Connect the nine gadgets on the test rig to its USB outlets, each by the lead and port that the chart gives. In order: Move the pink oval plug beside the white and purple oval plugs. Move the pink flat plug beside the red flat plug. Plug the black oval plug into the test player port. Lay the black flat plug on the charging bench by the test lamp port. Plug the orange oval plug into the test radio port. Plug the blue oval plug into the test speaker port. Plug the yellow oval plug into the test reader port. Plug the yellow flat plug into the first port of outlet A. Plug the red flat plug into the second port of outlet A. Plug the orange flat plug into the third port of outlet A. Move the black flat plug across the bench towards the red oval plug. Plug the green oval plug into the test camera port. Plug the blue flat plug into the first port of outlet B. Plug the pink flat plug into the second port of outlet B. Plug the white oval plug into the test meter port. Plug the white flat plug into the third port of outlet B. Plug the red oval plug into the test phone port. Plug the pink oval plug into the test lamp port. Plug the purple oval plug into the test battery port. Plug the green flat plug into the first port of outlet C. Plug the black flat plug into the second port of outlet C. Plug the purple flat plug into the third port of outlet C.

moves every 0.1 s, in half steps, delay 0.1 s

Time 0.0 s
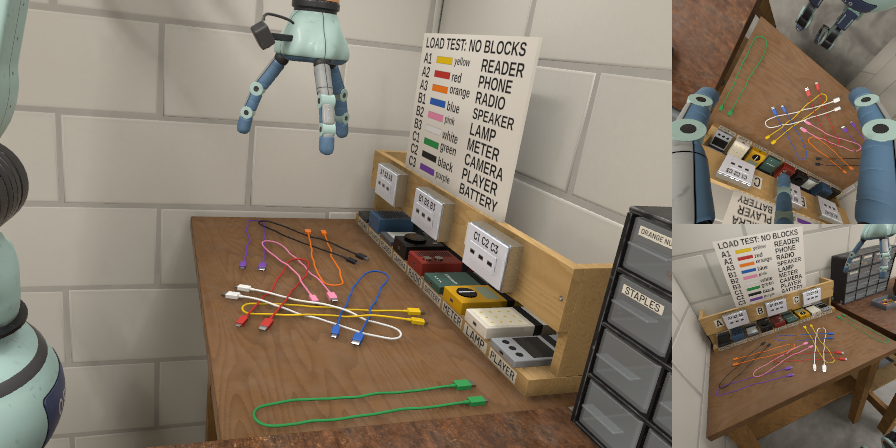C517 R490529438500600500462500593142t500418647i571541647m429541647e404462422

hold
B501502499
B504508496
B509516492
B513523488
B516527485
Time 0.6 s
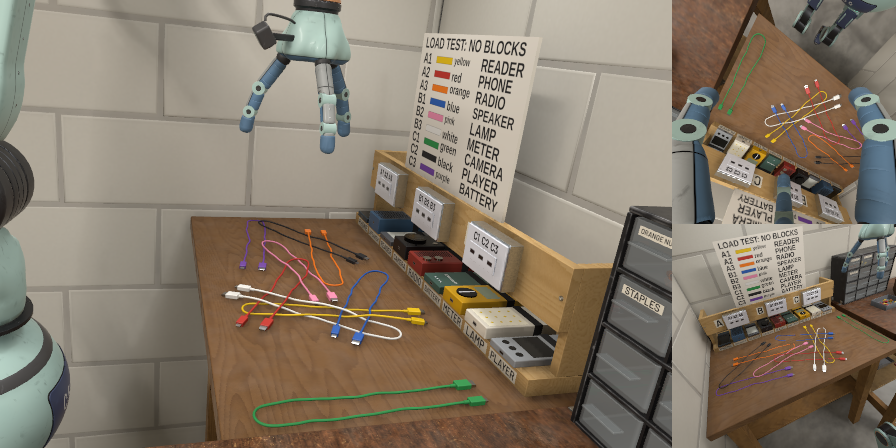C517 R490529441500600500464500593142t500418647i571541647m429541647e405462425

B518530483
B519532483
B518531484
B516528486
B512522488
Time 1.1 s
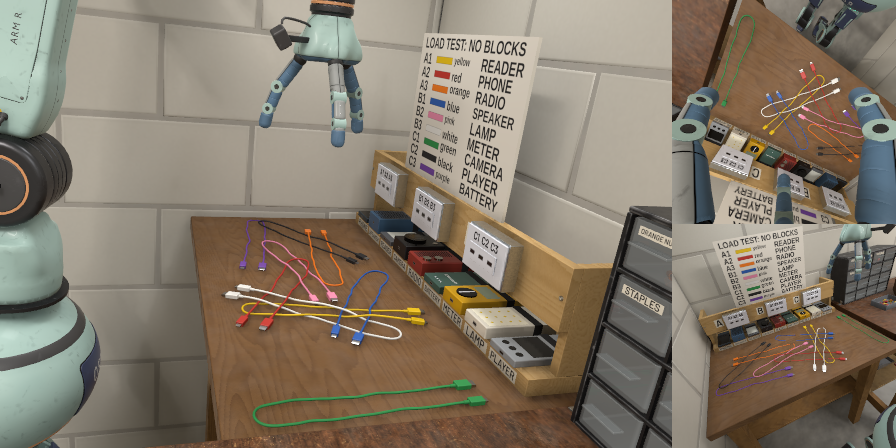C517 R495529455500600500470500595142t500418647i571541647m429541647e408462443

B509516491
B505508495
hold
hold
hold
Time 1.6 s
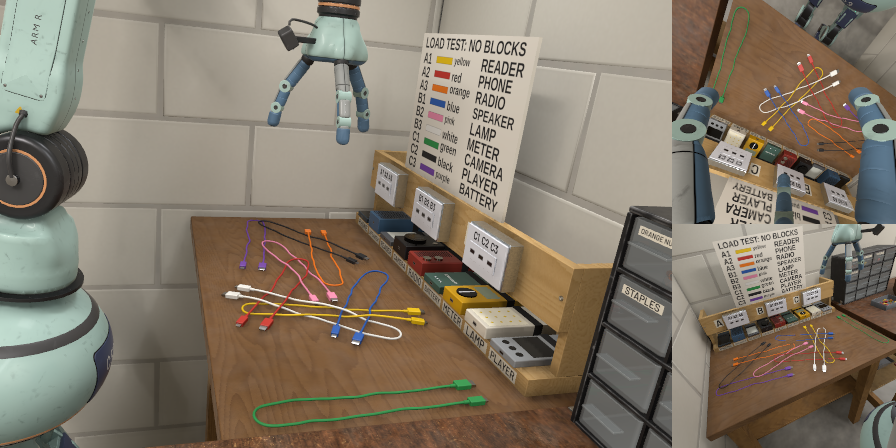C517 R497529459500600500472500596142t500418647i571541647m429541647e410462451

hold
hold
hold
hold
R499518512498500498500t500505500i495497500m505497500
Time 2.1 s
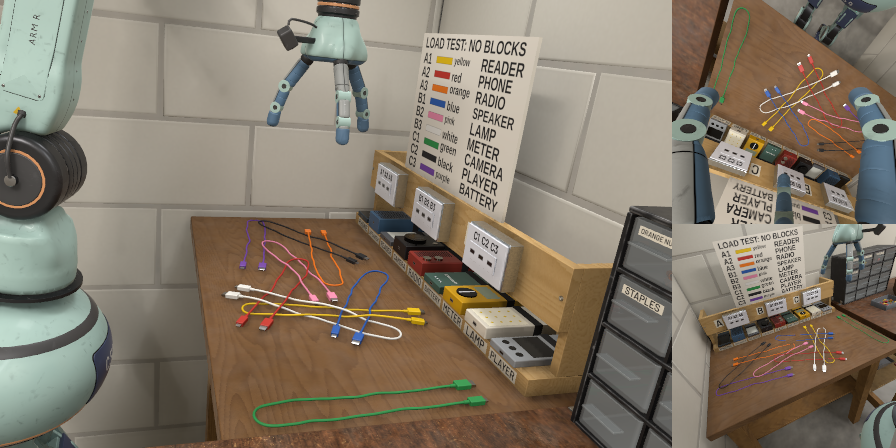C517 R496529458500600500472500596142t500418647i571541647m429541647e410462451

R499538526492498499500t500512500i490494500m510494500
R498558538486498497500t500511500i490495500m510495500
R497574551480498496500t500509499i491495499m509495499
R496586559475496492500t500506500i491495500m509495500
R494592563473496491500t500505500i491494500m509494500
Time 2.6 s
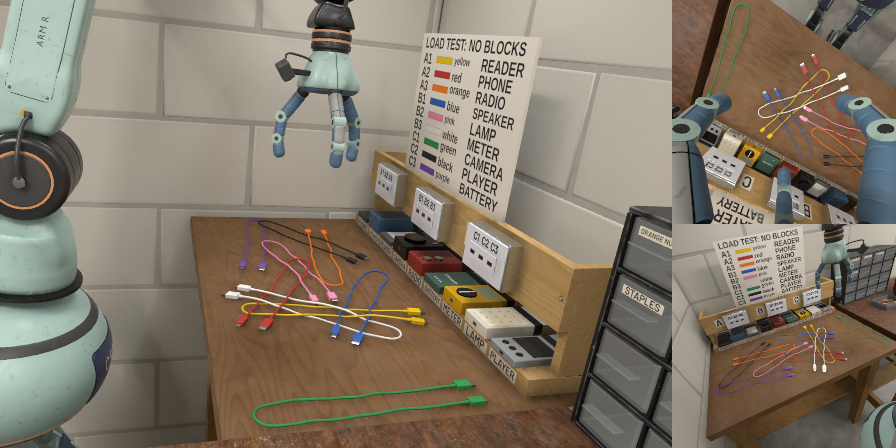C517 R496544468503599487471513595118t500432647i557533647m443533647e412463452

R496594565475496490500t500506500i490494500m510494500
R498594564475496492500t500507500i490494500m510494500
R496592565473494493500t500508500i490494500m510494500
R494590563475494490500t500508500i490494500m510494500
R494594563475494488500t500508500i490494500m510494500
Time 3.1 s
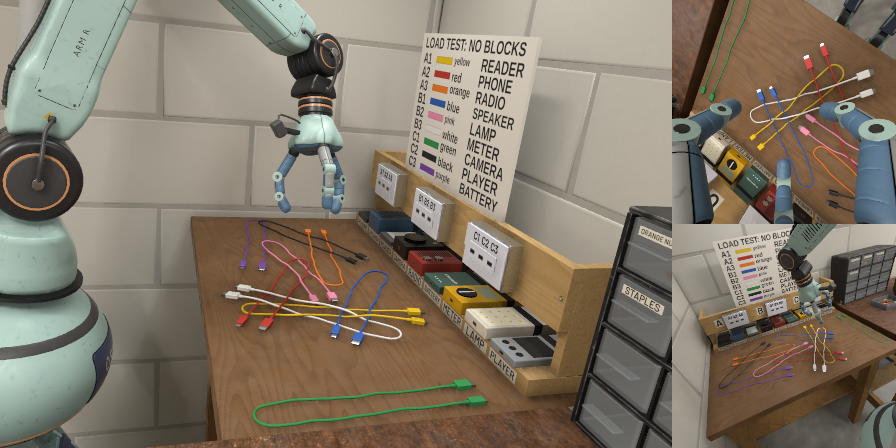C517 R495569484512592462468539586088t500443647i543524647m457524647e424467463

R498598559475496488500t500508500i489494500m511494500
R497602555475496486500t500509500i489494500m511494500
R497600549477494486500t500511500i489494500m511494500
R497590532483494490500t500512500i489494500m511494500
R500574518487496493500t500512500i489494500m511494500
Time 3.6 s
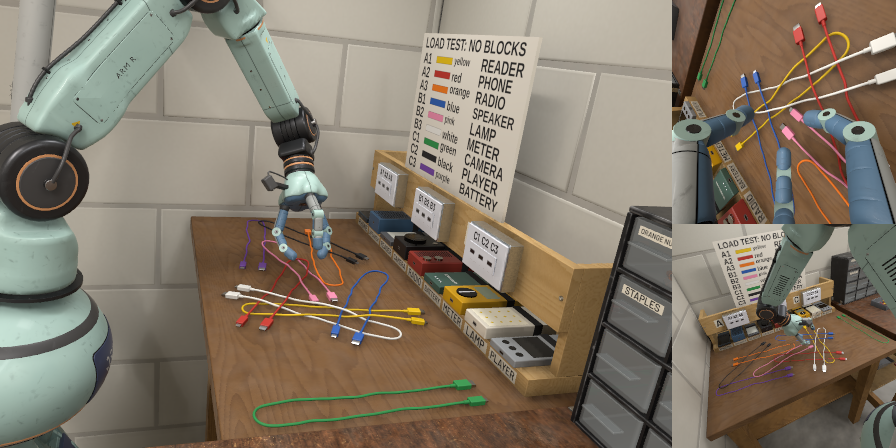C517 R494596499524578443471562573053t500458647i527515647m473515647e439482486

R501554506492498497500t500512500i495497500m505497500
R500538500496500498500t500513500i495497500m505497500
R500518498498500500500t500513500
Rt500505498i490494496m510494496
R500500500t500504500i499499500m501500500
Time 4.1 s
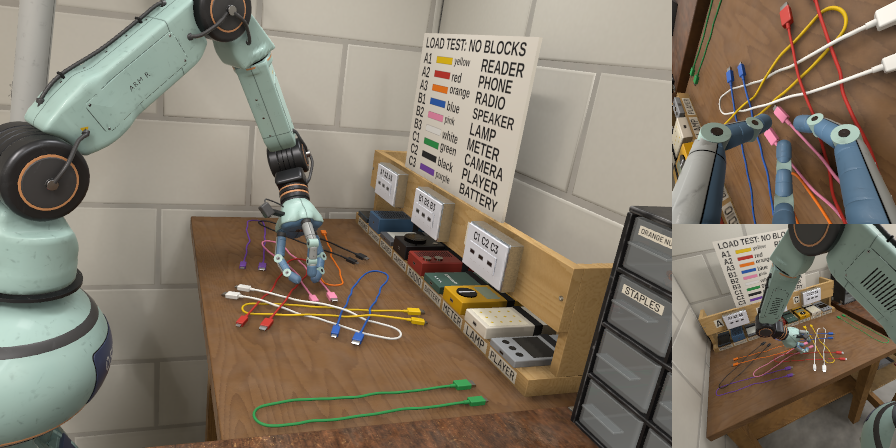C517 R494606500526574438471567568023t500478646i516509646m484509646e445492495

Ri502501500
R502502496500502500500i504502501m496502501
R516508478500506500500
R526516461500508500500
R523520464
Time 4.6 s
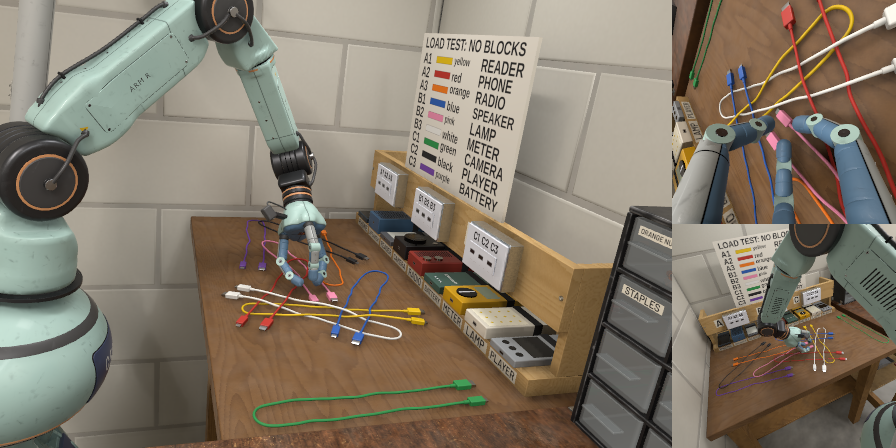C517 R496607497524574437473567569024t500480647i517510646m483510646e446493495

R512522477500502500500
R503520490
R500514496
R500510498
Rm499504501
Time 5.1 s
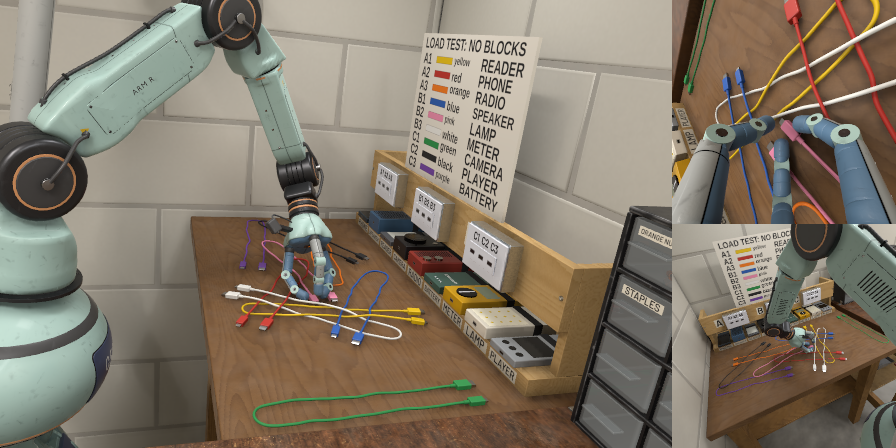C517 R499612492523574437475567570022t500480647i517509646m483506645e450495494

Rm499506502
hold
Ri500502501m499508503
Rt500506500i496499501m503504502
Ri496499500m504502501
Rt500506500i495498500m505501501
Rt500504500i495498500m505501501
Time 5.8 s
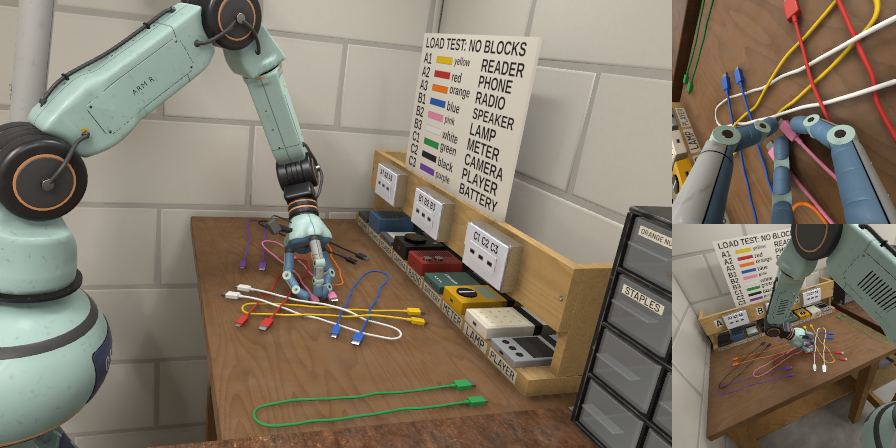C517 R499612492523575438475567570014t500485647i514508647m487504646e450495494

Rt500501499i499500499m501503500
Rt500504497i495498497m505501497
R500502498t500506496i491496495m509499495
R496494502500506500500t500508496i488494493m511497494
R491484509500514500500
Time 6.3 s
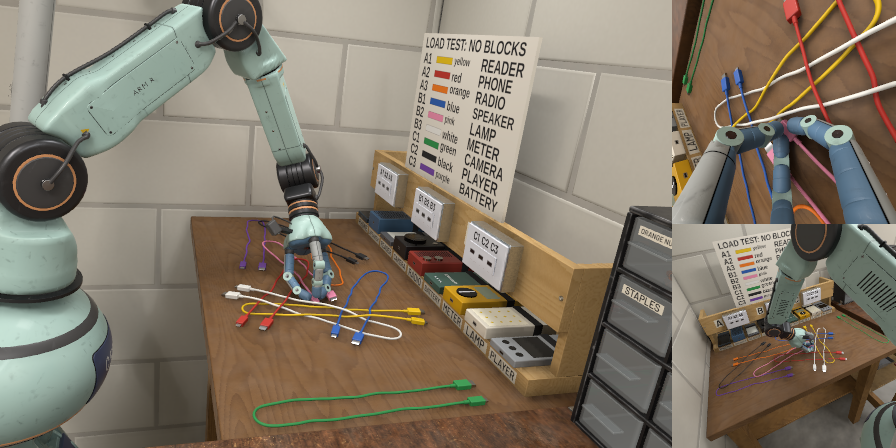C517 R499612492523574437475567570005t500492644i512505645m490502644e450495494

R480482522500532500500i489497495m510498495
R467486533500548500500
R462492540500556502500
R460496542500560502500
R459500536500560502500
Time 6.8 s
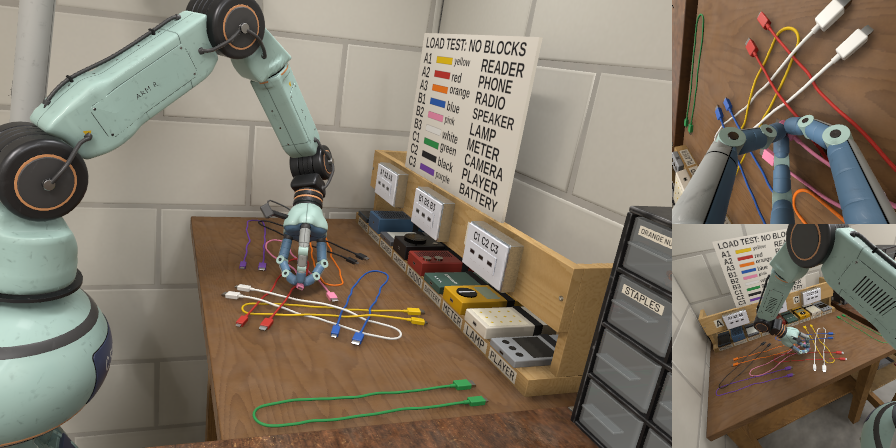C517 R490608500498575434503566575003t500494643i511502645m489503645e451498497

R457502530500560502500
R454500525500560502500
R450500521500560500500
R445500515500560500500
R443500510500560502500
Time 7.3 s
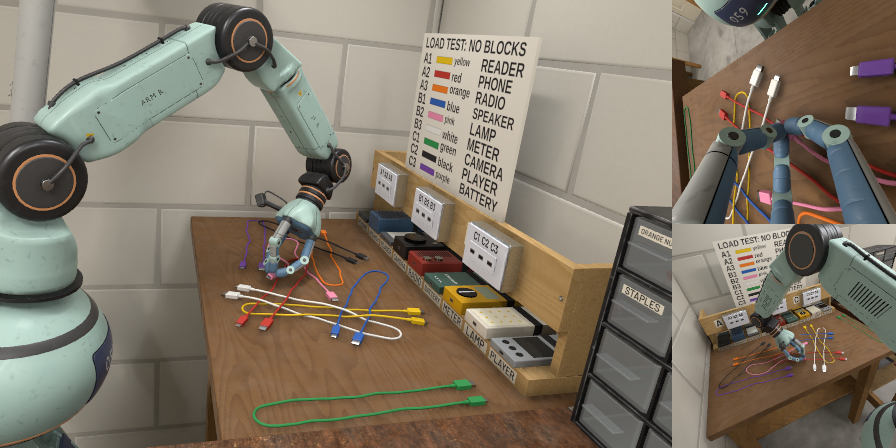C517 R477609508463575445542566562003t500494643i511502645m489503645e454503498

R442500504500560502500
R442502500500560502500
R441504496500560502500
R443508495502558500500
R457512496502544500500
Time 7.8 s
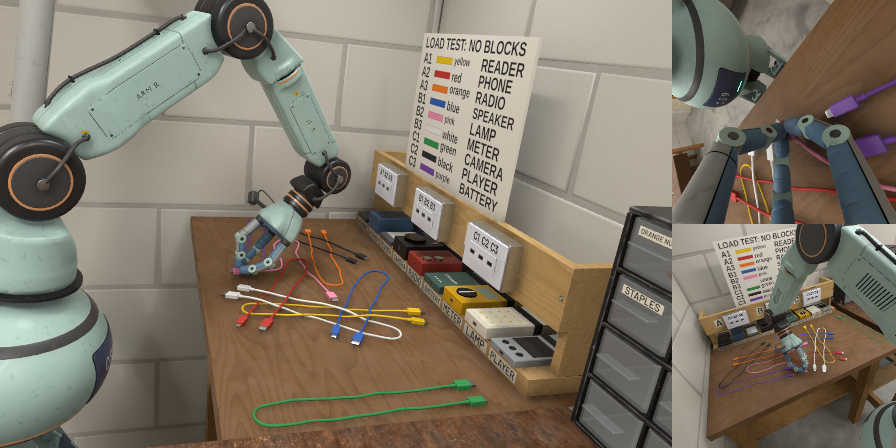C517 R460609509439574472568567531003t500494643i511502645m489503645e455498491

R476514496500528500500
hold
hold
hold
Rt500502499i490498495
Rt500498500i494501497m506500497
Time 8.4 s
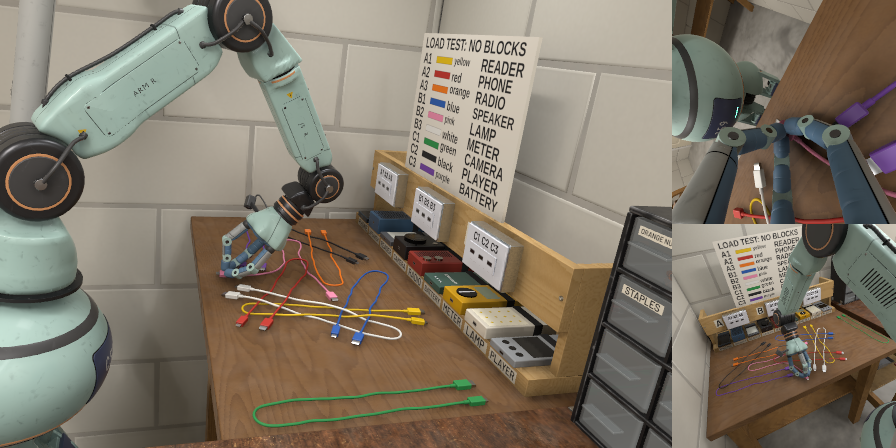C517 R455611509436575483572567519003t500494643i511502645m489503645e455495487

Rt500490502i502505500m498504500
Rt500485503i507508502m492507501
Ri508508503m491507502
Rm493505502
R498498500t500498501i503502501m497502501
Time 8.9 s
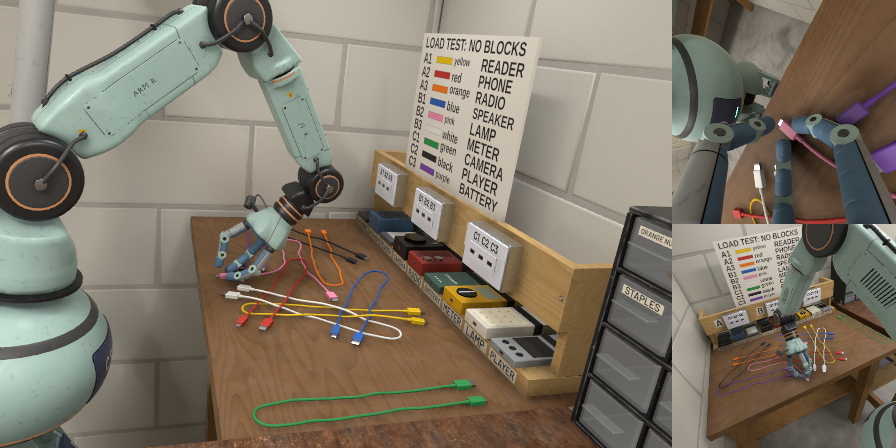C517 R455611509436575483572567519025t500479646i517510646m482510646e455495487

R498478500502490496500
R502456500503478490500
R514440499509462485500
R528436495514448481500
R549444491518438476500
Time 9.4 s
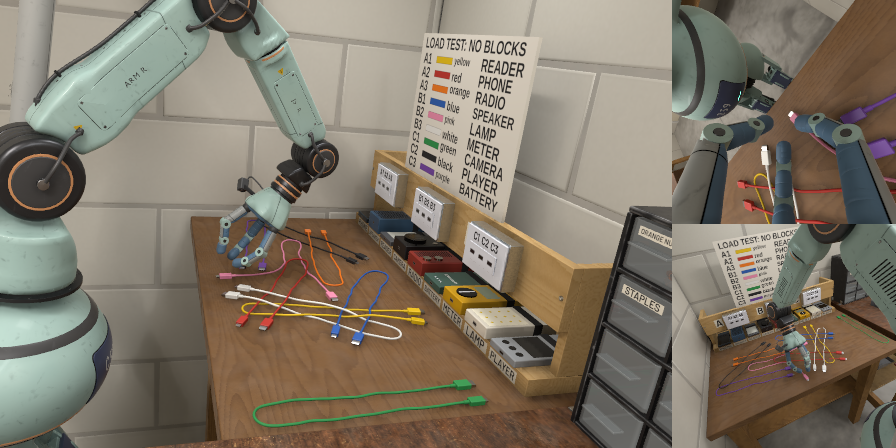C517 R458601508447581475572559538028t500478647i519511647m481511647e449488485

R567460484520432476500
R582474480524426478500
R586488478528426481500
R592492475531424485500
R596494475533424487500
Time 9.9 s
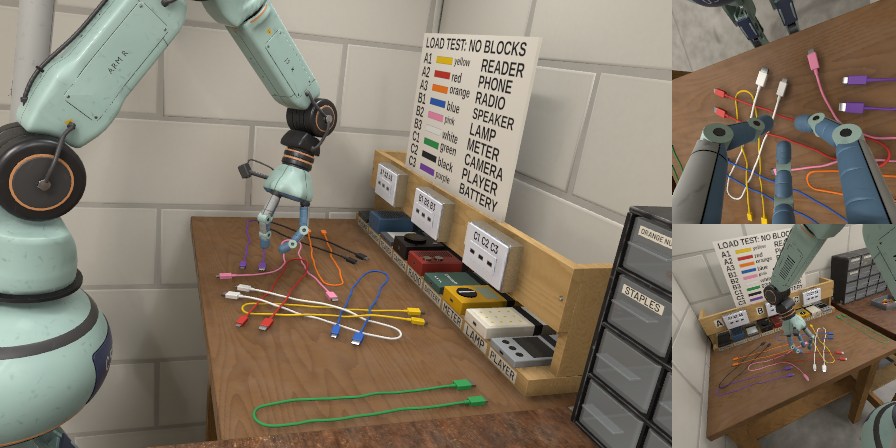C517 R479594503483595473539532587028t500478647i519511647m481511647e439478478

R598500474533424489500
R596510475531424491500
R582526480525436494500
R563538488520452496500
R536544495514470499500
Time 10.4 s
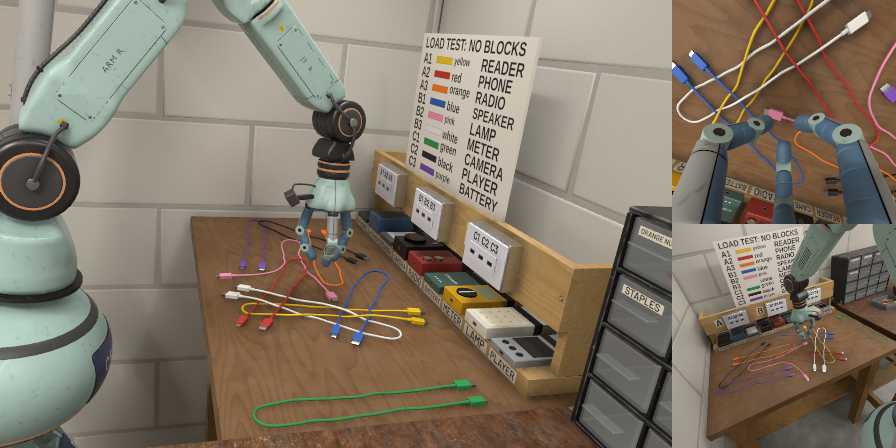C517 R503597498500600495477505597028t500478647i519511647m481511647e443478470

R512540497508484501500
R502524498
hold
R500500500
hold
R500504500
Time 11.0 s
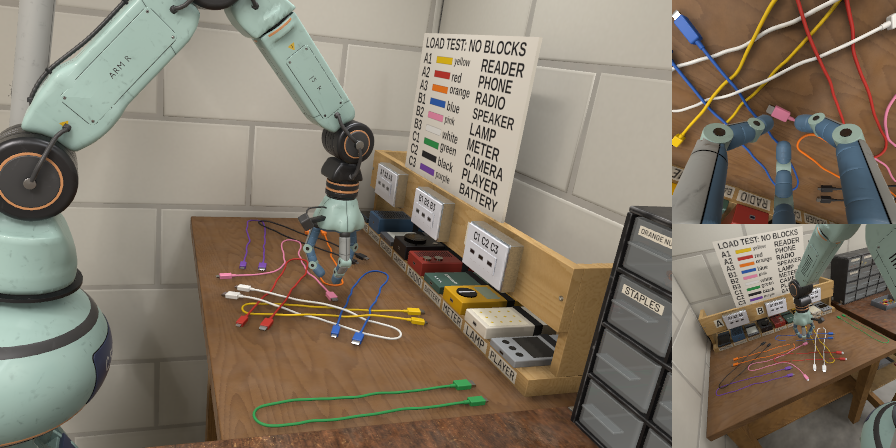C517 R506603498500600501467499594028t500478647i519511647m481511647e448482470

R502522502500494500500
R504540502500490500500
R504540502
R502530500
R500520498
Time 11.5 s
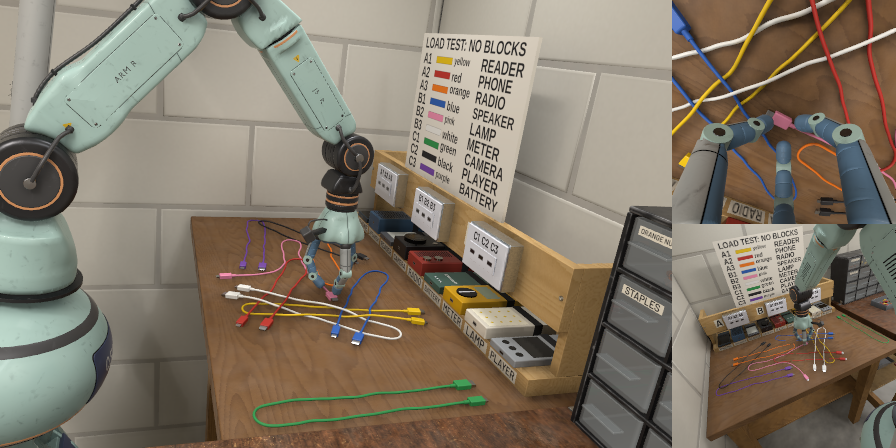C517 R507610498500600501463499593028t500478647i519511647m481511647e452485472

R500514498
R500510498
R500508500
R498508500t500499500
hold
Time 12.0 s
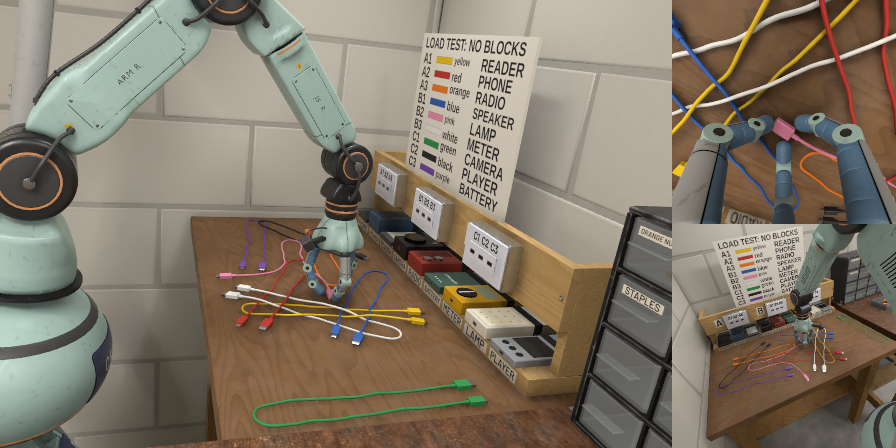C517 R507613498500600500463500593027t500479646i519511647m481511647e453486472

hold
hold
Rt500498501i495497500m505498500
hold
Ri495497500m505497500
Ri499499500m505497500
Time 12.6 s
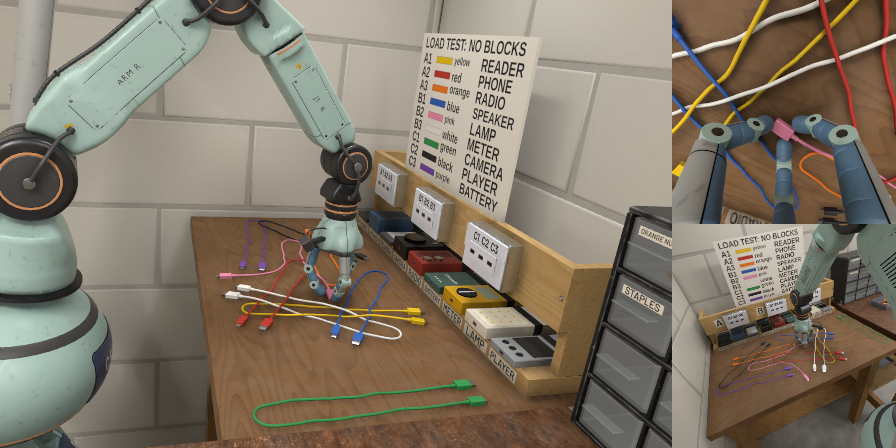C517 R507613498500600500463500593023t500479646i516509647m485509647e453486472

R498506502490500497500m505497500
R496504504469500491500t500500501i496498498m503499498
R495504507454500484500t500503499i492496496m506497496
R497506508450500481500
R499506508450500479500i494497498
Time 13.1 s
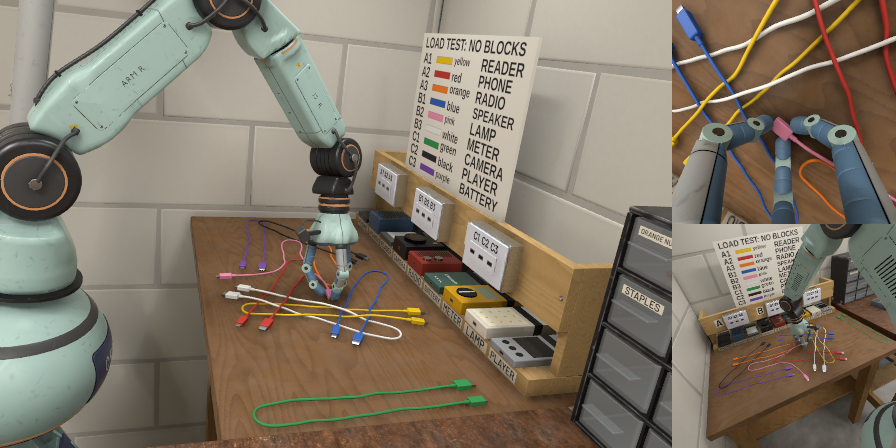C517 R506612498508597477464525590019t500479646i514507646m487506646e452487478

R499506508448500479500
R499508506448500477500
R499508508448500477500
R499508508448500479500
R499508506448500479500
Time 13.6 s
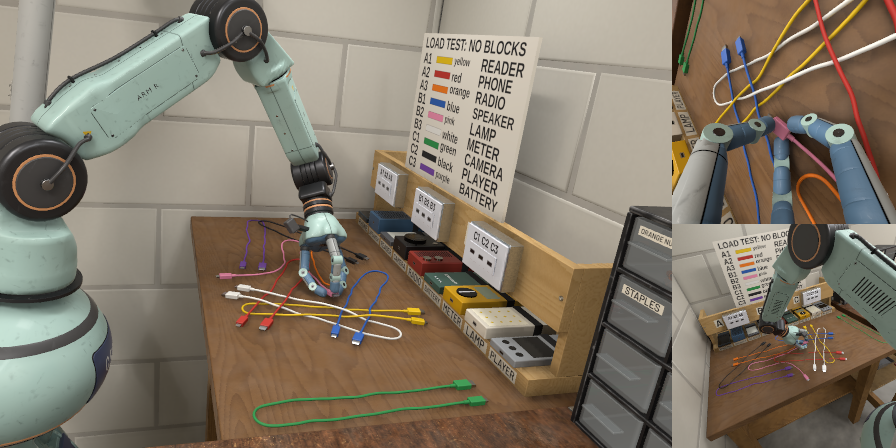C517 R506613499525573436473569567017t500481645i514504646m486504645e452499496

R498506504460500482500
R498504502479498490500
hold
hold
R500502500
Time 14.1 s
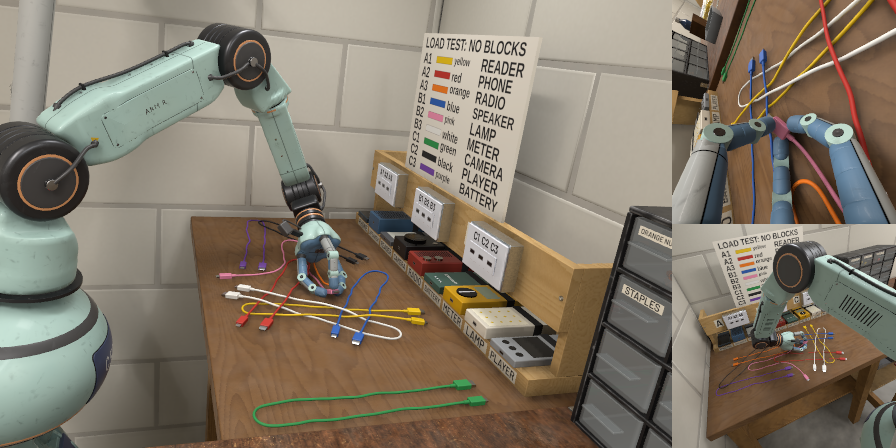C517 R506613500532554422480584550016t500481645i514504646m486504645e453511506

hold
Ri494501498
R500500500t500503499i490499496m509499497
R500492500t500510496i483494491m517494491
R500480500502500502500t500516492i475490484m525490484
R502460498517500506500t500512493
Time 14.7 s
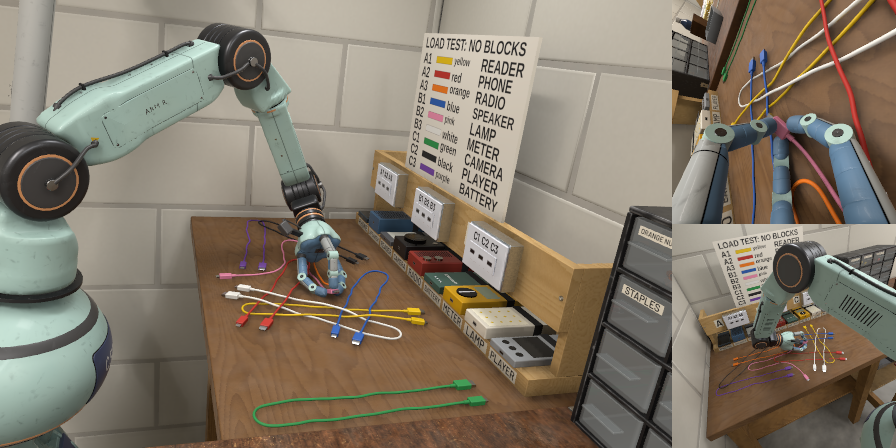C517 R506612500532554422480584550013t500485644i514504646m487503645e453511506

R502444496525502510500t500506497i474492484m525492484
R500438496517502506500t500503498i474492483
R500444500t500503499m526493483
R500470502i474493483
Rt500503499
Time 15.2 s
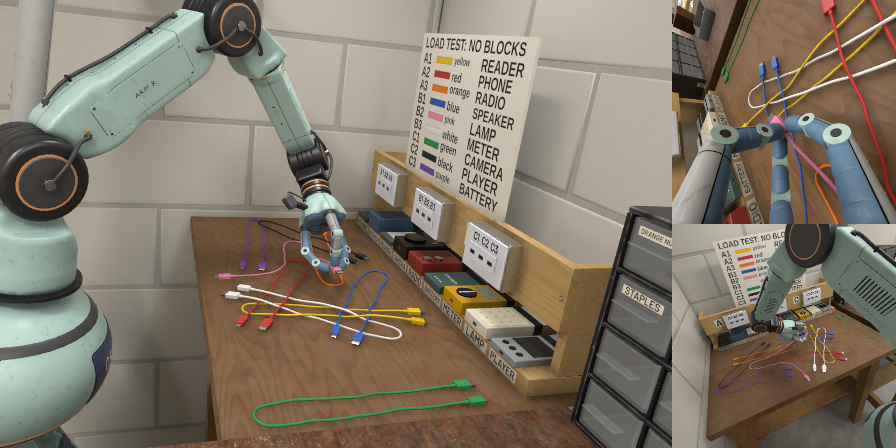C517 R506599499529565429476576560008t500491640i513502645m487501645e449497497

R500500500i473493483
Rt500502499i473494483m527494483
R497500494500502500500
R490502477502508502500
R482502458506514501500i472494482m528495482
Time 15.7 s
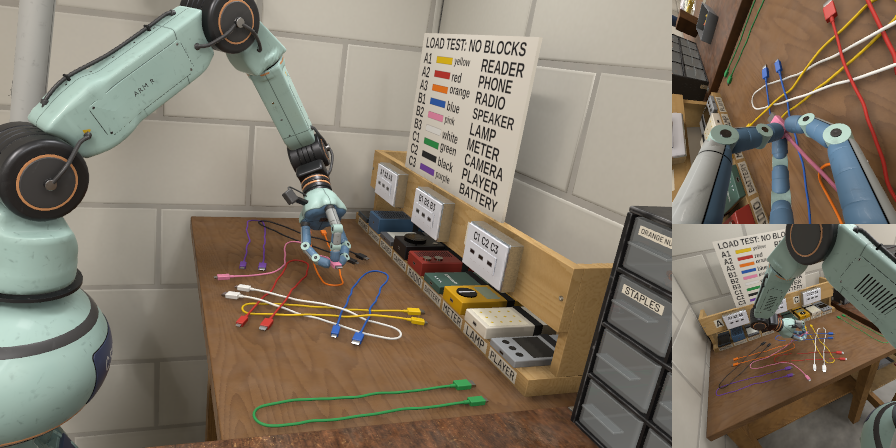C517 R506598498527565429477576560008t500491641i513502645m487502645e448496497

R476500438508522501500t500502500
R468500421510528503500t500501500
R467502409512532503500i472495482m528495482
R468504401512536503500
R476510396512536501500
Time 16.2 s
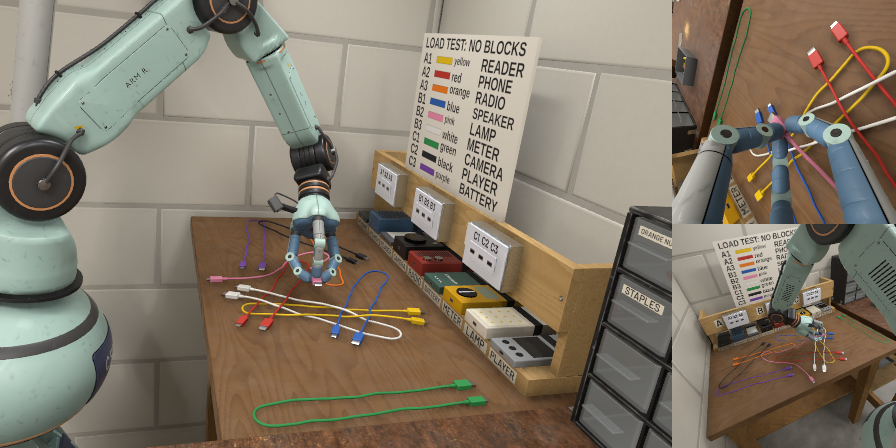C517 R497599475506572431494569572008t500491641i513502645m488502645e449487483

R482516397512536501500t500500501m528496482
R487524407512534499500
R491530425508526499500i472495482
R492532442506518499500t500499500i472496482
R494534458502510502500
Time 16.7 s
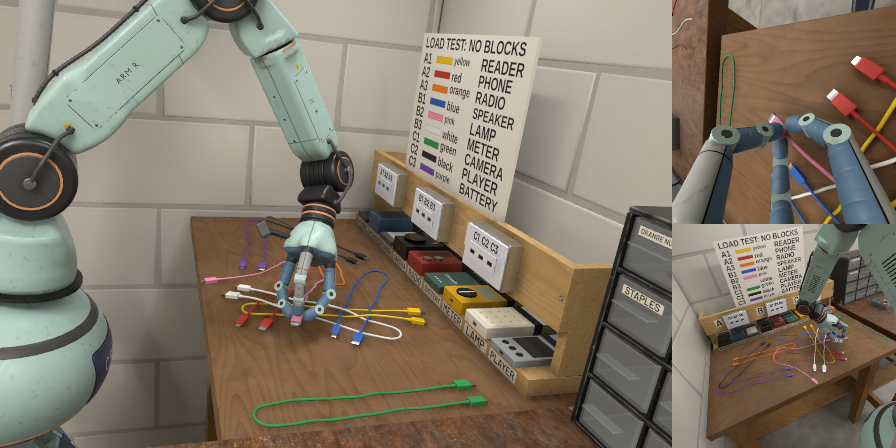C517 R493606453489579439515562577008t500491641i513502645m488502645e453486471

R495530470
R496526478500500500500t500499501m528497482
R496514484
R497506490t500498501i471496482
R499502494m529497482
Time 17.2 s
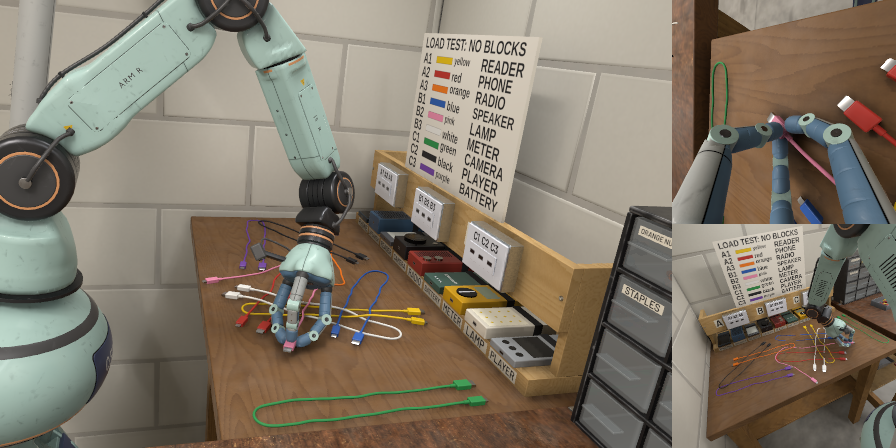C517 R492612447488579440515562577008t500490642i513502645m488502645e457488469

Rt500499501
hold
Rt500499501i471497482
Ri480495489m519495489
Rt500499500i495499498m505499498
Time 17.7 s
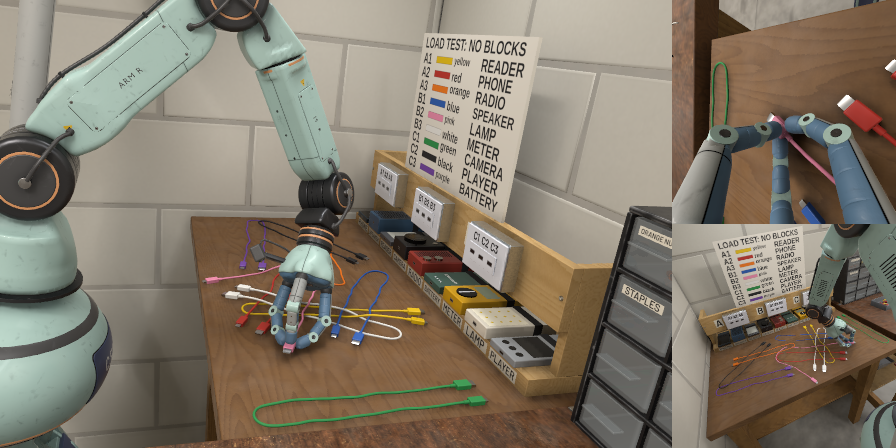C517 R492612447488579439515562577009t500489642i513502645m488502645e457488469

Rt500499500i501501500m499501500
Rt500497500i503502500m498503500
hold
Rt500499500m499501500
R500494500t500501500i500501500
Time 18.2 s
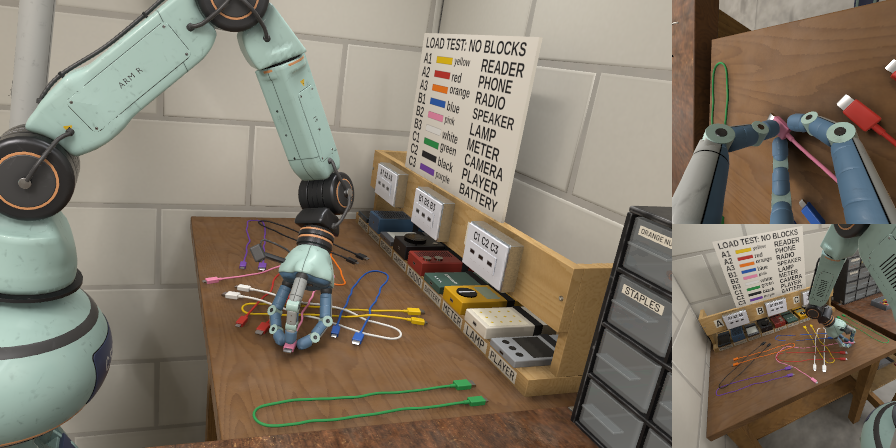C517 R492612447488579439515562577015t500486642i516503645m485504645e457488469

R500474502504496498500i501502500m499501500
R503450508508488497500t500497502i502504501m497504501
R504432526512480497500t500494503i502505501m497505501
R507428550516474498500t500494503i502505501m498505501
R516448579520470500500t500496502
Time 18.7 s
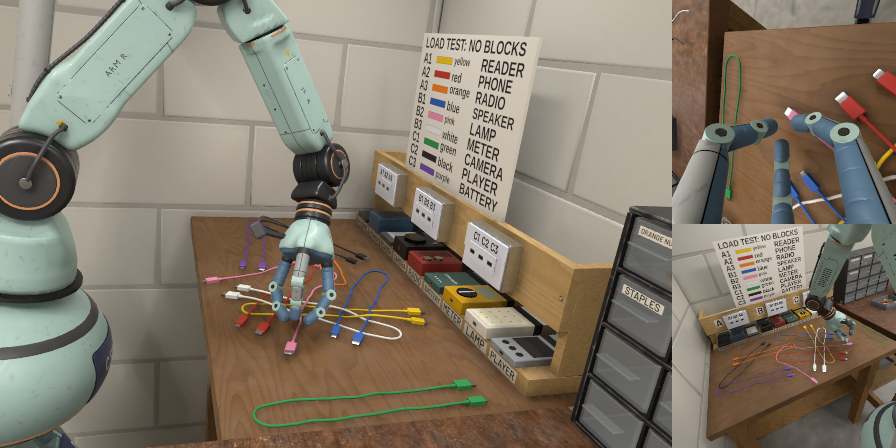C517 R493600451496583444508556583022t500482645i518508646m482508646e448481467

R524474598522466504500t500497501
R529490612523464506500t500498501m499501501
R527500614523466506500
R529500616523464506500
R529496616521464508500
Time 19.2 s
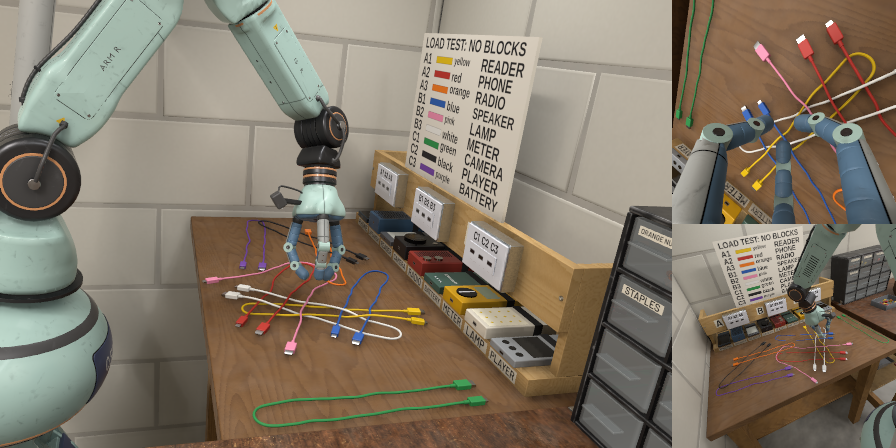C517 R500595483508593465474536590027t500478647i519510646m481510647e441477471

R529498614521466508500
R531500616523466508500
R531500614521466510500
R531498614519464510500
R531498612519464510500
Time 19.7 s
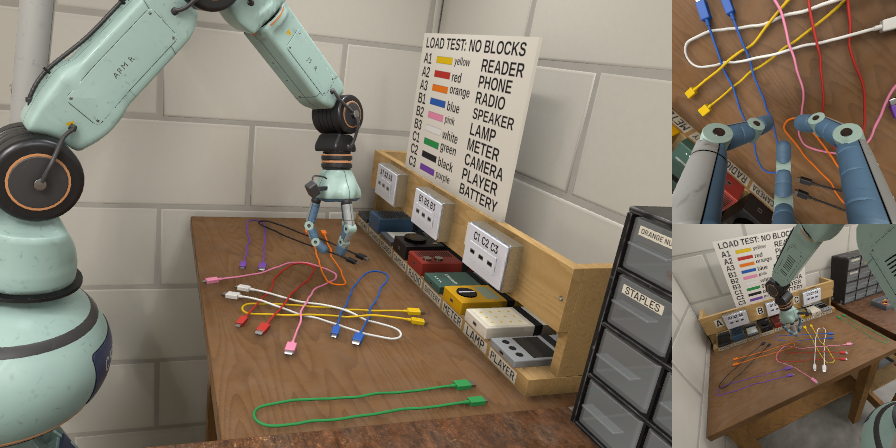C517 R507594511508598483447519582028t500478647i519510646m481510647e444482478

R531498614521466512500
R531502614521466512500
R528510606519466510500
R522528584515472511500
R516542559511480509500
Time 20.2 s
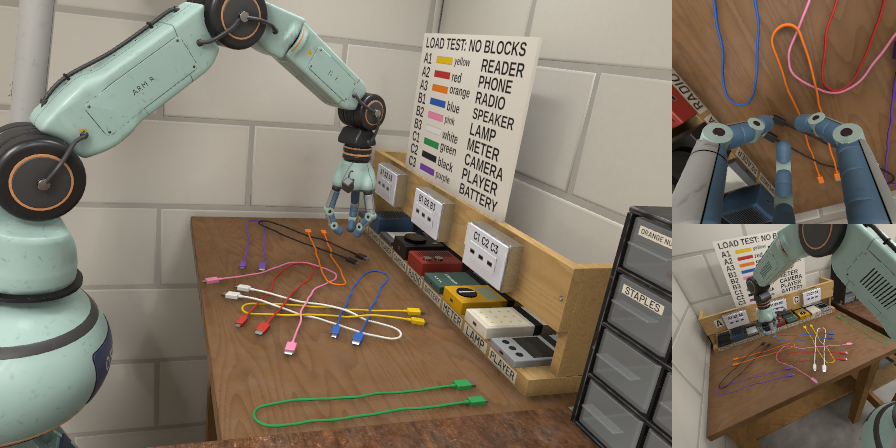C517 R514595541500600500422500563028t500478647i519510646m481510647e452494489

R509544529505490508500
R505534510502496504500
R500518502500498502500
R500506500
hold
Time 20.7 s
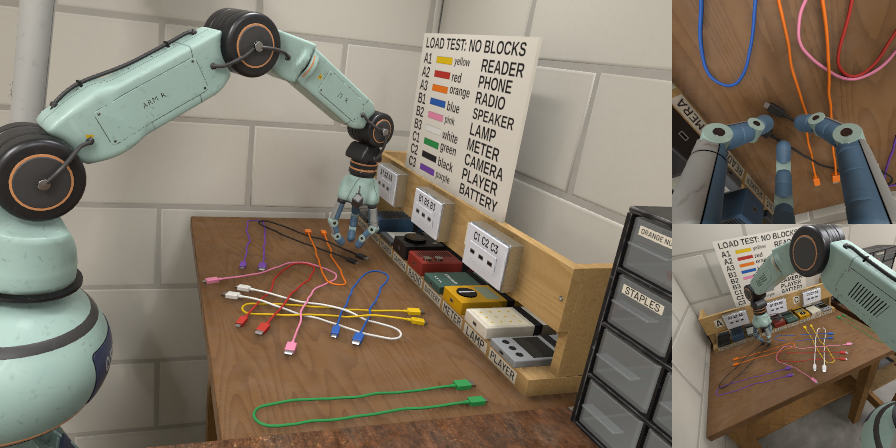C517 R516603547495600503418494556028t500478647i519510646m481510647e458505495

hold
R504520496502506500500
R505540493502512500500
R506542495500510500500
R502532500
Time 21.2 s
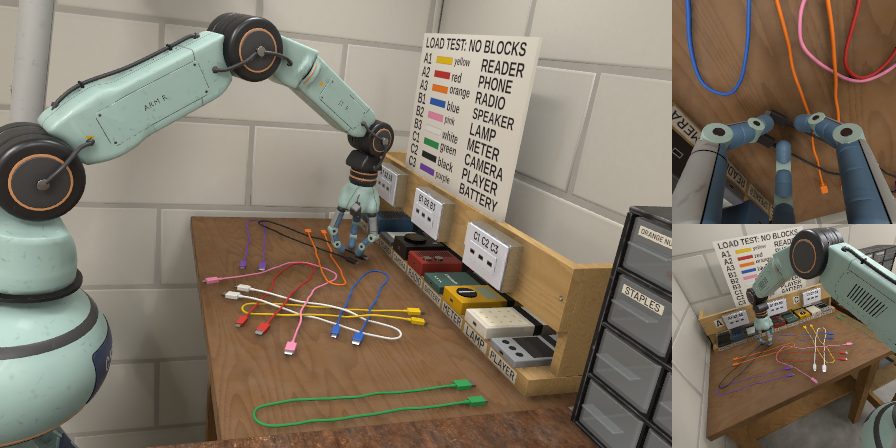C517 R517608546495600504421494561028t500478647i519510646m481510647e459506495

R500520500
R500514500
R500512500
R498512502
R498510502
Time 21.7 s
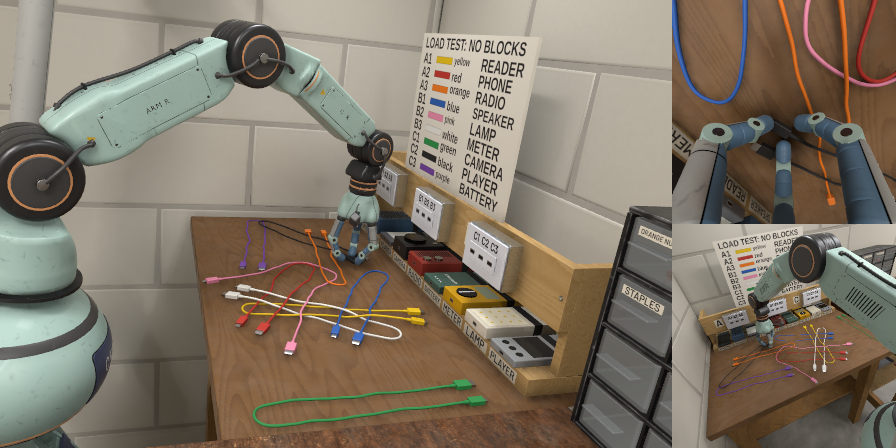C517 R517612546496600504421494561027t500479646i519510646m481510647e460509496

hold
hold
hold
hold
hold
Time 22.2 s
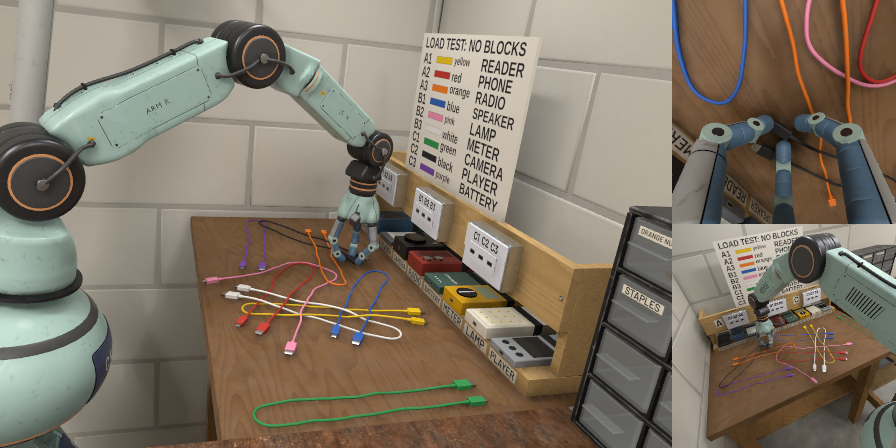C517 R517612546496600504421495561027t500478646i519510646m481510647e460509496

Ri498500501m502499500
Ri497499499m504498499
Ri496498499
Ri496498499m504498499
Ri497498499m504498499
Ri497498498m504498498
Ri497498498m504498498
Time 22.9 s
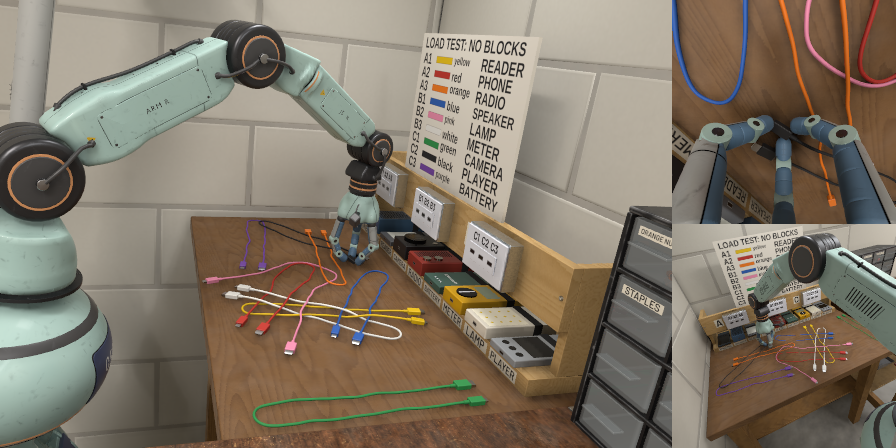C517 R517612546496600504421495561020t500478646i514508645m486507646e460509496

Ri497498499m504499498
Ri497499499m504499498
hold
hold
R494506505486500483500t500503499i499500500m501499500
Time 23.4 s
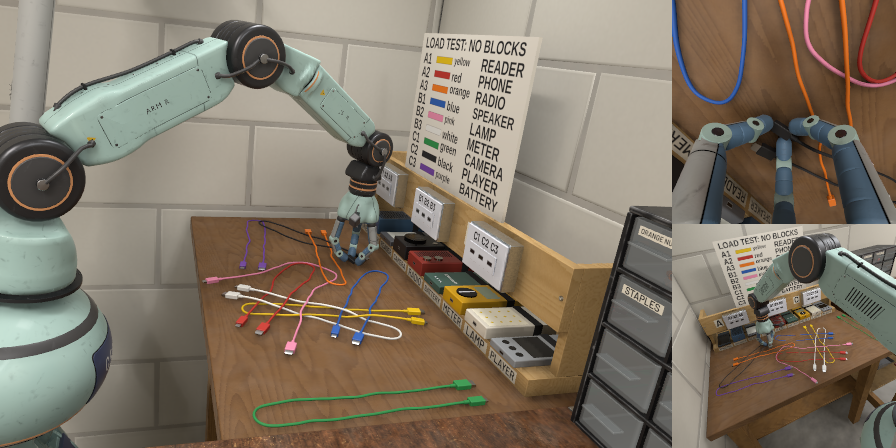C517 R517613546496600504421495561019t500478646i513507645m487507645e460509496

R490506505471500467500t500505498i497499499m503498499
R489502507466500459500t500503499
R489502507466500457500t500503499i496498499
R493504507466500455500m504500499
R493504507466500455500
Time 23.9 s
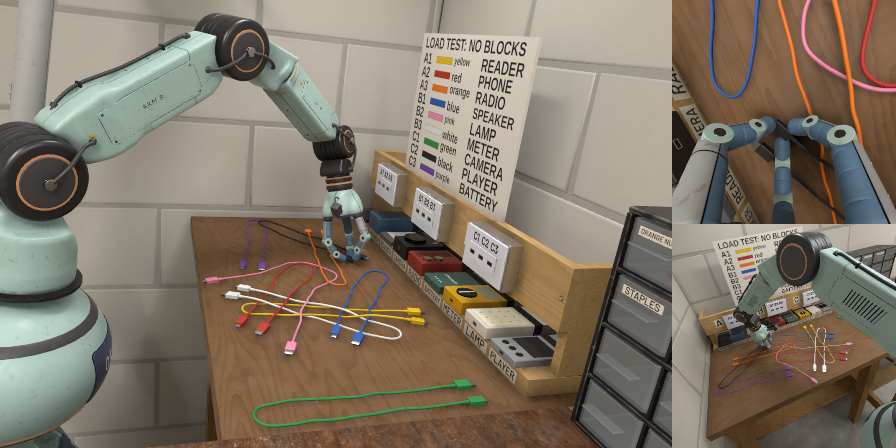C517 R516613547527594478426535558015t500481645i513506645m487505645e452507503

R493506507464500455500i498500499
R495506507464500455500
R495506507466500455500
R494506505468500457500
R496506504477498472500t500501500i496500499m504500499
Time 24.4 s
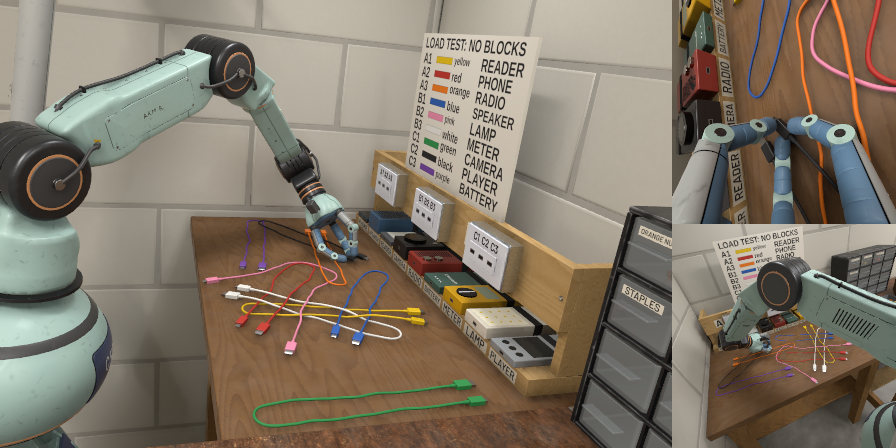C517 R515613548562561451452579538014t500482645i513505644m488505645e444520519

R498504502491498489500
hold
R502502498t500501500m504500499
hold
hold
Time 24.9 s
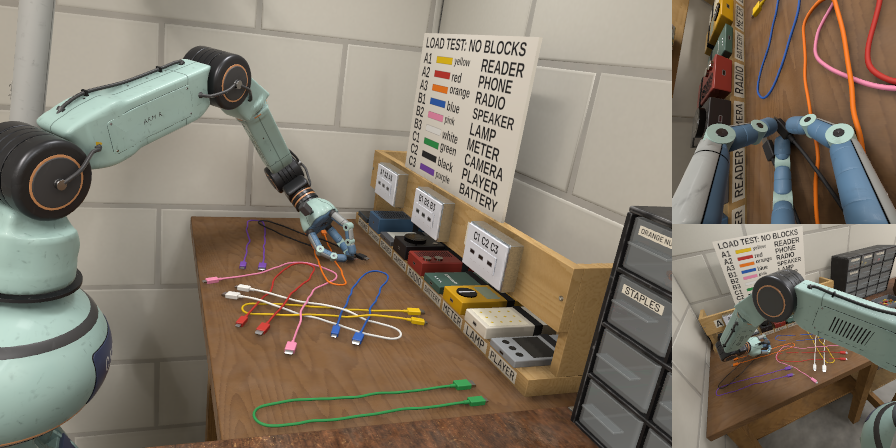C517 R515613548565556449455583534013t500483645i513504644m488505645e443522521

Rt500501500i495501500
Rt500502499i493500498m507498497
R502496498t500508496i485496493m514494492
R502484498502500500500t500515492i477491486m523489485
R502464500507500507500t500513493i477491485m523490485
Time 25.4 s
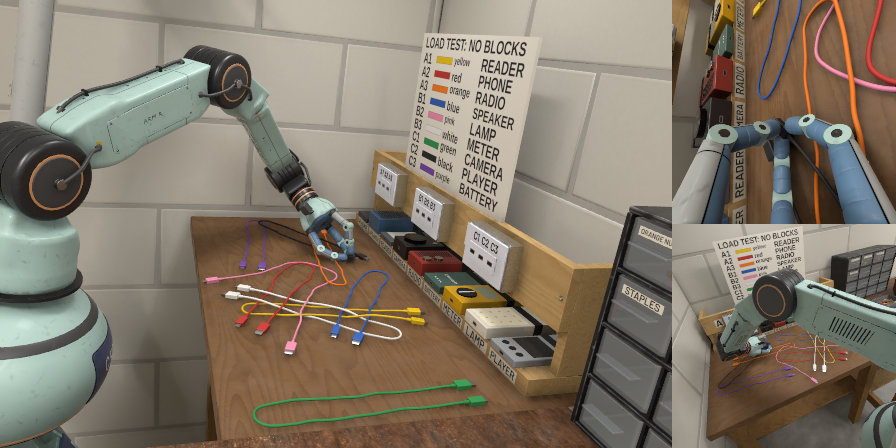C517 R515612548565556449455583534008t500489642i512502644m488503645e443522520

R502448500511500515500t500508496
R502440500509500513500
R500442502
R500464502
hold
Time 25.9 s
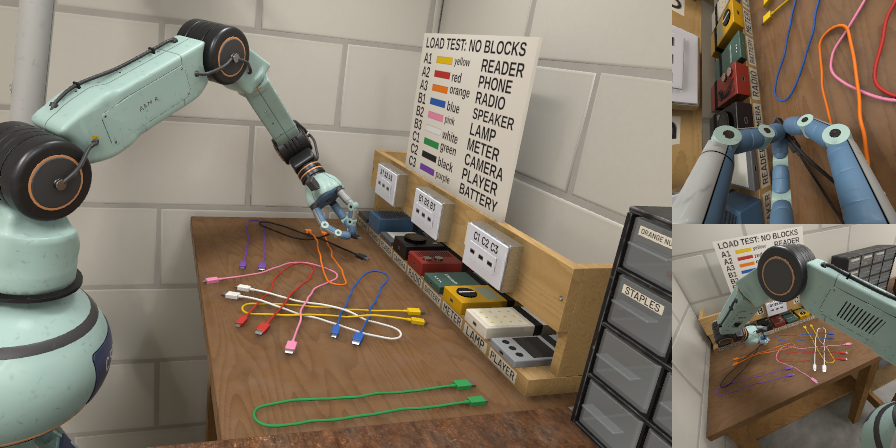C517 R515598548560565453449576539004t500493641i512501644m489502644e442510515

R500500500500502500500
hold
R500500500
hold
R502500496500498500500
R504500478498494500500
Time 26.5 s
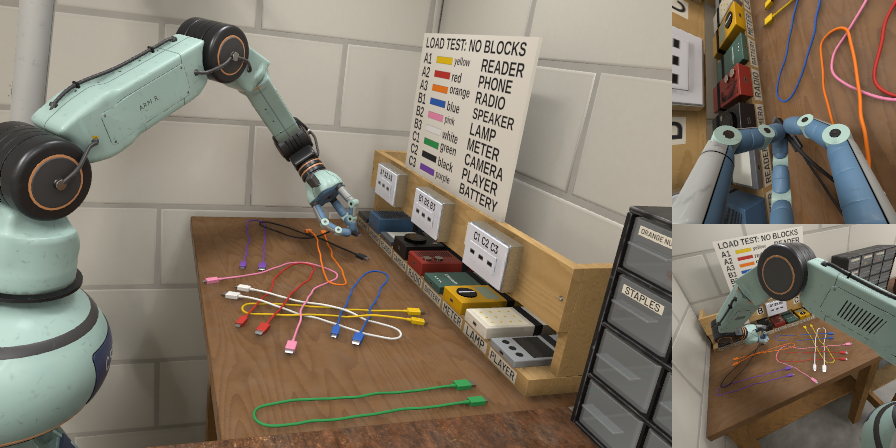C517 R515598548560565453449576540004t500493641i512501644m489502644e442510514

R506498453498490502500
R509494427500486502500
R513492406500482504500
R515490390499480508500
R515488380499478510500
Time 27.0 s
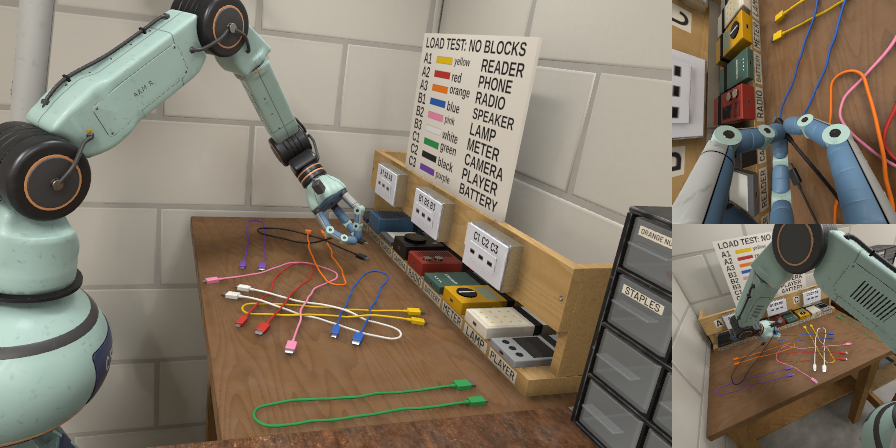C517 R518597530564566460443575532004t500493641i512501644m489501644e443498505

R515492380499478512500
R517494380500478516500
R513496384502478520500
R509498383504478522500
R511498380506478522500
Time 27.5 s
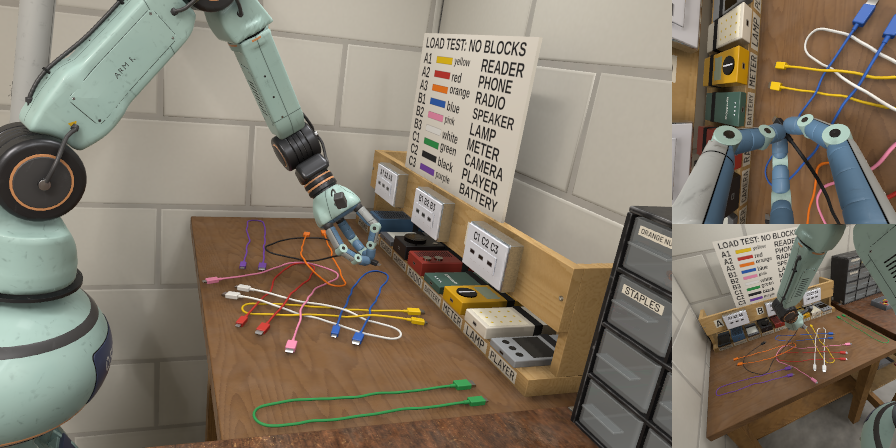C517 R522595498561575475427566518004t500493641i511501644m488501644e442482481

R515498380508476521500
R516498396510478517500m523493486
R515498410511480513500
R518498416513480509500
R533498404514476499500
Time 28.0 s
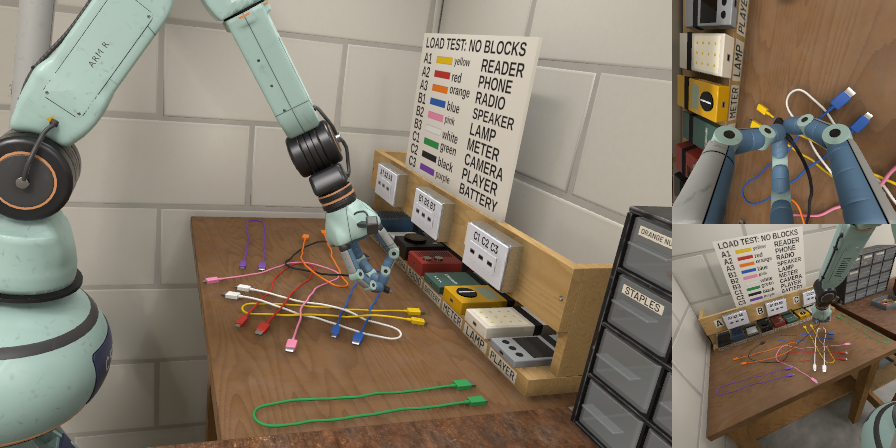C517 R526595470552585494415552507004t500494640i512501644m489501644e441474461

R546500397513474489500
R548502411511478485500m524494485
R550500431506482479500
R555500440502484476500i477493486
R571512443499484472500
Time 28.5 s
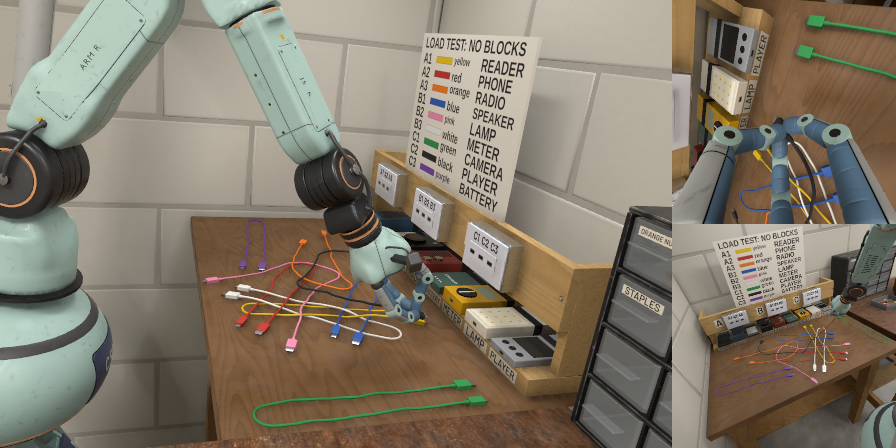C517 R538596448561578513422562495004t500494640i512501644m489501644e447477448

R589524447497482470500
R585536468497486474500
R571542491496490480500
R551536505497496488500i477494486
R533528509497498494500
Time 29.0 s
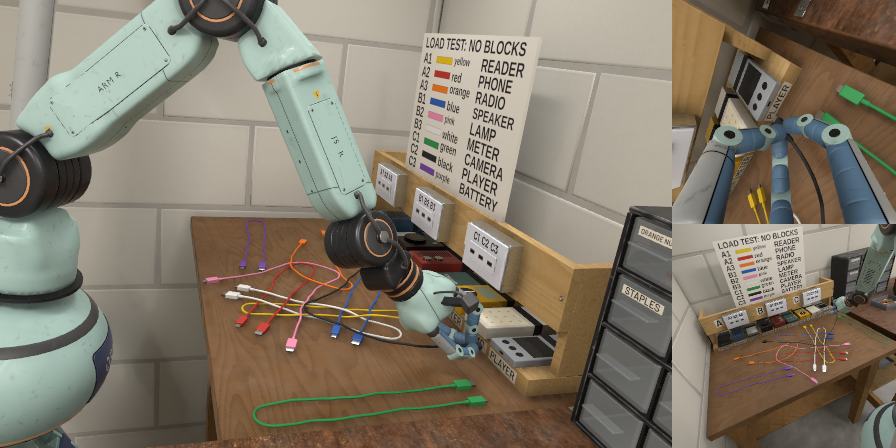C517 R559603439574564520438577484003t500494640i511501644m489501644e462491439

R515516507
hold
hold
hold
R500500502
R502498500500500498500m525495485
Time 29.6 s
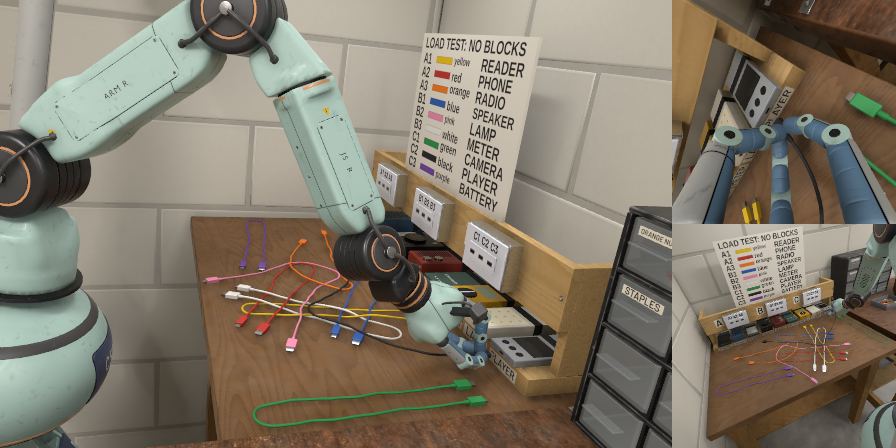C517 R562606440575563520439578484003t500494640i511501644m489501644e466495439

R506494497498496496500
R510494499498496496500
R514496501
R513500505
R508502503
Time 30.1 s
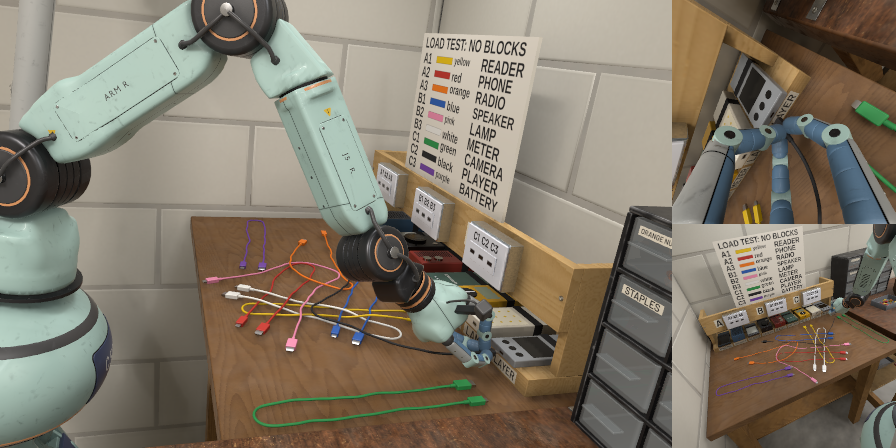C517 R564605440576562521441579482003t500494640i512501644m489501644e467496439

R504502504
R502502504
R502504504
R502504504
R502504504i476495486
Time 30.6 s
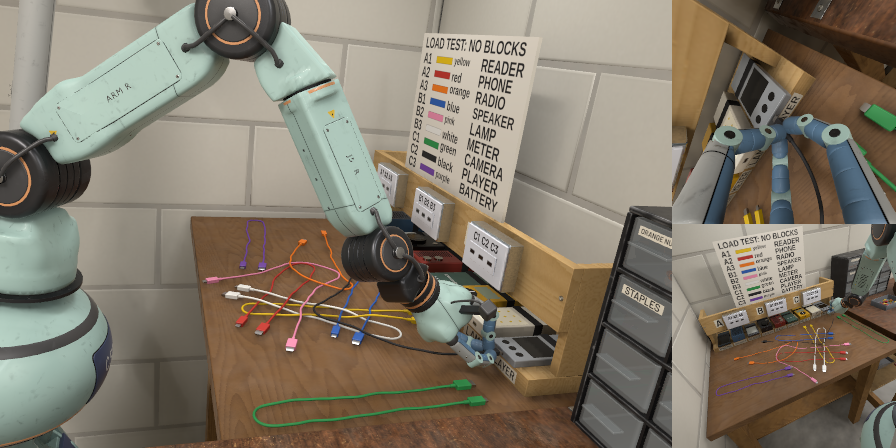C517 R566605442576562521441579482003t500494640i512501644m489501644e468497440

R502502502t500504498
R504504502i476495485
R504504504i476494485
hold
R504500504m526495484
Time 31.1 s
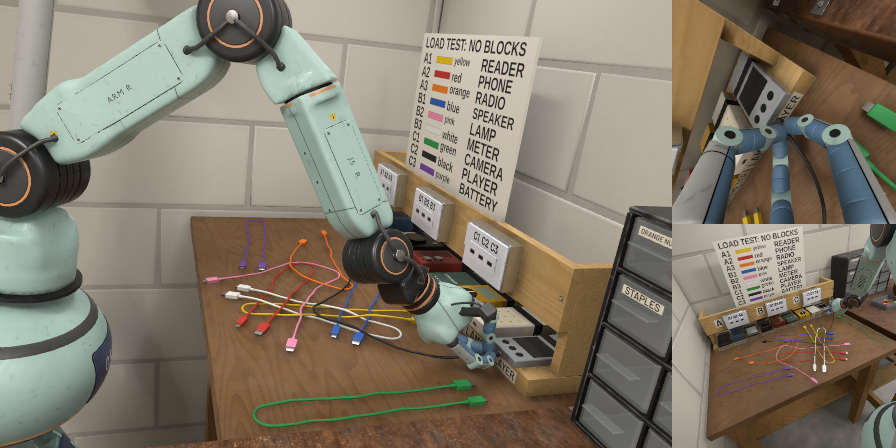C517 R566606442576562521441579482003t500495640i511502644m489501644e468497440

R506500501
R506500499
R506500499
R508500501
hold
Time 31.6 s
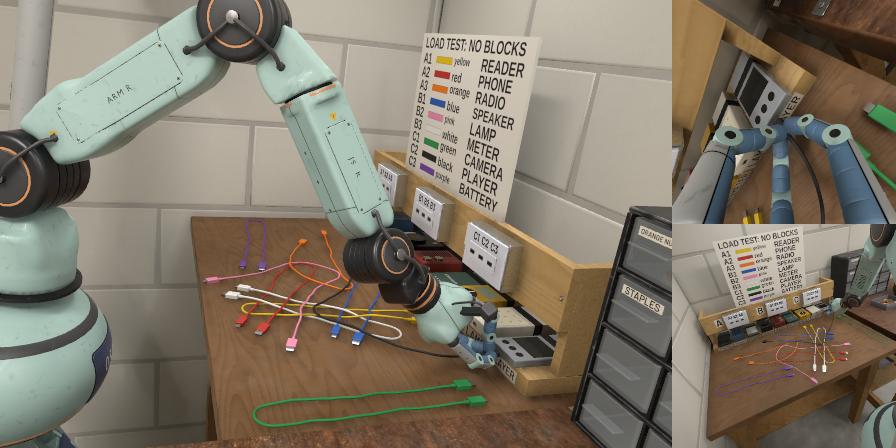C517 R566606442576562521441579482003t500495640i512502644m489502644e468497440

R506500503
Rt500503499
hold
hold
hold
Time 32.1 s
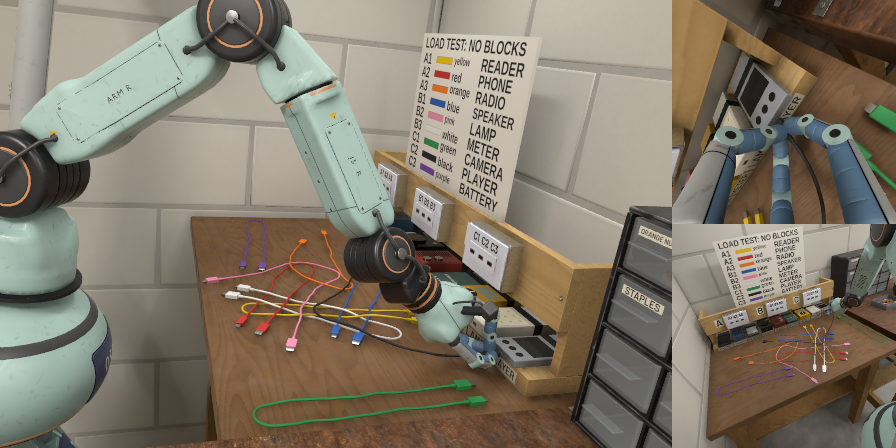C517 R566606442576562521441579482003t500495640i512502644m489502644e468497440

R508500501500498502500i475494484
R510500501503500506500
R510500503i476495485m526495484
R511500505
Rt500502499
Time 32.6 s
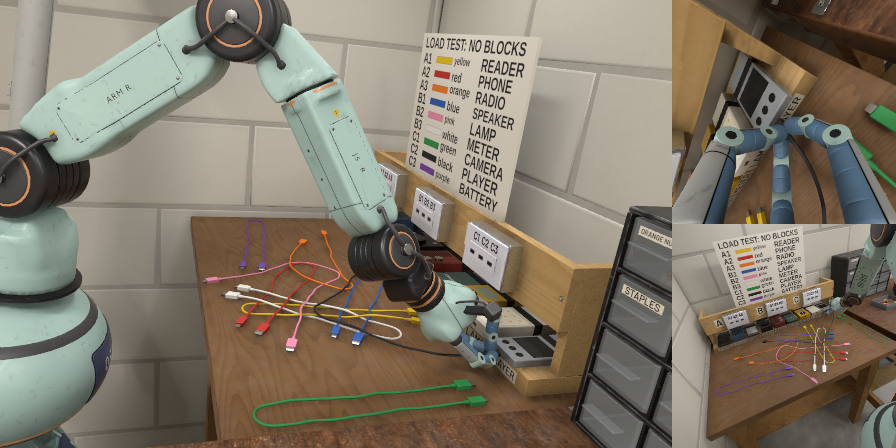C517 R567606442574563521439577483003t500496640i512502644m489502644e468497440

R512500501
R514502503t500501499
hold
R513502505i475494485
R512500503
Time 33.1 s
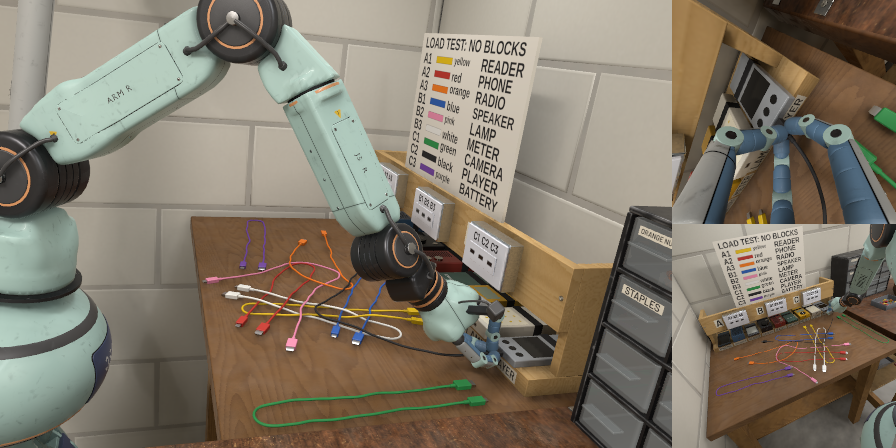C517 R568606442574564522439577483003t500496640i512503644m489503644e469498440

Rt500501500
hold
hold
R506502501i487496493m513496493
R502500500t500500499i499500500m501500500
R500496500t500498500i502501500m499501500
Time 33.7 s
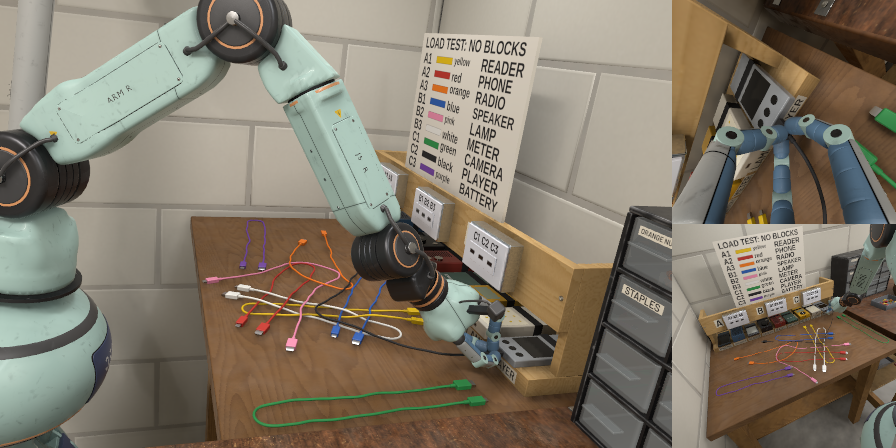C517 R568606442574564522439577483003t500496640i512503644m489503645e469498440

R494490499t500496500i503502500m498502500
R477476494t500497500
R461464488t500499500
R452456487t500496503i501502501m497502501
R457458490t500492505i502504501m497504501
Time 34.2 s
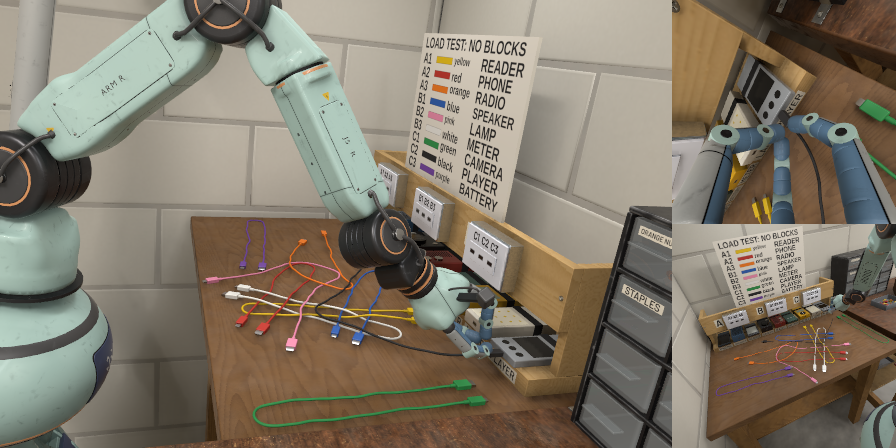C517 R562599441575563521439578483010t500492640i515505645m486505645e464493440

R473472495t500491505i502504501m497504501
Rt500493504m498503501
Rt500495502i501502501
hold
R500500502500498500500t500497500i501501500m499501500
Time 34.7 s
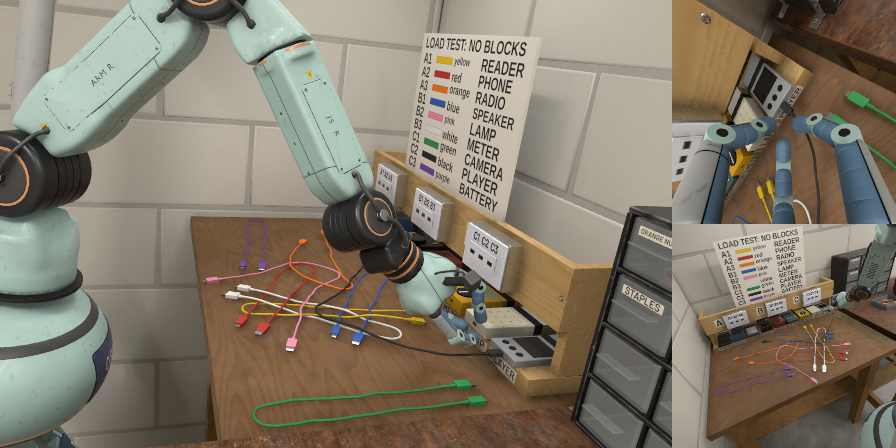C517 R557595440574563522439577483023t500481646i517509646m483509646e458487440

R494498521500496500500i501501500
R486498542500492502500m499501500
R478498566500486502500
R472500585500480502500
R469500599500476502500
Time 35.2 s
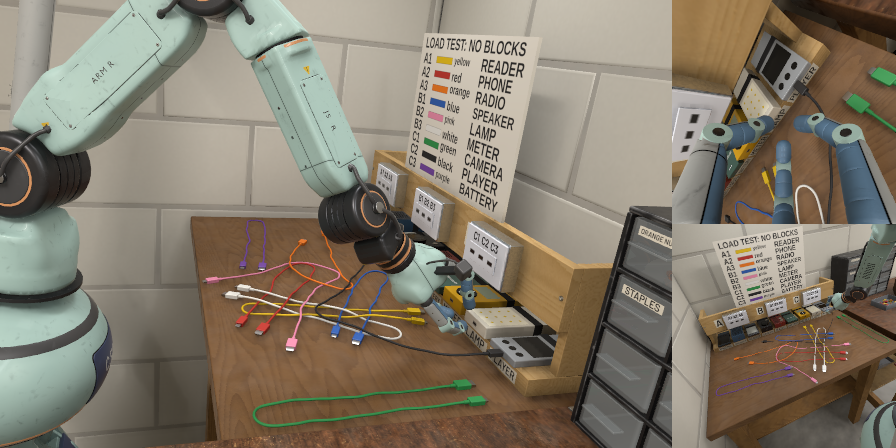C517 R553594453571564529440577476026t500479646i518510646m482510646e457485444

R468498608500474502500
R468498610500474500500
R468500610500474500500
R466498610500472500500
R464498610502472500500
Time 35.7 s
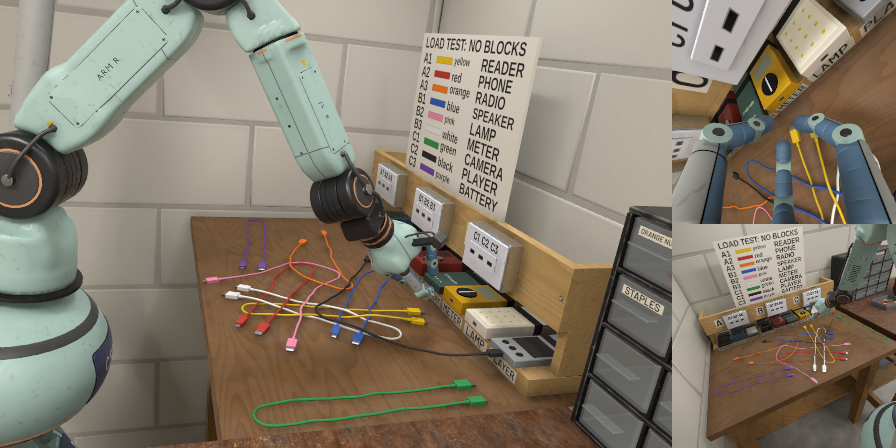C517 R545594480563565543447576464026t500479646i518510646m482510646e455483452

R465498612502472500500
R464500610500472500500
R466500610500472500500
R466500606502474500500
R466498608502474498500
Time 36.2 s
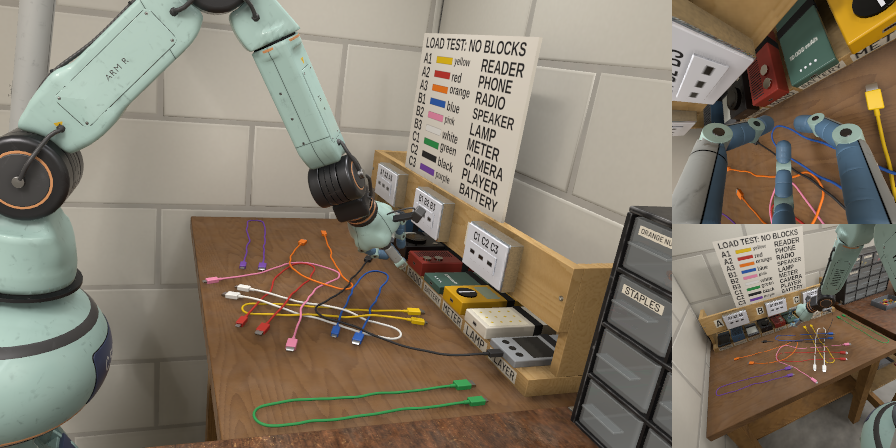C517 R535594511550564557458576451026t500479646i518510646m482510646e453483461

R466498610502474498500
R468506610502472498500
R470518603502474498500
R477536577502478500500
R484552546500484502500
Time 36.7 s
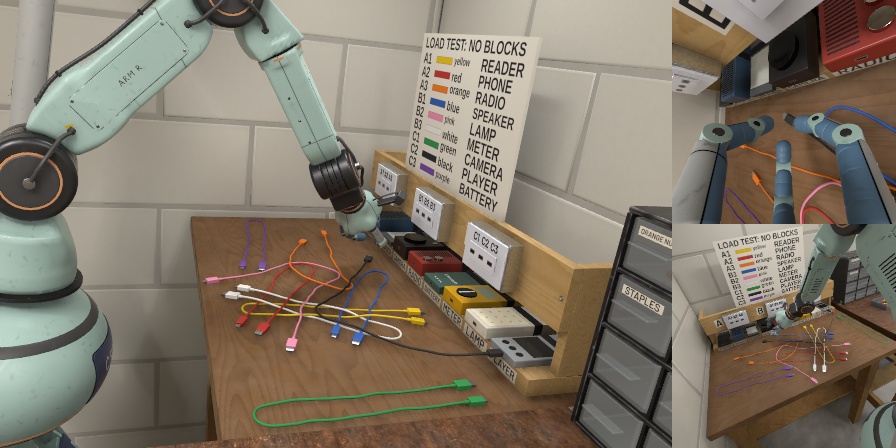C517 R525596540536563568472578443026t500479646i518510646m482510646e454487472

R494550519498490504500
R501538506
R502520500
R500506498500498500500
hold
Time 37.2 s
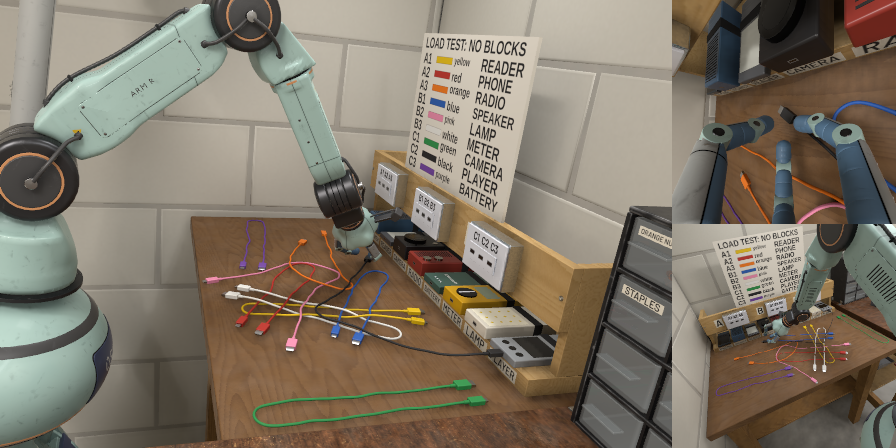C517 R524606544530564570474577441026t500479646i518510646m482510646e460495477

R500500500500500500500
hold
hold
R512508521500498500500
R522516538500496500500
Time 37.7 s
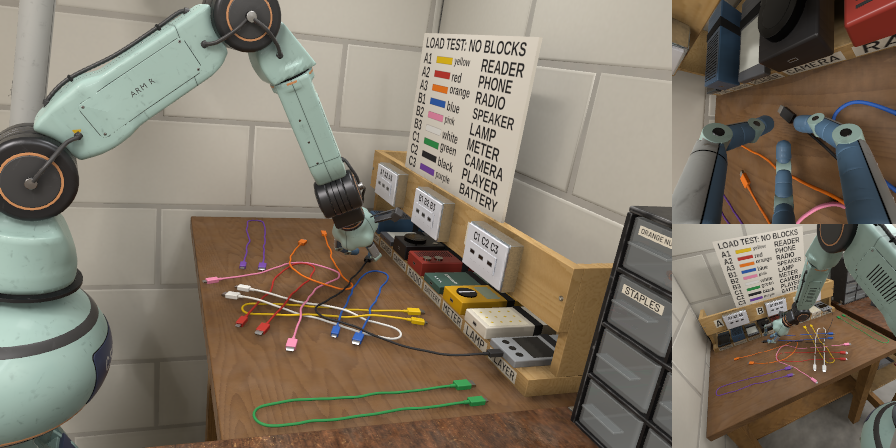C517 R524606544530564570474577441026t500479646i518510646m482510646e460495477

R519524534500496500500
R510526519
R503520510
R501512506
R500508504
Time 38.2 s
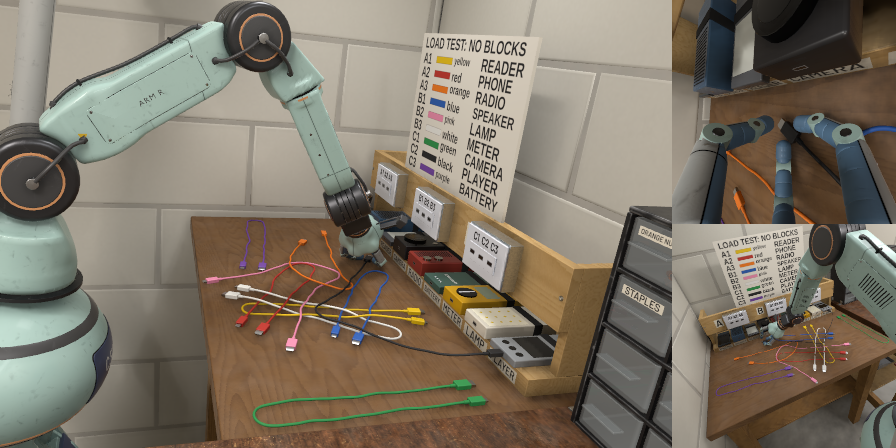C517 R527612551529564571476577440026t500479646i518510646m482510646e464501481

Rt500500501
Rm499503501
Ri501503501
Rt500505500i496500501m504500501
Rt500506500i492497501m508497501
Rt500506500i494499501m504500501
Rt500506500i499502500m501502500
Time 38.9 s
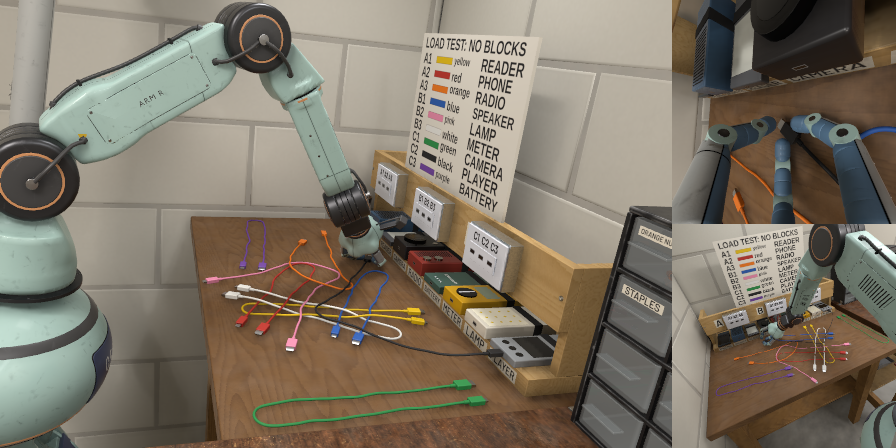C517 R528612551529564571476577440016t500484647i515506647m485506647e464502481

Rt500502499i496500498m505500498
Rt500504497i492497496m509497496
Rt500506496i487495494m513495494
Rt500506496i486495493m514495493
Rt500504498
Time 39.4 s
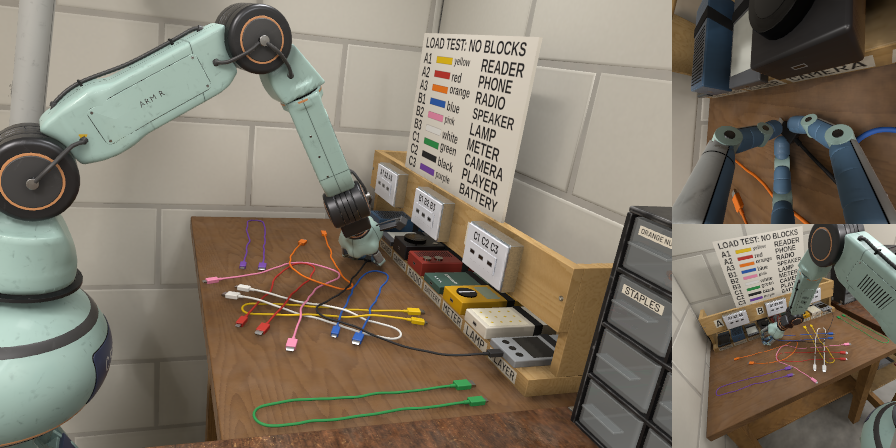C517 R528612551529564571476577440010t500490644i514505646m486505646e464502482

hold
Rm513497494
hold
hold
hold
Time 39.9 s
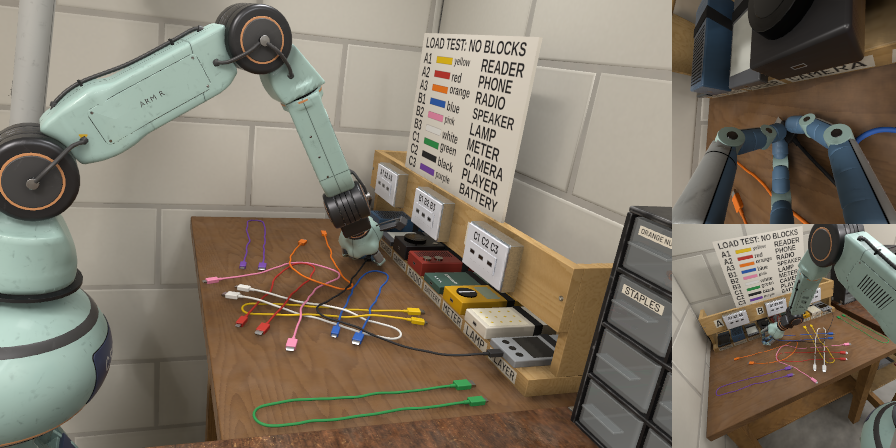C517 R528612551529564571476577440006t500494642i513503645m486502646e464502482

hold
hold
hold
hold
hold
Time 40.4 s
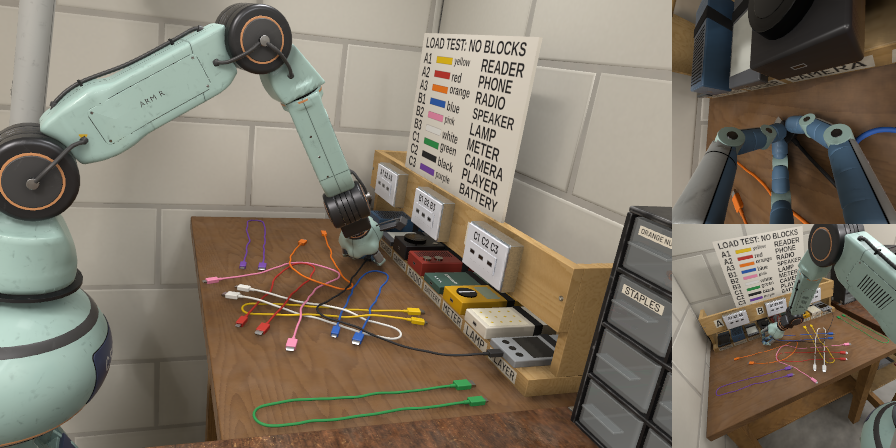C517 R528612551529564571476577440006t500494642i513503645m486502646e464502482

hold
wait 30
R500498500
R496492500500496500500
R490486503500492500500
R478488506500480500500
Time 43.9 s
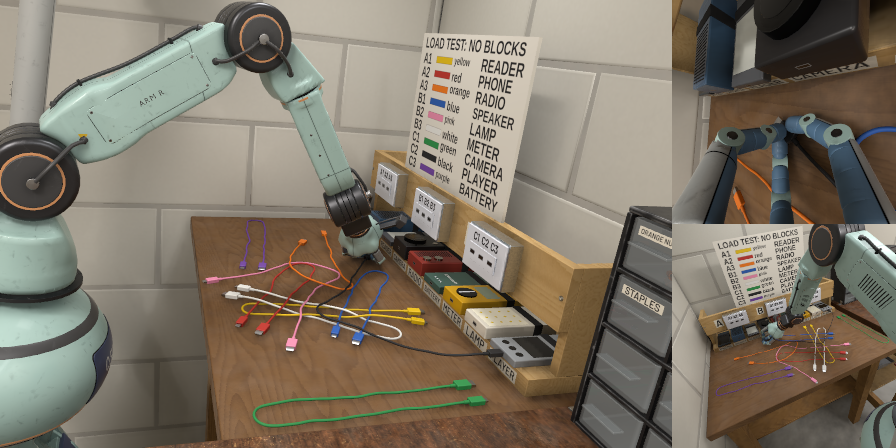C517 R527611551527564571477577440006t500494642i513503645m487502646e464502481

R465494509500468500500
R463498510500464500500
R465502507500464502500
R473508507500472502500
R484512504500484500500
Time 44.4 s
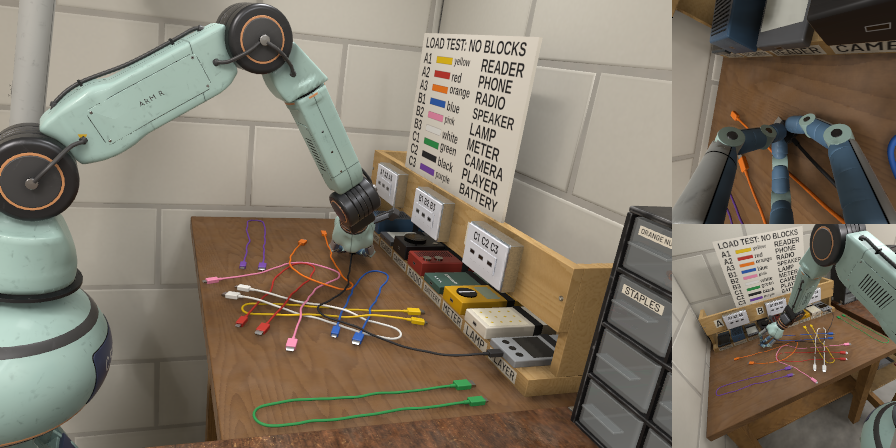C517 R517610554506565576495576436006t500494642i513503645m487502646e465502480

R494508503
R498502500500498500500
hold
hold
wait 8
Rt500499501i489498495m511498495
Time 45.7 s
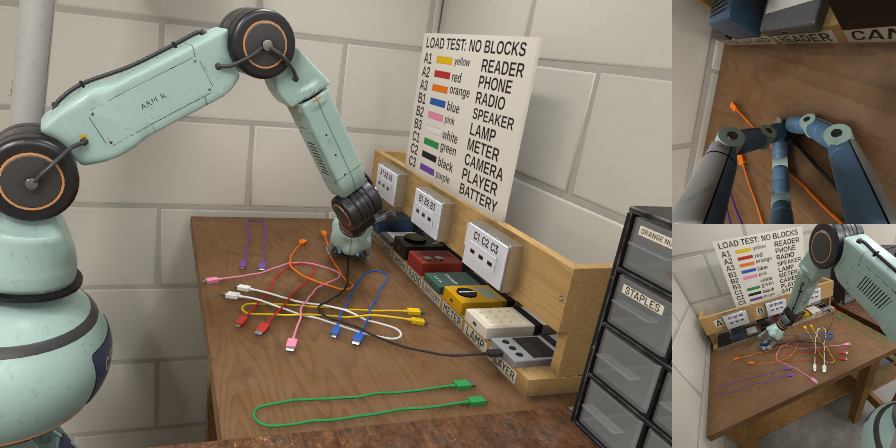C517 R516612554503565576498576435006t500494642i513503645m487502646e466504481

Rt500493502i495501498m504501498
Rt500487503i503505500m497506500
Rt500487503i505507501m494507501
Ri505507501m495507501
Ri503504501m497505501
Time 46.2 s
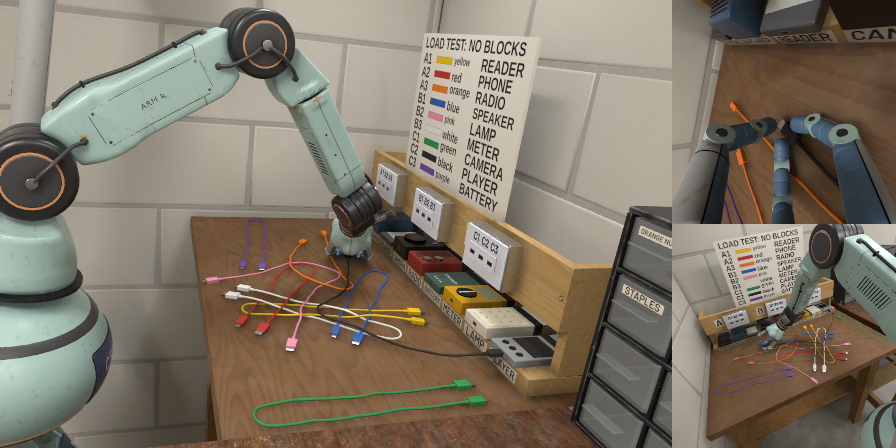C517 R516612554503565576498576436024t500480646i517509646m482508646e466504481

R499494492m500503501
R499482474
R499474464
R497474464
R498480476i500499500
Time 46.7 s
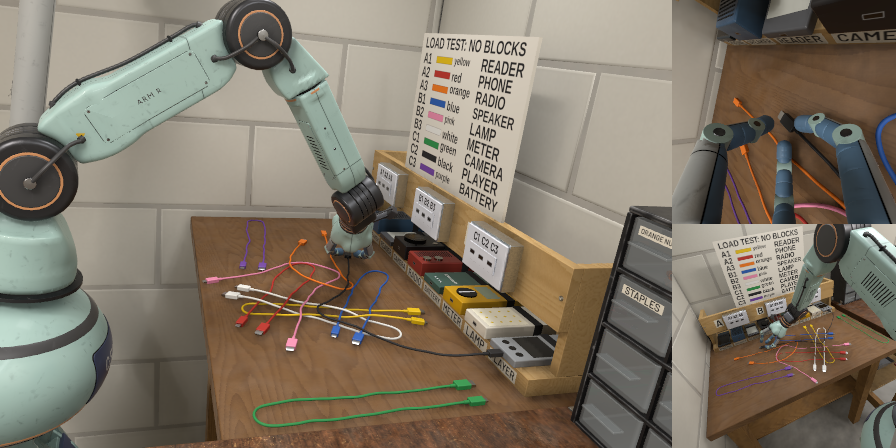C517 R516608549503564576498576436027t500479646i519511647m481511647e465501478

R499492490m500499499
hold
hold
hold
R503508526486490501500
R505516548472482501500
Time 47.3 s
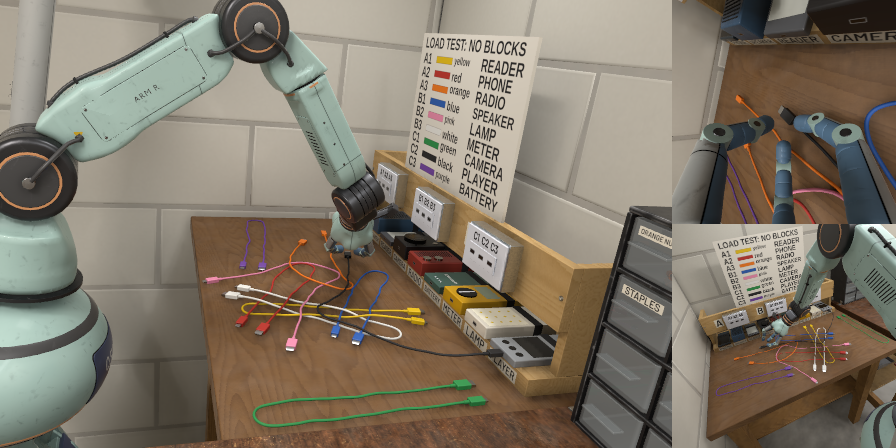C517 R516606546503565576498576435026t500479646i519510647m482510646e464498476

R504522542478486500500
R502524524
R499520510
R498512504
R498506502i500501500
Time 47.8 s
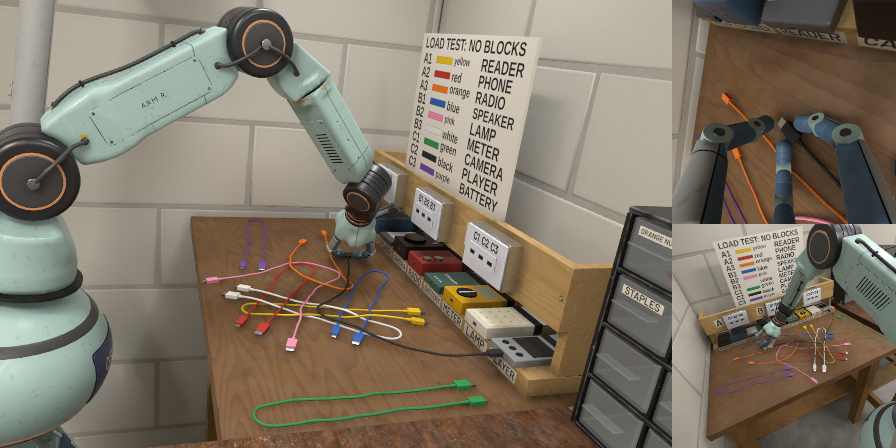C517 R516612554496574567504567426026t500479646i518509646m482510646e465504483

Rm500501501
Ri500503501m500502501
hold
Rt500505500i496500501m504500501
Rt500501500i498501500m501501500
Rt500504499i494498498m506498498
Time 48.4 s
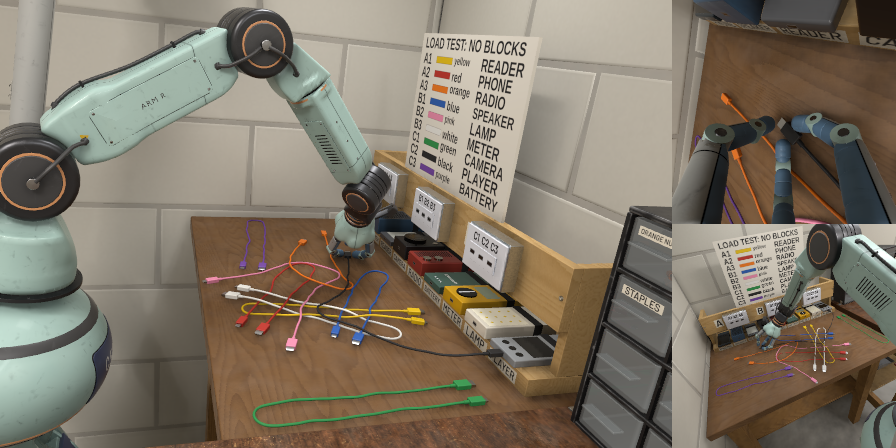C517 R516612555496574567504567426021t500481646i517508646m484508646e465504483

R500504500t500508497i489495495m511495495
Rt500510496i488495494m512494494
Rm511495495
hold
Rt500501500i490498496
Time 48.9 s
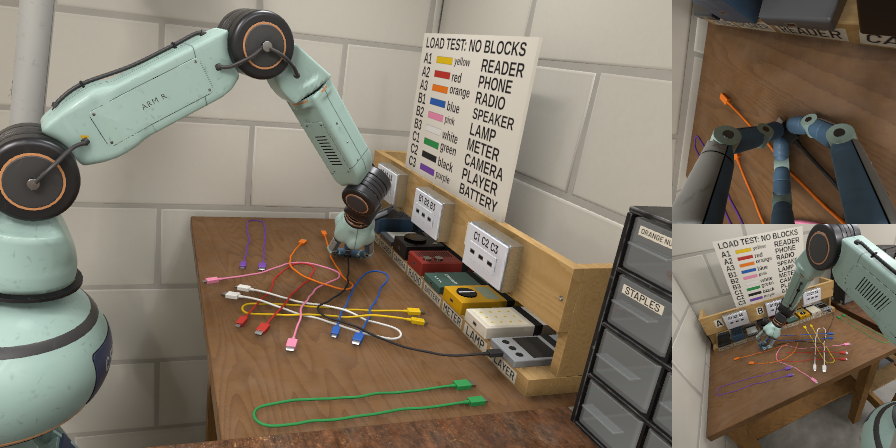C517 R516612555496574567504567426009t500491642i514504644m487504644e465504483

Rt500499500m510498496
Rt500499500
hold
hold
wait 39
R500494496
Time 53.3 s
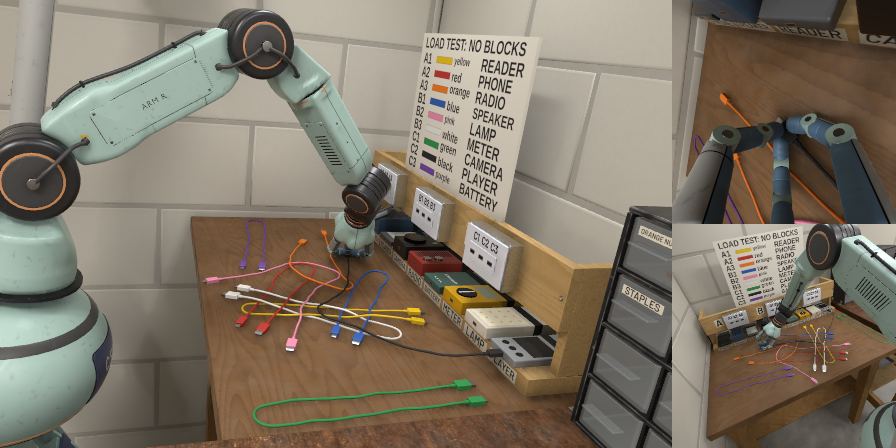C517 R516612555496574567504567426009t500491642i514504645m487504645e465504483

R497488490
R492488481
R489494473
R492504477
R494510484
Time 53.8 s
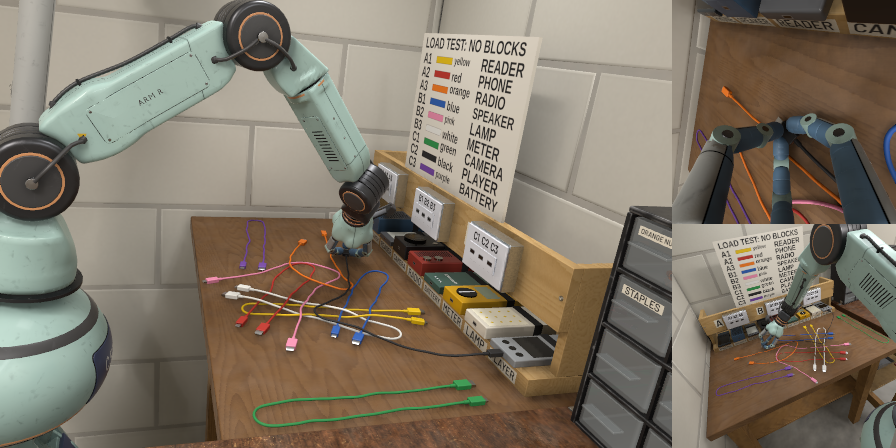C517 R514611550496574567504567426009t500491642i514504645m487504645e464501481

R497508492
hold
R500500500
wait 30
Rt500497501i493500497m506500497
Rt500492503i500504500m500504500
Rt500489504i505506502m495507502
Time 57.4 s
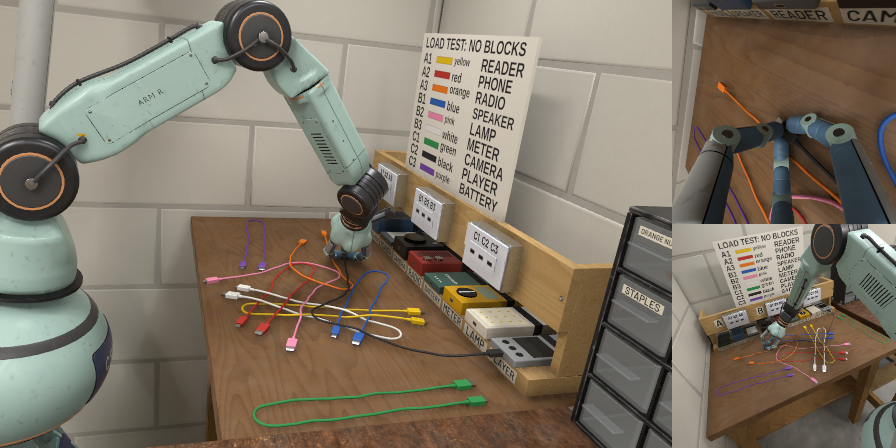C517 R514612549496574567504567426010t500490643i514504645m486504645e464501480

Rt500491503i505507502m495507502
Rm495505501
R500500500500502500500m497503501
R500496500498514500500i502503501
R498490500494528501500i502503501m498502501
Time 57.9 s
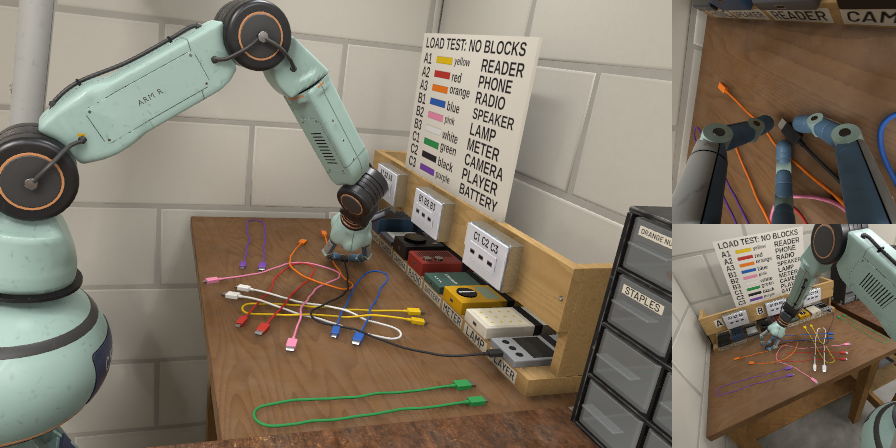C517 R514612549496574567503567426026t500478647i518509646m482510646e464501480

R496486502490546503500
R496486502488560503500i500499500m500499500
R496490500486568505500
R496496502487574507500
R496498504486578503500
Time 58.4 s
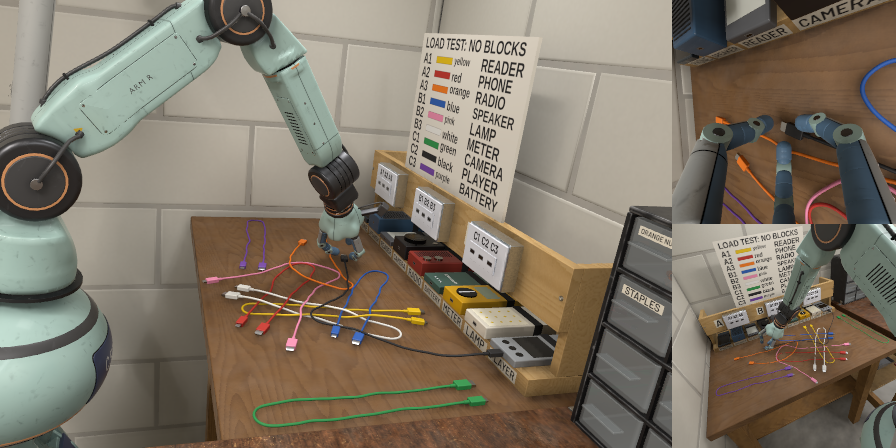C517 R514609549522580556467560427029t500478647i519511647m480511647e454492482

R496496504486582501500
R494498503492582505500
R496498502501580506500
R498500504503578506500
R501498506502580504500
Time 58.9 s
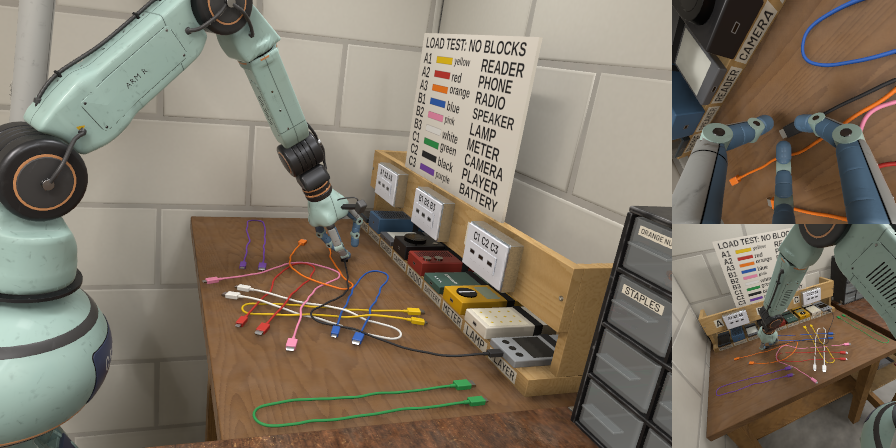C517 R514608548548585523422553466028t500478647i519511647m481511647e446490491

R499498506502584504500
R501498506504584504500
R503500506508584503500
R503500506511584505500
R503498506513584505500
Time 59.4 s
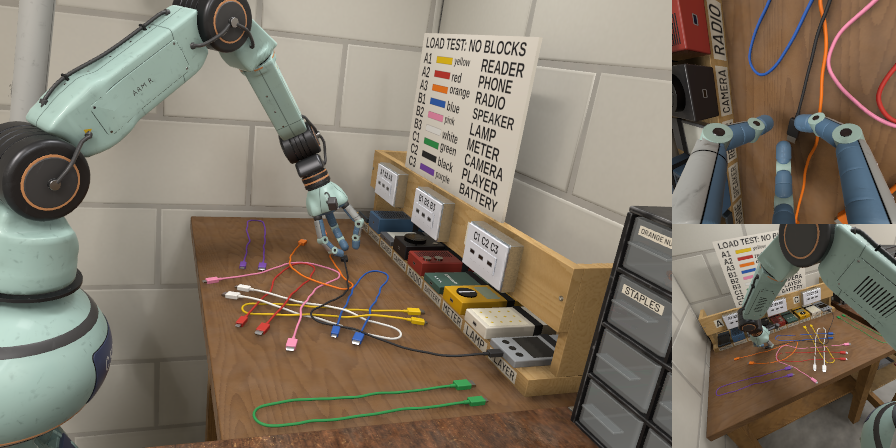C517 R514608548548587488420549534028t500478647i519511647m481511647e445497502

R502498504513584505500
R504500502515584507500
R504500500517584506500
R504500500518582504500
R504498498518584504500
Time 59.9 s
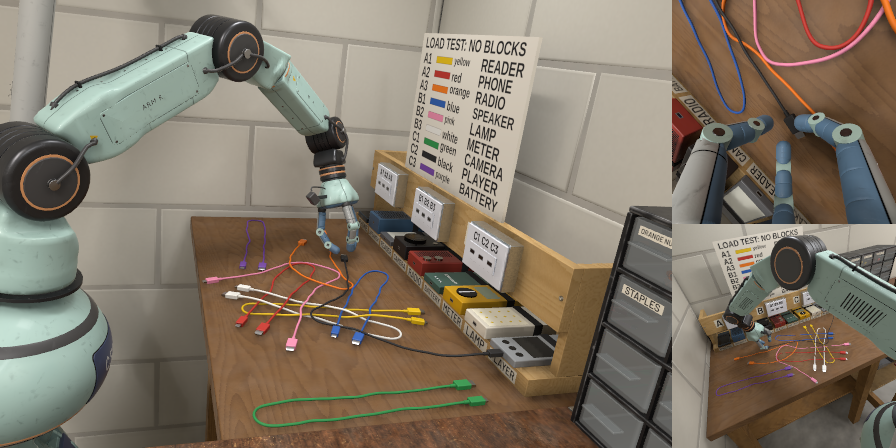C517 R514608548525592470469537588028t500478647i519511647m481511647e450509507

R504498498518584504500
R504498498518586504500
R504498498516586502500
R504498498514586501500
R502498500512588501500
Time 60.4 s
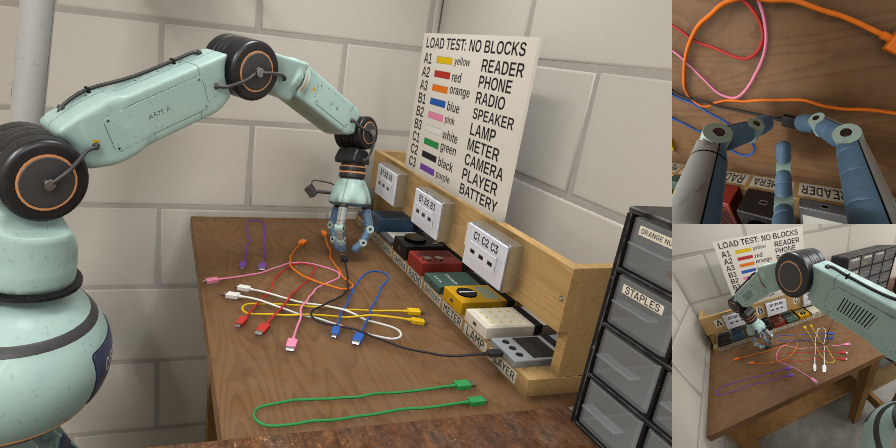C517 R514607548499597477543521588028t500478647i519511647m481511647e457515505

R502500498512590499500
R502500498508590497500
R502498498506590497500
R502498498504592496500
R502498498501594494500
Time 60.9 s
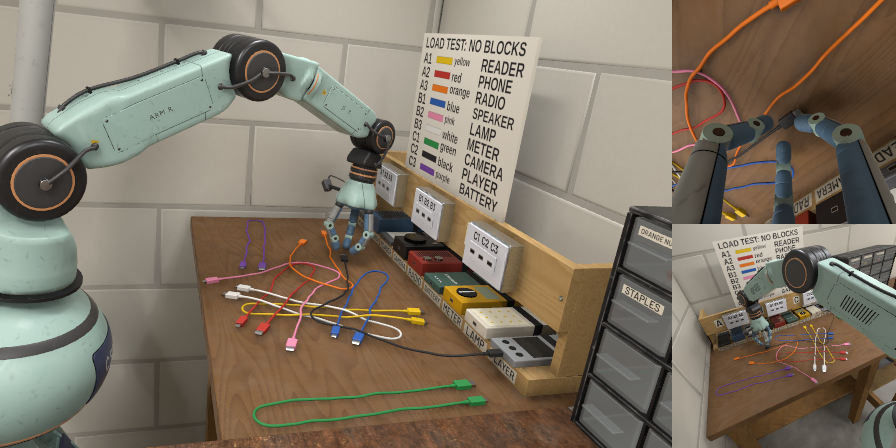C517 R514607548488599492595514528028t500478647i519511647m481511647e460514500

R500498498499590494500
R498498500497592494500
R498498500495594492500
R500498500493592493500
R500498500493590493500
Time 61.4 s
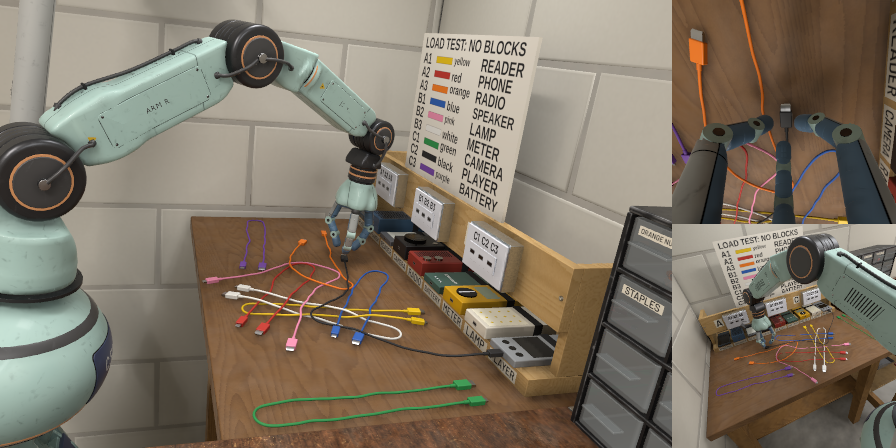C517 R514607548491600500582508444028t500478647i519511647m481511647e459508497

R498498500493590493500
R498492500495580492500
R498488500497564492500
R500484500497548494500
R500486498498532496500
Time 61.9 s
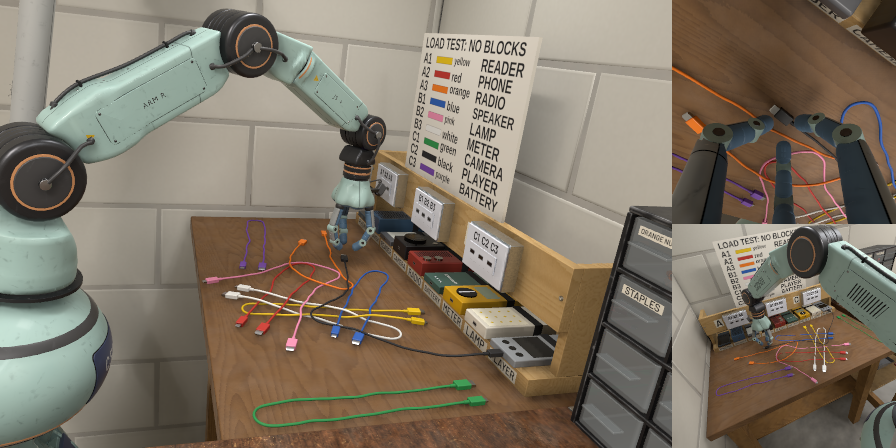C517 R514605548498600500521501402028t500478647i519511647m481511647e457504496

R500494500500516498500
R500498500
hold
hold
R500522500500498500500
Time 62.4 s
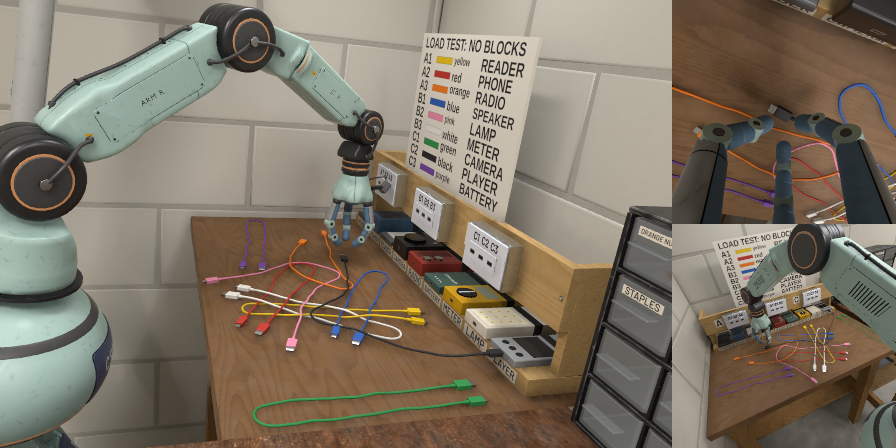C517 R514603548500600500506500400028t500478647i519511647m481511647e456503496

R500542500
R500542500500498500500
R500530498
R500522498
R500516498
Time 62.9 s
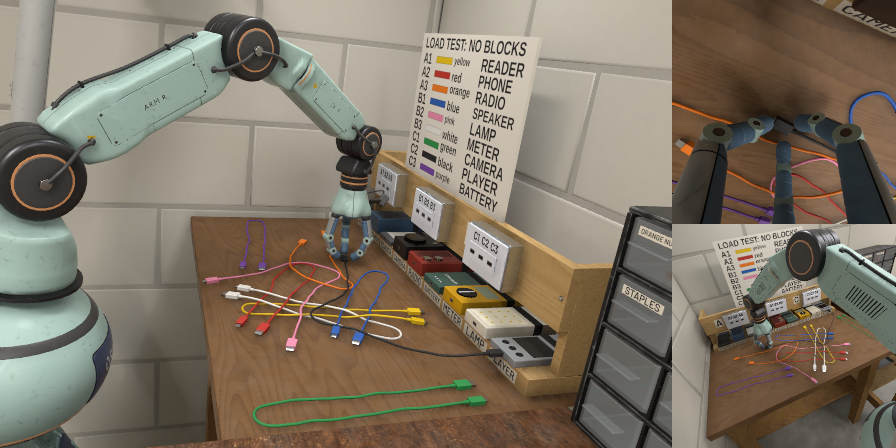C517 R514612548500600500507500400028t500478647i519511647m481511647e457506497

R500510500
R500510498
R500510498
R500510498498500500500
hold
Rt500498501
Ri495497500m505498500
hold
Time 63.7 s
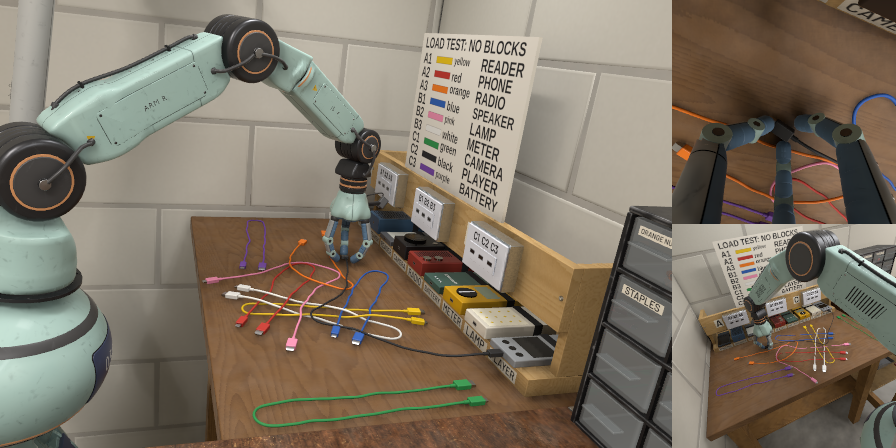C517 R514613548500600500507500400027t500479646i519511647m481511647e458507498

Ri495497500m505498500
Ri495497500m505497500
R500510498502500502500i499500500m501499500
R500510496520500502500t500502499i495498497m505498497
R499508494541500504500t500503499i494497497m506497497
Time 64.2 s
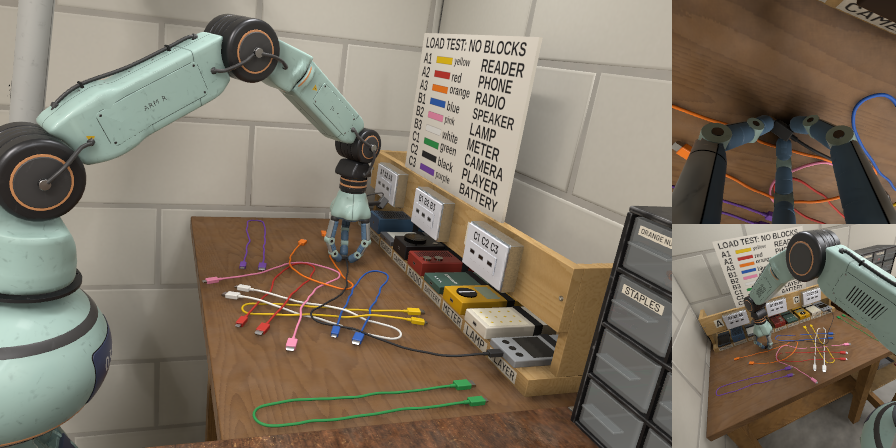C517 R514613548500600501507501400021t500478646i515508647m485508647e458507497

R499508492553500505500t500503499
R499506492553500505500
R501508494542500502500i494500498
R502508496534500503500i494500498
R500506498530500503500
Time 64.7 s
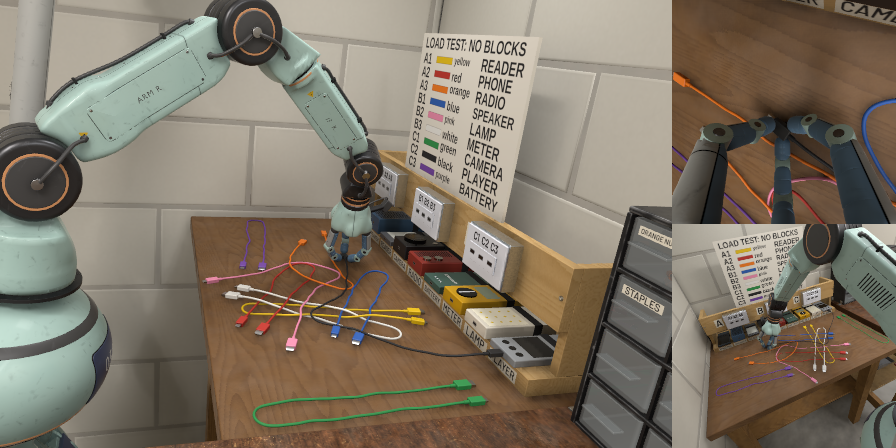C517 R514612547497591541507541409017t500481645i514505646m486505645e460499485

R500508498530500503500
R500508496539500504500
R499510494549500503500
R501510494555500503500
R503508494553500503500t500501500i494501499
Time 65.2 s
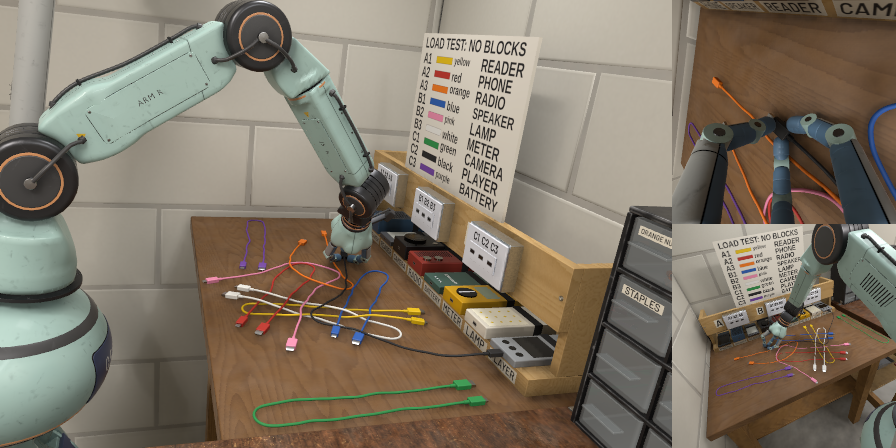C517 R514613546495572569505569428016t500481645i514504645m486504645e465502479

R504506498534500503500
Rt500501500
R500504504504500500500t500501500i494501498m507502498
Rt500501500
Rt500501500i494500498
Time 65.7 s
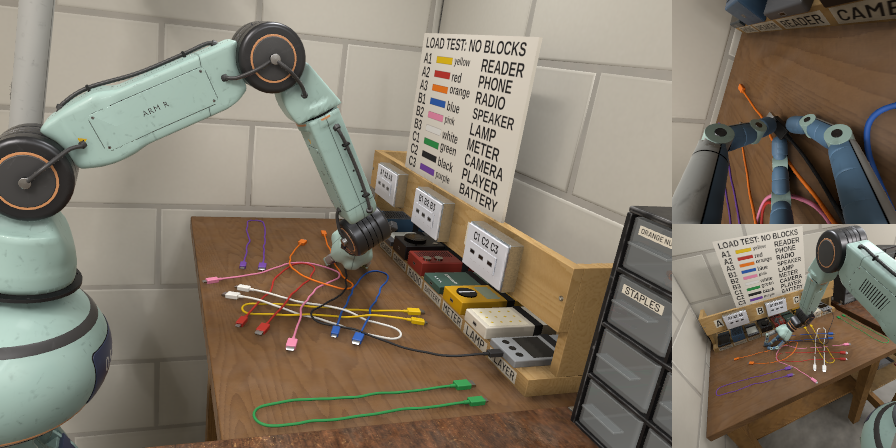C517 R514613546493553584504584447015t500482645i513504646m485503646e471508475

hold
hold
Rt500501500
Rt500502499i492499497m509501497
R500496502t500508496i484495492m516496492
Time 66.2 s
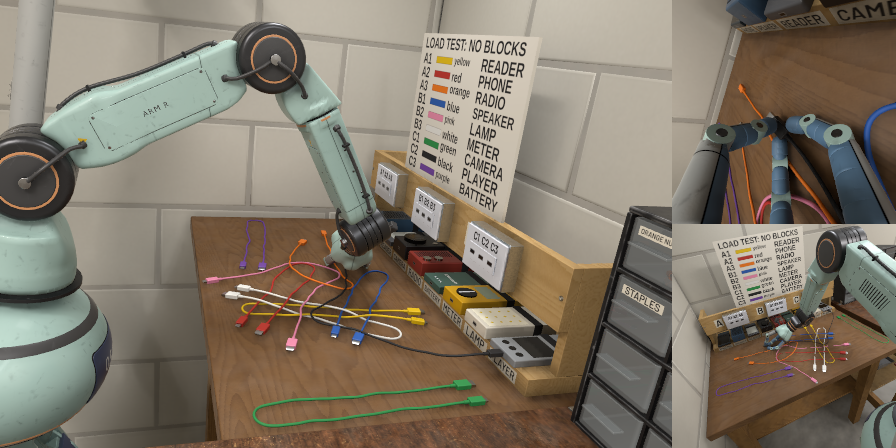C517 R514613546493553584504585447015t500483645i513504646m485503646e471509475

R500486502498500498500t500515493i477490486m524492486
R500466504486500497500t500514493i475490484m526491484
R499448506474500499500
R500438504480500498500i475491484
R502440502492500499500
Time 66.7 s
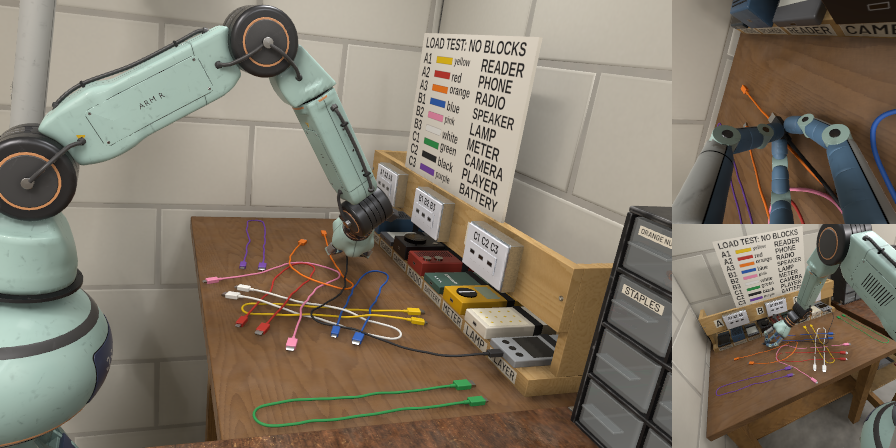C517 R514606546494562579504579439007t500491642i512502645m487502645e466501475

R504462500t500507496
R502486500
hold
hold
R486490483500496500500
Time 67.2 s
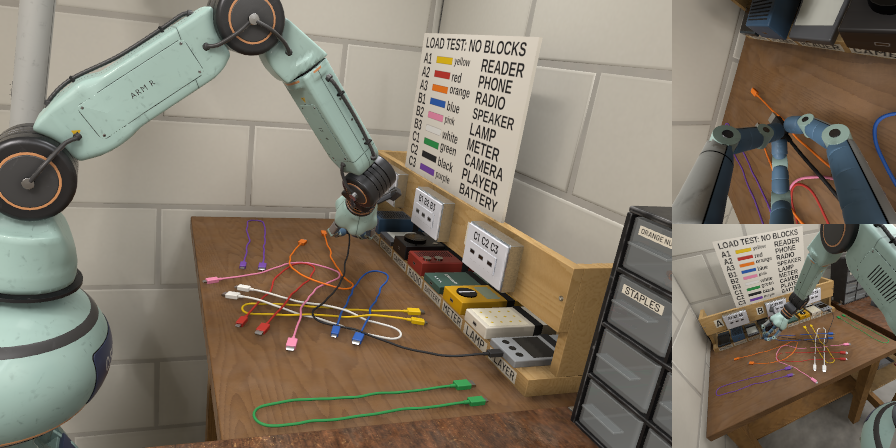C517 R515598546494565576505576436007t500492641i512502645m487502645e462496474

R472478464500492500500
R461466446498490500500
R451456432498488500500
R446450421498486500500
R444450417498484502500
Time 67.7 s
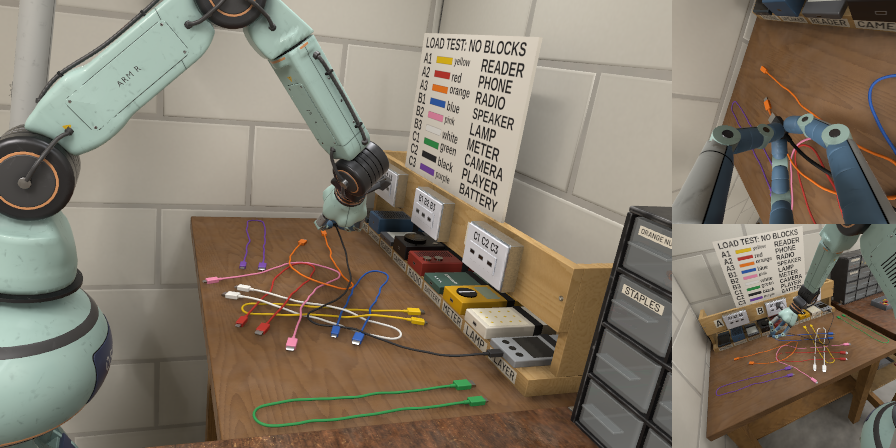C517 R505590533489565575510576436007t500492641i512501645m487502645e456487468

R443448411498482500500
R443448405498482500500i475492484
R449454405498484500500
R452460400498484500500
R452466396498484500500
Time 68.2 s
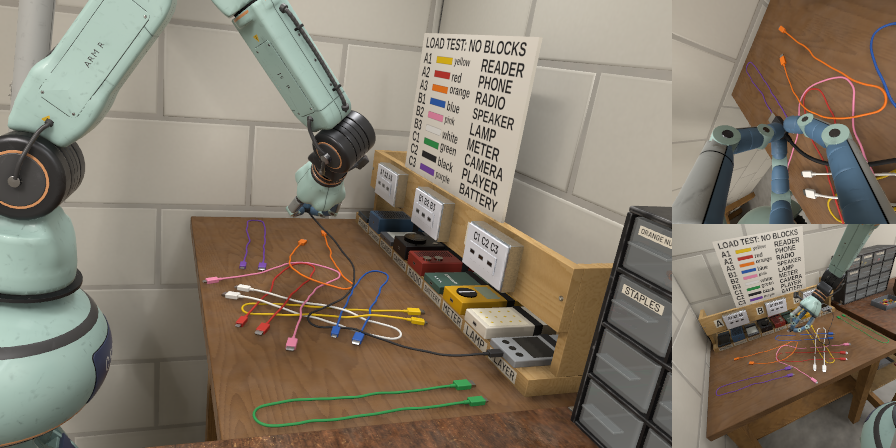C517 R489575505478566572521575437007t500492641i512501645m487501645e440473454

R454474394496484500500
R455478390496482500500
R457482390496482500500
R463490385496484500500
R470500380496484500500
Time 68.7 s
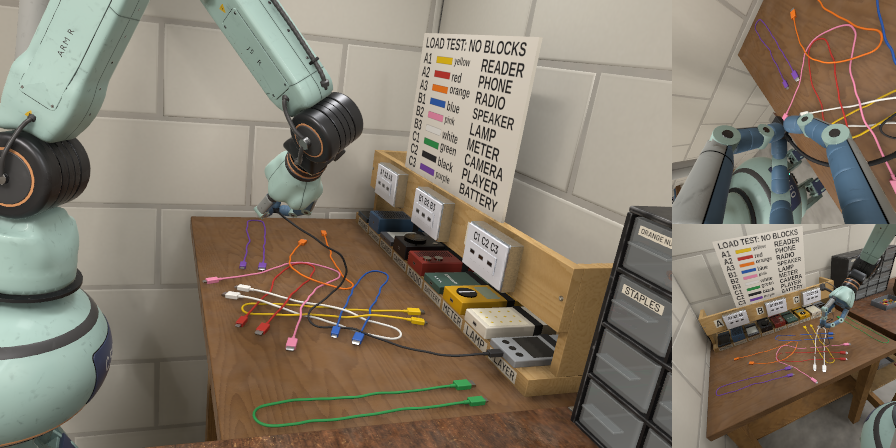C517 R478570478471568567530573439007t500492641i513501645m487501645e433469448

R479512384496484500500
R489526389496484502500
R501542389496484502500i474493484
R516554392496482502500
R524562399496482500500
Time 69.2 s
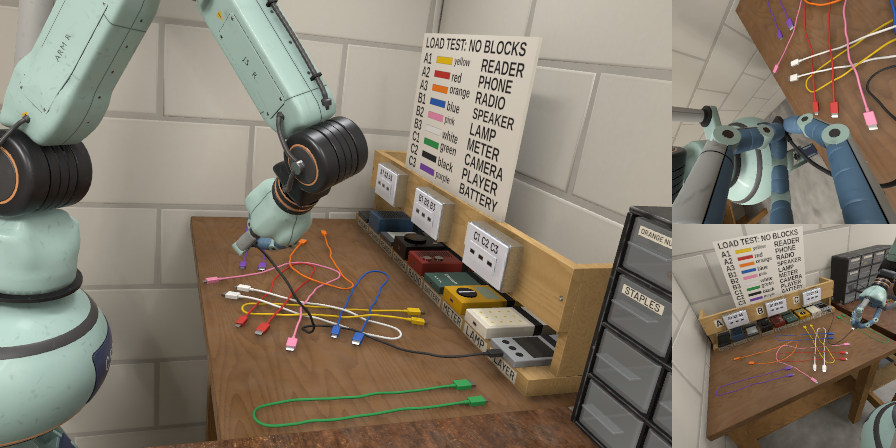C517 R475578445461569560538572442007t500492641i512501645m487501645e443475435

R527566407496482500500
R525560421498486498500
R520550436498488498500
R515538450498490498500
R511526467498494498500
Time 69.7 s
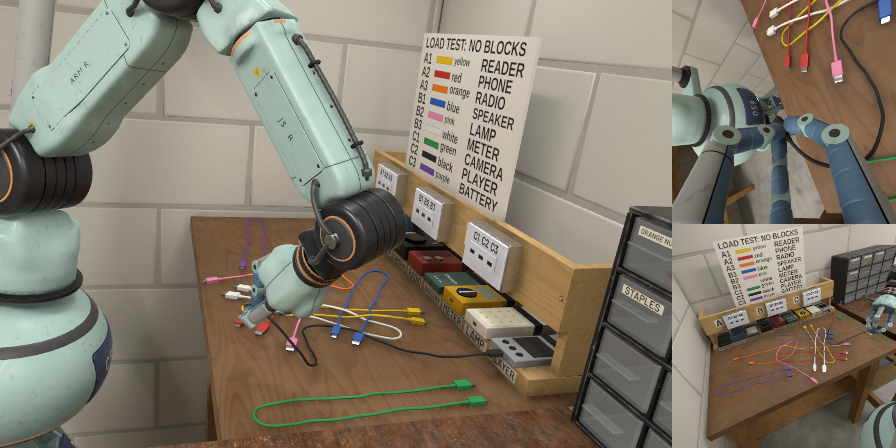C517 R480591426454570555545571447007t500492641i512501645m487501645e454486425

R504514483
hold
hold
Rm526493485
R500498498
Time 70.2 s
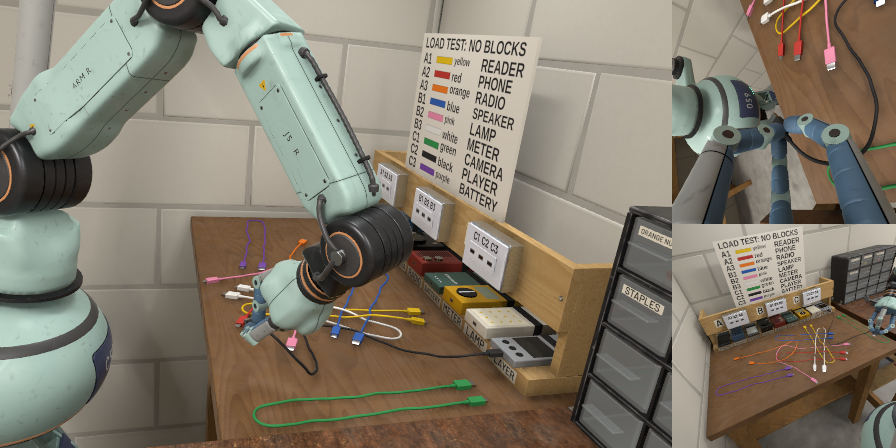C517 R481594423454571554547571447007t500492641i512501645m487501645e457489422

R499480492498500498500m526493484
R500458484494502497500
R499438474491502493500
R501422468489502491500
R503408464489504491500
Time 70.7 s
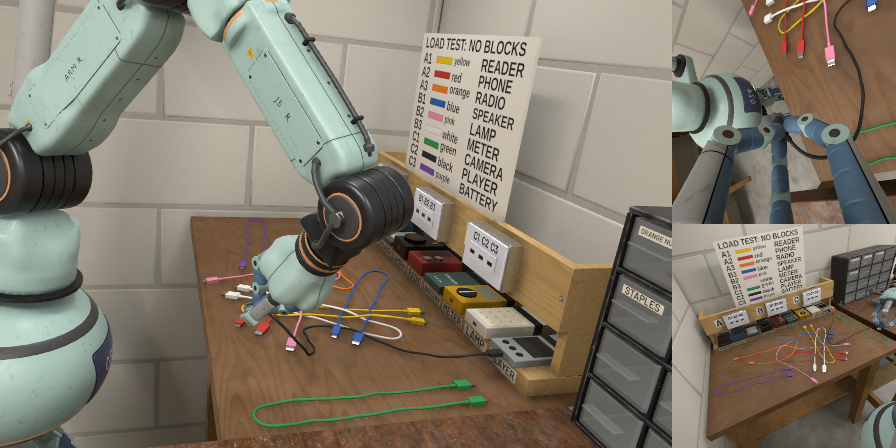C517 R481583418457575550549566443007t500492641i513501645m487501645e452484424

R502402460487504489500
R502396458487504489500
R500394460487504491500t500506497
R502396462487504491500
R502400462487504491500
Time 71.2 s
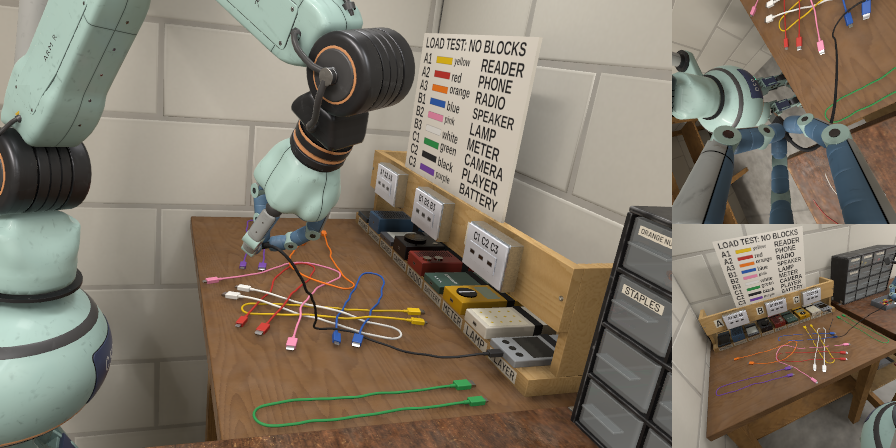C517 R482556407467585542552553433006t500493641i513501645m487501645e438474428

R503412468487504491500
R501430474489504493500i473494484
R500450480494502497500t500505497
R500466484496500498500i473494483m527494483
R501484490
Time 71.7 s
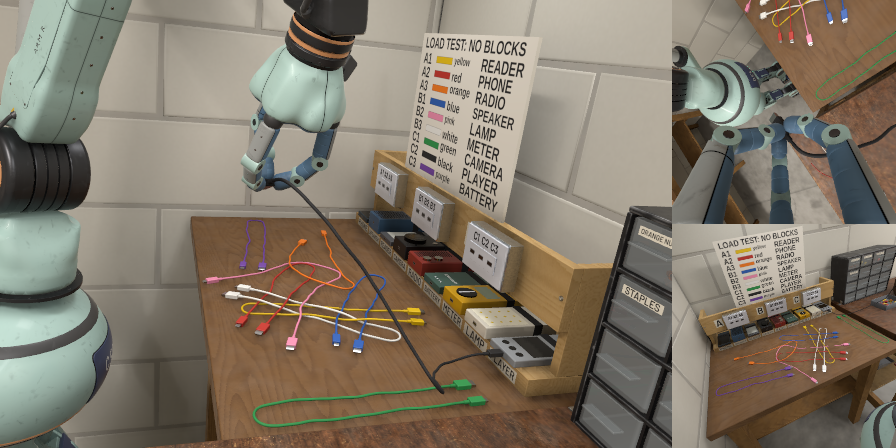C517 R483536399475590535553543427006t500493641i512501645m487501645e431470431

hold
R500500500500500500500
hold
hold
hold
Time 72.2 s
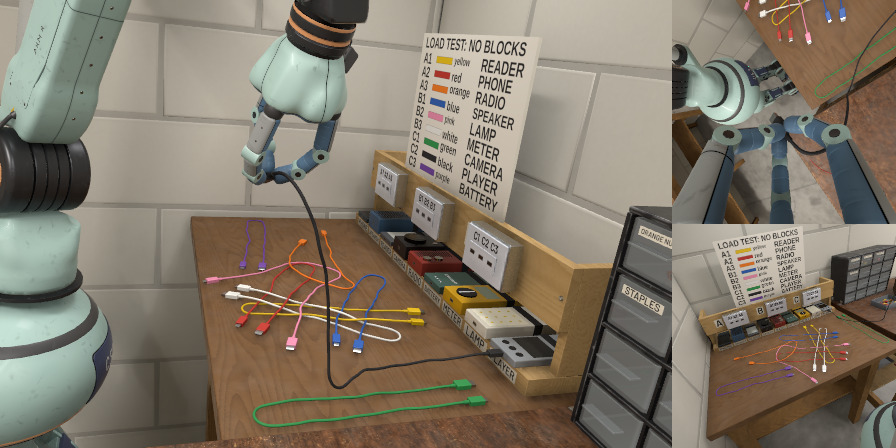C517 R483535398475591534554542427006t500493641i513501645m487501645e431470431

hold
hold
hold
hold
Ri472494483
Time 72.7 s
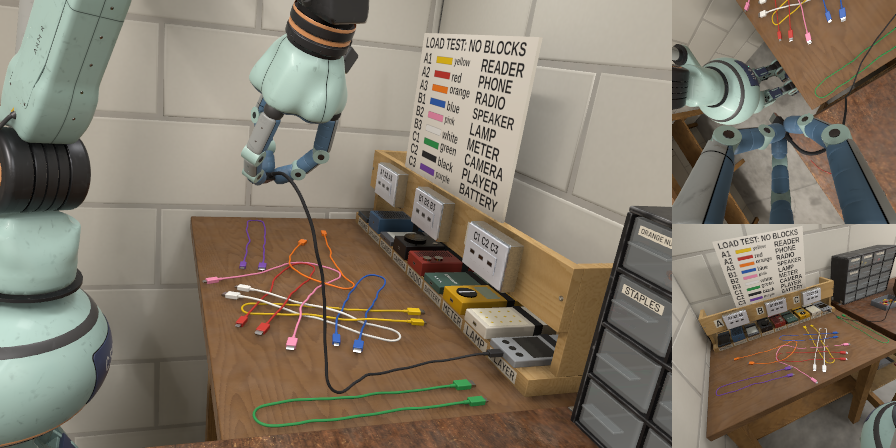C517 R483535399475591534554542427006t500493641i513501645m487501645e431470431

hold
hold
hold
hold
hold
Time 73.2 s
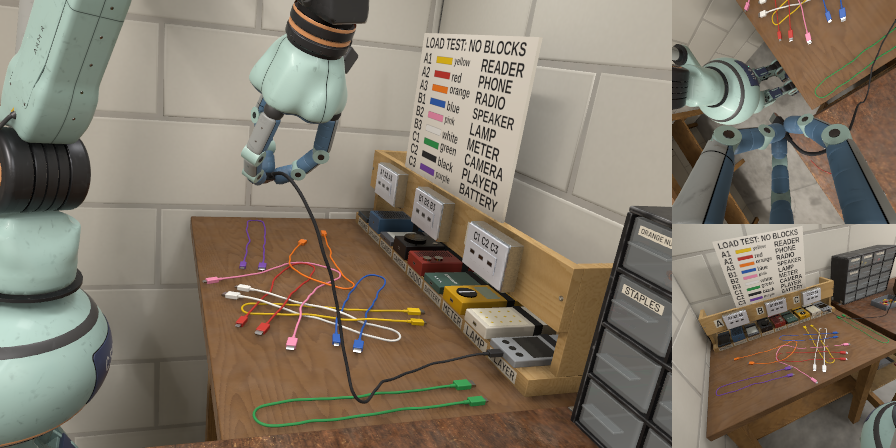C517 R483535399475591534554542427006t500493641i512501645m487501645e431470431

Rm528494483
hold
Rt500504498
hold
hold
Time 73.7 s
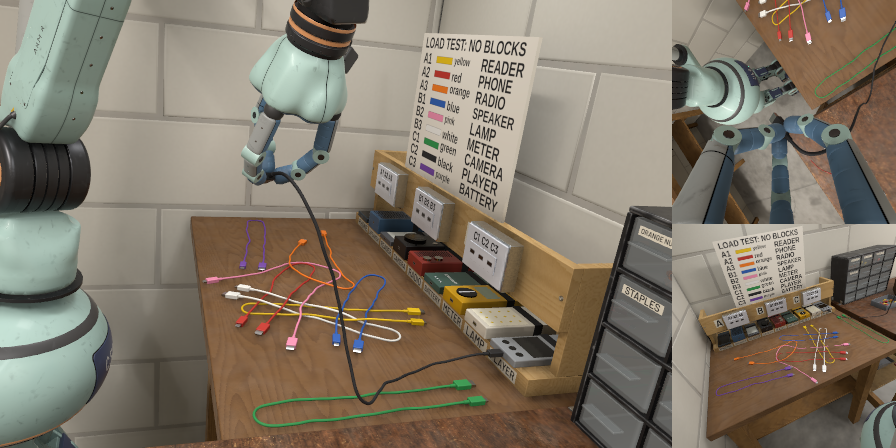C517 R483535399475591534554542427006t500493641i512501645m487501645e431470431

hold
hold
R494510521502500502500i472495482
R488520543504500502500
R484530564504498504500
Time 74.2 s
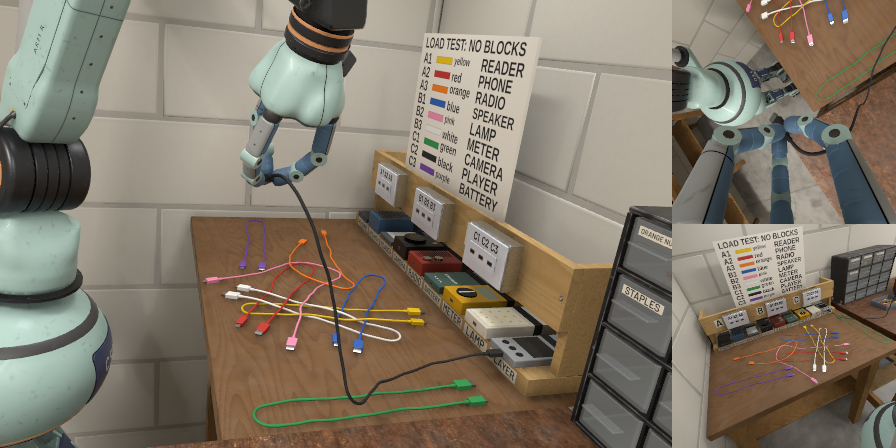C517 R482537402474590535553544428006t500493641i512502645m487501645e430470431

R481540576507496505500
R478552585509496505500m528494482
R476562585509496505500
R481578574509496505500
R490592561511498507500t500503498
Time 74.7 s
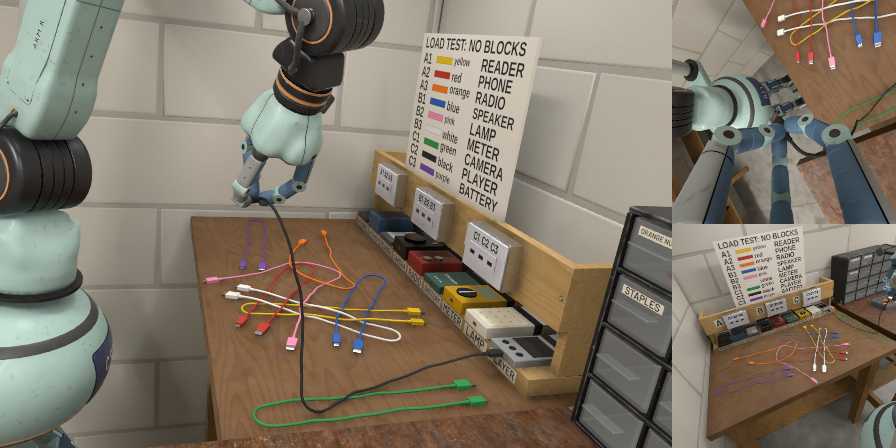C517 R476550423468586539554551432006t500493641i512502645m487501645e426467439

R498604542511498507500
R506610522509496507500
R511614507509496507500m528495482
R512612501509498505500i472495483
R510600497506498503500m528495483
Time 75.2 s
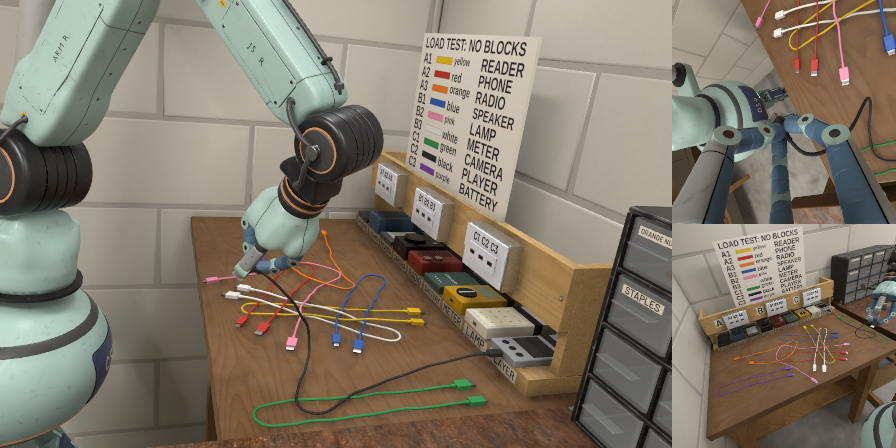C517 R477580431461580546551561439006t500493641i512502645m487501645e439473435

R508580497504498504500t500503499
R506558497
R504540500502500500500
R502520500
R500504500500500500500
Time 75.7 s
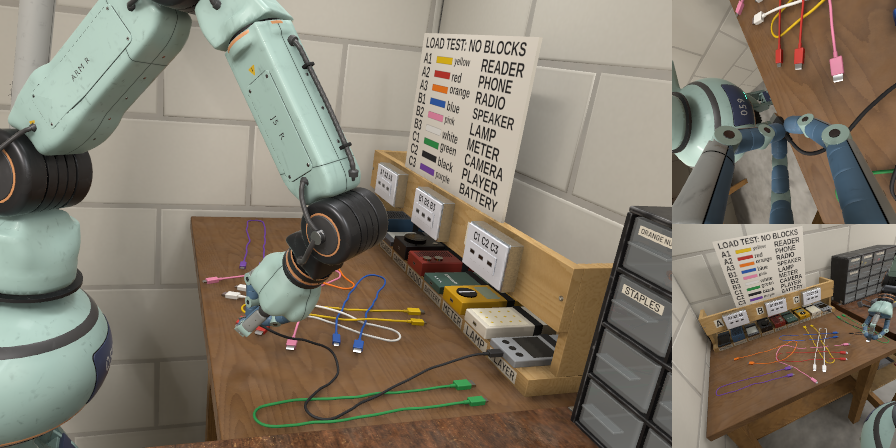C517 R478597431458576549550565442006t500493641i512502645m487501645e453484428

R500500500
hold
R500496500
R502476502500510500500
R504454504500520500500i472495482
R506428503500530500500
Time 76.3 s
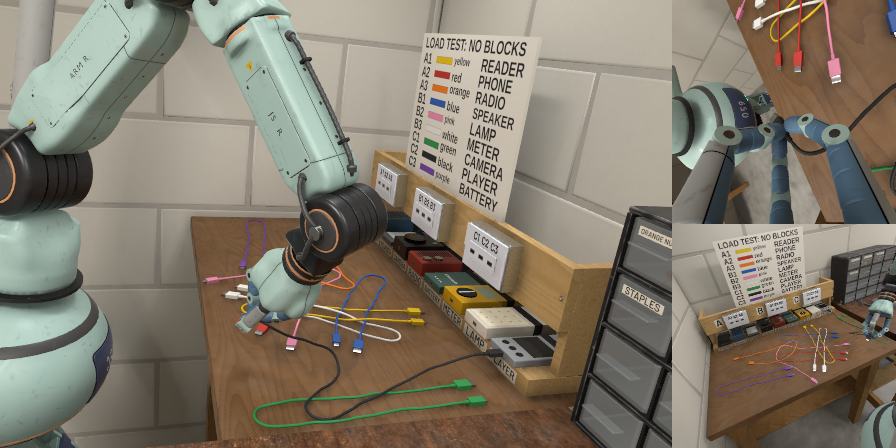C517 R479594431460577551547564440006t500493641i512502645m487501645e452483428

R508406503500536500500
R508392503500542500500t500502499
R513384505500548500500
R517384506500548498500
R525386510502550496500
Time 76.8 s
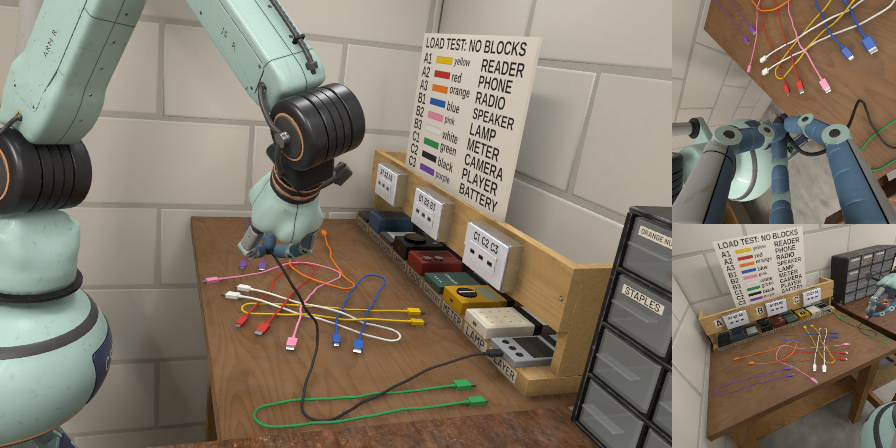C517 R482566432483577561522563426006t500493641i512502645m487501645e435471434

R550412521503548494500
R579442533505546493500
R596486535508544497500m529496482
R602524534508546499500
R600552533508548497500
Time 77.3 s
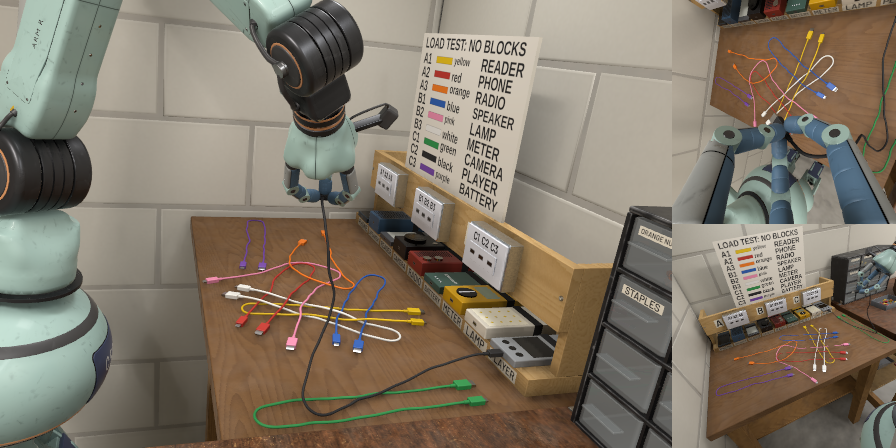C517 R501551440513575564491565425006t500493641i512502645m487501645e425466440

R593566531508548495500
R587576526508548495500
R583584522506550495500
R576594519504550498500
R566602518502550500500t500501499
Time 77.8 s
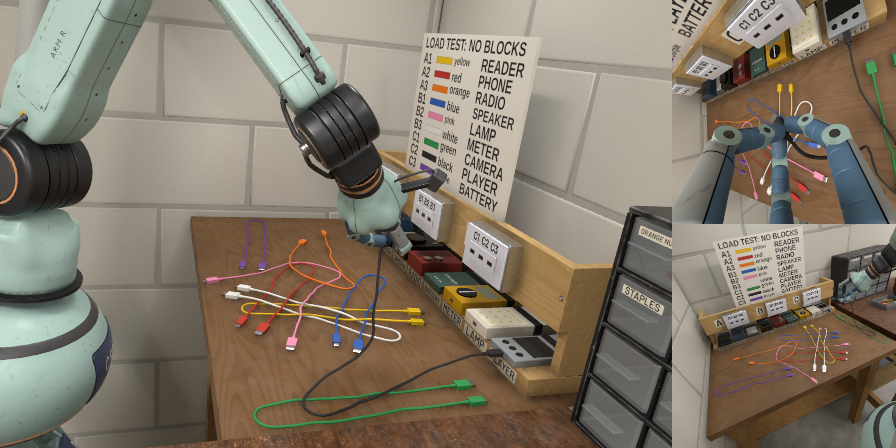C517 R526570447542571557462571440006t500493641i512502645m487501645e436471439

R560608514500550502500
R553608513498548504500
R545594512497540506500i471495482
R535580509497532506500
R525560508496524504500
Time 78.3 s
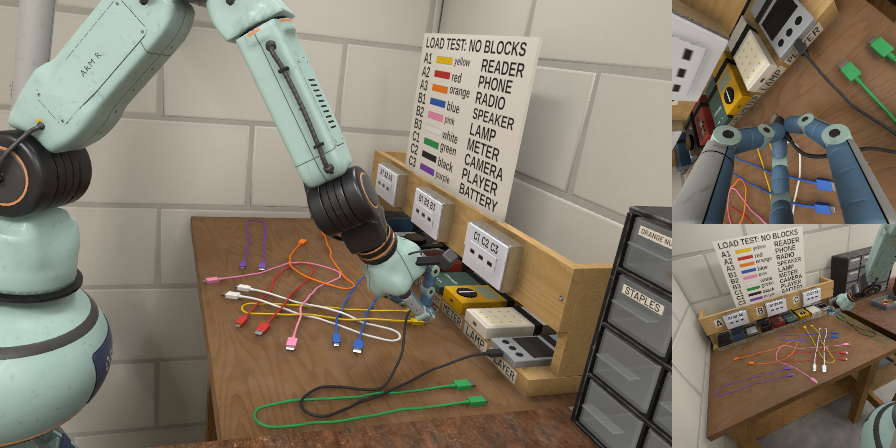C517 R542596450558573537439569461006t500493641i512502645m487501645e452481440

R517540504498518504500
R508522503
hold
Rt500501500
hold
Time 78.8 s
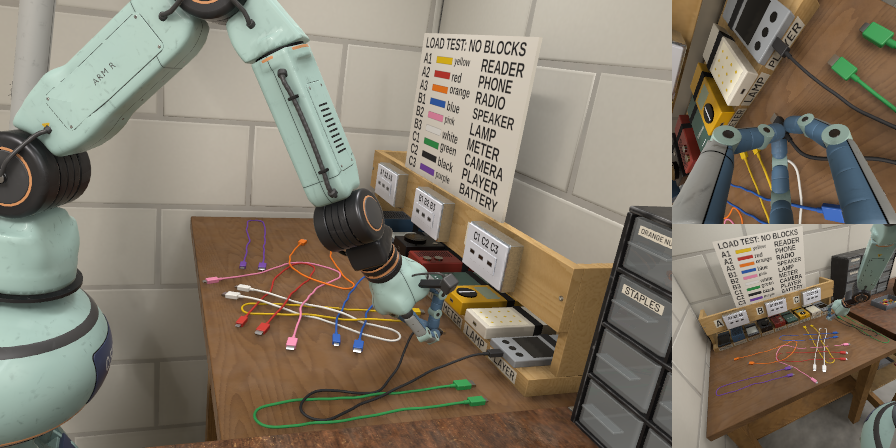C517 R545603451560574530433567467006t500493641i512502645m487501645e458486442

R498504500498500500500
R494524497495492507500
R491544495493482513500
R500540498
R506526501498496502500
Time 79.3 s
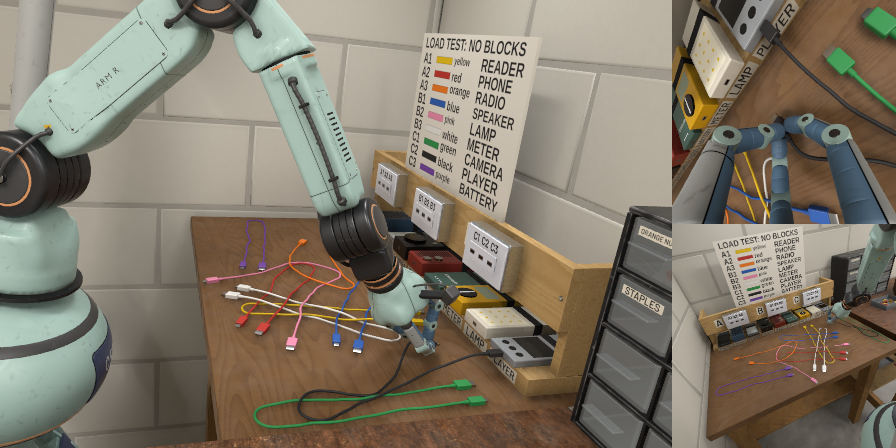C517 R544610450553578532433562460006t500492641i512502645m487501645e460488442

R506512503
R506506503
hold
Rt500506496i475491484m525492485
hold
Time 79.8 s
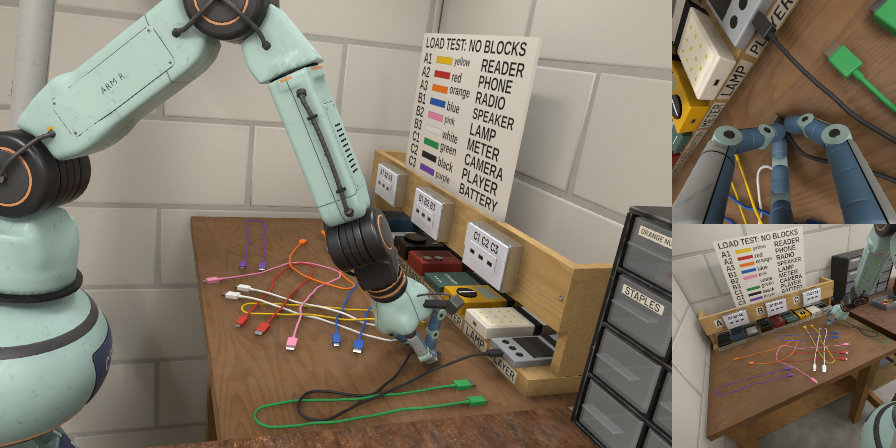C517 R545612451553579532433562459006t500493641i513501645m487501645e463491441

hold
Rt500505498i475493485m524493485
hold
Rt500505497
Ri475494484
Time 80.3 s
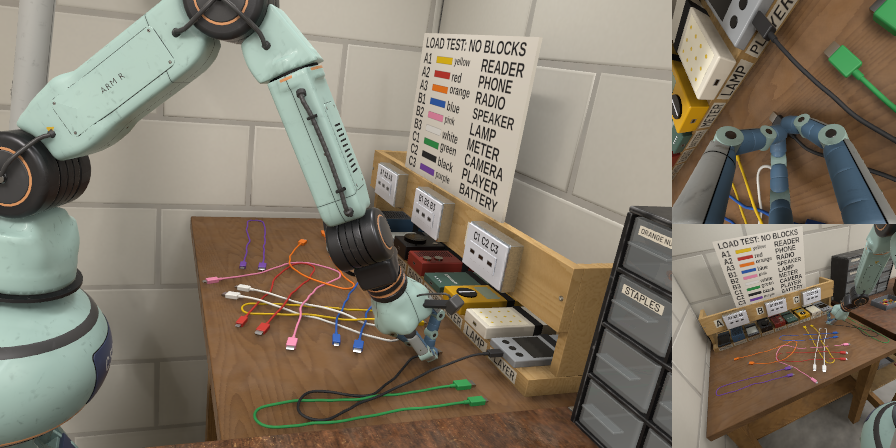C517 R545612451553579531433562459002t500495640i511498645m489499644e463491441

hold
Rt500505497
Rm525494484
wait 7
Rt500503498i479492485m521492486
Rt500496502i490498493m510498494
Rt500488505i503506500m497506500
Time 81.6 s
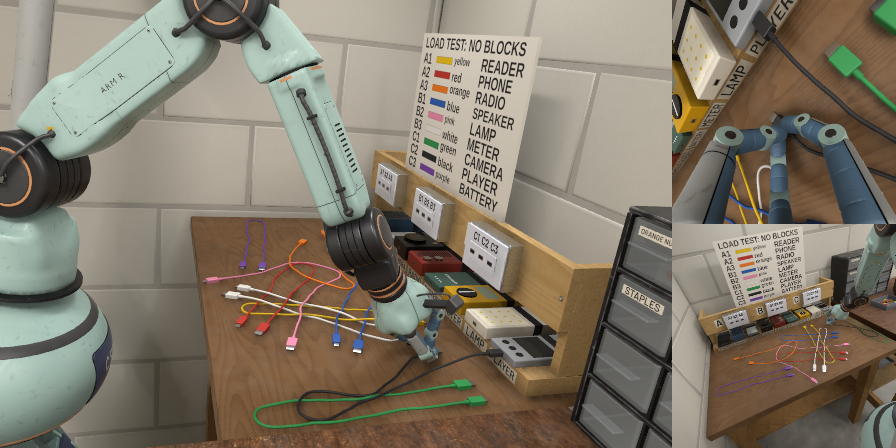C517 R545612451553579531433562459003t500495640i511498645m488498644e463491441

Rt500487506i508509502m493509502
Ri509510503m492510503
Ri505511502m493510503
R500488502500498500500i501506501m499506501
R500464502500496496500i499504500
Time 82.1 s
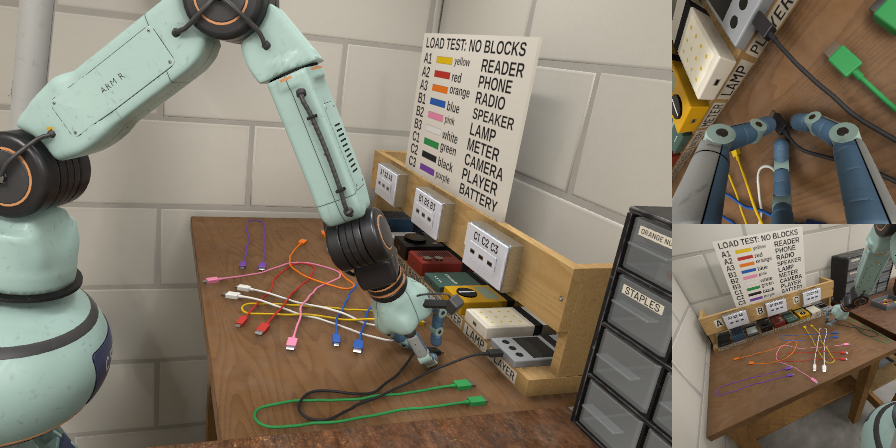C517 R545612451553579532433562459023t500481647i518507646m482507646e463491441

R497440514499492494500i499500500m501501500
R487428535499486492500m501499500
R478434566499480494500
R469456597502474500500
R465478616502472504500
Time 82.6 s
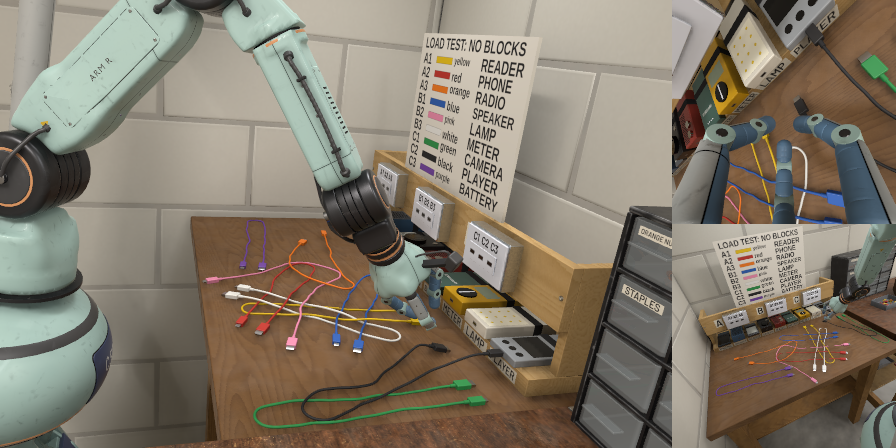C517 R543597459554576537441565452024t500481647i517510646m483510647e454483445

R463492620502470504500
R462494622502470504500
R461496618500472504500
R459496618500472502500
R461496618502470502500
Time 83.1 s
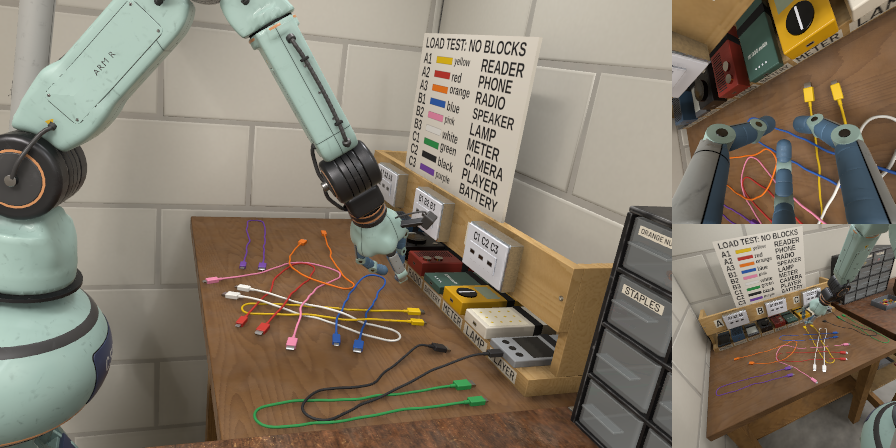C517 R532594491540577550453564439024t500481647i517510646m483510647e450480455

R461498616502470502500
R457500619502472502500
R457498621504472500500
R459498620504472500500
R461498620504472500500
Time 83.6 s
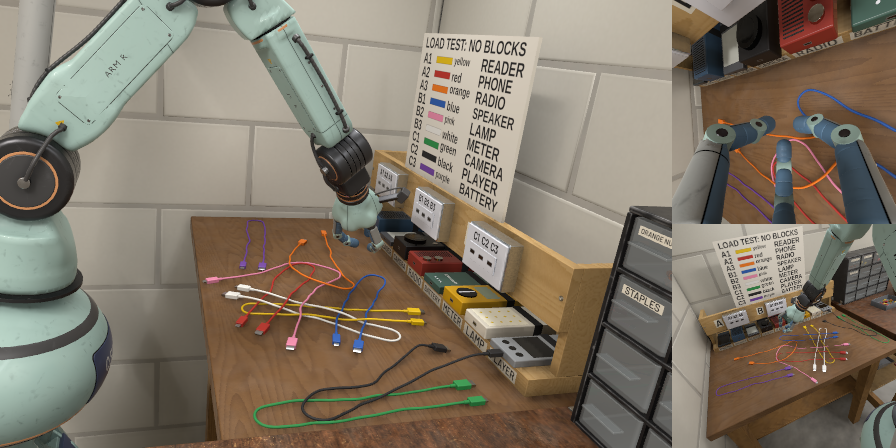C517 R520593524525577559470564429024t500481647i517510646m483510647e449481466

R461498618504472500500
R461500616504474498500
R461502618506474497500
R463506616506474497500
R465514616506472497500
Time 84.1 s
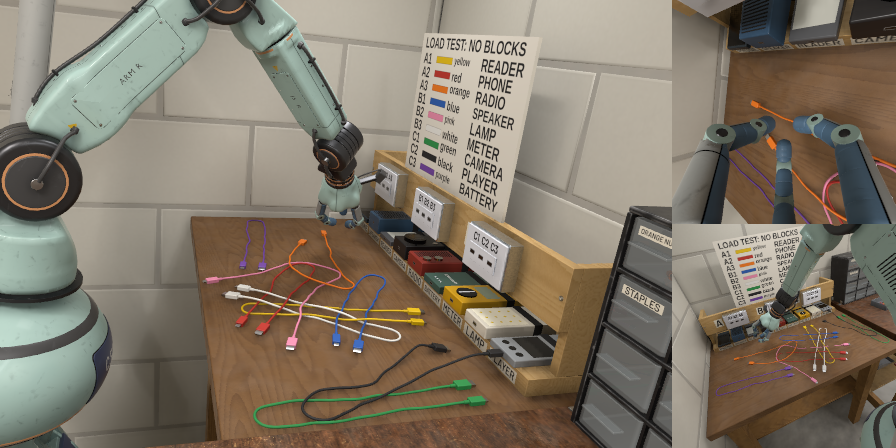C517 R508593560508575566492566426024t500481647i517510646m483510647e451489483

R472530601504476500500
R481550572502482502500
R490554541500488502500
R498546516498492500500
R500530504
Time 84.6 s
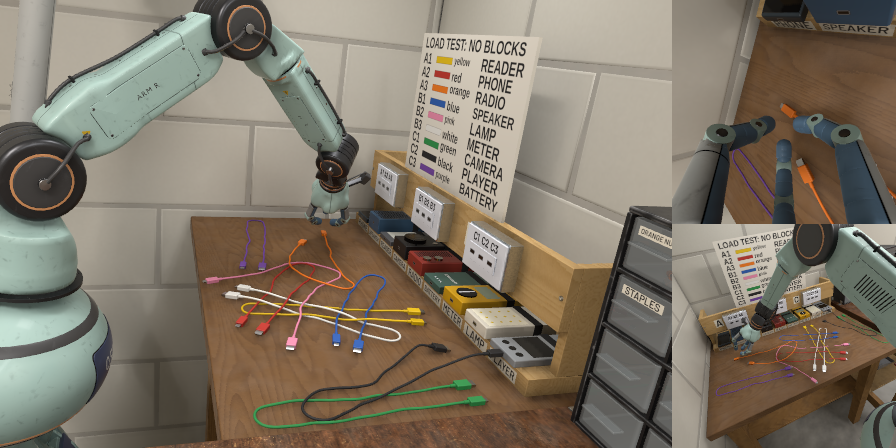C517 R501603580496574567504567426024t500481647i517510646m483510647e455499493

R502514500
hold
hold
hold
R500508524500492502500
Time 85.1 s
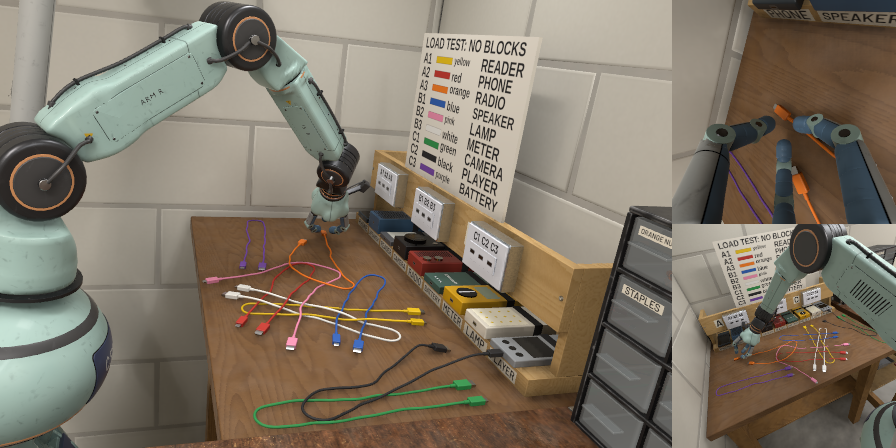C517 R502607580496574567506567426024t500481647i517510646m483510647e456502495

R502516546500486502500
R502524540500490500500
R500524522500496500500
R497518510
R499514506
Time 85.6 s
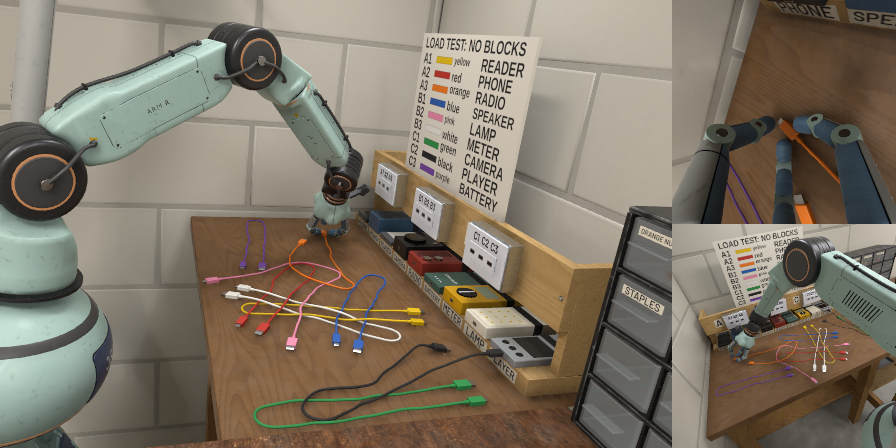C517 R501611588490575566510567426023t500481647i517510646m483510647e458510499

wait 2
Rm499503501
Ri502503502
Rt500505500i498500502m504500501
Ri497500501
R498506502t500505500i496499501m504499501
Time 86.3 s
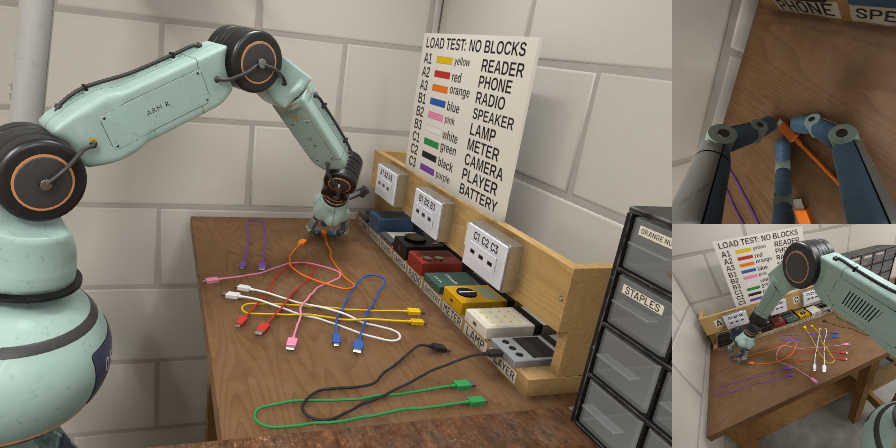C517 R501612588490574566510567426018t500483647i515507646m485507646e459511500

Rt500505500i495499500m505499500
Rt500502499i498500499m503500499
Rt500504497i494499496m507498496
R498502502t500506496i489497494m511496494
R496494500t500507497i488496494m512496494
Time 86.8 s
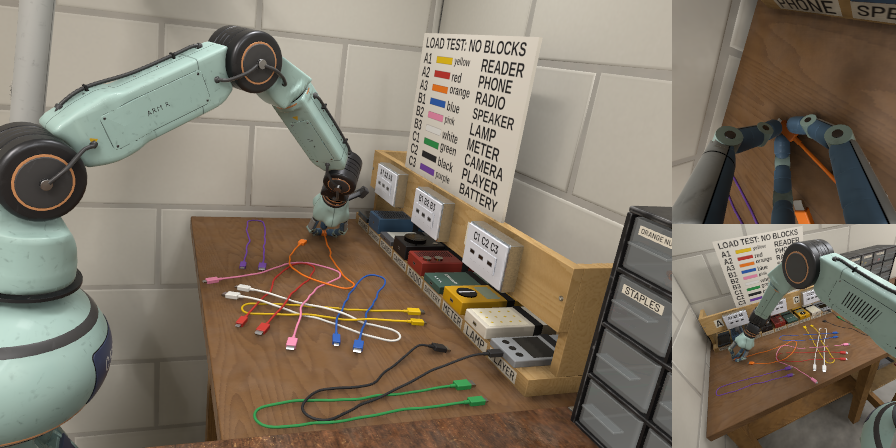C517 R501613588490574566510567426009t500490645i513505645m488504646e459511500

R492488499t500504498
R480490496m511497494
R469496495
R476504496
R486510497
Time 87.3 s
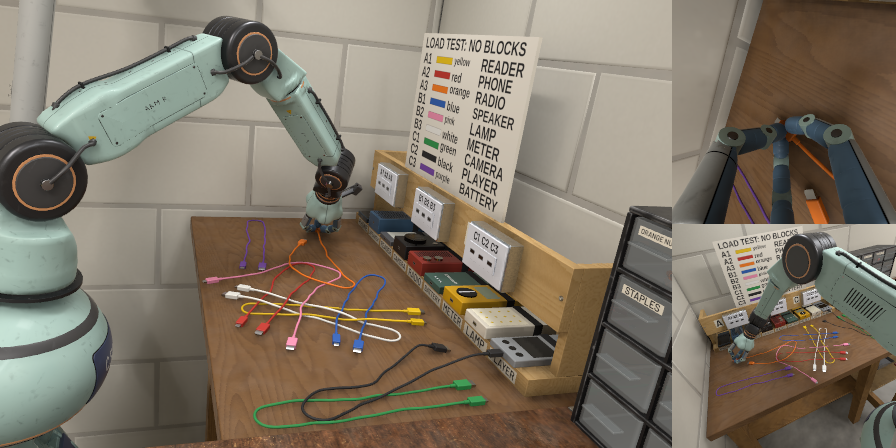C517 R496611588490574566510567426005t500494643i513503645m489502645e456508500

R494508501
hold
hold
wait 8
Rt500499500i490498495m509498495
Rt500493502i497502498m503502498
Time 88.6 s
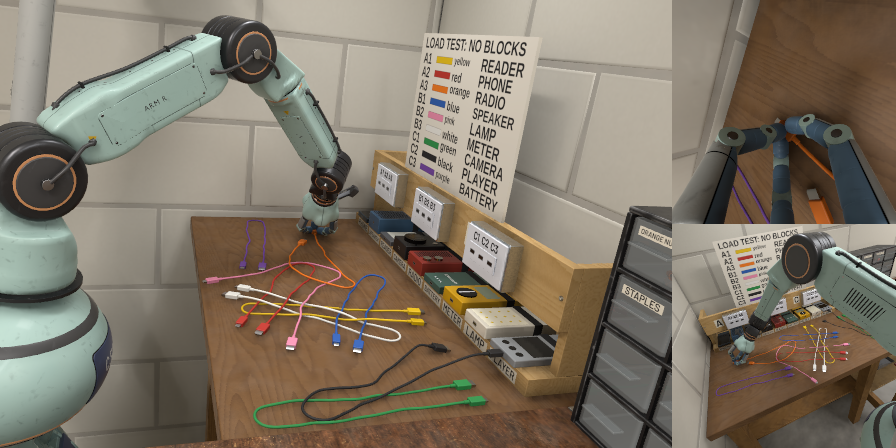C517 R495612588490574566510567426005t500494643i513503645m489502645e456508500

Rt500487504i504506501m495506501
Rt500486504i506507502m493508502
Rt500491502i506507502m493507502
hold
Ri504505502m496505502
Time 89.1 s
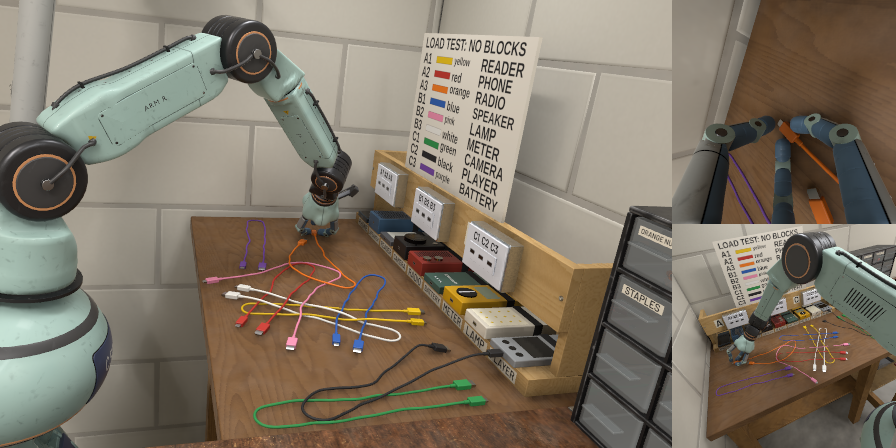C517 R495612588490574566510567426023t500479647i517508646m483508646e456507500

Ri504505502
R500496498496500498500m496505502
R500486500490500497500i505506502
R498480502482500498500m497504501
R498484504472498499500i500500499m501500500
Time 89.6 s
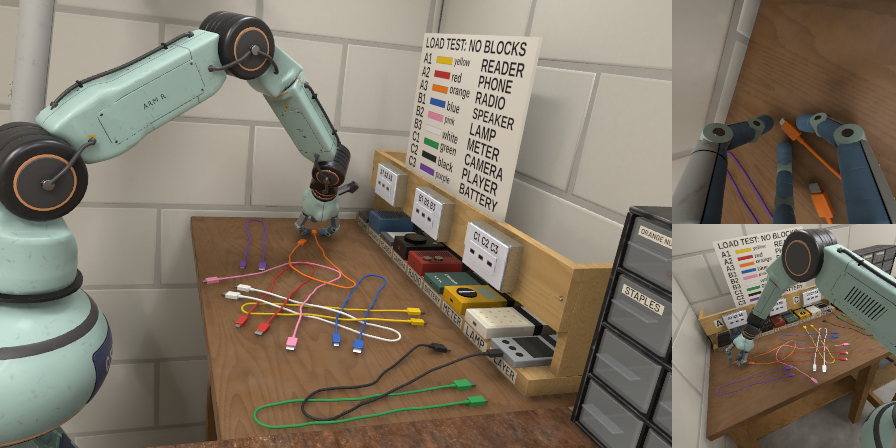C517 R495609588491579561511561422032t500478647i521514648m479513648e454505500

R498490504460496498500i498497499m502498499
R499492506449496497500
R501492506445498493500
R500492504443500489500i499499500
R500490504447504487500
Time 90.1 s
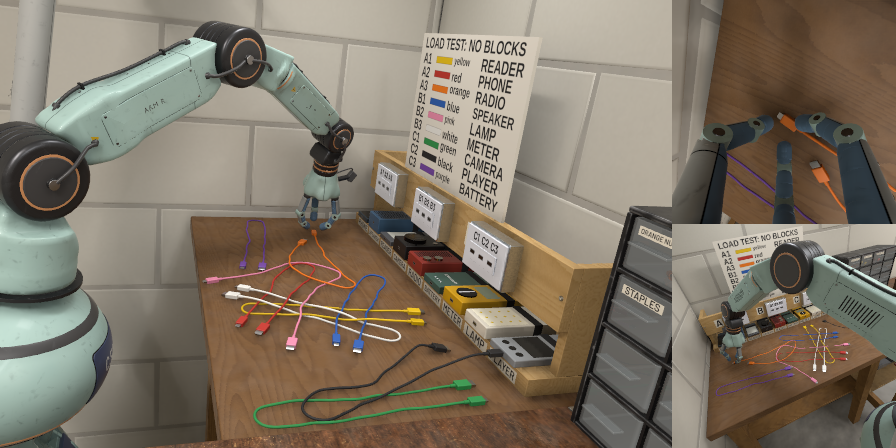C517 R495607588493596525515526405029t500478647i519511647m481511647e451510508

R500492504452504487500
R498490502467502491500
R498482500482500498500
R498482498492500501500
R498490498
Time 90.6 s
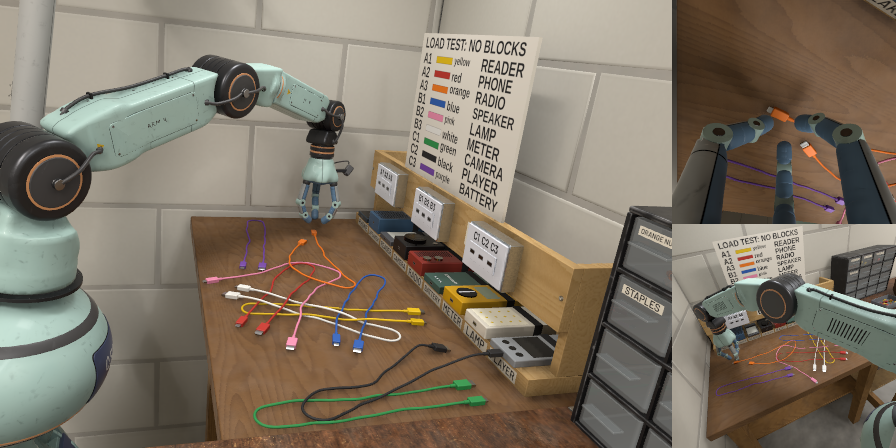C517 R495604587501600495514495401028t500478647i519511647m481511647e447525519

R498498500498498500500
hold
hold
R500522502
R500542502
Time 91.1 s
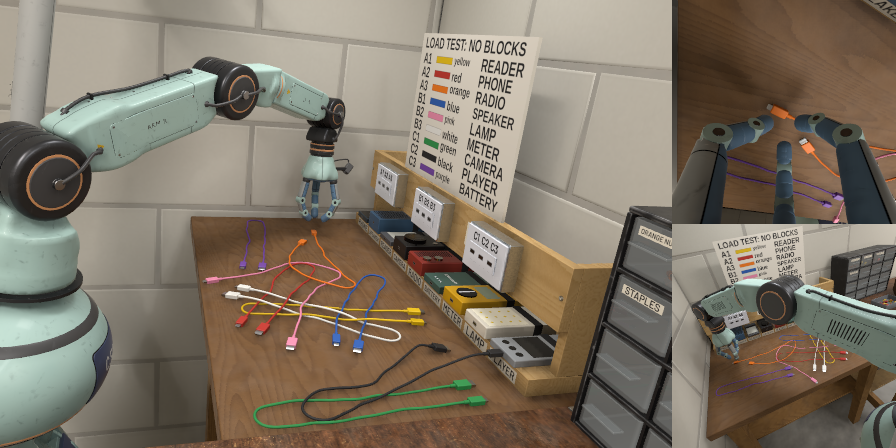C517 R495603587501600494515494401028t500478647i519511647m481511647e447526520

R500544500500498500500
R500532500
R498522500
R500514500
R500508500
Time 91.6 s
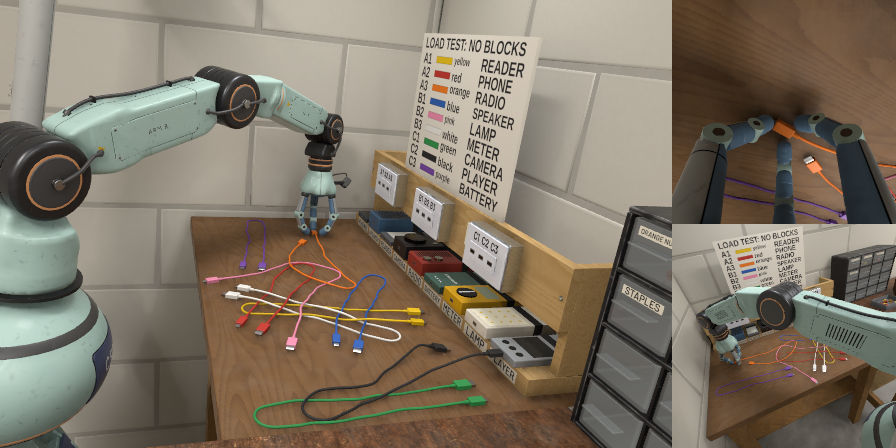C517 R495612587501600494515494401028t500478646i519511647m481511647e448530521

R502508500
R502510500
hold
R502508498
Rt500498502
Ri498499500m501499500
Rt500498501i496498499m503498499
Rm503498499
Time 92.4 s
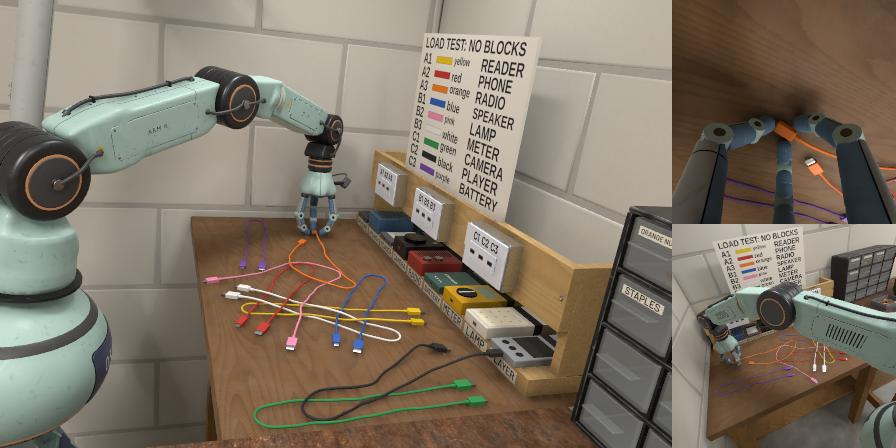C517 R495613588501600495516495401027t500480646i519511647m481511647e448530521

Ri496498499m503498499
Ri497498499m503498499
Ri497498499m503498499
Rt500499501i497498499m503498499
Ri497498499m503498499
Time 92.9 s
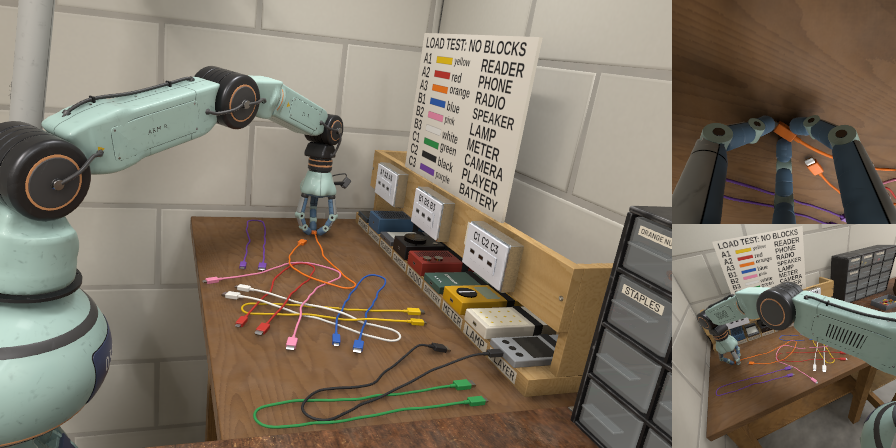C517 R495613588501600495516495401020t500480646i514508645m485508645e448530521

Ri496498498
Rm503499498
hold
Ri497500499m503499499
Rt500499500
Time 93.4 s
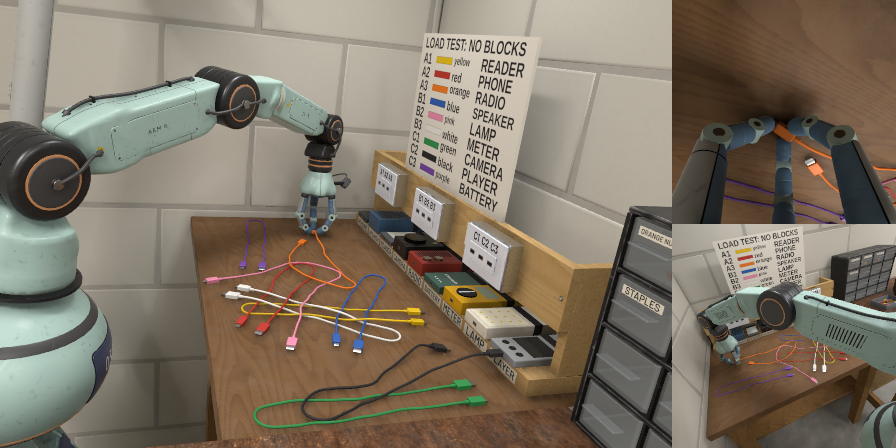C517 R495613588501600495516495401017t500480646i512506645m486507644e448530521

hold
hold
hold
R502506496520500504500t500498501i502501501m499501501
R501506492545500508500t500502500i497499499m503499499
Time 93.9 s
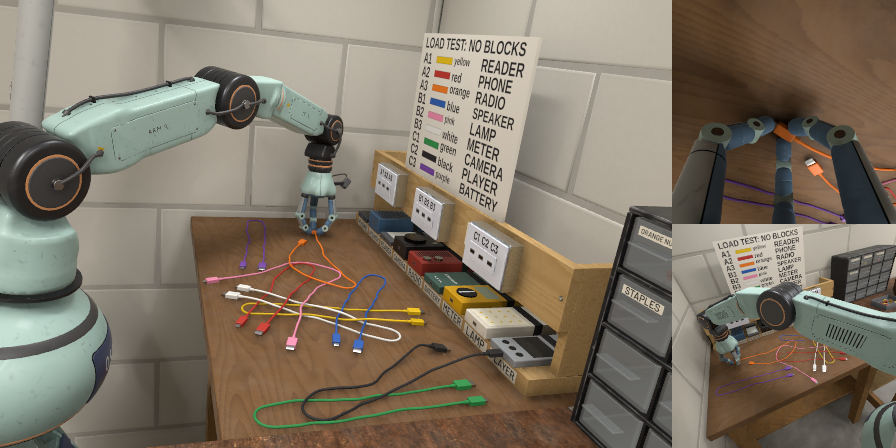C517 R495613588501600494516494401018t500479645i512507645m486507645e448530521

R501502486553502509500i497498499
R501502488553502509500
R501504492545500506500
R501504494533500505500
R501504494529500505500
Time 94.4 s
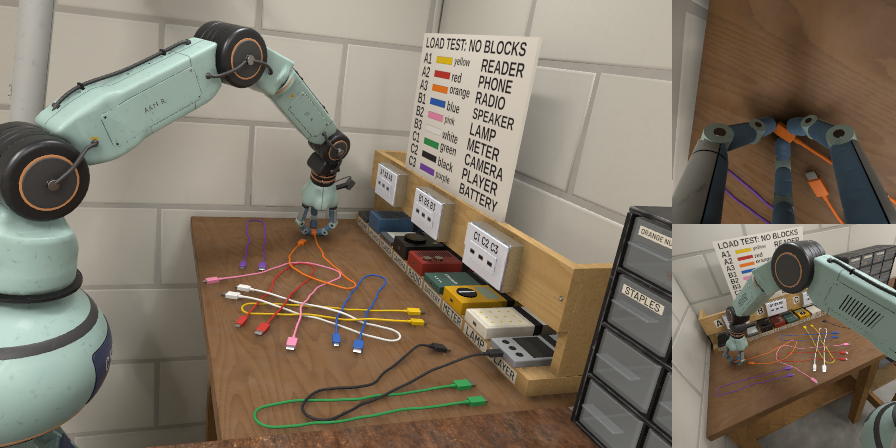C517 R495613586494592539515540409015t500481645i512505645m487506644e452508505

R504504496529500505500
R502504496529502505500
R502504496529502505500
R502504496528500503500
R501506494529500505500
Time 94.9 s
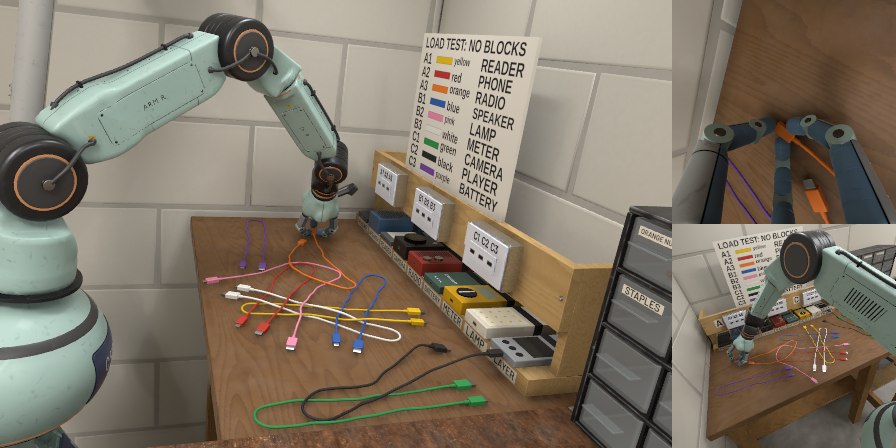C517 R495613586491580559512560421015t500481645i512505645m487505644e455507501

R499506494539500506500
R501506494547500508500
R504504498533500505500
R504504500514500501500
hold
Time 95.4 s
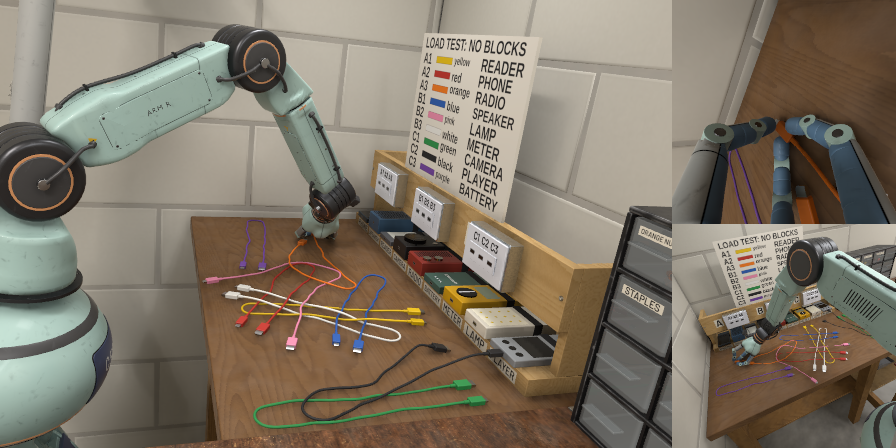C517 R495613585487557581508582443015t500481645i512504645m487504644e461511497

hold
hold
hold
hold
R500494500t500502499i495500498m506500498
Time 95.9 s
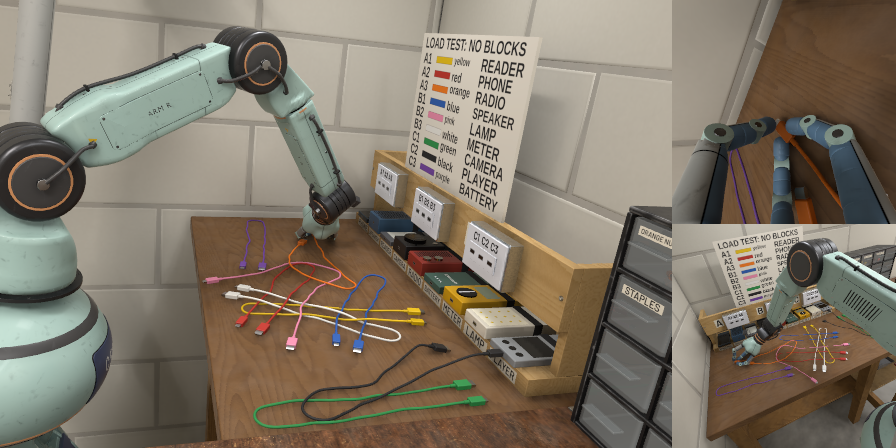C517 R495613585487556582509583444015t500481645i512504645m486504644e461511497

R500484500498500500500t500508496i488496493m513496494
R498464502490500499500t500514493i480491487m521491488
R498446502482500496500t500513493i479491486m521491486
R498438502484500498500t500507496m520493487
R500442502t500503498i479494487m520494487
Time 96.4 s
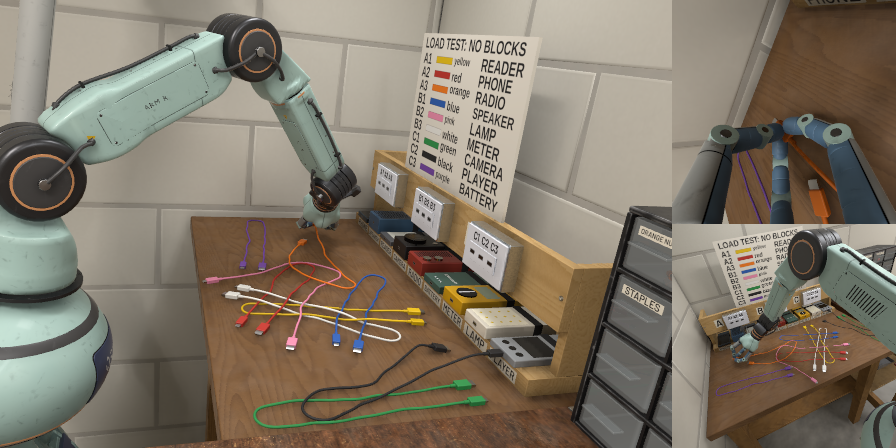C517 R495606585488562577510578439005t500492640i511501643m488501643e458505496

R502464502t500502499
hold
Rm521495488
hold
Ri478495487
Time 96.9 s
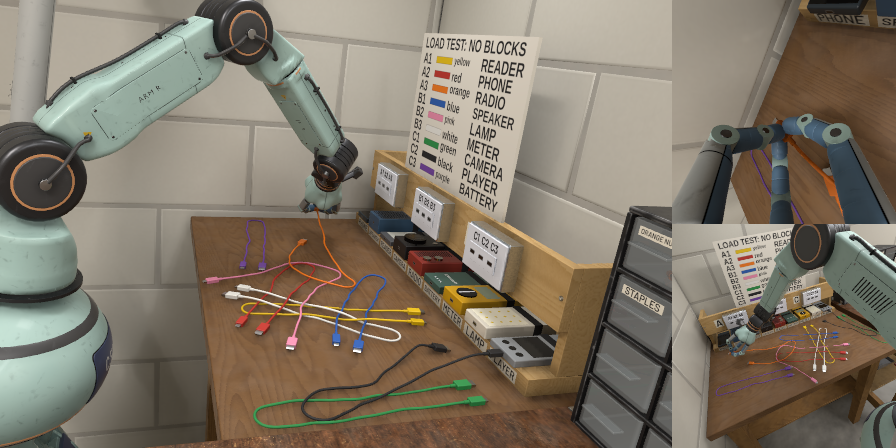C517 R495598586488565575510576436005t500492640i511500643m488501643e455500494

R502500496500502500500
R510498477496512502500m521496487
R520496454490524503500
R531494429486538505500
R540492410482550506500
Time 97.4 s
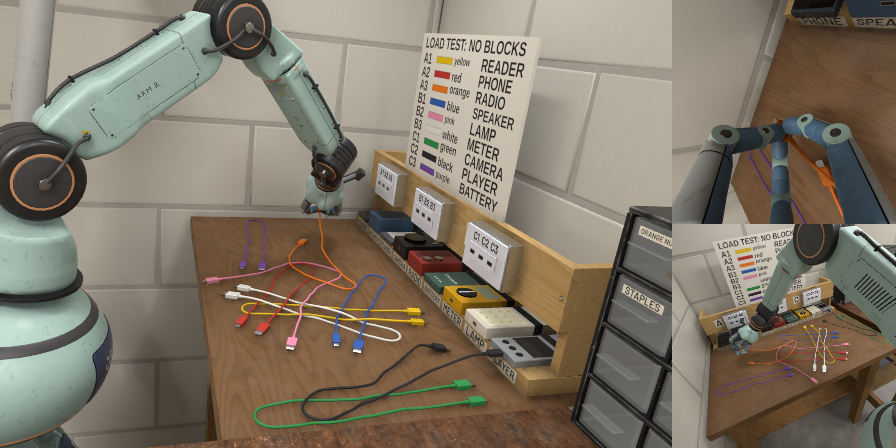C517 R498598581494567574503574433005t500492640i511500643m488501643e454497491

R544492395478560506500
R546492395476564506500i478496486
R543492405480560504500
R537494422484552500500m522497487
R535496424485552495500
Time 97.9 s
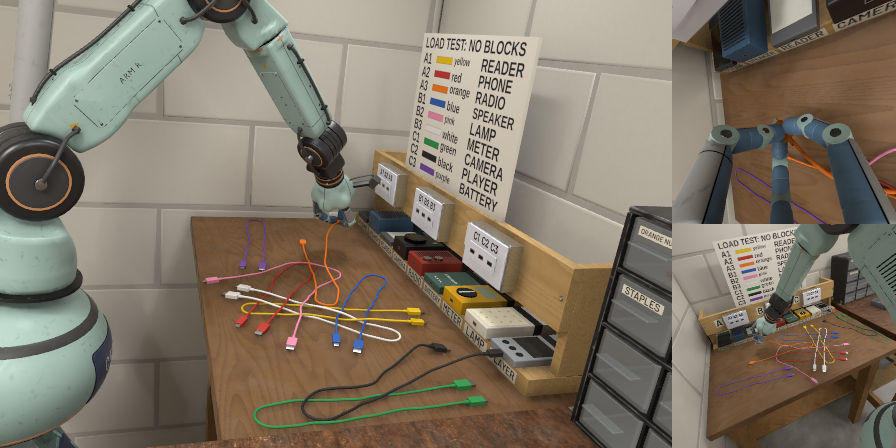C517 R511595552528579554459561432005t500492640i511500643m488501643e445483480

R542494416489560491500
R547494403495566486500t500502500i477496487
R546504413501558486500
R544516431509546487500i477497486
R545520447513538487500
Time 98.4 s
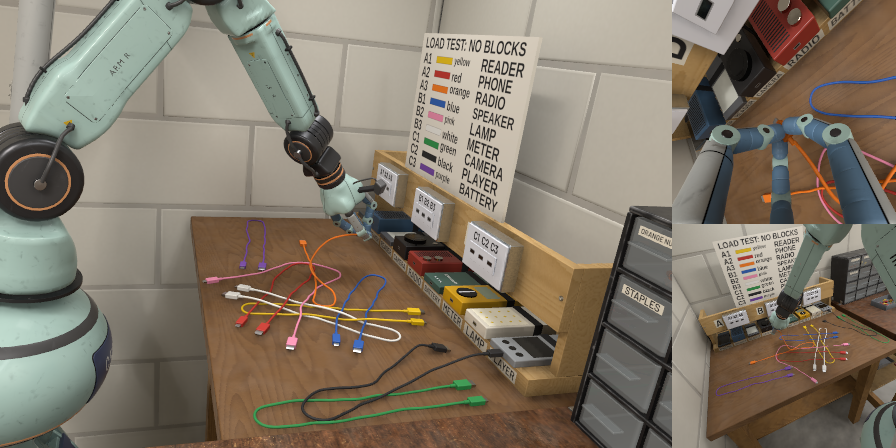C517 R523594531555578530435562456004t500493640i511500643m489501643e443480477

R551530465513532489500
R561540484511528491500
R556540499507518493500i476497486
R541530504504508496500m523497487
R520518504t500501499
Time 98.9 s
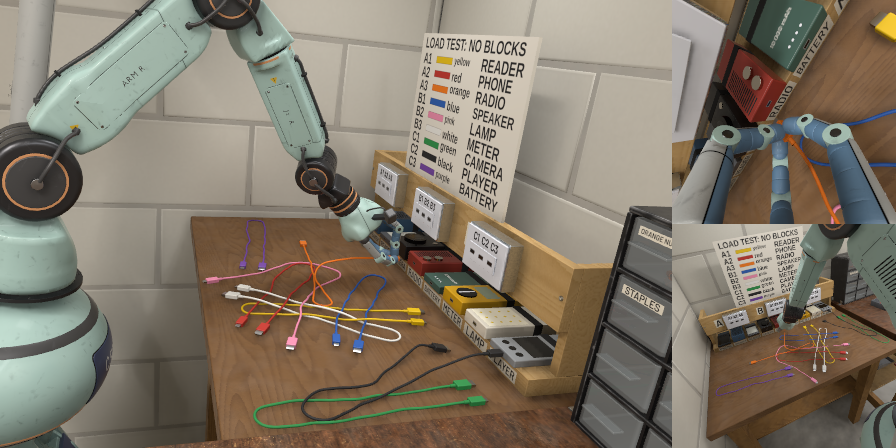C517 R538602523568570521432571481004t500493640i511501643m488501643e452488480

R508506501
Ri476497485
R500500500m523497486
R500500500502500500500
R506496499502500498500
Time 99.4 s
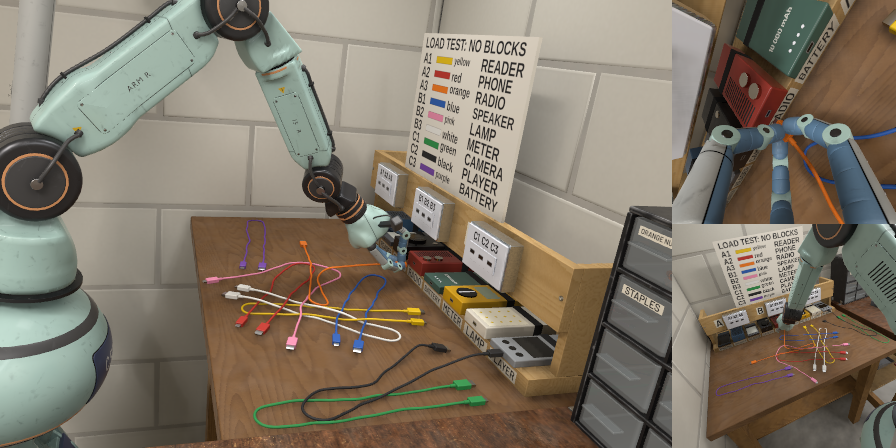C517 R540604523569569521433572483004t500493640i511501643m488501643e454491481

R514490497503500494500
R514492497
R508498499t500500501
R502500504500500498500i475497485
R502502504m524497486
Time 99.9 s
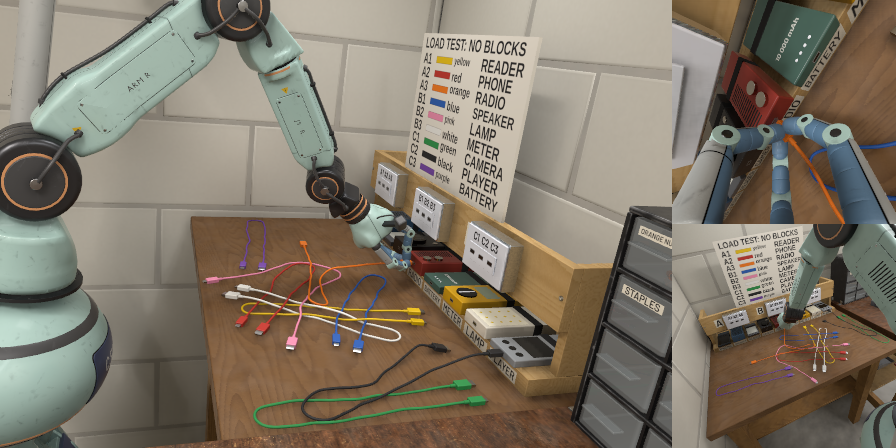C517 R543603523571567522435574484004t500493640i511501643m488501643e455491480

hold
R502502502
R502502504
R502502504
R502502504t500500499
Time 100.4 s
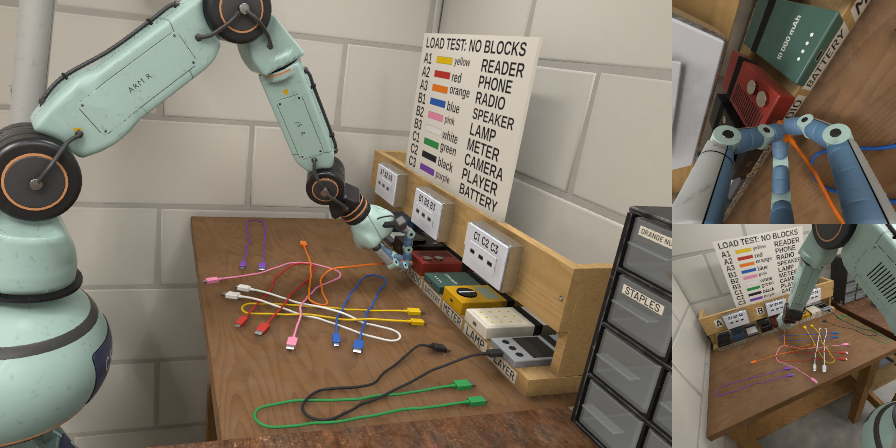C517 R543604523571566522435575484004t500493641i511501643m488502643e455492481

R502504504
R504502504i476497486
Ri476498486
R506498501t500500501
R508498499
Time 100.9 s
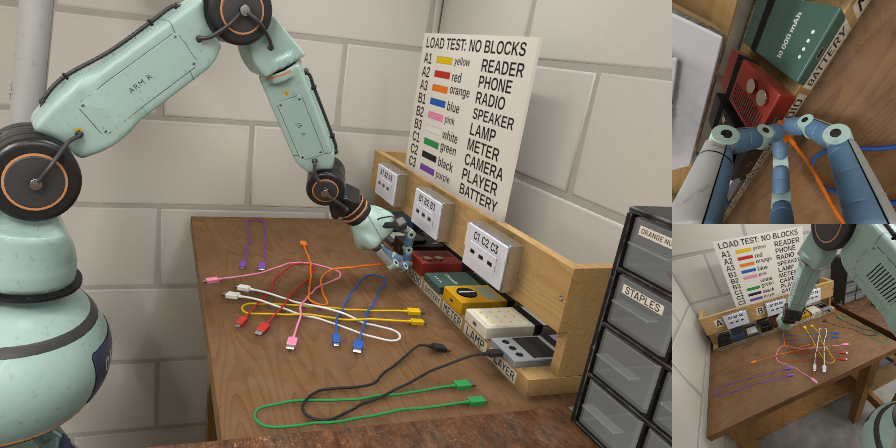C517 R544604524571566522435575484005t500492640i511501643m488502643e456492481

Rm524497486
R508500501m523498486
Ri476497485
Rt500504497i480493487m520492487
hold
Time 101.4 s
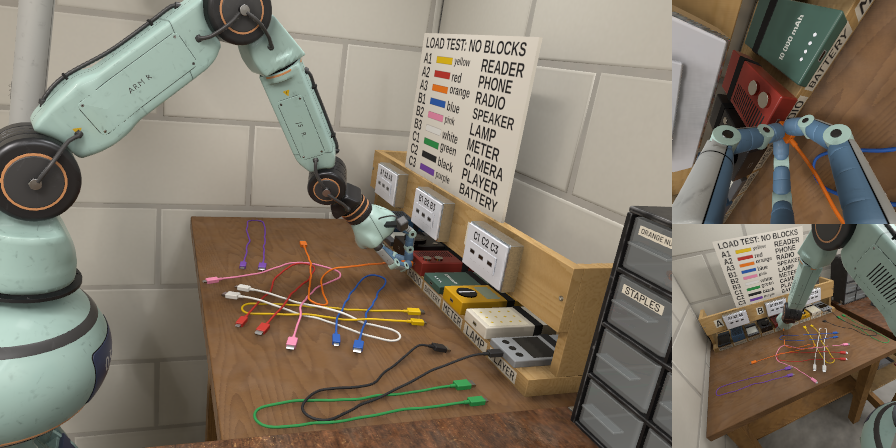C517 R544604524571567522435575484005t500492641i511502643m488503643e456492481

Rt500503498i480493488
Rt500502499i480494488m521494488
hold
R504502500503498494500
R502504498507496487500
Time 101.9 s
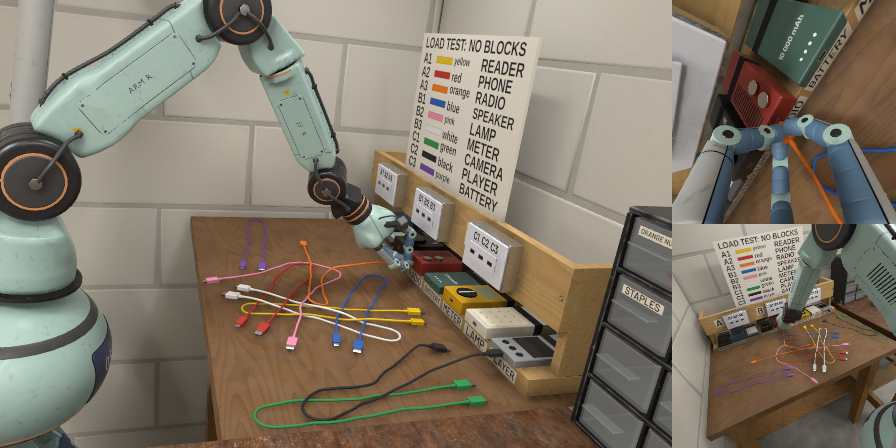C517 R544604524571567522435575484004t500494640i511501643m488502643e456492481

R498504498505496487500
R492500499i480495488m522495488
R488498497
R483500494i479496488
R485500495
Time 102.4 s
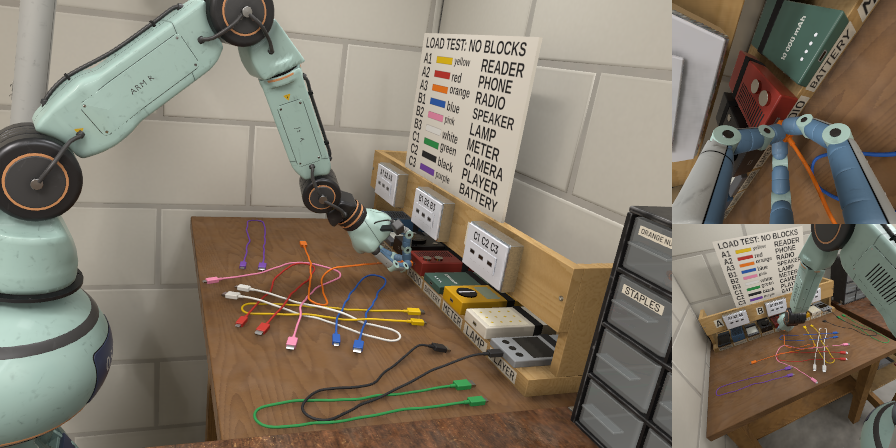C517 R543604523575561526441579485004t500494640i511500643m488501643e456493481

Rt500502499
Rm522496487
hold
hold
R502498498500502502500i478496487
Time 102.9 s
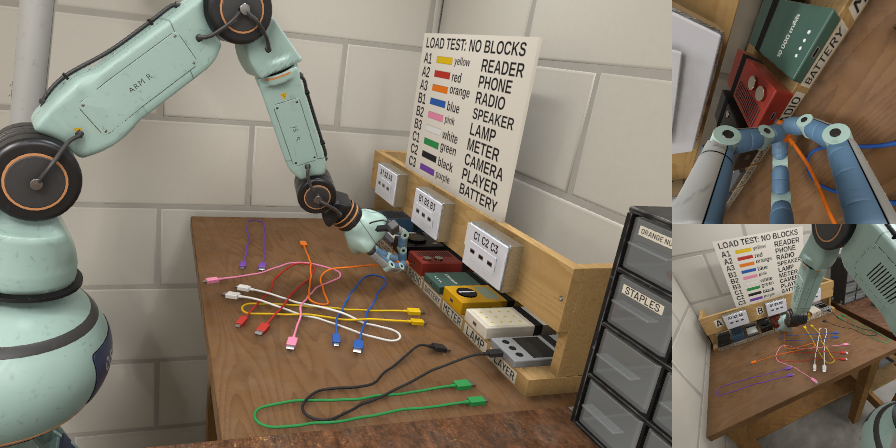C517 R541604523575561526441580485004t500494640i511500643m488501643e455492481

R508494497501504506500t500501499
R510494499
R506498501i478497487
R504500504
R502502504
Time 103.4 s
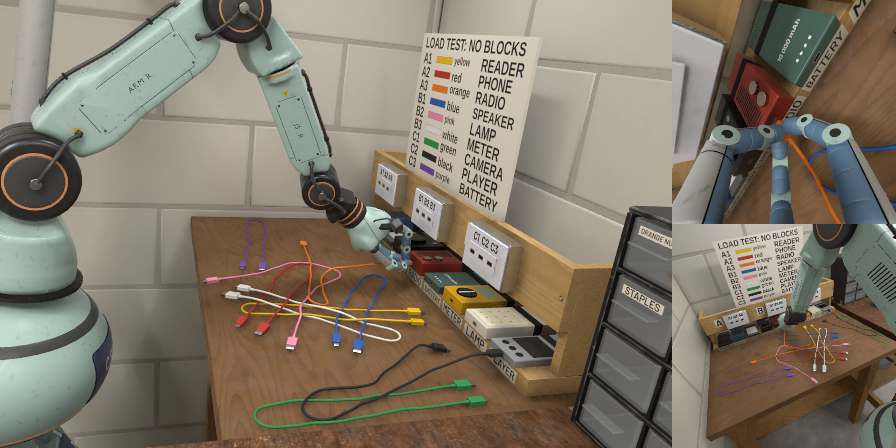C517 R543603523574562525439578486004t500493639i511500643m488501643e455492481

Rm522497487
R500504502
R502504502m523497487
R502504504
R502502504t500501500
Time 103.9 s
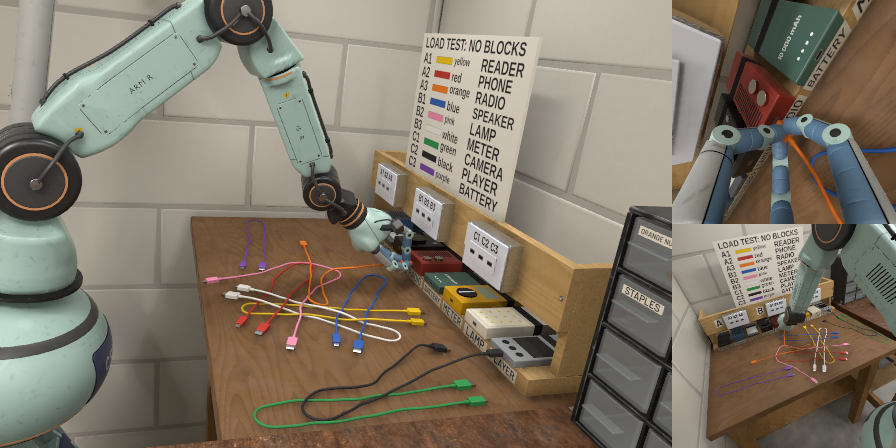C517 R543604523574562525439578486004t500493639i511500643m488502643e456493481

R502502504i477497487m523496486
hold
R504500502
R504498500
R506498499i477496486
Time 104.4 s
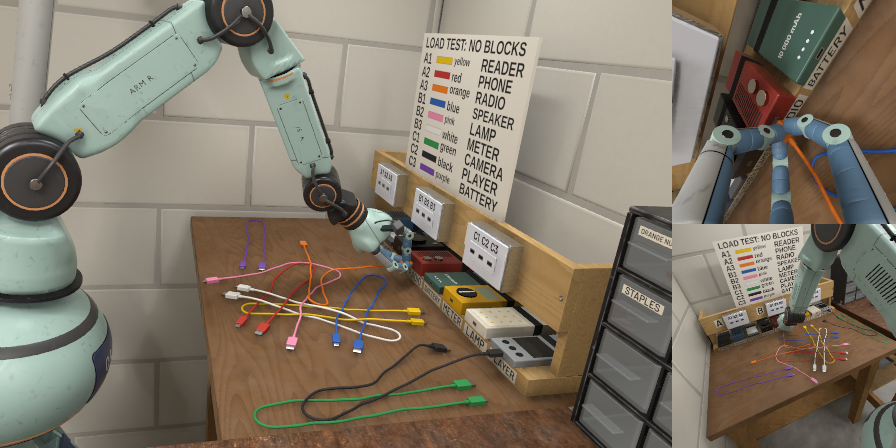C517 R543604524574562525439578486004t500494640i511501643m488502643e456493481

hold
R506498501t500499500
hold
hold
R502500502500500504500
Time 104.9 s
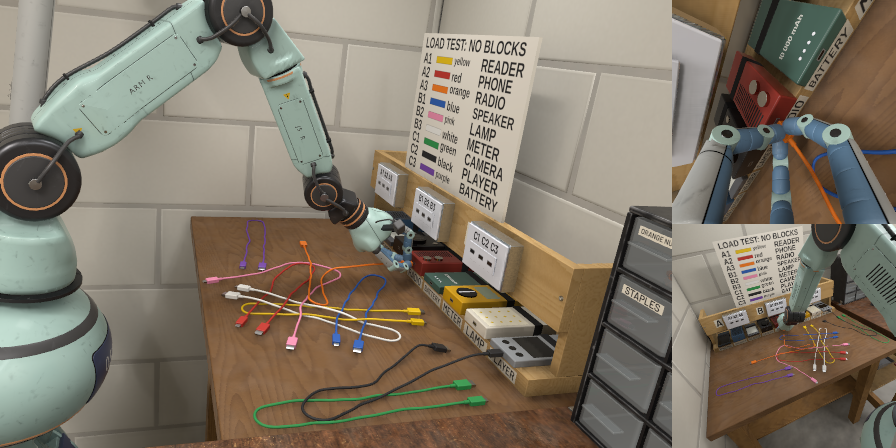C517 R544604524574563525439578486004t500493640i511501643m488502643e456493481

R500498500501498508500
R496498498
R490500497
R485502495t500500501
R485500493
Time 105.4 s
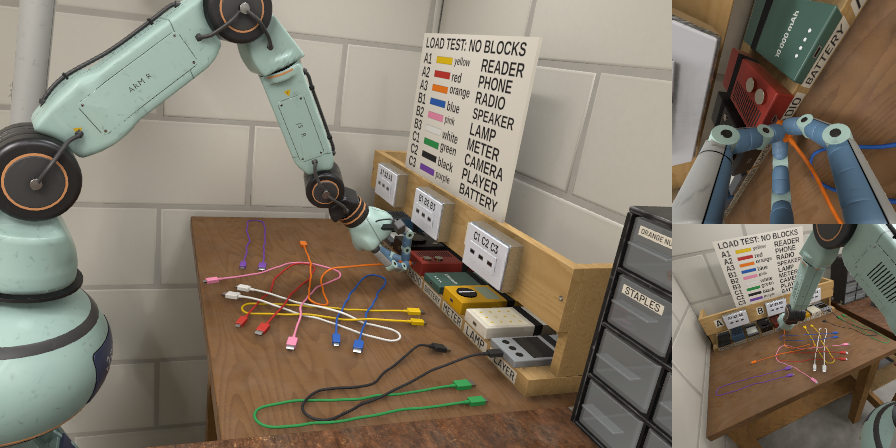C517 R542604523571565526436576486005t500493640i511500643m488502643e456492480

Ri476497486m524497486
R498500500
hold
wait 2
Ri476497485
R500498500498502500500
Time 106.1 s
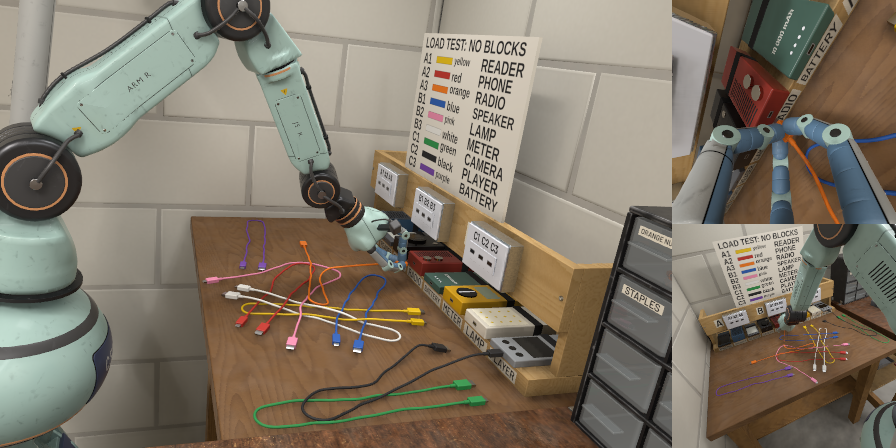C517 R541604523571565526436576486004t500493640i511501643m488502643e455491480

R508496499496504504500
R512492501497504506500
R510494503m524497485
R506498503
R504504504
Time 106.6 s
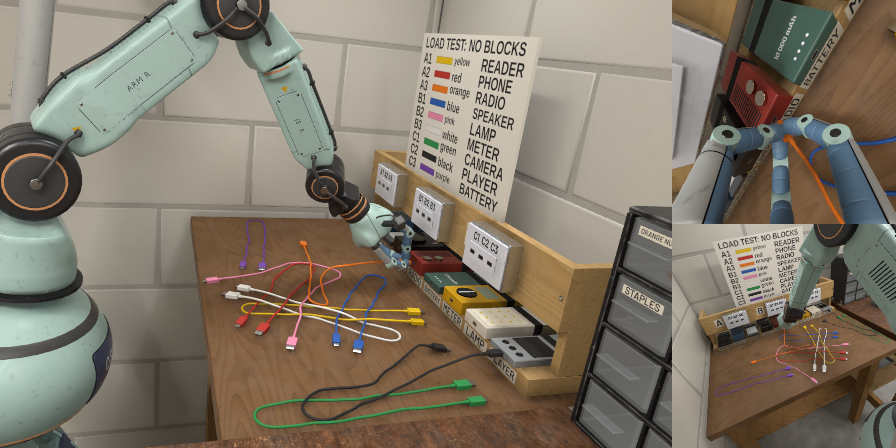C517 R543603523570568523434574486004t500493640i511501643m488502643e455491480

hold
R502502504
R502502504
R502502502
R502504502
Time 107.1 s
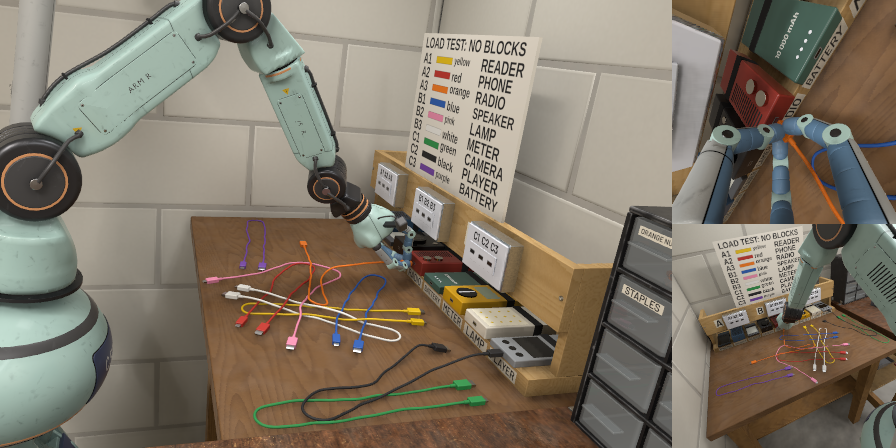C517 R543604524570568522434573486004t500493640i511501643m488502643e455492481

R502504504t500499500
R502504504
R504502504
R504500502i476498486
R504500500
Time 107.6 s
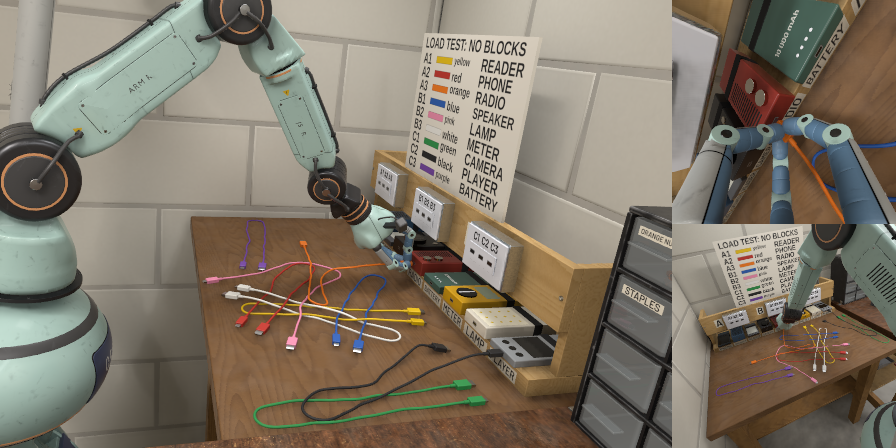C517 R544604524570568522434574486005t500492640i511501643m488502643e456492481

R506500499
R506500501i476497486
R506500503
hold
hold
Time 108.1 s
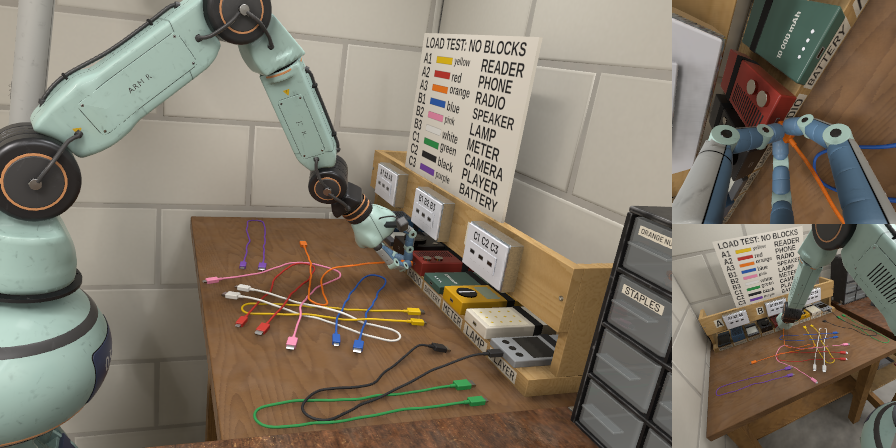C517 R544604524570568522434573486005t500492640i511501643m488502643e456492481

R502502500500500496500
R500502500501498492500
R496502500501498494500t500504498i480494488m520493488
R490502497
R485502495
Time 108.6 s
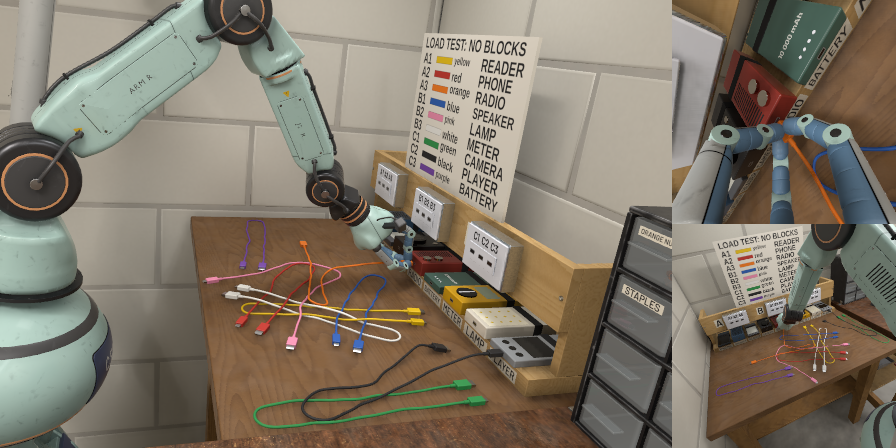C517 R544604524572565523436576486005t500492640i511500643m488501643e456492481

R483500496m520495488
R490498497
Rm521495488
hold
Ri479496488
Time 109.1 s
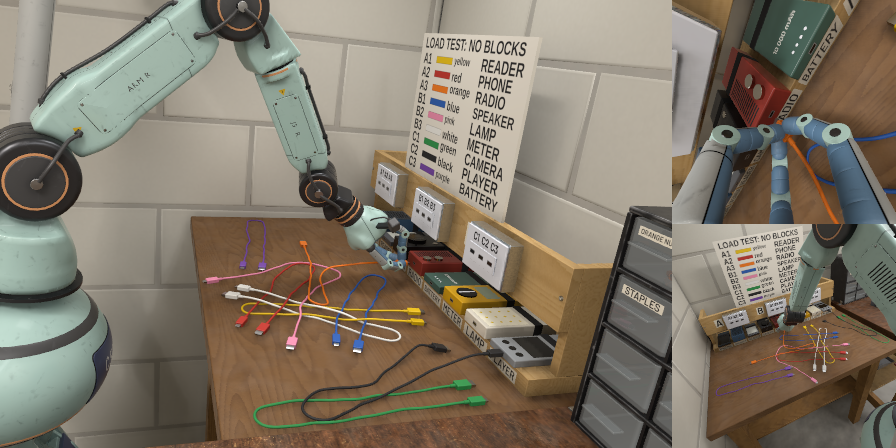C517 R541604523572565523437576486004t500493640i511500643m488501643e455491481

R502500500500500498500m521496488
R506500497499502494500
R512498495497502492500
R512500497
R508502501
hold
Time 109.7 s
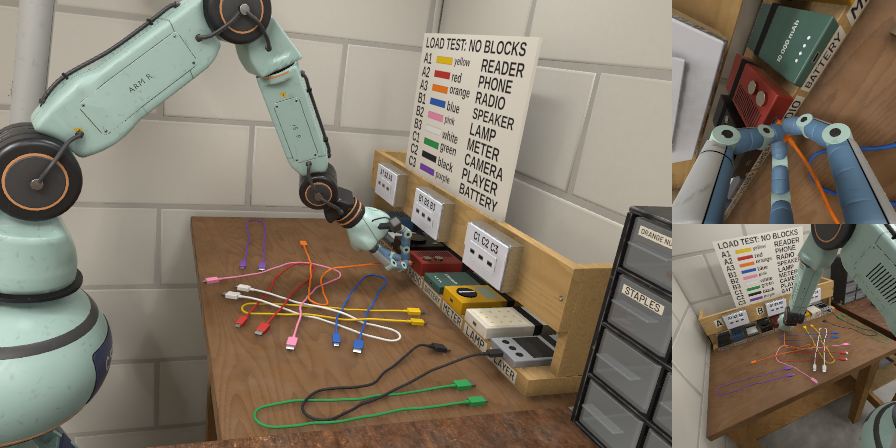C517 R543603522575562522439578485004t500493640i511500643m488501643e455492482

R502502502m521496487
R502502502
R502504504
R502504504
R504504504i479497488
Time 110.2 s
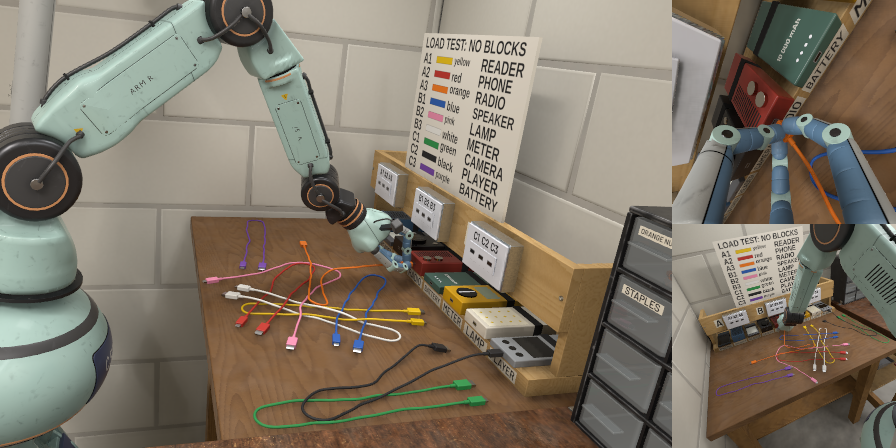C517 R543604523575562522439578485004t500493640i511500643m488501643e456493482

R504502504t500502499
R505502506m522496487
hold
R506500503i478496487
R508500499
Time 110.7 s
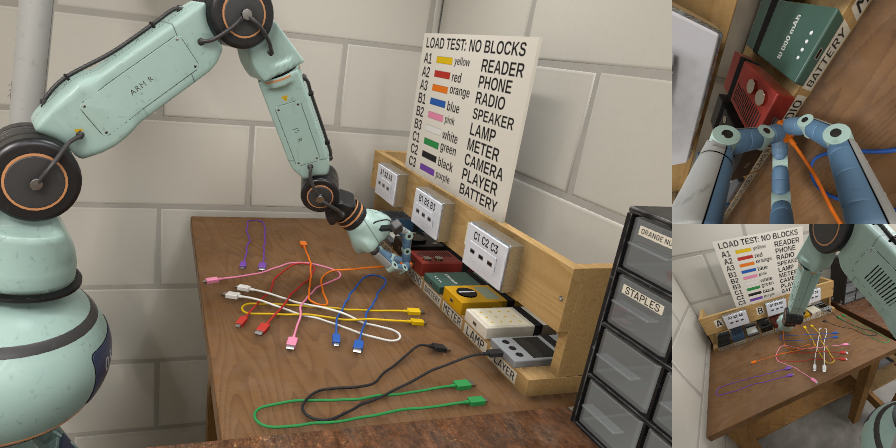C517 R543605524575562522440578485004t500493639i511501643m488501643e456494483

R510500499i478495487
R510500501
R510500503m522496487
R510500503t500501500
Rm523496487
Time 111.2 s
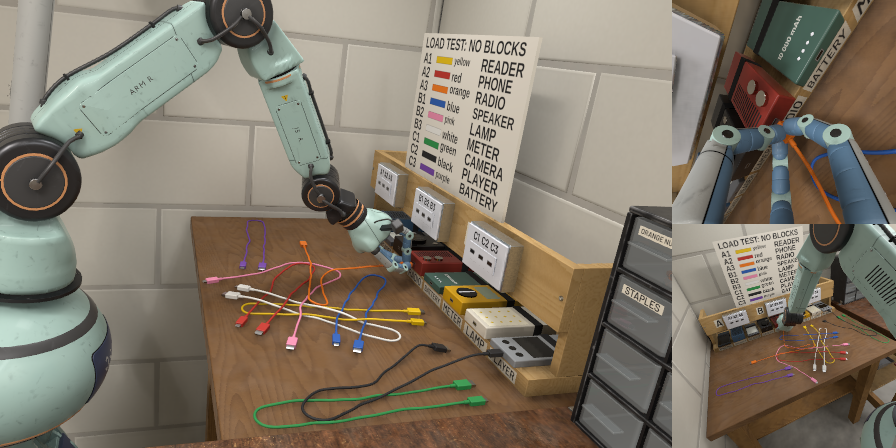C517 R544604524575562522439578485004t500494639i511501643m488502643e456494482

hold
hold
R508498501498496502500
R506498499499492506500m523496486
R502498498499494506500
R496500496
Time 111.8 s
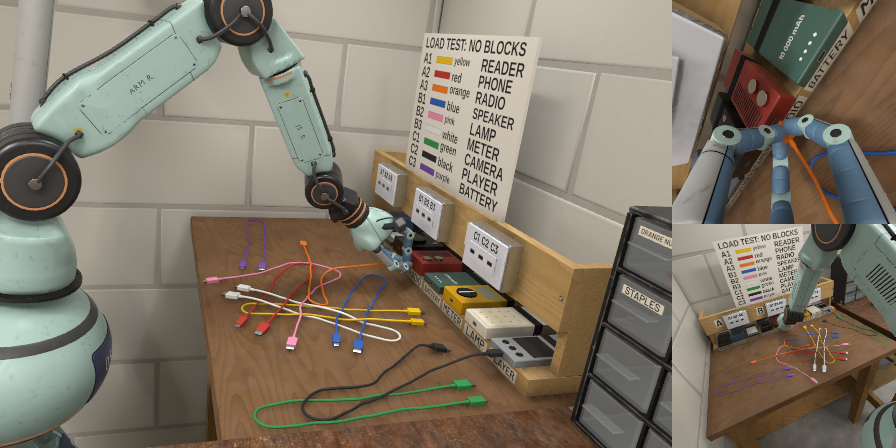C517 R544604523572565524438576482004t500494640i511501643m488502643e456493481

R490502497500498500500
R486502497i478496487m523497486
hold
hold
R500500500
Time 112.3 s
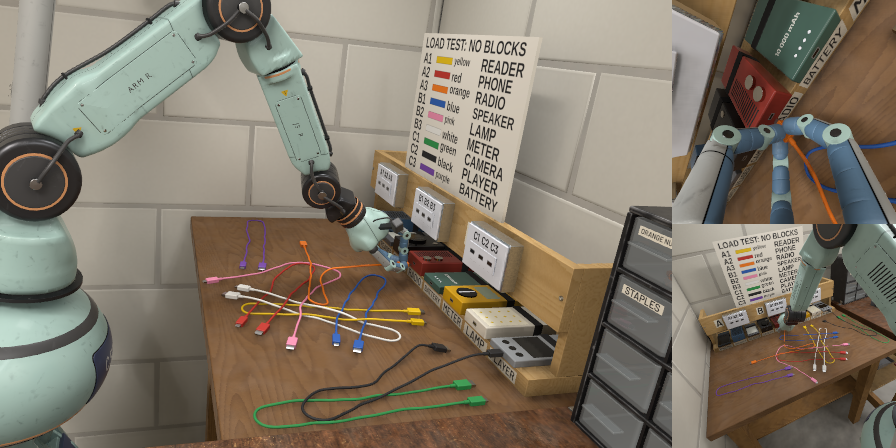C517 R542604523572565524438576482004t500493640i511501643m488502643e455492481

hold
R500498500t500501499
R502494498502504498500
R506488495502508496500
R506492499502506498500i477496487
R506498503
R504502504
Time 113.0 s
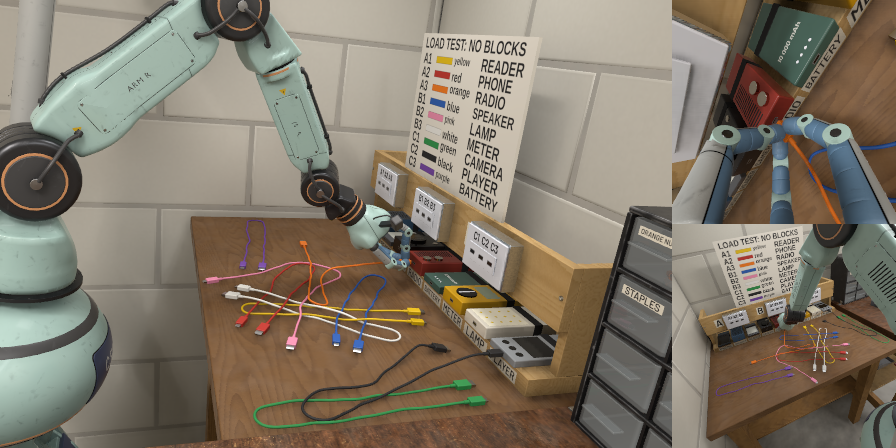C517 R542602522574563523438577485004t500493640i511501643m488502643e455491481

R502502504i477496486m524497486
R500502504t500501500
R502502504
R502504504
R502504502
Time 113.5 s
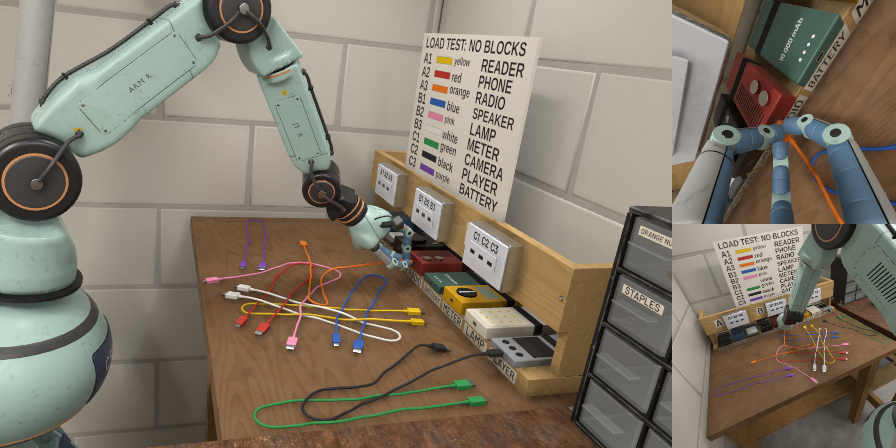C517 R543603523574563523438577485004t500493640i511501643m488502643e455492481

R502504502
Rt500500499
R504502502
R506498501t500499500i476497486
R506498499t500500501
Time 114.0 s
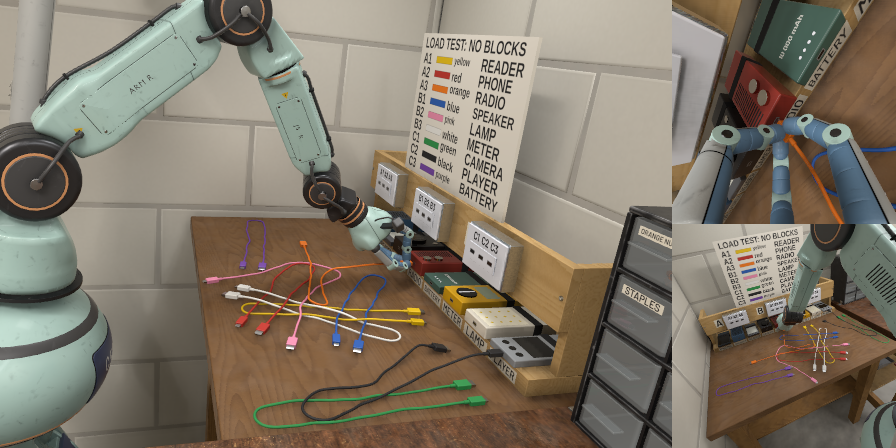C517 R543604524574564523438577485004t500493639i511501643m489502643e456493482

R506498497t500503499i480494488m520493488
R506500499
R506500501
hold
Ri479495488
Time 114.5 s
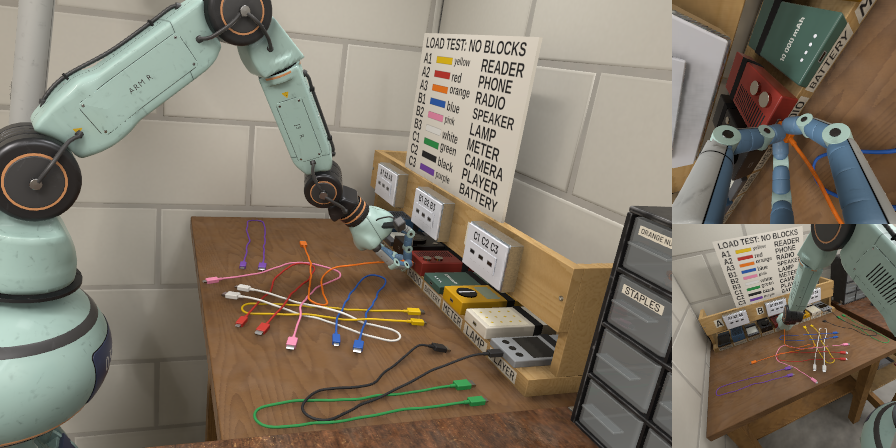C517 R544603524574564523438577485004t500494640i511500643m489502643e456493482

hold
hold
R508502501504502496500i479496488
R510504503507500491500
R511504505507500491500
R511502507504500496500
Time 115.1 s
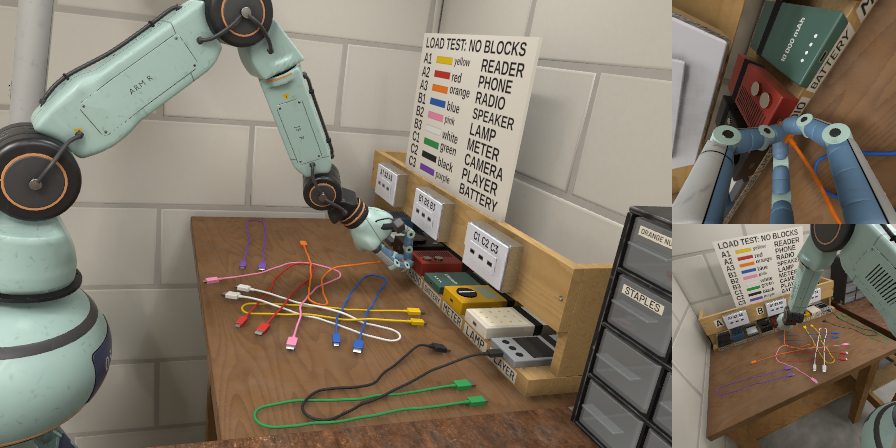C517 R544604524576561524440579487004t500494639i511500643m488502643e456494482

R513502505
R512500503t500501499
R512500503
hold
hold
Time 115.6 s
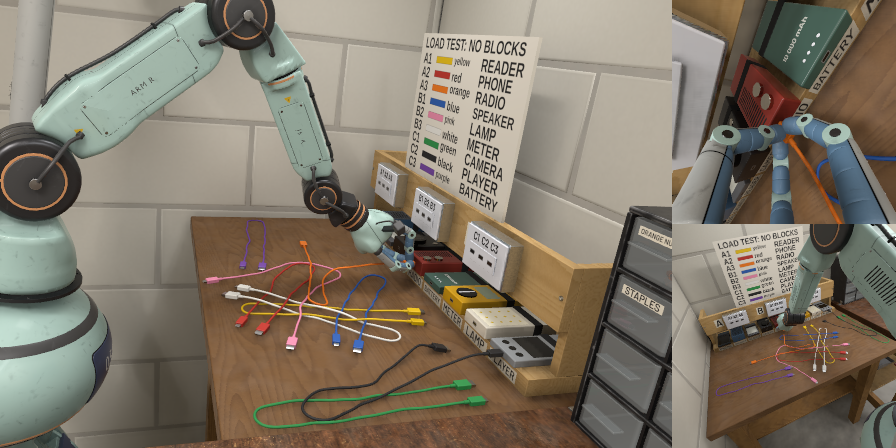C517 R545604524576560525441580488004t500494639i511500643m488502643e457494482

R504500504i485495491m516495491
R500498502t500501500i494499498m506498498
R498496500t500499500i501501500m499501500
R494490499t500498500m499501500
R477476494t500499500
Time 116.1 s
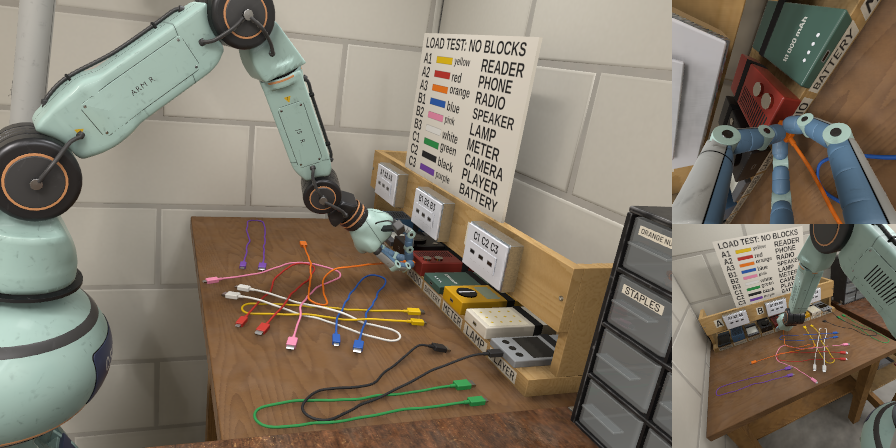C517 R545603524577559525442580488006t500493639i513501644m487502644e457494482

R459466488t500501500
R449458487t500498502i502503501m498502501
R453456488t500493505i503506502m497505502
R473470493t500490505i504507502m497505502
R492490497t500492504i503505502m497505502
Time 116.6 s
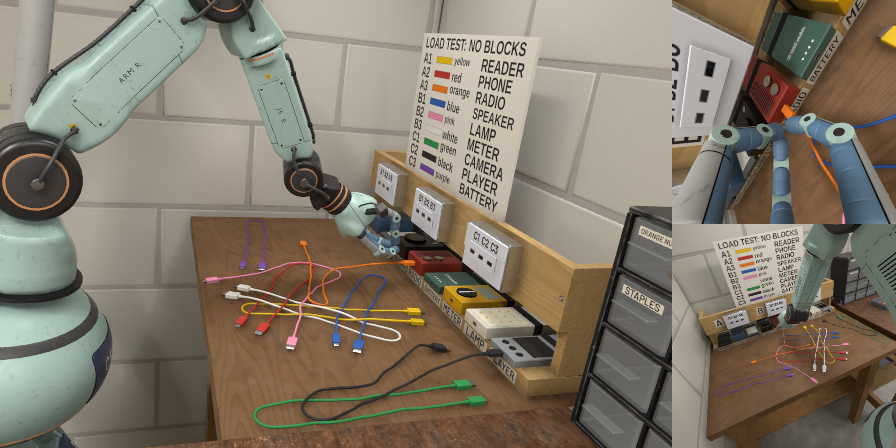C517 R535594521577559525442581488011t500490642i514504644m486505645e448484478

Rt500495502i502503501
Rt500497502i501502501
R500500498498500502500t500496501i502502501m498502500
R497498488491494507500i502502501
R494498478481486514500
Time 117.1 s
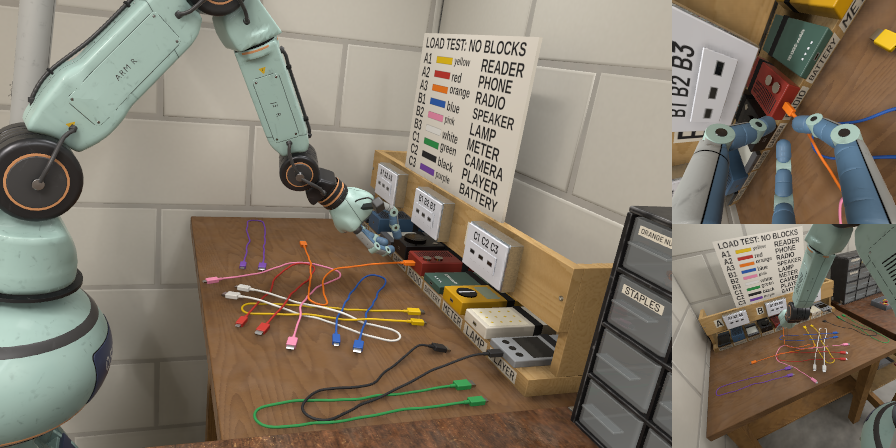C517 R534593521576560525441580488024t500480646i517509646m483510646e447483477

R491498469474476523500
R490498463471466529500
R490496463471454531500
R491496467477444530500
R490500463483438528500
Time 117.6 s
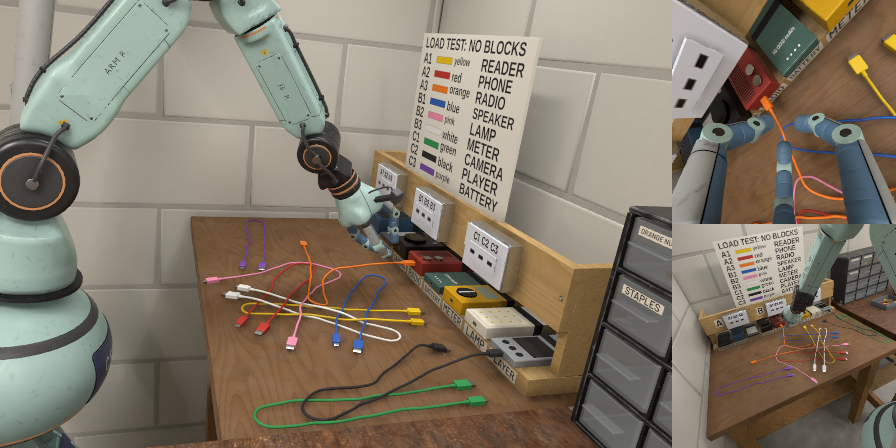C517 R531593513555579526435561454027t500478646i518511647m481511646e444479470

R493500467490436523500
R495500466496430518500
R493500467502428516500
R492500463503424512500
R490500463505420506500
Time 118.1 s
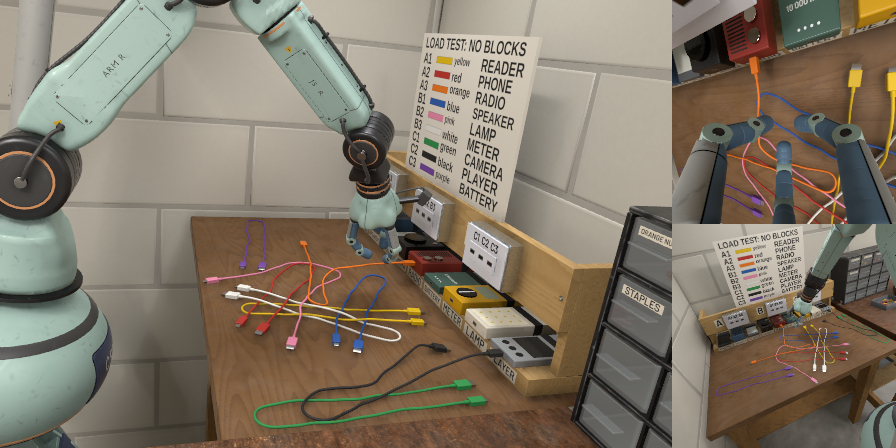C517 R527593504517589541466545417027t500478646i519511647m481511646e451482462

R490502463504420502500
R488502463502418498500
R488502463497418494500
R488502463495418492500
R489502465493418489500
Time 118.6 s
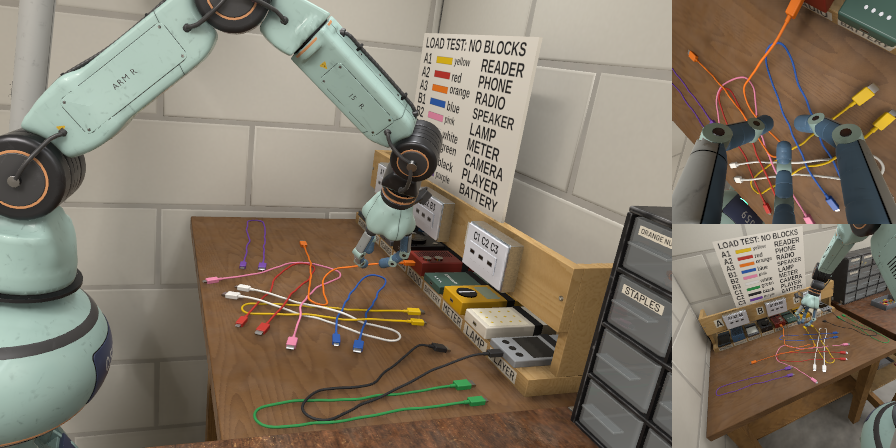C517 R523593494484589542533545417027t500478646i519511647m481511646e461490458

R487502465493418487500
R487500465493418487500
R486500463492418485500
R486500463492418483500
R484498463494416482500
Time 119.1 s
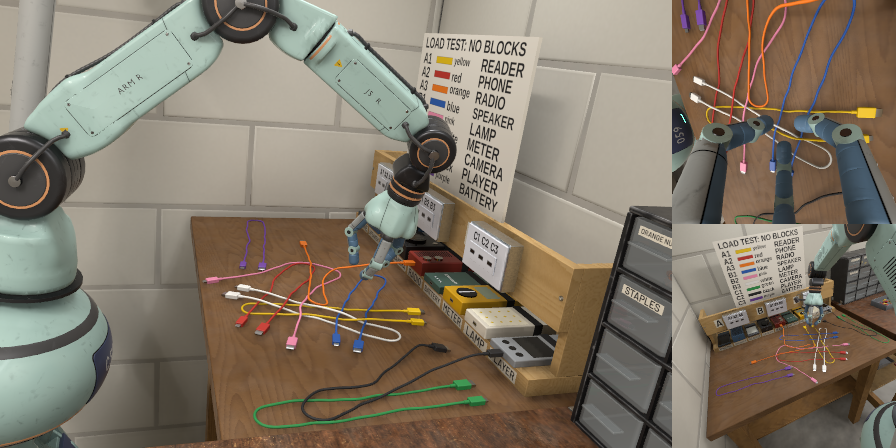C517 R520593484472594518587533463027t500478646i519511647m481511646e462491460

R484498463498416484500
R484498461502416484500
R482500462506416483500
R480500462508416483500
R482504460508414483500
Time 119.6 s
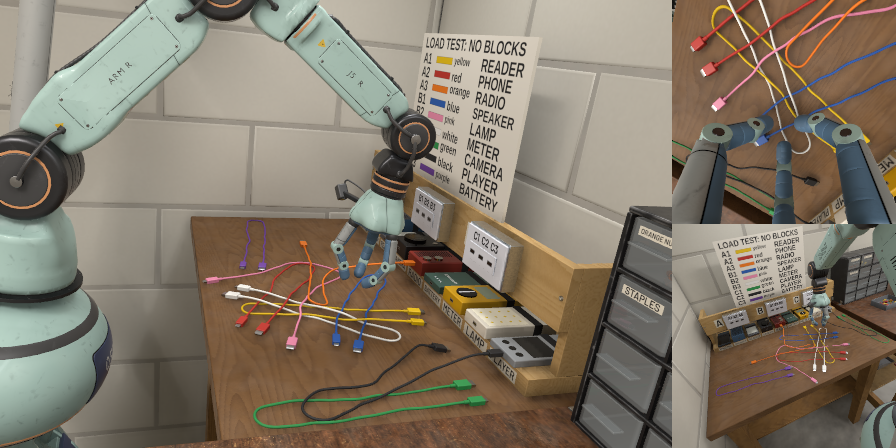C517 R516593472482598500591517537027t500478646i519511647m481511646e455484460

R482506460511414485500
R482510460511412487500
R482514460511414487500
R484522461511424489500
R489530469509438491500
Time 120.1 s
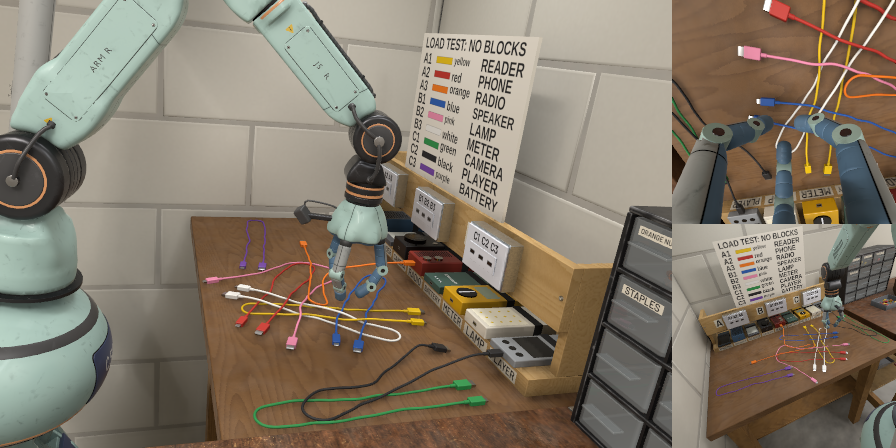C517 R511595461496600501536500593027t500478646i519511647m481511646e447477455

R494534480505454493500
R497534490502468496500
R500522498502484498500
R500508500
hold
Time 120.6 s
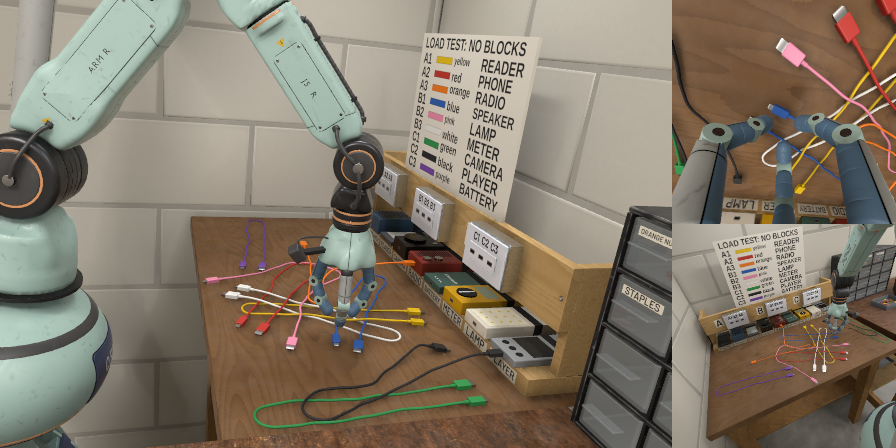C517 R510603457500600506498494600027t500478646i519511647m481511646e449478452

hold
R498522500500502500500
R496540500498504500500
R498542500
R500530500500502500500
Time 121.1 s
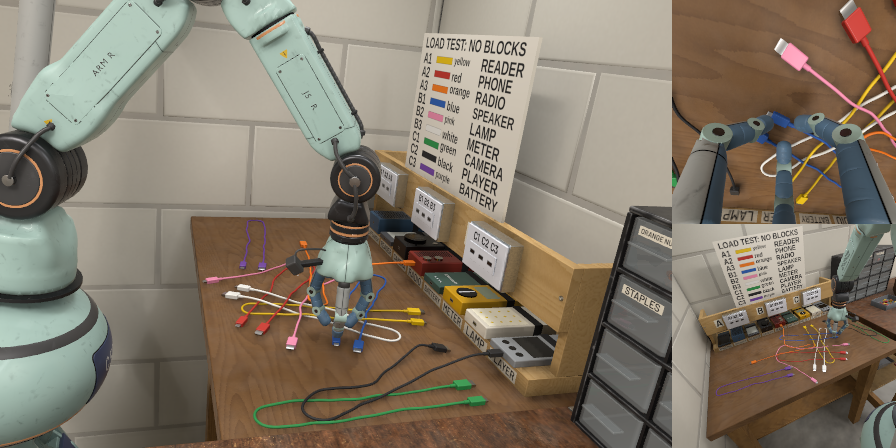C517 R509609457500600505500495600027t500478646i519511647m481511646e451480452

R498522500
R498514500
R498510502
R498512502
Rt500500501
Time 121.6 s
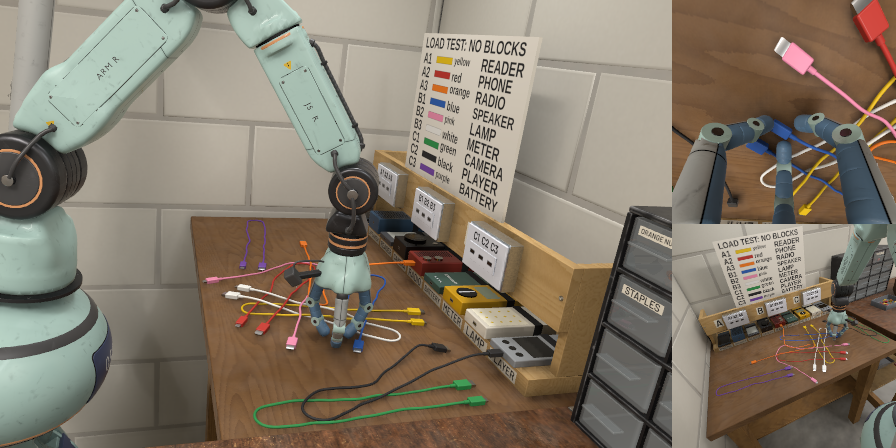C517 R509612457500600505500495600027t500478646i519511647m481511646e454483453

hold
hold
Rt500499502
hold
Rt500500501i498499500m501499500
Ri496498499m503498499
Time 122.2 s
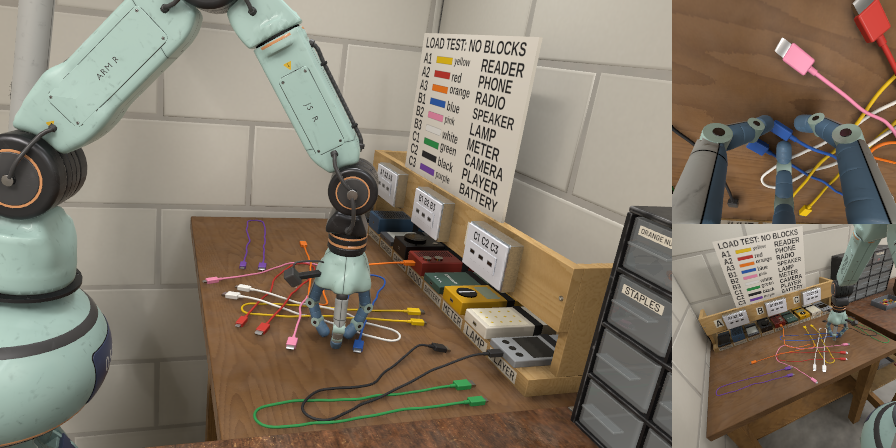C517 R509613456500600505501495600027t500479646i519511647m481511646e454483453

hold
Ri496498499m503498499
Ri497498498m503498499
Ri497498498
Ri497498498m503499499
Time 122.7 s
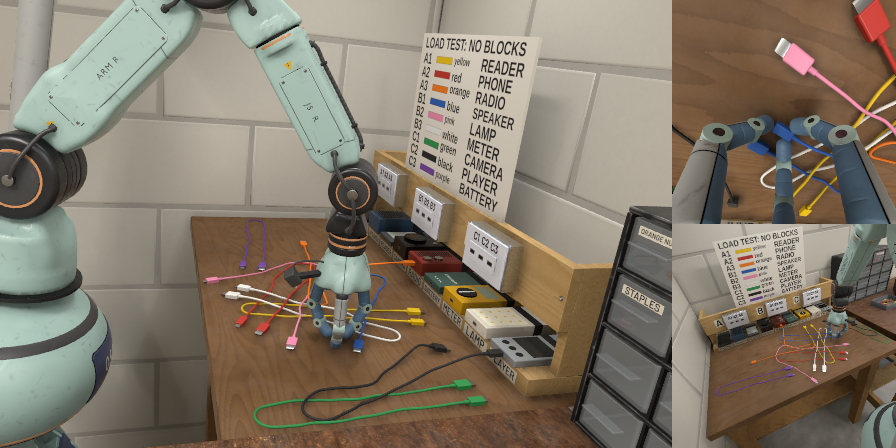C517 R509613456500600505501495600020t500479646i513508645m485508645e454483453

Rm503499499
hold
hold
R499508506490500501500t500502500i501501502m499501501
R499508506480500502500t500505498i498499499m503499499
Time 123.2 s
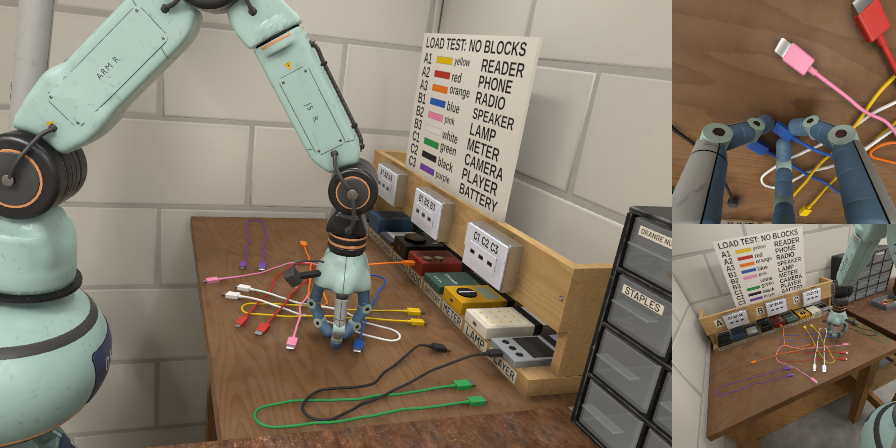C517 R509613456500600504501496600019t500479646i513507644m486508645e454483453

R499506508476500500500t500504499i497499499m503498499
R499504508472500501500m504497499
R499502508460500502500m503499499
R501504508450500501500
R501504510444500501500i497500499m503501499
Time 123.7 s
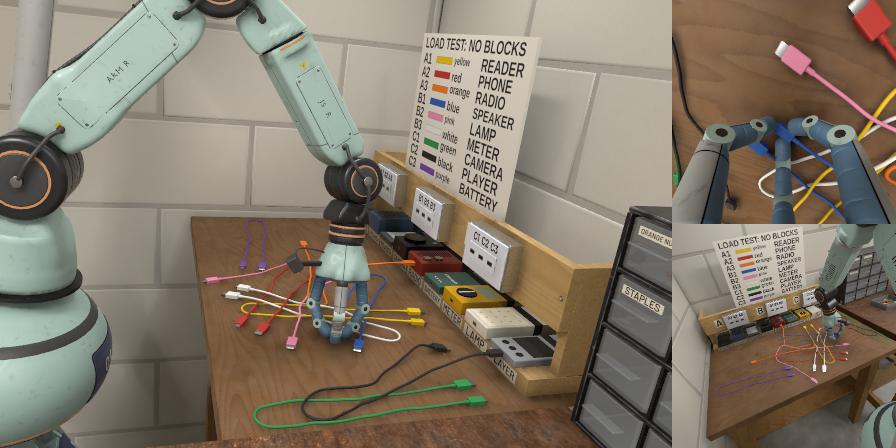C517 R509613458499597474500526597015t500482646i513506644m487506644e455484460

R501506510444500501500m503501500
R503506508442500500500i497501500
R503506508442500500500m503502500
R503508508442498500500t500501499i497500500m502501500
R501508506446498499500
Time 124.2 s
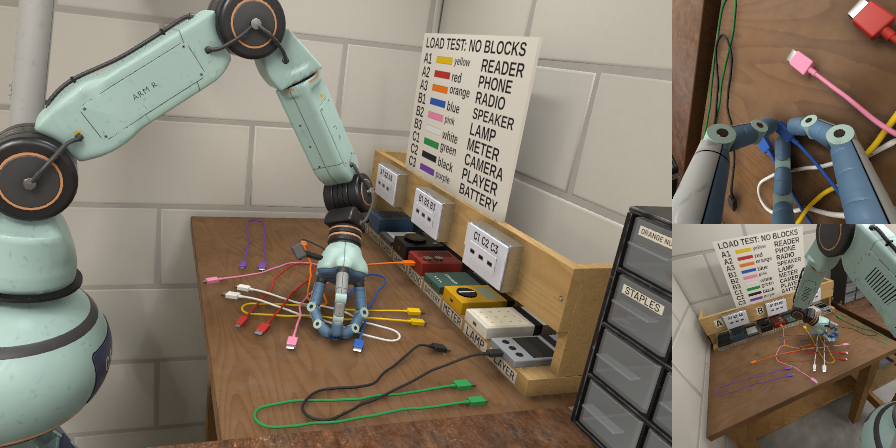C517 R509613459499571430500570571014t500483645i513505645m487505644e462497477

R500506504466500499500m502501500
Rt500501500m503501500
hold
Rt500501500i497501499
R500502498t500501500i497501499m503501499
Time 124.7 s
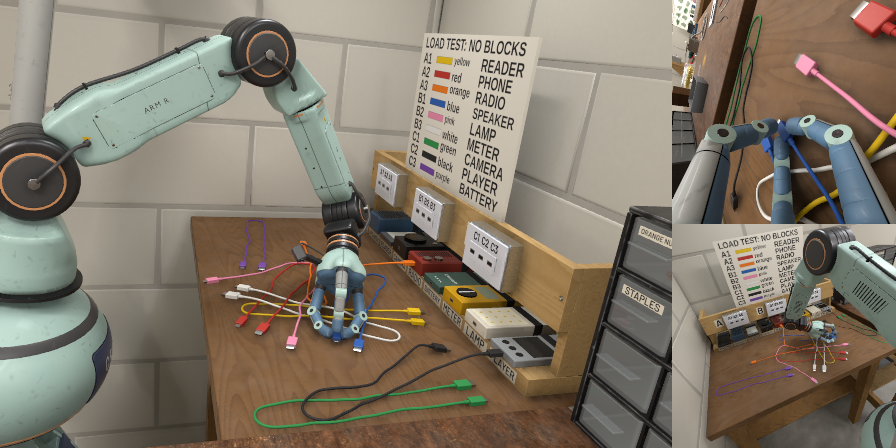C517 R509613459499556417500583556012t500484645i512504645m488504644e466507485

Rt500501500i496501499
Rt500501500
Rt500502500i495500499m505500499
R500496498t500507497i488496494m512496495
R500486498t500514493i480491488m520492488
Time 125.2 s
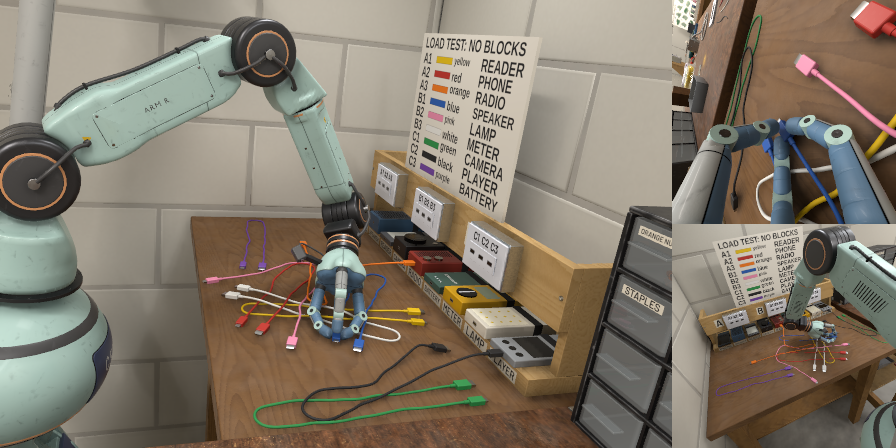C517 R509613459499556417500583556011t500486645i512504645m487504645e466507485

R500468498508500499500t500514492i477489485m523490485
R498452498518500500500
R498440498516500500500i477492485
R500438500t500508496
R502458502502500500500
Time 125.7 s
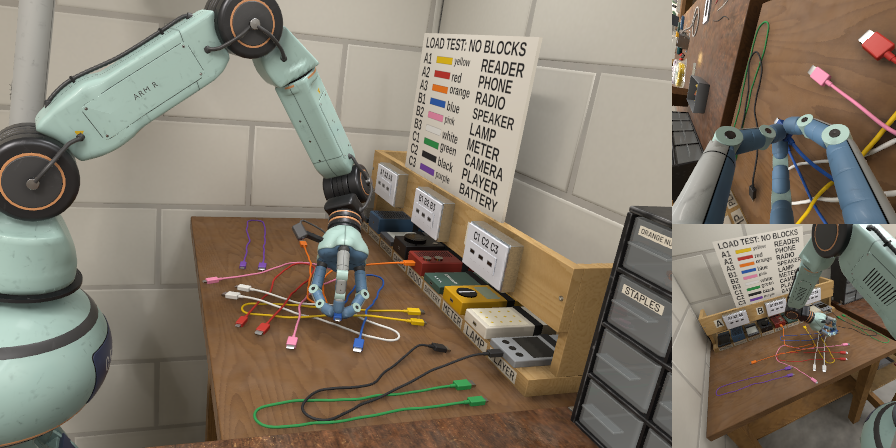C517 R509602459500564423500577564004t500494641i511501644m488502644e460497480

R502484502
hold
hold
hold
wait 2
R510498521500490500500
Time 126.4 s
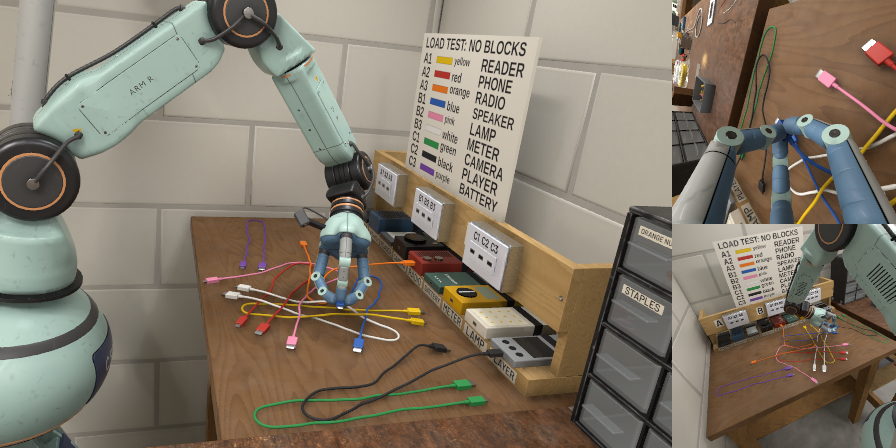C517 R509598459500564423500577564004t500494641i511501644m488502644e458493479

R522498544500478500500
R535496569498468500500
R544494586498460498500
R552490599500454498500t500508495
R553488607500450498500
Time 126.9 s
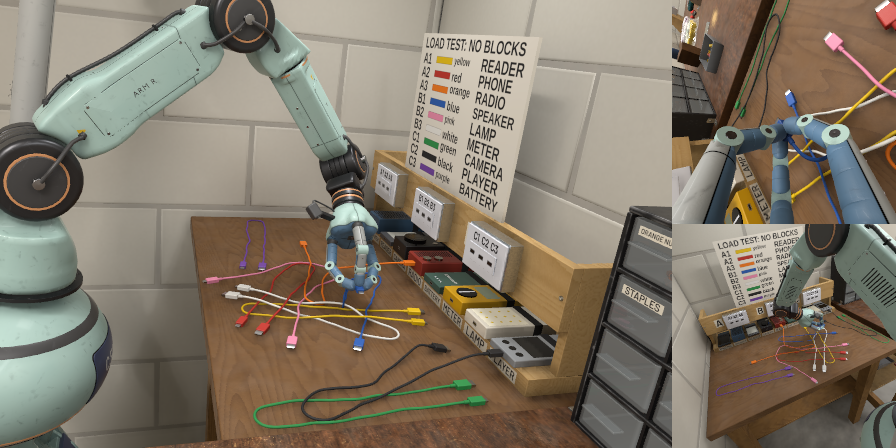C517 R520596478523563426481577561004t500494641i511501644m488502644e456496487

R545488612498450496500
R535490615498450496500
R517492615500450498500
R499494615500448498500
R483498616500448498500
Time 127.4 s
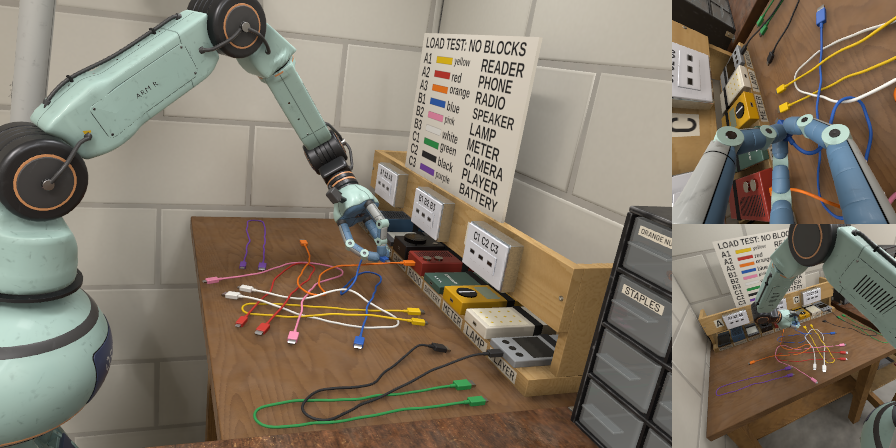C517 R528594507552562441459579547003t500494641i511501644m488502644e451498495

R471500617500448498500
R467500618500448498500
R465500620500448500500
R465500618500448500500
R465500616500450498500t500507496
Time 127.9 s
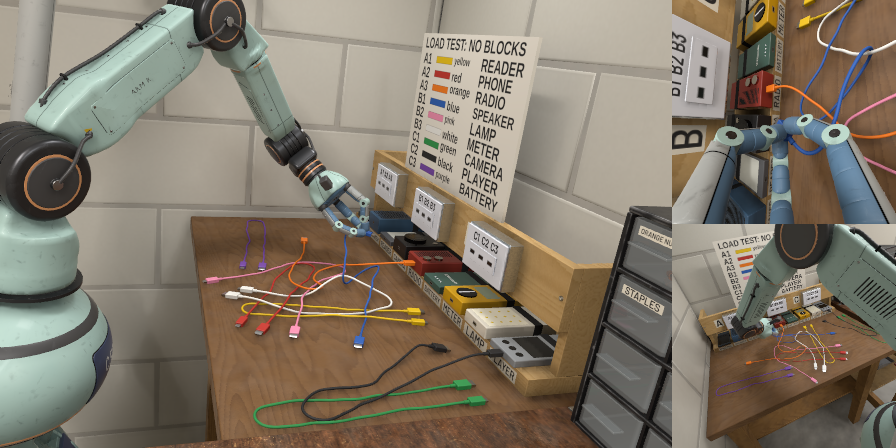C517 R520593540574561472443580522003t500495641i511501644m488502644e442496503

R463500618502448498500
R465504618502448500500
R479510613502450500500
R496520607502452498500
R524534580500462498500i477493486m523493486
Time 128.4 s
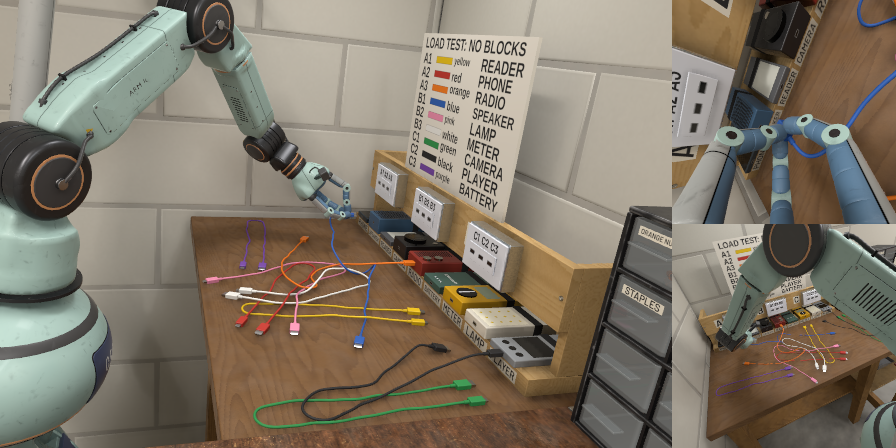C517 R513595573580560509441580494003t500495641i511501644m488502644e436497509

R543540552500474498500
R545534528502484500500
R533524513502492500500m523492485
R520512502i477494485
hold
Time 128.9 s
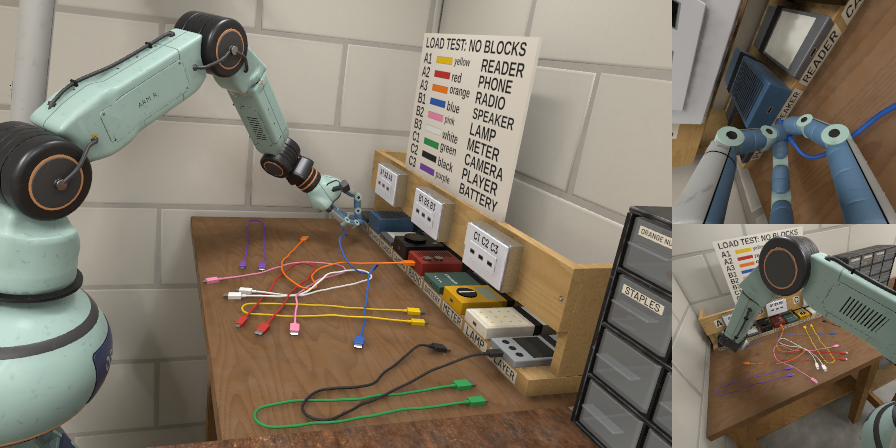C517 R521603584578559522443581484003t500495641i511501644m488502644e441507513

Rm523493485
hold
hold
R506494497498500504500
R512488495499502508500
R514490497
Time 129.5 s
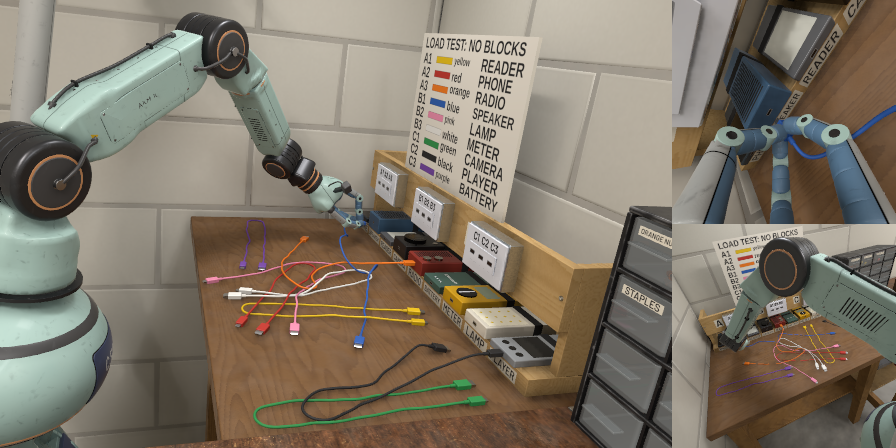C517 R522602583577560522442580483003t500495641i511501644m488502644e442507512

R514498503i476494485
R513502505m524493485
R506502503
R504500504
R502500504t500506496i476495485
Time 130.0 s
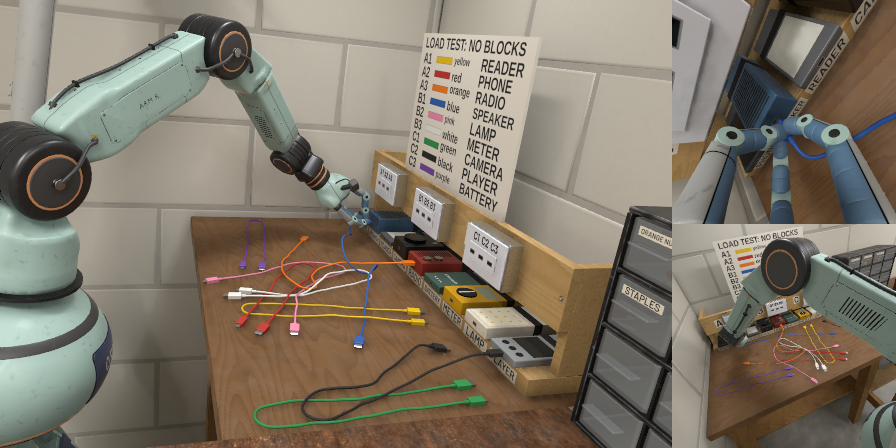C517 R525602584576562522441579484003t500495641i511501644m488502644e443508512

R502502504
R502504504
R502504502
R504504502
R504504504
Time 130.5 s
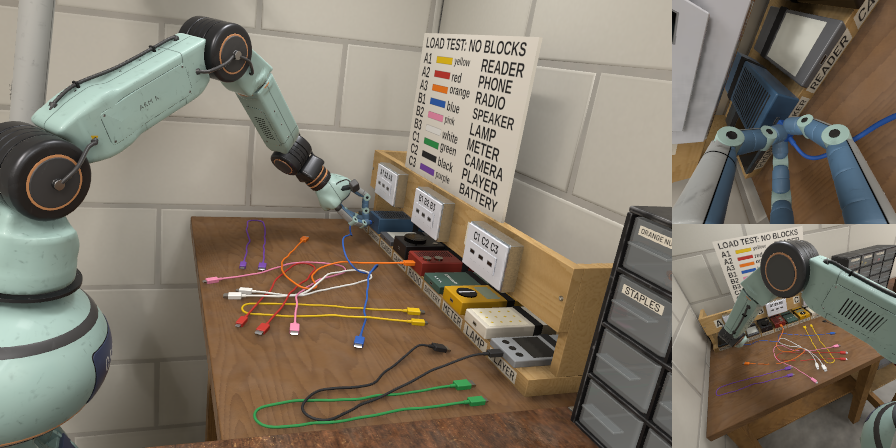C517 R525602585576562522441579484003t500495640i511501644m488502644e444509513

R506504503
R506502503t500505497
R506502501
R508502499
R510502499
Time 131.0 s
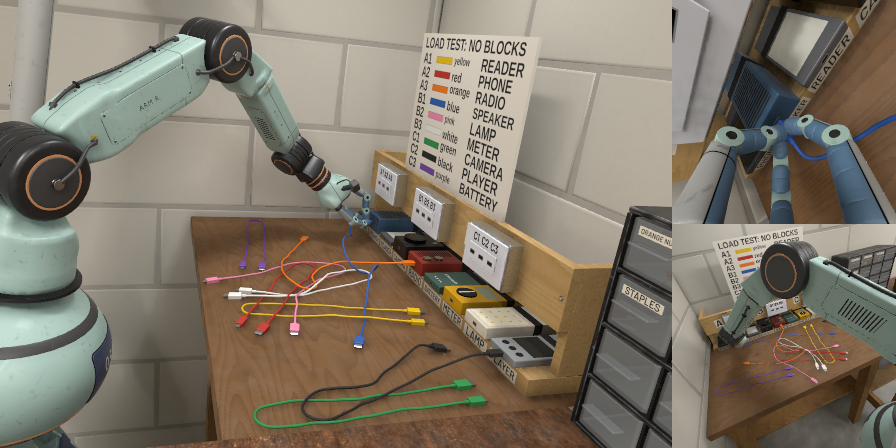C517 R526602585576561522441579484002t500496640i511502644m488502644e444509513

R510502501
R510502503
hold
hold
R510504499501500494500t500504498m525493484
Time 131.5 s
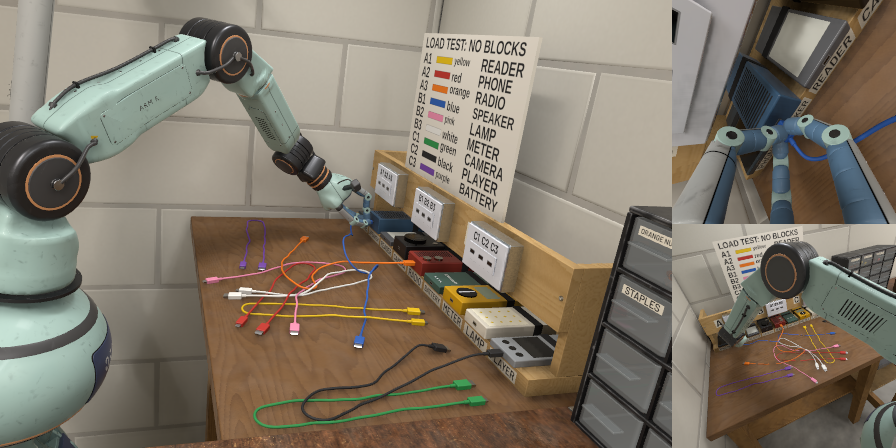C517 R526602585576562522441579484002t500496640i511502644m488502644e444510513

R512504501505502489500i476494485
R512504503505502491500m524493485
R511504505
R512504503
R512502499m525493484
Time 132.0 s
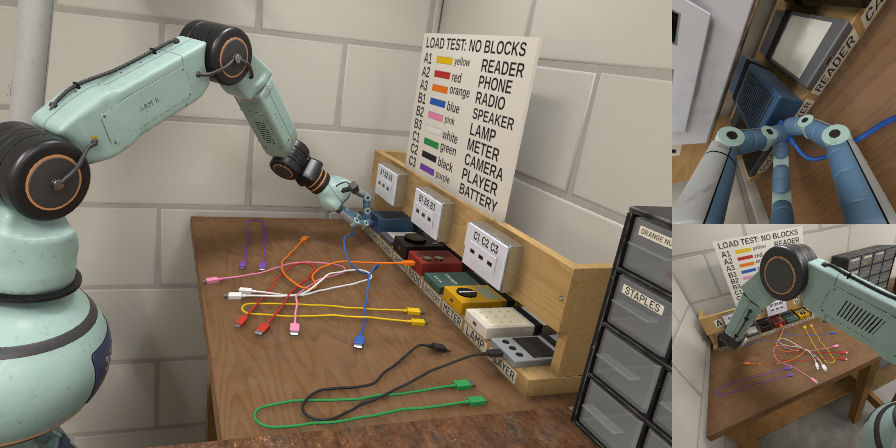C517 R527602585579557523445582486002t500496640i511502644m488502644e444511514

R512502501
R514502503
R514502503m524493485
R516502502
hold
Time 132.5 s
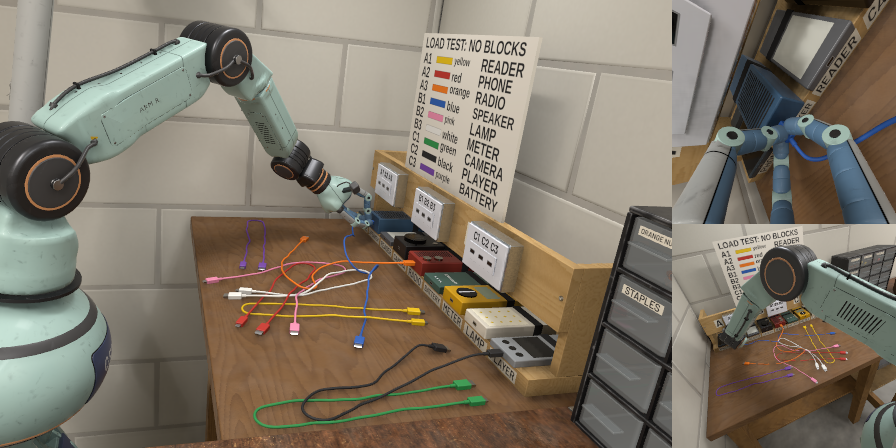C517 R527602585579557523445582486002t500496640i511502644m489503644e444511514

Rt500503499
Rt500502499
R516504500
Ri482493489m518493489
R510504501t500501500i493498497m507498497
R506502499t500499500i501501500m499500500
R504498498t500497500i503502500m498501500
R498492496t500495501i503502500m498502500
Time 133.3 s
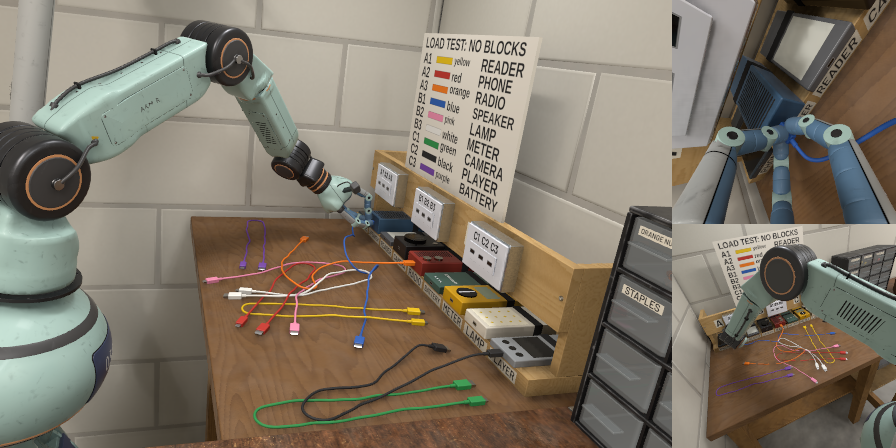C517 R528602585579557523445582486005t500496640i512503645m486504645e444511514

R477478490
R456466486t500498500
R447458487t500498501
R451460489t500494503i502503501m499502501
R469476493t500491505i502504502m498503502
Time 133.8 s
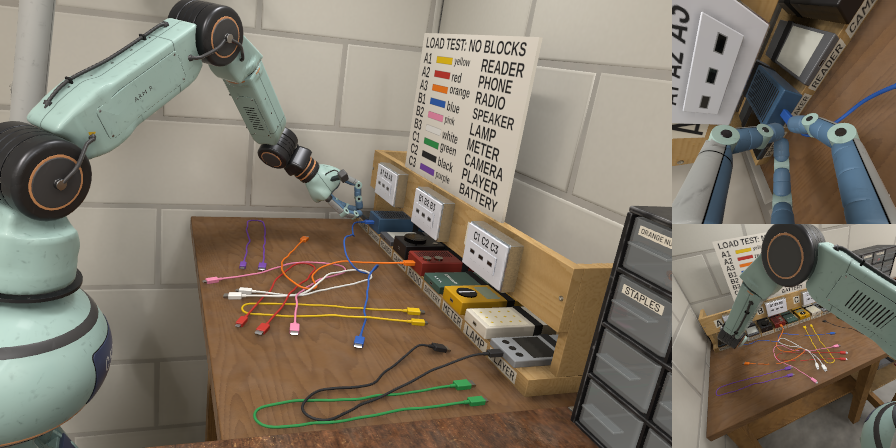C517 R518594582579557523445582486011t500491641i515505645m485505645e440502511

R490492497t500492504i502504501m498504501
Rt500494503i501503501m499503501
hold
R502500496t500496501i502502501m498502501
R506498477499502506500m498501500
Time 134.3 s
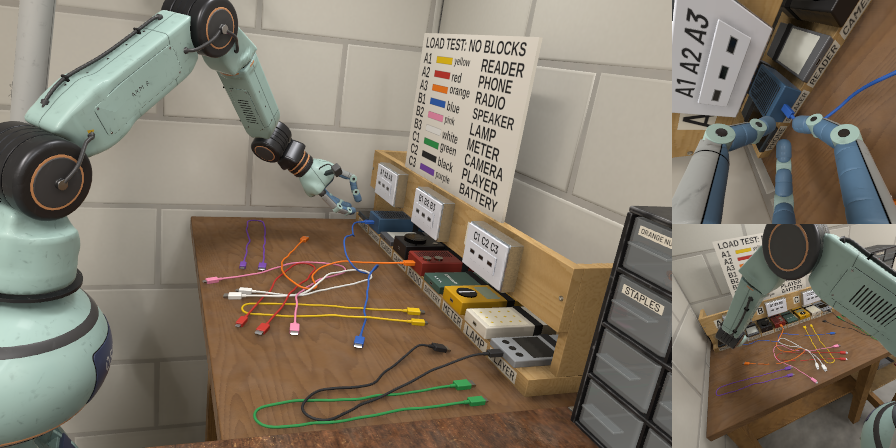C517 R516592581579557523445582486024t500480646i517510646m483510647e437499509

R514498454495504513500
R523498427492506521500
R527502405491508527500
R534500392491510531500
R537500384491512531500
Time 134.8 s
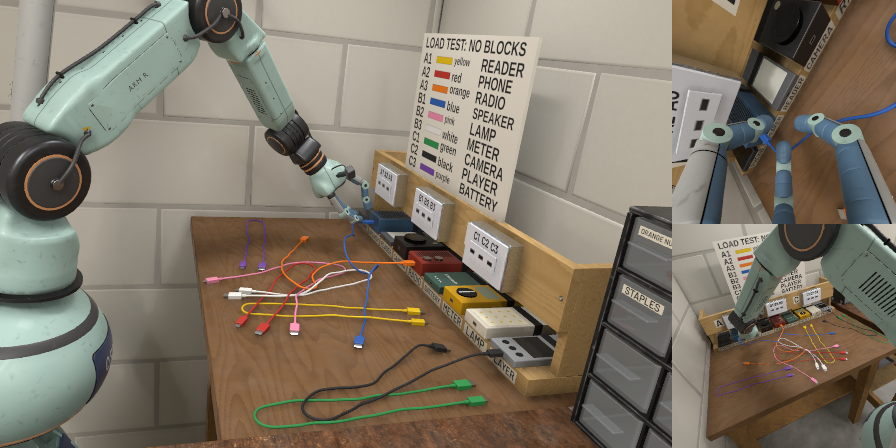C517 R521593563569571515431571485027t500478647i518511647m481511647e440493501

R537500382491514531500
R536500378493514531500
R537496380493514531500
R537496380493514531500
R537496380493514533500
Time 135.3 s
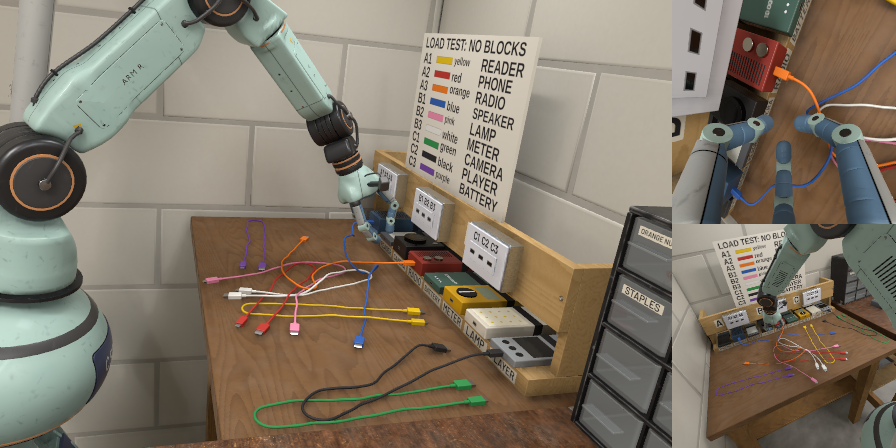C517 R530593531548588503413548491027t500478647i518511647m481511647e446486485

R537500380493512535500
R539502382497512536500
R539502382499510536500
R539506382503508536500
R535512386507506533500
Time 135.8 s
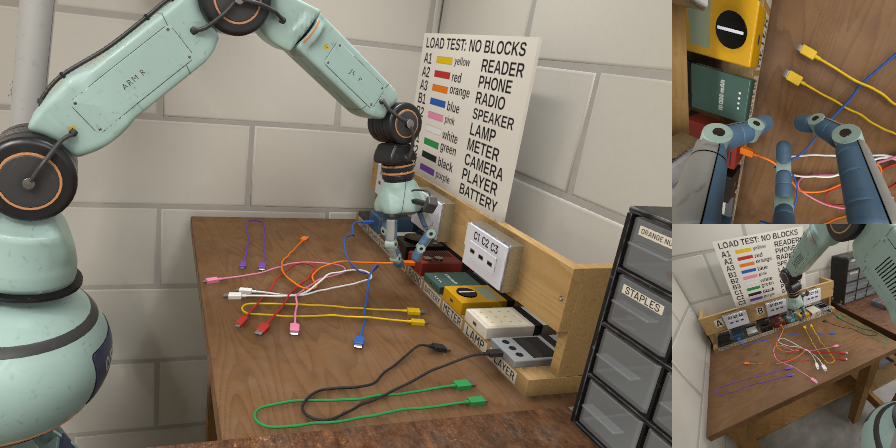C517 R540593498517598497402517500027t500478647i518511647m481511647e457489473

R529526405507506529500
R522538432504504522500
R512542463502502516500
R503536488497502510500
R500520498
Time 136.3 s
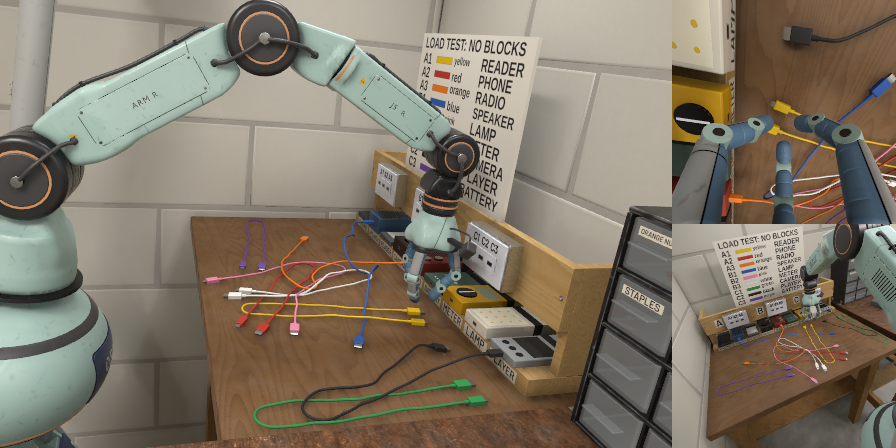C517 R545601479495600501400495504027t500478647i518511647m481511647e470502463

hold
R500500500
hold
R500504500
R500522500500504500500
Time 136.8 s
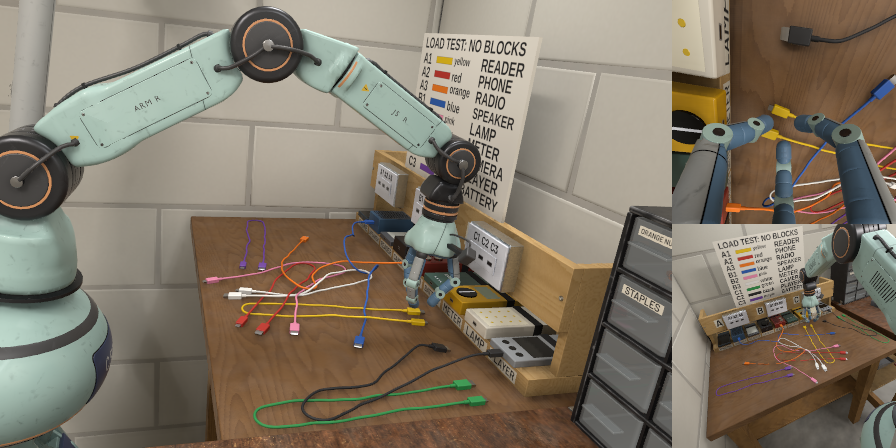C517 R545603479494600500400494505027t500478647i518511647m481511647e472504464

R502538500500506500500
R502538500
R500528500
R500520500
R500514500
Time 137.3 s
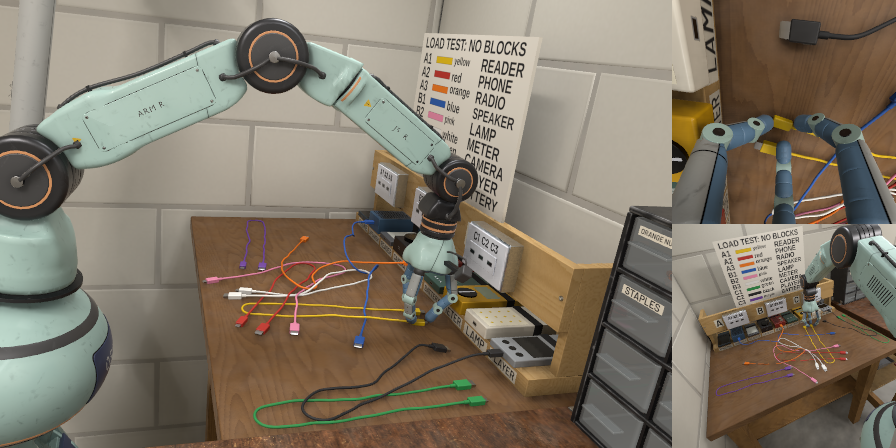C517 R545611479494600500400494507027t500478647i518511647m481511647e474508464

R500510500
R498510500
hold
hold
hold
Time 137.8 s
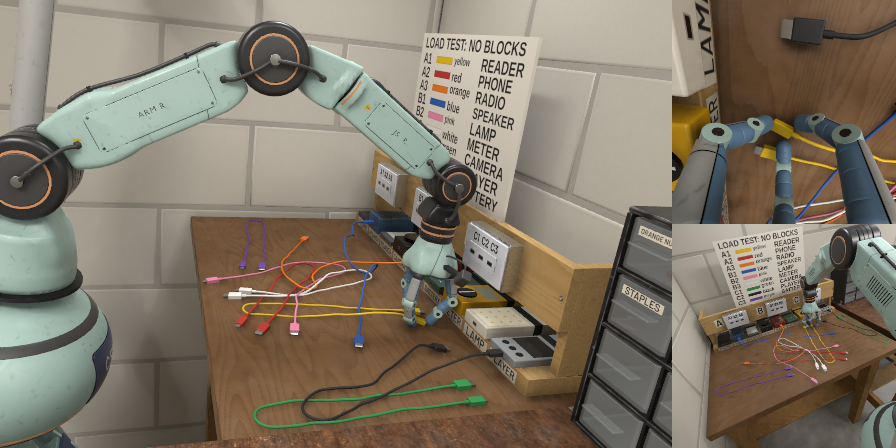C517 R546613479495600500400495507027t500478646i518511647m481511647e474508464

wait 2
Ri498499500m502499500
Ri496498499m504498499
hold
Ri496498498m504498498
Rm504498498
Ri497498499
Rm503499499
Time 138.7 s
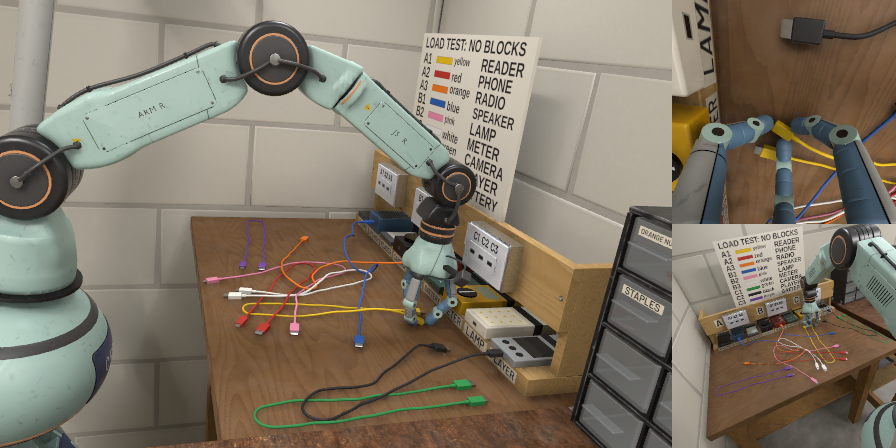C517 R546613479495600500400495507021t500478646i514508645m486508645e474508464

hold
hold
R496506500498500480500t500502500m499501501
R492504499496500456500t500504498i496498498m502499499
R488502499495500446500t500502499i495498498m503498499
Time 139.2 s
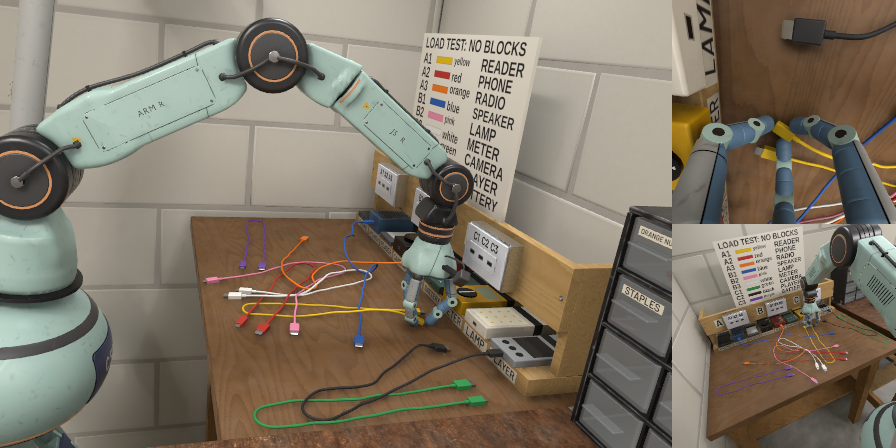C517 R546613479501600500400501507019t500480646i514508646m487508645e472505464

R488500501495500448500t500503499
R492500503498500462500
R496502502500500478500i497499499m503500499
R498502500498500484500t500501500
R498502500499500486500m504500499
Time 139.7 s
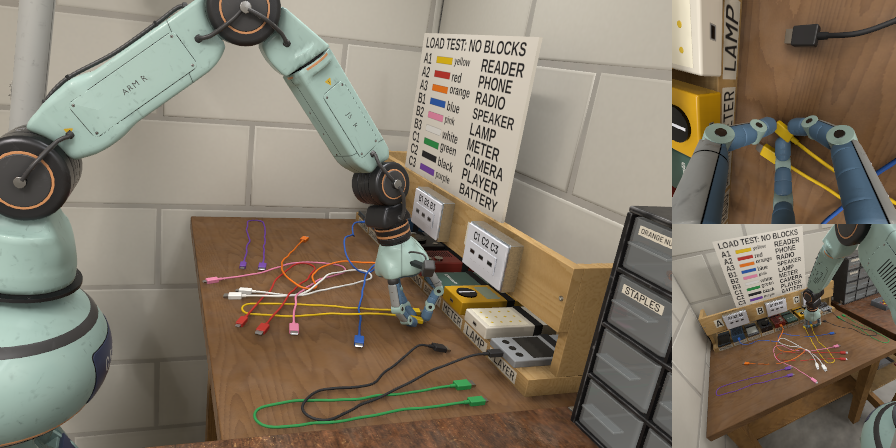C517 R545613479538592497408539507015t500482645i512506645m487506645e462492466

R498502500499500486500
R498500500499500486500
R500500500499500486500i496500499m503501499
R500502500499500486500i497500499m503500499
R498502498496500484500
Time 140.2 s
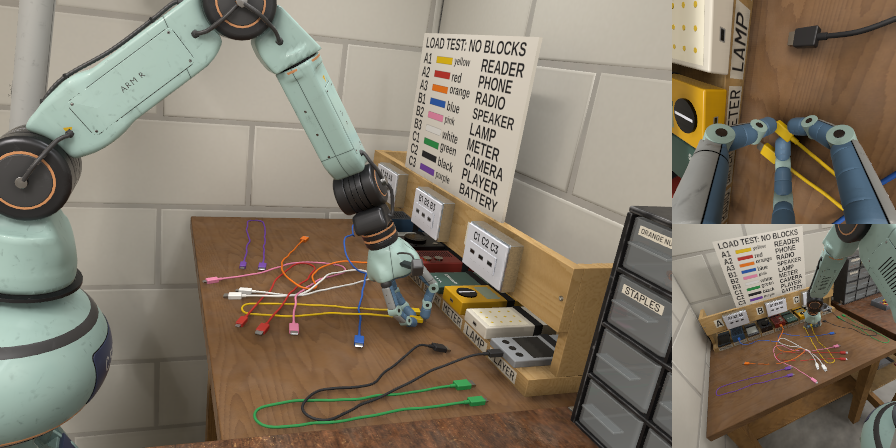C517 R544612479550586496414550506015t500482645i513506645m487506645e460491466

R498502500498500482500
R498502500498500482500
R498502500498500482500
R498502500498502480500
R498502500500500478500
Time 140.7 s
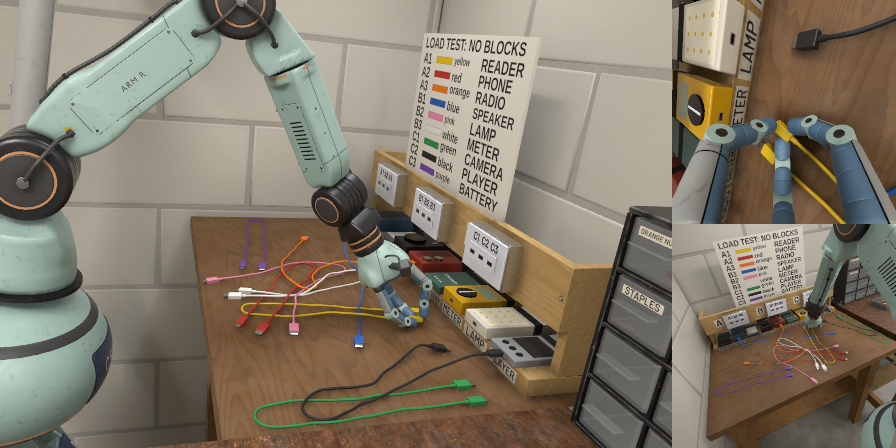C517 R544613479563578495423563505015t500482645i513506645m487506645e460491468

R498504500499500466500
R496504502496500456500
R496504504497500468500
Rt500501499i496500499
R502500498500500496500m503500499
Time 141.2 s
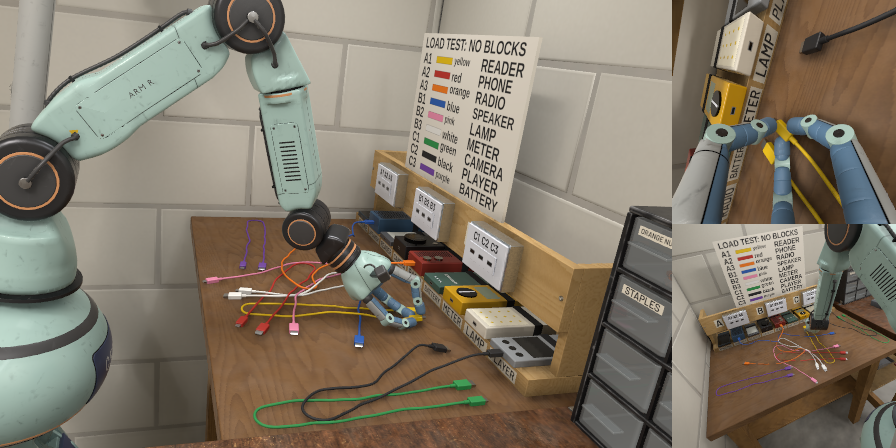C517 R543613480582557494443582504014t500483645i513505645m487505644e463496472

Rt500501500
hold
Ri496500499
Rm504500499
Ri495499499
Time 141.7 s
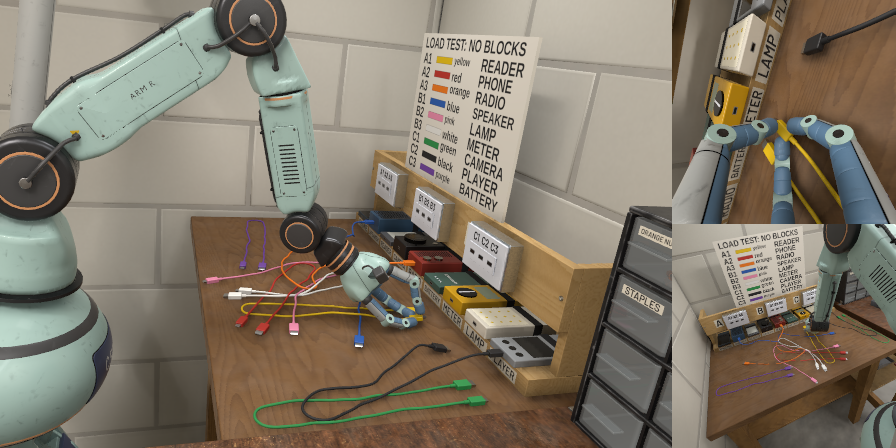C517 R543613480583556494444583504013t500484645i513505645m487505645e463496472

Rt500501500
hold
Rm505500499
Rt500501500i495499498
hold
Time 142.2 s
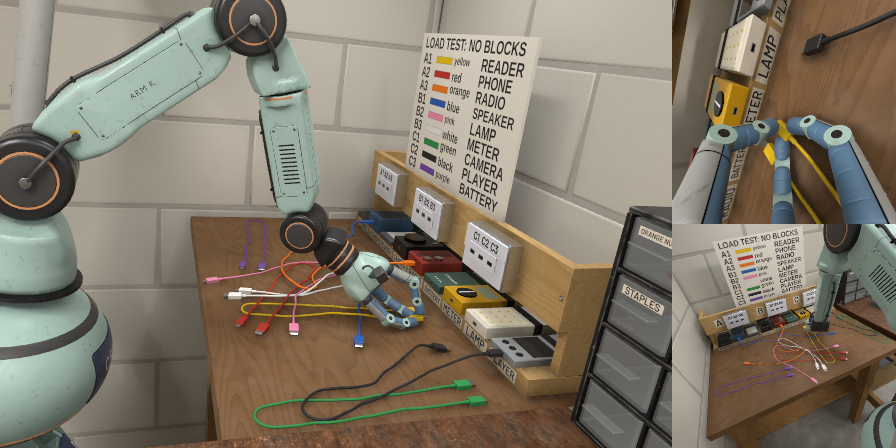C517 R543613479583556494444583504013t500485645i512505646m487505645e463496472

Rm505499498
Rt500501500i494499498m506499498
hold
R502496500t500505498i488496495m511496495
R500490500t500511494i480491488m519491489
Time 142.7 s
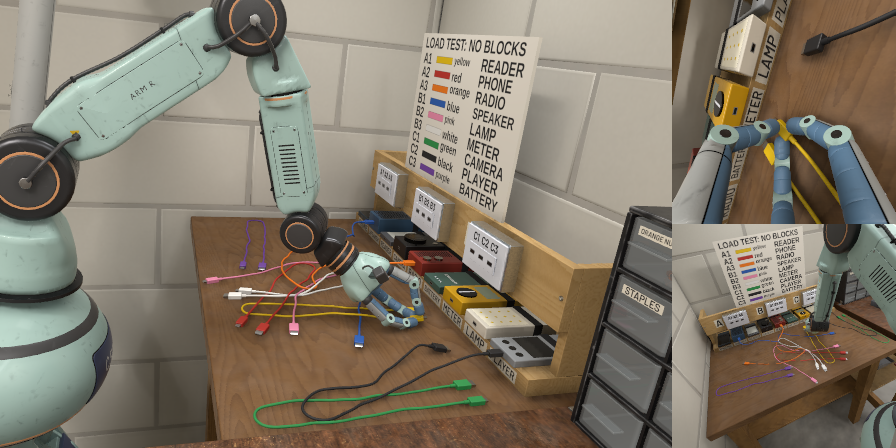C517 R543613479583556494444583504011t500486645i512505646m487505646e463496472

R502474500501500506500t500515492i475488483m525489484
R502454500502500518500
R502440500502500520500t500509495
R500438500
R500454500
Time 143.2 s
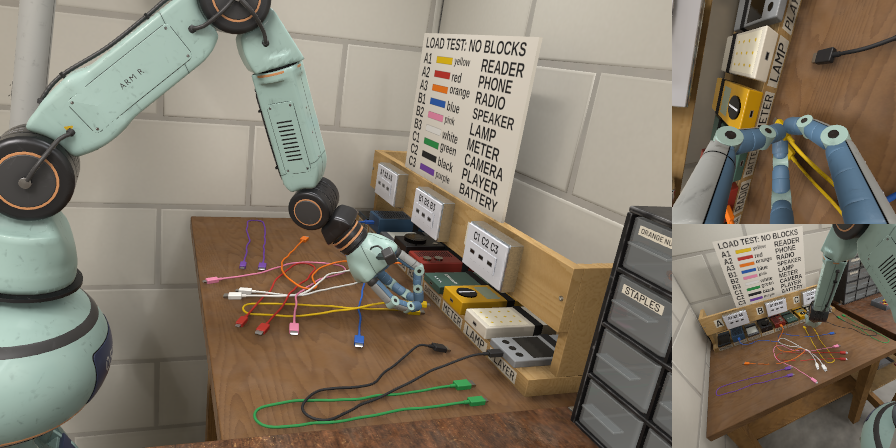C517 R544604479577563494437577505004t500494641i511502645m488502645e456487469

R500478500
hold
hold
hold
R492500521500498500500
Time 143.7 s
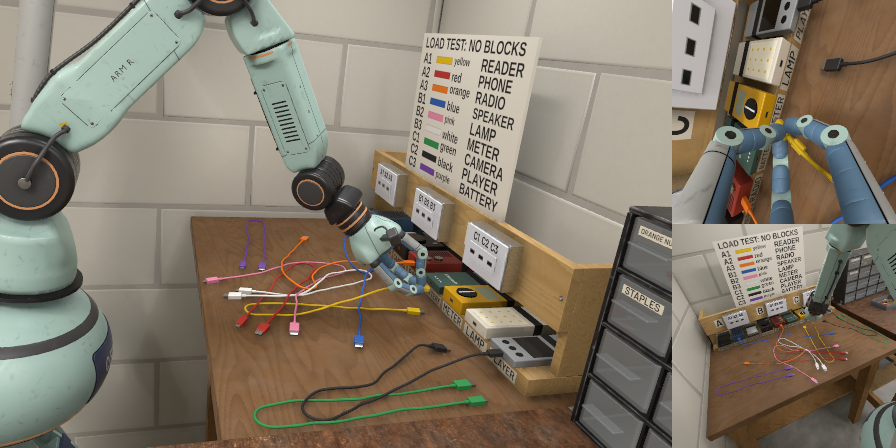C517 R543597479576564494436577505004t500494641i511502645m488502645e452484467

R482500546500494500500
R475496575498492500500
R469494593498490500500
R462494606500488500500
R455494613500486500500
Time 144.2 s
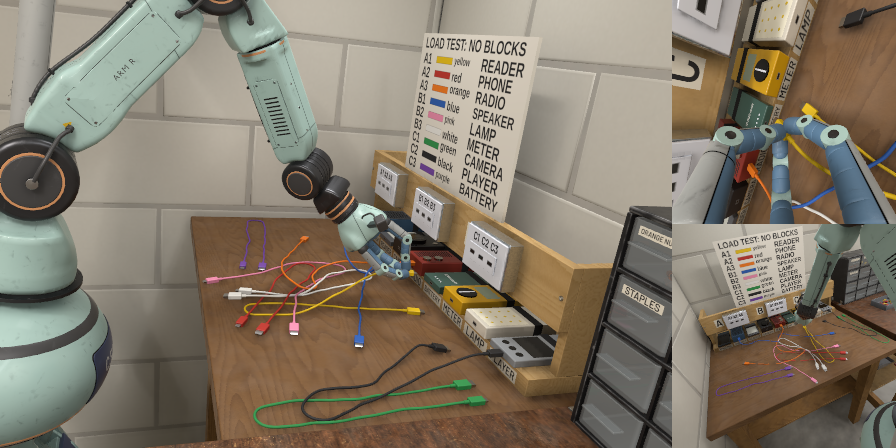C517 R536596500577564500436577499004t500494641i511501645m488502645e448483475

R455492615500484500500
R459492614500484500500
R459492614500486500500
R457494615500486500500
R457496615500484500500
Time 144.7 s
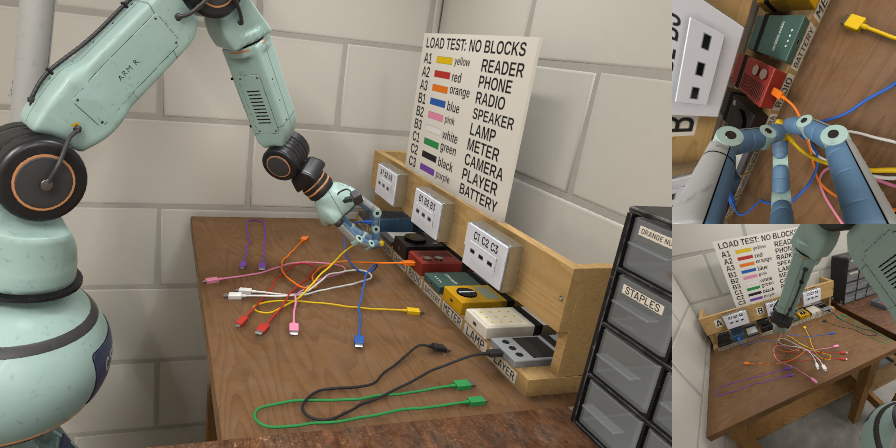C517 R524594532576564510437577490004t500494641i511501645m488502645e442484487

R461498612500484500500
R477510615500484500500t500507496i476492484
R499526611500486500500
R526542580500490500500
R544546544500494500500
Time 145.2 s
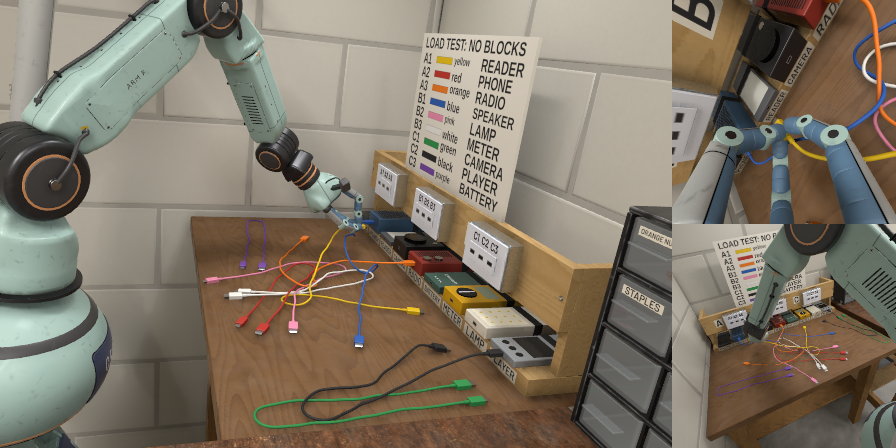C517 R519598559575564518438577482004t500494641i511501645m488502645e441491498

R542540520
R531528509500498500500
R518514502t500508495i475491483m525491484
hold
hold
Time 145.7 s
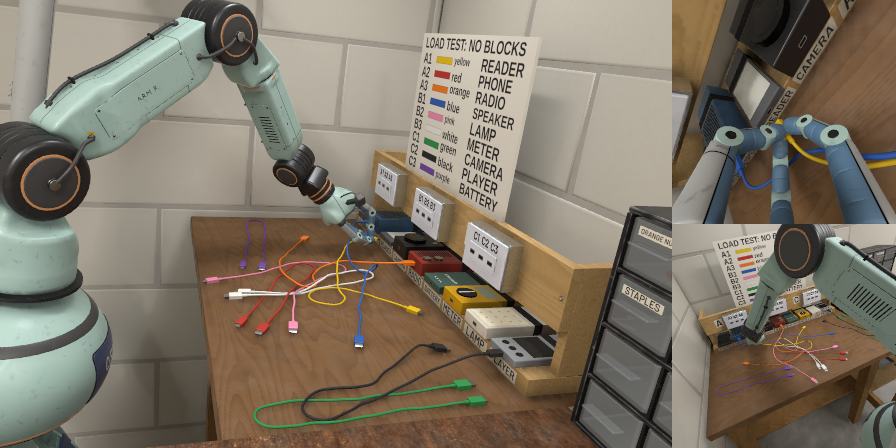C517 R527606564574564519439576480003t500494641i511501645m488501645e447501504

hold
R500500500
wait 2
R498500502
hold
R500500500
hold
R502498500
R510496499502502496500
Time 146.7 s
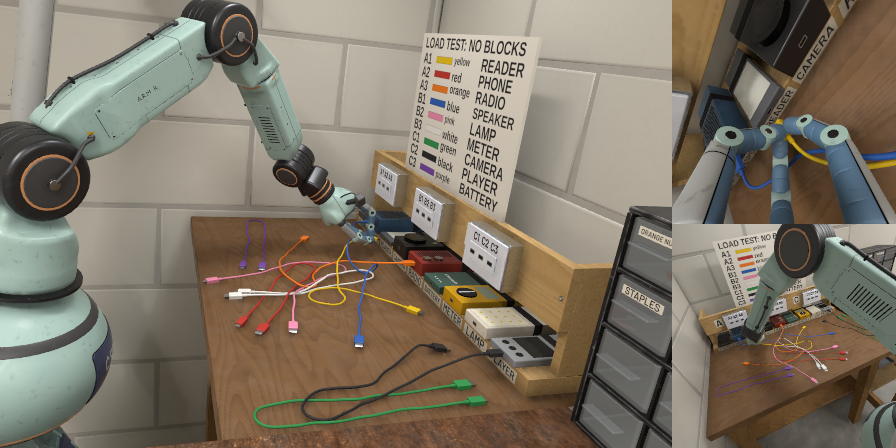C517 R527606564574564519439577480003t500494641i511501645m488501645e447501504

R518494496501504494500
R516496498500504496500
R510498501500502498500
R504502502
R502502502
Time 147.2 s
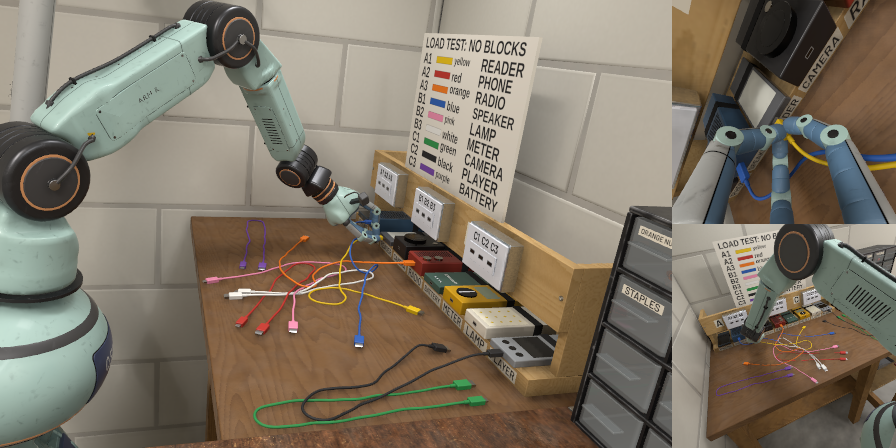C517 R530605563576562518441578482003t500494641i511501645m488501645e448502504

R502502504
R502504504
R502504502
R504504502
R504504504
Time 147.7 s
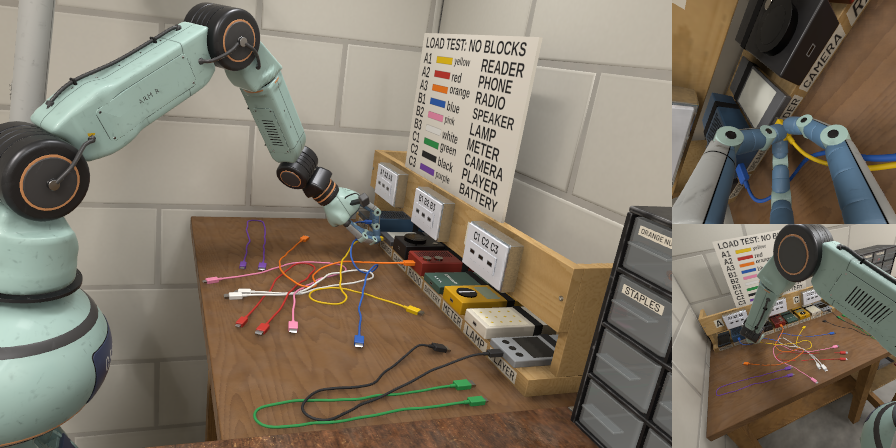C517 R531605564577562518441579482003t500494641i511501645m488501645e448503505

R504504504
R506502503
hold
R508500499
hold
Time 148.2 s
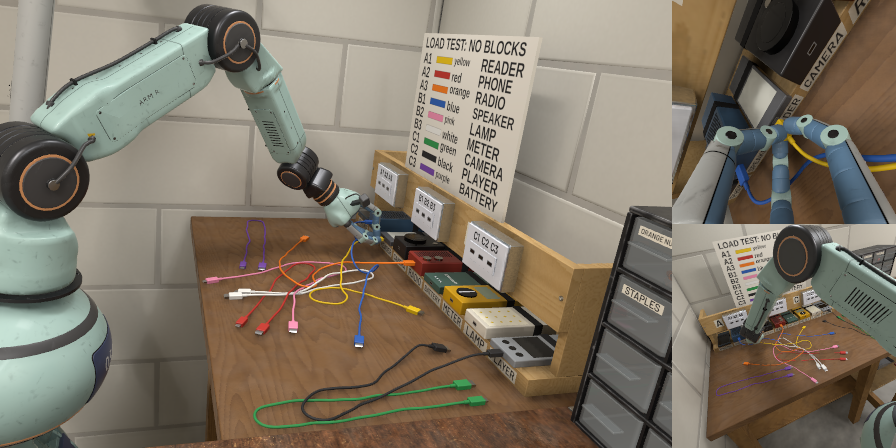C517 R531606564577562518441579482003t500495640i511501645m488502645e448504505

R508500501
hold
R508502501
hold
hold
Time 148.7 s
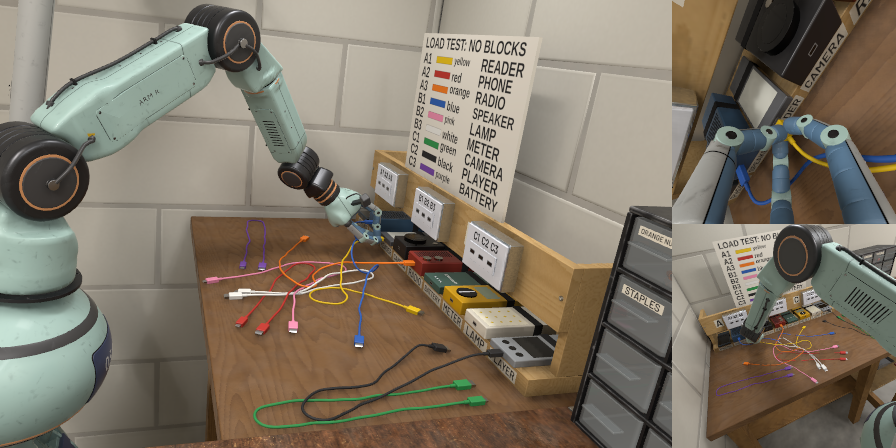C517 R531606564576562518441578482003t500495640i511501645m488502645e448504505

R512500499501498506500
R514498501501496510500
R514498503
R513502505502498502500
R512502503t500506497
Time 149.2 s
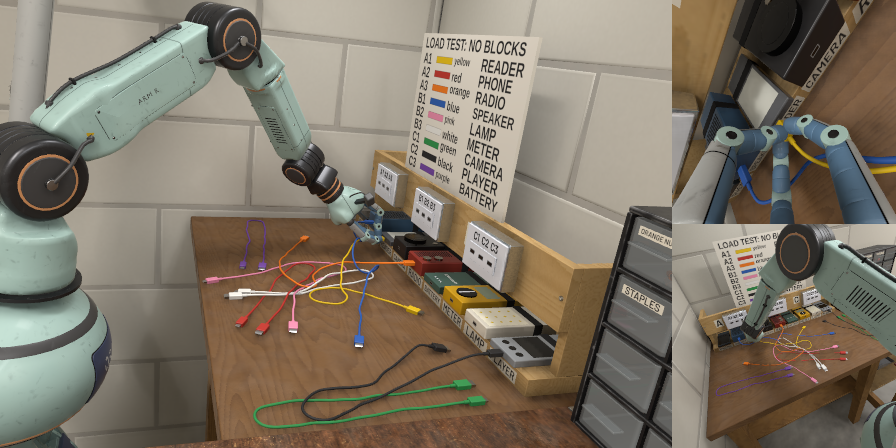C517 R532605564573565520438576481002t500496640i511502645m488502645e449503503

R512502501500500500500
R512502501
R512502503
R514502503t500506497
R516502502
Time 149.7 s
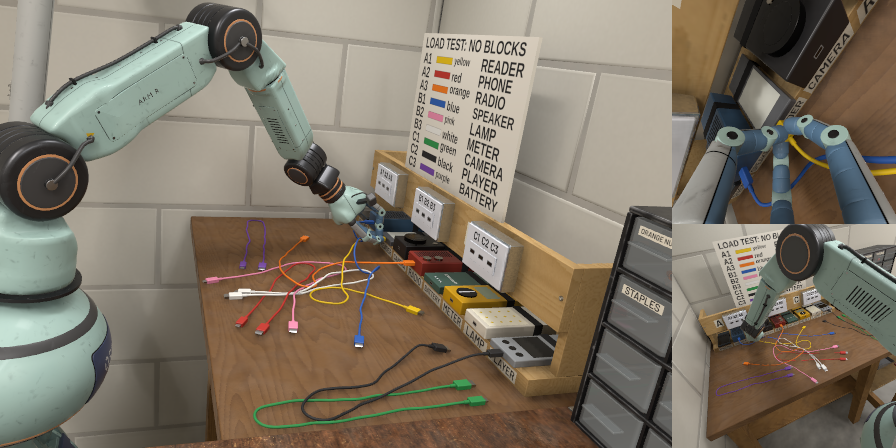C517 R533605565573565520437576481002t500496640i511502645m488502645e449503503

hold
hold
hold
R508504499t500502499i478491486m522491487
R504502498t500494503i489497494m511497494
R500498498t500486506i502505500m499504500
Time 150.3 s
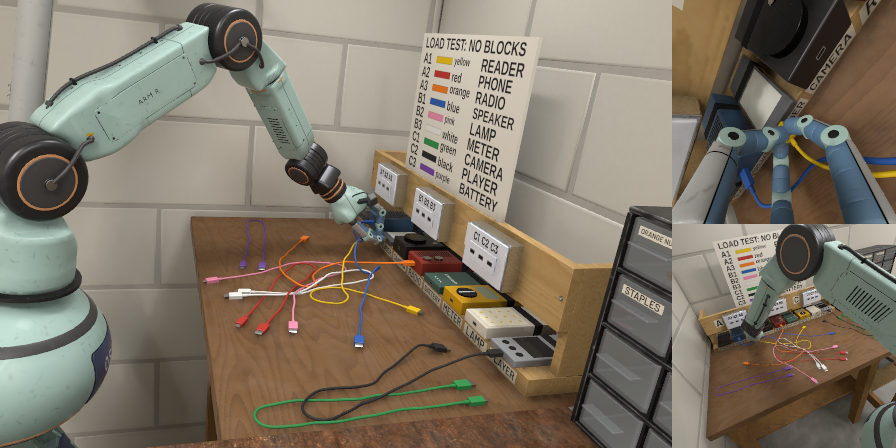C517 R533605565573565520437576481001t500498640i511502645m488502645e449503503

R496490498t500483507i507508502m494507502
R479478494i507509501m495507501
R461466490m496506501
R451458489i502502500m499503500
R453458490m500501500
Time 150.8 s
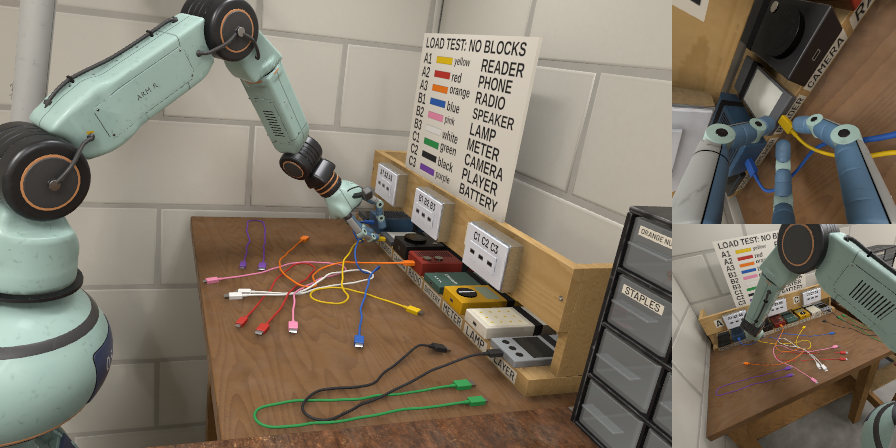C517 R529601563573565520438576481025t500480647i517511646m482510647e446498501

R471474495m501499500
R492492499
R500500500
hold
R502500496t500499500i501500501m499501500
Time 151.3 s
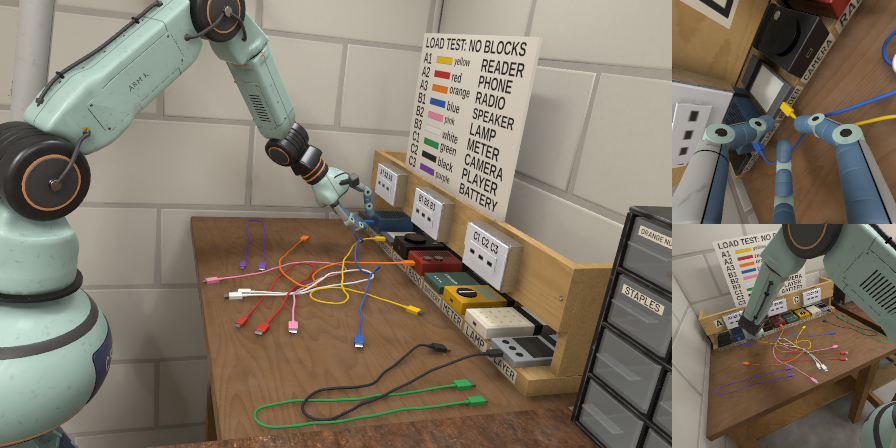C517 R522595562573565520438576481025t500480647i518511646m482510647e442492499

R508498479499504506500
R516498458497512512500i501500500
R524498433496522518500
R530498413496530522500
R535496400497538528500
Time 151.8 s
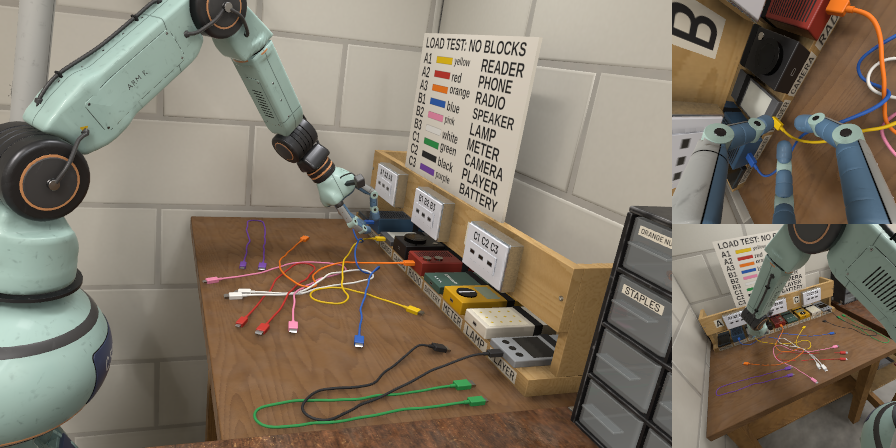C517 R525595553569571513430570486027t500479647i519511647m482511647e443490495

R536496394497542534500
R537496388500544538500
R541494387504544540500
R541492387508542541500
R540494390512540543500
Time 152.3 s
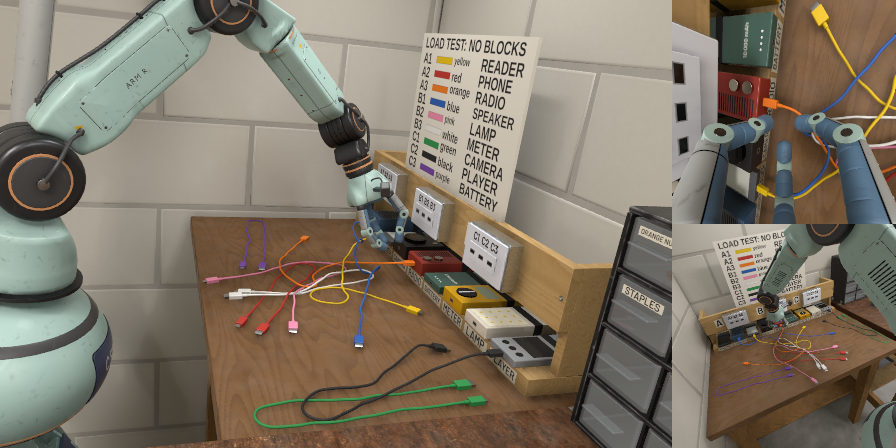C517 R535594523544589491412545516028t500479647i519511647m482511647e450489485

R538500390518540542500
R534510394522538538500
R526526415519530530500
R518538440516522523500
R511542469507514513500
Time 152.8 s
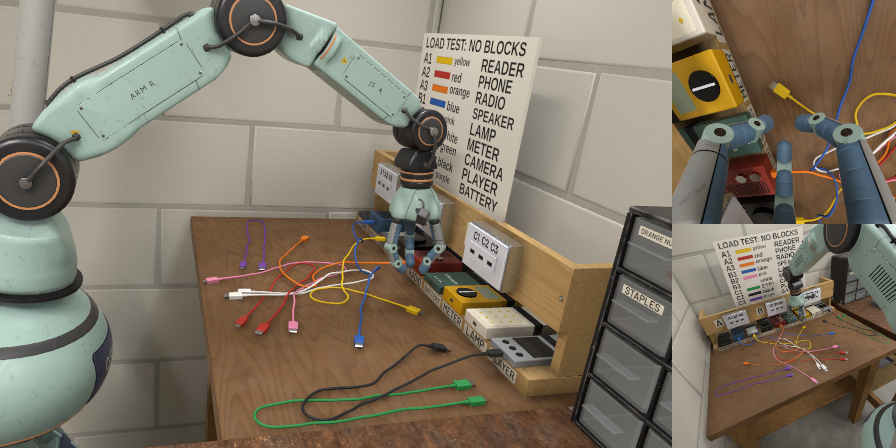C517 R543596496507600498414507551028t500479647i519511647m482511647e464497471

R505536489501508508500
R502520500
R500506500
hold
hold
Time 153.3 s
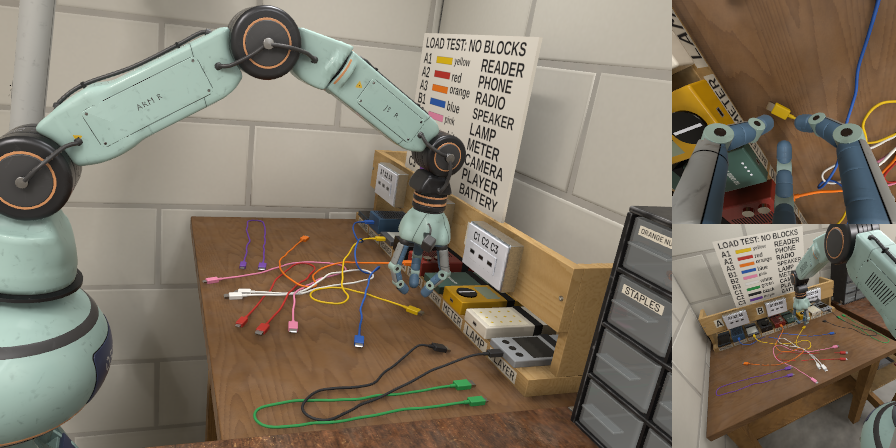C517 R545603492499600501418499557028t500479647i519511647m482511647e470503469

R502522498498498500500
R503542494498496500500
R503542494
R502530498
R500520500
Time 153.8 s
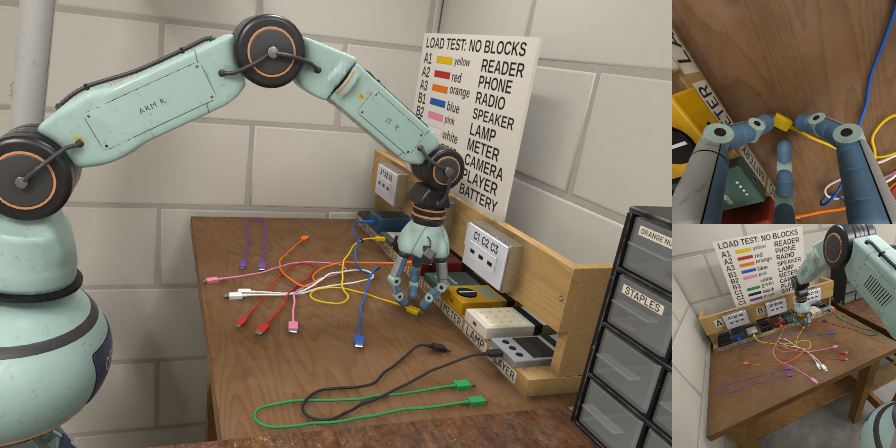C517 R545610491499600500417499556028t500479647i519511647m482511647e472506470

R500514500
R500510500
R500510500t500499500
hold
R498508500
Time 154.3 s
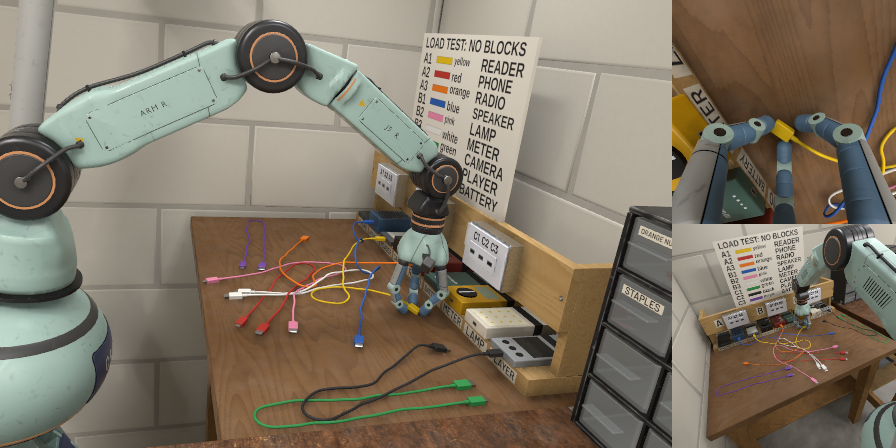C517 R545613490500600500417500556027t500480646i519511647m482511647e473508470

Rt500497501
hold
Rt500502501i496498500m504497500
hold
Rt500498501i496498500m504497500
Ri496497500m501500500
R496508500498500498500i496497500
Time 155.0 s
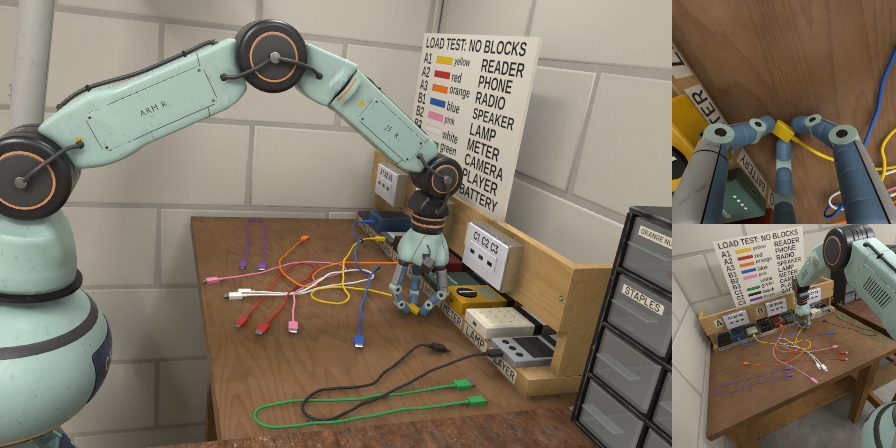C517 R546613490500600500417500556021t500480646i515509647m484509647e472508470

R496506502488500483500i495497500
R492504503477500466500t500501500i497499498m504499498
R490504505470500457500t500504499i495497497m507496497
R490506505470498457500
R494504505474498464500i495499498m506498498
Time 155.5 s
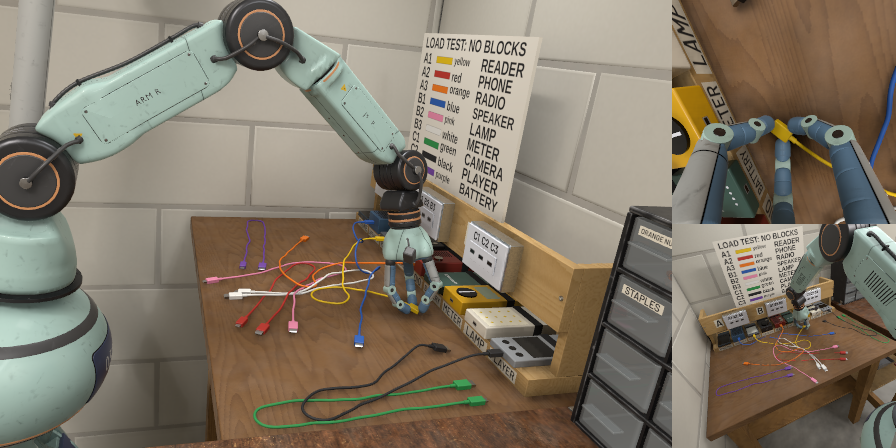C517 R545612491525595483421530553018t500480646i513505646m485506646e466501474

R496504504481500472500
R498504502484500475500
R498504502482500476500
R496506502477500468500
R494508505472500459500
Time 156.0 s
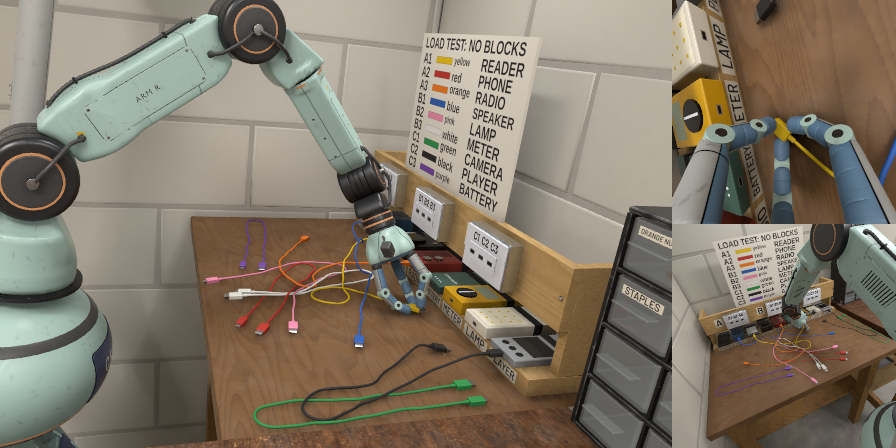C517 R544612491548581467432558545016t500482645i513505646m485505645e462499481

R493508507470500455500
R495506507472500457500m506501499
R498504504481500472500
R500502502493498489500
hold
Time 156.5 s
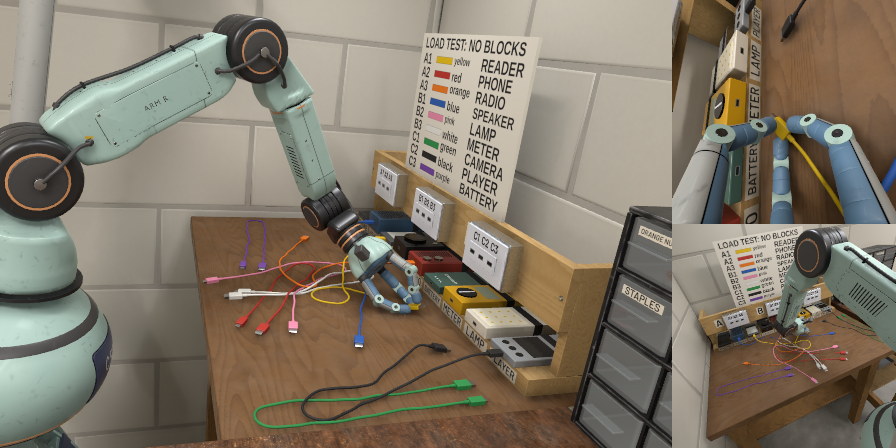C517 R543613492570554453455584530015t500482645i514504646m486504646e462506491

hold
hold
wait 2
R500494500t500502499i492499497m508500497
R500484500500502502500t500508496i485495492m515495492
R504462500507502511500t500514492i477490485m523490485
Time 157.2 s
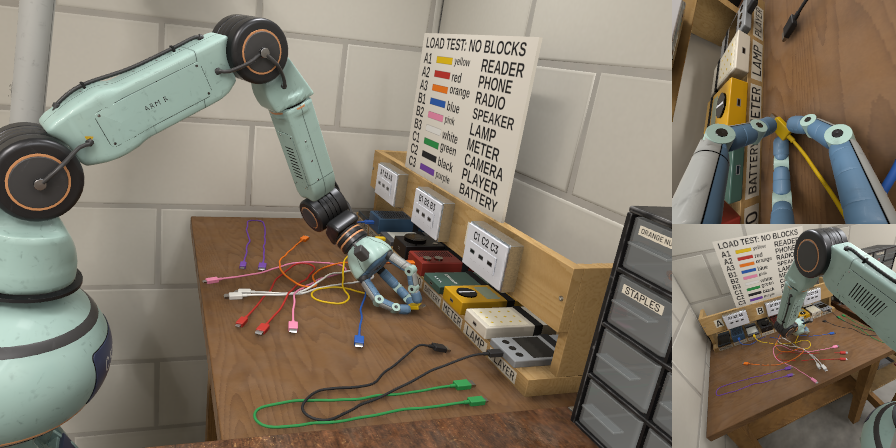C517 R543612492571553453455585529015t500483645i514504646m486505646e462506491

R506444499514500521500t500513493i476490484m524490484
R502436498512500517500t500507496i475492484
R500440498t500504498m525492484
R500464498502500502500
Ri475493484m525493485
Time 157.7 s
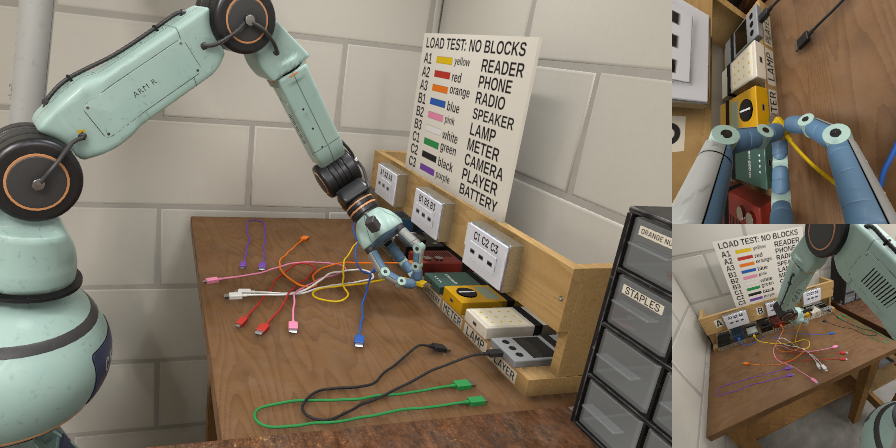C517 R544599492564564457447577535007t500492640i513501645m487502645e456495485

Ri474493484
Rm525493484
R500496500t500503499i474494483m526494484
R500476502500496500500
R497456508500490498500
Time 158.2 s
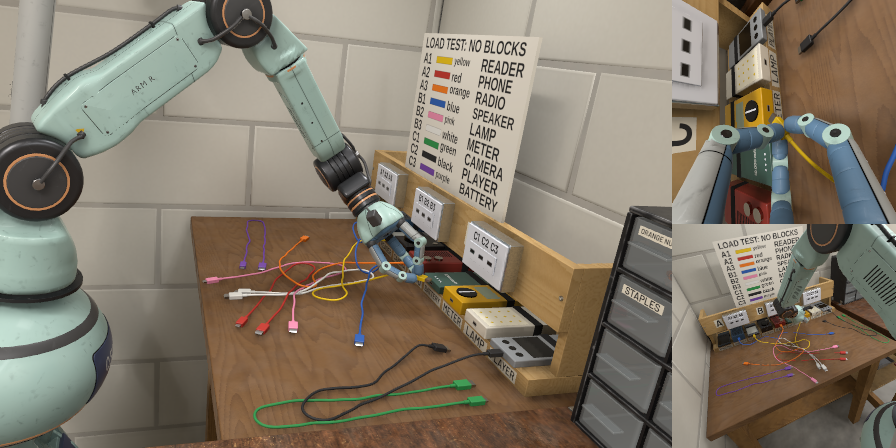C517 R544597491564564457447577536007t500492640i513502645m487502645e455493484

R484448538500482498500i473495483
R471452569500476500500
R463464594498474502500m527495484
R458478607498472504500t500502499m527495483
R455486615498470504500
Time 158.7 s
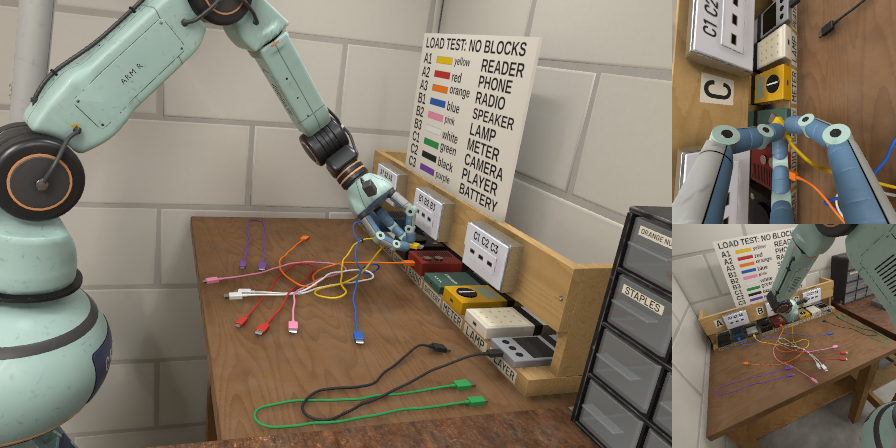C517 R539585505570564469442577526007t500492641i513502645m487502645e446486484

R455490615500470504500i472495483
R455490615500470504500t500501500
R453490615500470502500
R453488613500472502500i472495482m528495483
R456486611500472504500
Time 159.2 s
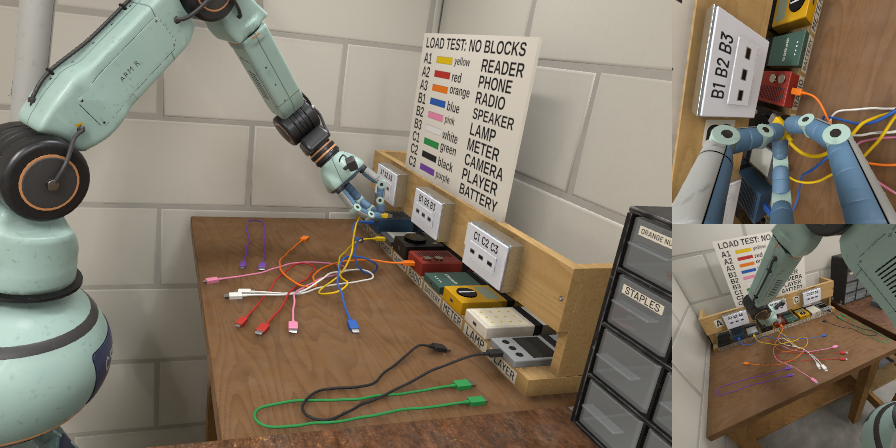C517 R526582537574566488435575507007t500492641i513502645m487503645e439485491

R456488611500470504500t500501500i472496482
R454490611500470502500m527495483
R461490614500468502500
R477492611500470502500
R507492592502476498500t500500501
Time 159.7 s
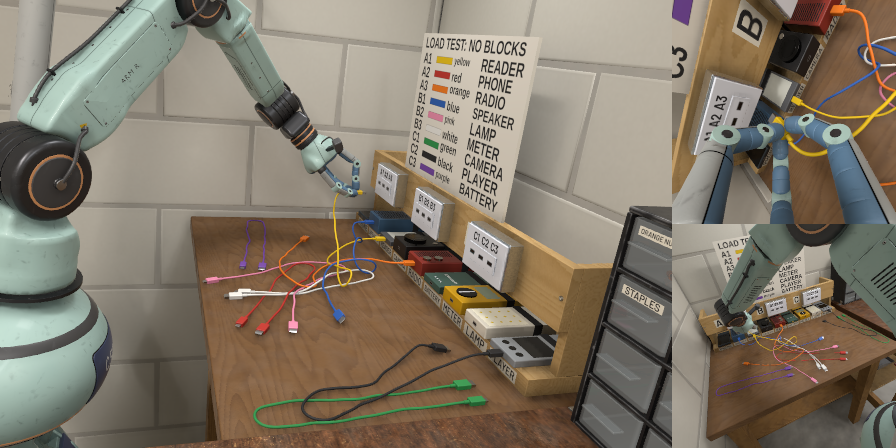C517 R514579568573568508433573488007t500492641i513502645m487503645e434488500

R533494567502484496500
R542496538502492498500m528496483
R538498518504496498500i471496482
R523500506t500499500i471497482
hold
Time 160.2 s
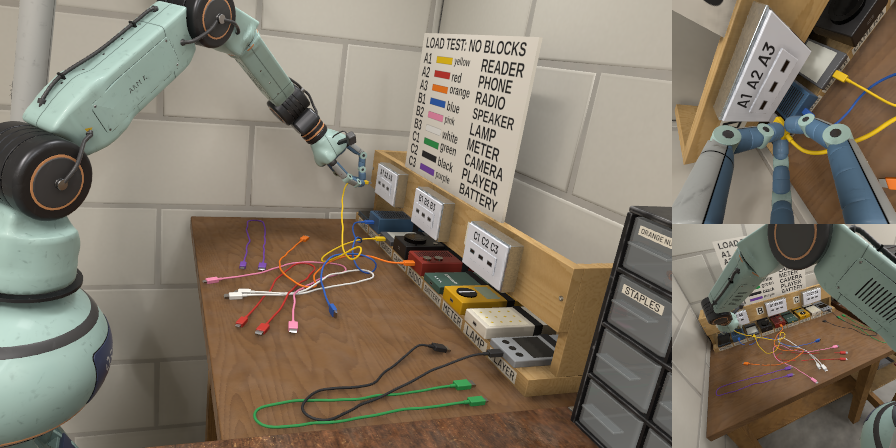C517 R521578585573566518437575481007t500492642i513502645m487503645e437496506

hold
Rt500499501
hold
Rt500499501
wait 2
Rt500499501i471498482
hold
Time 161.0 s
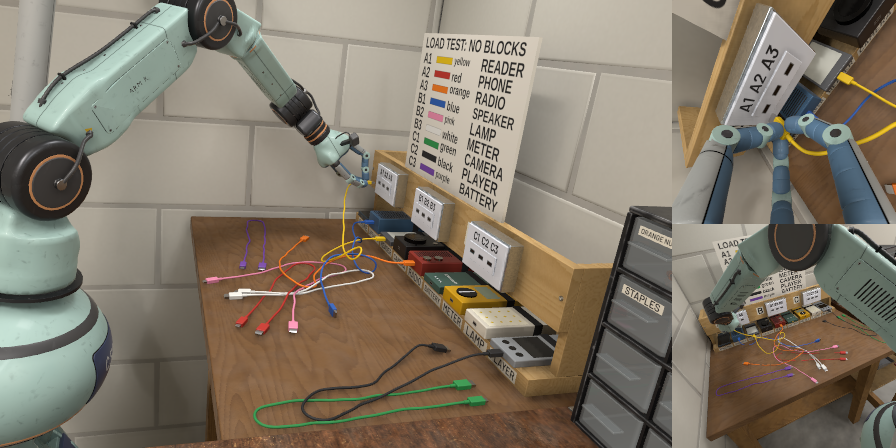C517 R521578585573566519437575481008t500491642i513502645m487503645e437496506

R500498498500500502500
R506494495501498508500m528496483
R511490493501496514500
R514492495501496512500t500499500
R514496499
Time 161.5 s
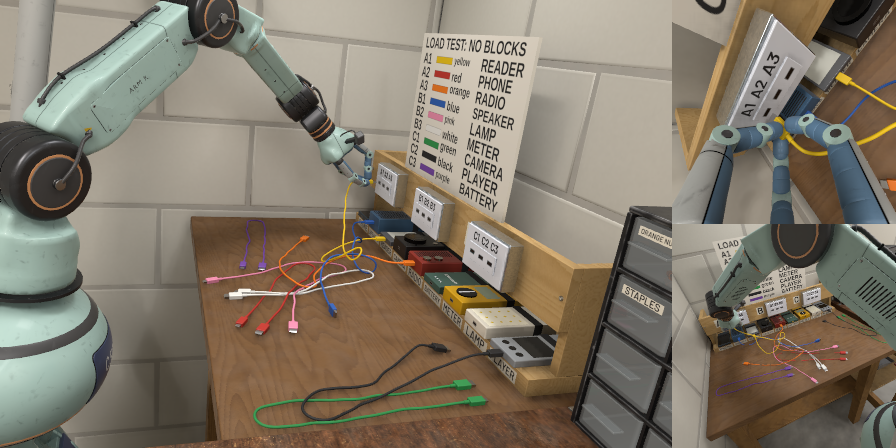C517 R522576584568570520432571480008t500490643i512502645m487503645e438495505

R508502503i470498482
R504502504
R504502504
Rt500499501
R502502502m529497483
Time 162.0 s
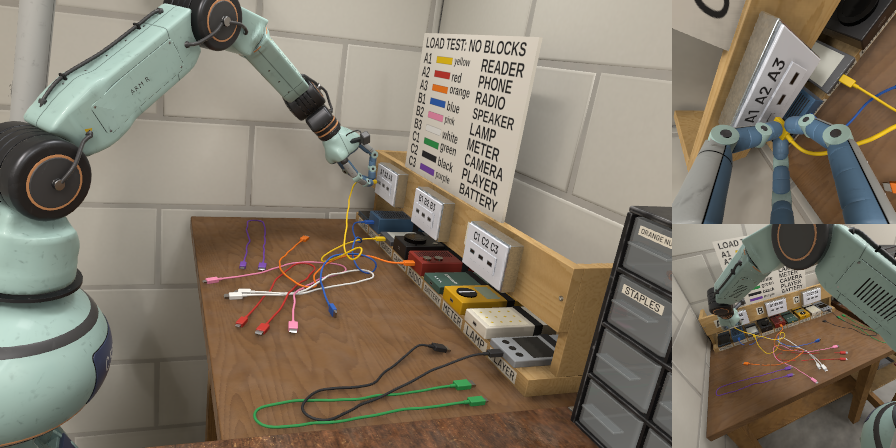C517 R524577584567571521432570480009t500489642i512502645m487503645e440496505

R500502504
R500504504
R502504502
R502504502t500510494i477491485m523491485
R502502504
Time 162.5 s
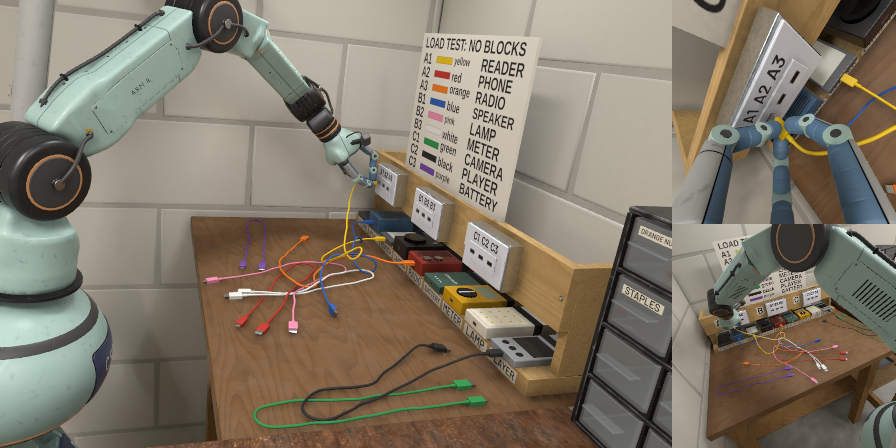C517 R525578585567571521432570480009t500490643i513502645m487503645e440497505

R504502502t500508495i476492485
R504502502t500506496i475493484m524492485
R506500499
R506500497t500505497m524493485
R506502499
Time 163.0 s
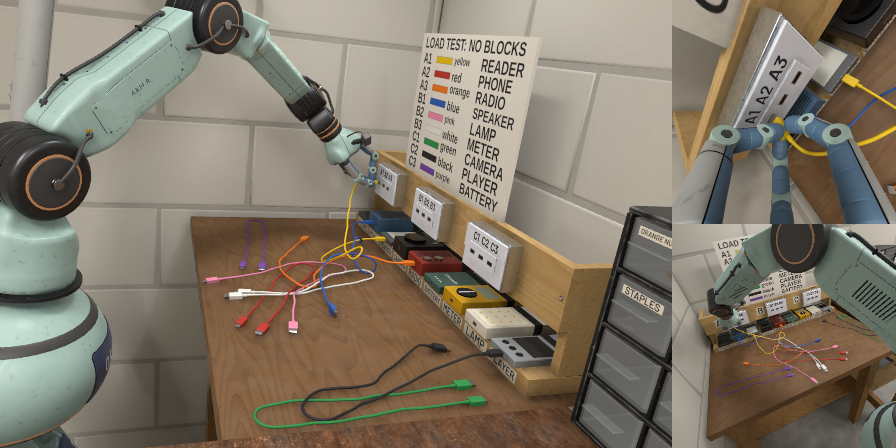C517 R525577585567571521432570480007t500492641i513501645m487502644e440497505

R506502501t500504498m525493485
hold
R504502502i474494484
Rt500503499m525493484
hold
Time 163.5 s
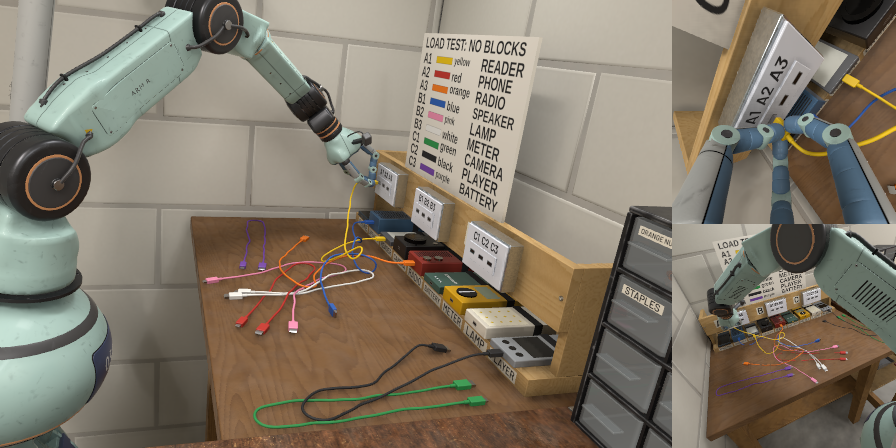C517 R525577585567571521432570480007t500492641i513501645m487502644e440497505

R504502500500500498500
R504504500501506492500i474494483m526493484
R504504500505514485500
R504504500506516481500i473494483m526494484
R504504500506516481500i473495483m525494485
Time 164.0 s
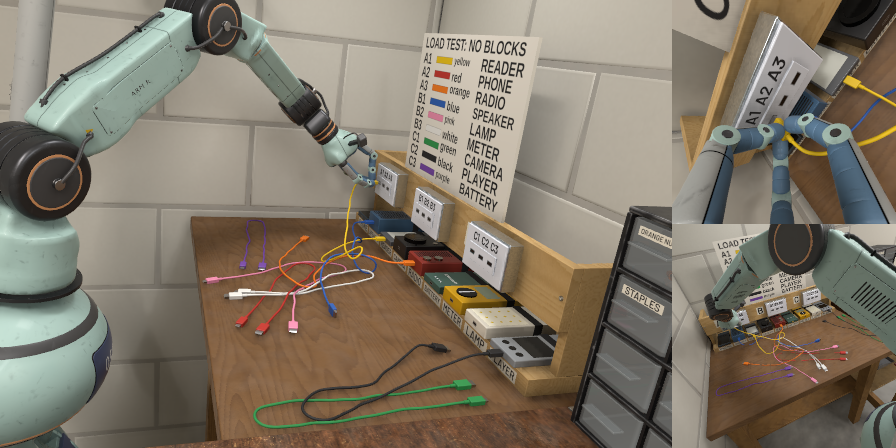C517 R525577585573566518436576486007t500492641i513501645m487503644e440498507

R506502501505510487500t500502499
R508500503m525493484
R512500501500502498500i473496483
R516500500
R518500500t500501500
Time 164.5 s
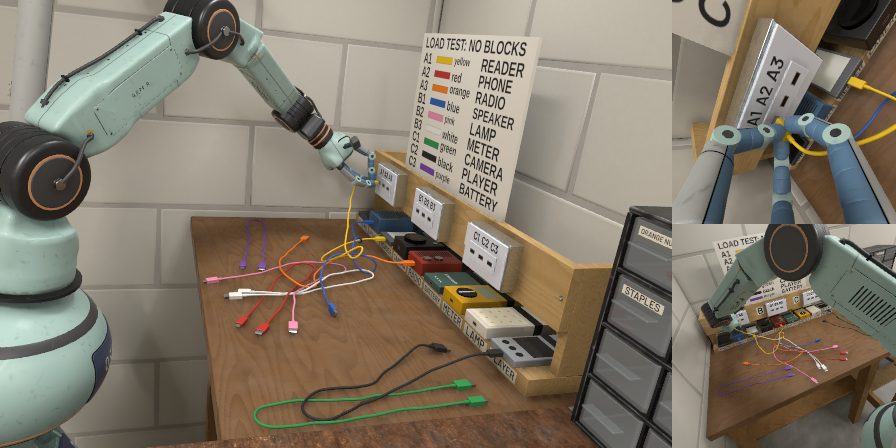C517 R526577586579560515441580491006t500493641i513501645m488504644e439500509

R518502500i472496483
R518502500
Rt500499500i472496483
Ri472496483
hold
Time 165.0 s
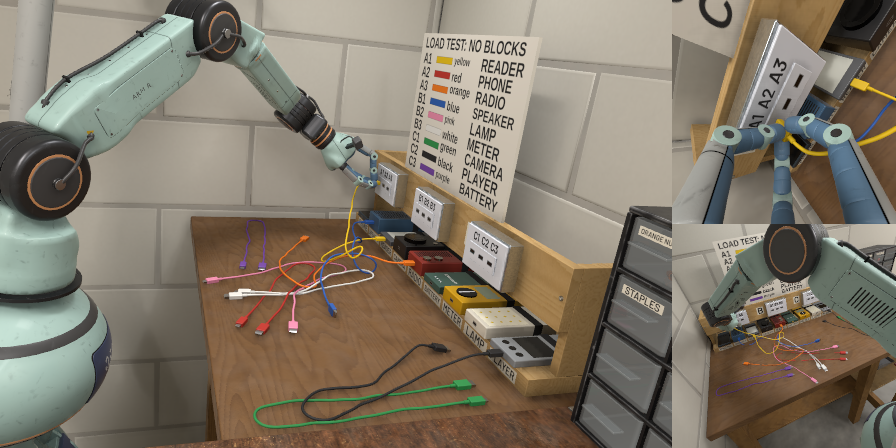C517 R527578586579560515441580491007t500493641i513502645m487504644e439501509

R510500499i479493487m519493489
R506500497i492499497m507498497
R502500498t500499500i501501500m499501500
R500496498t500498500i502502500m499501500
R494490497
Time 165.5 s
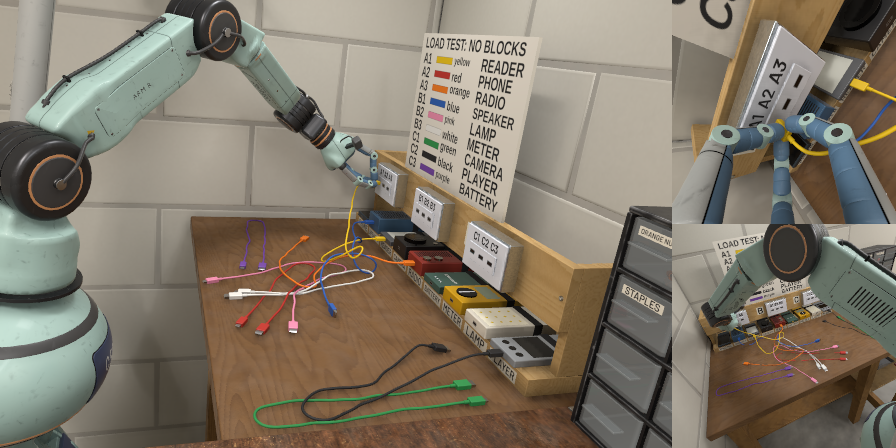C517 R527577586579560515441580491010t500492641i514502645m485505645e439500509

R479476492t500499500
R465464489t500501500
R457452488t500500501i502502501m501500500
R457452490t500495503i502504501m499503501
R473468495t500492504i502505501m498504501
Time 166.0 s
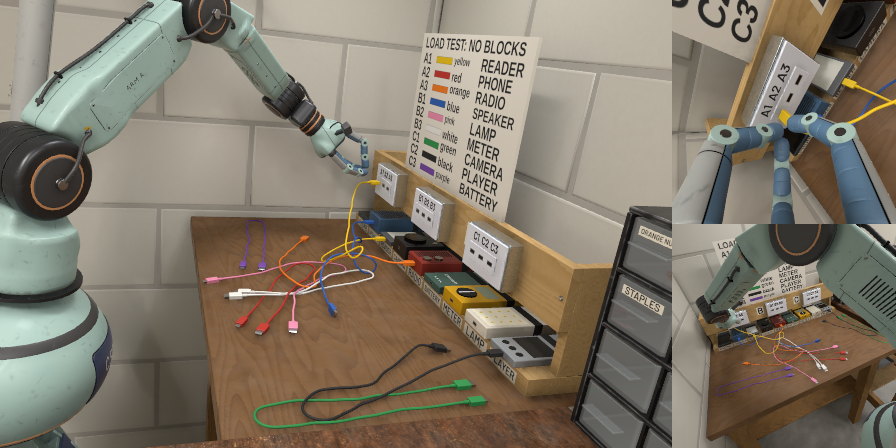C517 R519569584579559515441581491012t500490641i516504645m485506645e435493506

Rt500492504i501504501m498503501
Rt500495503i501503501m498502501
Rt500497502
R500500496500502500500t500496501i502502501m498502501
R492504479500508504500
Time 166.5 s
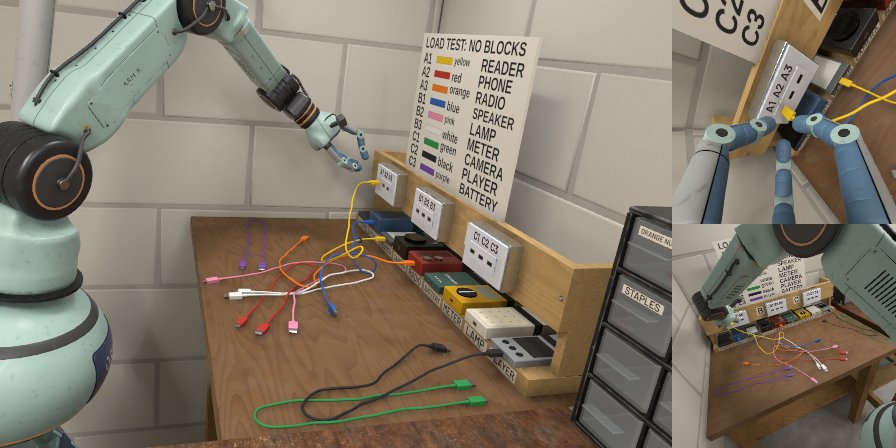C517 R517566583579559515441580492024t500480647i517510647m483510646e433490504

R484510457499518508500
R478514434499530512500
R474516416502540518500
R472522400502546522500
R471524388504552524500
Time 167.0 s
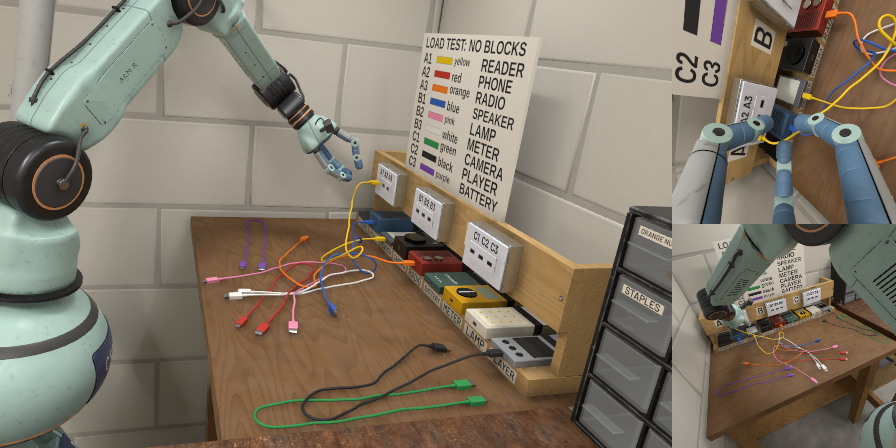C517 R511570566573568497433573508027t500478647i519511647m482511647e431487500

R469524382506558525500
R467522383509560527500
R465522385511560527500
R463524383512560525500
R462524381514560525500
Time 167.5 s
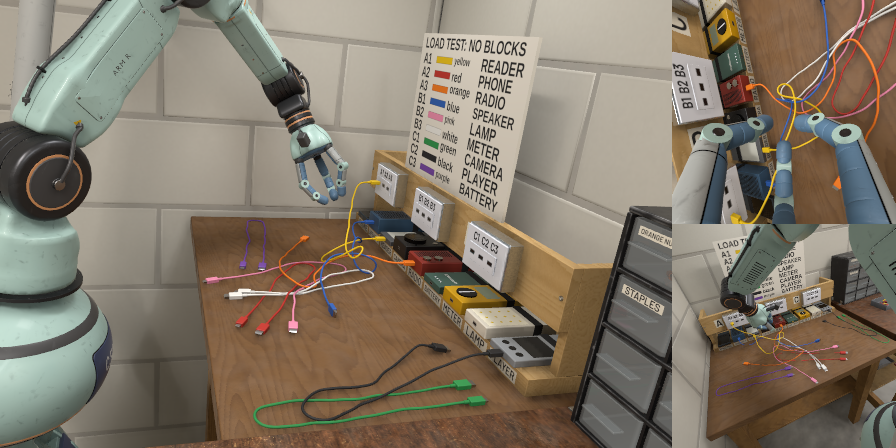C517 R502577535547584471433555550027t500478647i519511647m482511647e432481491

R464524379518560522500
R466522377520560520500
R468522377522560518500
R468524377524560516500
R468524378523558514500
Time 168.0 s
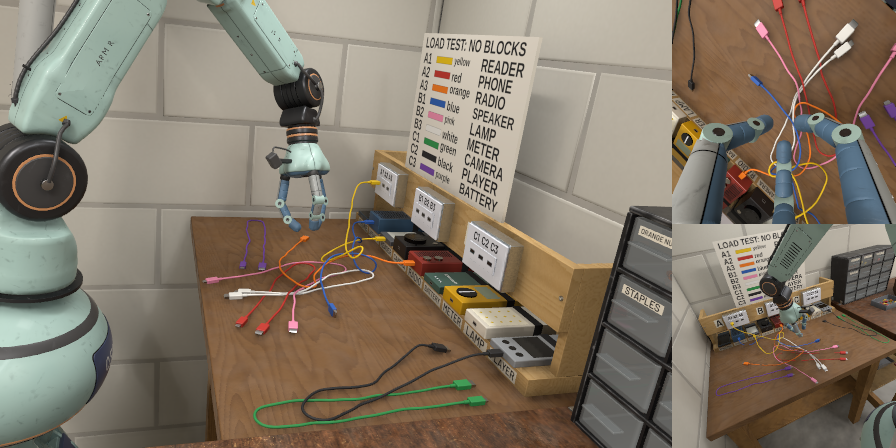C517 R491583502514595472463531588027t500478647i519511647m482511647e431473474

R468526378525560510500
R469526382524560504500
R465528385524560500500
R466532395520556496500
R472544414514546497500
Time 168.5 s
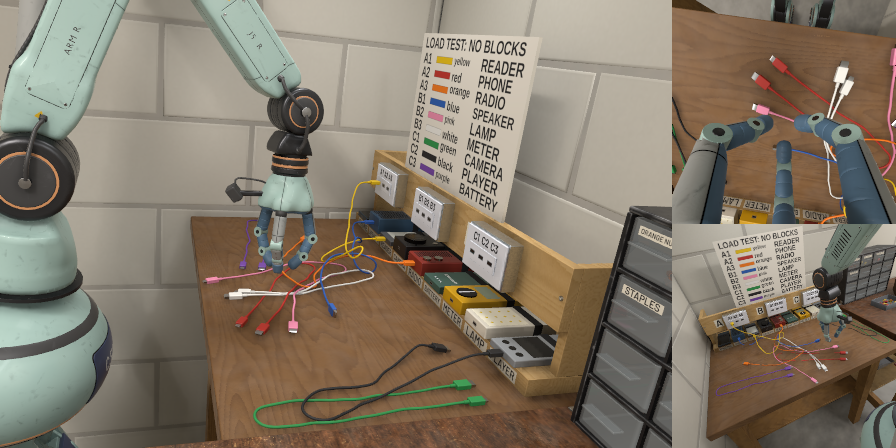C517 R482591470500600493516507598027t500478647i519511647m482511647e425467458

R480552438510536499500
R491548469506522499500
R499540490
R500522500500502498500
R500506500
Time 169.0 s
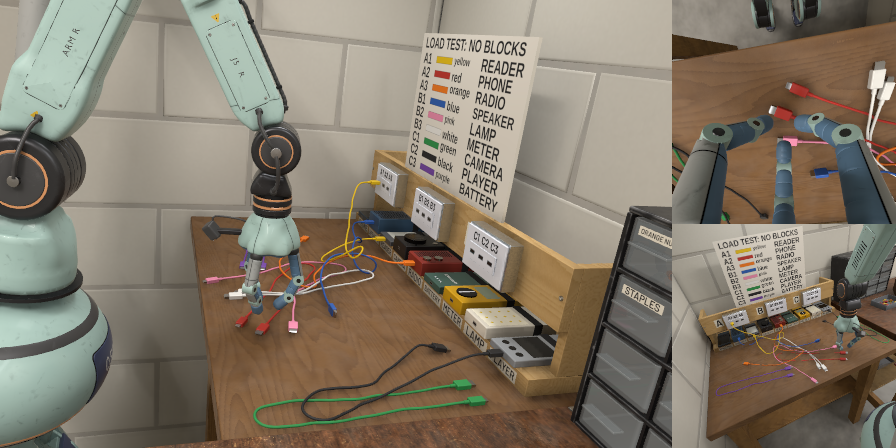C517 R479603459500600500539500592027t500478647i519511647m482511647e430468454

hold
R500500500
R500502502500498500500
R500508502500484502500
R500516502500472502500
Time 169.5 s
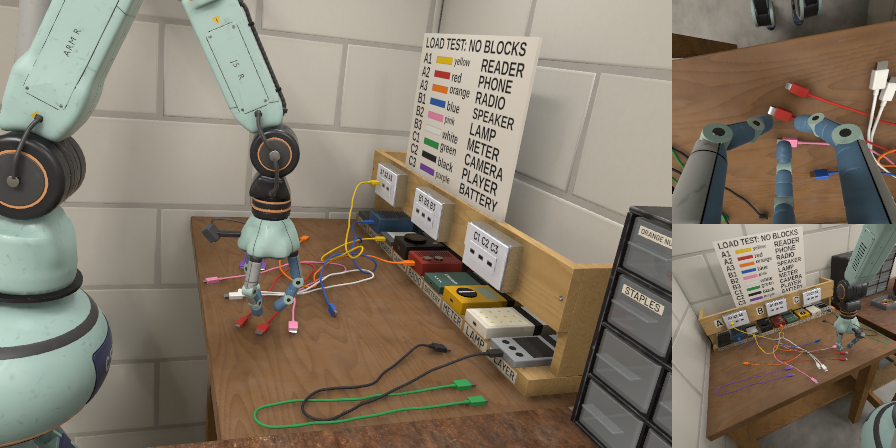C517 R479604460501600500537499593027t500478647i519511647m482511647e430468454

R500526502500478500500
R500530502
R500530500
R500528500
R500522500
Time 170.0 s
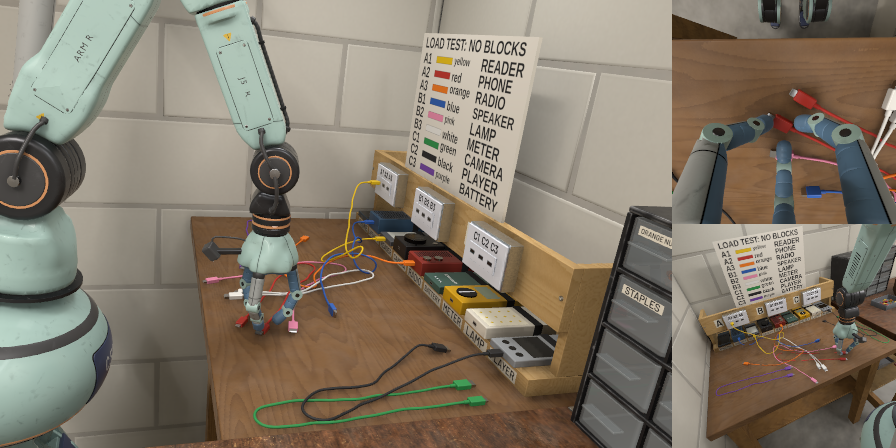C517 R479612460500600500525500597027t500478647i519511647m482511647e438472455

R502514500
R502510500
R502510500
hold
R502510502
Rt500498502m499500500
hold
Rt500502501i496497500m504498500
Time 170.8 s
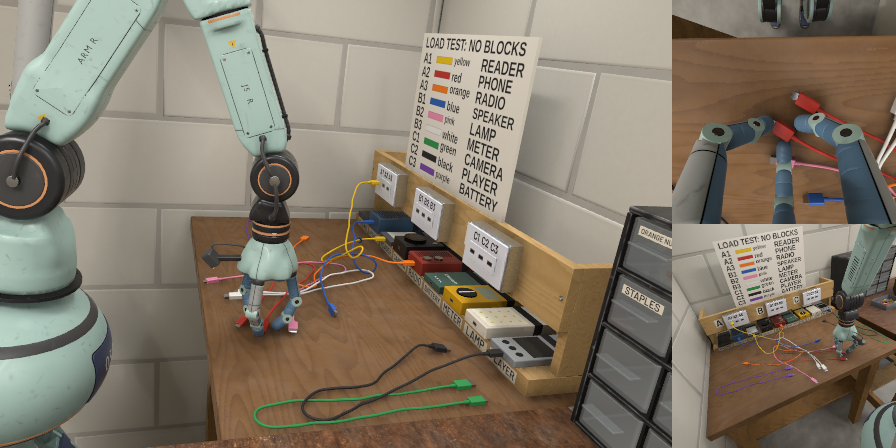C517 R479613460500600500525500597027t500479646i519511647m481511647e439473455

Rt500503501
Rt500499501i495497500m504498500
Ri495497500m504497500
R502510504500500500500i499500500m504497500
R502510504490500503500t500501500i497499499m502499499
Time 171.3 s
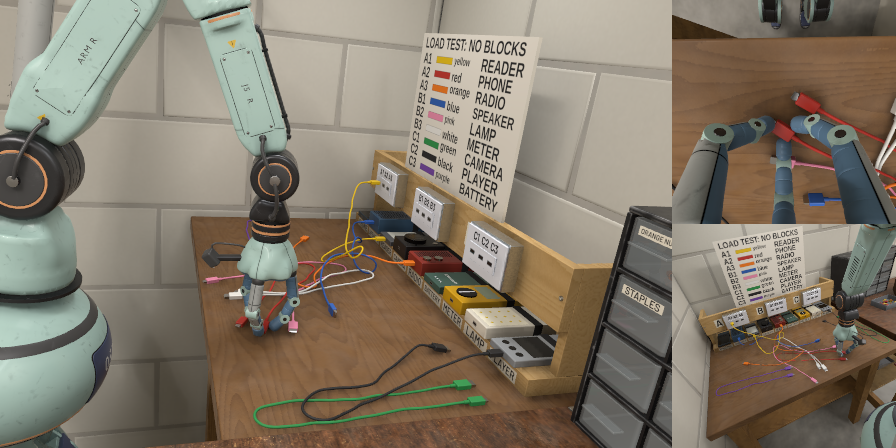C517 R479613460500600500525500597020t500480646i515508647m485508647e439473455

R500510504480500506500t500504499i493497497m505498497
R501508506475500506500
R501506506473500507500i494498498m505498498
R502508504463500510500
R502508504453500513500i495499499
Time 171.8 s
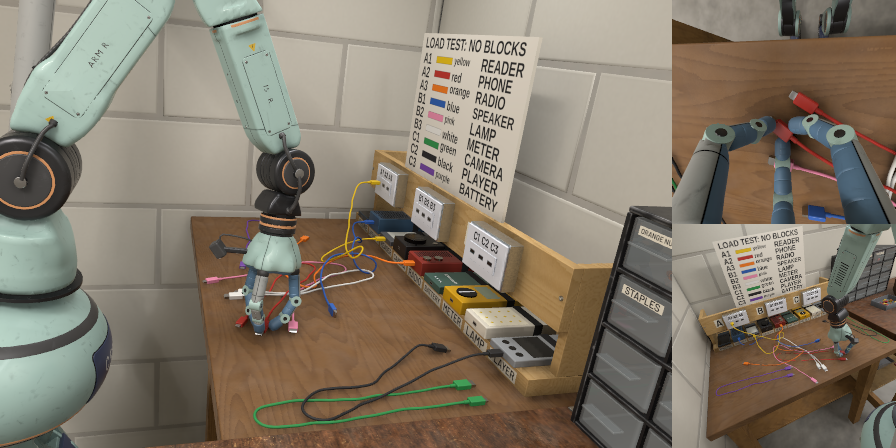C517 R479613461494598480525521595017t500482646i514507646m486506646e441475460

R503508506447500515500m505500499
R503508506445500513500i495500499
R503508506445500513500i495501499m506502499
R503508506445500513500
R503510506445498513500
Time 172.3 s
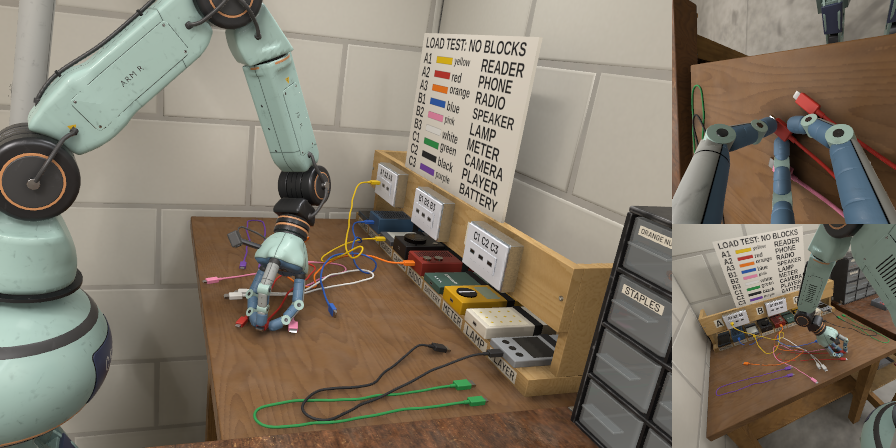C517 R479613461483576437519565573015t500483645i514505646m486505645e453487476

R503510506449498513500
R502508504467500509500i494500498m504503499
Rm504506500
Rt500502500i493499498m505505500
hold
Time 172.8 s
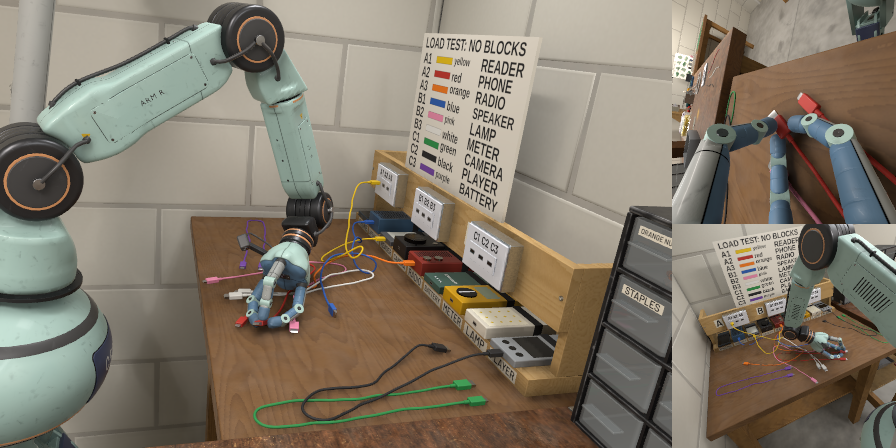C517 R479612462479553418514585552014t500483645i515505646m487499645e460502488

Rt500504499i490498496m508504498
R502498498t500510495i482493490m516499492
R500486496502500502500t500517491i474489483m523495485
R500466496514500497500t500515492i473488483m524494485
R500448496525500494500i473488483
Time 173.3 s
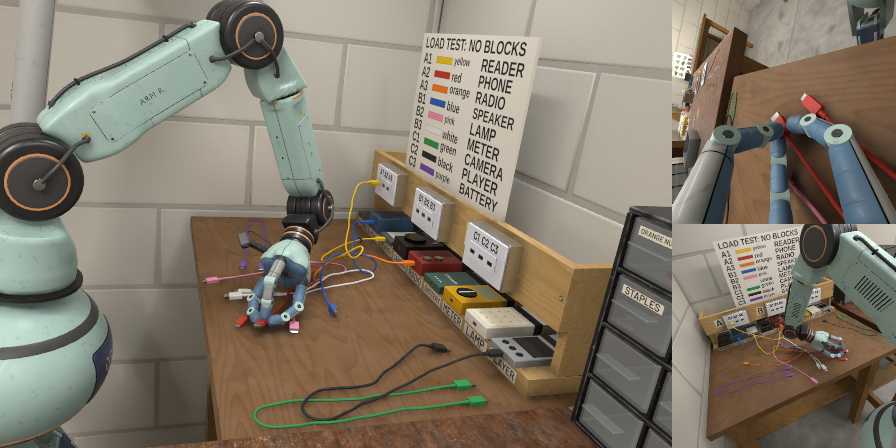C517 R480609462480557421514582555007t500492642i514504646m488499645e458498486

R500438496520500496500t500509495
R500440498
R500466502m525494484
R500488502
Ri473489482
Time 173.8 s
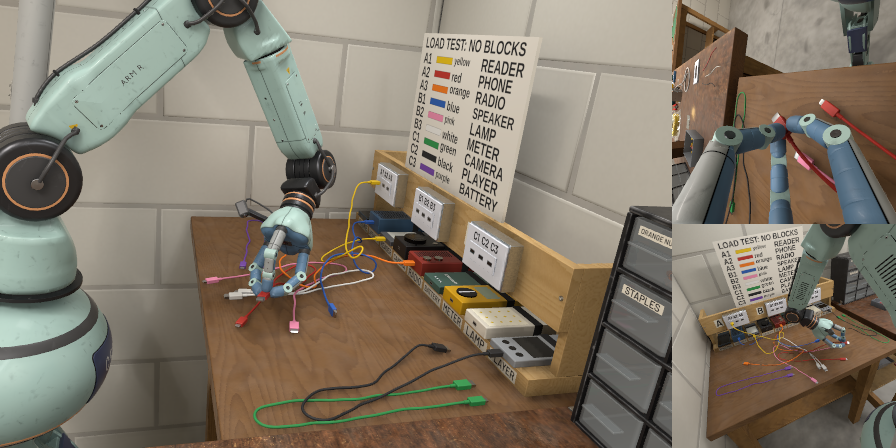C517 R479598462481564426516577562006t500493642i513504646m488499645e450487479

hold
R500498500
R502476502498490500500
R505454508498476502500
R523440528500462502500
R545438552500454502500
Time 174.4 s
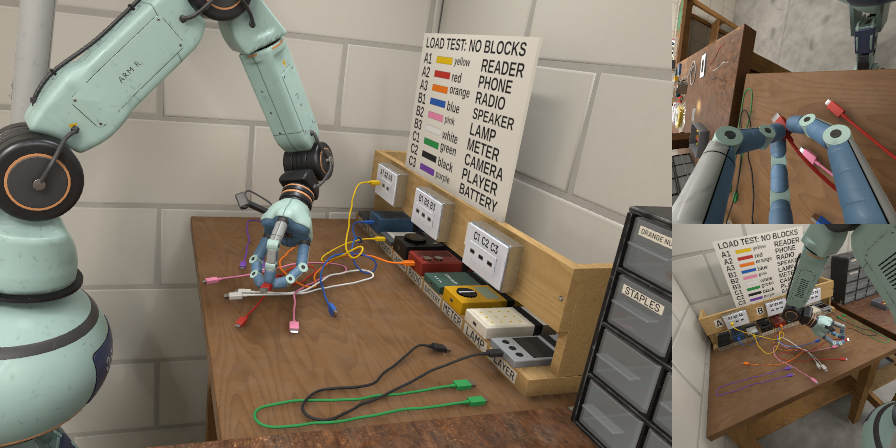C517 R480593462487564424510577563006t500493642i513504646m488499644e447484479

R565450574496448502500
R577466589494444503500
R579476593494442501500
R577478593496442500500
R564484600496442500500
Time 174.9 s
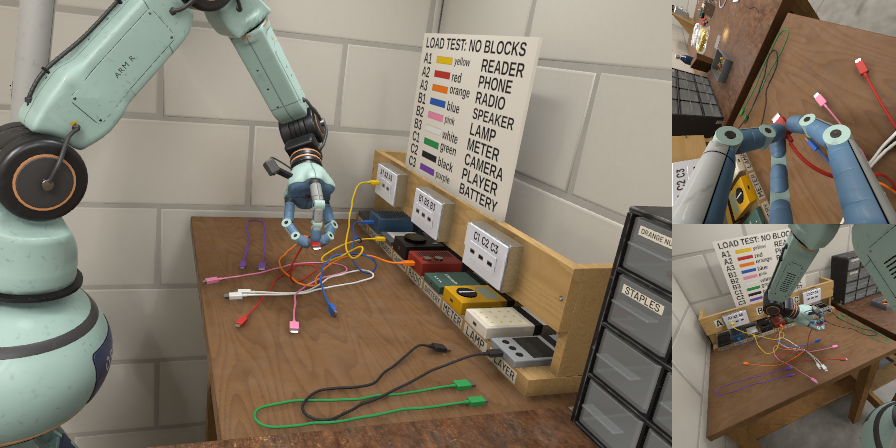C517 R498581482523562425478579558006t500493642i513504646m488499644e440482484

R549490610496442498500
R531496618494440499500
R518500623494440501500
R506502626496440500500t500507496
R496504625496440500500
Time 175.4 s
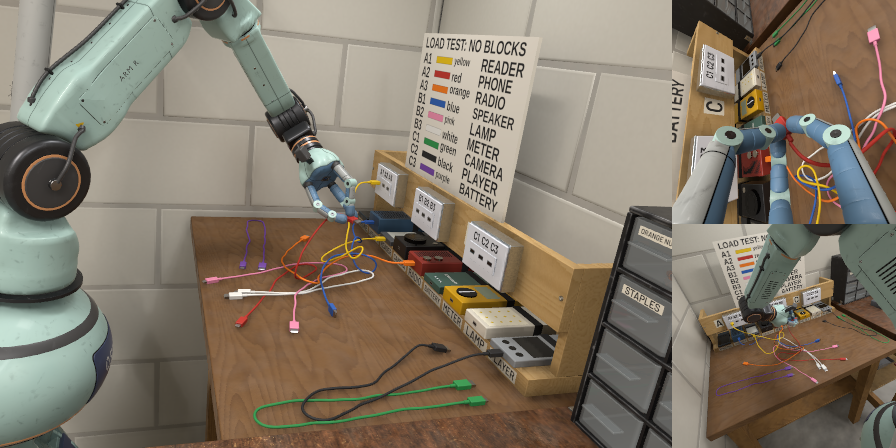C517 R511578513558559444452581534006t500494641i513504646m488499644e437485493

R494502627496440498500
R496502627496440498500
R498504625496440500500
R498504621496442500500
R506502620498442498500i472489481m525495485
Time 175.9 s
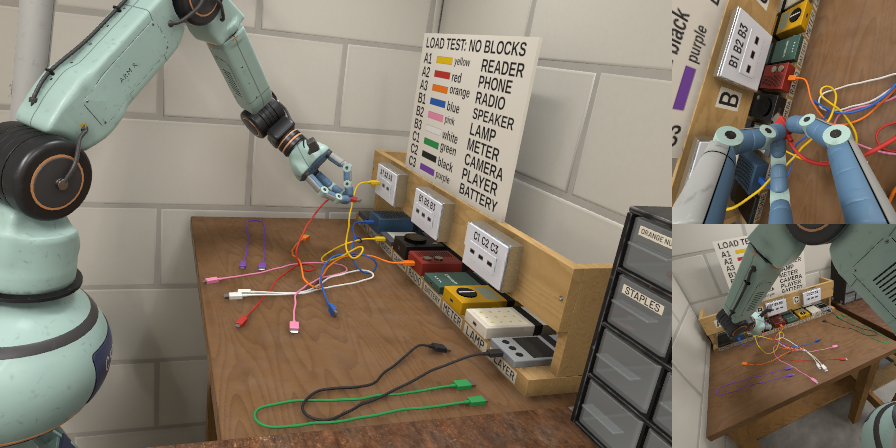C517 R511578548580557479442582500006t500494641i513504646m488499644e432487500

R519502615498444496500
R539504589498456496500
R553504565500470496500m526496484
R550502537504482498500
R538502516504490500500
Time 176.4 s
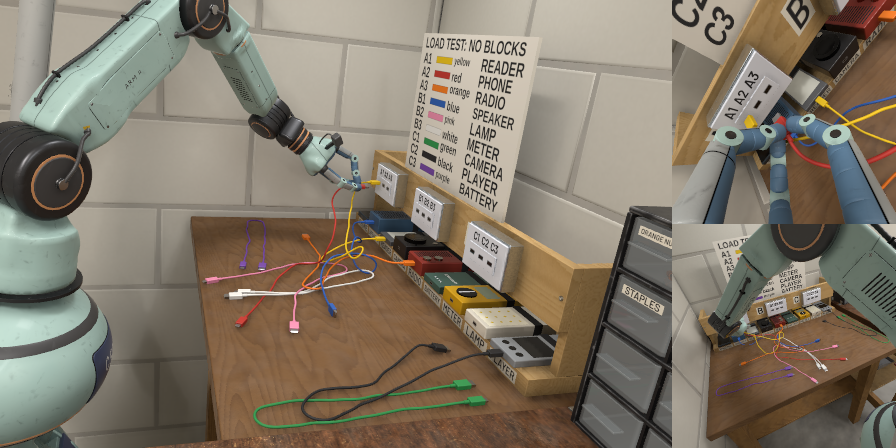C517 R518578575583554512450583474005t500494641i513504646m488499644e435493505

R520500504502494500500t500508495i473488482m526493484
hold
R504500500
hold
hold
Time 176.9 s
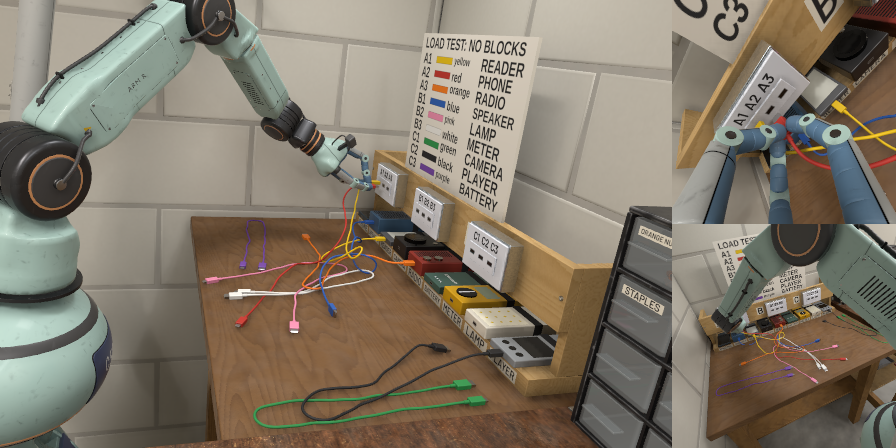C517 R523578578583554517452583473005t500494641i513503646m488498644e437494505

R508496501500498502500
R516492502500496504500
R516492502
R510498503
R504502504
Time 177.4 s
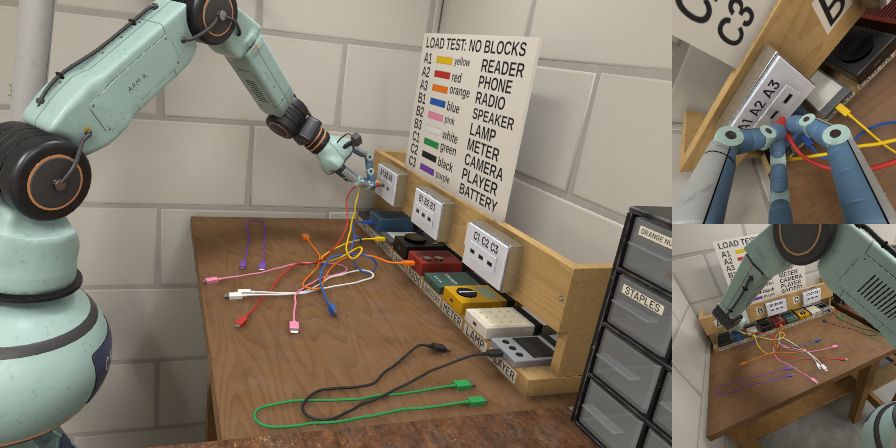C517 R526576578581555519451582472005t500494641i513503646m488498644e438494504

R504504504
R504504504
R504504504
R504504504
R504504504
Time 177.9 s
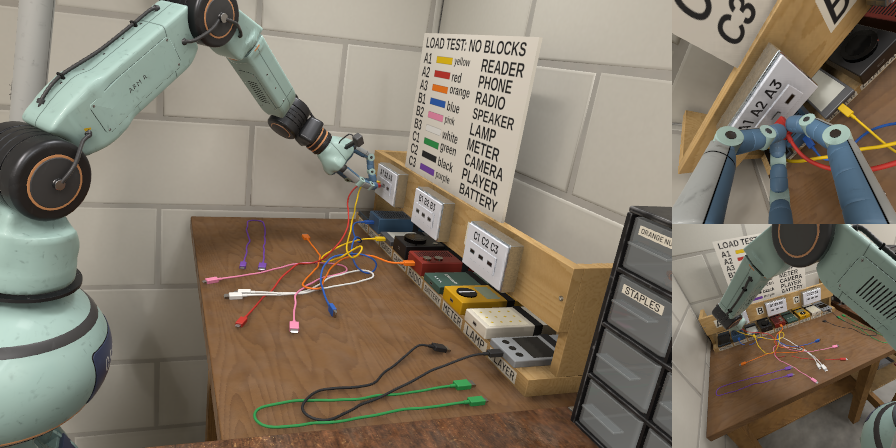C517 R526577579581555519451582472005t500494641i513503646m488498644e438495504

R506504503
R506506503500500500500
R506504503
R506502503
R508500503
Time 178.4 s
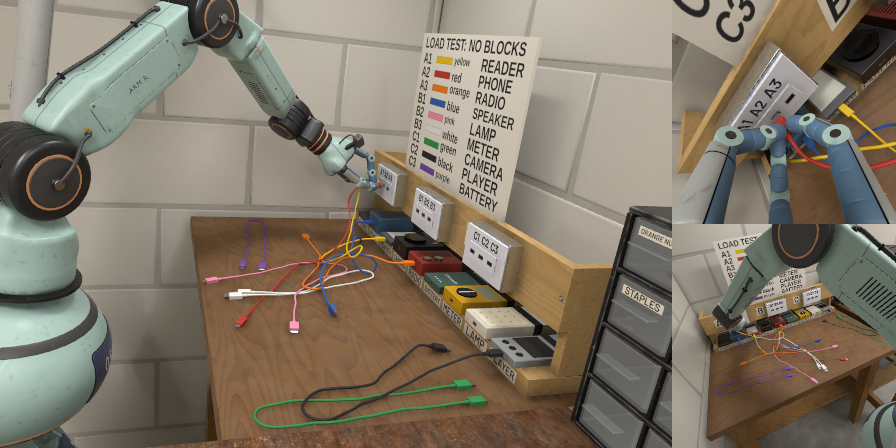C517 R526577579581555519451582471005t500494641i514503646m488499644e439495505

R510500501
hold
R508500503
hold
hold
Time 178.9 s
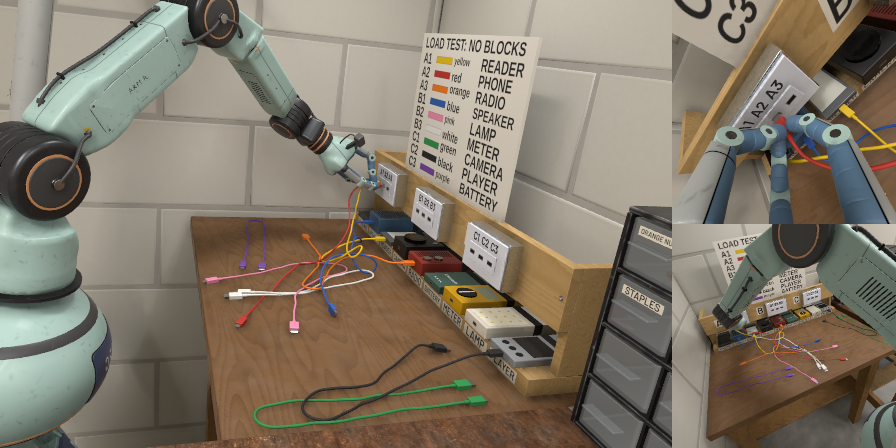C517 R526577579581555520451582471005t500495641i514503646m489499644e439495504

hold
R508504501503504492500
R508504499505508485500
R510502503503508488500
R511500505m525493484
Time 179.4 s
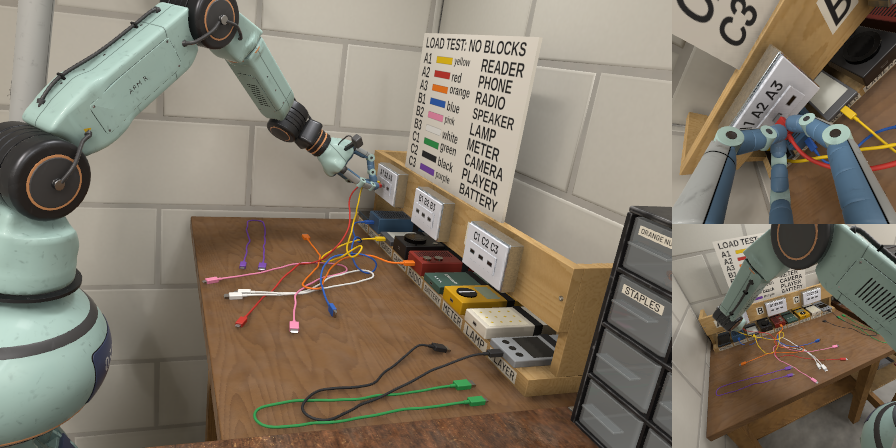C517 R527577579584551519454585474005t500495641i514503646m489499645e439496505

R512500503
Rt500507496
hold
hold
R517500504501502506500
R519498506501502512500
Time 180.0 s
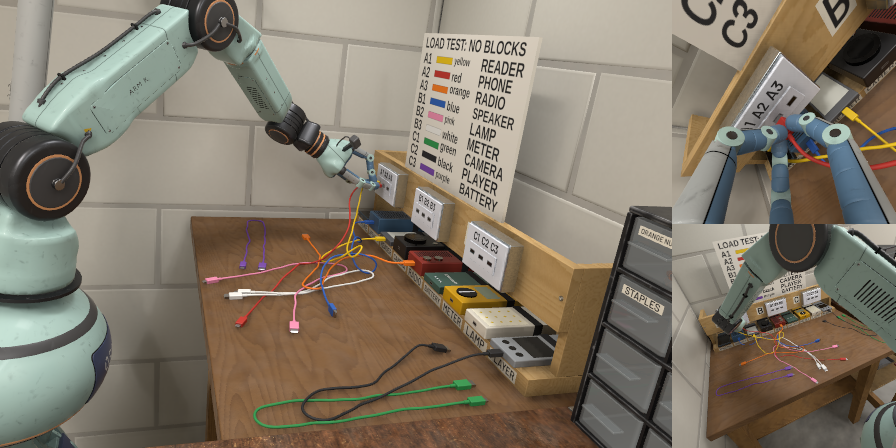C517 R527577579585550518455586474004t500496641i514502646m489500645e439496506

R521498510501502510500
R521502512
R523504510
R525504508i470488481
hold
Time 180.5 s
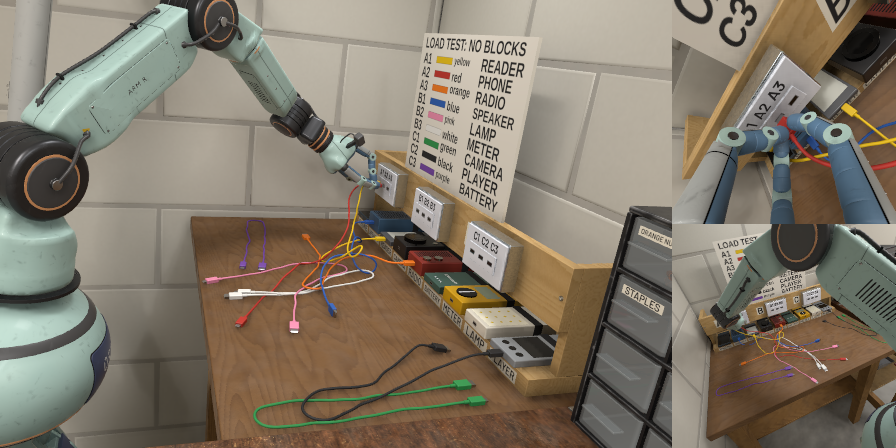C517 R527576580581555518449582475003t500498640i516503647m490502644e439496505

hold
R525504508502500504500
R527504507505498510500
R529504507503500508500t500504498
hold
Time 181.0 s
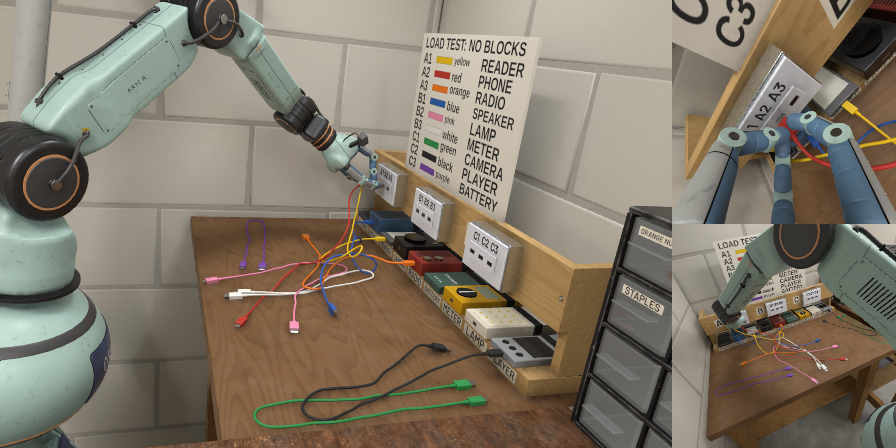C517 R528576580578559520446580475003t500499639i516503647m491504644e440495504

R525506510
hold
R525506510
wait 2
R515508505t500501499i472488482m520489487
R506508503t500493504i483495491m509495495
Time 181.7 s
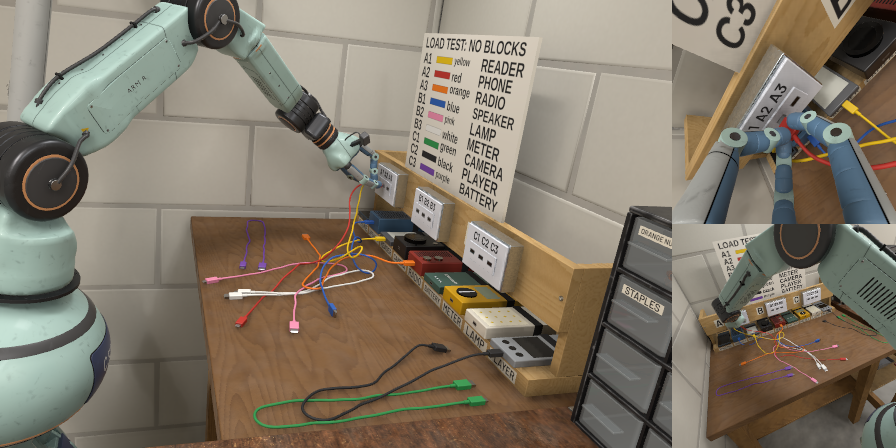C517 R528576580578560520445580475002t500499639i517502647m491504644e440495504

R504506504t500484507i496505498m496504501
R504504502500502502500t500482507i501508499m491507502
R499504494505502514500t500487504i501508499m490507503
R493502491508500525500i501506499m490505503
R489500491506500520500i500504500m491505503
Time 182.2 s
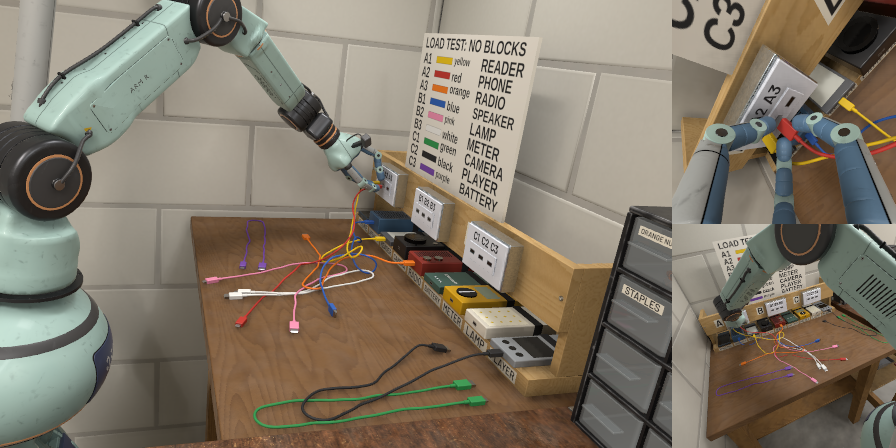C517 R527577579574564521440577478022t500480646i518509646m485508645e440494503

R489500495i500501500
Ri500499501m496503502
hold
hold
Rm499501500
R498500502t500505500i495497500m506497500
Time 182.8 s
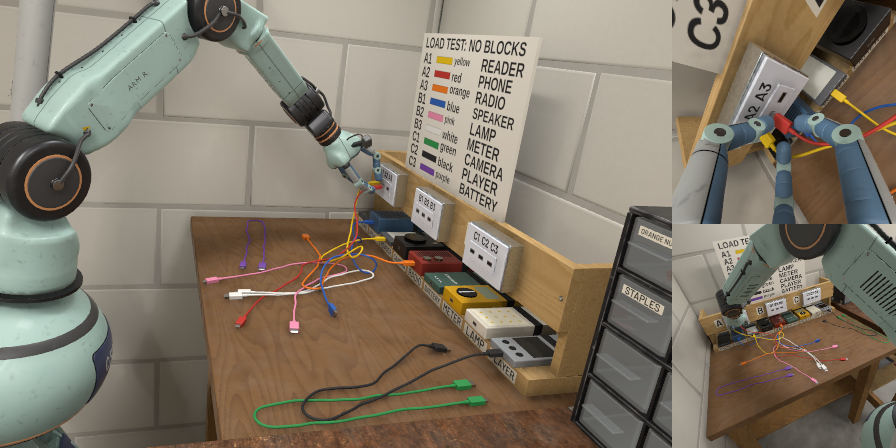C517 R526577578570568522435573479028t500479647i518511647m479512648e440492501

Rm511494499
Rt500505500i495497499m506497499
Rt500505500i495497500m506496499
Rt500503500i497498500m502499500
Rt500505497i492495496m508495496
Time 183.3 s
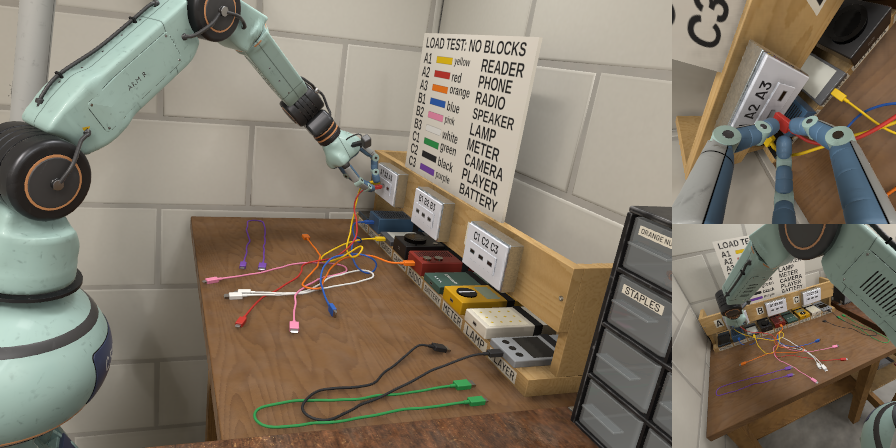C517 R525577578570568522435573479012t500486647i512508647m488507647e440492501

Rt500505498i492495496m509495496
Rt500504498
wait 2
Rt500501500
R506500501
R508500503
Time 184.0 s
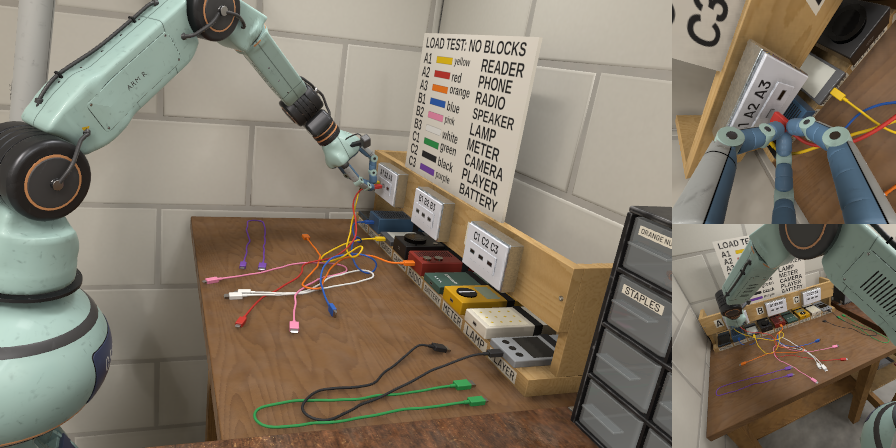C517 R525577578570568522435573479004t500492644i511506646m492504645e439492501

R510500503i493496496
R513500505
R512498503
R514498503i492495496
R517498504m505495497
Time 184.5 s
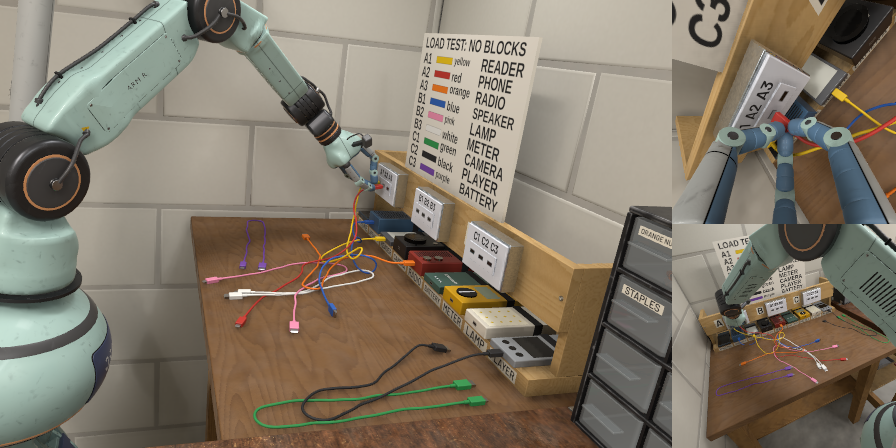C517 R526577578569568522435573479005t500492644i511507647m493506646e440493501

hold
R513502505
R515504505
hold
R512504501
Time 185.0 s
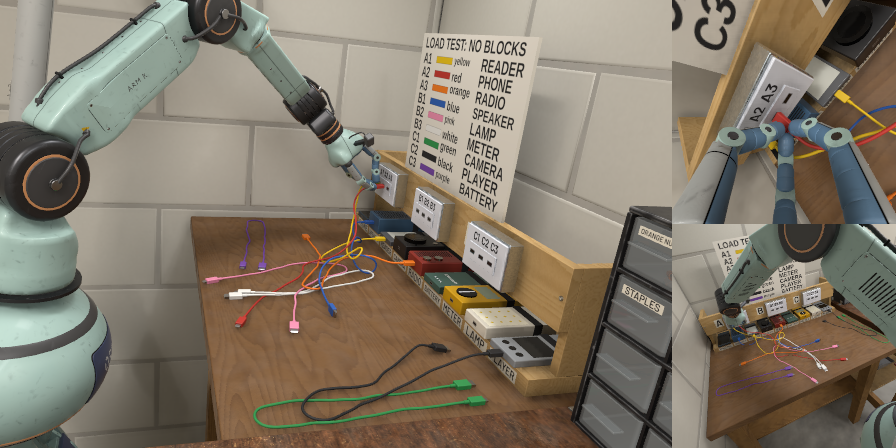C517 R527576579569569522435573479005t500492644i511509647m492507646e440493501

hold
hold
R508502499t500499500i494494496m505495497
R504502500t500495501i499497498m499498499
R502498498t500489502i505501500m493503500
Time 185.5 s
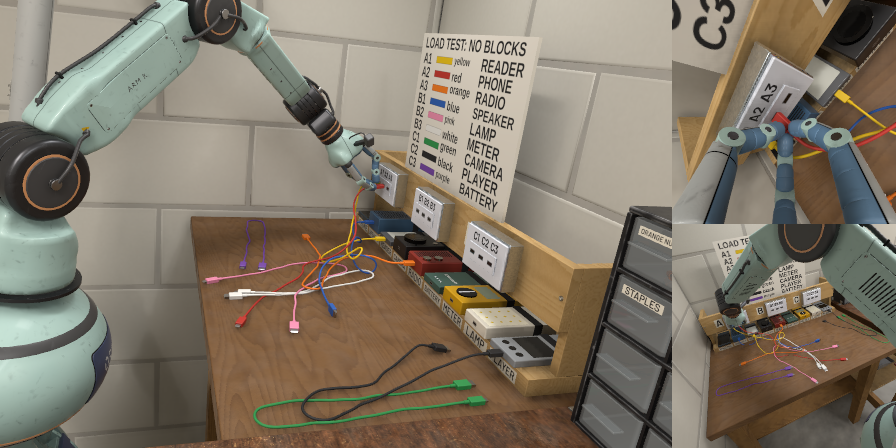C517 R527576579569568522435573479005t500492644i510508647m491506646e440493501

R498490498t500489502i508503501m491504501
R483478494i508503501m491505501
R469466491m495502501
R465458489i501500500m499501500
R469460491
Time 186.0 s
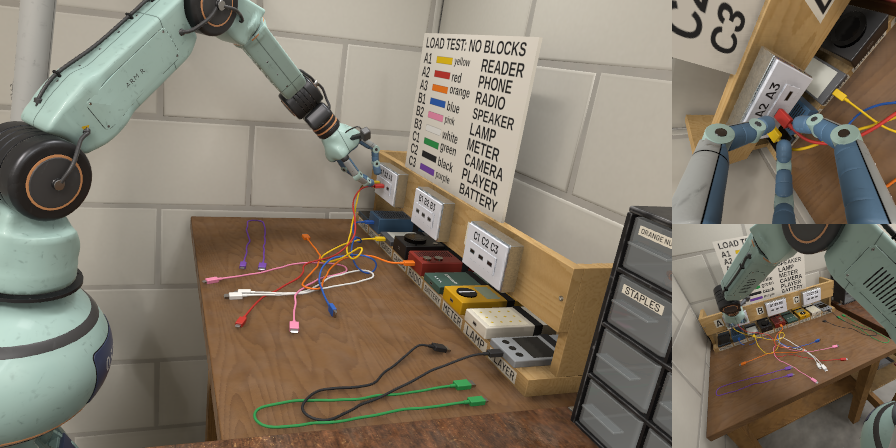C517 R522571577570568523435573479025t500480647i518510647m482510646e436487498

R480476496
R492492499
hold
hold
R494508501500512504500t500498500i502501500m499500500
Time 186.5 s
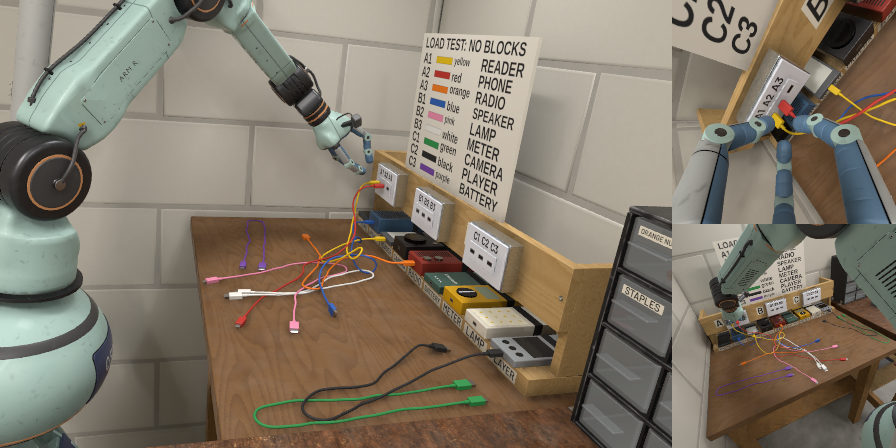C517 R519566576570568522435573479025t500480647i517510647m482510646e434485496

R484516502501528506500
R480520506501544508500
R479520508501556510500
R481516508507568509500
R482514506513574509500
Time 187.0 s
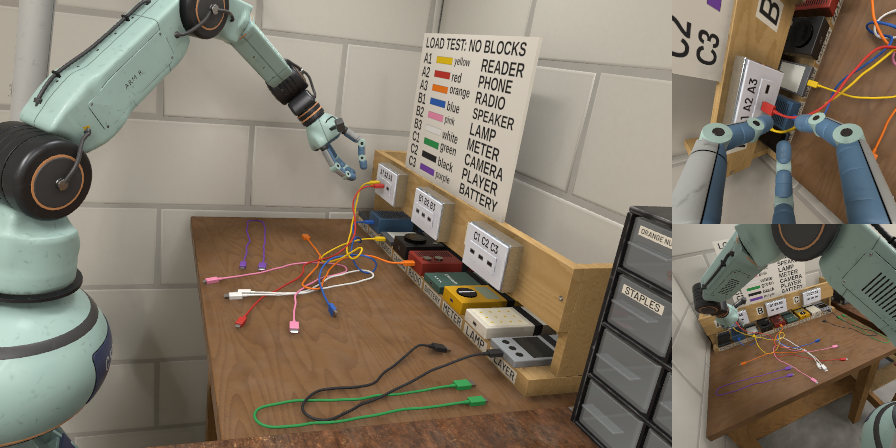C517 R514571577568573498427568506028t500478647i519511647m481510646e434492504

R484514506517576510500
R486516503521578512500
R488516501525578512500
R488516499531576509500
R488516499533574509500
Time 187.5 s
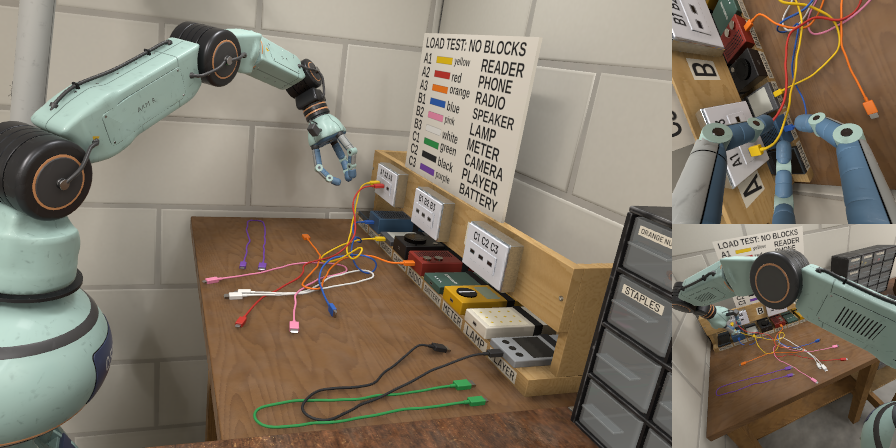C517 R510575577547583471448553566028t500478647i519511647m481510646e438512518

R486514501535574511500
R488516501535576511500
R488516499533574511500
R488514497529576513500
R488514497528578515500
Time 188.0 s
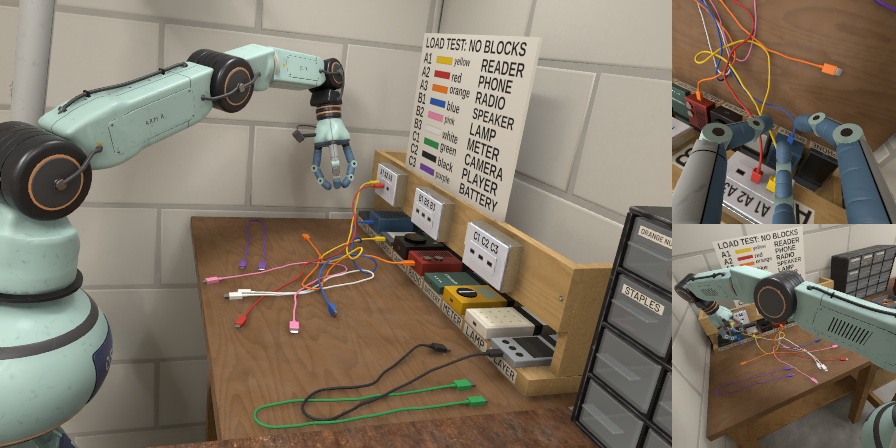C517 R505579577519595476505524597028t500478647i519511647m481510646e444523520

R490518499523578514500
R490516499519582514500
R488516497513584515500
R488516497510584515500
R486516499505586512500
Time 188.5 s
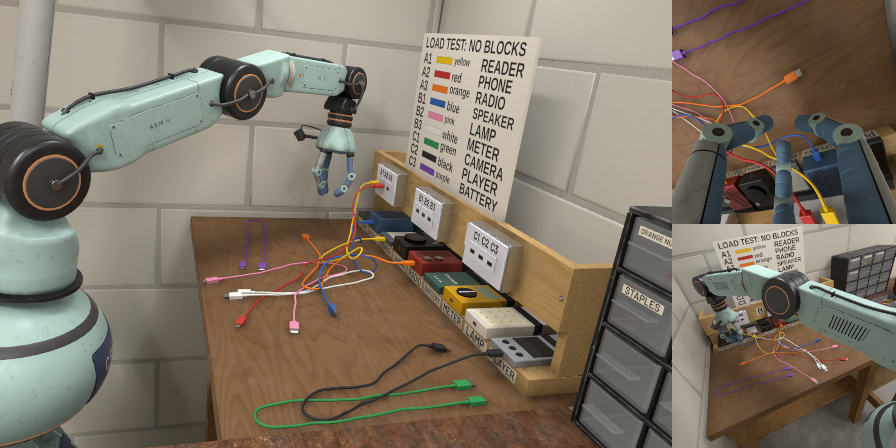C517 R501584577492599490571513569028t500478647i519511647m481510646e451525516

R486516499501588510500
R484518500497590506500
R484518500494590503500
R482520500494590497500
R484520498491592493500
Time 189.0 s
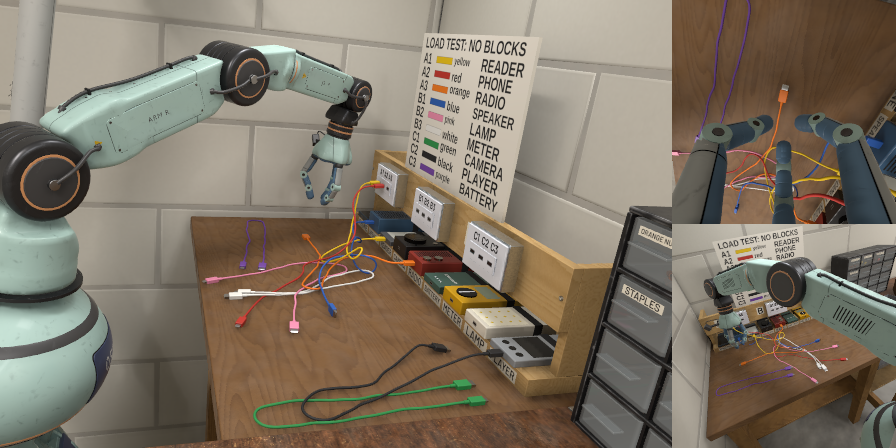C517 R496589577482598500598518494028t500478647i519511647m481510646e452518512

R484520500491592491500
R486522501491590491500
R486524501491590489500
R488526501493588489500
R490524501495576490500
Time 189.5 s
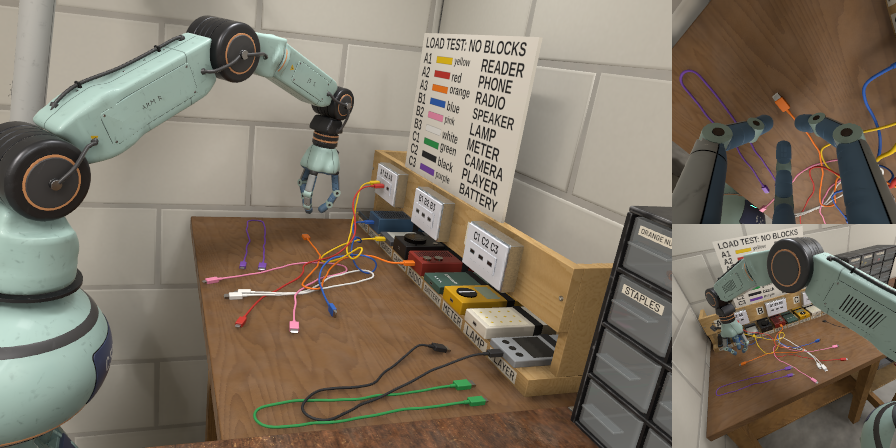C517 R492596577494600502553505415028t500478647i519511647m481510646e447507509

R492528501495562490500
R494532501495546492500
R496530500495530494500
R498518500498516498500
hold
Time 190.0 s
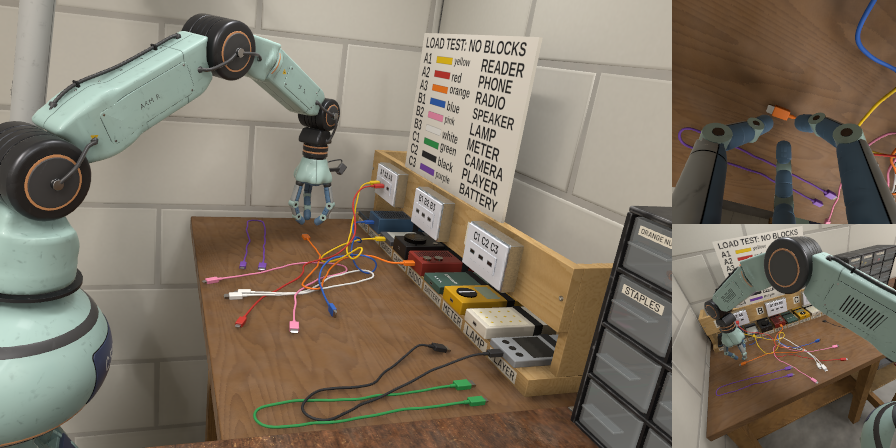C517 R491603577500600500519500402028t500478647i519511647m481510646e445508511

hold
R500508500500484500500
R498518502500470500500
R498526504500478500500
R500530504
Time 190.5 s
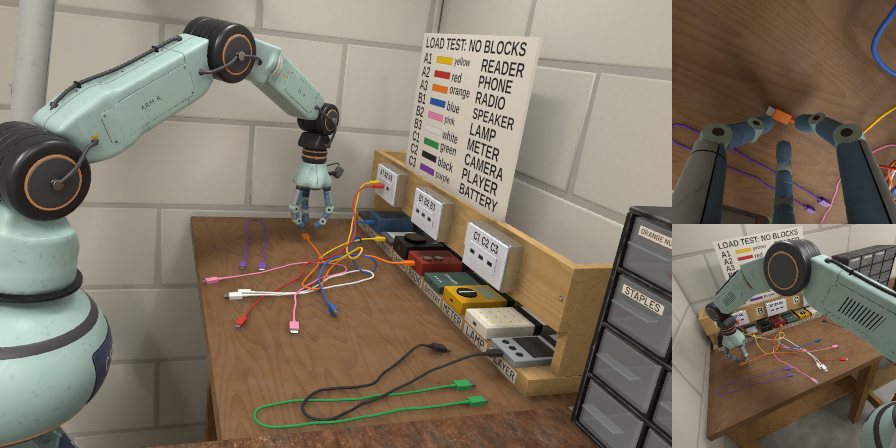C517 R491606578500600500530500405028t500478647i519511647m481510646e446509511

R502530502500498500500
R502526500
R500518500
R500514500
R500510500
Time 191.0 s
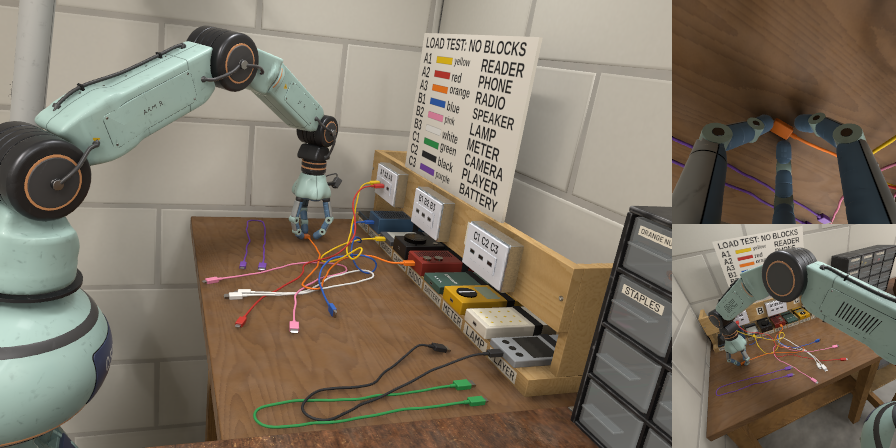C517 R491612578500600500532500405028t500478647i519511647m481510646e447513513

R500508498
R500508498
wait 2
Rt500504501i495498500m504498500
hold
Ri495497500m504498500
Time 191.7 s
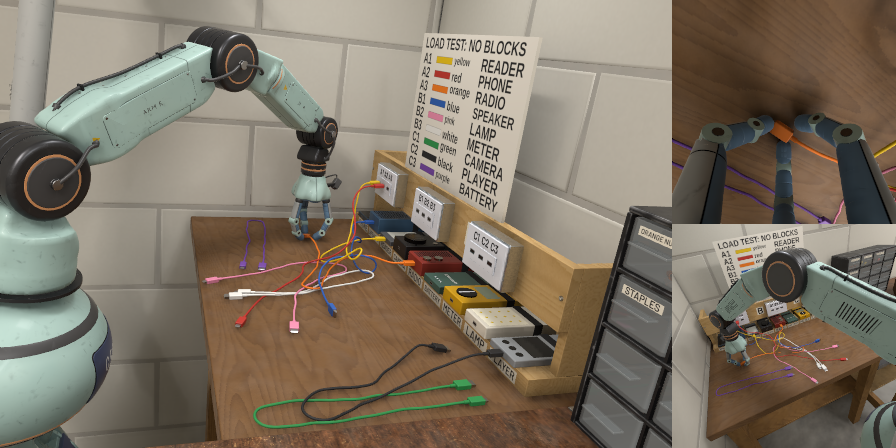C517 R491613578500600501532501405026t500479646i518511647m482510646e447513513

Rt500500499i495497500m501500500
R502508496506500503500i496497500
R501506492525500510500t500501499i499499499m502499499
R501504490539510510500t500505499i495497497m506497497
R501504492543528510500t500506499m507497497
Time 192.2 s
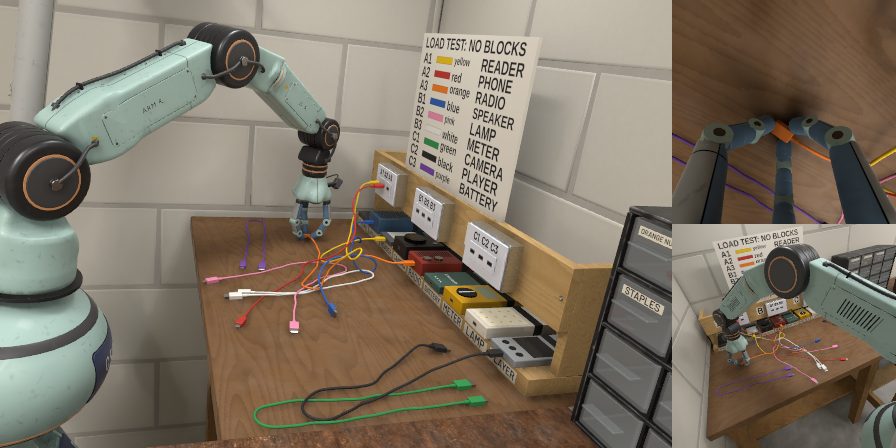C517 R491612578496599513531514406019t500480646i513507646m484508646e449507507

R501502494543542510500i494498497
R501502494545546508500i494499498
R501502492541536504500
R501504492530518501500
R501504494526506499500
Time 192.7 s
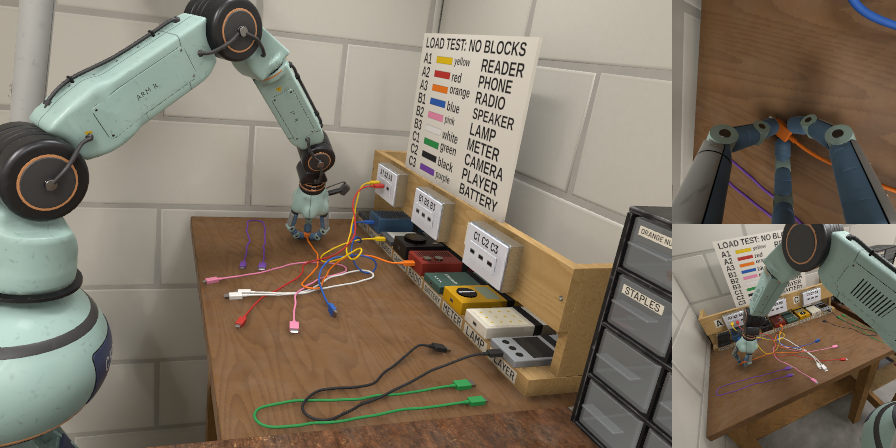C517 R491612577500588548500548412015t500485645i514505646m485507645e449499499

R502504496524500500500
R502506496524500500500m506500499
R500506496522500500500m506501499
R500506498524500500500i494501498
R500506498524500500500
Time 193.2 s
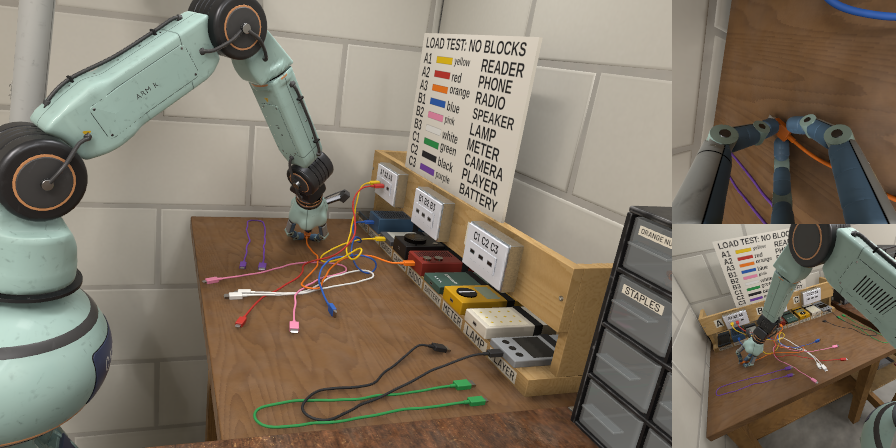C517 R491613576502575566498566425014t500485645i513504646m486505645e452498495

R500508498528500499500
R500508498536498499500t500499500
R502508498532500499500m506503499
R502506500518500498500t500501500i494501498m505501499
hold
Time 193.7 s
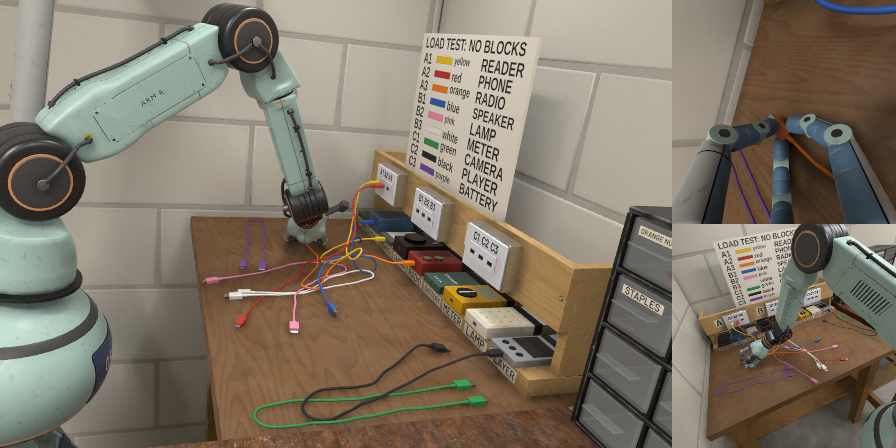C517 R491613576502555584498584445014t500485645i513504646m485504645e458503494

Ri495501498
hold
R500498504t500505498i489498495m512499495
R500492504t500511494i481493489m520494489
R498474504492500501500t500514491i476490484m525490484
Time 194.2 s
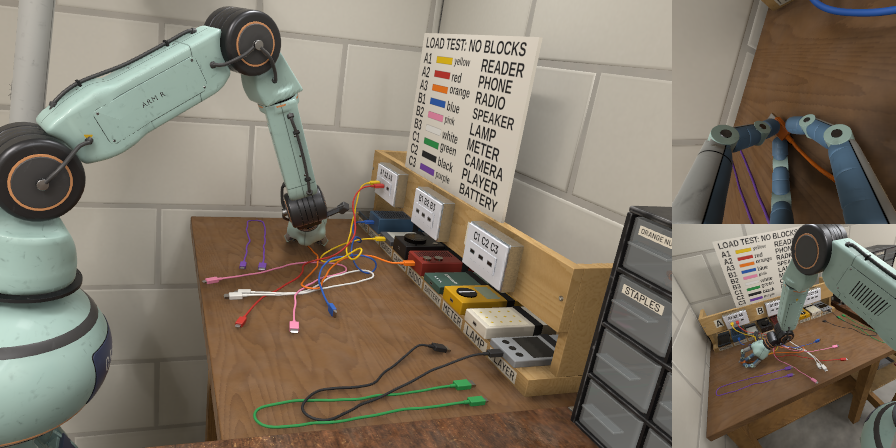C517 R492613576503553585499585447012t500487645i513504645m485504646e458504493

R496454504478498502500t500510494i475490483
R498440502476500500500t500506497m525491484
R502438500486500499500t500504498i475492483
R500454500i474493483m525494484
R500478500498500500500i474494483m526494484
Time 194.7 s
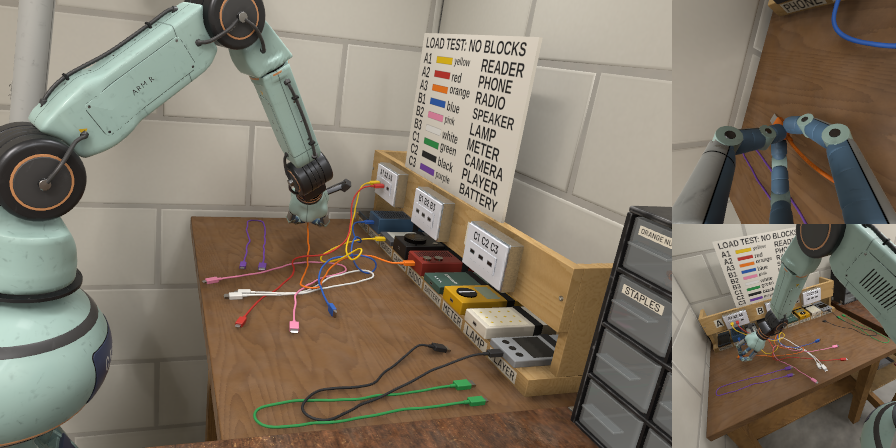C517 R491601576502564577498577436005t500494641i512501644m486501645e451493490

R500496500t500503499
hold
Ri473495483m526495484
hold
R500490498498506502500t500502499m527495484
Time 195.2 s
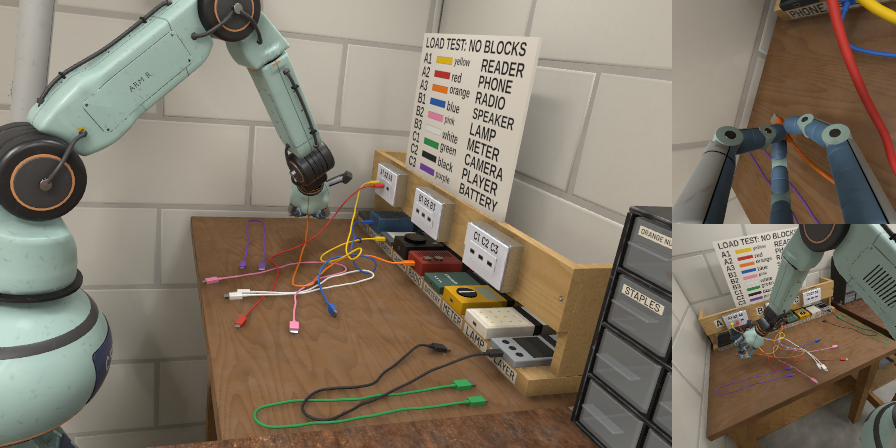C517 R491598576502564576498577436005t500494641i512501644m486501645e450492489

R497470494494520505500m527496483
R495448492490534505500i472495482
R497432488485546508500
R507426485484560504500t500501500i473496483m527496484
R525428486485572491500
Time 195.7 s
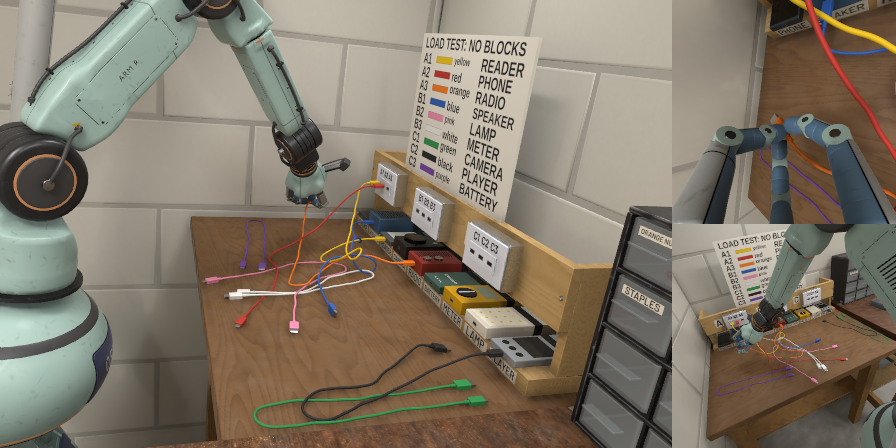C517 R492588574516570570480571433005t500494641i512501645m486502645e440482485

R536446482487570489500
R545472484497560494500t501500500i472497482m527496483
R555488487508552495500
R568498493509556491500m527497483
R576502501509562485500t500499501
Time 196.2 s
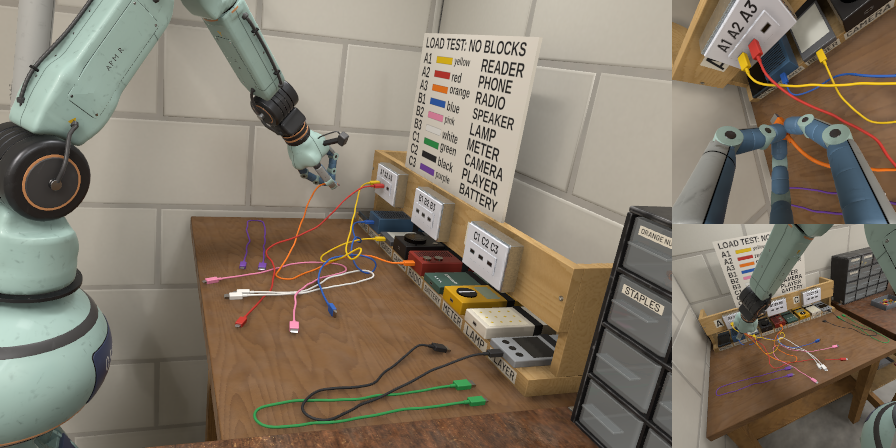C517 R503577569553571545448570451005t500494641i512502645m486502645e431477485

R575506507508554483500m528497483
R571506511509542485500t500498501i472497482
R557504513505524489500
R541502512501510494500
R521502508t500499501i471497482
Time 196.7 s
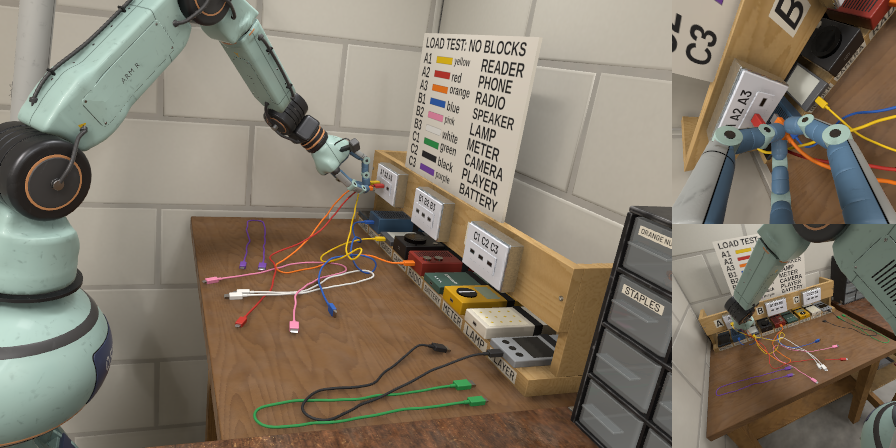C517 R523577570576561522442579481006t500492642i512502644m486502644e438488497

hold
Rt500510494i476491485m525492485
R500500500
R502500500
R510496499500498504500
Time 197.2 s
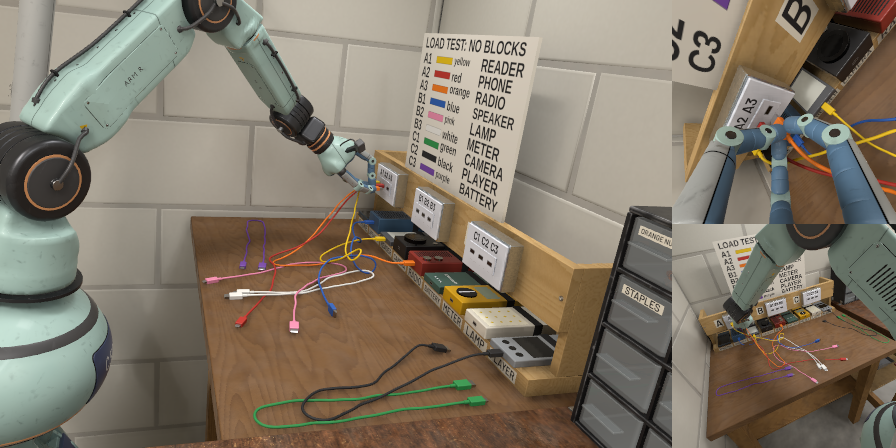C517 R525577571576561522442580482005t500495641i512501645m486501644e438489498

R516492498499498508500t500507496
R516492498499498506500i475492484
R510498501
R504502504
R502502504
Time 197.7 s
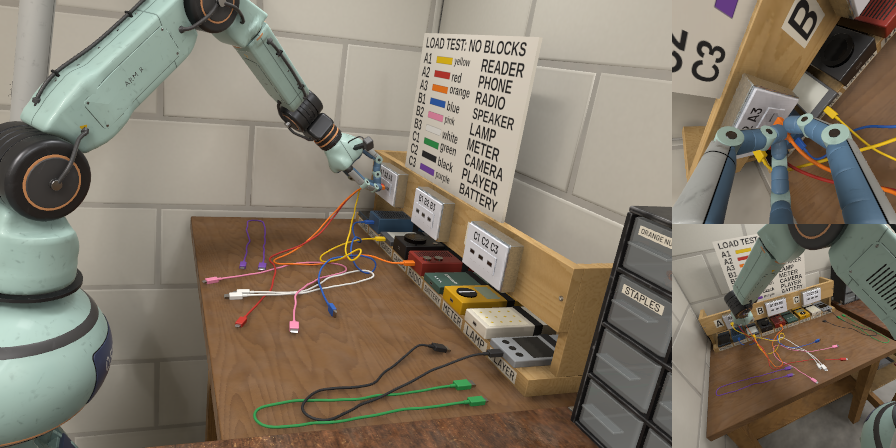C517 R528576571574564523439577480005t500495641i512501645m486501644e440489497

R502502504
hold
R500502504
R502502504
R504502504
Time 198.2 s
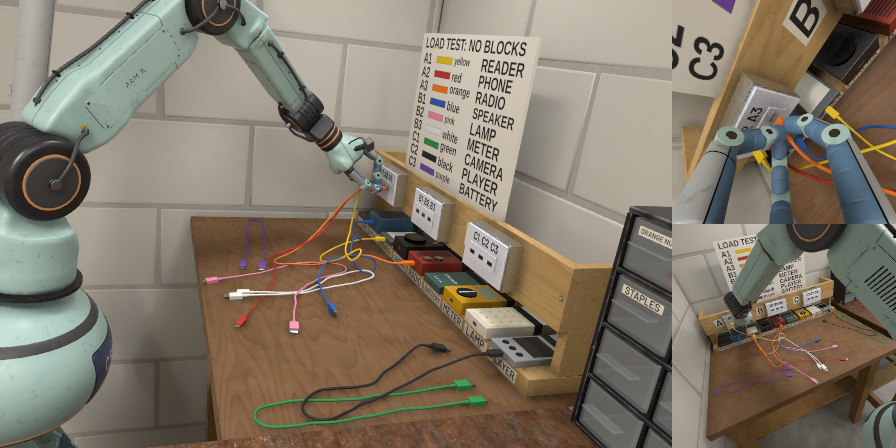C517 R528577571574564523439577480005t500495641i512501645m486501644e440490497

R504504504
R504502504
hold
R506500501
R508500499
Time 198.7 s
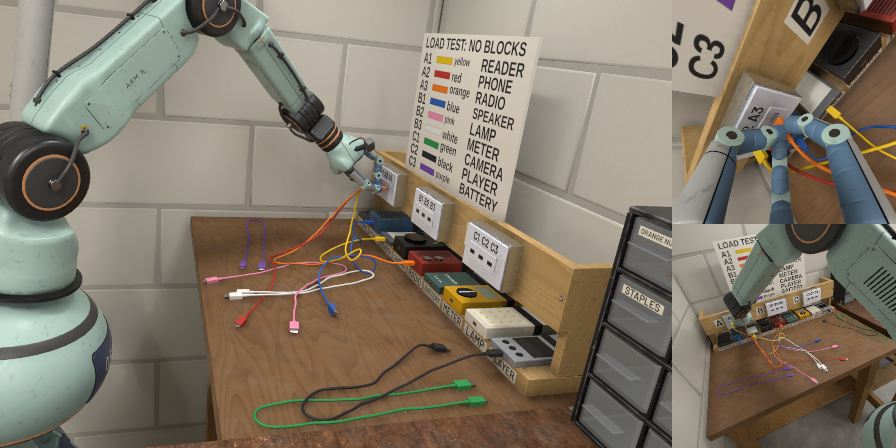C517 R529577572574564523439577480005t500495640i512501645m486501644e440490498

hold
R506502503
hold
hold
R506500501504502498500
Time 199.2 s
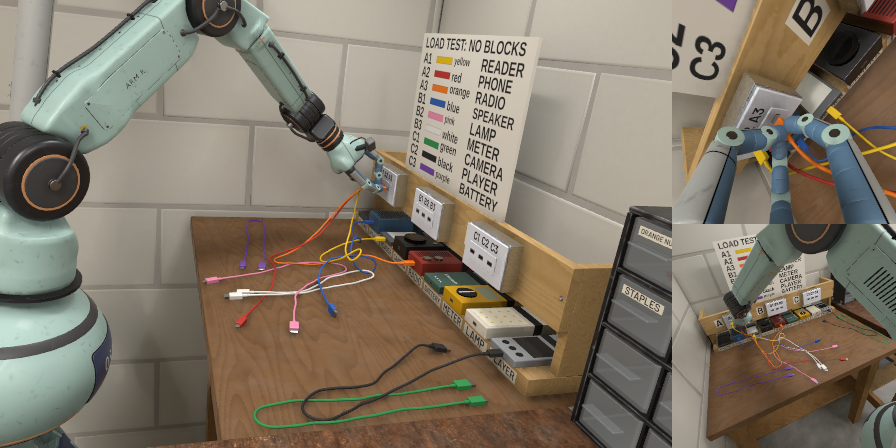C517 R529577572574564523439577480004t500496640i512501645m486502644e440490498

R508500501
R508500503
R511502505502500500500
R510502503
R512502503
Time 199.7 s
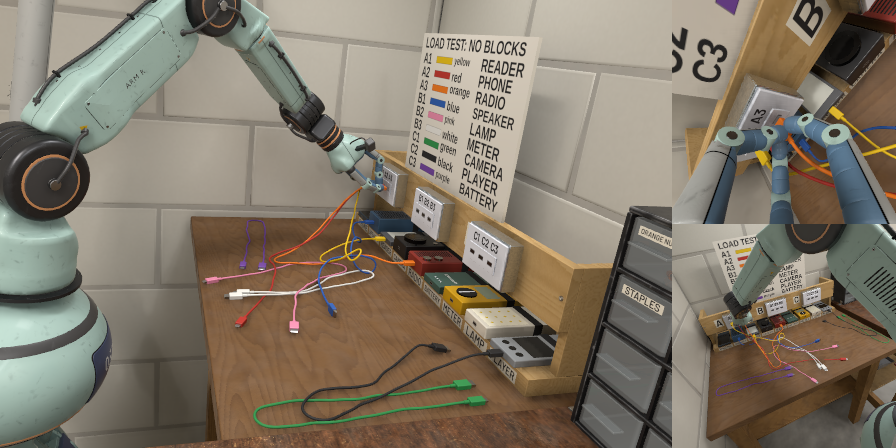C517 R529576572574563523440578482004t500496640i512501645m487502644e440490498

R515502505
R515504507
R515504507
R517506506
hold
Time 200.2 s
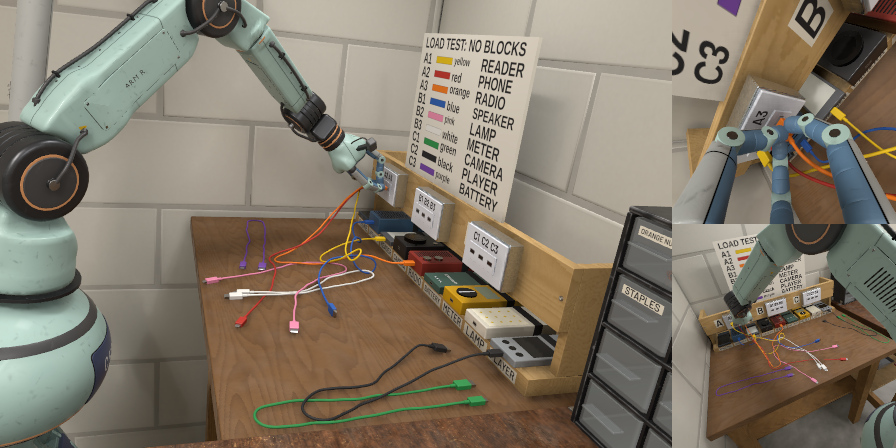C517 R530576572574563524440578483004t500497640i512501645m487502644e441491498

hold
R510504503
hold
Rt500504498i481493489m519493490
R506504501t500501499i493497497m507498497
R502504500t500499500i501500500m499500500
R500500500t500497500i502501500m498502500
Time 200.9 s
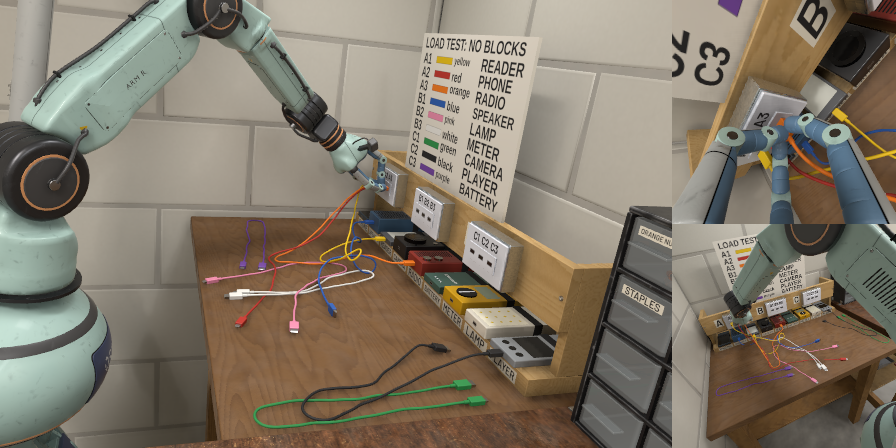C517 R531576573574563524440578483004t500496640i513502645m486502645e441491498

R494492499t500496500i502502500m497502500
R477478494t500497500
R463466490
R454458486t500495503i502503500m500503501
R459458488t500492505i502505501m500504501
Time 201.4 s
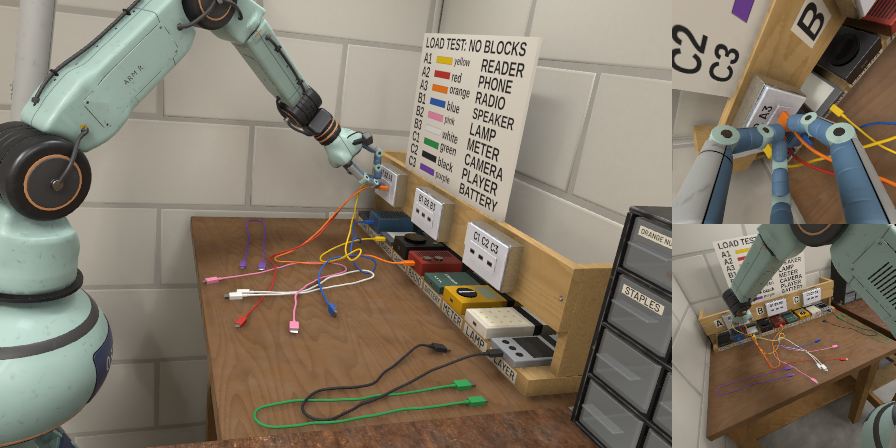C517 R526572571574562524440578483011t500492640i515503645m483504645e438487495

R475472492t500491505i502505501m500505501
Rt500493503i501504501
hold
Rt500497501m499501501
R502500496t500497501i501501500m498502501
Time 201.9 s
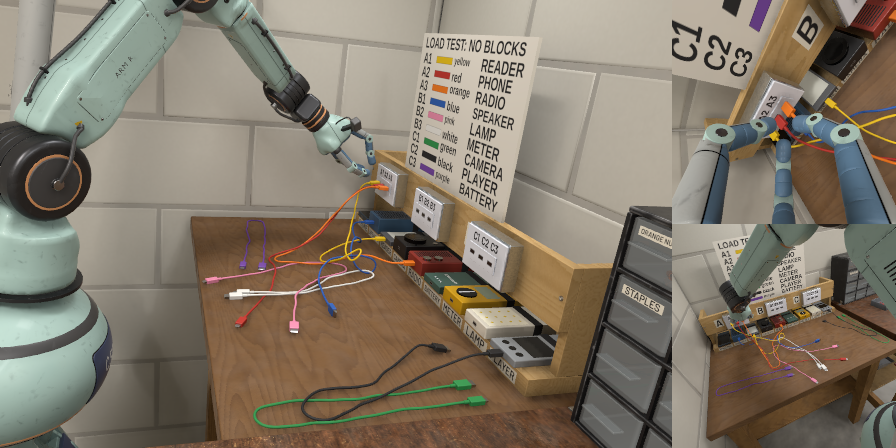C517 R521566570574562524440578483022t500482646i517509646m483509646e433482492

R504504480
R508510457498502504500m499501500
R515514428497500506500
R521518408497498506500
R522522399497498508500
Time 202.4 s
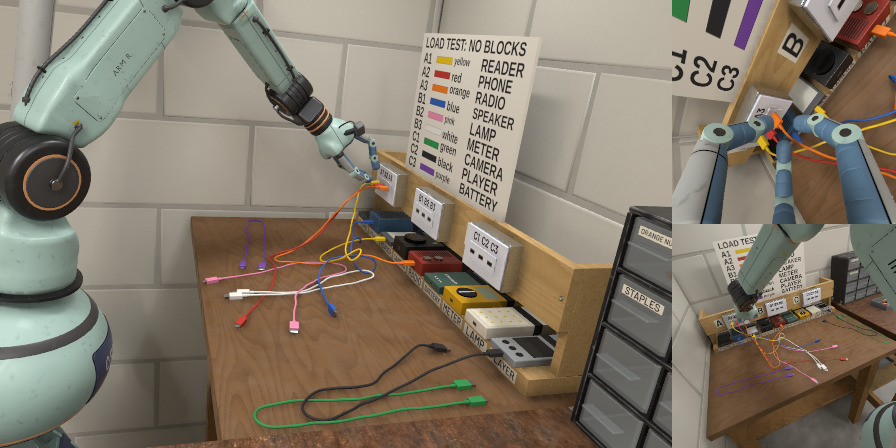C517 R522568560573564523438577482026t500479647i518510646m482510647e434480487

R522526395495500511500
R524526393495500511500
R524524393497500508500
R523524389497500508500
R525526387497500508500
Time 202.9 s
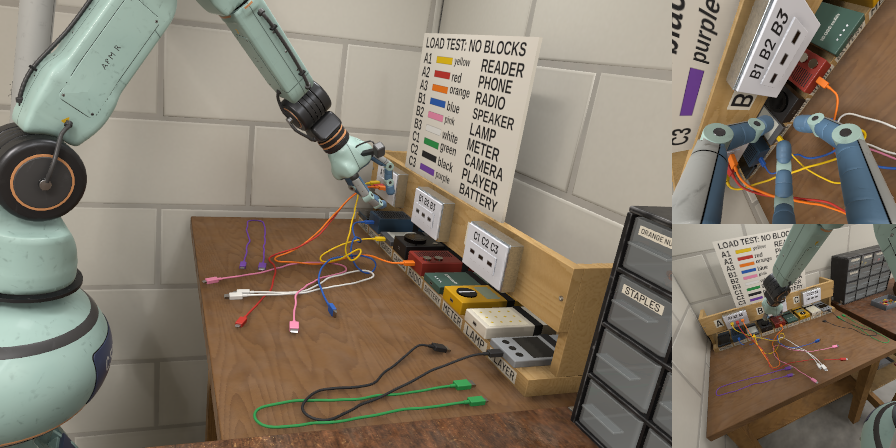C517 R529574532567571521433571479026t500479647i518510646m482510646e435475475

R527526387495500509500
R525528387495500509500
R523528387503498510500
R523528387511496511500
R525526387503498508500
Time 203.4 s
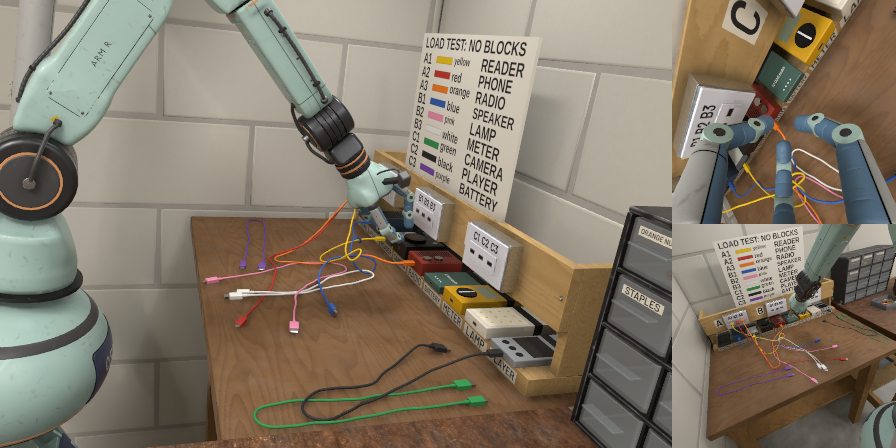C517 R536582501561576521427565477026t500479647i518510646m482510646e439474464

R523526387490502501500
R523526389488502501500
R523528389492502503500
R526536393496502502500
R525544401496500504500
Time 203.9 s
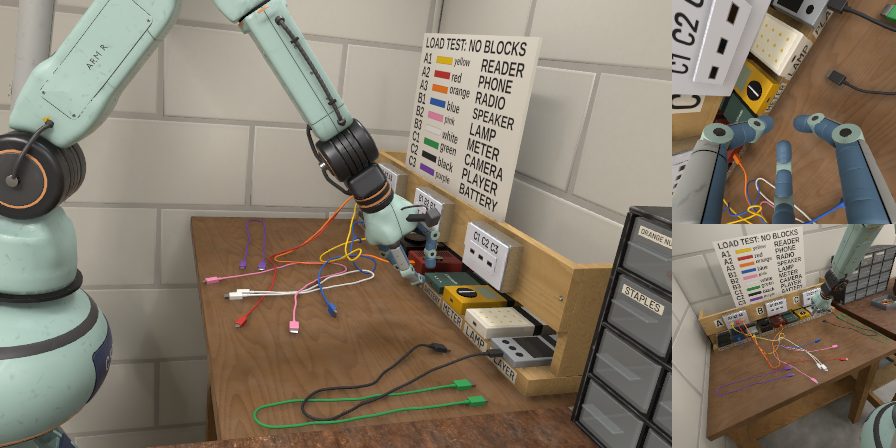C517 R542589471558579519425561475026t500479647i518510646m482510646e446477454

R515554430497498506500
R508560457497500508500
R504552480499500506500
R502536496498500504500
R500520500
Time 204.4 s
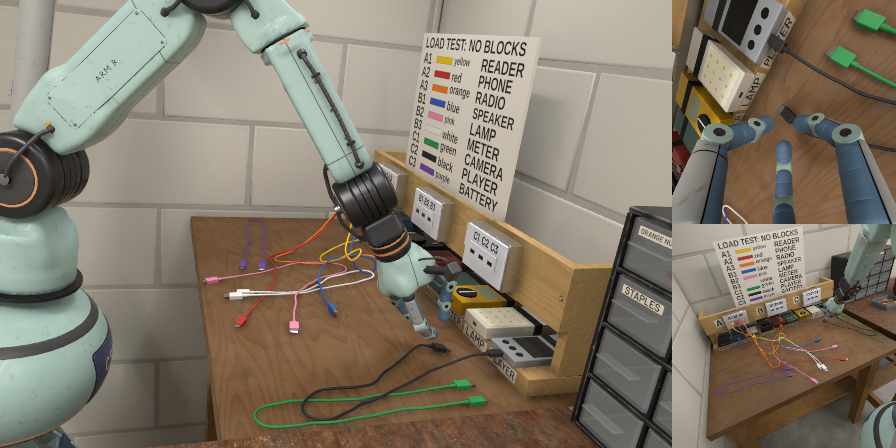C517 R546603454553583518422556473026t500479647i518510646m482510646e457485448

hold
hold
hold
R515510511500514502500
R528518519500528502500
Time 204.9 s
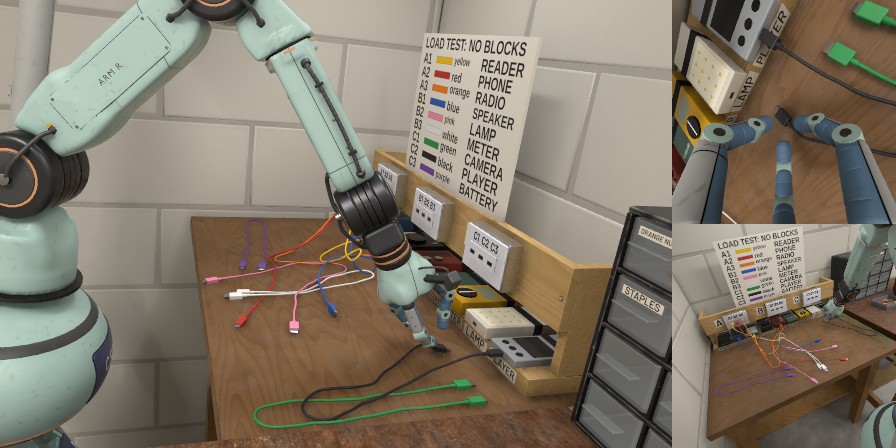C517 R546606454552584517421555474026t500479647i518510646m482511646e458486448

R528524515500522500500
R519526506
R512520501
R506514501
hold
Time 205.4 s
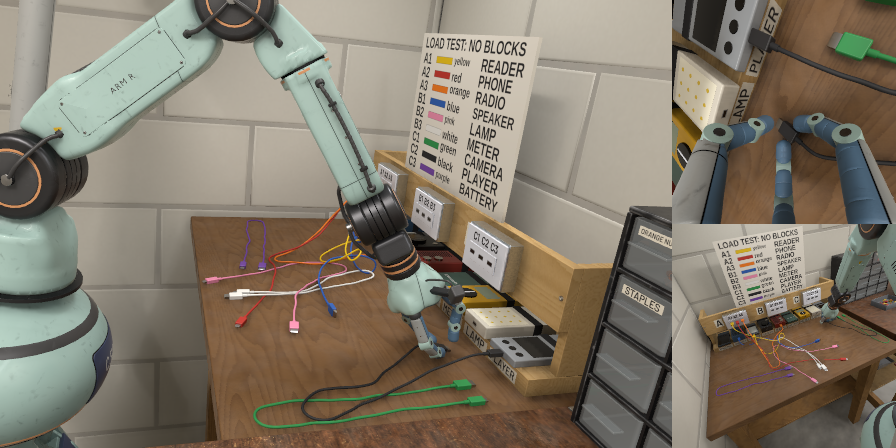C517 R552612456553584510418554484025t500479647i518509646m482509646e463491451

Ri501502501
Rm499502501
Ri501503502m499503502
Rt500506500i496500501m503500501
Rt500503499i499501500m500501500
Rt500505498i494498498m506498498
Rt500508497i490496496m510496496
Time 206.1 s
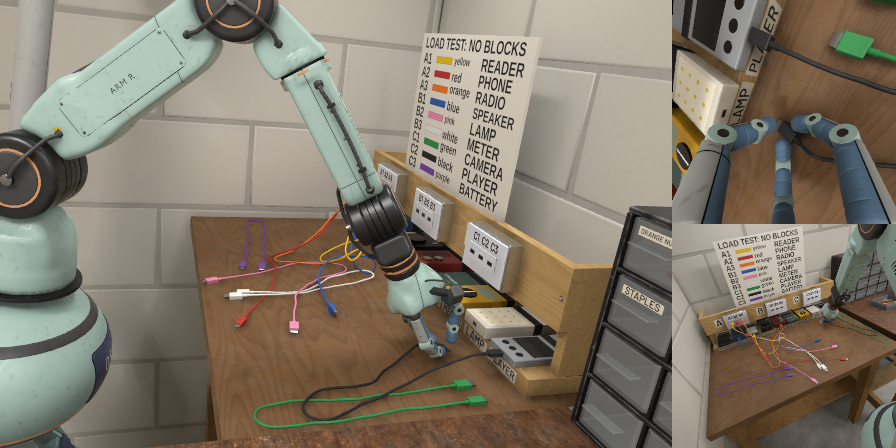C517 R552612457554584510418554484020t500482646i516508646m484508646e464492451

R502502500t500509497i488495495m512494495
hold
hold
hold
hold
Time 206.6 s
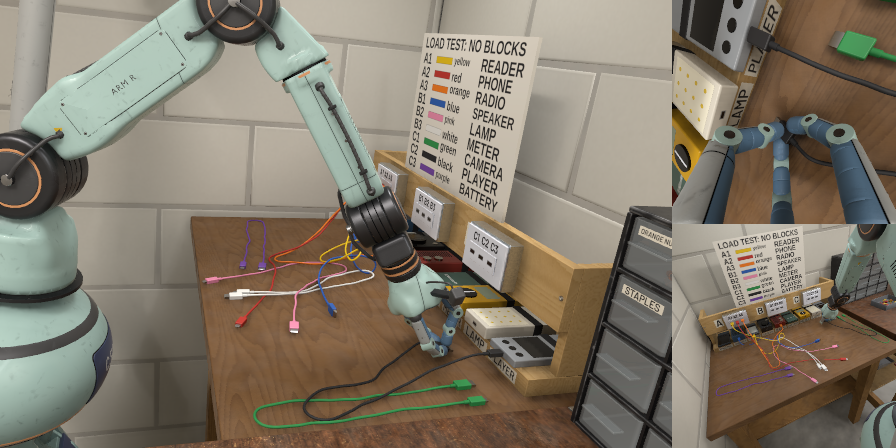C517 R552612457553584510418554484009t500491643i514504645m486504645e464492451

R500494500
R500488500
R496476502
R490464505500498500500
R477456512500484500500
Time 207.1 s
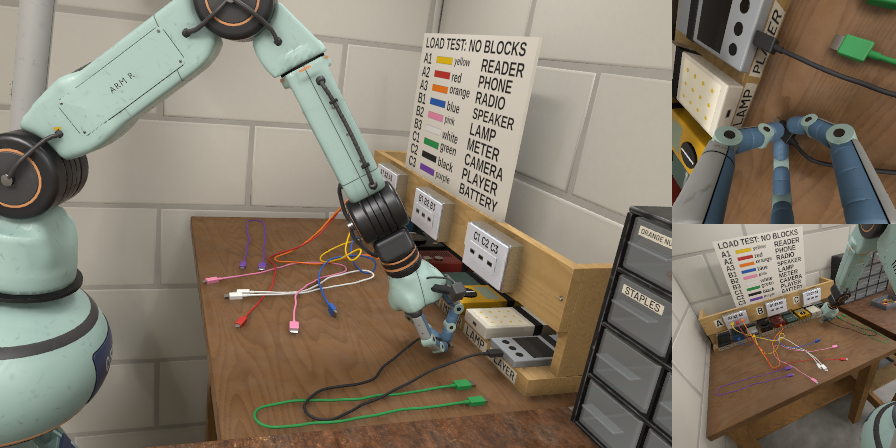C517 R552610457554584510418555484009t500491643i514504645m486504645e462490451

R462454520500468500500m510499496
R454454521500454500500
R452456521500444502500
R452458525500440502500
R450458525500438502500
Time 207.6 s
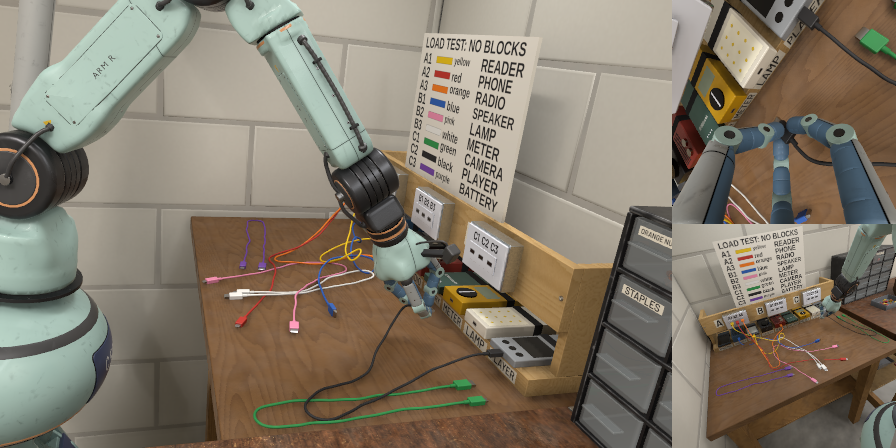C517 R542597462548584527427555459009t500491643i514504645m486504645e453481449

R446462519500438502500
R443466514502438500500
R441472510502438500500
R438476504500438502500
R437484496500438502500
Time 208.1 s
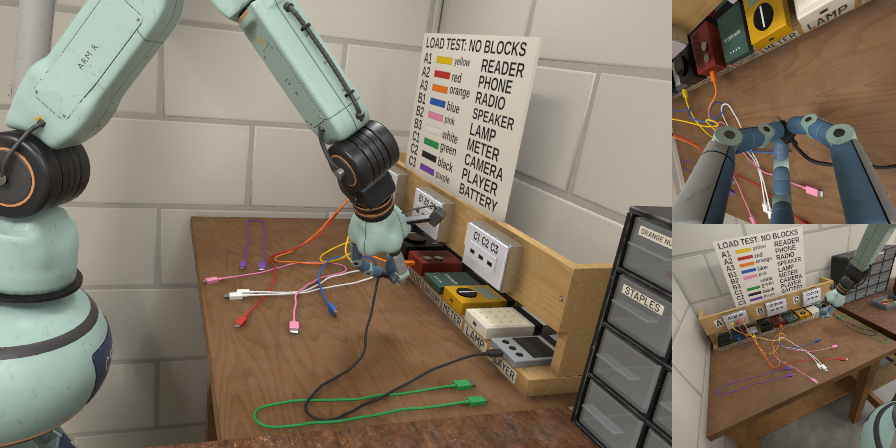C517 R526587467526584548461555426009t500491643i514504645m486504645e446476446

R437492488502438502500
R436500482502438502500
R436506480500438502500
R436510478500438500500
R435512476500438502500
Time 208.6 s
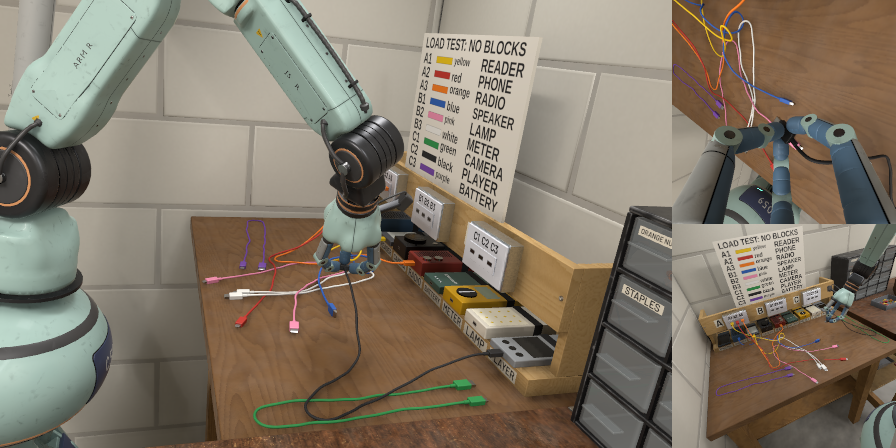C517 R508586464496584554507554416009t500491643i514504645m486504645e446476444

R437514474500438502500
R443516471500438502500
R448520465500436502500
R454524460500438500500
R462528455500438500500
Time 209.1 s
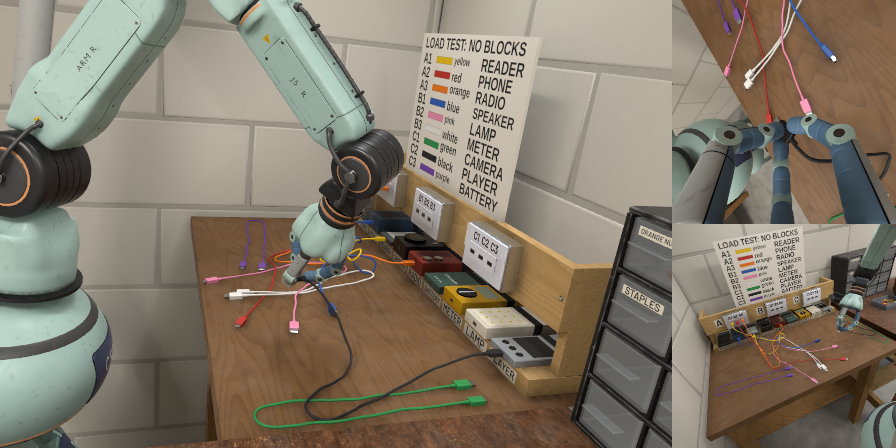C517 R490589456467584543552554434009t500491643i514504645m486504645e449478443

R467532451500438502500
R475536448500438502500
R479538446498438500500
R481542448498438500500
R485544451500442500500
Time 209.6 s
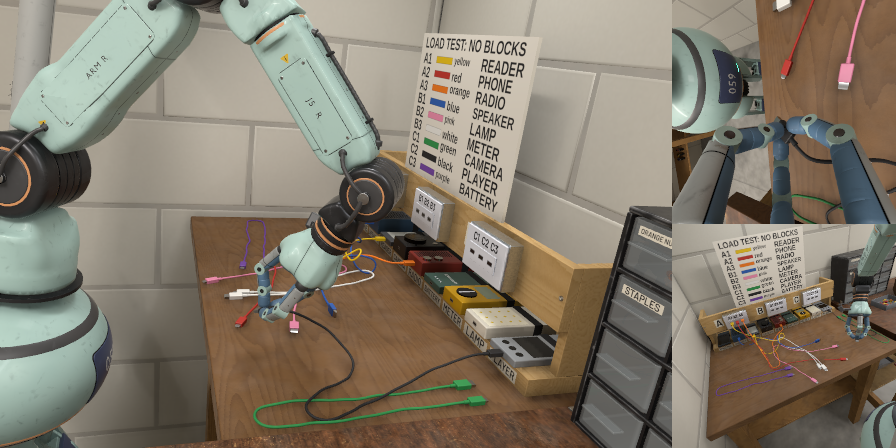C517 R481598442449584519579555472009t500492643i514504645m486504645e454483442

R488546461500464500500
R493546473
R496538484
R497528492
R498518498
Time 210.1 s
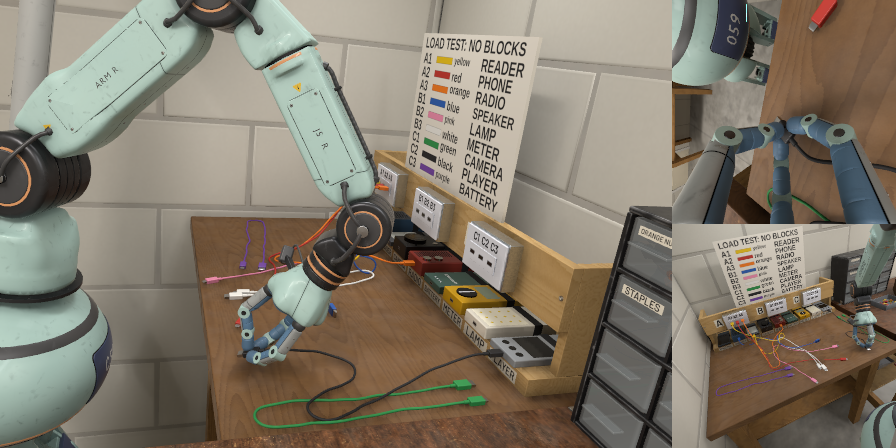C517 R479609432445584504583555494009t500492643i514504645m486504645e461489441

hold
R500502500
hold
hold
Rt500499500i491499496m509499496
Rt500494502i497502499m503502499
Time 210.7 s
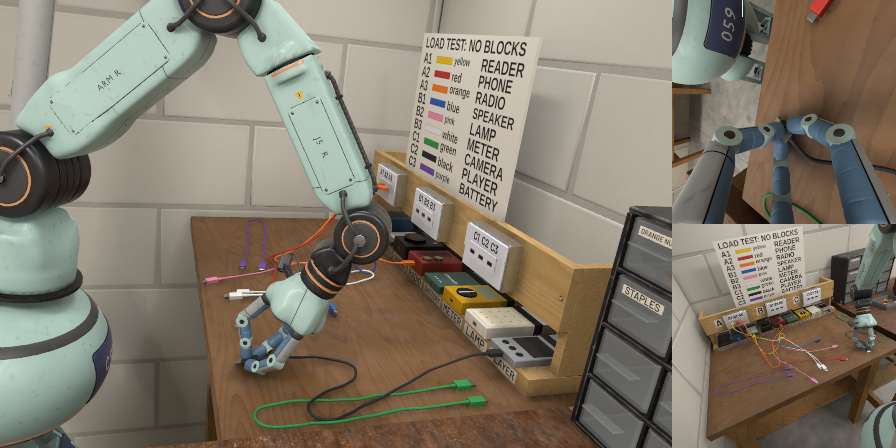C517 R478612432446584504584555494009t500492643i514504645m486504645e462490441

Rt500489503i503505501m497505501
Rt500489503i505506502m495507502
Ri505505502m495506502
Ri503503501m497503501
R500488500500506498500
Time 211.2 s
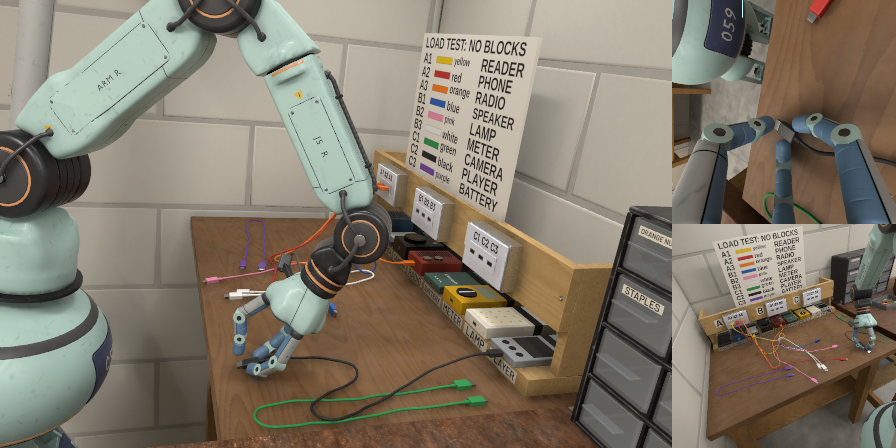C517 R478612432446584504584555494025t500479646i518509646m483509646e462490441

R500466498499518494500m498503501
R506446497497534490500m499501500
R518438496493552487500
R538442496491566487500m500499500
R560456494491572487500
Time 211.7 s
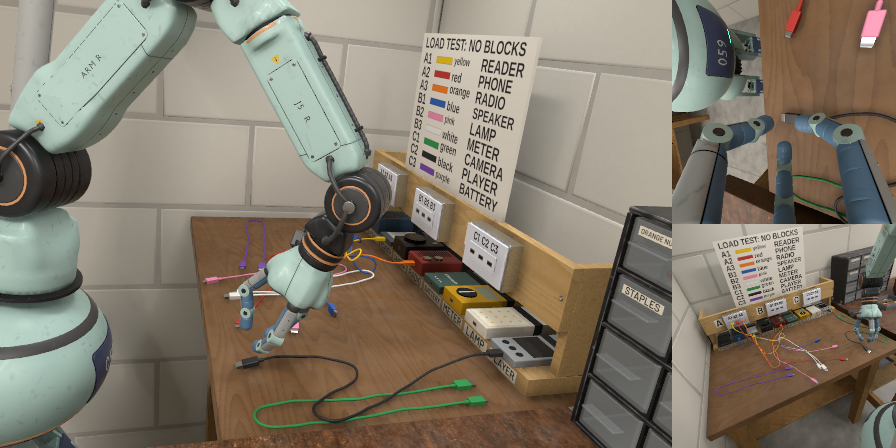C517 R481600432456589516582546466028t500479646i519511647m481511647e453482439

R575472489487578487500
R581484486485580487500
R583492486485580489500
R587496488483582492500
R591498487481584494500
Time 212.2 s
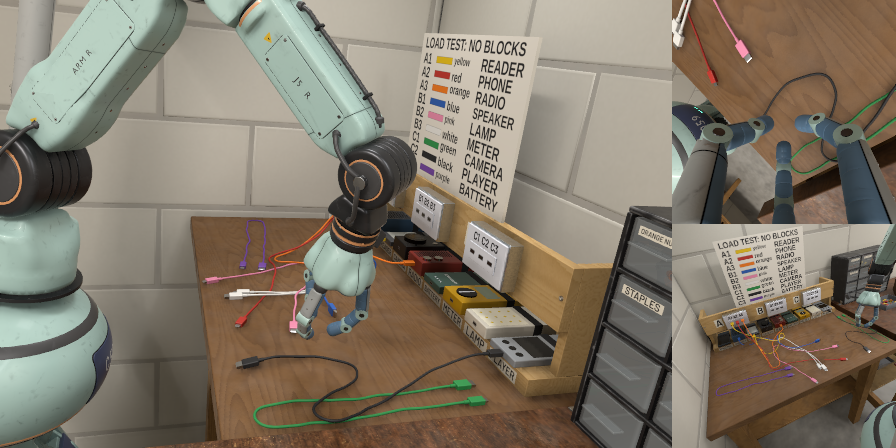C517 R503594429483595526539531413028t500479646i519511647m481511647e450480436

R593498487480584496500
R593498489480584498500
R594500491482586500500
R596500491482586504500
R601498488482586506500
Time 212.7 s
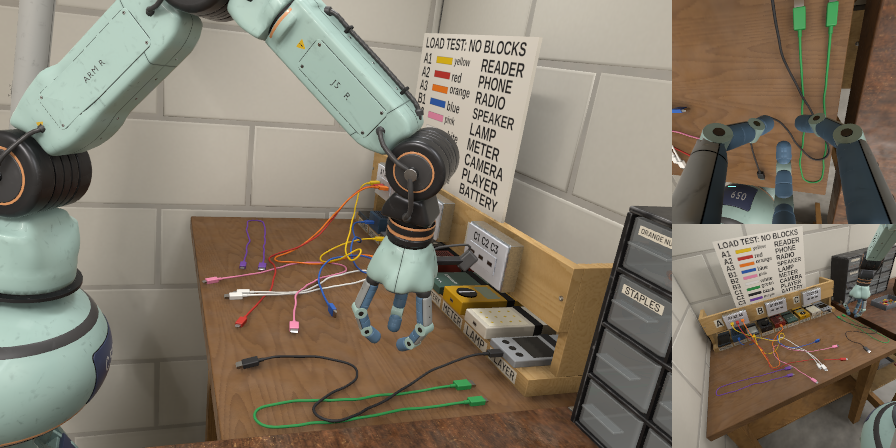C517 R529593426501599515463514408028t500479646i519511647m481511647e456485437

R601502488485586508500
R597508489485586508500
R587520490487578507500
R572534493489566507500
R548542495493548507500
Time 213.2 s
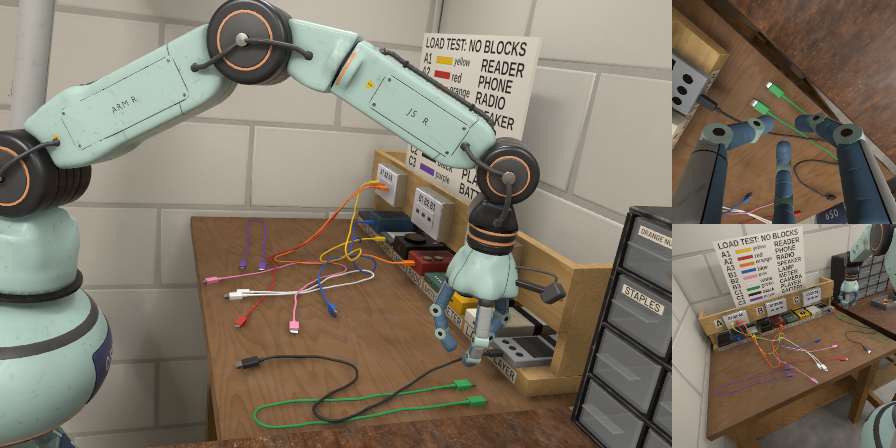C517 R554596422498600502409499459028t500479646i519511647m481511647e472503437

R522540498495528507500
R506528499496512504500
R500514502498504502500
hold
hold
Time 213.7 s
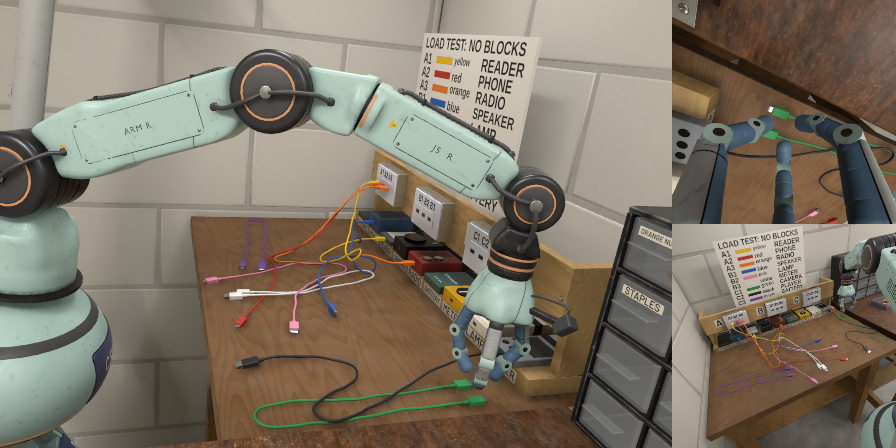C517 R559603422494600499403493478028t500479646i519511647m481511647e480518436

hold
R500520500500490498500
R500540498500482498500
R500542500500486500500
R498530500
R498522500
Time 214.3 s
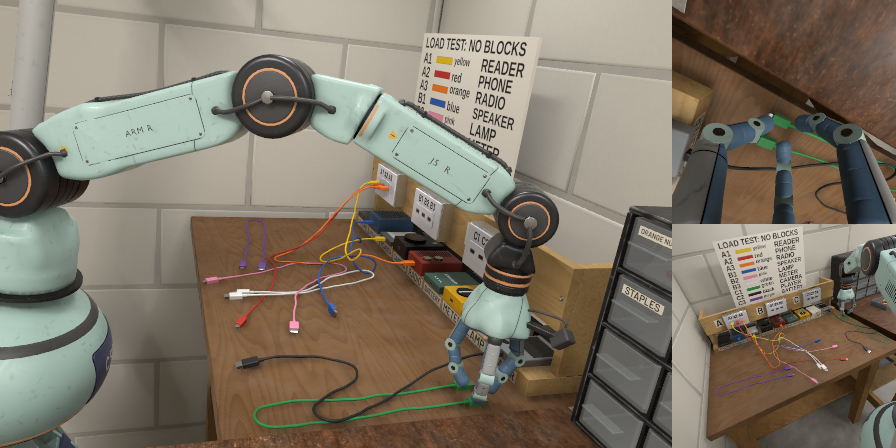C517 R559609422494600498405494469028t500479646i519511647m481511647e481519436

R500514500
R500510500
R500510500
Rt500499501
hold
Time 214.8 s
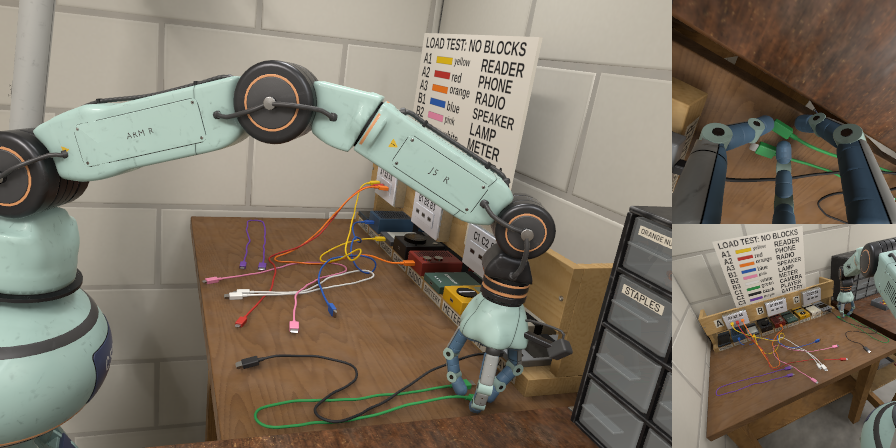C517 R559612422495600498405494469028t500479646i519511647m481511647e481521436

hold
hold
Rt500499501
Ri499499500m501500500
Ri498498500m503499500
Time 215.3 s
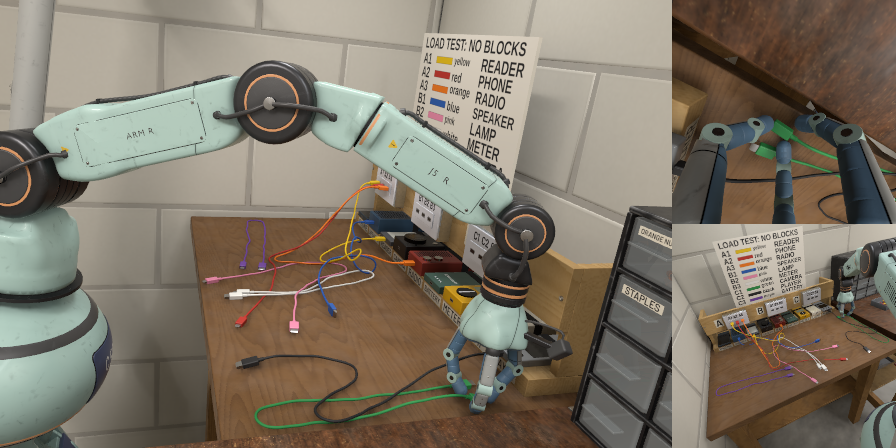C517 R559613422495600498405495469028t500478646i519511647m481511647e481521437

Ri497498499m504498499
Ri496498499
Ri496498499m504498499
Ri497498498m503498498
Ri497498498m503498498
Ri497498498m503498498
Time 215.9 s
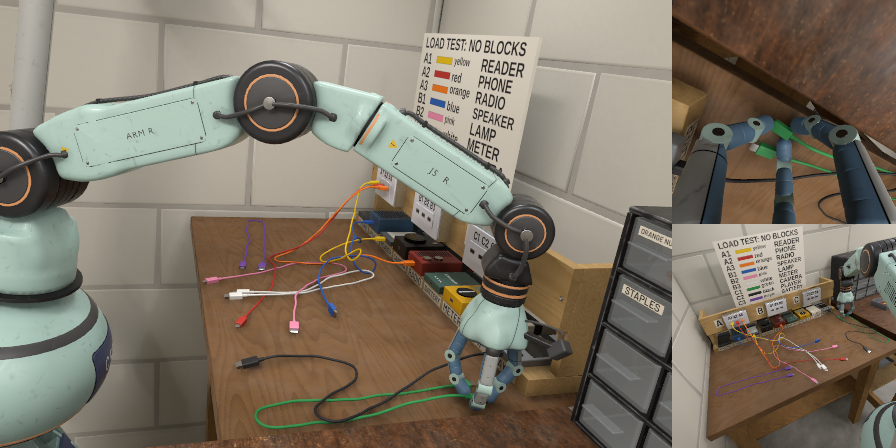C517 R559613422495600498405495469020t500478646i514508645m486508645e481521437

Ri497499499
hold
hold
R496506498508500479500t500502499i502501501m498501501
R492506499516500458500t500505498i498499499m502499499
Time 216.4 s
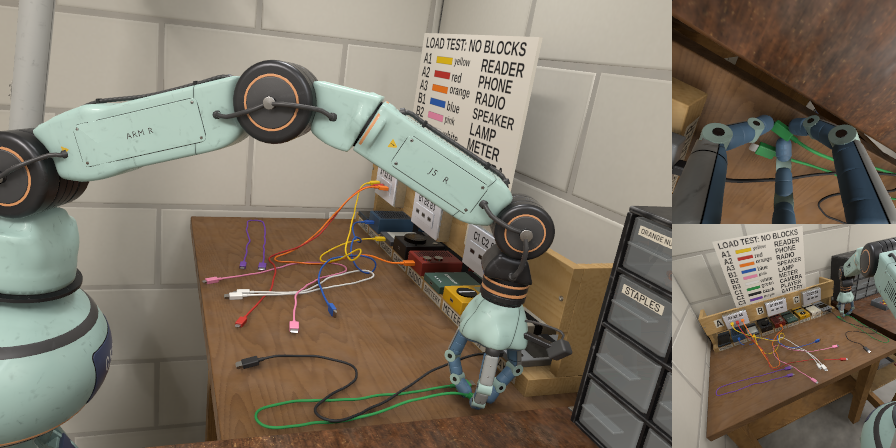C517 R559612422495600498405495469019t500478647i513507644m487507644e481521436

R488500499517500448500t500502499i497498499m503499499
R488500497517500448500
R492500497512502459500t500501500i497500500
R493502495509502469500i497501499m503500499
R496502496509500473500t500502500i498500500m502500500
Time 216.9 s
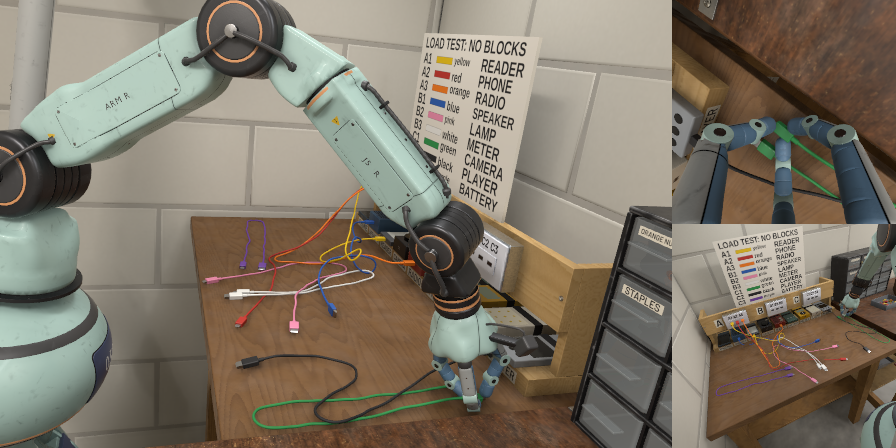C517 R558613422538592513413540471016t500481645i513506645m487507644e469500433

R496502496510500475500
R496502498509500473500
R496504498507500473500
R496504498507500473500
R498504500509500473500i498501499
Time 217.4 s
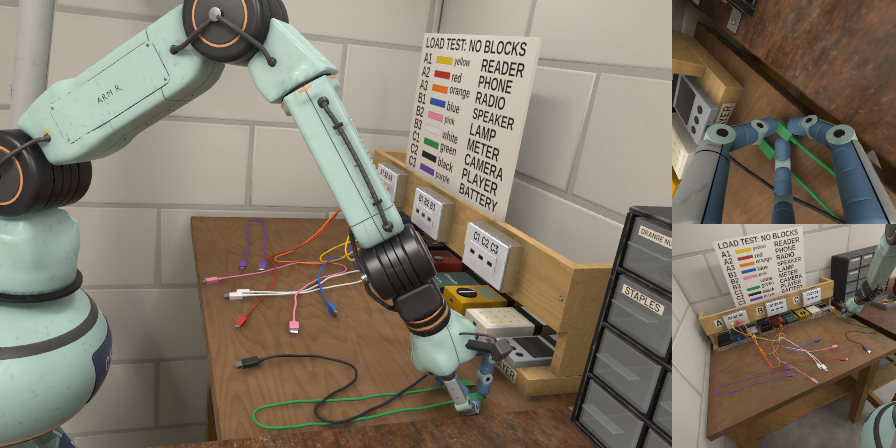C517 R557613422557580519424560475014t500483645i513505645m487506645e467498430

R496506500514498462500
R496506498516500454500
R497506492509502467500t500502499i497501499m504500499
Rm505499499
hold
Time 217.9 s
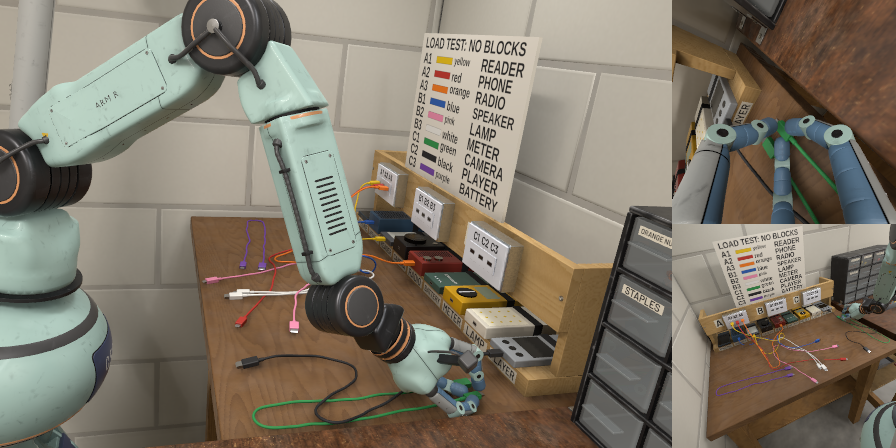C517 R556612422579557524446582482012t500484645i510503644m485505645e468501426

Rt500501500i499502500
hold
Ri499502500
Ri498502500m507500498
R504500496t500504499i495500498m511498496
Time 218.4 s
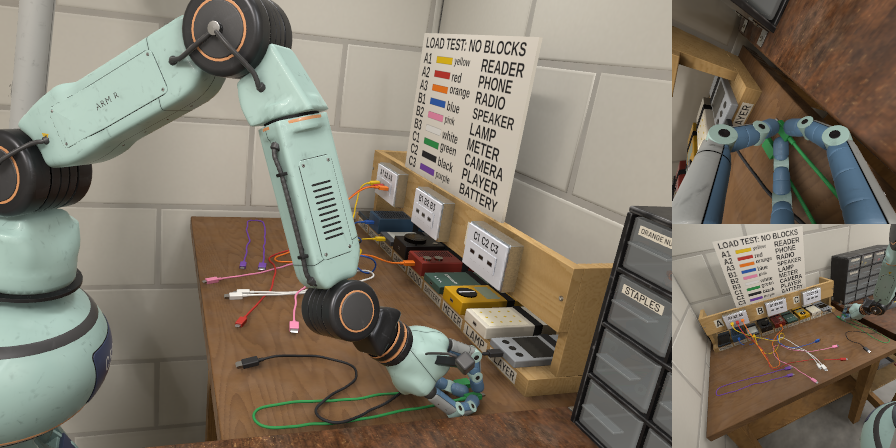C517 R556613422579556524446583482011t500485644i510503644m485505646e469501426

R504494496t500510496i487495492m519493490
R504480498502498502500t500516492i479491485m526489483
R506458497499498512500i479491485m527489483
R504444500496498518500t500507496i479493486m525492485
R502436502495498513500i480494487m523492486
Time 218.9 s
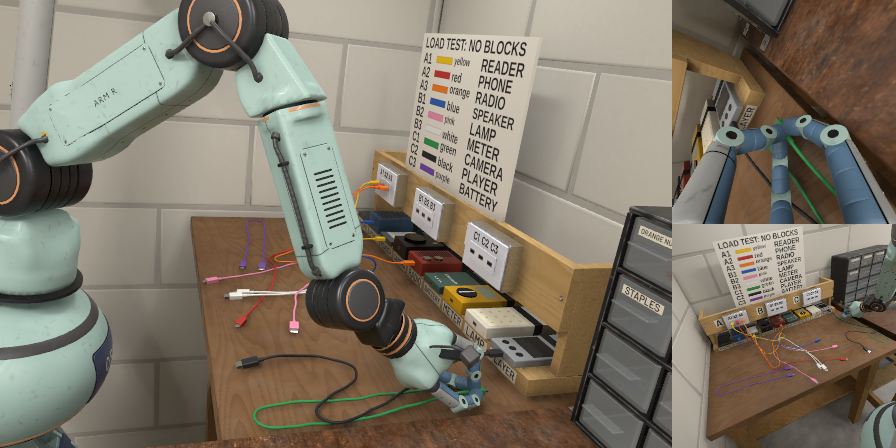C517 R556608421576560524443580482003t500495641i510500644m487502645e466498427

R500446500t500507496i478493486m525492485
R500470498m525492484
R500492500
hold
hold
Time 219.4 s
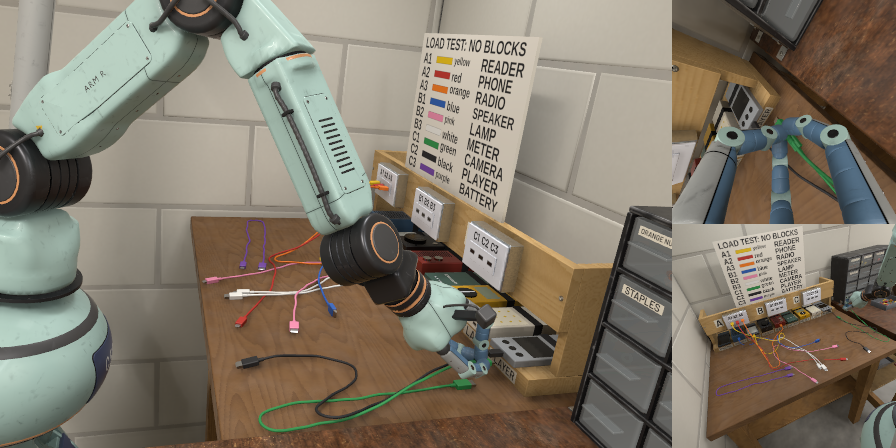C517 R556598421573564524439577480002t500496641i510500644m487501645e460491429

R496522498497500508500
R490544497494500519500
R486552499494500523500
R486548501494500521500
R498536502495500513500
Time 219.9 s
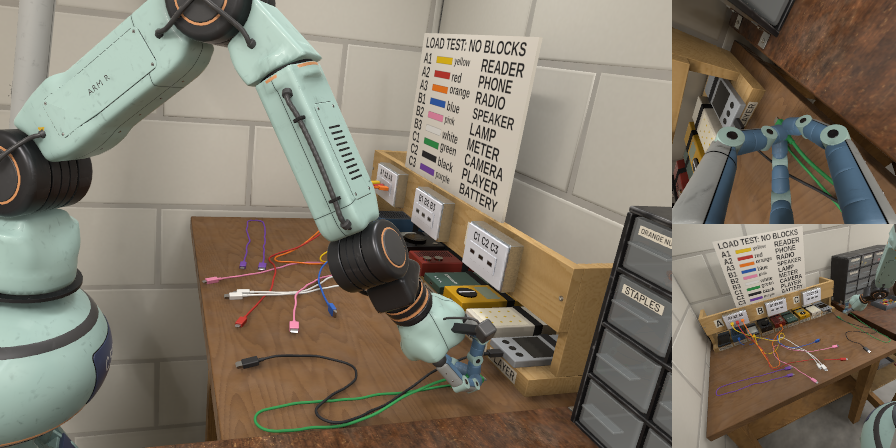C517 R554605421565573522431569478002t500496641i510500644m487501645e463493429

R511524505
R513516505
R511508505
hold
hold
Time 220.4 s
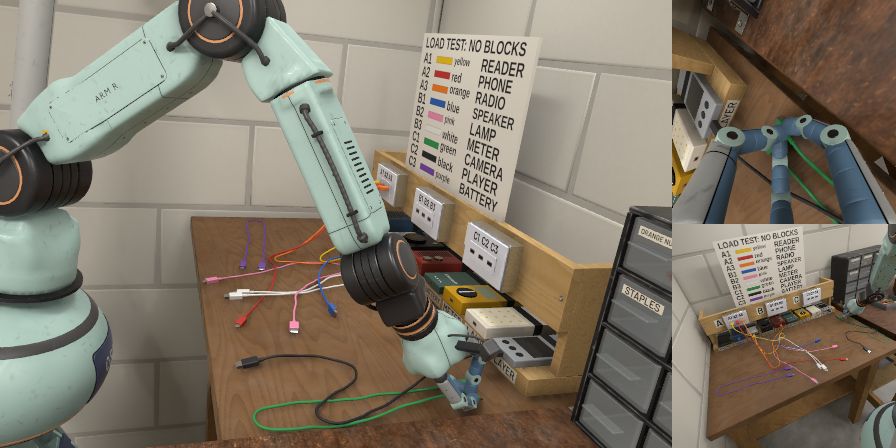C517 R556612422561576520427564476002t500496641i510500644m487501645e466497430

hold
Rt500503498i488496493m513496493
Rt500501500i499500500m501500500
Rt500498500i502501500m498501500
Rt500496500i503502500m497502500
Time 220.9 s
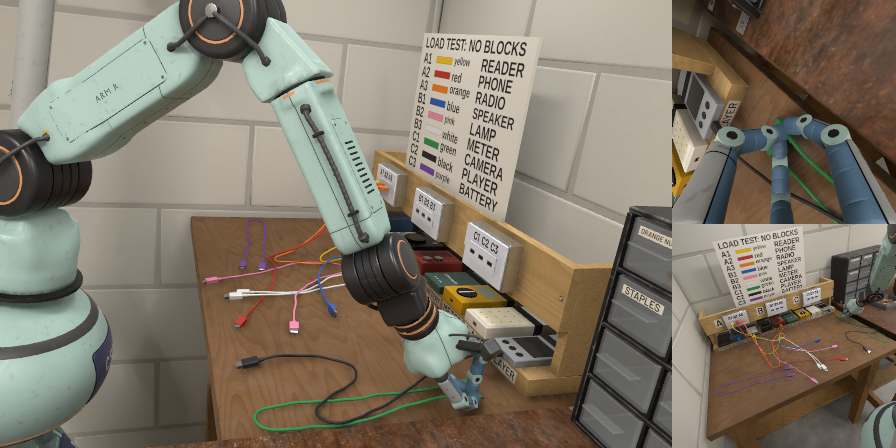C517 R556612422561576520427565476005t500495641i511501645m486502646e466497430

Rt500489502i507506500m494505500
Rt500488504i508509501m495507500
Rt500489504i506507502m497506501
Rt500493503i503505501m499504501
R500492500t500496502i501502501m500503501
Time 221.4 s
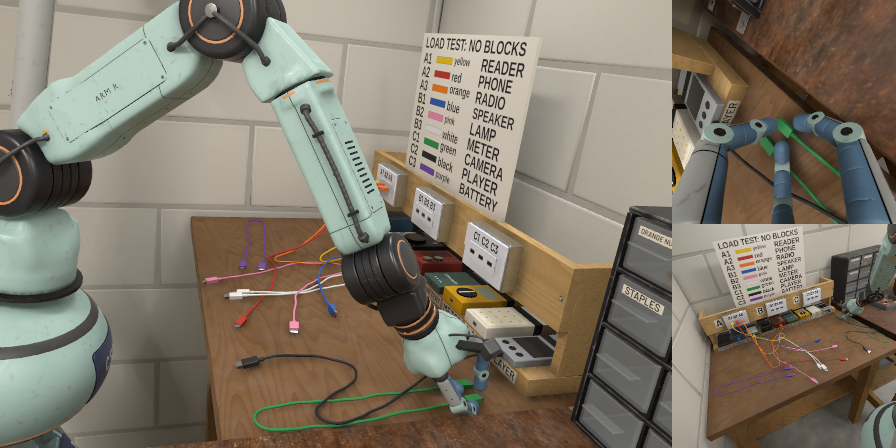C517 R556612422561576520427565476025t500481645i519509646m481509646e466497430

R500480500t500497501i501503501
R500462500
R500444498i500501500
R502448498
R500474500
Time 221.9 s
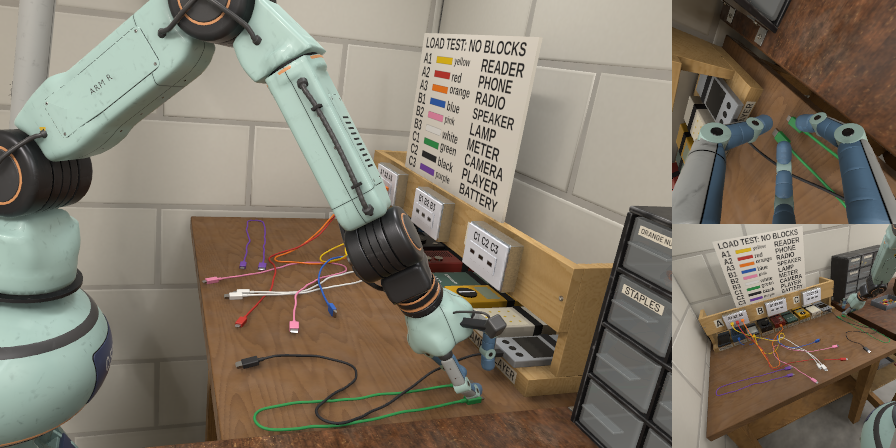C517 R556602422562576520428565476030t500477646i520512646m481511647e462492431

R500496500
hold
hold
R502504502499500506500t500501500i498498499m503498499
R504504502497498512500t500504499i495497498m506497498
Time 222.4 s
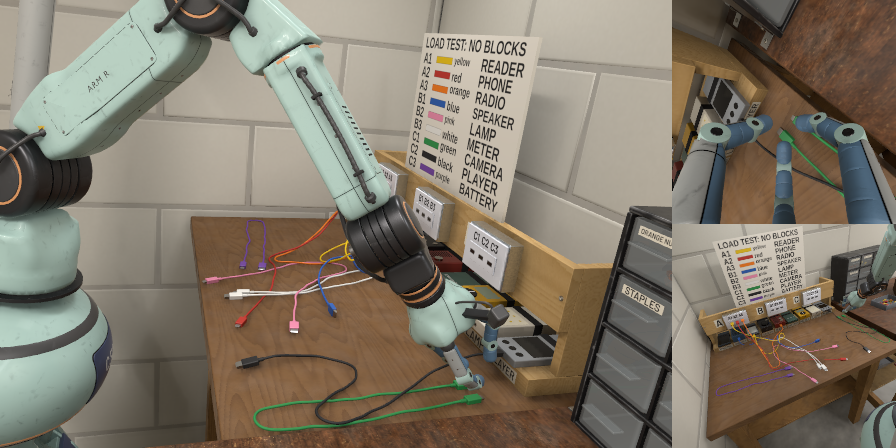C517 R556601422561577520427564476029t500477646i520512646m481511646e461491432

R504502502496498518500t500501500i498499500m502499500
R504500502494498525500t500503499i496498499m504498499
R504500504493496533500t500499501i502501501m497502501
R504500504490496543500
R504502500485500550500
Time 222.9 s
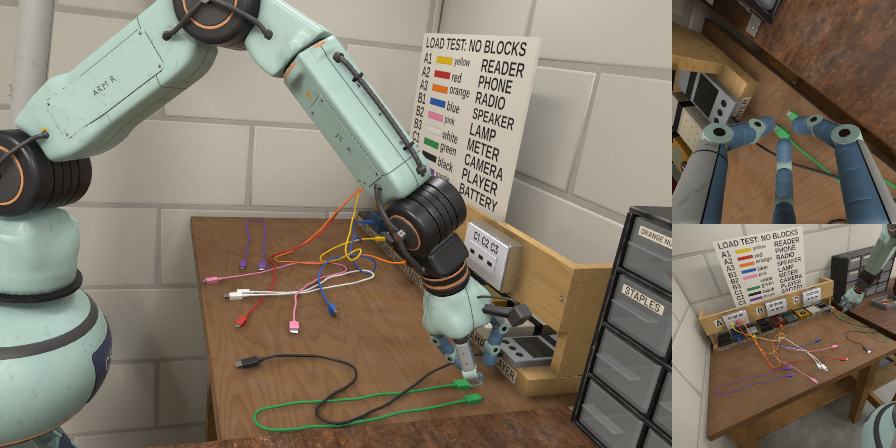C517 R557601423541590518415544471023t500480646i517510646m484510646e464493433

R504502500479502552500
R504502500479502548500
R506502499482502540500
R506506501487502529500
R504508502490502519500
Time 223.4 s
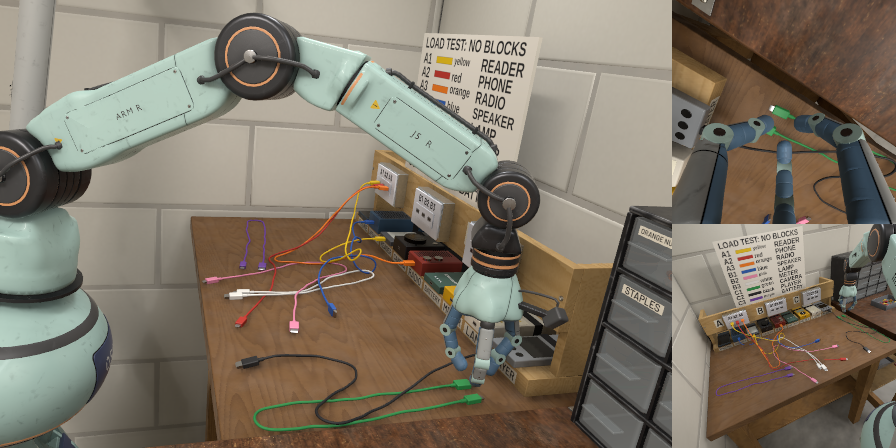C517 R557602422501600501405501469027t500479647i518510646m482511646e475508436

R502506502495500511500
hold
R500500500
hold
R498504500
R498520502500490500500
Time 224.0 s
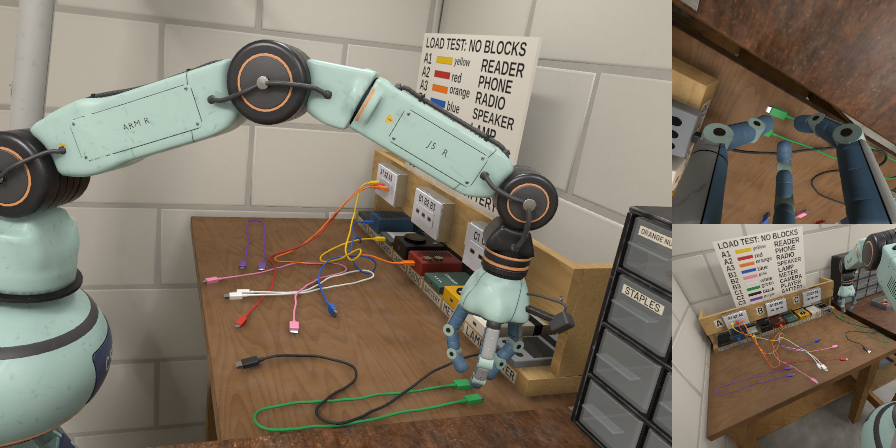C517 R557603422494600498405494469027t500479647i518510646m482511646e479515437

R500538502500482500500
R502538502
R500530500500496500500
R500522500
R500514500
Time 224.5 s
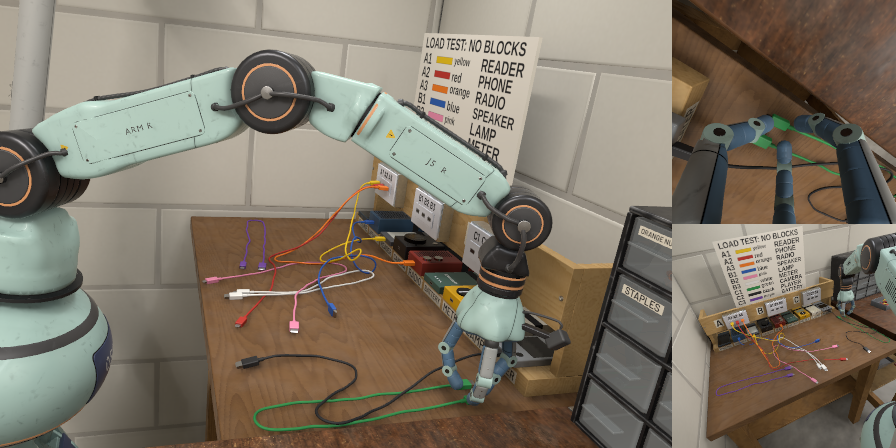C517 R557611422494600498408494461027t500479647i518510646m482511646e480518437

R498512500
R496514500
hold
Rt500499501
hold
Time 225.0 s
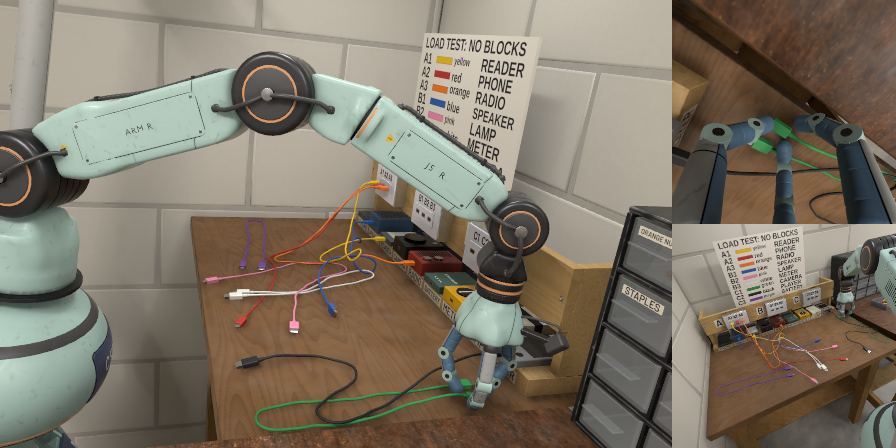C517 R557612423495600498408495461027t500479646i518510646m482511646e480518437

hold
Ri498499500m501499500
Ri497498499m503498499
hold
Ri497498499m503498499
Ri497499499m503498499
Ri497499499m503498499
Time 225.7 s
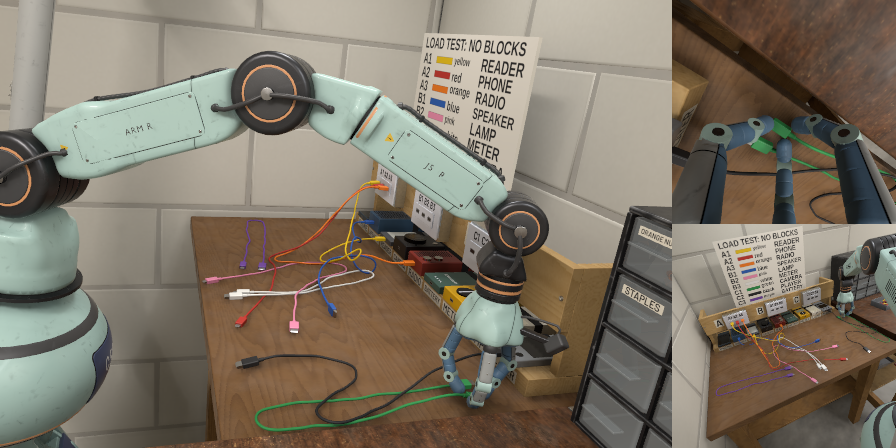C517 R557612423496600498408495461022t500479646i515508645m485509645e480518437

Ri497499499m503498499
Ri498498499m503498499
Ri498498499
hold
hold
R494510499510500481500t500502499i500501500m501500500
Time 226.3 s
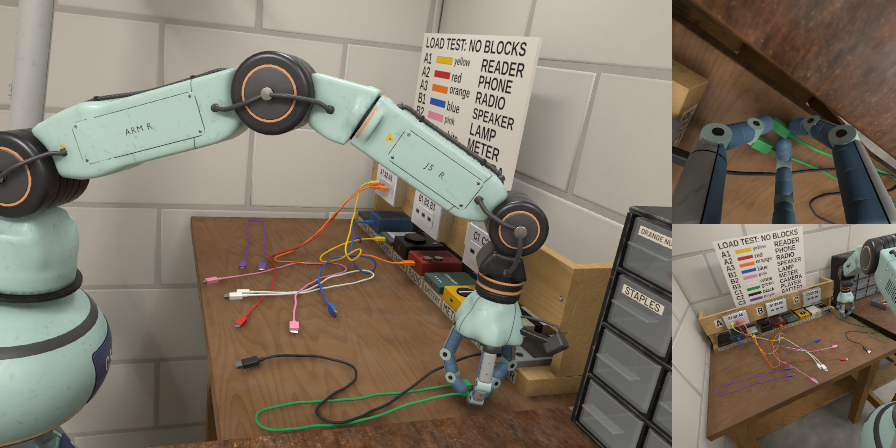C517 R557612423496600498408495461018t500478646i513507644m487507645e480518437

R492510497518500460500t500504499i498499500m503499499
R487502495521500452500i497499499
R489500495521500452500m503498499
R491502495516500460500i496499499
R494502497513500469500i497500499
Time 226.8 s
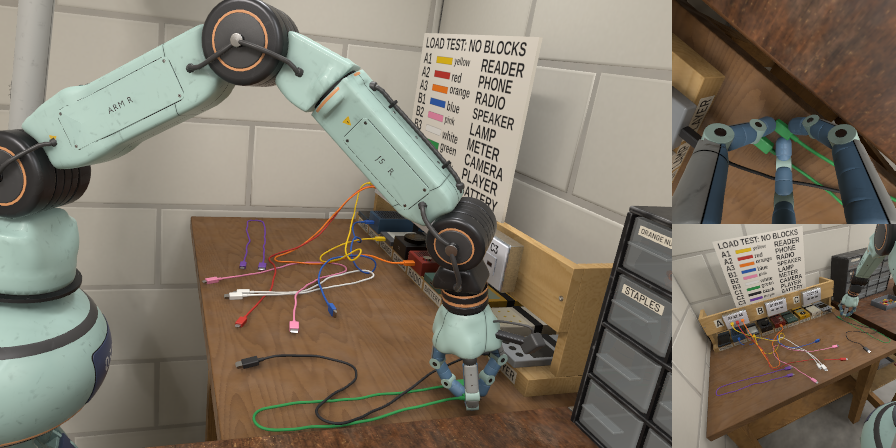C517 R556613423528595513413531462016t500482645i513507645m487506645e471502433

R496502498511500473500
R496504498512502475500
R496504496512502475500
R496504498512500475500
R496504498510500475500
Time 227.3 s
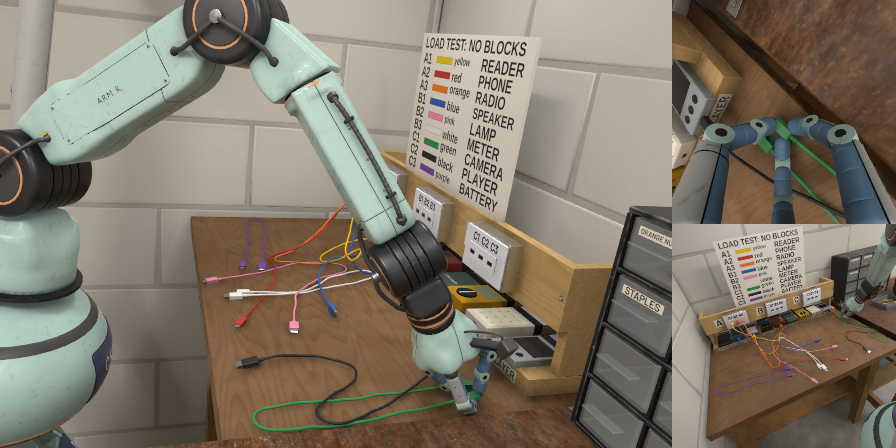C517 R556613422551583522424556468015t500482645i513506644m487505645e467498430

R496504498511500473500
R496506500517498464500
R496506498520498456500
R499508494513500469500i498502500
Rt500502500i498503500m505499499
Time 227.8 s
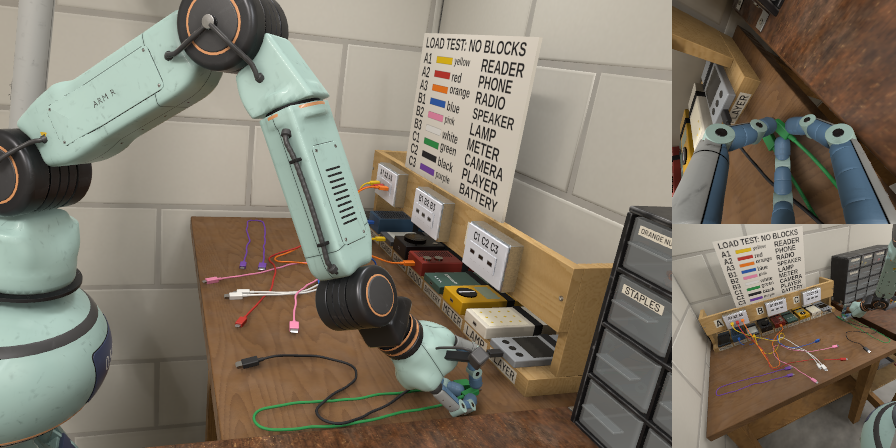C517 R555612423575559532446581476013t500482645i511502644m486506645e468502424

Ri499503500
Ri498503500
Rt500502500i498502500m507499498
hold
Ri497502499m508499497
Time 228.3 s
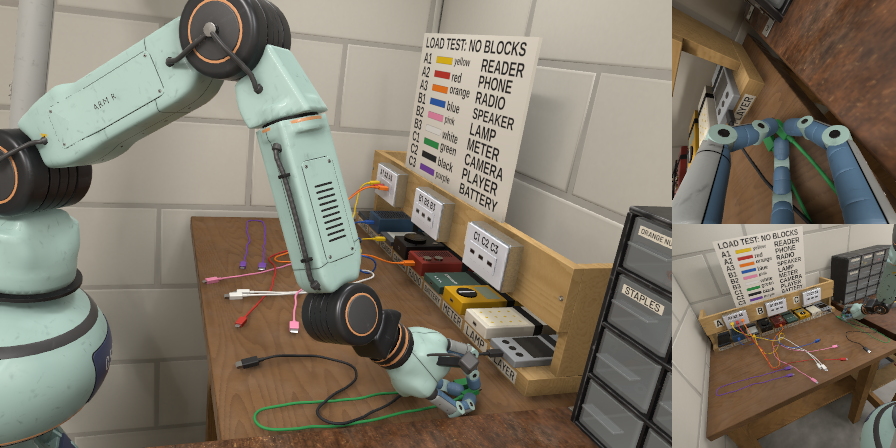C517 R555612422576557531448582477012t500485645i510502644m485505646e468502424

R504504496t500503499i495501498m511498496
R502498496t500509496i488497494m518494491
R502488496t500515492i481492487m526489484
R504466498499498508500t500514492i478491485m528488482
R504448500494498519500t500509495
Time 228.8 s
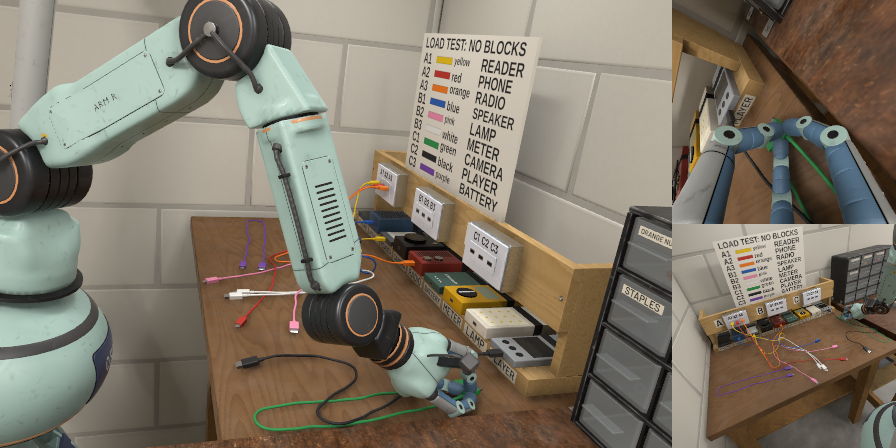C517 R555612422576556532448583478004t500493642i510501644m487503646e468502424

R502440502495500515500
R500442500499500506500
R500464500
R500486498
R500498500
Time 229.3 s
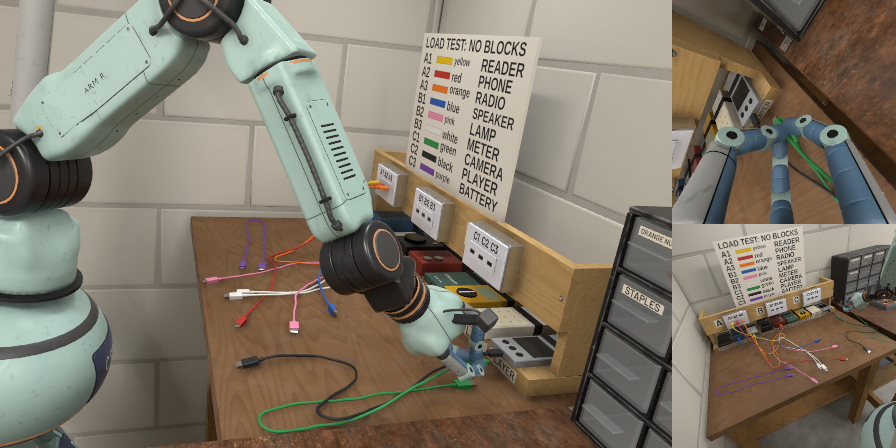C517 R555598422571564530441577475003t500495641i510500644m487502645e461492427

hold
R500498500
R494480499500502500500
R486458499
R476432502498504500500
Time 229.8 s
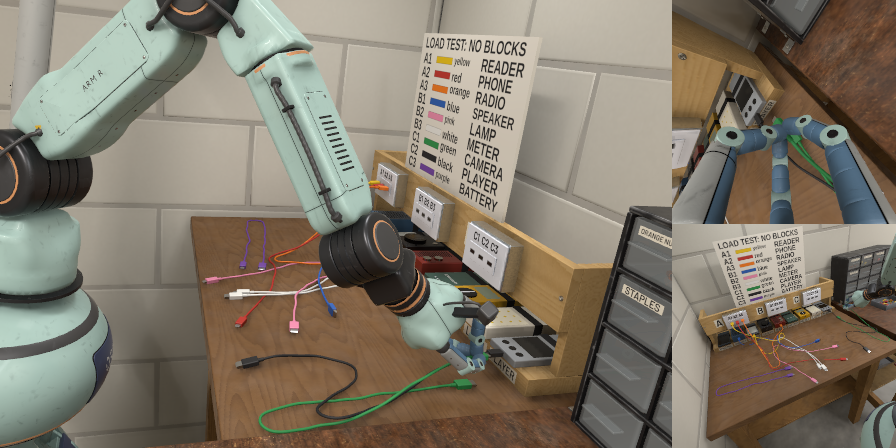C517 R554595421571564530441577476003t500495641i510500644m487502645e460490428

R469416507498506502500
R463414536498504504500
R460426568501502506500
R463458594501500510500
R466488610501500514500
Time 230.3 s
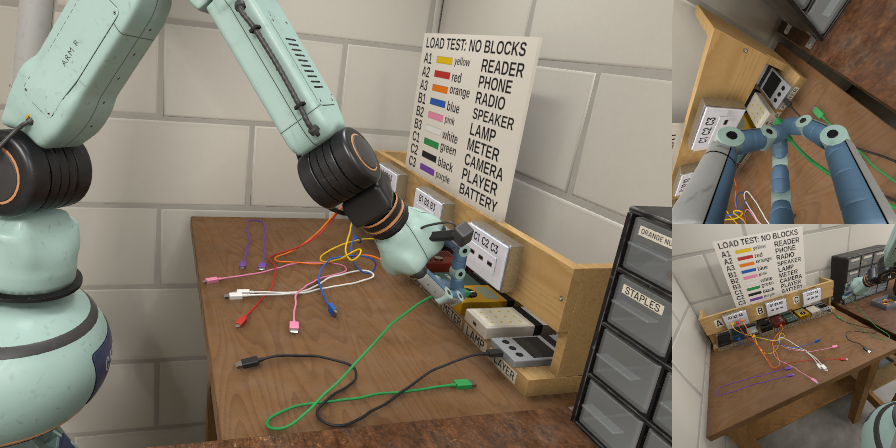C517 R545575431570566527438575477003t500495641i510500644m487501645e443476437

R471506615500500516500
R475508613497500514500
R473510615497502512500
R471510615497504512500
R471510615495504509500
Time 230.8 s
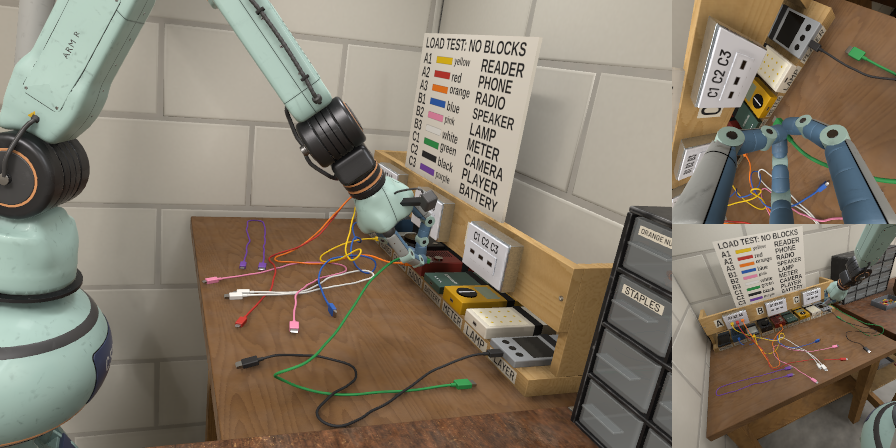C517 R536577462561575524428566477003t500495641i510500644m487501645e435470449

R473512617494504505500
R473512615494504501500
R473512615491506495500
R471510615497504492500
R471510617505502493500
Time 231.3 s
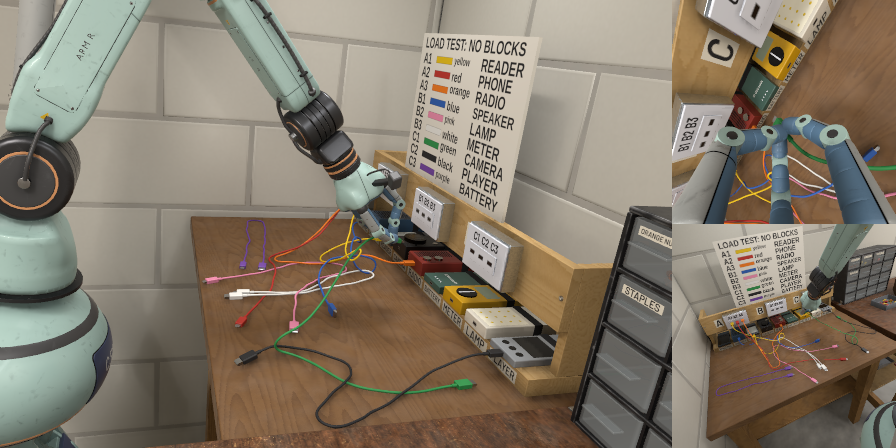C517 R528580497563576516427565477002t500496641i510500644m488501645e433470462

R473512617509500491500
R473514617509500489500
R477518619509498489500
R485526616509496489500
R508544600509498489500
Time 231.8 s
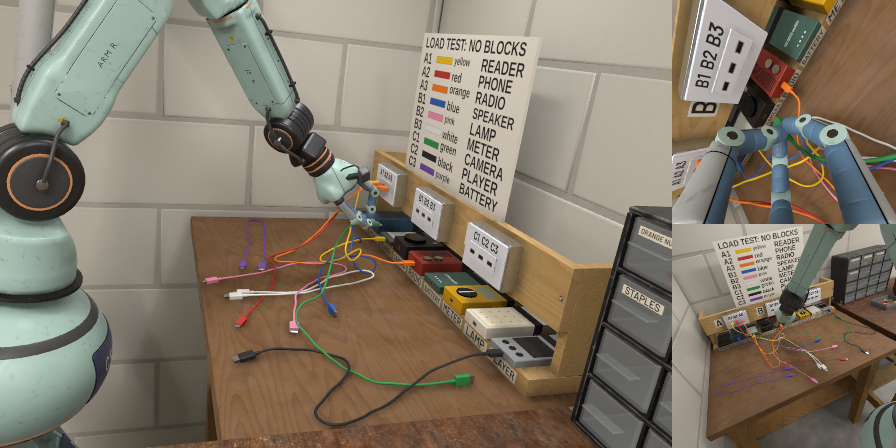C517 R522584526569569521433572481002t500496641i511500644m488501645e435474473

R528562584509500491500i476494484
R544566558508502495500m526492484
R547560532504502498500
R539546510502502498500
R528534501
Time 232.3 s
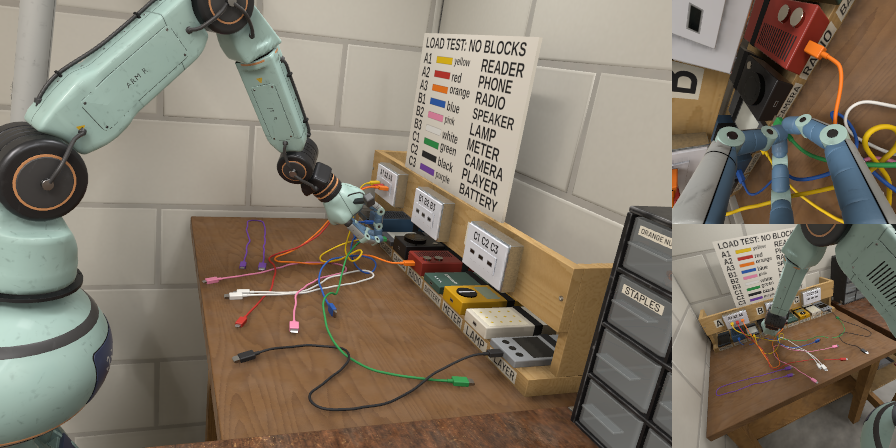C517 R531599543573564524437576486002t500496641i511500645m488501645e447489489

R514516501
R504506500
hold
hold
hold
hold
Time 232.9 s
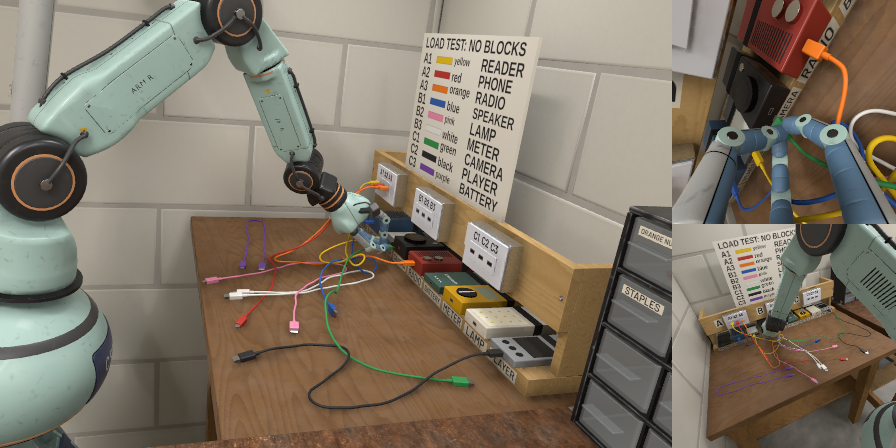C517 R533603543573564524437577487002t500496641i511500645m488501645e450493491

R508498497500500496500
R514496495499500494500i475495484
R512498497500502496500
R508502501
R504504504
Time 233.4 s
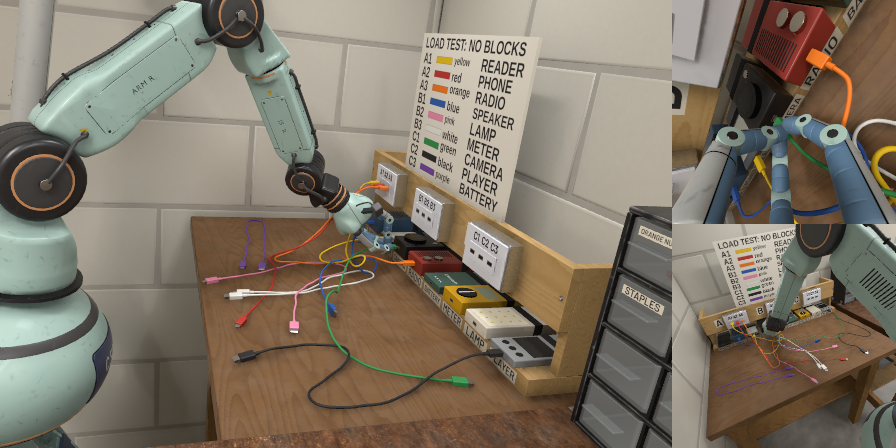C517 R536602543575562523439578487002t500496641i511500645m488501645e451494491

R502504502
R502504502
R502504502
R502504504
hold
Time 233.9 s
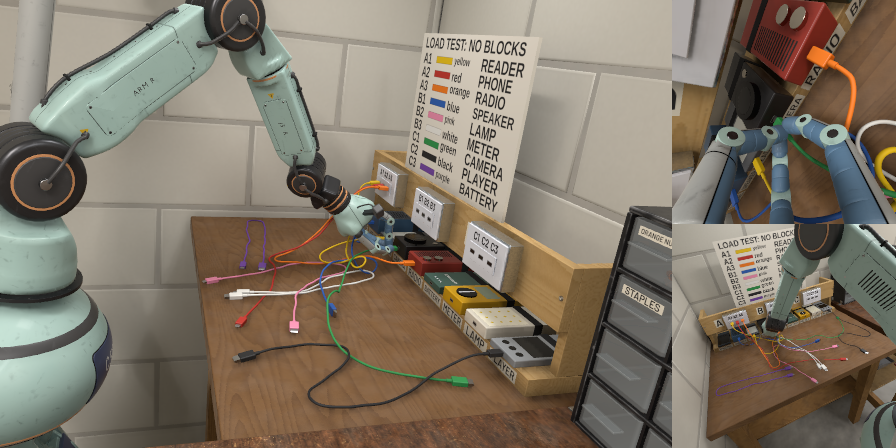C517 R536603543575562523439578487002t500496640i511500645m488501645e451495492

R504502504
R504504504i474495483m527493483
R506502503
Ri475494484
R508500499
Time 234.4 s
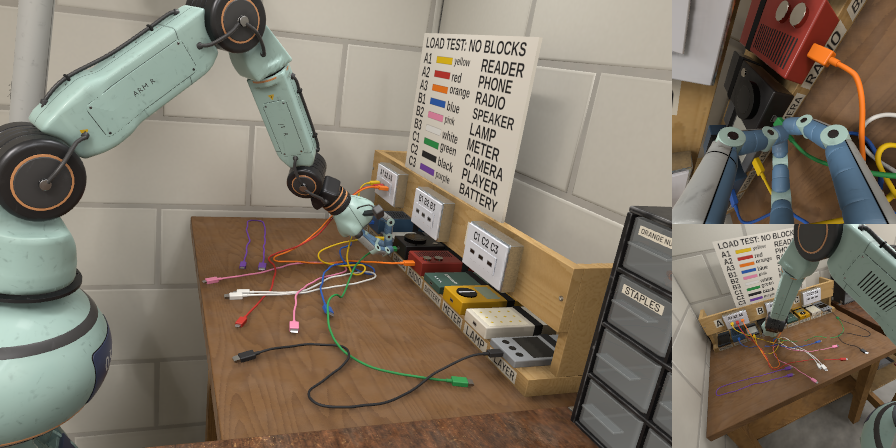C517 R536604544575562523439578487001t500497640i511501644m488501645e452496492

R508500499
R508500501
R508502503
hold
hold
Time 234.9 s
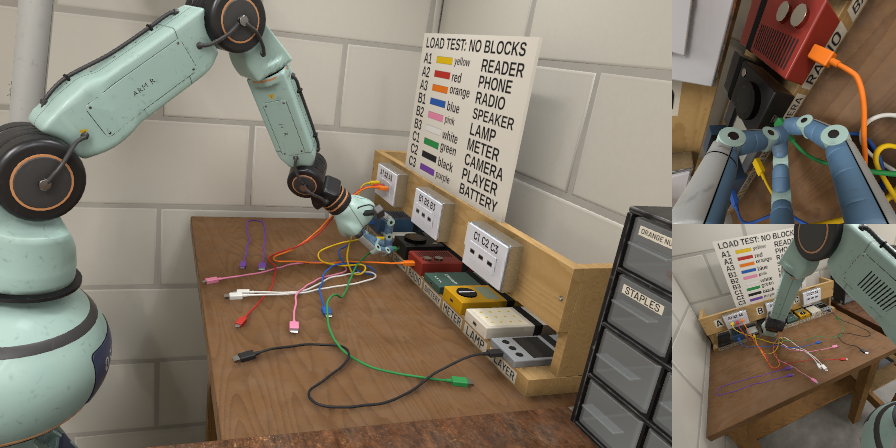C517 R536603543575562523439578487001t500497640i511501645m488502645e452496492

R504500500
R500500498
R496500498
R492500497
R489498495
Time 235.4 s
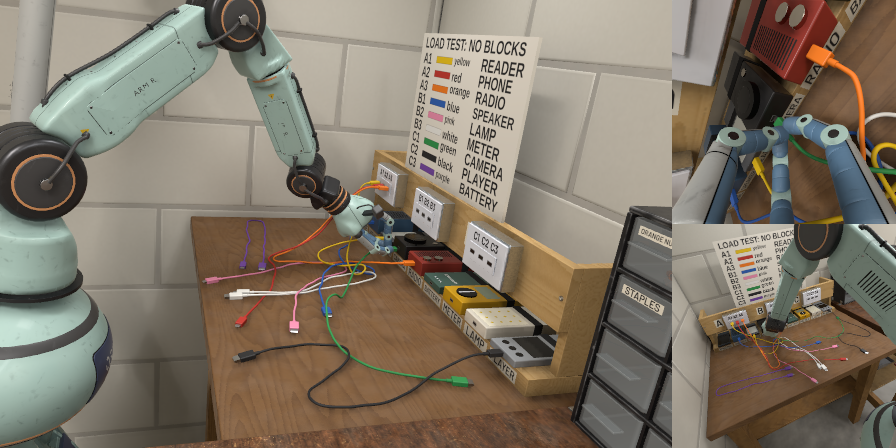C517 R536603543575562523439578487001t500497640i511501645m488502645e451495492

R490498497
R492498499
Ri475493483
hold
R500502500
hold
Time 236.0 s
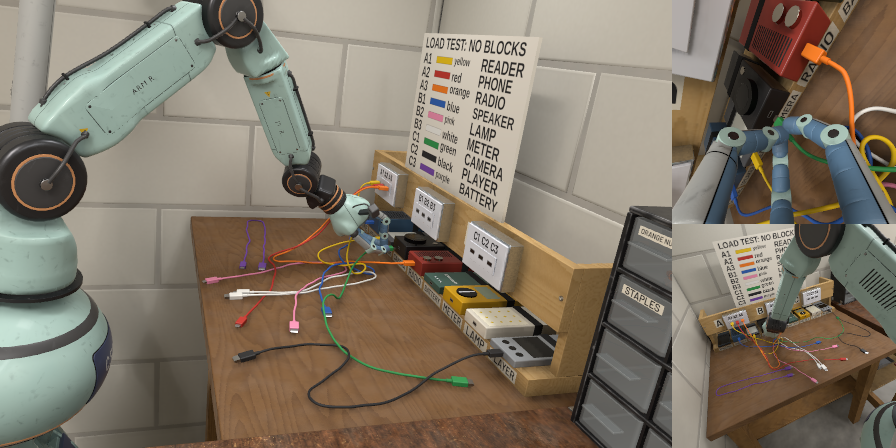C517 R534603542575562523440579487001t500497640i511501645m488502645e450494492

hold
R504494500496498500500
R508488501492496501500
R510490503m526493483
R506498503
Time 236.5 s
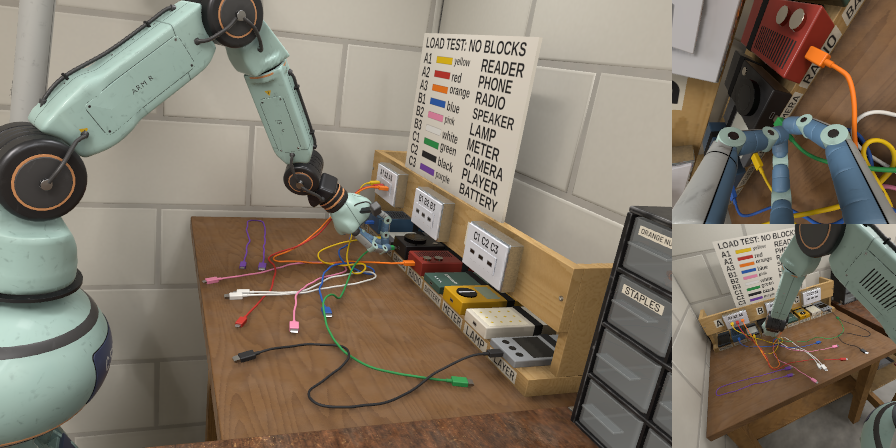C517 R535602542575563522439578484001t500497640i511501645m488502645e450494491

R504502504
R502504504
R502504504
hold
R502502502
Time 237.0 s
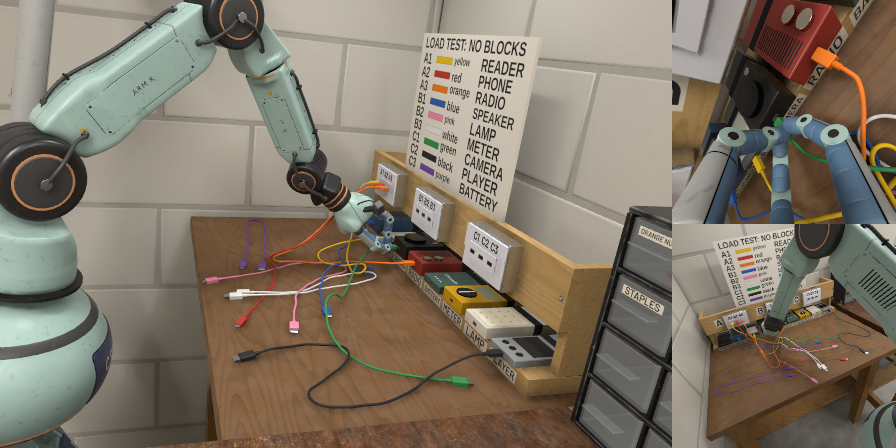C517 R536602543575563522439578483001t500497640i511501645m488502645e451495492

R502504504
hold
R504502504
R504500504
R504498502
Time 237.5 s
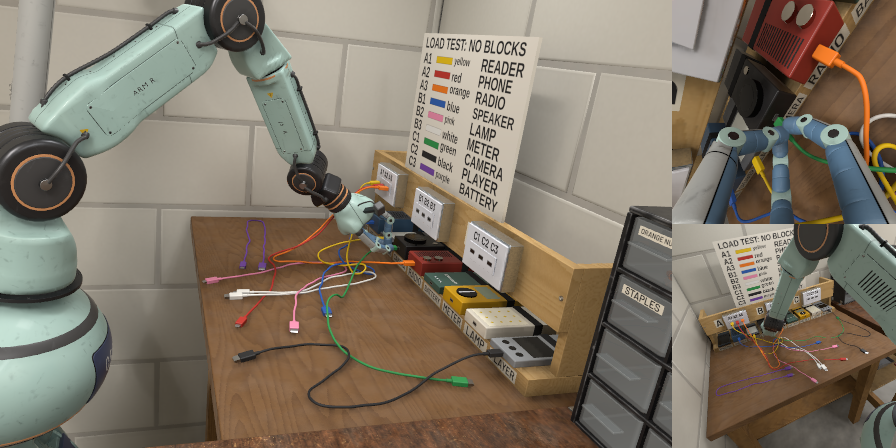C517 R536603544575563522439578483001t500498639i511501645m488502645e451495492

R506498499
R506498499i475493484
hold
R506498501
hold
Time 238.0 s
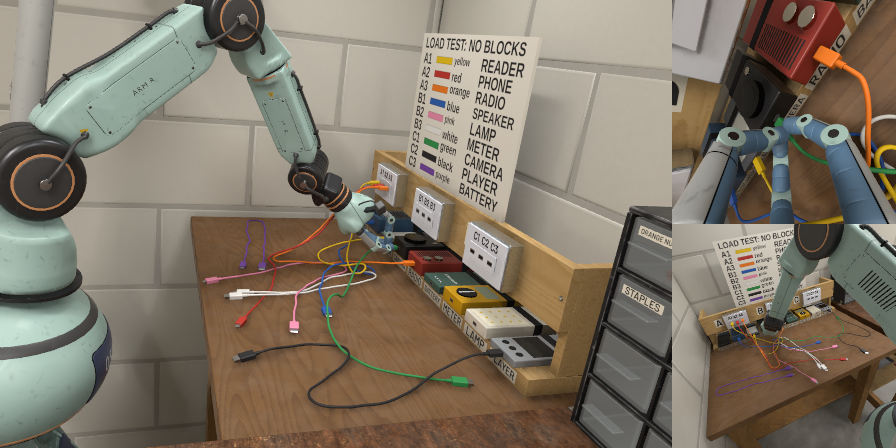C517 R536603544574563522439578483001t500498639i511501645m488502645e451495492

R506500501
hold
hold
hold
R508500501
hold
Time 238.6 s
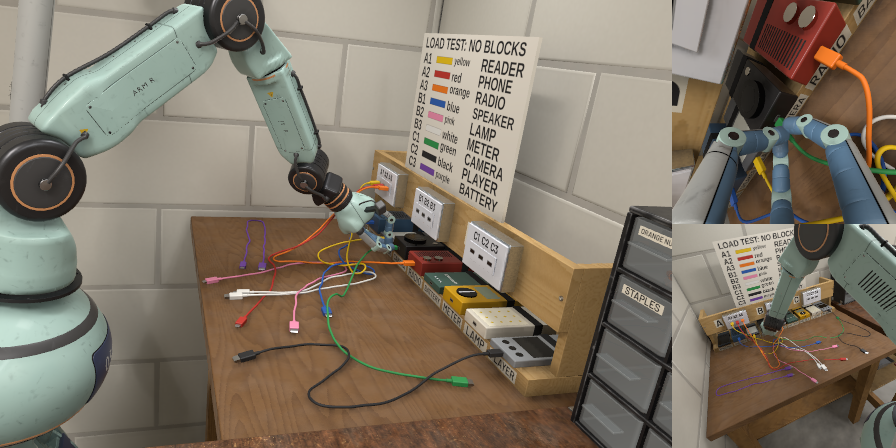C517 R536602544574563522439578483001t500498639i511501645m488502645e451495492

R508500501
R508500503
hold
R510500501
R512502501
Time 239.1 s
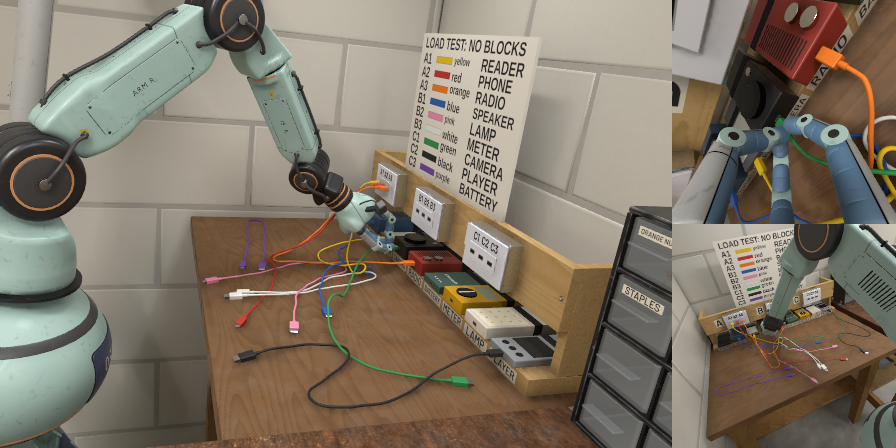C517 R537602544574563522439578483000t500498639i511501645m489502645e451495492

R512502503t500503498
R515502505
R517500504m526492484
hold
R510500501500500500500
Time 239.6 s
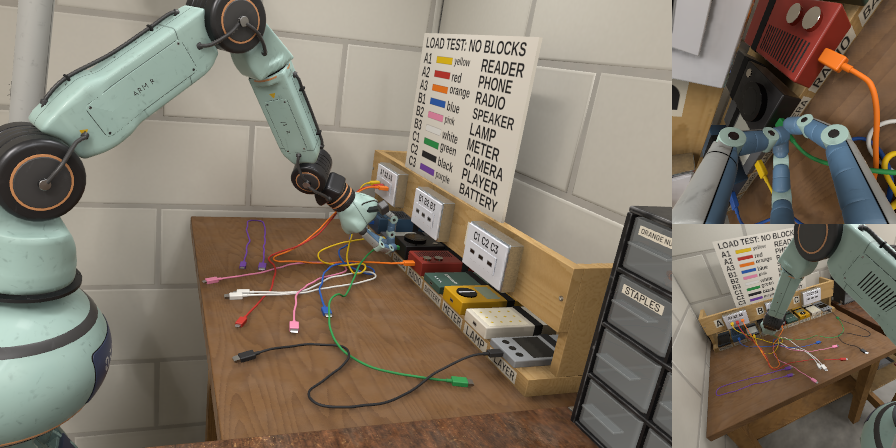C517 R538602544574563522439577483000t500498639i511501645m489502645e452496492

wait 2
Rt501503499
Rt500502499i481493488m519493488
R506502501t500501500i493498497m507498497
R500502500t500499500i501500500m499500500
R498496498t500497500i502501500m498501500
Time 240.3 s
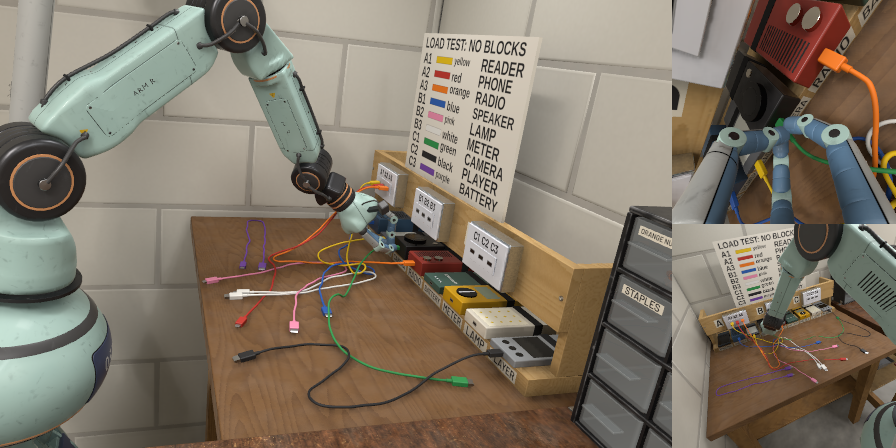C517 R538602544574563522439577483002t500498639i512501645m488503646e452496492

R494490499t500495500i503502500m497502500
R479476494t500497500
R463464490t500496502i503503500m497503500
R457458488t500492505i502504501m497504501
R463460490t500490505i502505501m498504500
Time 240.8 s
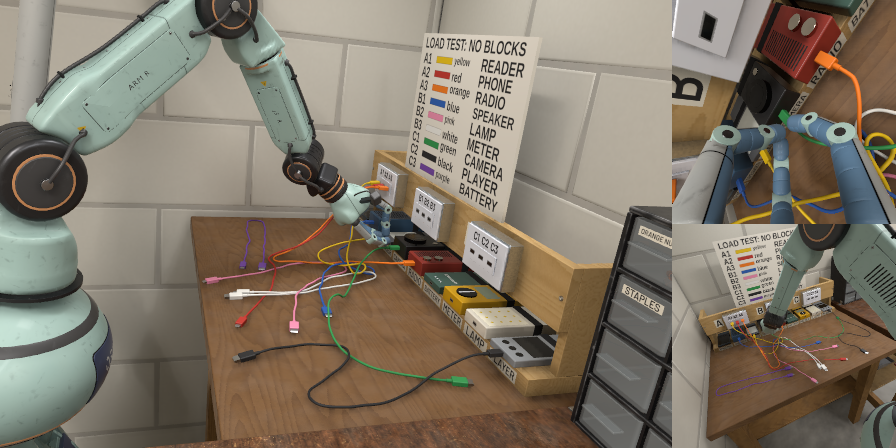C517 R532596543574563522439578483012t500492640i516504645m484505646e448491490

R479476492t500491504i501504501m499503500
R494492497t500494503i501503501m500502500
Rt500496502
hold
R498502498498498502500t500497500i502502500m498502500
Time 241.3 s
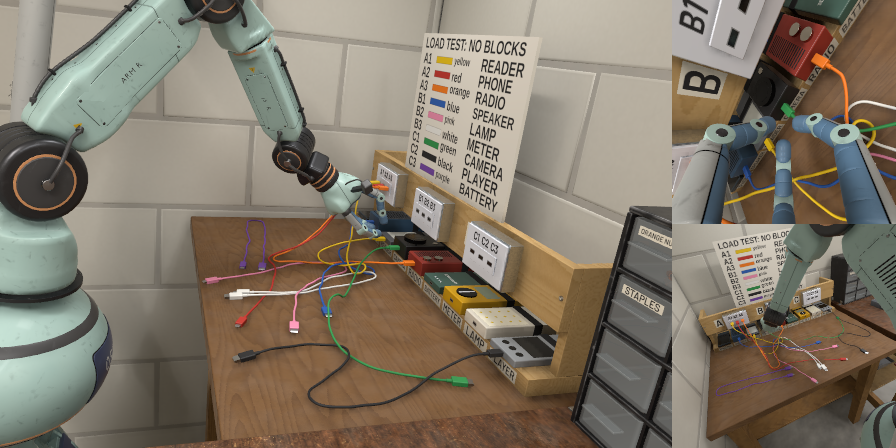C517 R528592541574563522439578483023t500481646i517509646m483509646e443485487

R495500488495490507500
R492498479489480513500
R489498469486466519500
R488498463482452524500
R488498463482442522500
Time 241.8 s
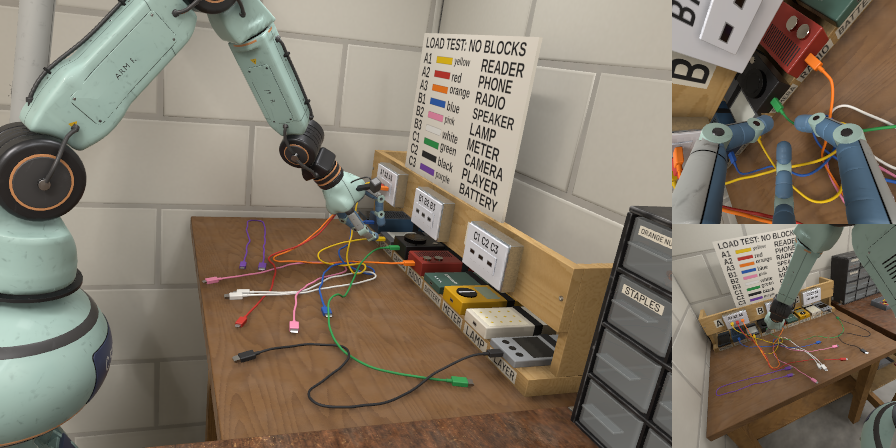C517 R526592537562573529436568464028t500478646i519511646m481511646e443482482

R489498467484434520500
R489500465488430517500
R488500461489426515500
R490500463493424511500
R491502465497422506500
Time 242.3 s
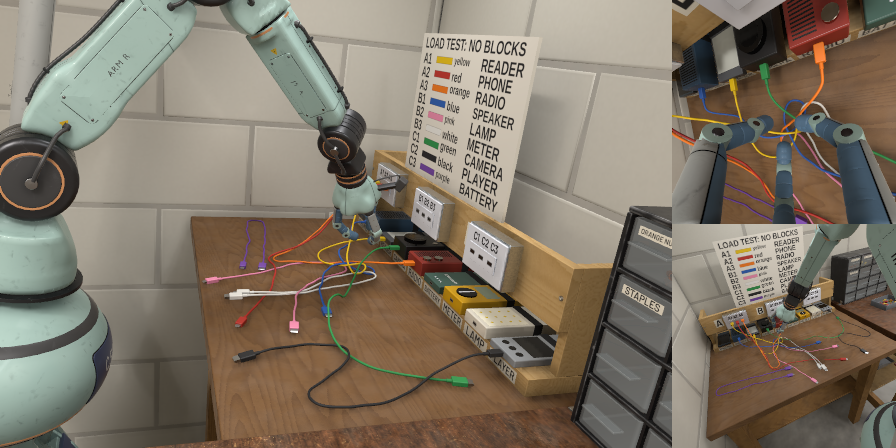C517 R521592527525585546465552422028t500478646i519511646m481511646e447480471

R491502467498422502500
R491502465496420500500
R491500465496420498500
R489500465493420495500
R487502467493418493500
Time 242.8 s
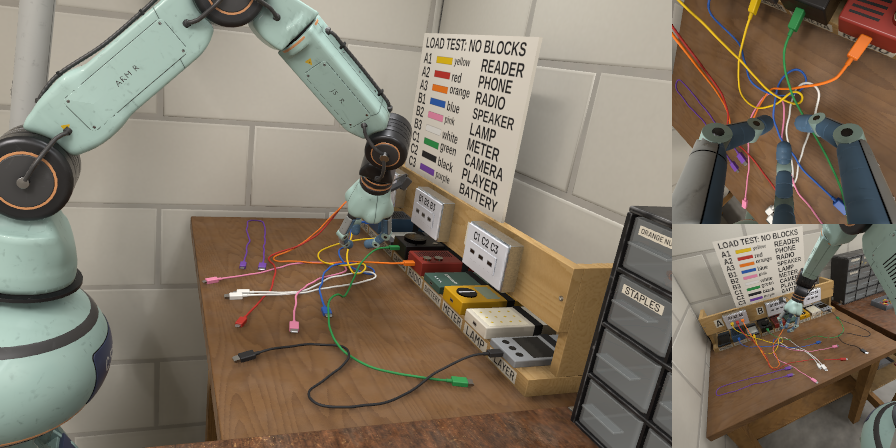C517 R517592518488587548527549417028t500478646i519511646m481511646e456487467

R487502467491418491500
R487502467491418489500
R485500469491418487500
R485498469490418485500
R485498469492420485500
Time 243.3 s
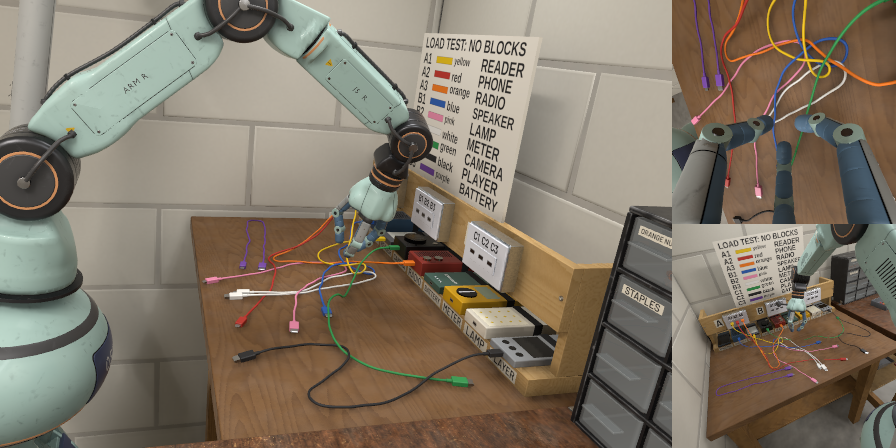C517 R513592508470593523583537459028t500478646i519511646m481511646e460492469

R483498469494418484500
R483500469496418484500
R483500466499416486500
R482498464501414486500
R482498464505414485500
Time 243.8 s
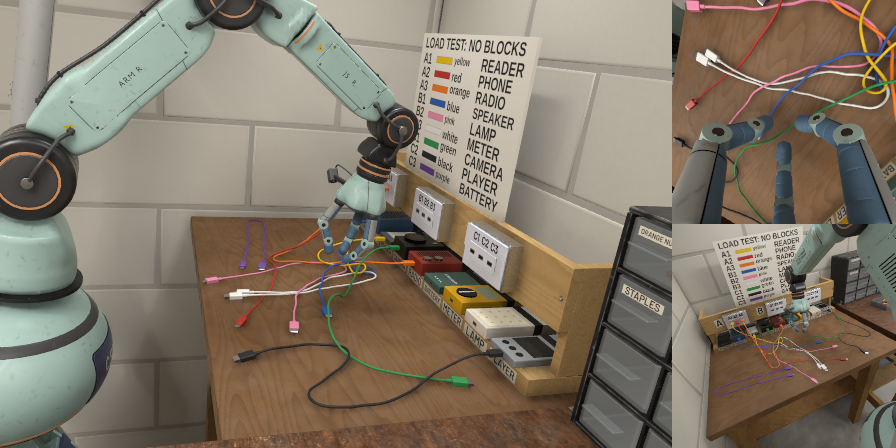C517 R509592498476597499593523530028t500478646i519511646m481511646e455488471

R482500464509414487500
R482502464509412489500
R480502464511412489500
R480504462511414489500
R480508462511416491500
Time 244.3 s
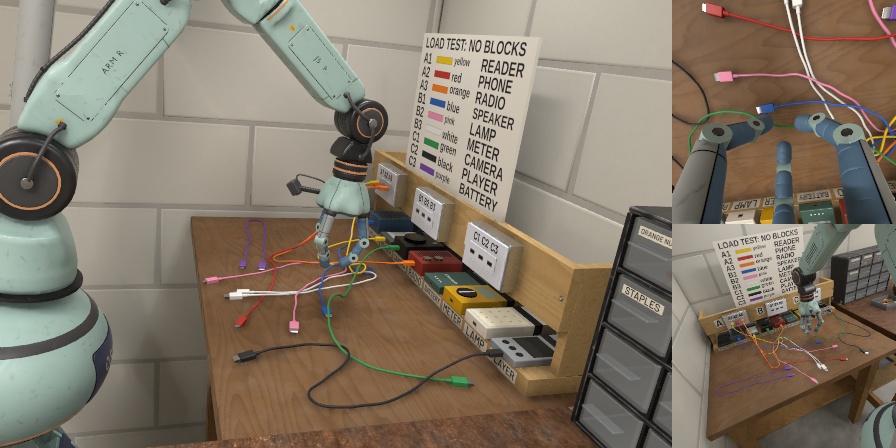C517 R504593488492600495542508591028t500478646i519511646m481511646e446479467

R483516466509426493500
R485524471507440493500
R490530481506456495500
R495530492504472498500
R498520498500486500500
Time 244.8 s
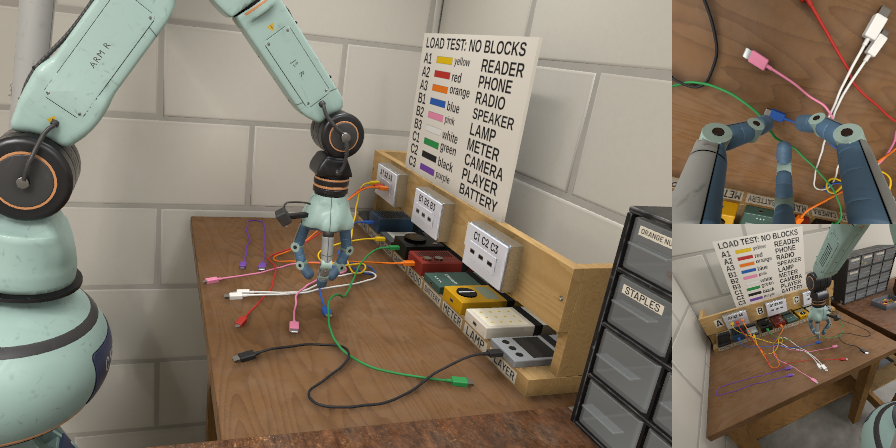C517 R500599481500600500487500599028t500478646i519511646m481511646e441475462

R500508500500496500500
hold
R500500500500500500500
R498502498
R495516494500496500500
R493532493500492500500
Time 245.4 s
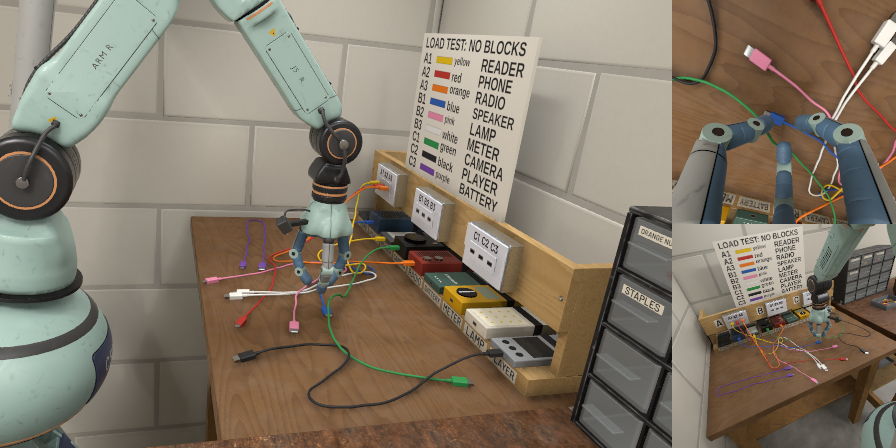C517 R500601480500600500482500598028t500478646i519511646m481511646e443476462

R493538495500494500500
R498536498
R504526502
R510514503
R519506506
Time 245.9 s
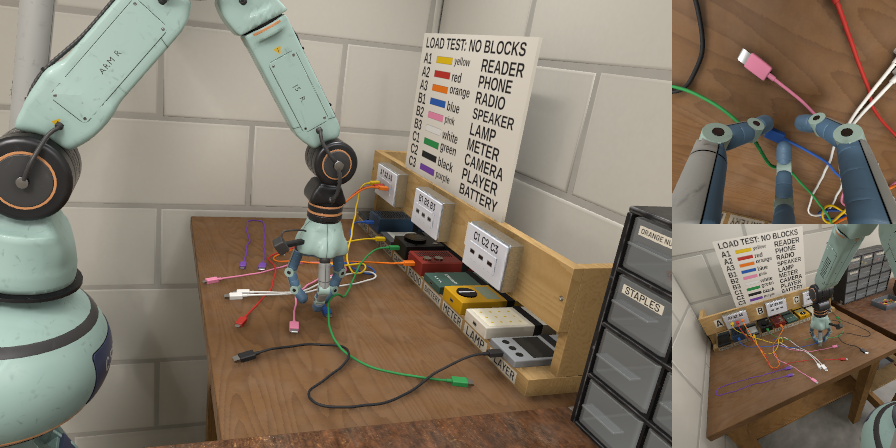C517 R500609479500600500479500598028t500478646i519511646m481511646e447479463

R523504506
R521504506
R515504505
R506506501
R502510500
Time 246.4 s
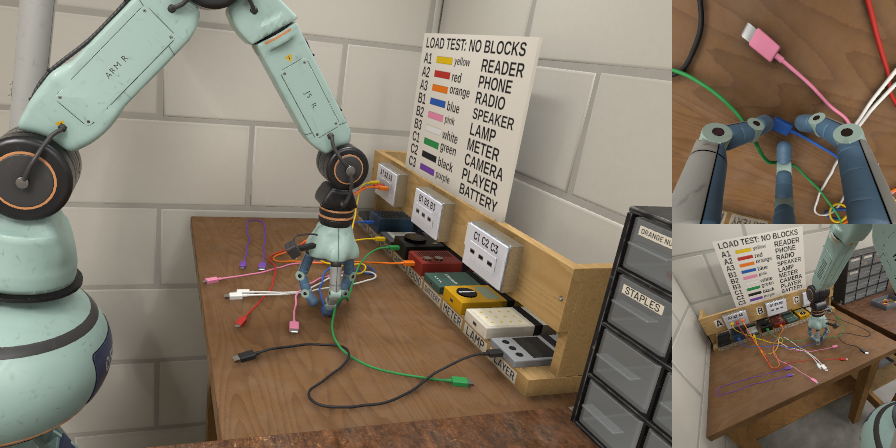C517 R504611481500600500479500598028t500478646i519511646m481511646e451482464

R500512500
R500512502
R500510502
R500510502t500500501
R500510502
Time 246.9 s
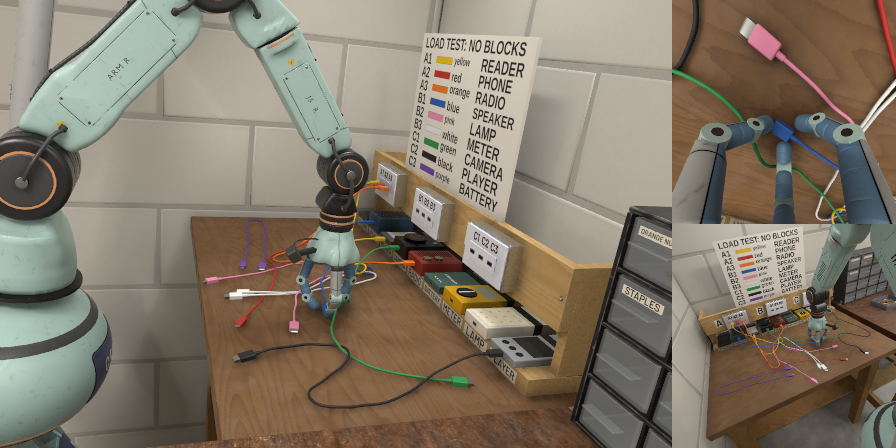C517 R505613481500600500479500598028t500479646i519511646m481511646e452483465

hold
R500510502t500499501
Rt500498502
Ri496498500m503498500
Rt500498501
Ri496498500m504498500
Ri496497500m504498500
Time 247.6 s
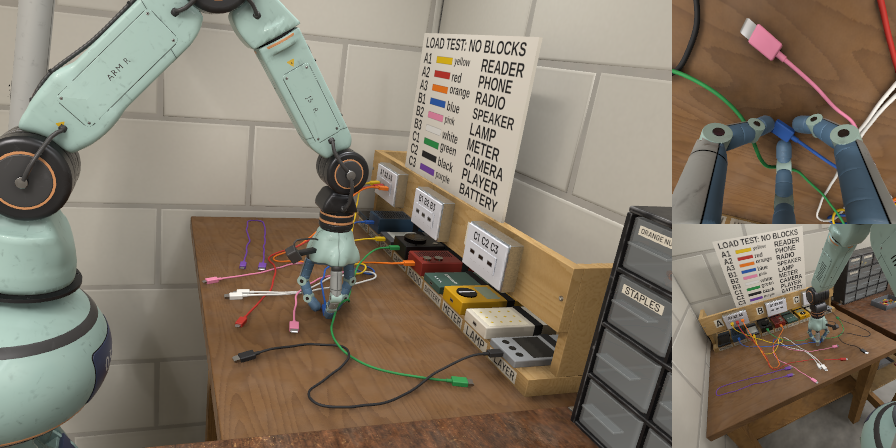C517 R505613481500600500479500598024t500479646i516509646m483510646e452483465

Ri496498500m504498500
Rt500498501i498499500m499500500
Rt500502500i496498498m504498498
Rt500503499i494497497m506497497
R500510502500500500500
R498508504490500499500
R498508504480500496500t500503500
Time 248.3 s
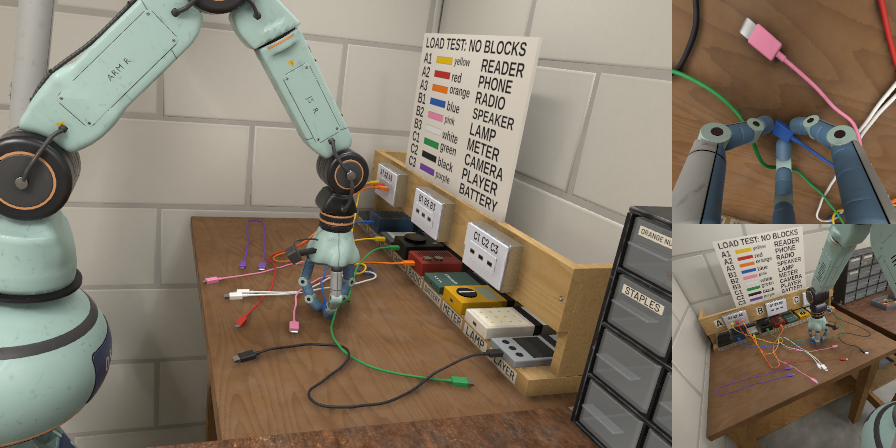C517 R505613481500600499479501598020t500479645i514508646m485508646e452483465

R499506506475500494500
R496506504471500495500
R496506504461500494500
R497506506451500491500
R499508508447500489500
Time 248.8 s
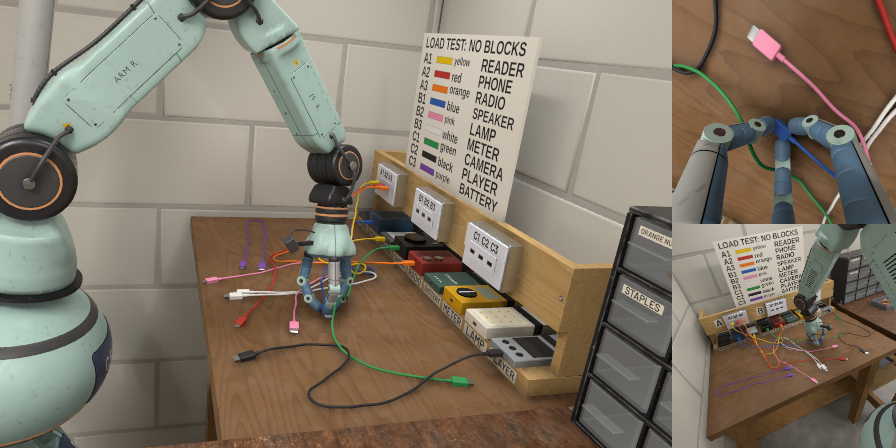C517 R504613482506595471480530593017t500481645i513506645m485506645e452487476

R501508506445500487500
R501510506445498487500
R499510506445498487500
R499510506445500487500
R499510506449500489500
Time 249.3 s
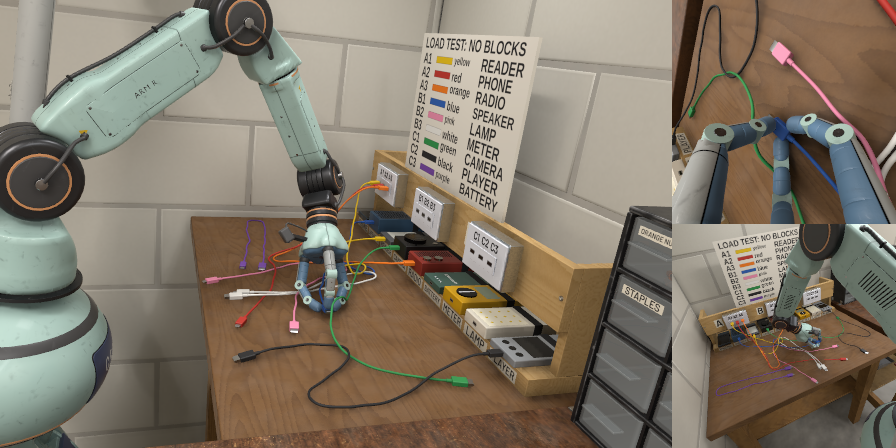C517 R504613483515569429485573567016t500481645i514504645m486504645e456502494

R500508504467500493500
R500504500
Rt500501500i494502499
Rm505502499
R498504498t500503499i491500497m508500498
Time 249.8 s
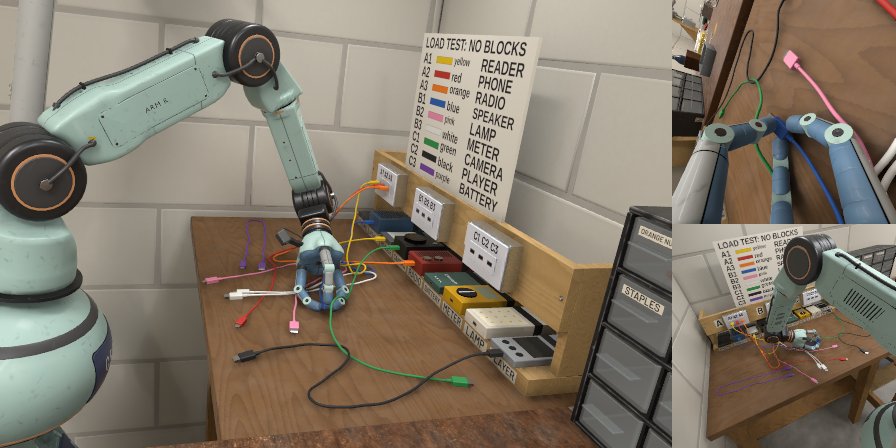C517 R504613483518553417489585552016t500482645i514503645m486503645e458509499

R492496497t500509496i484495492m516496493
R482484496502500500500t500516492i476491485m524491486
R471464495514500503500t500514493i475490484m525490484
R463448495525500506500
R472440497518500504500
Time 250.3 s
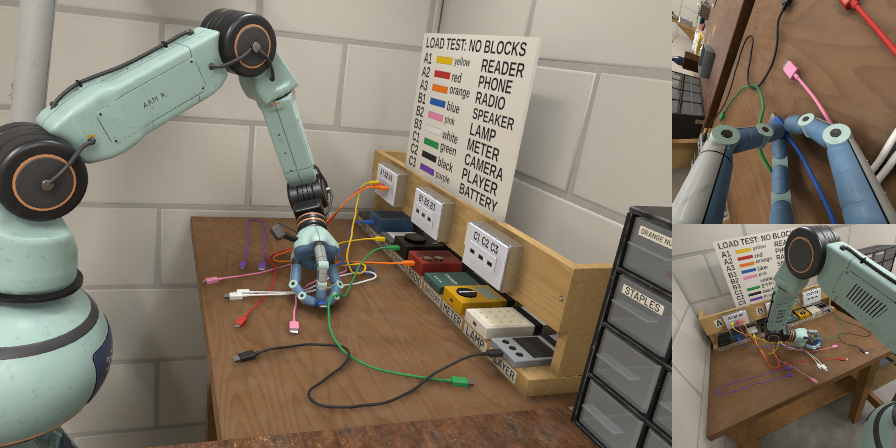C517 R500609483518557420488582556007t500491641i513502645m487502645e455502497

R484442500
R494464503
R500488500
hold
hold
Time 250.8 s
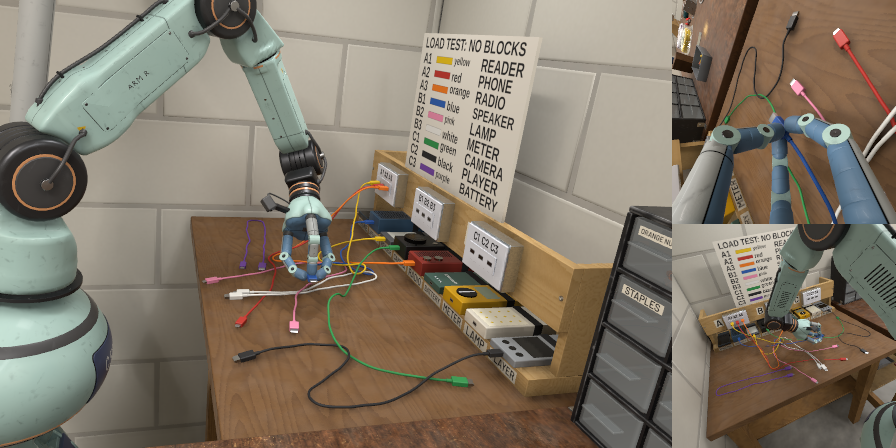C517 R496598482517564425486577562007t500492641i513502645m487502645e448491490

R503492512500488500500
R508482525500474500500
R514472537500462500500
R521464546500452500500
R525460552500444498500
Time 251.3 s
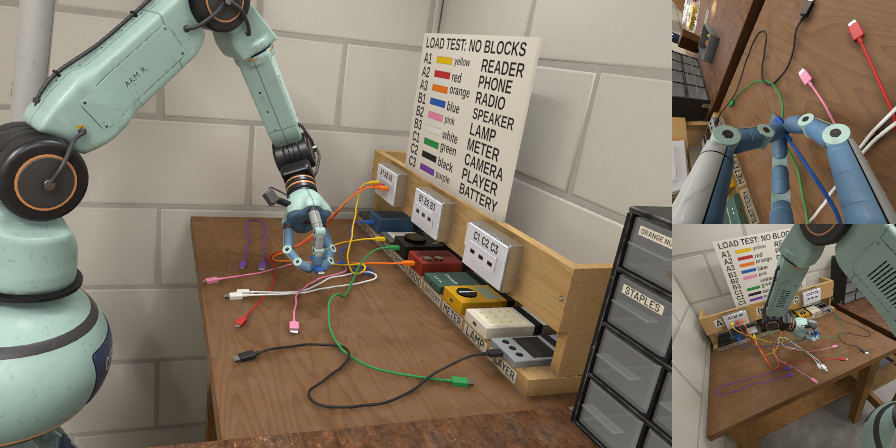C517 R499595487529564429476577559007t500492641i513502645m487502645e444488490

R527460556500440498500
R530464559500438498500
R534468561500438496500
R540472560500436496500
R544476560500436496500
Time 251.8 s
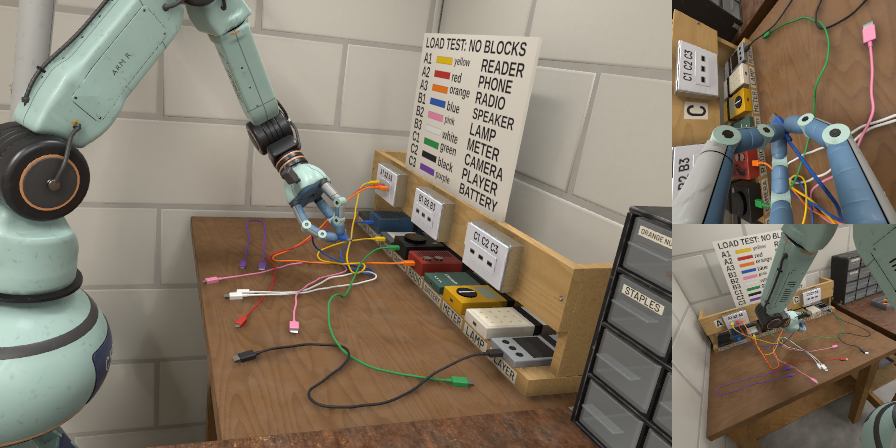C517 R509584505566562459448578534007t500492641i513501645m487501645e434478485

R546480558500436498500
R550484557500436498500
R558488555500436498500m525493484
R565492550500438500500
R566492540498448500500
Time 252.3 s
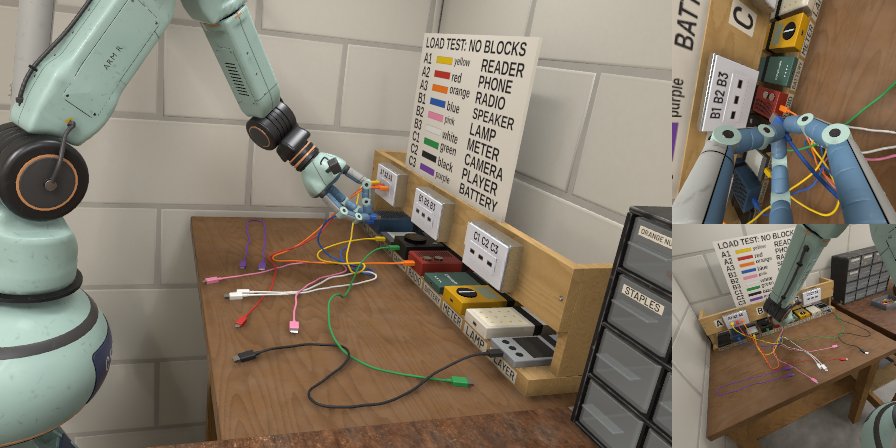C517 R521579521579561497439579502007t500492641i513501645m487501645e434476479

R563494528498462500500i475493484
R552496517500478500500
R537500510502490500500m525493485
R520500504
R506500499502500500500
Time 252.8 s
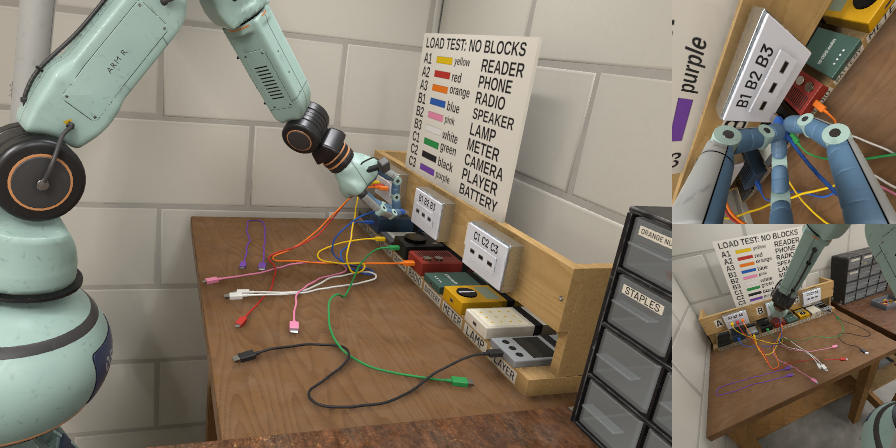C517 R535578529576561520441579482006t500493641i513501645m487501645e440478477

R502498500
hold
R502500500
R504494496502498500500i474493484
R507488493504496502500
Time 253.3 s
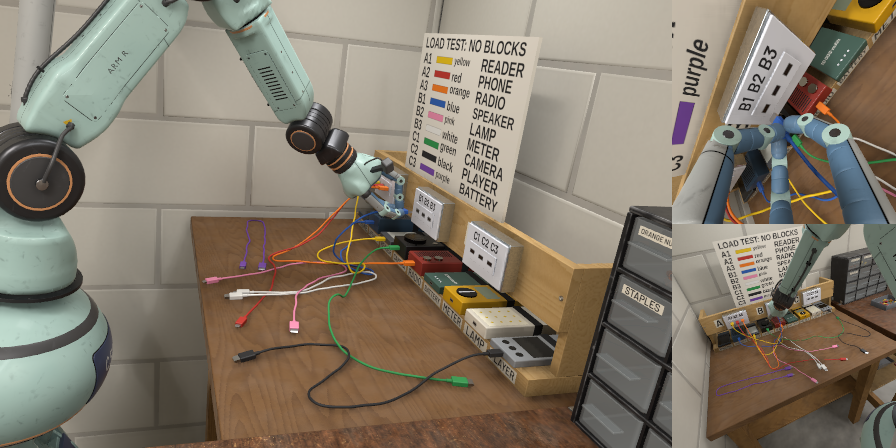C517 R536578529576561521441579483006t500493641i513501645m487501645e440479477

R514490497m526494484
R516494502
R513500505
R506502503i474494484
R504502504
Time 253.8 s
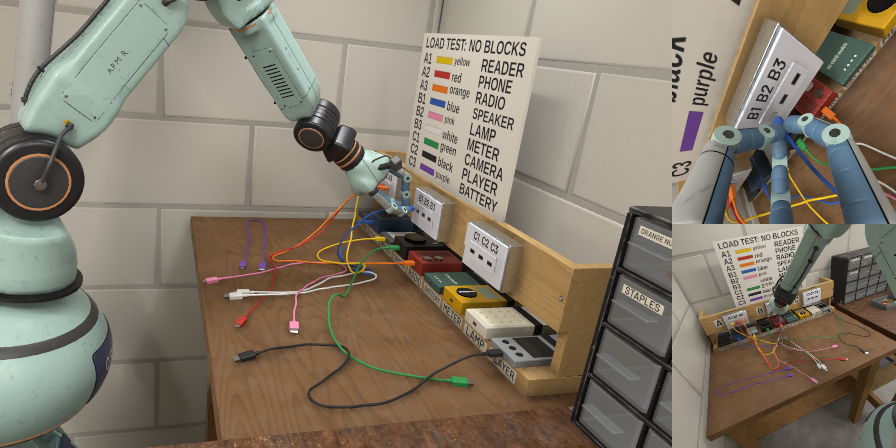C517 R540576529575561523441579483006t500493641i513501645m487501645e441479476

R504502504
Rt500506497
R502502502
R502502504t500505497
R502504504
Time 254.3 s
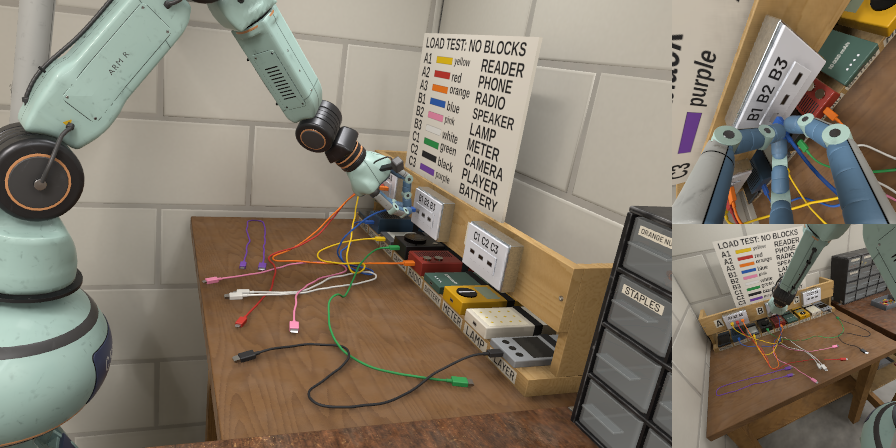C517 R540577529575561523441579483006t500493641i513501645m487501645e442479476

R504504504
R504504504
R506502503
hold
R504498500
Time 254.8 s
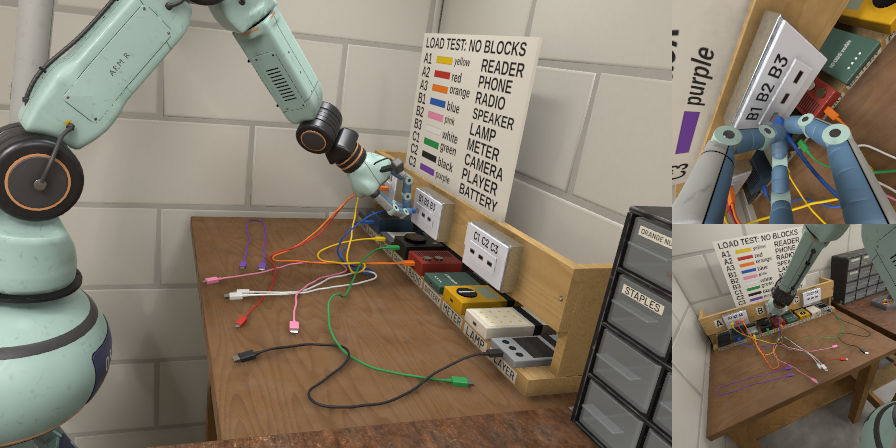C517 R541577530575561523441579483006t500494640i512502645m487501645e442480477

R506498497t500504498
R508498499
Ri473494483m526494484
R506500501i473494484
Ri474494484
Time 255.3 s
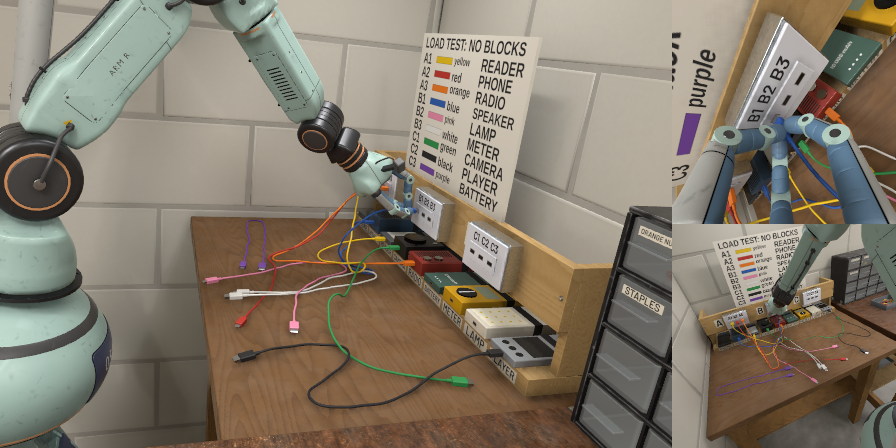C517 R541577530575562523441579483005t500494640i512502645m487502645e443480477

Rt500503498
hold
Rm527494484
R508500501500500498500i473494484
R510500501498500496500
R510500501t500503499
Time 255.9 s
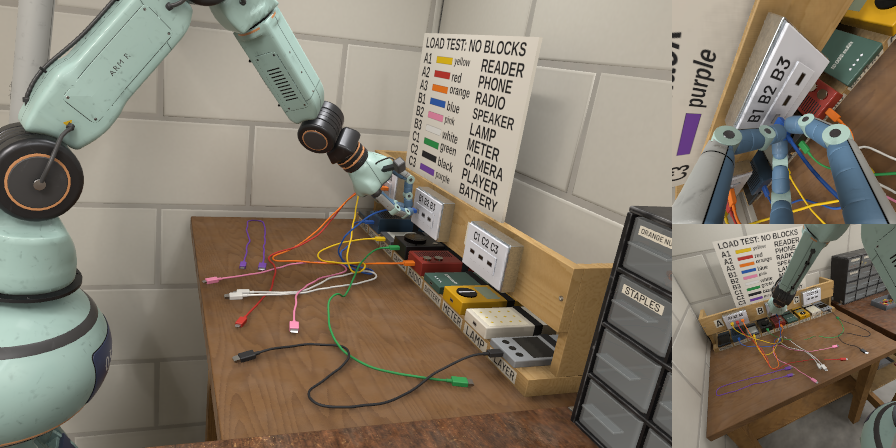C517 R541577530576561523441579483005t500494640i512502645m487502645e443480477

R510500503
R512500503i473494483m527494484
R514500501
R514502501t500502499
R517502504
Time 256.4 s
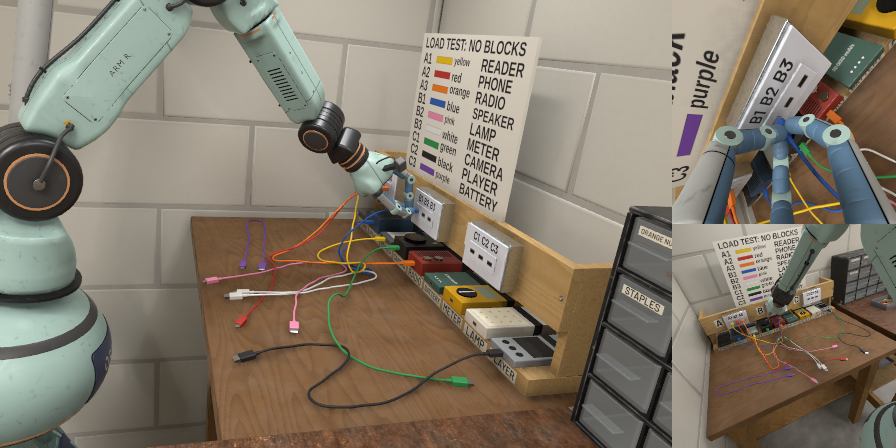C517 R542577530576561523442579482005t500495640i512503645m487503645e443480477

R518502504
R516502502t500501499
hold
hold
R510500501i486496493m514496493
R506498499i499500500m501500500
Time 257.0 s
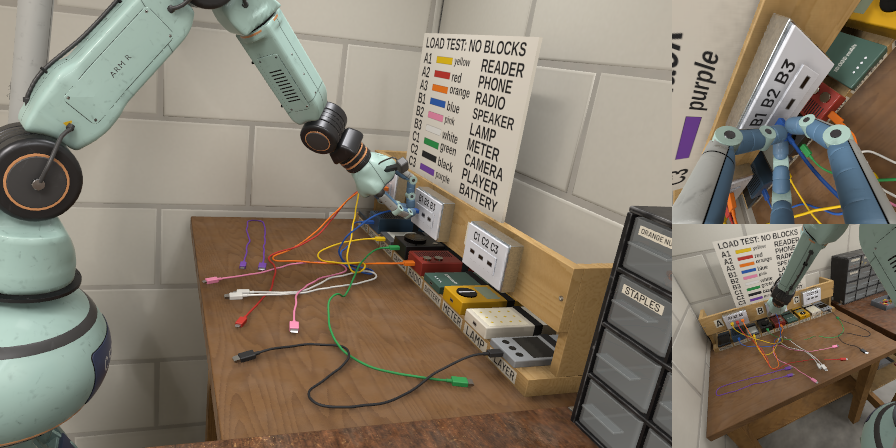C517 R543577531576561523442579482005t500495639i512503645m487503645e444481478

R504496498t500498500i502501500m499501500
R498490496t500496501i503501500m498501500
R479478494t500498500
R461466490t500499500
R453456488t500498501i502502500m500501499
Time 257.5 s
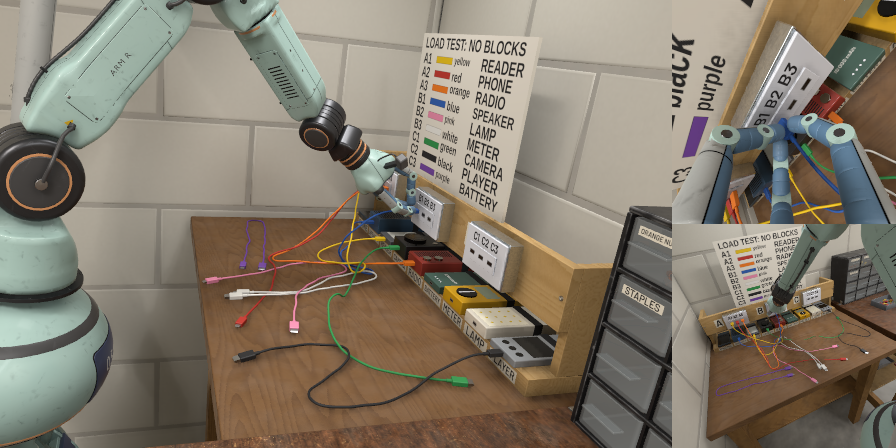C517 R541575530576561523442580482011t500492640i515505645m483505646e441479476

R455456490t500493504i502503500m499503500
R473474495t500491505i502504501m499504501
R492492497t500492504m499504501
Rt500494503i501502501
hold
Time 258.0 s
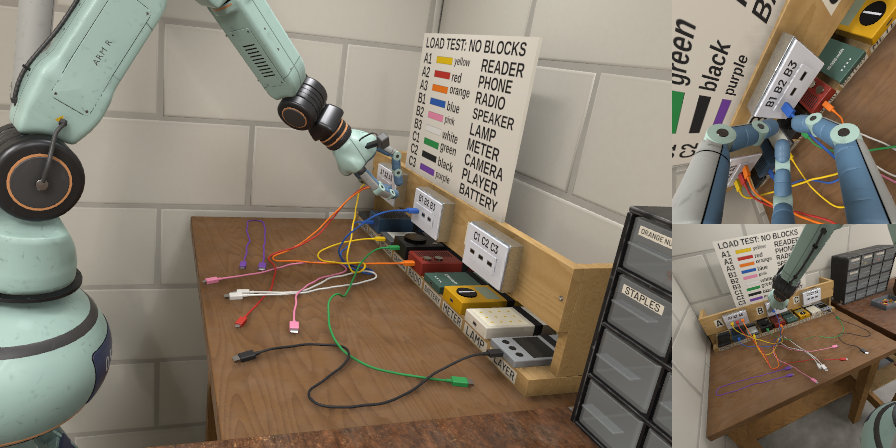C517 R532566528576560523442580482021t500484644i517508646m483508646e433473471

R498502496500502500500t500496501i501502500m498502500
R486508481500510504500
R474514464499522508500
R465522445499536514500
R455530432502550520500
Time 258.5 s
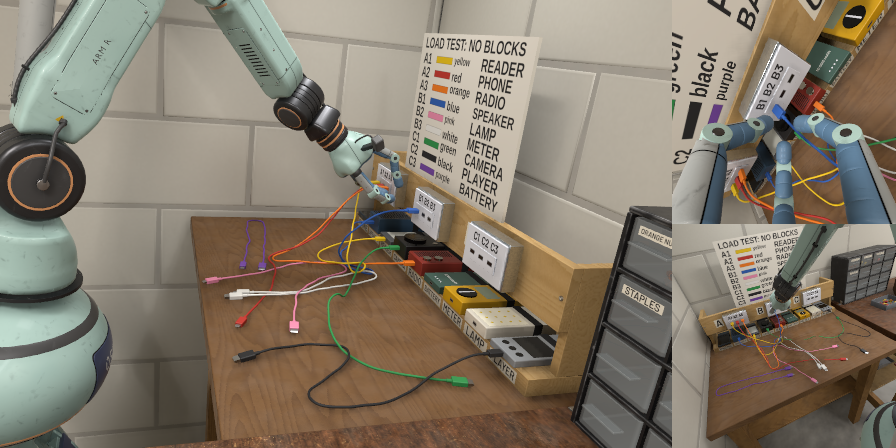C517 R530568524576563517439578487027t500478646i518510646m481511646e431472471

R450534422505560528500
R448534419505566534500
R448534421507566535500
R448534423512566537500
R450532422518566536500
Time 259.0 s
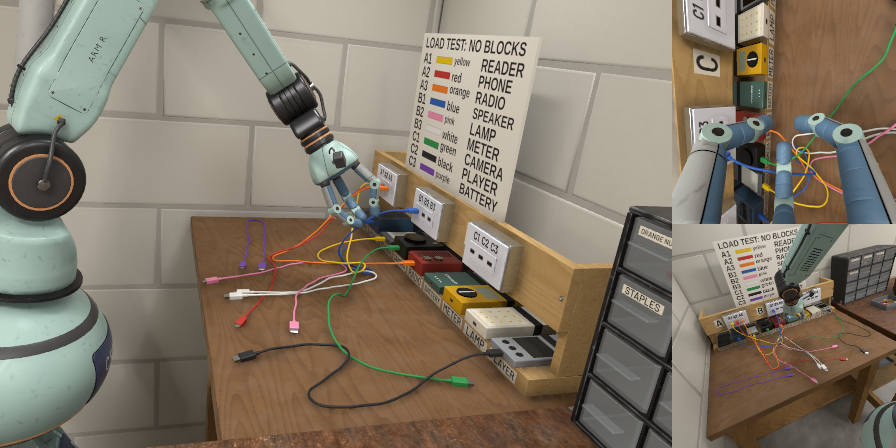C517 R516577502558580483425560528028t500478646i518511646m481511646e429471470

R450532422522568536500
R450534418525568534500
R450534414531568529500
R447538413535570525500
R446544415534572521500
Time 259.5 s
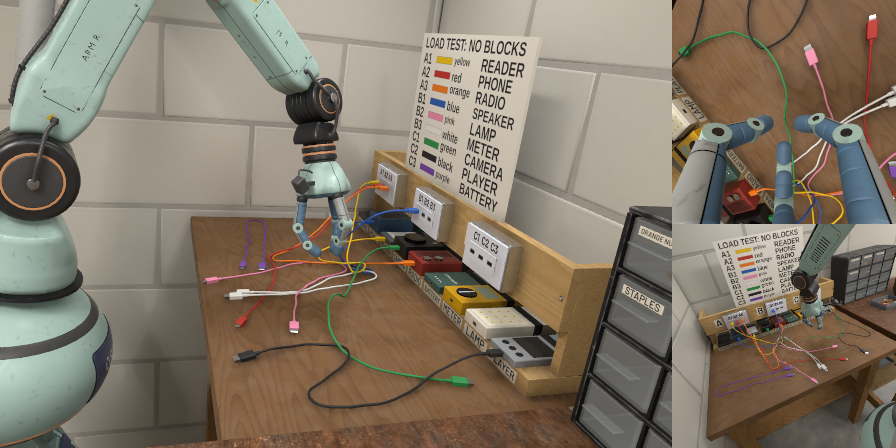C517 R501587480517597480446526580028t500478646i518511646m481511646e431470463

R457552432527560513500
R471558449521548508500
R483554471513530505500
R495542490504514502500
R500524498
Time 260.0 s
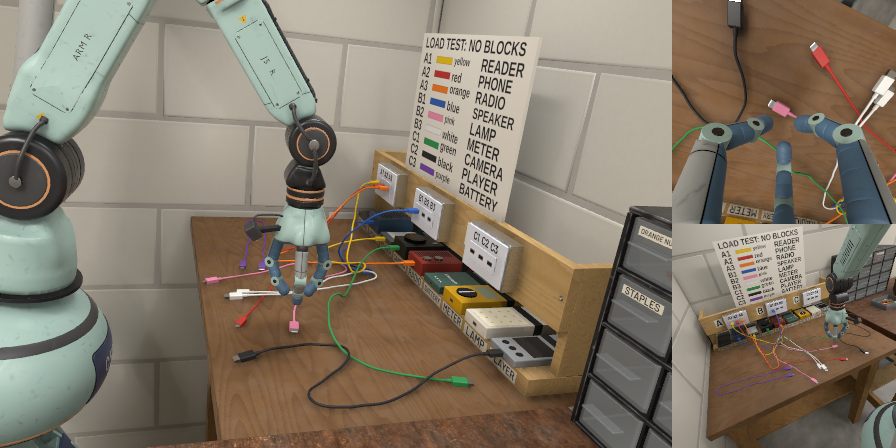C517 R491600464500600500491500600028t500478646i518511646m481511646e436471456

R500506500500502500500
hold
hold
R502522500500498500500
R502542502
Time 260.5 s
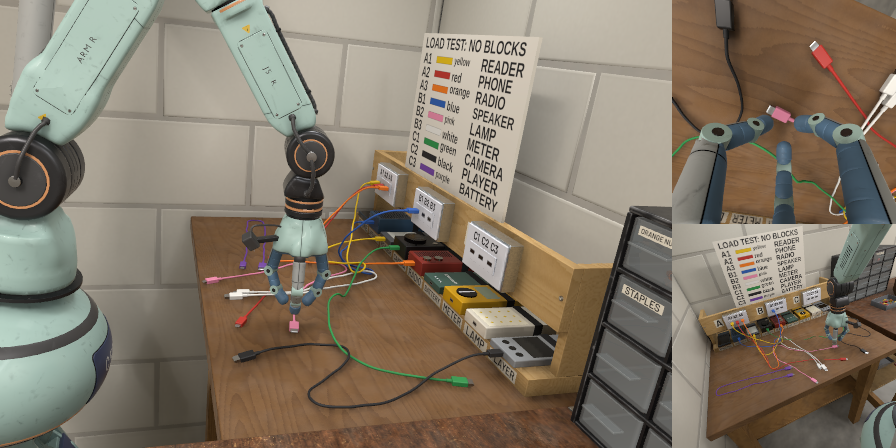C517 R491603464500600501494499600028t500478646i518511646m481511646e438472456

R502542502
R502530500
R500520498
R500514498
R500510500
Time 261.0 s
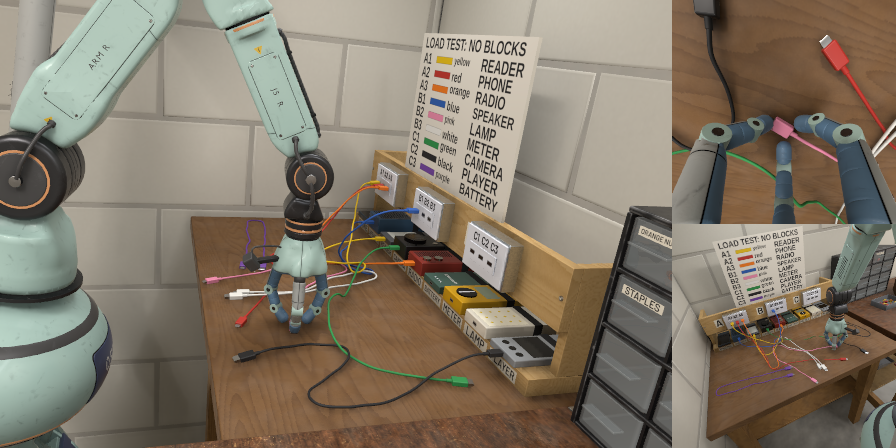C517 R491612464500600501493499600028t500478646i518511646m481511646e445476457

R500510500t500499501
hold
Rt500498502
hold
Rt500497503i501500501
Rt500502502i497498501m503498501
Rt500503501i496498500
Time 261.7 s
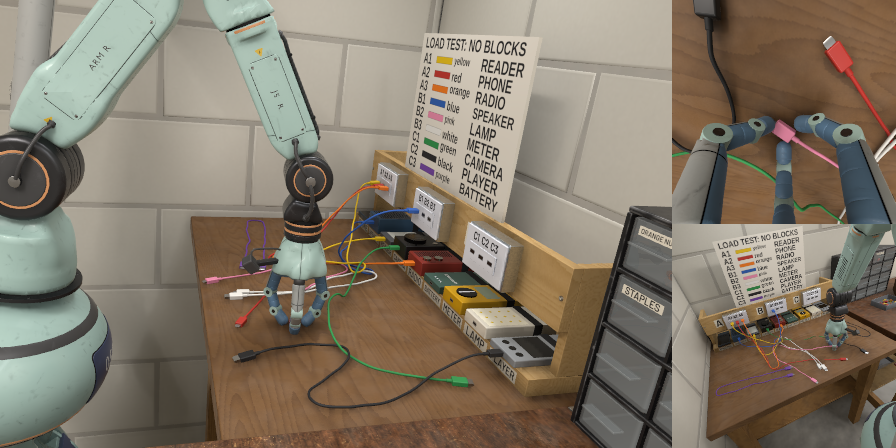C517 R491613464500600500493500600027t500480646i519511646m481511646e445477457

Rt500504501i495497500m504498500
Rt500499500i495497499m505497499
Ri495497500m505497500
Ri500500499m502499500
Rt500504500i496498498m504499498
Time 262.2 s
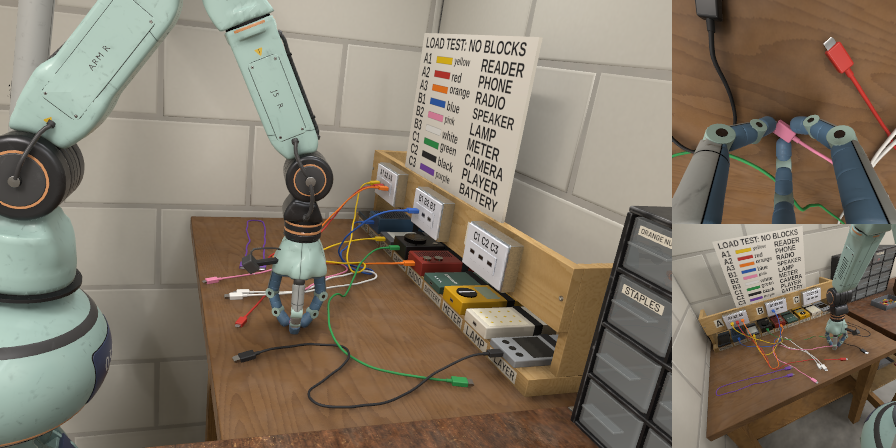C517 R491613464500600500493500600019t500481646i514508647m485508647e445477457

Rt500506499i494498497m505499497
R498510504500500502500
R499508506490500501500m504498498
R499508508480500500500
R499506508476498498500
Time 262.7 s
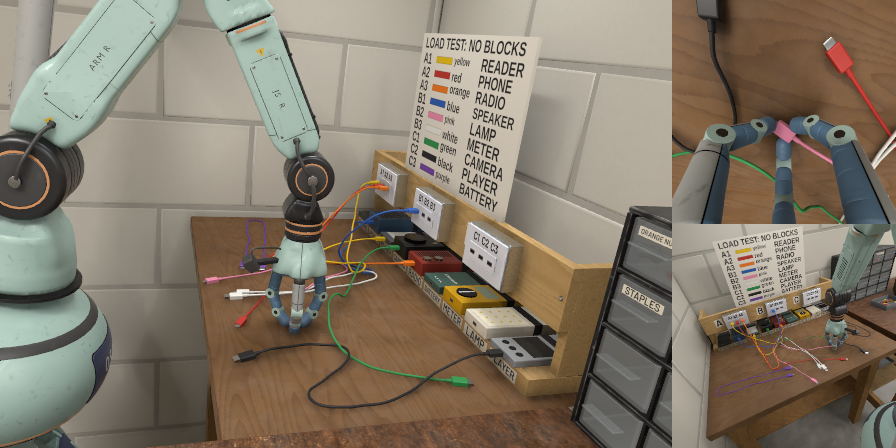C517 R491613464500600497493503600018t500482646i514508646m486508646e445477458

R499506506472500499500
R499506506462500498500
R499506508451500497500m505500499
R501506508445500497500
R503508506443500495500i495500499
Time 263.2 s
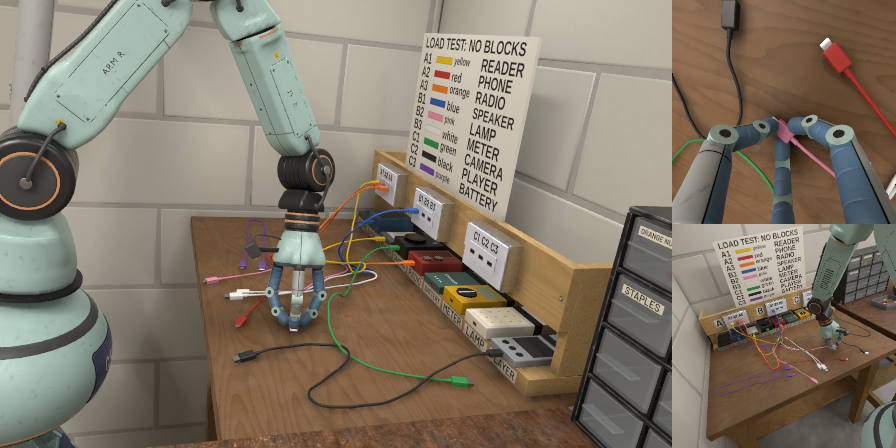C517 R491612465503592461493539592014t500485645i513506646m485506645e449482472

R503508506443500495500m506501499
R501508506445500495500
R501508506445500495500
R501508506447498495500i493502498
R500508504466498497500i494500498m504500499
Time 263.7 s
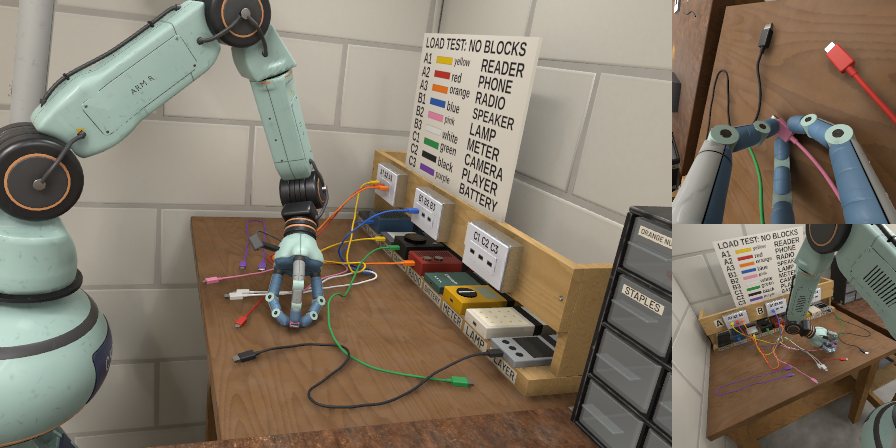C517 R491613466505565425495576565013t500486645i514505646m486505646e455495487

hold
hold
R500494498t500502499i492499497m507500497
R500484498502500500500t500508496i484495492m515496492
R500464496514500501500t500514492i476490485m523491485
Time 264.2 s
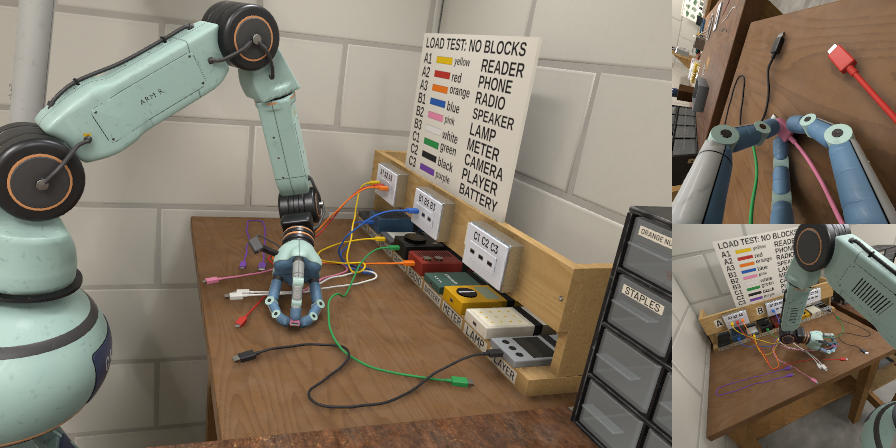C517 R491612466507554416496584553013t500486645i514504646m486504646e457502492

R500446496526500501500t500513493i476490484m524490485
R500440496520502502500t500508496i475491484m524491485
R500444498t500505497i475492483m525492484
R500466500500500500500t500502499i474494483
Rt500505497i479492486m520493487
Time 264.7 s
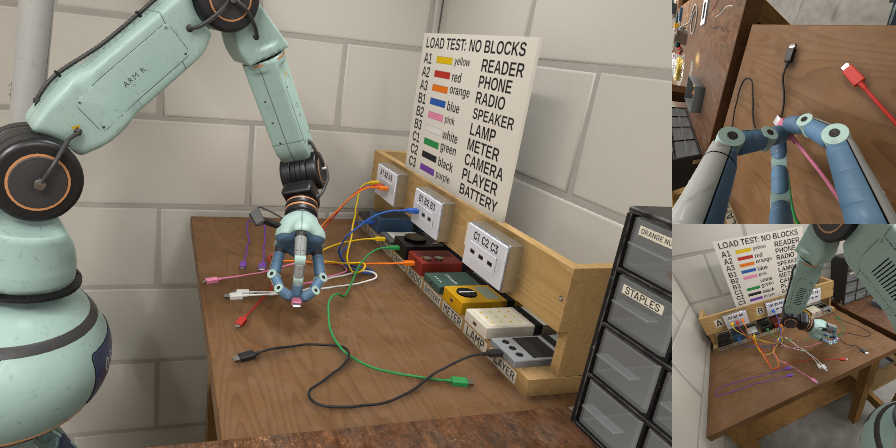C517 R491600465506565424495576565000t500497639i509501643m491500643e449487482

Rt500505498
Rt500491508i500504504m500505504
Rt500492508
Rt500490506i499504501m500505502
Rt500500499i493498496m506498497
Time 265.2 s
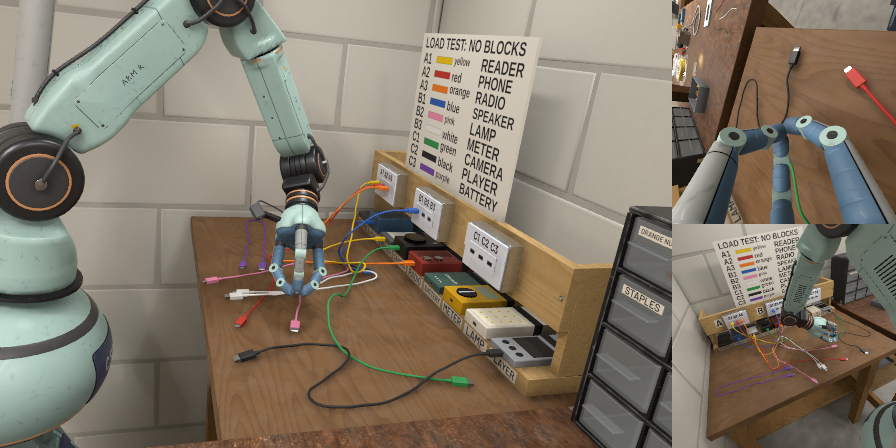C517 R491598466506564424495576564004t500492645i510504647m490504646e449487482

R500506498508500501500t500499499i498499498m502499498
R502510496518500502500t500494500i506504500m495503500
R501508494533502505500t500489502i512507502m489507502
R502502496545502506500t500490502i511507502
R499500494551500507500t500495501i507504501
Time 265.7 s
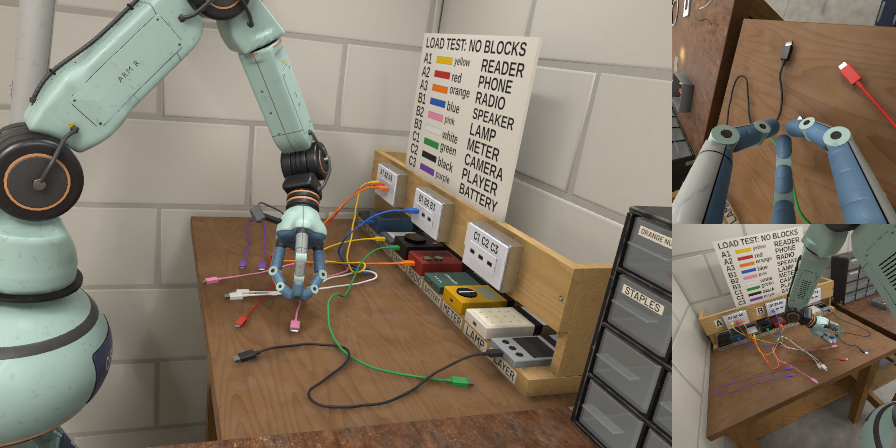C517 R491600465504574433494567574014t500484646i512507645m488507646e447483478

R499500494557500507500t500498500
R500500496559502504500
R501500494557502503500
R501500494548500499500
R502502496540500498500
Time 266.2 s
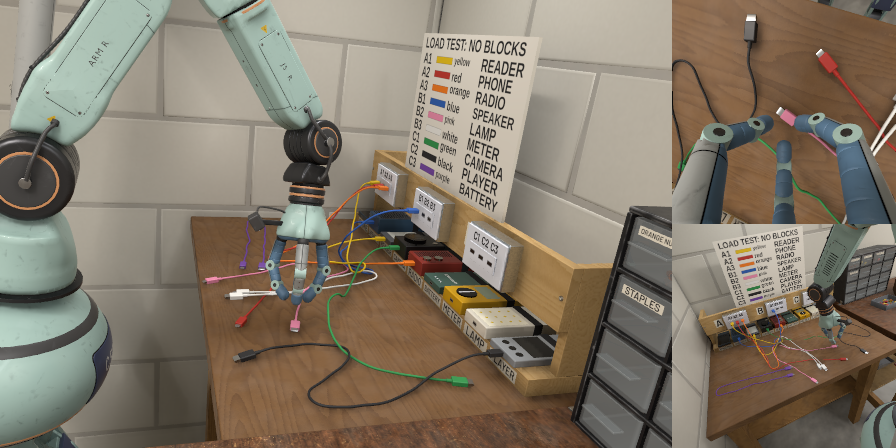C517 R491601465499597478493522597027t500478647i519511646m482511647e439473461

R502508496528500499500
R502512496516500500500
R500510498
R500504500
hold
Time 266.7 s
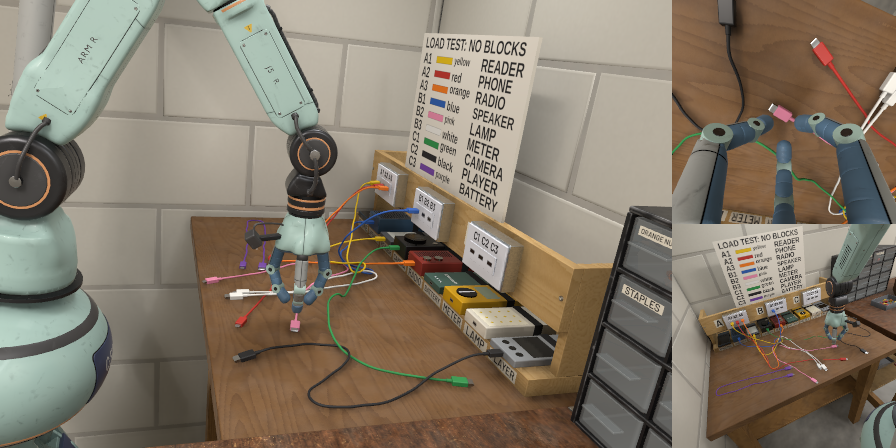C517 R492603465500600500493500600027t500478647i519511646m482511647e438472456

hold
R500522502502508500500
R500544504502514500500
R500544502500510500500
R500530500
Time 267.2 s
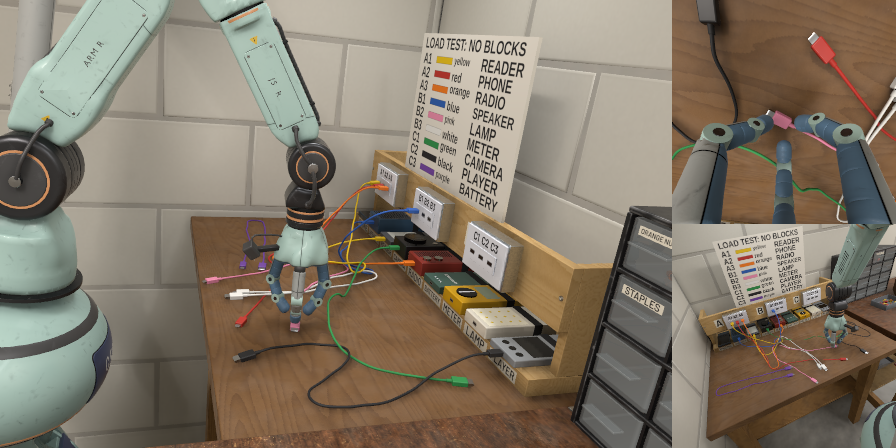C517 R492609465500600501499499600027t500478647i519511646m482511647e442474457

R500520500500500500500
R500514500
R500510500
R500510502
R500510502
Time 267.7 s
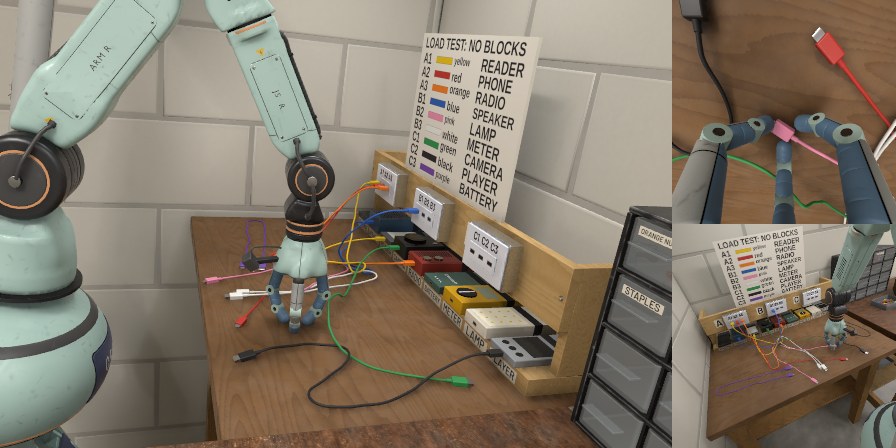C517 R492613465500600500500500600027t500479646i519511646m482511647e445477458

Rt500498501m499500500
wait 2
Rt500502501i496498500m504497500
hold
Rt500498501i496498500m504497500
Ri496498500m505497500
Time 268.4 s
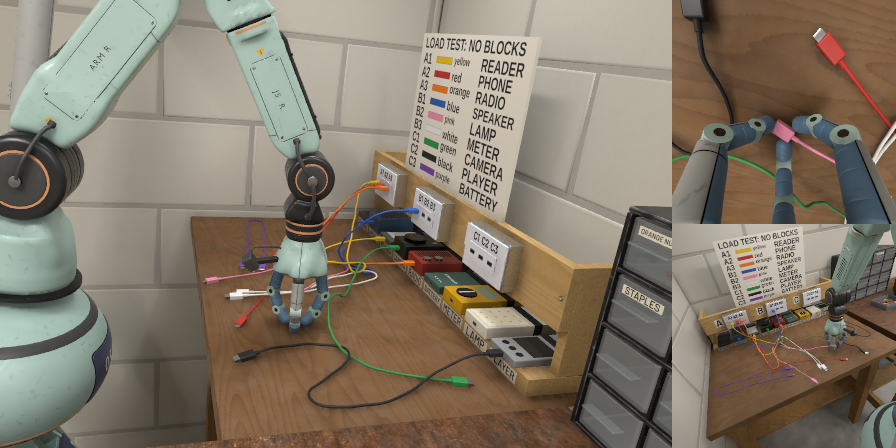C517 R492613465500600500499500600022t500480646i516509647m484509647e446477458

Ri496497500m501500500
Rt500500501i498499499m503499499
Rt500504499i495498497m506498497
hold
R498508504496500500500
R499506506484500502500
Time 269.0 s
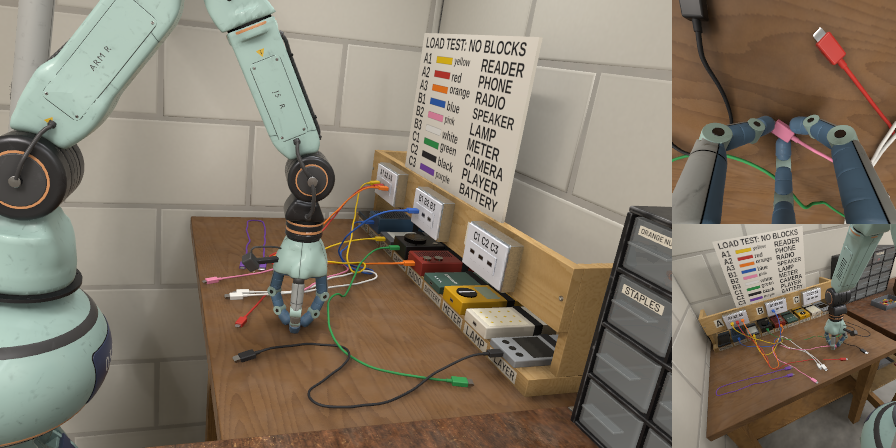C517 R492613465500600500499500600019t500480645i514508646m486508646e446477458

R499506508476500502500
R501504506474500501500
R498504504468500501500
R499504506456500500500
R499506508446500501500
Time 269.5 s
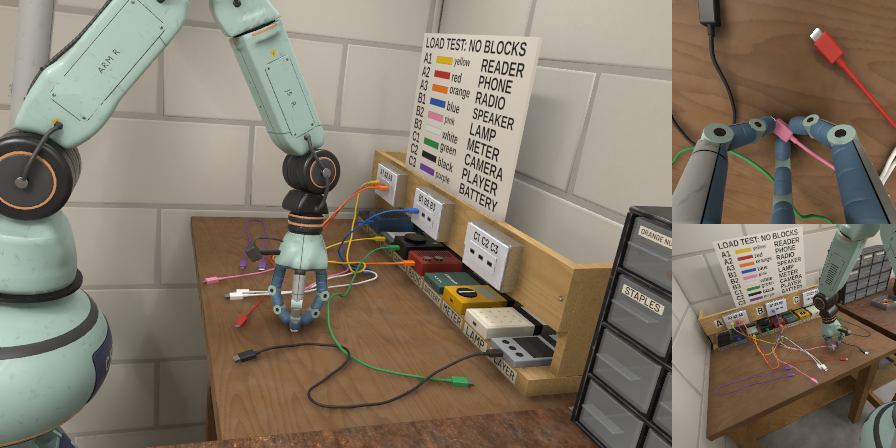C517 R492613466500598479499521598017t500481645i514507645m486506645e447479464

R501506508444500499500
R501506506444500499500
R501506506444498499500
R501506508444498499500
R501508508444500499500
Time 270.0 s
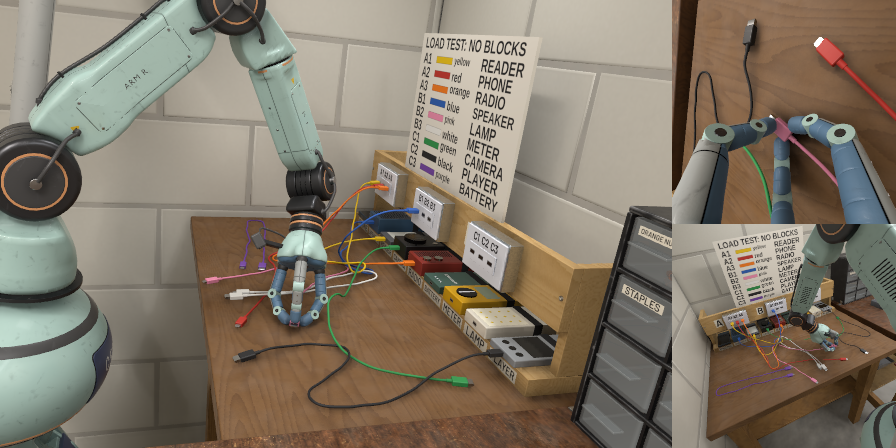C517 R492613467500576435499565576016t500482645i514505645m486505645e454491481

R503506508456500498500
hold
R500502500492498499500
hold
hold
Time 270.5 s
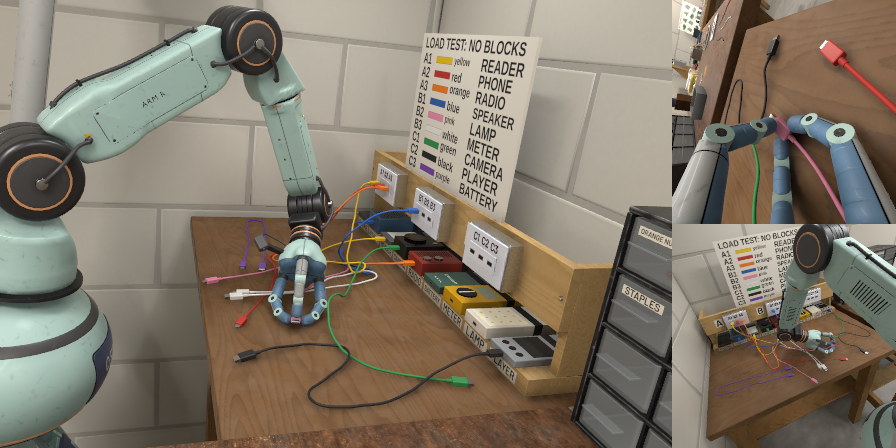C517 R492613468501553415499585553016t500483645i515504645m486504645e459504492

R500502498500500500500
hold
hold
R500494498t500502499i493500497m507500497
R500482498502500500500t500508497i485496493m514495493
R502464496514500501500t500514493i478490486m522490486
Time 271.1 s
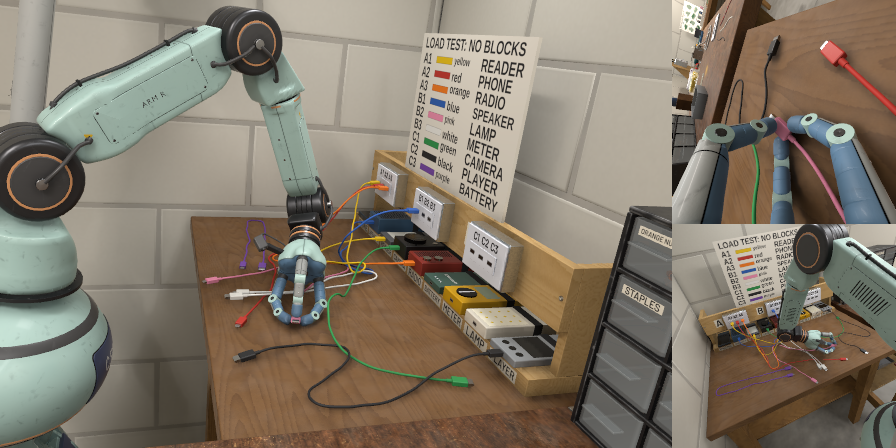C517 R492612468501553415499585553015t500483645i514505645m486505645e459503492

R502448496526500499500t500513493i476490485m524490484
R500440496520502500500t500507496
R500442496t500504498i476492485m525493484
R502464500i476493485
R502488500500500500500
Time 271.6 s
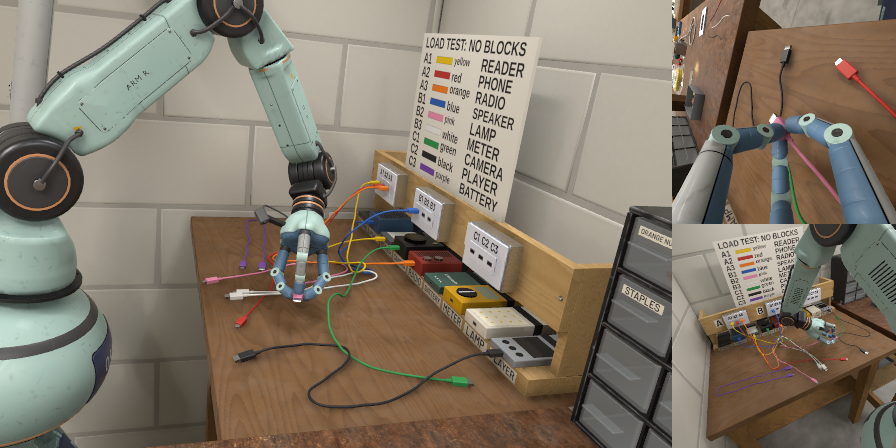C517 R492599467500564424500576564007t500492641i513502644m487502645e451489483

Ri475494485m525494484
hold
R500500502498498500500m526494484
R503490514500486500500t500503499
R509480529500472500500m526495484
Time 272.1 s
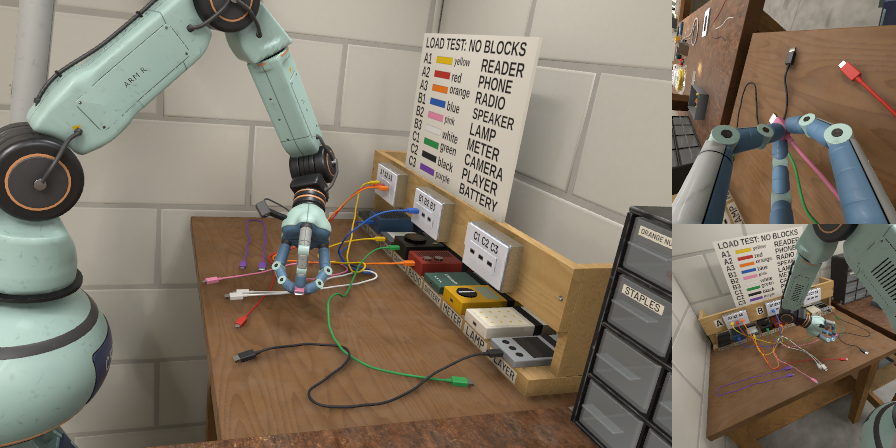C517 R492598467501564423499577564007t500492641i513503644m487502645e450488483

R513468547500458500500i474495484
R518460563500444500500m527495483
R525458570500436500500
R529458572500432498500t500502499
R533462571500430498500i473495483
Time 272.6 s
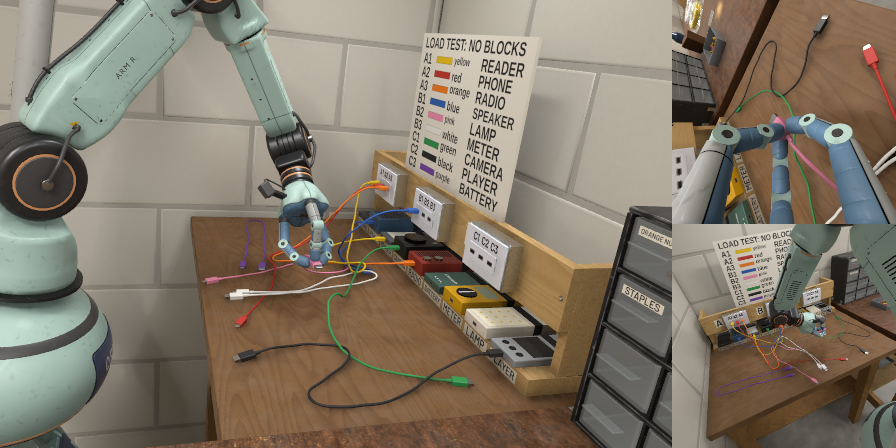C517 R498589481532564431472577558007t500492641i513503644m487502645e440481484

R537464571500430496500m528495482
R545470570500430496500t500501500
R551476569500430496500m527496483
R559484569500428498500
R565492566500428498500t500501500
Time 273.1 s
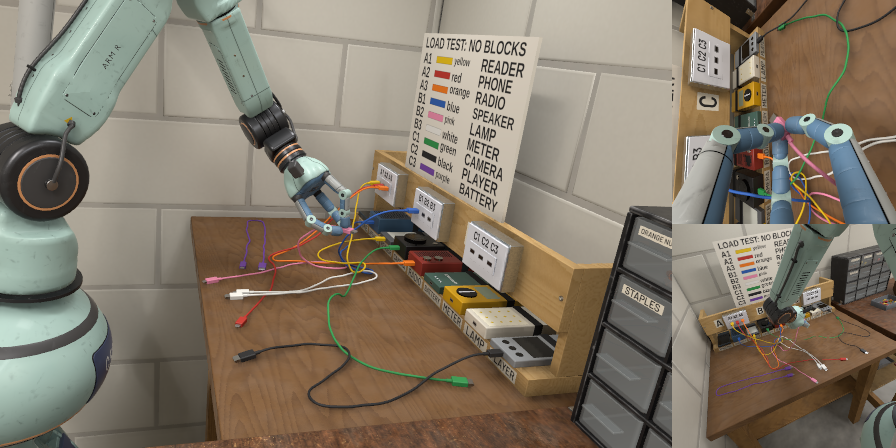C517 R511580503572562469443578525007t500492641i513503644m487502645e431474478

R573492565498428500500i473496483m528496483
R576490561498430500500t500500499
R577492549498442500500t500499500m528497483
R574496535498456500500i473496484m527497483
R562498522500474500500
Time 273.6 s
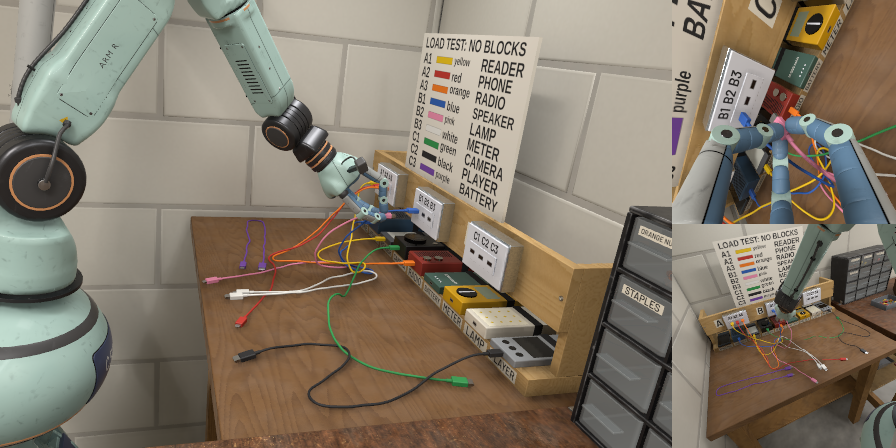C517 R529578519577563510438578489007t500491641i513503644m487502644e436475474

R545500512502488500500t500508496i476491486m524491485
R524500504
Ri476491485
Ri475492485m525492485
hold
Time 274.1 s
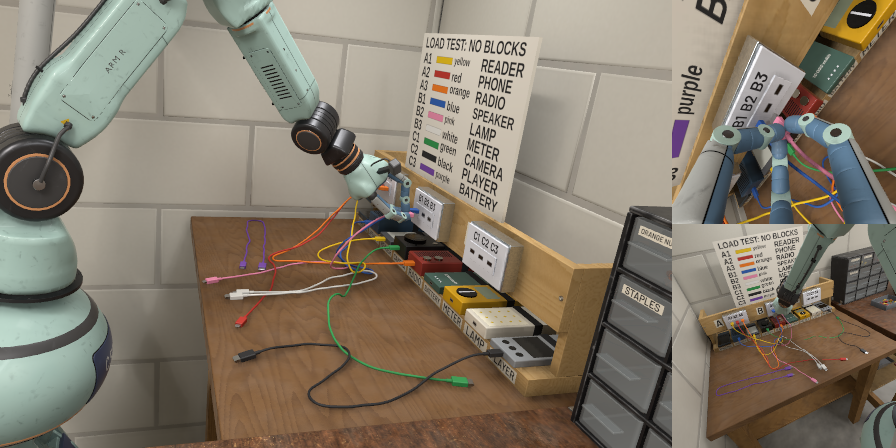C517 R539578523575563520440578481007t500493641i513502645m487501644e441478474

R502500500502500500500t500507496
R506496495m525491484
R511492491500498502500i475492484
R514494495t500507496
R512498501
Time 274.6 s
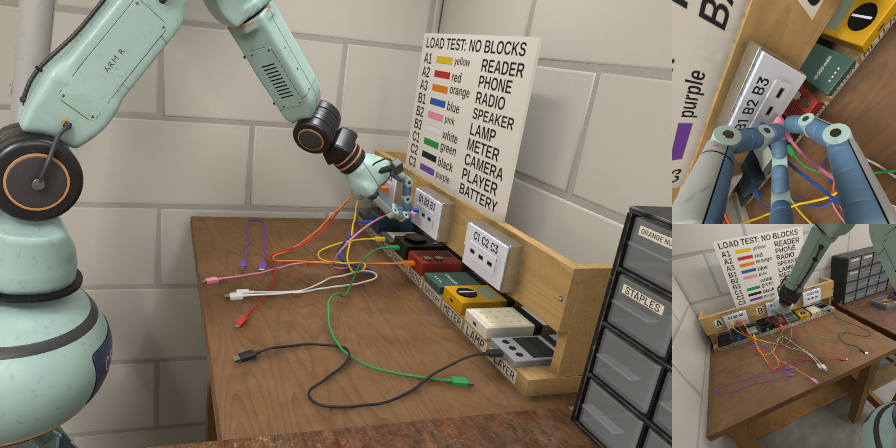C517 R540577522575563521440578482006t500493641i513501645m487501645e441478473

R508502503
R506504503
R504504504
R502504504
R502504504
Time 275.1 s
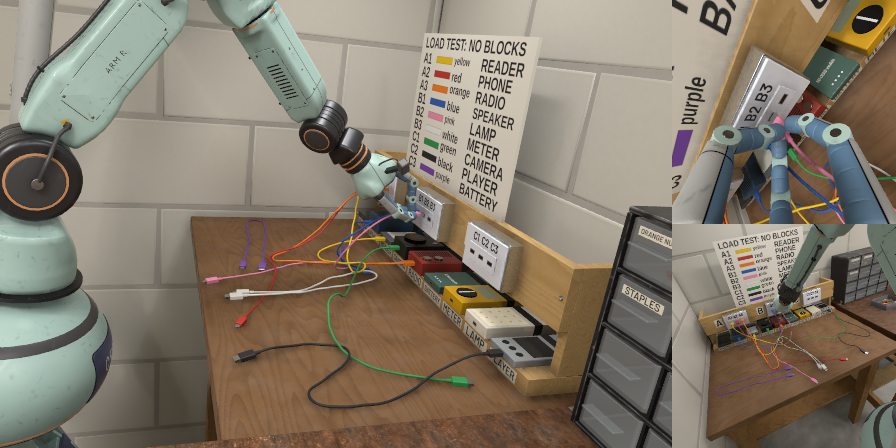C517 R542577523575563521440578481006t500493641i513501645m487501645e442478474

R504504504
R504504504
R504504504
R504504504
R504504504
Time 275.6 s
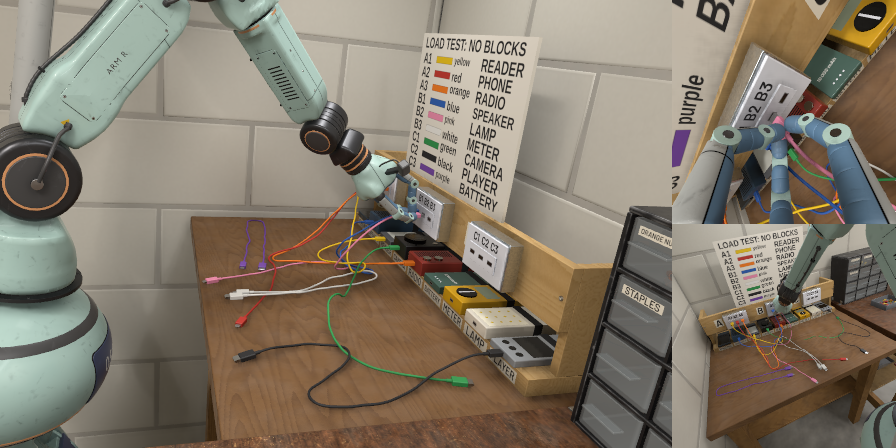C517 R542578523575563521440578481006t500493641i513501645m487501645e443479474

hold
R506502501
R508500501
R508500499
R508502501
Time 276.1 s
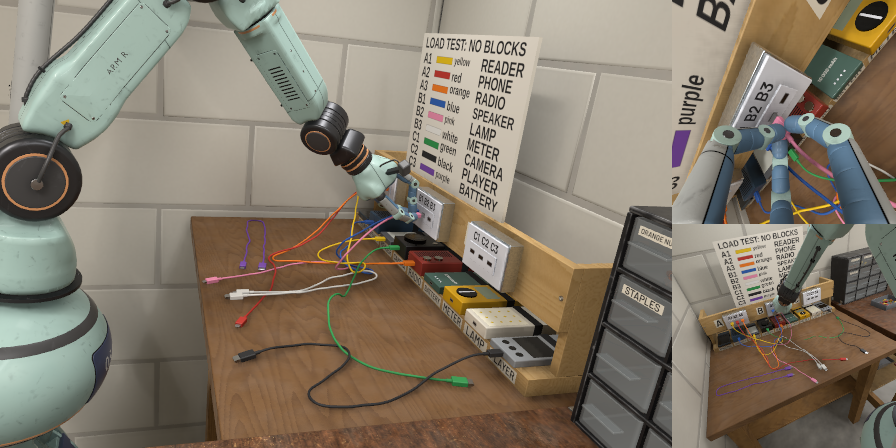C517 R543578523575563521440578481006t500493641i513502645m487502645e443479474

hold
hold
R506502501501506494500
R506502501503510488500
R508502503
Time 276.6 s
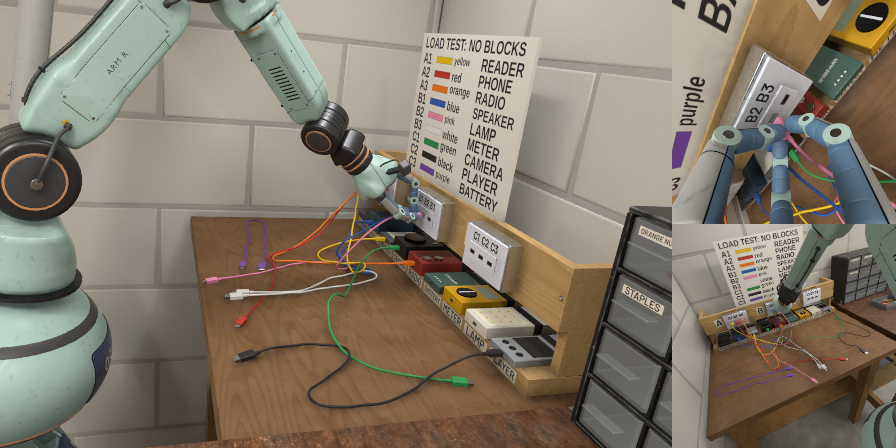C517 R543577523576562521441578482006t500493640i513501645m487502645e443479475

R511500505502504496500m525491484
R512500503
R514500503
R517500504t500506497i474492484
R519502508
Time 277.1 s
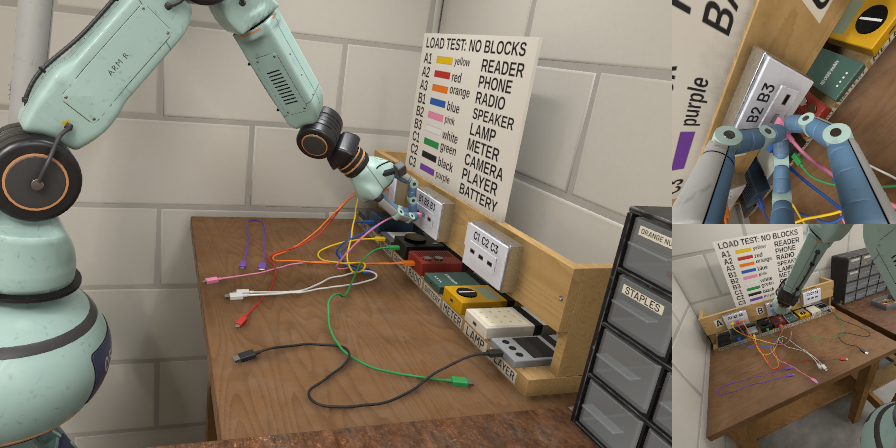C517 R543577524578559519443581485005t500494640i514501645m488503645e443480476

R519502508
R521502506m524488484
Ri473491484
hold
hold
R520504504t500504498
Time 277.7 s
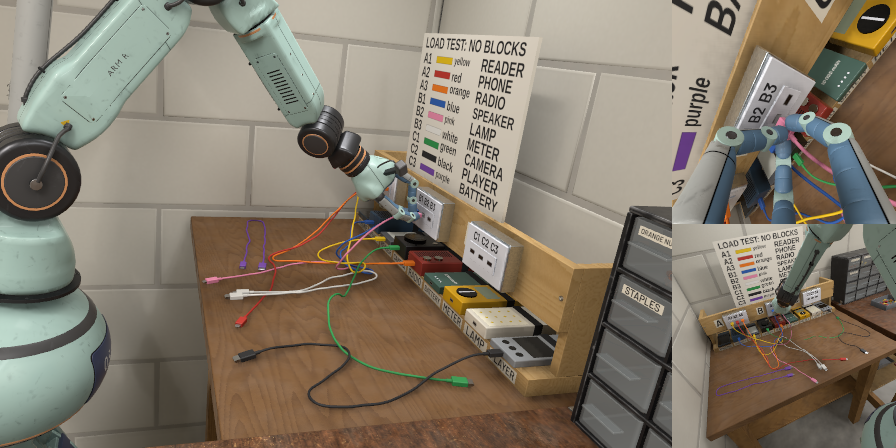C517 R543577524578559519443581485004t500496639i515502645m490505645e444480476

R522504502i472491483
Rm524487484
R524504502
hold
hold
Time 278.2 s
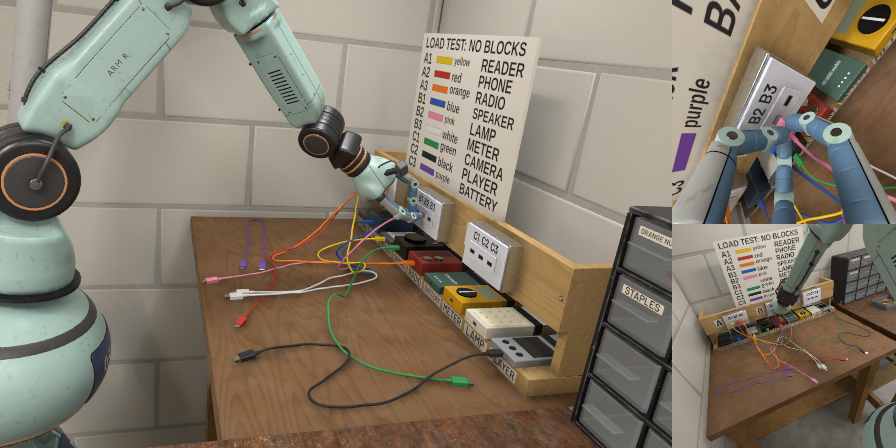C517 R544577524578559520443581485004t500497639i515502646m490506645e444480476

hold
R520502504
hold
R520502504
R521502506
hold
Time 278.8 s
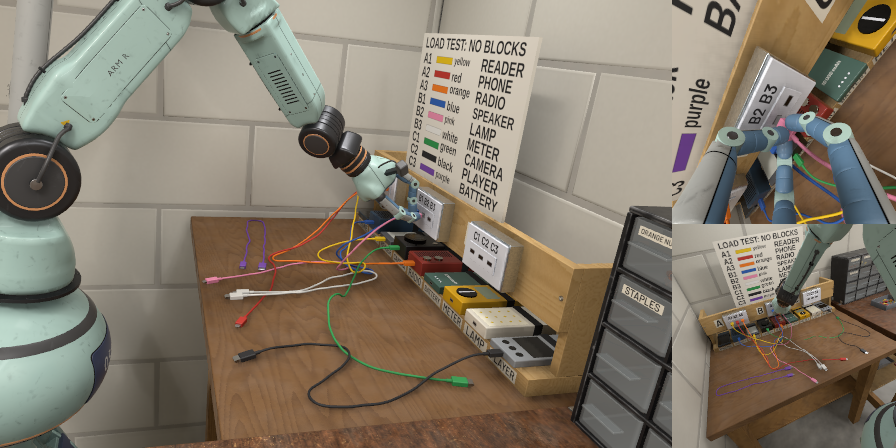C517 R544577524578559519443581485004t500498639i515502646m490507645e444480476

hold
hold
R516504502
R512504503
R510504501
R508502501
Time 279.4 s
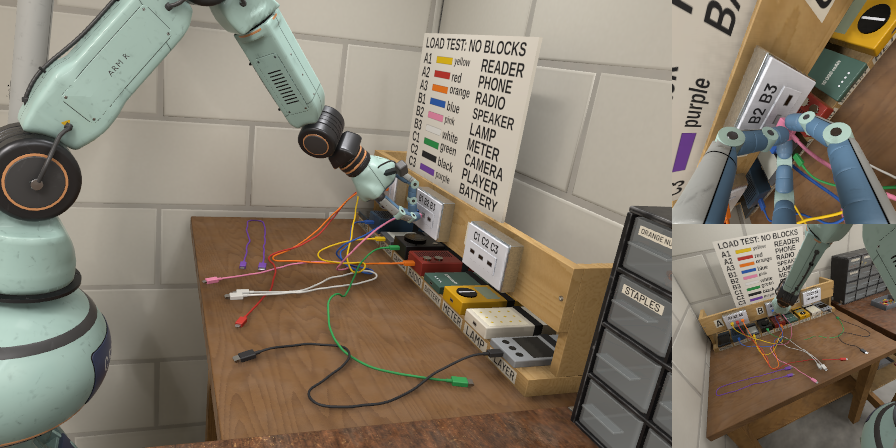C517 R543577524578559519443581485004t500497639i515501646m490506645e444480476

R508502501t500504498
hold
hold
R508502499
R506502499
R506500497
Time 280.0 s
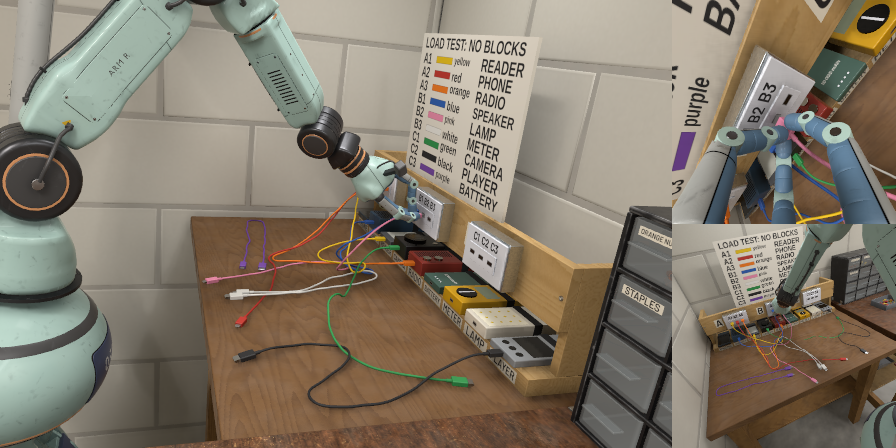C517 R543577524579559519443581485004t500496640i515500646m490505645e443480476

R506498495
R508498495t500505497m524487483
hold
R512500497
R514500499
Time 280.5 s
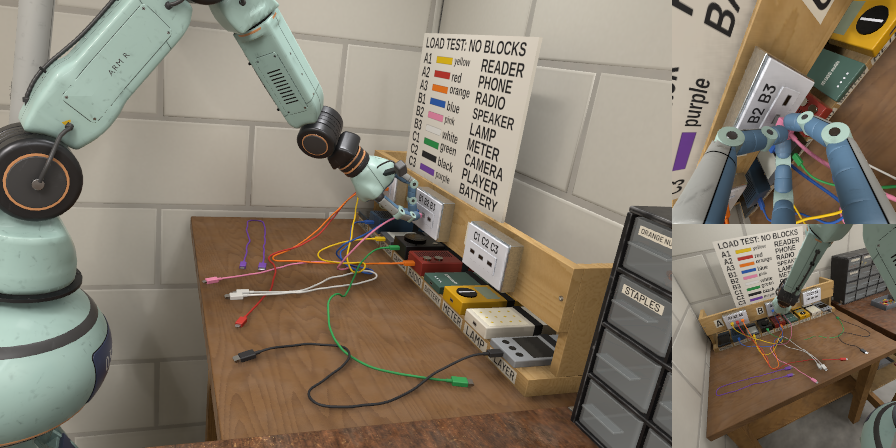C517 R543577524579559519443581485004t500496640i515500646m490505645e443480476

R518498500
R520498500
R522500502
hold
hold
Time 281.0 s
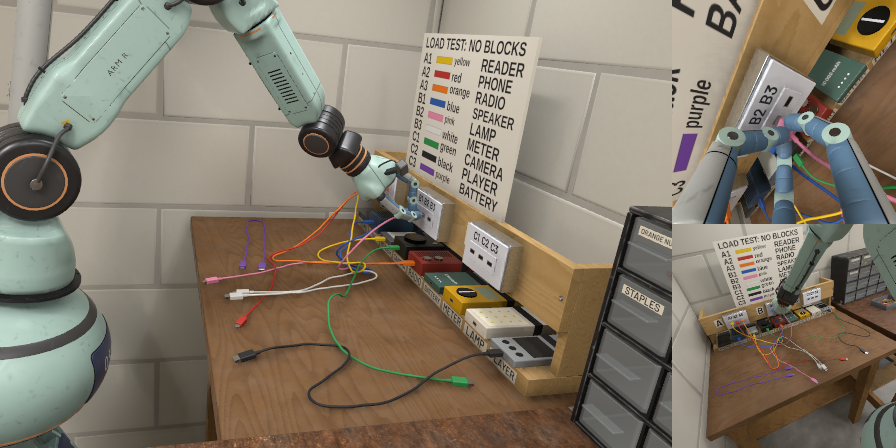C517 R544577524578559519443581485003t500498639i515501646m490507645e443480476

R512502499t500503499
R502502496
R493502495i472492483
R487504493i471492483m525486483
R473504491t500505497
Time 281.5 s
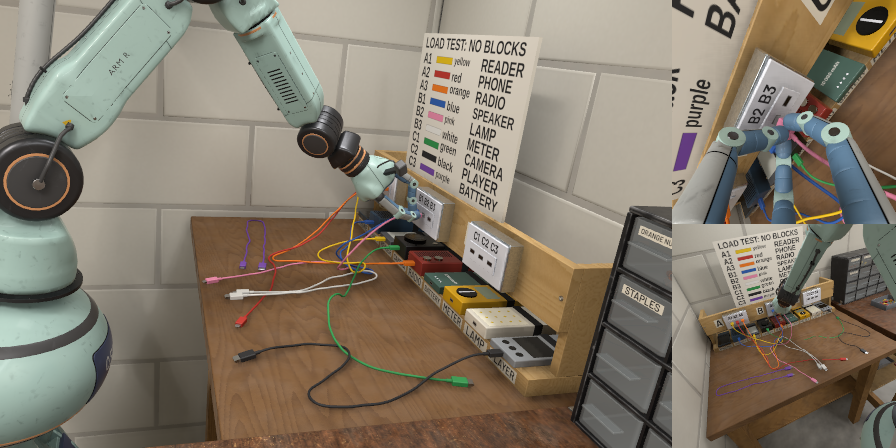C517 R543577523579559519443581485004t500497640i515499646m490505645e443479475

R465502491
R475500494t500506496i471494482
hold
hold
hold
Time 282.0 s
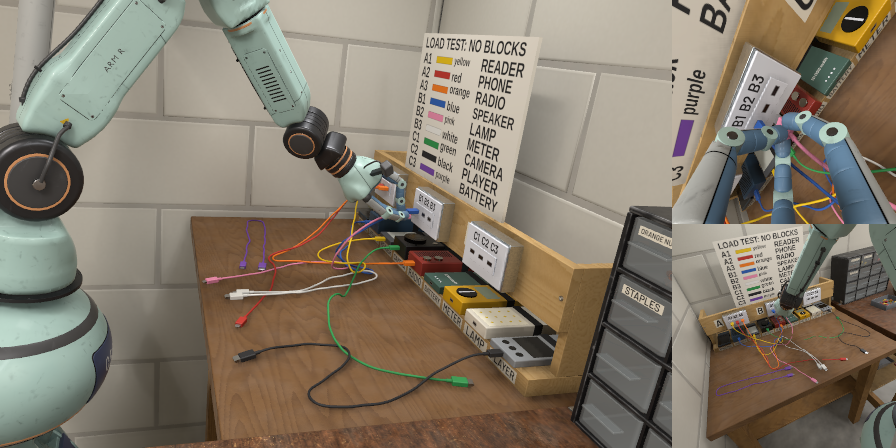C517 R537577522579558519444581485004t500496640i515498646m490504646e440477474

R479500492498508500500
R456500484500516502500
R437500476502530504500
R426504467504546504500
R422510459505556506500
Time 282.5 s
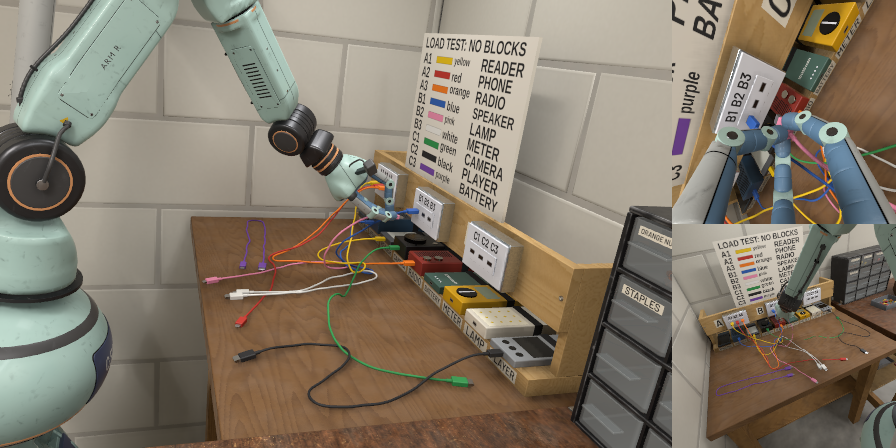C517 R529577518580559509441581493004t500496640i514497646m490504646e436475475

R421514453505562510500
R425518449503566512500
R433524448503564514500
R440530445503564514500
R444534441505566514500i471496483m526487482
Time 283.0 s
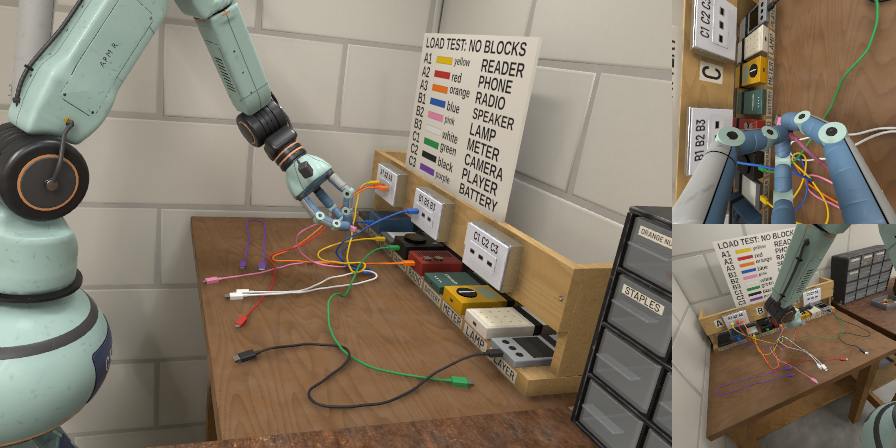C517 R509582504569566470441575530004t500496640i514497645m490504646e431474479

R448538443505566512500
R454542440507566511500
R462550437507566511500
R472556438509566509500m526486482
R484562439509562505500t500506497i471497484m525486481
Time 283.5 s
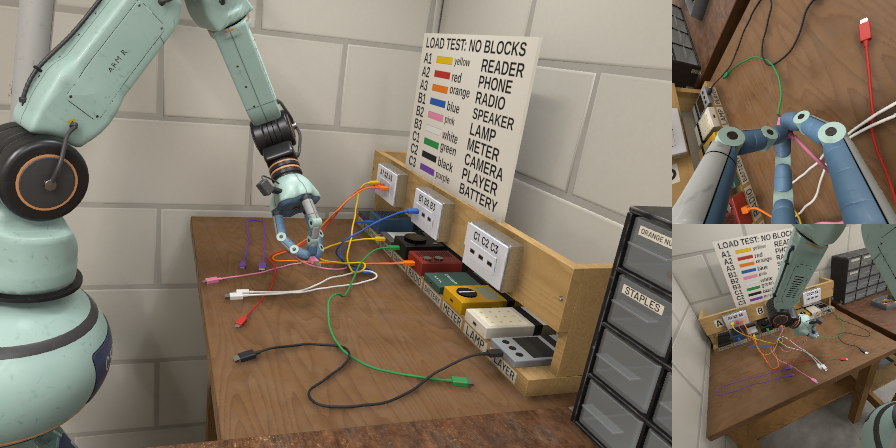C517 R494593487534574442463567564004t500496640i514496645m490505646e437479482

R492564440506556503500i471498484
R499552450506540503500m526485481
R502542458504526502500
R501532468
R500526478m526485480
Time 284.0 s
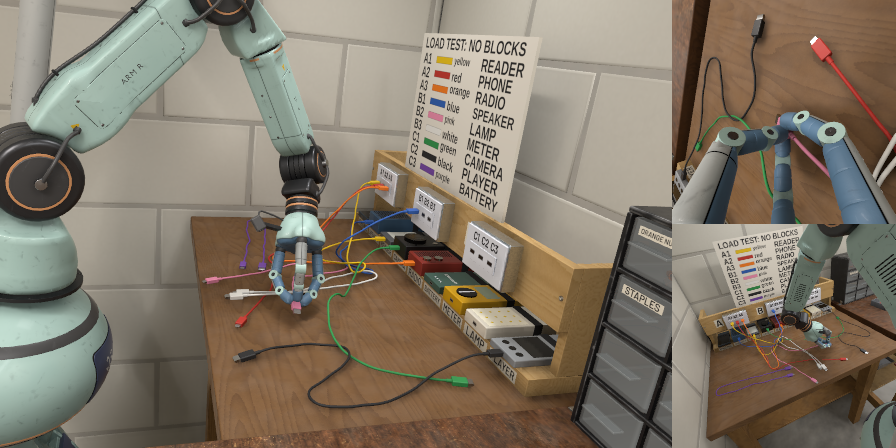C517 R491609472504579438494562578004t500497640i514496645m489504646e450488481

R500518484500500500500i471499484
R501510488
hold
Rt500503498i476498486m522491485
Rt500502499i476498487m522491486
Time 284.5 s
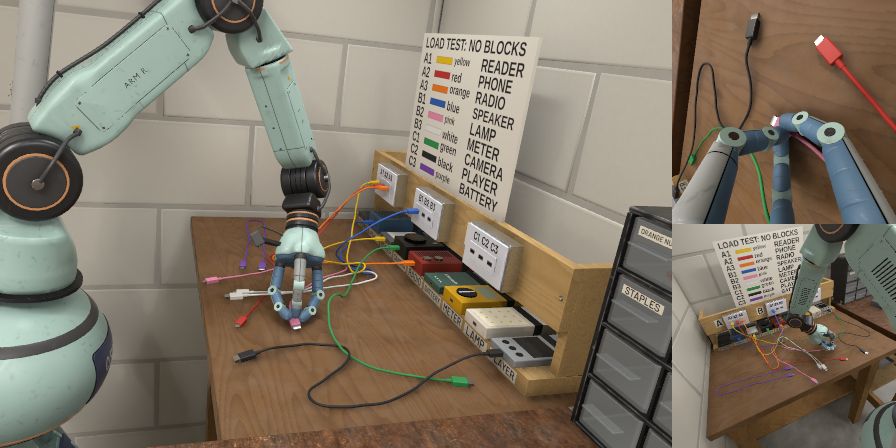C517 R491612468504579438494562578002t500498640i513495645m490502646e452489481

Ri476498486m522491485
Ri477496486
Rt500498501i482499490m515495490
Rt500488505i495507498m502502498
Rt500482506i505513501m492508501
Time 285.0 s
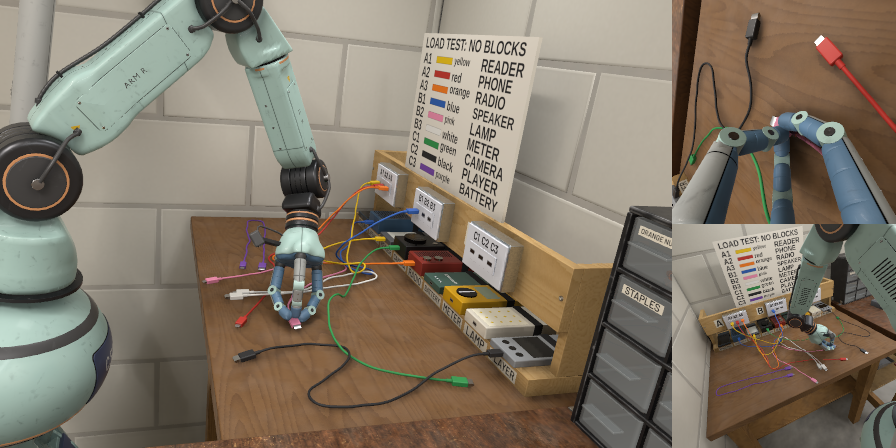C517 R491612469504579438494562578002t500497640i513494645m491503645e452489481

Rt500484505i507515502m489508502
Ri508513502m490507502
Ri505510502m495503501
R500502500i501504500m496503501
R500500500502500500500i500503501m497503501
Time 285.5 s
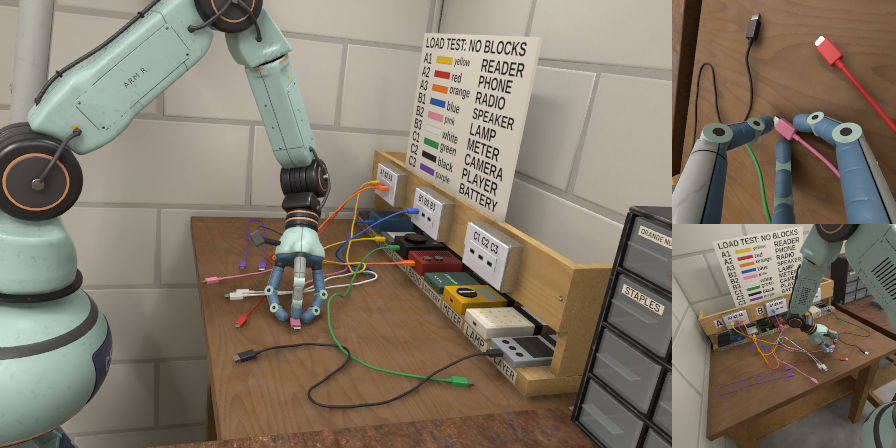C517 R491612469504579438494562578026t500479646i519510646m482509646e452488481

R500490498508500499500
R500478496516500500500m497503501
R499478494533500505500m500501500
R499484492547500508500i500499500m501499500
R501488492555502507500
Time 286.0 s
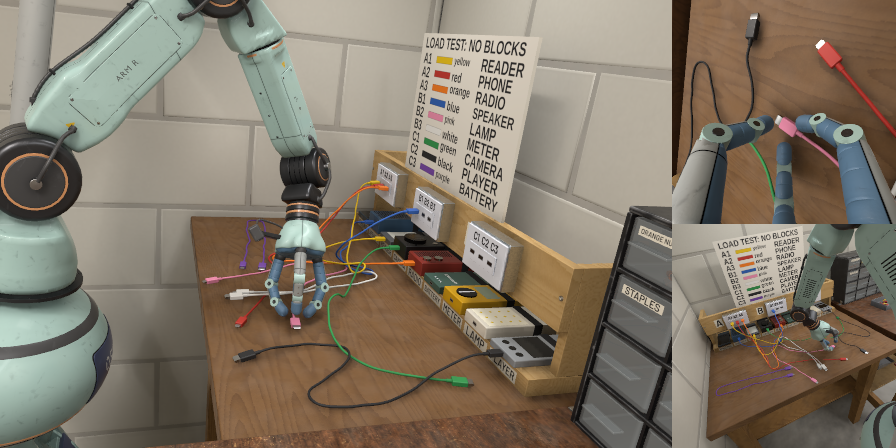C517 R491608468502588453493547588030t500479646i519512647m479512647e446480471

R499490494559502504500m501499500
R502490496551500503500
R504488496538500500500
R502482496526500499500
R502476496516500498500
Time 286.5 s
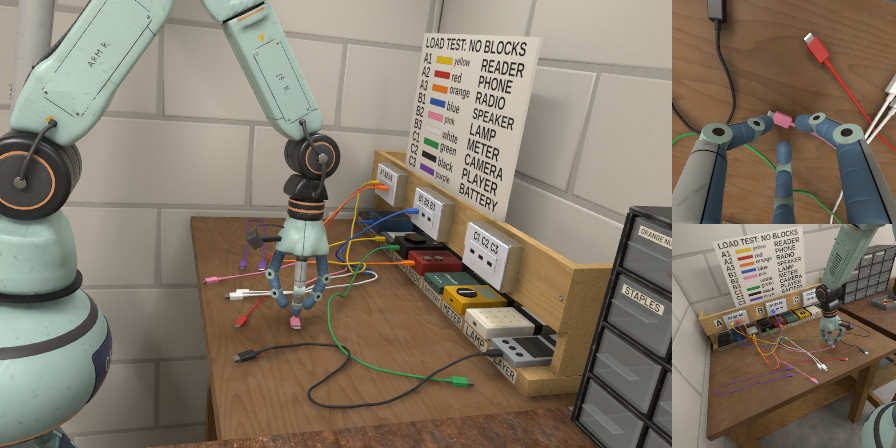C517 R491606468499600493493507600028t500479646i519511647m481511647e441474460

R500484496
hold
hold
hold
R500510500500486500500
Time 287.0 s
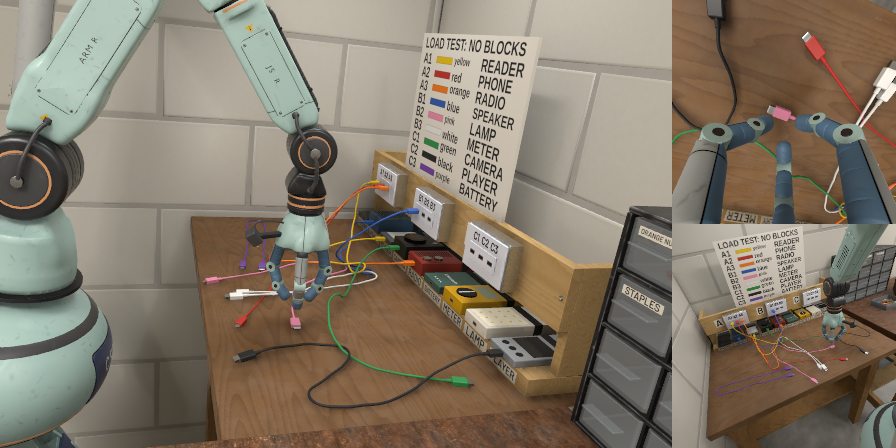C517 R491603467500600500493500600028t500479646i519511647m481511647e438472457

R500518500500474500500
R502526500500482500500
R502530502500494500500
R500530500
R498526498
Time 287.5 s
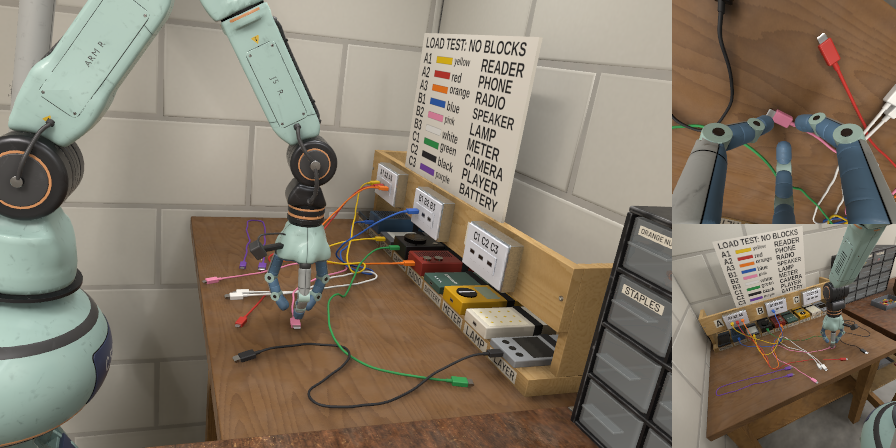C517 R492608468500600500480500598028t500479646i519511647m481511647e442475458

R498522498
R500516500
R500512500
R500510500t500499501
R500510502
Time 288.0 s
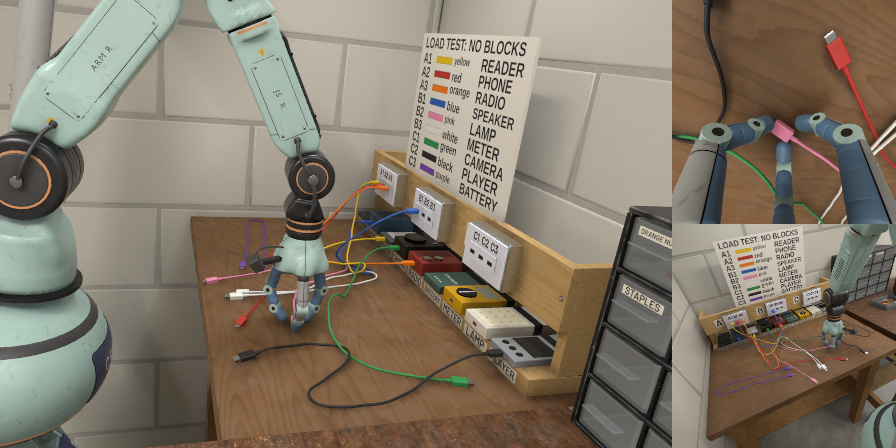C517 R492613467500600500480500598028t500479645i519511647m481511647e445477459

Rt500498502
Rm501500500
hold
Rt500497501i496497500m504497500
Rt500498501m504497500
Ri495497500m504497500
Rt500498501i495497500m505498500
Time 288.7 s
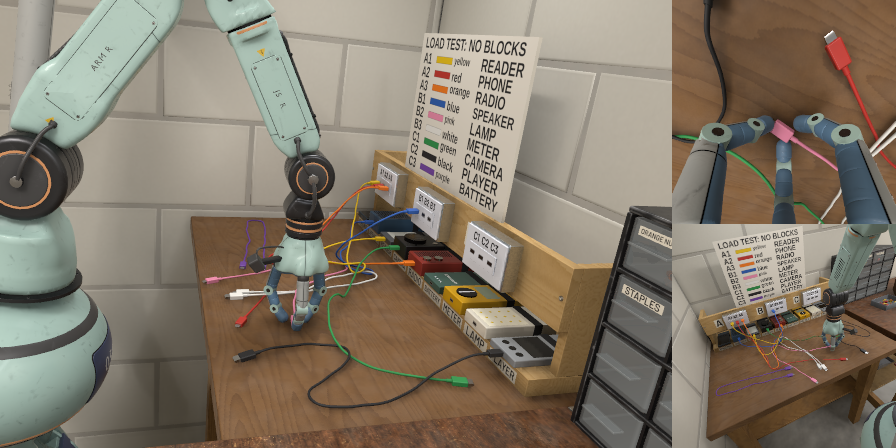C517 R492613467500600500480500598024t500479646i517510647m483509647e445477459

R500510500500500500500i495498500m501500500
R498510502490500499500i498499500
R498510504480500498500t500501500i496498498m505497498
R499508506474500497500t500503499i494497497m507496497
R498508504471500495500
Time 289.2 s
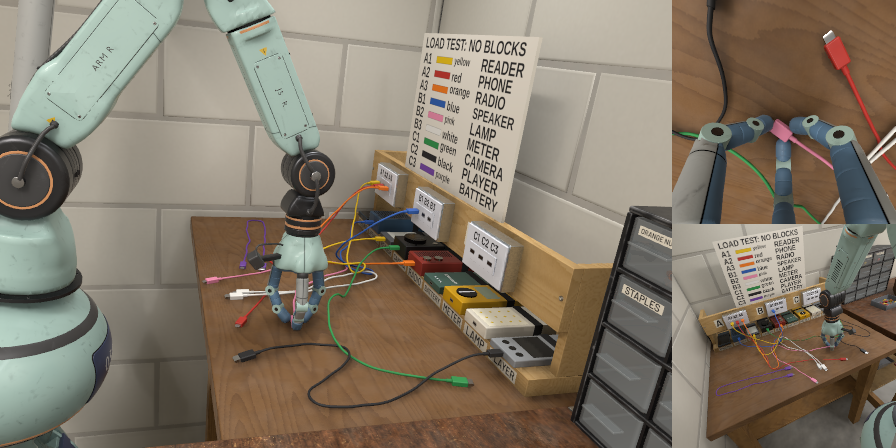C517 R491613468501600493480507598021t500478646i514507646m484508646e445477461

R498508504461500494500m506498498
R498508504451500493500i495499498
R499508506445500489500
R499508506445500489500
R499508506445500489500
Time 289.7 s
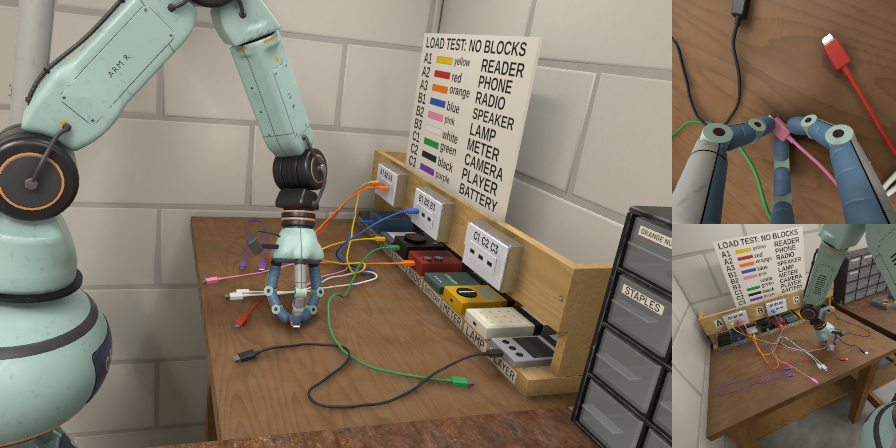C517 R491613468508590457482544588017t500481645i513505645m485505645e447482473

R501508506445500489500
R501508506445498487500
R501508506449498489500m506502499
R500506504467500493500m505501499
hold
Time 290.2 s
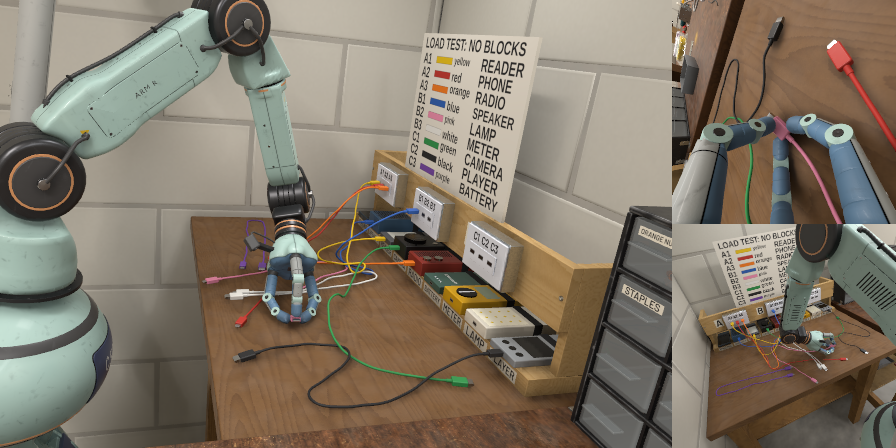C517 R491613469516558420488582556016t500481645i514504645m486504645e454499493

hold
hold
hold
hold
R502494500t500502499i492500497m508501497
R502484498502500500500t500508497i485496493m515496493
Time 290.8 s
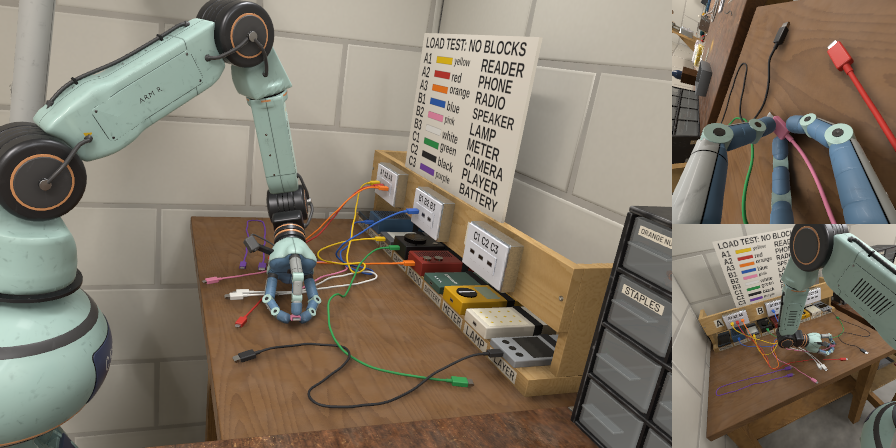C517 R491613470516553417489585552016t500481645i514504645m486503645e455501494

R502464498514500503500t500514493i477490486m523491486
R500446496524500504500t500513493i476490484m524490484
R500438496520500504500t500507496i475492484m524492484
R500442500t500504498m525493484
R500466502i475493484
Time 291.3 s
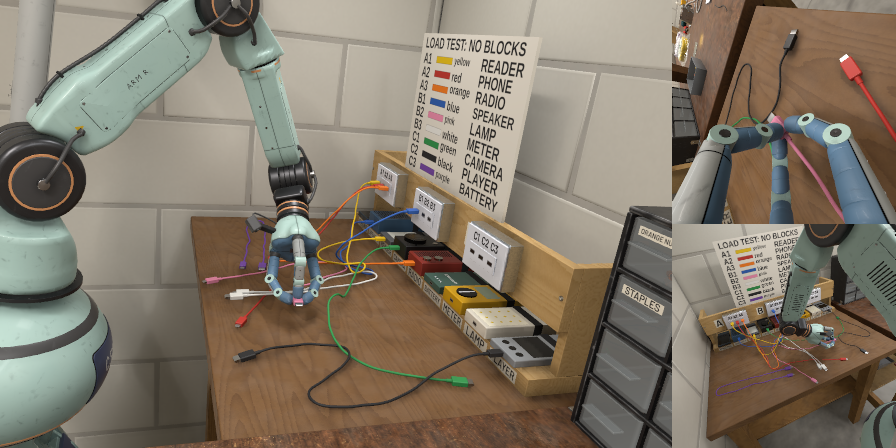C517 R491602469515564425487577563008t500491640i513502645m487502645e448488486

hold
R500500500t500503499i474494484
Rm526494484
R500498502500498500500
R505490514500488500500
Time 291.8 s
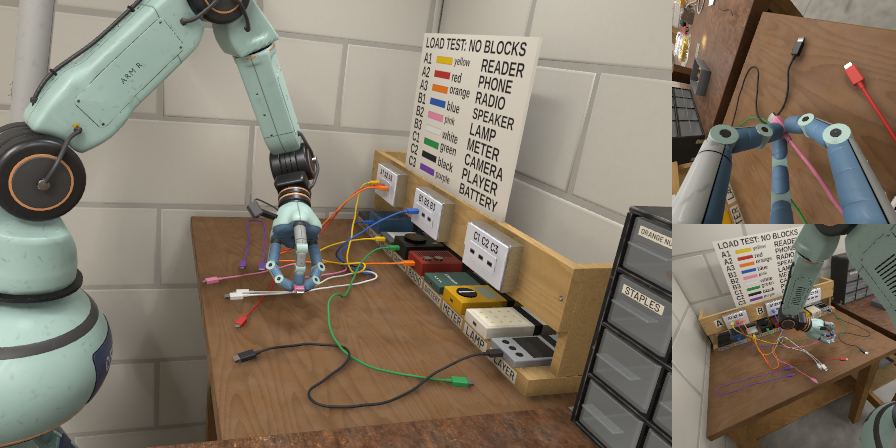C517 R491598469515564425487577563008t500491641i513502645m487502645e446486484

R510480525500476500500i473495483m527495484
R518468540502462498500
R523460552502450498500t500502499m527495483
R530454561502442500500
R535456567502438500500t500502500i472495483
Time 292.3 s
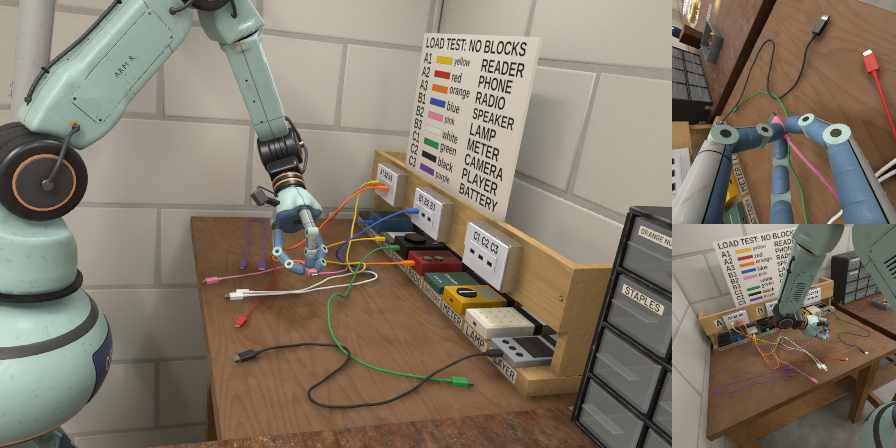C517 R496592478535565432471576558008t500491641i513502645m487502645e439481483

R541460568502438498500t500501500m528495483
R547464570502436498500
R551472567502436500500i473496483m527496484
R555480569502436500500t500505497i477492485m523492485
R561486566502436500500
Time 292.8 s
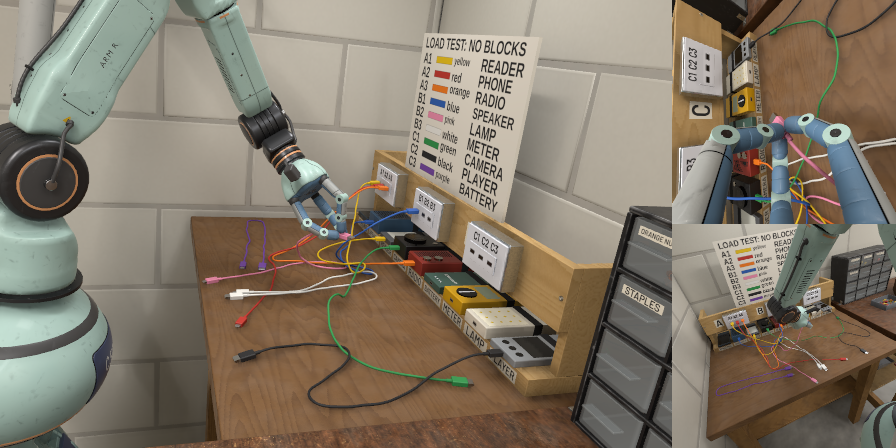C517 R508581497566565464443576533007t500492641i513502645m487502645e431474477

R567488566502434502500t500503498
R572488561502434502500i477494486m524495486
R576490555500438502500
R574494543500448502500i476495486
R567498532500464500500
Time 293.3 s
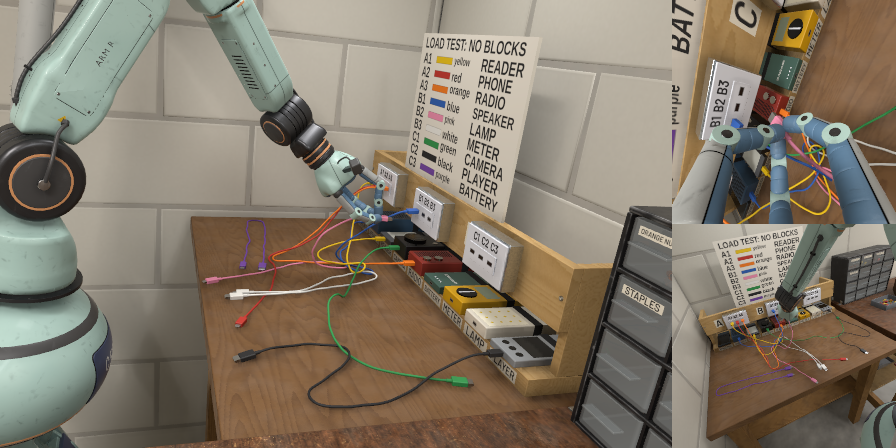C517 R527578516574567507433574495006t500493640i513500644m487500644e434474473

R554498521502478500500
R539500512504490500500
R522500504
Rm524496486
R500498500i476496486
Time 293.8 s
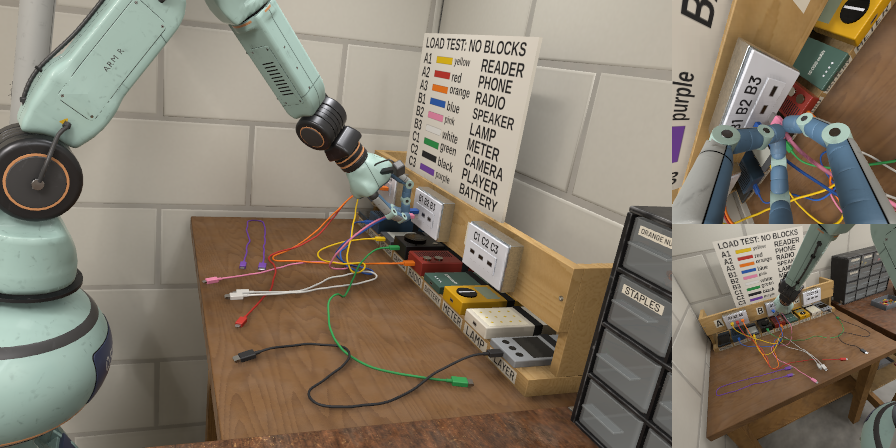C517 R539578522571567521435574483006t500493640i513500644m487500644e441477473

hold
R502498500
R508496501500498502500
R514490503
R514492503500498502500
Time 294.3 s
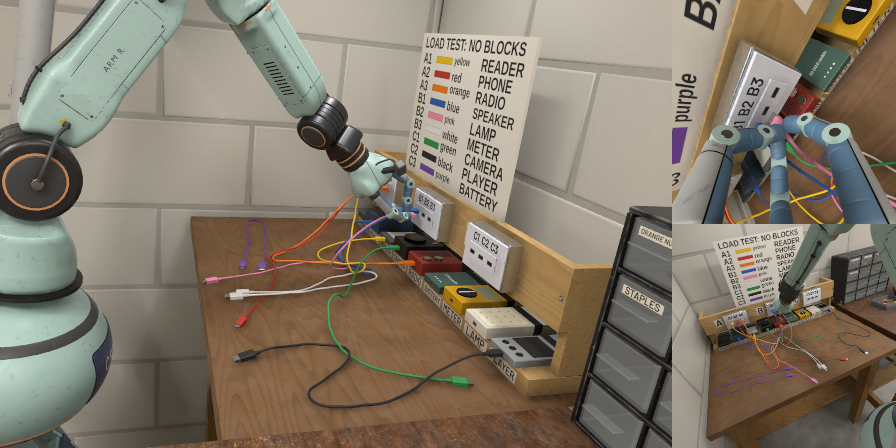C517 R540577522571567522435574483006t500493640i513500644m487500644e441477473

R508498503
R504502504
hold
R502502504i475496485
Rm525497486
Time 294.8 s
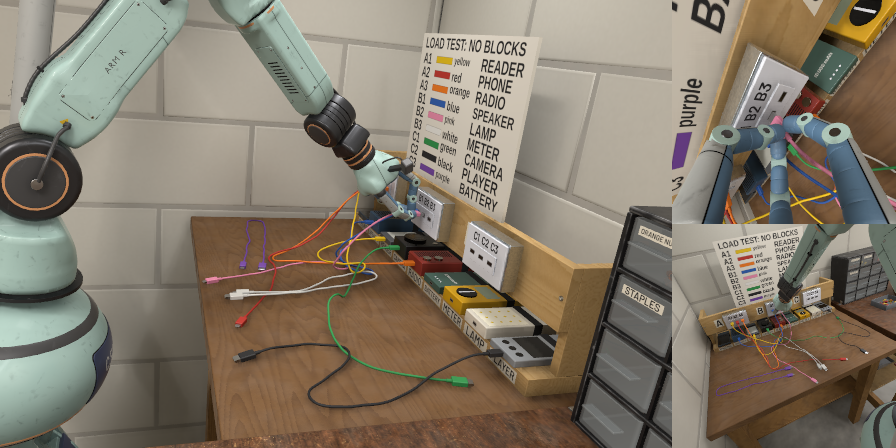C517 R542577523570568522435574483006t500493640i513500644m487500644e442478473

R502504502
R502504502
R502504502i475497485
R502502504
R504500504t500502499
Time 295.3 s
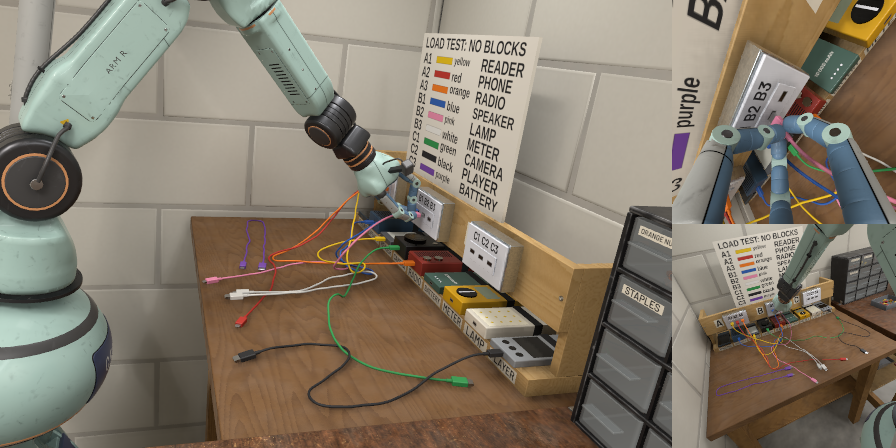C517 R542577524570568522435574483006t500493639i513500644m487501644e442479474

Rt500504498i475493485m525493485
R506500499i475492485
R508500499
hold
hold
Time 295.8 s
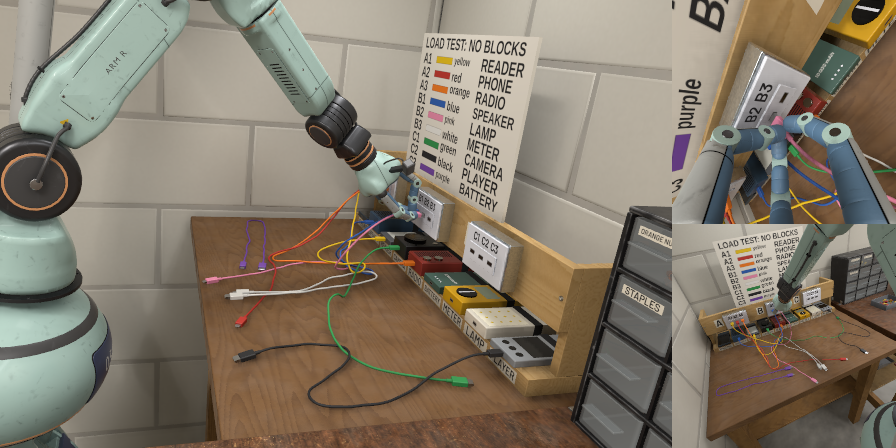C517 R543577523570568522435574483005t500494639i513500644m487501644e443479474

hold
R506502501
R508502503
hold
R509500505
R511500505
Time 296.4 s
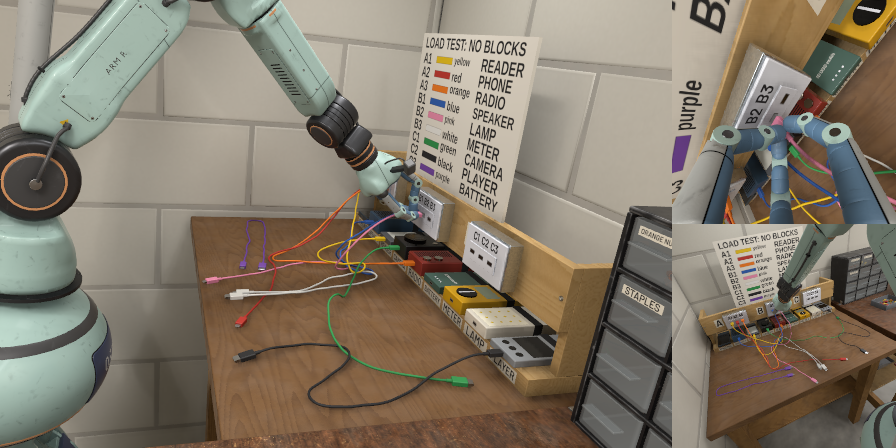C517 R543577524570568522435574483005t500494639i513500644m487501644e443479474

R511500505
R513502505t500504499
R515502507
R517502508
Rm524491485
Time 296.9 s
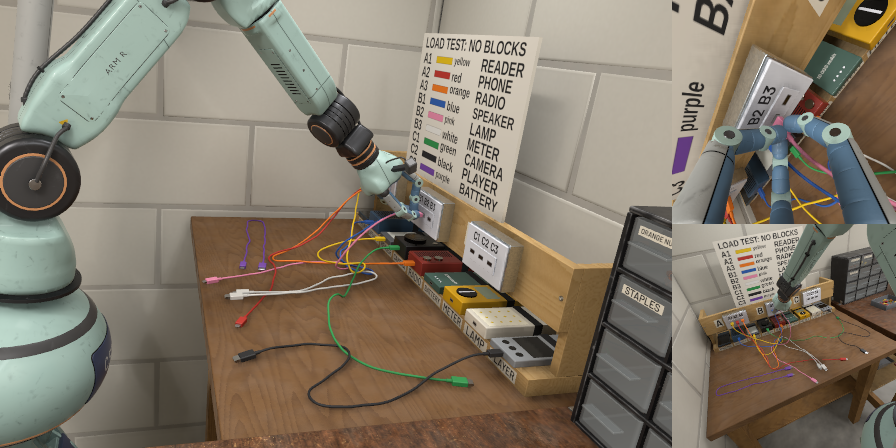C517 R543577524570568522434573483005t500495639i513500644m488502644e443479474

R517504506
hold
hold
hold
hold
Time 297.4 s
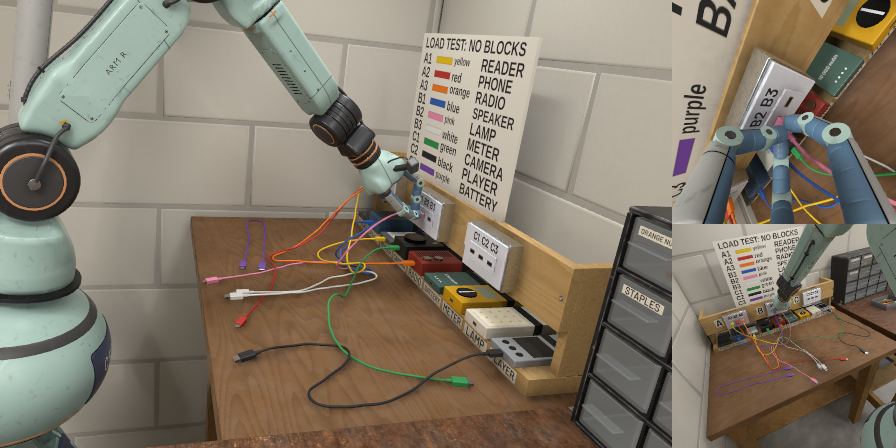C517 R544576524570568522434573483004t500496639i514500645m488502644e444479474

hold
hold
hold
R515504507
hold
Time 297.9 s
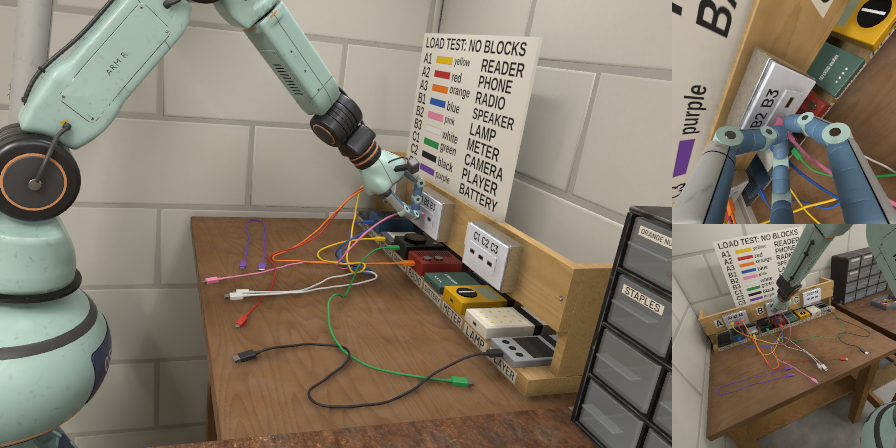C517 R544576524570568522434573483004t500496639i514500645m488502644e444480474

R515504509
hold
hold
R513504507
hold
Rt500501499i480493489m518493490
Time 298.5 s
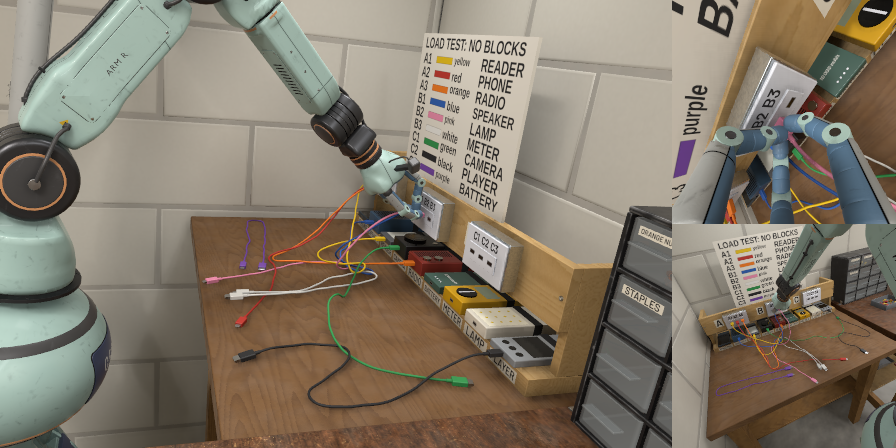C517 R545576524570568522434573483004t500496639i514500645m488502644e444480474

R509504505i493498497m507498497
R504504504t500499500i501500500m499500500
R500500502t500497501i502502500m497502500
R496492500
R478478496t500498500
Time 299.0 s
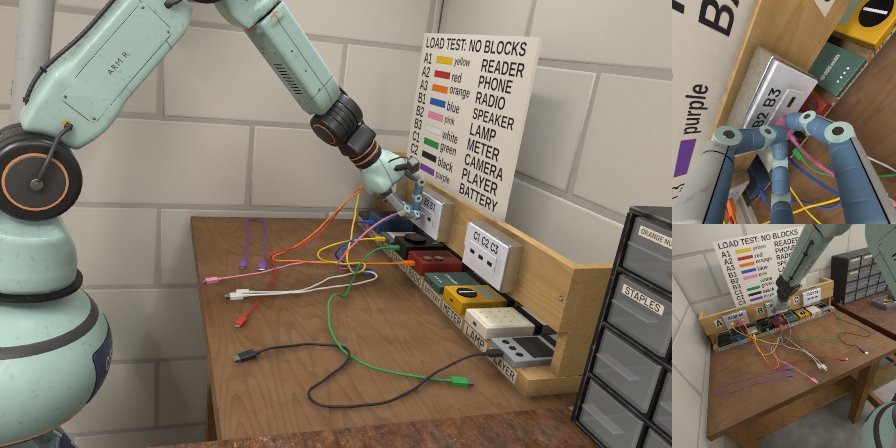C517 R544576524570568522434574483009t500494640i517502645m486503644e443479474

R459466490
R452458487t500498502i501502501m499502501
R458460486t500493505i501505501m498504502
R475476490t500491505i501506501m498505502
Rt500491504i501505501
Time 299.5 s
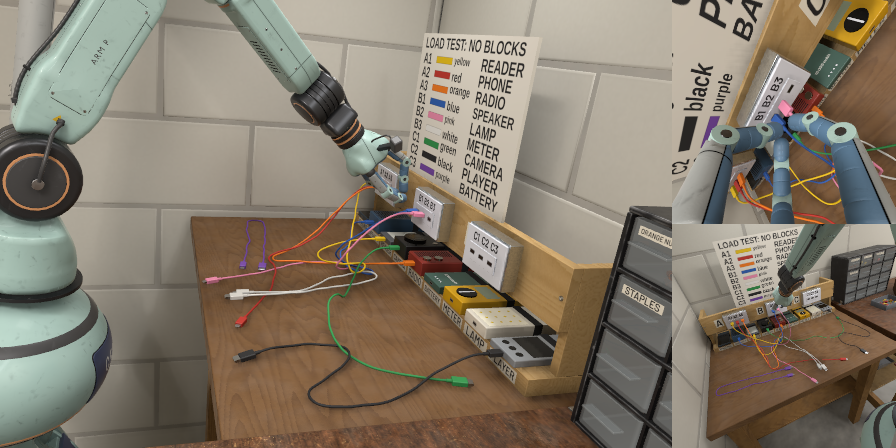C517 R535566522570567522435574483015t500488643i517505646m484506645e434473469

Rm499503501
R502500500t500496502
Ri500501500
Ri500501500
R496502498500502500500t500499500m499501500
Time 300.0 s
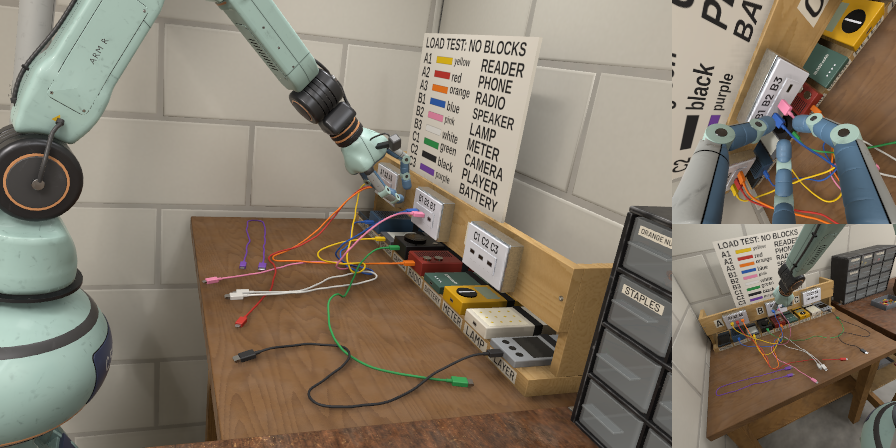C517 R534566521570568522435574483023t500480647i517509647m483510646e433472468

R481506494498508502500
R460512486496516504500
R437522476497530508500
R421530469499542512500
R410534464501552512500
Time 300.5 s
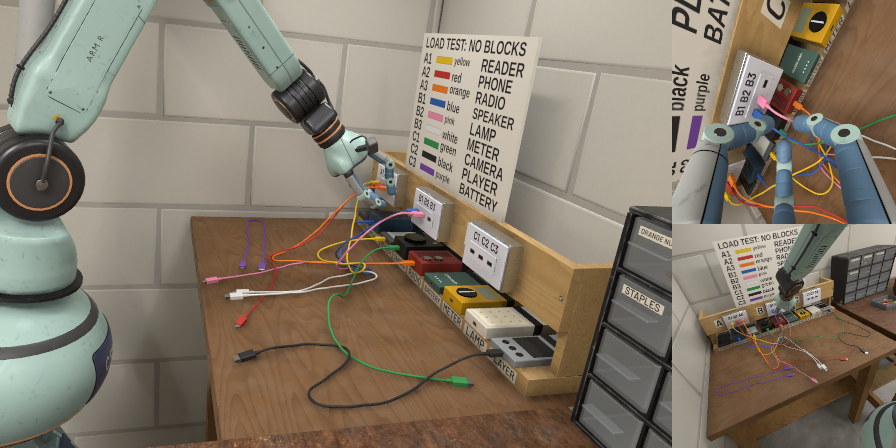C517 R524570517570571509429570493025t500480646i517510647m482511647e429470468

R404536461501560512500
R399538457501564514500
R402538459504562516500
R404536459506562516500
R405534457506564516500
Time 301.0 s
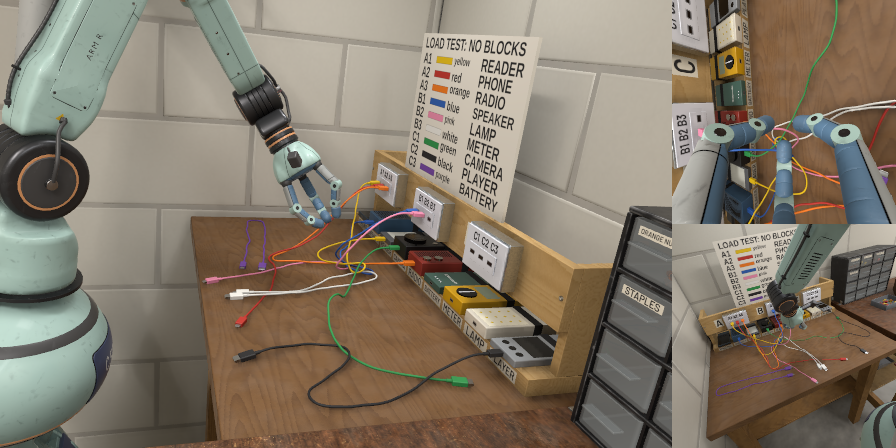C517 R498580505557579476430561536025t500480646i518510647m482511647e424469471

R405534457507564513500
R403538455509564513500
R403544457509564511500
R407550457509562511500
R431556469507550509500
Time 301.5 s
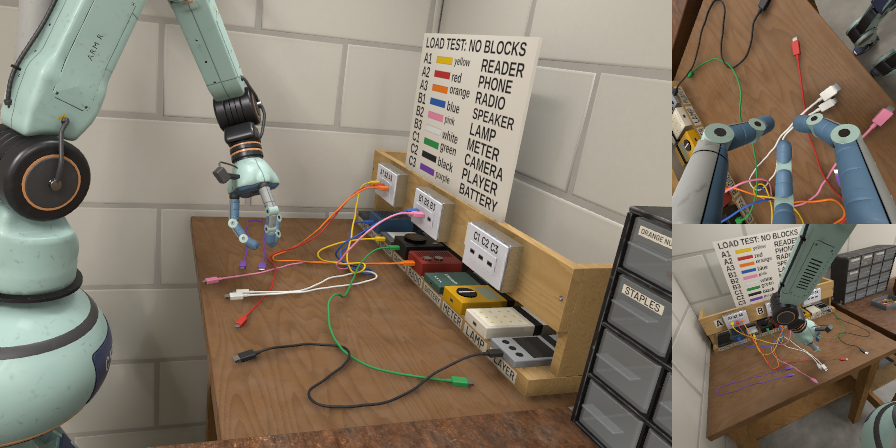C517 R471590492528586458457551575025t500480646i518510647m482511647e423469473

R456560482505538508500
R479552492505524506500
R494538497504512504500
R498520498502506504500
R500506500500502502500
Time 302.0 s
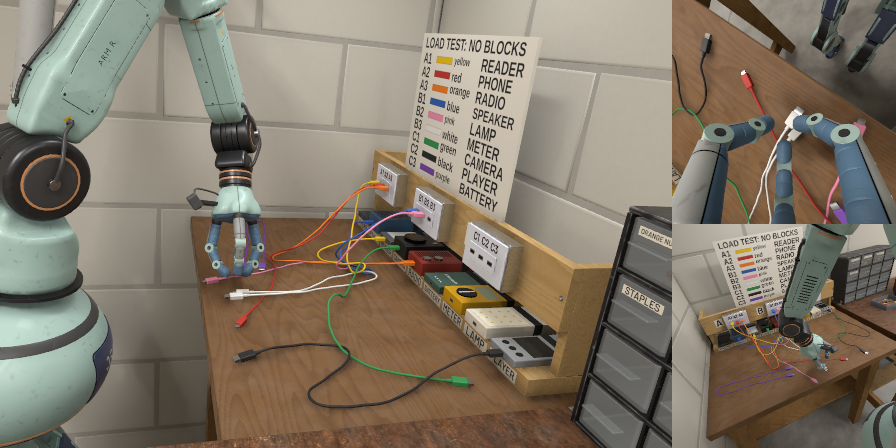C517 R462603489513589456475546585025t500480646i518510647m482511647e428473478

hold
hold
R503520494t500505500i496498500m504497500
R505536489
R505534489t500505500i495498500m504497500
R503524492t500505500i495498500m504498500
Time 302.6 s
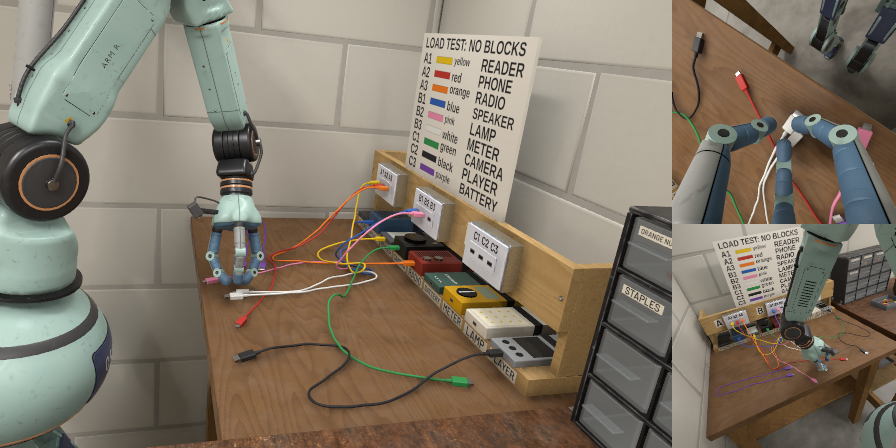C517 R463607487512589456475546585019t500483647i515508647m485509647e431475481

R499516494t500505500i495497500m504498500
R502512496t500505500i496498500m504498500
R503508492500494500500t500505500i497499501m503500501
R504506482500488500500t500505500i497500502m502501502
R509504469500480500500t500505500m502501502
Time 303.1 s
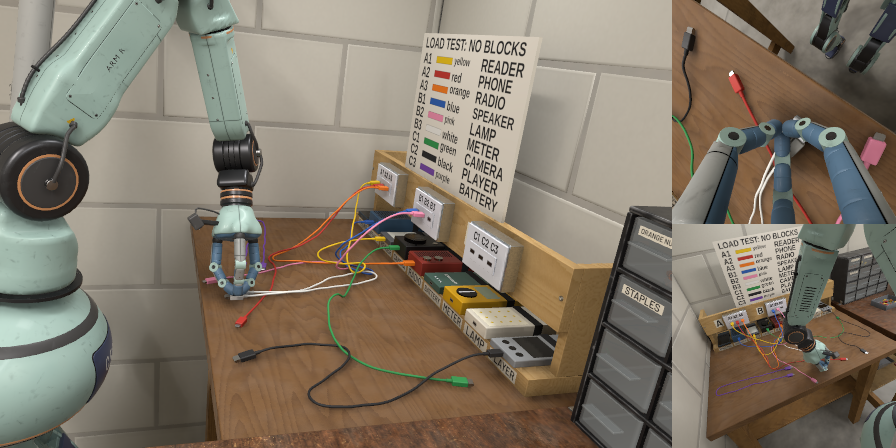C517 R464611486514589456473546585000t500490647i507502645m492502645e433477481

R510504463500476500500t500506499i497500501m503500501
R509502469500478500500t500504498i498500499m501501500
R504498478500484500500t500507497i492496496m506497497
R501488488t500511494i488493492m511494493
R500478496500498500500t500514493i484491490m515492491
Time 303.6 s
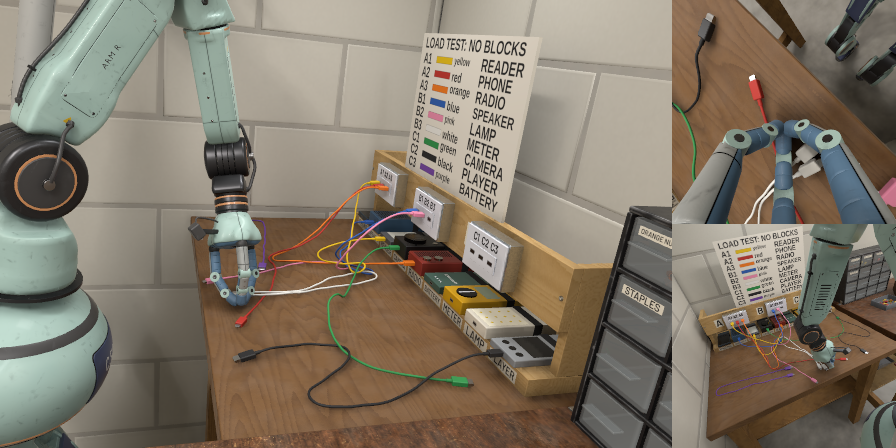C517 R466611478521589460459545579000t500492648i506504647m493504647e433475478

R500484500t500514493m515492491
Rt500513493
Rm514492491
Ri485490490
R500496500i485491490
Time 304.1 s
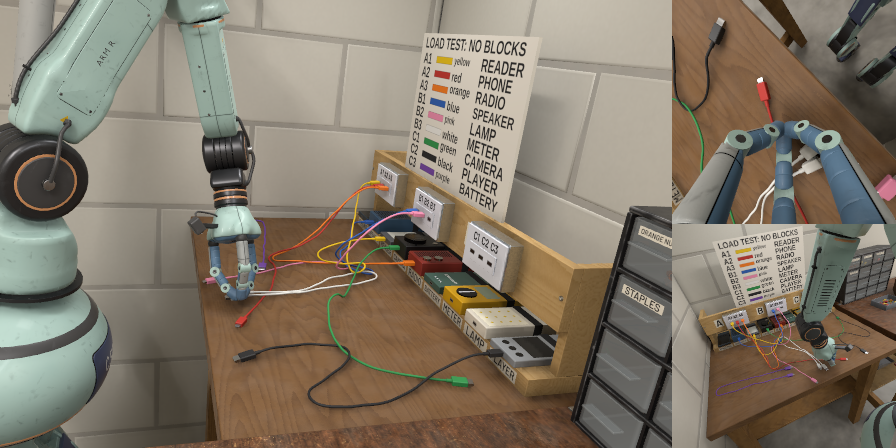C517 R466609478521589460458545579000t500494647i505504647m494504646e431473475

R500484500500510498500t500506495i491494493m508495494
R500470500500524496500t500494498i504501498m497502498
R502464500500542496500t500486499i512506499m489507500
R502466502500560498500t500487500i512507501m489507501
R501466508500572500500
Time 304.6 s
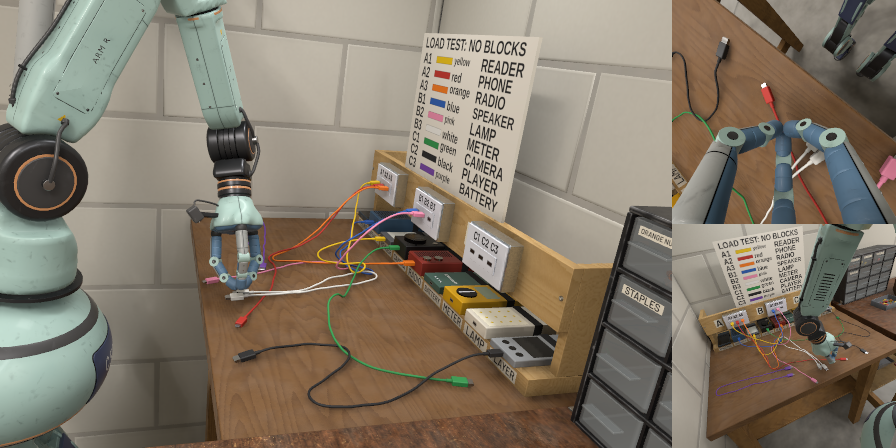C517 R466603478516589457474546585007t500487646i509505645m491505645e429471473

R501468514500578500500
R498470520500580502500
R497478526502580502500
R495490531502578502500
R495504531502576504500
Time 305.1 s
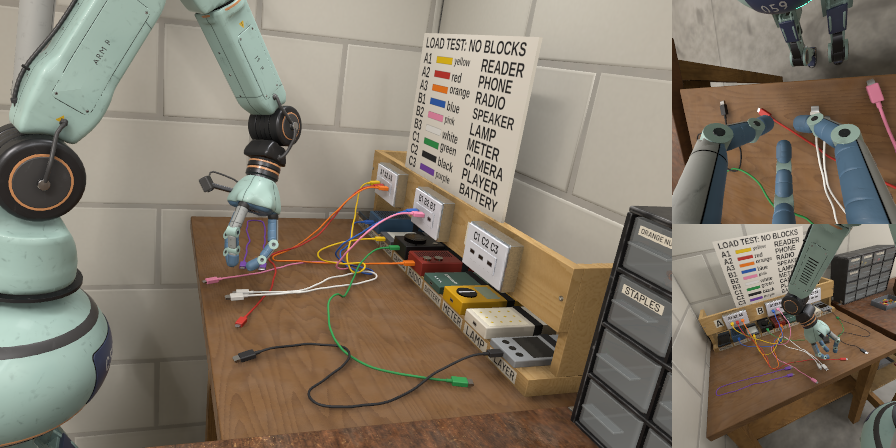C517 R464595482483589458537545581026t500479646i518510647m482510646e432473472

R496518524500578504500
R498530516500578504500
R499534508500568502500
R500534502500554500500
R498536500500534500500
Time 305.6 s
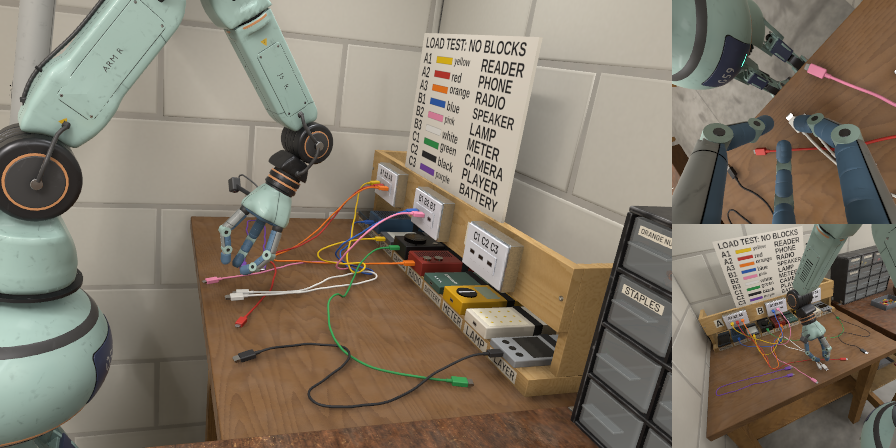C517 R463600489458588480579547539026t500479646i518510647m482510647e442478472

R498532500500516500500
R498520500
R498506498500502500500
R498502498
R500500500
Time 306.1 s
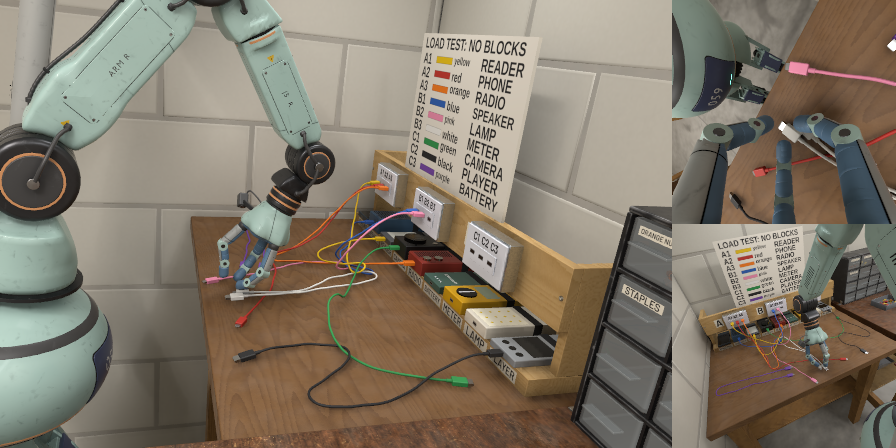C517 R462606489455588487585547524026t500479646i518510647m482510647e446480472

R500502498
R497508486500496500500
R494516476500492500500
R490524481
R489526493
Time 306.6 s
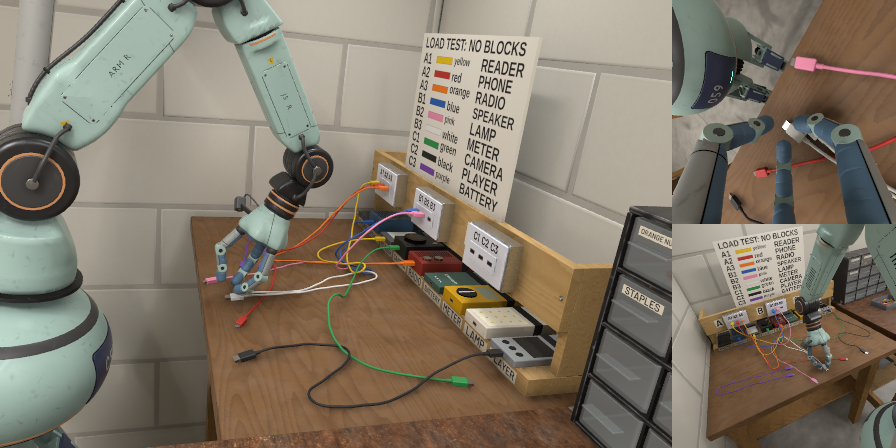C517 R461608486455588486584547527026t500479646i518510647m482510647e447481472

R492520499
R494512499
R498508498
Ri501503500m499502501
Ri501504501
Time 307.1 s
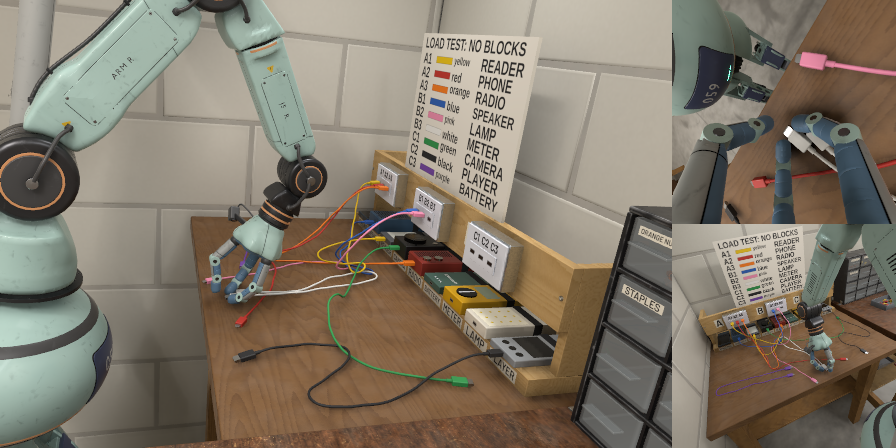C517 R460612485455588485584547527024t500479646i518508646m483509645e448482472

Ri501505501m498503502
Rm497504502
Ri501506502
Rm496504503
Rt500504500i497503502m501501502
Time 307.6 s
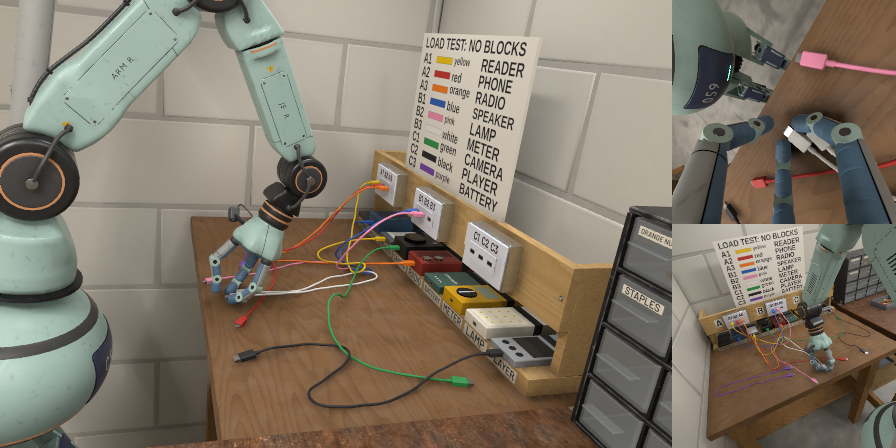C517 R460612485455588485584547527024t500479646i518508646m483509645e448482472

Rt500505500i498501501m501500501
R498506500t500504498i495499498m504499498
Rt500507497i490496496m510496496
Rt500509496i488495495m512495495
hold
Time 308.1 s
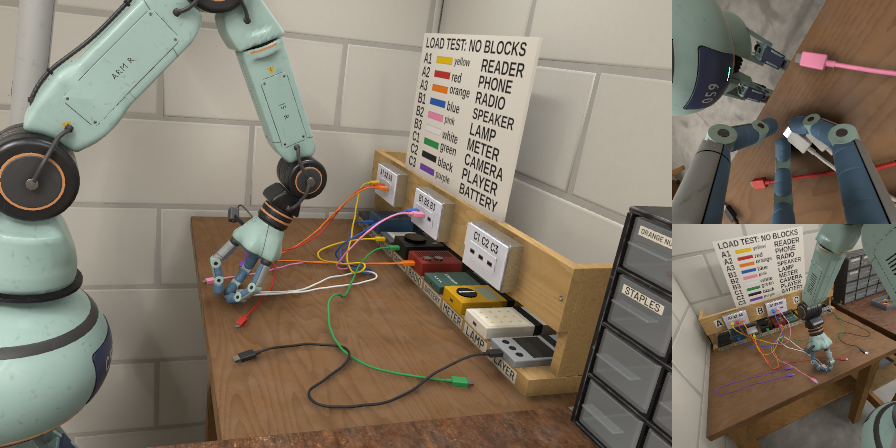C517 R460613485455588485584547527015t500485645i514506645m486507645e449483473

Rt500503499
hold
hold
hold
hold
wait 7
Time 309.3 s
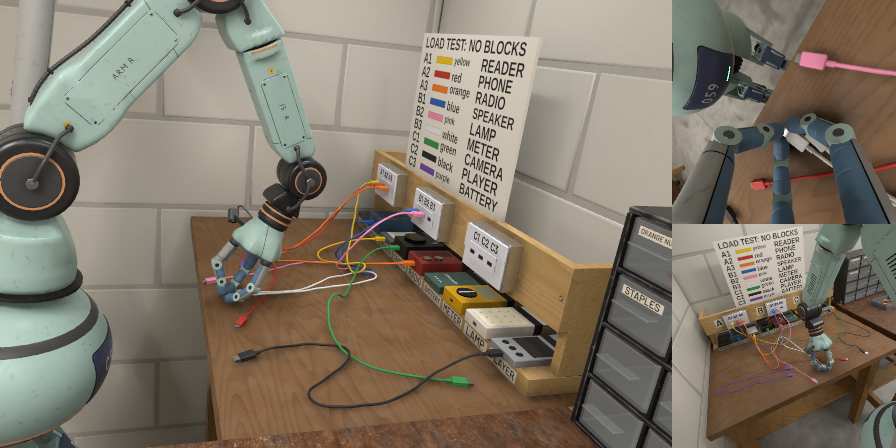C517 R459613485455588485584547527009t500491643i514503645m487504645e449483473

hold
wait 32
R500492496500498500500
R501486492500496500500
R504488482500488500500
R507496471500480500500
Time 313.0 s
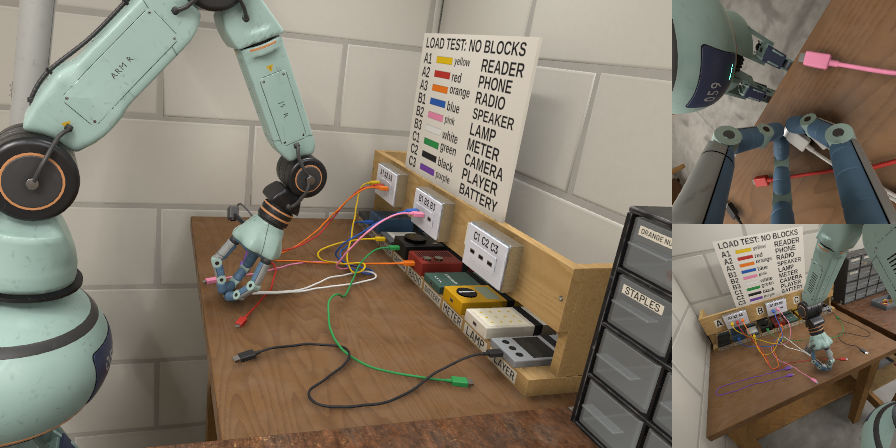C517 R460611484456588485584547528009t500491643i514503645m487504645e448482472

R509500467500478500500
R509500467500480500500
R507506473500484500500
R502512484500490500500
hold
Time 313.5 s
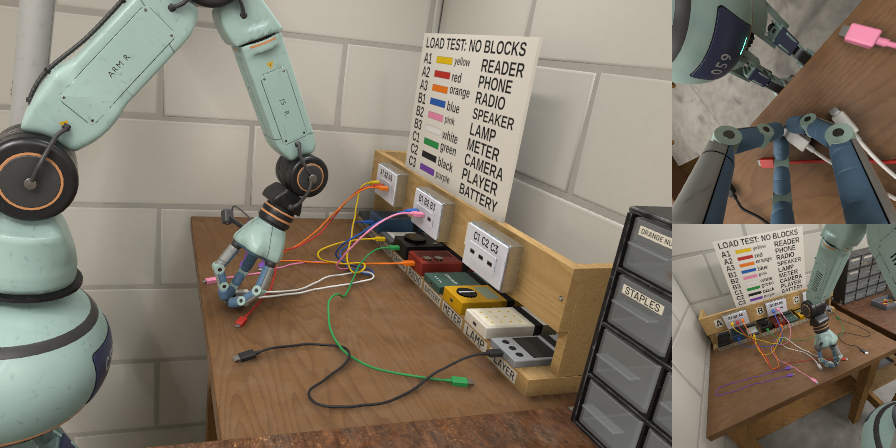C517 R462611476459588478577547543009t500491643i514503645m487504645e448481470

hold
R500500500
hold
hold
R500500500500498500500
hold
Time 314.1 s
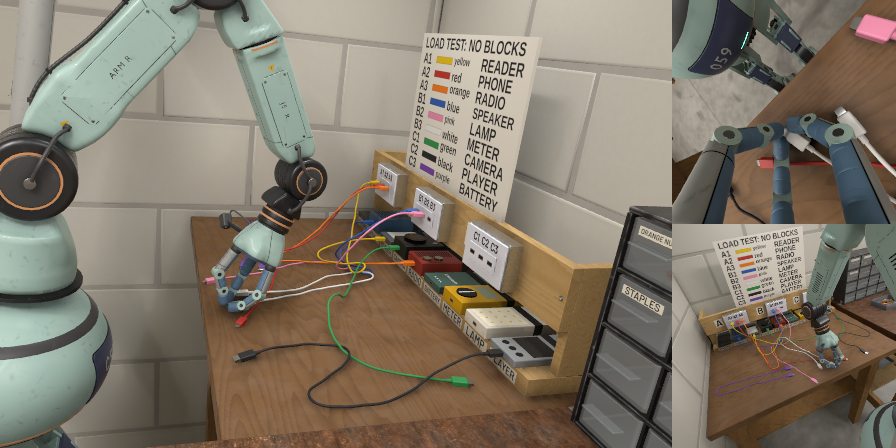C517 R462612475459588477576547544009t500491643i514503645m487504645e448482470

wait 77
Rt500499500i492499496m508499496
Rt500494502i498502499m502502499
Rt500489503i504506501m496506501
Rt500489504i505507502m495506502
Rt500493502i505506502m495505502
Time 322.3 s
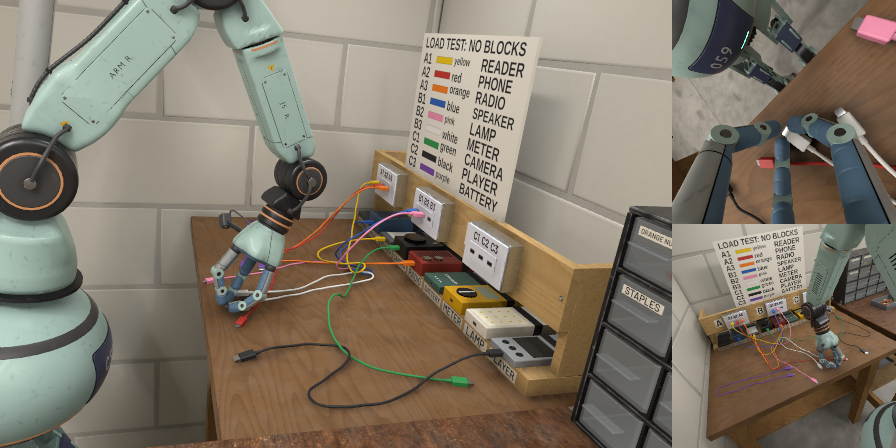C517 R462612475459588477576547545015t500485644i515506645m485507645e448482470

Ri503505502m495505502
R500486500502502496500i503505502
R500464500505506491500i503505502m495505502
R500442504508512481500i501501500m499501501
R501426512513520469500i500499499m501499500
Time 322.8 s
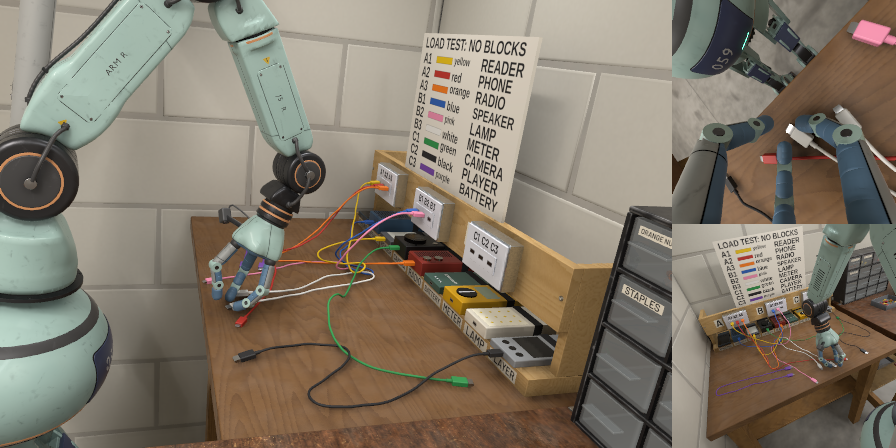C517 R462608475462590479578544544030t500479646i519512647m480512647e444478468

R507432533516526458500i499498499
R516450561517528452500m501498499
R517486571516526456500
R514522559513522465500
R510540537510514477500
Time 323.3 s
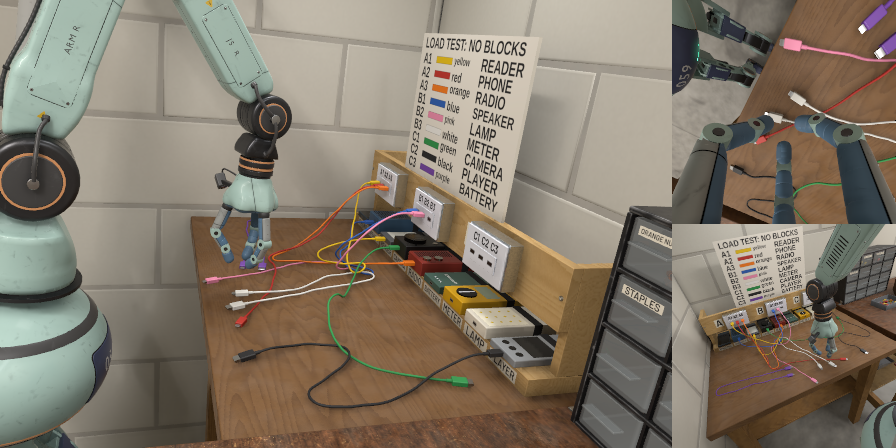C517 R465595487495600497596505528028t500479646i519511646m481511646e421466460

R504540516
R500528504502502498500
R498514500
R498504498
hold
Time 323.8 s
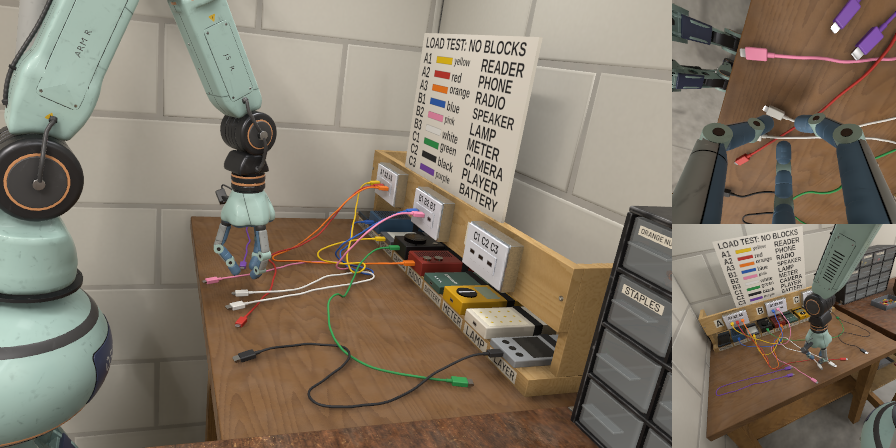C517 R467603492506600501598494521028t500479646i519511646m481511646e425468463

hold
R500514498500498500500
R495534494500496498500
R495540494
R498534498
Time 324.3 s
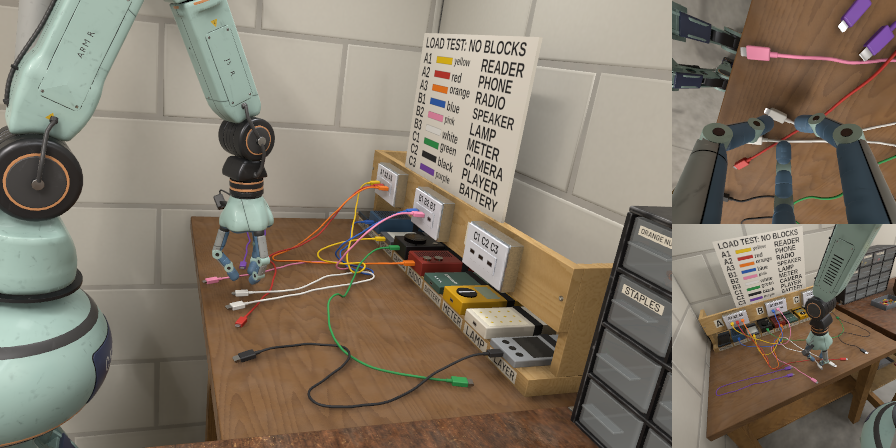C517 R466606491506600501597494522028t500479646i519511646m481511646e427469465

R498524498
R498516498
R500510500
R502510500
Rt500499501
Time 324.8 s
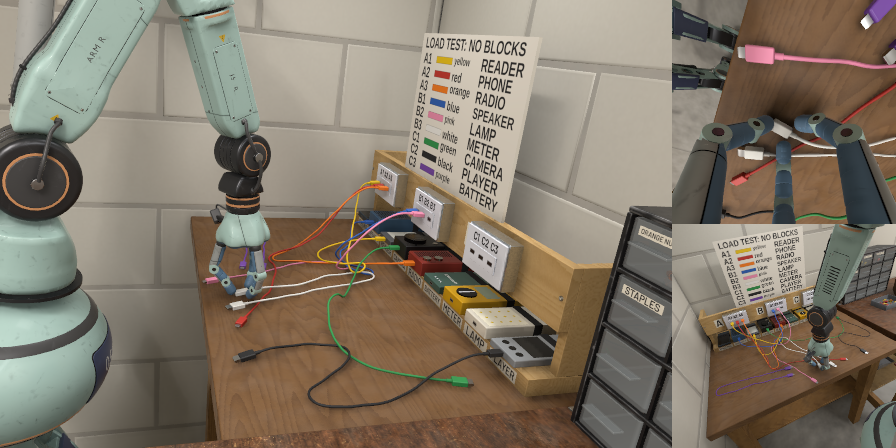C517 R466612491506600501597494523027t500479646i519511646m481511646e432471468

R504508502
R504506502
hold
Rm501500500
Ri498499500m502499500
Ri497498499m503499499
Ri497498499m503498499
Ri497498499m503498499
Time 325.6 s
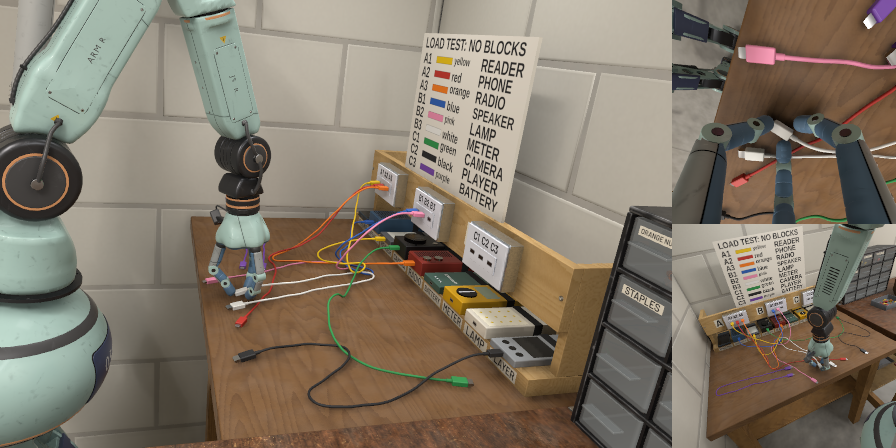C517 R466613491506600501597494523024t500479646i517510646m483510646e432471468

Ri497498499m503498499
Ri497498499m503499499
Ri497498499m503499499
Ri497498499m503499499
Ri497498498
Ri497499499m503498499
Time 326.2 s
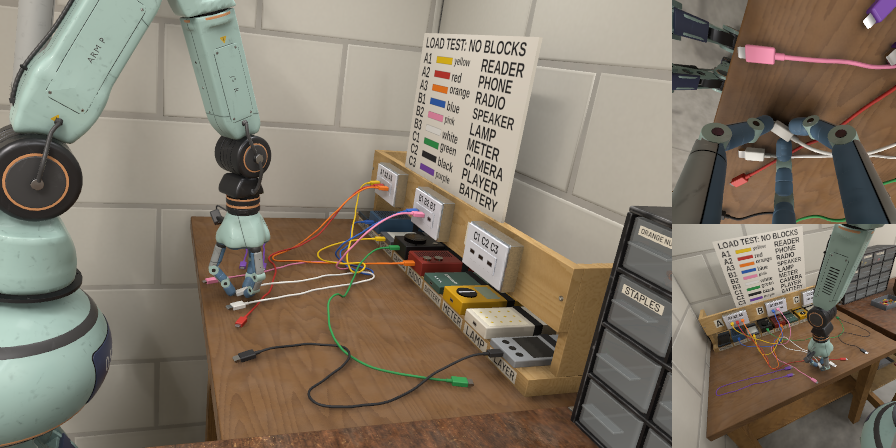C517 R466613491506600501597494523019t500478646i513507645m487508645e432472468

Ri498500499m502499499
hold
Rt500499501i502502502m497502502
R506506499497500512500t500502499i499500500m501500500
R510506501491500535500t500503499i496498499m504498499
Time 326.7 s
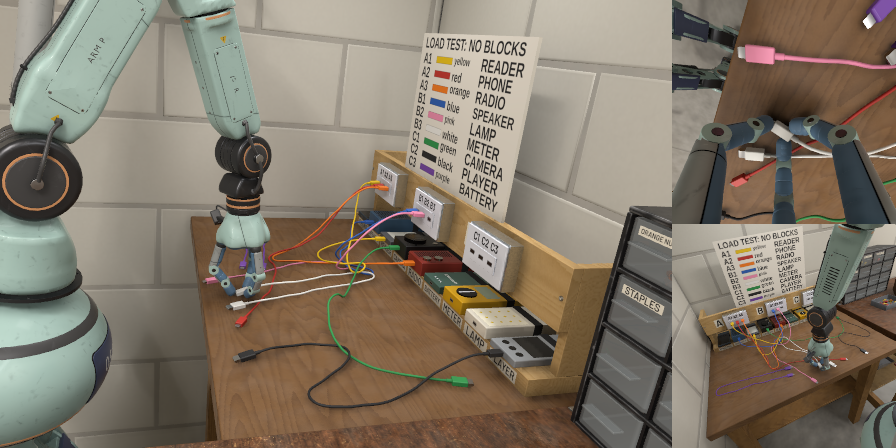C517 R466613491505600501597495523020t500479646i514508646m486508646e432472468

R512504503489500549500t500504499i496498498
R511502505489500553500i497499499
R508504503489500555500
R506506503489500555500m503500499
R506506503487500555500m503501499
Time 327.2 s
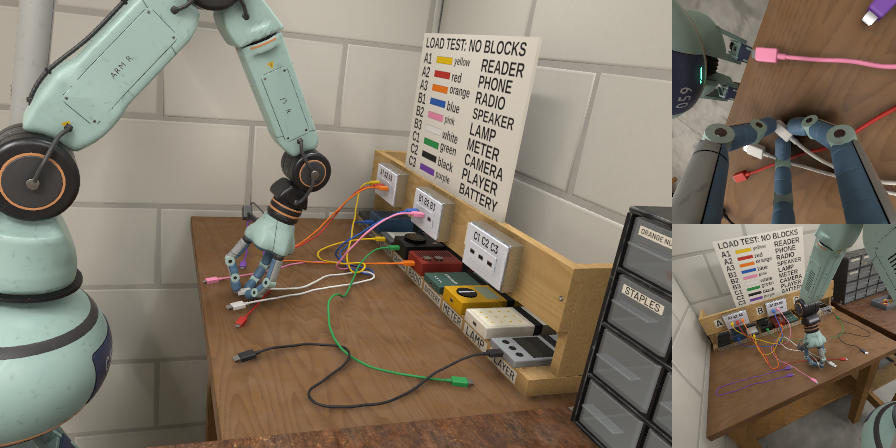C517 R467613491460591491589541521015t500482645i513506645m487506645e447482473

R506508503487500555500i497501500
R506508501487500555500m503500500
R506508501487500555500t500501500i496500500
R504508502492500541500i496500499m504500499
R500506500496500520500t500501500
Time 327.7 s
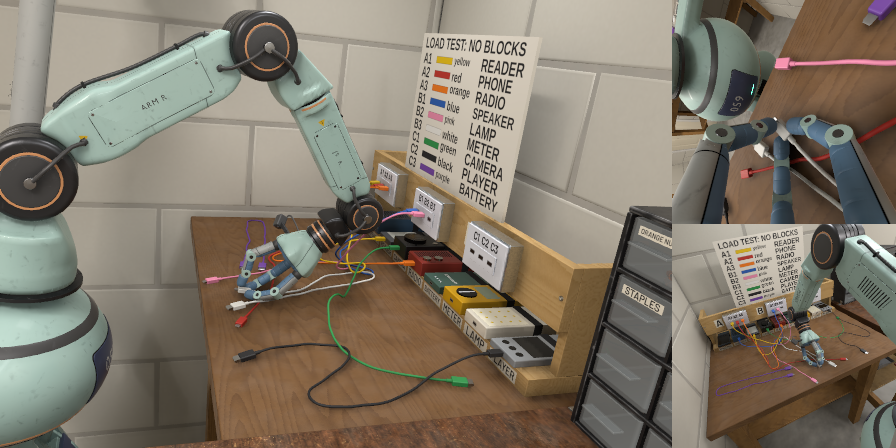C517 R469613491421559481557581513013t500483645i512504645m487502645e469508480

Rt500501500i496501499m505503499
Rt500501500
hold
Rt500501500i495500499
Rm505503500
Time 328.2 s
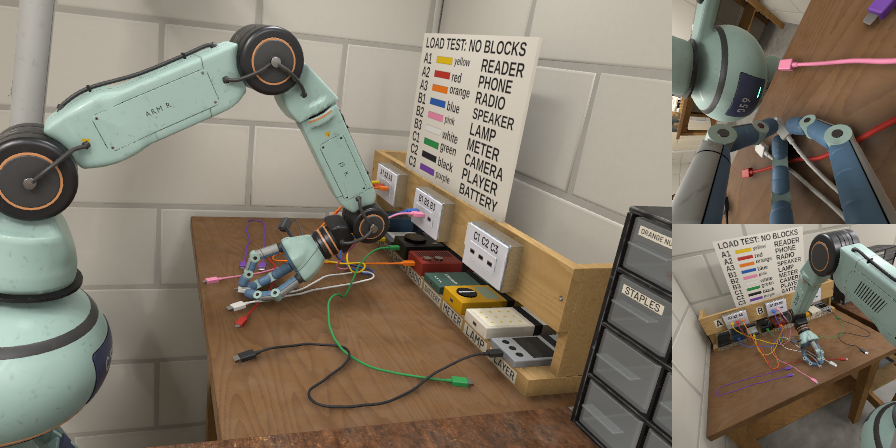C517 R469613491420557480555582513012t500484645i513504645m487502644e470509480

Ri494500498m506502499
R496498500t500507497i487496494m513498495
R496490500t500514493i479491487m521494488
R494472501503500494500t500515492i476489484m524492485
R494450499506500481500i476490484m524492485
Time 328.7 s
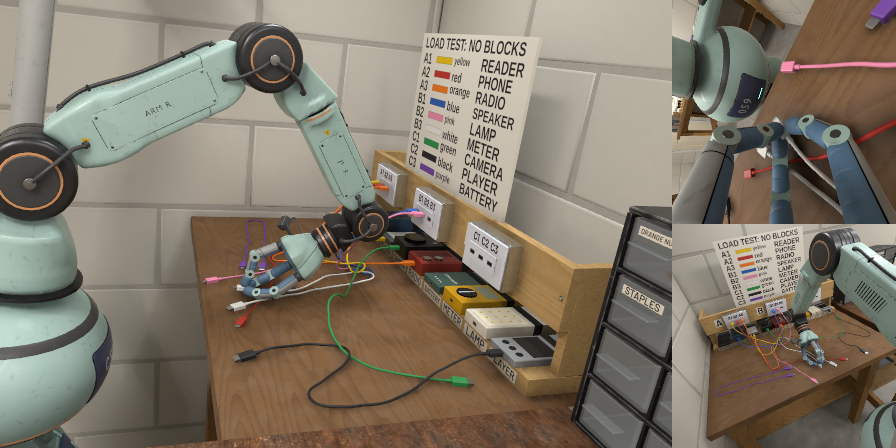C517 R468611491420557481555582513005t500492642i512503645m488501645e469509480

R496438498504500483500
R498436500
R500456502500500500500
R502482500
hold
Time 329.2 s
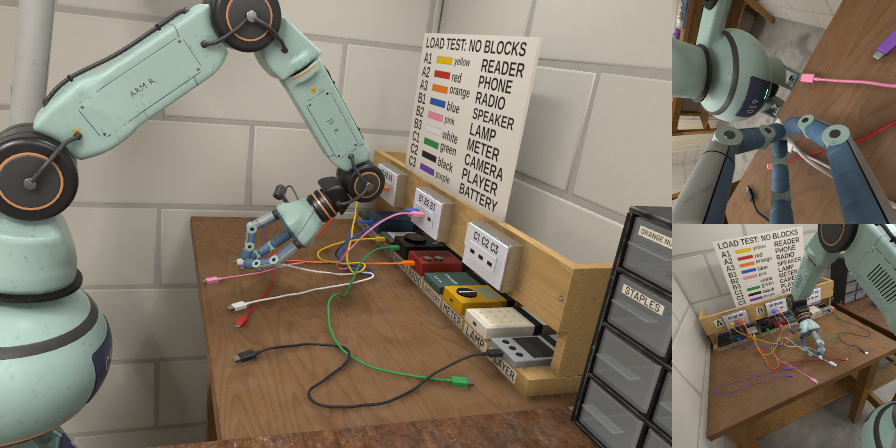C517 R467598491426565482563576515004t500493641i512502645m489501644e460495476

R500500500
hold
R508500499500490498500
R520500498502478498500
R532500497502462498500
R542498494500448498500
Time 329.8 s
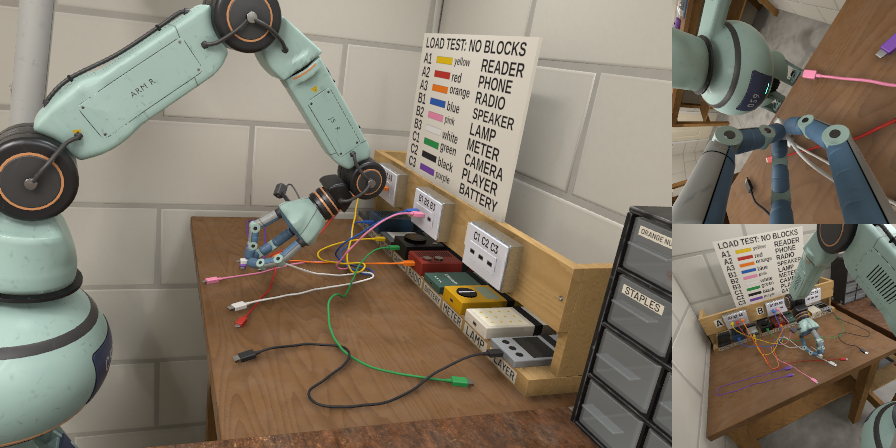C517 R470598491428565477562576520004t500493641i512502645m489501644e460495478

R550496493498440498500
R554496493496434498500
R556496493496430496500
R554498493496430496500
R553498491496430498500
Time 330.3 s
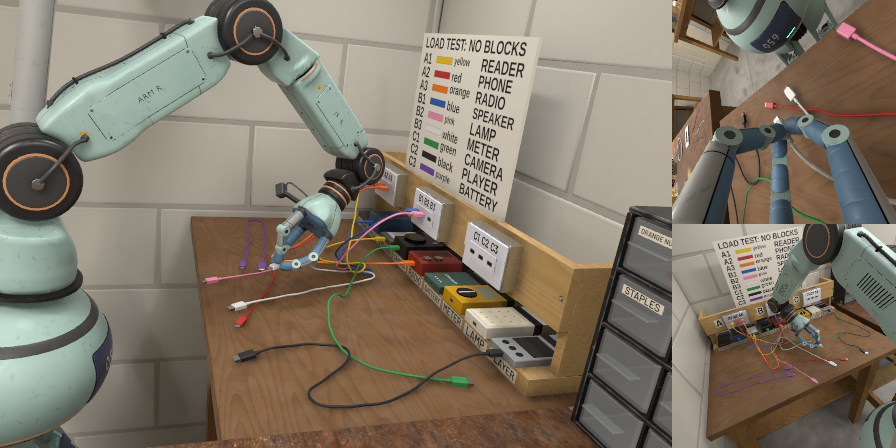C517 R485597488456566438540575552004t500493641i512502645m489500644e458500488

R555496491496430500500
R555494491496428500500i476491484
R555494489498428500500
R557494486500426504500
R557494484503428508500t500507496m524494485
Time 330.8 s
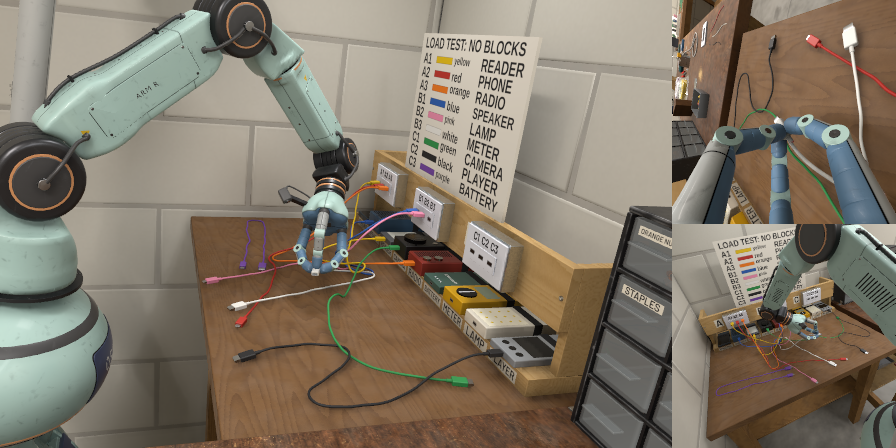C517 R500596485498564423504577564004t500494641i512502645m489500644e454497491

R559494486507426511500
R561494486511426515500
R559494484516430519500
R557494484520432522500
R553494485524434522500i475491484
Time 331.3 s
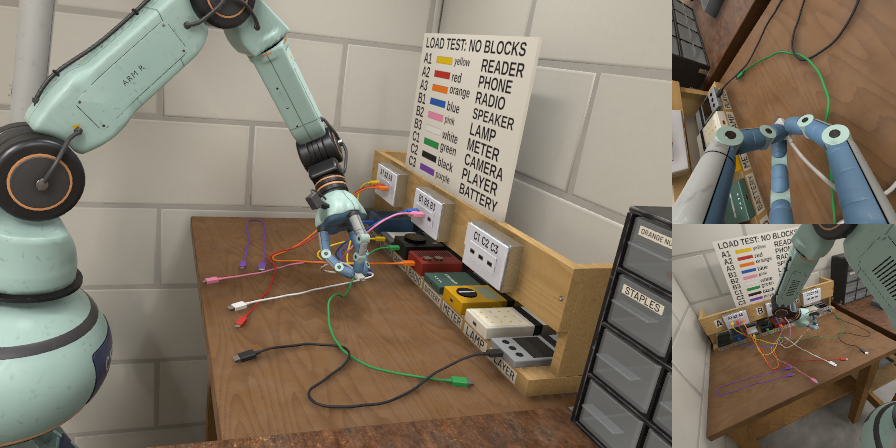C517 R519594481539574445449567554003t500494641i512502645m489500644e447484478

R549498487528436519500
R545502490529440513500m525495485
R539504490529444507500
R539504490528446499500
R543506490531444483500
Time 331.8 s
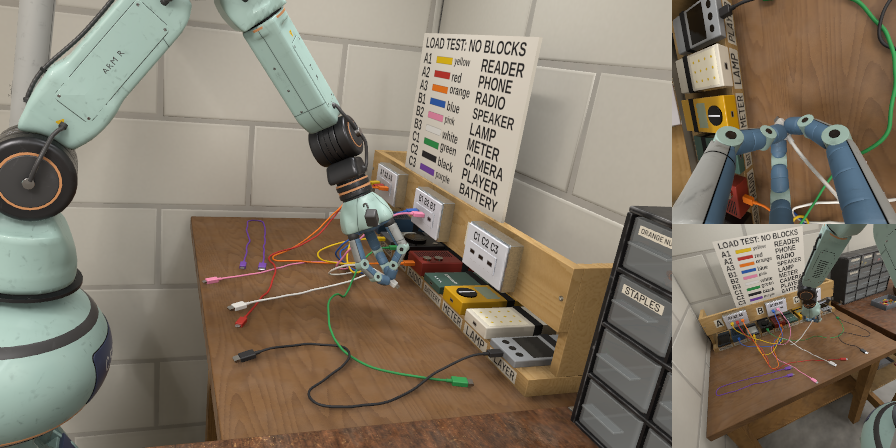C517 R531595480546587485418549531003t500495641i511502645m489499644e445478467

R541510492529444471500
R530512495515456470500i475491483m525496485
R524512498503470474500t500505497
R526510497496478474500
R526516499494478475500
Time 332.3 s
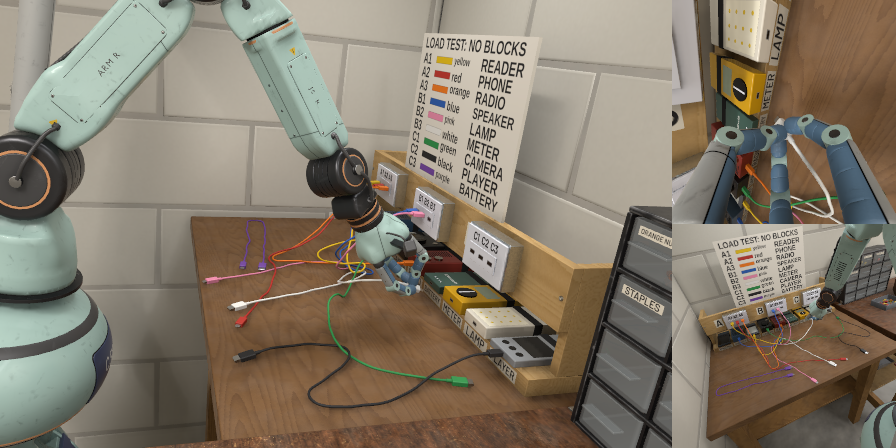C517 R541598480561576522422562504003t500495641i512502645m489499644e451480458

R534524503493480469500
R539530506493484467500
R533530507493492473500i474491483m526497485
R523524506496498482500
R511512505
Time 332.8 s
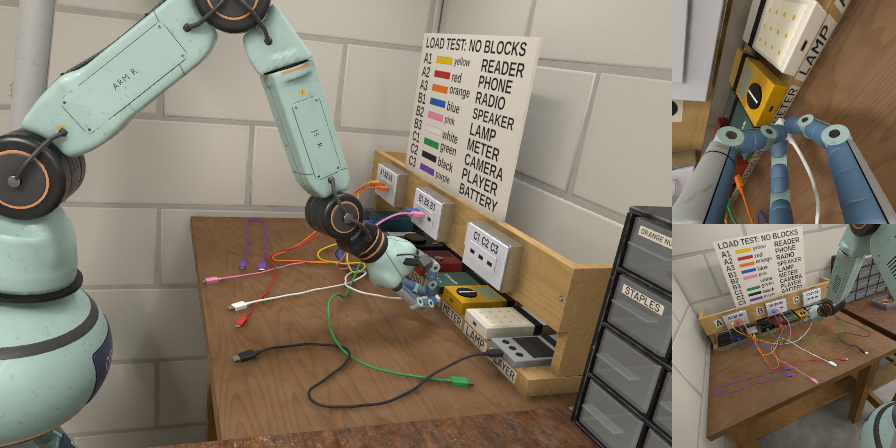C517 R550603481575560528441580489003t500495640i512502645m489499644e461490459

R502504502500500496500
R500500500
hold
Rm526498485
hold
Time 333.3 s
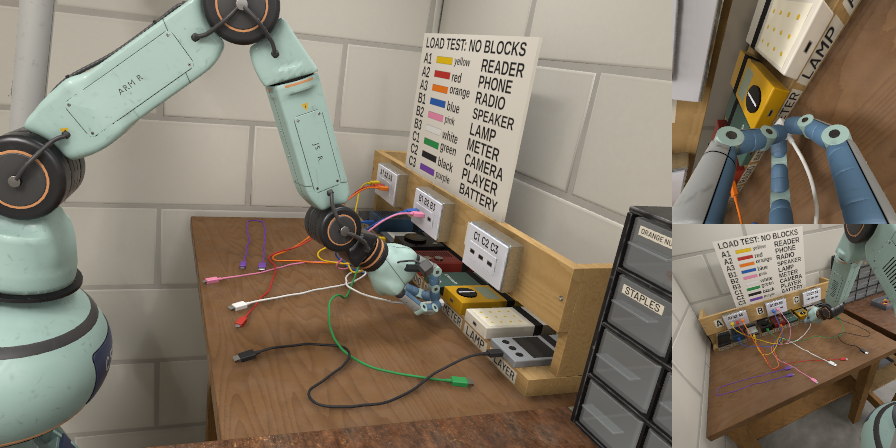C517 R552605482578557527444582488003t500495640i512502645m489499644e463492460

R502500498t500504498 B499501500
R504500496 B499502500
R505500493i473492482m527498484 B499504500
R507500491 B498506500
R509500489 B497507500
R509500485 B497508500
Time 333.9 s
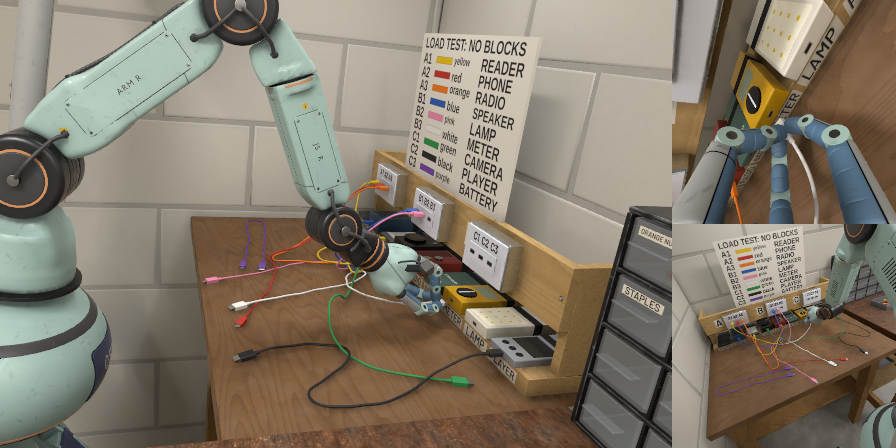C517 R552605482578557527444582488002t500495641i512502645m489500644e463493460

R510500481 B496510500
R514500481 B496511500
R514500483 B495512500
R516500478t500503498 B495513500
R518500476 B495513500
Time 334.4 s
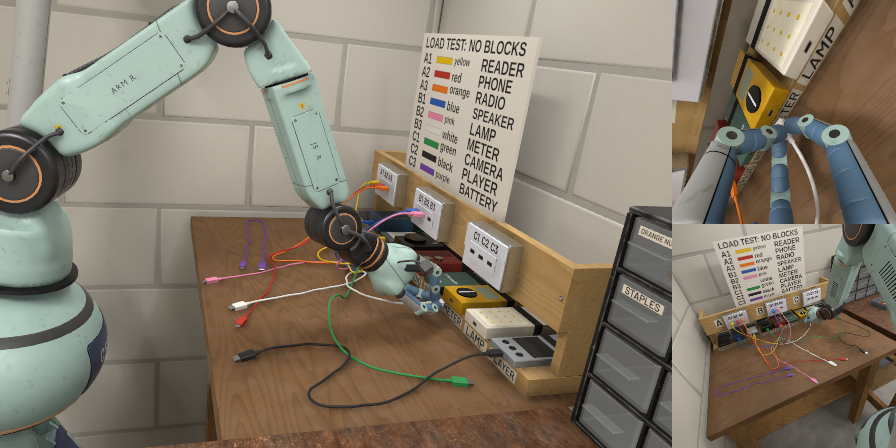C517 R552605482578557527444582488002t500495641i512502645m489500644e460494463

R520498476 B495514500
R520500474 B494515500
R518500474m527499484 B494515500
R518500474 B494515500
R519500472t500503499 B494515500
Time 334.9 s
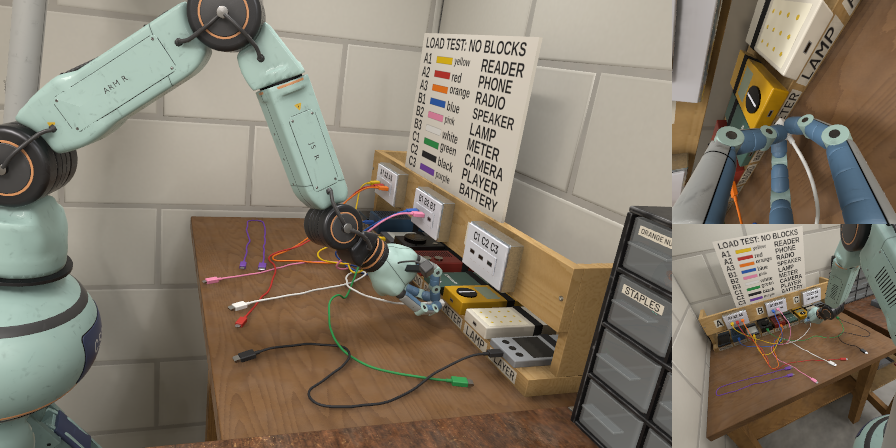C517 R552605482578557527444582488002t500495641i512502645m489500644e457495465

R522500474 B494515500
R520500474 B494515501
R518500476 B494515501
R518500476 B495514500
R518498476 B495513500
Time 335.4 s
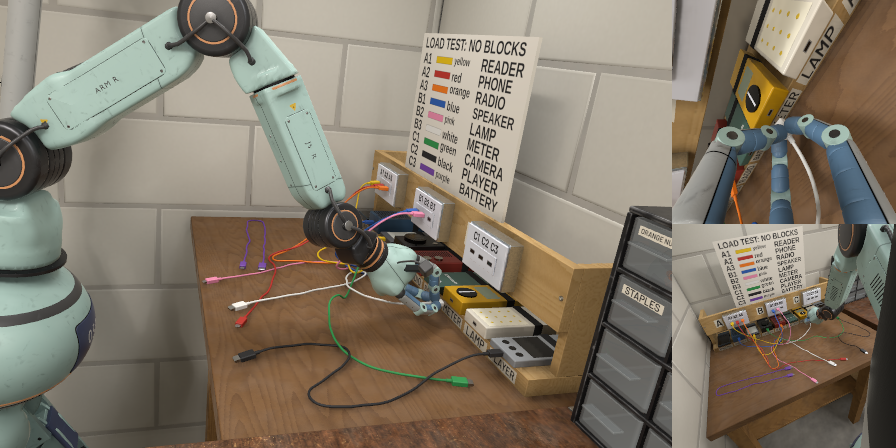C517 R551605482578557527444582488002t500495641i512502645m489500644e454498468

R516500478 B495512500
R514500481t500502499 B496512500
R512500483 B496511500
R513500485 B496509500
R509500487 B497507500
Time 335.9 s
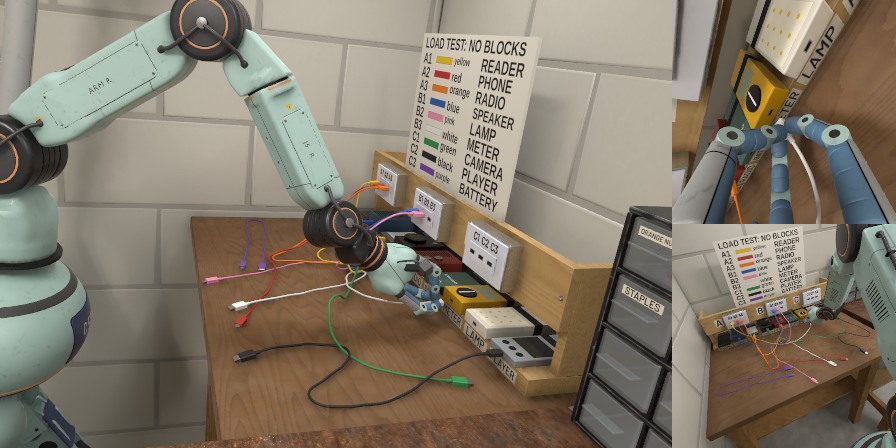C517 R552605482578557527444582488002t500495641i512502645m489500644e451500471

R507500487 B498506500
R507500491 B498505500
R506500495m528499484 B499504500
hold
hold
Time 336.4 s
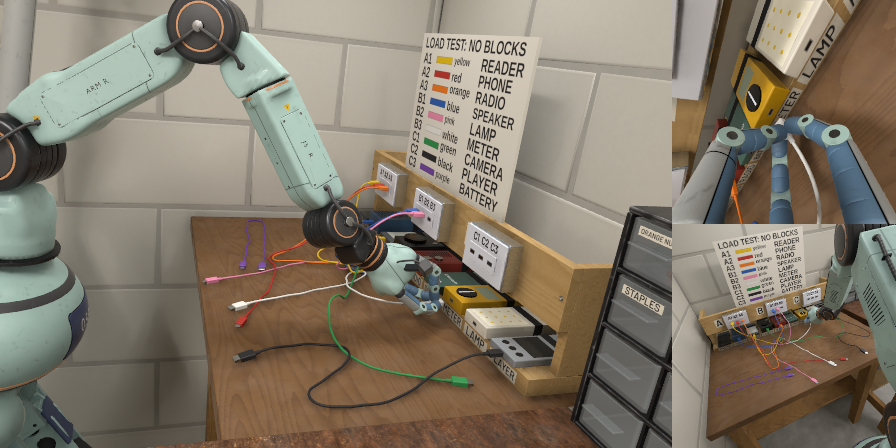C517 R551605482578557527444582488002t500495641i512502645m489500644e450501472

hold
R500500498t500501499
Ri472493482m528499484
hold
hold
R502492502487500495500
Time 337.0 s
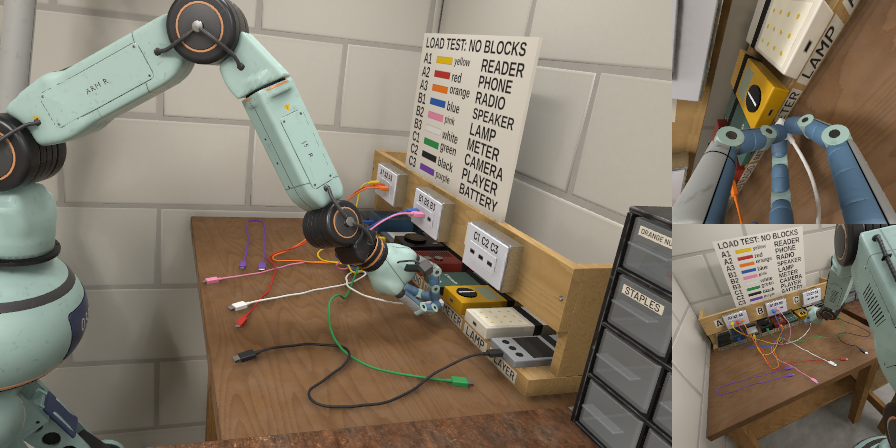C517 R552605482578557527444582488003t500495641i512502645m489500644e450501472

R506488501475500492500m528500484
R506490503482500496500
R508496503t500501500i472493481
R508500501
R506504501
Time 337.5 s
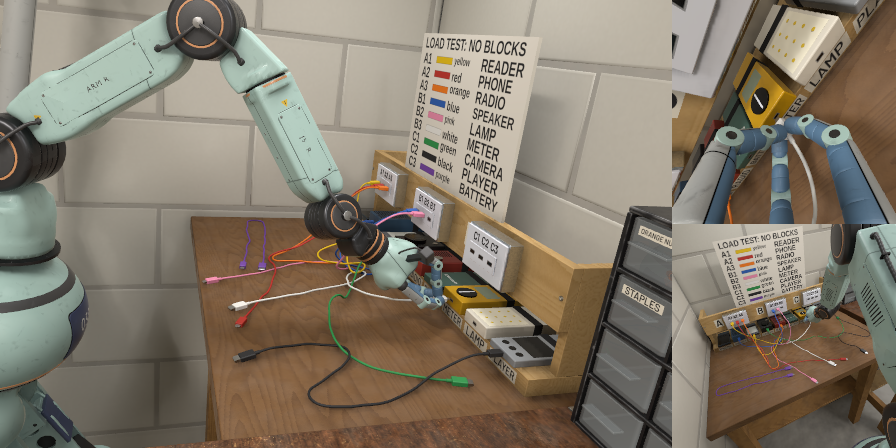C517 R553603482580557521447582478003t500495641i512502645m489500644e449500474

R504502502
R502502504
R502502504
R502502502
R502502502
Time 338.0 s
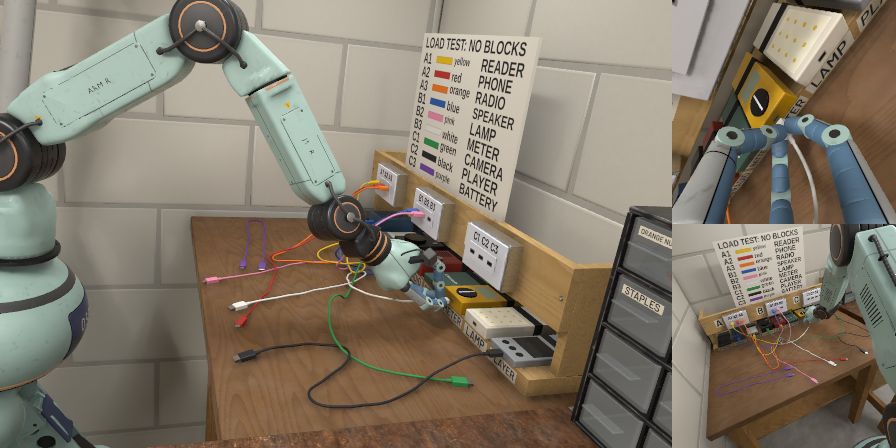C517 R554604483580557521447582478003t500495641i512502645m489500644e450501475

R502504504
R504504504
R504502504
R504502504
R504500504t501500500
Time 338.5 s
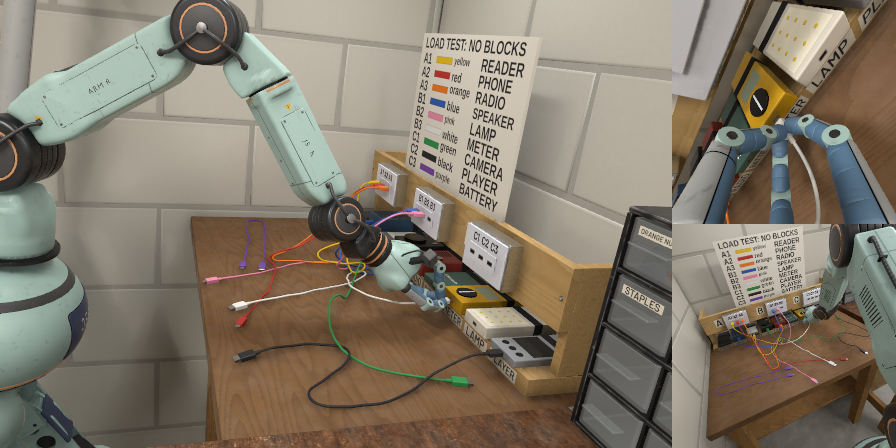C517 R554604483580557521447582479002t500495641i512502645m489501644e450501475

R506500501
R508500499
hold
R506500503
R506502503
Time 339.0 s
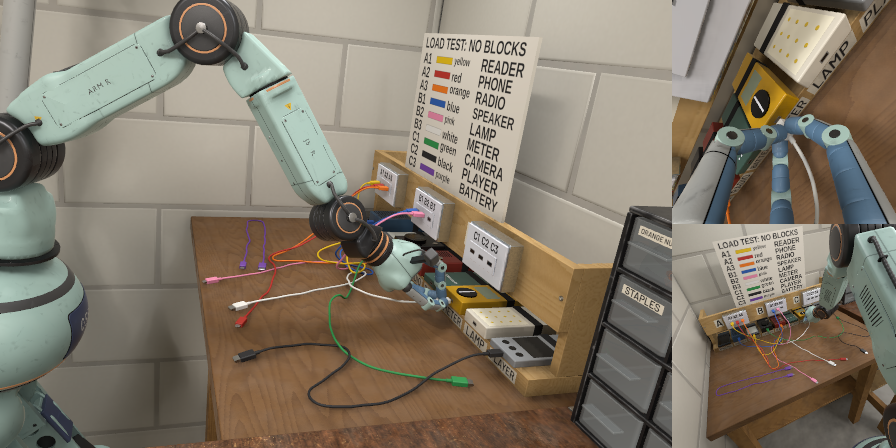C517 R555604483580557521447582478002t500495641i512502645m489501644e450501475

R506502503i471493481
Rt500499501
hold
hold
R506502501
R508502499
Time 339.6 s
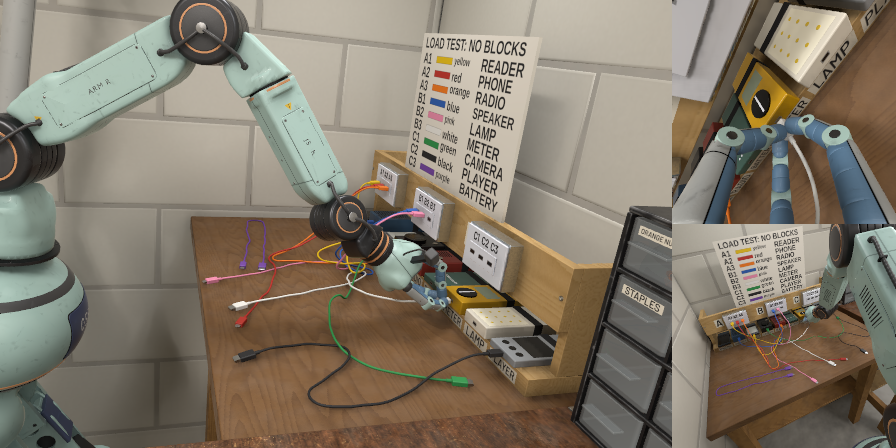C517 R555604483580557521447582478003t500495641i512503645m489501644e450501475

R508502503
R509504505
hold
R508502501
hold
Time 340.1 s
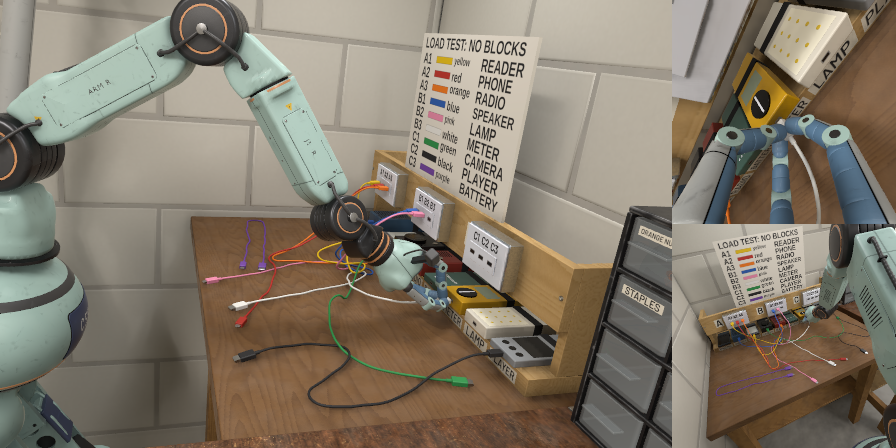C517 R555604483580557521447582478003t500495641i512503645m489501644e450502475

hold
hold
R508502503
R509502505
R510502503
hold
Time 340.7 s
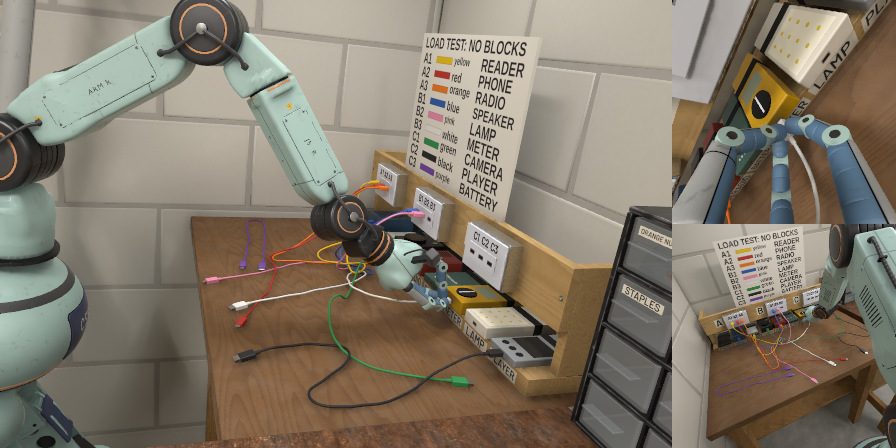C517 R555604483580557521447582478003t500495641i512503645m489501644e450502475

R512502503i471493481
R513502505
R513504505
R513504505
hold
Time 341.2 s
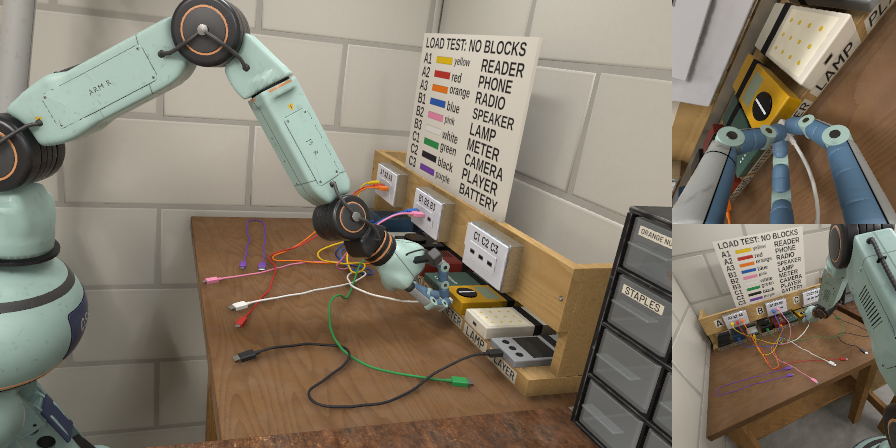C517 R556604483579557521447582478003t500495642i512503645m489501644e450502475

hold
R506502503i485495492m514497493
R504502502i499500500m501500500
R502498500t500498500i501501500m498501500
R496492498t500496500i503502500m497503500
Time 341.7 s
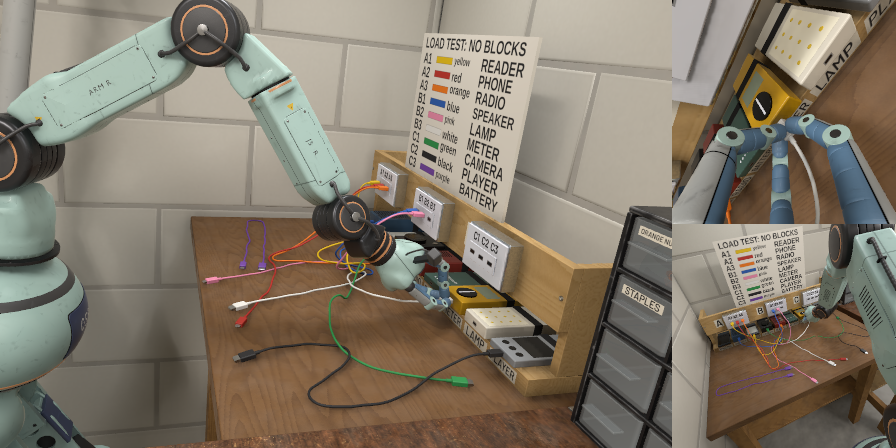C517 R556604483580557521447582479004t500494642i513503645m489501645e450502475

R480480496t500495500i503502499m497502499
R461466490m498502500
R453454488t500496502i502502501m498503501
R457454490t500494503i502503501m498504501
R475472494t500493503i501504501m498505501
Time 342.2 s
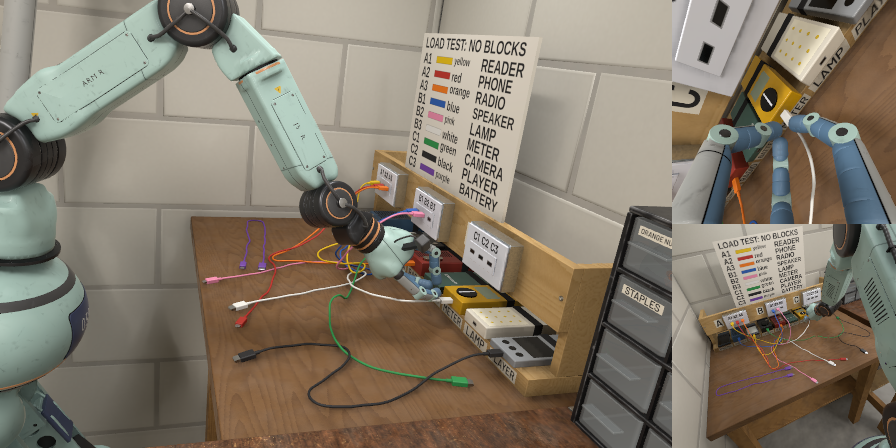C517 R549597482580557521447582478014t500489642i516506645m485504645e444494474

Rt500494503
Rt500496502m499503501
hold
R496500500t500497501i502502501m498502501
R480498500501506510500
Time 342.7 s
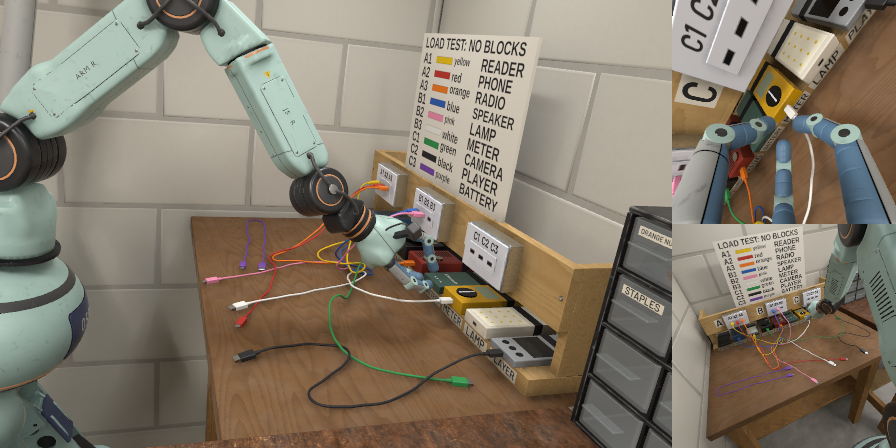C517 R546593481580557521447582478023t500481646i517509646m483510646e441490474

R464498499502516520500t500498500
R450496499505528530500i501500500
R442496500508536537500
R442494500508544537500
R445494495503552534500
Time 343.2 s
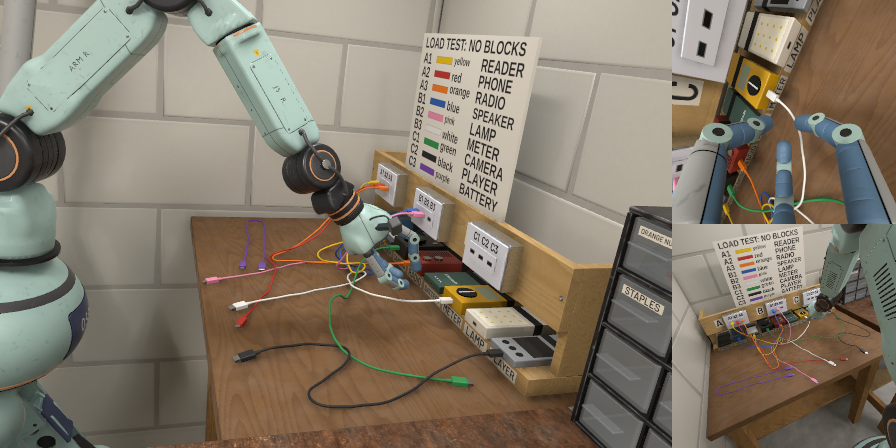C517 R535593480569572510429570493028t500478647i519511647m481511647e434483478

R446500499503552530500
R446504503502552524500
R448502501498554520500
R444500501500562516500
R434502502502572516500
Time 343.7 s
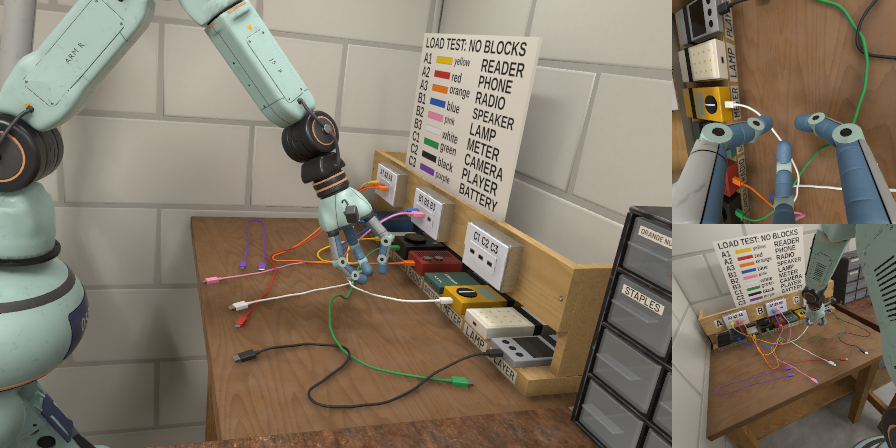C517 R520593479548586483420551533028t500478647i519511647m481511647e427479484

R432502501505576514500
R430502499509578511500
R429500497513578509500
R429500495517578508500
R427500495521580506500
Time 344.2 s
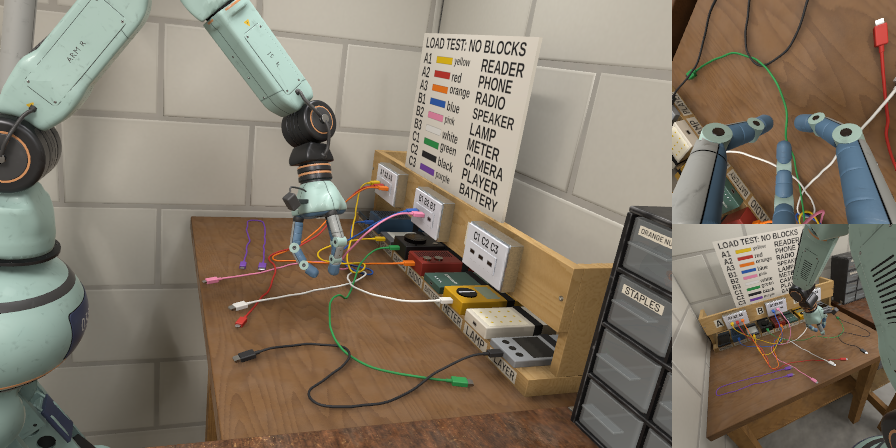C517 R501593478519592466456539581028t500478647i519511647m481511647e425478487

R427500495522580504500
R425498493526578499500
R425500491528580495500
R423506491525580494500
R425514493525576494500
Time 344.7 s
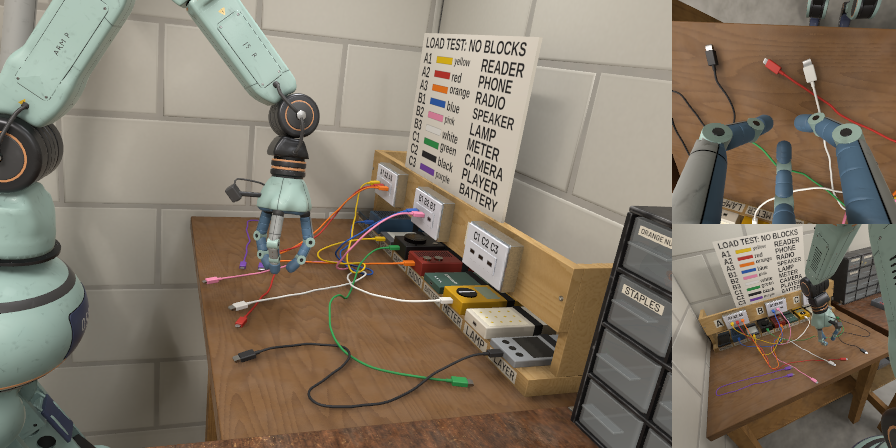C517 R480593477499598482524518595028t500478647i519511647m481511647e417472482

R439528496521564492500
R457538496515552492500
R476540498510532497500
R492534499504516498500
R498520498
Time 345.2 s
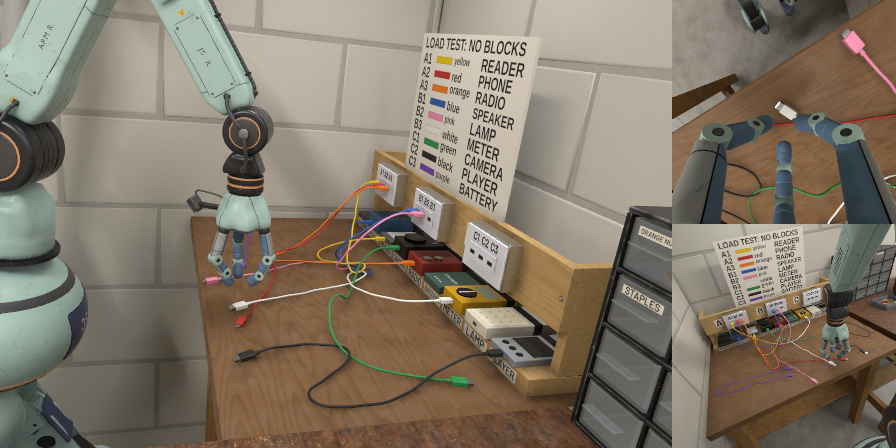C517 R465601476500600499571500571028t500478647i519511647m481511647e412470479

hold
hold
hold
R500516502491506513500
R498532502480512524500
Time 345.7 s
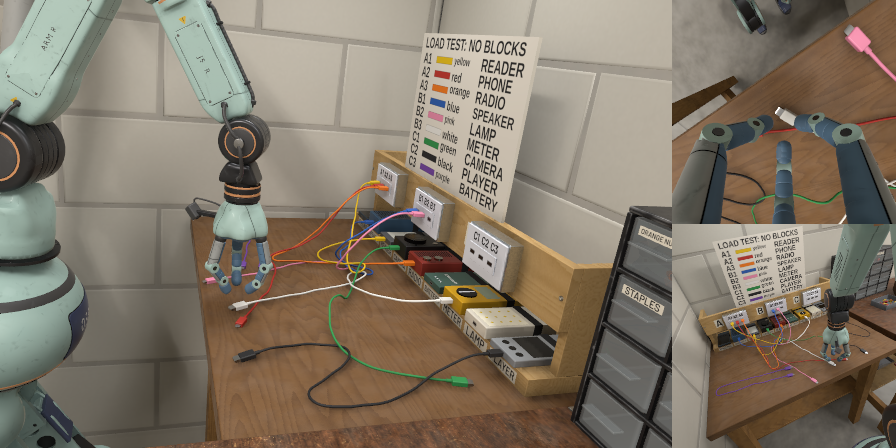C517 R465604476501600500573500569028t500478647i519511647m481511647e414470479

R500536500477510528500
R500530498478504524500
R500524498486500517500
R500514502493500509500
R507508507496500504500
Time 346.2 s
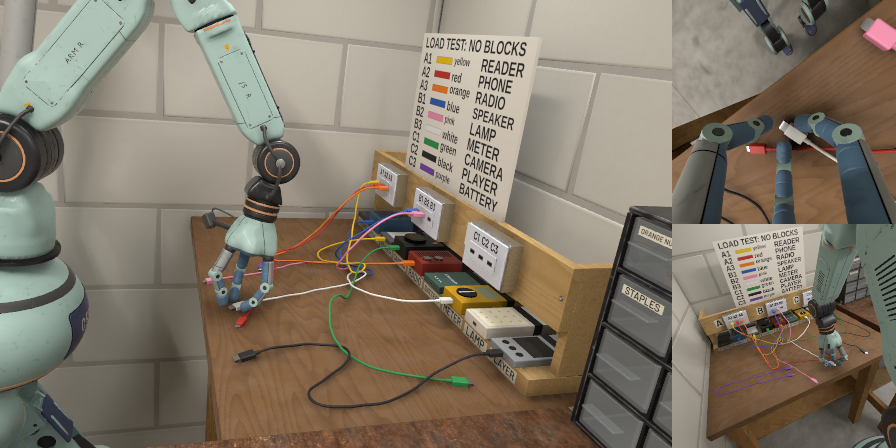C517 R464611475479596483574527562028t500478647i519511647m481511647e428479483

R511504511i500501500
R515502511502500498500
R513502509507500493500
R507504505513500485500i501503501m499503501
R498506500518500478500
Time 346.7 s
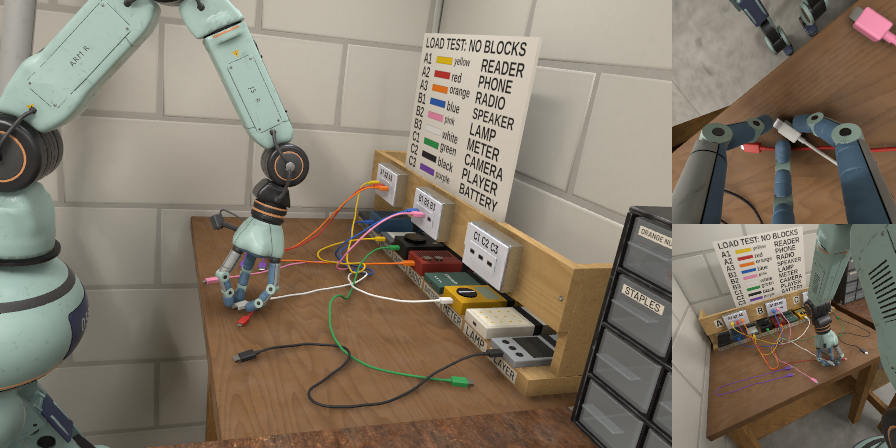C517 R467612478479596483574527562026t500478647i518509646m482509646e430481484

R496506498523500472500i501504501m499504501
R496508498523500472500m498505501
R498508498514500483500i502504502
Ri503504502m498506502
hold
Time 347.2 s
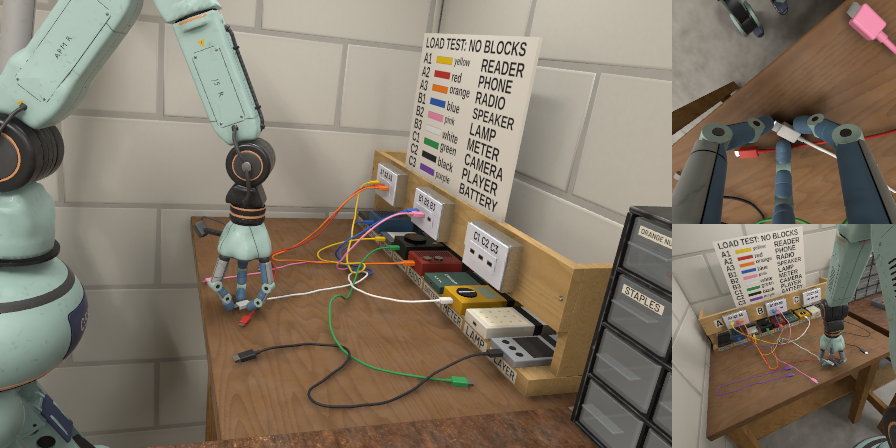C517 R467613478500600500577500564026t500479646i517511646m482511646e423476479

Ri504503502
Rm498503502
Rt500500501
Rt500504500i498499501m502499501
Ri497498501m503498501
R502508502498500502500t500505500i496497500m504497500
R502508504488500517500t500504500i495498500m505498500
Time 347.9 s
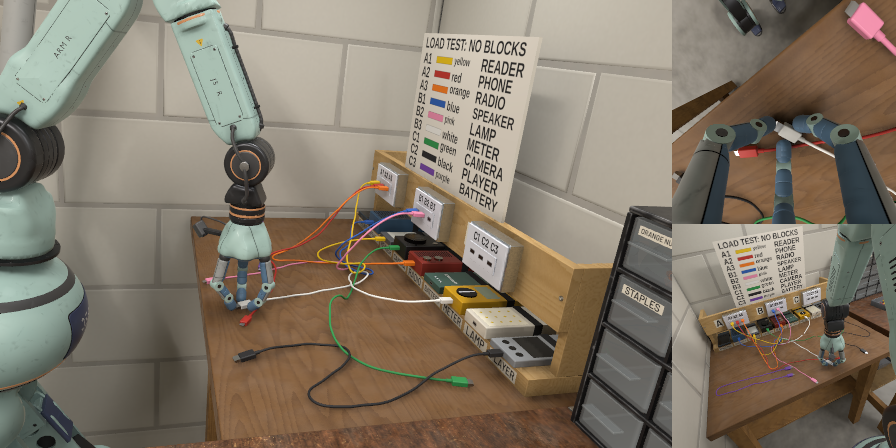C517 R467613478499600500577501564021t500482646i517509647m483509647e423475480

R504506504473498533500t500504500i495498500m505498500
R506506503466498541500t500505500i500501500m500501500
R506508503464500544500t500505500i500501500m499501500
R504510502464500542500t500505500
R504510502464500542500t500505500
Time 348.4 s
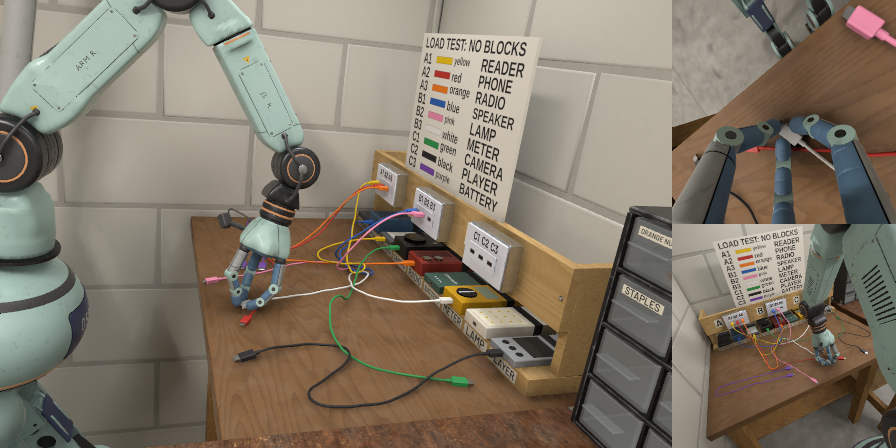C517 R468612479470592475570539559013t500489647i514507646m486507646e433484486

R504510504464500544500t500505500i501502501
R505510506464500544500t500505500
R504512504464500544500t500505500
R504512502468500539500t500505500
R500510502478500526500t500501499i499502500m501502500
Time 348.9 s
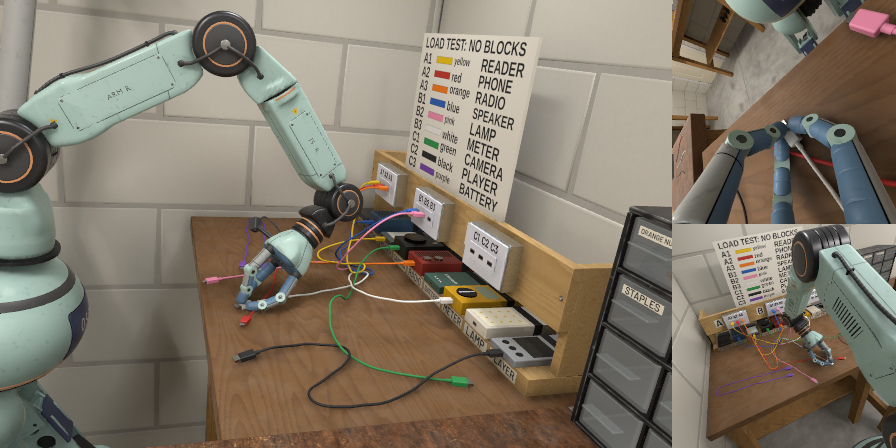C517 R469612479439561449547579539008t500496647i515505646m485506645e450506496

Rt500505497i493500498m506500499
R496506496i493500498
hold
hold
hold
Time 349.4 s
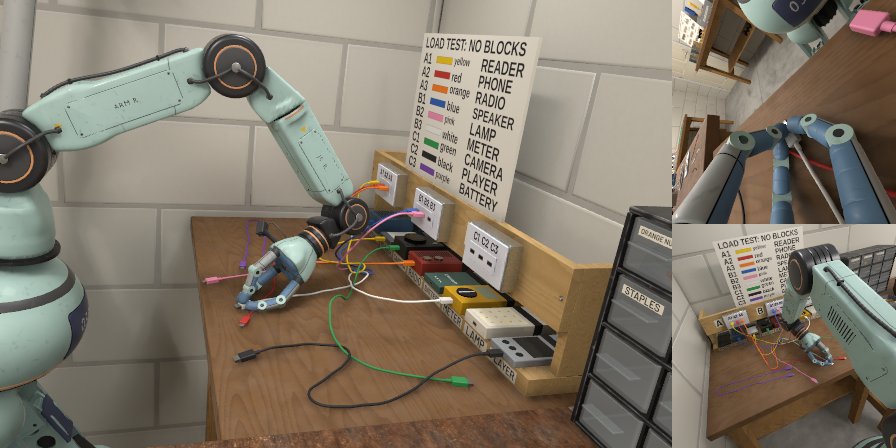C517 R469613480435553446541585534005t500497646i514504645m486504645e454514498

hold
R498498498
R498486496502500498500t500501499i494500499m505501499
R498466496511500489500t500495500i495500500m505500500
R498448496518500480500t500491501i495499500m505499500
R496440496513500485500m506499500
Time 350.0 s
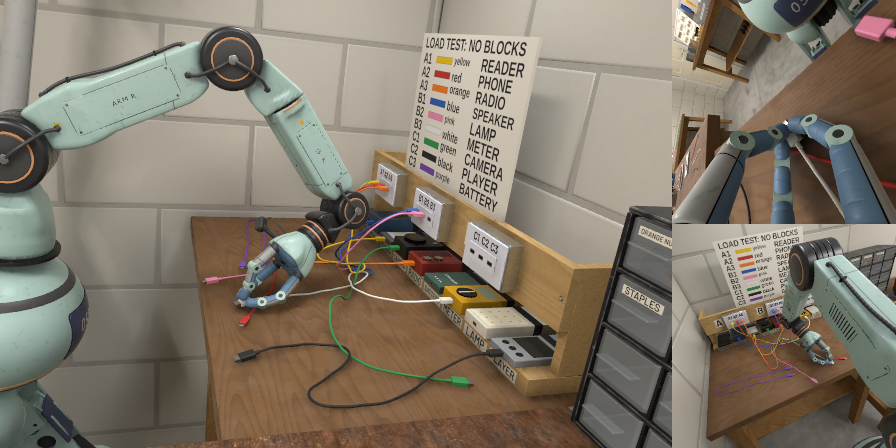C517 R469609479437557447544582536006t500497645i514506647m486506647e452509497

R498442498505500493500i493499499m507499499
R500464500m508499498
Ri491499498m509499497
Ri490499497m510499497
Rm510499496
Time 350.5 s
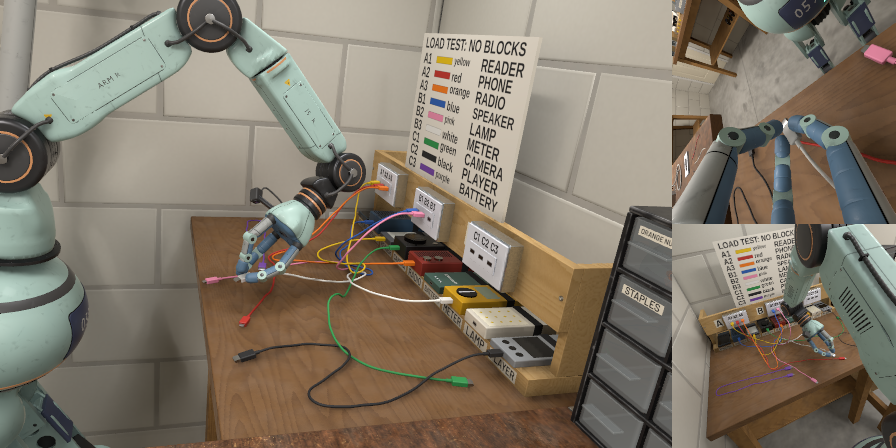C517 R468598479441565451550576541011t500490646i514506649m486506648e445497494

Ri489499496m511498496
R500504502i488499495m512498495
R492522505505500493500i487498494m513498495
R483542508513500485500i486498494m514498494
R477548508514500483500i486498493
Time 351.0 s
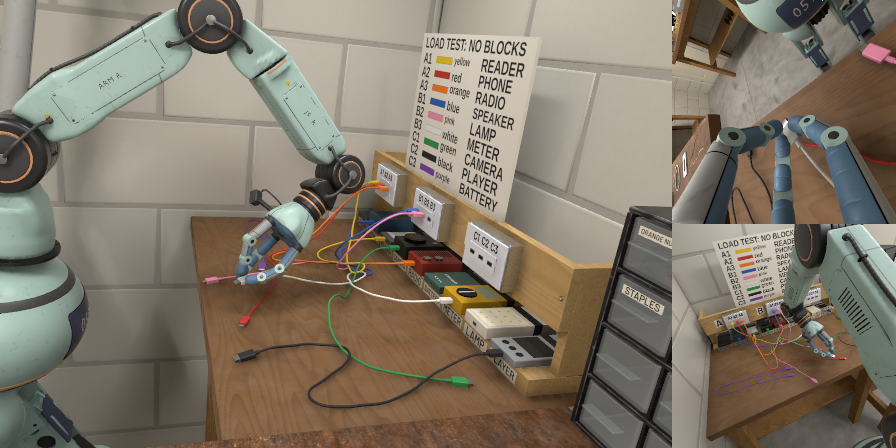C517 R467602479444568453552574543010t500490646i513505648m487506649e444496494

R477546508514500483500i485498493m515498493
R482534502m516497493
R487522493i497500499m503499498
R491514491i502500501m499500500
R491508493i502502502m497502502
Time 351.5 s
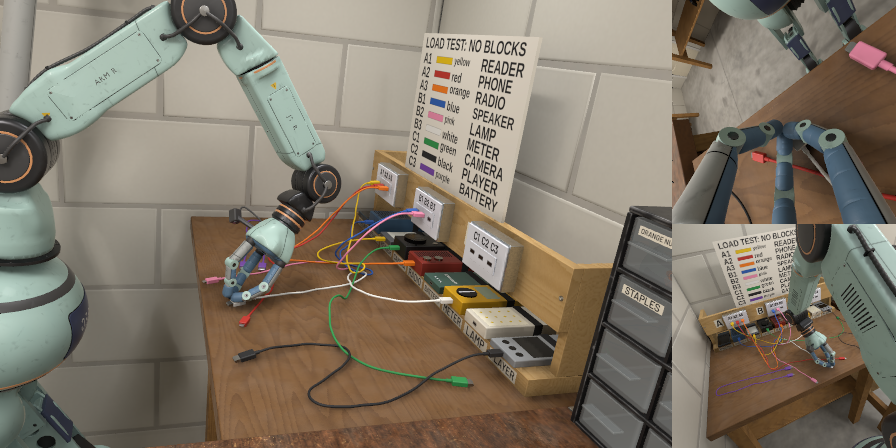C517 R463611480450576458558565549000t500490646i506503645m494503645e442494493

R493506495i502503502
R498506496m497505503
R500504498
Ri502504501m497506503
Ri502505501m496507503
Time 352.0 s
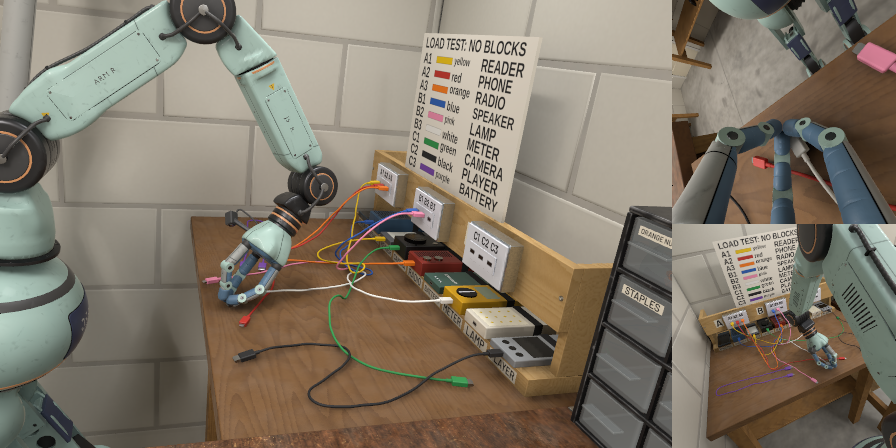C517 R461612479450576458558565549002t500489647i508503646m493502645e442494493

Rt500495500i507508501m490511503
Rt500488500i514512501m482516503
Ri515512500m480517503
Ri509506500m480518504
Ri507505501m488512503
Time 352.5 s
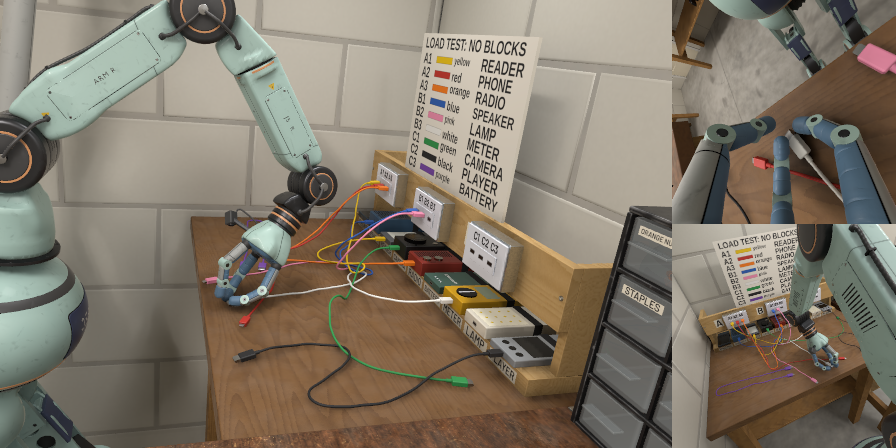C517 R461612479450576458559565549024t500479647i518511646m483508645e442494493

Ri505504502m493507502
R502502500m495507503
R500490500i504504503
R500476500
R500454500i500500501m498503502
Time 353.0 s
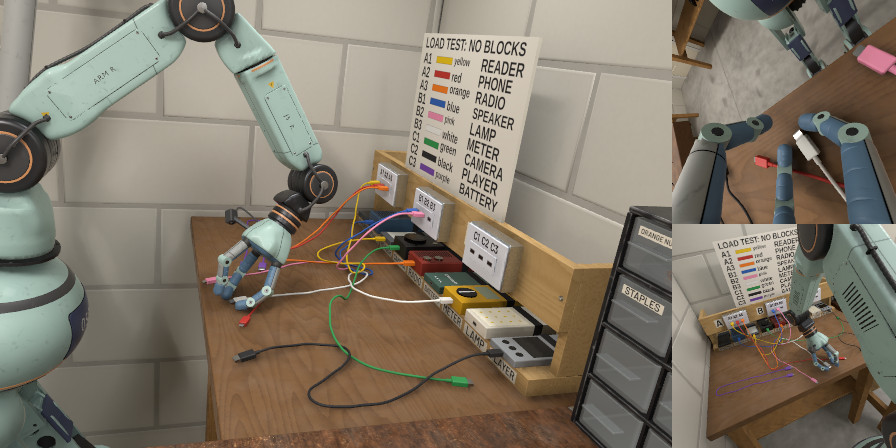C517 R461610479450576458559565549037t500477647i523515647m476516647e442493493

R498440500i497497500m504496500
R498458500i496496499m505494499
R500484500500500500500m505495498
hold
hold
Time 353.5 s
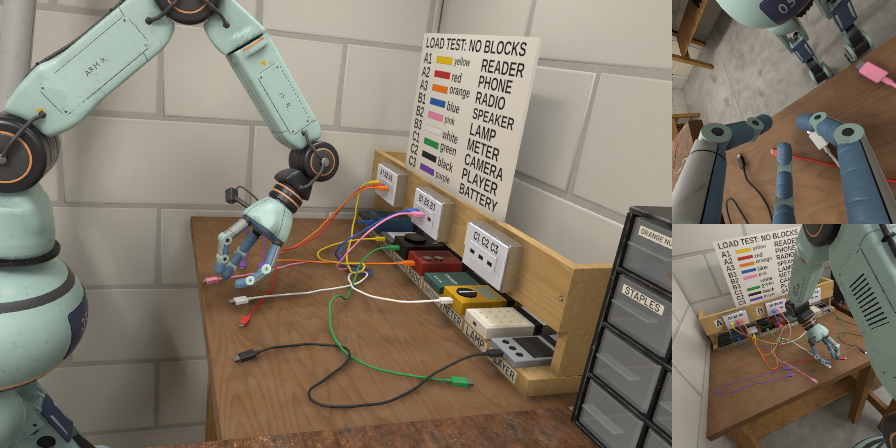C517 R461601479451577459559564549031t500477647i520512647m479512647e436488492

R500504500507500493500t500501500i499499500
R502506502514500483500t500504498i494497498m505497498
R502502500524500474500t500501500i499500500m500499500
R500500500531502467500m500500501
R498500498534502461500
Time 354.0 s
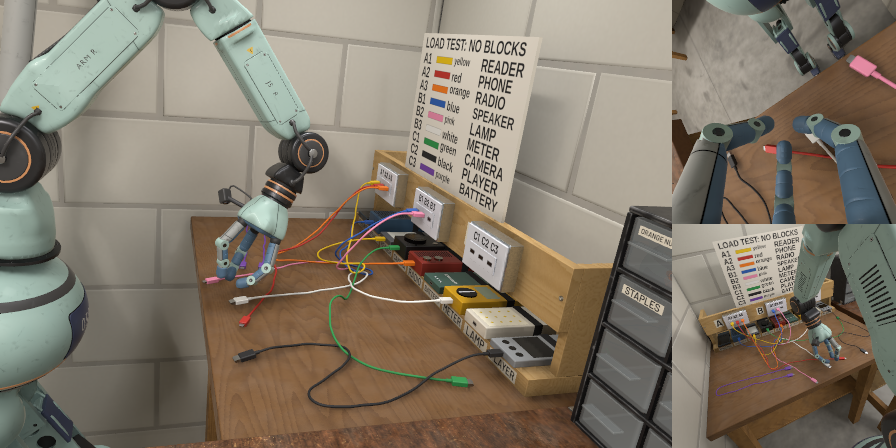C517 R462602480463588470567548557026t500479646i517510646m482511646e431483489

R496500496536500458500
R498498498532500461500
R498500498525500467500
R500504502518500476500
R502506502512500483500
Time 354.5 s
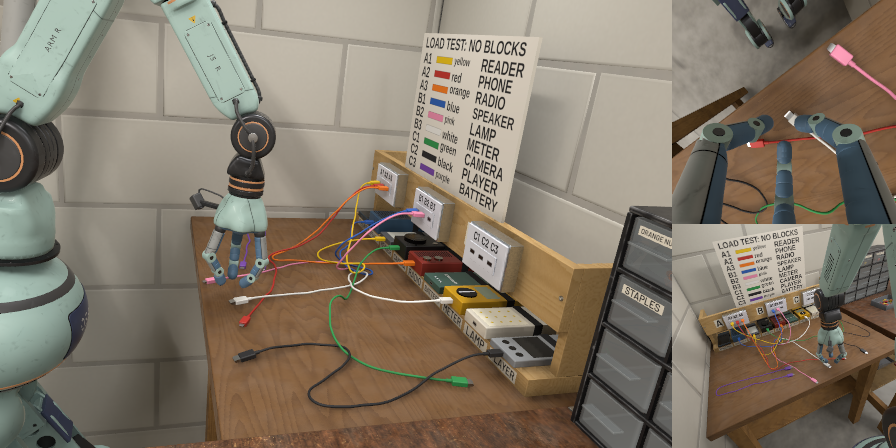C517 R462603480495600496576506564028t500478647i519511647m481511647e414471481

R502504502
hold
hold
R513510511500520500500
R526520518500536500500
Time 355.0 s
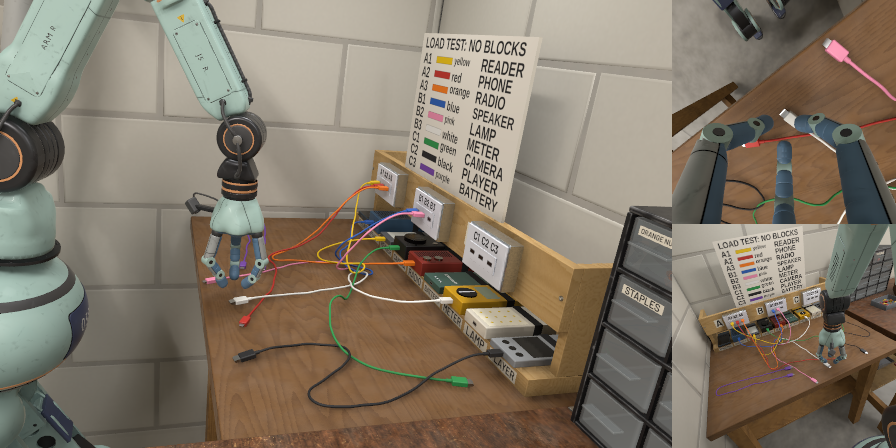C517 R464604481500600500580500559028t500478647i519511647m481511647e414470480

R522528516500526500500
R509530509
R502528502
R500522500
R500518500
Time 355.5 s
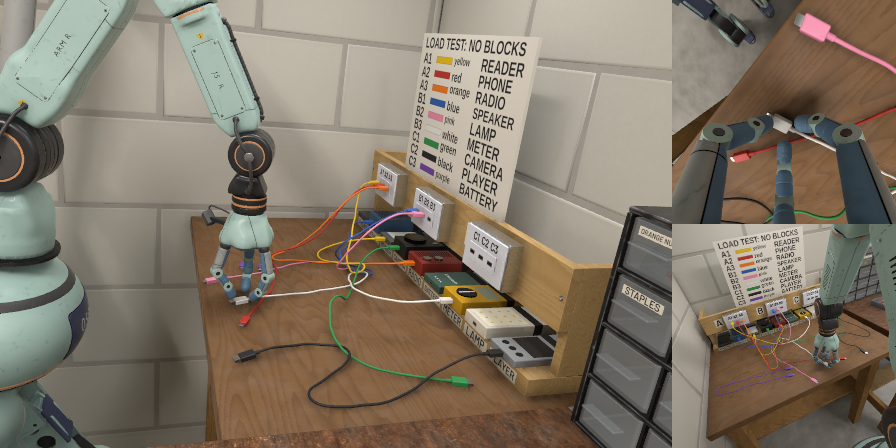C517 R467611483500600500587500550028t500478647i519511647m481511647e420474481

R500514500
R500510500
R500510500
hold
Rm500499500
Rt500498501
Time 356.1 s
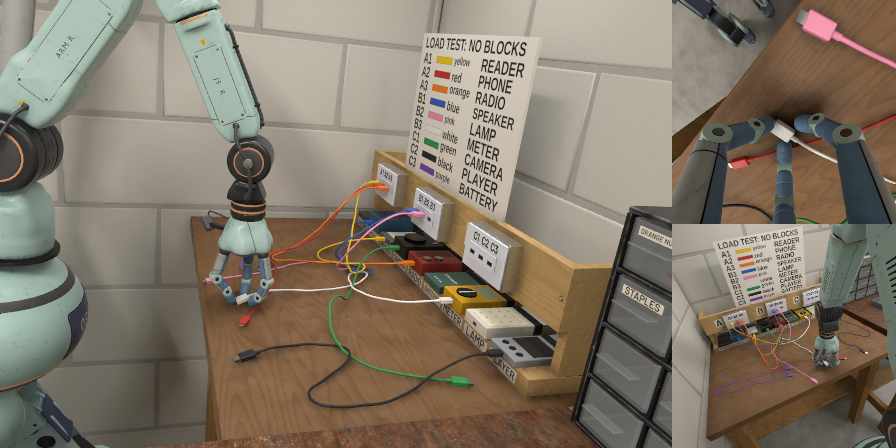C517 R467613483500600500587500550027t500479646i519511647m481511647e422475482

hold
Ri499499500m501499500
Rt500499501i497498499
hold
hold
hold
Rm500500501
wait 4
R504508504490500519500t500503501i497498501m505497500
R509506505480500538500
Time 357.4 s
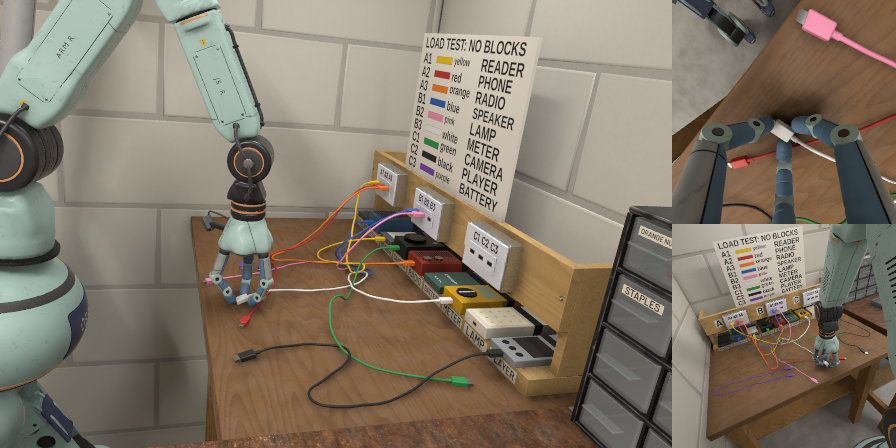C517 R467613483499600499587502550024t500479646i516509646m482511647e422475482

R509506507474500547500t500504501i497498501m505497500
R507508505473500549500t500502499i498500499m501500499
R504508504471500551500t500504497i495498497m505499497
R504510504473500549500t500503498
R506510503473500549500
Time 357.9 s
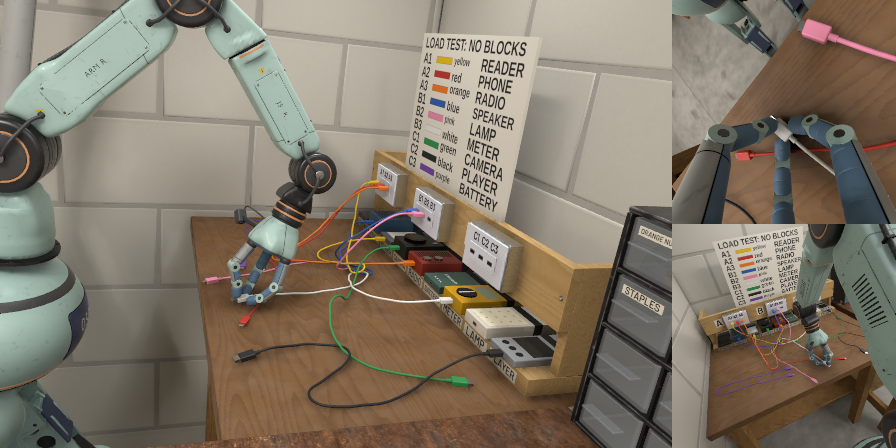C517 R468612484458587476576549543015t500484645i514506645m485506645e438489489

R506508503473500549500i495500499
R504508504473500549500
R504508504474500545500
R502506500483500528500
Rt500501500m505501499
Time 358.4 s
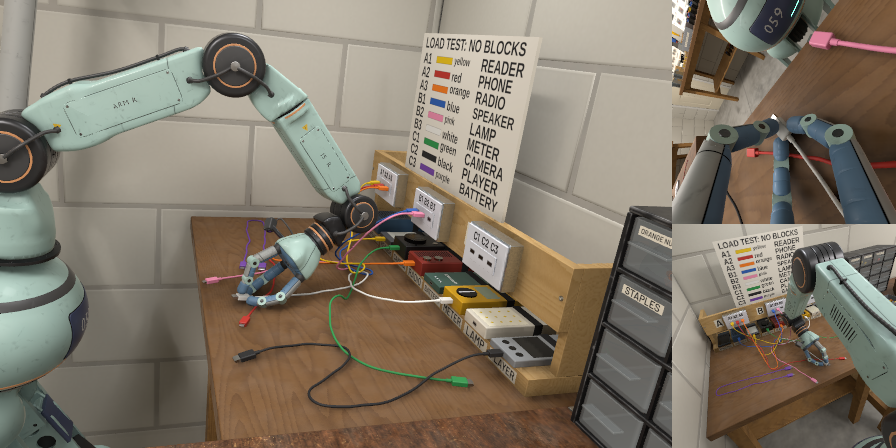C517 R469613485428556459548583528013t500485645i514504645m486504645e455514496

R496502498498500504500
Ri494501498
Rm506501499
hold
hold
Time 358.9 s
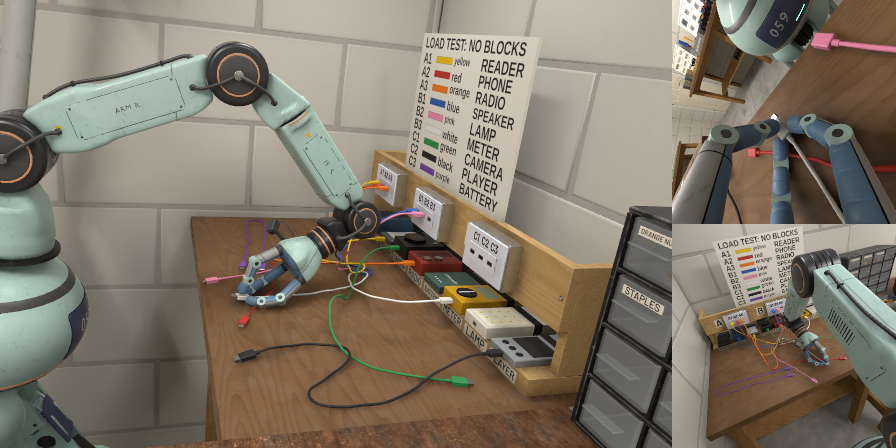C517 R469613485426553458546585526013t500486645i514504646m486504645e456517497

hold
R504496502t500502499i492499497m508500497
R510484503500500498500t500508496i484495492m515496493
R516466502507500487500t500515492i476490485m523491486
R518448502514500477500t500513493i475490484m525490485
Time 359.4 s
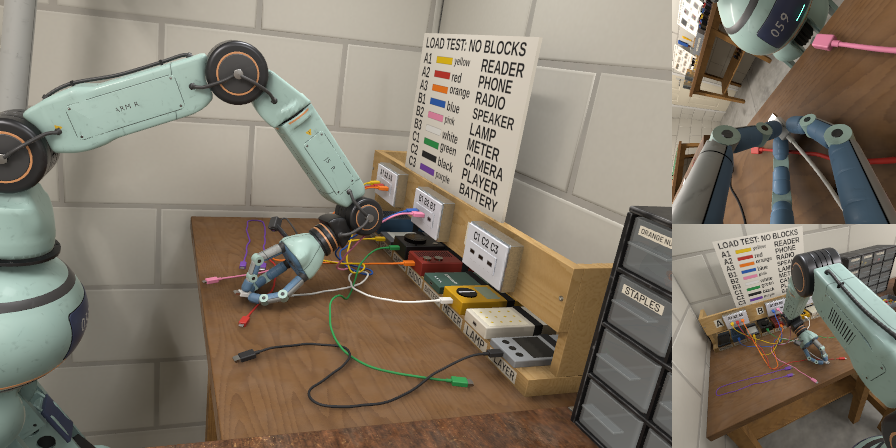C517 R470610485427555458548584527009t500491643i513503645m486503645e456517497

R512440501510500483500m524491485
R506442501503500494500
R504464502
hold
hold
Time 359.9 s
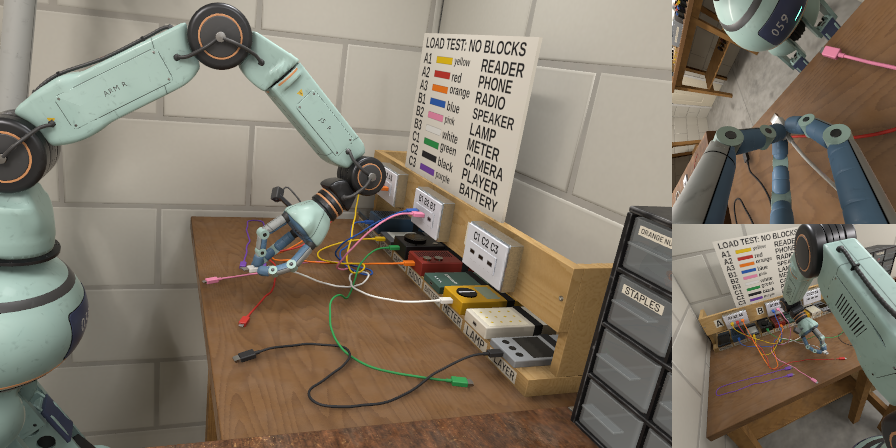C517 R473598486434564462556577532006t500494641i513502645m487502645e449503494

hold
R508494501500486500500
R520488504502472498500
R531482507500458496500
R539476506498444496500
R545474510498436498500
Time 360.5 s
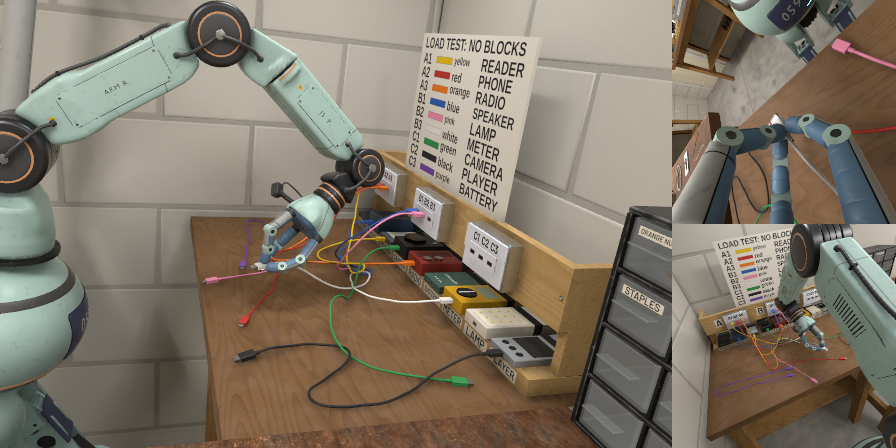C517 R477596486442565451550576542006t500494641i513502645m487502645e447502497

R549474511498432498500
R551472511498430498500
R549472511498428498500
R550472515498426500500
R550474519500426500500m525492485
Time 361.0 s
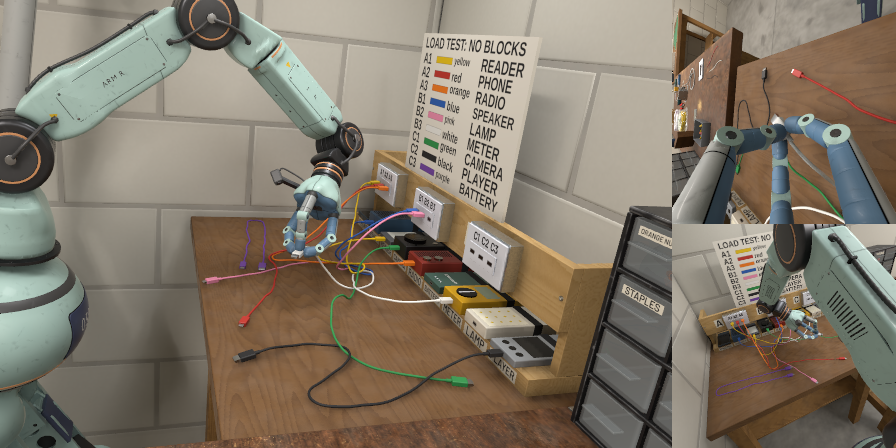C517 R493588488489565425512576564006t500494641i513502645m487502645e437493505

R550478523502428502500
R549480525505426506500
R549482527507426507500t500507496
R549482527511428509500
R547482526513428511500
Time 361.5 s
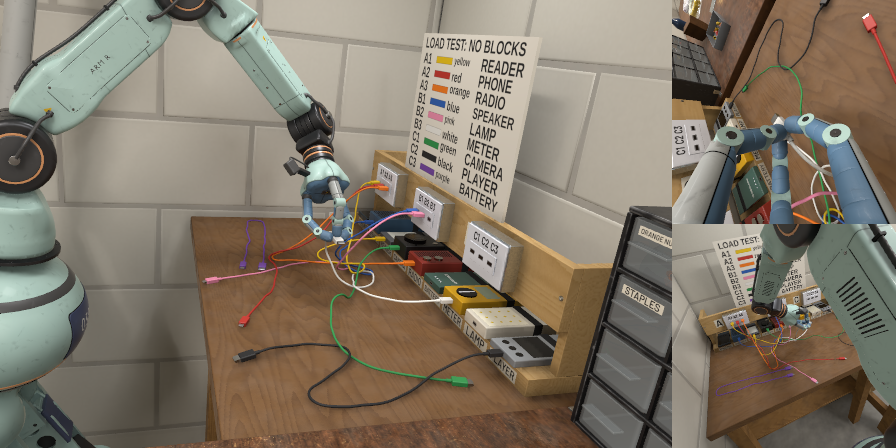C517 R507582495532567433470574560005t500495641i513502645m487502645e429485503

R545484526515428513500
R543484530517430512500
R541486532517430510500
R537488531518432504500i475493484
R535492527518436500500m525493484
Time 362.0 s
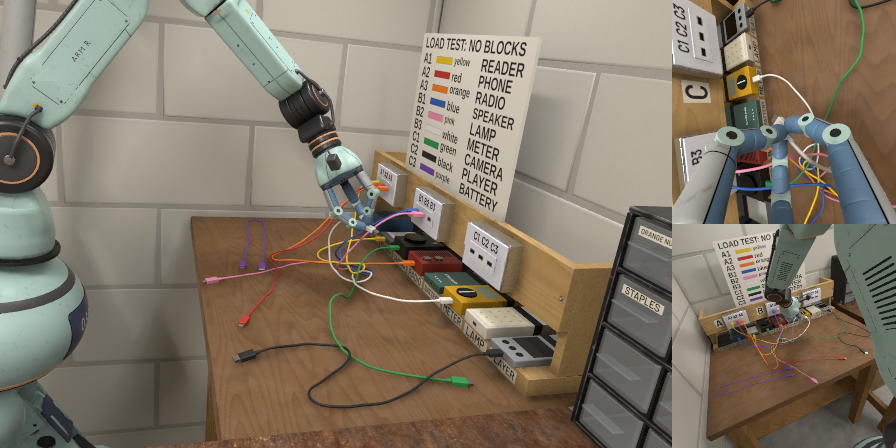C517 R520579504555579473429562535005t500495641i513501645m487502645e421477494

R543494524517436486500t500506496
R552496521519432468500
R552500521511444467500
R552500519497462472500t500505497
R552498515492480477500i474493484
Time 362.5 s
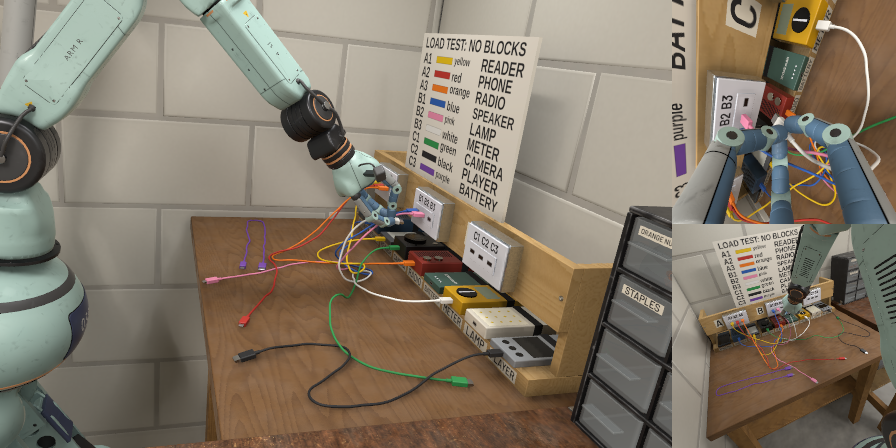C517 R532577513569570519429571499004t500496640i513501645m487502645e424477487

R543500510496492482500m525494484
R527502505t500507496i475491484m525492484
hold
R502500498500500498500
hold
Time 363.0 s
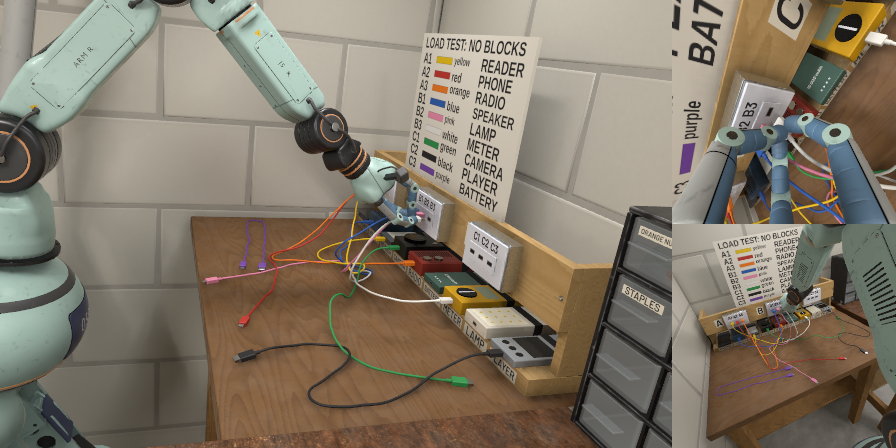C517 R541577516575561524439579490004t500496640i513501645m487502645e430481488

hold
R506496503498498502500
R514492503496496504500
R512494501
R508498501
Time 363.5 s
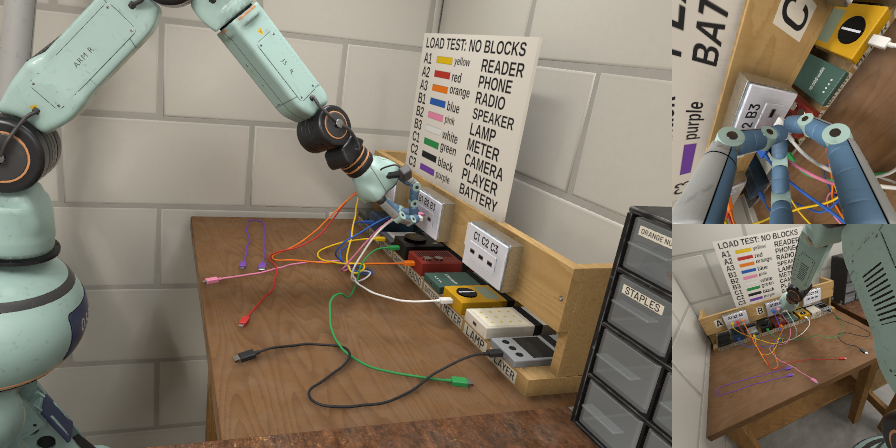C517 R543576516574562524439578488004t500496640i513501645m487501645e430482488

R504502504
R502504504
R502504502
R502502502
R502502502
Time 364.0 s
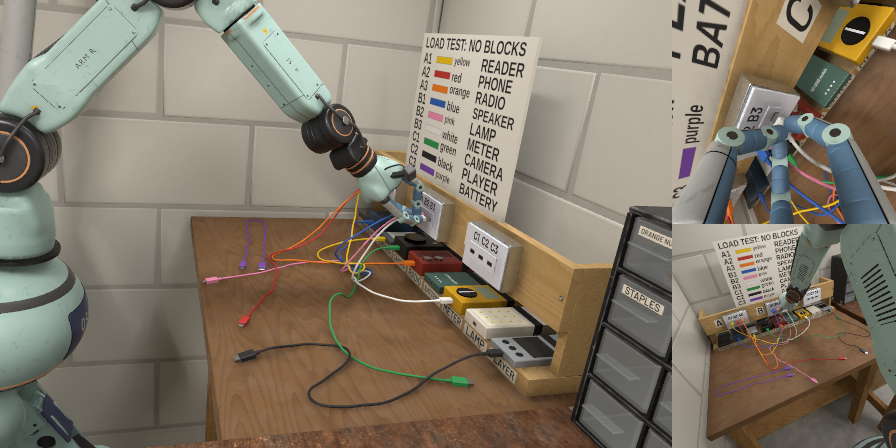C517 R544576516574563524438578487004t500496640i513501645m487501645e431482488

R504502504
R504504504
hold
R504502502
R504500502
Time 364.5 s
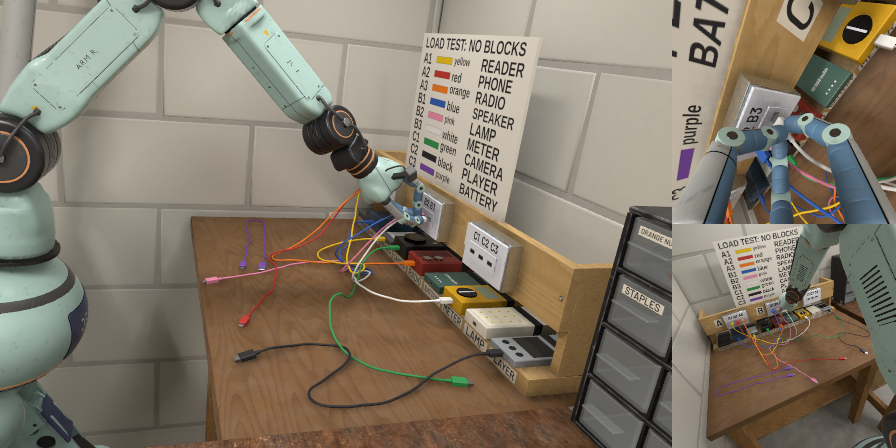C517 R544577517574563524438578487004t500496640i513501645m487502645e432483488

R504500500
R506500499
R506500501
hold
R504500504
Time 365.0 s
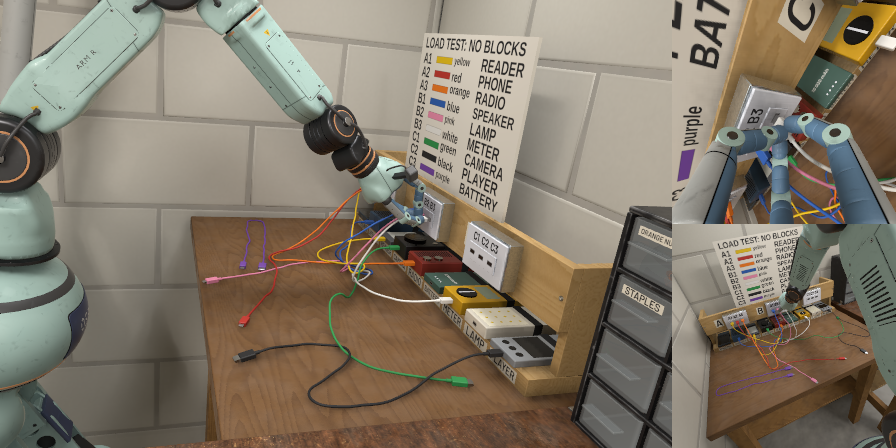C517 R545577517574563524438578487004t500496640i513501645m487502645e432483488

hold
hold
R506500501
R508500501
R508500503
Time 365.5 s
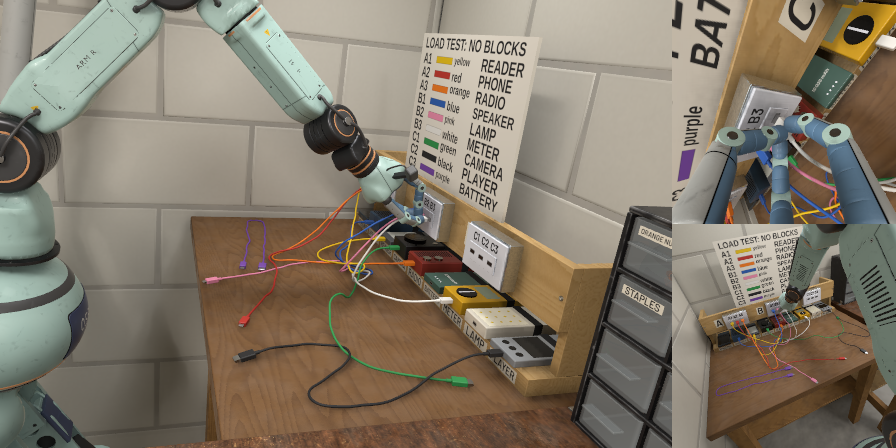C517 R545577517574563524438578487004t500496640i513501645m487502645e432483488

R509500505
R511500505
R513500505
R515502507
R515502507m524491485
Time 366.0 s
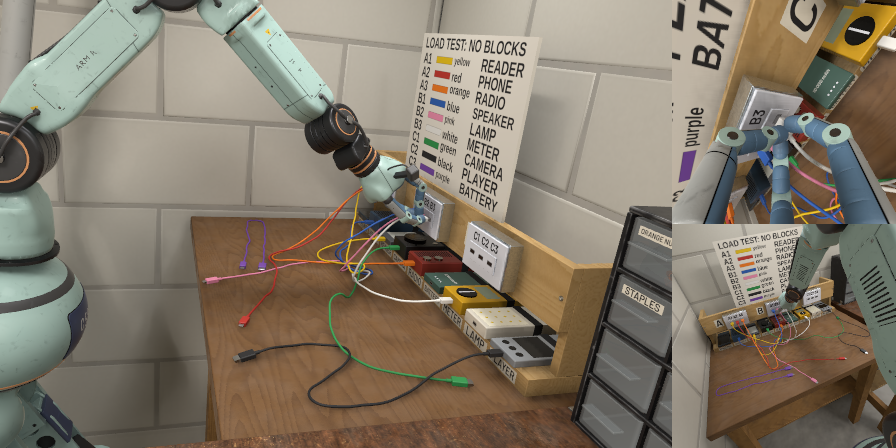C517 R545576517574563524438578487004t500497640i513501645m488503645e432484489

R517502506
R517502506
hold
hold
R513502505
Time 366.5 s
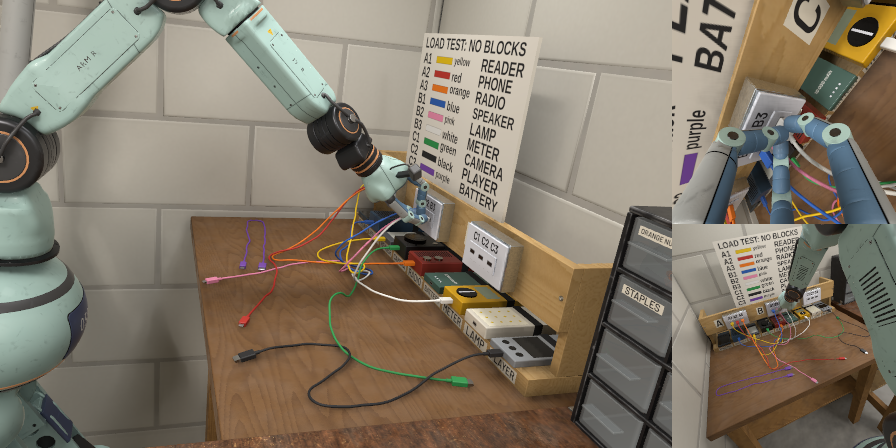C517 R546576517574563524438578487003t500497640i513501645m488503644e433484489

hold
hold
R504502504t500504498i480493489m519493489
R500502502t500501499i493498497m507497497
R498498502t500499500i501501500m499501500
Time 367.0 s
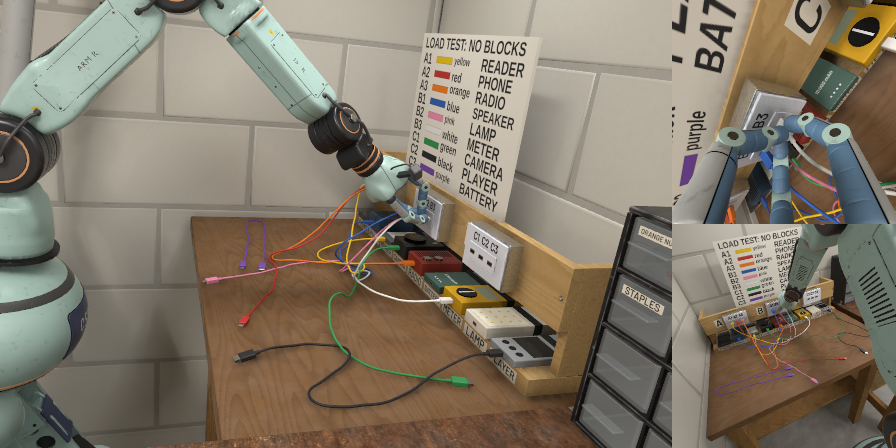C517 R547576517574563524438578487004t500497640i513501645m487502645e433484489

R494490501t500497500i502502500m498502500
R479478494t500496500i502502500m497502500
R463466490t500497500i501501499
R456458486t500495502i501503500m498502500
R460462486t500492504i501505501m499504501
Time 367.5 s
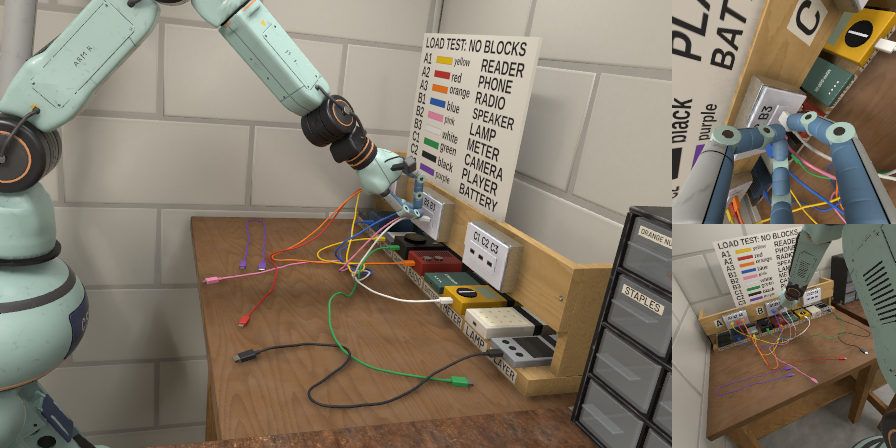C517 R542572516574562524439578487011t500493640i516503645m484504645e428480488

R477478492t500491505i501505501m499504501
R492494499t500493504i501504501m499504501
Rt500495502
Rt500497501i500502501m499502501
R496502498t500497501i501502501m498502501
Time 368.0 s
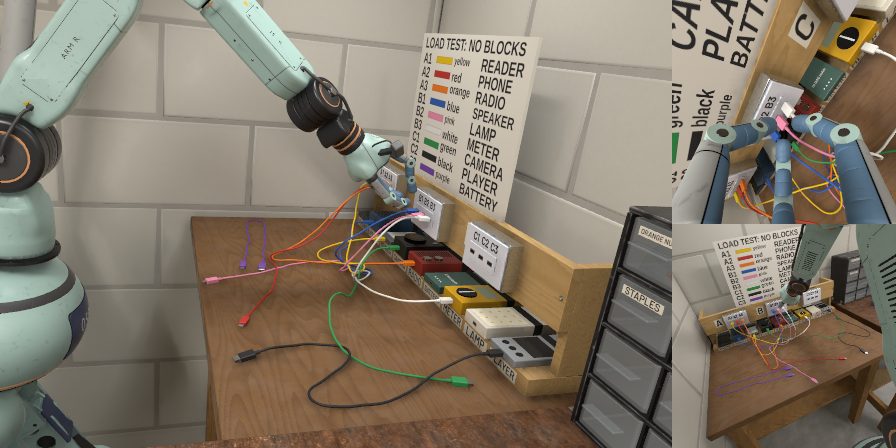C517 R537566515574563524438578487022t500481646i517509646m483509646e422475486

R483506488503506506500i501502500
R465512475503516512500t500498500
R450518465498532520500
R438524460493548527500
R431528454495558533500
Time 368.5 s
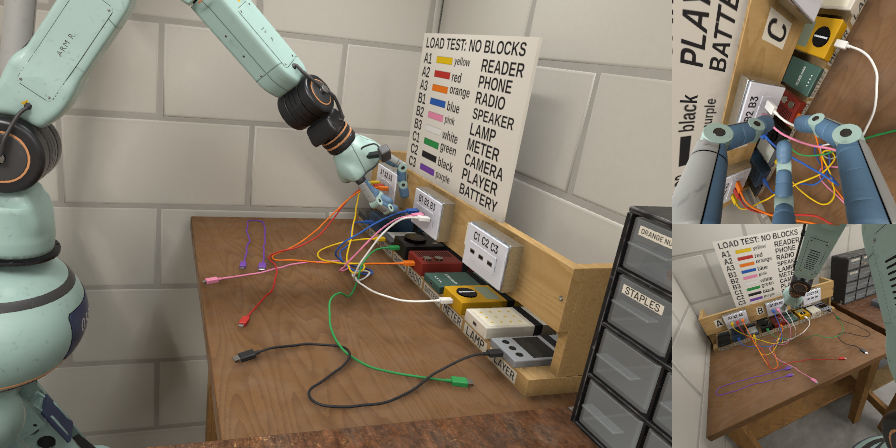C517 R528570508570570512429571499027t500479646i518511646m482511647e416472486

R431530450501562532500
R429530447505564532500
R426528443509566531500
R424530443513568531500
R426530445515568529500
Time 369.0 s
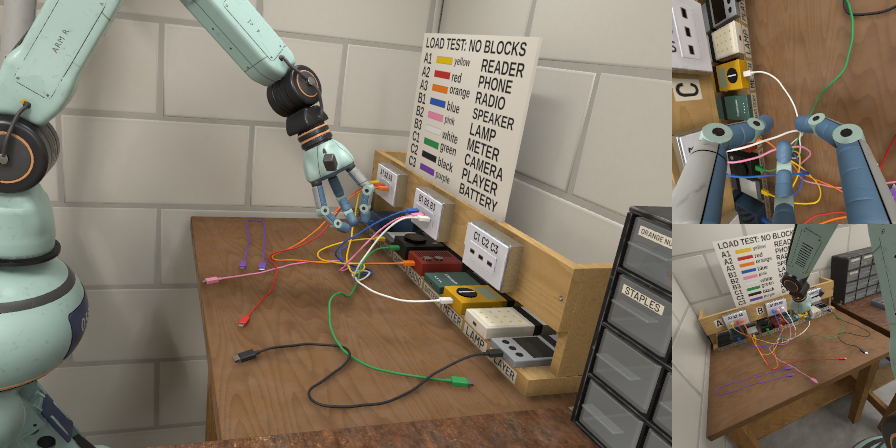C517 R511577494548586483424550541027t500478646i519511646m482511647e413471487

R424528443519568528500
R422528441523568526500
R420532441526570522500
R420534441528572517500
R422538439531574513500
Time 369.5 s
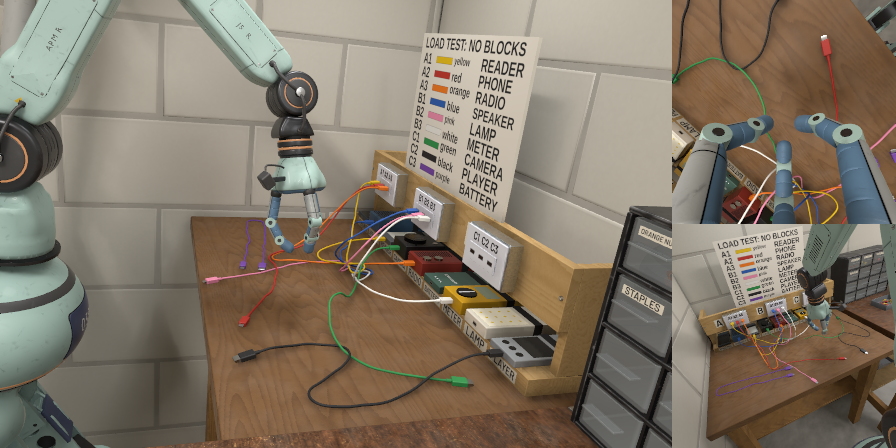C517 R489585479514597482457522587027t500478646i519511646m482511647e412470482

R424544441531572511500
R439550452525558508500
R457554466518544504500
R476548480510528503500
R489538491504514502500
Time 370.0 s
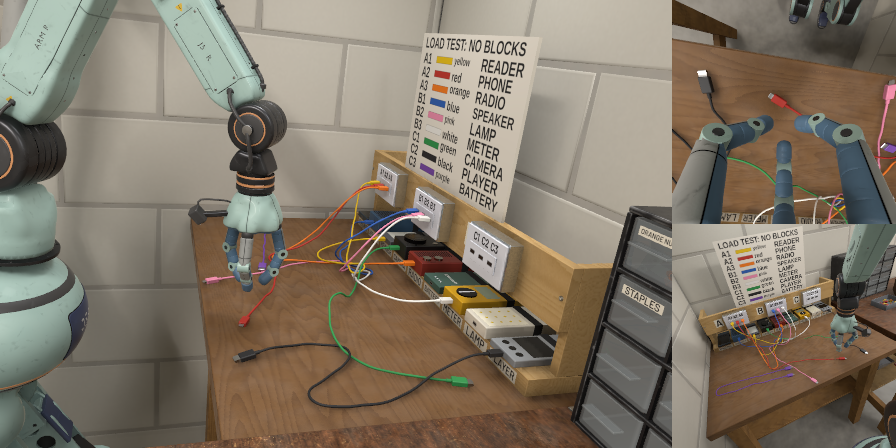C517 R471598466501600503512496599027t500478646i519511646m482511647e413470475

R498520498502504500500
R500506500
hold
hold
R504522500500496500500
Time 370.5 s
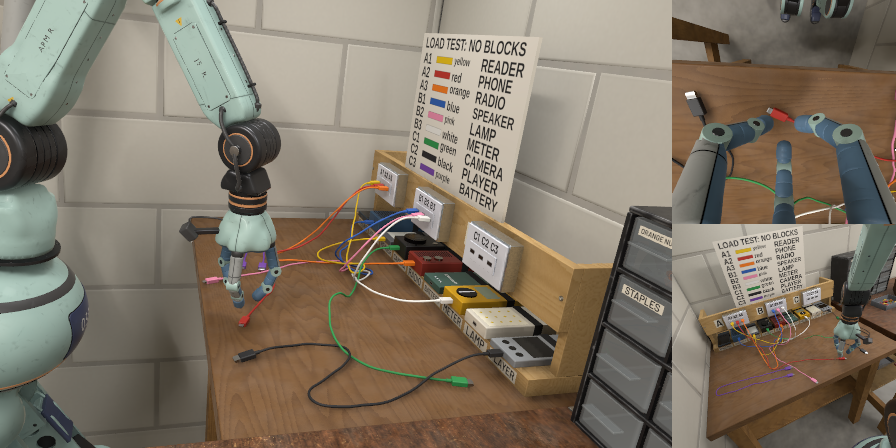C517 R469603465501600506519494598027t500478646i519511646m482511647e417472473

R506542501500494500500
R506542501
R502532500500498500500
R500520500
R500514500
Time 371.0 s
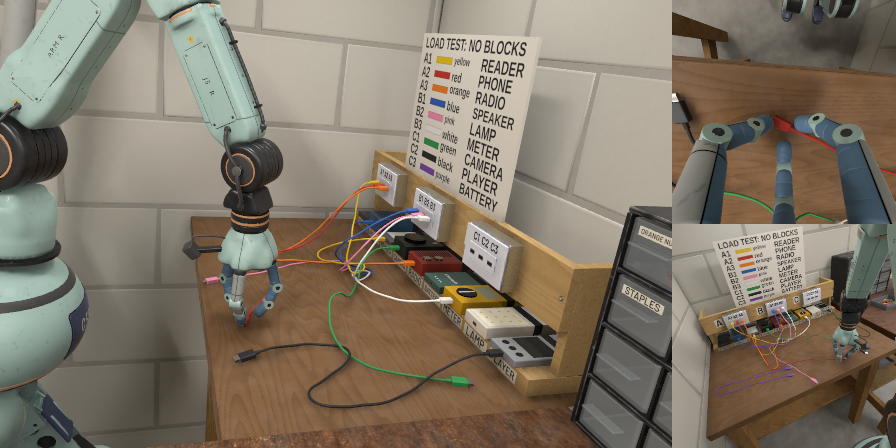C517 R470611465501600506516494599027t500478646i519511646m482511647e423476472

R500510500
R500510500t500500501
R500510502
hold
hold
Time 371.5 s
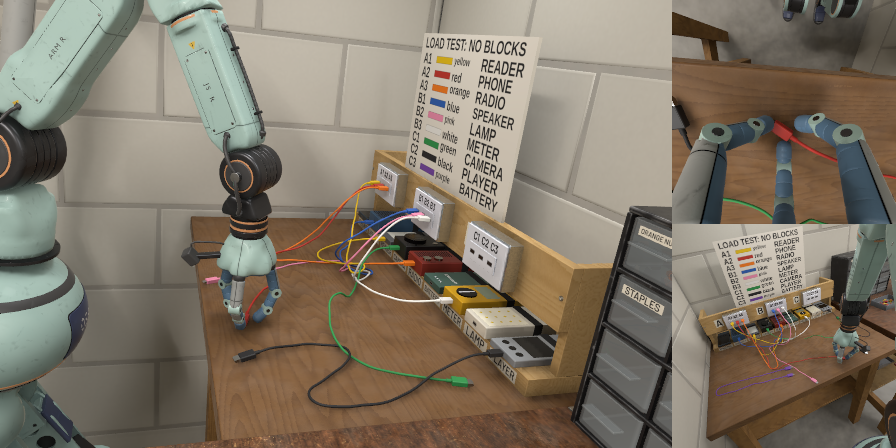C517 R470613464501600505516495599027t500479646i519511646m482511647e425477472

Ri499499500m502499500
Ri497498499m504498499
hold
Ri497498499m503498499
Ri497498499m503498499
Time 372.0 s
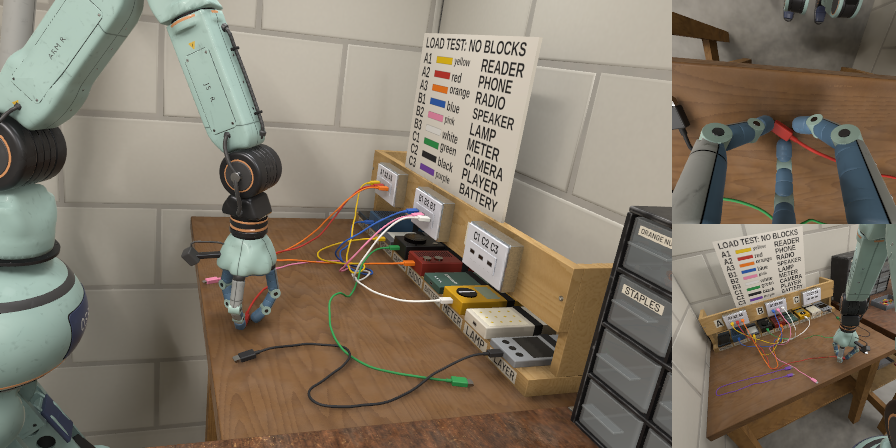C517 R470613464501600505516495599023t500479646i516510646m485509646e425477472

Ri497498499m503498499
Ri497498499m503498499
Rm503498498
Ri496498498m504498498
hold
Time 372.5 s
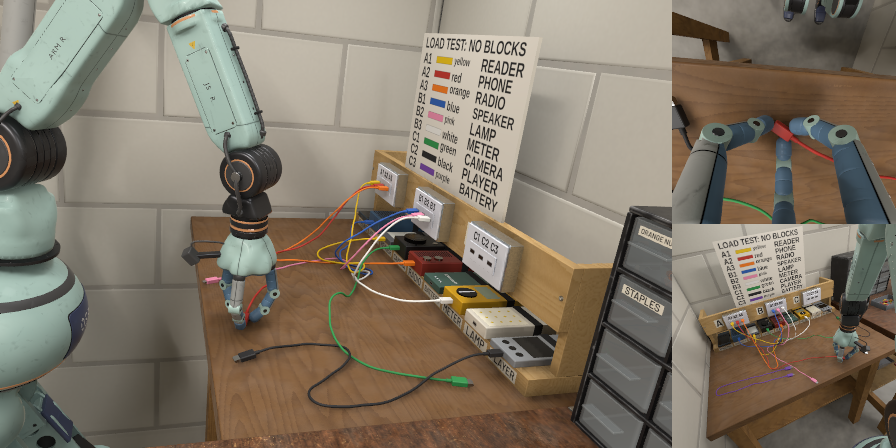C517 R470613464501600505516495599019t500479646i514508645m487507645e425477472

Rm503499499
Ri497499499
R500508502500500500500i502501501m499501501
R500508504490500503500t500504499i498499500m503499499
R501508506480500504500i497498499m504498498
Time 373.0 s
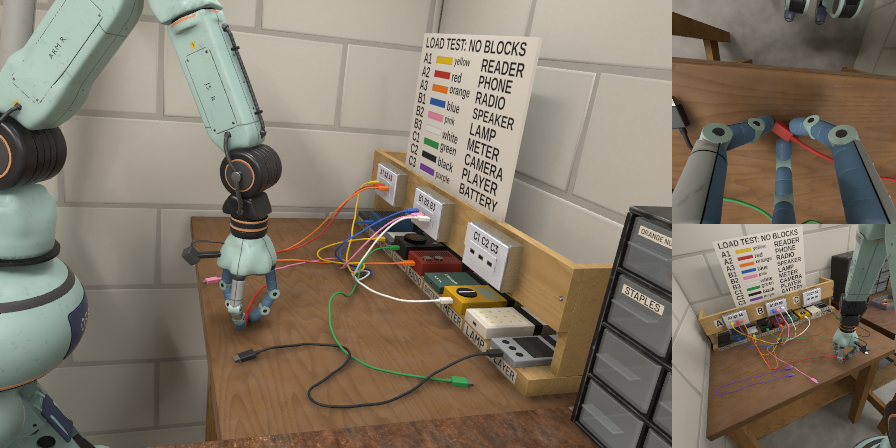C517 R470613464501600503516497599019t500479646i514508645m487507646e425477472

R501506508476500504500i495498498
R501504508474500504500
R500502504472500505500i496500499
R500502504472500505500
R500504504472500505500m504500499
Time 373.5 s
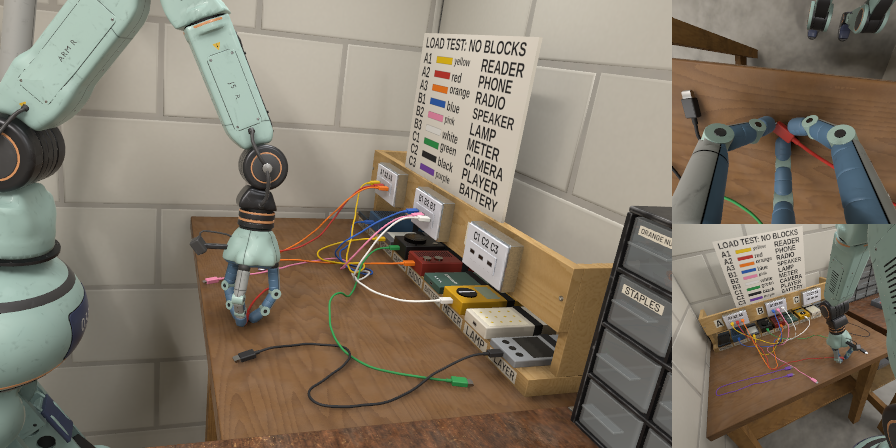C517 R470613465497598480515520597016t500481646i513506644m487506644e426478478

R500504504470500505500
R500504504460500506500i497501499
R501506506449500509500
R503508508445500509500
R503508508442500508500i497501500m504501500
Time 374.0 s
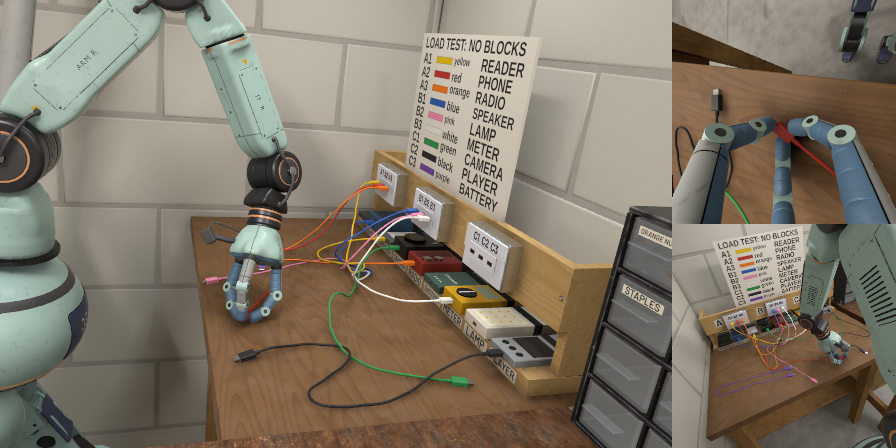C517 R470613466491584447513554584015t500481646i513506644m488505644e432483488

R503508506442500508500
R502508504446500507500
R502506502466500505500i497501499m503501499
R502504498486500501500m503501499
hold
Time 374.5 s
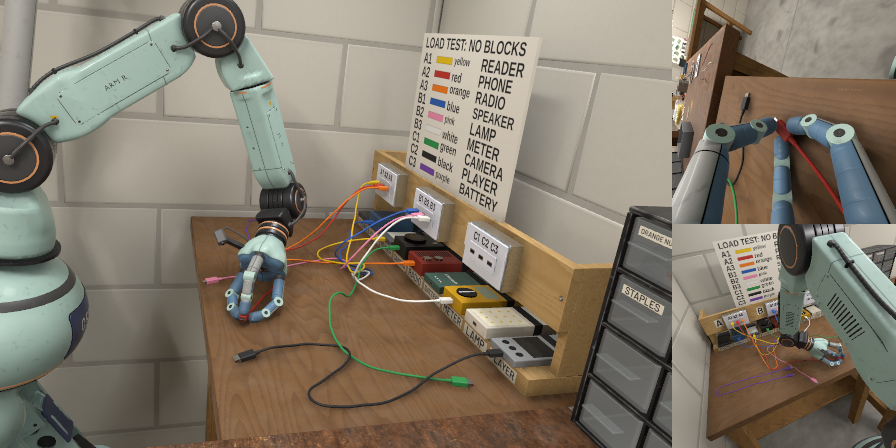C517 R471613467487557419509582556013t500482645i513504644m488504644e443499502

Ri497502500
hold
Rt500501500i497501500m503501500
hold
R500500498t500503499i493500498m506499498
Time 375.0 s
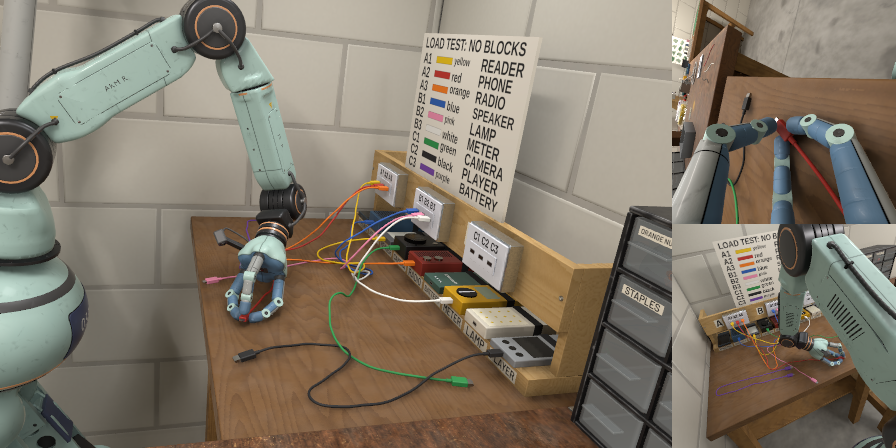C517 R471613467487556418509583555013t500483645i513504645m488504645e444500503

R500494498t500509495i486496492m514495492
R500482498502500500500t500515492i478491486m522490485
R500462498512500499500i478491486
R500446496520500496500t500507497
R500438496514500497500m522493486
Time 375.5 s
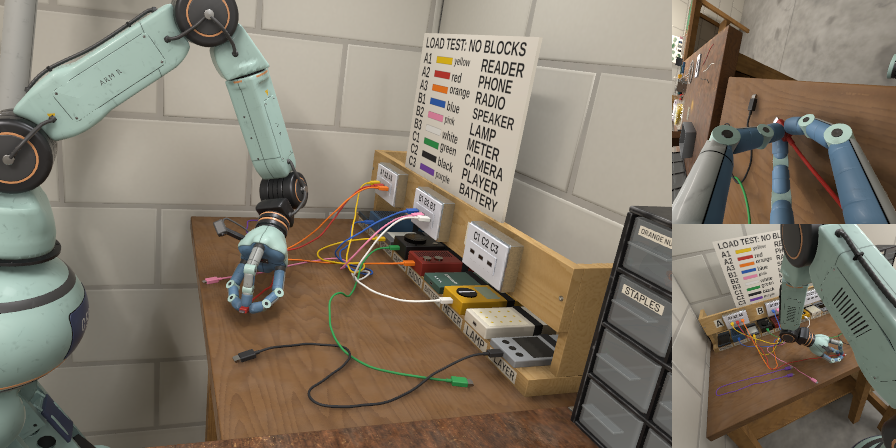C517 R471607466487561422509579560005t500492641i512502644m489501644e441495501

R500444500
R502466502
hold
Ri478493487
hold
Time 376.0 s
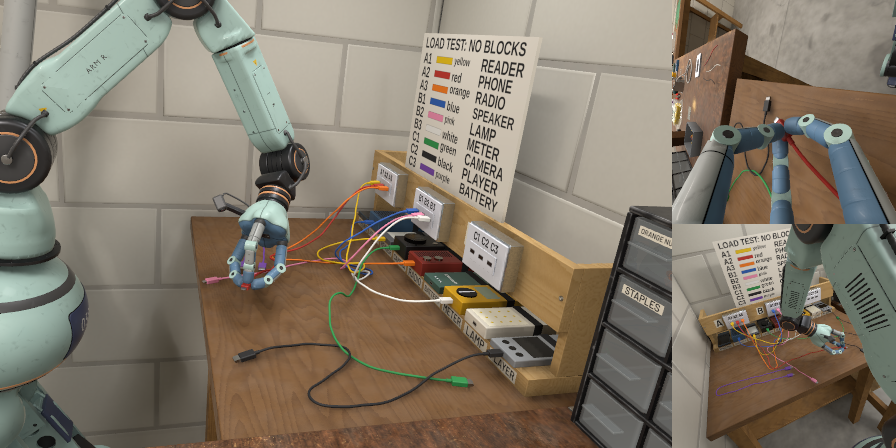C517 R471598466488564424510577563005t500492641i512502644m489502644e433486497

Rt500505497i477494486m523494485
R501498506500498500500
R504488524500490500500
R510476545500480500500
R515460569500470500500
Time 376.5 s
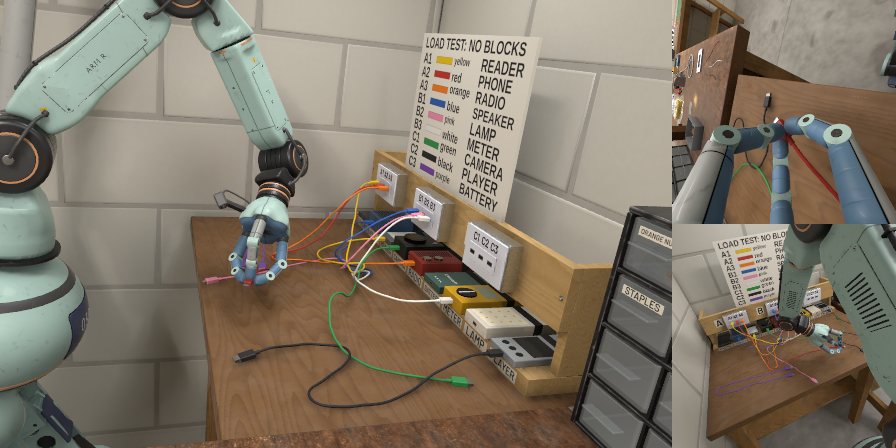C517 R472596470492564424507577564005t500492641i512502644m489502644e432485497

R518450587500464500500
R518446601500458498500
R517450609498456498500
R511458615498456498500i477495485m524495485
R506464622500454500500
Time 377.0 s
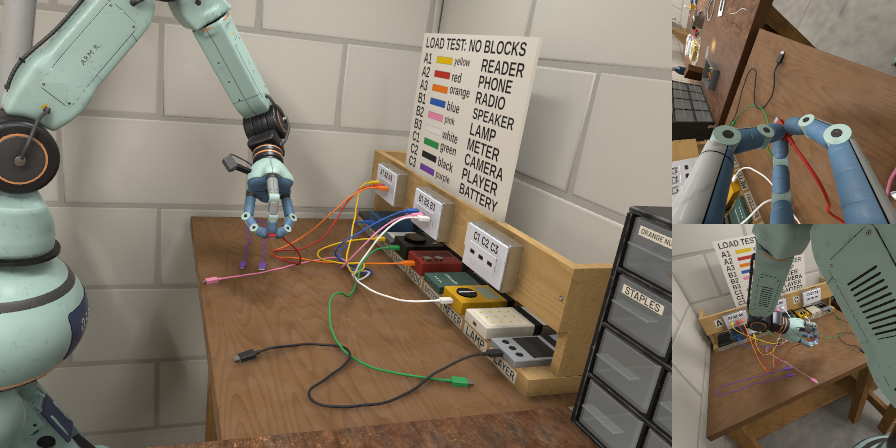C517 R477583496521563425484577561005t500492641i512502644m489502644e420479505

R496476625498454500500i476495485
R488486624498454500500
R484490626498454500500
R482492622500454500500t500504498
R482496624500452500500
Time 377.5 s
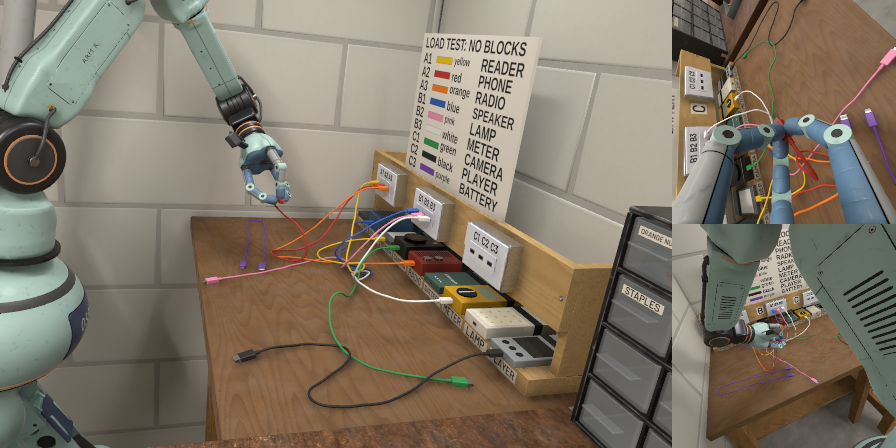C517 R475577530550562440460578547005t500492641i512503644m489502644e411478514

R484500624502452500500
R494508627502452500500
R508516626502454498500m525495485
R526526620500454498500
R539534615500452498500m525495484
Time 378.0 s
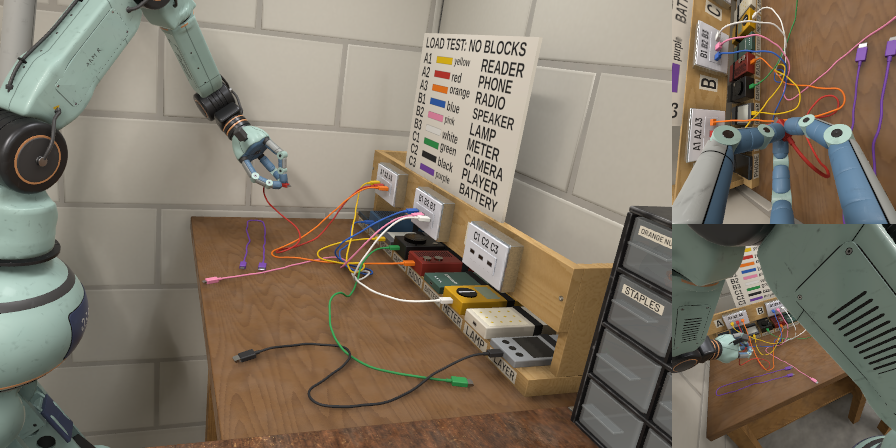C517 R475579565571562467444579526005t500492641i512503644m489502644e406482524

R552538605502454498500t500503498i475495485
R562540599502454498500
R575542589502454496500
R586544576502454496500t500503499
R596550557500458498500
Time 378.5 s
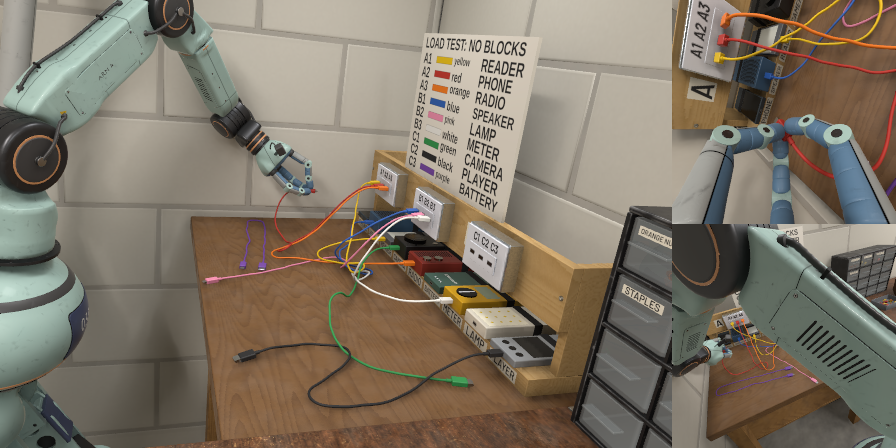C517 R491589593580560498440580501005t500492641i512503644m489502644e412493535

R601554543498460498500m526496484
R589556528498468498500i475495484
R570552515500478500500
R551542509502484502500
R537530505502490502500t500502499
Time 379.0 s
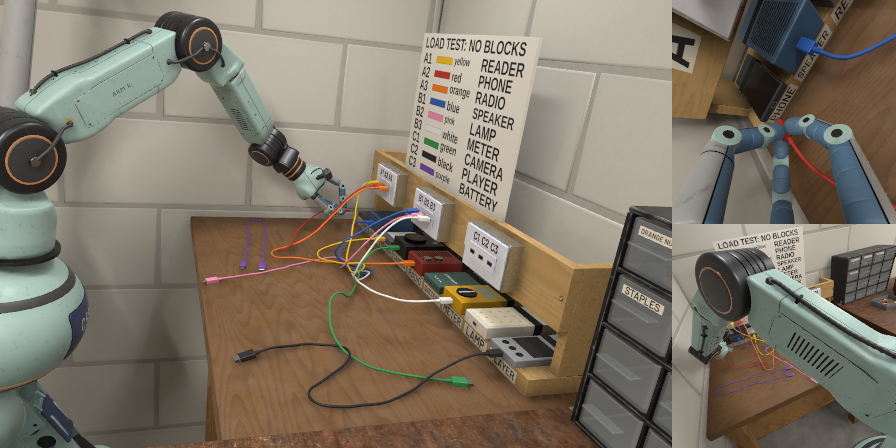C517 R512603604578559520443580483005t500492641i512503644m489502644e425508537

R520516500
R506506497500498500500i474496484
Rm526496483
hold
R502500498502500500500i475496484m526496484
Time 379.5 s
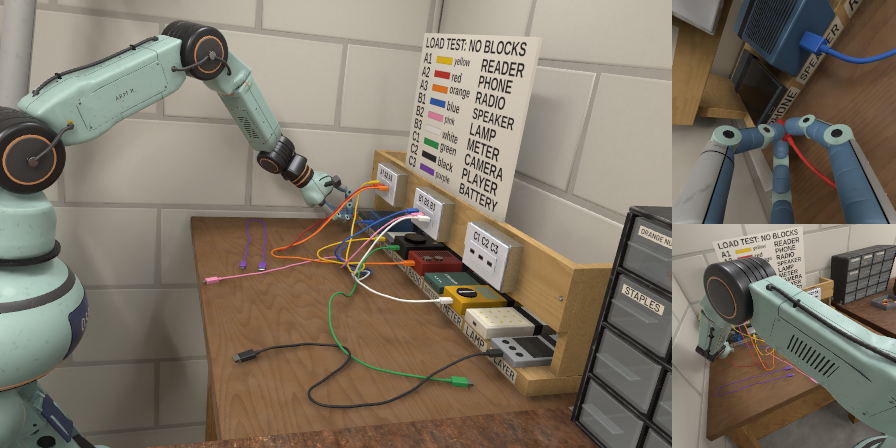C517 R515606605577560523443580481005t500492641i512503644m489502644e429511537

R506496495t500501499
R510494495504500498500
R512498499i474496484
R514502501
R512502503t500501500i475496484
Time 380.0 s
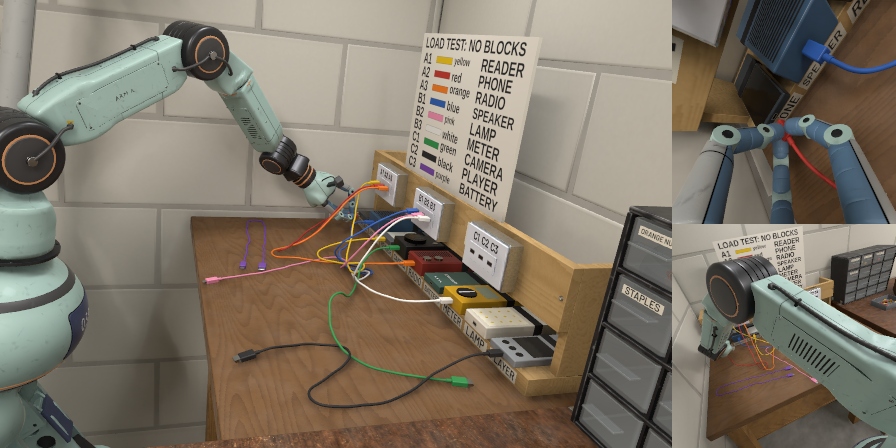C517 R518605604577559524444581483005t500492641i511503644m489502644e429511537

Rm526497484
R502502502
R502504502i474496484
R502504502
R502504502
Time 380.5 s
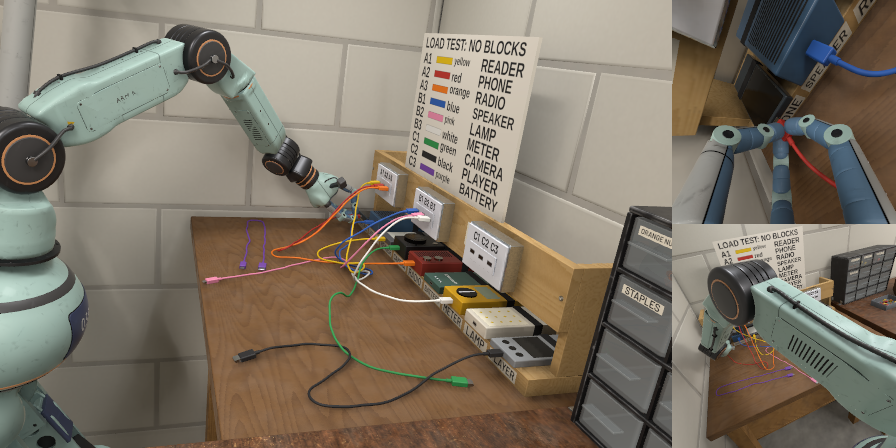C517 R519606605577559524444581483005t500492641i511503644m489502644e430513537

R502502504
R502504504
R502504504i475497485
R504504504
R504500504
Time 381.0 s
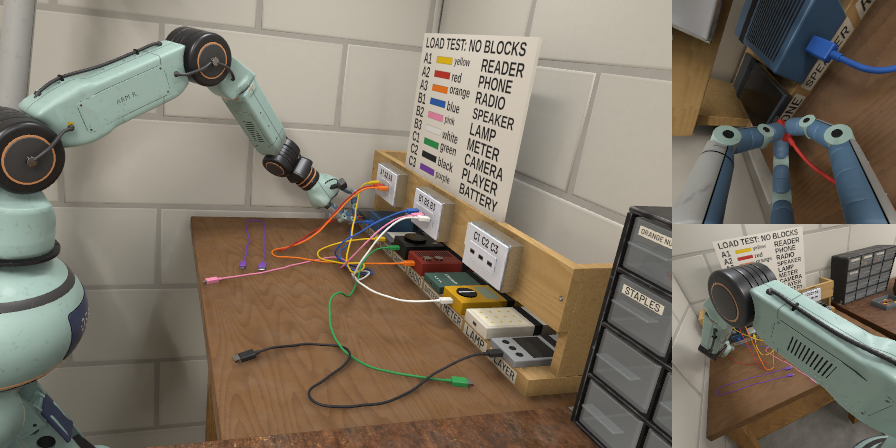C517 R519607605578558524444581483005t500492641i511503644m489502644e430514538

R506500501t500500501m526497484
R506500499
R508500499t500499500
Rm526497484
R508500501
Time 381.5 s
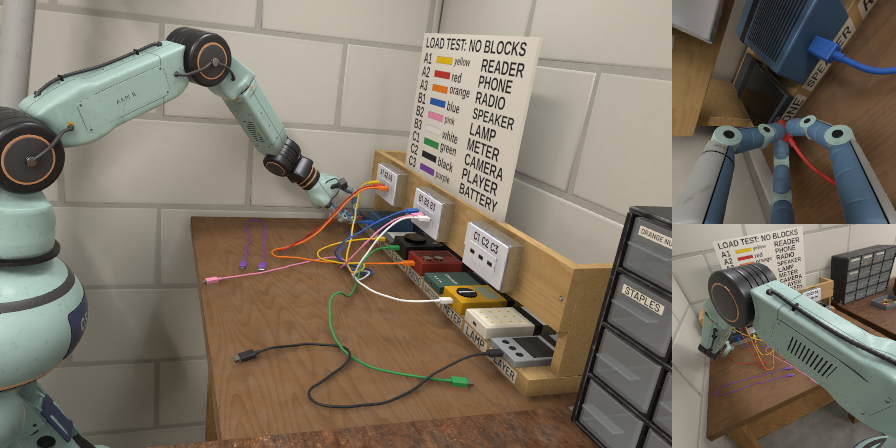C517 R520606605577559524444581482005t500492641i511504644m489503644e431514537

hold
Rt500500501m527497484
Ri475495485
hold
R508500499498500500500m527497484
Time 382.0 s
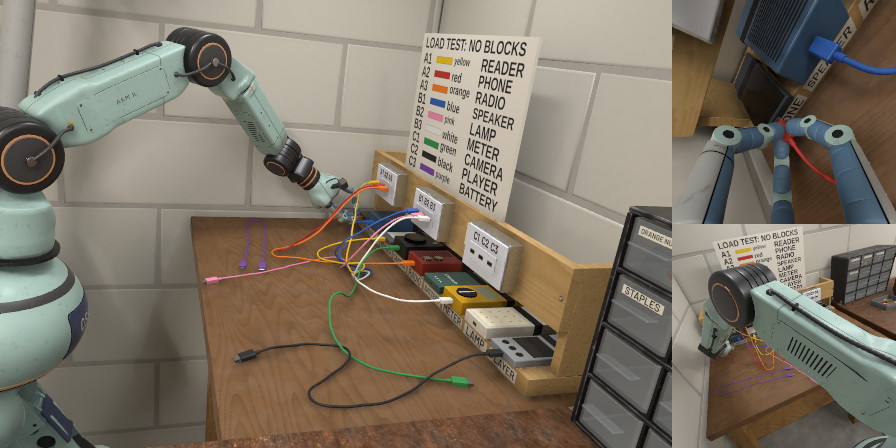C517 R520606606577559524444581482005t500492642i511504644m489503644e431514537

R510500499496498504500
R512500499497496508500
R512498501
R512500503
R512502501
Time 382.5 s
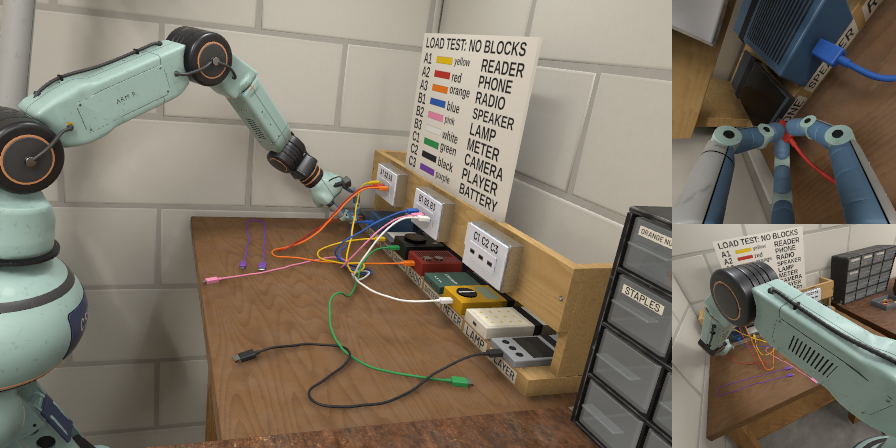C517 R520606606575562524441578480005t500492642i511505644m489504644e431514537

R514502499
R514500501
R514502503
R512502503i475495484
R514502503
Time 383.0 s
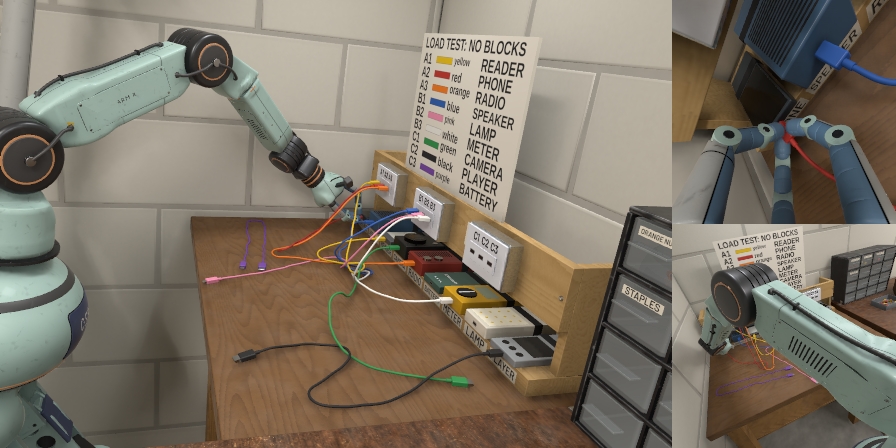C517 R521606606574562524441578480006t500492642i511505644m489504644e432515537

hold
hold
Ri477493486m525494484
R508502499i488497495m512496494
R504500498i500500501m500500501
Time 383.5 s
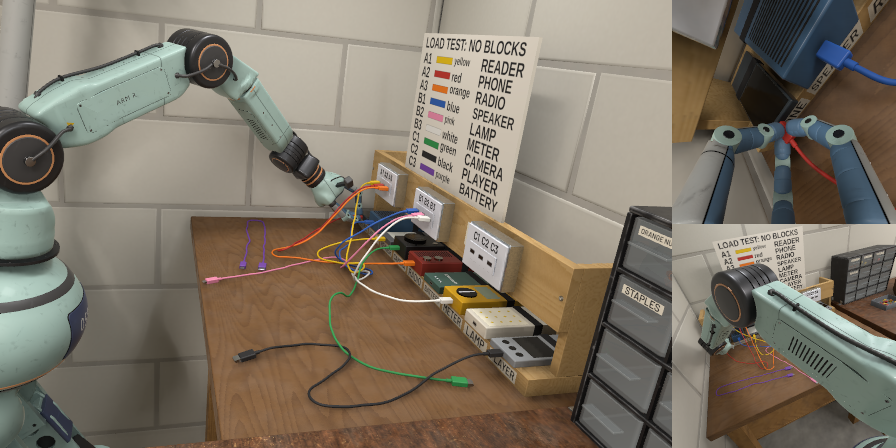C517 R522606606574562524441578480006t500492642i511505643m489504644e432515537

R502496498t500498500i502501500m499502500
R496490496t500497500i502501500m499502500
R477480492
R457468488
R446454485i499500500m502500499
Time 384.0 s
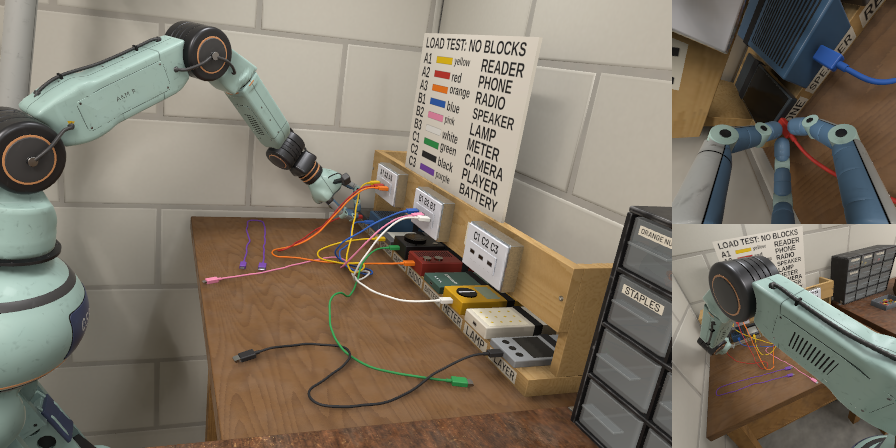C517 R518603604575562524441579480012t500489642i513506644m485506645e430511536

R450452487t500496502i501502501m499502500
R469470493t500494503i503503502m498503501
Rt500493503i504503502m497503501
Rt500495502m498502501
Ri502502501m498501501
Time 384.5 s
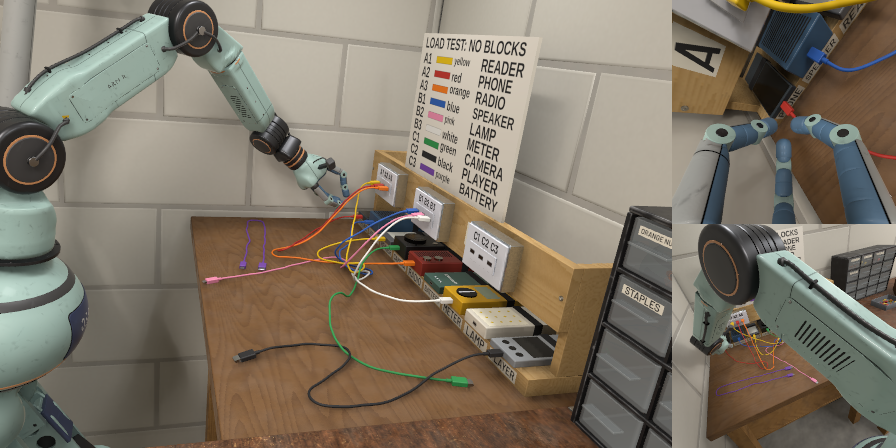C517 R510595602575562524441579480020t500482645i516508646m484509646e424501532

R498500496500502502500t500497501i502502501m498502501
R488498481500510504500
R476498462499522506500
R464498443499538510500
R455496428502552516500m499500500
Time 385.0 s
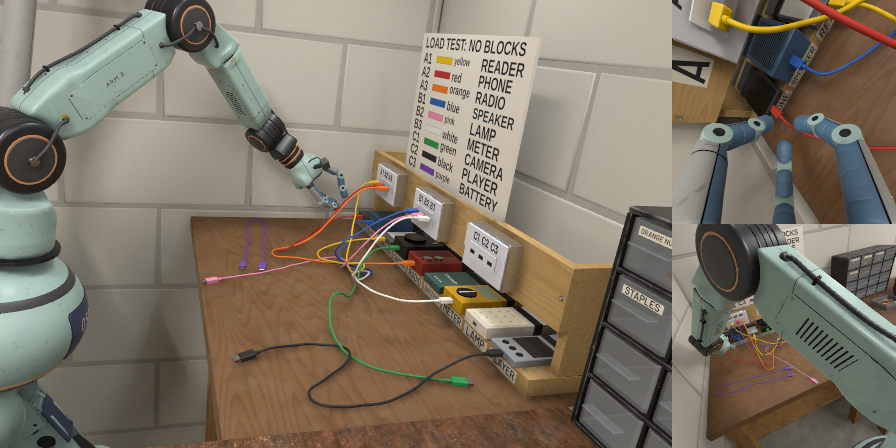C517 R506595596575565515437576487026t500479646i518510647m482511647e423499532

R450496420506562520500
R450496416506568522500
R448498415508570525500
R448498417510570525500
R450498416512570525500
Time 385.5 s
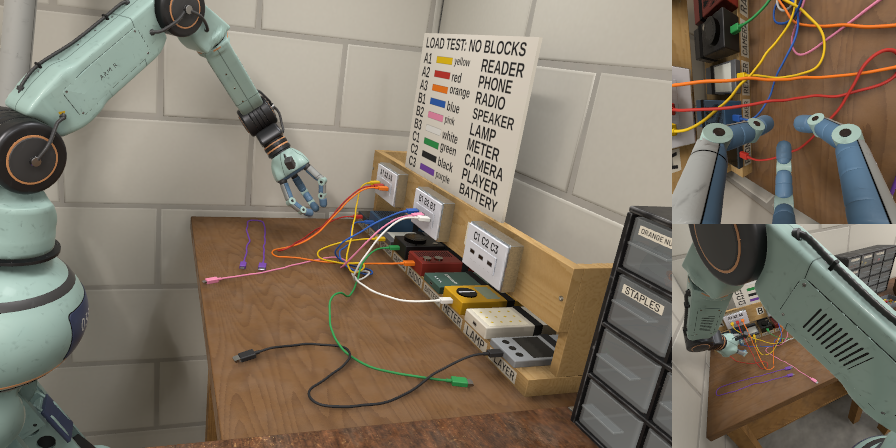C517 R493594573559578480429562533027t500479646i518510647m481511647e418492529

R452498414514572525500
R454498414518572524500
R453496412520572522500
R449494408522576520500
R447496407526576516500
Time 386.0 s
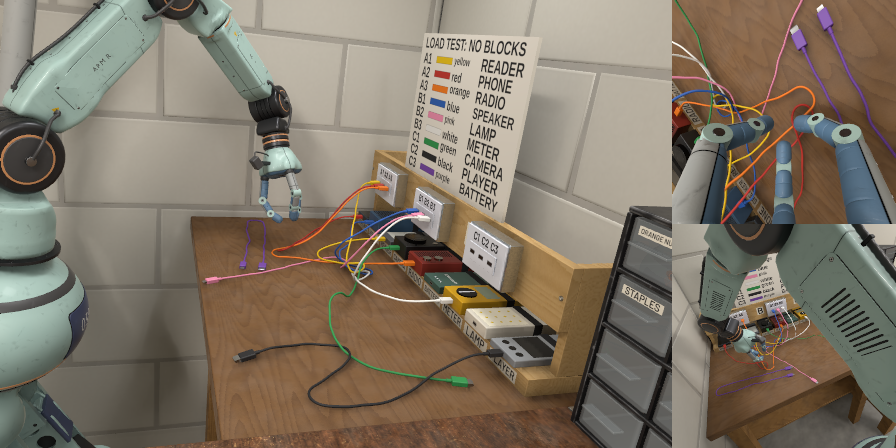C517 R479594549523592467457540581027t500479646i518511647m481511647e419485519

R445496405527578511500
R442498403527578509500
R444496403526578503500
R444494399528580499500
R444498397527580493500
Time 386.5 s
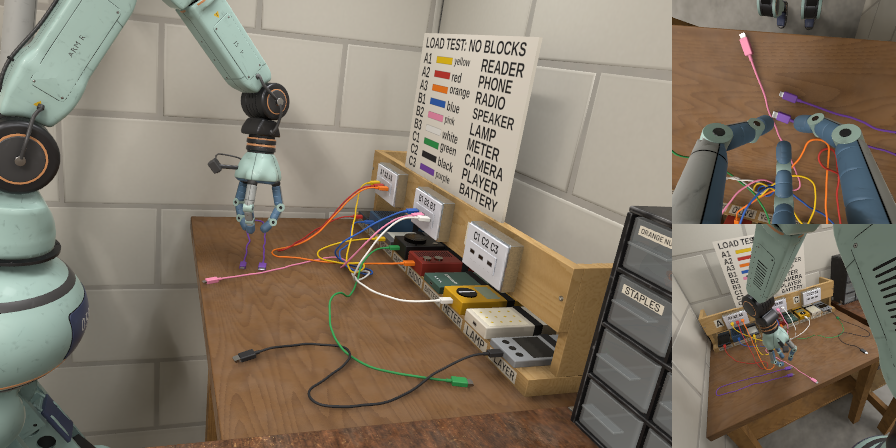C517 R463594524499599486522514596027t500479646i518511647m481511647e413473499

R444508397525580490500
R454524416517566492500
R466536443510548495500
R481540472504530496500
R491536491502514498500
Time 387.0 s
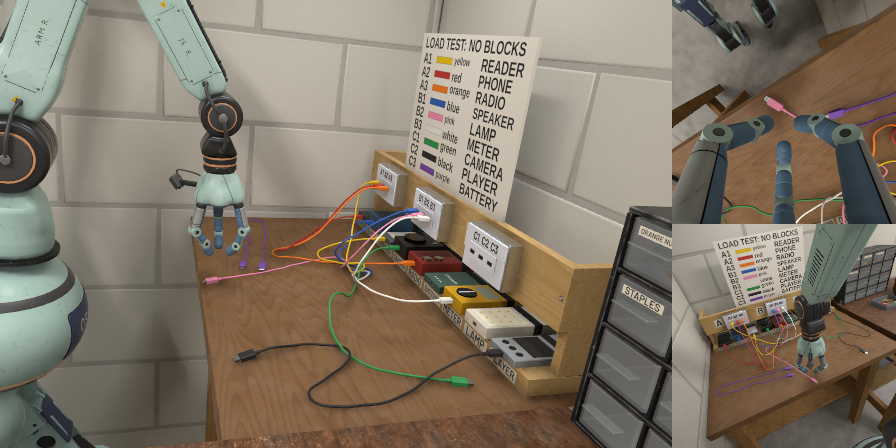C517 R451599503503600504574495567027t500479646i518511647m481511647e401466484

R496522498
R498506500500502500500
hold
hold
R502522500498504500500
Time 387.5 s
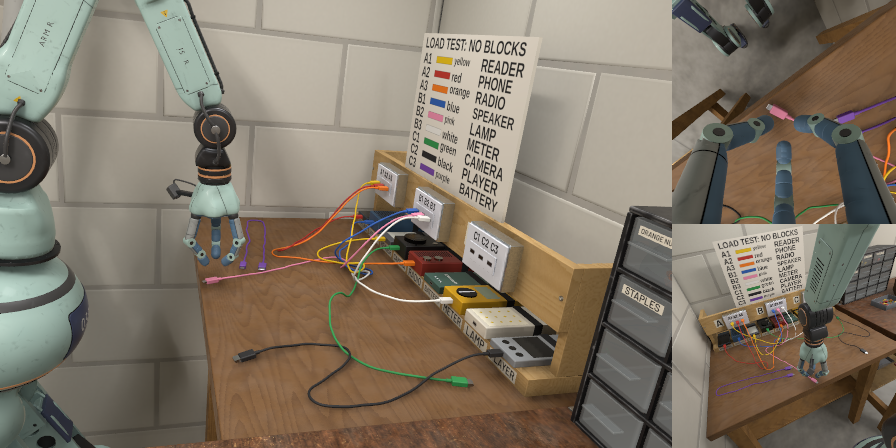C517 R450603502504600504577494564027t500479646i518511647m481511647e404467485

R502542498498508500500
R500540498
R498528500
R498520500
R498516500
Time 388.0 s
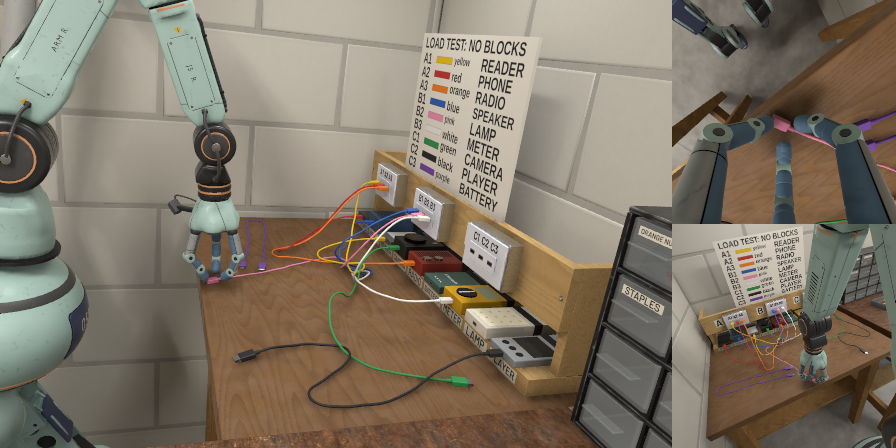C517 R450611502504600503579495561027t500479646i518511647m481511647e411470488

R502510500
R502510500
R502508502
Rt500499501
R504508502
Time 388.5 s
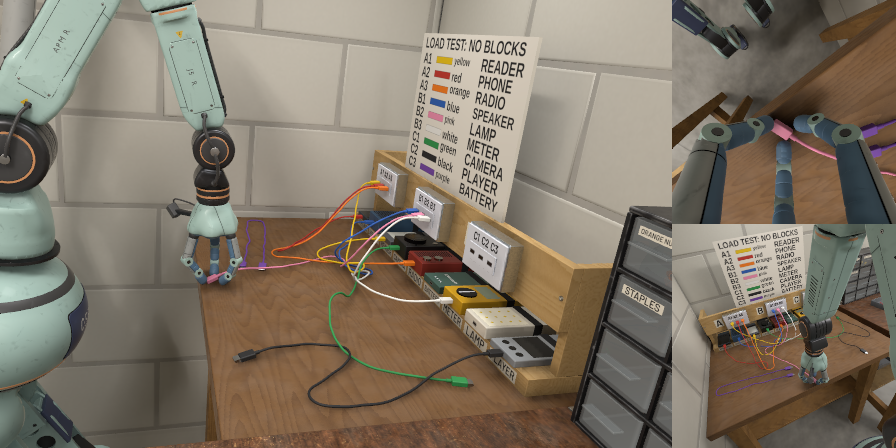C517 R449613502504600503579495561027t500479646i518511647m481511647e413471488

Rt500499502
hold
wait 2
Rt500500501i498499500m502499500
Ri496498499m503498499
Rm504498499
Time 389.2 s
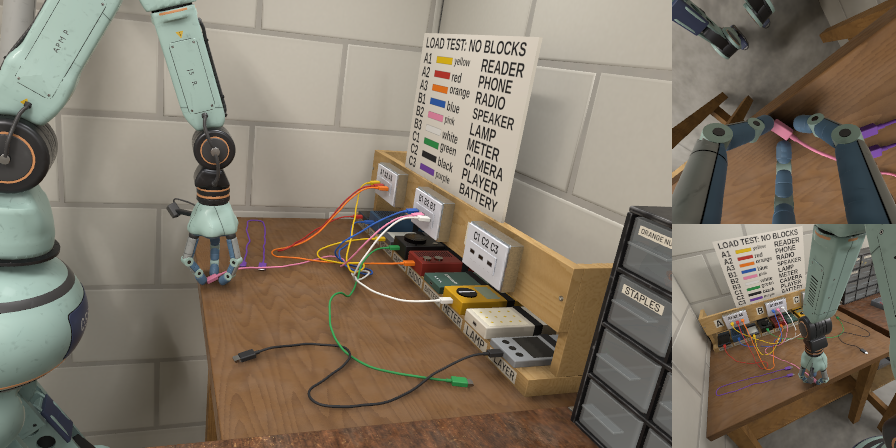C517 R449613502504600503579495561026t500479646i517510647m482510647e413471488

Ri496498499m504498499
Ri497498499m503498499
Ri497498498m503498498
Ri497498498m503498498
Ri497498498m504498498
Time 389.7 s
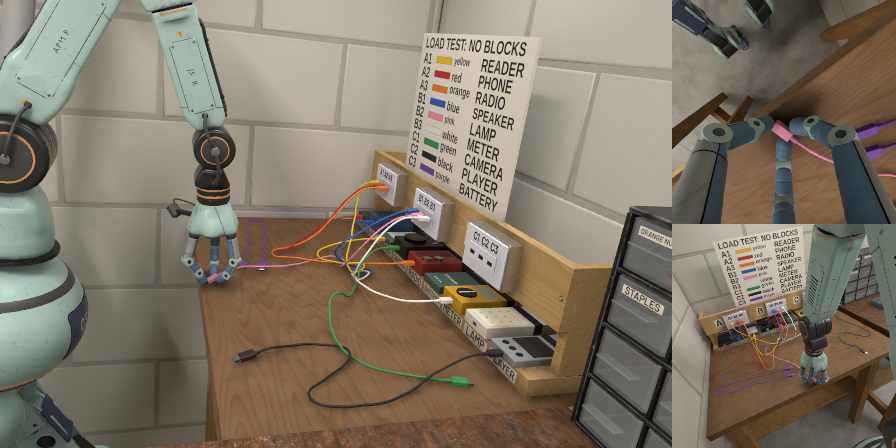C517 R450613502503600503579496561019t500478647i513507645m486507645e413471488

Ri496498498
Rm503499499
hold
hold
R505506506487500515500t500503499i500500501m500501501
R509506507473500535500t500505498i498499499m502499499
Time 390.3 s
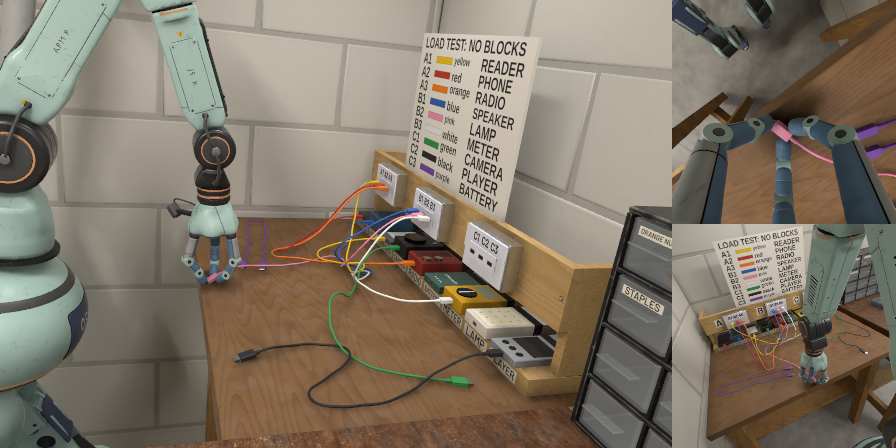C517 R450613502499600499579501561019t500479647i513507645m486507645e415472490

R511504507468500541500i497499499m503498499
R511502505466500543500i496499499m504498499
R506502503466500543500i496500499m504500499
R506504503466500543500t500502500i497500500m503500500
R507504505466500543500i497500499m503500499
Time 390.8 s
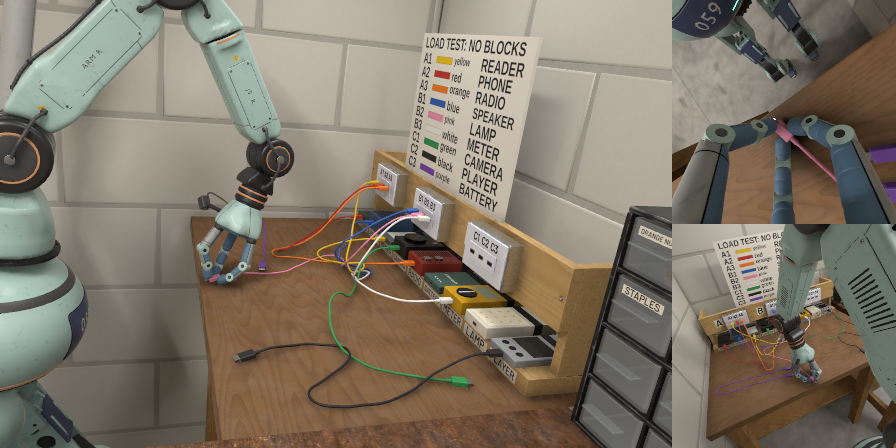C517 R451613503465589473571545555014t500483645i513506645m487506645e428482498

R507506505464500546500
R506506503464500546500
R504506504468500541500
R502504502480500526500
hold
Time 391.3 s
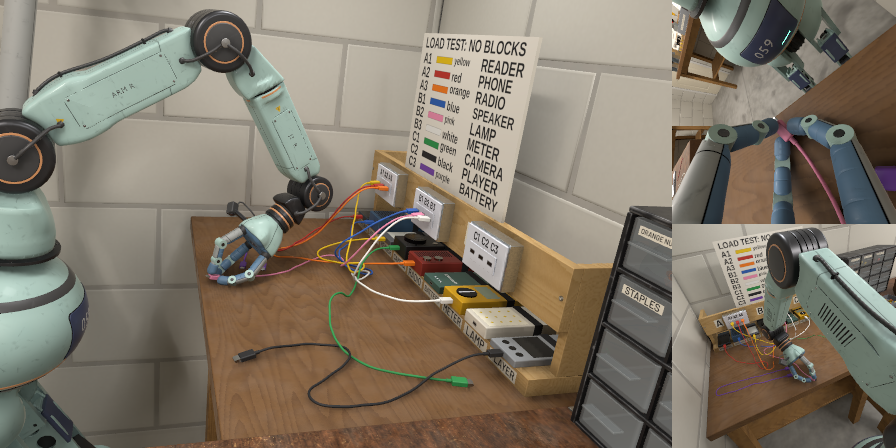C517 R452613503436558450546581535013t500484645i513505644m487505644e445505509

hold
hold
hold
hold
R500494500t500501499i495500498m505500498
R500482500t500508496i487495494m512496494
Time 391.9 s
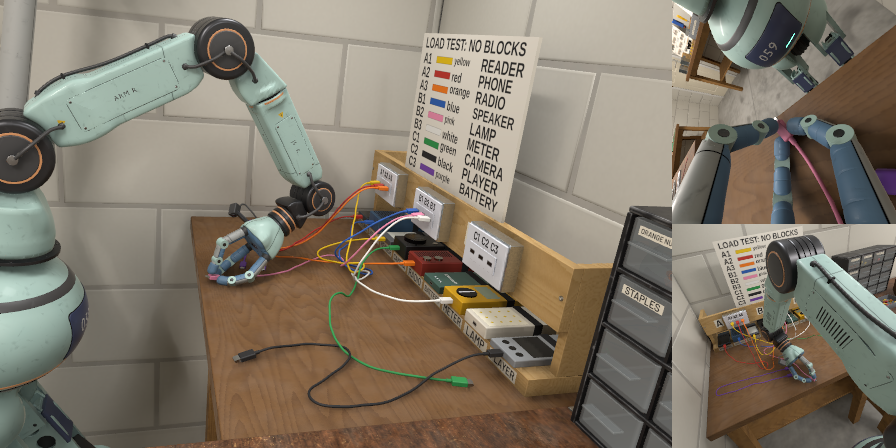C517 R452613503435556449545583534013t500484645i513505645m487505644e446508510

R498462500505500491500t500514492i480490487m520491487
R496448500513500485500t500512493i479490486m521490486
R496438500509500489500t500507496
R498442500504500496500t500505498i479493486m521493487
R500464500i478494486
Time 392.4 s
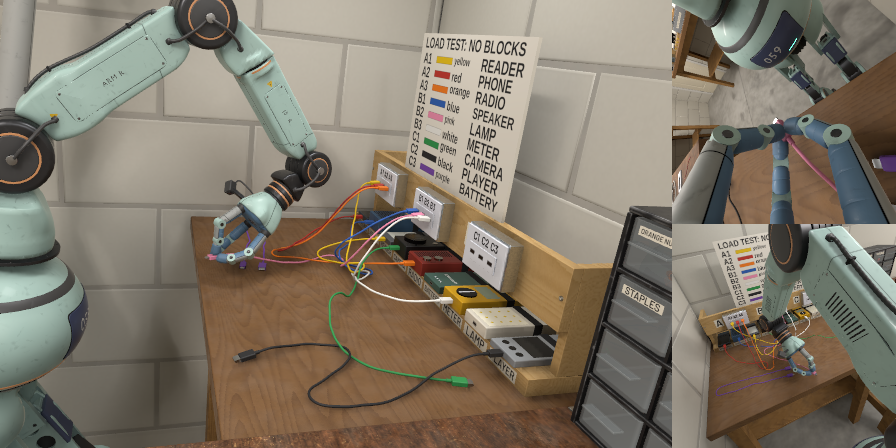C517 R451601503439564453551577539005t500493640i511502644m488502643e439496507

hold
Rt500504498m522494487
hold
R502500500500498500500i478494486
R515498490500486500500
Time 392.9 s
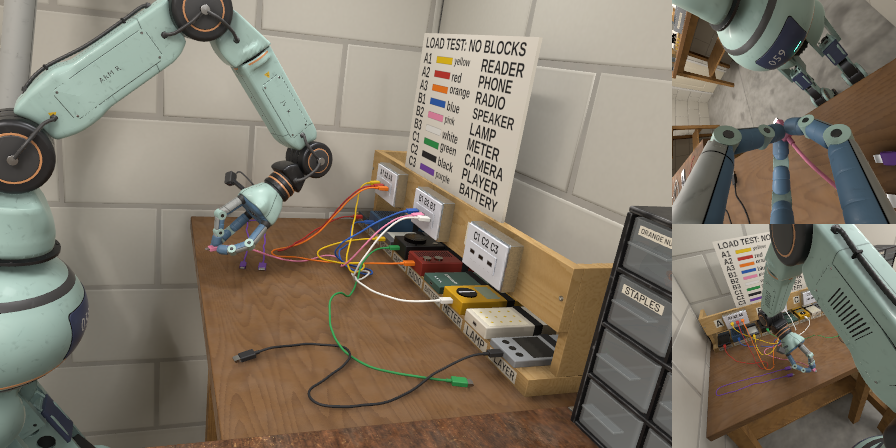C517 R451598503440564453551577539005t500493641i511502644m488502644e437493505

R528498479500474498500i477495486m522495486
R543498468500460498500m523495486
R556496456500448498500
R564494452500440500500
R569492449498432500500t500503498m523495486
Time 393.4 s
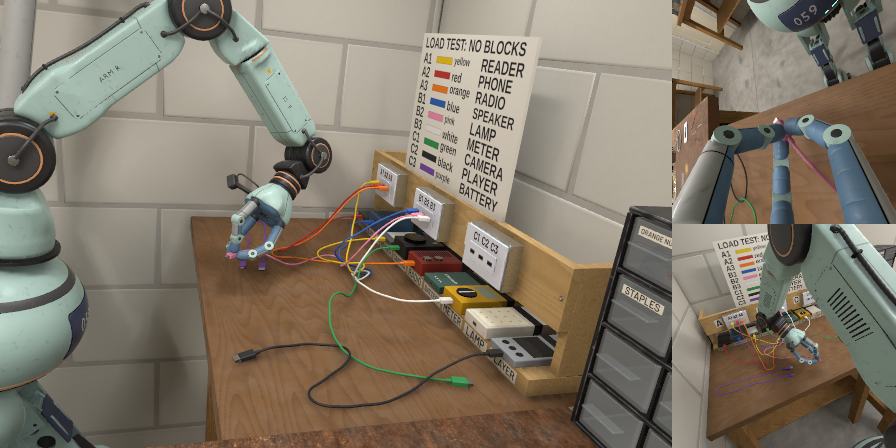C517 R464597493463565434532576557005t500493641i511502644m488503644e436492506

R571492449498430500500
R575490449498430502500t500503499
R579494448500428504500i476496485m524496486
R581498448503428506500
R585500448505430508500t500502499m524495485
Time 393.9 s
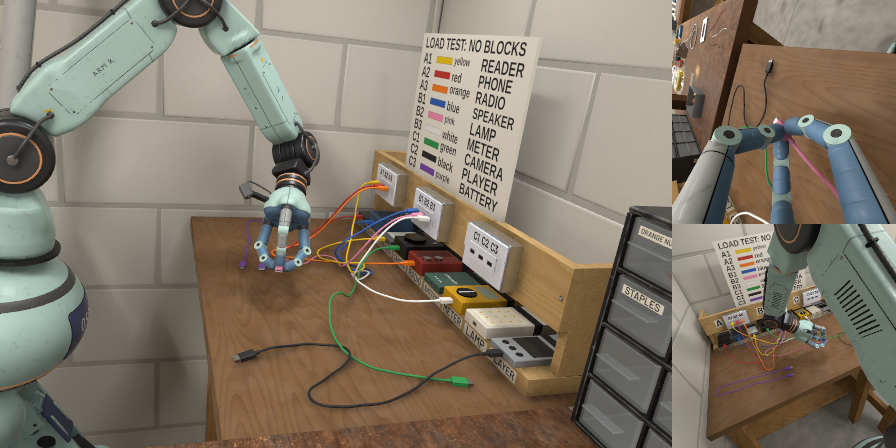C517 R484595480504565424493576564004t500493641i511502644m488503644e433488503

R590500449507430509500m524495485
R592500449509428513500i475496484
R592500451513428515500t500504497i480493487m520492487
R588500453515430515500
R588498453515432511500
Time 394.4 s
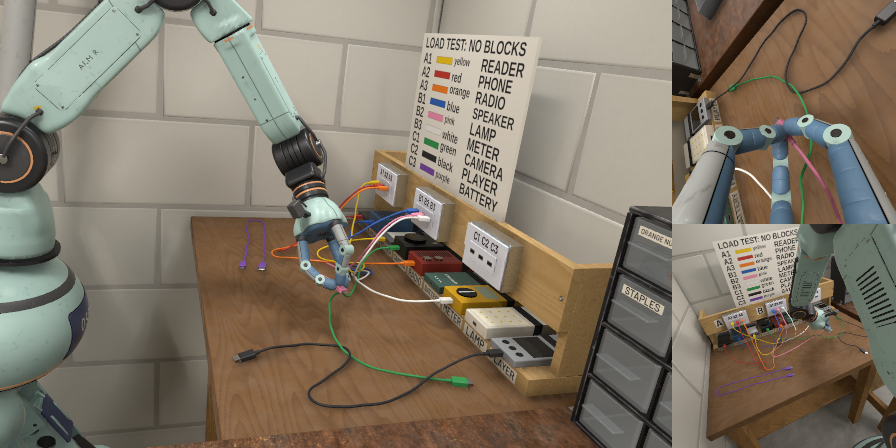C517 R510596467539574445446567551003t500495640i511501643m488501643e431483491

R588500455515430507500i480495488m521495488
R585502462516430502500
R585502470515432492500
R586504476514432483500i480496488
R579512488508438481500
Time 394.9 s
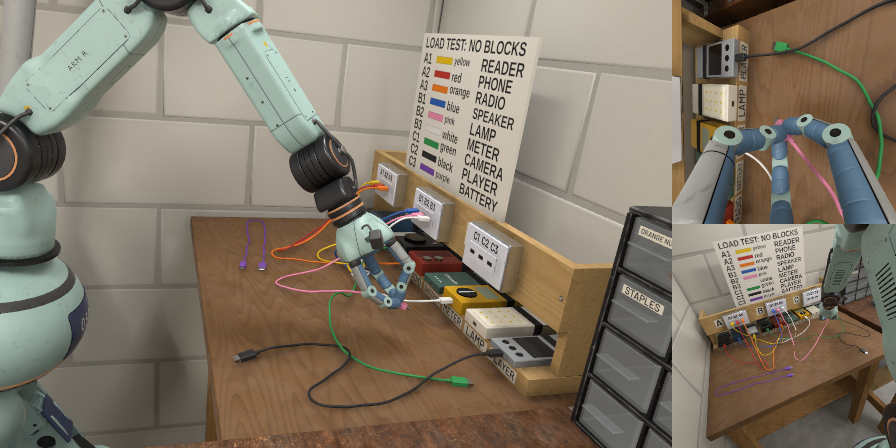C517 R536597459562578492423562511003t500495639i511500643m488501643e437486473

R576514497500446476500
R573522503497454474500
R569528505497462474500m522496487
R557530507500472478500
R543526508500484484500i479497488
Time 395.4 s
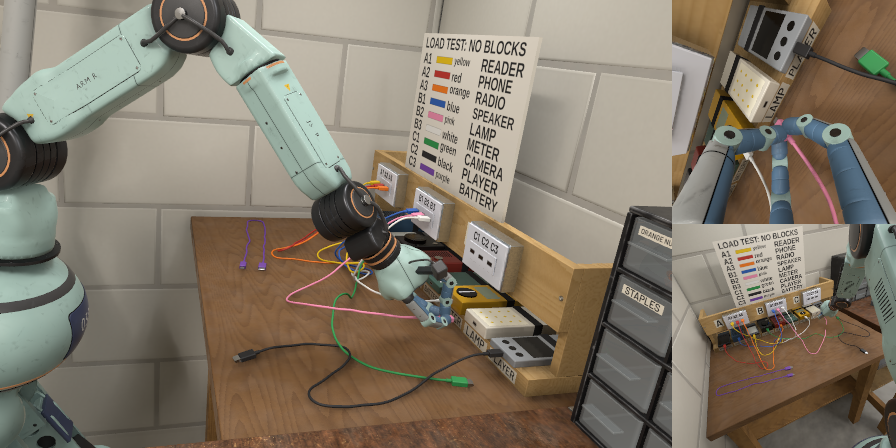C517 R553603460573566516436575483003t500495639i511500643m488501643e447498466

R527516505501494490500t500502499
R510508503
hold
hold
R506492499504500502500
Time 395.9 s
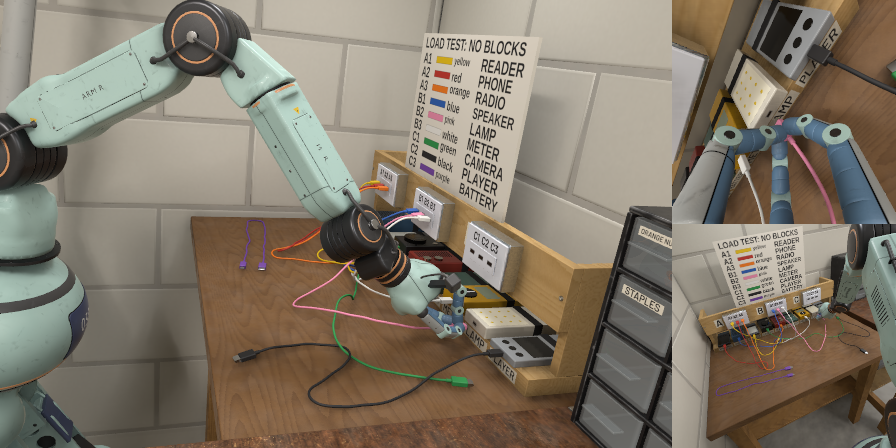C517 R558606461576562520441579481003t500495639i511500643m488501643e451505464

R512486499508500503500
R512490499m522496487
R508498499i479498488
R504500502
R502502504
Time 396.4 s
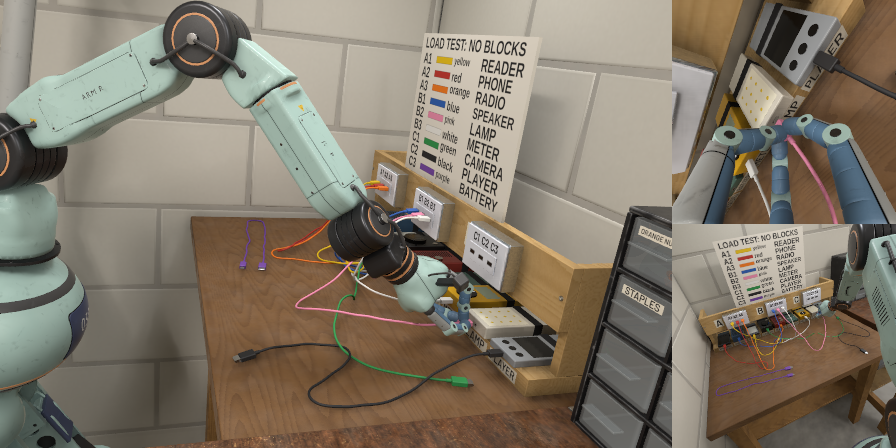C517 R560604461575562522440579483003t500495639i511500643m488501643e452505463

R502502504
R502502504i478498488m523497487
R502504504
R502504504
R504504504
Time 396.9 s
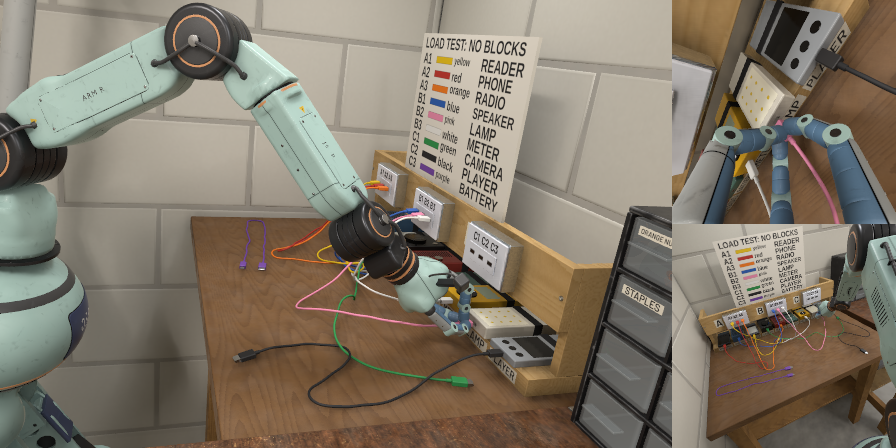C517 R561604462575562522440579483003t500495639i511501643m488502643e452506463

Rt500501500i478498487m523496486
R504500504
hold
R506500501
R506500499i477497487
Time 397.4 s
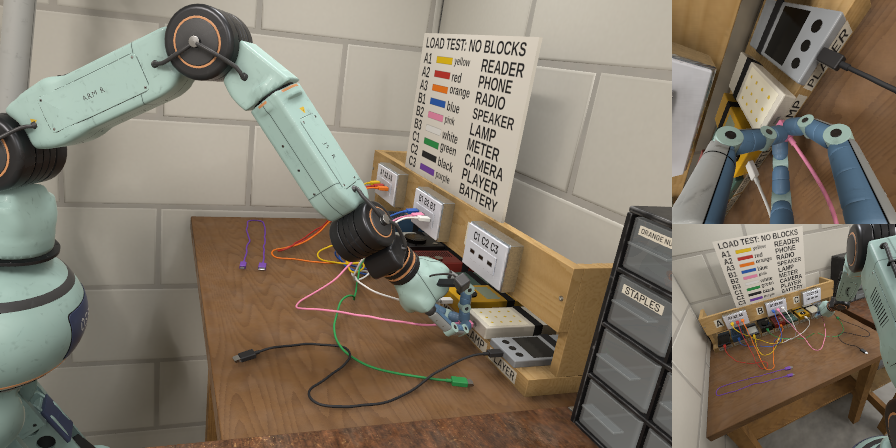C517 R561604462575562522440579483002t500496639i511501643m488502643e452506464

R506500501
R509500505m524496486
hold
Rt500499501
hold
R506502503500500500500t500499500
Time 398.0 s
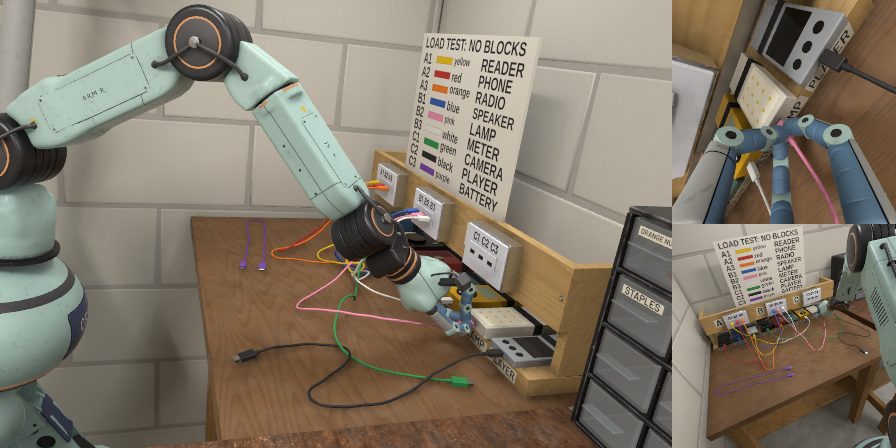C517 R561604463575562522440578483002t500496640i511502643m488502643e452506464

hold
R506502503502500498500
R506502503507500489500m524496485
R508502501510502479500
R508500501506502483500
R510498503t500500501m523496487
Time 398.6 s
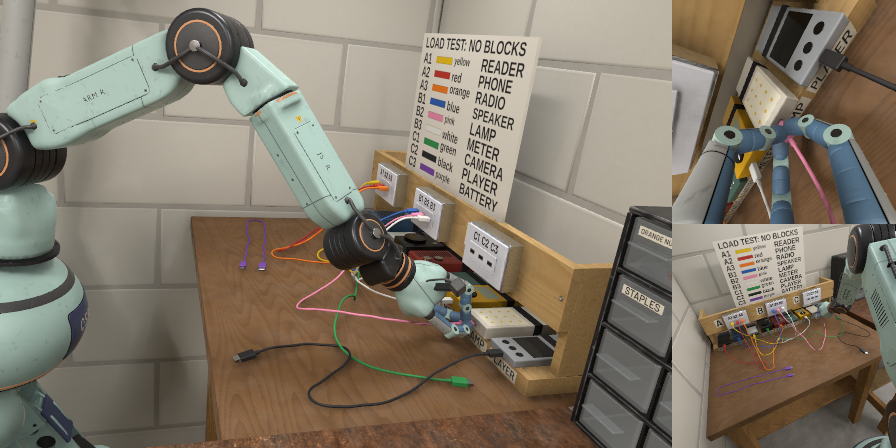C517 R562604463581554524447584488003t500495639i511502643m488502643e453507463

Rt500503498i480493488m520493488
R512500503
hold
R510502503t500502499i480495488
R513504505
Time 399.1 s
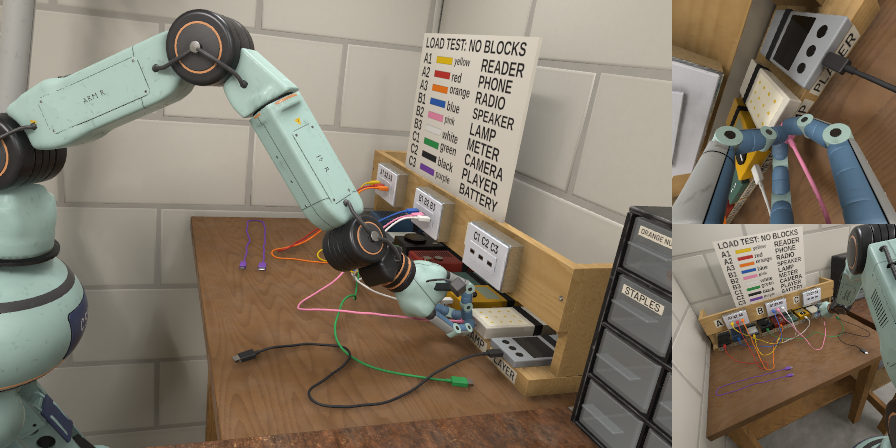C517 R562604463581553524448585488002t500496639i511500643m488502643e453508463

R513502505
R512502503m520494488
hold
hold
hold
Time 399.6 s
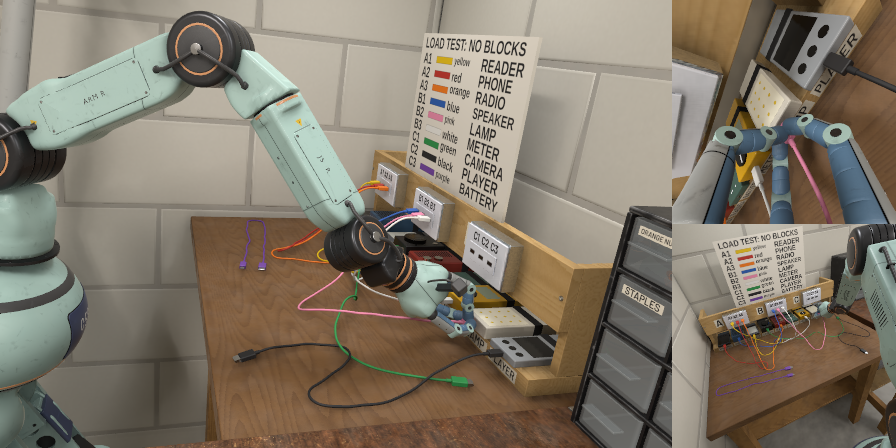C517 R563604463581553524448585488002t500496639i511501643m488502643e454508463

R506502501t500501500i489498495m511497495
R502500500t500499500i499500500m501500500
R500496500t500498500i502501500m498501500
R494490499
R477478494
R459466490t500497502i501502501m500501501
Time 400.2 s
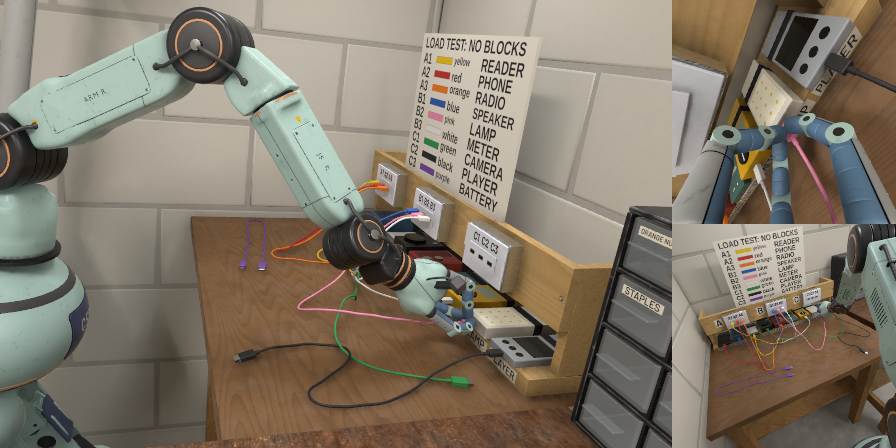C517 R561602462581553524448585488006t500494639i513502643m486503643e452505463

R450456487t500492505i502505502m498504502
R454456486t500490506i503506503m497505503
R473472491t500491504i503505502m497505502
R492492497t500494503i502504502
Rt500496502m499503501
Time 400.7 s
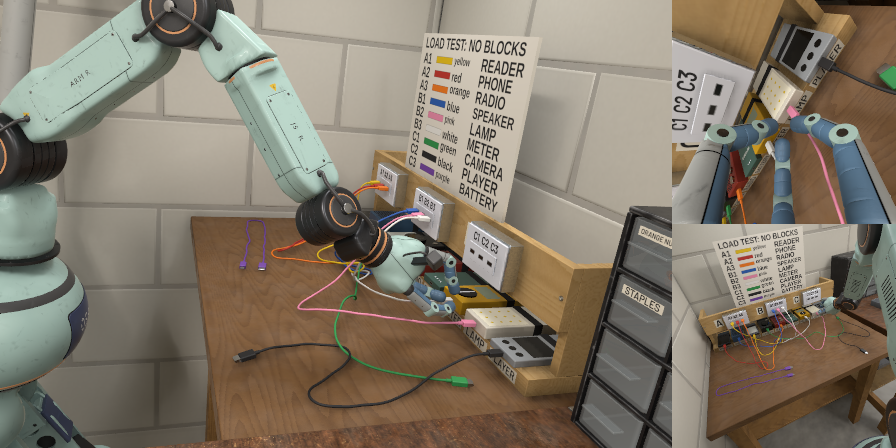C517 R552593460582553524449585488019t500483645i516508646m484508646e445496462

Ri501502501
R496500502t500497500i502502500m498502500
R481500514501504508500m498501500
R464498528500512518500
R444494544499522528500
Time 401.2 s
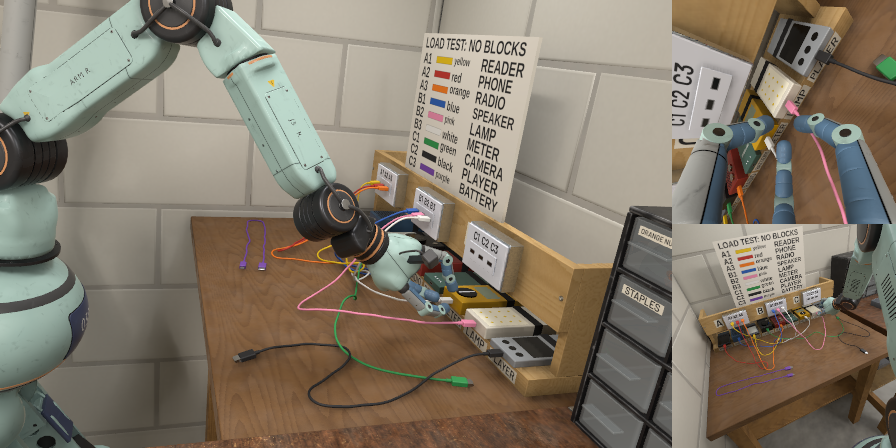C517 R549593461580556522445583490027t500479646i518511647m482511646e444495463

R425496557499534536500
R416496568496544543500
R409498577492552547500
R405498577500554538500
R403500578509554529500
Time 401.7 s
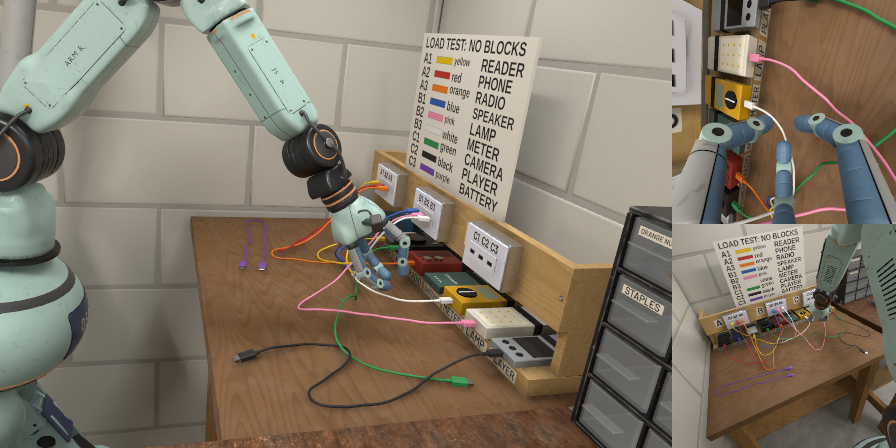C517 R527593477559581494420559514027t500478646i519511647m481511646e431481479

R405500574510554525500
R406500571510556525500
R408500569510558523500
R410500571512556523500
R408500571518556522500
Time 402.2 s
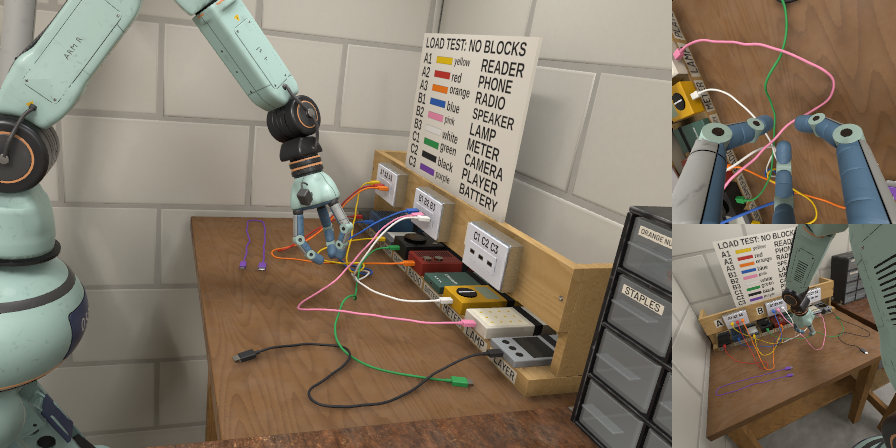C517 R501592496533592479430539560027t500478646i519511647m481511646e421475489

R410500569522556520500
R408500569526558520500
R406502569528556517500
R406506569530554515500
R410514567530552515500
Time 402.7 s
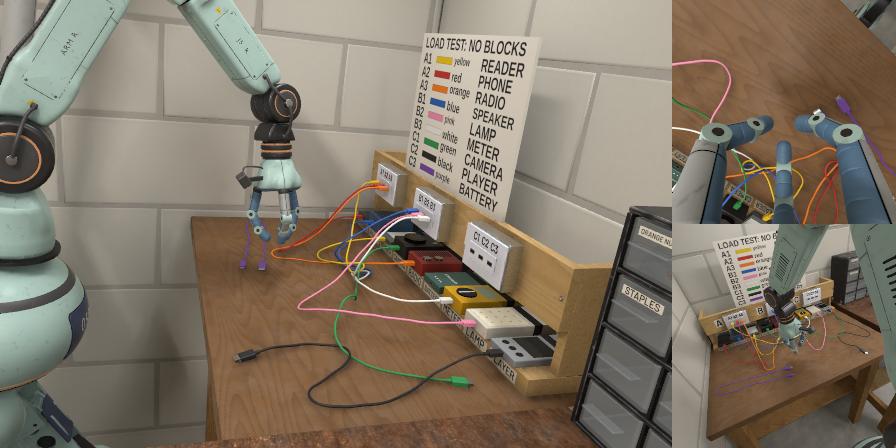C517 R475593515509599489466513593027t500478646i519511647m481511646e414472493

R425526553525544514500
R447538537519532510500
R472540521513522507500
R491536507508512501500
R498522500504506500500
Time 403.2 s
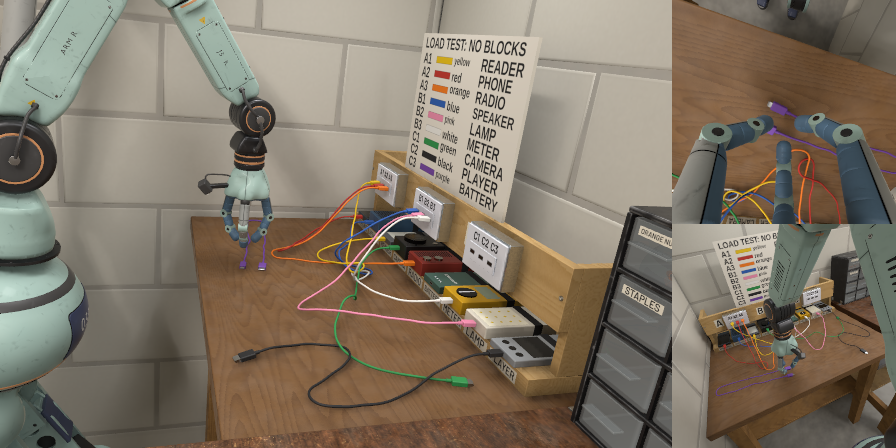C517 R460602526500600506497494600027t500478646i519511647m481511646e413472494

hold
hold
hold
R502520498500494500500
R502540498500490500500
R500540500
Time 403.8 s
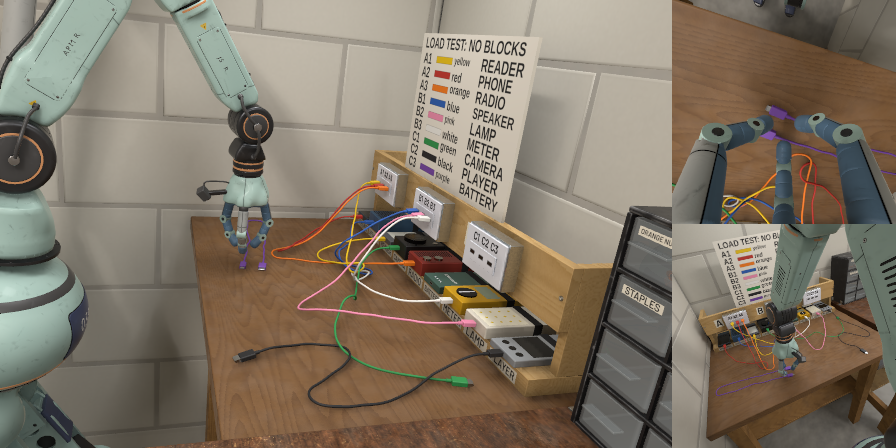C517 R460605525500600506496494600027t500478646i519511647m481511646e414473495

R500532500500498500500
R500520498
R500512498
R500510500t500500501
R500510502
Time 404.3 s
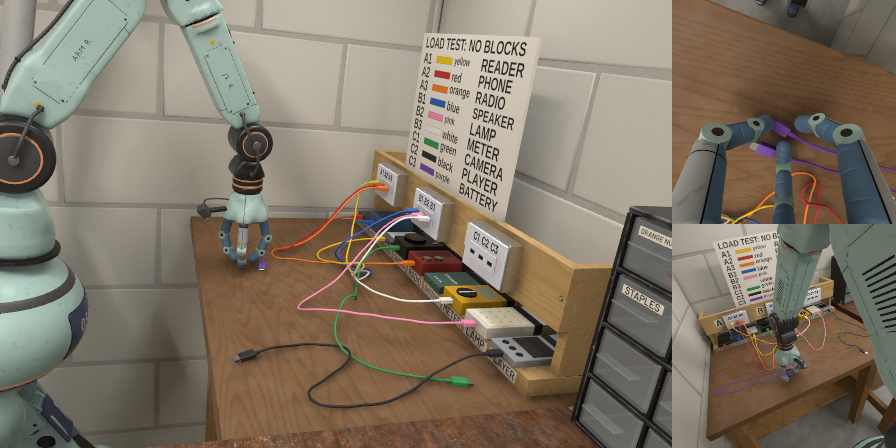C517 R460612525500600506493494600027t500479646i519511647m481511646e419476498

R500508502
hold
hold
hold
Rt500500501
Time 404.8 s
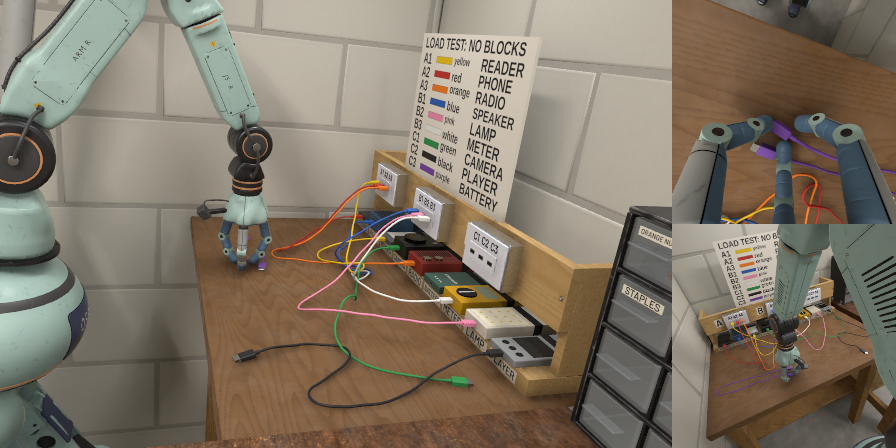C517 R460612525500600506493494600027t500478646i519511647m481511646e420477498

Ri499499500m502499500
Ri497498499m503498499
Rm503498499
Ri497498499m503498499
Ri497498499m503498499
Ri497498499m503499499
Ri497498499m503499499
Ri497498499m503499499
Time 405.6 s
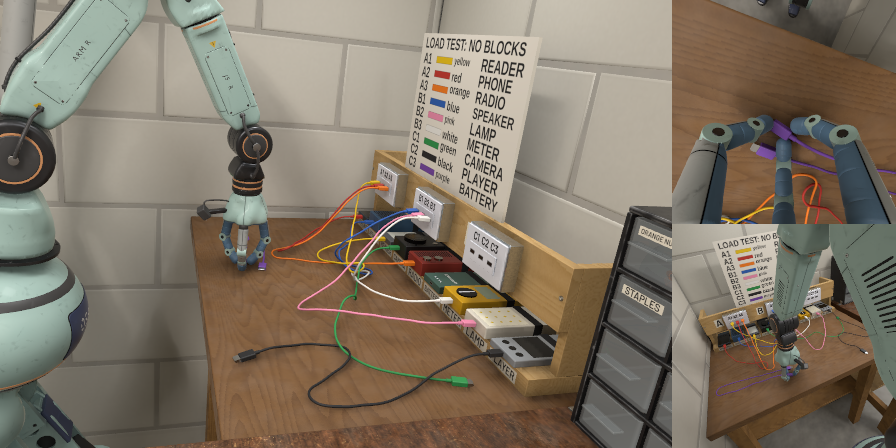C517 R460612525500600506493494600021t500478646i514508645m486508645e420477498

Ri497498499m503498499
Ri497498498
hold
Rm503499499
Ri497499499
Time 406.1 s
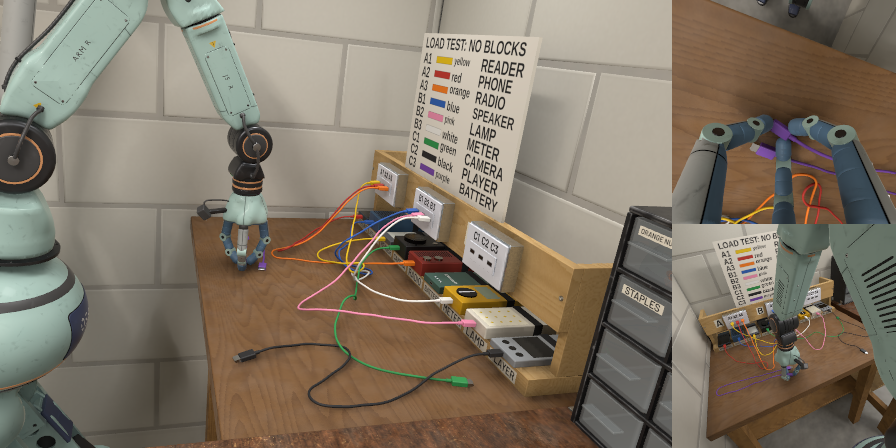C517 R460612525500600506493494600019t500478647i513507644m486507645e420477498

hold
Rt500501500i503503502m498502501
R498506504492500501500t500505498i499500500m502499499
R499506506482500500500i497499499m504498498
R499504506476500498500m505497498
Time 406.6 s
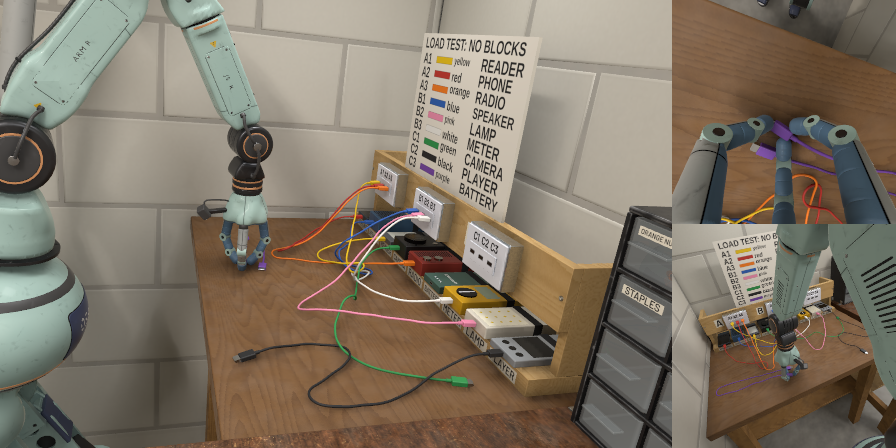C517 R460613525500600503494497600020t500479646i514508645m486508645e420477499

R499500506472500499500
R499500506464500497500t500501500m504499499
R499500506451500497500i497499499
R501502508445500495500
R501504510443500495500
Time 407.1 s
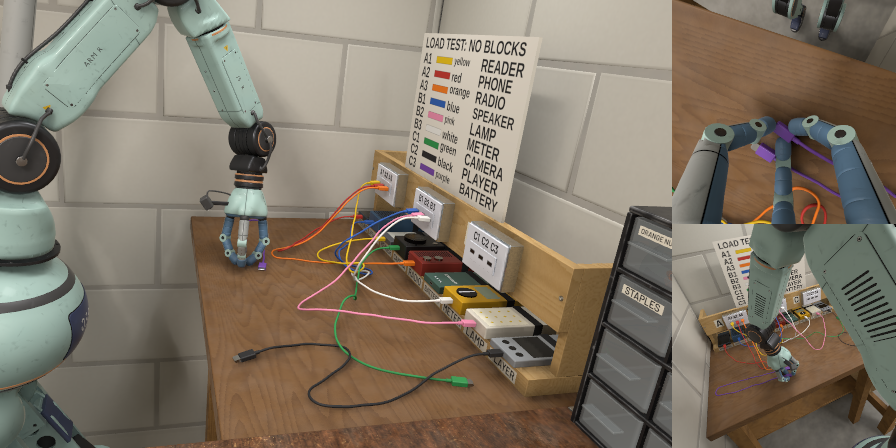C517 R460613525501596472494528596016t500481646i513507645m487506645e421482509

R501504510443500495500i497501499
R499506508443498495500i496501499m504500499
R499506508443498495500t500502499i497500499m503500499
R499506508445500497500
R499506506462500498500
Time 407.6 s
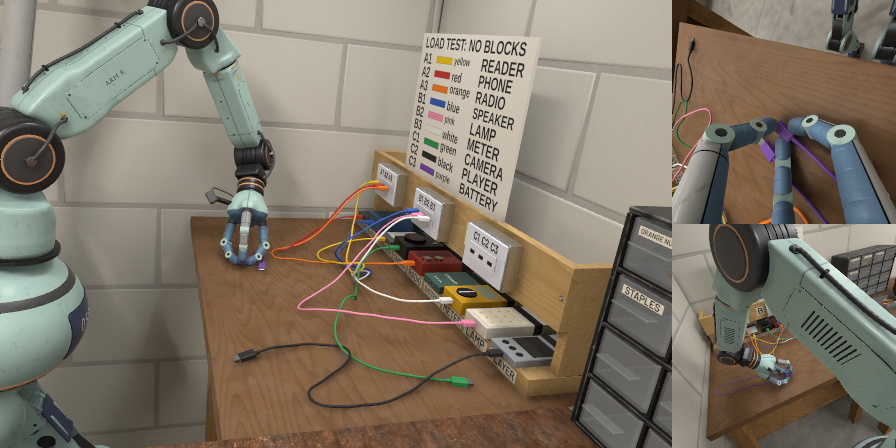C517 R460612527505569428495572569015t500482645i513506645m487506645e426499530

Rm503500499
hold
hold
hold
hold
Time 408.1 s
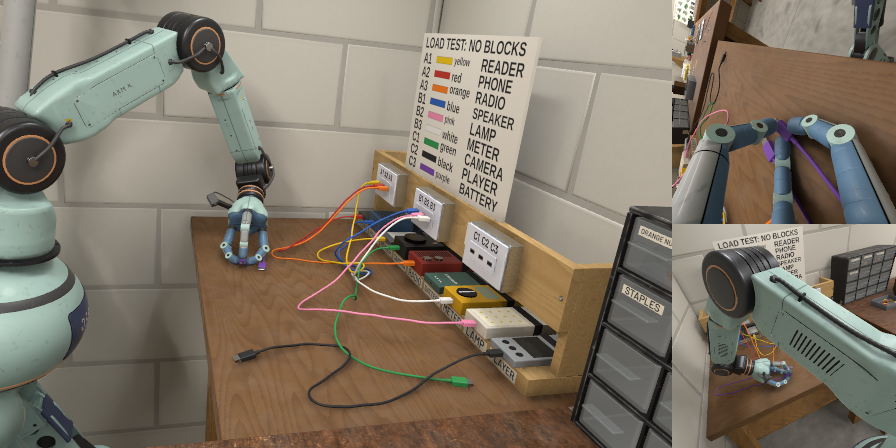C517 R460613527506557418496583556014t500483645i513505645m487505645e427508536

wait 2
R500494498t500502499i495499498m505499498
R500482498t500508496i488495493m512495493
R502464498510500501500t500514493i480490487m520490487
R502448498520500502500t500512494i479491487m521491486
R500440496516502500500
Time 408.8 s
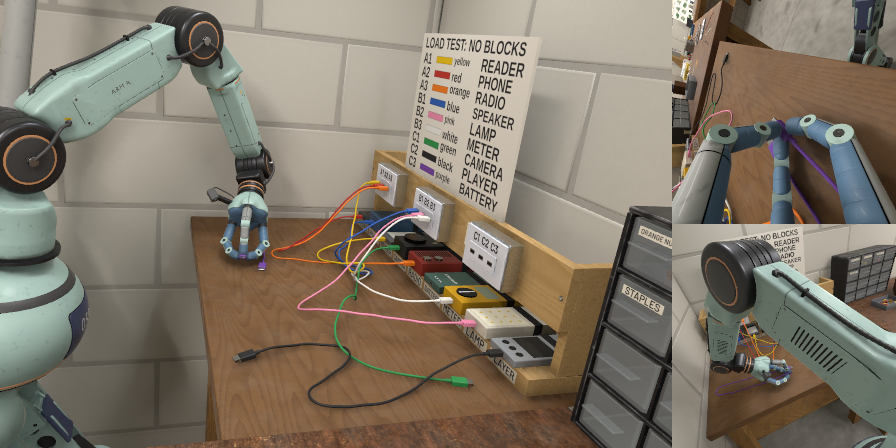C517 R460609527506559419496581559007t500490641i512503643m488502644e426503533

R500442500t500505498m521494487
R500464502
Ri479494487
Rm522494486
hold
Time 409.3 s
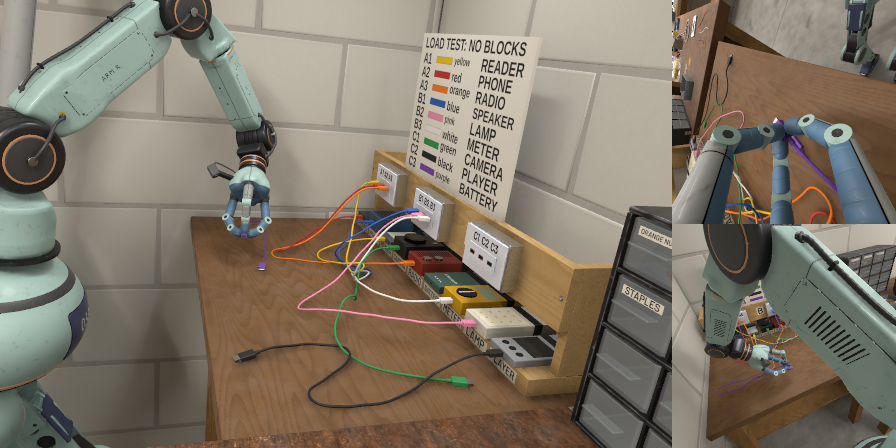C517 R460598527505565424496576565005t500492641i512502643m489502644e422493527

R502500496500498500500
R502498478500490502500i478494487
R504494455500480502500i478495487
R507490429500470502500t500504498m522495486
R511490407498462502500m523495486
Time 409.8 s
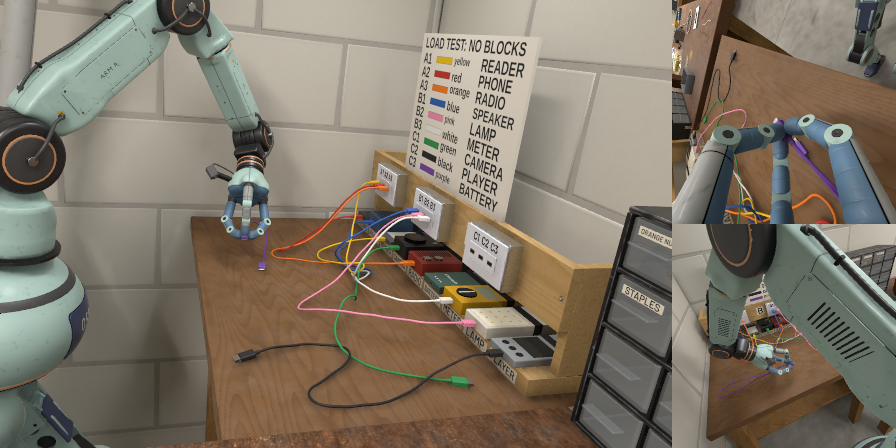C517 R461597522510565425490576564005t500493641i512503643m489502643e421490524

R520490394501458506500
R534488390503456508500
R552486395505456510500
R565486403505458514500t500503498i477495486m523496486
R576486410508458515500
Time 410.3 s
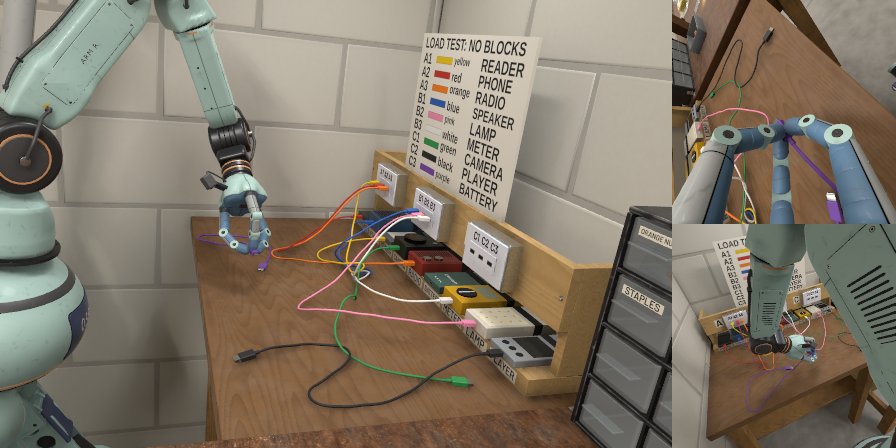C517 R470594495534568435462573557005t500493641i512503643m489502643e416477505

R582486418510458515500i477496486
R592488435511456515500m524496486
R606488456513452515500t500502499
R612490477515448511500m524496485
R612492495519446506500
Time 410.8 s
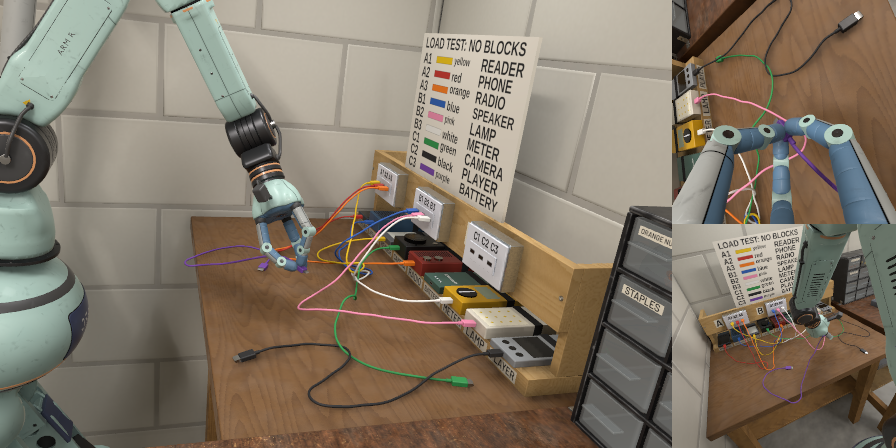C517 R496592476545580461429559539004t500493640i511503643m489502644e417473486

R599496506516450498500i476495485
R586498514513456493500t500501499m525496485
R576502519511460493500
R560502518507468491500t500501500
R548500517505476489500
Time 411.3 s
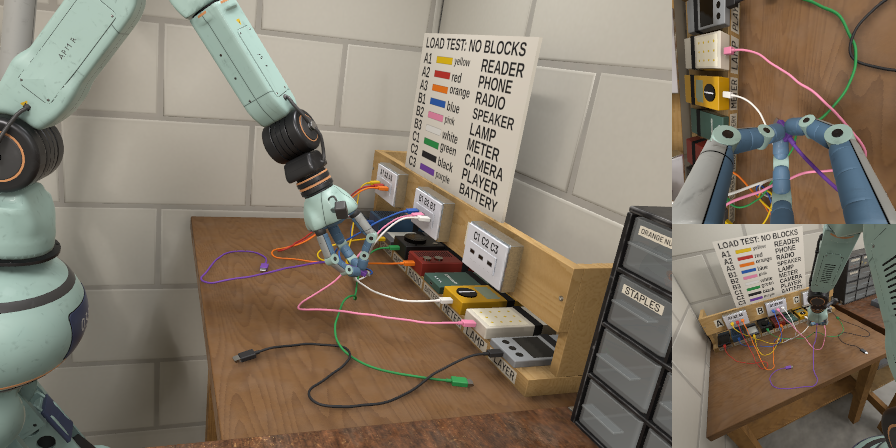C517 R518592479555583490418556516005t500493640i511503643m489502643e424477482

R534500517505482491500t500501500
R521500512503490494500i475496485
R513500505502496498500m526497484
R504498502i475496484
hold
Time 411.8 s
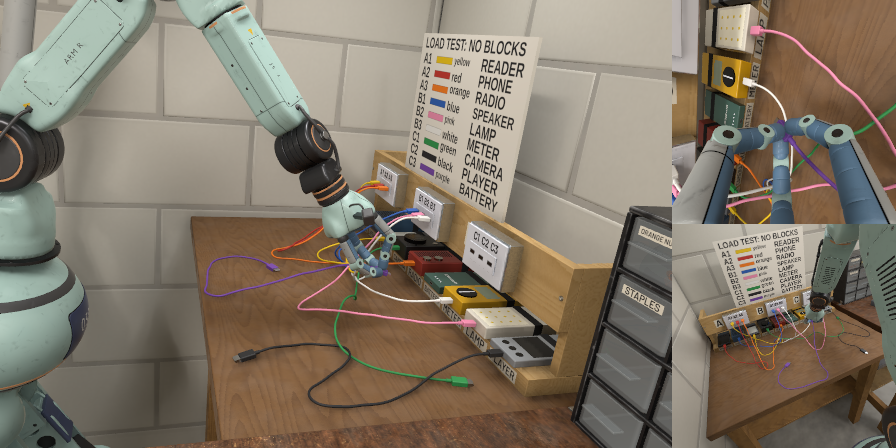C517 R526593483560580501420560506005t500493641i511503643m489502643e428479481

Rt499500500
Rm525497485
hold
hold
Rt500499500m526497484
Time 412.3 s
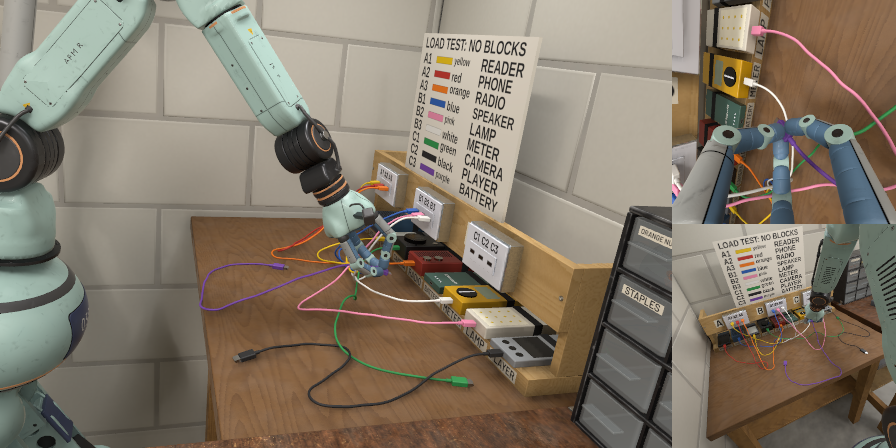C517 R526593483560580501420560506005t500493641i511503643m489502643e428479481

hold
Rt500499501
R502500500m526498485
R509506505506494497500
R519512512509486493500
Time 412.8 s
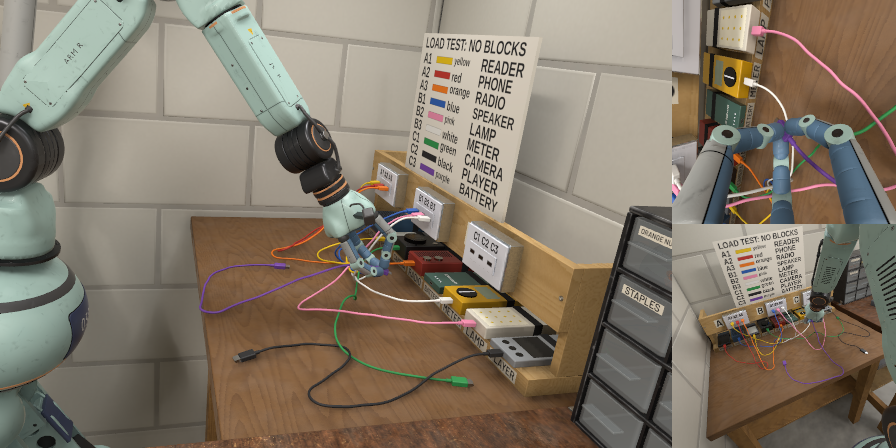C517 R526592483560580501420560506005t500492641i511503643m489502643e428479481

R532518523503482492500i475497485
R543524532495480490500
R550530541492476483500
R555536547496476474500
R553536545496480474500
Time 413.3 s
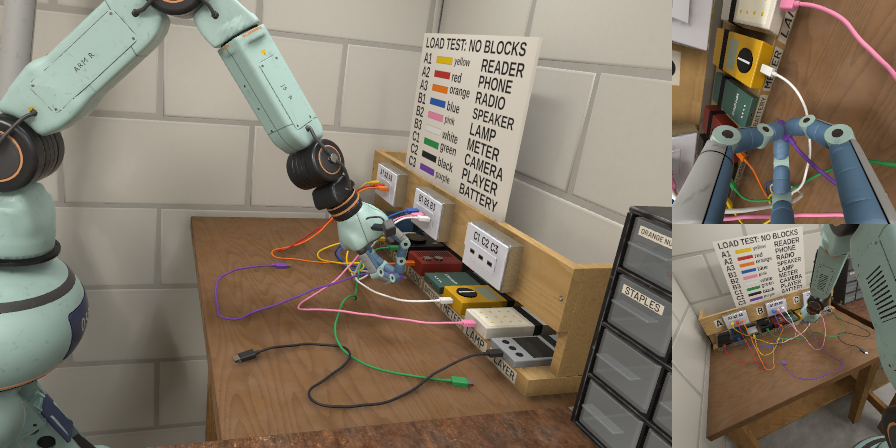C517 R535598491566574512426567493005t500491642i511503643m489503643e437486481

R542532540496484476500
R530524535498490484500
R519518526501494492500
R511510515m526498485
hold
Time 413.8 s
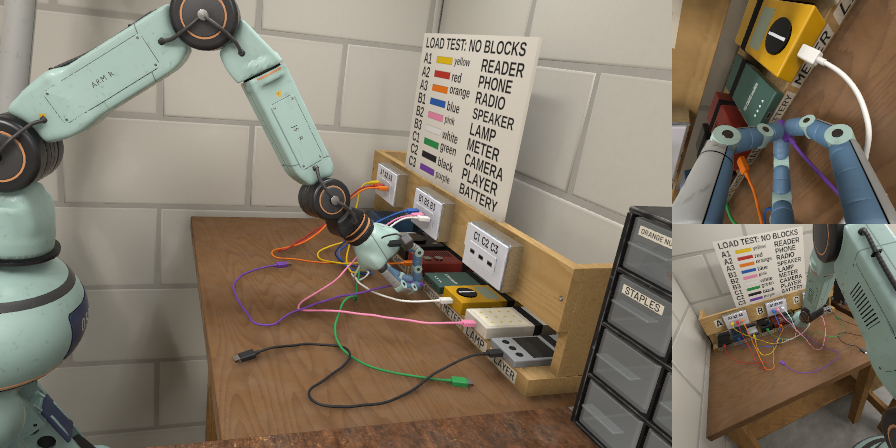C517 R546605501575563520440578483005t500491642i511503643m489503643e446497485

hold
Rt500499501i475498485m526499485
hold
R504496500498500502500t500499500
R510490501494500505500t500508495i481492488m520492487
R512490503496500504500
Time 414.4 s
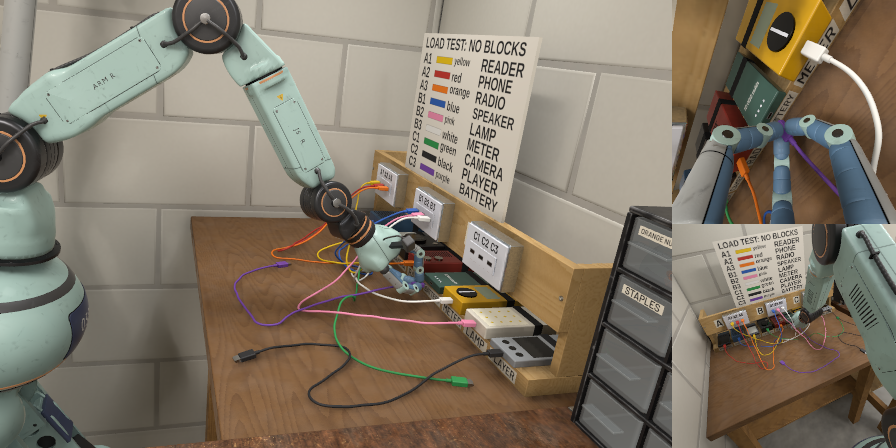C517 R547606502575563520440578482006t500490642i511503643m489503644e447497485

R508498503t500506496i480493488
R504502504t500504497
R502502504m521494487
R502502504t500504498
R502504504i479495488m521495487
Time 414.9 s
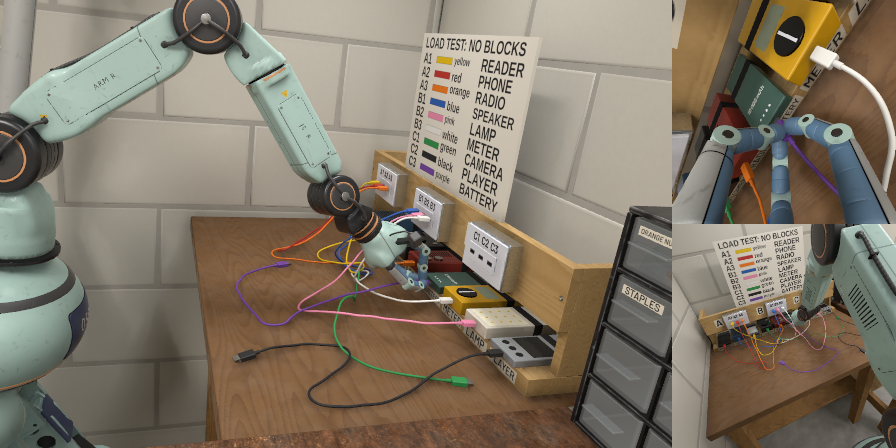C517 R549605503574565519438576481004t500493640i512501643m489501643e447498486

R502504504
R502504504
R502504504i479495487
R502504504t500503498m522496487
R504504504
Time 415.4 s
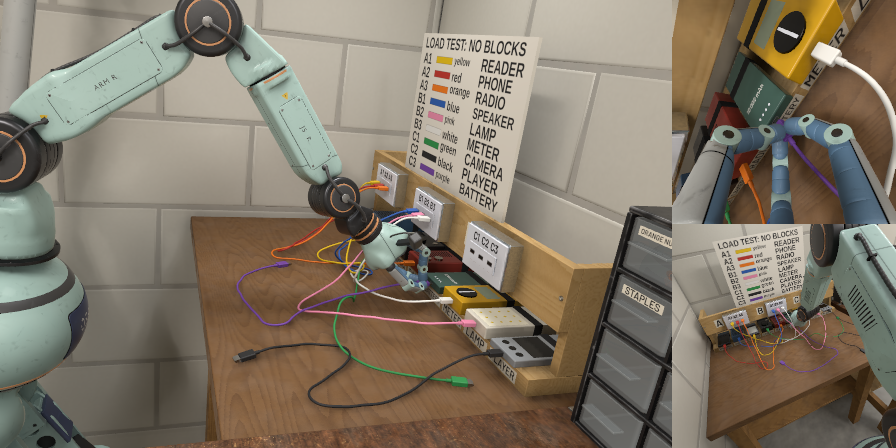C517 R549606503574565519438576481004t500493640i512502643m489501643e447499486

R504502502
R506500499
R506500499t500503499
Ri478495487
R506500501
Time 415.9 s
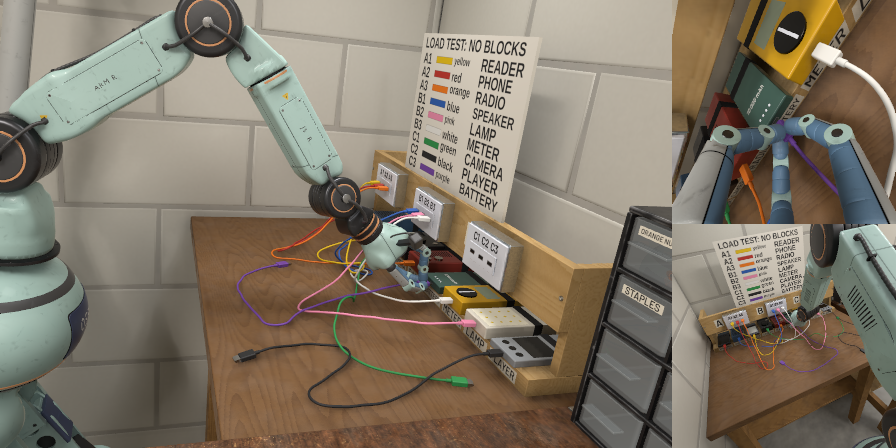C517 R549606503574565519438576481004t500493640i512502643m489502643e447499486

Rt500502499
R506502503m523496486
hold
hold
R508502501
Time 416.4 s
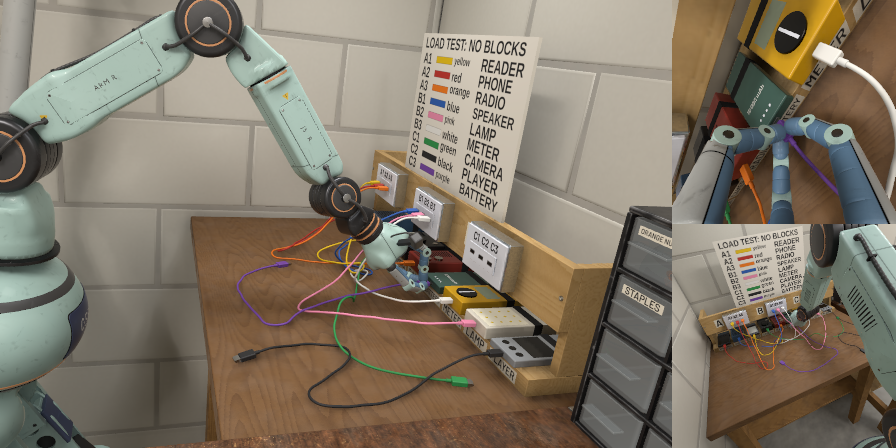C517 R549606504574565519438576481004t500494640i512502643m489502643e447499486

Ri478495486
R508502503t500501500m523496486
R509502505i477495486
R510502503
hold
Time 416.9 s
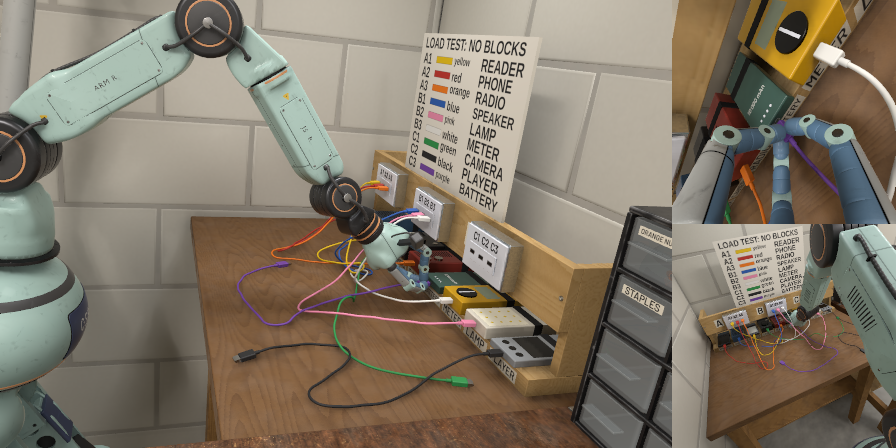C517 R550606504574565519438576481004t500494640i512503643m489502643e448499486

Rm524496485
hold
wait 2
R508504503t500500501
R510502503
R512502501
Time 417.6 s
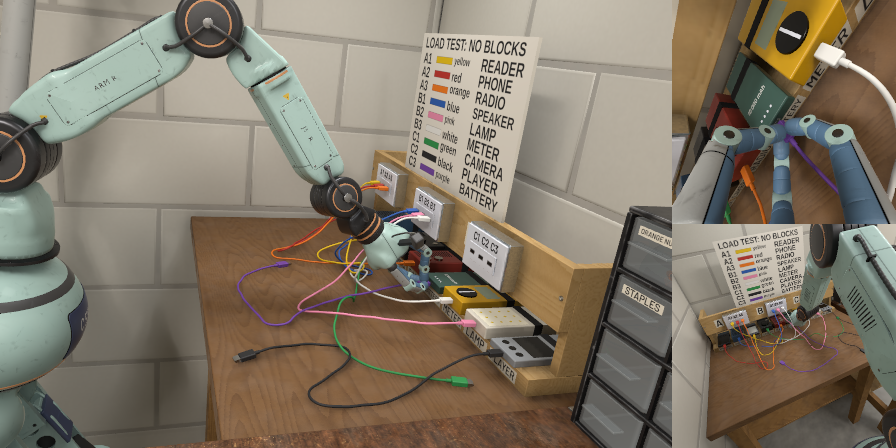C517 R550606504574565519438576481004t500494640i511503643m489503643e448499486

R512502503
Rm524496486
R515502505t500499500
R517502504
R512502503
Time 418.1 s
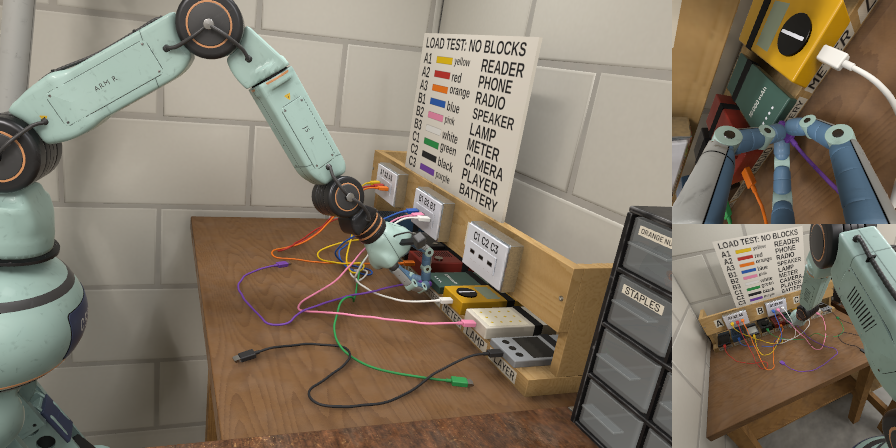C517 R551606504574565519438576481004t500494640i511503643m489504643e448500486

hold
hold
R506500501i483494490m519496490
R502500500i493498497m507499497
R500496498t500499500i501501500m499501500
R494490497t500498500m499501500
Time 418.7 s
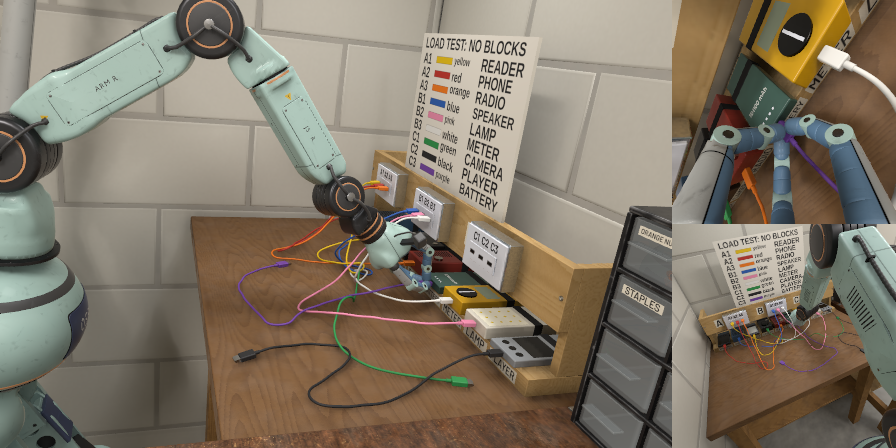C517 R551605504574565519438576481005t500493641i512503643m489503644e448499486

R477476492
R461464488
R452456485t500498501i501501500m500501500
R456456484t500494504i503503502m497503502
R473470491t500492504i503504502m496504502
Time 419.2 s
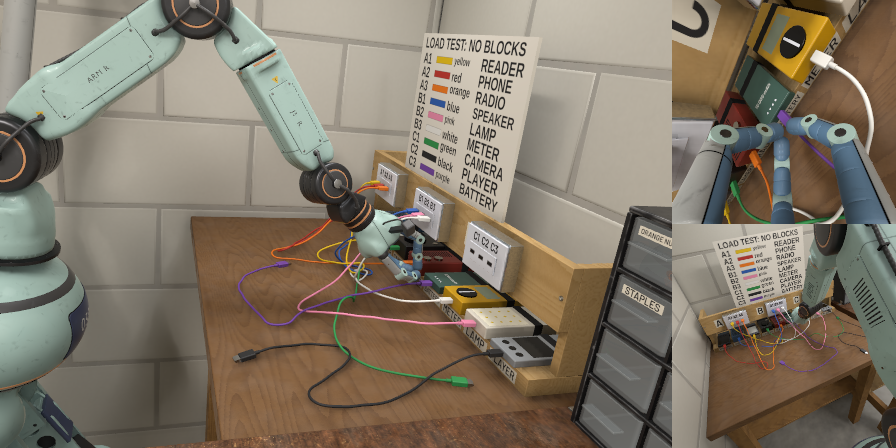C517 R544598501574565519438576481009t500491641i513504643m487505644e441491485

Rt500493504i503504503m497504502
R500500500t500495502m498503501
Ri502502501
Rt500498501
R498500498 B501500500
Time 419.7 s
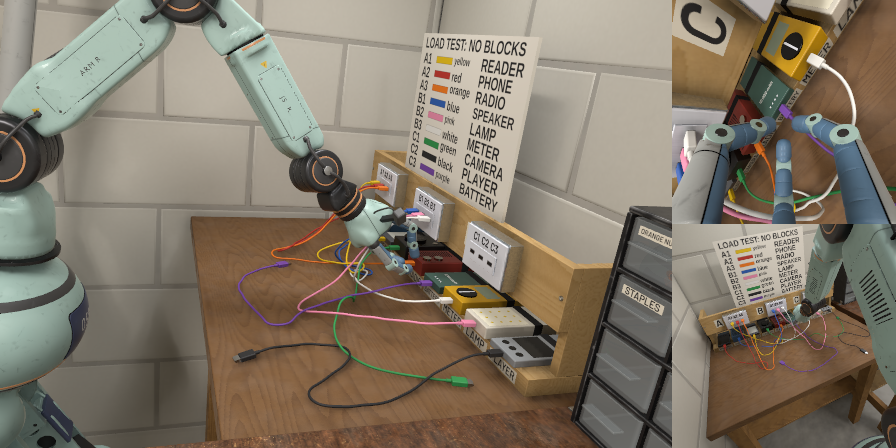C517 R540594500574565519438576481023t500481646i517509646m483509646e438487484

R494500497 B503501500
R489500495 B506501500
R487500495 B509501500
R483502492 B511502500
R479502488 B512503500
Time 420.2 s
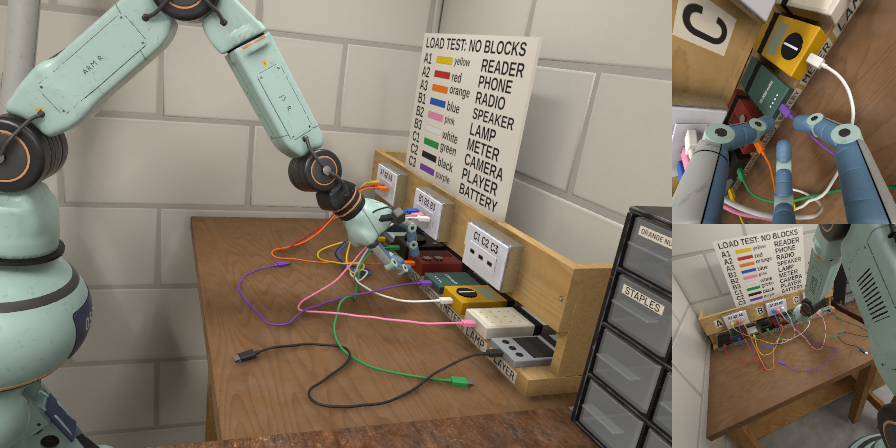C517 R540594500574565519438576481024t500480647i518510646m483510646e439486484

R475500488 B513503500
R475500488 B514502500
R477502486 B514502500
R474502484 B515503500
R473500487 B515503500
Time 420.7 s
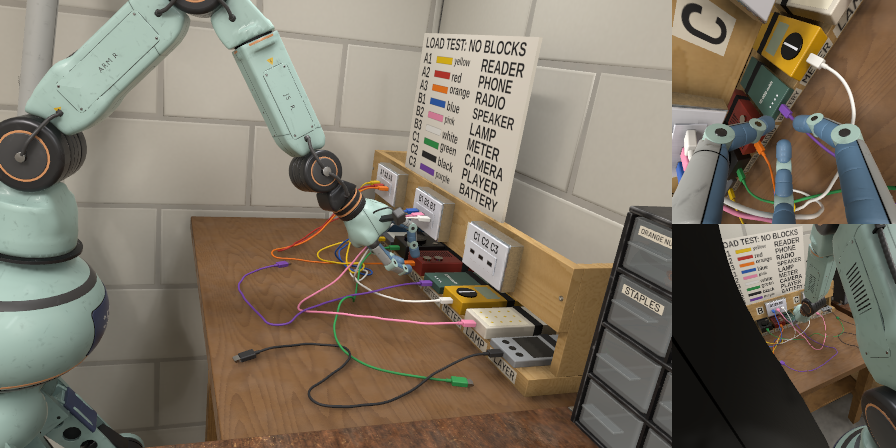C517 R540594500574565519438576481024t500480647i518510646m483510646e443483487

R475498490 B514503500
R477500488 B513503500
R479500488 B512502500
R481500492 B511502500
R485500491 B509502500
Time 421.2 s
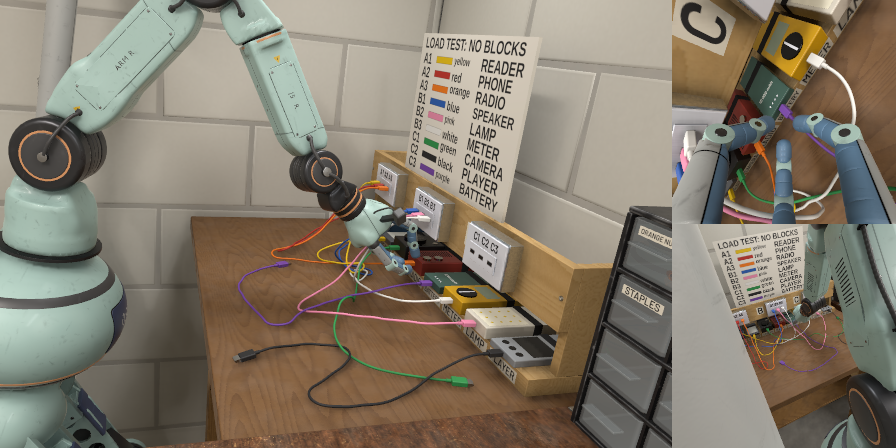C517 R540594500574565519438576481024t500480647i518510646m483510646e446481488

R489500495 B506501500
R494500497
B501500500
R498500498
hold
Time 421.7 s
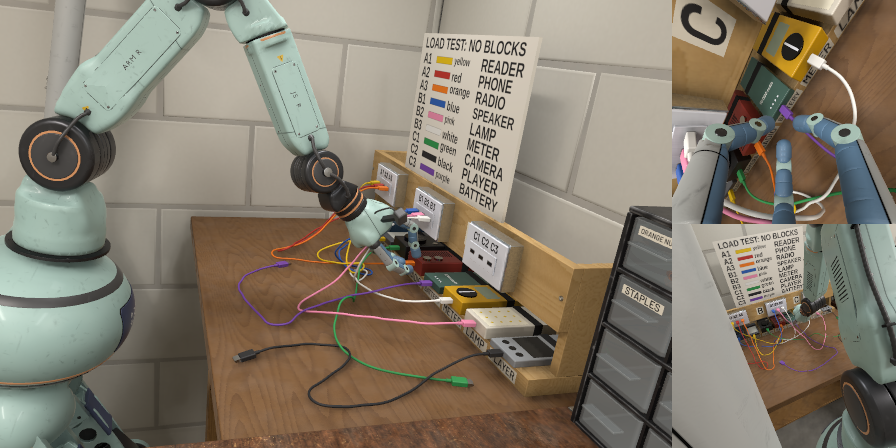C517 R540594500574565519438576481024t500480647i518510646m483510646e448480489

hold
hold
R493498491505510510500t500498500i501501500m498501500
R486496481508522519500
R481492474511536529500i501501500
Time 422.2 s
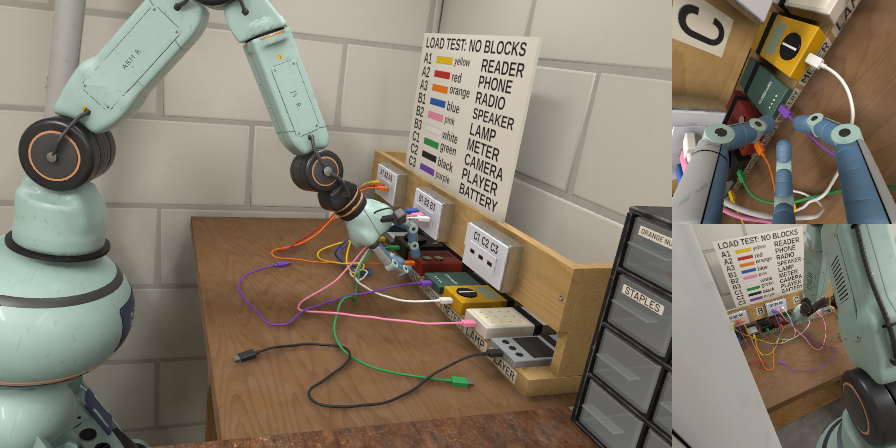C517 R540594499573566518435575484025t500480647i518510646m483510646e447480489

R481494470513548535500
R481494472511558535500
R483494473509564533500
R484494475503570530500
R485494471499574526500
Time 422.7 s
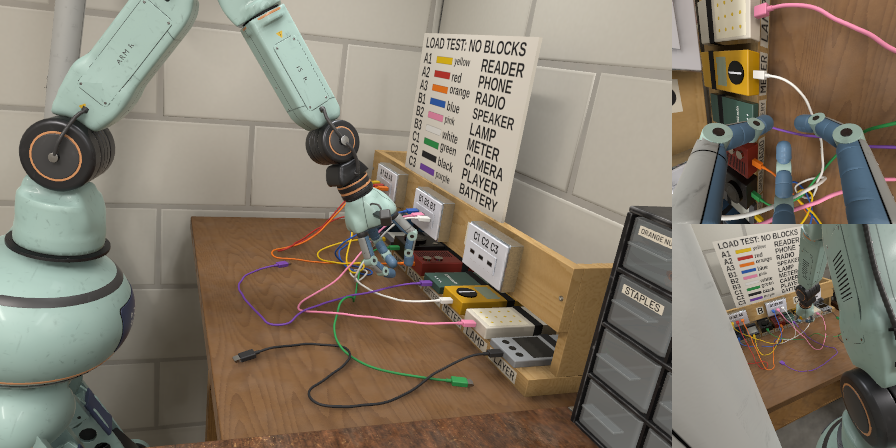C517 R534594491553585497419552526028t500478647i519511646m481511646e442476491

R487494473496576520500
R491496473493580515500
R493498473491580509500
R493498471491582507500
R493498469492584503500
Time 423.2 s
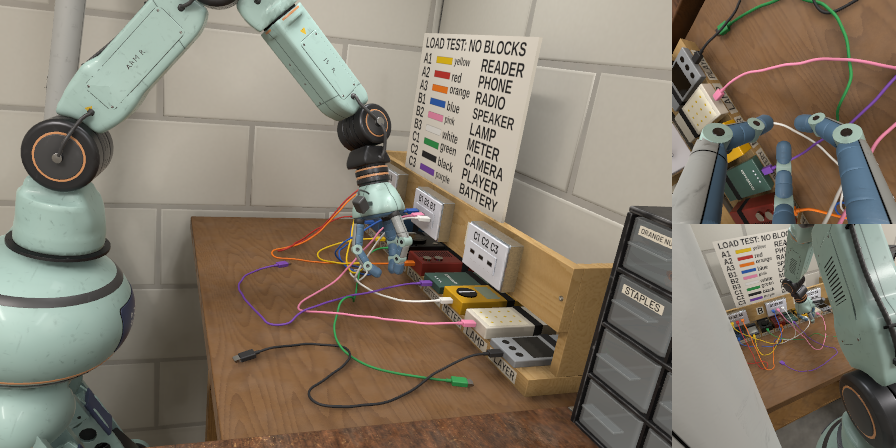C517 R530592483524591466449542575028t500478647i519511646m481511646e448481495

R495498468492582501500
R499498464494586499500
R501498464496586496500
R501498464499584494500
R503498464501586492500
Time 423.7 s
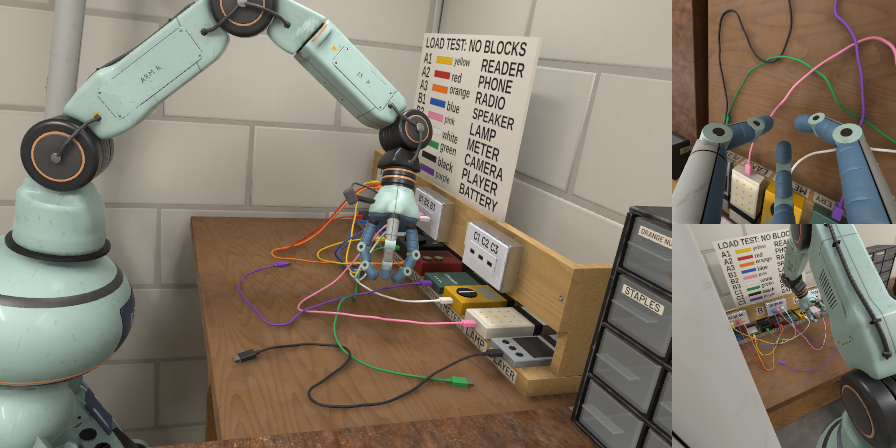C517 R528591473491589455517546587028t500478647i519511646m481511646e459491494

R504498461503586490500
R506498461503584490500
R508498459505586489500
R508498459505586489500
R510498461505584487500
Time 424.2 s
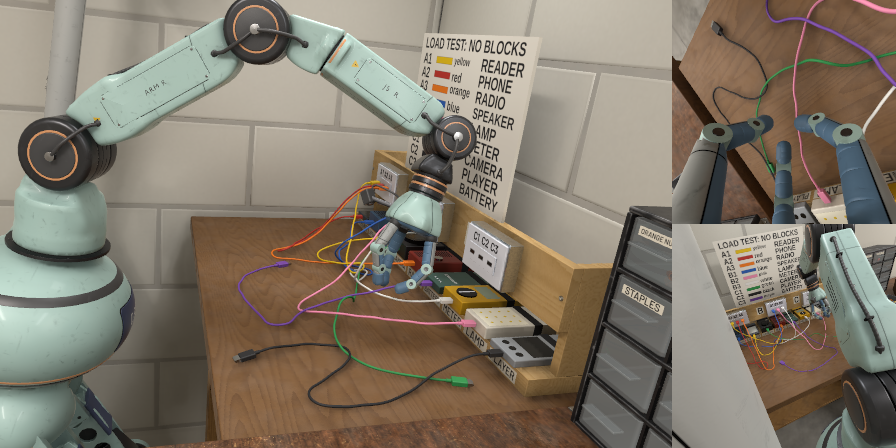C517 R528591464469592475579539546028t500478647i519511646m481511646e467500484

R510498463503586488500
R510496461503588490500
R512498459501586490500
R514498458499586490500
R514498460497588492500
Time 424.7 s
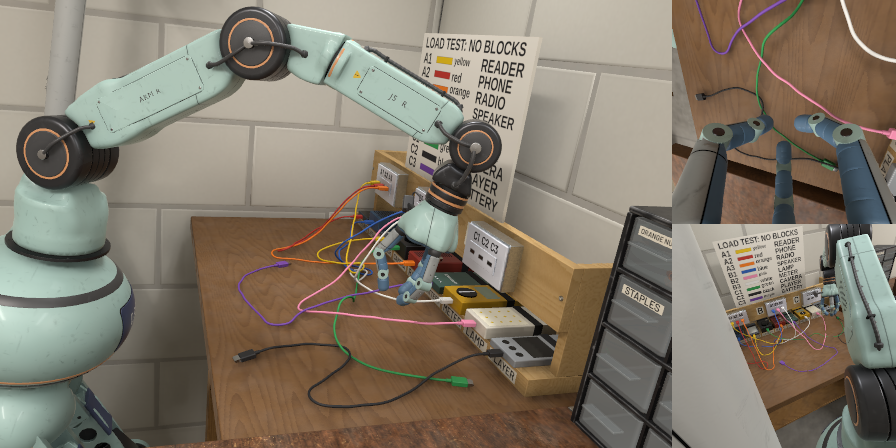C517 R532590453472596506589529466028t500478647i519511646m481511646e469505469

R514498462495590492500
R516500462493590495500
R519500464492590497500
R521502468490592499500
R525502469488594499500
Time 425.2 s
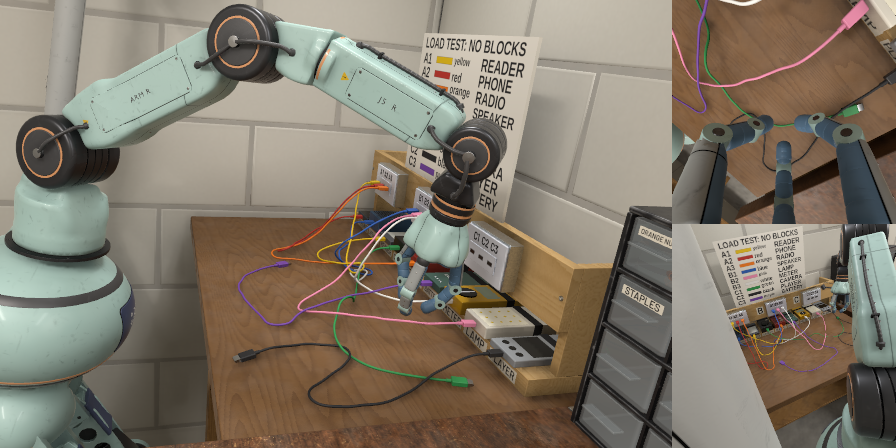C517 R536590444486597518542522412028t500478647i519511646m481511646e467505462

R527502471486592501500
R530504473486590501500
R532506477486592503500
R534506479488592503500
R534508481488592503500
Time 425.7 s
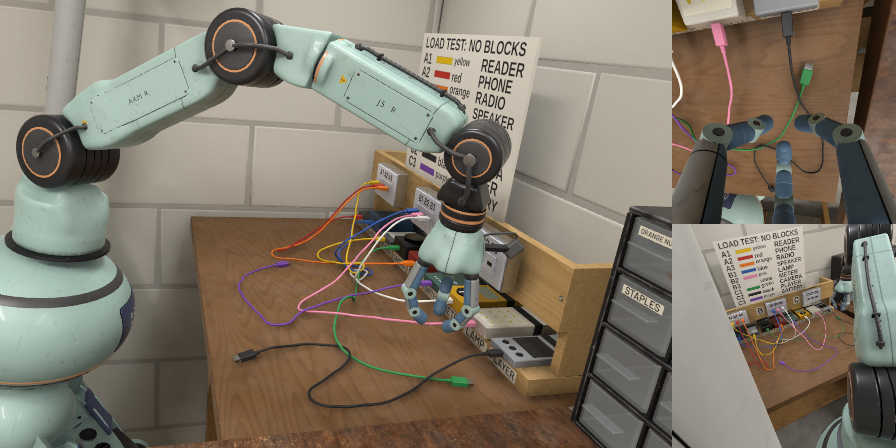C517 R545591436498599512458510410028t500478647i519511646m481511646e468507460

R534512481488594503500
R536514480490592503500
R532524483492580503500
R525534486492566503500
R515534492494548503500
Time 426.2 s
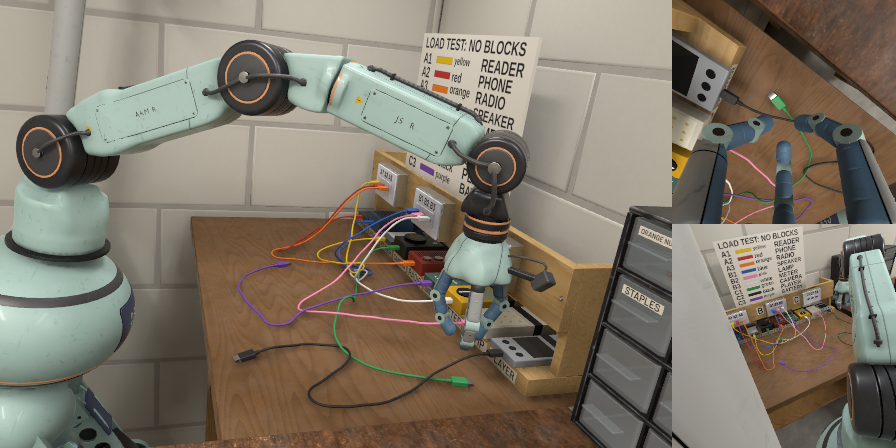C517 R554595431501600503404502471028t500478647i519511646m481511646e473517458

R508530499496534502500
R502518502498520500500
hold
hold
R495518494500506500500
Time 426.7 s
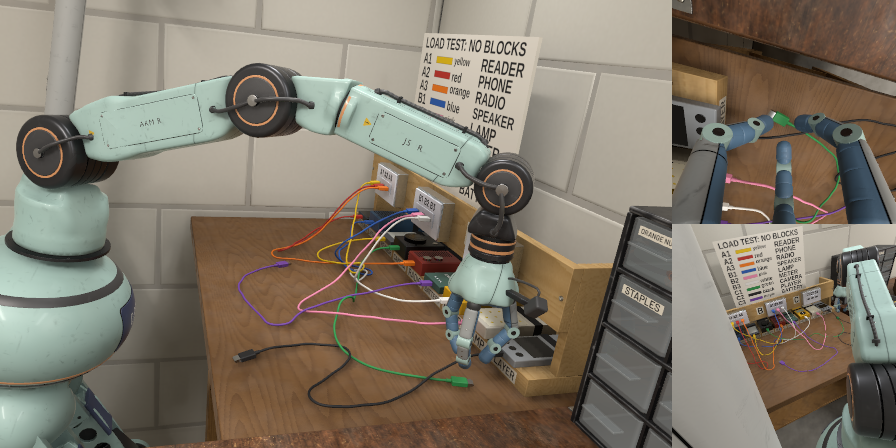C517 R556601430500600500400500499028t500478647i519511646m481511646e475523458

R491538489500512500500
R493542491
R498534498500504500500
R501522508
R502510516
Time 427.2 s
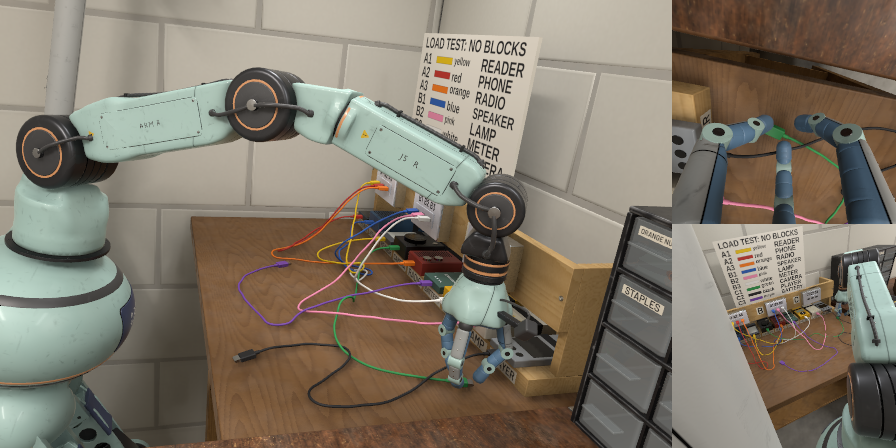C517 R555609428500600500400500505028t500478647i519511646m481511646e476525457

R502502520
R502502520
R501502514
R501506508
R500508504
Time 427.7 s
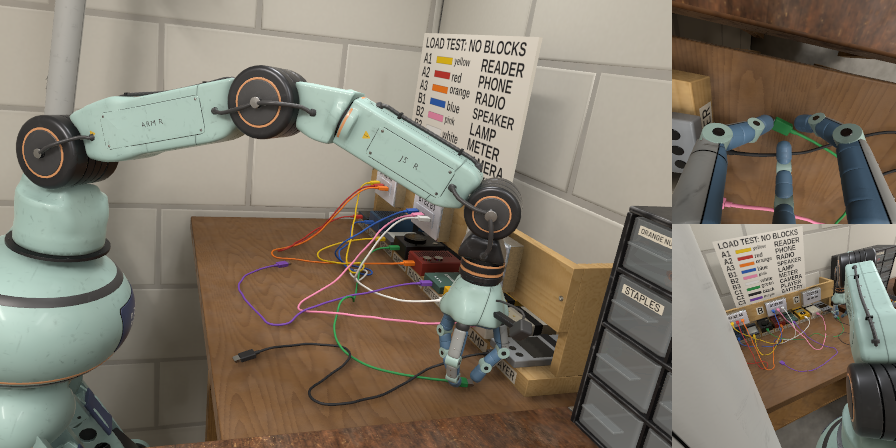C517 R555610433500600500400500505028t500478647i519511646m481511646e476524460

R500510502
R500510500
R500510500m500501501
R498510500
R498510500
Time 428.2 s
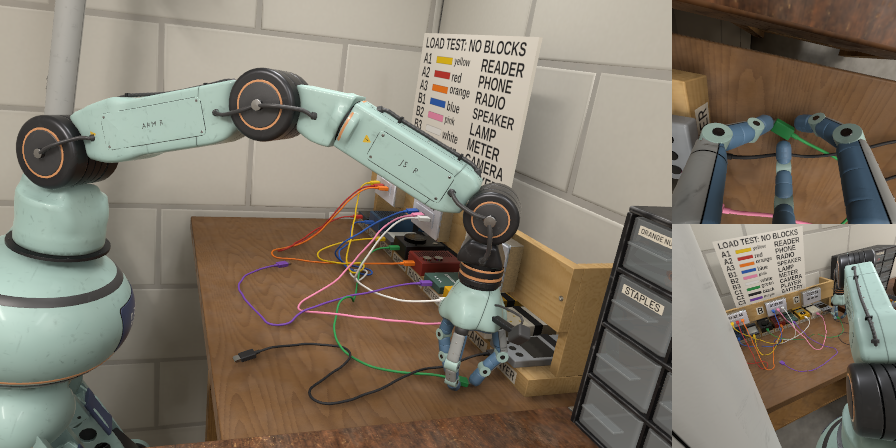C517 R555612433500600500400500505028t500478647i519511646m481511646e476525460

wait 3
R498508500
Rm499500500
Rt500504501i496498500m504497500
hold
Rt500504500i496498500m505497500
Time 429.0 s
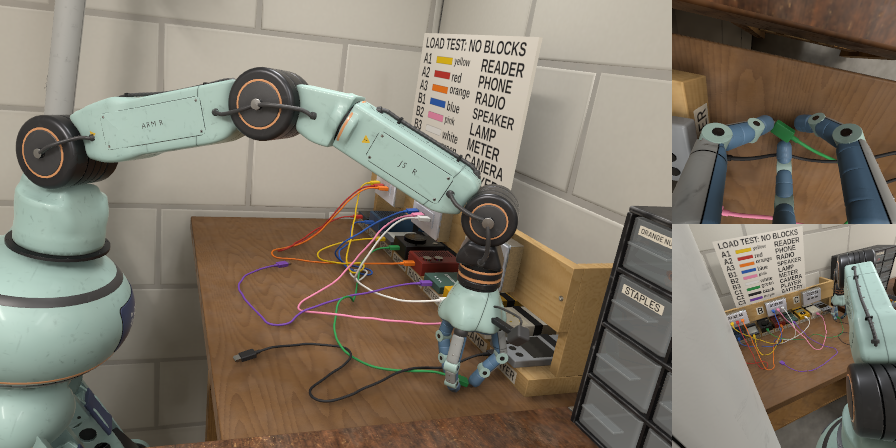C517 R555613433501600500400501505026t500479646i518510647m482511647e476524460

Rt500506500i496498500m505497500
R496508500500500498500i496498500m501499499
R494508501498498478500t500506500i499500500
R490508501498498458500t500507499i500500499
R486508503499500448500
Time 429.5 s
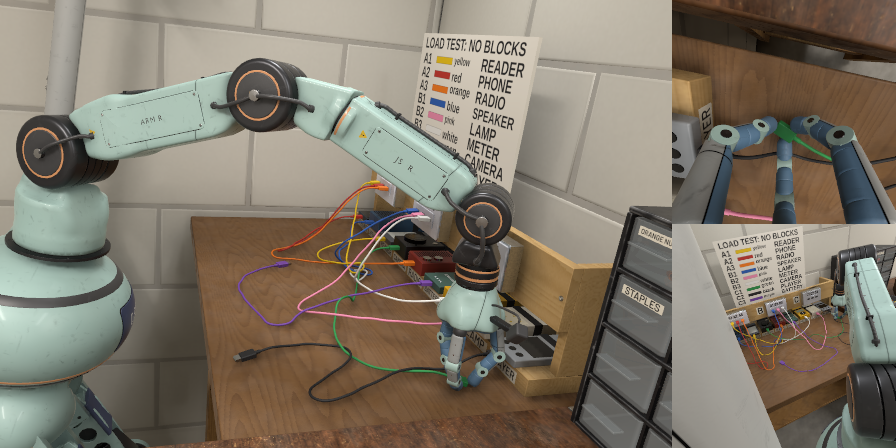C517 R556612433508600499400508504018t500483648i514509647m485510647e474518461

R488506503499500450500t500504497i495497498m504497498
R492506501499500464500t500504497i492497498m505497498
R496506498498502476500
R498504498500500480500
R498504498500500480500
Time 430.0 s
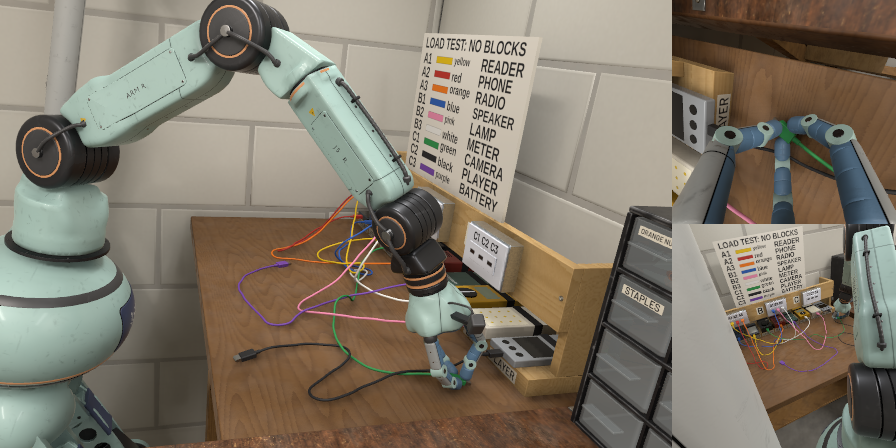C517 R554612434544590498410544504011t500489645i513505646m486506645e465501462

R498504498498500482500
R498504498498500482500
R498504500500500482500
R496504498500500482500
R498504500498500482500
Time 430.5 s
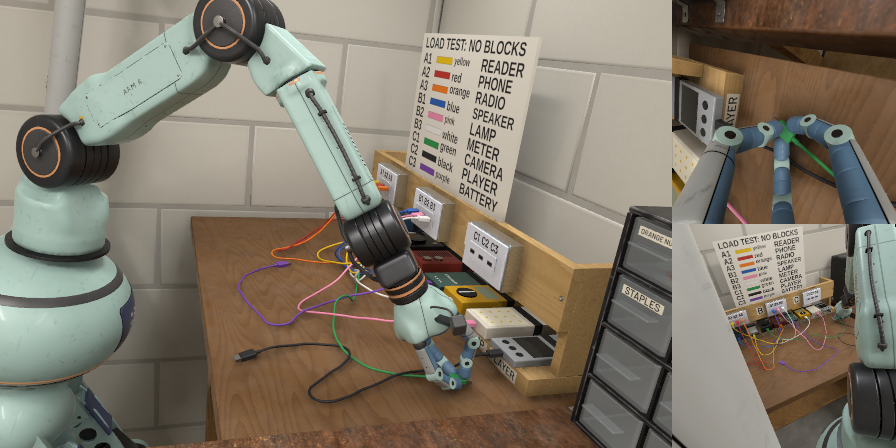C517 R554613434560580498420560504011t500490645i513504646m485505645e463499461

R498504500498500482500
R498504500498500482500
R498504498500500478500
R496506498499500464500
R496506496498502456500
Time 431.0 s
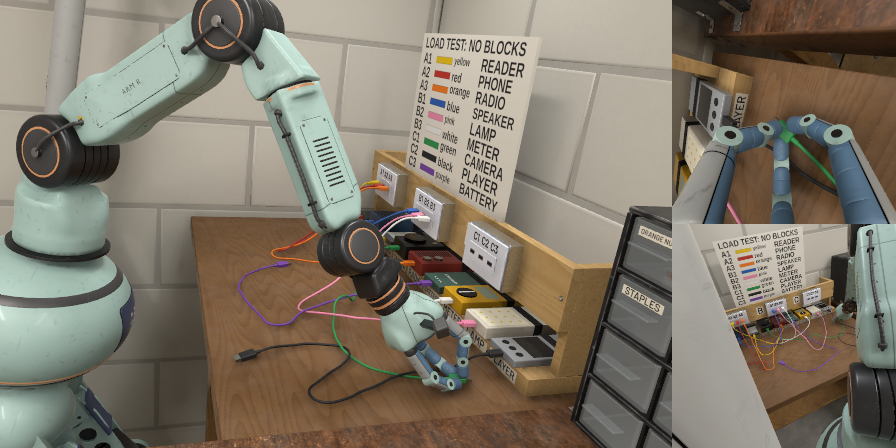C517 R553613434574567498433575503011t500490645i513504646m485505645e463500459

R495504494497502472500
R500504496497500490500
R502504498498500496500
hold
hold
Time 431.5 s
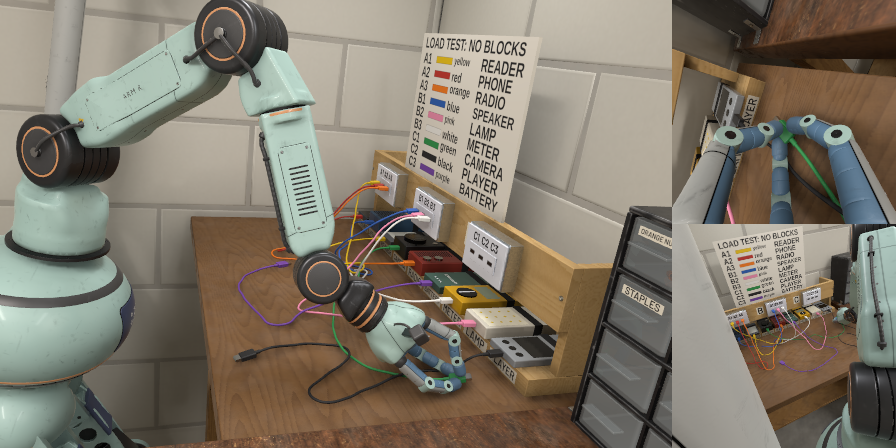C517 R553613433585553497447585502010t500490645i513505646m484503645e464503458

hold
hold
R500496500t500502499i492498496m509501497
R496484500500500502500t500508496i485494492m517497493
R492464505502500516500t500514492i477490485m524492486
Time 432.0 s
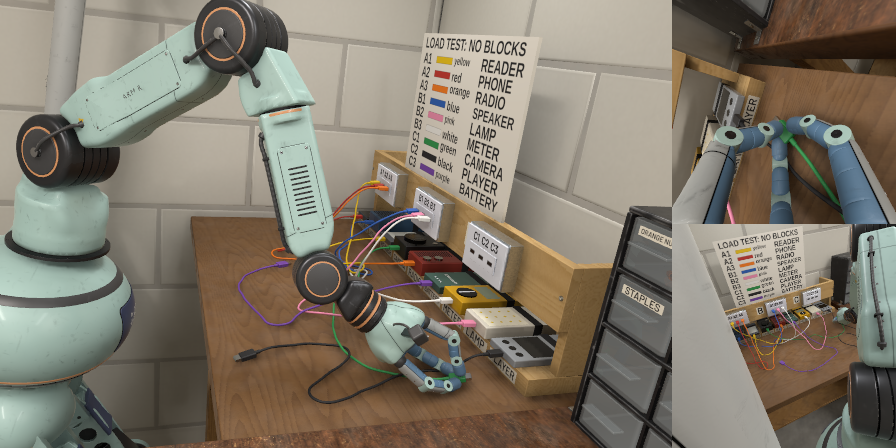C517 R553612433585553496447585502010t500490644i513504646m485503645e464503458

R491444507501500528500t500513492i476489483m525490484
R492434505500500520500i475490484
R494442501t500509495
R496466500m524491485
R498488500
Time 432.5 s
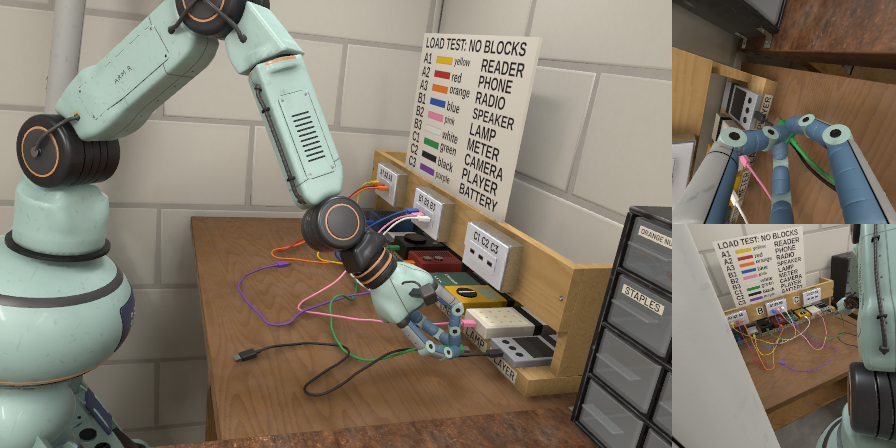C517 R550599434577564497436577503004t500497641i512503645m486503645e456490463

hold
R502500500
hold
hold
hold
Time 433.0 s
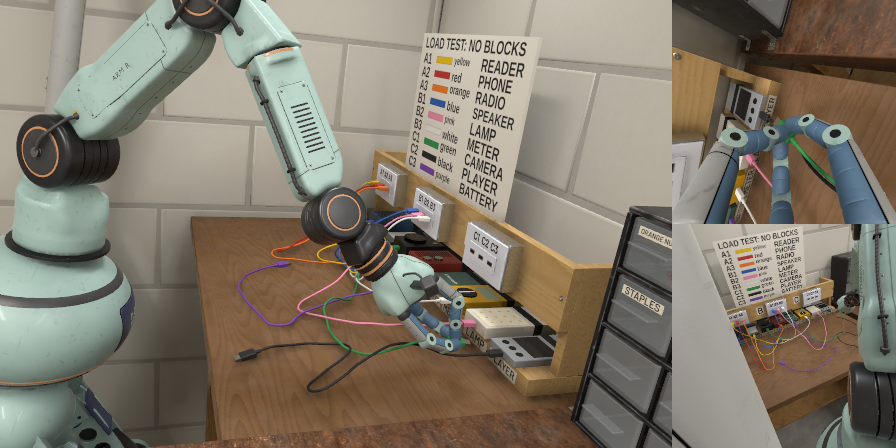C517 R550597434577564497436577503004t500497641i512503645m486503645e455489463

hold
R494478505498498500500
R489454513496494498500
R487434529496488496500
R487424548498484496500
R487430572498482498500
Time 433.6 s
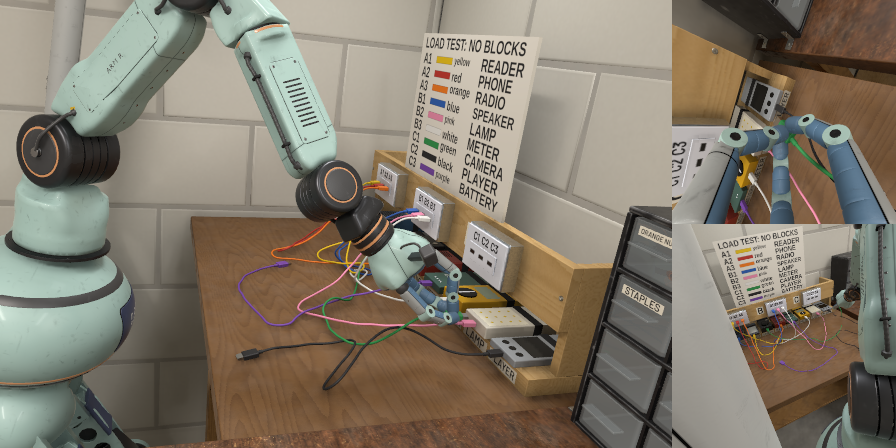C517 R548584441578562501438578496004t500497641i512503645m486503645e447481468

R491442595498478500500
R498466609500476502500
R505488614500476504500
R519502597500480504500
R533506571500486500500
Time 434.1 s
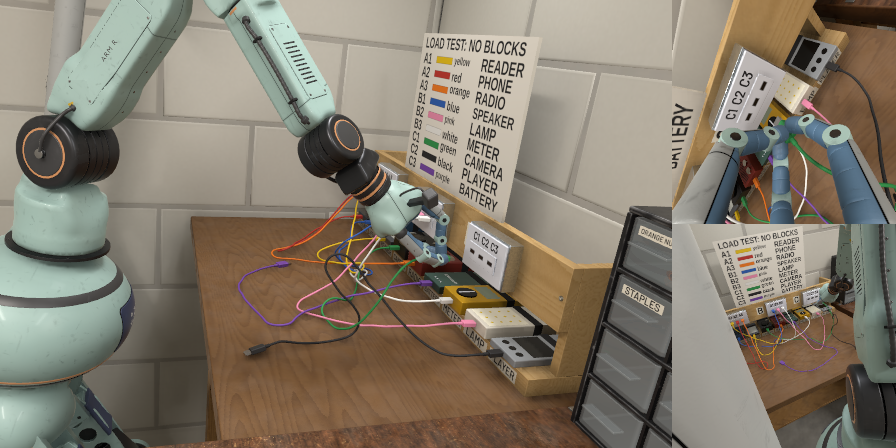C517 R547576466576563515439577484004t500497641i512503645m486503645e441476476

R536504543
R532502521
R517500506
R506500501500500498500
hold
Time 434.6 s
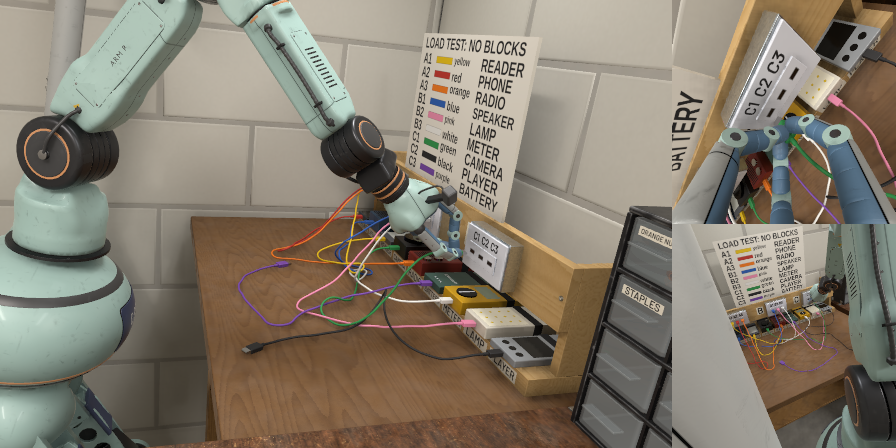C517 R555577475575563518440577481004t500497641i512503645m486503645e445478479

hold
R506494497502500498500
R514490495502500496500
R512492497
R508498499
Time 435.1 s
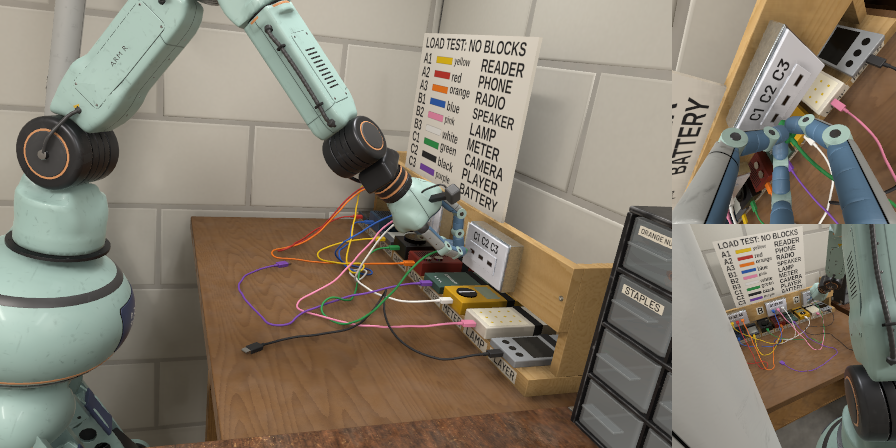C517 R556576474577561518441579481004t500497641i512503645m486503645e446479479

R504502502
R502504504
hold
R500502502
R502502502
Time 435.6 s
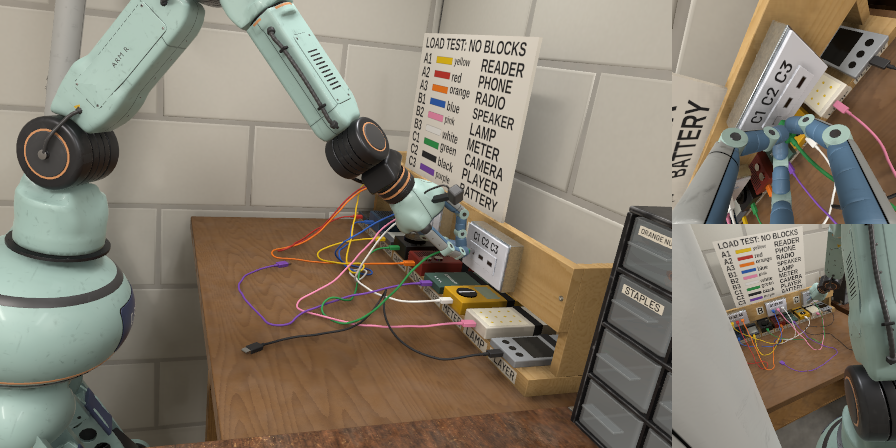C517 R557576475577561518442579481004t500497641i512503645m486503645e446479479

R502504504
R502504504
R502504504i475491483
R502502502
R502500502
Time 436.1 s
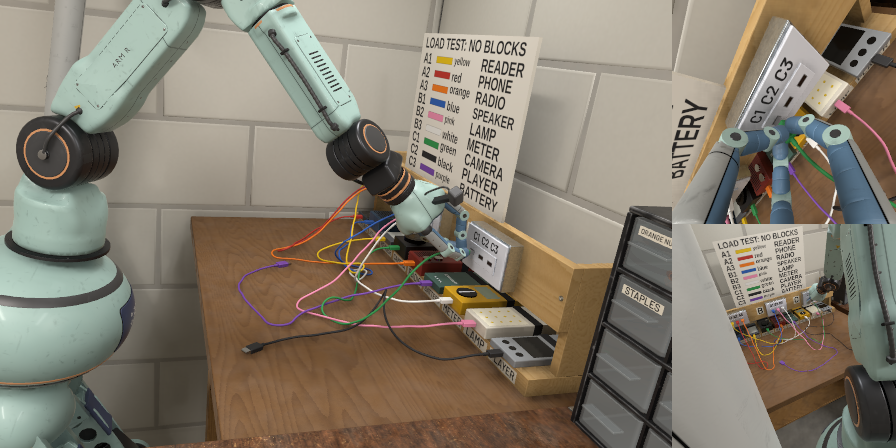C517 R558577475577561518442579482003t500498641i512503645m486503645e447480479

R504498500m525491485
R504498498
R506498497
R506498501
R504500502
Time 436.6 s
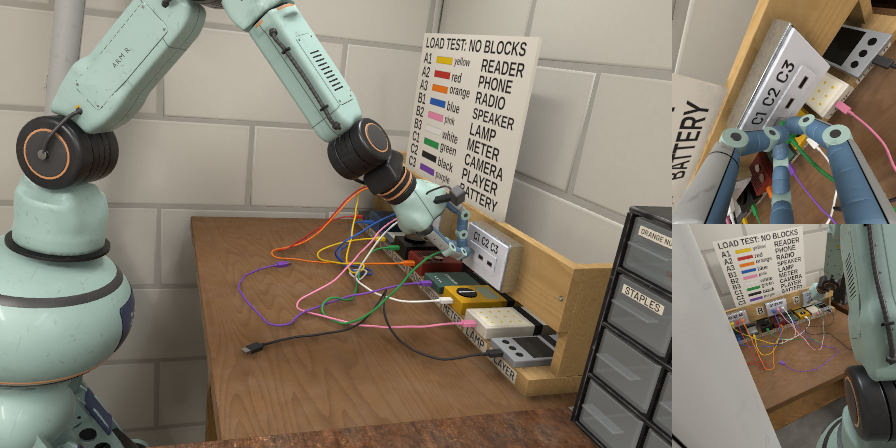C517 R558576475577561518442579481003t500498641i512503645m486503645e447480479

hold
hold
hold
R506498499m525492484
hold
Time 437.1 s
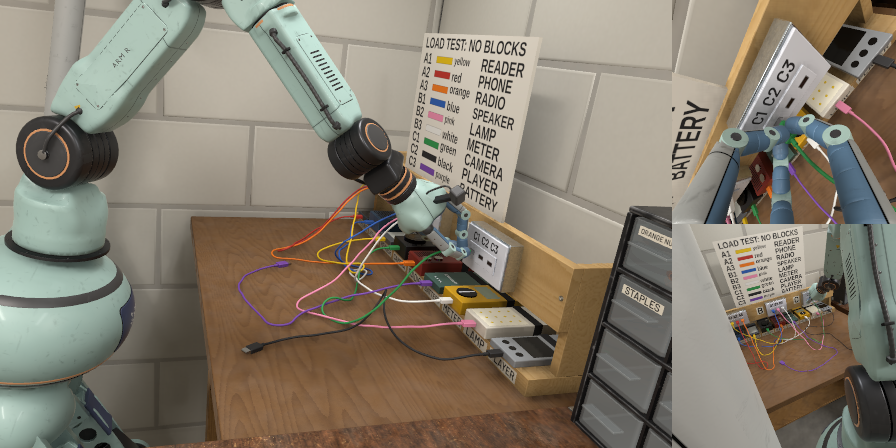C517 R558576475577561518441579481003t500498641i512503645m486503645e447480479

hold
R506498501
R508500501
R510500501i474490483
R512500501t500506496
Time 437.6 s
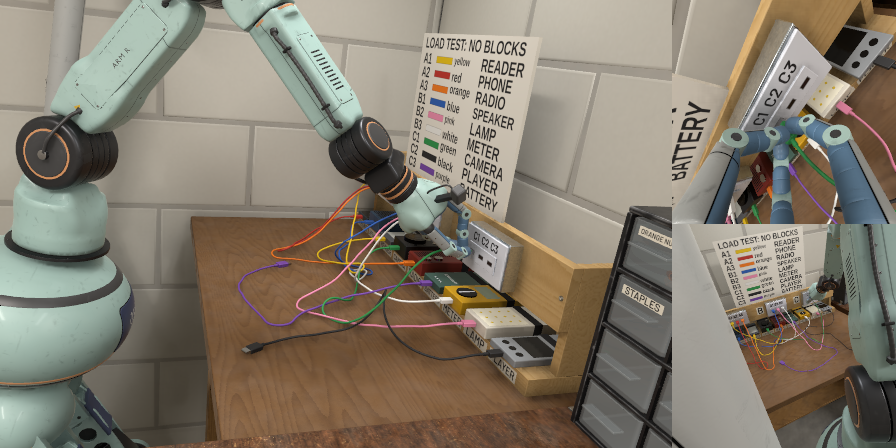C517 R559576475577561518441579481003t500499641i512503645m486504645e447480479

R514502503
R514502503
R516502502i475490483
hold
hold
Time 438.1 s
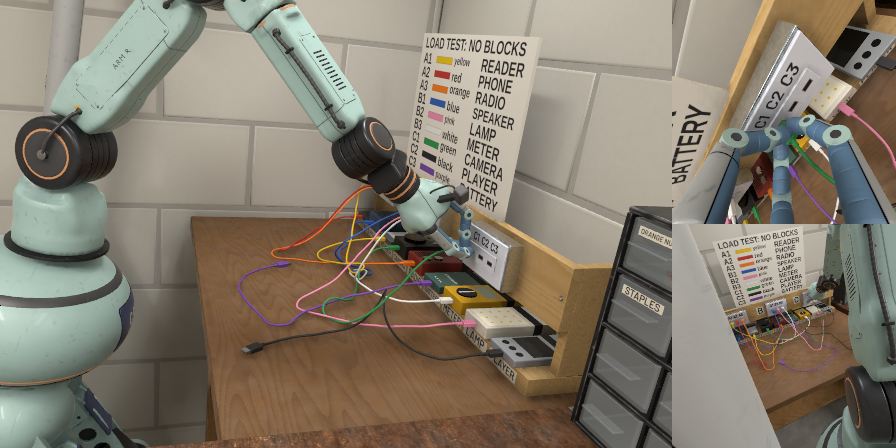C517 R560576476577561518441579481003t500499640i512504645m486504645e448481479

R510500501i474490483
hold
R508500501t500504498i480492488m519493490
R504500500t500501499i493497497m507498497
R500498498t500499500i501500500m499500500
R498494498t500497500i502501500m498502500
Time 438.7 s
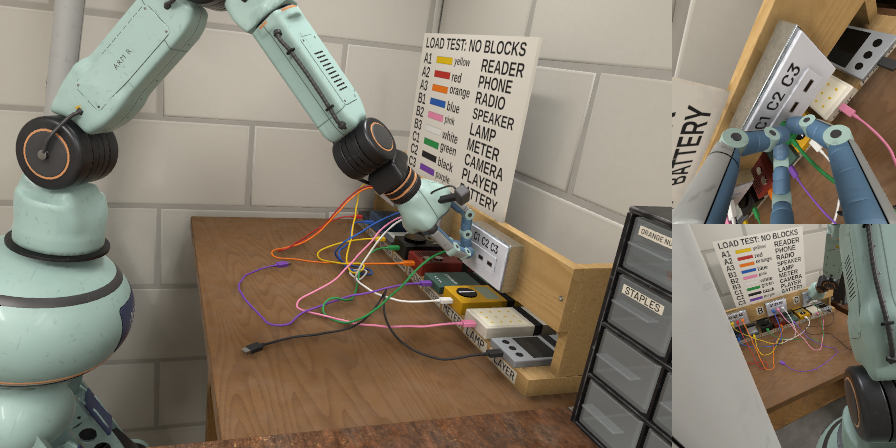C517 R560576476577561518441579481004t500498641i513504646m485504645e448481479

R492488497t500495500i504502499m497502499
R475476492t500488503i504504500m496505500
R459466488t500487505i503505501m497505501
R453460488t500490504m500503501
R453464490t500494503
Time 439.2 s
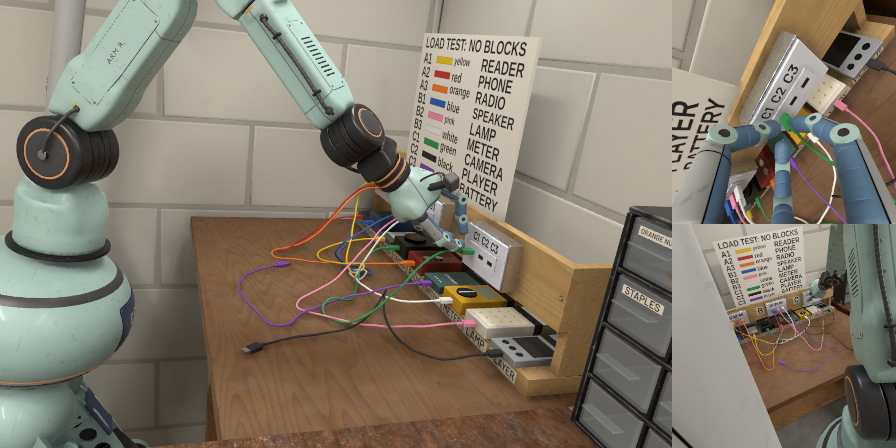C517 R554570474577561518442579481021t500485644i517509646m481509646e443477479

R471480495
Rt500498501m501500501
hold
Rt500499500
R498500498500496500500t500497500i501501500m499501500
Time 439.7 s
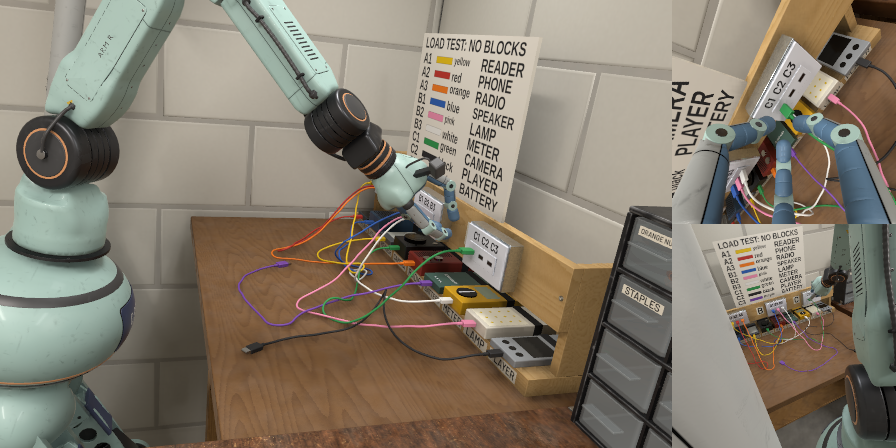C517 R549566473577561518442579481024t500481646i517510646m482510647e436473480

R483506492500486500500
R468512483498474502500i501501500
R460514480494456505500
R458516478490442505500
R456520476487434507500
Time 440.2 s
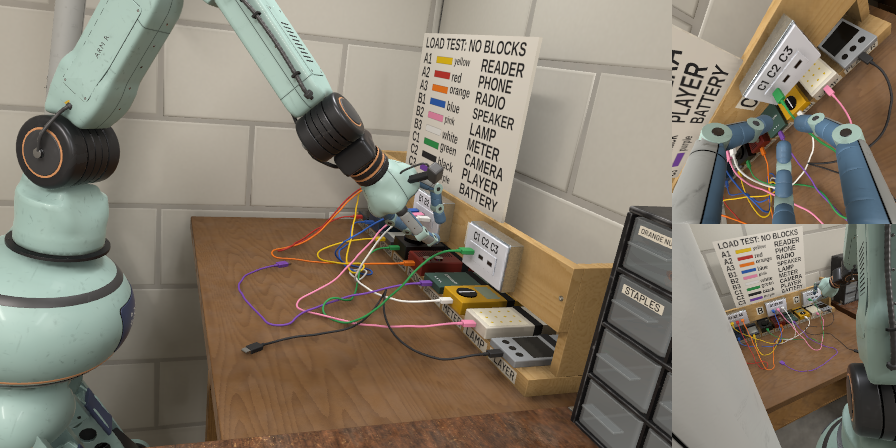C517 R541569470569563535447577465028t500478646i519511647m481511647e436473476

R453520474485430510500
R451520475483428510500
R454520476481426510500
R458518480479426508500
R458520480476426506500
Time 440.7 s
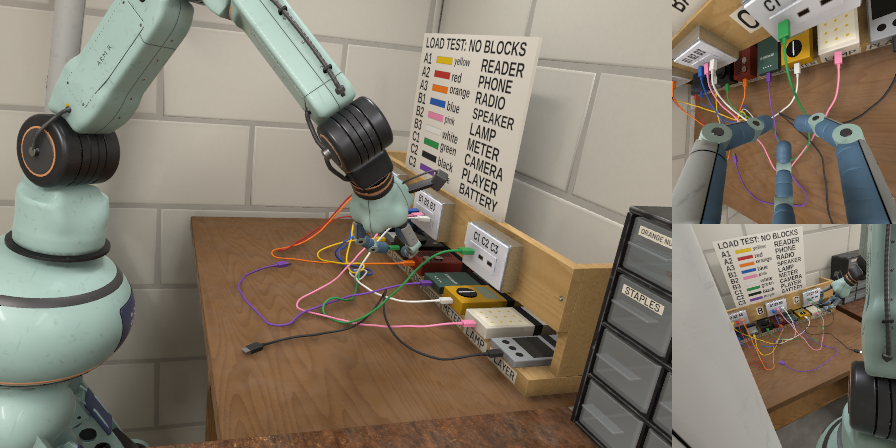C517 R528574464532575558478565427028t500478646i519511647m481511647e443479466

R458520480474426504500
R458518482474424503500
R456518486474424501500
R452516487476422498500
R450516485478420496500
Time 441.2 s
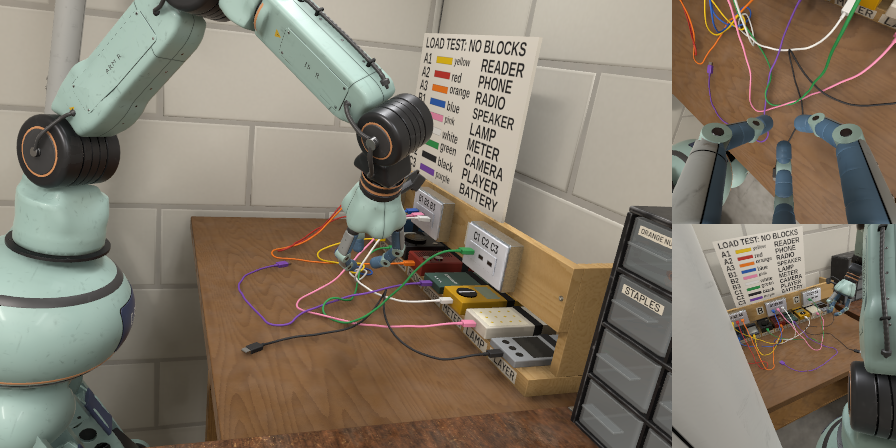C517 R514580459493588546534546418028t500478646i519511647m481511647e450484464

R450516483479420492500
R450518483481418488500
R448518483485416485500
R446518483488414483500
R444520483490412481500
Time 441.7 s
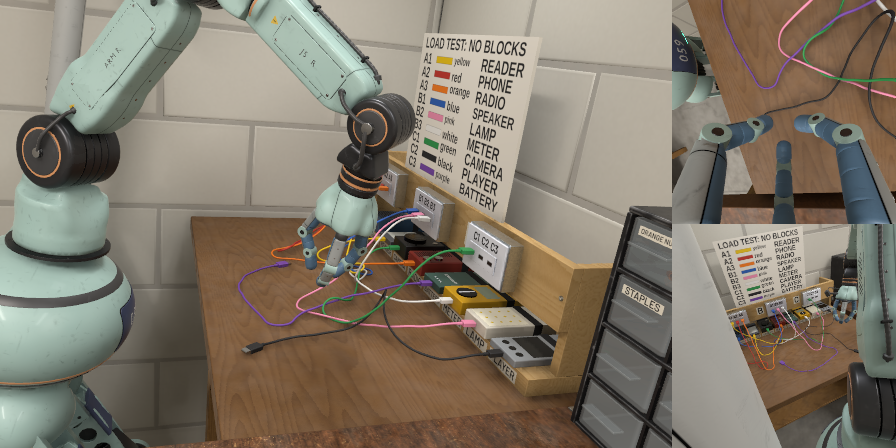C517 R500585453478596518587527460028t500478646i519511647m481511647e446480470

R442520481494412478500
R442522480498412478500
R442528478498412478500
R444534477498414480500
R454540482498426484500
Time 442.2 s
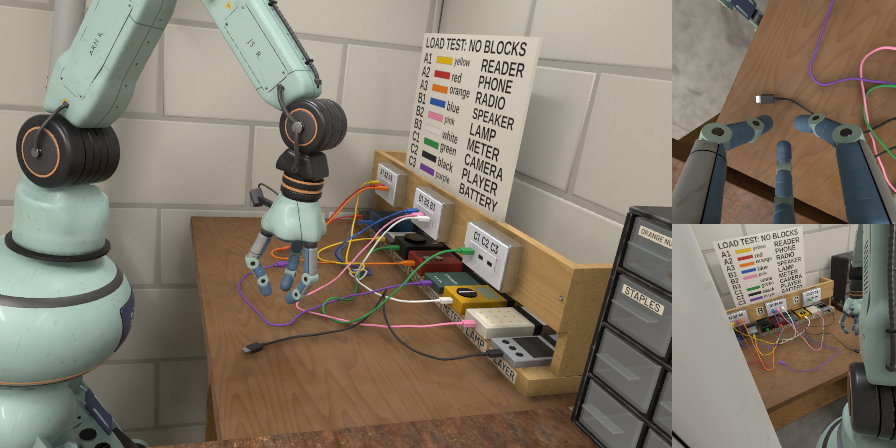C517 R484592447492600502592507538028t500478646i519511647m481511647e433472475

R469546487501442488500
R483544492501460492500
R491538495502476496500
R498522498500490498500
R500508500
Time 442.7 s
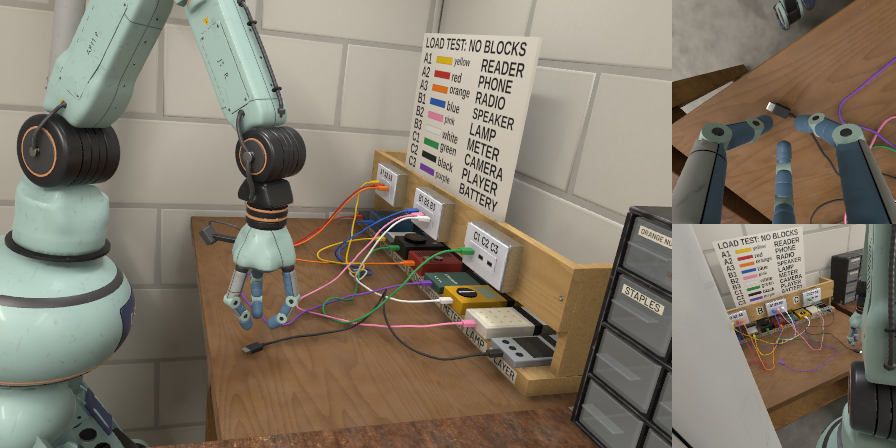C517 R478603444500600501570499572028t500478646i519511647m481511647e432472473

hold
R500500500500500500500
hold
R500504500500498500500
R498520500500494500500
R496538500500490500500
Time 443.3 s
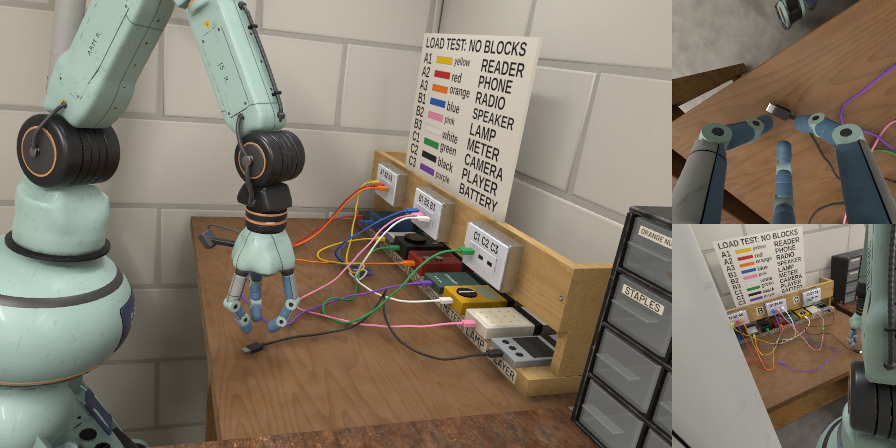C517 R478604444500600501568499573028t500478646i519511647m481511647e433472472

R498540498500492500500
R500532498
R498522500
R498514500
R500510500
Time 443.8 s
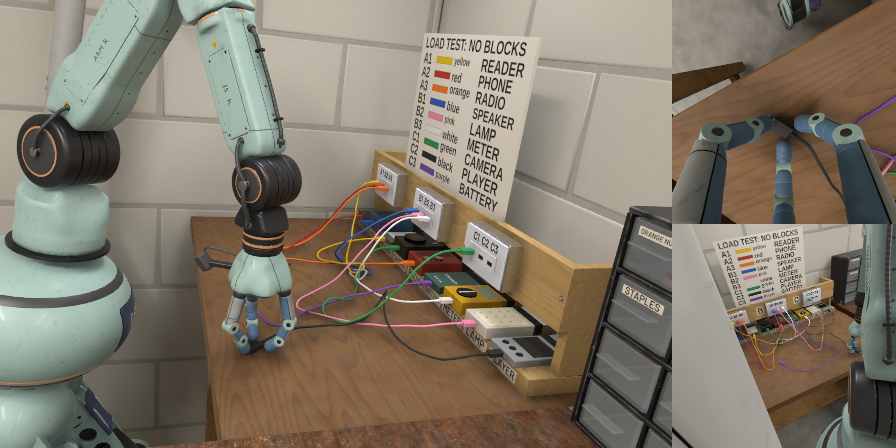C517 R478612444500600501565499576028t500478646i519511647m481511647e439476469

R500510502
R500508502t500500501
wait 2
Ri498499500m501499500
Ri497498499m503498499
Ri496498499
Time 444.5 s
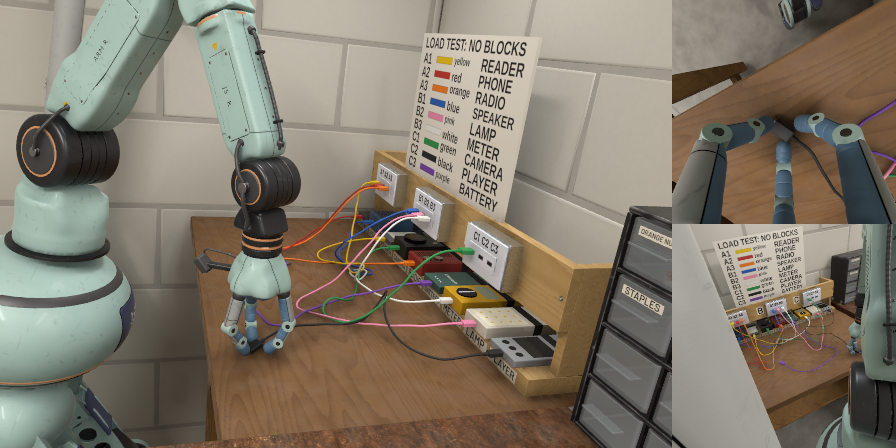C517 R478613443500600500565500576027t500479646i518510647m481511647e440476469

Ri496498499m504498499
Ri497498499m503498499
Ri497498498m503498498
Ri496498498m504498498
Ri497499499m503499499
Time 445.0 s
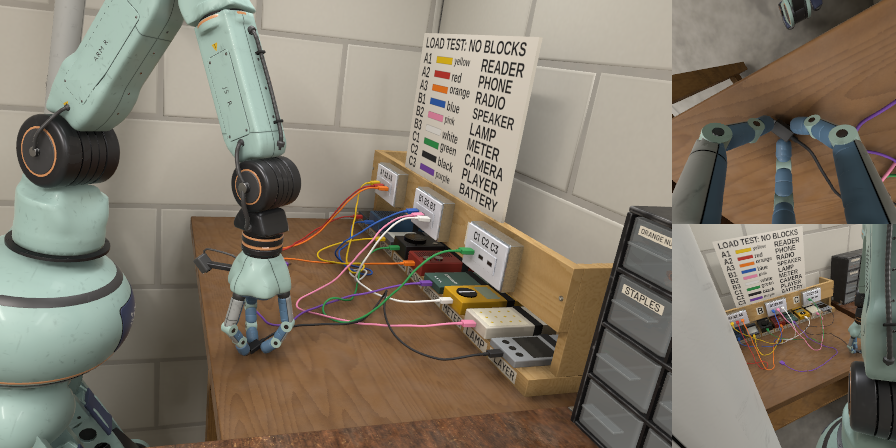C517 R478613444500600500565500576021t500479646i515508645m485508645e440476469

hold
hold
R502506504493500507500t500501500i498499500m502499500
R505506506485500513500t500503499i496498498m504498498
R505504506482500518500
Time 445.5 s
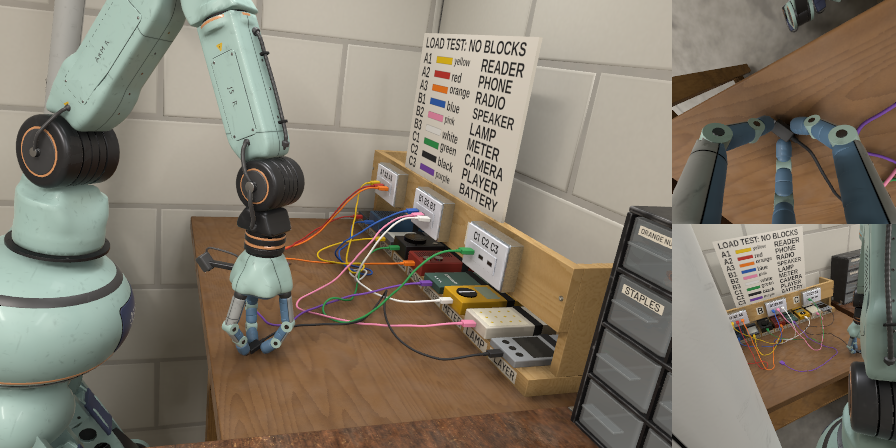C517 R478613444496600496565506576021t500479646i514508646m485508646e440476470

R503502506480500520500t500504499m504499499
R503502506470500525500i496499499
R505504506463500532500
R507506505459500536500
R507506505457500536500
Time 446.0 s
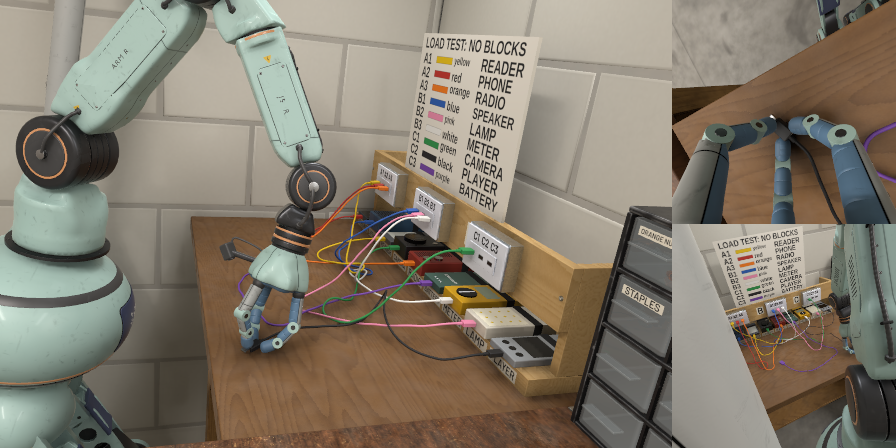C517 R478612445474592471560539570017t500482645i514506645m486506645e448481476

R505508506457500536500m503500499
R505508506457498536500
R506508503455498536500
R506506503459500534500
R502506502474500521500
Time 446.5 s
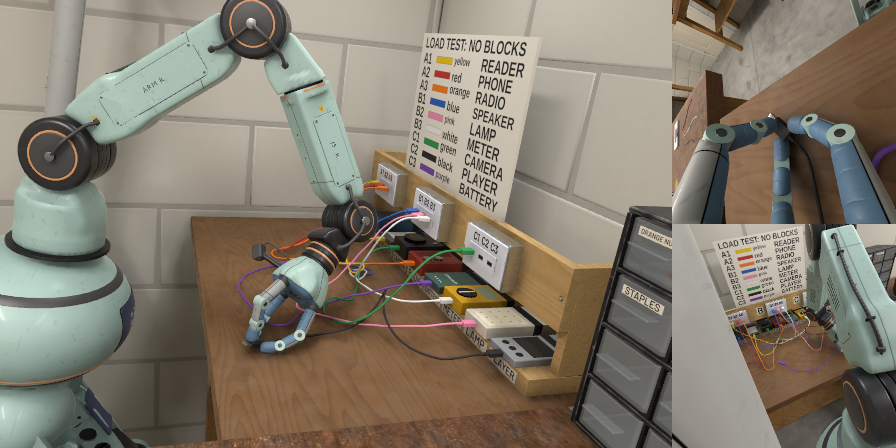C517 R479613445448561440539579547016t500482645i514505645m486505645e465498485

R500504500
hold
hold
hold
Rt500501500i496501499m504502500
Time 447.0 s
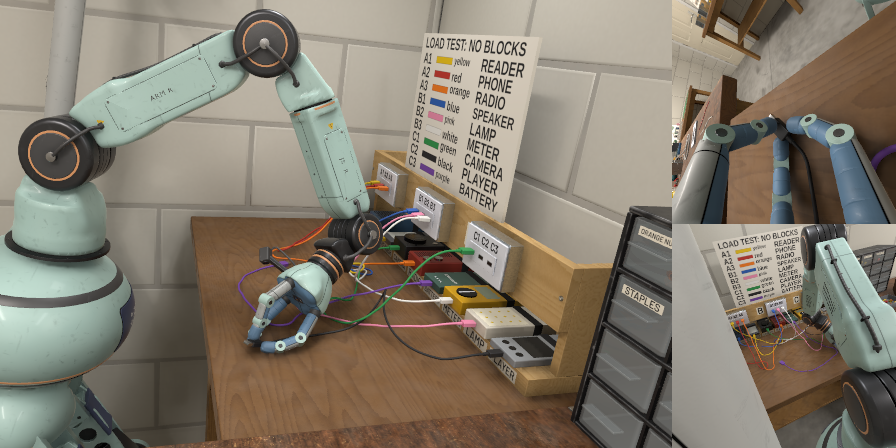C517 R479613446445553436535585541015t500483645i513504645m486504644e470504488

hold
R500498498t500506498i490498496m510498496
R499490494t500512494i482493490m518493490
R501472488508500495500t500515492i478490486m522490486
R502450484519500484500t500510494m521492486
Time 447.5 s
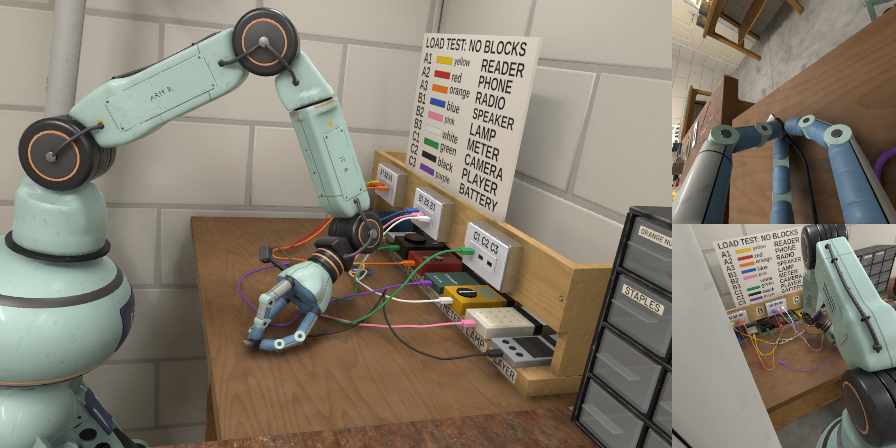C517 R479611445445554436535584541006t500491642i511503644m488502644e470504488

R501438486519500484500t500506497i478493486m522493486
R499438492
R502456498t500505498m523494486
R502482500500502500500
Ri477494485m524495485
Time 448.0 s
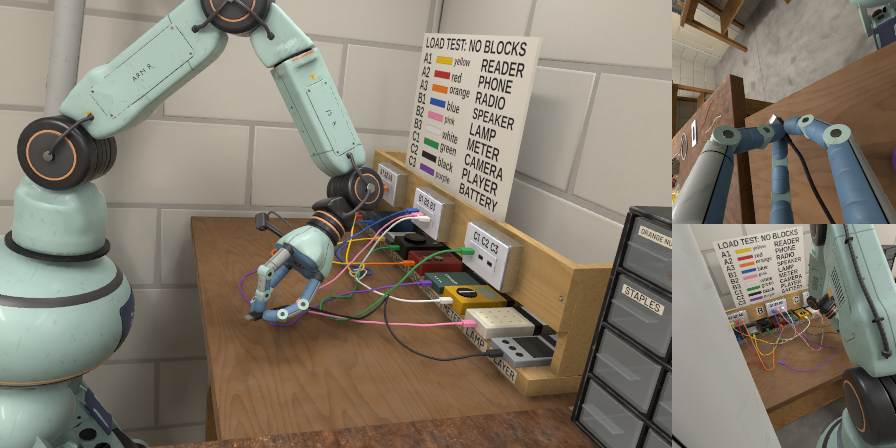C517 R480598443450564442541577549006t500492641i512502644m487502644e458489484

hold
Rt500504497m525495484
R506496497500492500500
R516490494500478500500t500504498i476494485m526496485
R529484487500464498500i476495485
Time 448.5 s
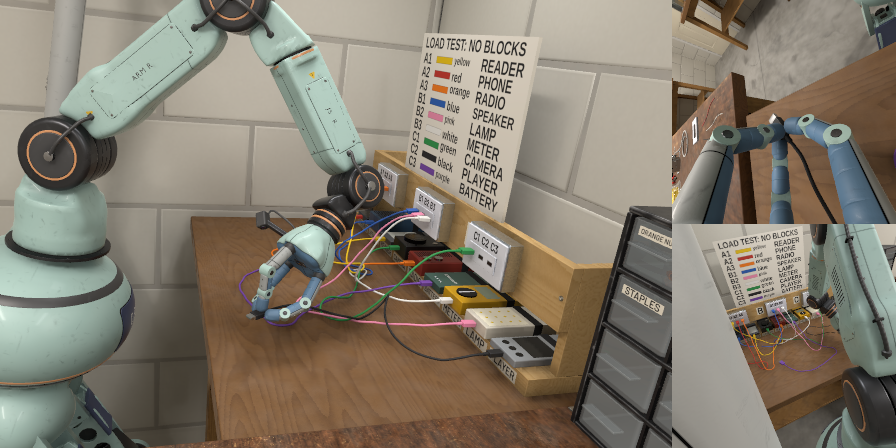C517 R482597442454564439538576552007t500492641i512502644m487502644e457488485

R542478480500452498500t500503499i475495485m526497485
R556470477500442500500i475495484
R562466476500436500500i474495484
R564466480502432500500t500502499m527497484
R567470487504430502500
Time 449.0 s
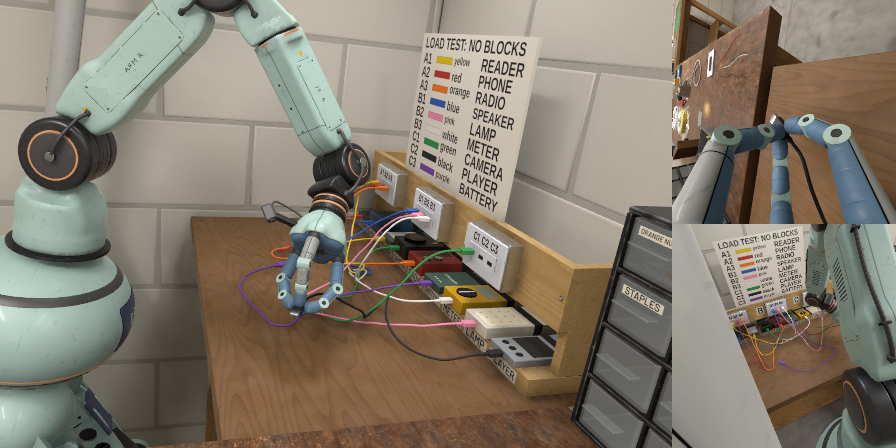C517 R495590436487565425511576564007t500492641i512502644m486502645e451482487

R568472499506430501500i474496484
R569472509506430503500t500501499
R570474521509428505500t500501500
R567478532511428505500
R562480538513430505500t500501500i474497484m528497483
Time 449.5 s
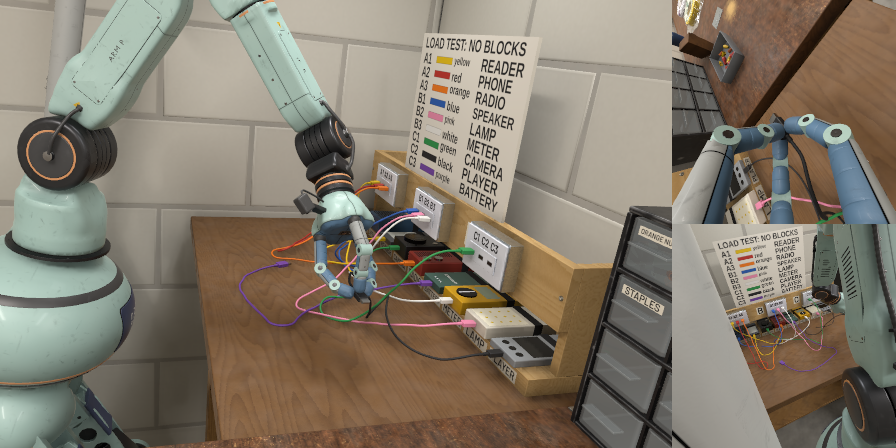C517 R515583438531570436465571561007t500492641i512502644m487503645e440475485

R556482543511430505500t499500500
R556482543510430503500
R554486543508432503500t500499500m528497483
R555486547508430499500
R555486549509430493500t500499501
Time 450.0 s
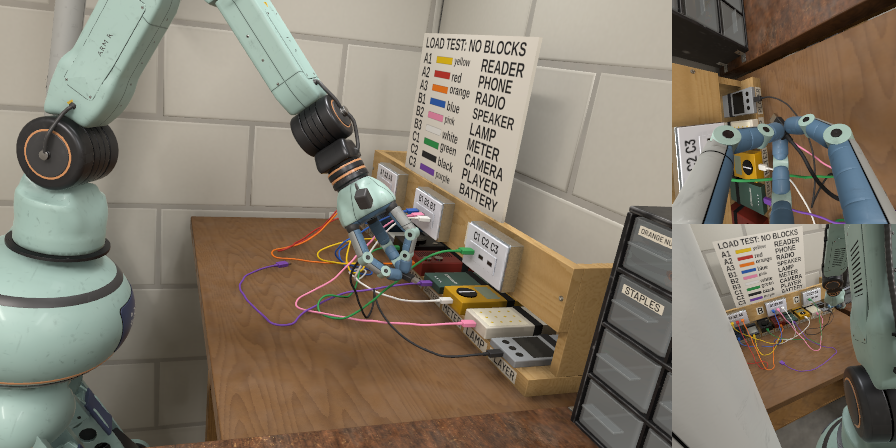C517 R531579451558576472431565533007t500492642i512502644m487503645e434471483

R555488549509430487500i473498484
R557492545506432483500
R562494538504440480500
R563500528502454480500t500499500
R558502520502468482500m529498482
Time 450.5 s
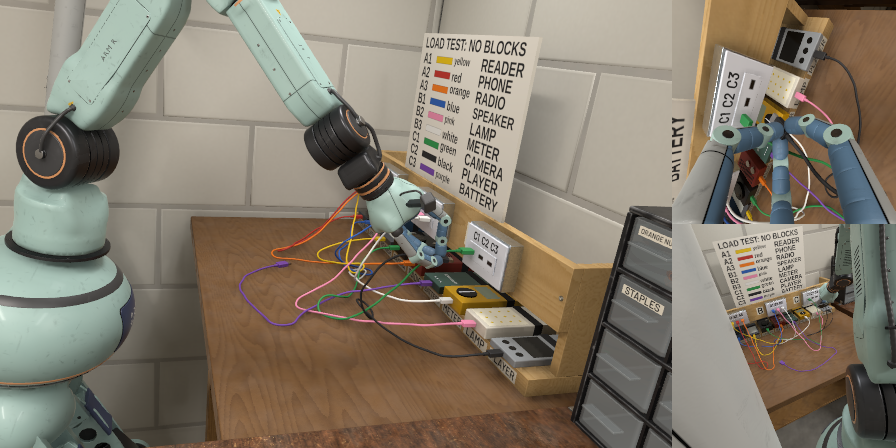C517 R547577465571569514432573493008t500491642i512502644m487503645e440475477

R546502514503482488500
R527500507501492492500t500511494i476491485m524491485
hold
R502500500
R502500500t500507496m525491485
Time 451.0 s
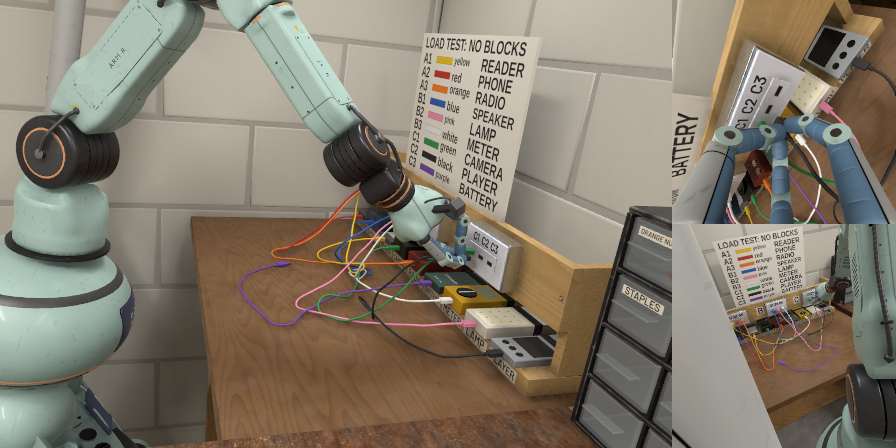C517 R555577468574563524439578486006t500494641i513501644m487502644e447480474

R502500500
hold
hold
R506498497
R514494495502502502500
R516494496
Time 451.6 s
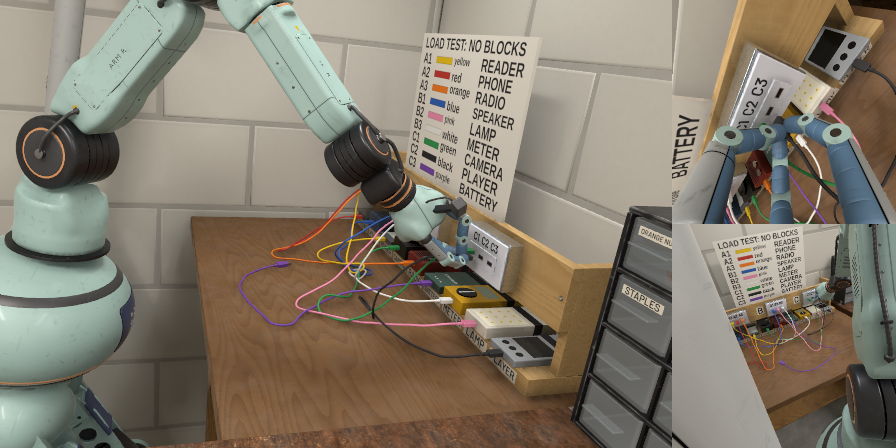C517 R556577467574563524439578486006t500494641i513501644m487502645e447481474

R510496501
R504502504
R502504504
R502504504
R502502504
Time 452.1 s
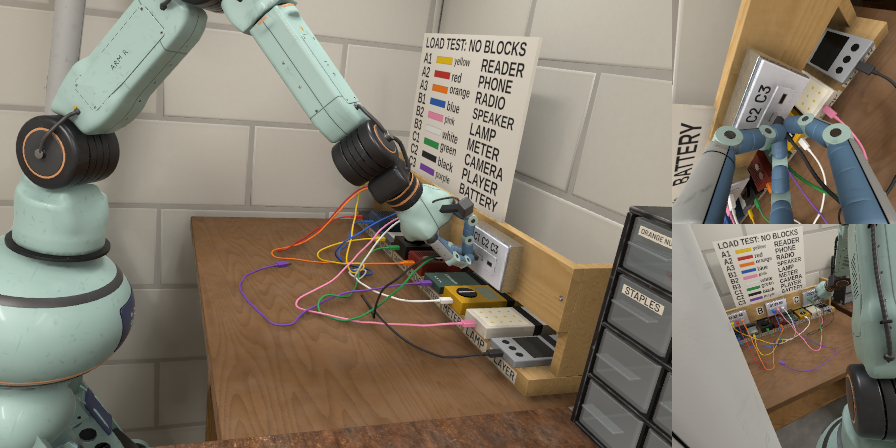C517 R558577467574563524438578487006t500494641i513501644m487502645e448481474

R502502504
hold
R502504502
R504504504t500507496
hold
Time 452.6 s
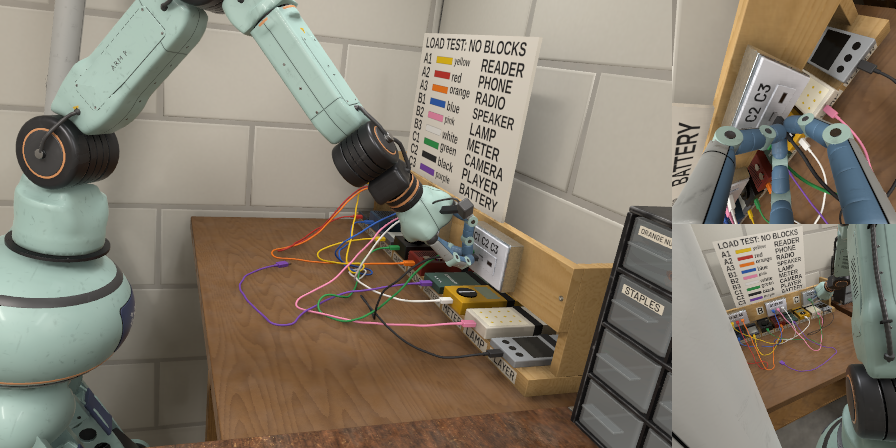C517 R558577468574563524438578487005t500494641i513501645m487502645e449482474

R504500502
R506498501
R506498499
R506500499
R506500501
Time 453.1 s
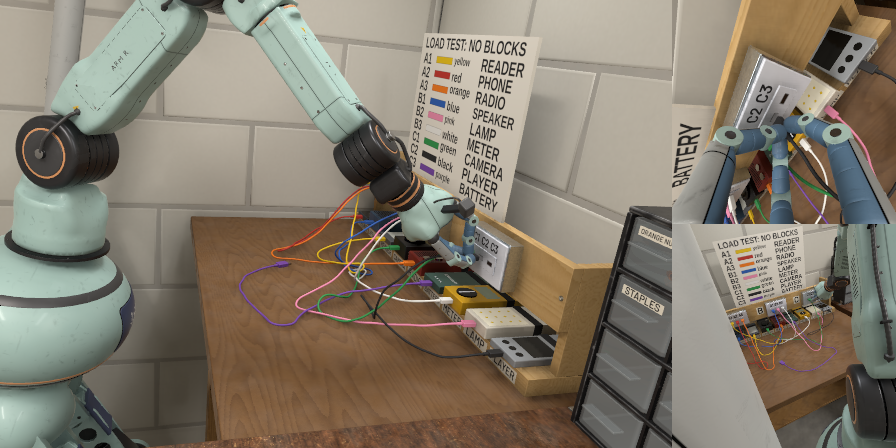C517 R558577468574563524438578487005t500495640i513501645m487502645e449482474

hold
R506502501
hold
hold
hold
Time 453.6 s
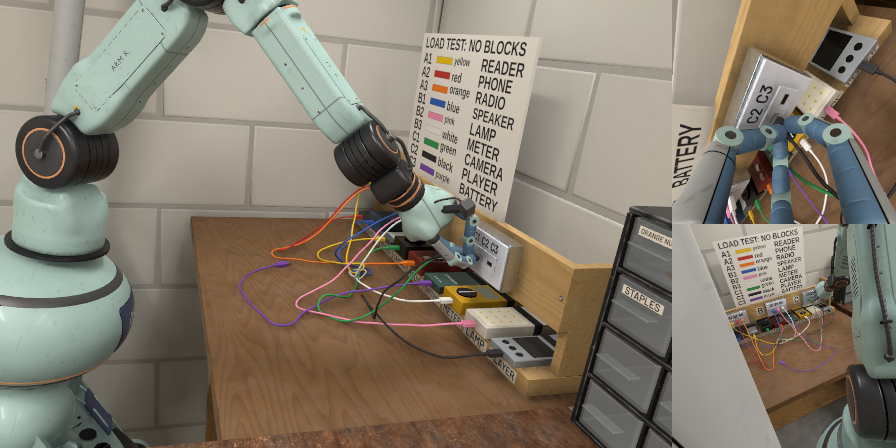C517 R559577468574563524438578487005t500495640i513501645m487502645e449482474

R506500501
R508500501
R508500503
R510500503
R512500503
R512500503
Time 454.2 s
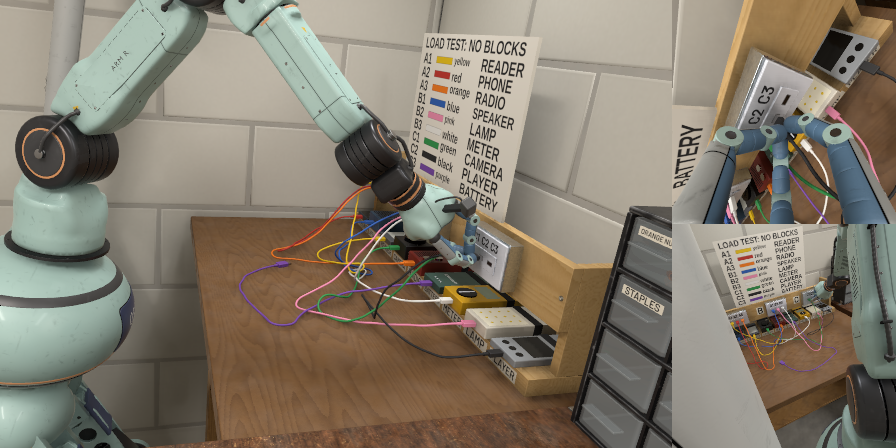C517 R559577468574563524438578487005t500495640i513501645m487503645e449482474

R515502505
R515502507
R517502506i475491485
R519502506
R519502506
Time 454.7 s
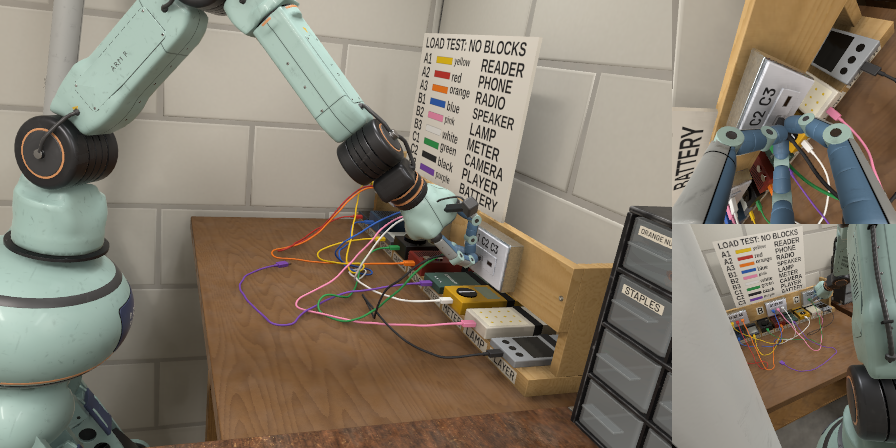C517 R560576468574563524438577487004t500496640i513502645m488504645e450482474

Ri474491484
hold
hold
R518502504
hold
R519502506
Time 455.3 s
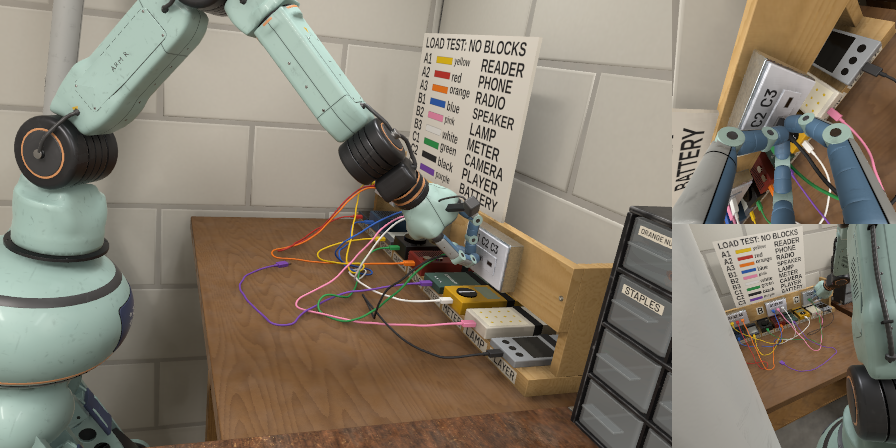C517 R560576468574563524438577487004t500497639i514501645m488505645e450483474

R521500508t500504498
hold
hold
hold
R511504505t500501500i477491486m521489487
R504504504t500493503i487497493m511495494
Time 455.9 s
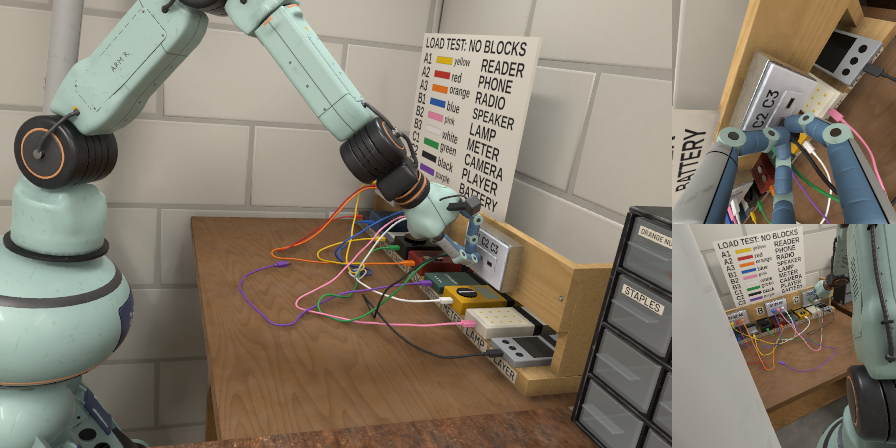C517 R560576468574563524438577487003t500499639i514501645m489506645e450483474

R502504504t500485507i500504500m498503501
R502502504t500483507i505507501m494506502
R498500500492494505500t500487504i504508501m492506502
R490502499487490511500t500494501i503508501m491505502
R488502497489492509500i500506501m492505503
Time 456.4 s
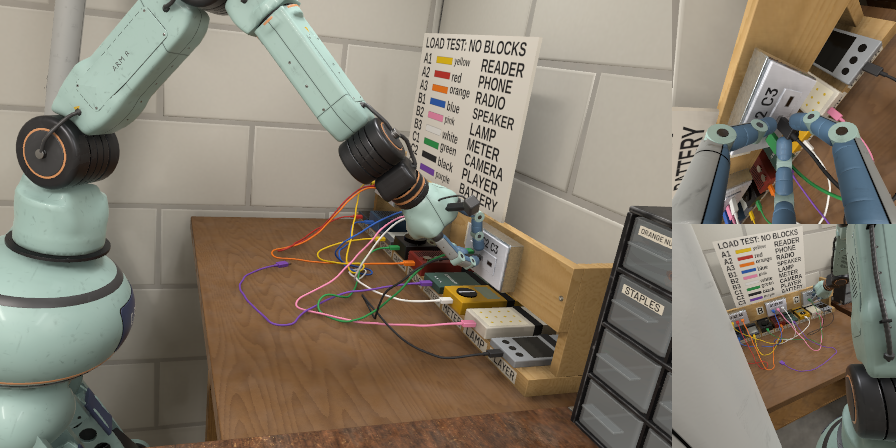C517 R560576469573564524437576484020t500481646i519506646m487508645e449482475

R488502497i499502500m493505502
Rt500501500m495504502
Ri499499500
hold
Rm498503501
Rt500505501i496497500m504499501
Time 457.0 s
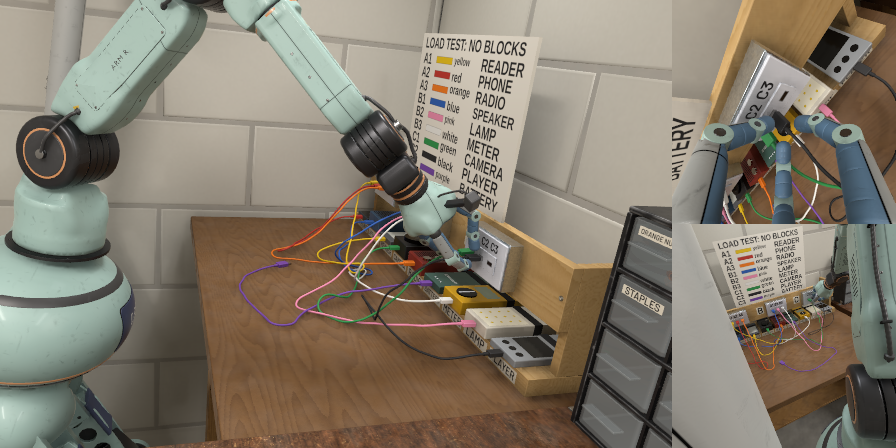C517 R558577468569568523435573479027t500480646i518511647m480511647e448481475

Rt500509500m510495500
Rt500505500i495497500m505497500
Rt500505500i495497500m506496499
Rt500502500i495497500m504498499
Rt500506497i492496496m509495496
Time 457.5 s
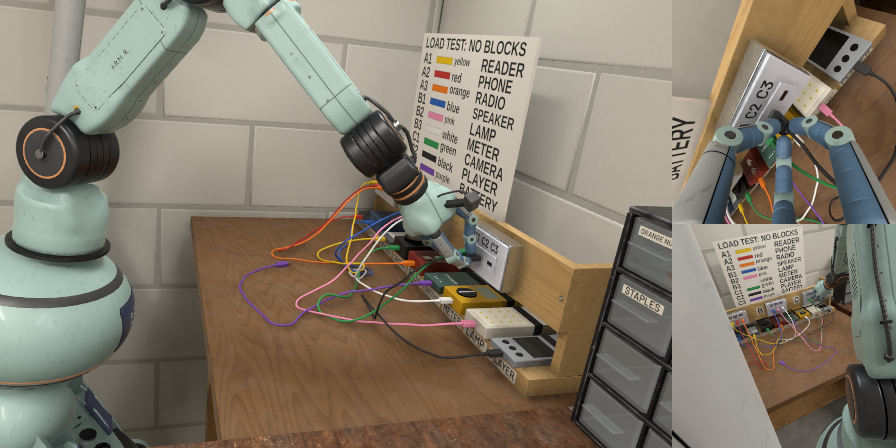C517 R557577468569568523435573479011t500488647i512507647m488507647e448481475

Rt500511494i486492491m515491491
R502500502t500508497i491494494m510494495
R504500502t500505498i493495496m507496496
R506500501t500505498i492495495m508495495
R508500501t500506497i490493494m510494494
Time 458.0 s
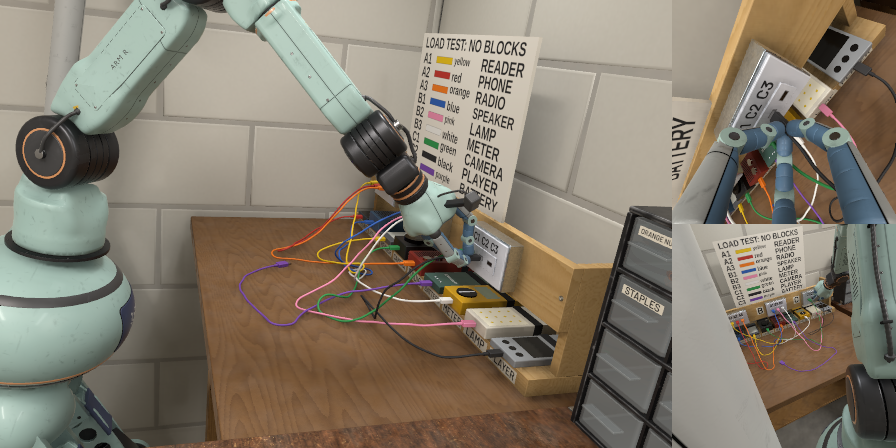C517 R558577468569568523435573479003t500492645i509506646m492505646e448481475

R510500501t500505498i492494495m508494495
R512498503t500503499i493494496m507494496
R513498505t500502499i494495496m506495496
R513500505t500501499i495495497m505495497
R515502505t500499500i496495498m503495498
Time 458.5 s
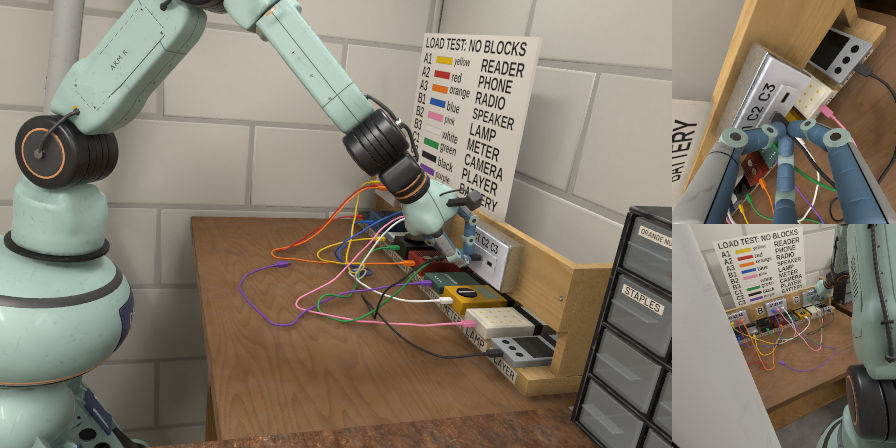C517 R558576468569569523435573479004t500494644i509508646m493508646e449482475

hold
Rt500501500i495494497m505494497
Rt500502499i494494496m506494496
hold
Ri495494497m506494497
Rt500501500m505494497
R504500502t500498501i498496498m502496499
R500500500t500491502i504500500m495500500
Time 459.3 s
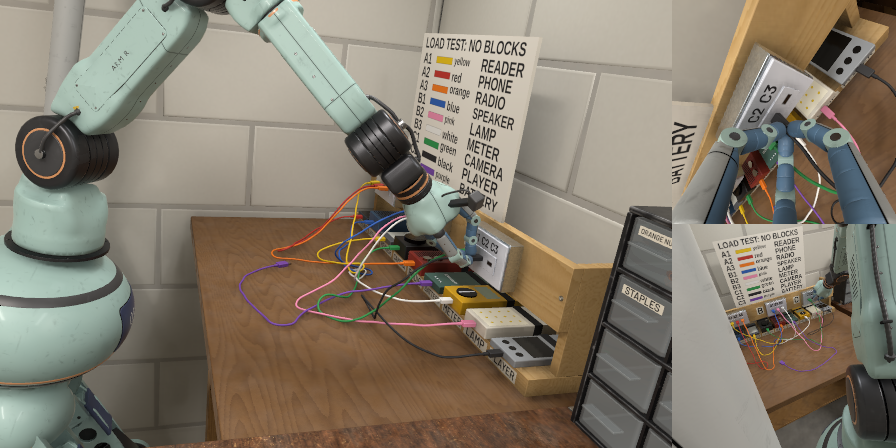C517 R559576468569569523435573479003t500494644i509508646m492507646e449482475

R496496498t500487502i508502501m491503501
R494490499t500489501i508503501m490504501
R481478494
R471466489
R467456489m499500500
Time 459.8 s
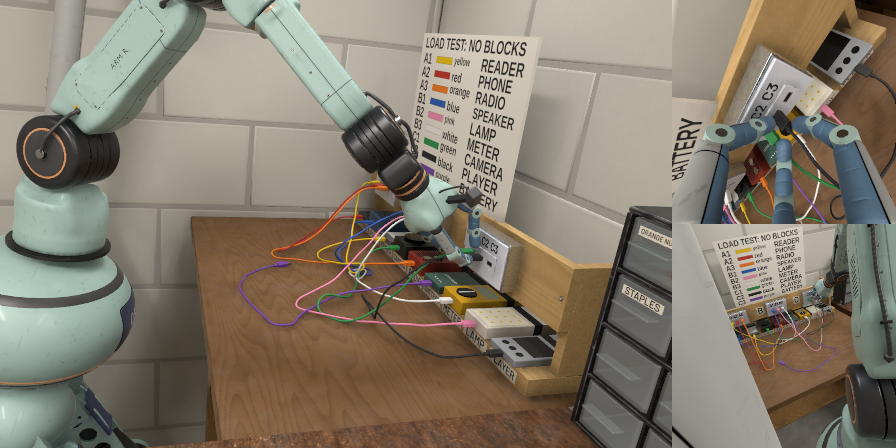C517 R557574468569568523435573479023t500480646i517510647m483510646e447480475

R469456493
R482474496
R494492499
hold
hold
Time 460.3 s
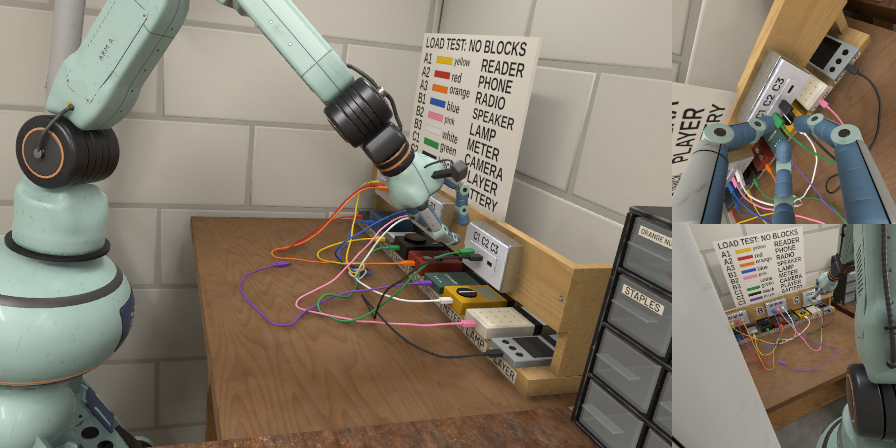C517 R551566466569568523435573479025t500480646i518510647m482510647e439475476

B499500500
B491502500
B476505500
B461508500
B451510500
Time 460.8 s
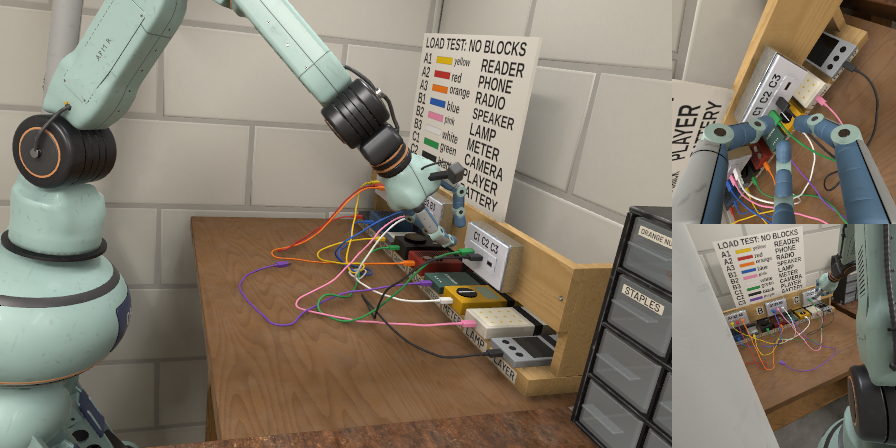C517 R548567466569569523435573479025t500480646i518510647m482510647e435475476

B450510501
B457508501
B470506500
B487503500
hold
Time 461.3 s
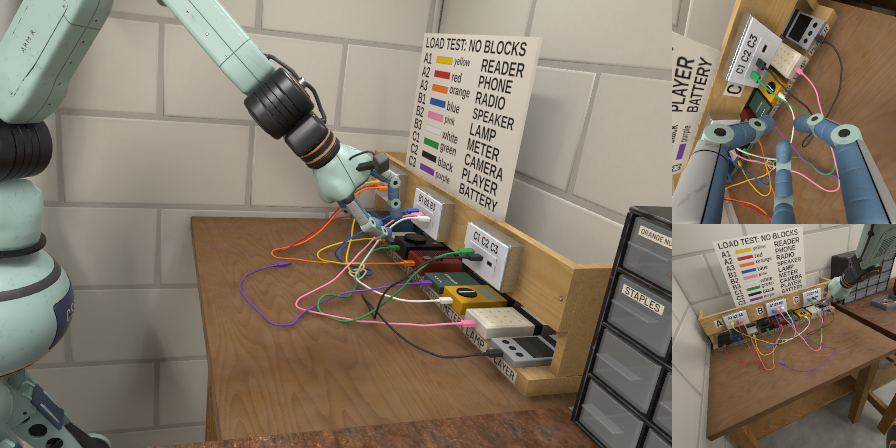C517 R522565463569568523435573479025t500480646i518510647m482510647e411475473

hold
hold
hold
hold
hold
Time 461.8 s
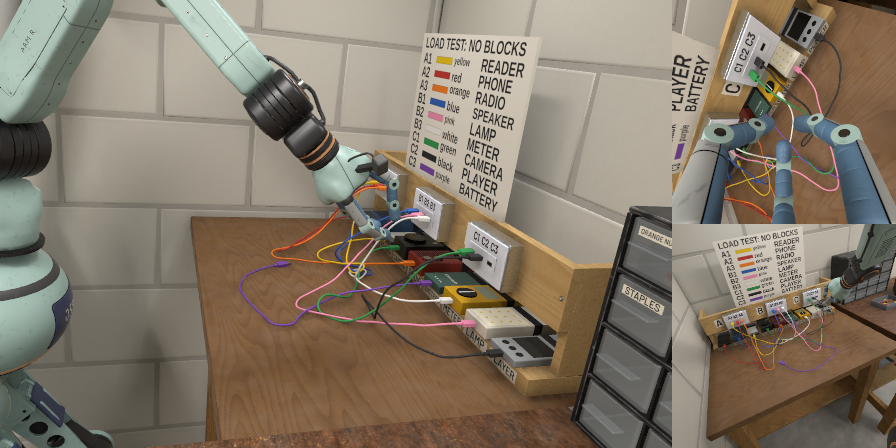C517 R522566464569568523435573479025t500480646i518510647m482510647e411475474

hold
R495504511500514500500t500499500i501500499m499501500
R486508523502530502500
R479510536502546502500t500499500
R478512540502558504500i501501500
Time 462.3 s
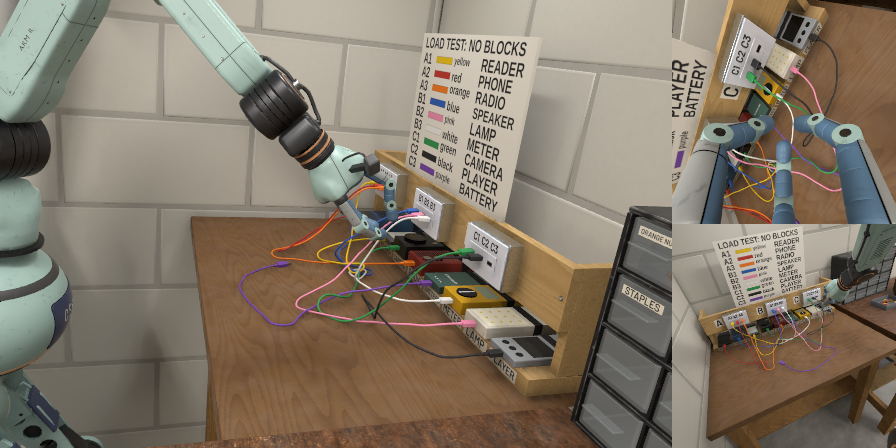C517 R521567466572569514432573489027t500479646i518510646m481511647e407472478

R478514540503568506500
R482514540504574504500
R482514538506576503500
R481514536511578505500
R481512536513578507500
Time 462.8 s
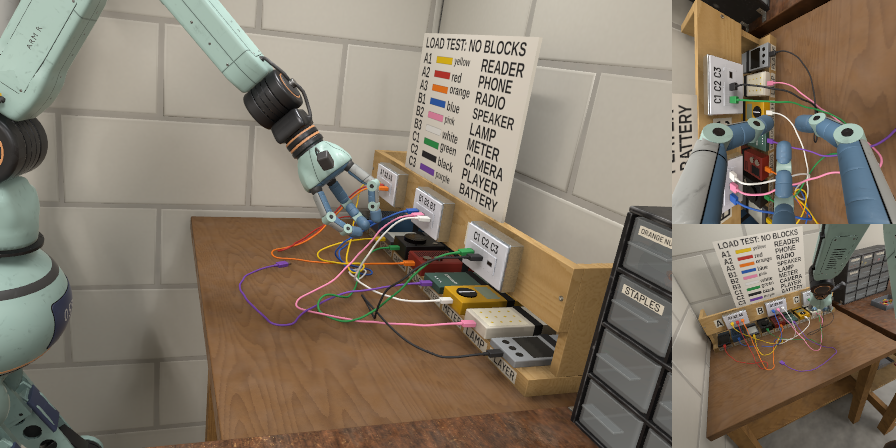C517 R515570475566571475436570532028t500479646i519511646m481511647e406472487

R483514536515578505500
R485514534515578505500
R487514533517580504500
R487514531518580502500
R487514531520580500500
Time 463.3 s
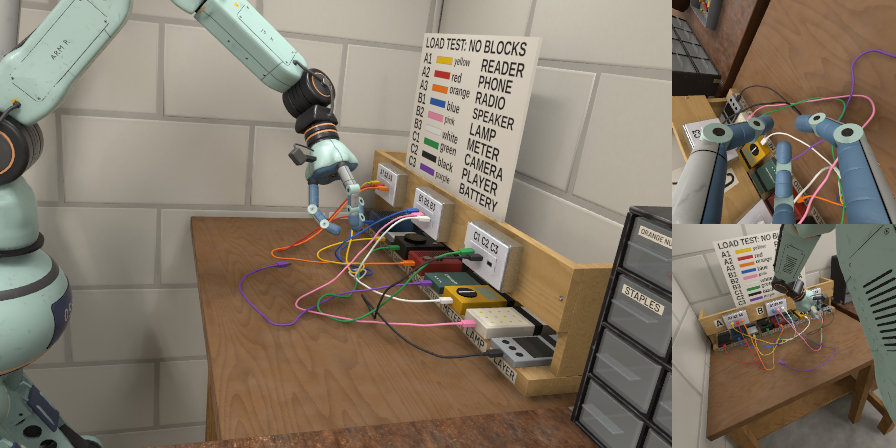C517 R509574483533579448475560576028t500478646i519511646m481511647e417480497

R487512529522578498500
R487512529522580498500
R487510527522580496500
R487510527522580494500
R484512526522582494500
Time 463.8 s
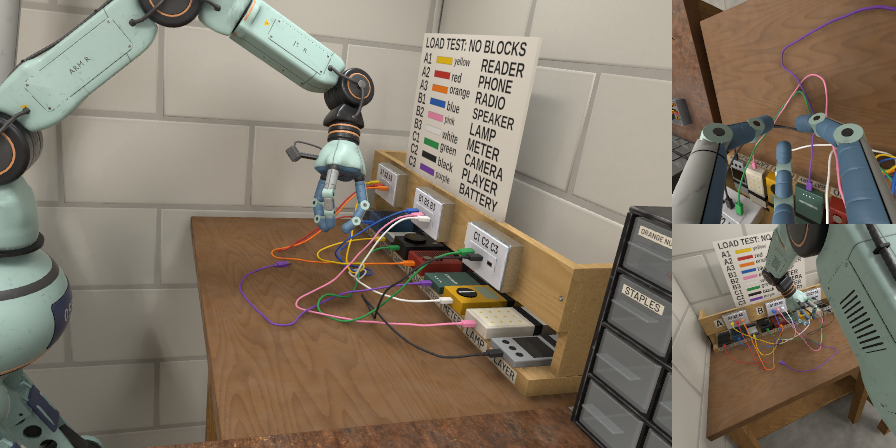C517 R504577492496589455538543582028t500478646i519511646m481511647e428490500

R484514526520584494500
R484512526515584492500
R481512530513586493500
R479514530511588491500
R481514530509588491500
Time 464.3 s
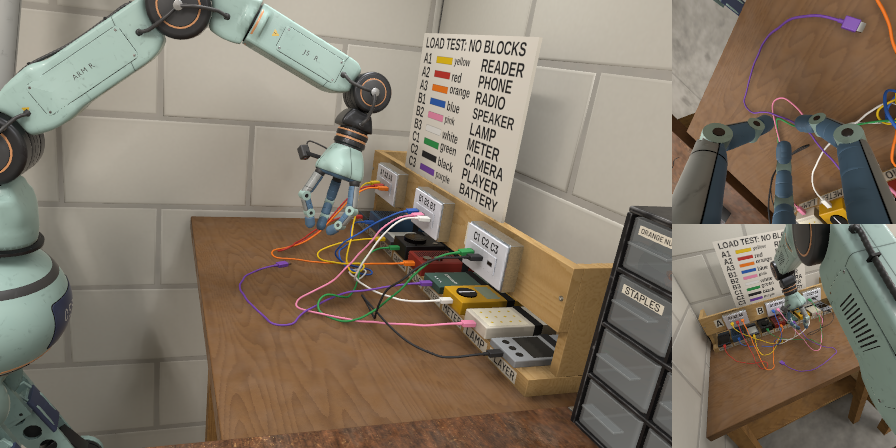C517 R498581501476595482589529535028t500478646i519511646m481511647e432493497

R479516532505590491500
R479516534501592492500
R479514534497590492500
R477512534495592492500
R475512533493592491500
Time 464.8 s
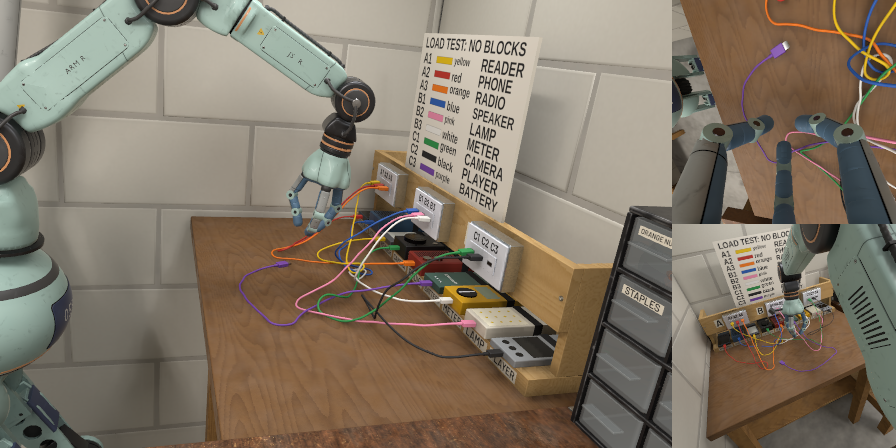C517 R492585511479598504587521456028t500478646i519511646m481511647e427488495

R475512535491594491500
R475514537491592493500
R476518539489590495500
R476520539489592495500
R477520536492594497500
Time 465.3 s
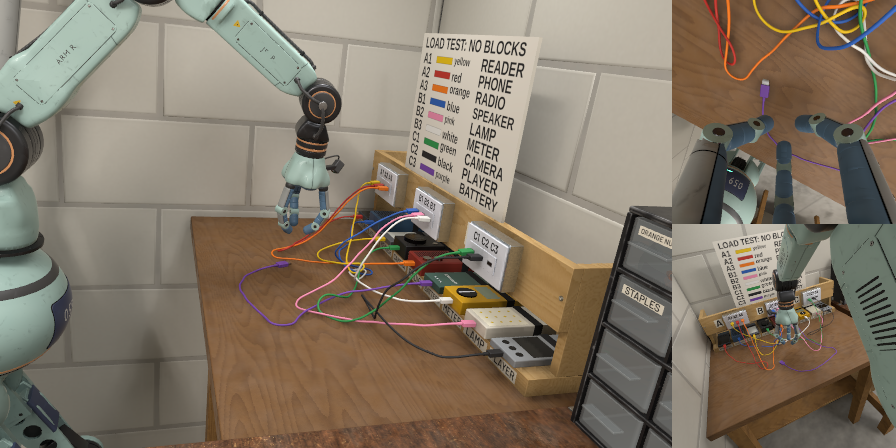C517 R486589520492599508523510403028t500478646i519511646m481511647e419481497

R477524534492594499500
R479530534492590499500
R483536528492580499500
R488538519494566499500
R493538511494548501500
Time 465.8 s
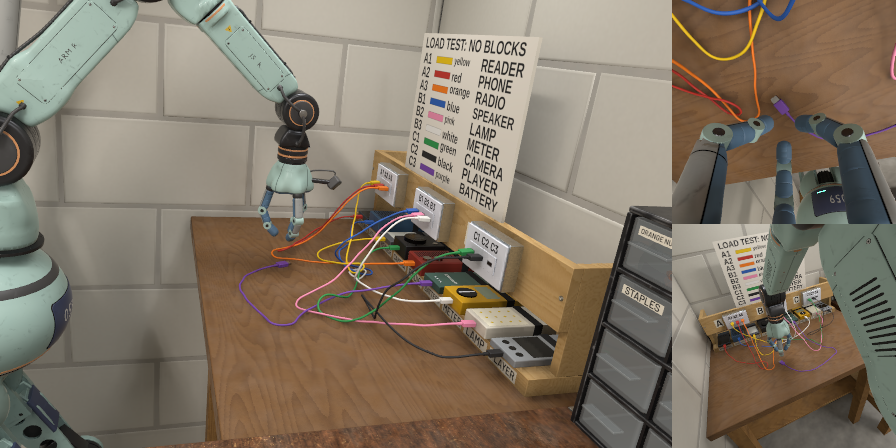C517 R480598530499600502438502421028t500478646i519511646m481511647e417482503

R498532504496532500500
R500520500498516500500
hold
hold
R500500500500500500500
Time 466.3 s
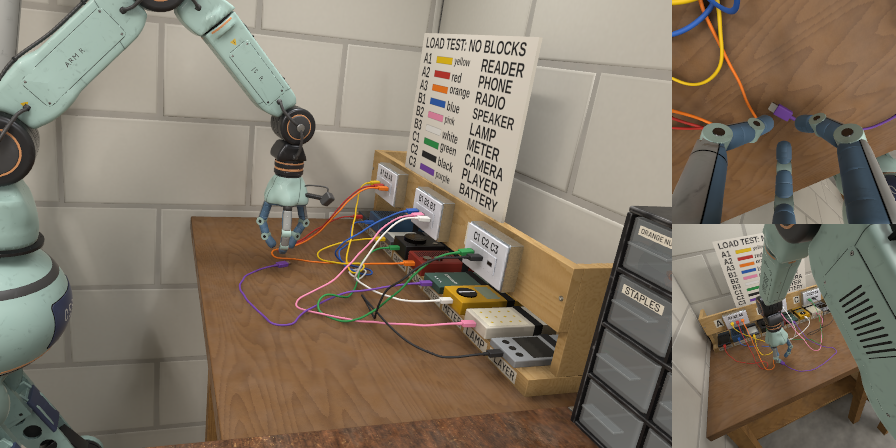C517 R479603531500600500424500435028t500478646i519511646m481511647e419484505

R500504500500502500500
R502520500500506500500
R502538498500510500500
R502540498
R502532500
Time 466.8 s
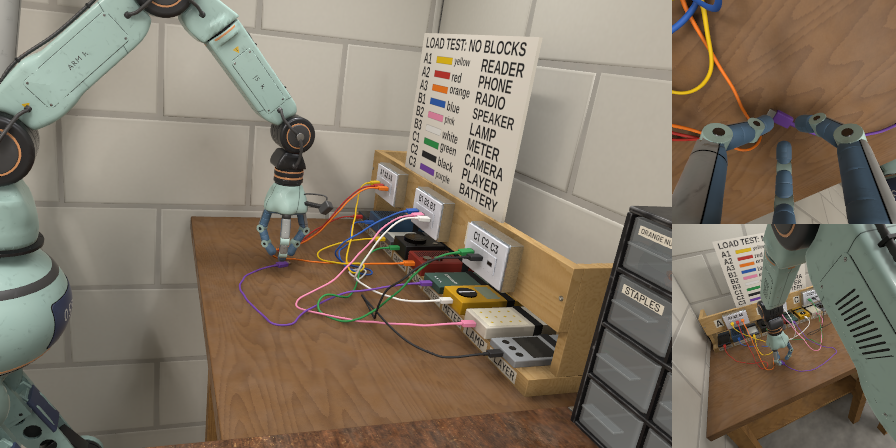C517 R480609530499600500421499439028t500478646i519511646m481511647e421486506

R500522500
R498514500
R498512500
R498512500
hold
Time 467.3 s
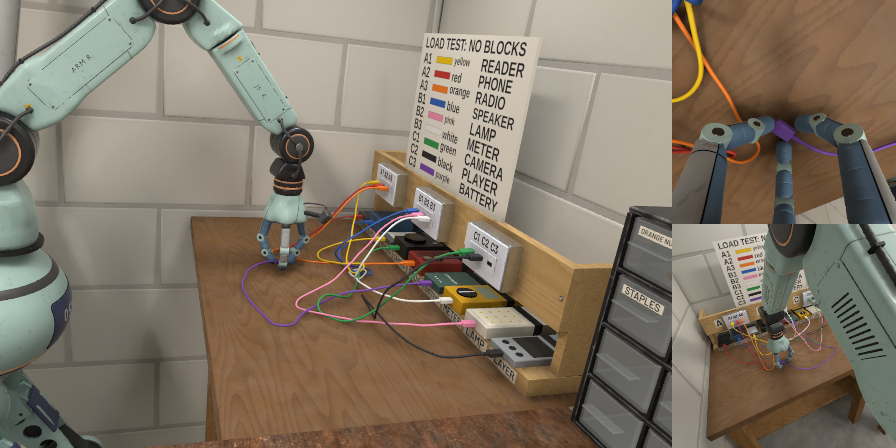C517 R480613531500600500421501439027t500480645i519511646m481511646e424488506

Rt500498501
Rt500498502
Rt500497502
Ri499499500m501499500
Rt500498501i497498499m502499500
hold
Ri497498499m501499500
Rm499500500
Ri498499499
Rt500499501i498499500
Rm501499500
Ri498499500
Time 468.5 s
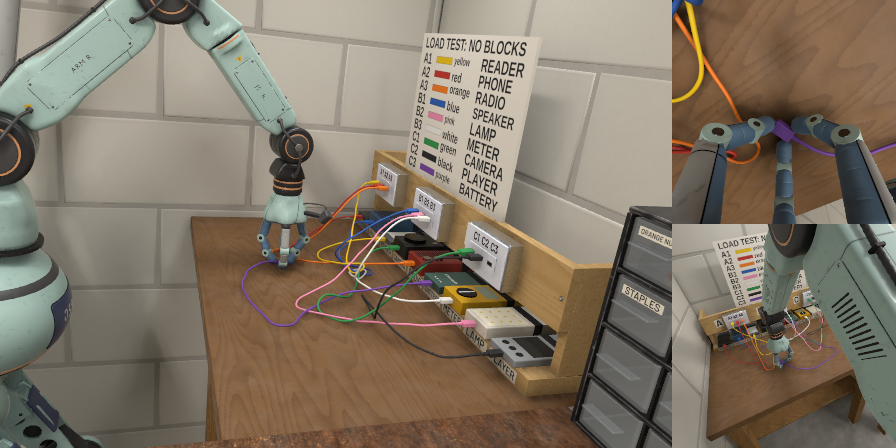C517 R480613531501600501421501439023t500480645i516509646m482510646e424488506

Ri497498499
hold
Ri498499499
hold
R496510498500500500500t500497501i502501501m503498500
R494508497513500485500
R492506497523500470500m503498501
R494506497521500472500i501501501m503499501
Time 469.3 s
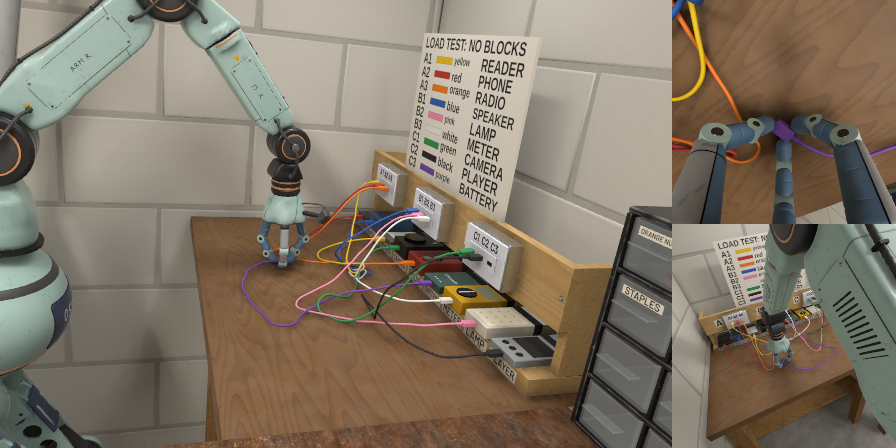C517 R480613531505600504421507439022t500478646i516509646m485508646e422486505

R498506498516500480500t500502499i497500499m502500499
R500506500513500485500t500504499i495499499m503499498
R500506498511500485500
R498506498509500487500
R500506500507500491500
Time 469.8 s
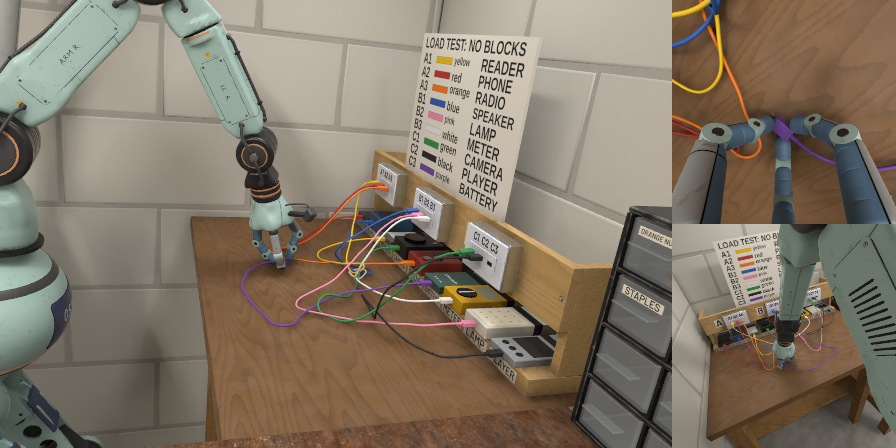C517 R479613530525595519425531442018t500480645i515507645m487506645e418481501

R500504502505500493500
R502504502503500494500
R502504502504500496500
R500504502504500496500
R498504504506500495500
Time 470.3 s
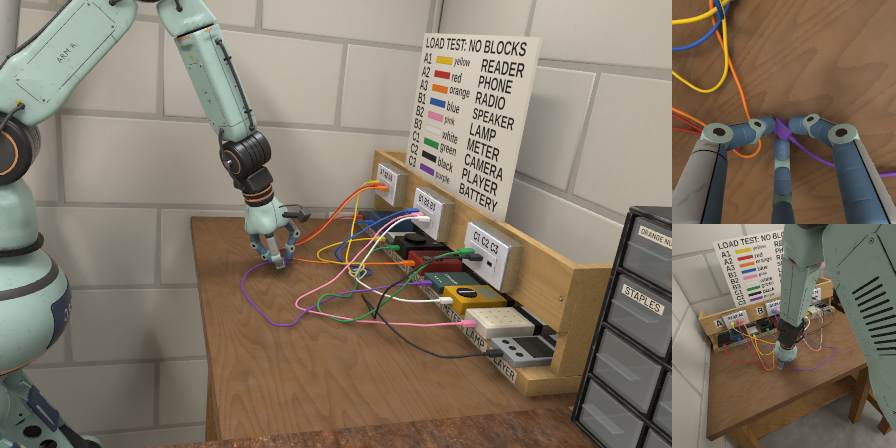C517 R479613530531592523427539444017t500480645i515506645m486505645e417481500

R500504502507500493500
R500506500509500491500
R500506500509500489500
R498506500514498483500
R498506500521498472500
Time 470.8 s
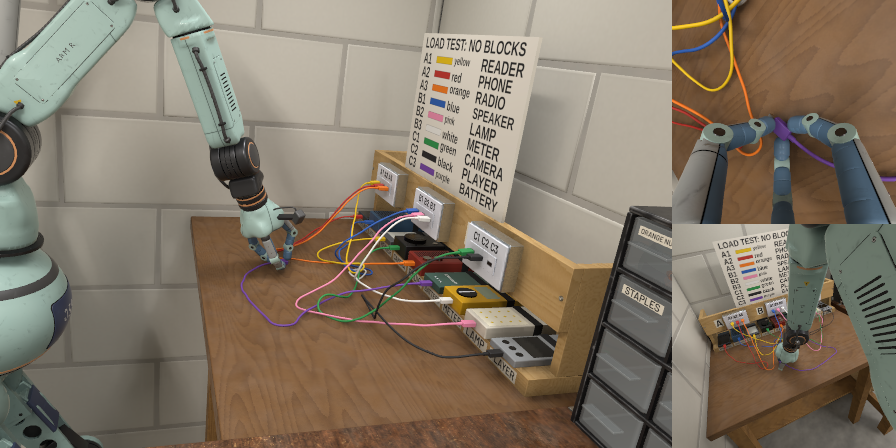C517 R478613530537588529430547447017t500480645i515505644m487505645e417480499

R500508496525500463500
R497508494528502459500
R497506494529502463500
R500504496518500476500
hold
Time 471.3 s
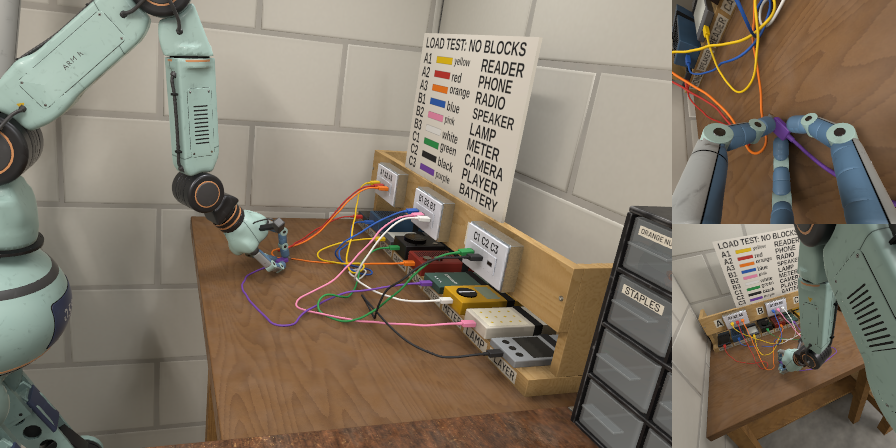C517 R478613530561564547449577461017t500481645i515504645m486504645e425487498

hold
hold
hold
hold
R500494496
R499484494498500502500t500505498i492499496m510499496
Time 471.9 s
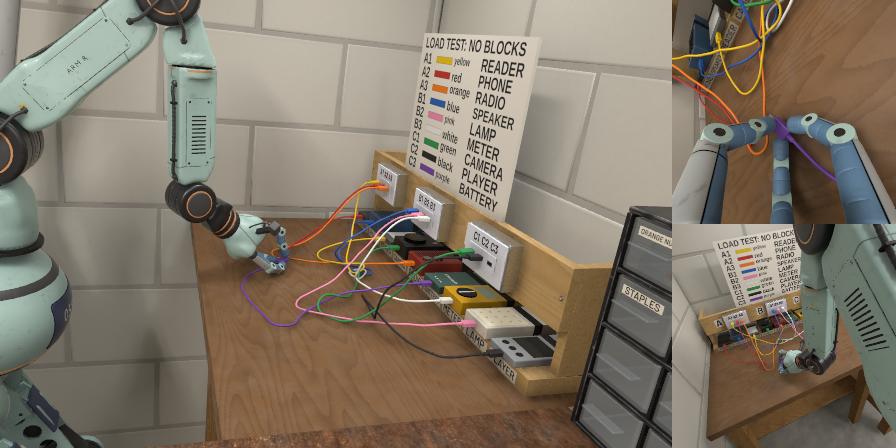C517 R478613529563560549452580463017t500481645i514504645m486504645e428489497

R499464494491500513500t500511494i483493490m517493490
R499446492484500522500t500515493i478490486m522490486
R499438494487500515500t500510494
R502442496t500505498i478493487m522493486
R502464500498500502500t500503499i478494487
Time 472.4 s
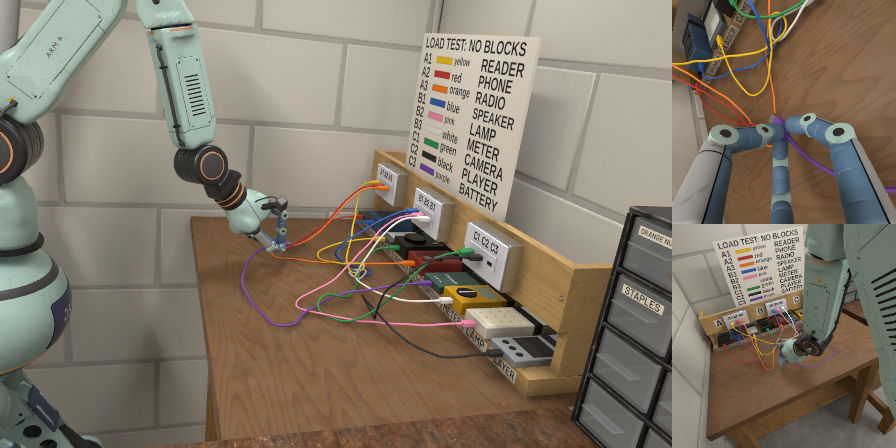C517 R478601527556570543444571457008t500491640i514502644m487502644e413477494

Rm523494486
hold
Ri477495487
hold
hold
R506492477500502500500i477495486m524495485
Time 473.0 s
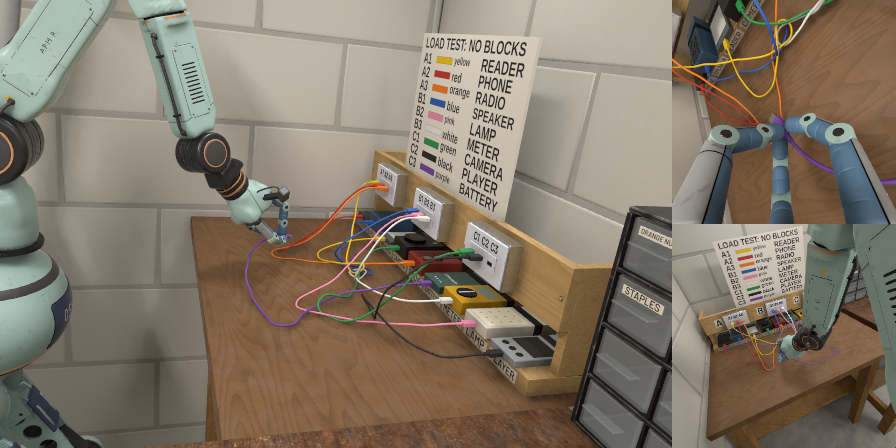C517 R478598527556571543444570457008t500491641i513502644m487502644e409474493

R510480453502506500500t500502499
R513470426502508498500i476496486
R517462406500508498500
R520458394500510498500m524496485
R523458389500512496500m525496485
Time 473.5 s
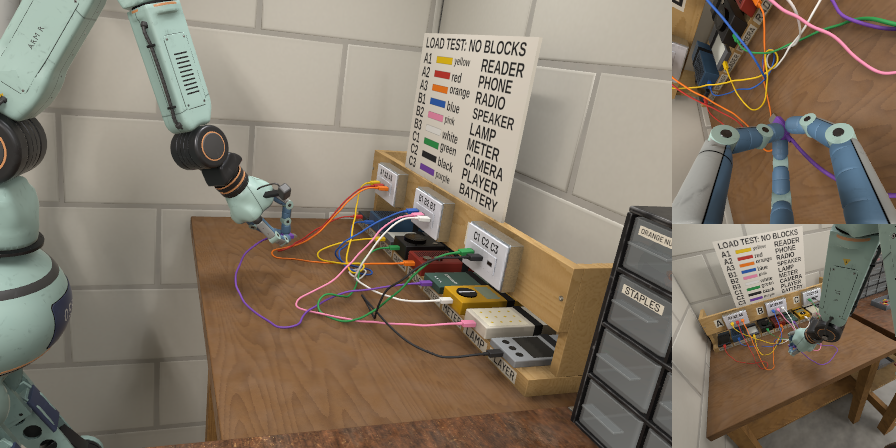C517 R481592513559570541442571460007t500491641i513503644m487502644e404471487

R529462389500512496500
R535466388500512498500t500501500
R543472385500512500500i475496485
R546482389500512500500
R550486389498512502500m526496484
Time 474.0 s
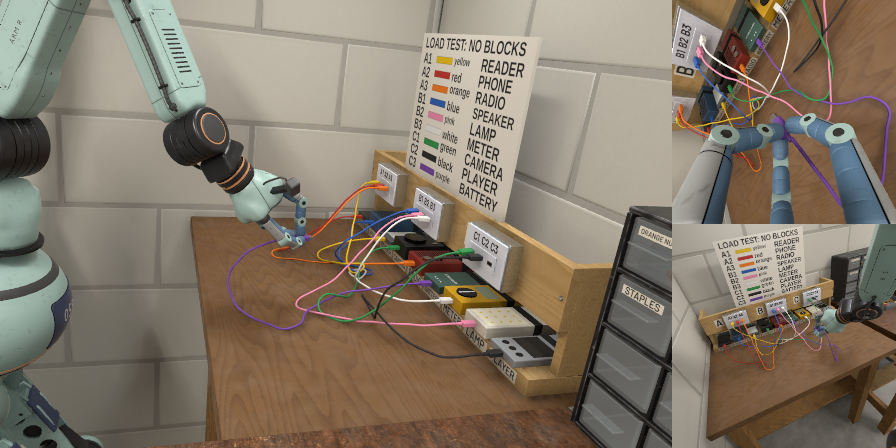C517 R490582482564569535440573467007t500491641i513503644m488502644e401469478

R555488386498512502500
R566488393500512502500t500500499
R579490402500514502500t500500499i474496485
R597494426498512500500t500500501i474496484
R612496457500510500500t500500501
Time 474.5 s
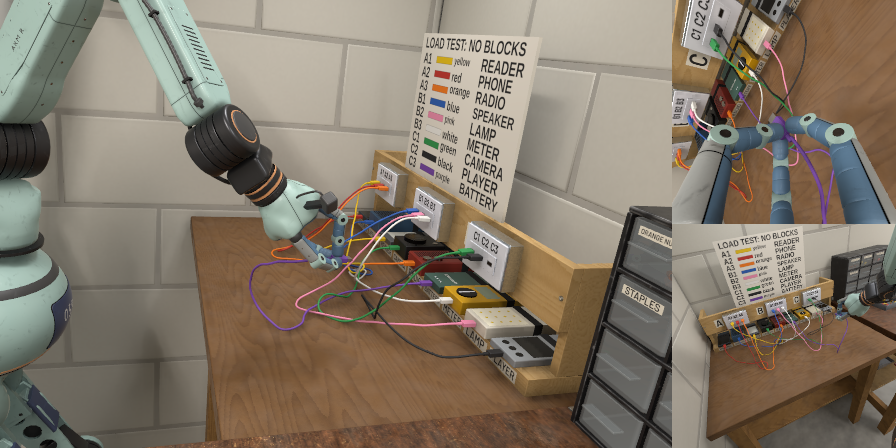C517 R506579452566570528435571474008t500491640i513503644m488502644e410476467

R621498486500510500500
R622498512500510498500
R617498545500510498500t500499500
R605496570500508498500i474497484m527497484
R593494565500506496500
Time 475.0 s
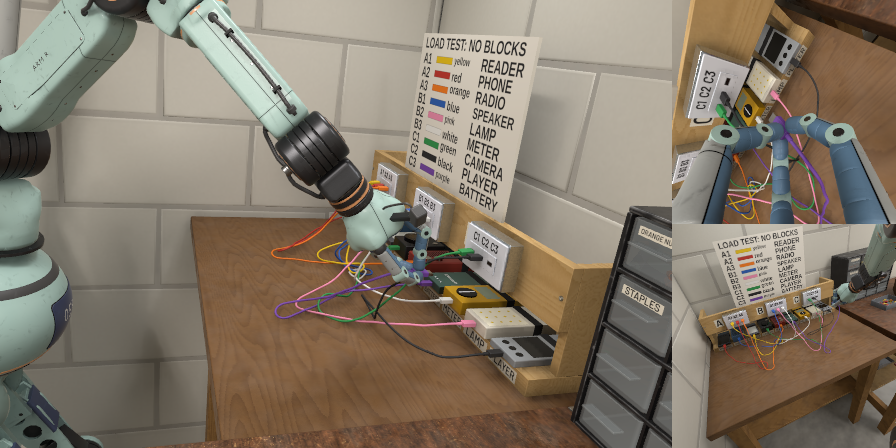C517 R538578450567571523432571480008t500491641i513503644m488502644e427489464

R579496549501506494500t500499501
R561500532501504492500i474497485m526497484
R542500520501504494500t500508496i477492487m523491486
R523498512
R507498505500500496500
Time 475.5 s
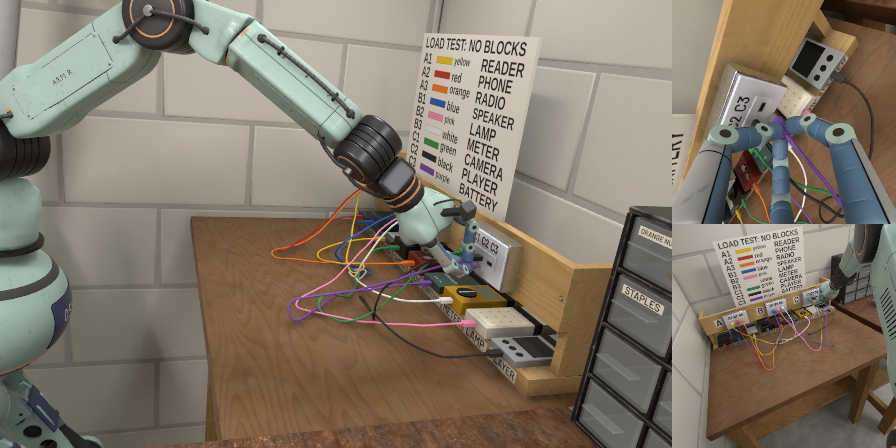C517 R557578461570568520434573483008t500491641i513503644m488502644e436498469

Rm524491486
Rt500507497i476492486
R502502502m524492485
R508496499502500498500i476492485m525492484
R514492497504498496500t500507496i475492485
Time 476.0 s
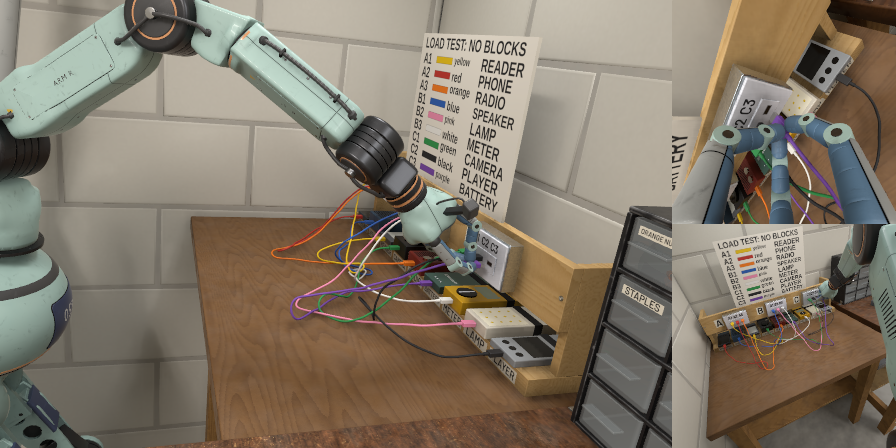C517 R558578461571567520435574483006t500493641i513502645m487501645e437499469

R514494497504498496500
R510500501
Rt500508496
R502504504
R502504504
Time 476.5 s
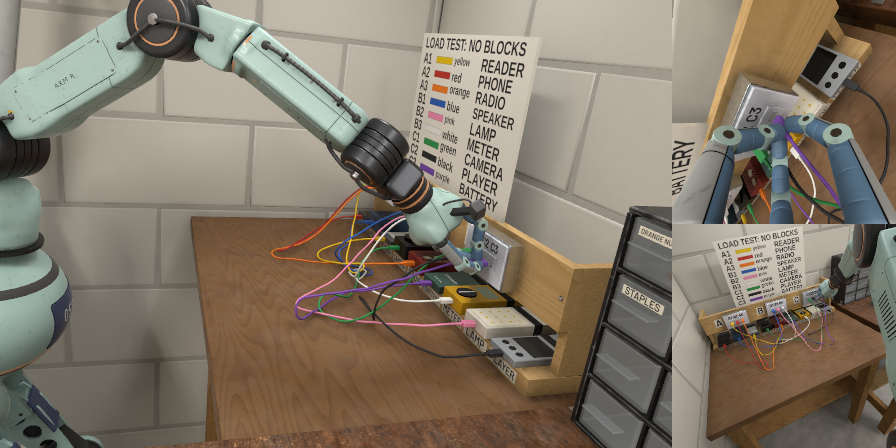C517 R560577461573565522437576484006t500493641i513502645m487501645e438500468

R502504504i475491484m526491484
R504504504
R505506506
hold
R504506504
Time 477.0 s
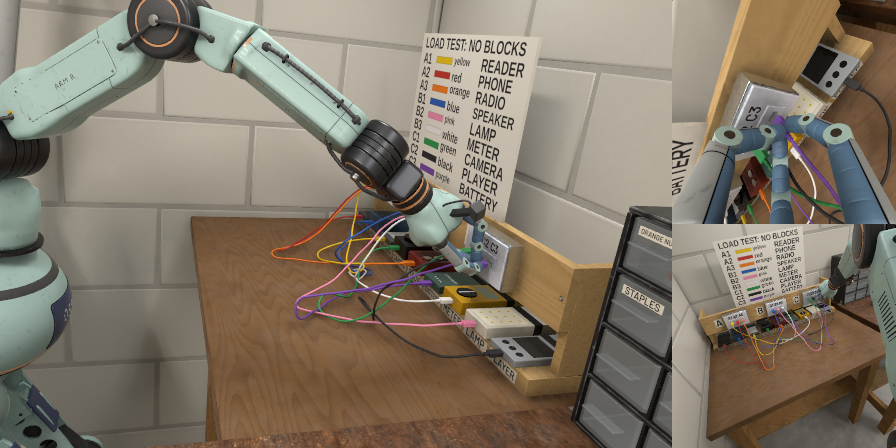C517 R560577462573565522437576484006t500494641i513502645m488502645e438501468

R506504503i474491484
hold
R508502501
R510502501
hold
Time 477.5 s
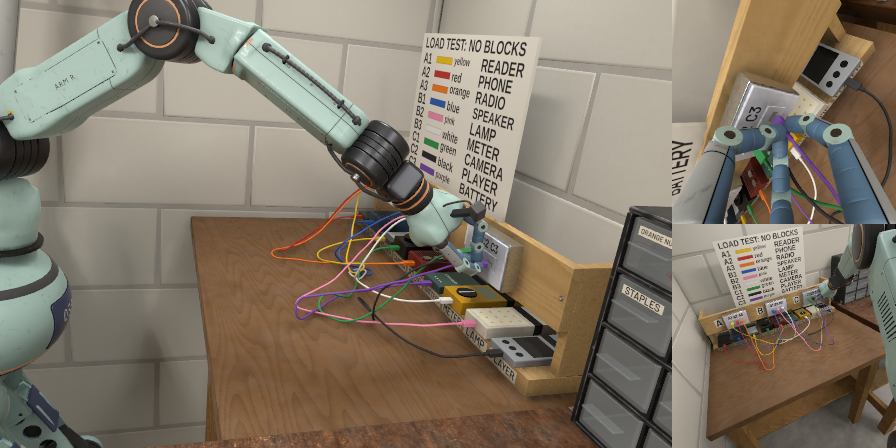C517 R561577462573565522437576484006t500494641i513502645m488502645e438501468

R508502503
hold
hold
R506504503
hold
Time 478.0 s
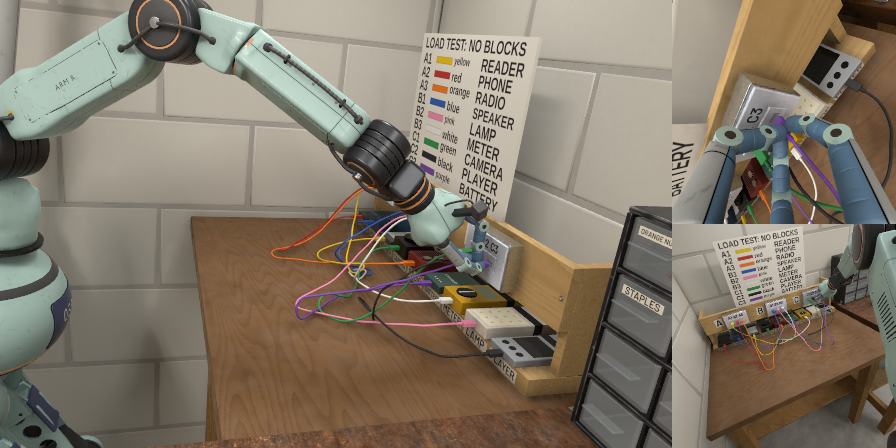C517 R561577462573565522437576484005t500494641i513502645m488503646e438502468

R508502503
R510500501
R510498503
R511500505
R511500505m526489483
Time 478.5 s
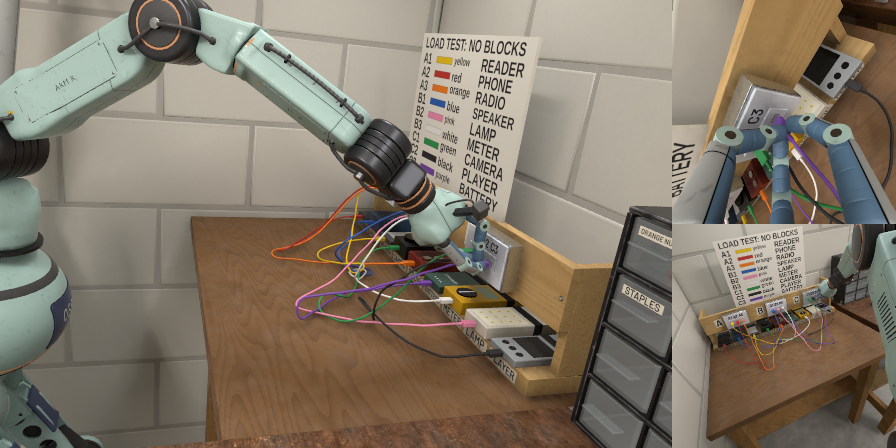C517 R561577462573565522437576484005t500495640i513502645m488503645e439502468

R513502505
R515502505
R515502507
R517502506
R519502506t500506497
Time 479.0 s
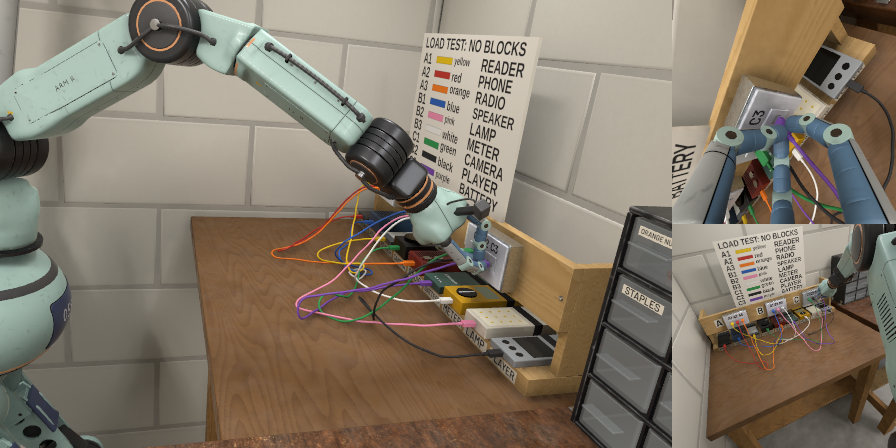C517 R562577462572565522437576484005t500495640i514502645m488503645e439502468

R521502506
hold
hold
R511504505i474489484
R504504504t500499500i481493489m519491489
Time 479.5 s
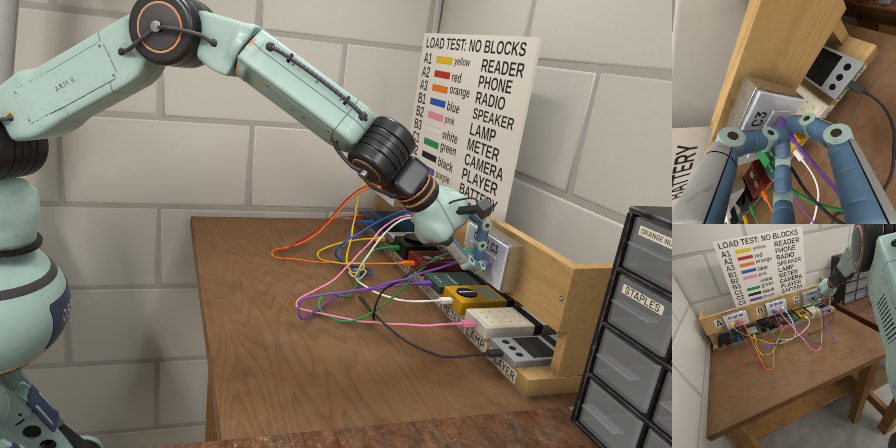C517 R562576462572565522437576484004t500497640i514502645m489505646e439503468

R504504504t500490504i494500497m505499497
R504504504498500500500t500484507i504506501m495506501
R500502502494496505500t500484506i505507501m493507501
R496504498493492509500t500491503i504507501m492507502
R492504497495494507500i501506501m492506502
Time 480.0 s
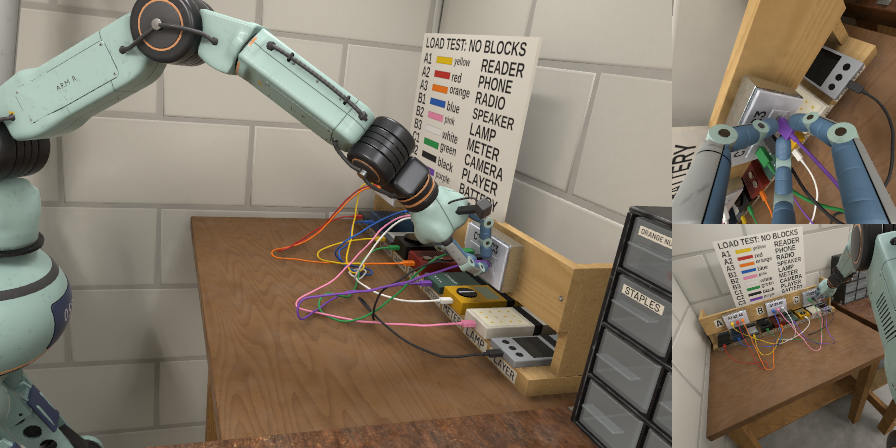C517 R562576462571567522436575482019t500482646i518506646m487507645e439502468

R490502497i499503500m493505502
R492500499t500501500i499500500
Rm496504502
hold
hold
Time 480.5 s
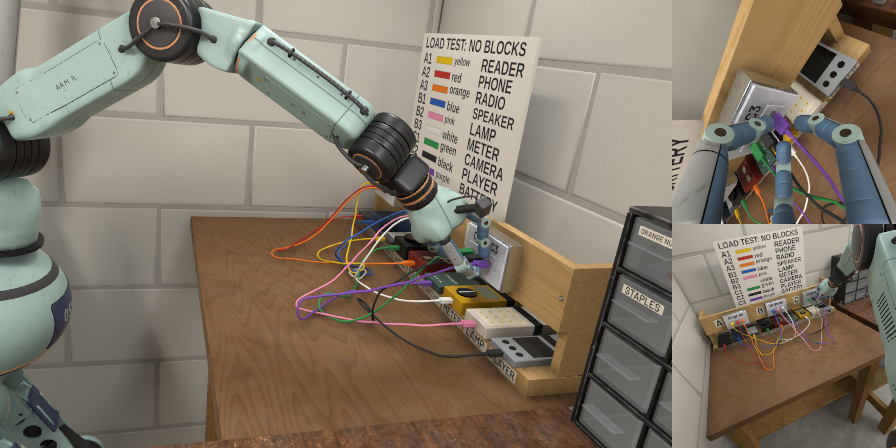C517 R560577461569569522434572478027t500480647i518510647m481511647e439502468

Rt500505500i495498500m504499500
Rm510495500
Rt500505500i495497500m505497500
Rt500505500i495497500m505496500
Rt500501499i498499499m503498498
Rt500506497i492495495m509494495
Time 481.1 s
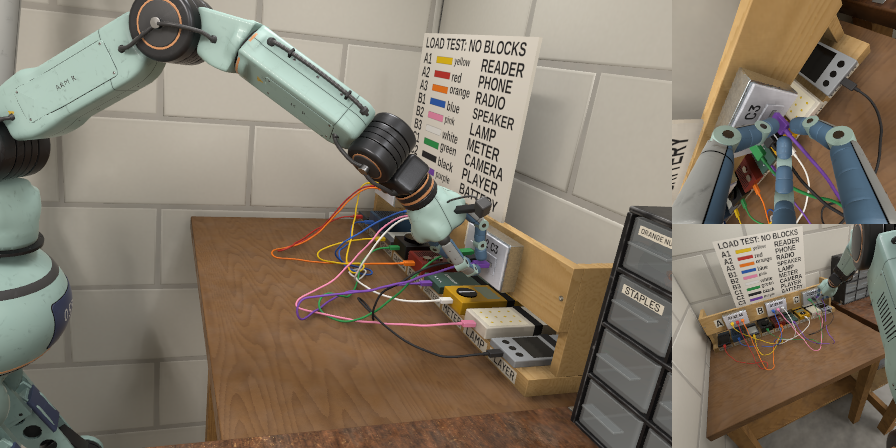C517 R560577461569569522434572478014t500486647i513508647m487508647e438502468

Ri492495496m509495496
R504500500
R506500501t500503499
R508500503
R510500503
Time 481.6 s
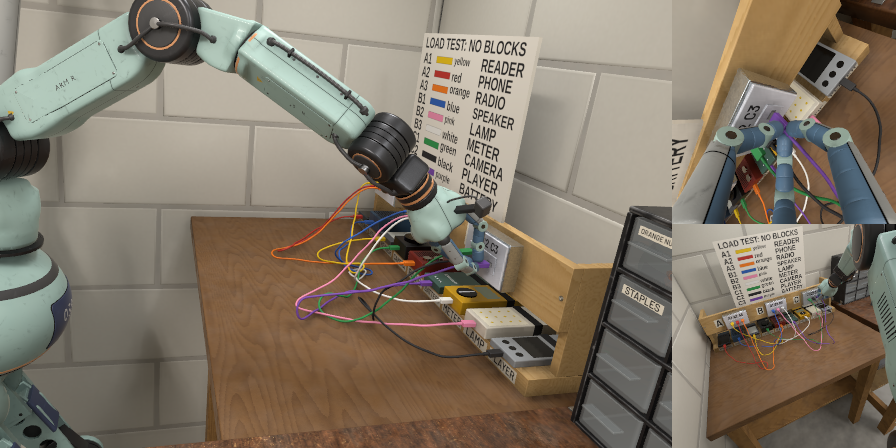C517 R560577461569569522434572478005t500491645i509507645m492506646e439502468

R512500503m505495497
R514500503t500503499i494494496m507494496
R515498505i493493496
R513500505t500504499i492493495m509492495
R511502505t500504498i491492494m510492494
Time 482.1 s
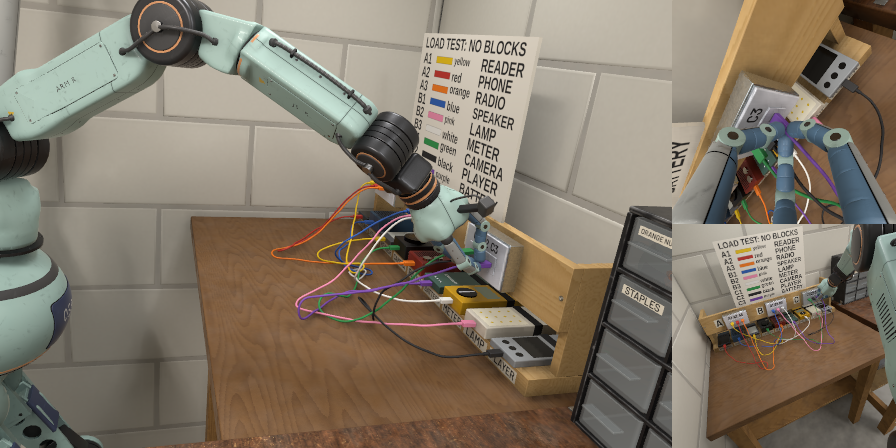C517 R561577461568569522434572478004t500493644i508508646m492507646e439503468

R513502505t500505497i490491493m511491493
Rt500506497i488490493m512490492
Rt500506497i488489492m513489491
hold
Rt500505497i488490492m513490492
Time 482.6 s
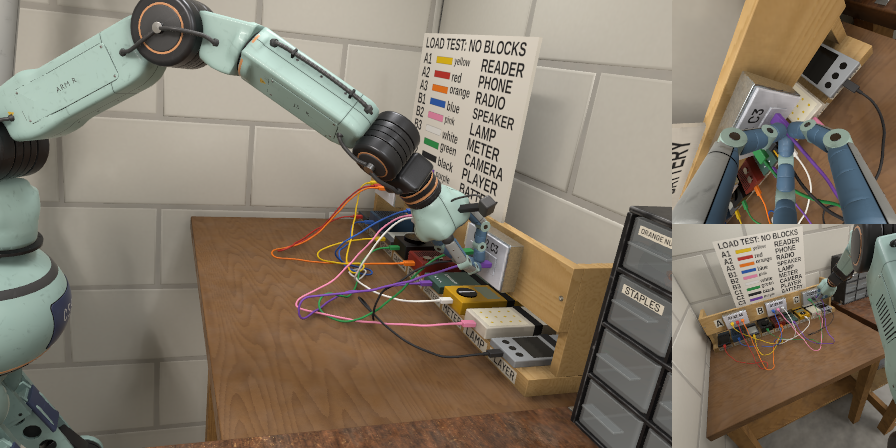C517 R561577462568570522434572478003t500494644i508508646m492507646e440503468

R510502503t500504498i489490493m512490493
R506502501t500500499i494493495m507493495
R502500502t500492502i503498499m498498499
R500496500t500487503i509502501m491503501
R496488498t500487503i510503501m490504501
R483476496i509503501m490503501
R471466493t500497500i503501500m496501500
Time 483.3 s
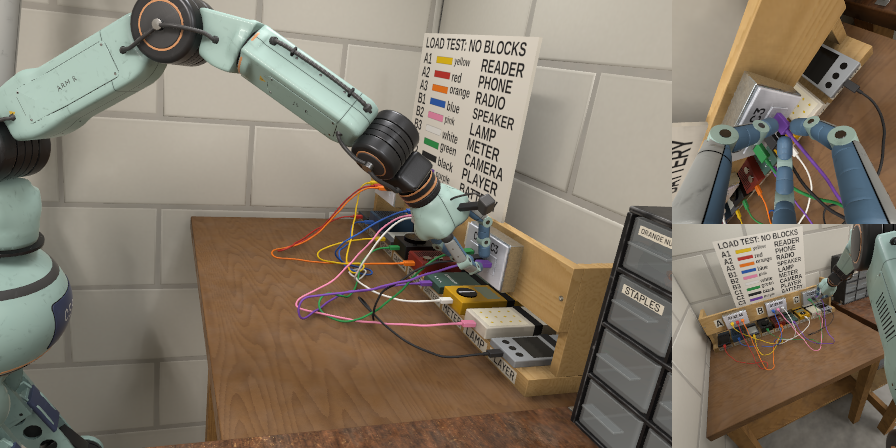C517 R561576462569569522434572478019t500482646i515509646m486509646e439502468

R465458491i500500501
R469458493
R484474498
R496492500m501500500
hold
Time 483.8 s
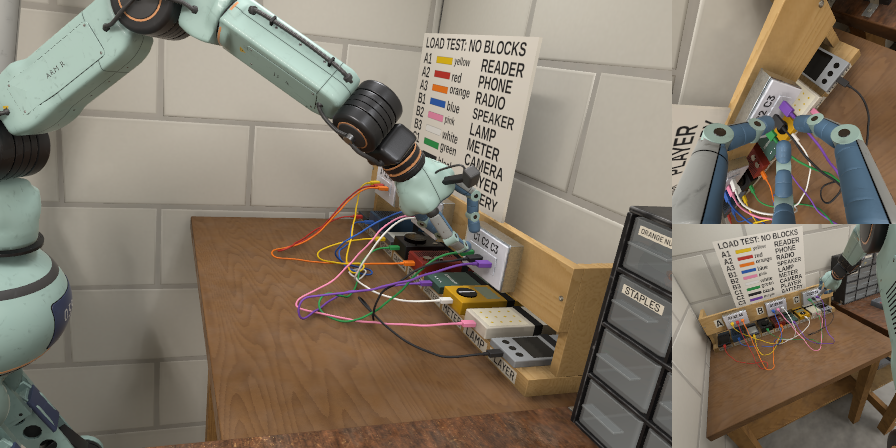C517 R553566460569569522435573478025t500479646i518510647m482510646e432493469

R500500500
R496498498t500494500i505503499m495503500
R479496494500500502500t500482500i516509499m484509500
R459492488498500504500t500472500i525515500m475515500
R436486482497500506500t500468500i529517500m471517500
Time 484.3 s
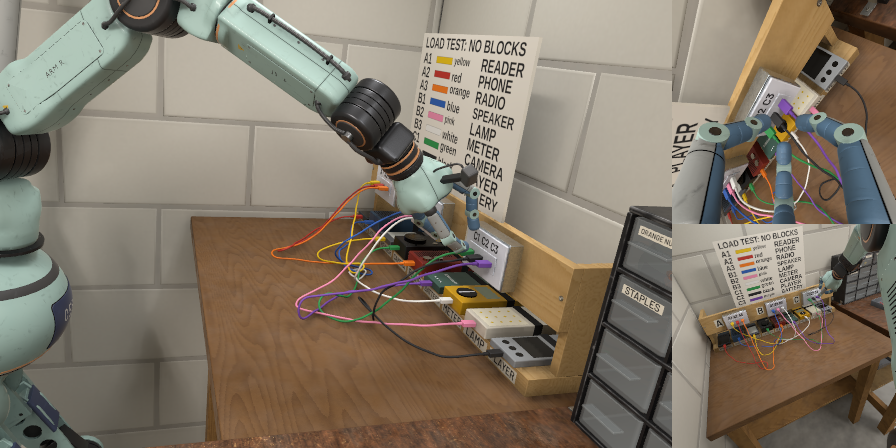C517 R551566459568570522434572478047t500467647i527515646m473515647e429490469

R415482478497500510500
R401480477497500512500
R395480476497500514500
R391480476497498514500
R395482472495498515500
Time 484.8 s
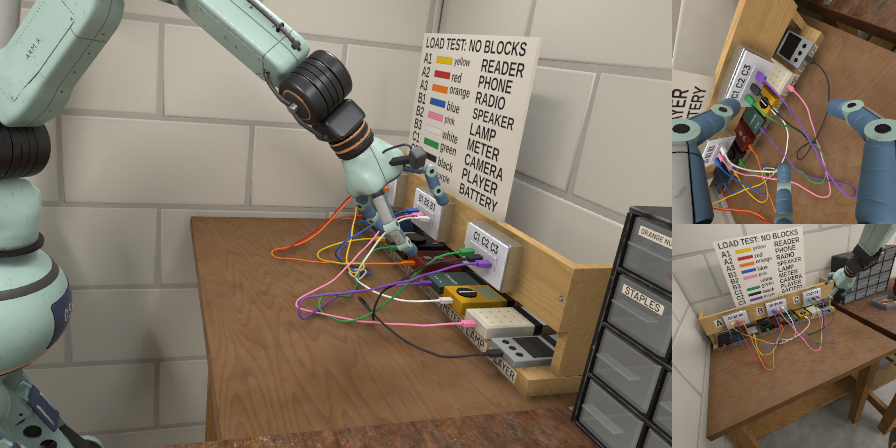C517 R529561454563575520428566477103t500440647i551530647m449530646e416478470

R405486473495500513500
R426490479497500510500
R446492485499500510500
R463494490499500508500
R480498496
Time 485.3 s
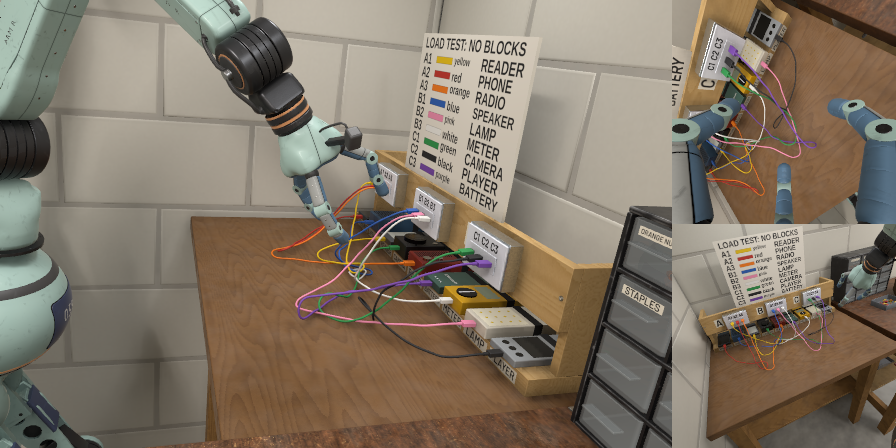C517 R506558447556581518423558475104t500440647i551530646m448530646e401470472

hold
hold
hold
hold
hold
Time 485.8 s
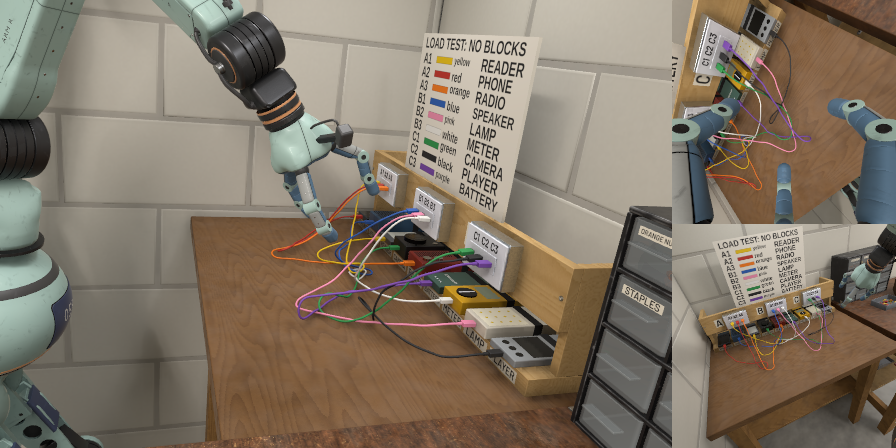C517 R503558447554582518422557474104t500440647i551530646m448530646e400469473

hold
hold
hold
hold
hold
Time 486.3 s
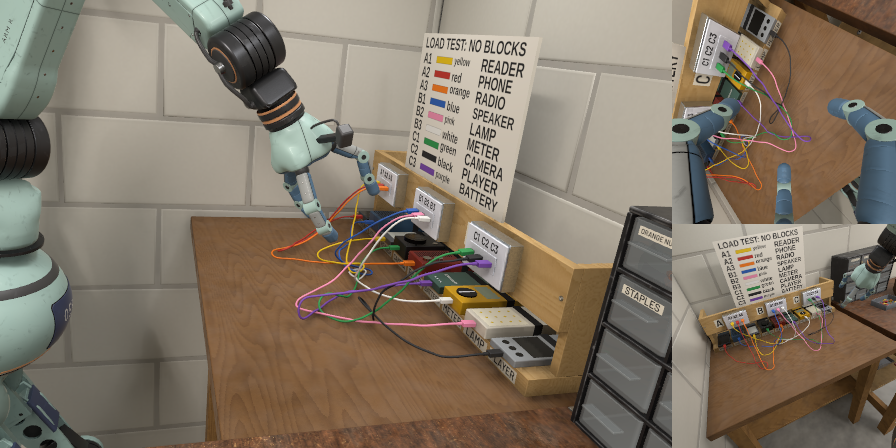C517 R503558447554582518422557474104t500440647i551530646m448530646e400469473

hold
hold
hold
hold
hold
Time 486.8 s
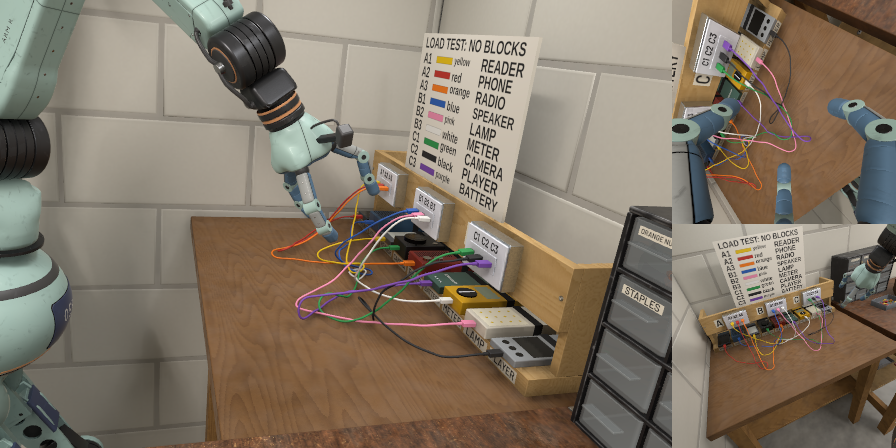C517 R503558447554582518422557474104t500440647i551530646m448530646e400469473

done
